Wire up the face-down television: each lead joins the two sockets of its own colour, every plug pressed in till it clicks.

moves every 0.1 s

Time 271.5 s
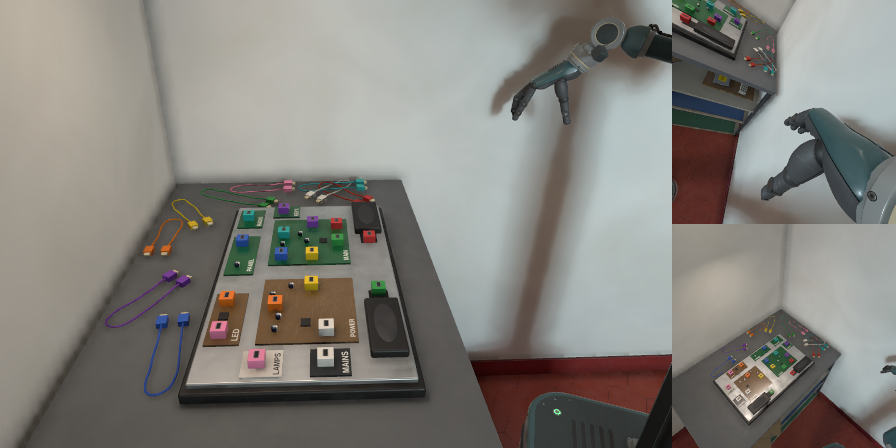C529 R628592542500600500406500535096t515488623i521606624m504606625r487607622l472604602e719554492

R500500499
Rm500498500
Ri498500500m500481499r500489501l500498501
Ri496500500m500456485r500458494l502476507
Ri495500500m502444462r502436467l506446496
Rm502458456r503448447l507438468
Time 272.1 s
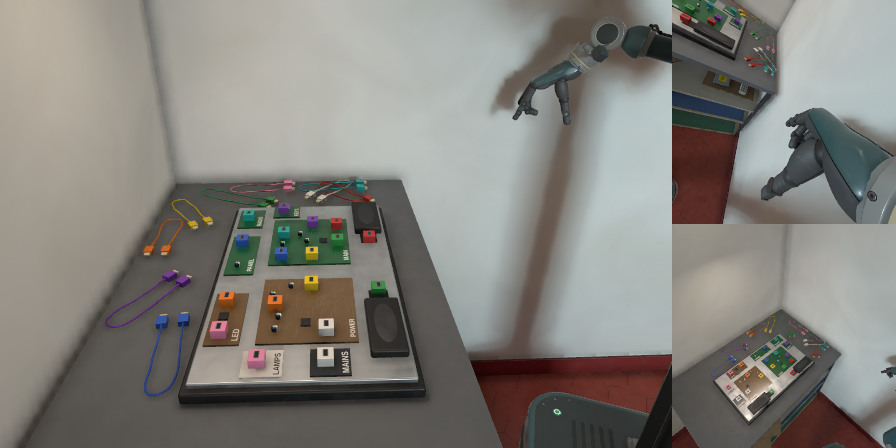C529 R628592542500600500406500535081t515488623i518606624m504562610r488564615l474578609e719554492

Ri498500500m502481468r502475456l504461454
Rl502488462
Rm500499493
Rm500500495r500501495l501501494
Rr500500498l500500498 B500500502
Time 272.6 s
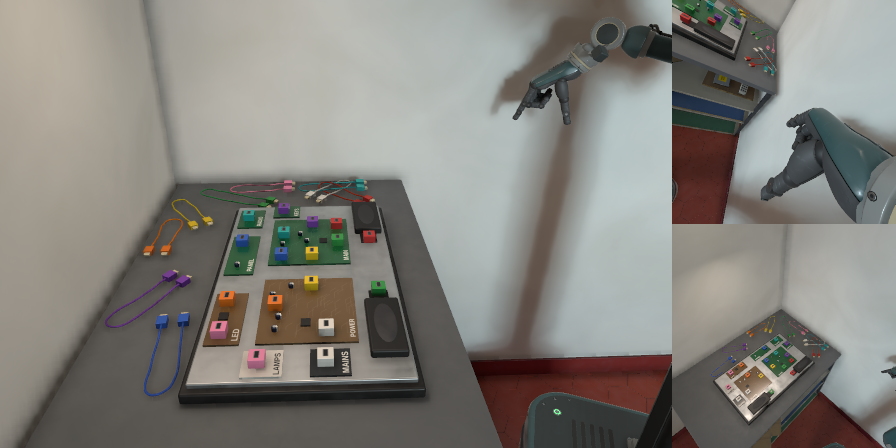C529 R628592542500600500406500535072t515488623i516605624m506544575r490540568l479539560e719554492

Rr500500498 B502500507
Rr500500498 B504499515
Rr500500498 B506499524
Rr500501499 B507499532
Rr500501499 B509499539
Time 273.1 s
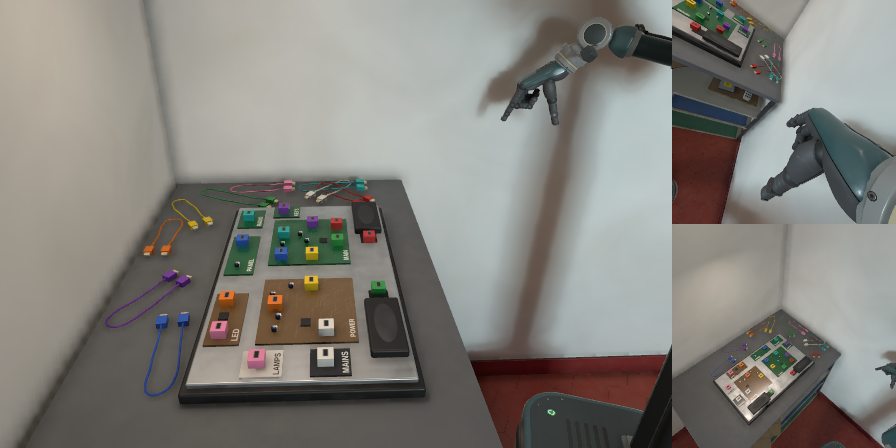C529 R619592540500600500404500528072t515488623i516605624m506544574r490540567l478539560e714554496

B511499546
B513499553
B514499559
B515499564
B516499569
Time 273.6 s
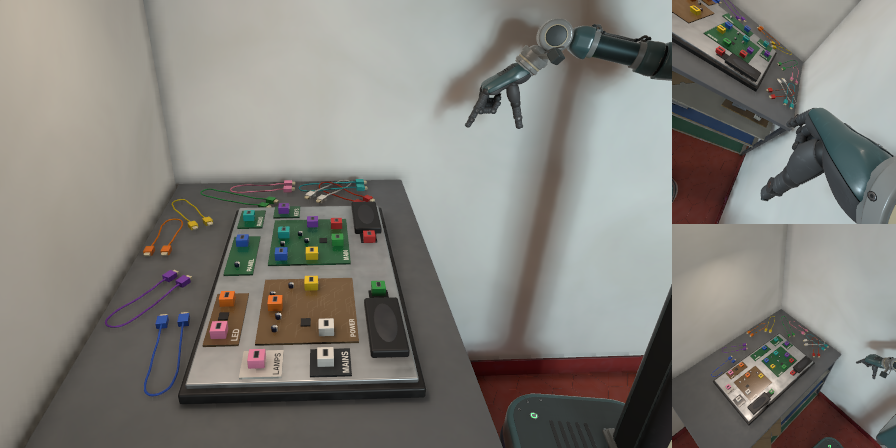C529 R593592530500600500400500507072t515488623i516605624m506544574r490540566l478539560e697554506

B517498574
B518498579
R499500499 B519498582
B520499585
B520499586
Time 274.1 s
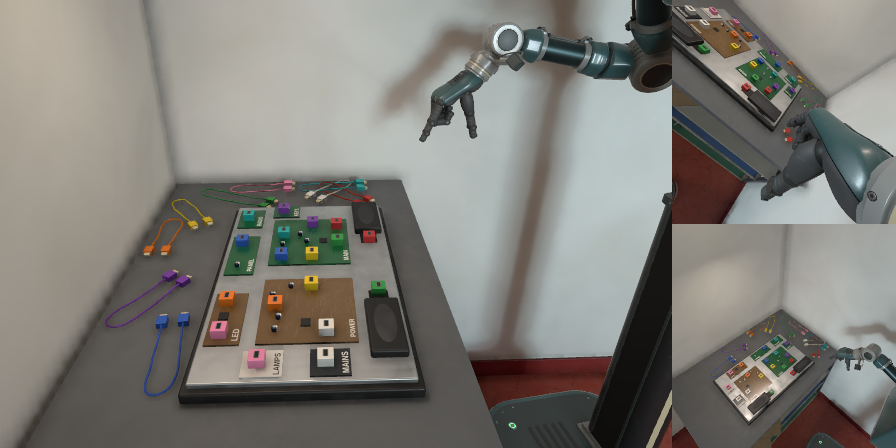C529 R562592508500600500402500479072t515488623i516605624m506544574r490540566l478539560e669554515

B521499588
B521499588
B521499588
B520499587
B519498585
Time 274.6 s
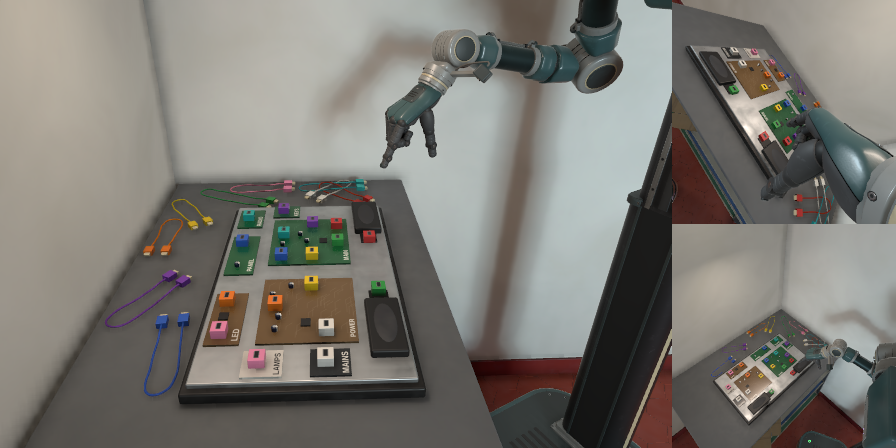C529 R537592474501600500414500449072t515488623i516605624m506544574r490540566l478539560e636554514

B519498583
B519498580
B518499576
B517499572
B515499567
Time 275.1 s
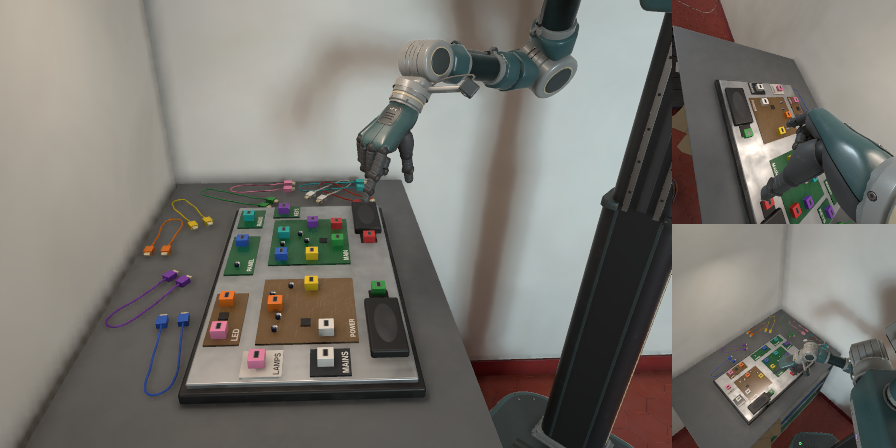C529 R525592440501600500431501428072t515488623i516605624m506544574r490540566l478539560e609554505

B514499561
B512499555
B511499548
B510498542
B508499534
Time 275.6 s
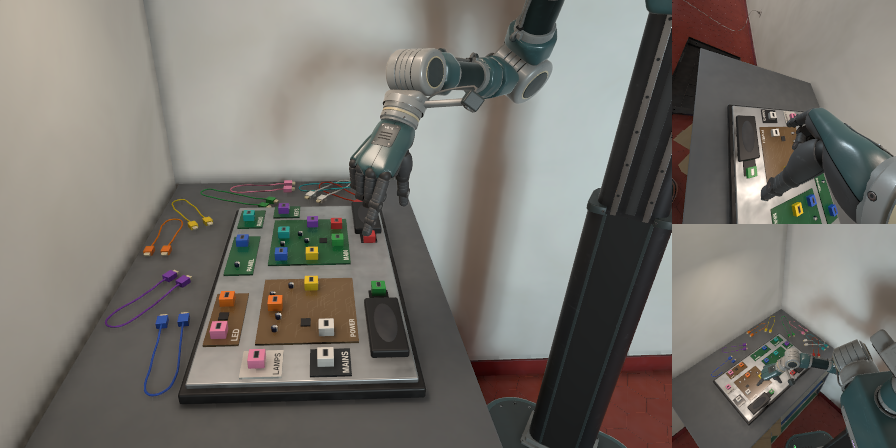C529 R522592418501600500444500417072t515488623i516605624m506544574r490540566l478539560e592554495

B506499527
B504500518
B503499511
hold
hold
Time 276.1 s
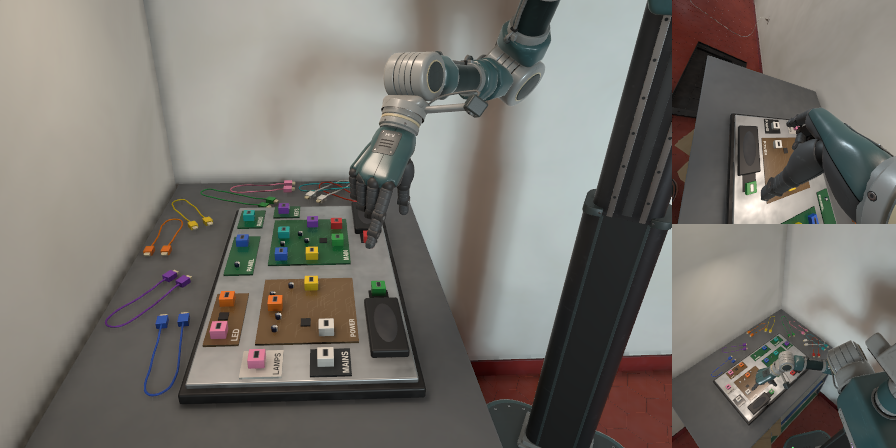C529 R522592410501600500449500414072t515488623i516605624m506544574r490540566l478539560e587554491

hold
hold
hold
R487498504501506501500t500502500i500499500
R472496509502513503500t500507502i499493502
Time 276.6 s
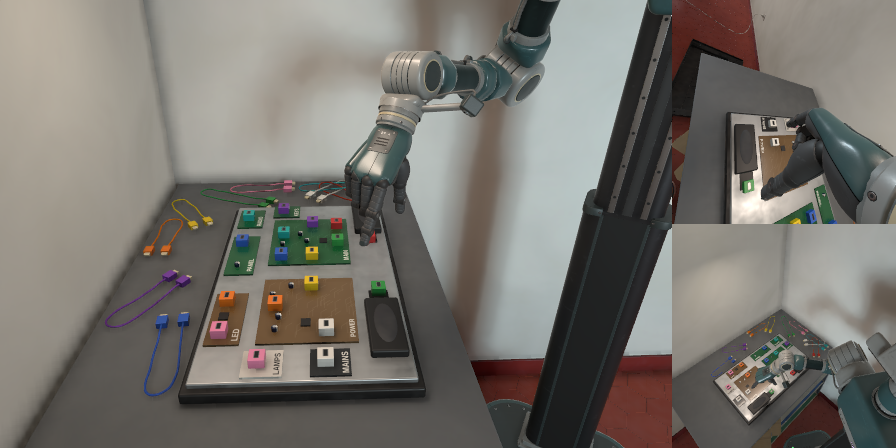C529 R519591411500600501445501417070t515489623i516604624m506544574r490540566l478539560e587554490

R462494512503518504500t500512501i500489501
R460493513503519504500t500515501i500485501
R459493513504519504500i500488500
R459493514504519504500t500510500i500489500
R459493514504520504500t500511500i500488500
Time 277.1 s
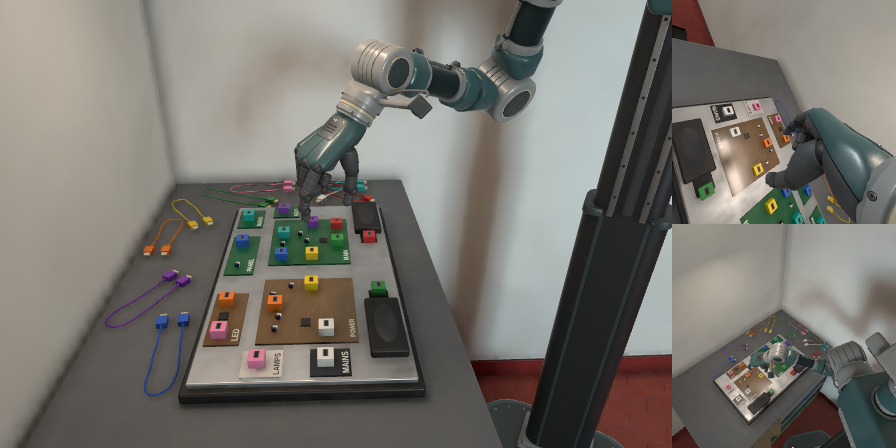C529 R497588419494600508420500440042t515507625i515585626m506544574r490540566l478539560e581559481

R459493513505520503500t500512500i500488500
R459493513505520503500t500510500i500488500
R459493513505519503500t500509500i500488500
R459494514505519502500t500509500i500495500
R459493514505519502500t500509500i500495500
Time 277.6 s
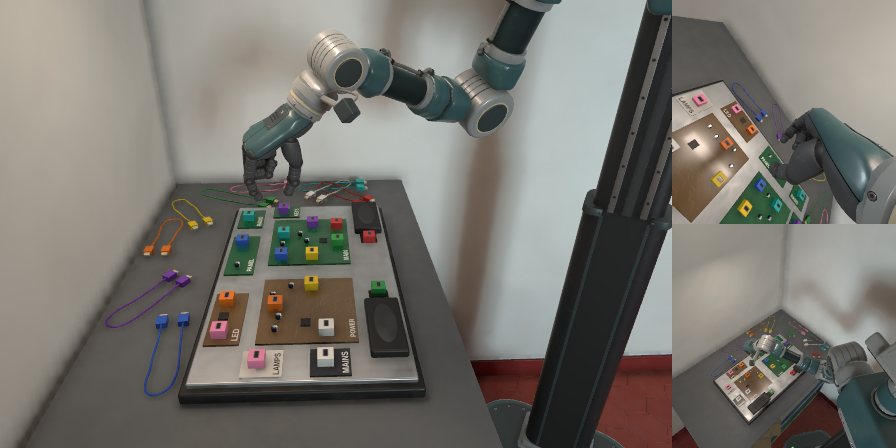C529 R475585426495598518404501471019t515522625i515570626m506544574r490540566l478539560e567562469

R458493514506519502500t501513497i502484496m500500499r500500499l501500499
R459493513506519502500t500501500i500497500m501500500r501500500l501500500
R459493513506520501500t500509498i500492498m501500500r500500499
R459493514505520501500t499497501i498507502m500500501r500500501
R458493514505519500500
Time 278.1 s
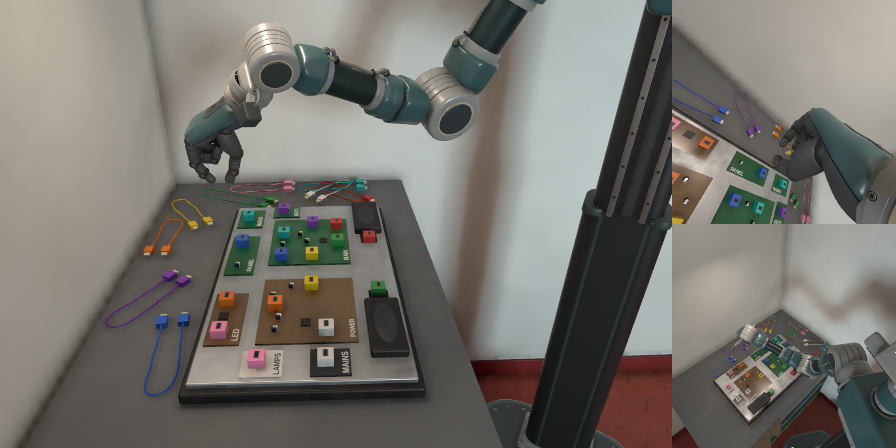C529 R455582433501596528400501503006t515531623i516561624m507543574r490540566l479539560e549559457

R459493514505519500500
R459493514506519500500i500502500
R459493514506519499500
R459493514505518499500
R461493513504517499500
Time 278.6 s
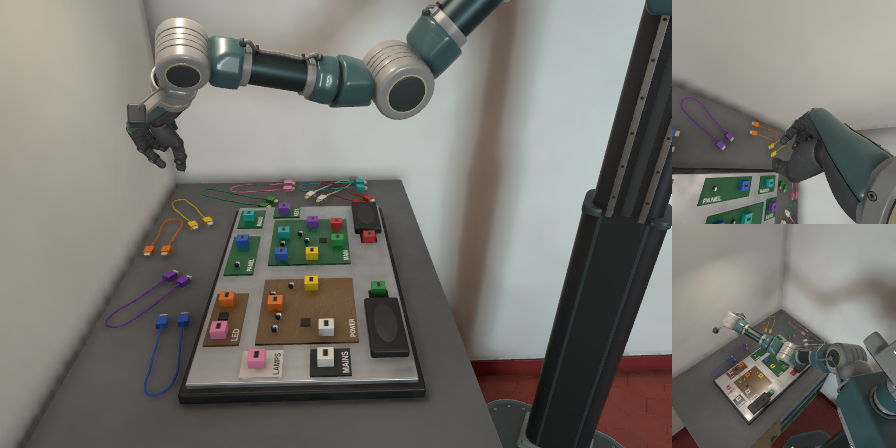C529 R431579441515593534408501539013t515527624i515566625m506544575r490540566l479539560e527546444

R468494511503515499500
R476495509503512499500
R487497506502507500500
hold
hold
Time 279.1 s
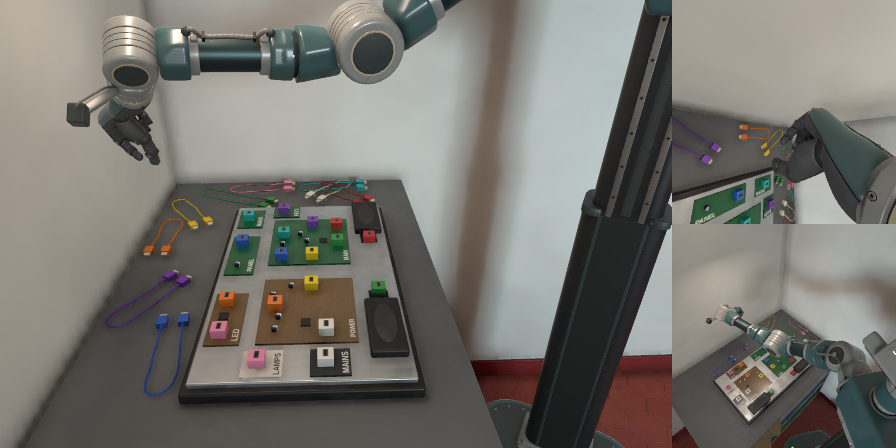C529 R422578444522591535415500552013t515527624i515566625m506544575r490540566l479539560e514530436

hold
R503499500
hold
R502500500
R503504500e498501499
R503509501e498508500
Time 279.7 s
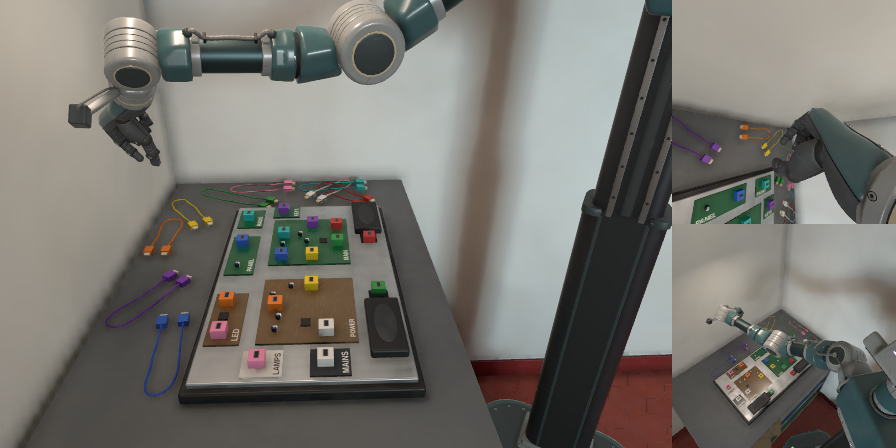C529 R422578444521591535415500552013t515527624i515566625m506544575r490540566l479539560e514531436

R503515501e498514499
R502519501e497516499
R502524500e497517498
R502525500e498518498
R502522500e498518498
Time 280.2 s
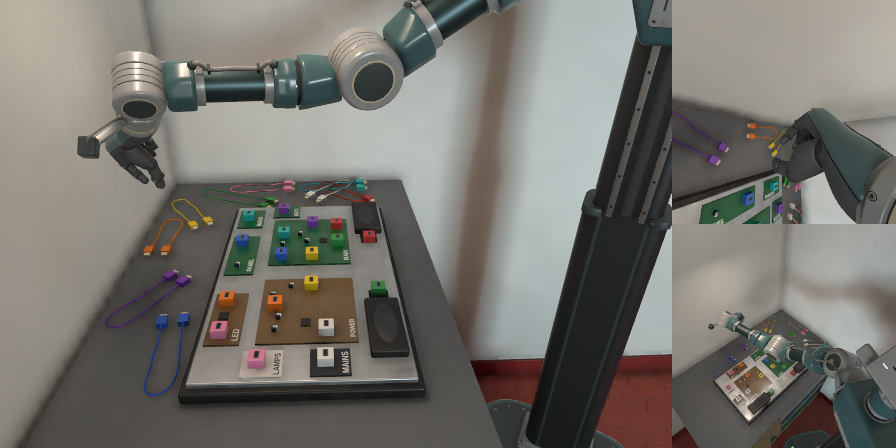C529 R422590444521591535415500552013t515527624i515566625m506544575r490540566l479539560e514541436

R502522500e498519499
R502521501e498519499
R503521501e498520499
R503521501e498519499
R503520500e498518499
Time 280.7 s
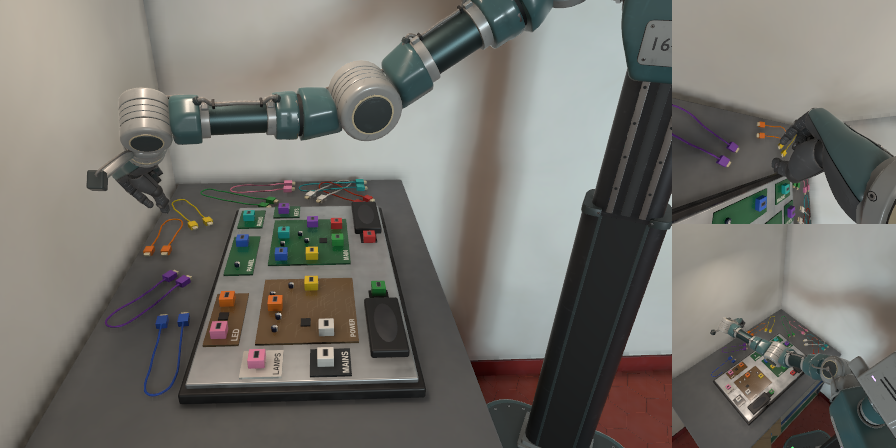C529 R422602444521591535415500552013t515527624i515566625m506544575r490540566l479539560e514553436

R502520500e498517499
R502520500e498518499
R502521501e498519499
R502521501e498519499
R502521501e498519499
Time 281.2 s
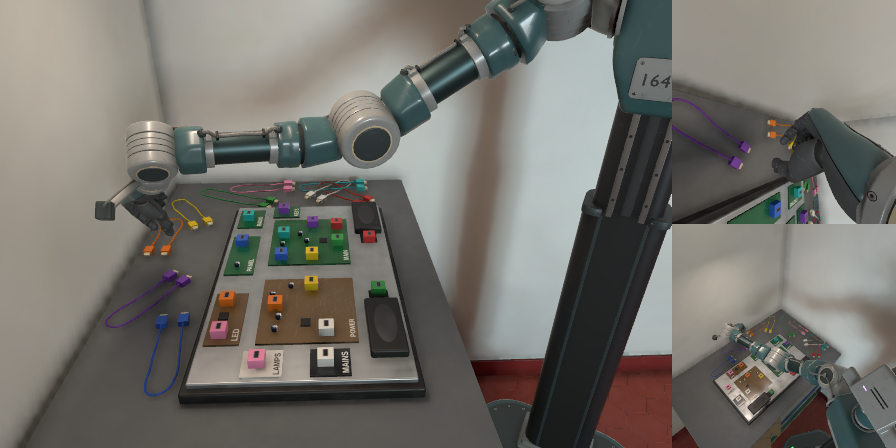C529 R422612444521591535415500552013t515527624i515566625m506544575r490540566l479539560e514564436

R502521500e498519499
R502521500e498520499
R502521501e498520499
R502521501e498520499
R502518501e498520499
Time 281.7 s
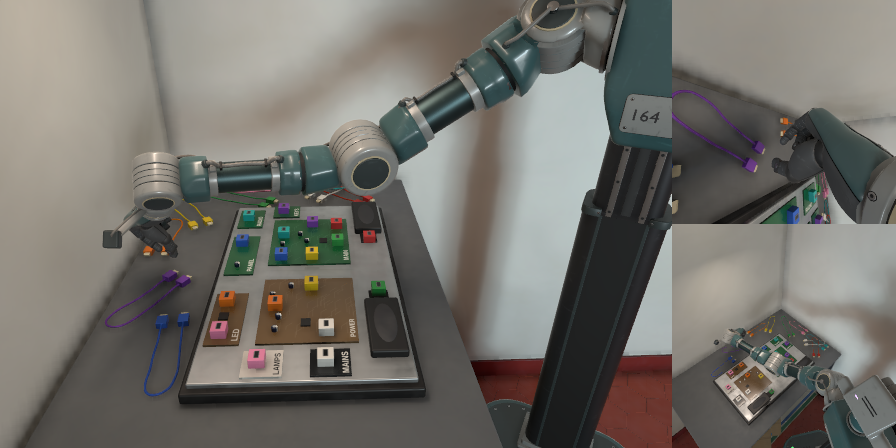C529 R422625444521591535415500552013t515527624i515566625m506544575r490540566l479539560e514576436

R503513500e499517499
R503507500e499509499
hold
hold
hold
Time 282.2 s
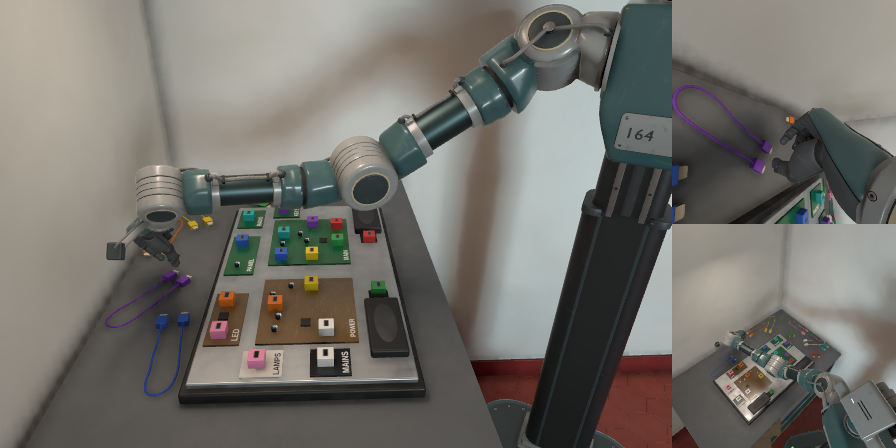C529 R422629444521591535415500552013t515527624i515566625m506544575r490540566l479539560e514582436

hold
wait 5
R503498501
R504498501
hold
hold
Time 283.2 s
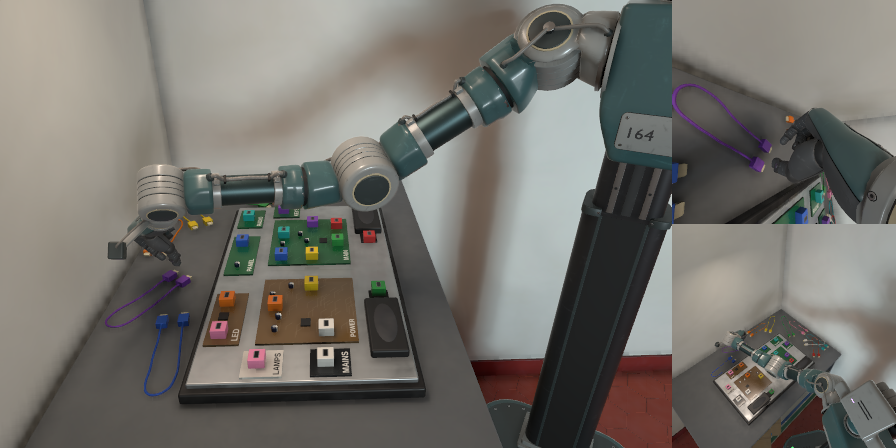C529 R422629444521591535415500552013t515527624i515566625m506544575r490540566l479539560e515582436

hold
hold
Re496495508
R502498501e494492515
Re493490516
Re493489514
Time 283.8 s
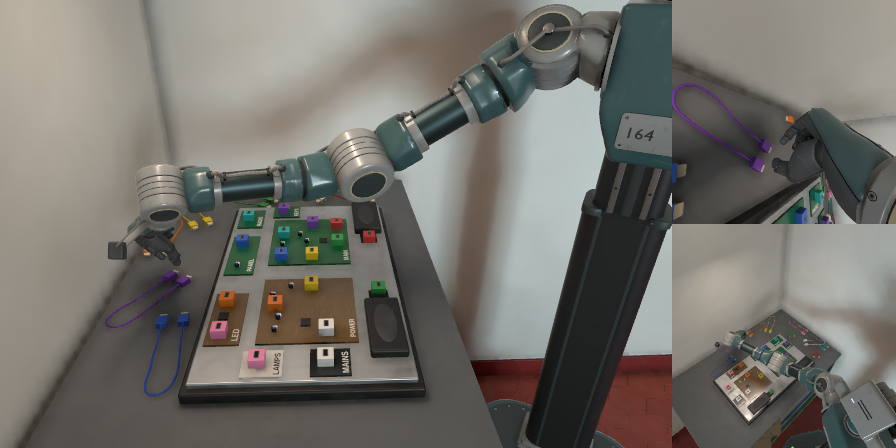C529 R422629444521591535414500552013t515527624i515566625m506544575r490540566l479539560e513581441

Re493489512
Re493488511
R501498501e493487510
Re493486509
Re493486508
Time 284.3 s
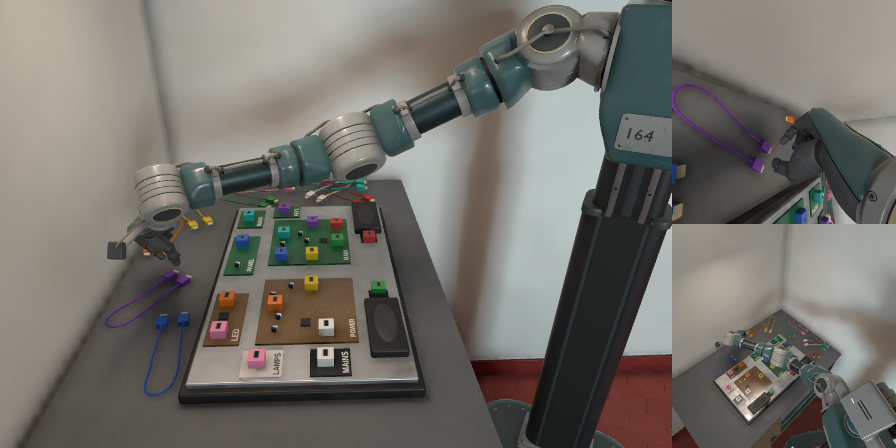C529 R422629445521591535414500552013t515527624i515566625m506544575r490540566l479539560e510575448

R502498500e494486507
Re494486505
Re494486503
Re495486503
Re495487502
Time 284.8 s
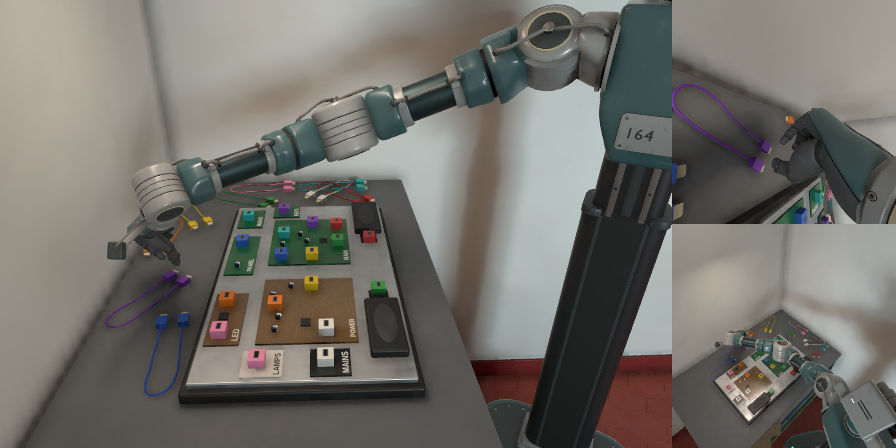C529 R422629444522591535414500552013t515527624i515566625m506544575r490540566l479539560e507568453

Re496487501
Re496486500
Re495487498
Re496489498
Re497490497
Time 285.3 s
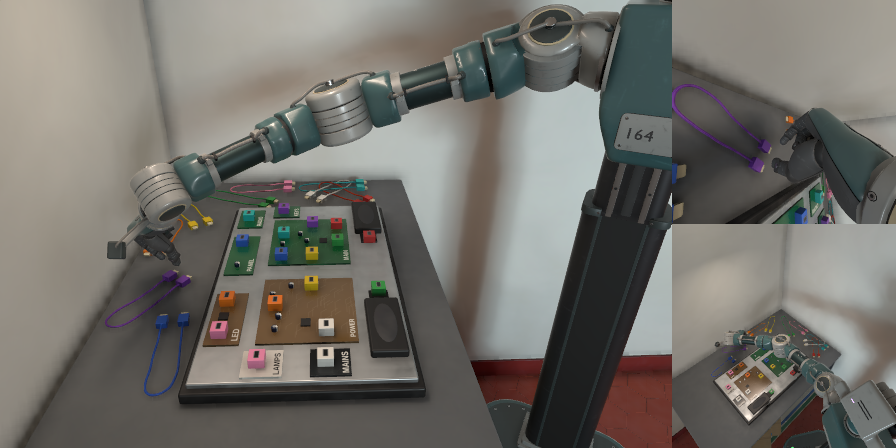C529 R423629444522591535414500552013t515527624i515566625m506544575r490540566l479539560e505562454

Re496488496
hold
R502498500e497491495
R501500500e497492492
R496506502502499500500e498501480
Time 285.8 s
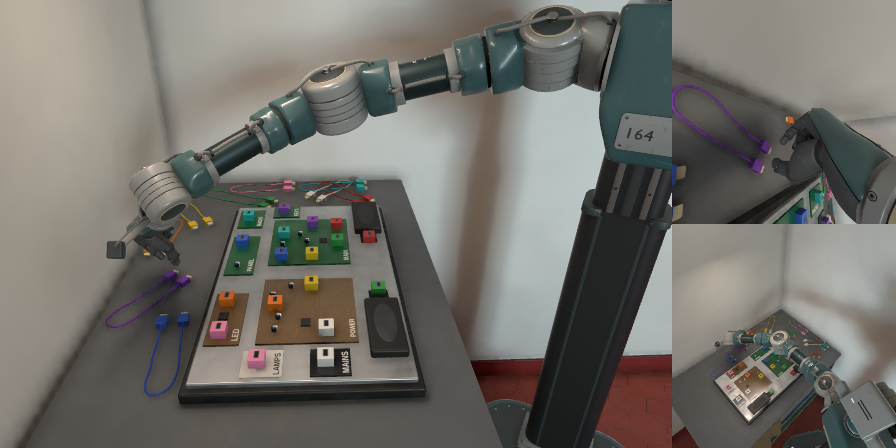C529 R422629445522591535415500552013t515527624i515566625m506544575r490540566l479539560e503556454

R494514503504499498500
R495519502505499497500
R499520501504499498500
R503517501503499499500
R506512502
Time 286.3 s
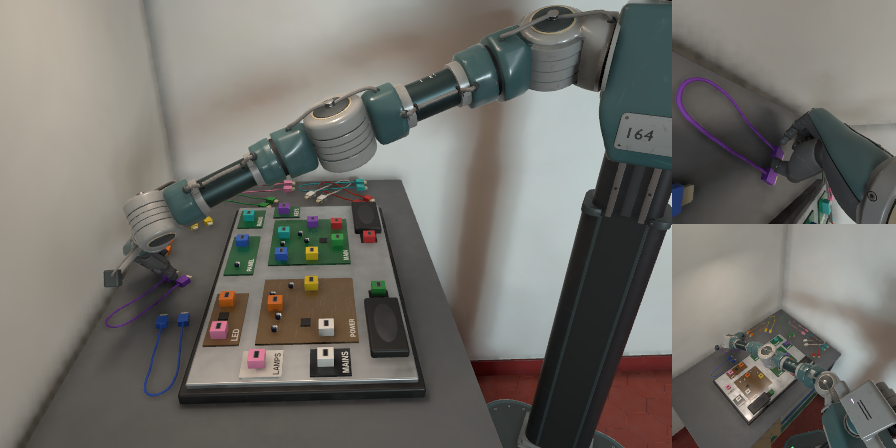C529 R419639445524588541414500550013t515527624i515566625m506544575r490540566l479539560e506563433

R507505502
R505500503
Ri500501500
hold
Rt501503500i500498500
R504499501t501505500i500496500
R504498501e499499509
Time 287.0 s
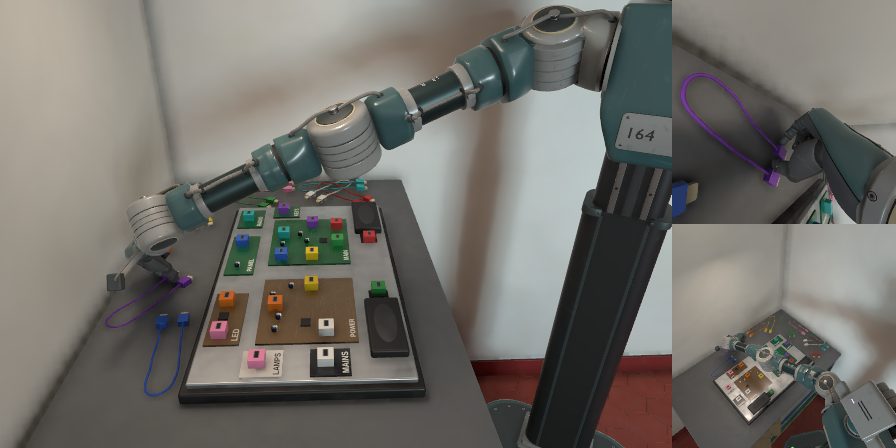C529 R420639445524588542413500550011t514528624i515565625m506544575r490540566l479539560e507565429

Rt500505500i500495500e499500511
R504498503500500500500t500504500i500495500e500499507
Rt501500500i500499500e502501501
Rt501506498i501495498m500500499r500500499l500500499
Rt502512496i502490496m500500497r500500497l500500497
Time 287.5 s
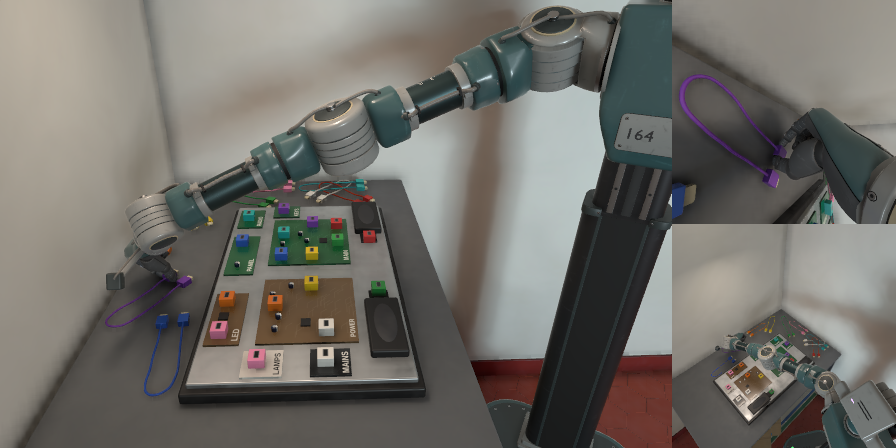C529 R419639446524588541413500550006t515531625i515562625m506544574r490540566l479539560e506565432

Ri502489496
R504498501500499500500t501506498i501495498m500500497r500500497
R503495501500495500500m500500497r500500497l501501497
R504491501500491501500m500500497
R505489505500487501500i500494499m500500497r500500497e494483553
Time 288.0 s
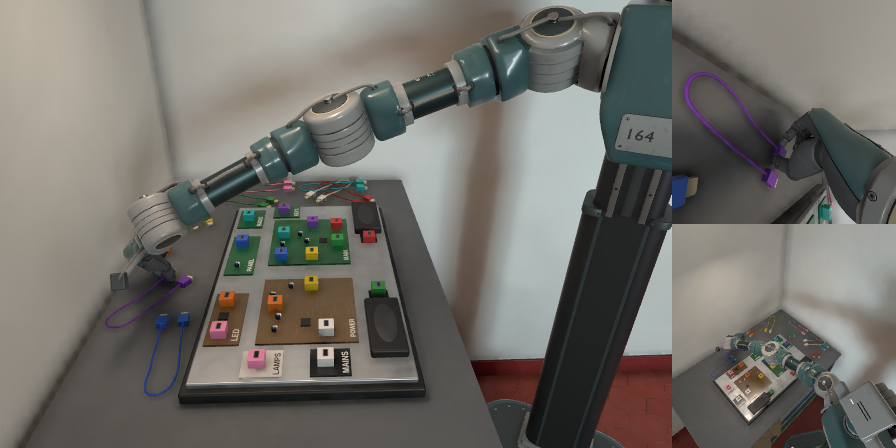C529 R419638445521588543410500544005t515532624i516561625m506544570r490540561l479540555e505563443

R506491504499483500500t501508498i501492498m500500497r500500497l500500498
R505494503499481500500t501509498i501491498m500500497l500500498
R505496503500481500500t500508498i501492498m500500497r500501497l500500498
R505498504500481500500t500505499i500494499m500500497l500501498
R505498504500481500500i501494498m500501498
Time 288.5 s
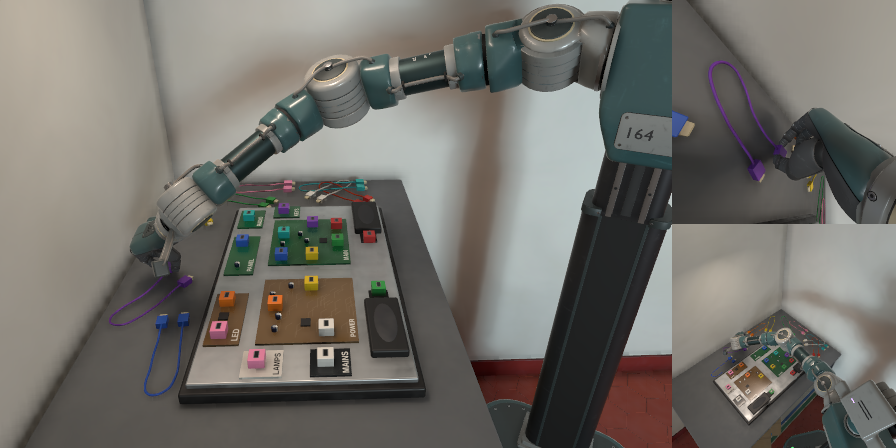C529 R421636448506588548401500513005t515533624i515561625m507544565r490541558l479540552e505554463

R504499504500481500500r499502499
R504499504500481500500
R504498504500480500500
R505498505499480500500
R505499505499481500500
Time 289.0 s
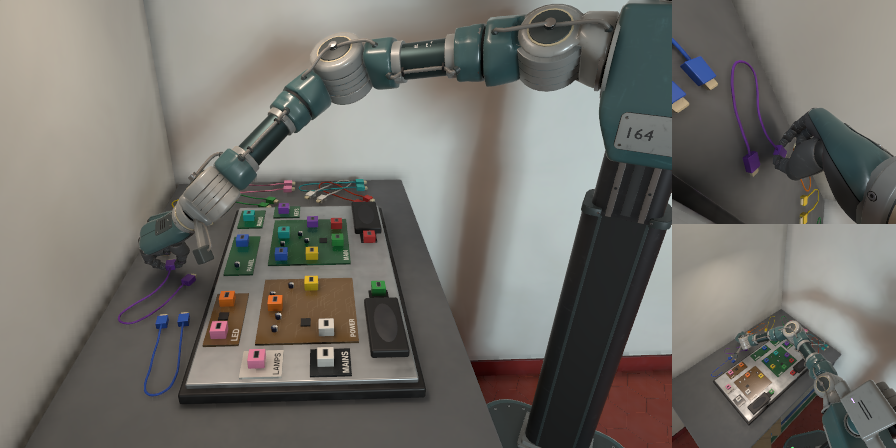C529 R422636450490588547402500479006t515532624i516561625m507545564r490543557l478541551e507547475

R504499504500481501500t501506498
R504499504500480501500
R504498504500480500500i501495499l500500501
R505499505500481500500
R505499505500481500500
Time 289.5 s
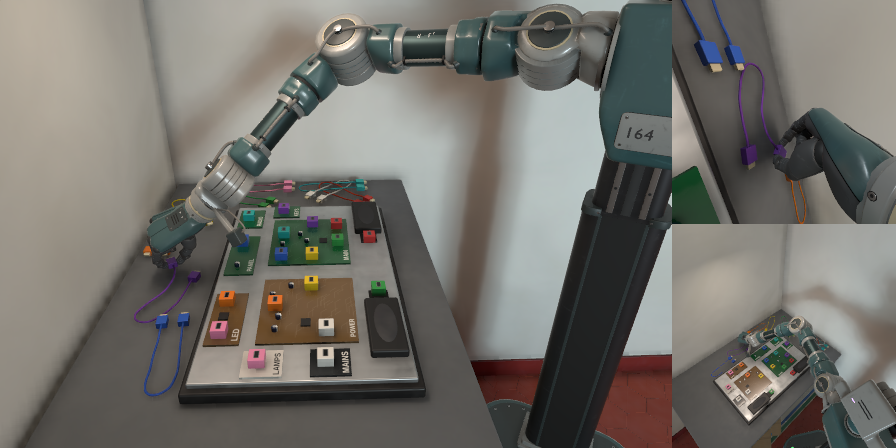C529 R422636451474588541416500446006t515532624i516561625m507545564r490543557l478541552e509540481

R504499505500481500500
R504499505500481500500
R505499505500481500500
R505499505499480500500
R504499506499480501500
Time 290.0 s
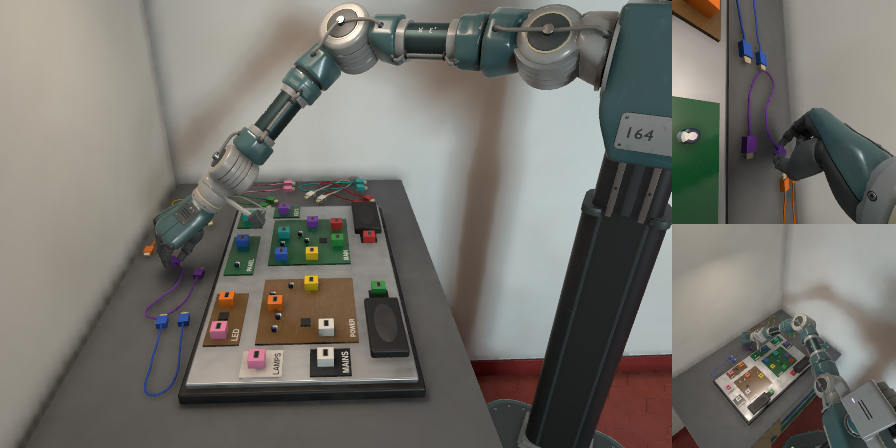C529 R423636453462588529439500421006t515533624i516562625m507545564r490543557l478541552e511536485

R504500506500481500500
R505500505500481500500
R506501505500481500500
R505502506500481500500
R504503505500481500500
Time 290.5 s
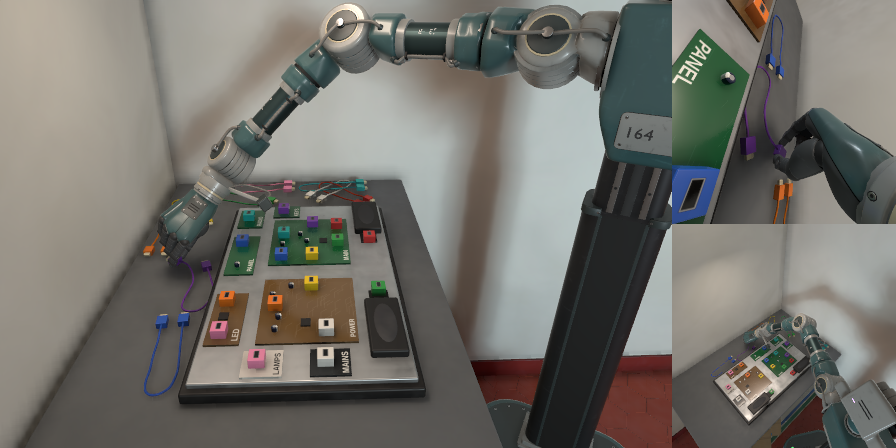C529 R424636455455588516466500406006t515533624i516562625m507545564r490543557l478541552e511537485

R503506505500483500500
R503507504500488500500
R503505501500493500500
R502501500
hold
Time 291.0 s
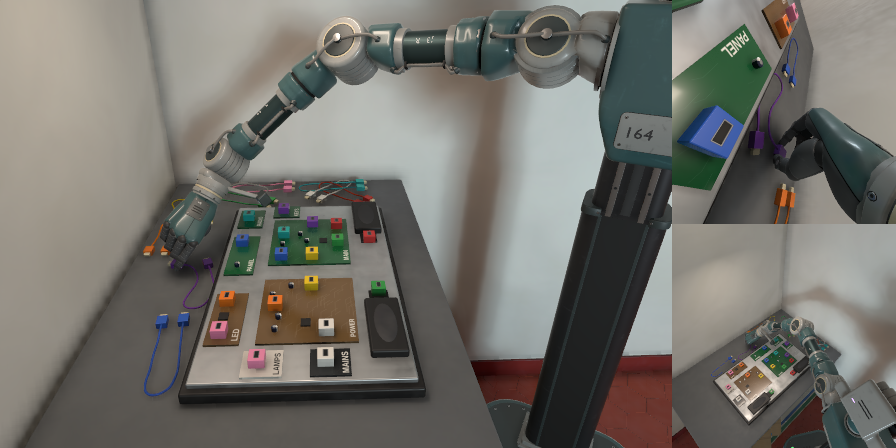C529 R425639457453588505488500401006t515533624i516562625m507545564r490543557l478541552e510542482

hold
Ri500494498
Rt500502500i500497499
Rt500499500i501500500
Ri500501500
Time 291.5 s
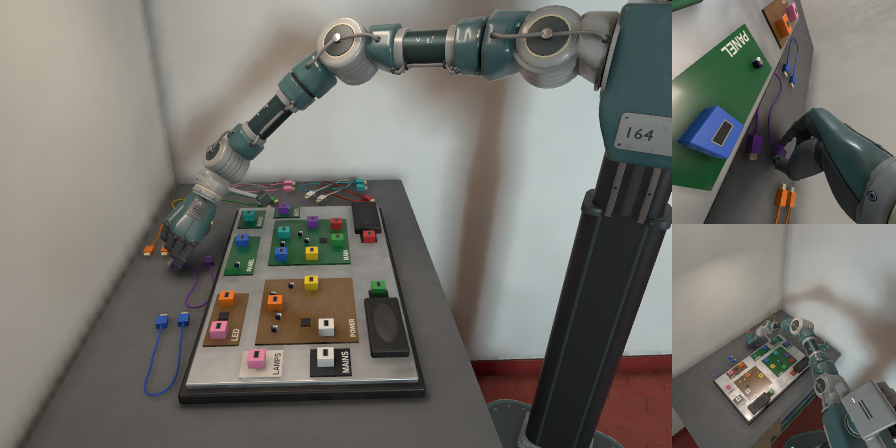C529 R425639457453588506488500401006t515532624i516562625m507545564r490543557l478541552e510542482

Rt500499500i500502500
Rt500498500i500503500
Rt500497500
Rt500498500i500502500
hold
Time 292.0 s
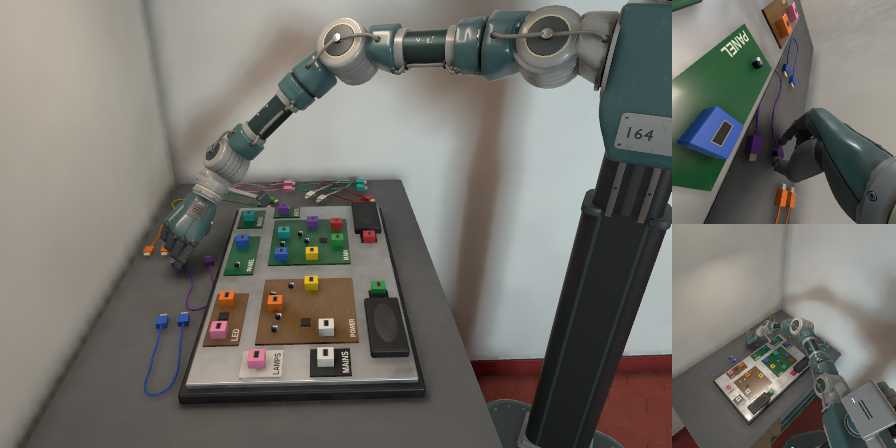C529 R425639457453588506488500401012t515529624i516565625m507545564r490543557l478541552e510542482

Ri499501500m500499503r500499502l500500502
Rt500499500m500499506r500498504l500500503
R502494500m500500506r501497504l500500503
R501487500r501497504l501498504
R501481500m500500502r500498503
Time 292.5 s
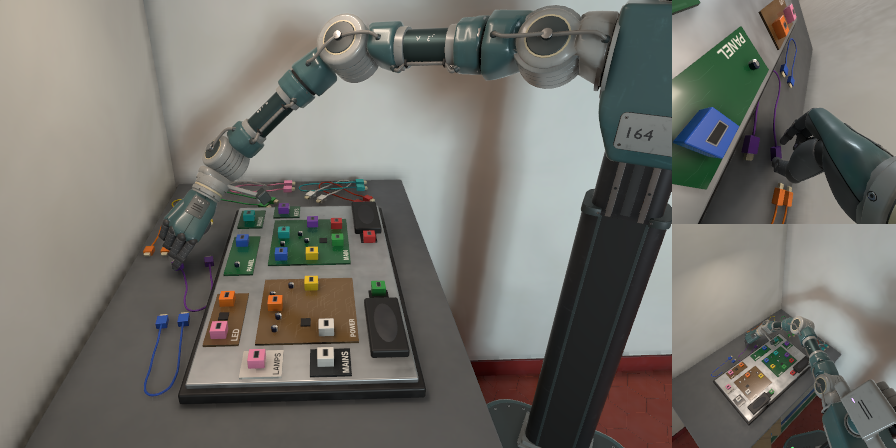C529 R425637457453588506488500401012t515528624i515566625m507544570r490539561l478541556e510540483

R501480500t500499501m500500502r500500502l501499503
R501485500r500500502
R501492500t500499500m500500502l500500502
Rr500501501
Rm499500502r500501501
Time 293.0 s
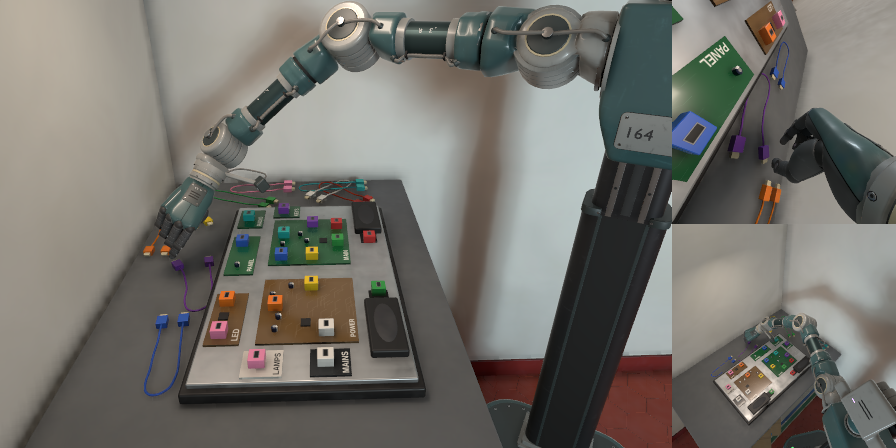C529 R424631456453588506488500401013t515527624i515566625m507544573r490540565l478539560e511536485

hold
Rm500500501r500501501
hold
R502493500500502500500
R502483499500504501500
R501477499500509501500
R502479499500514501500
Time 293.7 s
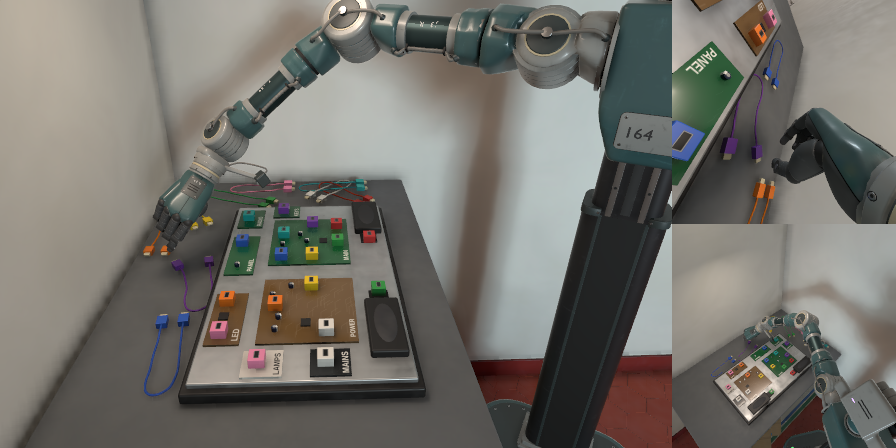C529 R424626456452588509481500402014t515527624i515566625m507544574r490540566l478539560e513531487

R502481499500517501500
R501482498500518502500
R500482497501518502500
R500483497501518502500
R500491496501517501500
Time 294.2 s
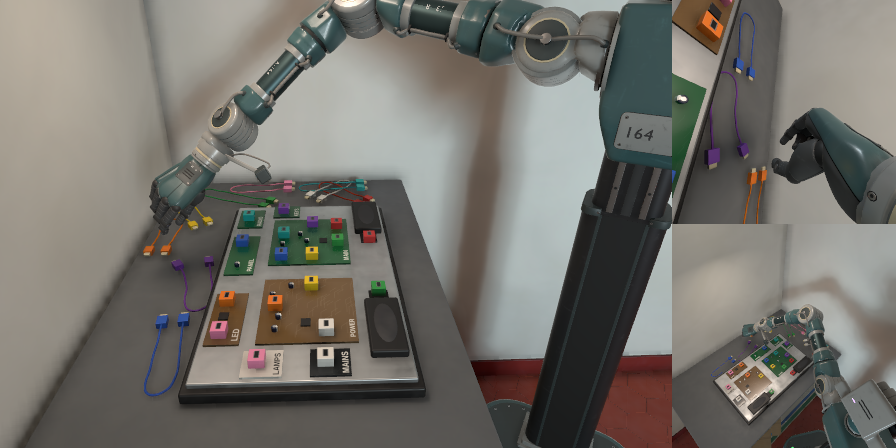C529 R424617456455586525452500412014t515527624i515566625m507544574r490540566l478539560e515520488

R500503495500517501500
R500513495501518501500
R500517497501518502500e492516491
R500517499501518502500e494523496
R501517499501517501500
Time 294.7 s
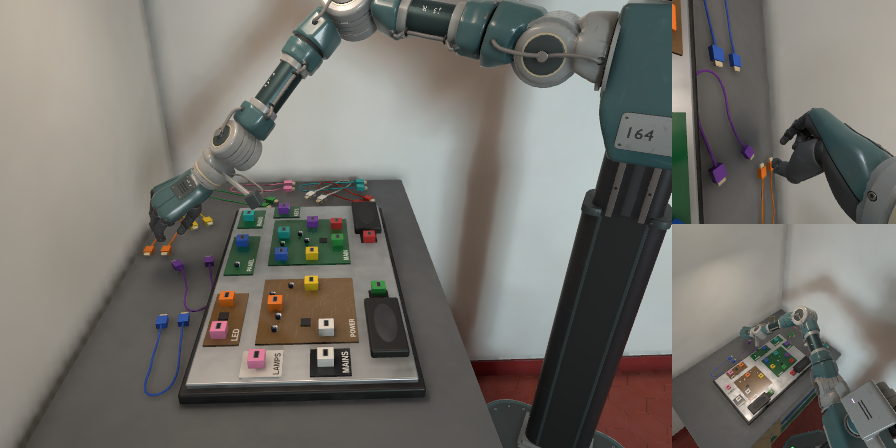C529 R423622454463585539427499432014t515527624i515566625m507544574r490540566l478539560e511523483

R502517500501514501500
R502518500501508501500
R502514500
R502507500500501500500
hold
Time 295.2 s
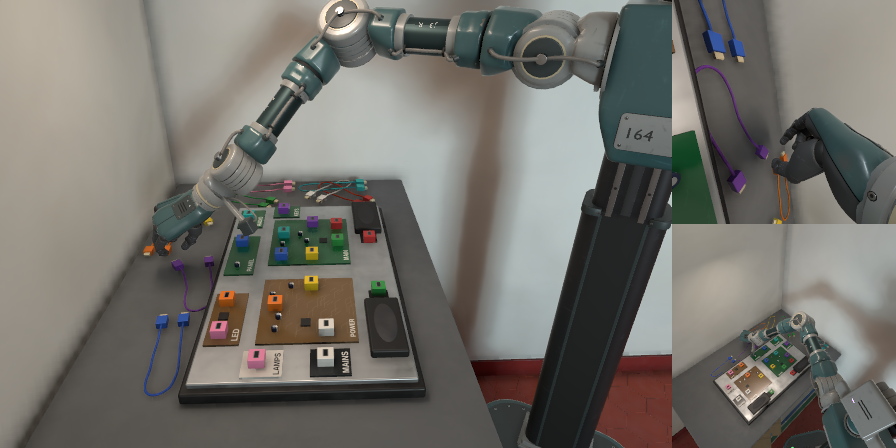C529 R424630455469584545418500443014t515527624i515566625m507544574r490540566l478539560e510533483

hold
hold
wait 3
R503506502500498500500
R504514503500497500500
R504519503
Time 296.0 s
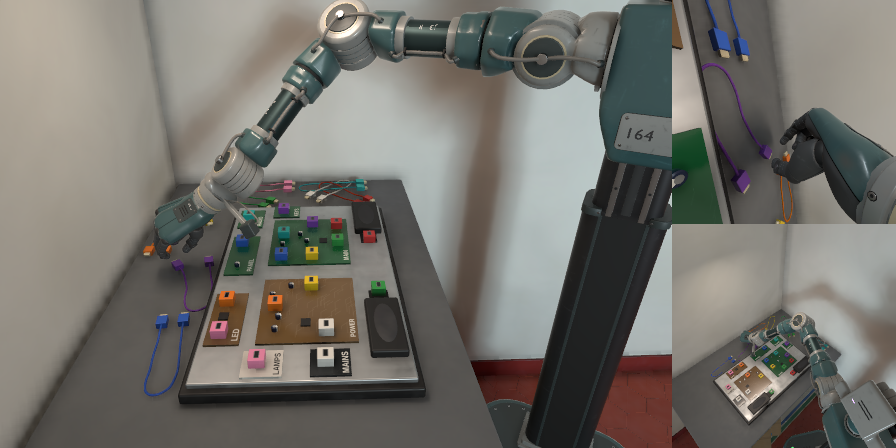C529 R424633455468584544419500441014t515527624i515566625m507544574r490540566l478539560e510535483

R502518502500499500500
R502515501500499500500
R502512500
hold
R502502500
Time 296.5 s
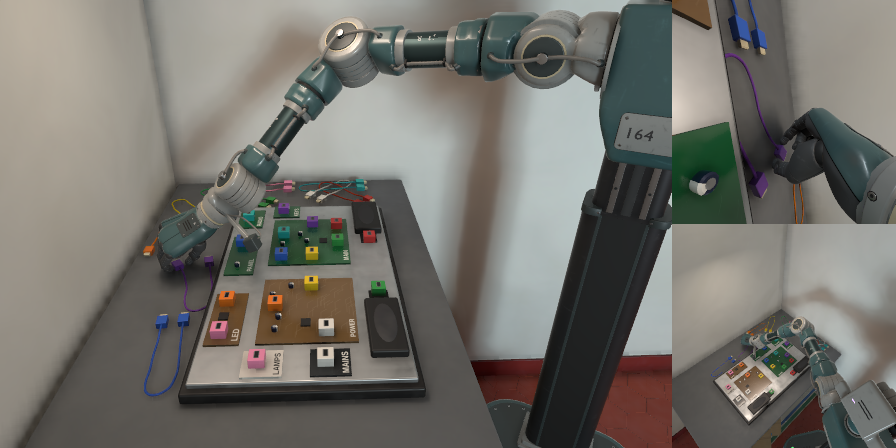C529 R424640455467584543420500440014t514526624i515566625m507544574r490540566l478539560e511542483

Ri500501500
hold
Rt501502500i500498500
R502501501t501504500i500496500
R502500501
Rt501504500i501495500
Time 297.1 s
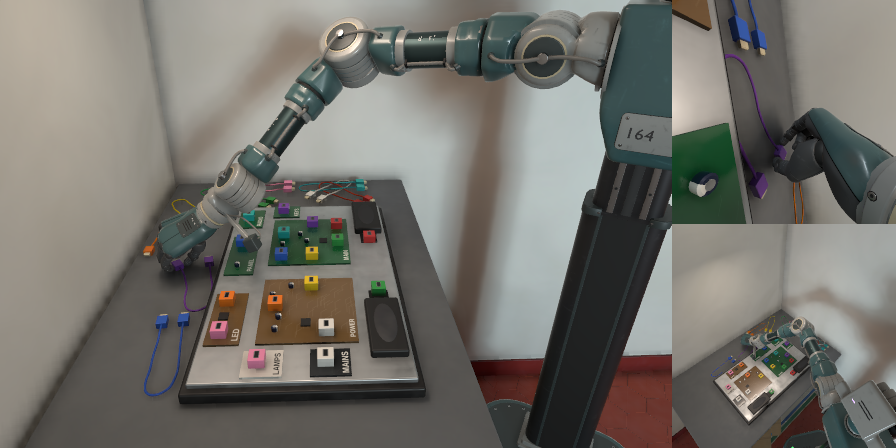C529 R424640455467584543420500440010t514529624i515564626m507544574r490540566l478539560e511543483

Rt501504500i501494500
Rt501504500
Rt501504500i501493499
R503498501t501502499i501494498
R503484501t501508498i502489497m500500498r500500498l501500498
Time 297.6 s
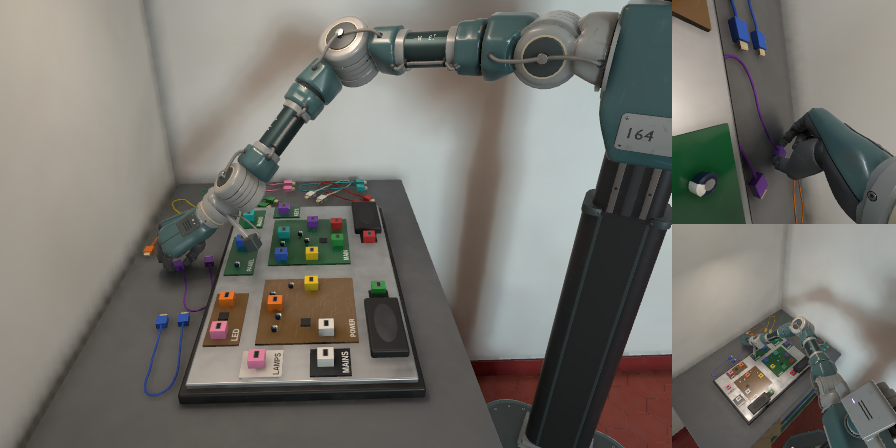C529 R424639455468584543420500440006t515531624i516560626m507544574r490540566l478539560e511542483

R503467501t501513496i502486495m500500497r500500497
R502450500t501513496i502489496m500500497l501500497
R503444500t501507498i501494498m500500497r500500497
R503441501t501508498m500500497r500500497l500500497
R503441501t501506498m500500497
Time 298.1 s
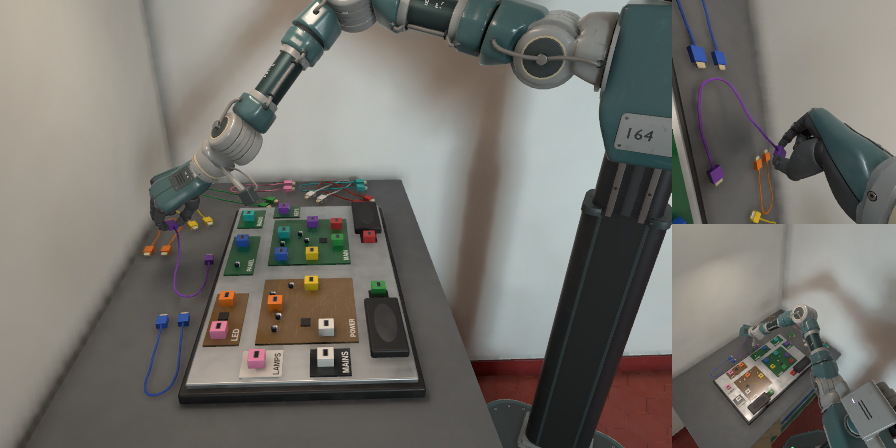C529 R424614455467584543420500440006t515531624i516560625m507544569r491540561l479539556e511518481

R502441500499500500500t501507498i501492498m500500497r499500497l500500498
R503443500499499500500i501493498m500500497l500501498e511449481
R504448501500494500500m500500497r500501498
R505455501501489500500m500500497l500501498
R505465501500484500500l500501499
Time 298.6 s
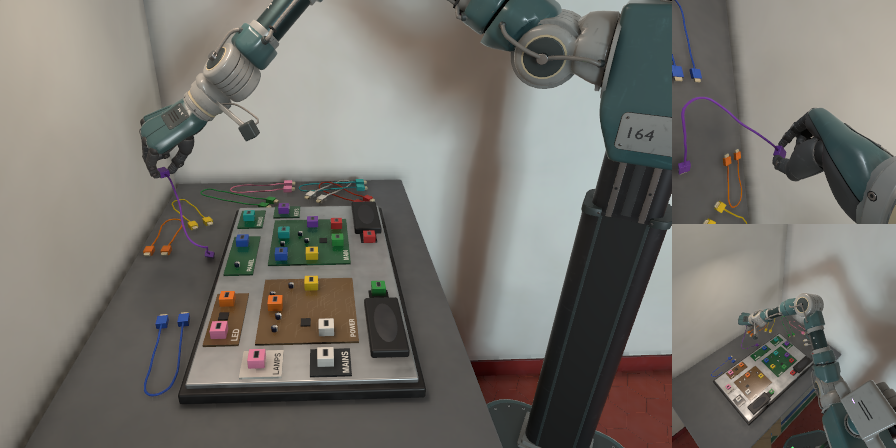C529 R425589455464584541425500434006t515531624i516560626m507544565r490541558l479540553e518493475

R506474502500481499500r499501499
R506479503500480499500
R506479502500480500500
R508479502500480500500
R508478502500480500500
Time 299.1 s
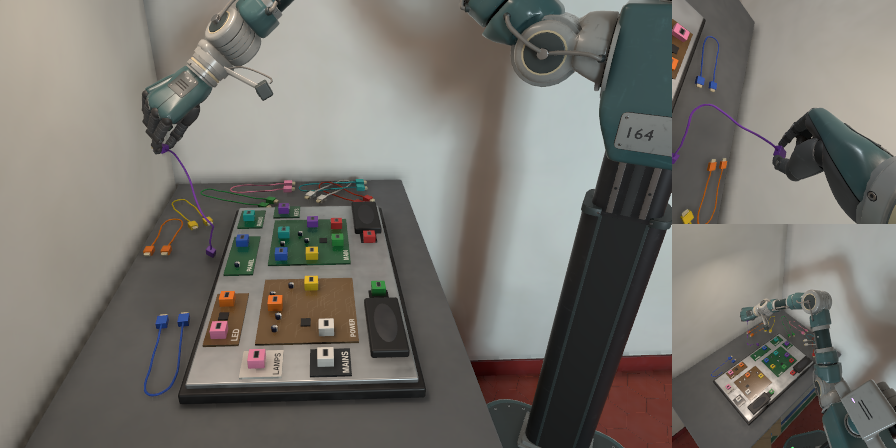C529 R427576455452584524455500410006t515531624i516560626m507544564r490542558l478541552e525486477

R510480502500479499500
R511481501500479499500t501508498r500501499
R514483501500480499500
R516485501500480500500t501507498
R518488501500480500500
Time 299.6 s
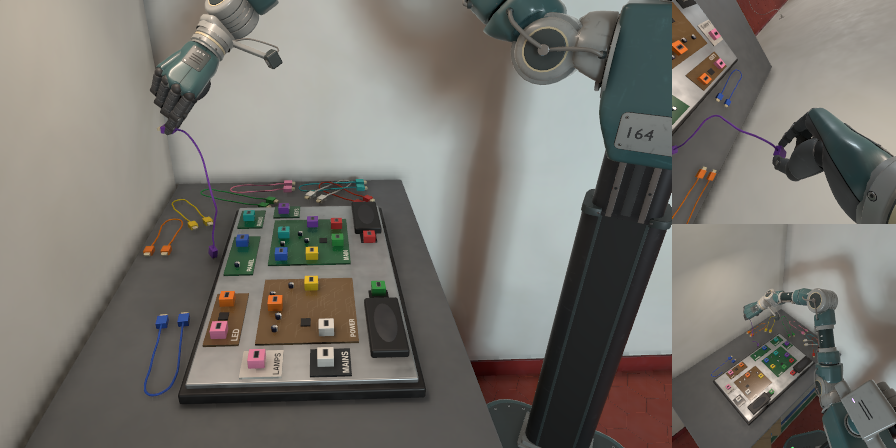C529 R432568455448585507487500401006t515531624i516560626m507544564r490542557l478541552e529484481

R519489501500480500500
R521493501500480499500
R521496500500480499500t501509498i501492498l500500499
R521499500500480499500t501510497i501490497m500501499
R521501500500480499500t501509498i501492498r500501499l500501499
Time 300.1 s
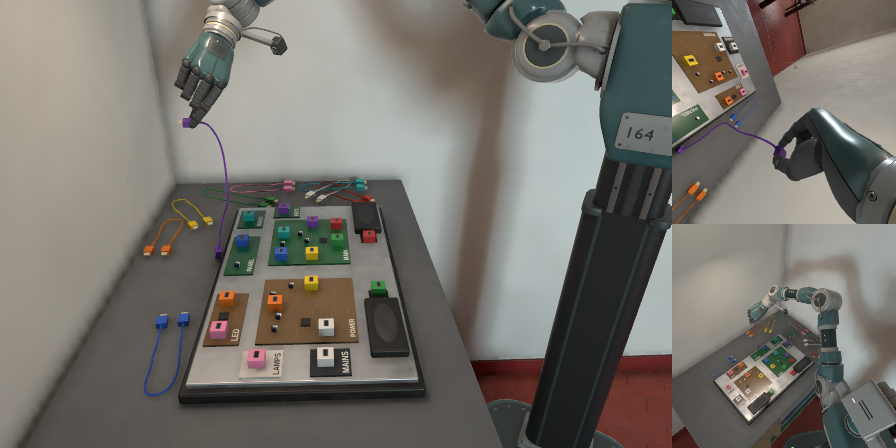C529 R443565455450585486526500404006t515532624i516560626m507545564r490543557l478541552e531485485

R522502500500479499500t501507499i501493498
R521504500501479500500l501500500
R520506500501480500500t501508498i501491497
R518509499501480499500t501507498i501493498
R517511498500480499500m500500501r500499500
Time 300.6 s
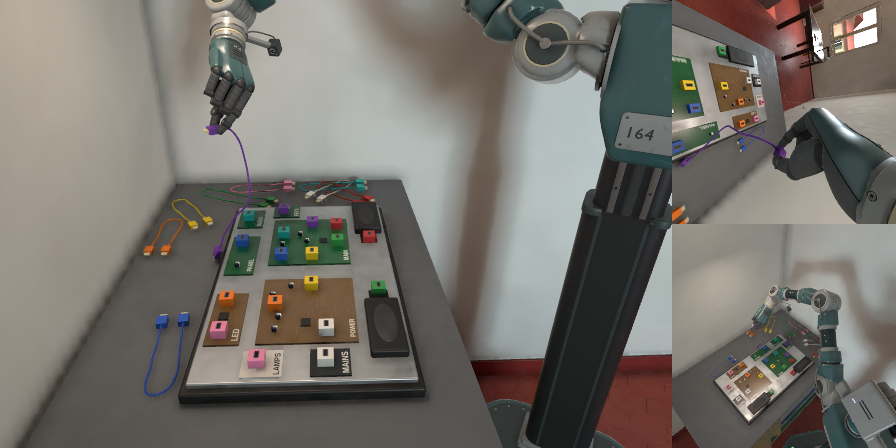C529 R452568454457586471556500417006t515531624i516560626m507545563r490543556l478541551e529489488

R517512497500480500500r500499501
R517512497501480500500
R517510497501480500500
R518510496501480499500
R518511497501480499500
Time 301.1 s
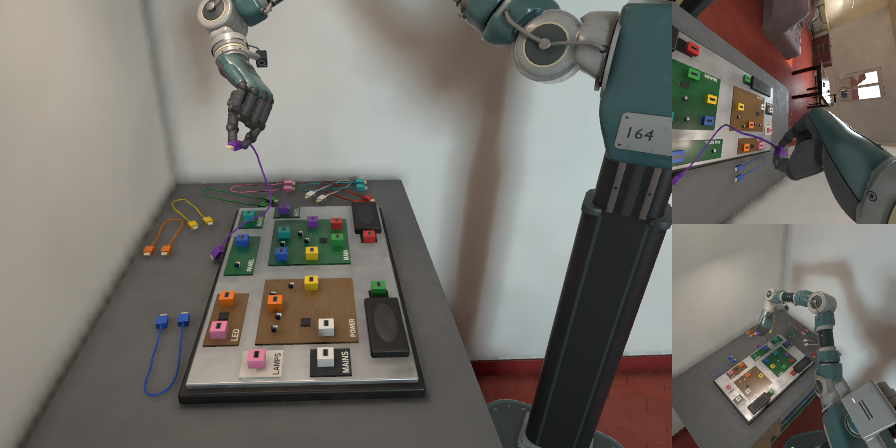C529 R462574452473586458584500446006t515532624i516560626m507545564r490542557l478541552e526494488

R517511497501479500500e489510494
R517510496500479500500
R517509496501480500500
R518510496501480500500
R518510496501480500500
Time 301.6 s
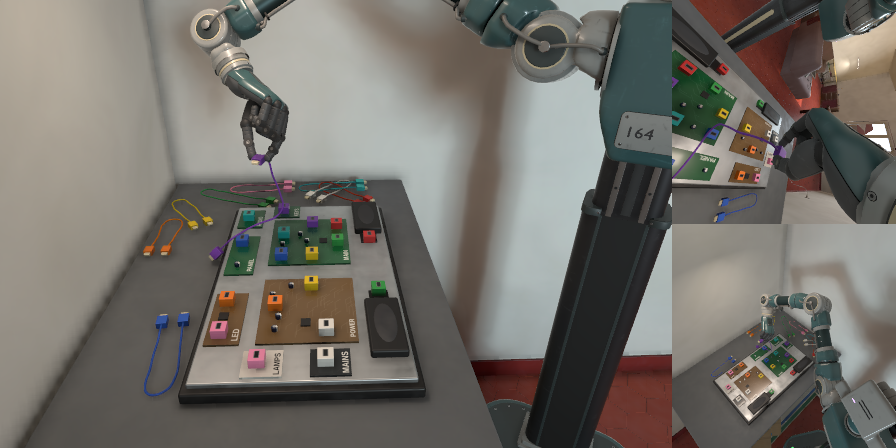C529 R471580450489587451598500480006t515532624i516560626m507545564r490542557l478541552e522497486

R518511496501480500500
R517511496501480500500
R517511496501480500500
R517511495501480500500
R517511495501480500500
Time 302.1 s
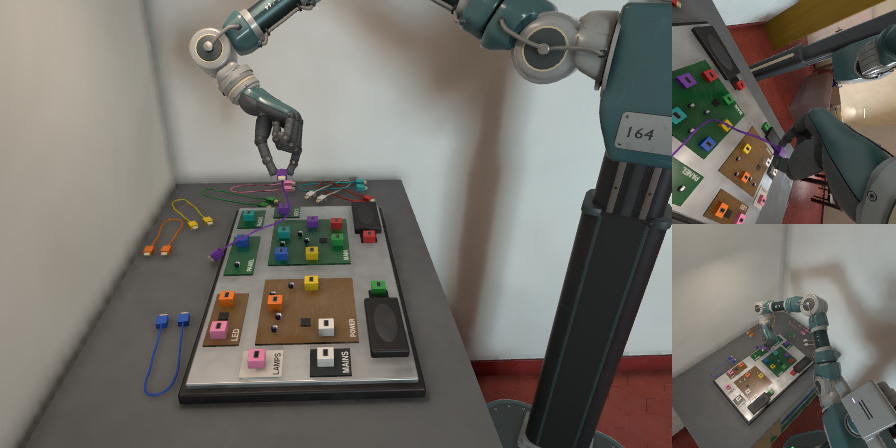C529 R480586448507587452599500516006t515532624i516560626m507545564r490542557l478541552e519500484

R516511496501480500500
R516511496501479500500
R517512496500479500500
R516512495500480500500
R516512495501480501500
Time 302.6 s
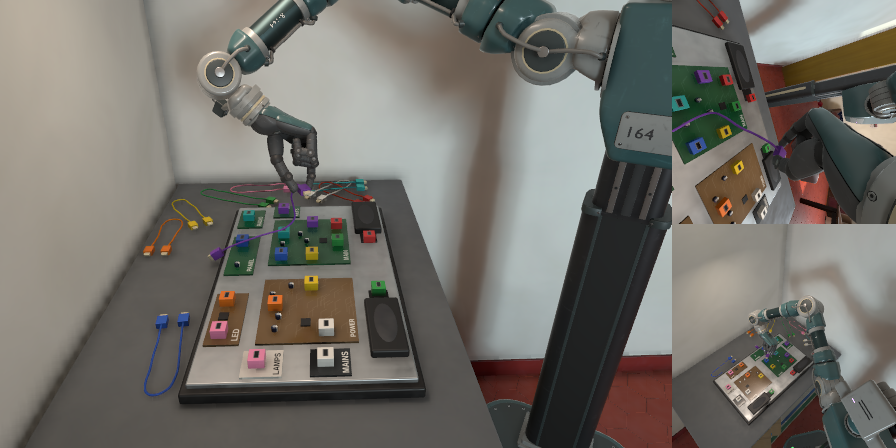C529 R488592446524588458587500550006t515532624i516560626m507545564r490542557l478541552e517503482

R516513496501480501500
R516513496501480501500
R515512496500482500500
R510507497500488500500
hold
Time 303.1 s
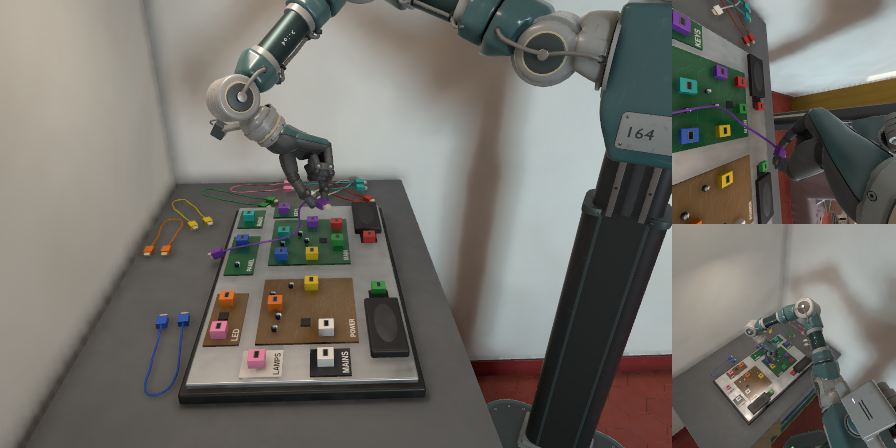C529 R495598444535588467569500573006t515532624i516560626m507545564r490542557l478541552e514506480

hold
hold
R507505498500492501500e497503496
R513511496500484501500
R516514495501480501500
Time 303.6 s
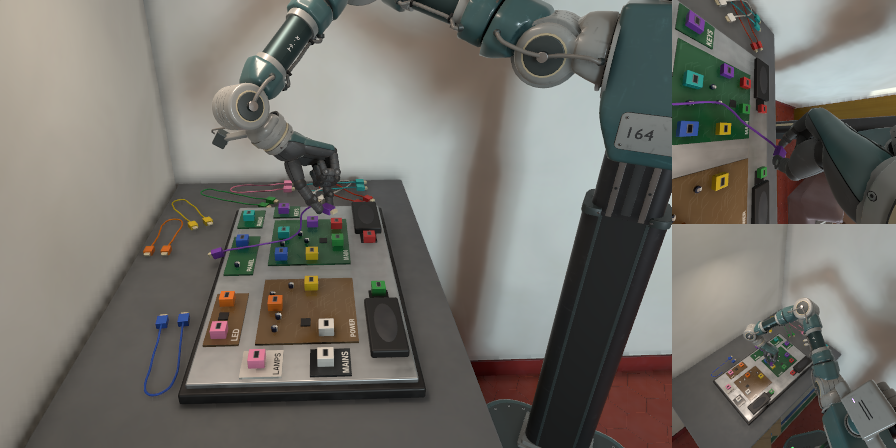C529 R498601444538588473557501582006t515532624i516560626m507545564r490542557l478541552e514507479

R515514495501480501500
R515514496500479500500
R516516496500480500500
R521523495500483501500
R527531493500487501500
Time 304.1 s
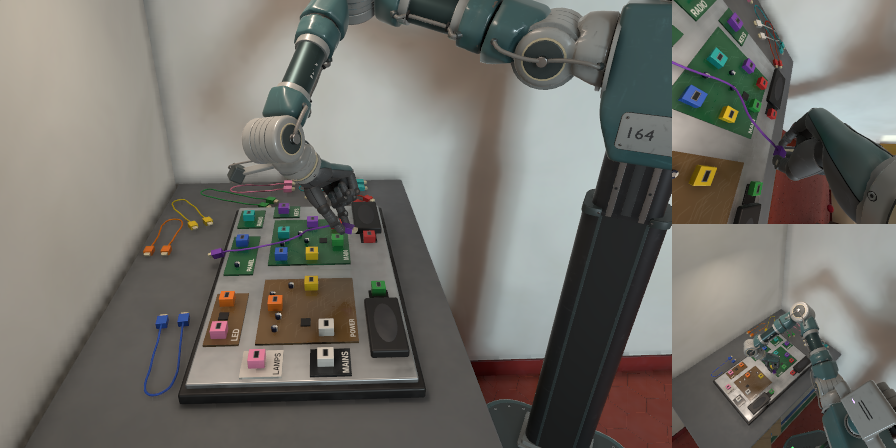C529 R507611442545589487527500596006t515532624i516560626m507545564r490542557l478541552e510514478

R529535493500492501500
R526536494
R521533496500500500500
R516527497
R509515498
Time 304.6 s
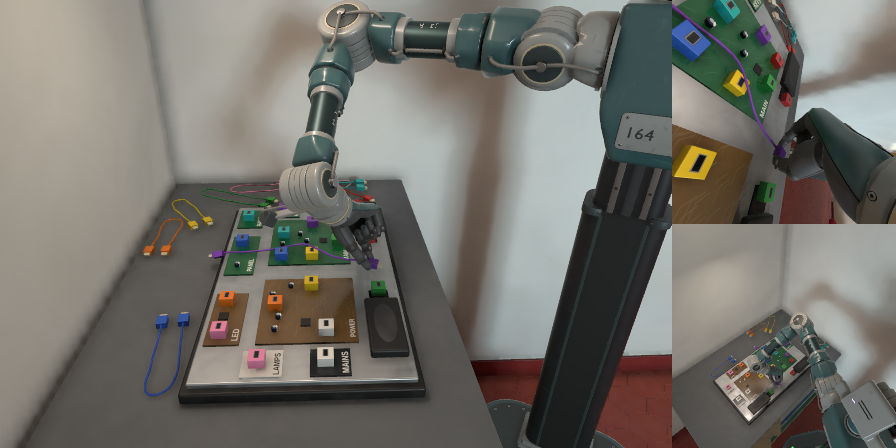C529 R517626439545589489522500597006t515532624i516560626m507545564r490542557l478541552e510535482

R504505499
R501500500
Rt500507498i501494498m500499500l500500501
hold
hold
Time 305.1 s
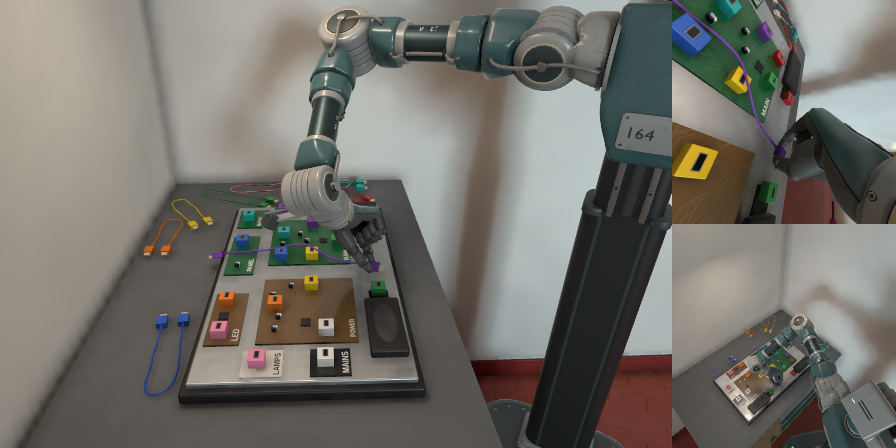C529 R518628439545589489522500597006t515532624i516561626m507544564r490542557l478541552e510538483

R501500500
R500500500
hold
hold
hold
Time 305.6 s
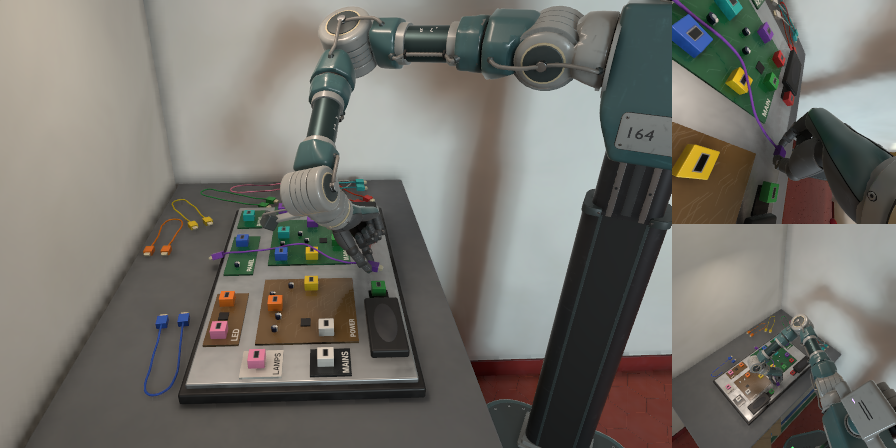C529 R517628439545589489522500597006t515532624i516561626m507544564r490542557l478541552e510538483

hold
hold
hold
hold
hold
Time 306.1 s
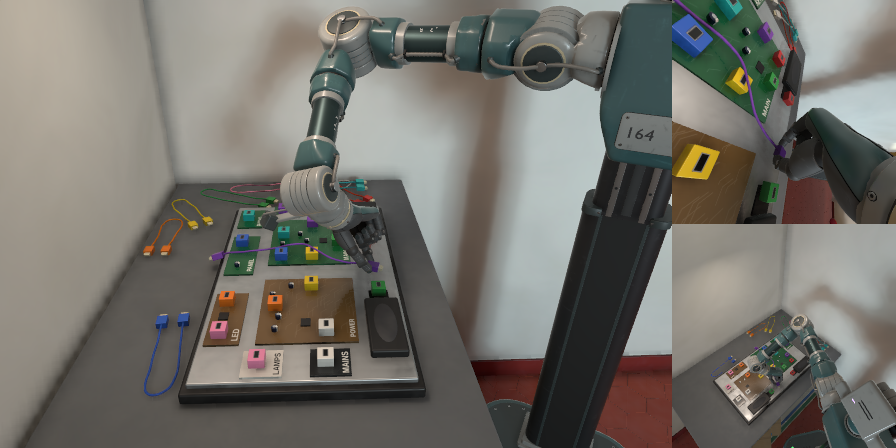C529 R517628439545589489522500597006t515532624i516561626m507544564r490542557l478541552e510538483

R501503500
R502506500
R502508500
R501507500
hold
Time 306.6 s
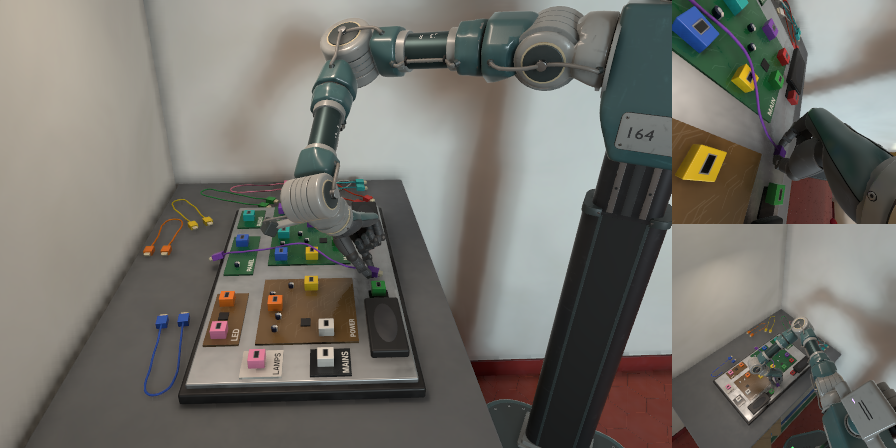C529 R517631439545589489522500597006t515532624i516561626m507544564r490542557l478541552e511543484

hold
hold
Rt500506499i500495499
Rt500502499i500498499
Rt500499500i500501500
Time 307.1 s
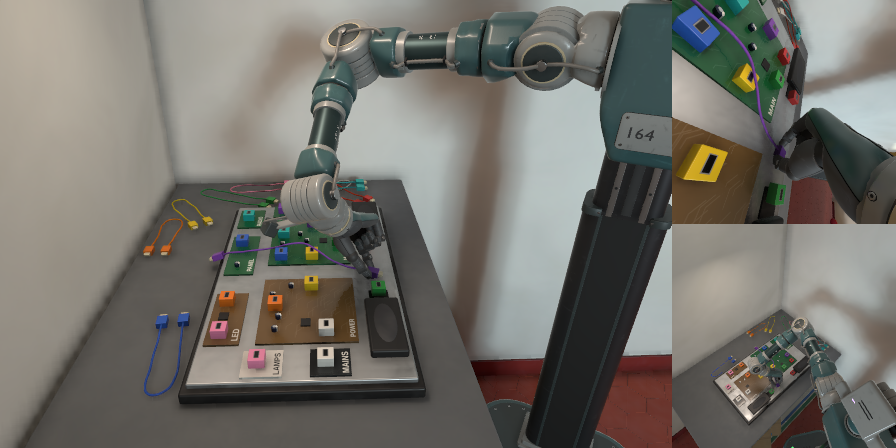C529 R517631439545589489522500597006t515531624i515561626m507544564r490542557l478541552e511543484

Ri500501500
Rt500498500i500502500
Rt500497500i500502500
Rt500496500i500504500
Ri500504500m500500502r500500502l500500502
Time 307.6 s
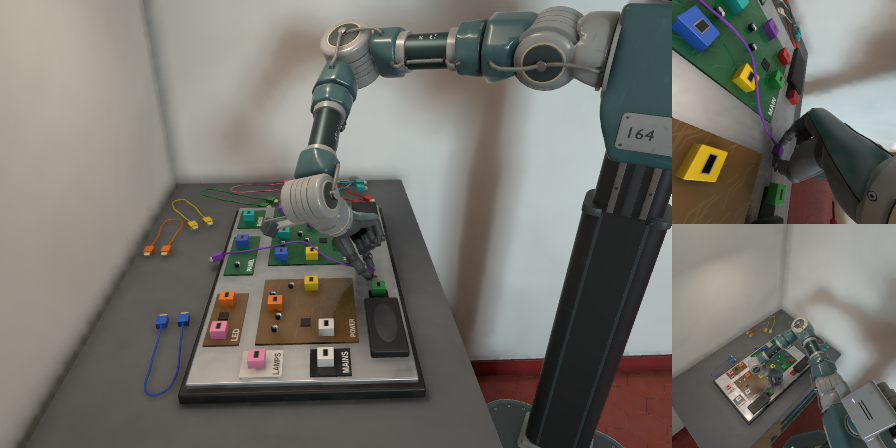C529 R517631439545589489522500597011t515528624i515564626m507544564r490542557l478541552e511543484

Rt500499500m500498504r500498503l500500503
Rm499499507r500497504l501498505
Rm499499507r500498504l500499503
Rr500499503
Rr500500502l500500502
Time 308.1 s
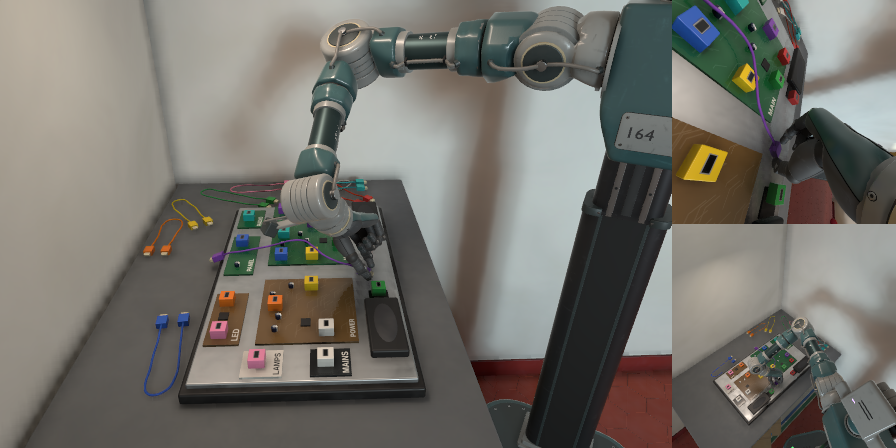C529 R517631439545589489522500597013t515527624i516567626m506543572r490540563l478540557e511543484

R502493501m500501502r500500502
R502485501r500500502
R502480500
R502480500r500501501
R502486501r500501501l501499501
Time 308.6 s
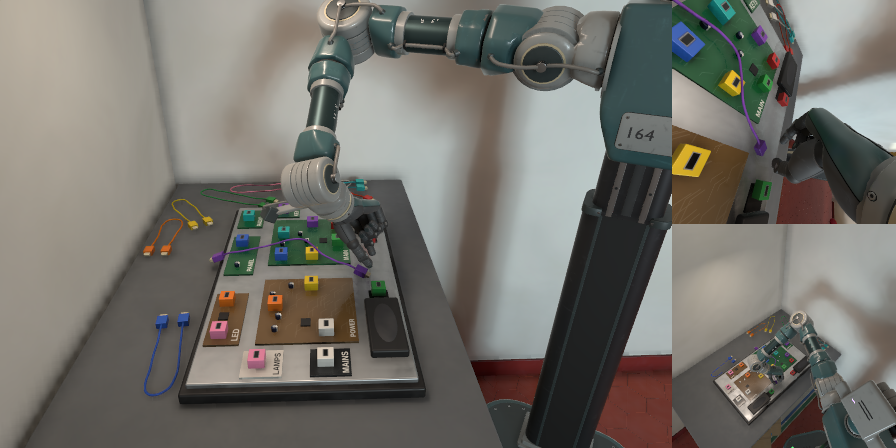C529 R518623439545589489522500597013t515527624i516567626m506543574r490540565l478540559e509532481

hold
hold
hold
R499492501501504503500
R498485501502508505500
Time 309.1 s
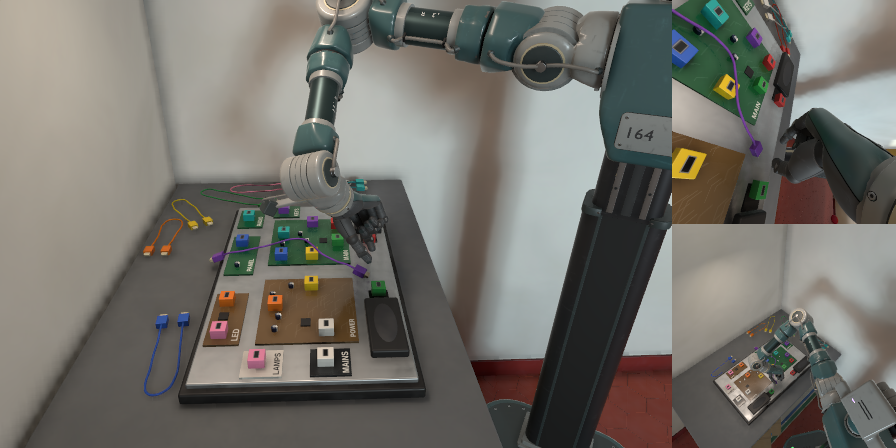C529 R517621440542590489526500597013t515527624i516567626m506543574r490540566l479539560e509527480

R499486501503512508500
R501493501503515509500
R502496501504516509500e502479494
R502496500505516509500
R501497500505517509500
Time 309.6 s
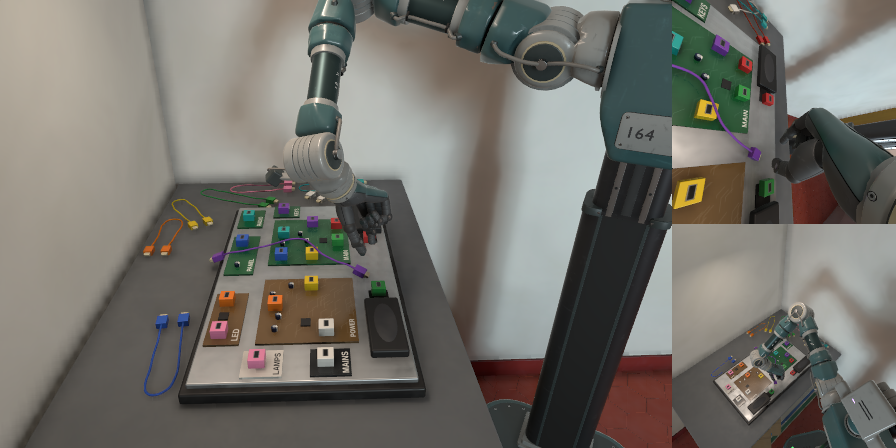C529 R516618440526596487548499588013t515527624i516567626m506543574r490540566l479539560e510514476

R501497500505518508500
R501497500505517507500
R502497500506517507500
R501497500507518507500
R501498500507518506500
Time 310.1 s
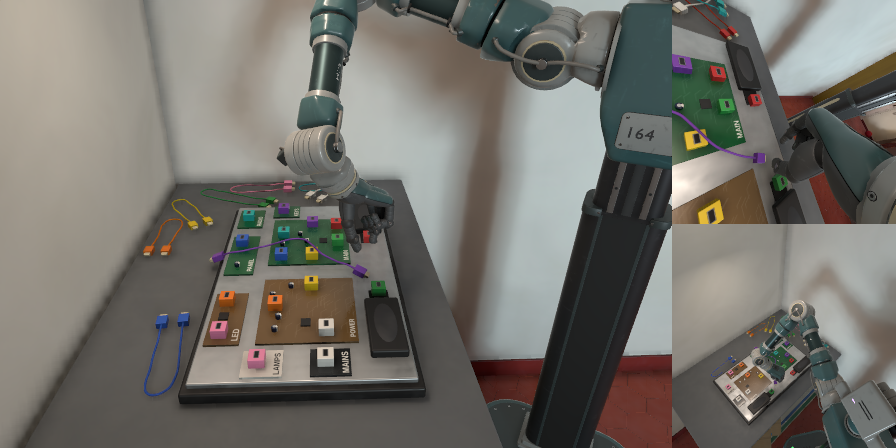C529 R516617440508599493575499566013t515527624i516567626m506543574r490540566l479539560e511509475

R500498500506518505500
R500498500506518504500
R499498500507518504500
R500498500507518503500
R500498499506518503500
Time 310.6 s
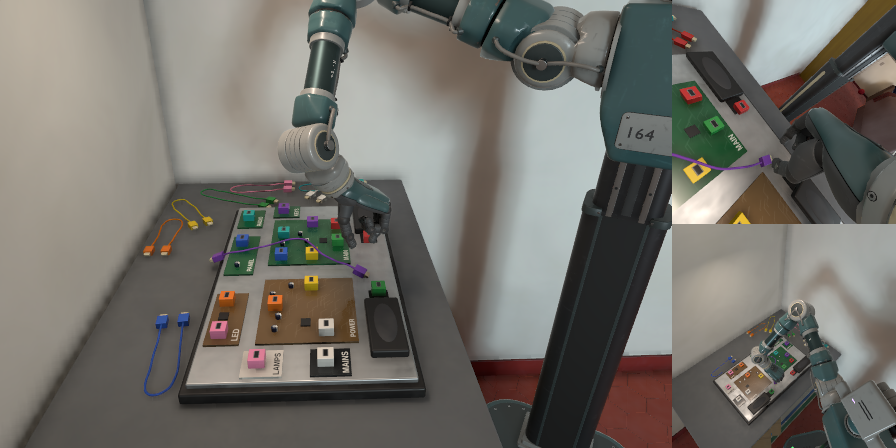C529 R515616440500600504592498538013t515527624i516567626m506543574r490540566l479539560e511507474

R499498500506518502500
R498498500506518502500
R499499500506519501500
R499499499506519501500
R498499500506519500500
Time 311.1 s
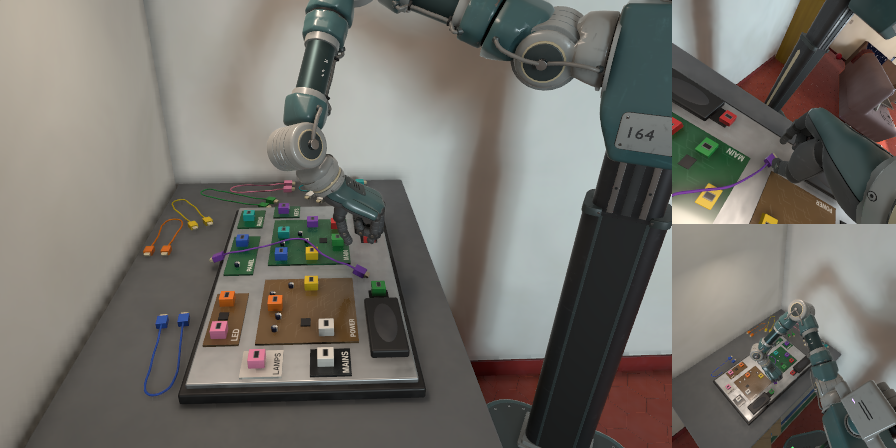C529 R513616440501599515600498506013t515527624i516567626m506543574r490540566l479539560e511507474

R498498500506519500500
R498499500505519500500
R498499500504519499500
R498499500504519499500
R498499501504519499500
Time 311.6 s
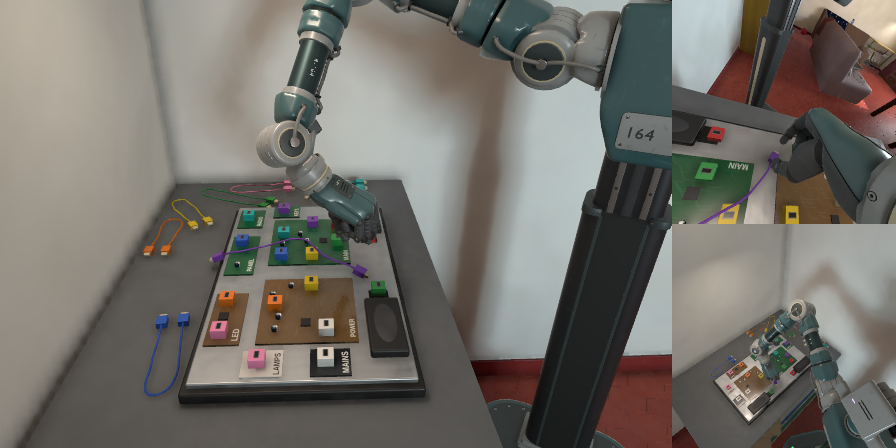C529 R512615440509597523596498472013t515527624i516567626m506543574r490540566l479539560e511507475

R497499501504519499500
R497500501503519498500
R497500501503520498500
R498500501503520498500
R498500501502519499500
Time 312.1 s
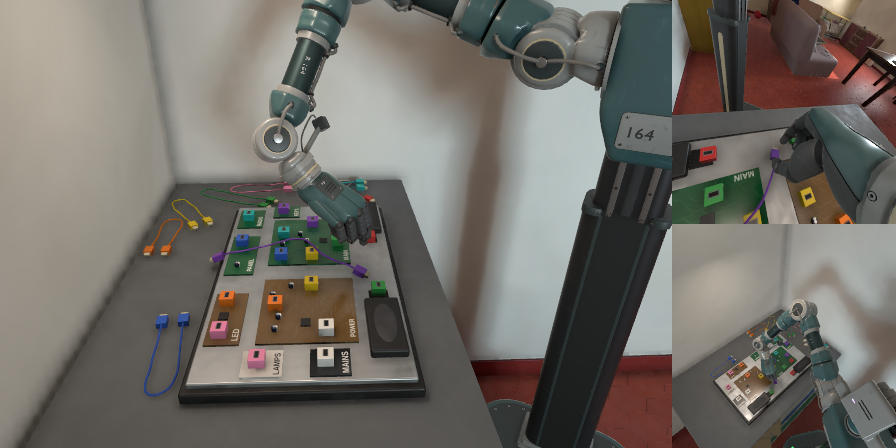C529 R510615441520595524580498440013t515527624i516567626m506543574r490540566l479539560e512506476

R498501501502519499500
R498501501501519498500
R498501501501520498500
R498501502501520499500
R498501502501520499500
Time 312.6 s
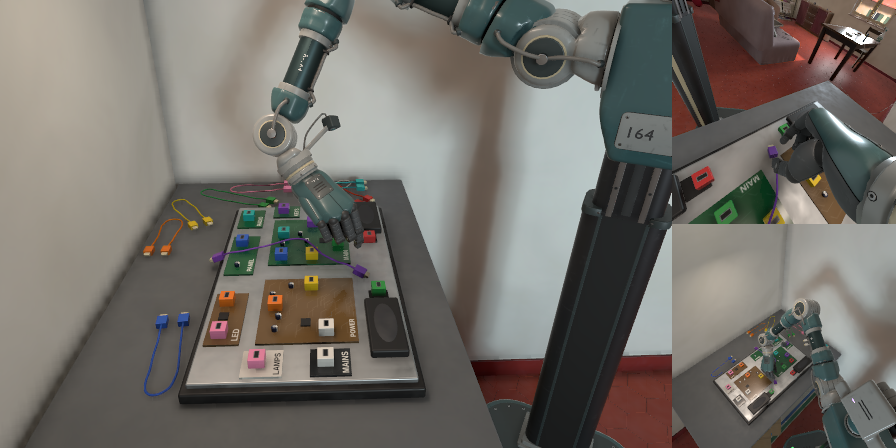C529 R509616441530594517554498416013t515527624i516567626m506543574r490540566l479539560e514505478

R499501501500519499500
R499502501500519499500
R499502502500520499500
R499502502500520499500
R500502502500520499500
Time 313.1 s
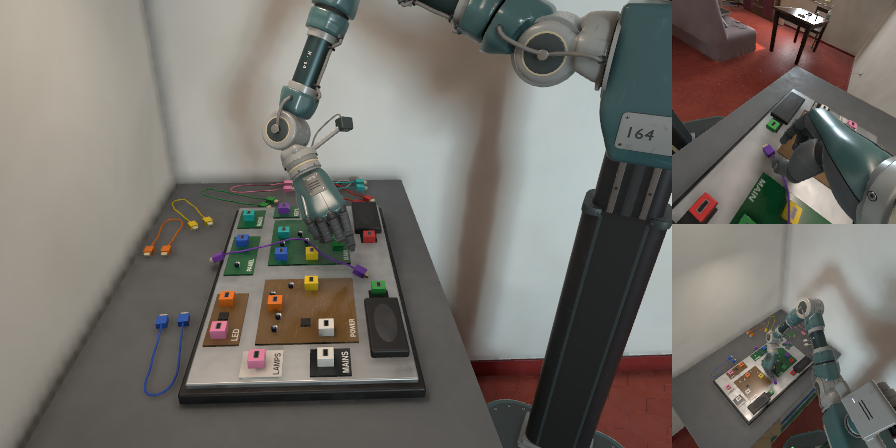C529 R508617441536593506522497402013t515527624i516567626m506543574r490540566l479539560e516503481

R501503501500519499500
R501503501500519500500
R501502501500520500500
R501502501500520500500
R502502501500520500500
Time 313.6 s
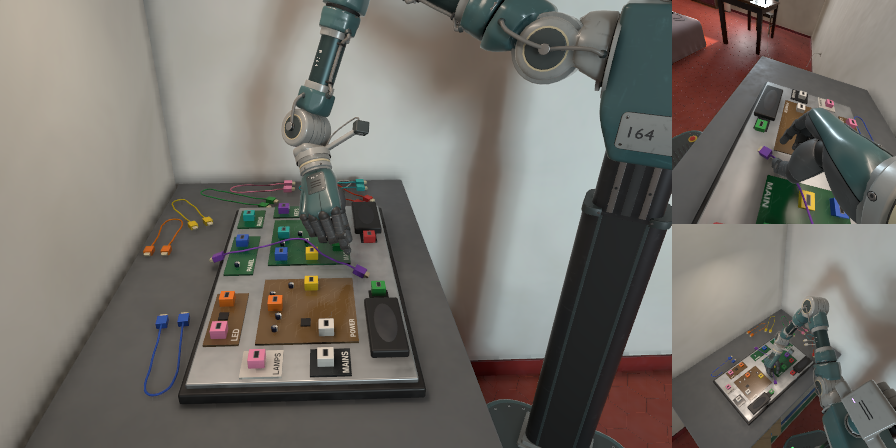C529 R508619441537593493486498401013t515527624i516567626m506543574r490540566l479539560e519502485

R502504501500519500500
R503509500500514500500
R504514499500509500500
R503511499
hold
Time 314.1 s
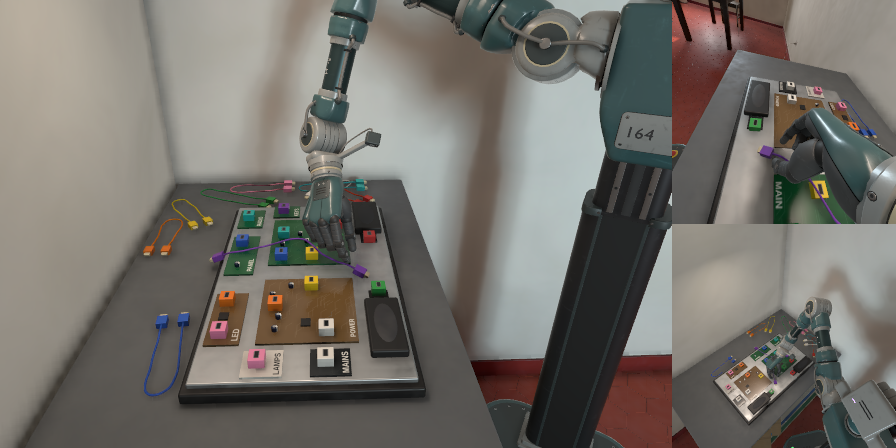C529 R508623441535593486468498405013t515527624i516567626m506543574r490540566l479539560e521504490

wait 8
R501499499
hold
hold
R501500499
hold
R502500499500501500500
R507503497500502499500
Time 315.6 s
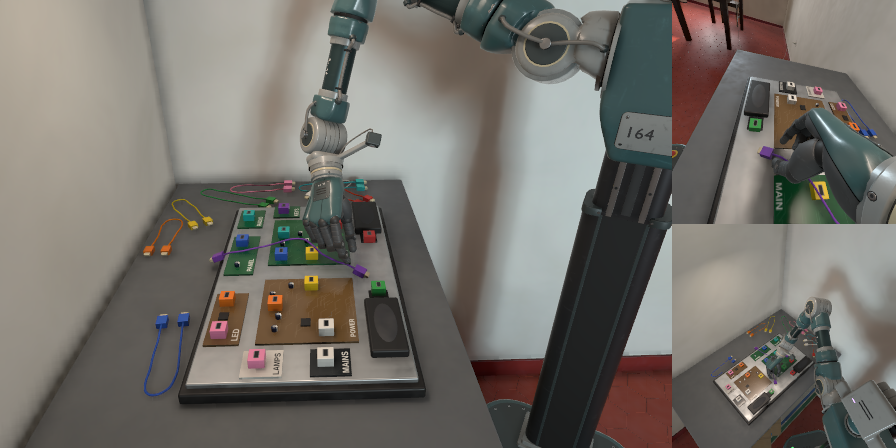C529 R509623441535593486467498405013t515527624i516567626m506543574r490540566l479539560e521504490

R512508495499503498500
R512513495
R507515497500502499500
R502514499
R499511500
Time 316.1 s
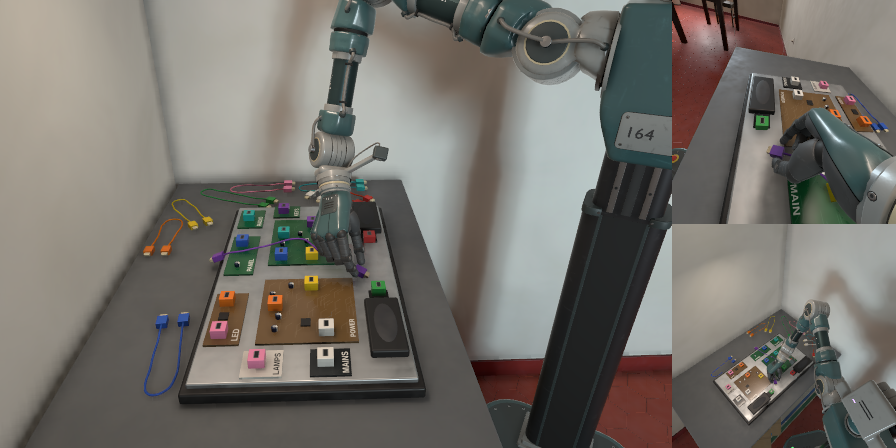C529 R512630439537592484464498407013t515527624i516567626m506543574r490540566l479539560e519510491

R499506500
hold
R501500500
hold
Rt500502500i499497499
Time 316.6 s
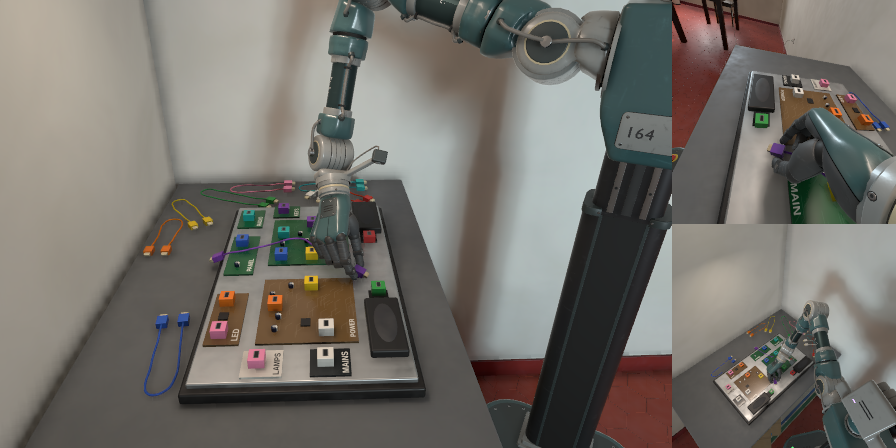C529 R512631439537592484464498407013t515527624i516567626m506543574r490540566l479539560e519512490

Rt501504500i500494500
Ri500495500
Rt500504500i500496500
Rt500503500i500494500
Rt500499500i500499500
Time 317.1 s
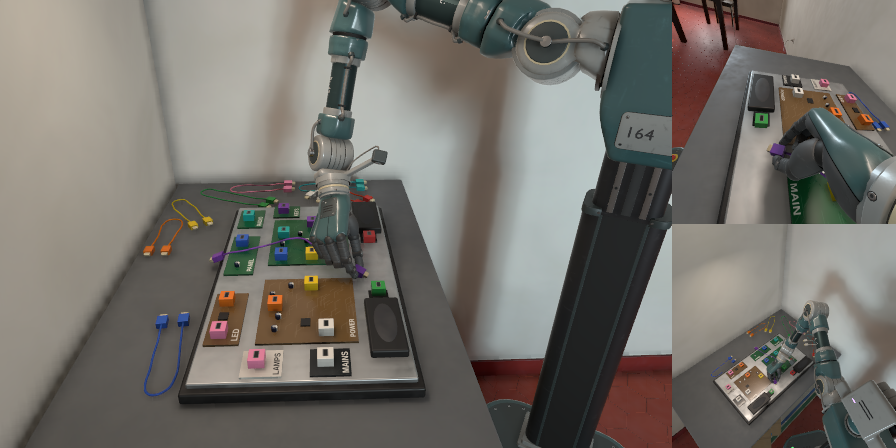C529 R512631439537592484464498407007t515531624i515561626m506543574r490540566l479539560e519512491

Rt501505499i501494498l500500499
Rt501511497i502489496m500500497r500500497l500500497
Rt501516495i502485495l501500497
Ri502487495m500500497r500500497
Rt502516495i503485495m500500497r500500497l501501497
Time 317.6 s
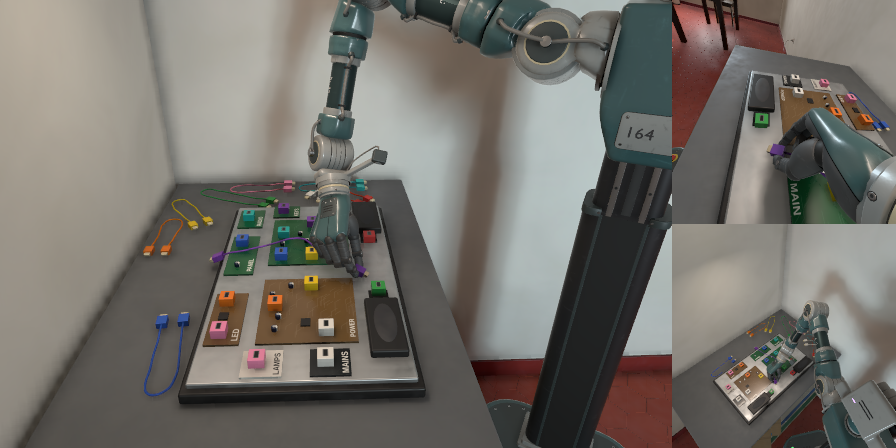C529 R512631439537592484464498407005t515532624i516560625m506544571r490540563l479539557e519512491

Rm500500497
Rm500500497r500500497
R501498500m500500497r500500497l500500498
R501486500
R501471500m500500497r500501497l500500498
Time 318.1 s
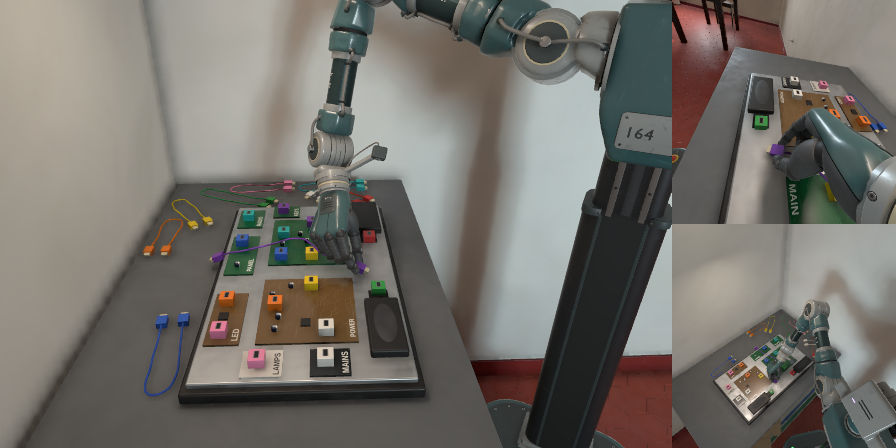C529 R512629439537592484464498407005t515532624i517560626m506544567r490540559l479540553e519510491

R502456499501497502500
R503448499502494504500m500500497l500501499
R502444499502492506500
R502444499502492506500m500501498r499501499l500501499
R501444499502492506500
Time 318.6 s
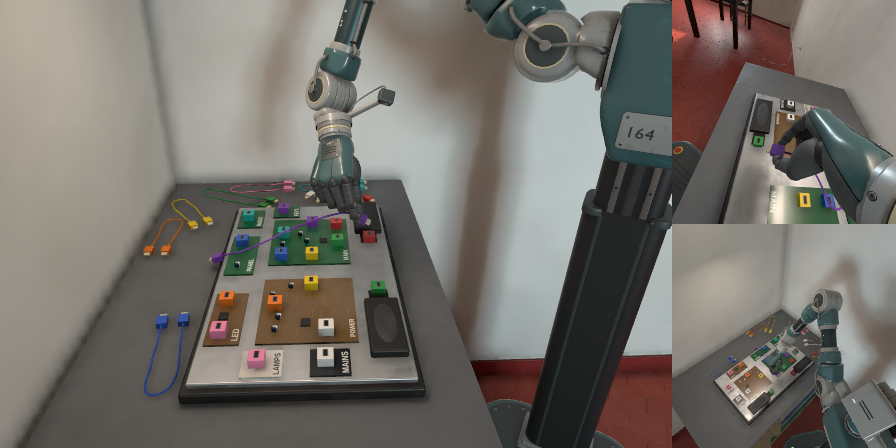C529 R512601439530595491475499403005t515532624i517560626m506545563r490542557l478541551e531486486

R500443500502492507500
R497444501502493507500t503516495r500502499l500501500
R493445502501493507500e536471491
R483451505501494507500e532489513
R472458508501494507500e522504527
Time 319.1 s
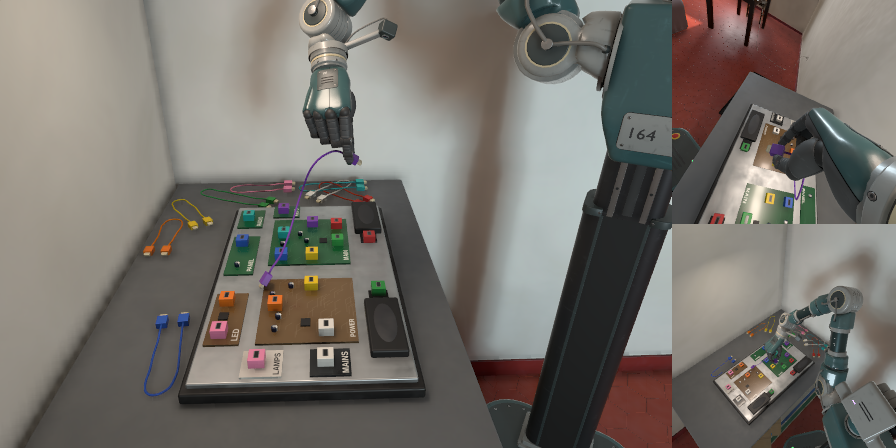C529 R506574441518598497487499401005t515532624i517560626m506545563r490543556l478542551e550468481

R461469512501495507500e503511520
R453480512501495507500e486512507
R449488511501496507500
R449492512501496507500
R449495513501496507500
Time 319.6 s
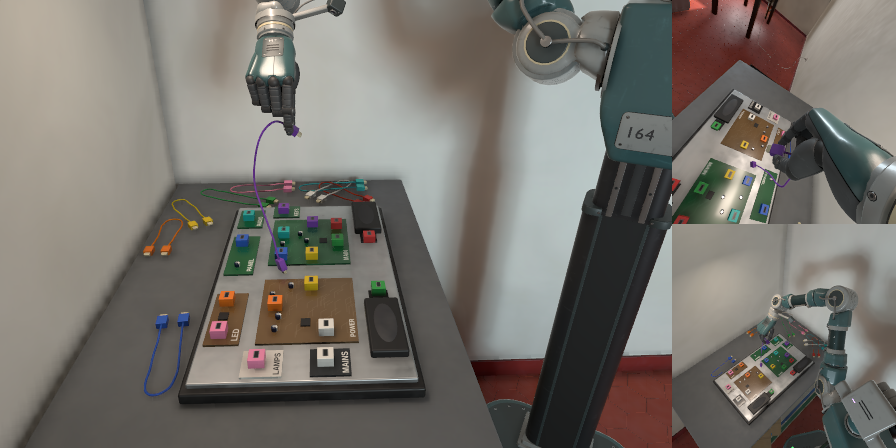C529 R480565447506600500496500400005t515532624i517560626m506545563r490543556l478542551e545473486

R449497514500497508500
R449498513500497508500
R449498514500497508500
R448499514501498508500t504516495
R449502514501499508500
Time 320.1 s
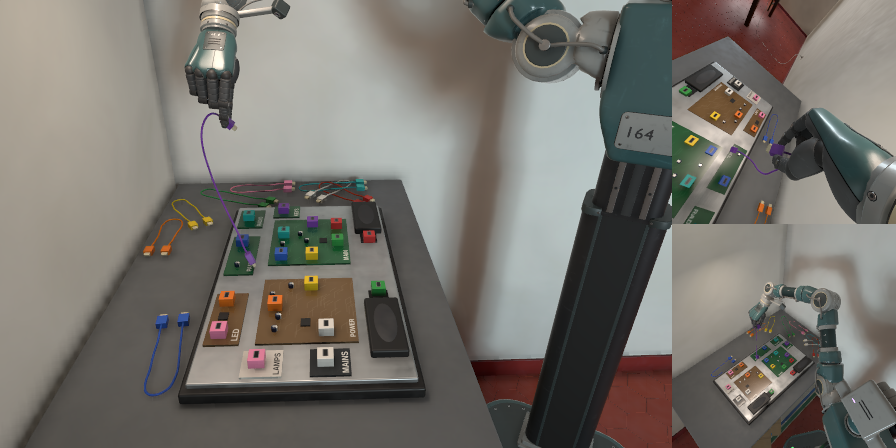C529 R455565454494600500500500400005t516532624i517560626m506545563r490543556l478542551e530486485

R458509517501499508500
R470518522500499508500
R493524531500499509500
R514527538500499509500
R528528540500499508500
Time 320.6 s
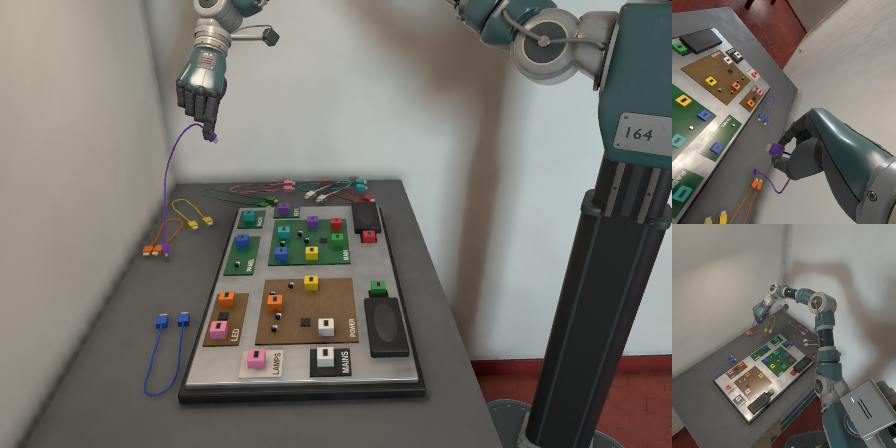C529 R444574467480598500502501400005t517532624i517560626m506545563r490543556l478542551e526496490

R531530538500499508500
R529532536501500508500
R528534535501500507500
R527536534501500506500
R526538532500500505500
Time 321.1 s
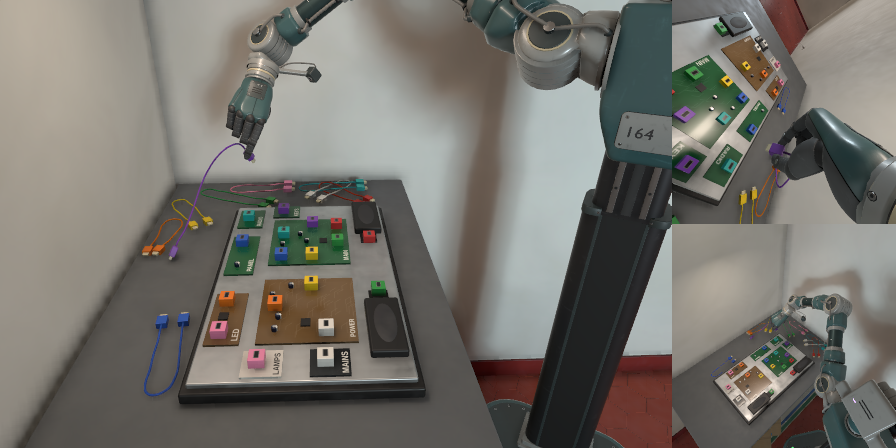C529 R459593488467594500503501400005t517532624i517560626m506545563r490543556l478542551e537499503

R524540529
R522542526t501515495
R518541521
R514538516
R509533510
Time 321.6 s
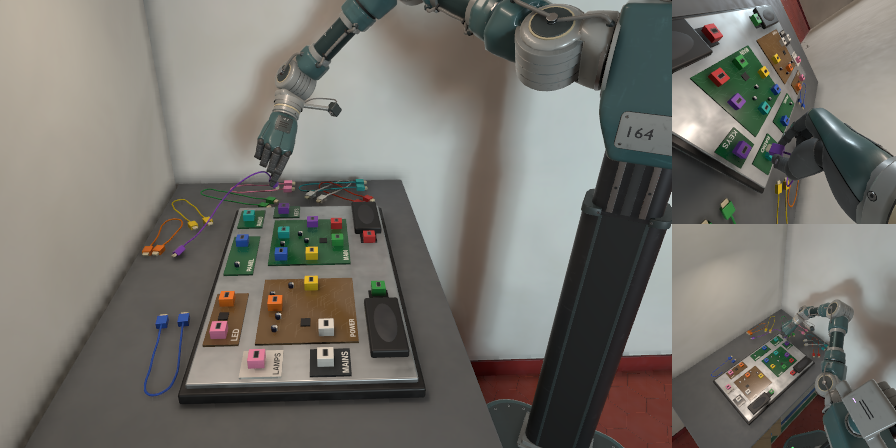C529 R468612500465594499503500400005t517532624i517560626m506545563r490543556l478542551e538510509

R506527506
R503515503
R502505501
hold
hold
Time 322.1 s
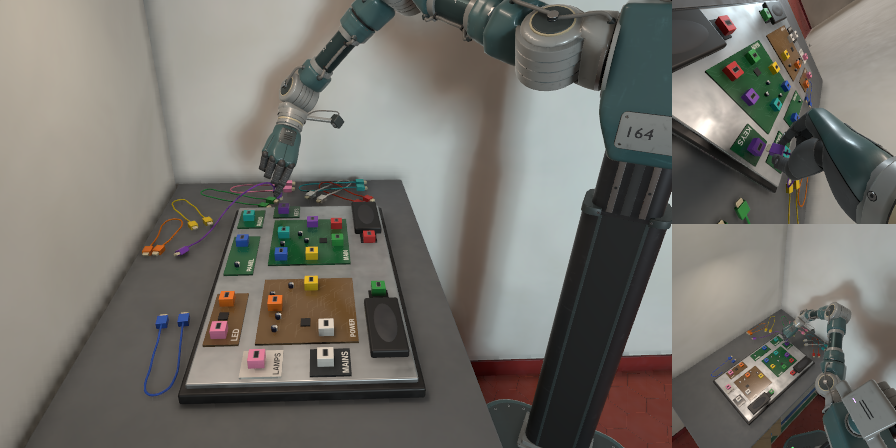C529 R469620502465594500503501400005t517532624i517560626m506545563r490543556l478542551e537515510

Rm499498501
Rm499500503
Rm500500503
Rm500500503
Rm500500503
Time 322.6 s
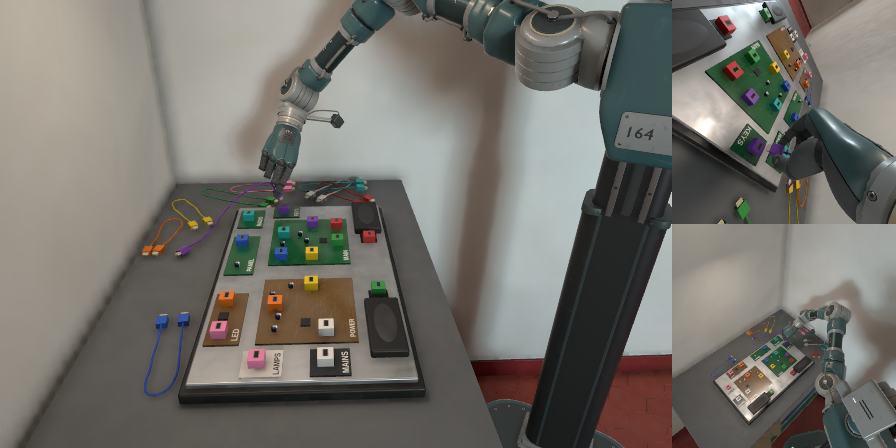C529 R469620502466594500503501400005t517532624i517560626m506544566r490543556l478542551e537515510

Rm499500503
Rm500500504
hold
Rm500500504
Rm499501504
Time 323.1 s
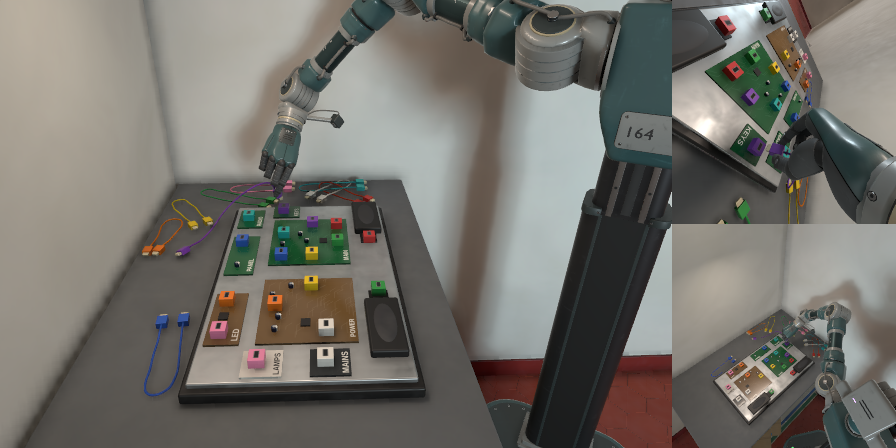C529 R469620502466594500503501400005t517532624i517560626m506544572r490543556l478542551e537515510

hold
Rm500501504
Rm500501504
Rm500501504
Rm500501504
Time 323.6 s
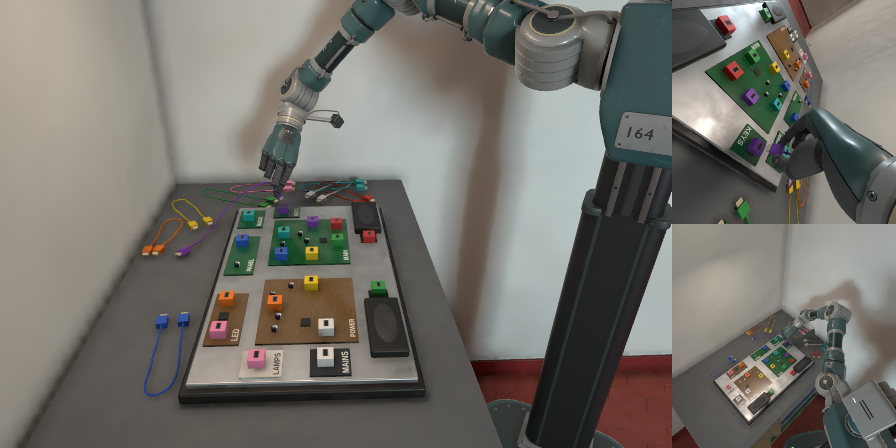C529 R469620502466594500503501400005t517532624i517560626m505546578r490543556l478542551e537515510

hold
Rm500504509
R502501499500496501500m500505509
R503502500500490502500m500505509
R503504500500490502500m500506509
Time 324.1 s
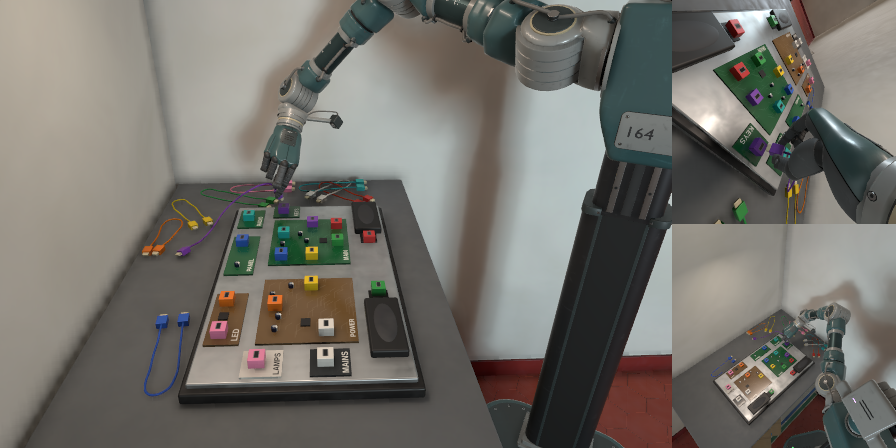C529 R470620502464593497512501401008t517532624i517560626m505551589r490543556l478542551e536516510

R501506499500494501500m500507509
R501506498m500508508
R502505499
hold
R502501499
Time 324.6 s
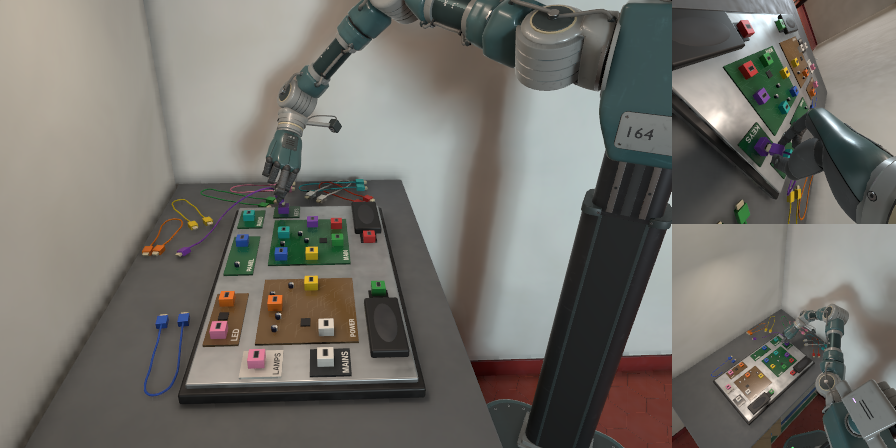C529 R470623502464593495515501401012t517532624i517560626m505559598r490543556l478542551e535519510

R501502498
R501503498
R501502499
R502502499
hold
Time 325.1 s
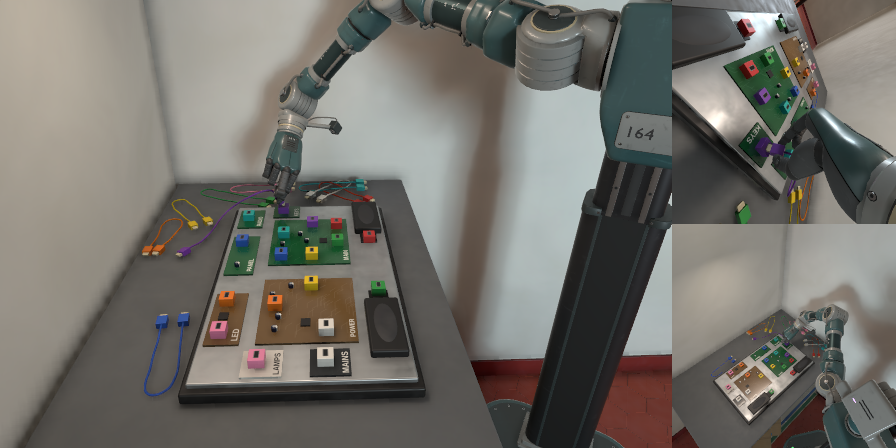C529 R470624502464593495514501401012t516533624i517560626m505559598r490543556l478542551e535519510

R502501499
R503500500
R505499500
R506499500
R507500499
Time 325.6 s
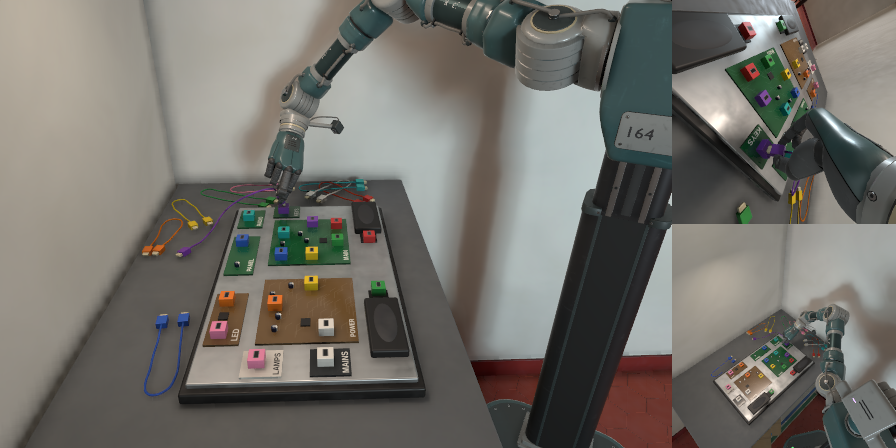C529 R472624502464593495515501401012t515533624i517560626m505559598r490543556l478542551e535519510

R507501500
R507501499
R506502499
hold
hold
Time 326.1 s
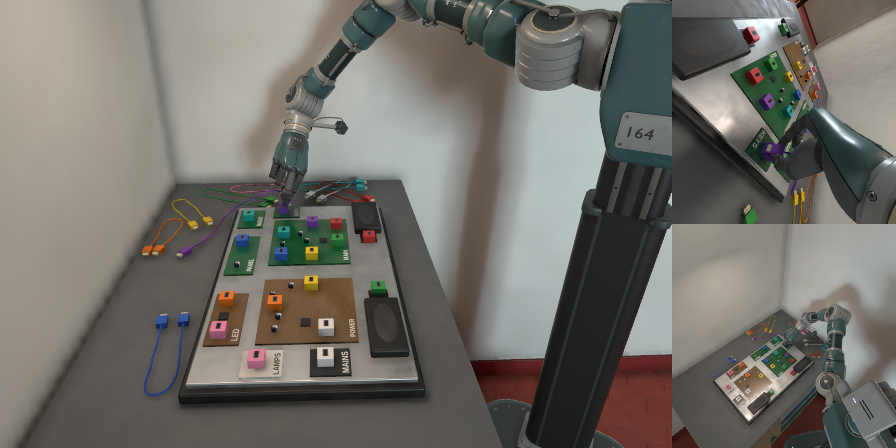C529 R474624502464593495515501401012t517532624i517560626m505559598r490543556l478542551e537518511

hold
hold
hold
R500499498
hold
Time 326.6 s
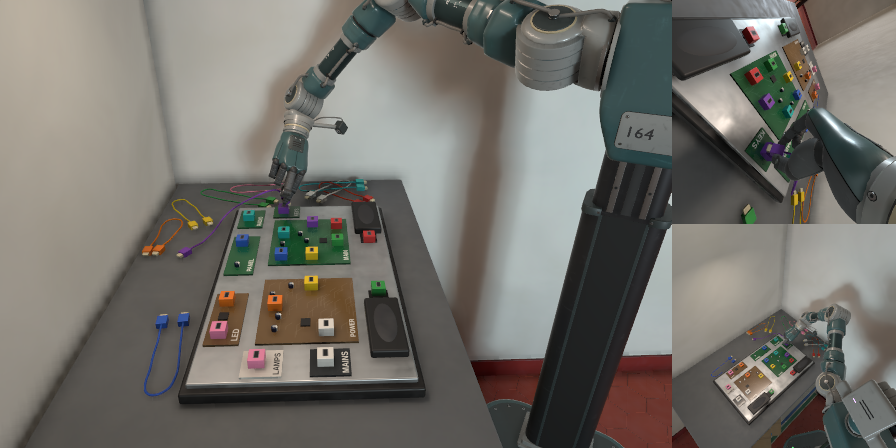C529 R474624502464593495514501401012t517532624i517560626m505559598r490543556l478542551e537518511

hold
hold
R500494498
R500490498
R501491499
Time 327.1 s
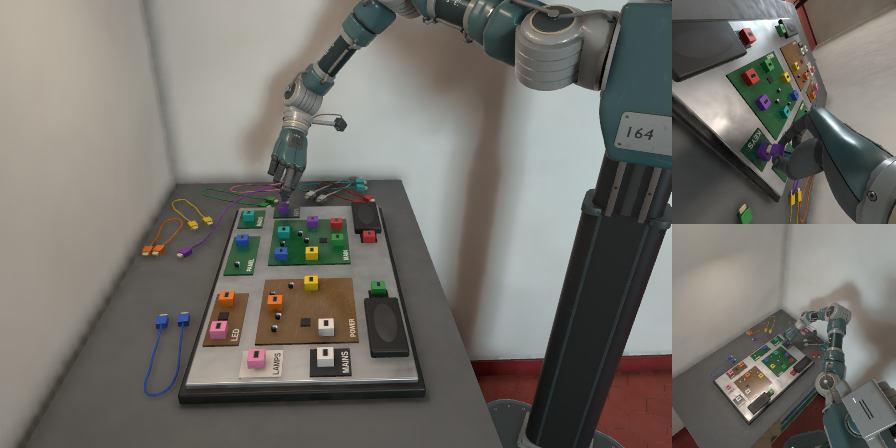C529 R474622502464593495514501401012t517532624i517560626m505559598r490543556l478542551e537516511

hold
hold
hold
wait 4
R496500499497503501500
R492500499494506502500
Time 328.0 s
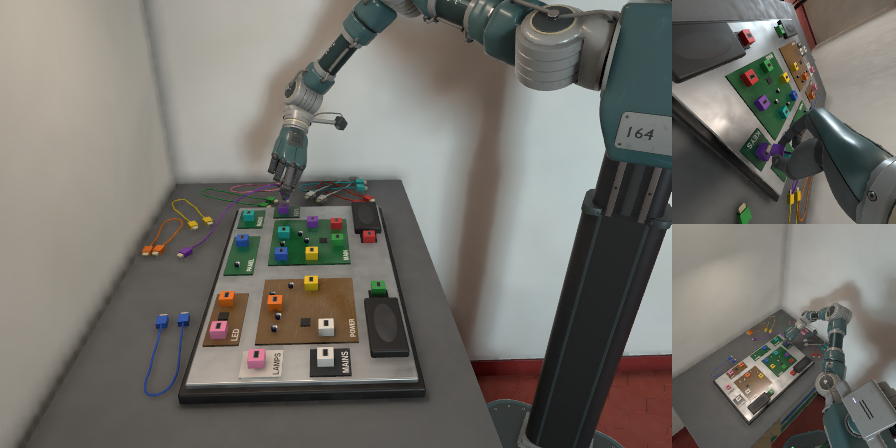C529 R474621502464593495514501401012t517532624i517560626m505559598r490543556l478542551e538517511

R492502499
R496503499498502501500
R499504499
R501503499
R502502498
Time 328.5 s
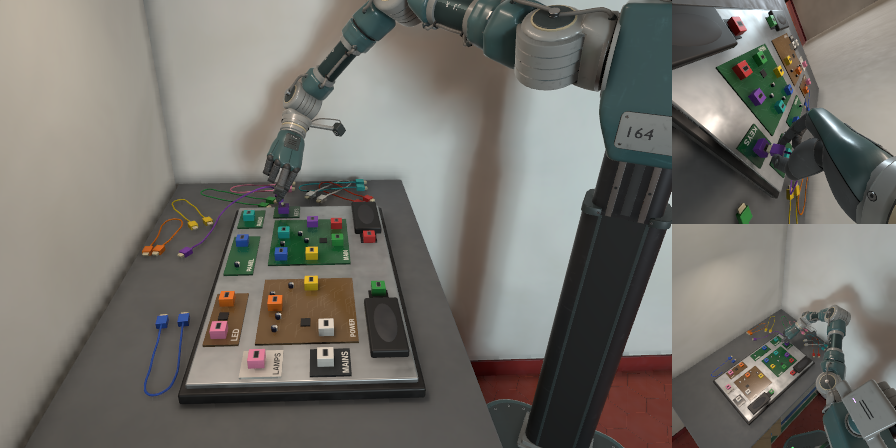C529 R471623502462592492509495401012t517532624i517560626m505559598r490543556l478542551e537520511

R501502498
R501503499
R501504499
R502503499
R502502499
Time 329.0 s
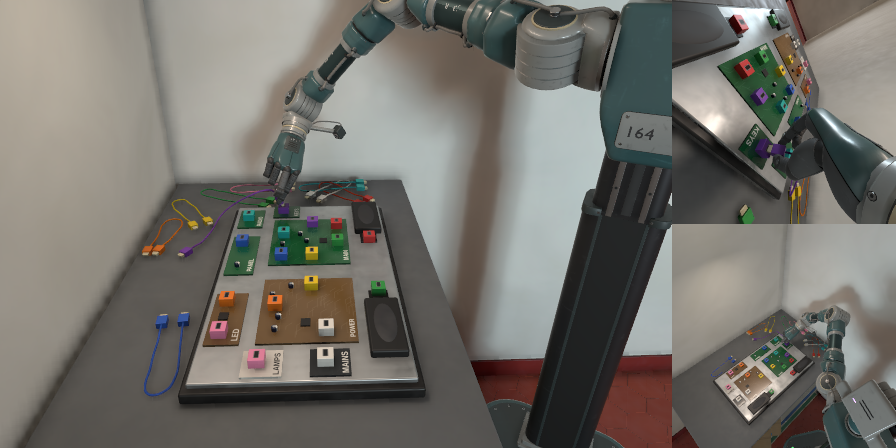C529 R471624502461592492509495401012t515533624i517560626m505559598r490543556l478542551e537521511

hold
R503501499
R505501499
R507501500
R508501499
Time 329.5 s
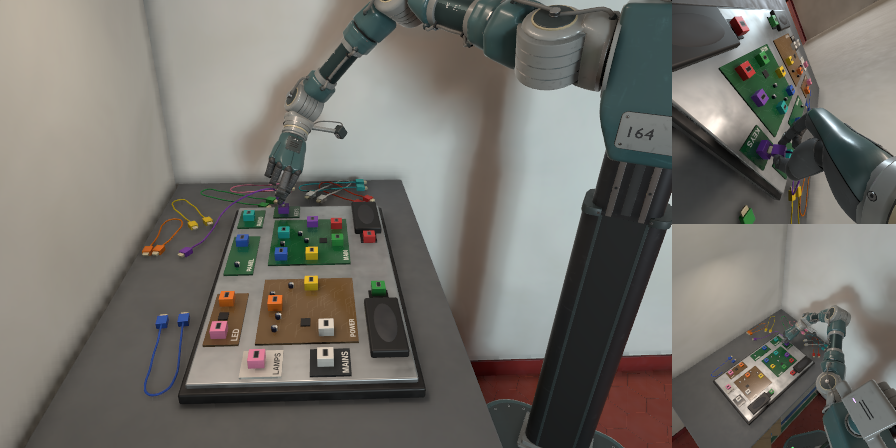C529 R471624502461592492509495401012t515533624i517560626m505559598r490543556l478542551e537521512

R508502499
hold
hold
hold
hold
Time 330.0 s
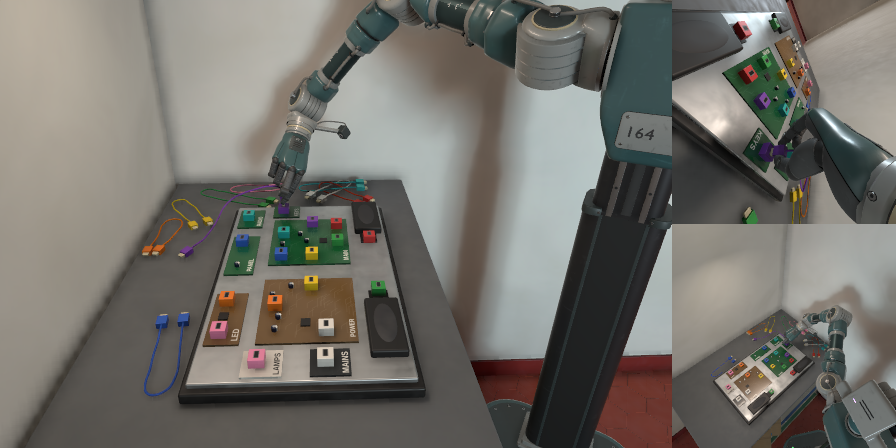C529 R473624502461592492509495401012t513533624i517560626m505559598r490543556l478542551e538520512

Rm500505506
Rm500492501
Rm500492501
Rm500492502
Rm500492501
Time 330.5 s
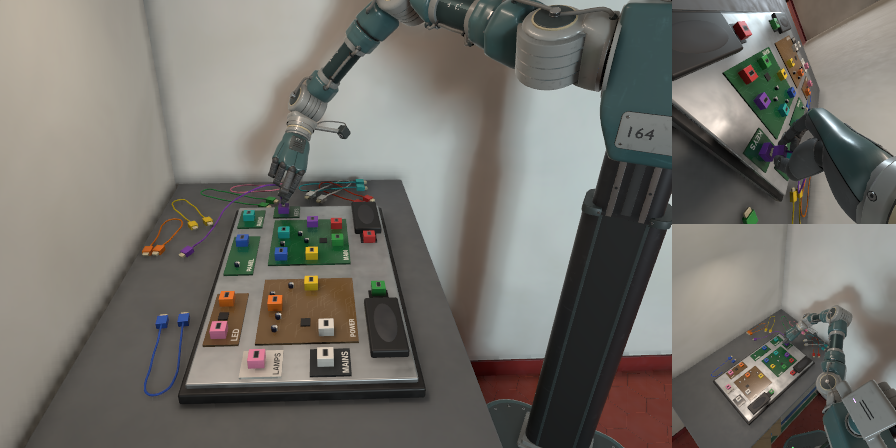C529 R473624502461592492509495401010t513532624i517560626m505555602r490543556l478542551e538520512

Rm500492501
Rm500493501
hold
hold
hold
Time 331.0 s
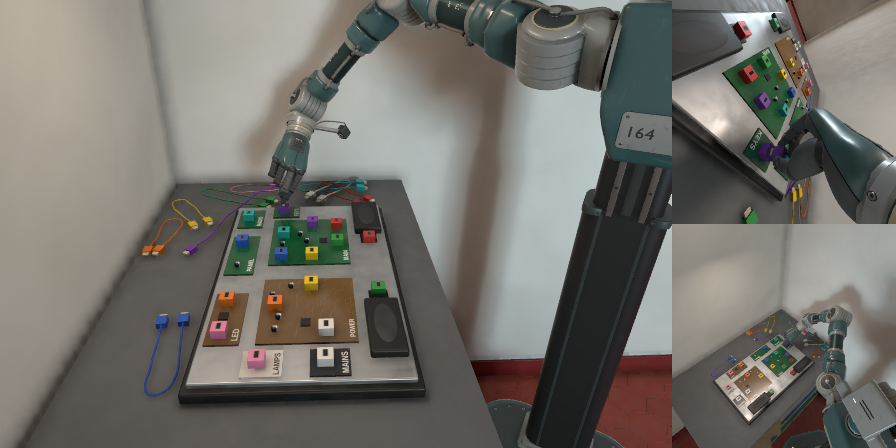C529 R473624502461592492509495401007t514530624i517558625m505547604r490543556l478542551e538520512

hold
R503504499500506500500m500500506
R503507499499511501500
R504508499498507502500m500501507
R503510500m500503507
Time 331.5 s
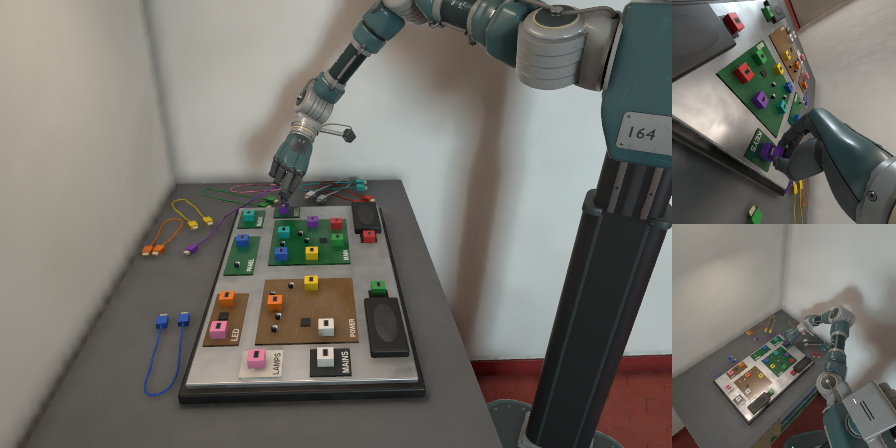C529 R474625502459591495500494400006t514530624i517558625m505545606r490543556l478542551e541520514

R501511499499500500500m500504508
R500512498500502499500
hold
R501510498m499509510
Rm498512512
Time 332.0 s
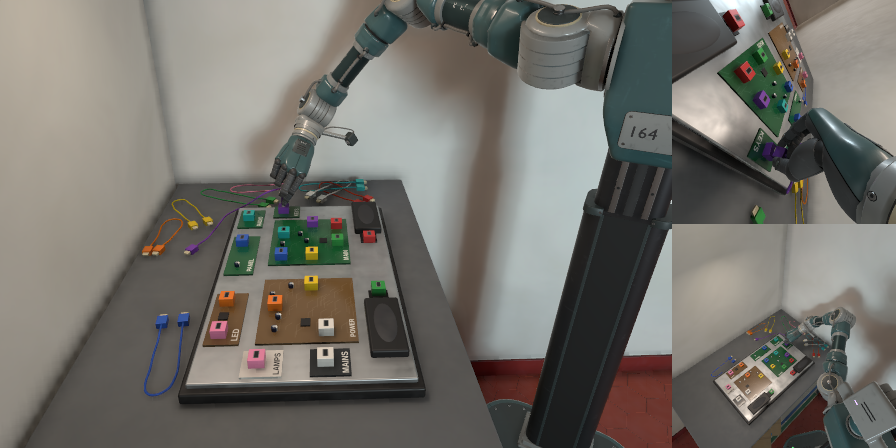C529 R474626502458590494498492400006t514529624i517557625m505542605r490543556l478542551e542522515

Rm497516513
Rm496519513
Rm497519513
Rm499519513
R501506498
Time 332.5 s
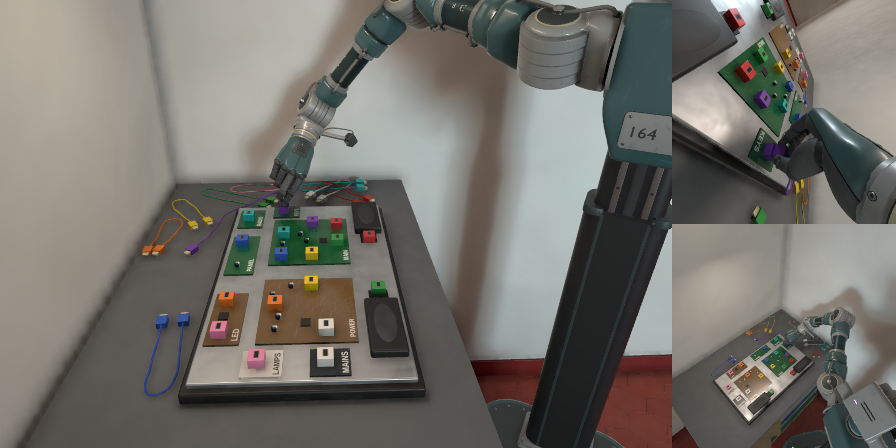C529 R474626502458590494498492400007t514533624i517560626m504549608r490543556l478542551e541522515

R502502499500500500500
R501500499m500495504
R501498498m500497504
Rm500499505
Rt503516495i501486495m500503507
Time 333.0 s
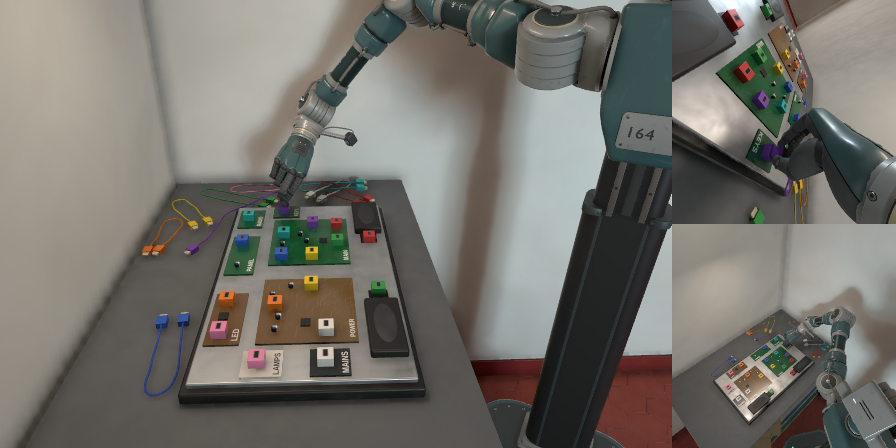C529 R474626502458590494498492400006t515531624i517559626m505546608r490543556l478542551e542521515

Ri501487495
Rt503517494m500503507
Rm500491495r500494503l501496503
Rm501485483
hold
Ri501490496m500487482
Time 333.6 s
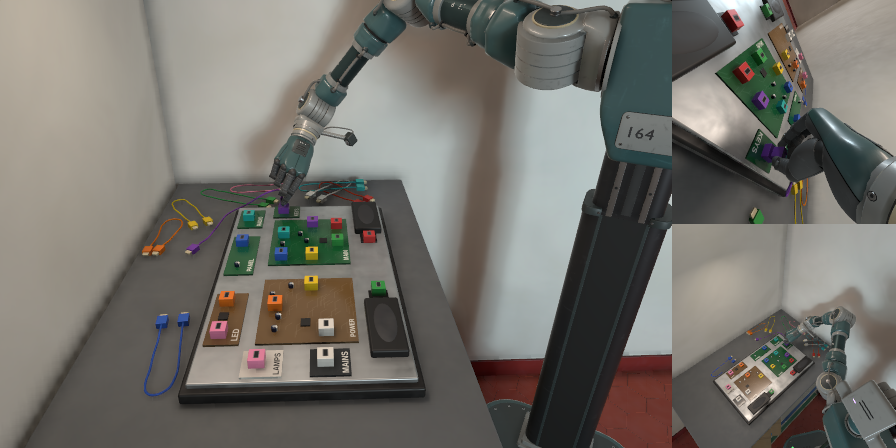C529 R474626502458590494498492400001t515530624i517558625m506535598r490538559l479538554e542521515

R501500500500501500500i502488495m500493484
Rm500495486
Ri502486495m500498488
Rm500501491
hold
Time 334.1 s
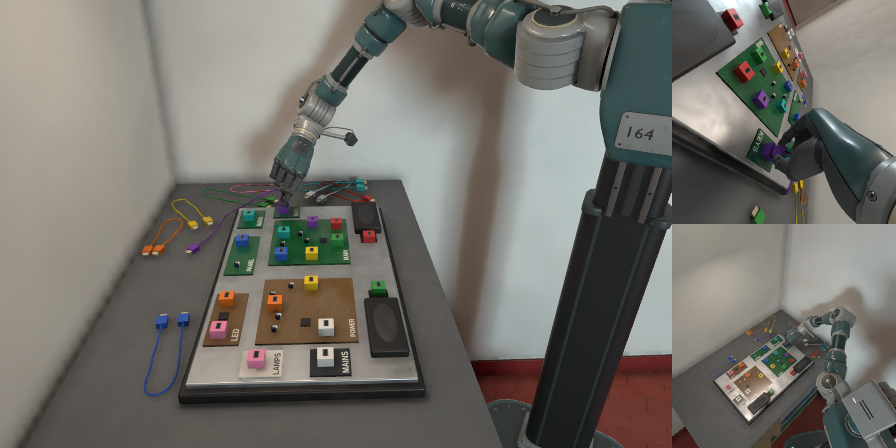C529 R474626502458590494497492400000t515532623i517560625m505529579r490538559l479538554e542521515

hold
R501493500501498499500t501502500i500497499m501513497r500503507l500501505
R500487500501496499500t501508498i501491497m501512497r500503505l500501504
R497483501502493499500t501514496i502485494m501508496r500503501l500502500
R495485503503491498500t500515495i502484494m500500497r500500497l501501497
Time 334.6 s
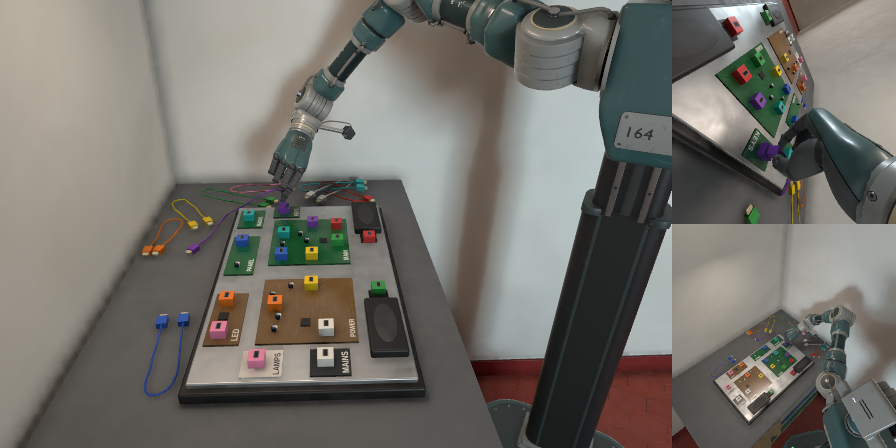C529 R473622502459591493503494400000t516535623i517557624m507542573r490540563l478539557e541518514

R496491502502493498500t500511497i501489496m500500497r500500497
R497497500501497499500m500500497r500500497l501501498
Rt501506498i501494498m500500497r500501497l500501498
Rt501507498m500500497l500501498
Rt499489503i498512503m500501504r500500504l500499503
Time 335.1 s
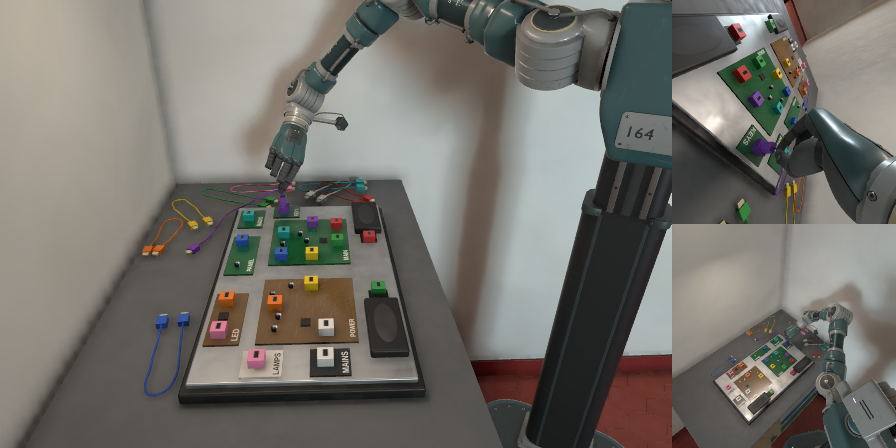C529 R472620503461592493509496400000t516540622i517551623m507541568r490541558l479541553e539517512

Rt499483503i498516503m500502504l500499504
Rt499481503
Rt499489501m500501502r500500502
Rt500499500r500500502l500500502
Rt500503500m499501502r500500502
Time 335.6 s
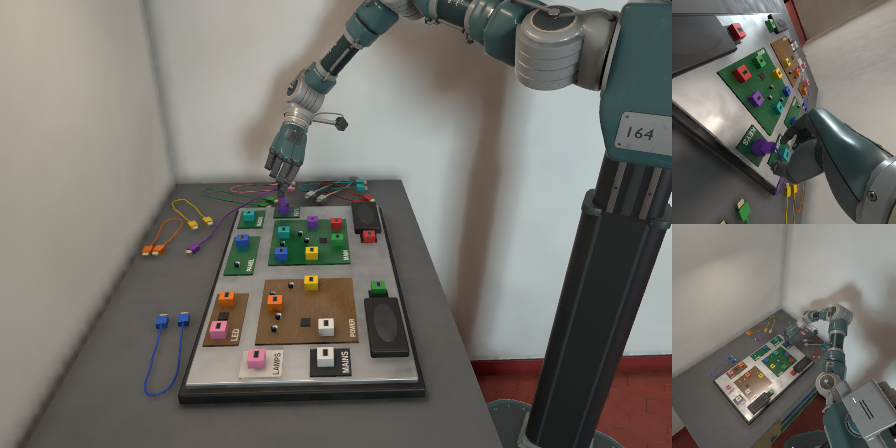C529 R472620503461592493509496400016t515524625i515567626m507543573r490540564l478540558e539517512

Rr500500502
Rt500502500l501500501
R501499499500500499500
R500499499498499493500
R498499500495498486500
R496499501494497481500
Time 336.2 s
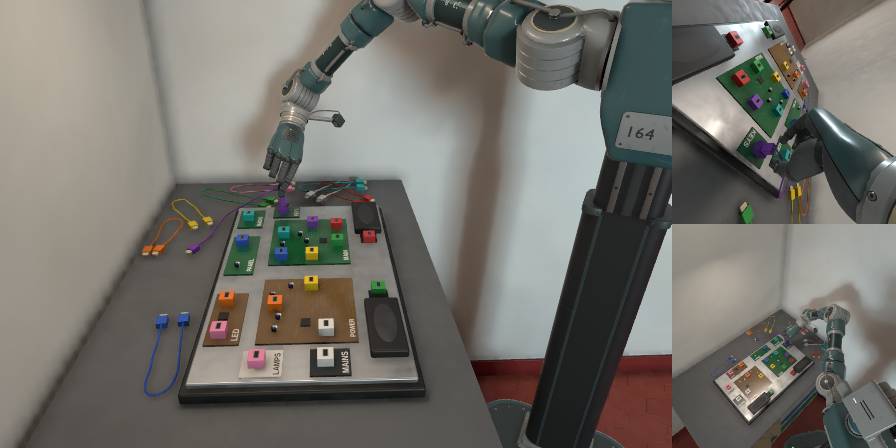C529 R472620504470595489509491401014t515526625i515567626m506544574r490540566l479540559e534519509

R496499500495498481500
R498499499497498487500
R500498499498499492500
R502498499499499495500
R502499499499500496500
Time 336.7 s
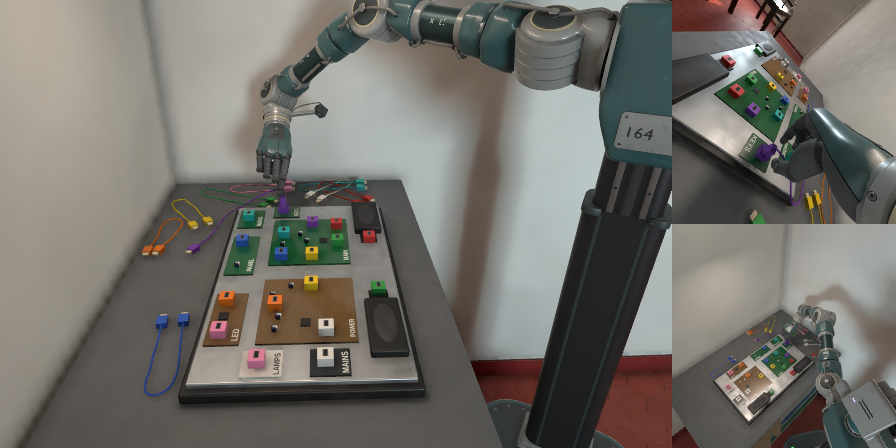C529 R471620504492598482510483402014t515526625i515567626m506544574r490540566l479540559e525528502

R501499498499500496500
R500497497499499496500e495514496
R499495497499498496500e504519506
R501497499499499496500
R503500500499501496500e513527511
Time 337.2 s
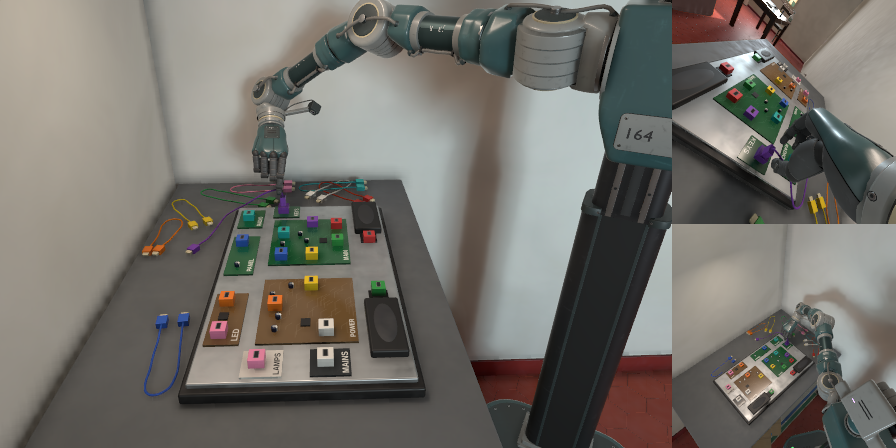C529 R470619504499598480510481402014t515526625i515567626m506544574r490540566l479540559e525535503

R504501499500501497500
hold
hold
hold
hold
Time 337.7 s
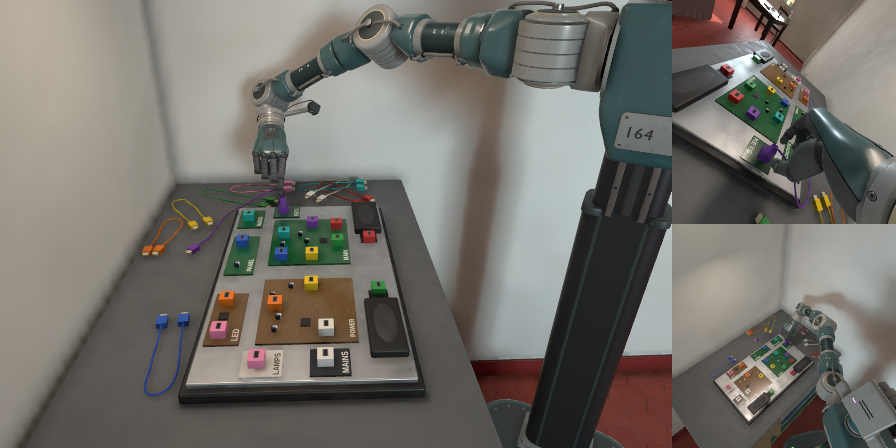C529 R471620504502598480509480402014t515526625i515567626m506544574r490540566l479540559e528539505

hold
R504498497
R504497497
hold
hold
hold
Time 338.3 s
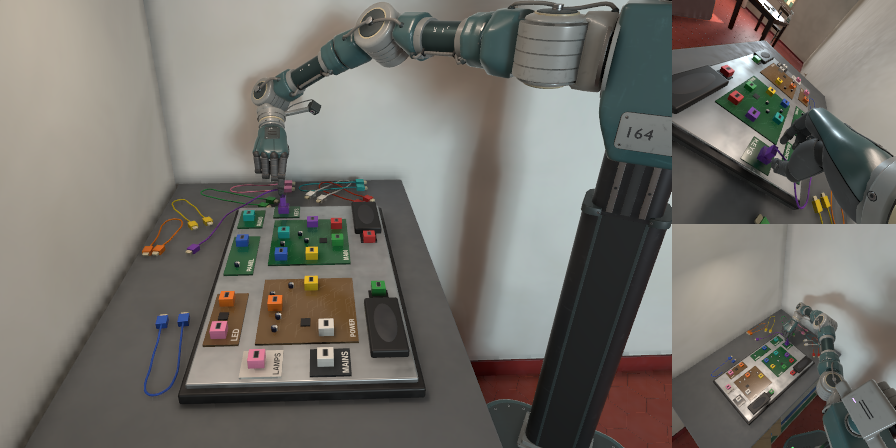C529 R471619504502598480509480402014t515526625i515567626m506544574r490540566l479540559e528538506

R503502500e502511500
R503505502e504519501
R503505503e503520500
R502503503e502517497
R503503501e500516498
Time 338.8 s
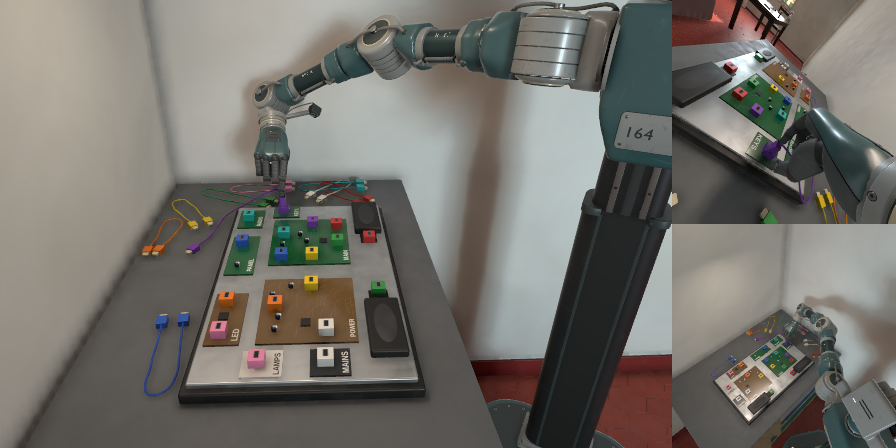C529 R471622506502598480509480402014t515526625i515568626m506544574r490540566l479540559e530544507

R503505499501500500500e500515498
R503507498i500498500e499513497
R503508499i500498500e500512497
R503509500502500500500e500511498
R502510500e500510498
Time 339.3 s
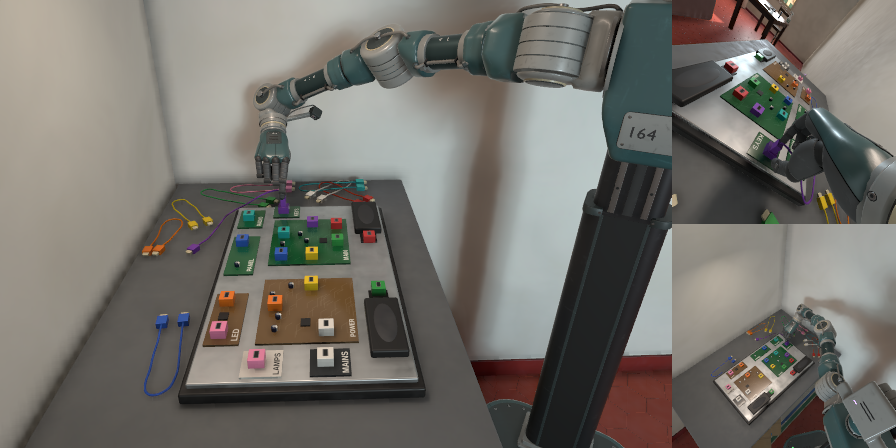C529 R472623506501598479509479403015t515526625i515568625m506544574r490540566l479540559e530549506

Ri500497500
hold
Ri500497500
hold
Ri500496500
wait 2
R502506501
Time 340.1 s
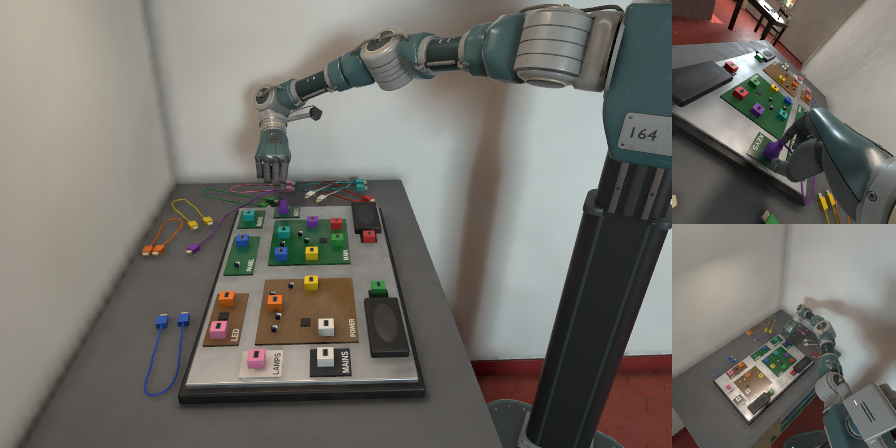C529 R472623505501598479509479403015t515526625i515568625m506544574r490540566l479540559e530550506

R501502500i501496501
R501497500502500500500i501495501e504498504
R501492499i501495500e506497505
R502488493
R503485488502500500500i500494499
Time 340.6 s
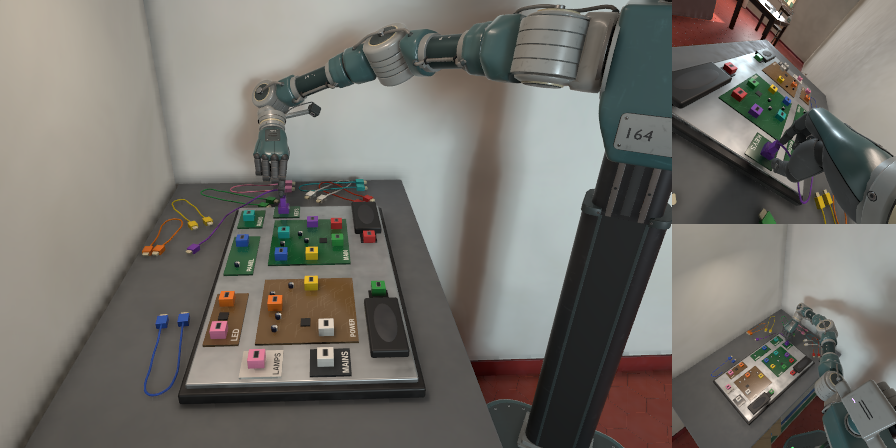C529 R471621505502598480509480402013t515526625i516565626m506544574r490540566l479540559e533547509

R504482489i499499499
R503481492i499502500
R502488496i499503500
Ri500503500
R501499498
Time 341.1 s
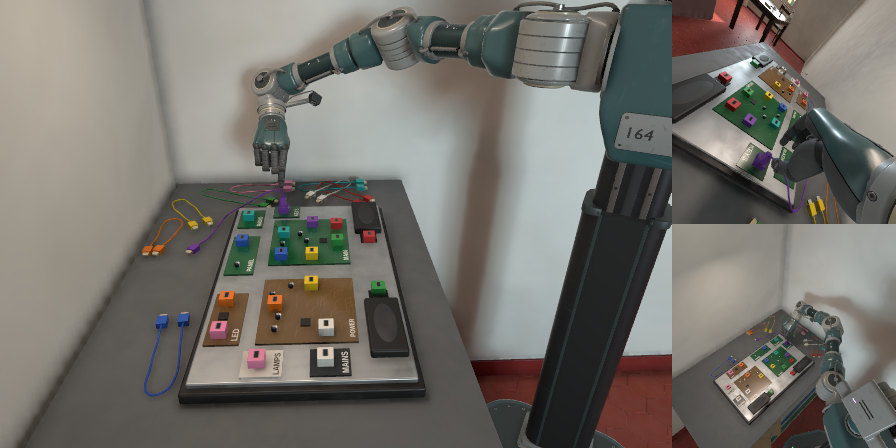C529 R472614503502598482509482402013t515527625i515565625m506544574r490540566l479540559e536541512

hold
hold
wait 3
R501500499
R501501499
hold
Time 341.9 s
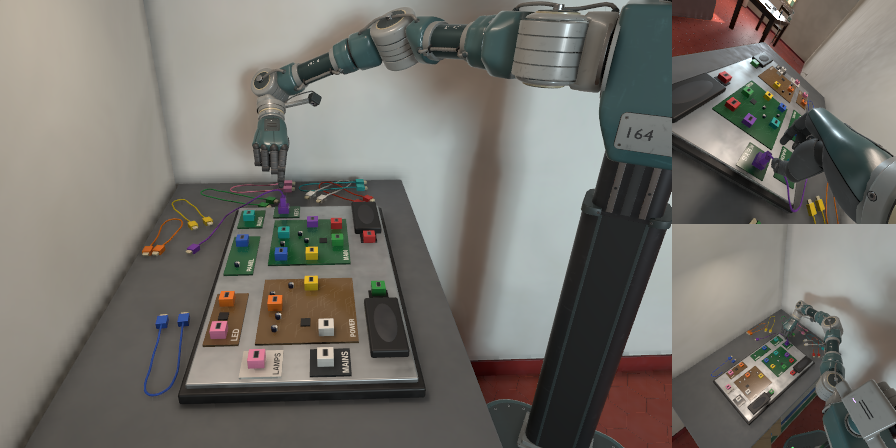C529 R472615503502598481509481402013t515527625i515566625m506544574r490540566l479540559e536541512

hold
hold
R504485498
R508471496
R520467490500501500500
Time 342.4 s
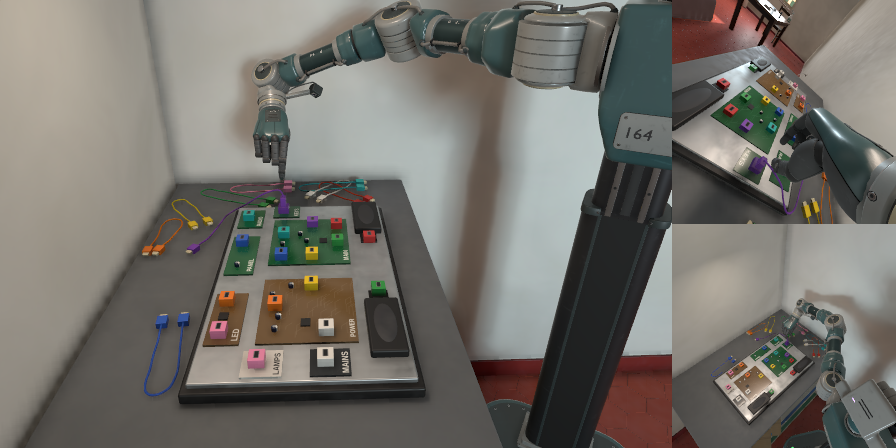C529 R473608502502598482509482402013t515527625i515566625m506544574r490540566l479540559e538537514

R531472483500503499500
R536482480502508498500e543477520
R536490480503514496500e544481517
R534495480502518495500
R534498480502519495500
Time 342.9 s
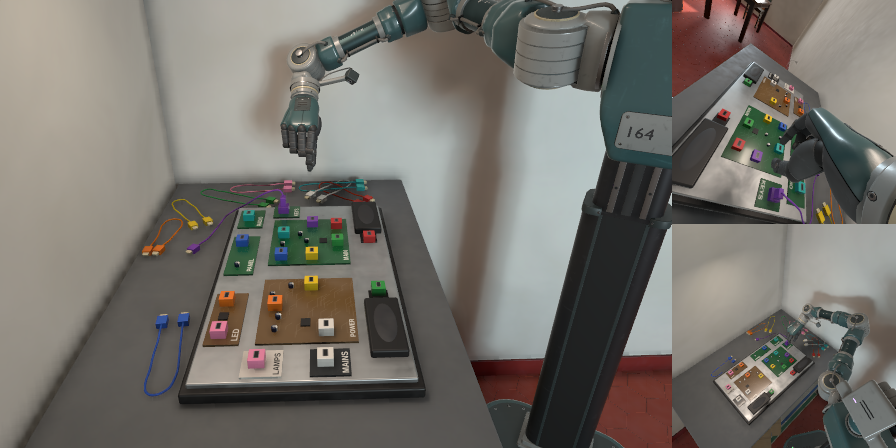C529 R491601493504599485487485402013t515527625i515566625m506544574r490540566l479540559e560524523

R534499480502518495500
R534499480502518494500
R534499480501518494500e522468496
R534499480501518494500e505447484
R534499480500518494500e488434472
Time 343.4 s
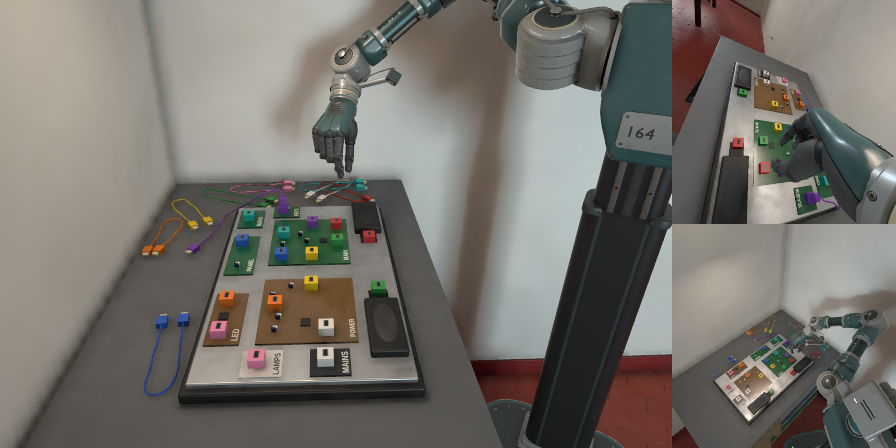C529 R509600483509599486455491411013t515527625i515566625m506544574r490540566l479540559e574506522

R533500481500518494500e478437465
R533501481500518494500e477450464
R531501483500517495500e479463468
R520500490500511497500e486480481
R507500496
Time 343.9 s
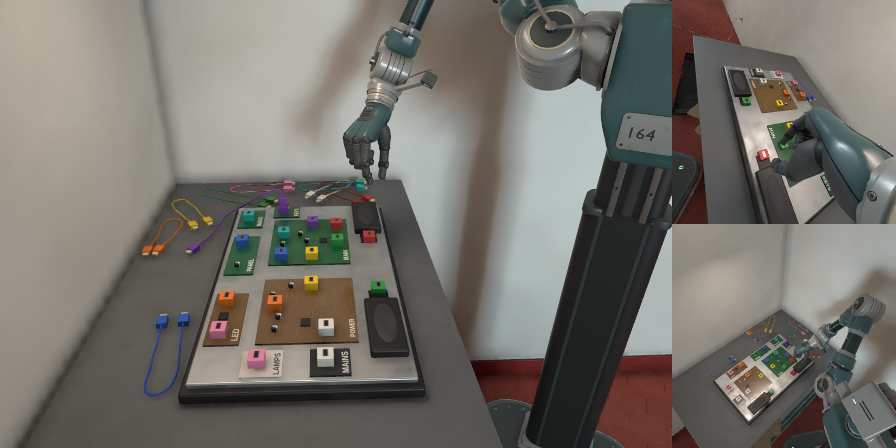C529 R523600476513598484434497425013t515527625i515566625m506544574r490540566l479540559e565482506

hold
R500500499500500500500
hold
hold
hold
hold
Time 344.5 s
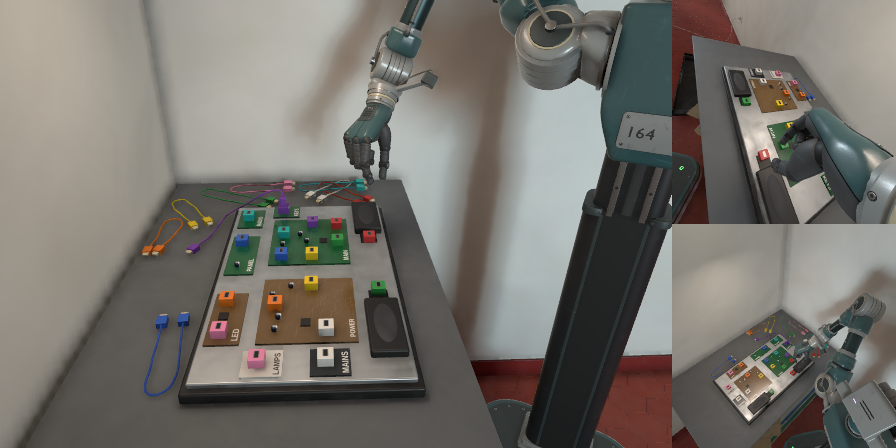C529 R523600476513598484433496425013t515527625i515566625m506544574r490540566l479540559e565481506

R499500499
R498500499
hold
hold
hold
B500500499
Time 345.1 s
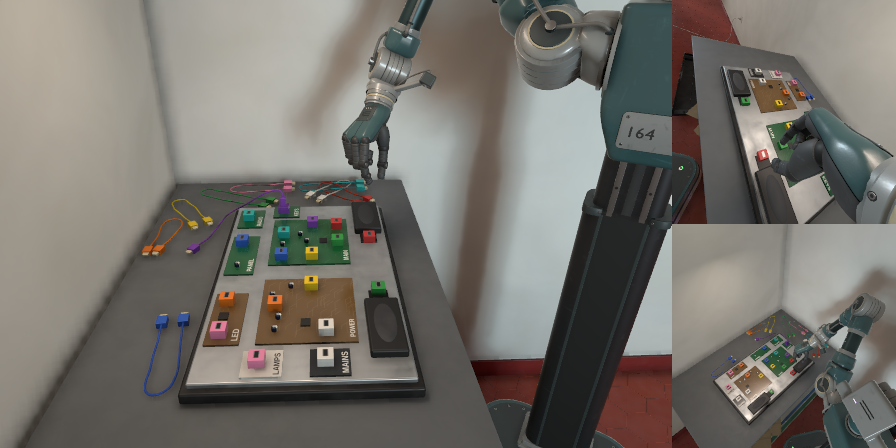C529 R522601476513598483433496425013t515527625i515566625m506544574r490540566l479540559e565482506

B500500489
B501500472
B501500453
B502501441
B502501437
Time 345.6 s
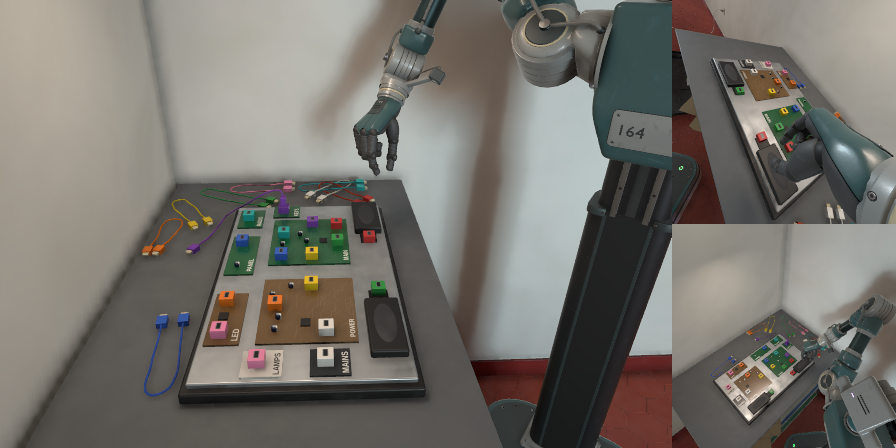C529 R529601490511598482424497435013t515527625i515566625m506544574r490540566l479540559e573482512

B502501440
B501500451
B500500469
hold
hold
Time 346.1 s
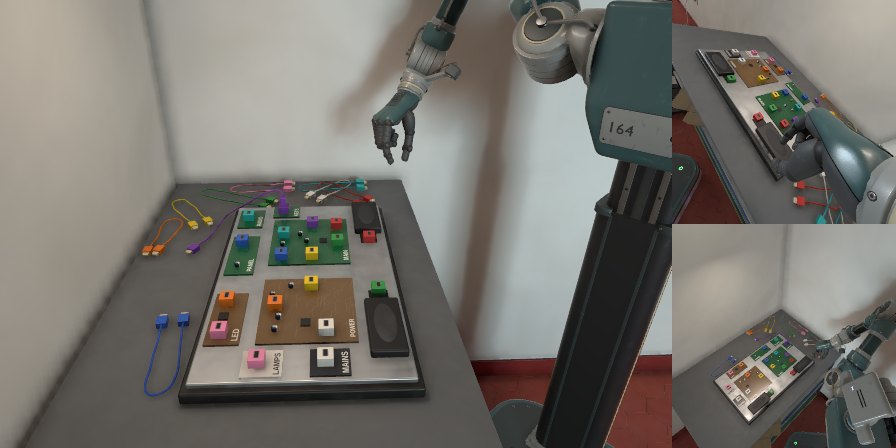C529 R536601501508598480416496445013t515527625i515566625m506544574r490540566l479540559e585482519

hold
hold
hold
hold
hold
R486501496500504500500
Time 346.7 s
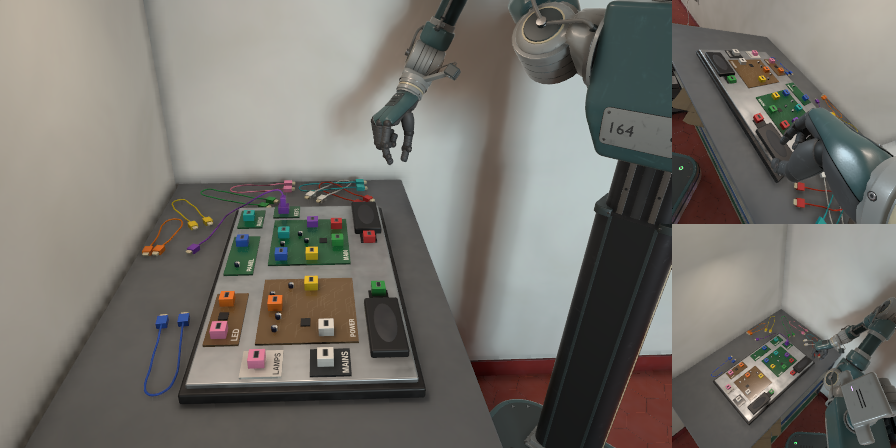C529 R536601501509598481417496445013t515527625i515566625m506544574r490540566l479540559e585482519

R471503493500507500500
R457505490500510500500
R451506489500512500500
R448505488500513500500
R448505488500514501500
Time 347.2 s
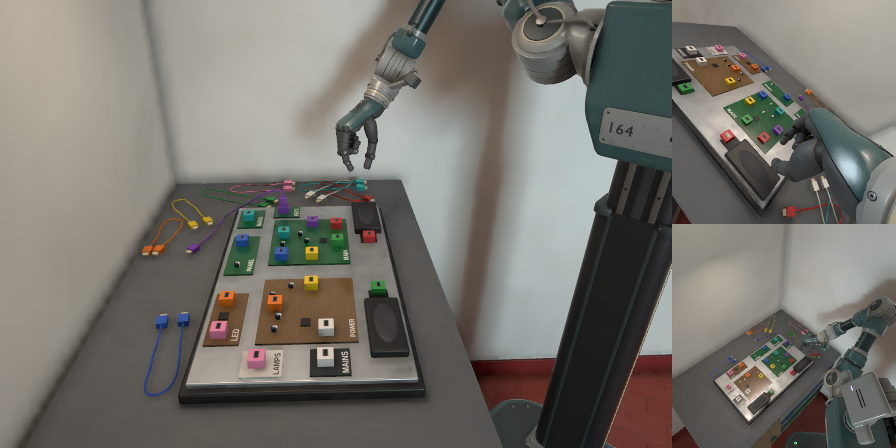C529 R512603496505598479407497462013t515527625i515566625m506544574r490540566l479540559e576488522

R447505488500514501500
R447505489500514501500
R447505488500514500500
R447505488500514500500
R447505488501514501500
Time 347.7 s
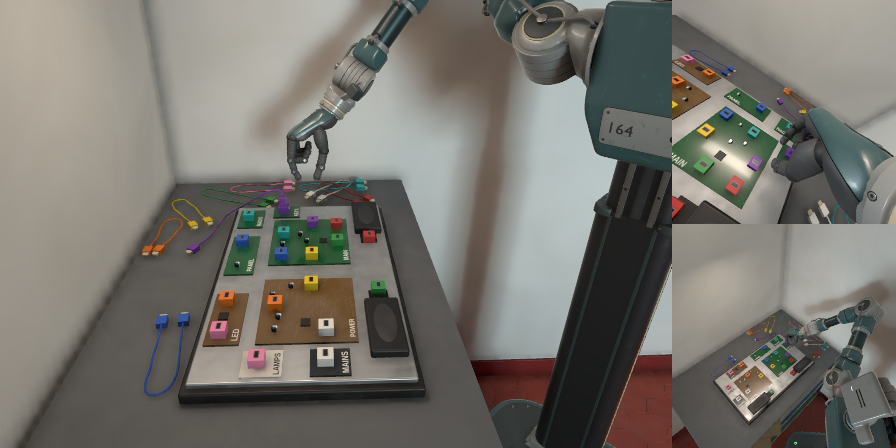C529 R485607491500598478401497486013t515527625i515566625m506544574r490540566l479540559e563499526

R447505489501514501500
R447506489500513501500
R447506489500513501500
R447506489500514501500
R448506489500514500500
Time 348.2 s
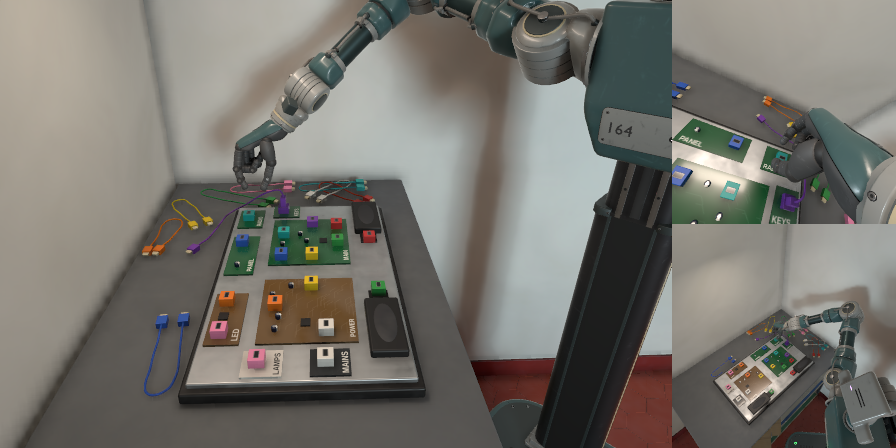C529 R457610485495598479401497510013t515527625i515566625m506544574r490540566l479540559e547515524

R449509489500514500500
R450512490501513501500
R453519490501513501500
R459526491500513501500
R471533492500512501500
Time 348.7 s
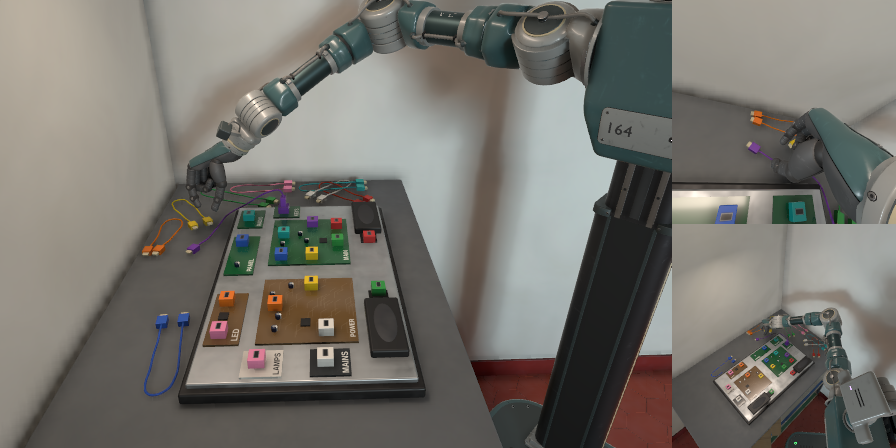C529 R434619481491598480405498530013t515527625i515566625m506544574r490540566l479540559e529533514

R483535494501511501500
R493532494501507501500
R497525495
R500513498500501501500
R501504499
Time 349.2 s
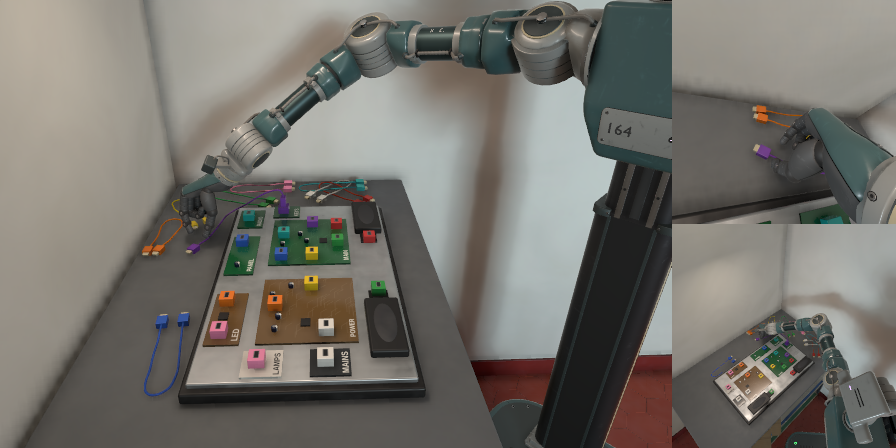C529 R429633478488598482409497541013t515527625i515566625m506544574r490540566l479540559e523543506

hold
hold
hold
hold
R503499500
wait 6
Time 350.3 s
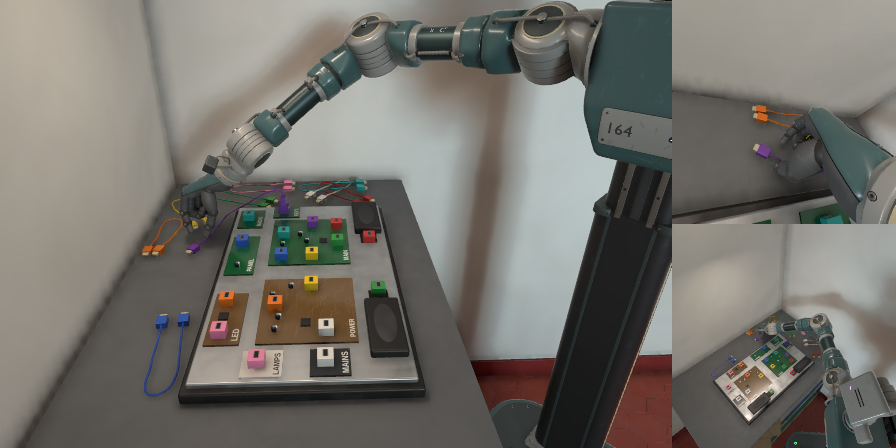C529 R429633478488598482409496540013t515527625i515566625m506544574r490540566l479540559e523543506

R500501496493500502500
R499504492485500505500
R500509493483501506500
R501513496485500506500
R502516499490500504500
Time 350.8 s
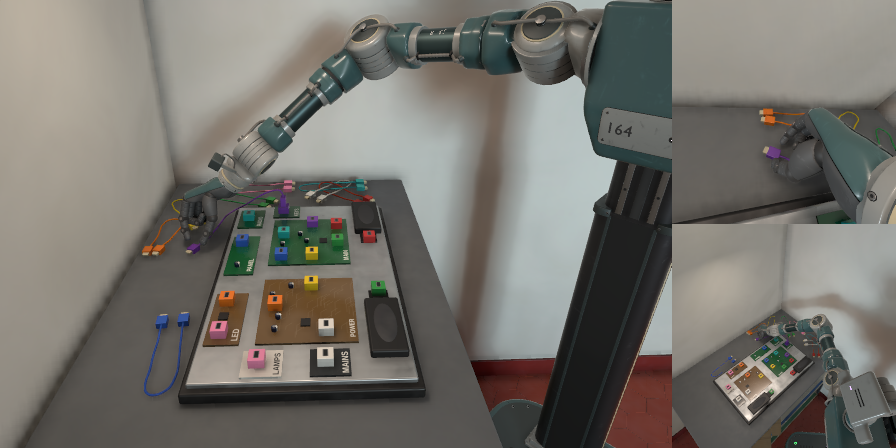C529 R428636475481591462409498541013t515527625i515566625m506544574r490540566l479540559e523544506

R503516500
R502509500
hold
hold
R501502499t498504499i500498500
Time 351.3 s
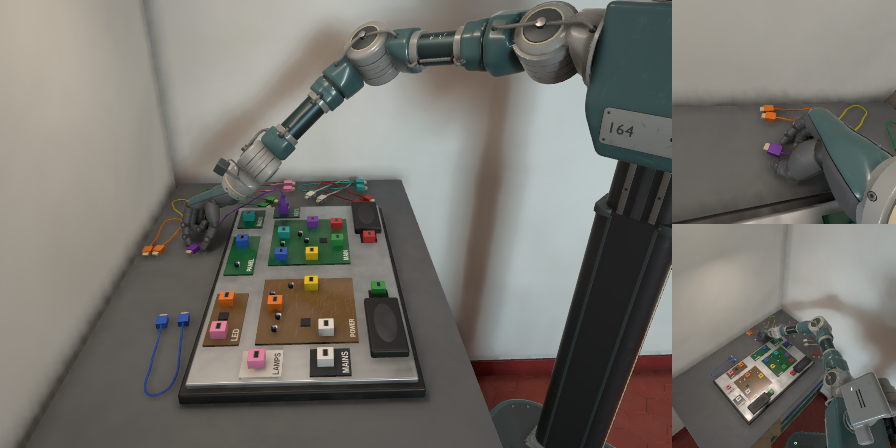C529 R428640475480589458409499542013t517527625i515566625m506544574r490540566l479540559e523547505

R502501499t498506500i500496500
R501500499
Ri500496500
Rt498506499i500496500
Rt498507499i500496500
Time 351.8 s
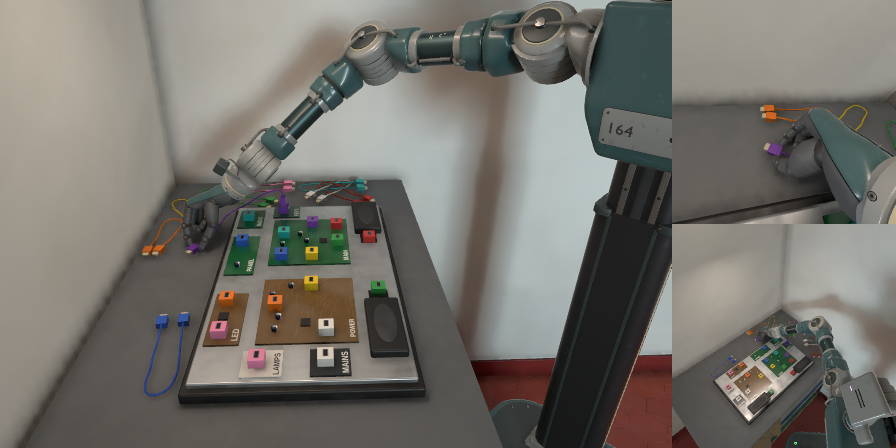C529 R428640475480589458409499542008t516530625i516562625m506544574r490540566l479540559e523547505

R502498500t499505498i500497499
R502485500t499510497i501492497m500500498r500500498l500500499
R502470500501501500500t501514495i503486495m500500497r500500497l500500497
R506459500504505498500t501509497i501491497
R512459499508510496500t501507498i501493498m500500497r500500497
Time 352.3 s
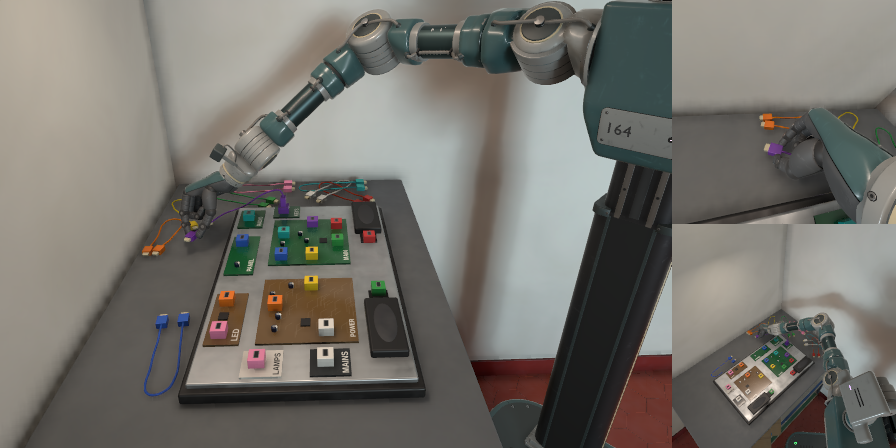C529 R428630475480590461410499544005t515533624i516561625m506544572r490540563l479540557e525540509

R517463499510514494500t501509498i501491497m500500497r500500497l501501498
R521469500510515493500t502511497i502490497m500500497l501501498
R528476502510516492500t502513496i502488496m500500497r500500497l500501498
R533483503510516491500t502514496i502487496m500500497l500500498
R536489504509516491500t502515495i502485495m500500497r500501497l500500498
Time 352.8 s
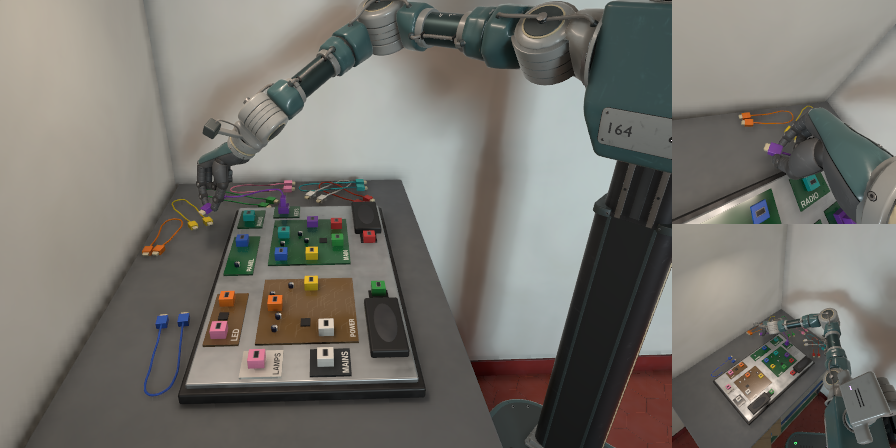C529 R438616477483597481423499564005t516533624i516561625m506544568r491540560l479541554e528533513

R536493504508516490500m500500497l500501498
R536494505508516490500m500500497l500501498
R536495505508516489500m500500497r499501498
R536497505507516488500
R536498504506516488500
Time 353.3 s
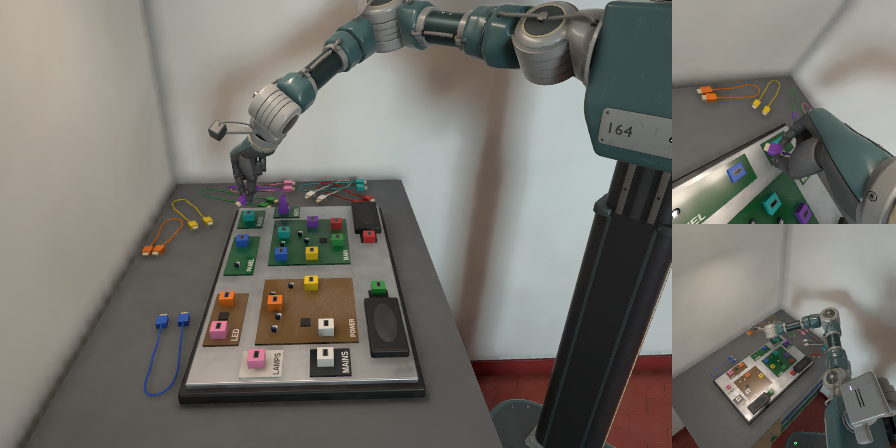C529 R456613480497600498444500583004t516533624i516561625m506545564r490542557l478542551e529533513

R536499505506516488500
R536500505506515487500
R536500505505516487500
R536500506504516487500
R536501506503516487500
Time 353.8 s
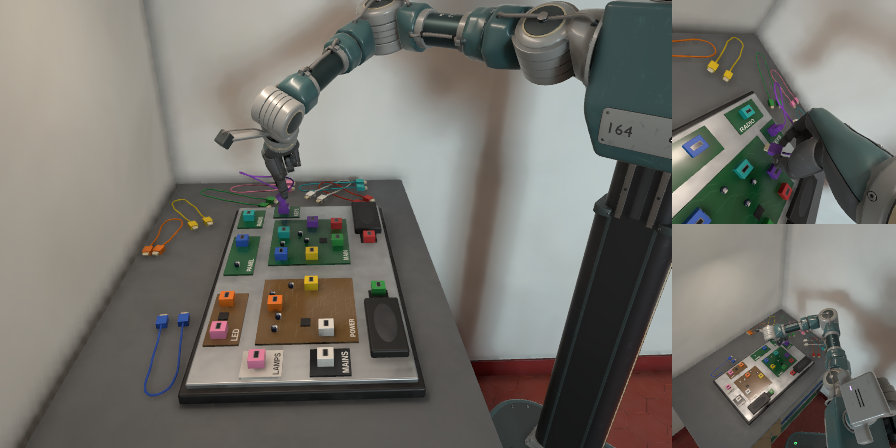C529 R477612483520598506472500596004t516533624i516561625m506544563r490542556l478542551e528534512

R535502507502516487500
R534506507501515487500
R532510506501514489500
R524517504501509493500t500514496i502487496m500501500r500502499
R514520502t500509498i501492498
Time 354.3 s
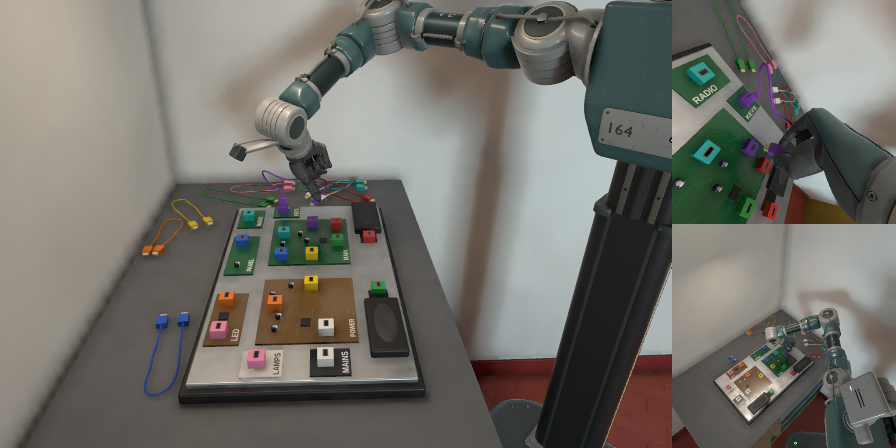C529 R493615486539592501495501600004t516533624i516561625m506544563r490542556l478542551e528534512

R506514501t500507498i501493498r500501500
Rm500500501r500500501
Rl500500501
hold
Rm499498500
Rm500500503
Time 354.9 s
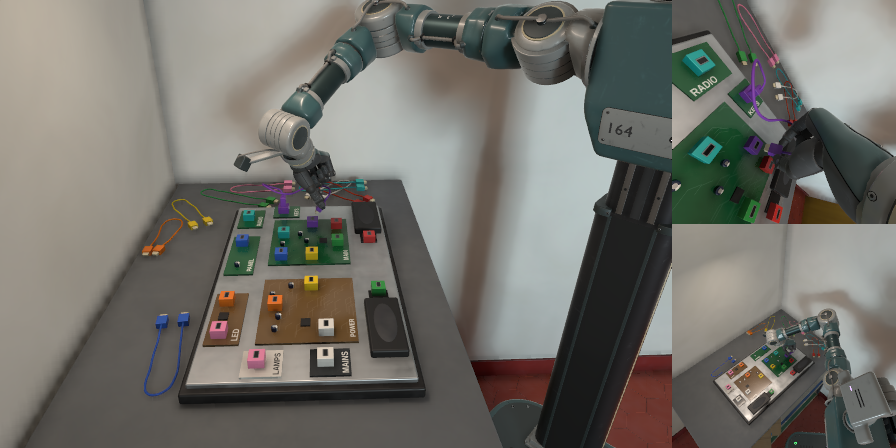C529 R495620486540592501496501600005t515533624i516561625m506544564r490543557l478542552e527534512

hold
Rm500500503
Rm499500503
Rm499500503
Rm500500504
hold
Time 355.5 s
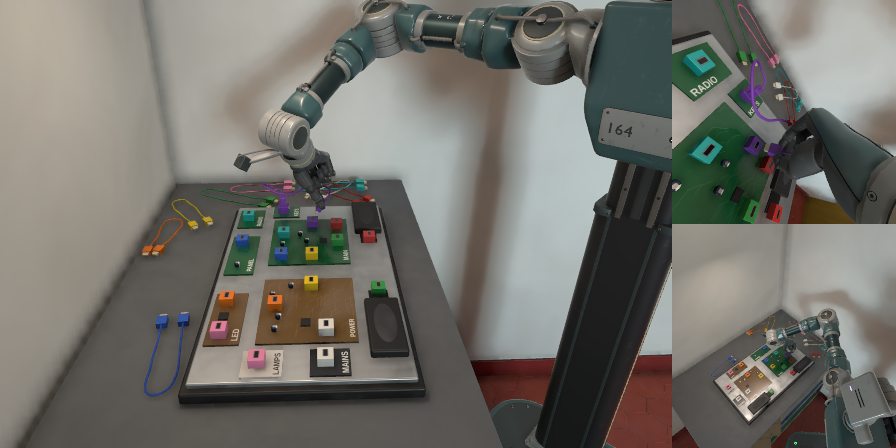C529 R495620486540592501496501600005t515533624i516561625m505544569r490543557l478542552e527534512

Rt500508498m500500504
Rm499501504
hold
Rt501508498m500501504
Rm500501504
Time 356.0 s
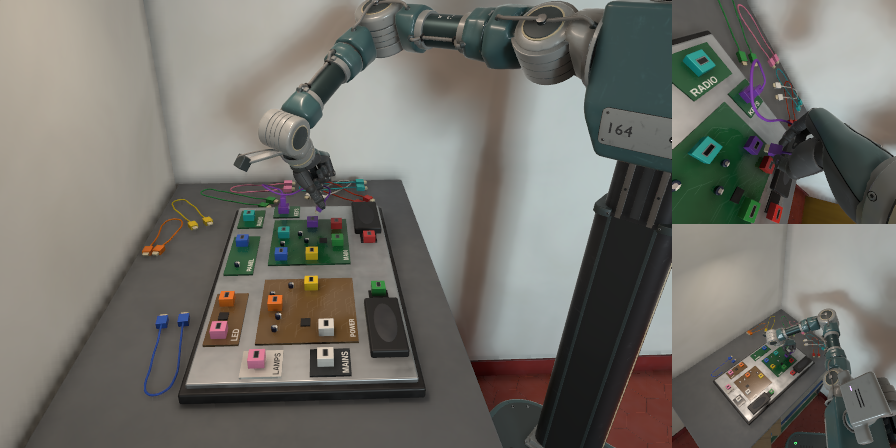C529 R495620486540592501496501600005t515533624i516561625m505545574r490543557l478542552e527534512

Rm500504510
R500501498503499500500m500504510
R499504497507498500500m500505510
R499506497507498501500m500506510
R500506499m500507510
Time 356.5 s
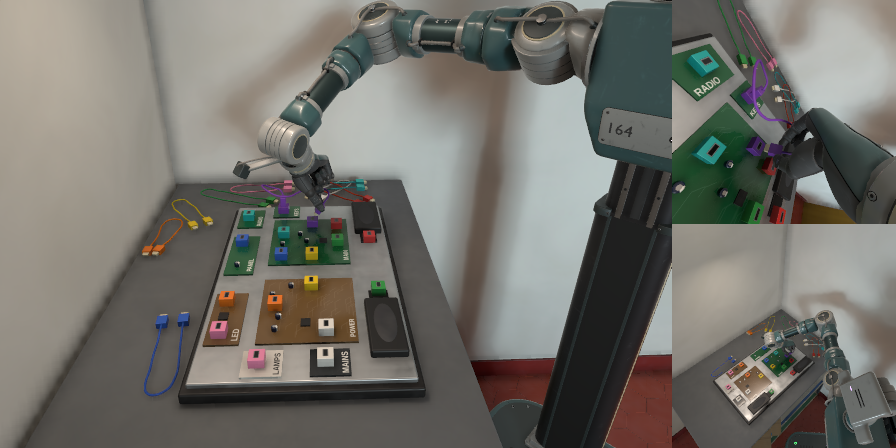C529 R494621486540591507494495600008t515533624i516561625m505550587r490543557l478542552e525538510

R501505500m500508509
R500504500
R500503500
hold
R501502499
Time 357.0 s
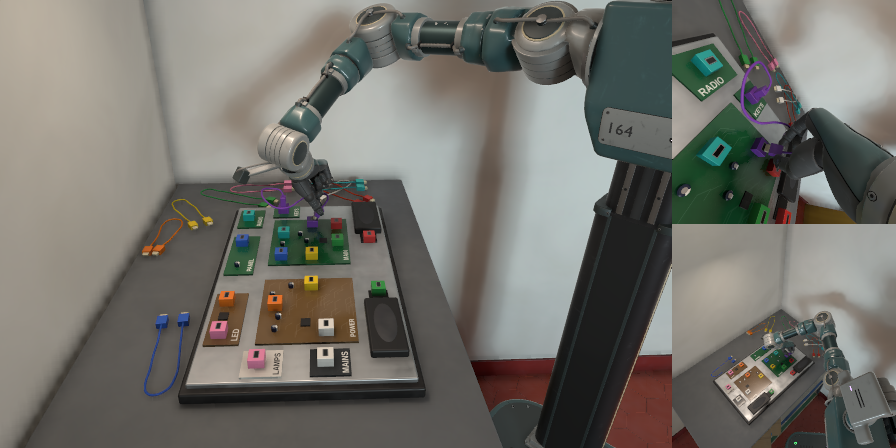C529 R493623486539592509493493600012t514533624i516562626m505558597r490543557l478542552e525539509

R500504499
R500504499
hold
R500501500
R499501500500500501500
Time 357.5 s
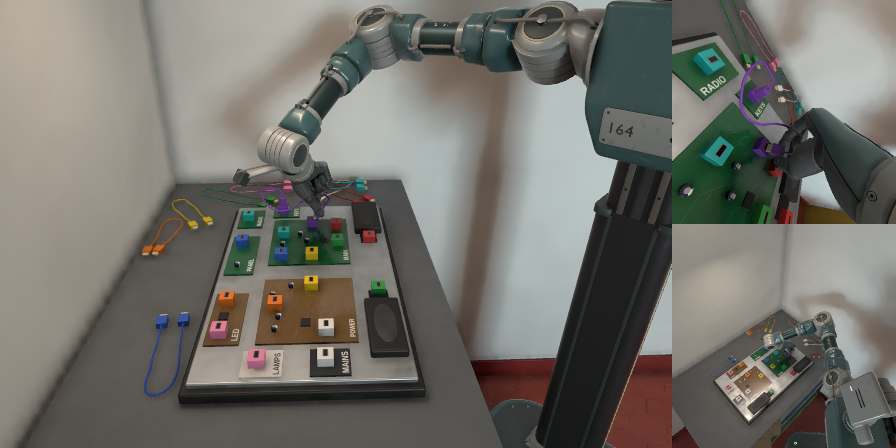C529 R493624486539592509493493600011t513533624i516562626m505558597r490543557l478542552e524539509

R498500499500500502500
R498498499500500503500
R496498499499500505500
R494498499499500505500
R494499499500500506500
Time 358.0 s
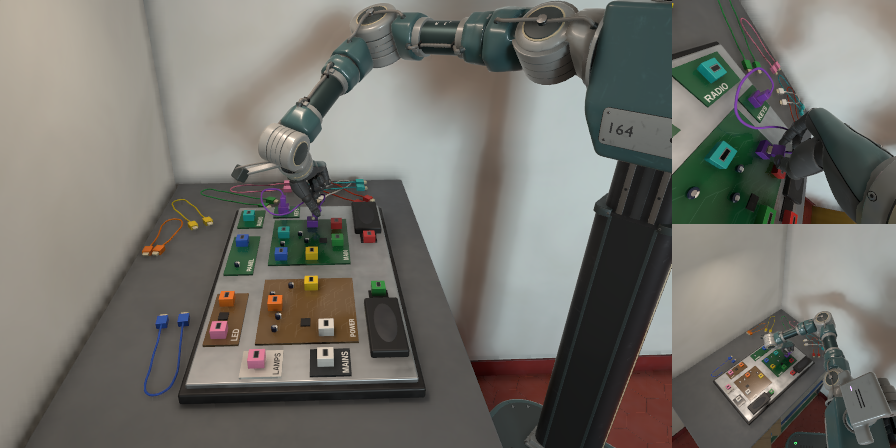C529 R491624486534594508494493600012t513533624i516562626m505558597r490543557l478542552e525539509

R494500499500500506500
hold
hold
hold
Rm500496503r500497505l501498505
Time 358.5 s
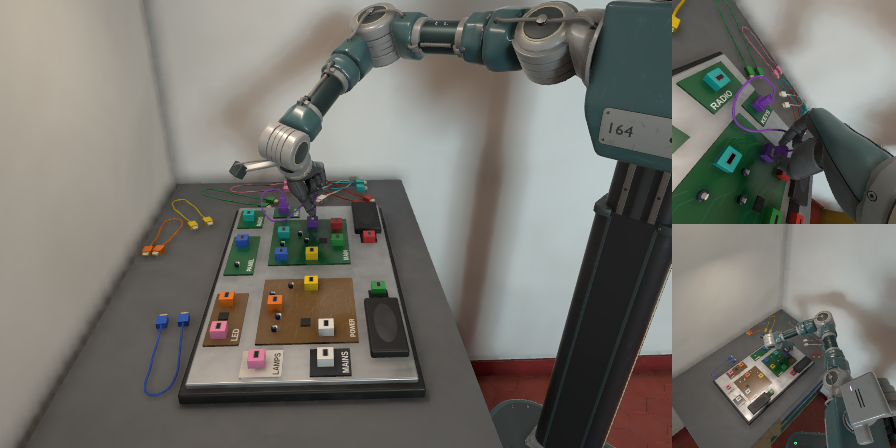C529 R489624485529595508494493600012t513533624i516562626m505558597r490543557l478542552e525539509

Rm500491501r499499508l501499507
Rm500491501r499499508l500499507
Rm500491501r499500509l498500508
Rm500492501r499501509l498500508
R501500501i501494498m500494502r499502510l499501508
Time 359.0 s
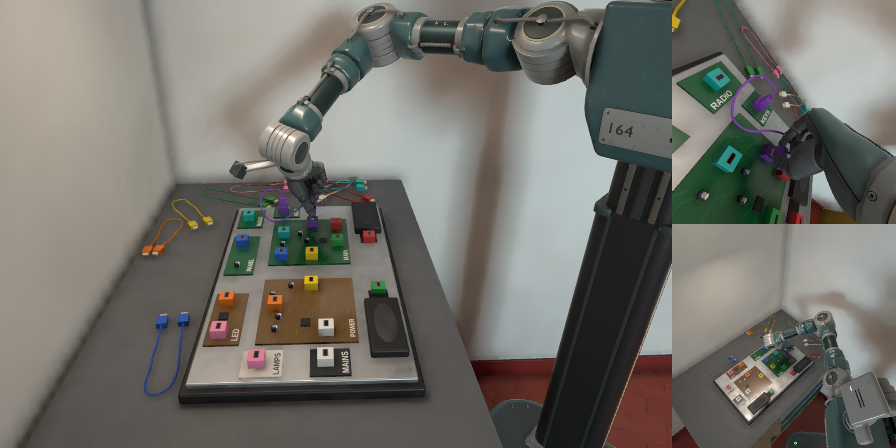C529 R489624485529595508494493600007t514532625i516560625m505547600r489541569l477540563e525539509

Rt501510497m500497503r500503510l500503508
Ri500496499m500499504r500504510l500503508
Ri500496499m500500505r500505510l500504508
Rm500500505r500506510l500505508
hold
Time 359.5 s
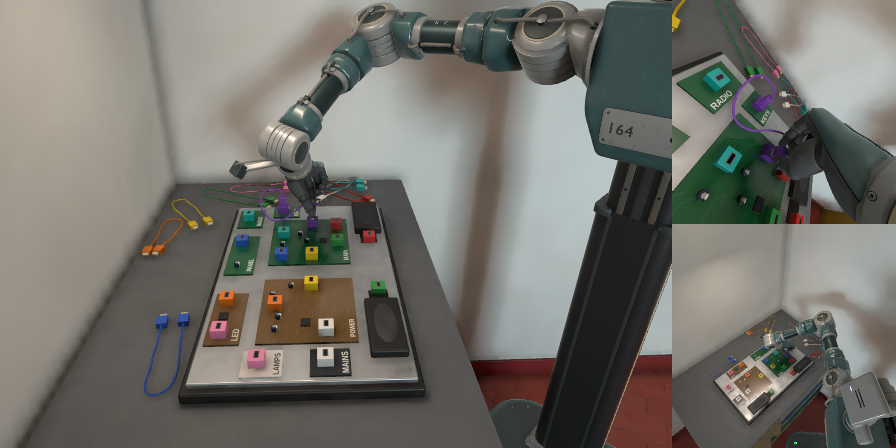C529 R489624485530595508494493600005t514532624i516561625m505544604r489546584l477544575e525538509

hold
Rm500503508r499506510l498506509
hold
Rm500504508r500505509l499505508
Rm500505508r501504508l501504506
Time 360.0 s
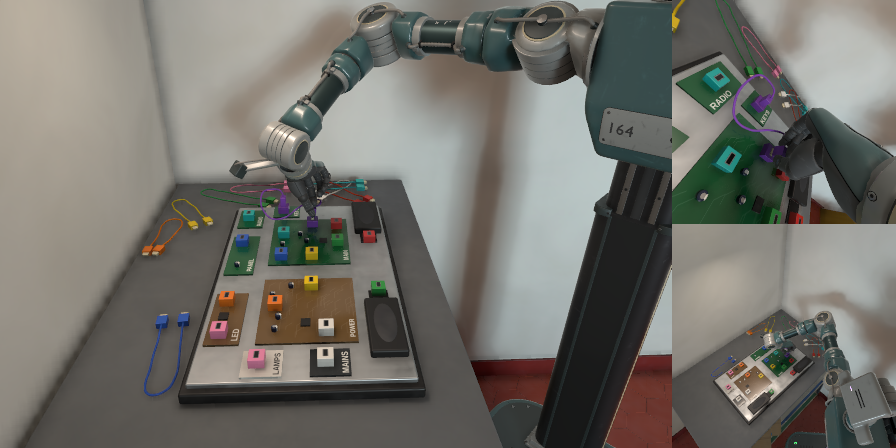C529 R489624485530595508494493600005t514532624i516561625m505543608r488554598l475552587e525538509

Rm500505508r500503507l501503506
Rm500506508r500504507l501504506
hold
hold
R500503500499503499500
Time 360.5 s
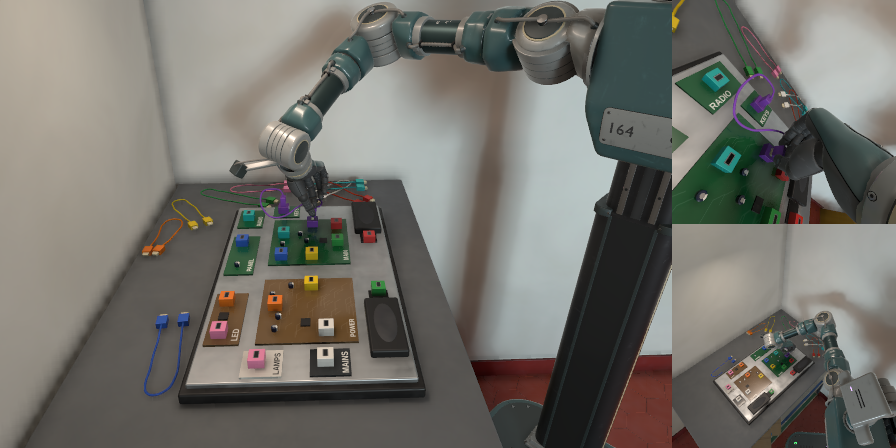C529 R489623485530595508494493600005t514533624i516562626m505544611r488559607l476556595e525538509

R499505500498505497500
R500507500498501497500
R500508500499497498500
R502509499
R502511499500501499500m499508509r500504506l500504505
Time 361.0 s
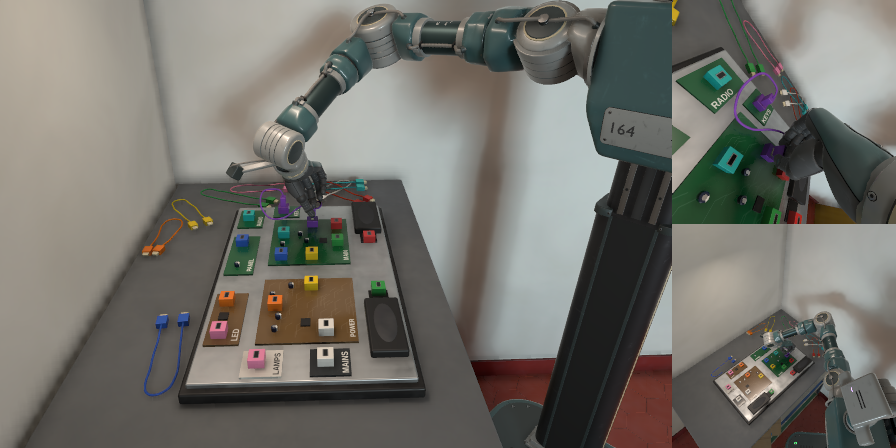C529 R489624485533594506495495600004t514533624i516562626m505543611r488559607l476556595e524539509

Rm499511510
Rm498514511r500504506l500504505
Rm497519512r500505506l500505504
Rm497522512r500506505l500505504
Rm498522512r500506505l499506504
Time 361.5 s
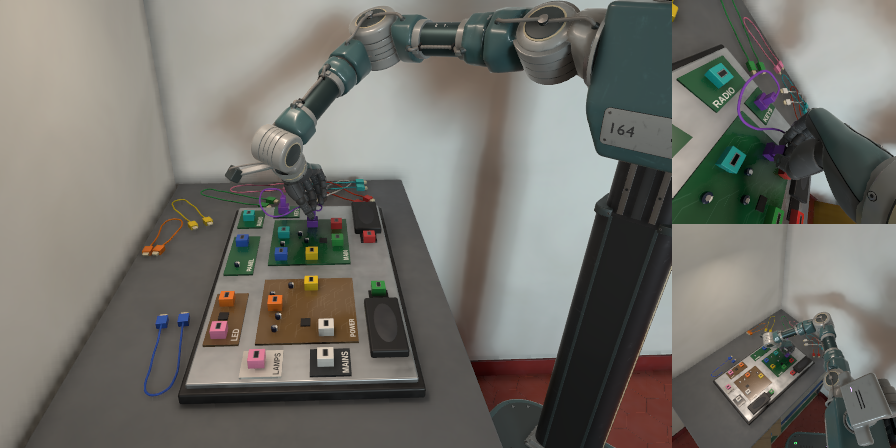C529 R489625485534594506496495600005t514534624i515563626m505545612r488567617l476564603e524540508

hold
hold
R501503502
R501501503500501501500
R501501503
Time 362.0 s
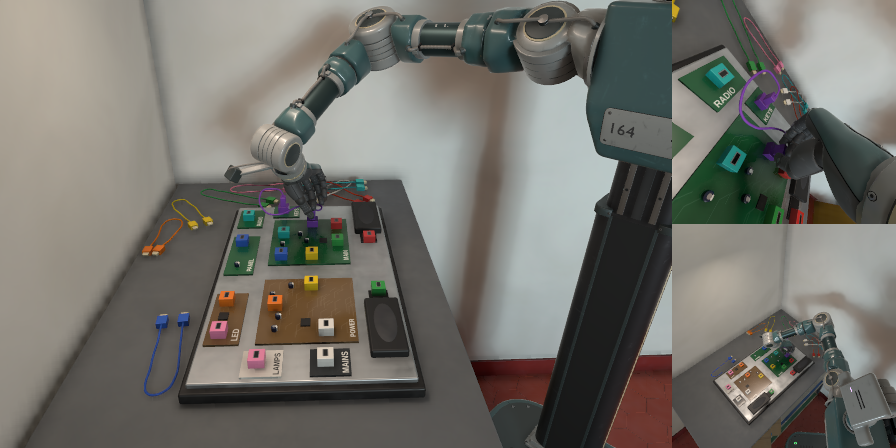C529 R489625485534594505497495600005t514536623i515564626m505548613r488571620l475568605e524540508

R501501503m500502506r500503502l499506503
hold
Rm501501506l499507502
Rt501508498i501493498m500503502l500502500
R502502501t501508498i501495499m500503503l500502500
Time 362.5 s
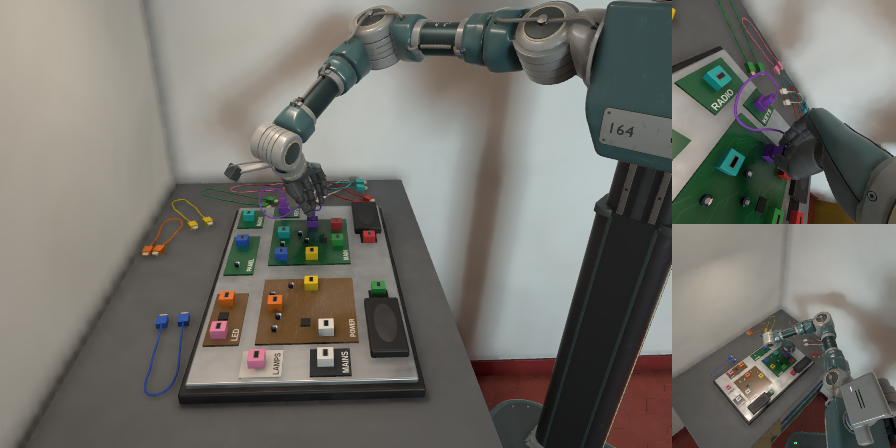C529 R488625486534594505497495600004t514533624i516562626m505543613r488574622l474575608e524540508

hold
Rm500503503
Rt501509497
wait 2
Rt499495500i499502500
hold
Rt500493501m500503503
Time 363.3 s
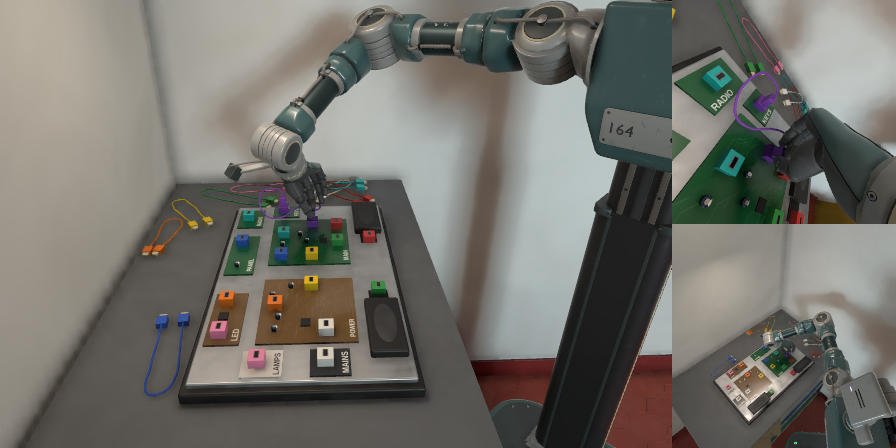C529 R488625486534594505497495600008t514530624i516563626m505543612r488574622l474576608e524540508

Rt500493501i499502500m500503503l500501500
Rt499494500
Ri500502500m500503503
Ri501502500
hold
Ri501502500
Ri501502500
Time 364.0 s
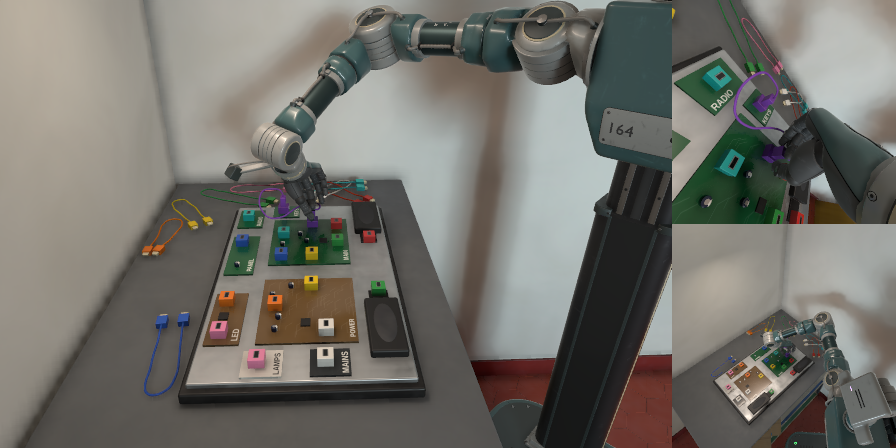C529 R488625486534594505497495600016t513523624i517564626m505543612r488574622l474577608e524540508

hold
Ri501502500
R502500500i503508500m499522512l499506501
R502492500
R502483500m499522512
R502472502m499519509
R502461503500500500500
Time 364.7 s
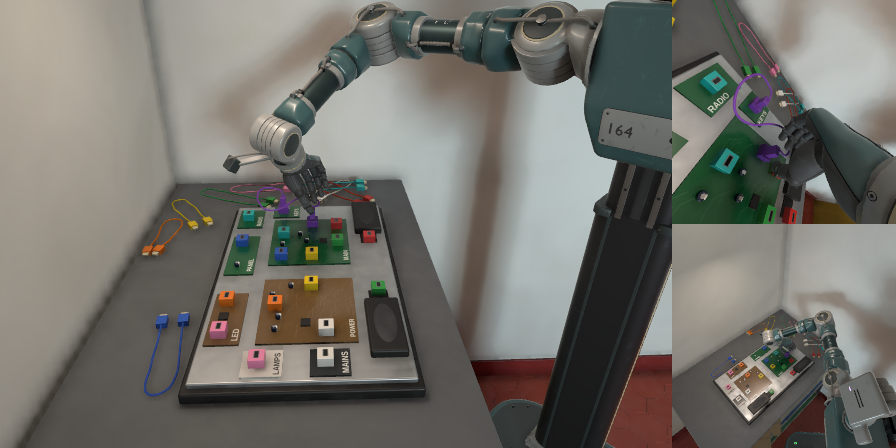C529 R488621485534594505497495600029t513523624i521572625m504561623r488574622l473583609e526537510

R502454501
R502453500
R502463499
R502474500
R501480500
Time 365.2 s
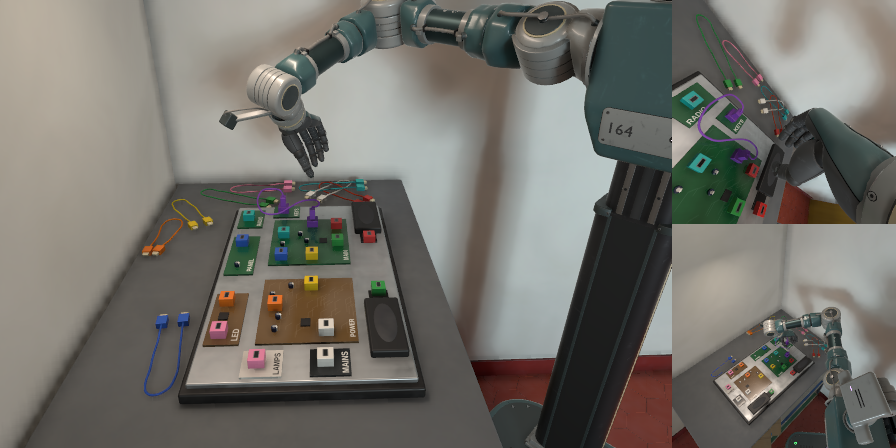C529 R489599486534594505497495600033t513523624i521572625m504568625r488574622l473583609e529531514

R501481499e500481497
R502481499e500477497
R502474499e501472496
R501469499e503472497
R501478499e502480497
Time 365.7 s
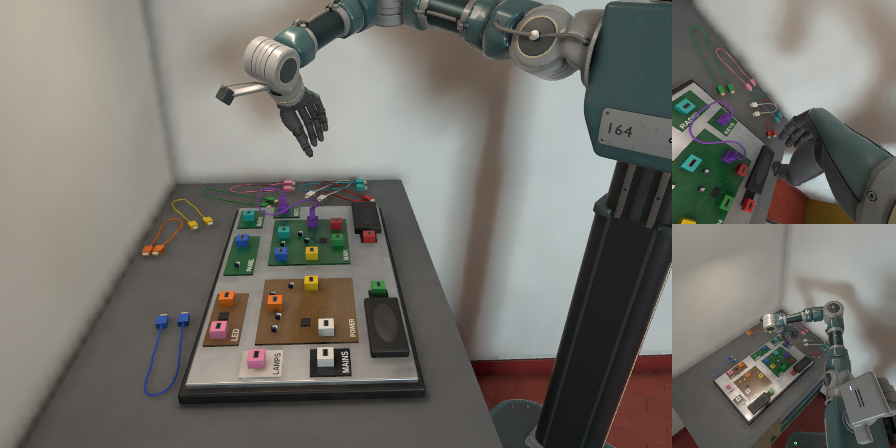C529 R488587486534594506497495600033t513523624i521572625m504568625r488574622l473583609e530519513

R501490500e501493499
R501499500
hold
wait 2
R502499500
R502499501
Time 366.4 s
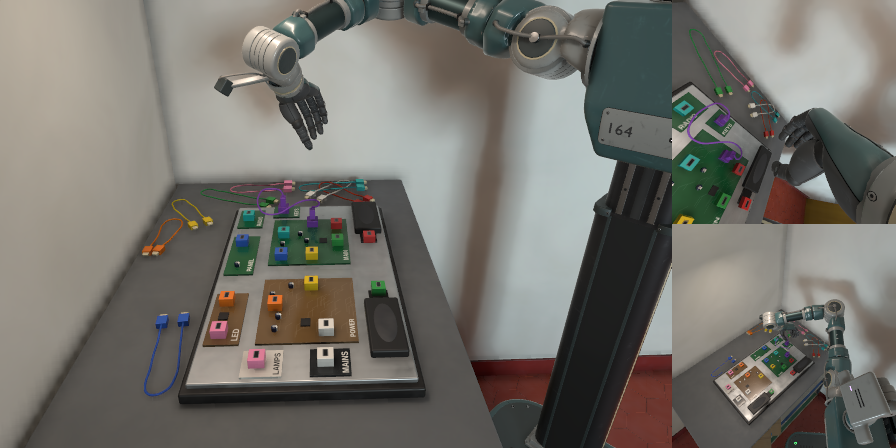C529 R488585486534594505497495600033t513523624i521572625m504568625r488574622l473583609e530517512

hold
hold
hold
B499500503
B498498513
B495496527
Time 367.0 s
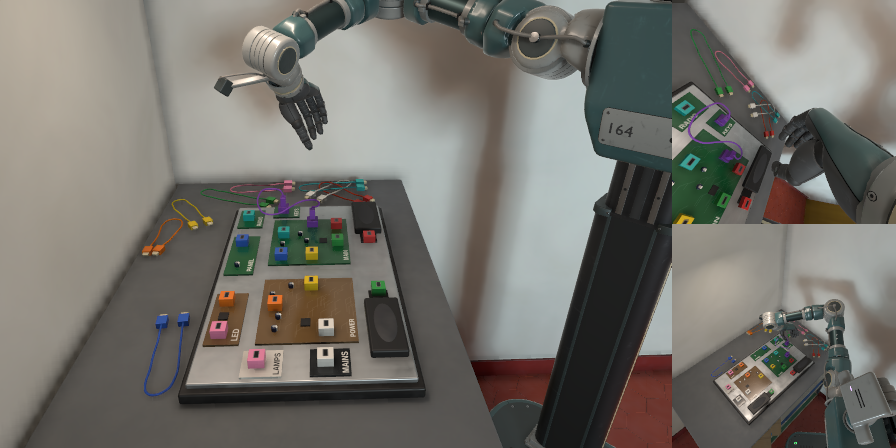C529 R488585485534594506496495600033t513523624i521572625m504568625r488574622l473583609e530517512

R501500500 B492494543
B489492556
B487490566
B486489572
B486488576
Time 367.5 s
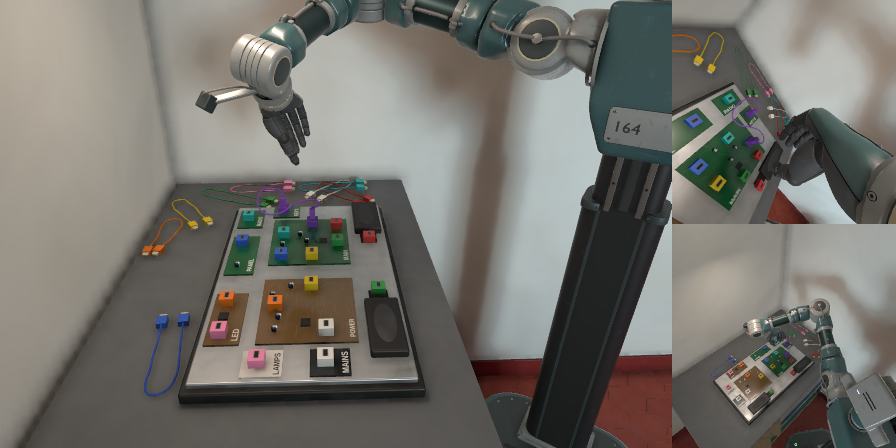C529 R481585463532594512476495597033t513523624i521572625m504568625r488574622l473583609e517517497

B486488576
B487489573
B488491566
B489492557
B491493545
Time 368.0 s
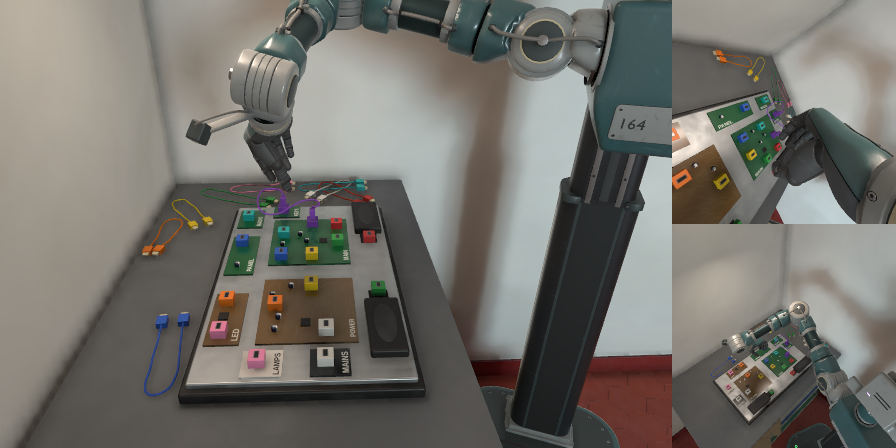C529 R479585434528594520453495588033t513523624i521572625m504568625r488574622l473583609e505517476

B494495531
B498498515
hold
hold
hold
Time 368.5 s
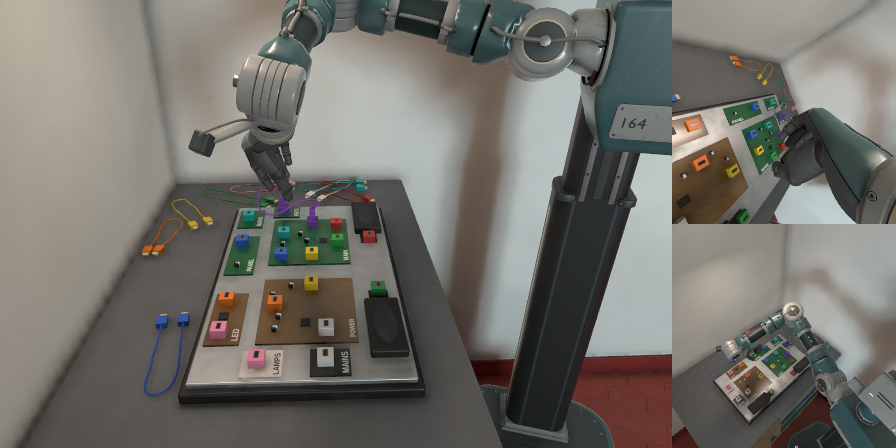C529 R480585427527594522448495585033t513523624i521572625m504568625r488574622l473583609e503517471

hold
R490507497500494499500t502501500i498501500m500494496r500491496l501493500e498502494
R480514493501487498500t502504500i494498500m502475466r502466467l506463486e496505489
R474519491502483497500m502477450r502468445l507456459e494515488
R472519490502482497500i497497500r502481452l504469452
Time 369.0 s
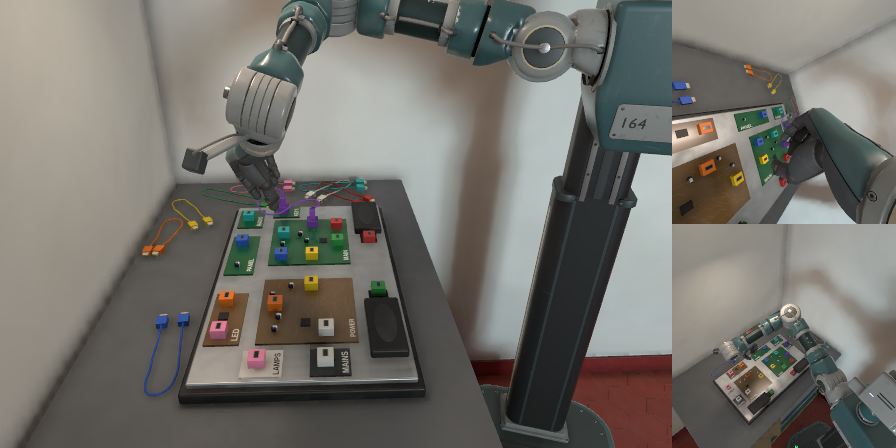C529 R473590425526593527436496577017t515526624i516571626m505545594r489541591l478547595e501520468

R471520489502481498500t500499500i499498500
R472520490502481498500t501512497i501487497
R472521491502481498500t501501500i500498500
R472521492502482498500t501510498i501490498m500500499r500500499l501500498e501549494
R473520490503481499500t500495501i499504501m500499500l501500499e502535491
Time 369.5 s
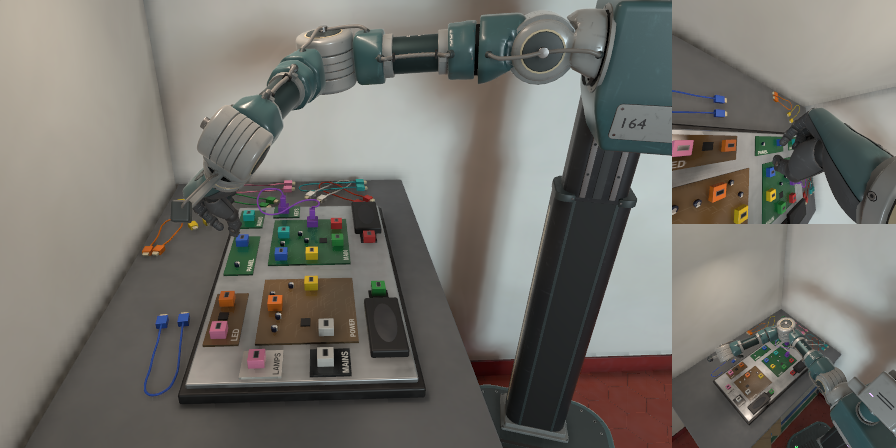C529 R457600420521590538415498552008t515531623i516564625m506544574r490540566l478539560e500544465

R473519489503481499500e502525490
R473520489503481499500m500500501
R472520490503481499500t500497501r500500501
R472521490503481499500
R473521490503481500500
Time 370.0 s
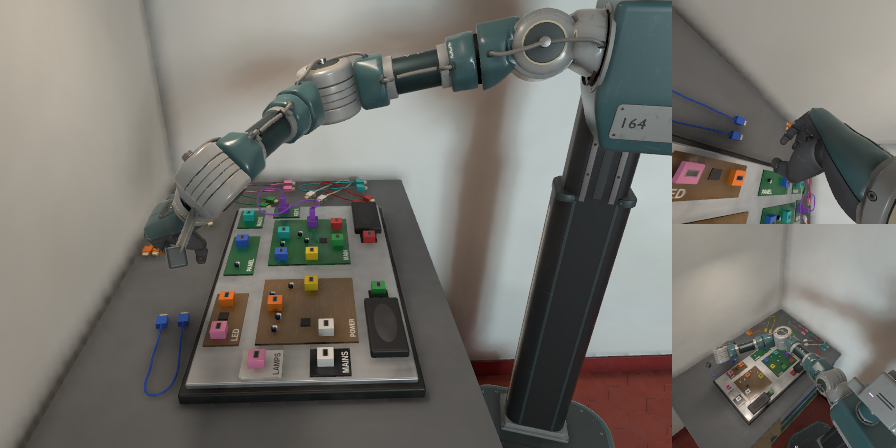C529 R441611415510587548402499521013t515527624i515566625m506544575r490540566l479539559e501555460

R474521490503481500500
R475522491503481500500
R480526493503481500500
R487529495502483500500
R494529497502488501500
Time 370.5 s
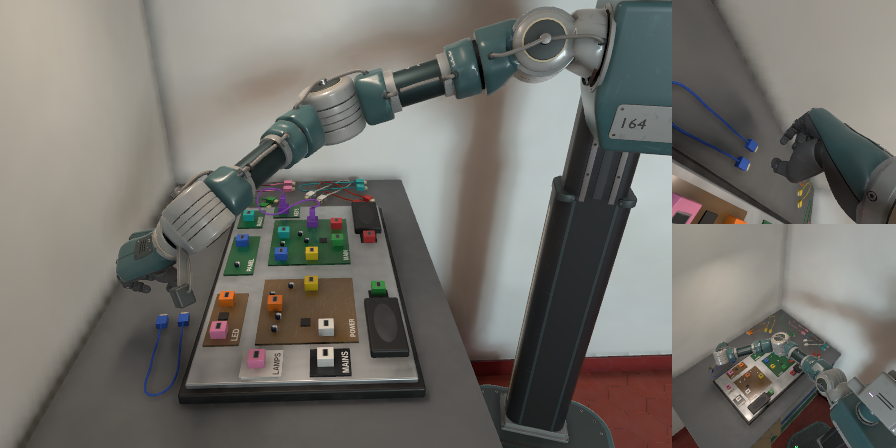C529 R429624411495584554401501489013t515527624i515566625m506544575r490540566l479539559e502562456

R498524498501493501500
R501514499
hold
hold
hold
hold
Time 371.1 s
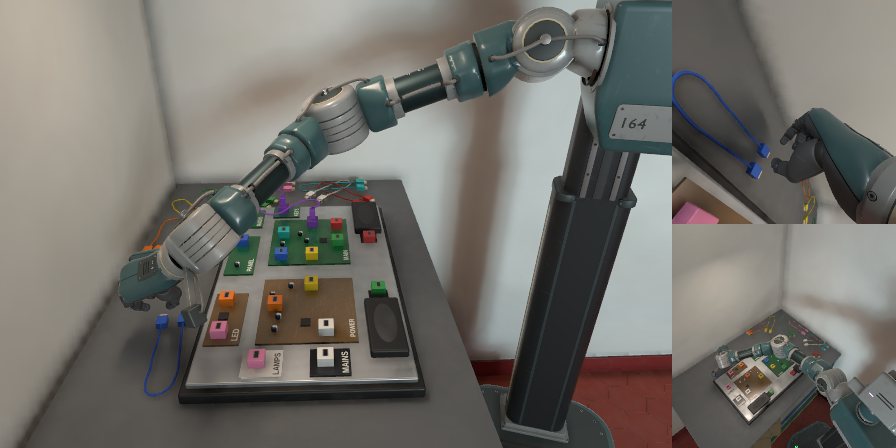C529 R428631411491584554401500483013t515527624i515566625m506544575r490540566l479539559e503565455

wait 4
R500506500
R499513500499501500500
R500518500
R501517501
R502515501
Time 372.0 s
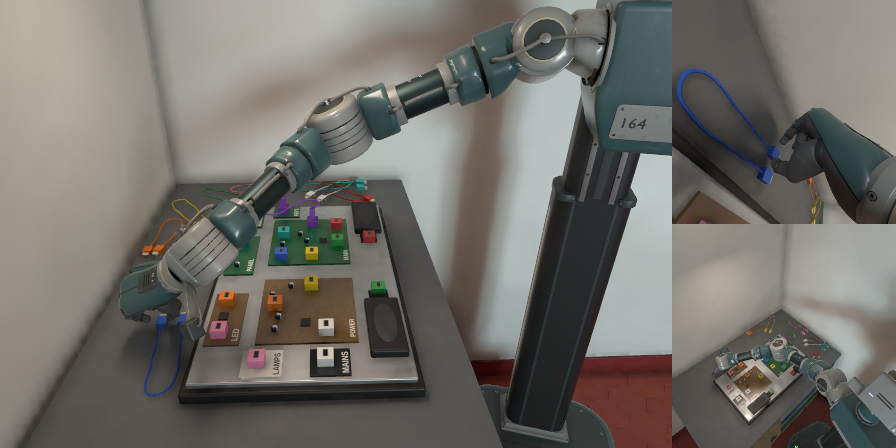C529 R428637410492584553401500484013t515527624i515566625m506544575r490540566l479539559e505569452

R501510501
R502506501
R502502501
hold
hold
R501501501t501505500i500496500
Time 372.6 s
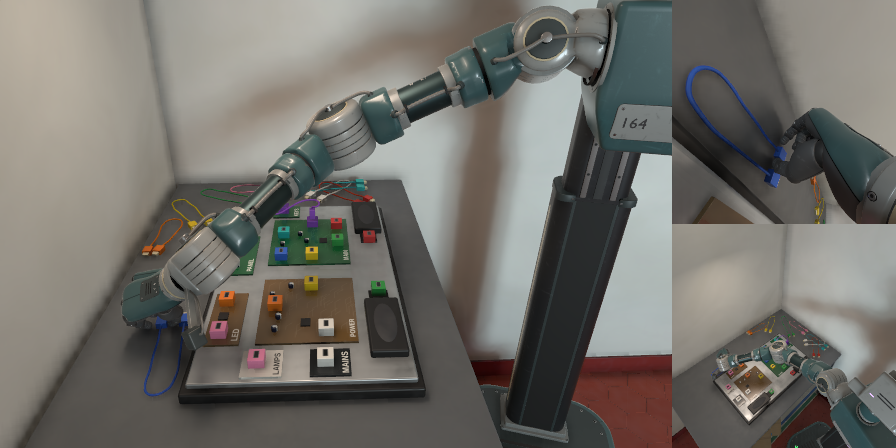C529 R428640410491584553401500484013t514527624i515567625m506544575r490540566l479539559e506570451

R501500502
Rt501506500i500496500
R502500502t501505500i501495500
Rt501504500i501495500
Rt501505500i501494500
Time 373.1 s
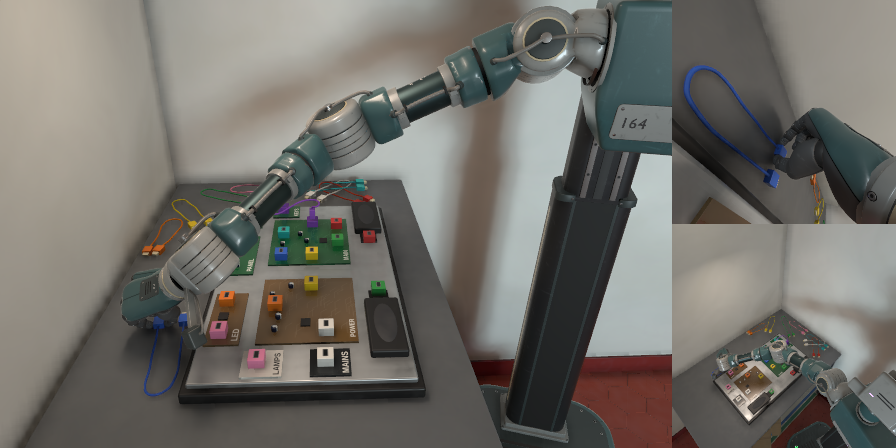C529 R427639410491584553401500484006t514533625i515564626m506544575r490540566l479539559e505570451

R502498501t501502499i501496499
R502485501t501508498i501490497m500500498r500501498l500500499
R502468502t501513495i502485494m500500497r500500497l500500497
R502452502t501515495i502486495m500500497
R502445501t501510497i501492498m500500497r500500497
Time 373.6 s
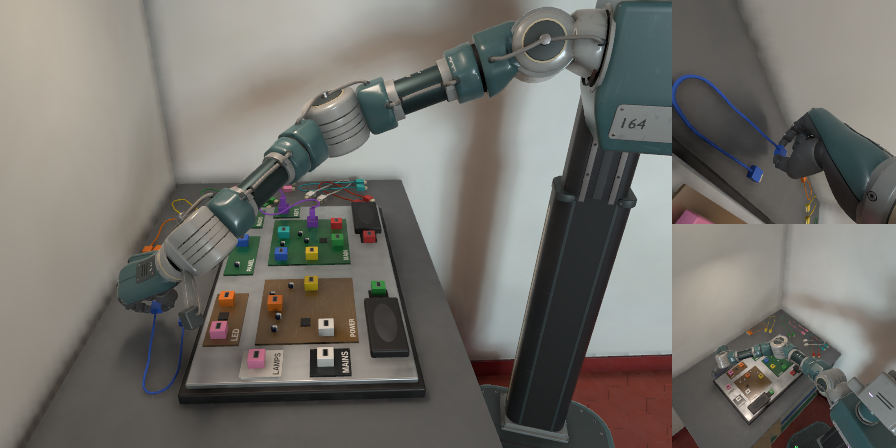C529 R428629410491584553401500484004t514533624i515561625m506544572r490540564l479539557e503564455

R501442501t501508498i501494499m500500497r500500497l501501497
R501441501i501493498m500500497
R502441501t501507498i501493498m500500497r500500497
R502441501m500500497r500500497l500501498
R503442503m500500497r500501498
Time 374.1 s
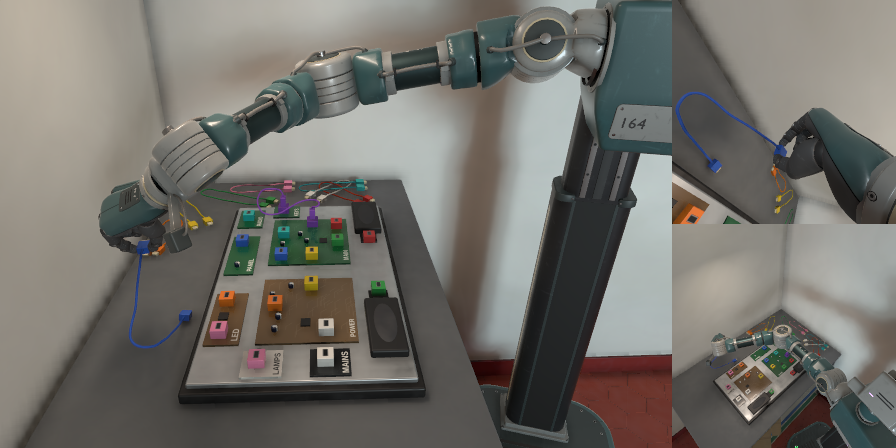C529 R428602410491584553401500484005t515533624i515562626m506544568r490540560l479540554e500550460

R505442505
R508443508m500500497r500501499l500501499
R511444512
R519450518500500501500e505442524
R527459525t501508498i501492498r499501499e513427531
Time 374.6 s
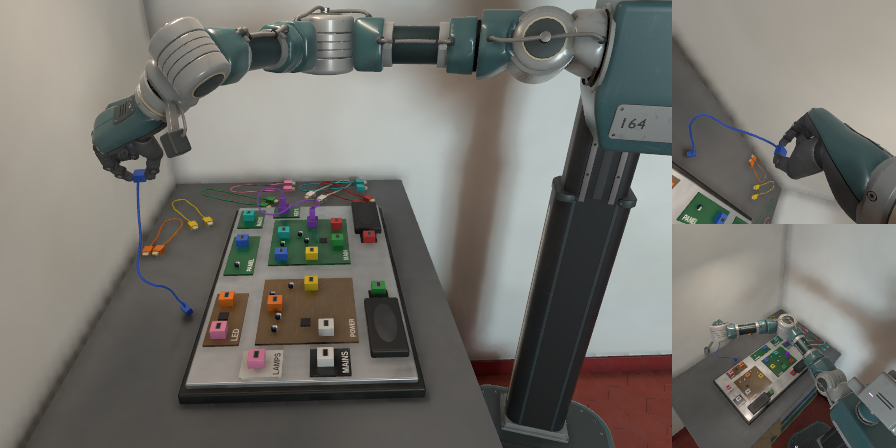C529 R432571414491584553401499484005t515533624i515562626m506544564r490541558l479542552e500531467

R533473533499505500500e518435530
R534487535498510499500t501509497i501491497e518456524
R531497533498515499500t501511497i502489497m500501499r500501499l500500499
R527503529499518499500t501513496i502488496
R526509524499520499500t501514495i502486495r500501499
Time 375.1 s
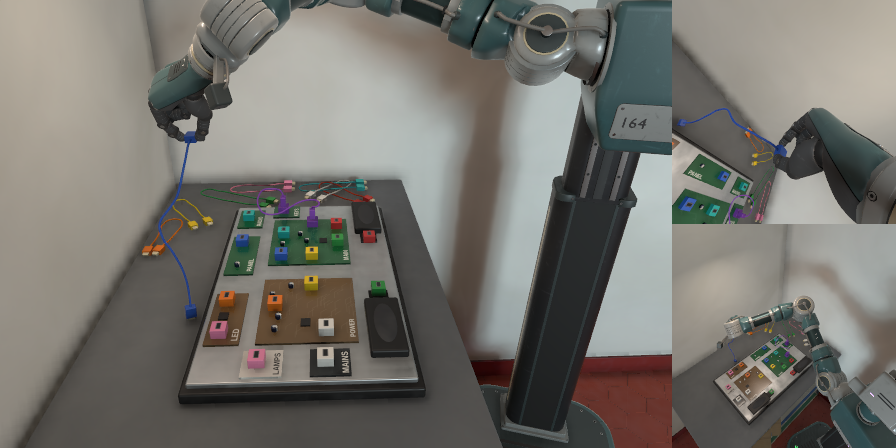C529 R448564431500585553400499502005t515534624i516562626m506545563r490542557l478542551e509508480

R527515520498521499500t502515495i503485495r500501499
R529518514498521500500
R530519510499520500500i502485495
R532520506499520500500e498498494
R532520506499520500500e499492491
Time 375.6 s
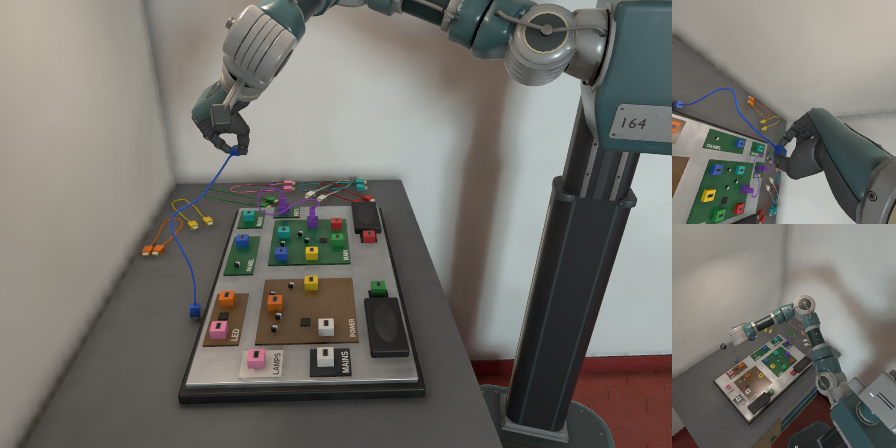C529 R463573438518587547407499538004t514534624i515561625m506545563r490543556l478542551e509507480

R532520506499520500500e500487489
R532520505498520500500e500488488
R532520505498520500500e501487487
R532520505498520500500e500490486
R532521505499520501500e498497491
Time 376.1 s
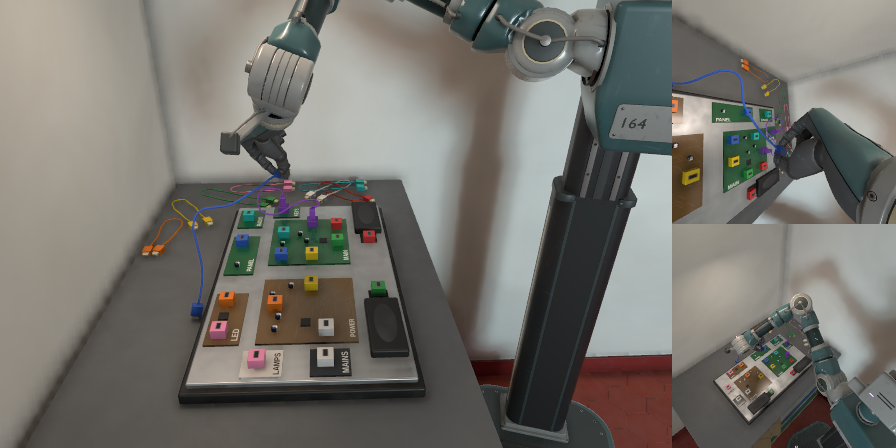C529 R480584440532588535426500568004t515534624i515561625m506545563r490543556l478542551e510500474

R531522505499520501500e496505496
R530524506499521501500t502513496i502488496
R529524506499521501500t502511497i502489497m500500499
R529525505499520501500t501506498i501494498
R529525505499520501500m500500501
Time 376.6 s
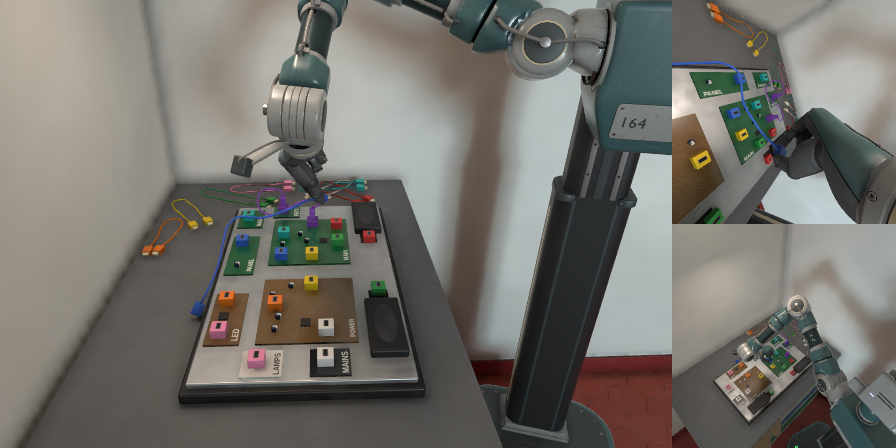C529 R495596443540589521456499590005t515534624i516562626m506545562r490543556l478542551e508504473

R529526505499520501500
R528528505499519501500r500499501l500500501
R529533505499515500500
R531537505500510500500
R530538504500505500500
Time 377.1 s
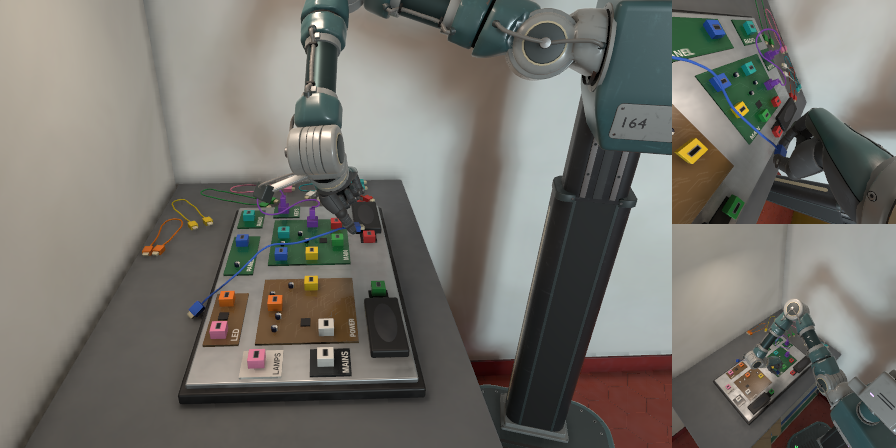C529 R510613445543590508483500599005t515533624i516562625m506545564r490542557l478542552e505511472

R526536503t501508498i501491498
R520531502i501492498
R514525502t501507498i501493498r500501499
R508514501
R504505500
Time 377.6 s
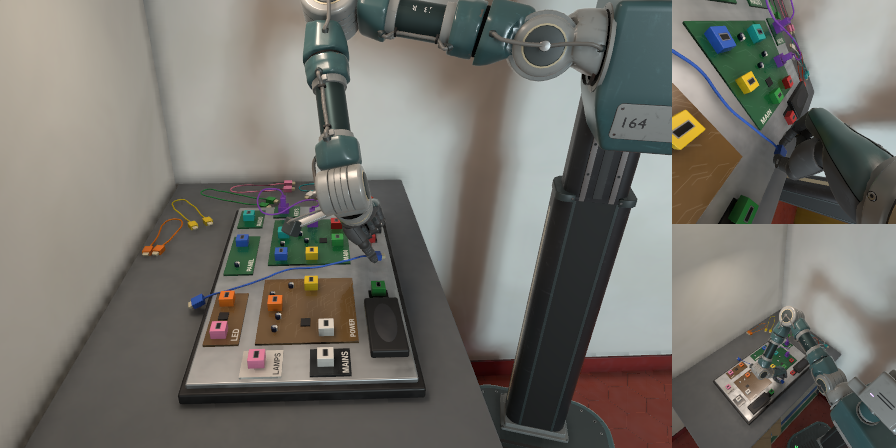C529 R519627446544590507485500599005t515533624i515562625m506545564r490543557l478542552e502522470

hold
hold
hold
hold
R500499500
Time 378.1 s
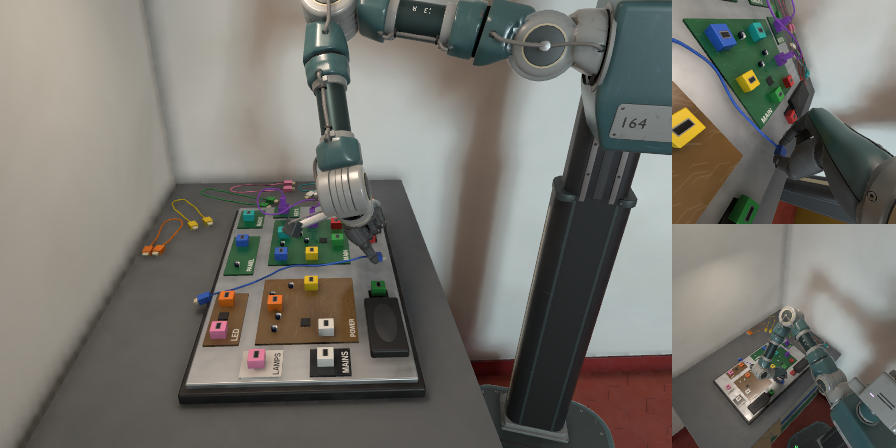C529 R519627446543590507485500599005t515533624i515562625m506545564r490543557l478542552e502522470

hold
R500500500
R500500500
hold
hold
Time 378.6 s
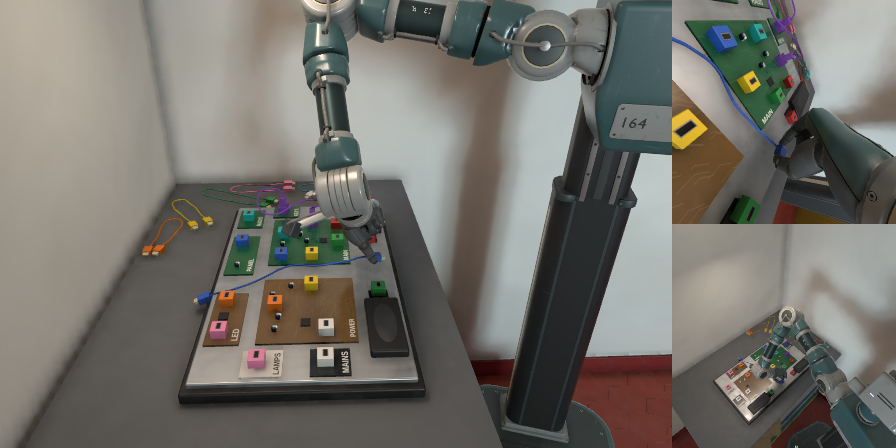C529 R519627446543590507484500599005t515533624i515562625m506545564r490543557l478542552e502522470

R501503500
R501506500
R501508500
R502507501
R502504501
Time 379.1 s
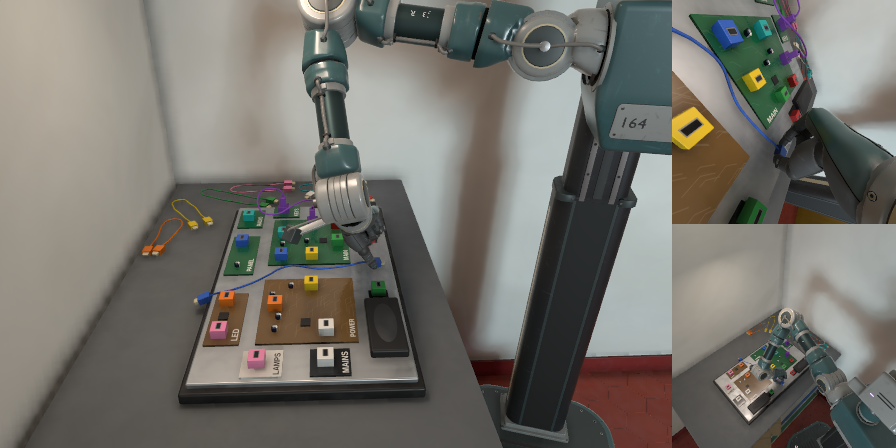C529 R519630445543590507484500599005t515533624i515562625m506545564r490543557l478542552e501524470

hold
hold
Rt500505499i501495499r500500501
Rt500502500i500498500r500499500
Rt500499500i500501500r500500499
Rt500499500i500501500r500500499
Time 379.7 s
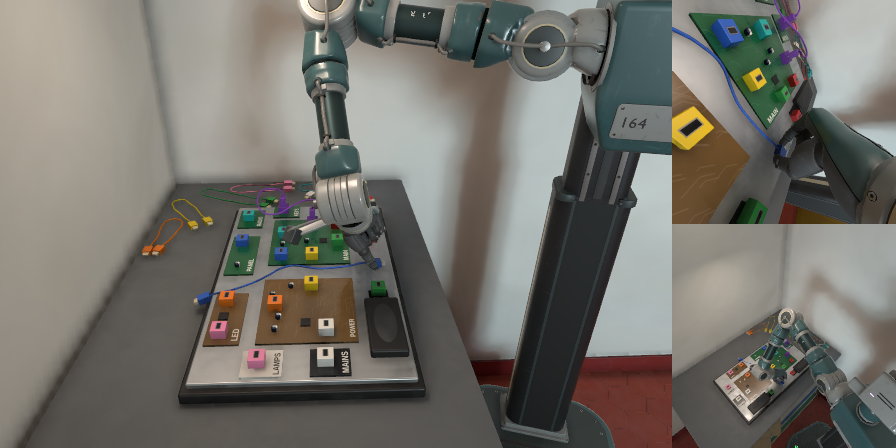C529 R519630446543590507484500599006t515533624i516563626m506545564r490543557l478542552e501525470

Rt500498500i500502500
Rt500498500i499502500
Rt500497500i499503500
Rt501497500m500500502r500500503l500500502
Rt500497500m500497505r500499504l501497503
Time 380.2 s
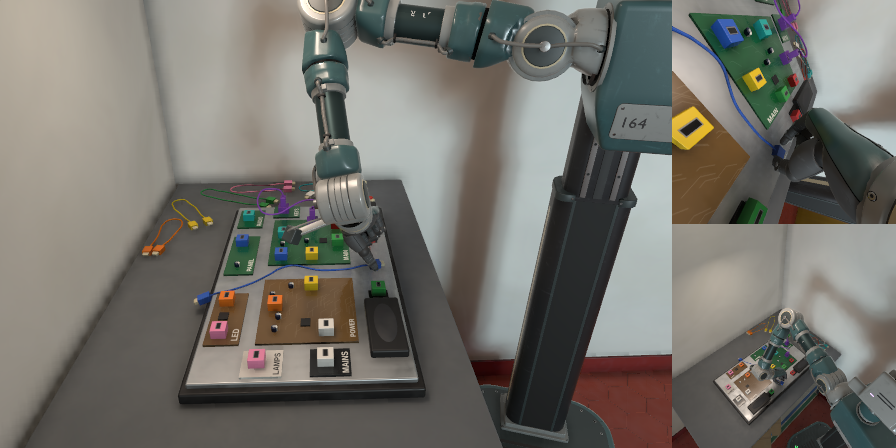C529 R519630446543590507484500599012t515529624i515567626m506545564r490543557l478542552e501524470

Rm500499504l501498504
Rt500499500m500498505r500497504l500499502
Rt500499500m500499504r500498504l500500502
R501498500m500499504
R501492500r500500502l501500502
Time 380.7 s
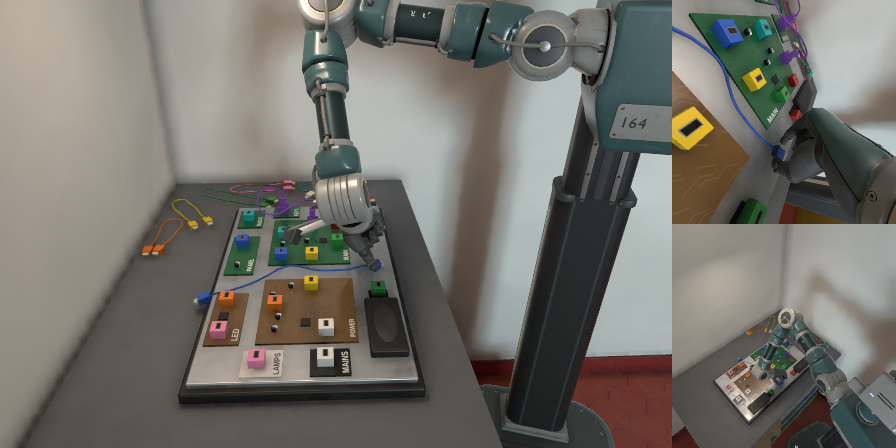C529 R519630446543590507484500599012t515527624i515567626m507542571r490540563l478540556e501524470

R502484500m500501502r500500502
R502480500l500500502
R502481500r500500502
R502488500m500501501
Rl501500501
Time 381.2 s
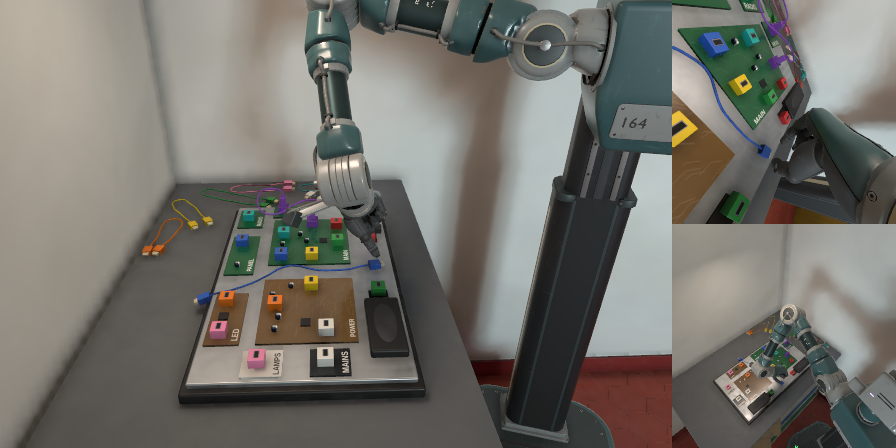C529 R519622445543590507485500599013t515527624i515567626m507543573r490540566l478539559e503517471

hold
hold
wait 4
R501494500
R502487500
R502481500
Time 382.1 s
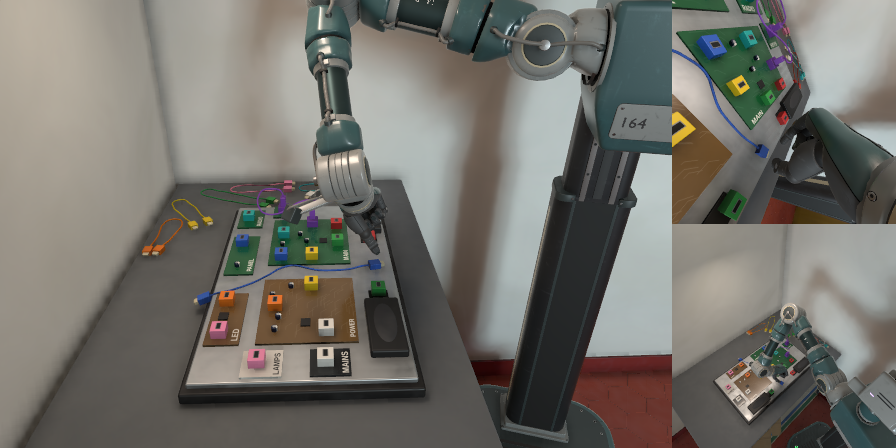C529 R519620445543590507484500599013t515527624i515567626m507543574r490540566l479539559e503515471

R501481501
R501488501
R501495500
hold
hold
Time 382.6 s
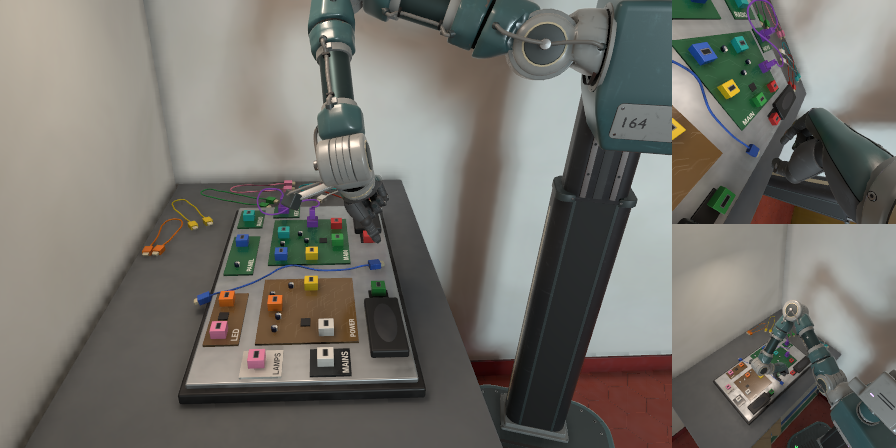C529 R519615445543590507485500599013t515527624i515567626m507543574r490540566l479539559e505511472

B500500499
B502501492
B504502479
B507504463
B510506450
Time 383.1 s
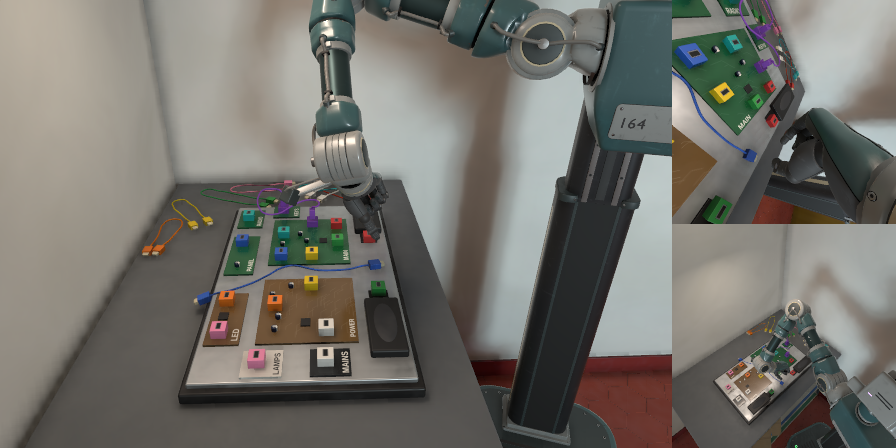C529 R519615448544590505488500599013t515527624i515567626m507543574r490540566l479539559e506511477

B512507438
B514508430
B515508425
B515508424
B515508425
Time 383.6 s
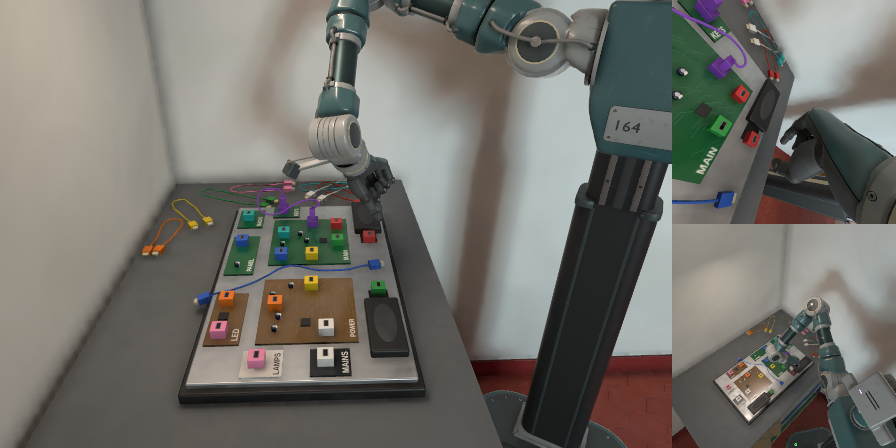C529 R524615468544590494515500599013t515527624i515567626m507543574r490540566l479539559e518511498

R501500500 B514508430
B512507438
B510505449
B507504462
B504502477
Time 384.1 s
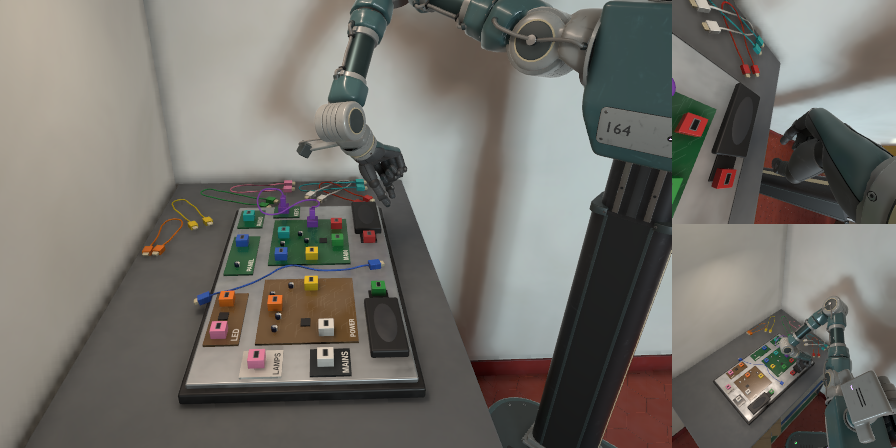C529 R531615482541590485535500594013t515527624i515567626m507543574r490540566l479539559e531511513

hold
hold
hold
hold
hold
hold
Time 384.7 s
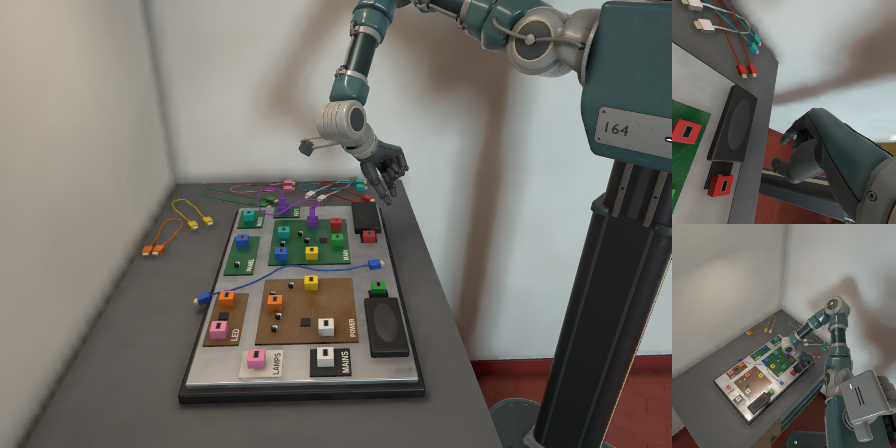C529 R531615483541590484536500593013t515527624i515567626m507543574r490540566l479539559e532511514

R501500499499499500500
R500500497498498499500
R500501494496496498500
R500501491494494496500
R500502489492492495500e496505498
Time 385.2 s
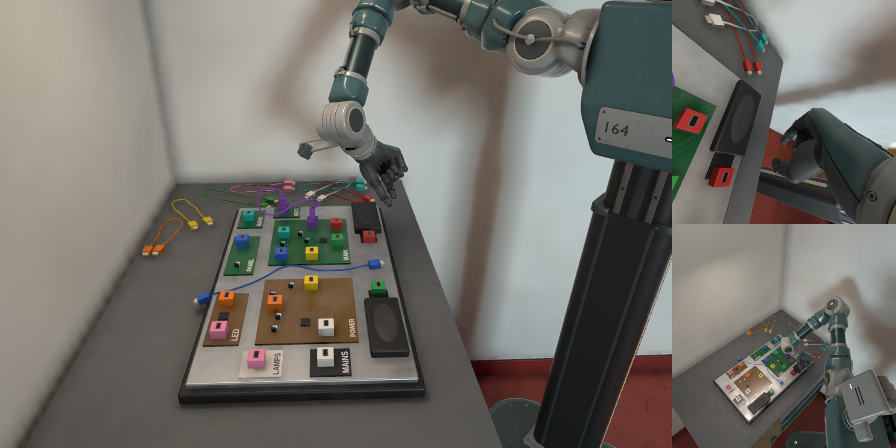C529 R531615481545588482531504595013t515527624i515567626m507543574r490540566l479539559e532512514

R499502487490490494500e495506497
R499502484489487493500e495508499
R500502482486485493500e495510498
R500502480484484492500e494511497
R500501479483483491500e495512499
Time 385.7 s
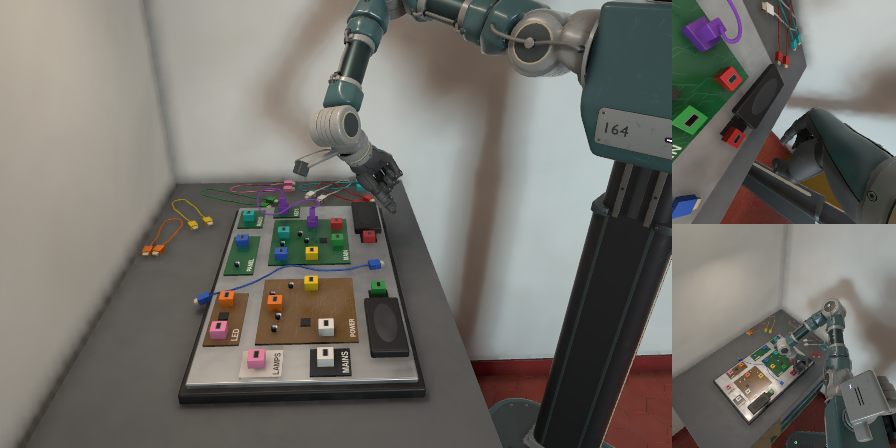C529 R531616473560576476510523597013t515527624i515567626m507543574r490540566l479539559e529517513

R500500477481481490500e494514498
R501500476479480490500e494515497
R501500476478478489500e495516499
R502499476476477489500e495518498
R502497476475476489500e496518499
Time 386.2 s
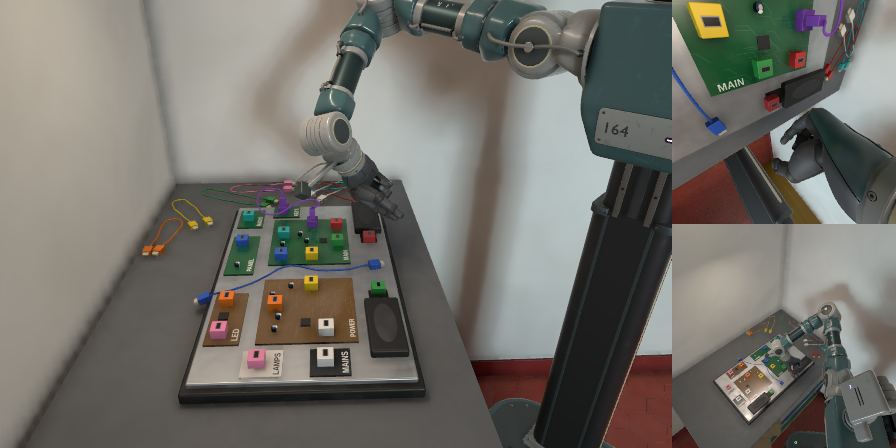C529 R532615461582553478485558580013t515527624i515567626m507543574r490540566l479539559e526525512

R502496477473476490500e497517499
R501496478472475490500e497517499
R501495480471475491500e498519499
R501495482470475491500
R499494483469475493500
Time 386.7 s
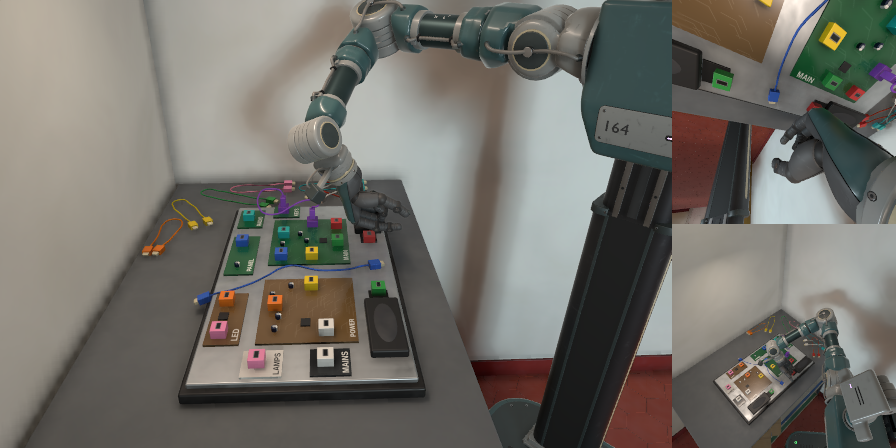C529 R532612451595530497473591531013t515527624i515567626m507543574r490540566l479539559e525536511

R499494486468475494500
R498494488468476495500e502518500
R497494490468476496500e504519502
R496495493468477497500e506521503
R495496495468478499500e507520503
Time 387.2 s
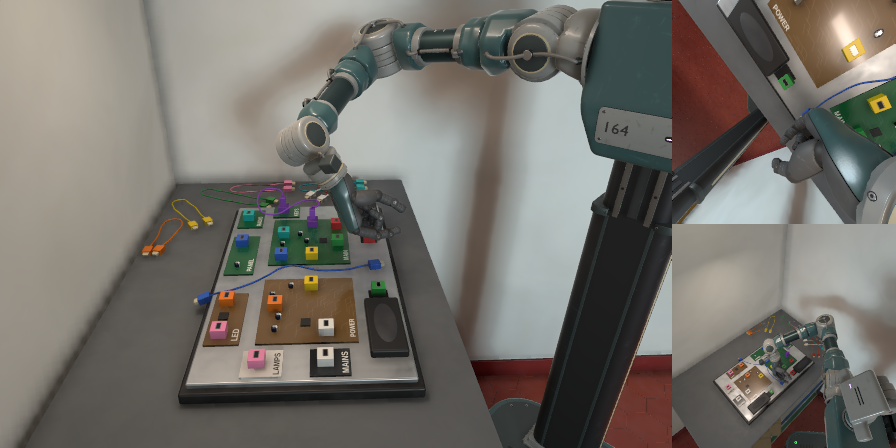C529 R530609446594527523482592466013t515527624i515567626m507543574r490540566l479539559e527546512

R495497497469480500500e508519504
R494498499470481502500e508518503
R493499500471482503500
R493499502472483504500
R493500503473484505500
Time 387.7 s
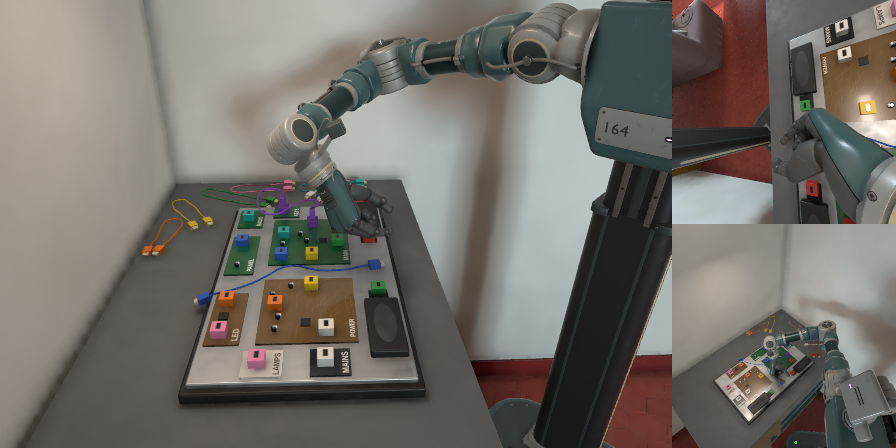C529 R525609446583545534499561421013t515527624i515567626m507543574r490540566l479539559e531555514

R493500504474485505500
R493501504476487506500e509513503
R493501504478489506500e509510504
R494501504481490507500e509510503
R495501504483491507500e509509503
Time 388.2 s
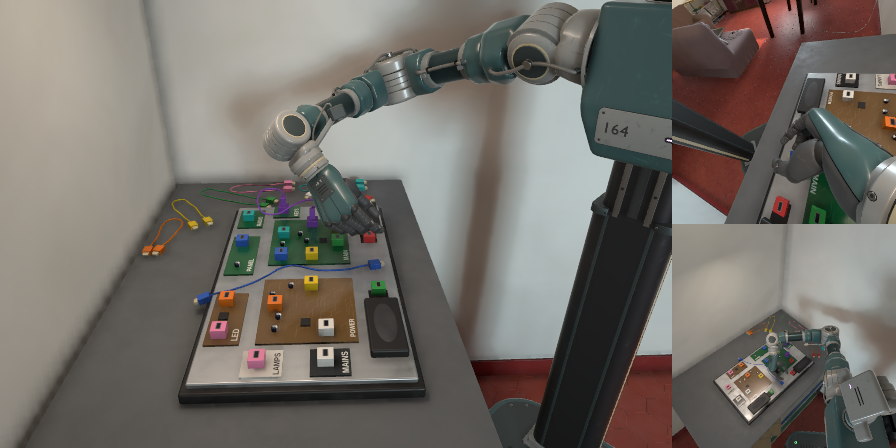C529 R521611448570566527514524404013t515527624i515567626m507543574r490540566l479539559e536562516

R495501505485492506500e508507503
R495501504486494505500e507506503
R496501504489495505500e506506502
R498500503491496504500e505504502
R499500502493497503500
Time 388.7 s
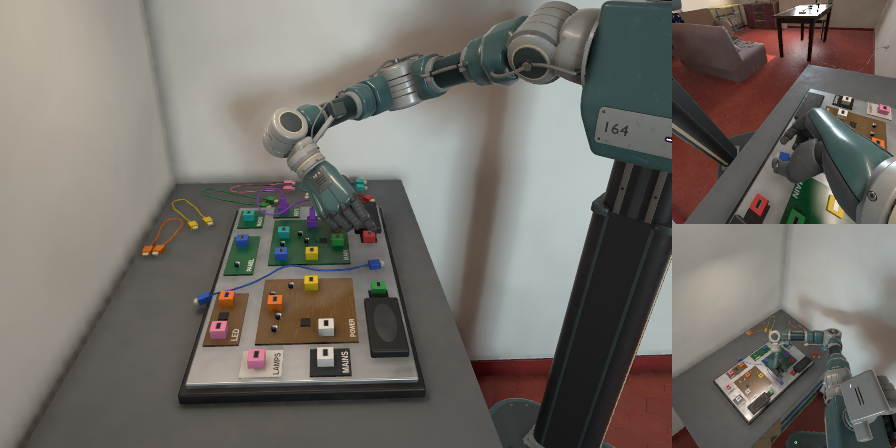C529 R517612449561578517523504403013t515527624i515567626m507543574r490540566l479539560e540565517

R499500501496498502500
R500500501498499502500
hold
R502500500500500500500
hold
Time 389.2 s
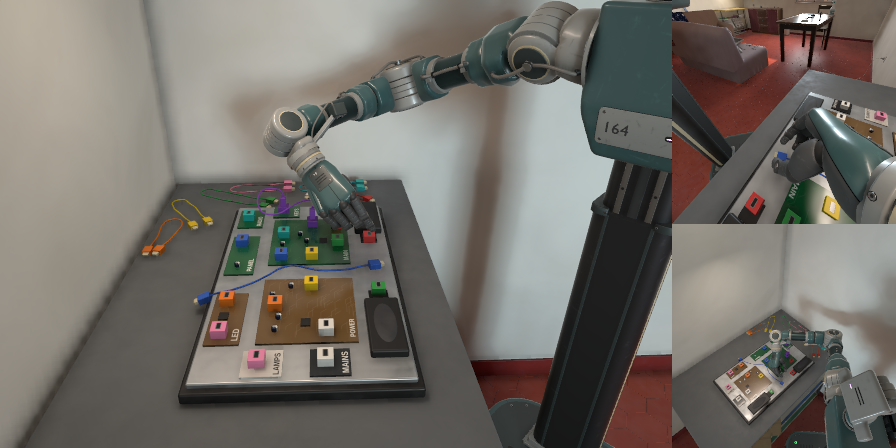C529 R517612450559580515525500403013t515527624i515567626m507543574r490540566l479539559e541566518

hold
R501509499
R501519498
R502524497
R502523496
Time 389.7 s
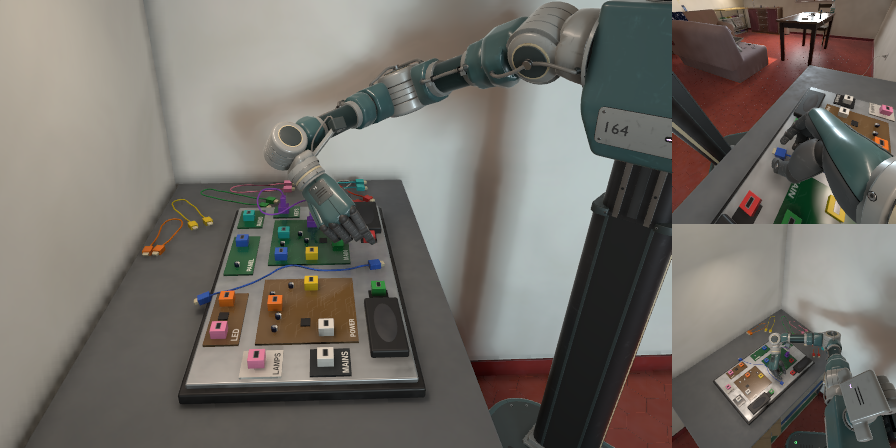C529 R517620449559579515525500403013t515527624i515567626m507543574r490540566l479539560e540568516

R502521496
R502516496
R502509498
hold
hold
hold
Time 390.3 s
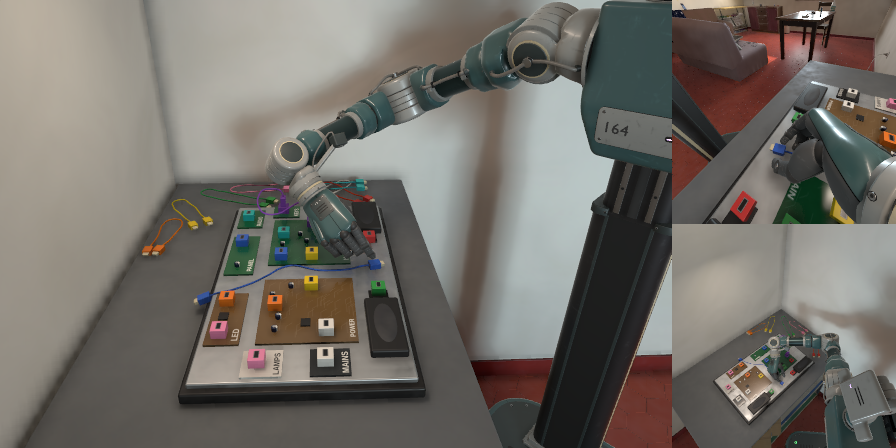C529 R517626448559580515525500403013t515527624i515567626m507543574r490540566l479539560e540571514

hold
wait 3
R503503493499500499500
R506507488499501499500
R505512490499501499500
R503516496499501499500
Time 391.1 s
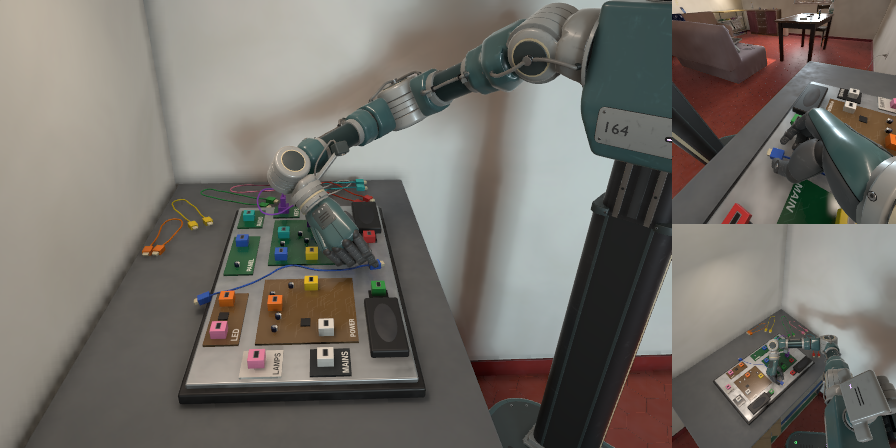C529 R519629444560579514524499403013t515527624i515567626m507543574r490540566l479539560e540574513

R501516499
R501512499
R502507500
hold
hold
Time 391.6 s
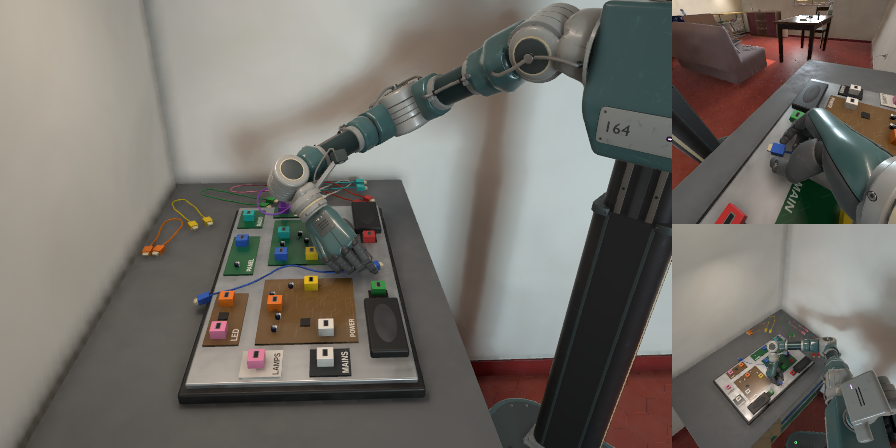C529 R518632444560579513524498403013t518526624i516566626m507543574r490540566l479539560e540577511

Rt496501500
R503505501t497502500i500496500
R502503501t497504500i500494500
R502501500
Rt497505500i500492499
R502501500t498505500i500493500
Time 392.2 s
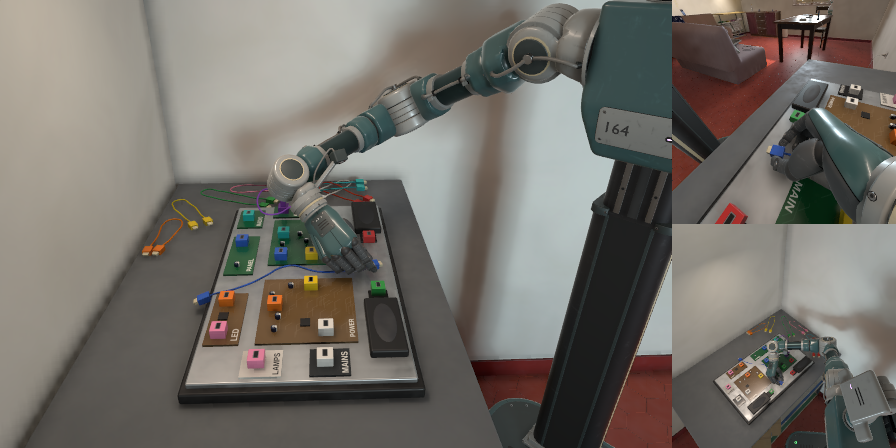C529 R518632444561578513524498403008t517530625i516561626m507543574r490540566l479539560e540577511

Ri501494500
R502501500t498504498i501495498r500500499
Rt499511496i502490495m500500498r500500497l500500498
R502490501t499517494i502485493m500500497e498491505
R502474500500500501500i502486495m500500497r500500497l500500497
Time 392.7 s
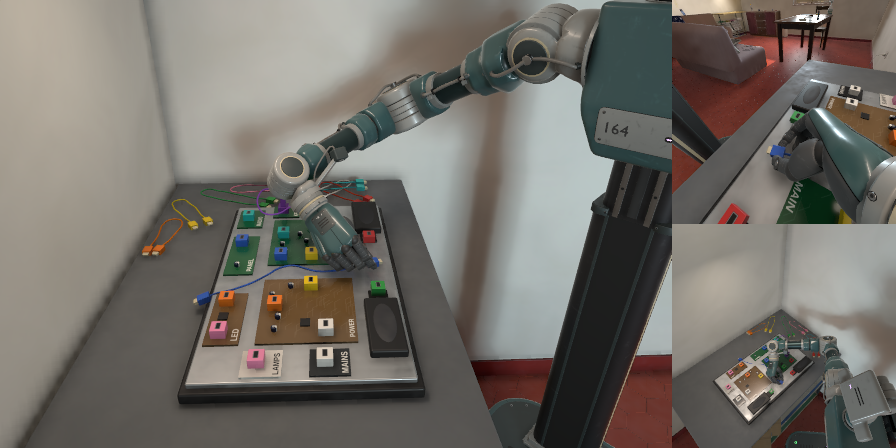C529 R518629444560579513524498403005t516531624i516558625m507544572r490540564l479539558e540575512

R502459500499501505500t501512497i502489497m500500497r500500497
R503452500497501511500t501507498i501494498m500500497r500500497l501500498
R504449501496501515500m500500497r500500497l501501498
R505447501495502517500t501508498i501492497m500500497r500500497l500501498
R505445501495502518500t501510498i501490497m500500497l500500498
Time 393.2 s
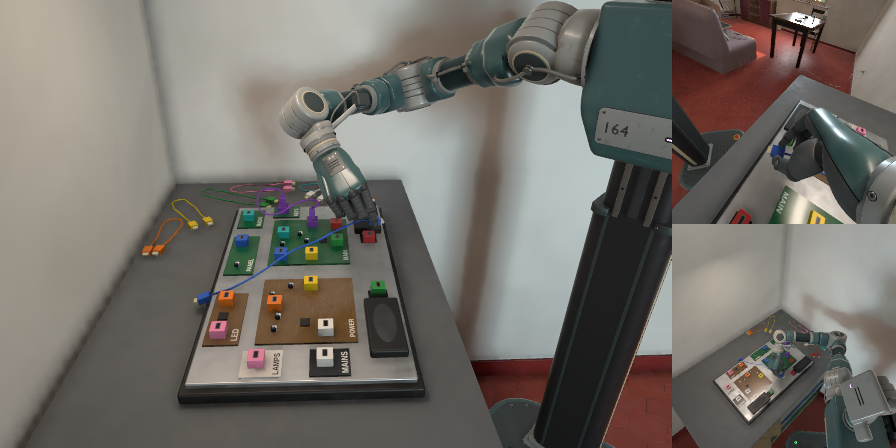C529 R519605444541591506521497402006t516531624i516559625m507544567r491540560l479540554e546567520

R504443501495502519500t501512497i502489496m500500497r500501497l500500498
R501443500496502518500t501513496i502487496m500500497l500501498
R498443500496502517500t502515496i503485495l500501498
R491445498496502515500t502515495m500501498r499501499
R484448496497502514500r499501499l500501499e483486497
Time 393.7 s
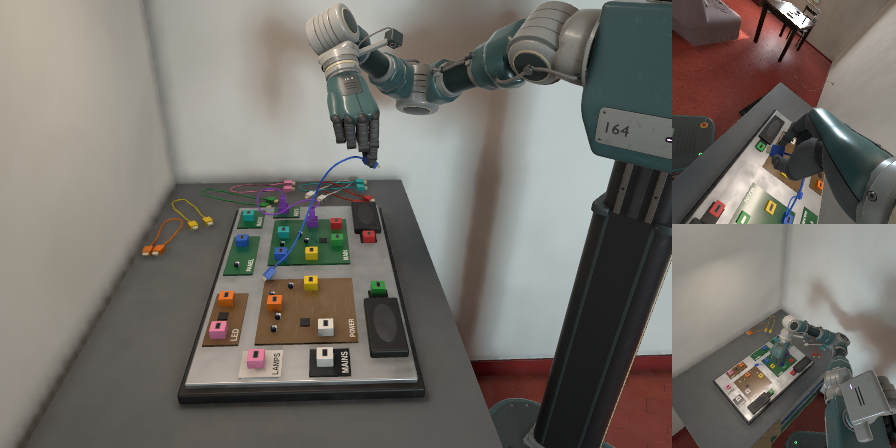C529 R515576444511599498519496402005t517531624i517559625m507544563r490541557l479541552e549569521

R472458493497502513500e478477497
R460470491497502512500e477475496
R451482490498502511500r500502499
R448489489498503511500t501512496i501487495
R448494489498503510500t501514496i501485494
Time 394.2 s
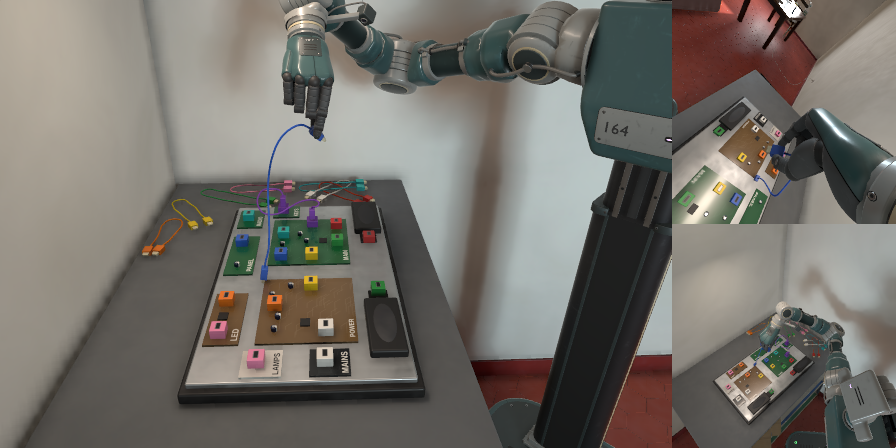C529 R492564439491599494516496401006t517531624i516559625m507545563r490543556l478542551e537556519

R447496489498502510500
R447497489499502509500
R447498489499502508500i502486495
R447499489499503507500
R446499489499503506500
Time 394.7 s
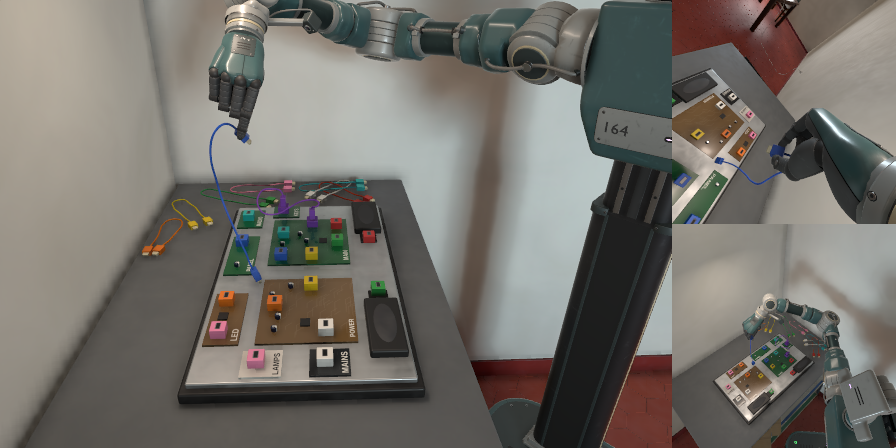C529 R463563433478597493512496401006t517531624i516559625m507545563r490543556l478542551e527539513

R446501489499502505500
R447503490499502505500e479458470
R460514496500503505500
R480527505500503504500
R504535517499503503500
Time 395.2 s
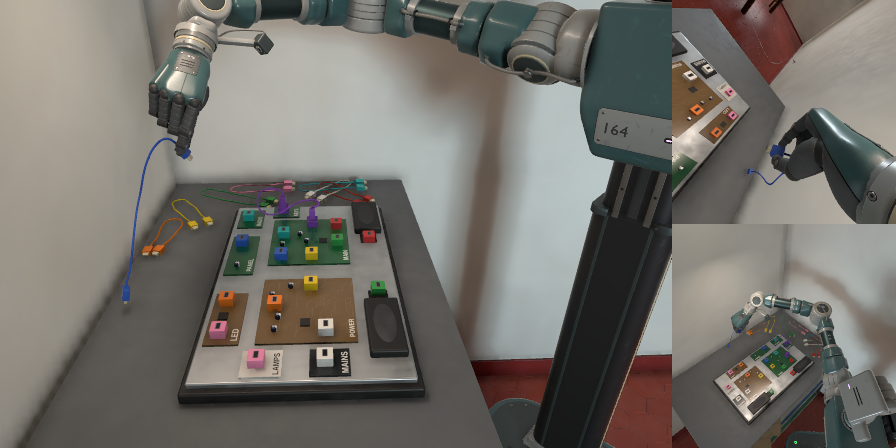C529 R443571431471596494508496400006t517531624i516559625m507545563r490543556l478542551e519523503

R524537525499502502500t502514496i502487495
R535537526499502502500t501509497i501492497
R536538524500502501500t501506498i501494498e532554529
R534541522501502500500t500508498i501492498e531546522
R531544521501502500500t500510498i501490497e531538518
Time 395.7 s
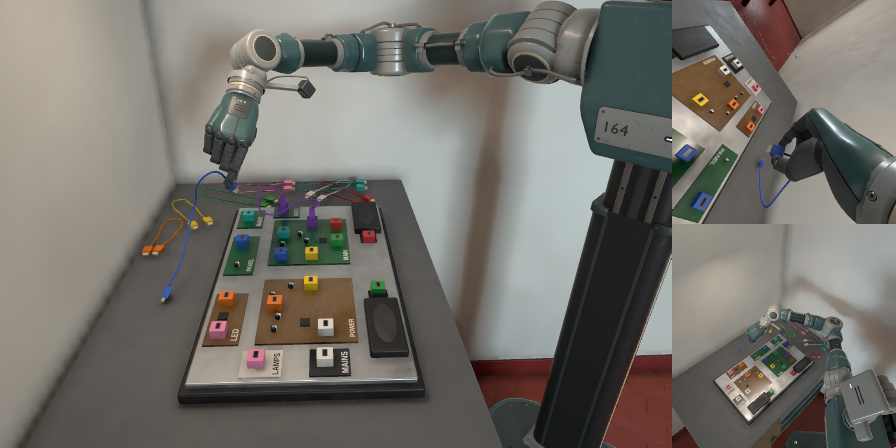C529 R459591444469595494505496400006t518531624i516559625m507545563r490543556l478542551e533548518

R528546519t500507498i501493498
R525546518t500506499i501494498r500500501
R522545515m500500501
R518542512l500499501e518516505
R513536508
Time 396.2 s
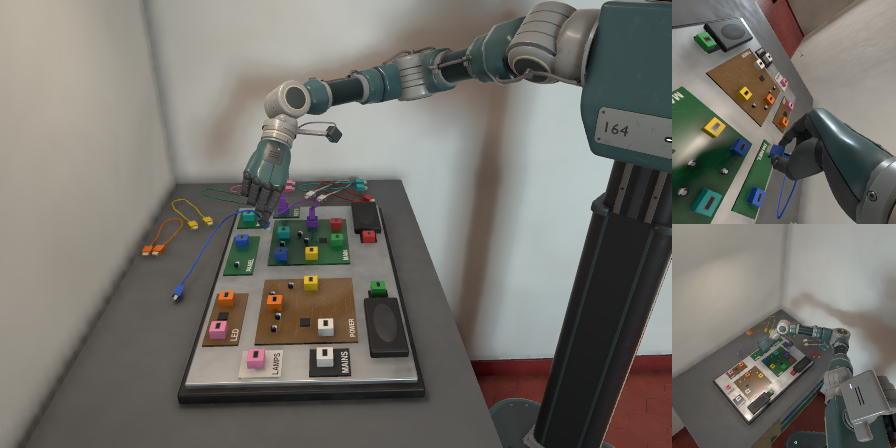C529 R470614452469595494504496400007t518531624i516559625m507545564r490543557l478542552e547562523

R509529505
R505518503
R503508501
hold
R501499499
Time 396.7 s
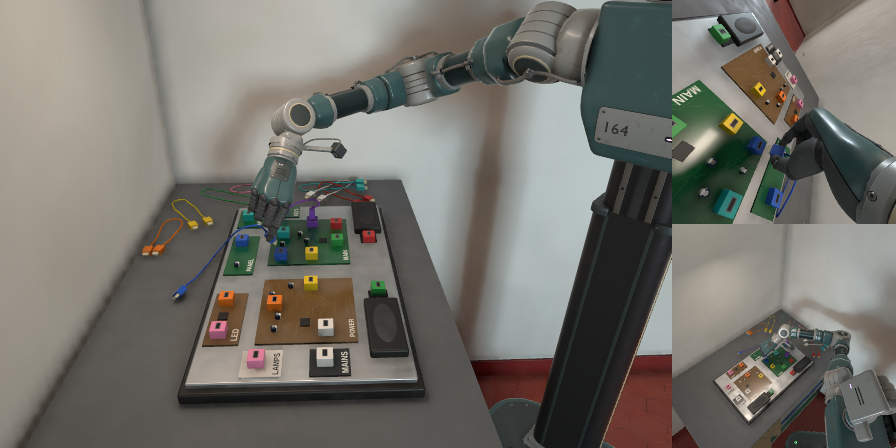C529 R471621453469595494504495400007t518531624i516559625m507545564r490543557l478541552e550565524

hold
hold
hold
R501498500
hold
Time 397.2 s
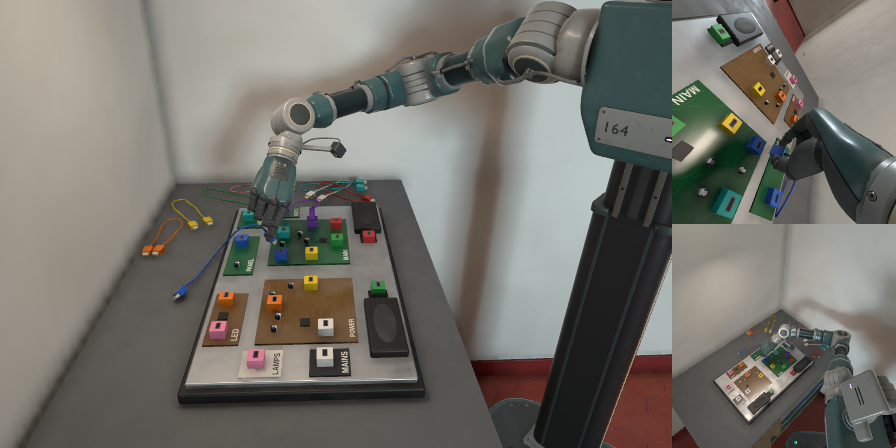C529 R471620453469595494504496400007t518531624i516559625m507545564r490543557l478541552e550565524

hold
hold
Rm499498501l501500500
Rm499500503
Rm499500503
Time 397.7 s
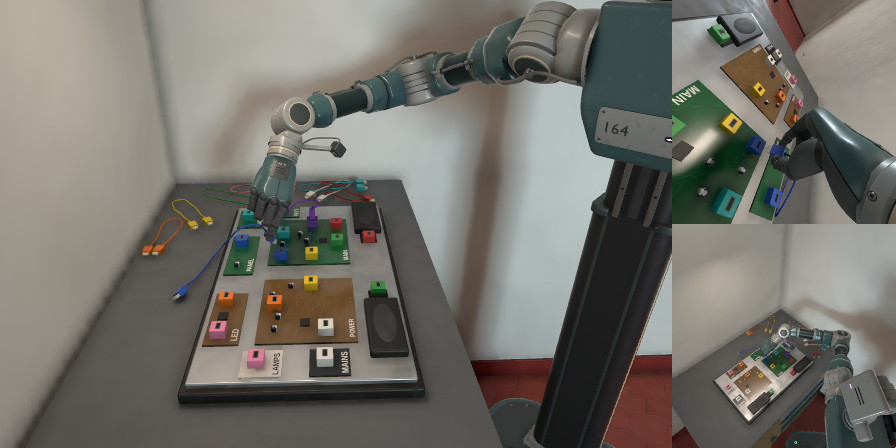C529 R471620453469595494504496400006t518531624i516559625m506544565r490543557l478541552e550565524

Rm499500503
Rm499500503
Rm499500504
hold
Rm500500504
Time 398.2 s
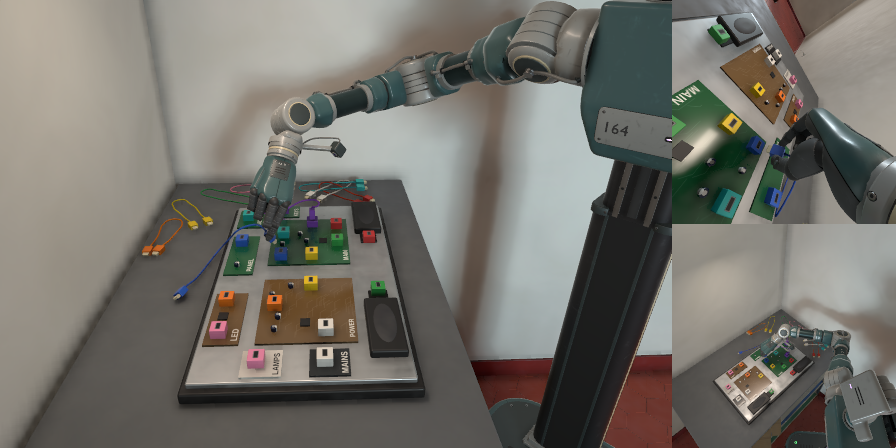C529 R471620453469595494504496400006t518531624i516559625m505544570r490543557l478541552e550565524

Rm500501504
Rm500501504
Rm500501504
Rm500501504
R501500499m500504510
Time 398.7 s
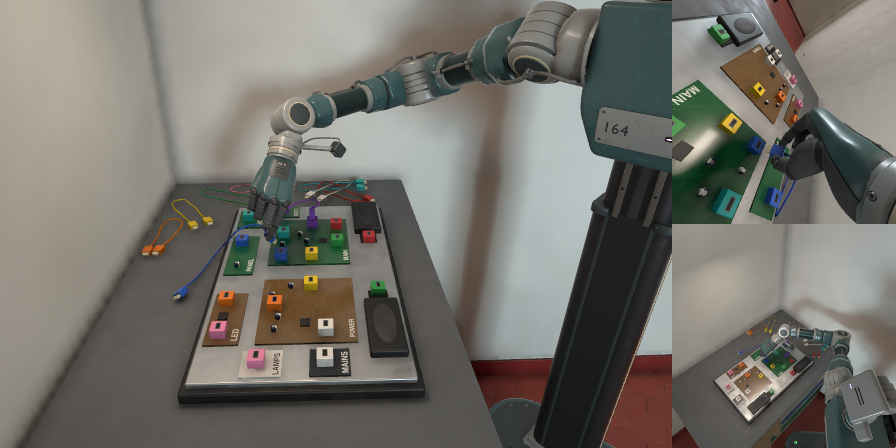C529 R471620453469595494504496400007t518531624i516559625m505545576r490543557l478541552e550565524

R504502496503499500500m500504510
R506505494506498500500m500505510
R506507495505498500500m500506510
R503507498m500507509
R502506500m500508509
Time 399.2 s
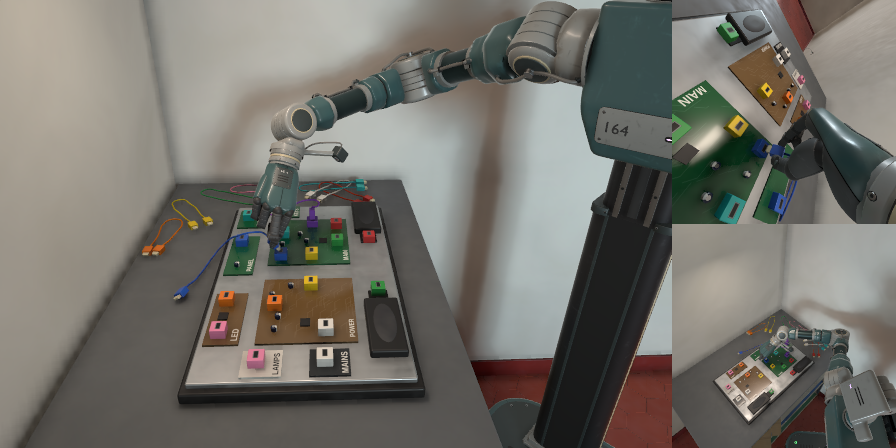C529 R473623452469595499506501400010t518531624i516560626m505552592r490543557l478541552e547563523

R502504500
hold
R502501499
R502502499
R503504500
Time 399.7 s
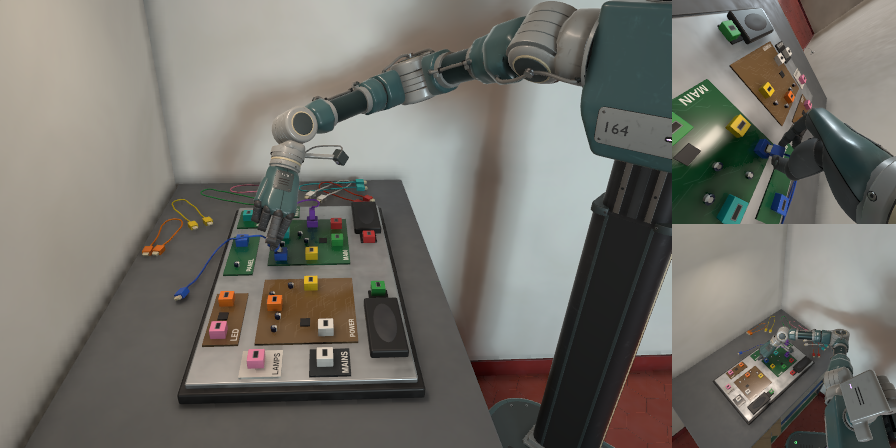C529 R473625452469595499506501400013t516531624i516559625m505558597r490543557l478541552e548563523

R503504500
R503503500
hold
R504501500
R505500500
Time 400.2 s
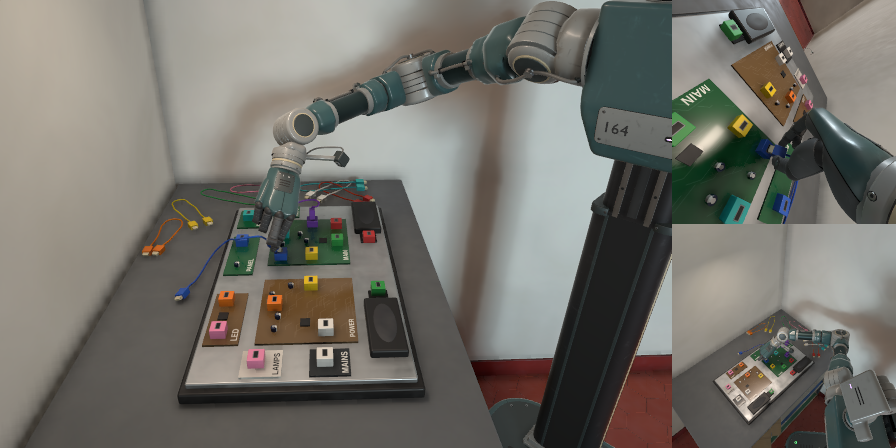C529 R473625452469595499506501400013t516531624i516559625m505558597r490543557l478541552e548564523

R506500500
R507500500
R508500500
R509501501
R508501501e503498502
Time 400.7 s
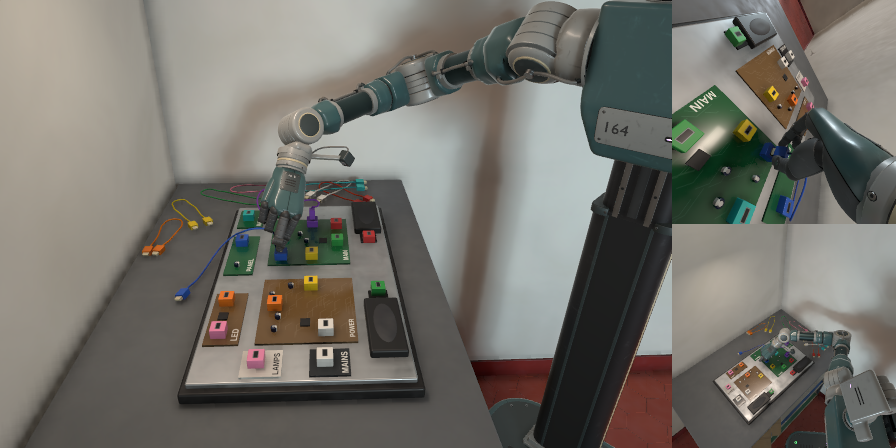C529 R476625452469595499506501400013t516531624i516559625m505558597r490543557l478541552e550564524

R505501500e500497501
R502500500501500500500e499498500
hold
hold
hold
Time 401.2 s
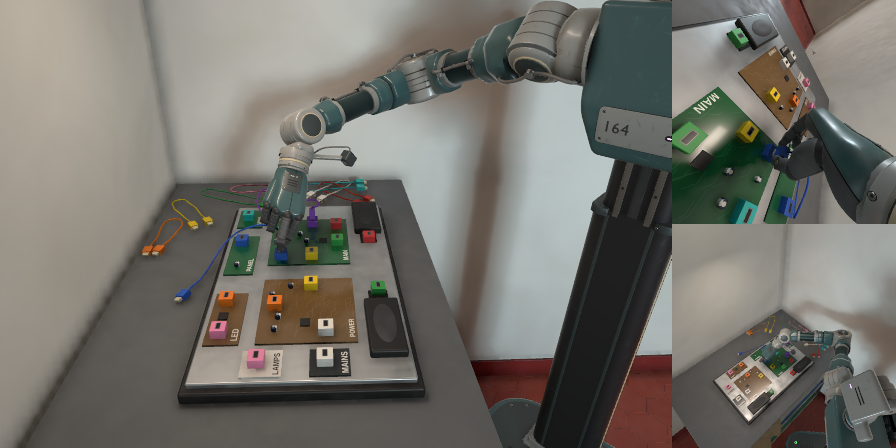C529 R477625452469595500507502400013t516530625i516559625m505558597r490543557l478541552e550563525

R502500500
hold
Rm500492501
hold
Rm500492501
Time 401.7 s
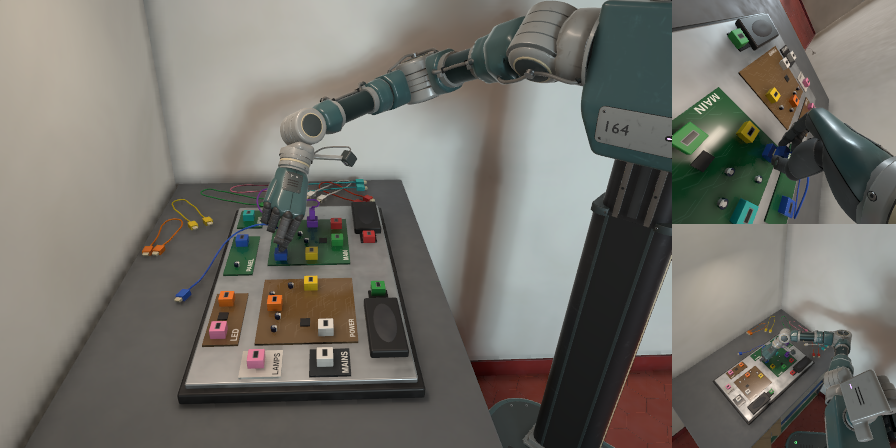C529 R477625452469595500506502400010t516530625i516559625m505552599r490543557l478541552e551563525

Rm500495503
Rm500497504
Rt501508498i500496499m500499504
Rt501508498i499496498m500500505
Ri500495498m500501506
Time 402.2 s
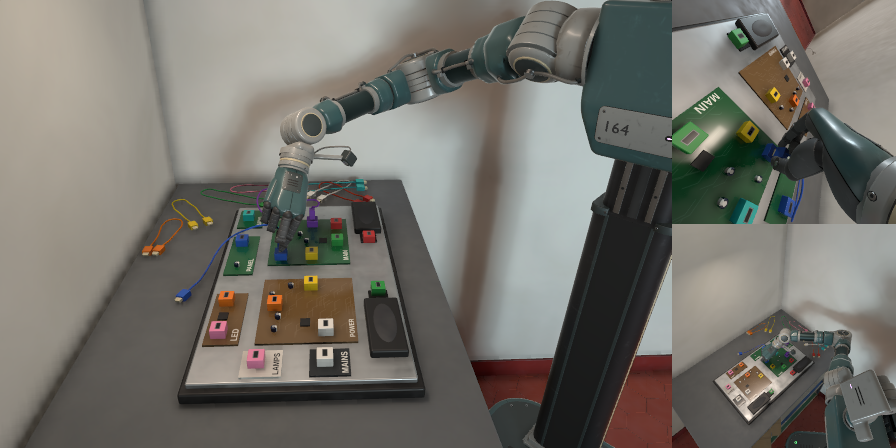C529 R477625452469595500506502400009t517529625i516558625m505547601r490543557l478541552e551563525

Rm500502506
Rm500503506
Rt500508498m500503506
hold
Rm500504506
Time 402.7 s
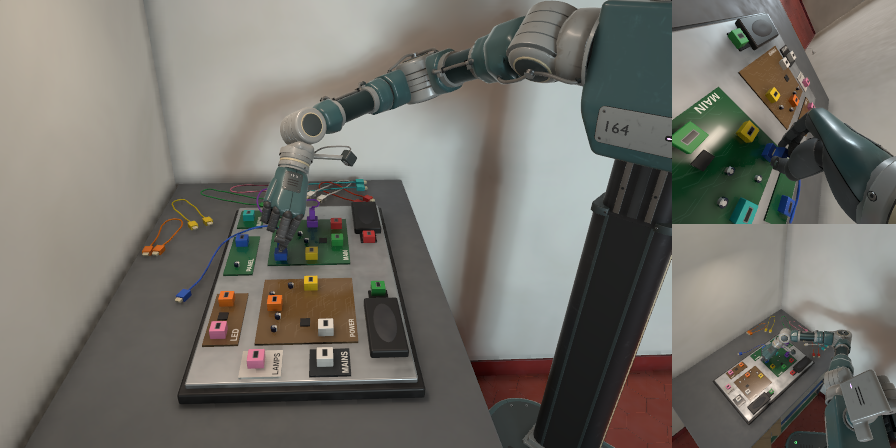C529 R477625452469595500506502400008t517529625i516558625m505546603r490543557l478541552e551563525

hold
hold
R501504498502501499500m500505509
R501506497504501498500
R501508498505498497500
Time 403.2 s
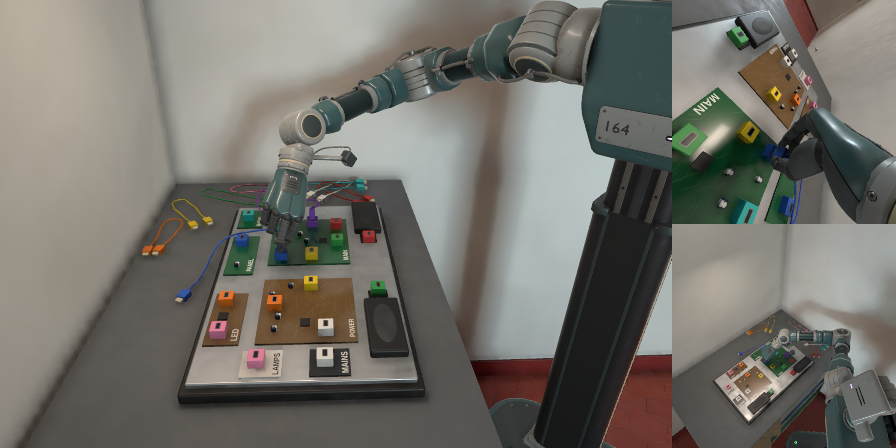C529 R477626452470595503506505400008t517529625i516558625m505545604r490543557l478541552e549562524

R501510499504494497500m500506509
R501511500502496498500
R502511500501500499500m499509510
R503510501501502499500
R502509501m500508510
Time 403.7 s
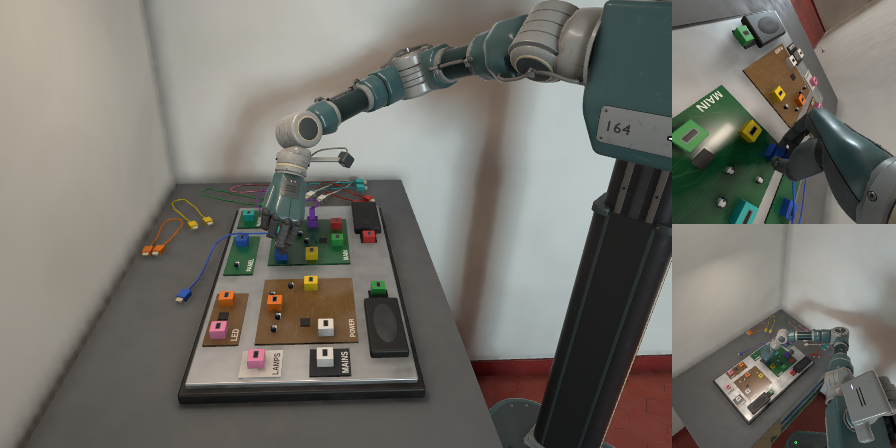C529 R477627451472596505509508401008t516528625i516557624m505545604r490543557l478541552e546560523

R501507501m499512511
R501504500500500500500m500517513
R501501500m499519513
R500500499499500500500m499519513
R500500498t500506499i501493498m499514511
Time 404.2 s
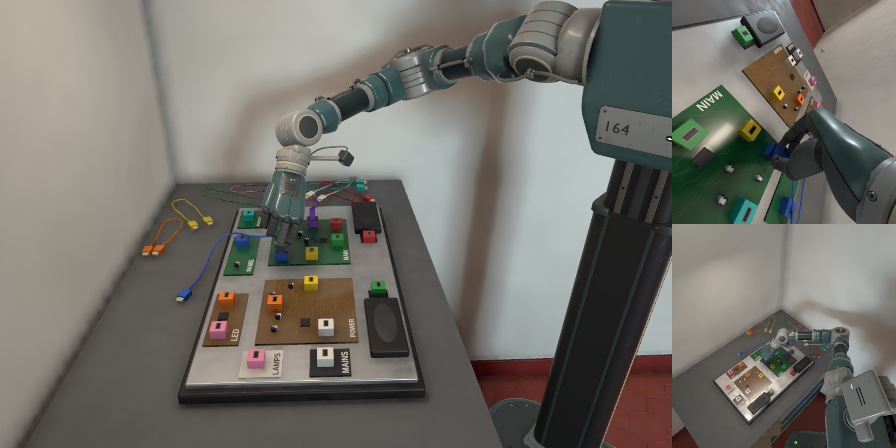C529 R477627452471596504509507401009t517530625i516559625m505550606r490543557l478541552e546561523

Rm500506509
R501502498
hold
Rm500502502
hold
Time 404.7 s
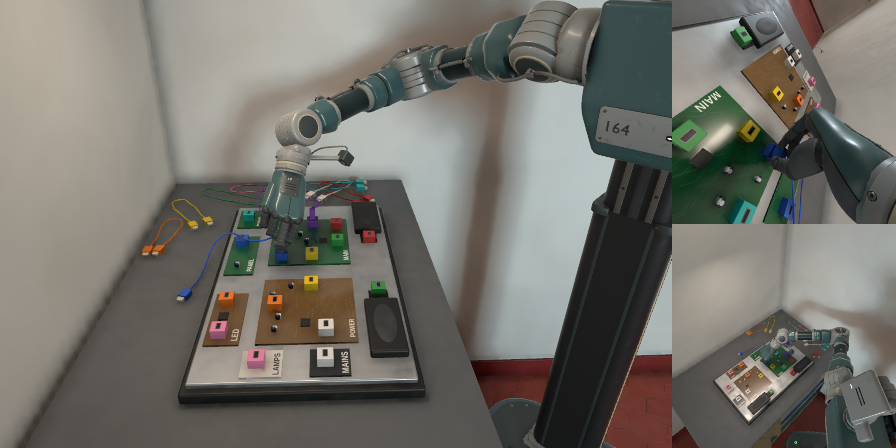C529 R477626451471596504509507401009t517529625i516557625m505547606r490543557l478541552e547561523

hold
Ri501495498m500503502
hold
hold
Rt499495500i500502500m500498500
Rm500503502
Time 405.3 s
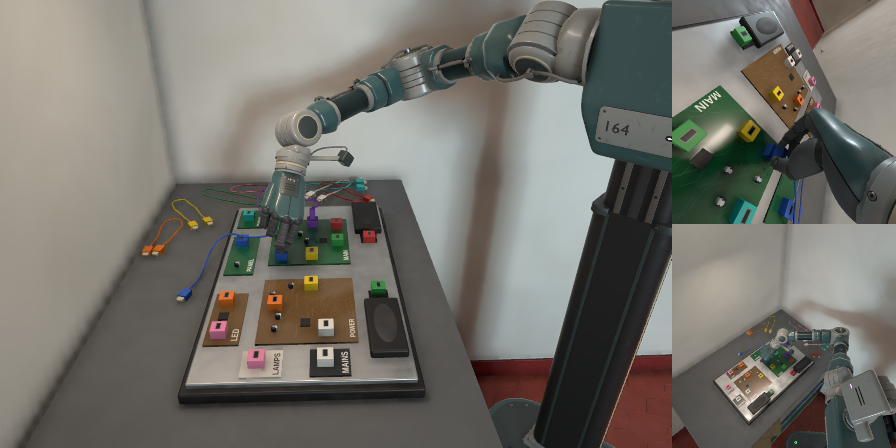C529 R477627451472596504509507401009t517528625i516558624m505547604r490543557l478541552e546561523

Rt499494500
Rt499494500i499502500m500503503
Rt499496500i501502500m500503503
Rt499498500
Rt499500500i501502500
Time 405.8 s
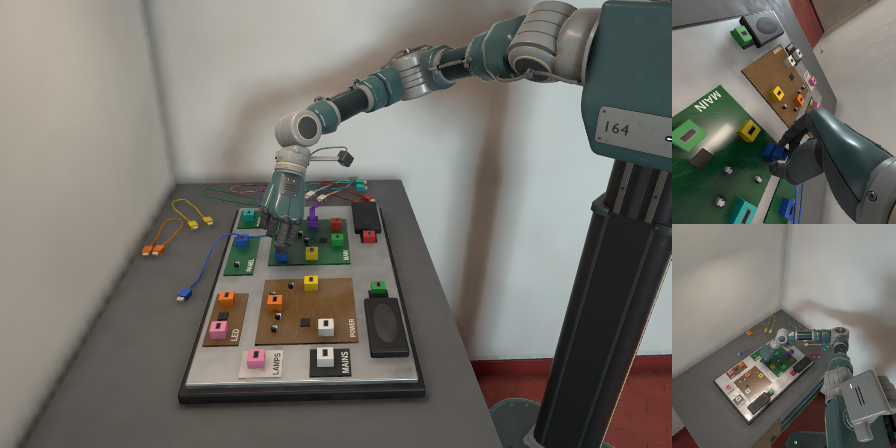C529 R477627451472596504509507401018t516520625i517560624m505547604r490543557l478541552e546561523

Ri501502500
Rt499501500i501502500
Ri501502500
Ri501502500
Ri501503500
R501499499t500501499i502510501m499512511
R501491499i502509501
R501481499m499512511
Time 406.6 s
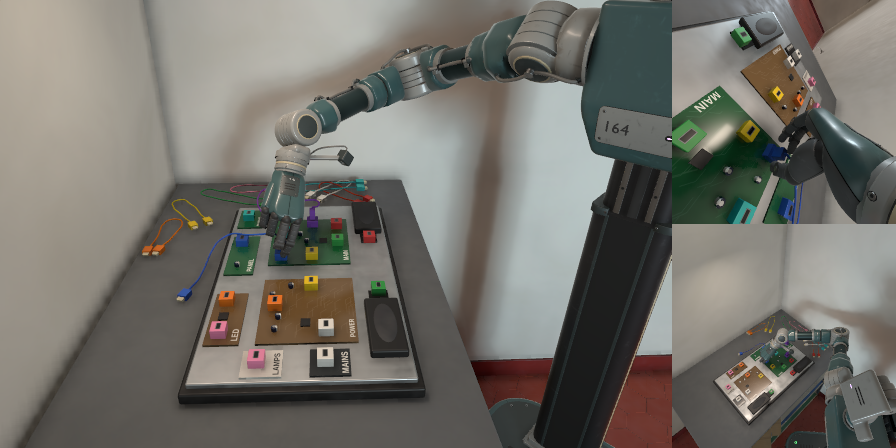C529 R477626451472596504509507401026t515522625i520570625m504555612r490543557l478541552e547561524

R500470499m500511508
R498462498m500507507e498492502
R493457496m500505506e491488499
R486456492m500504505
R476461488m500503504
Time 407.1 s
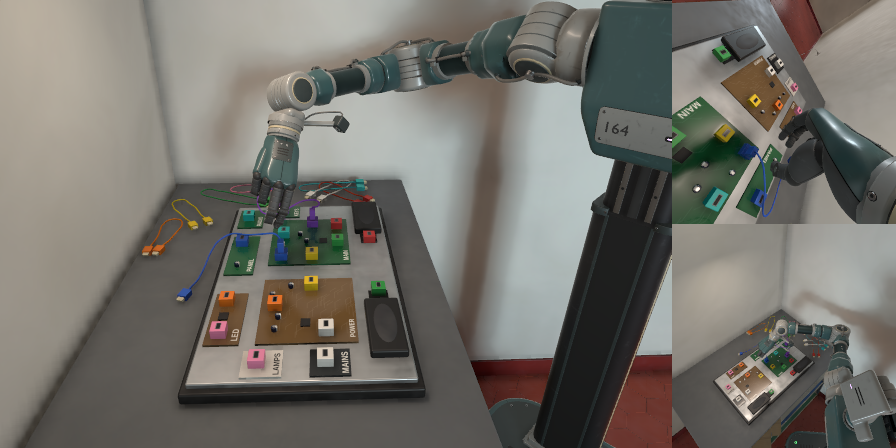C529 R474609450472596504509507401032t515522624i521572625m504566622r490543557l478541552e544556523

R467469484
R462477482
R461483481
R464487482
R470490485
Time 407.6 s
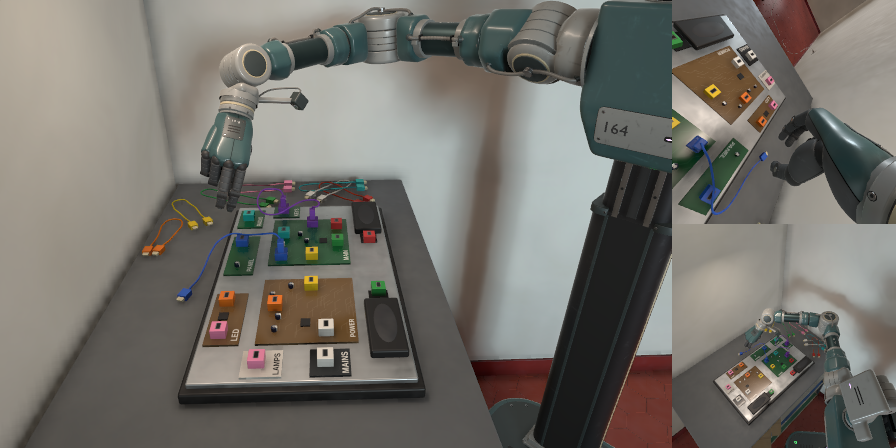C529 R454596441472596505509507401034t515522624i521572625m504569625r490543557l478541552e526537512

R483494492
R495498498
hold
hold
R502499499
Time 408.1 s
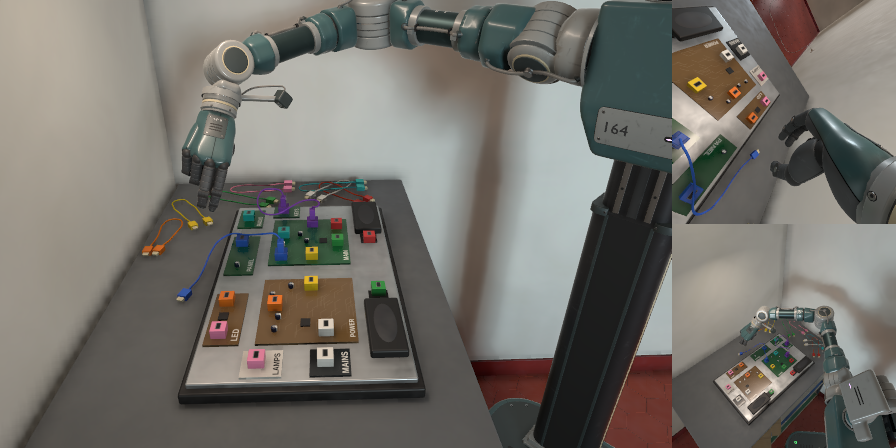C529 R449595439472596505509507401034t515522624i521572625m504569625r490543557l478541552e522531508

R502499499
hold
hold
R503499501
R504499501
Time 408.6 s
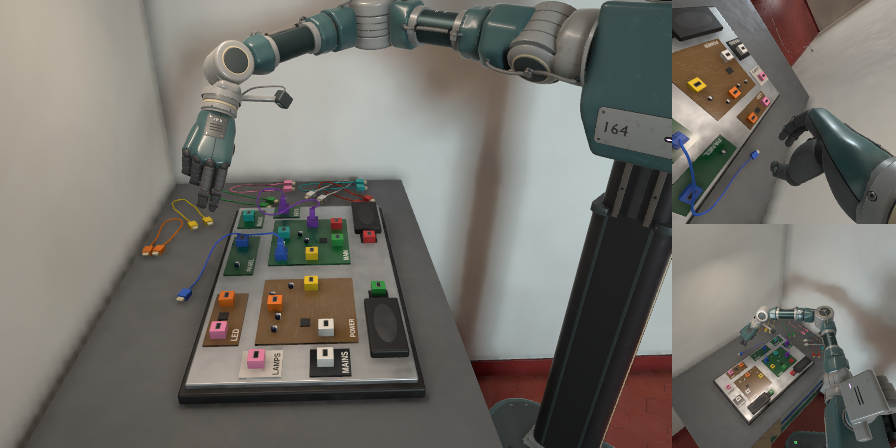C529 R449595439472596505509507401034t515522624i521572625m504569625r490543557l478541552e522531508

hold
hold
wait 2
R502500502500502500500
R502501505500504499500
R501502508500507498500
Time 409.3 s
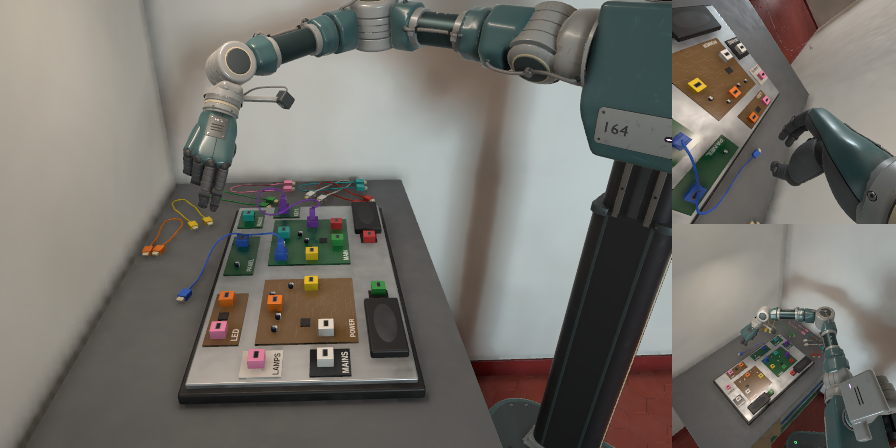C529 R450595440472596505506507400034t515522624i521572625m504569625r490543557l478541552e523532509

R500503510501510497500
R500505512501514496500
R500506515500517495500
R500507516500519494500
R499508517499522494500
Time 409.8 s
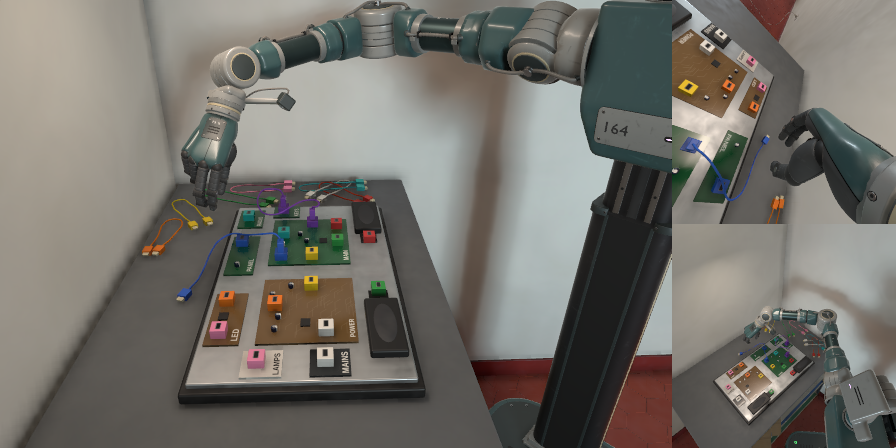C529 R449599448484598512478509403034t515522624i521572625m504569625r490543557l478541552e525537512

R499510516499524494500
R499511515498526494500e507515505
R498512513497527495500e506519504
R498513511496529495500e507520504
R497514509494530495500e506521502
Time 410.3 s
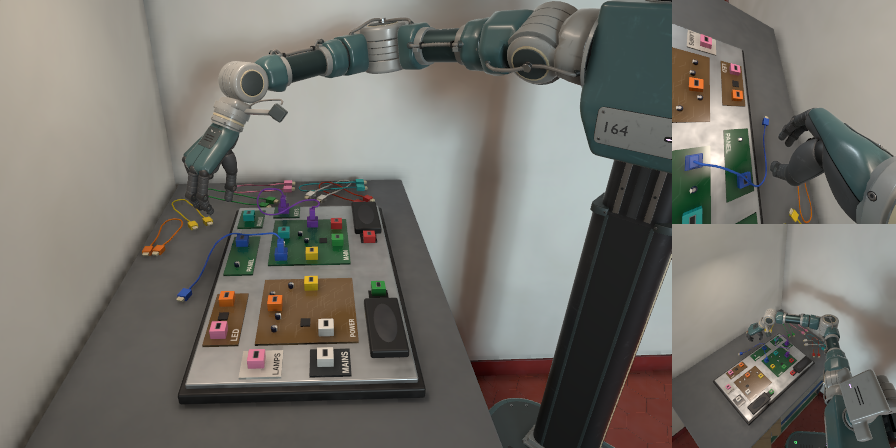C529 R448605455500599511436509424034t515522624i521572625m504569625r490543557l478541552e529545515

R496513506493530496500e506522501
R495513503492530497500e505523499
R495512500491530497500e504523497
R494511496490529498500e503523495
R493509493489528499500e502522494
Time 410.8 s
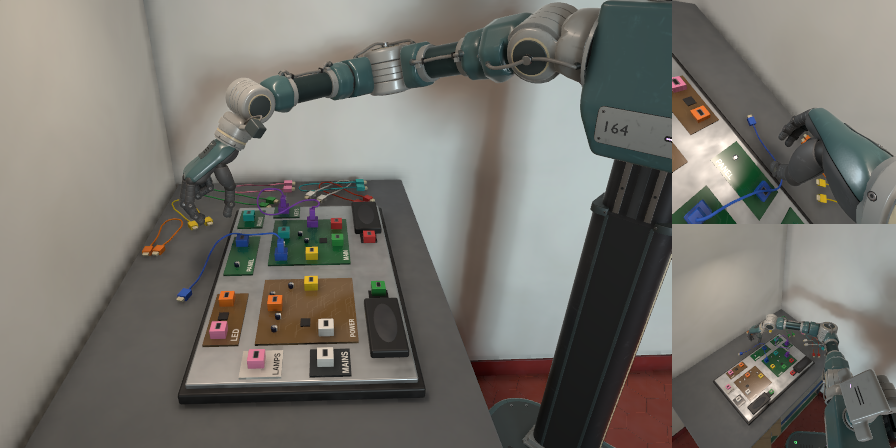C529 R444612454507599493406504466034t515522624i521572625m504569625r490543557l478541552e532557514

R493508491489526500500e502522493
R492506489489525500500
R492505487488523501500
R492503487488521502500e500518490
R493502487489518502500e500516491
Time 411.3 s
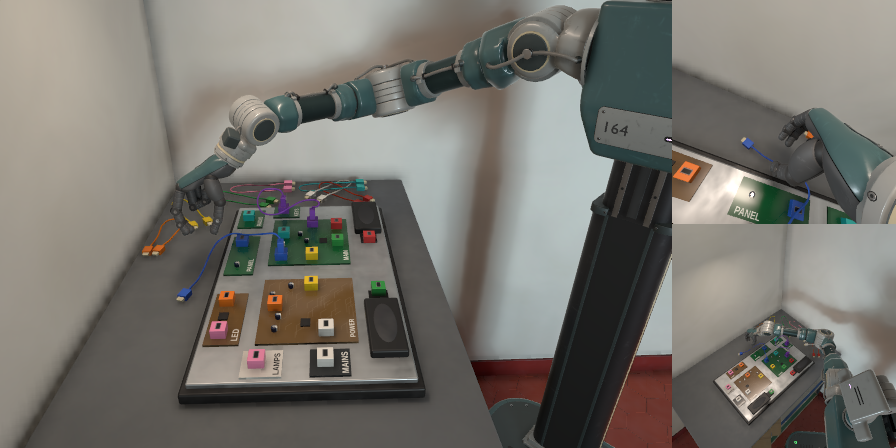C529 R439615447499596471400500506034t515522624i521572625m504569625r490543557l478541552e532567510

R494499487490515502500e499513491
R495499488491513502500e499512491
R496498490492511502500e499509493
R498498491494508502500e499508494
R499498494496506501500e499506495
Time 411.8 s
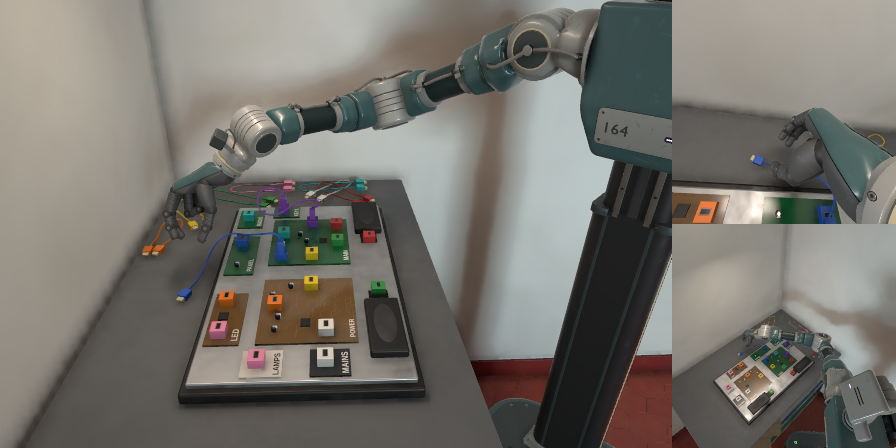C529 R436615441489591460403500526034t515522624i521572625m504569625r490543557l478541552e532572506

R499498496497503501500e499503497
hold
R502499500500500500500
hold
hold
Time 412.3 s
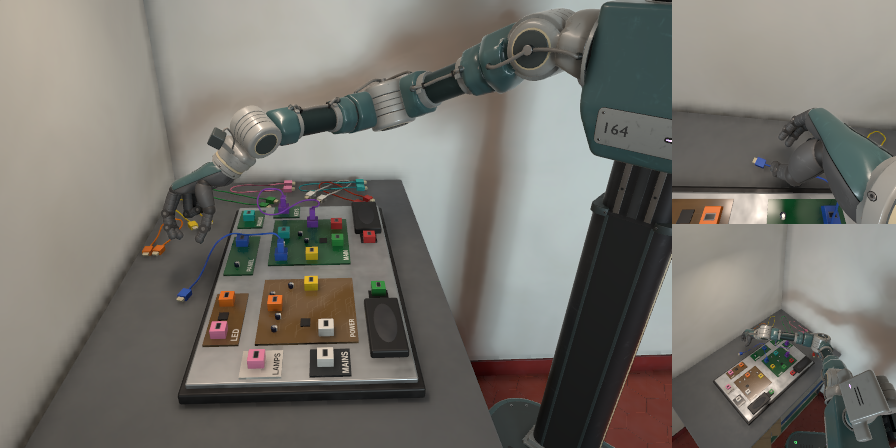C529 R435614441488590459404500527034t515522624i521572625m504569625r490543557l478541552e532573505

hold
hold
R500499500
R500499499
hold
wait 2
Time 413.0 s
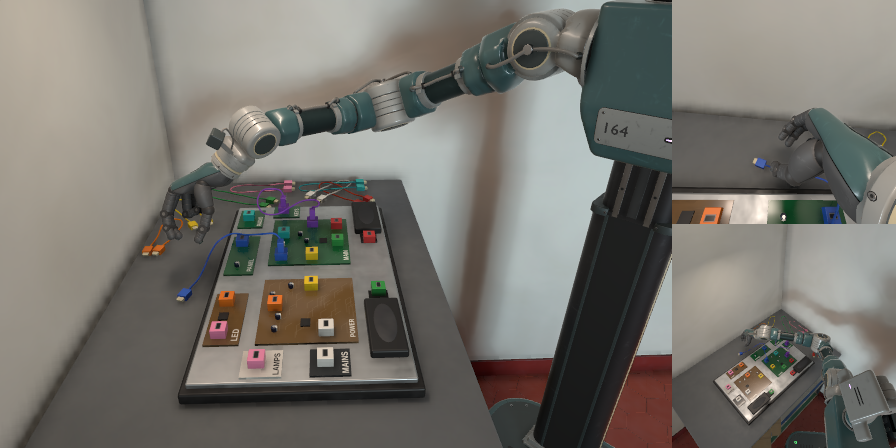C529 R435615440488590459404500527034t515522624i521572625m504569625r490543557l478541552e531573505

R502512500t500505500i494499500m501476473r500497509l500498508
R501526500m502475449
R501535498
R499534496i498496500
R500530495500501501500
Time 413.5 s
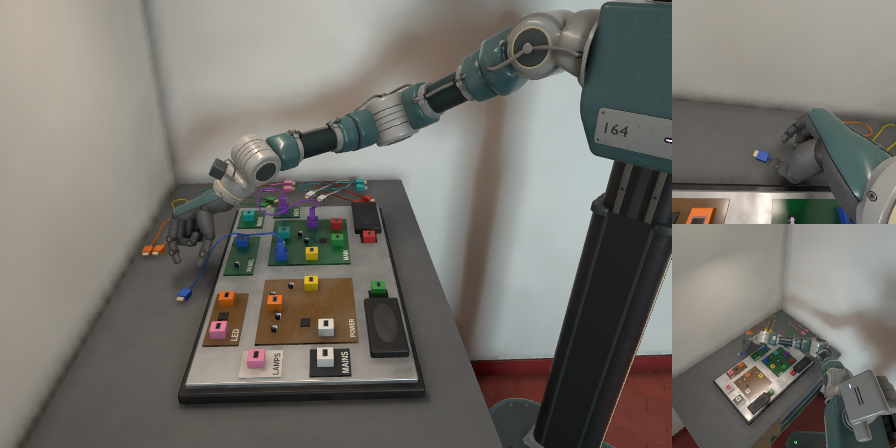C529 R435627440488590459404500527015t515527624i515571625m506544575r490540566l478539560e533579501

R500523495i500499500
R501512497t501511498i501491498m500500499r500500499l501500499
Rt501500500i500498500m500500501r500500501l501500500
Rt501508498i501490498m500500499r500500499l501500499
Rt500494501i500503501m500500501r500500501l500500501
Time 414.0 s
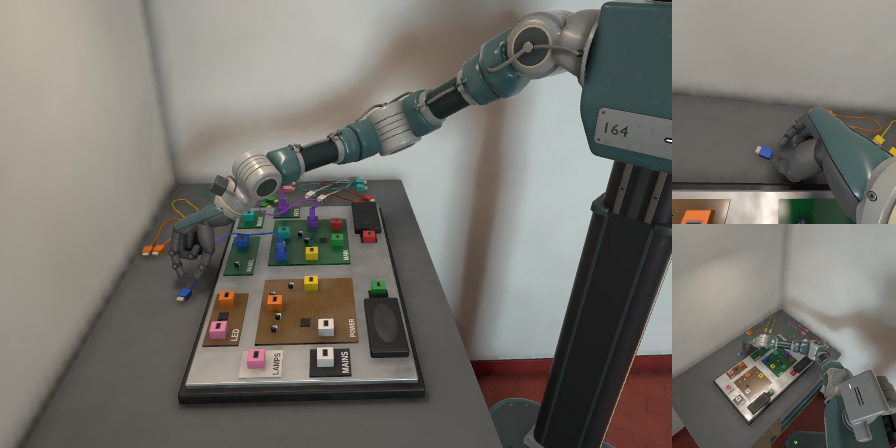C529 R434633438487590459404499528006t516532623i516562624m506543574r490540565l479539559e534583498

Rl500500501
Ri499505501l500500501
hold
Rl500500499
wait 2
R500500493496499502500
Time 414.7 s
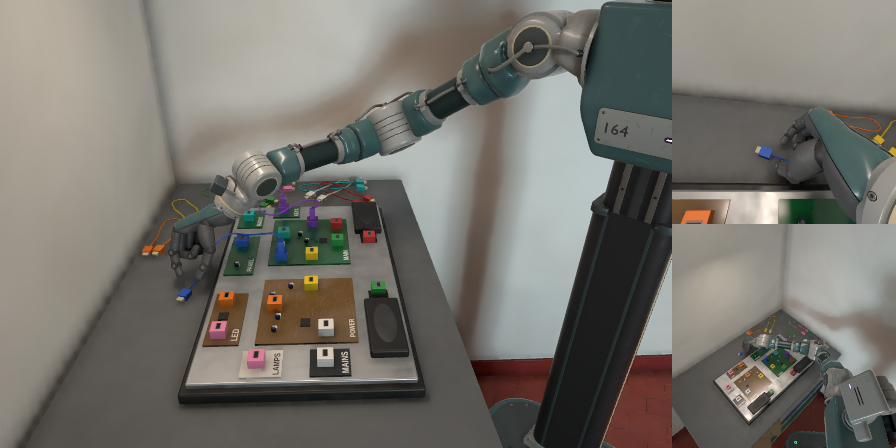C529 R434633438487590458404499528014t515526624i515567625m506544575r490540566l479539559e534583498

R500503487493499503500
R500510489493500503500
R501515495494500502500
R502515500
R502512501
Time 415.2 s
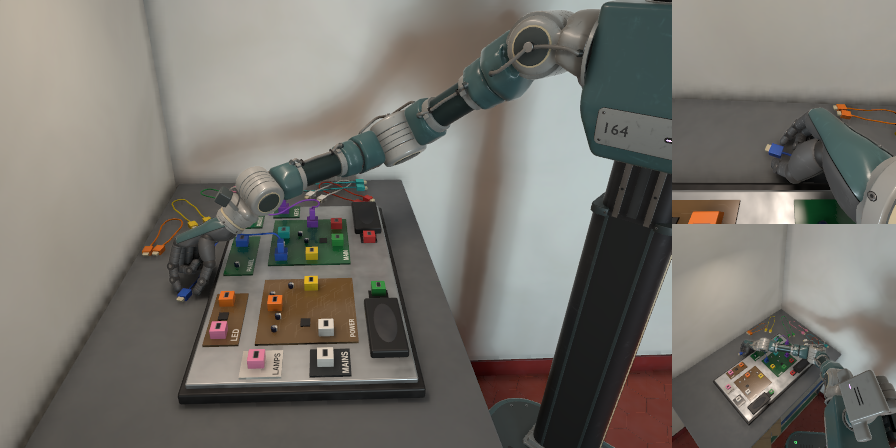C529 R434639434484585449404499527014t515526624i515567625m506544575r490540566l479539559e536588496

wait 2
Rt499501500
Rt498501500
Rt499503500i500498500
Rt499505500i500496500
R501500500i500496500
Rt499505500i500496500
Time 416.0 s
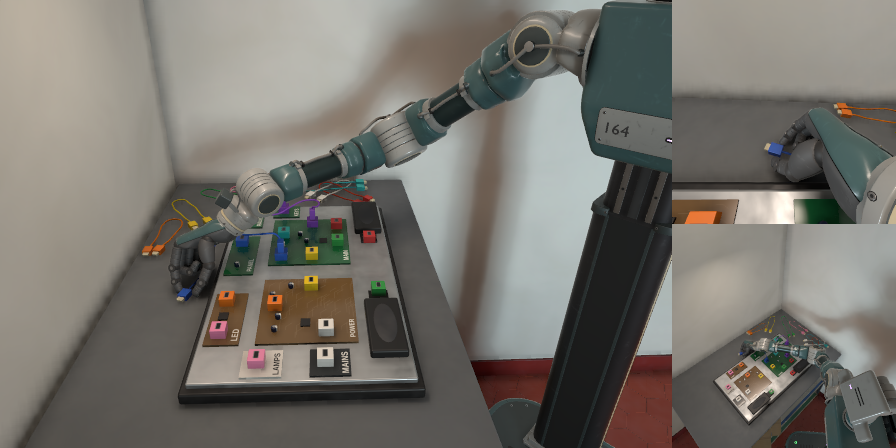C529 R434640434484585449404499527009t516529625i515564625m506543575r490540566l479539559e536588495

Rt499505500i501495500
Rt499505500
R502500500t499502499i500499499
R502498499t499508498i501494498m500500498r500500499l500500499
R502484500t500513496i502488496m500500497r500500497l501500497
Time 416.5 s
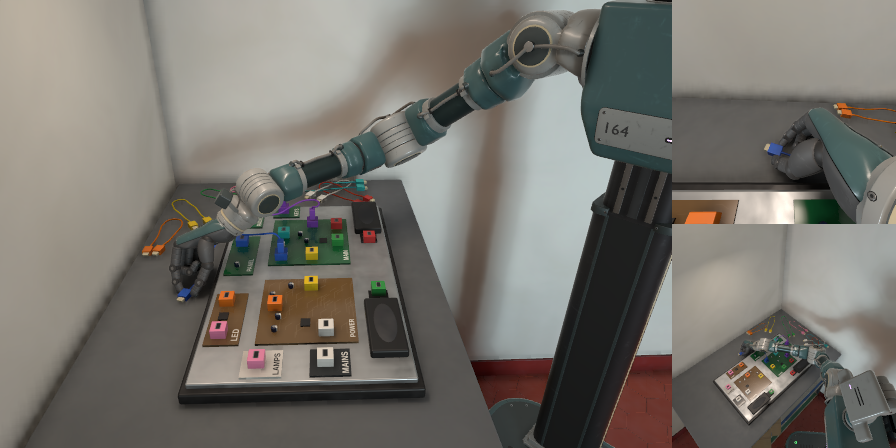C529 R434640434484585449404499527006t517531625i516561625m506544575r490540566l479539559e536588495

R502470501t500514496i502487496
R502466502503494500500t501511496i501489496m500500497r500500497e490475515
R502473502506488499500t500506498i500494498m500500497r500500497l501500498
R501479502508484499500t501507498i501493498m500500497l500500498
R502484502508482499500t501507498i501494498m500500497r500500497l500500498
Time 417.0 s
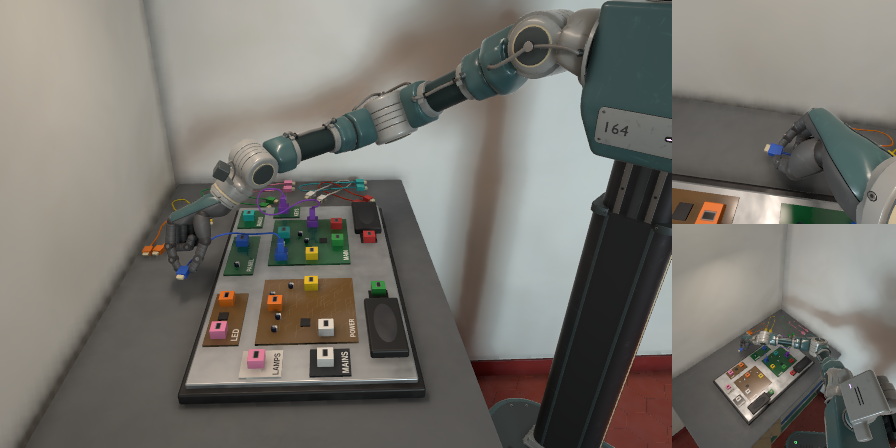C529 R434627435492588454401498514005t516532624i516561625m506544570r490540562l479539555e531577501

R502485502508481499500m500500497r500500497l500500498
R502485504508481500500m500500497l500501498
R503486504508482501500
R505487505508482501500m500501498r500501499l500501499
R505487505508482502500
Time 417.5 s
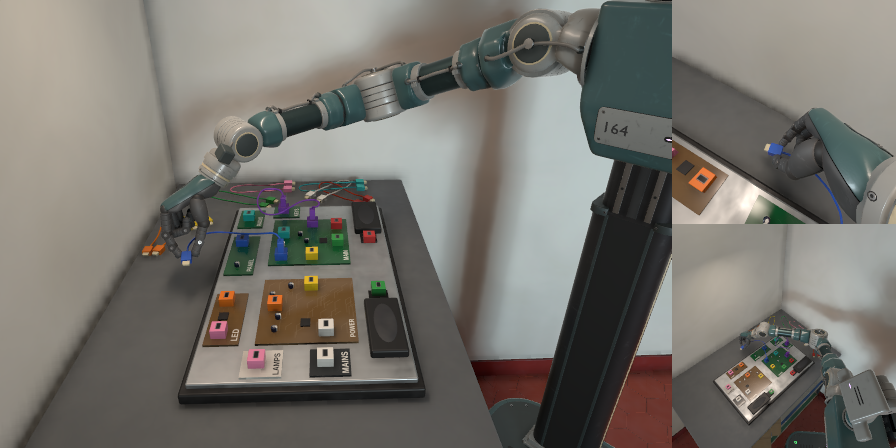C529 R435620438505594467402499481005t516532624i516561625m507544566r490540559l479540553e526566504

R505488507509481502500
R506490508509481503500m500500499r499502499l500501499
R507490509508482503500
R508492510507482504500
R507493510507482504500
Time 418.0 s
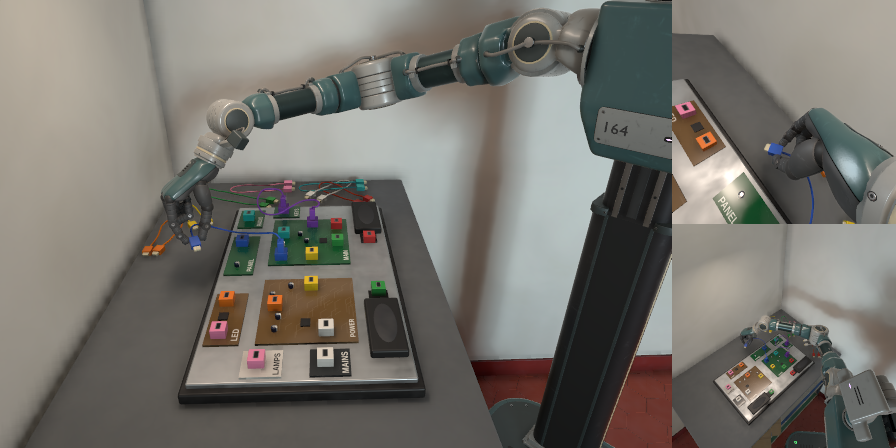C529 R438616442508598483414499450006t516532624i516561625m507545564r490542557l478541552e525561505

R507494510507482505500
R508493510507482505500
R509494510507481505500
R508494510507481506500
R509497511506482507500
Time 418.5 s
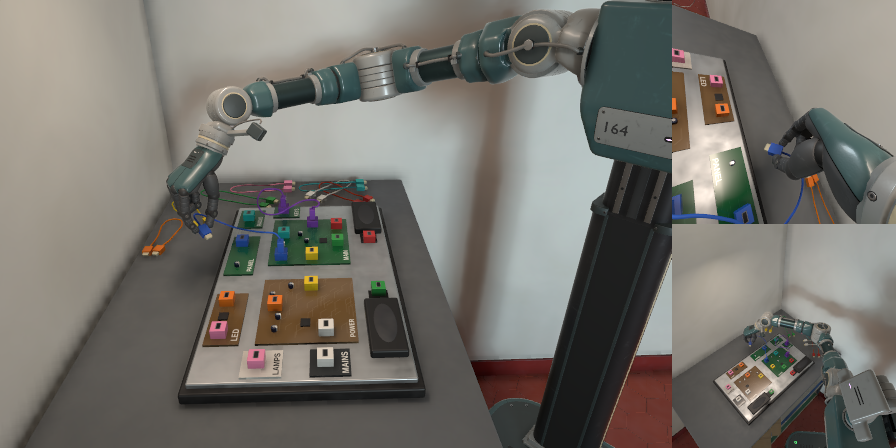C529 R441613448503600497435500424006t516532624i516561625m507545564r490542557l478541552e526558507

R509497512505482507500
R509498512505482507500
R509499512505482507500
R510500512504482507500
R510499512503481508500
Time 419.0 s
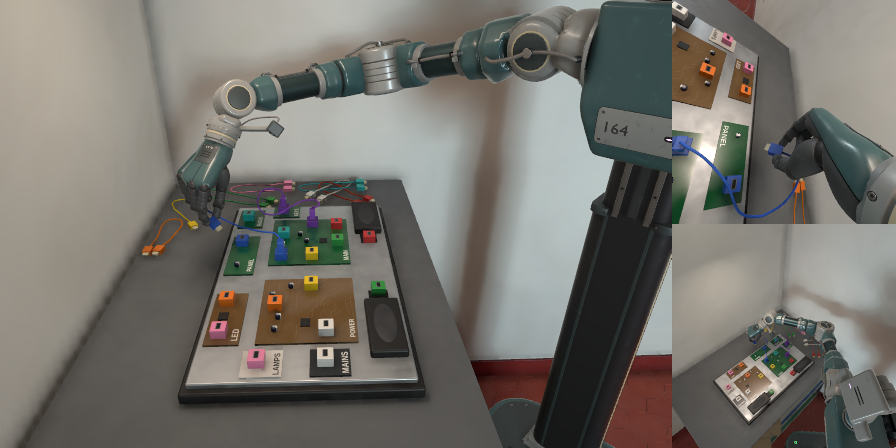C529 R444613455490599504462500407006t516532624i516561625m507545564r490542557l478541552e529556511

R510500513503481508500
R510501513503482508500t502507498
R509501513502482508500
R509502512501482508500
R509504513501482508500e509510503
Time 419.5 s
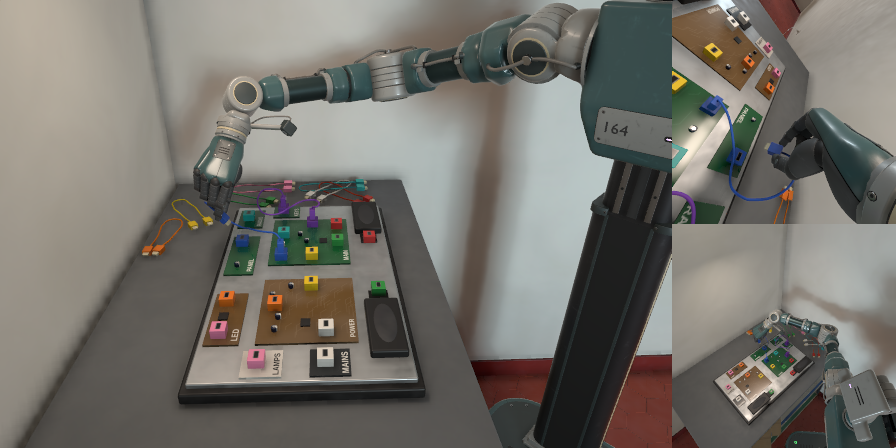C529 R447613461474597502494500400006t518532624i516561625m507545564r490542557l478541552e533561514

R509507513501484508500e508509503
R508513511500490505500
R506518508500496502500
R504514504
hold
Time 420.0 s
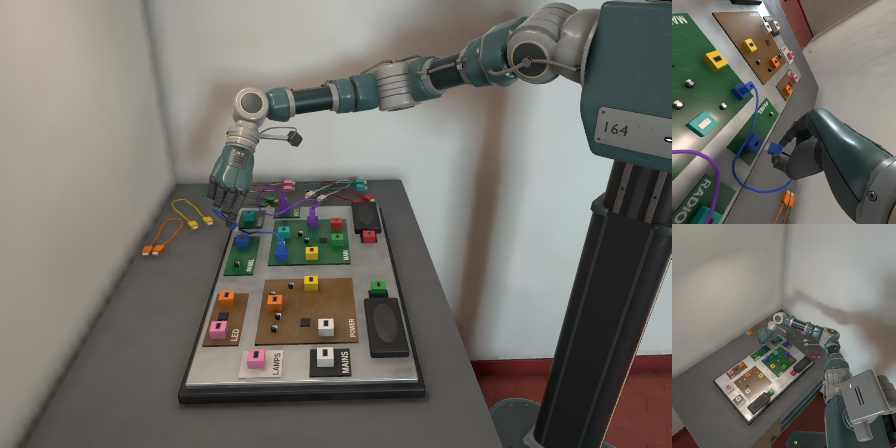C529 R450620466467594497510501400006t518532624i516561625m507545564r490542557l478541552e537566515

R502499500t500506498
hold
Rt499506499m499498501
Rm499500503
Ri501494499m500500503
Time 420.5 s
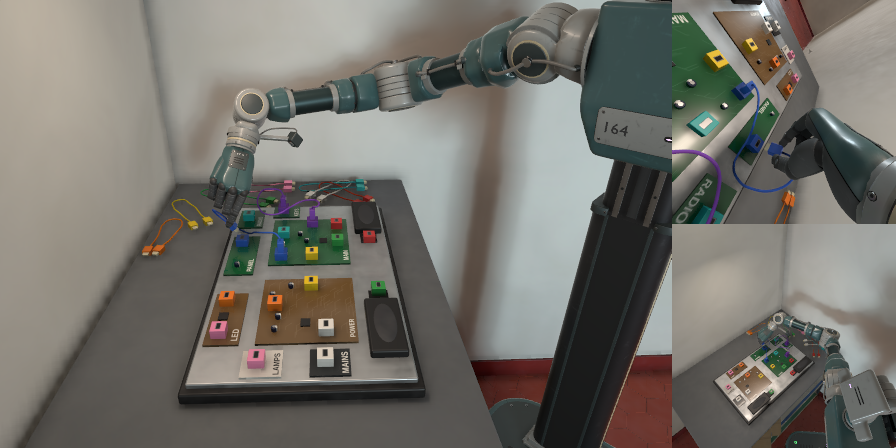C529 R450620466467594497510501400006t517532625i516561625m506544566r490542557l478541552e537566515

Rm500500504
Rt501507498m499500504
hold
Rm499500504
Rm500501504
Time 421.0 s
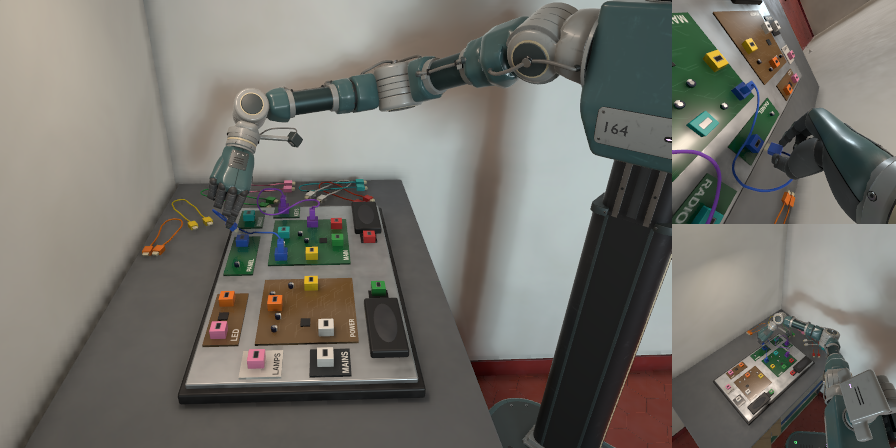C529 R450620466467594497510501400005t517533624i516561626m505544572r490542557l478541552e537566515

hold
Rm500501504
Rm500501504
Rm500501504
Rm500501504
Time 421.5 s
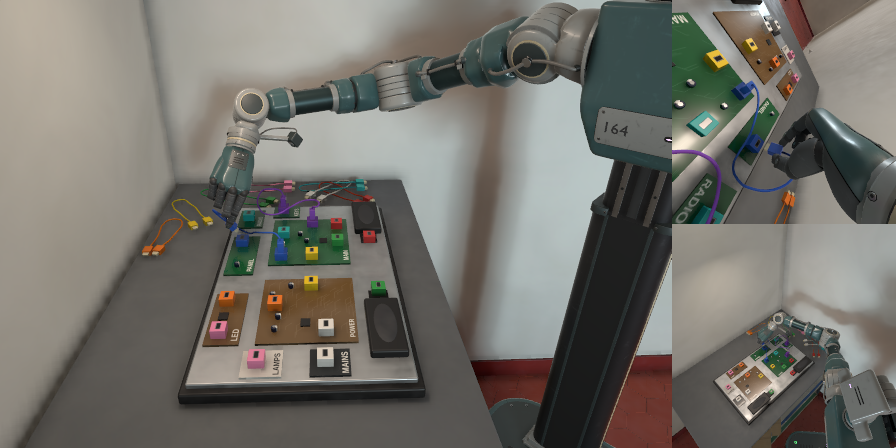C529 R450620466467594497510501400006t517533624i516561626m505545578r490542557l478541552e537566515

R502500500500499500500m500505511
R504501500500495501500m500506511
R506503500499491501500m500507511
R505505500499493500500m499508511
R503506500500497500500i501493498m499509510
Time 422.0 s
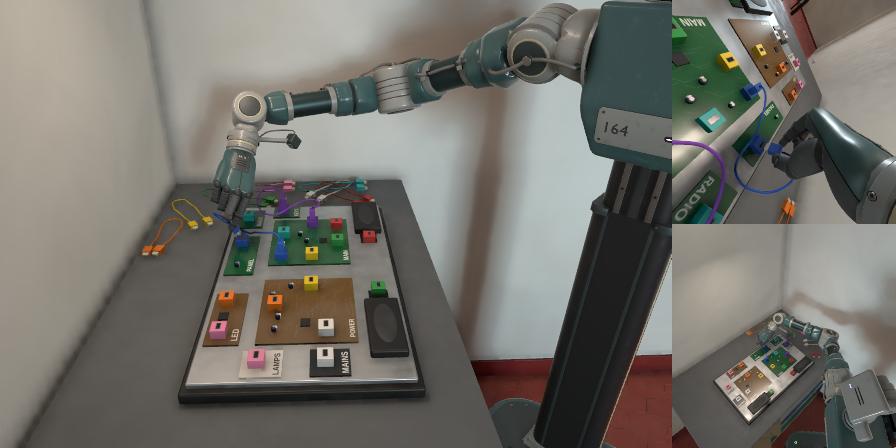C529 R451621466467594494519500402010t517533624i516561626m505553592r490542557l478541552e536567514

R503505500m500511510
R503504500
R503502500
R502501500
R503503500
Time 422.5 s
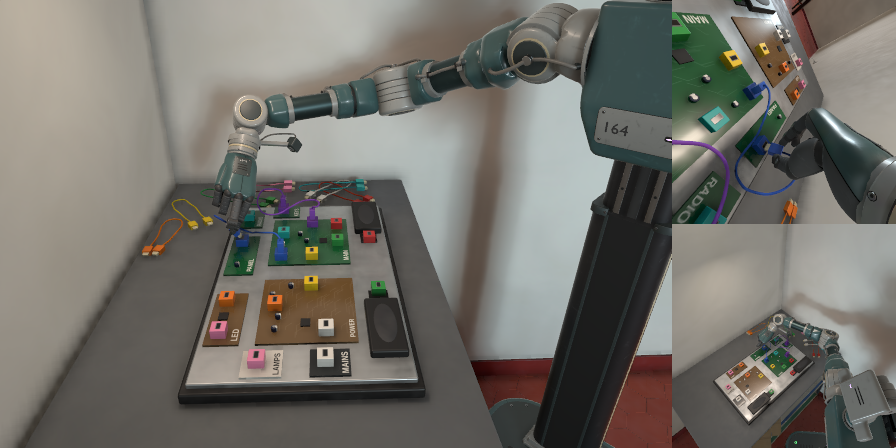C529 R451623466467594494519500402015t517532624i516561626m505563602r490542557l478541552e537568514

R503505501
R504505501
R503503500
R503501500
R504500501500500499500
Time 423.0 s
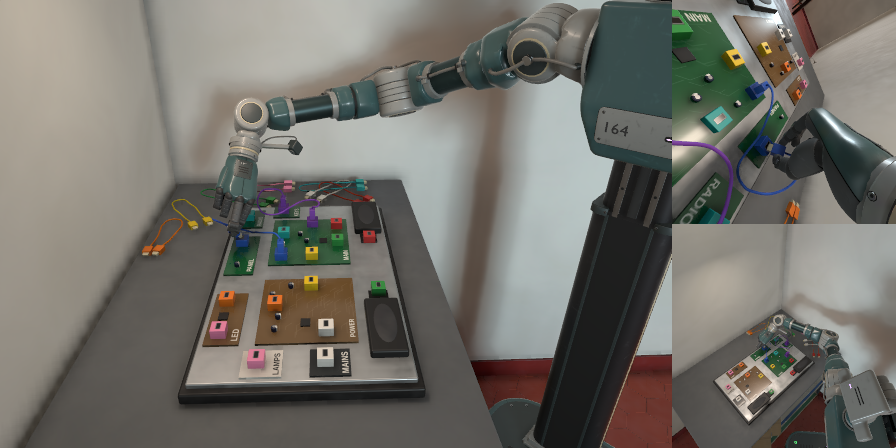C529 R451625466467594494519500402015t516533624i516561626m505564602r490542557l478541552e537568513

R505499501
R507499501501500498500
R508499500501500498500
R509499500501500498500
R510500501500500498500
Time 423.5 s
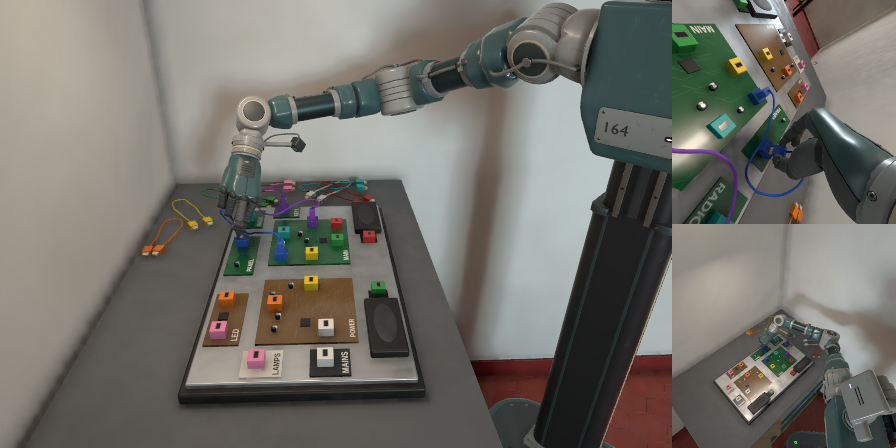C529 R454624466469595495519501402015t516533624i516561626m505564602r490542557l478541552e538568514

R509501501500500498500
R506500500
hold
hold
R502499500
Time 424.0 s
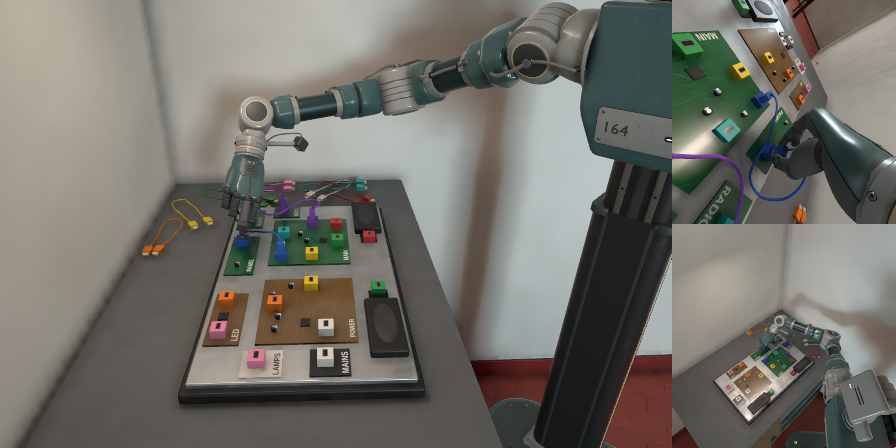C529 R456624466471596495519500402015t516532624i516561626m505564602r490542557l478541552e539568515

R502494500
R501489499
R501489499e497493501
hold
hold
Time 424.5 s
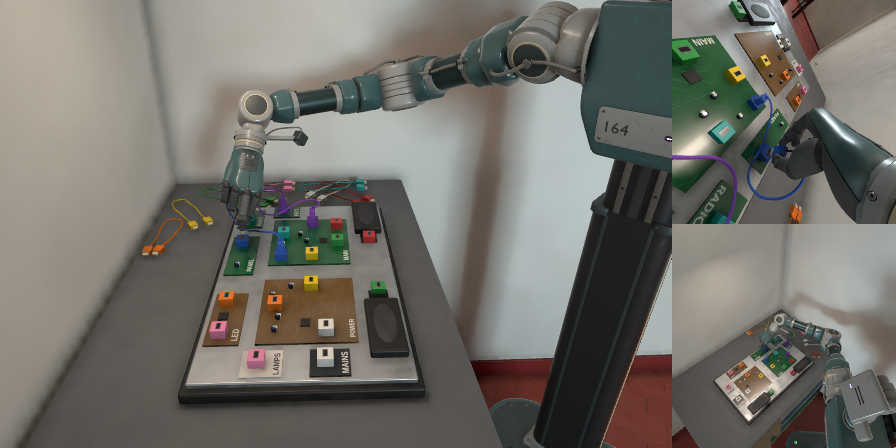C529 R456621466471596495519500402015t517532624i516561626m505564602r490542557l478541552e539566516

hold
hold
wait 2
R502500500498505504500
R502501500496509508500
R503504500496510508500
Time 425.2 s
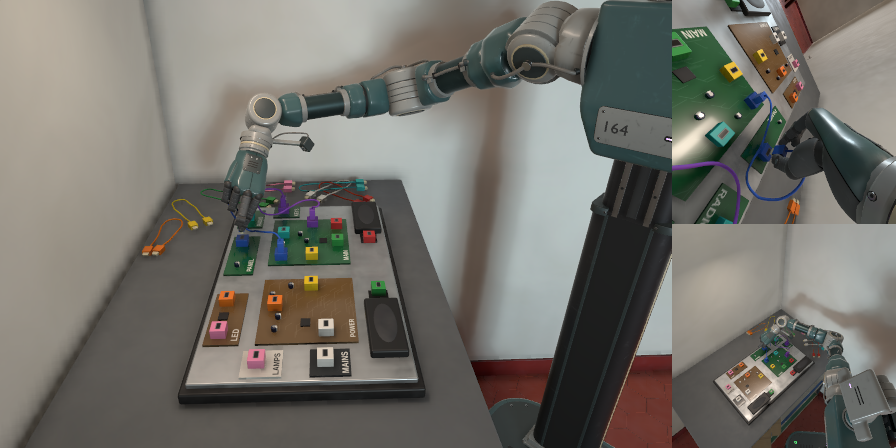C529 R456622466464593494511498401015t517532624i516561626m505564602r490542557l478541552e543569517

R502504500497507506500
R501505500
R501505500
R501505500
R502505500
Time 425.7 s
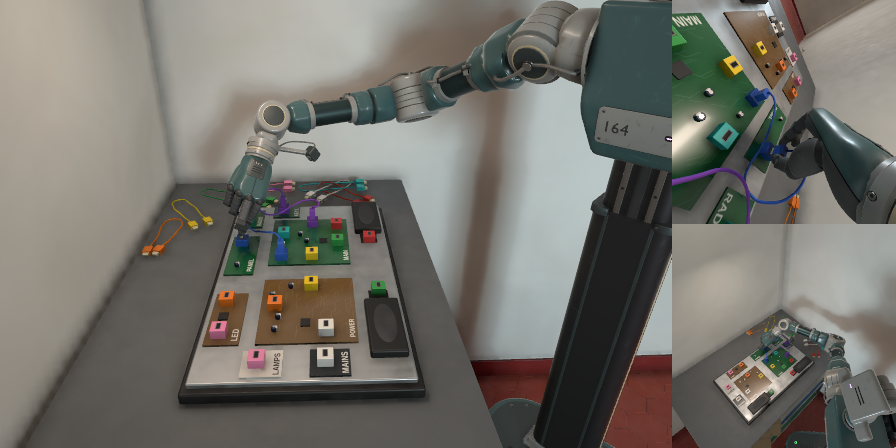C529 R456624466461592494507496400015t517532624i516561625m505564602r490542557l478541552e547573518

R502505500
R501504500
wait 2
R501502500
hold
Rm499500505r500496505l501497505
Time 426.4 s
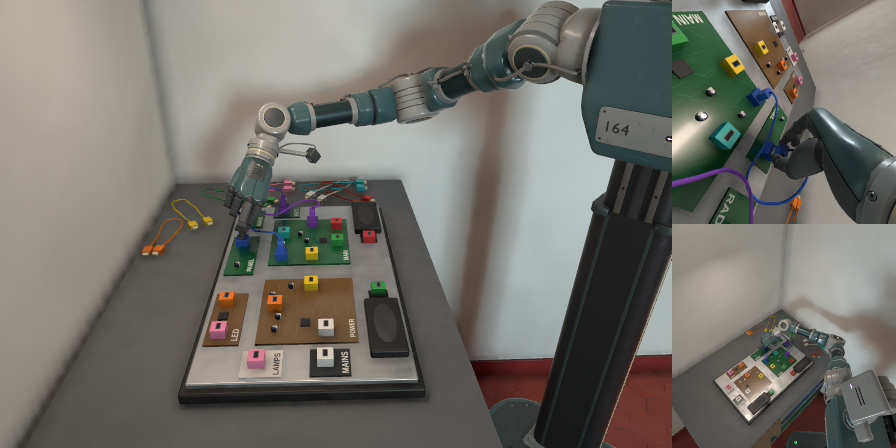C529 R456625466461592494507496400015t517533624i516561625m505564602r490542557l478541552e547573518

Rm500491502r500500510l501499508
Rm500490502r500500510l500500508
Rm500490502r499501511l498500509
Rm500492502r499502511l498501509
Rm500495503r499503511l498502509
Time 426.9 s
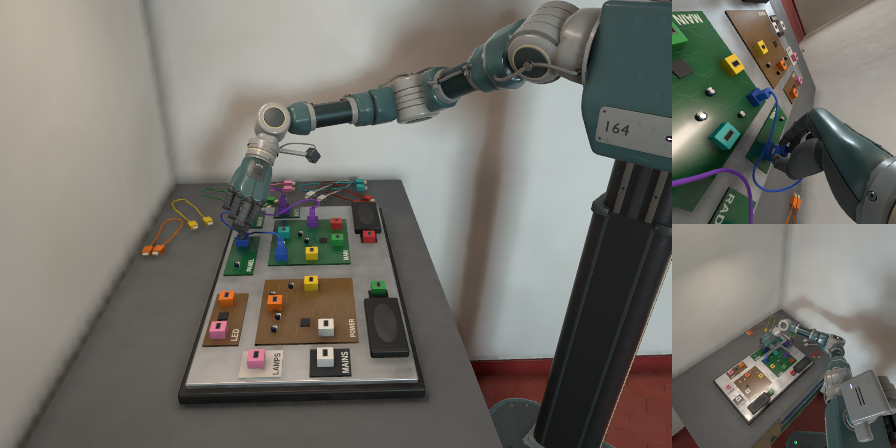C529 R456625466460592494507496400010t517532624i516560625m504553607r489541574l477540566e547573518

Rm500494503r499505511l499503509
Rt500508498m501493502r500506511l500505509
Ri501496499m501493502r500507511l500506509
Ri500497499m500496503r500508511l500507509
hold
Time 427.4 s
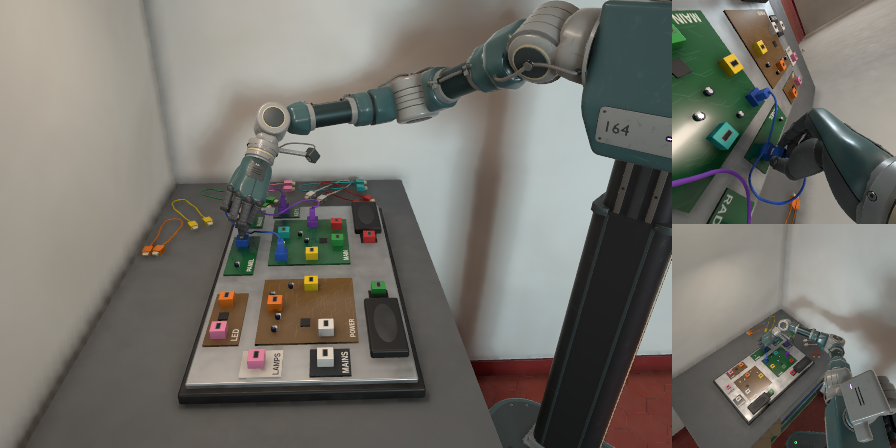C529 R455625466460592494507496400008t518528625i517558625m505545608r488551592l476548580e546573517

Rm499510509r500505508l500505507
Rm497516511r500504507l500504506
Ri501497499r500503506l500503506
Rt499507498i501495498m498516510r500503506l500503505
Rt499505499i501492498m501515509r500502506l500503505
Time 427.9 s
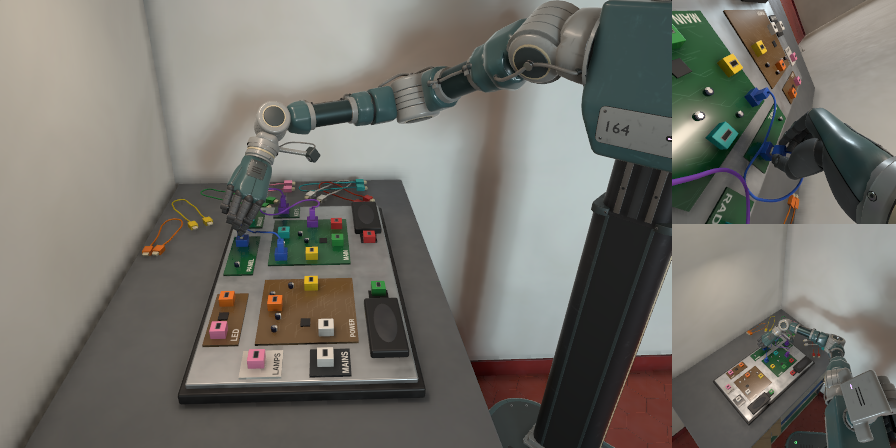C529 R455624466460591494507496400011t517533624i516562625m503555613r488557602l476553589e546573518

R502504500t500504499m503511507r500502505l500503505
R502500500
R502497500500500500500
hold
hold
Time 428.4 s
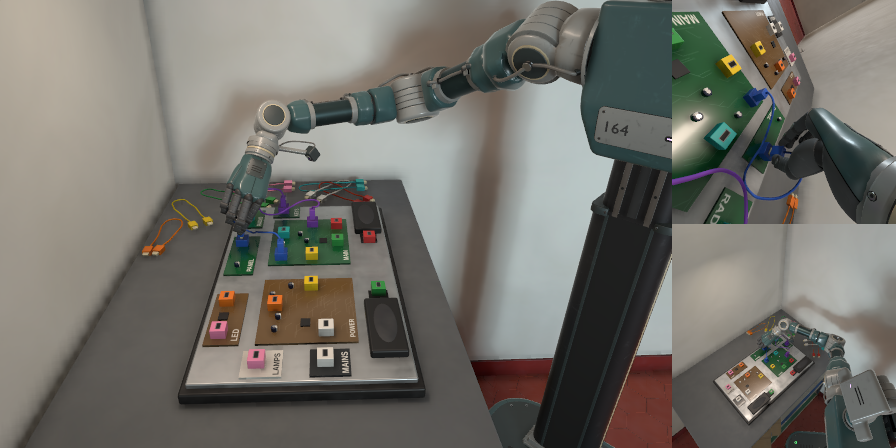C529 R455624466460591493507496400015t517532624i516561626m506563619r488558606l476556594e547573518

Rm498494503r500503505l500503504
Rm498494503
Rm499496503r500503505l500503504
Rt500506498i501494498m500501503r500504505l500503504
R501500500m500503505r499505506l500504504
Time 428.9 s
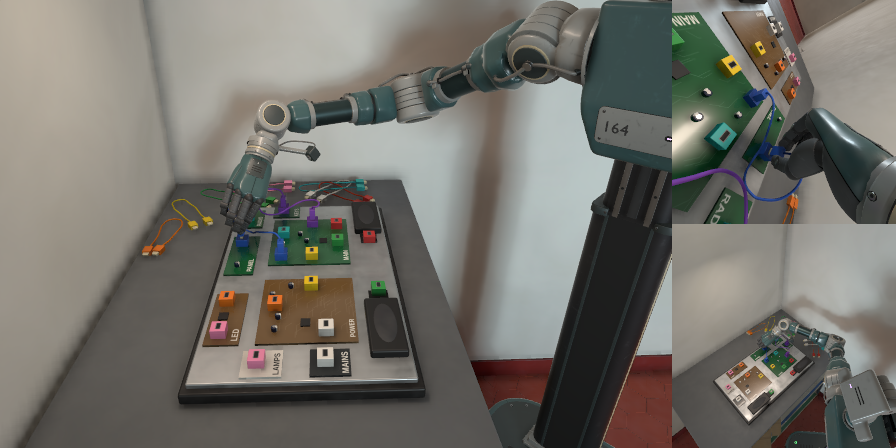C529 R455624466460591493507496400014t517531625i516560625m504561624r488563613l476560600e547573518

R502503500501501501500t500507498r499505506l500505504
R503506500m500500501r499506505l499506504
R504509500502502502500m500498498r500506505l499506504
R503511501r500505503l499506503
R503511501t502506499l499506503
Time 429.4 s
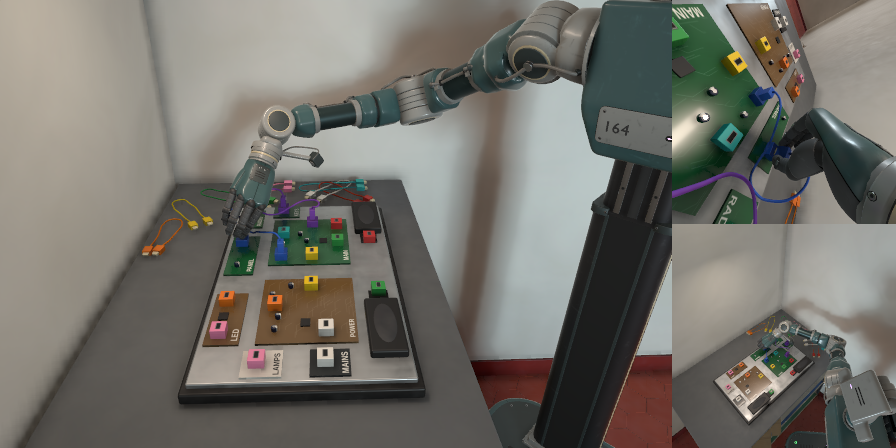C529 R456627466458591496505498400015t516531624i516560625m504562626r487572621l475570606e548574518

R502510501501500500500
R502507501
R502503501
R501500500l499506502
R500496500500500500500
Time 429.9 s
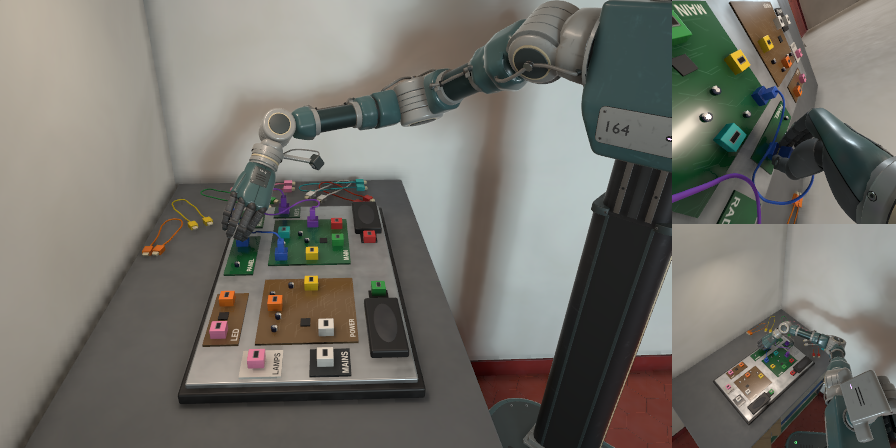C529 R456628466458591497505499400015t516531625i516560625m504562626r487573621l474576609e548575518

R500493499l499507501e499496502
R500492499499500501500l499505500e499496502
hold
hold
R501499499
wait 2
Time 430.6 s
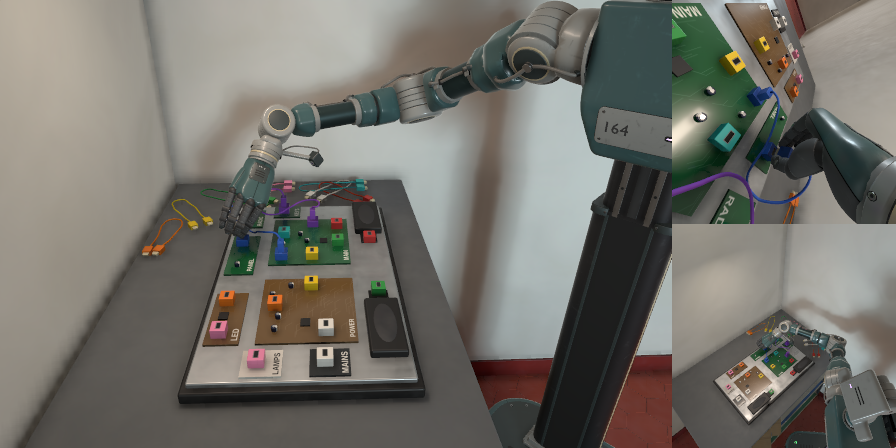C529 R456626466457590496505498400015t517531625i516560625m504561626r487573621l472583609e548573519

R501490500
R502479500
R505468498501501498500
R509461496501501495500
R516456493500502491500
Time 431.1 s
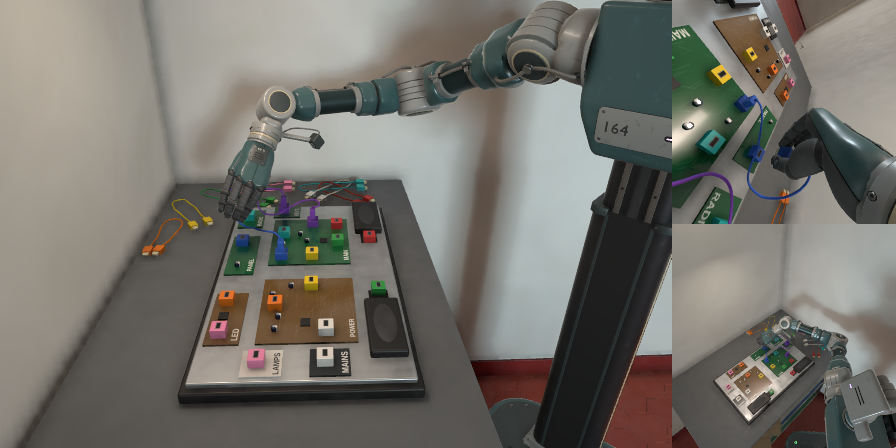C529 R457617465459591497504498400015t517531625i516560625m504561626r487573621l472583609e548569521

R524457490500502489500
R533462486501502488500
R539469484501502488500e505491507
R544480483500503488500e509496507
R547490483500503488500e512501506
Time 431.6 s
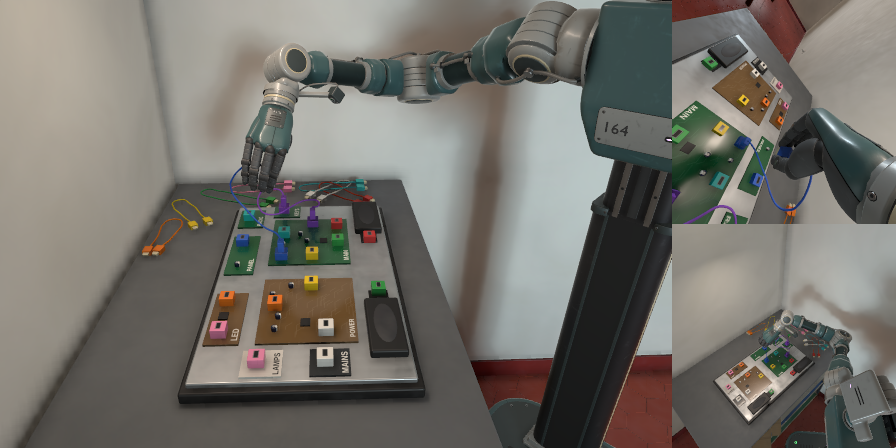C529 R475597458479598499499499400015t517531625i516560625m504561626r487573621l472583609e550564524

R549500483500502488500e514505505
R548507484500502488500e516506505
R547516485500502487500
R545522486500502487500
R542527486500502488500
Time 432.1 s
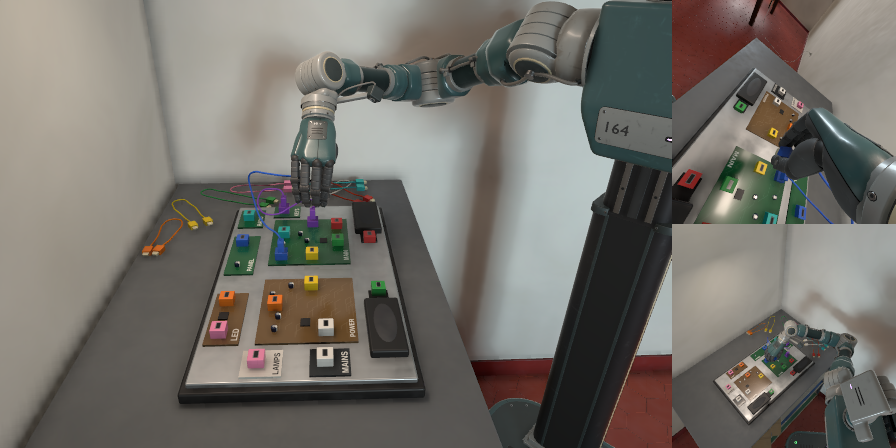C529 R500602450501600500495500400015t517531625i516560625m504561626r487573621l472583609e558567527

R540530487499503488500
R535534489499503488500
R530537491499502489500e511505501
R523536493500502491500
R517532495500502492500
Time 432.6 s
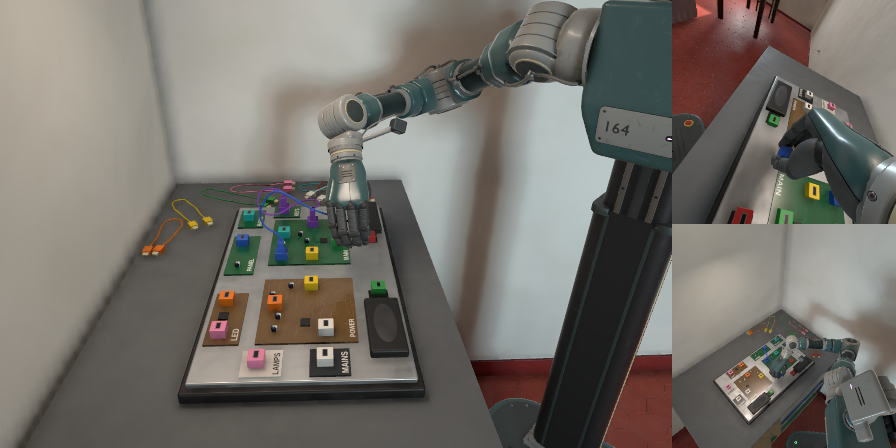C529 R517619445520598499491501400015t517531625i516560625m504561626r487573621l472583609e564571527

R511526496499501495500
R508520497499500497500
R505511498
hold
R501500500
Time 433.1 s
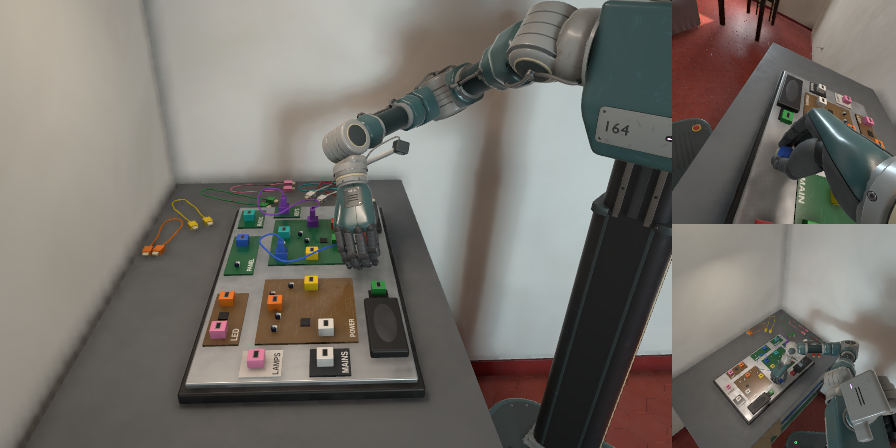C529 R521628444526597498490500401015t517531625i516560625m504561626r487573621l472583609e565573526

hold
hold
hold
R500500499
hold
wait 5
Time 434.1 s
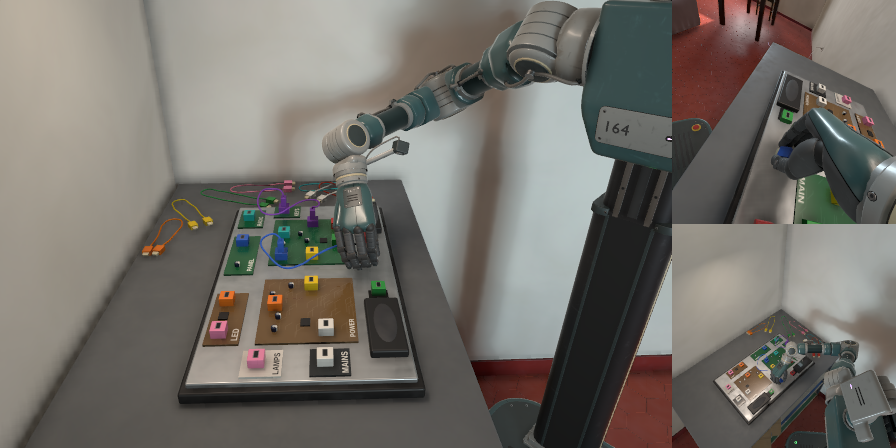C529 R521628444525597498490500401015t517531625i516560625m504561626r487573621l472583609e565573526

R500503500
R500506500
R501507499
R501505499
hold
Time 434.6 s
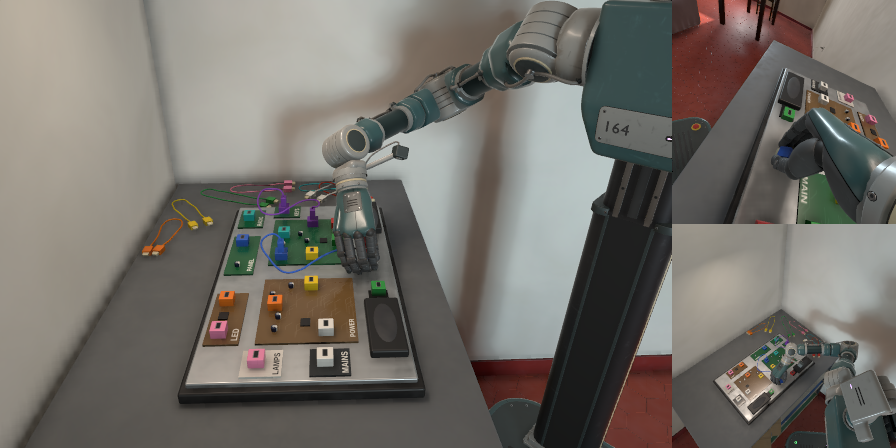C529 R521631444526597498490500401015t517531625i516560625m504561625r487573621l472583609e565574526

hold
hold
Rt498485500i498514500m500511500
Rt497478498i498512499
Rt498481497
Rt499492499i502508500
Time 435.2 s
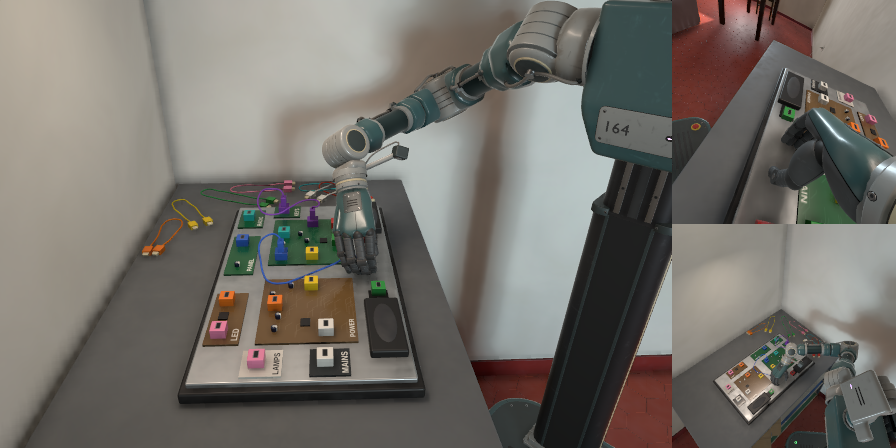C529 R521631444525597498490500401044t515512623i515570624m503572625r487573621l472583609e565574526

Rt500505501i504504501m501501500
Rt500508502i505502501
Rt500508501
Ri502499500
hold
hold
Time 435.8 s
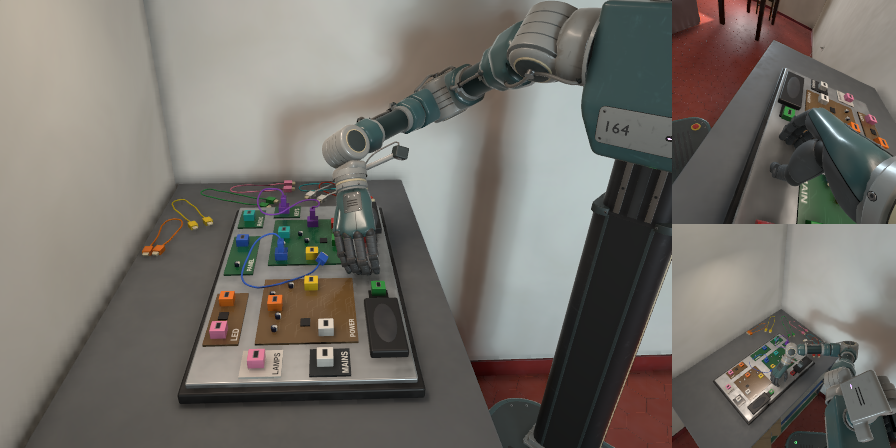C529 R521631444525597498490500401037t515521624i520573625m504573625r487573621l472583609e565574526

R499493499
R497485499
R497480499
R497480499
R497480499
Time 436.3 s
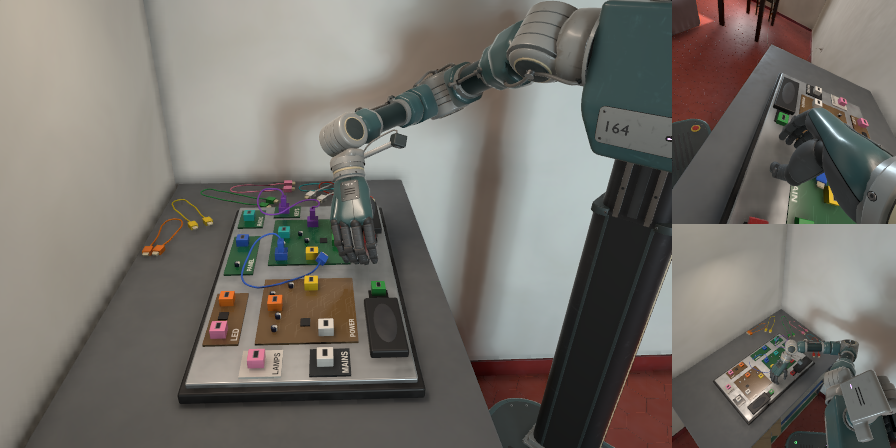C529 R519624444525597498490500401037t515521624i520573625m504573625r487573621l472583609e564572526

R497482500
R499488500
R500495499i501500500
hold
hold
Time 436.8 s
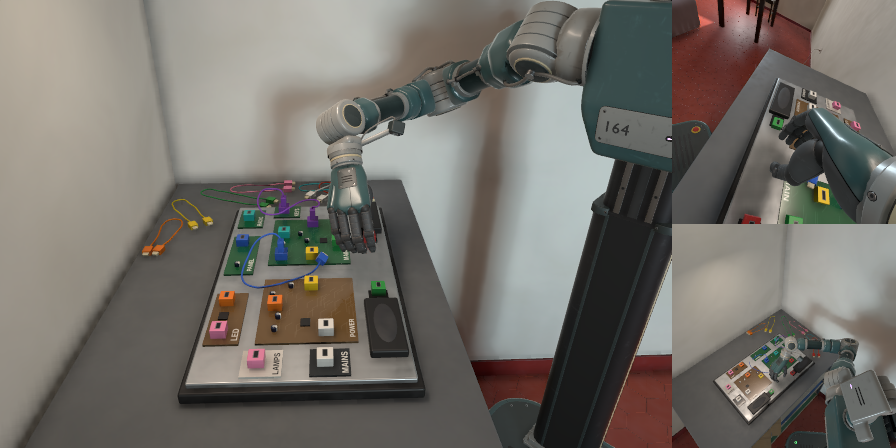C529 R518619444525597498490500401037t515521624i521573625m504573625r487573621l472583609e563571526

hold
R501493499t500505500i494498500m501473472r502470475l505468490
R501486499i494494500m502471449r503467445l508454465
R501482500i495499500l506464451e498494503
R501482500t500503500i498497500
R501488499t500505499i500496499
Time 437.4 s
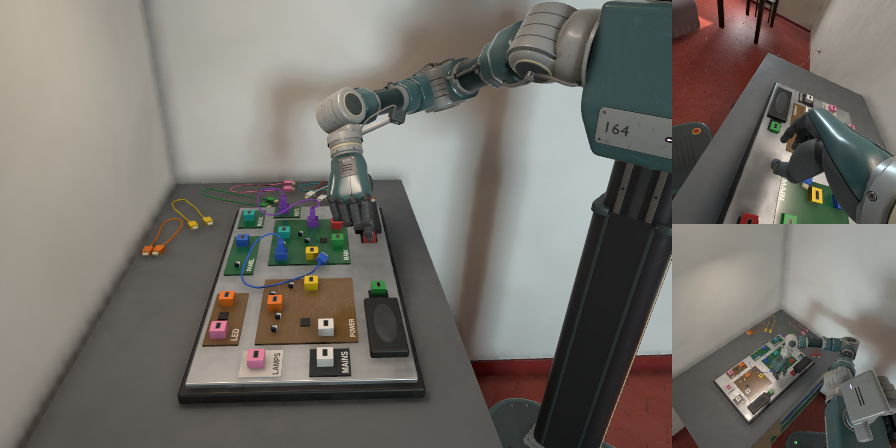C529 R518614444525597498490500401016t515525624i516570625m506544577r490540569l479538569e562569527

R501495499t502520495i503481495m500500497r500500497
Rt500503500i500498500m500500499r500501500
Rt500495501i499503501
Rm500500501 B499499501
Ri499504501 B494494507
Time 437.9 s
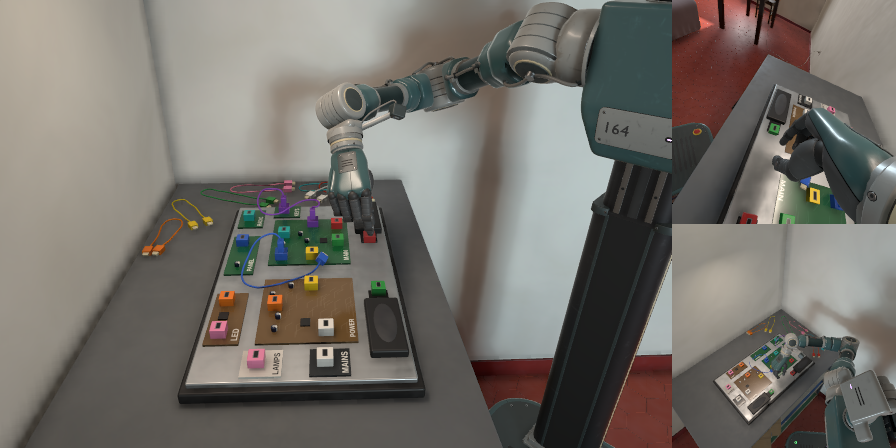C529 R518611444525597498490500400011t515529624i516565625m506544574r491541566l479539560e562569527

B484485519
B472474533
B462464544
B457459549
B457459549
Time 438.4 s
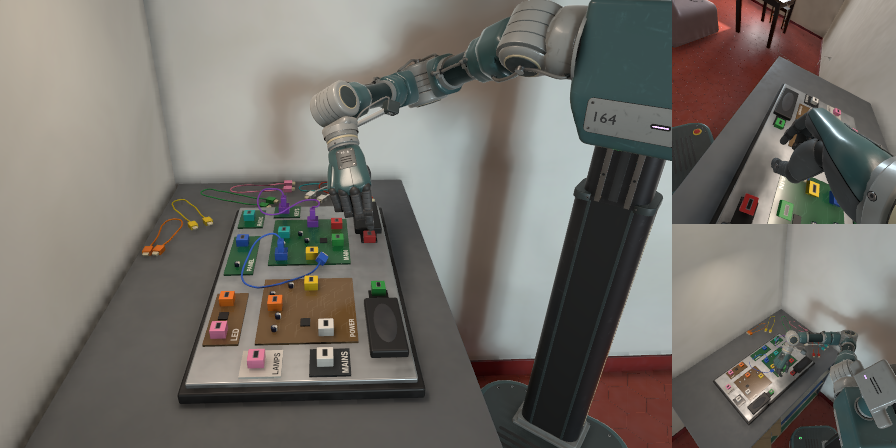C529 R518611450526597500500500400014t515527624i515567625m506544574r490541566l479539560e552569539

B462463545
B469470537
B479479526
B491491512
hold
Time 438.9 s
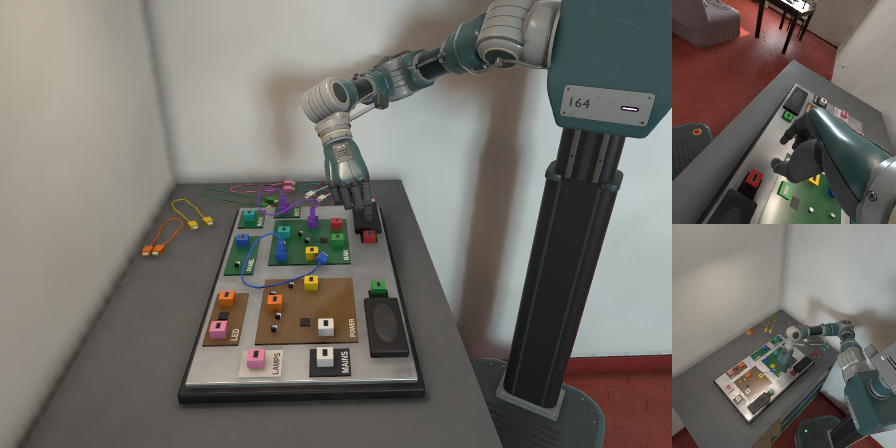C529 R517611459525597503514500401014t515527624i515567625m506544574r490541566l479539560e540569549

hold
hold
hold
hold
hold
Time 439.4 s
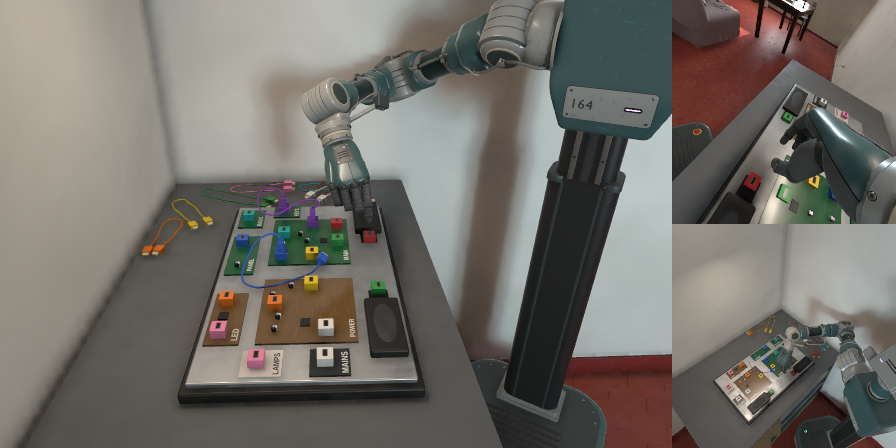C529 R517611458525597504513500401014t515527624i515567625m506544574r490541566l479539560e541569549

hold
hold
R496500496502493501500
R492501493504486503500
R489502490504482504500
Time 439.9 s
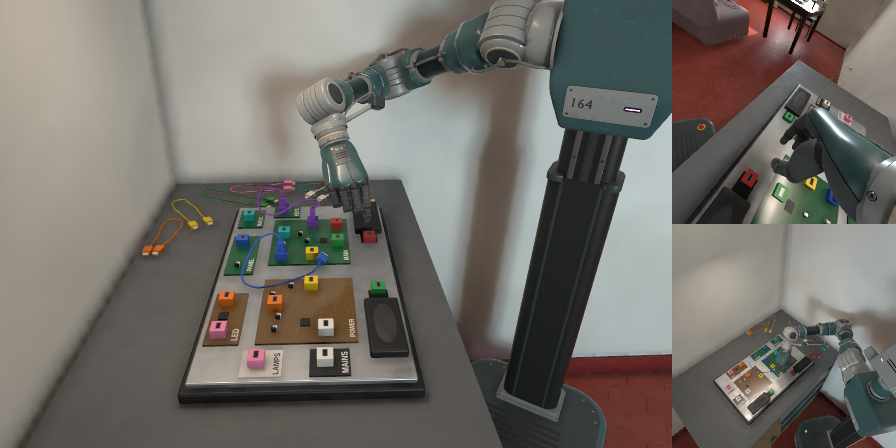C529 R515612457523597508522503403014t515527624i515567625m506544574r490541566l479539560e535567546

R490502490504481504500
R490501491504481504500
R491501491504482504500
R491501491503482504500
R490502492502482505500
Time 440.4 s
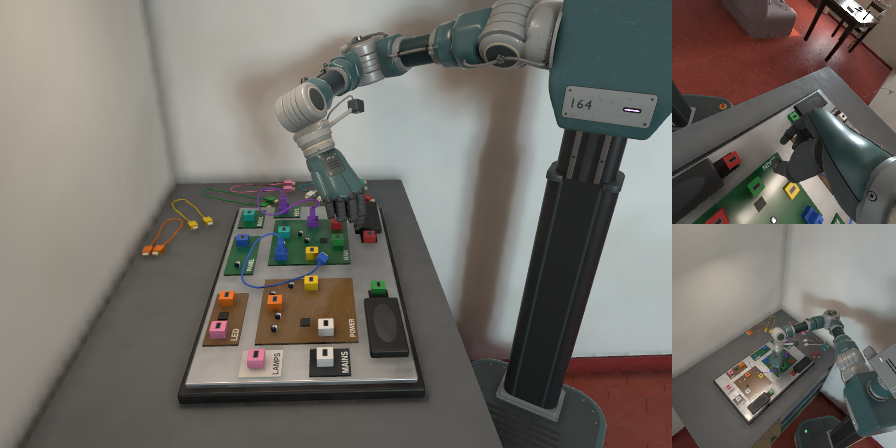C529 R509613453512597521553512416014t515527624i515567625m506544574r490541566l479539560e518555536

R491502492502482505500
R491502492502482505500
R491502493502482505500
R491503493502482506500e480445464
R491503493501482506500e486461466
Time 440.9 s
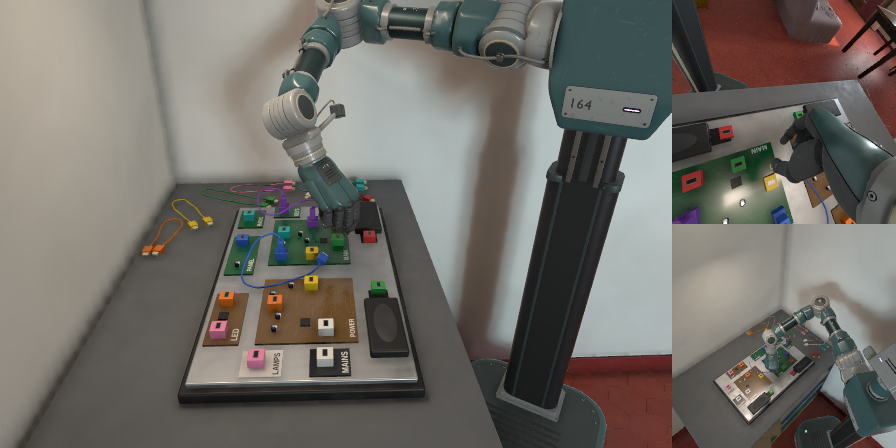C529 R503614449495596526575521437014t515527624i515567625m506544574r490541566l479539560e506529520

R492504493501482505500e490474470
R492504494500482505500e492481471
R493507494500482506500
R494508495499482506500
R496510496500483505500
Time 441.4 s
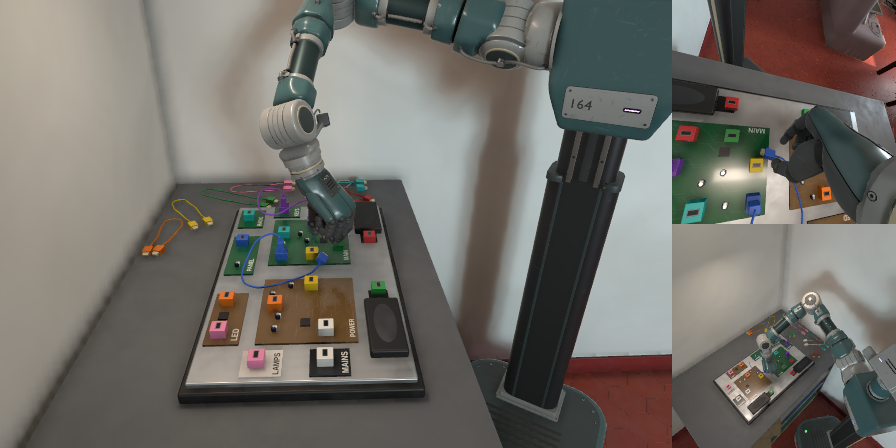C529 R498618446478595522589529465014t515527624i515567625m506544574r490541566l479539560e502520505

R497514498500488504500
R498516498499493503500
R500512500
R501504501500499500500
hold
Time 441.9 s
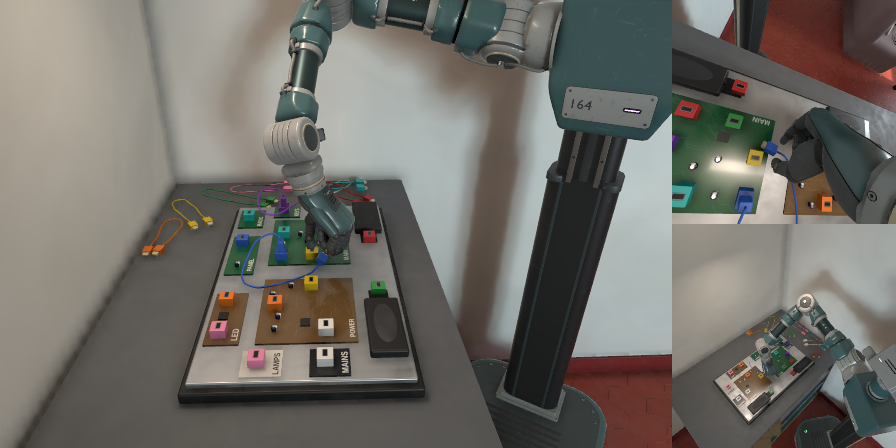C529 R496624445472594518592532476014t515527624i515567625m506544574r490541566l479539560e500520500

hold
hold
hold
hold
R502499501
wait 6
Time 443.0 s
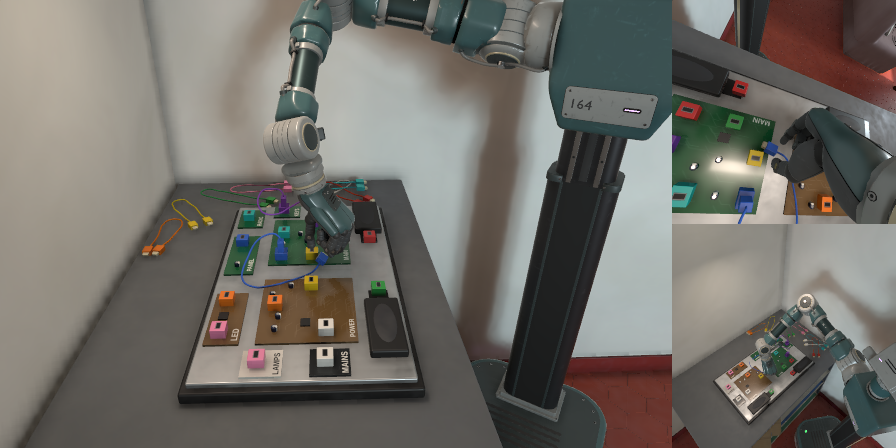C529 R496624445472594519592532476014t515527624i515567625m506544574r490541566l479539560e500520500

R502505502497500497500
R502511504494500493500e500509507
R500515504e499507501
R499513501498500498500e498503493
R501508500e498501492
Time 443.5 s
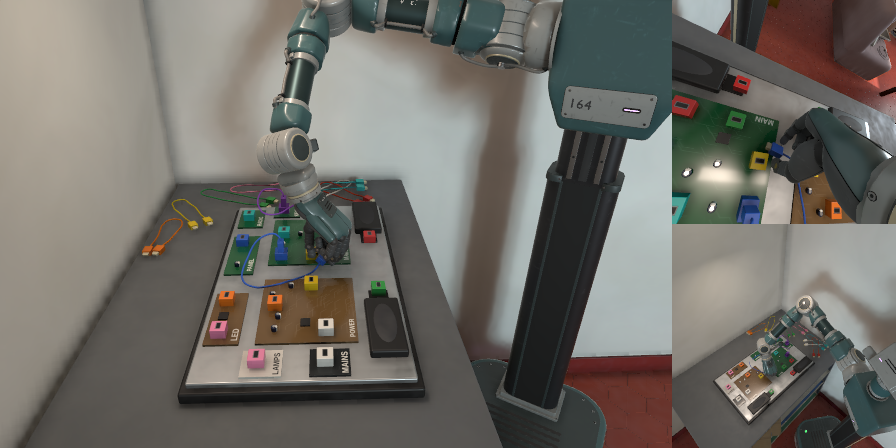C529 R496630446479597513594524474014t515527624i515567625m506544574r490541566l479539560e500522500

hold
hold
hold
R501499500t500505500i500495500
hold
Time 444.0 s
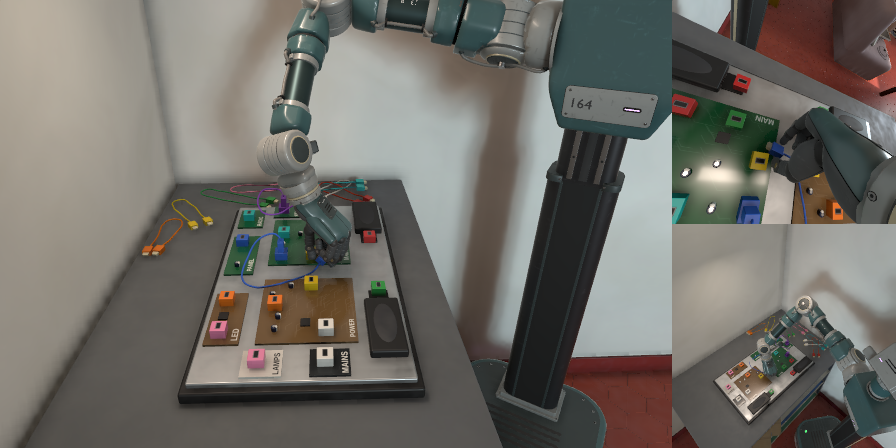C529 R496630446479597513594524474011t515529624i515565626m506544574r490541566l479539560e500522499

Rt500505500i500495500
Rt500504500i501495500
Rt500504499i501496499r500500499
Rt500509497i501490497m500500497r500500497l500500498
Rt501515495i502485494
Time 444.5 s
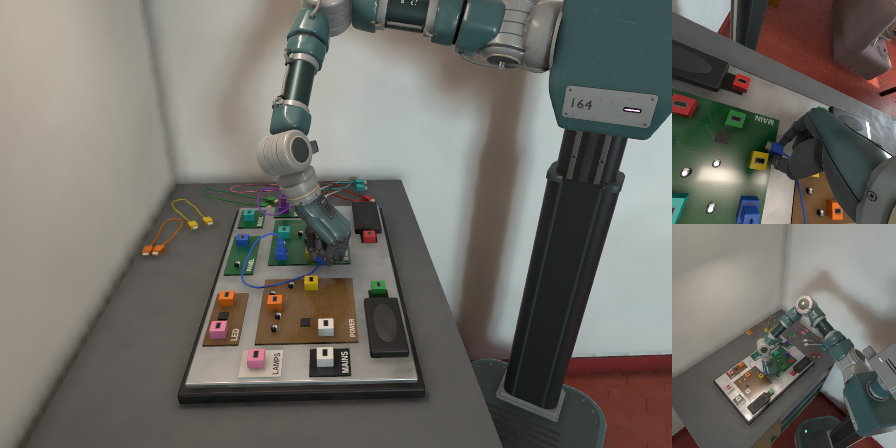C529 R496630446479597513594524474006t515531624i516561625m506544573r491541565l479539559e500522499

Rt501515495m500500497r499500497l501500497
Rt502516495i503485495m500500497r499500497
Rm500500497l501500497
Rm500500497r500500497
Rm500500497l500500498
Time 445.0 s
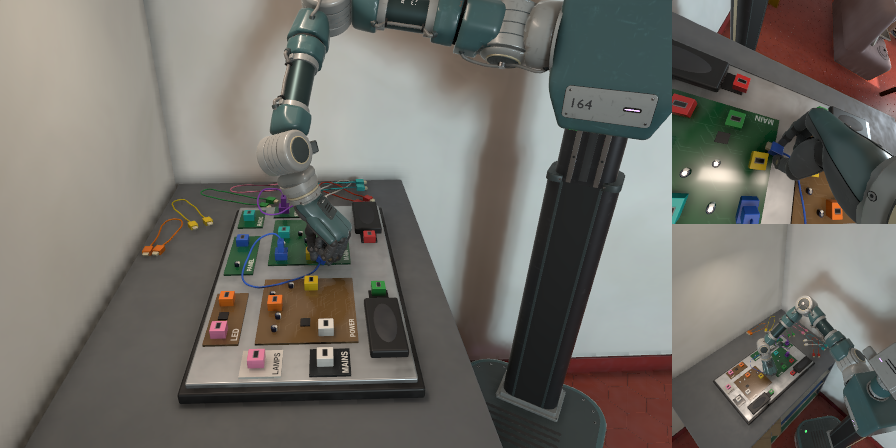C529 R496630446479597513594524474005t515532624i517560625m506544568r490540561l479539555e500522499

Rm500500497r500501497l500500498
R501493501
R501483501m500500497r500501497l500501498
R502475501500501500500
R502471500500504500500
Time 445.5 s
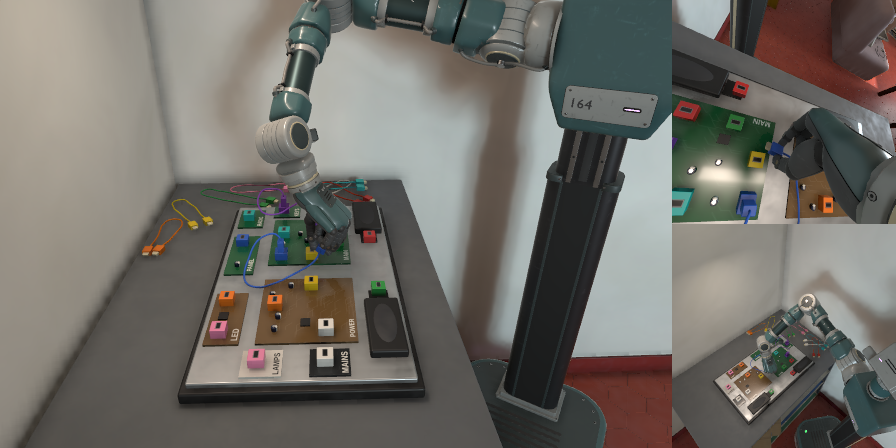C529 R496623446479597513593524473005t516532624i517560625m506544564r490541557l478540552e501521503

R502472500500508500500i501486495m500501498r500501499l500501499
R501476500500512500500
R501484500500511500500
hold
hold
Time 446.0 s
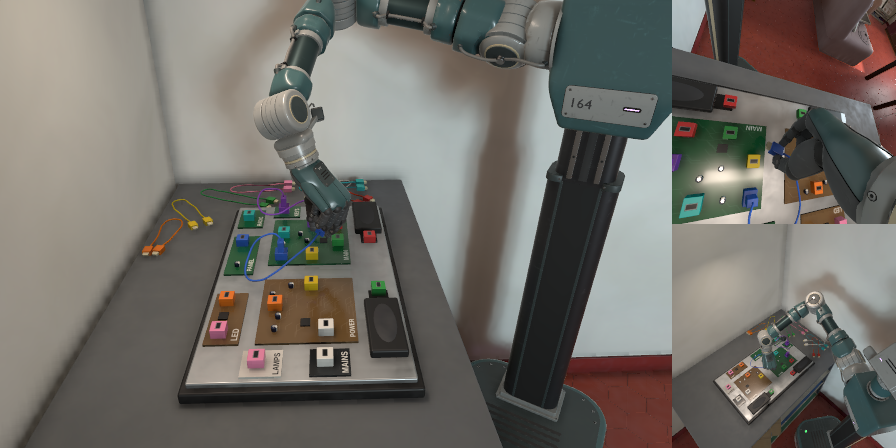C529 R496614446481597516589524460006t516532624i516560625m506545563r490542557l478541552e503521511

hold
B503502497
B510509489
B521520476
R502499498 B533530463
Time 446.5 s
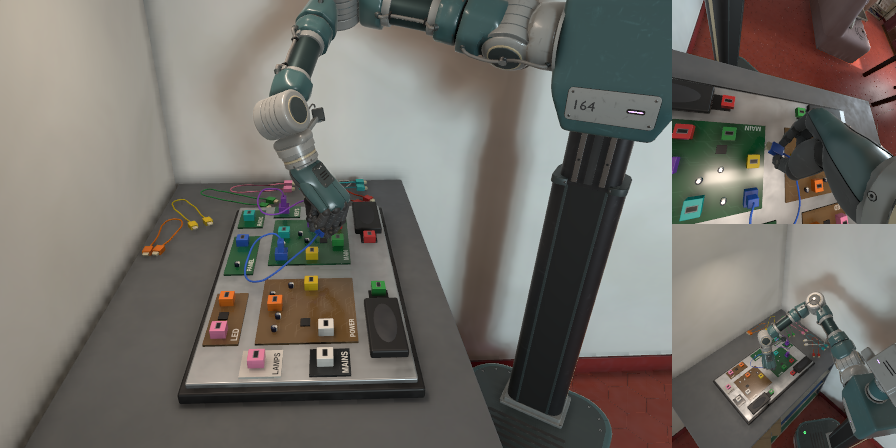C529 R496615445482597517587524456006t516532624i516560625m506545563r490542557l478541552e505521509

B542537455
B546539451
B544538452
B539533457
B529526467
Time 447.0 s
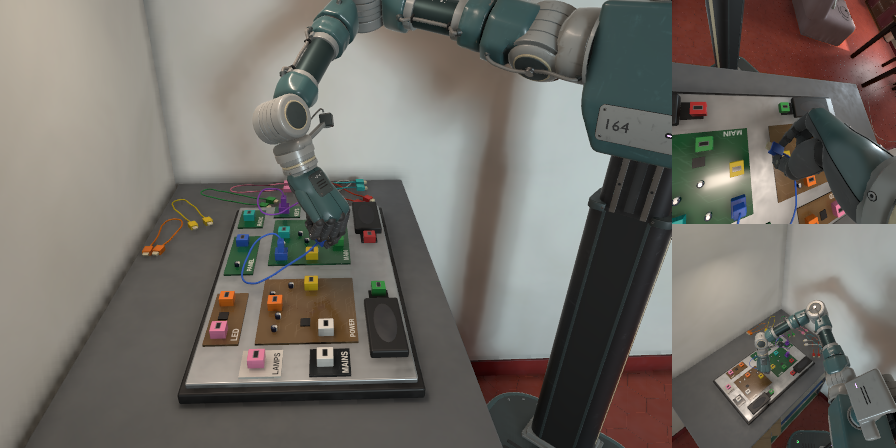C529 R496615437485597520579524443006t516532624i516560625m506545563r490542557l478541552e516521500

B518516479
hold
hold
hold
hold
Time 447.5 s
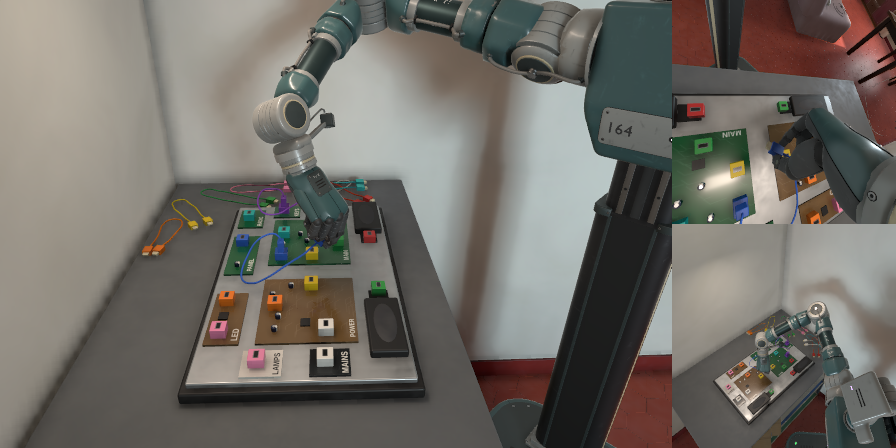C529 R496615437485597520577524441006t516532624i516560625m506545563r490542557l478541552e518521499

hold
hold
hold
hold
hold
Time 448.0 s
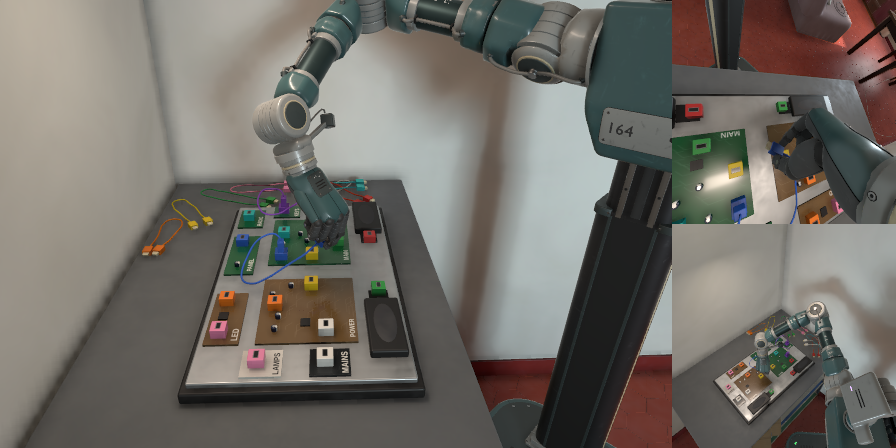C529 R496615437485597520577524441006t516532624i516560625m506545563r490542557l478541552e518521498

R488498508496504501500
R474498517492509503500
R464498525489512504500
R461498527488513505500
R459498527487514506500
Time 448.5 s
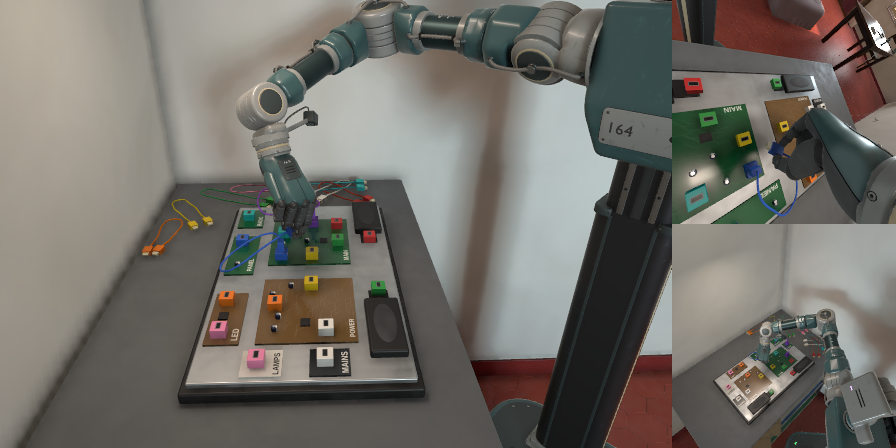C529 R480614446482598506564517425006t516532624i516560625m506545563r490542557l478541552e525535510

R459498527488514506500e519539516
R459499527488514507500e512525508
R459498526489514508500
R459500526489514509500
R460501526490514509500
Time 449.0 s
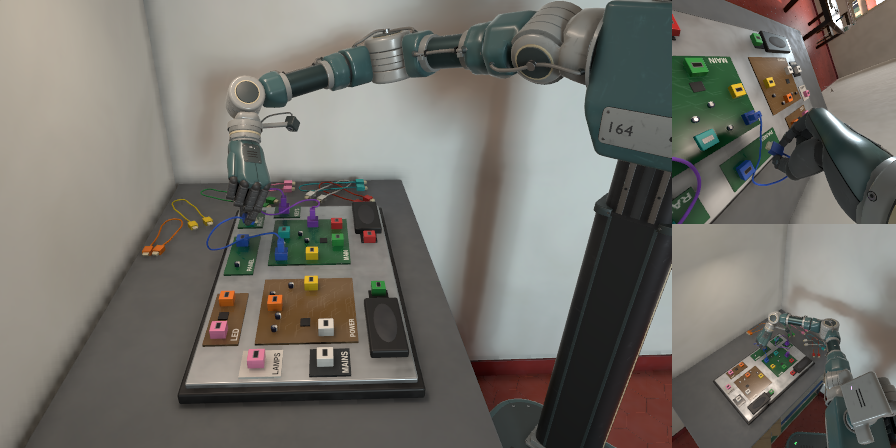C529 R460614457471595493544507410006t516532624i516560625m506545563r490542557l478541552e532550515

R463506524491513509500e499513496
R468510521493511508500
R480516514496506505500
R490518506
R498513501
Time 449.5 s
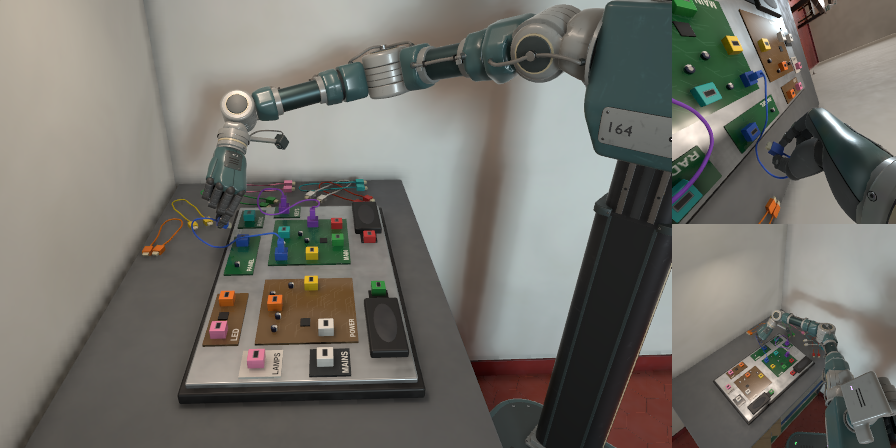C529 R445621466460591488530500405006t516532624i516560625m506545563r490542557l478541552e531557511

hold
hold
hold
hold
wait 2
R503498500
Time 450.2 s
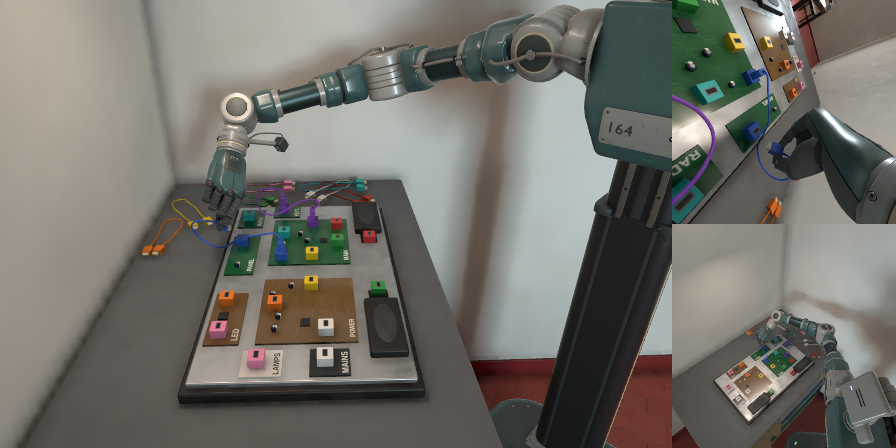C529 R445622466460591488530501405006t516532624i516560625m506545563r490542557l478541552e531558511

hold
hold
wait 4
R504506499
R506513498500499501500
R506515498
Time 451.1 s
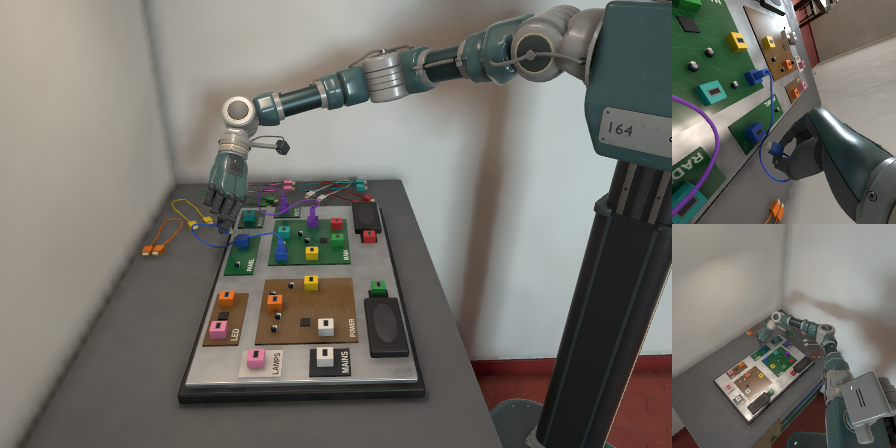C529 R446624466460591488530501405006t516532624i516560625m506545563r490542557l478541552e531560511

R505511500500499501500
R506505500
R507500500
R507496500
R506495501
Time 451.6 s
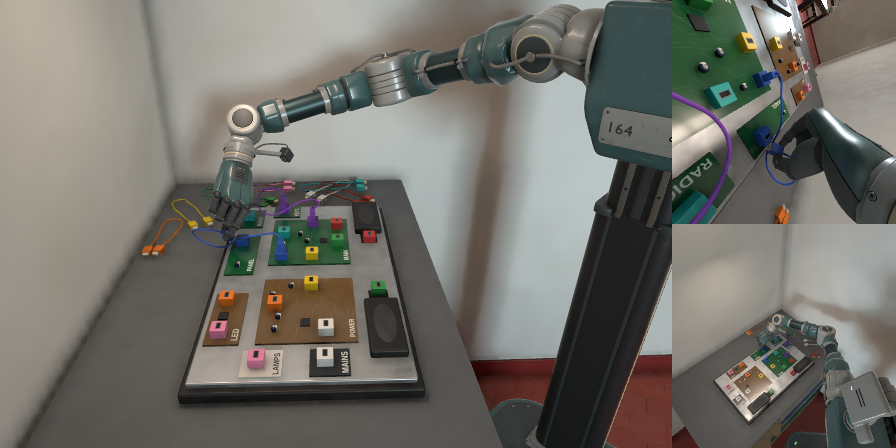C529 R447627465459590487531501405006t515532624i516560625m506545563r490542557l478541552e533561511

R507494500e501494504
R508494500500499500500e501493504
R508495500
R508496501500500500500
R508496501
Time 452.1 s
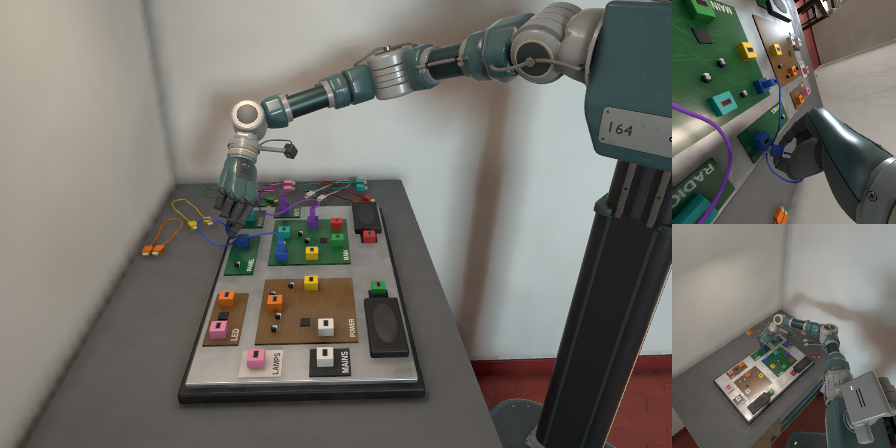C529 R450625466459590487532501405005t515532624i516560625m506545563r490542557l478541552e534558514

R509497500
R509498500
R509498500
R505494501
R502491500501500499500
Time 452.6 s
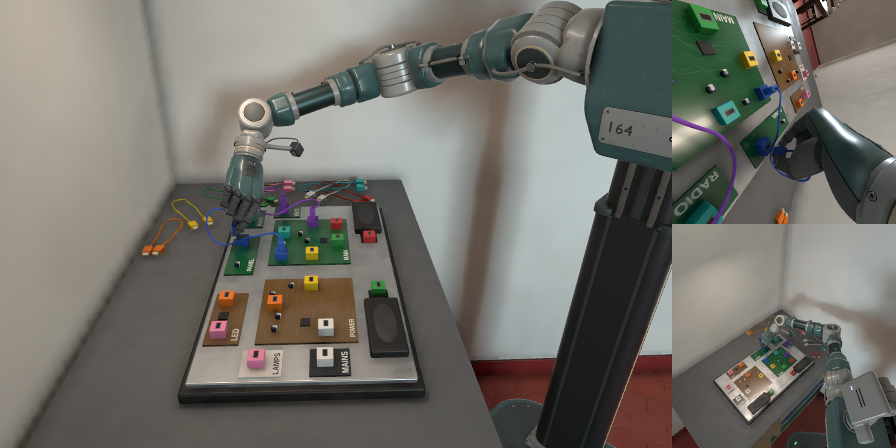C529 R453624466459591487532501405005t515532624i516560625m506545563r490542557l478541552e537557516

R501489497503500493500
R502490496504500487500
R501492498503500489500
R502496500
hold
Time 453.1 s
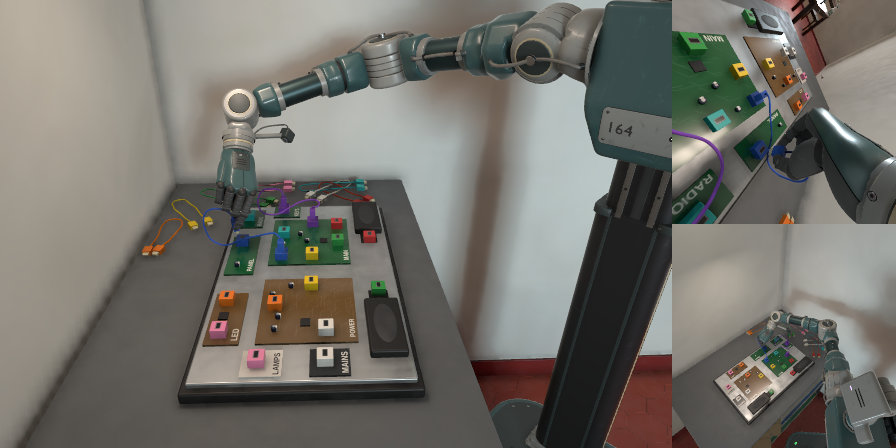C529 R453621465472596491532501405005t515532624i516560625m506545563r490542557l478541552e531552513

Rt503516495r499501499l500501499
hold
hold
Rm499500503
hold
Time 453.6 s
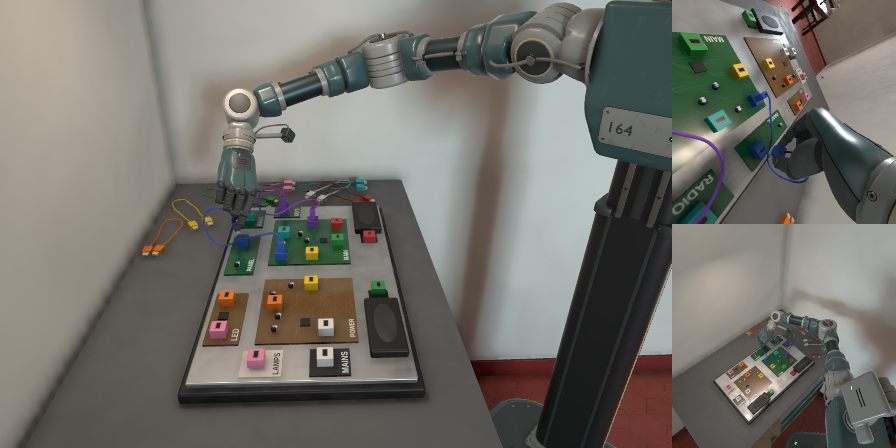C529 R453621465472596491532501405005t516533624i516560625m506545563r489543556l478542551e531552513

Rm500500503
Rm500500503
Rm500500503
Rm499500503
Rm499500503
Rm499500504
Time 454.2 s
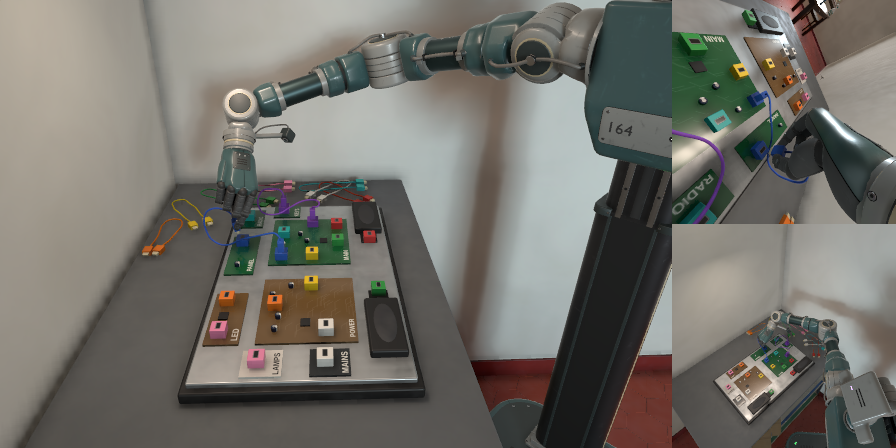C529 R453621465472596491532501405005t516533624i516560625m505545569r489543556l478542551e531552513

hold
Rt501515495m500501504
Rm500501504
Rm500501504
R503498500500501501500m500503510
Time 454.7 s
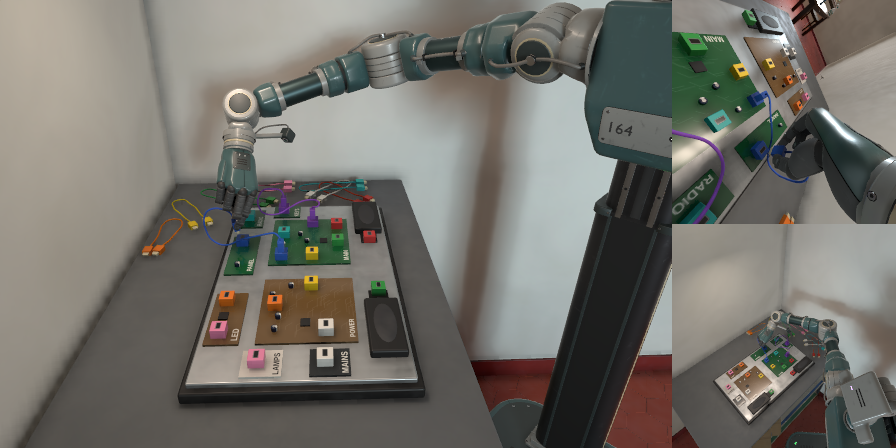C529 R453621465472596491532501405005t516533624i516560625m505545575r489543556l478542551e531552513

R504499500498505502500m500504510
R506499501496510502500m500504510e516511511
R507501503496513503500m500506510e521518513
R506501503496513504500m500507510e521517512
R505503502497509503500m500508509
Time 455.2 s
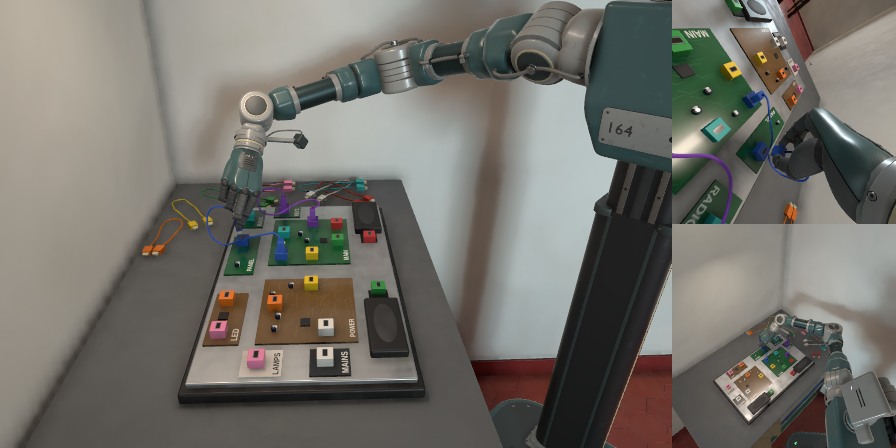C529 R455621466466594491516497401009t516533624i516560625m505552591r489543556l478542551e539557518

R504504501
R502505500
R502505500500500500500
R502505500
R502505500
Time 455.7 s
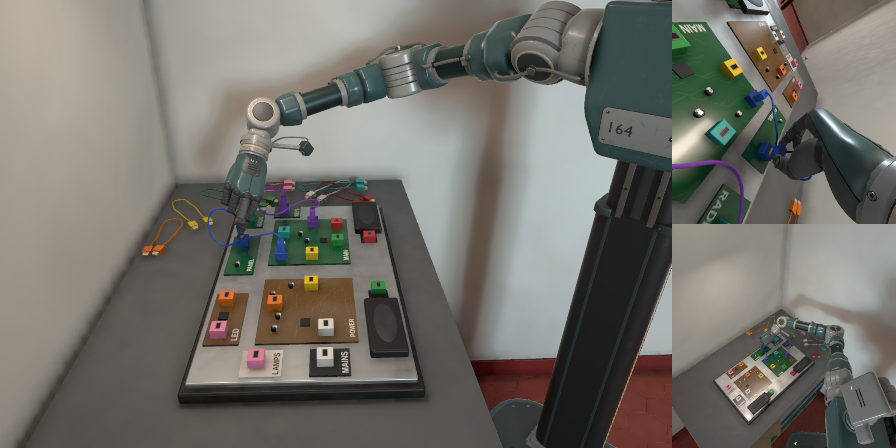C529 R455624466465593491513495401011t516533624i516560625m505557595r489543556l478542551e540559519

R503504500
hold
R504503500
R505504501
hold
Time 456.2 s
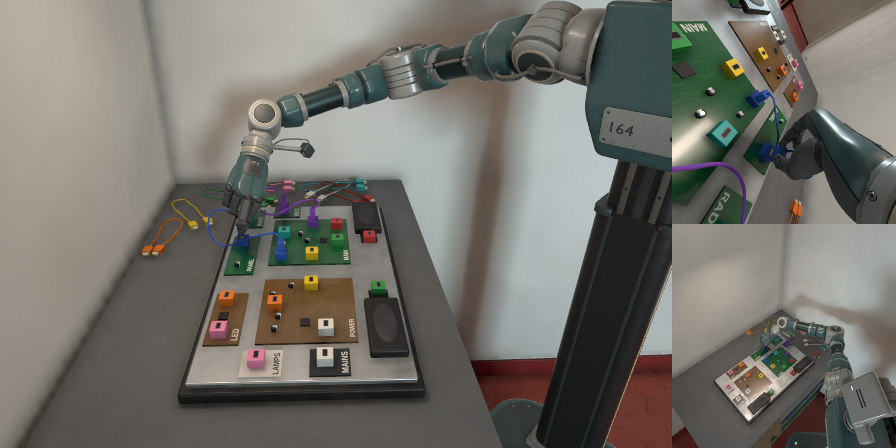C529 R456624466465593491513495401011t514533624i516560625m505557595r489543556l478542551e541559519

hold
R502503500
hold
Rm500498504r500497505l501498505
Rm500492501r500499508l501499507
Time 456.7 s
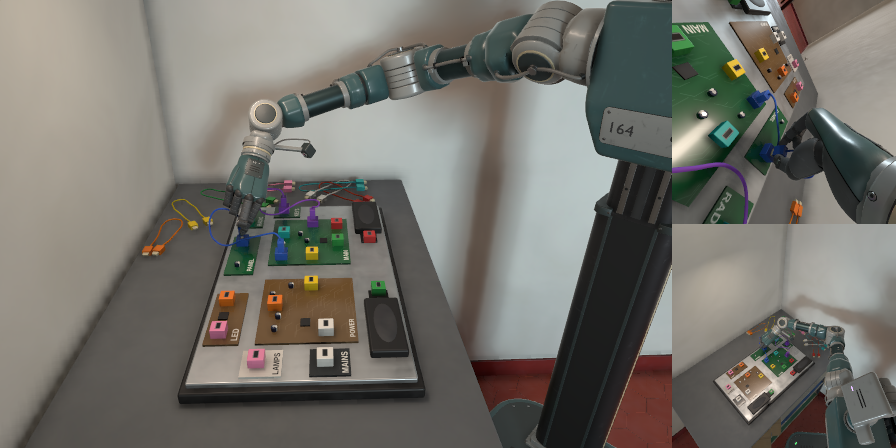C529 R456624466465593491513495401010t514533624i516561625m505556596r489542556l478542552e541560519

Rm500492501r500499508l501499507
Rm500491501r499500509l498499508
Rm500492501r499501509l498500508
Rm500494502r499502509l498501508
Rm500497503r500503510l499502508
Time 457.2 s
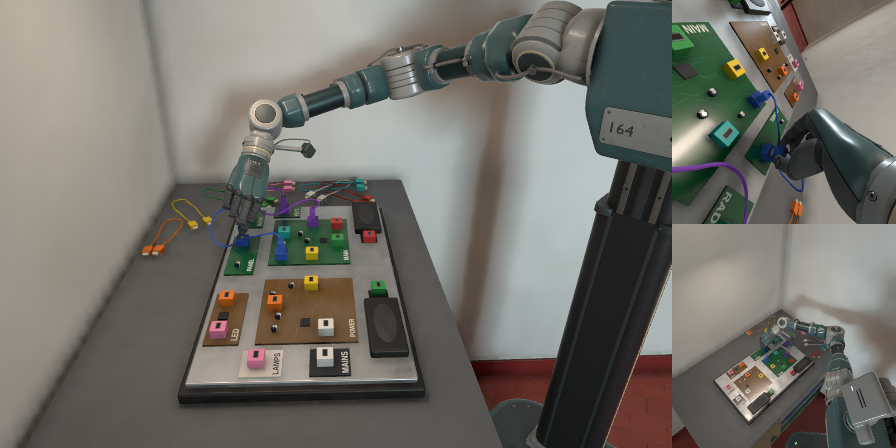C529 R456624466465593491512495401005t514532624i516560625m505545599r489542571l476540565e541560519

Rm500499504r500504510l500503508
Rm500500505r500504510l500504508
Rm500500505r500506510l500505508
hold
hold
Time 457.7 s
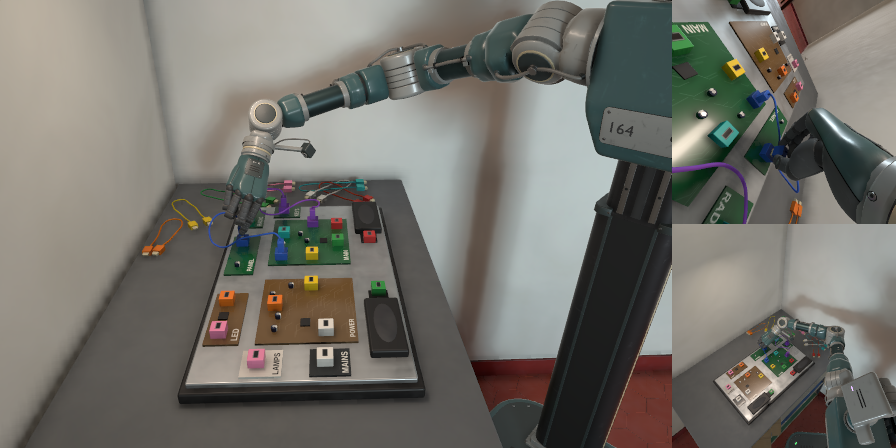C529 R456624466465593491513495401004t514533624i516560625m505543603r489548586l475545576e541559519

Rm500503508r499506510l502507509
hold
Rm500504508r500505509l503507508
Rm500505508r501503507l501504507
Rm500505509r500503507l501503506
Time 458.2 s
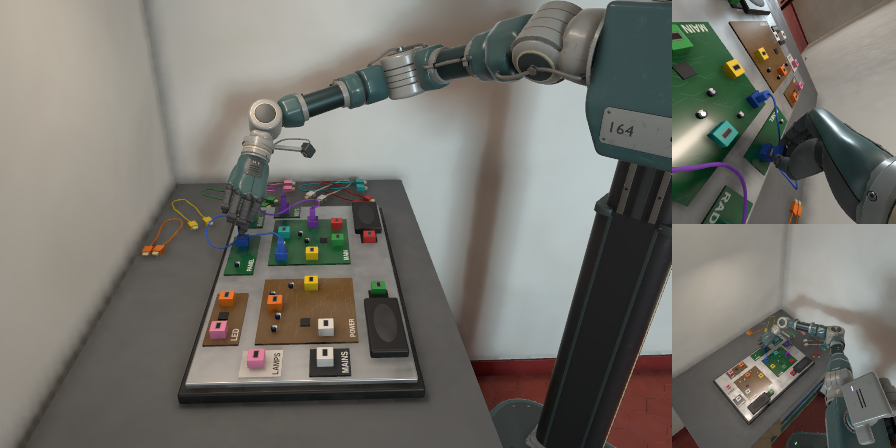C529 R456624466465593491513495401004t514533624i516560625m505543607r488555599l476553587e541559519

Rr500503507l500503506
hold
hold
R503504500500501499500
R504507501498505499500
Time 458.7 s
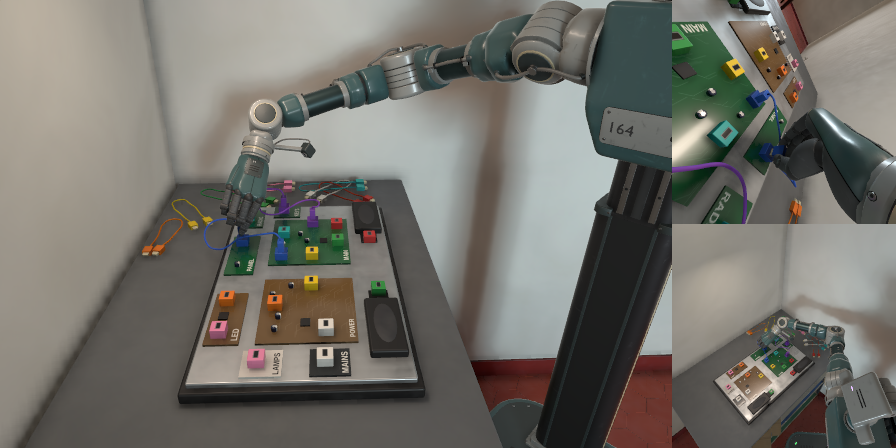C529 R456624466465593491512495401003t514533624i516561625m505542609r488558606l476555593e541559519

R504510502496508500500
R505513503497505500500
R504515503498499499500
R504517502499499498500
R503517502500502498500
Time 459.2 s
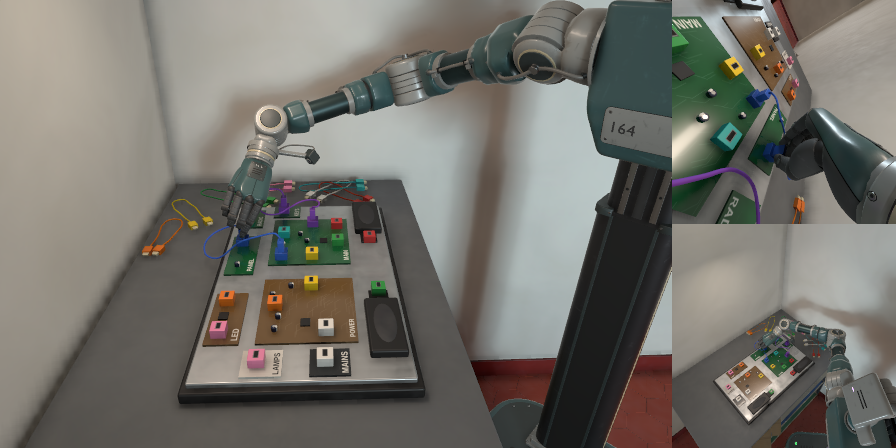C529 R456626466463592488507489401003t514534623i515561625m505542609r488558606l476556593e544564519

Rm499510510r500504506l500504505
Rm498514511
R503512501501500498500m498519512r500504506l500504505
R503509500m498521513r500505506l500504504e499499500
R502506500501500499500m498521513r500505506l500505504
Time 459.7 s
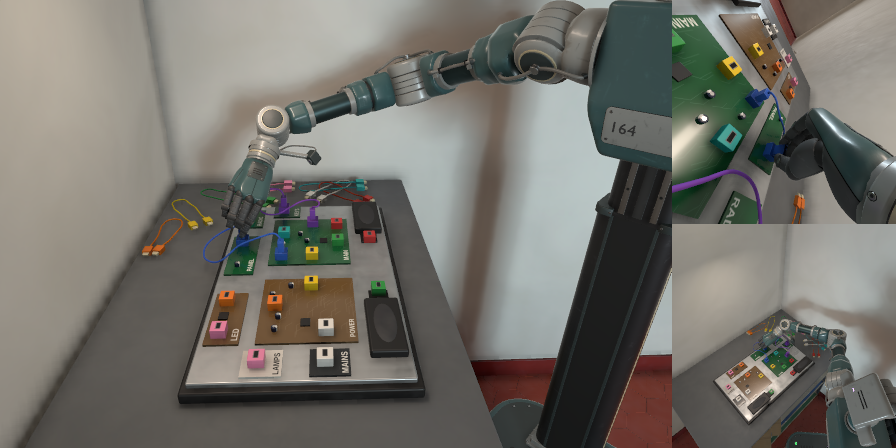C529 R456626466463592488504489401003t514534623i515562625m505544610r488563613l476560599e544563520

R502504499m500521512r500506505l500505504
R502504499500500499500
hold
hold
hold
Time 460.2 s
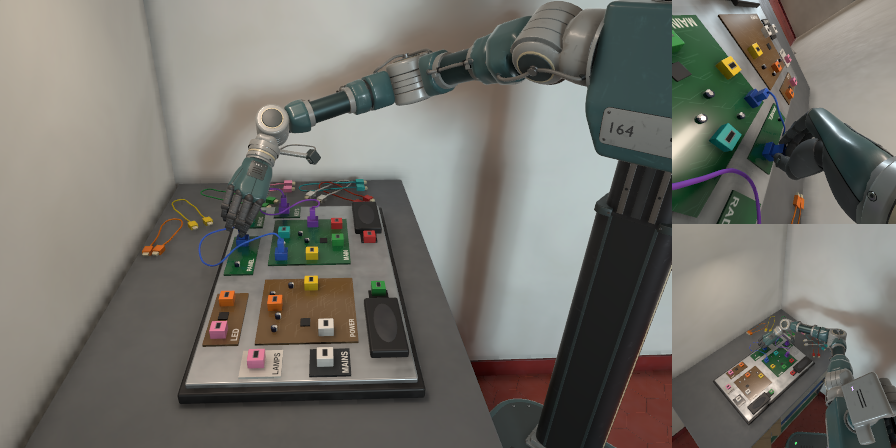C529 R456626467463592488504489401006t515535623i516562626m505548612r488570619l476566604e544563520

Rt502511496i501490497m500498500r500500501l500501501
hold
hold
Rm500500501r500501501l500501501
Rm500502502
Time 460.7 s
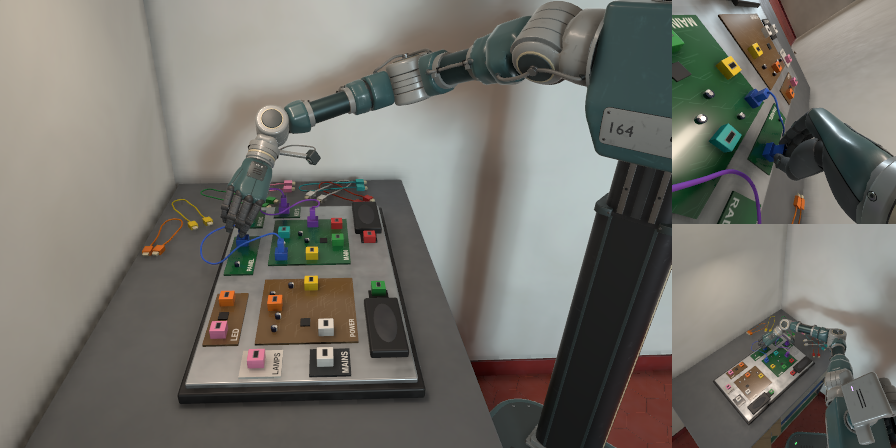C529 R456626466463592488505489401004t514534623i515562625m505543609r488570620l476567605e544563520

Rt502508498i501493498r500502501l500501501
Rt500495500i500502500m500500501l500502501
Rm500503503r500502501
Rt501495500l499502501
Rt500494500i499502500m500503503l499502501
Rt499494500
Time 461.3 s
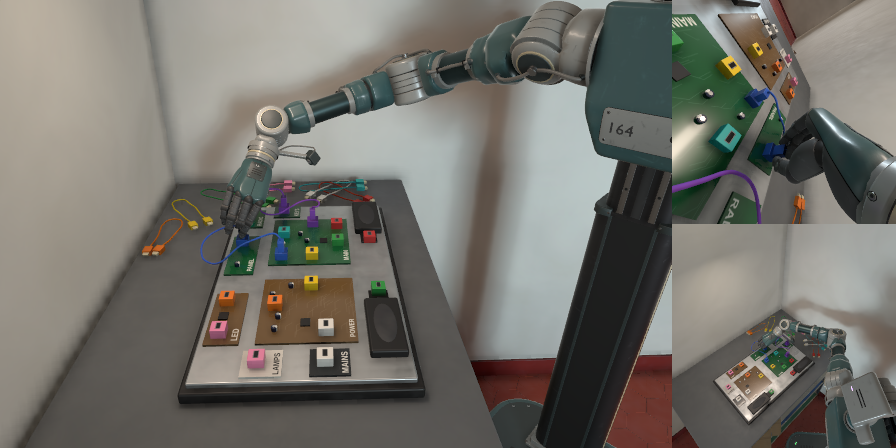C529 R456626466463592488504489401010t515528623i516563625m505543608r488573621l475570607e544563520

Rt499497500l500502500
Rl500502500
hold
hold
hold
R503493500i498515499m499520513l499506502
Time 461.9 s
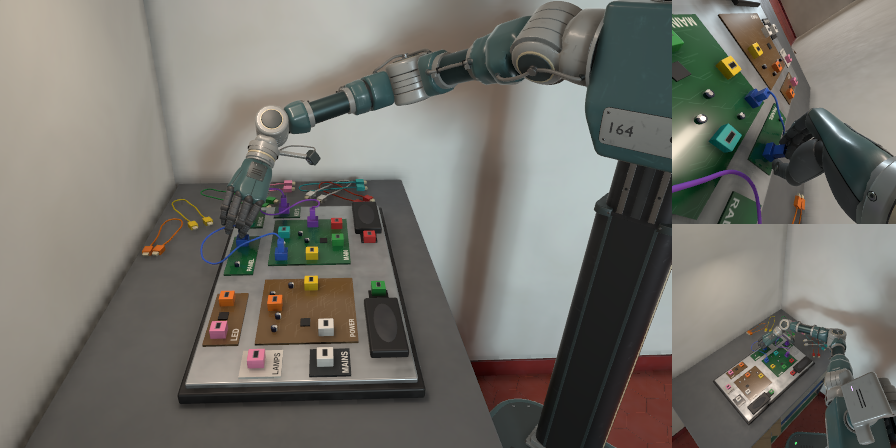C529 R456626466463592488504489401013t514525623i516564625m505543608r488573622l474572607e544563520

R503482500i498514499
R503469499i498513499m499520512l499506501
R501458496t500499501i503501501m499516509l499505501e500486505
R502451497t500498501i505496501m500510505e500485505
R502450499i505494501e500488504
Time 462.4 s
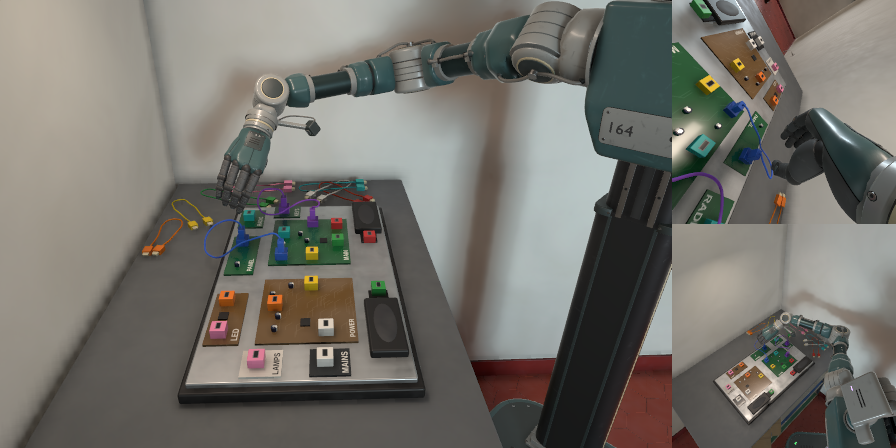C529 R456610466463592489504489401032t514524624i517576626m504567625r488573622l473582609e546558523

R502449500l500501500e498491502
R501451500i502498500e498492501
R502455499e496495499
R502463499e495500497
R501477499e496504496
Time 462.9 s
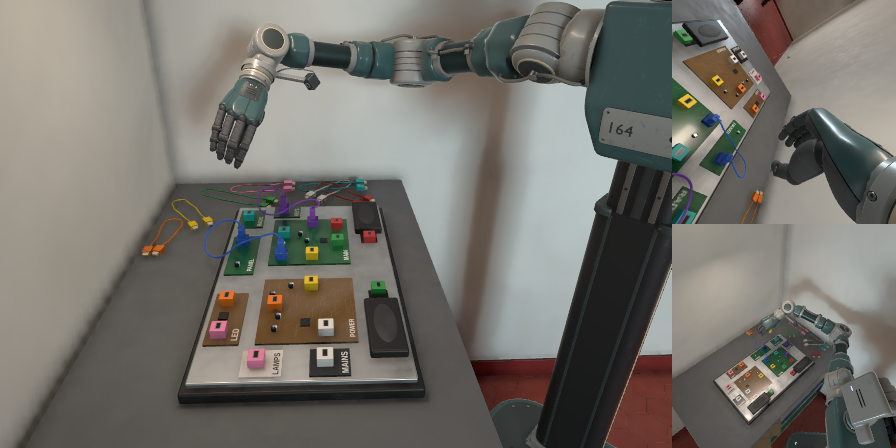C529 R456587466463592488504489401033t514523624i521572626m504569625r488573622l473583609e545555523

hold
R501499500
hold
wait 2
R501500499
hold
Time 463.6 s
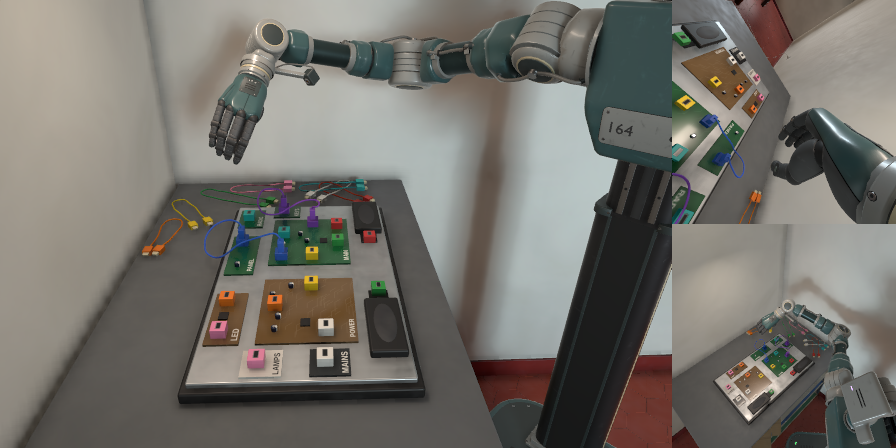C529 R456585466464592489504489401033t514523624i521572626m504569625r488573622l473583609e545556522

hold
hold
B498498504
B493494516
B485487533
R501500501 B477480550
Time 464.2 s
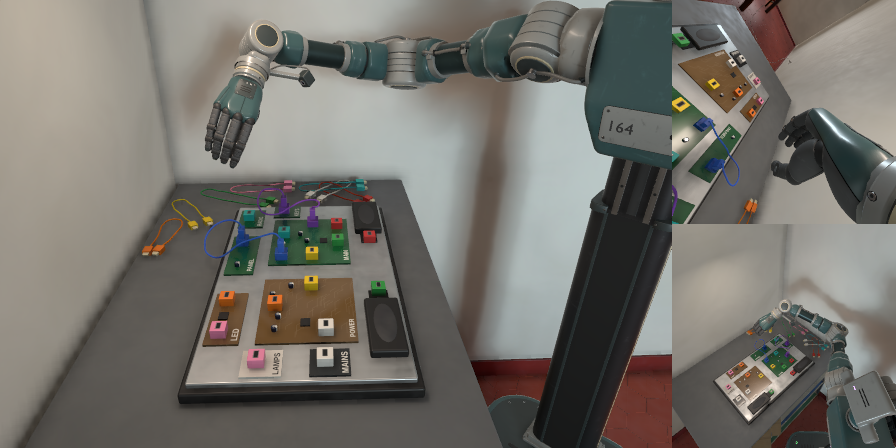C529 R455585460464592486510490401033t514523624i521572626m504569625r488573622l473583609e541556522

B472475562
B469472569
B468470572
B468471570
B472474564
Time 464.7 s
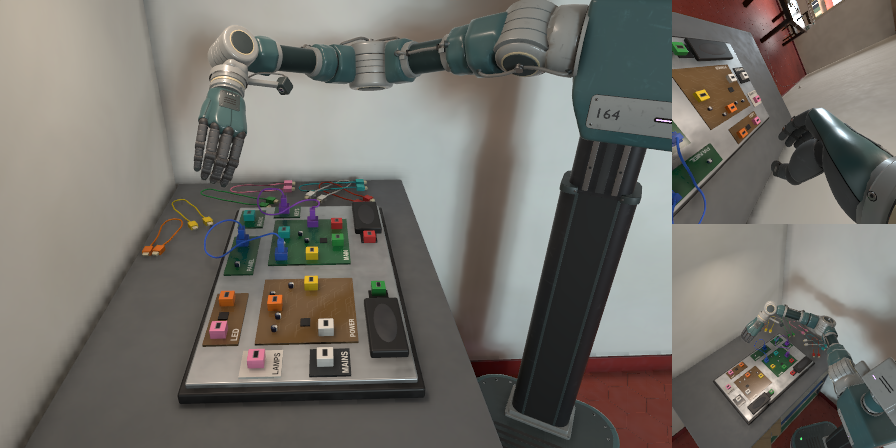C529 R453585439469592478534489407033t514523624i521572626m504569625r488573622l473583609e522556520

B477479553
B483485539
B491492521
hold
hold
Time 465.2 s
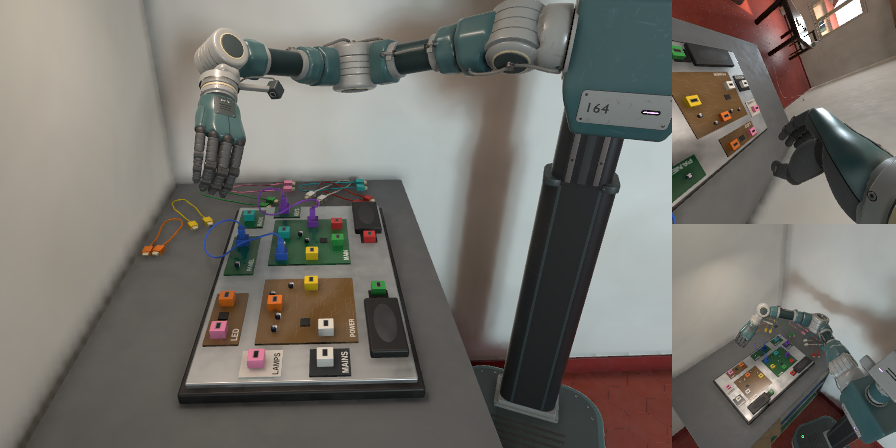C529 R454585430471592475543489410033t514523624i521572626m504569625r488573622l473583609e513556517

hold
hold
hold
hold
hold
hold
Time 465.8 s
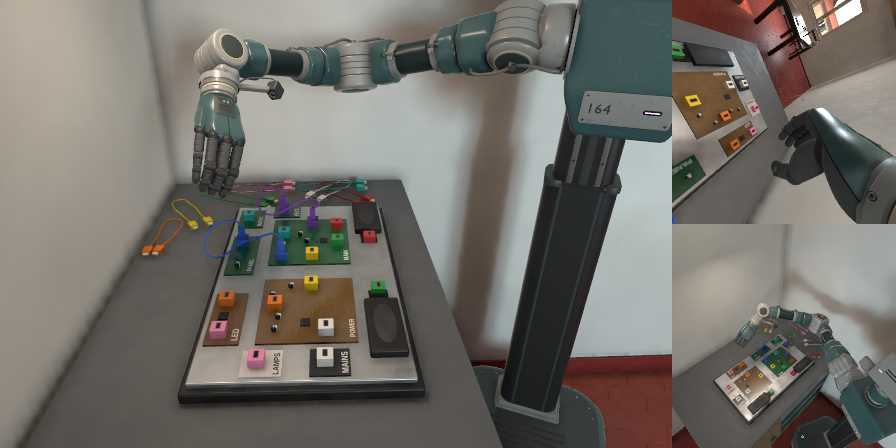C529 R454585430471592475543489410033t514523624i521572626m504569625r488573622l473583609e514556517

R496501507501507497500t501504500i494498500m501476473r501470475l505468490
R490502515503514494500m502475449r502467445l507454464
R486503519503518493500i495497500l505463450
R486502518503518493500t501501500
R487503518502518493500t501511497i501489497
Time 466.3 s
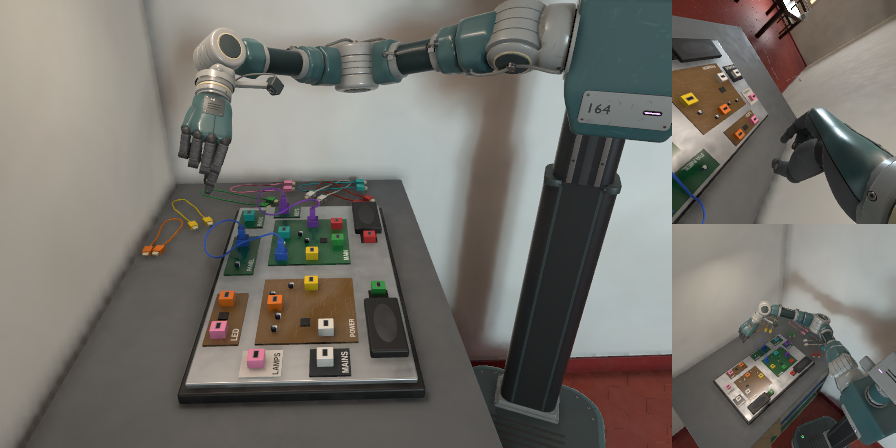C529 R449587437475596485521490403015t515527624i515569626m506544575r490540568l479538563e514556518

R487503518502518493500t501500500i500498500
R487504518501518493500t500498500
R486504518501517492500
R486504518500517492500e500504498
R486504518500518492500
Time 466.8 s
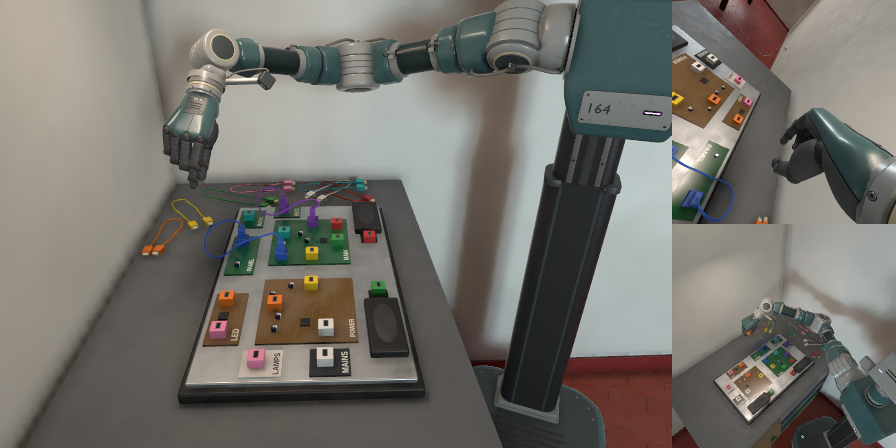C529 R442589447485599493489491401013t515527624i515567626m506544574r490540567l478539560e515557519

R487505518500518493500
R487505519499518493500
R487506519498517493500
R487507518498517493500
R487508517498518493500
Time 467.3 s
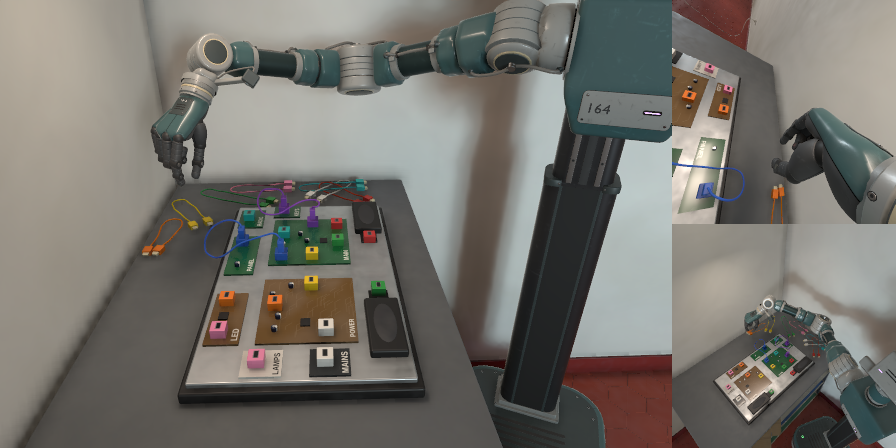C529 R435592455496600494460493409014t515527624i515567626m506544574r490540567l478539560e516558519

R487509518497518493500
R488509518496517493500
R488510517496517494500e500499500
R489513515496518494500e501499501
R491516514496518494500
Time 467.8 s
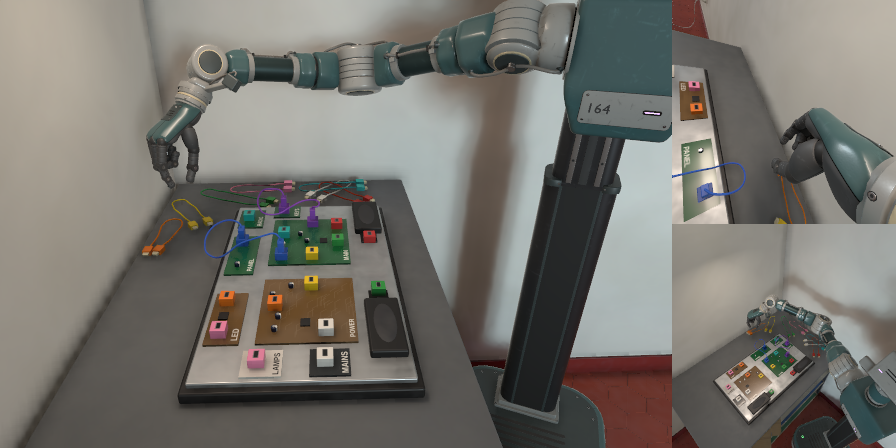C529 R428598465506599486430495429014t515527624i515567626m506544574r490540567l478539560e516558520

R492517513495518494500
R493518512495517495500
R494520511494517495500
R495521510494518496500
R497521507494518496500
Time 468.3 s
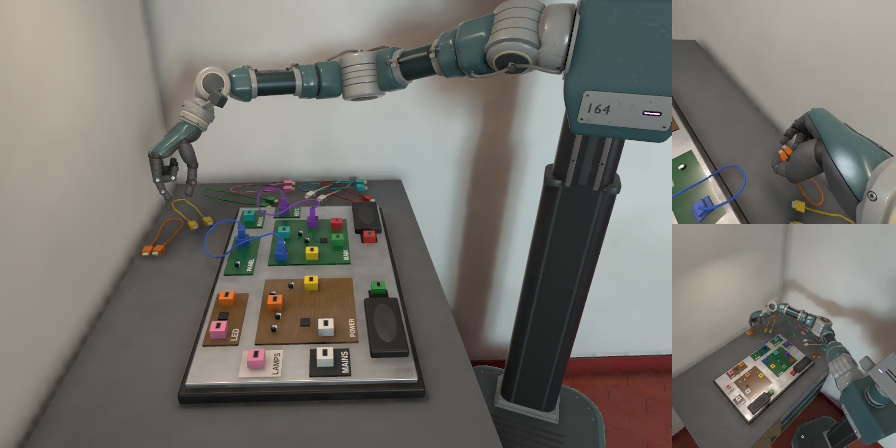C529 R424608470510596474411497455014t515527624i515567626m506544574r490540567l478539560e518562521

R499522505493518497500
R499523504493517497500e505508501
R499523505493517497500
R499523504493518497500
R499524504493518498500
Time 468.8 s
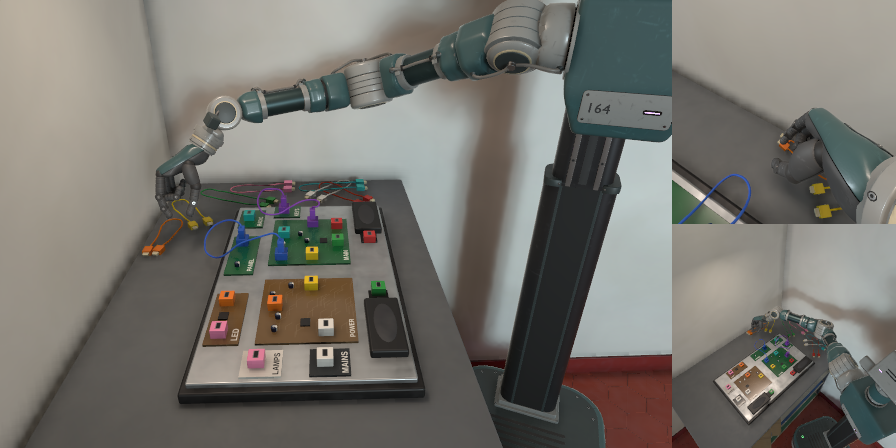C529 R422620473505592460401499485014t515527624i515567626m506544574r490540567l478539560e522566522

R499523503492518499500
R498523503493517499500
R498523502495513500500
R497521501497508500500
R499514500
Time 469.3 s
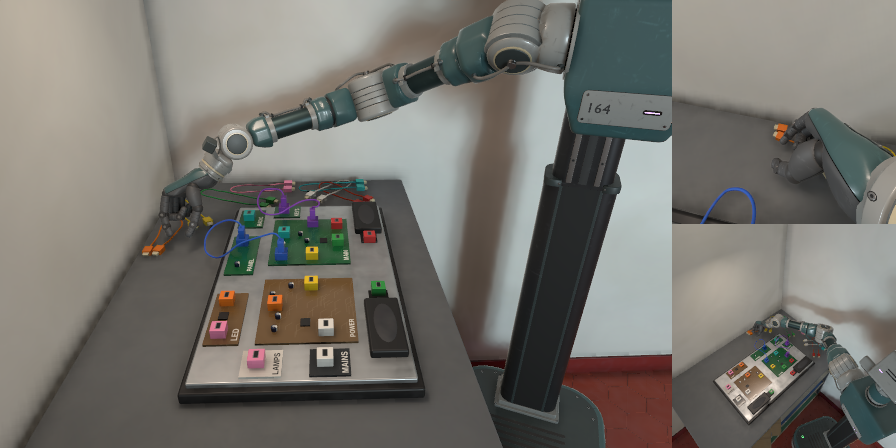C529 R420632474495587451401500510014t515527624i515567626m506544574r490540567l478539560e524573520

hold
hold
hold
hold
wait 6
R492500498
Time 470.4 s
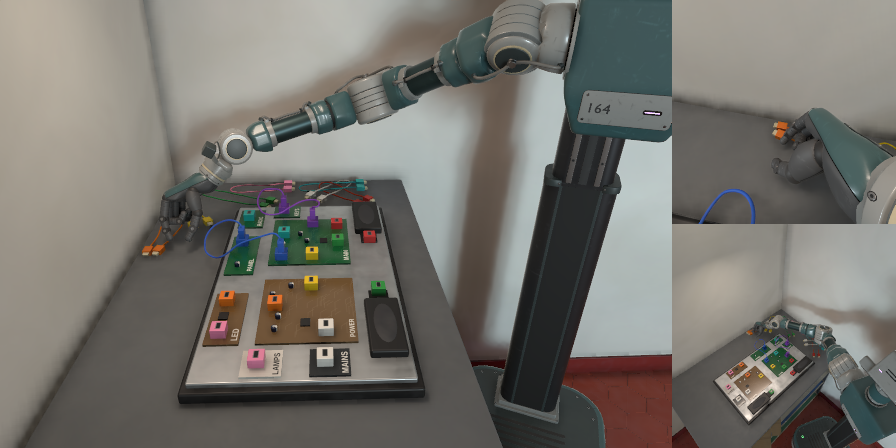C529 R420633474495587451401500511014t515527624i515567626m506544574r490540567l478539560e524573520

R484503497
R483506496
R490508498
R500505499
R508501499
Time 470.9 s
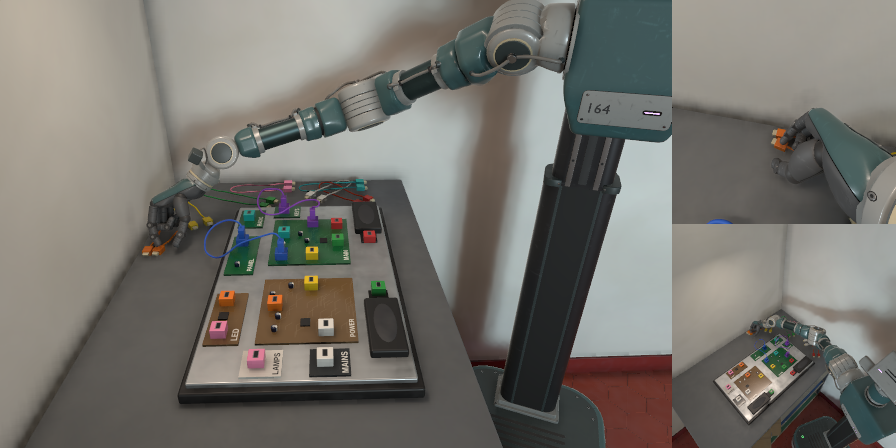C529 R413636473495587450401500511014t515527624i515567626m506544574r490540567l478539559e519575512

R513500499e505498509
R515500499e506498511
R515500499i499499499e507499511
R514499498e507500509
R509495498e504498505
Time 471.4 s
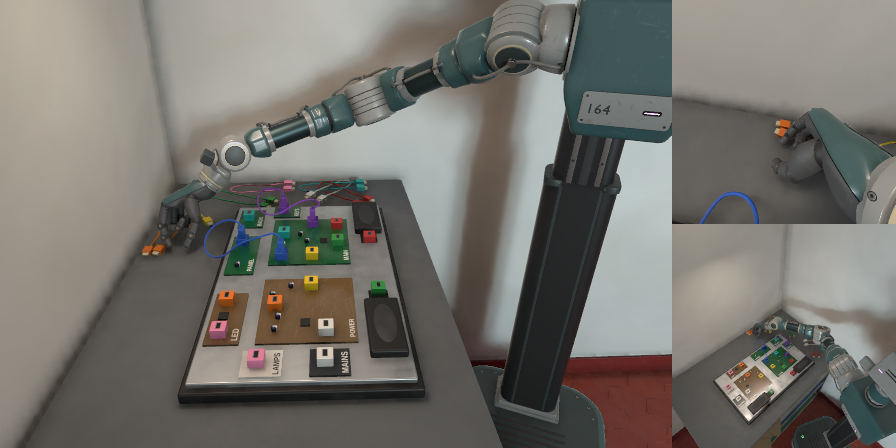C529 R419637472495587451401500511013t515527624i515566625m506544574r490540567l478539559e523573518

R503491499e500497501
R494489500e493497494
R487489501e488497488
R489493501e490498488
R496497500e495500493
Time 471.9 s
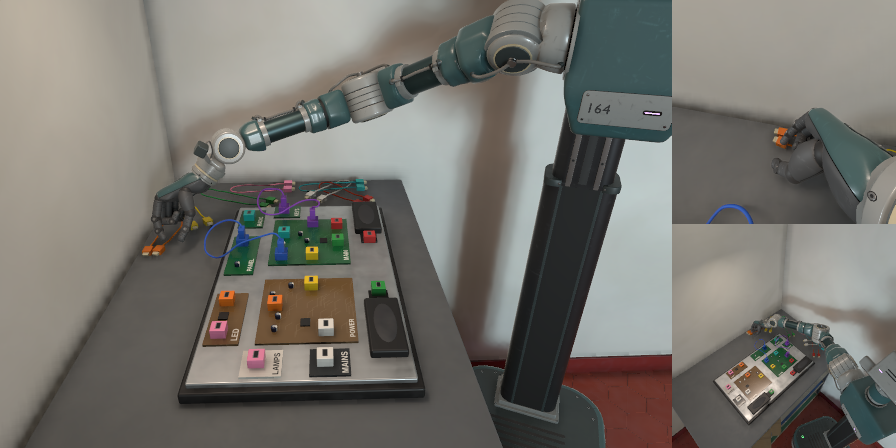C529 R416633473495587450401500511013t515527624i515566625m506544574r490540567l478539559e521572517

hold
hold
hold
hold
R497501504
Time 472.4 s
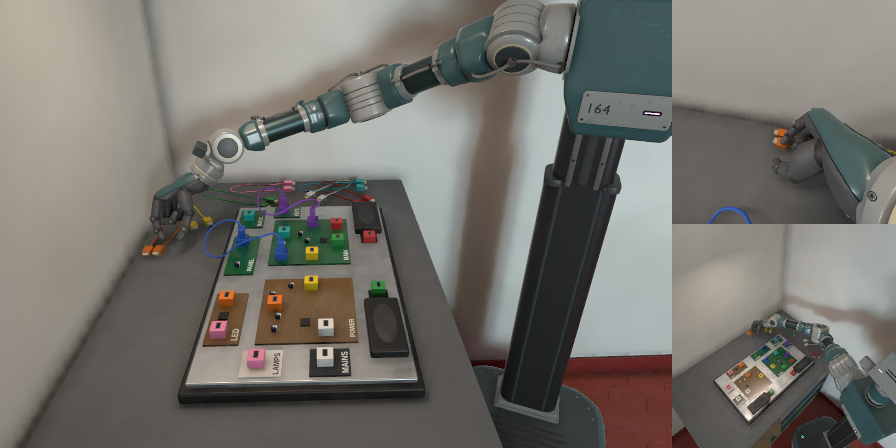C529 R416633473495587451401500511013t515527624i515566625m506544574r490540567l478539559e520571517

R493504509
R492508511
R493510510
R496511506
R500509502
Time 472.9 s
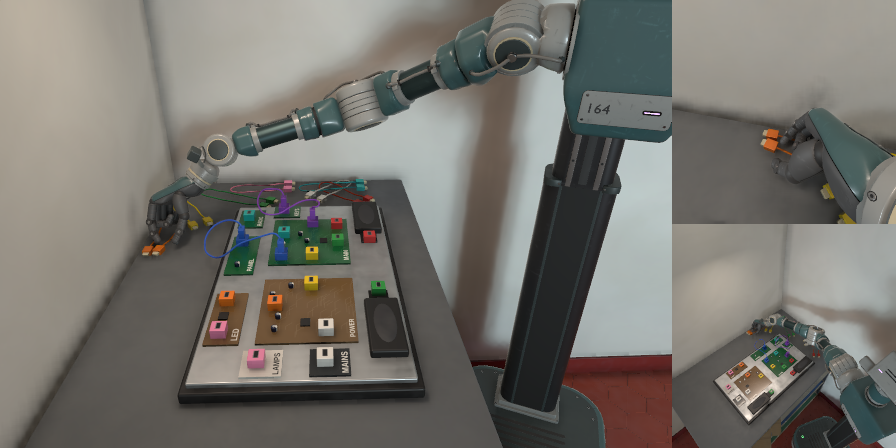C529 R411638477495587450401500511013t515527624i515566625m506544574r490540567l478539559e518574510

R504506496
R506501491
R508498487
R510498486
R510498485
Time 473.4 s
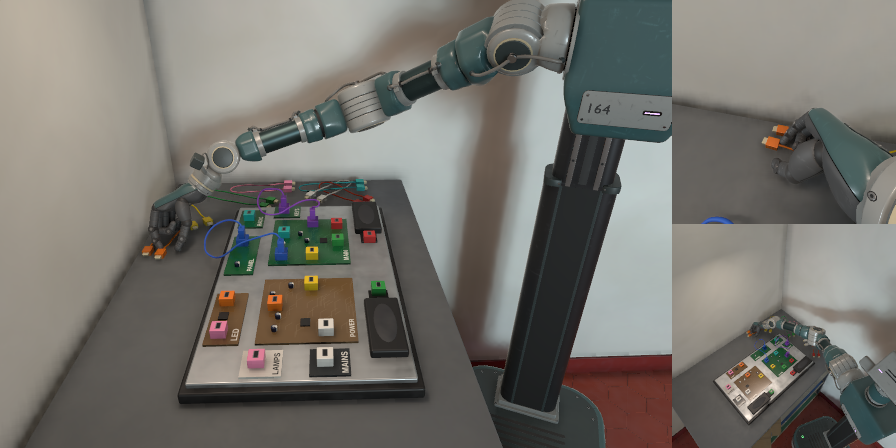C529 R414639472495587451401500511013t515527624i515566625m506544574r490540567l478539559e519575511

R509498486
R508498488
R506498490
R503493495
R500486499
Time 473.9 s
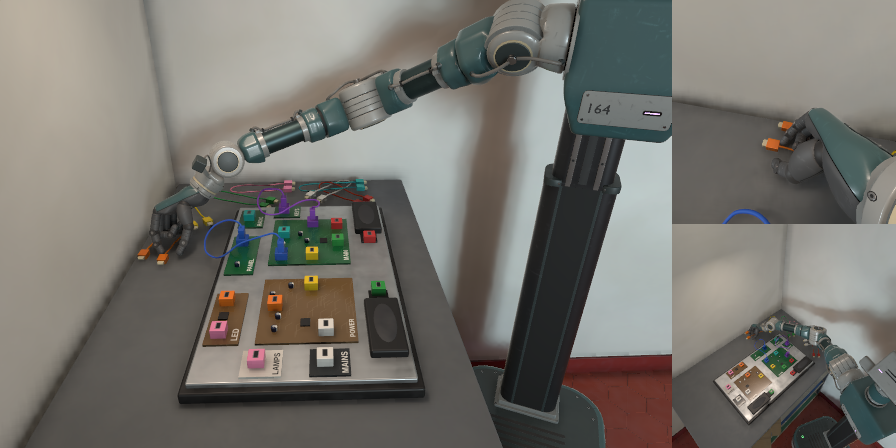C529 R416637467495587451401500511013t515527624i515566625m506544574r490540567l478539559e520574513

R499482500e496490502
R498482498e495490501
R499489497
R501495499
hold
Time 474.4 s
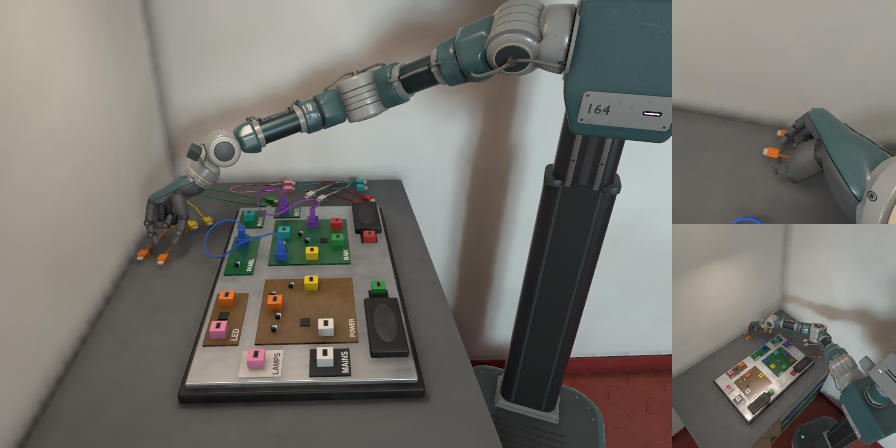C529 R415632467495587451401500511013t515527624i515566625m506544574r490540567l478539559e518570515

hold
R502499499
hold
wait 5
R498504499496496500500
R496509498492492501500
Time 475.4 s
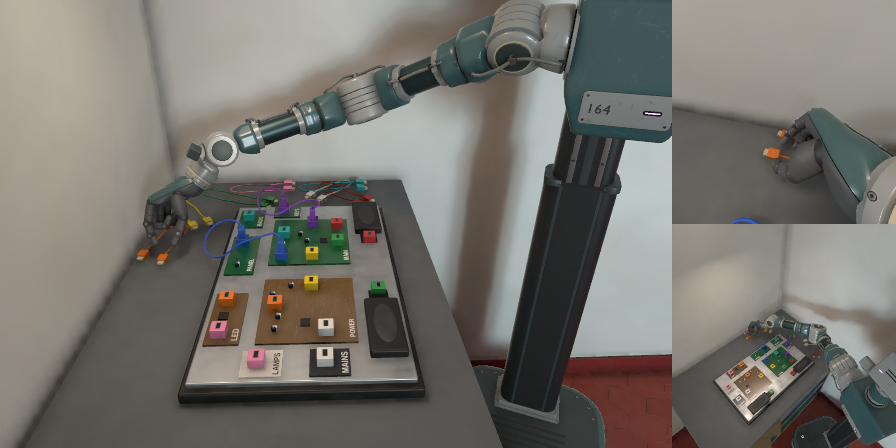C529 R414632467496586449400500509013t515527624i515566625m506544574r490540567l478539559e518572513

R497514497492491501500
R500515498494493501500
R502514499
R503511500
R503505500
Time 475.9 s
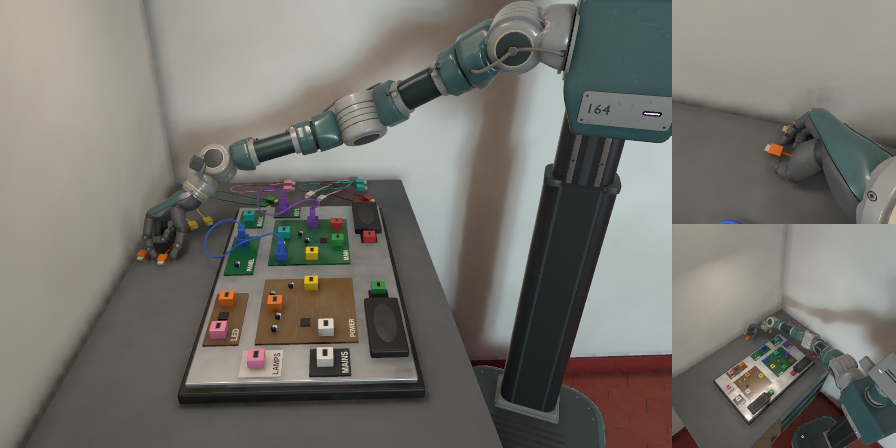C529 R413639466500581441400500499013t516527624i515566625m506544574r490540567l478539559e516579503

hold
Rt499501500i500499500
Rt500511497i502489497m500500498r500501498l501501498
Rt501521494i503480494m500500497r500500497
R502500500t501521494i503481494m500500497r500500497l501501497
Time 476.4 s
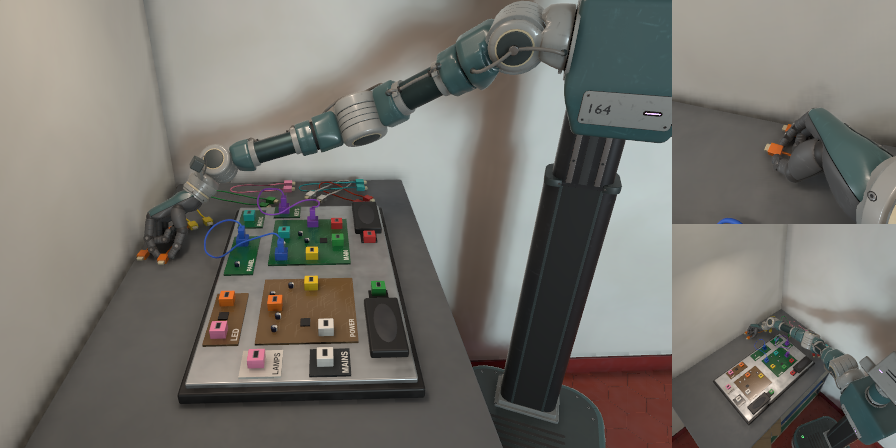C529 R413640466500581441400500499005t517532623i516560623m506544572r490540564l479540558e516579502

R502498500t500513497i502489497m500500497r500500497
Rt499510497i501491497m500500497r500500497l500500498
Rm500500497r500500497l500500498
Rt499505498i501495498m500500497r500500497l500500498
Rt499501500i501499500m500500497r500500497l500501498
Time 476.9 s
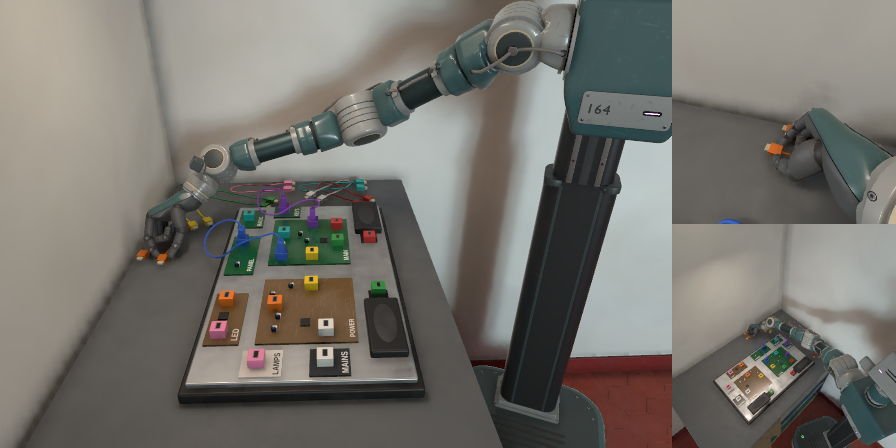C529 R413640466500581441400500499005t517532623i516561624m506544567r490540560l479540554e517579503

Rm500500497l500501498
Rt499503500i500496500m500500497r500501498l500501498
R503490500i500495499m500501498
R504475500
R505458500501497500500t500504499r500502499
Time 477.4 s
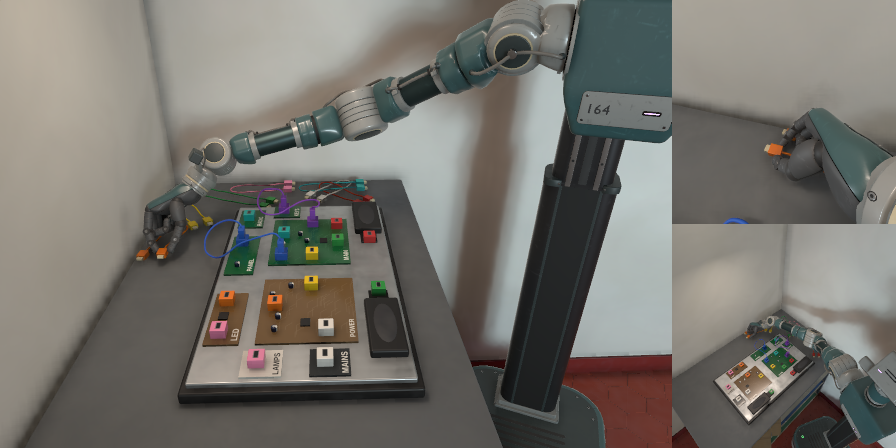C529 R413634466500581441400500499006t516531624i516561625m506545564r490541558l478541552e517578506

R507448500504493500500t500506499i500495499
R509443499506489501500t501507498i501494498e495468520
R511442498508487501500t501509498i501492498m500500499r499501499l500501499
R511441498508486501500t501509497i502490497
R511442497508485501500t501511496i502489496
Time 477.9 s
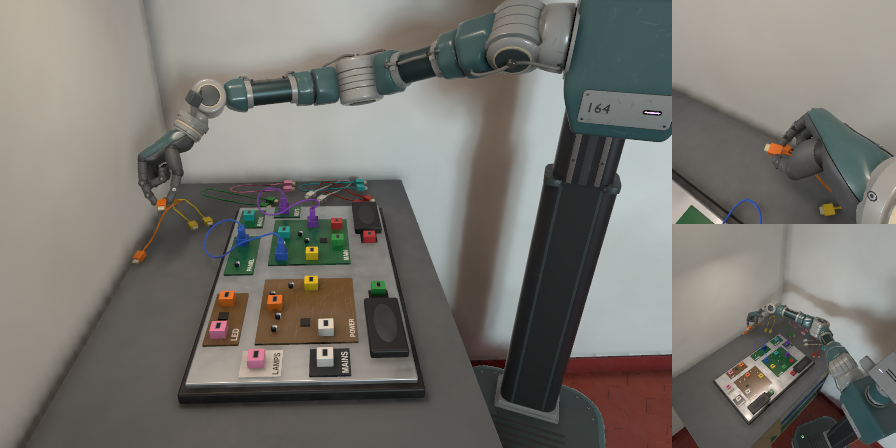C529 R418605466510588453402500479005t516533624i516561625m506545563r490543557l478542551e516563517

R512443494508485502500t501512496i502487495
R513443490508485502500r500500499
R513446483508485503500t501513496
R513453473508485503500e487476490
R513464462508486504500t501511497i501490497
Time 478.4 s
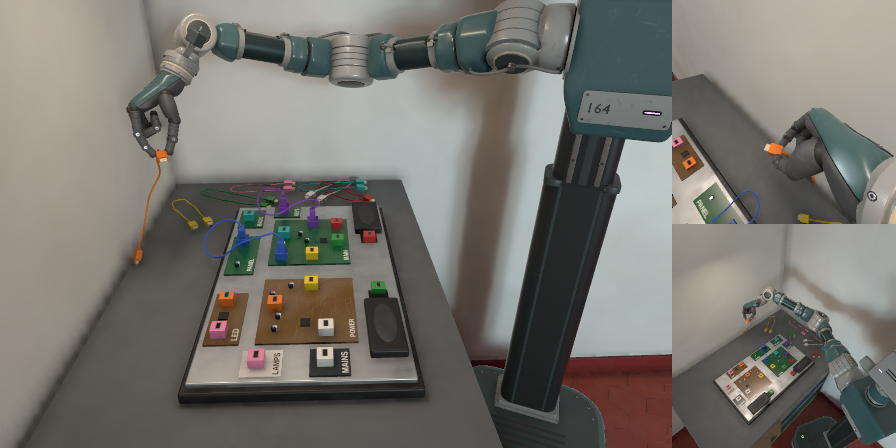C529 R424579458516594470411500454005t516533623i516560624m506545563r490543556l478542551e512553516

R513475451508486504500t501509498i501491498
R512484445507486504500t501505499i501496499
R512490442507485504500t501504499
R512493442506486505500m500500501r500500501
R511495443506486506500t500505499i500494498l501499501
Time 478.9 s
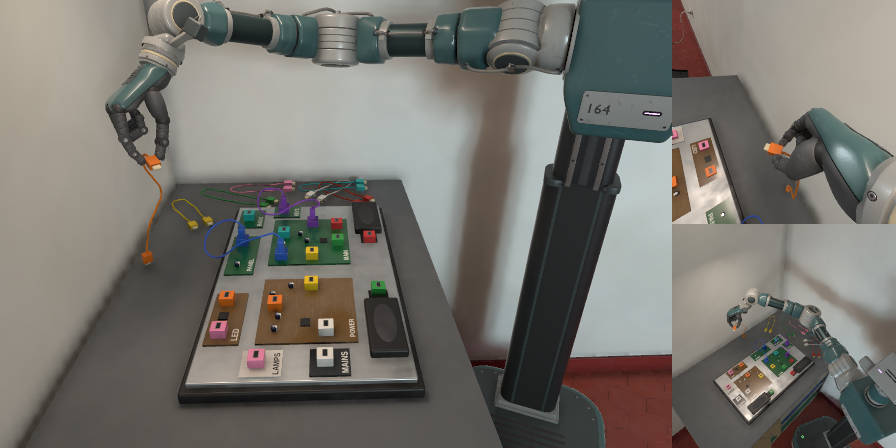C529 R428573432515598485424501435006t517532624i516561625m506545563r490543556l478542551e504540505

R511496443506486506500t501507498i501492498
R511497443505486507500t501509497i501491497
R512497443505486507500t501511497i502490497m500500499r500501499l500501499
R512497443505486507500t501512496i502488496e493468455
R512497443504486507500t501513496i502487495e496470452
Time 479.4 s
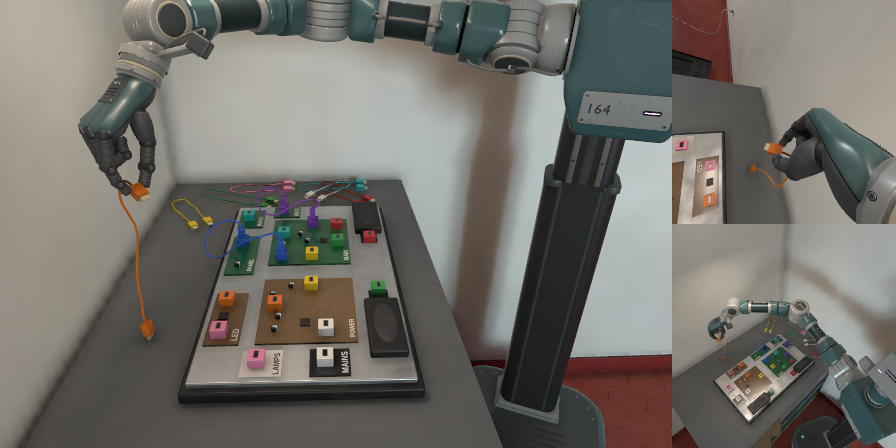C529 R433572400505600499445502416005t517533624i516561625m506545563r490543556l478542551e499524486

R512497444504486508500e499473449
R513499445504486508500e501480447
R513500444503486508500i502487496e504487445
R514508455502485508500e504495457
R516519476502485509500e502499480
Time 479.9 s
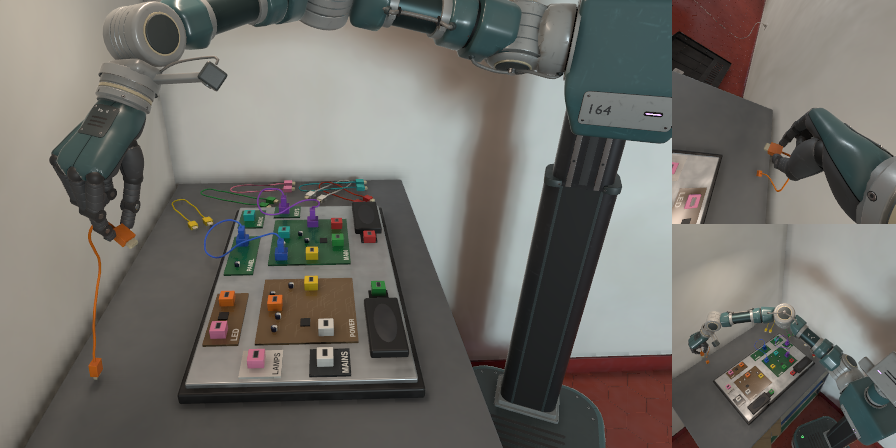C529 R438574375492600504466501406005t517533624i516560625m506545563r490543556l478542551e500514460

R516527505502486509500e498504511
R516528532502486509500t501512497i502488496m500501500e495510539
R515527547501486508500t500510497i501490496
R515528550501486508500t500505499i501494499
R514530548501487508500i501495499m500500501
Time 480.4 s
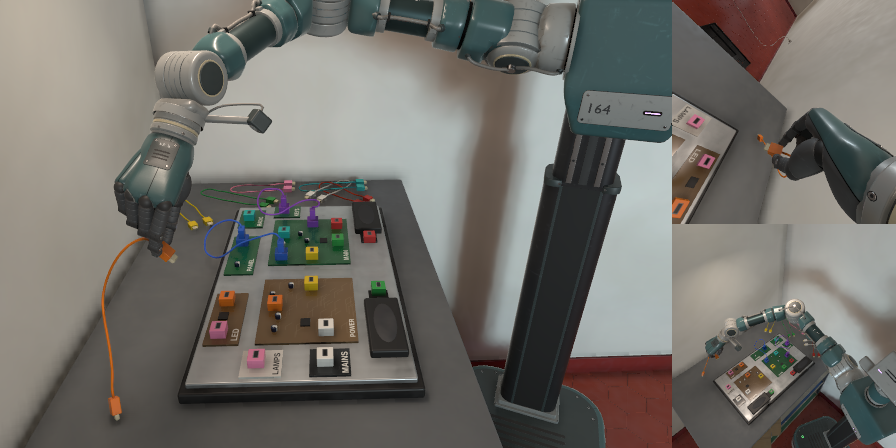C529 R445590391474597503493501400006t517532624i515561625m506545562r490543556l478542551e498520479

R514532547501488507500t500505499r500499501l501499501
R513534545500491505500
R512537542t500506499i501493498m500500501
R510539536
R508539528
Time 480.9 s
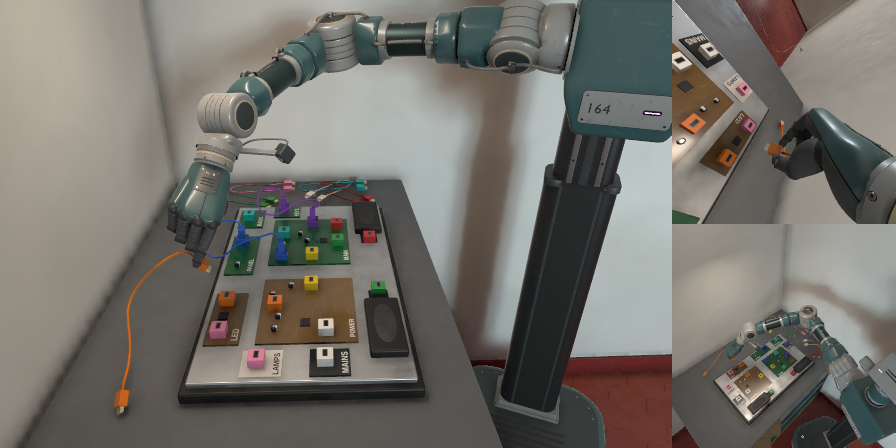C529 R450608412468595499504500400006t517532624i516561625m507545564r490542557l479541552e503540503

R507535520
R505529513501500500500
R503520508e498496497
R502509504e498495497
hold
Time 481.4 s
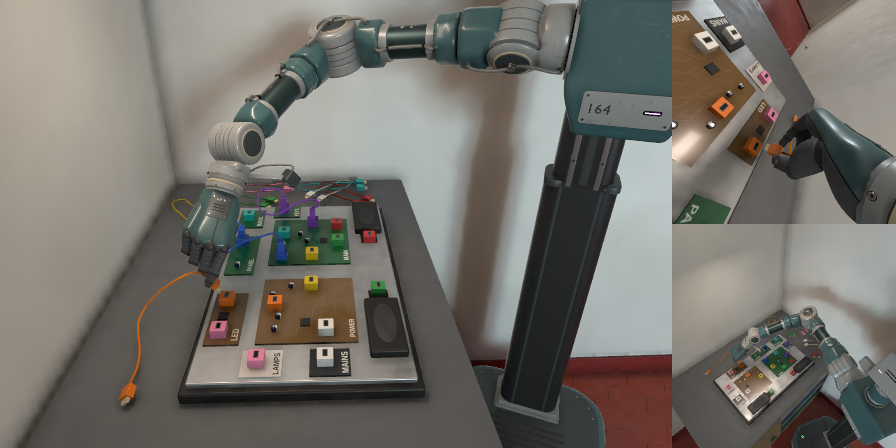C529 R451620417468595500504502400006t517532624i516561625m507545564r490542557l479541552e504543505

hold
hold
hold
hold
hold
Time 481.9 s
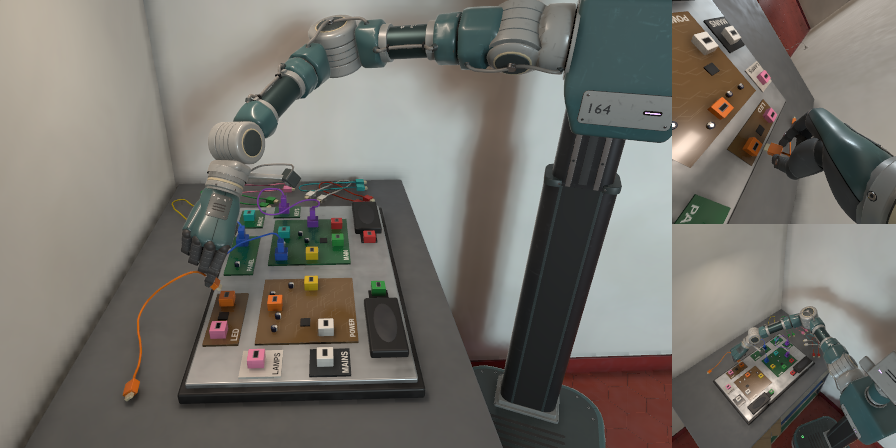C529 R451620417469595500504502400006t517532624i516561625m507545564r490542557l479541552e504543505

hold
Rm499499502
Rm499500503
Rm500500503
Rm500500503
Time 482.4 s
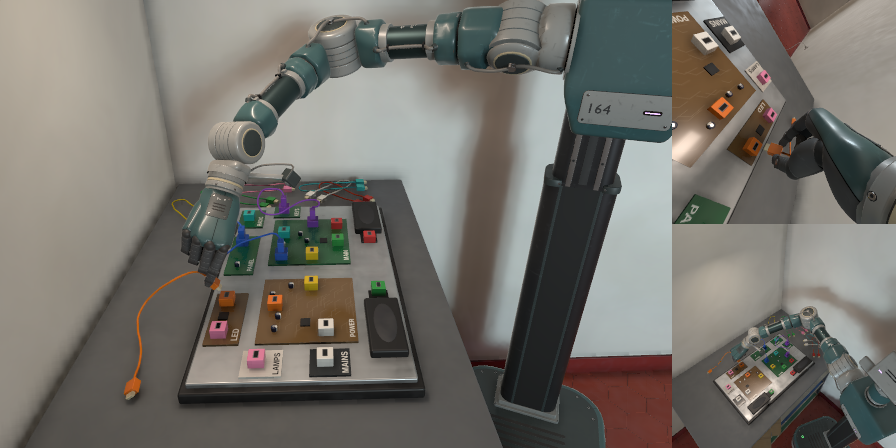C529 R451620417469595500504502400006t517532624i516561625m506545566r490542557l479541552e504543505

Rm500500503
Rm499500503
Rm499500504
hold
Rm500501504
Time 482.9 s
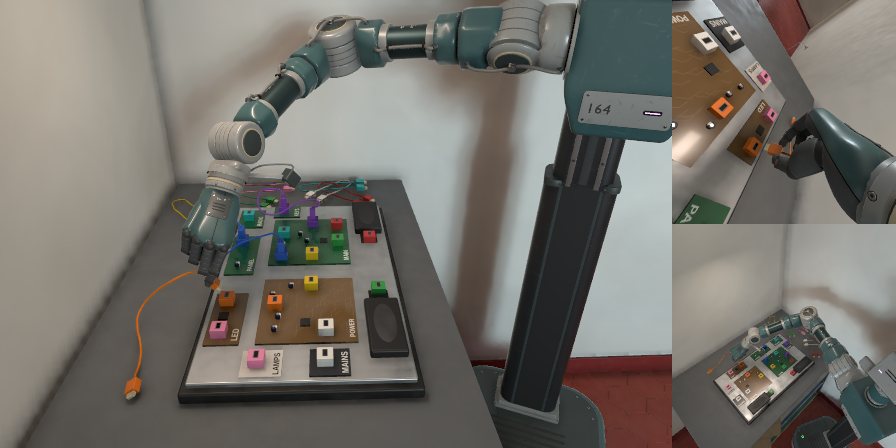C529 R451620417469595500504502400006t517532624i516561625m505544571r490542557l479541552e504543505

Rm500501504
Rm500501504
Rm500501504
Rm500501504
Rm500501504
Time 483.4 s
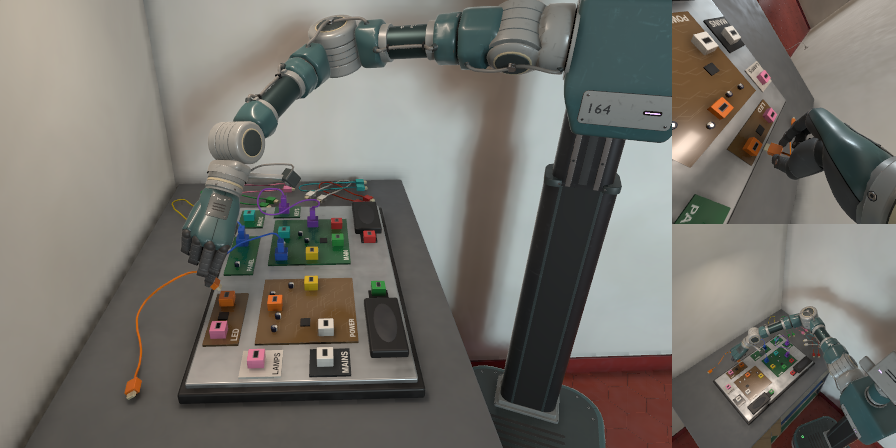C529 R451620417469595500504502400006t517532624i516561625m505546578r490542557l479541552e504543505

hold
hold
hold
hold
hold
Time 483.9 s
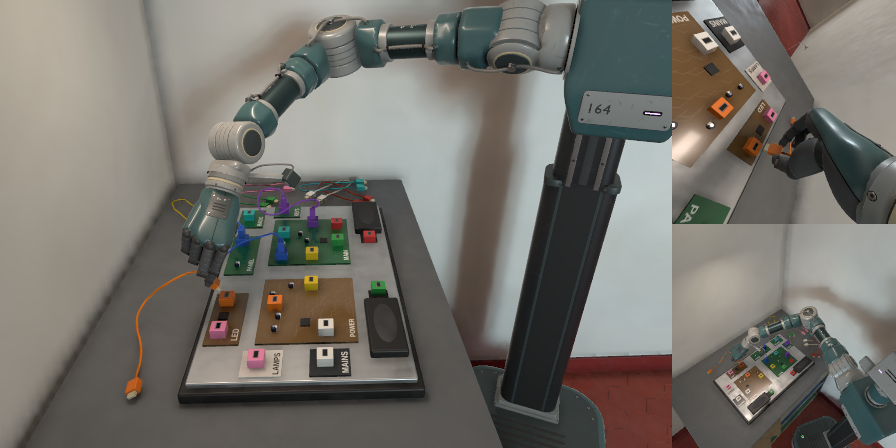C529 R451620417469595500504502400007t517532624i516561625m505546580r490542557l479541552e504543505

hold
hold
hold
R507500502499505505500m500507512
R510502503499509509500
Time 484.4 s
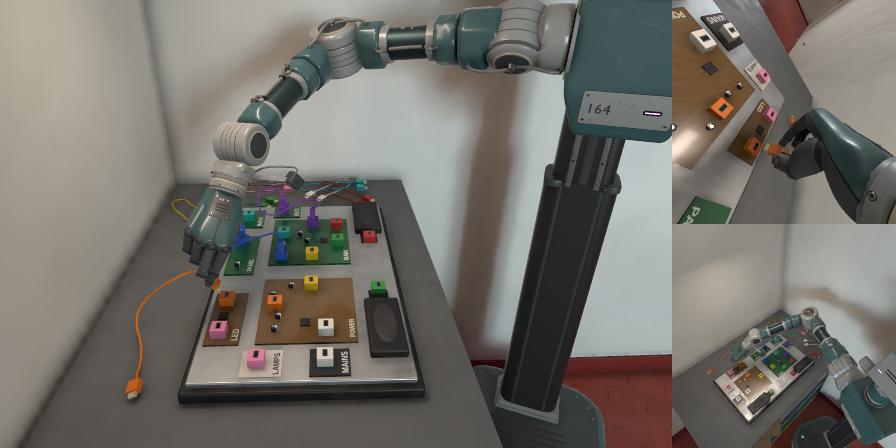C529 R452620417465594501499501400008t517532624i516561625m506549586r490542557l479541552e505544506

R510504503499508509500m499507512
R505505500499504506500m499510511
R503507499m499511510e500503499
R503505499500501501500m500512510e500504499
R503503501
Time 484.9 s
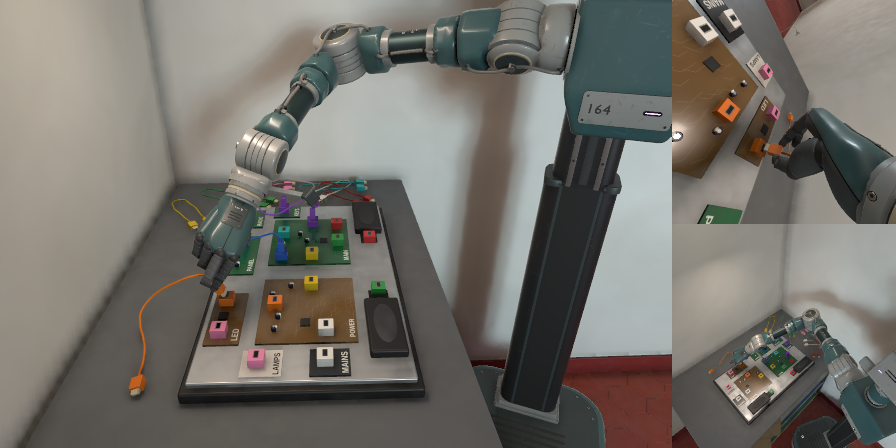C529 R453623417458591503493500400016t517532624i516561625m504564603r490542557l479541552e506547508

R503501501
R503502501
R503504501
R503504501
R502503501
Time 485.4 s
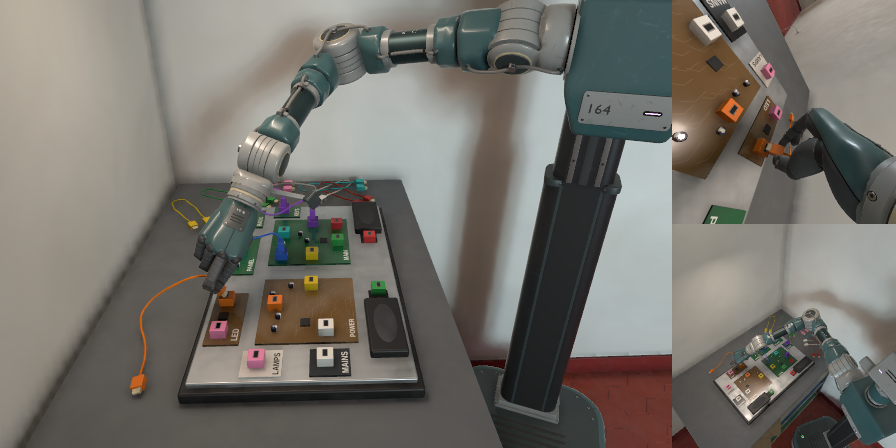C529 R454624417458591503493500400017t515532624i516561625m505566604r490542557l479541552e506547508

R503501501500500499500
R504501501500500498500
R506500501500500497500
R506499501500500496500
R508499501500499495500
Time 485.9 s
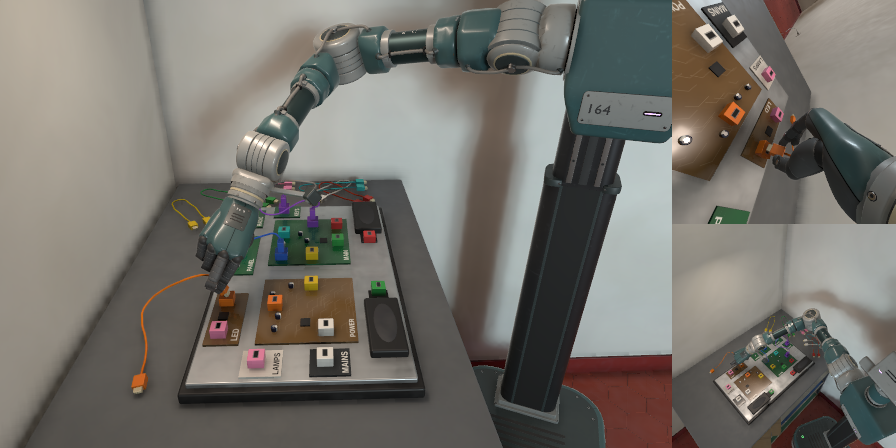C529 R455624417462593503493500400017t515532624i516561625m505566604r490542557l479541552e507547509

R508499501500500494500
R509501501500500493500
R508502502500500494500
R506502502500500496500
hold
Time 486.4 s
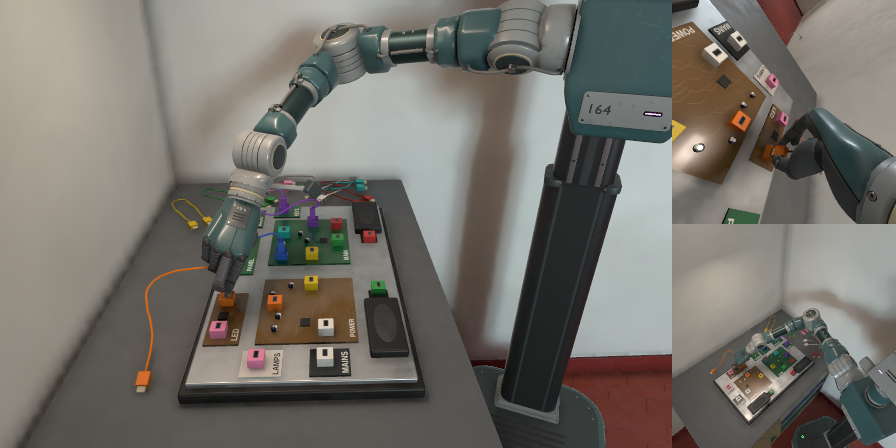C529 R458625418471596502493500400017t516532624i516561625m505566604r490542557l479541552e507547509

hold
hold
hold
R501493500
R501488499
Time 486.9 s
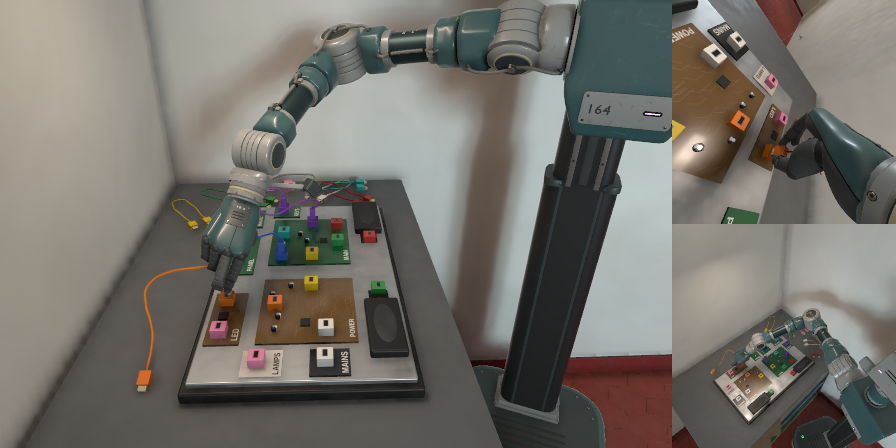C529 R458623418471596502493500400017t516532625i516561625m505566604r490542557l479541552e507547509

R502490499
R502495500
hold
hold
hold
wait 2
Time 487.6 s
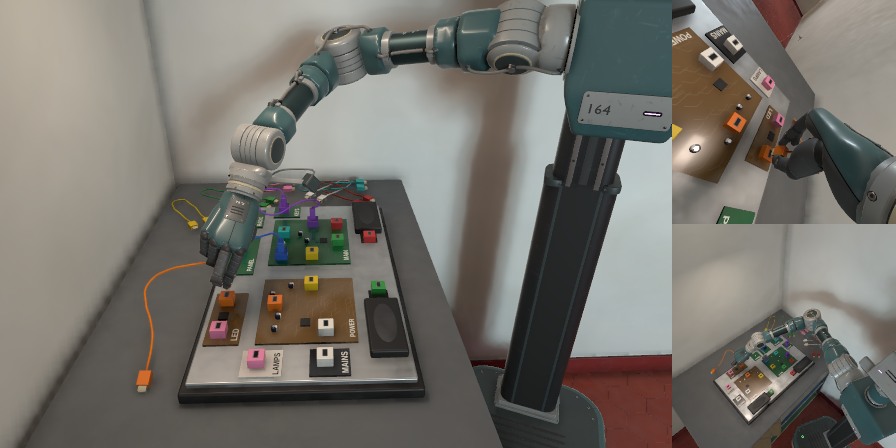C529 R458621417471596502493500400017t516532625i516561625m505566604r490542557l479541552e507548509

R500499500500495501500
R497500500500490502500
R497503501500492502500
R499505501
R501505501500499500500
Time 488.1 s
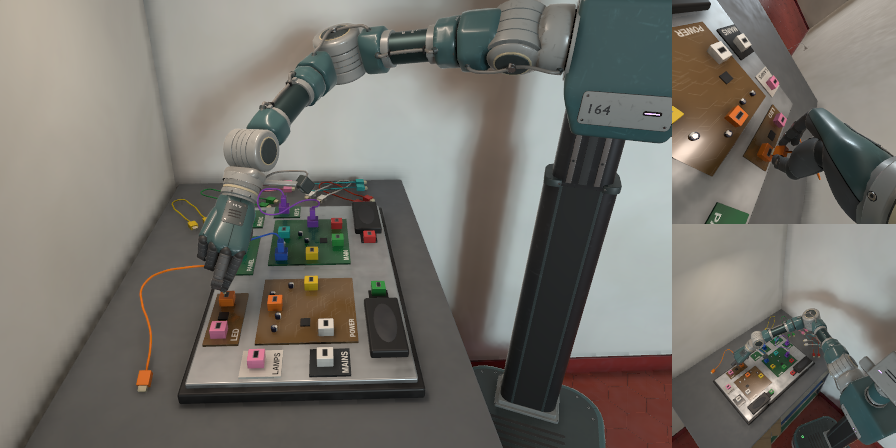C529 R457623417469595500503500400017t516532625i516561625m505566604r490542557l479541552e506547508

R502504500
R502505501
R502506501e498494497
R503504502
R504504502
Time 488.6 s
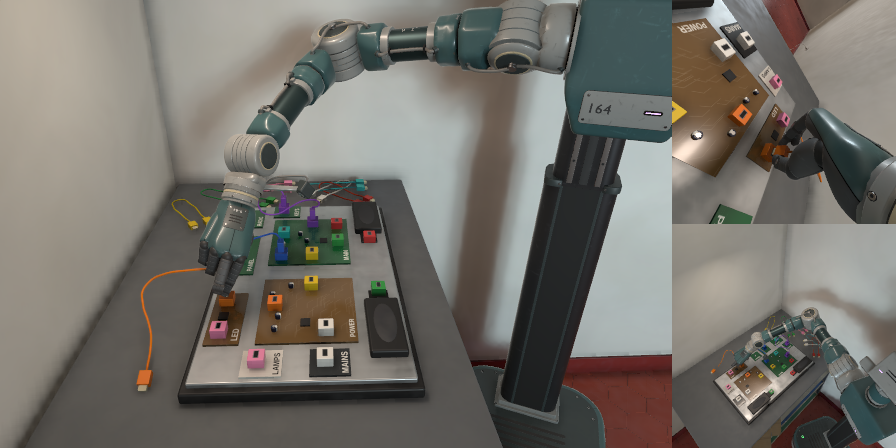C529 R457625417469595499503500400017t516532625i516560625m505566604r490542557l479541552e505545507

R503503502
hold
hold
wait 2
Rm500493504
Rm500490503
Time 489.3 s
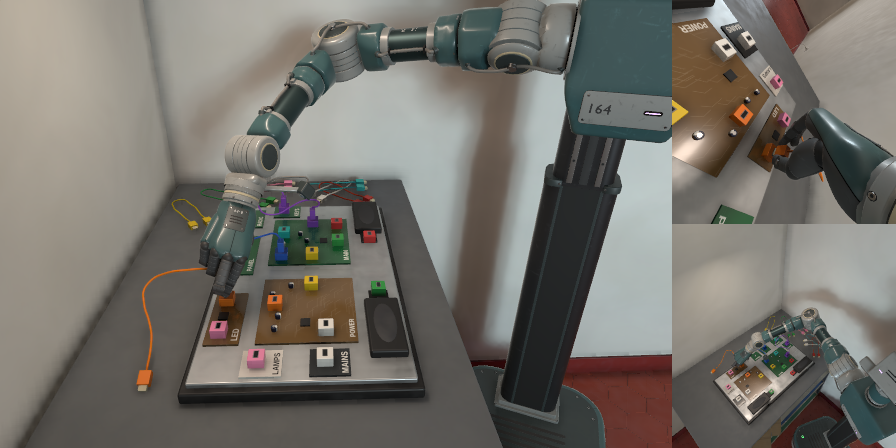C529 R457626417469595499503500400015t516532625i516560625m505563607r490542557l479541552e505545507

Rm500490502
Rm500490502
Ri501496499m500490501
Rt500509498m501490501
hold
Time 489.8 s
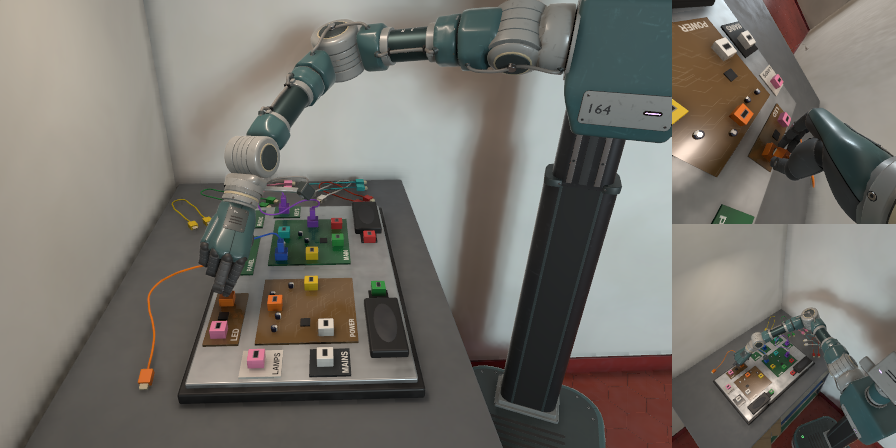C529 R457626417469595499503500400013t517528625i517558624m505555613r490542557l479541552e505545507

hold
hold
hold
hold
hold
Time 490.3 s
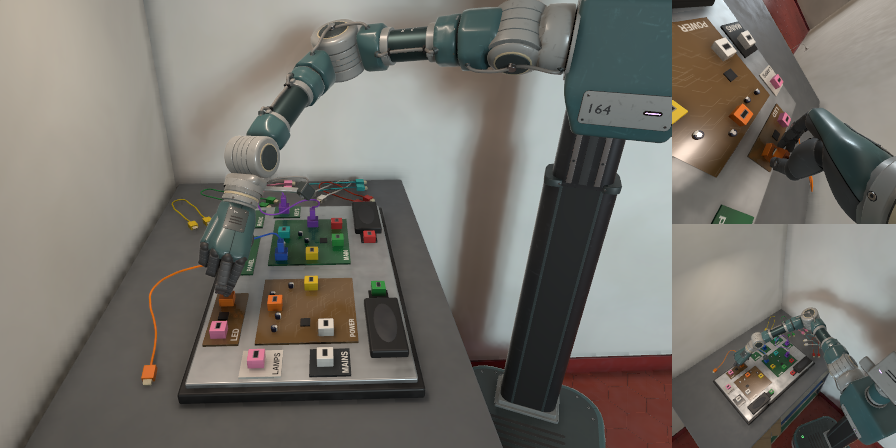C529 R457626417469595499503500400013t517527626i517557624m506555613r490542557l479541552e505545507

hold
hold
hold
hold
hold
R503501500504500500500
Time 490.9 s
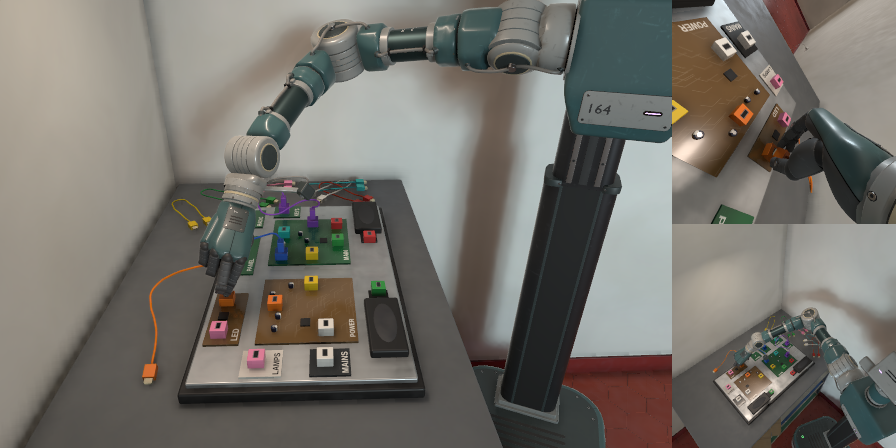C529 R457626417469595499503500400013t517527626i517557624m506555613r490542557l479541552e505545507

R502501499509500500500
R502501498513500500500m499499504
R502501498514501500500m498496503
R503502497513501500500m498494502
R503503497511500500500i500497499m498493502
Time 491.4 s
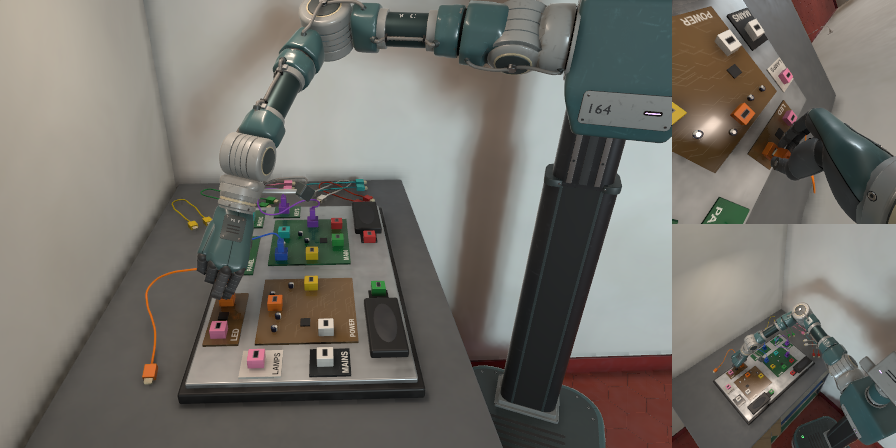C529 R457626416469593520503522402013t516528625i517558624m503554618r490542557l479541552e500532494

R503503499507500500500m500495502
Rm502498503
hold
hold
R502499501
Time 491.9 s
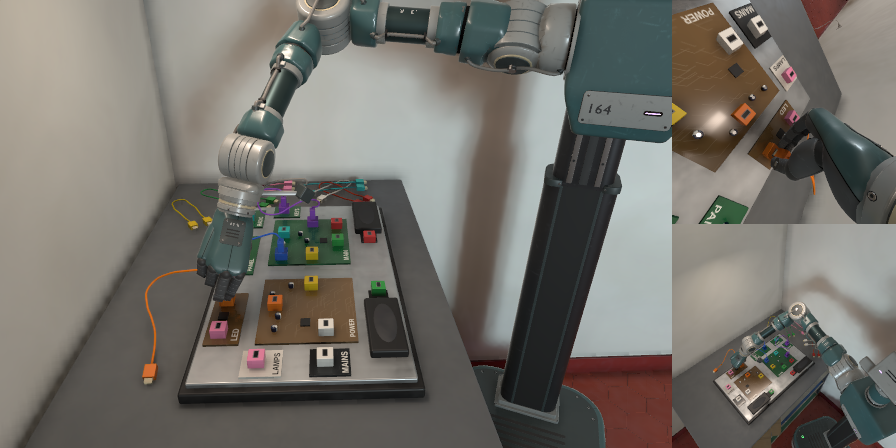C529 R457627416469592524503526403013t516528625i517558624m504554623r490542557l479541552e499528489

R502497501500499500500m500511504
R503497501500496500500m501517505
R504498502500492501500m501519505
R503500502t501507498i501494498m500504501
R503501501i501493498m499493498
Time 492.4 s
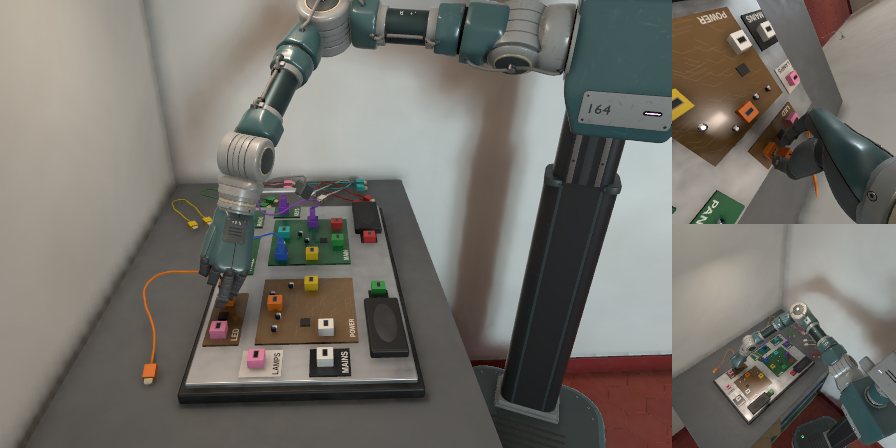C529 R457626416467592521510526404020t515531625i516560625m504571628r490542557l479541552e499530491

R502502501m499489497
R502502501
R502502502
hold
R502501502500500499500
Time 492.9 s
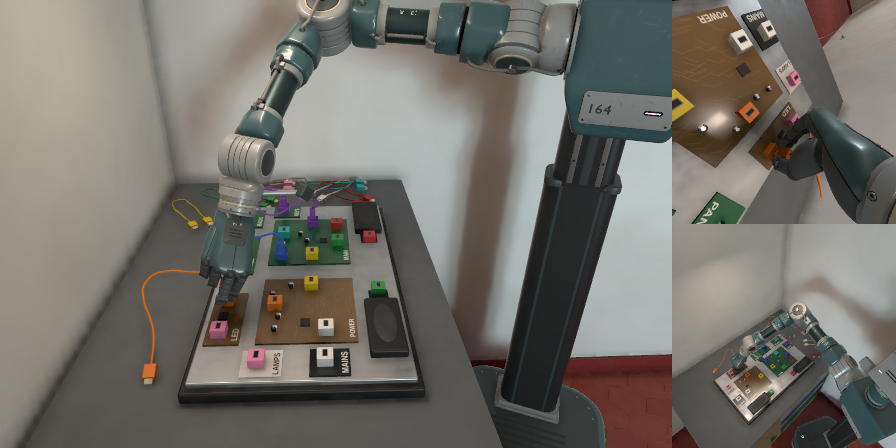C529 R457627416467592521510526404015t515530625i516559625m504562626r490542557l479541552e499529490

hold
hold
hold
hold
Re499493493
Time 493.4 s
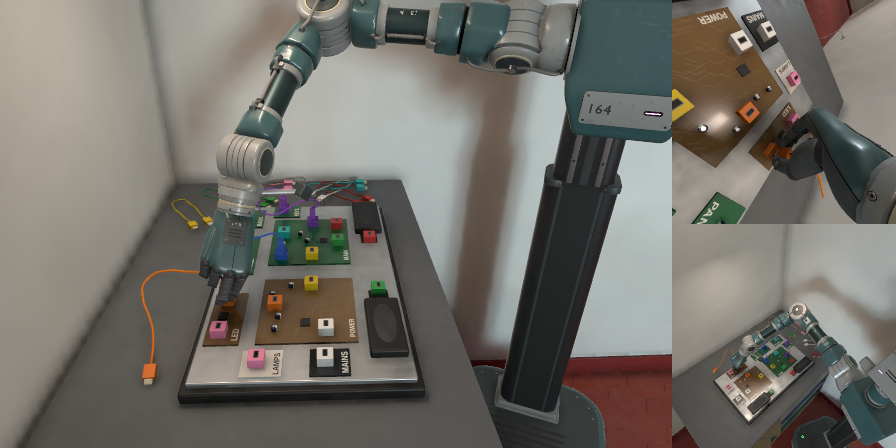C529 R457627416467592521510526404015t515530625i516559625m504562626r490542557l479541552e499529490

Re499487490
Re499486488
Re499488488
R502496503e500492495
R502489504499500498500e502499509
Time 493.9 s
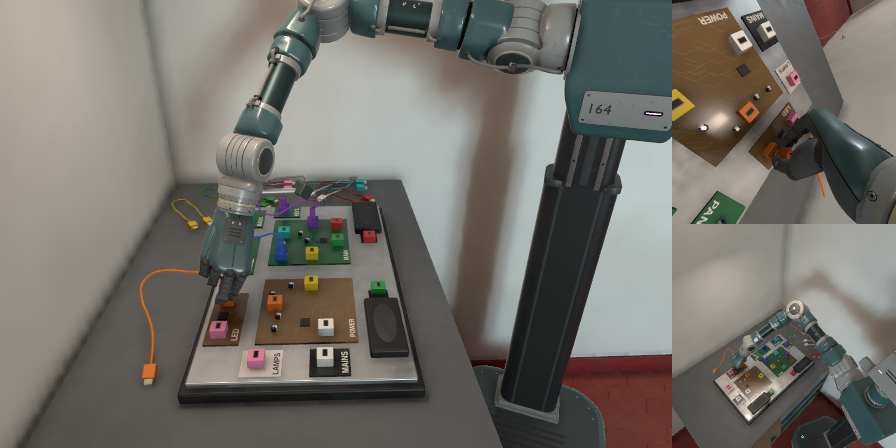C529 R457626416467592521510526404015t515530625i516559625m504562626r490542557l479541552e499522485

R503485508499500493500
R504485512498501488500
R506489516497501484500
R508493518496500482500
R508496519496500482500
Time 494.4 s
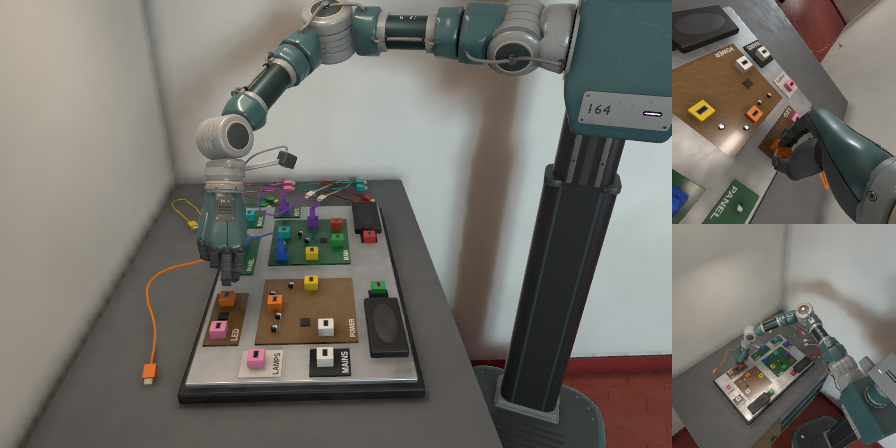C529 R459621422488598517514519403015t515530625i517559625m504562626r490542557l479541552e501535498

R508500519496500482500e507534513
R508503519497501482500
R508506518497501482500
R506510516497501483500
R504514512496500483500
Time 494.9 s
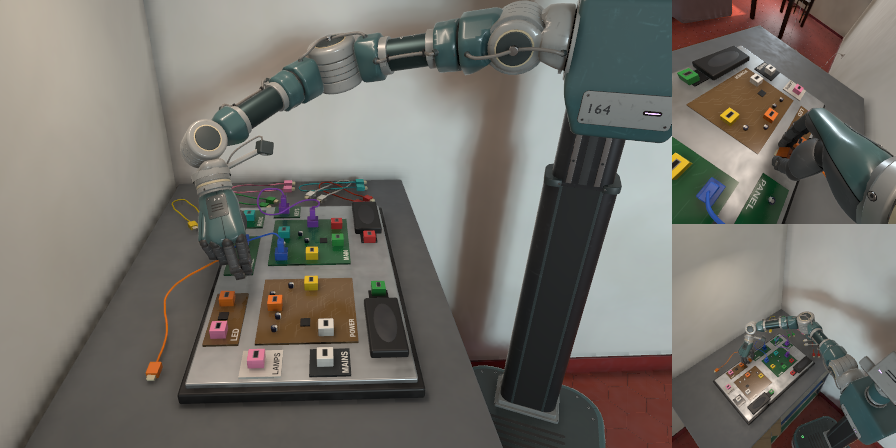C529 R463625431523597510517506402015t515530625i517559625m504562626r490542557l479541552e504550501

R503516507497500485500
R502516503498500488500
R502511501499500493500
R503505500
hold
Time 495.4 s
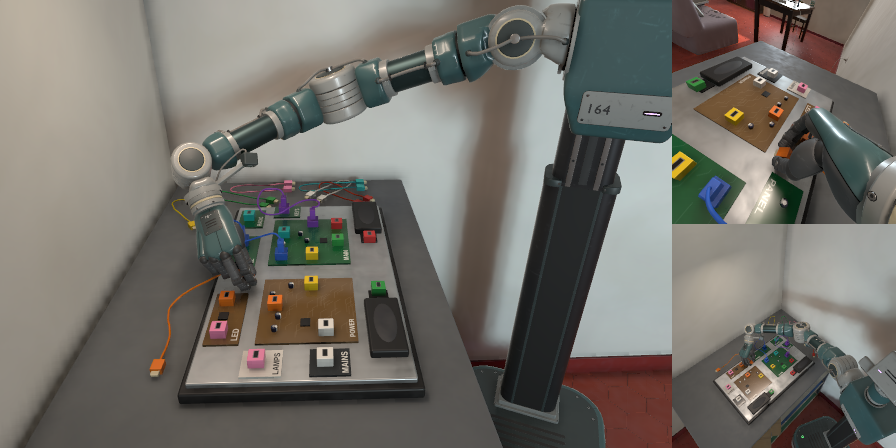C529 R464630431537593507518500402015t515530625i517559625m504562626r490542557l479541552e505564493

R502499502
hold
hold
hold
R501499501
hold
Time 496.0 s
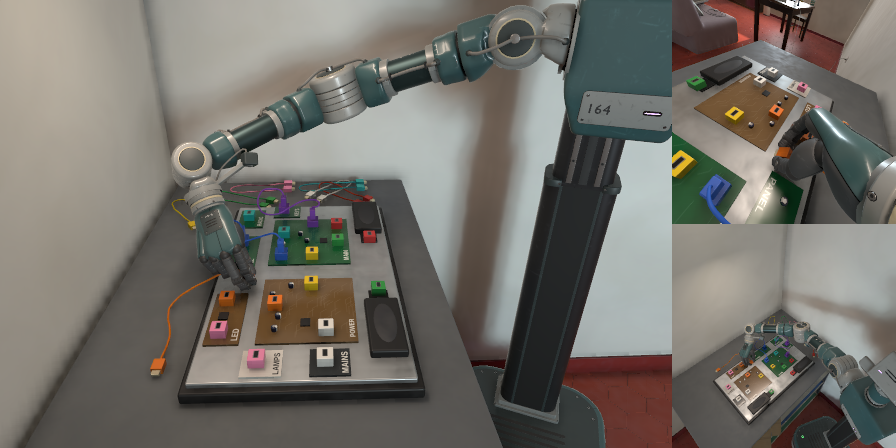C529 R464630432537593507518500402015t515530625i517559625m504562626r490542557l479541552e505564493

hold
hold
Rt498485499i498510499m500511500
Rt498480498
Rt498482498i498510499
Rt499492499i501510500
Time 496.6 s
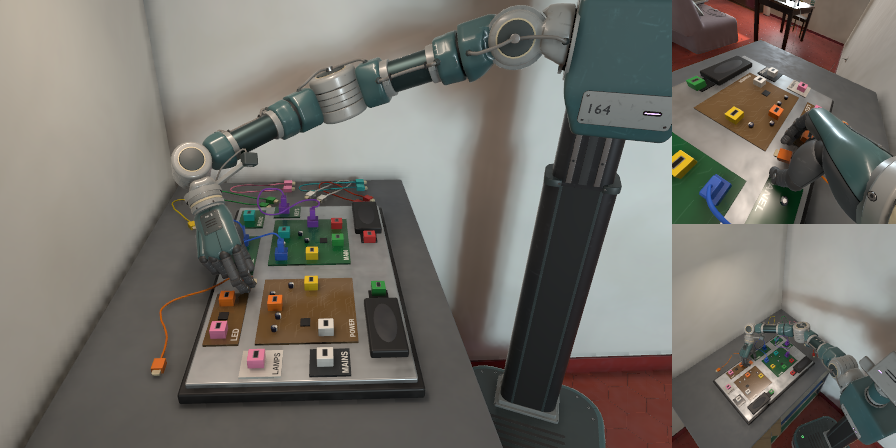C529 R464630432537593507518500402041t514514623i515568624m503572626r490542557l479541552e505564493

Rt500504501i504506501
Rt501508502i505504502
Rt501508501
hold
hold
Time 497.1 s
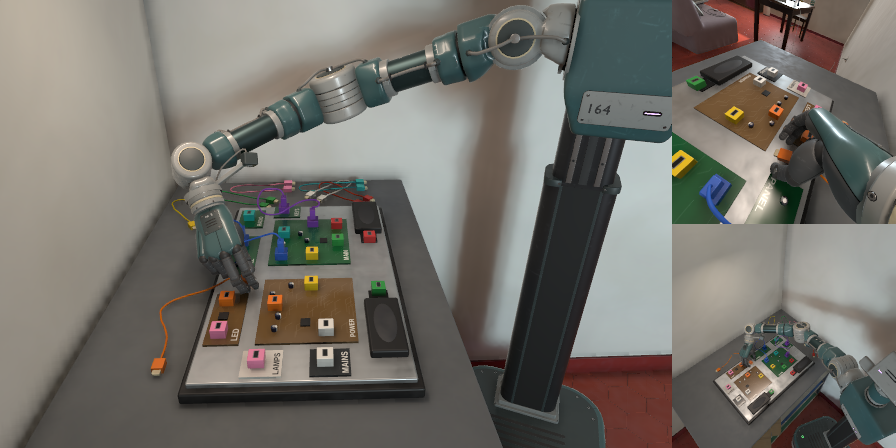C529 R464630432537593507518500402038t514520624i520573625m504573625r490542557l479541552e505564493

R496491500t500501500i500499500
R491484499
R487479498
R489481498i501500500
R494487499
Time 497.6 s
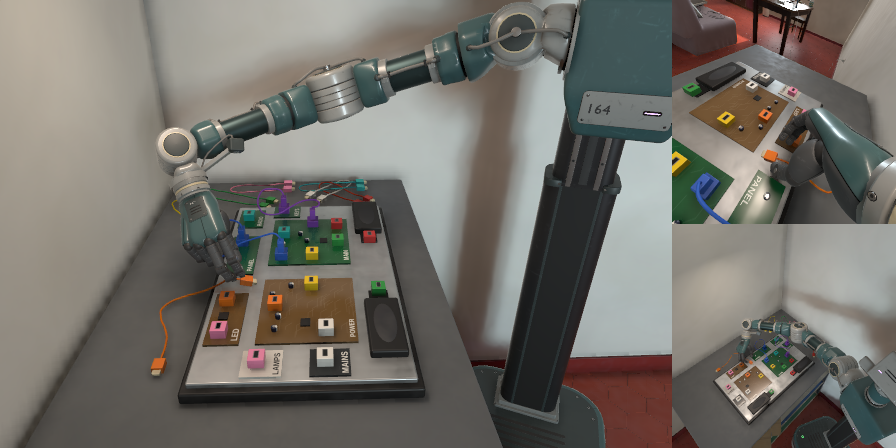C529 R458623430537593507518500402037t514521624i521572625m504573625r490542557l479541552e503563489

hold
hold
hold
hold
R501500501t501505500i494499500m502473472r500498509l500498508
R500501501500501501500m503471449
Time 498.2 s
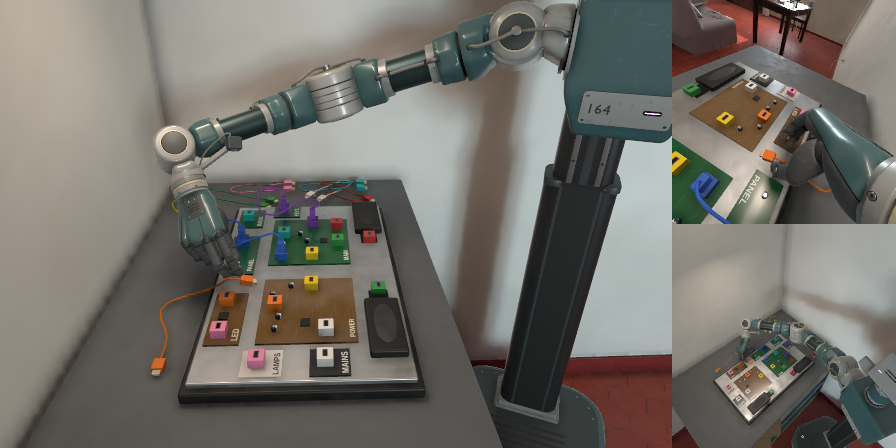C529 R458623430537593507518500402026t514523624i518572625m504555611r490541561l479540556e503562488

R500501501500501502500t501505500i495498500
R501501501500501502500i498496500
R501501501500501502500t500501500i500499500
R501502501t501513497i502487497m500500497r500500499l501500499
R500501501500501501500t500501500i500497500m499500500r500500501l501500500
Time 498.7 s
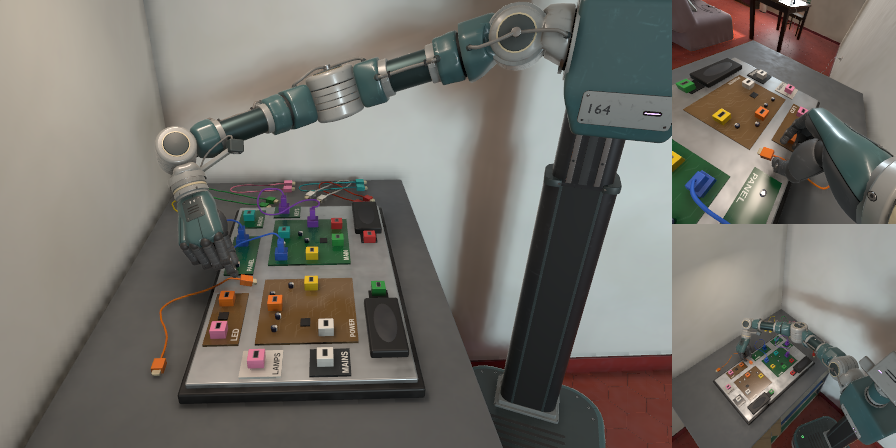C529 R457624431534594506516501401012t515528624i516567625m507544574r490540566l478539560e503562489

R501502501500501501500t501510498i501489498m500500499r500500499l501500499
R501502501500501502500t500494501i499504501m500500501r500500501l500500501
R501501502500501502500t500495501
hold
R502499501
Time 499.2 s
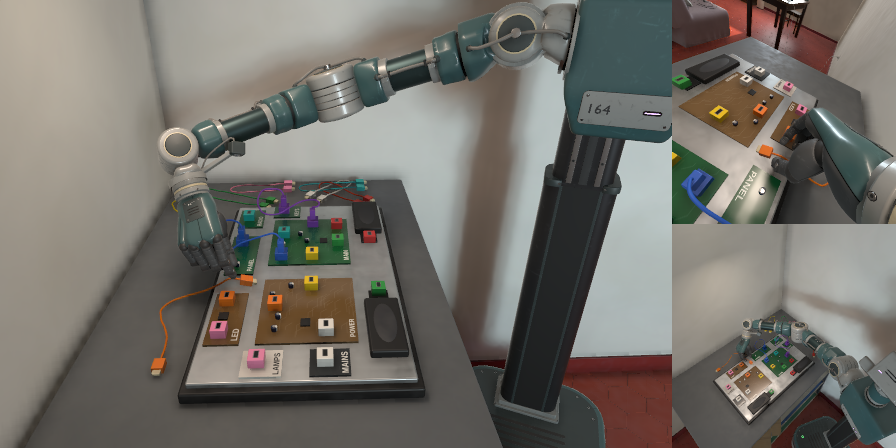C529 R456625431532594506515501401013t515527624i515566625m507544574r490540566l479539560e503562490

hold
hold
hold
hold
hold
R503499501
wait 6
R509500502500501501500
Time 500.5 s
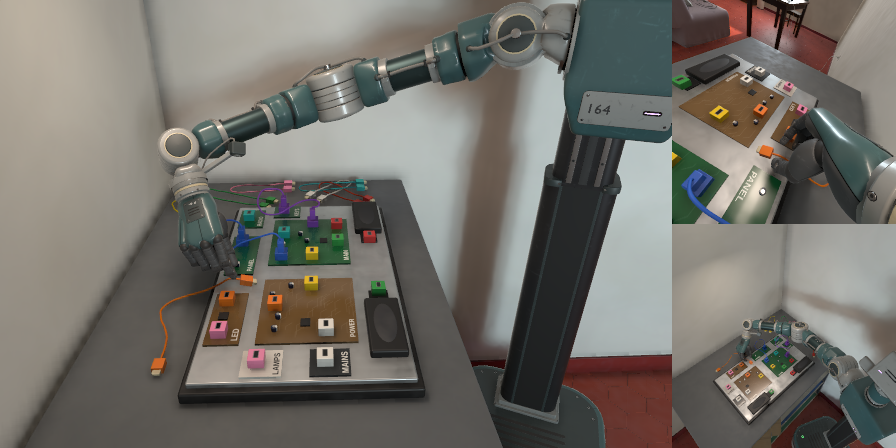C529 R456625431532594506515501401013t515527624i515566625m507544574r490540566l479539560e503562490

R515502503500501502500
R514507504500500502500
R508511502499500502500
R503513500
R501510500
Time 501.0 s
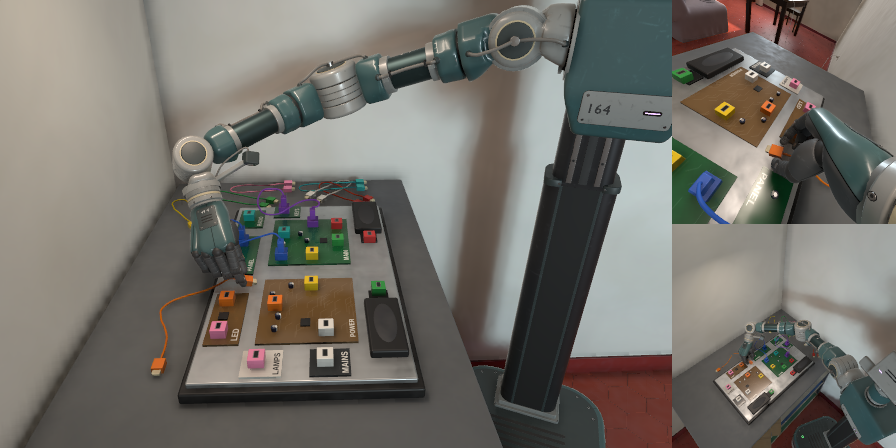C529 R460630431530595505514501401013t515527624i515566625m507544574r490540566l479539560e505562495

R501505500
hold
hold
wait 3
R501499502
hold
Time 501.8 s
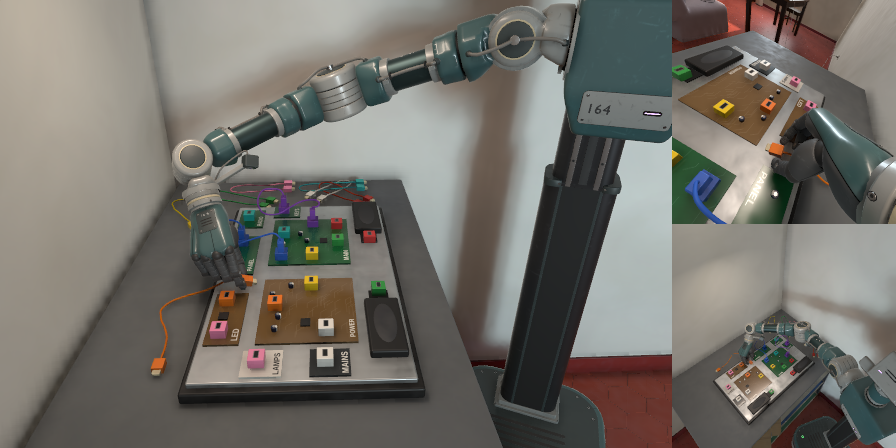C529 R460631432530595505514501401013t515527624i515566625m507544574r490540566l479539560e505563494

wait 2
Rt500506500i500497500
hold
Rt500506500i500496500
Rt500505500i500496500
Rt500502500i500496500
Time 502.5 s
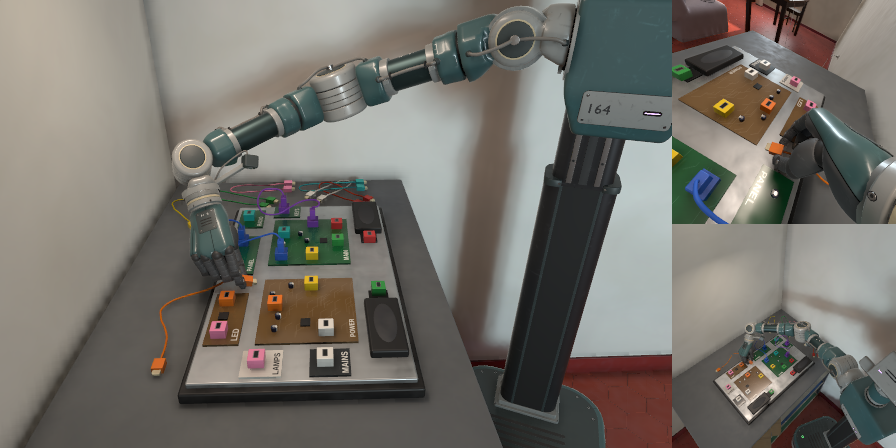C529 R460631432530595505514501401007t515532625i515563625m507544574r490540566l479539560e505563494

Rt500505499i500496499m500500499r500500499l500500499
Rt501511496i502490497m500500497r500500497l500500497
Rt501516494i502486495l501500497
Rm500500497r500500497
Rt501516495i502484495m500500497r500500497l501501497
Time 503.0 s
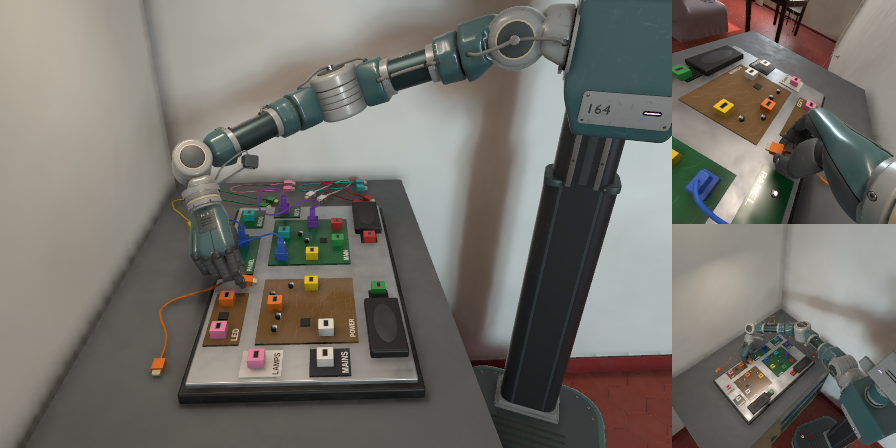C529 R460631432530595505514501401004t515534624i515562625m507544572r490540563l479539557e505563494

Rm500500497
Rm500500497r500500497
Rm500500497r500500497l500500498
R502493501500500502500
R501484500499501506500m500500497r500501497l500500498
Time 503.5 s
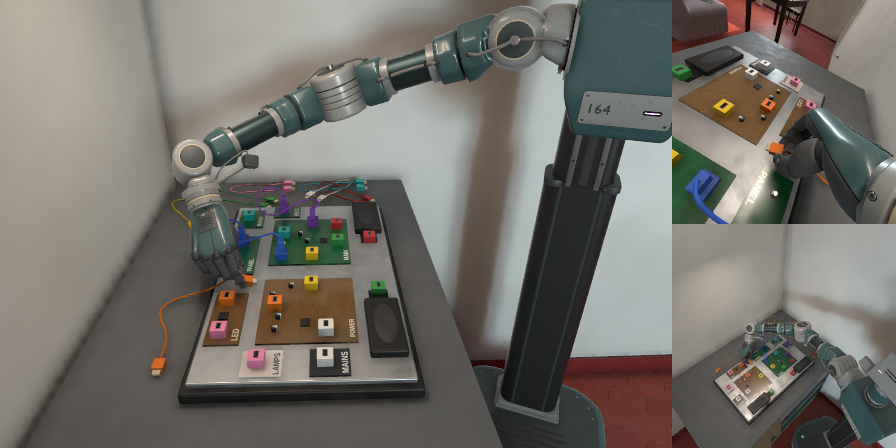C529 R460631431529595505514501401004t515534624i515562625m507544567r490540559l479540554e505563495

R501479499498502510500
R502481497497502513500m500500497l500501498e502475523
R501484494497502515500e505483521
R499486491497502517500m500501498r500501499e506492518
R498489489497502517500e507499515
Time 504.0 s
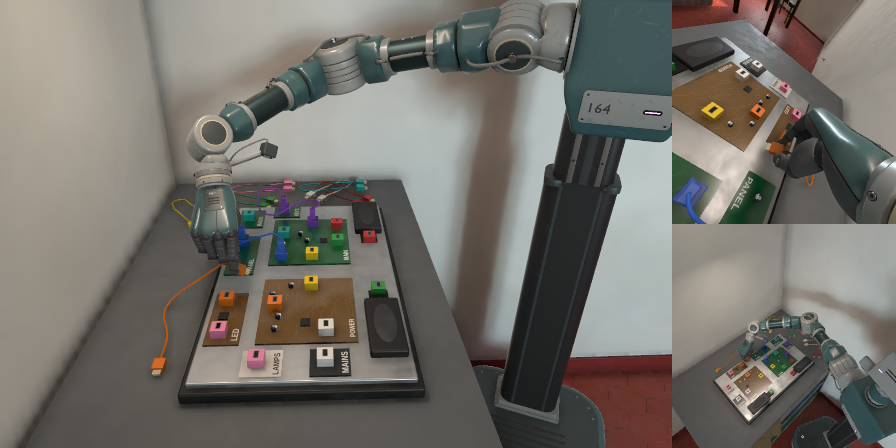C529 R458623429510600501511500401004t515534624i515562625m507544564r490541557l478541552e506552506

R497491487497503517500e506503511
R495492486497503517500r499501499l500501499e505503508
R495494486497502518500e503500506
R495497486497502518500e502499504
R496501487497503517500e500496502
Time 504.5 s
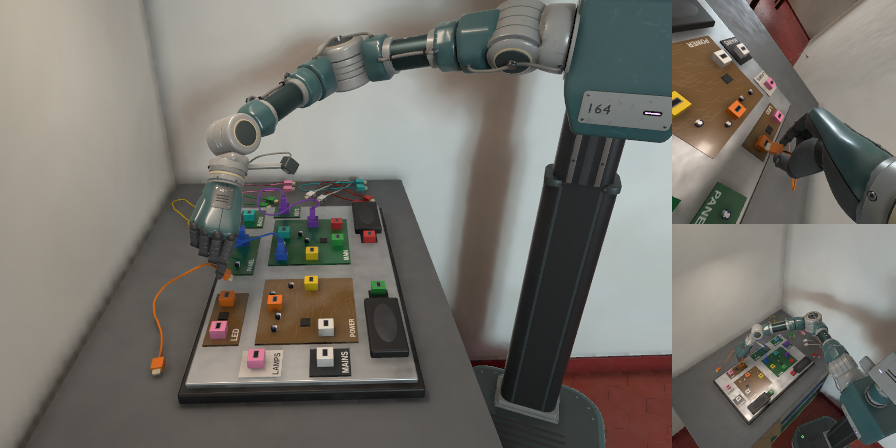C529 R454619422479598496507498400004t515534624i515562625m507545563r490543556l478542551e509552510

R497503490497502514500
R500502495499501508500
hold
R502499500500500501500
hold
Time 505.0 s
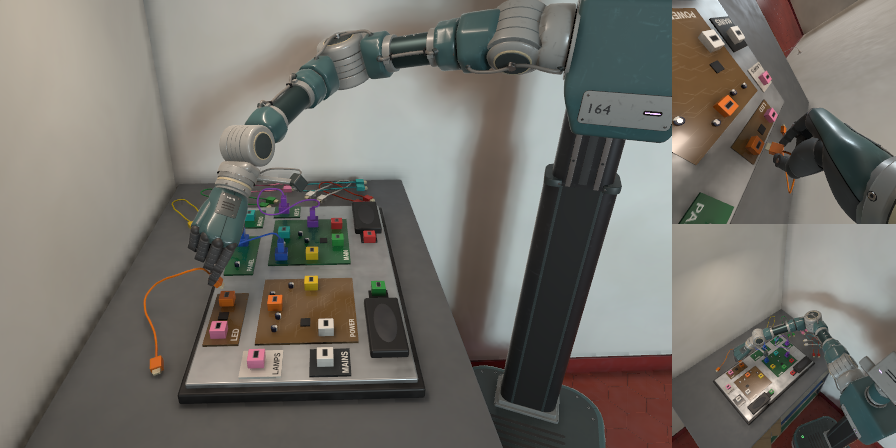C529 R452620418463593494505496400004t515534624i515562625m507545563r490543556l478542551e508551510

hold
hold
Rt502515495i503484494m499498500r500501500
Rm499500503
hold
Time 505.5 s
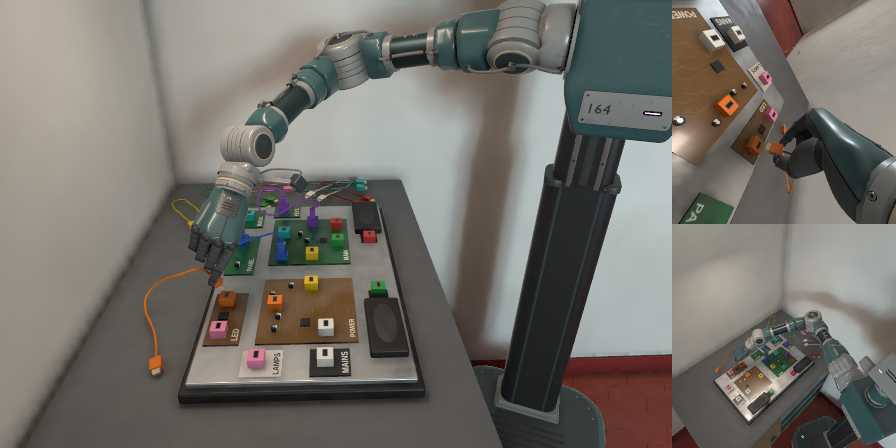C529 R452620418463593494506496400004t515534624i516561625m506544564r490543556l478542551e508551511

Rm500500503
Rm499500503
Ri502485495m499500503
Rm499500503
Rm500500504
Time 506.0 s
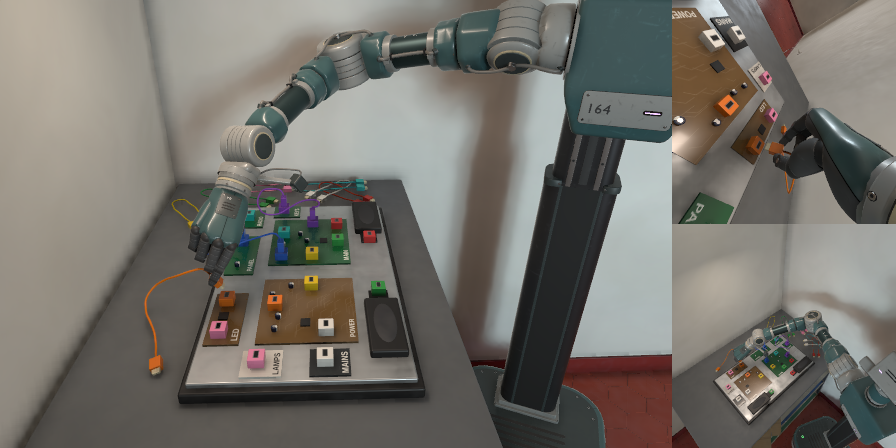C529 R452620418463593494506496400004t515534624i516562625m505544568r490543556l478542550e508551511

hold
Rm500500504
Rm500501504
Rm500501504
Rm500501504
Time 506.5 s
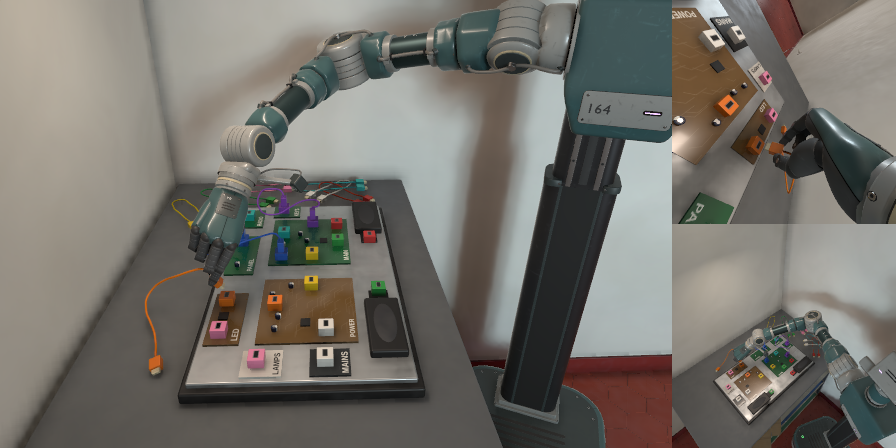C529 R452620418463593494506496400004t515534624i516562625m505545574r490543556l478542550e508551511

Rm500501504
Rm500501504
hold
hold
R503504500500498500500
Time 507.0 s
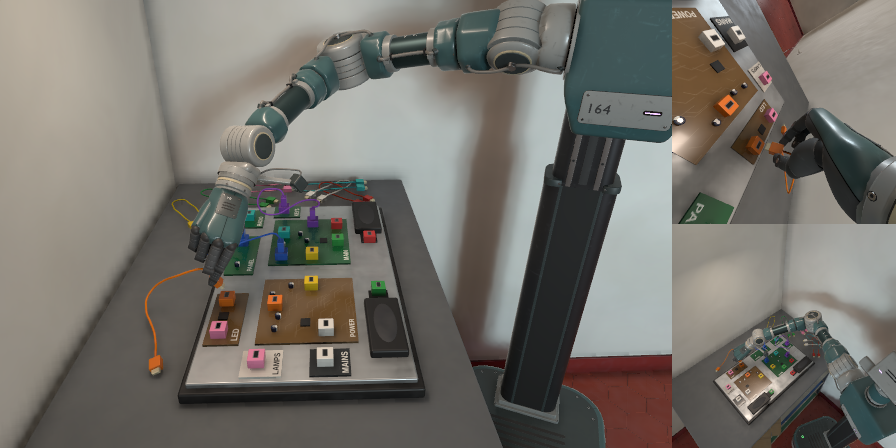C529 R452620418463593494506496400005t515534624i516562625m505546579r490543556l478542550e508551511

R504509500500496500500
R503507500
hold
hold
hold
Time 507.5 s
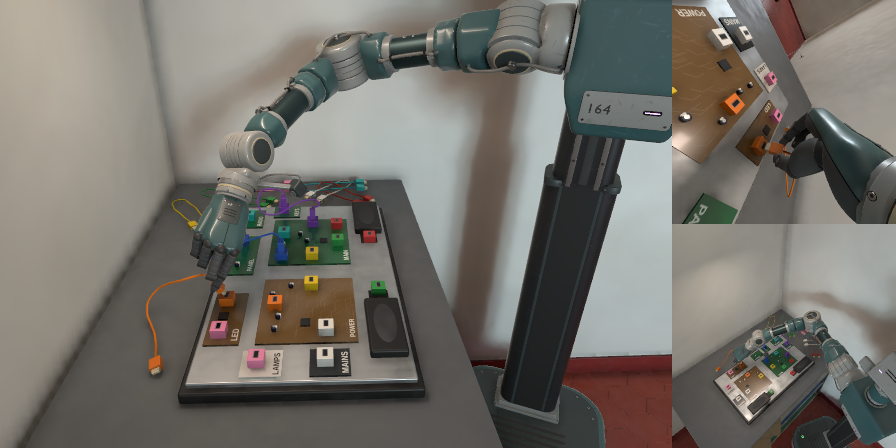C529 R453623418463593493509496400005t515534624i516562625m505546579r490543556l478542550e508551510

hold
R503501501499502500500m500506511
R504502500499503500500
R504503501m499507511
R503503501m499509510
R503504502501500500500m499510510
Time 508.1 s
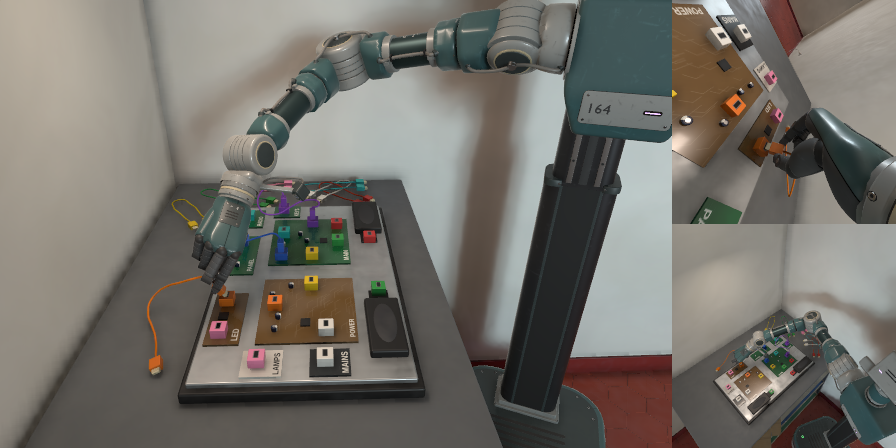C529 R453624418463593493506495400008t515534624i515562625m505554593r490543556l478542550e508551510

Rm500511510
hold
R505501502
R506500502
R508500502500500499500
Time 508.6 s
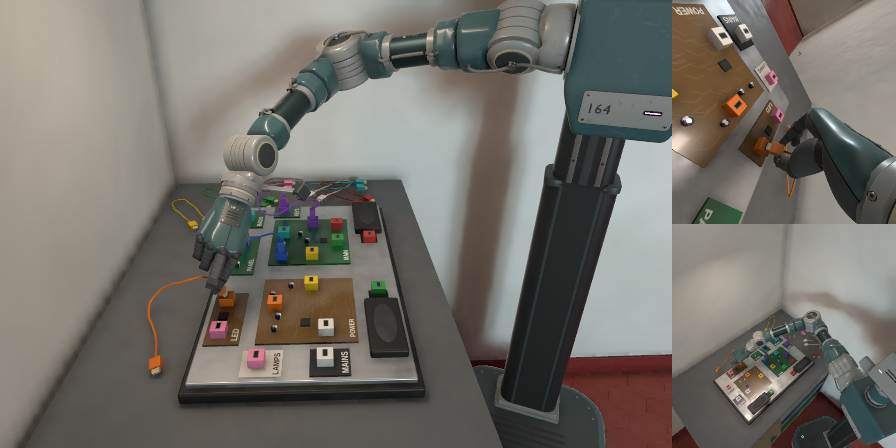C529 R453624418463593493506495400014t514534624i515562625m505564602r490543556l478542550e508551510

R509500502500500498500
R510500502501500498500
R510501502501500498500
R509501502501500498500
R507502502
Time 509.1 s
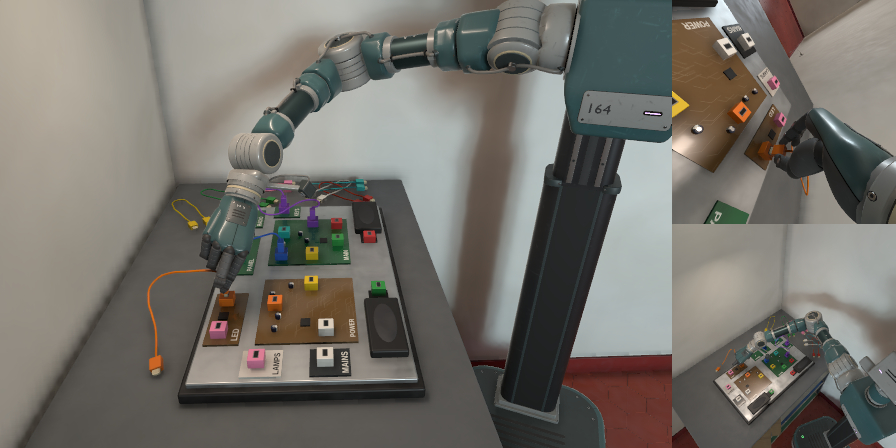C529 R457624418465594494506496400014t514534624i516562625m505564603r490543556l478542550e509552511

R504501501500500499500
hold
hold
hold
hold
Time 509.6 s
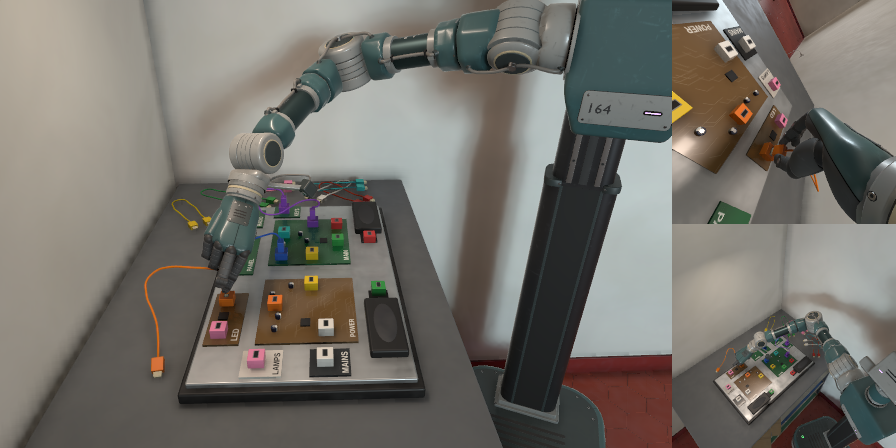C529 R457624418466594494506495400014t514534624i516562625m505564603r490543556l478542550e509552511

hold
hold
Rm500492503
Rm500491502
Rm500491502
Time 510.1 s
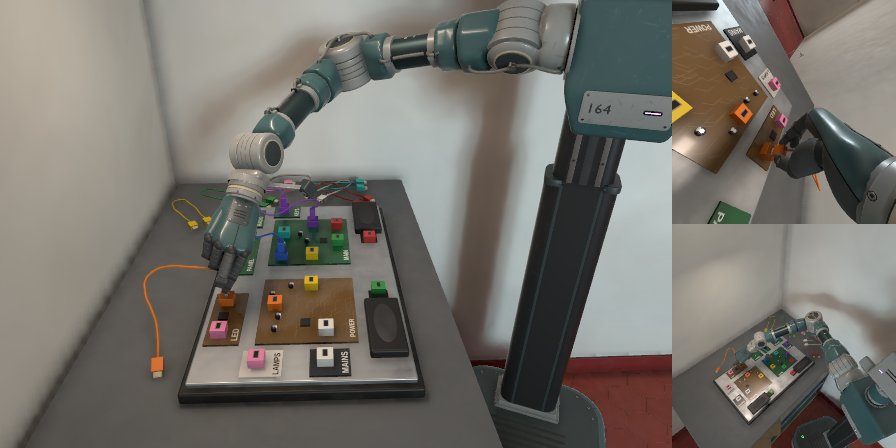C529 R457624418466594494506495400012t514534624i516562625m505561605r490543556l478542550e509552511

Rm500490501
Rm500490501
Rm501490501
hold
hold
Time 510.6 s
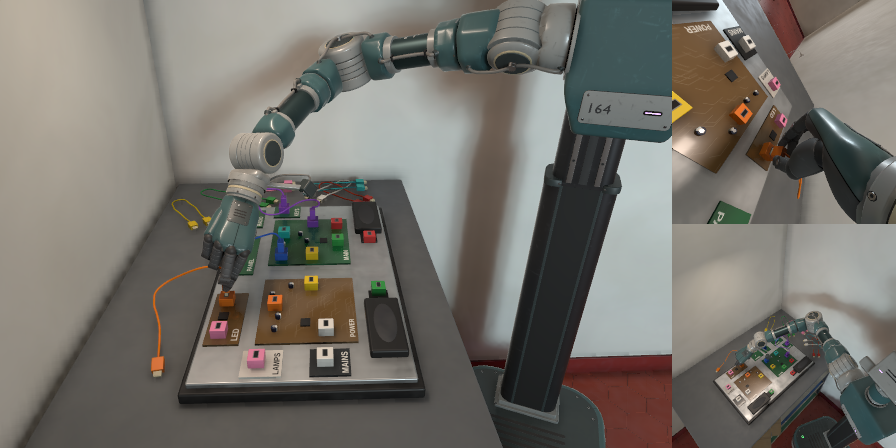C529 R457624418466594494506495400008t514530625i518557625m506548607r490543556l478542550e509552511

Rm499498504
hold
Rm499499505
Rm500501505
Rm500503506
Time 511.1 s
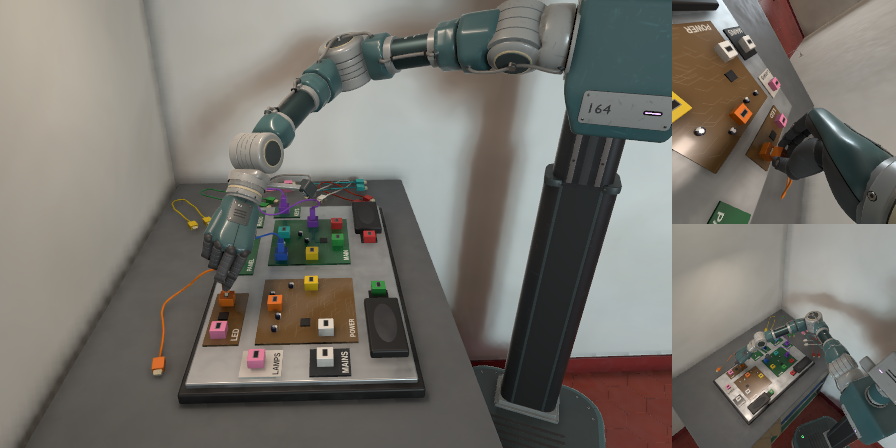C529 R457624418466594494506495400007t515530625i516557624m505545610r490543556l478542550e509552511

Rt502519494m500503506
Rm500504506
R503503501502502500500m500505508
R503506499506506500500t501519494i502488495
R504509498508508500500e488477485
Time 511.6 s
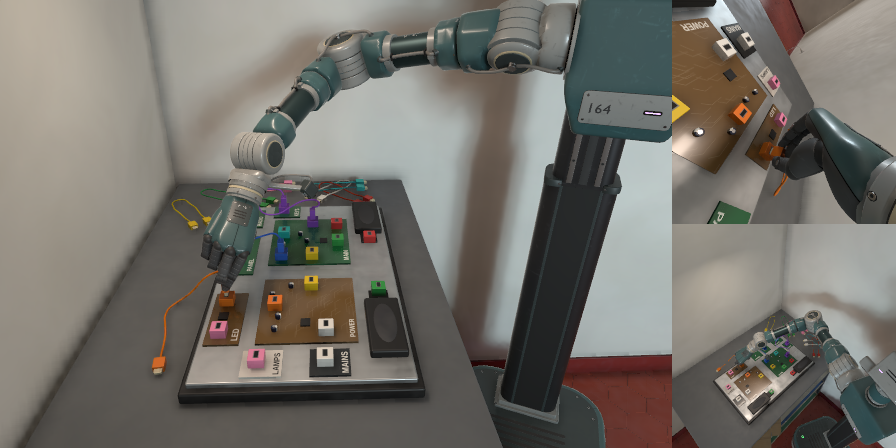C529 R457624418465594498503498400006t515530625i516558624m505545612r490543556l478542550e508549510

R505511499507503499500m499506508
R504513502506499498500t501520494i502489496
R503514504504500498500m499508509
R503515504502502499500
R503514504501502499500m499510510
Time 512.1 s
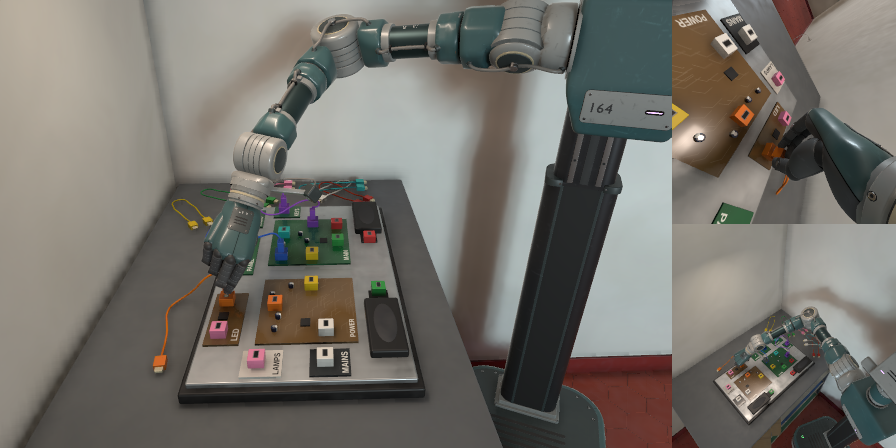C529 R458625417465593505500506400006t514528625i516556624m505542610r490543556l478542550e504543505

R502512503m500516512
R502509503m500521513
R502506502501500499500
R502503501m500521512
R502502500500500500500m499521512
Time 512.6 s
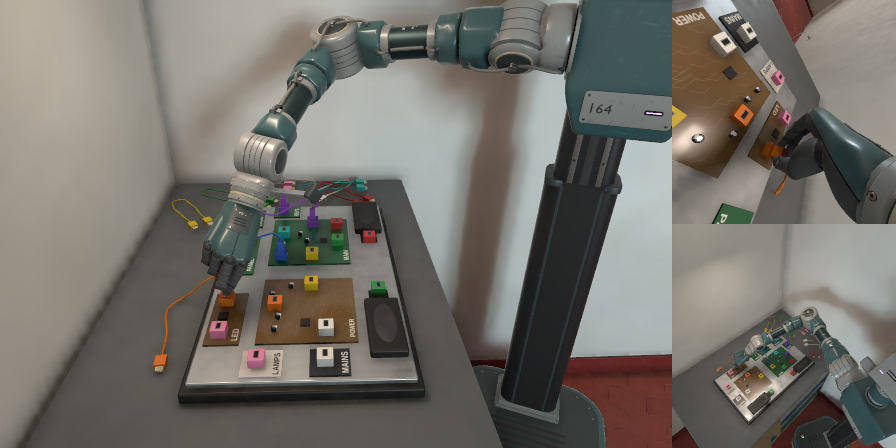C529 R457625417465593506498506400007t514531625i517559625m505548613r490543556l478542550e505544505

hold
Rm500501506
hold
hold
Rm500501501
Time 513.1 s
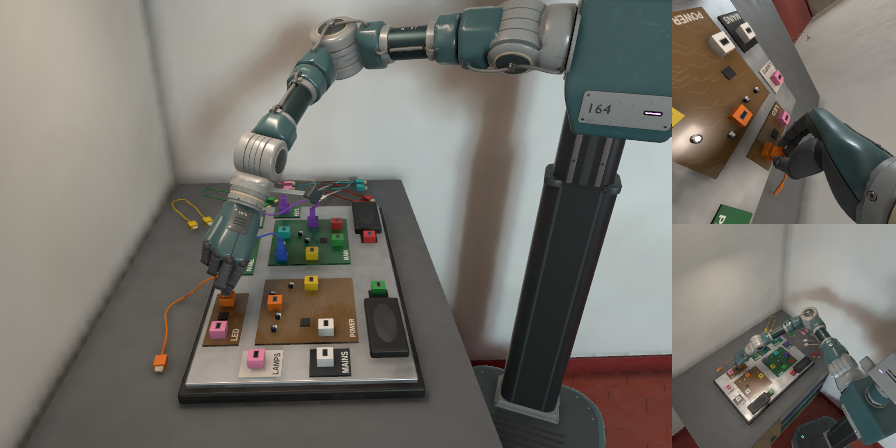C529 R457625417464593506498505400007t514531625i517558625m505546613r490543556l478542550e505544506

Rt500512497i501490497m500502502
hold
Rm500501502
Ri501491497
Ri501492497
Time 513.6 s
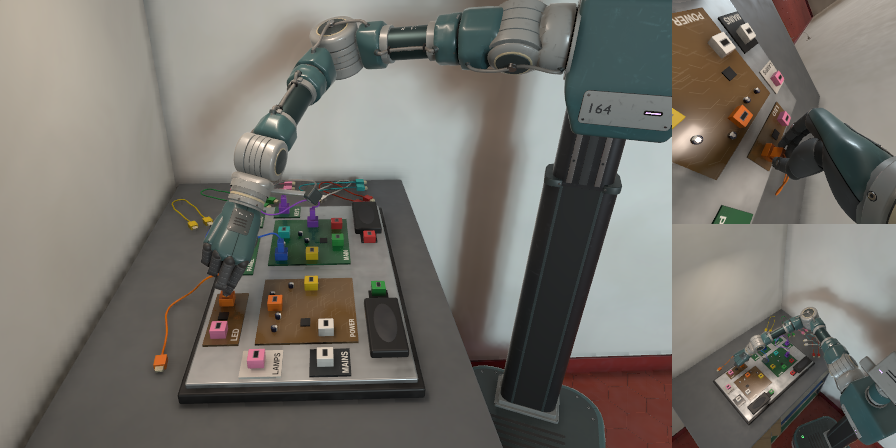C529 R457625417464593506499505400007t514529625i516557625m505545611r490543556l478542550e505544506

Rt499497500i499502500m500499501
Rt500497500m500503503
Rt501498499
Rt502498499i500502500
Rm500503503
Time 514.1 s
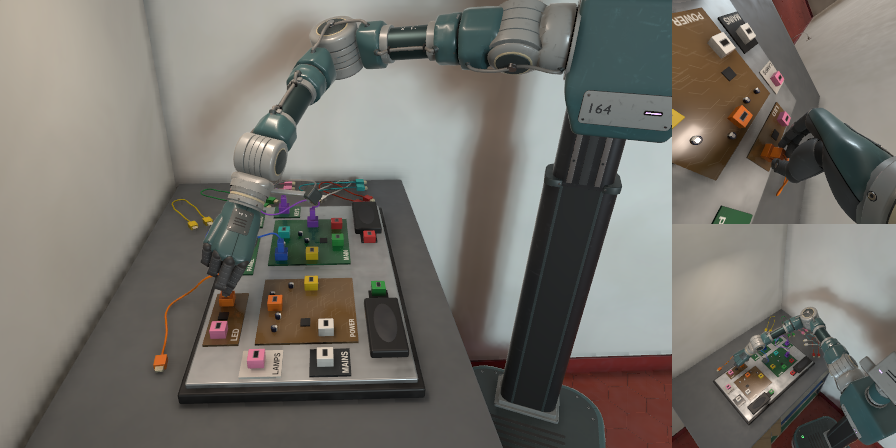C529 R457625417464593506499505400011t515526625i516559625m505545611r490543556l478542550e505544505

Rt499495500
Rt498494500i501502500
Rt498495500m500503503
Rt499498500
Rt499501500i501502500
Ri501502500
hold
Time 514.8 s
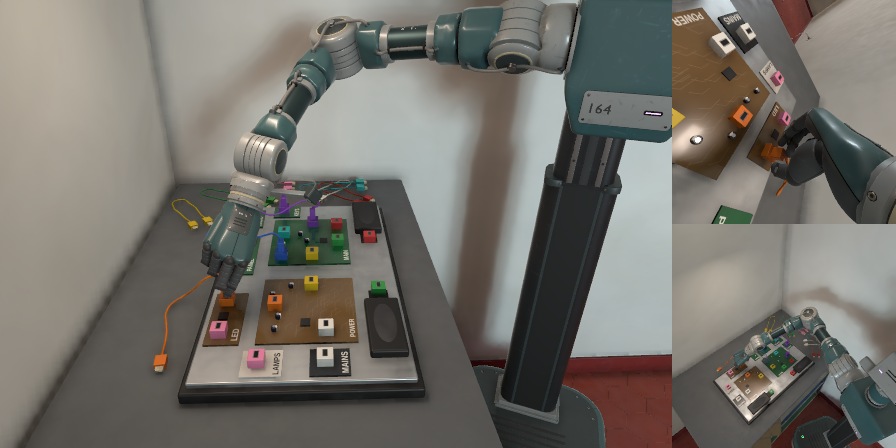C529 R457625417464593506499505400018t513521625i518562624m505546611r490543556l478542550e505544506

Rt500501500i501502500
R502501502t500502500i503511501m499520512
R502494502
R502486502
R502475502m499515508
R501465500m500510505
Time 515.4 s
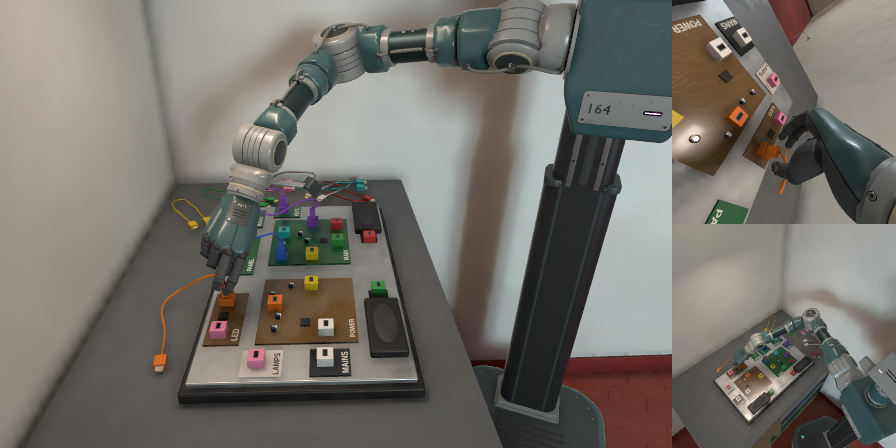C529 R457622417465593506498506400031t513523625i521572625m504565622r490543556l478542550e507547509

R500458497m500504503
R499456493m500499500
R495460485
R492465477
R491474472
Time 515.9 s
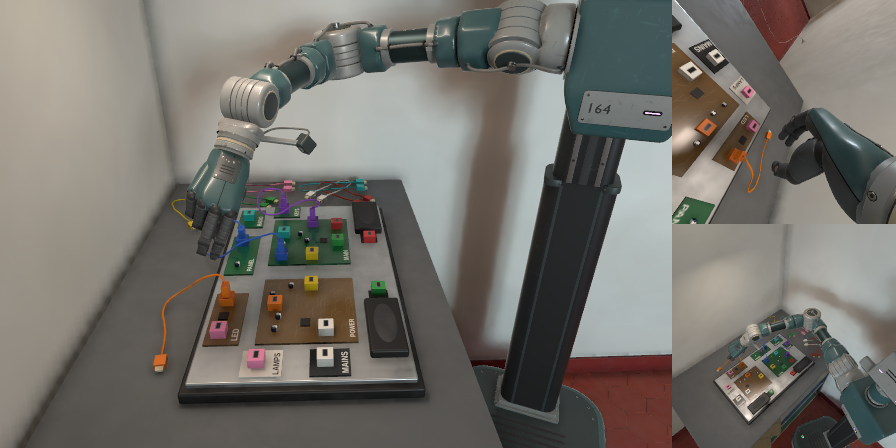C529 R455600411465593506499506400033t513523625i521573625m504569626r490543556l478542550e505545506

R491481473
R495489483
R499495494
hold
hold
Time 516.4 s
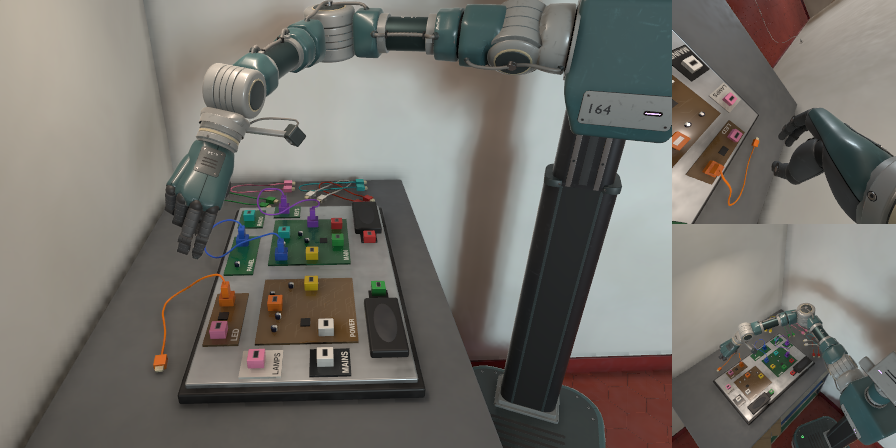C529 R452595404465593506498506400033t513523625i521573625m504569626r490543556l478542550e501535499

hold
hold
R501499501500501500500
R499499503499503499500
R496500506497507498500
R491501510495512496500
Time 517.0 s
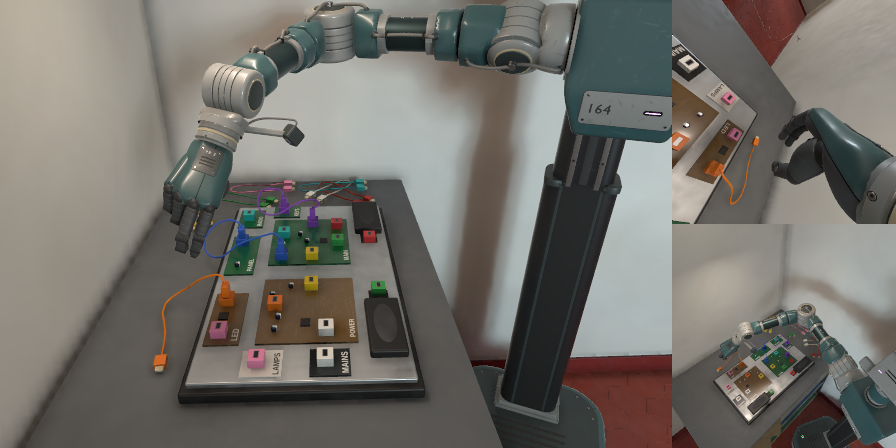C529 R451595404466594506496505400033t513523625i521573625m504569626r490543556l478542550e502536499

R487502513493518494500
R485503515491522492500
R484506515488526490500e505520508
R484510513486528489500e506525508
R485513509484530487500e505528503
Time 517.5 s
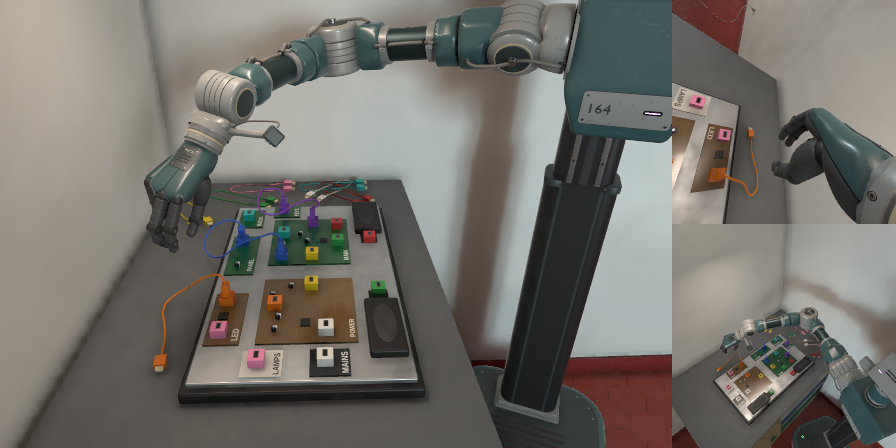C529 R443599411483598499454491411033t513523625i521573625m504569626r490543556l478542550e504545504

R487516505484530486500e506529501
R491517498482530485500e505531496
R494518492482528485500e505532492
R497517485482526485500
R499516480483524486500
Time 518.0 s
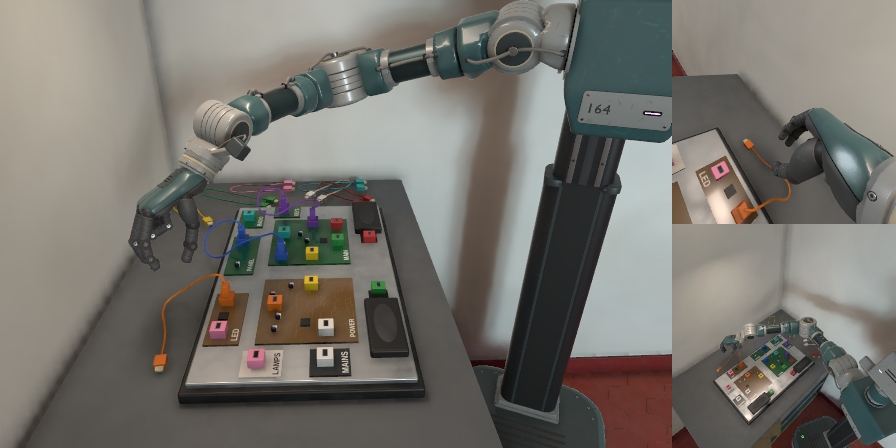C529 R439608408502596473414488450033t513523625i521573625m504569626r490543556l478542550e507560501

R501513477483521487500e504526483
R503510476485517489500e503522483
R504506478488514491500e502517484
R504504481491511493500e501513485
R503501486493507495500e501509489
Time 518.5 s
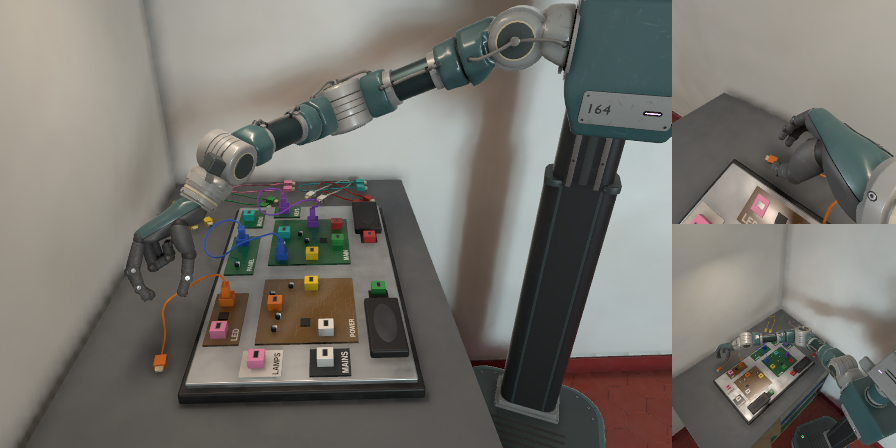C529 R439612396508586450403496477033t513523625i521573625m504569626r490543556l478542550e508571493

R503500492496504498500e501505494
Re500502497
hold
hold
R501513501t502504500i494500500m501480482r500497510l501497509
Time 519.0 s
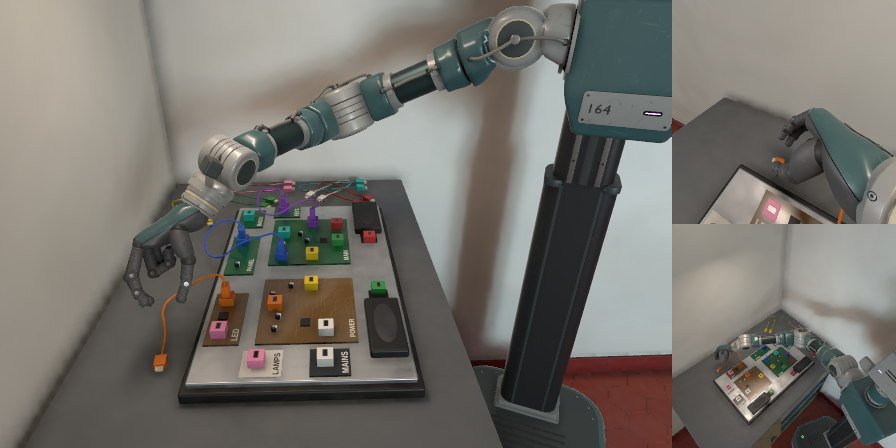C529 R440613393508584446402498483033t513523625i521573625m504569626r490543556l478542550e508572492

R501528501i494499500m502474451
R500539501500500499500i495498500m502479452
R498538500i498496500
R497533500i499495500
R497525500t501509498i501492498m500500497
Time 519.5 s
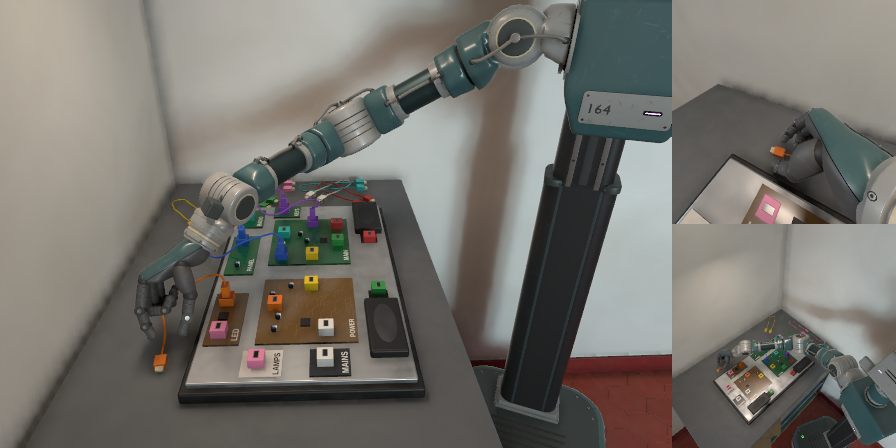C529 R439628393509584446402499482015t515527625i515570626m506543575r490540566l479539559e511580487

R499513500t501500500i500498500m500500499
hold
Rm500500501
hold
hold
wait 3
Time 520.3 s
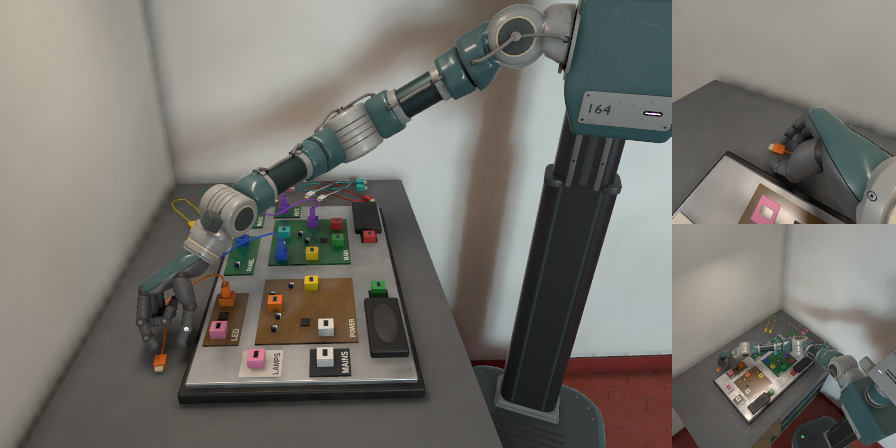C529 R438633392509584446402499483013t515527625i515568626m506543574r490540566l479539559e512581486

R494501500499499500500
R489504499498498499500
R491510499498498498500
R498514500
R502514501
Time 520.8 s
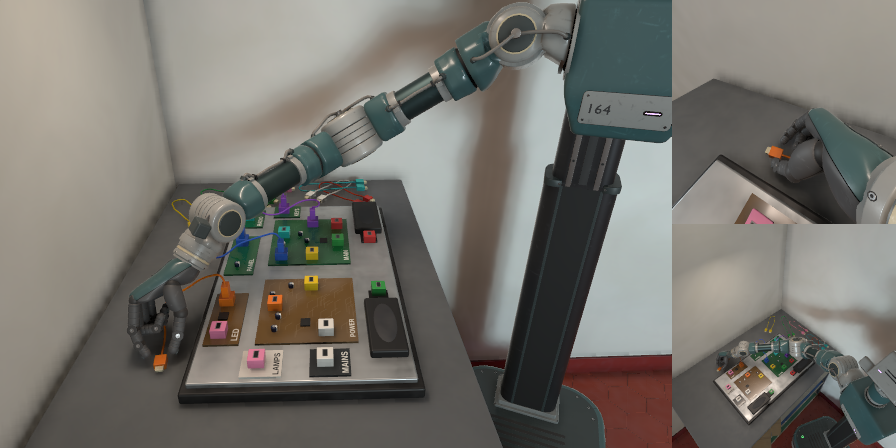C529 R434638392512582444402501480013t515527625i515568626m506543574r490540566l479539559e511582481

R502510501
R502505500
Rt499500500
R502502500500500500500i500499500
hold
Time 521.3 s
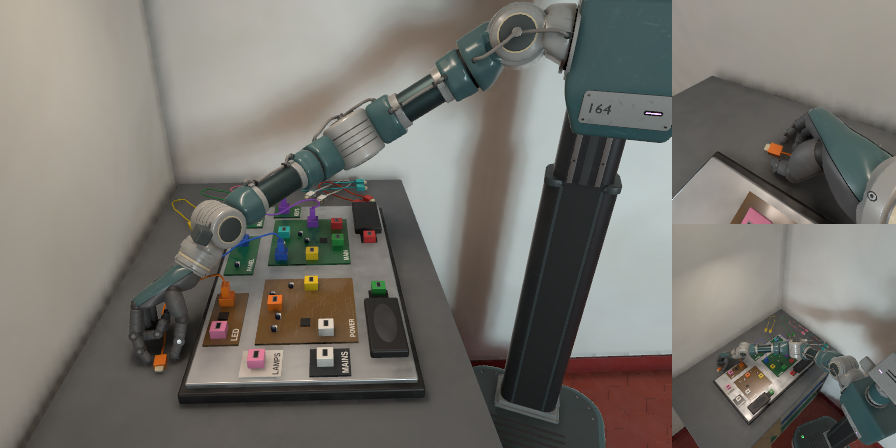C529 R434640392511582444402500480014t516527625i515567626m506543574r490540566l479539559e512583480

hold
R503501500t498504500i499496500
R503500500t499506500i500494500
Ri500494500
Rt499506500i501493500
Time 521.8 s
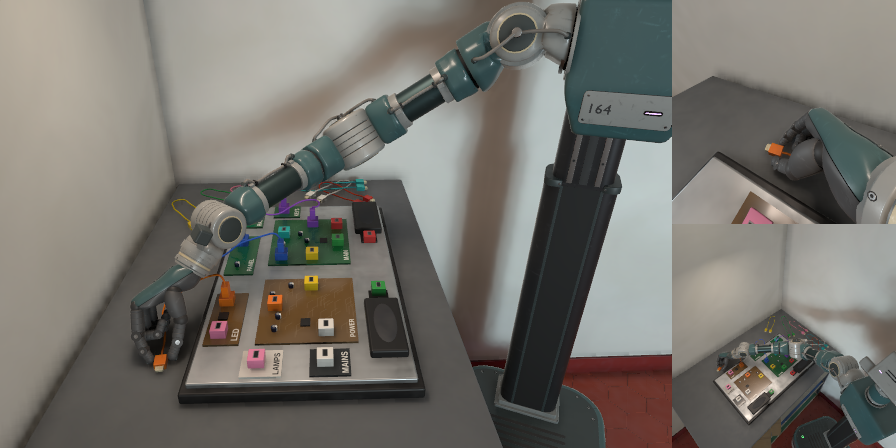C529 R434640392511582444402500480008t516530625i515563626m506543574r490540566l479539559e512583480

Rt499506500i501493500
Rt499504499i501495499
R502498501t500510496i502490496m500500498r500500498l500500499
R502486501t500516494i502485494m500500497r500500497l501500497
R502471501501499500500i502487495
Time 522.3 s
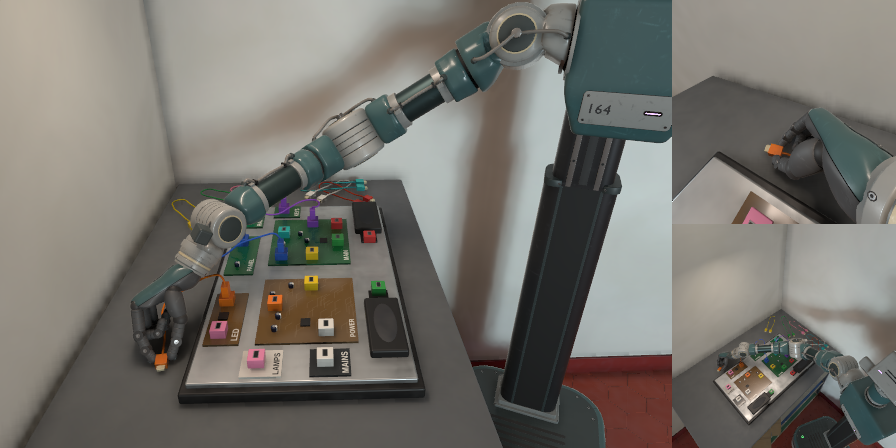C529 R434638392512582444402501480005t516532625i516560626m506543573r490540564l479539558e512582481

R503464501503494501500t501510497i501492497m500500497r500500497l501501497
R505467502506489502500t501508498m500500497r500500497l501500497
R506473502509486503500t501507498i501493498m500500497
R507477502510484503500m500500497r500500497l500500498
R508479503510483504500m500500497l500501498
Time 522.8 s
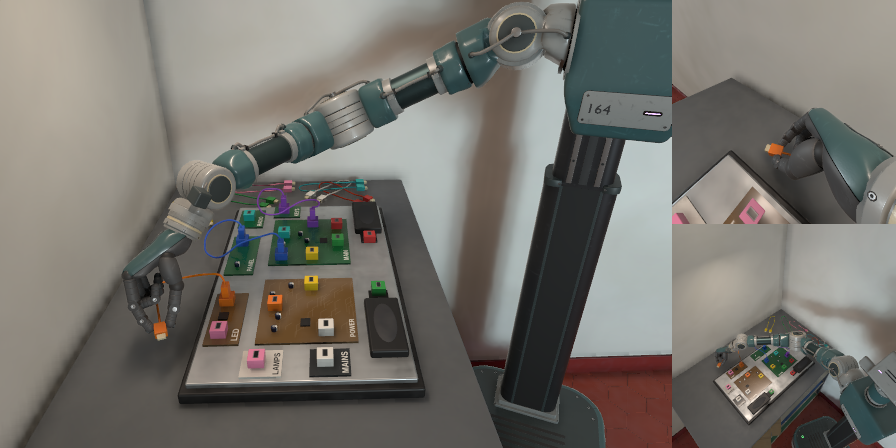C529 R436624393518589457407501462005t516532624i516561626m506544569r490540560l479539554e507573484

R510480504509483505500t501508498i501491497m500500497r500501498
R513483506509483505500t501507498i501492497m500500497l500501499
R516486507509483506500i501492498m500501498r500501499l500501499
R517488508509484506500t501508498r500501499
R518490509509484507500
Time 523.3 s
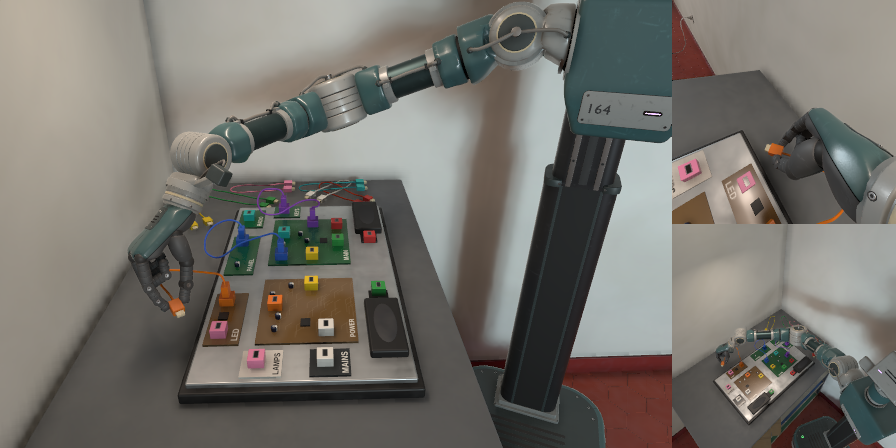C529 R442616397519596478423500437006t516532624i516561626m506544565r490541558l478541552e504566487

R519492509508484507500r500501499
R519493509507483508500e497484512
R519494509507483508500
R519494510507483508500
R520495510506484509500
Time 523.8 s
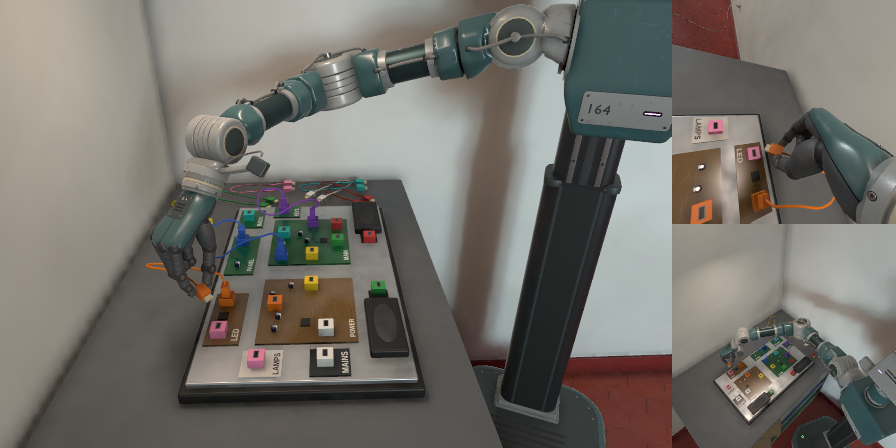C529 R451613402509600496445501417006t516532624i515561626m506545565r490542557l478541552e503557494

R520496510505484509500
R521498511505484509500
R520498510504483510500e495447507
R521499508503483510500e494424492
R520499508503484510500t501509498i501490497
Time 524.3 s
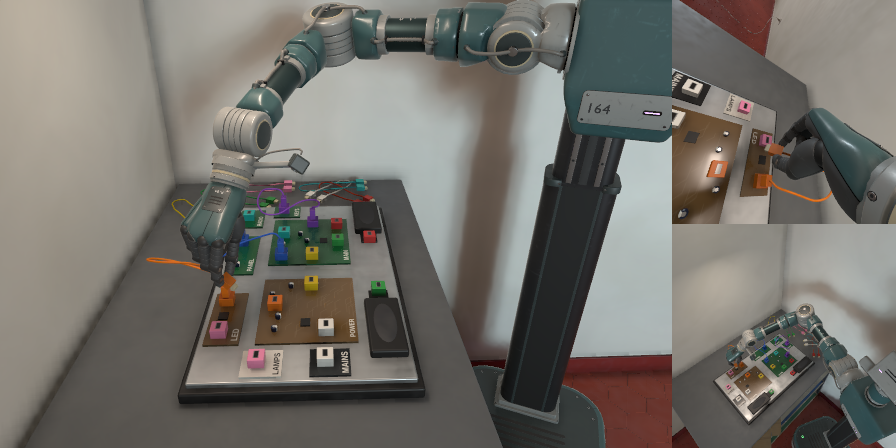C529 R460613407492600503472501404006t516532624i515561626m506545565r490542557l478541552e501532498

R519500511502485510500t501511497i502489496m500500499
R520501512502485510500t501507498i501492497
R521504513501485510500
R521507512501485510500
R517514509501489506500i501493498e501504507
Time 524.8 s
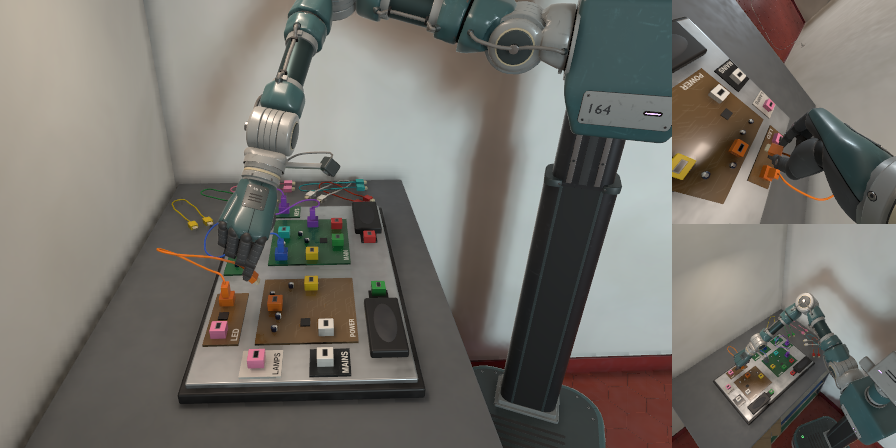C529 R468614412475597502496501400006t516532624i516560625m506545564r490542557l478541552e503513495

R513519505e498522510
R509516502e498521508
R505507501e499509503
R503500500500500501500e499503499
Re500500500
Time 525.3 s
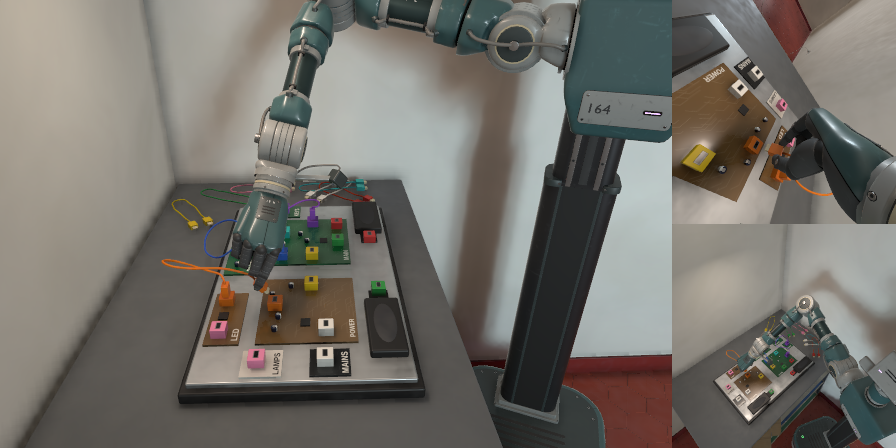C529 R471620414471596501503502400006t516532624i516560625m506545564r490542557l478541552e502520498

hold
hold
hold
R503500500
hold
hold
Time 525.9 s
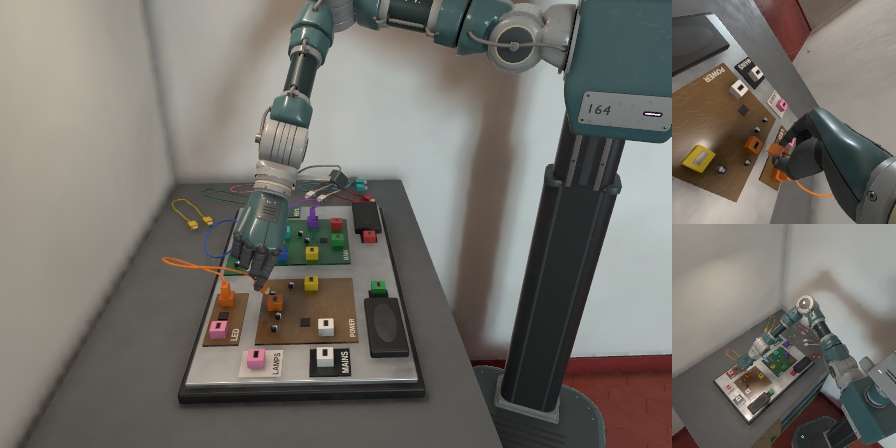C529 R471620414471596501503502400006t516532624i516560625m506545564r490542557l478541552e502520498

hold
R506502501501504501500
R508505501502508502500
R508506500502508503500
R506505500501505502500
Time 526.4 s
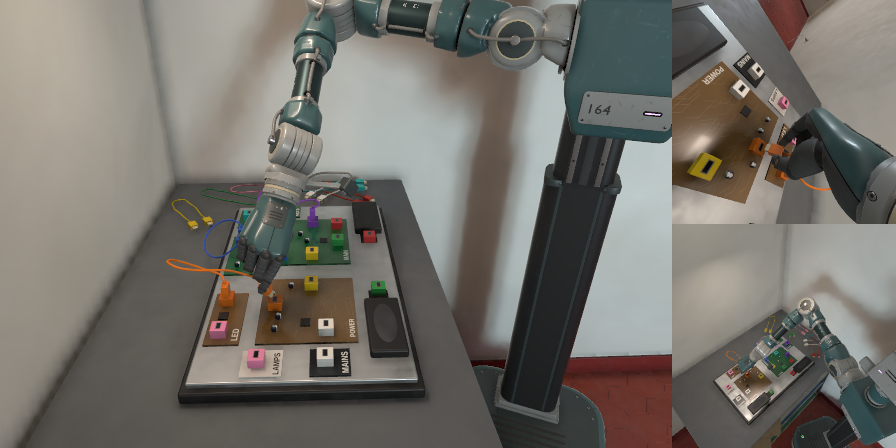C529 R473622414469595505495504400006t516532624i516560625m506545564r490542557l478541552e502525500

R504503500
R503501500500501501500
hold
hold
R501499501m499498501
Rm499500503
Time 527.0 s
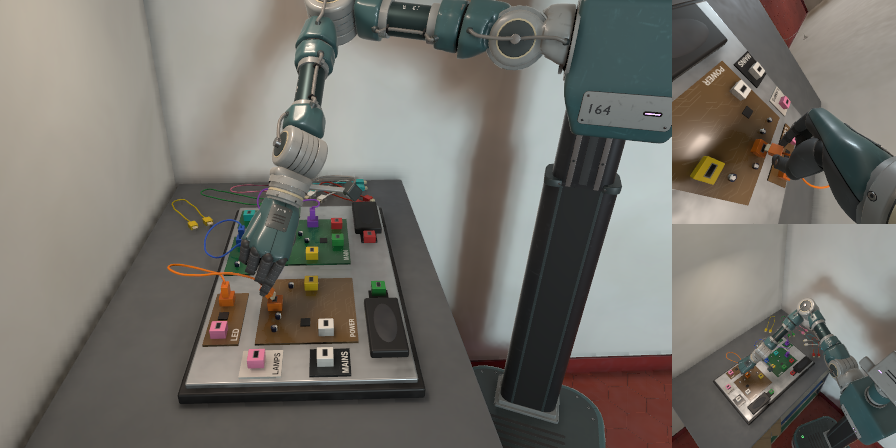C529 R474623414468595506493504400005t516532624i516560625m506544564r490542557l478541552e502526500

Rm500500503
Rm500500504
hold
Rm499500504
Rm499500504
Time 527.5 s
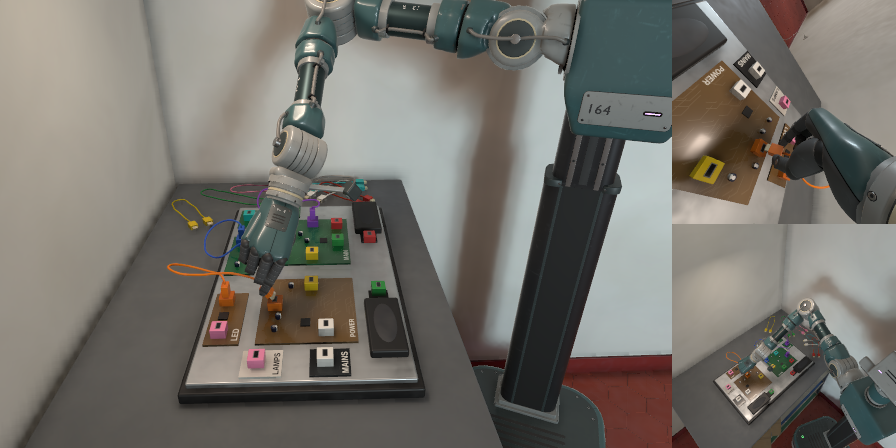C529 R474623414468595506493504400005t516532624i516560625m506543569r490542557l478541552e502526500

hold
Rm500501504
Rm500501504
Rm500501504
Rm500501504
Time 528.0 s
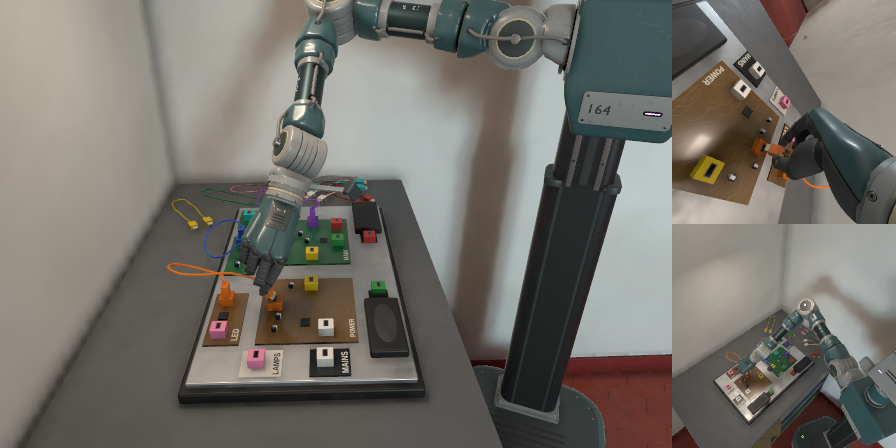C529 R474623414468595506493504400005t516532624i516560625m505544576r490542557l478541552e502526500

R502500501m500504510
R504501501499500505500m500504510
R506502501497500510500m500505510
R506503500497500508500m500507510
R504504500m499508510
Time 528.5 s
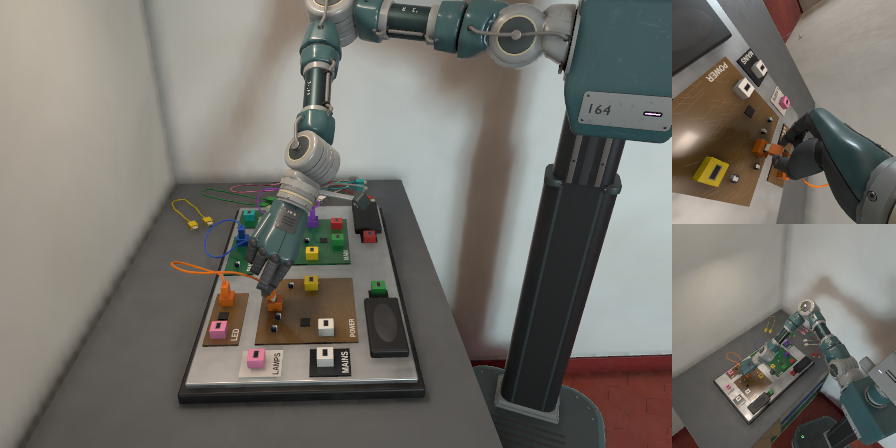C529 R475623414460591504492501400008t516532624i516560625m505550589r490542557l478541552e503528501

Rm500509510
R502503501
R503501501500500499500
hold
R505500501500500497500
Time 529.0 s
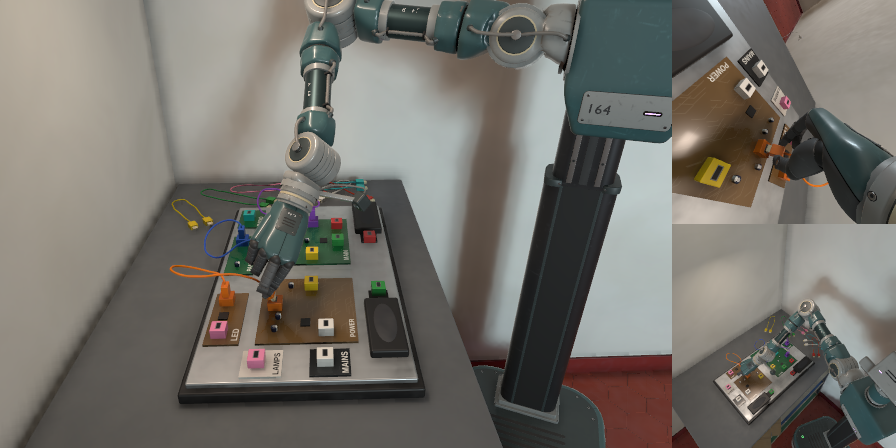C529 R475624414460592503492500400013t515532624i516560625m505559599r490542557l478541552e503528501

R506499501499500496500
R508499501499500495500
R508500501500500494500
R508501501500499493500
R507501501500499494500
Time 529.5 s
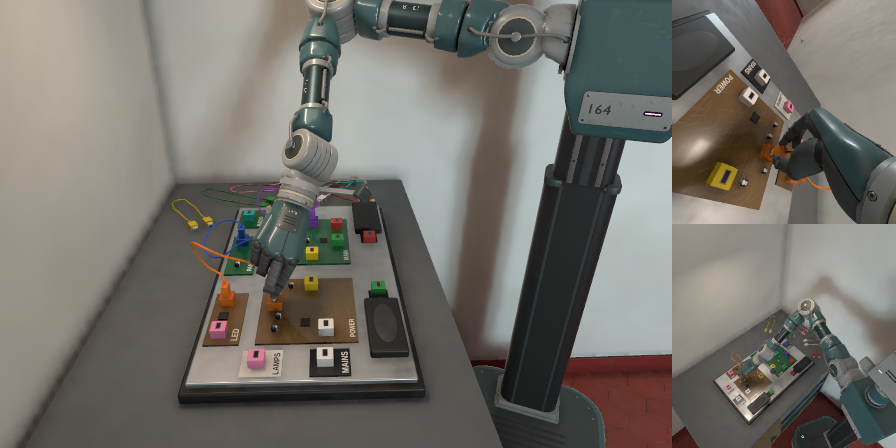C529 R478624414469595502493500400013t515532624i516560625m505559599r490542557l478541552e503526501

R506501501
hold
R502500501
hold
Rm500499505r500497504l501498505
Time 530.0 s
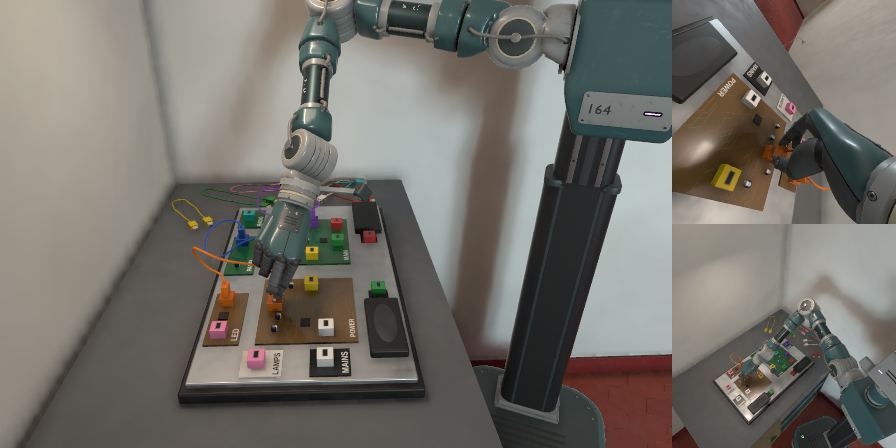C529 R479624414471596503493501400013t516532624i516560625m505559599r490542557l479541552e503526501

Rm500491501r499499509l500499507
Rm500491501r499500509l500499508
Rm500491501r498501510l498500508
Rm501492501r499502510l498501508
Rm500494502r499502510l498501509
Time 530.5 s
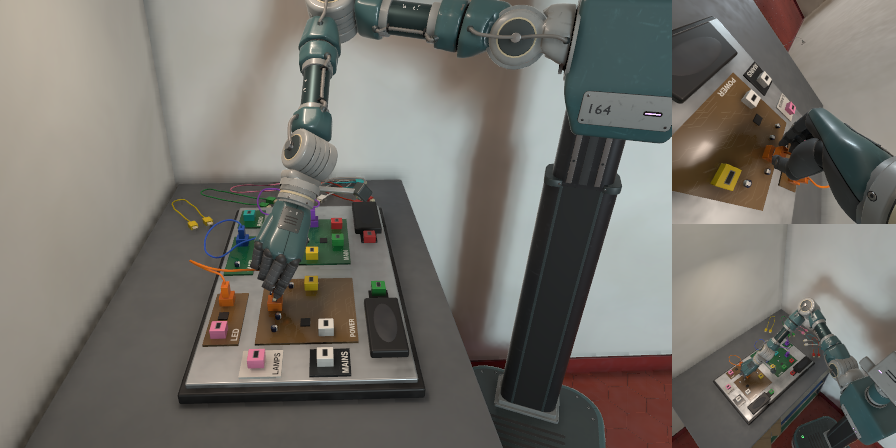C529 R479624414471596503493501400008t516531625i516560625m505548603r489541572l477540565e503526501

Rm500497503r500504510l499503509
Ri501495499m500499504r500505510l500504509
Rt500510497m500500505r500506510l500505508
Rm500501505r500507510l500506508
hold
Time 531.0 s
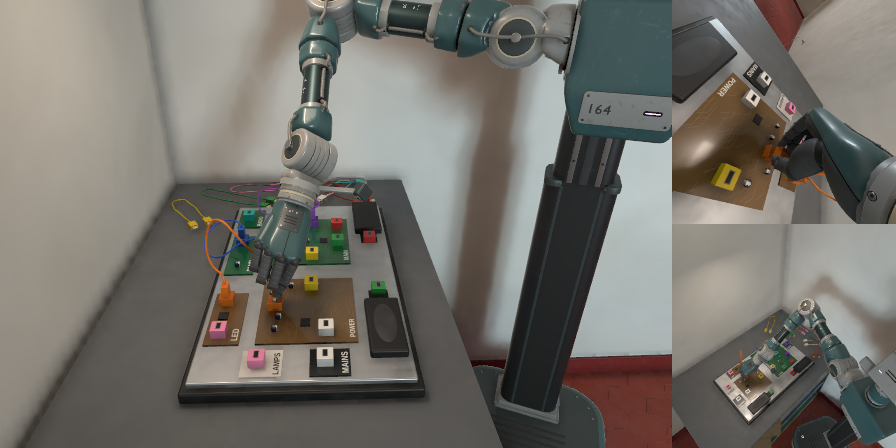C529 R479624414471596503493501400007t516530625i516559625m505545606r488549588l476546578e503526501

hold
hold
hold
R500503501502498496500m500503508r500504508l500505507
R499505501504495493500
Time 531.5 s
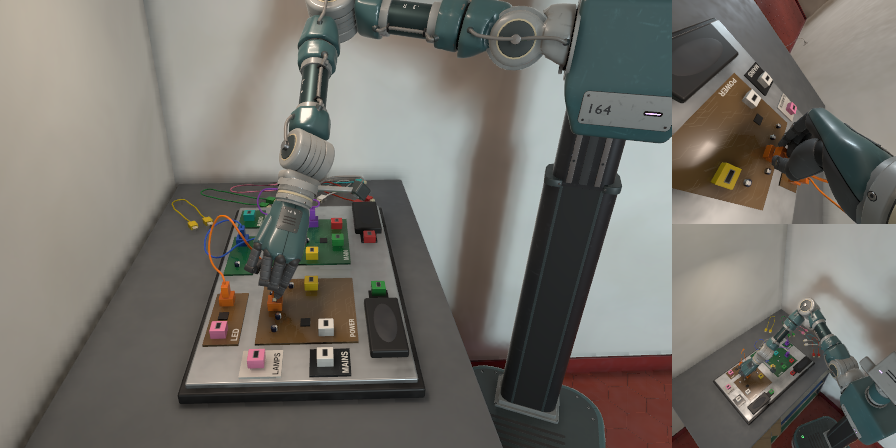C529 R479624414474596504495502400007t516530624i516559625m505544608r489553594l476550584e503525500

R498507501504492492500m500504508r500504508l500505507
R498508502503491494500m500506509r499503507l501503506
R498508502501491495500r500503507l500503506
R500510502501494496500m499512511r500503507l500503506
R502513501501500497500
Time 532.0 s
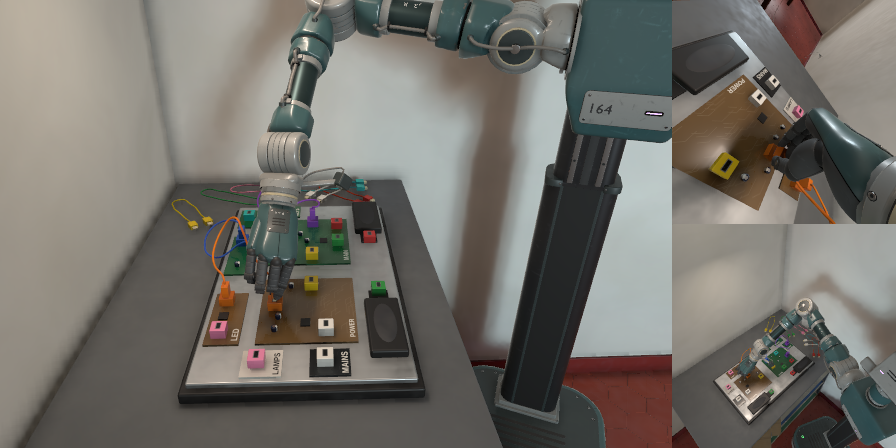C529 R478625415481598504508505400006t516530624i516559625m505542608r488558605l476555593e501524497

R502513501r500504506l500504505
Rm498518513r500504506l500504505
R502509501m498520513r499505506l500504505
R502504501500500500500m498521513r499505506l500505504
R502502501m499521512r499505506l500505504
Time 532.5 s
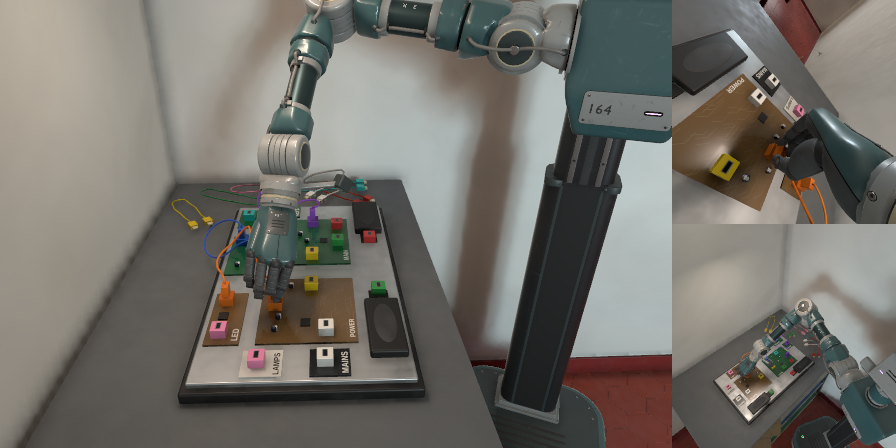C529 R478626415482598504506505400007t516533624i516562626m505547611r488565615l476562601e501525497

R502501499i501493498m500521512r500505505l500506504
R501500498
Rm500501506r500505503l499506503
Rl499506503
R502503499m500494503l499506503
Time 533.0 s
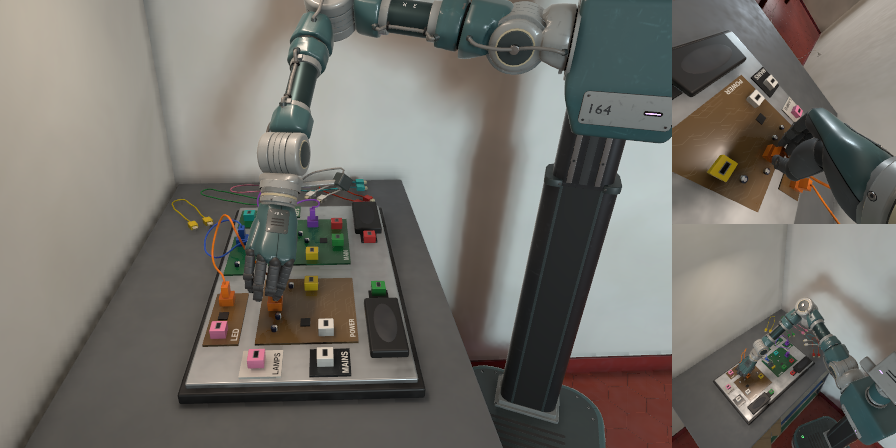C529 R478625414482598504506505400009t516531624i516559626m505549615r487572621l475572607e501524497

Rt500509497i500496499m500494503l499506502
Rt500510497i500498499m500500501l500501500
Rt500509498i500499500m499503502l500501500
Rl500501500
Rt500510498m500503502l500501500
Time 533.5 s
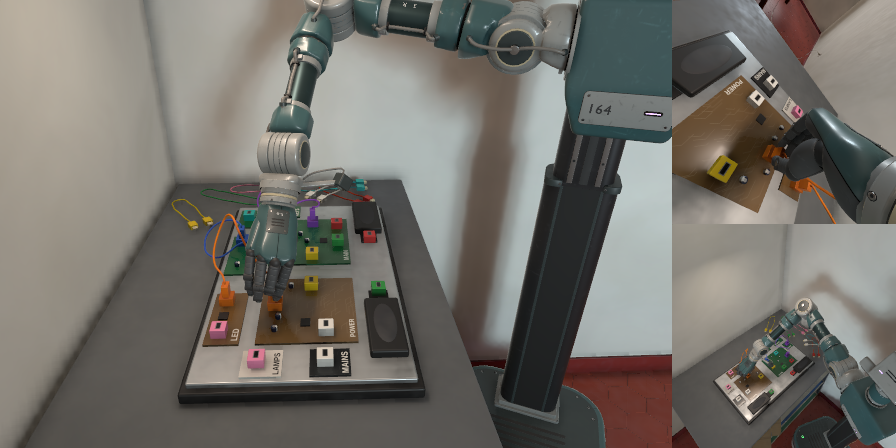C529 R478625414482598504506505400009t516530624i516560626m504548615r487573621l474576608e501524497

Rm500503502
Ri500497499m500503502l500501500
hold
Rt499495500i499502500m500503502l500500501
hold
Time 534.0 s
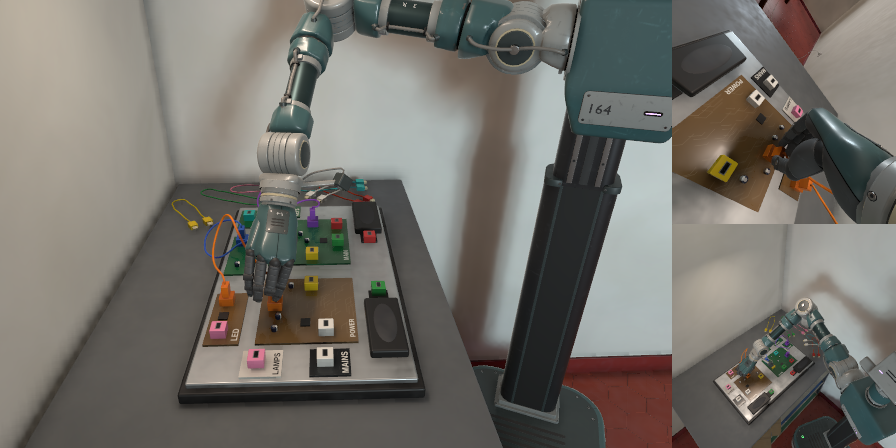C529 R478625414482598504506505400011t516529624i515561626m505549614r487573621l474576608e501524497

Rm500503502l499500500
Rt499495500i500502500l499502500
Rt499495500
Rl500501500
Ri499502500l500501500
hold
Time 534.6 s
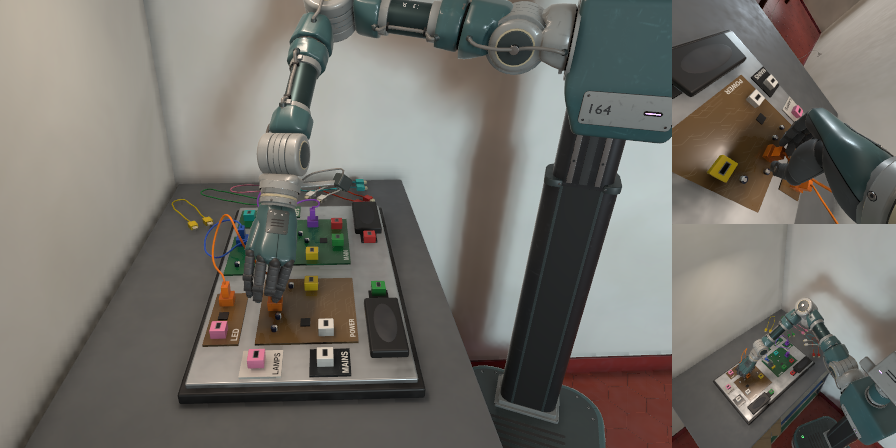C529 R478625414482598504506505400019t515522625i515563626m505549613r487573621l473578608e501524497

Ri499502500
Ri500503500
hold
Ri500503500
Ri499504501
R502499501i499505501m500521510l499505501
R502489501m500522511
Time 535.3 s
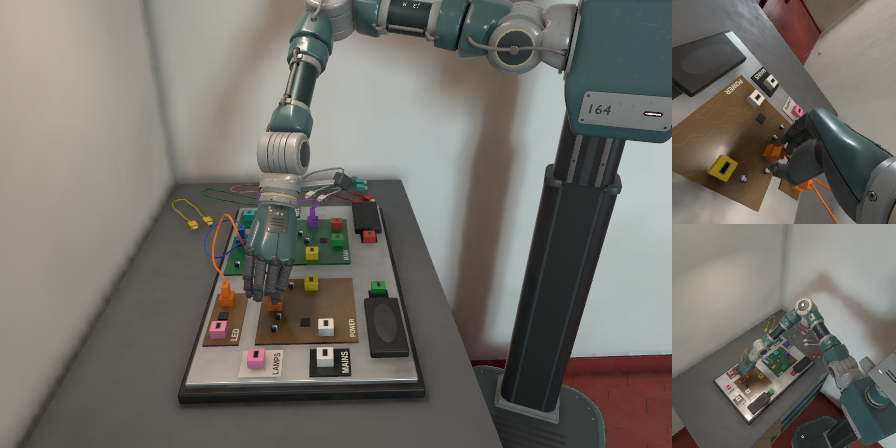C529 R478625414482598504506505400023t515522625i515568626m505550615r487573621l473580609e501524497

R502475500i499502500m500523510
R502461499m499523506
R503450499t499501500i502501499m500508502
R503444501i504501499m500498500
R502444501i505502499m500491499
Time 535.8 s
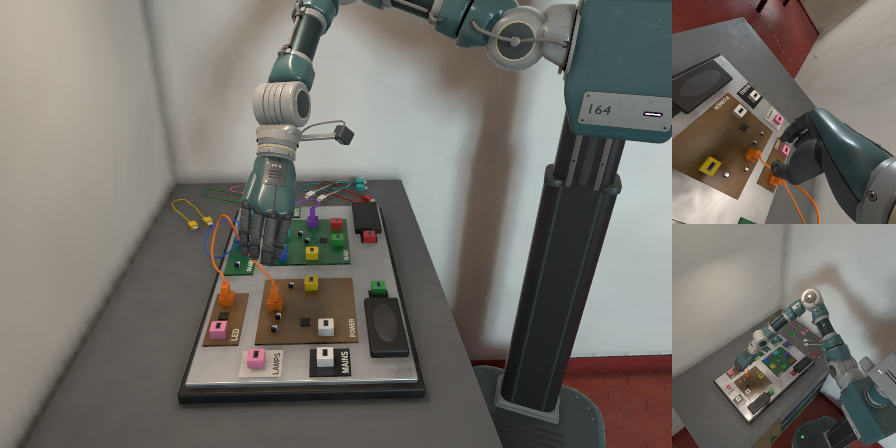C529 R478602414482598504506505400035t514522625i518571626m504574625r487573621l472583609e506508499

R502449500
R502460500i502501500m500496500e510485509
R502478500
R501493500
R501500500i501500500
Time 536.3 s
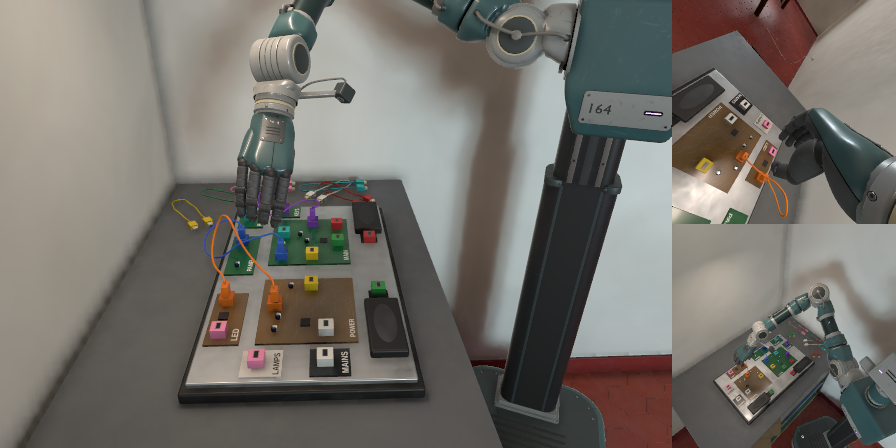C529 R478589414482598504506505400033t514522625i520572626m504569625r487573621l472583609e511500503

hold
hold
hold
B501501495
B504503484
B507506469
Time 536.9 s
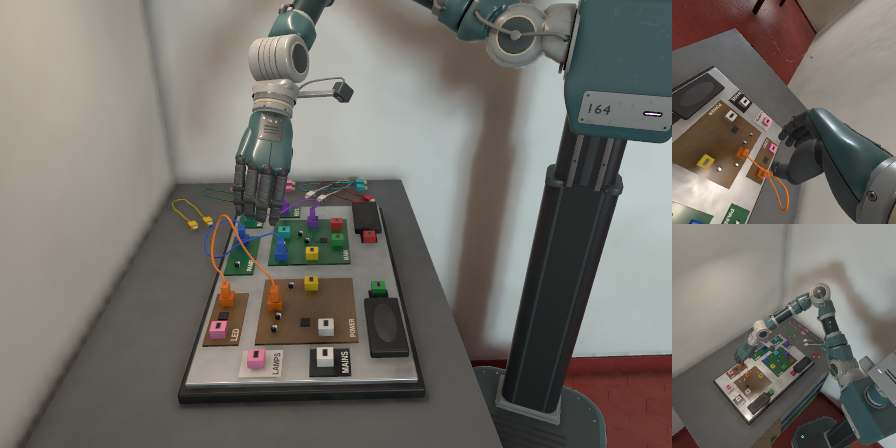C529 R478589416482598505504506400033t514522625i521572625m504569625r487573621l472583609e511500504

B510509454
B513511442
B515512433
B517512427
B517513424
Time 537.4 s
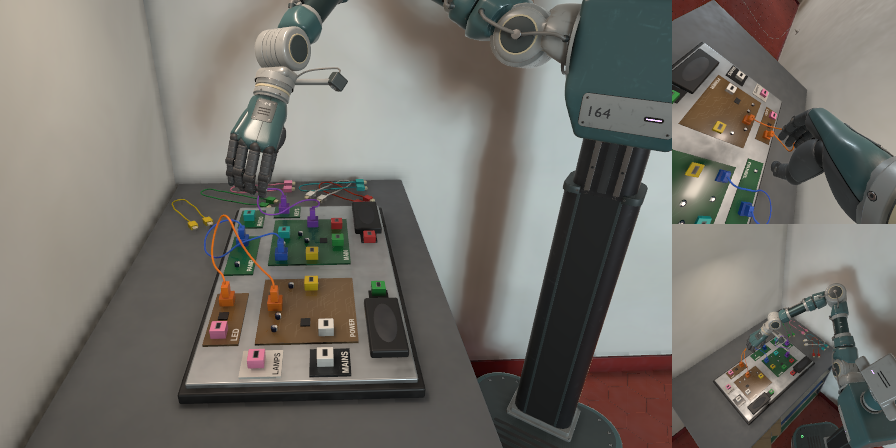C529 R472589439484598508484506402033t514522625i521572625m504569625r487573621l472583609e523500518

B517513423
B516513426
B515512432
B513510441
B511508453
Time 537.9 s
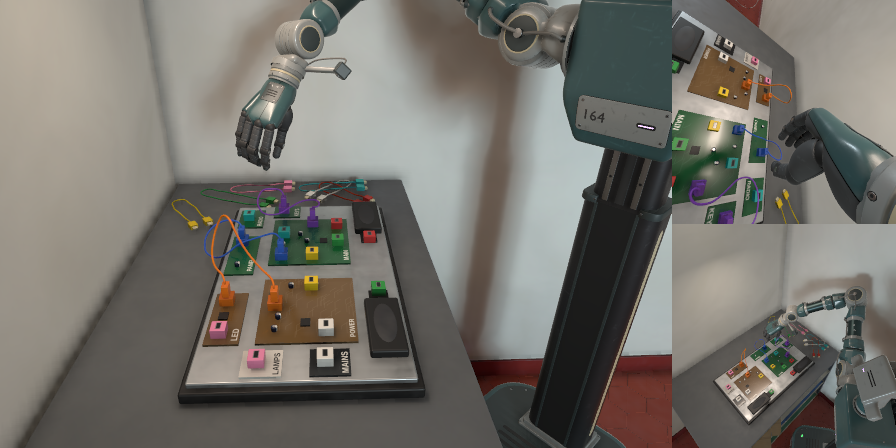C529 R472589471487598512458505410033t514522625i521572625m504569625r487573621l472583609e542501533

B508506466
B504504481
hold
hold
hold
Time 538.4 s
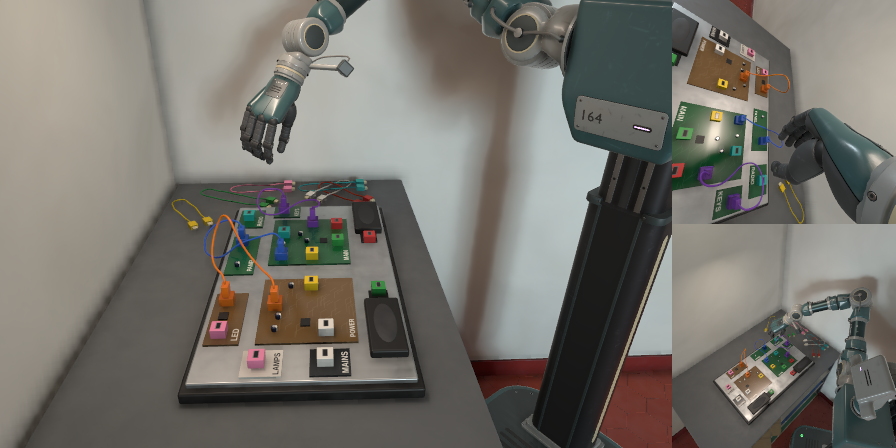C529 R473589476487598513453505412033t514522625i521572625m504569625r487573621l472583609e547501535

hold
hold
hold
R503500496500500499500
R504502492500499498500e495510502
R505505486500498497500e492515502
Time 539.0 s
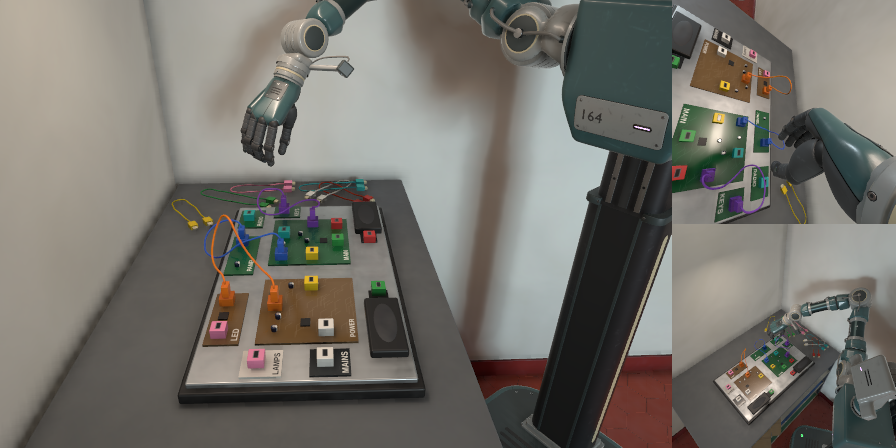C529 R474589475489599513454506412033t514522625i521572625m504569625r487573621l472583609e546501535

R505507482500499496500e489521502
R506508479501500495500e487525501
R506508478501501494500e486532502
R505508478501503495500e486537502
R502507481502506496500e487542502
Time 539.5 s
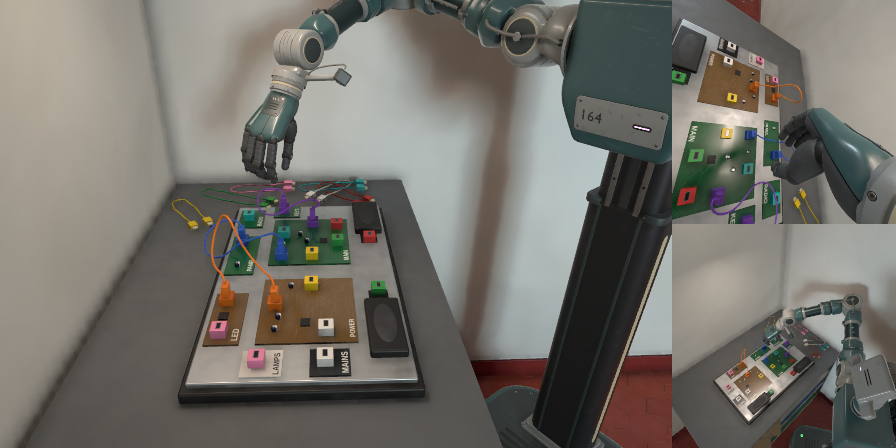C529 R476594464498599515453512413033t514522625i521572625m504569625r487573621l472583609e540515536

R499505485502510497500e489545501
R494503492502515498500
R489502500501521500500
R485501510500527501500e501551500
R482499521499533503500e507554501
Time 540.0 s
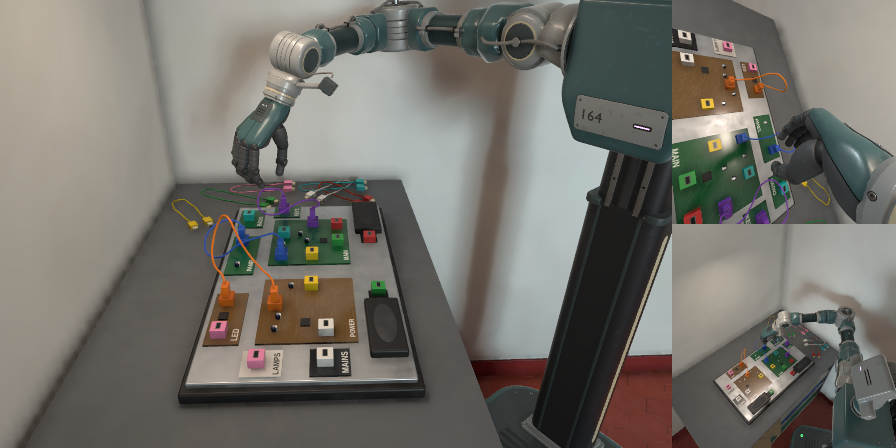C529 R471595464506599516426515434033t514522625i521572625m504569625r487573621l472583609e537538537

R481499535499538503500e513554502
R483499547498543504500e518550502
R488500558497546504500e521546501
R494502567497548504500e525542501
R501503573498549504500e527538501
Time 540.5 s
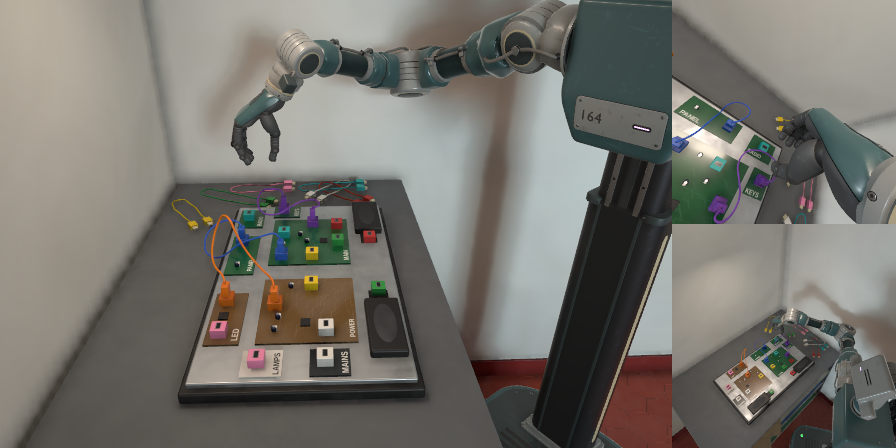C529 R464595488508599506400508498033t514522625i521572625m504569625r487573621l472583609e546564537

R509505575499548504500
R517506573499546504500
R522506568500542504500
R524505560501536503500
R524504549501530503500
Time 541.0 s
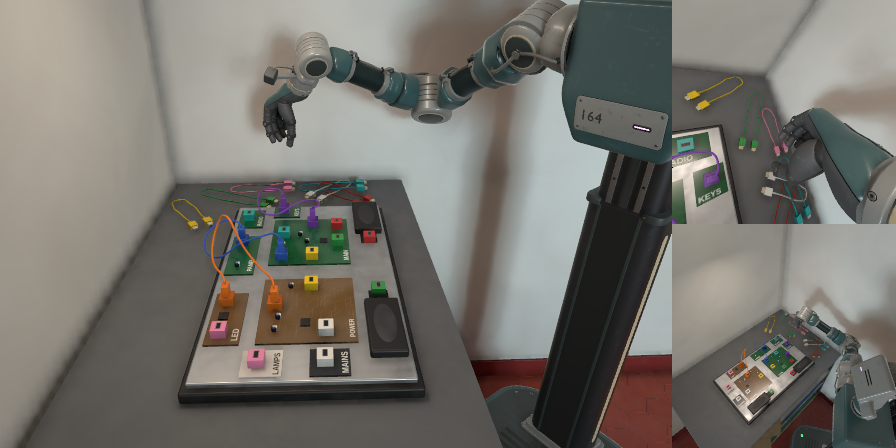C529 R471598524502600499428502569033t514522625i521572625m504569625r487573621l472583609e560578537

R520503536501523502500
R514502522501514501500
R507501510501506500500
R503500502501502500500
hold
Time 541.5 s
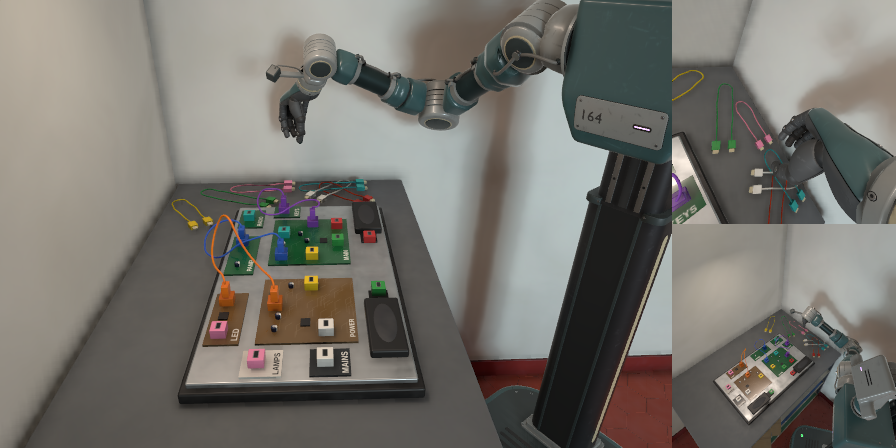C529 R477600535500600500447500585033t514522625i521572625m504569625r487573621l472583609e565582537

R500499498
hold
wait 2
R500499499
hold
hold
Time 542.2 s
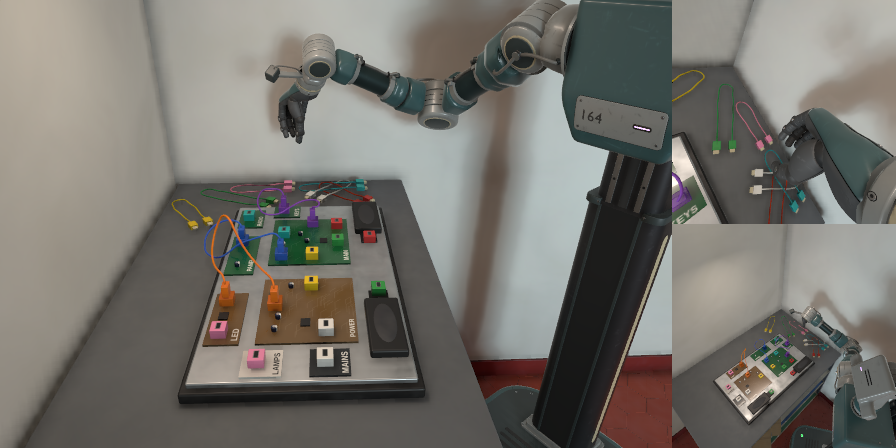C529 R477599535500600500447500585033t514522625i521572625m504569625r487573621l472583609e564582537

R501500499
hold
R501501500500501500500t502503500i495501500m501485488r501482490l503482498
R500509505502505497500t502504500i494499500m502473457r502466459l507457478e496495502
R498519510503510495500t501504500i495498500m502478452r502472447l506459452e491493501
R497525514504513493500i498496500l503477453
R497528514503515492500i499495500r501500482
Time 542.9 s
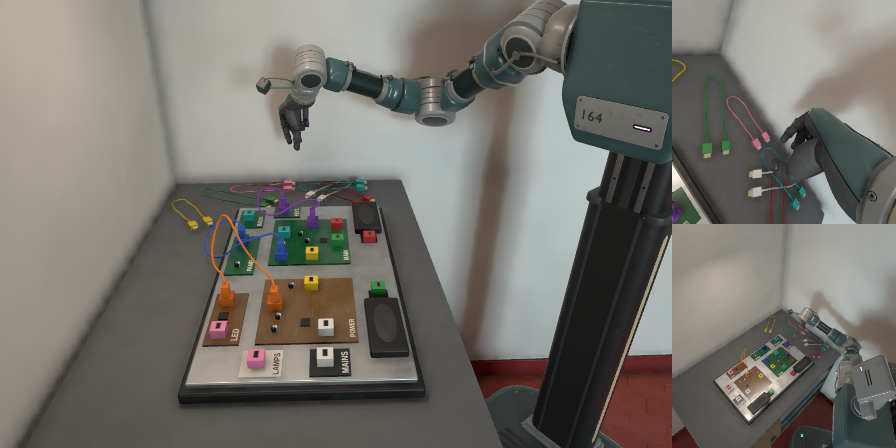C529 R476606539507600503457500590015t515526625i516570626m506543577r490540570l479538567e561580537

R497528514503515492500t501511498i501490498m500500496
R498529513503515492500t500501500i500498500m500500499
R498529510503514492500t500498500
R497530508502514491500i499503501
R496530506501514491500
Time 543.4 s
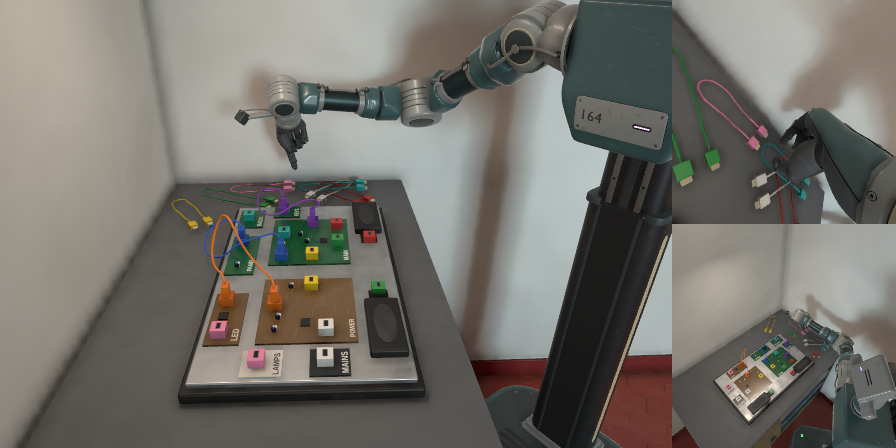C529 R475622545523597504482500598012t515528624i516567626m506543574r490540566l478539559e551579532

R495529504501513492500t500499500
R495525502501509495500
R495520502
R498511501
hold
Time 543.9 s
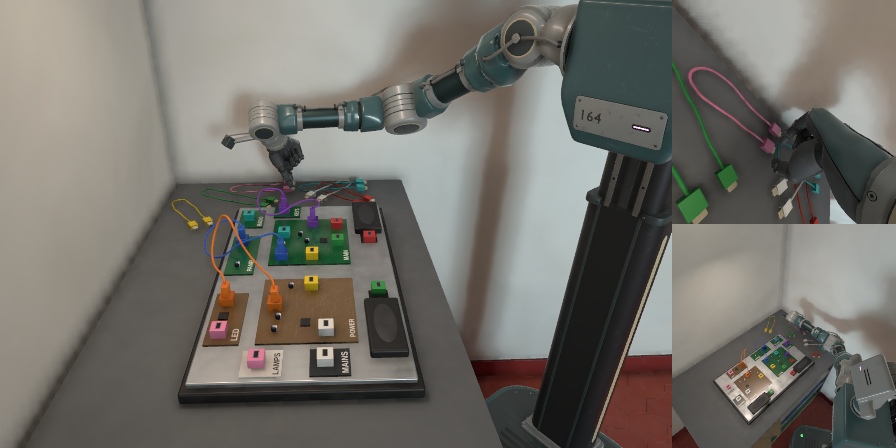C529 R472634546531595501496500600013t515527624i515567626m506543574r490540566l478539559e542581524

hold
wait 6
R502499500
hold
R502499501
hold
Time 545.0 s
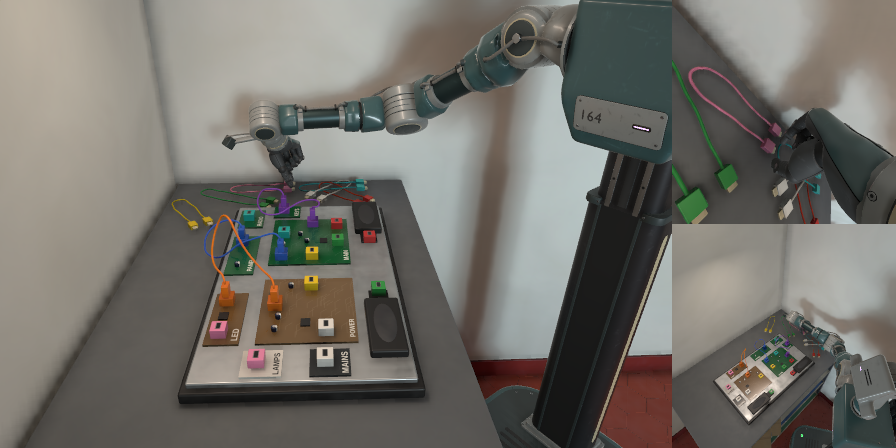C529 R472634547531595501495500600013t515527624i515567626m506543574r490540566l478539559e543581524

hold
hold
R494500500500500493500
R487502501501500486500
R486505501501500484500
R492511500501500486500
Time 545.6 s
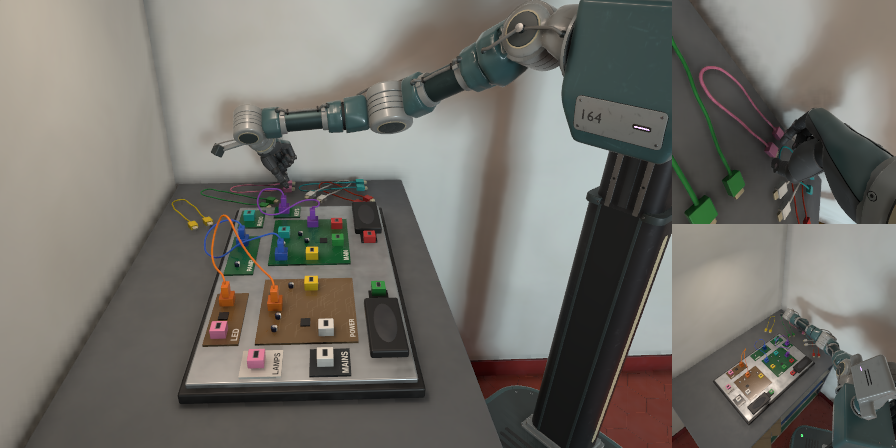C529 R469634547543590502496500600013t515527624i515567626m506543574r490540566l478539559e531577515

R498514500501500491500
R501514499
R503510499
hold
hold
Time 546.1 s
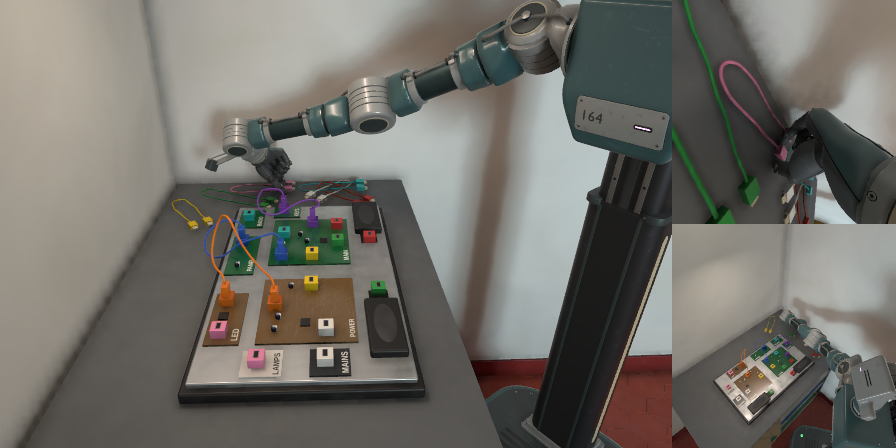C529 R467639548552585503496499600013t514526624i515566625m506543574r490540566l478539559e522573504

Ri500499500
R503503499t501505500i501495500
R503501499
Ri501495500
R504501498499500500500t501505500i501494500
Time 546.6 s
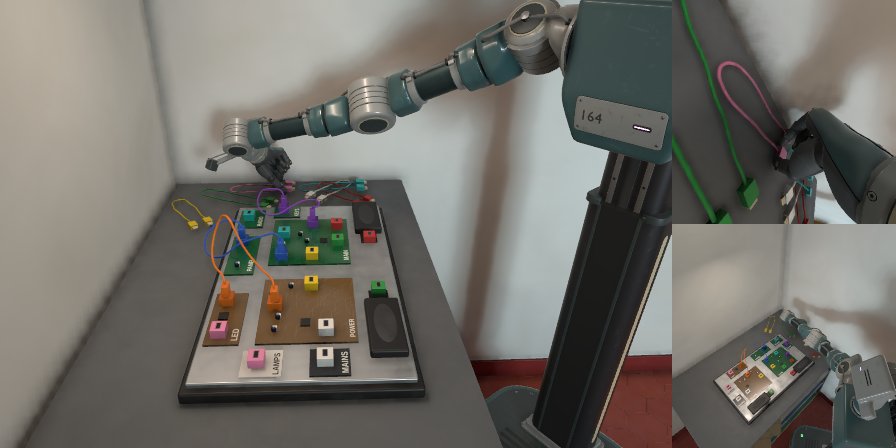C529 R467639548552585503496499600008t514530624i515564626m506543574r490540566l478539559e522573504

Ri501494500
Rt500504500i501493499
R504500497t500503499i501493498
R504492498t501509497i502488496m500500498r500501498l501500498
R503481498t502515495i503483494m500500497r500500497
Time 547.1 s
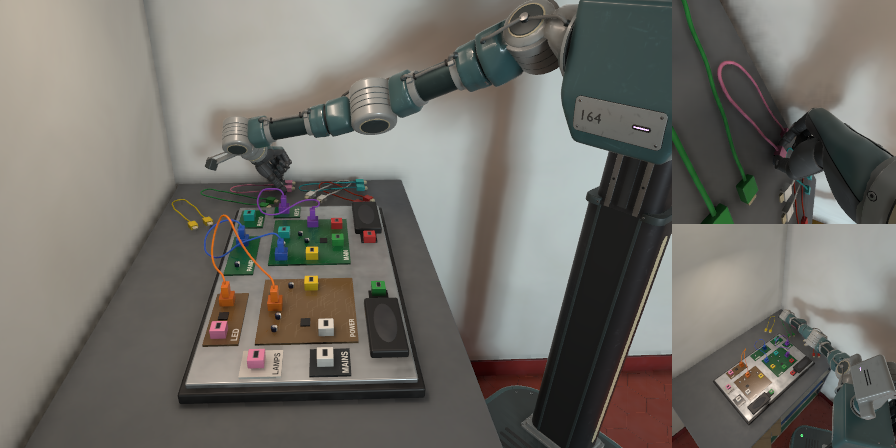C529 R467637547553585503496500600005t515532624i516560626m506543573r490540565l479539558e523573505

R503467499500499501500t501514495i502486495m500500497l501500497
R504460498500498503500t501509497i501492497m500500497r500500497
R504457498499494507500t501510497i501490497m500500497r500500497l501500498
R504457497498490511500t502512496i502489496m500500497r500500497l500500498e527492541
R504457497498487512500t502513496i502487496m500500497r500500497l500500498
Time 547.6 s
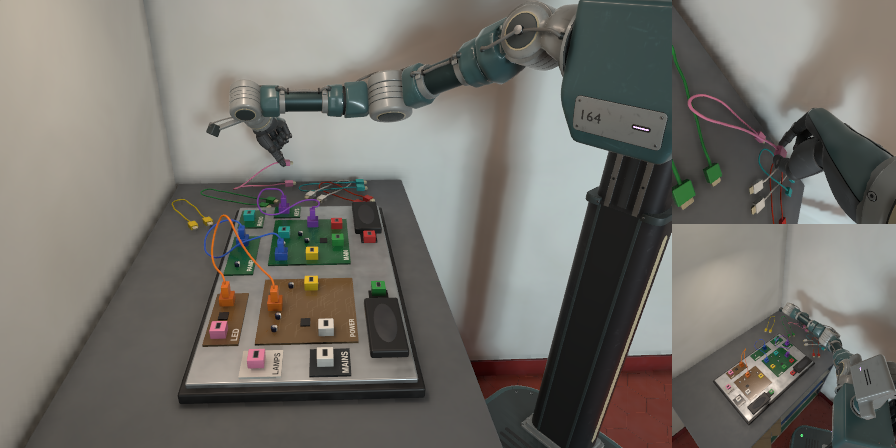C529 R468618547542590507485500599005t515532624i516560625m506544569r491540561l479539555e534573522

R504457496497486513500t502515496i503485495m500500497l500500498
R504458496496487513500t502515495m500500497r500501497l500501498
R504458496496487513500m500500497l500501498
R503459496496487512500i502484494m500500497
R503459497495486512500r499501498l500501499
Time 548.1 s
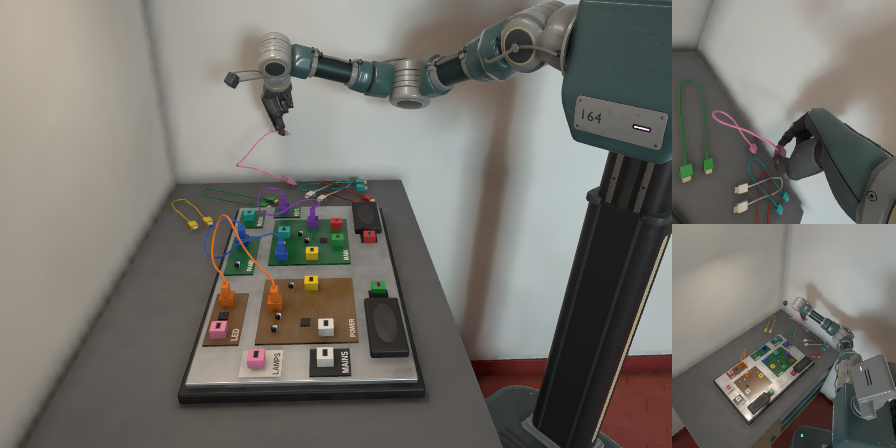C529 R468597545519598508461500592004t515533624i516560626m506544564r491541557l479540552e547569535

R502459497495487512500
R503460497494487512500t501510497i501489496m500501499r499501499l500501499
R502460496494487511500t501506498i500493498r500502499
R501460495493487511500m500501500r500501500
R499460494492487511500l500500501e500500500
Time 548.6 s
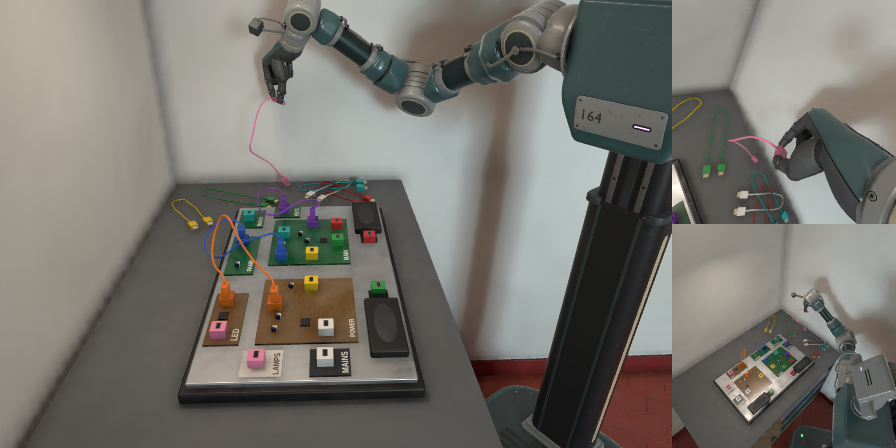C529 R467576542497600498441500580006t515532624i515561626m506545563r490543556l478542551e552573536

R498461492492486510500i501493498m500500501r500500501
R496462490492486510500
R494463488491487510500
R492464487490487509500
R492466486490487508500
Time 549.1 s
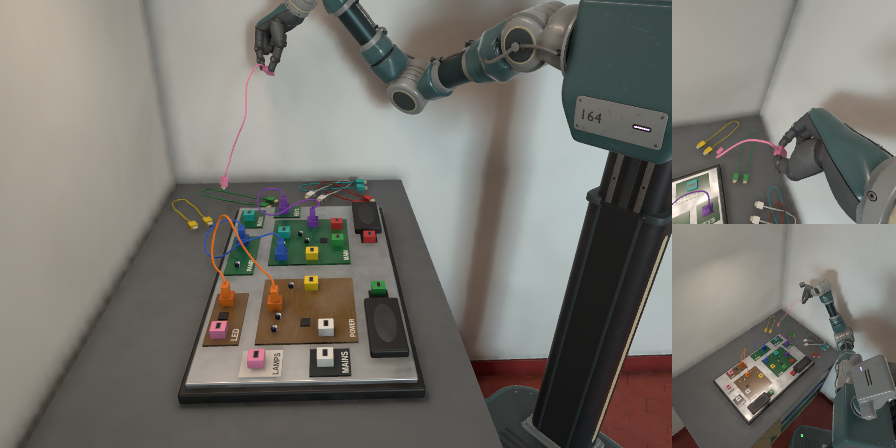C529 R463557536483597480423500564006t515532624i515561626m507545564r490543557l478542552e548571535

R492469486491488508500
R493474487492490507500
R496484492495494504500
hold
R501499500
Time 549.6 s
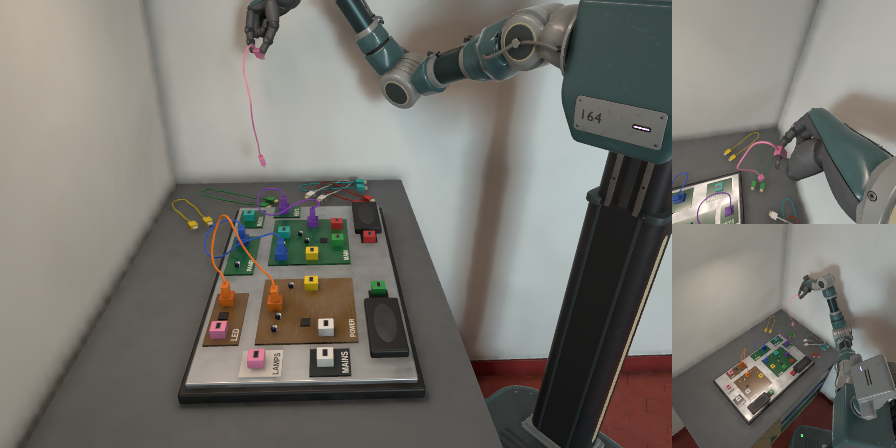C529 R460548532479593469416499554006t515532624i515561626m507545564r490543557l478542552e544567535

R501500500
hold
hold
hold
hold
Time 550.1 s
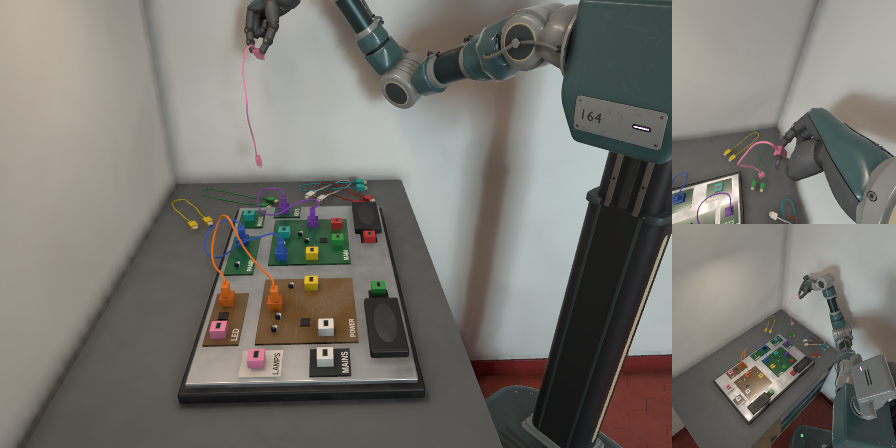C529 R460548532479593469416500554006t515532624i515561626m507545564r490543557l478542552e544567535

hold
hold
hold
hold
hold
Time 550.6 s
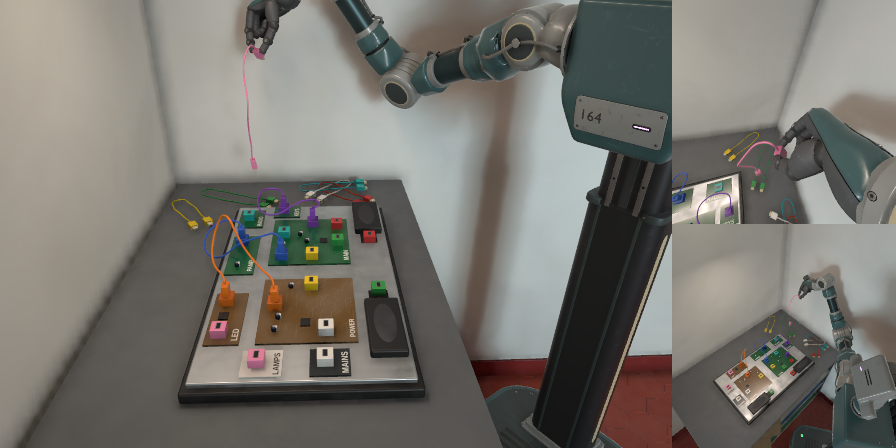C529 R460548532479593469416500554006t515532624i515561626m507545564r490543557l478542552e544567535

hold
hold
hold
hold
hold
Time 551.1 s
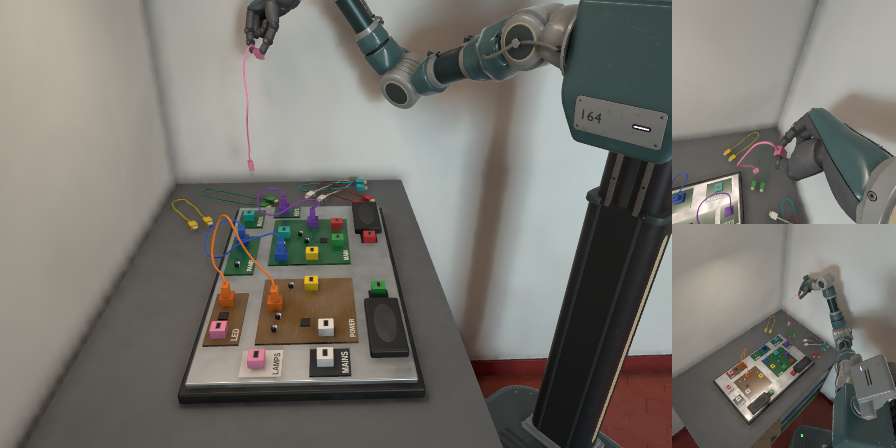C529 R460548532479593469416500554006t515532624i515561626m507545564r490543557l478542552e544567535

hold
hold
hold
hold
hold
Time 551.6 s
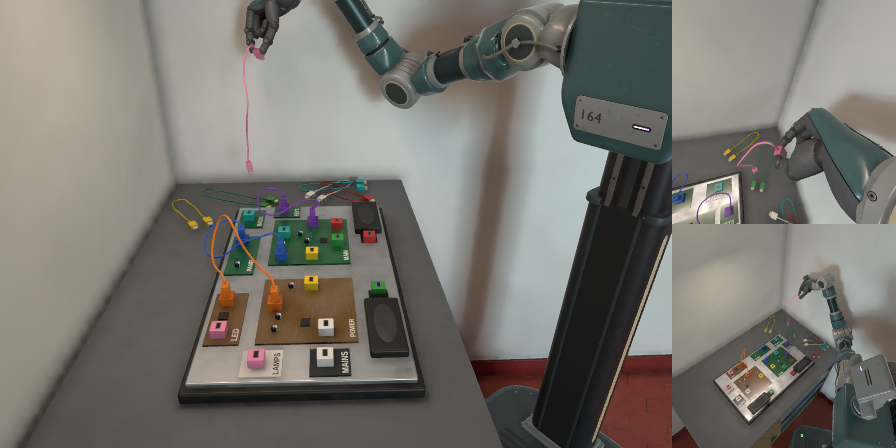C529 R460548532479593469416500554006t515532624i515561626m507545564r490543557l478542552e544567535

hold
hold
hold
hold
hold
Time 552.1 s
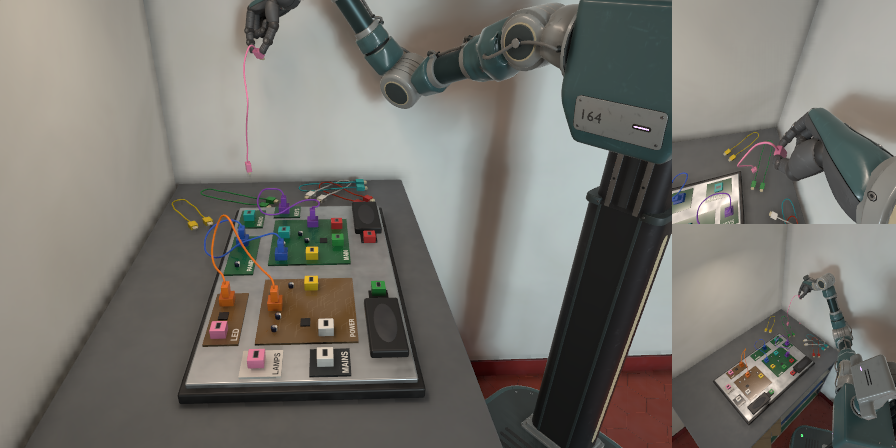C529 R460548532479593469416500554006t515532624i515561626m507545564r490543557l478542552e544567535

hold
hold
R501499499500499500500
R500500497
R497501493500498500500
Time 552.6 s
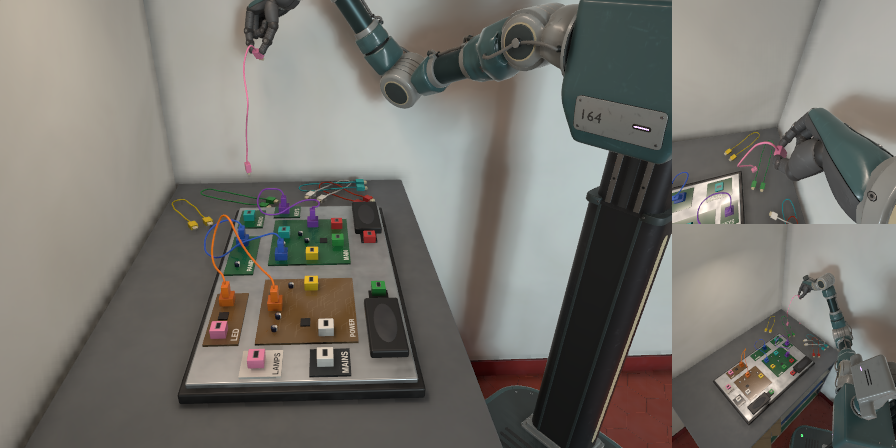C529 R460548531480593469416500554006t515532624i515561626m507545564r490543557l478542552e544567535

R494502488500497500500
R490503485500496500500e494499496
R488503481501496500500e491499494
R486503477501495500500e489497493
R485503474501494500500e489497492
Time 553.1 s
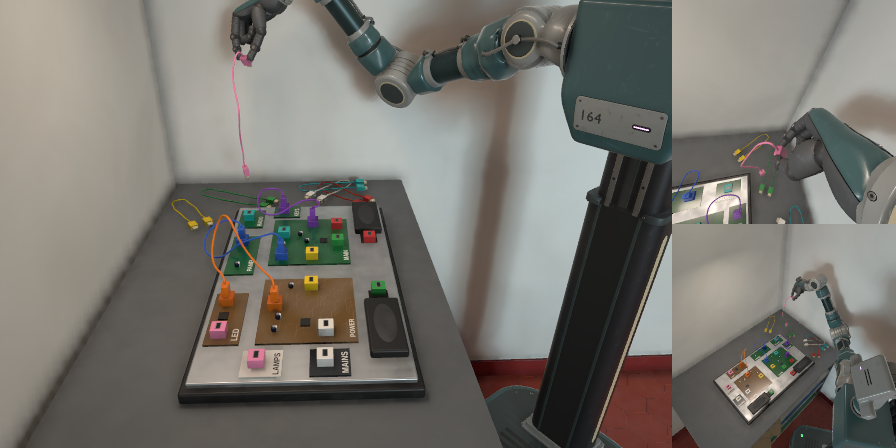C529 R453551522483593468412500547006t515532624i515561626m507545564r490543557l478542552e541566533

R484504472501494500500e487496491
R483503469501493500500e486496490
R482502467501493500500e485493490
R482501466501493500500t500508499i501492498l501500500e485491490
R483500466501493500500e486491490
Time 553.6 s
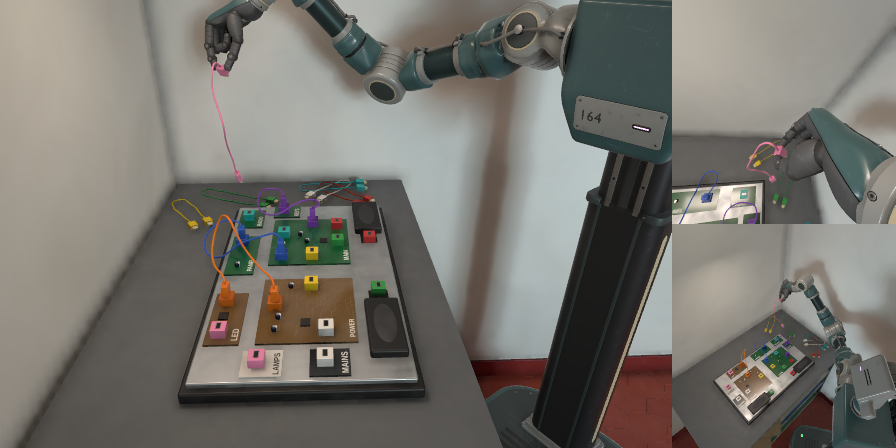C529 R443553505488594469407500535006t515532624i515561626m507545564r490543557l478542552e534562528

R484499467501493500500t501509498i502490497e485490489
R485498468501494500500t501511496i502488496r500500499l500500499
R486498470501494500500t501512496i502487496m500500499
R486497472501495500500t501514496i502486495e487485491
R487496475501495500500t501513496r500501499e488484492
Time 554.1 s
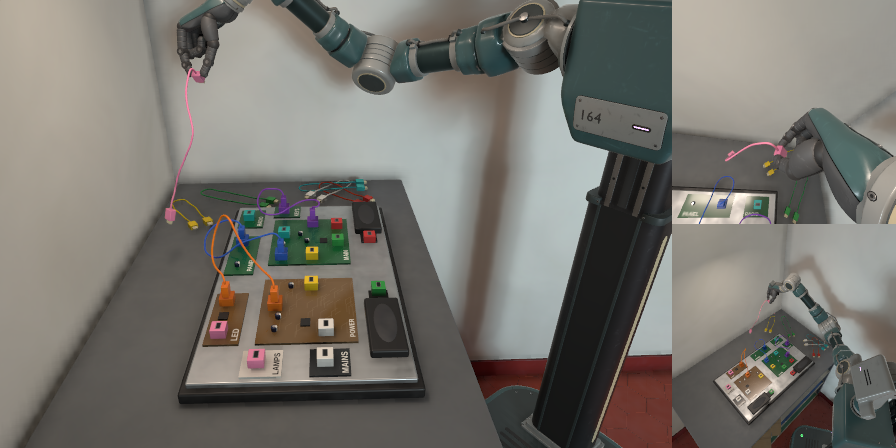C529 R435552490492595470403500525005t515533624i516560626m507545563r490542556l478542551e526556523

R488495478501496500500t502510497i502489496e489484492
R489495482501497500500t502512496i502488496e491485493
R490495485501498500500t501508498i501492498e493486494
R491495489501498500500t501507498i501493498e494486495
R492495492501499501500m500500501r500500501e493484496
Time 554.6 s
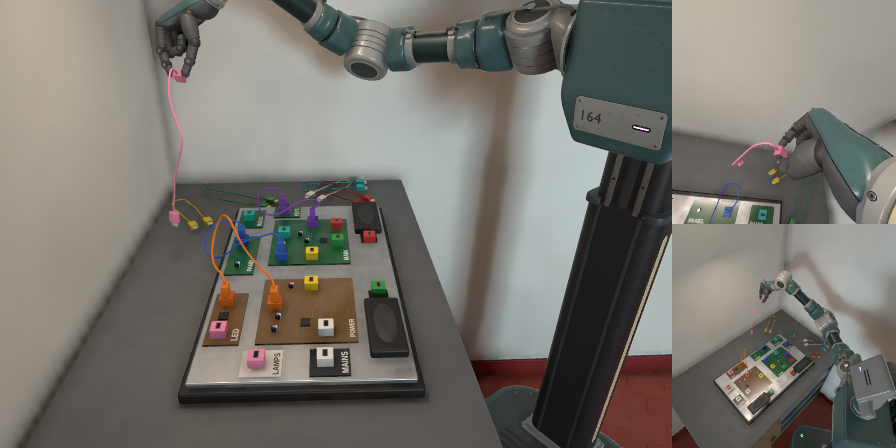C529 R429550482495596472402501520006t515532624i516561626m507545563r490543556l478542551e522548519

R493494495501500501500l501500501e495486497
R494495498501500500500e496487497
R495495499501500500500e497487498
R495496501501501500500e498490498
R496496502e498492498
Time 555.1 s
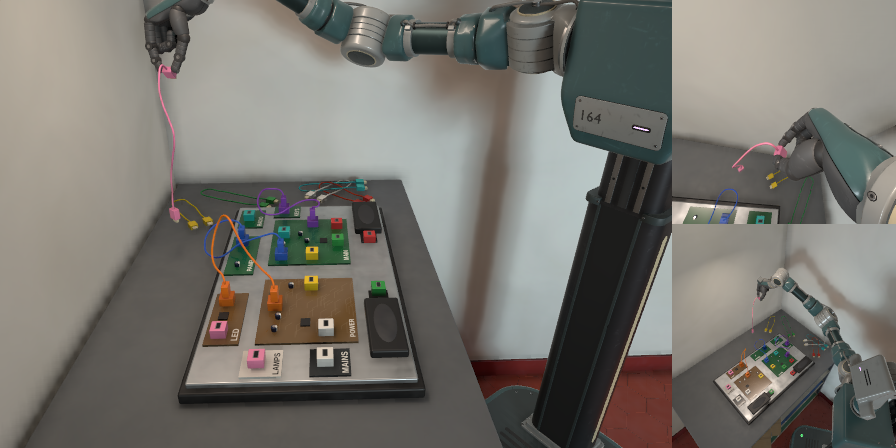C529 R425548482495596474402500521006t515532624i516561626m507545564r490543557l479542552e520541518

R497496502501501500500e498494497
R499497502e500494500
R500498501e499496499
Re499498499
hold
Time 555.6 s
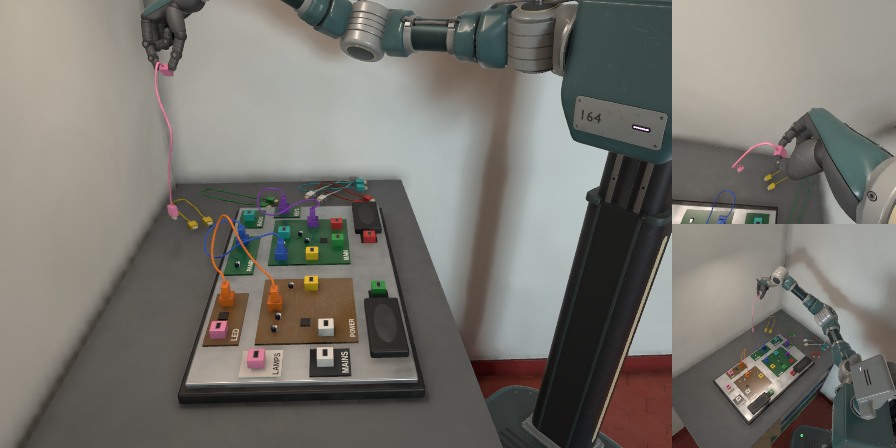C529 R423548483495597475402500522006t515532624i516561626m507545564r490543557l479542552e520538518

hold
hold
hold
R502500484502499500500
R502502467504498499500
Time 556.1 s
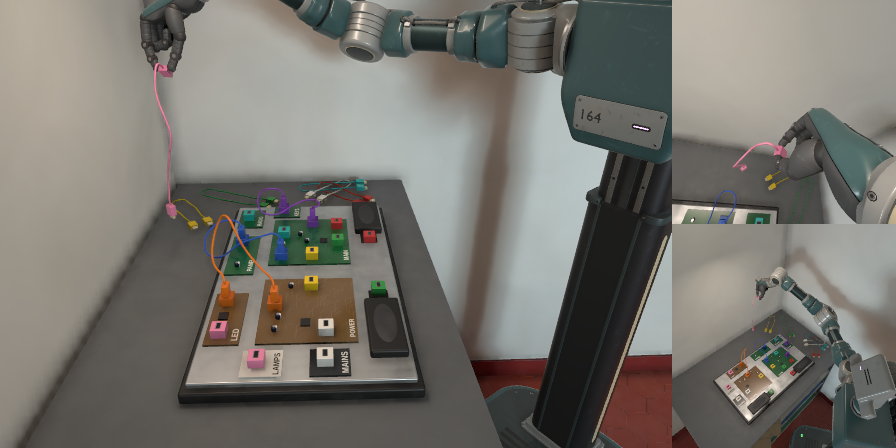C529 R424548479495597476402500521006t515532624i516561626m507545564r490543557l479542552e519538517

R502504450506497499500t501508498r500499500
R502504444507497499500t501507498
R503505442508497499500
R503505443508497499500
R503506442508497499500
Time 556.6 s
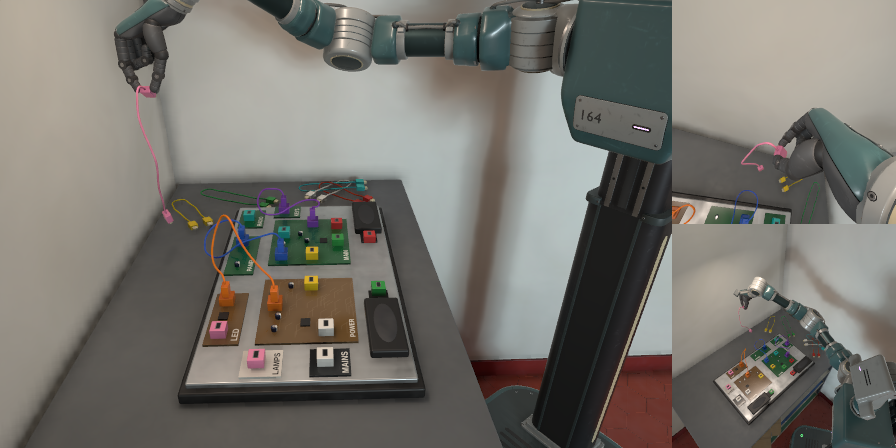C529 R424551451498599489401500516006t515532624i516561626m507545564r490542557l479542552e511539500

R503506442507497499500e487495457
R503507442507497499500
R503508443507497499500
R503511442508496500500
R503514444508496500500
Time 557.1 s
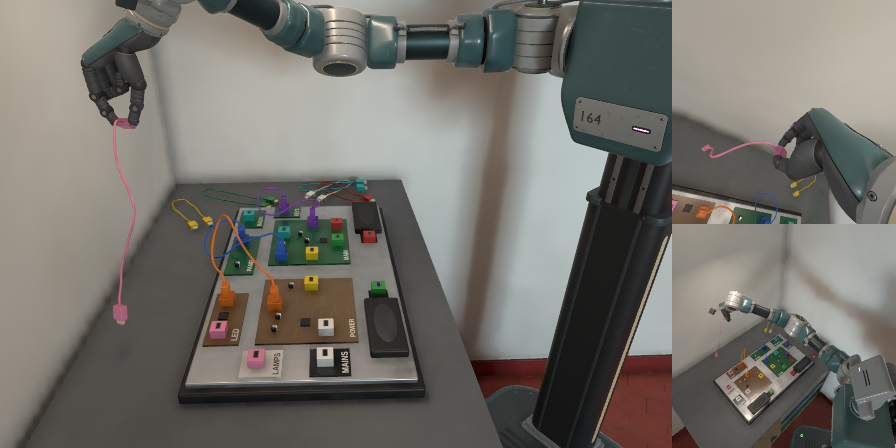C529 R424556425500600501401500511006t515532624i516561626m507545564r490542557l479542552e505537476

R503522449507496500500
R503530459507497500500
R501538485507497500500
R499540512507497500500
R497538535507497500500t502508498e499518525
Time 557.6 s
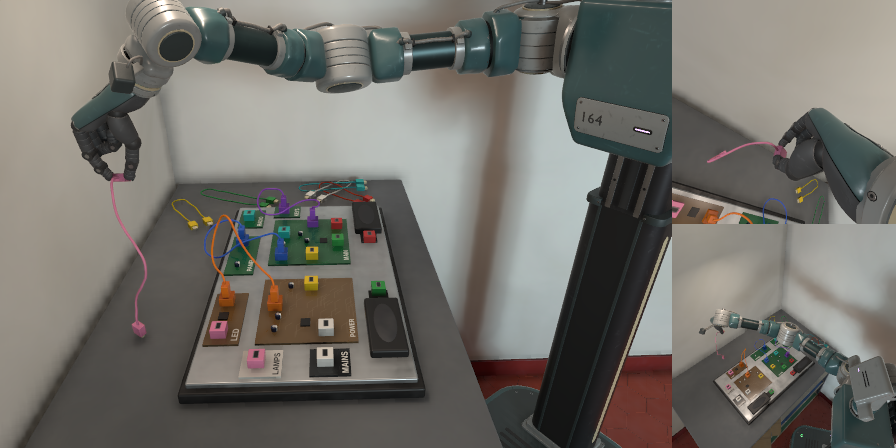C529 R424574413501599515400500504006t515532624i516561626m507545564r490542557l479542552e506542463

R497534544508497500500i501493498e500514532
R497531547508496500500
R498531545507496500500t501507498
R497532544507497500500
R497535543507497500500
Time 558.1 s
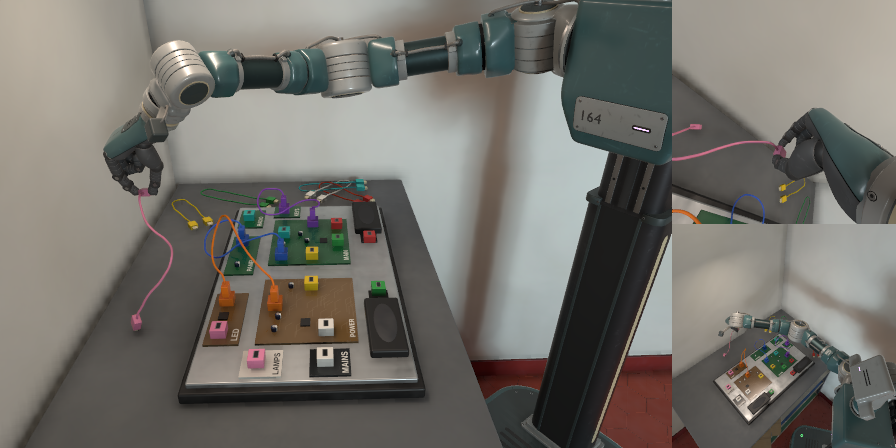C529 R422591437499596528400500498006t516532624i516561626m507545564r490542557l479542552e507549481

R497538541508497501500
R498540539508497501500
R498542536508497501500
R497543534507497501500
R497545532505497501500
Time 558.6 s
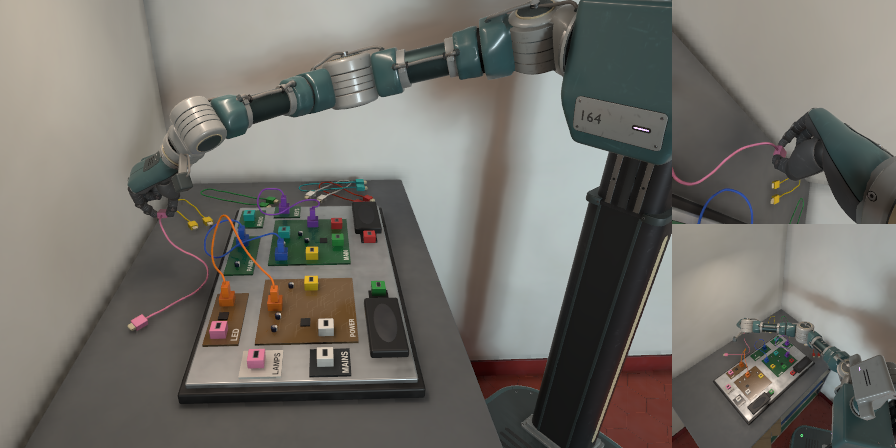C529 R419613457496591541400500492006t516532624i516561626m507545564r490542557l479542552e511557491

R498545530503498500500
R499543527502499500500e504512501
R499539522t500508498i501492498
R500532517
R501525512t500507498i501493498
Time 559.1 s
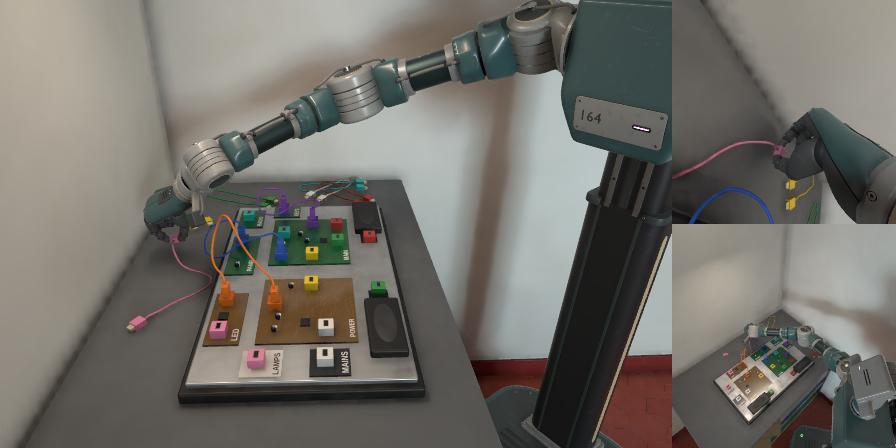C529 R418633469496590543400500491006t515532624i516561626m507545564r490542557l479542552e513563492

R501513506
hold
R502499500
hold
hold
R501502500
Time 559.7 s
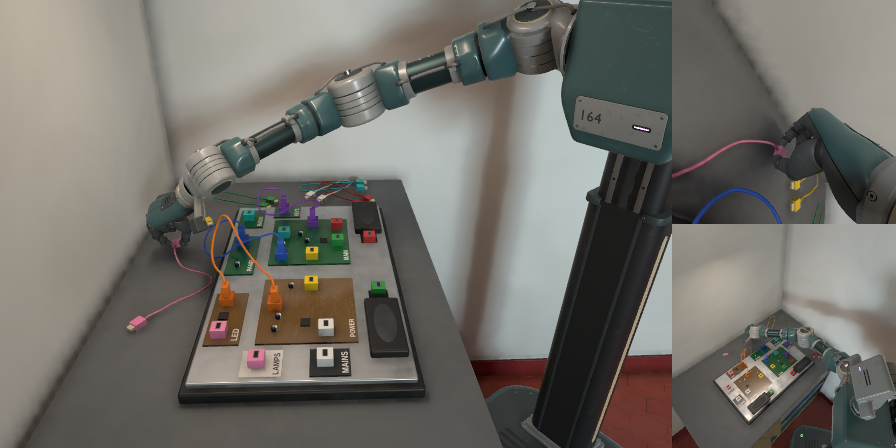C529 R418636470496590543400500491006t515532624i516561626m507545564r490542557l479542552e514565492

R501505500
R502507499
R502506499
R502503500
hold
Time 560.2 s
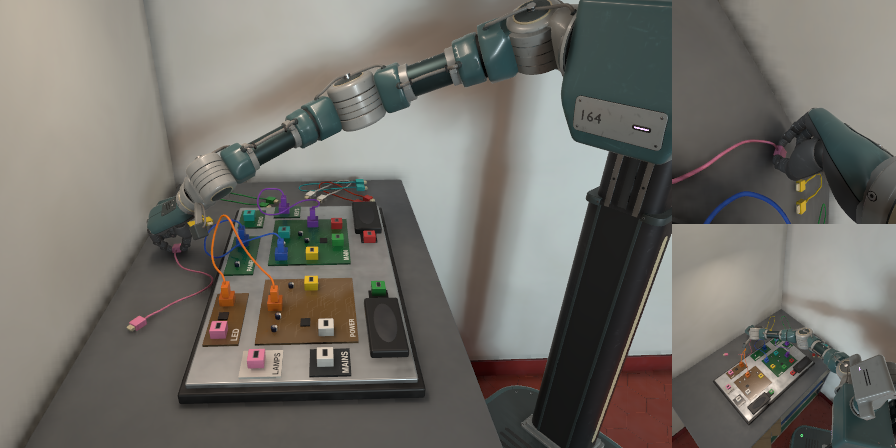C529 R418639470496590543400500491006t515532624i516561626m507545564r490542557l479542552e514566490

R502499500
hold
Rt501506499i501495499
Rt500502500i500498500
Rt500499500i500501500
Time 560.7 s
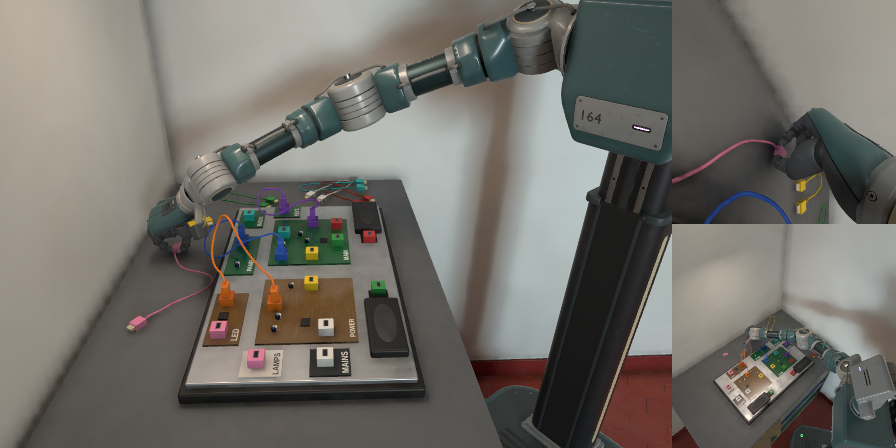C529 R418639470496590543400500491006t515532624i516561626m507545564r490542557l479542552e514566490

Rt500498500
Rt500498500i500502500
Rt500498500
Rt500497500i499504500
Ri499504500m500499503r500500502l500499502
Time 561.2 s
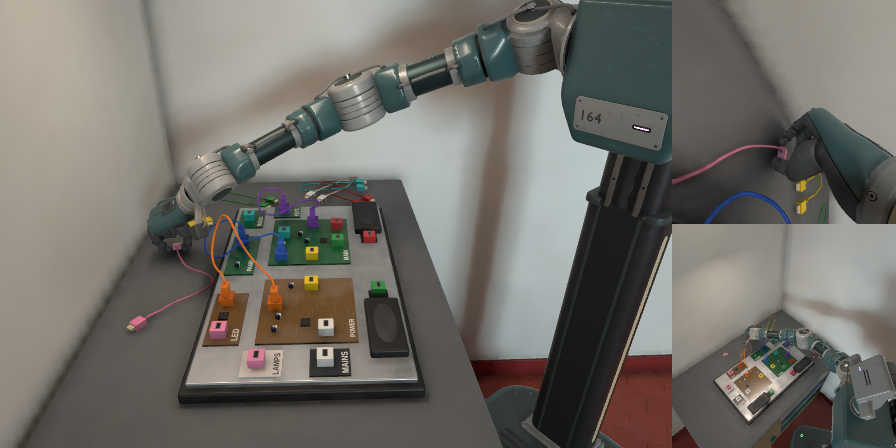C529 R418639470496590543400500491012t515528624i516565626m507545564r490542557l479542552e514566490

Ri499503499m500498504l501498503
Rm500497505r500498506l501497503
Rm500500507l500499505
Rr499500504
Rr500500502
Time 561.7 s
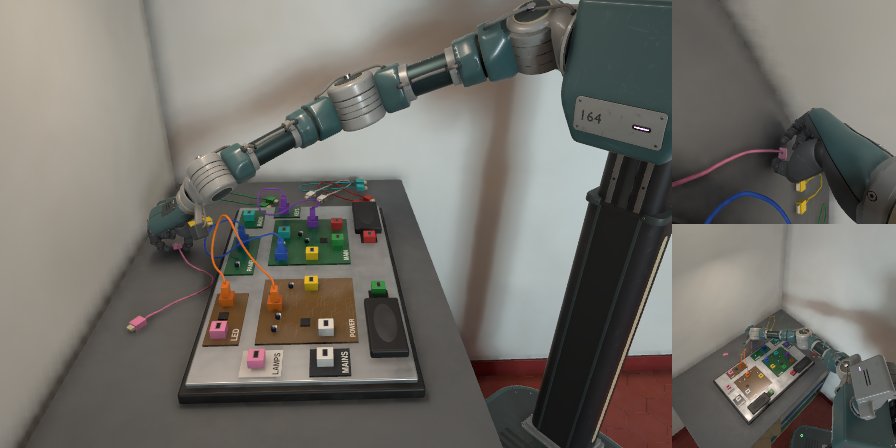C529 R418639470496590543400500491013t515527624i515567625m507543572r490541564l479539558e514566490

Rm500501502r500500502l500500502
R502497500
R502491500r500500502
R502484500
R503480499
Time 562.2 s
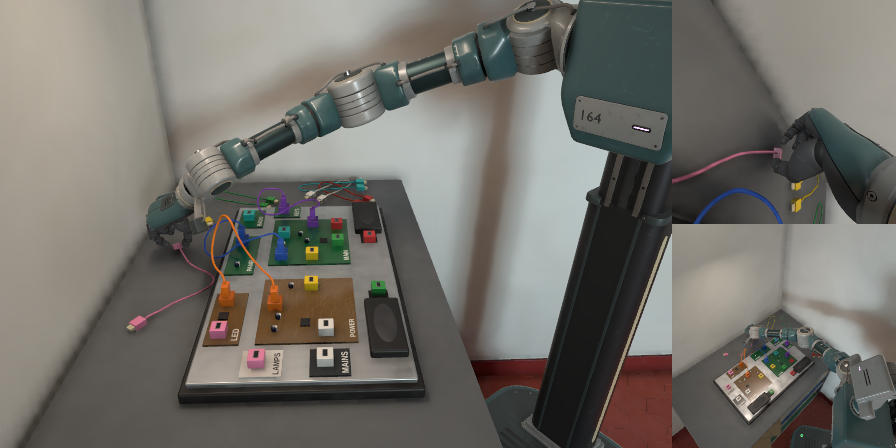C529 R418636470496590543400500491013t515527624i515567625m507544574r490541566l478539559e514565491

R503480499
R502487499
R501494500
hold
hold
hold
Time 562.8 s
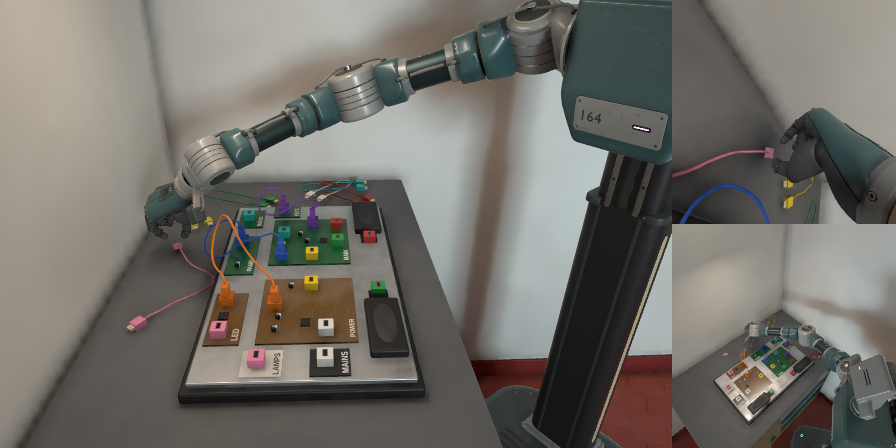C529 R418631470496590543400500491013t515527624i515567625m507544574r490541566l478539559e514563494

R502486495497502500500
R503475489494504500500
R503469484489506500500
R504473480486508500500
R503476476484509501500e496492498
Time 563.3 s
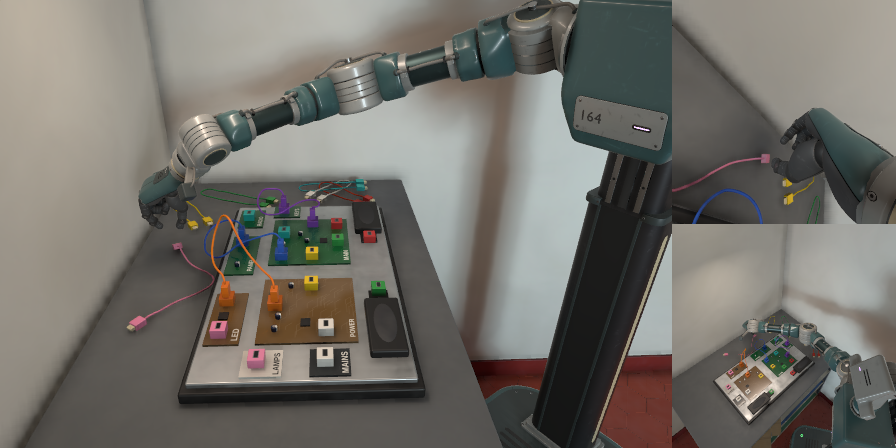C529 R419621464499595530400499499013t515527624i515567625m507544574r490541566l478539559e513560495

R504482471484509501500
R505488469484509502500
R505492467484509502500
R505495468484510503500
R505496467483509503500
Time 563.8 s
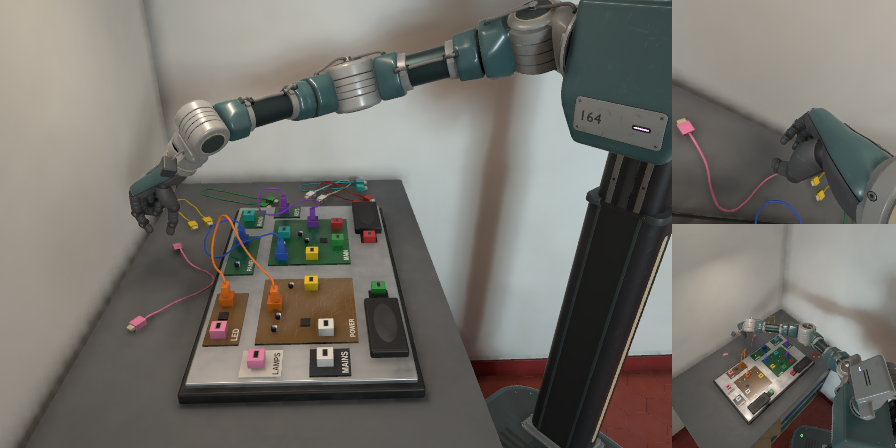C529 R420615447498600502401498516013t515527624i515567625m507544574r490541566l478539559e512560493

R506498467484509504500
R506500468484509504500
R506502467484509505500
R505503467485509506500
R506505467485509506500
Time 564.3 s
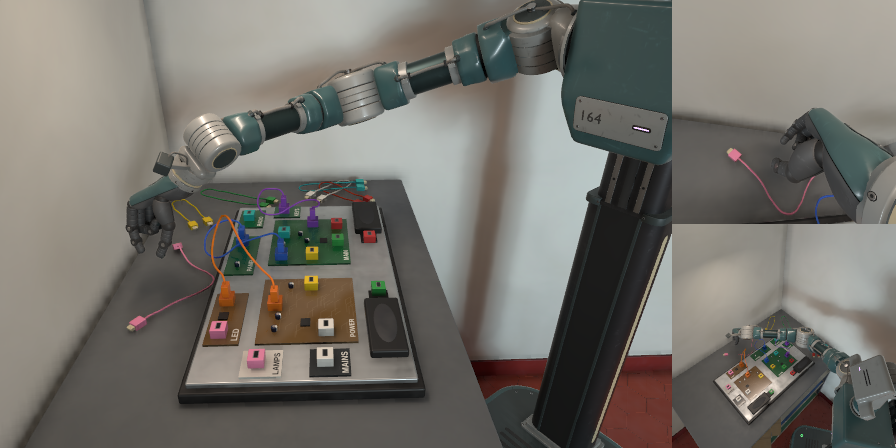C529 R422616430490597477405498531013t515527624i515567625m507544574r490541566l478539559e513566490

R506508468485510506500
R506513471485510507500e504515488
R505519474485509508500
R503525482486509508500
R502531490487509508500
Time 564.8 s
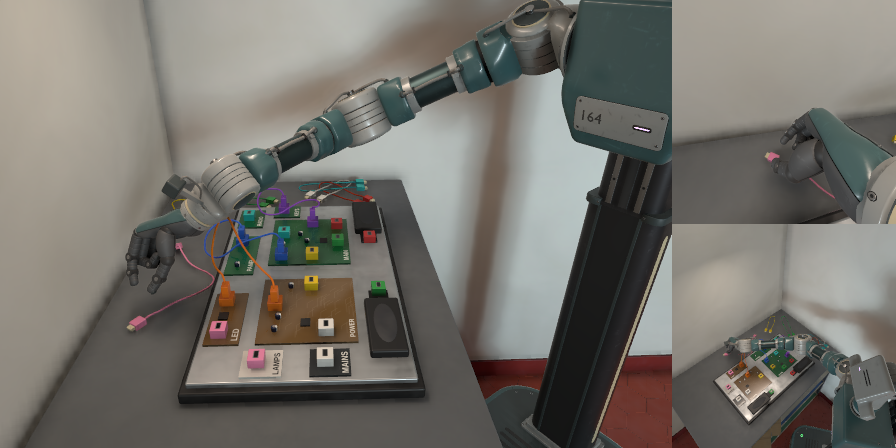C529 R423624414471584454413497549013t515527624i515567625m507544574r490541566l478539559e516574484

R500530497491506506500
R499525501495503503500
R499513502
R501504500499501501500
hold
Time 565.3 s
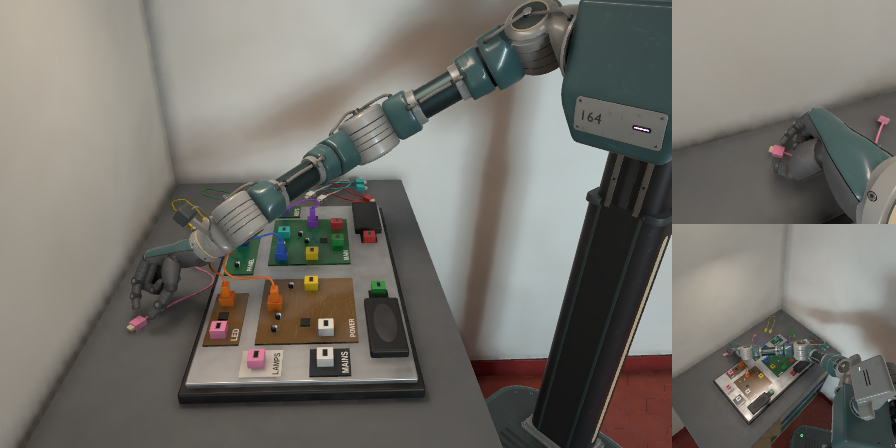C529 R422634413464578449416497554013t515527624i515567625m507544574r490541566l478539559e520581481

hold
hold
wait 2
R497502502501499499500
R493505503502499498500
R494509502502499498500
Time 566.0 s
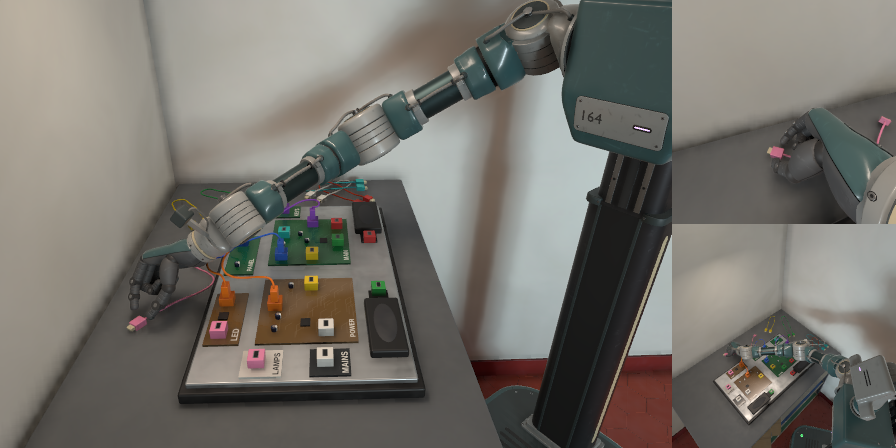C529 R421635414464578449416497554013t515527624i515567625m507544574r490541566l478539559e519580480

R499512500
R502512500
R502510501
R501504500500500500500
hold
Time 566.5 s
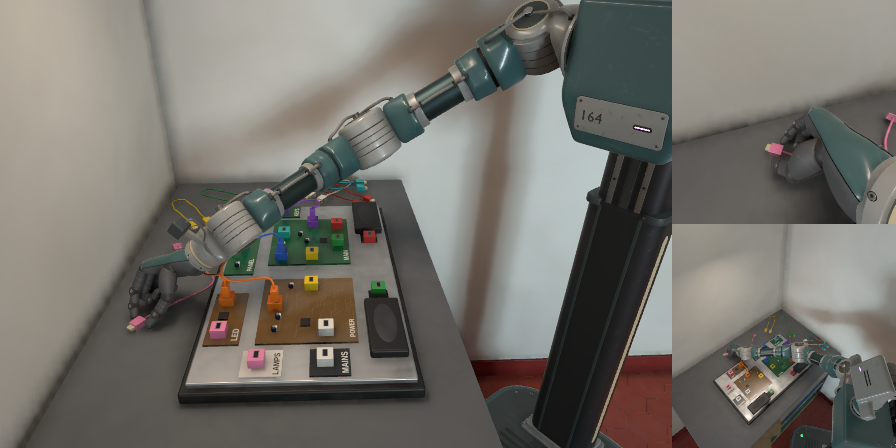C529 R420640414466579450416498553013t516527624i515567625m507544574r490541566l478539559e520581477

hold
hold
Rt498504500i500496500
hold
R502500500i500495500
Rt499505500i501495500
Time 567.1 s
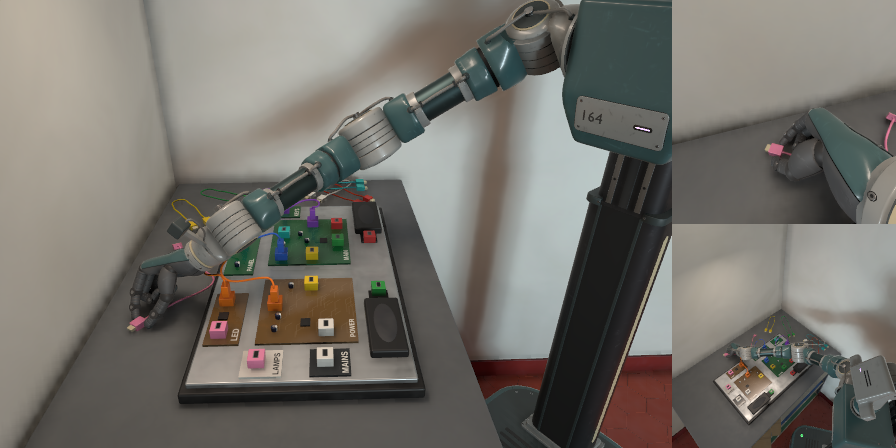C529 R420640414466579450415498553009t516529625i515564625m507544574r490541566l478539559e519581476

Ri501495500
Rt499505500i501495500
R501498500t498504499i500496499
R501485500t499510497i501491497m500500498r500500498l500500498
R501469500501499500500t500516494i502486494m500500497r500500497l501500497e493487512
R501453500502494499500t501511496i502490496
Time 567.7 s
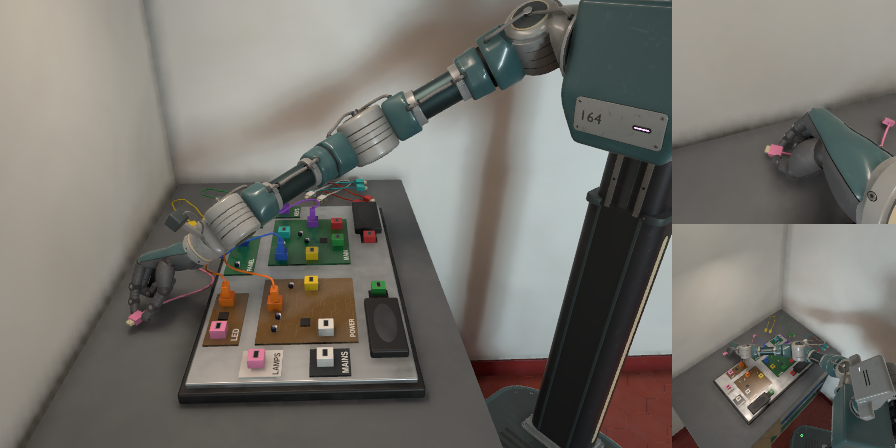C529 R420634414466580450415498553005t515532624i516560625m507544572r490541565l479539558e518579479

R501445501505489498500t501509497i501492497m500500497r500500497l501501497
R500441500506484497500t501510497i501490497m500500497r500500497
R500442499507482496500t501506499i501494499m500500497l500500498
R500442499507481497500t501507498i501493498m500500497r500500497l500500498e488468509
R501442499508481498500t501506498i501494498m500500497l500500498e488468504
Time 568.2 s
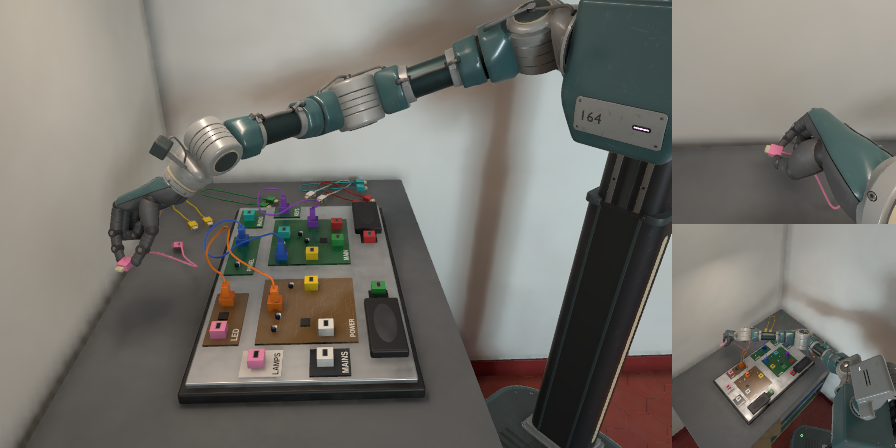C529 R420606414484586452404498529006t516532624i516560625m507544568r490541561l479540554e513565488

R502442498508481498500t501507498i501493498m500500497r500501497l500501498e490470500
R503443496508482499500i501494498m500500497e491472495
R504444493508482499500l500501499
R507445490508481500500r499501499
R513450482508481500500
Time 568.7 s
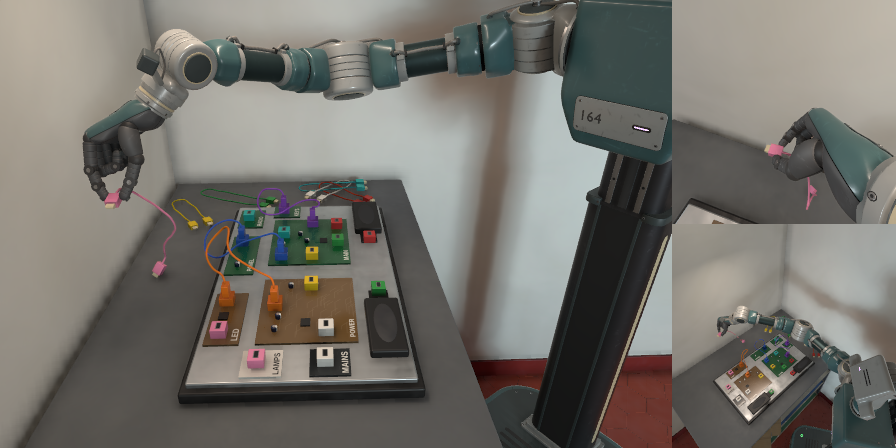C529 R421578412500593462400498496006t516532624i516560625m507544564r490542558l478541552e508550485

R519457475508482501500
R526469465508482502500
R531480459509482502500
R534488455508481502500
R535491454508481503500
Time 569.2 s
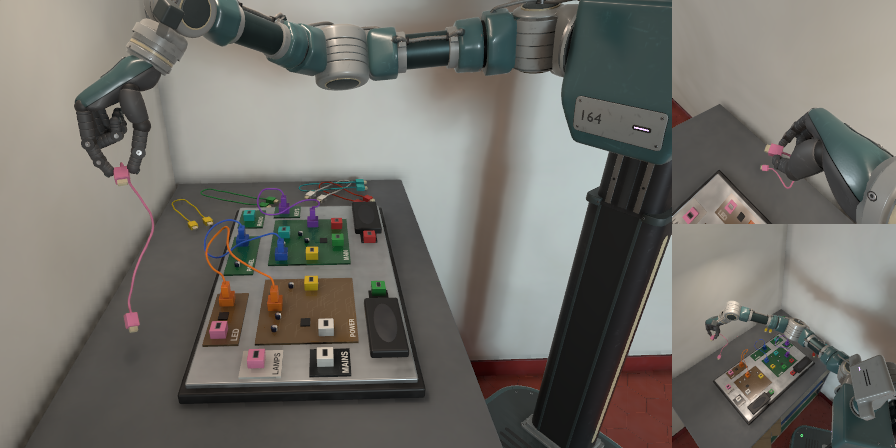C529 R434563394508597477407499464006t516532624i516560625m507544564r490542557l478541552e506543474

R535495454507482504500e499493474
R535496454507482504500
R535498454507482504500
R535498453506482504500
R535498454506482505500
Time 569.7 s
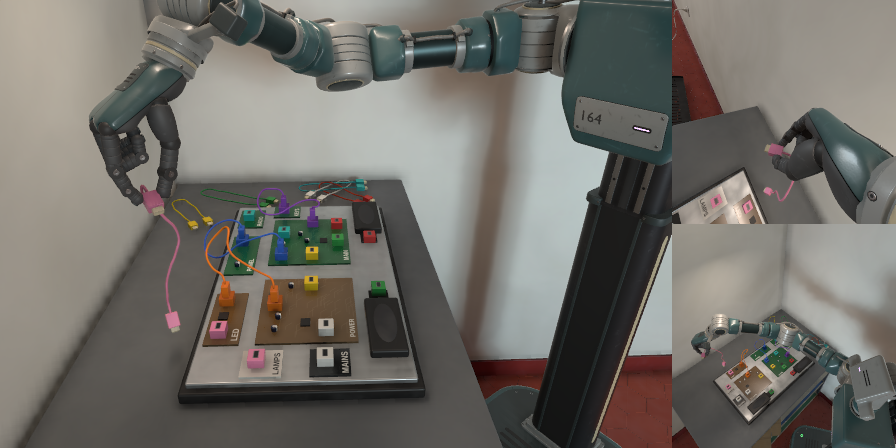C529 R451562371506600492424499435006t516532624i516560625m507544564r490542557l478541552e506540459

R536498455506482506500
R536499455505482506500
R536500454505482506500e509492465
R535503455504482507500
R533508461504482507500
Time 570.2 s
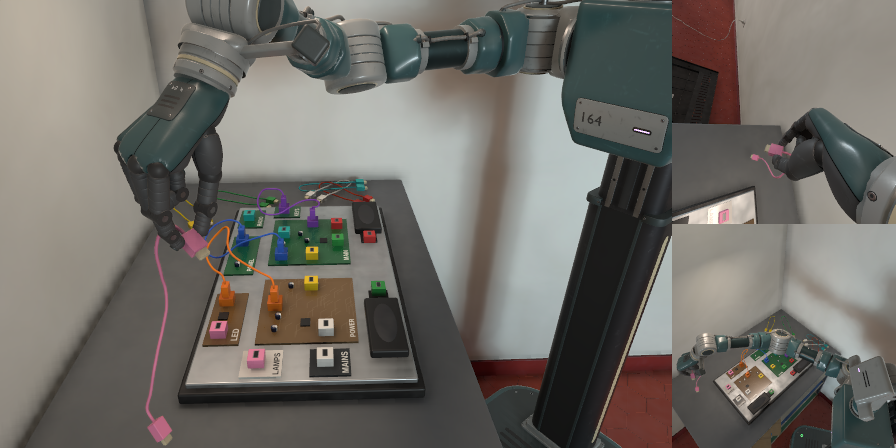C529 R467562350497600502446500416006t516532624i516560625m507544564r490542557l478541552e510538442

R524521485504482507500
R513532511503482507500
R501537533502482508500t502507498
R497536541502482508500t502509498i501492498r500501499
R496536542502482508500t502507498i501493498
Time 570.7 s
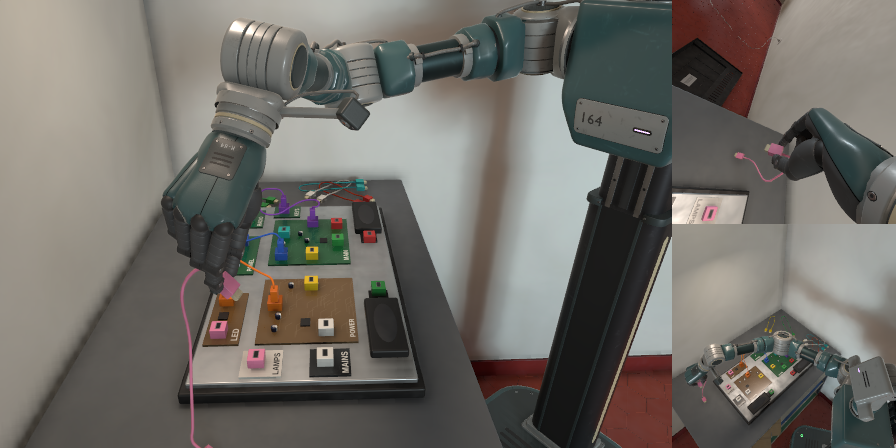C529 R474575351482598504476500403006t517532624i516560625m507544564r490542557l478541552e508548452

R496538539502482507500t501506498i501494498
R496542536501484506500t500506499e501520541
R496544534500487506500
R496546532500492504500
R497547529
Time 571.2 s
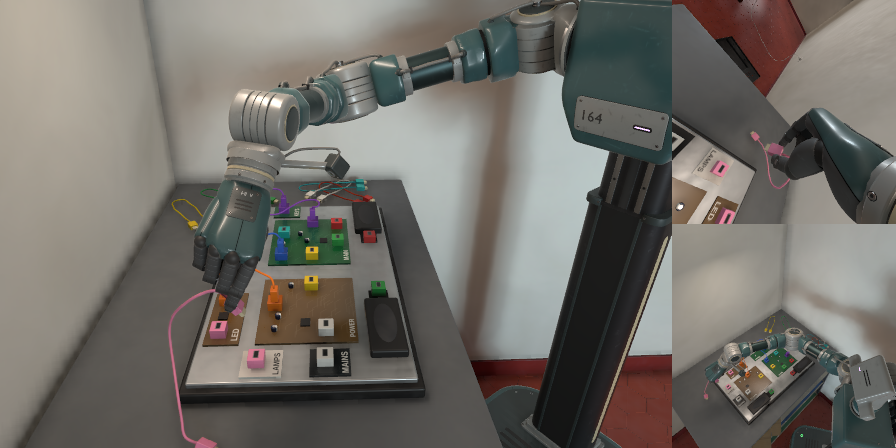C529 R470599372470595499504500400006t518532625i516560625m507544564r490543557l478541552e509559473

R497544523
R498540518
R499534513
R500527509
R500515504
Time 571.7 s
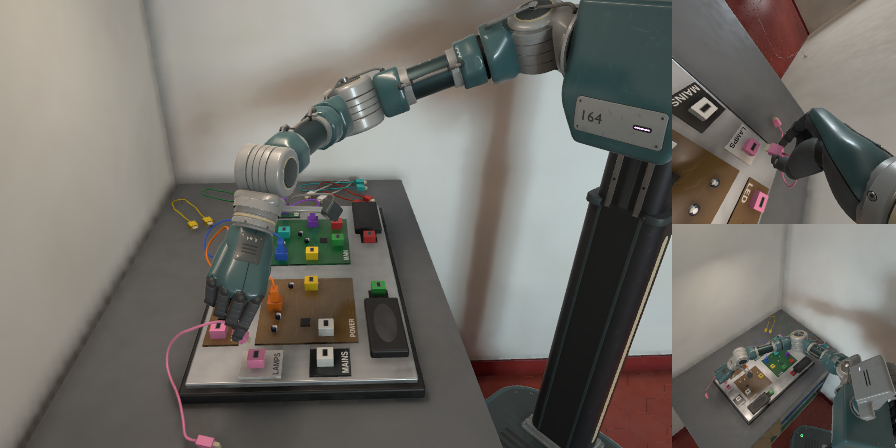C529 R469617381470595499505500400006t518532625i516560625m507544564r490543557l478541552e512567481

R501505501
R502499500501500500500
R502499500
hold
hold
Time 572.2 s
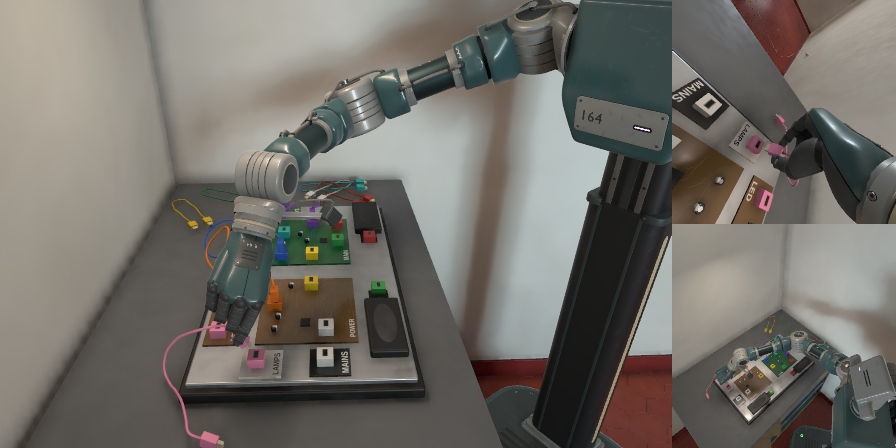C529 R469620382470595500504501400006t518532625i516560625m507544564r490543557l478541552e512567480

hold
hold
hold
R505504498502496501500
R507509497503492501500
R506508497t499506498
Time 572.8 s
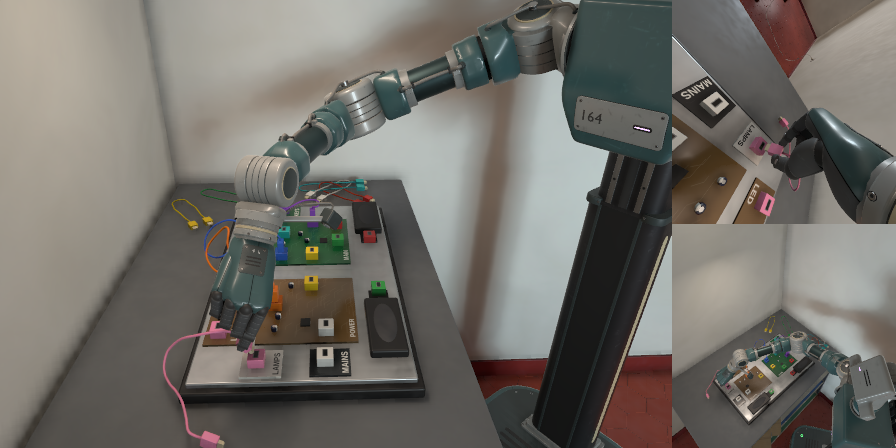C529 R470622381470595500510503401006t518532625i516560625m507544564r490543557l478541552e512568479

R503503499501498501500
hold
hold
Rm499499502
Rm499500503
Rm499500503
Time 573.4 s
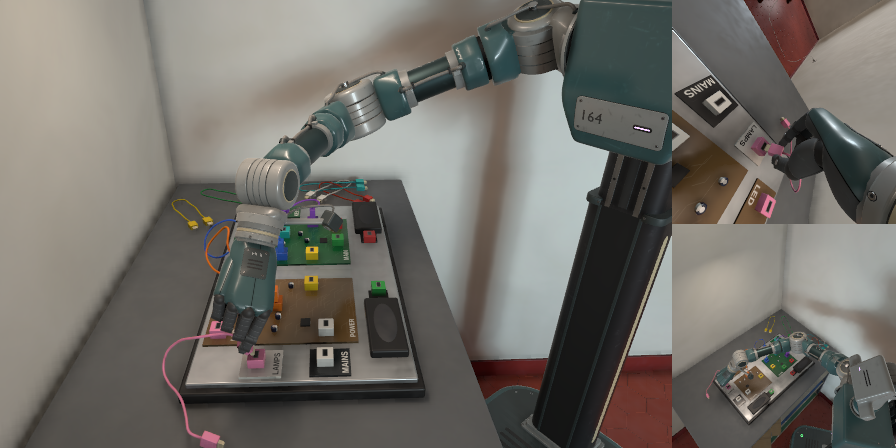C529 R470623381469595500511504401005t517532624i516560625m506543566r490543557l478541552e512568479

Rm499500504
hold
Rm499500504
Rm500500504
hold
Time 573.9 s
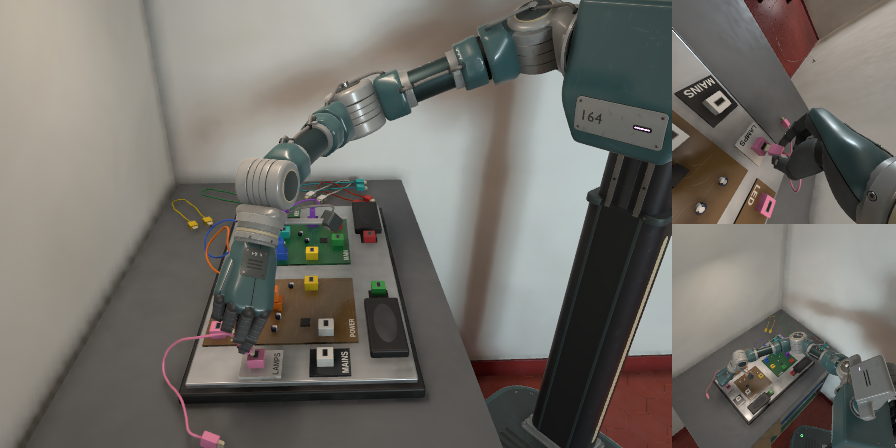C529 R470623381469595500511504401005t517532624i516561625m505543571r490543557l478541552e512568479

Rm500501504
Rm500501504
hold
Rm500501504
R502499500499500500500m499505511
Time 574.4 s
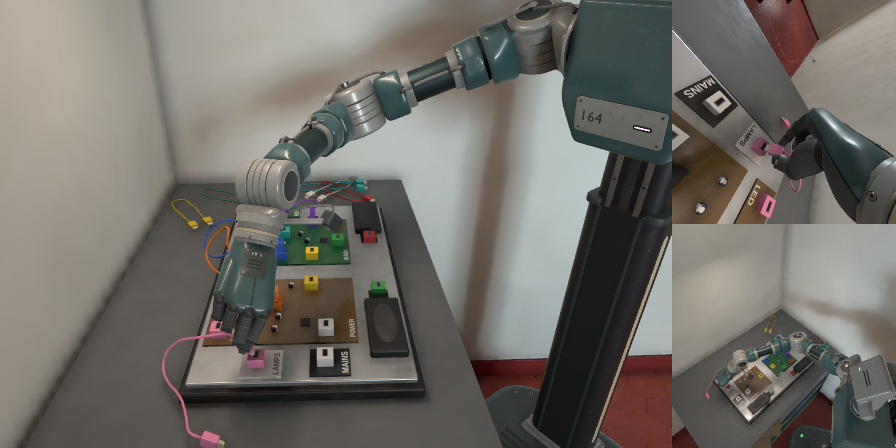C529 R470623381469595500511504401006t517532624i516561625m506544576r490543557l478541552e512568479

R502500501496503499500m499505511
R502502503493506499500m500506511e503503512
R503504503494505500500m500508511
R503504501m500509511
R502503499m500510510
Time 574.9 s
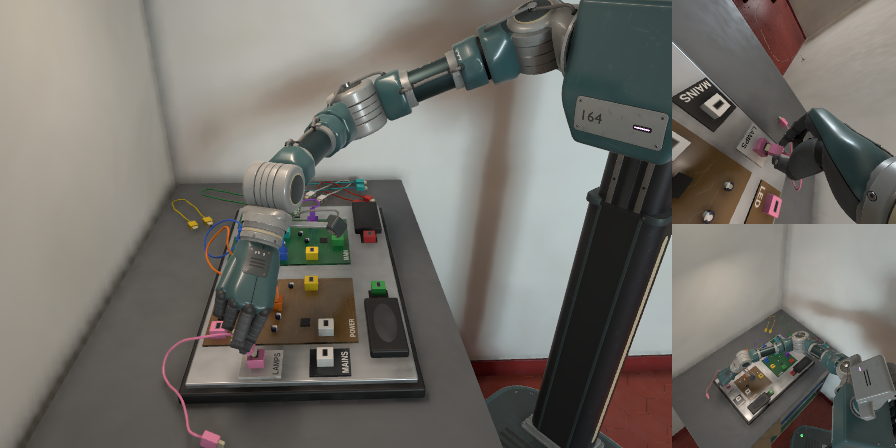C529 R471624381469595495506496400010t516532624i516561625m505552593r490543557l478541552e513569483

R502503500
R503502500
R504501501
R506500501
R507499500501500499500
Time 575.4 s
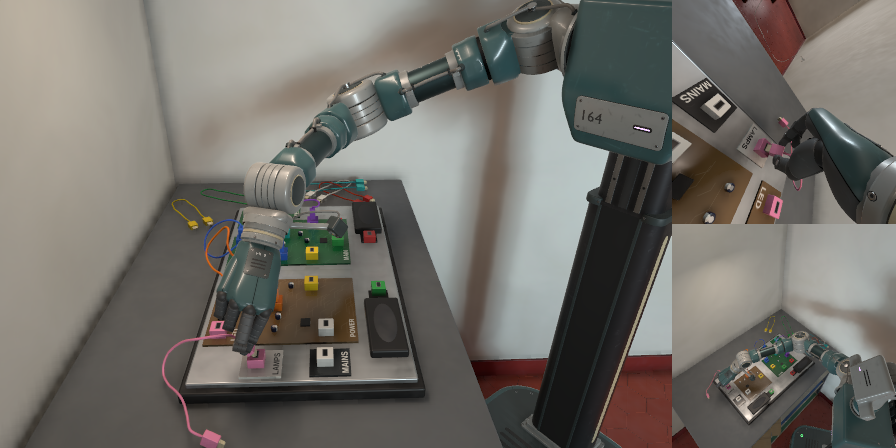C529 R471624381469595494506496400014t515532624i516561625m505561600r490543557l478541552e514569483

R508499500
R509500500500500499500
R509501501
R509501501
hold
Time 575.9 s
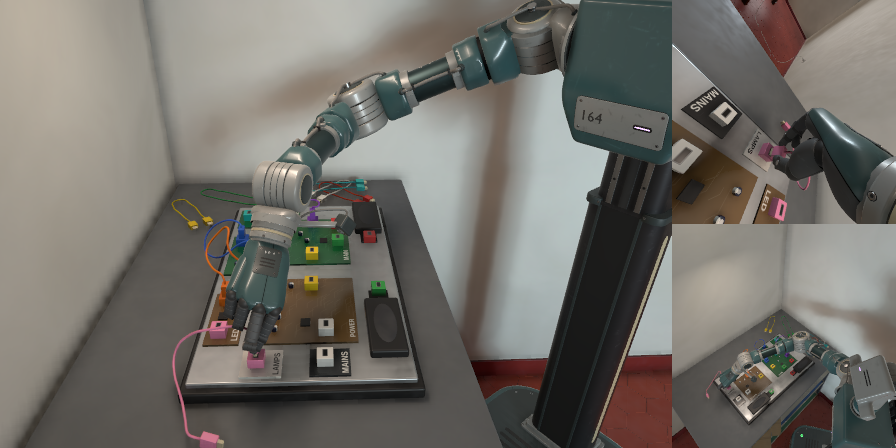C529 R475624381470595495505496400014t515532624i516560625m505561600r490543557l478541552e514569484

R503501500
hold
hold
hold
hold
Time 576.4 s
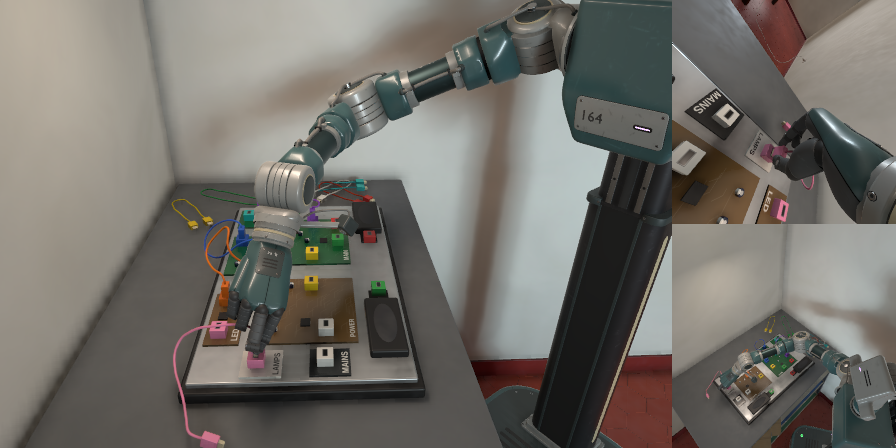C529 R475624381471595495505496400014t515532624i516560625m505561600r490543557l478541552e514569484

Rm500510507
Rm500491502
Rm500491502
Rm500491502
Rm500490501
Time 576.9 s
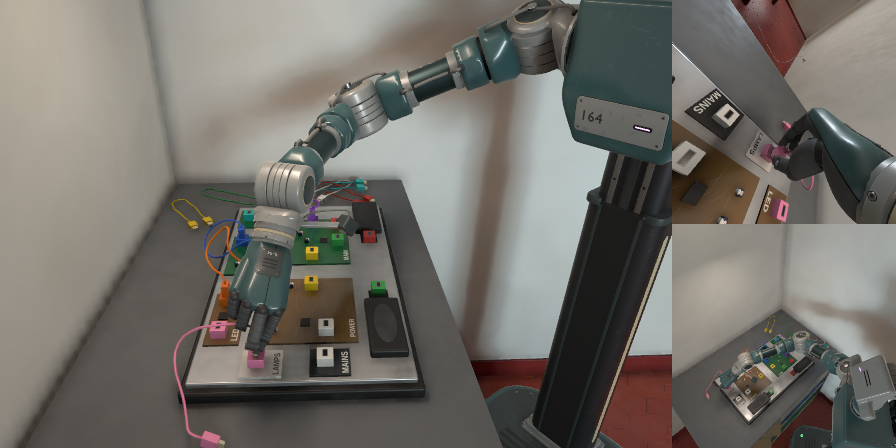C529 R475624381471595495505496400012t515531624i516560625m505557606r490543557l478541552e514570484

Rt501507498m500490501
Rm500491501
hold
hold
hold
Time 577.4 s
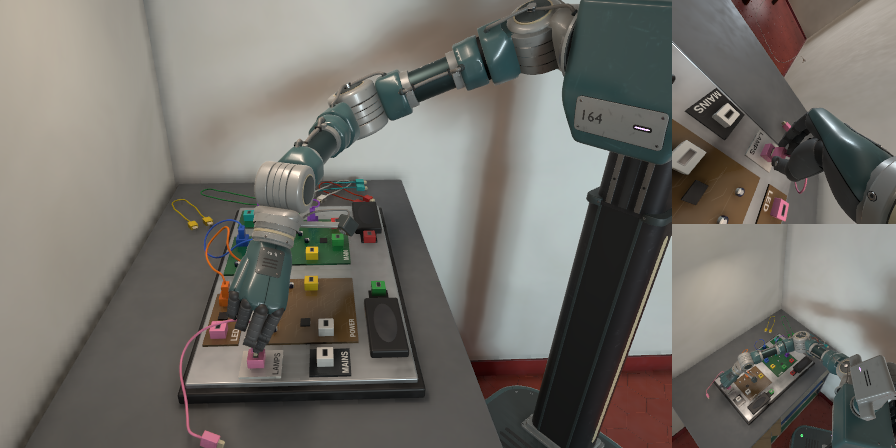C529 R475624382471595495505496400009t516529624i516558624m505548608r490543557l478541552e514569484

hold
hold
R501503499502502499500m500501507
R501506499504503499500
R502508499504499499500m500502507
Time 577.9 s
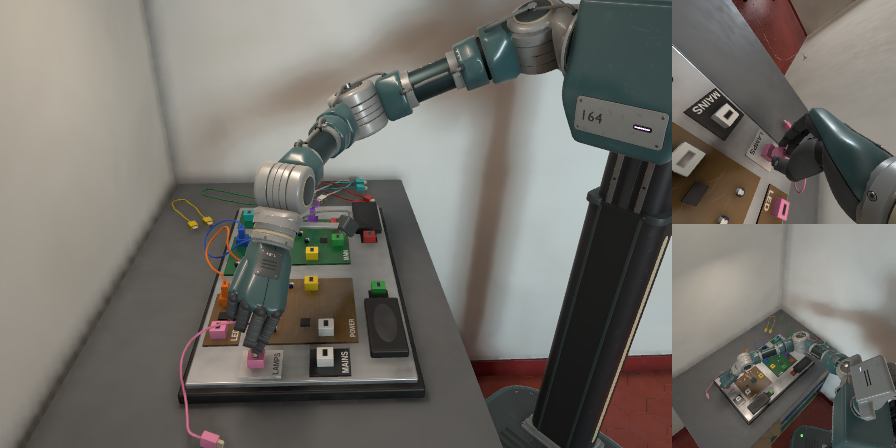C529 R475624381471596498503498400008t516529624i516558624m505546610r490543557l478541552e514569483

R502511501504495498500m500505508
R502514502503497498500i500497499m500507509
R502516502502501499500m500510510
R503515502
R503513502
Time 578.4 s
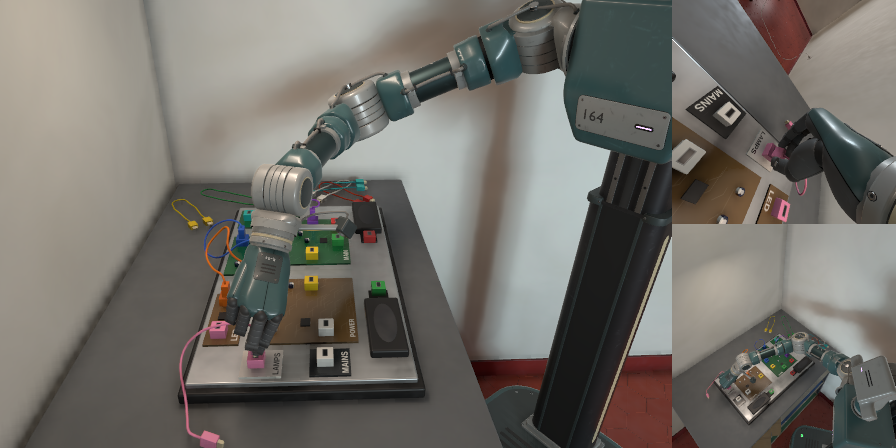C529 R475625381471596499506501400008t516528625i516558624m505544610r490543557l478541552e514569481

R502510501
R501506501
R501503501500501499500
R501501500
R502502500500500500500m499507508
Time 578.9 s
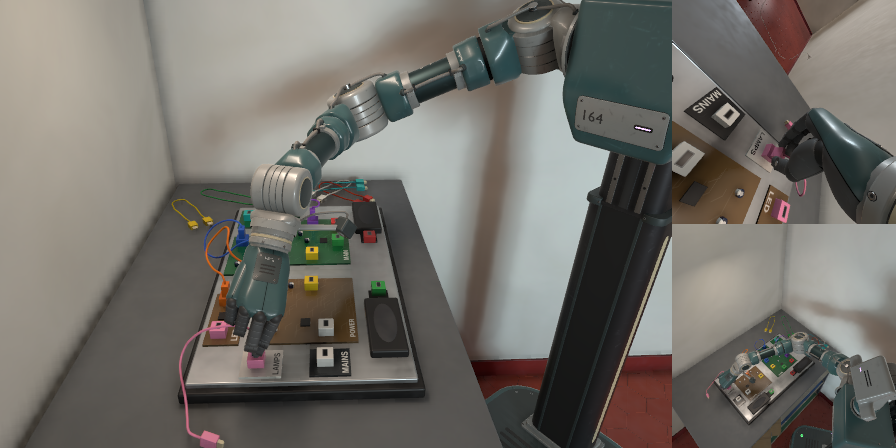C529 R475625381472596499505501400009t516529624i516558624m505547612r490543557l478541552e513569481

Rm498508508
Rm498509509
Rm498511509
Rm499512509
R502506501501502501500m500514509
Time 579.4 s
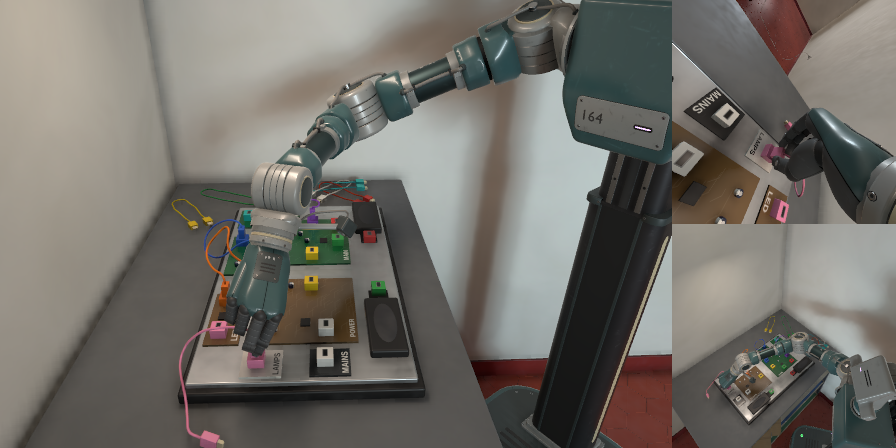C529 R475625381471596499505501400009t516530624i516559624m504549615r490543557l478541552e513569481

R503509502501502502500
R504511503501498502500
R504513503502495501500m500503506
R503515503502499500500m500502506
R503517503502504499500m500502506
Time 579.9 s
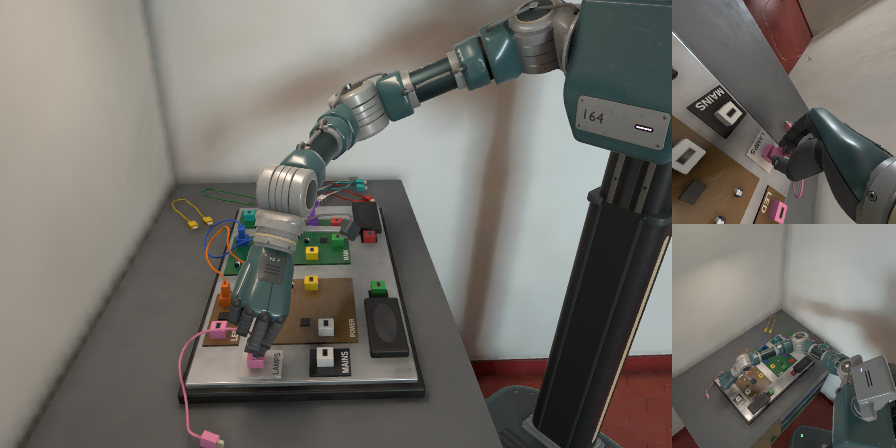C529 R475625381467595499507501400009t516530624i516559624m505549615r490543557l478541552e514570481

R503519505502503498500
R503520506503499498500m500505507
R503521506m500507508
R503521506503499498500
hold
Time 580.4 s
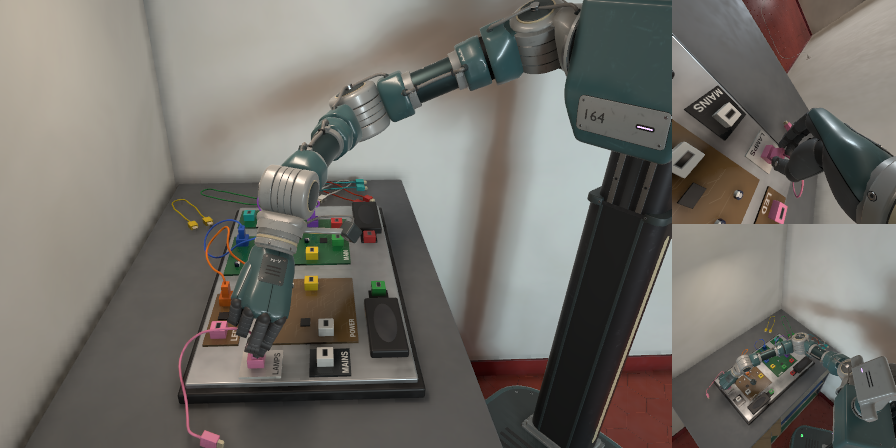C529 R475625380467594499506501400009t516529624i516558624m505548615r490543557l478541552e514570481

hold
R503515505e500500501
R502510504502500498500
R502505503
R501501502500500499500
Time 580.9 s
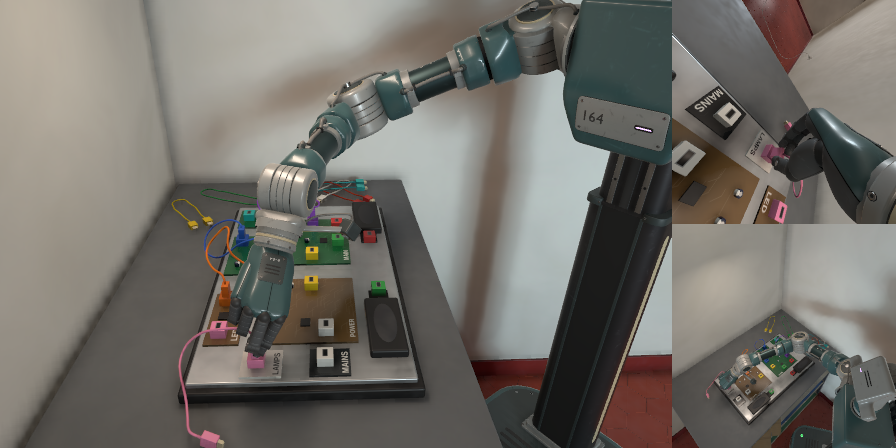C529 R475625381468595499507502400009t516530624i516559624m505549616r490543557l478541552e513569482

R501501501m499507507
Rm499509508
Rm499512508
Rm499514509
R501503501t500507498m500504502
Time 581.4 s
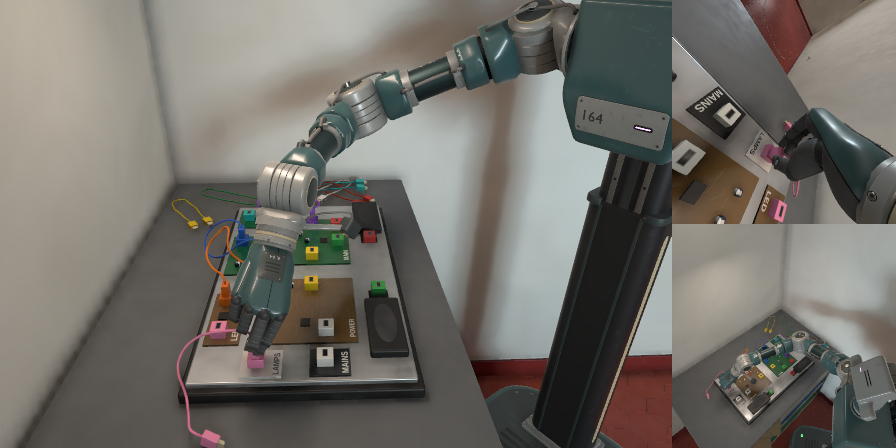C529 R475624381468595499506501400009t516531624i516560625m504550618r490543557l478541552e513569482

Ri501494498
Rm500504502
Rm500504502
hold
Rm500503502
hold
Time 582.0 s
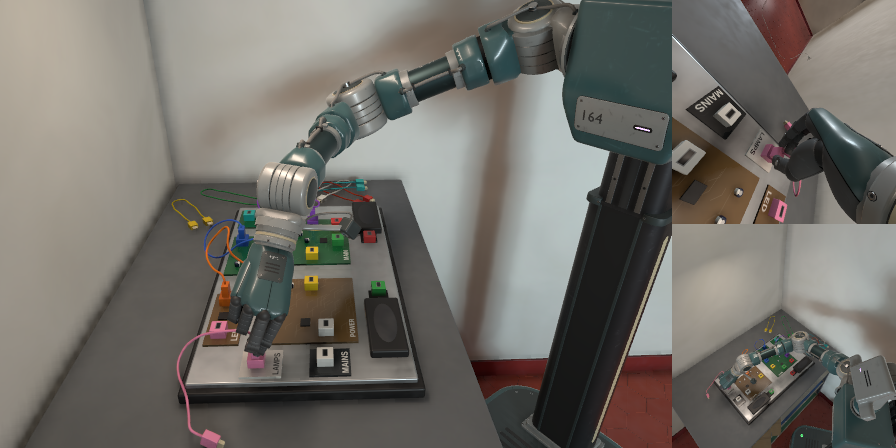C529 R475625381468595499506501400009t516531624i516560625m504551617r490543557l478541552e513569482

Rt499495500i500502500m500500501
Rm500504502
Rt499494500
Rt499494500i499502500m500504502
Rt499496500
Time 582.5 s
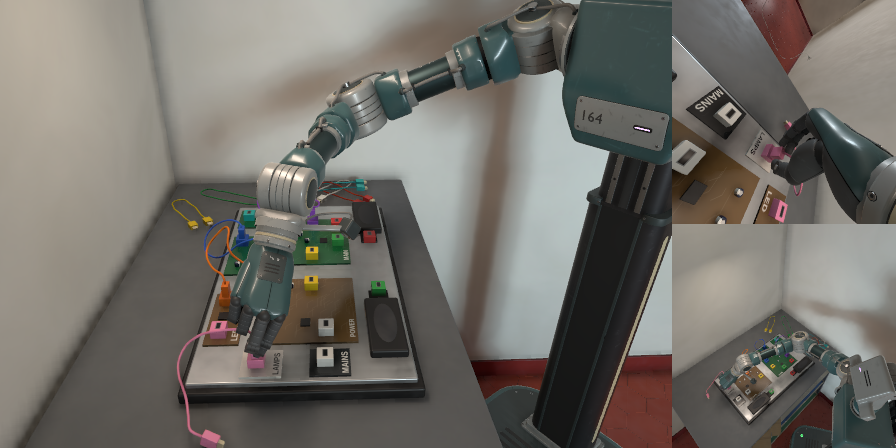C529 R475625381468595499506501400018t515524624i516562624m504552617r490543557l478541552e513569482

Rt499498500i499502500m500504502
hold
Rt500501500
Ri499502500
hold
Ri500502500
Rm500504502
hold
R501500500i498509500m501521509
R501491500m501523509
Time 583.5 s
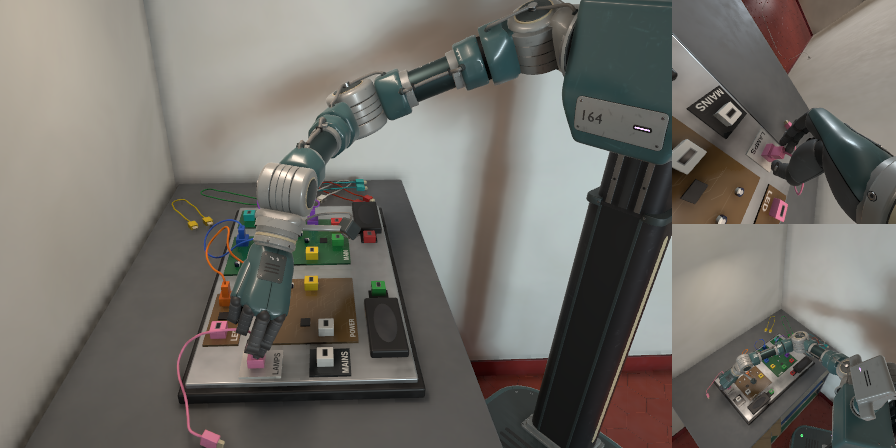C529 R475625381468595499506501400020t514524624i516564624m504553616r490543557l478541552e513569482

R501479499m501523509
R501464497i500503500m501518505
R500452494t500499500i503501500m500501502
R497448487i504500501m500494500
R493452478i504500501m499489499
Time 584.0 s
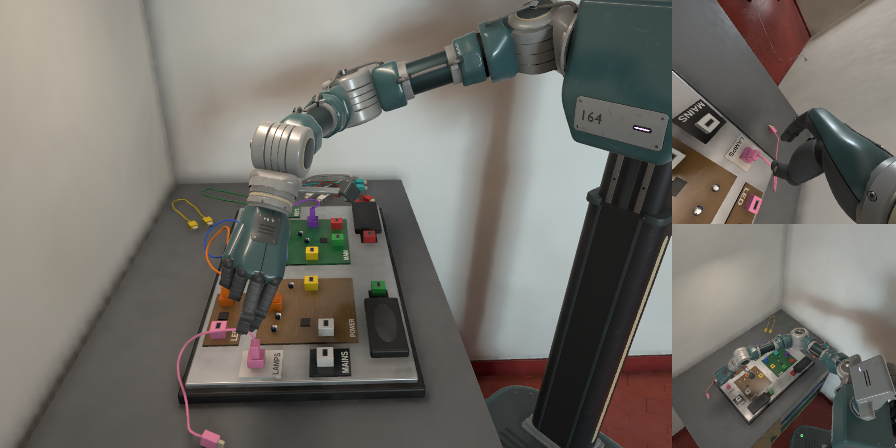C529 R474607379468595499506501400036t514523624i518573625m504576627r490543557l478541552e510562481

R491462470i503500501
R490474467m500497499
R493486477
hold
hold
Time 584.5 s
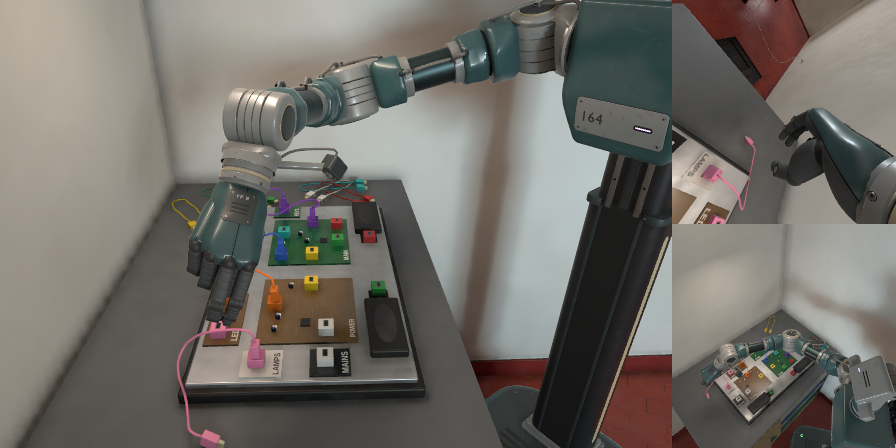C529 R470595366469595500506502400033t514523624i521573626m504569625r490543557l478541552e508557467

hold
hold
hold
hold
hold
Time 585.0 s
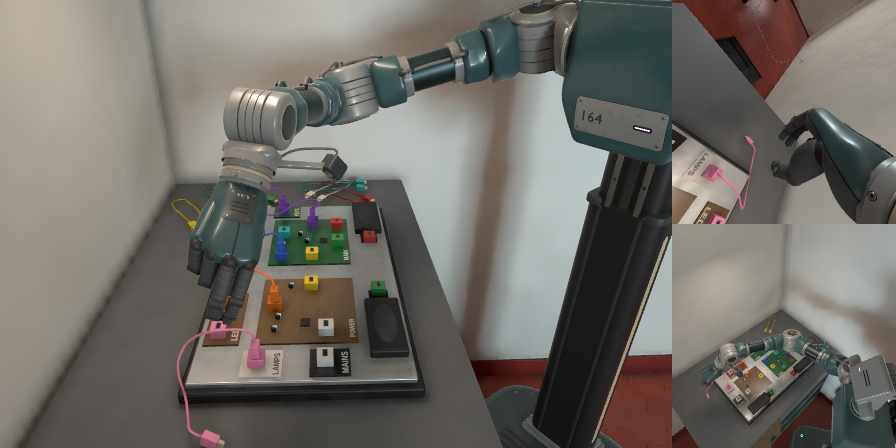C529 R470595367468595499506501400033t514523624i521573626m504569625r490543557l478541552e508557468

R496509492500502499500t501504501i495498500m501477476r500497509l501498508
R490521483500505497500m502475449e503504477
R486533476501509493500i496497500e506506464
R484537474500512490500i498495500l500500502e509507457
R486543478500514489500t501510498i500490498r500501500l500500499
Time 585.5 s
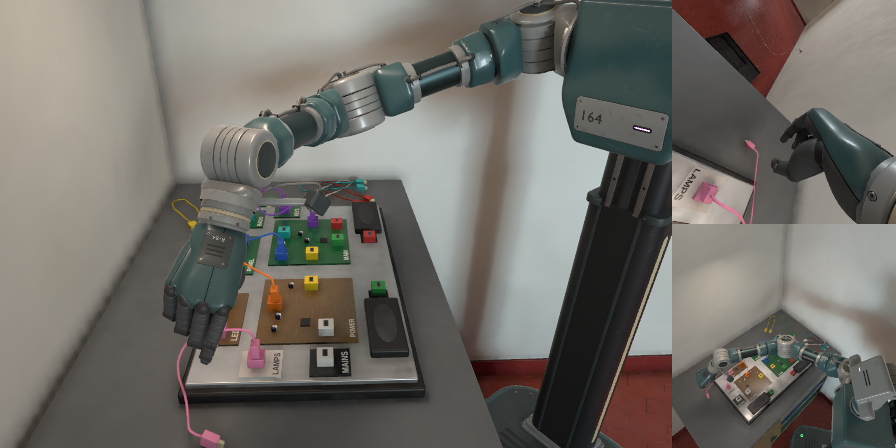C529 R464607359478597503495502400015t515527625i516569626m506544575r490540566l479539560e511560455

R489546484499514489500t500500499i499497500r500500501l500500499
R494544491498513490500t500499500l501500500
R497540496498512492500l500500501
R499533499499508495500i500501500
R501525500500504498500t500499500
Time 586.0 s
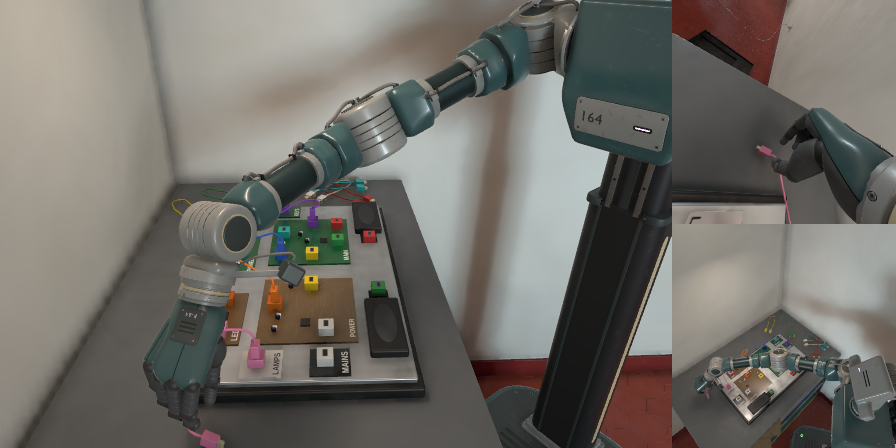C529 R461628354495600504475503403013t515527625i515566626m506544574r490540567l479539560e518566439

R502514501
hold
R501499501
hold
hold
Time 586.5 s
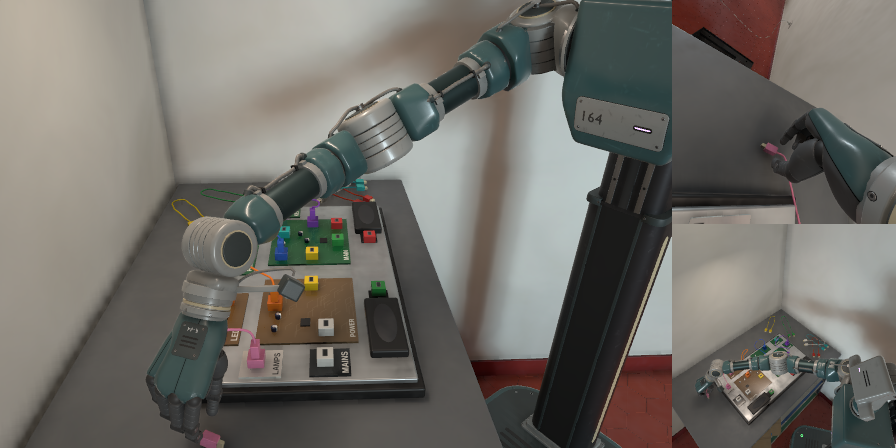C529 R461632354495600504474503404013t515527624i515566625m506544574r490540567l478539560e519567437

hold
hold
R503498500
hold
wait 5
R502506500499500498500
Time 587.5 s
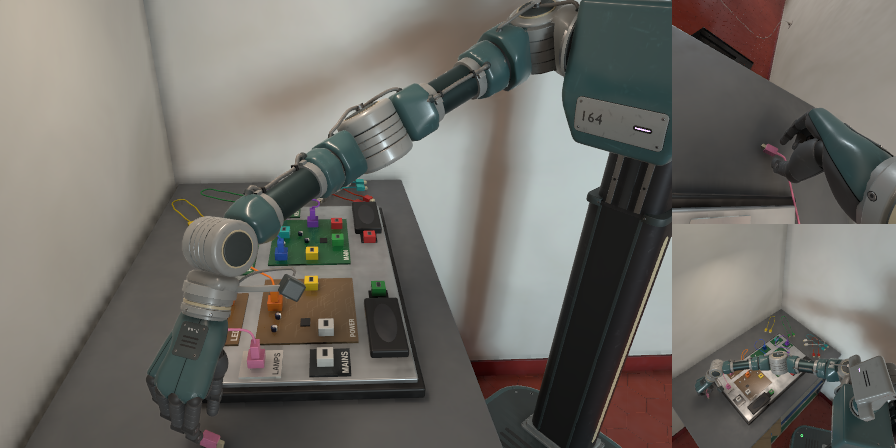C529 R461632354495600504474503404013t515527624i515566625m506544574r490540567l478539560e519567438

R502513499498500497500
R502516499
R501512500
R501506501500500500500
hold
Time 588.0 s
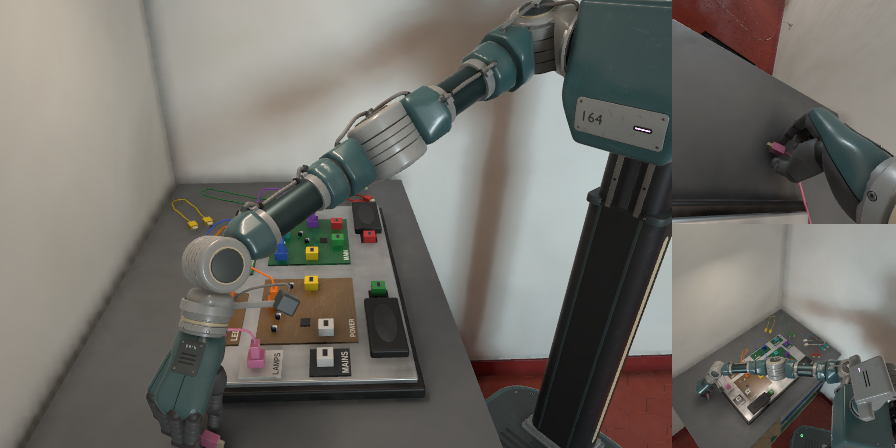C529 R460639353498600503474502404013t515527624i515566625m506544574r490540567l478539560e523566429

hold
hold
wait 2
R504499502
R505499503
hold
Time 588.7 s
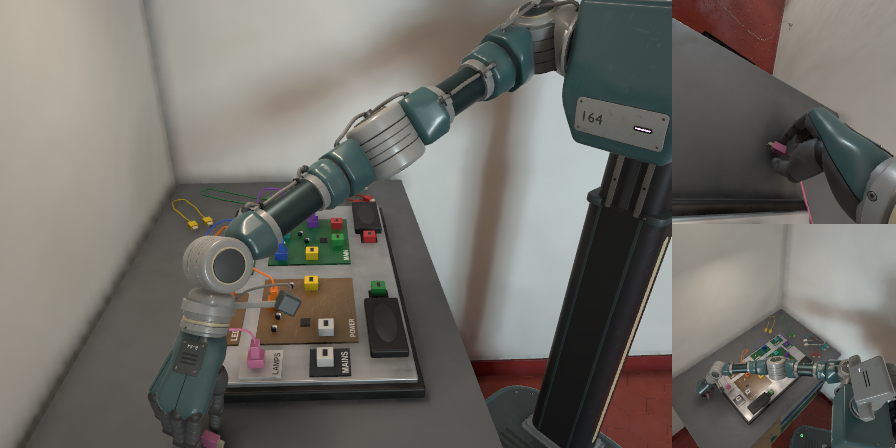C529 R461639354498600503474502403013t515527624i515566625m506544574r490540567l478539560e522567431

R503498502
hold
hold
Rt500505500i500495500
hold
Rt500505500i500495500
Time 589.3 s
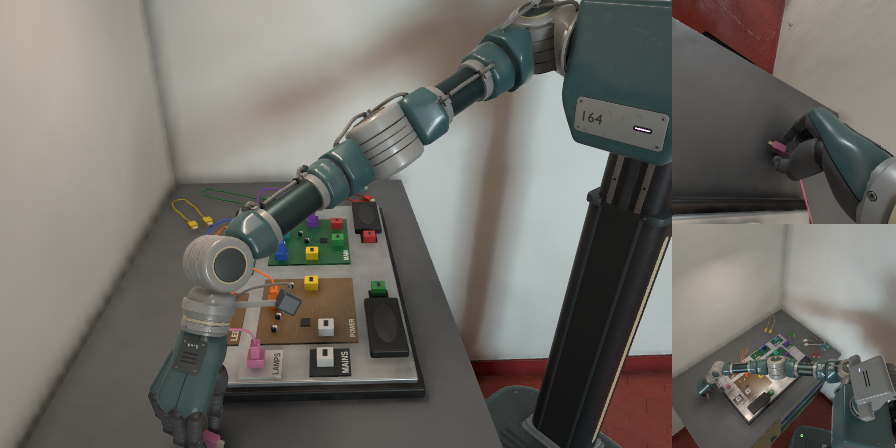C529 R461639354498600503474502403007t515531624i515562626m506544574r490540567l478539560e522567432

Rt500505500i501494500
Rt500504500i501495500
Rt500504500i501494500
Rt500501499i500498499
Rt501507498i501493497m500500499r500500498l501500499
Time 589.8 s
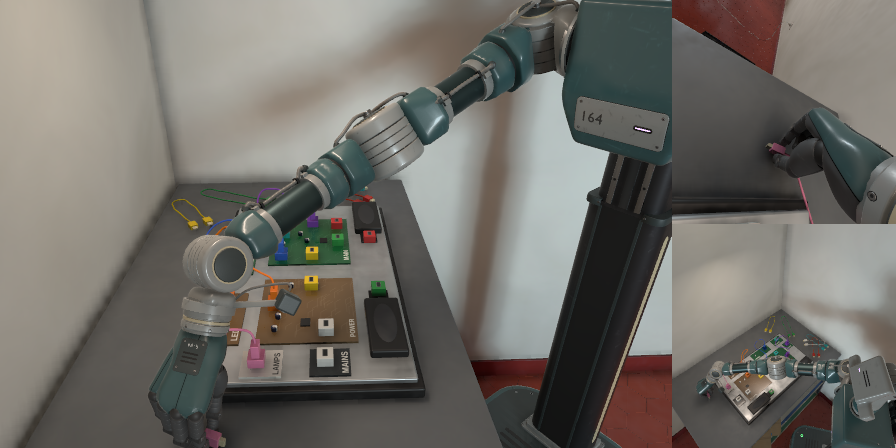C529 R461639354498600503474502403002t515533624i516558626m506544574r490540567l478539560e522567432

Rt501513496i502487495m500500497r500500497l501500497
Rt501516494i502485494
Rt501515495m500500497r500500497l501500497
Rt502515495m500500497r500500497l501500497
Rm500500497
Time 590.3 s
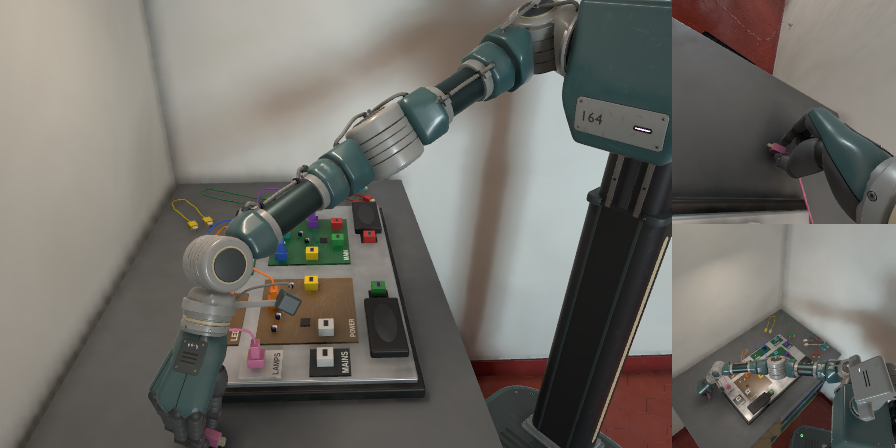C529 R461639354498600503474502403000t515535624i516557625m506544570r490540562l479539556e522567432

Rm500500497r500500497l500500498
Rm500500497r500500497l500500498
R502490501
R502477501m500500497r500501497l500501498
R502465501500503501500
R502460502500508502500
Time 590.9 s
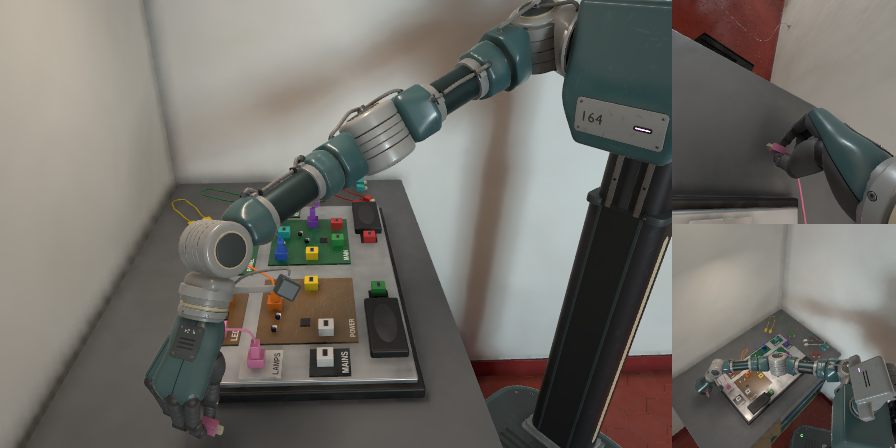C529 R461631354498600503472502404000t515535624i516557625m506544565r490540558l479540552e519567438

R503460503501513503500m500500497r500501499l500501499e485487527
R503461504501516504500
R503466509501518504500
R502472516501519504500m500501499r499502499l500501499
R500480525501519504500
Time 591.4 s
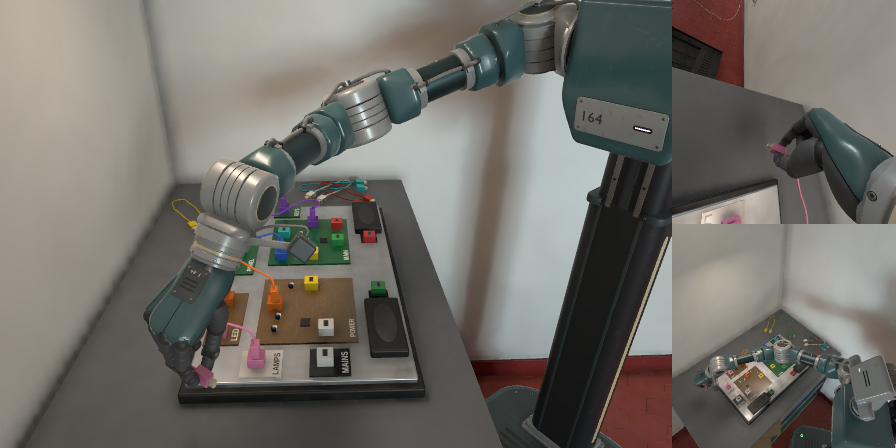C529 R461613358492599506447501415001t515535624i516557625m506545563r490541557l478541551e512561451

R499487531502518504500
R499494534502518504500
R500497534503518504500
R500498535503519503500
R499499535503519503500
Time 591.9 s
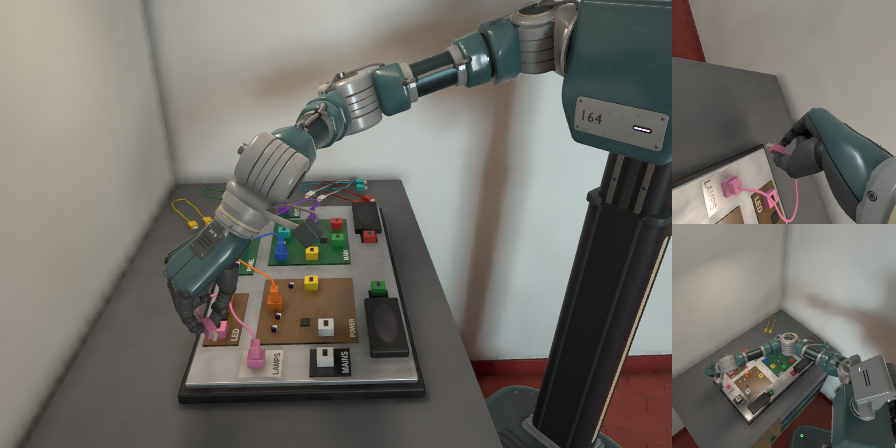C529 R460609375488598513422499437001t515535624i516557625m506545562r490543556l478542551e510561465

R499500535503518503500
R499500534504518503500
R498501535505518503500e499497512
R498502535505518503500
R498502535504518502500
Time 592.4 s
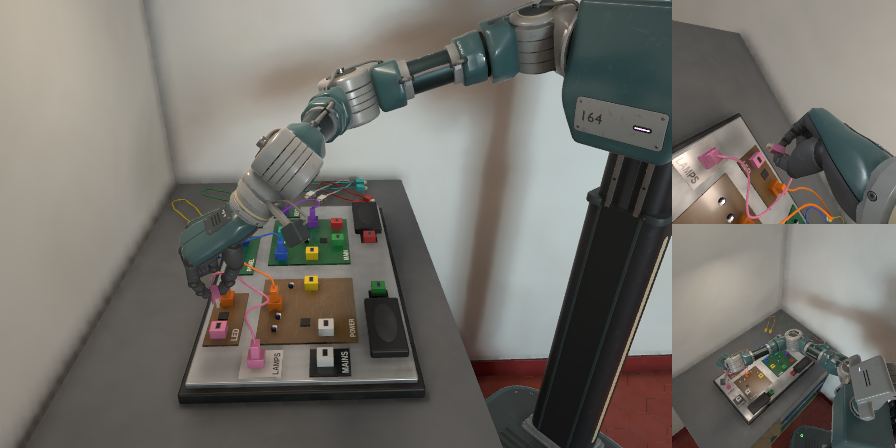C529 R458610394488596523406497465001t515535624i516557625m506545562r490543556l478542551e509560473

R499504534504518502500
R499510530504518502500
R499520522504516501500
R500526514504512500500
R501527506
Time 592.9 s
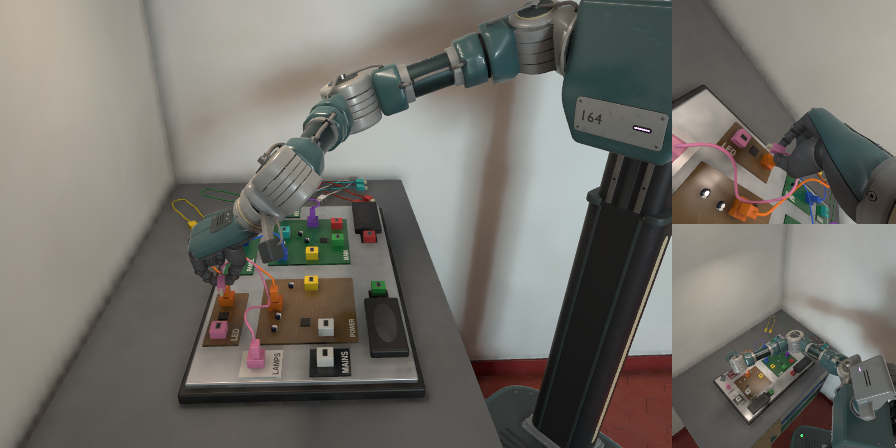C529 R457617408494595532400496493001t515535624i516557625m506545562r490543556l478542551e511564474

R501519502
R501509501500500501500
hold
hold
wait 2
R501499499
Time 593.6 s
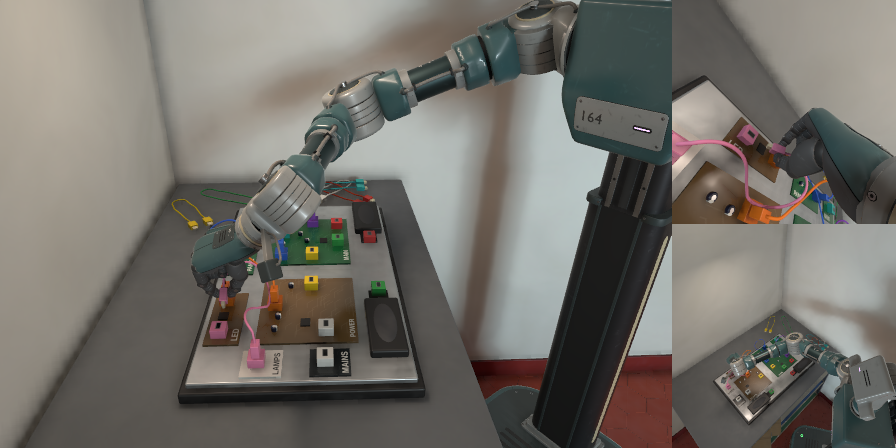C529 R457623409494594533400495494001t515535624i516557625m506545562r490543556l478542551e511566473

R500499498
R500499498
hold
hold
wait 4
R501506498
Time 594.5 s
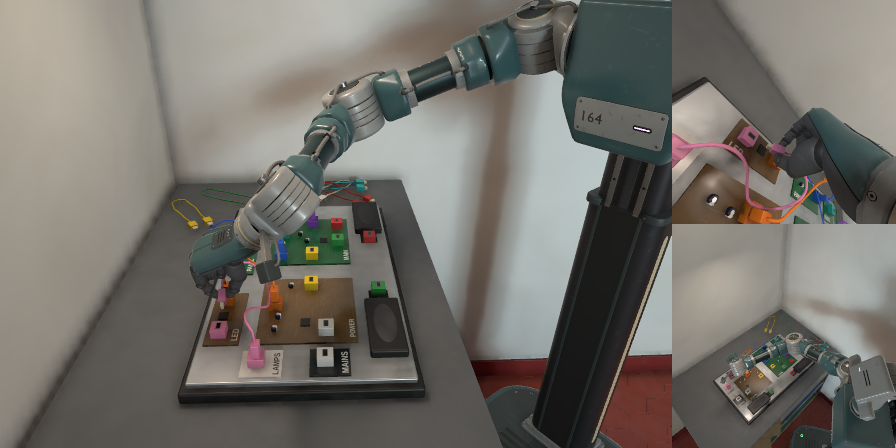C529 R457623408494594533400495494001t515535624i516557625m506545562r490543556l478542551e511566473

R500513496
R501516496500499500500
R501512497e501502495
R502505497
R501499496
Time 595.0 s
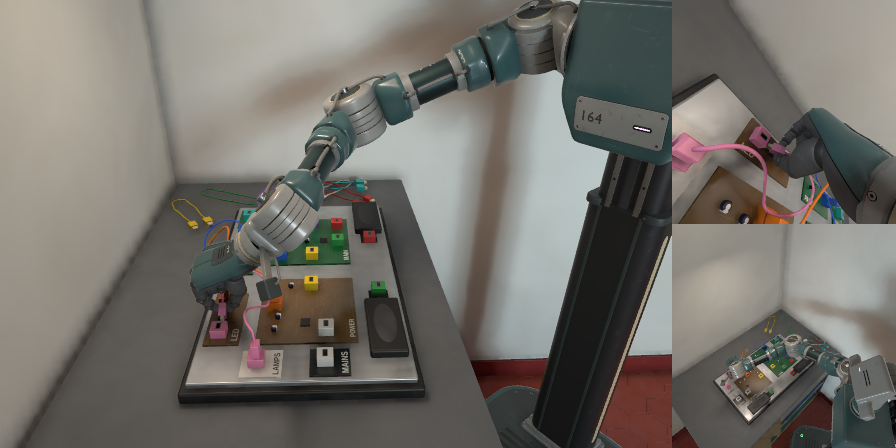C529 R456629407494594533400496493001t515535624i516557625m506545562r490543556l478542551e512568470

R502496496
R501494496
R501493496
R501493496
R502494495
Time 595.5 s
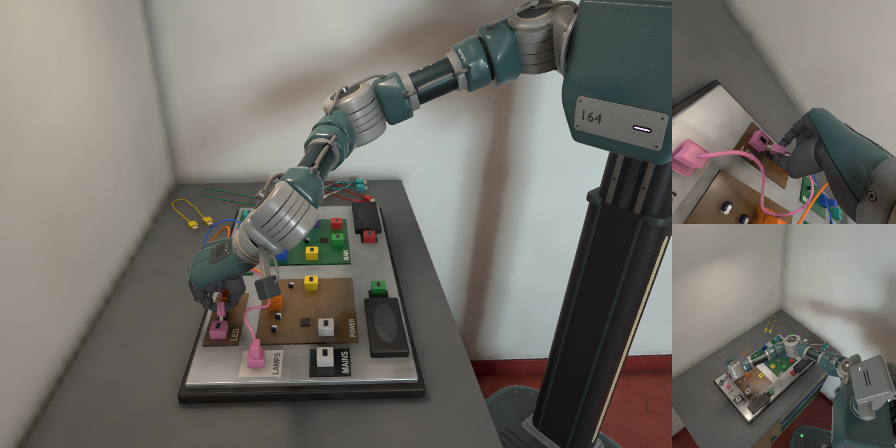C529 R456626405493594533400495493001t514535624i516557625m506545562r490543556l478542551e512567469

R502494494
R502495494t504516495
R502496493
R502498493
R502498493
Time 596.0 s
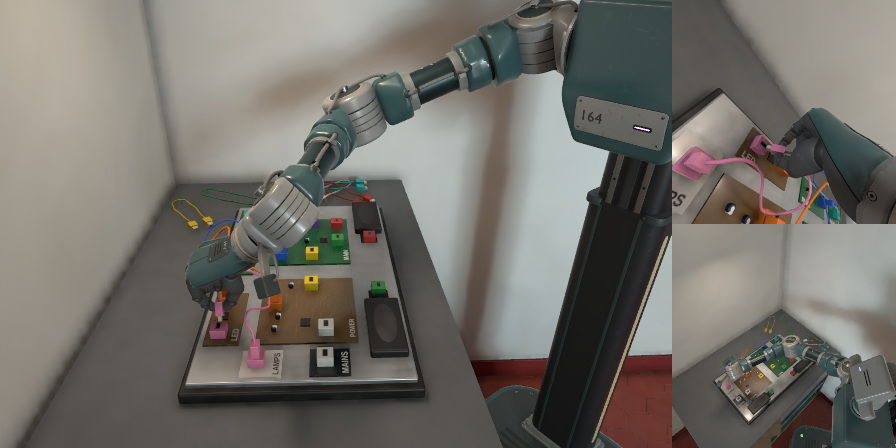C529 R457624402493594533400495493001t515535624i516557625m506545562r490543556l478542551e512567466

R501495498
R501491501
R502490499498500500500
R503491495496500500500
R503494495
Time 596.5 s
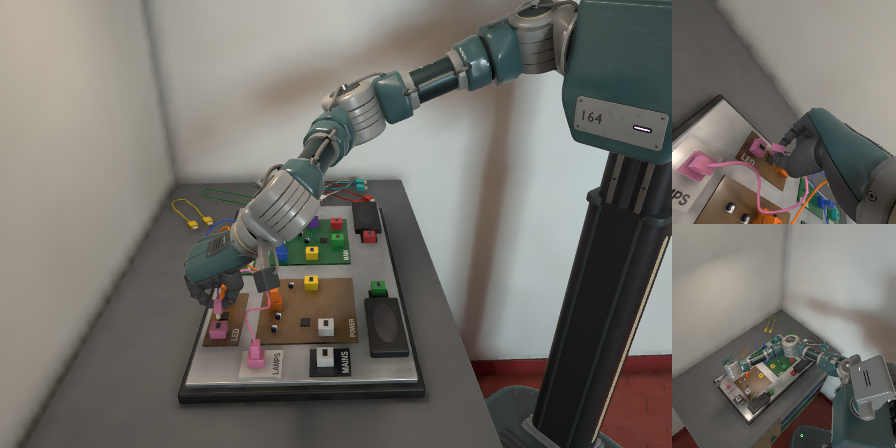C529 R457621400493595530400495493001t515535624i516557625m506545562r490543556l478542551e511566466

hold
hold
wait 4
R501503506500499500500
R500506513
R499509516500498500500
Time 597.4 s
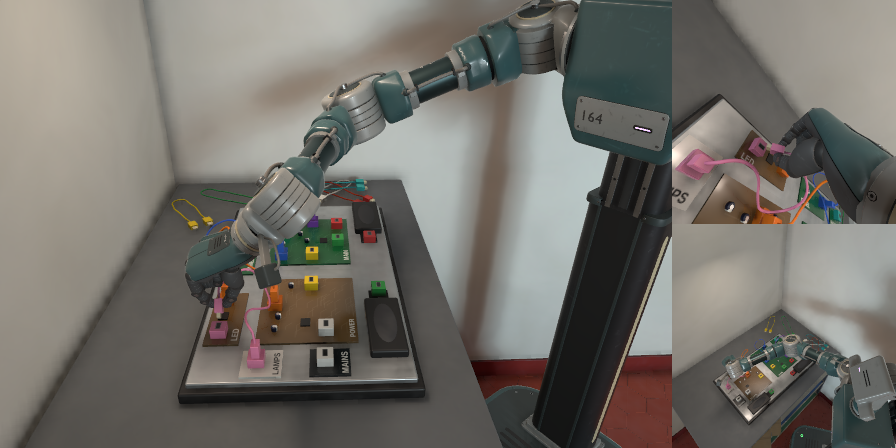C529 R457622402493595529400495492001t516535624i516557625m506545562r490543556l478542551e511566469

R499510514
R500510508
R501509504500499500500
R502506500
R501502498
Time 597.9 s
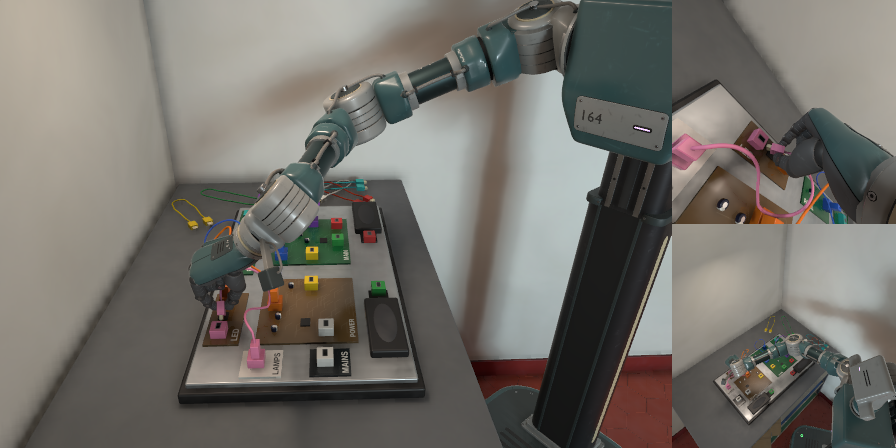C529 R456627406493595529401496490001t516535624i516557625m506545562r490543556l478542551e512568473

R501499496
R501497495
R502497495
R502497495
R502497494
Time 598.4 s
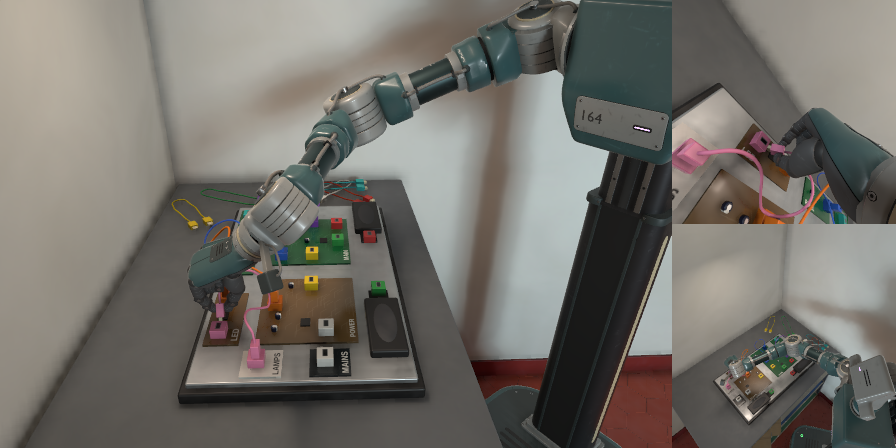C529 R456626404493595529401496490001t515535624i516557625m506545562r490543556l478542551e512568471

R502496493
R502496492
R502497495
R502498496
R501498497
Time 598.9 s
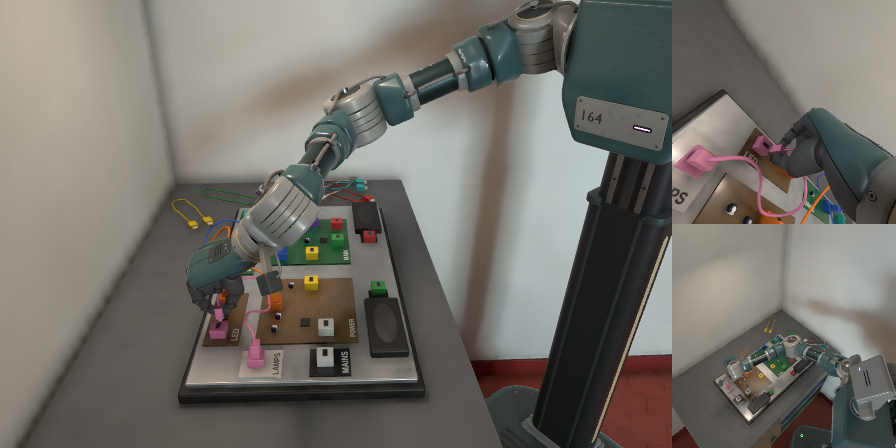C529 R456625402493595529401496490001t515535624i516557625m506545562r490543556l478542551e512568468

R501499497
R502499498
R502498501
R501497503e498496503
R501494502
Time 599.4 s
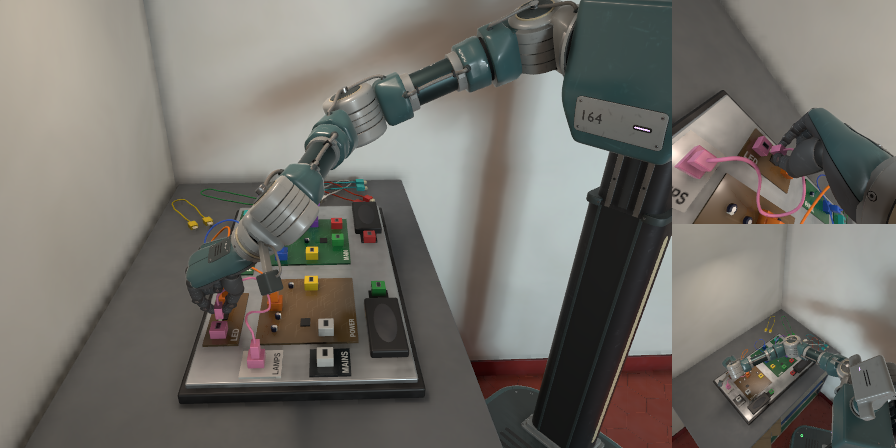C529 R456625402493595529401496490001t515535624i516557625m506545562r490543556l478542551e512567469

R501491500
R502490496
R503490492
R503493493
hold
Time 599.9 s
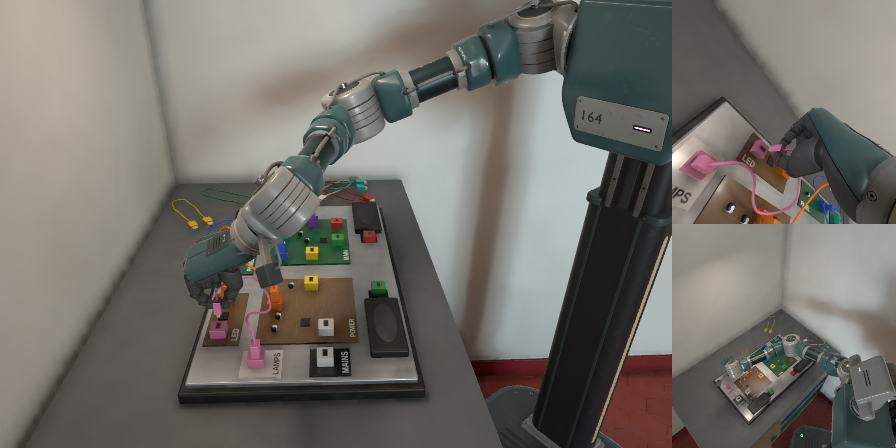C529 R457621399493595529401496490001t516535624i516557625m506545562r490543556l478542551e511566467

hold
hold
hold
hold
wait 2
R501502497504502501500t501516494i502486495
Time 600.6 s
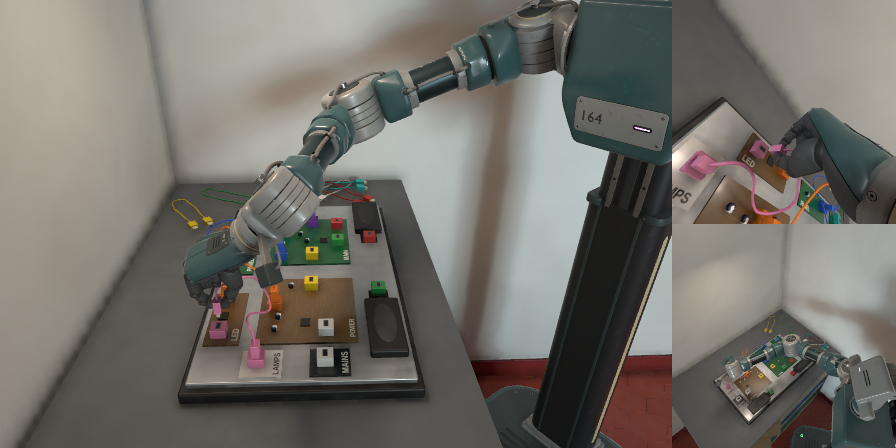C529 R457621399493595529401496490001t516535624i516557625m506545562r490543556l478542551e511566467

R501505494508504503500
R501506492509504504500
R501506494506503503500
R501503498503502502500
hold
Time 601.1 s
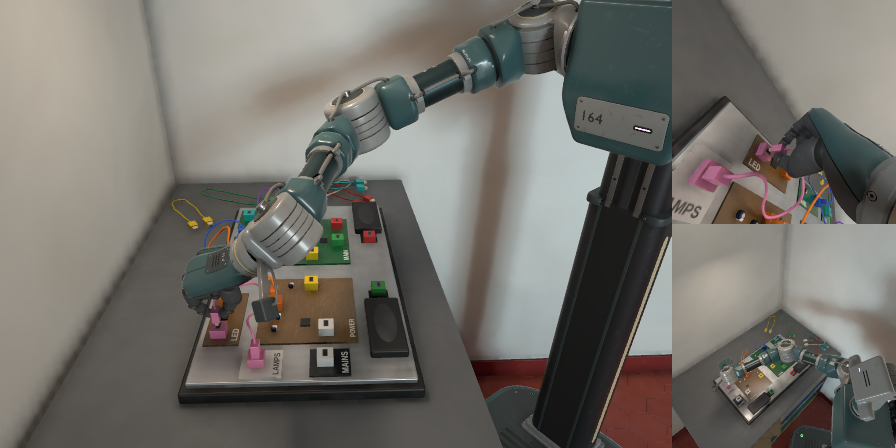C529 R456623397491591540400492495000t515536624i516558625m506545562r490543556l478542551e513567458

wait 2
Rt502515495m499499502
Rm499500503
Rm500500503
Rm500500503
Rm500500503
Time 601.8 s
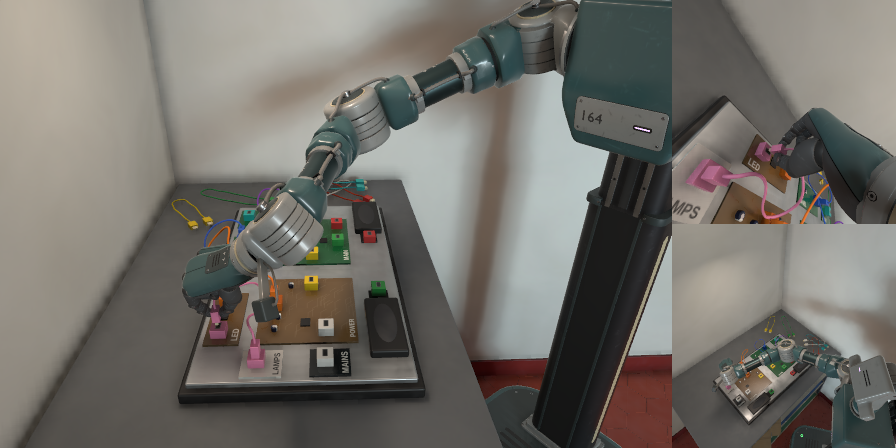C529 R456623397490591540400492495000t515536624i516558625m506545566r490543556l478542551e513567458

Rm499500503
Rm499500503
Rm499500503
Rm500500504
hold
Rm500501504
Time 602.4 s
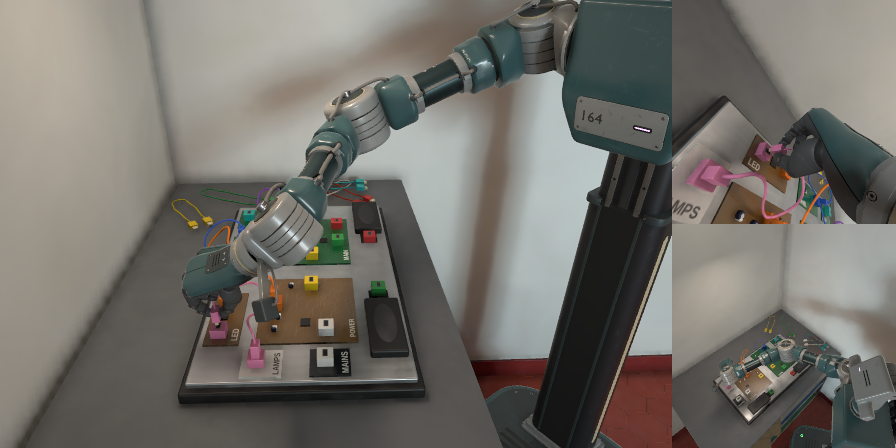C529 R456623397490591540400492495000t515536624i516558625m505545571r490543556l478542551e513567458

Rm500501504
Rm500503509
R502501500500503502500t502514495m500503509
R503503500500507505500i503484494m500504509
R503504499500506504500m500505509
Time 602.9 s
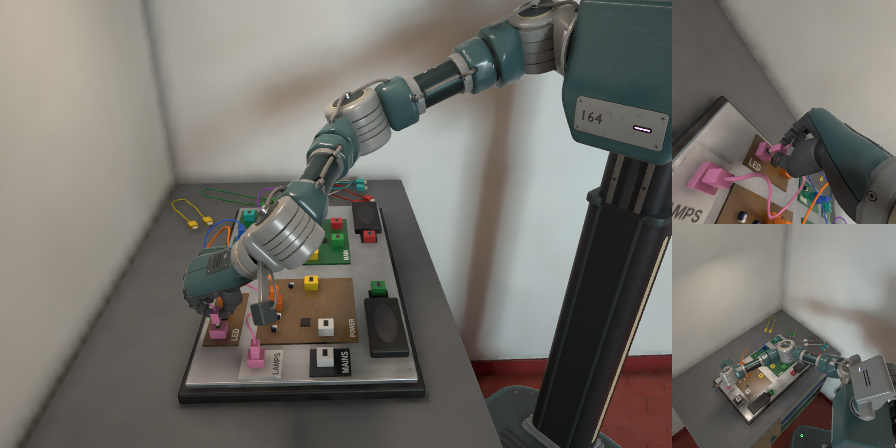C529 R456624397490591540401490498001t515536624i516558626m505547579r490543556l478542551e513567457

R502503499m500505509
R502504501m500506509
hold
R502503501
hold
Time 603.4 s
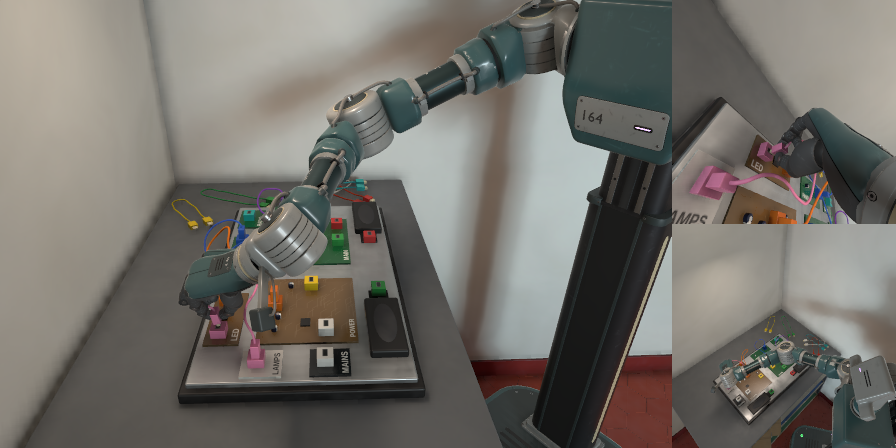C529 R457625397489591540401487502003t514538623i517559626m505553590r490543556l478542551e514568456

hold
R502498501
R502494501
R501494500
hold
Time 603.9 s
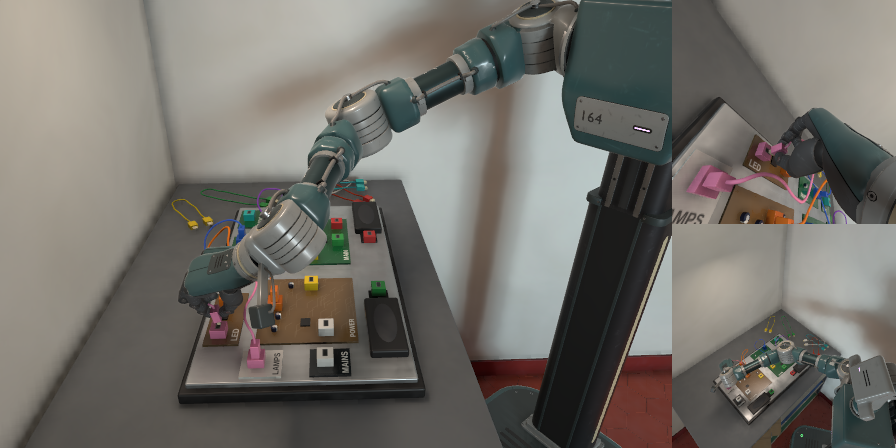C529 R457623398489591540401487502004t514537623i518559626m505553590r490543556l478542551e513568456

R502498500
hold
hold
hold
hold
R502499499498502507500
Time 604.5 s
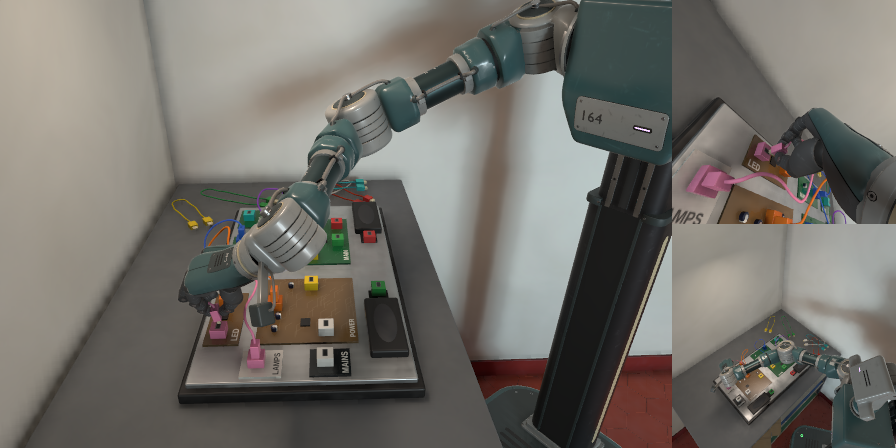C529 R457623398489591540401487502004t514538623i518559626m505553590r490543556l478542551e513567456

R504498499497503514500
R505499499497503515500
R504501499498503512500e502503499
R503503499499502507500
R502503499
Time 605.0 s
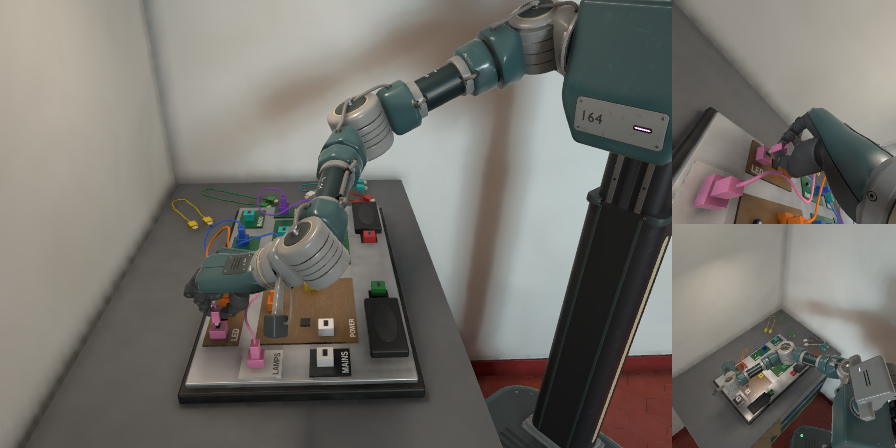C529 R457624397473589537406468507004t514538623i518559626m505553590r490543556l478542551e514570457

R502504500
R501504501
R501503501
hold
hold
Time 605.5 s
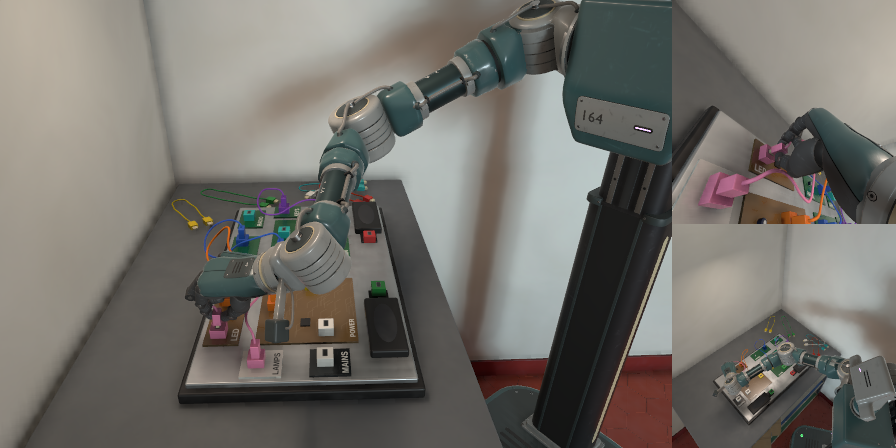C529 R457625397473589537406468507004t514538623i518559626m505553590r490543556l478542551e514570456

R501502501500500499500
hold
hold
Rm500497503r500497505l501498505
Rm500492501r500499508l501499506
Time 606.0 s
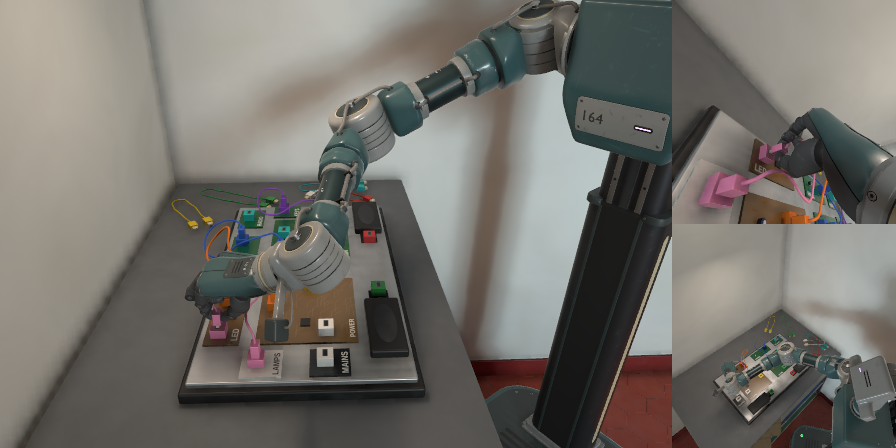C529 R457625397473589537405468507003t514538623i518559626m505553590r490543556l478542551e514570457

Rr500499508l501499506
Rm500495502r499500509l498499507
Rt503514495m500497504r499501509l498500507
Rt503515495i502485494r499501509l498500508
Rm500499504r500503509l499501508
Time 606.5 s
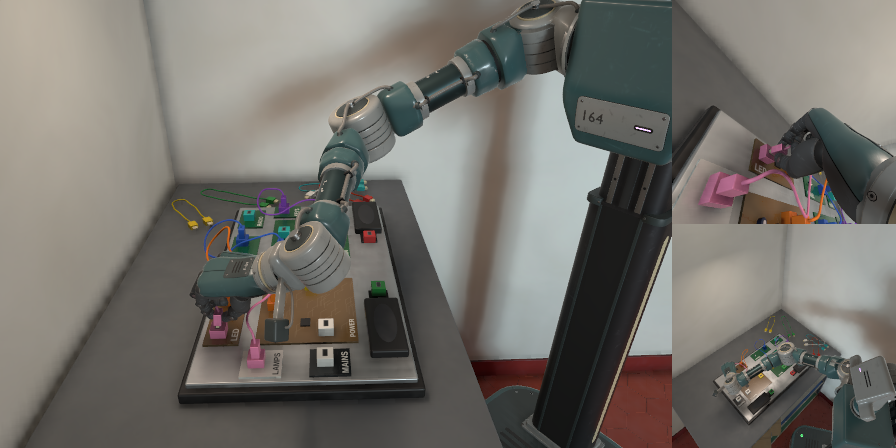C529 R457625397473589537405468507000t514536624i517558626m505546596r489541571l477540563e514570457

Rm500500505r500503509l500502508
Rm500500505r500504509l500503508
Rm500500505r499505509l500504508
hold
hold
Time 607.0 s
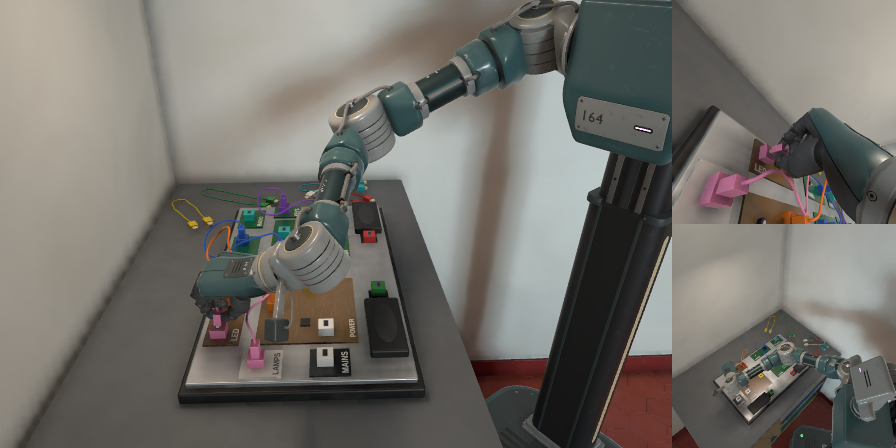C529 R457625397473589537405468507000t514536624i517558626m505545602r488547585l476544575e514570457

Rm500503508r500508511l500509510
hold
Rm500503508r500506510l500507509
Rm500504508r500504508l500504507
Rm500505508r500503507l500503506
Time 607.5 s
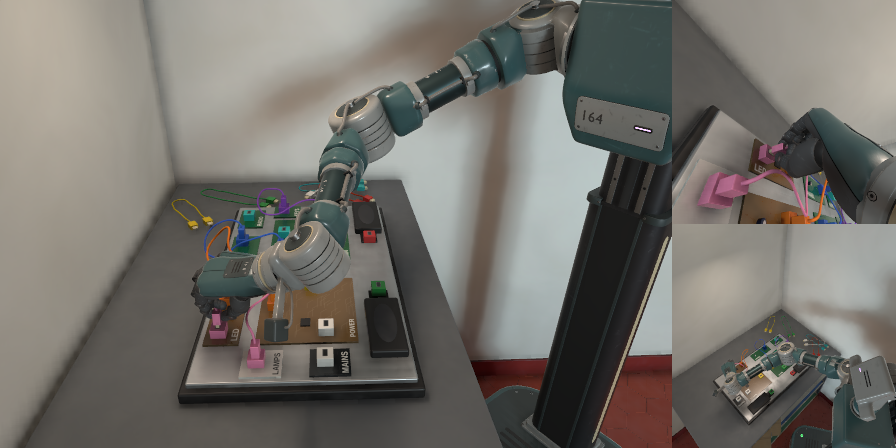C529 R457625397473589537405468508000t513537623i516559626m505546608r488555598l476553588e514570457

Rm499506508r500503507l500503506
hold
R501505500501501501500m499509509r500503507l500503505
R502507500502501501500m499512510r500504506l500504505
R503510500502497501500m499516511r500504506l500504505
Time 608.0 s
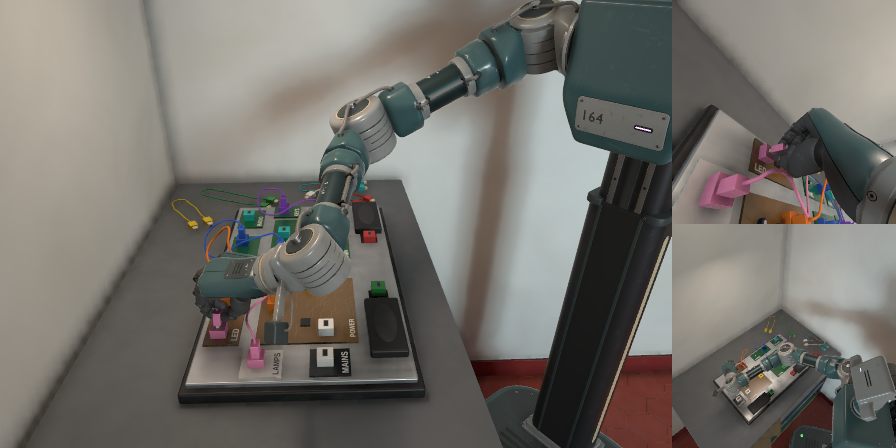C529 R457625397473588538406467508000t514537623i516559626m505545610r488559608l476557595e515571455

R503511501502493500500m500519512r500505506l500504505
R502513501501495499500m501521512r500505506l500505504
R501514501501500499500t502511496i502481493m501521512r500505505l500505504
R502514501500502499500
R501513501
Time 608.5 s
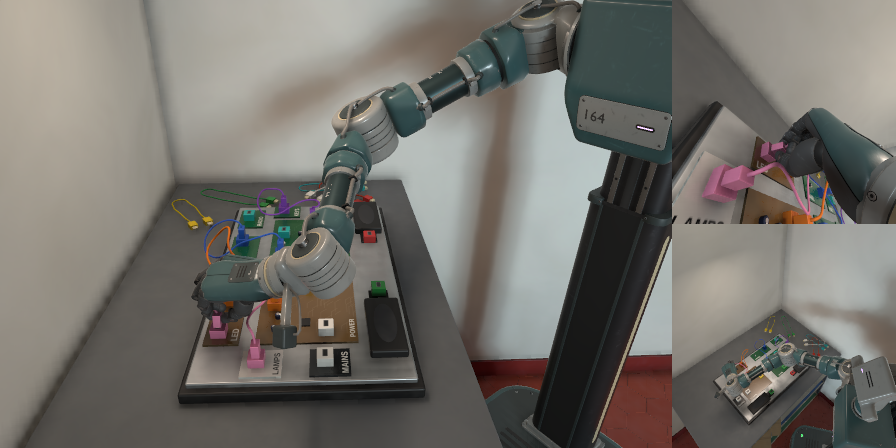C529 R458626397470587539406466504001t514539623i515561626m505550610r488567617l476565603e515571456

R501510501
R500507501
R500504501
R499502501500500500500
hold
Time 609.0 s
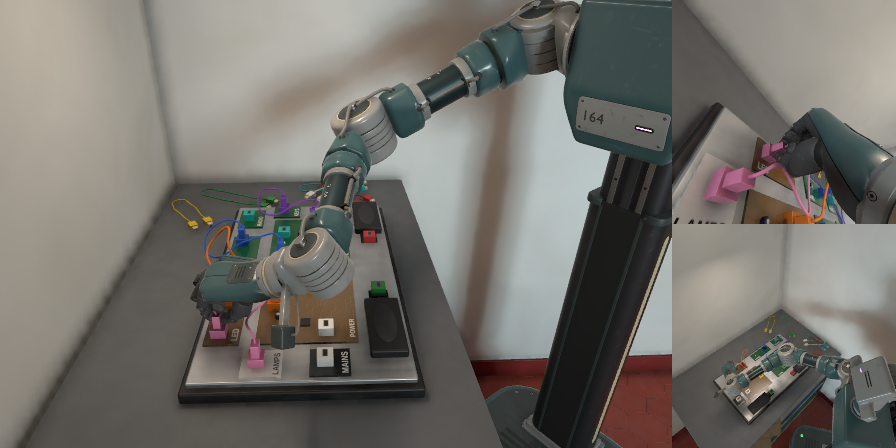C529 R458626397470587538406466504001t514539623i515561626m505550610r488568618l476565603e515571456

hold
hold
R500498501
R499496501
R499495501500501501500
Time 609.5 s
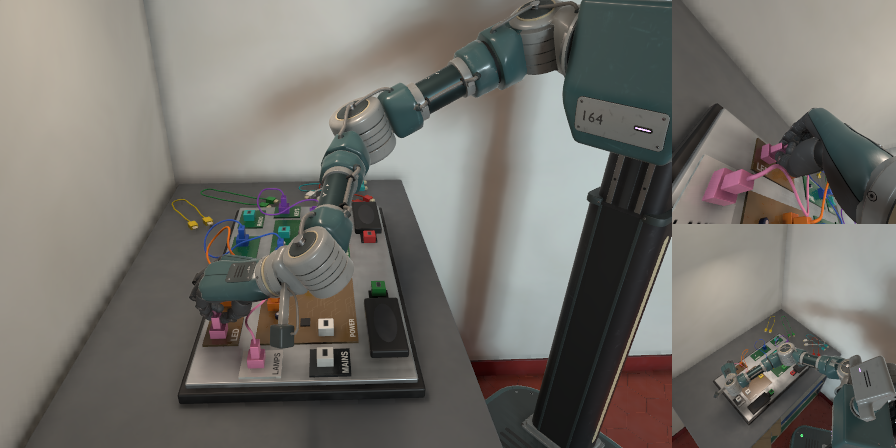C529 R457626397471587538406467504002t514538623i515560626m505551612r488568618l476565603e515571456

Rm499499505r499505504l499506503
R500497501t502513495m499496504
Rm499494503l499506503
Ri503484494m499499505l499506502
Rt502517494i503486494m499506507l499506502
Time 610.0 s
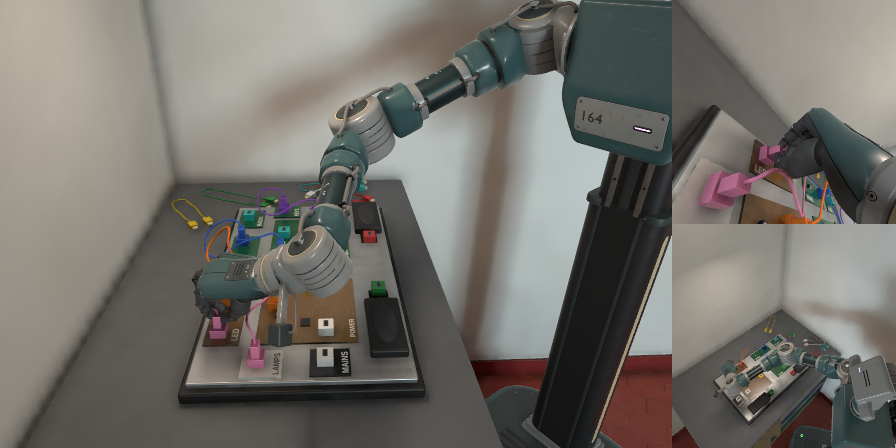C529 R457625397470587539406466505001t515535624i516557626m505544613r487573622l475573607e515571457

Rm500515510l499506502
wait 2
R500501500
hold
Rm499513509l499504500
Rm498518510
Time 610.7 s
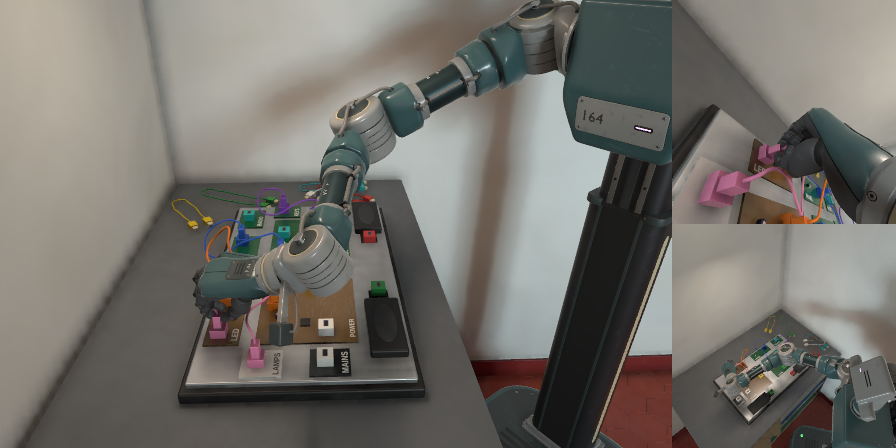C529 R457625397470587539406466505001t515537624i517559626m505546615r487573622l473580609e515571456

Rm498523511
R500503501
R501507501500499500500t502514495m499523511
R501510502500499499500m499523511
R501513502
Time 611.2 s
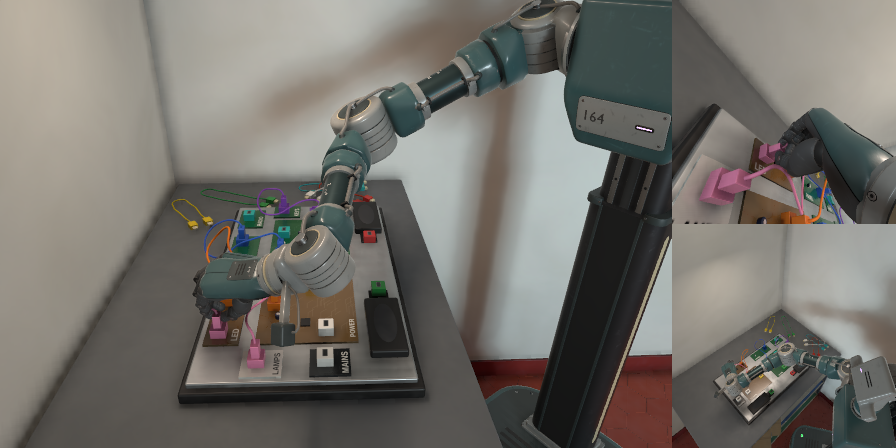C529 R458625397470587539406466504001t514539623i517561626m505549615r487573622l473583609e515571457

R501515502
R501516503
R501516503501500498500
R500516503m500504507
R500514503m500503506
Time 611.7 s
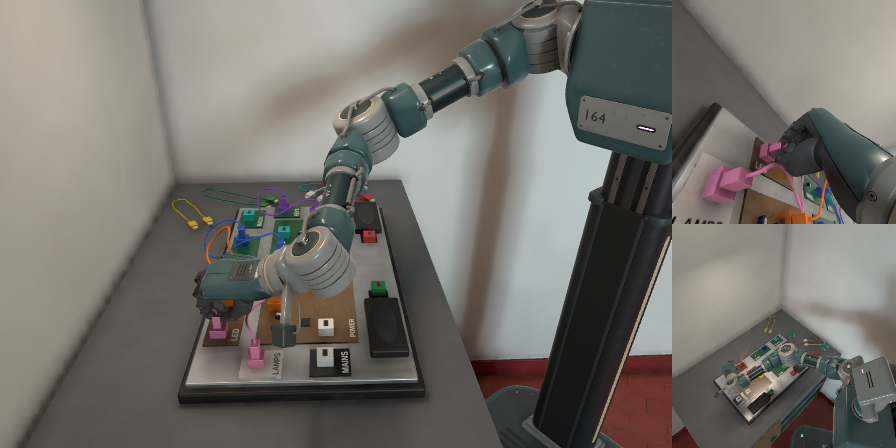C529 R458625397470587539406466504001t514540623i517562626m504551614r487573622l473583609e515572456

R499511502500500499500m500503506
R500509501
R500506501m500506507
R500505501500500500500m500508508
hold
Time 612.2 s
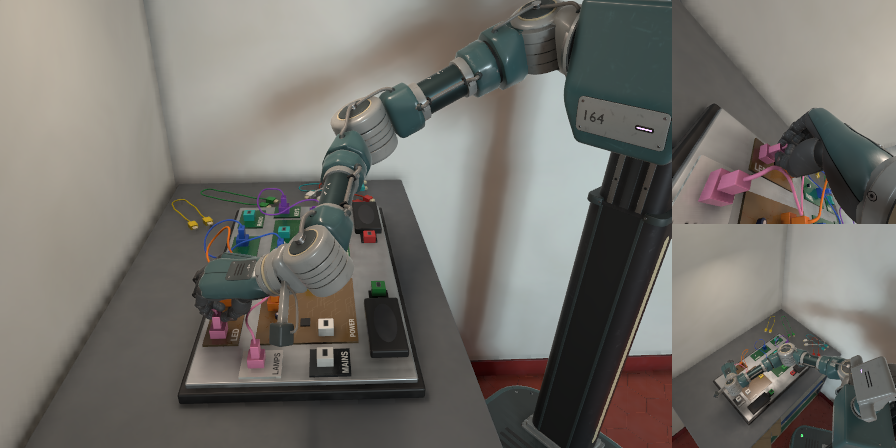C529 R457625397470587539406466504001t514538623i517560626m505548614r487573622l473583609e515571456

hold
Rm500503502
Rt501508498i501490497
hold
hold
Rt499496500i499502500
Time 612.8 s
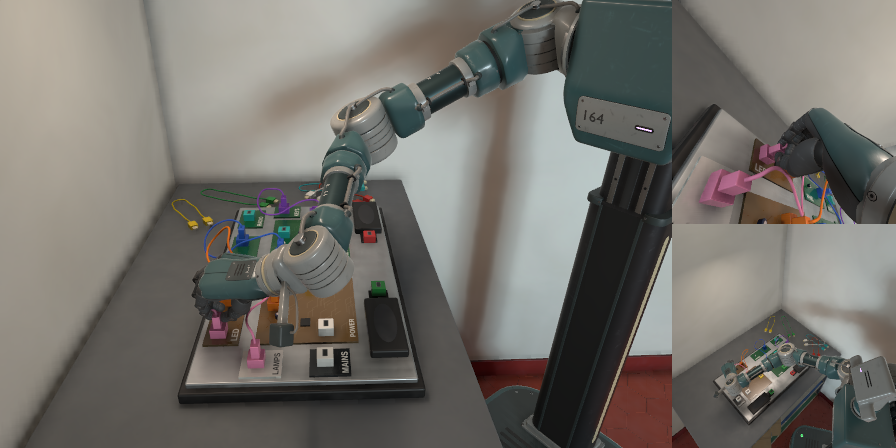C529 R457625397470587539406466505001t514537624i518560626m505548614r487573622l473583609e515571456

Rt500496500
Rt501496500
Rt501495500i499502500m500503502
Rt500495500
Rt498494500
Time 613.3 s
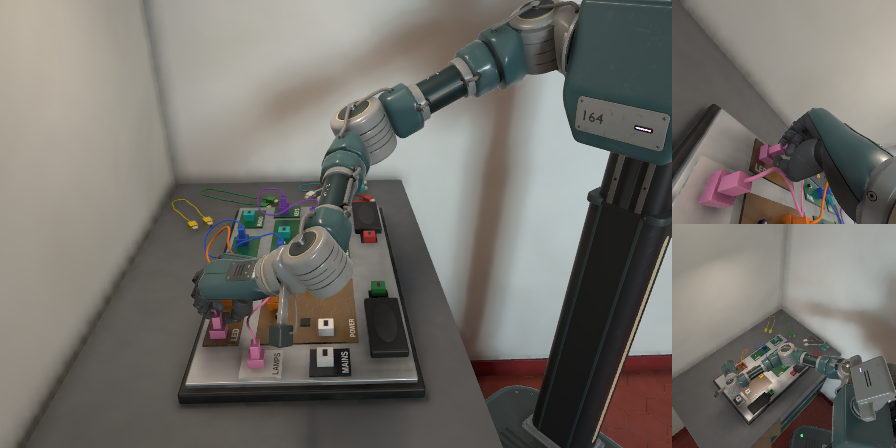C529 R457626397470587539406466505009t514530624i517561626m505548612r487573622l473583609e515571456

Ri500502500
hold
Rm500503502
Ri500502500
hold
Ri500502500m500503502
Ri499509501m500515508
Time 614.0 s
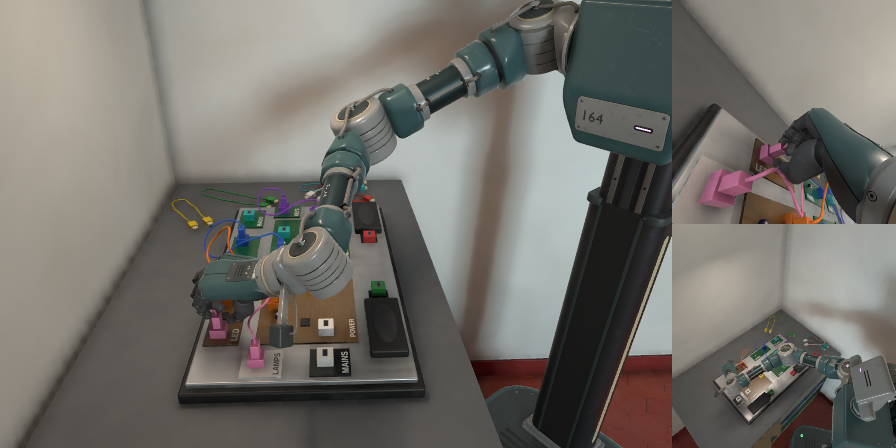C529 R457626397470587539406466504014t513527624i517563625m505549612r487573622l473583609e515572457

R501496501m501522511e497494501
R501486501
R500474501i500502500m501523509
R501462500t500498500i502501499m500514505
R500452501t500497500i503501499m499509505
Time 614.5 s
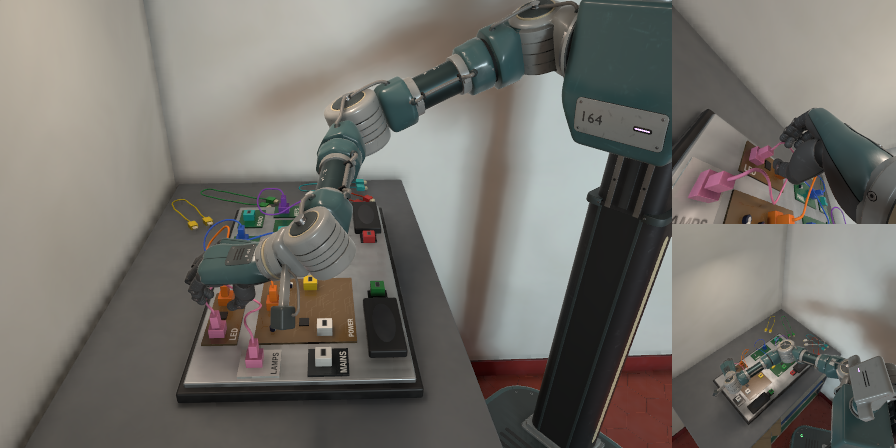C529 R458619397471588539406467504026t513527624i518572626m506564622r487573622l473583609e513568458

R497443502m498505503
R502451500t500497501i502501500e492478502
R502452499
R502456499i501500500m500499500
R502462499
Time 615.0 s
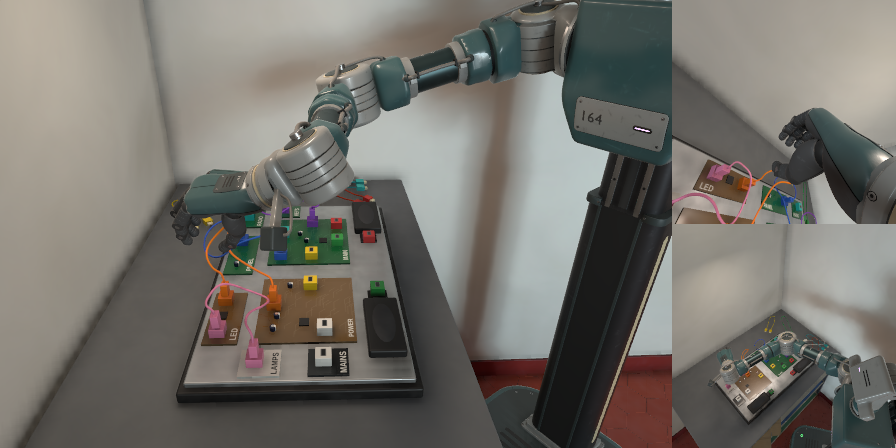C529 R457591397470587539406466504033t512523625i521573625m504569625r487573622l472583609e509557460

R501475500
R501489500
hold
hold
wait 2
R503500499
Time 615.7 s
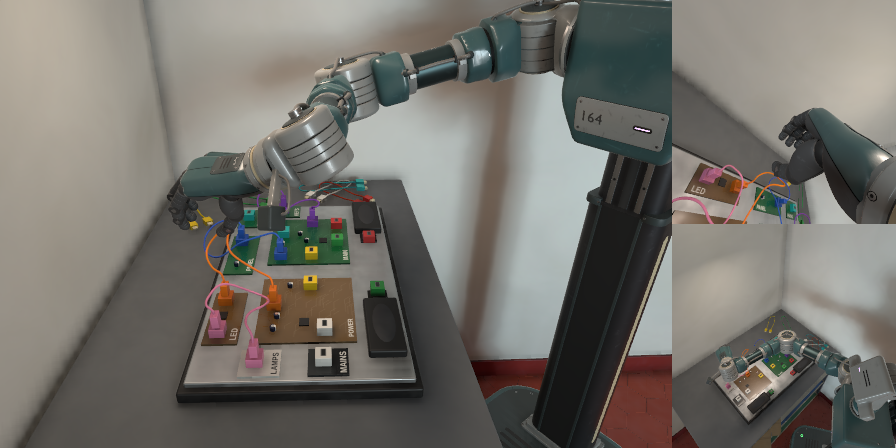C529 R457586397470587539406466504033t512523625i521572625m504569625r487573622l472583609e508554460

hold
hold
hold
Rt503504500i494499500m501478479r502474481l504473494
Rm502474450r503466449l507455470
Ri495498500r502474447l506462451
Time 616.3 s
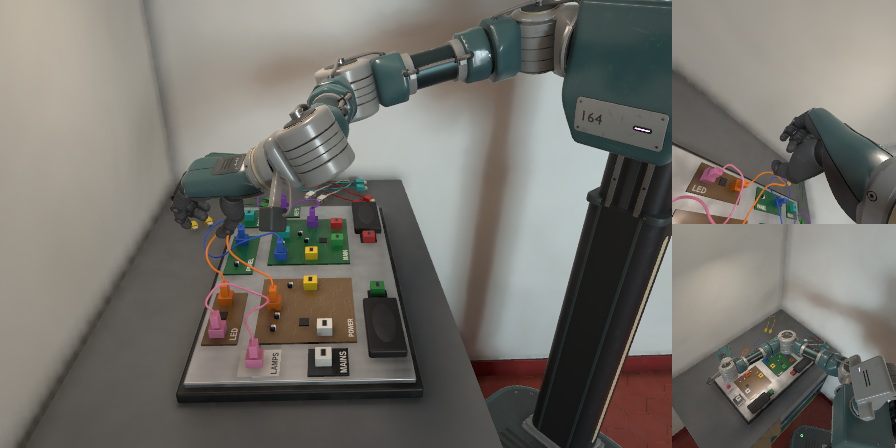C529 R457586397470587539406466504019t514525625i516572625m505547603r489547601l476555602e508554460

Ri499496500m501496472
Rt500503499l500500478
Rt501515496i502486496m500500497r500500497
Rt500499500i500498500m500500499r500499500
Rt500496501r500500501
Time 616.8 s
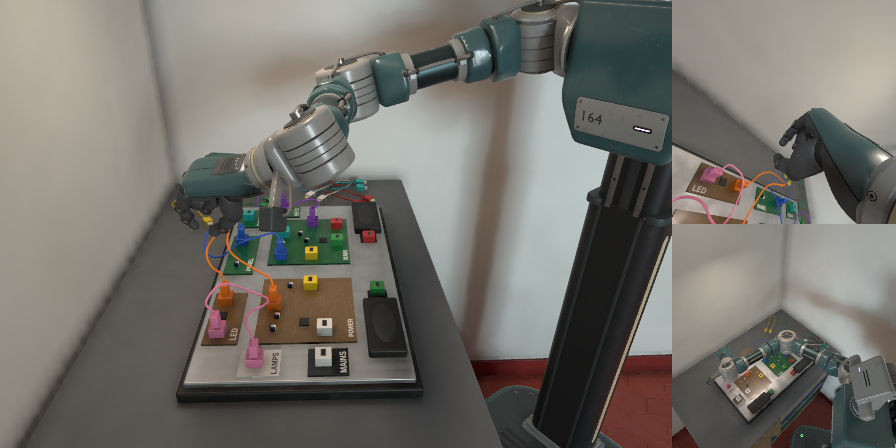C529 R457586397470587539406466504004t515534623i516562624m506543574r490540565l479539560e508554460

Rm500500501r500500501
hold
R503503499499498499500
R507514497495495498500
R510526496491492497500e502513519
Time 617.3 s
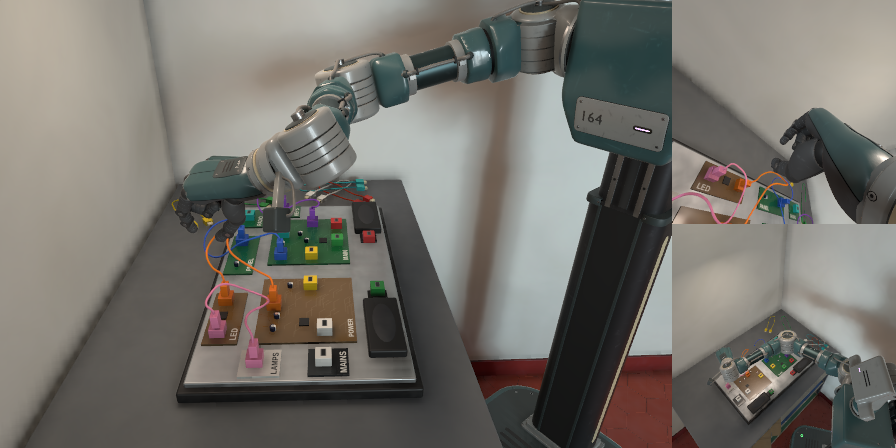C529 R458589396470589536405467502013t515527624i515567625m506543574r490540566l479539559e508556462

R511533496489489497500e503516525
R511536497488488496500e504517527
R510539498488488495500e505517529
R507538501488488494500
R503537504489488494500
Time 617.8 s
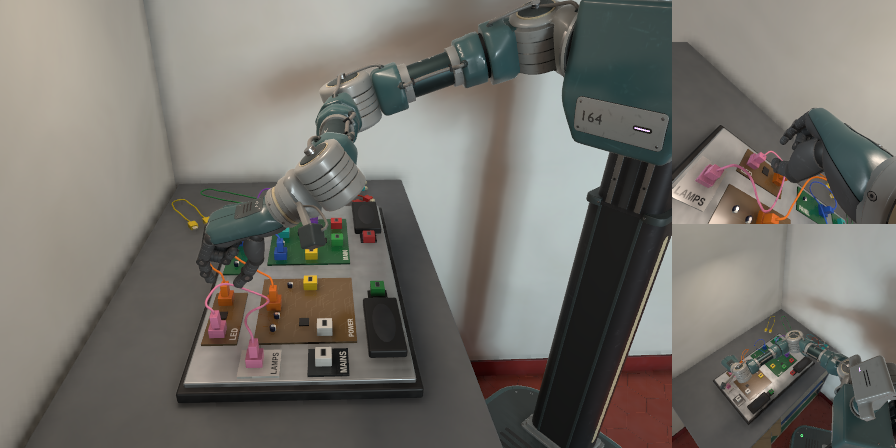C529 R462606394472595513404474491013t515527624i515567625m506543574r490540566l479539559e511564475

R500532506490490494500
R498527507492492495500
R498518505494494496500
R500509503
hold
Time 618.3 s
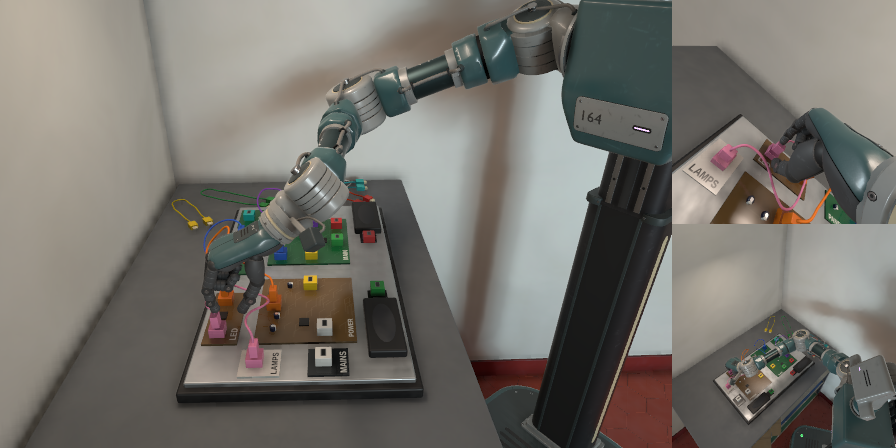C529 R462621397481598496404481479013t515527624i515567625m506543574r490540566l479539559e513568485

hold
R501499500
hold
hold
R500499500
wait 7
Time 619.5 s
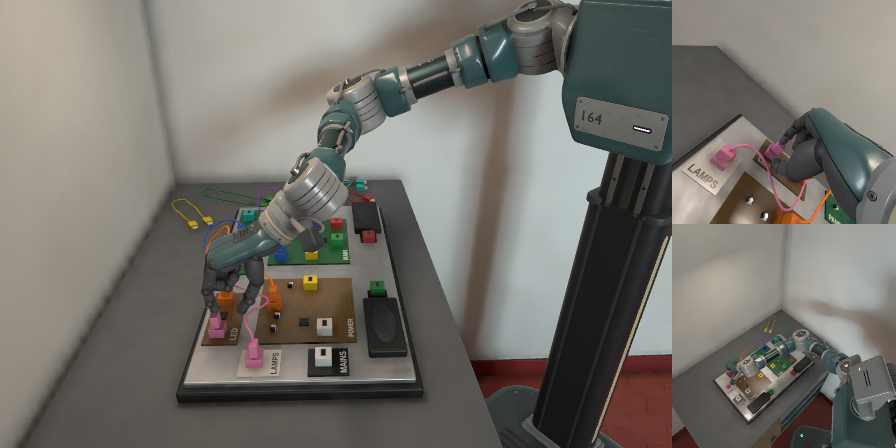C529 R462621397481598496404480479013t515527624i515567625m506543574r490540566l479539559e513568485

R500502501
R499504502
R499504502
R500503501
R502505501
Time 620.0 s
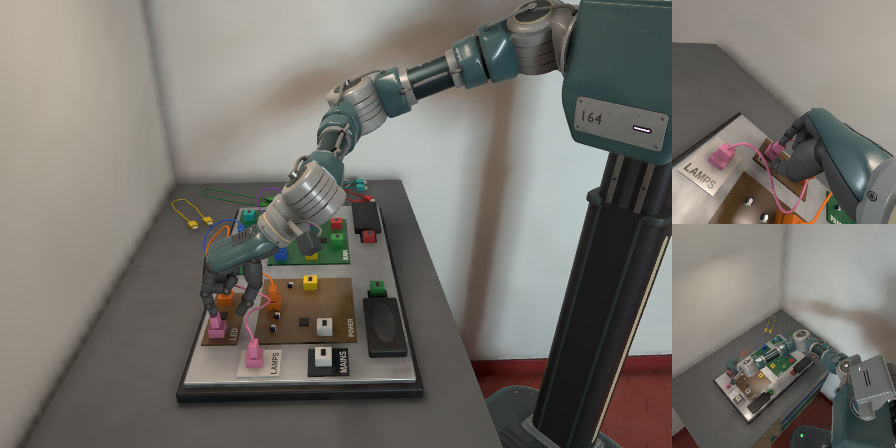C529 R461622397481598496404480479013t515527624i515566625m506543574r490540566l479539559e513568486

R503509501
R503512501501499499500
R503514501
R503517502502500497500
R504519502i500499500e501502498
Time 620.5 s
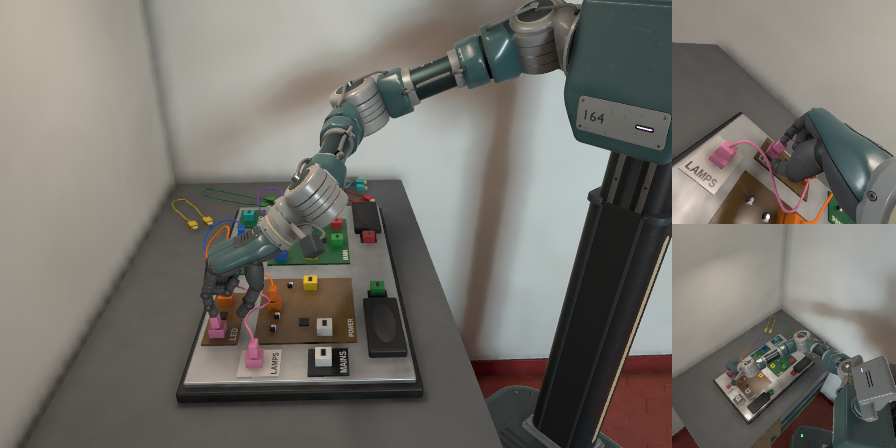C529 R461623397480598495405479479014t515527624i515568625m506543575r490540566l479539559e514569485

hold
R503519503
R502519503i500498501
Ri500498501
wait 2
R501513502i500498501
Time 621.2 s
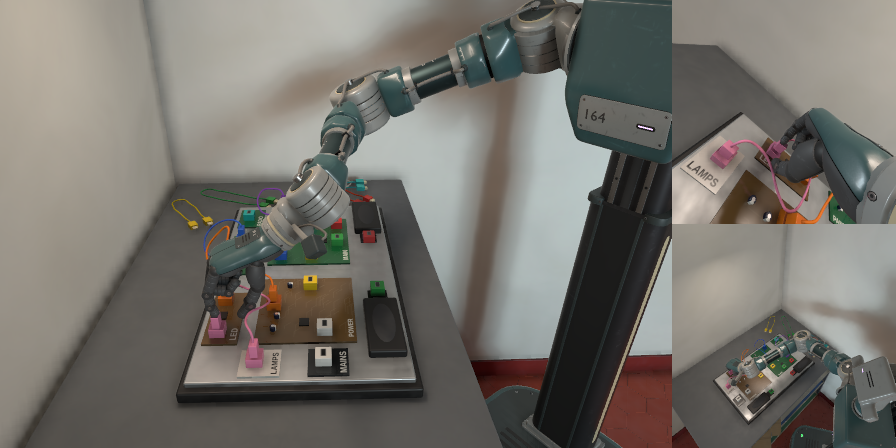C529 R462623397479598495405478479014t515527624i515567625m506543574r490540566l479539559e514568485

R500507502501500497500
R500501501501500498500
R500494500
R502486497
R504478495i500501500
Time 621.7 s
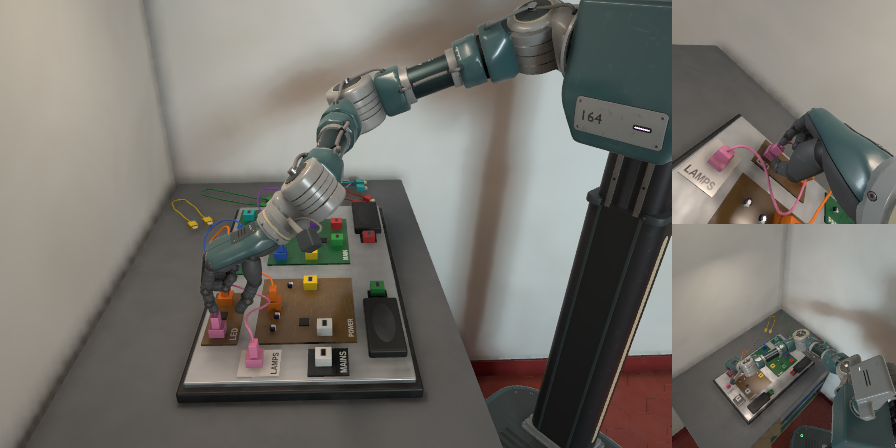C529 R461620397481598496404480479013t515527624i515565626m506543574r490540566l479539559e513567485

R506471493i500501499
R506468494i500501499
R505468495e495488498
R504473497e495488499
R502483498i500501500e497492499
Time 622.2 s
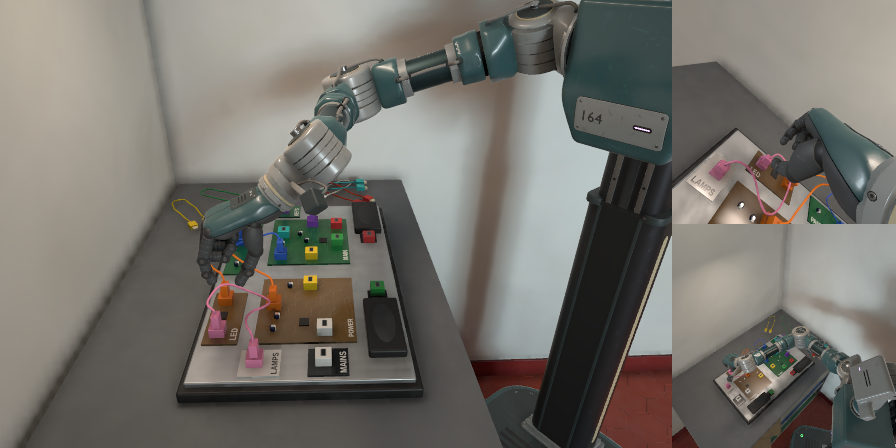C529 R463605394481598496404481479013t515526625i515566625m506543575r490540566l479539559e511562484

hold
hold
hold
hold
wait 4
R502488500
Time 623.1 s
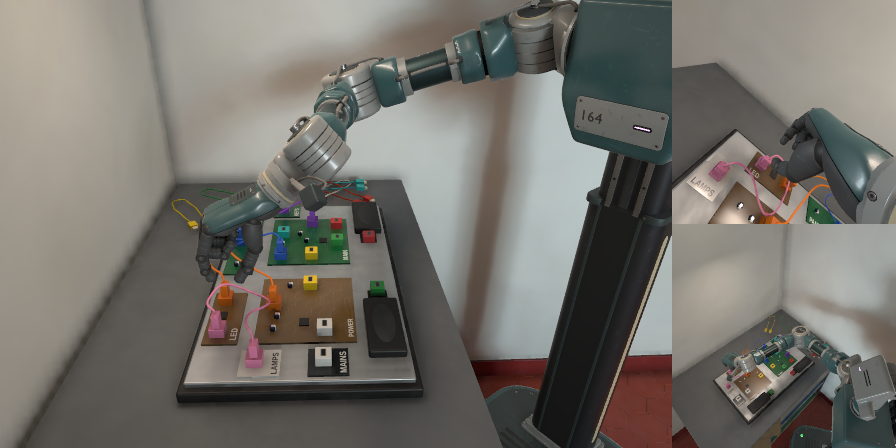C529 R463605394481598496404481479013t515526625i515566625m506543575r490540566l479539559e511561484

R503476500499501500500
R502466500498505500500
R502465500497510498500
R502466499497513497500
R501468499497514497500e495488487
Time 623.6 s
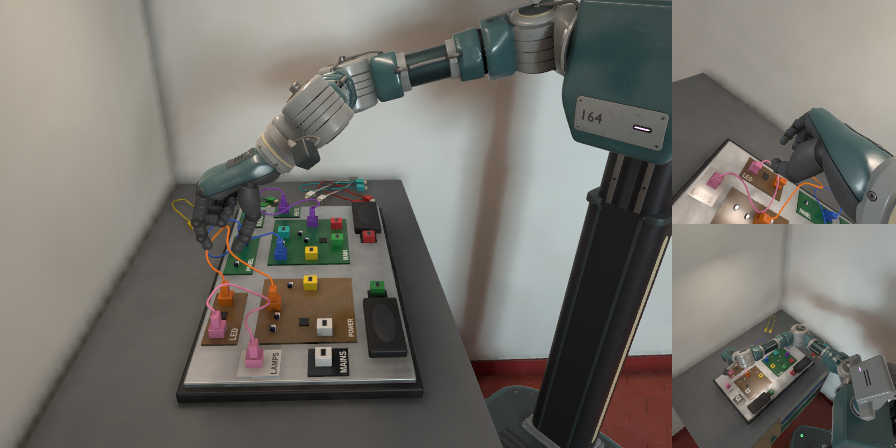C529 R463590394483598495402482491013t515526625i515566625m506543575r490540566l479539559e509557481

R501480500498509498500
hold
R502499500
hold
hold
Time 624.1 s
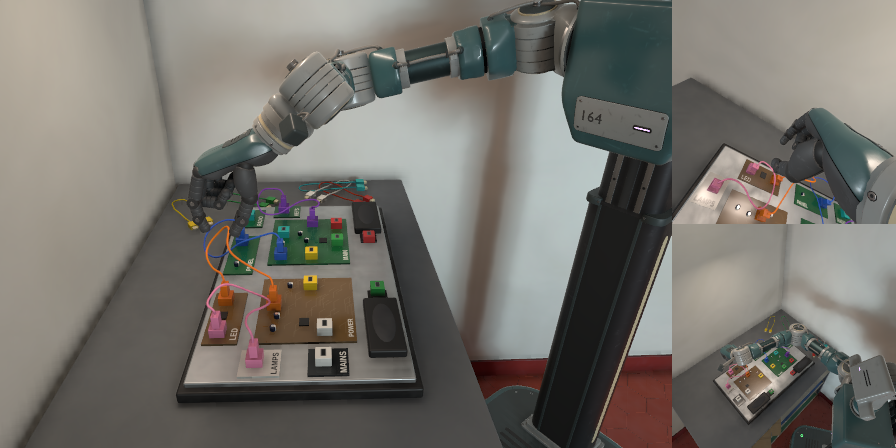C529 R463585394484599494401484499013t515526625i515566625m506543575r490540566l479539559e508555479

B502506492
B507517478
B513531460
B518542446
B522550435
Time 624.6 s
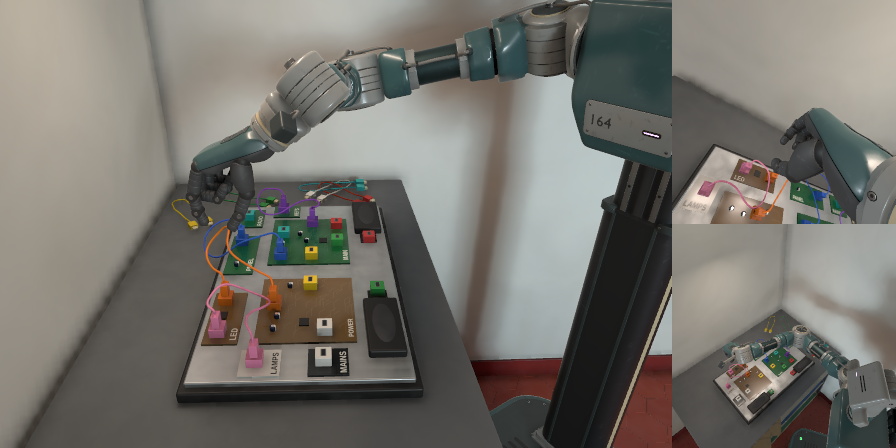C529 R461585399484599496402484509013t515526625i515566625m506543575r490540566l479539559e514555478

B525555428
B527557425
B526555427
B523550433
B519542443
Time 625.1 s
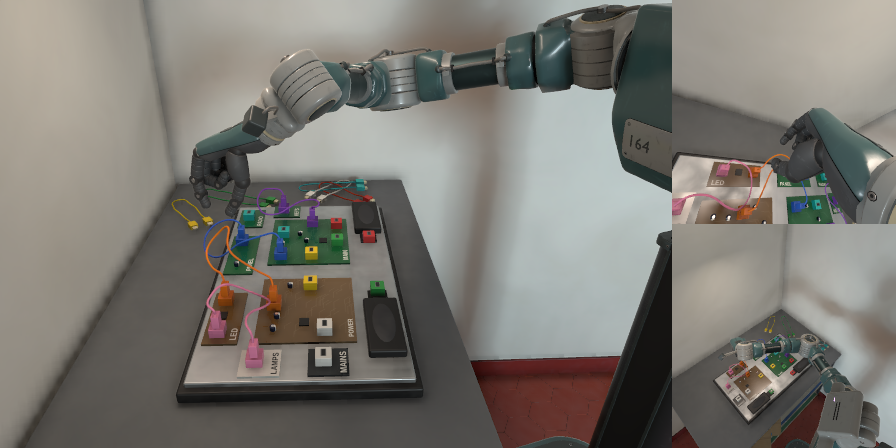C529 R459585412483599500407484533013t515526625i515566625m506543575r490540566l479539559e531555476

B515532456
B509521472
B504509488
hold
hold
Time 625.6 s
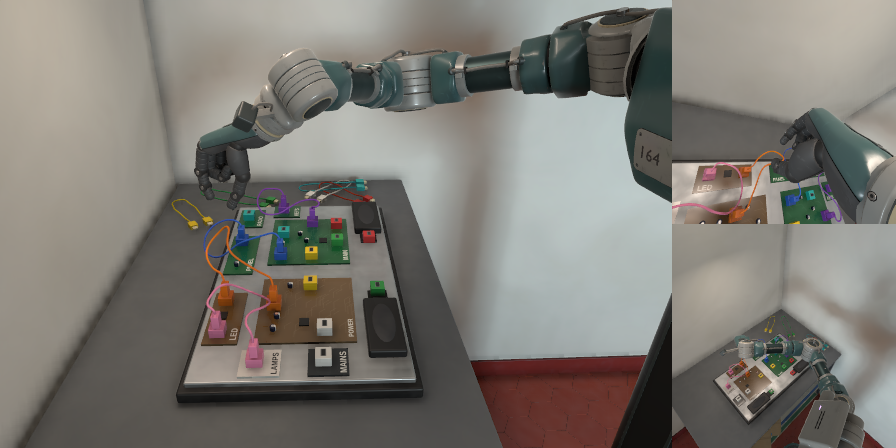C529 R459585417483599502411484542013t515526625i515566625m506543575r490540566l479539559e536555475

hold
hold
hold
hold
hold
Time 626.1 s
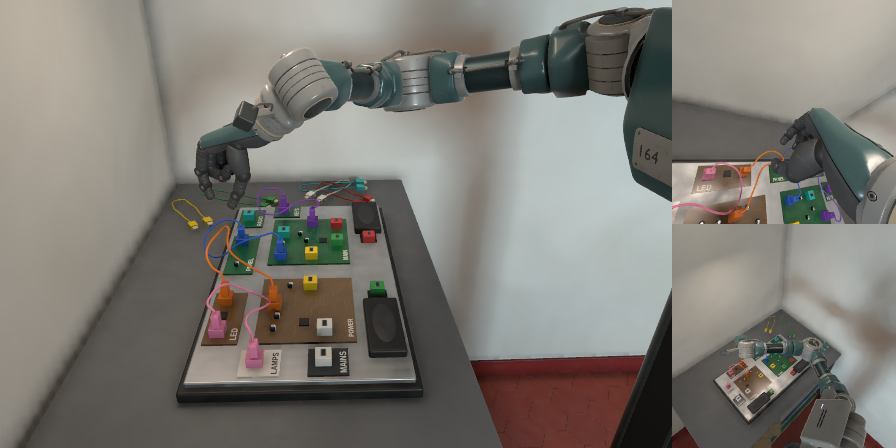C529 R459585417483599502411484542013t515526625i515566625m506543575r490540566l479539559e536555474

hold
R505500514
R509502530499501500500
R513503546498501500500
R515503552497501500500
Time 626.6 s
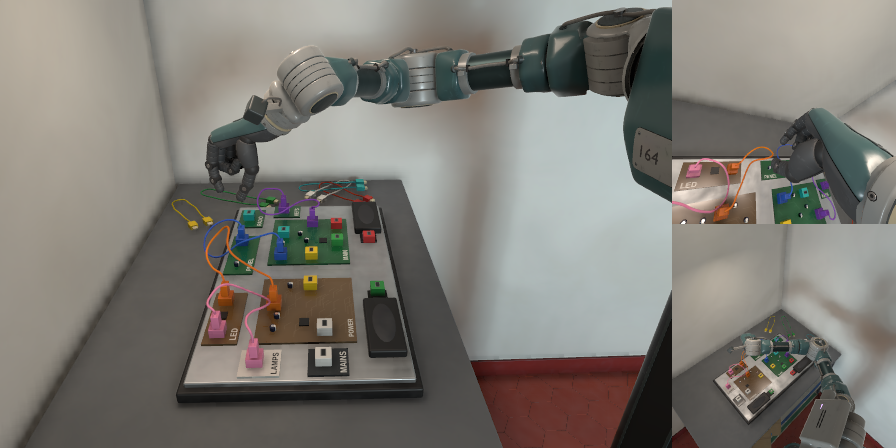C529 R461586428483599500411485543013t515526625i515566625m506543575r490540566l479539559e542555483

R516503555497502500500
R516503555497502500500e538486539
R516504555497502499500
R515503556496502500500
R515503555496501500500
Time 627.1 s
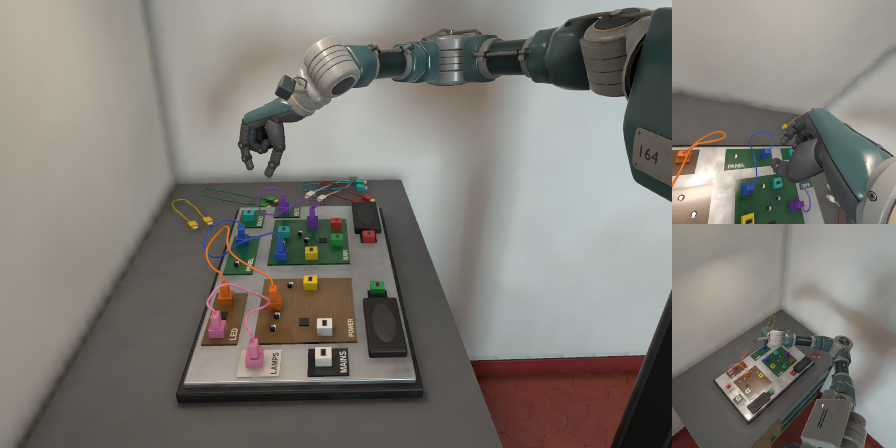C529 R469588457484599495412488546013t515526625i515566625m506543575r490540566l479539559e562549503

R516503555497501500500
R516503555497502500500
R516504555497502500500
R515503556497502500500
R515503556497502500500
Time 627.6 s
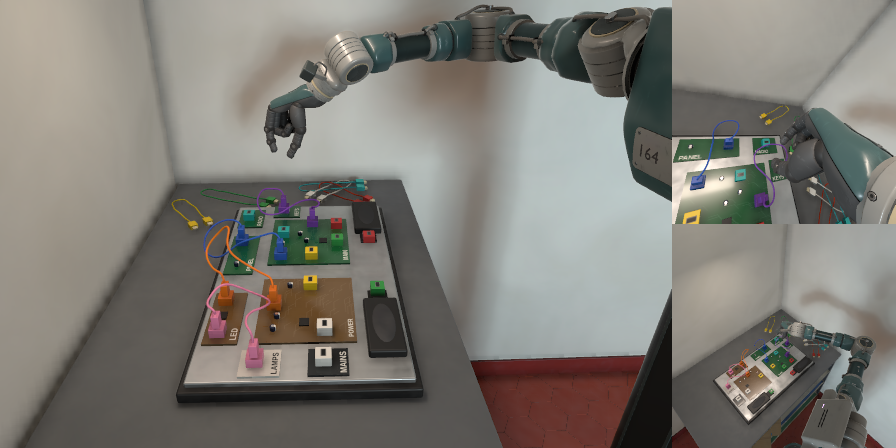C529 R477590486484598489414491550013t515526625i515566625m506543575r490540566l479539559e582538513

R515504555496502500500
R516506555496501500500
R516507555497501500500
R516508555497502500500
R515513553497502500500
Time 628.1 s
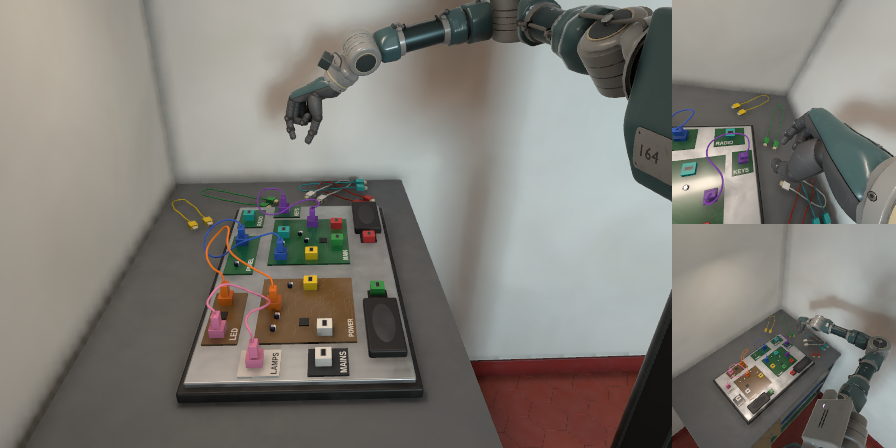C529 R484593514484597483415495552013t515526625i515566625m506543575r490540566l479539559e594529515

R514519551497502500500
R513530544497502500500
R511540536497502500500
R507549524497502500500
R504552514497502500500
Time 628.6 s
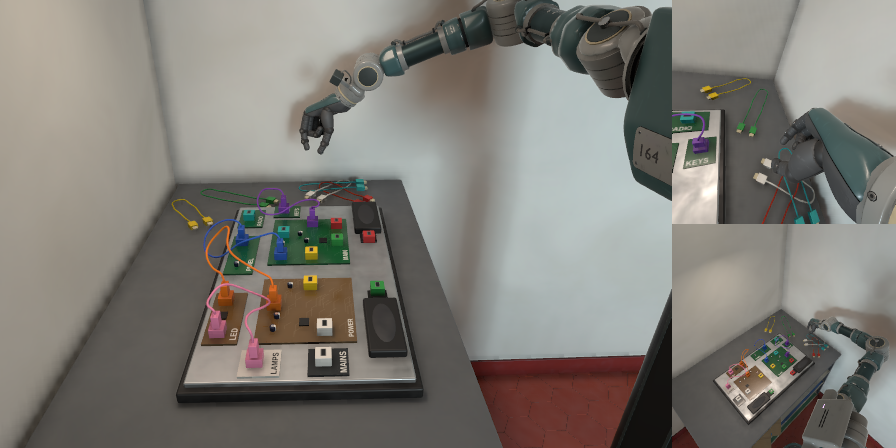C529 R489610536483596478417498555013t515526625i515566625m506543575r490540566l479539559e592531515

R503551508497502500500
R503545505
R502536502499501500500
R502527500
R501515498
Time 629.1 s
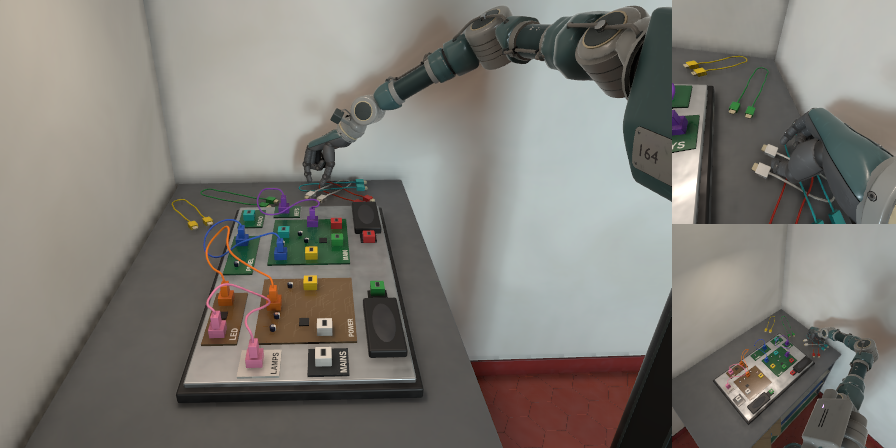C529 R490632539483595474418500557013t515526625i515566625m506543575r490540566l479539559e584541513

hold
hold
hold
R501498498
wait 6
R500497497
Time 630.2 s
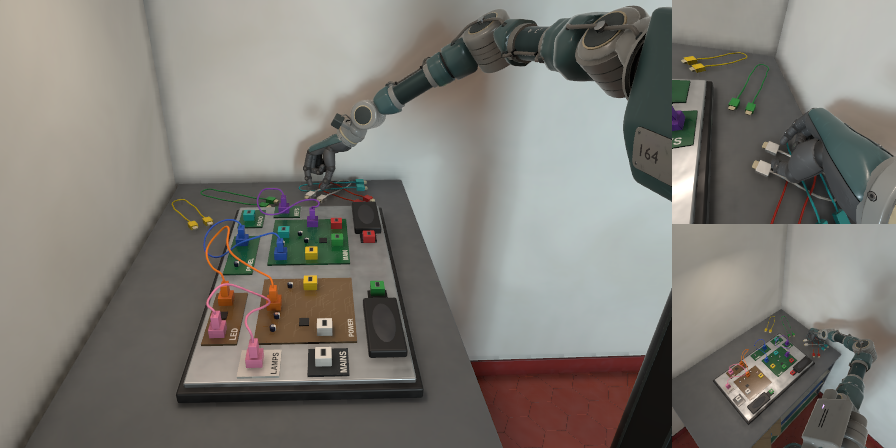C529 R490634539483595475418500557013t515526625i515566625m506543575r490540566l479539559e584542513

hold
R500497497
hold
hold
R495500500498499502500
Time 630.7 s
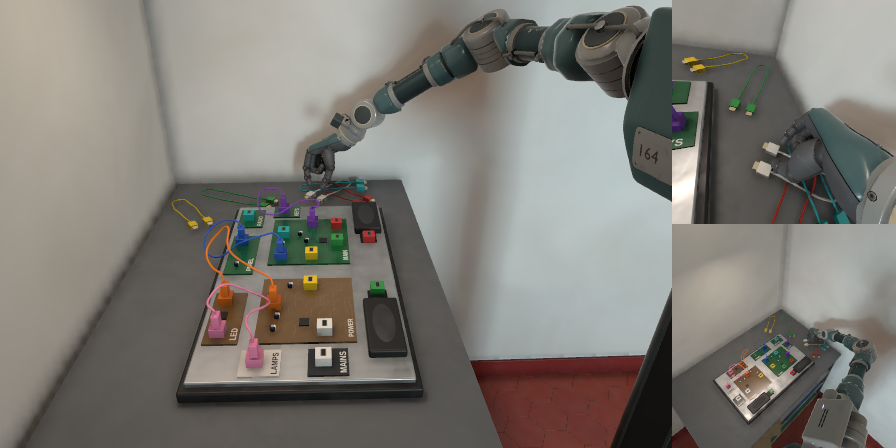C529 R490634539483595475418500557013t515526625i515566625m506543575r490540566l479539559e584542513

R491503502497498503500
R493510501497498502500
R498514499498498501500
R501513499499499501500
R502509499
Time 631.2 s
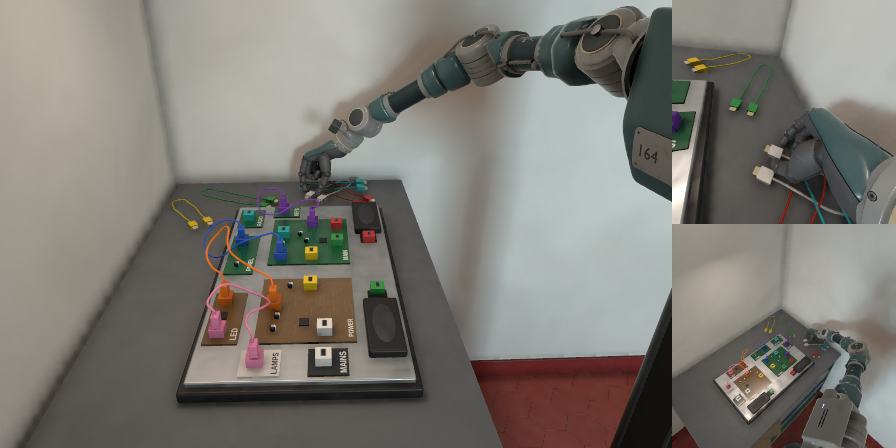C529 R487638539481593470416500555013t515526625i515566625m506543575r490540566l479539559e580550511

R501504498
R501501498
hold
hold
R501500499t499505500i500496500
R501499499
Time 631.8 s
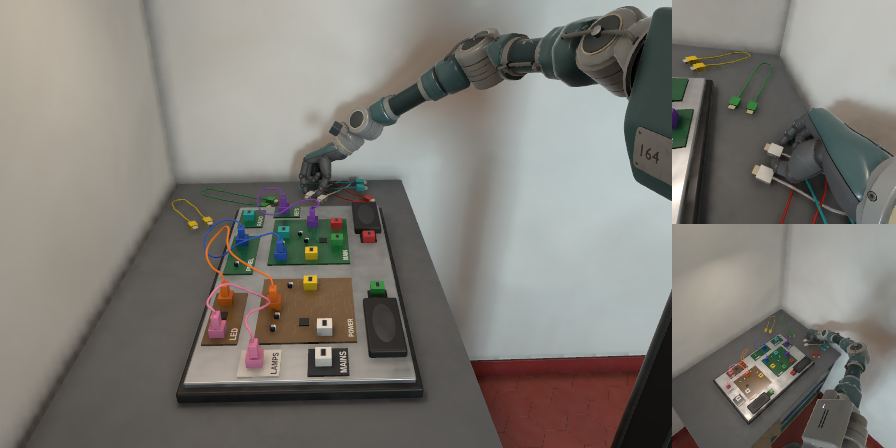C529 R487640540480593470416500555013t516527625i515566625m506543575r490540566l479539559e580551511

Rt499506500
Rt499506499i500496500
Rt499506499i500496500
Rt499501499i500498500
R500497498t500506498i501495498m500500499r500500499
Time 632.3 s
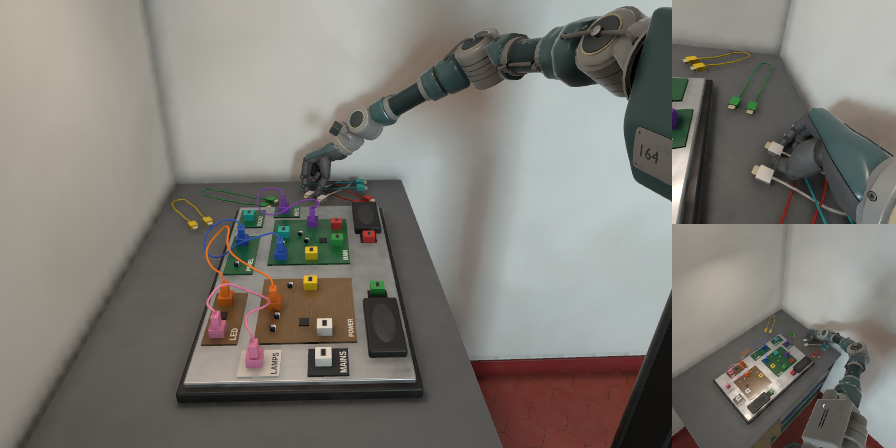C529 R487640540480593470416500555006t516532625i515562626m506543574r490540566l479539559e580550511

R496486495t501512496i502490496m500500497r500500497l501500498
R491474491t501514496i502488496
R485468487t501508498i501493498m500500497r500500497l501500497
R480470483t500506499i500495499m500500497r500500497
R479468483500497500500m500500497r500500497l500500497
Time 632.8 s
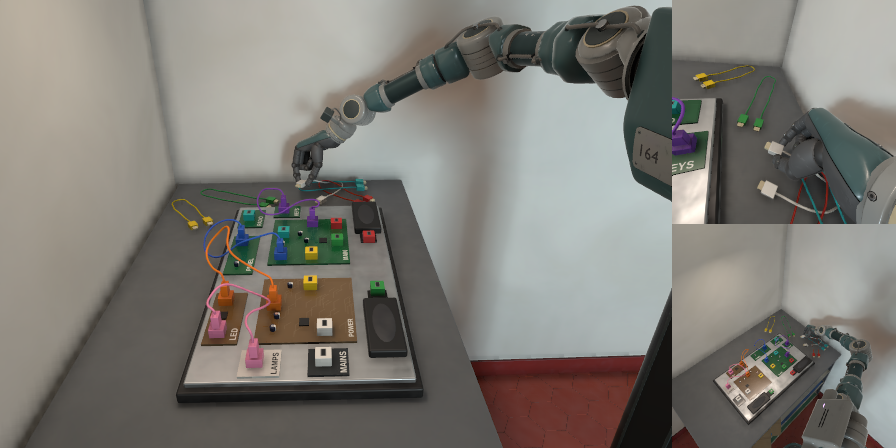C529 R481629535480593470416500555005t516533624i516561625m506544571r490540563l479539556e580545512

R483465485500495500500m500500497r500500497
R489462490500495500500i501494498m500500497r500500497l500500498
R494460493500495500500
R498458497500494500500t501506498m500500497r500501498l500501498
R500458499500494501500
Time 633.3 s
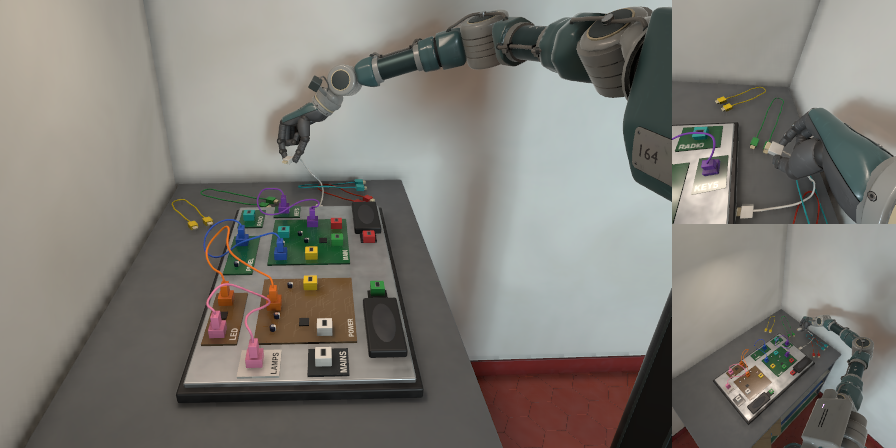C529 R475610531483593469412500547005t515532624i516561625m506544567r490540559l479539553e581541512

R503459500500494501500
R506460501500494500500m500501499r500502499l500501499
R507459501500494500500
R507459501500495500500
R508459501500495500500
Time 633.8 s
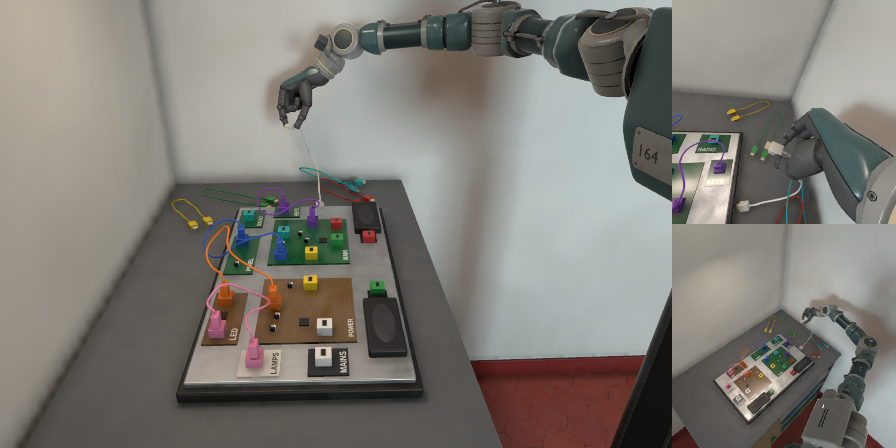C529 R477590532486593467407499538006t516532624i516561625m507545565r490542557l478541552e585536514

R508460501500494500500
R509460501500494500500
R509460501500494500500
R510460501500495500500
R509462500499495500500
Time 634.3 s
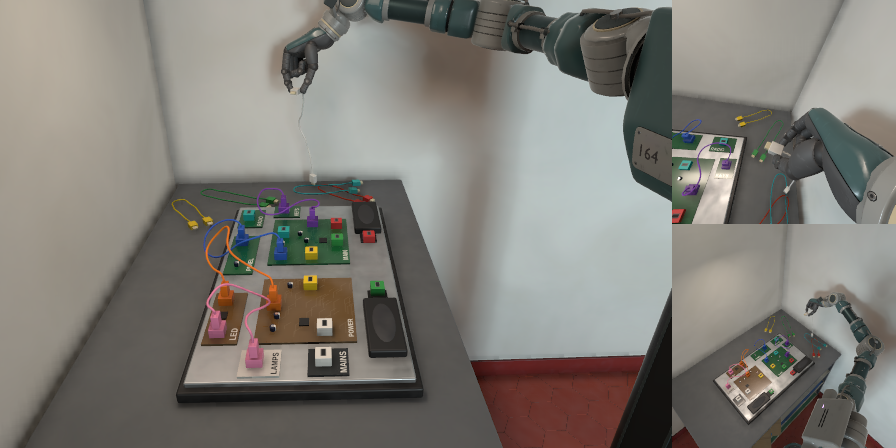C529 R481569533490593466404499528006t516532624i516561625m507545565r490542557l478541552e586534514

R508466500500495500500
R507473500500496500500
R505484499
R503494499500499500500
hold
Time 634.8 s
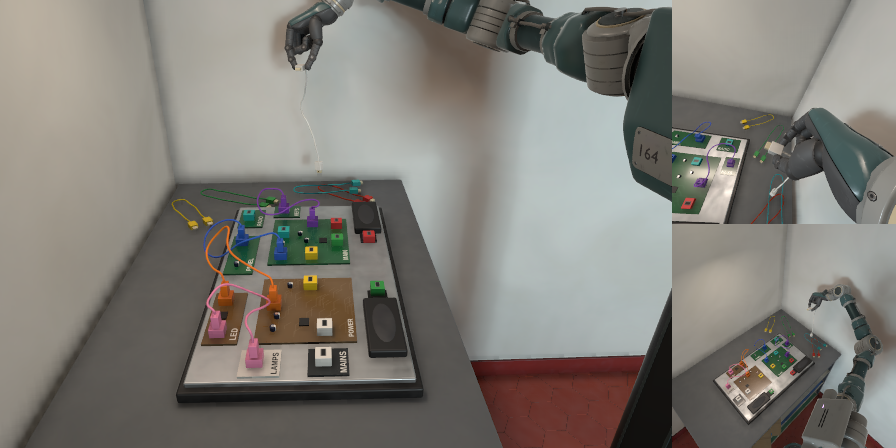C529 R483558534492593465403500523006t516532624i516561625m507545565r490542557l478541552e584534513

hold
hold
hold
hold
R502500499
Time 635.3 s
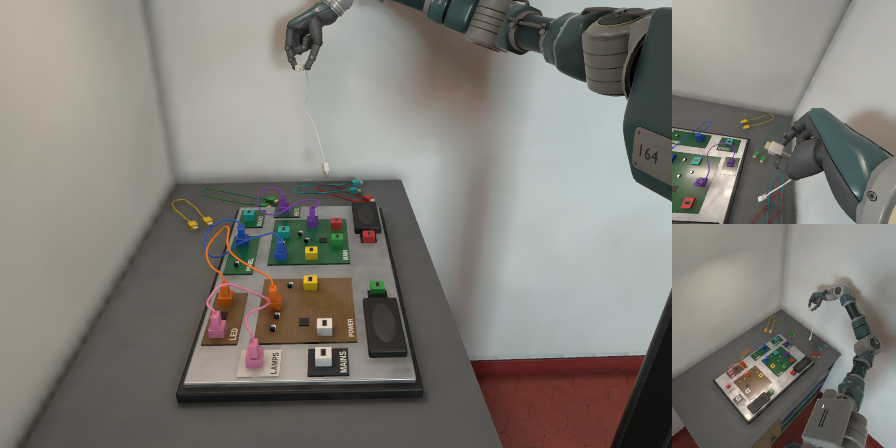C529 R483558534492593465403500523006t516532624i516561625m507545565r490542557l478541552e584534513

hold
R502499499
hold
hold
R502499499
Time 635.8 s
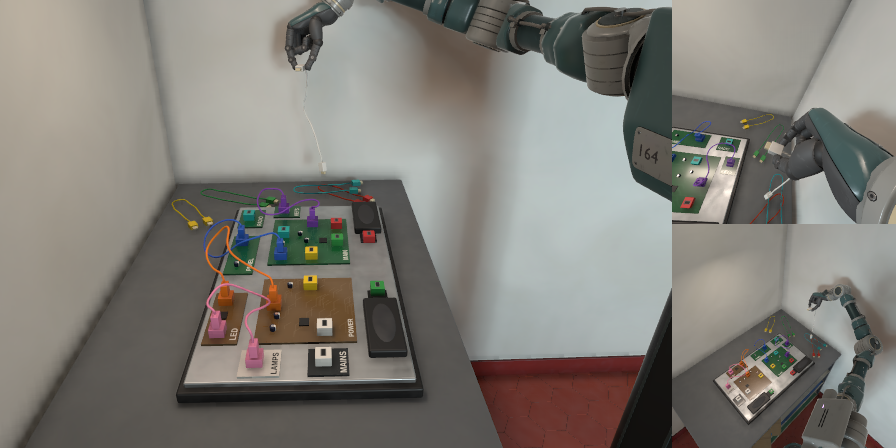C529 R483558534492593465403500523006t516532624i516561625m507545565r490542557l478541552e584534513

hold
hold
hold
hold
hold
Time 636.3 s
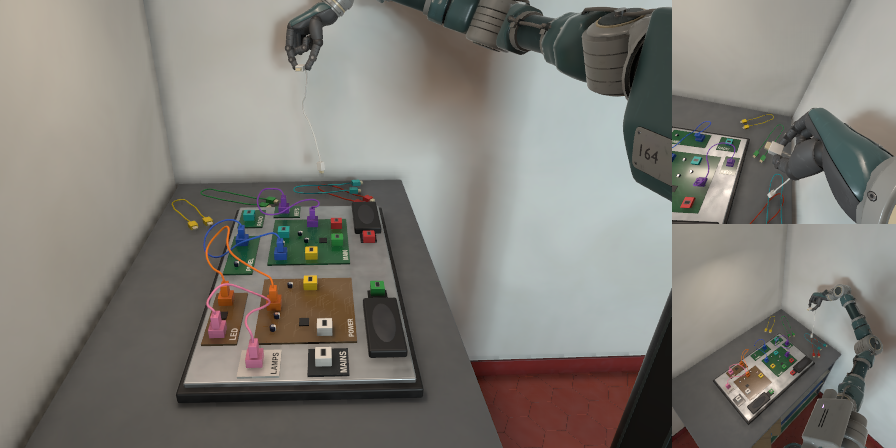C529 R483558534492593465403500523006t516532624i516561625m507545565r490542557l478541552e584534513

hold
hold
Rt502506499
hold
hold
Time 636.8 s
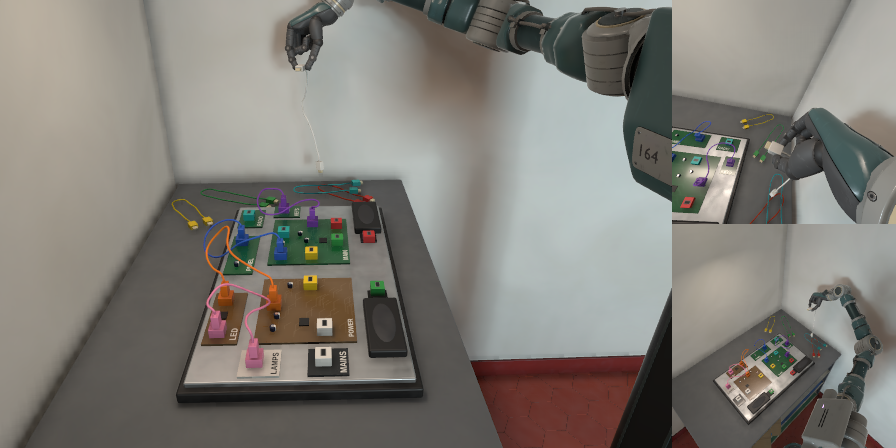C529 R483558534492593465403500523006t516532624i516561625m507545565r490542557l478541552e584534513

hold
hold
hold
hold
hold
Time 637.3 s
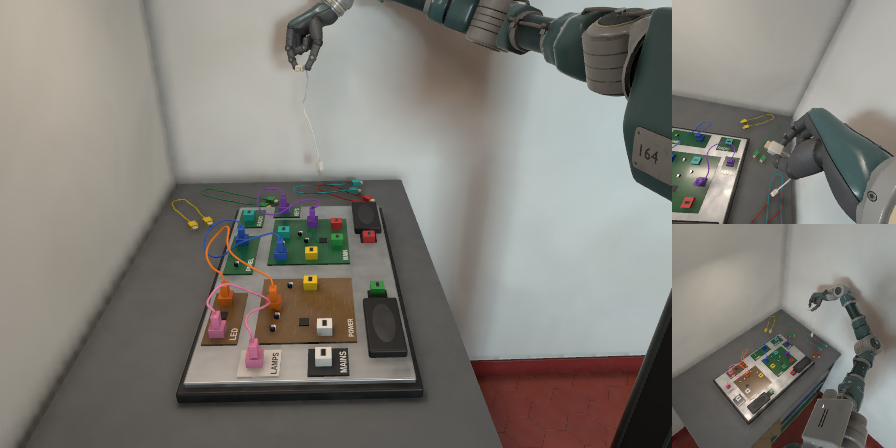C529 R483558534492593465403500523006t517532624i516561625m507545565r490542557l478541552e584534513

hold
hold
R504488487502496499500
R508477474504491499500
R510470461506488499500
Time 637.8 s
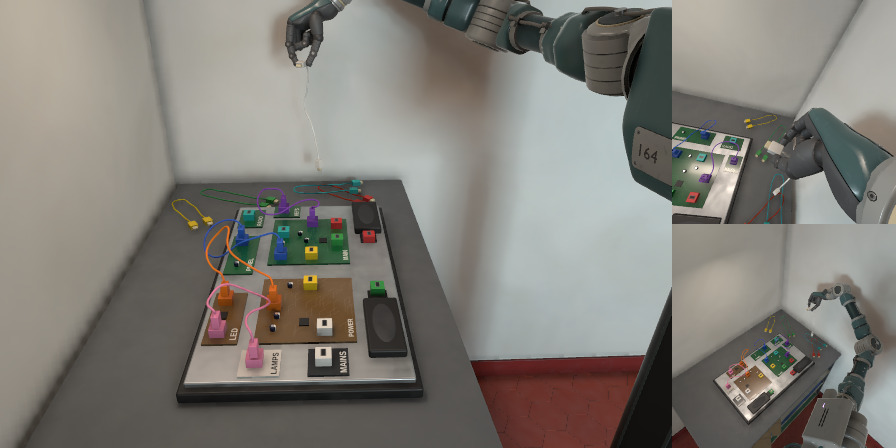C529 R484556531494594467402500519006t517532624i516561625m507545565r490542557l478541552e585533514

R512471455507487499500t500508498i501493498m500500499
R511476449507485498500t500510497i501491497r499501499
R511482446507485498500t500511497i502489497l500501499
R509488443506485499500t501512496i502488496m500500499
R510491443506485500500t501514496i502486496
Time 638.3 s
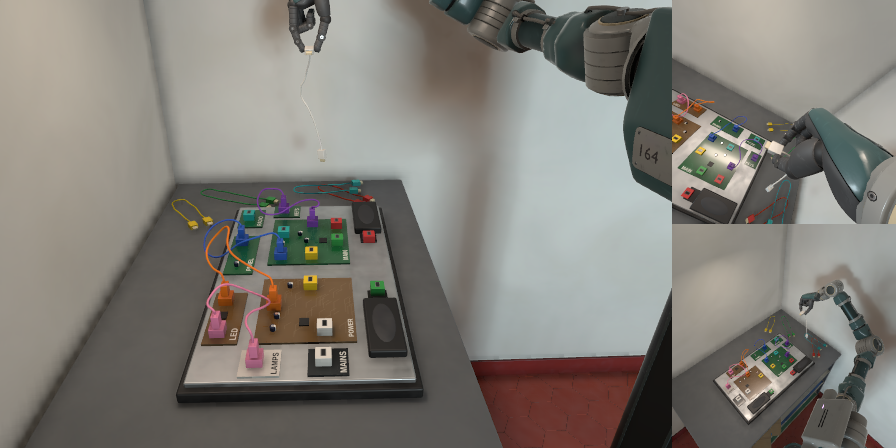C529 R490544504503598479400502492005t516533624i516561625m507545564r490543557l478542551e585533514

R510495442507485500500t501515495i502486495r500500499
R509498441507485501500
R508500441506485501500
R508501441506485501500
R507502442506485501500
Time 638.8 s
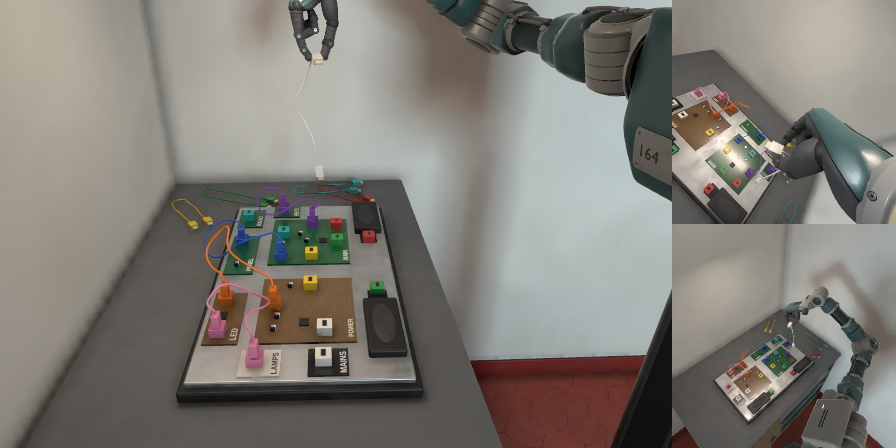C529 R494543475506600493406503466005t516533624i516561625m507545563r490543556l478542551e580534512

R507504442507485502500t501512496i502488496e478504493
R507505442506485502500t501510497i502490497e476503491
R507505442506485503500t500505498i501494498
R506506442506485503500
R506507441506485503500m500500501r500500501l501500501
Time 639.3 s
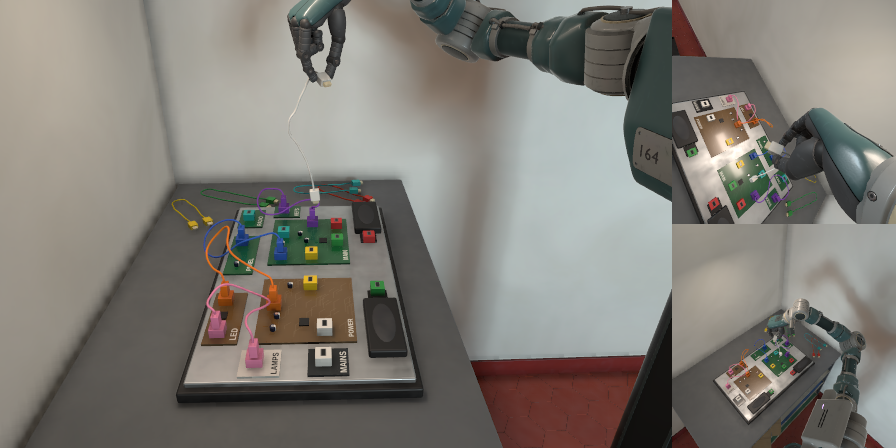C529 R497546446502600506418505443006t516532624i516561625m507545563r490543556l478542551e566537506

R506508441505486504500t500507499i500495499
R507507442505486504500
R507507443505485504500
R506507443505485505500e468502472
R505507443505485505500i501493498l500499500e469501470
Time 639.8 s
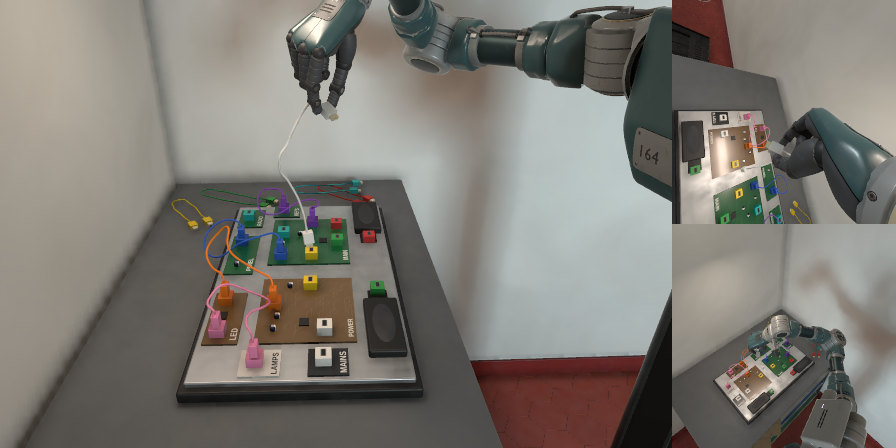C529 R499549420493599514434506425006t516533624i515562625m507545564r490543557l478542552e548540493

R506507442505485505500
R506507442504485506500
R505508443504485506500
R505508444504485506500
R504508443503486506500
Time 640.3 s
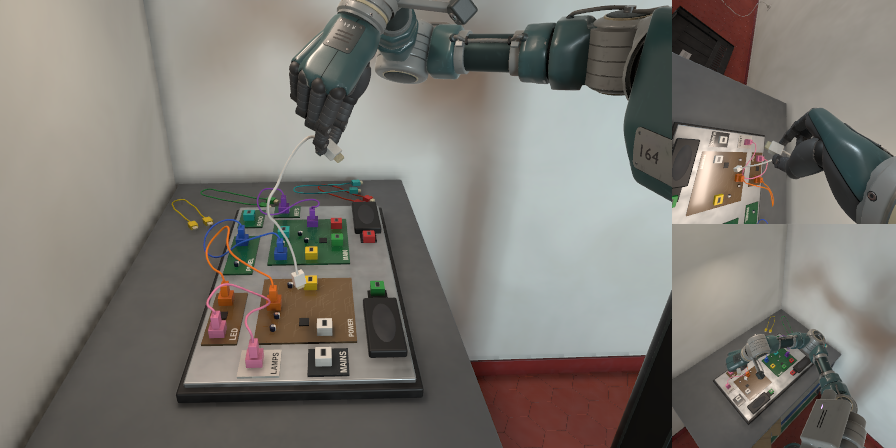C529 R500554388478596519458508410006t516533625i515562625m507545564r490543557l478541552e533541473

R504509443503486507500
R504511444502485507500i501492498
R504514446502485507500t501508498i502491497e487503462
R503519448502485507500t501510497i502489496m500500499r500500499l500501500
R501526454502485507500t501511496i502488496
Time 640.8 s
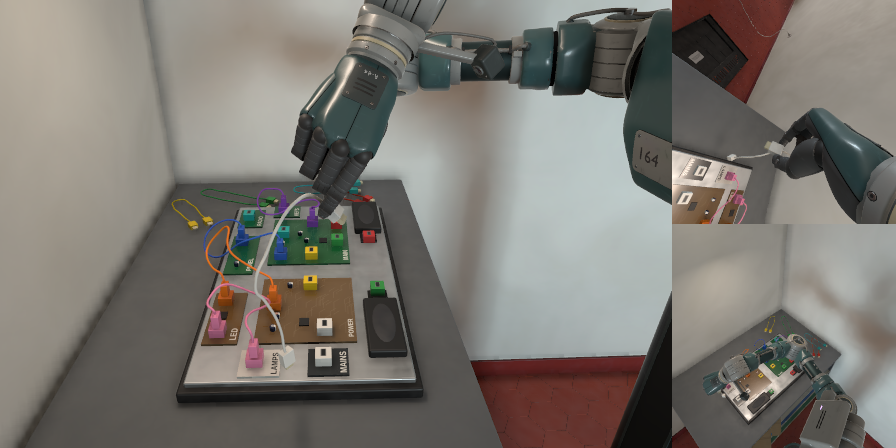C529 R501559362464592516479509403005t516533625i516561625m507545564r490543557l478541552e524542452

R500535463501485507500t501513496i502487496l500501499
R499544486500485507500t501515495i502486495
R497548509500486507500
R496544531500491505500
R496537541t501510497i501491497
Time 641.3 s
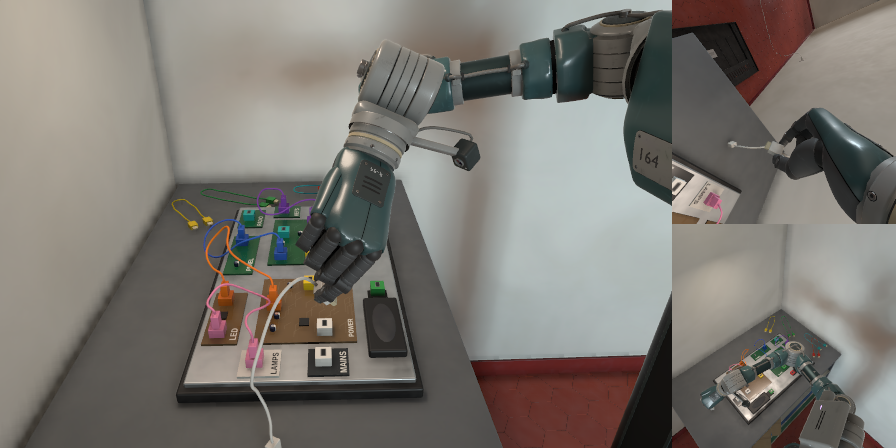C529 R499582355450586506504510401005t516533624i516560625m507545563r490543556l478542551e527555455

R496532546t501506498i501495498e522510547
R496530547m500500501l501499501
R496529547r500500501
R495531546
R494532544
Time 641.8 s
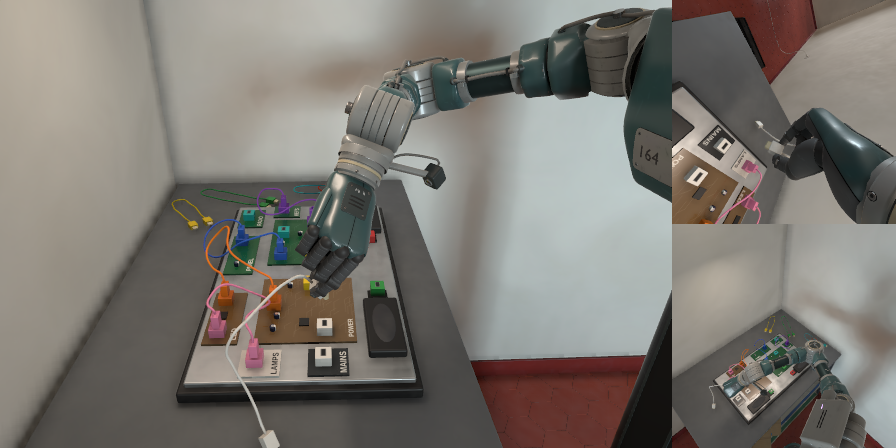C529 R496598380450586505505509401006t516533624i516561625m507545564r490543557l478541552e540559479

R494535542
R496536535
R497536527
R499532517
R500527510
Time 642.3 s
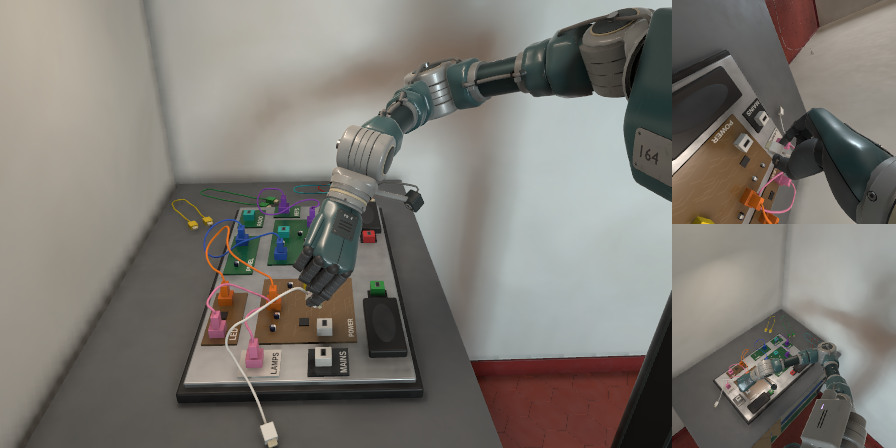C529 R494616397450586505505509401006t516533624i516561625m507545564r490543557l478541552e551562490

R501516504
hold
hold
R501499499
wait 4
R503502499499497501500
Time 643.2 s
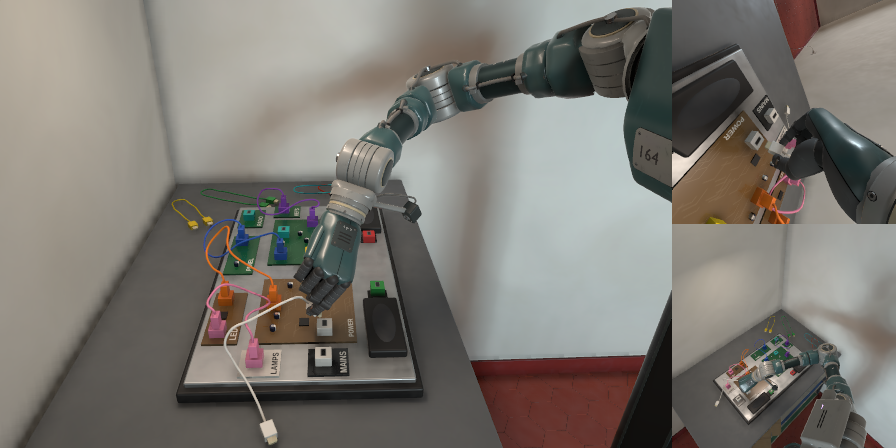C529 R494620398450586505505509401006t516533624i516561625m507545564r490543557l478541552e552563490

R504505500497494502500
R504507501497494502500
R503506501497496501500
R502504499499498501500
R501501499
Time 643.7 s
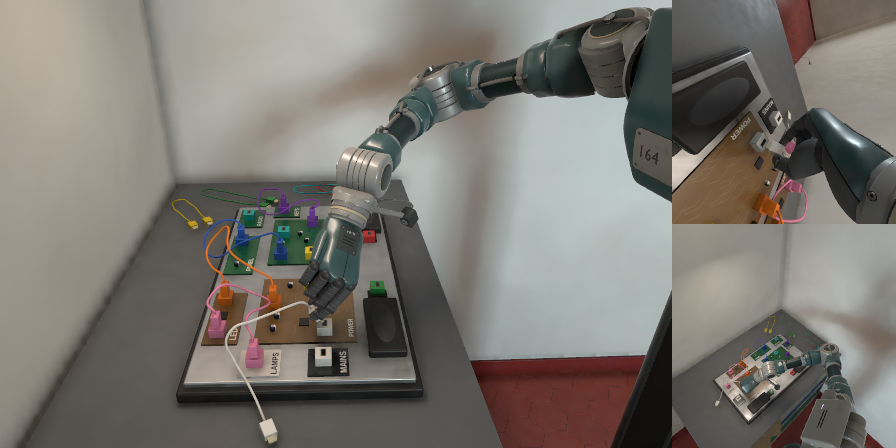C529 R495623398448585498512505401006t516533624i516561625m507545564r490543557l478541552e554563492

hold
hold
Rt501505499m499498501
Rm499500503
hold
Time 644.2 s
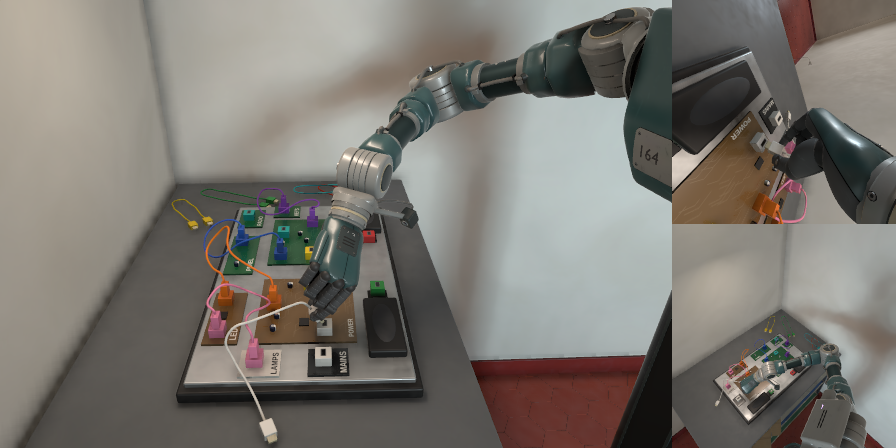C529 R495623398448585498512505401005t516532624i516561625m506544565r490543557l478541552e554563492

Rt500506499m500500503
Rm500500503
Rm499500504
hold
Rm499500504
Rm500501504
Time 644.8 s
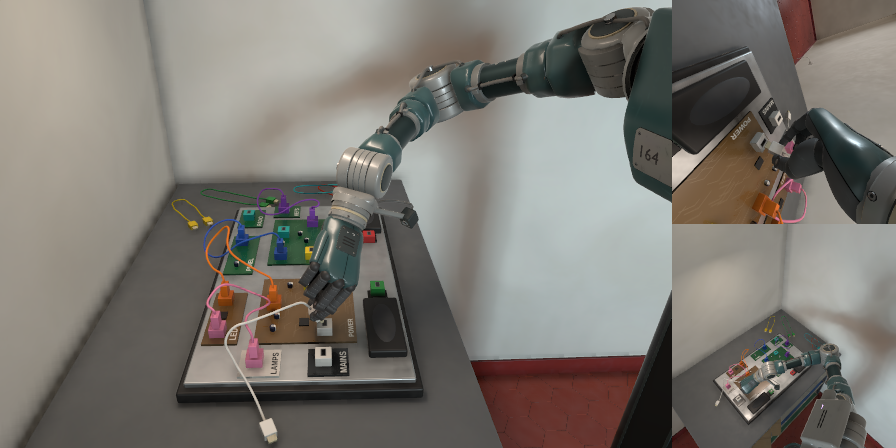C529 R495623398448585498512505401005t516532625i516561625m505544570r490543557l478541552e554563492

hold
Rm500501504
Rm500501504
R502500499500501500500m500505512
R502502498500506500500m500506513
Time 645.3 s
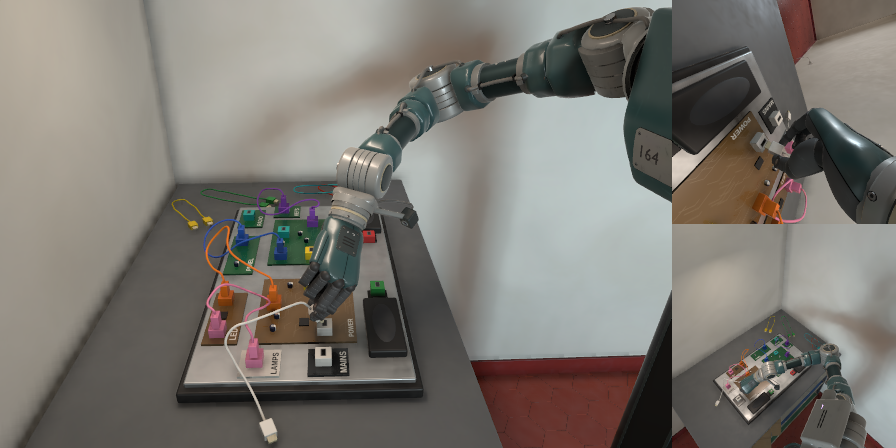C529 R495623398448585498512505401006t516532625i516561625m505545578r490543557l478541552e554564492

R503504498500510501500m500507512
R503505498500508501500m500509512
R503504499m499510512
Rm500511511
hold
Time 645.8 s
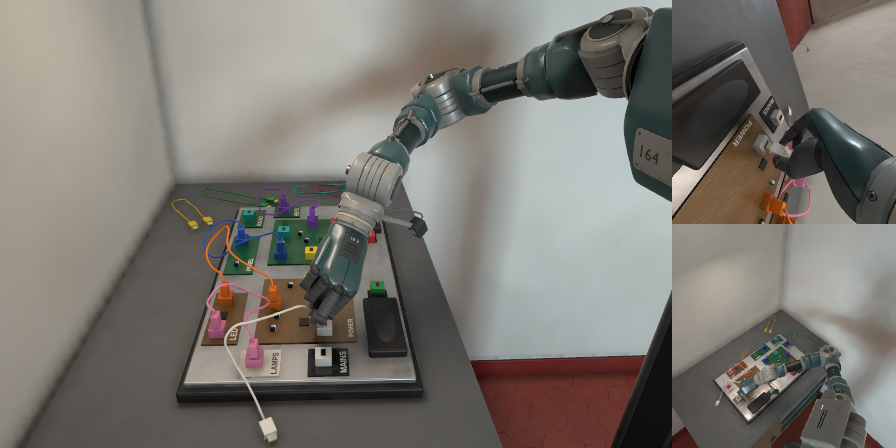C529 R495624398447585503502505400013t515532625i516561624m505559599r490543557l478541552e555567491

R503501499500500499500
R504501499500500497500
R505500500500500495500
R505499500500500494500
R506498500500500492500
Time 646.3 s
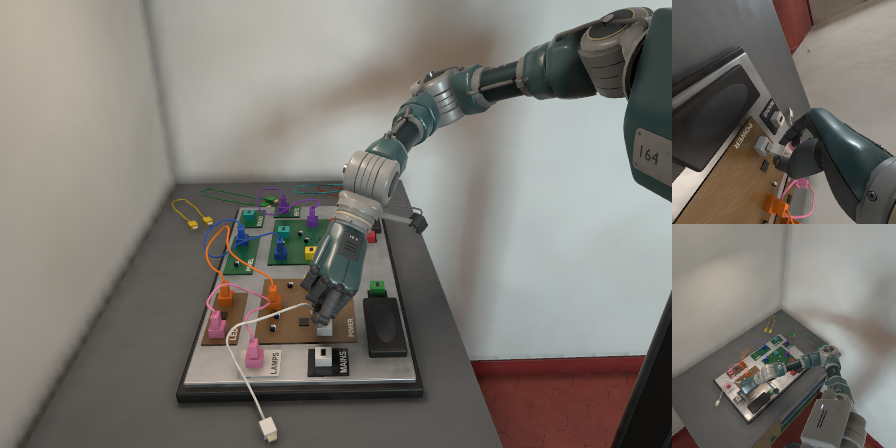C529 R496624398452588503502504400015t514532625i516561624m505563602r490543557l478541552e554566491

R507498499501500491500
R507499499501500490500
R507500499500500491500e495494498
R505500500500501494500
hold
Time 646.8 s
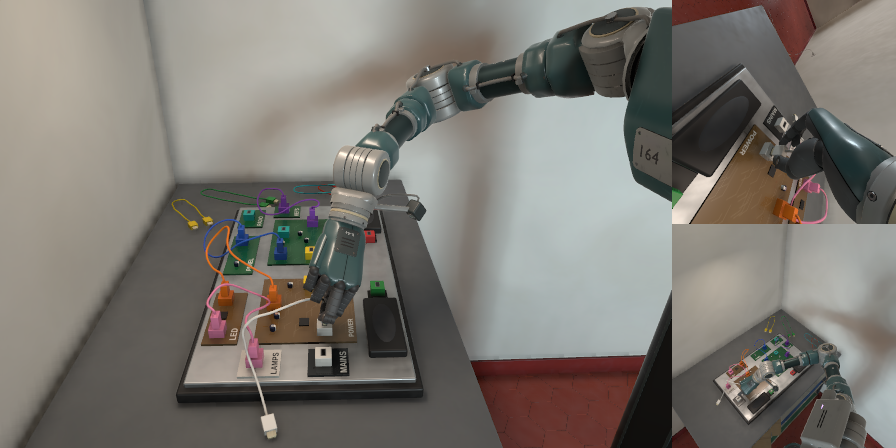C529 R499624398465593503502505400015t515532625i516561624m505563602r490543557l478541552e552563490

R501500499
hold
Rm499502506
Rm500489502
Rm500489502
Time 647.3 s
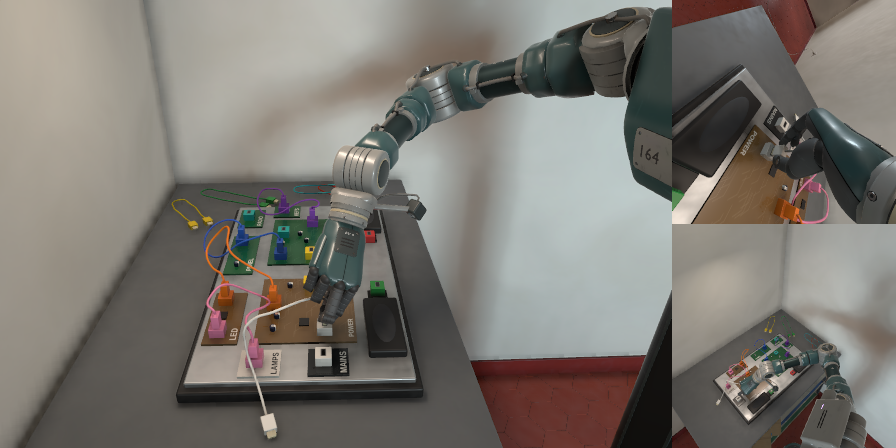C529 R500624398466594504502505400015t515532625i516561624m505564605r490543557l478541552e552563490

Rm500489502
Rm500489501
Rm500492502
Rm500495504
hold
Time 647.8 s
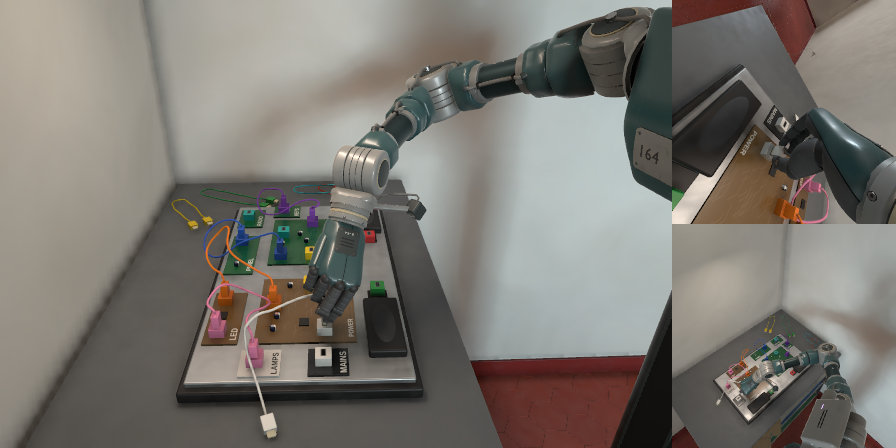C529 R500624398466594504502505400008t516530625i516560624m504547608r490543557l478541552e552563490

hold
hold
R501503499501502499500m500504507
R501505499501504497500
R501508500501500497500m501505508
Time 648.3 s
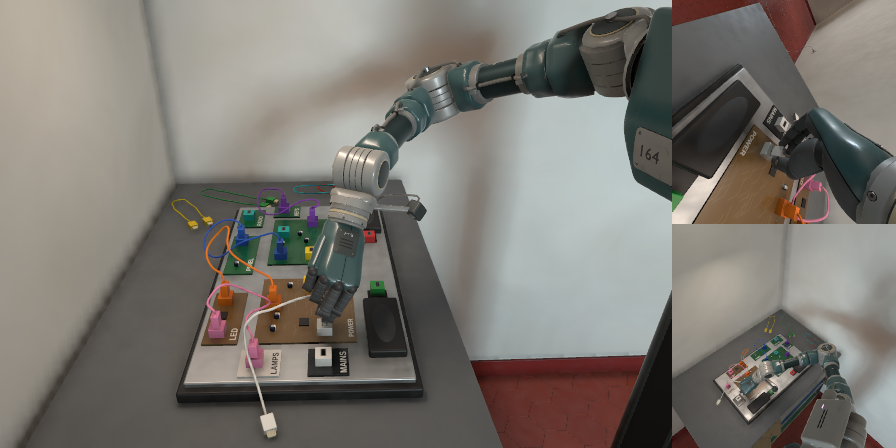C529 R499624398467594505499505400008t516530625i516559624m505546611r490543557l478541552e552563490

R502510502501495497500m501506508
R502512502501497498500i500497499m502508509
R502513502501501498500m501510509
hold
hold
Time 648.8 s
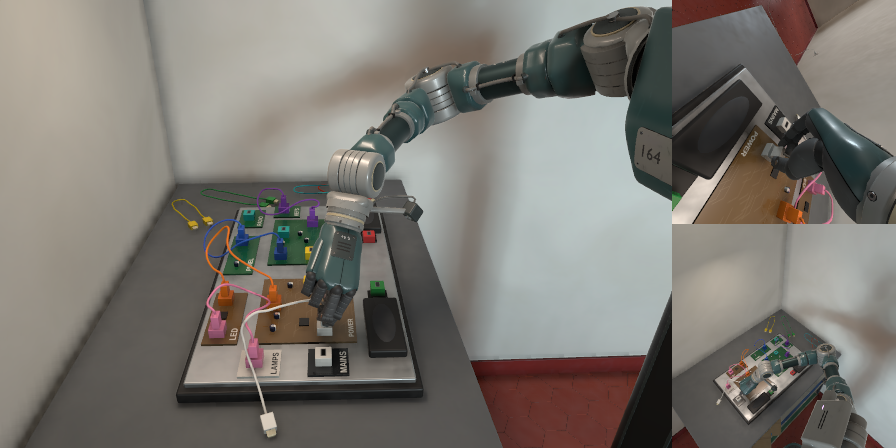C529 R499626397468595504502505400008t516529625i517559624m505547612r490543557l478541552e551564489

R503507502501501499500
R502505501
R502502501
R502500500500500500500
Rm498504507
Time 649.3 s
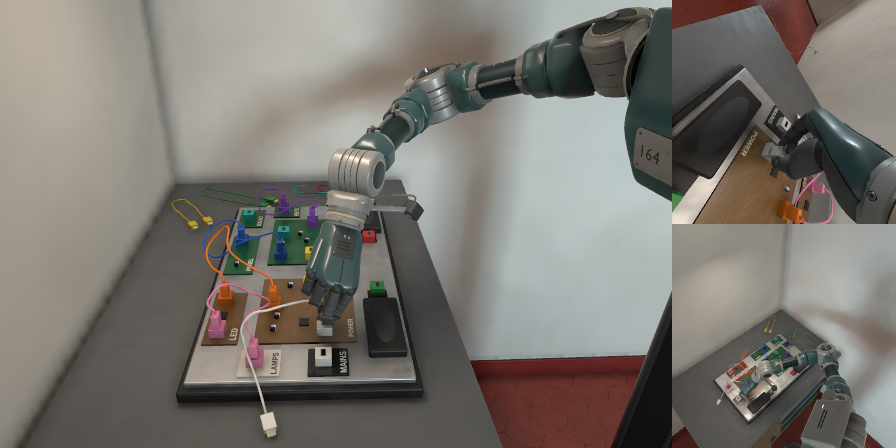C529 R499625398469595505501506400009t516530625i516560624m505548613r490543557l478541552e551564489

Rm497504507
Rm497505507
Rm497507507
Rm500504502
hold
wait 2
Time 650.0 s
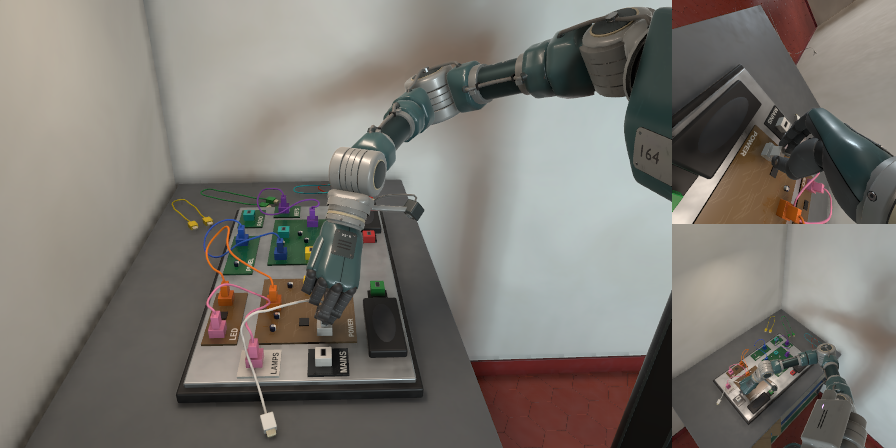C529 R499625398468595505501505400009t516530625i516560624m504549615r490543557l478541552e551564489

Rt499496500i500502500
hold
Rt500495500
Rt500495500i500502500
Rt499495500
Rt499495500
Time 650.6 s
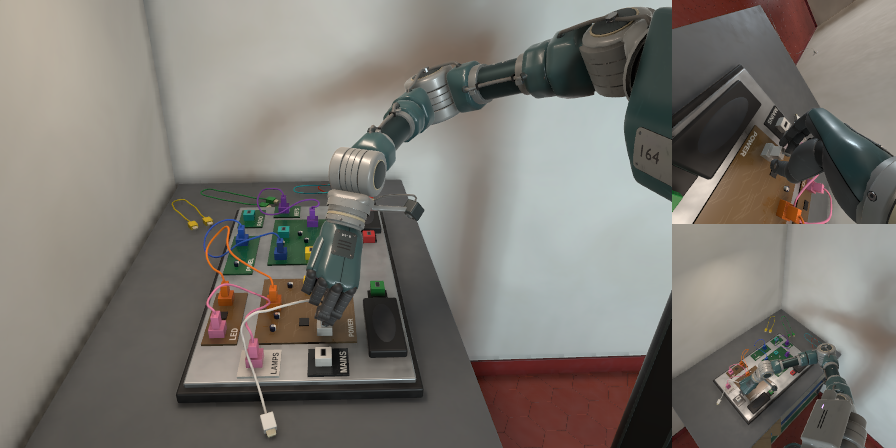C529 R499625397468595505501505400016t516524625i516562624m504549615r490543557l478541552e551564489

Ri499502500
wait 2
Ri500502500
hold
Ri500502500
R501500500i499508500m499520508
R501491500m499521509
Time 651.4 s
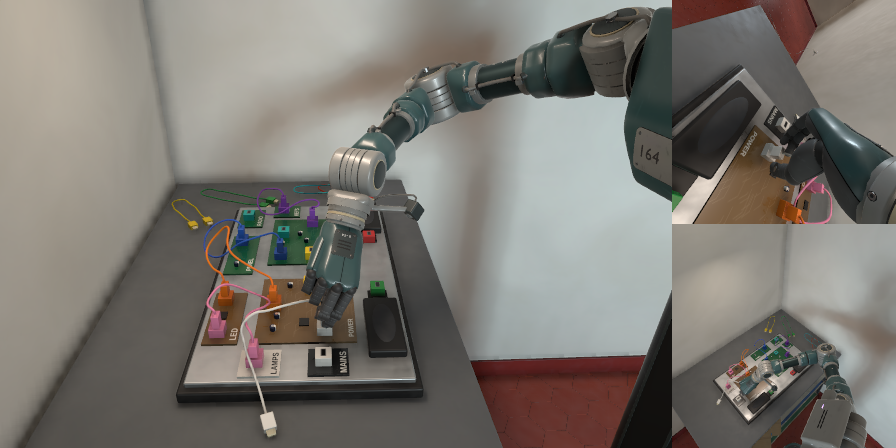C529 R499625397468595505501505400023t515521625i515567624m504551616r490543557l478541552e551564489

R501478500m499523509
R500464498m498523506
R500453494t500501499i502500500m500509502
R497450485i504500501m501498500
R493453476t500502499i505500501m502491499e479486484
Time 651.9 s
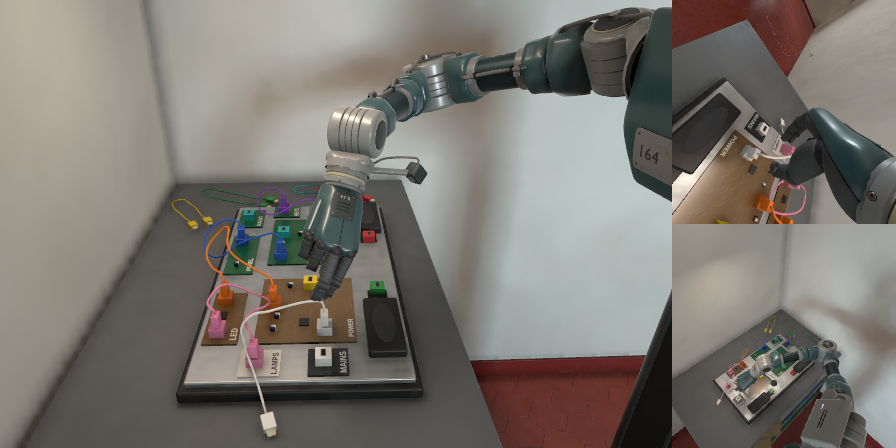C529 R499609396468595505501506400039t515521625i516573624m502578626r490543557l478541552e548558489

R489463469m501492499
R489475468
R494487478i501500500m500498500
hold
hold
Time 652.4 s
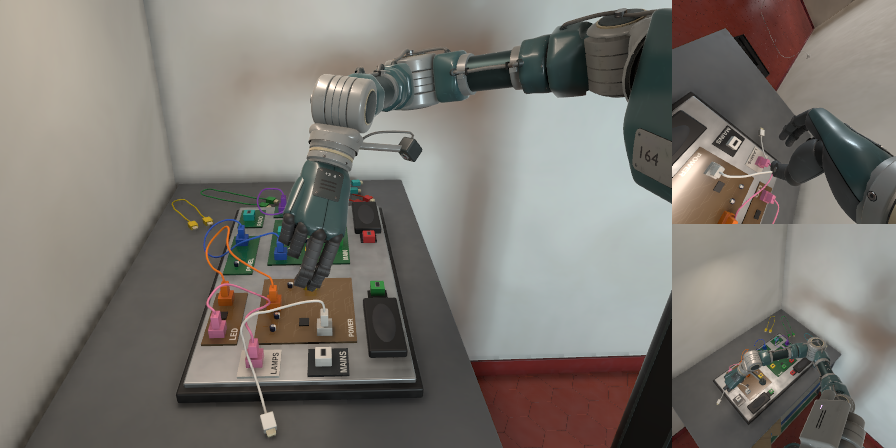C529 R494595384469595505501506400033t515522624i520573625m504569625r490543557l478541552e539555479

hold
hold
hold
R501500498
hold
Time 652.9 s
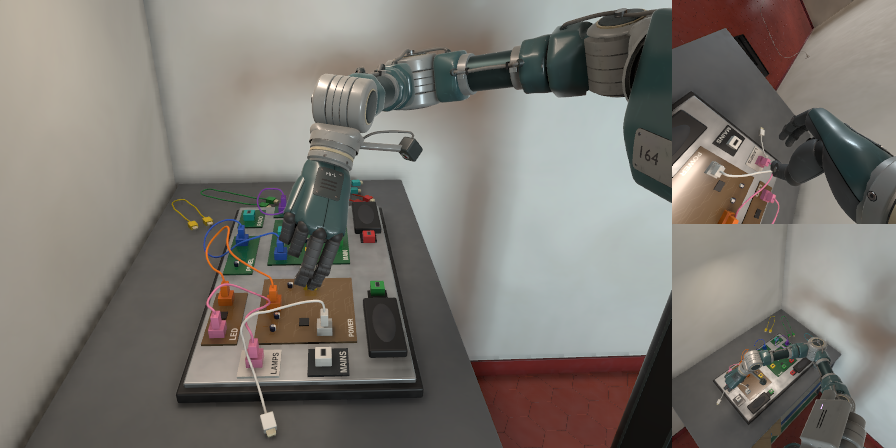C529 R494595384468595505501506400033t515523624i521573625m504569625r490543557l478541552e539555479

R497499495500501499500t500504500i494499500m502476473r500498509l501498508
R490498488499504497500m502475449
R485498483499508494500
R484499483498512492500i499497500l500500502
R485500485497514490500i500496500
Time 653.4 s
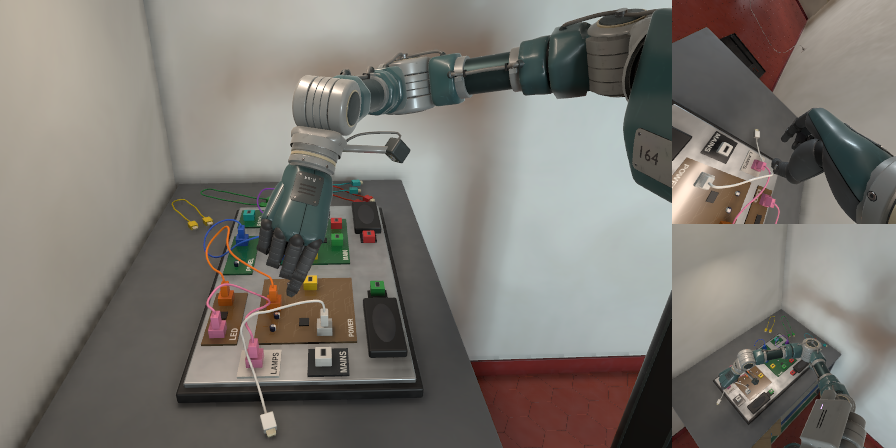C529 R489595378477597506491505400016t515526624i515571625m506544575r490541566l479539560e535556472

R486502487496516490500m500500499
R487504487496517491500t500503500i500497500
R487507487496517492500t502520494i503481494m500500498r500500498l500500498
R488511487496517493500t500502500i500498500m501500500r500499500l501500500
R489515489496517494500t502515495i502485495m500500498r500500498l500500499
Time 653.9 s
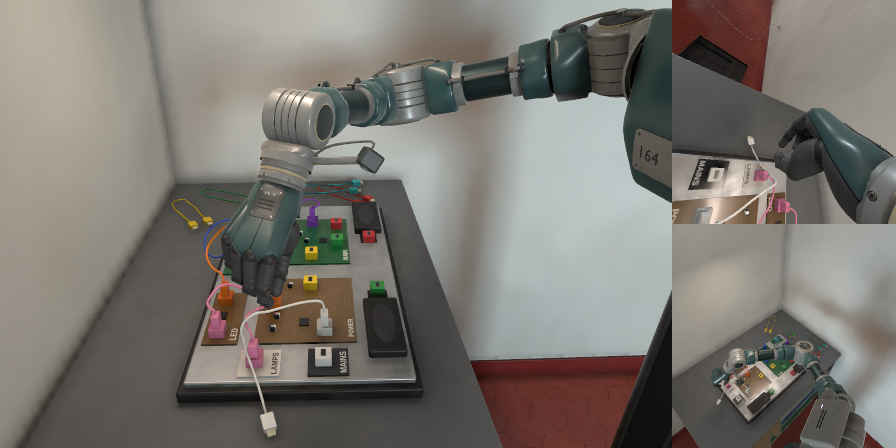C529 R482598373493600504466502406000t516536622i517559623m506544573r490541565l479539559e532558464

R492517491496517495500t499489503i498509503m500500501r500500501l500500501
R493518494496518496500
R496520495496518497500e502510496
R497521496496519498500m500500501e503510497
R499523497497519498500
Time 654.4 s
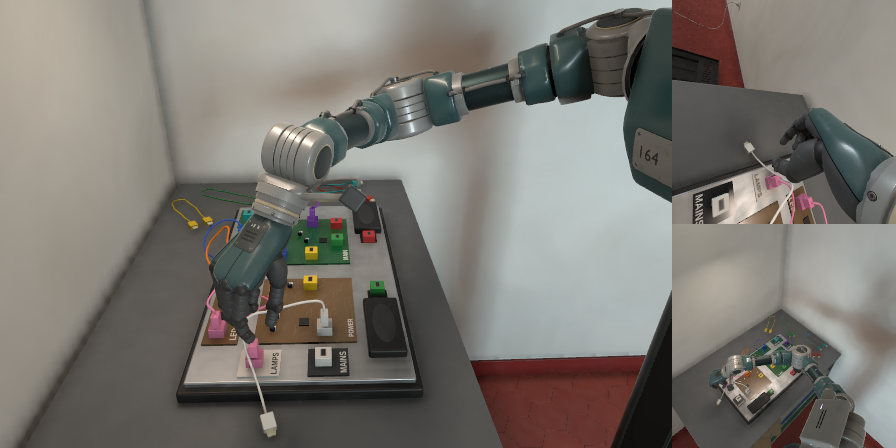C529 R478607369502600498438500421012t515528624i515566625m506544574r490540566l478539559e532563461

R499523497497519499500
R500523497498519499500
R500522497499519499500
R501523497499519500500
R501523497499519500500
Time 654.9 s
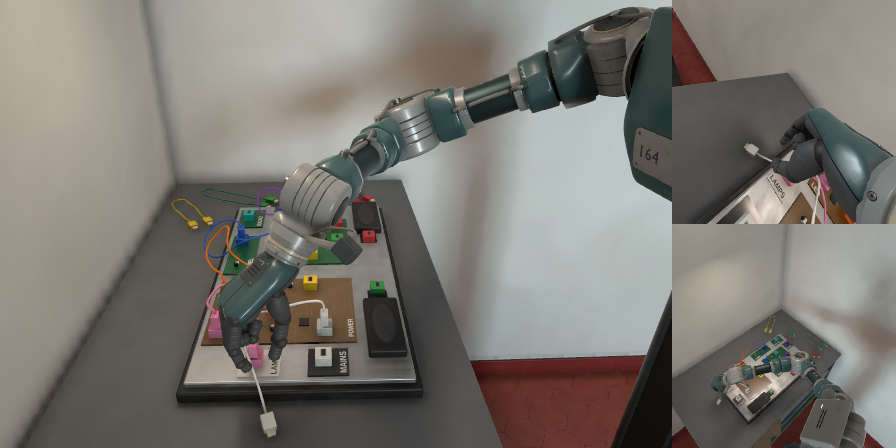C529 R478619367503600493415499447013t515527624i515566625m506544574r490540566l478539560e535572458

R502523496500516500500
R501522495500510500500
R502518496500505500500
R502509498
hold
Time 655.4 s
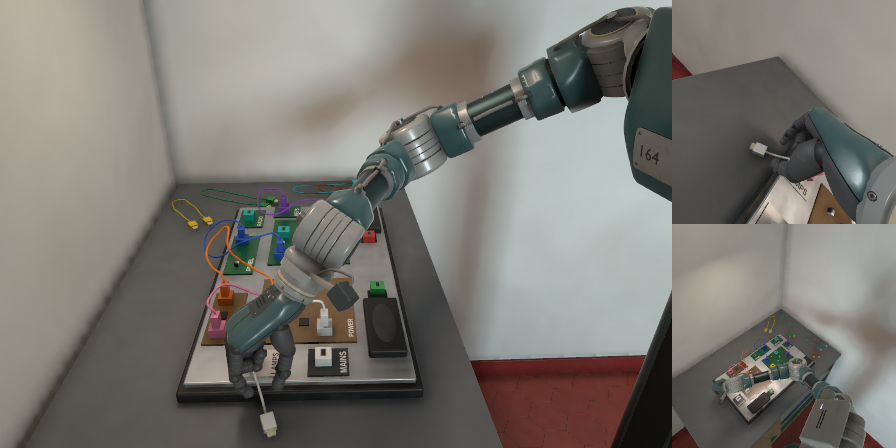C529 R478630366502600492406499465013t515527624i515566625m506544574r490540566l478539560e537578454

hold
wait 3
R503504493497500499500
R505510488494500498500e501505496
R505515488493500497500
R503516492494500498500
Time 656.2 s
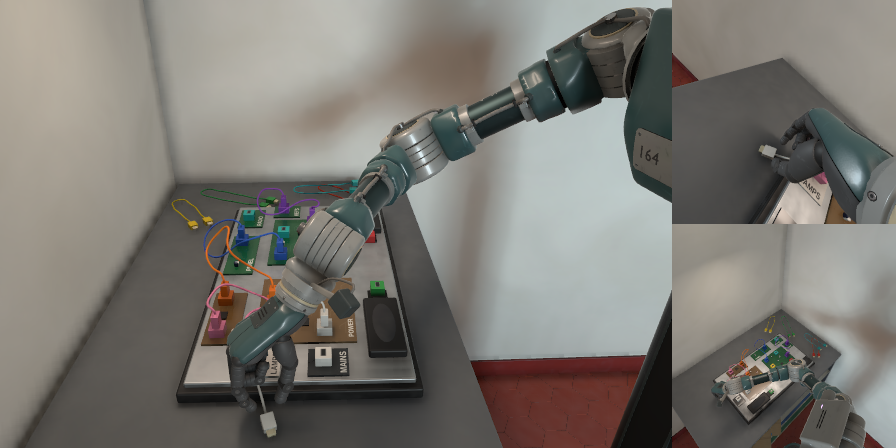C529 R479634362504599485406499465013t515527624i515566625m506544574r490540566l478539560e537580453

R502516497
R501513501
R501507501500500500500
hold
hold
Rt500503500i500498500
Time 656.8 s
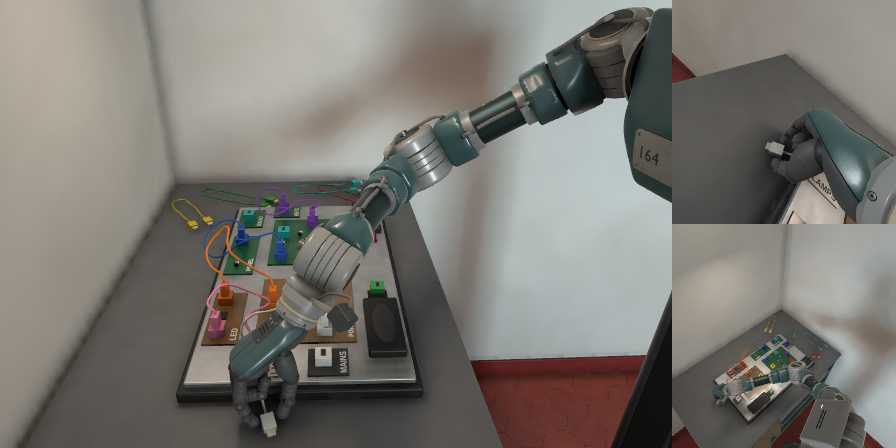C529 R480639362506598483406499465013t515527624i515566625m506544574r490540566l478539560e539582452

Rt500505500i500496500
Rt500505500i500496500
Rt500505500i500495500
Rt500504500i500495500
Rt500502499i500497499
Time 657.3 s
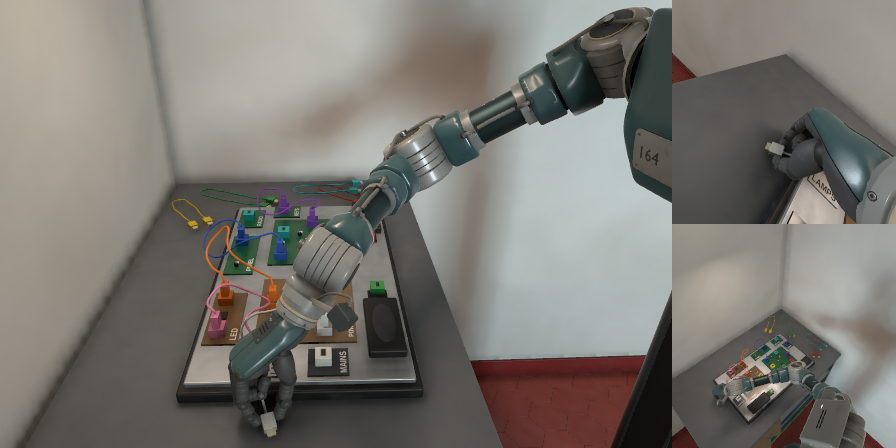C529 R480639362506598482406499465006t515532625i515562626m506544574r490540566l478539560e539582452

Rt501508497i502492497m500500498r500500498l500500499
Rt501514495i502487495m500500497r500500497l501500497
Rt501516495i502486495
Rm500500497r500500497l501501497
Rm500500497r500500497l501501497
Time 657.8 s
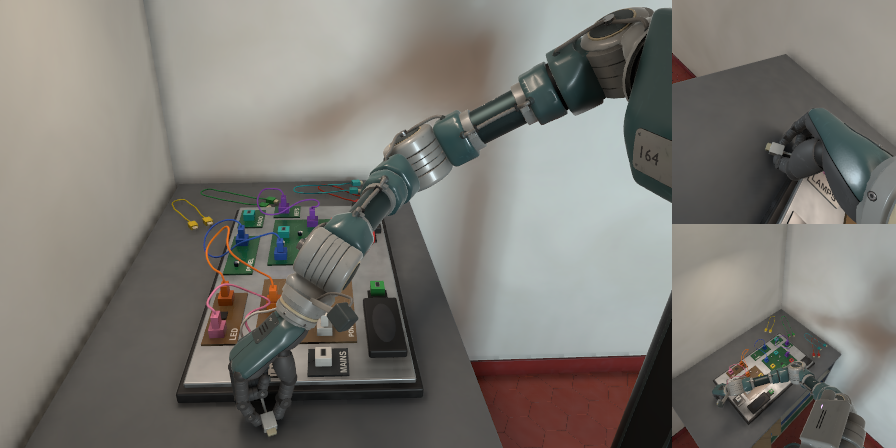C529 R480639362506598483406499465004t515533624i516561625m506544571r490540562l479540556e539582452

Rt502514495m500500497
Rm500500497r500500497l500500498
hold
Rt502514496m500500497r500501497l500500498
R501492500
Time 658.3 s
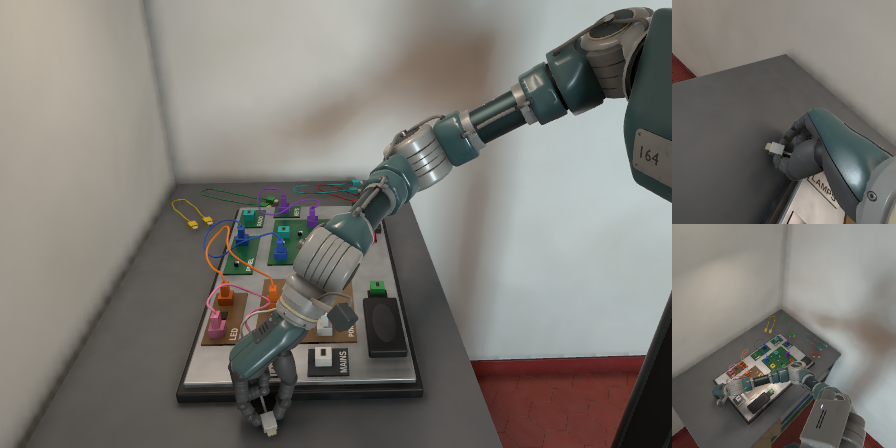C529 R480639362506598483406499465004t515533624i516561625m506544567r490540559l479540553e539582452

R501477500m500500497l500501498
R501468500501496501500
R502468500504491502500m500500497r499501499
R503474500507486503500
R504479500508484504500
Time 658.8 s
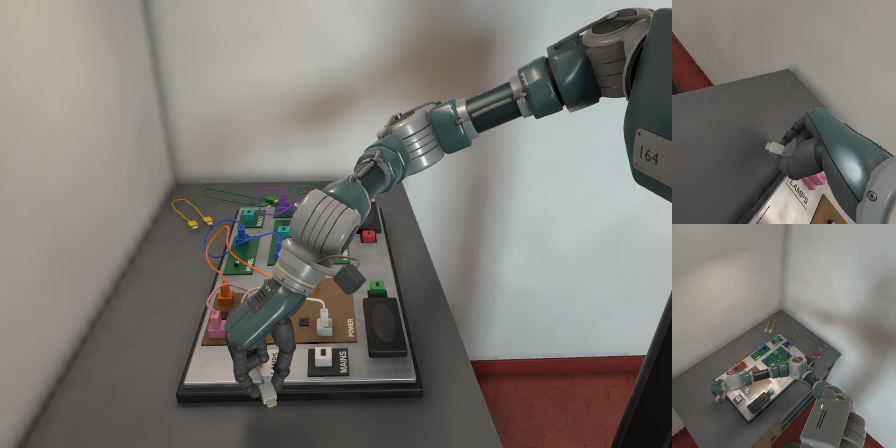C529 R480625362504599490412499452004t515533624i516561625m507544563r490542557l478541551e536576454

R504482501508483505500m500501499r500501499l500501499e492481505
R505482502507483506500e493482506
R505482503507482506500e494483507
R507484504507482506500e496486508
R507486507506483507500e498487511
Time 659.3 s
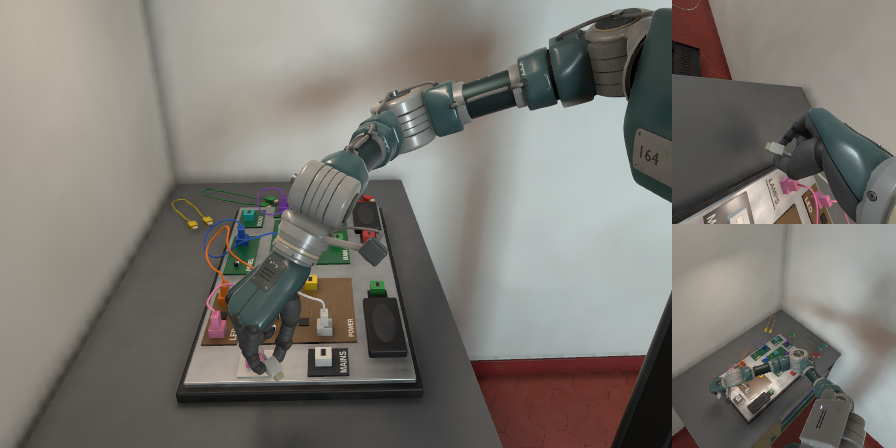C529 R481617364496600501429498429005t515533624i516561625m507545562r490543556l478542551e533567458

R510488508505483507500
R510490511505483507500
R511491511505482507500
R512493512505483508500
R512496513504483508500
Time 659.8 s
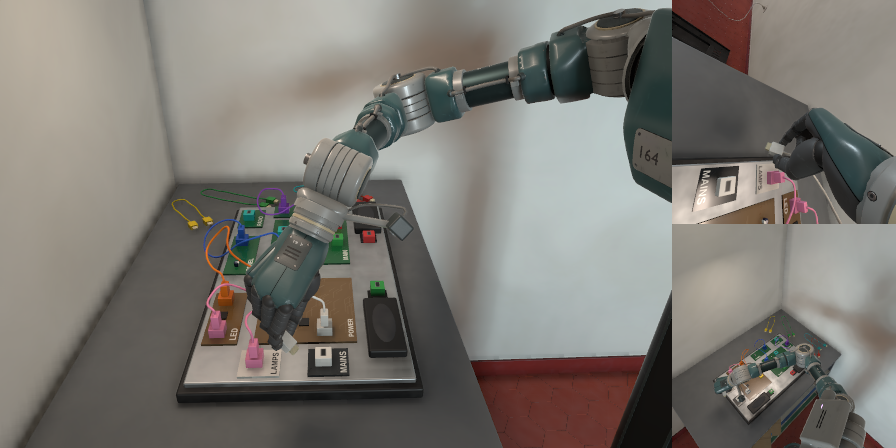C529 R486612371480598507457497410005t515533624i516561625m507545562r490543556l478542551e534562466

R512499514503483508500
R512501514502482509500
R513504514502482509500
R512505514502483509500
R511506513501484509500
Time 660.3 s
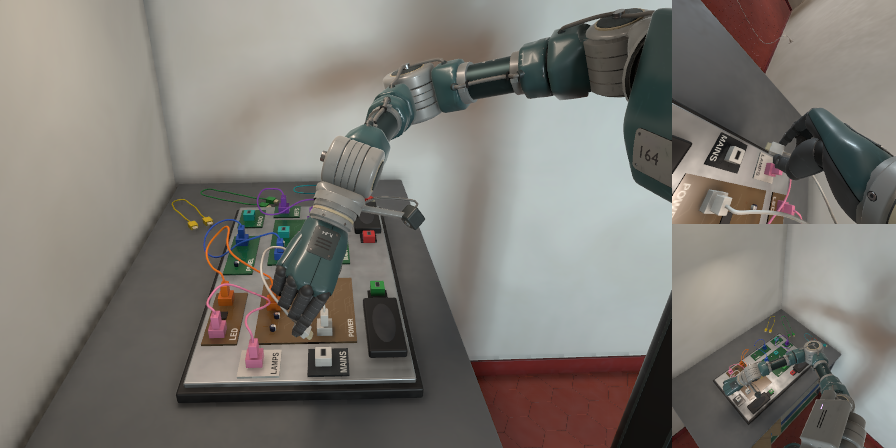C529 R491613378463593501488496401005t515533624i516561625m507545562r490543556l478542551e539560477

R511509513501484508500
R510515512501488506500
R507520508500494503500
R504518503
R502509501
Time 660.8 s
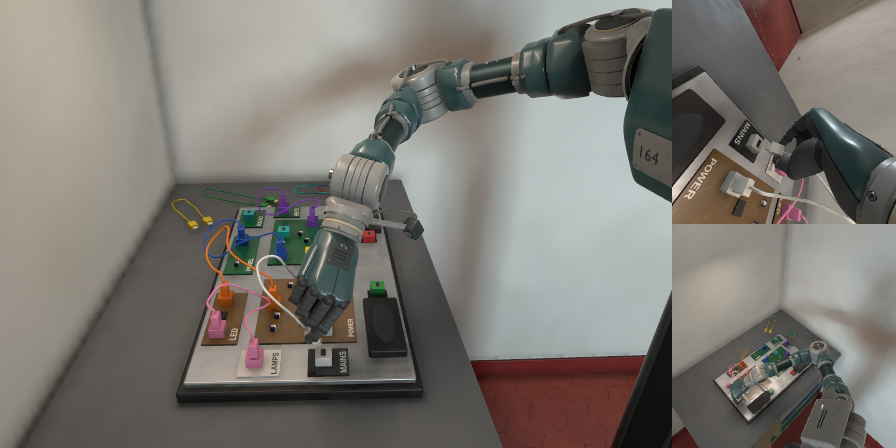C529 R494621383457590495502496400005t515533624i516561625m507545562r490543556l478542551e544561482

hold
hold
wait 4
R502504497501498501500e497497497
R502508495502496502500
R502507495502497501500
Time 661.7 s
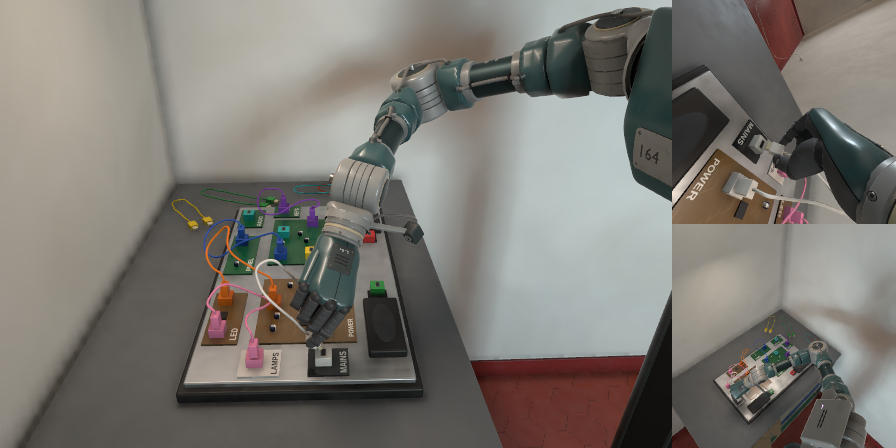C529 R494623382456590495505497400005t515533624i516561625m507545562r490543556l478542551e543561482

hold
hold
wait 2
Rm499499502
Rm499500503
hold
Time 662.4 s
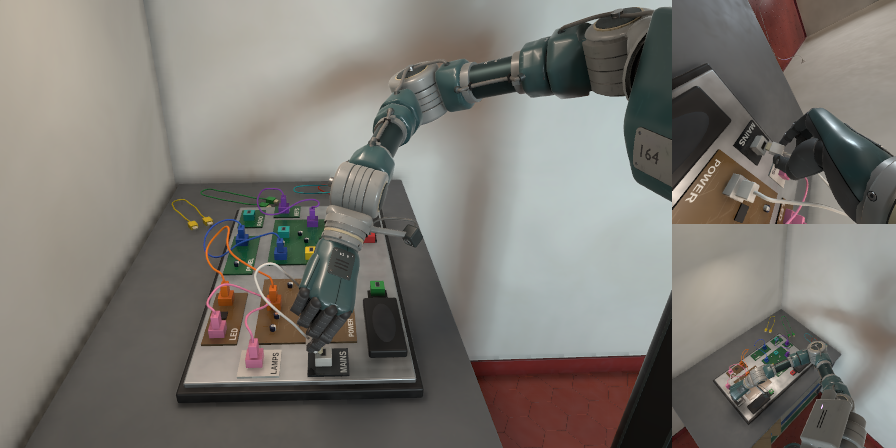C529 R495623382456590496506498400005t515533624i516561625m506544563r490543556l478542551e543561481

Rm500500503
Rm500500503
Rm499500503
Rm499500503
Rm499500504
hold
Rm500500504
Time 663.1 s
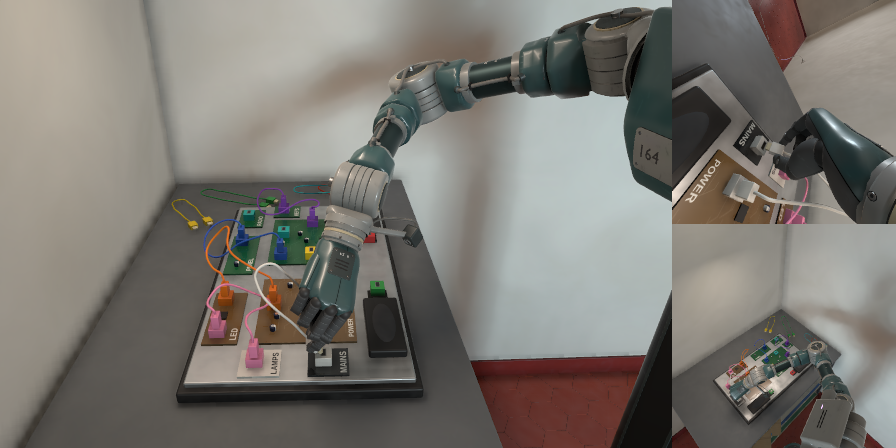C529 R495623382456590496506498400004t515533624i516561625m505544570r490543556l478542551e543561481

Rm500501504
hold
Rm500501504
Rm500501504
R502501499m500505512
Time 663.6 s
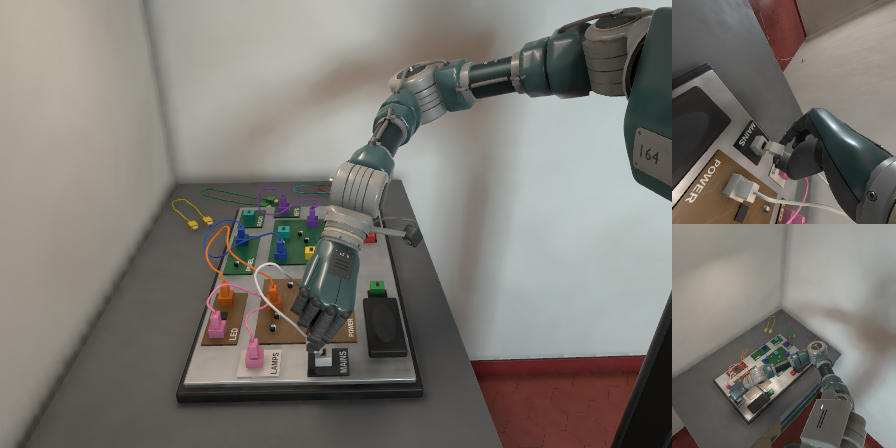C529 R495623382456590496506498400005t515533624i516561625m505545575r490543556l478542551e543561481

R502502499500502501500m500506512
R503503500m500507512
R503504500m500509512
R502503500m499510511
R502503499m500511511
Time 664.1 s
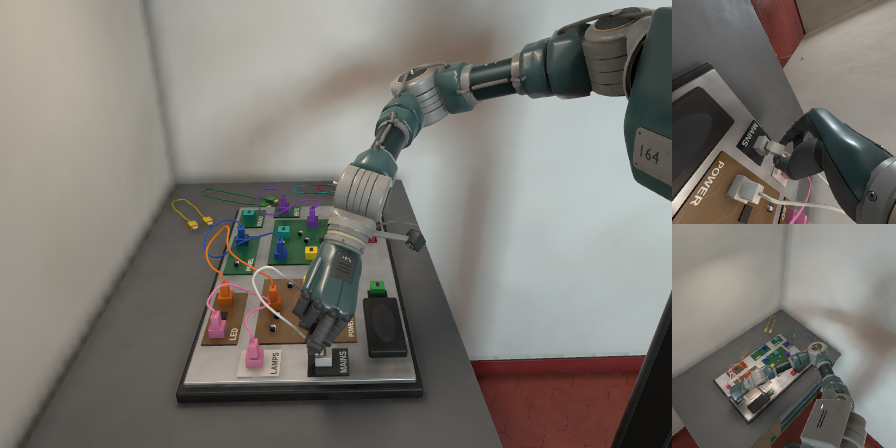C529 R495625382455589496504498400010t515533624i516561625m505556595r490543556l478542551e543562481

hold
R503502500
R505501500
R506500500501500499500
R507499500501500498500
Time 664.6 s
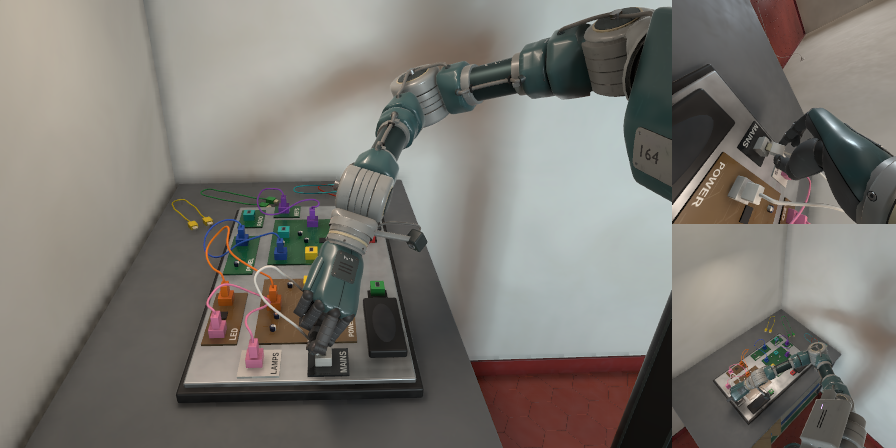C529 R496624382455589496504498400014t514533624i515561625m505563602r490543556l478542551e544562481

R508500500
R509500500500500498500
R509501500
R508502500
hold
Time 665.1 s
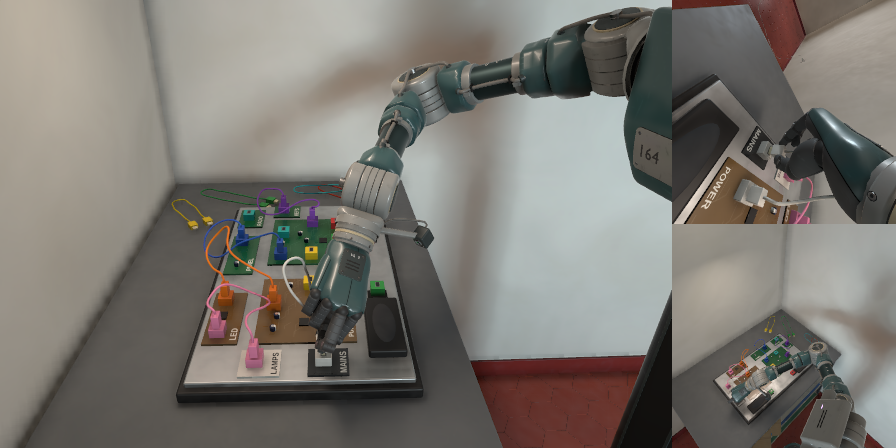C529 R499624382457590496504498400014t513533624i516561625m505563602r490543556l478542551e544562482

R503502500501500499500
hold
hold
Rm500490502r500498509l501499508
Rr500499510
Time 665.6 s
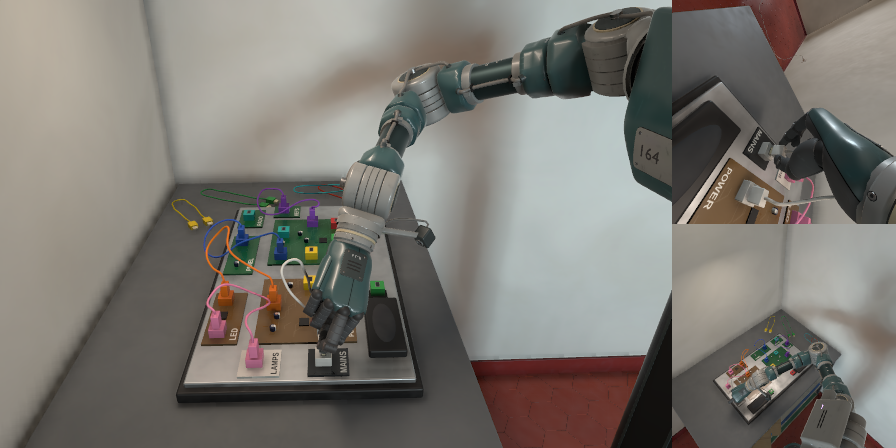C529 R499624382458590497504498400013t513533624i516561625m505562603r490542557l478541552e544562482

Rm500489502r499500511l499499509
Rm500489501r498502512l498500510
Rm500489501r499503512l498501510
Rm500491502r499504512l499502510
Rt503516495i502488496m500495503r500506512l500504510
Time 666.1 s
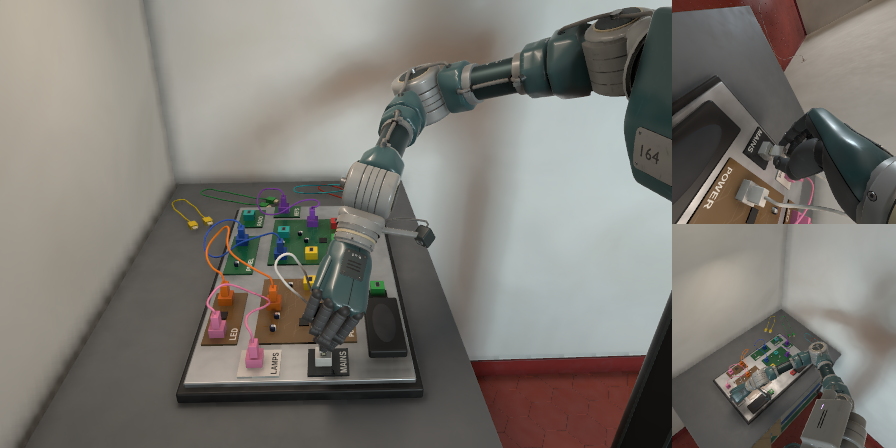C529 R499624382458590497504498400007t514531624i516559625m504549607r489543577l476541568e544562482

Ri502489496m501498504r500507512l500506510
Rm501499505r500508512l500507510
Rm500501506r500508510l499508509
hold
hold
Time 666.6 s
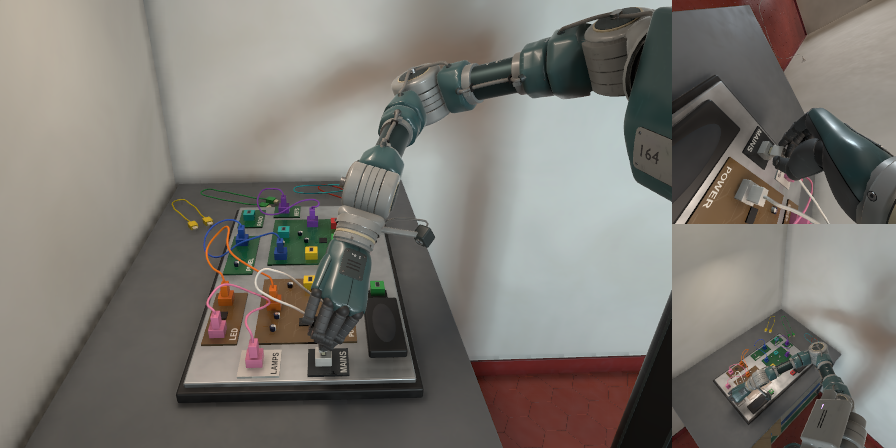C529 R499624382457590497504498400007t514531625i516559624m505546611r488554593l476551583e544562482

hold
hold
Rm500504507r500502507l500502506
R503505499502504500500
R503508498504506500500m500505507r500502507l500502506
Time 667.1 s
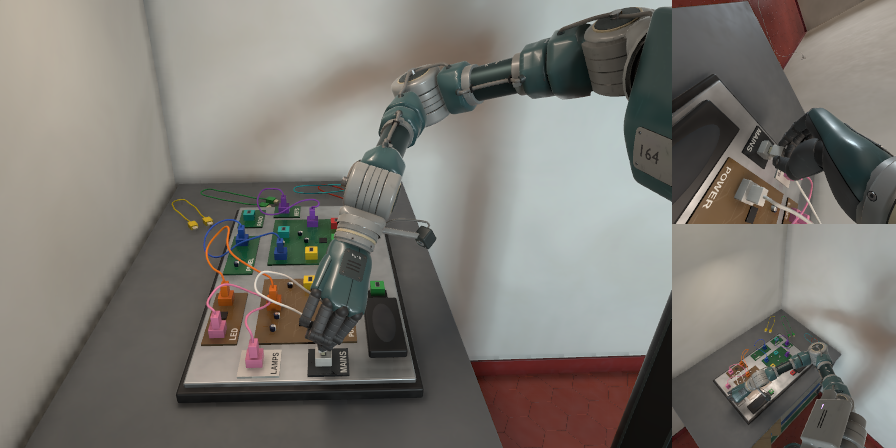C529 R499624382456590500500500400006t514531625i516559624m505546613r488556601l476554589e544563482

R504511498505503499500m500506508r500503507l500503506
R504513500504498499500r500503507
R504514501503498499500r500503507l500503505
R504516502502502498500m499509509r500504506l500504505
hold
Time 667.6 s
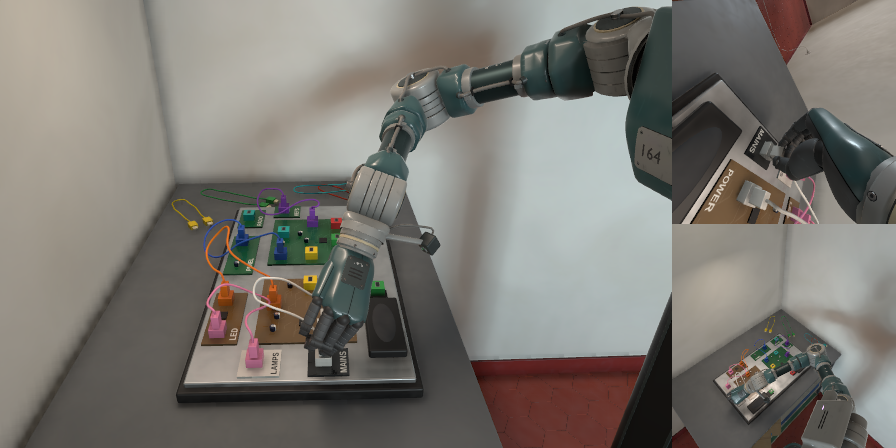C529 R499625381456590503500503400006t514531625i516558624m505545613r488561610l476558597e543564480

Rm499508508r499505506l500504505
R502510502m499510509r499505506l500505504
R502507501500500498500m499513510r499505505l500505504
R502505500500500499500m500516510r500506505l500506504
R502503500m500518511r500506504l499505503
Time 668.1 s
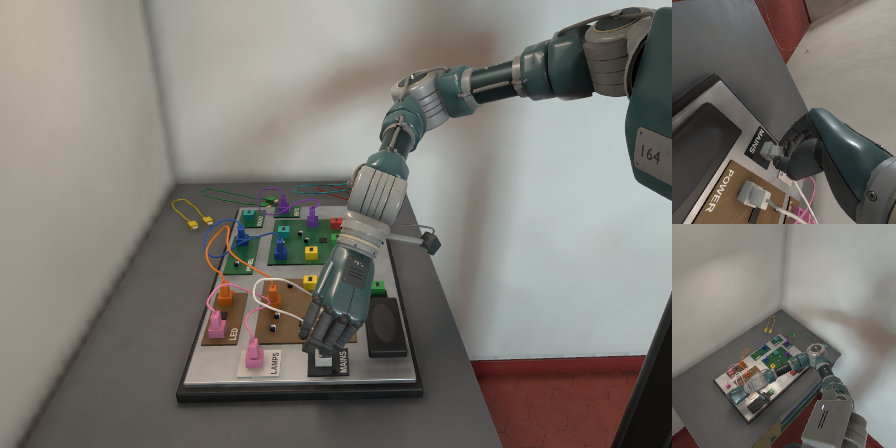C529 R499625381456590503499503400007t514531624i516559624m505547614r487570620l475567604e543564480

R502503500m501519511l499506503
R502503499m500517510l499506503
hold
hold
Rt501511497i501491497m500500501l500501500
Rl500502500
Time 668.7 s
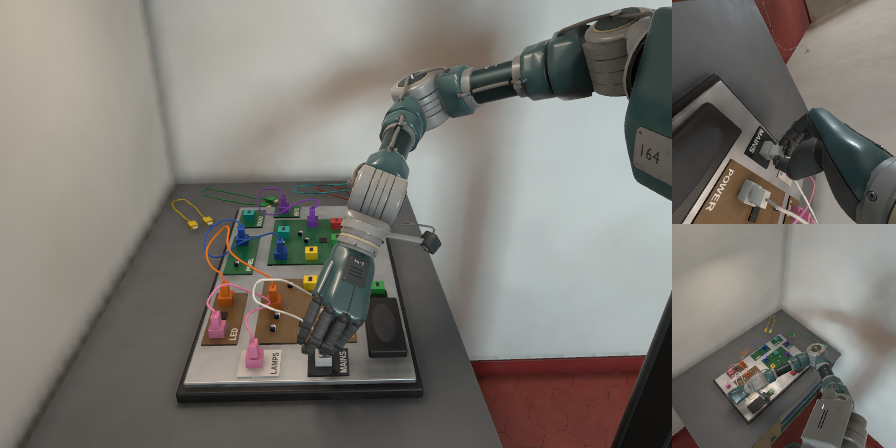C529 R499625382456590504499503400007t514532624i516560625m505548614r487573621l474574608e543564480

Rm500500501
Rm500501502
Rm500501502
Rt501509498
Rt499496500i499502500m500501502
Rt500496500m500503502
Rt500496500
Rt501497500
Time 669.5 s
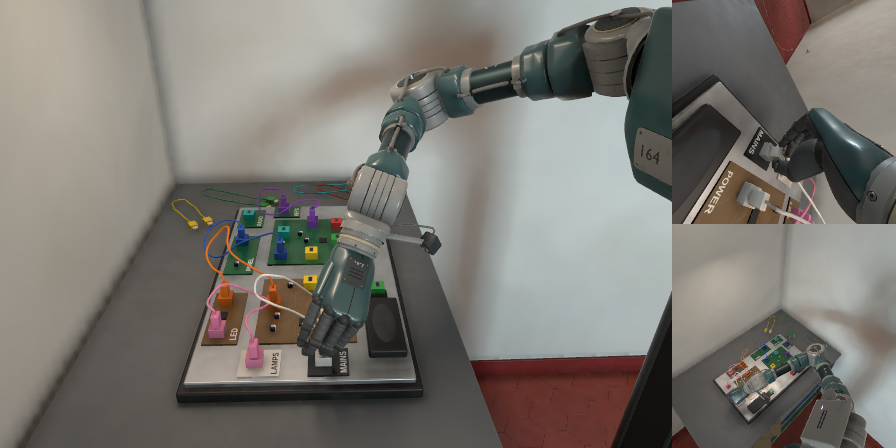C529 R499625381456590504499503400011t514526625i516559624m505546612r487573621l474575608e543564480

Rt499496500i500502500
Rt499496500i501502500
hold
Ri501502500
Rt500500499i501502500
Ri501502500
Ri501503500
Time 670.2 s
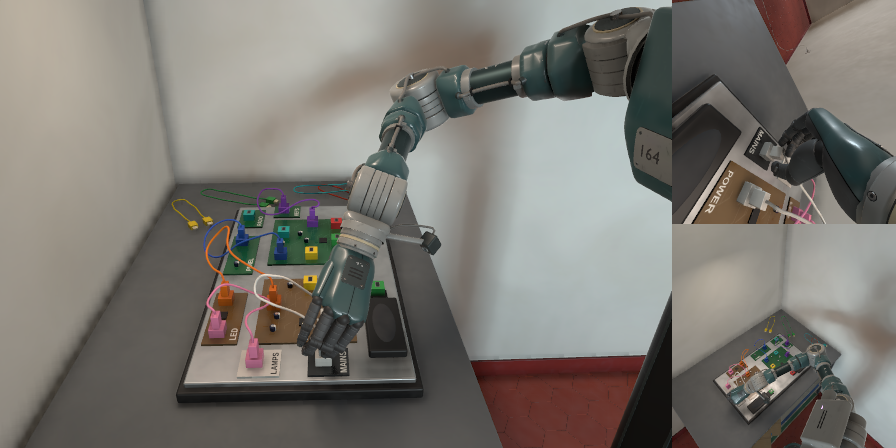C529 R499625381456590503499503400017t513522624i518562624m505546612r487573621l474575608e543564480

Ri501503501
Ri501503501
R501502501i503509501m499520511l499506501
R501494501
R502484500l499506501
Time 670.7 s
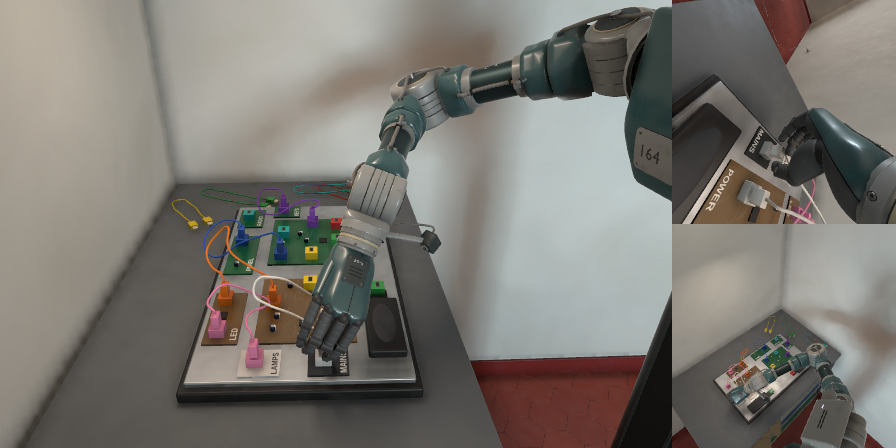C529 R499624382457590504499504400024t513522624i521571625m505552615r487573621l473580609e543564480

R501474498i500502500m499515509
R501465499m500506504
R501457500
R502454501
R502453500e495476503
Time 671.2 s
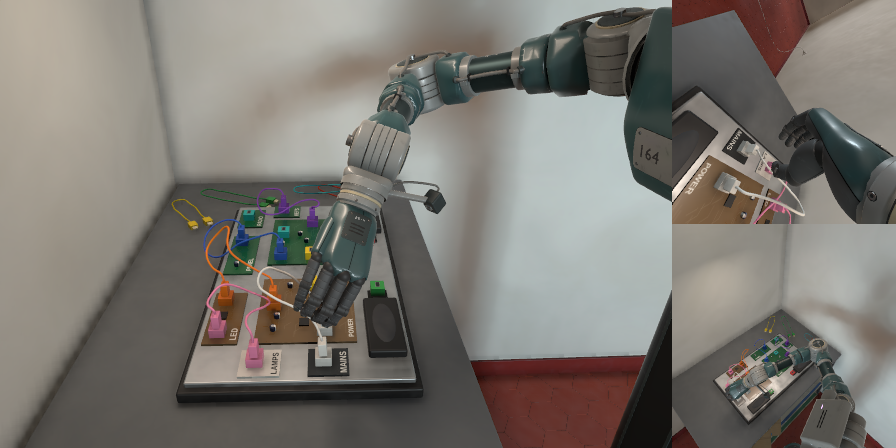C529 R499609382457590504499504400033t513522624i521573625m504568625r487573621l473583609e542556482

R502455500
R501459499
R501465499
R502479499
R502492499
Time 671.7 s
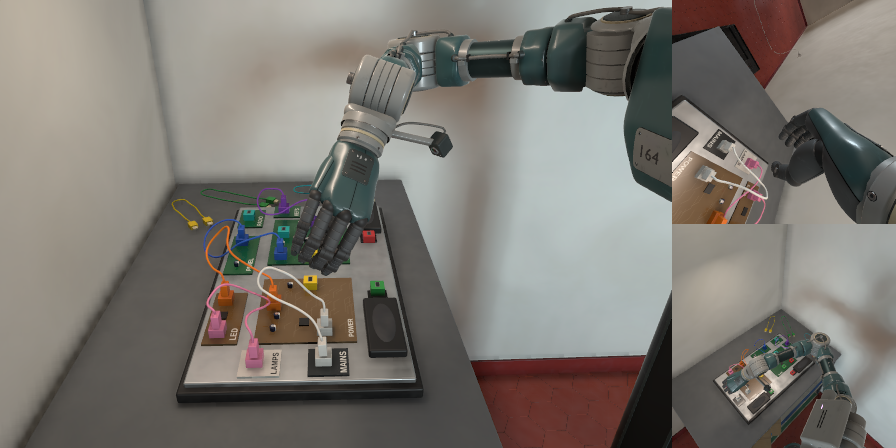C529 R499588382457590504499504400034t513522624i521573625m504569625r487573621l473583609e540547482

hold
hold
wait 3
R501501499
hold
hold
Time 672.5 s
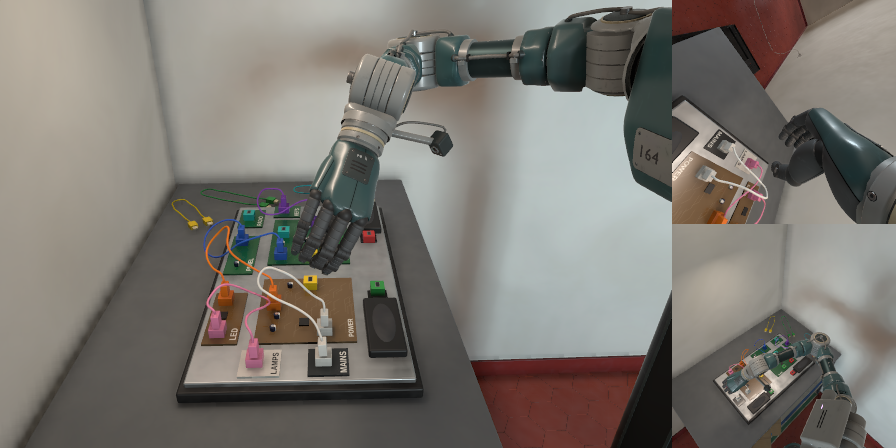C529 R499588382457590504499504400034t513522624i521573625m504569625r487573621l473583609e540547482

hold
R502514502
R502529505
R501542507
R500546507
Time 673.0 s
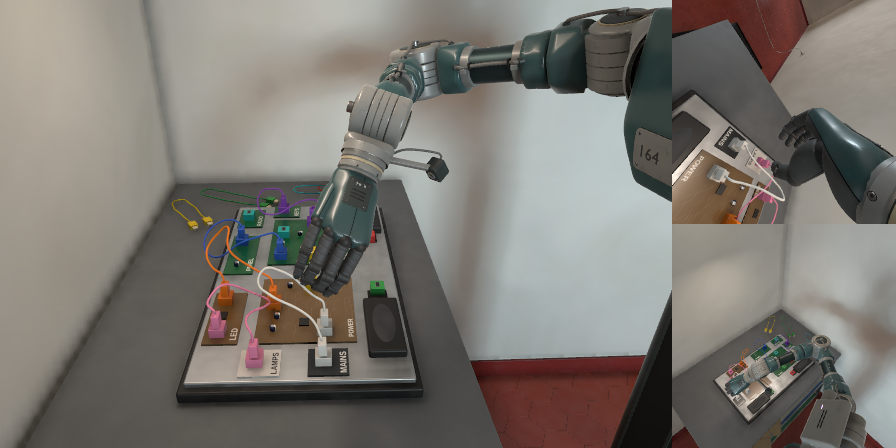C529 R499600384457590504499504400034t513522624i521573625m504569625r487573621l473583609e542551484

R500547507
R499541506e507513503
R499533505
R499525503
R500515501
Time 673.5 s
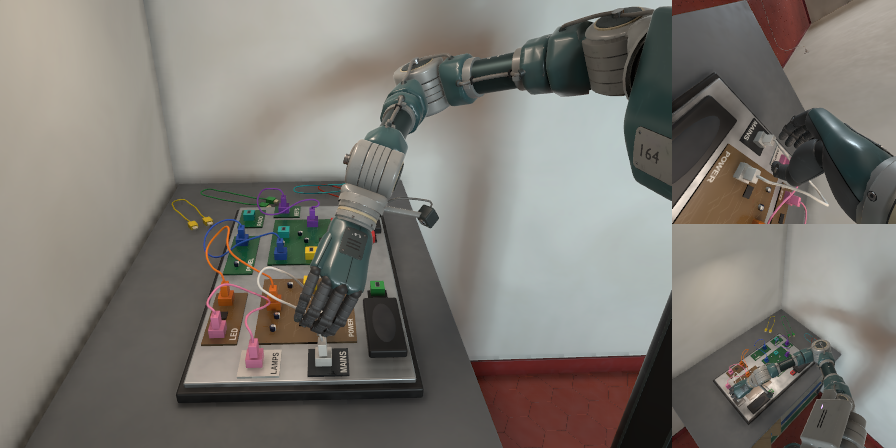C529 R499618387457590504499504400034t513522624i521573625m504569625r487573621l473583609e545559485

hold
hold
R502499499
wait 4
R500502499
R500504500
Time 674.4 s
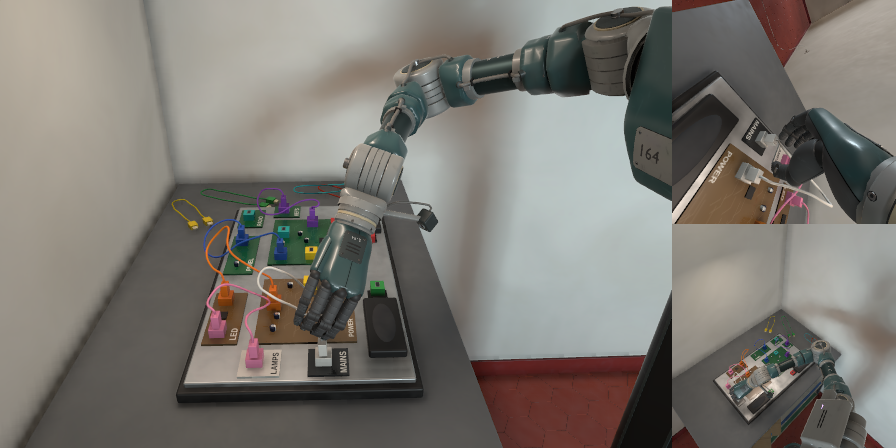C529 R498619387457590504499504400034t513522624i521573625m504569625r487573621l473583609e545559485

R500504500
R501503500
R502505499
R502508500
R502510501501500499500
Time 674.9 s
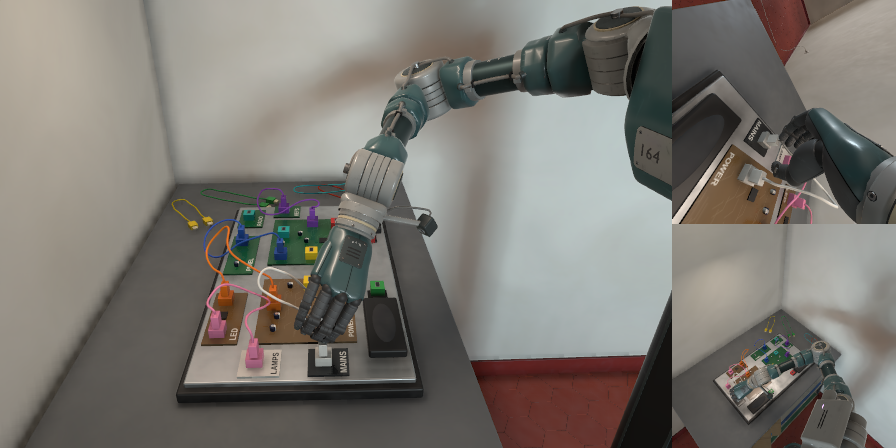C529 R499621387456590503499503400033t513522624i520571625m504569625r487573621l473583609e545560485

R501512503i502502501
R501515503i503503502
R501516504503501498500i505505503
R501517505i506506503
Ri507508503
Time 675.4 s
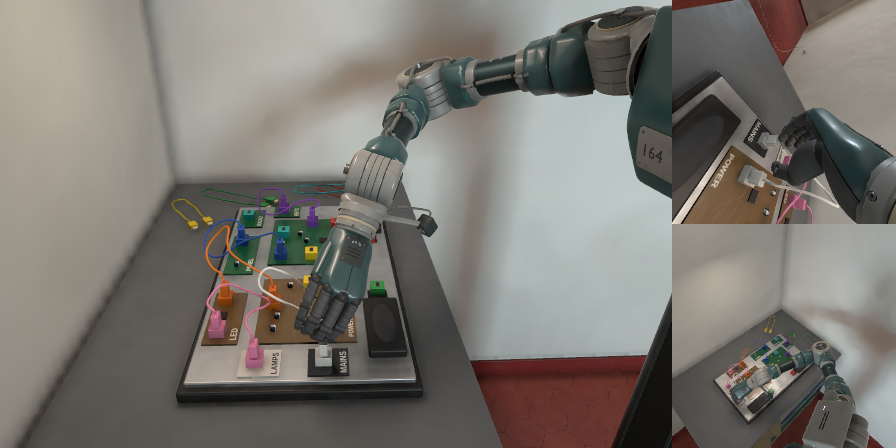C529 R499621387457590501499501400032t513522624i521570625m504569625r487573621l473583609e546561485

Ri508511502
Ri508513502
Ri507515501
Ri505516500
R503518502i503517500
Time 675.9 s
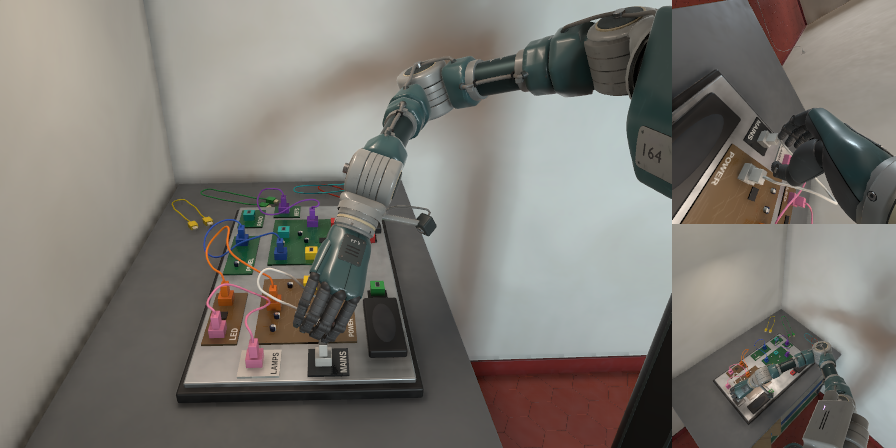C529 R498621387457590501498501400033t513522624i522572625m504569625r487573621l473583609e546561485

R502514501504500499500i502517500
R502507499i501515501
R501501498503499500500i500511502
R501493496i500505502
R502480493i500496501
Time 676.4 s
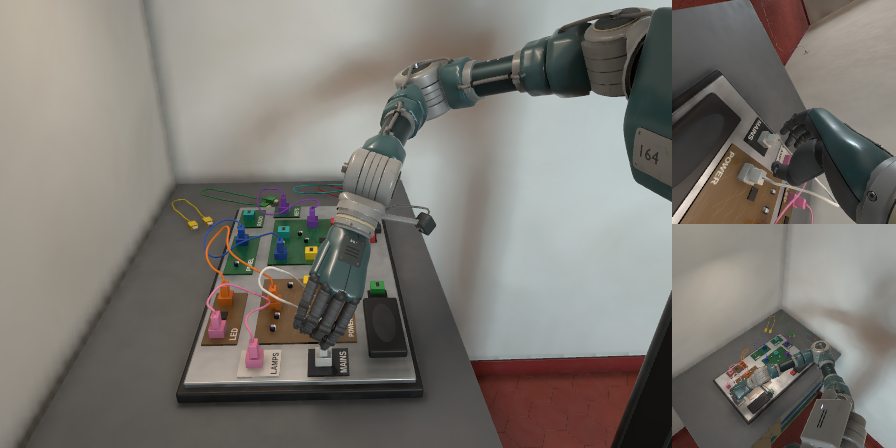C529 R498620387457590503499503400038t513522624i521582626m504569625r487573621l473583609e546560485

R505465492i500490500
R507455493i500492499
R505449494
R503450495e493477500
R503457496e494479500
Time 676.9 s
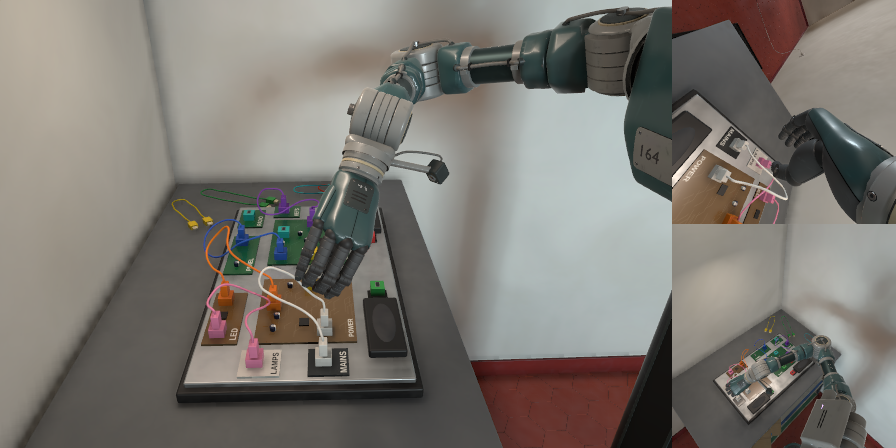C529 R500599384457590503499503400034t513522624i521573625m504569625r487573621l473583609e542552484

R503474498
R502490499
hold
hold
R503501513500504500500t502501500i495501500m500485488r501482490l502483498
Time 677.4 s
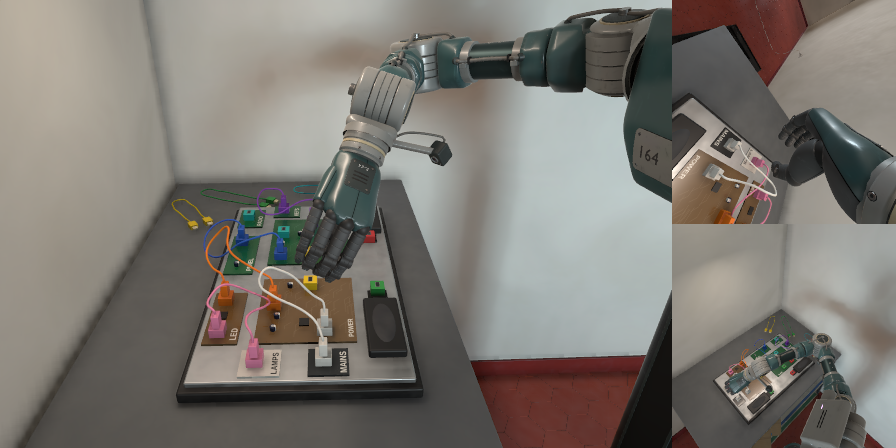C529 R500592384457590504499504400033t513522624i521573625m504568625r487572621l473582609e541548484

R505501527500508500500t502503500i494499500m502474457r502465458l506458478
R506500536500513500500m502478451r502471446l506459452
R505500537499517500500t500503500i497497500l503477454
R505500536499520500500t500503500i499496500
R505500535500520500500i500495500
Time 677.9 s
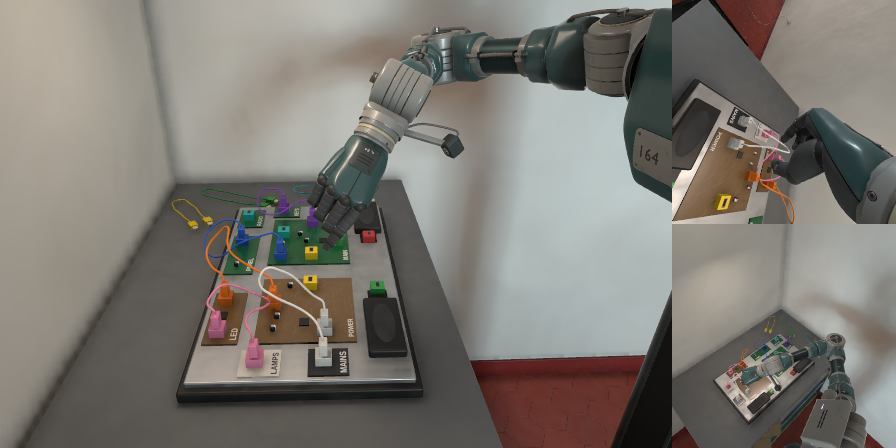C529 R502592403460590514472502404015t515526624i515570625m506543574r490540566l478539560e553547496

R505501535500520499500t501505499i501494499
R505500536500520499500t501518495i502482495m500500497r500501498l501500498
R505500537500520500500t500503500i500496499m500501500r501500500l501500500
R505500537500520500500t501511497i502488496m500500498r500500498l500500498
R505500536500519500500t499489503i498510503m500500502r500500501l500500501
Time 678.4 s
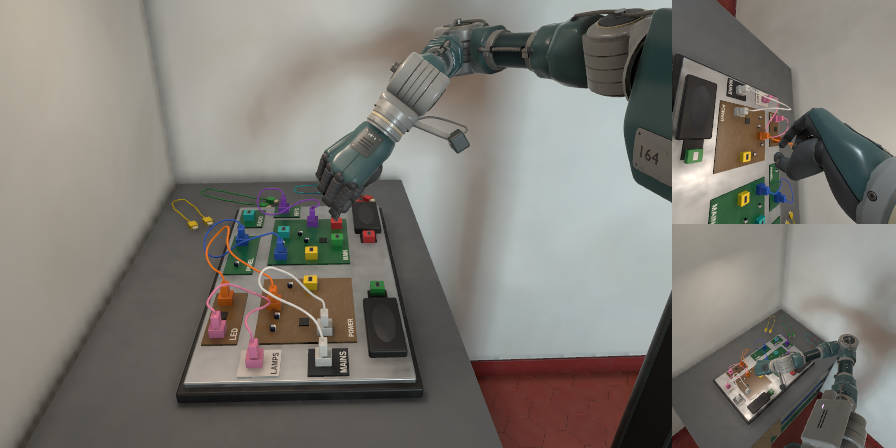C529 R505593423468591527440502420000t516537622i517556622m506544573r490540564l479539559e565545505

R505500536500519500500
R505500536500520500500i498510503
R505500536500520500500r500500501
R504500536500520500500
R504500537499520499500
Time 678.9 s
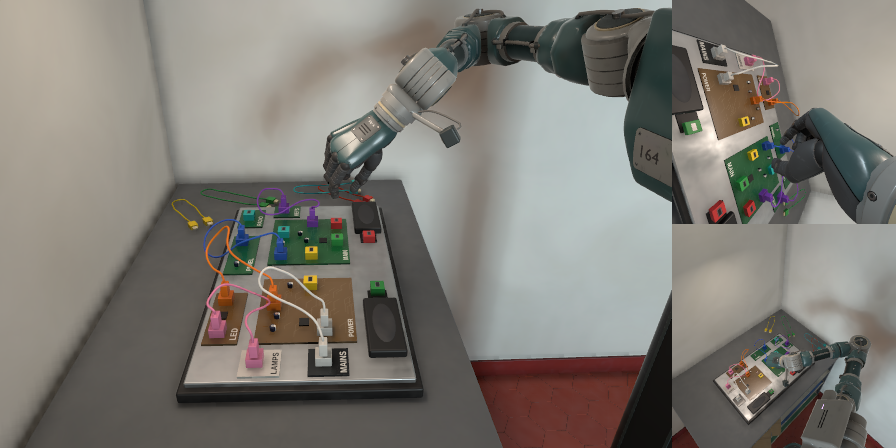C529 R507593442479591536416502446013t515527624i515566625m506543574r490540566l479539560e576541511

R504500537499520500500
R505500537500519500500
R505500537500519500500
R504500537500520500500
R504500537500520500500
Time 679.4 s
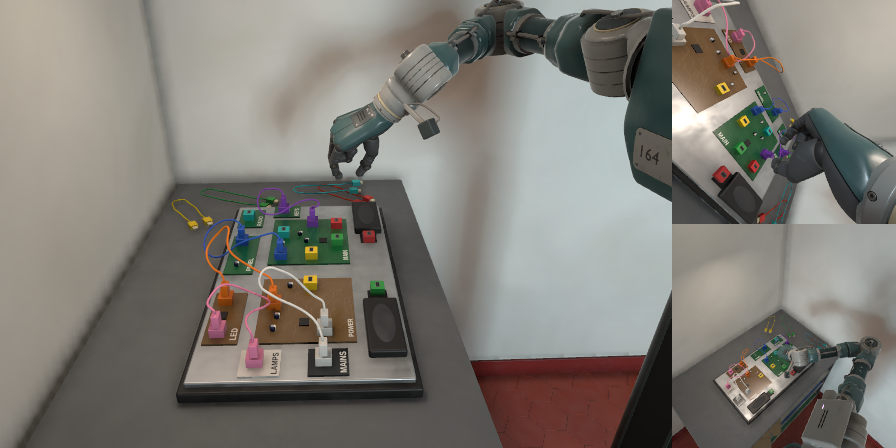C529 R509593462493592539402502479014t515526624i515566625m506543574r490540566l479539560e586536514

R505500537500520500500
R505500537500520500500
R504499537499520500500
R504499537499520500500
R505500537500519501500
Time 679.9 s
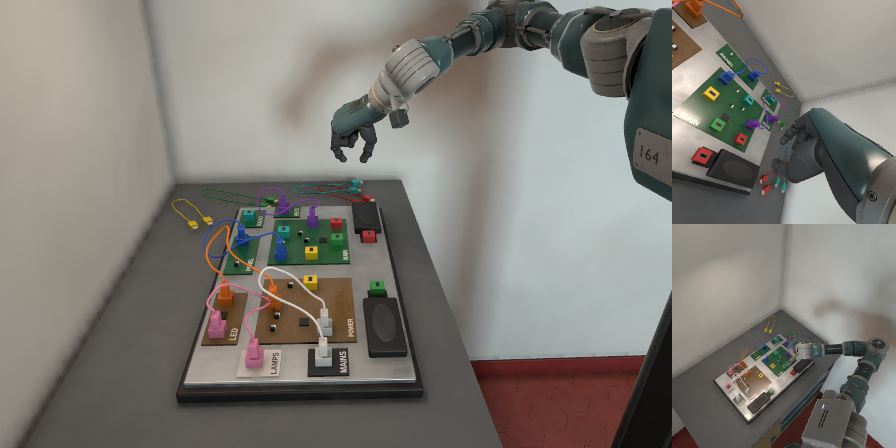C529 R512593482507592538401502514014t515526624i515566625m506543574r490540566l479539560e593532515

R505500538500519501500
R505500538500520500500
R504499538500520500500e507500502
R504500537500520500500
R504500537500520501500
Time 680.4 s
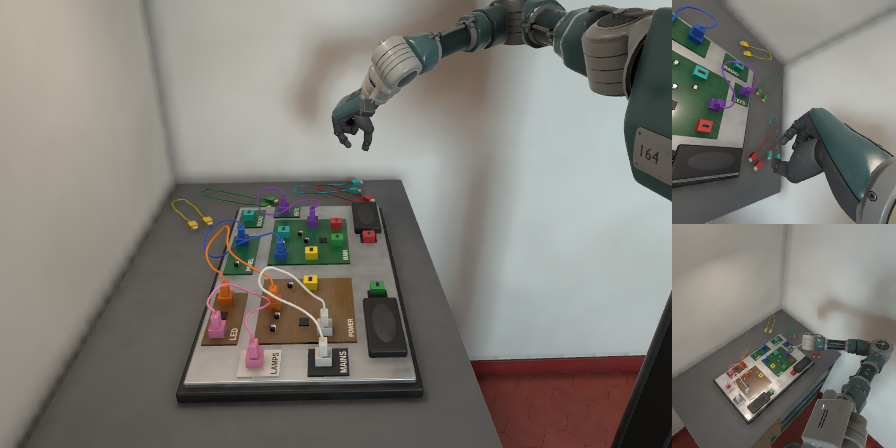C529 R514594502519592533412501548014t515526624i515566625m506543574r490540566l479539560e597531516

R505501538500519501500
R505501538500519501500
R505503538500520500500
R505505537500520500500
R505507537500519500500
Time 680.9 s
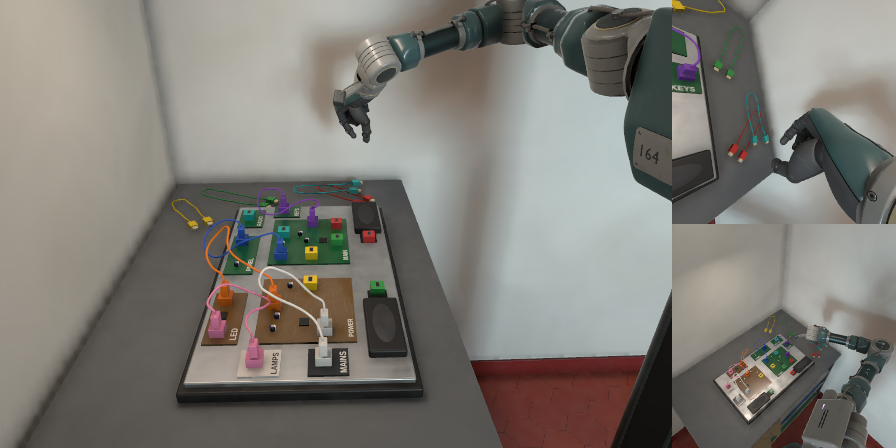C529 R516596522529593524434501575014t515526624i515566625m506543574r490540566l479539560e597531516

R505510536500519501500
R505514534500520501500
R504520530500520501500
R503526526500520501500
R502531520501519501500
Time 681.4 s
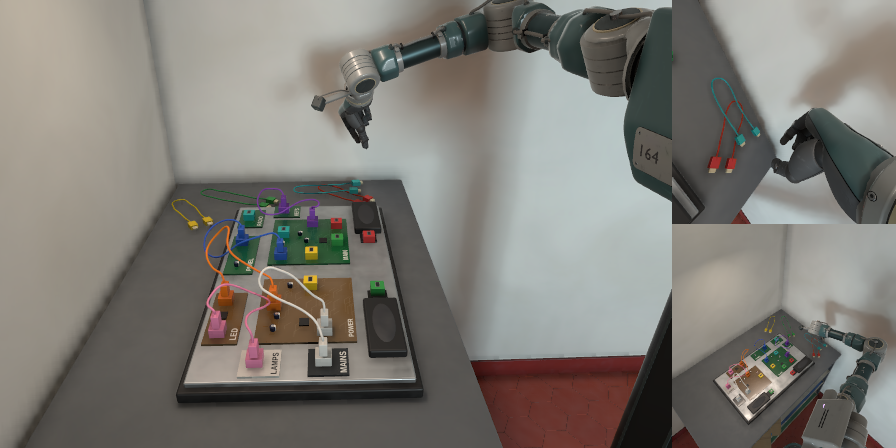C529 R518606538534593512465501594014t515526624i515566625m506543574r490540566l479539560e591533515

R502534514501519500500
R501535510500520500500
R500536508500520501500
R499536507500519501500
R498535506501518501500
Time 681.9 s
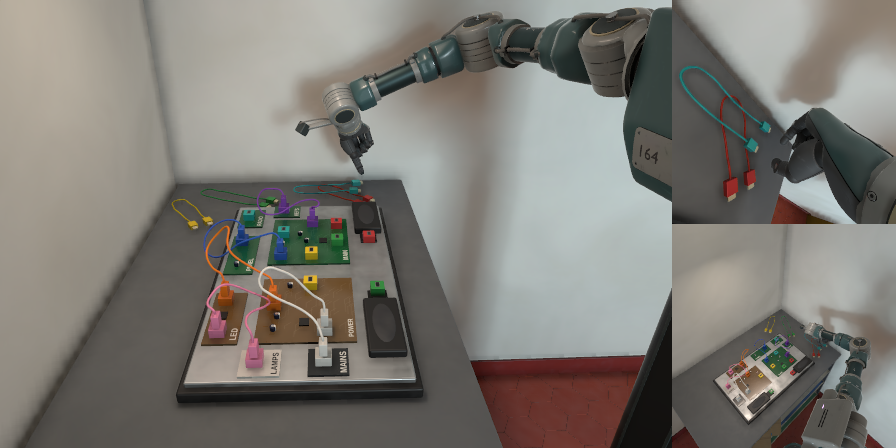C529 R518623542536593501495501600014t515526624i515566625m506543574r490540566l479539560e579542511

R497531504501513500500e473519487
R496526502500508500500e477515488
R497514501
hold
hold
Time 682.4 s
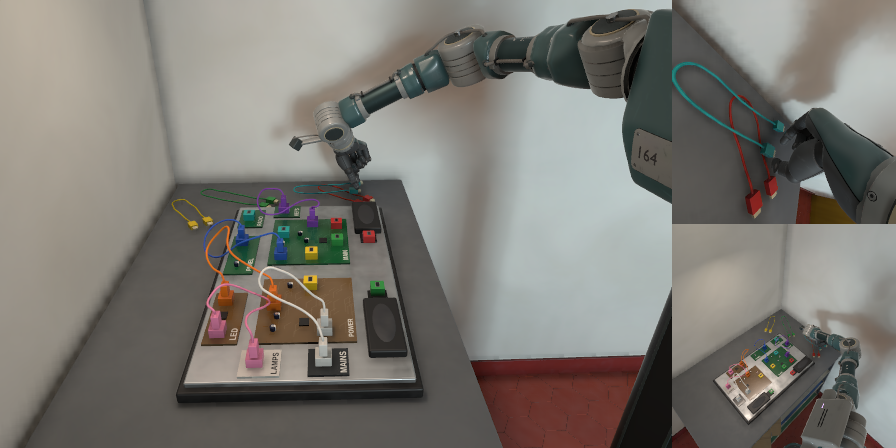C529 R516634544536593496509500600014t515526624i515566625m506543574r490540566l479539560e570548507

hold
hold
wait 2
R500498499
hold
hold
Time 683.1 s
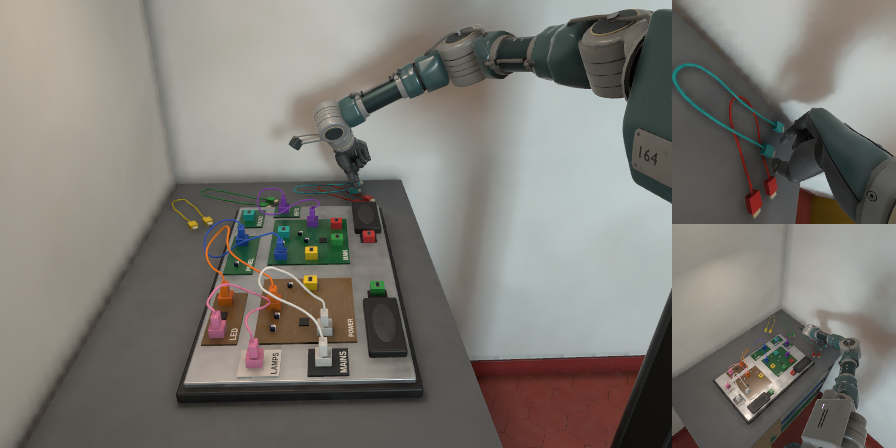C529 R516634544536593496509500600014t515526624i515566625m506543574r490540566l479539560e570548507

hold
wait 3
R495500498500496494500
R489502497499492488500
R488508496499490485500
R494513498500491487500
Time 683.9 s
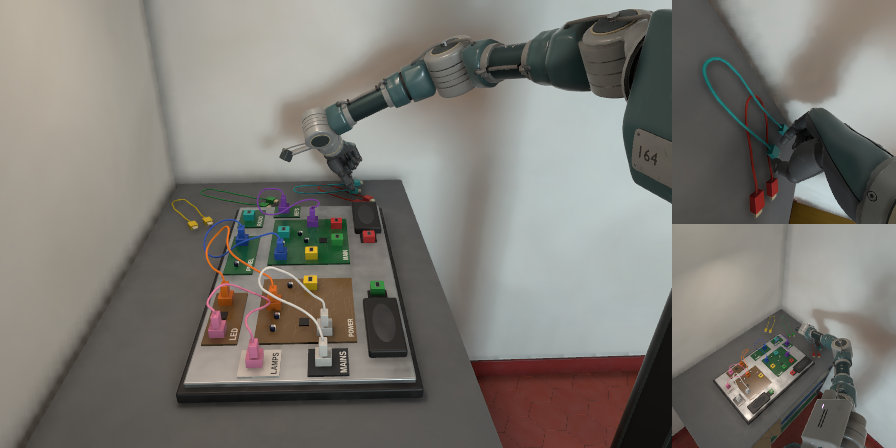C529 R512636543551586500498501600014t515526624i515566625m506543574r490540566l479539560e563553502

R500515499
R502514499500498498500
R503508499
R501504498500500500500
Rt501500500
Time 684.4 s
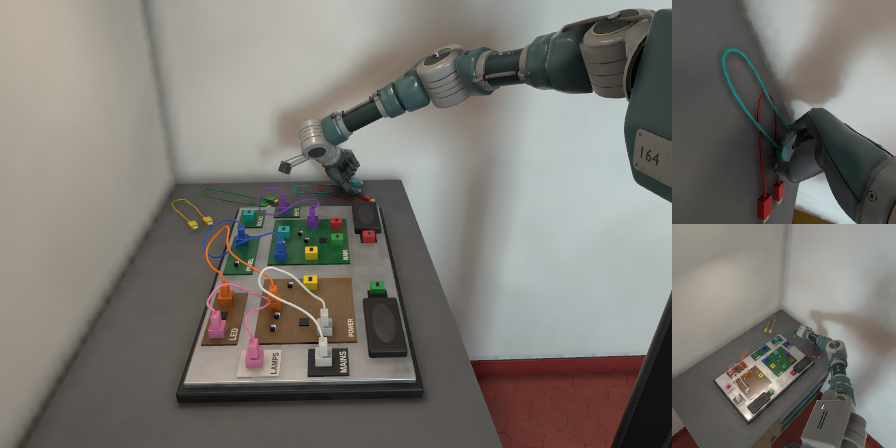C529 R512639543554584502496500600013t514527624i515566625m506543574r490540566l479539560e558557498

hold
Rt501503500i500498500
R502502499t501505500i501496500
R502501499
Rt501505500i501496500
R502501497t501505500i501495500
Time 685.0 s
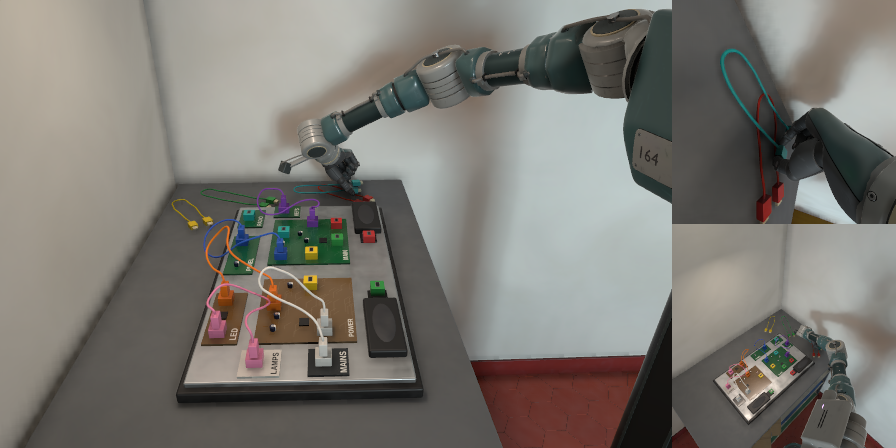C529 R512639544554584502496500600008t514530624i515564625m506543574r490540566l479539560e558557498

R502501497t501505500
Rt500505500i500494500
R502499498t501505499i501494499
R501487498t501511496i502487496m500500497r500500498l500500498
R500472498499499501500t502518494i504480493r500500497
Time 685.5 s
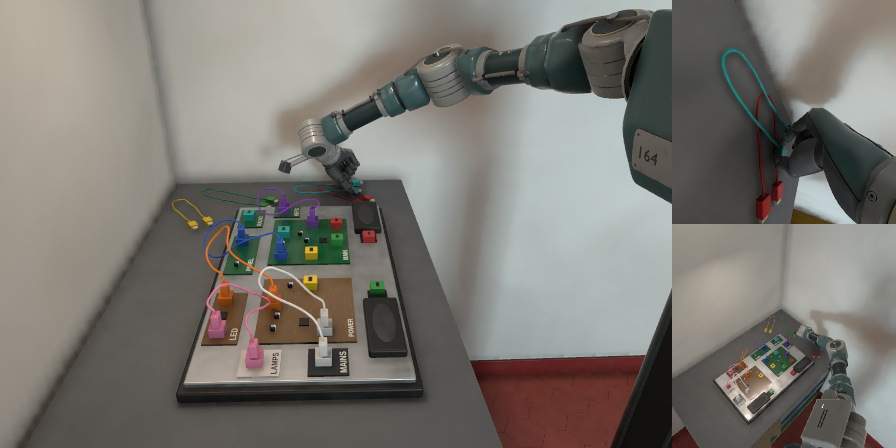C529 R512638544554584502496501600005t515533625i515562626m506543574r490540566l479539560e559556499

R499457498500496505500t501514496i502485496m500500497l501500497
R499451498500493508500t501510498i501490498m500500497r500500497
R497449498499490511500t501511497i501489497m500500497r500500497l501501497
R496450498498489513500t501512497i502488496m500500497
R496450498497488514500t501514496i502486495m500500497r500500497l500500498
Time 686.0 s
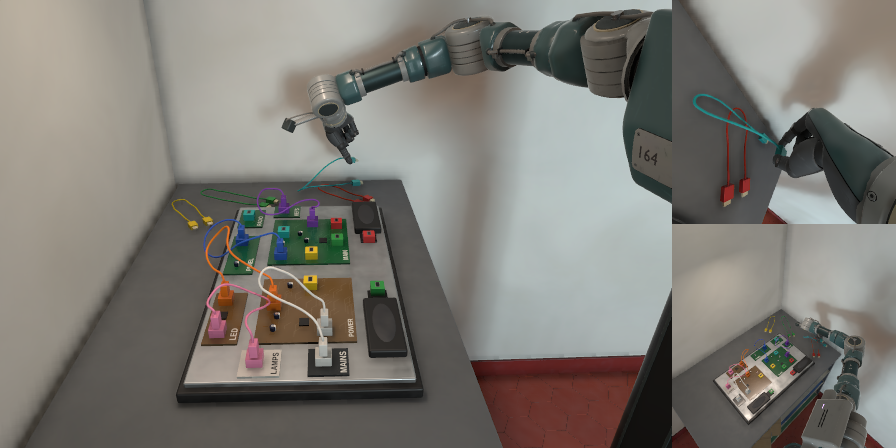C529 R510615543540591507482500598004t515533625i516561626m506544569r490540561l479540555e575542510

R496450498497488514500t501516495i502485495m500500497l500500498
R496450498496487513500t502518494i503484494m500500497r500501497l500500498
R495451498495487513500t501513496i502489496m500500497l500501498
R496451499495488513500t501510497i501491497l500501498
R496451499495488513500m500501498r500501499
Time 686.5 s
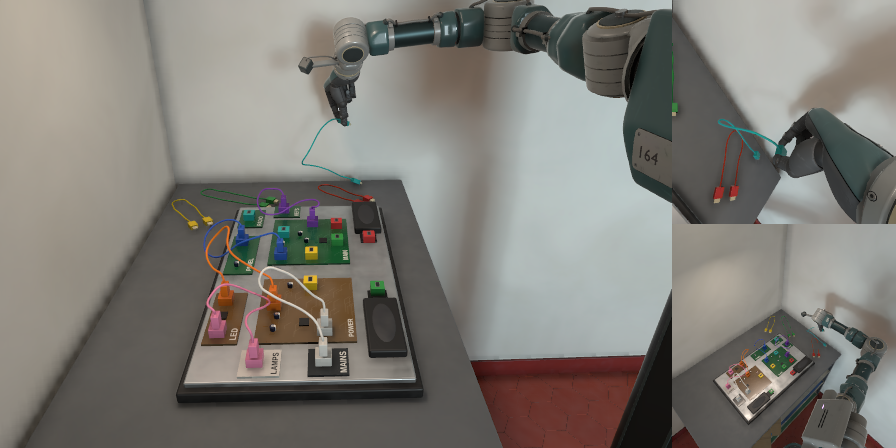C529 R506590543516599506460501592004t515533625i516561626m506544564r490541558l478541552e592534515

R496451499494487513500m500501499r499502499
R496451499493487512500m500501500
R496451500493488512500
R496452500492488512500
R495452500492488512500
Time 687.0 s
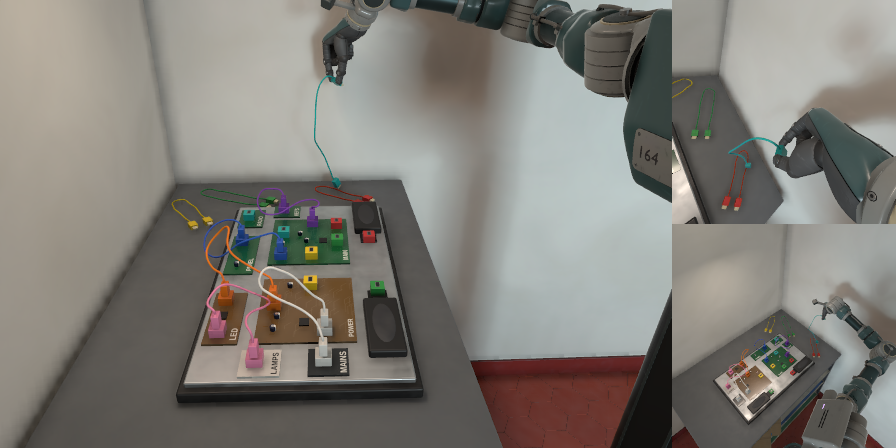C529 R502565542494600495441500581005t515533625i515561626m507545564r490543557l478541552e602531516

R495451500491487511500e499506501
R495452500491487511500
R494452499491488510500
R495456500491489509500
R496461499491489508500
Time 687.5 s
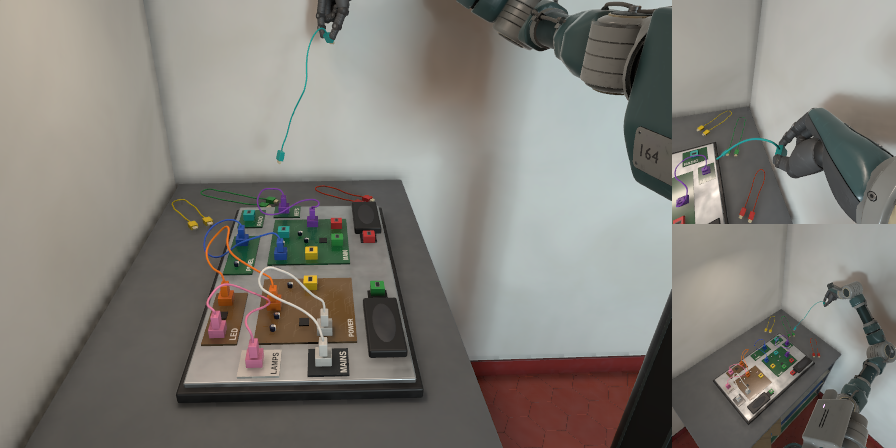C529 R498540542479595476425500566005t515533625i515561626m507545564r490543557l478541552e598532516

R498476499494493505500
hold
hold
hold
hold
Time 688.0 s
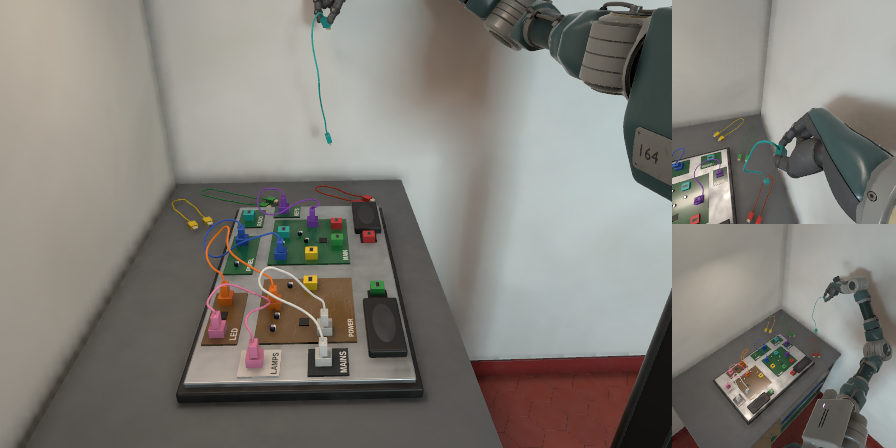C529 R497534542477593470421500561005t515533625i515561626m507545564r490543557l478541552e595532516

R501499499
hold
hold
hold
hold
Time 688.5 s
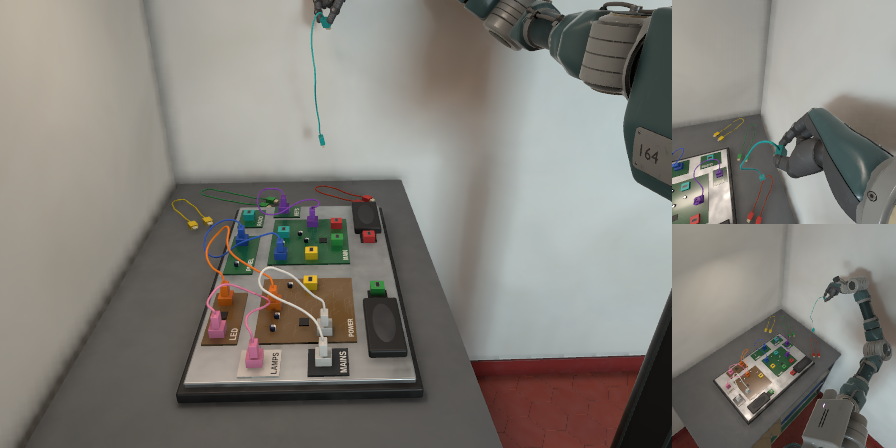C529 R497534542477593470421500561005t515533625i515561626m507545564r490543557l478541552e594532516

hold
hold
hold
hold
hold
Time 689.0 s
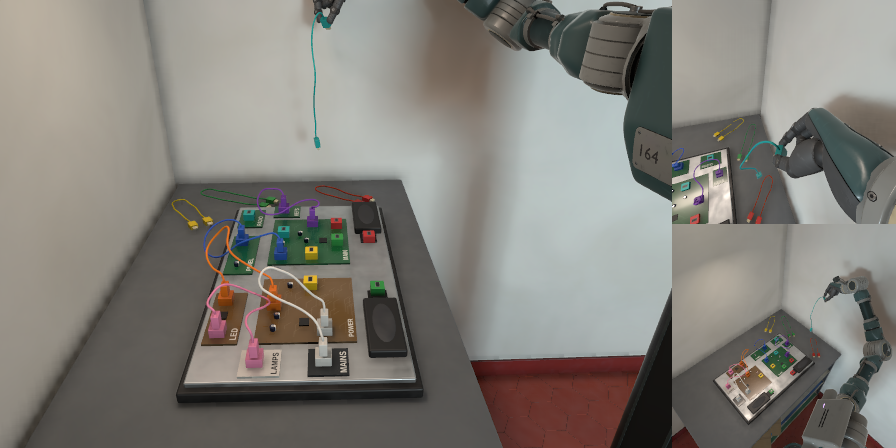C529 R497534542477593470421500561005t515533625i515561626m507545564r490543557l478541552e594532516

hold
hold
hold
Rt500510497
hold
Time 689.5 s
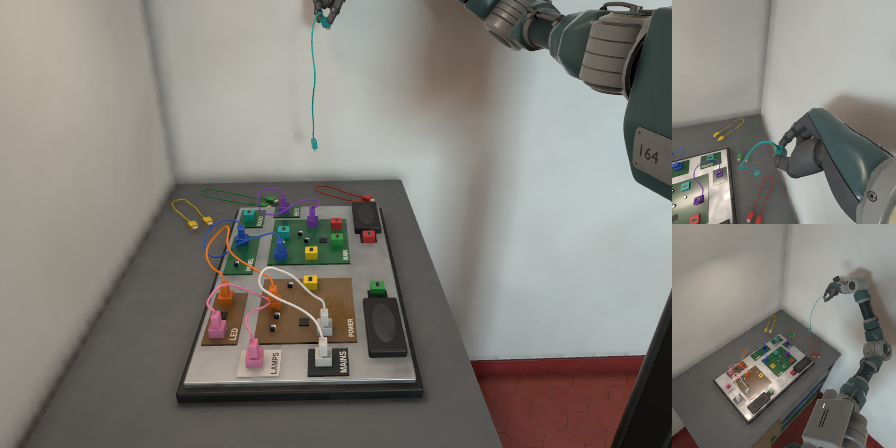C529 R497534542477593470421500561005t515533625i515561626m507545564r490543557l478541552e594532516

hold
hold
hold
hold
hold
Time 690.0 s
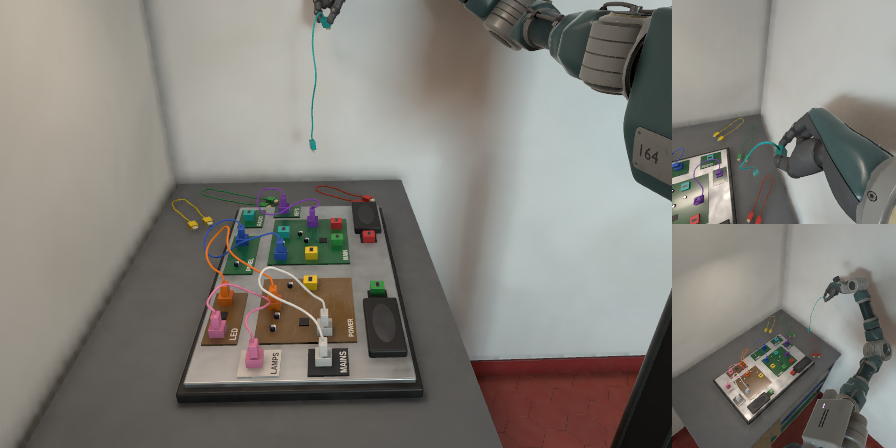C529 R497534542477593470421500561005t514533625i515561626m507545564r490543557l478541552e594532516

hold
hold
hold
B499498502
B497494511
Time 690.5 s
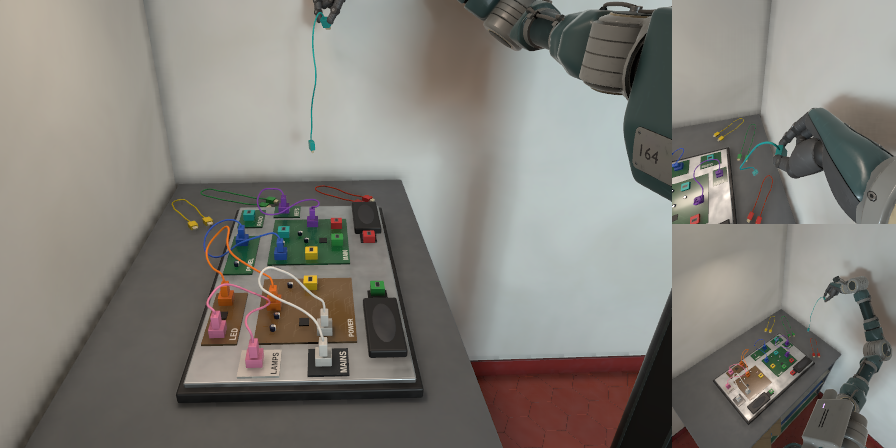C529 R497534542477593470421500561005t514533625i515561626m507545564r490543557l478541552e594532516

B494487525
B491479540
B487471552
B485466563
B484462571
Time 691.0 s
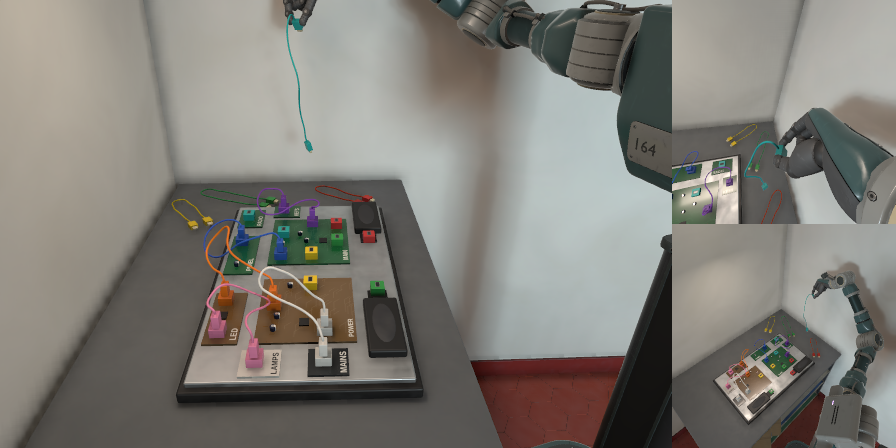C529 R479534533482593467413500549005t514533625i515561626m507545564r490543557l478541552e579532521

B483459576
B483458578
B483458577
B484461573
B485464566
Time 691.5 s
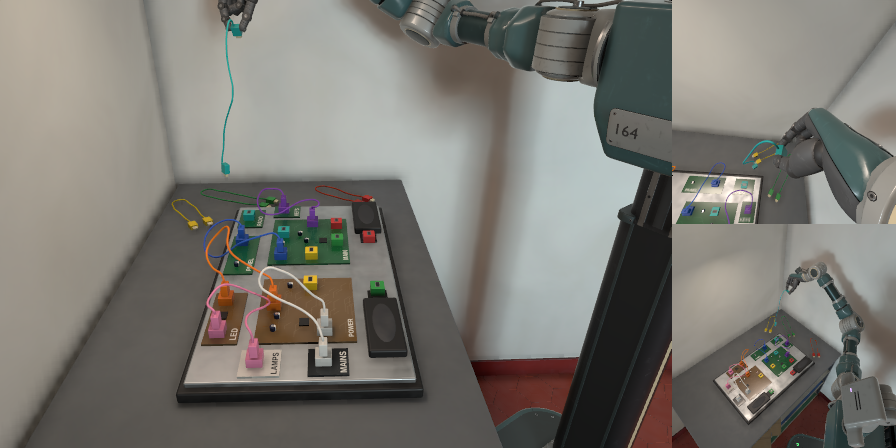C529 R452534513490593463403500526005t514533625i515561626m507545564r490543557l478541552e550532526

B487470557
B490476545
B493484531
B496492515
hold
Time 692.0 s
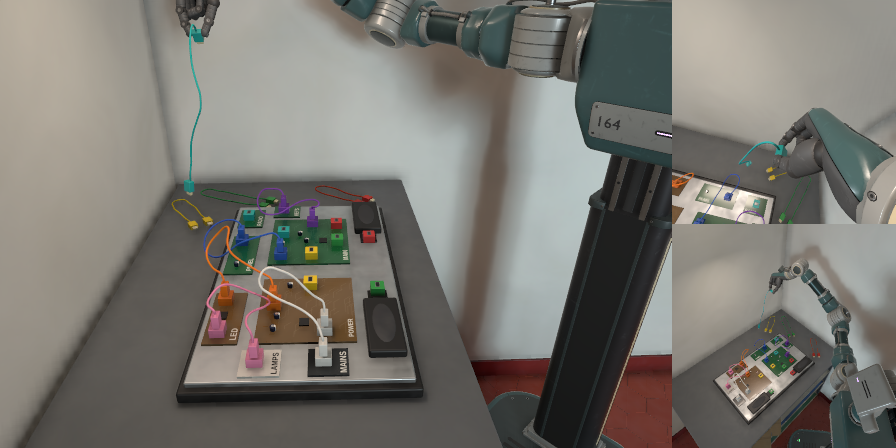C529 R437534494497593462400500509005t514533625i515561626m507545564r490543557l478541552e534532525

hold
hold
hold
hold
hold
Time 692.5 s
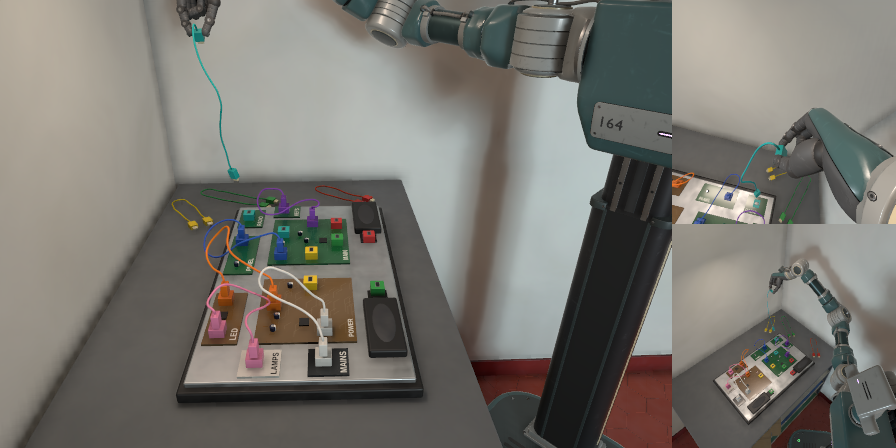C529 R438534495497593462400500509005t514533625i515561626m507545564r490543557l478541552e534532525

hold
hold
R493500487503500500500
R484501473506499500500
R477503458509499499500t502512497i502490497
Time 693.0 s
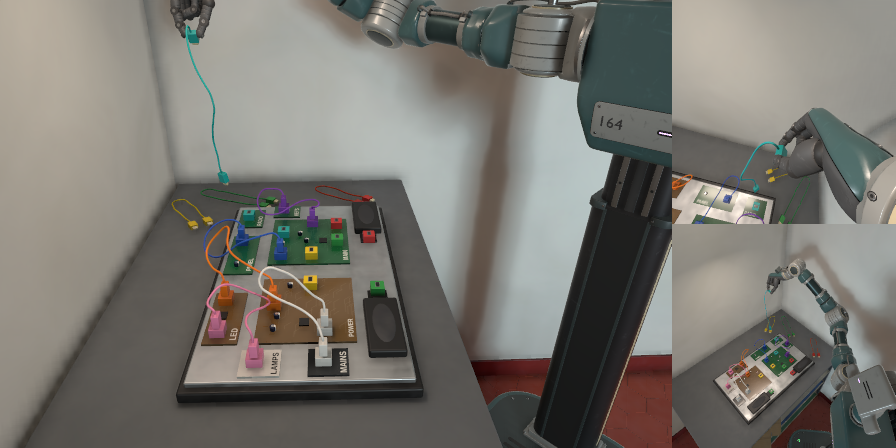C529 R434535490497594466400500509005t514533625i515561626m507545564r490543557l478541552e530532521

R476503452510499499500t501511497
R480504448510499499500t501512497
R486505446511498500500t501510497
R493506445511498500500
R497507444511499500500
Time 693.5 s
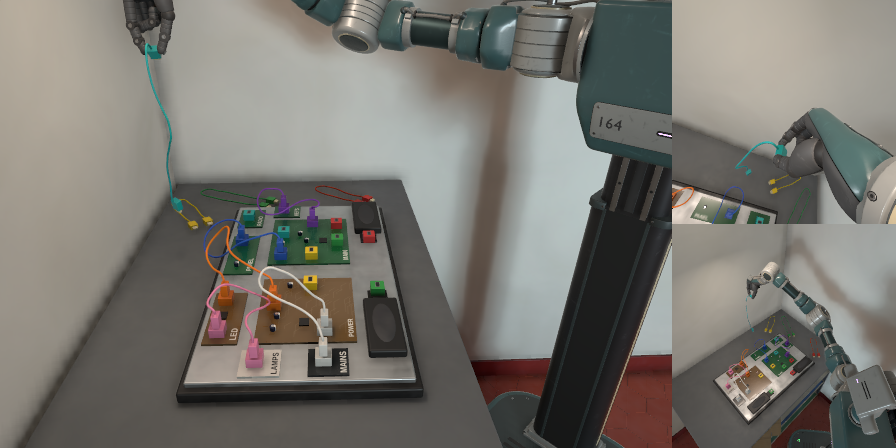C529 R425537467499598482400500506005t514533625i516561626m507545564r490543557l478541552e515531502

R500508443510499500500e483496465
R502508443510499500500e484496463
R503508444511498500500e486495461
R504510444511498500500
R504512444511499500500
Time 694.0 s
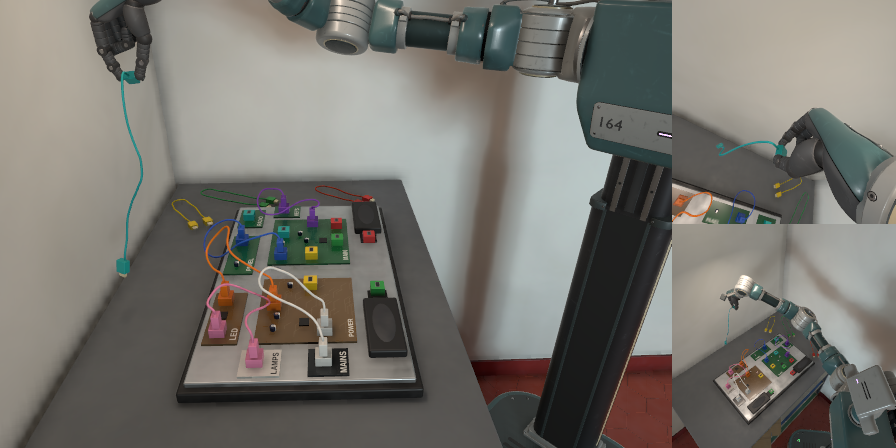C529 R424543436500600503400500503005t514533625i516561626m507545564r490543557l478541552e508529483

R504514445510499500500
R504519448510499500500
R504526455511498500500
R502537474511498500500
R500545497511499500500
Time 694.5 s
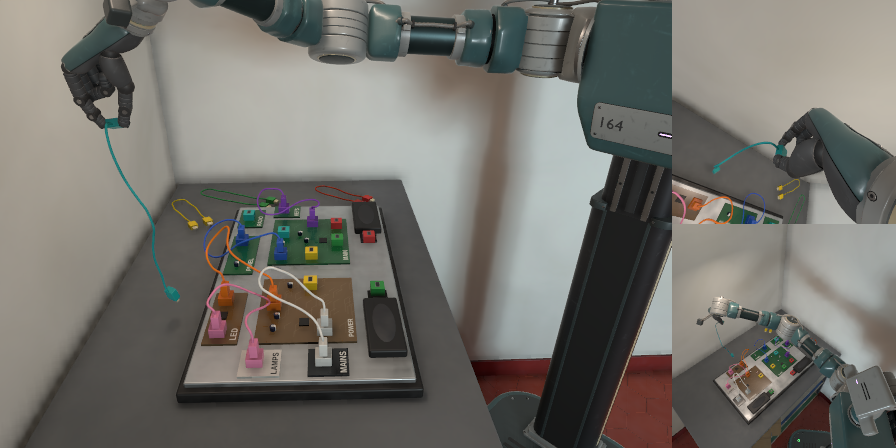C529 R425555413500598522400500500005t514533625i516561626m507545564r490543557l478541552e505531462

R498545521510499500500t502512497
R497540534510498500500t502511497i501491497e501515521
R497536540510498501500i501491498e502511526
R498535540510499501500
R499535540510499500500
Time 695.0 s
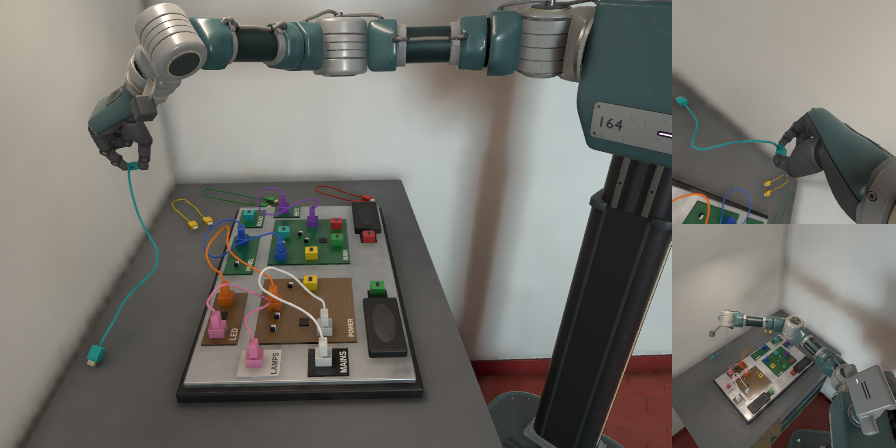C529 R423577429499592540400500498005t515534625i516562626m507545564r490543557l478541552e505539472

R498536540509499500500
R498538540
R498539538
R498540536500500500500
R498542533
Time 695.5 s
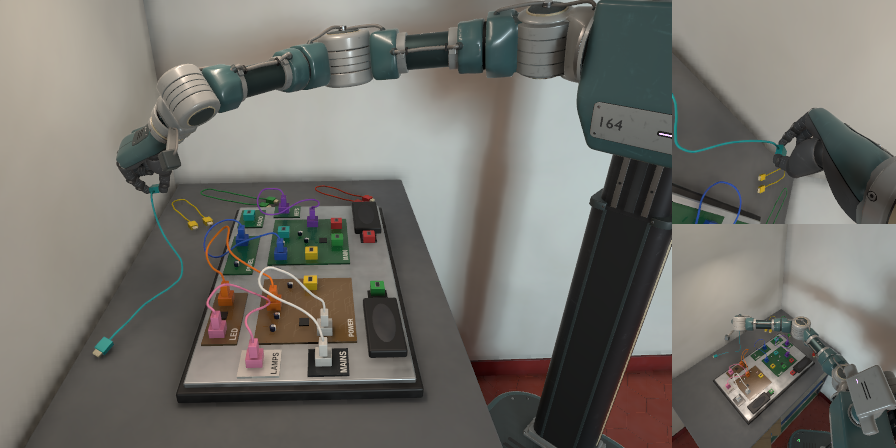C529 R422597450499588547400500497005t515534625i516562627m507545564r490543557l478541552e509545484

R498544531
R498546530
R499547528
R499546526e504513501
R500542523t501511497i501488496e501512497
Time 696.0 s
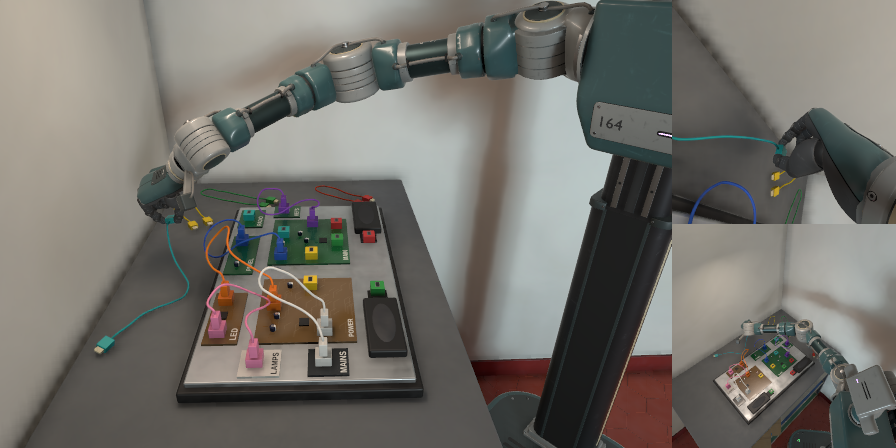C529 R420619464499588547400500497005t515534625i516562627m507545564r490543557l478541552e511552489

R500537519t502513496i502486495
R501532515t501511497i501488497m500500499
R501525511t501510497i501490497
R501513506
R502503502i502490497m500500501
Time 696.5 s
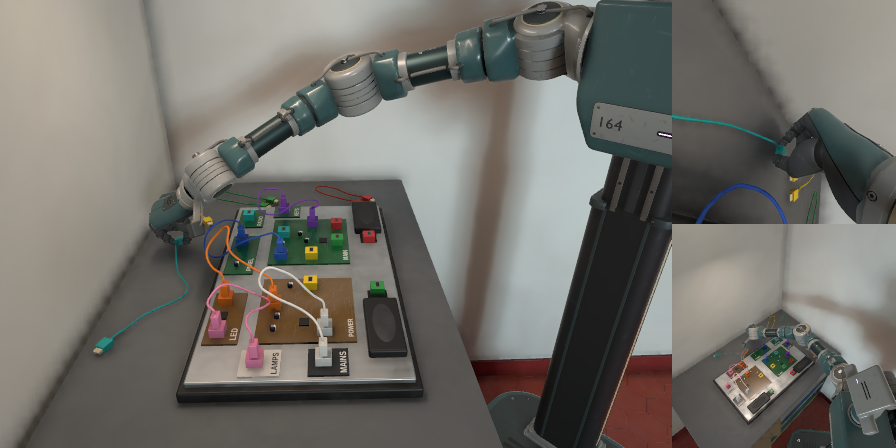C529 R419636472499588547400500497005t515533625i515562626m507545563r490543557l478541552e512558487

hold
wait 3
R502499500
hold
hold
R506484504
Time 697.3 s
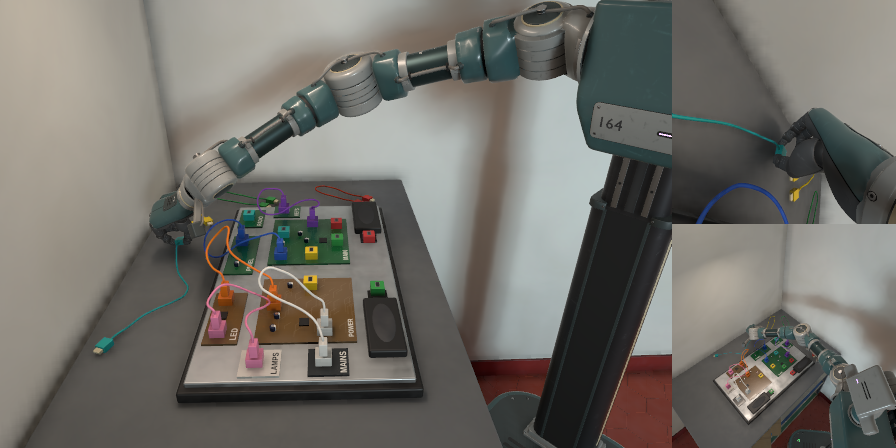C529 R420636472499588547400500497005t515533625i516562626m507545564r490543557l478541552e512558487

R509469508501501500500
R514459514t501511497i501489497
R518460517501501500500t501513496i501488496
R523462523501501500500t501514496i502486496m500500499
R526466527501501500500t501516495i502485495
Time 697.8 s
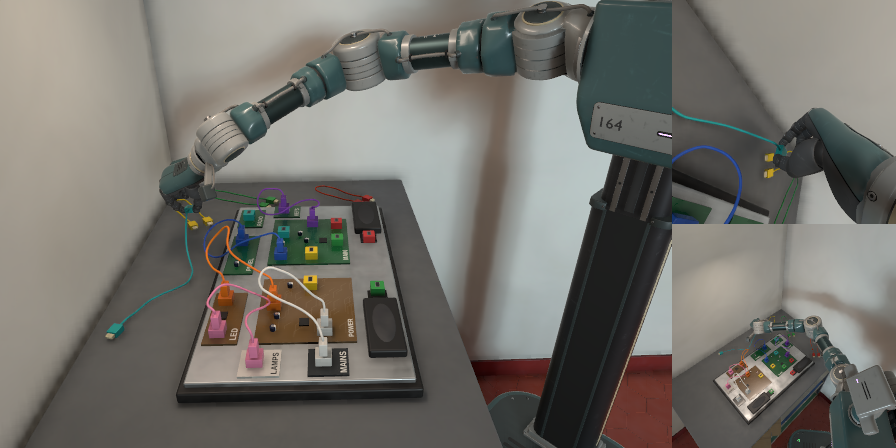C529 R425620478499588548400500498005t515533625i515561626m507545564r490543557l478541552e517547503

R528471531501501500500t502518494i503483494r500501499
R529475532t502519494i503482494l500501499
R530477532501501499500
R529479531501502499500
R519487521501502500500
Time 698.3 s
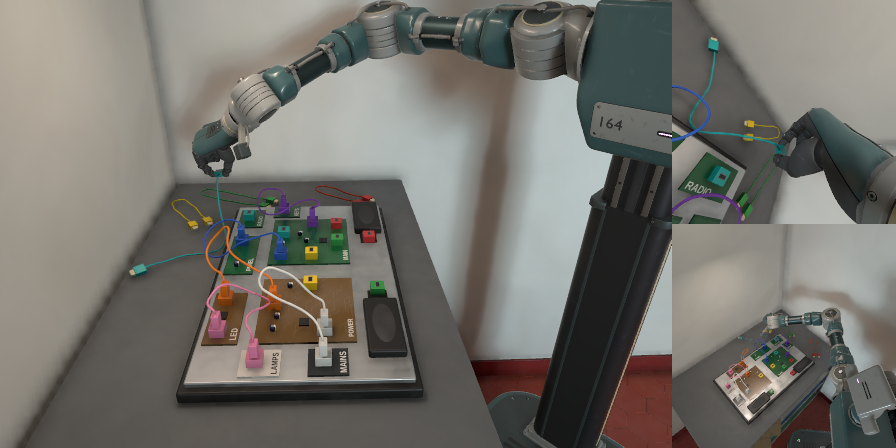C529 R441606496500587550400500500004t515534625i516562626m507545563r490543556l478542551e529536520

R505497507t501516495i502484495m500500499
R488510488501501499500t501511497i501489497
R476518475t501509497i501490497
R472524468501501500500t501510497i502489497m500500501r500499500l501499501
R473527469502501501500t501510497r500499501e472524460
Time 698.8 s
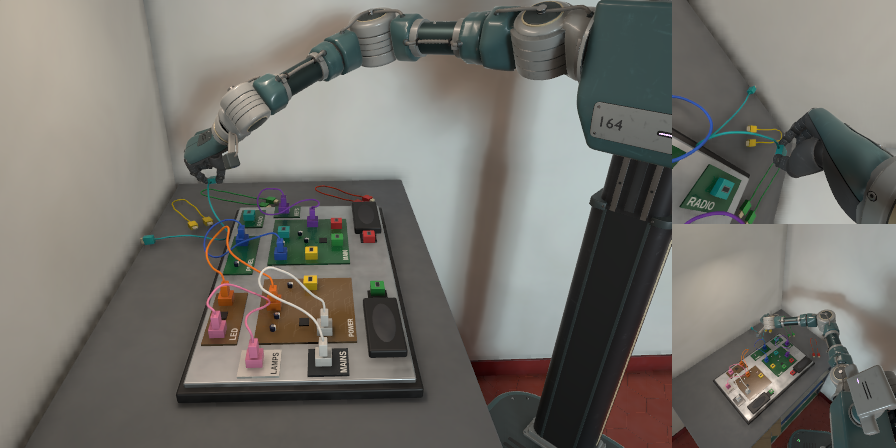C529 R434611490502586551400501502005t514534625i515562626m507545563r490543556l478542551e523542513

R477531472t501512497i502488497
R479533474501501501500t502513496i502486496
R485537480t502515495i502485495r500501499l500500499
R490536483501501500500t502516495i503483494m500500499
R495532489t502517494i503482493
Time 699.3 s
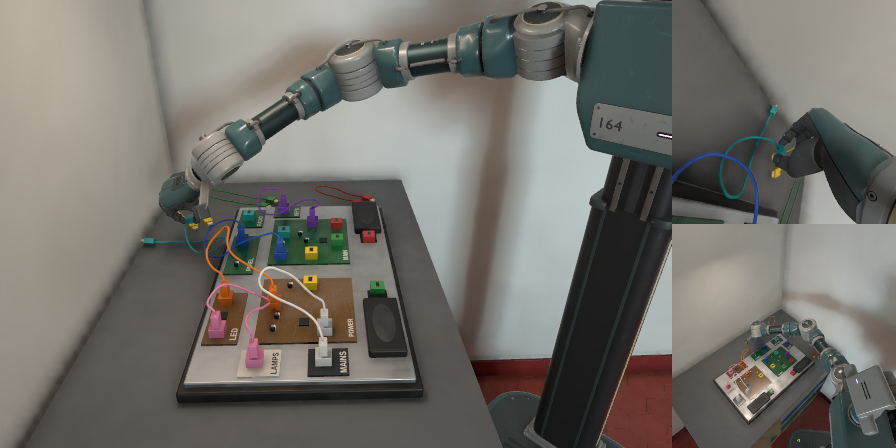C529 R424629478503585552400501504004t515534625i516561626m507545563r490543556l478541551e513553493

R497525493t502518493i503481493
R500514497500500501500t501516495i501484495l500501500
Rt501511497i500489497
Rt501510497i500491497m500500501
Ri502490497r500500501l501500501
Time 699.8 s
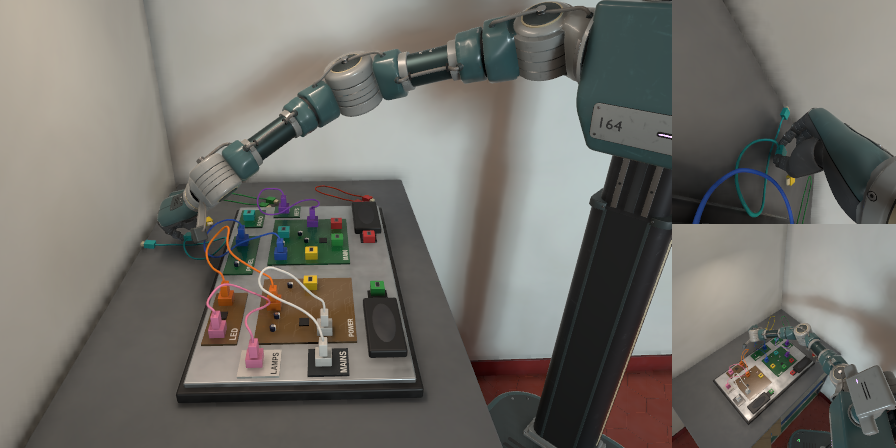C529 R423636476503585553400500505005t514534625i515562626m507545562r490543556l478542551e512558488

Rl501499501
R501495500m500500501r500499501
R501482497
R501468495
R501460493
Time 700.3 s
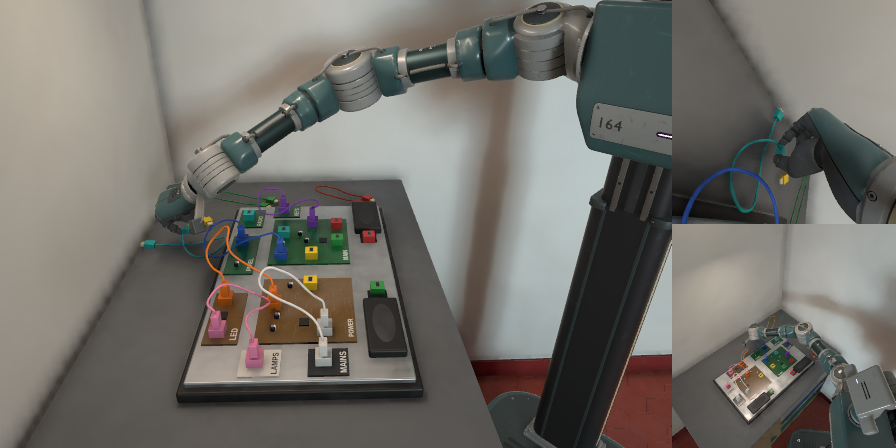C529 R423630475502585553400500505005t514534625i516562626m507545564r490542557l478541552e512555490

R502458492500499500500
R502457489
R502457489
R502457487e497486499
R502458486
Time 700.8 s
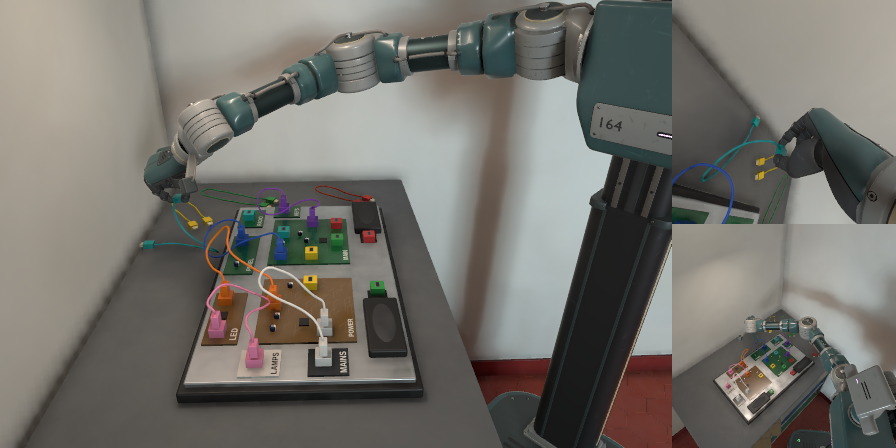C529 R423608470502585553400500504005t514534625i516562626m507545564r490542557l478541552e512548493

R503459485
R503460483500499500500
R504461481
R504462478
R505464475
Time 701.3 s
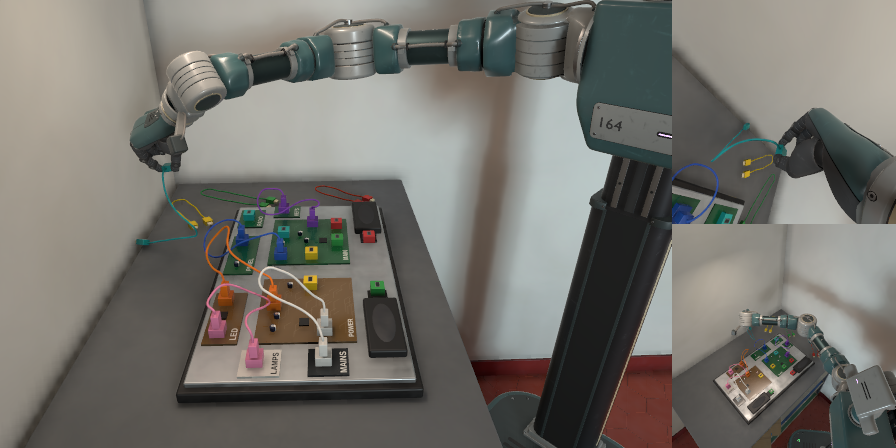C529 R424590462501585553400500503005t514534625i516562626m507545564r490542557l478541552e510543491

R505466472
R505469470
R506473467500499500500e492489476
R507478464e493491474
R507481462
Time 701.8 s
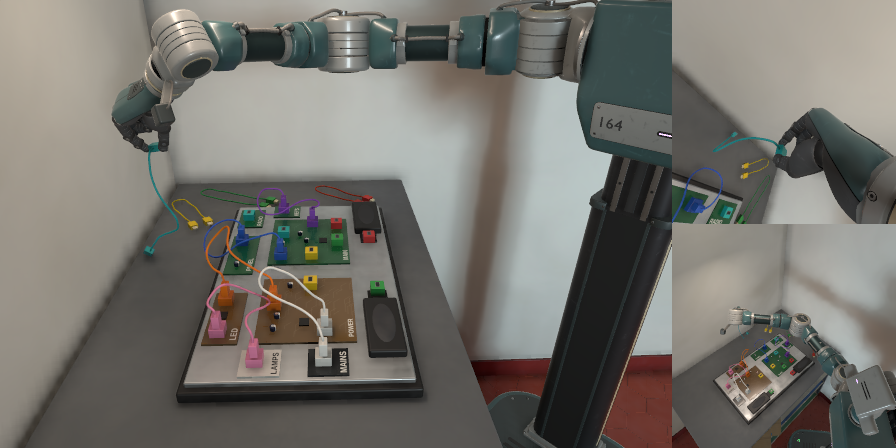C529 R426573445501585553400500502005t514534625i516562626m507545564r490542557l478541552e507538480

R507484460
R507485460
R507485462
R506486466500499500500
R505489472
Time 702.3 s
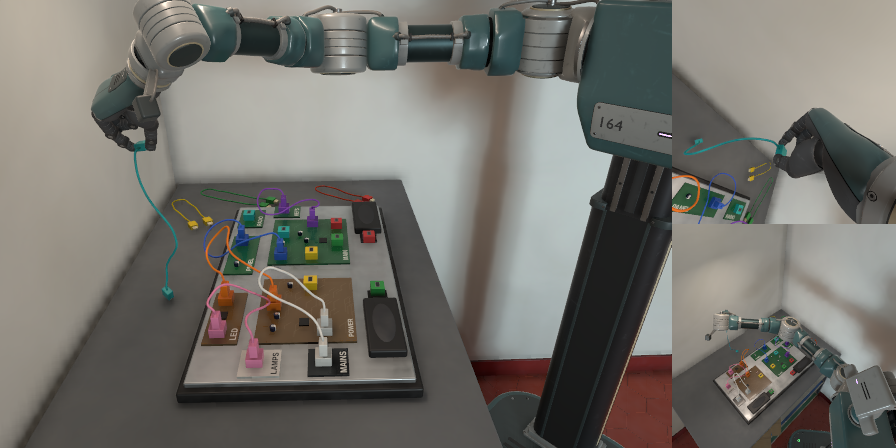C529 R428567426501585553400500502005t514534625i516562626m507545564r490542557l478541552e505536464

R504494482
R502505498
R500515514
R499522526
R499523530
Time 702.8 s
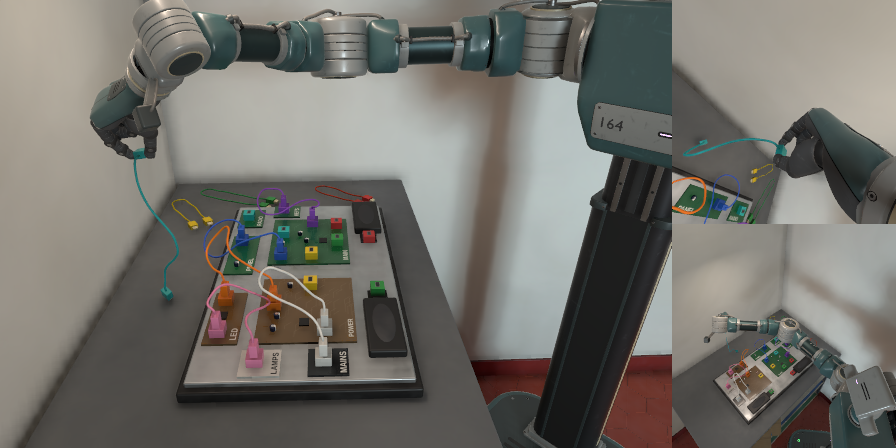C529 R428570425500585553400500501005t514534625i516562626m507545564r490542557l478541552e505538465

R499524532
R499524531t502509498e504506527
R499525531
R499525530
R499526530
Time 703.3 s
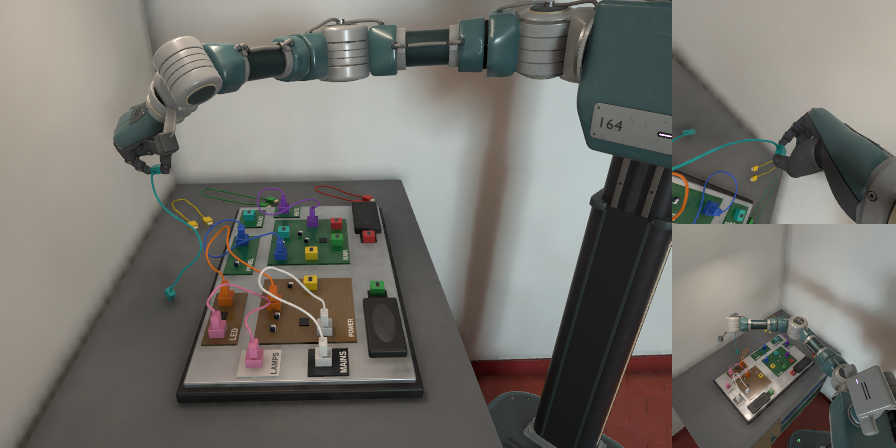C529 R427583442500585553400500501005t515533625i516562626m507545564r490542557l478541552e507542479

R499527529
R499528528
R499529527
R499529526
R499530525
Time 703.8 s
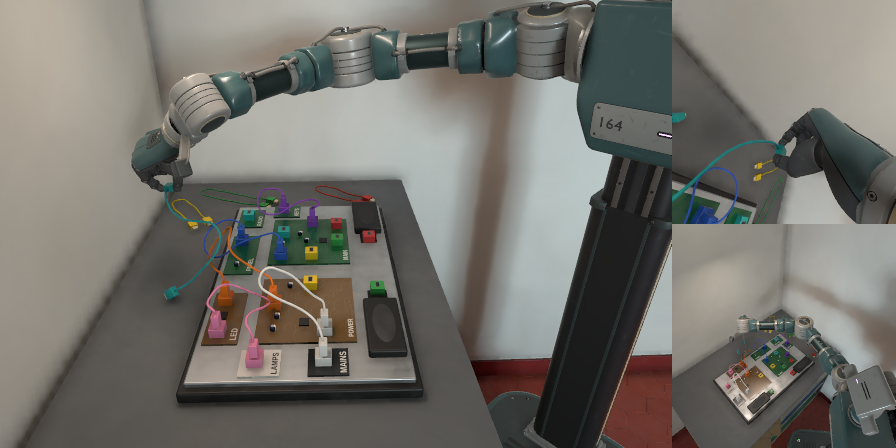C529 R425597455501585553400500501005t515533625i516562626m507545564r490542557l478541552e510546488

R499531524
R499532523
R499533522
R499533521
R499534520
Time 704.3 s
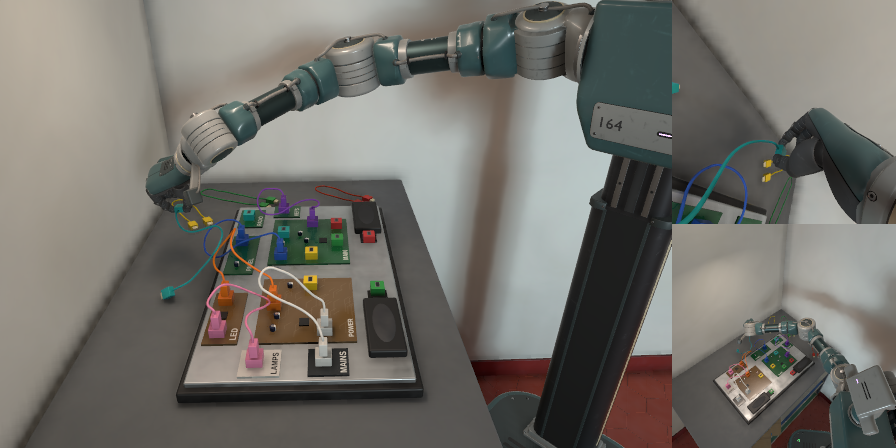C529 R424616468501585553400500501005t515533625i516562626m507545564r490542557l478541552e512551492

R499534519e501509497
R500534517e500510495
R500532515t501511497i501489497e500511493
R501528512t501510497i501490497
R501520508
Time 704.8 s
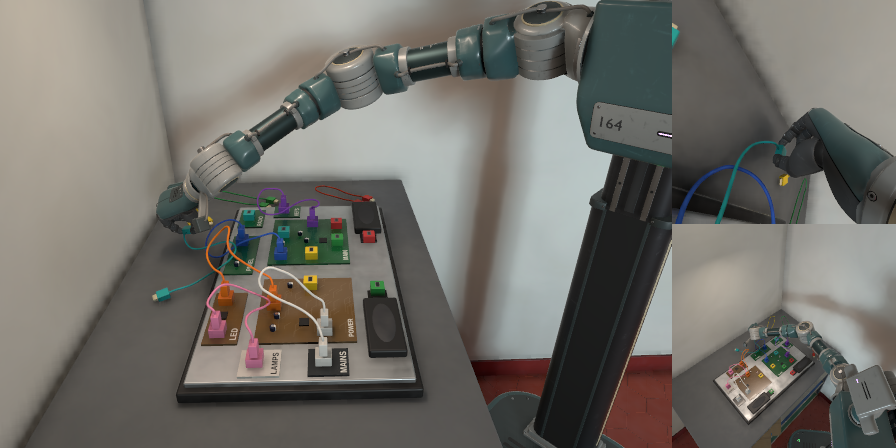C529 R423633477501585553400500501005t515534625i516562626m507545564r490542557l478541552e513555491

R502510504
hold
hold
R501499500
R501499500
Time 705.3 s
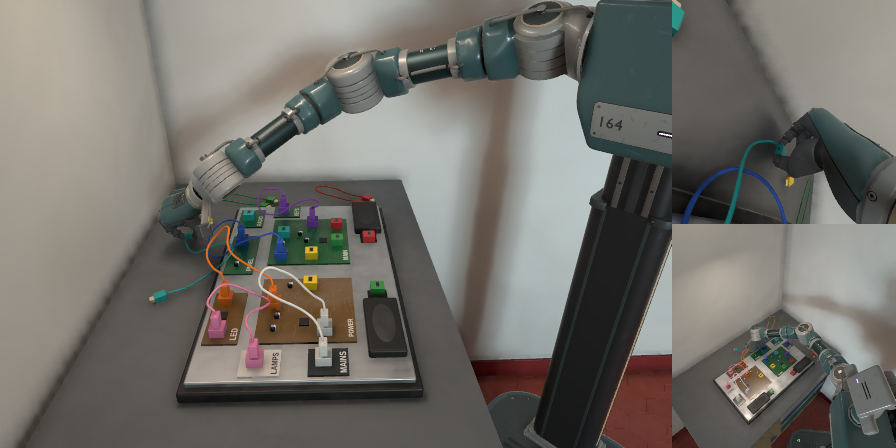C529 R423636478501585553400500501005t515534625i516562626m507545564r490542557l478541552e513557490

hold
R502500499
R502503500
R502506500
R502507500
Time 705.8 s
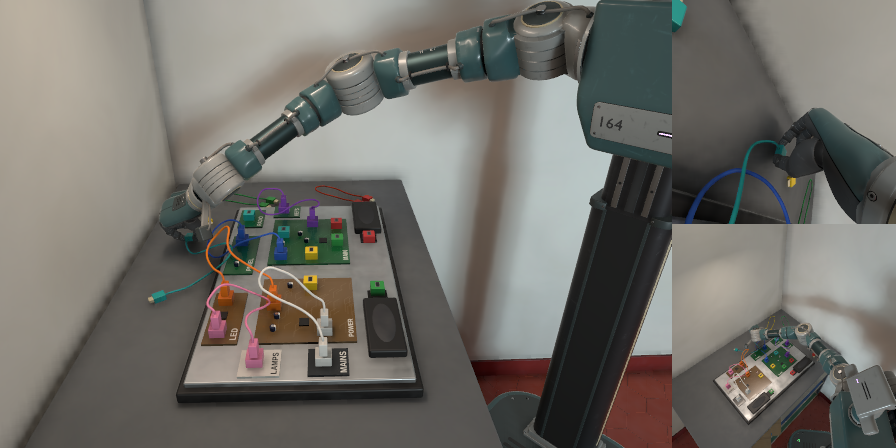C529 R423638478501585553400500501005t515534625i516562626m507545564r490542557l478541552e513558489

R501506499
hold
hold
hold
Rt500507498i501493498
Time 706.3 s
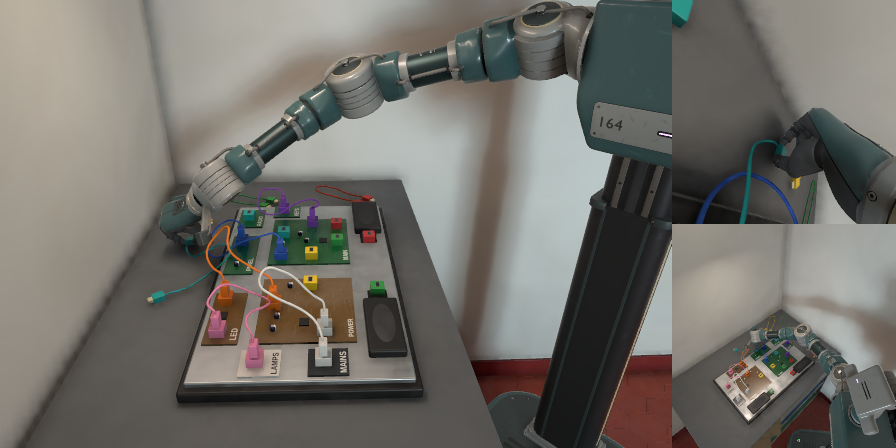C529 R423639478501585553400500501005t515534625i516562626m507545564r490542557l478541552e513559488

Rt500502500i500498500
Rt500499500i500501500
Rt500498500i500501500
Rt500498500i500502500
Rt501498500i500502500
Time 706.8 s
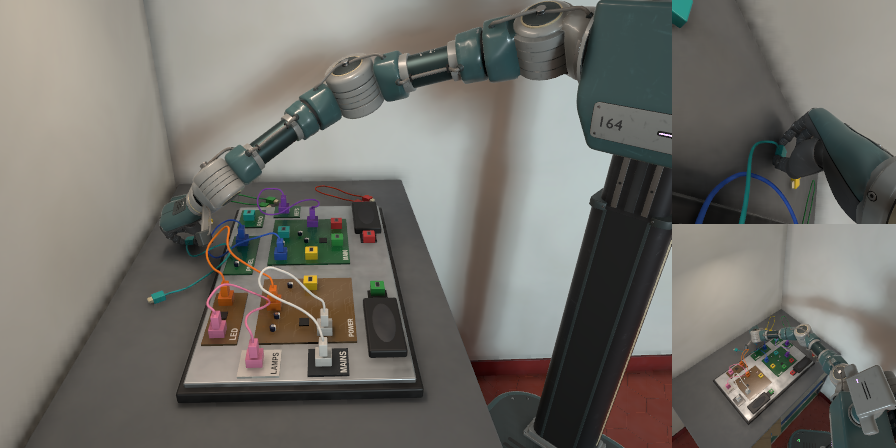C529 R423639478501585553400500501008t515531625i515563626m507545564r490542557l478541552e513559488

Rt500494499i499505499m500500502r500500502l500499502
Rt500495499i499503499m500499505l500499504
Rt500497499i500502499m500500504r500498506l500499503
R502499500m499499506l501498503
Rm499499505r500500504l501498503
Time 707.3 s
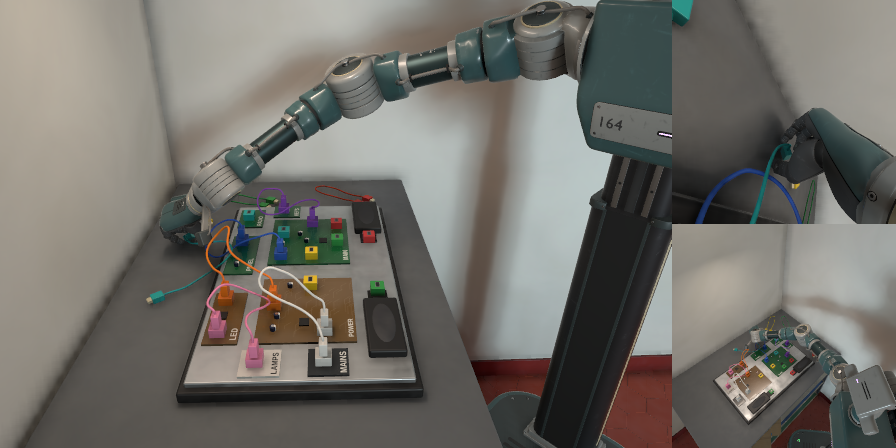C529 R423639478501585552400500501014t515527624i515568625m507544569r490541562l478540555e513559488

Ri500499500r500500502
R502496500m500500502r500500502
R502489500m500501502l500500501
R501482501r500500502
R501480501l500501501
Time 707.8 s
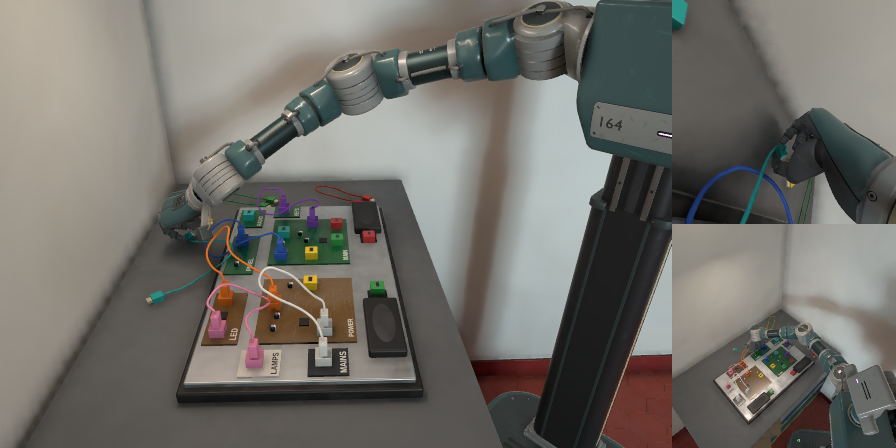C529 R423636478501585553400500501014t515527624i515567625m506544574r490541565l479538558e513557490

R502482500
R502489500l500501501
hold
hold
hold
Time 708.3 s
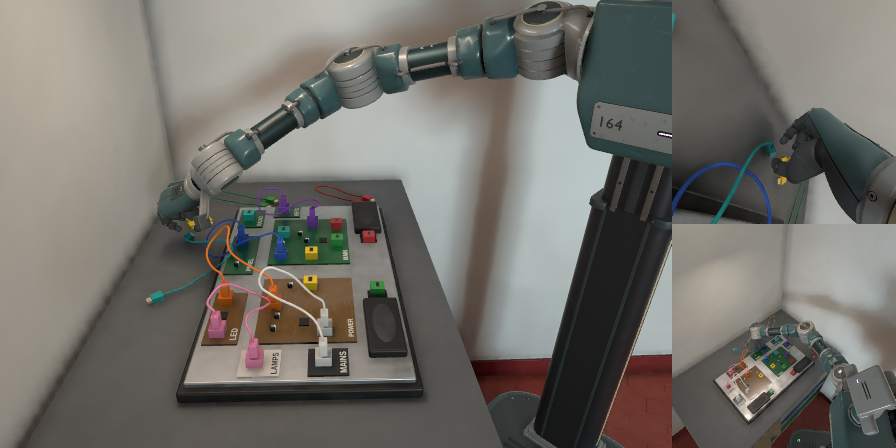C529 R423632478501585553400500501014t515527624i515567625m506544574r490541566l478539559e513555492

hold
hold
hold
hold
R502486496498502501500
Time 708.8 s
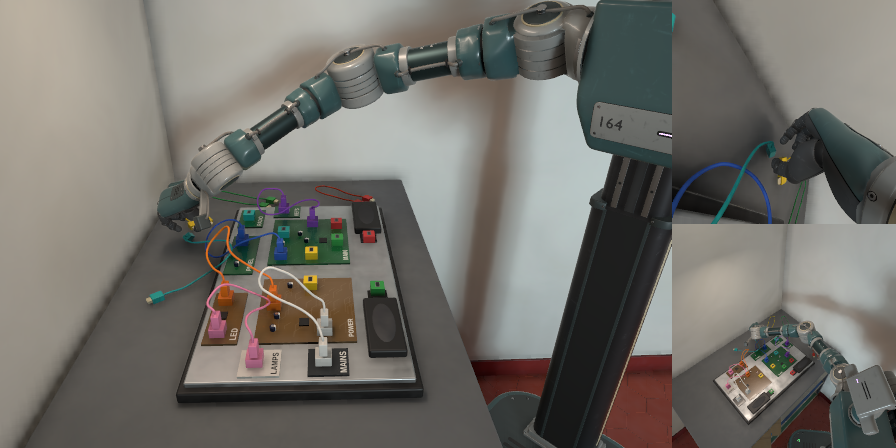C529 R423632478501585553400500501014t515527624i515567625m506544574r490541566l478539559e513555492

R502475492495505501500
R502469489491508501500
R502472487488510501500
R502474484486511502500
R502477481485512503500
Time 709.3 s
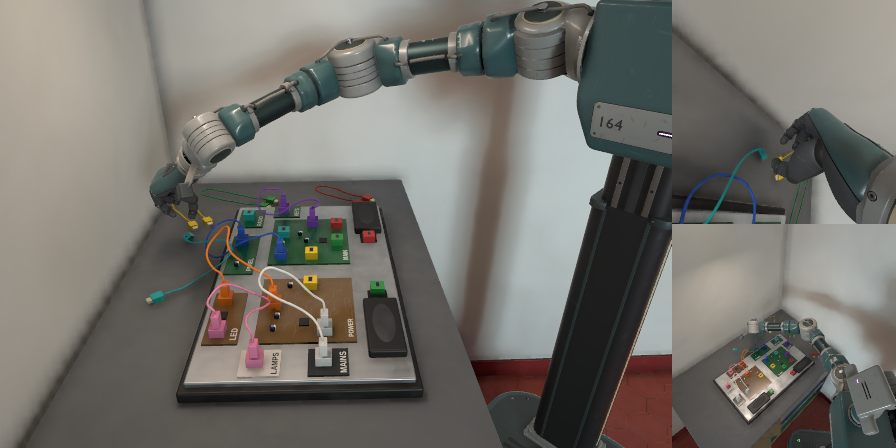C529 R423619471505593537401499515014t515527624i515567625m506544574r490541566l478539559e513551494

R503482478486512504500
R503486475486512504500
R503490473486512504500
R503492473487512505500
R504495473487512506500e497501493
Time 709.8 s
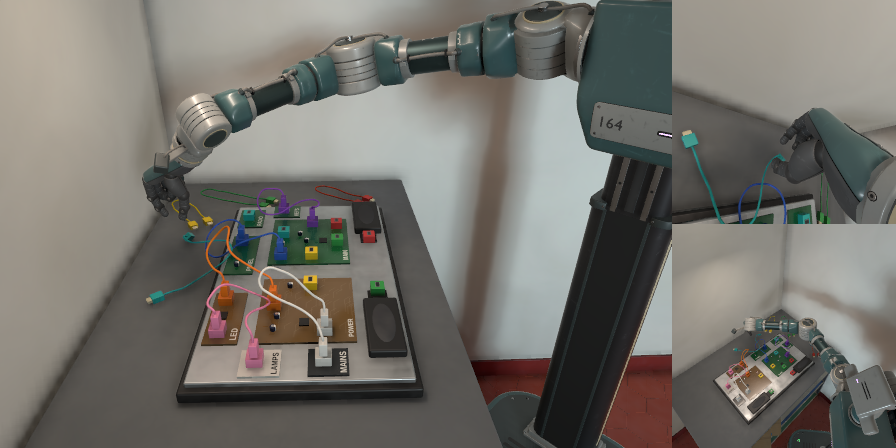C529 R424613458503599512407498537014t515527624i515567625m506544574r490541566l478539559e512550493

R504498472487512507500e497501493
R504500472487512507500
R504502471488511507500
R504504472488512508500
R505506472488512509500
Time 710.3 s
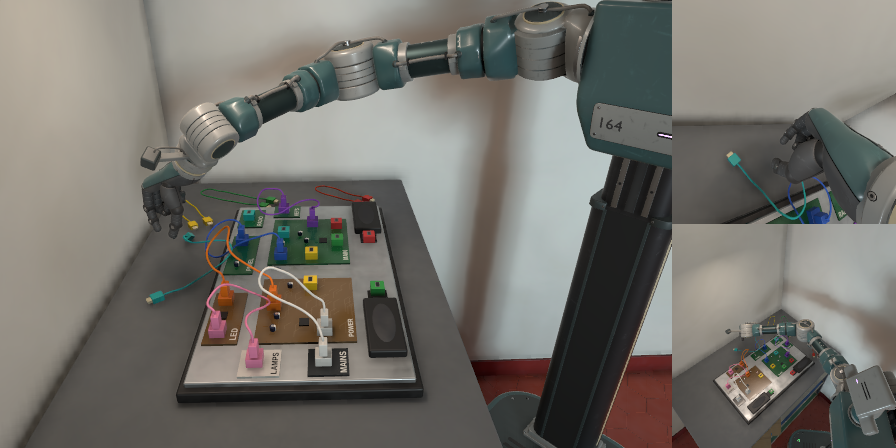C529 R425613442490599490417497556014t515527624i515567625m506544574r490541566l478539559e511552489

R505509474489512509500
R504512475489512510500
R504518479490512510500
R504523485490512510500
R503527491490512511500
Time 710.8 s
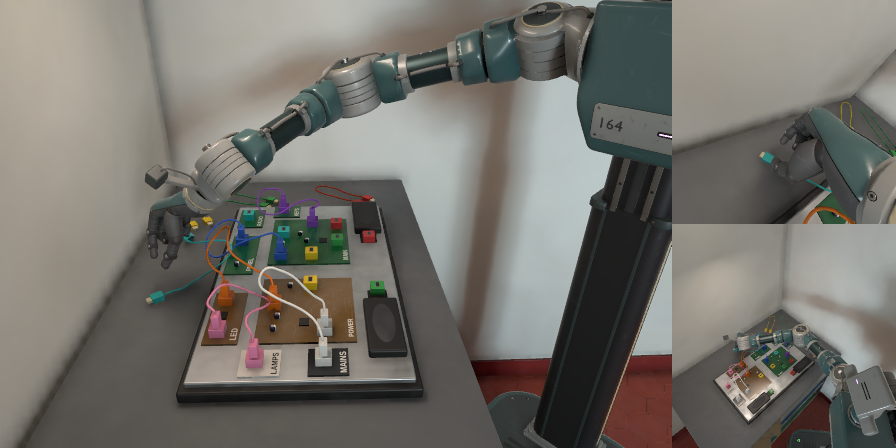C529 R425621430470593477432497573014t515527624i515567625m506544574r490541566l478539559e512559484

R502528495491511511500
R500527499494508508500
R500523501497504504500
R500513503499502502500
hold
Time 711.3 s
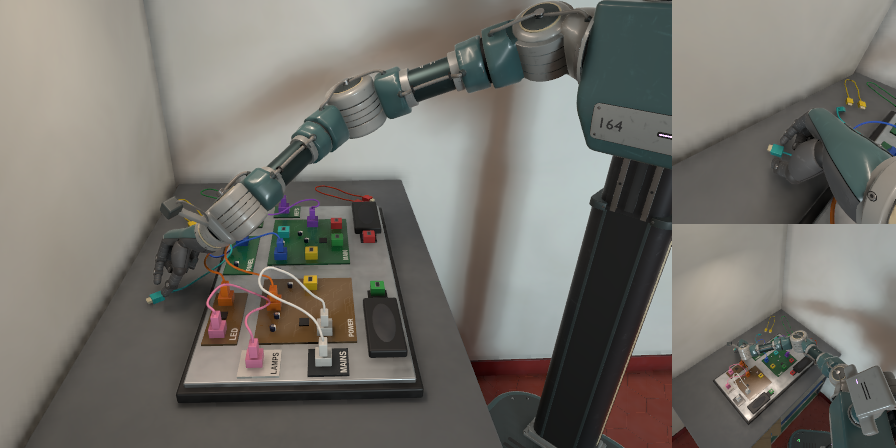C529 R425634429457586472441496581014t515527624i515567625m506544574r490541566l478539559e513567481

hold
hold
hold
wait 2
R499502504498499503500
R497506508496499505500e502500505
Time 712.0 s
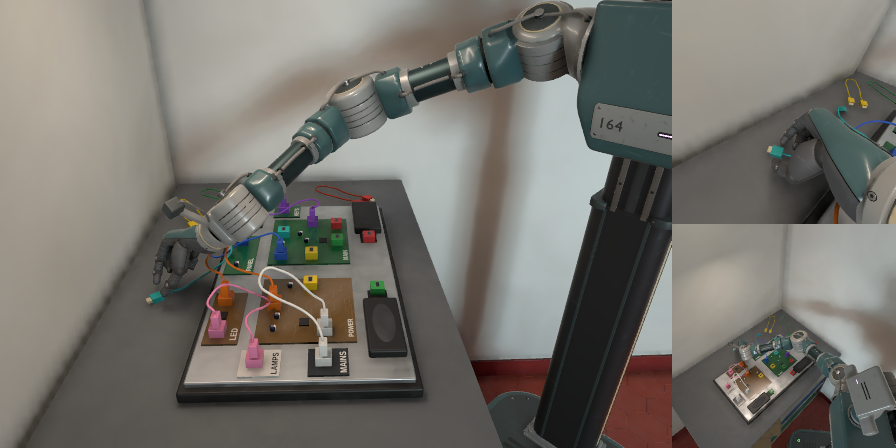C529 R424634430455584471441496581014t515527624i515567625m506544574r490541566l478539559e514567481

R498511507496499504500
R500513503497499502500
R502513500499499501500
R501510500
R501505500
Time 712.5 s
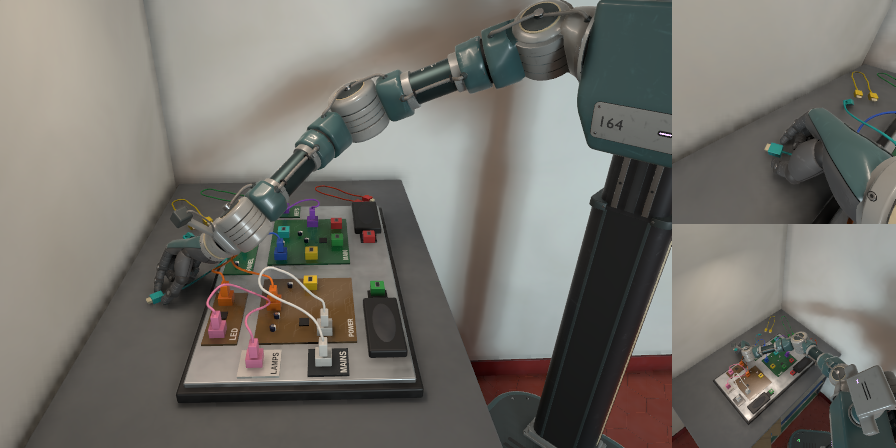C529 R423640432452582467440497580014t516527624i515567625m506544574r490541566l478539559e515569482

hold
hold
R501501500t498501501i500498500
R501500500t498503500i500495500
hold
Rt498505500i500495500
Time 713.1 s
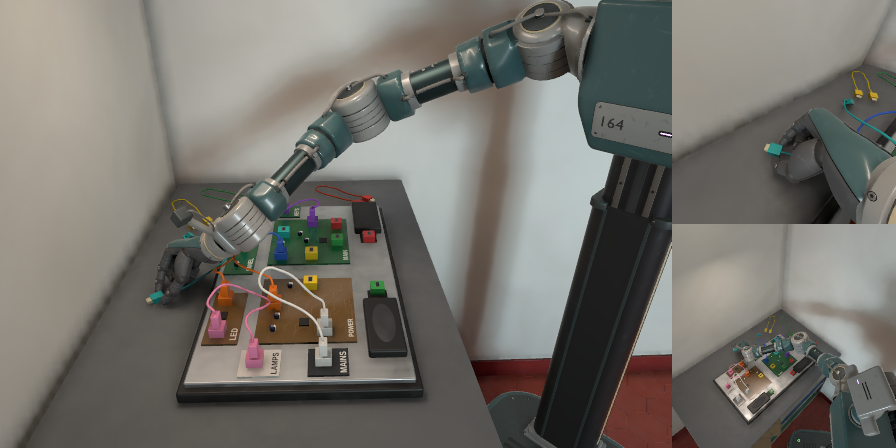C529 R423640431453582467440498580010t517528624i516563625m506544574r490541566l478539559e515569482

Ri500495500
Ri500495500
Rt498506500
R501500500t499506498i501495498r500500499
R501490500t499512496i502490496m500500497r500500497l501500498
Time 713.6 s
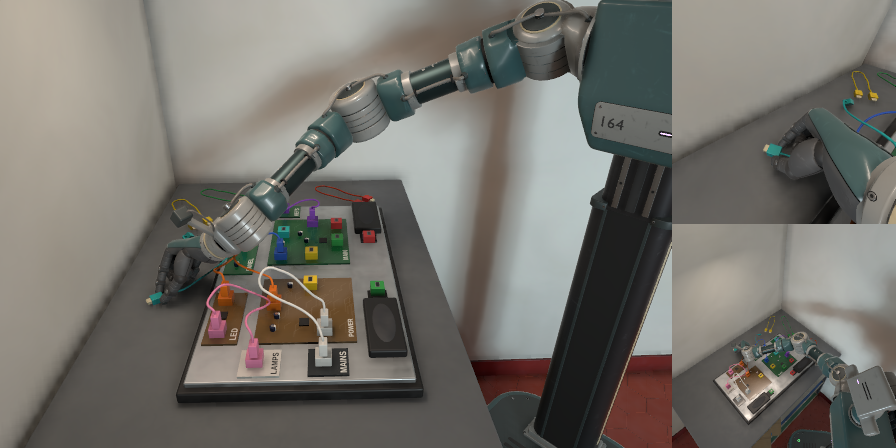C529 R423640431453582467440498580007t517530625i516559626m506544574r490541566l478539559e515569482

R501475501501498500500t500517494i503484494
R501463503502493499500t501513496i502488496m500500497r500500497l501501497
R502462504503487497500t501507498i501493498m500500497r500500497
R501465504504483495500t501506498m500500497r500500497l500500498
R500466503505481495500m500500497r500500497l500500498
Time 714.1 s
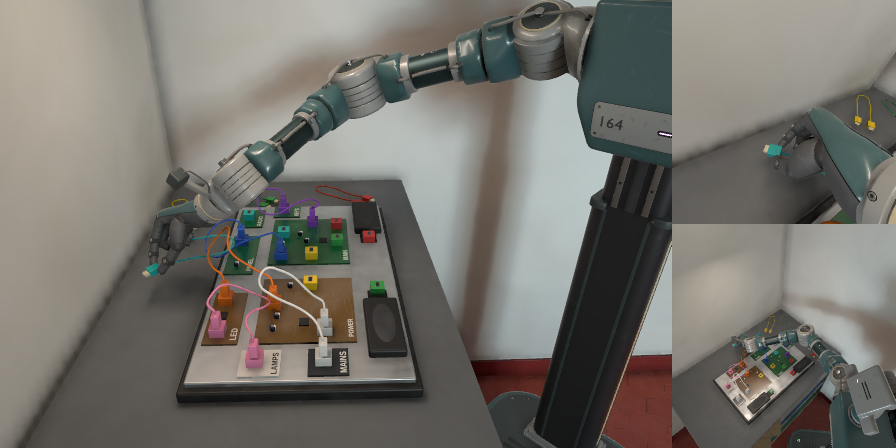C529 R423623433464586463426497567006t516531624i516559625m506544569r490541561l479540556e514560491

R500467503505481496500m500500497r500500497l500500498
R500466503505481496500i501494498m500500497l500501498e501477516
R501467504506481496500
R501466504506481497500m500500497r500501498l500501498
R503467504506481497500
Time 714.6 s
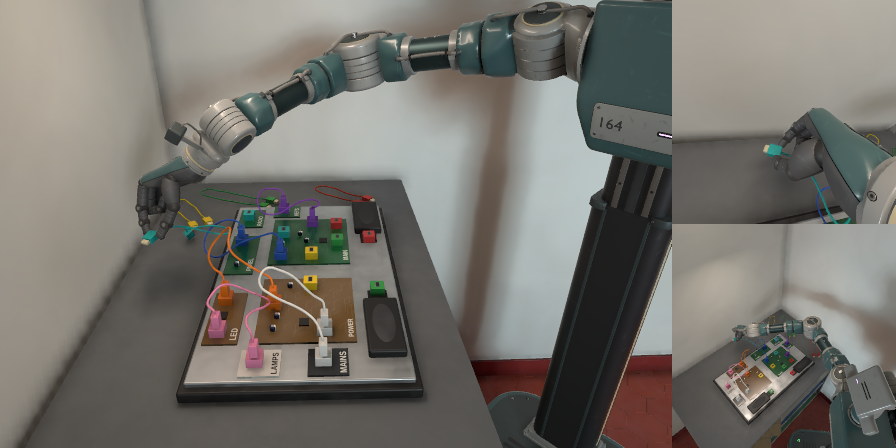C529 R424607435482591463408498538006t516531624i516559625m506545565r490541558l478541553e515549499

R503467504506481498500
R504467503507481498500
R504468503507481498500
R505468502507480499500
R506468503507480499500
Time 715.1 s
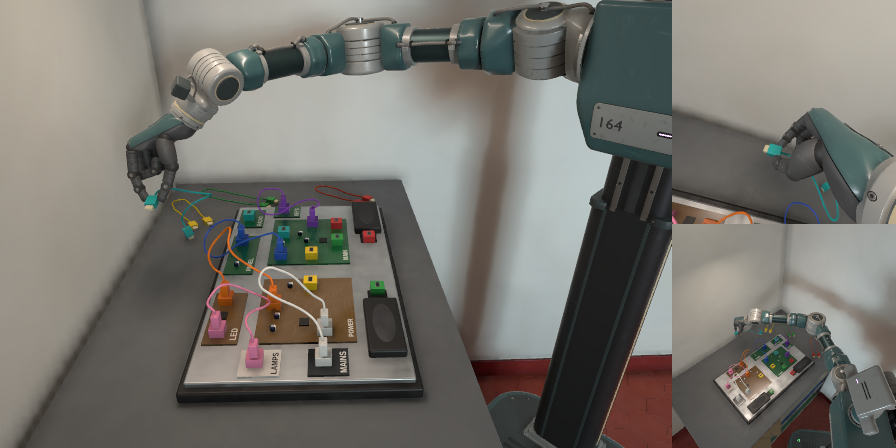C529 R425591436497595470400498505006t516531624i516560625m506544564r490541557l478541552e516544503

R508468503507481500500
R509468502507481500500
R510468501507481501500t502507499i500493498r499501500
R510469502507481501500
R510469502507481502500
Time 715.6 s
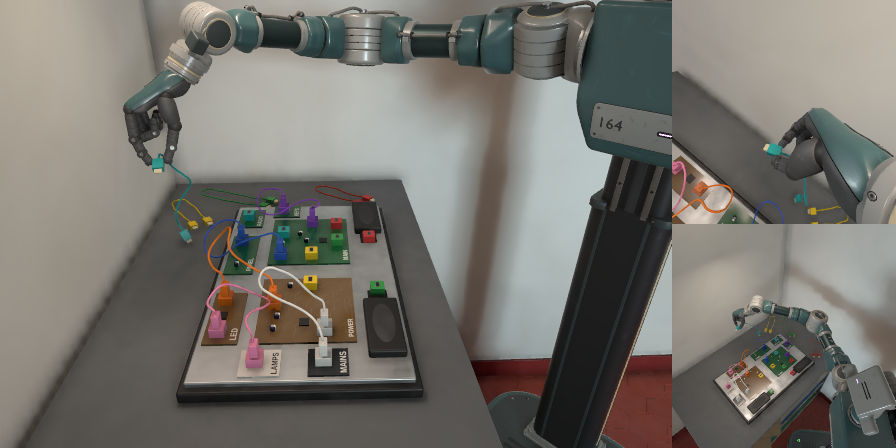C529 R429576438504598481403499475006t517531624i516560625m506544564r490542557l478541552e517540504

R511469502506481502500
R511470501506482502500
R511473502506483502500
R512488506505485503500
R514506512505486503500
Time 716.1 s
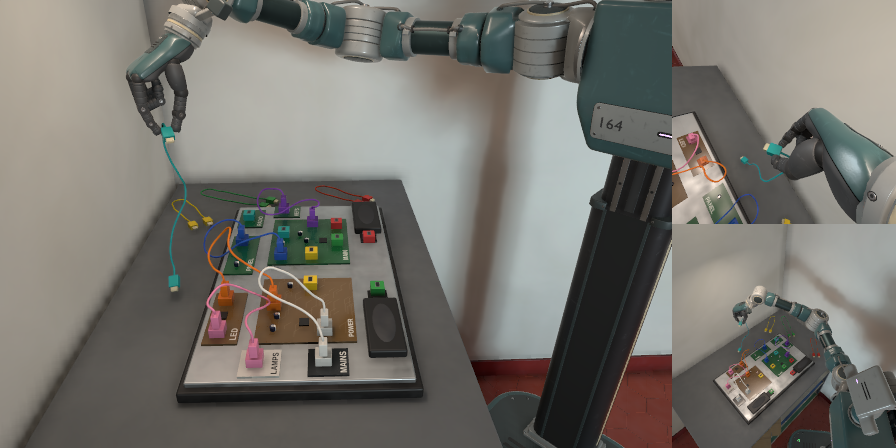C529 R434564439504600493416500446006t517531625i516560625m506544564r490542557l478541552e516537504

R515520521505486504500t500507498
R515524526505484504500
R514525530506483505500
R513525531506482506500
R512525532505482506500
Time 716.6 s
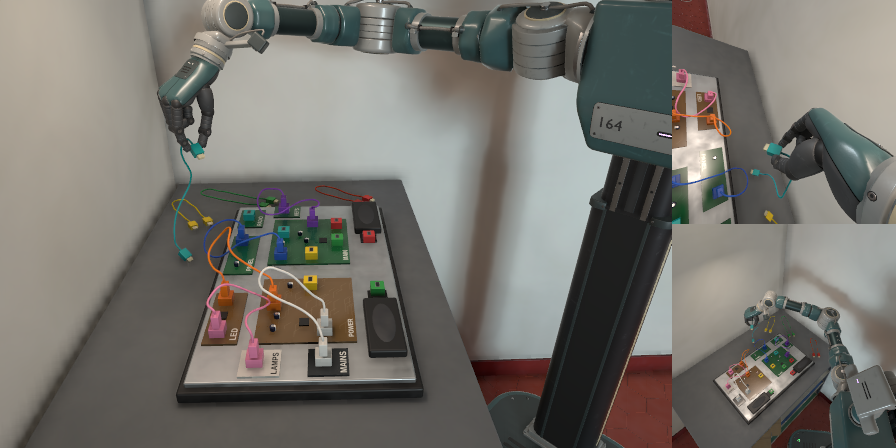C529 R441577455495600504437500422006t517531624i516560625m506544564r490542557l478541552e525536516

R511525532504482506500
R510525532504482506500
R510526532504482507500
R510526532504482507500
R510526532504483507500
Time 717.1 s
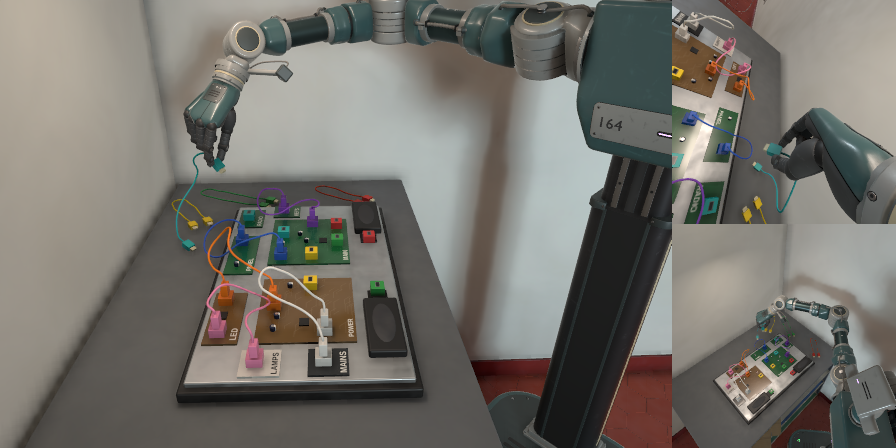C529 R445589470484598507462500407006t517531624i516560625m506544564r490542557l478541552e533532524

R510527531503482507500
R510528531502482508500
R509530529502482508500
R509531528502482508500
R508532524501484507500
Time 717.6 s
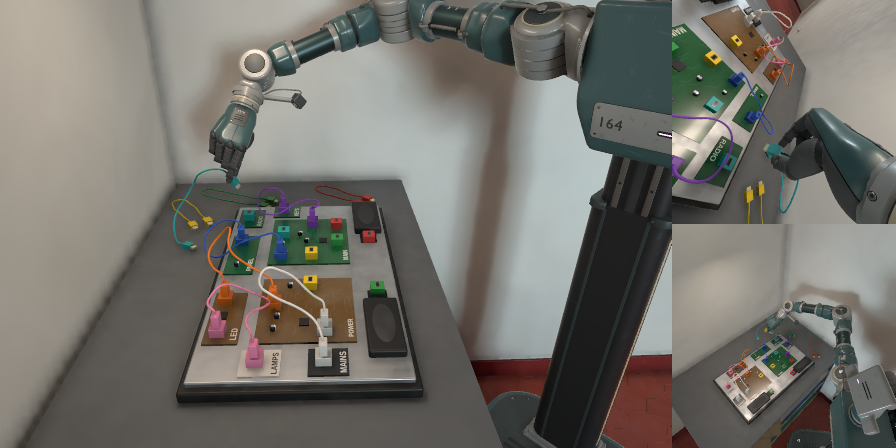C529 R449606487468595502495501400006t517531624i516560625m506544564r490542557l478541552e537530527

R506533521500488505500
R505532516500493503500
R504528511
R503518505
R502507501501500500500
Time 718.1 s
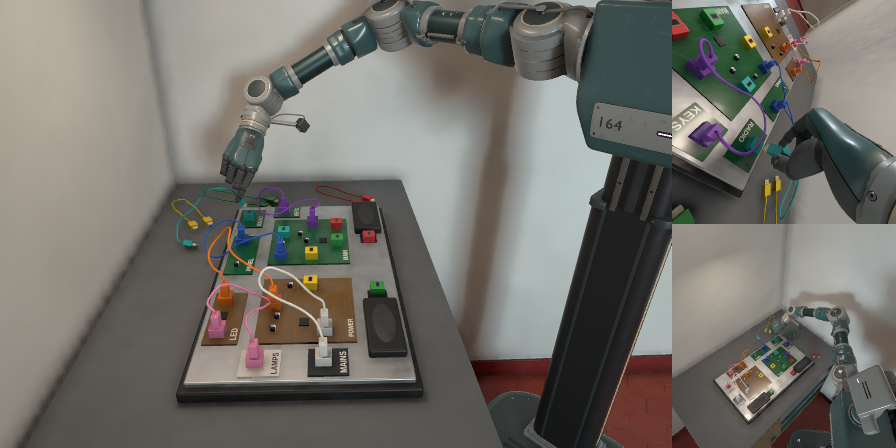C529 R450620494465594499504500400006t517531624i516560625m506544564r490542557l478541552e534533525

hold
hold
hold
hold
Rt499506498
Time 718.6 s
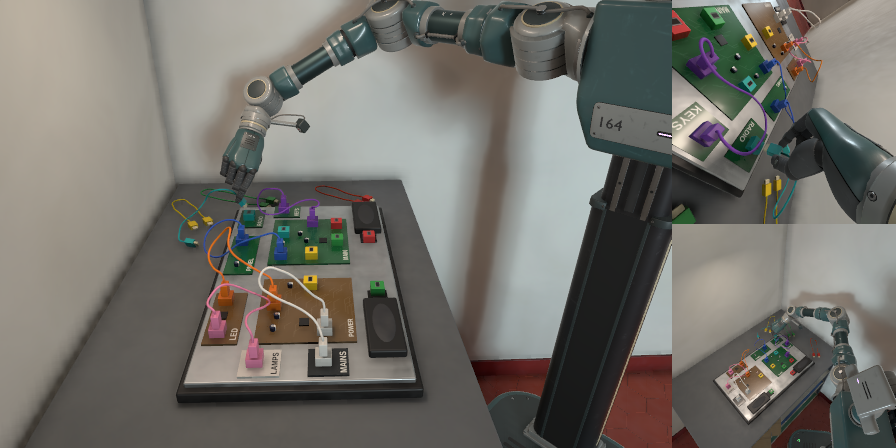C529 R450620494465594500504501400006t517531624i516560625m506544564r490542557l478541552e534533525

hold
hold
hold
hold
hold
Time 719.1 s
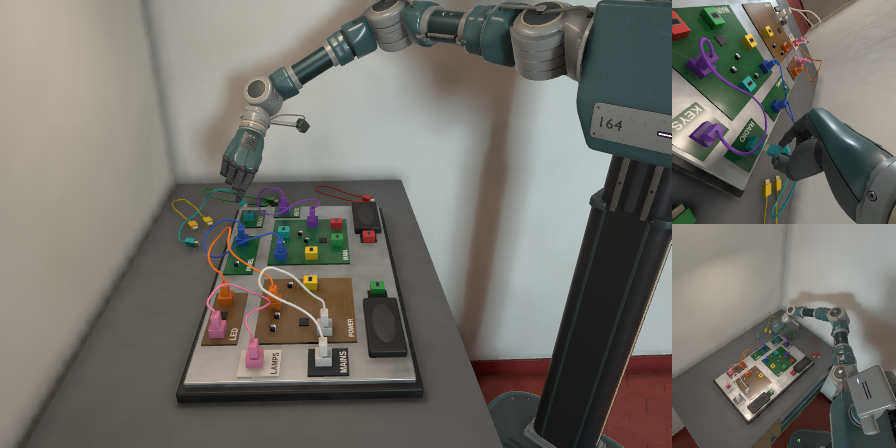C529 R450620494465594500504501400006t516531624i516559625m506544564r490542557l478541552e534533525

hold
hold
hold
hold
hold
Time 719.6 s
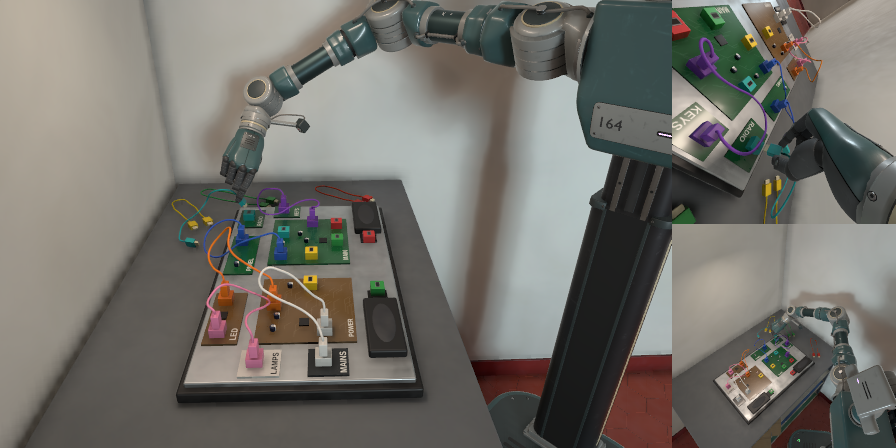C529 R450620494465594500504501400006t516531624i516559625m506544564r490542557l478541552e534533525

hold
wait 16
R503504498500501497500
R503508497500502495500
R503506497
hold
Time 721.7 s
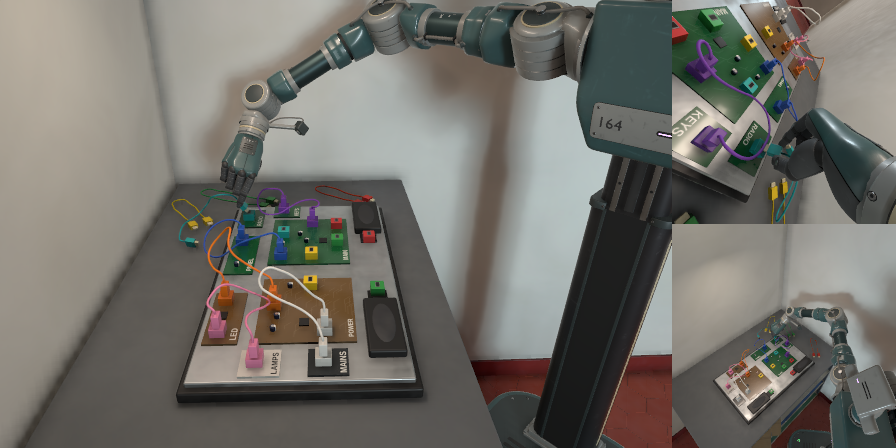C529 R450622493469595500502501400006t516531624i516559625m506544564r490542557l478541552e532535523

R502499500
hold
Rt501507499i501493498m499499502
Rm500500503
Rm500500503
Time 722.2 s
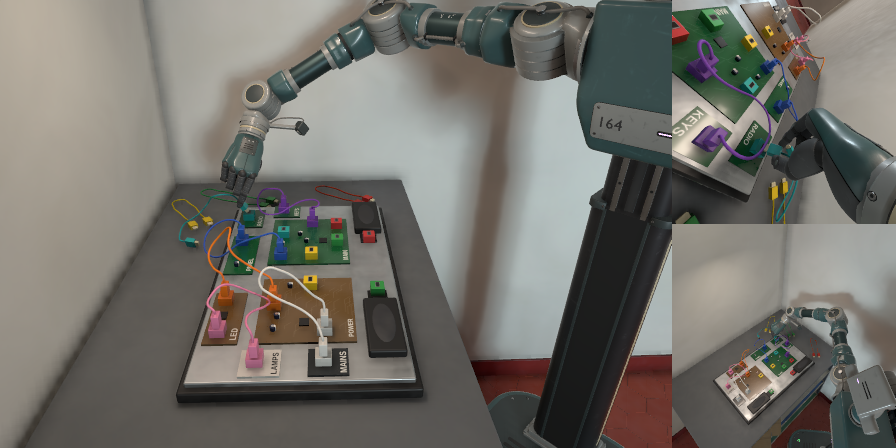C529 R451622493469595500502501400006t517531624i516560625m506544565r490542557l478541552e532535523

Rm500500504
hold
Rm499500504
Rm499500504
hold
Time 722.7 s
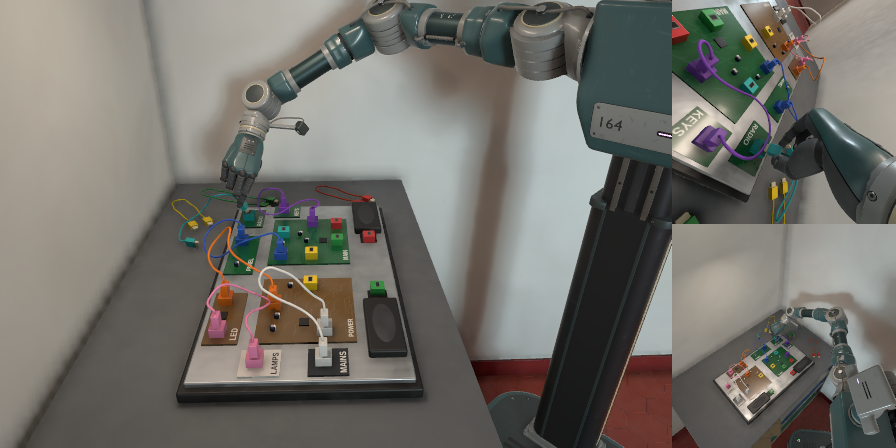C529 R451622493469595500502501400006t517531625i516560625m505544572r490542557l478541552e532535523

Rm500501504
Rm500501504
Rm500501504
Rm500501504
Rt500507498m500501504
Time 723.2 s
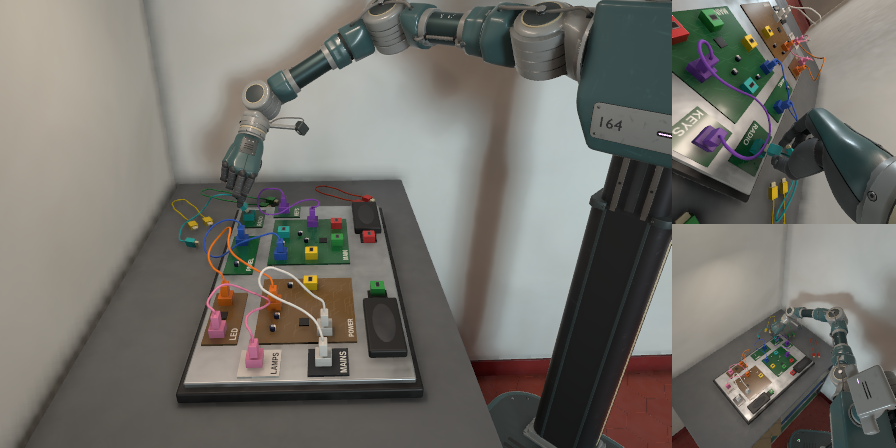C529 R451622493469595500502501400006t517531625i516560625m505545577r490542557l478541552e532535523

Rm500506513
R502500500502498499500m500507513
R502501500503497499500m499508513
R502502499502497499500m499510512
R503502499m499512511
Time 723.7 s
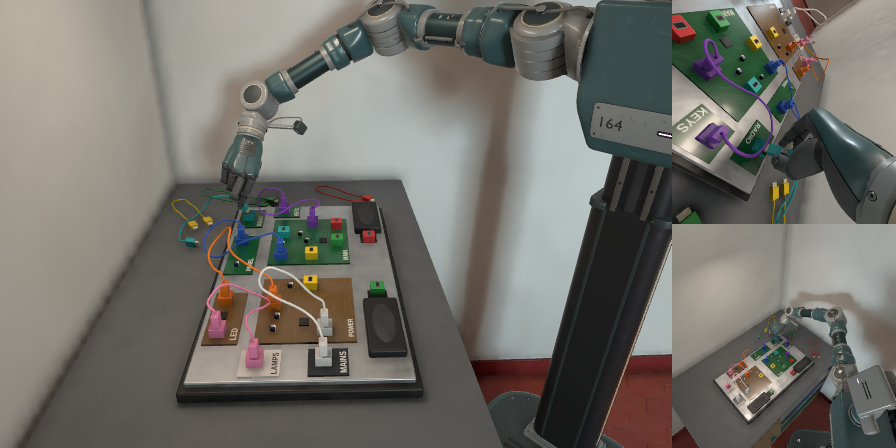C529 R451623493470595502505503400011t517531624i516560625m505554594r490542557l478541552e532535523

R503502499m500513511
R503501500
hold
R504500500
R506499500
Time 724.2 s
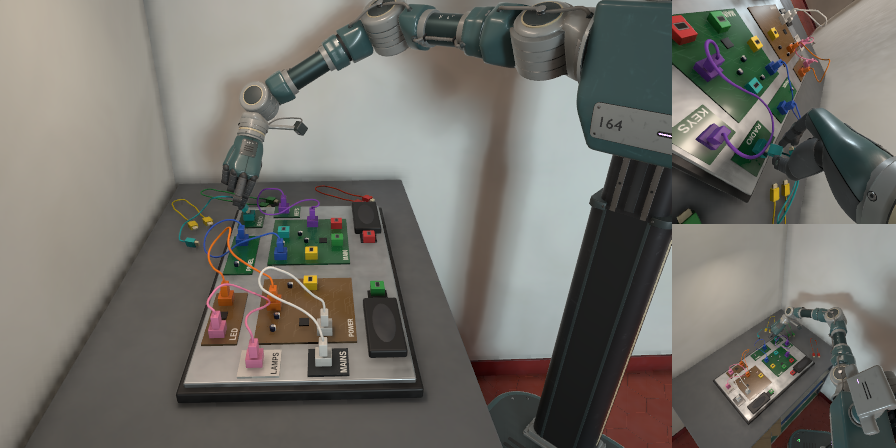C529 R451623493470595501506503400017t516531624i516560625m505566605r490542557l478541552e531535523

R508498500
R509498500
R509499500
R509500501
R509500500500500499500
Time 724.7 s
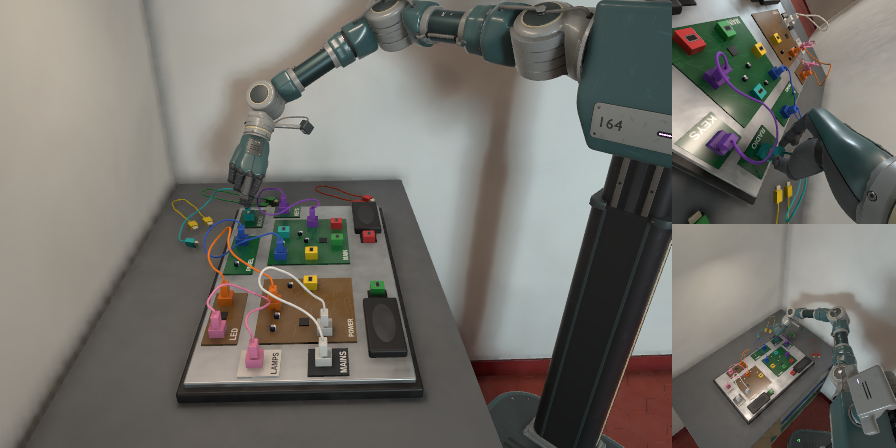C529 R455623493470595502506503400017t516531624i516560625m505566605r490542557l478541552e534533525

R506500500
hold
hold
hold
hold
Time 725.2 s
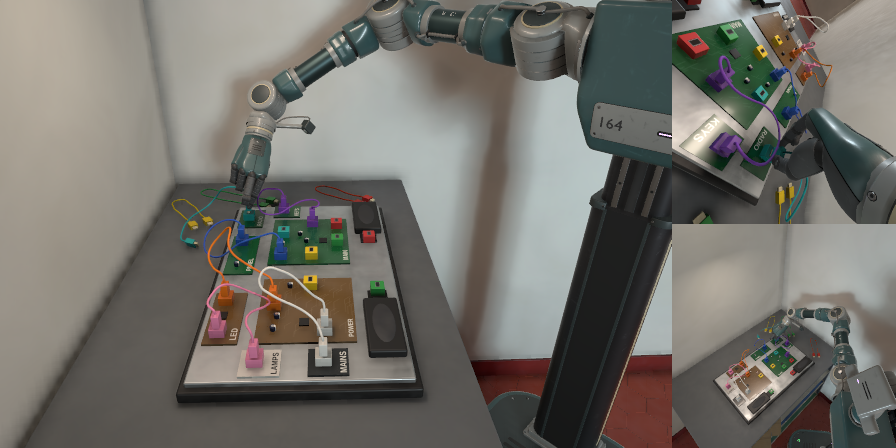C529 R456623493471596502506503400017t516531624i516560625m505566605r490542557l478541552e534533525

hold
hold
Rm500491503
Rm500489503
Rm500489503
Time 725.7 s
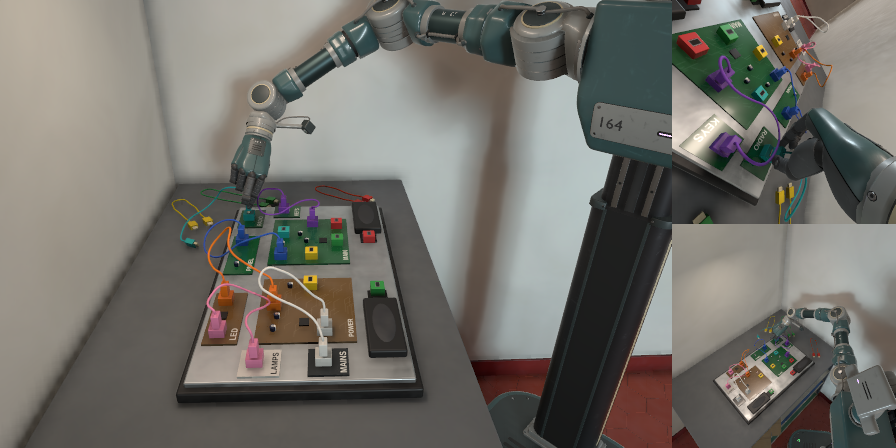C529 R456623493471596502506503400013t516531624i516560625m504558608r490542557l478541552e534533525

Rm500489502
Rm500489501
Rm501490501
hold
hold
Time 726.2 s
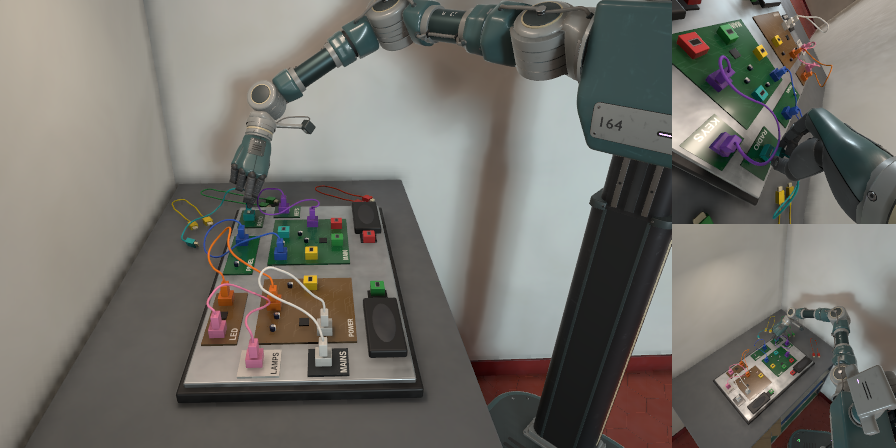C529 R456623493471596502506503400008t516529625i516558625m505547611r490542557l478541552e534533525

hold
hold
hold
R501502499501503499500m499502506
R500505499501504497500
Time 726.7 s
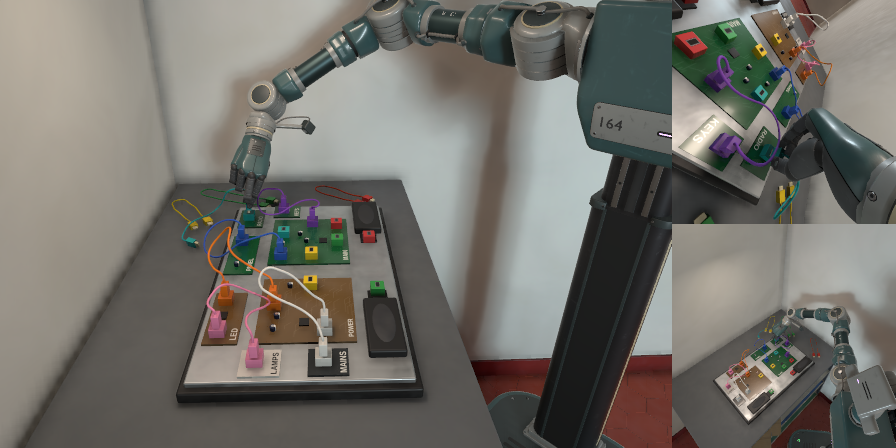C529 R456623493471596502504504400008t516528625i517557625m505546612r490542557l478541552e534533525

R501507499501501496500m499502506
R501508499501496497500m499504507
R501510499501499498500m499505507
R501511499501504499500m499507508
R503511500501503499500
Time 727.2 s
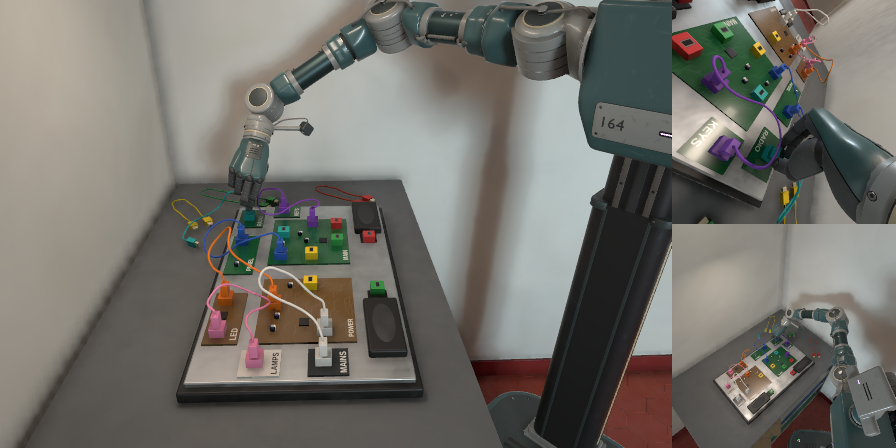C529 R455625493475597504502504400008t516528625i516557625m505545616r490542557l478541552e533534524

R503513501501498499500
R502514501
R502513501m500510508
R502510501m501512509
R502507501500500498500m502515510
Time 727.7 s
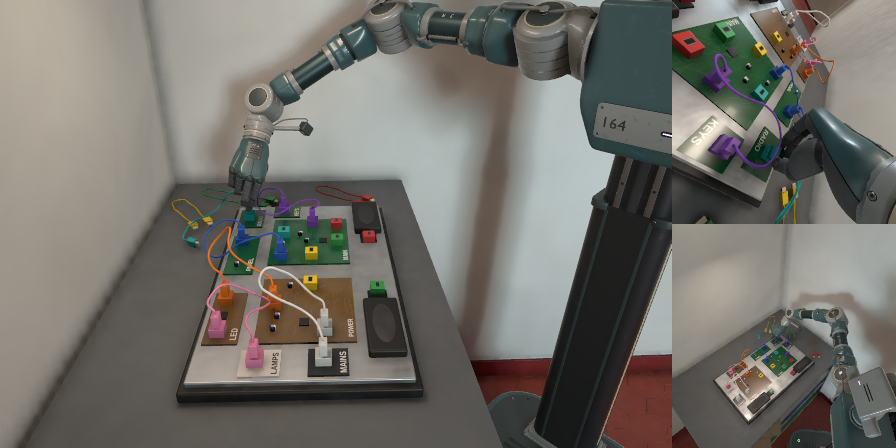C529 R455625493474597503504505400008t516528625i516557625m505546616r490542557l478541552e532535523

R502504501500500499500m502516510
R502501501m501517510
Rm499517510
hold
hold
Rm500498500
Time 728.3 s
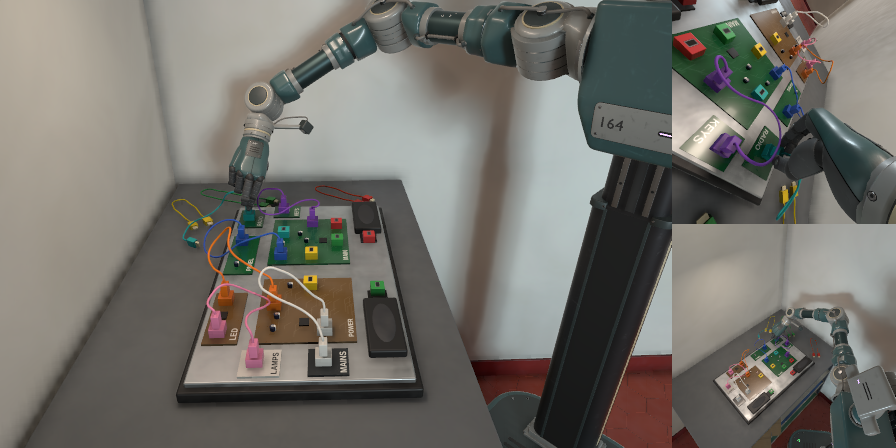C529 R455624493474597503503504400009t516531624i516560626m505550618r490542557l478541552e533534524

Ri501495498
hold
Ri500497499m500498500
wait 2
Rt499495500i499502500m500504502
Ri500502500
Rt500494500
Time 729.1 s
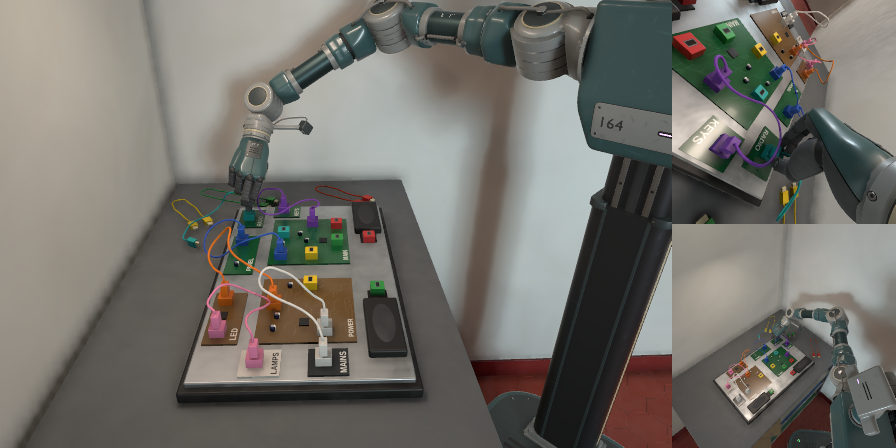C529 R455625493475597503504504400012t516527625i516560625m505548616r490542557l478541552e533534524

Rt500494500i500502500
Rt499496500
Rt499498500
Rt499500500i499502500
hold
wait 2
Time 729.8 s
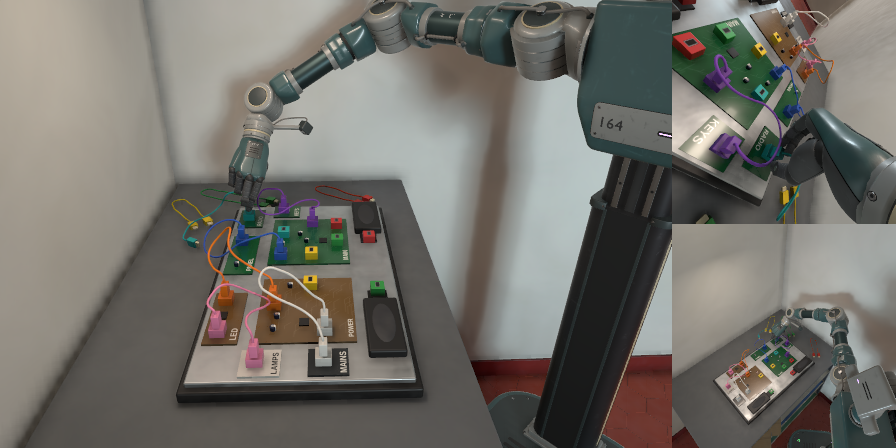C529 R455625493475597503504504400018t515522625i516562625m505549616r490542557l478541552e533534524

R501490500i498510500m501523510
R501477499m502523510
R500462495i499508500m502524508
R499454490i502504500m500510502
R494453479i504501500m499500500
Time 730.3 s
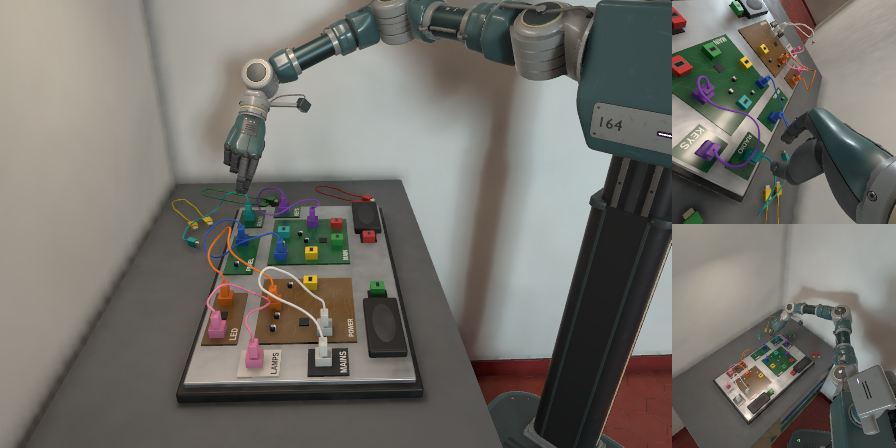C529 R454609491475597504504505400036t515522625i516572625m505575627r490542557l478541552e536531527

R489458468i504500500m499496499
R485468457i503500500m500495499
R483477453499501500500i502500500m500497499
R484485454
R487489461
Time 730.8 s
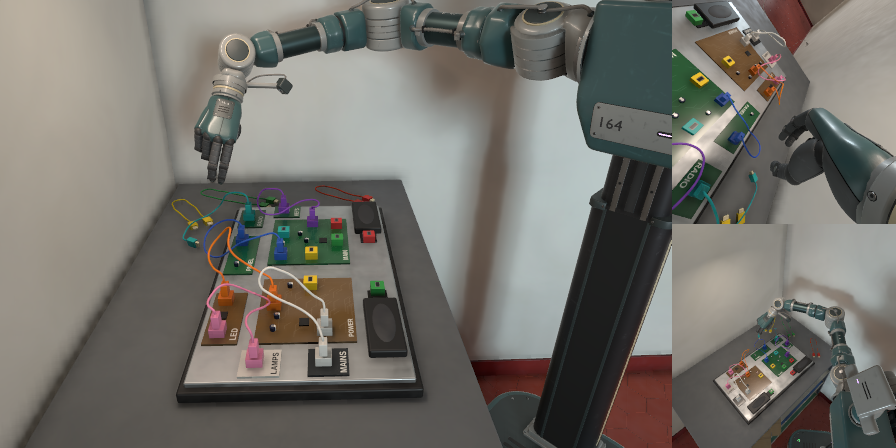C529 R446596469475597503503504400033t515522625i521572625m504569625r490542557l478541552e530534521

R493493476
hold
hold
R502499501
hold
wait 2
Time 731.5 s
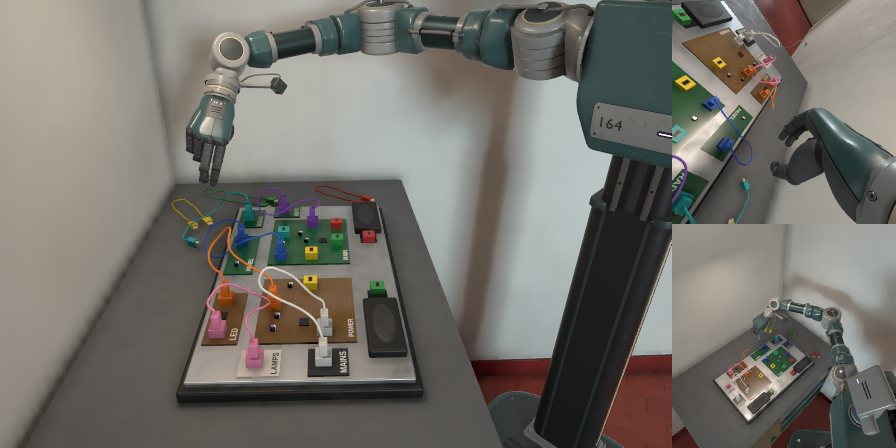C529 R444595465475597503503504400033t515522625i521572625m504569625r490542557l478541552e527536519

R490498507501502500500t500503500i495502500m501484488r500498509l501498508
R477499515502505501500t500505500i494499500m502473457
R466505521503510501500t500504500m502478451
R463514523505515502500i498497500r500500502
R469529520506518502500i500496500
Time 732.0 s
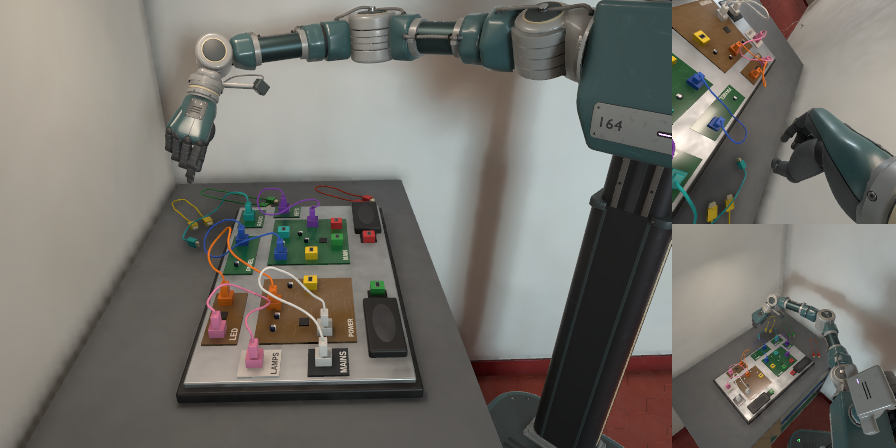C529 R431598473475596510490508401016t515526625i515571625m506543577r490540566l479539560e522540512

R478541514506518502500t500501500i500499500
R487549507506518501500t501510497i501491498m500500498r500500499l500500499
R493551503506518501500t500501500i500498500m500501500r501500500e492513485
R498548500506516501500t500505499i500495499m500501500r500500499
R499542500505514501500t501511497i502489497m500500498r500500497l500500498
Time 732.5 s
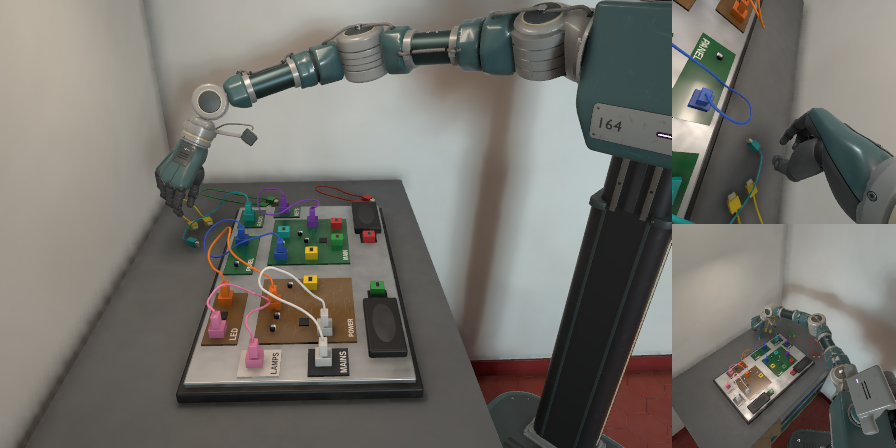C529 R424619478479594526462517409009t515531624i516565625m506544573r490540566l479539559e518547504

R501534500503509500500t500496501i500501501m500500501r500500501l500500501
R501526500502504500500r500500501l500500501
R502514500t499490502i498508502
hold
hold
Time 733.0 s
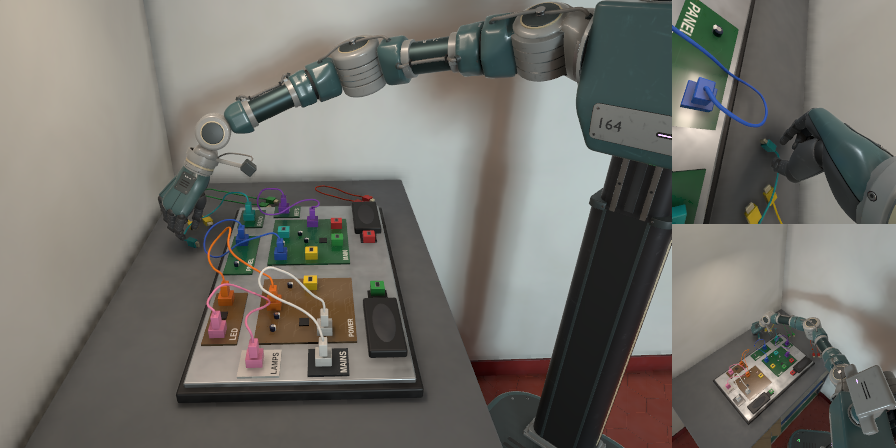C529 R424633478482593532453521414013t515527624i515566625m506544575r490540566l478539560e516551500

hold
hold
hold
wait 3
R500500498497502495500
R498503498494503490500
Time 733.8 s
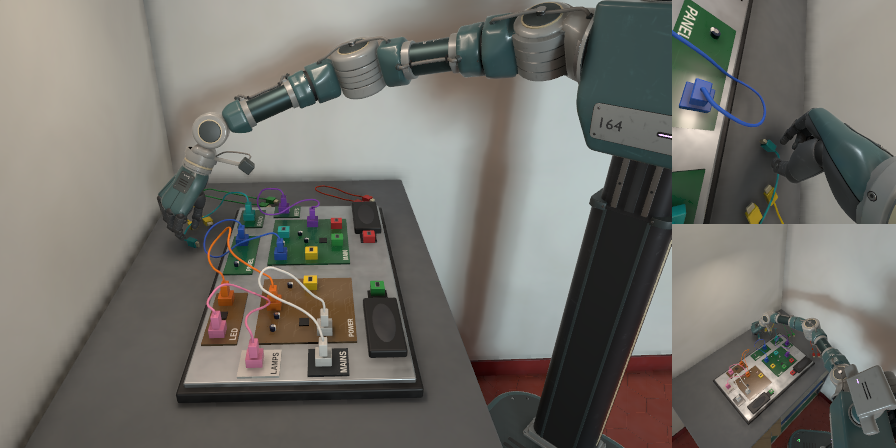C529 R424633478485594531452521415013t515527624i515567625m506544575r490540566l478539560e515552498

R499507497494503490500
R502511499496501493500
R504511501
R505509501
R505504501500501500500
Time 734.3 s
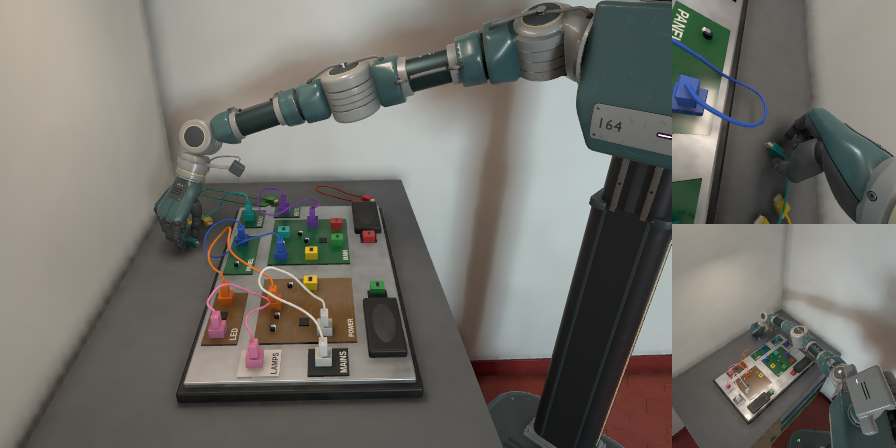C529 R423639477495597525453520414013t515527624i515566625m506544575r490540566l478539560e511560482

hold
hold
hold
Rt500505500i500497500
hold
Ri500496500
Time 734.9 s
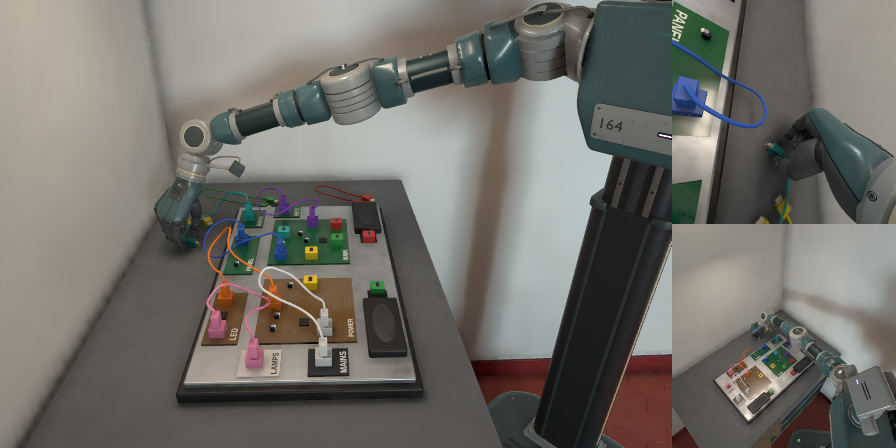C529 R423639477496597524452519414008t515531624i515565625m506544575r490540566l478539560e511560480

Rt500504500i500496500
Rt500504500
Rt500504500i501496500
Rt500504500i501496500
Rt500504500i501496500
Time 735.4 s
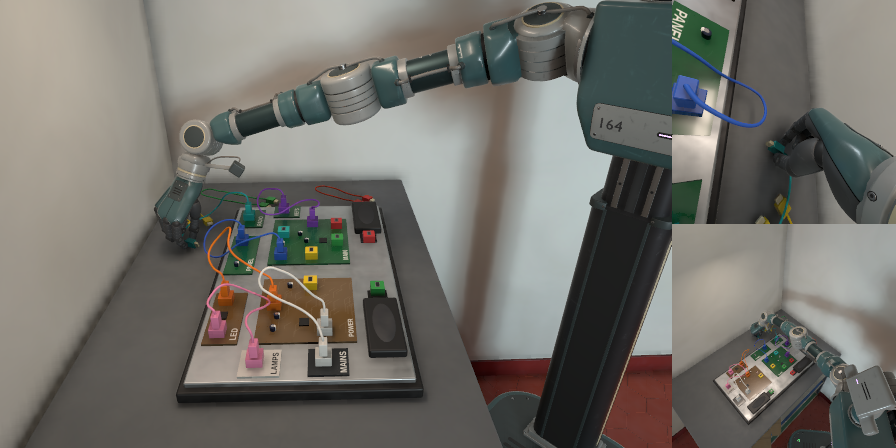C529 R423639477496597524452519414002t515535625i516560625m506544575r490540566l478539560e511560480

R505499500t500502499i500499499
Rt501507497i501493497m500500498r500500499l501500499
Rt501513495i502488495m500500497r500500497l501500497
Rt501515495i502486496
Ri502487496m500500497r500500497
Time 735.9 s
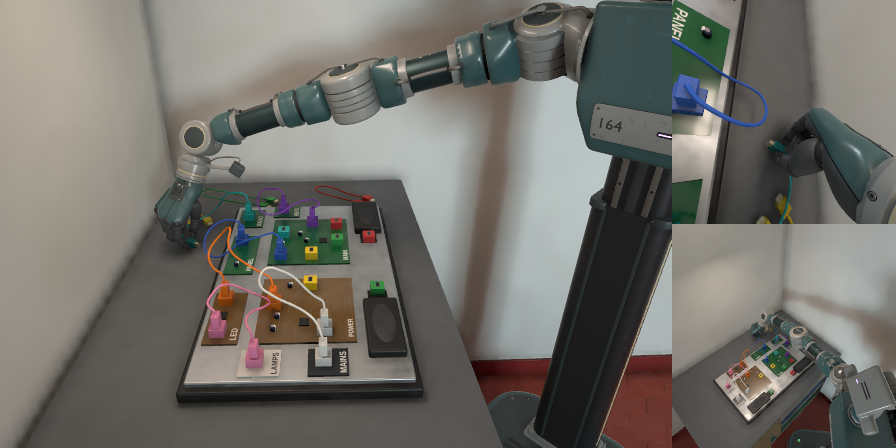C529 R423639477496597525452520414000t515537624i516559625m506544572r490540563l479539557e511560480

Rt501511496i502489496m500500497r500500497l501500497
Rt501513496i502488496m500500497
Rt501508497i501492497m500500497r500500497
Rt501505499i501496499m500500497r500500497l500500498
R504491500m500500497
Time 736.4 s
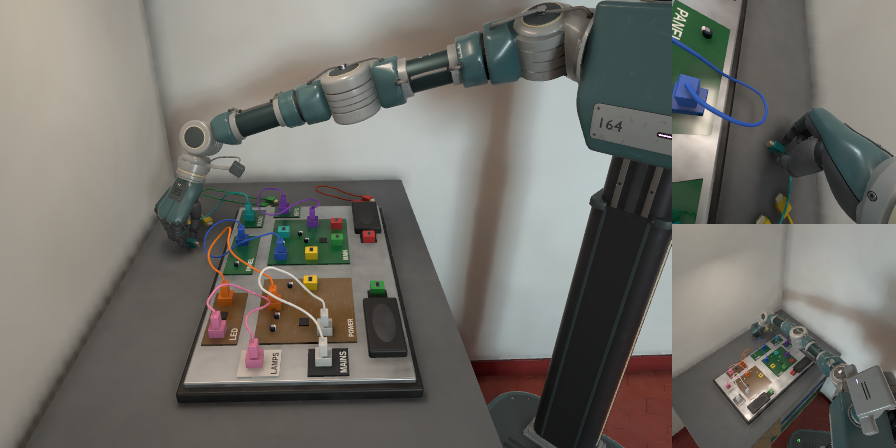C529 R423639477496597525452520415001t515536624i516559625m507544567r490540559l479539554e511560481

R504478500t501506498i501496499m500500497r500501498l500501498
R505466501500501502500m500500497
R507462501501504504500
R508462500501508506500r499502499l500501500
R511460499501511507500
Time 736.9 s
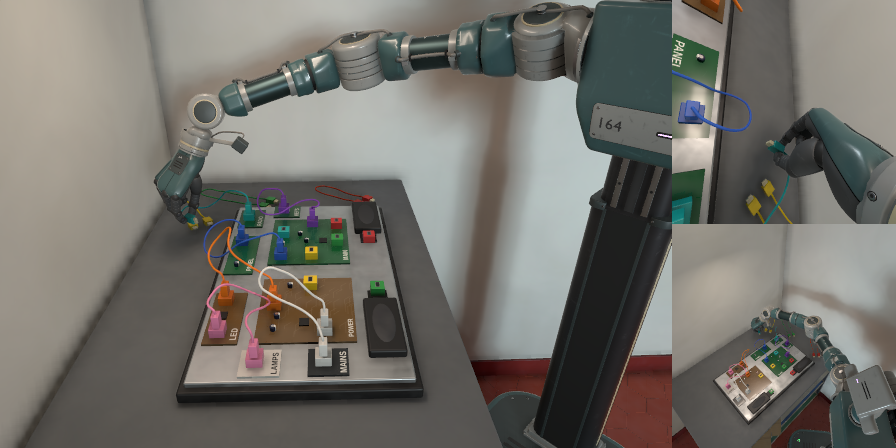C529 R424624478493596527446519418001t516536624i516559625m507544564r490541558l479540552e516549501

R515457499501514509500
R524460501502515510500i500494498
R533466501503516510500t501508498i501492498l500501499
R541475502504516510500t501509497i501491497r500501499
R545481502505516510500t501511496i502490496m500501499
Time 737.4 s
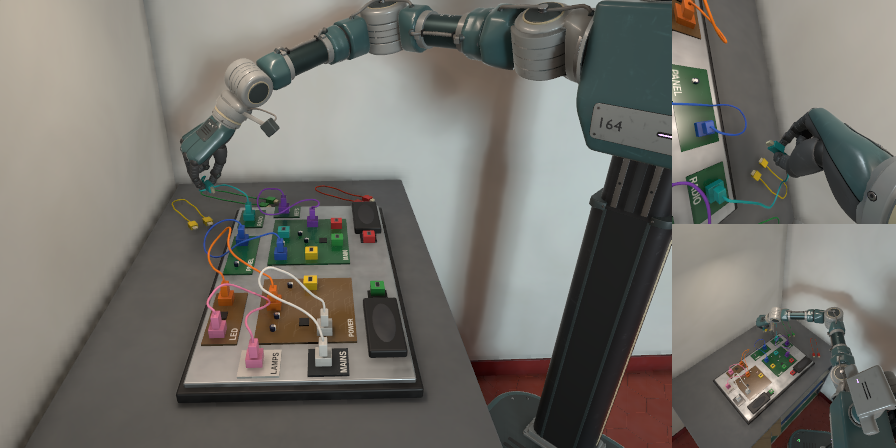C529 R439605480483592536422510438000t516536624i516559625m507544564r490543557l478542551e530535521

R547489503505516509500t501513496i502488496
R548494503506517509500t501514495i502487495e520489517
R548498504506517508500e516495513
R548500503507516508500e511497508
R546507504508516508500
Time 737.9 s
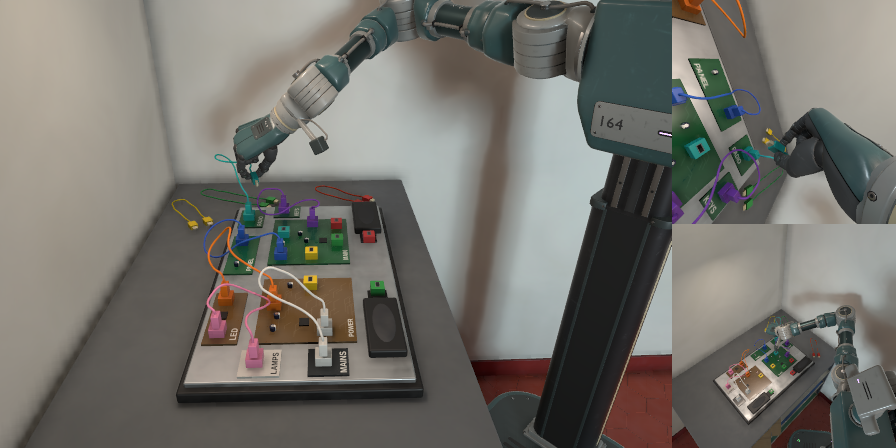C529 R461603482482585549408503461000t515537624i516559625m507545563r490543556l478542551e540530530

R544515504508517508500
R533525503508516507500
R520534501508514505500
R509537500506510503500
R503532499
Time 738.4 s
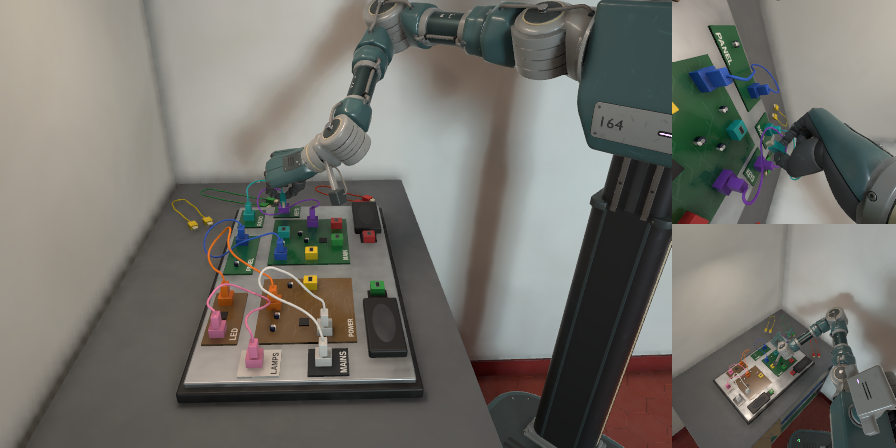C529 R475617485487575564401495485000t515537624i516559625m507545563r490543556l478542551e532535524

R502520500t502512496i502488496r500500499
R502508500t501507498i501493498
Rt501505499i501495499
Rr500500501
Rm500499501
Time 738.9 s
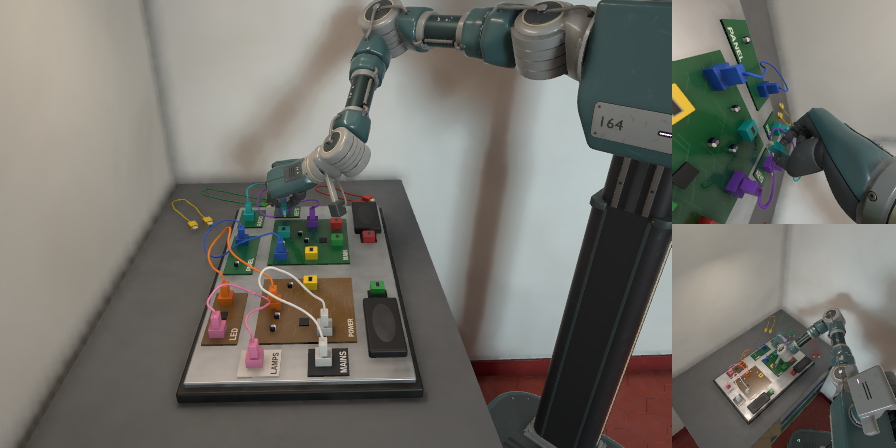C529 R475621485487575564401495485001t515536624i516559625m507545563r490543556l478542551e530537521

Rl500499501
hold
hold
hold
hold
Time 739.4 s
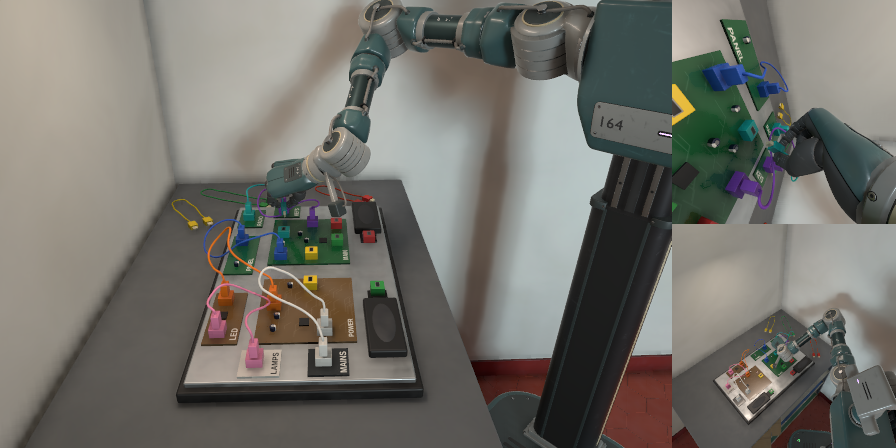C529 R475621485487575564401496485001t515536624i516559625m507544564r490543557l478541552e530537521

hold
hold
hold
R501508497501502501500
R501515495503504502500
R501517495503505502500
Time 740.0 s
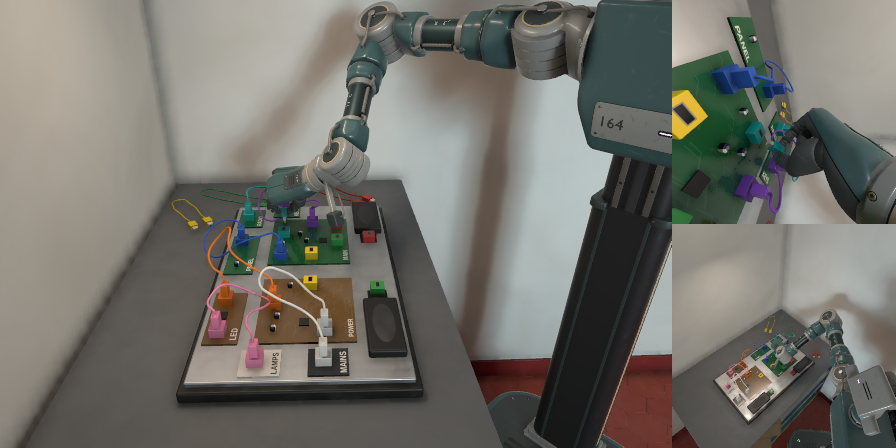C529 R475625484488574567401494489001t515536624i516559625m507544564r490543557l478541552e528539519

R501513497502504502500
R501507498
R502502497
R502497497498500500500
R502495496496500499500
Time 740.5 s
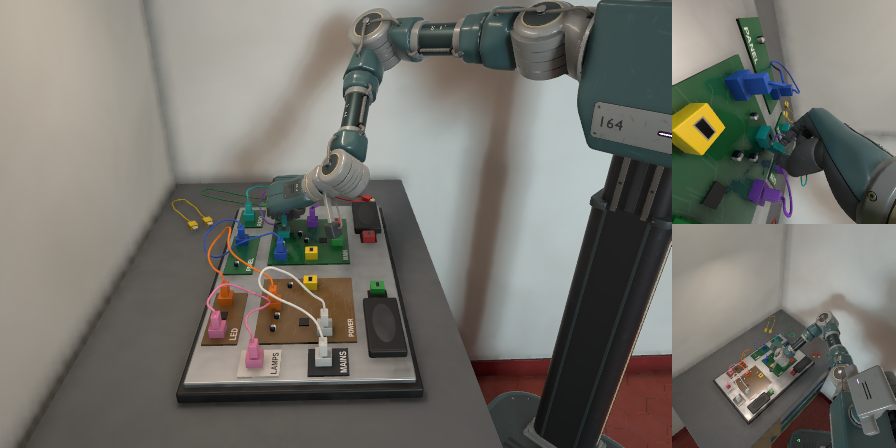C529 R475627482489574567401493491001t515536624i516559625m507544564r490543557l478541552e525542516

R501494496494500499500
R501494495494500500500
R501494494494499500500
R501494494494499500500t502507498i501493498
R501494495494500500500
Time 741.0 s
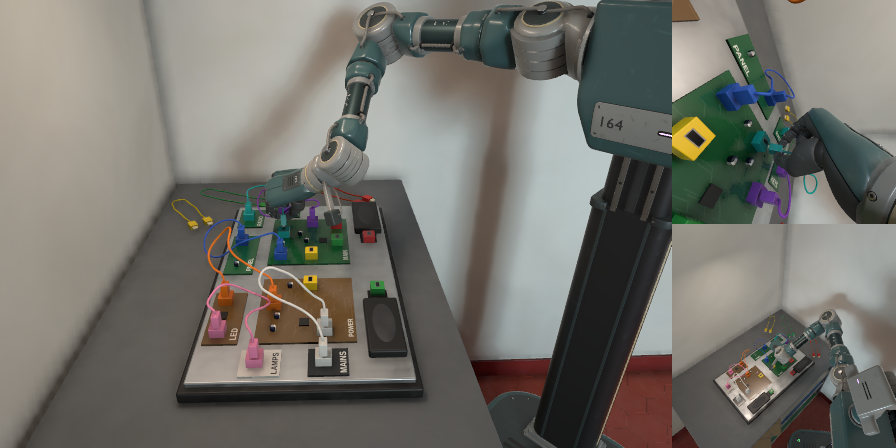C529 R475625479489580558401493491000t516536624i516559625m507544564r490543557l478541552e527539518

R502495494494500499500
R502497493494499499500
R502497494495499500500
R501495498497500500500
R501491500498500500500
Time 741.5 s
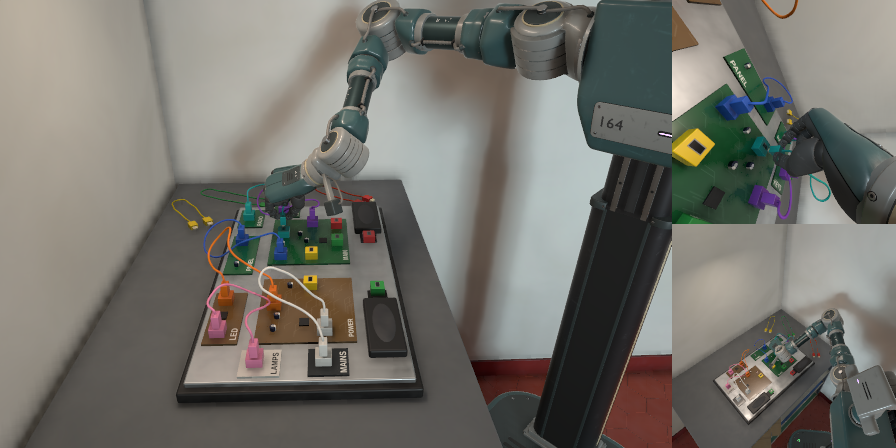C529 R475623477490585552401493491000t516536624i516559625m507544564r490543557l478541552e529538520

R503489499496500500500
R505490497494500500500
R507493495494500500500
R507496493494499499500
R505498495
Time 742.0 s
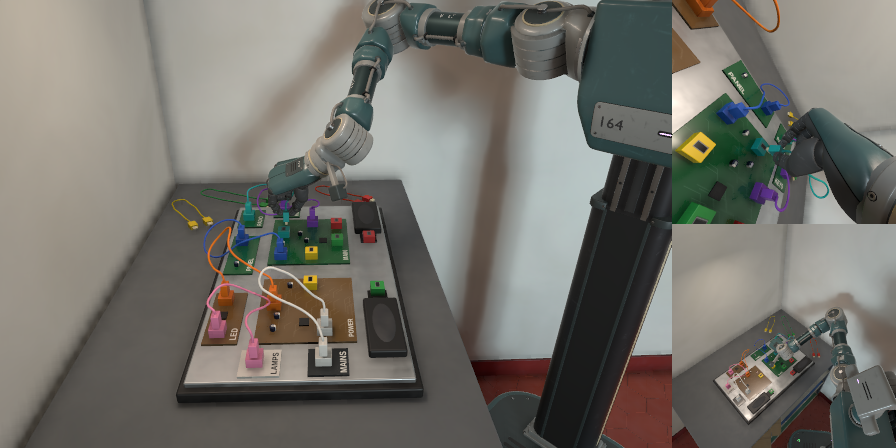C529 R477620475490589544401493491000t516536624i516559625m507544564r490543557l478541552e532535523

R502499498498500500500
hold
hold
hold
hold
R501500500
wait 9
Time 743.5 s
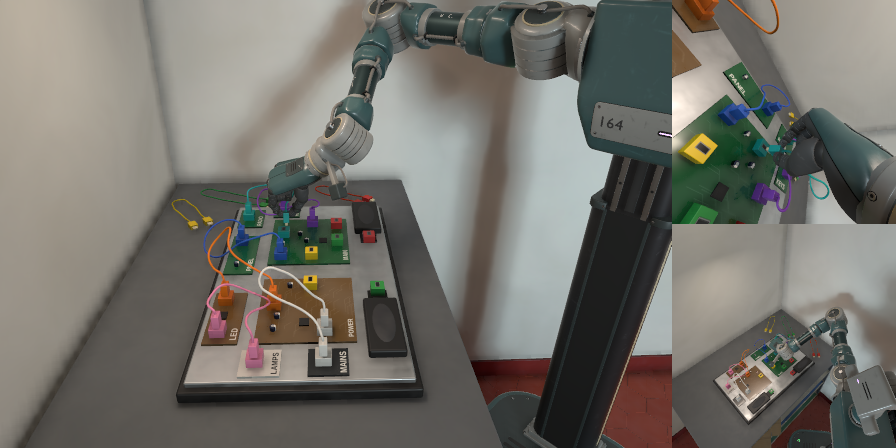C529 R477620474490590542401493491000t516536624i516559625m507544564r490543557l478541552e532535523

R498503499501504500500
R495505499502508500500
R495504498502506501500
hold
hold
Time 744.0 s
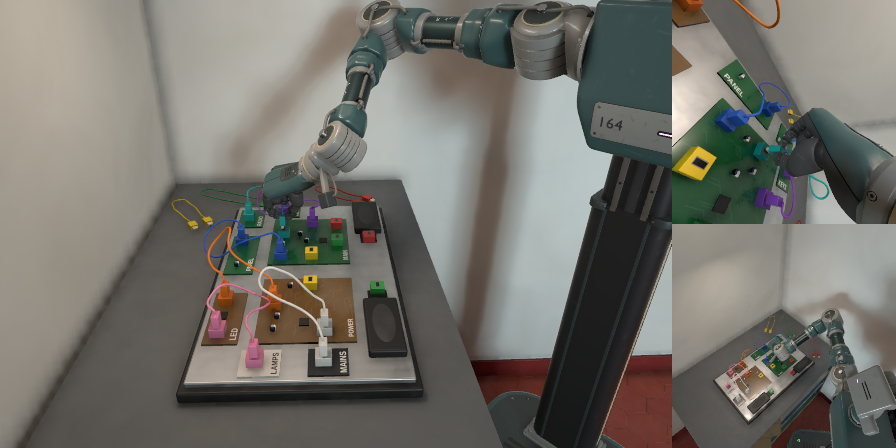C529 R475622474493589545400493499000t516536624i516559625m507544564r490543557l478541552e529537520

hold
hold
Rt500506498m499499501
Rm499500503
hold
Rm500500503
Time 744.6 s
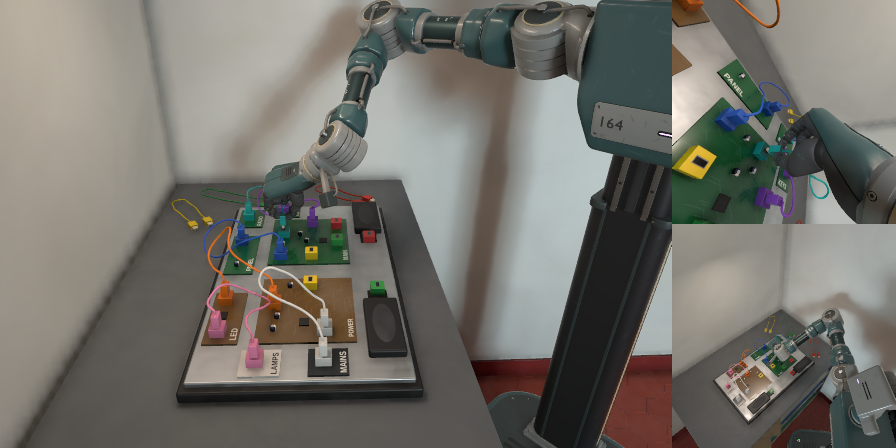C529 R476622474493589545400493498000t516536624i516559625m506544566r490543557l478541552e529537520

Rm500500504
hold
Rm499500504
Rm499500504
Rt501507498
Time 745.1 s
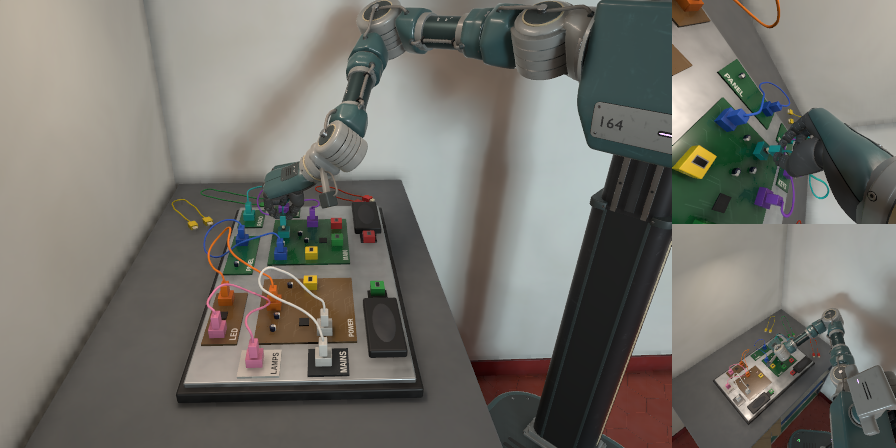C529 R476622474493589545400493498000t516536624i516559625m505544572r490543557l478541552e529537520

Rm500501504
Rm500501504
Rm500501504
Rm500505512
R501500500499501500500m500506512
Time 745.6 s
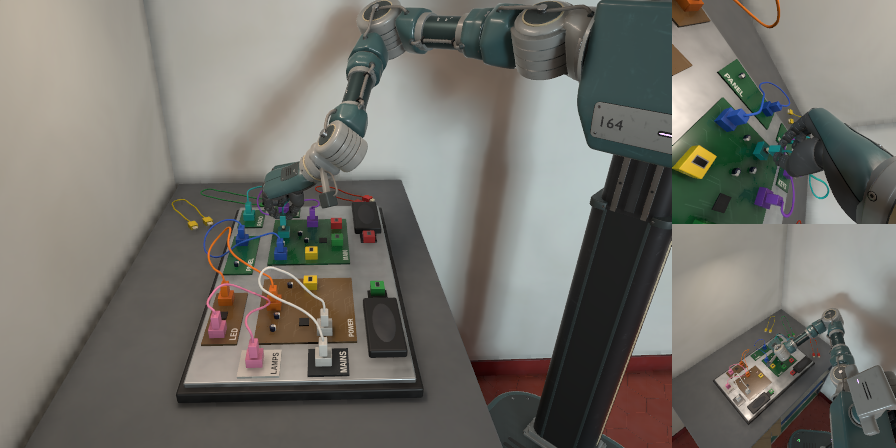C529 R476622474493589545400493498001t516536624i516559625m505545577r490543557l478541552e529537520

R501501500498501500500m500507512
R501502500m500509512
R502503501499500500500m500510511
R502502500496499500500m500511511
R501501500492499500500
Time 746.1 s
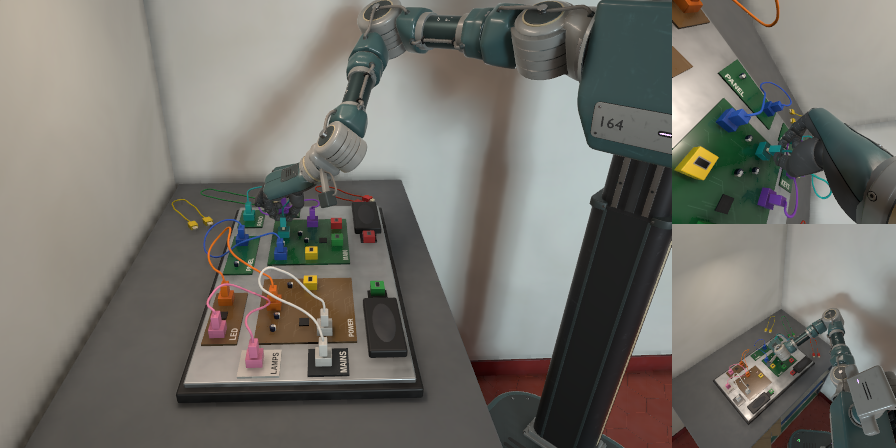C529 R476623474493591542400493499008t515536624i516559625m505559599r490543557l478541552e530537521

R502501500490499499500
R502501500490499499500
R502501500493500500500
hold
R502501500499500500500
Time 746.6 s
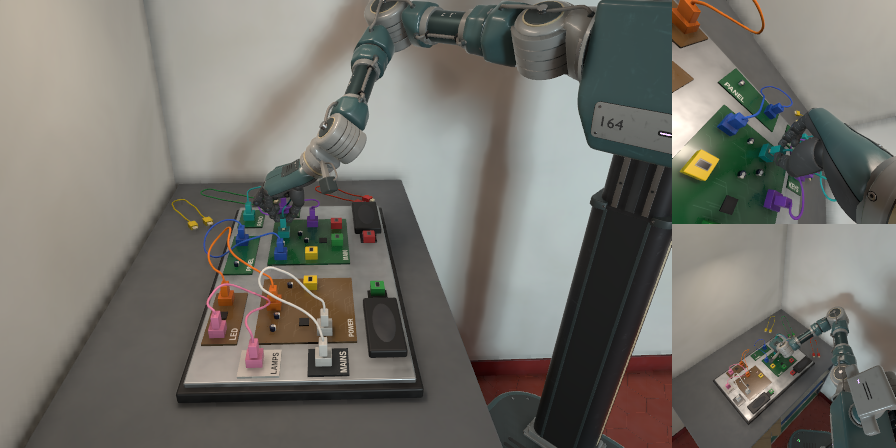C529 R476623473493595529400493499009t515537624i516559625m505563602r490543557l478541552e533534524

hold
hold
Rm499507507r500495504l501497504
Rm500490502r500499509l501499509
Rm500490502r499500510l501500509
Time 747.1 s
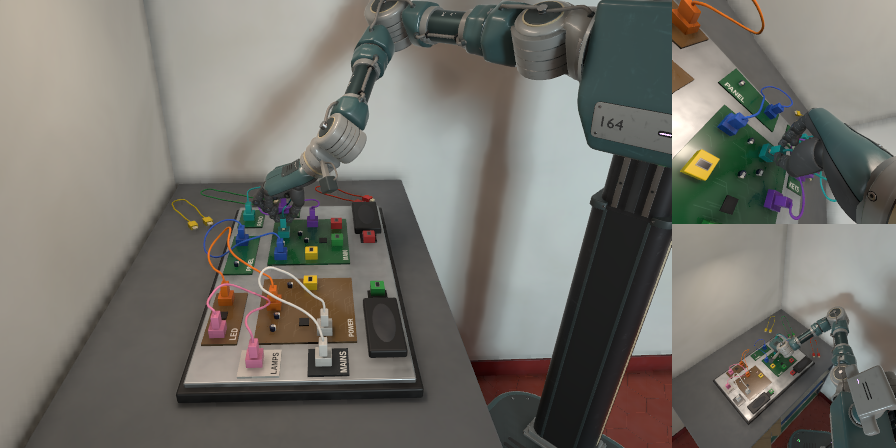C529 R476623473493595529400493499011t515537624i516559625m505565606r490540559l478539554e533534524

Rm500490502r499501511l499500510
Rm500490501r499502511l498501510
Rm500489501r499503512l498502510
R501501500m500490501r499505512l499504510
Ri500495499m500494502r499506512l500506510
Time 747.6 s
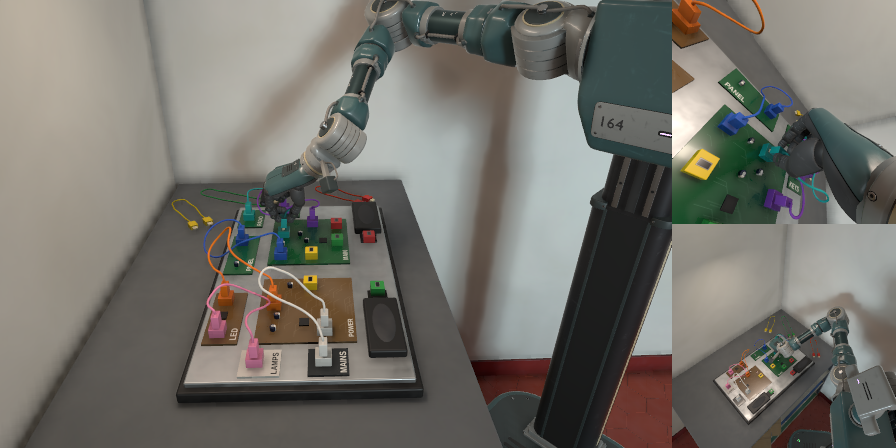C529 R476623473494595529400493499003t515535625i516557625m504548609r489543579l477541572e533534524

Rt501509497i500497499m501498504r500508511l500507510
Rt501510497m500500505r500509511l500508509
hold
hold
hold
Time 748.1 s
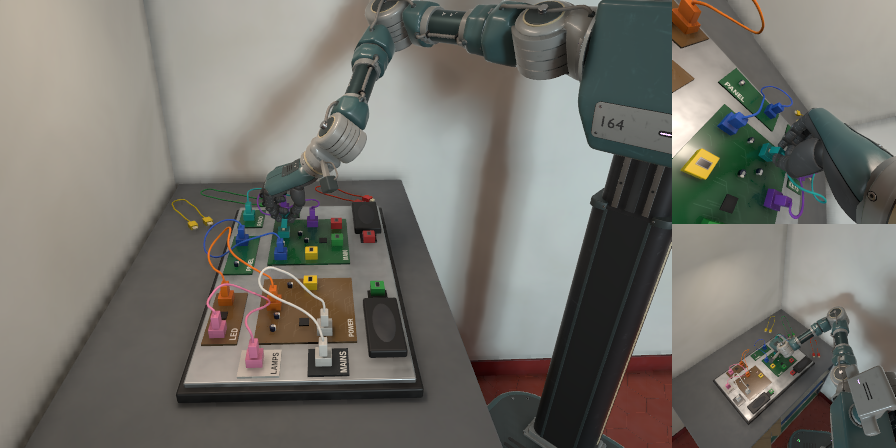C529 R476623473494595529400494499002t516534625i516557625m505545612r488553593l477551584e533534524

hold
R500503500500502499500m500504507r500503508l500503506
R500506500501504498500
R501508500501500498500m500504507r500503507l500504506
R501509500500496499500m500505507r500503507l500504506
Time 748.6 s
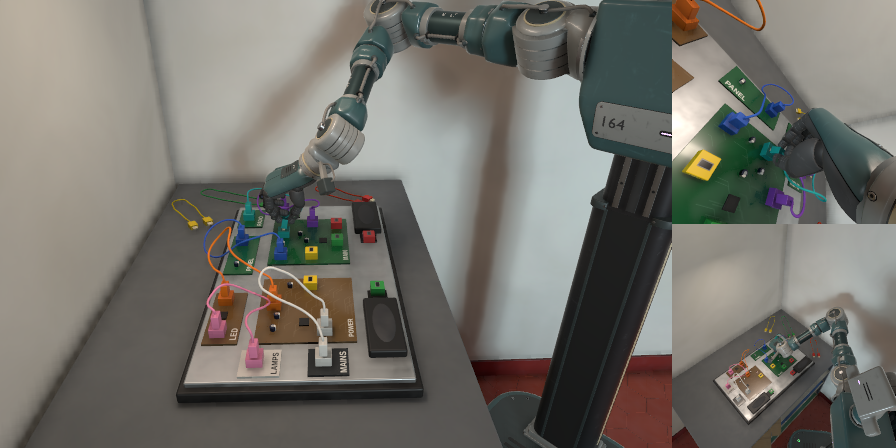C529 R476624473496595530400495500002t515534625i516557625m505544614r488556602l477554591e532534523

R501511501500499499500m499506508r500503507l500504506
R501512501500504499500r500504507l500503505
R501514500500503499500m499508509r500504506l499504505
R501515501500499499500m499513510r500505506l499504505
Rm499519512r500505506l499505505
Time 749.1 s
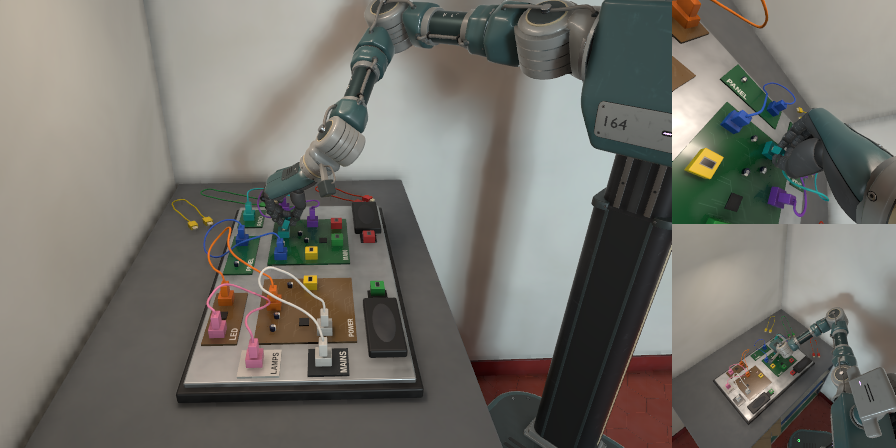C529 R477625473496595530400496501001t516533625i516557624m505540611r488563613l476561600e532535523

R500513501m500522513r500506506l500505504
R499510500r499506505l500505504
R498507500m500522513r499506505l500506503
R497504500500500500500
R497502499501500501500
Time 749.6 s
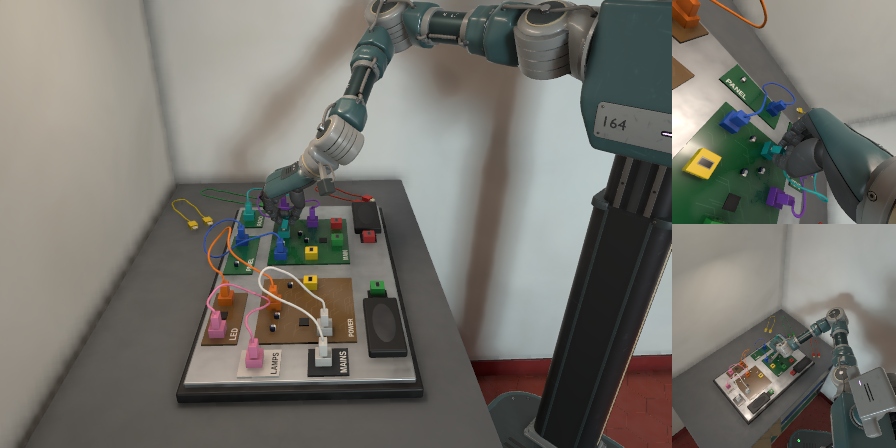C529 R476624474496595530400496501002t516535624i516558625m505546613r487572621l475569605e532535523

R499502499m499505508r500502501l499506503
hold
Ri501494498m499499505l499505502
Ri501496499m499503506l499507501
Rm499506507l498507501
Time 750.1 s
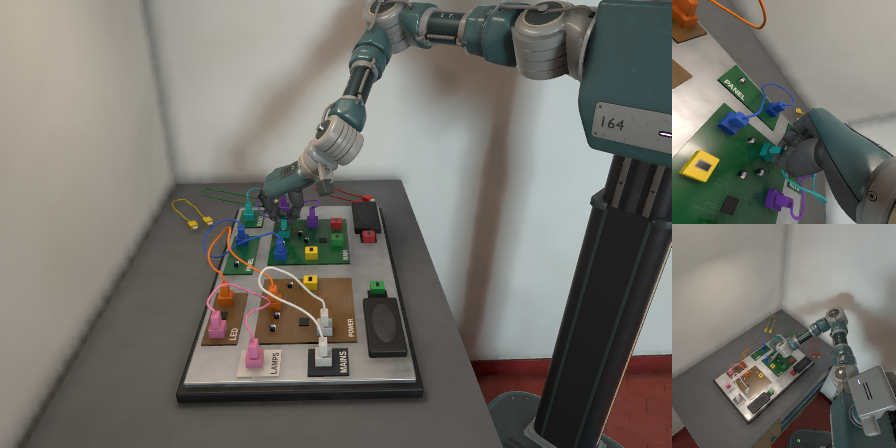C529 R476624474496595531400495501002t516534625i516557625m505544615r487573622l474578608e532535523

Ri500498499m500508508l499506501
R502505499500500501500
R503508498501500502500
R504511498502497502500m499510509l500501500
R504513498502492501500m499514510
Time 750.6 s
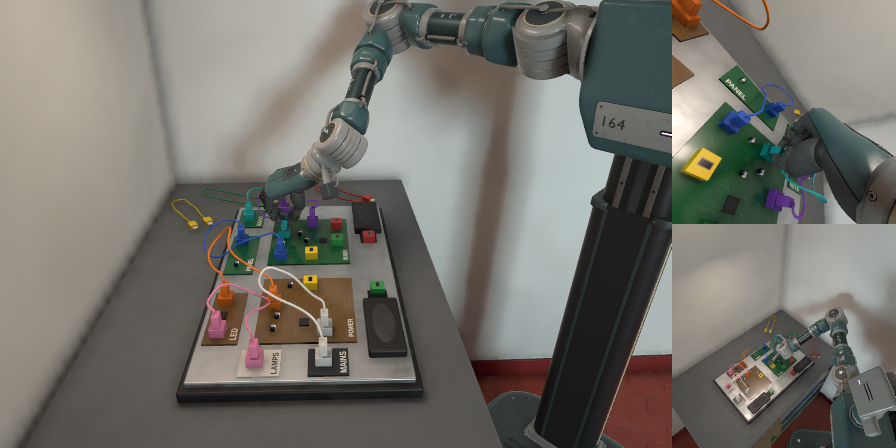C529 R476624473493594532400492500002t516534625i516558624m505544615r487573622l473582609e532535523

R504514499501495500500m498517511
R504516500500502499500m498521511
R504518500500504498500m499522511
R504520500500500497500
R504520501500498497500
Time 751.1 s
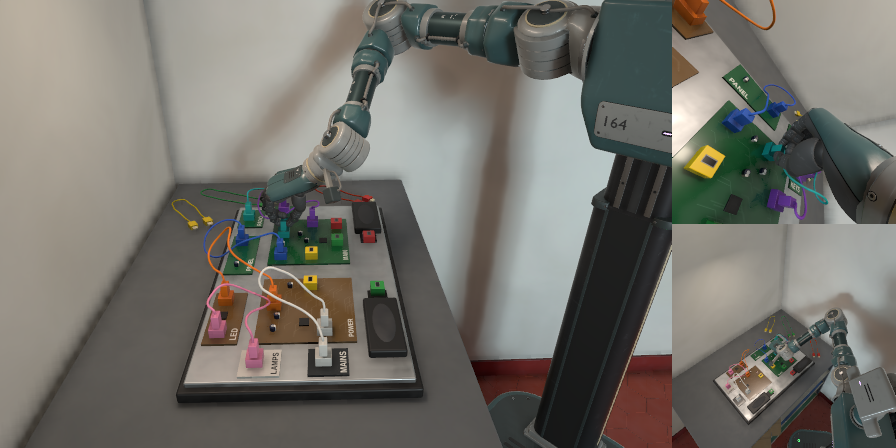C529 R476625473491594533400491497002t516538624i516561625m505549614r487573622l473583609e531536522

hold
hold
R503514500500499498500
R502509500500499499500
R501504500500500500500
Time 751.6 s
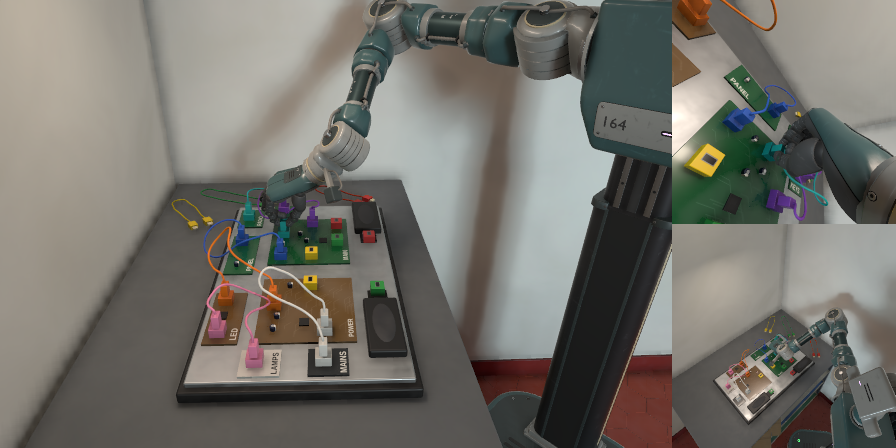C529 R476625473491594533400491496003t516538624i516561625m505550614r487573622l473583609e531535523

R500501500
R500501500500500500500m500496504
Rm500492501
Rm501489500
Rt500508497i500497499m501491501
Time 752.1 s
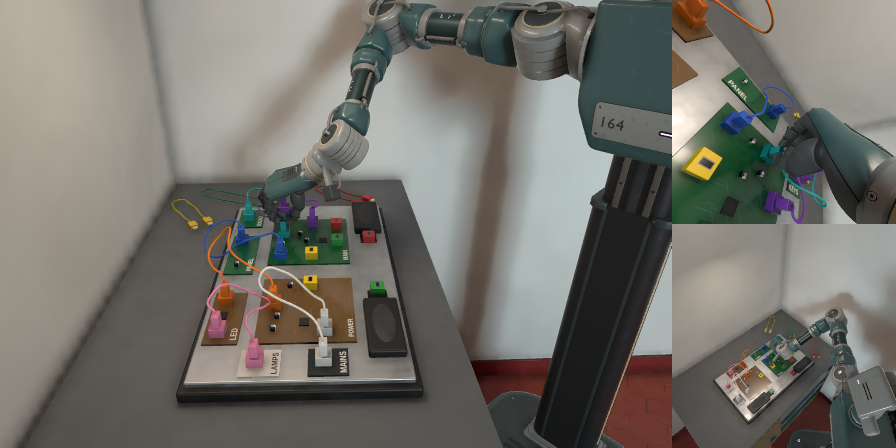C529 R475624473490594533400491496001t516535624i516559625m504544617r487573622l473583609e532535523

Rt500509497i500499499m500502502
Rm499503502
Ri500501500
Rt500510497i500499500m499504502
hold
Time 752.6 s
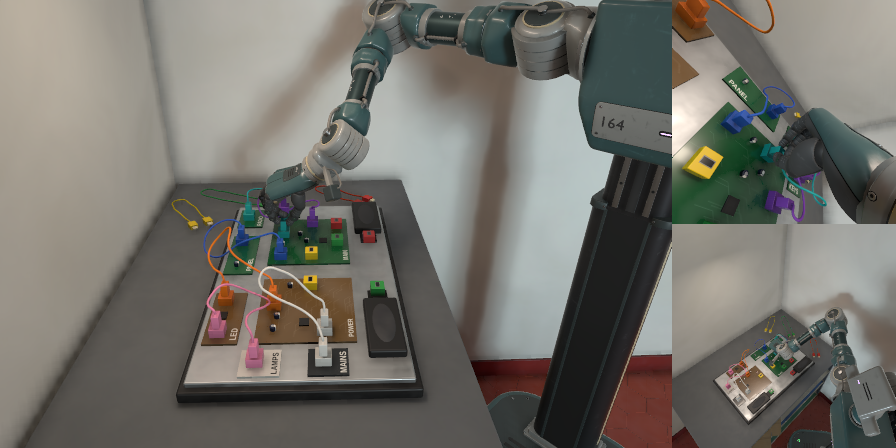C529 R476624473491594533400491496002t516536624i516560625m504546617r487574622l473583609e532535523

hold
hold
Rt499496500i500502500m499503502
hold
Rt500495500m499504502
R502503500t500494501i500502500m499503502
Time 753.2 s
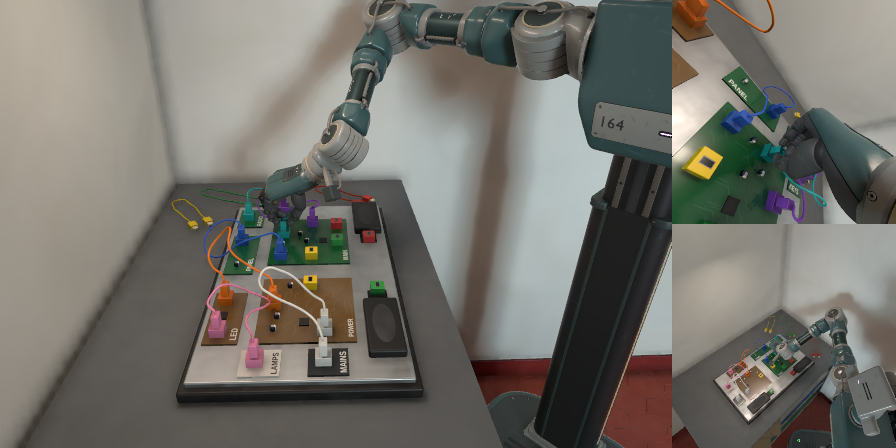C529 R476625473490594533400491496006t516533624i516562625m504547615r487574622l473583609e532535523

Rt499494500
Rt498494500i501502500
Rt498495500i501502500
Rt498495500i501502500
Ri501502500
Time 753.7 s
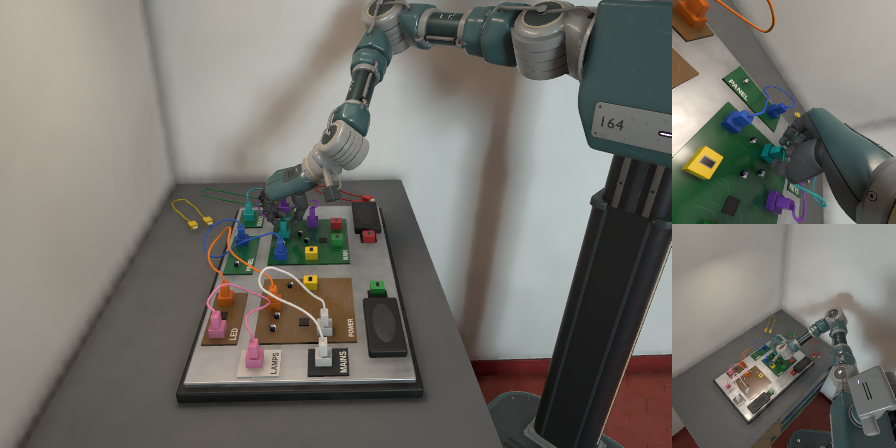C529 R476625473490594533400491496016t514525624i517565625m504547615r487574622l473583609e532535523

Ri501502500
Ri501502500
Ri501503500
R502501500i504506501m500519509
R502492500m500522510
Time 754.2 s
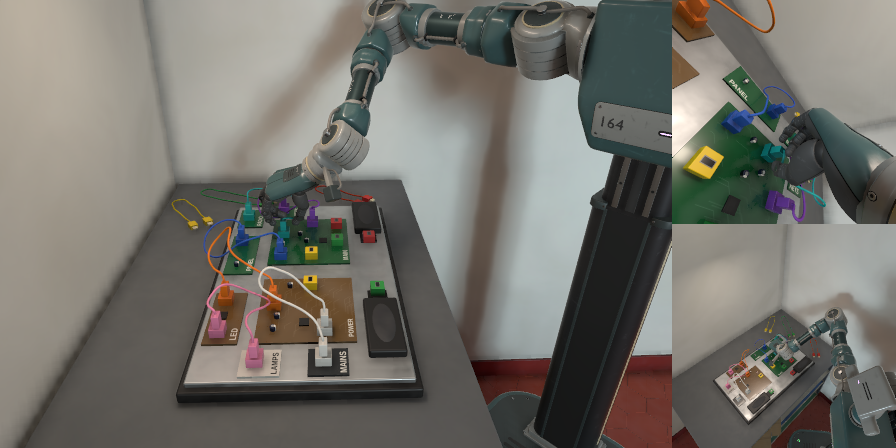C529 R476625473491594533400491496021t513523624i519569625m503549616r487574622l473583609e532535523

R502481501
R500469501m502517506
R501459500m501504501e515491513
R502452499m501500500e518492515
R502449500m499497499
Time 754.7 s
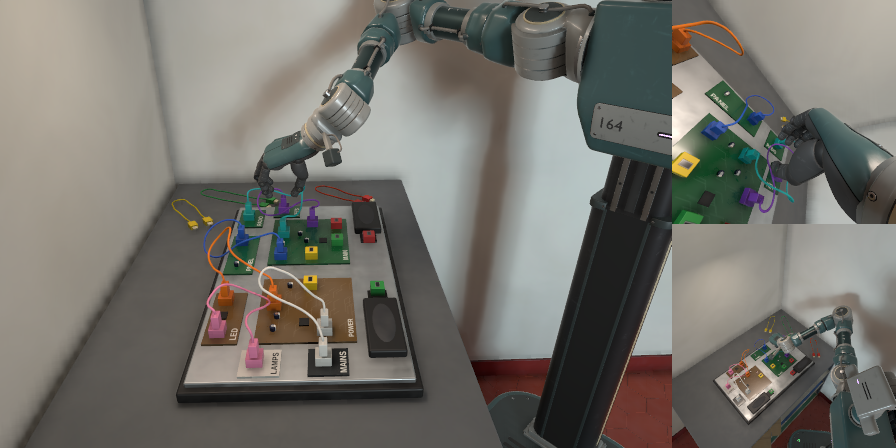C529 R476606473491594533400491496033t513523624i521572626m505570626r487574622l473583609e538531528

R502448500
R502450500
R502455500m500499500
R501462500
R501477500
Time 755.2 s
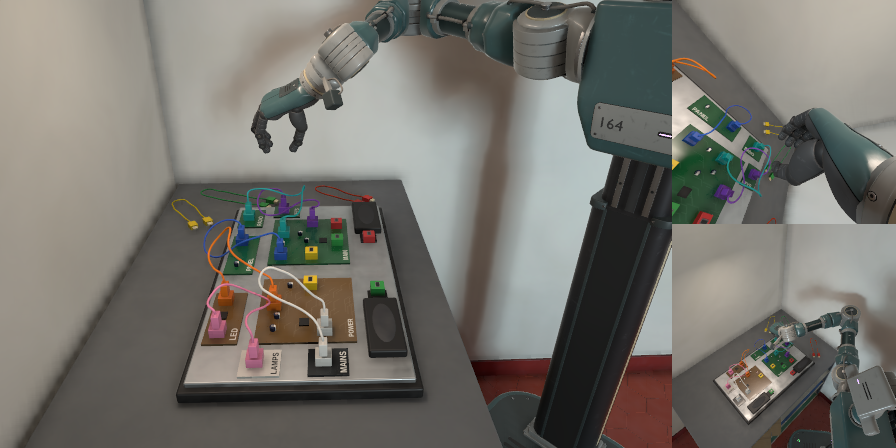C529 R476584473491594533400491496033t513523624i521572626m504569625r487574622l473583609e543528532

hold
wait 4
R501499499
hold
R501500499
hold
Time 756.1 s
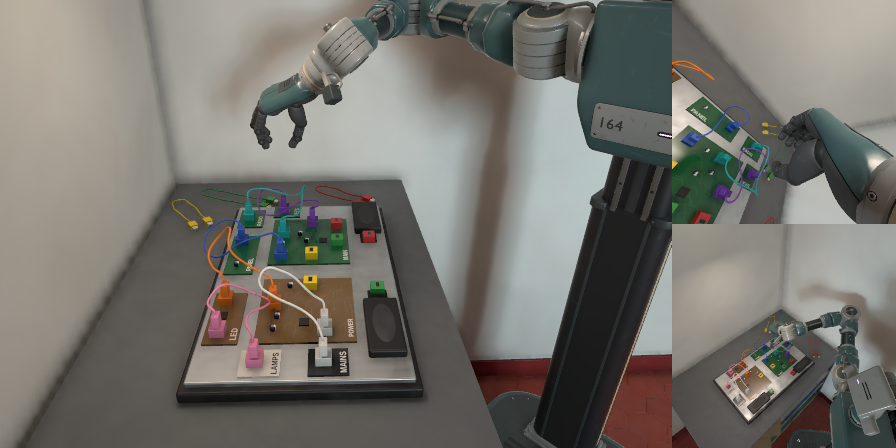C529 R476582473491594533400491496033t513523624i521572626m504569625r487574622l473583609e543528532

hold
R505511498
R510525497
R513537497
R513542497
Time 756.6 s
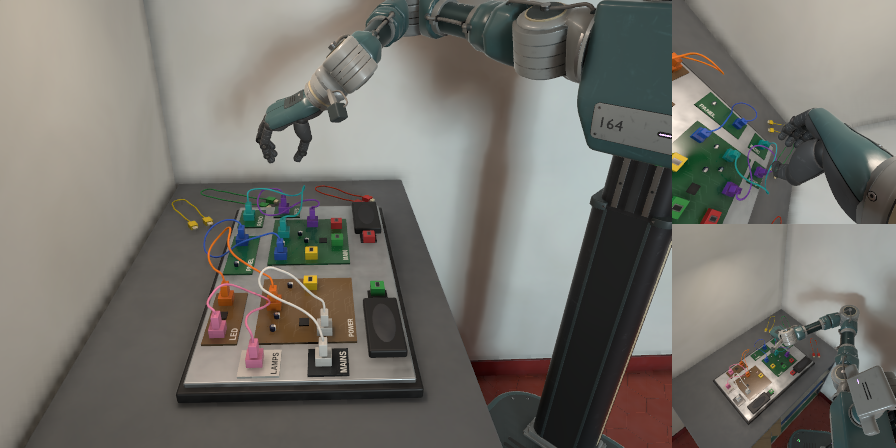C529 R479591472491594533400491496033t513523624i521572626m504569625r487574622l473583609e542528531

R512545497
R510546499
R507542501
R503536502
R501529503
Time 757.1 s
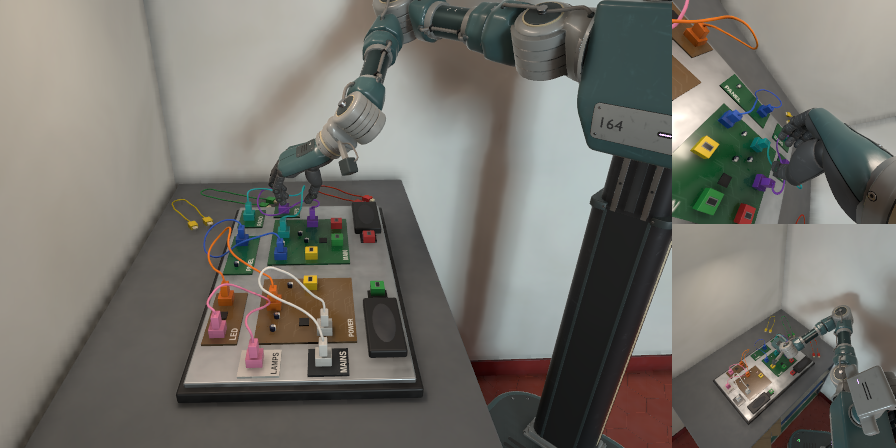C529 R483613472491594533400491496033t513523624i521572626m504568625r487574622l473583609e537531527

R500522503
R501512502
hold
hold
R501499500
hold
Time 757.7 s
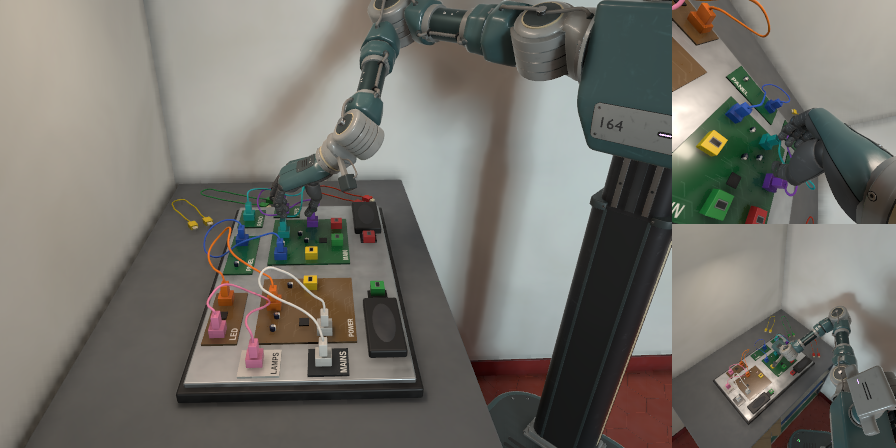C529 R482620473491594533400491496033t513523624i521572626m504568625r487574622l473583609e535532526

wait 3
R501501501
R500503502
R500504502
R501503500
R502505500
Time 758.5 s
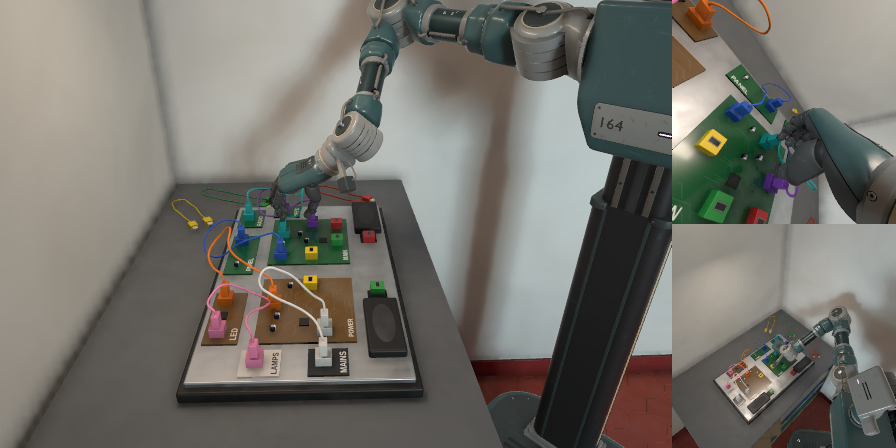C529 R482621474491594533400491496032t513523624i521572626m504568625r487574622l473583609e535532526

R502508500i500501500
R503510501500500499500
R503512501500500498500i500503500
R503514502500500497500i501504501
R503515502i502504502
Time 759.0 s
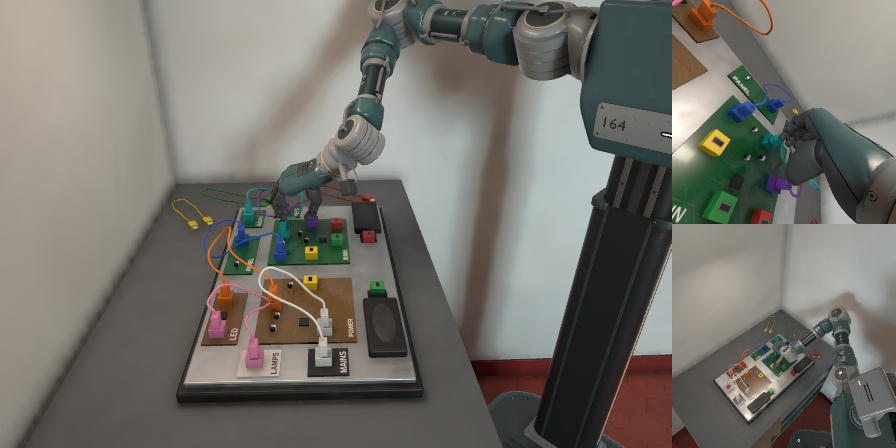C529 R482622473489594532401490496032t513523624i519572624m504568625r487574622l473583609e534533525

R503515503i504504503
Ri506501503
Ri507501503
Ri507503502
Ri506504502
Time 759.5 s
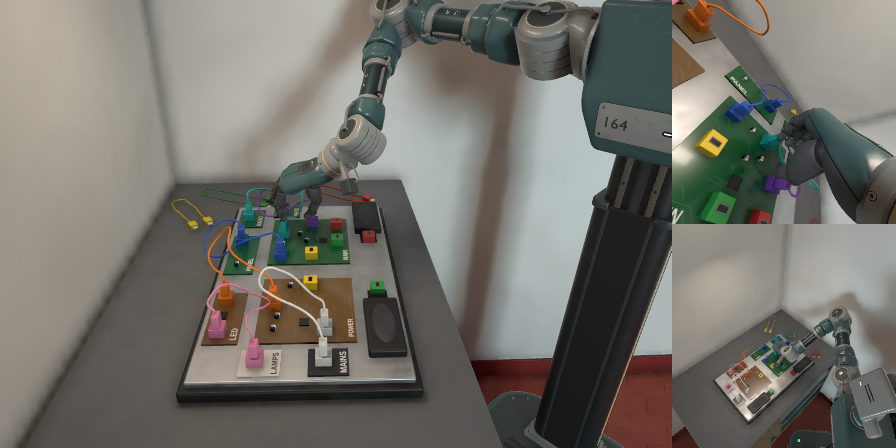C529 R482622474487594532401488497032t513523624i522570626m504568625r487574622l473583609e534533525

Ri505507501
R504516500i503509501
R503513500i501511501
R502507500i499511501
R500501500501500496500i498511501
R499495500501500498500i498510501
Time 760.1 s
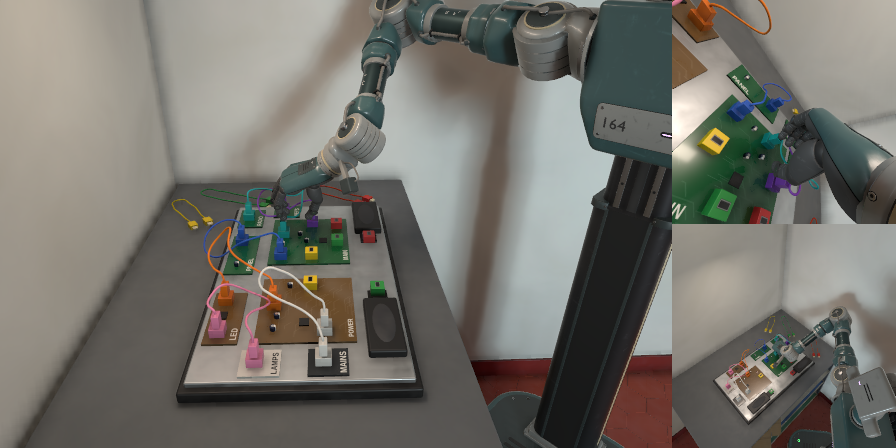C529 R483622474489594532401490496033t513523624i521573625m504568625r487574622l473583609e535533526

R500489497i498507500
R503484493i500495500
R506483490i501492499
R506485490i502492499
R504490493
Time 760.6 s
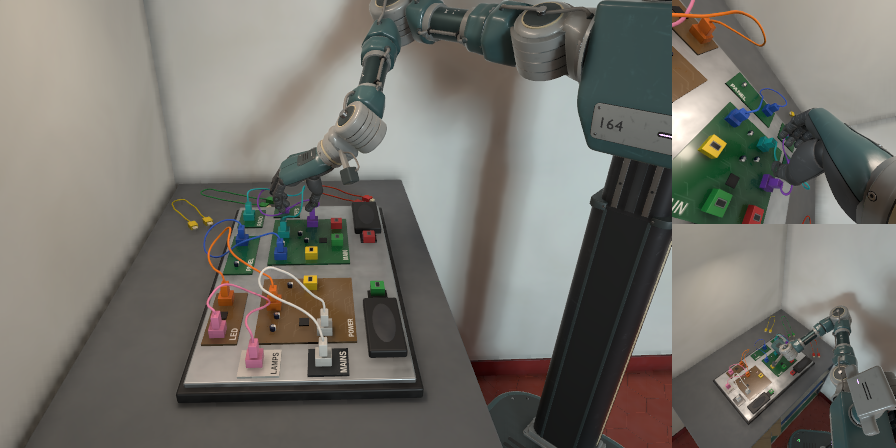C529 R483615471490594533400491496034t513523624i521575625m504568625r487574622l473583609e535532526

Ri500498500
hold
hold
R511502510e510497509
R522504521
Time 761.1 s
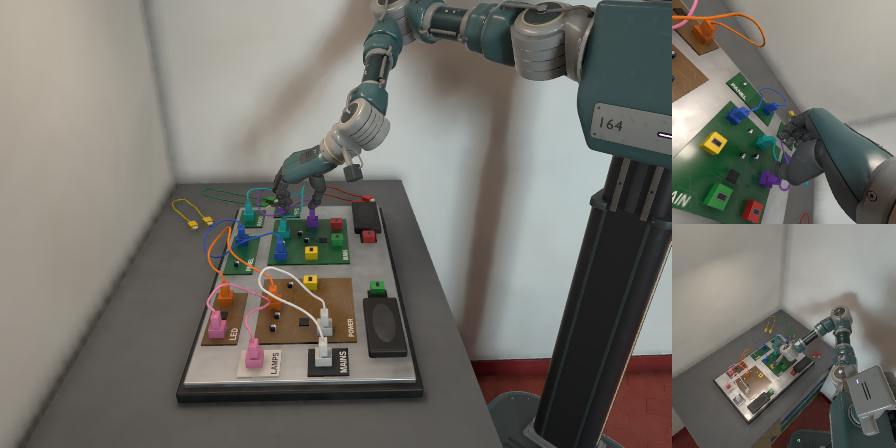C529 R486615473491594533400491496033t513523624i521573625m504568625r487574622l473583609e537531527

R529505528
R529507529
R522510526
R514511521
R506507511
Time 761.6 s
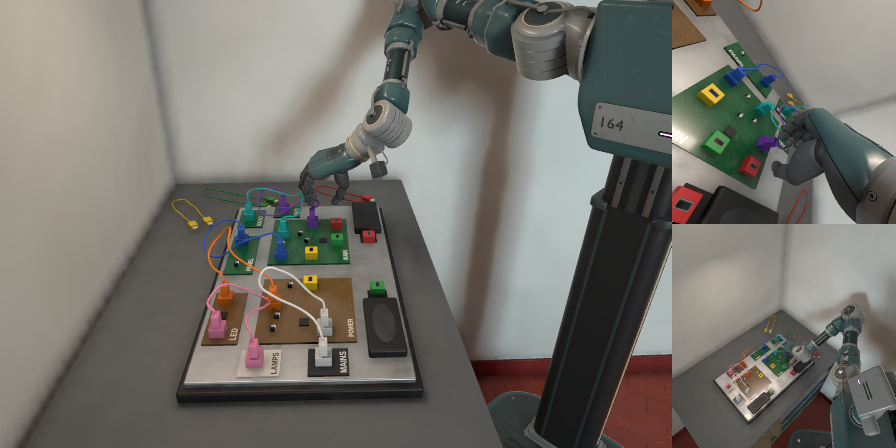C529 R497619486490594533400491496033t513523624i521573625m504568625r487574622l473583609e547524533

R502502504501500500500
hold
hold
hold
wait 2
R500502498
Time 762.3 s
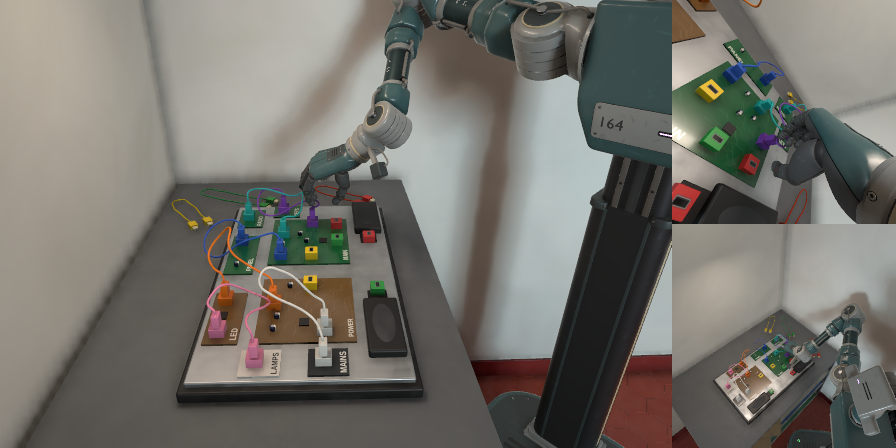C529 R497619486490594533400491496033t513523624i521573625m504568625r487574622l473583609e547524533

R500505498
R501505499
R501504500
R501505500
R502508500500500499500
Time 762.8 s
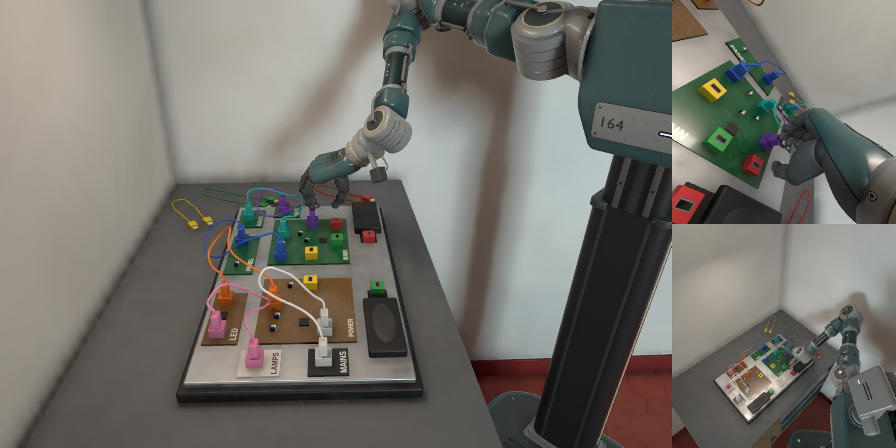C529 R496621486490594533401491496033t513523624i520572625m504568625r487574622l473583609e545525533

R502510500
R503512500i502500501
R503513501500500497500i503501501
R503514502i505501502
Ri507501503
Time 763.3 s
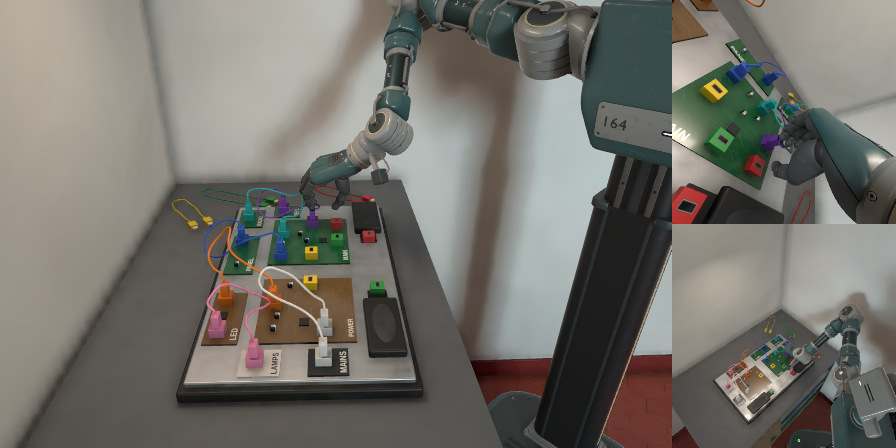C529 R496622485488594533401489496033t513523624i520572625m504568625r487574622l473583609e544526532

R503515501i507499502
Ri507500502
R504516500i506502502
Ri504504502
Ri502506501
Ri500507501
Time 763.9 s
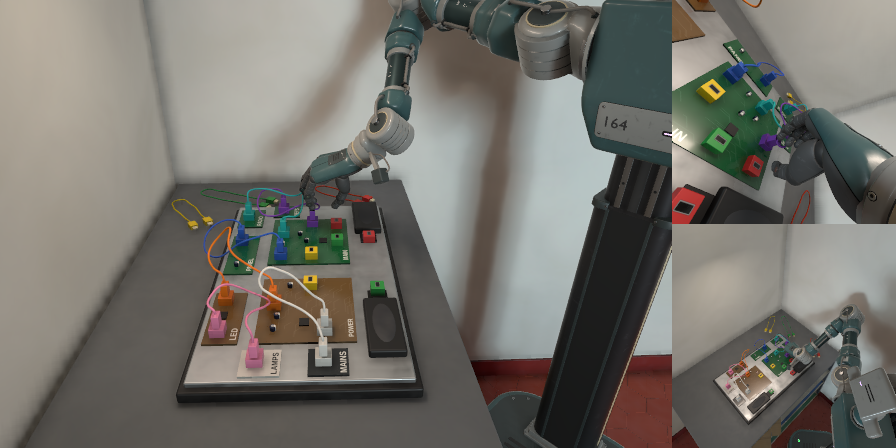C529 R496621486487594532401488497032t513523624i523571626m504568625r487574622l473583609e545525532

R503515500i498508500
R502510501501500495500i498508500
R501505501501500496500i499508500
R500498501i502507501
R500489499501500498500i504505502
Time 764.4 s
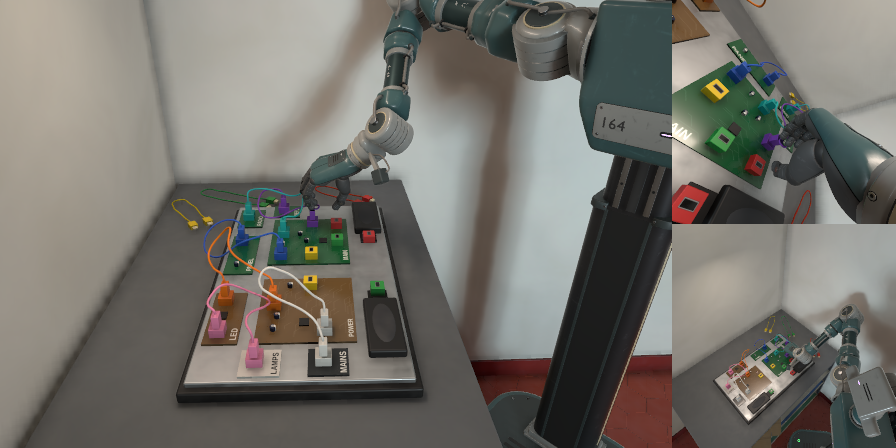C529 R497622485490594533401490496034t513523624i519575625m504568625r487574622l473583609e545525532

R500477495i503501502
R502466491i501495500
R503456490i499494499
R502452492e523491511
R501455495
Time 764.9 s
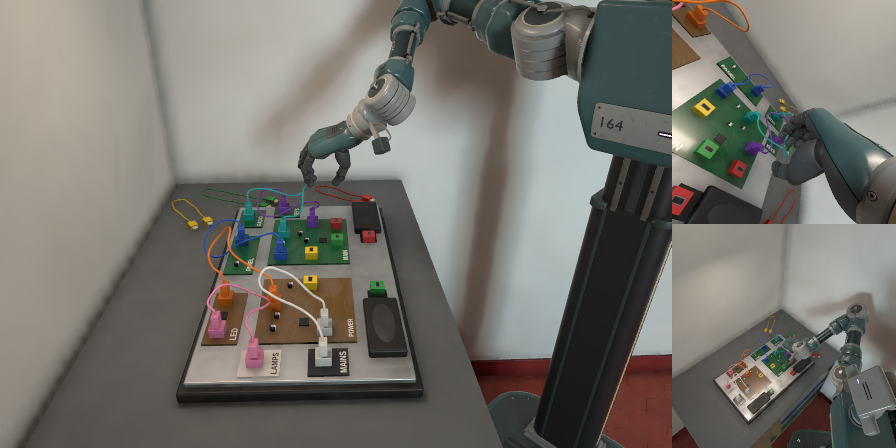C529 R497604482490594533400491496033t513523624i522573625m504568625r487574622l473583609e553521536

R501465497
R501481498
R501494499
hold
hold
hold
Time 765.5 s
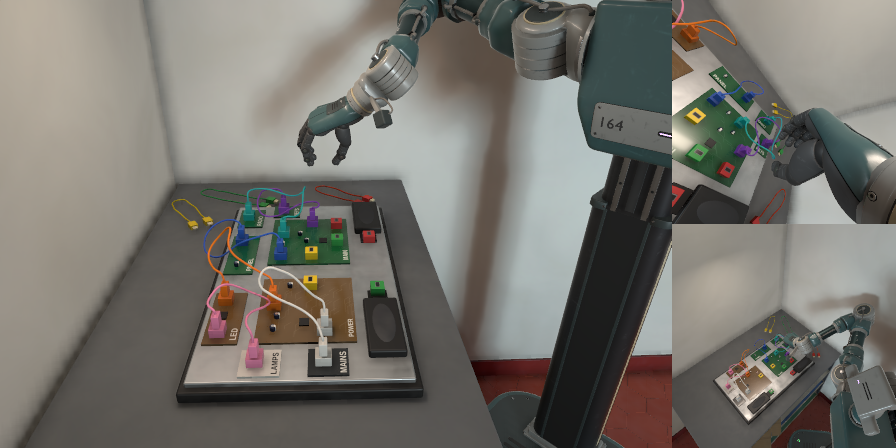C529 R497595482490594533400491496033t513523624i521573625m504568625r487574622l473583609e557519538

R487500502500499500500t502501500i497501500m500490493r501488494l501489500
R472499506500498500500t502504500i494497500m502474463r502466464l506461483
R460499509500496499500i495498500m502477450r502469446l507456457
R454499510500493499500t503523493i500479494r502483454l504472452
R451498511499492499500t500501500i498498500
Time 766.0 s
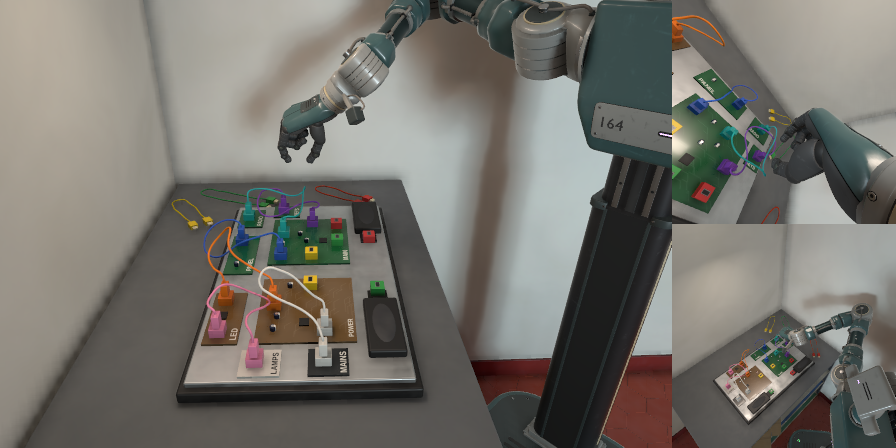C529 R482595485490594533401493490010t515530623i517567624m506543578r490540571l479537571e555520537

R450498512499492499500t500500501i499499500
R450498512500492499500t501514495i501485495m500500497r500500497
R450498512500492500500t500495501i499502501m501500500r499500500e482511492
R449499511500492500500m500500501e479513490
R450501512500492500500r500500501e477514488
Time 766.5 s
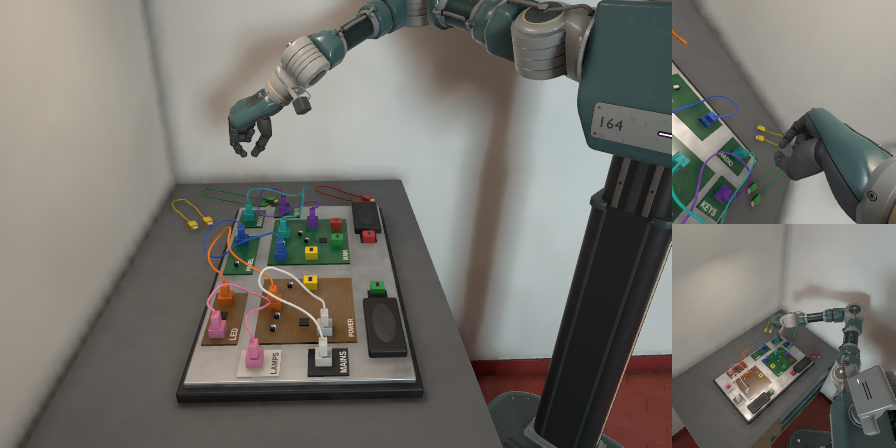C529 R458594491488594531403495478000t516537622i516559623m507543573r490540565l479539560e546524533

R450504512500491499500
R451506512500491499500i500501500
R453513511500492499500
R457521510500492500500
R464532508500492500500
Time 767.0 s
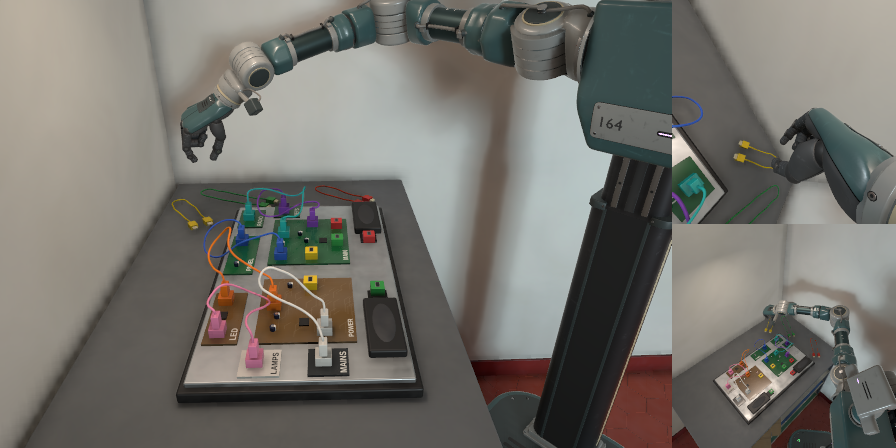C529 R432599497487595528407498464013t515527624i515566625m506543575r490540566l479539560e533532524

R472540506501492500500
R482547504501492499500
R490549502501492499500
R496545502500493500500
R498539501500494500500
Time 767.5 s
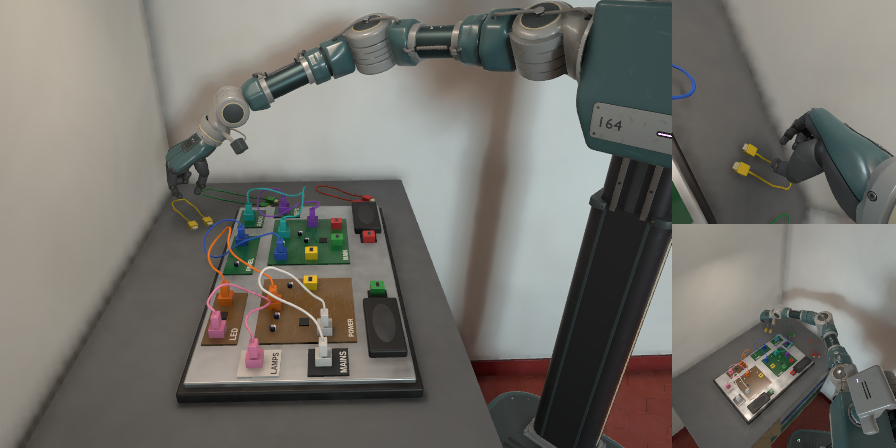C529 R420621499485595527413500451013t515527624i515566625m506543575r490540566l479539560e523544512

R500532500501496500500
R501525499
R502513499
hold
hold
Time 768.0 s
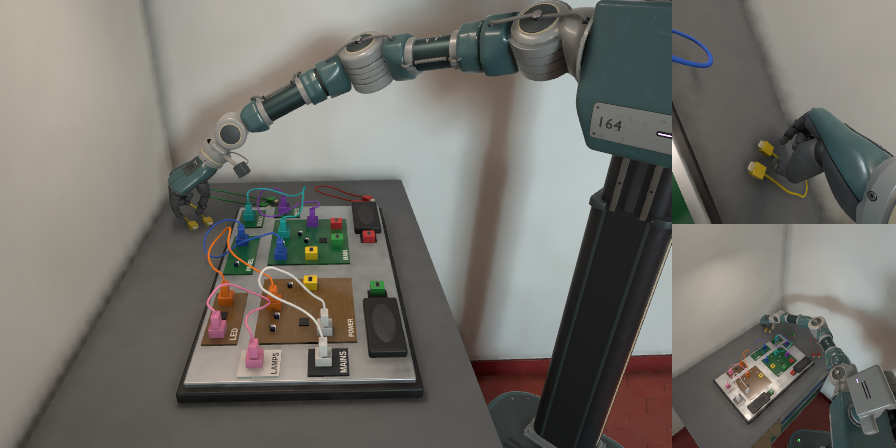C529 R419634500483595526415500447013t515527624i515566625m506543575r490540566l479539560e520551507

hold
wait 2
R503497498
R504496498
hold
R503498499
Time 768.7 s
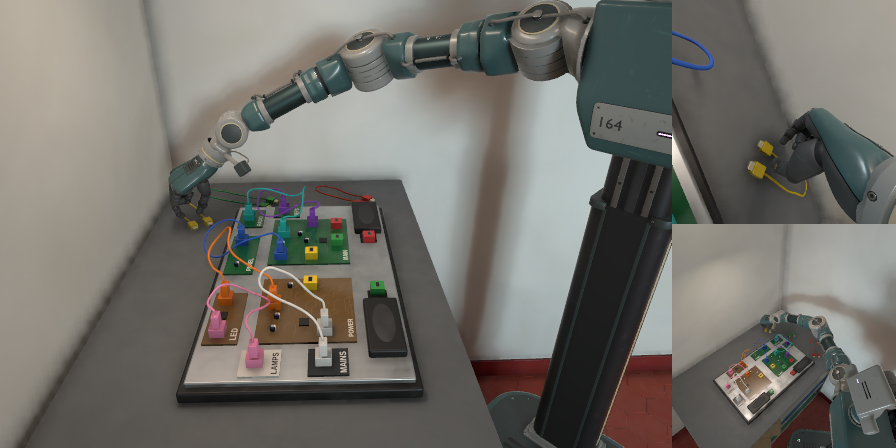C529 R419633500483595526415500447013t515527624i515566625m506543575r490540566l479539560e521550508

hold
hold
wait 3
R501501499495498497500
R499503499490497494500
R499508500490497493500
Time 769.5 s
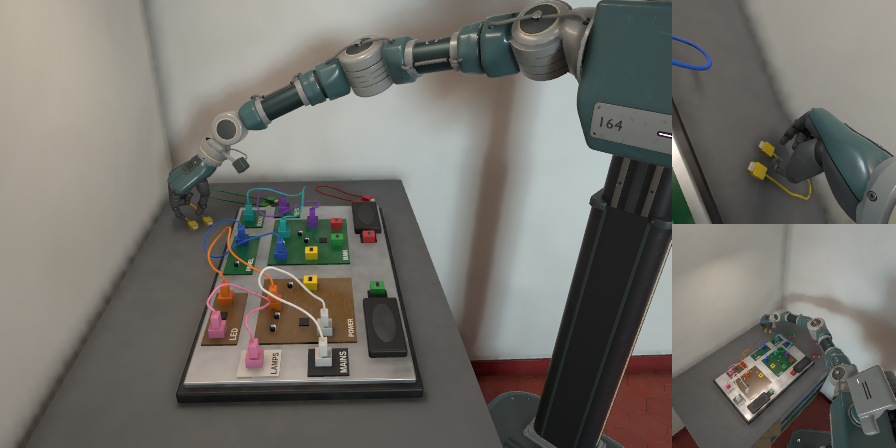C529 R418634500487597520416500445013t515527624i515566625m506543575r490540566l479539560e519554504

R502512499492498495500
R504512498
R505510499
R505504500
R505502499
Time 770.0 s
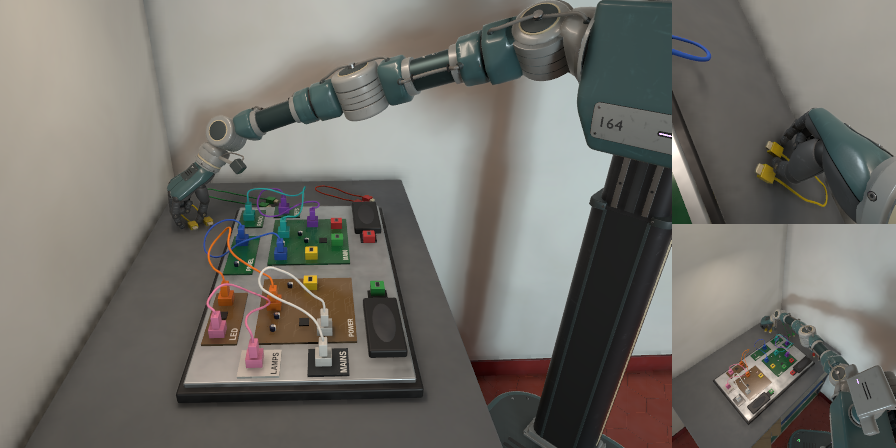C529 R418639499491599512417499444012t515527624i515566625m506543575r490540566l479539560e516562493

R504502499500499500500t500499501
hold
Rt500498501
hold
R503502499t500501500i500498500
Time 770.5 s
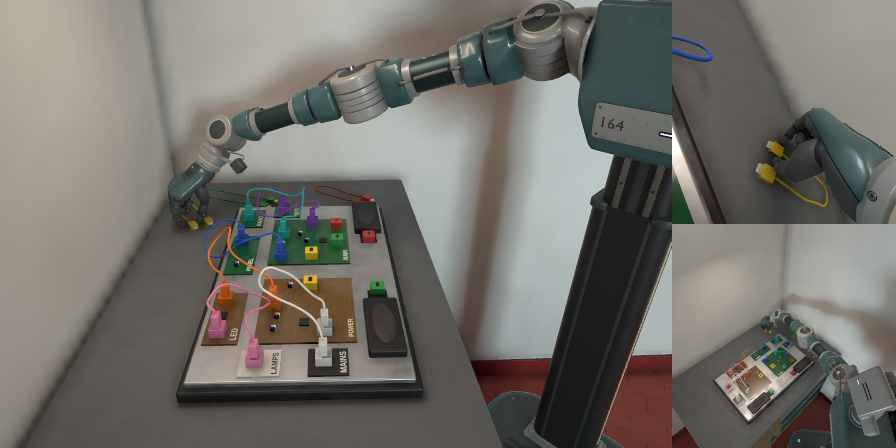C529 R418639499491599512418500443012t515528624i515567625m506543575r490540566l479539560e515563490

R503500499t500504500i500496500e500501501
R502499498i500496500e502500502
Ri500496500e502500502
Rt500505500i500495500
hold
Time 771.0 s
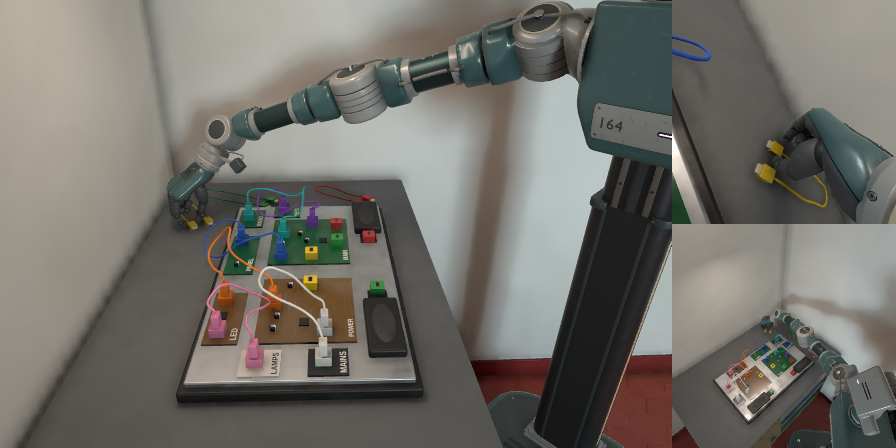C529 R418639499492599512418500443008t515530625i515562626m506543575r490540566l479539560e515562490

Rt500505500i500499500
R503497499t501506498i501495498m500500499
R504488499t502512496i502489496m500500497r500500497l500500497
R505477499t502516494i503484494l501500497
R509465501m500500497r500500497
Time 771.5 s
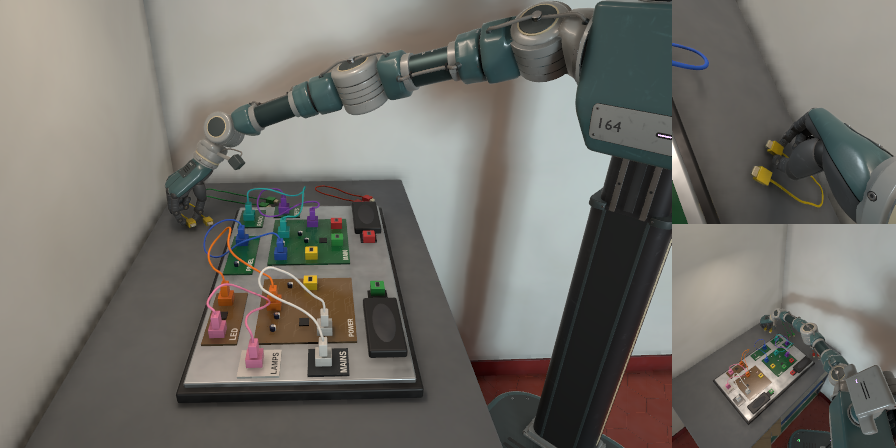C529 R418636499492599512418500443005t515532624i516560625m506544572r490540564l479539558e517558499

R509456500499502500500t501512497i502487496m500500497r500500497l501501497
R509451499498503499500t501507498i501491497m500500497r500500497
R508450499497503498500t500506499i500493498m500500497
R508451499496504498500m500500497r500500497l500500498
R508451500495504498500m500500497r500501498l500500498
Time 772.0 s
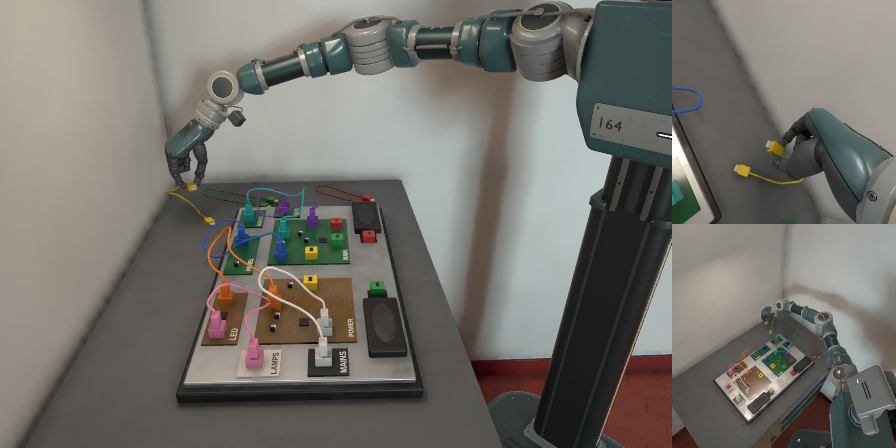C529 R421615499494599510416500446006t515531624i516560625m506544569r490540560l479540555e523542513

R509451500496504498500m500500497
R509451501496504498500
R509451500496504498500m500501498r499501499l500501499
R508451500496504498500
R508452500496504497500
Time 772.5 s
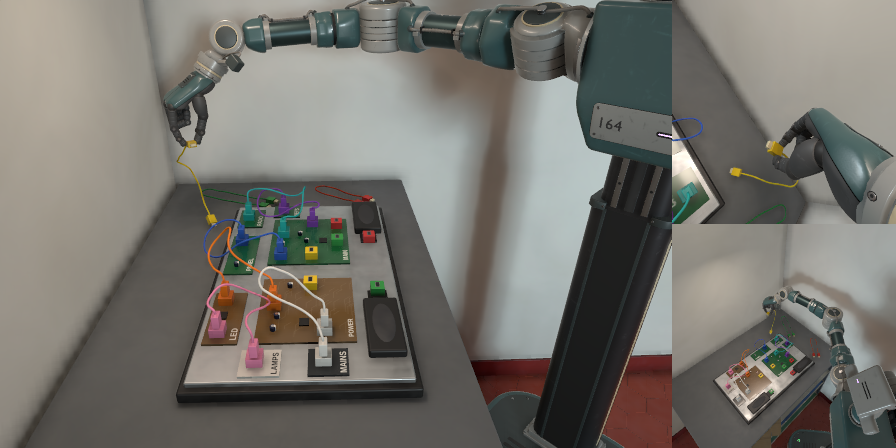C529 R425588499498600502411499454006t515531625i516560625m506545565r490541558l478541552e529535520

R508453500496504497500
R508457500497503498500
R507463500497503499500
R506474501498502499500
R504487500499501499500
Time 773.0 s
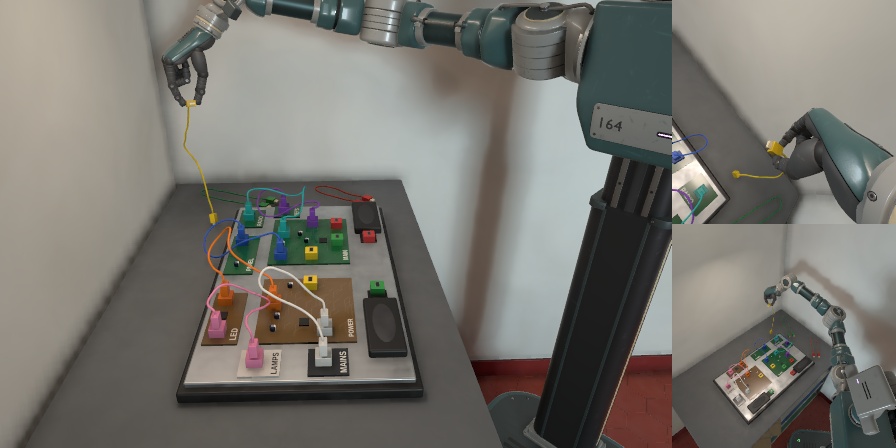C529 R428568499501600497409500459006t515531625i516560625m506545564r490541558l478541552e529533521

hold
hold
R502499500
hold
hold
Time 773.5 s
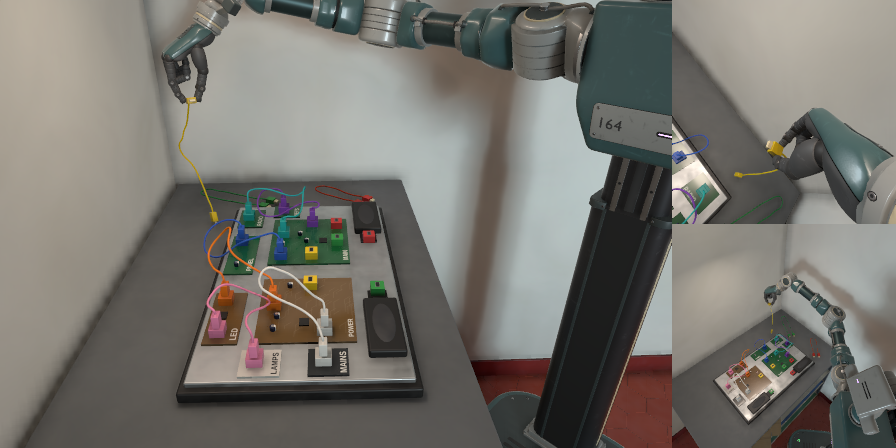C529 R428567499502600497409500459006t515531625i516560625m506545564r490541558l478541552e529533520

R502499501
hold
hold
hold
hold
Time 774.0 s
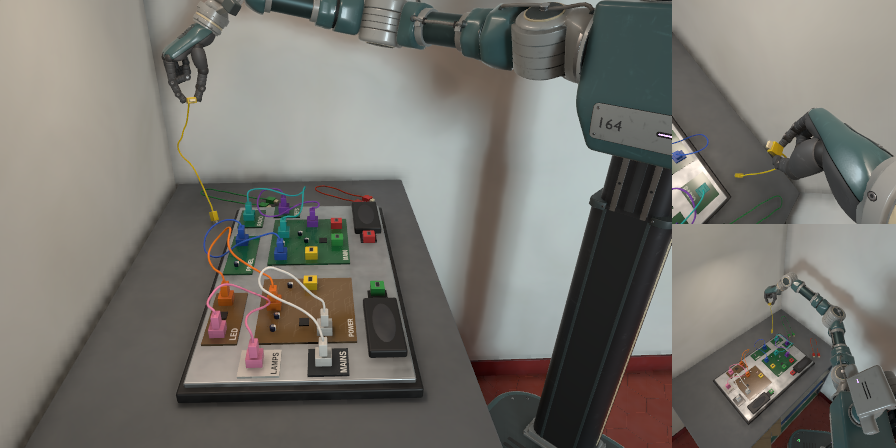C529 R428567499502600497409500459006t515531625i516560625m506545564r490541558l478541552e529533520

hold
hold
hold
hold
hold
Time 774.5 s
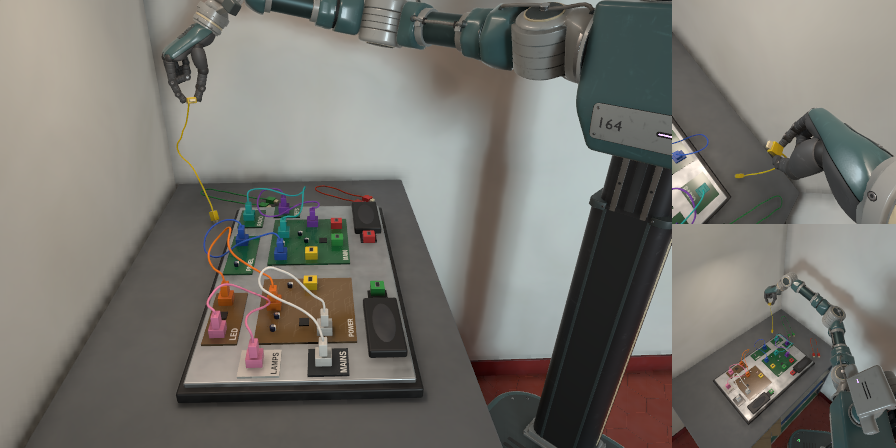C529 R428567499502600497409500459006t515531625i516560625m506545564r490541558l478541552e529533520

Rt502508498r500501499
hold
hold
hold
R504485498497500499500
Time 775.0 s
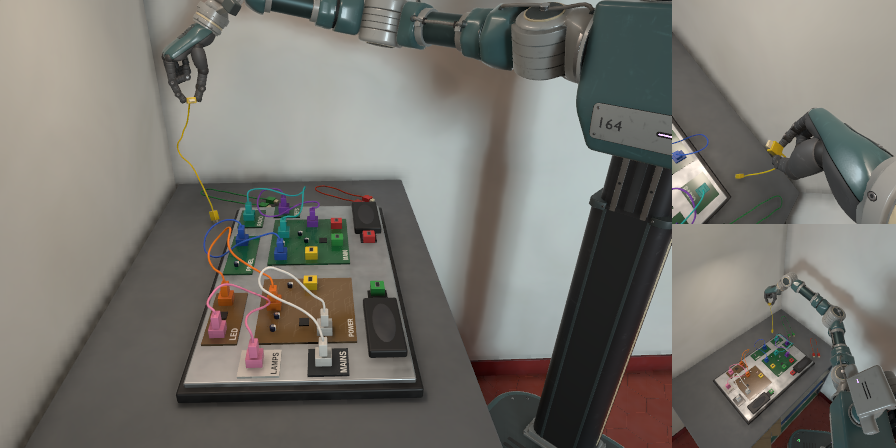C529 R428567499502600497409500459006t516531625i516560625m506545564r490542557l478541552e529533520

R506470495493500497500
R509460493491500496500
R510457491490500495500
R512455491489500495500e486496482
R514456490489500495500t500508497e488492483
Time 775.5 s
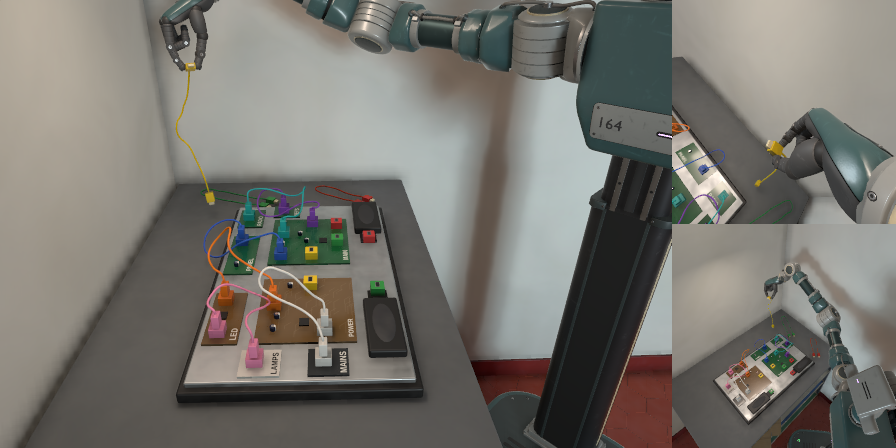C529 R431548495508598481409500459006t516531625i516560625m506545564r490542557l478541552e524533515

R518459489490500495500t500508498
R522462487490499496500i501494498
R529468485491495496500t500507498
R535475483493491496500
R540485482494489496500t500508498i501493498
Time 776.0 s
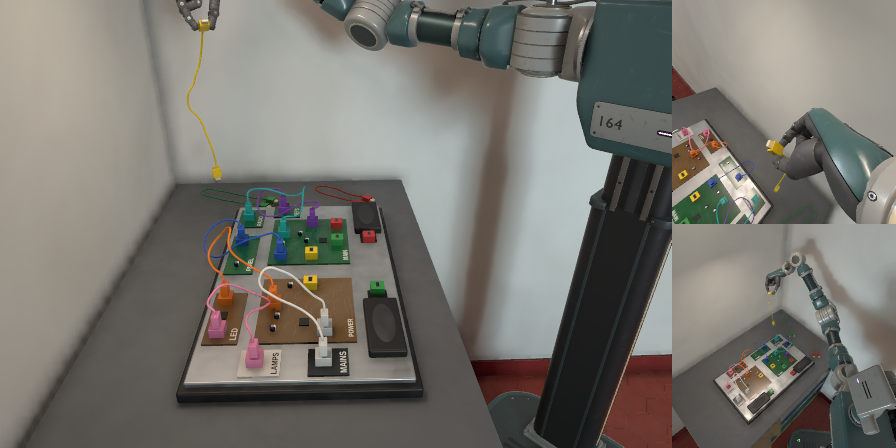C529 R443530488517593466411500454006t515532624i516561625m506545564r490542557l478541552e524531514

R543495482494489497500t501509497i502491497m500500499
R545500484494489496500t501511497i502489497r500501499l500500499e526501528
R545501485493488495500t501513496i502488496e525500524
R544502484493487495500t501514496i501486496m500500499e523500520
R543503485493487495500t502515495i502485495e522500518
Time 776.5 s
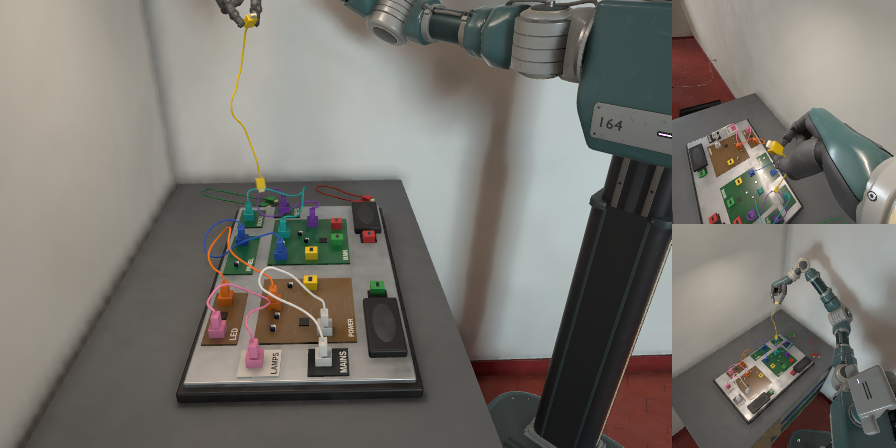C529 R465529479531587462423500437005t515532624i516560625m506545563r490543556l478541551e536531527

R540503487494488495500l500501500
R534502490495490495500
R521501494
R509501497498498499500
R502500499t501510497i501490496
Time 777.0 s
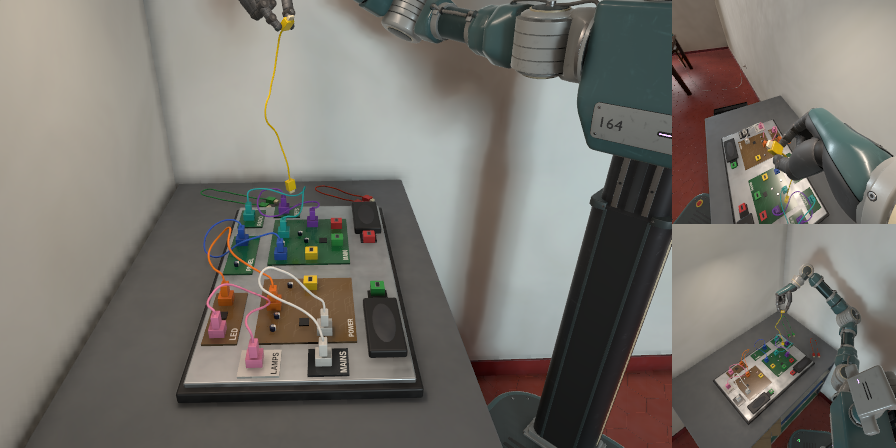C529 R479530475542582461432500427005t515533624i516560625m506545563r490543556l478542551e543531532

Rt501506499i501494498
hold
Ri501493498m500500501l501499501
R501500499t501507498r500500501
hold
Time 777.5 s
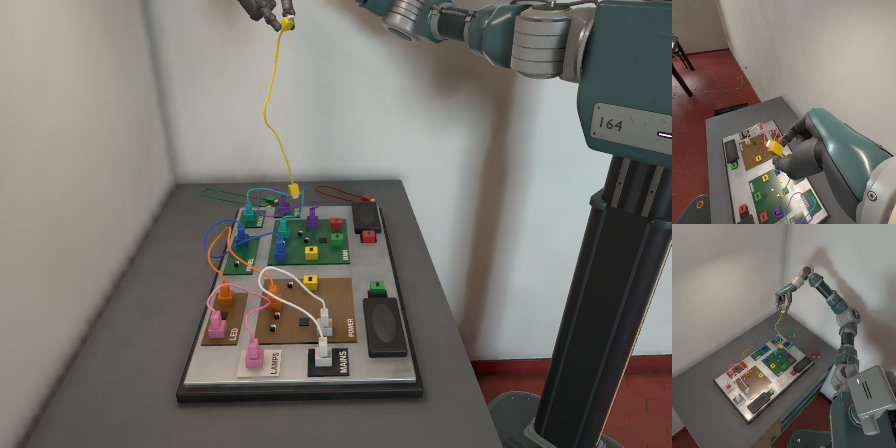C529 R479530475542582461432500427006t515532624i516560625m506545563r490543556l478542552e543531532

R500500499
hold
hold
hold
B502503500
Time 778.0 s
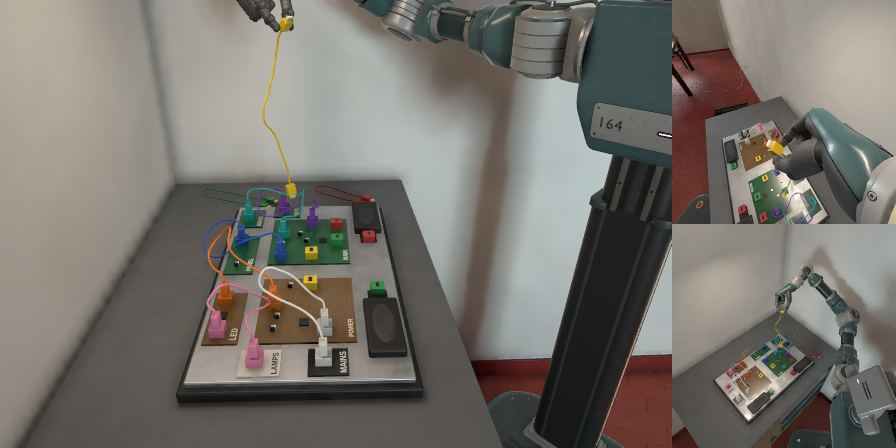C529 R479530475542582461432500427006t515532624i516560625m506545564r490543557l478541552e543531532

B506511499
B513524499
B520537499
B526548499
R501499495501500500500 B530554498
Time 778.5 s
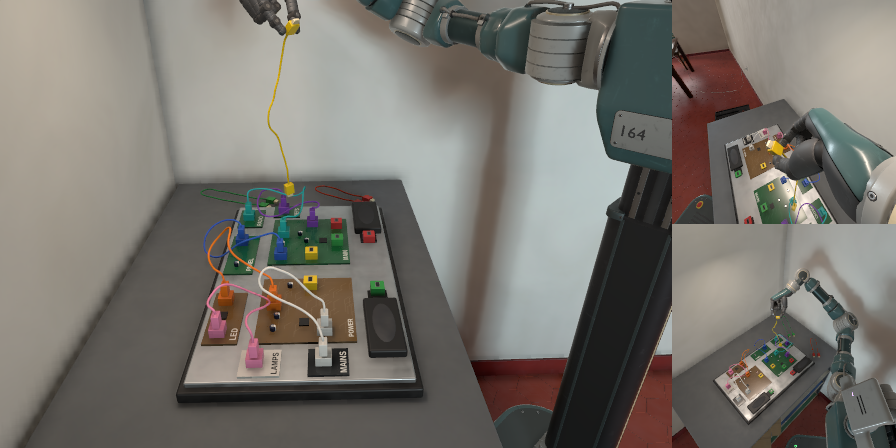C529 R483530461542582460432499427006t515532624i516560625m506545564r490543557l478541552e547531517

B531555498
B529552498
B525545499
B520536499
B513524499
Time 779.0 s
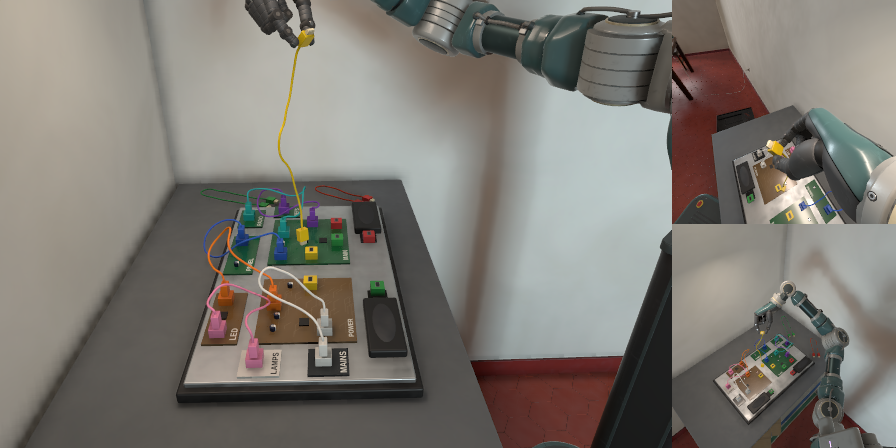C529 R489530434542582461431500427006t515532624i516560625m506545564r490543557l478541552e554531489

B506510499
R502500502
hold
hold
hold
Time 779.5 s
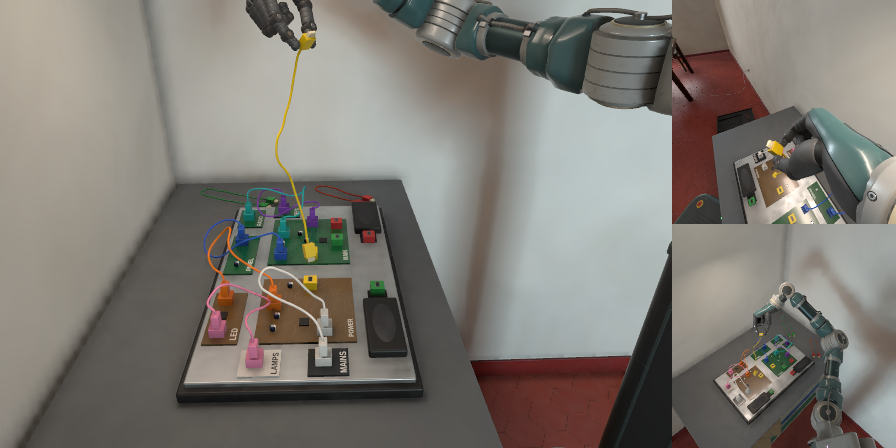C529 R490530432542582460431500428006t515532624i516560625m506545564r490543557l478541552e555531487

hold
hold
hold
hold
hold
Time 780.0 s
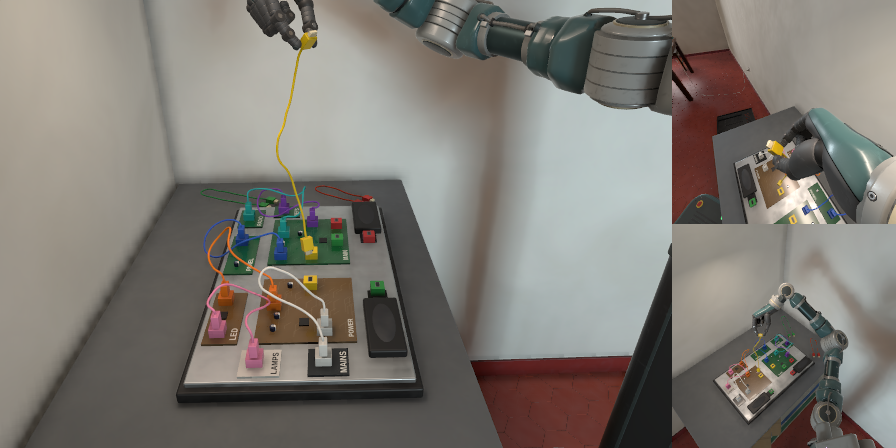C529 R490530430541582461431500428006t515532624i516560625m506545564r490543557l478541552e555531487

hold
R510505492500494500500
R519511485500488500500
R524515480500485500500
R525516480500484500500
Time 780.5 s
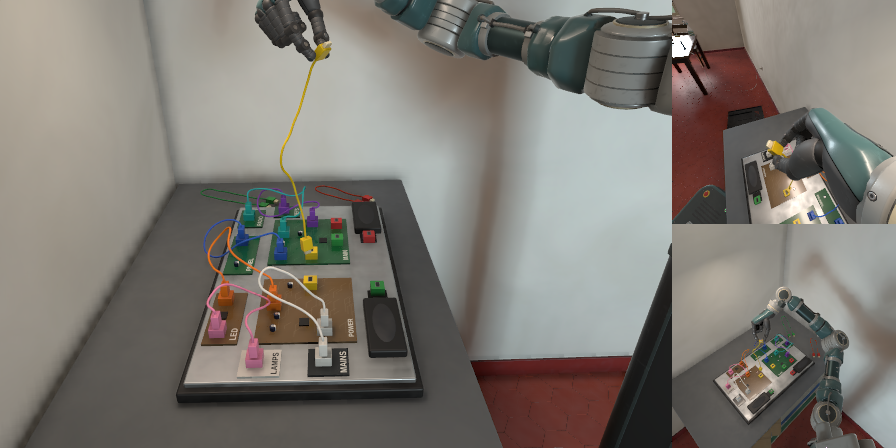C529 R496534426547582466441500419006t515532624i516560625m506545564r490543557l478541552e556531487

R525518480500483500500
R524519481500483500500t501508498
R522522483500484500500t501507498
R520524486500485501500m500500501
R517523489500486501500
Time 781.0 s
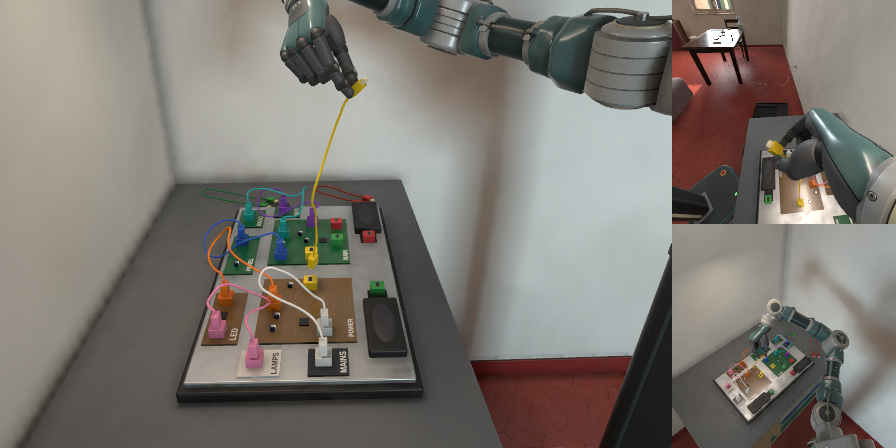C529 R508545418554582481468500405006t515532624i516560625m506545564r490543557l478541552e556531487

R513520492500489500500
R508512496500493500500
hold
hold
hold
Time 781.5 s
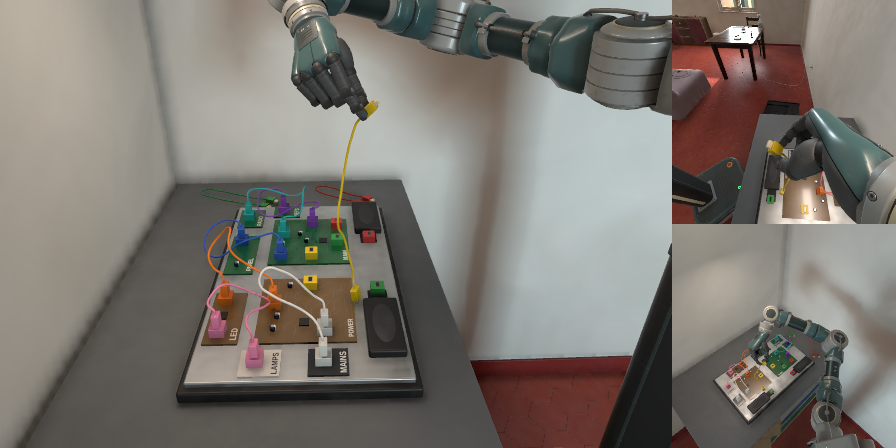C529 R511550416556582487478500402006t515532624i516560625m507545564r490543557l478541552e555531487

hold
hold
hold
R501499500
hold
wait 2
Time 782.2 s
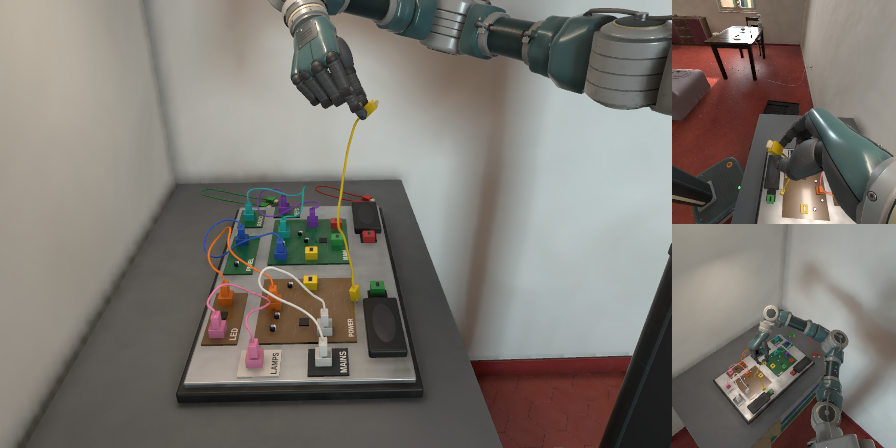C529 R511550416556582487478500402006t515532624i516560625m507545564r490543557l478541552e555531487

R498510499502499506500
R494521498503498512500
R492529499503497517500
R490531502503497518500
R489531506503497519500t501508498
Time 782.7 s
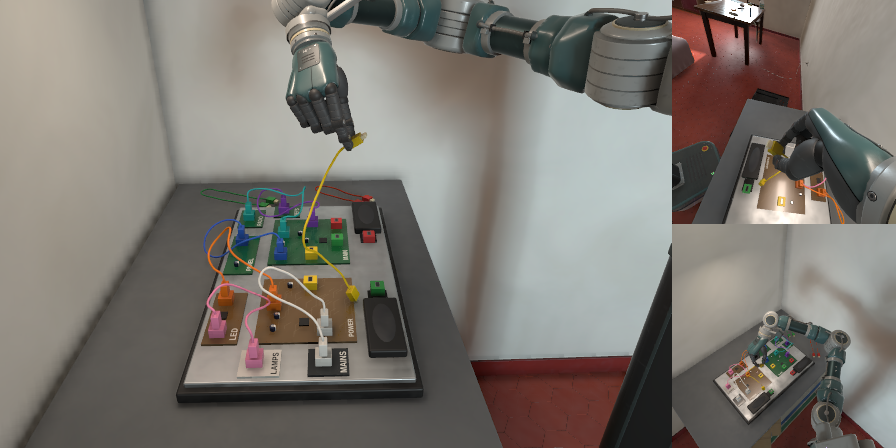C529 R506563417535593493482500402006t515532624i516560625m507545564r490543557l478541552e558531488

R487530510503497520500t501507498
R487528514503498520500t501508498
R487526517503498520500t501507498e515503508
R487525519502497520500
R486524520502497520500
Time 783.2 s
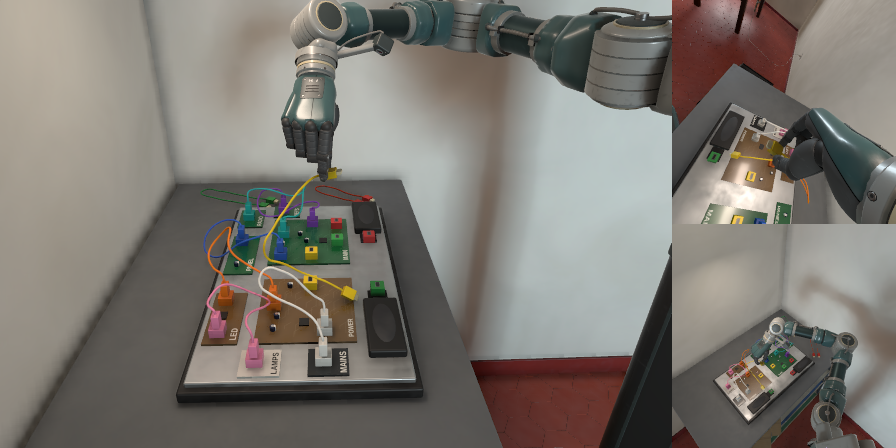C529 R498576424504600498487499401006t515532624i516560625m507545564r490543557l478541552e565531492

R487524522502497519500
R489524523502497519500
R489524524501497519500
R490524523501497520500
R490525524501497520500
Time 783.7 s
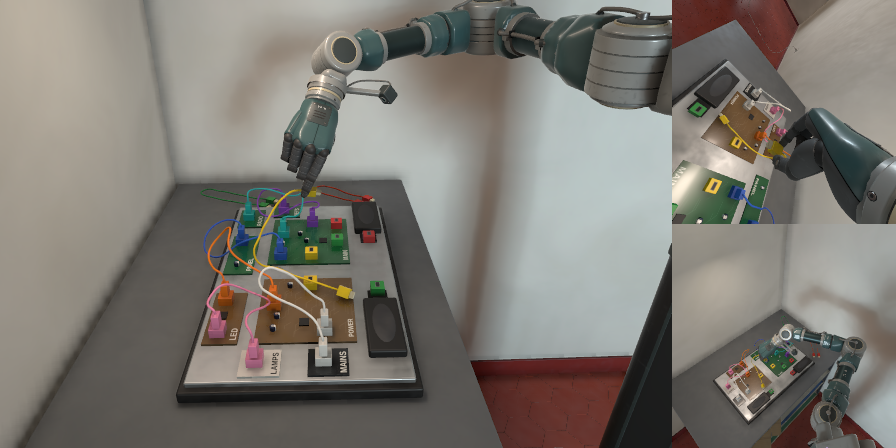C529 R490589436471596500493498400006t515532624i516560625m507545564r490543557l478541552e575533496

R491526524501497520500
R492527524501497519500
R494528523501497519500
R495530521501497520500
R495532519500497520500
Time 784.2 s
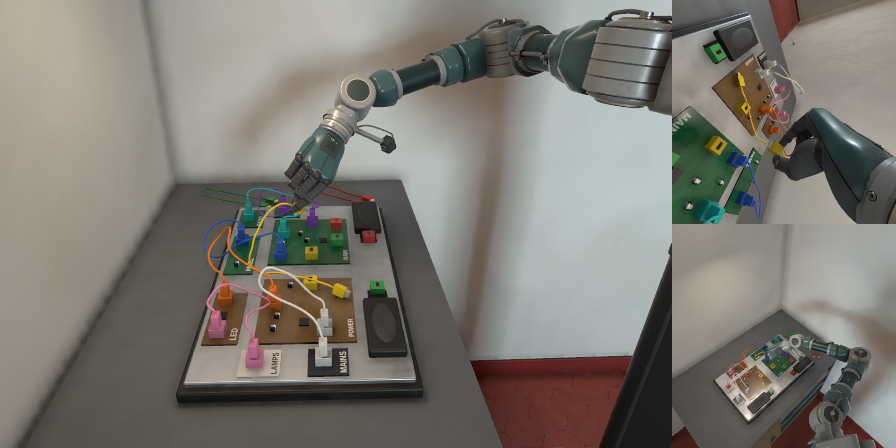C529 R485605449437578498500498400006t515532624i516560625m507545564r490543557l478541552e586544498

R497534515500497517500
R498535511500498514500
R499532505500499508500
R499527501
R500515499i501492498
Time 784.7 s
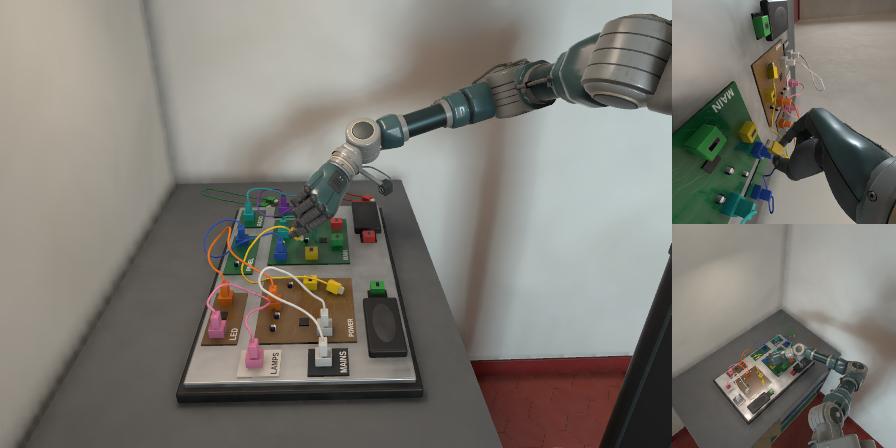C529 R483620454425566496503497400006t515532624i516560625m507545564r490543557l478541552e592563495

R501505499501500500500i501493498
hold
hold
R500499499
hold
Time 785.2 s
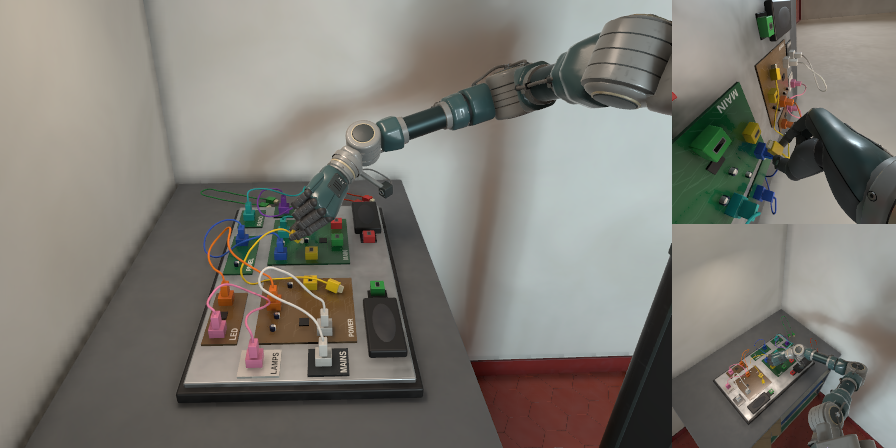C529 R483621453425566496503498400006t515532624i516560625m507545564r490543557l478541552e592564495

R499499499
hold
hold
R500500499
hold
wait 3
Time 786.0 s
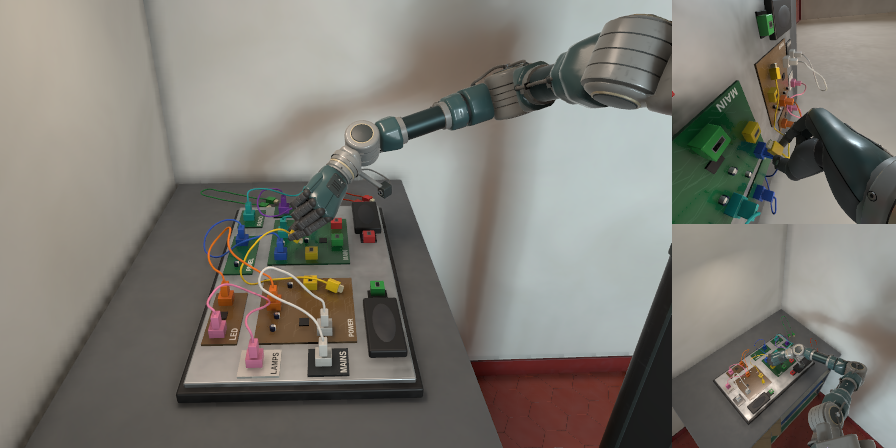C529 R483621453425566496503498400006t515532624i516560625m507545564r490543557l478541552e592564495

hold
R501506497500498502500
R501513496501496503500
R502515497501496503500
R502512499501497502500
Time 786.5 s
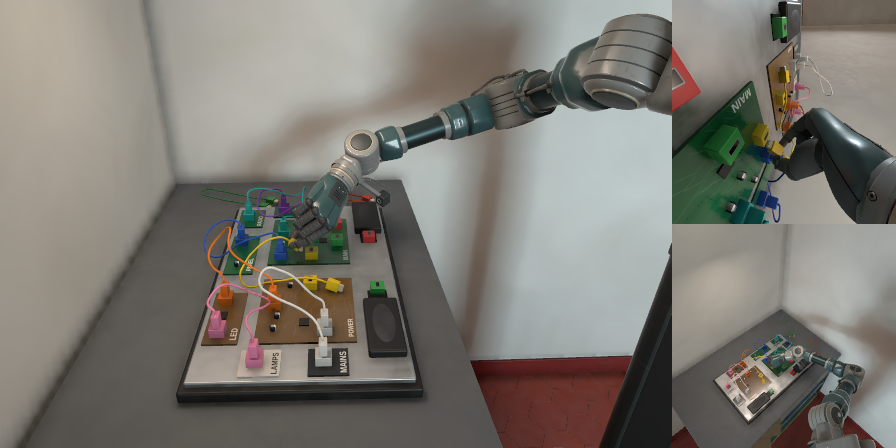C529 R483625453423564493508499400006t515532624i516560625m507545564r490543557l478541552e592568493

R503507500
R504502499
R504497499501500497500
R505494499501500494500
R505493499501500492500
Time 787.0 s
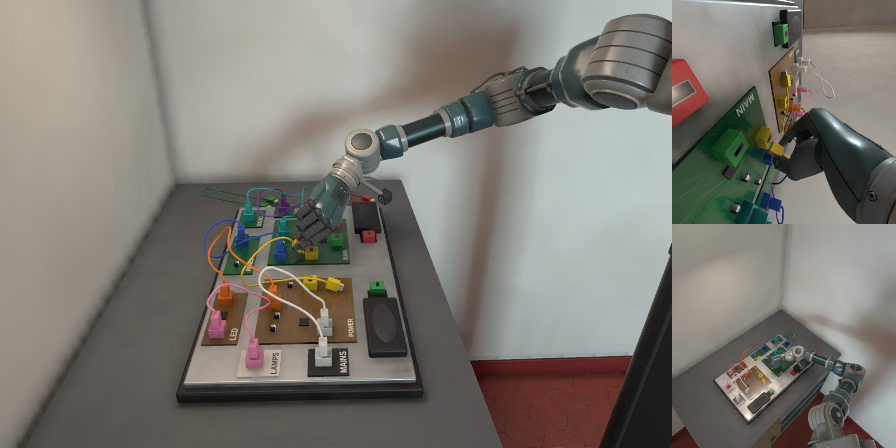C529 R485625453426567493509499400006t515532624i516560625m507545564r490543557l478541552e592567493

R507495499501500491500
R507495499501500491500
R507496499500500492500
R507497499500500492500
R507498499501500492500
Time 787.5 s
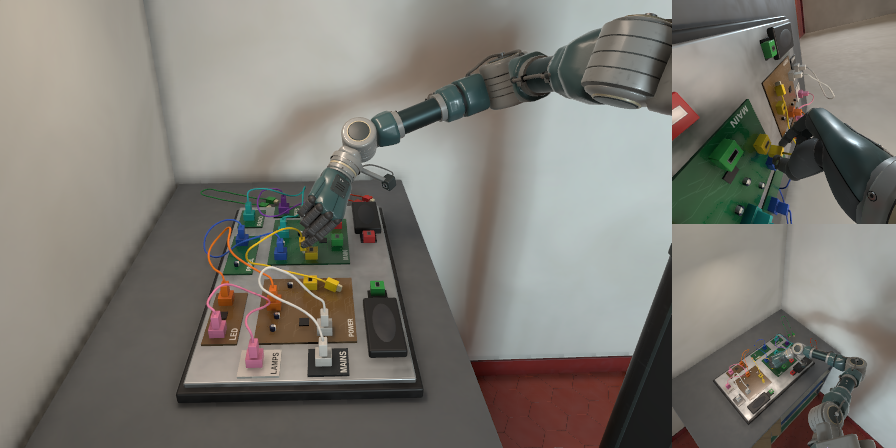C529 R489624453438578494508499400006t515532624i516560625m507545564r490543557l478541552e589558496

R503494498t500508498i501491497
R500491499500499497500t501510498i502490497m500500499r500500499l500500499
R499491499500499493500t501511497i502488496
R498492499501500488500t501513496i502487496l500501499
R497493498502500485500t502515495i502485495m500500499
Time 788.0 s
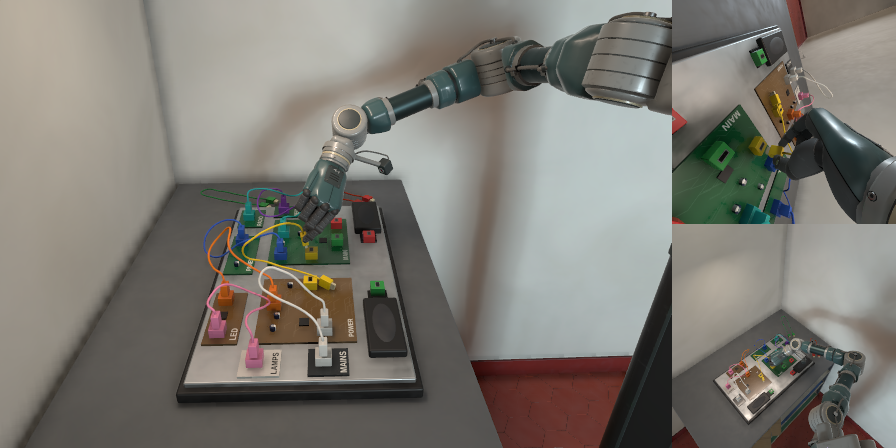C529 R489621453449586495509499400005t515532624i516560625m507545564r490543556l478542551e584552497

R497494498502500484500
R496496498502500483500
R495497498501500485500
R496498498501500490500
Rt501510497i502489496r500501499
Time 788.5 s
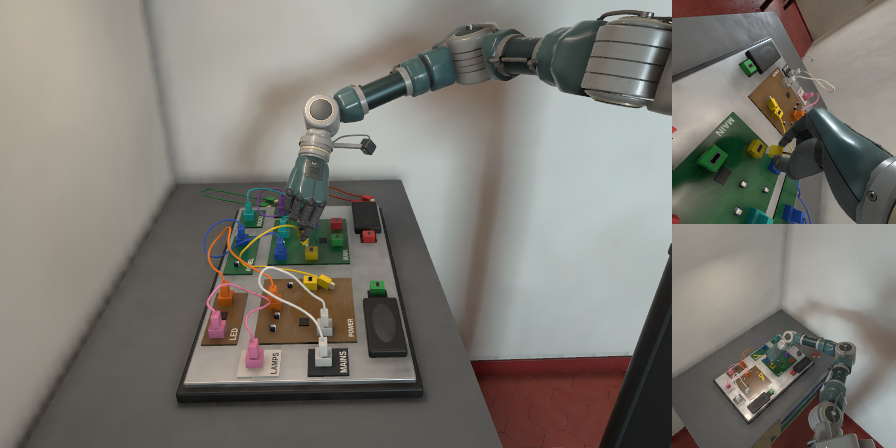C529 R487620452471596497509499400005t515532624i516560625m507545563r490543556l478542551e571545494

Rt501506499i501493498
Rr499500500
Rm500500501r500499501l501499501
hold
R502500500
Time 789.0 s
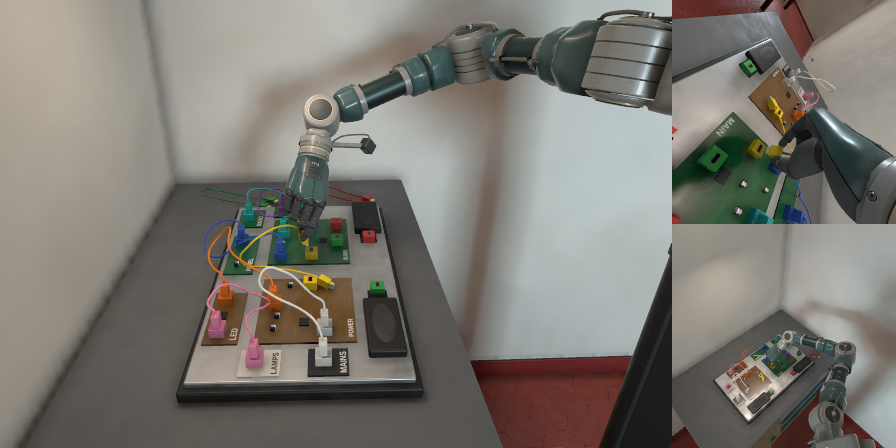C529 R487620452471596497509499400006t515531625i516560625m507545564r490542557l478541552e570545494

R502501500
hold
hold
hold
hold
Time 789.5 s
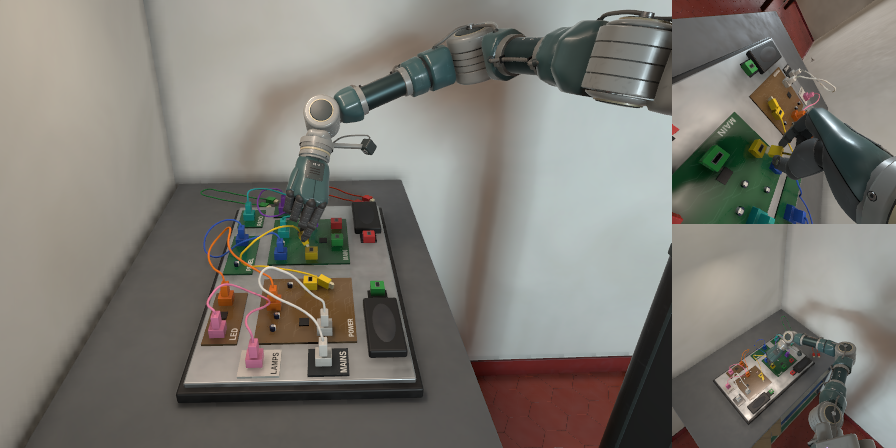C529 R488620453471596497509499400006t515531625i516560625m507545564r490542557l478541552e571545494

hold
hold
R503502500499504500500
R504504500498507500500
R504503500498506500500
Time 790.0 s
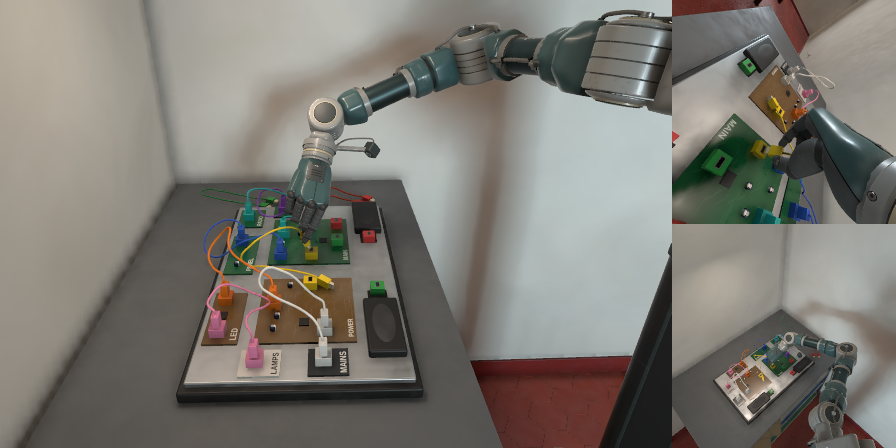C529 R488621453471596497504498400006t515531625i516560625m507545564r490542557l479541552e572545494

hold
hold
hold
hold
hold
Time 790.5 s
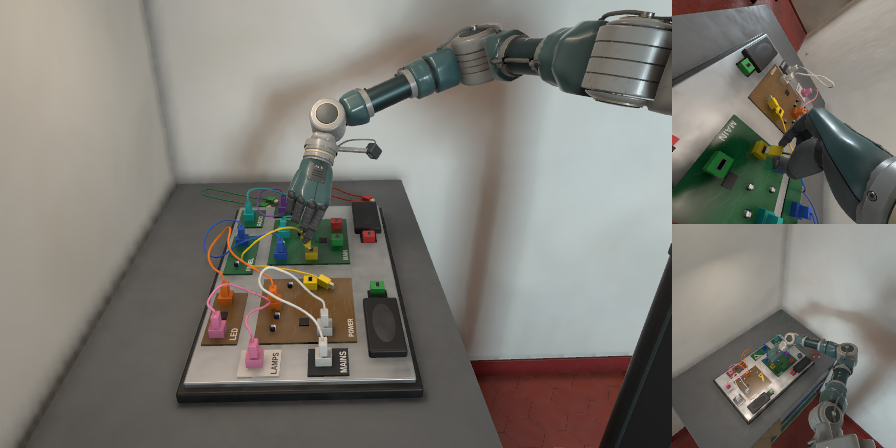C529 R489621453471596497502497400006t515531625i516560625m507545564r490542557l478541552e573546495

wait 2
Rm499500503
hold
Rm499500503
Rm500500503
Rm500500503
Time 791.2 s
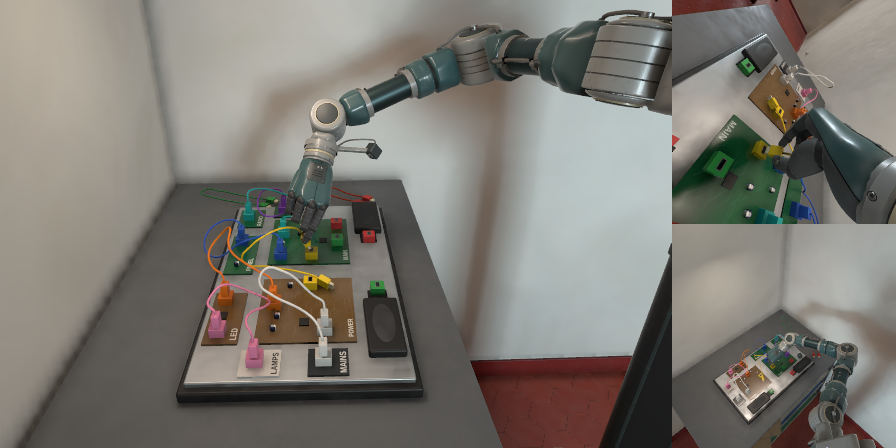C529 R489621453471596497502497400006t515531625i516560625m506544567r490542557l479541552e573546495

Rm500500504
Rm499500504
hold
Rm499501504
Rm500501504
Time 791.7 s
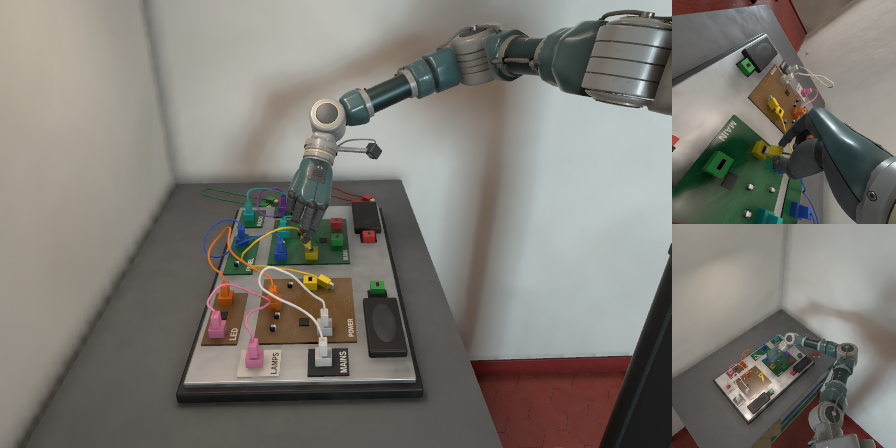C529 R489621453471596497502497400006t515531625i516560625m505544572r490542557l479541552e573546495

Rm500501504
Rm500501504
Rm500505512
R502501499m500505512
R502502499499500500500m500507512
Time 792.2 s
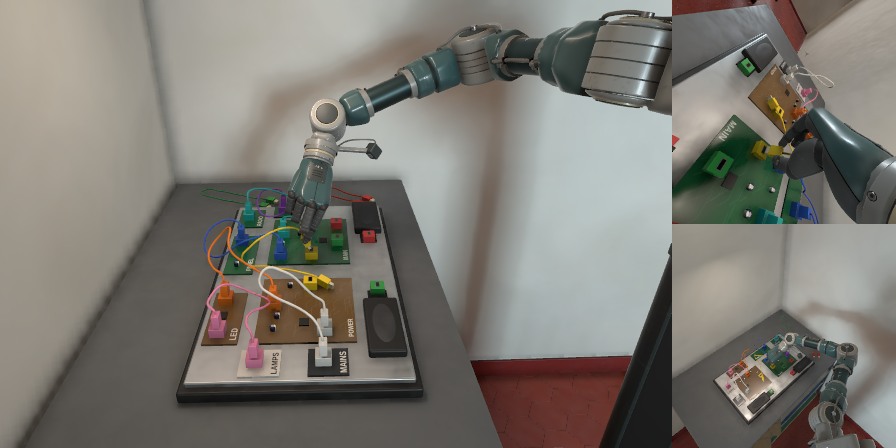C529 R489621453471596497502497400008t515531625i516560625m505548585r490542557l478541552e573546495

R502503499m500509511
R502503499m500510511
R502503499m500511510
hold
R502501500
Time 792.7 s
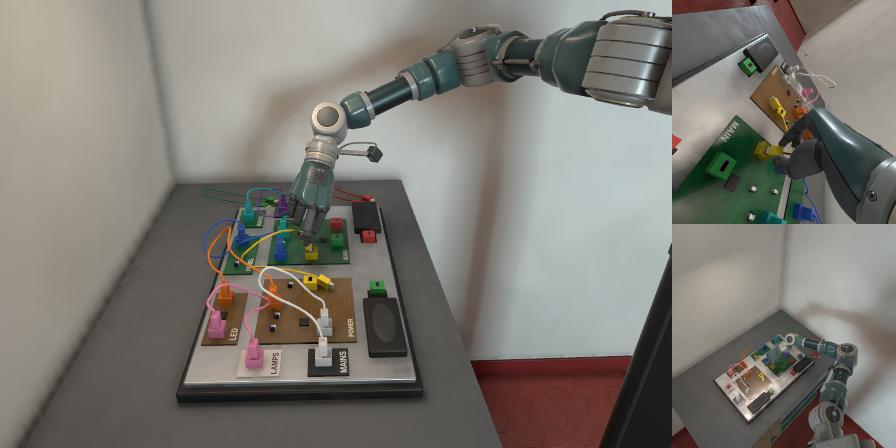C529 R489623453471596496502496400015t514531625i516560625m505562601r490542557l479541552e573546495

R503501500
R505500499
R507500499
R509501500
R509502501
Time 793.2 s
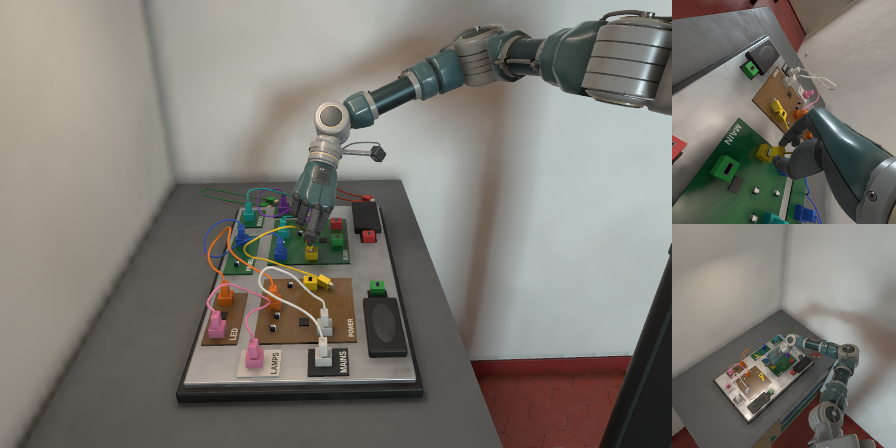C529 R491623453471596496502496400015t514531625i516560625m505563601r490542557l478541552e575546495

R507502500
hold
hold
hold
hold
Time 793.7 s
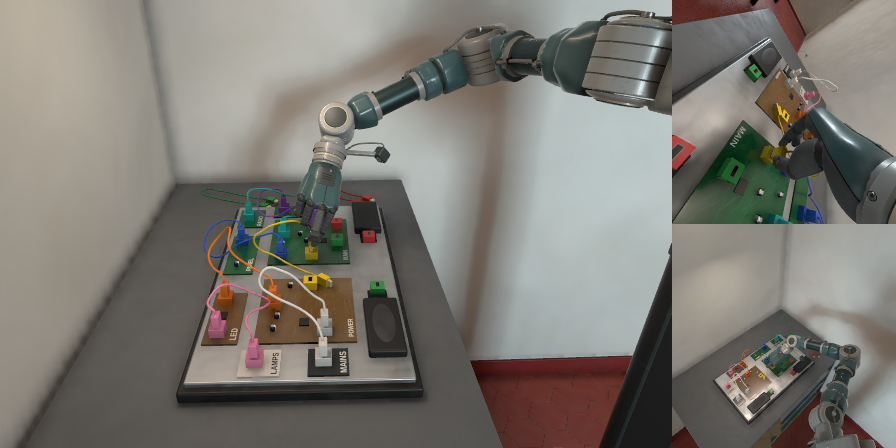C529 R493623453471596496502496400015t515531625i516560625m505563601r490542557l478541552e576546496

hold
Rm499498505
Rm500490502
Rm500490502
Rm500490502
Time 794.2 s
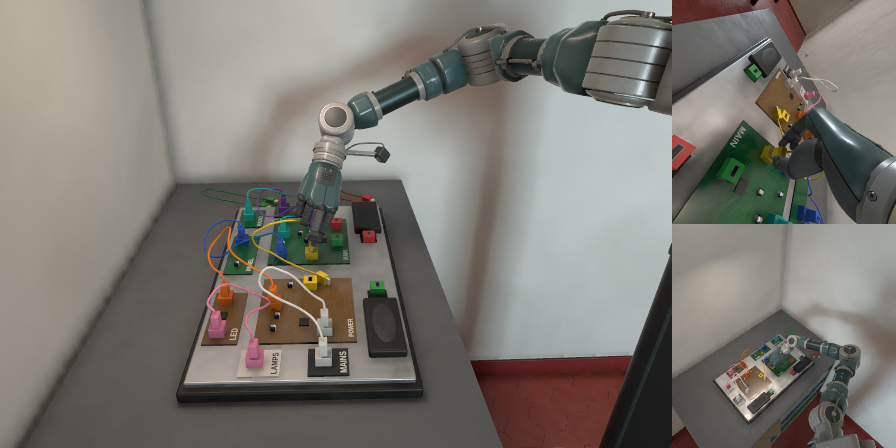C529 R493623453471596496502496400012t515531625i516560625m505557605r490542557l479541552e576546496

Rm500490501
Rm500490501
hold
hold
Rm500498504
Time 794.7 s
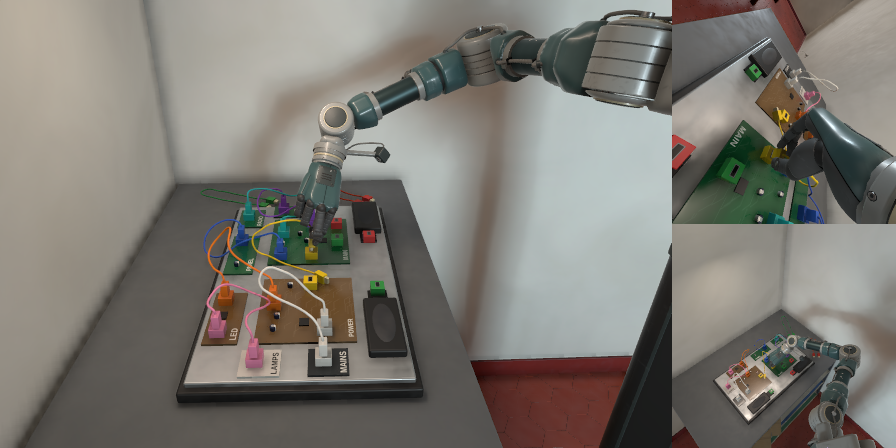C529 R493623453471596496502496400008t515527625i518555624m505546607r490542557l478541552e576546496

Rm500499505
hold
Rm500501506
Rm500503506
Ri500496499m500503506
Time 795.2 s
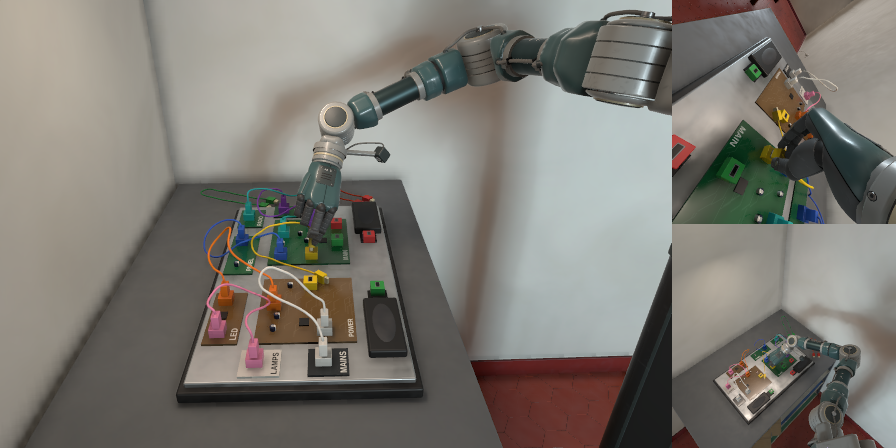C529 R493623453471596496502496400007t515528625i516557625m505543610r490542557l479541552e576546496

Rm500504507
R500502498502503499500t500510498i501495498m499505508
R500505497506509497500i501494498m499506508
R500507495508510495500m499507508
R500509496507505495500m499508509
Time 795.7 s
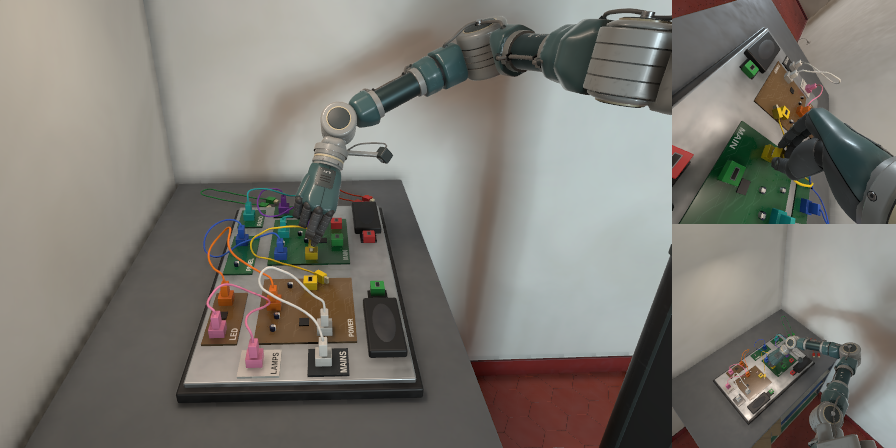C529 R493624453474596504493503400006t515528626i516557625m505542612r490542557l479541552e575542496

R499511497505501496500
R500513498503504498500i501496498m499511510
R501515498502505499500m499514511
R502517499501501498500m499521514
R501517499500498498500
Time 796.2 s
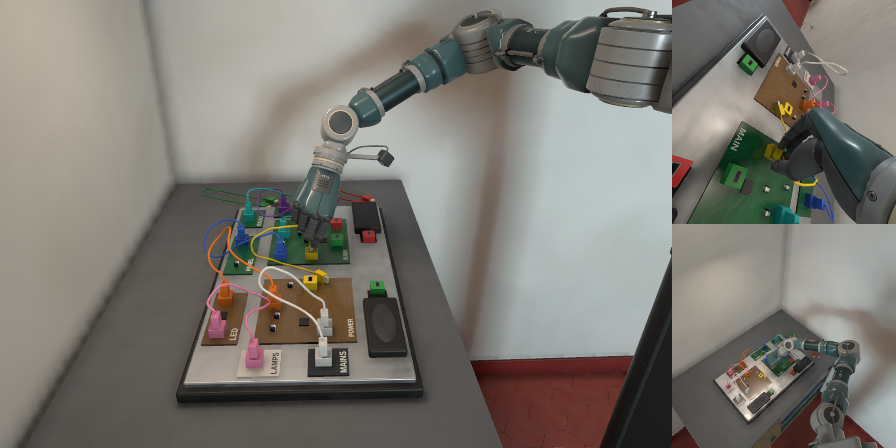C529 R492625453476596511488508401007t514524626i517555623m505537608r490542557l479541552e572540495

Rm500521514
R502514500m499521514
R502511499
R502506499500499498500
R501501499m499507509
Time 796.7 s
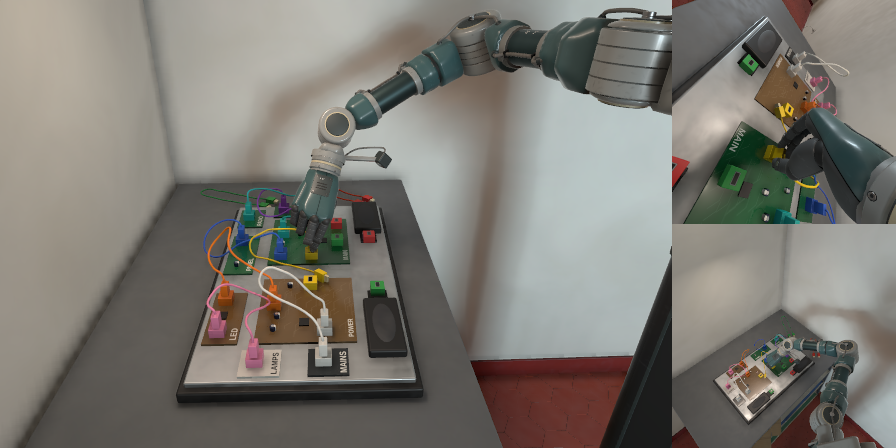C529 R492626452476597510489507401007t514528625i517557624m505543609r490542557l479541552e571541494

R501499498m499507509
R501500498500500500500
Rm499506508
hold
Ri501494498m499506508
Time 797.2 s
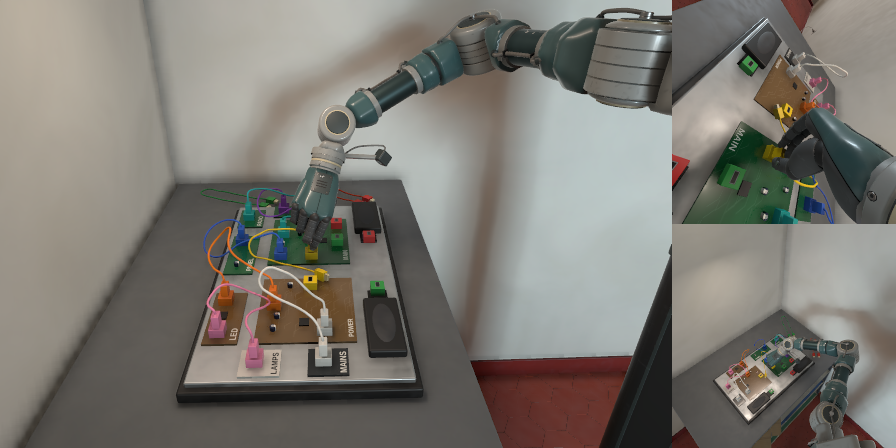C529 R492625452476597510490507401007t514528625i517557624m505543612r490542557l479541552e572540495

R501502499m500503503
hold
hold
Ri500495498m500503503
Rt500510498m500503502
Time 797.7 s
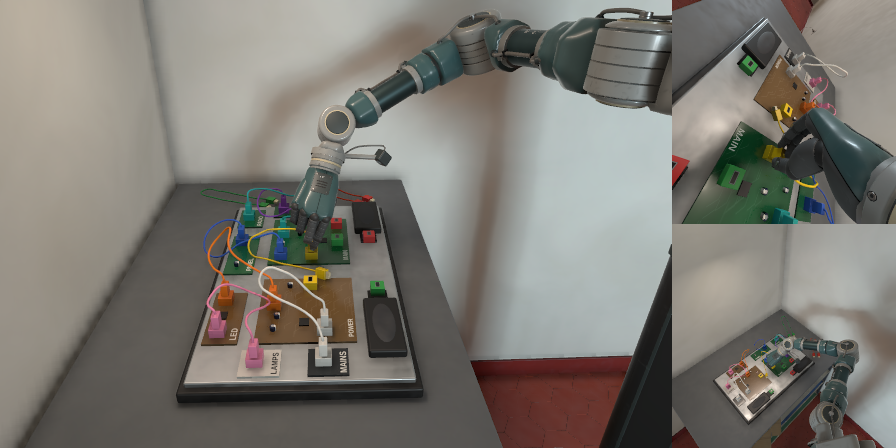C529 R492625452476597510490507401007t514528626i517557624m505543611r490542557l479541552e572540495

hold
hold
Rt499497500i499502500m500500501
Rt500497500m500503503
Rt501498499
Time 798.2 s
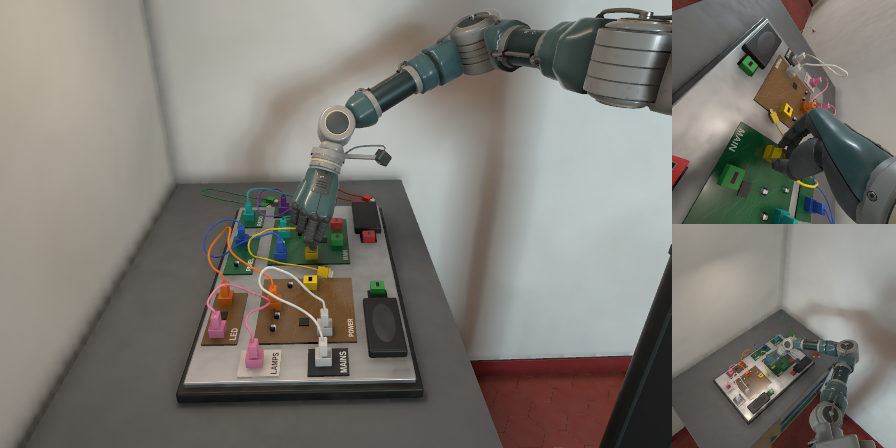C529 R492625452476597510490507401010t514526626i516558624m505544609r490542557l479541552e572540495

Rt502498499m500503503
Rt500497500i500502500
Rt498494500
Rt498494500i501502500
Rt498496500m500503503
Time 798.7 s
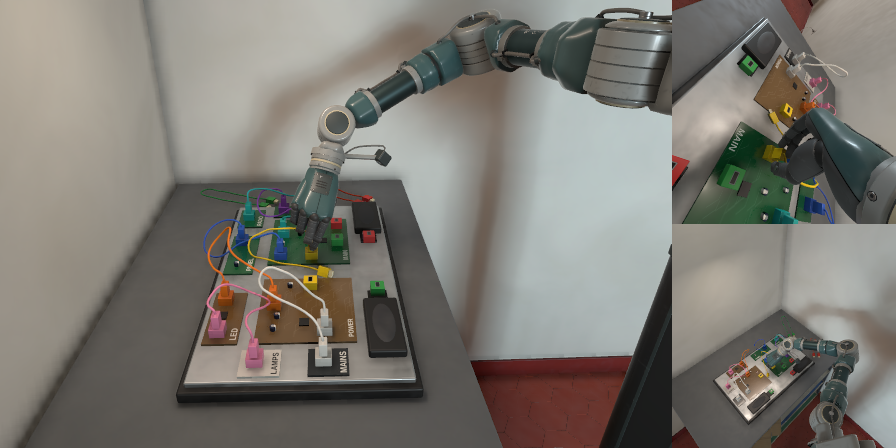C529 R492625452476597510490507401016t513521625i517559624m505544609r490542557l479541552e572540495

Rt499499500i501502500
Rt500501500i501502500
Rt500502500i501503501
Ri501503501
R502500499t500503499i502512501m499521512
R502492499t500502499i502511501
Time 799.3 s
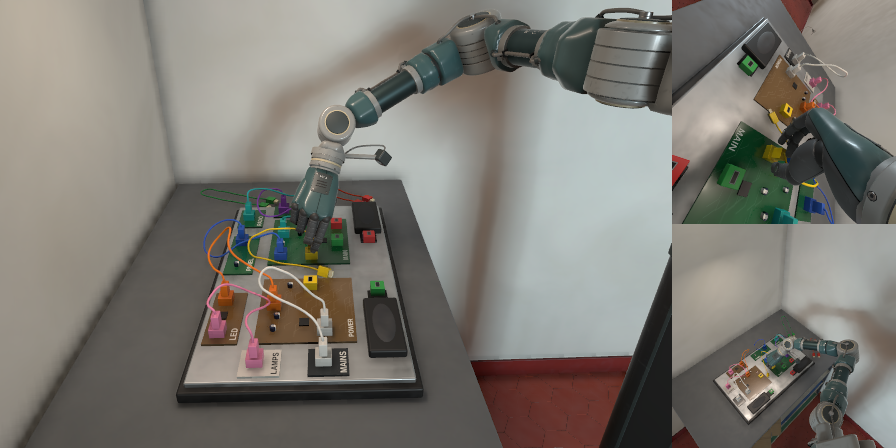C529 R492625452476597510490508401020t513522625i520567625m505547611r490542557l479541552e572540495

R502482499m499520512
R501471498m499514508
R501461499m500506505
R502455499
R502454499
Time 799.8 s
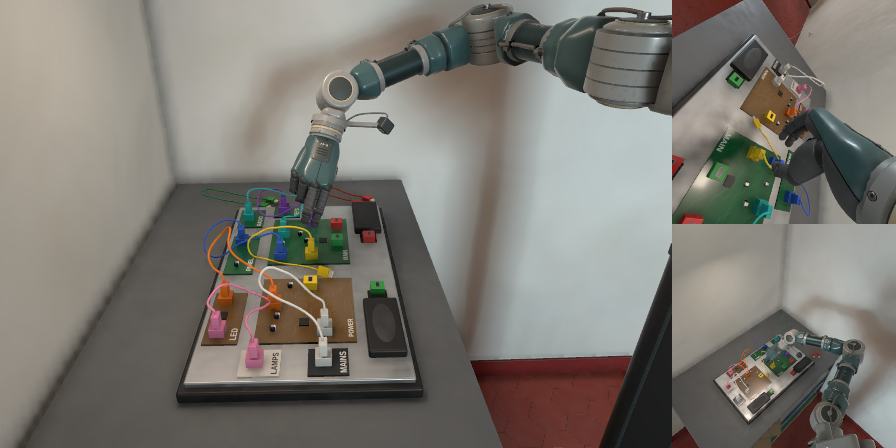C529 R492607452476597510490507401033t513523624i521573625m504569625r490542557l479541552e577537497

R501457499
R501464499
R501478499
hold
hold
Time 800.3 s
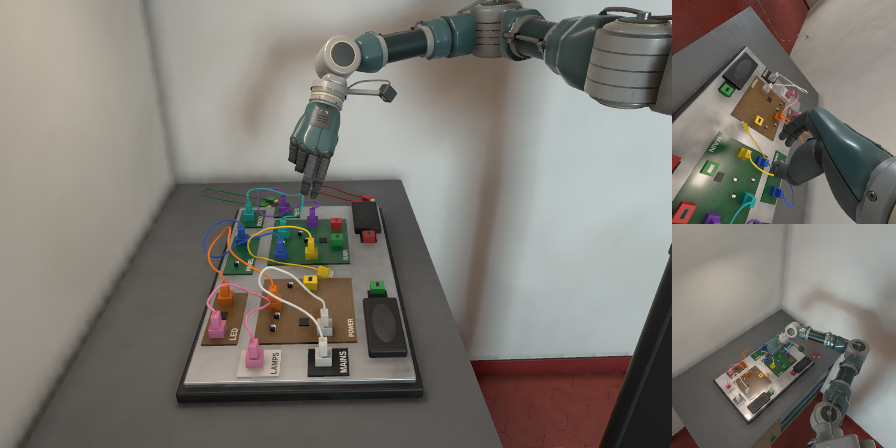C529 R493595452477597510490507401033t513522624i521573625m504569626r490542557l479541552e579534497

hold
hold
R500501489498503499500t502503500i495501500m500485488r500498509l500498508
R499503480496507497500t502504500i494499500m502473456
R498509480494512495500i495498500m502478451
R498515487492515494500i498496500
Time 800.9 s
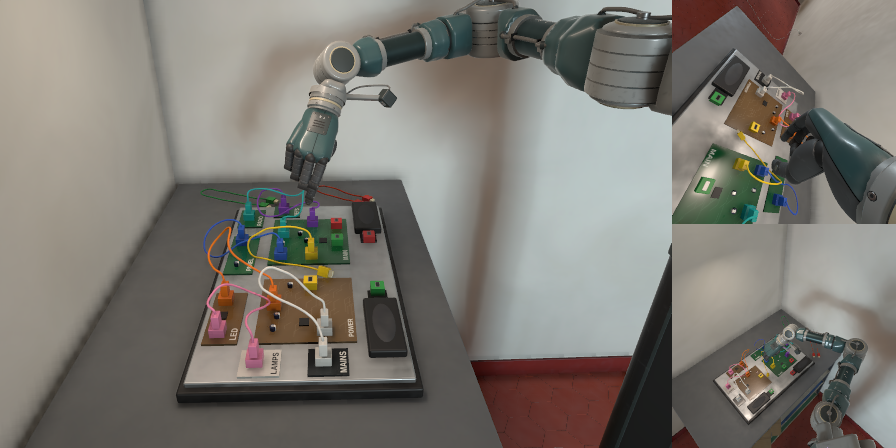C529 R492597446481598507481503402017t514526624i515572625m506543587r490540565l478539559e577534497

R499521493490516493500i500495500
R499525496488514493500t501505499i501495499
R499528497487512492500t502519495i502482495m500500497r500500498l501500498
R500531498485510492500t501504499i500496499m500500499r500499500l501500500
R501534498483507492500t501512497i501487497m500500498r500500498l501500498
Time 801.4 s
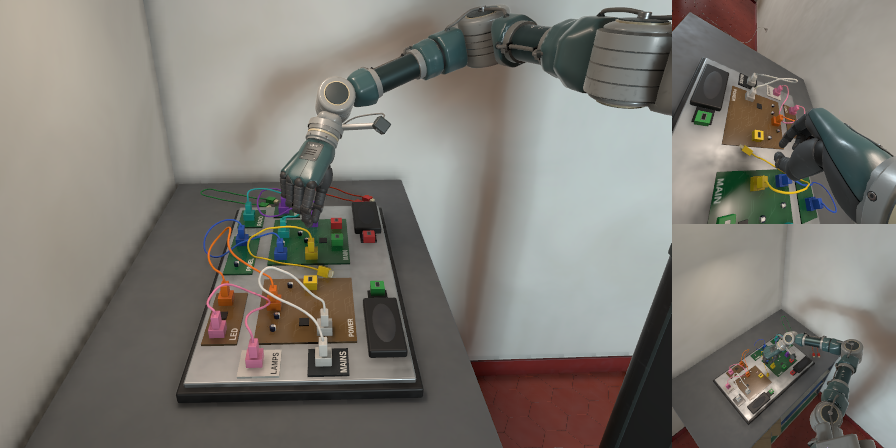C529 R492610443495599488457487410000t516538621i516558623m506543573r490540565l479539559e575539496

R502536499483504493500t499489503i499509503m500500501r500500501l500500501
R503532497488502495500
R504525496494501498500
R504514496498500499500m500500501
hold
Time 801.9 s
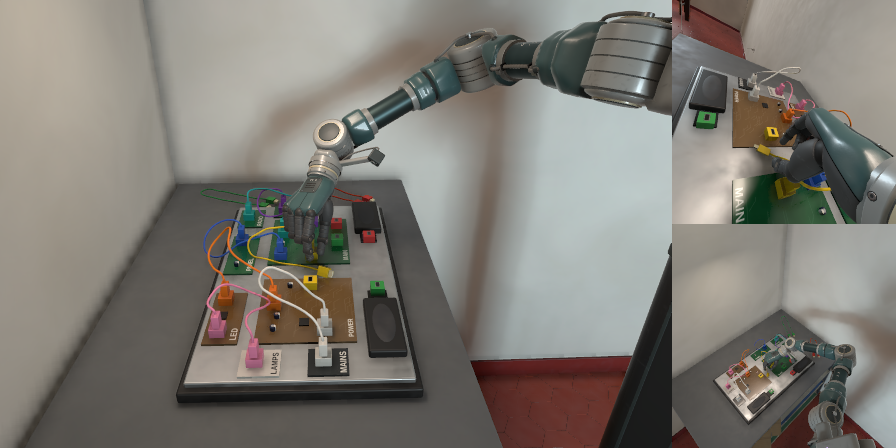C529 R493625442502596470452475416012t515528624i515566625m506543574r490540566l479539560e572548494

R501500499
hold
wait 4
R505501495499500499500
R509504491497500499500
R508509492498499499500
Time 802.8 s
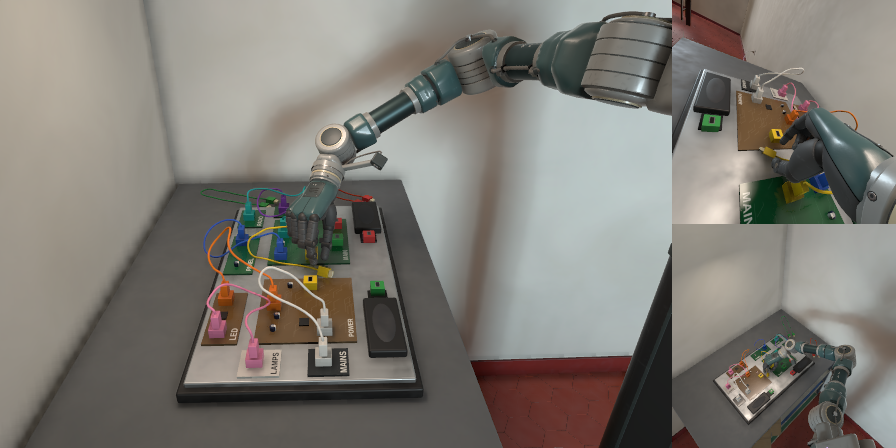C529 R495626439503595468452473416013t515527624i515566626m506543574r490540566l479539560e572549494

R504512495499499499500e499512497
R501512496e498515496
R500510497e500512497
Re499506498
hold
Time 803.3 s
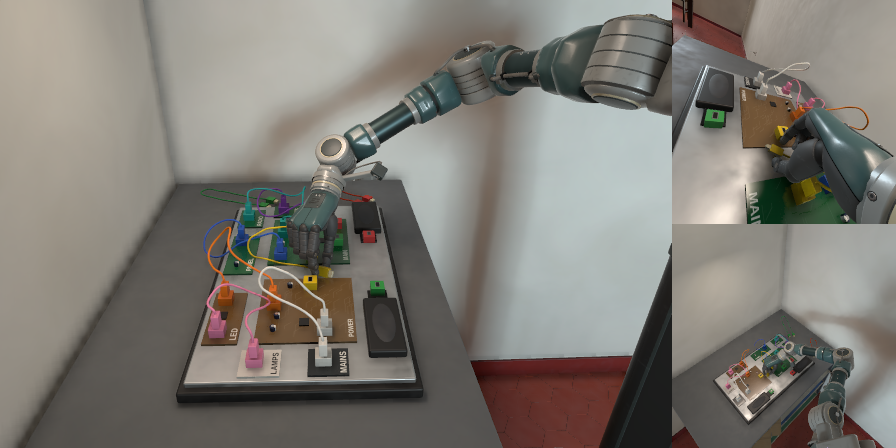C529 R495630438504595468452474416012t515528624i515566626m506543574r490540566l479539560e572554493

hold
Rt500498500
Rt500500501i500499500
Rt500504500i500495500
Re502505499
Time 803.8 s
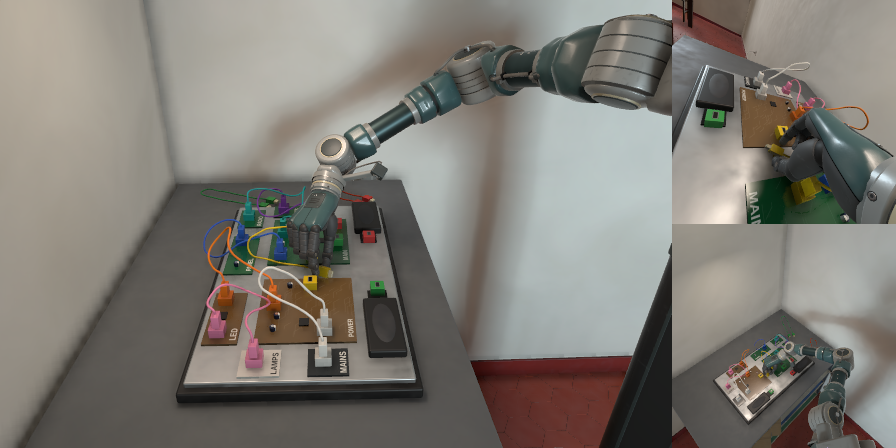C529 R496631438504595468452474416009t515530624i515564626m506543574r490540566l479539560e572554493

Rt500505500i500495500
Rt500504500i501494500
hold
Rt499504500i500494500
Rt500503499i500496498
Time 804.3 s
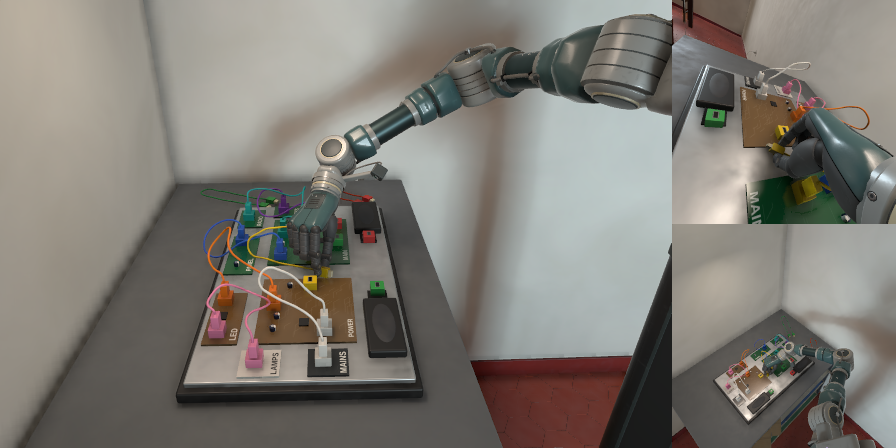C529 R496631438504595468453474416002t515534624i516559626m506543574r490540566l479539560e573555493

Rt500508497i501490496m500500498r500500498l500500498
Rt502514495i503485494m500500497r500500497l501500497
Rt502515494i503485494
Rt502515495m500500497r500500497l501501497
Rm500500497r500500497
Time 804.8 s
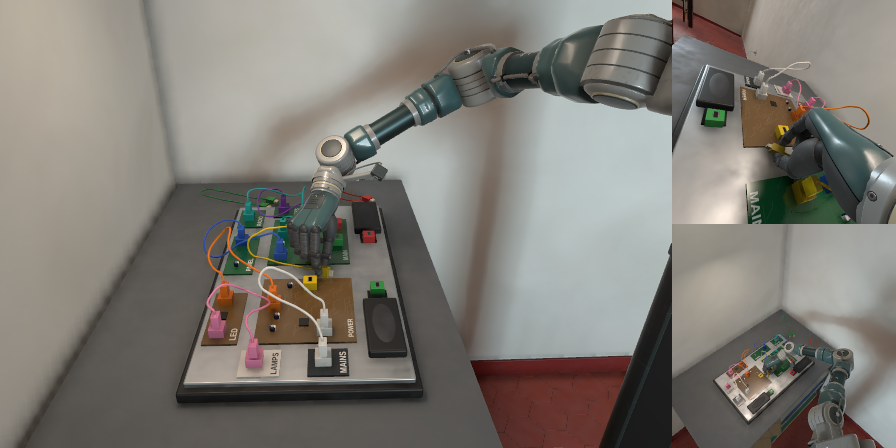C529 R496631438504595468452474416000t515536624i517557625m506543571r490540563l479539556e573555493

Rm500500497l500500498
Rm500500497r500500497l500500498
hold
R501492499502501500500m500500497r500501497l500501498
R501481499505503499500
R501480498509506498500m500500497l500501498
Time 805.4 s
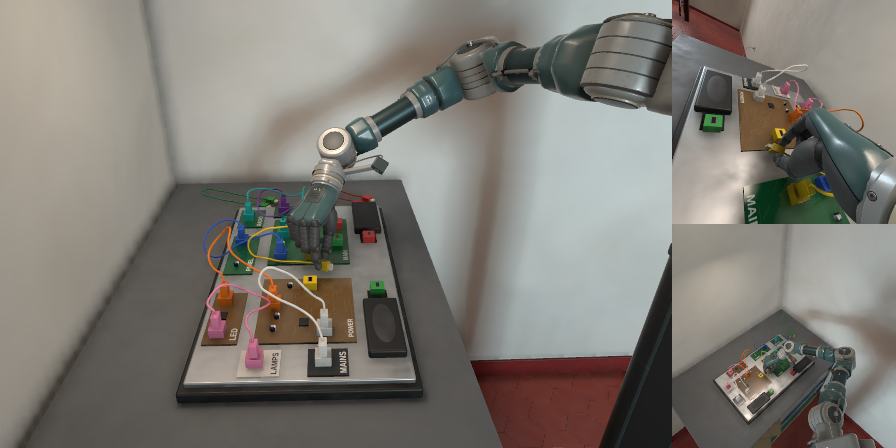C529 R495626438504596472450478416000t515535624i517557625m506544566r490541558l479541553e573552494

R500487497514508498500m500500497r499501499
R500492496516509497500
R500494496516510496500
R500494496515511496500m500501499r500501499l500501499
R499494496515511496500
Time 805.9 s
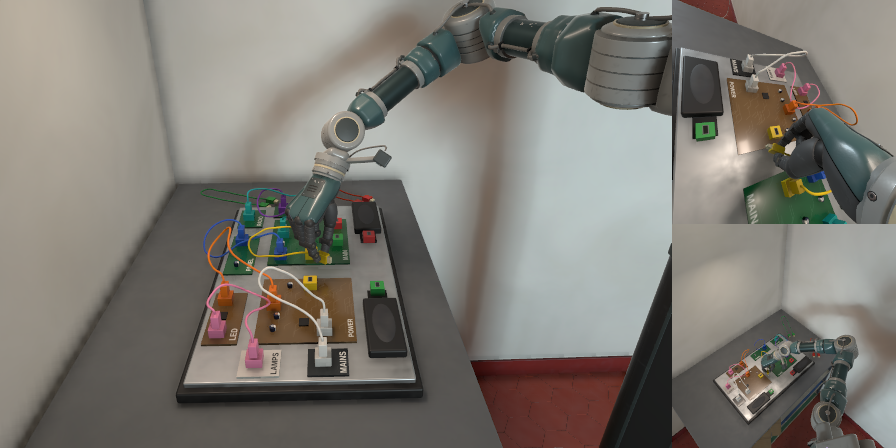C529 R495623438507600496437501422000t515535624i517557625m506544563r490542557l478541551e568534494

R499494496514512496500
R499495497513513496500
R500494497512515497500
R499494497512516498500
R498494498511516499500
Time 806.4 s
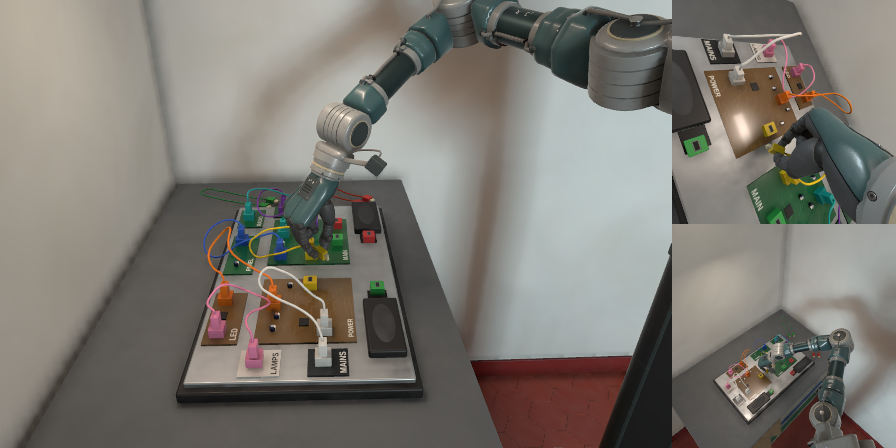C529 R495620438515597518420523444000t515535624i517557625m506545563r490542556l478542551e561526490

R497494498510517501500t503515495r500501500
R497495499508517504500
R497497498507517506500
R496499499506516509500
R496501498506515511500
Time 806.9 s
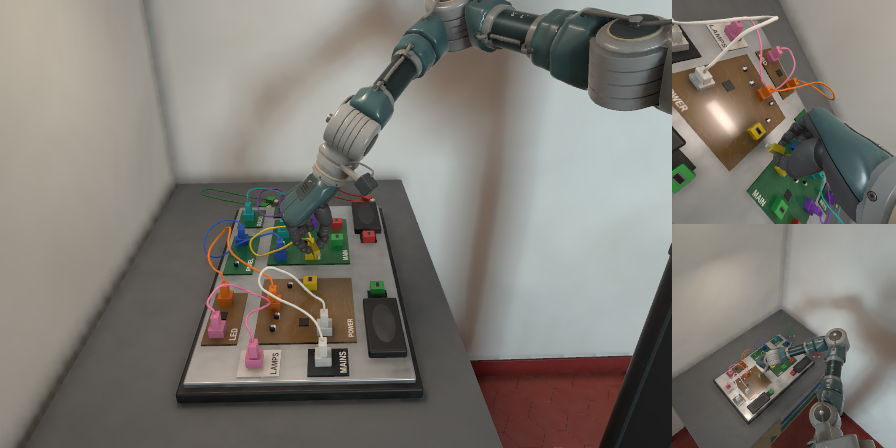C529 R492619438512596526406519473000t516535624i517557625m506545563r490543556l478542551e558528488

R498503498506514513500
R499505498506513514500
R501506498506511514500
R502507498506510514500
R502505498505507511500
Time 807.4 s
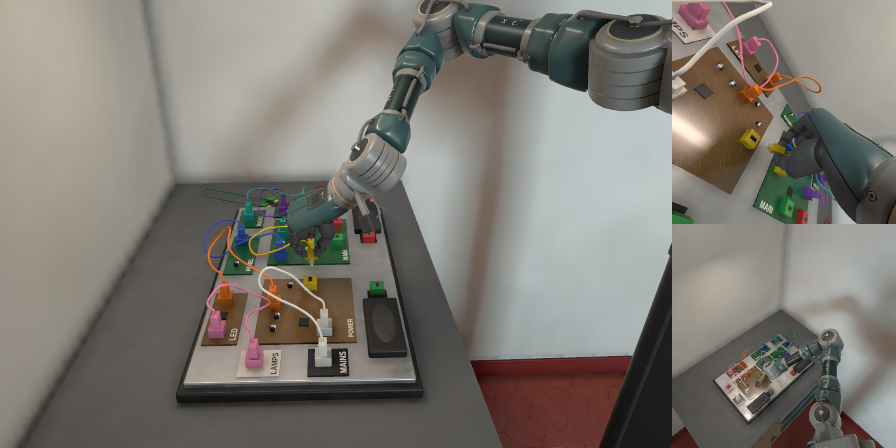C529 R491622437495593535400497494000t516535624i517557625m506545563r490543556l478542551e552531484

hold
hold
hold
R501499500
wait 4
R501506500500502501500
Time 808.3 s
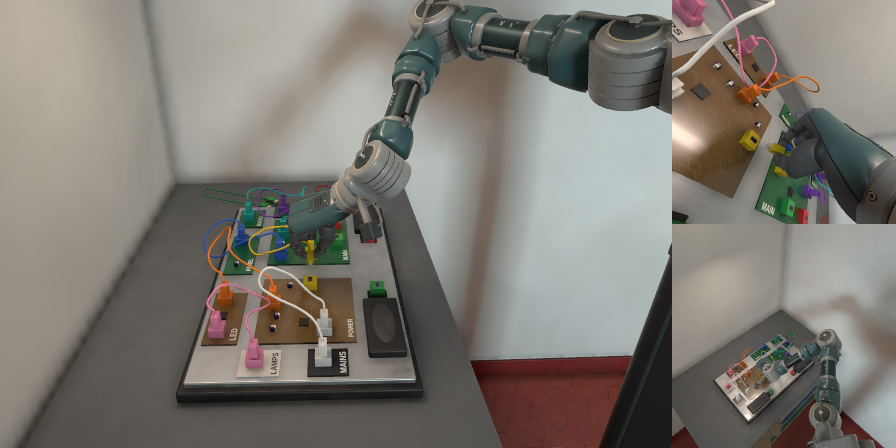C529 R491622437494593537400495495000t516535624i517557625m506545563r490543556l478542551e550532483

R500513499500503501500
R500516499501503501500
R500512499
R501507498500501500500
R502502497500501500500
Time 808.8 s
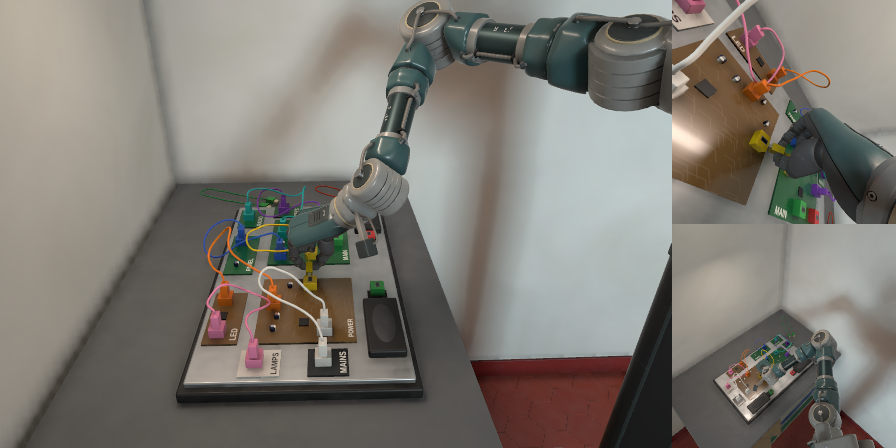C529 R490628437494593537400494499000t516535624i517557625m506545563r490543556l478542551e546534480

R502498496
R502496495t503515495i501486495
R501495494
R501494493
R501494493
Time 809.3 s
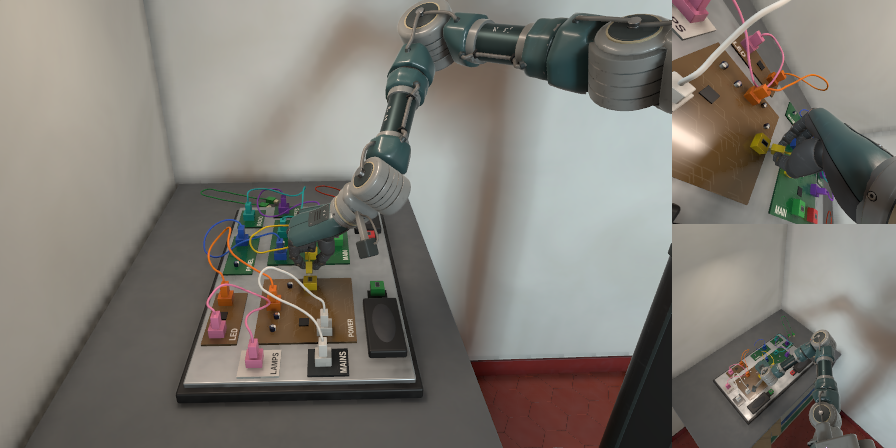C529 R491627435494592538400494500000t516536624i516558625m507545563r490543556l478542551e546535480

R501495494
R501496494
R501496493
R502497493
R502498493
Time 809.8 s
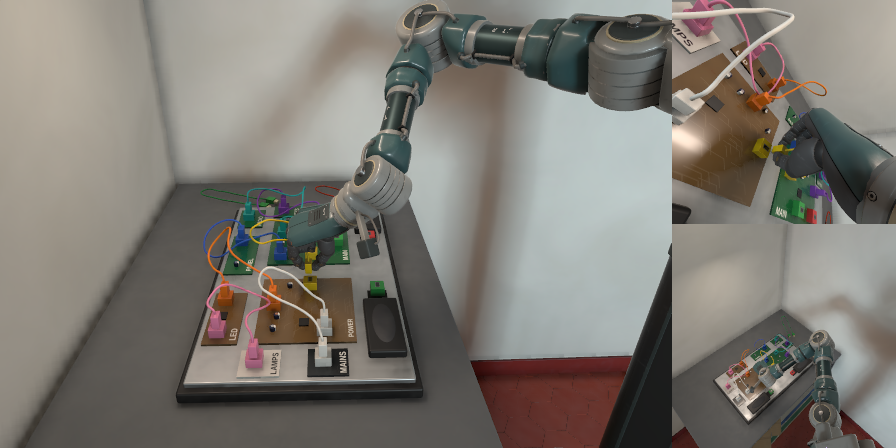C529 R491625431494592538400494499000t517536624i516558626m507545563r490543556l478542551e545535479

R502495497
R501491500499500500500t500514495i503484494
R503489499495500500500
R504489497491500500500
R504492497492500500500
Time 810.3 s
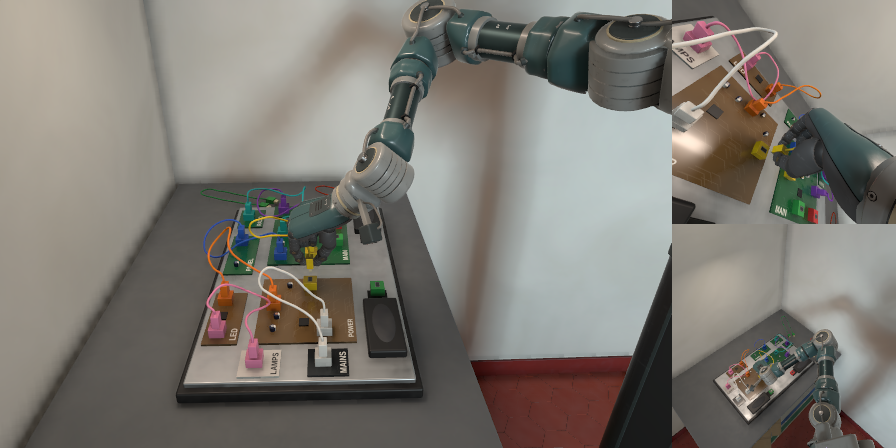C529 R492621430494595530400494500000t517536624i516558626m507545563r490543556l478542551e547533481

R502496499
hold
hold
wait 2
R501500501
hold
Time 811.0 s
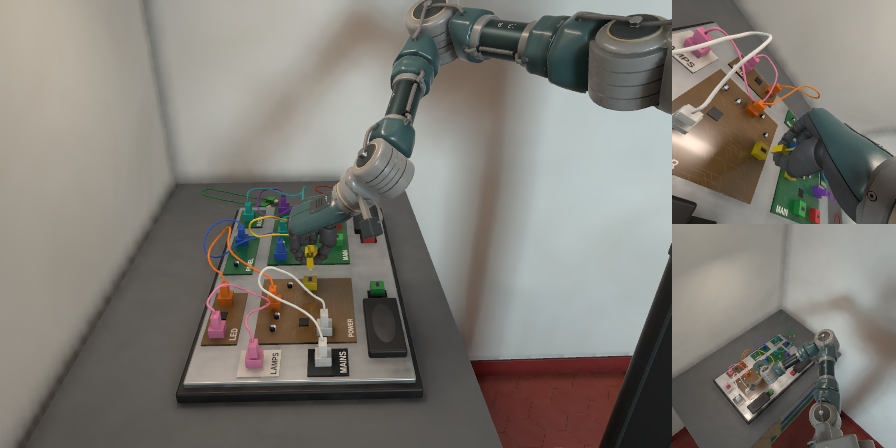C529 R492620430495596529400494500000t516536624i516558626m507545563r490543556l478542551e549533482

hold
R502499500
hold
hold
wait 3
R501502497500496503500
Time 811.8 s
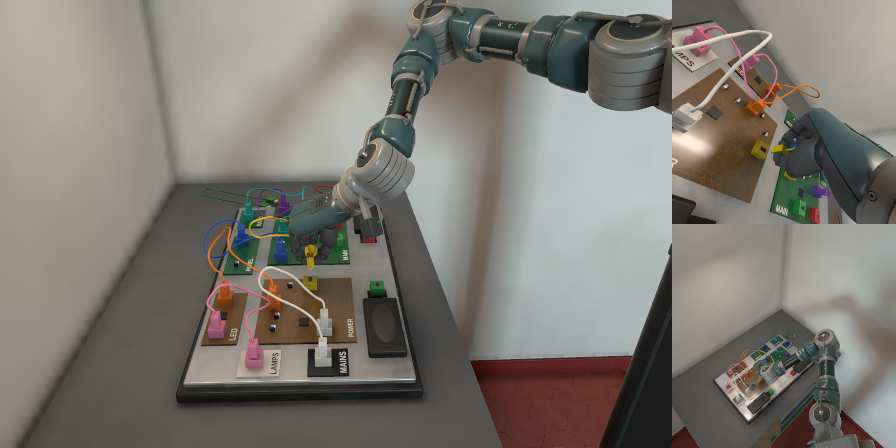C529 R492621430494596529400494500000t516536624i516558626m507545563r490543556l478542551e549533482

R501505494500493506500
R502507494500493506500
R502507495500495504500
R502505497
hold
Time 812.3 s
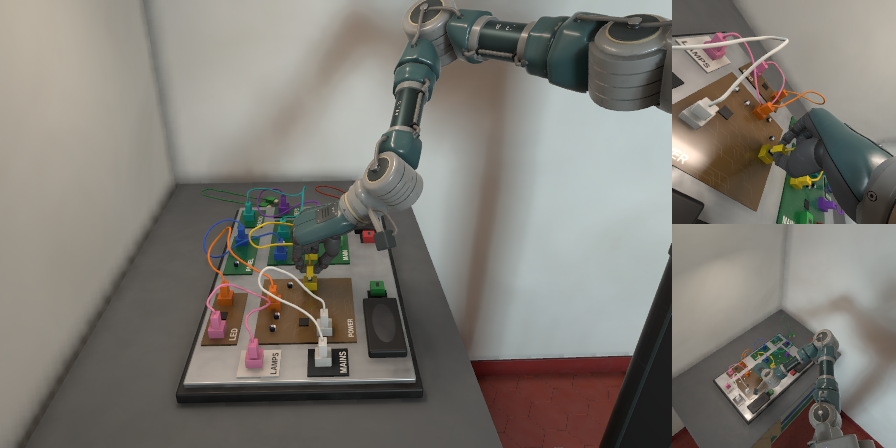C529 R491624428485595528401487491000t516536624i516558626m507545563r490543556l478542551e548533481

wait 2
Rm499500503
hold
Rm500500503
Rm500500503
Rm500500503
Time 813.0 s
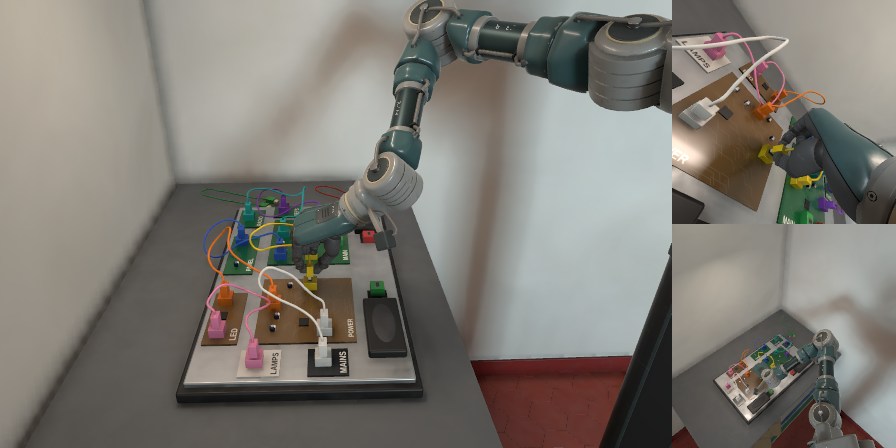C529 R492624428485595528401487491000t516536624i516558626m506544566r490543556l478542551e548533481

Rm499500503
Rm499500504
hold
Rm500500504
Rm500501504
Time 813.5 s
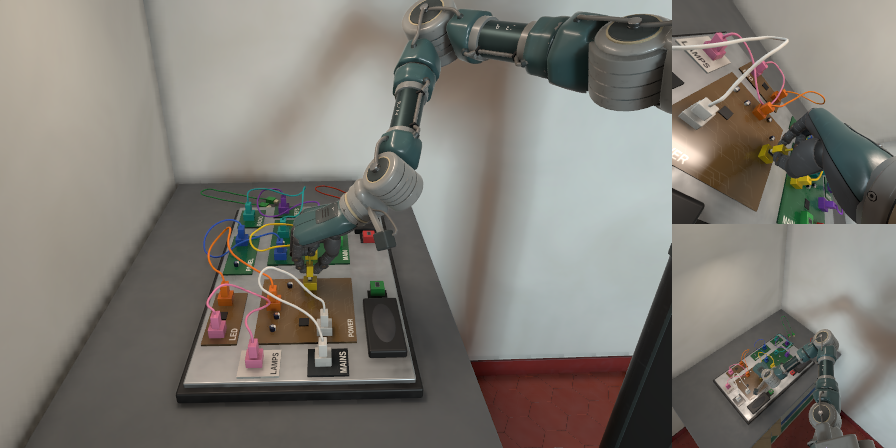C529 R491624428485595528401487491000t516536624i516558626m505544571r490543556l478542551e548533481

Rm500501504
Rm500501504
Rm500501504
Rm500501504
hold
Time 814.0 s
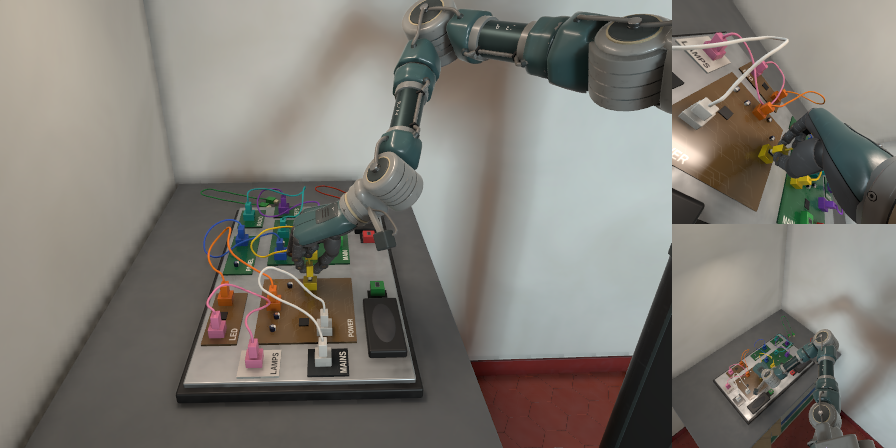C529 R491624428485595528401487491000t516536624i516558626m505545577r490543556l478542551e548533481

hold
hold
hold
Rm500505510
R501500500
R501502500m500505510
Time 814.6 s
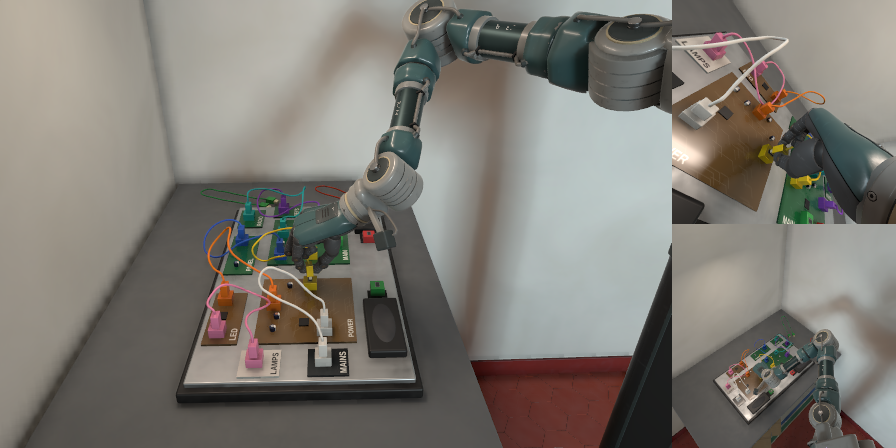C529 R491624428485595528401487491002t515537623i516558626m505548585r490543556l478542551e548533481

R501503500m500507509
R501503499m500508509
R502502499m500508509
hold
hold
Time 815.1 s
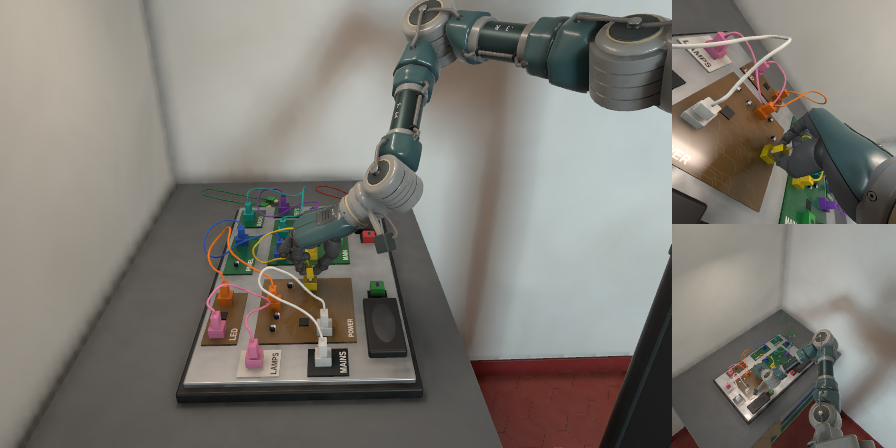C529 R491625427485595528401487491006t515537623i517558626m505557596r490543556l478542551e547534481

hold
hold
Rm500492501r500498506l500499506
Rr499499508
Rm500492501r499499508l500499507
Rm499492501r498500509l498499507
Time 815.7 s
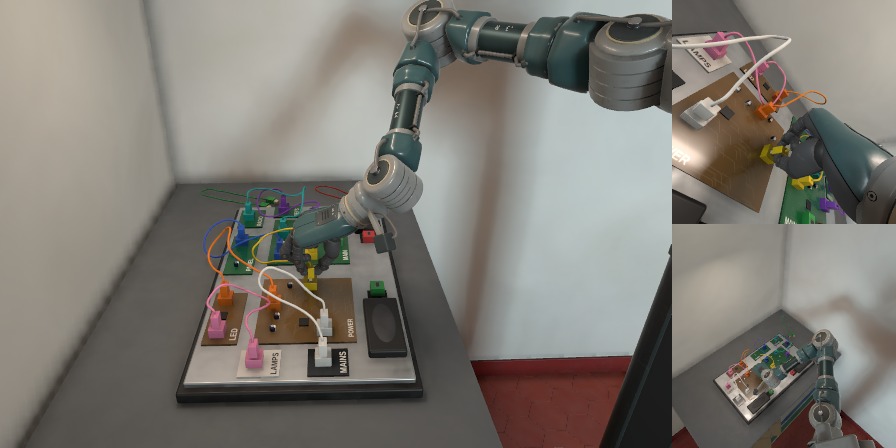C529 R491625428485595528401487491005t515534624i517555625m506554600r489542563l478541557e547534481

R502502500i501488495m499492501r499501509l498500507
Rm499492501r499502509l499501508
Rt501518494i500490496m499494502r500503509l500502508
Ri501490496m500497503r500504509l500503508
Rt500519493m500499504r500504509l500503508
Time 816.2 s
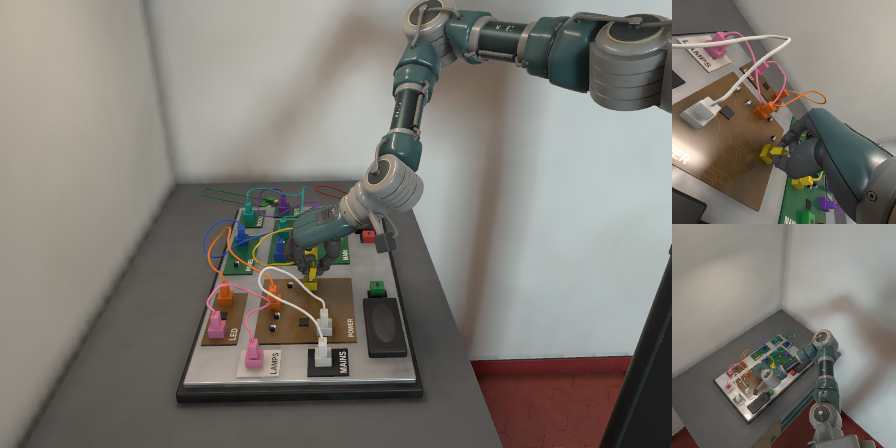C529 R492624428485595528401487491003t516533624i517554625m505547601r488544576l476541568e547534481

Rt500520493i501490496m500500505r500505509l500504508
hold
Rm500501505r500507509l500506507
Rm500501505r500506508l500506507
Ri502488495m500501505r500505507l500505507
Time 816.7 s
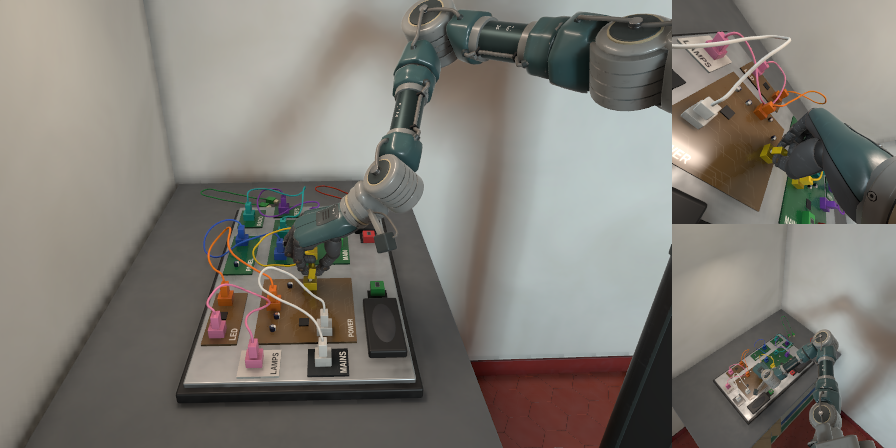C529 R492624428485595528401487491002t516533624i517555625m505546604r488552591l476549580e547534481

Rm500502505r500502506l500503505
R501504500500503499500m500503508r500502507l500503506
R500507499501508498500r500502507l500503506
R500510499502509497500m500504508r500503507l500503506
R500512499501503497500t499518493m500505508r500503507l500503506
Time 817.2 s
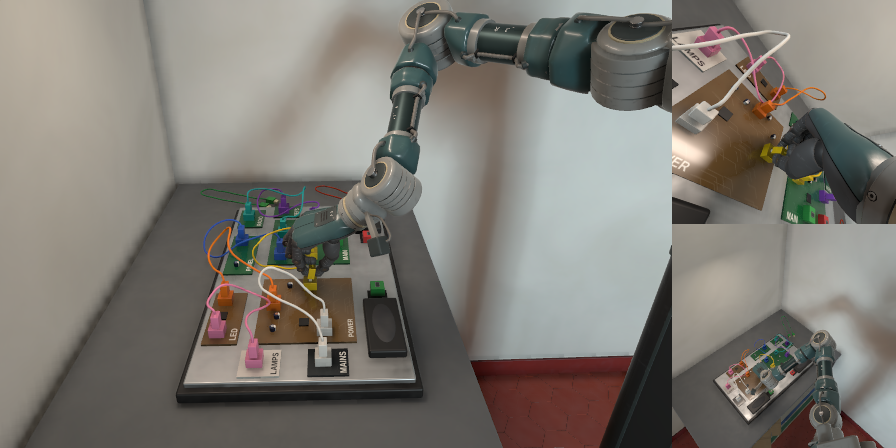C529 R492625428489595530401488499002t516534624i517555625m505545607r488556602l476554590e545535479

R501514499501500497500i502488496r500503507l500503505
R502517500500504497500t500518494m499506508r500504507l500504505
R501519500
R502520501500501498500m499509510r500505506l500504505
R503521502500498498500m499512511r500505506l500504505
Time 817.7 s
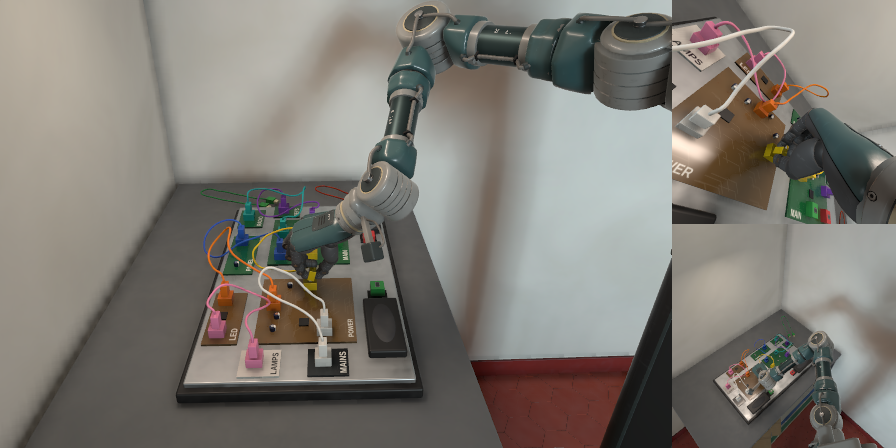C529 R492626427491595530401490502001t515534624i517555625m505544604r488561611l476559597e543536477

R503520502m499515512r500505506l500504504
R503517501m500517513r499506505l500505504
R502512501m501515512r499507505l499506504
R502507499501500499500m501510510l499506504
R501503499501500500500
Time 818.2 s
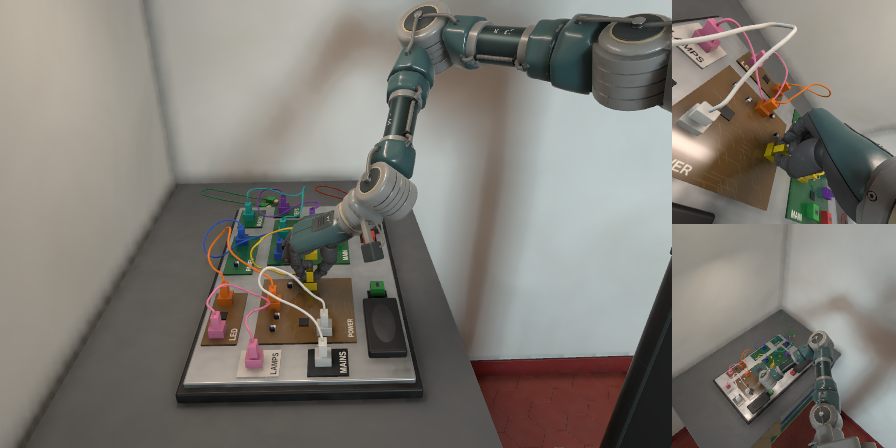C529 R491627428491595530400491501003t515536624i517557626m505550605r487572621l475568605e543536478

R500502499m500496504l499506503
R501502499m500492502l499507502
R501502499m501489500l499507502
Ri501488496m501490501l499507501
Rt500519493i501489496m501494503l499506501
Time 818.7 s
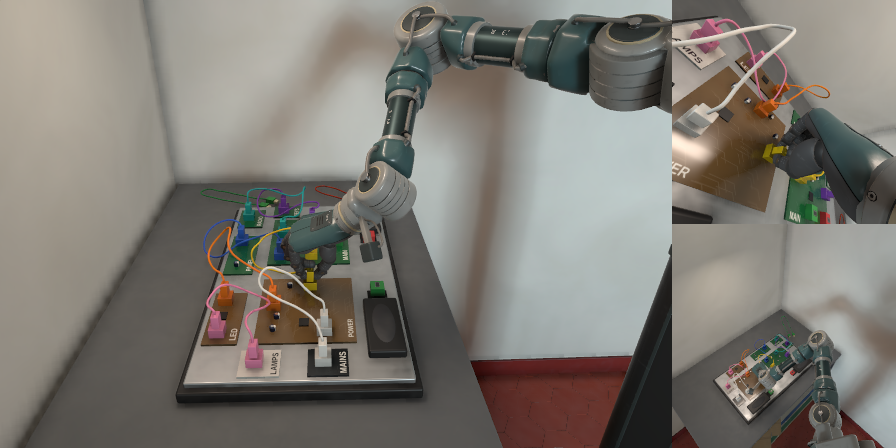C529 R491627428491595531400491501001t515533625i517555625m505543606r487573621l473578609e544536478

Rt500519493i501491496m500503503l500501500
Rt499512496m499503503l500501500
Ri501491497l500501500
Rm500503503l500501500
Rl500501500
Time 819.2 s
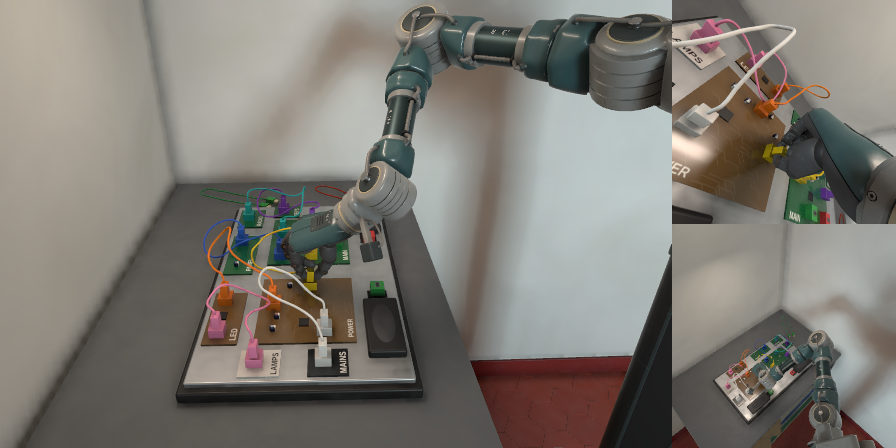C529 R491626428491595531400491501002t515533624i517555626m505544606r487573621l473581609e544536478

Ri502490496m499503503
hold
Rt497496500i499502500m500498500
Rt498496500i499502500m499503503l500501500
Rt499496500m499503503
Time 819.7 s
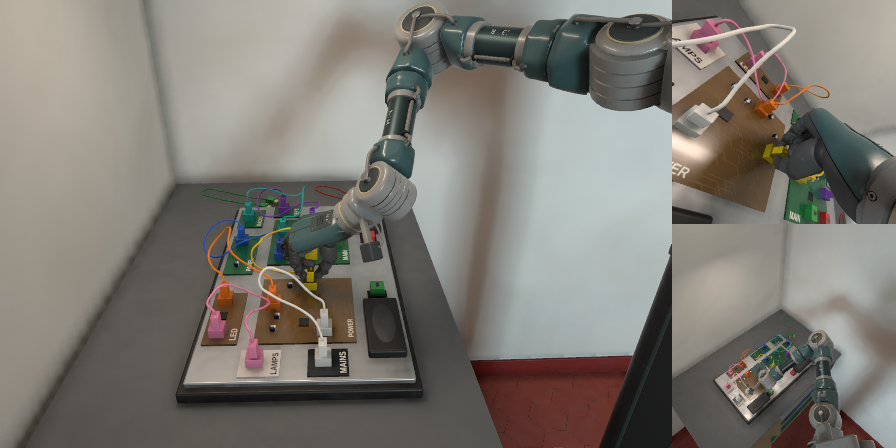C529 R491627428491595531400490501005t514531624i517557626m505545605r487573621l473581609e544536478

Rt500495500i499502500m500503503
Rt499495500i499502500m499503503
Rt498495500
Ri501502500m500503503l500501500
Rt499498500i501502500m499503503
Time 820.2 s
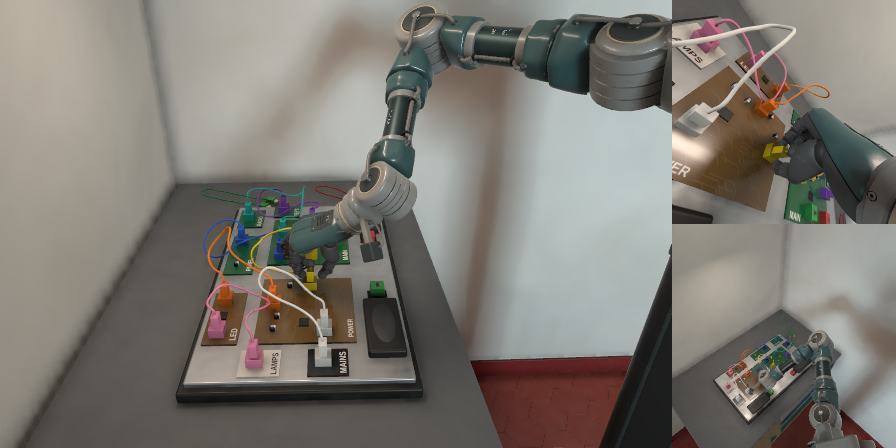C529 R491627428491595531400490501013t512524624i516559626m505546605r487573621l473582609e544536478

hold
Ri501502500m500503503
Ri501502500m499503503
Ri501502500
Ri501502500m500503502
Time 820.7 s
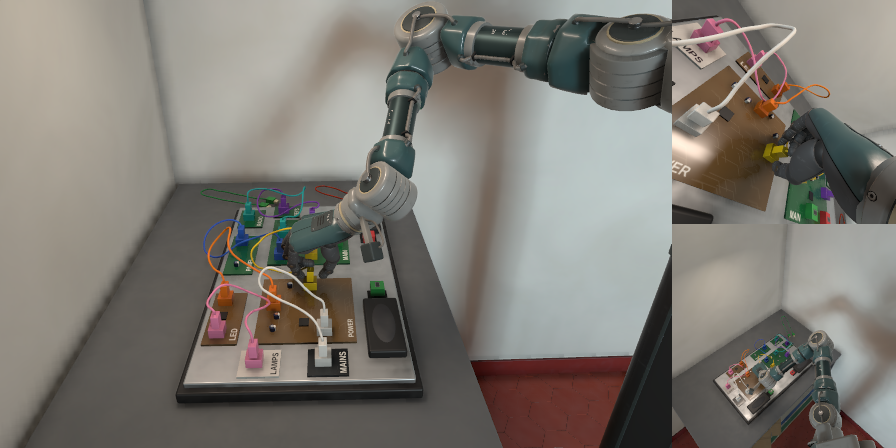C529 R491627428491595531400490501016t512523624i518562625m505547604r487573621l473583609e544536478

R501502499i503510500m500513511
R501495499i503510500
R502485499m500511510
R501474499m499509509
R500464500m499507507e515493513
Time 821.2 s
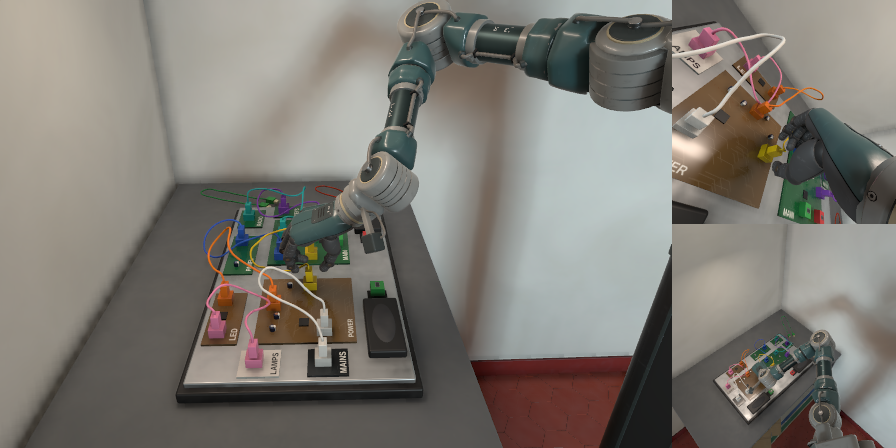C529 R491621427491595531400491501027t512523624i521572625m505559615r487573621l473583609e546534480

R502456500m499505507e517494514
R503453500m500506506
R502452500m500506506
R502454500
R502457500
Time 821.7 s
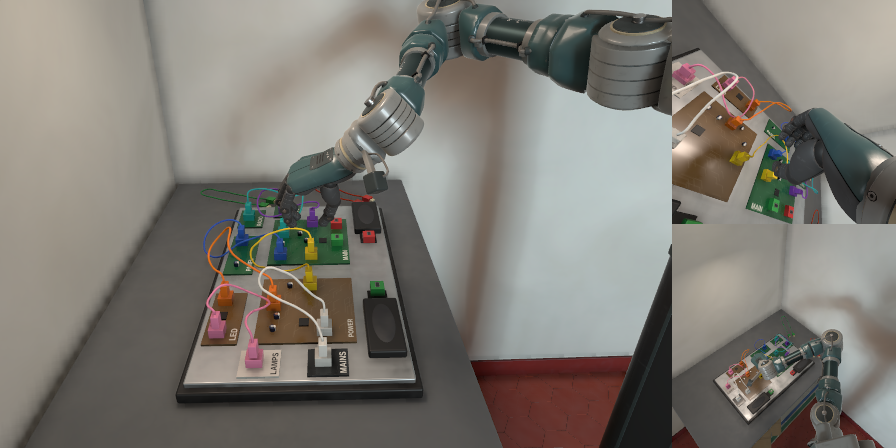C529 R491600427491595531400491501032t512523624i521572625m504567624r487573621l473583609e554531486

R502463499
R501477499
hold
R501499500
hold
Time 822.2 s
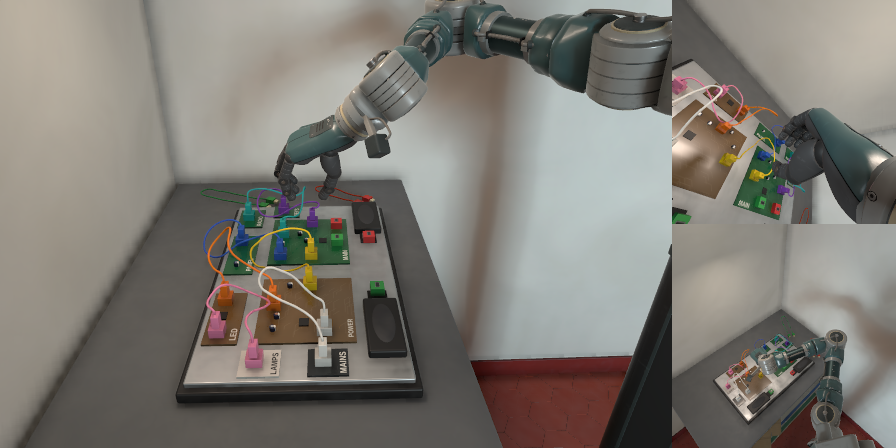C529 R491588427491595531400491501033t512523624i521572625m504569625r487573621l473583609e556531487

R502501499
R506512498
R511527497
R515541498
R515548498
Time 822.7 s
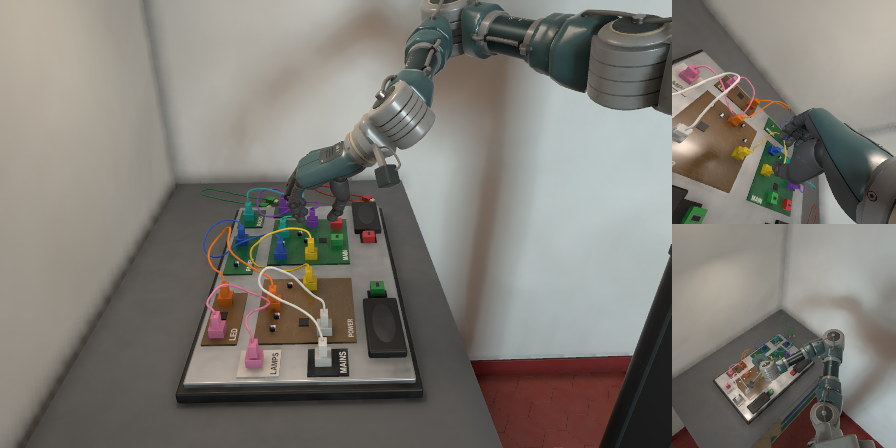C529 R496600427491595531400491501033t512523624i521572625m504569625r487573621l473583609e554531486

R511548500
R506544502
R502536503
R500528503
R500516502
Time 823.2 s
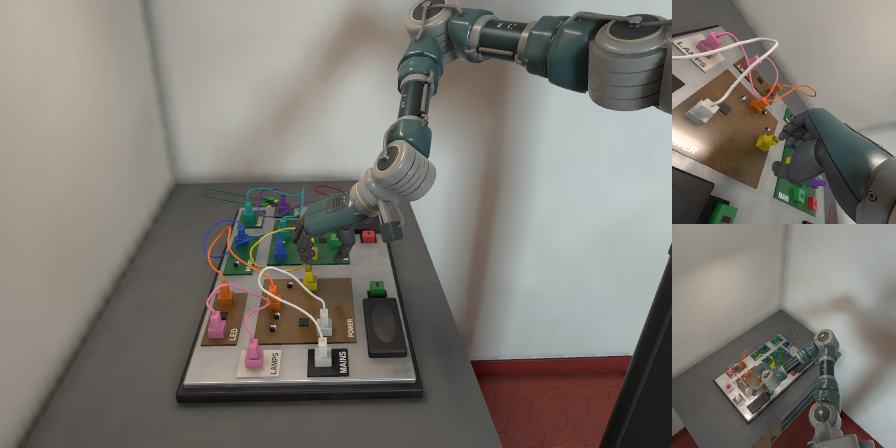C529 R498619428492595531400491501033t512523624i521572625m504569625r487573621l473583609e548533482

hold
hold
hold
hold
hold
R501499499
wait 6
R501501500
R501504500
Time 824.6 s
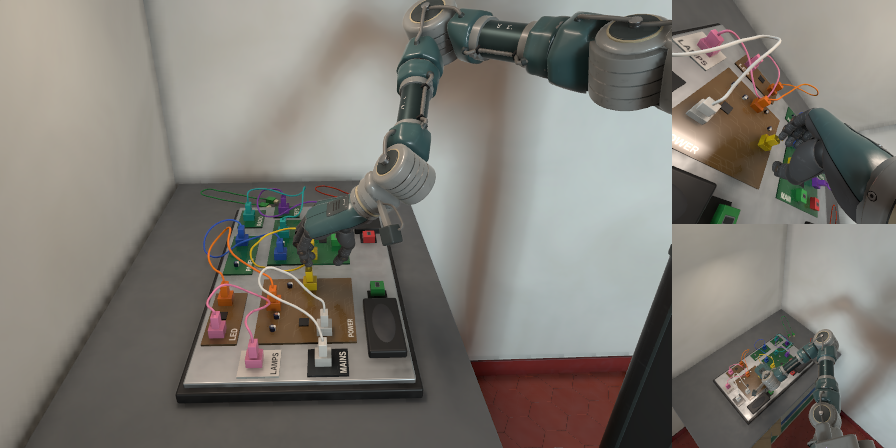C529 R497620428491595531400491501033t512523624i521572625m504569625r487573621l473583609e548533481

R502504500
R502503500
R502506501
R502509501
R503511501
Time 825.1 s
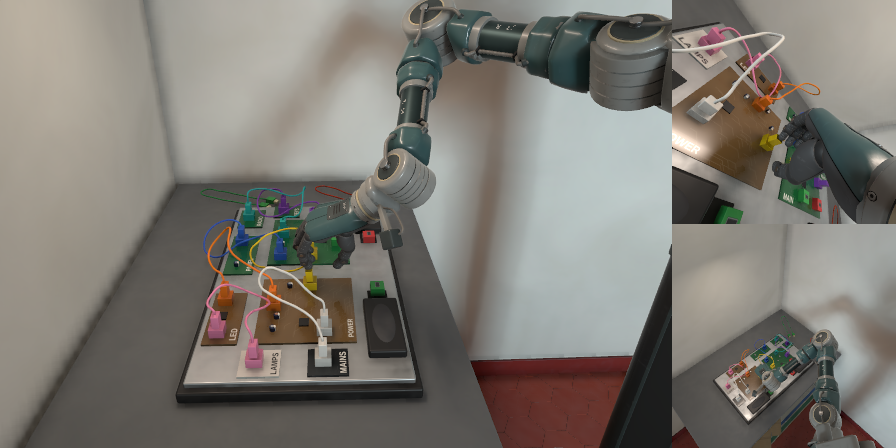C529 R497622428491595531401490501032t512523624i520572625m504569625r487573621l473583609e547534481

R504512501500500498500
R504514502500500497500i503502501
R503516502500500496500i505502502
Ri506501503
R503516502i507499503
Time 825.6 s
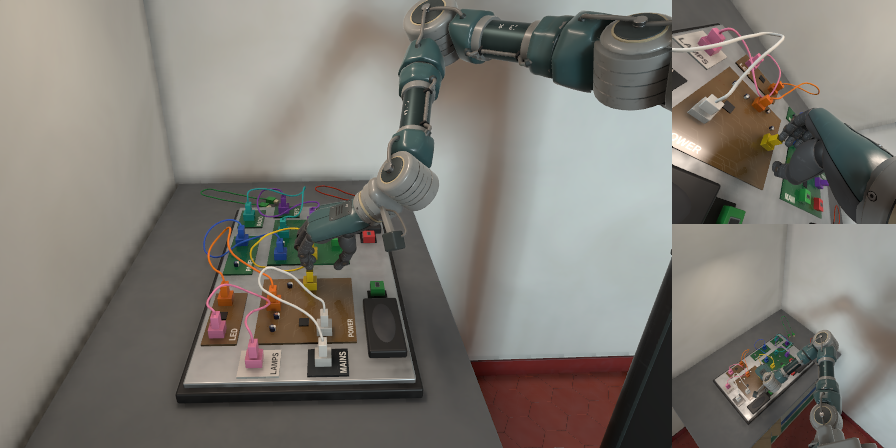C529 R498622428488595530401488501032t512523624i520572625m504569625r487573621l473583609e547534481

Ri507498503
Ri507501502
Ri505503501
Ri503507500
Ri500509499
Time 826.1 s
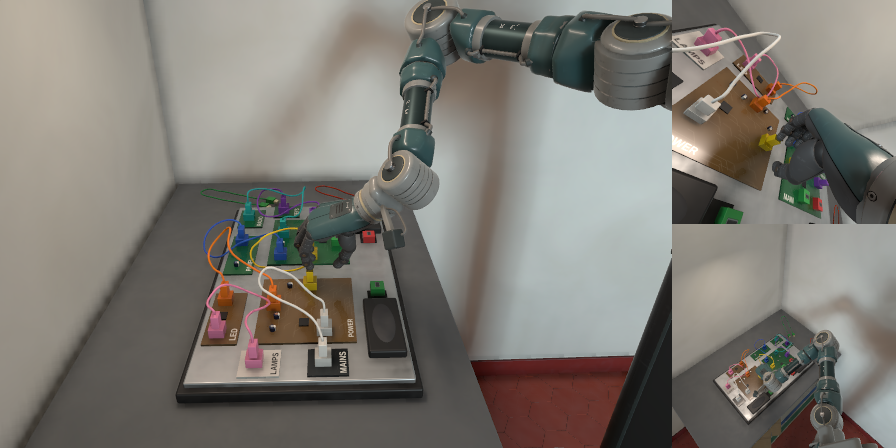C529 R498622428488595530401487502032t512523624i523571626m504569625r487573621l473583609e547534481

R504516500i498510499
R503511500501499495500i497511500
R501505500i498509503
R500498501501500497500i501501503
R500491500i503494503
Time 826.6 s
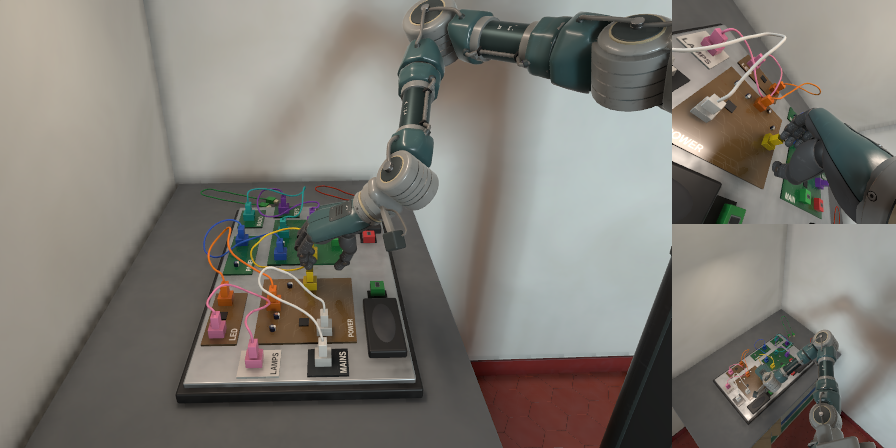C529 R498622428490595530401489500033t512523624i519574625m504569625r487573621l473583609e547534481

R502482496i503498502e506499506
R504472493i501500500e509499507
R506461493
R506455495
R505453496
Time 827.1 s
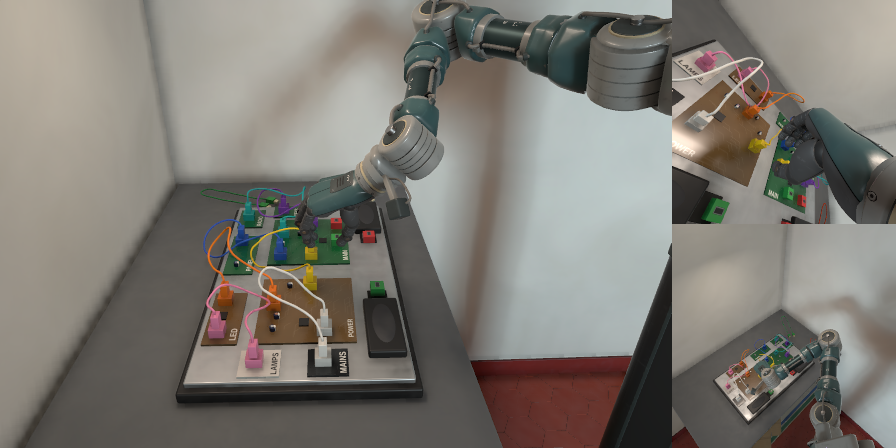C529 R499606425491595531400490501032t512523624i521572626m504569625r487573621l473583609e552532485

R503455497
R503459498
R503467498
R502482499
hold
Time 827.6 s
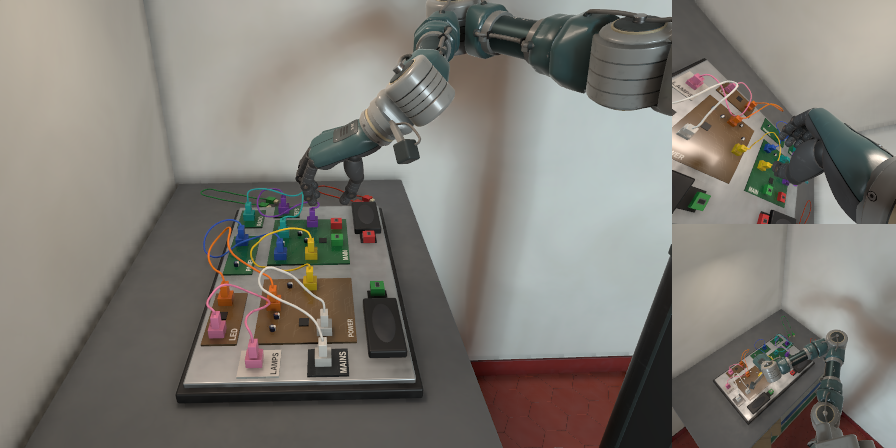C529 R500589424491595531400490500033t512523624i521572626m504569625r487573621l473583609e557531487

hold
R501500500
R499499497500498500500t503504500i494499500m501480482r501476484l503476496
R493496491500491500500i494498500m502474451r503465452l507456473
R486493484500484500500m502480452r503473447l506461450
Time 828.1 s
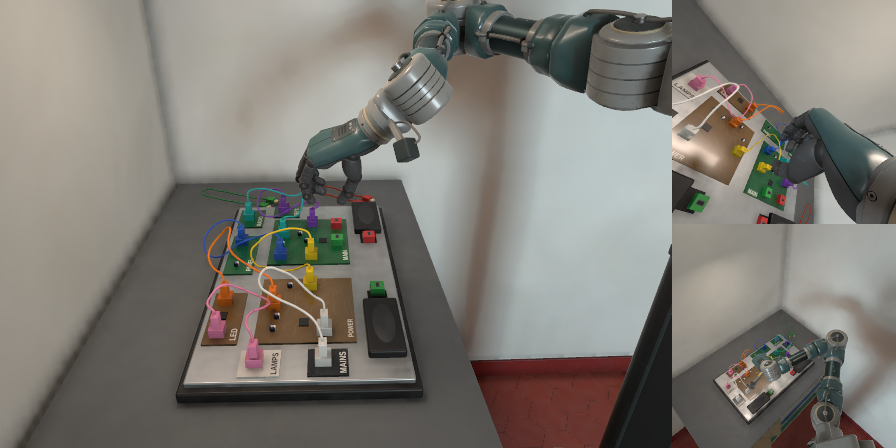C529 R499588423490595530401491496019t514526624i517572626m505548605r489548603l476557604e556531487

R483492481501481499500i498495500
R483492481501480499500t501507498i500493498
R483493481500480499500t501500500i500497500r500500498l500500497
R483493482500481500500t500499500l500500499e498503500
R483493482500481500500e495504496
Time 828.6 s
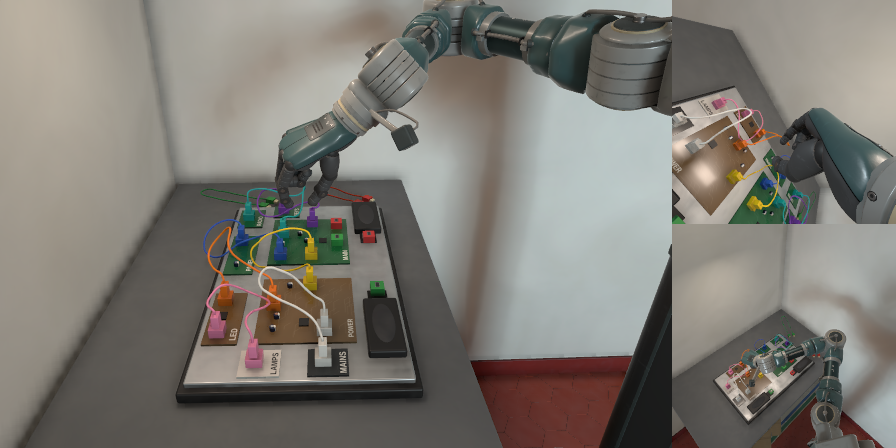C529 R489584414482595526408493462012t515529624i515567625m506544574r490540566l479538560e554531486

R483493481500481500500l500501499e494504496
R483494481500480499500
R483495482501480499500
R483495482501481499500
R483496481501481500500
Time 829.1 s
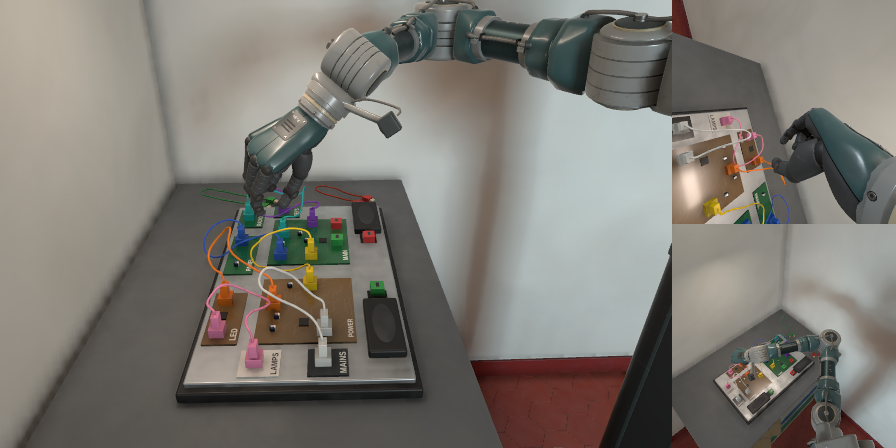C529 R479582404476595520426496433013t515527624i515567626m506544574r490540567l479539560e549533483

R482496481501481500500
R482497482501480500500
R483498482501480500500
R483499481501481500500
R483500481501481500500
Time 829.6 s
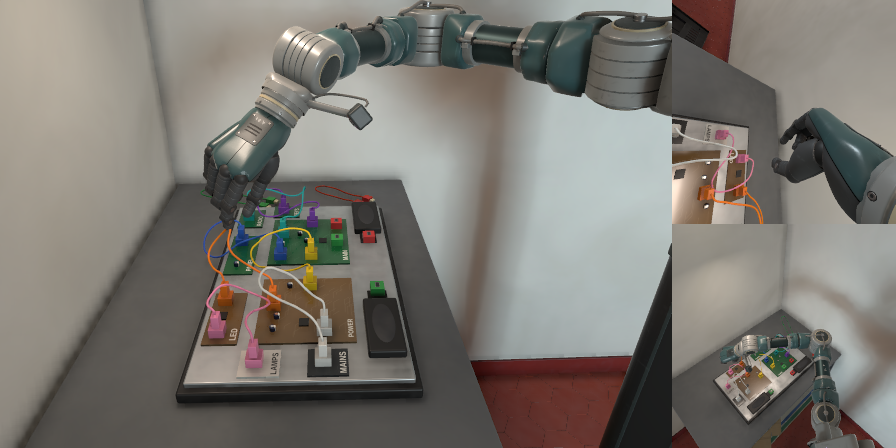C529 R469581394471595512453497412013t515527624i515567626m506544574r490540567l479539560e541535476

R482500481501481500500
R482500482501480500500
R483500482501480500500
R483501482501480501500
R483501482501481501500
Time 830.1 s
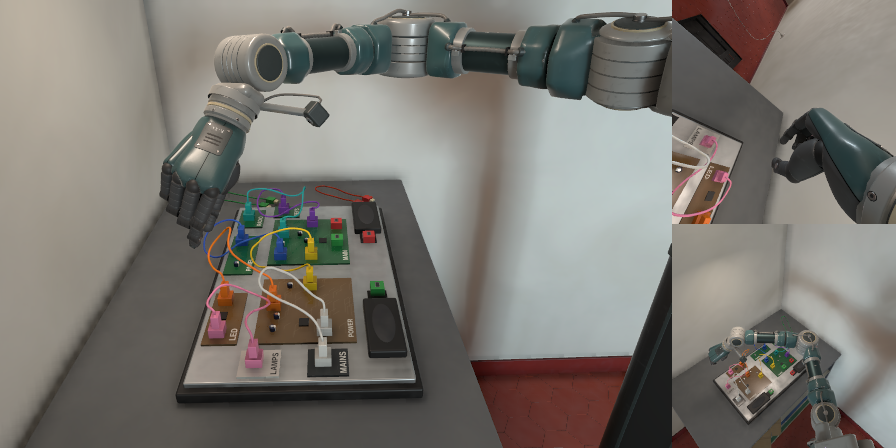C529 R459582384469595503487499401013t515527624i515567626m506544574r490540567l479539560e532537464

R482502482501481501500e480503469
R485501483501483500500e482502469
R492500490501489501500
R499499497
hold
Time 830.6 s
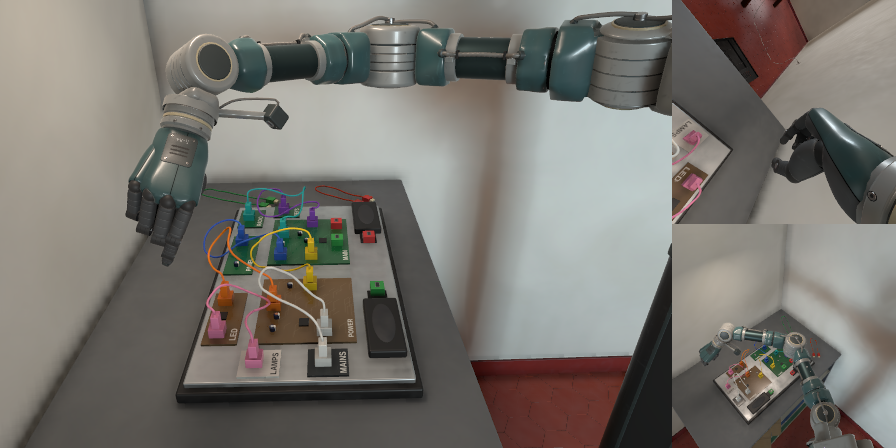C529 R452582377469595497510500400013t515527624i515567626m506544574r490540567l479539560e525538454

hold
hold
hold
R502500499
hold
hold
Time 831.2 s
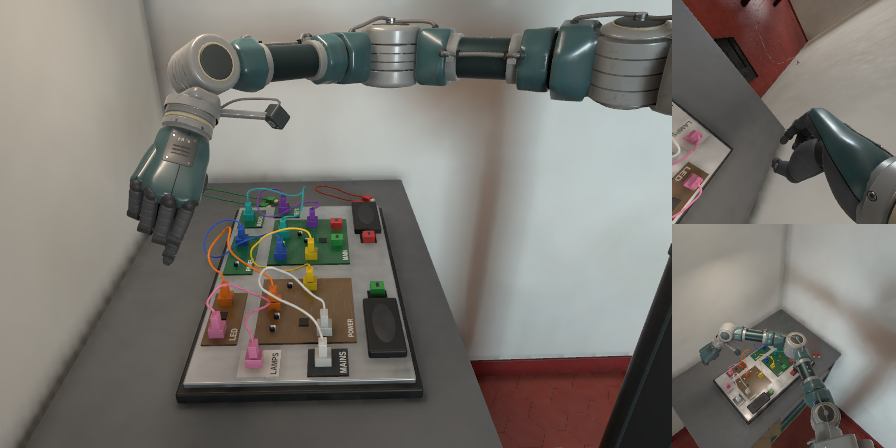C529 R452582377469595497510500400013t515527624i515567626m506544574r490540567l479539560e525538454

hold
B500499498
B499496490
B499489477
B498482461
B497476447
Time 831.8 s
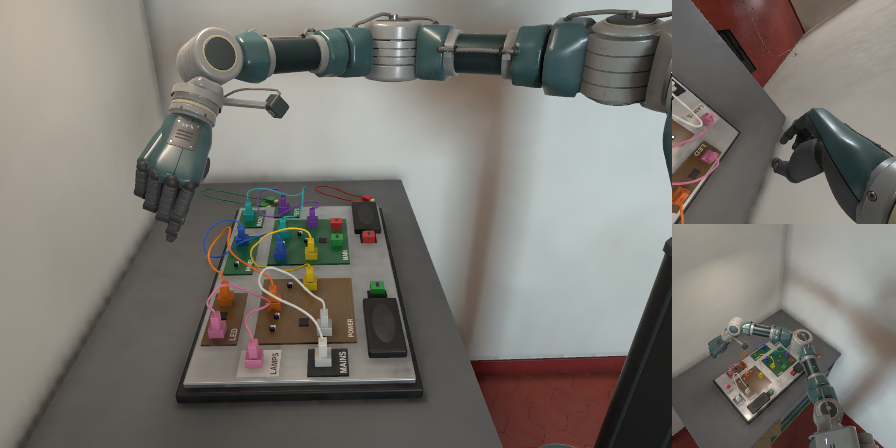C529 R449582396468595500502501400013t515527624i515567626m506544574r490540567l479539560e527538463

B495471436
B494468429
B494466424
B494466423
B495467426
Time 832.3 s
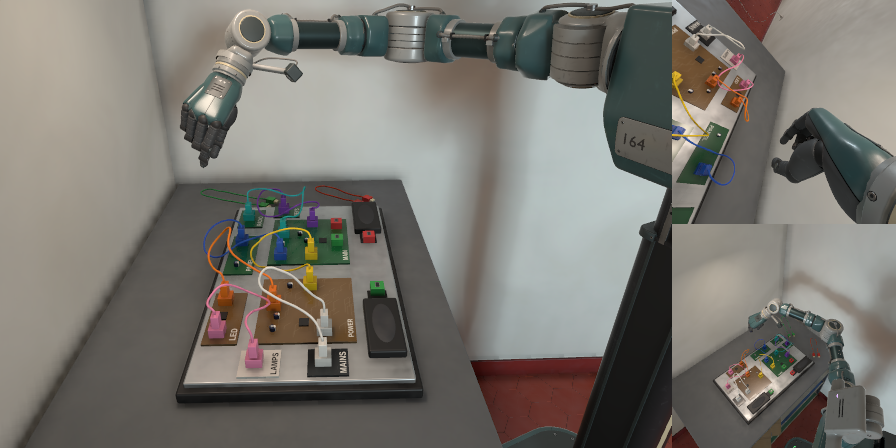C529 R447583461469595508476500403013t515527624i515567626m506544574r490540567l479539560e540538504

B495470432
R502499498 B496474440
R502499498500500500500 B496479451
B498485465
B499491481
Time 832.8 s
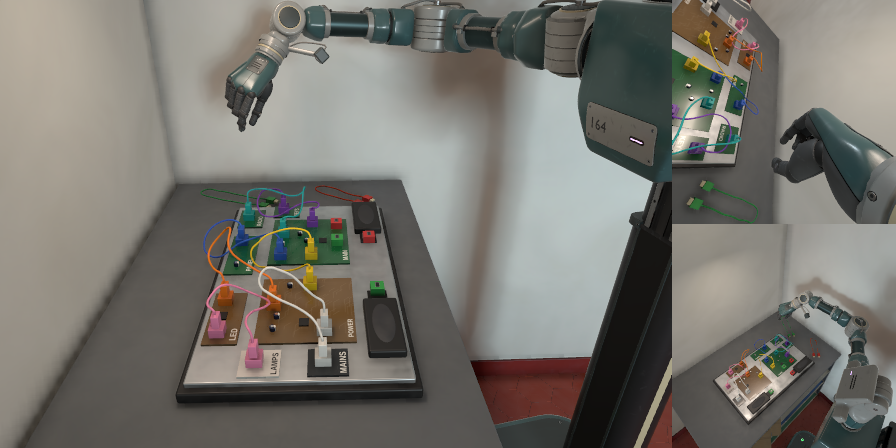C529 R457582505471595513459500409013t515527624i515567626m506544574r490540567l479539560e557538533

hold
hold
hold
hold
hold
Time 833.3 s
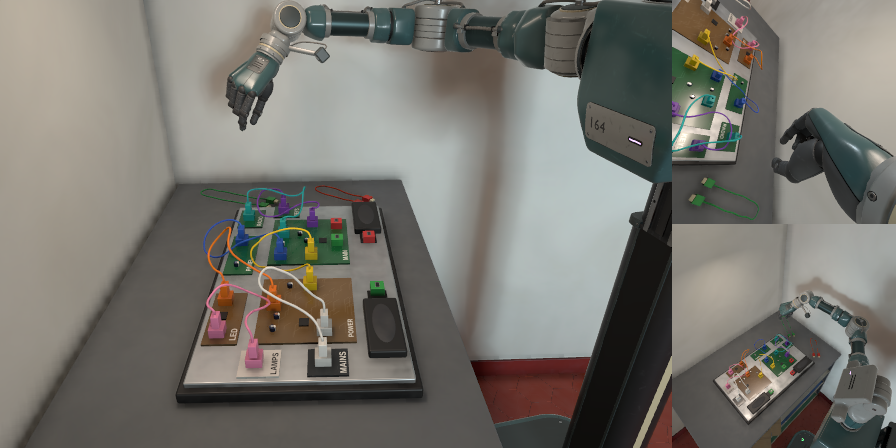C529 R456582504472595513459500409013t515527624i515567626m506544574r490540567l479539560e558538534

hold
hold
hold
hold
R502505511
R502513523
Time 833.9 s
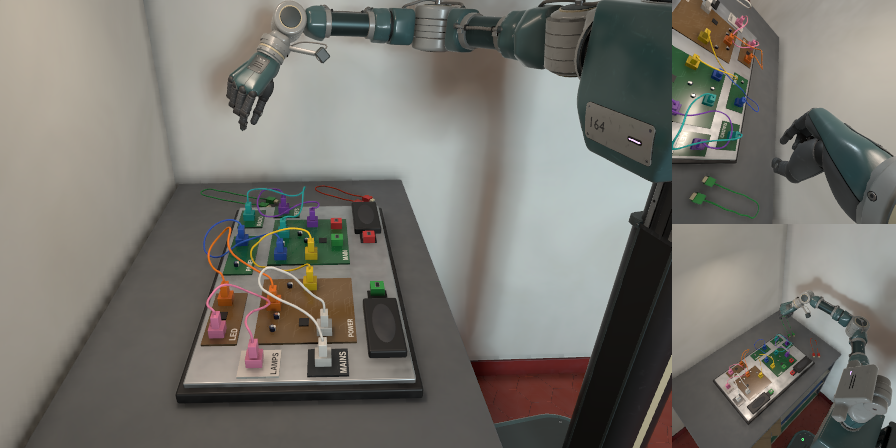C529 R456583506472595513459500409013t515527624i515567626m506544574r490540567l479539560e558539535

R502522531
R501529531500500499500
R501536528
R501541521
R501545513500500500500
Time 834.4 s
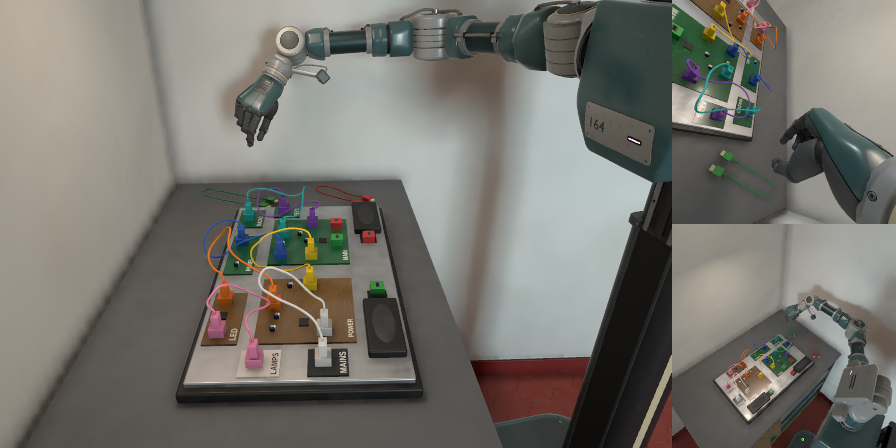C529 R457600521473595513459500409013t515527624i515567626m506544574r490540567l479539560e558543534

R501547507
R501548503500501499500e489517489
R501546500
R501541499500500500500
R502536499
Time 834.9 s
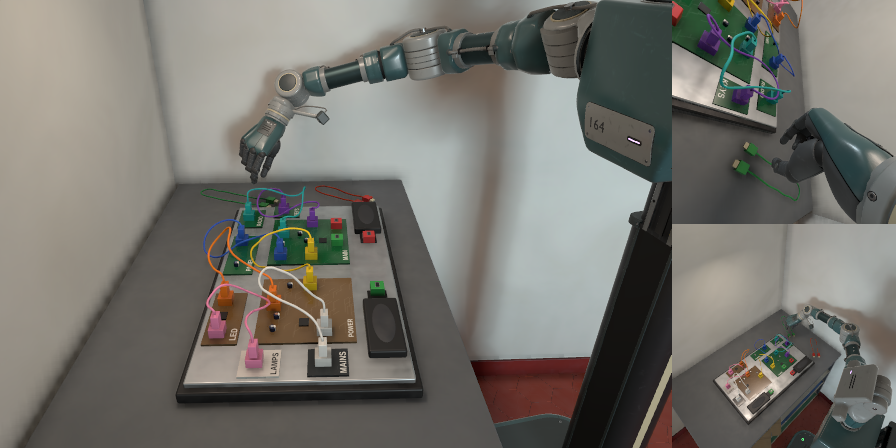C529 R456624523474596512458500409013t515527624i515567626m506544574r490540567l479539560e554552529

R502528499
R502522499
R502512499
hold
hold
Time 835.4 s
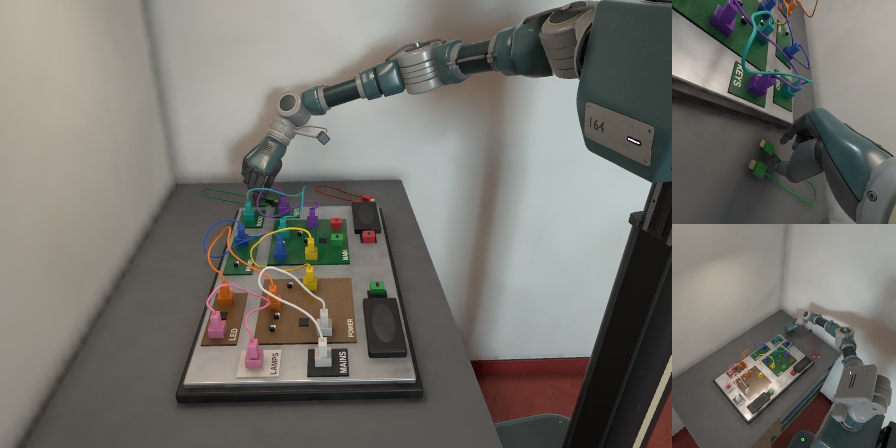C529 R457634523474596512458500409013t515527624i515567626m506544574r490540567l479539560e552558526

hold
hold
hold
R501498499
R501497498
hold
R502498499
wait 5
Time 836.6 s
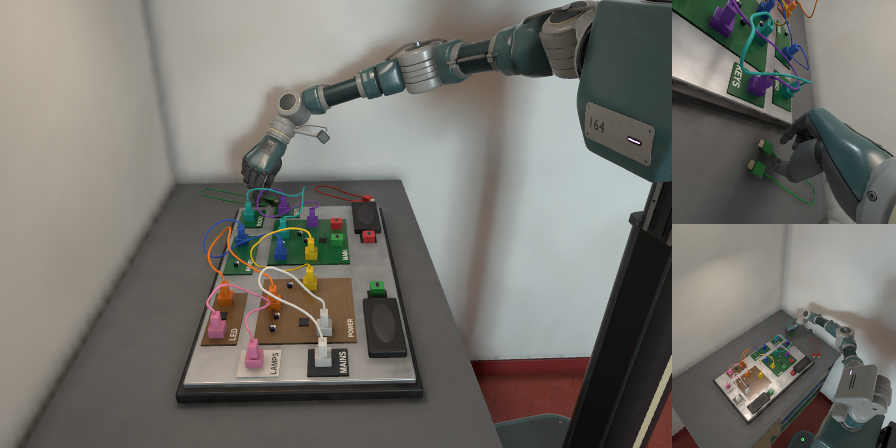C529 R457633523474596512458500409013t515527624i515567626m506544574r490540567l479539560e552558526

R501506497499500499500
R501514496499500497500
R501517496
R501513498
R503507499
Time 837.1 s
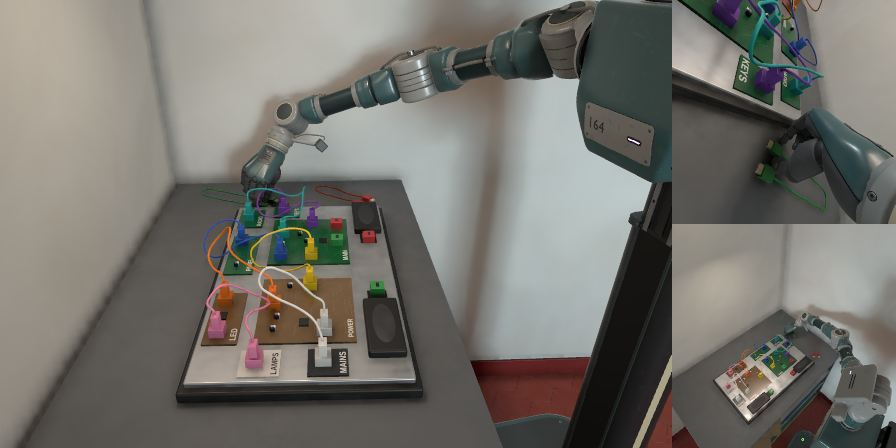C529 R456639523476596511458500409013t515527624i515567626m506544574r490540567l479539560e548561522

R503502499
hold
hold
R502500499t500502501i500496500
R502499499t500504500i500494500
R502498499t500505500
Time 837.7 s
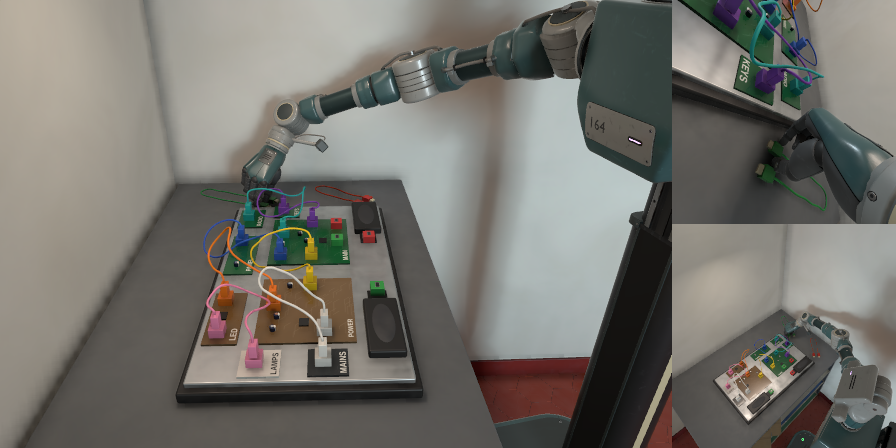C529 R456639523476596511458500409010t515529625i515564626m506544574r490540567l479539560e548562521

Rt501506500i501493500
Rt500505500i501493500
Rt500502499i500496499r500500499
R502497499t501508497i502491496m500500498r500501498l500500499
R503485499t501514495i502486494m500500497r500500497l501500497
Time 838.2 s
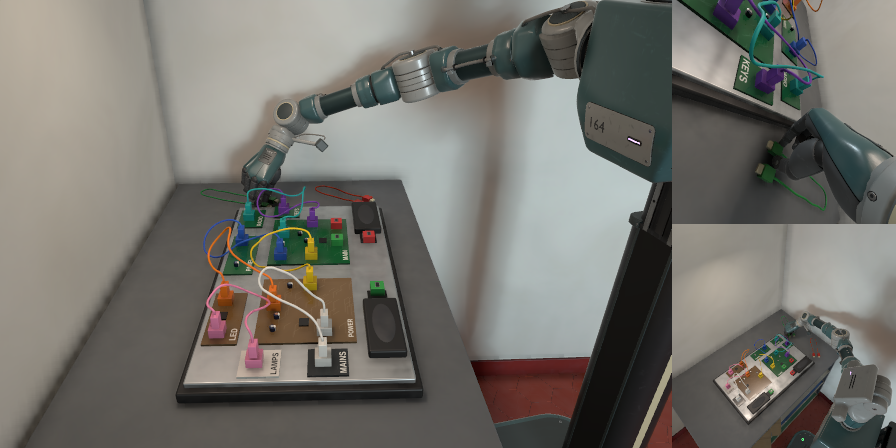C529 R456639523476596511458500409006t515531625i516560626m506544574r490540566l479539559e548561522

R505470498t501510497i501492497r500500497e508482515
R507458498501501500500t501507498i501494498m500500497r500500497l501501497e512474520
R507454497503502499500m500500497r500500497l501500497
R507452496505504498500m500500497r500500497
R508452496507506497500t501508498i501493498m500500497r500500497l500500498
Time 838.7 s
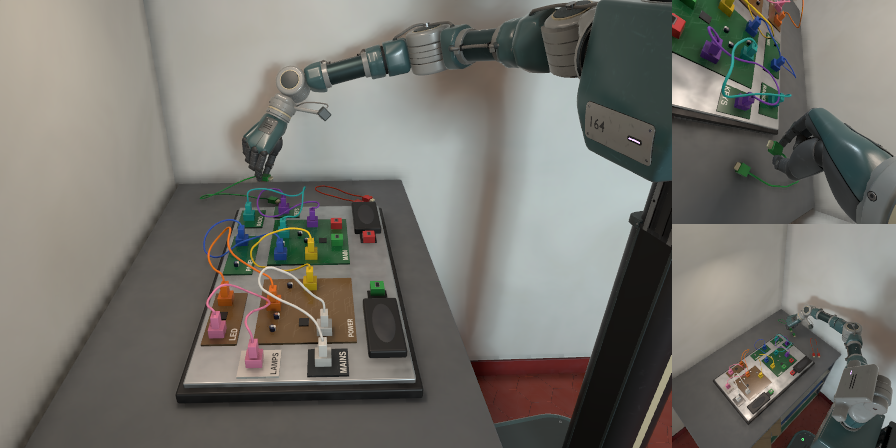C529 R459618522479596517455506411006t515532624i516560625m506544569r490540561l479539555e556549532

R508452497508507496500t501507498m500500497l500501498
R508453497509507496500t501508498m500500497r500501498
R508453497509507496500t501507498m500500497l500501499
R508453497509507496500l500501499
R508453497508507496500t501508498i501492498r499501499
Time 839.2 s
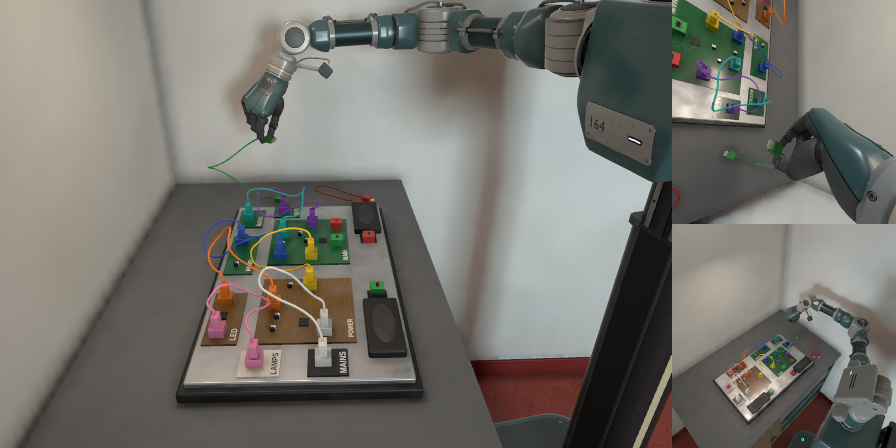C529 R463594522488593535445523420006t515532624i516560625m506544565r491541558l479541552e560539536

R508453497508507496500t501507498i501493498
R508453497507506496500r499501499e494486498
R508453497505505497500r500501499e495486496
R508453498503504497500m500501499e495488496
R509454498e494489496
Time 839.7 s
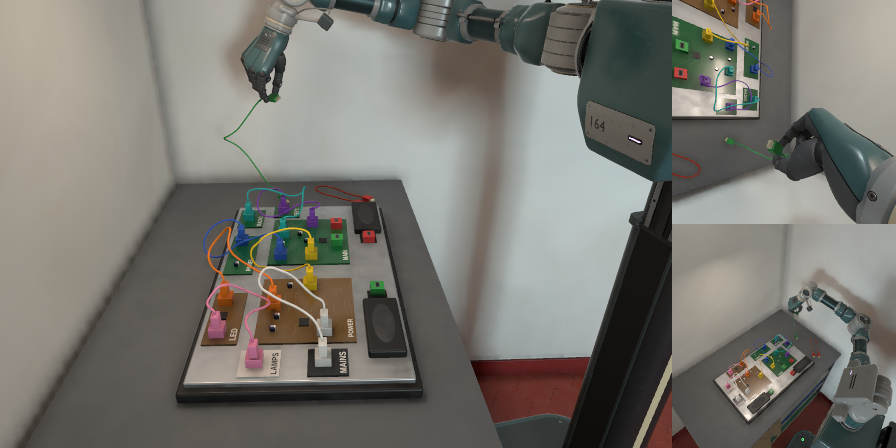C529 R467569521497590544440533427006t515532624i516560625m506545564r490542557l479541552e559533535

R509453498501502498500
R510453498501502498500
R513454498500502498500
R516456497500502498500
R521458497499501498500
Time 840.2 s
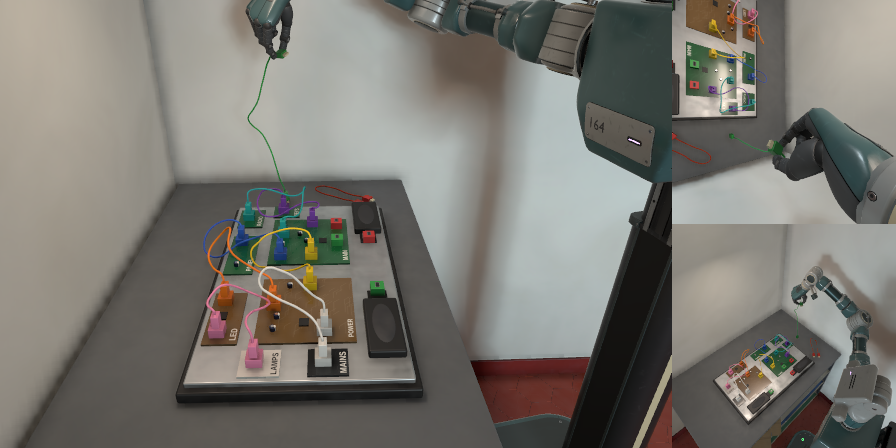C529 R473546521501590544438535430006t515532624i516560625m506545564r490542557l479541552e557527533

R526460496498500497500
R531466497496499496500
R533472496495498495500t501508498i501492498
R531480496495498495500t501510497i501490497r500501499
R527485496496498496500t501512497i501489497m500500499l500501499
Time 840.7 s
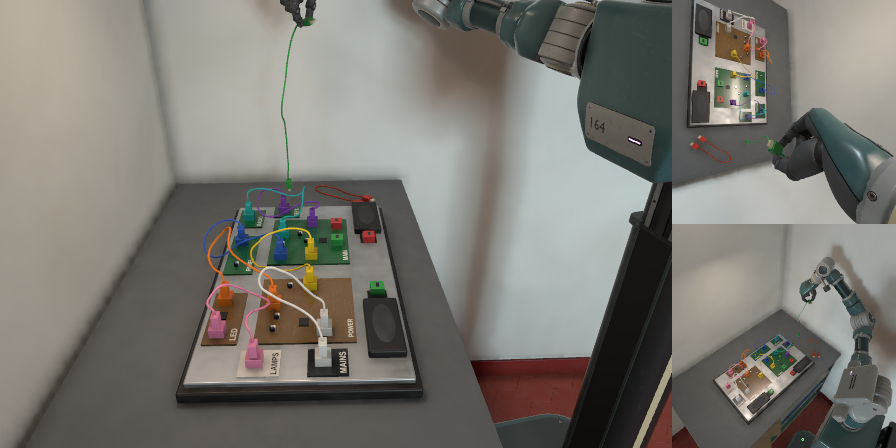C529 R488532519506593537443534425006t515532624i516560625m506545564r490543557l479541552e560524535

R517492497497499497500t502513496i502487495
Rt501508498i501492498
Rt501506499i501494498
Rm500500501
Ri501493498l500499501
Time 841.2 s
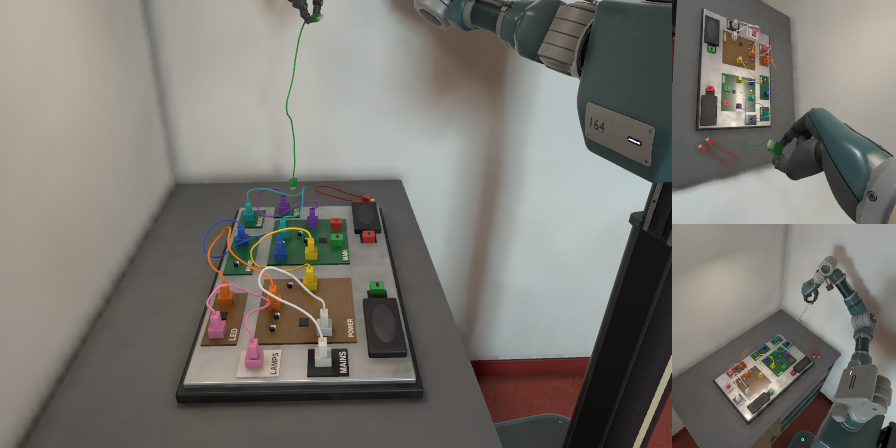C529 R490531519508593536444534425006t515532624i516560625m507545563r490543556l478542551e561524536

Rr500500501
R502500499
hold
hold
hold
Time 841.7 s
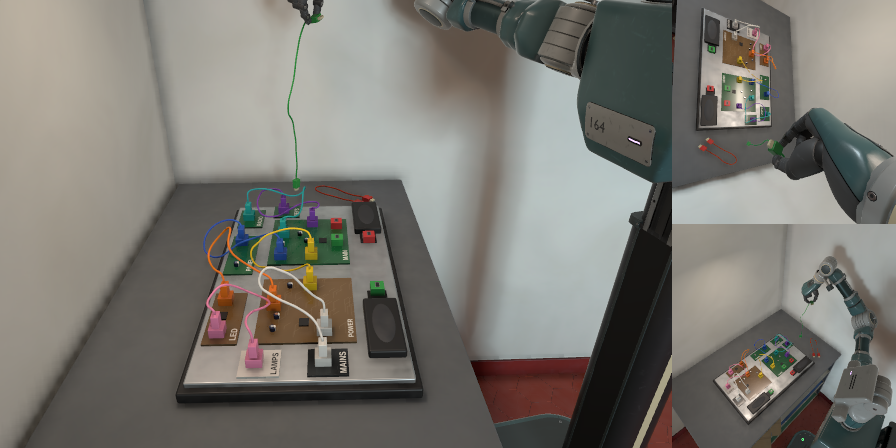C529 R490531519508593536444534425006t516532624i515561626m507545564r490543557l478541552e561524536

hold
hold
hold
hold
hold
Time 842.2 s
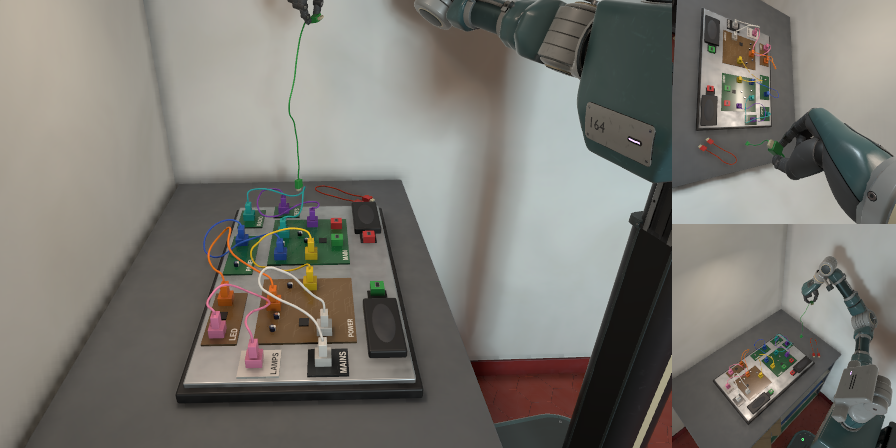C529 R490531519508593536444534425006t516532624i515561626m507545564r490543557l478541552e561524536

hold
hold
hold
hold
hold
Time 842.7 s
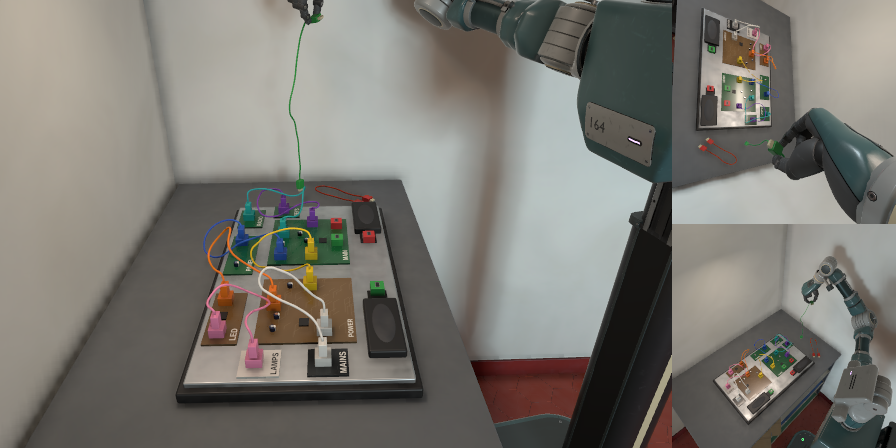C529 R490531519508593536444534425006t516532624i515561626m507545564r490543557l478541552e561524536

hold
hold
hold
hold
hold
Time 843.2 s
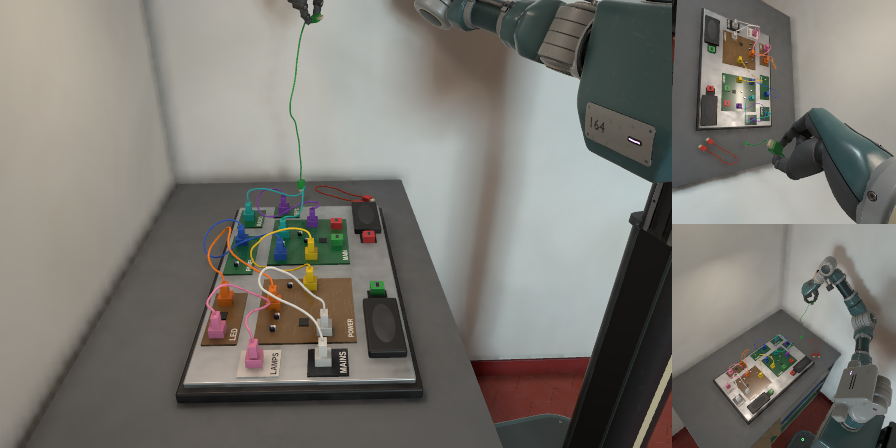C529 R490531519508593536444534425006t516532624i515561626m507545564r490543557l478541552e561524536

hold
Rt500507498m500499501
hold
hold
R513497495498499499500
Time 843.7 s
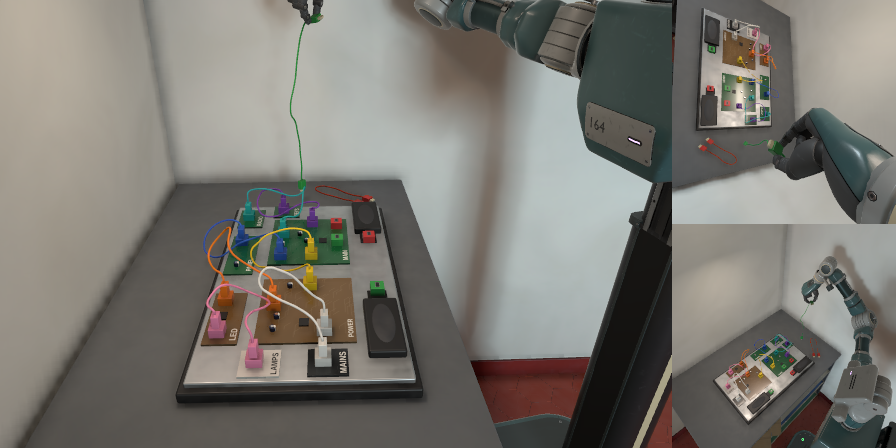C529 R490531519508593536444534425006t515532624i515561626m507544565r490543557l478541552e561524536

R524494491496499497500e510500506
R535491487495499495500e514500508
R539490483494498494500
R539490477493498493500t500507498i501492498
R536491474492498493500t500509497i501491497m500501499r500500499
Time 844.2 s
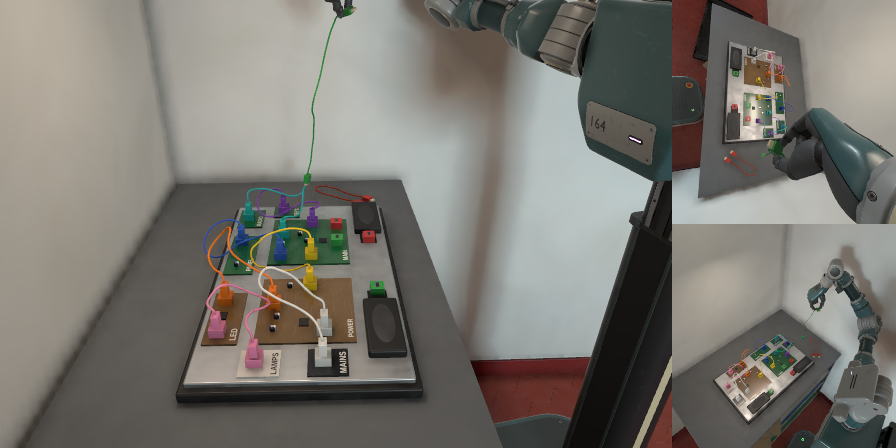C529 R508527510516595526449531420005t515532624i515561626m507544565r490543557l478541552e567525539

R532492468493498495500t501511497i502489497l501501499
R528493464495497497500t501512497i502487496
R522495459496497498500t501513496i502486495m500500499
R517496456497496498500t502515495i503485494e495496497
R513498454497496498500e494493496
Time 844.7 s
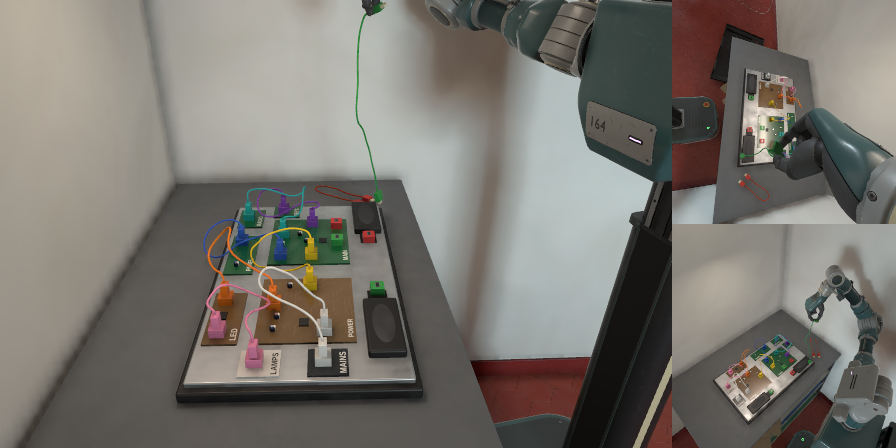C529 R520524490519596520455527415005t515532624i516560625m507545563r490543556l479542551e567524539

R512498454497497498500t502513496i502488496r499500499
R511498454496497499500t502514495i502486495
R509498454496497499500t502512496i501487496
R508498454496496499500t501511497i501489497
R508499454497496499500t501509498i500490497
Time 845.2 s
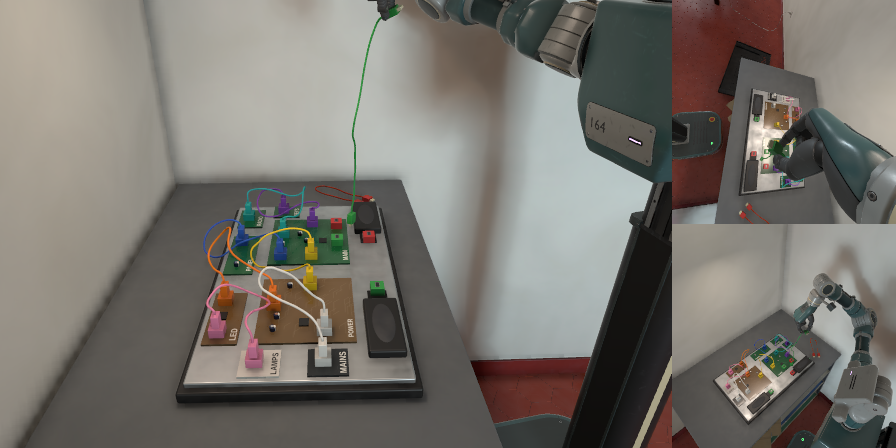C529 R524524469520597516461523411005t515533624i516561626m507545563r489543556l478542551e560520534

R508499454497496499500t501507498i501492497
R508499454497497499500t501506499i501493498
R508499454496497499500t501507498m500500501r500500501e483490484
R507500454496497499500t501507498l500499501
R507499454497497499500
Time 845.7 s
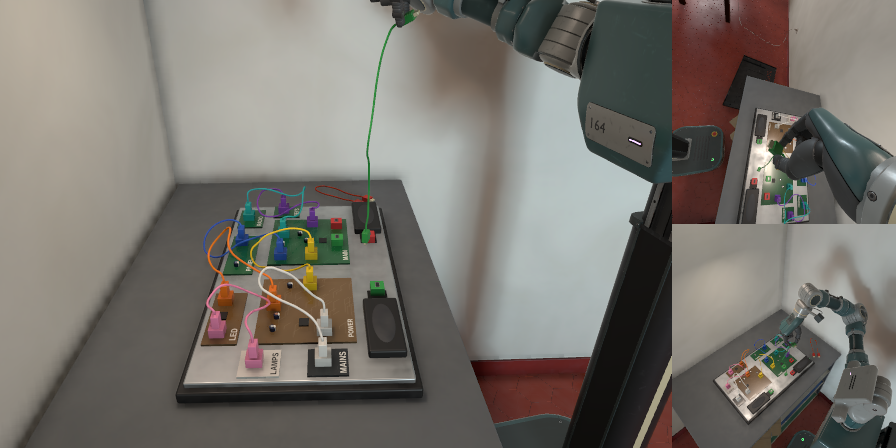C529 R527524443522597512467519407006t515532624i515561626m507545564r490543557l478541552e550515526

R506499454497496499500t501506498
R506499453497496499500
R506500453497497499500t501507498e481490474
R506500454498497499500t501506499e482489472
R505500454498497499500t501507498e482490470
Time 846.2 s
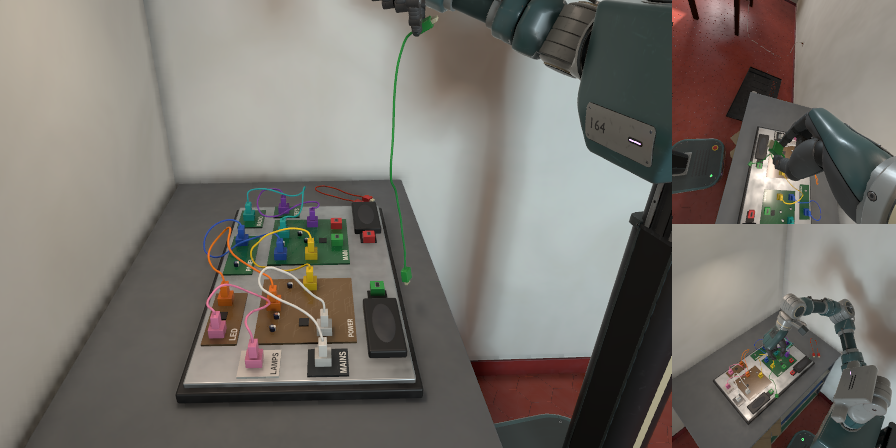C529 R530523419523597510474516405006t515532624i515561626m507545564r490543557l478541552e539510511

R505500454498497499500
R505500453498497500500
R505500453498497500500
R505500454498496499500t501506499
R504500454498497499500e488494464
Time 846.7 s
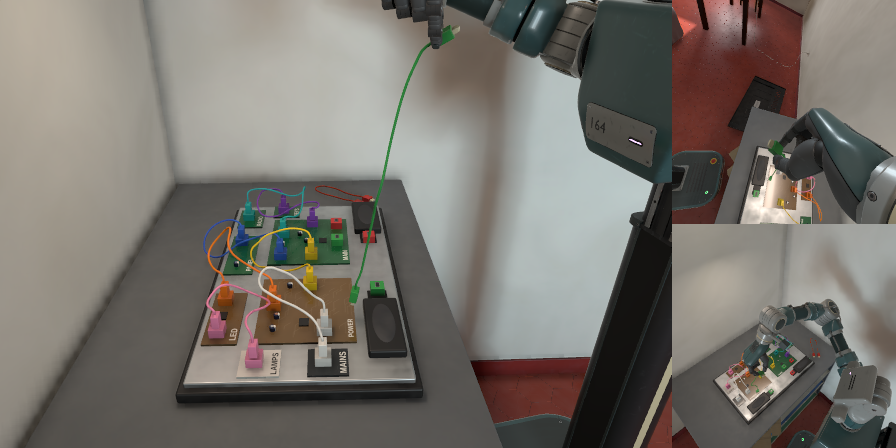C529 R531524396524597509480514403006t515532624i515561626m507545564r490543557l478541552e530506492

R505500454498497499500e491493463
R505501454498497499500e492494462
R505501453498496499500t501507498
R504502453498497499500
R504502454498497500500m500500501
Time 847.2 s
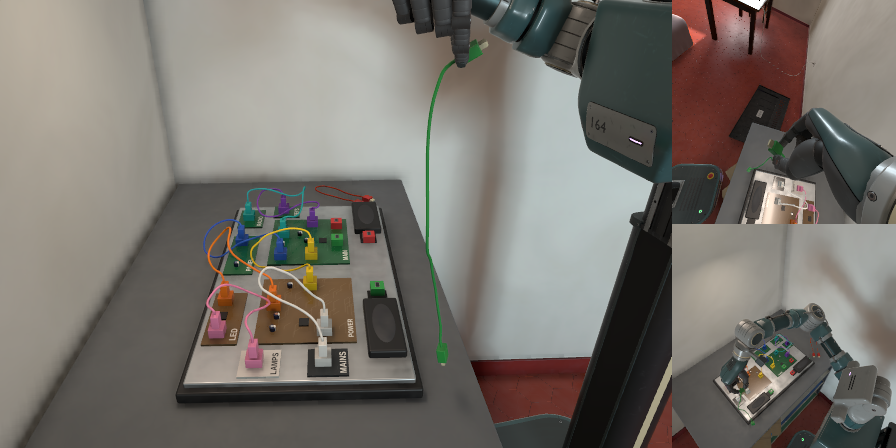C529 R533524372526596507486511402006t515532624i515561626m507545564r490543557l478541552e525503471

R505504455498497500500
R505506455498497499500e500501461
R504512459498498499500
R503517466499498500500i501492498
R503521477499499500500t501509498i502491497m500500499
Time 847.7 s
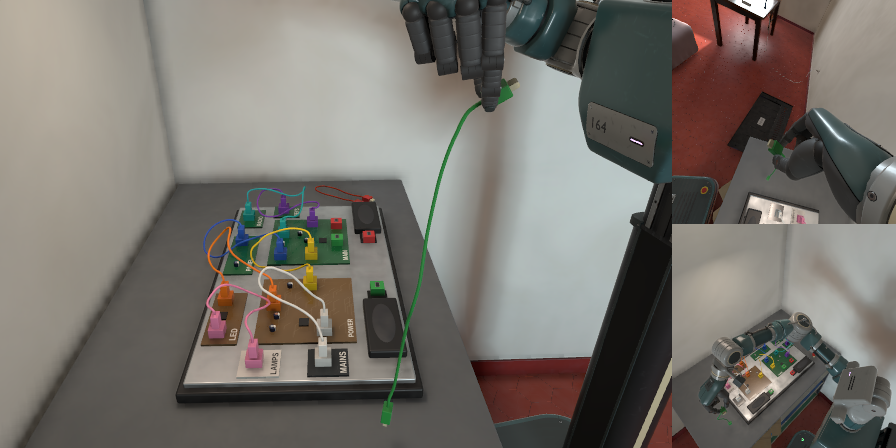C529 R534530351527596506491509401006t515532624i515561626m507545564r490543557l478541552e525505452

R502520486t500506498i501493498
R502512494
R502504498
Rt501507498m500500501
hold
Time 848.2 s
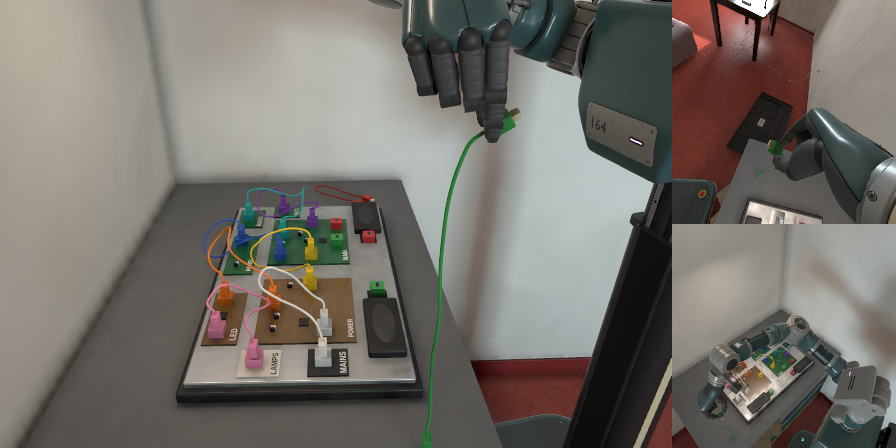C529 R535535349527596506491509401006t515532624i516560625m507545564r490543557l478541552e524508450

R501500500
hold
hold
R501500501
hold
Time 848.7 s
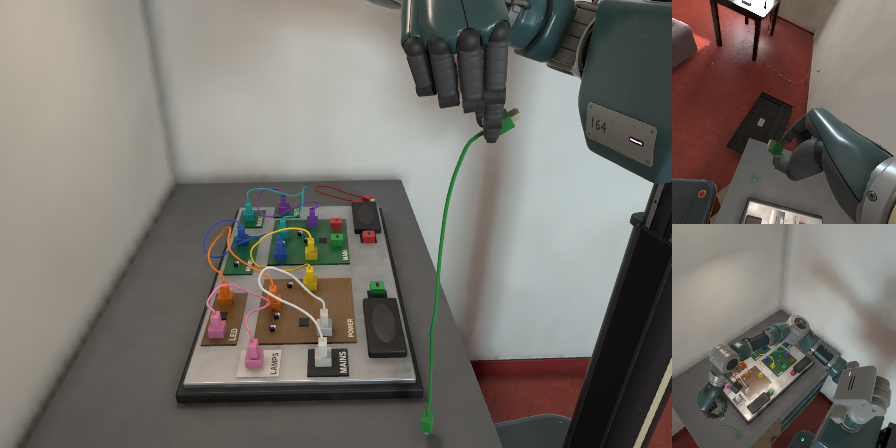C529 R534535349527596506491508401006t515532624i516560625m507545564r490543557l478541552e524508450

R501500500
hold
R501500499
hold
hold
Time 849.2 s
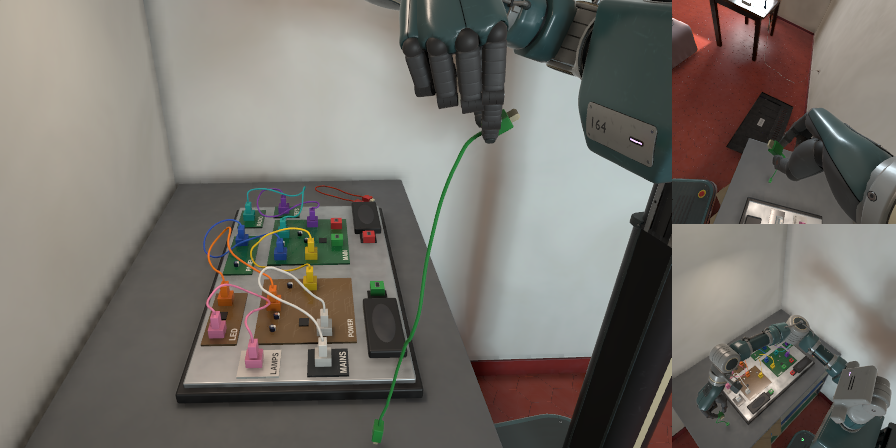C529 R534535349527596506491508401006t515532624i516560625m507545564r490543557l478541552e524508450

hold
hold
hold
hold
hold
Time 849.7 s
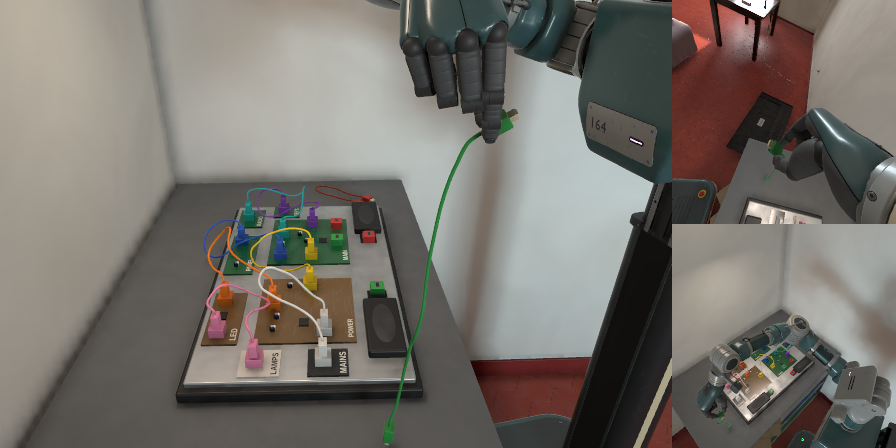C529 R534535349527596506491508401006t515532624i516560625m507545564r490543557l478541552e524508450

hold
hold
hold
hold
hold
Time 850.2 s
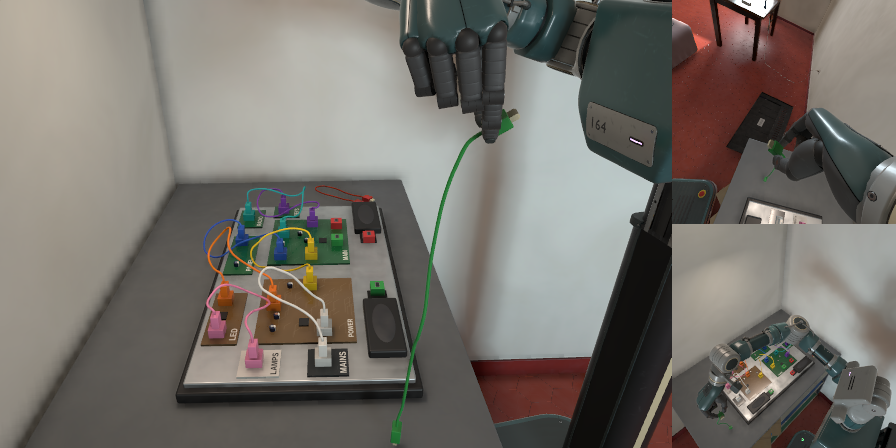C529 R534535349527596506491508401006t515532624i516560625m507545564r490543557l478541552e524508450

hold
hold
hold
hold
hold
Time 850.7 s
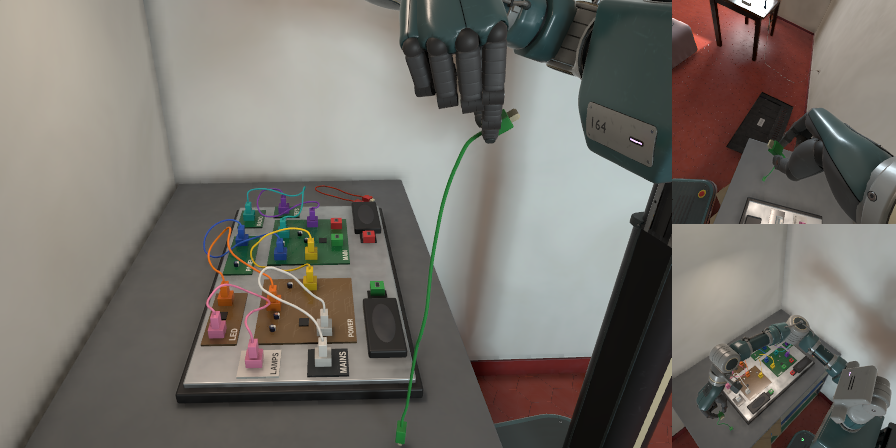C529 R534535349527596506491508401006t515532624i516560625m507545564r490543557l478541552e524508450

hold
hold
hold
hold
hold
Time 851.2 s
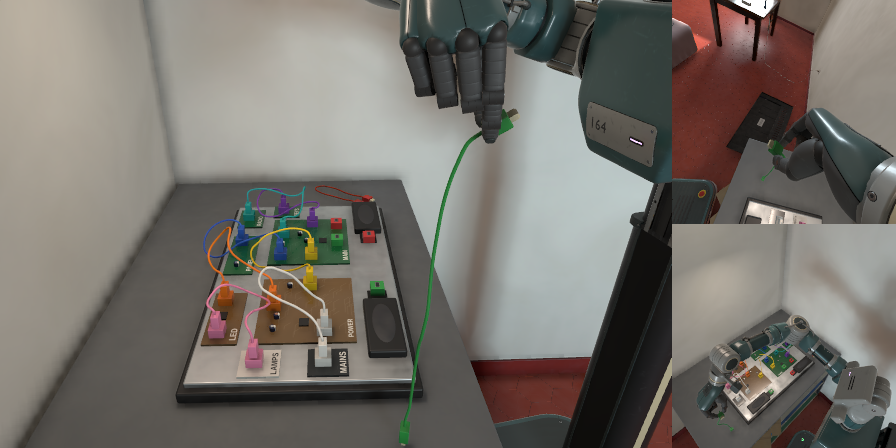C529 R534535349527596506491508401006t515532624i516560625m507545564r490543557l478541552e524508450

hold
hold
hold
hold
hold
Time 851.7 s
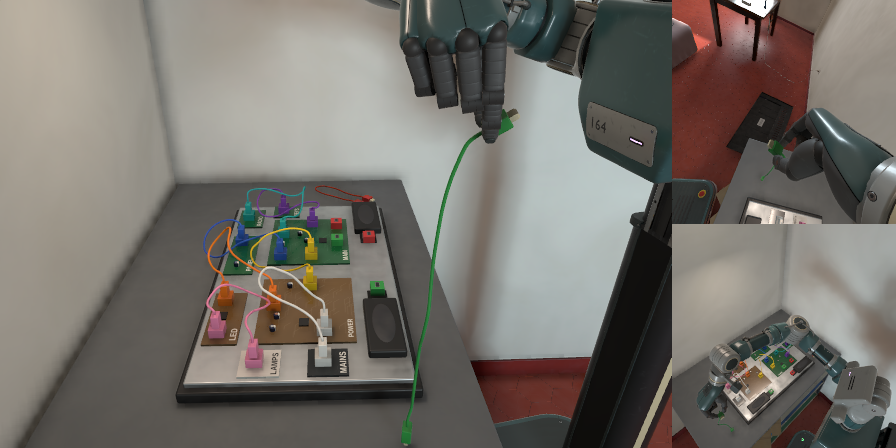C529 R534535349527596506491508401006t515532624i516560625m507545564r490543557l478541552e524508450

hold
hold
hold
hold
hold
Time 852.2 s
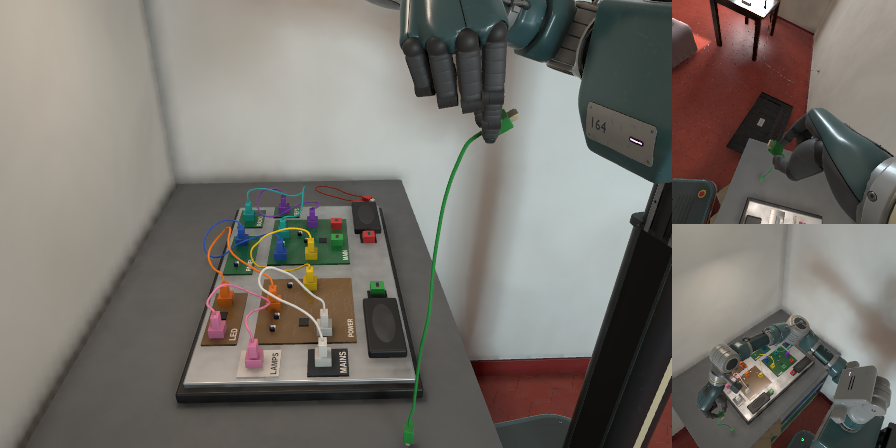C529 R534535349527596506491508401006t515532624i516560625m507545564r490543557l478541552e524508450

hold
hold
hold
R501511503500499504500
R501522507501499509500e498502511
R500528516501499512500e498500520
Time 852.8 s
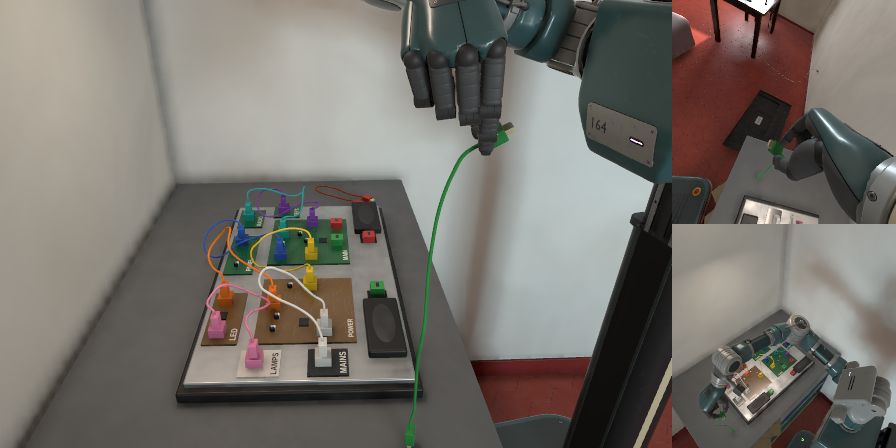C529 R534539351521598506491508401006t515532624i516560625m507545564r490543557l478541552e524508452

R500526525501498513500e498499528
R499524532500497513500
R499521535500498514500
R498519536501498514500i501492498
R498518536501498514500t501509498i501491497m500500499
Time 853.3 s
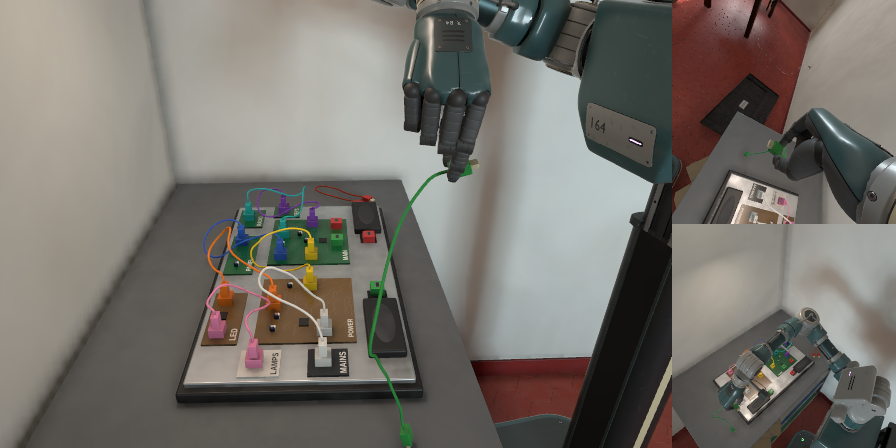C529 R532551367497600507493507401006t515532624i516560626m507545564r490543557l478541552e523508469

R497518535501498513500t502511497i502489496r500500499l500501499e504501535
R497520534500498513500t501512497i502488496e506501534
R496521533500498514500t501514496i502487496
R496522533500498514500t501509498i501492498m500500499r500501499
R495523532501498514500t501510497i502490497
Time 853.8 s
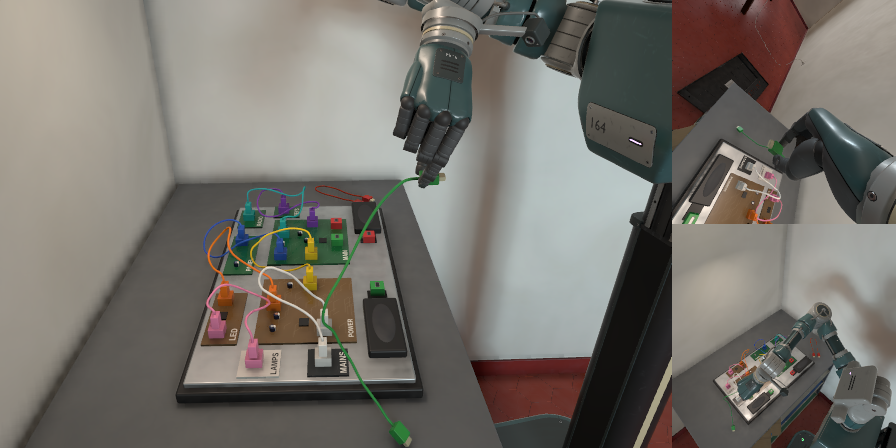C529 R529561383475597507495505400005t515532624i516560625m507545563r490543556l478542551e526510487

R495525532501498514500t501512497i502488496
R494527530500498514500t501510497i502489496
R493528529500498513500t501512497i501488496
R493529528500497513500t501510497i501490497
R493530527500497514500t501509497i501491497
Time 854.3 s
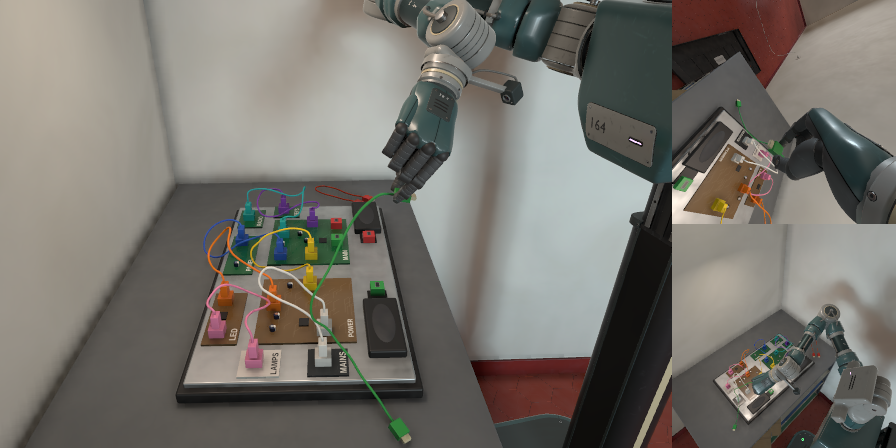C529 R524575401451587504498504400005t515532624i516560625m507545563r490543556l478542551e530520502

R492531526499498514500t501506498i501494498
R491531525499498514500m500500501r500499501e516530529
R491532524499498514500l501499501e518530529
R491533523499498514500
R492534521499498514500
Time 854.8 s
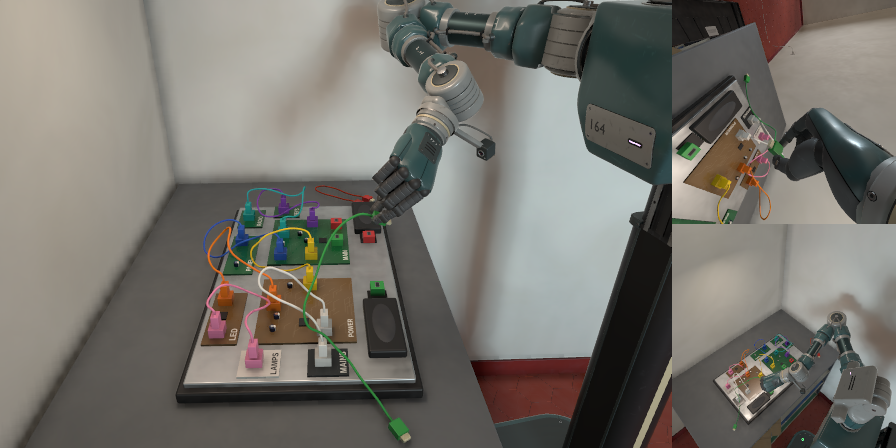C529 R518591414431573500501502400006t516532624i516560625m507545563r490542557l478541552e538535517

R492536520499498514500
R492537518499498514500
R493538516499498514500e520527515
R495538512499498513500e515525508
R497538508499498510500e511523504
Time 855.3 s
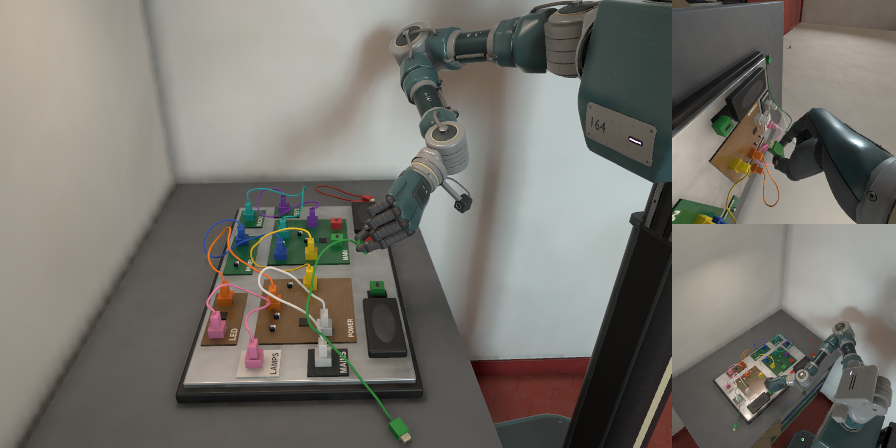C529 R514610423416555496504500400006t516532624i516560625m507545563r490542557l478541552e548551525

R499533503499498506500
R500526501
R501514499
hold
R501499499
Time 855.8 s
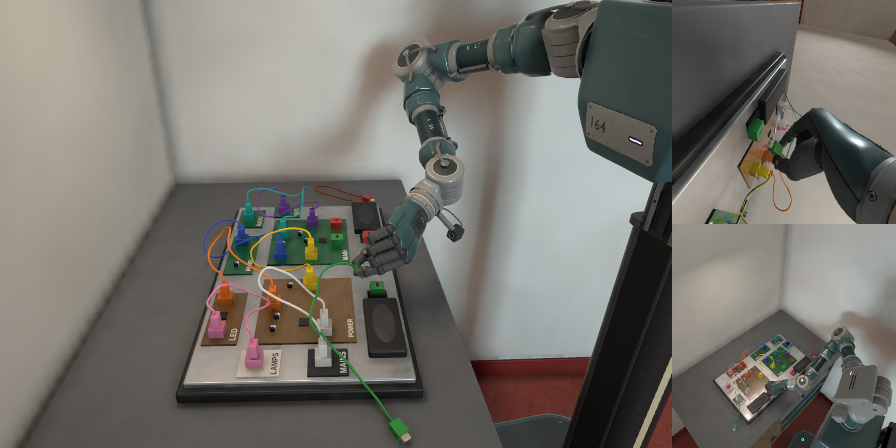C529 R513621424414550494506499400006t516532624i516560625m507545563r490542557l478541552e549558524

hold
hold
hold
R500499499
hold
hold
R501499499
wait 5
R502507498
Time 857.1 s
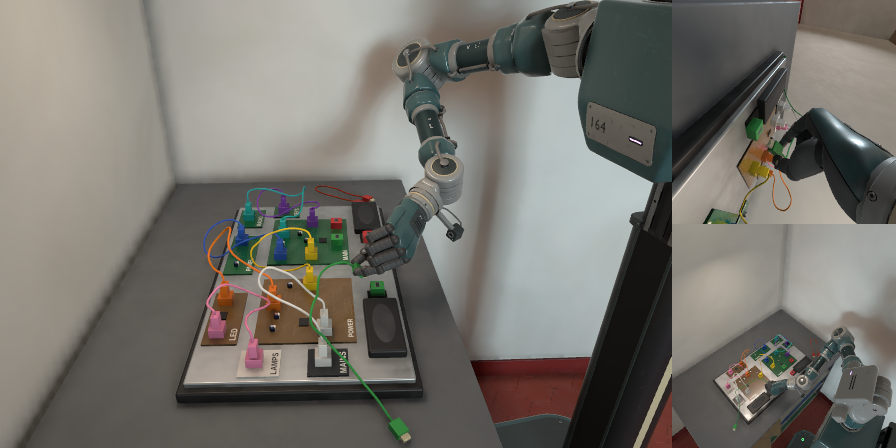C529 R513621424414550494506499400006t516532624i516560625m507545563r490542557l478541552e549558524

R503513496
R502515497
R502512498501499500500
R503507500
R504502500500500499500
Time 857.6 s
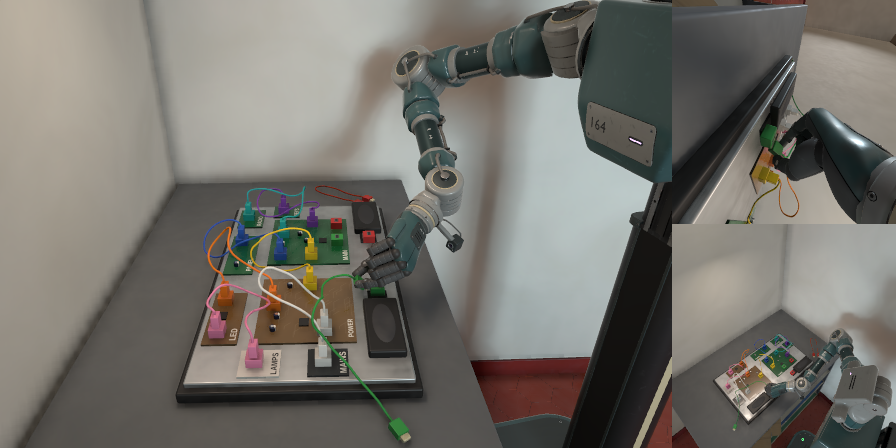C529 R514627423414550494507500400006t516532624i516560625m507545563r490542557l478541552e549561522

R505497499500500495500
R505494499501500490500t499506499i501493498m499500501
R506493499501500487500
R507493499501500486500e494480502
R508494499501500486500
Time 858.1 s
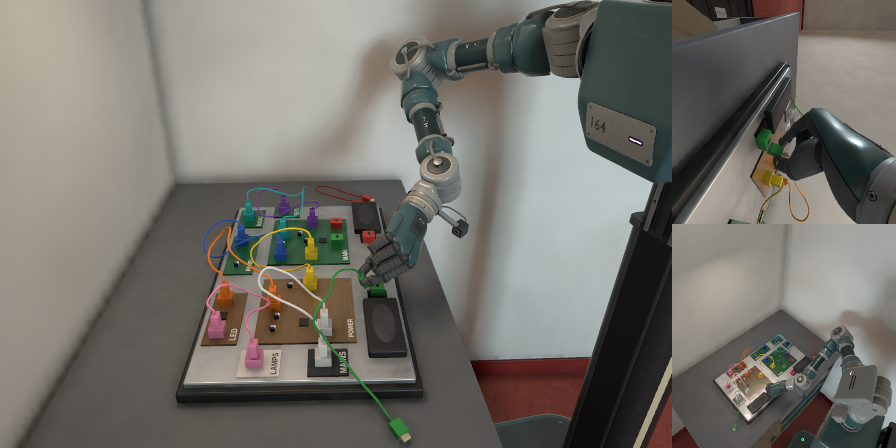C529 R517625423423564495507500400006t514531624i516560625m506545564r490542557l478541552e548556523

R507495499501500486500t501507498
R507497499501500486500
R506496499501500487500
R504494499501500491500
R501491499500500495500
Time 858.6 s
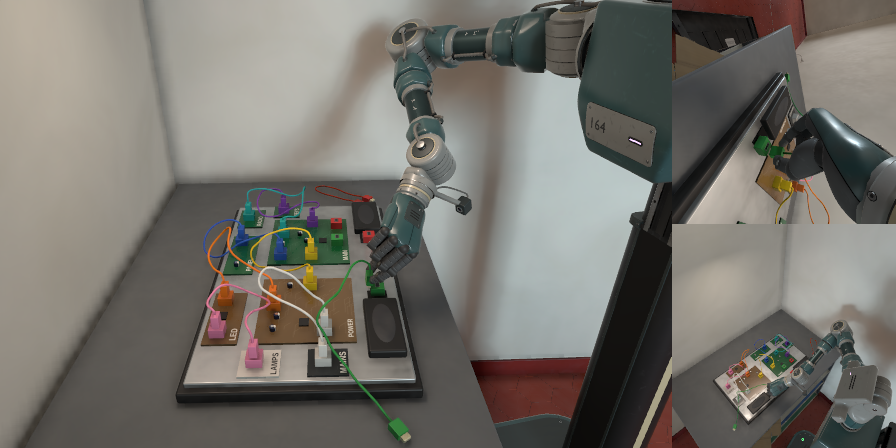C529 R520624423439579496507500400006t514532624i516560625m506545564r490542557l478541552e545547523

R500492499500500493500
R499493500501500488500
R497494499502500485500
R497494498501500484500t502508498
R497496498501500483500t502507498
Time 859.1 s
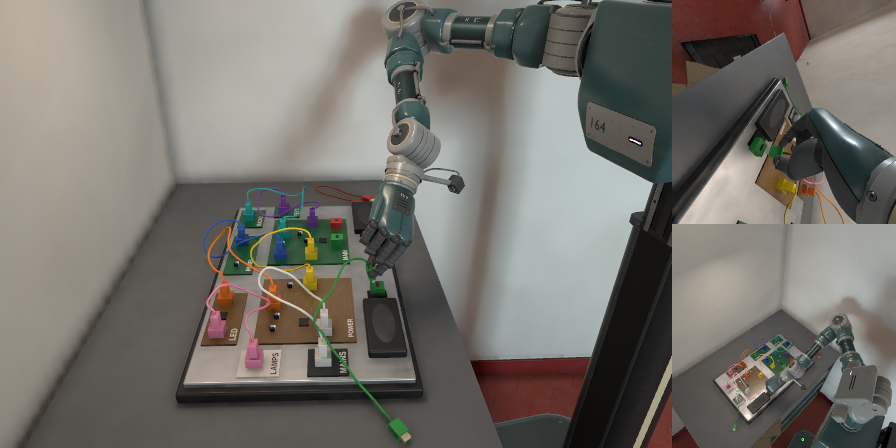C529 R519621423454589497507500400006t514532624i516560625m506545564r490542557l478541552e541536520

R496497498501500484500e489472487
R497498499501500490500
R500499499
hold
hold
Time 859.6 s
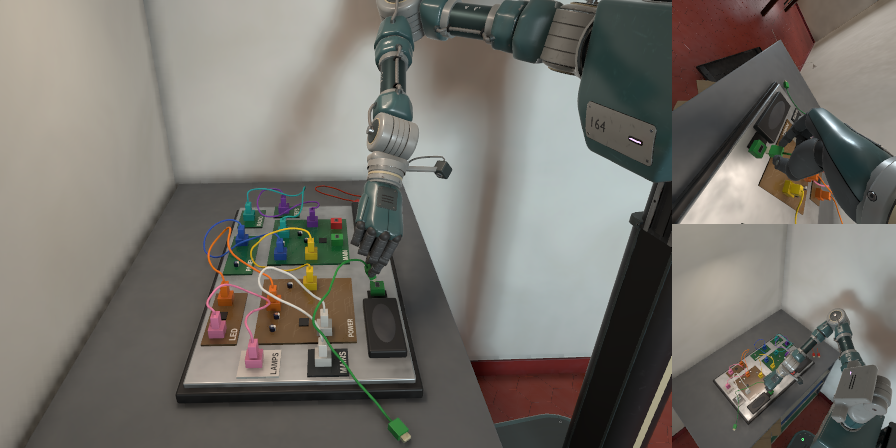C529 R518620423471596498507500400006t515532624i516560625m506545564r490542557l478541552e538528516

hold
hold
R502500499
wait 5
R501500499
hold
hold
R503503500498502500500
R504506501496503500500
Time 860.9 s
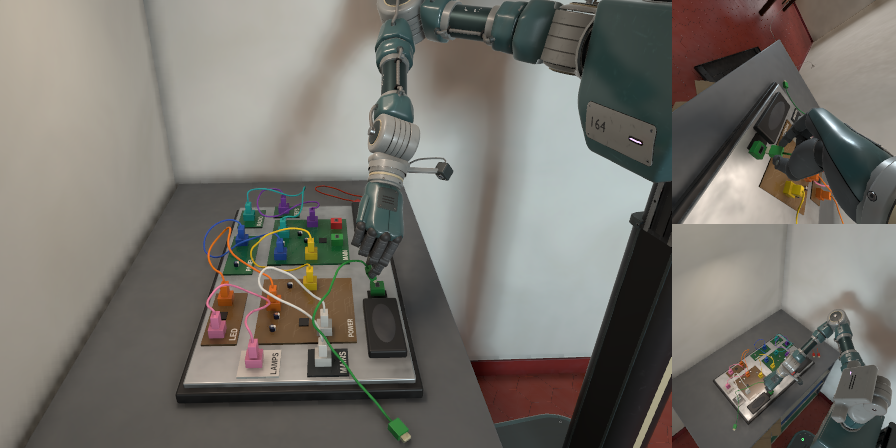C529 R518620423471596497506499400006t515532624i516560625m506545564r490542557l478541552e538530517

hold
hold
R501500499
hold
Rm500499501
Rm500500503
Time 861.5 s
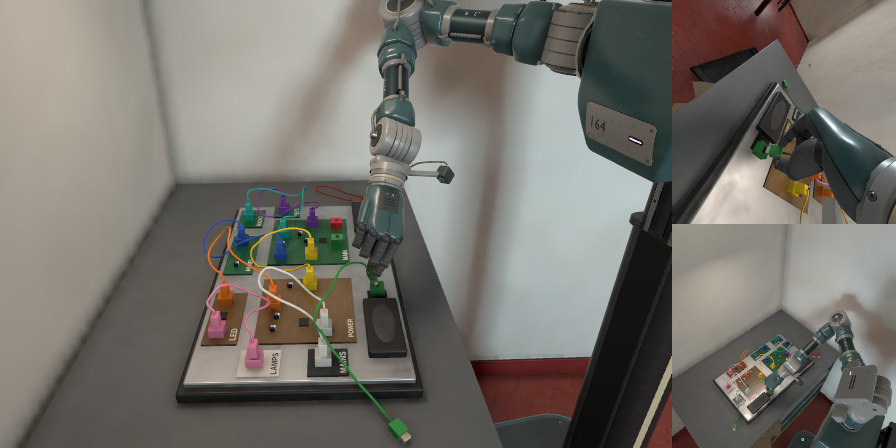C529 R519622424471596495504496400005t515532624i516560625m506544565r490542557l478541552e540533519

hold
Rm500500503
Rm499500504
hold
Rm499500504
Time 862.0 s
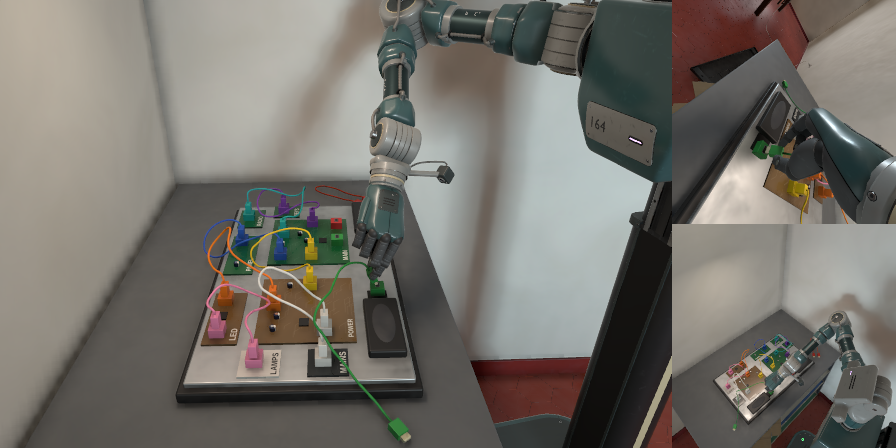C529 R519622424471596495504496400005t515532624i516560625m505544570r490542557l478541552e540533519

Rm500501504
hold
Rm500501504
Rm500501504
hold
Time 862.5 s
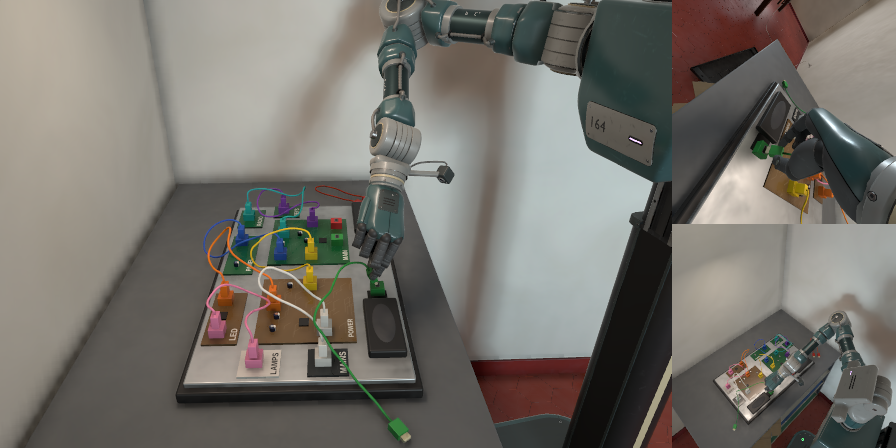C529 R519622424471596495504496400006t515532624i516560625m505545576r490542557l478541552e540533519

Rm500501504
Rm500506512
R502501499500501500500m499506512
R502502499500502500500m499507512
R502503499m500509512
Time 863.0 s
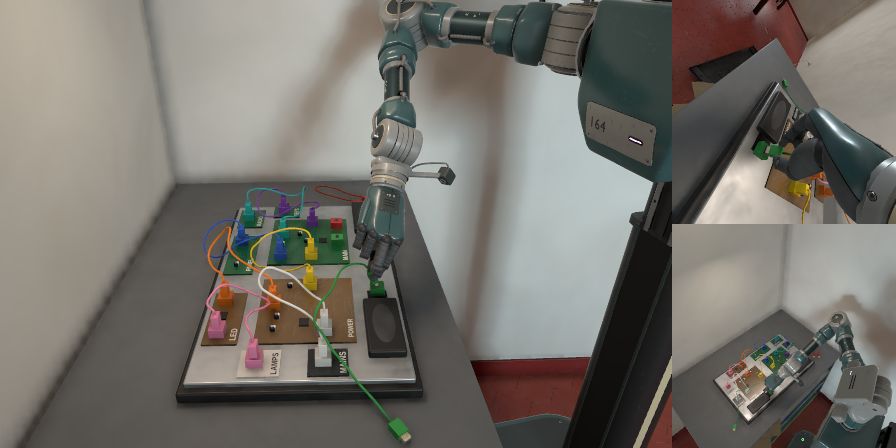C529 R519622423471596495503496400009t515532624i516560625m505551589r490542557l478541552e540534519

R502503499m500511511
R502503499m500512511
hold
R502502500
R503501500
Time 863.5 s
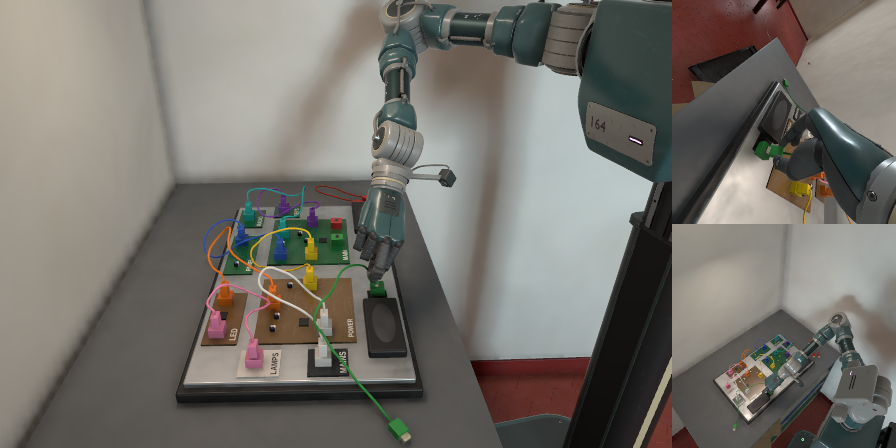C529 R520623423471596496503496400016t514532624i516560625m505565603r490542557l478541552e540535519

R504501500
R505500500
R507500500
R508501500
R507502500
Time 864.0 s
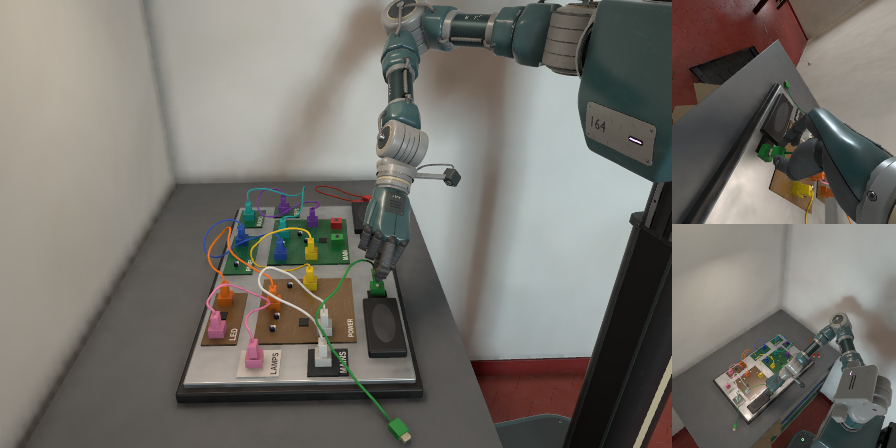C529 R522623424471596495503496400016t514532624i516561625m505565603r490542557l478541552e541536520

R507503500
hold
hold
hold
hold
Rm500494504
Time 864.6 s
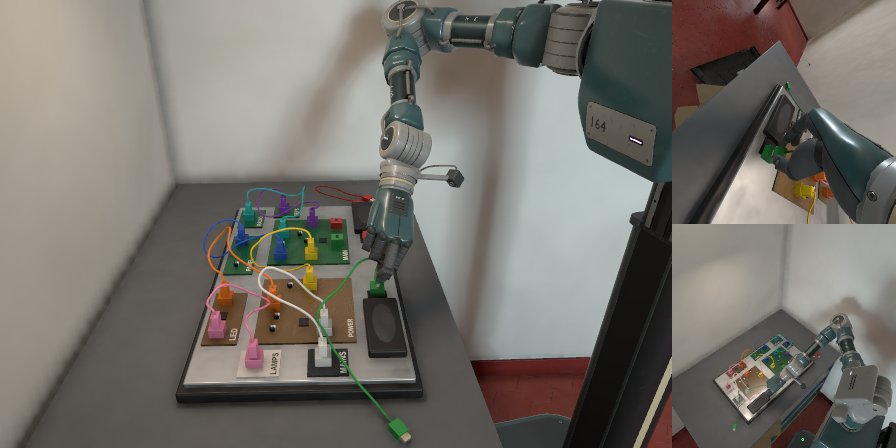C529 R523623424471596496503496400016t515532624i516561625m505565603r490542557l478541552e542537521

Rm500490502
Rm500490502
Rm500489502
Rm500489501
Rm500489501
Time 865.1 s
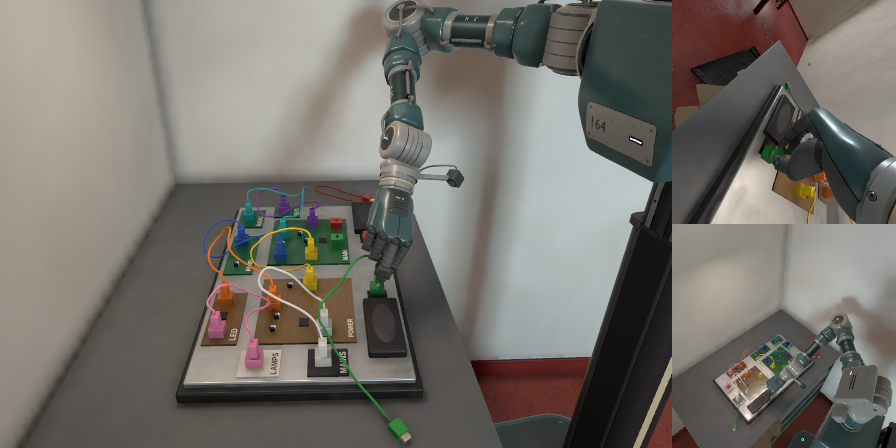C529 R523623424471596496503496400010t515531624i516560625m504552609r490542557l478541552e542537521

hold
hold
hold
hold
Rm500500505
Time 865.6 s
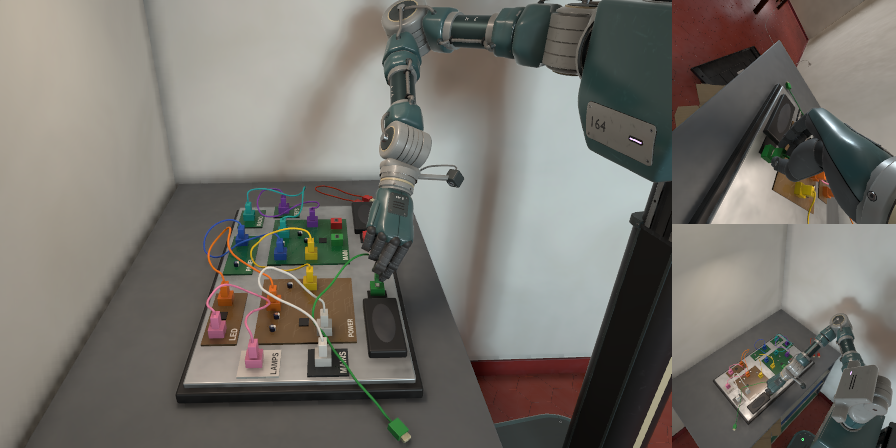C529 R523623424471596496503496400008t516529625i516558625m504546609r490542557l478541552e542537521

R501501498500501500500m500501506
R501504497502504498500m500501506
R500507497504505497500m500503507
R500509498505500497500
R500511500504497497500i501498499m500505507e494499493
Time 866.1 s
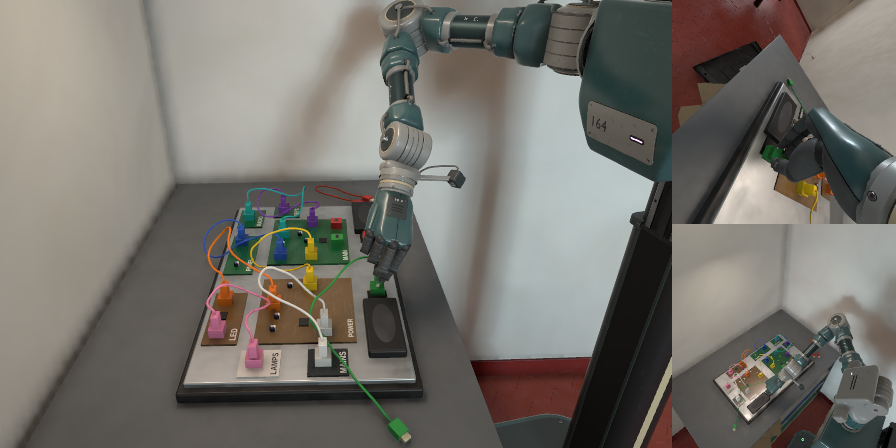C529 R523624423473596501500501400008t516526625i516556624m505543611r490542557l478541552e539537518

R500513501503501498500i500499500m500507509e500512499
R500514501501505499500e504518504
R501516502501503499500
R501517504501500498500
R501517504501499498500m499507509
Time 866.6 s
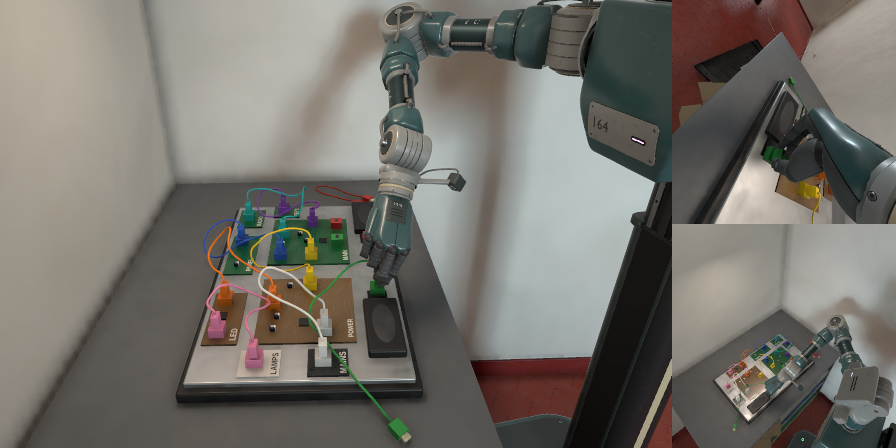C529 R523625422474596502499502400008t515527625i516556625m505544612r490542557l478541552e539540518

R501515505m499509509
R501511504m498511510
R501508503500500499500m498512510
R501504502m498513510
R501502501m499512510
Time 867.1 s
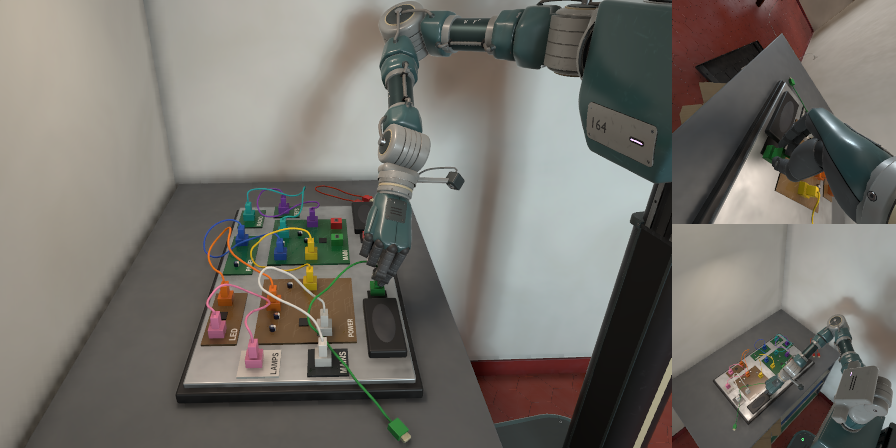C529 R523625423474597502500502400009t515529624i516559625m504548614r490542557l478541552e539539518

R501502500
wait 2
Rm500498501
Rm500498500
hold
Rm500498500
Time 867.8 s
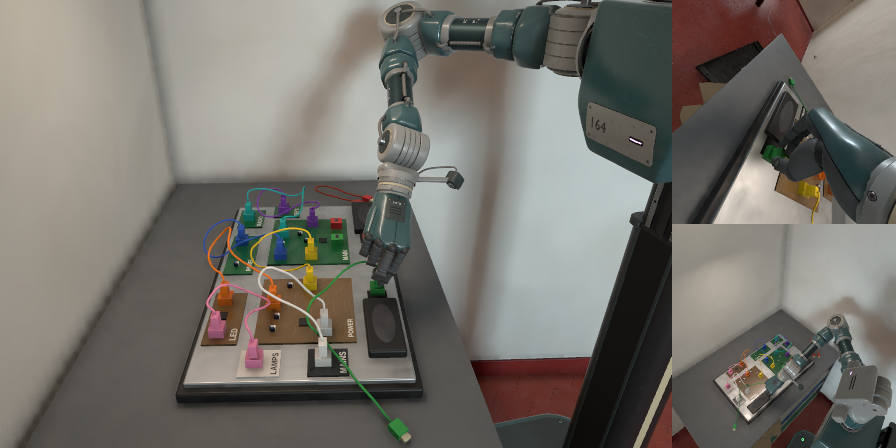C529 R523625423474597502500502400008t515529624i516558625m504547614r490542557l478541552e539539518

hold
Rm500499501
Rt499495500i500502500m500501501
Rm500503502
Rt500494500
Rt499494500i499502500m500503502
Ri501502500
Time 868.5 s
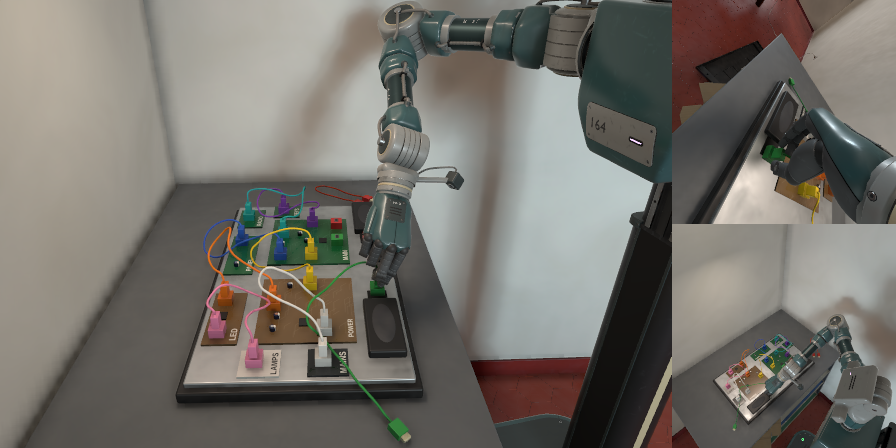C529 R522625423474597502500502400017t514522625i516560625m505548613r490542557l478541552e539539518

Rt499498500m500503502
Ri501502500m500503502
Rt500501500i501502500
Ri501502500m500503502
Ri501502500m500503502
Rt500501500i501502500
Ri501502500m500503502
Ri501502500m500503502
R502500500i502508501m499522511
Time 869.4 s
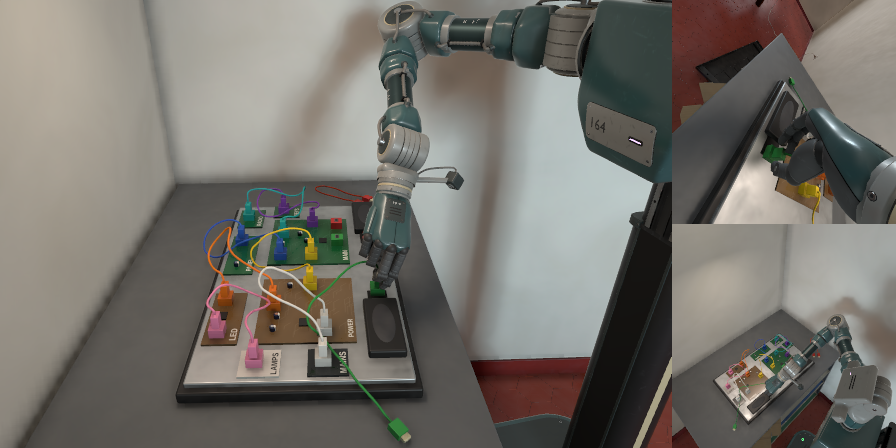C529 R522625423474597502499502400021t514522624i519566625m505550613r490542557l478541552e539539518

R502490500
R501478499i502506500m499522510
R499464495m499520506
R498454490m500505504e500469499
R494453480m500496501e493469489
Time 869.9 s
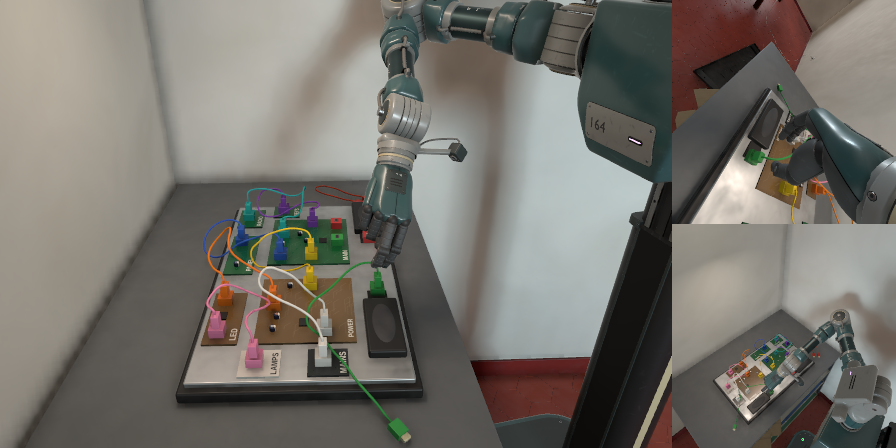C529 R522609421474597502499502400038t514522624i521573625m504578627r490542557l478541552e540530519

R490458468m500491499e484472475
R486468457500500500500m500493499e477477464
R483476452
R484484454
R487489460
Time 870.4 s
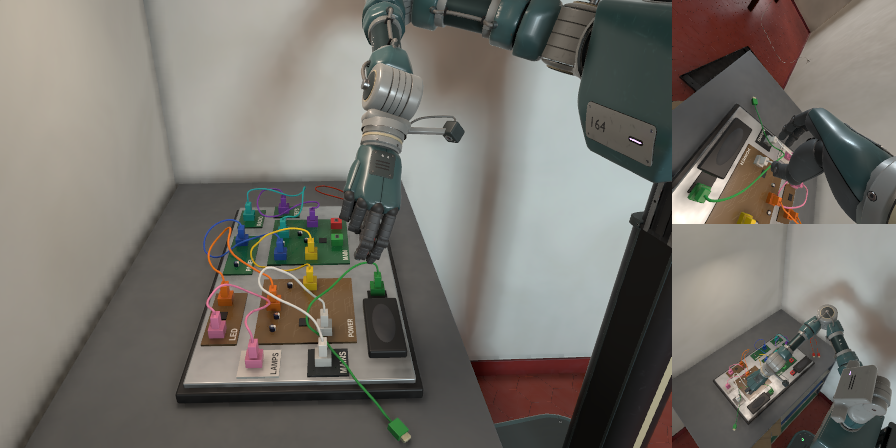C529 R513596399475597502499502400034t514522624i521573625m504569626r490542557l478541552e529519501

R493494476
hold
R501500500
R502500500
hold
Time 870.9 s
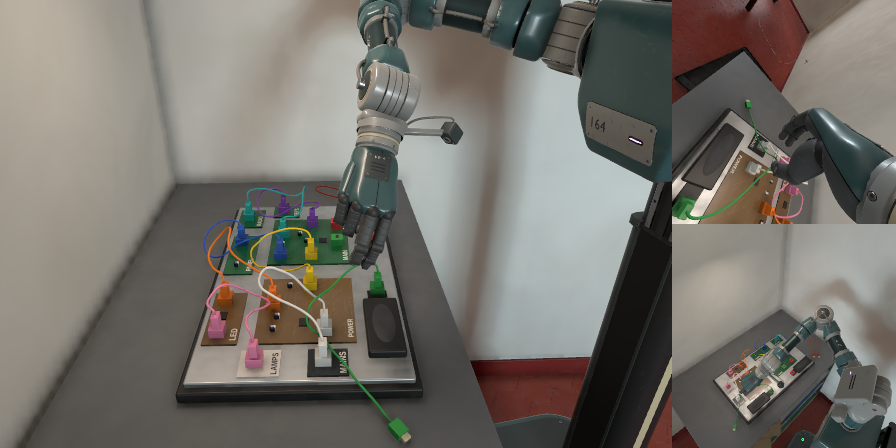C529 R512595395475597502499502400034t514522624i521573625m504569626r490542557l478541552e527519496

hold
B500503496
B500510483
B500520465
B501529448
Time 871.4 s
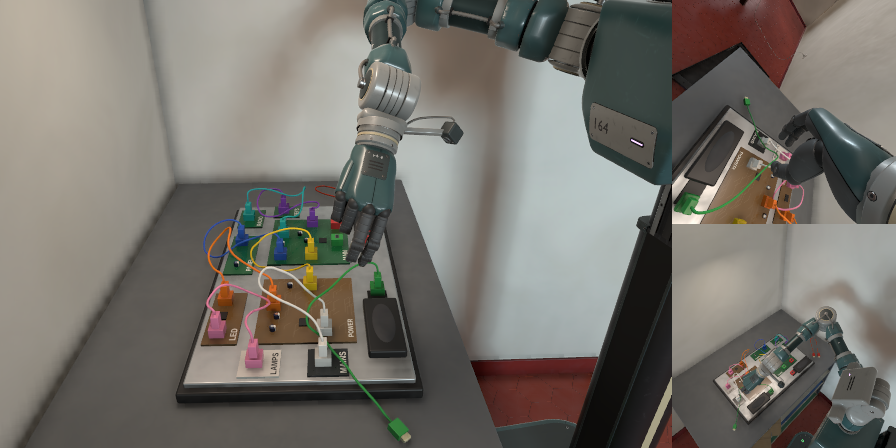C529 R511595398475597503493502400034t514522624i521573625m504569626r490542557l478541552e531519496

B501536437
B501538433
B501537435
B501532443
B501524457
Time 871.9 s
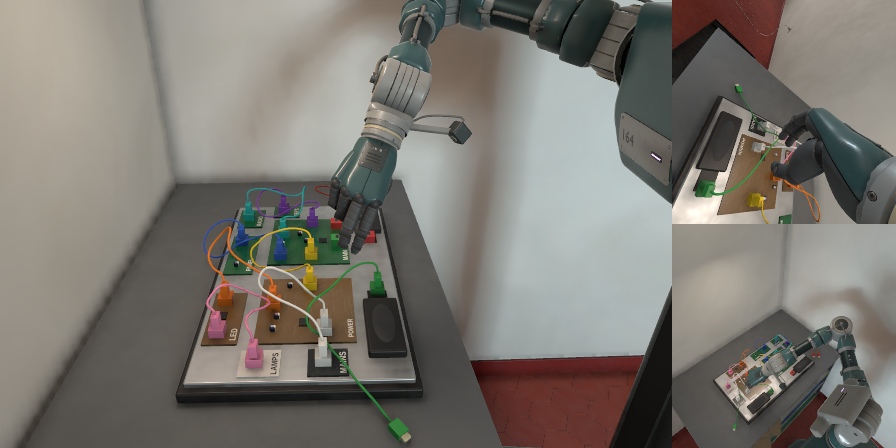C529 R511595405476597509473502404034t514522624i521573625m504569626r490542557l478541552e552519498

B501513475
hold
hold
hold
hold
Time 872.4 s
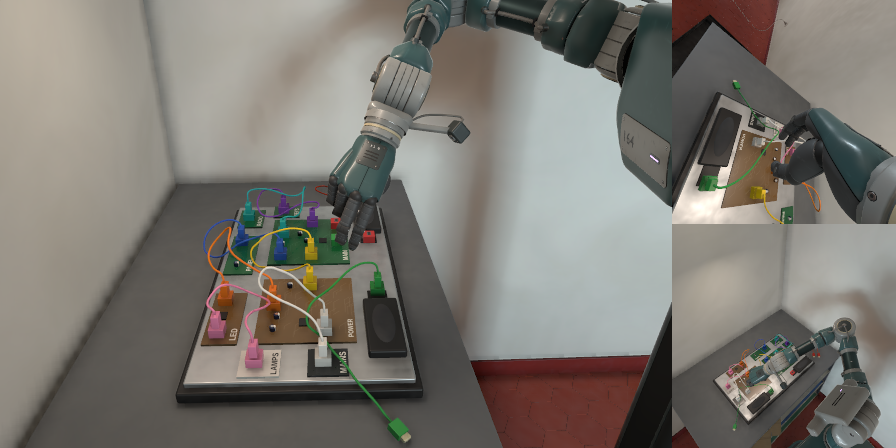C529 R510595408476597509468502405034t514522624i521573625m504569626r490542557l478541552e555519498

hold
hold
hold
hold
R503499486500502499500t501502500i496502500m501487490r500498509l501498508
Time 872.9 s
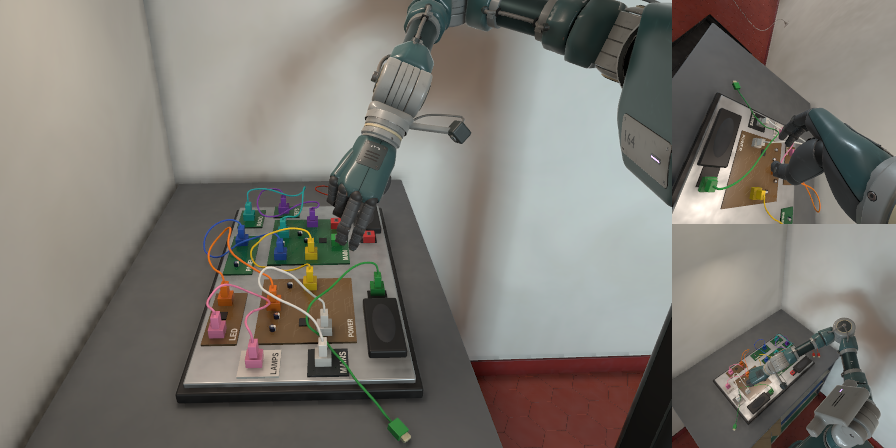C529 R510595407476597510468502405033t514522624i521573625m504569626r490542557l478541552e555519498

R506499471499504498500t501505500i494496500m502473459
R508499457498508496500t501506499i495498500m502478450
R509500452498511495500t503525492i501478494r500500501l500501500
R510503449497513494500t500501500i499499500r500500501l500500501e474509458
R509506450496514493500t501504499i500495499m500500497l501500500e476512456
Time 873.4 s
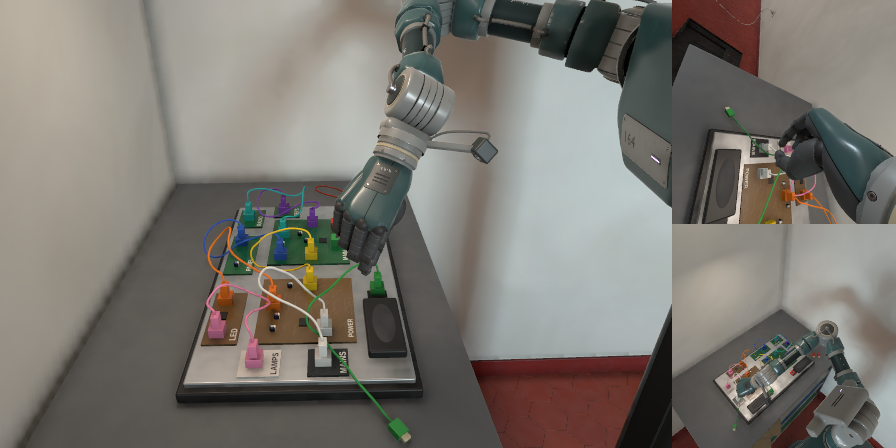C529 R514596387485598510455502411000t516539621i517560623m506544574r490540565l479539559e544522482

R509514452496514493500t502515494i502483494m500500497r500500498l500500499e479518458
R508523457496514494500t500493501i499503501m500499500r500500501l501500500e483525462
R506534465495514495500t499489503m500500501r500500501l500500501
R504541474495514495500l500500501
R504546483494513495500
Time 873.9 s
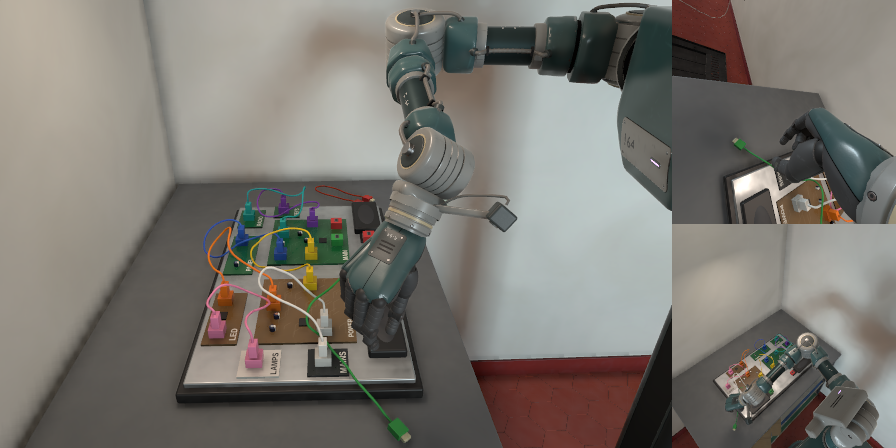C529 R518611366499600504432502426012t515528624i516566625m506544575r490540566l479539560e536536464

R503548489494513495500e501542489
R503544492495512496500e504539492
R503538493496510497500e505535493
R504532494497506498500e505529495
R504524495499503499500
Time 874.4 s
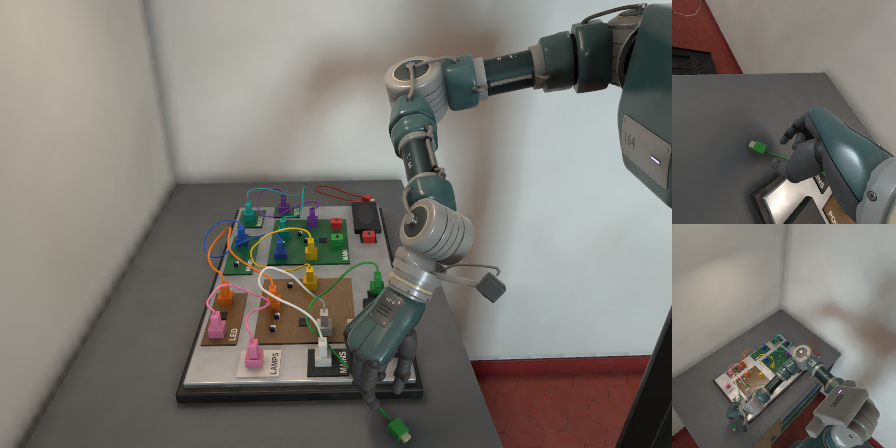C529 R519631362506600496421502439014t515526625i516567625m506544575r490540566l479539560e538555460

R503512497
R501504499
hold
hold
hold
hold
hold
R501499500
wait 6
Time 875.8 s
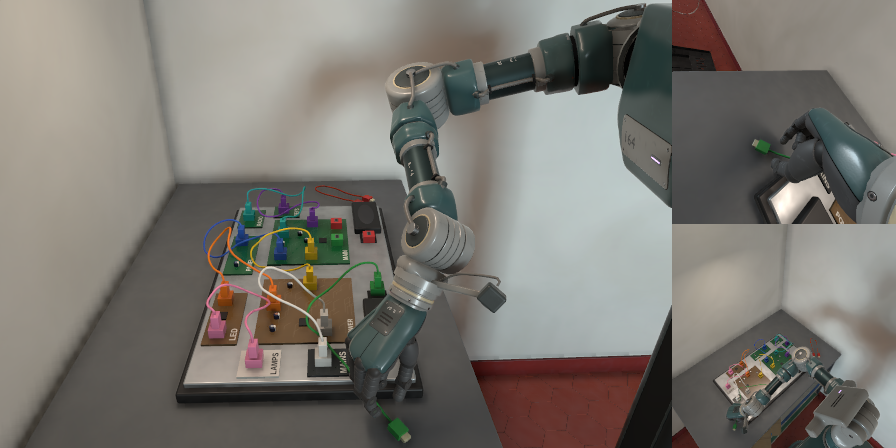C529 R520633362506600496421502439014t515526625i516567625m506544575r490540566l479539560e538558459

R503500497494500497500
R505501494489500493500
R505503493487500491500
R504505494488500491500
R502510497490500493500
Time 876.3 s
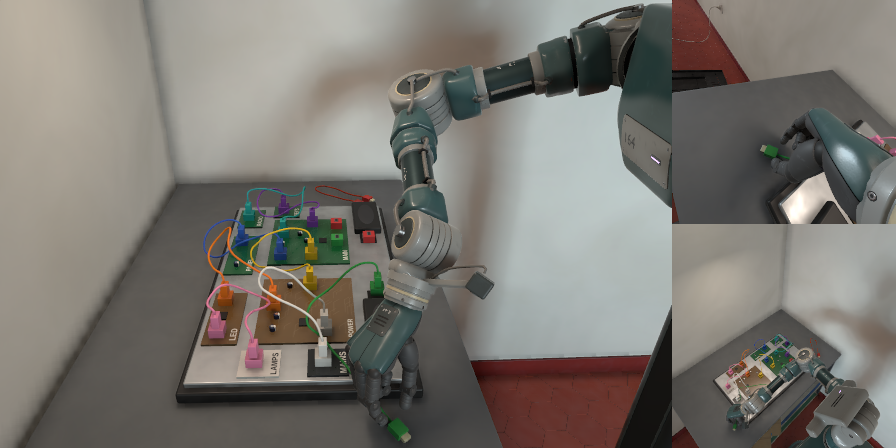C529 R522634359517597480421501439014t515526625i516567625m506544575r490540566l479539560e541562463

R500514500492500495500
R500515501
R501512500
R501507499500500500500
Rt500501500
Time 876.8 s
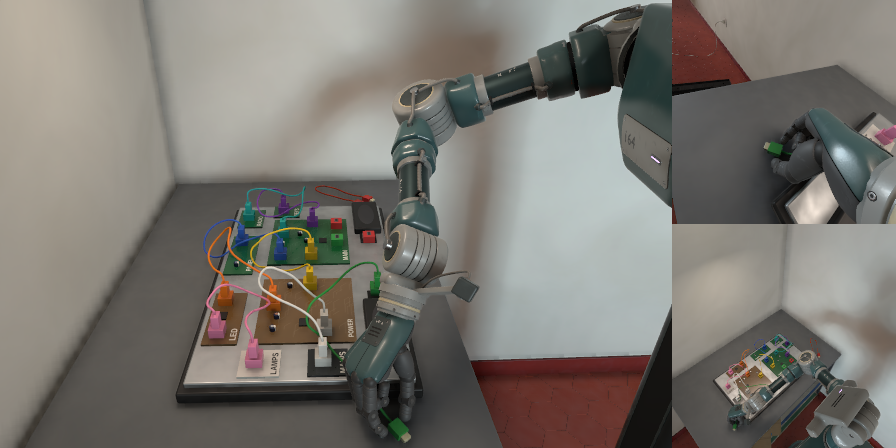C529 R522639359521594473421500439014t515526624i516567625m506544575r490540566l479539560e543567465

hold
hold
R501503499500500500500t499506500i499497500
R502501499
Ri500496500
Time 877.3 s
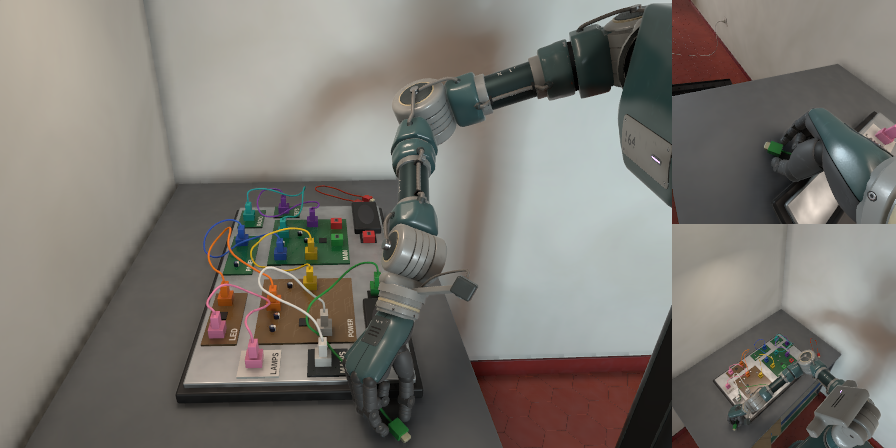C529 R522639360522594473421501439010t515529625i515565625m506544575r490540566l479539560e543566465

R501501498t500507499i501496500
Rt500506499i501496500
Ri500496500
R501500499i500497499r500500499
R501489499t500509497i501491497m500500497r500500497l500500498e497491501
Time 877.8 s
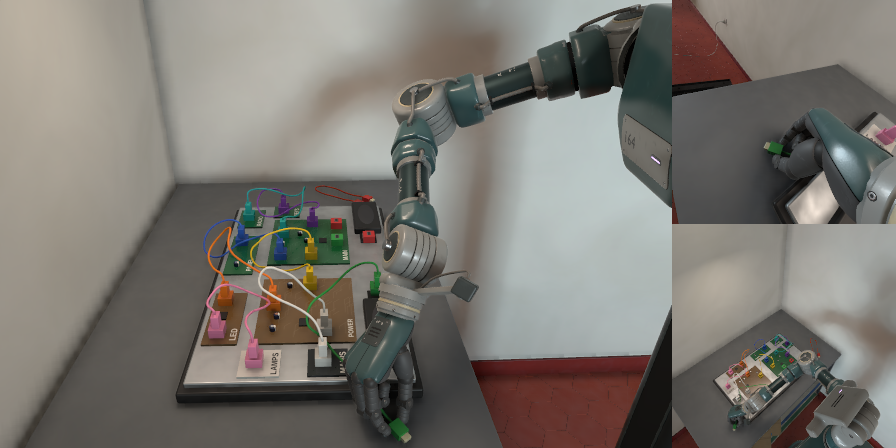C529 R522639359522594473421501439006t515532625i515562625m506544575r490540566l479539560e543566465

R502476500t501515495i502486495l501500497e494481503
R503461501501499501500t501510497i502490497m500500497r500500497
R506454502501498501500t501505498i501495498m500500497r500500497l501501497
R508450503503496502500t500506498i501494498m500500497r500500497
R509450506505493503500t501508498i501492498m500500497r500500497l500500498e493457507
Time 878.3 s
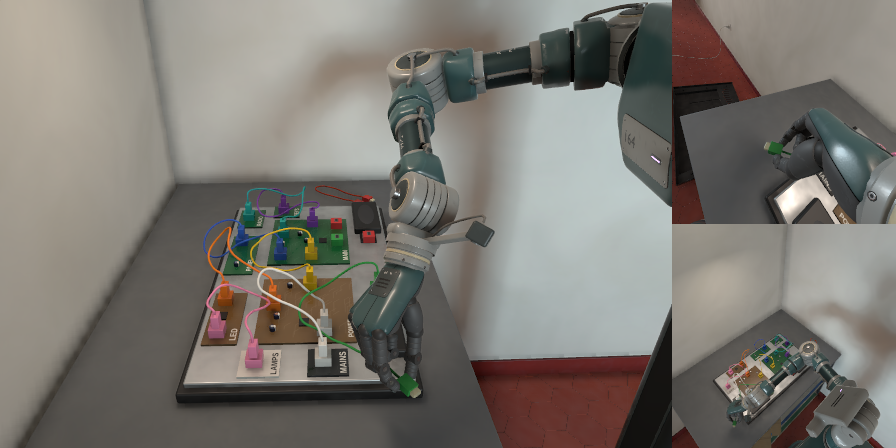C529 R524618361520595476423500436005t515533624i516561625m506544570r490540561l479540555e539553469

R508450511505491505500t501510497i501491497m500500497r500500497l500500498e495450508
R508451516505491505500t501512497i501489497m500500497l500500498
R508453521506491505500t501513496i502488496m500500497r500501497l500501498
R506454524506491505500t501515495i502486495m500500497l500501498
R505458527505491505500m500500497
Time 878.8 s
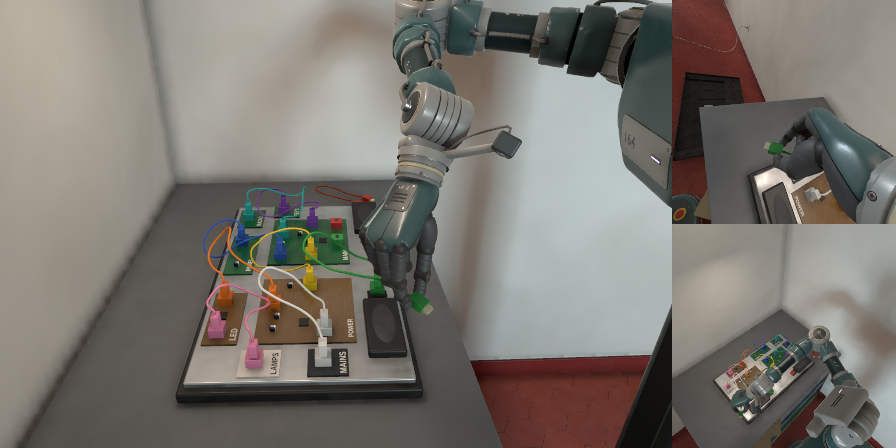C529 R526594372514598488435500424004t515533624i516561625m506544565r490541557l478541552e540529476

R504460530505492505500r500501499l500501499
R502463534505492506500m500501498l500501499e521469530
R500467538505491506500e525473533
R498473541504491506500r499501499
R496477544504491506500
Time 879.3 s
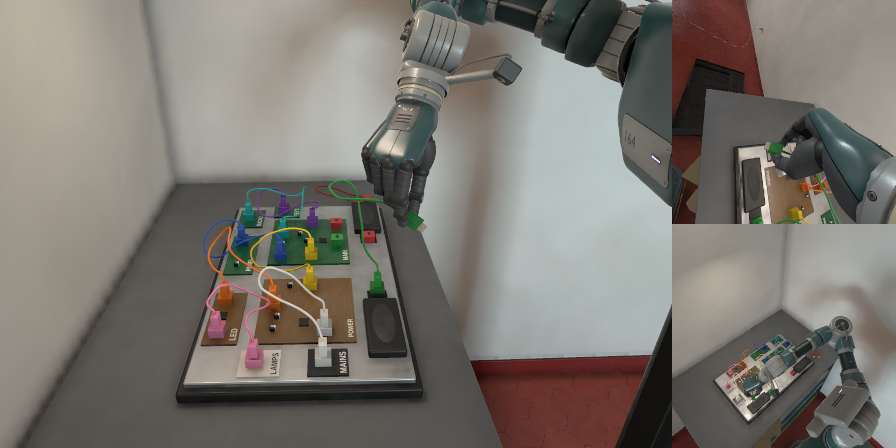C529 R526578390505600496445500416005t515534624i515561625m506545563r490542556l478542551e552515492

R493483546504491506500t501512496i502488496r499501499
R492488547504491506500t501510497i502489497
R490494548504492506500t501509498i501491498
R489499548504492507500t501506499i501494499e532509529
R487503548504491507500i501494498m500500501r500500501
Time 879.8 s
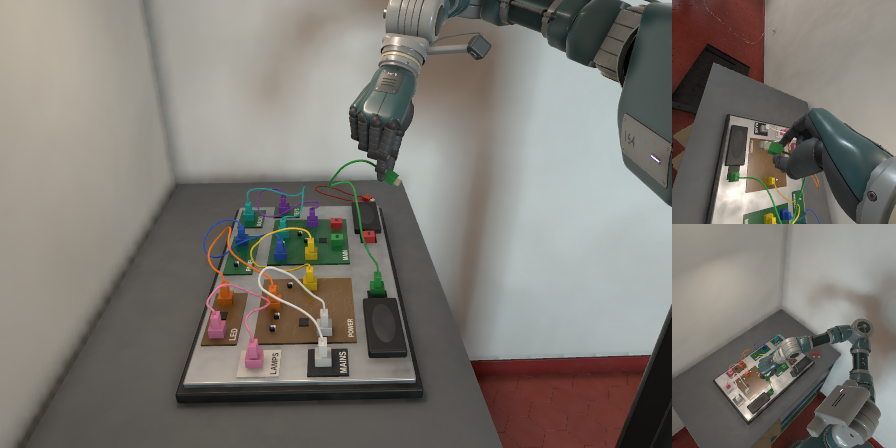C529 R520573417493600502460499408006t515533624i515562626m506545563r489543556l478542551e568518510

R486506547504491507500i501493498l501499501
R484511546504491507500
R483515545503491507500
R482519543503491507500
R481522541503492507500e515515509
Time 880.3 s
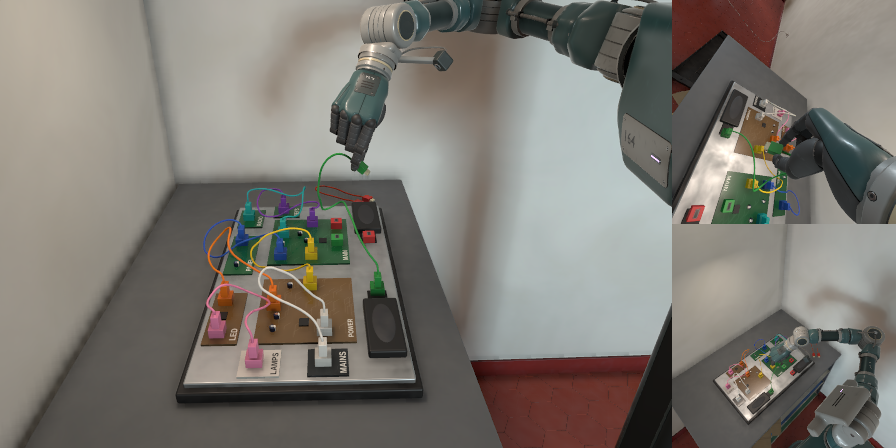C529 R511580441480598505475500403006t516533624i515562625m506545563r490542557l478541552e581526519

R480526538503492507500e512513507
R480529536502491508500e509514505
R480532534502491508500
R481534532502491508500
R483538528501492508500
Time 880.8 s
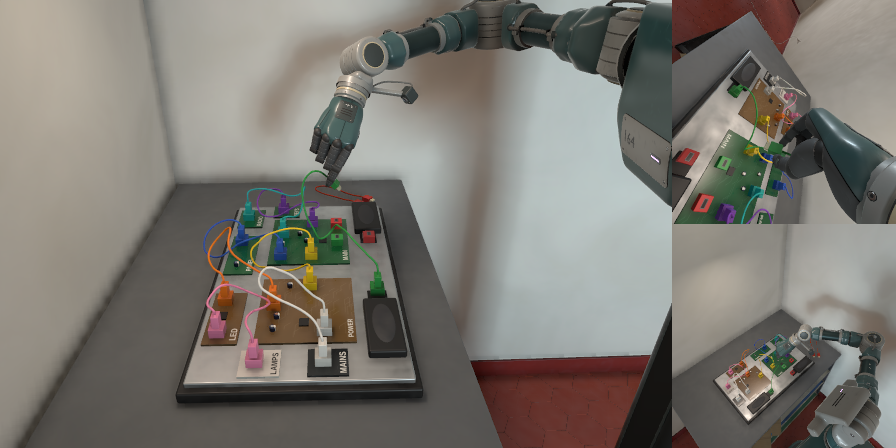C529 R500596460467594503490500400006t516533624i515562625m506545563r490542557l478541552e585534521

R486541524501492508500
R491542517501492507500
R495541510501493506500e496516497
R498536504
R499529500
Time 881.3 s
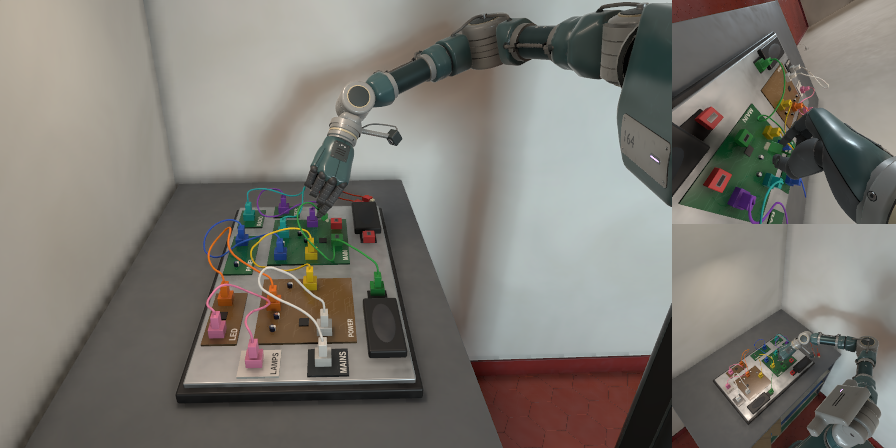C529 R496615466459591500500500400006t516533624i515562625m506545563r490542557l478541552e583543520

R500516498
R501506499
hold
hold
hold
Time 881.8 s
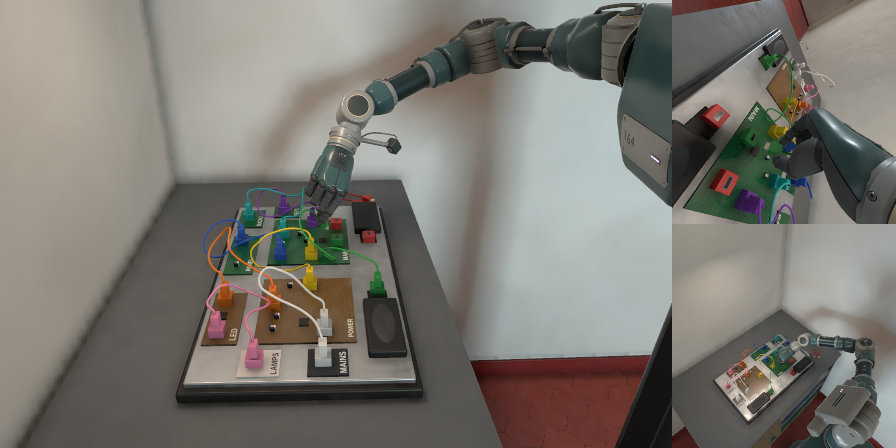C529 R495620466459591500500500400006t516533624i515562625m506545563r490542557l478541552e582545520

hold
R501498498
hold
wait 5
R502507497499499500500
R502514496
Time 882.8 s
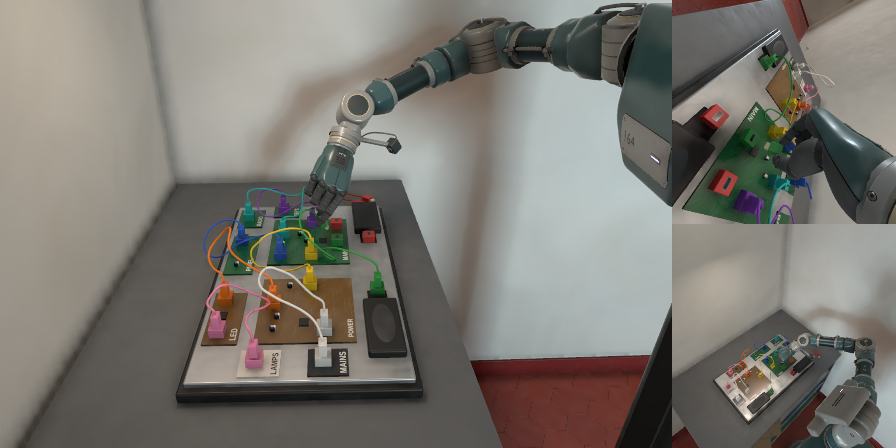C529 R496620466459591499501500400006t516533624i515562625m506545563r490542557l478541552e582546519

R502516497500499501500
R502512498500499501500
R503506499
R504501499
R506497499
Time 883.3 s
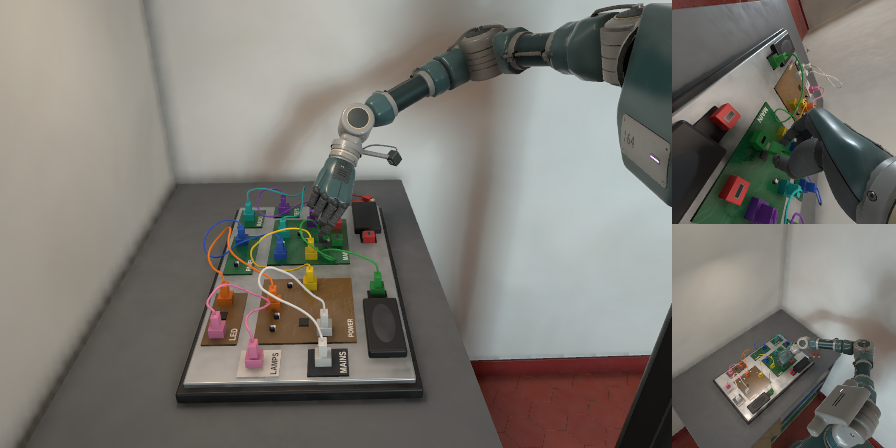C529 R496626465458591498502499400006t516533624i515562625m506545563r490542557l478541552e582549519

R508496499
R508495499
R508496499
R509497499
R509498499
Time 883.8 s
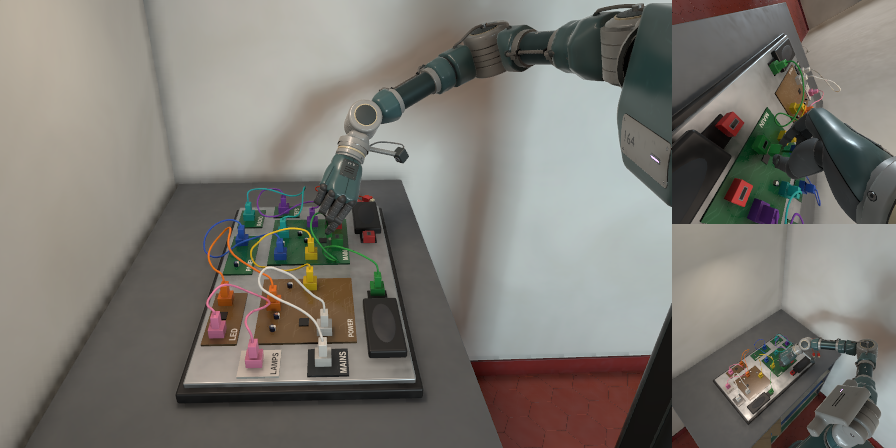C529 R500624465458591498502499400006t515533624i515562625m506545563r490542557l478541552e585547521

R505495499
R501491499t500508498m500499501
R501488499t500509497i501491497
R503489499t501511497i502490497m500500499
R506492500t501512496i502488496m500501499r500501499l500501499
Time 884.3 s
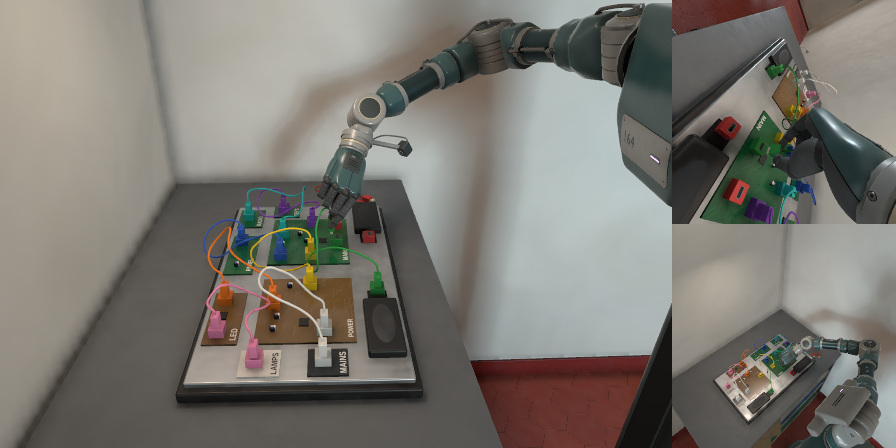C529 R502620466458591498502499400005t515533624i515561625m506544564r490542557l478541552e587546522

R508496500t501511497i502490497e504496502
Rt501507498i501493498
R503499499m500500501
Rr500500501l501499501
hold
hold
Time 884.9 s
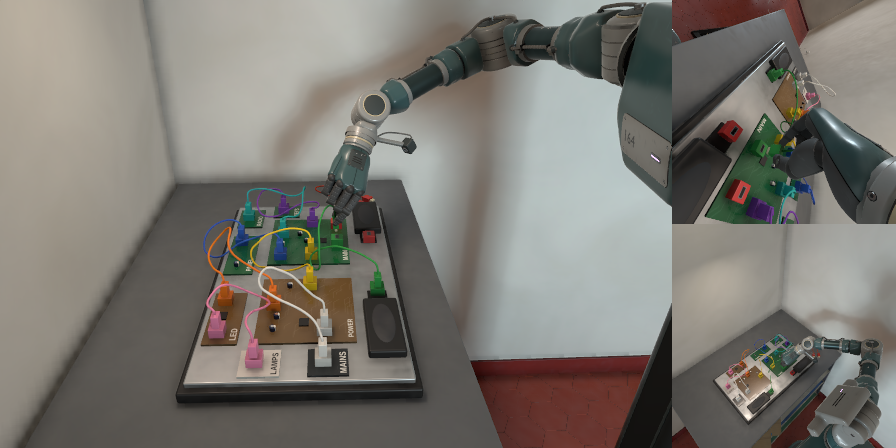C529 R503619466458591498502499400005t515533624i516562625m506545564r490543557l479541552e589544522

hold
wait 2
R502504499497499501500
R503508499494498502500
hold
hold
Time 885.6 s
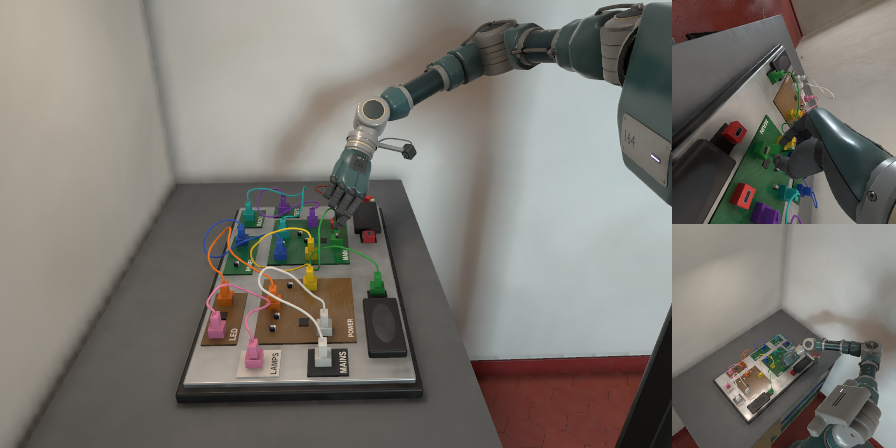C529 R504622466457590493504494400005t515533624i516562625m506545564r490543557l479541552e590547522

hold
hold
Rm499500503
R501500499
Rm499500503
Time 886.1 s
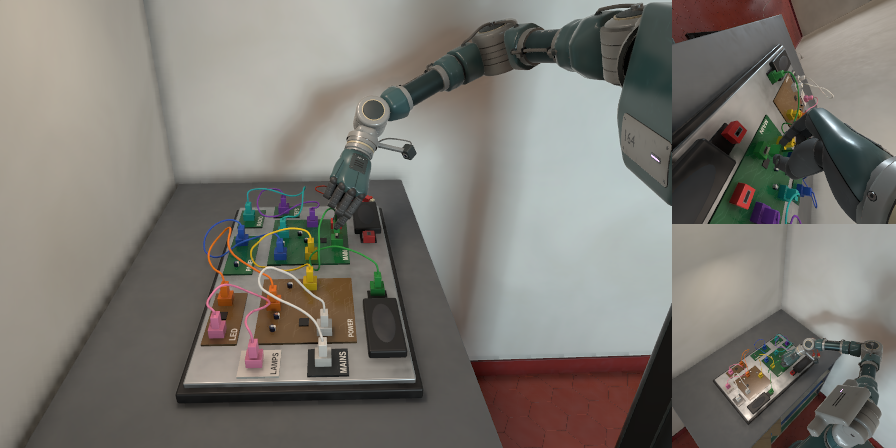C529 R504621466457590493504494400005t515533624i516562625m506545566r490543557l479541552e590547522

Rm500500503
Rm500500503
Rm500500504
Rm499500504
hold
Rm500501504
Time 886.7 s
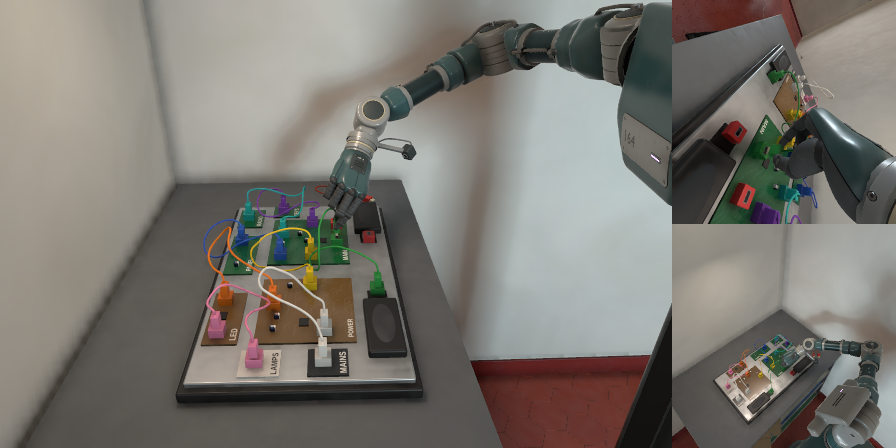C529 R504622466457590493504494400005t515533624i516562625m505544572r490543557l479541552e590547522

Rm500501504
Rm500501504
Rm500501504
Rm500505512
R502500498500501500500m500506512
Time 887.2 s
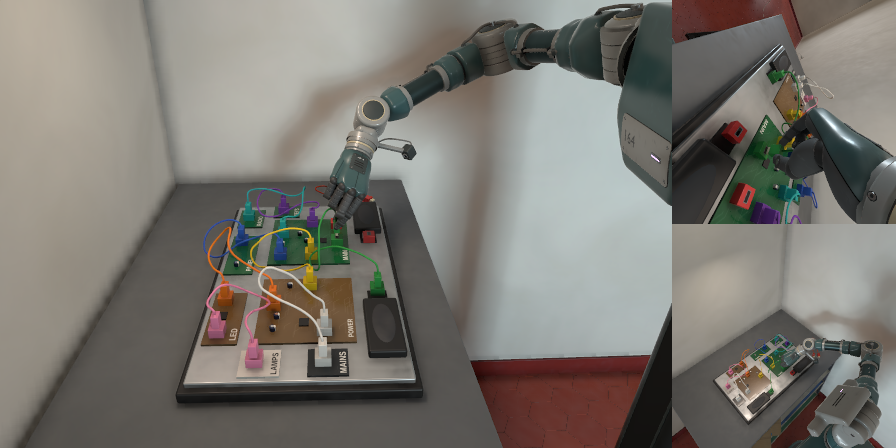C529 R504622466457590493504494400006t515533624i516562625m505546579r490543557l479541552e590547522

R502501497501503501500m500507512
R502503498m500509511
R501503499m499510511
R501503499500500499500m500511510
R502502499
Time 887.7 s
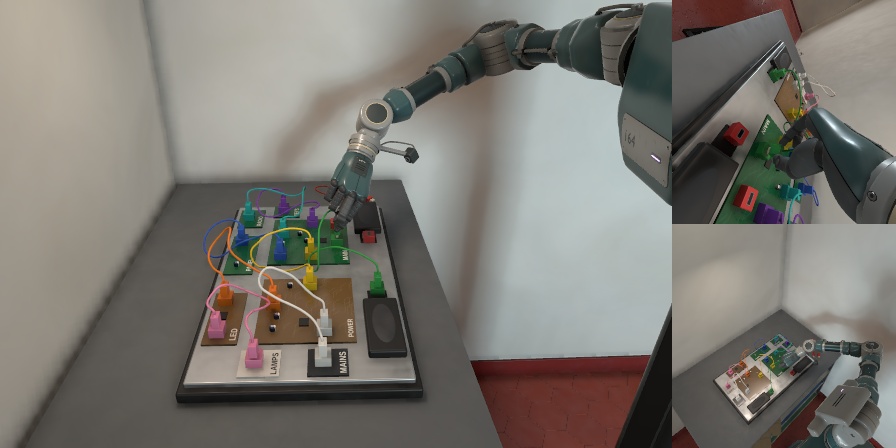C529 R504623465456590495501495400013t515533624i516562625m505560599r490543557l479541552e590547523

hold
hold
R501501499
hold
Rm499501506r500496504l501497505
Rm500490502r500499510l500499509
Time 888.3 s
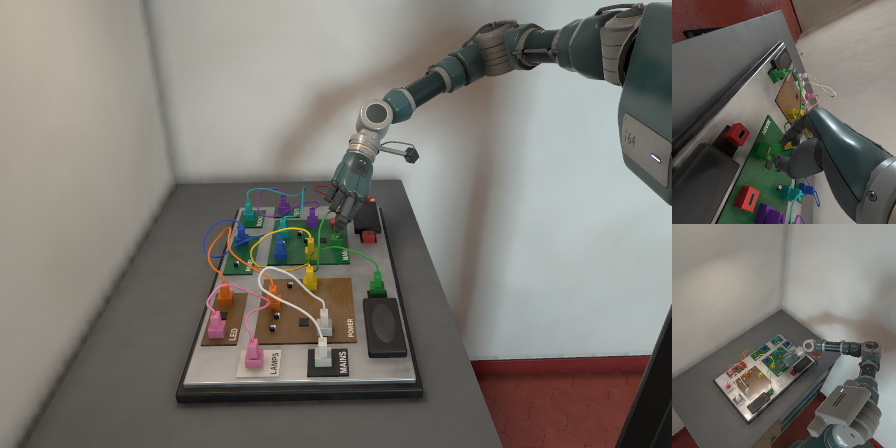C529 R505623465456590494501494400015t515533624i516562625m504564604r490541560l479539554e590547523

Rm500490502r499500510l500500509
Rm500490502r499501511l498500510
Rm500489501r499503511l498501510
Rm500489501r499504512l498503510
Rm501491501r499505512l500504510
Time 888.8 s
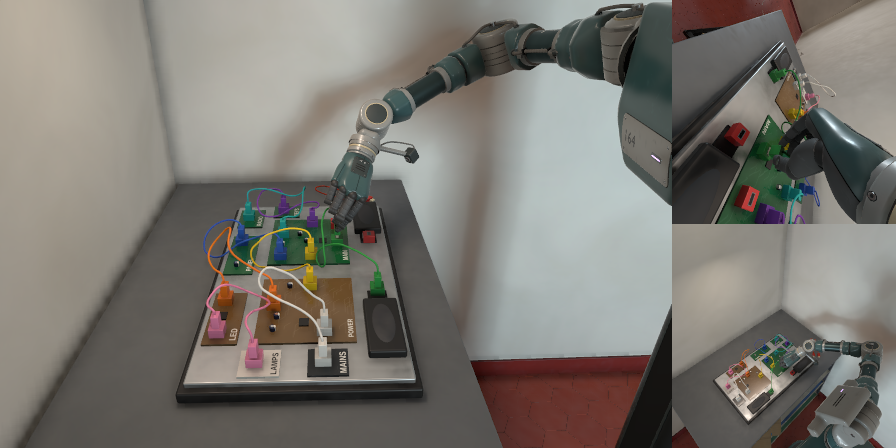C529 R505623465456590495501494400008t515531624i516560625m505548607r488544578l476541570e590547523

Rt501509498i501495499m500495503r500506512l500506510
Rt501510498i500495499m500498504r500508511l500507510
Rm500500505r499508510l499508509
Ri501494498m500502506r500506509l500507508
Rm500502506r500503507l500505507
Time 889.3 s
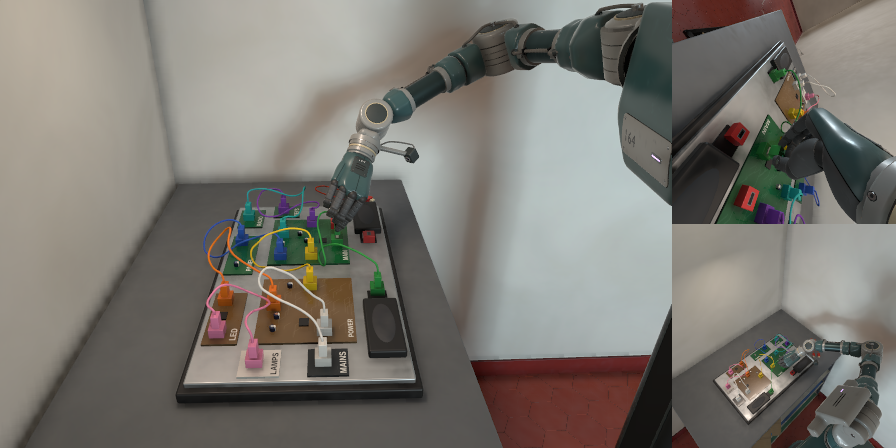C529 R504623465456590495501495400006t515531625i516560625m505545612r488554595l476551585e590547523

Rt501509497m500503506r500502506l500503506
Rm500504507r500502506l500503505
Rm499505507r500502506l500503505
hold
R501503498501501499500m499508508r500503507l500503505
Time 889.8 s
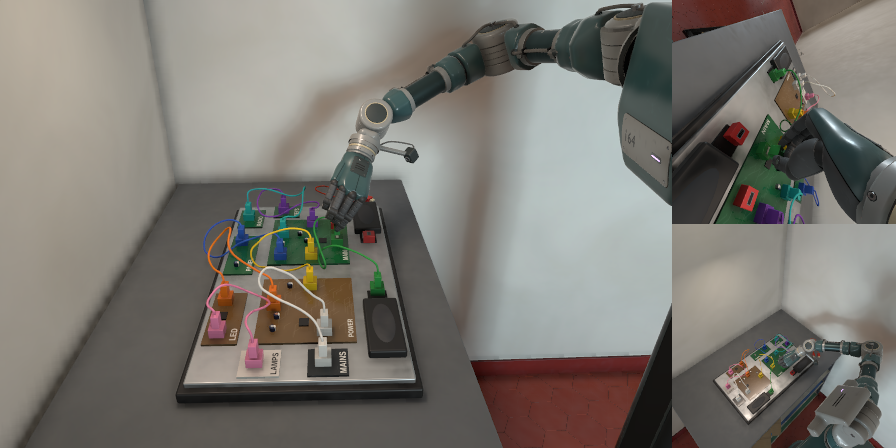C529 R504623465456590495501495400006t515531624i516560625m505544615r488557604l476556593e590547523

R501506497502505499500r500504507l500504505
R502508497503505498500m499508508r500504507l500504505
R503510497503499497500t501508498i501493498m499509508r500505506l500504505
R503512498503497497500r500505506l500504504
R504515499502502498500m499509508r500506506l500505504
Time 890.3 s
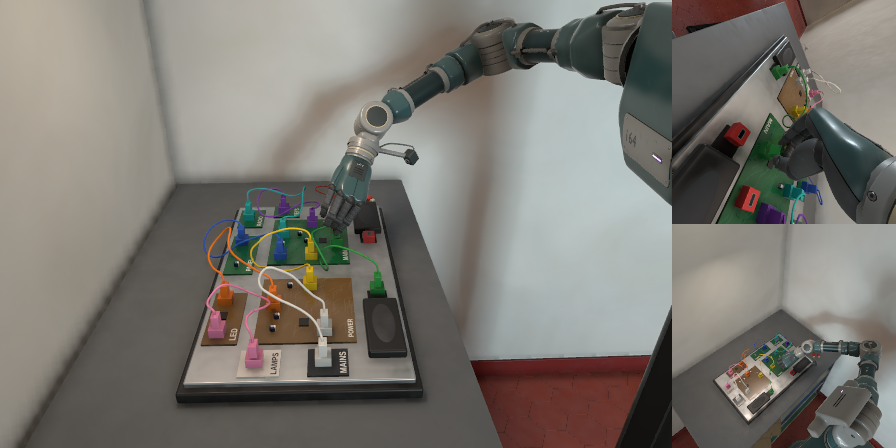C529 R504624465457590500498499400006t515532624i516560625m505545618r488565615l476562601e588547522

R504515499501505498500
R505517500500501498500m500514509r499506505l499506504
R504518500500498497500m500520511r499506504l499506503
Rm501524511l499506503
R504516500501499497500r500502501l499506502
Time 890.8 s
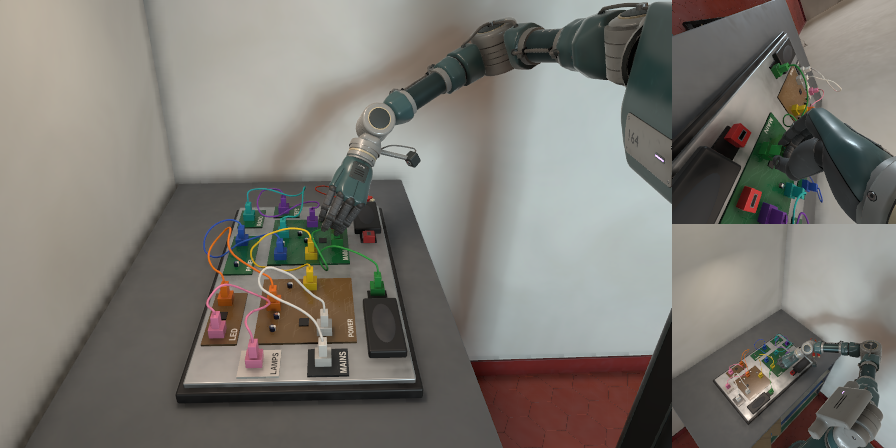C529 R504625465457590501496499400006t515531624i517560625m505545617r487573621l475571606e588547522

R503512500l499506502
R502508499500500498500m499523511l499506502
R502504499e499498500
R502502498499500499500m499507507l499506501
R501502498m498505506
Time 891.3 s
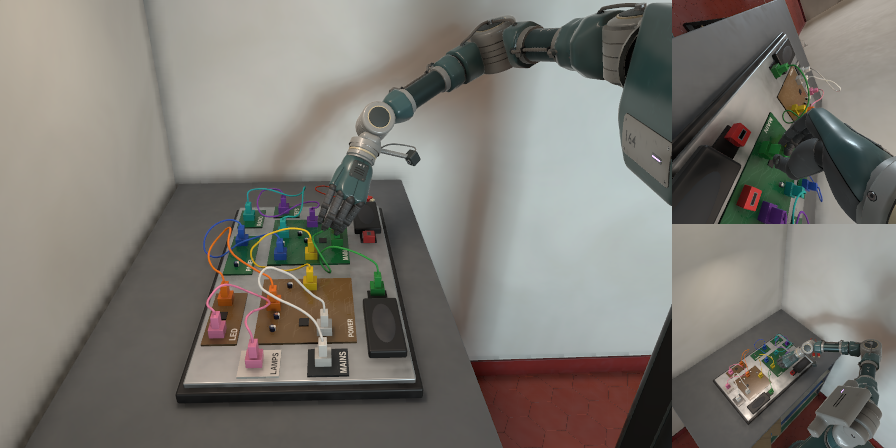C529 R504624465457590500496499400008t515532624i517561625m504549619r487573621l473580609e588546522

Rm499502505l499504500
Rm499506507
Rm499508507
Rm500504502
Rm500504502
hold
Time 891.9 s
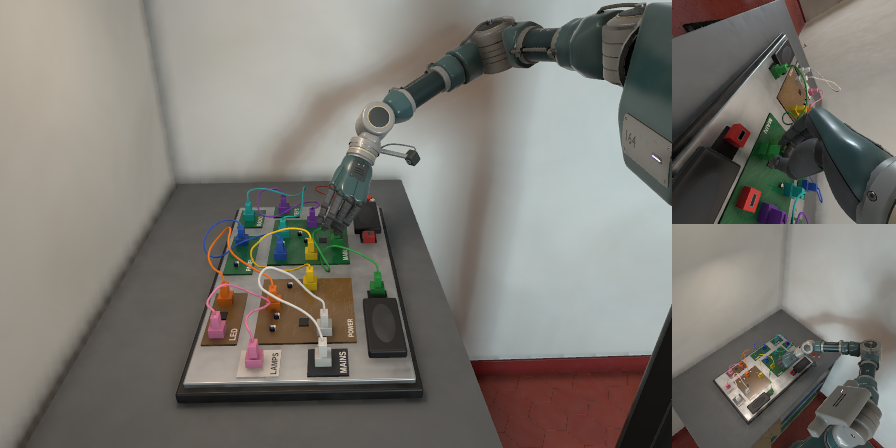C529 R504624465457590500497499400006t515532624i517560625m505545617r487573621l472583609e588546522

Rm500504502
hold
Ri501494498
hold
Rt499496500i499502500m500504502
Rt500495500
Rt500495500
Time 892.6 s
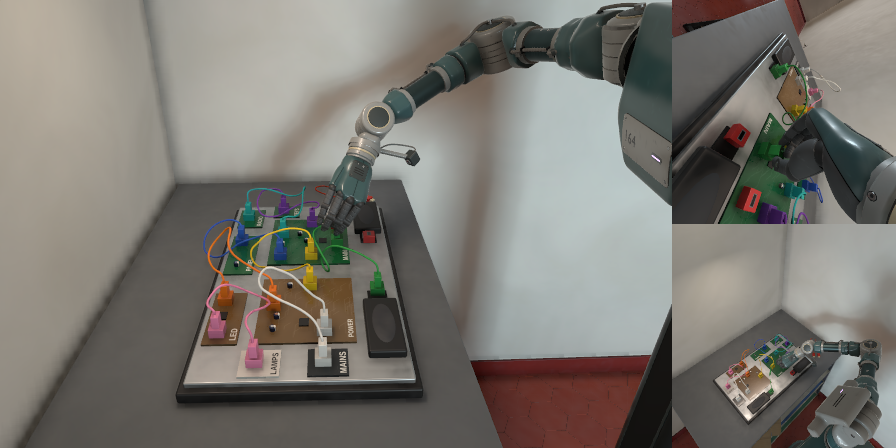C529 R504625465457590500497499400010t515528624i516562625m505545615r487573621l472583609e588546522

Rt500494500i499502500
Rt499495500
Ri501502500
Ri501502500
hold
Ri501502500
Ri501502500
Ri501502500
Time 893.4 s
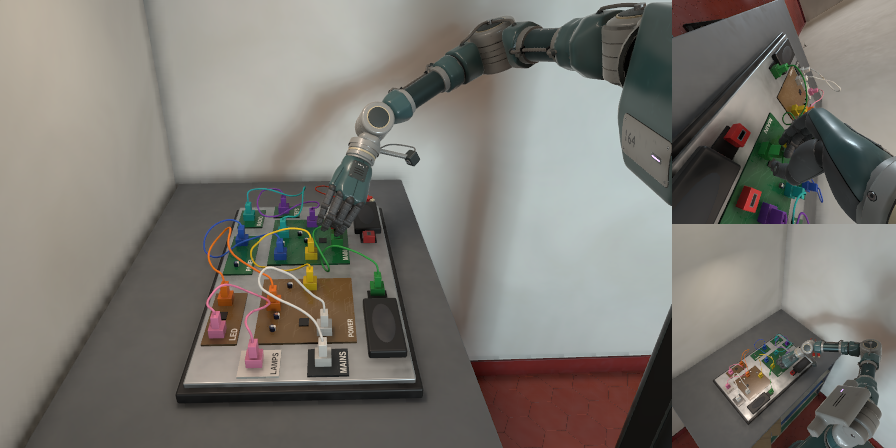C529 R504625465457590500497499400018t514523624i518565625m505545615r487573621l472583609e588546522

Ri501502500
Ri501502500
R502501499i503507501m499519509
R502493499m499521510
R502481498i502505500m499521509
R502468497m499516507
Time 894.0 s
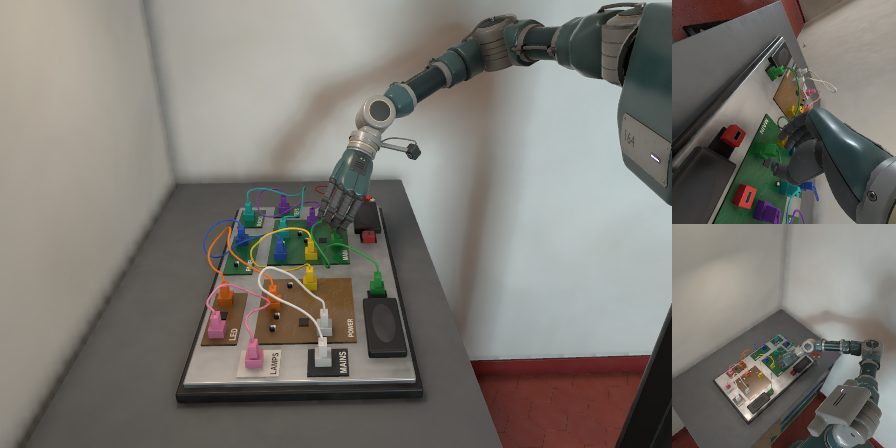C529 R504620465458591500496499400031t514522624i521572626m504565624r487573621l472583609e589545523

R501457497m500507502
R501450499
R502447499e508482504
R502446498
R502447498
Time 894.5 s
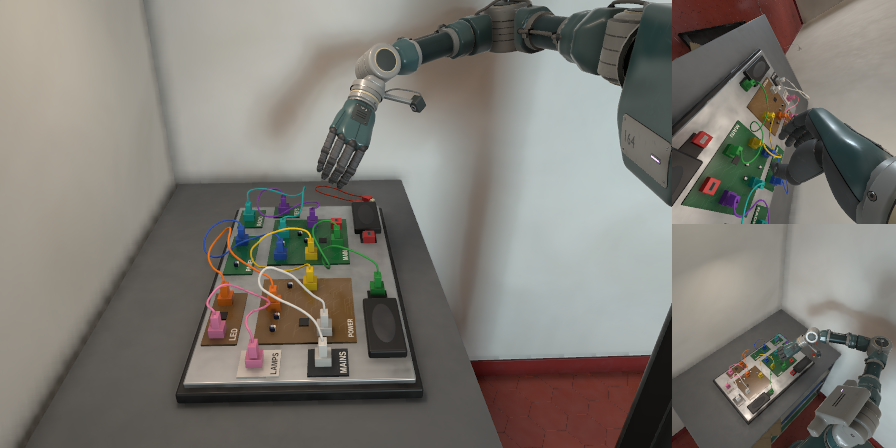C529 R504594465458591500497499400034t514522624i521573625m504569625r487573621l472583609e594536525

R501452498
R501458499
R501474499
hold
R501499498
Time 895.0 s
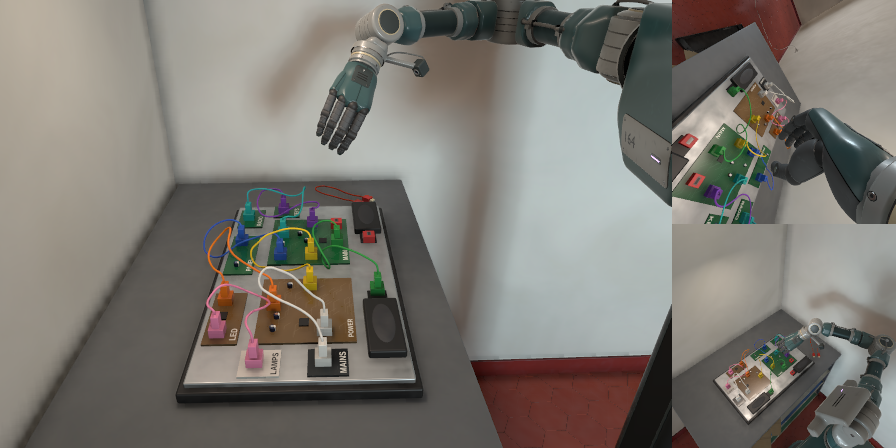C529 R504580465458591500496499400034t514522624i521573625m504569625r487573621l472583609e595533525

hold
R501501499
R501512501
R501525503
R501538504e501507501
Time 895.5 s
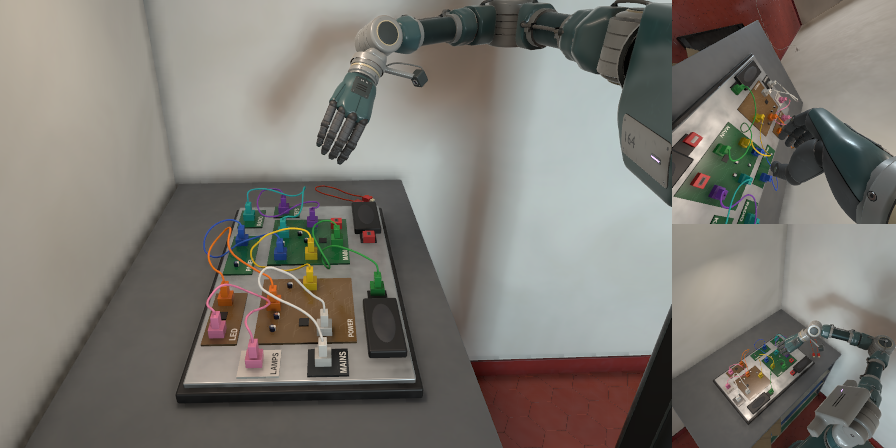C529 R504587466458591500497499400034t514522624i521573625m504569625r487573621l472583609e595534525

R501545505e500508500
R501548506e498512499
R500548506e495514498
R499544505e493514497
R499538505e493512497
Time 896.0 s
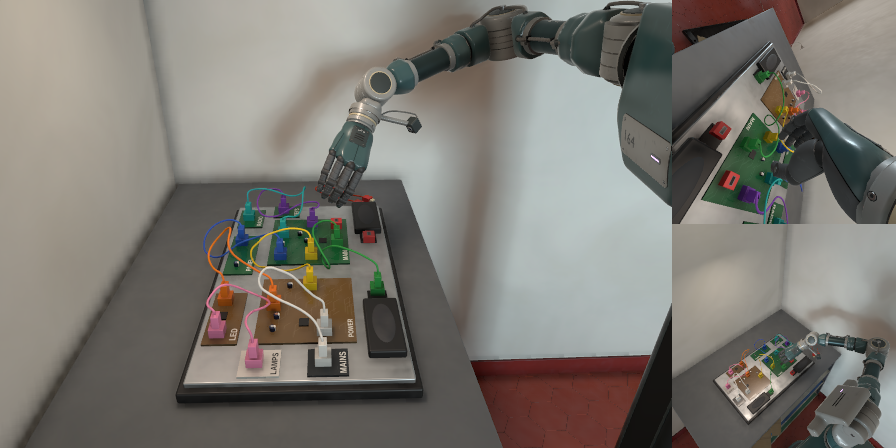C529 R504609469458591500497499400034t514522624i521573625m504569625r487573621l472583609e593540524

R499531503
R499524502
R499513501
R500504500
hold
hold
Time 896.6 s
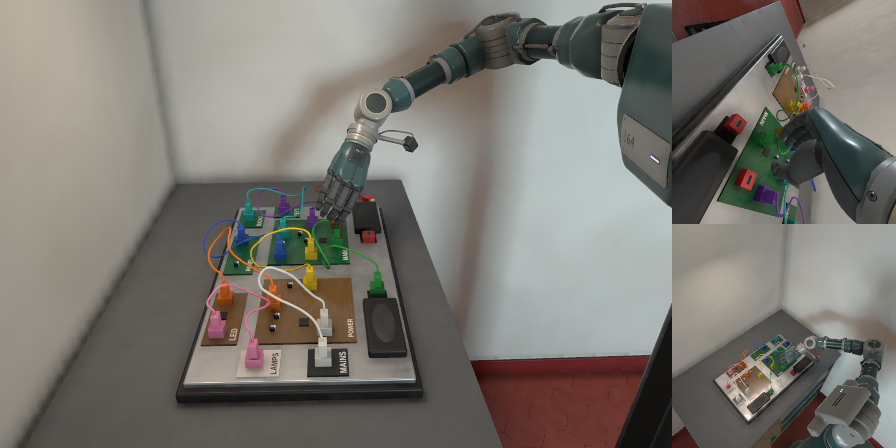C529 R503619470458591500497499400034t514522624i521573625m504569625r487573621l472583609e591544523

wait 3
R501501499
R502503500
R502503500
R501503500
R501505499
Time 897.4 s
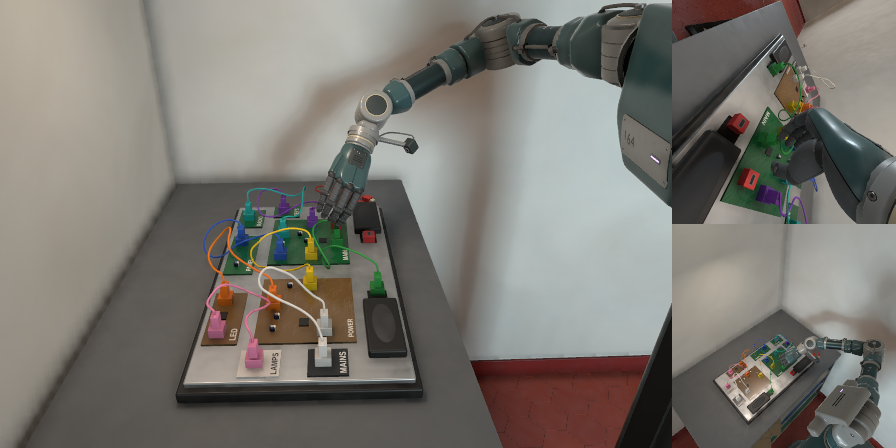C529 R504621471458591500497499400034t514522624i521573625m504569625r487573621l472583609e591544523

R501508499501500500500
R502509499501499499500
R503512500i500501501
R502514501501500498500i501502502
R502516502i503504503
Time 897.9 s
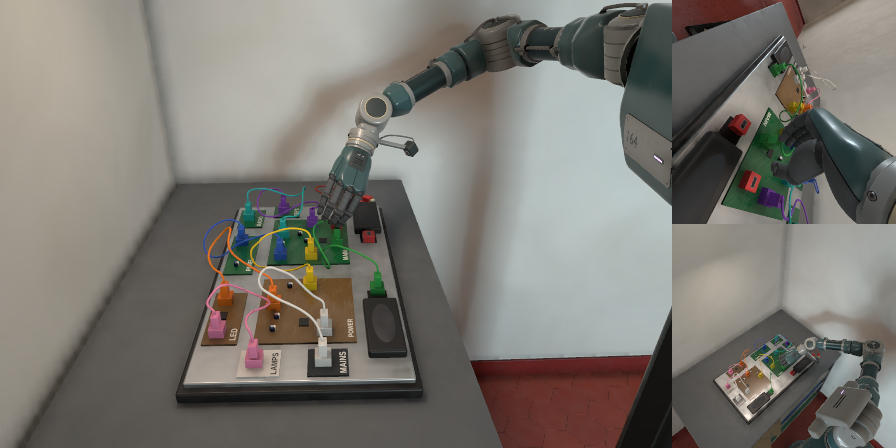C529 R504622470458591499497498400032t514522624i519570624m504569625r487573621l472583609e590545523

R502516502i504506503
Ri506508503
R502517502503500498500i508512502
Ri510514502
Ri510516501
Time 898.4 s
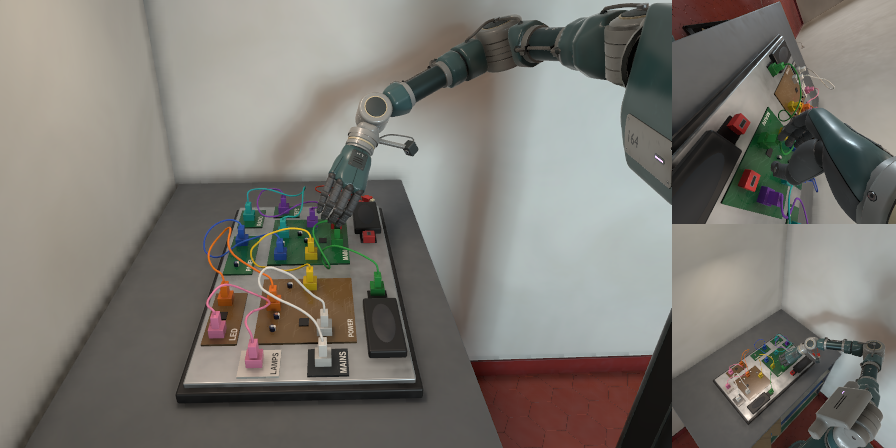C529 R504621470457590499497497400033t514522624i522571626m504569625r487573621l472583609e591545523

Ri508517500
Ri505517500
R504514499i502516500
R503509498503499499500i499514501
R502502497i498511502
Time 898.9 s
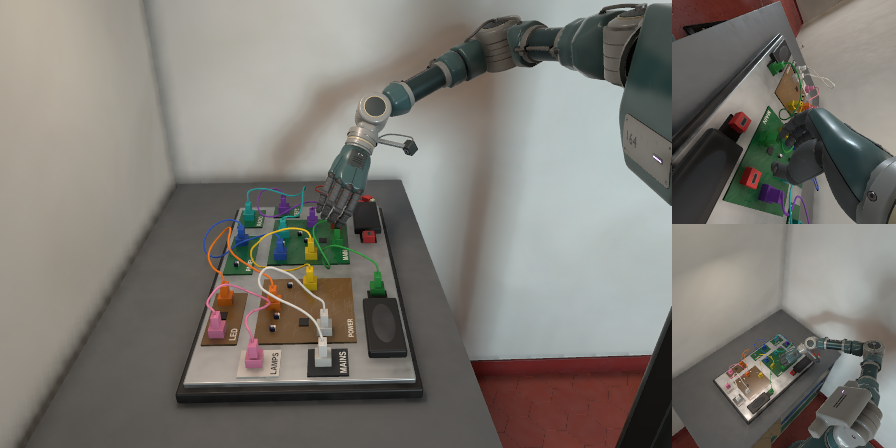C529 R504621471458591499497497400035t514522624i522575625m504569625r487573621l472583609e591545523

R501495496i498506502
R500485494502500500500i499498502
R501475492i500490500e502487502
R502468492i501491499
R502463493
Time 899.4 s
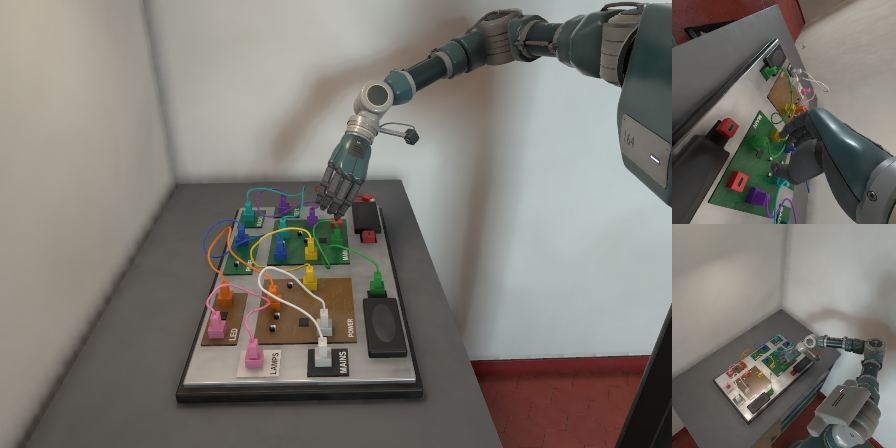C529 R504613469458591500497499400035t514522624i521575627m504569625r487573621l472583609e592541524

R501463494
R501467496
R501478497
hold
hold
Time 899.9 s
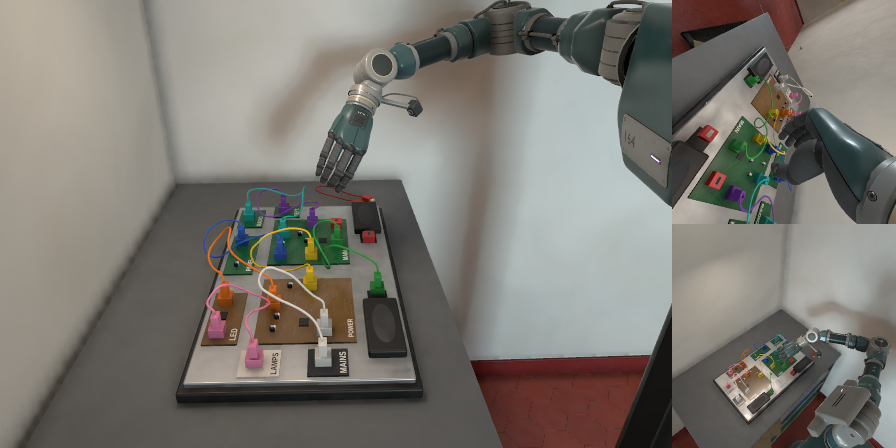C529 R504600467458591500497499400034t514522624i521573626m504569625r487573621l472583609e594538525

hold
hold
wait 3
R505500513500505499500t501504500i494498500m501478479r501473481l504473494
R508500528500511498500m502475449r503466449l507455470
R511499542500515498500t501504500i495497500r503474447l506462451
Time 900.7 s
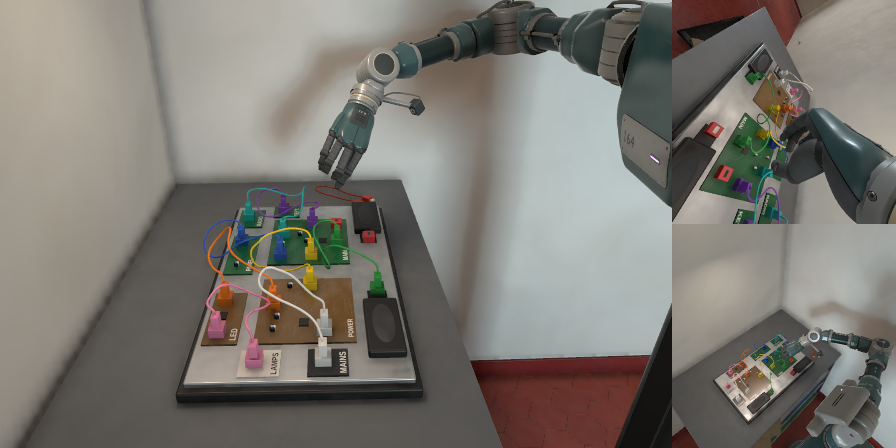C529 R505600473459591503490499401020t514525624i517571626m505547603r489546601l476555602e598537526

R512498548500517498500t501500500
R512498552499518497500t501511497i501488497
R512498552499518496500t500501500i500497500r500500498
R512500552499518496500
R512502552499519497500
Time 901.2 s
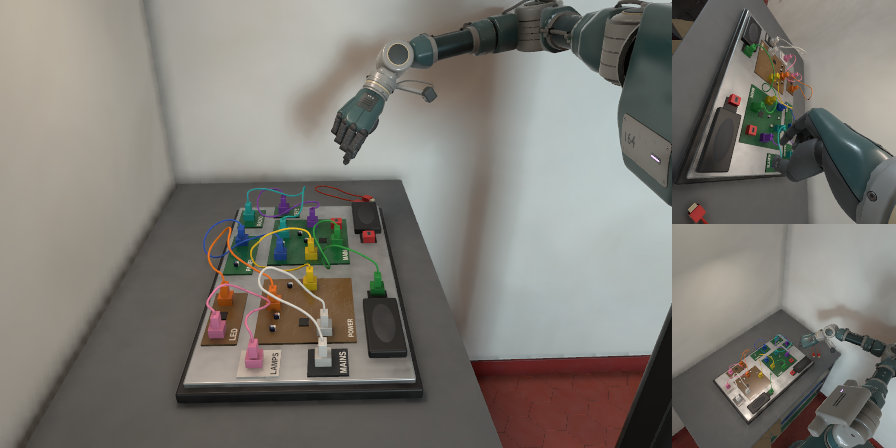C529 R511600500467594514460499409010t515529624i516566625m506544574r490540566l479539560e613537528

R512504551499519497500
R512508550499519497500t500499500
R510519546499518497500
R508530539498517498500
R505542524499511499500
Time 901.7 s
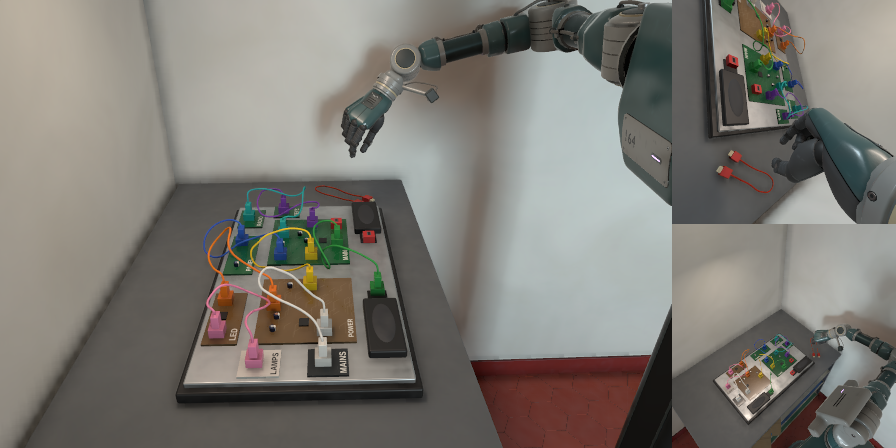C529 R516606523477595519434500425013t515527624i515567626m506544574r490540566l479539560e619537528

R503548510500505500500
R502548501e481507500
R501543499501500500500e480507499
R500534499
R501526498
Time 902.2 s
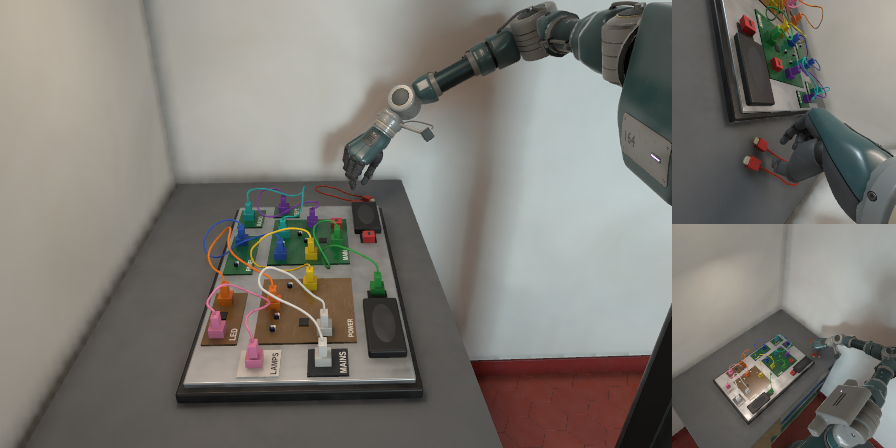C529 R517631528479596521429500430013t515527624i515567626m506544574r490540566l479539560e611540528

R501514498
R501504498
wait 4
R500498499
hold
hold
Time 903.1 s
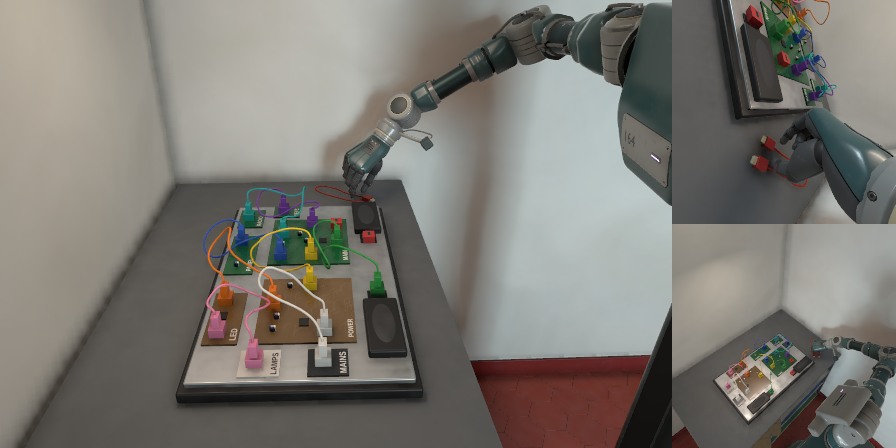C529 R517634528479596521429500430013t515527624i515567626m506544574r490540566l479539560e610542528

R501498498
hold
hold
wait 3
R498499494496499495500
R495500491491497491500
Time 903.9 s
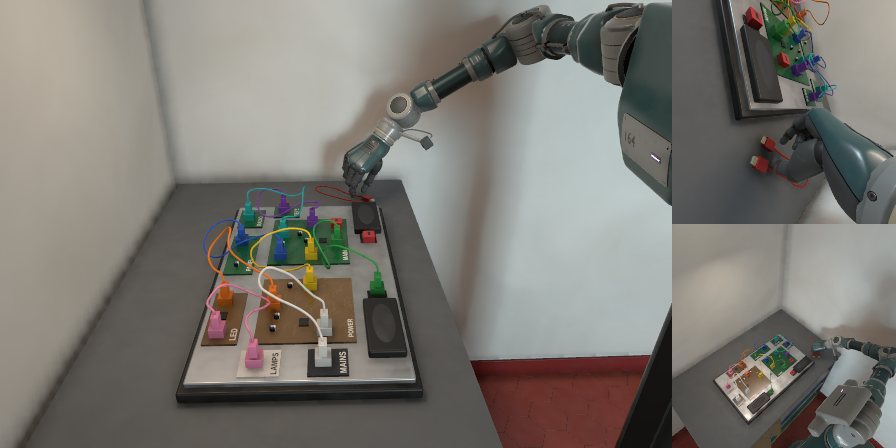C529 R517634528481596519429500429013t515527624i515567626m506544574r490540566l479539560e609542528

R494505492490496491500
R498512496493497493500
R501514498496499495500
R501511499
R501507499500500500500
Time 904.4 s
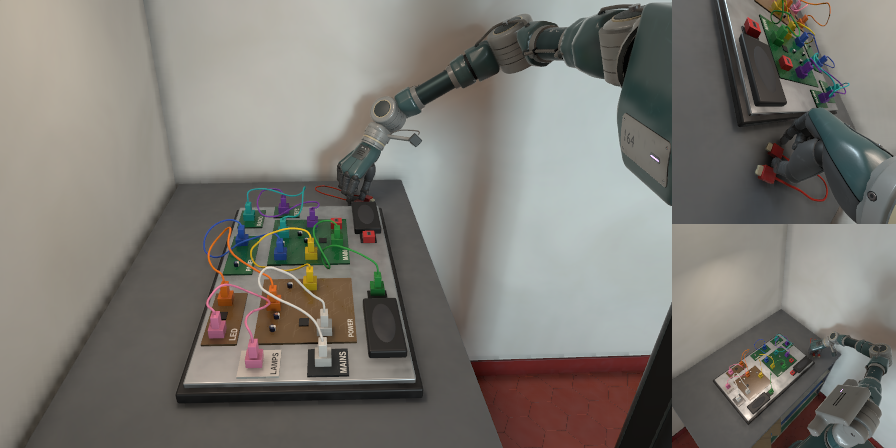C529 R516639525492599507432500427013t515527624i515566626m506544574r490540566l479539560e600546526

hold
hold
R502502500t501503500i500497500
R502500500t500505500i500494500
hold
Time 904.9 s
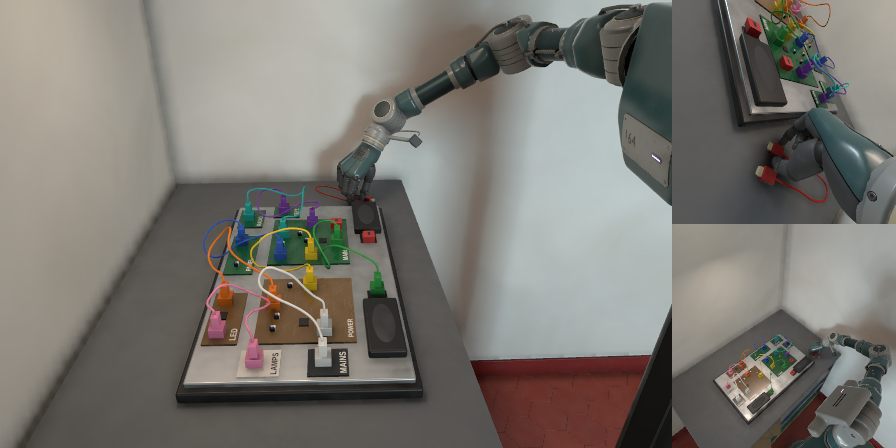C529 R516639525491599507432499426009t515530624i515564626m506544574r490540566l479539560e600546526

Rt500504500i500493499
Rt500504500i501493499
Rt501502500i501495499
R502498499t501508498i502490497m500500498r500500499l500500498
R502488499t501514495i502485494m500500497r500500497l501500497
R502474499t501516494i502484494m500500497
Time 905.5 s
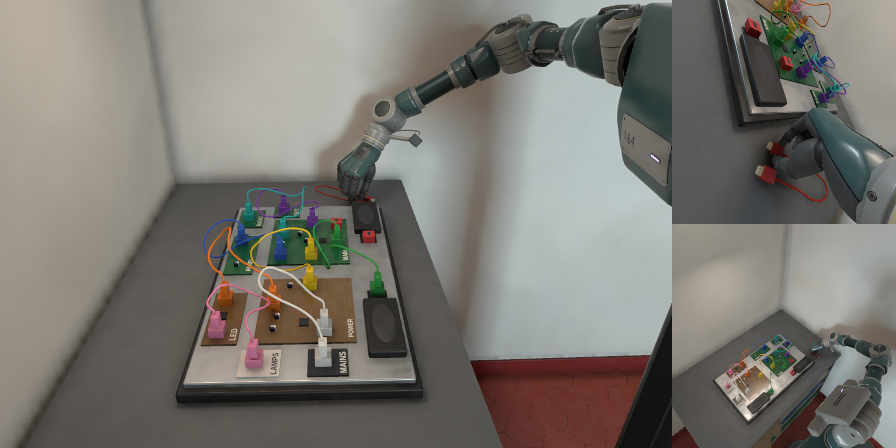C529 R516639525492599507432500427006t515532625i516560626m506544573r490540565l479539559e601545526

R502461499t501517494i502484494m500500497r500500497l501501497
R503455499i503484495m500500497r500500497e516483504
R504453498501500499500t502516495m500500497l500500498e514485504
R504453497501499497500m500500497r500500497l500500498e513486503
R505453497501499496500
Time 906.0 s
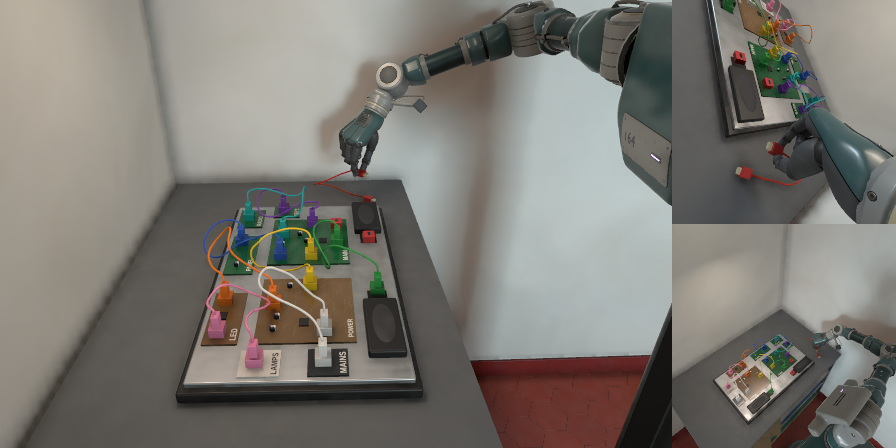C529 R517616525493599508432501426005t515532624i516560626m506544568r490540560l479540555e609538528

R505453497m500500497r500501497l500501498
R506454497501500497500
R505453498501500496500m500500497r500501498l500501498
R505453498501500496500
R505453497501499497500m500501497r500501499l500501498
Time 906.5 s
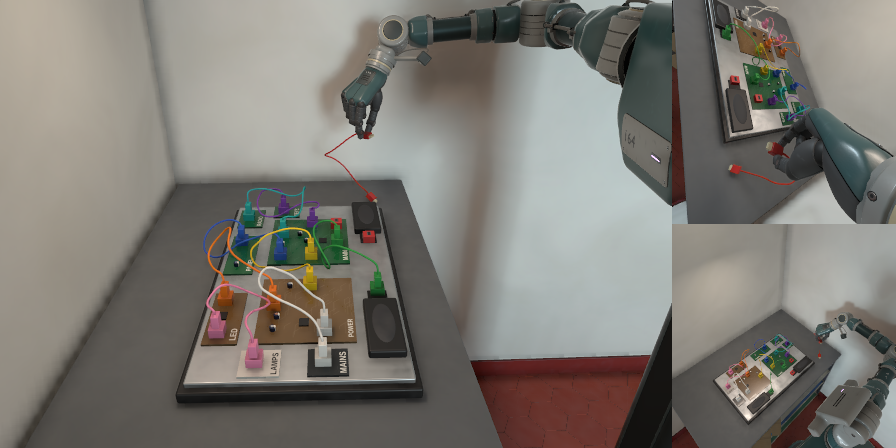C529 R519593525499599510433507426005t515532624i517560626m506544565r490541557l478541552e614534528

R506453496501499497500
R506453497501499497500
R506454496501500496500t503516495r499501499
R506454496501500496500
R506454495501499496500
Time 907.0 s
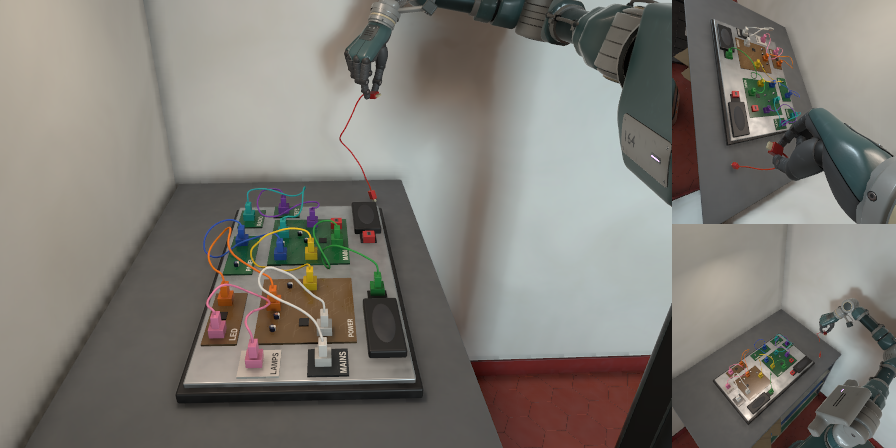C529 R522569524504599512434512426005t516532624i517559626m506545563r490542556l478542551e613532528

R506454495501499496500
R505454494500498496500e487486497
R506455491500498495500
R507459482500497494500
R507467471499497494500
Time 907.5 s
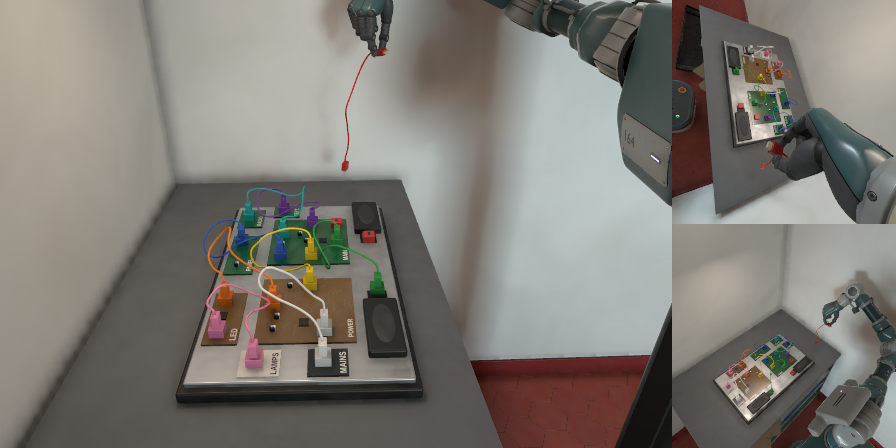C529 R525548521511599513437517424005t516532624i517559626m506545563r490542556l478542551e606525527

R507476462498496496500
R507484457498494497500
R507490455497493497500
R507494454497493497500
R507497453497493497500
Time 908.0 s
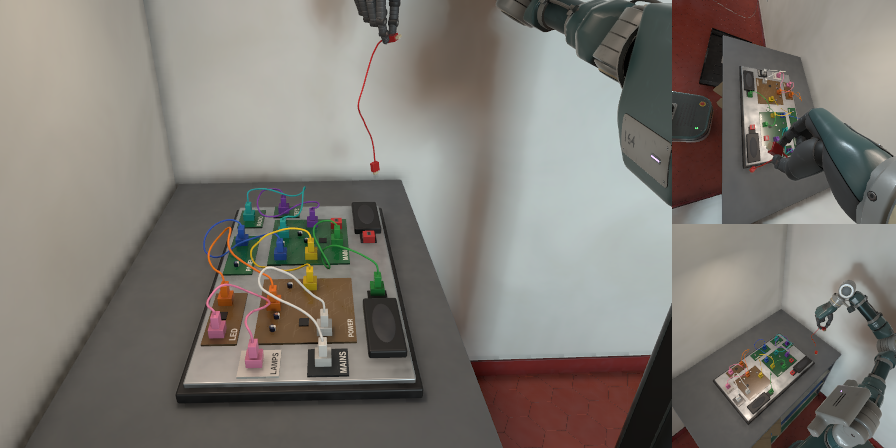C529 R528538499517598510447518417005t516532624i517559626m506545563r490542556l478542551e602523526

R506499453497493498500e494495498
R506500453496493498500
R506500453496493498500
R506502453497492497500
R505502453497492497500
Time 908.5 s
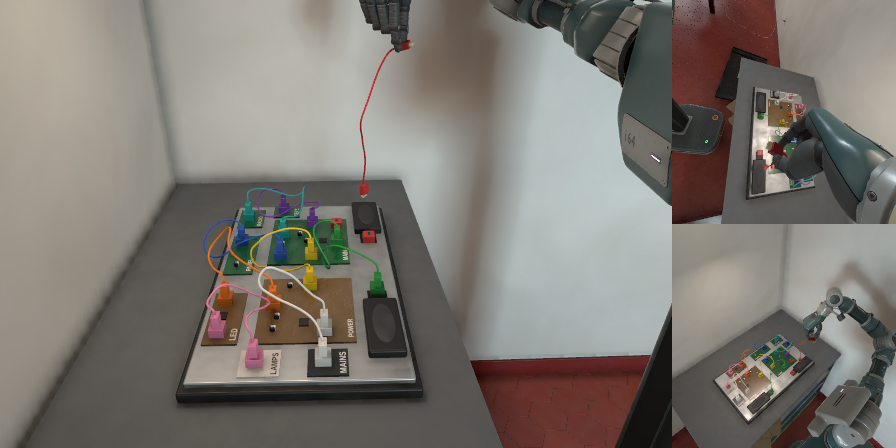C529 R531538475520598508459515410005t516532624i517559626m506545563r490542556l478542551e596520524

R505504453496493497500
R505505454496493498500e485495494
R506506454496493498500
R505506454496493497500
R504508457497494497500
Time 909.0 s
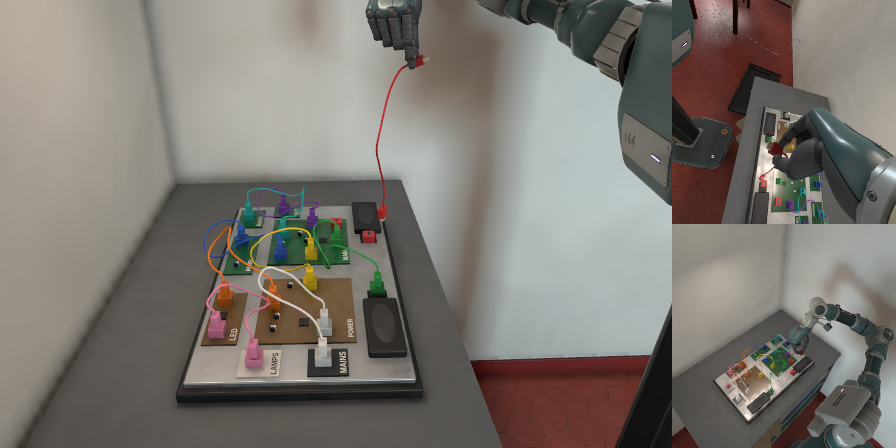C529 R533541452524597504472511405005t516532624i517559626m506545563r490542556l478542551e586518520

R503508461497494498500
R504507467497495498500e485497492
R503504475498496499500
R503502485499498499500
hold
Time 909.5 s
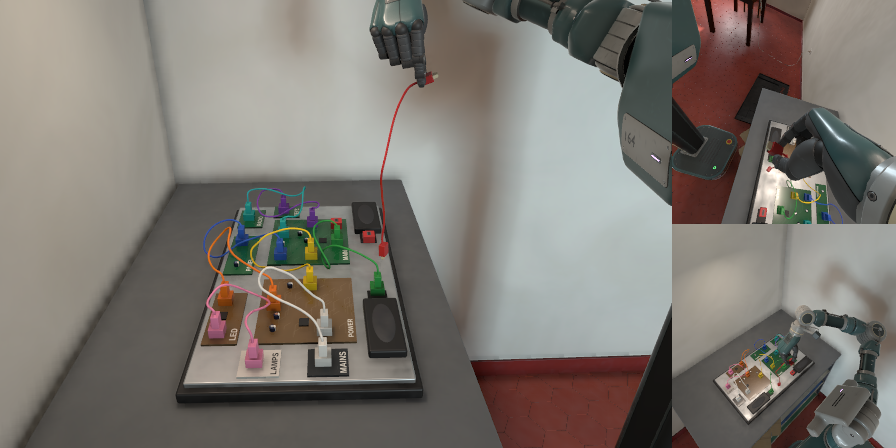C529 R534544437527596503480509402005t516532624i517559626m506545563r490542556l478542551e578516516

hold
hold
hold
hold
R500500499
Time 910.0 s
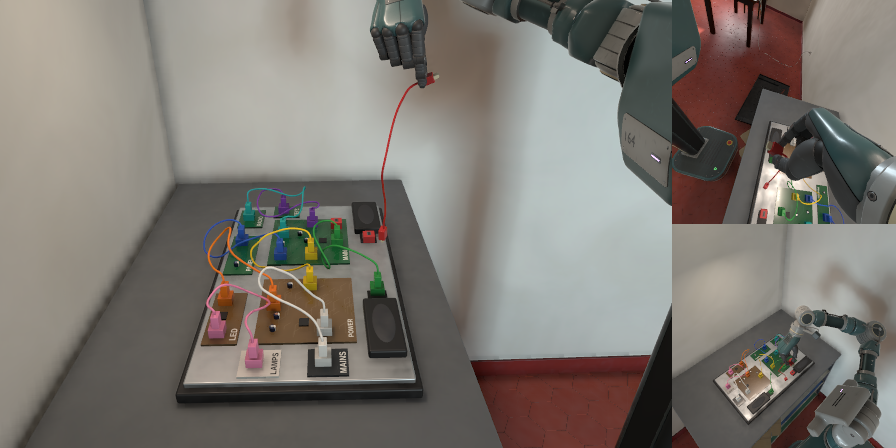C529 R535544437527596503480508402005t516532624i517559626m506545563r490542556l478542551e578516516

hold
R501500499
hold
hold
hold
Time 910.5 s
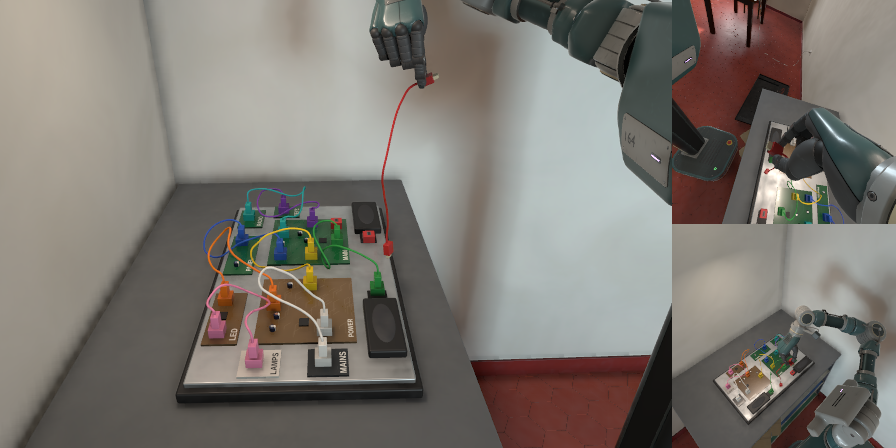C529 R534544437527596503480508402005t516532624i517559626m506545563r490542556l478542551e578516516

hold
hold
hold
hold
hold
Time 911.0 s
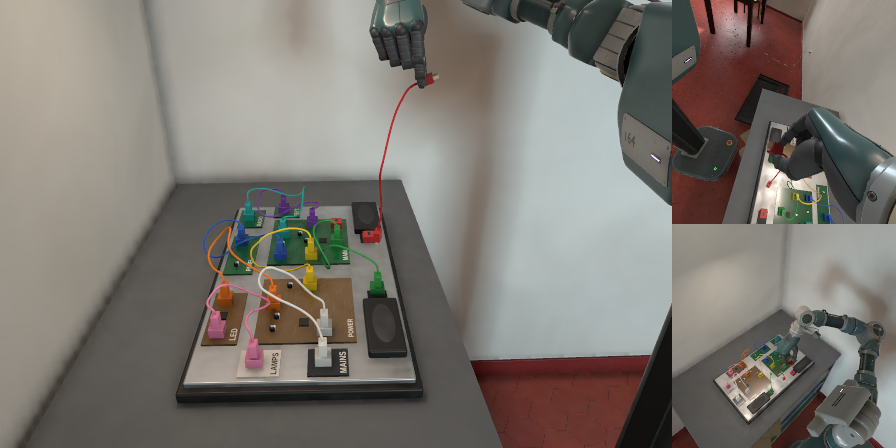C529 R534544437527596503480508402005t516532624i517559626m506545563r490542556l478542551e578516516

hold
hold
hold
hold
hold
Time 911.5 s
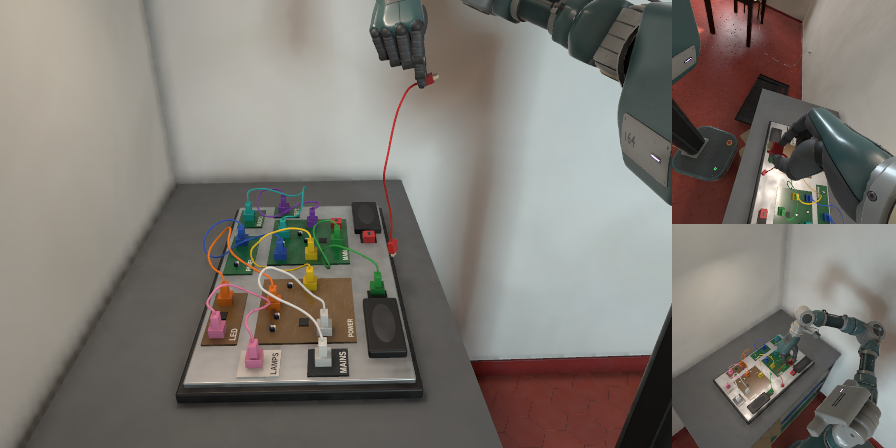C529 R534544437527596503480508402005t516532624i517559626m506545563r490542556l478542551e578516516

hold
hold
hold
Rt504516495r500501500
hold
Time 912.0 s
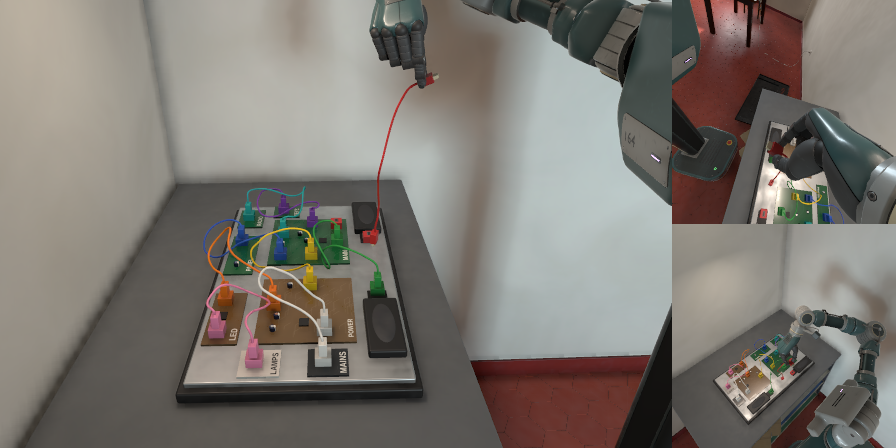C529 R534544437527596503480508402005t516532624i517559626m506545563r490543556l478542551e578516516

hold
hold
Rt500516495
hold
hold
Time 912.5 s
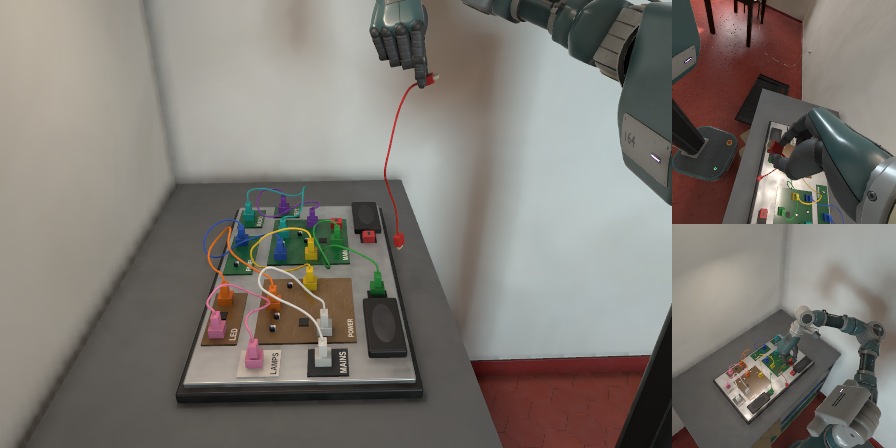C529 R534544437527596503480508402005t517532624i517559626m506545563r490543556l478542551e578516516

hold
hold
hold
hold
hold
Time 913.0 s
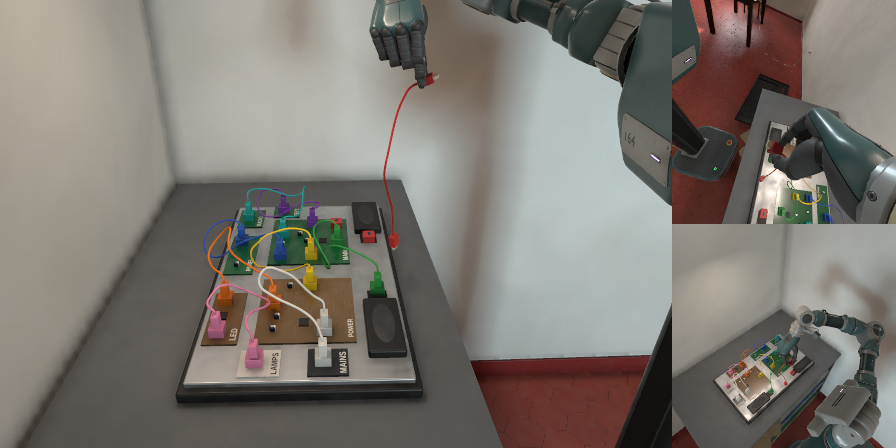C529 R534544437527596503480508402005t517532624i517560626m506545563r490543556l478542551e578516516

hold
hold
hold
hold
hold
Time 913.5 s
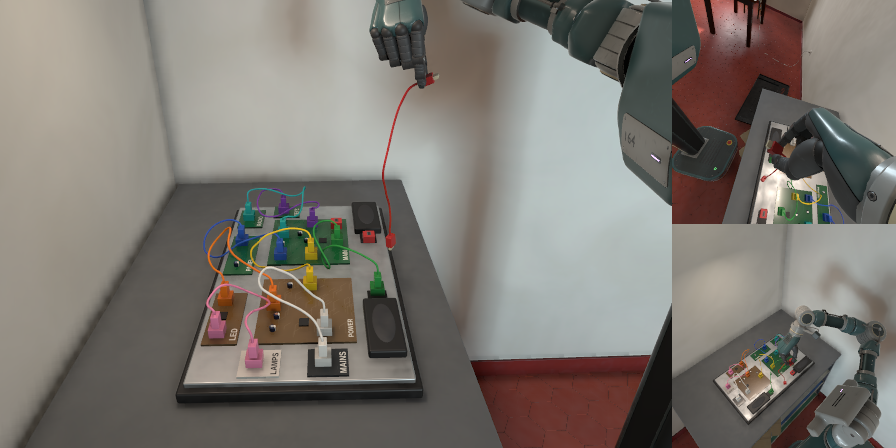C529 R534544437527596503480508402005t517532624i517560626m506545563r490543556l478542551e578516516

hold
hold
hold
hold
hold
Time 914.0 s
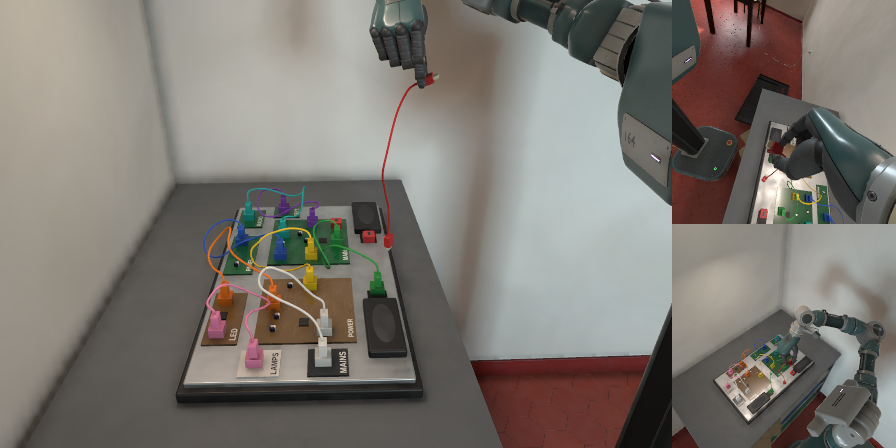C529 R534544437527596503480508402005t517532624i517560626m506545563r490543556l478542551e578516516

hold
hold
Rt500516495i502484494
hold
R501502498500500501500
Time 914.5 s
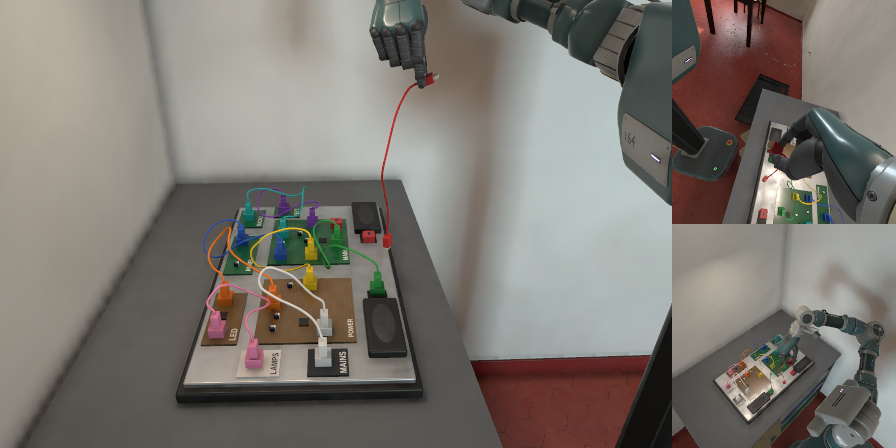C529 R534544437527596503480508402005t517532624i516560626m506545563r490543556l478542551e578516516

R500512498500499505500
R499523499501498510500
R498531500502497513500
R497534501501497514500
R494535503501497515500
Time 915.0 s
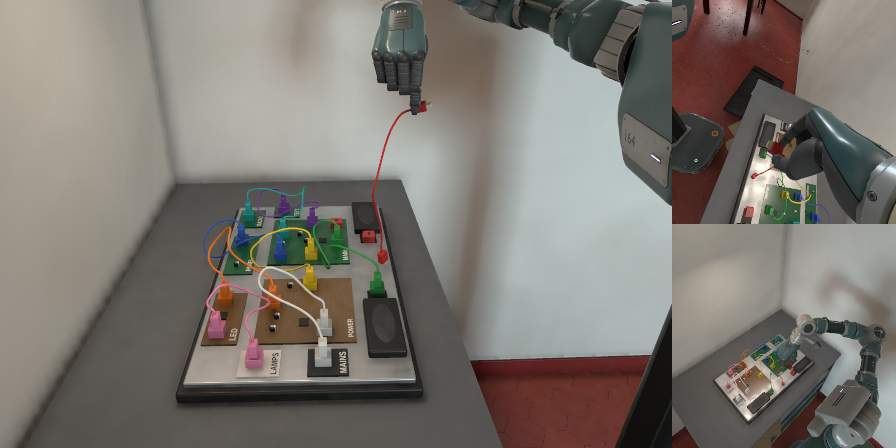C529 R533556437511599505482507402005t516532624i516560626m506545563r490543556l478542551e581521519

R492534507501497515500
R489532510501496515500e517512509
R488531513501496515500
R487529515500497515500
R488529516500497515500
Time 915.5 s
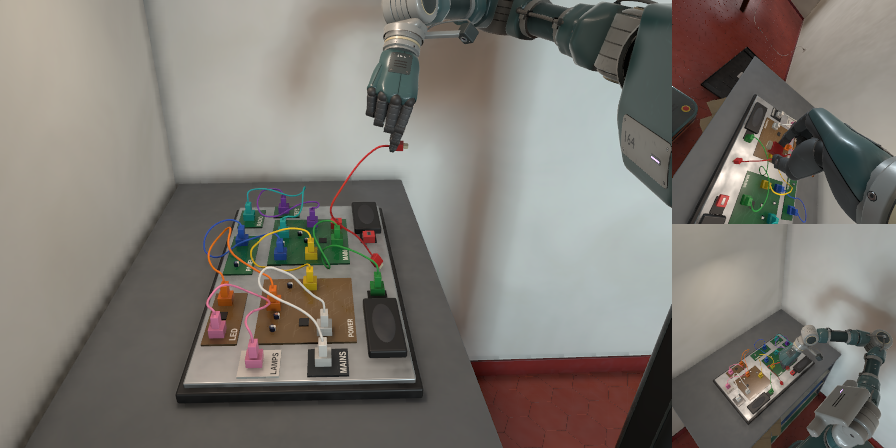C529 R527572442487599506487504401005t516532624i516560626m506545563r490543556l478542551e590529523

R488529518500497515500
R489529519500497515500
R490528520500497515500
R490528520500496515500
R491529521500496515500
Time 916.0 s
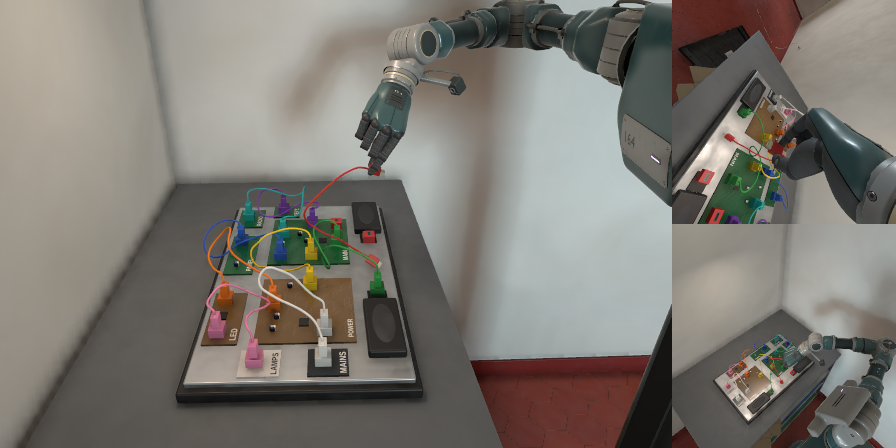C529 R519588453459591503493500400005t516532624i516560626m506545563r490543556l478542551e600535526

R492529521499497514500
R493529521499497514500
R494530520499496515500
R495532519498496515500t499516495
R497534517498497515500
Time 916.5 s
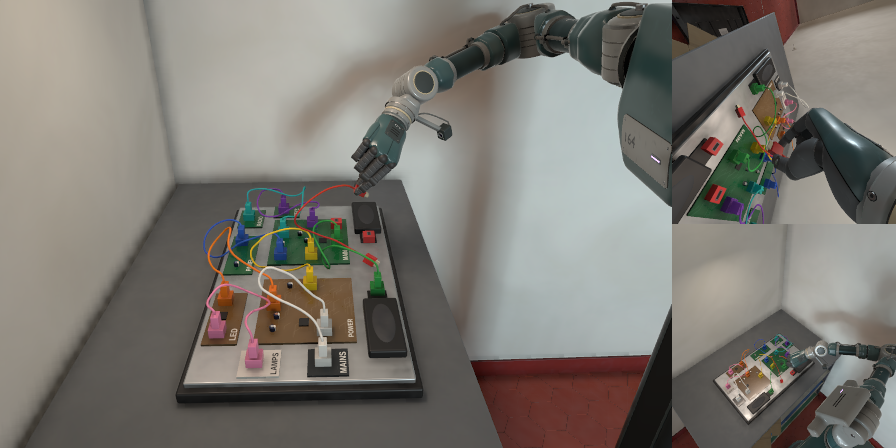C529 R514603464437578497500496400005t516532624i516560626m506545563r490543556l478542551e609540528

R498535513499497513500
R498535509500498511500
R498531504500498507500
R500526501t503516495
R501514499
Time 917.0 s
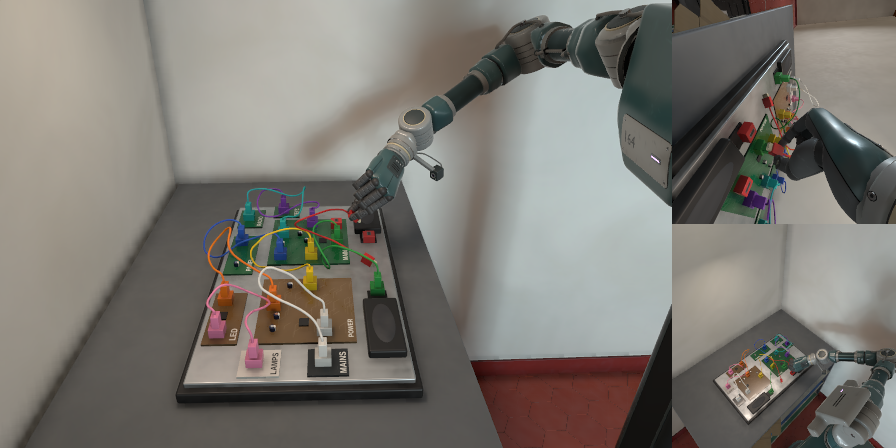C529 R512620469426567494503494400005t514532624i516560626m506545563r490543556l478542551e609547527

R501504498
hold
hold
hold
hold
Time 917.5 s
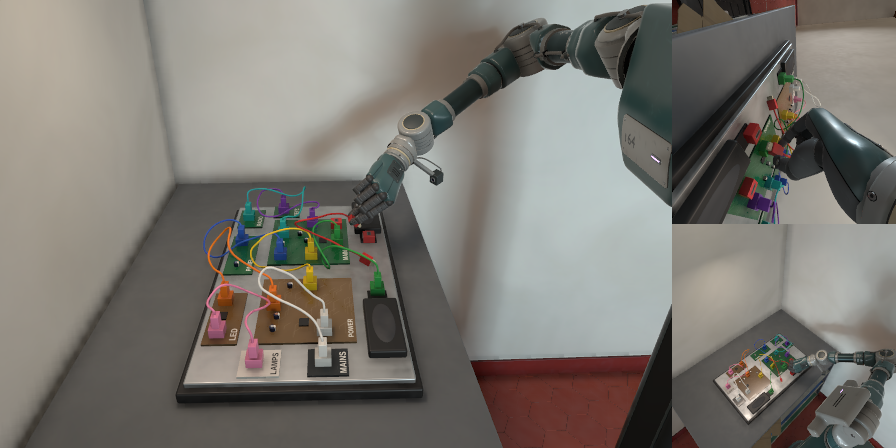C529 R513621469426567494504495400005t515532624i516560626m506545563r490543556l478542551e609548527

hold
hold
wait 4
R501505497499500500500
R502512496497499500500
R502515496496499500500t504516495
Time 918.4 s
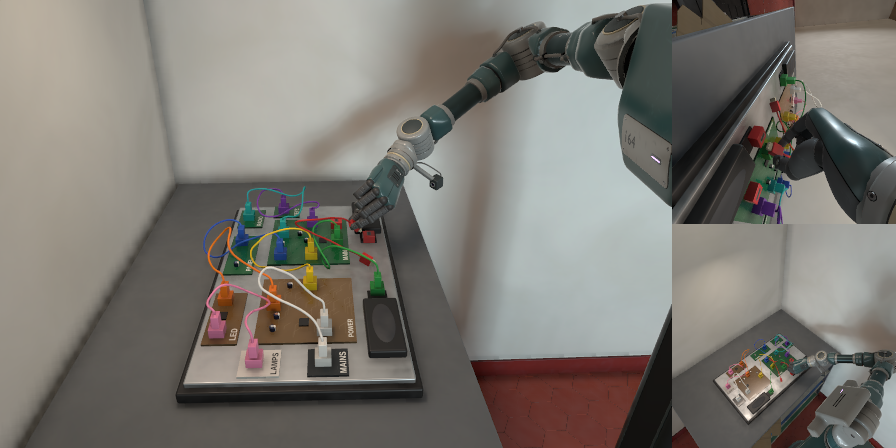C529 R513624468426567491504492400005t515532624i516560626m506545563r490543556l478542551e608550527

R501512498497499500500e503516497
R502507499
R504503499
R505497498500500498500
R505494499500500495500
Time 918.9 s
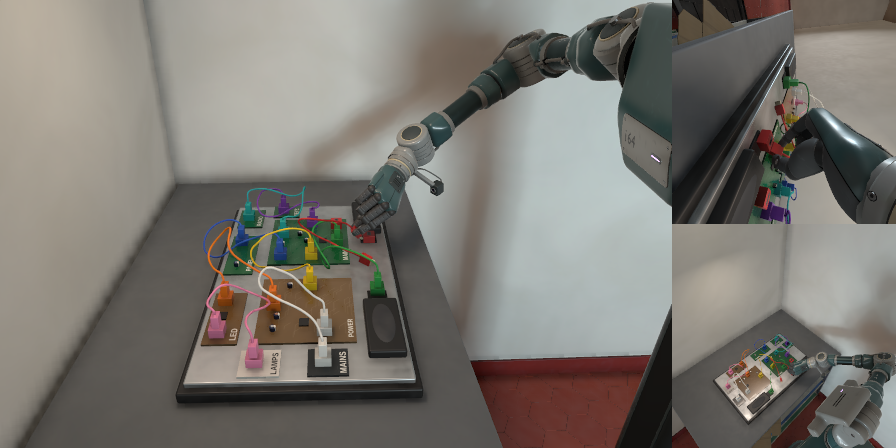C529 R514627468428568489505489401005t516532624i516559626m506545563r490543556l478542551e609553526

R506494499500499494500
R507494499500499493500
R508496499501499493500
R507496499501500494500
R507498499500500494500
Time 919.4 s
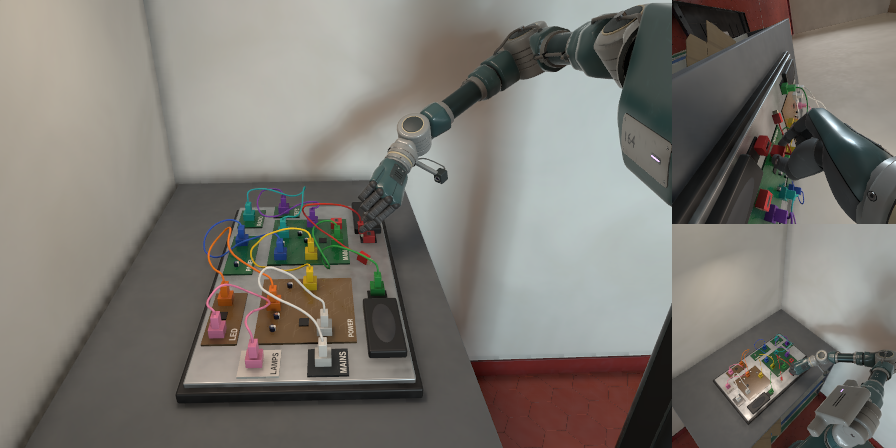C529 R517625468436576489505490401005t517532624i516559626m506545563r490543556l478542551e609549527

R507497499500499494500
R505495499
R501491499500500497500
R499490499500499493500
R497491499501499488500t500516495
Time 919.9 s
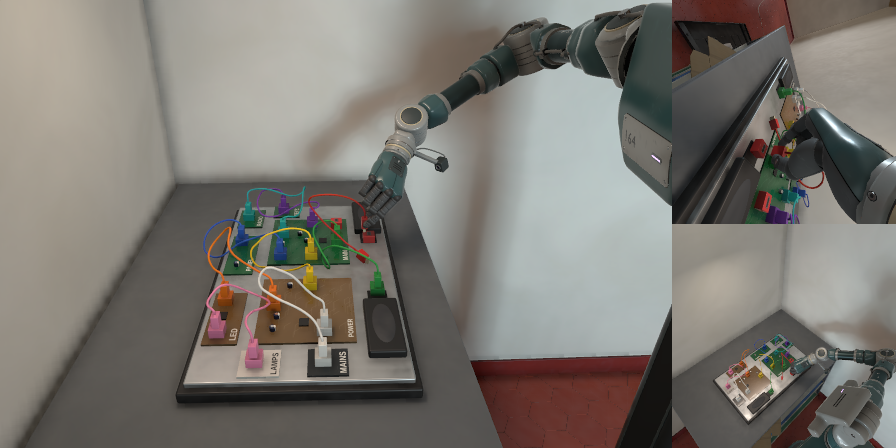C529 R519622468445583488505489401005t517532624i516559626m506545563r490543556l478542551e609547527

R497493499501499484500
R497494500501498483500
R496495502501498484500
R496497502501499485500
R497498501501500490500
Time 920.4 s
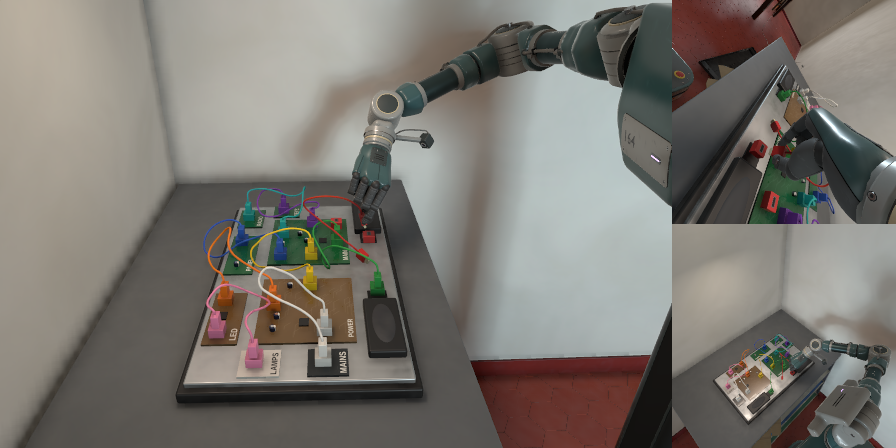C529 R517620469470595488505489401005t516532624i516559626m506545563r490543556l478542551e600548525

hold
hold
hold
hold
hold
R501501498
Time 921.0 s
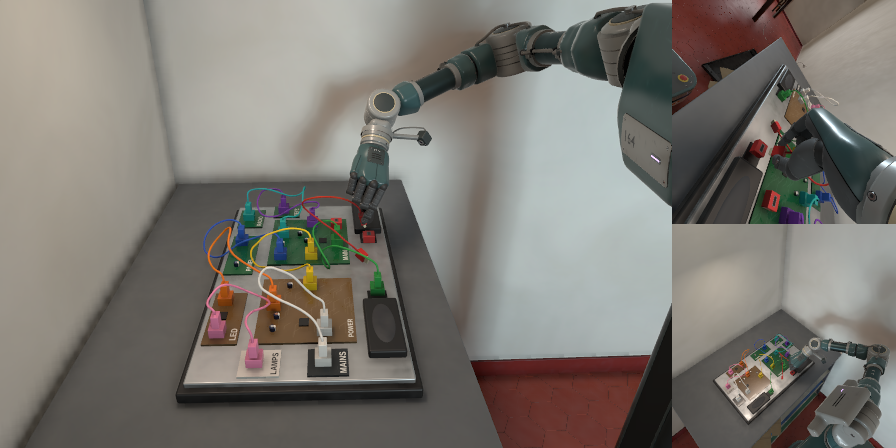C529 R517620469471595489504490401005t516532624i516559626m506545563r490543556l478542551e598548525

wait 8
R501499500
hold
R501499499
hold
hold
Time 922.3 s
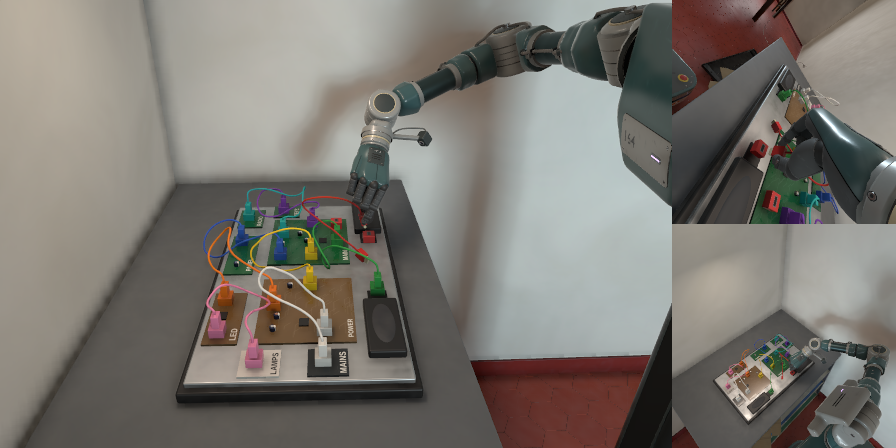C529 R517621469471595489504490401005t516532624i516559626m506545563r490543556l478542551e598548525

R505504496502501501500
R508508494503503501500
R507506495503503500500
hold
hold
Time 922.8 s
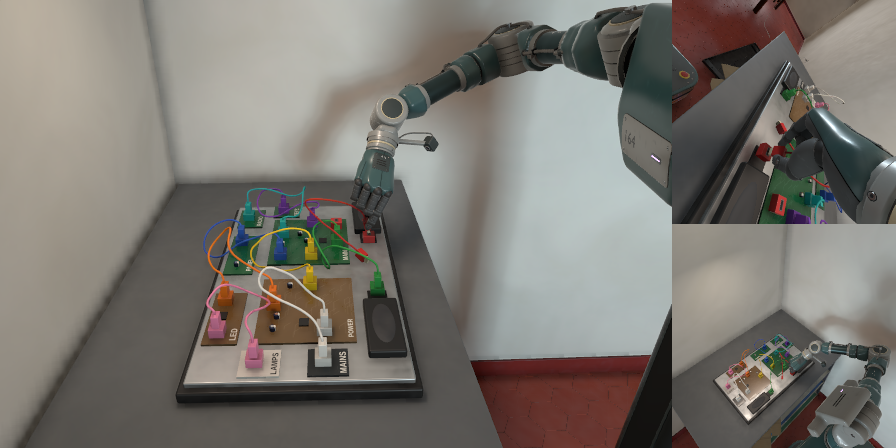C529 R519623468471595493501493400005t516532624i516559626m506545563r490543556l478542551e599548525

hold
Rt502516495m499499502
Rm499500503
Rm500500503
Rm500500503
Rm500500503
Rm499500503
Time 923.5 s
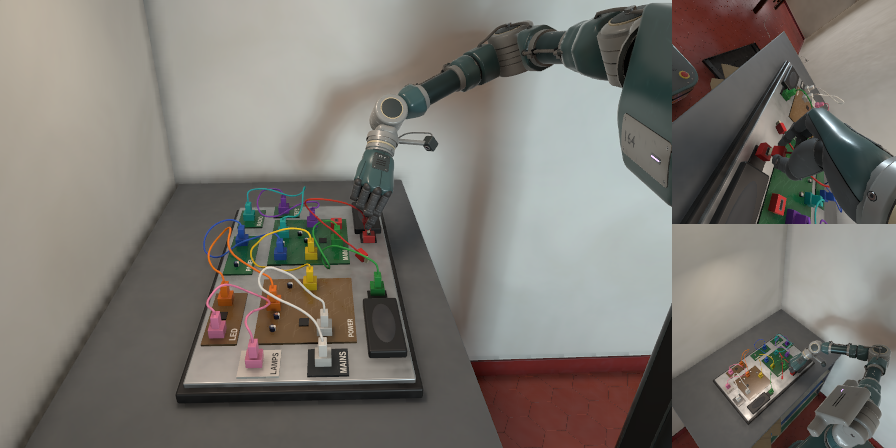C529 R519623468471595493501493400005t516532624i516559626m506545566r490543556l478542551e599548525

Rm499500503
Rm500500504
hold
Rm500501504
Rm500501504
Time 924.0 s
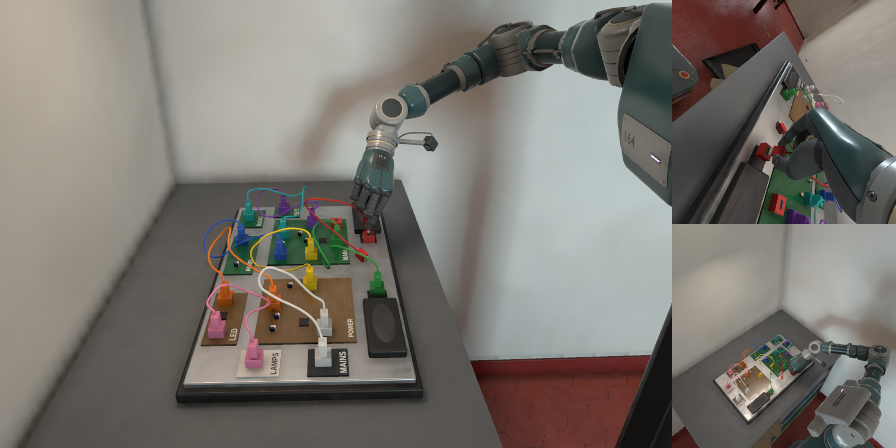C529 R519623468471595493501493400005t516532624i516559626m505545573r490543556l478542551e599548525

hold
Rm500504510
R502501498500499501500m500504510
R502502498501499502500m500505510
R502503499m499506510
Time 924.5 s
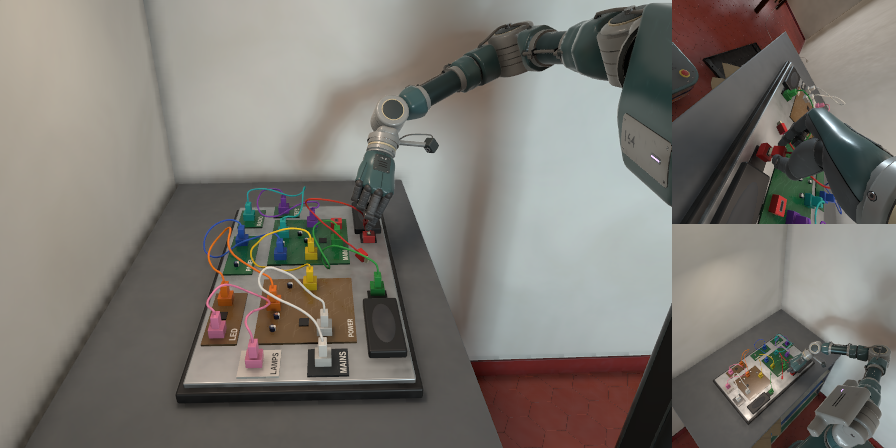C529 R520624468469595493502494400008t516532624i516559626m506550585r490543556l478542551e600548525

R502503499m499507510
R502503499m499508510
R502502499
R503502499
R504502499
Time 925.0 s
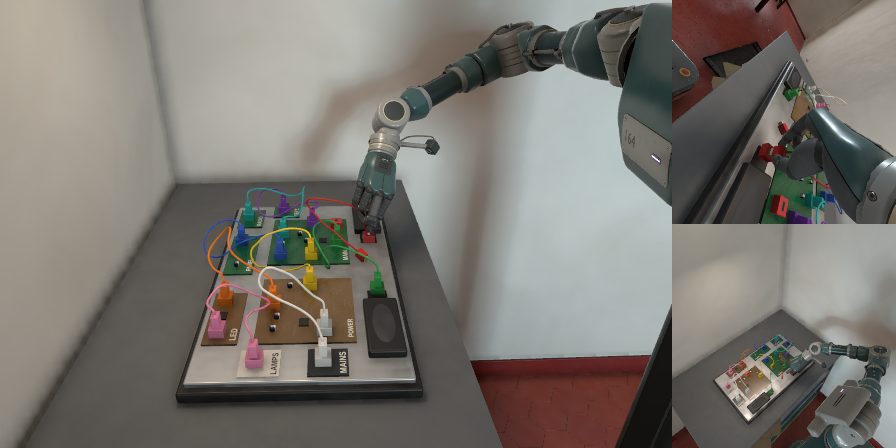C529 R520624468469595493502494400012t515532624i516559626m505559597r490543556l478542551e600548525

R505502499
R505502499
R504502499
hold
R503502499
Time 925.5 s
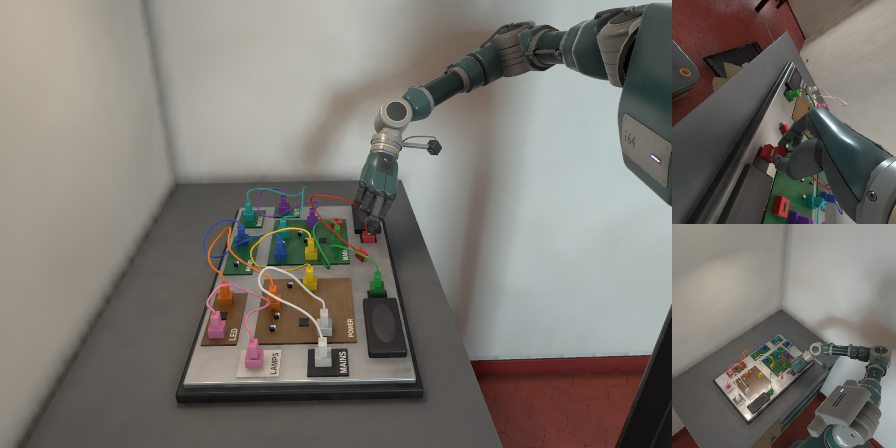C529 R521624468469595493502494400012t515532624i516559626m505559597r490543556l478542551e601548525

hold
Rm500499505
Rm500491501
Rm500491501
Rm500491501
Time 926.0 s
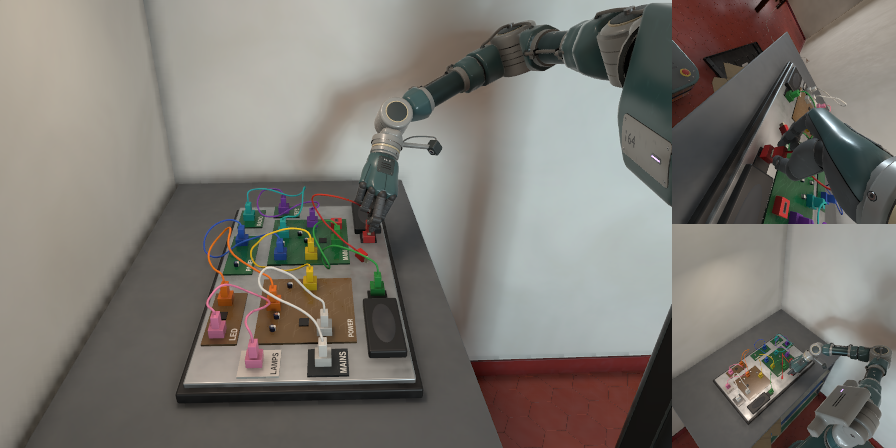C529 R521624468469595493502494400010t514531624i517558626m505554601r490543556l478542551e601548525

Rm499491501
Rm500492501
Rm500495503
hold
Rm500499505
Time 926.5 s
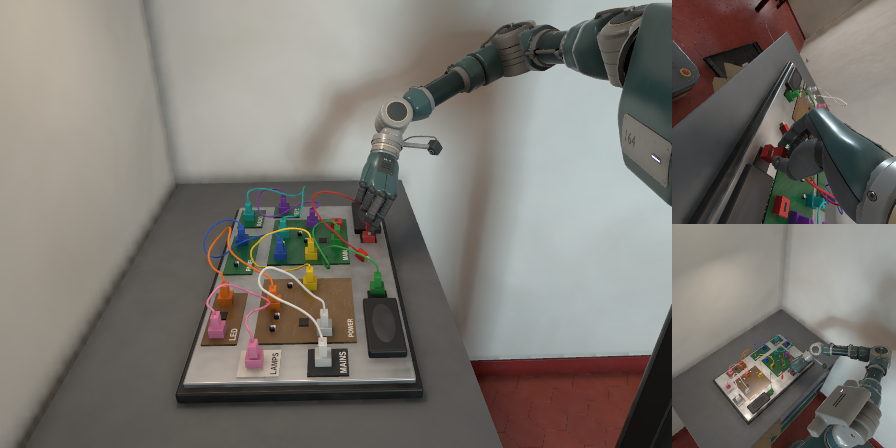C529 R521624468469595493502494400006t515530625i516557625m505545604r490543556l478542551e601548525

Rm499501505
Rm500502506
Rm500502506
Rm500503506
Rm500503506
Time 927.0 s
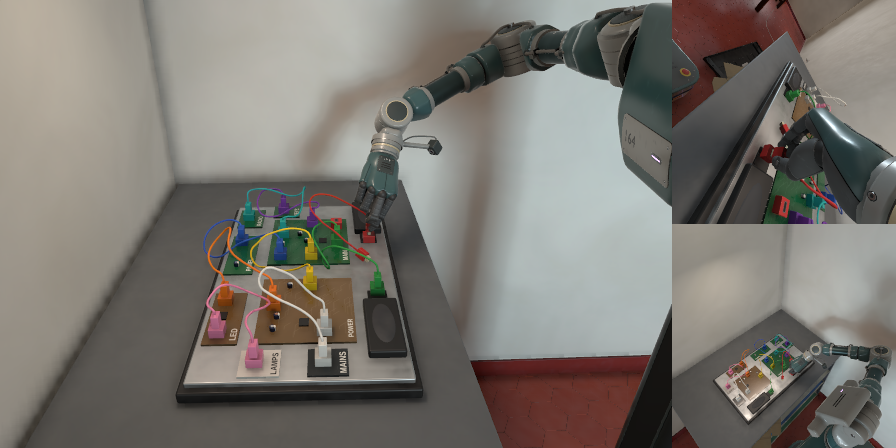C529 R521624468468595493502494400006t515530625i517557625m505545607r490543556l478542551e601548525

hold
hold
R502505498502505498500m500505508
R502508497503509497500
R503511497503505497500m500506508
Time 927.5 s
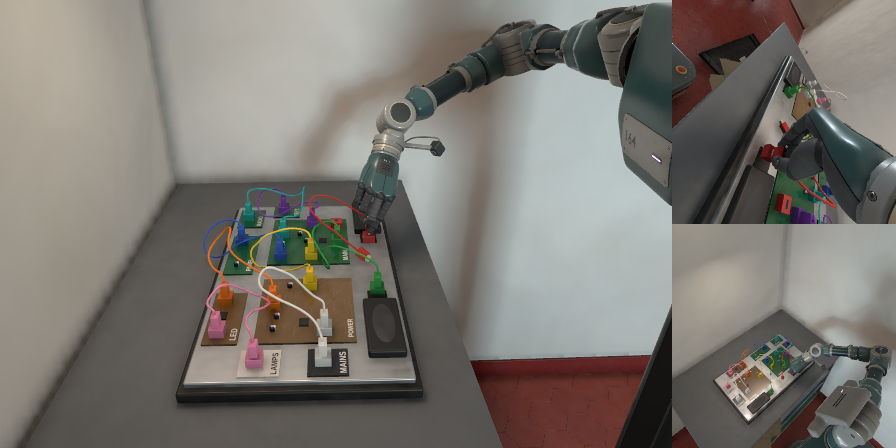C529 R521625468470595498495496400006t515530625i517557625m505544609r490543556l478542551e601548526

R504513498503499498500m499507509
R503515499502501498500
R503514499501505498500
R503516500501503498500
R504519500500499498500
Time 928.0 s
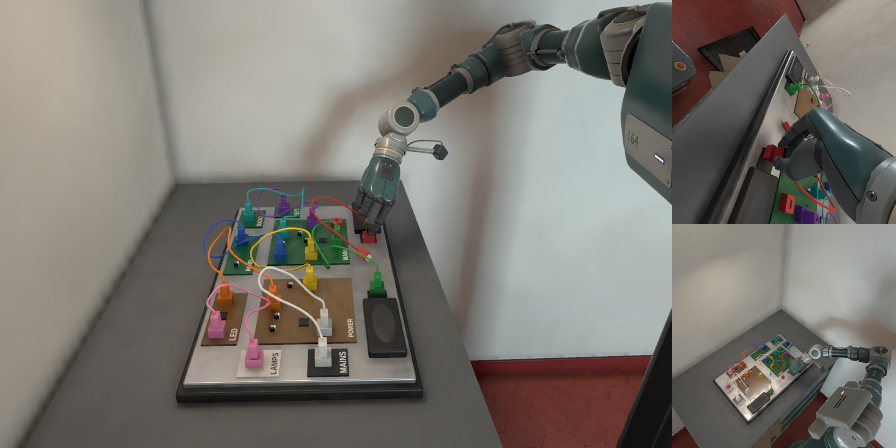C529 R521626467469595501492499400005t514530625i516557625m505543608r490543556l478542551e600548525

Rm500510510
R504518501500498497500m500514512
R503514501500499497500m501518513
R502511500m501520513
R502507500500500498500m500520513
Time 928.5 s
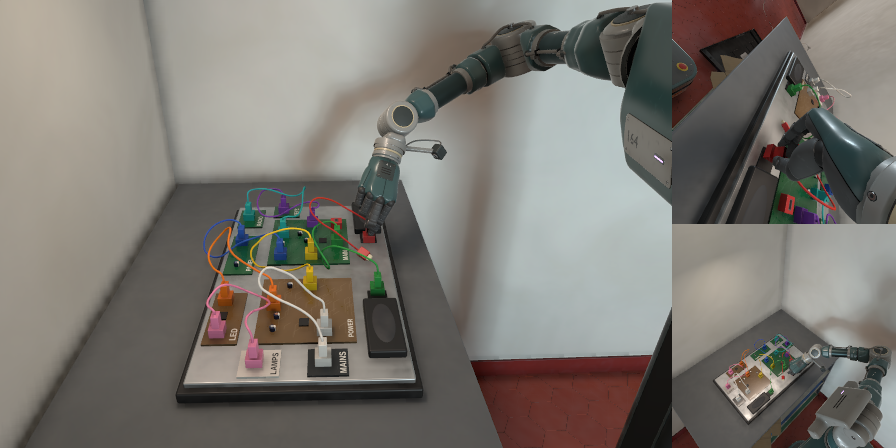C529 R521626467470595500494498400006t514531624i517558625m505546609r490543556l478542551e600548525

R502504499m498520512
R501503498500500499500m499504507
hold
hold
Rt502511497i501489496m500502502
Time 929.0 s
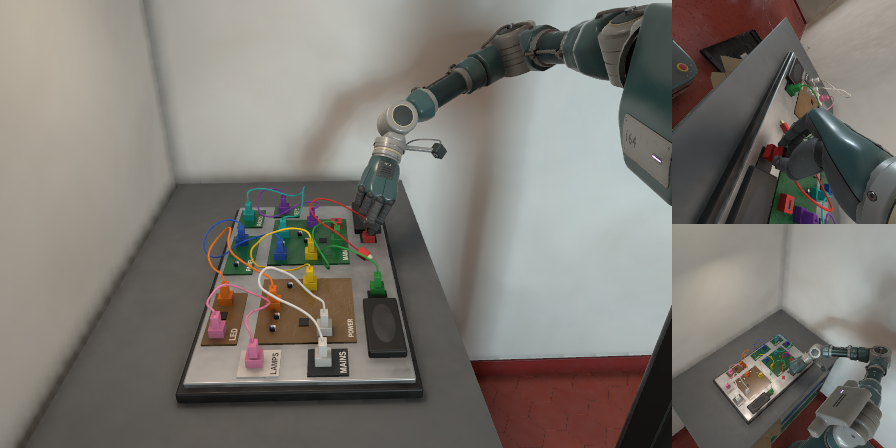C529 R521626467470595500494498400006t514531625i517558625m505544609r490543556l478542551e601548525

Rt502511497i501490497
Ri501491497
Rm500503502
Rm500502502
hold
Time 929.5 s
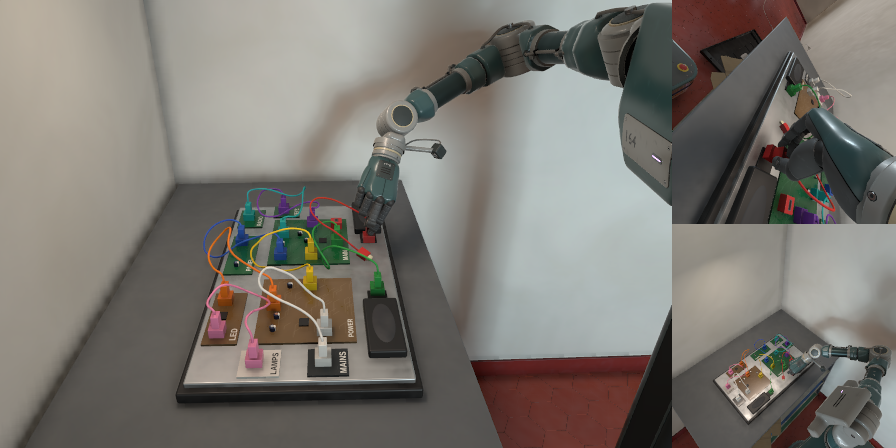C529 R521626467470595500494498400006t514530625i516558625m505545606r490543556l478542551e600548525

Rt499495500i499502500m500498500
Rm500503503
Rt500494500
Rt500494500i500502500m500503503
R502503500t500495500i501502500m500503503
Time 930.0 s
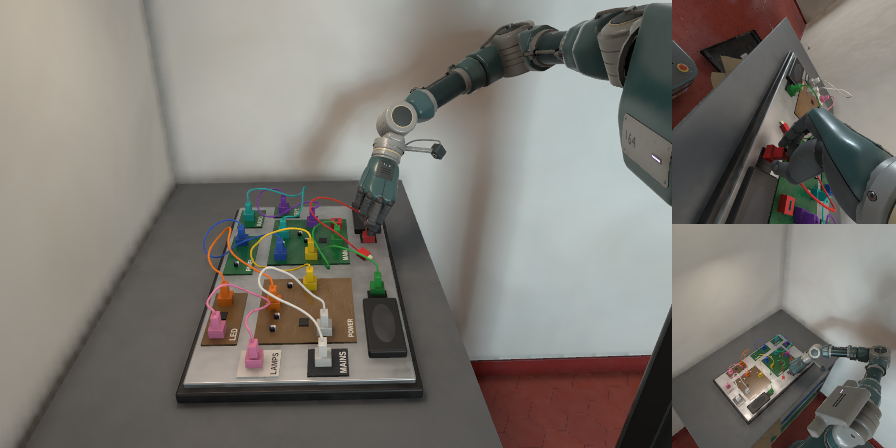C529 R521626467470595500494498400015t514522625i516559625m505545605r490543556l478542551e600548525

Rt500498500
Ri501502500
Ri501502500m500503503
Ri501502500
Ri501502500
Ri501502500m500503503
Ri501502500
Ri501502500
R502501500t500501500i502509501m499515512
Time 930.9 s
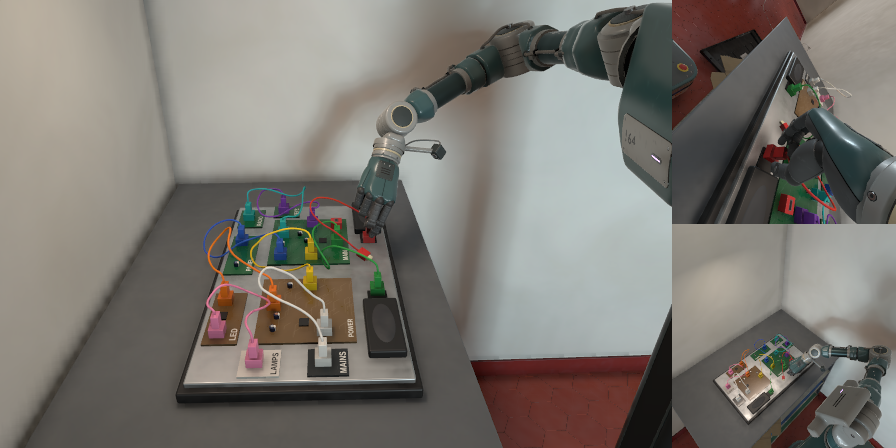C529 R521626467470595500494498400018t514521625i519564625m505546604r490543556l478542551e600548525

R502493499
R502483499
R502472497i501503500m500512510
R501461498m500508507
R501454499m500506506
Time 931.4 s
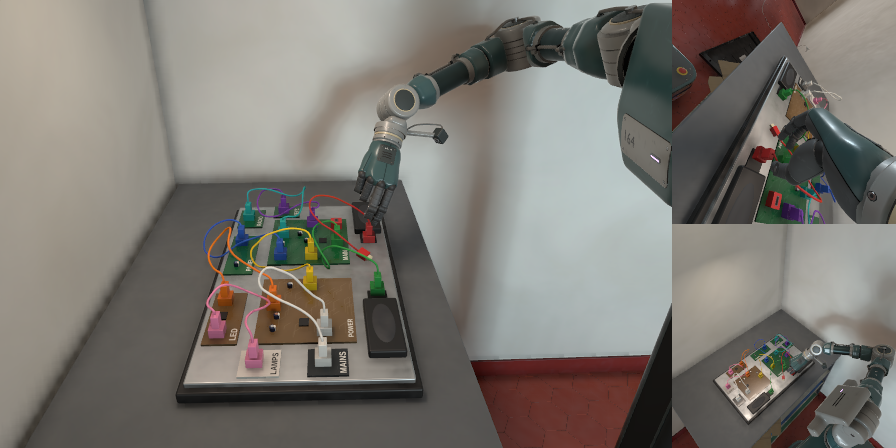C529 R521616467470596500494498400030t514522625i521572626m504562619r490543556l478542551e603545526

R501452499m500506506
R501455499
R501461499
R501476499
hold
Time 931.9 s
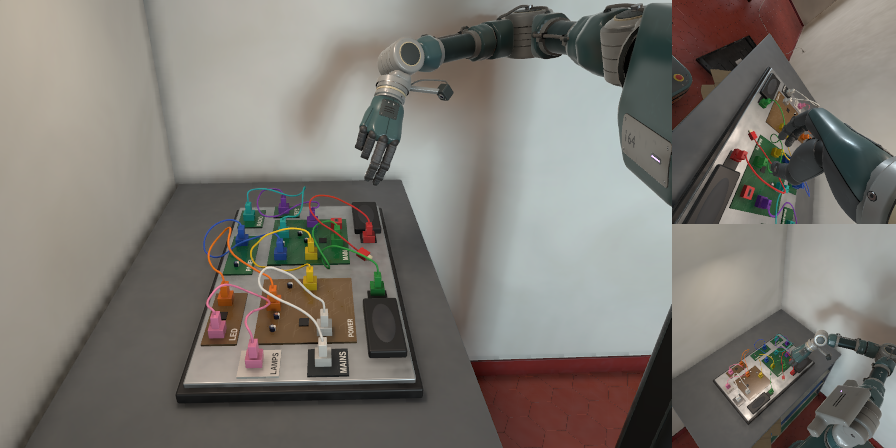C529 R521596468470595500494499400033t514522625i521573626m504568625r490543556l478542551e606541527

R501499499
hold
hold
R493498491500503498500t501505500i494498500m501477476r500497510l501497509
R484498483501505496500m502475449
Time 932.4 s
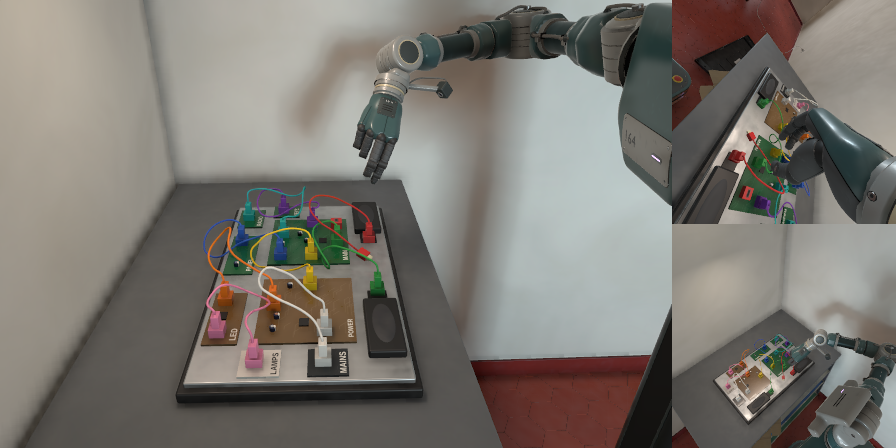C529 R521595467471596501492499400030t514523625i520573626m504562621r490542558l478541552e605541527

R479500479502509494500i495497500
R481505481503513492500e470502492
R485510484503515490500t501509498i501491498r500500499l500501499e473501492
R488515487502515490500t501500500i499497500r501500500l500501500e476502492
R490520490501515490500t500499500i499499500
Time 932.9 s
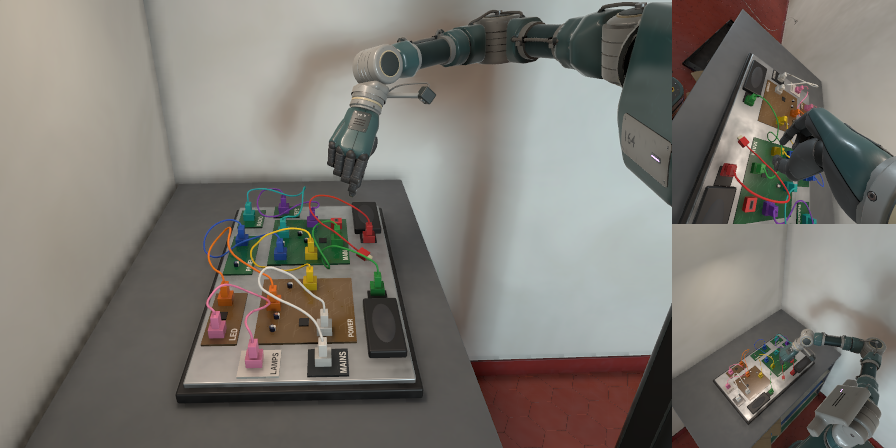C529 R512599459488599509472505404008t515531624i516565625m506543574r490540565l479539559e589543523

R492522493501515490500r500500501
R496524495501515489500
R498525496500514490500t500499500
R498524497499514490500
R499525498499515490500
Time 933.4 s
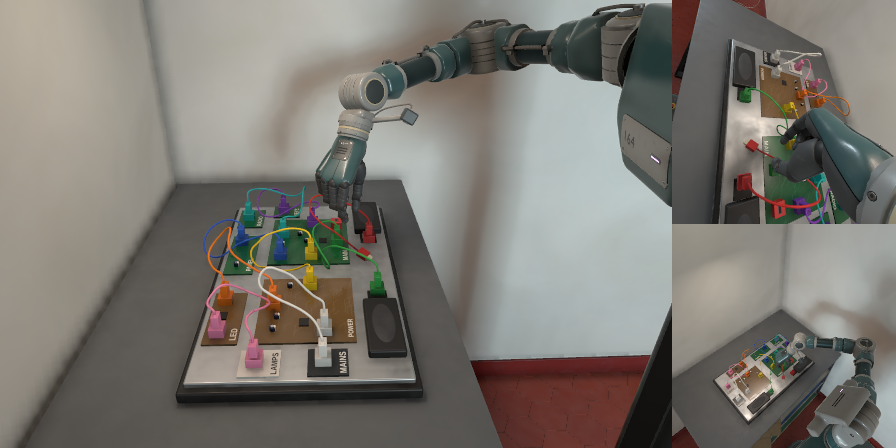C529 R510613457512599510448514416013t515527624i515567626m507543574r490540566l479540560e581546519

R500524498499515490500
R501524497498514491500
R503523496498510493500
R504520497
R504512498
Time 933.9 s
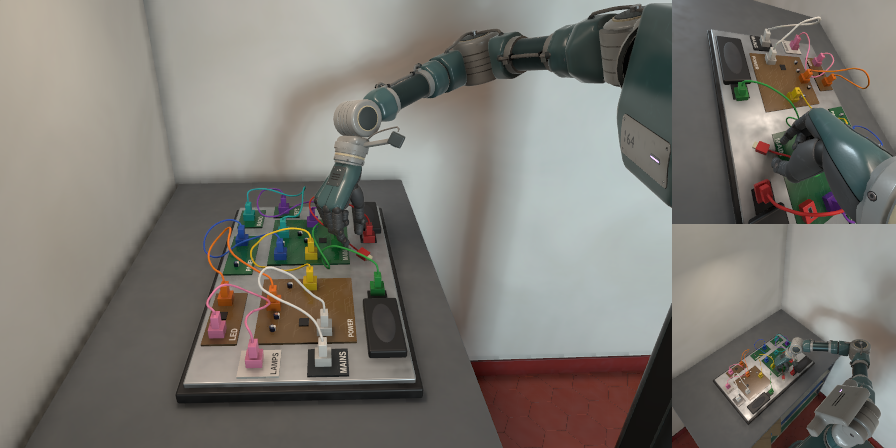C529 R511625456525597504436520426013t515527624i515567626m507543574r490540566l479540560e578551517

R502504499500500500500
hold
hold
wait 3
R507500493499500500500
R512503489498500500500e503498502
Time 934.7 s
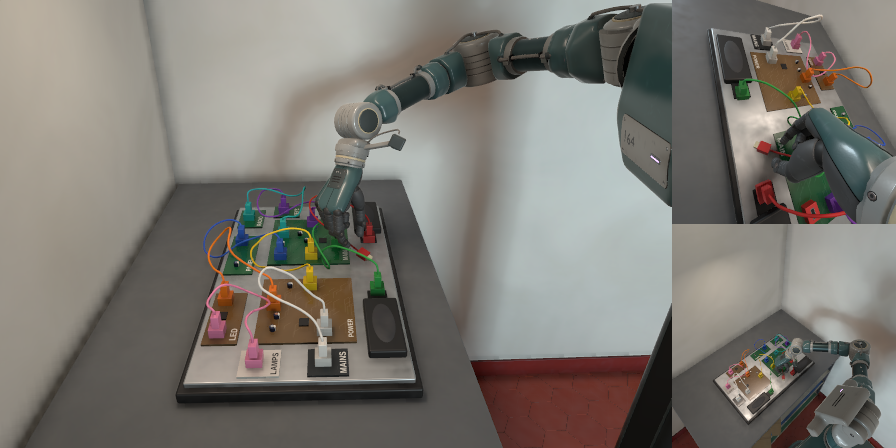C529 R512625455525597504436519426013t515527624i515567626m507543574r490540566l479540560e579552517

R511509491498500499500
R506514496498501499500
R502517500
R501513501
R501507500
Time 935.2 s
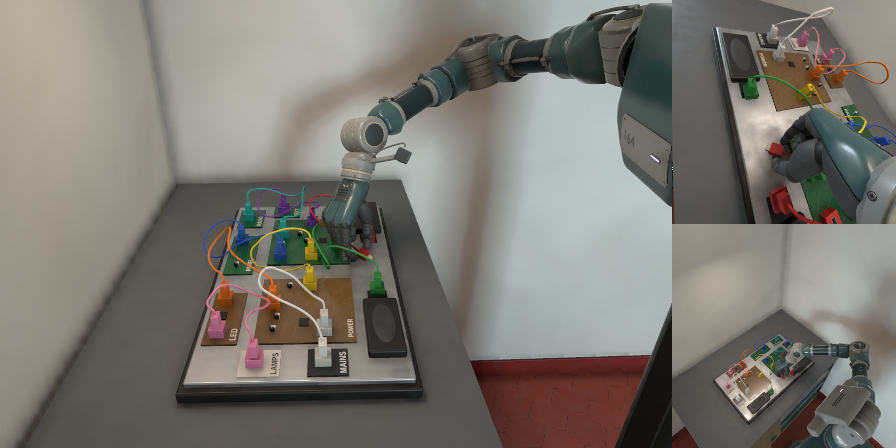C529 R515631453526597501435518426013t515527624i515567626m507543574r490540566l479540560e579554516

hold
Ri500501500
hold
Rt500503500i500499500
R502501500t500505500i500497501
R502500500t500505500
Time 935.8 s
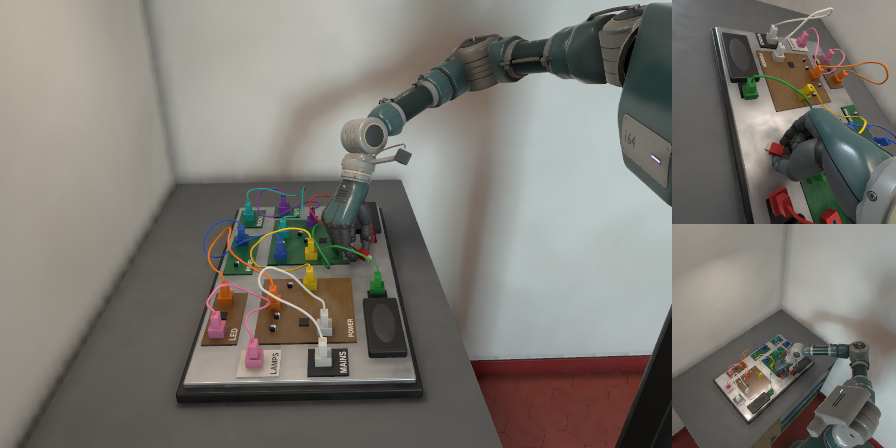C529 R514631453525597500435517426008t515530624i515564625m507543574r490540566l479540560e579554516

Rt500505500i500496500
Rt500504500i501494500
Rt500502499i501496499
Rt500508497i501491497m500500498r500500498l500500499
R502499499t501514495i502487495m500500497r500500497l500500497
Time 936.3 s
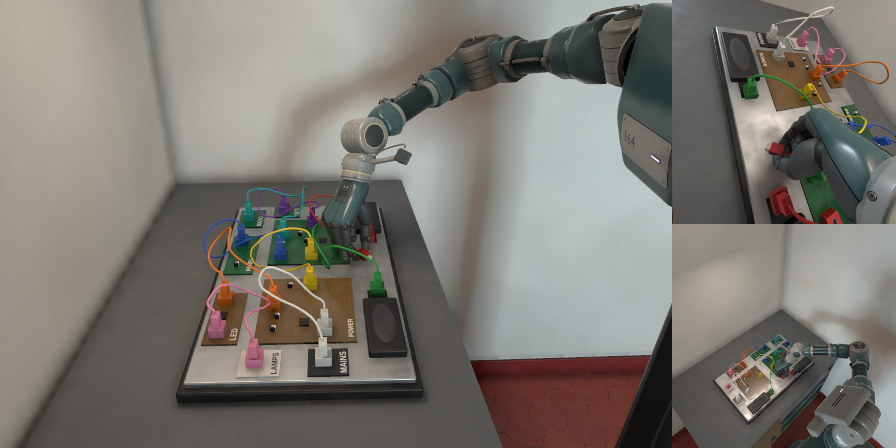C529 R515632453526597501435518426005t515532624i516561625m507544573r490540565l478540559e579554516

R502488499t502516495i502486495m500500497l501500497
R501476499t502513496i502488496m500500497r500500497
R501464500501498501500t501508498i501493498m500500497r500500497l501501498
R503459500502496503500t501507498i501495498m500500497l500500498
R504456501503492506500i501494498m500500497r500500497l500500498
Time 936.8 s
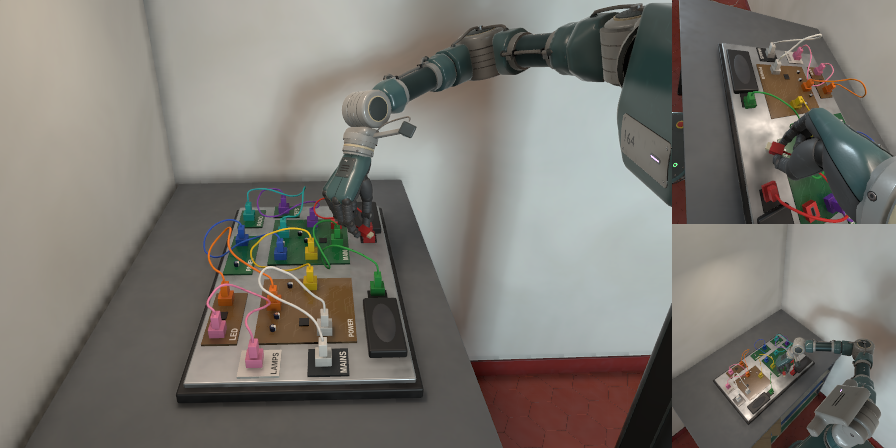C529 R515617453523597503438517424005t515532624i516561625m507544569r490540561l479540555e581549518

R505457502503487508500m500500497l500500498
R502459508504485510500t501506498m500500497r500501498l500501498e510483507
R499462515504485511500t501507498i501493498m500500497r500501498l500501498
R496467523503486511500m500501498
R494473529502485511500r500501499
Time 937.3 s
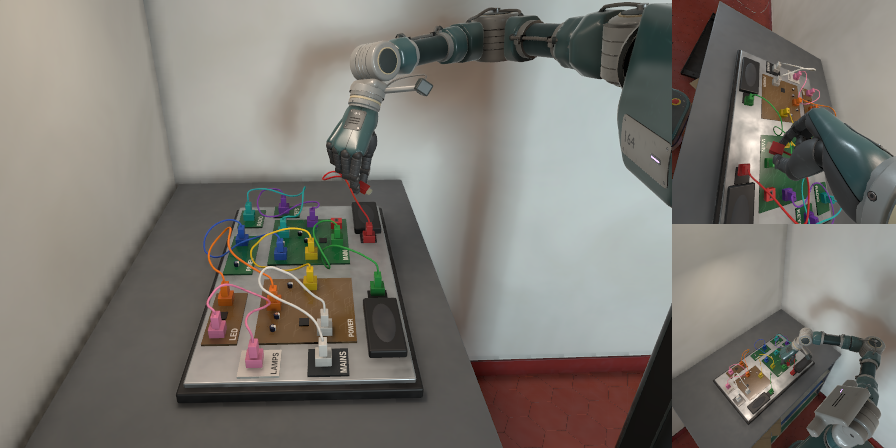C529 R513598462502599512456512411005t515532624i516561625m507544565r490541558l478541552e588542522

R491480533501485511500
R489486535501485511500
R486495537501485511500
R484502537500485511500
R482511533500485511500
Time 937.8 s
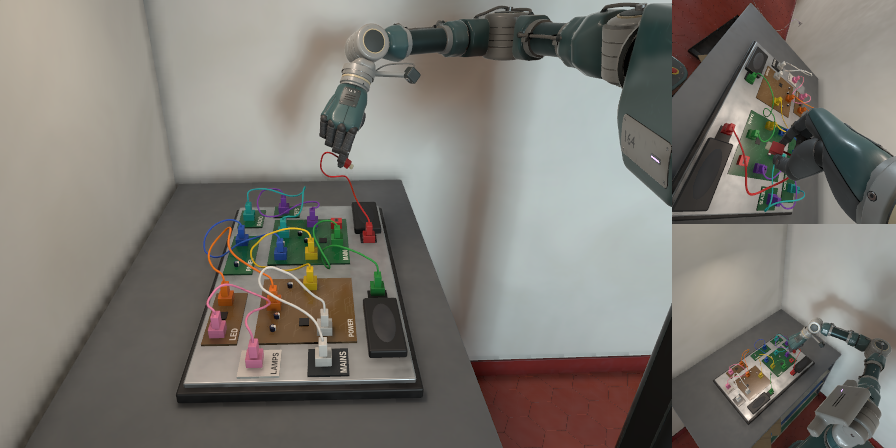C529 R505594481479597510480506402006t515532624i516561625m507545564r490541558l478541552e594541524

R481519527499485512500
R483529514499485512500
R488536503498486511500e493513496
R493539496498488510500
R496537495498490508500
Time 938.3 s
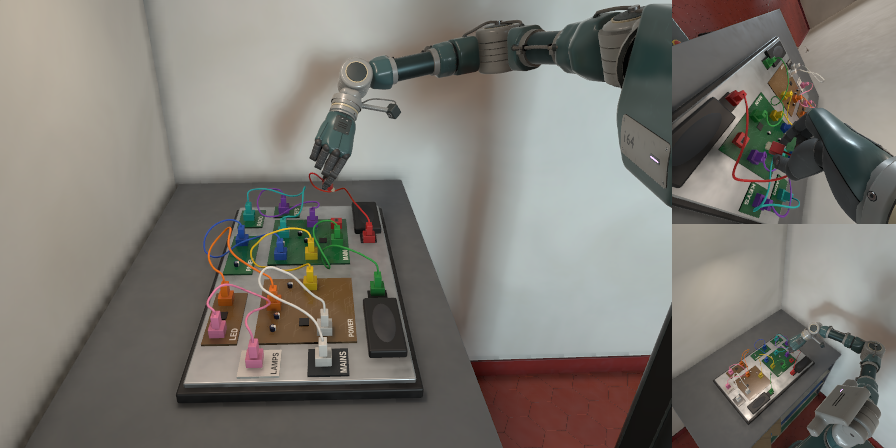C529 R498611485461592499503500400006t515532624i516561625m507545564r490541558l478541552e591547523

R499532495
R500524495500498502500
R501513496
hold
hold
hold
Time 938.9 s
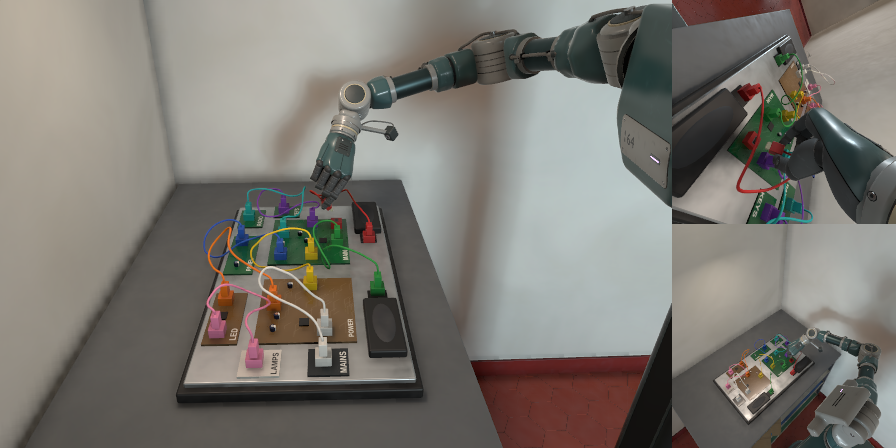C529 R497619484458591497506500400006t515532624i516561625m507545564r490541558l478541552e590552521

hold
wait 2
R497508497499497500500
R494517496499494500500
R495520496499493500500
R498515498499495501500
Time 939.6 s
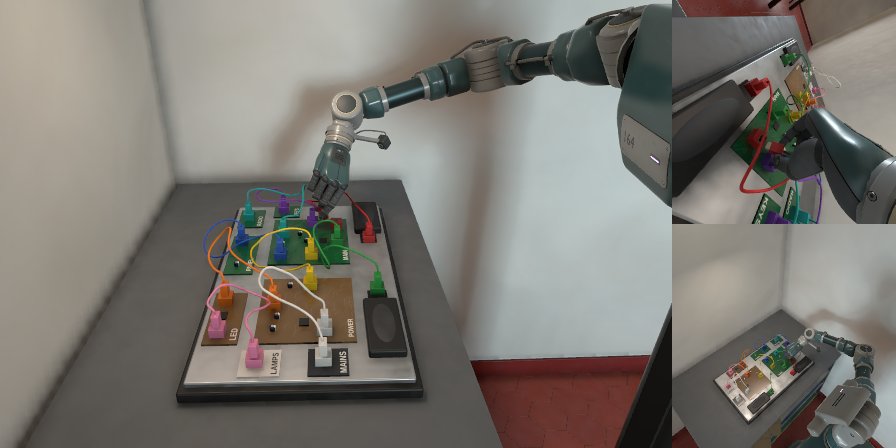C529 R495625482459591492514498401005t516533624i516561625m507545564r490541558l478541552e586556519

R502509499i501492498r499501499
R504503499500499500500t500506499i501493499
R505497499
R506496499i501493498
R506495499
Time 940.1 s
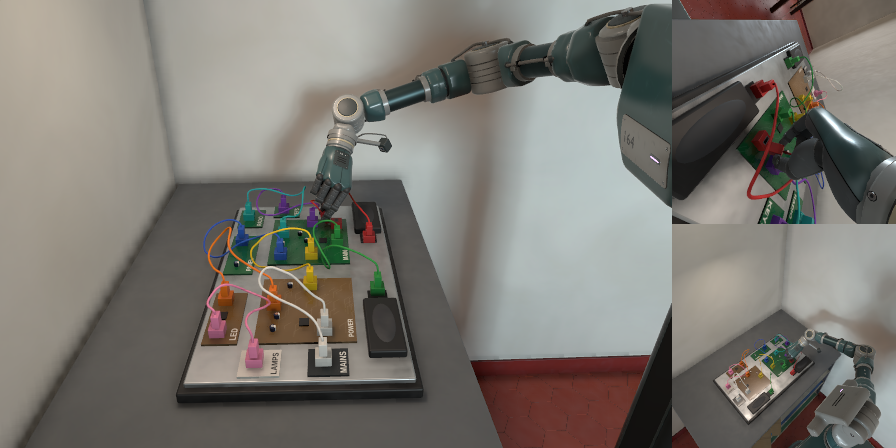C529 R497626482459591491515498401006t515532624i516561626m507545564r490542557l478541552e586557519

R507496499
R507496499
R507497499
R507498499
R507498499
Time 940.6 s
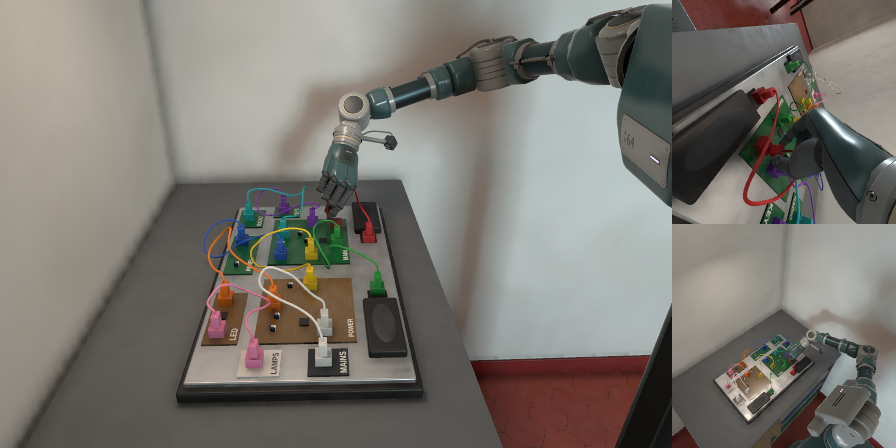C529 R500625482459591491515498401006t515532624i516561625m507545564r490542557l478541552e589556520

R504495499e502494502
R502491500
R504488501
R508488502
R507492501
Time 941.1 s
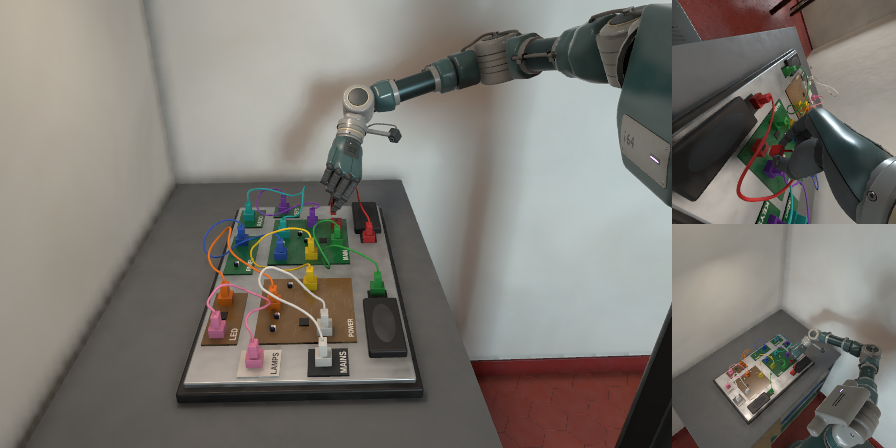C529 R502621483459591491515498401006t515532624i516561625m507545564r490542557l478541552e591552522

hold
hold
hold
R501499499
hold
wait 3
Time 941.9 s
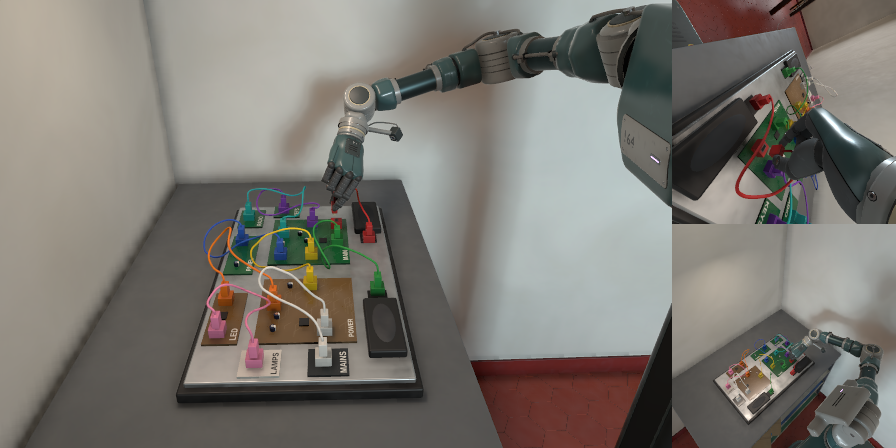C529 R503620483459591491515498401006t515532624i516561625m507545564r490542557l478541552e592552522

R503500498499504501500
R504502497498508502500
R505504497498508501500
R504504497499505501500
hold
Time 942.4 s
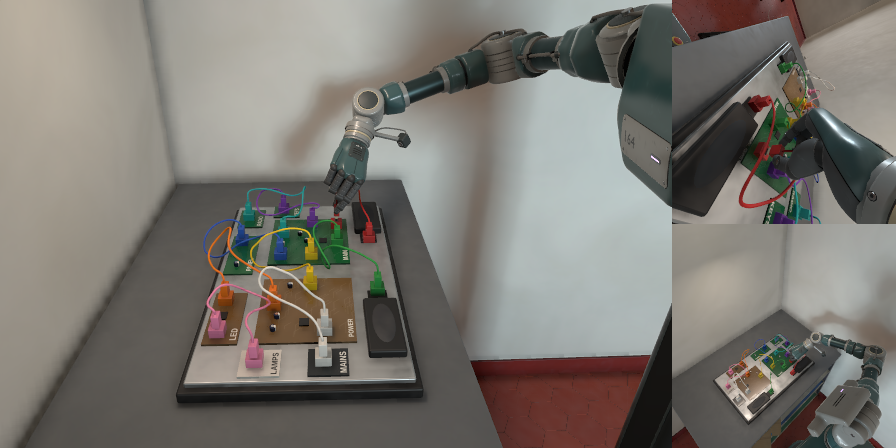C529 R504622483457590493506495400006t515532624i516561625m507545564r490542557l478541552e596552523

hold
R501499499
Rt501508498i501495499
Rm499498501
Rm499500503
Rt501506498i501493498
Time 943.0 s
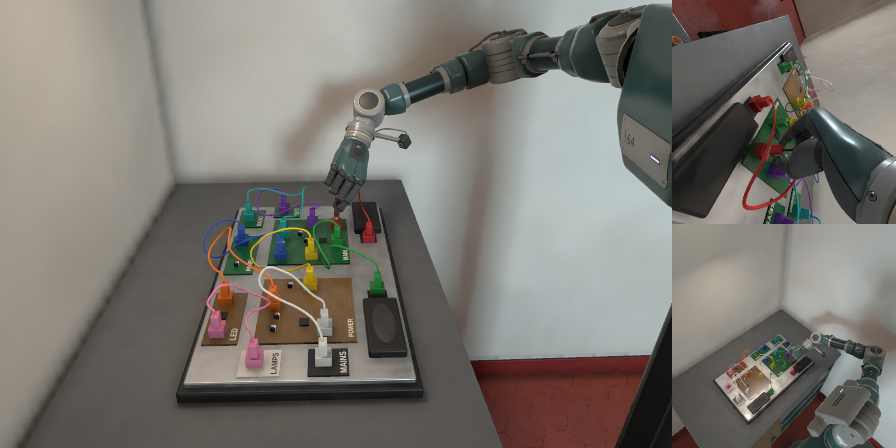C529 R504622483456590493506495400005t515533624i516562626m506544566r490542557l478541552e596552524

Rm500500504
Rm499500504
hold
Rm499500504
Rm500501504
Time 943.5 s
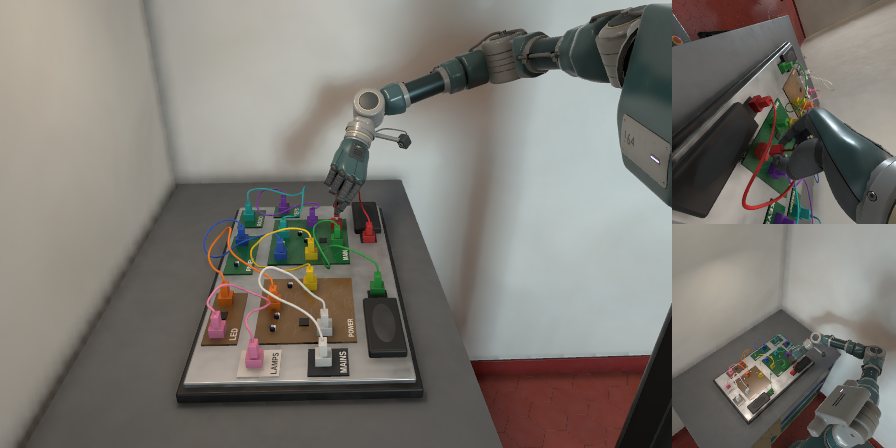C529 R504622483456590493506495400005t516532624i516561626m505544571r490542557l478541552e596552524

hold
Rm500501504
Rm500501504
Rm500501504
Rm500501504
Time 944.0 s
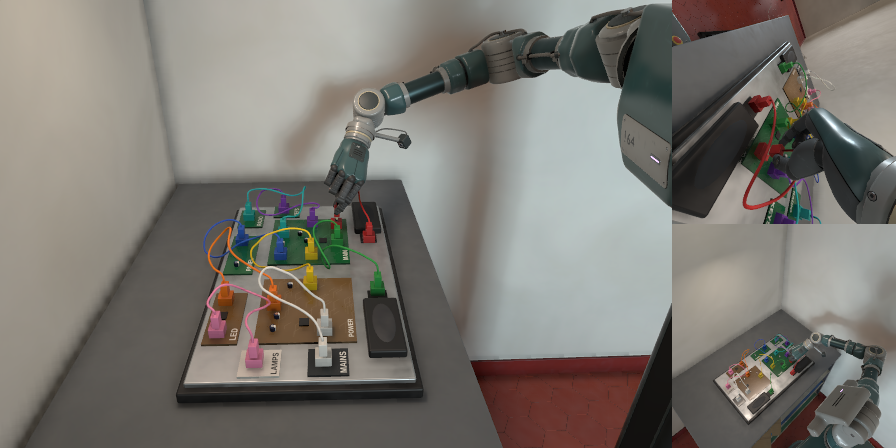C529 R504622483456590493506495400006t516532624i516561626m505545578r490542557l478541552e596552524

Rm500501504
Rm500504509
R501500499499501500500m500507513
R500502500498501500500m500508512
R500503500m499510512
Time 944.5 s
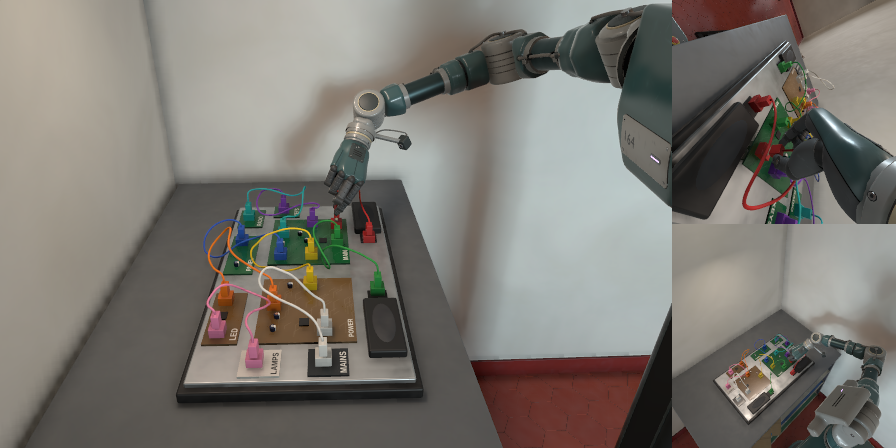C529 R504623483456590492505494400010t516532624i516561626m505553592r490542557l478541552e596552523

R501503499m500512511
R501503498m500513511
R501503499
hold
hold
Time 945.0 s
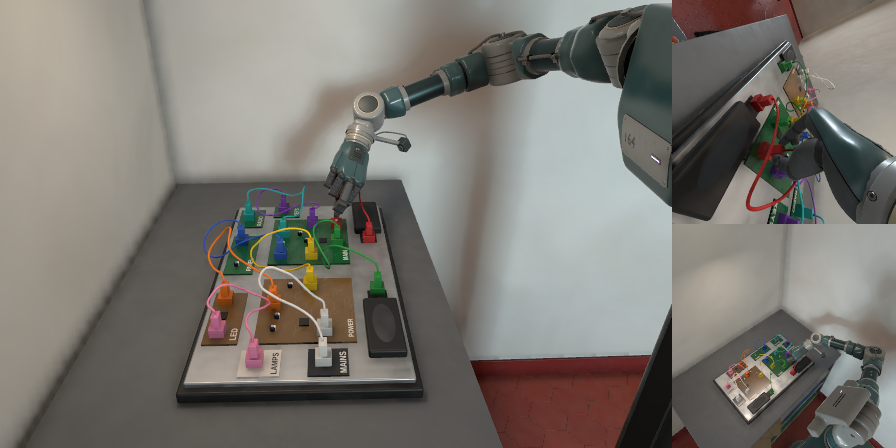C529 R504624483456589492505493400016t515533624i516561626m505566605r490542557l478541552e596553523

hold
Rm499491503r500497507l501498507
Rm499489503r500500511l501500509
Rm500489503r499500511l499500509
Rm501489502r499502512l498501510
Rm501489501r499503512l498502510
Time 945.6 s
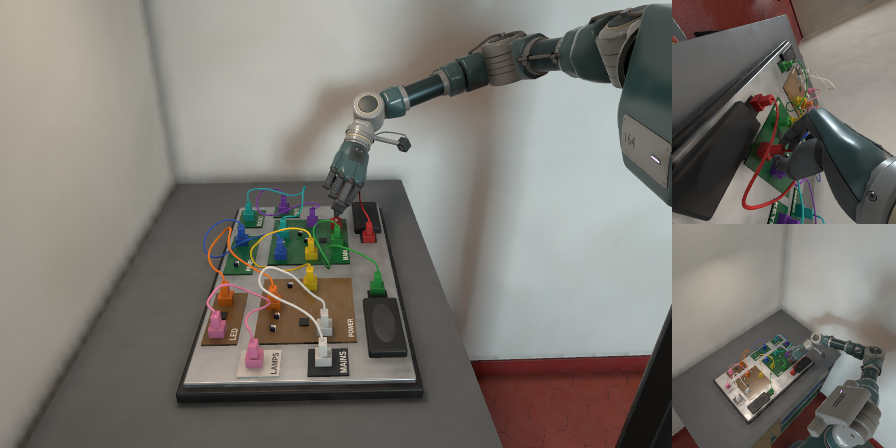C529 R504624483456589492505493400010t515532624i516561625m505555609r489541570l477540563e596553523

Rm500490501r499504512l499503510
Rm500494503r500506512l499505510
Rt501509498i500497499m500498504r500508512l500506510
Rm500500505r500509512l500508510
Rm500502506r500507510l500507509
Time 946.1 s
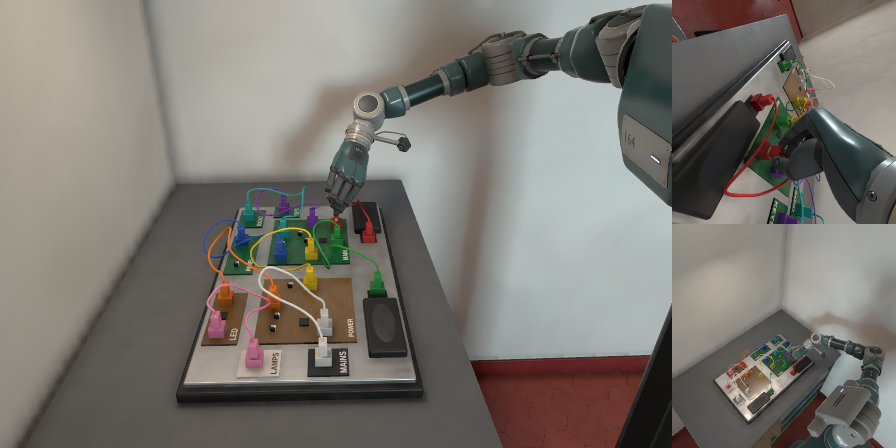C529 R504623483456589492505494400008t515530625i516559625m505546612r488549588l476546578e596553523

hold
hold
hold
R501502498500500499500
Rm499505507r500503507l500503506
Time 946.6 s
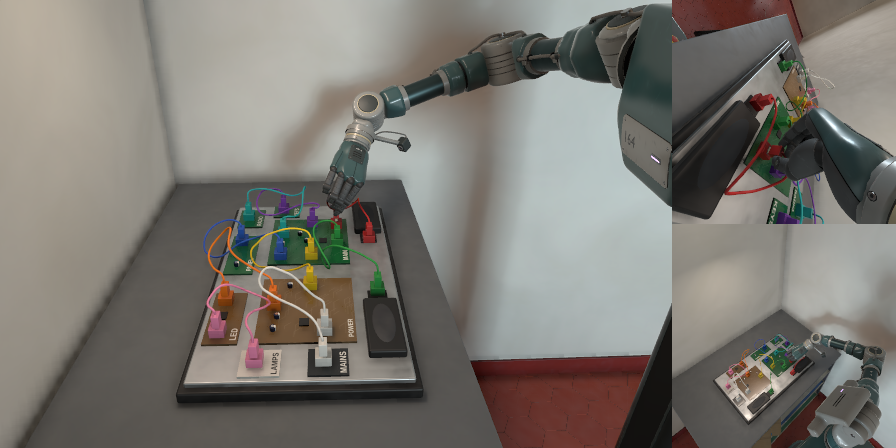C529 R504623483456589492505494400007t516530625i516559625m505546614r489554596l476552585e596553523

R502505497503501499500
R502508496506502499500m500506507r500503507l500503506
R503510496506498499500m500507508r500503507l500503505
R503511496504495498500r500503507l500503505
R503513497502498498500m499510509r499504506l500504505
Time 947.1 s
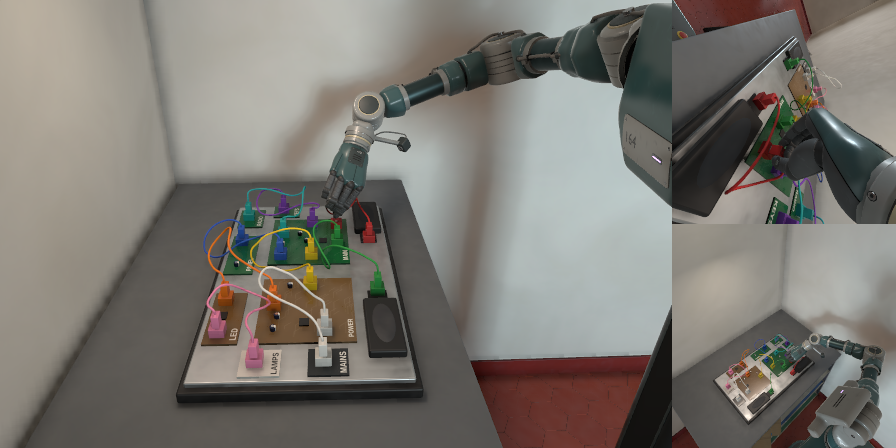C529 R504625482457590498506500400007t515530625i516560625m505545617r489559608l476557595e594553523

R503513498501504499500
R504515499500503499500m499511509r500505506l500504505
R504517499500498498500m499515510r500505506l500504504
R503518499m499519511r500505506l500505504
R502516500m499523511r500506505l500506504
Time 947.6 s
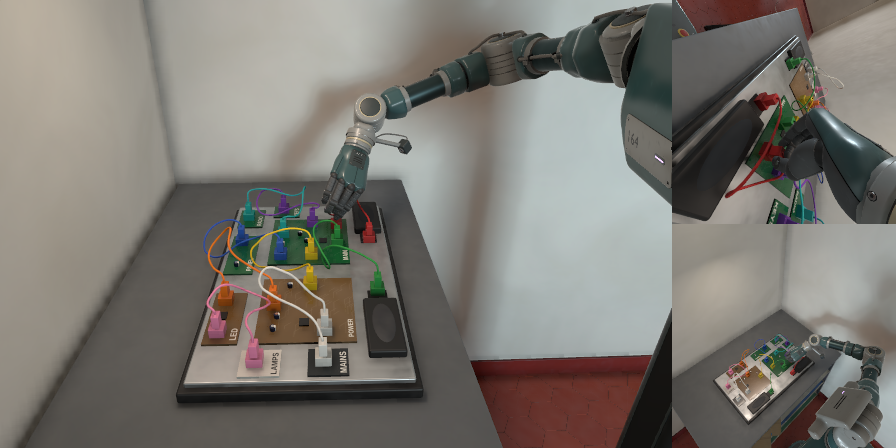C529 R504625482455589499505501400007t515530625i516559625m505545616r488566616l476563602e594553523

R502513499r500506505l500506504
R501508499m500523511r500505504l499505503
R501504498500500498500
R500501497500500499500m500504506l499506502
R501501497m499501505l499506502
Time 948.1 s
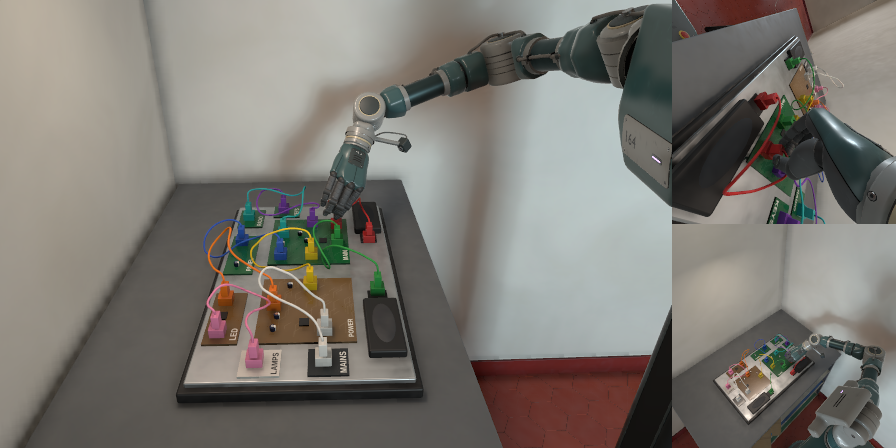C529 R504625483456590499505501400008t516532624i516562625m505550617r488573622l475571606e595553523

Rm499498504l499506502
Ri500496499m499499504l499506502
Rm499503505l499506501
Ri500497499m500504502l500501500
Rm500504502l500502500
Rt499509498m500504502l500501500
Rl500501500
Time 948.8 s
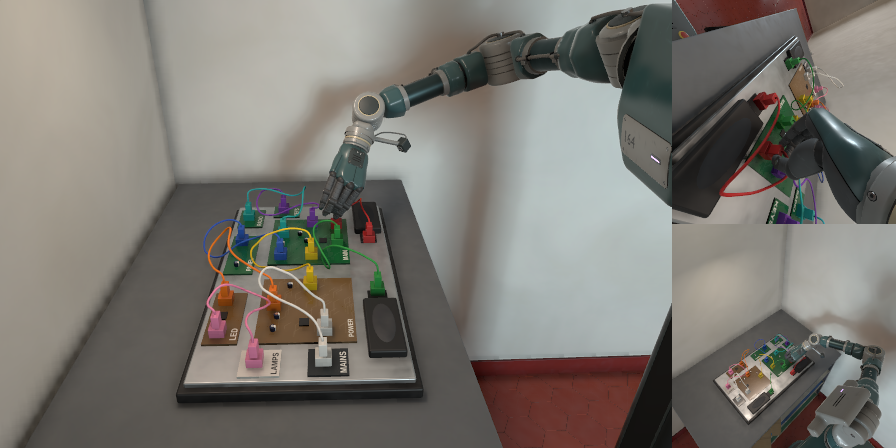C529 R503625482456590499505501400008t516531624i516560625m504547620r488573622l473580609e595553523

Rm500504502l500501500
Ri501496499
hold
Rt498496500i500502500
Rm500503501l500501500
Rt499495500
Rt499495500i499502500m500504502
Rt499495500
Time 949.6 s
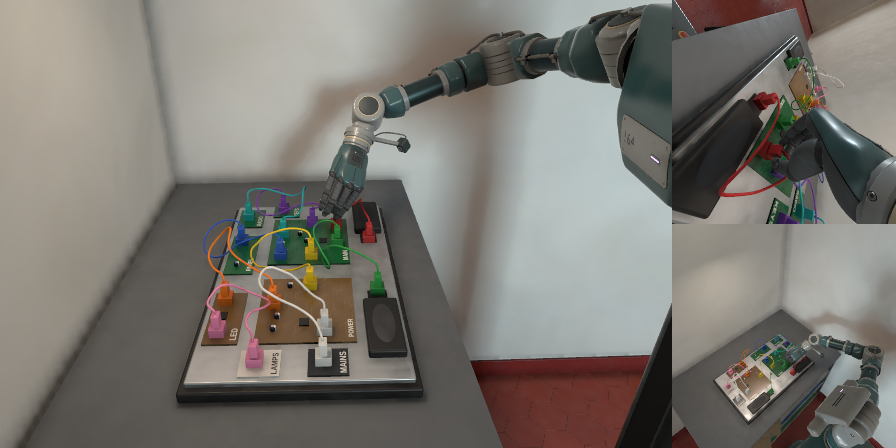C529 R503625482456590499505501400013t515527625i516562625m504548619r488573622l473582609e595553523

Rt498495500
Rt499496500i500502500
Rt499498500
hold
Ri499502500
Ri499502500
Ri499502500
Ri499502500
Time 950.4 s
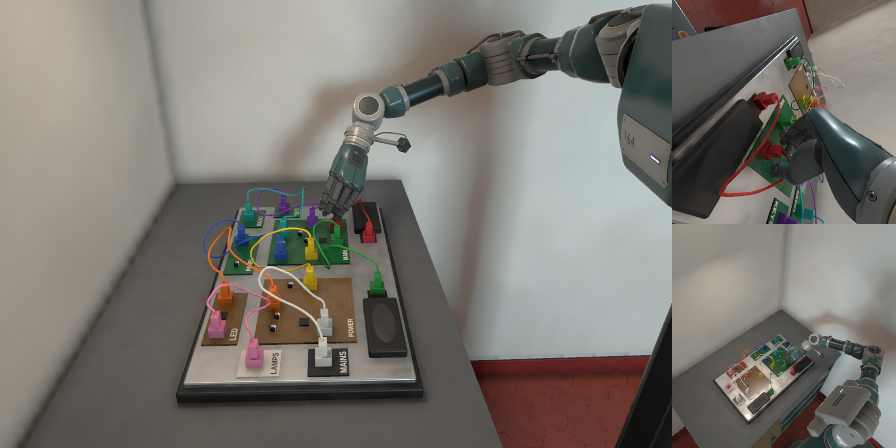C529 R503625482456590499505501400020t513522625i515566625m504548619r488573622l473582609e595553523

R502500498i499506500m498520507
R502491498m498522508
R502481498m498523508
R501468499i501501500m499519503e505486504
R501461499i503501500m501504500
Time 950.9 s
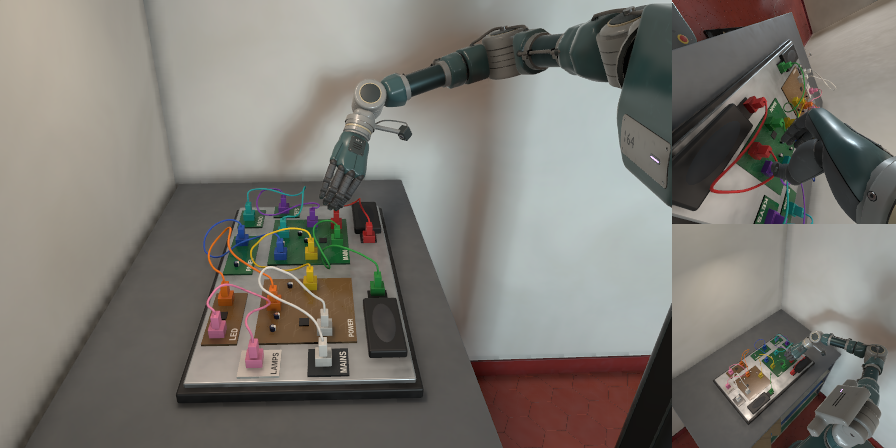C529 R504616482457590499505501400037t513522625i515571625m502576628r488573622l473582609e596550524

R501454499t500501499i505501500m502497498
R501452498m502492498
R501451499i503500500
R501453499
R501458499i501500500
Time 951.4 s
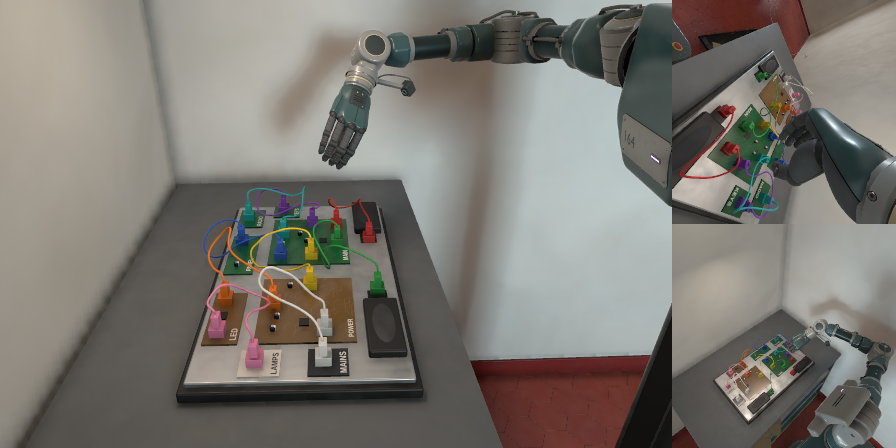C529 R504592482457590499505501400033t513523624i520572625m504569626r488573622l473582609e598543526

R502465498
R501479498
hold
hold
R501500499
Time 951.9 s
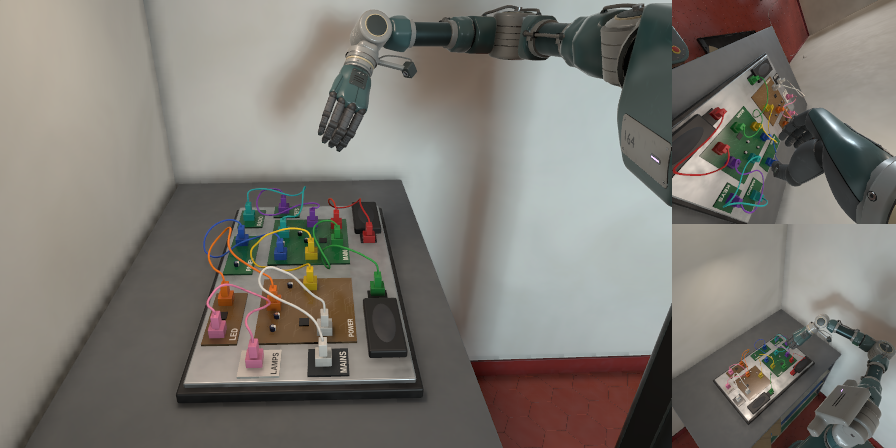C529 R504585482457590499505501400033t513523624i521572625m504569626r488573622l473582609e598541526

R499500498499501500500t502501501i494501500m501482484r501479487l503480497
R489501494498507498500t502503500i494499500m502473453r502465455l507457475e491498498
R478502489497513495500t501503500m502479452r502472446l505461451
R472502487497516493500t501503500i499497500l503479455
R472503487496517493500t500502500i500496500
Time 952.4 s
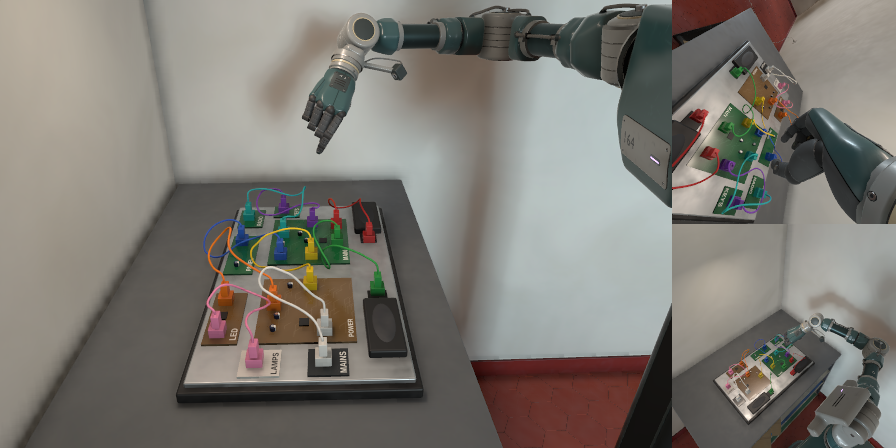C529 R495586479464593502487497401016t515526624i515570625m507544576r490540567l478539562e591541524

R472503488495517494500t500499500i500499500
R473503488495517495500t501514497i501486497m500500497r500500498l501501498
R473504488495517496500t500501500i500498500m500500499r500500501l501500500
R473505488495517496500t501511497i501489497m500500499r500500499l500500499
R473505488494517496500t499494502i499505502m500500501r500500501l500500501
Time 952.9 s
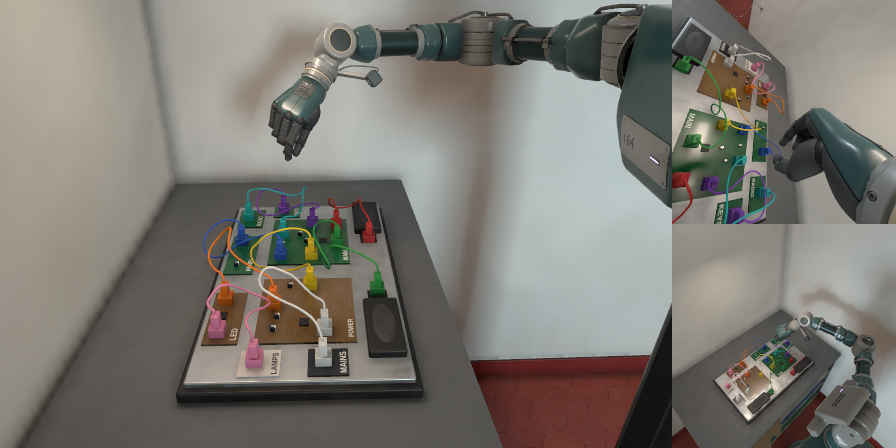C529 R480589473474597503457491410004t516534623i516561624m507544573r490540566l479539559e580543519

R473505488494517496500i499504501
R473507489494517496500
R474510489494517496500t500497500e481501487
R476512490493516497500
R478514491493516498500
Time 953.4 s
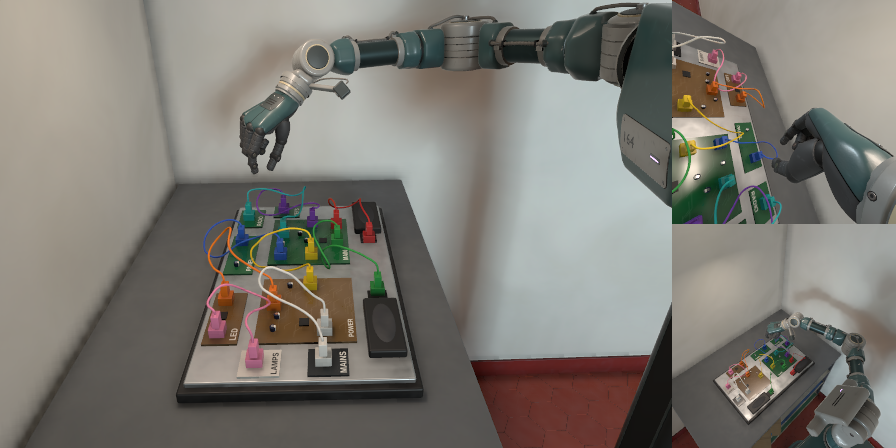C529 R467594468481598497432485428013t515527624i515566625m507544574r490540566l479539560e569544512

R482520493493517498500
R486524495493517499500
R490528498493517499500
R493530499493516499500
R496534500496511500500
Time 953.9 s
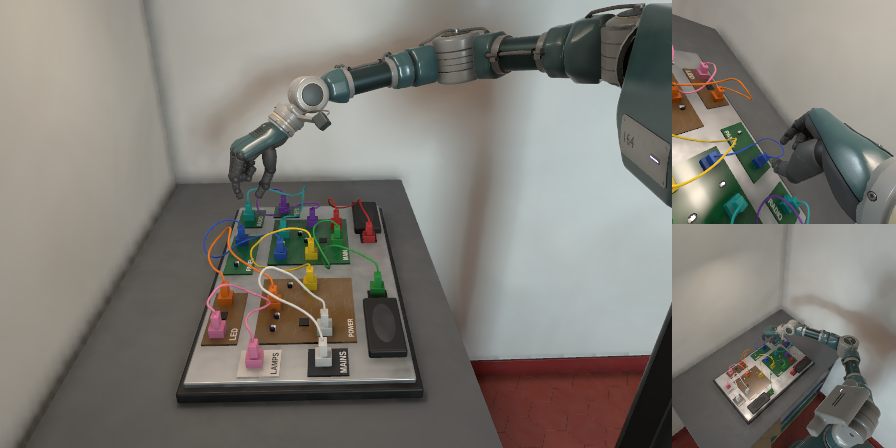C529 R460608466483598490414480453013t515527624i515566625m507544574r490540566l479539560e566549508

R497534500498505500500e495514492
R499531500
R500524500
R502513500
hold
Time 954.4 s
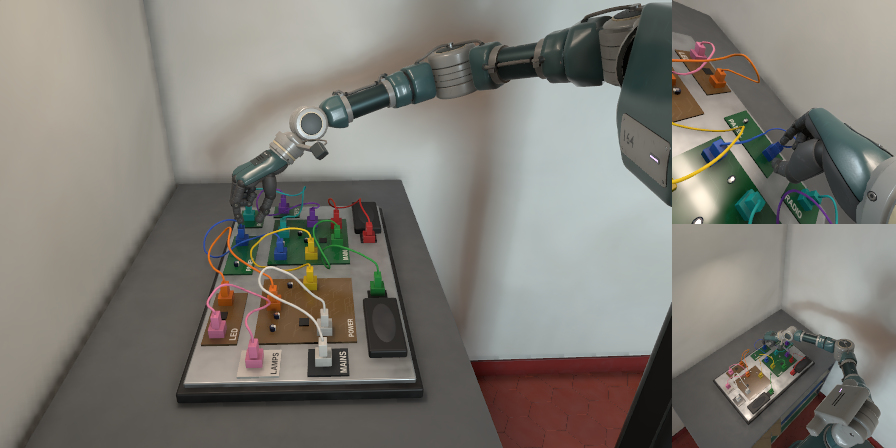C529 R459621467483598490413480455013t515527624i515566625m507544574r490540566l479539560e564555505

R501499499
R501499499
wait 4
R501501497
R502504495
R502505496
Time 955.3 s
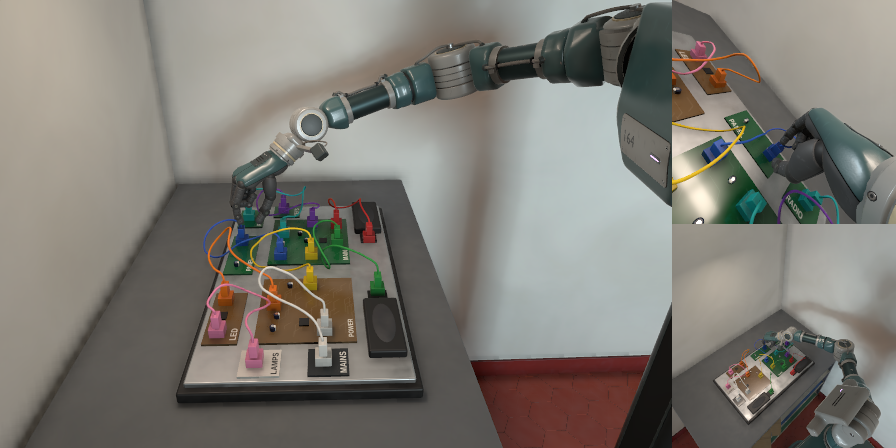C529 R459621466483598490413480455013t515527624i515566625m507544574r490540566l479539560e564556505

R502503498
R502505499
R503508499501500500500
R503511499501500499500
R504514500
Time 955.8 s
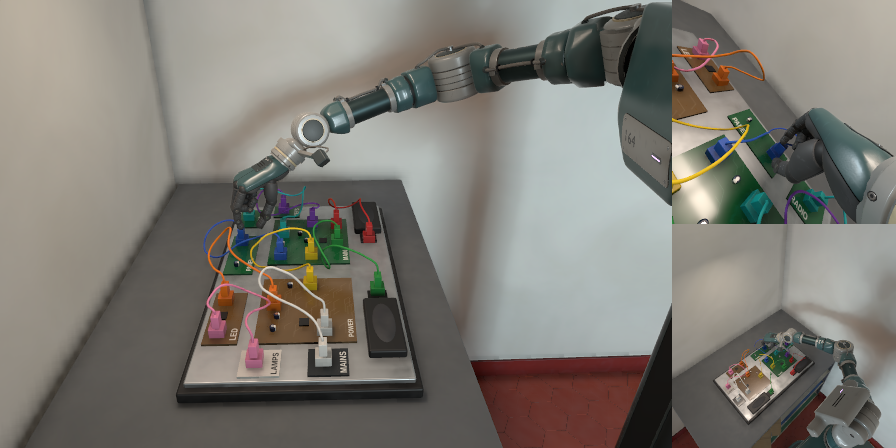C529 R460623466482598490413479455014t515527624i515568625m507544574r490540566l479539560e564557505

R504517500501500497500
R505520500
hold
hold
hold
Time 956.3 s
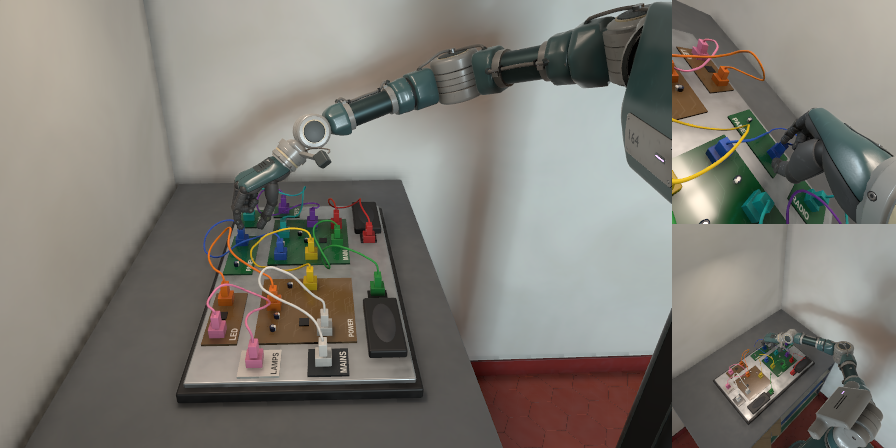C529 R460623466481598489413478455014t515527624i515568625m507544574r490540566l479539560e564558504

R503513501i501497501
R502506500502500497500
R500499500501500498500
R500492499
R501482496i500498500e498487503
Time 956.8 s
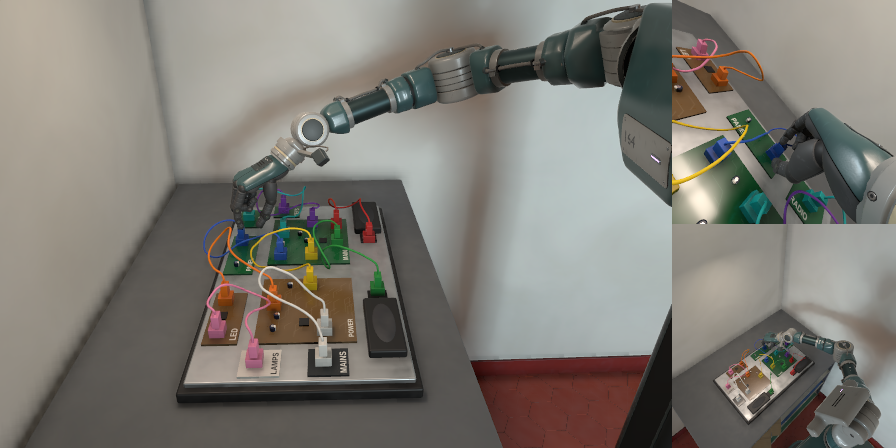C529 R459623466482598490413479455013t515527624i516566626m507544574r490540566l479539560e564557505

R502473491
R502464490i499501500
R503460492
R502457495
R502458496
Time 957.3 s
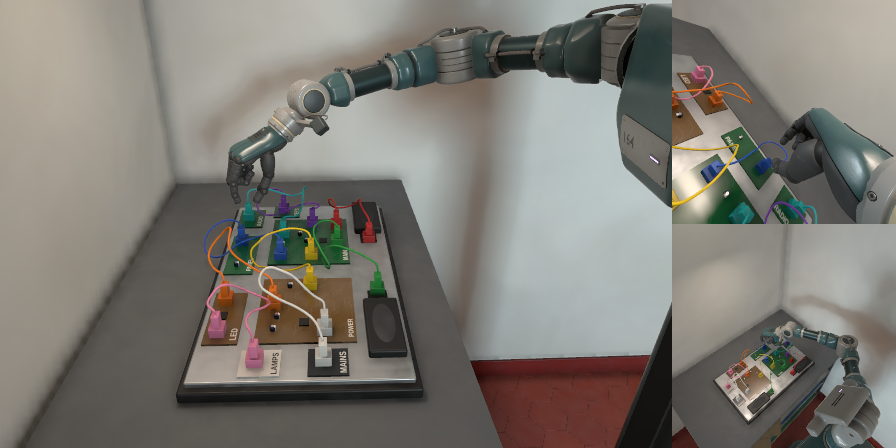C529 R460605463482598490413480455013t515527624i515566626m507544574r490540566l479539560e565548508

R501461496e501482503
R501467496
R501480497
R502493498500500500500
hold
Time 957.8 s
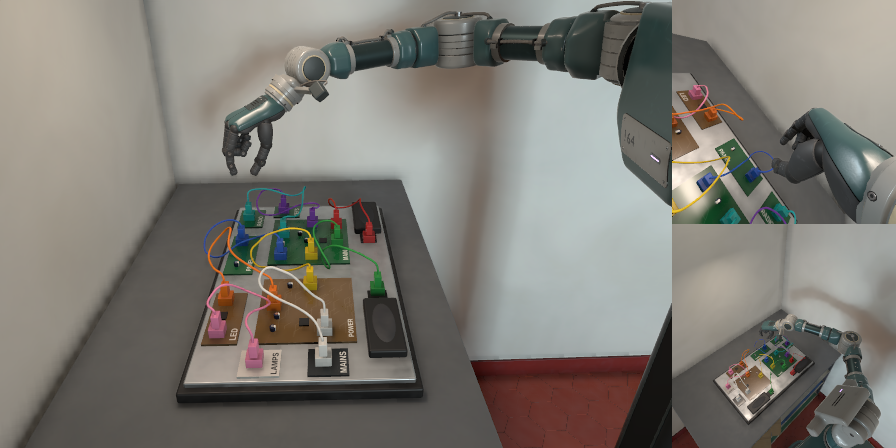C529 R460592462483598490413480455013t515527624i515566626m507544574r490540566l479539560e565542509

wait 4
R501499498
hold
hold
hold
R501513501
R501527503
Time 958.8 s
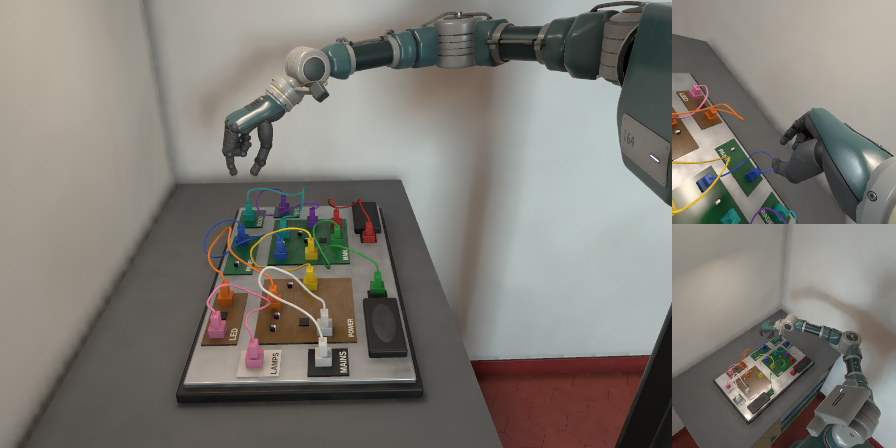C529 R460594462482598490413480455013t515527624i515566626m507544574r490540566l479539560e565543509

R500539505
R500542506501500501500
R501541505e499518495
R501537504e498516494
R500529504
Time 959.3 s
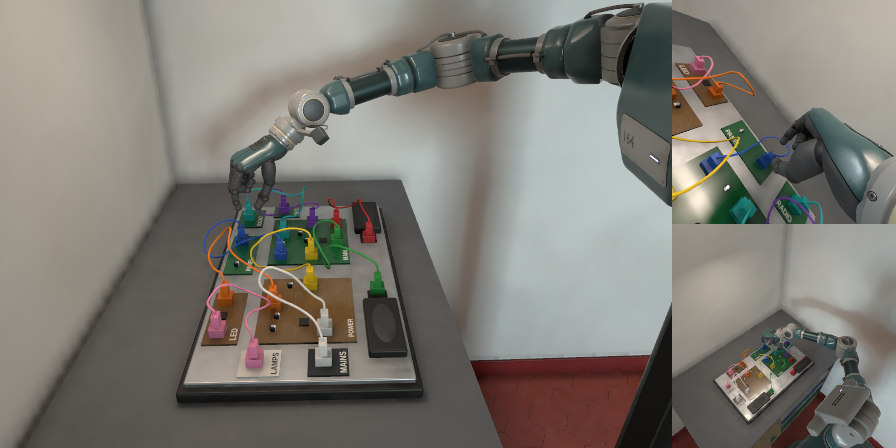C529 R459614465482598491413480455013t515527624i515566626m507544574r490540566l479539560e564552507

R501523503
R501512501
hold
hold
hold
hold
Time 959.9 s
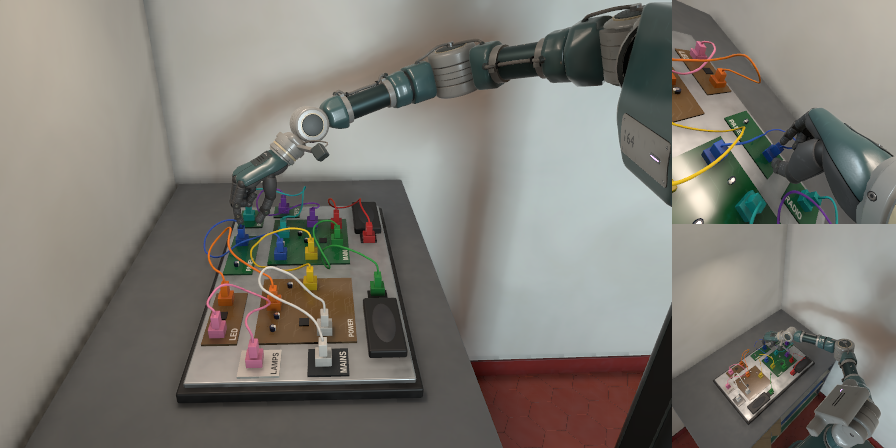C529 R459620466482598491413480455013t515527624i515566626m507544574r490540566l479539560e564555505

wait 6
R502501499
R502504498
R502504498
R501503498
R502506499
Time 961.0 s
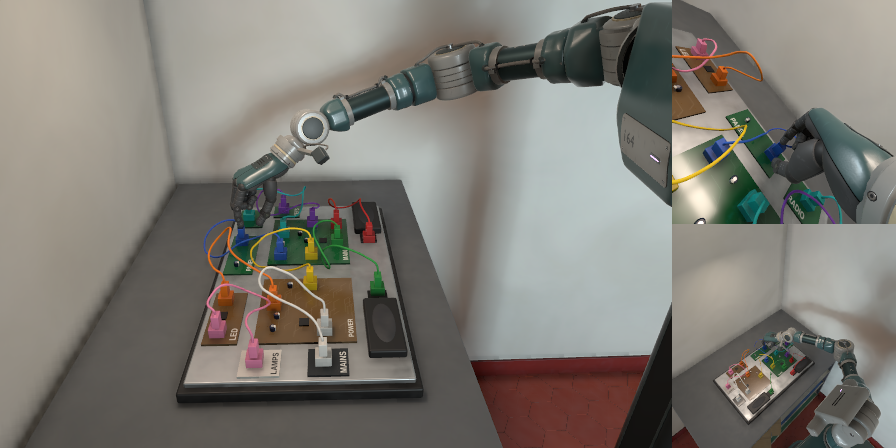C529 R459622466482598491413480455013t515527624i515566626m507544574r490540566l479539560e564556505

R503510499500500499500
R504512499501500498500
R504515500i500499499
R505518501
R505522501502500497500
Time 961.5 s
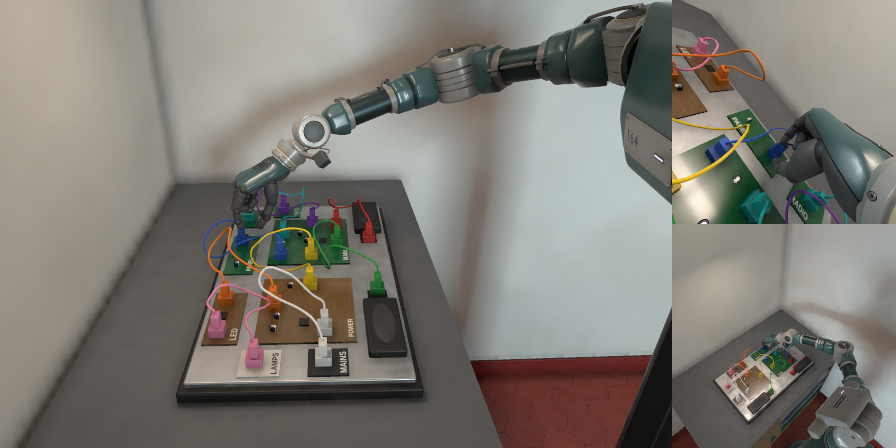C529 R460623466480598490413478455014t515527624i515568625m507544574r490540566l479539560e564558504

R506525501502500495500
R506528501i501498501
R506529501i501497501
R506529501503499494500
Ri501496501
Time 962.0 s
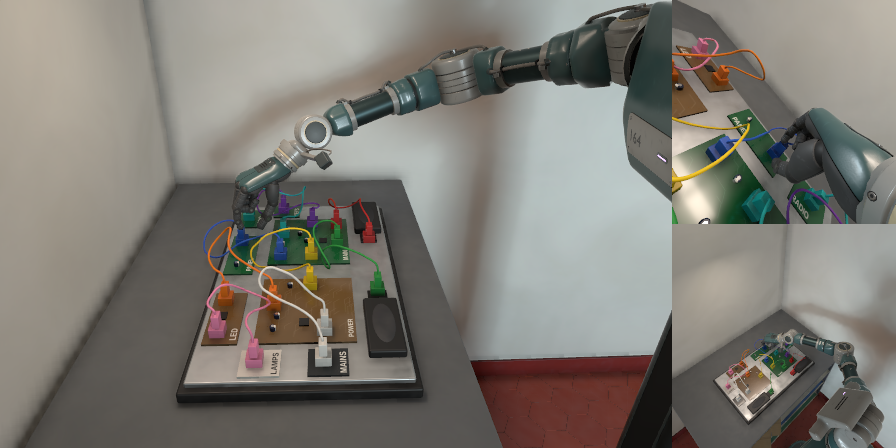C529 R460624466479597490414477455015t515527624i515569625m507544574r490540566l479539560e564559504

Ri501495501
Ri501494501
hold
R506527501i501494501
R504520501503500494500
R502510501502500495500
R501502500502500497500i501494500e497493501
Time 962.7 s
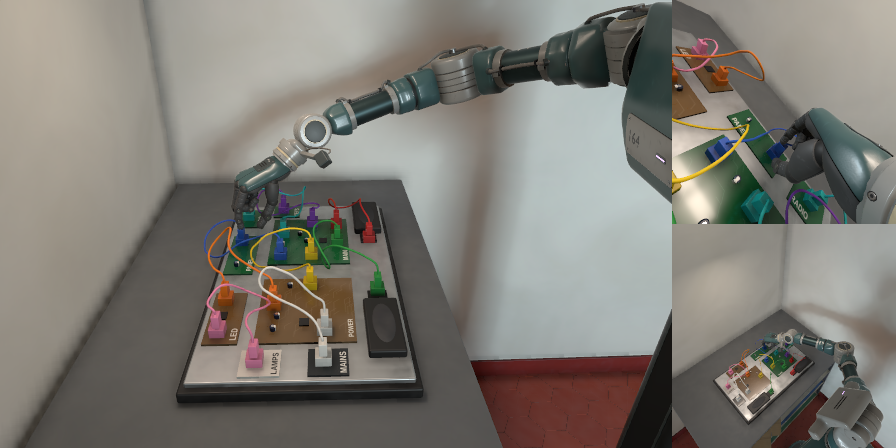C529 R460623466480597490413478455014t515527624i515568626m507544574r490540566l479539560e564558505

R500493499i501494499
R501483496
R502472493
R503464491500500500500i499503500
R503460492i499505500
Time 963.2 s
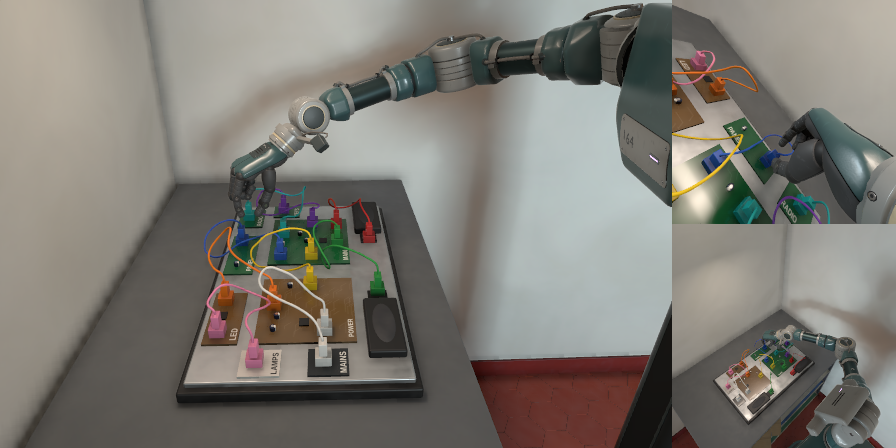C529 R460614464482598491413480455011t515527624i516562626m507544574r490540566l479539560e564552507

R502457494e500479505
R501457496
R501461496
R502468497
R502480498
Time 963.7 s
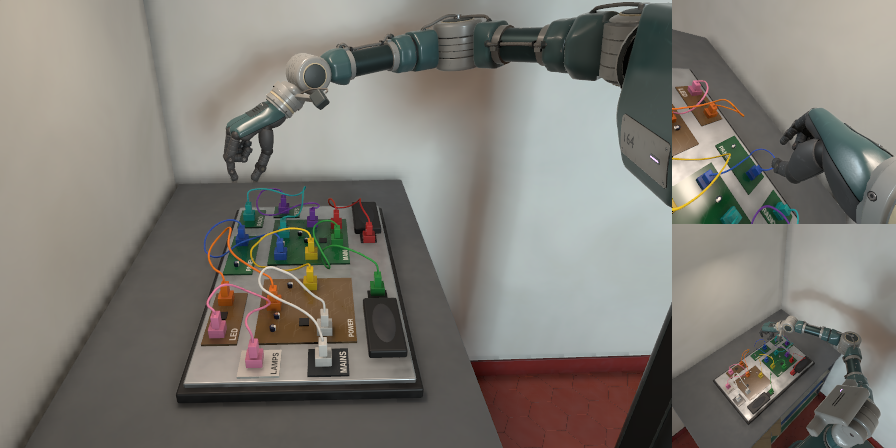C529 R460594463482598491413480455013t515527624i515567626m507544574r490540566l479539560e565542509

hold
hold
R501500498
R500501498501501500500
R496507497505506500500
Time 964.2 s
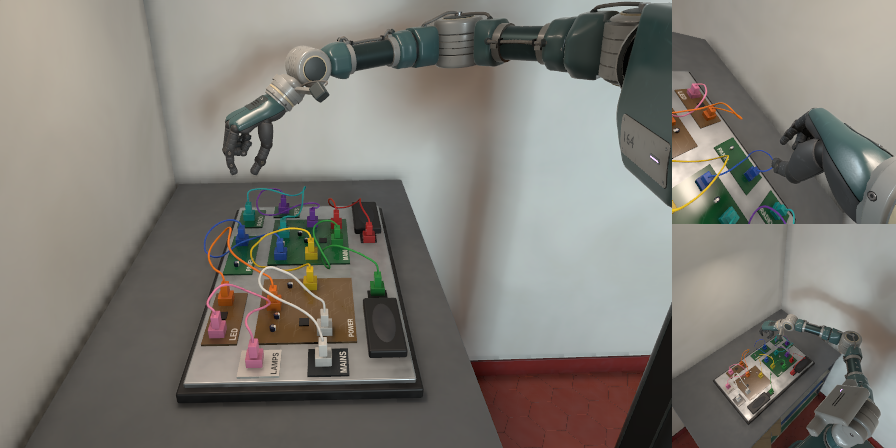C529 R460592463482598492412480456013t515527624i515567626m507544574r490540566l479539560e565542509

R492515496510512499500
R491519495512514498500
R492521495512515498500
R495522497512516498500
R497522497513516497500
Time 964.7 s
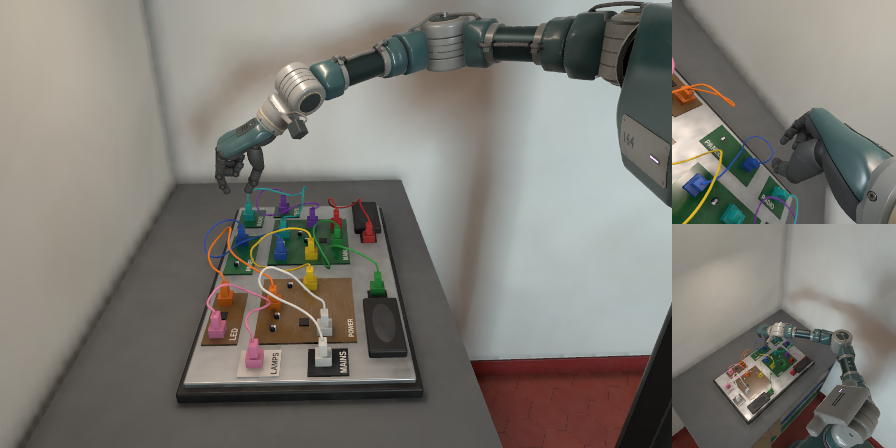C529 R456603462487598517403491477013t515527624i515567626m507544574r490540566l479539560e557541502

R498522497513515496500
R498523496511514496500e478505473
R499527497509512496500
R499529498506509497500
R501529499
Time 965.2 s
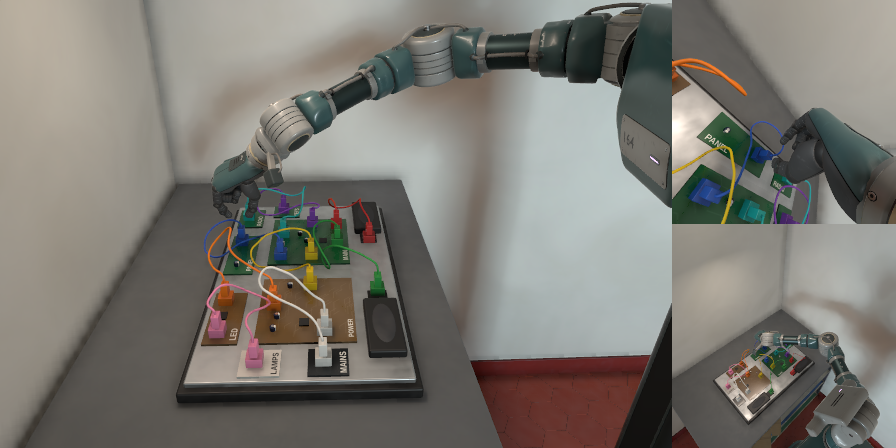C529 R455617462499594533400500497013t515527624i515567626m507544574r490540566l479539560e548545490

R501525500502501500500
R501515499501500500500
hold
hold
hold
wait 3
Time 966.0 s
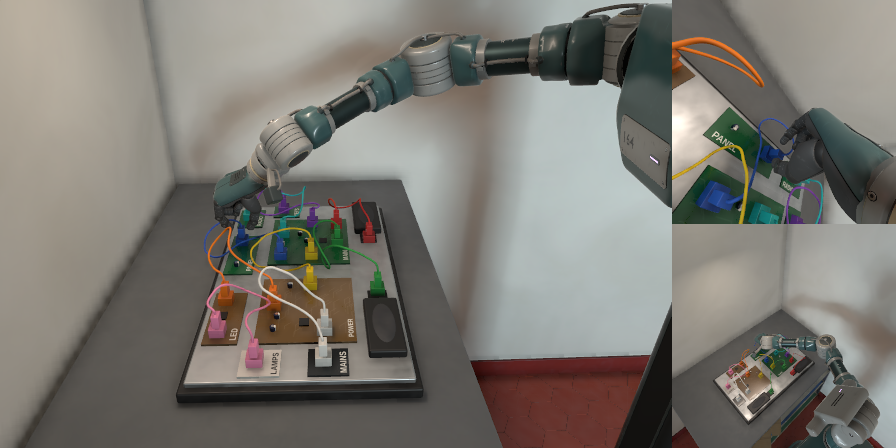C529 R455622462499594534400500497013t515527624i515567626m507544574r490540566l479539560e547549488

R501504501
R501508503
R501508505
R501504505
hold
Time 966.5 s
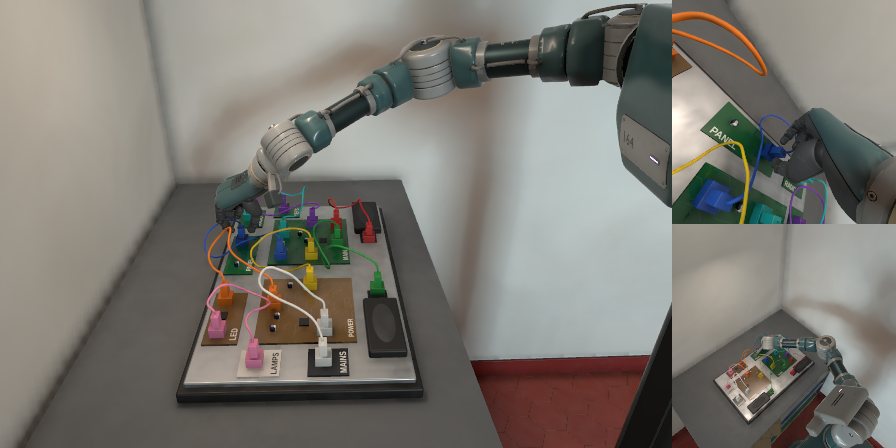C529 R455625464499594534400500497013t515527624i515567626m507544574r490540566l479539560e548550488

hold
R501499499
hold
Rt500502500i500497500
Rt500505500i500495500
Ri500495500
Rt500504500i500494500
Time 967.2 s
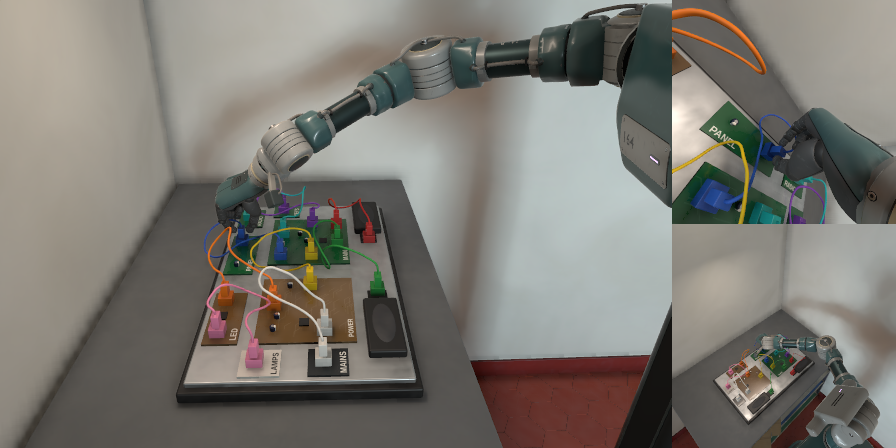C529 R455625464499594534400500497007t515531624i515562626m507544574r490540566l479539560e548550488

Rt500503500i501494500
Rt500503500i501494500
Rt500503500i500499499
Rt500504500i500500499
Rt500500499i500496499
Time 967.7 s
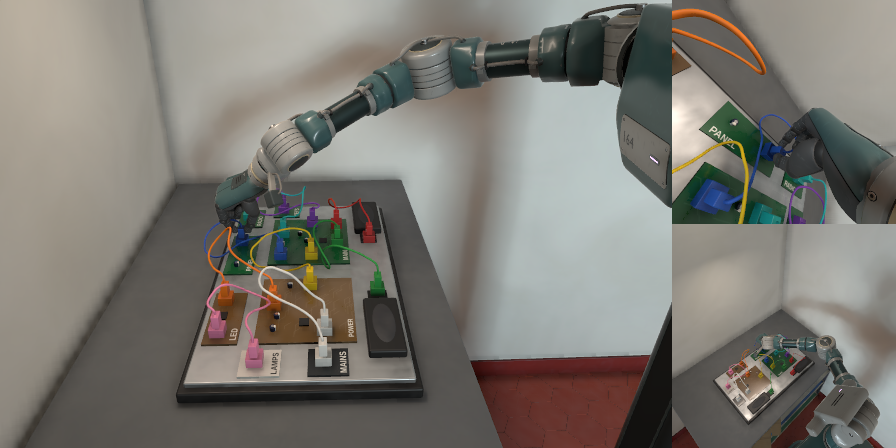C529 R455625464499594534400500497002t515535624i516560625m507544574r490540566l479539560e548550488

Rt501505498i502489497m500500499r500500499l500500499
Rt501510496i503483495m500500497r500500497l501500497
Rt501515495i503482493
Ri503483494m500500497r500500497
Ri503484494m500500497r500500497l501500497
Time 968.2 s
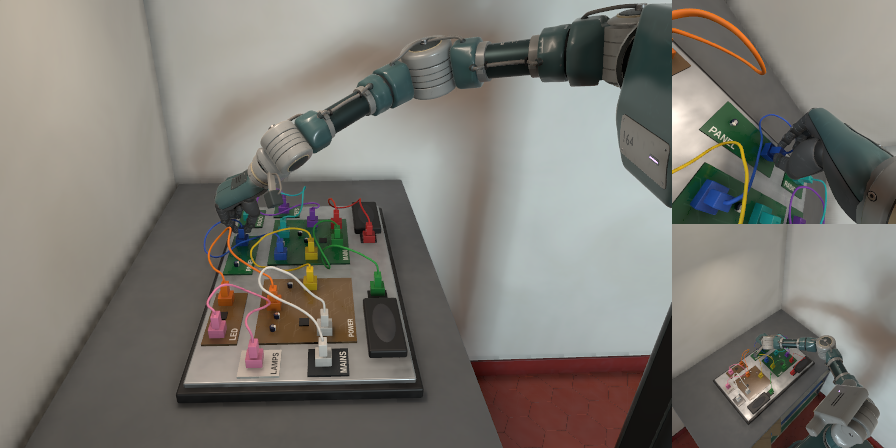C529 R455625464499594534400500497000t515535624i516557626m507544571r490540563l479539557e548550488

Rm500500497
Rm500500497r500500497
Rm500500497r500500497l500500498
hold
Rm500500497r500501497l500500498
hold
Rm500500497l500501498
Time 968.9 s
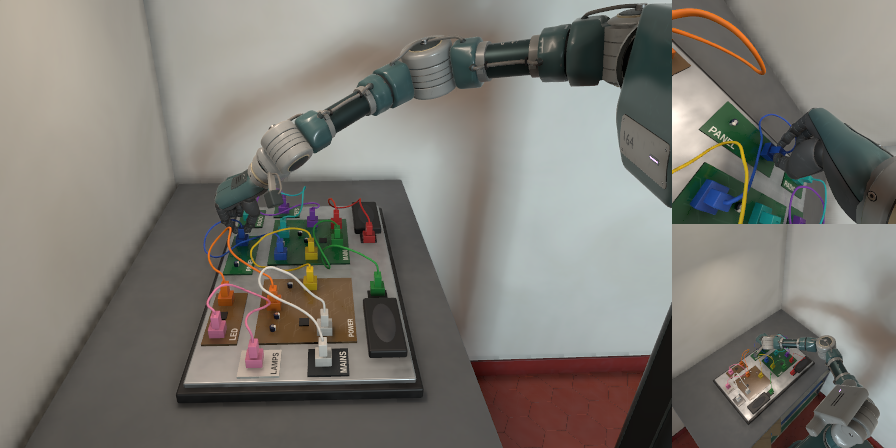C529 R455625464499594534400500497000t515535624i517557626m507544565r491540557l479539553e548550488

hold
Rt502514496m500501498r499501499
R501498499
R501497499r499501499l500501499
R501496499
hold
Rt501514495r500502500l500501500
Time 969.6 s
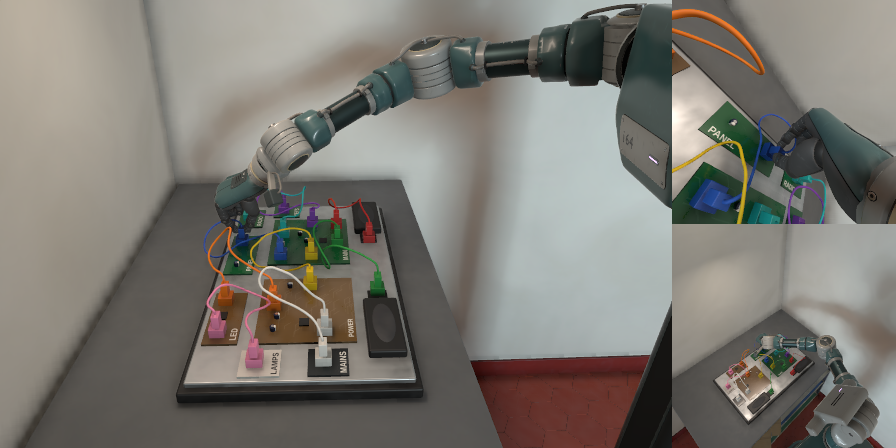C529 R455625465499594534400500497001t516535624i517557626m507545562r490542556l478541551e548550488

hold
hold
R502499498
R502501499
R502502499
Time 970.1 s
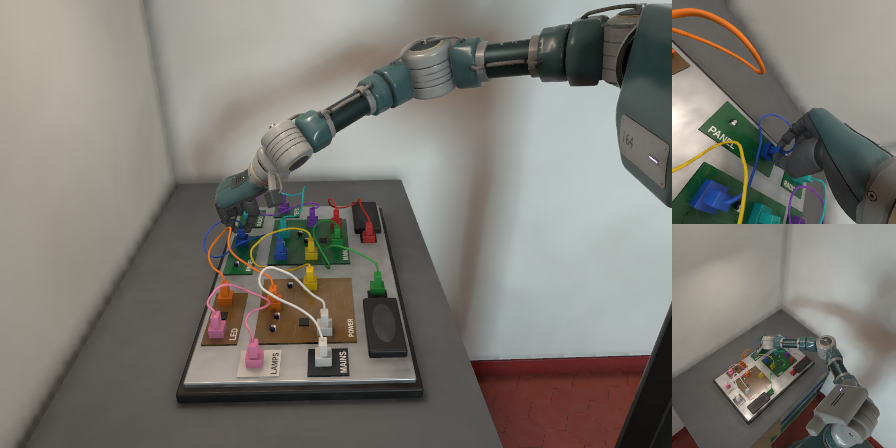C529 R455625465499594534400500497001t516535624i517557626m507545562r490543556l478542551e548550489

R502503499
R503504499
R503505499
R502503499
R502502499
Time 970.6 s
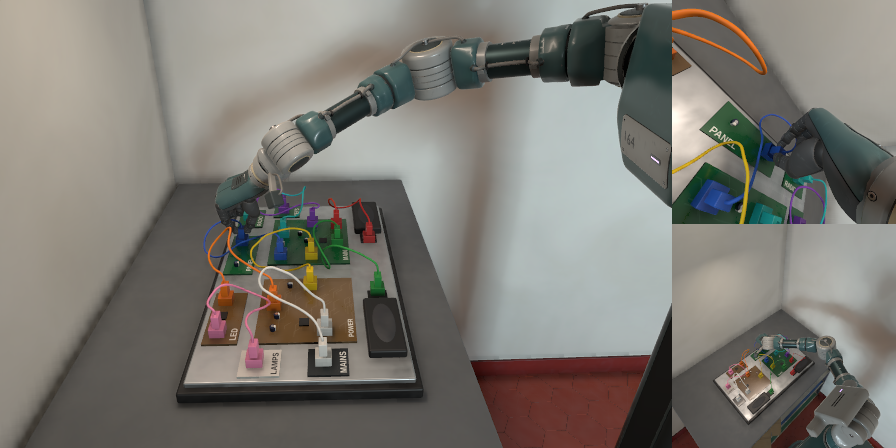C529 R455625464499594534400500497001t516535624i517557626m507545562r490543556l478542551e548551488

R502501500
R502500500
hold
hold
Rt499493500i499503500
Ri498503500
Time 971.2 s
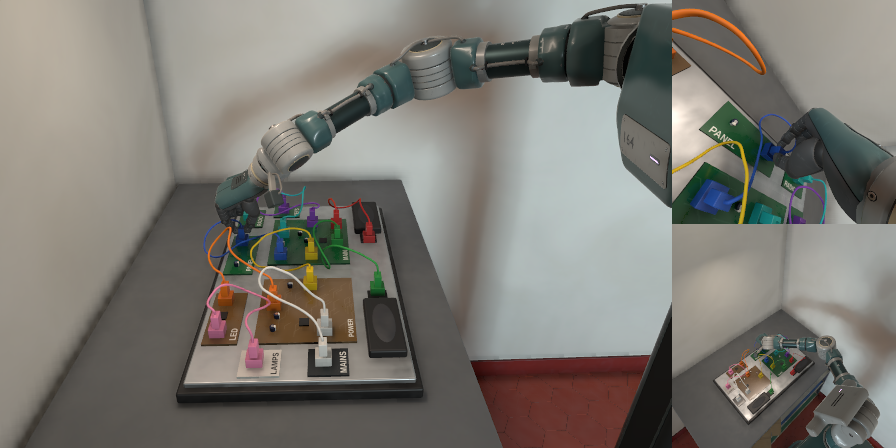C529 R455625464499594534400500497002t516535624i517557626m507545562r490543556l478542551e548551488

Rt500493500
R501499499t499491500i499503500
Ri500503500
Rt498496500i500503500
Rt499499500i501503500
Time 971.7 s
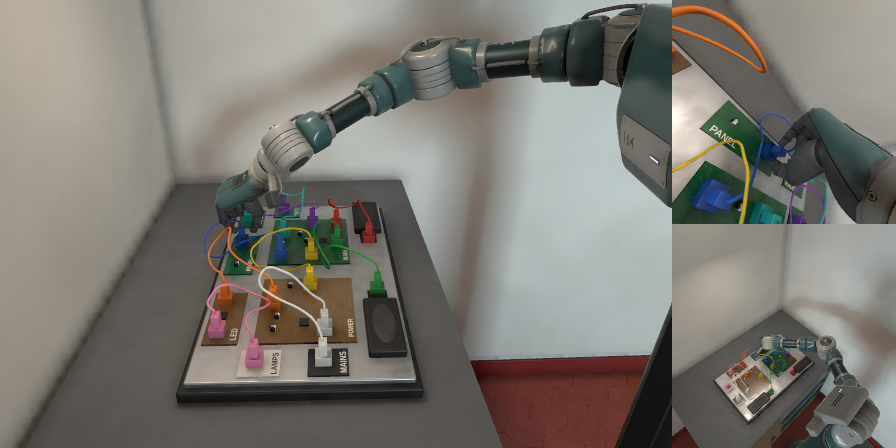C529 R455625465499594534400500497015t514523624i516563626m507545562r490543556l478542551e548551488

Ri501503500
Ri502503500
Rt500499500i502503500
Ri502503500
Ri502503500
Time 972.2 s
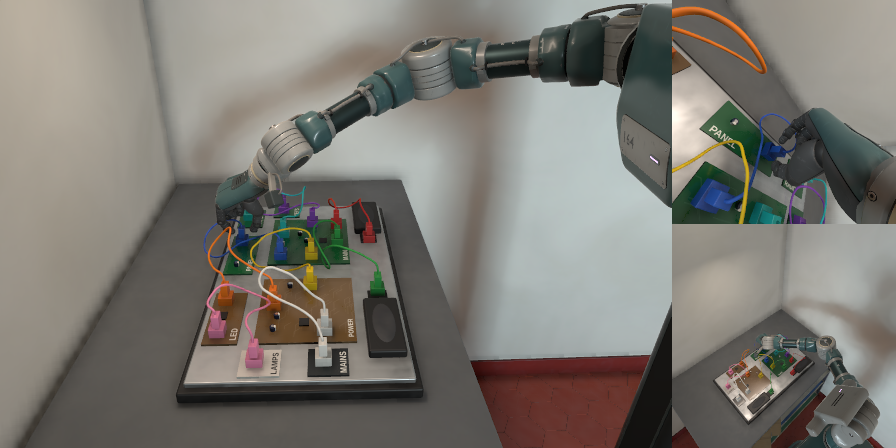C529 R455625465499594534400500497018t514523624i518567626m507545562r490543556l478542551e548551488

R501498499i503506500
R501491499e499493500
R501481499
R502471498
R502465496
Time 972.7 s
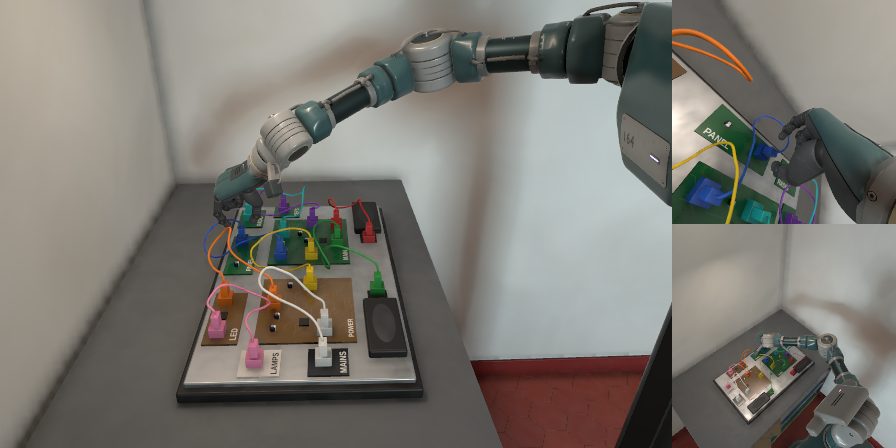C529 R455619464499594534400500497021t514523624i521573626m507545562r490543556l478542551e548547490

R502459493
R502456491e499479502
R502455488e497478499
R502457487e499479499
R502462486e497484497
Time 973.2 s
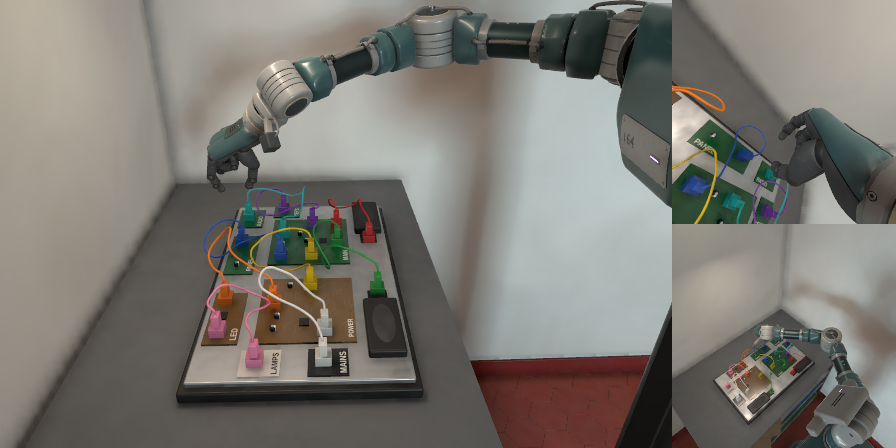C529 R455597460499594534400500497021t514523624i521573626m507545562r490543556l478542551e548536491

R501467489e498485496
R502481492
R501492497
hold
hold
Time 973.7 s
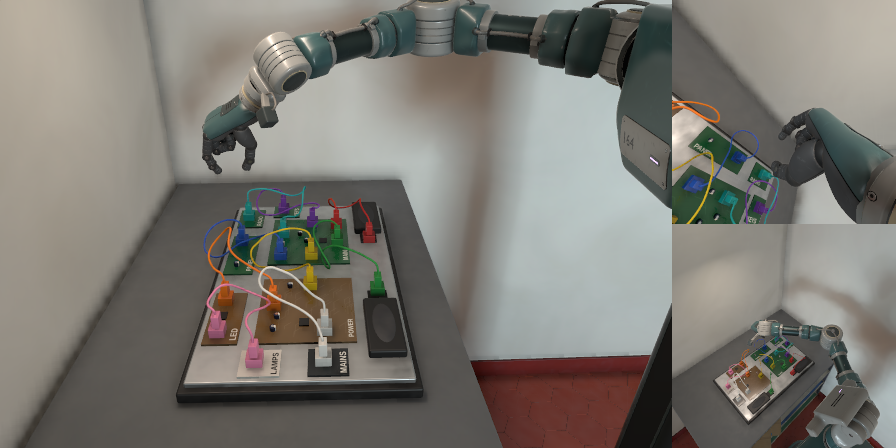C529 R455588457499594534400500497021t514523624i521573626m507545562r490543556l478542551e548532490

hold
hold
R505506504496494502500t501504501i494497500m499498512r500497510l501497509
R509512509492489504500
R511516514490487505500i495496499
R509517511489486505500t501505499i499494499m500501503
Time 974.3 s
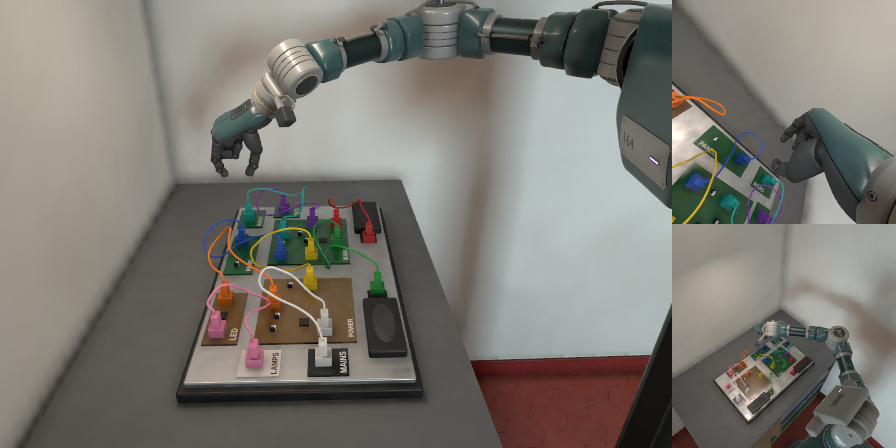C529 R458593460492596525401495485015t514526625i515570626m506543574r490540566l479539559e554535499

R506518508489486504500t502516496i502483496m500501498r500500498l500500498
R505519507489486503500t501504499i500496499m500501500r501500500l501500500
R504520506489487502500t500496501i499503501m500500501r500500501
R503521506489487502500r500500501l500500501
R502521505489487502500i499504501
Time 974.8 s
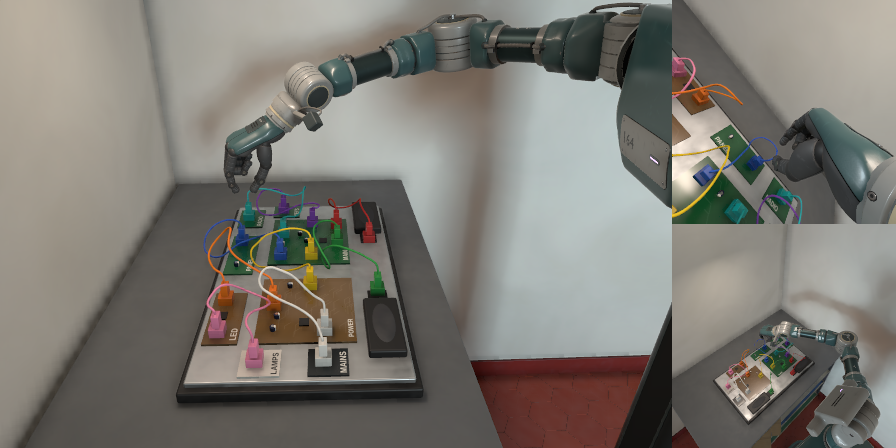C529 R459603463483599502408485464011t515529624i515566625m506544574r490540566l479539560e563543507

R502523506490488502500e504518501
R501527505494492501500
R501531504
R501529502
R502522502
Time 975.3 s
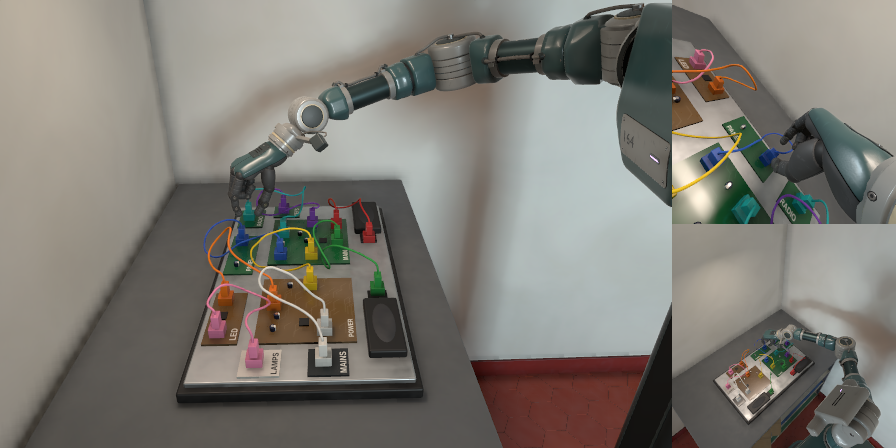C529 R459617466483598491413480455013t515527625i515566625m506544575r490540566l478539560e564552506

R502512500
hold
hold
hold
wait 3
R501502499
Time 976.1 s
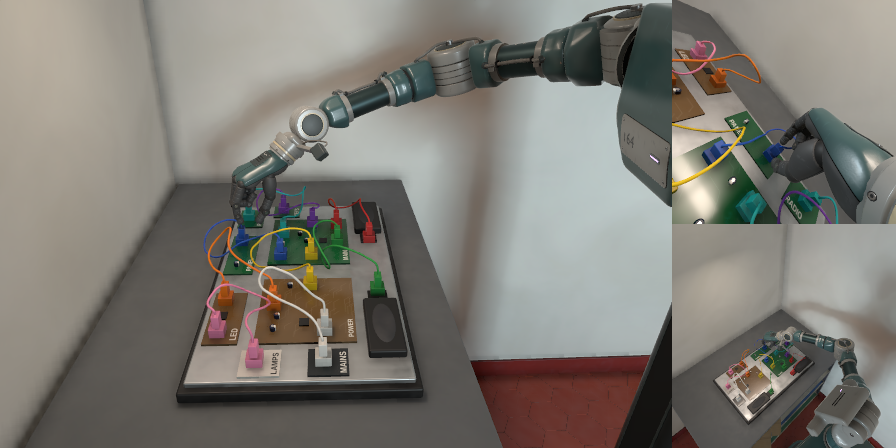C529 R459621466482598491413480455013t515527625i515566625m506544575r490540566l478539560e564554505

R501504499
R501505499
R501503499
R502505499
R503509499
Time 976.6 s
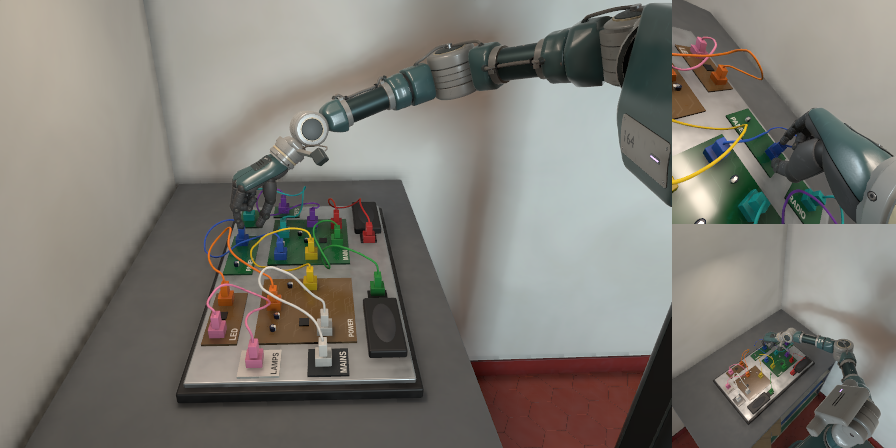C529 R459623466482598491413480455013t515527625i515566625m506544575r490540566l478539560e564556505

R503511499500500499500
R504515500501499498500
R505518500
R506520500502500497500
R505521500502500496500
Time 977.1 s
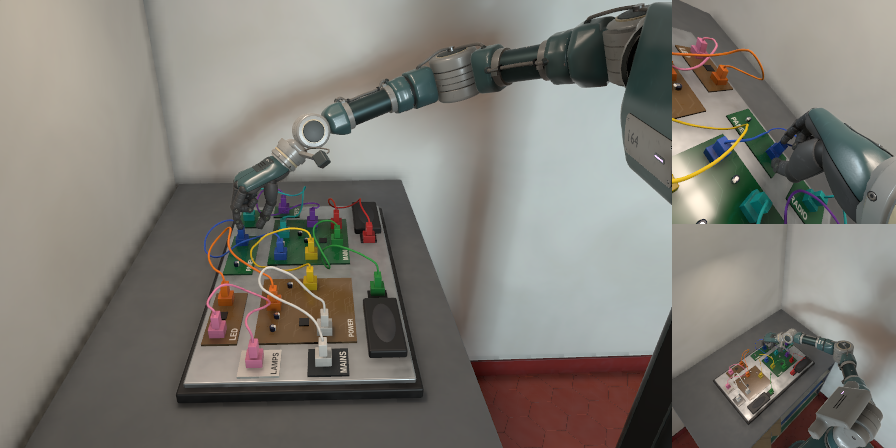C529 R460623466480598490413478455014t515527625i515568625m506544575r490540566l478539560e564557504

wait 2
Ri501498501
Ri501497501
hold
R505519500
R504514499
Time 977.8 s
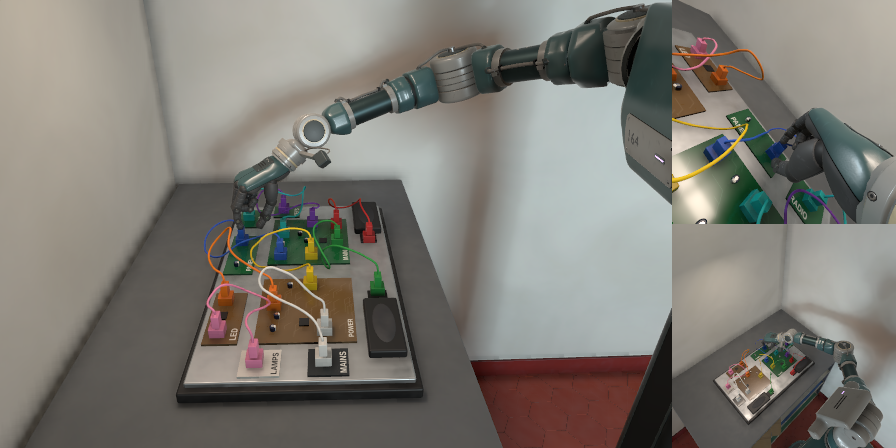C529 R460623466480598490413478455014t515527625i515568626m506543574r490540566l478539560e564558504

R502508499502500496500i501496501e496497498
R501501499501500498500e497495500
R501493498
R501484495
R500474491i500498499
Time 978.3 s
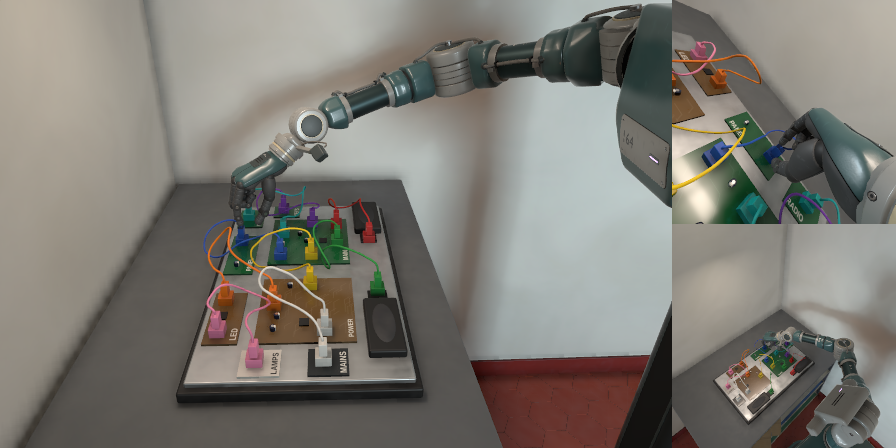C529 R459619465482598491413480455012t515527625i516565626m506543574r490540566l478539560e563554505

R500464490i499501499
R501459491500500500500i499502499
R501457494e501478505
R501458496
R501461496i500501500
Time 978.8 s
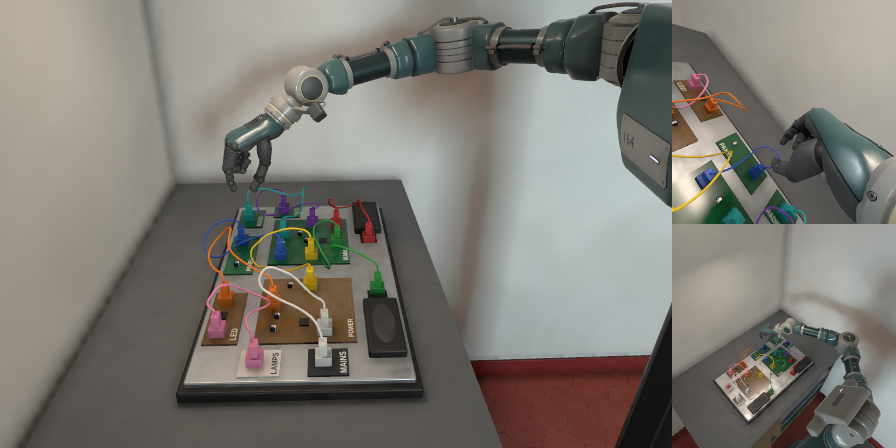C529 R459599463482598491413480455013t515527625i515566625m506544575r490540566l478539560e564544508

R501467496
R501479497
hold
hold
hold
hold
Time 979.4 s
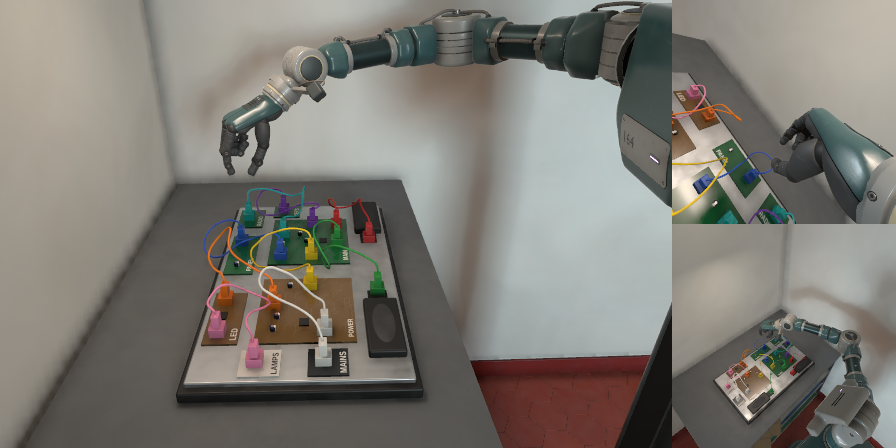C529 R459592462482598491413480455013t515527625i515566625m506544575r490540566l478539560e564541508

hold
R501500499
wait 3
R502502484500503500500
R503504468500506500500
R504505454500509500500
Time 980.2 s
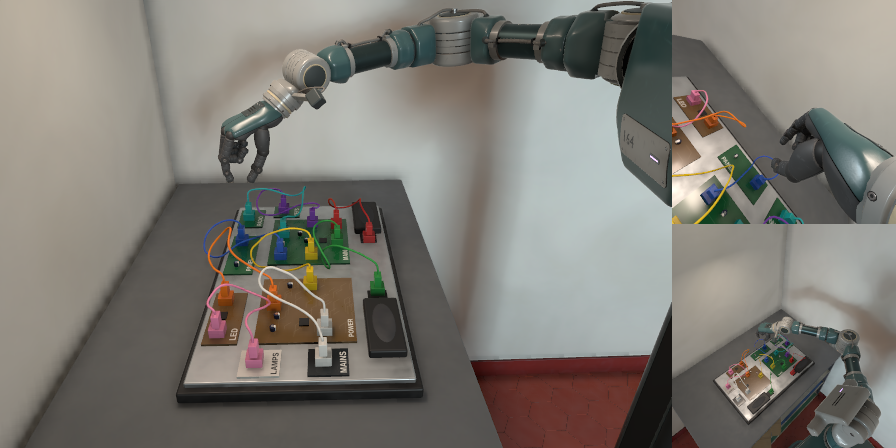C529 R459594455482598492410480460013t515527625i515566625m506544575r490540566l478539560e562540507

R504505448500511500500
R504506445500512500500
R504509445500512500500e478507475
R504511446500512501500e476511470
R504515447500512500500e476513467
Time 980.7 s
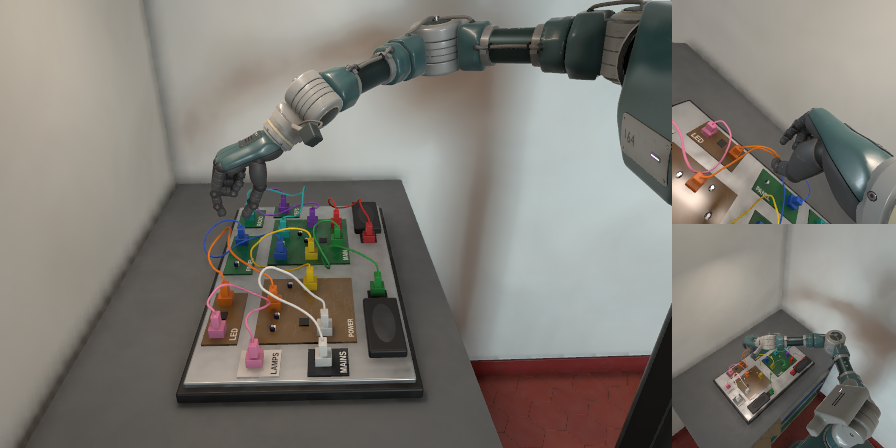C529 R460597430481598495405480477013t515527625i515566625m506544575r490540566l478539560e552542496

R504524453500512500500
R503532462500512500500
R502537478500508500500
R501538491
R501533501e501517493
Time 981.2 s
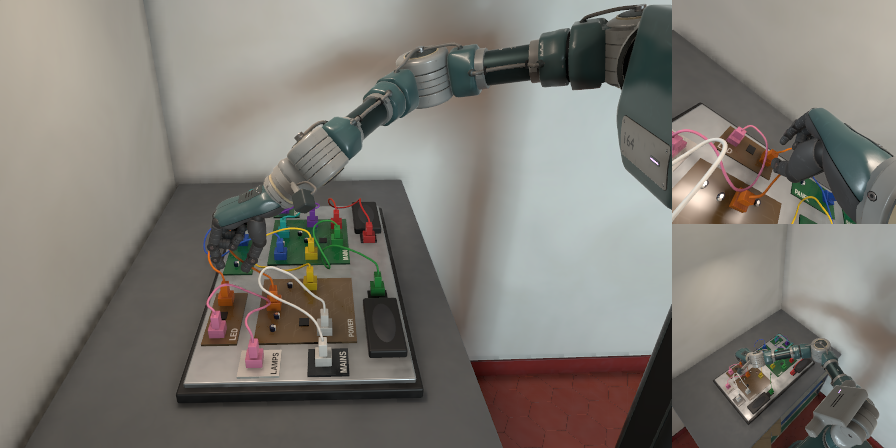C529 R461614414481598499402480492013t515527625i515566625m506544575r490540566l478539560e545553482

R501526502e501512495
R501514501
hold
hold
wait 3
R500499500
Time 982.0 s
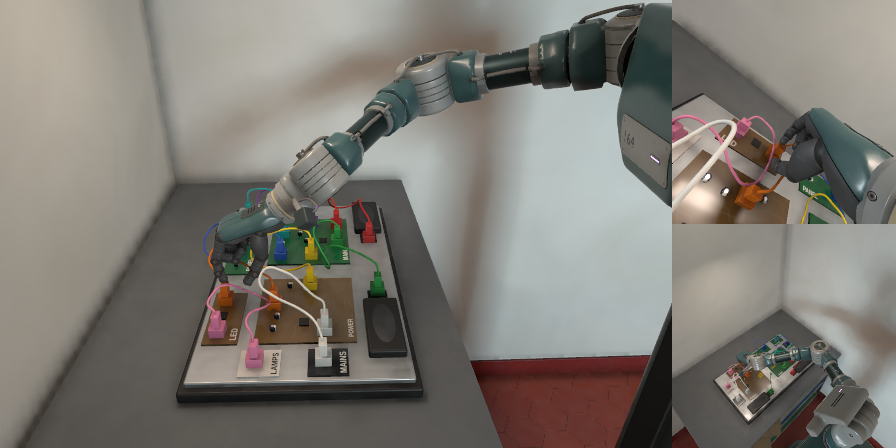C529 R461621415480598498402480492013t515527625i515566625m506544575r490540566l478539560e546557481

hold
hold
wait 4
R502502500
R503504500
R503504500
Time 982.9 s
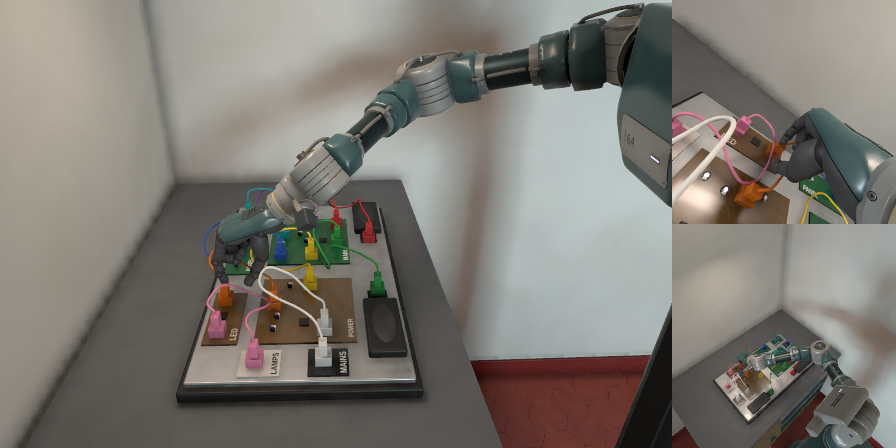C529 R462622416480598498402480492013t515527625i515566625m506544575r490540566l478539560e546557482

R502504499
R501506499500501500500
R502509499
R502511500501500499500
R503514502501500498500i499501500
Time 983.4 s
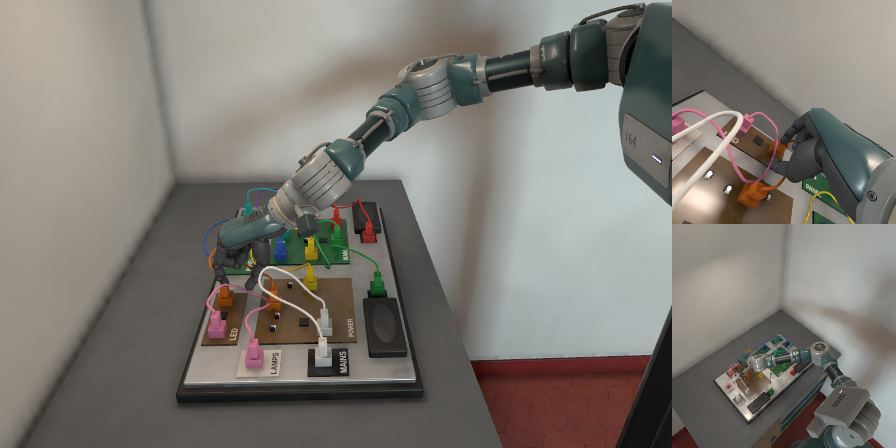C529 R462623415480598498402479492013t515527625i515566625m506544575r490540566l478539560e546559481

R503517502
R503521502501501497500
R504524503
R504527504t501506499i501498500m500500499
R504527504502501495500t501514496i502489498m500500497r500500498l501501498
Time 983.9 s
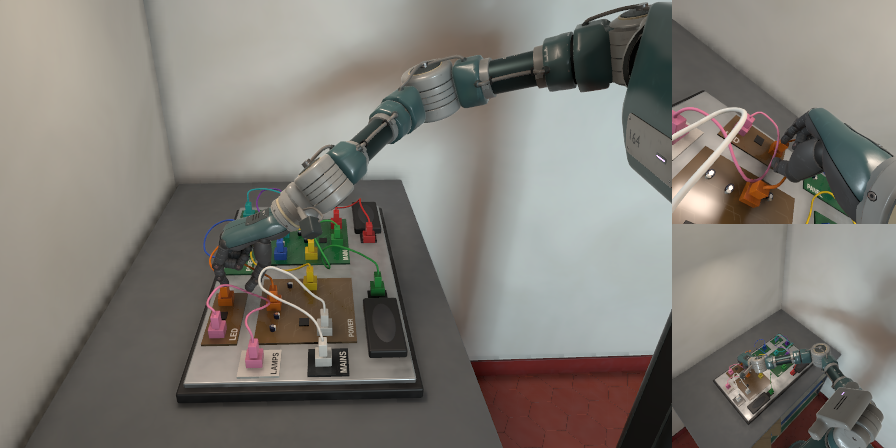C529 R462624415477597498403477492011t515529624i515568624m506544574r490540566l478539560e547560481

Rt502522493i503480495r500500497
Rt503528488i505470489m500500497r500500497l501500497
Rm500500497r500500497l500500498
Rt501508496i504475491m500500497r500500497l500500498
Rt497473509i499506504m500499503r500500502l500500502
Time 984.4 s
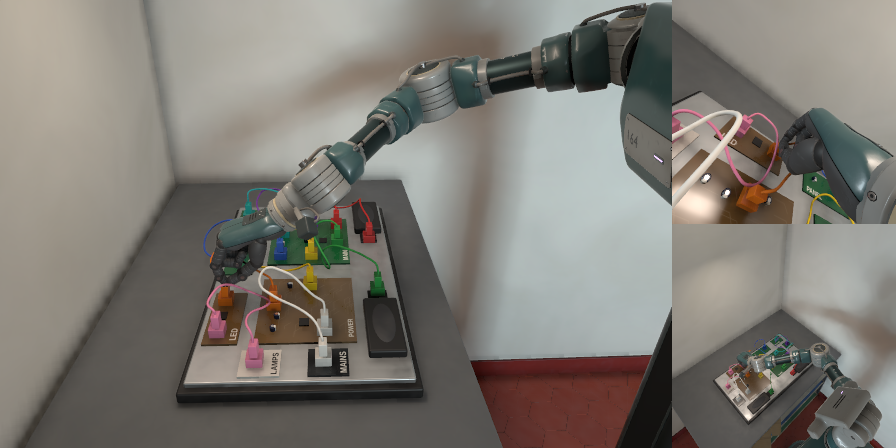C529 R461624415477597498403477493000t518553616i516562622m506544569r490540561l479540556e546560481

Ri499507504m500500505r500500504l500499503
Ri499508504
R504520503i499505503l500500502
R500511502501500496500i500502503r500500501e498497499
R498503502
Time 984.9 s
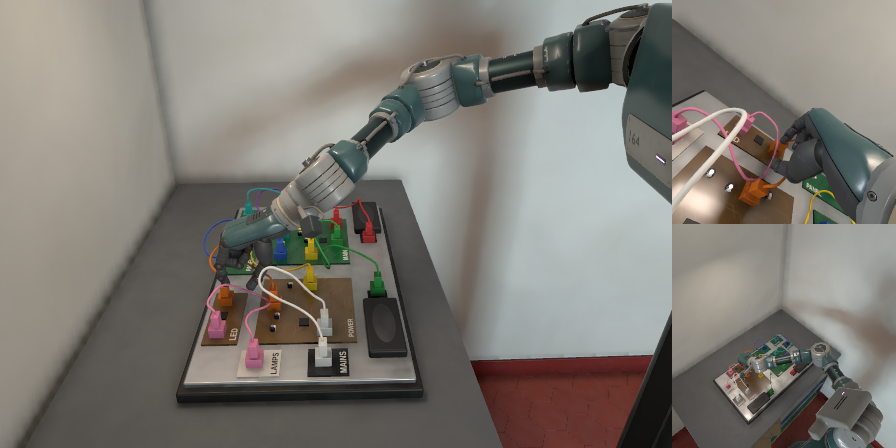C529 R462623415478598498403478492013t515527624i515567626m506543574r490540566l479539560e546559481

R498495501
R499487497501501498500
R501479492i500502500
R504472490500500500500i500499499
R503469491i500498498e496483500
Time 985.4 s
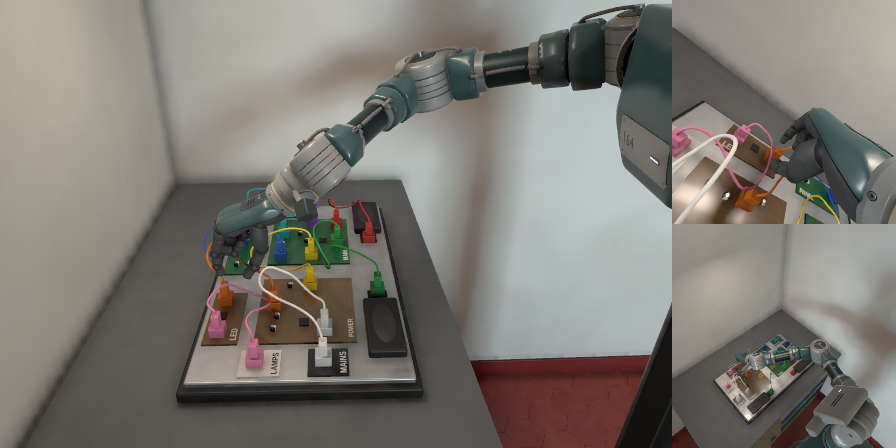C529 R462616413480598499402480493015t515526624i515569627m506544574r490540566l479539560e545555481

R502468493i500498498e496482500
R502472494e496484499
R501482497
R501492499
hold
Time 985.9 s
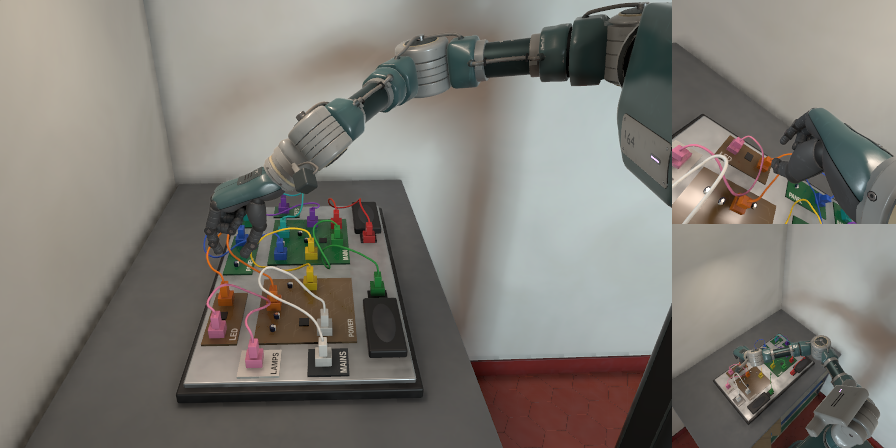C529 R462605412480598499402480493014t515526624i515567625m506544574r490540566l479539560e544549482

hold
R513503497500496500500
R526508496500493500500
R537514497500491500500
R540518498500490500500e514508520
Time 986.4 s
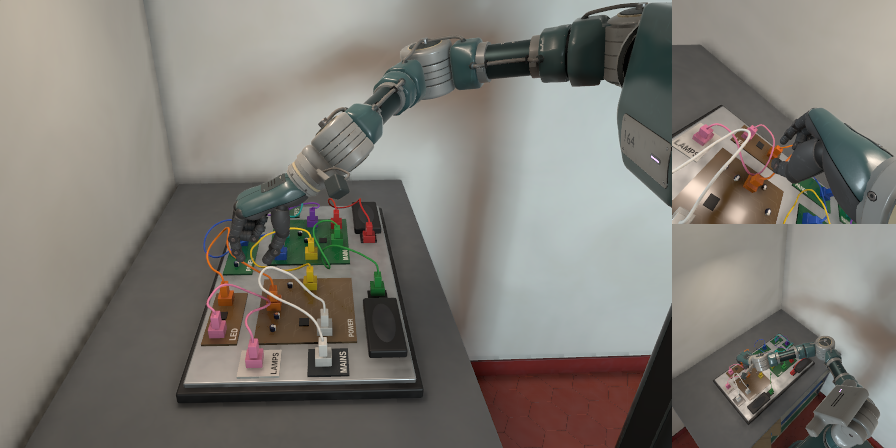C529 R471608411480598497403480485014t515526624i515567625m506544574r490540566l479539560e547551487

R535522500500493500500
R525525502
R514526504
R506522505
R502512503
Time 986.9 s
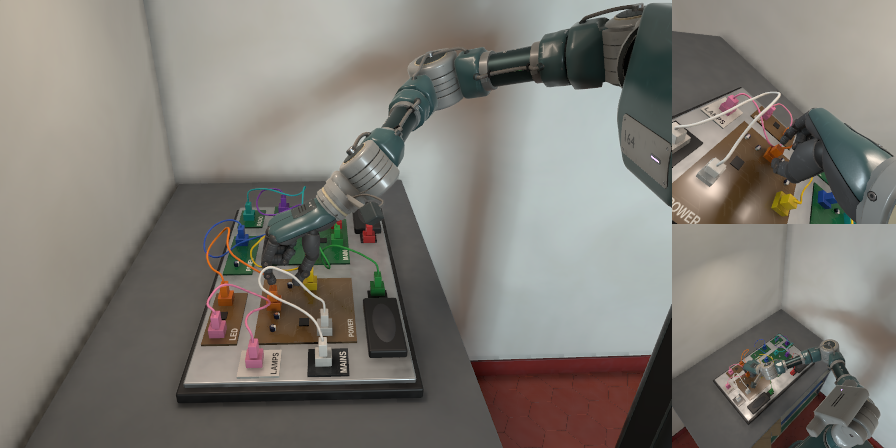C529 R482620413481598496404480479014t515526624i515567625m506544574r490540566l479539560e552557492

R501504501
hold
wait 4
R501502500
R501504500
R501504500
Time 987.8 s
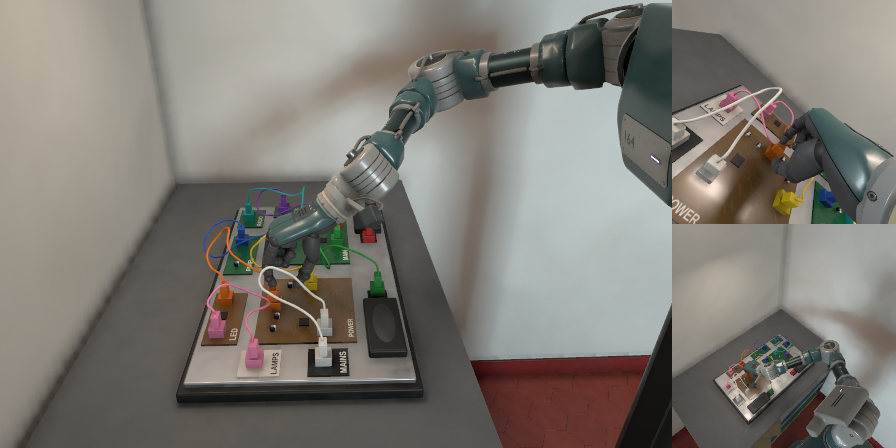C529 R482621413481598496404480479014t515526624i515567625m506544574r490540566l479539560e553558492

R501503499
R501505499
R502509500
R502510500501500499500
R502512501e499501498
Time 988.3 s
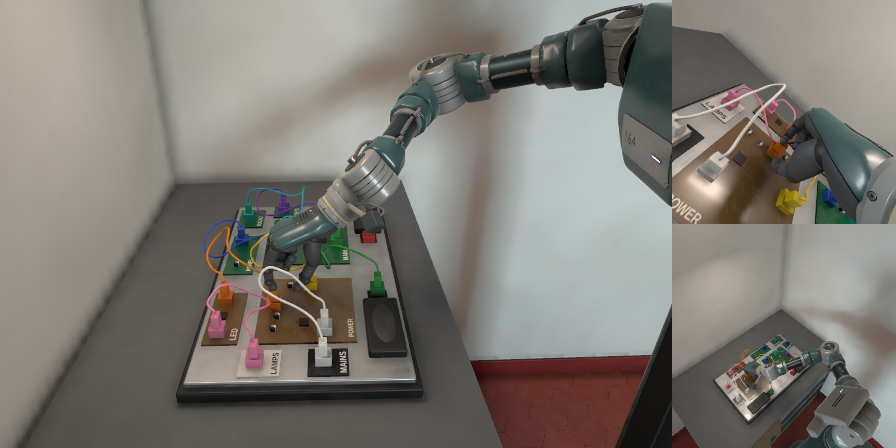C529 R482623413480598495404479479014t515526624i515567625m506544574r490540566l479539560e553560492

R502515501501501497500
R503519502i499499501
R504522502
R505524503
R504525503502500495500
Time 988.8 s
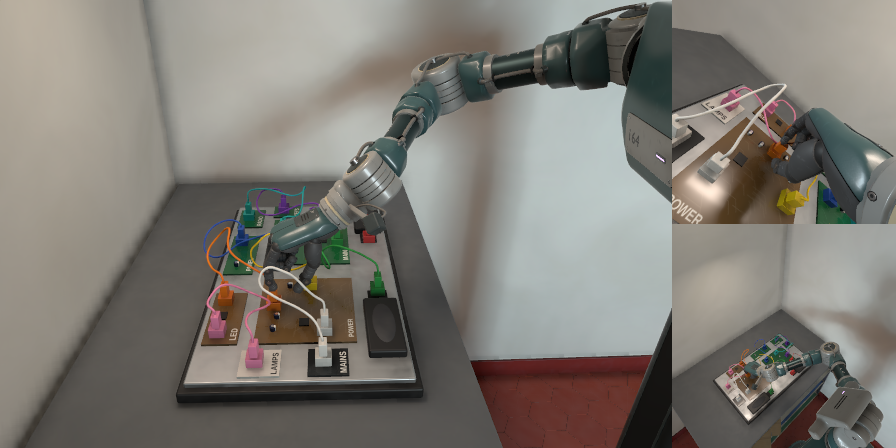C529 R482623413478598495405478479014t515526624i515567625m506544574r490540566l479539560e553560492

Ri500499501
hold
R503525503502501494500
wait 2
R502517502502501495500i500498502
R501509502502500496500
R499501501
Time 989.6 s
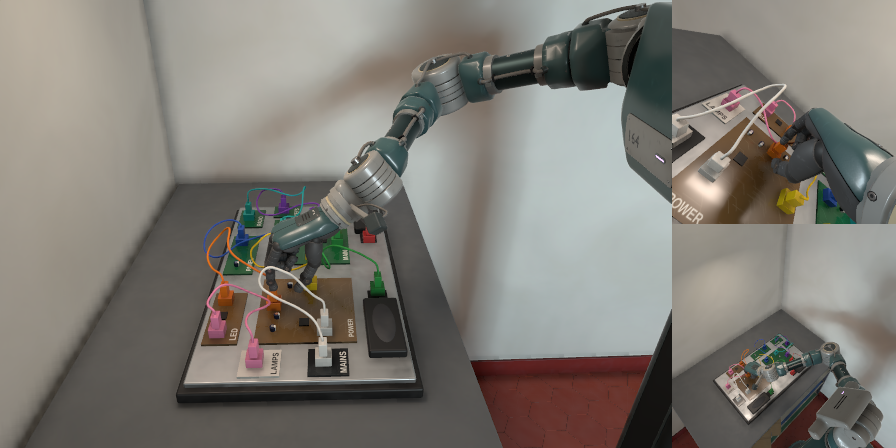C529 R482623413478597495405478479014t515526624i515567626m506544574r490540566l479539560e554560492

R499493500501500497500
R500483496i500499499e495486500
R501471492i500500499e494482500
R503463491i500501499e494479500
R503457493500500500500e495477501
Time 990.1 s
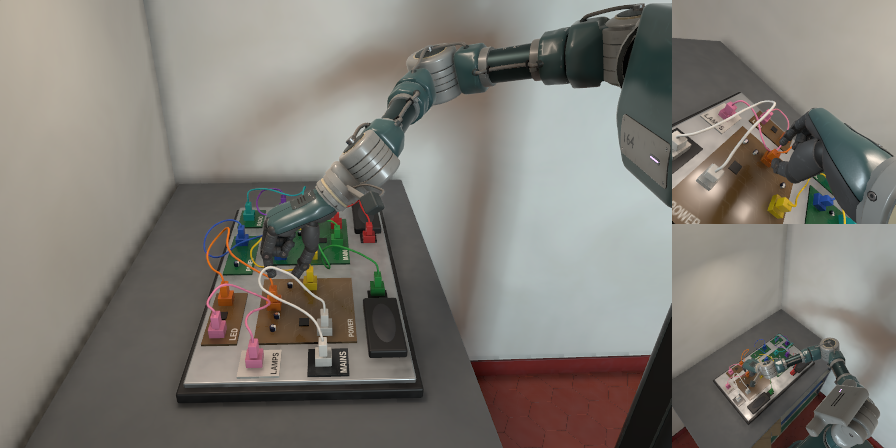C529 R482615412481598495404480479013t515526624i515565626m506544574r490540566l479539560e551553492

R501453495e496475502
R501453496i500501500e497476502
R501453496e497475501
R502454497e498476501
R501458497e499479501
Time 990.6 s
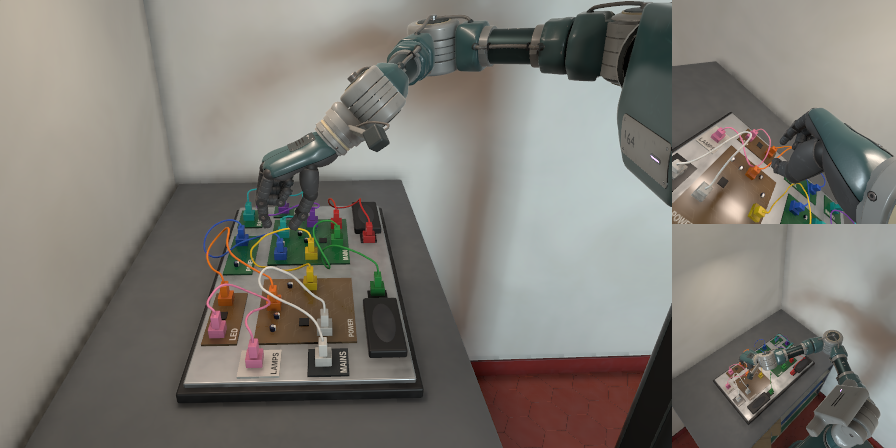C529 R482591410480598495404480479013t515526624i515566626m506544574r490540566l479539560e550540493

R501465498e499481500
R501480498
R501493498
hold
R501500499
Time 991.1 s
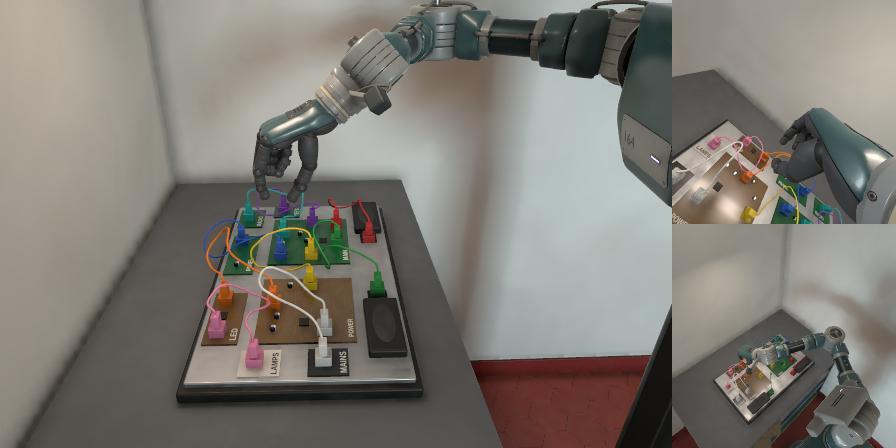C529 R482580409481598496404480479013t515526624i515566626m506544574r490540566l479539560e549535493

hold
hold
hold
R501501499
hold
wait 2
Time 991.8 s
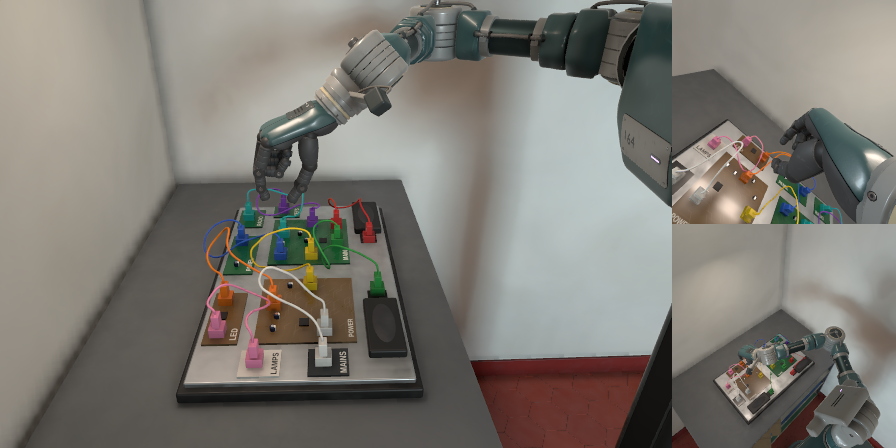C529 R482580409481598496404480479013t515526624i515566626m506544574r490540566l479539560e550535493

R514492499t500495500i500506500
R526484499t500490500i500511500
R534478500t500485500i500516500
R534479500t500487500i500513500
R529482500
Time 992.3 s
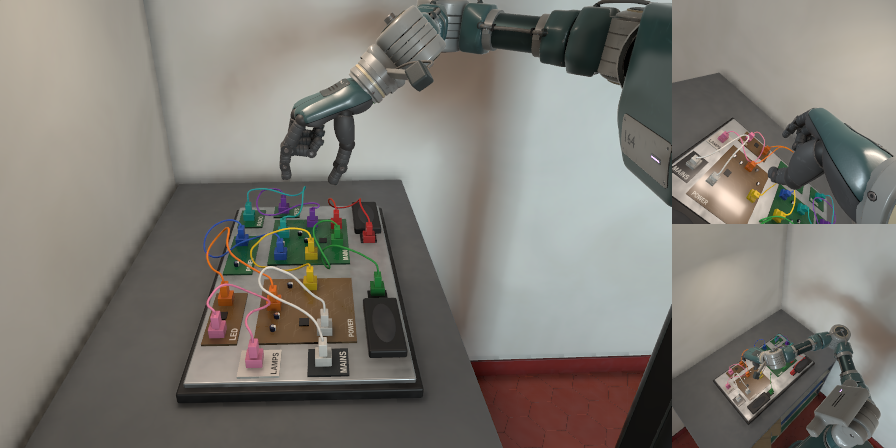C529 R495571410480598495404480479036t515512624i515583626m506544574r490540566l479539560e553532497

R523486499e505489505
R513492499
hold
hold
hold
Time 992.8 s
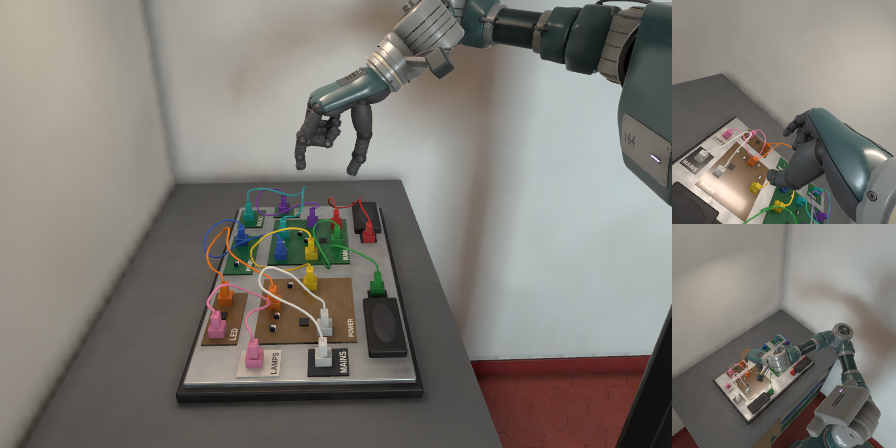C529 R500569410481598496404480479039t515509624i515584626m506544574r490540566l479539560e554529498

hold
hold
R501499498
R501498498
hold
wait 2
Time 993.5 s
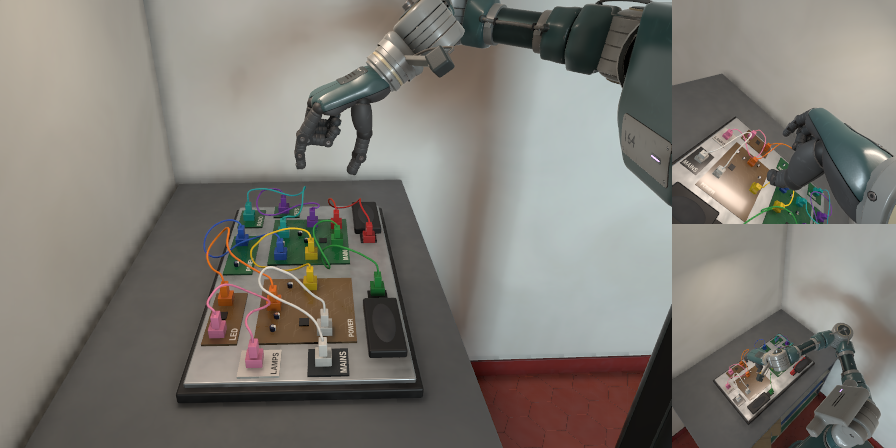C529 R500568410481598496404480479039t515509624i515584626m506544574r490540566l479539560e554529498

hold
hold
hold
hold
hold
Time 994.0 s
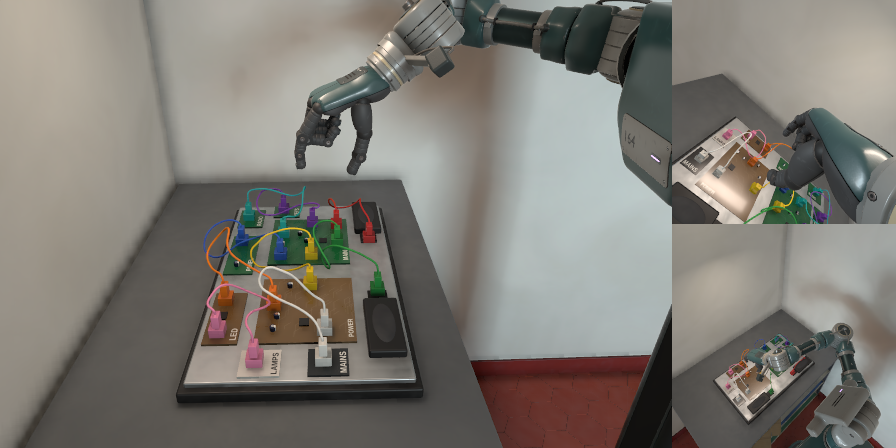C529 R500568410481598496404480479039t515509624i515584626m506544574r490540566l479539560e554529498

done
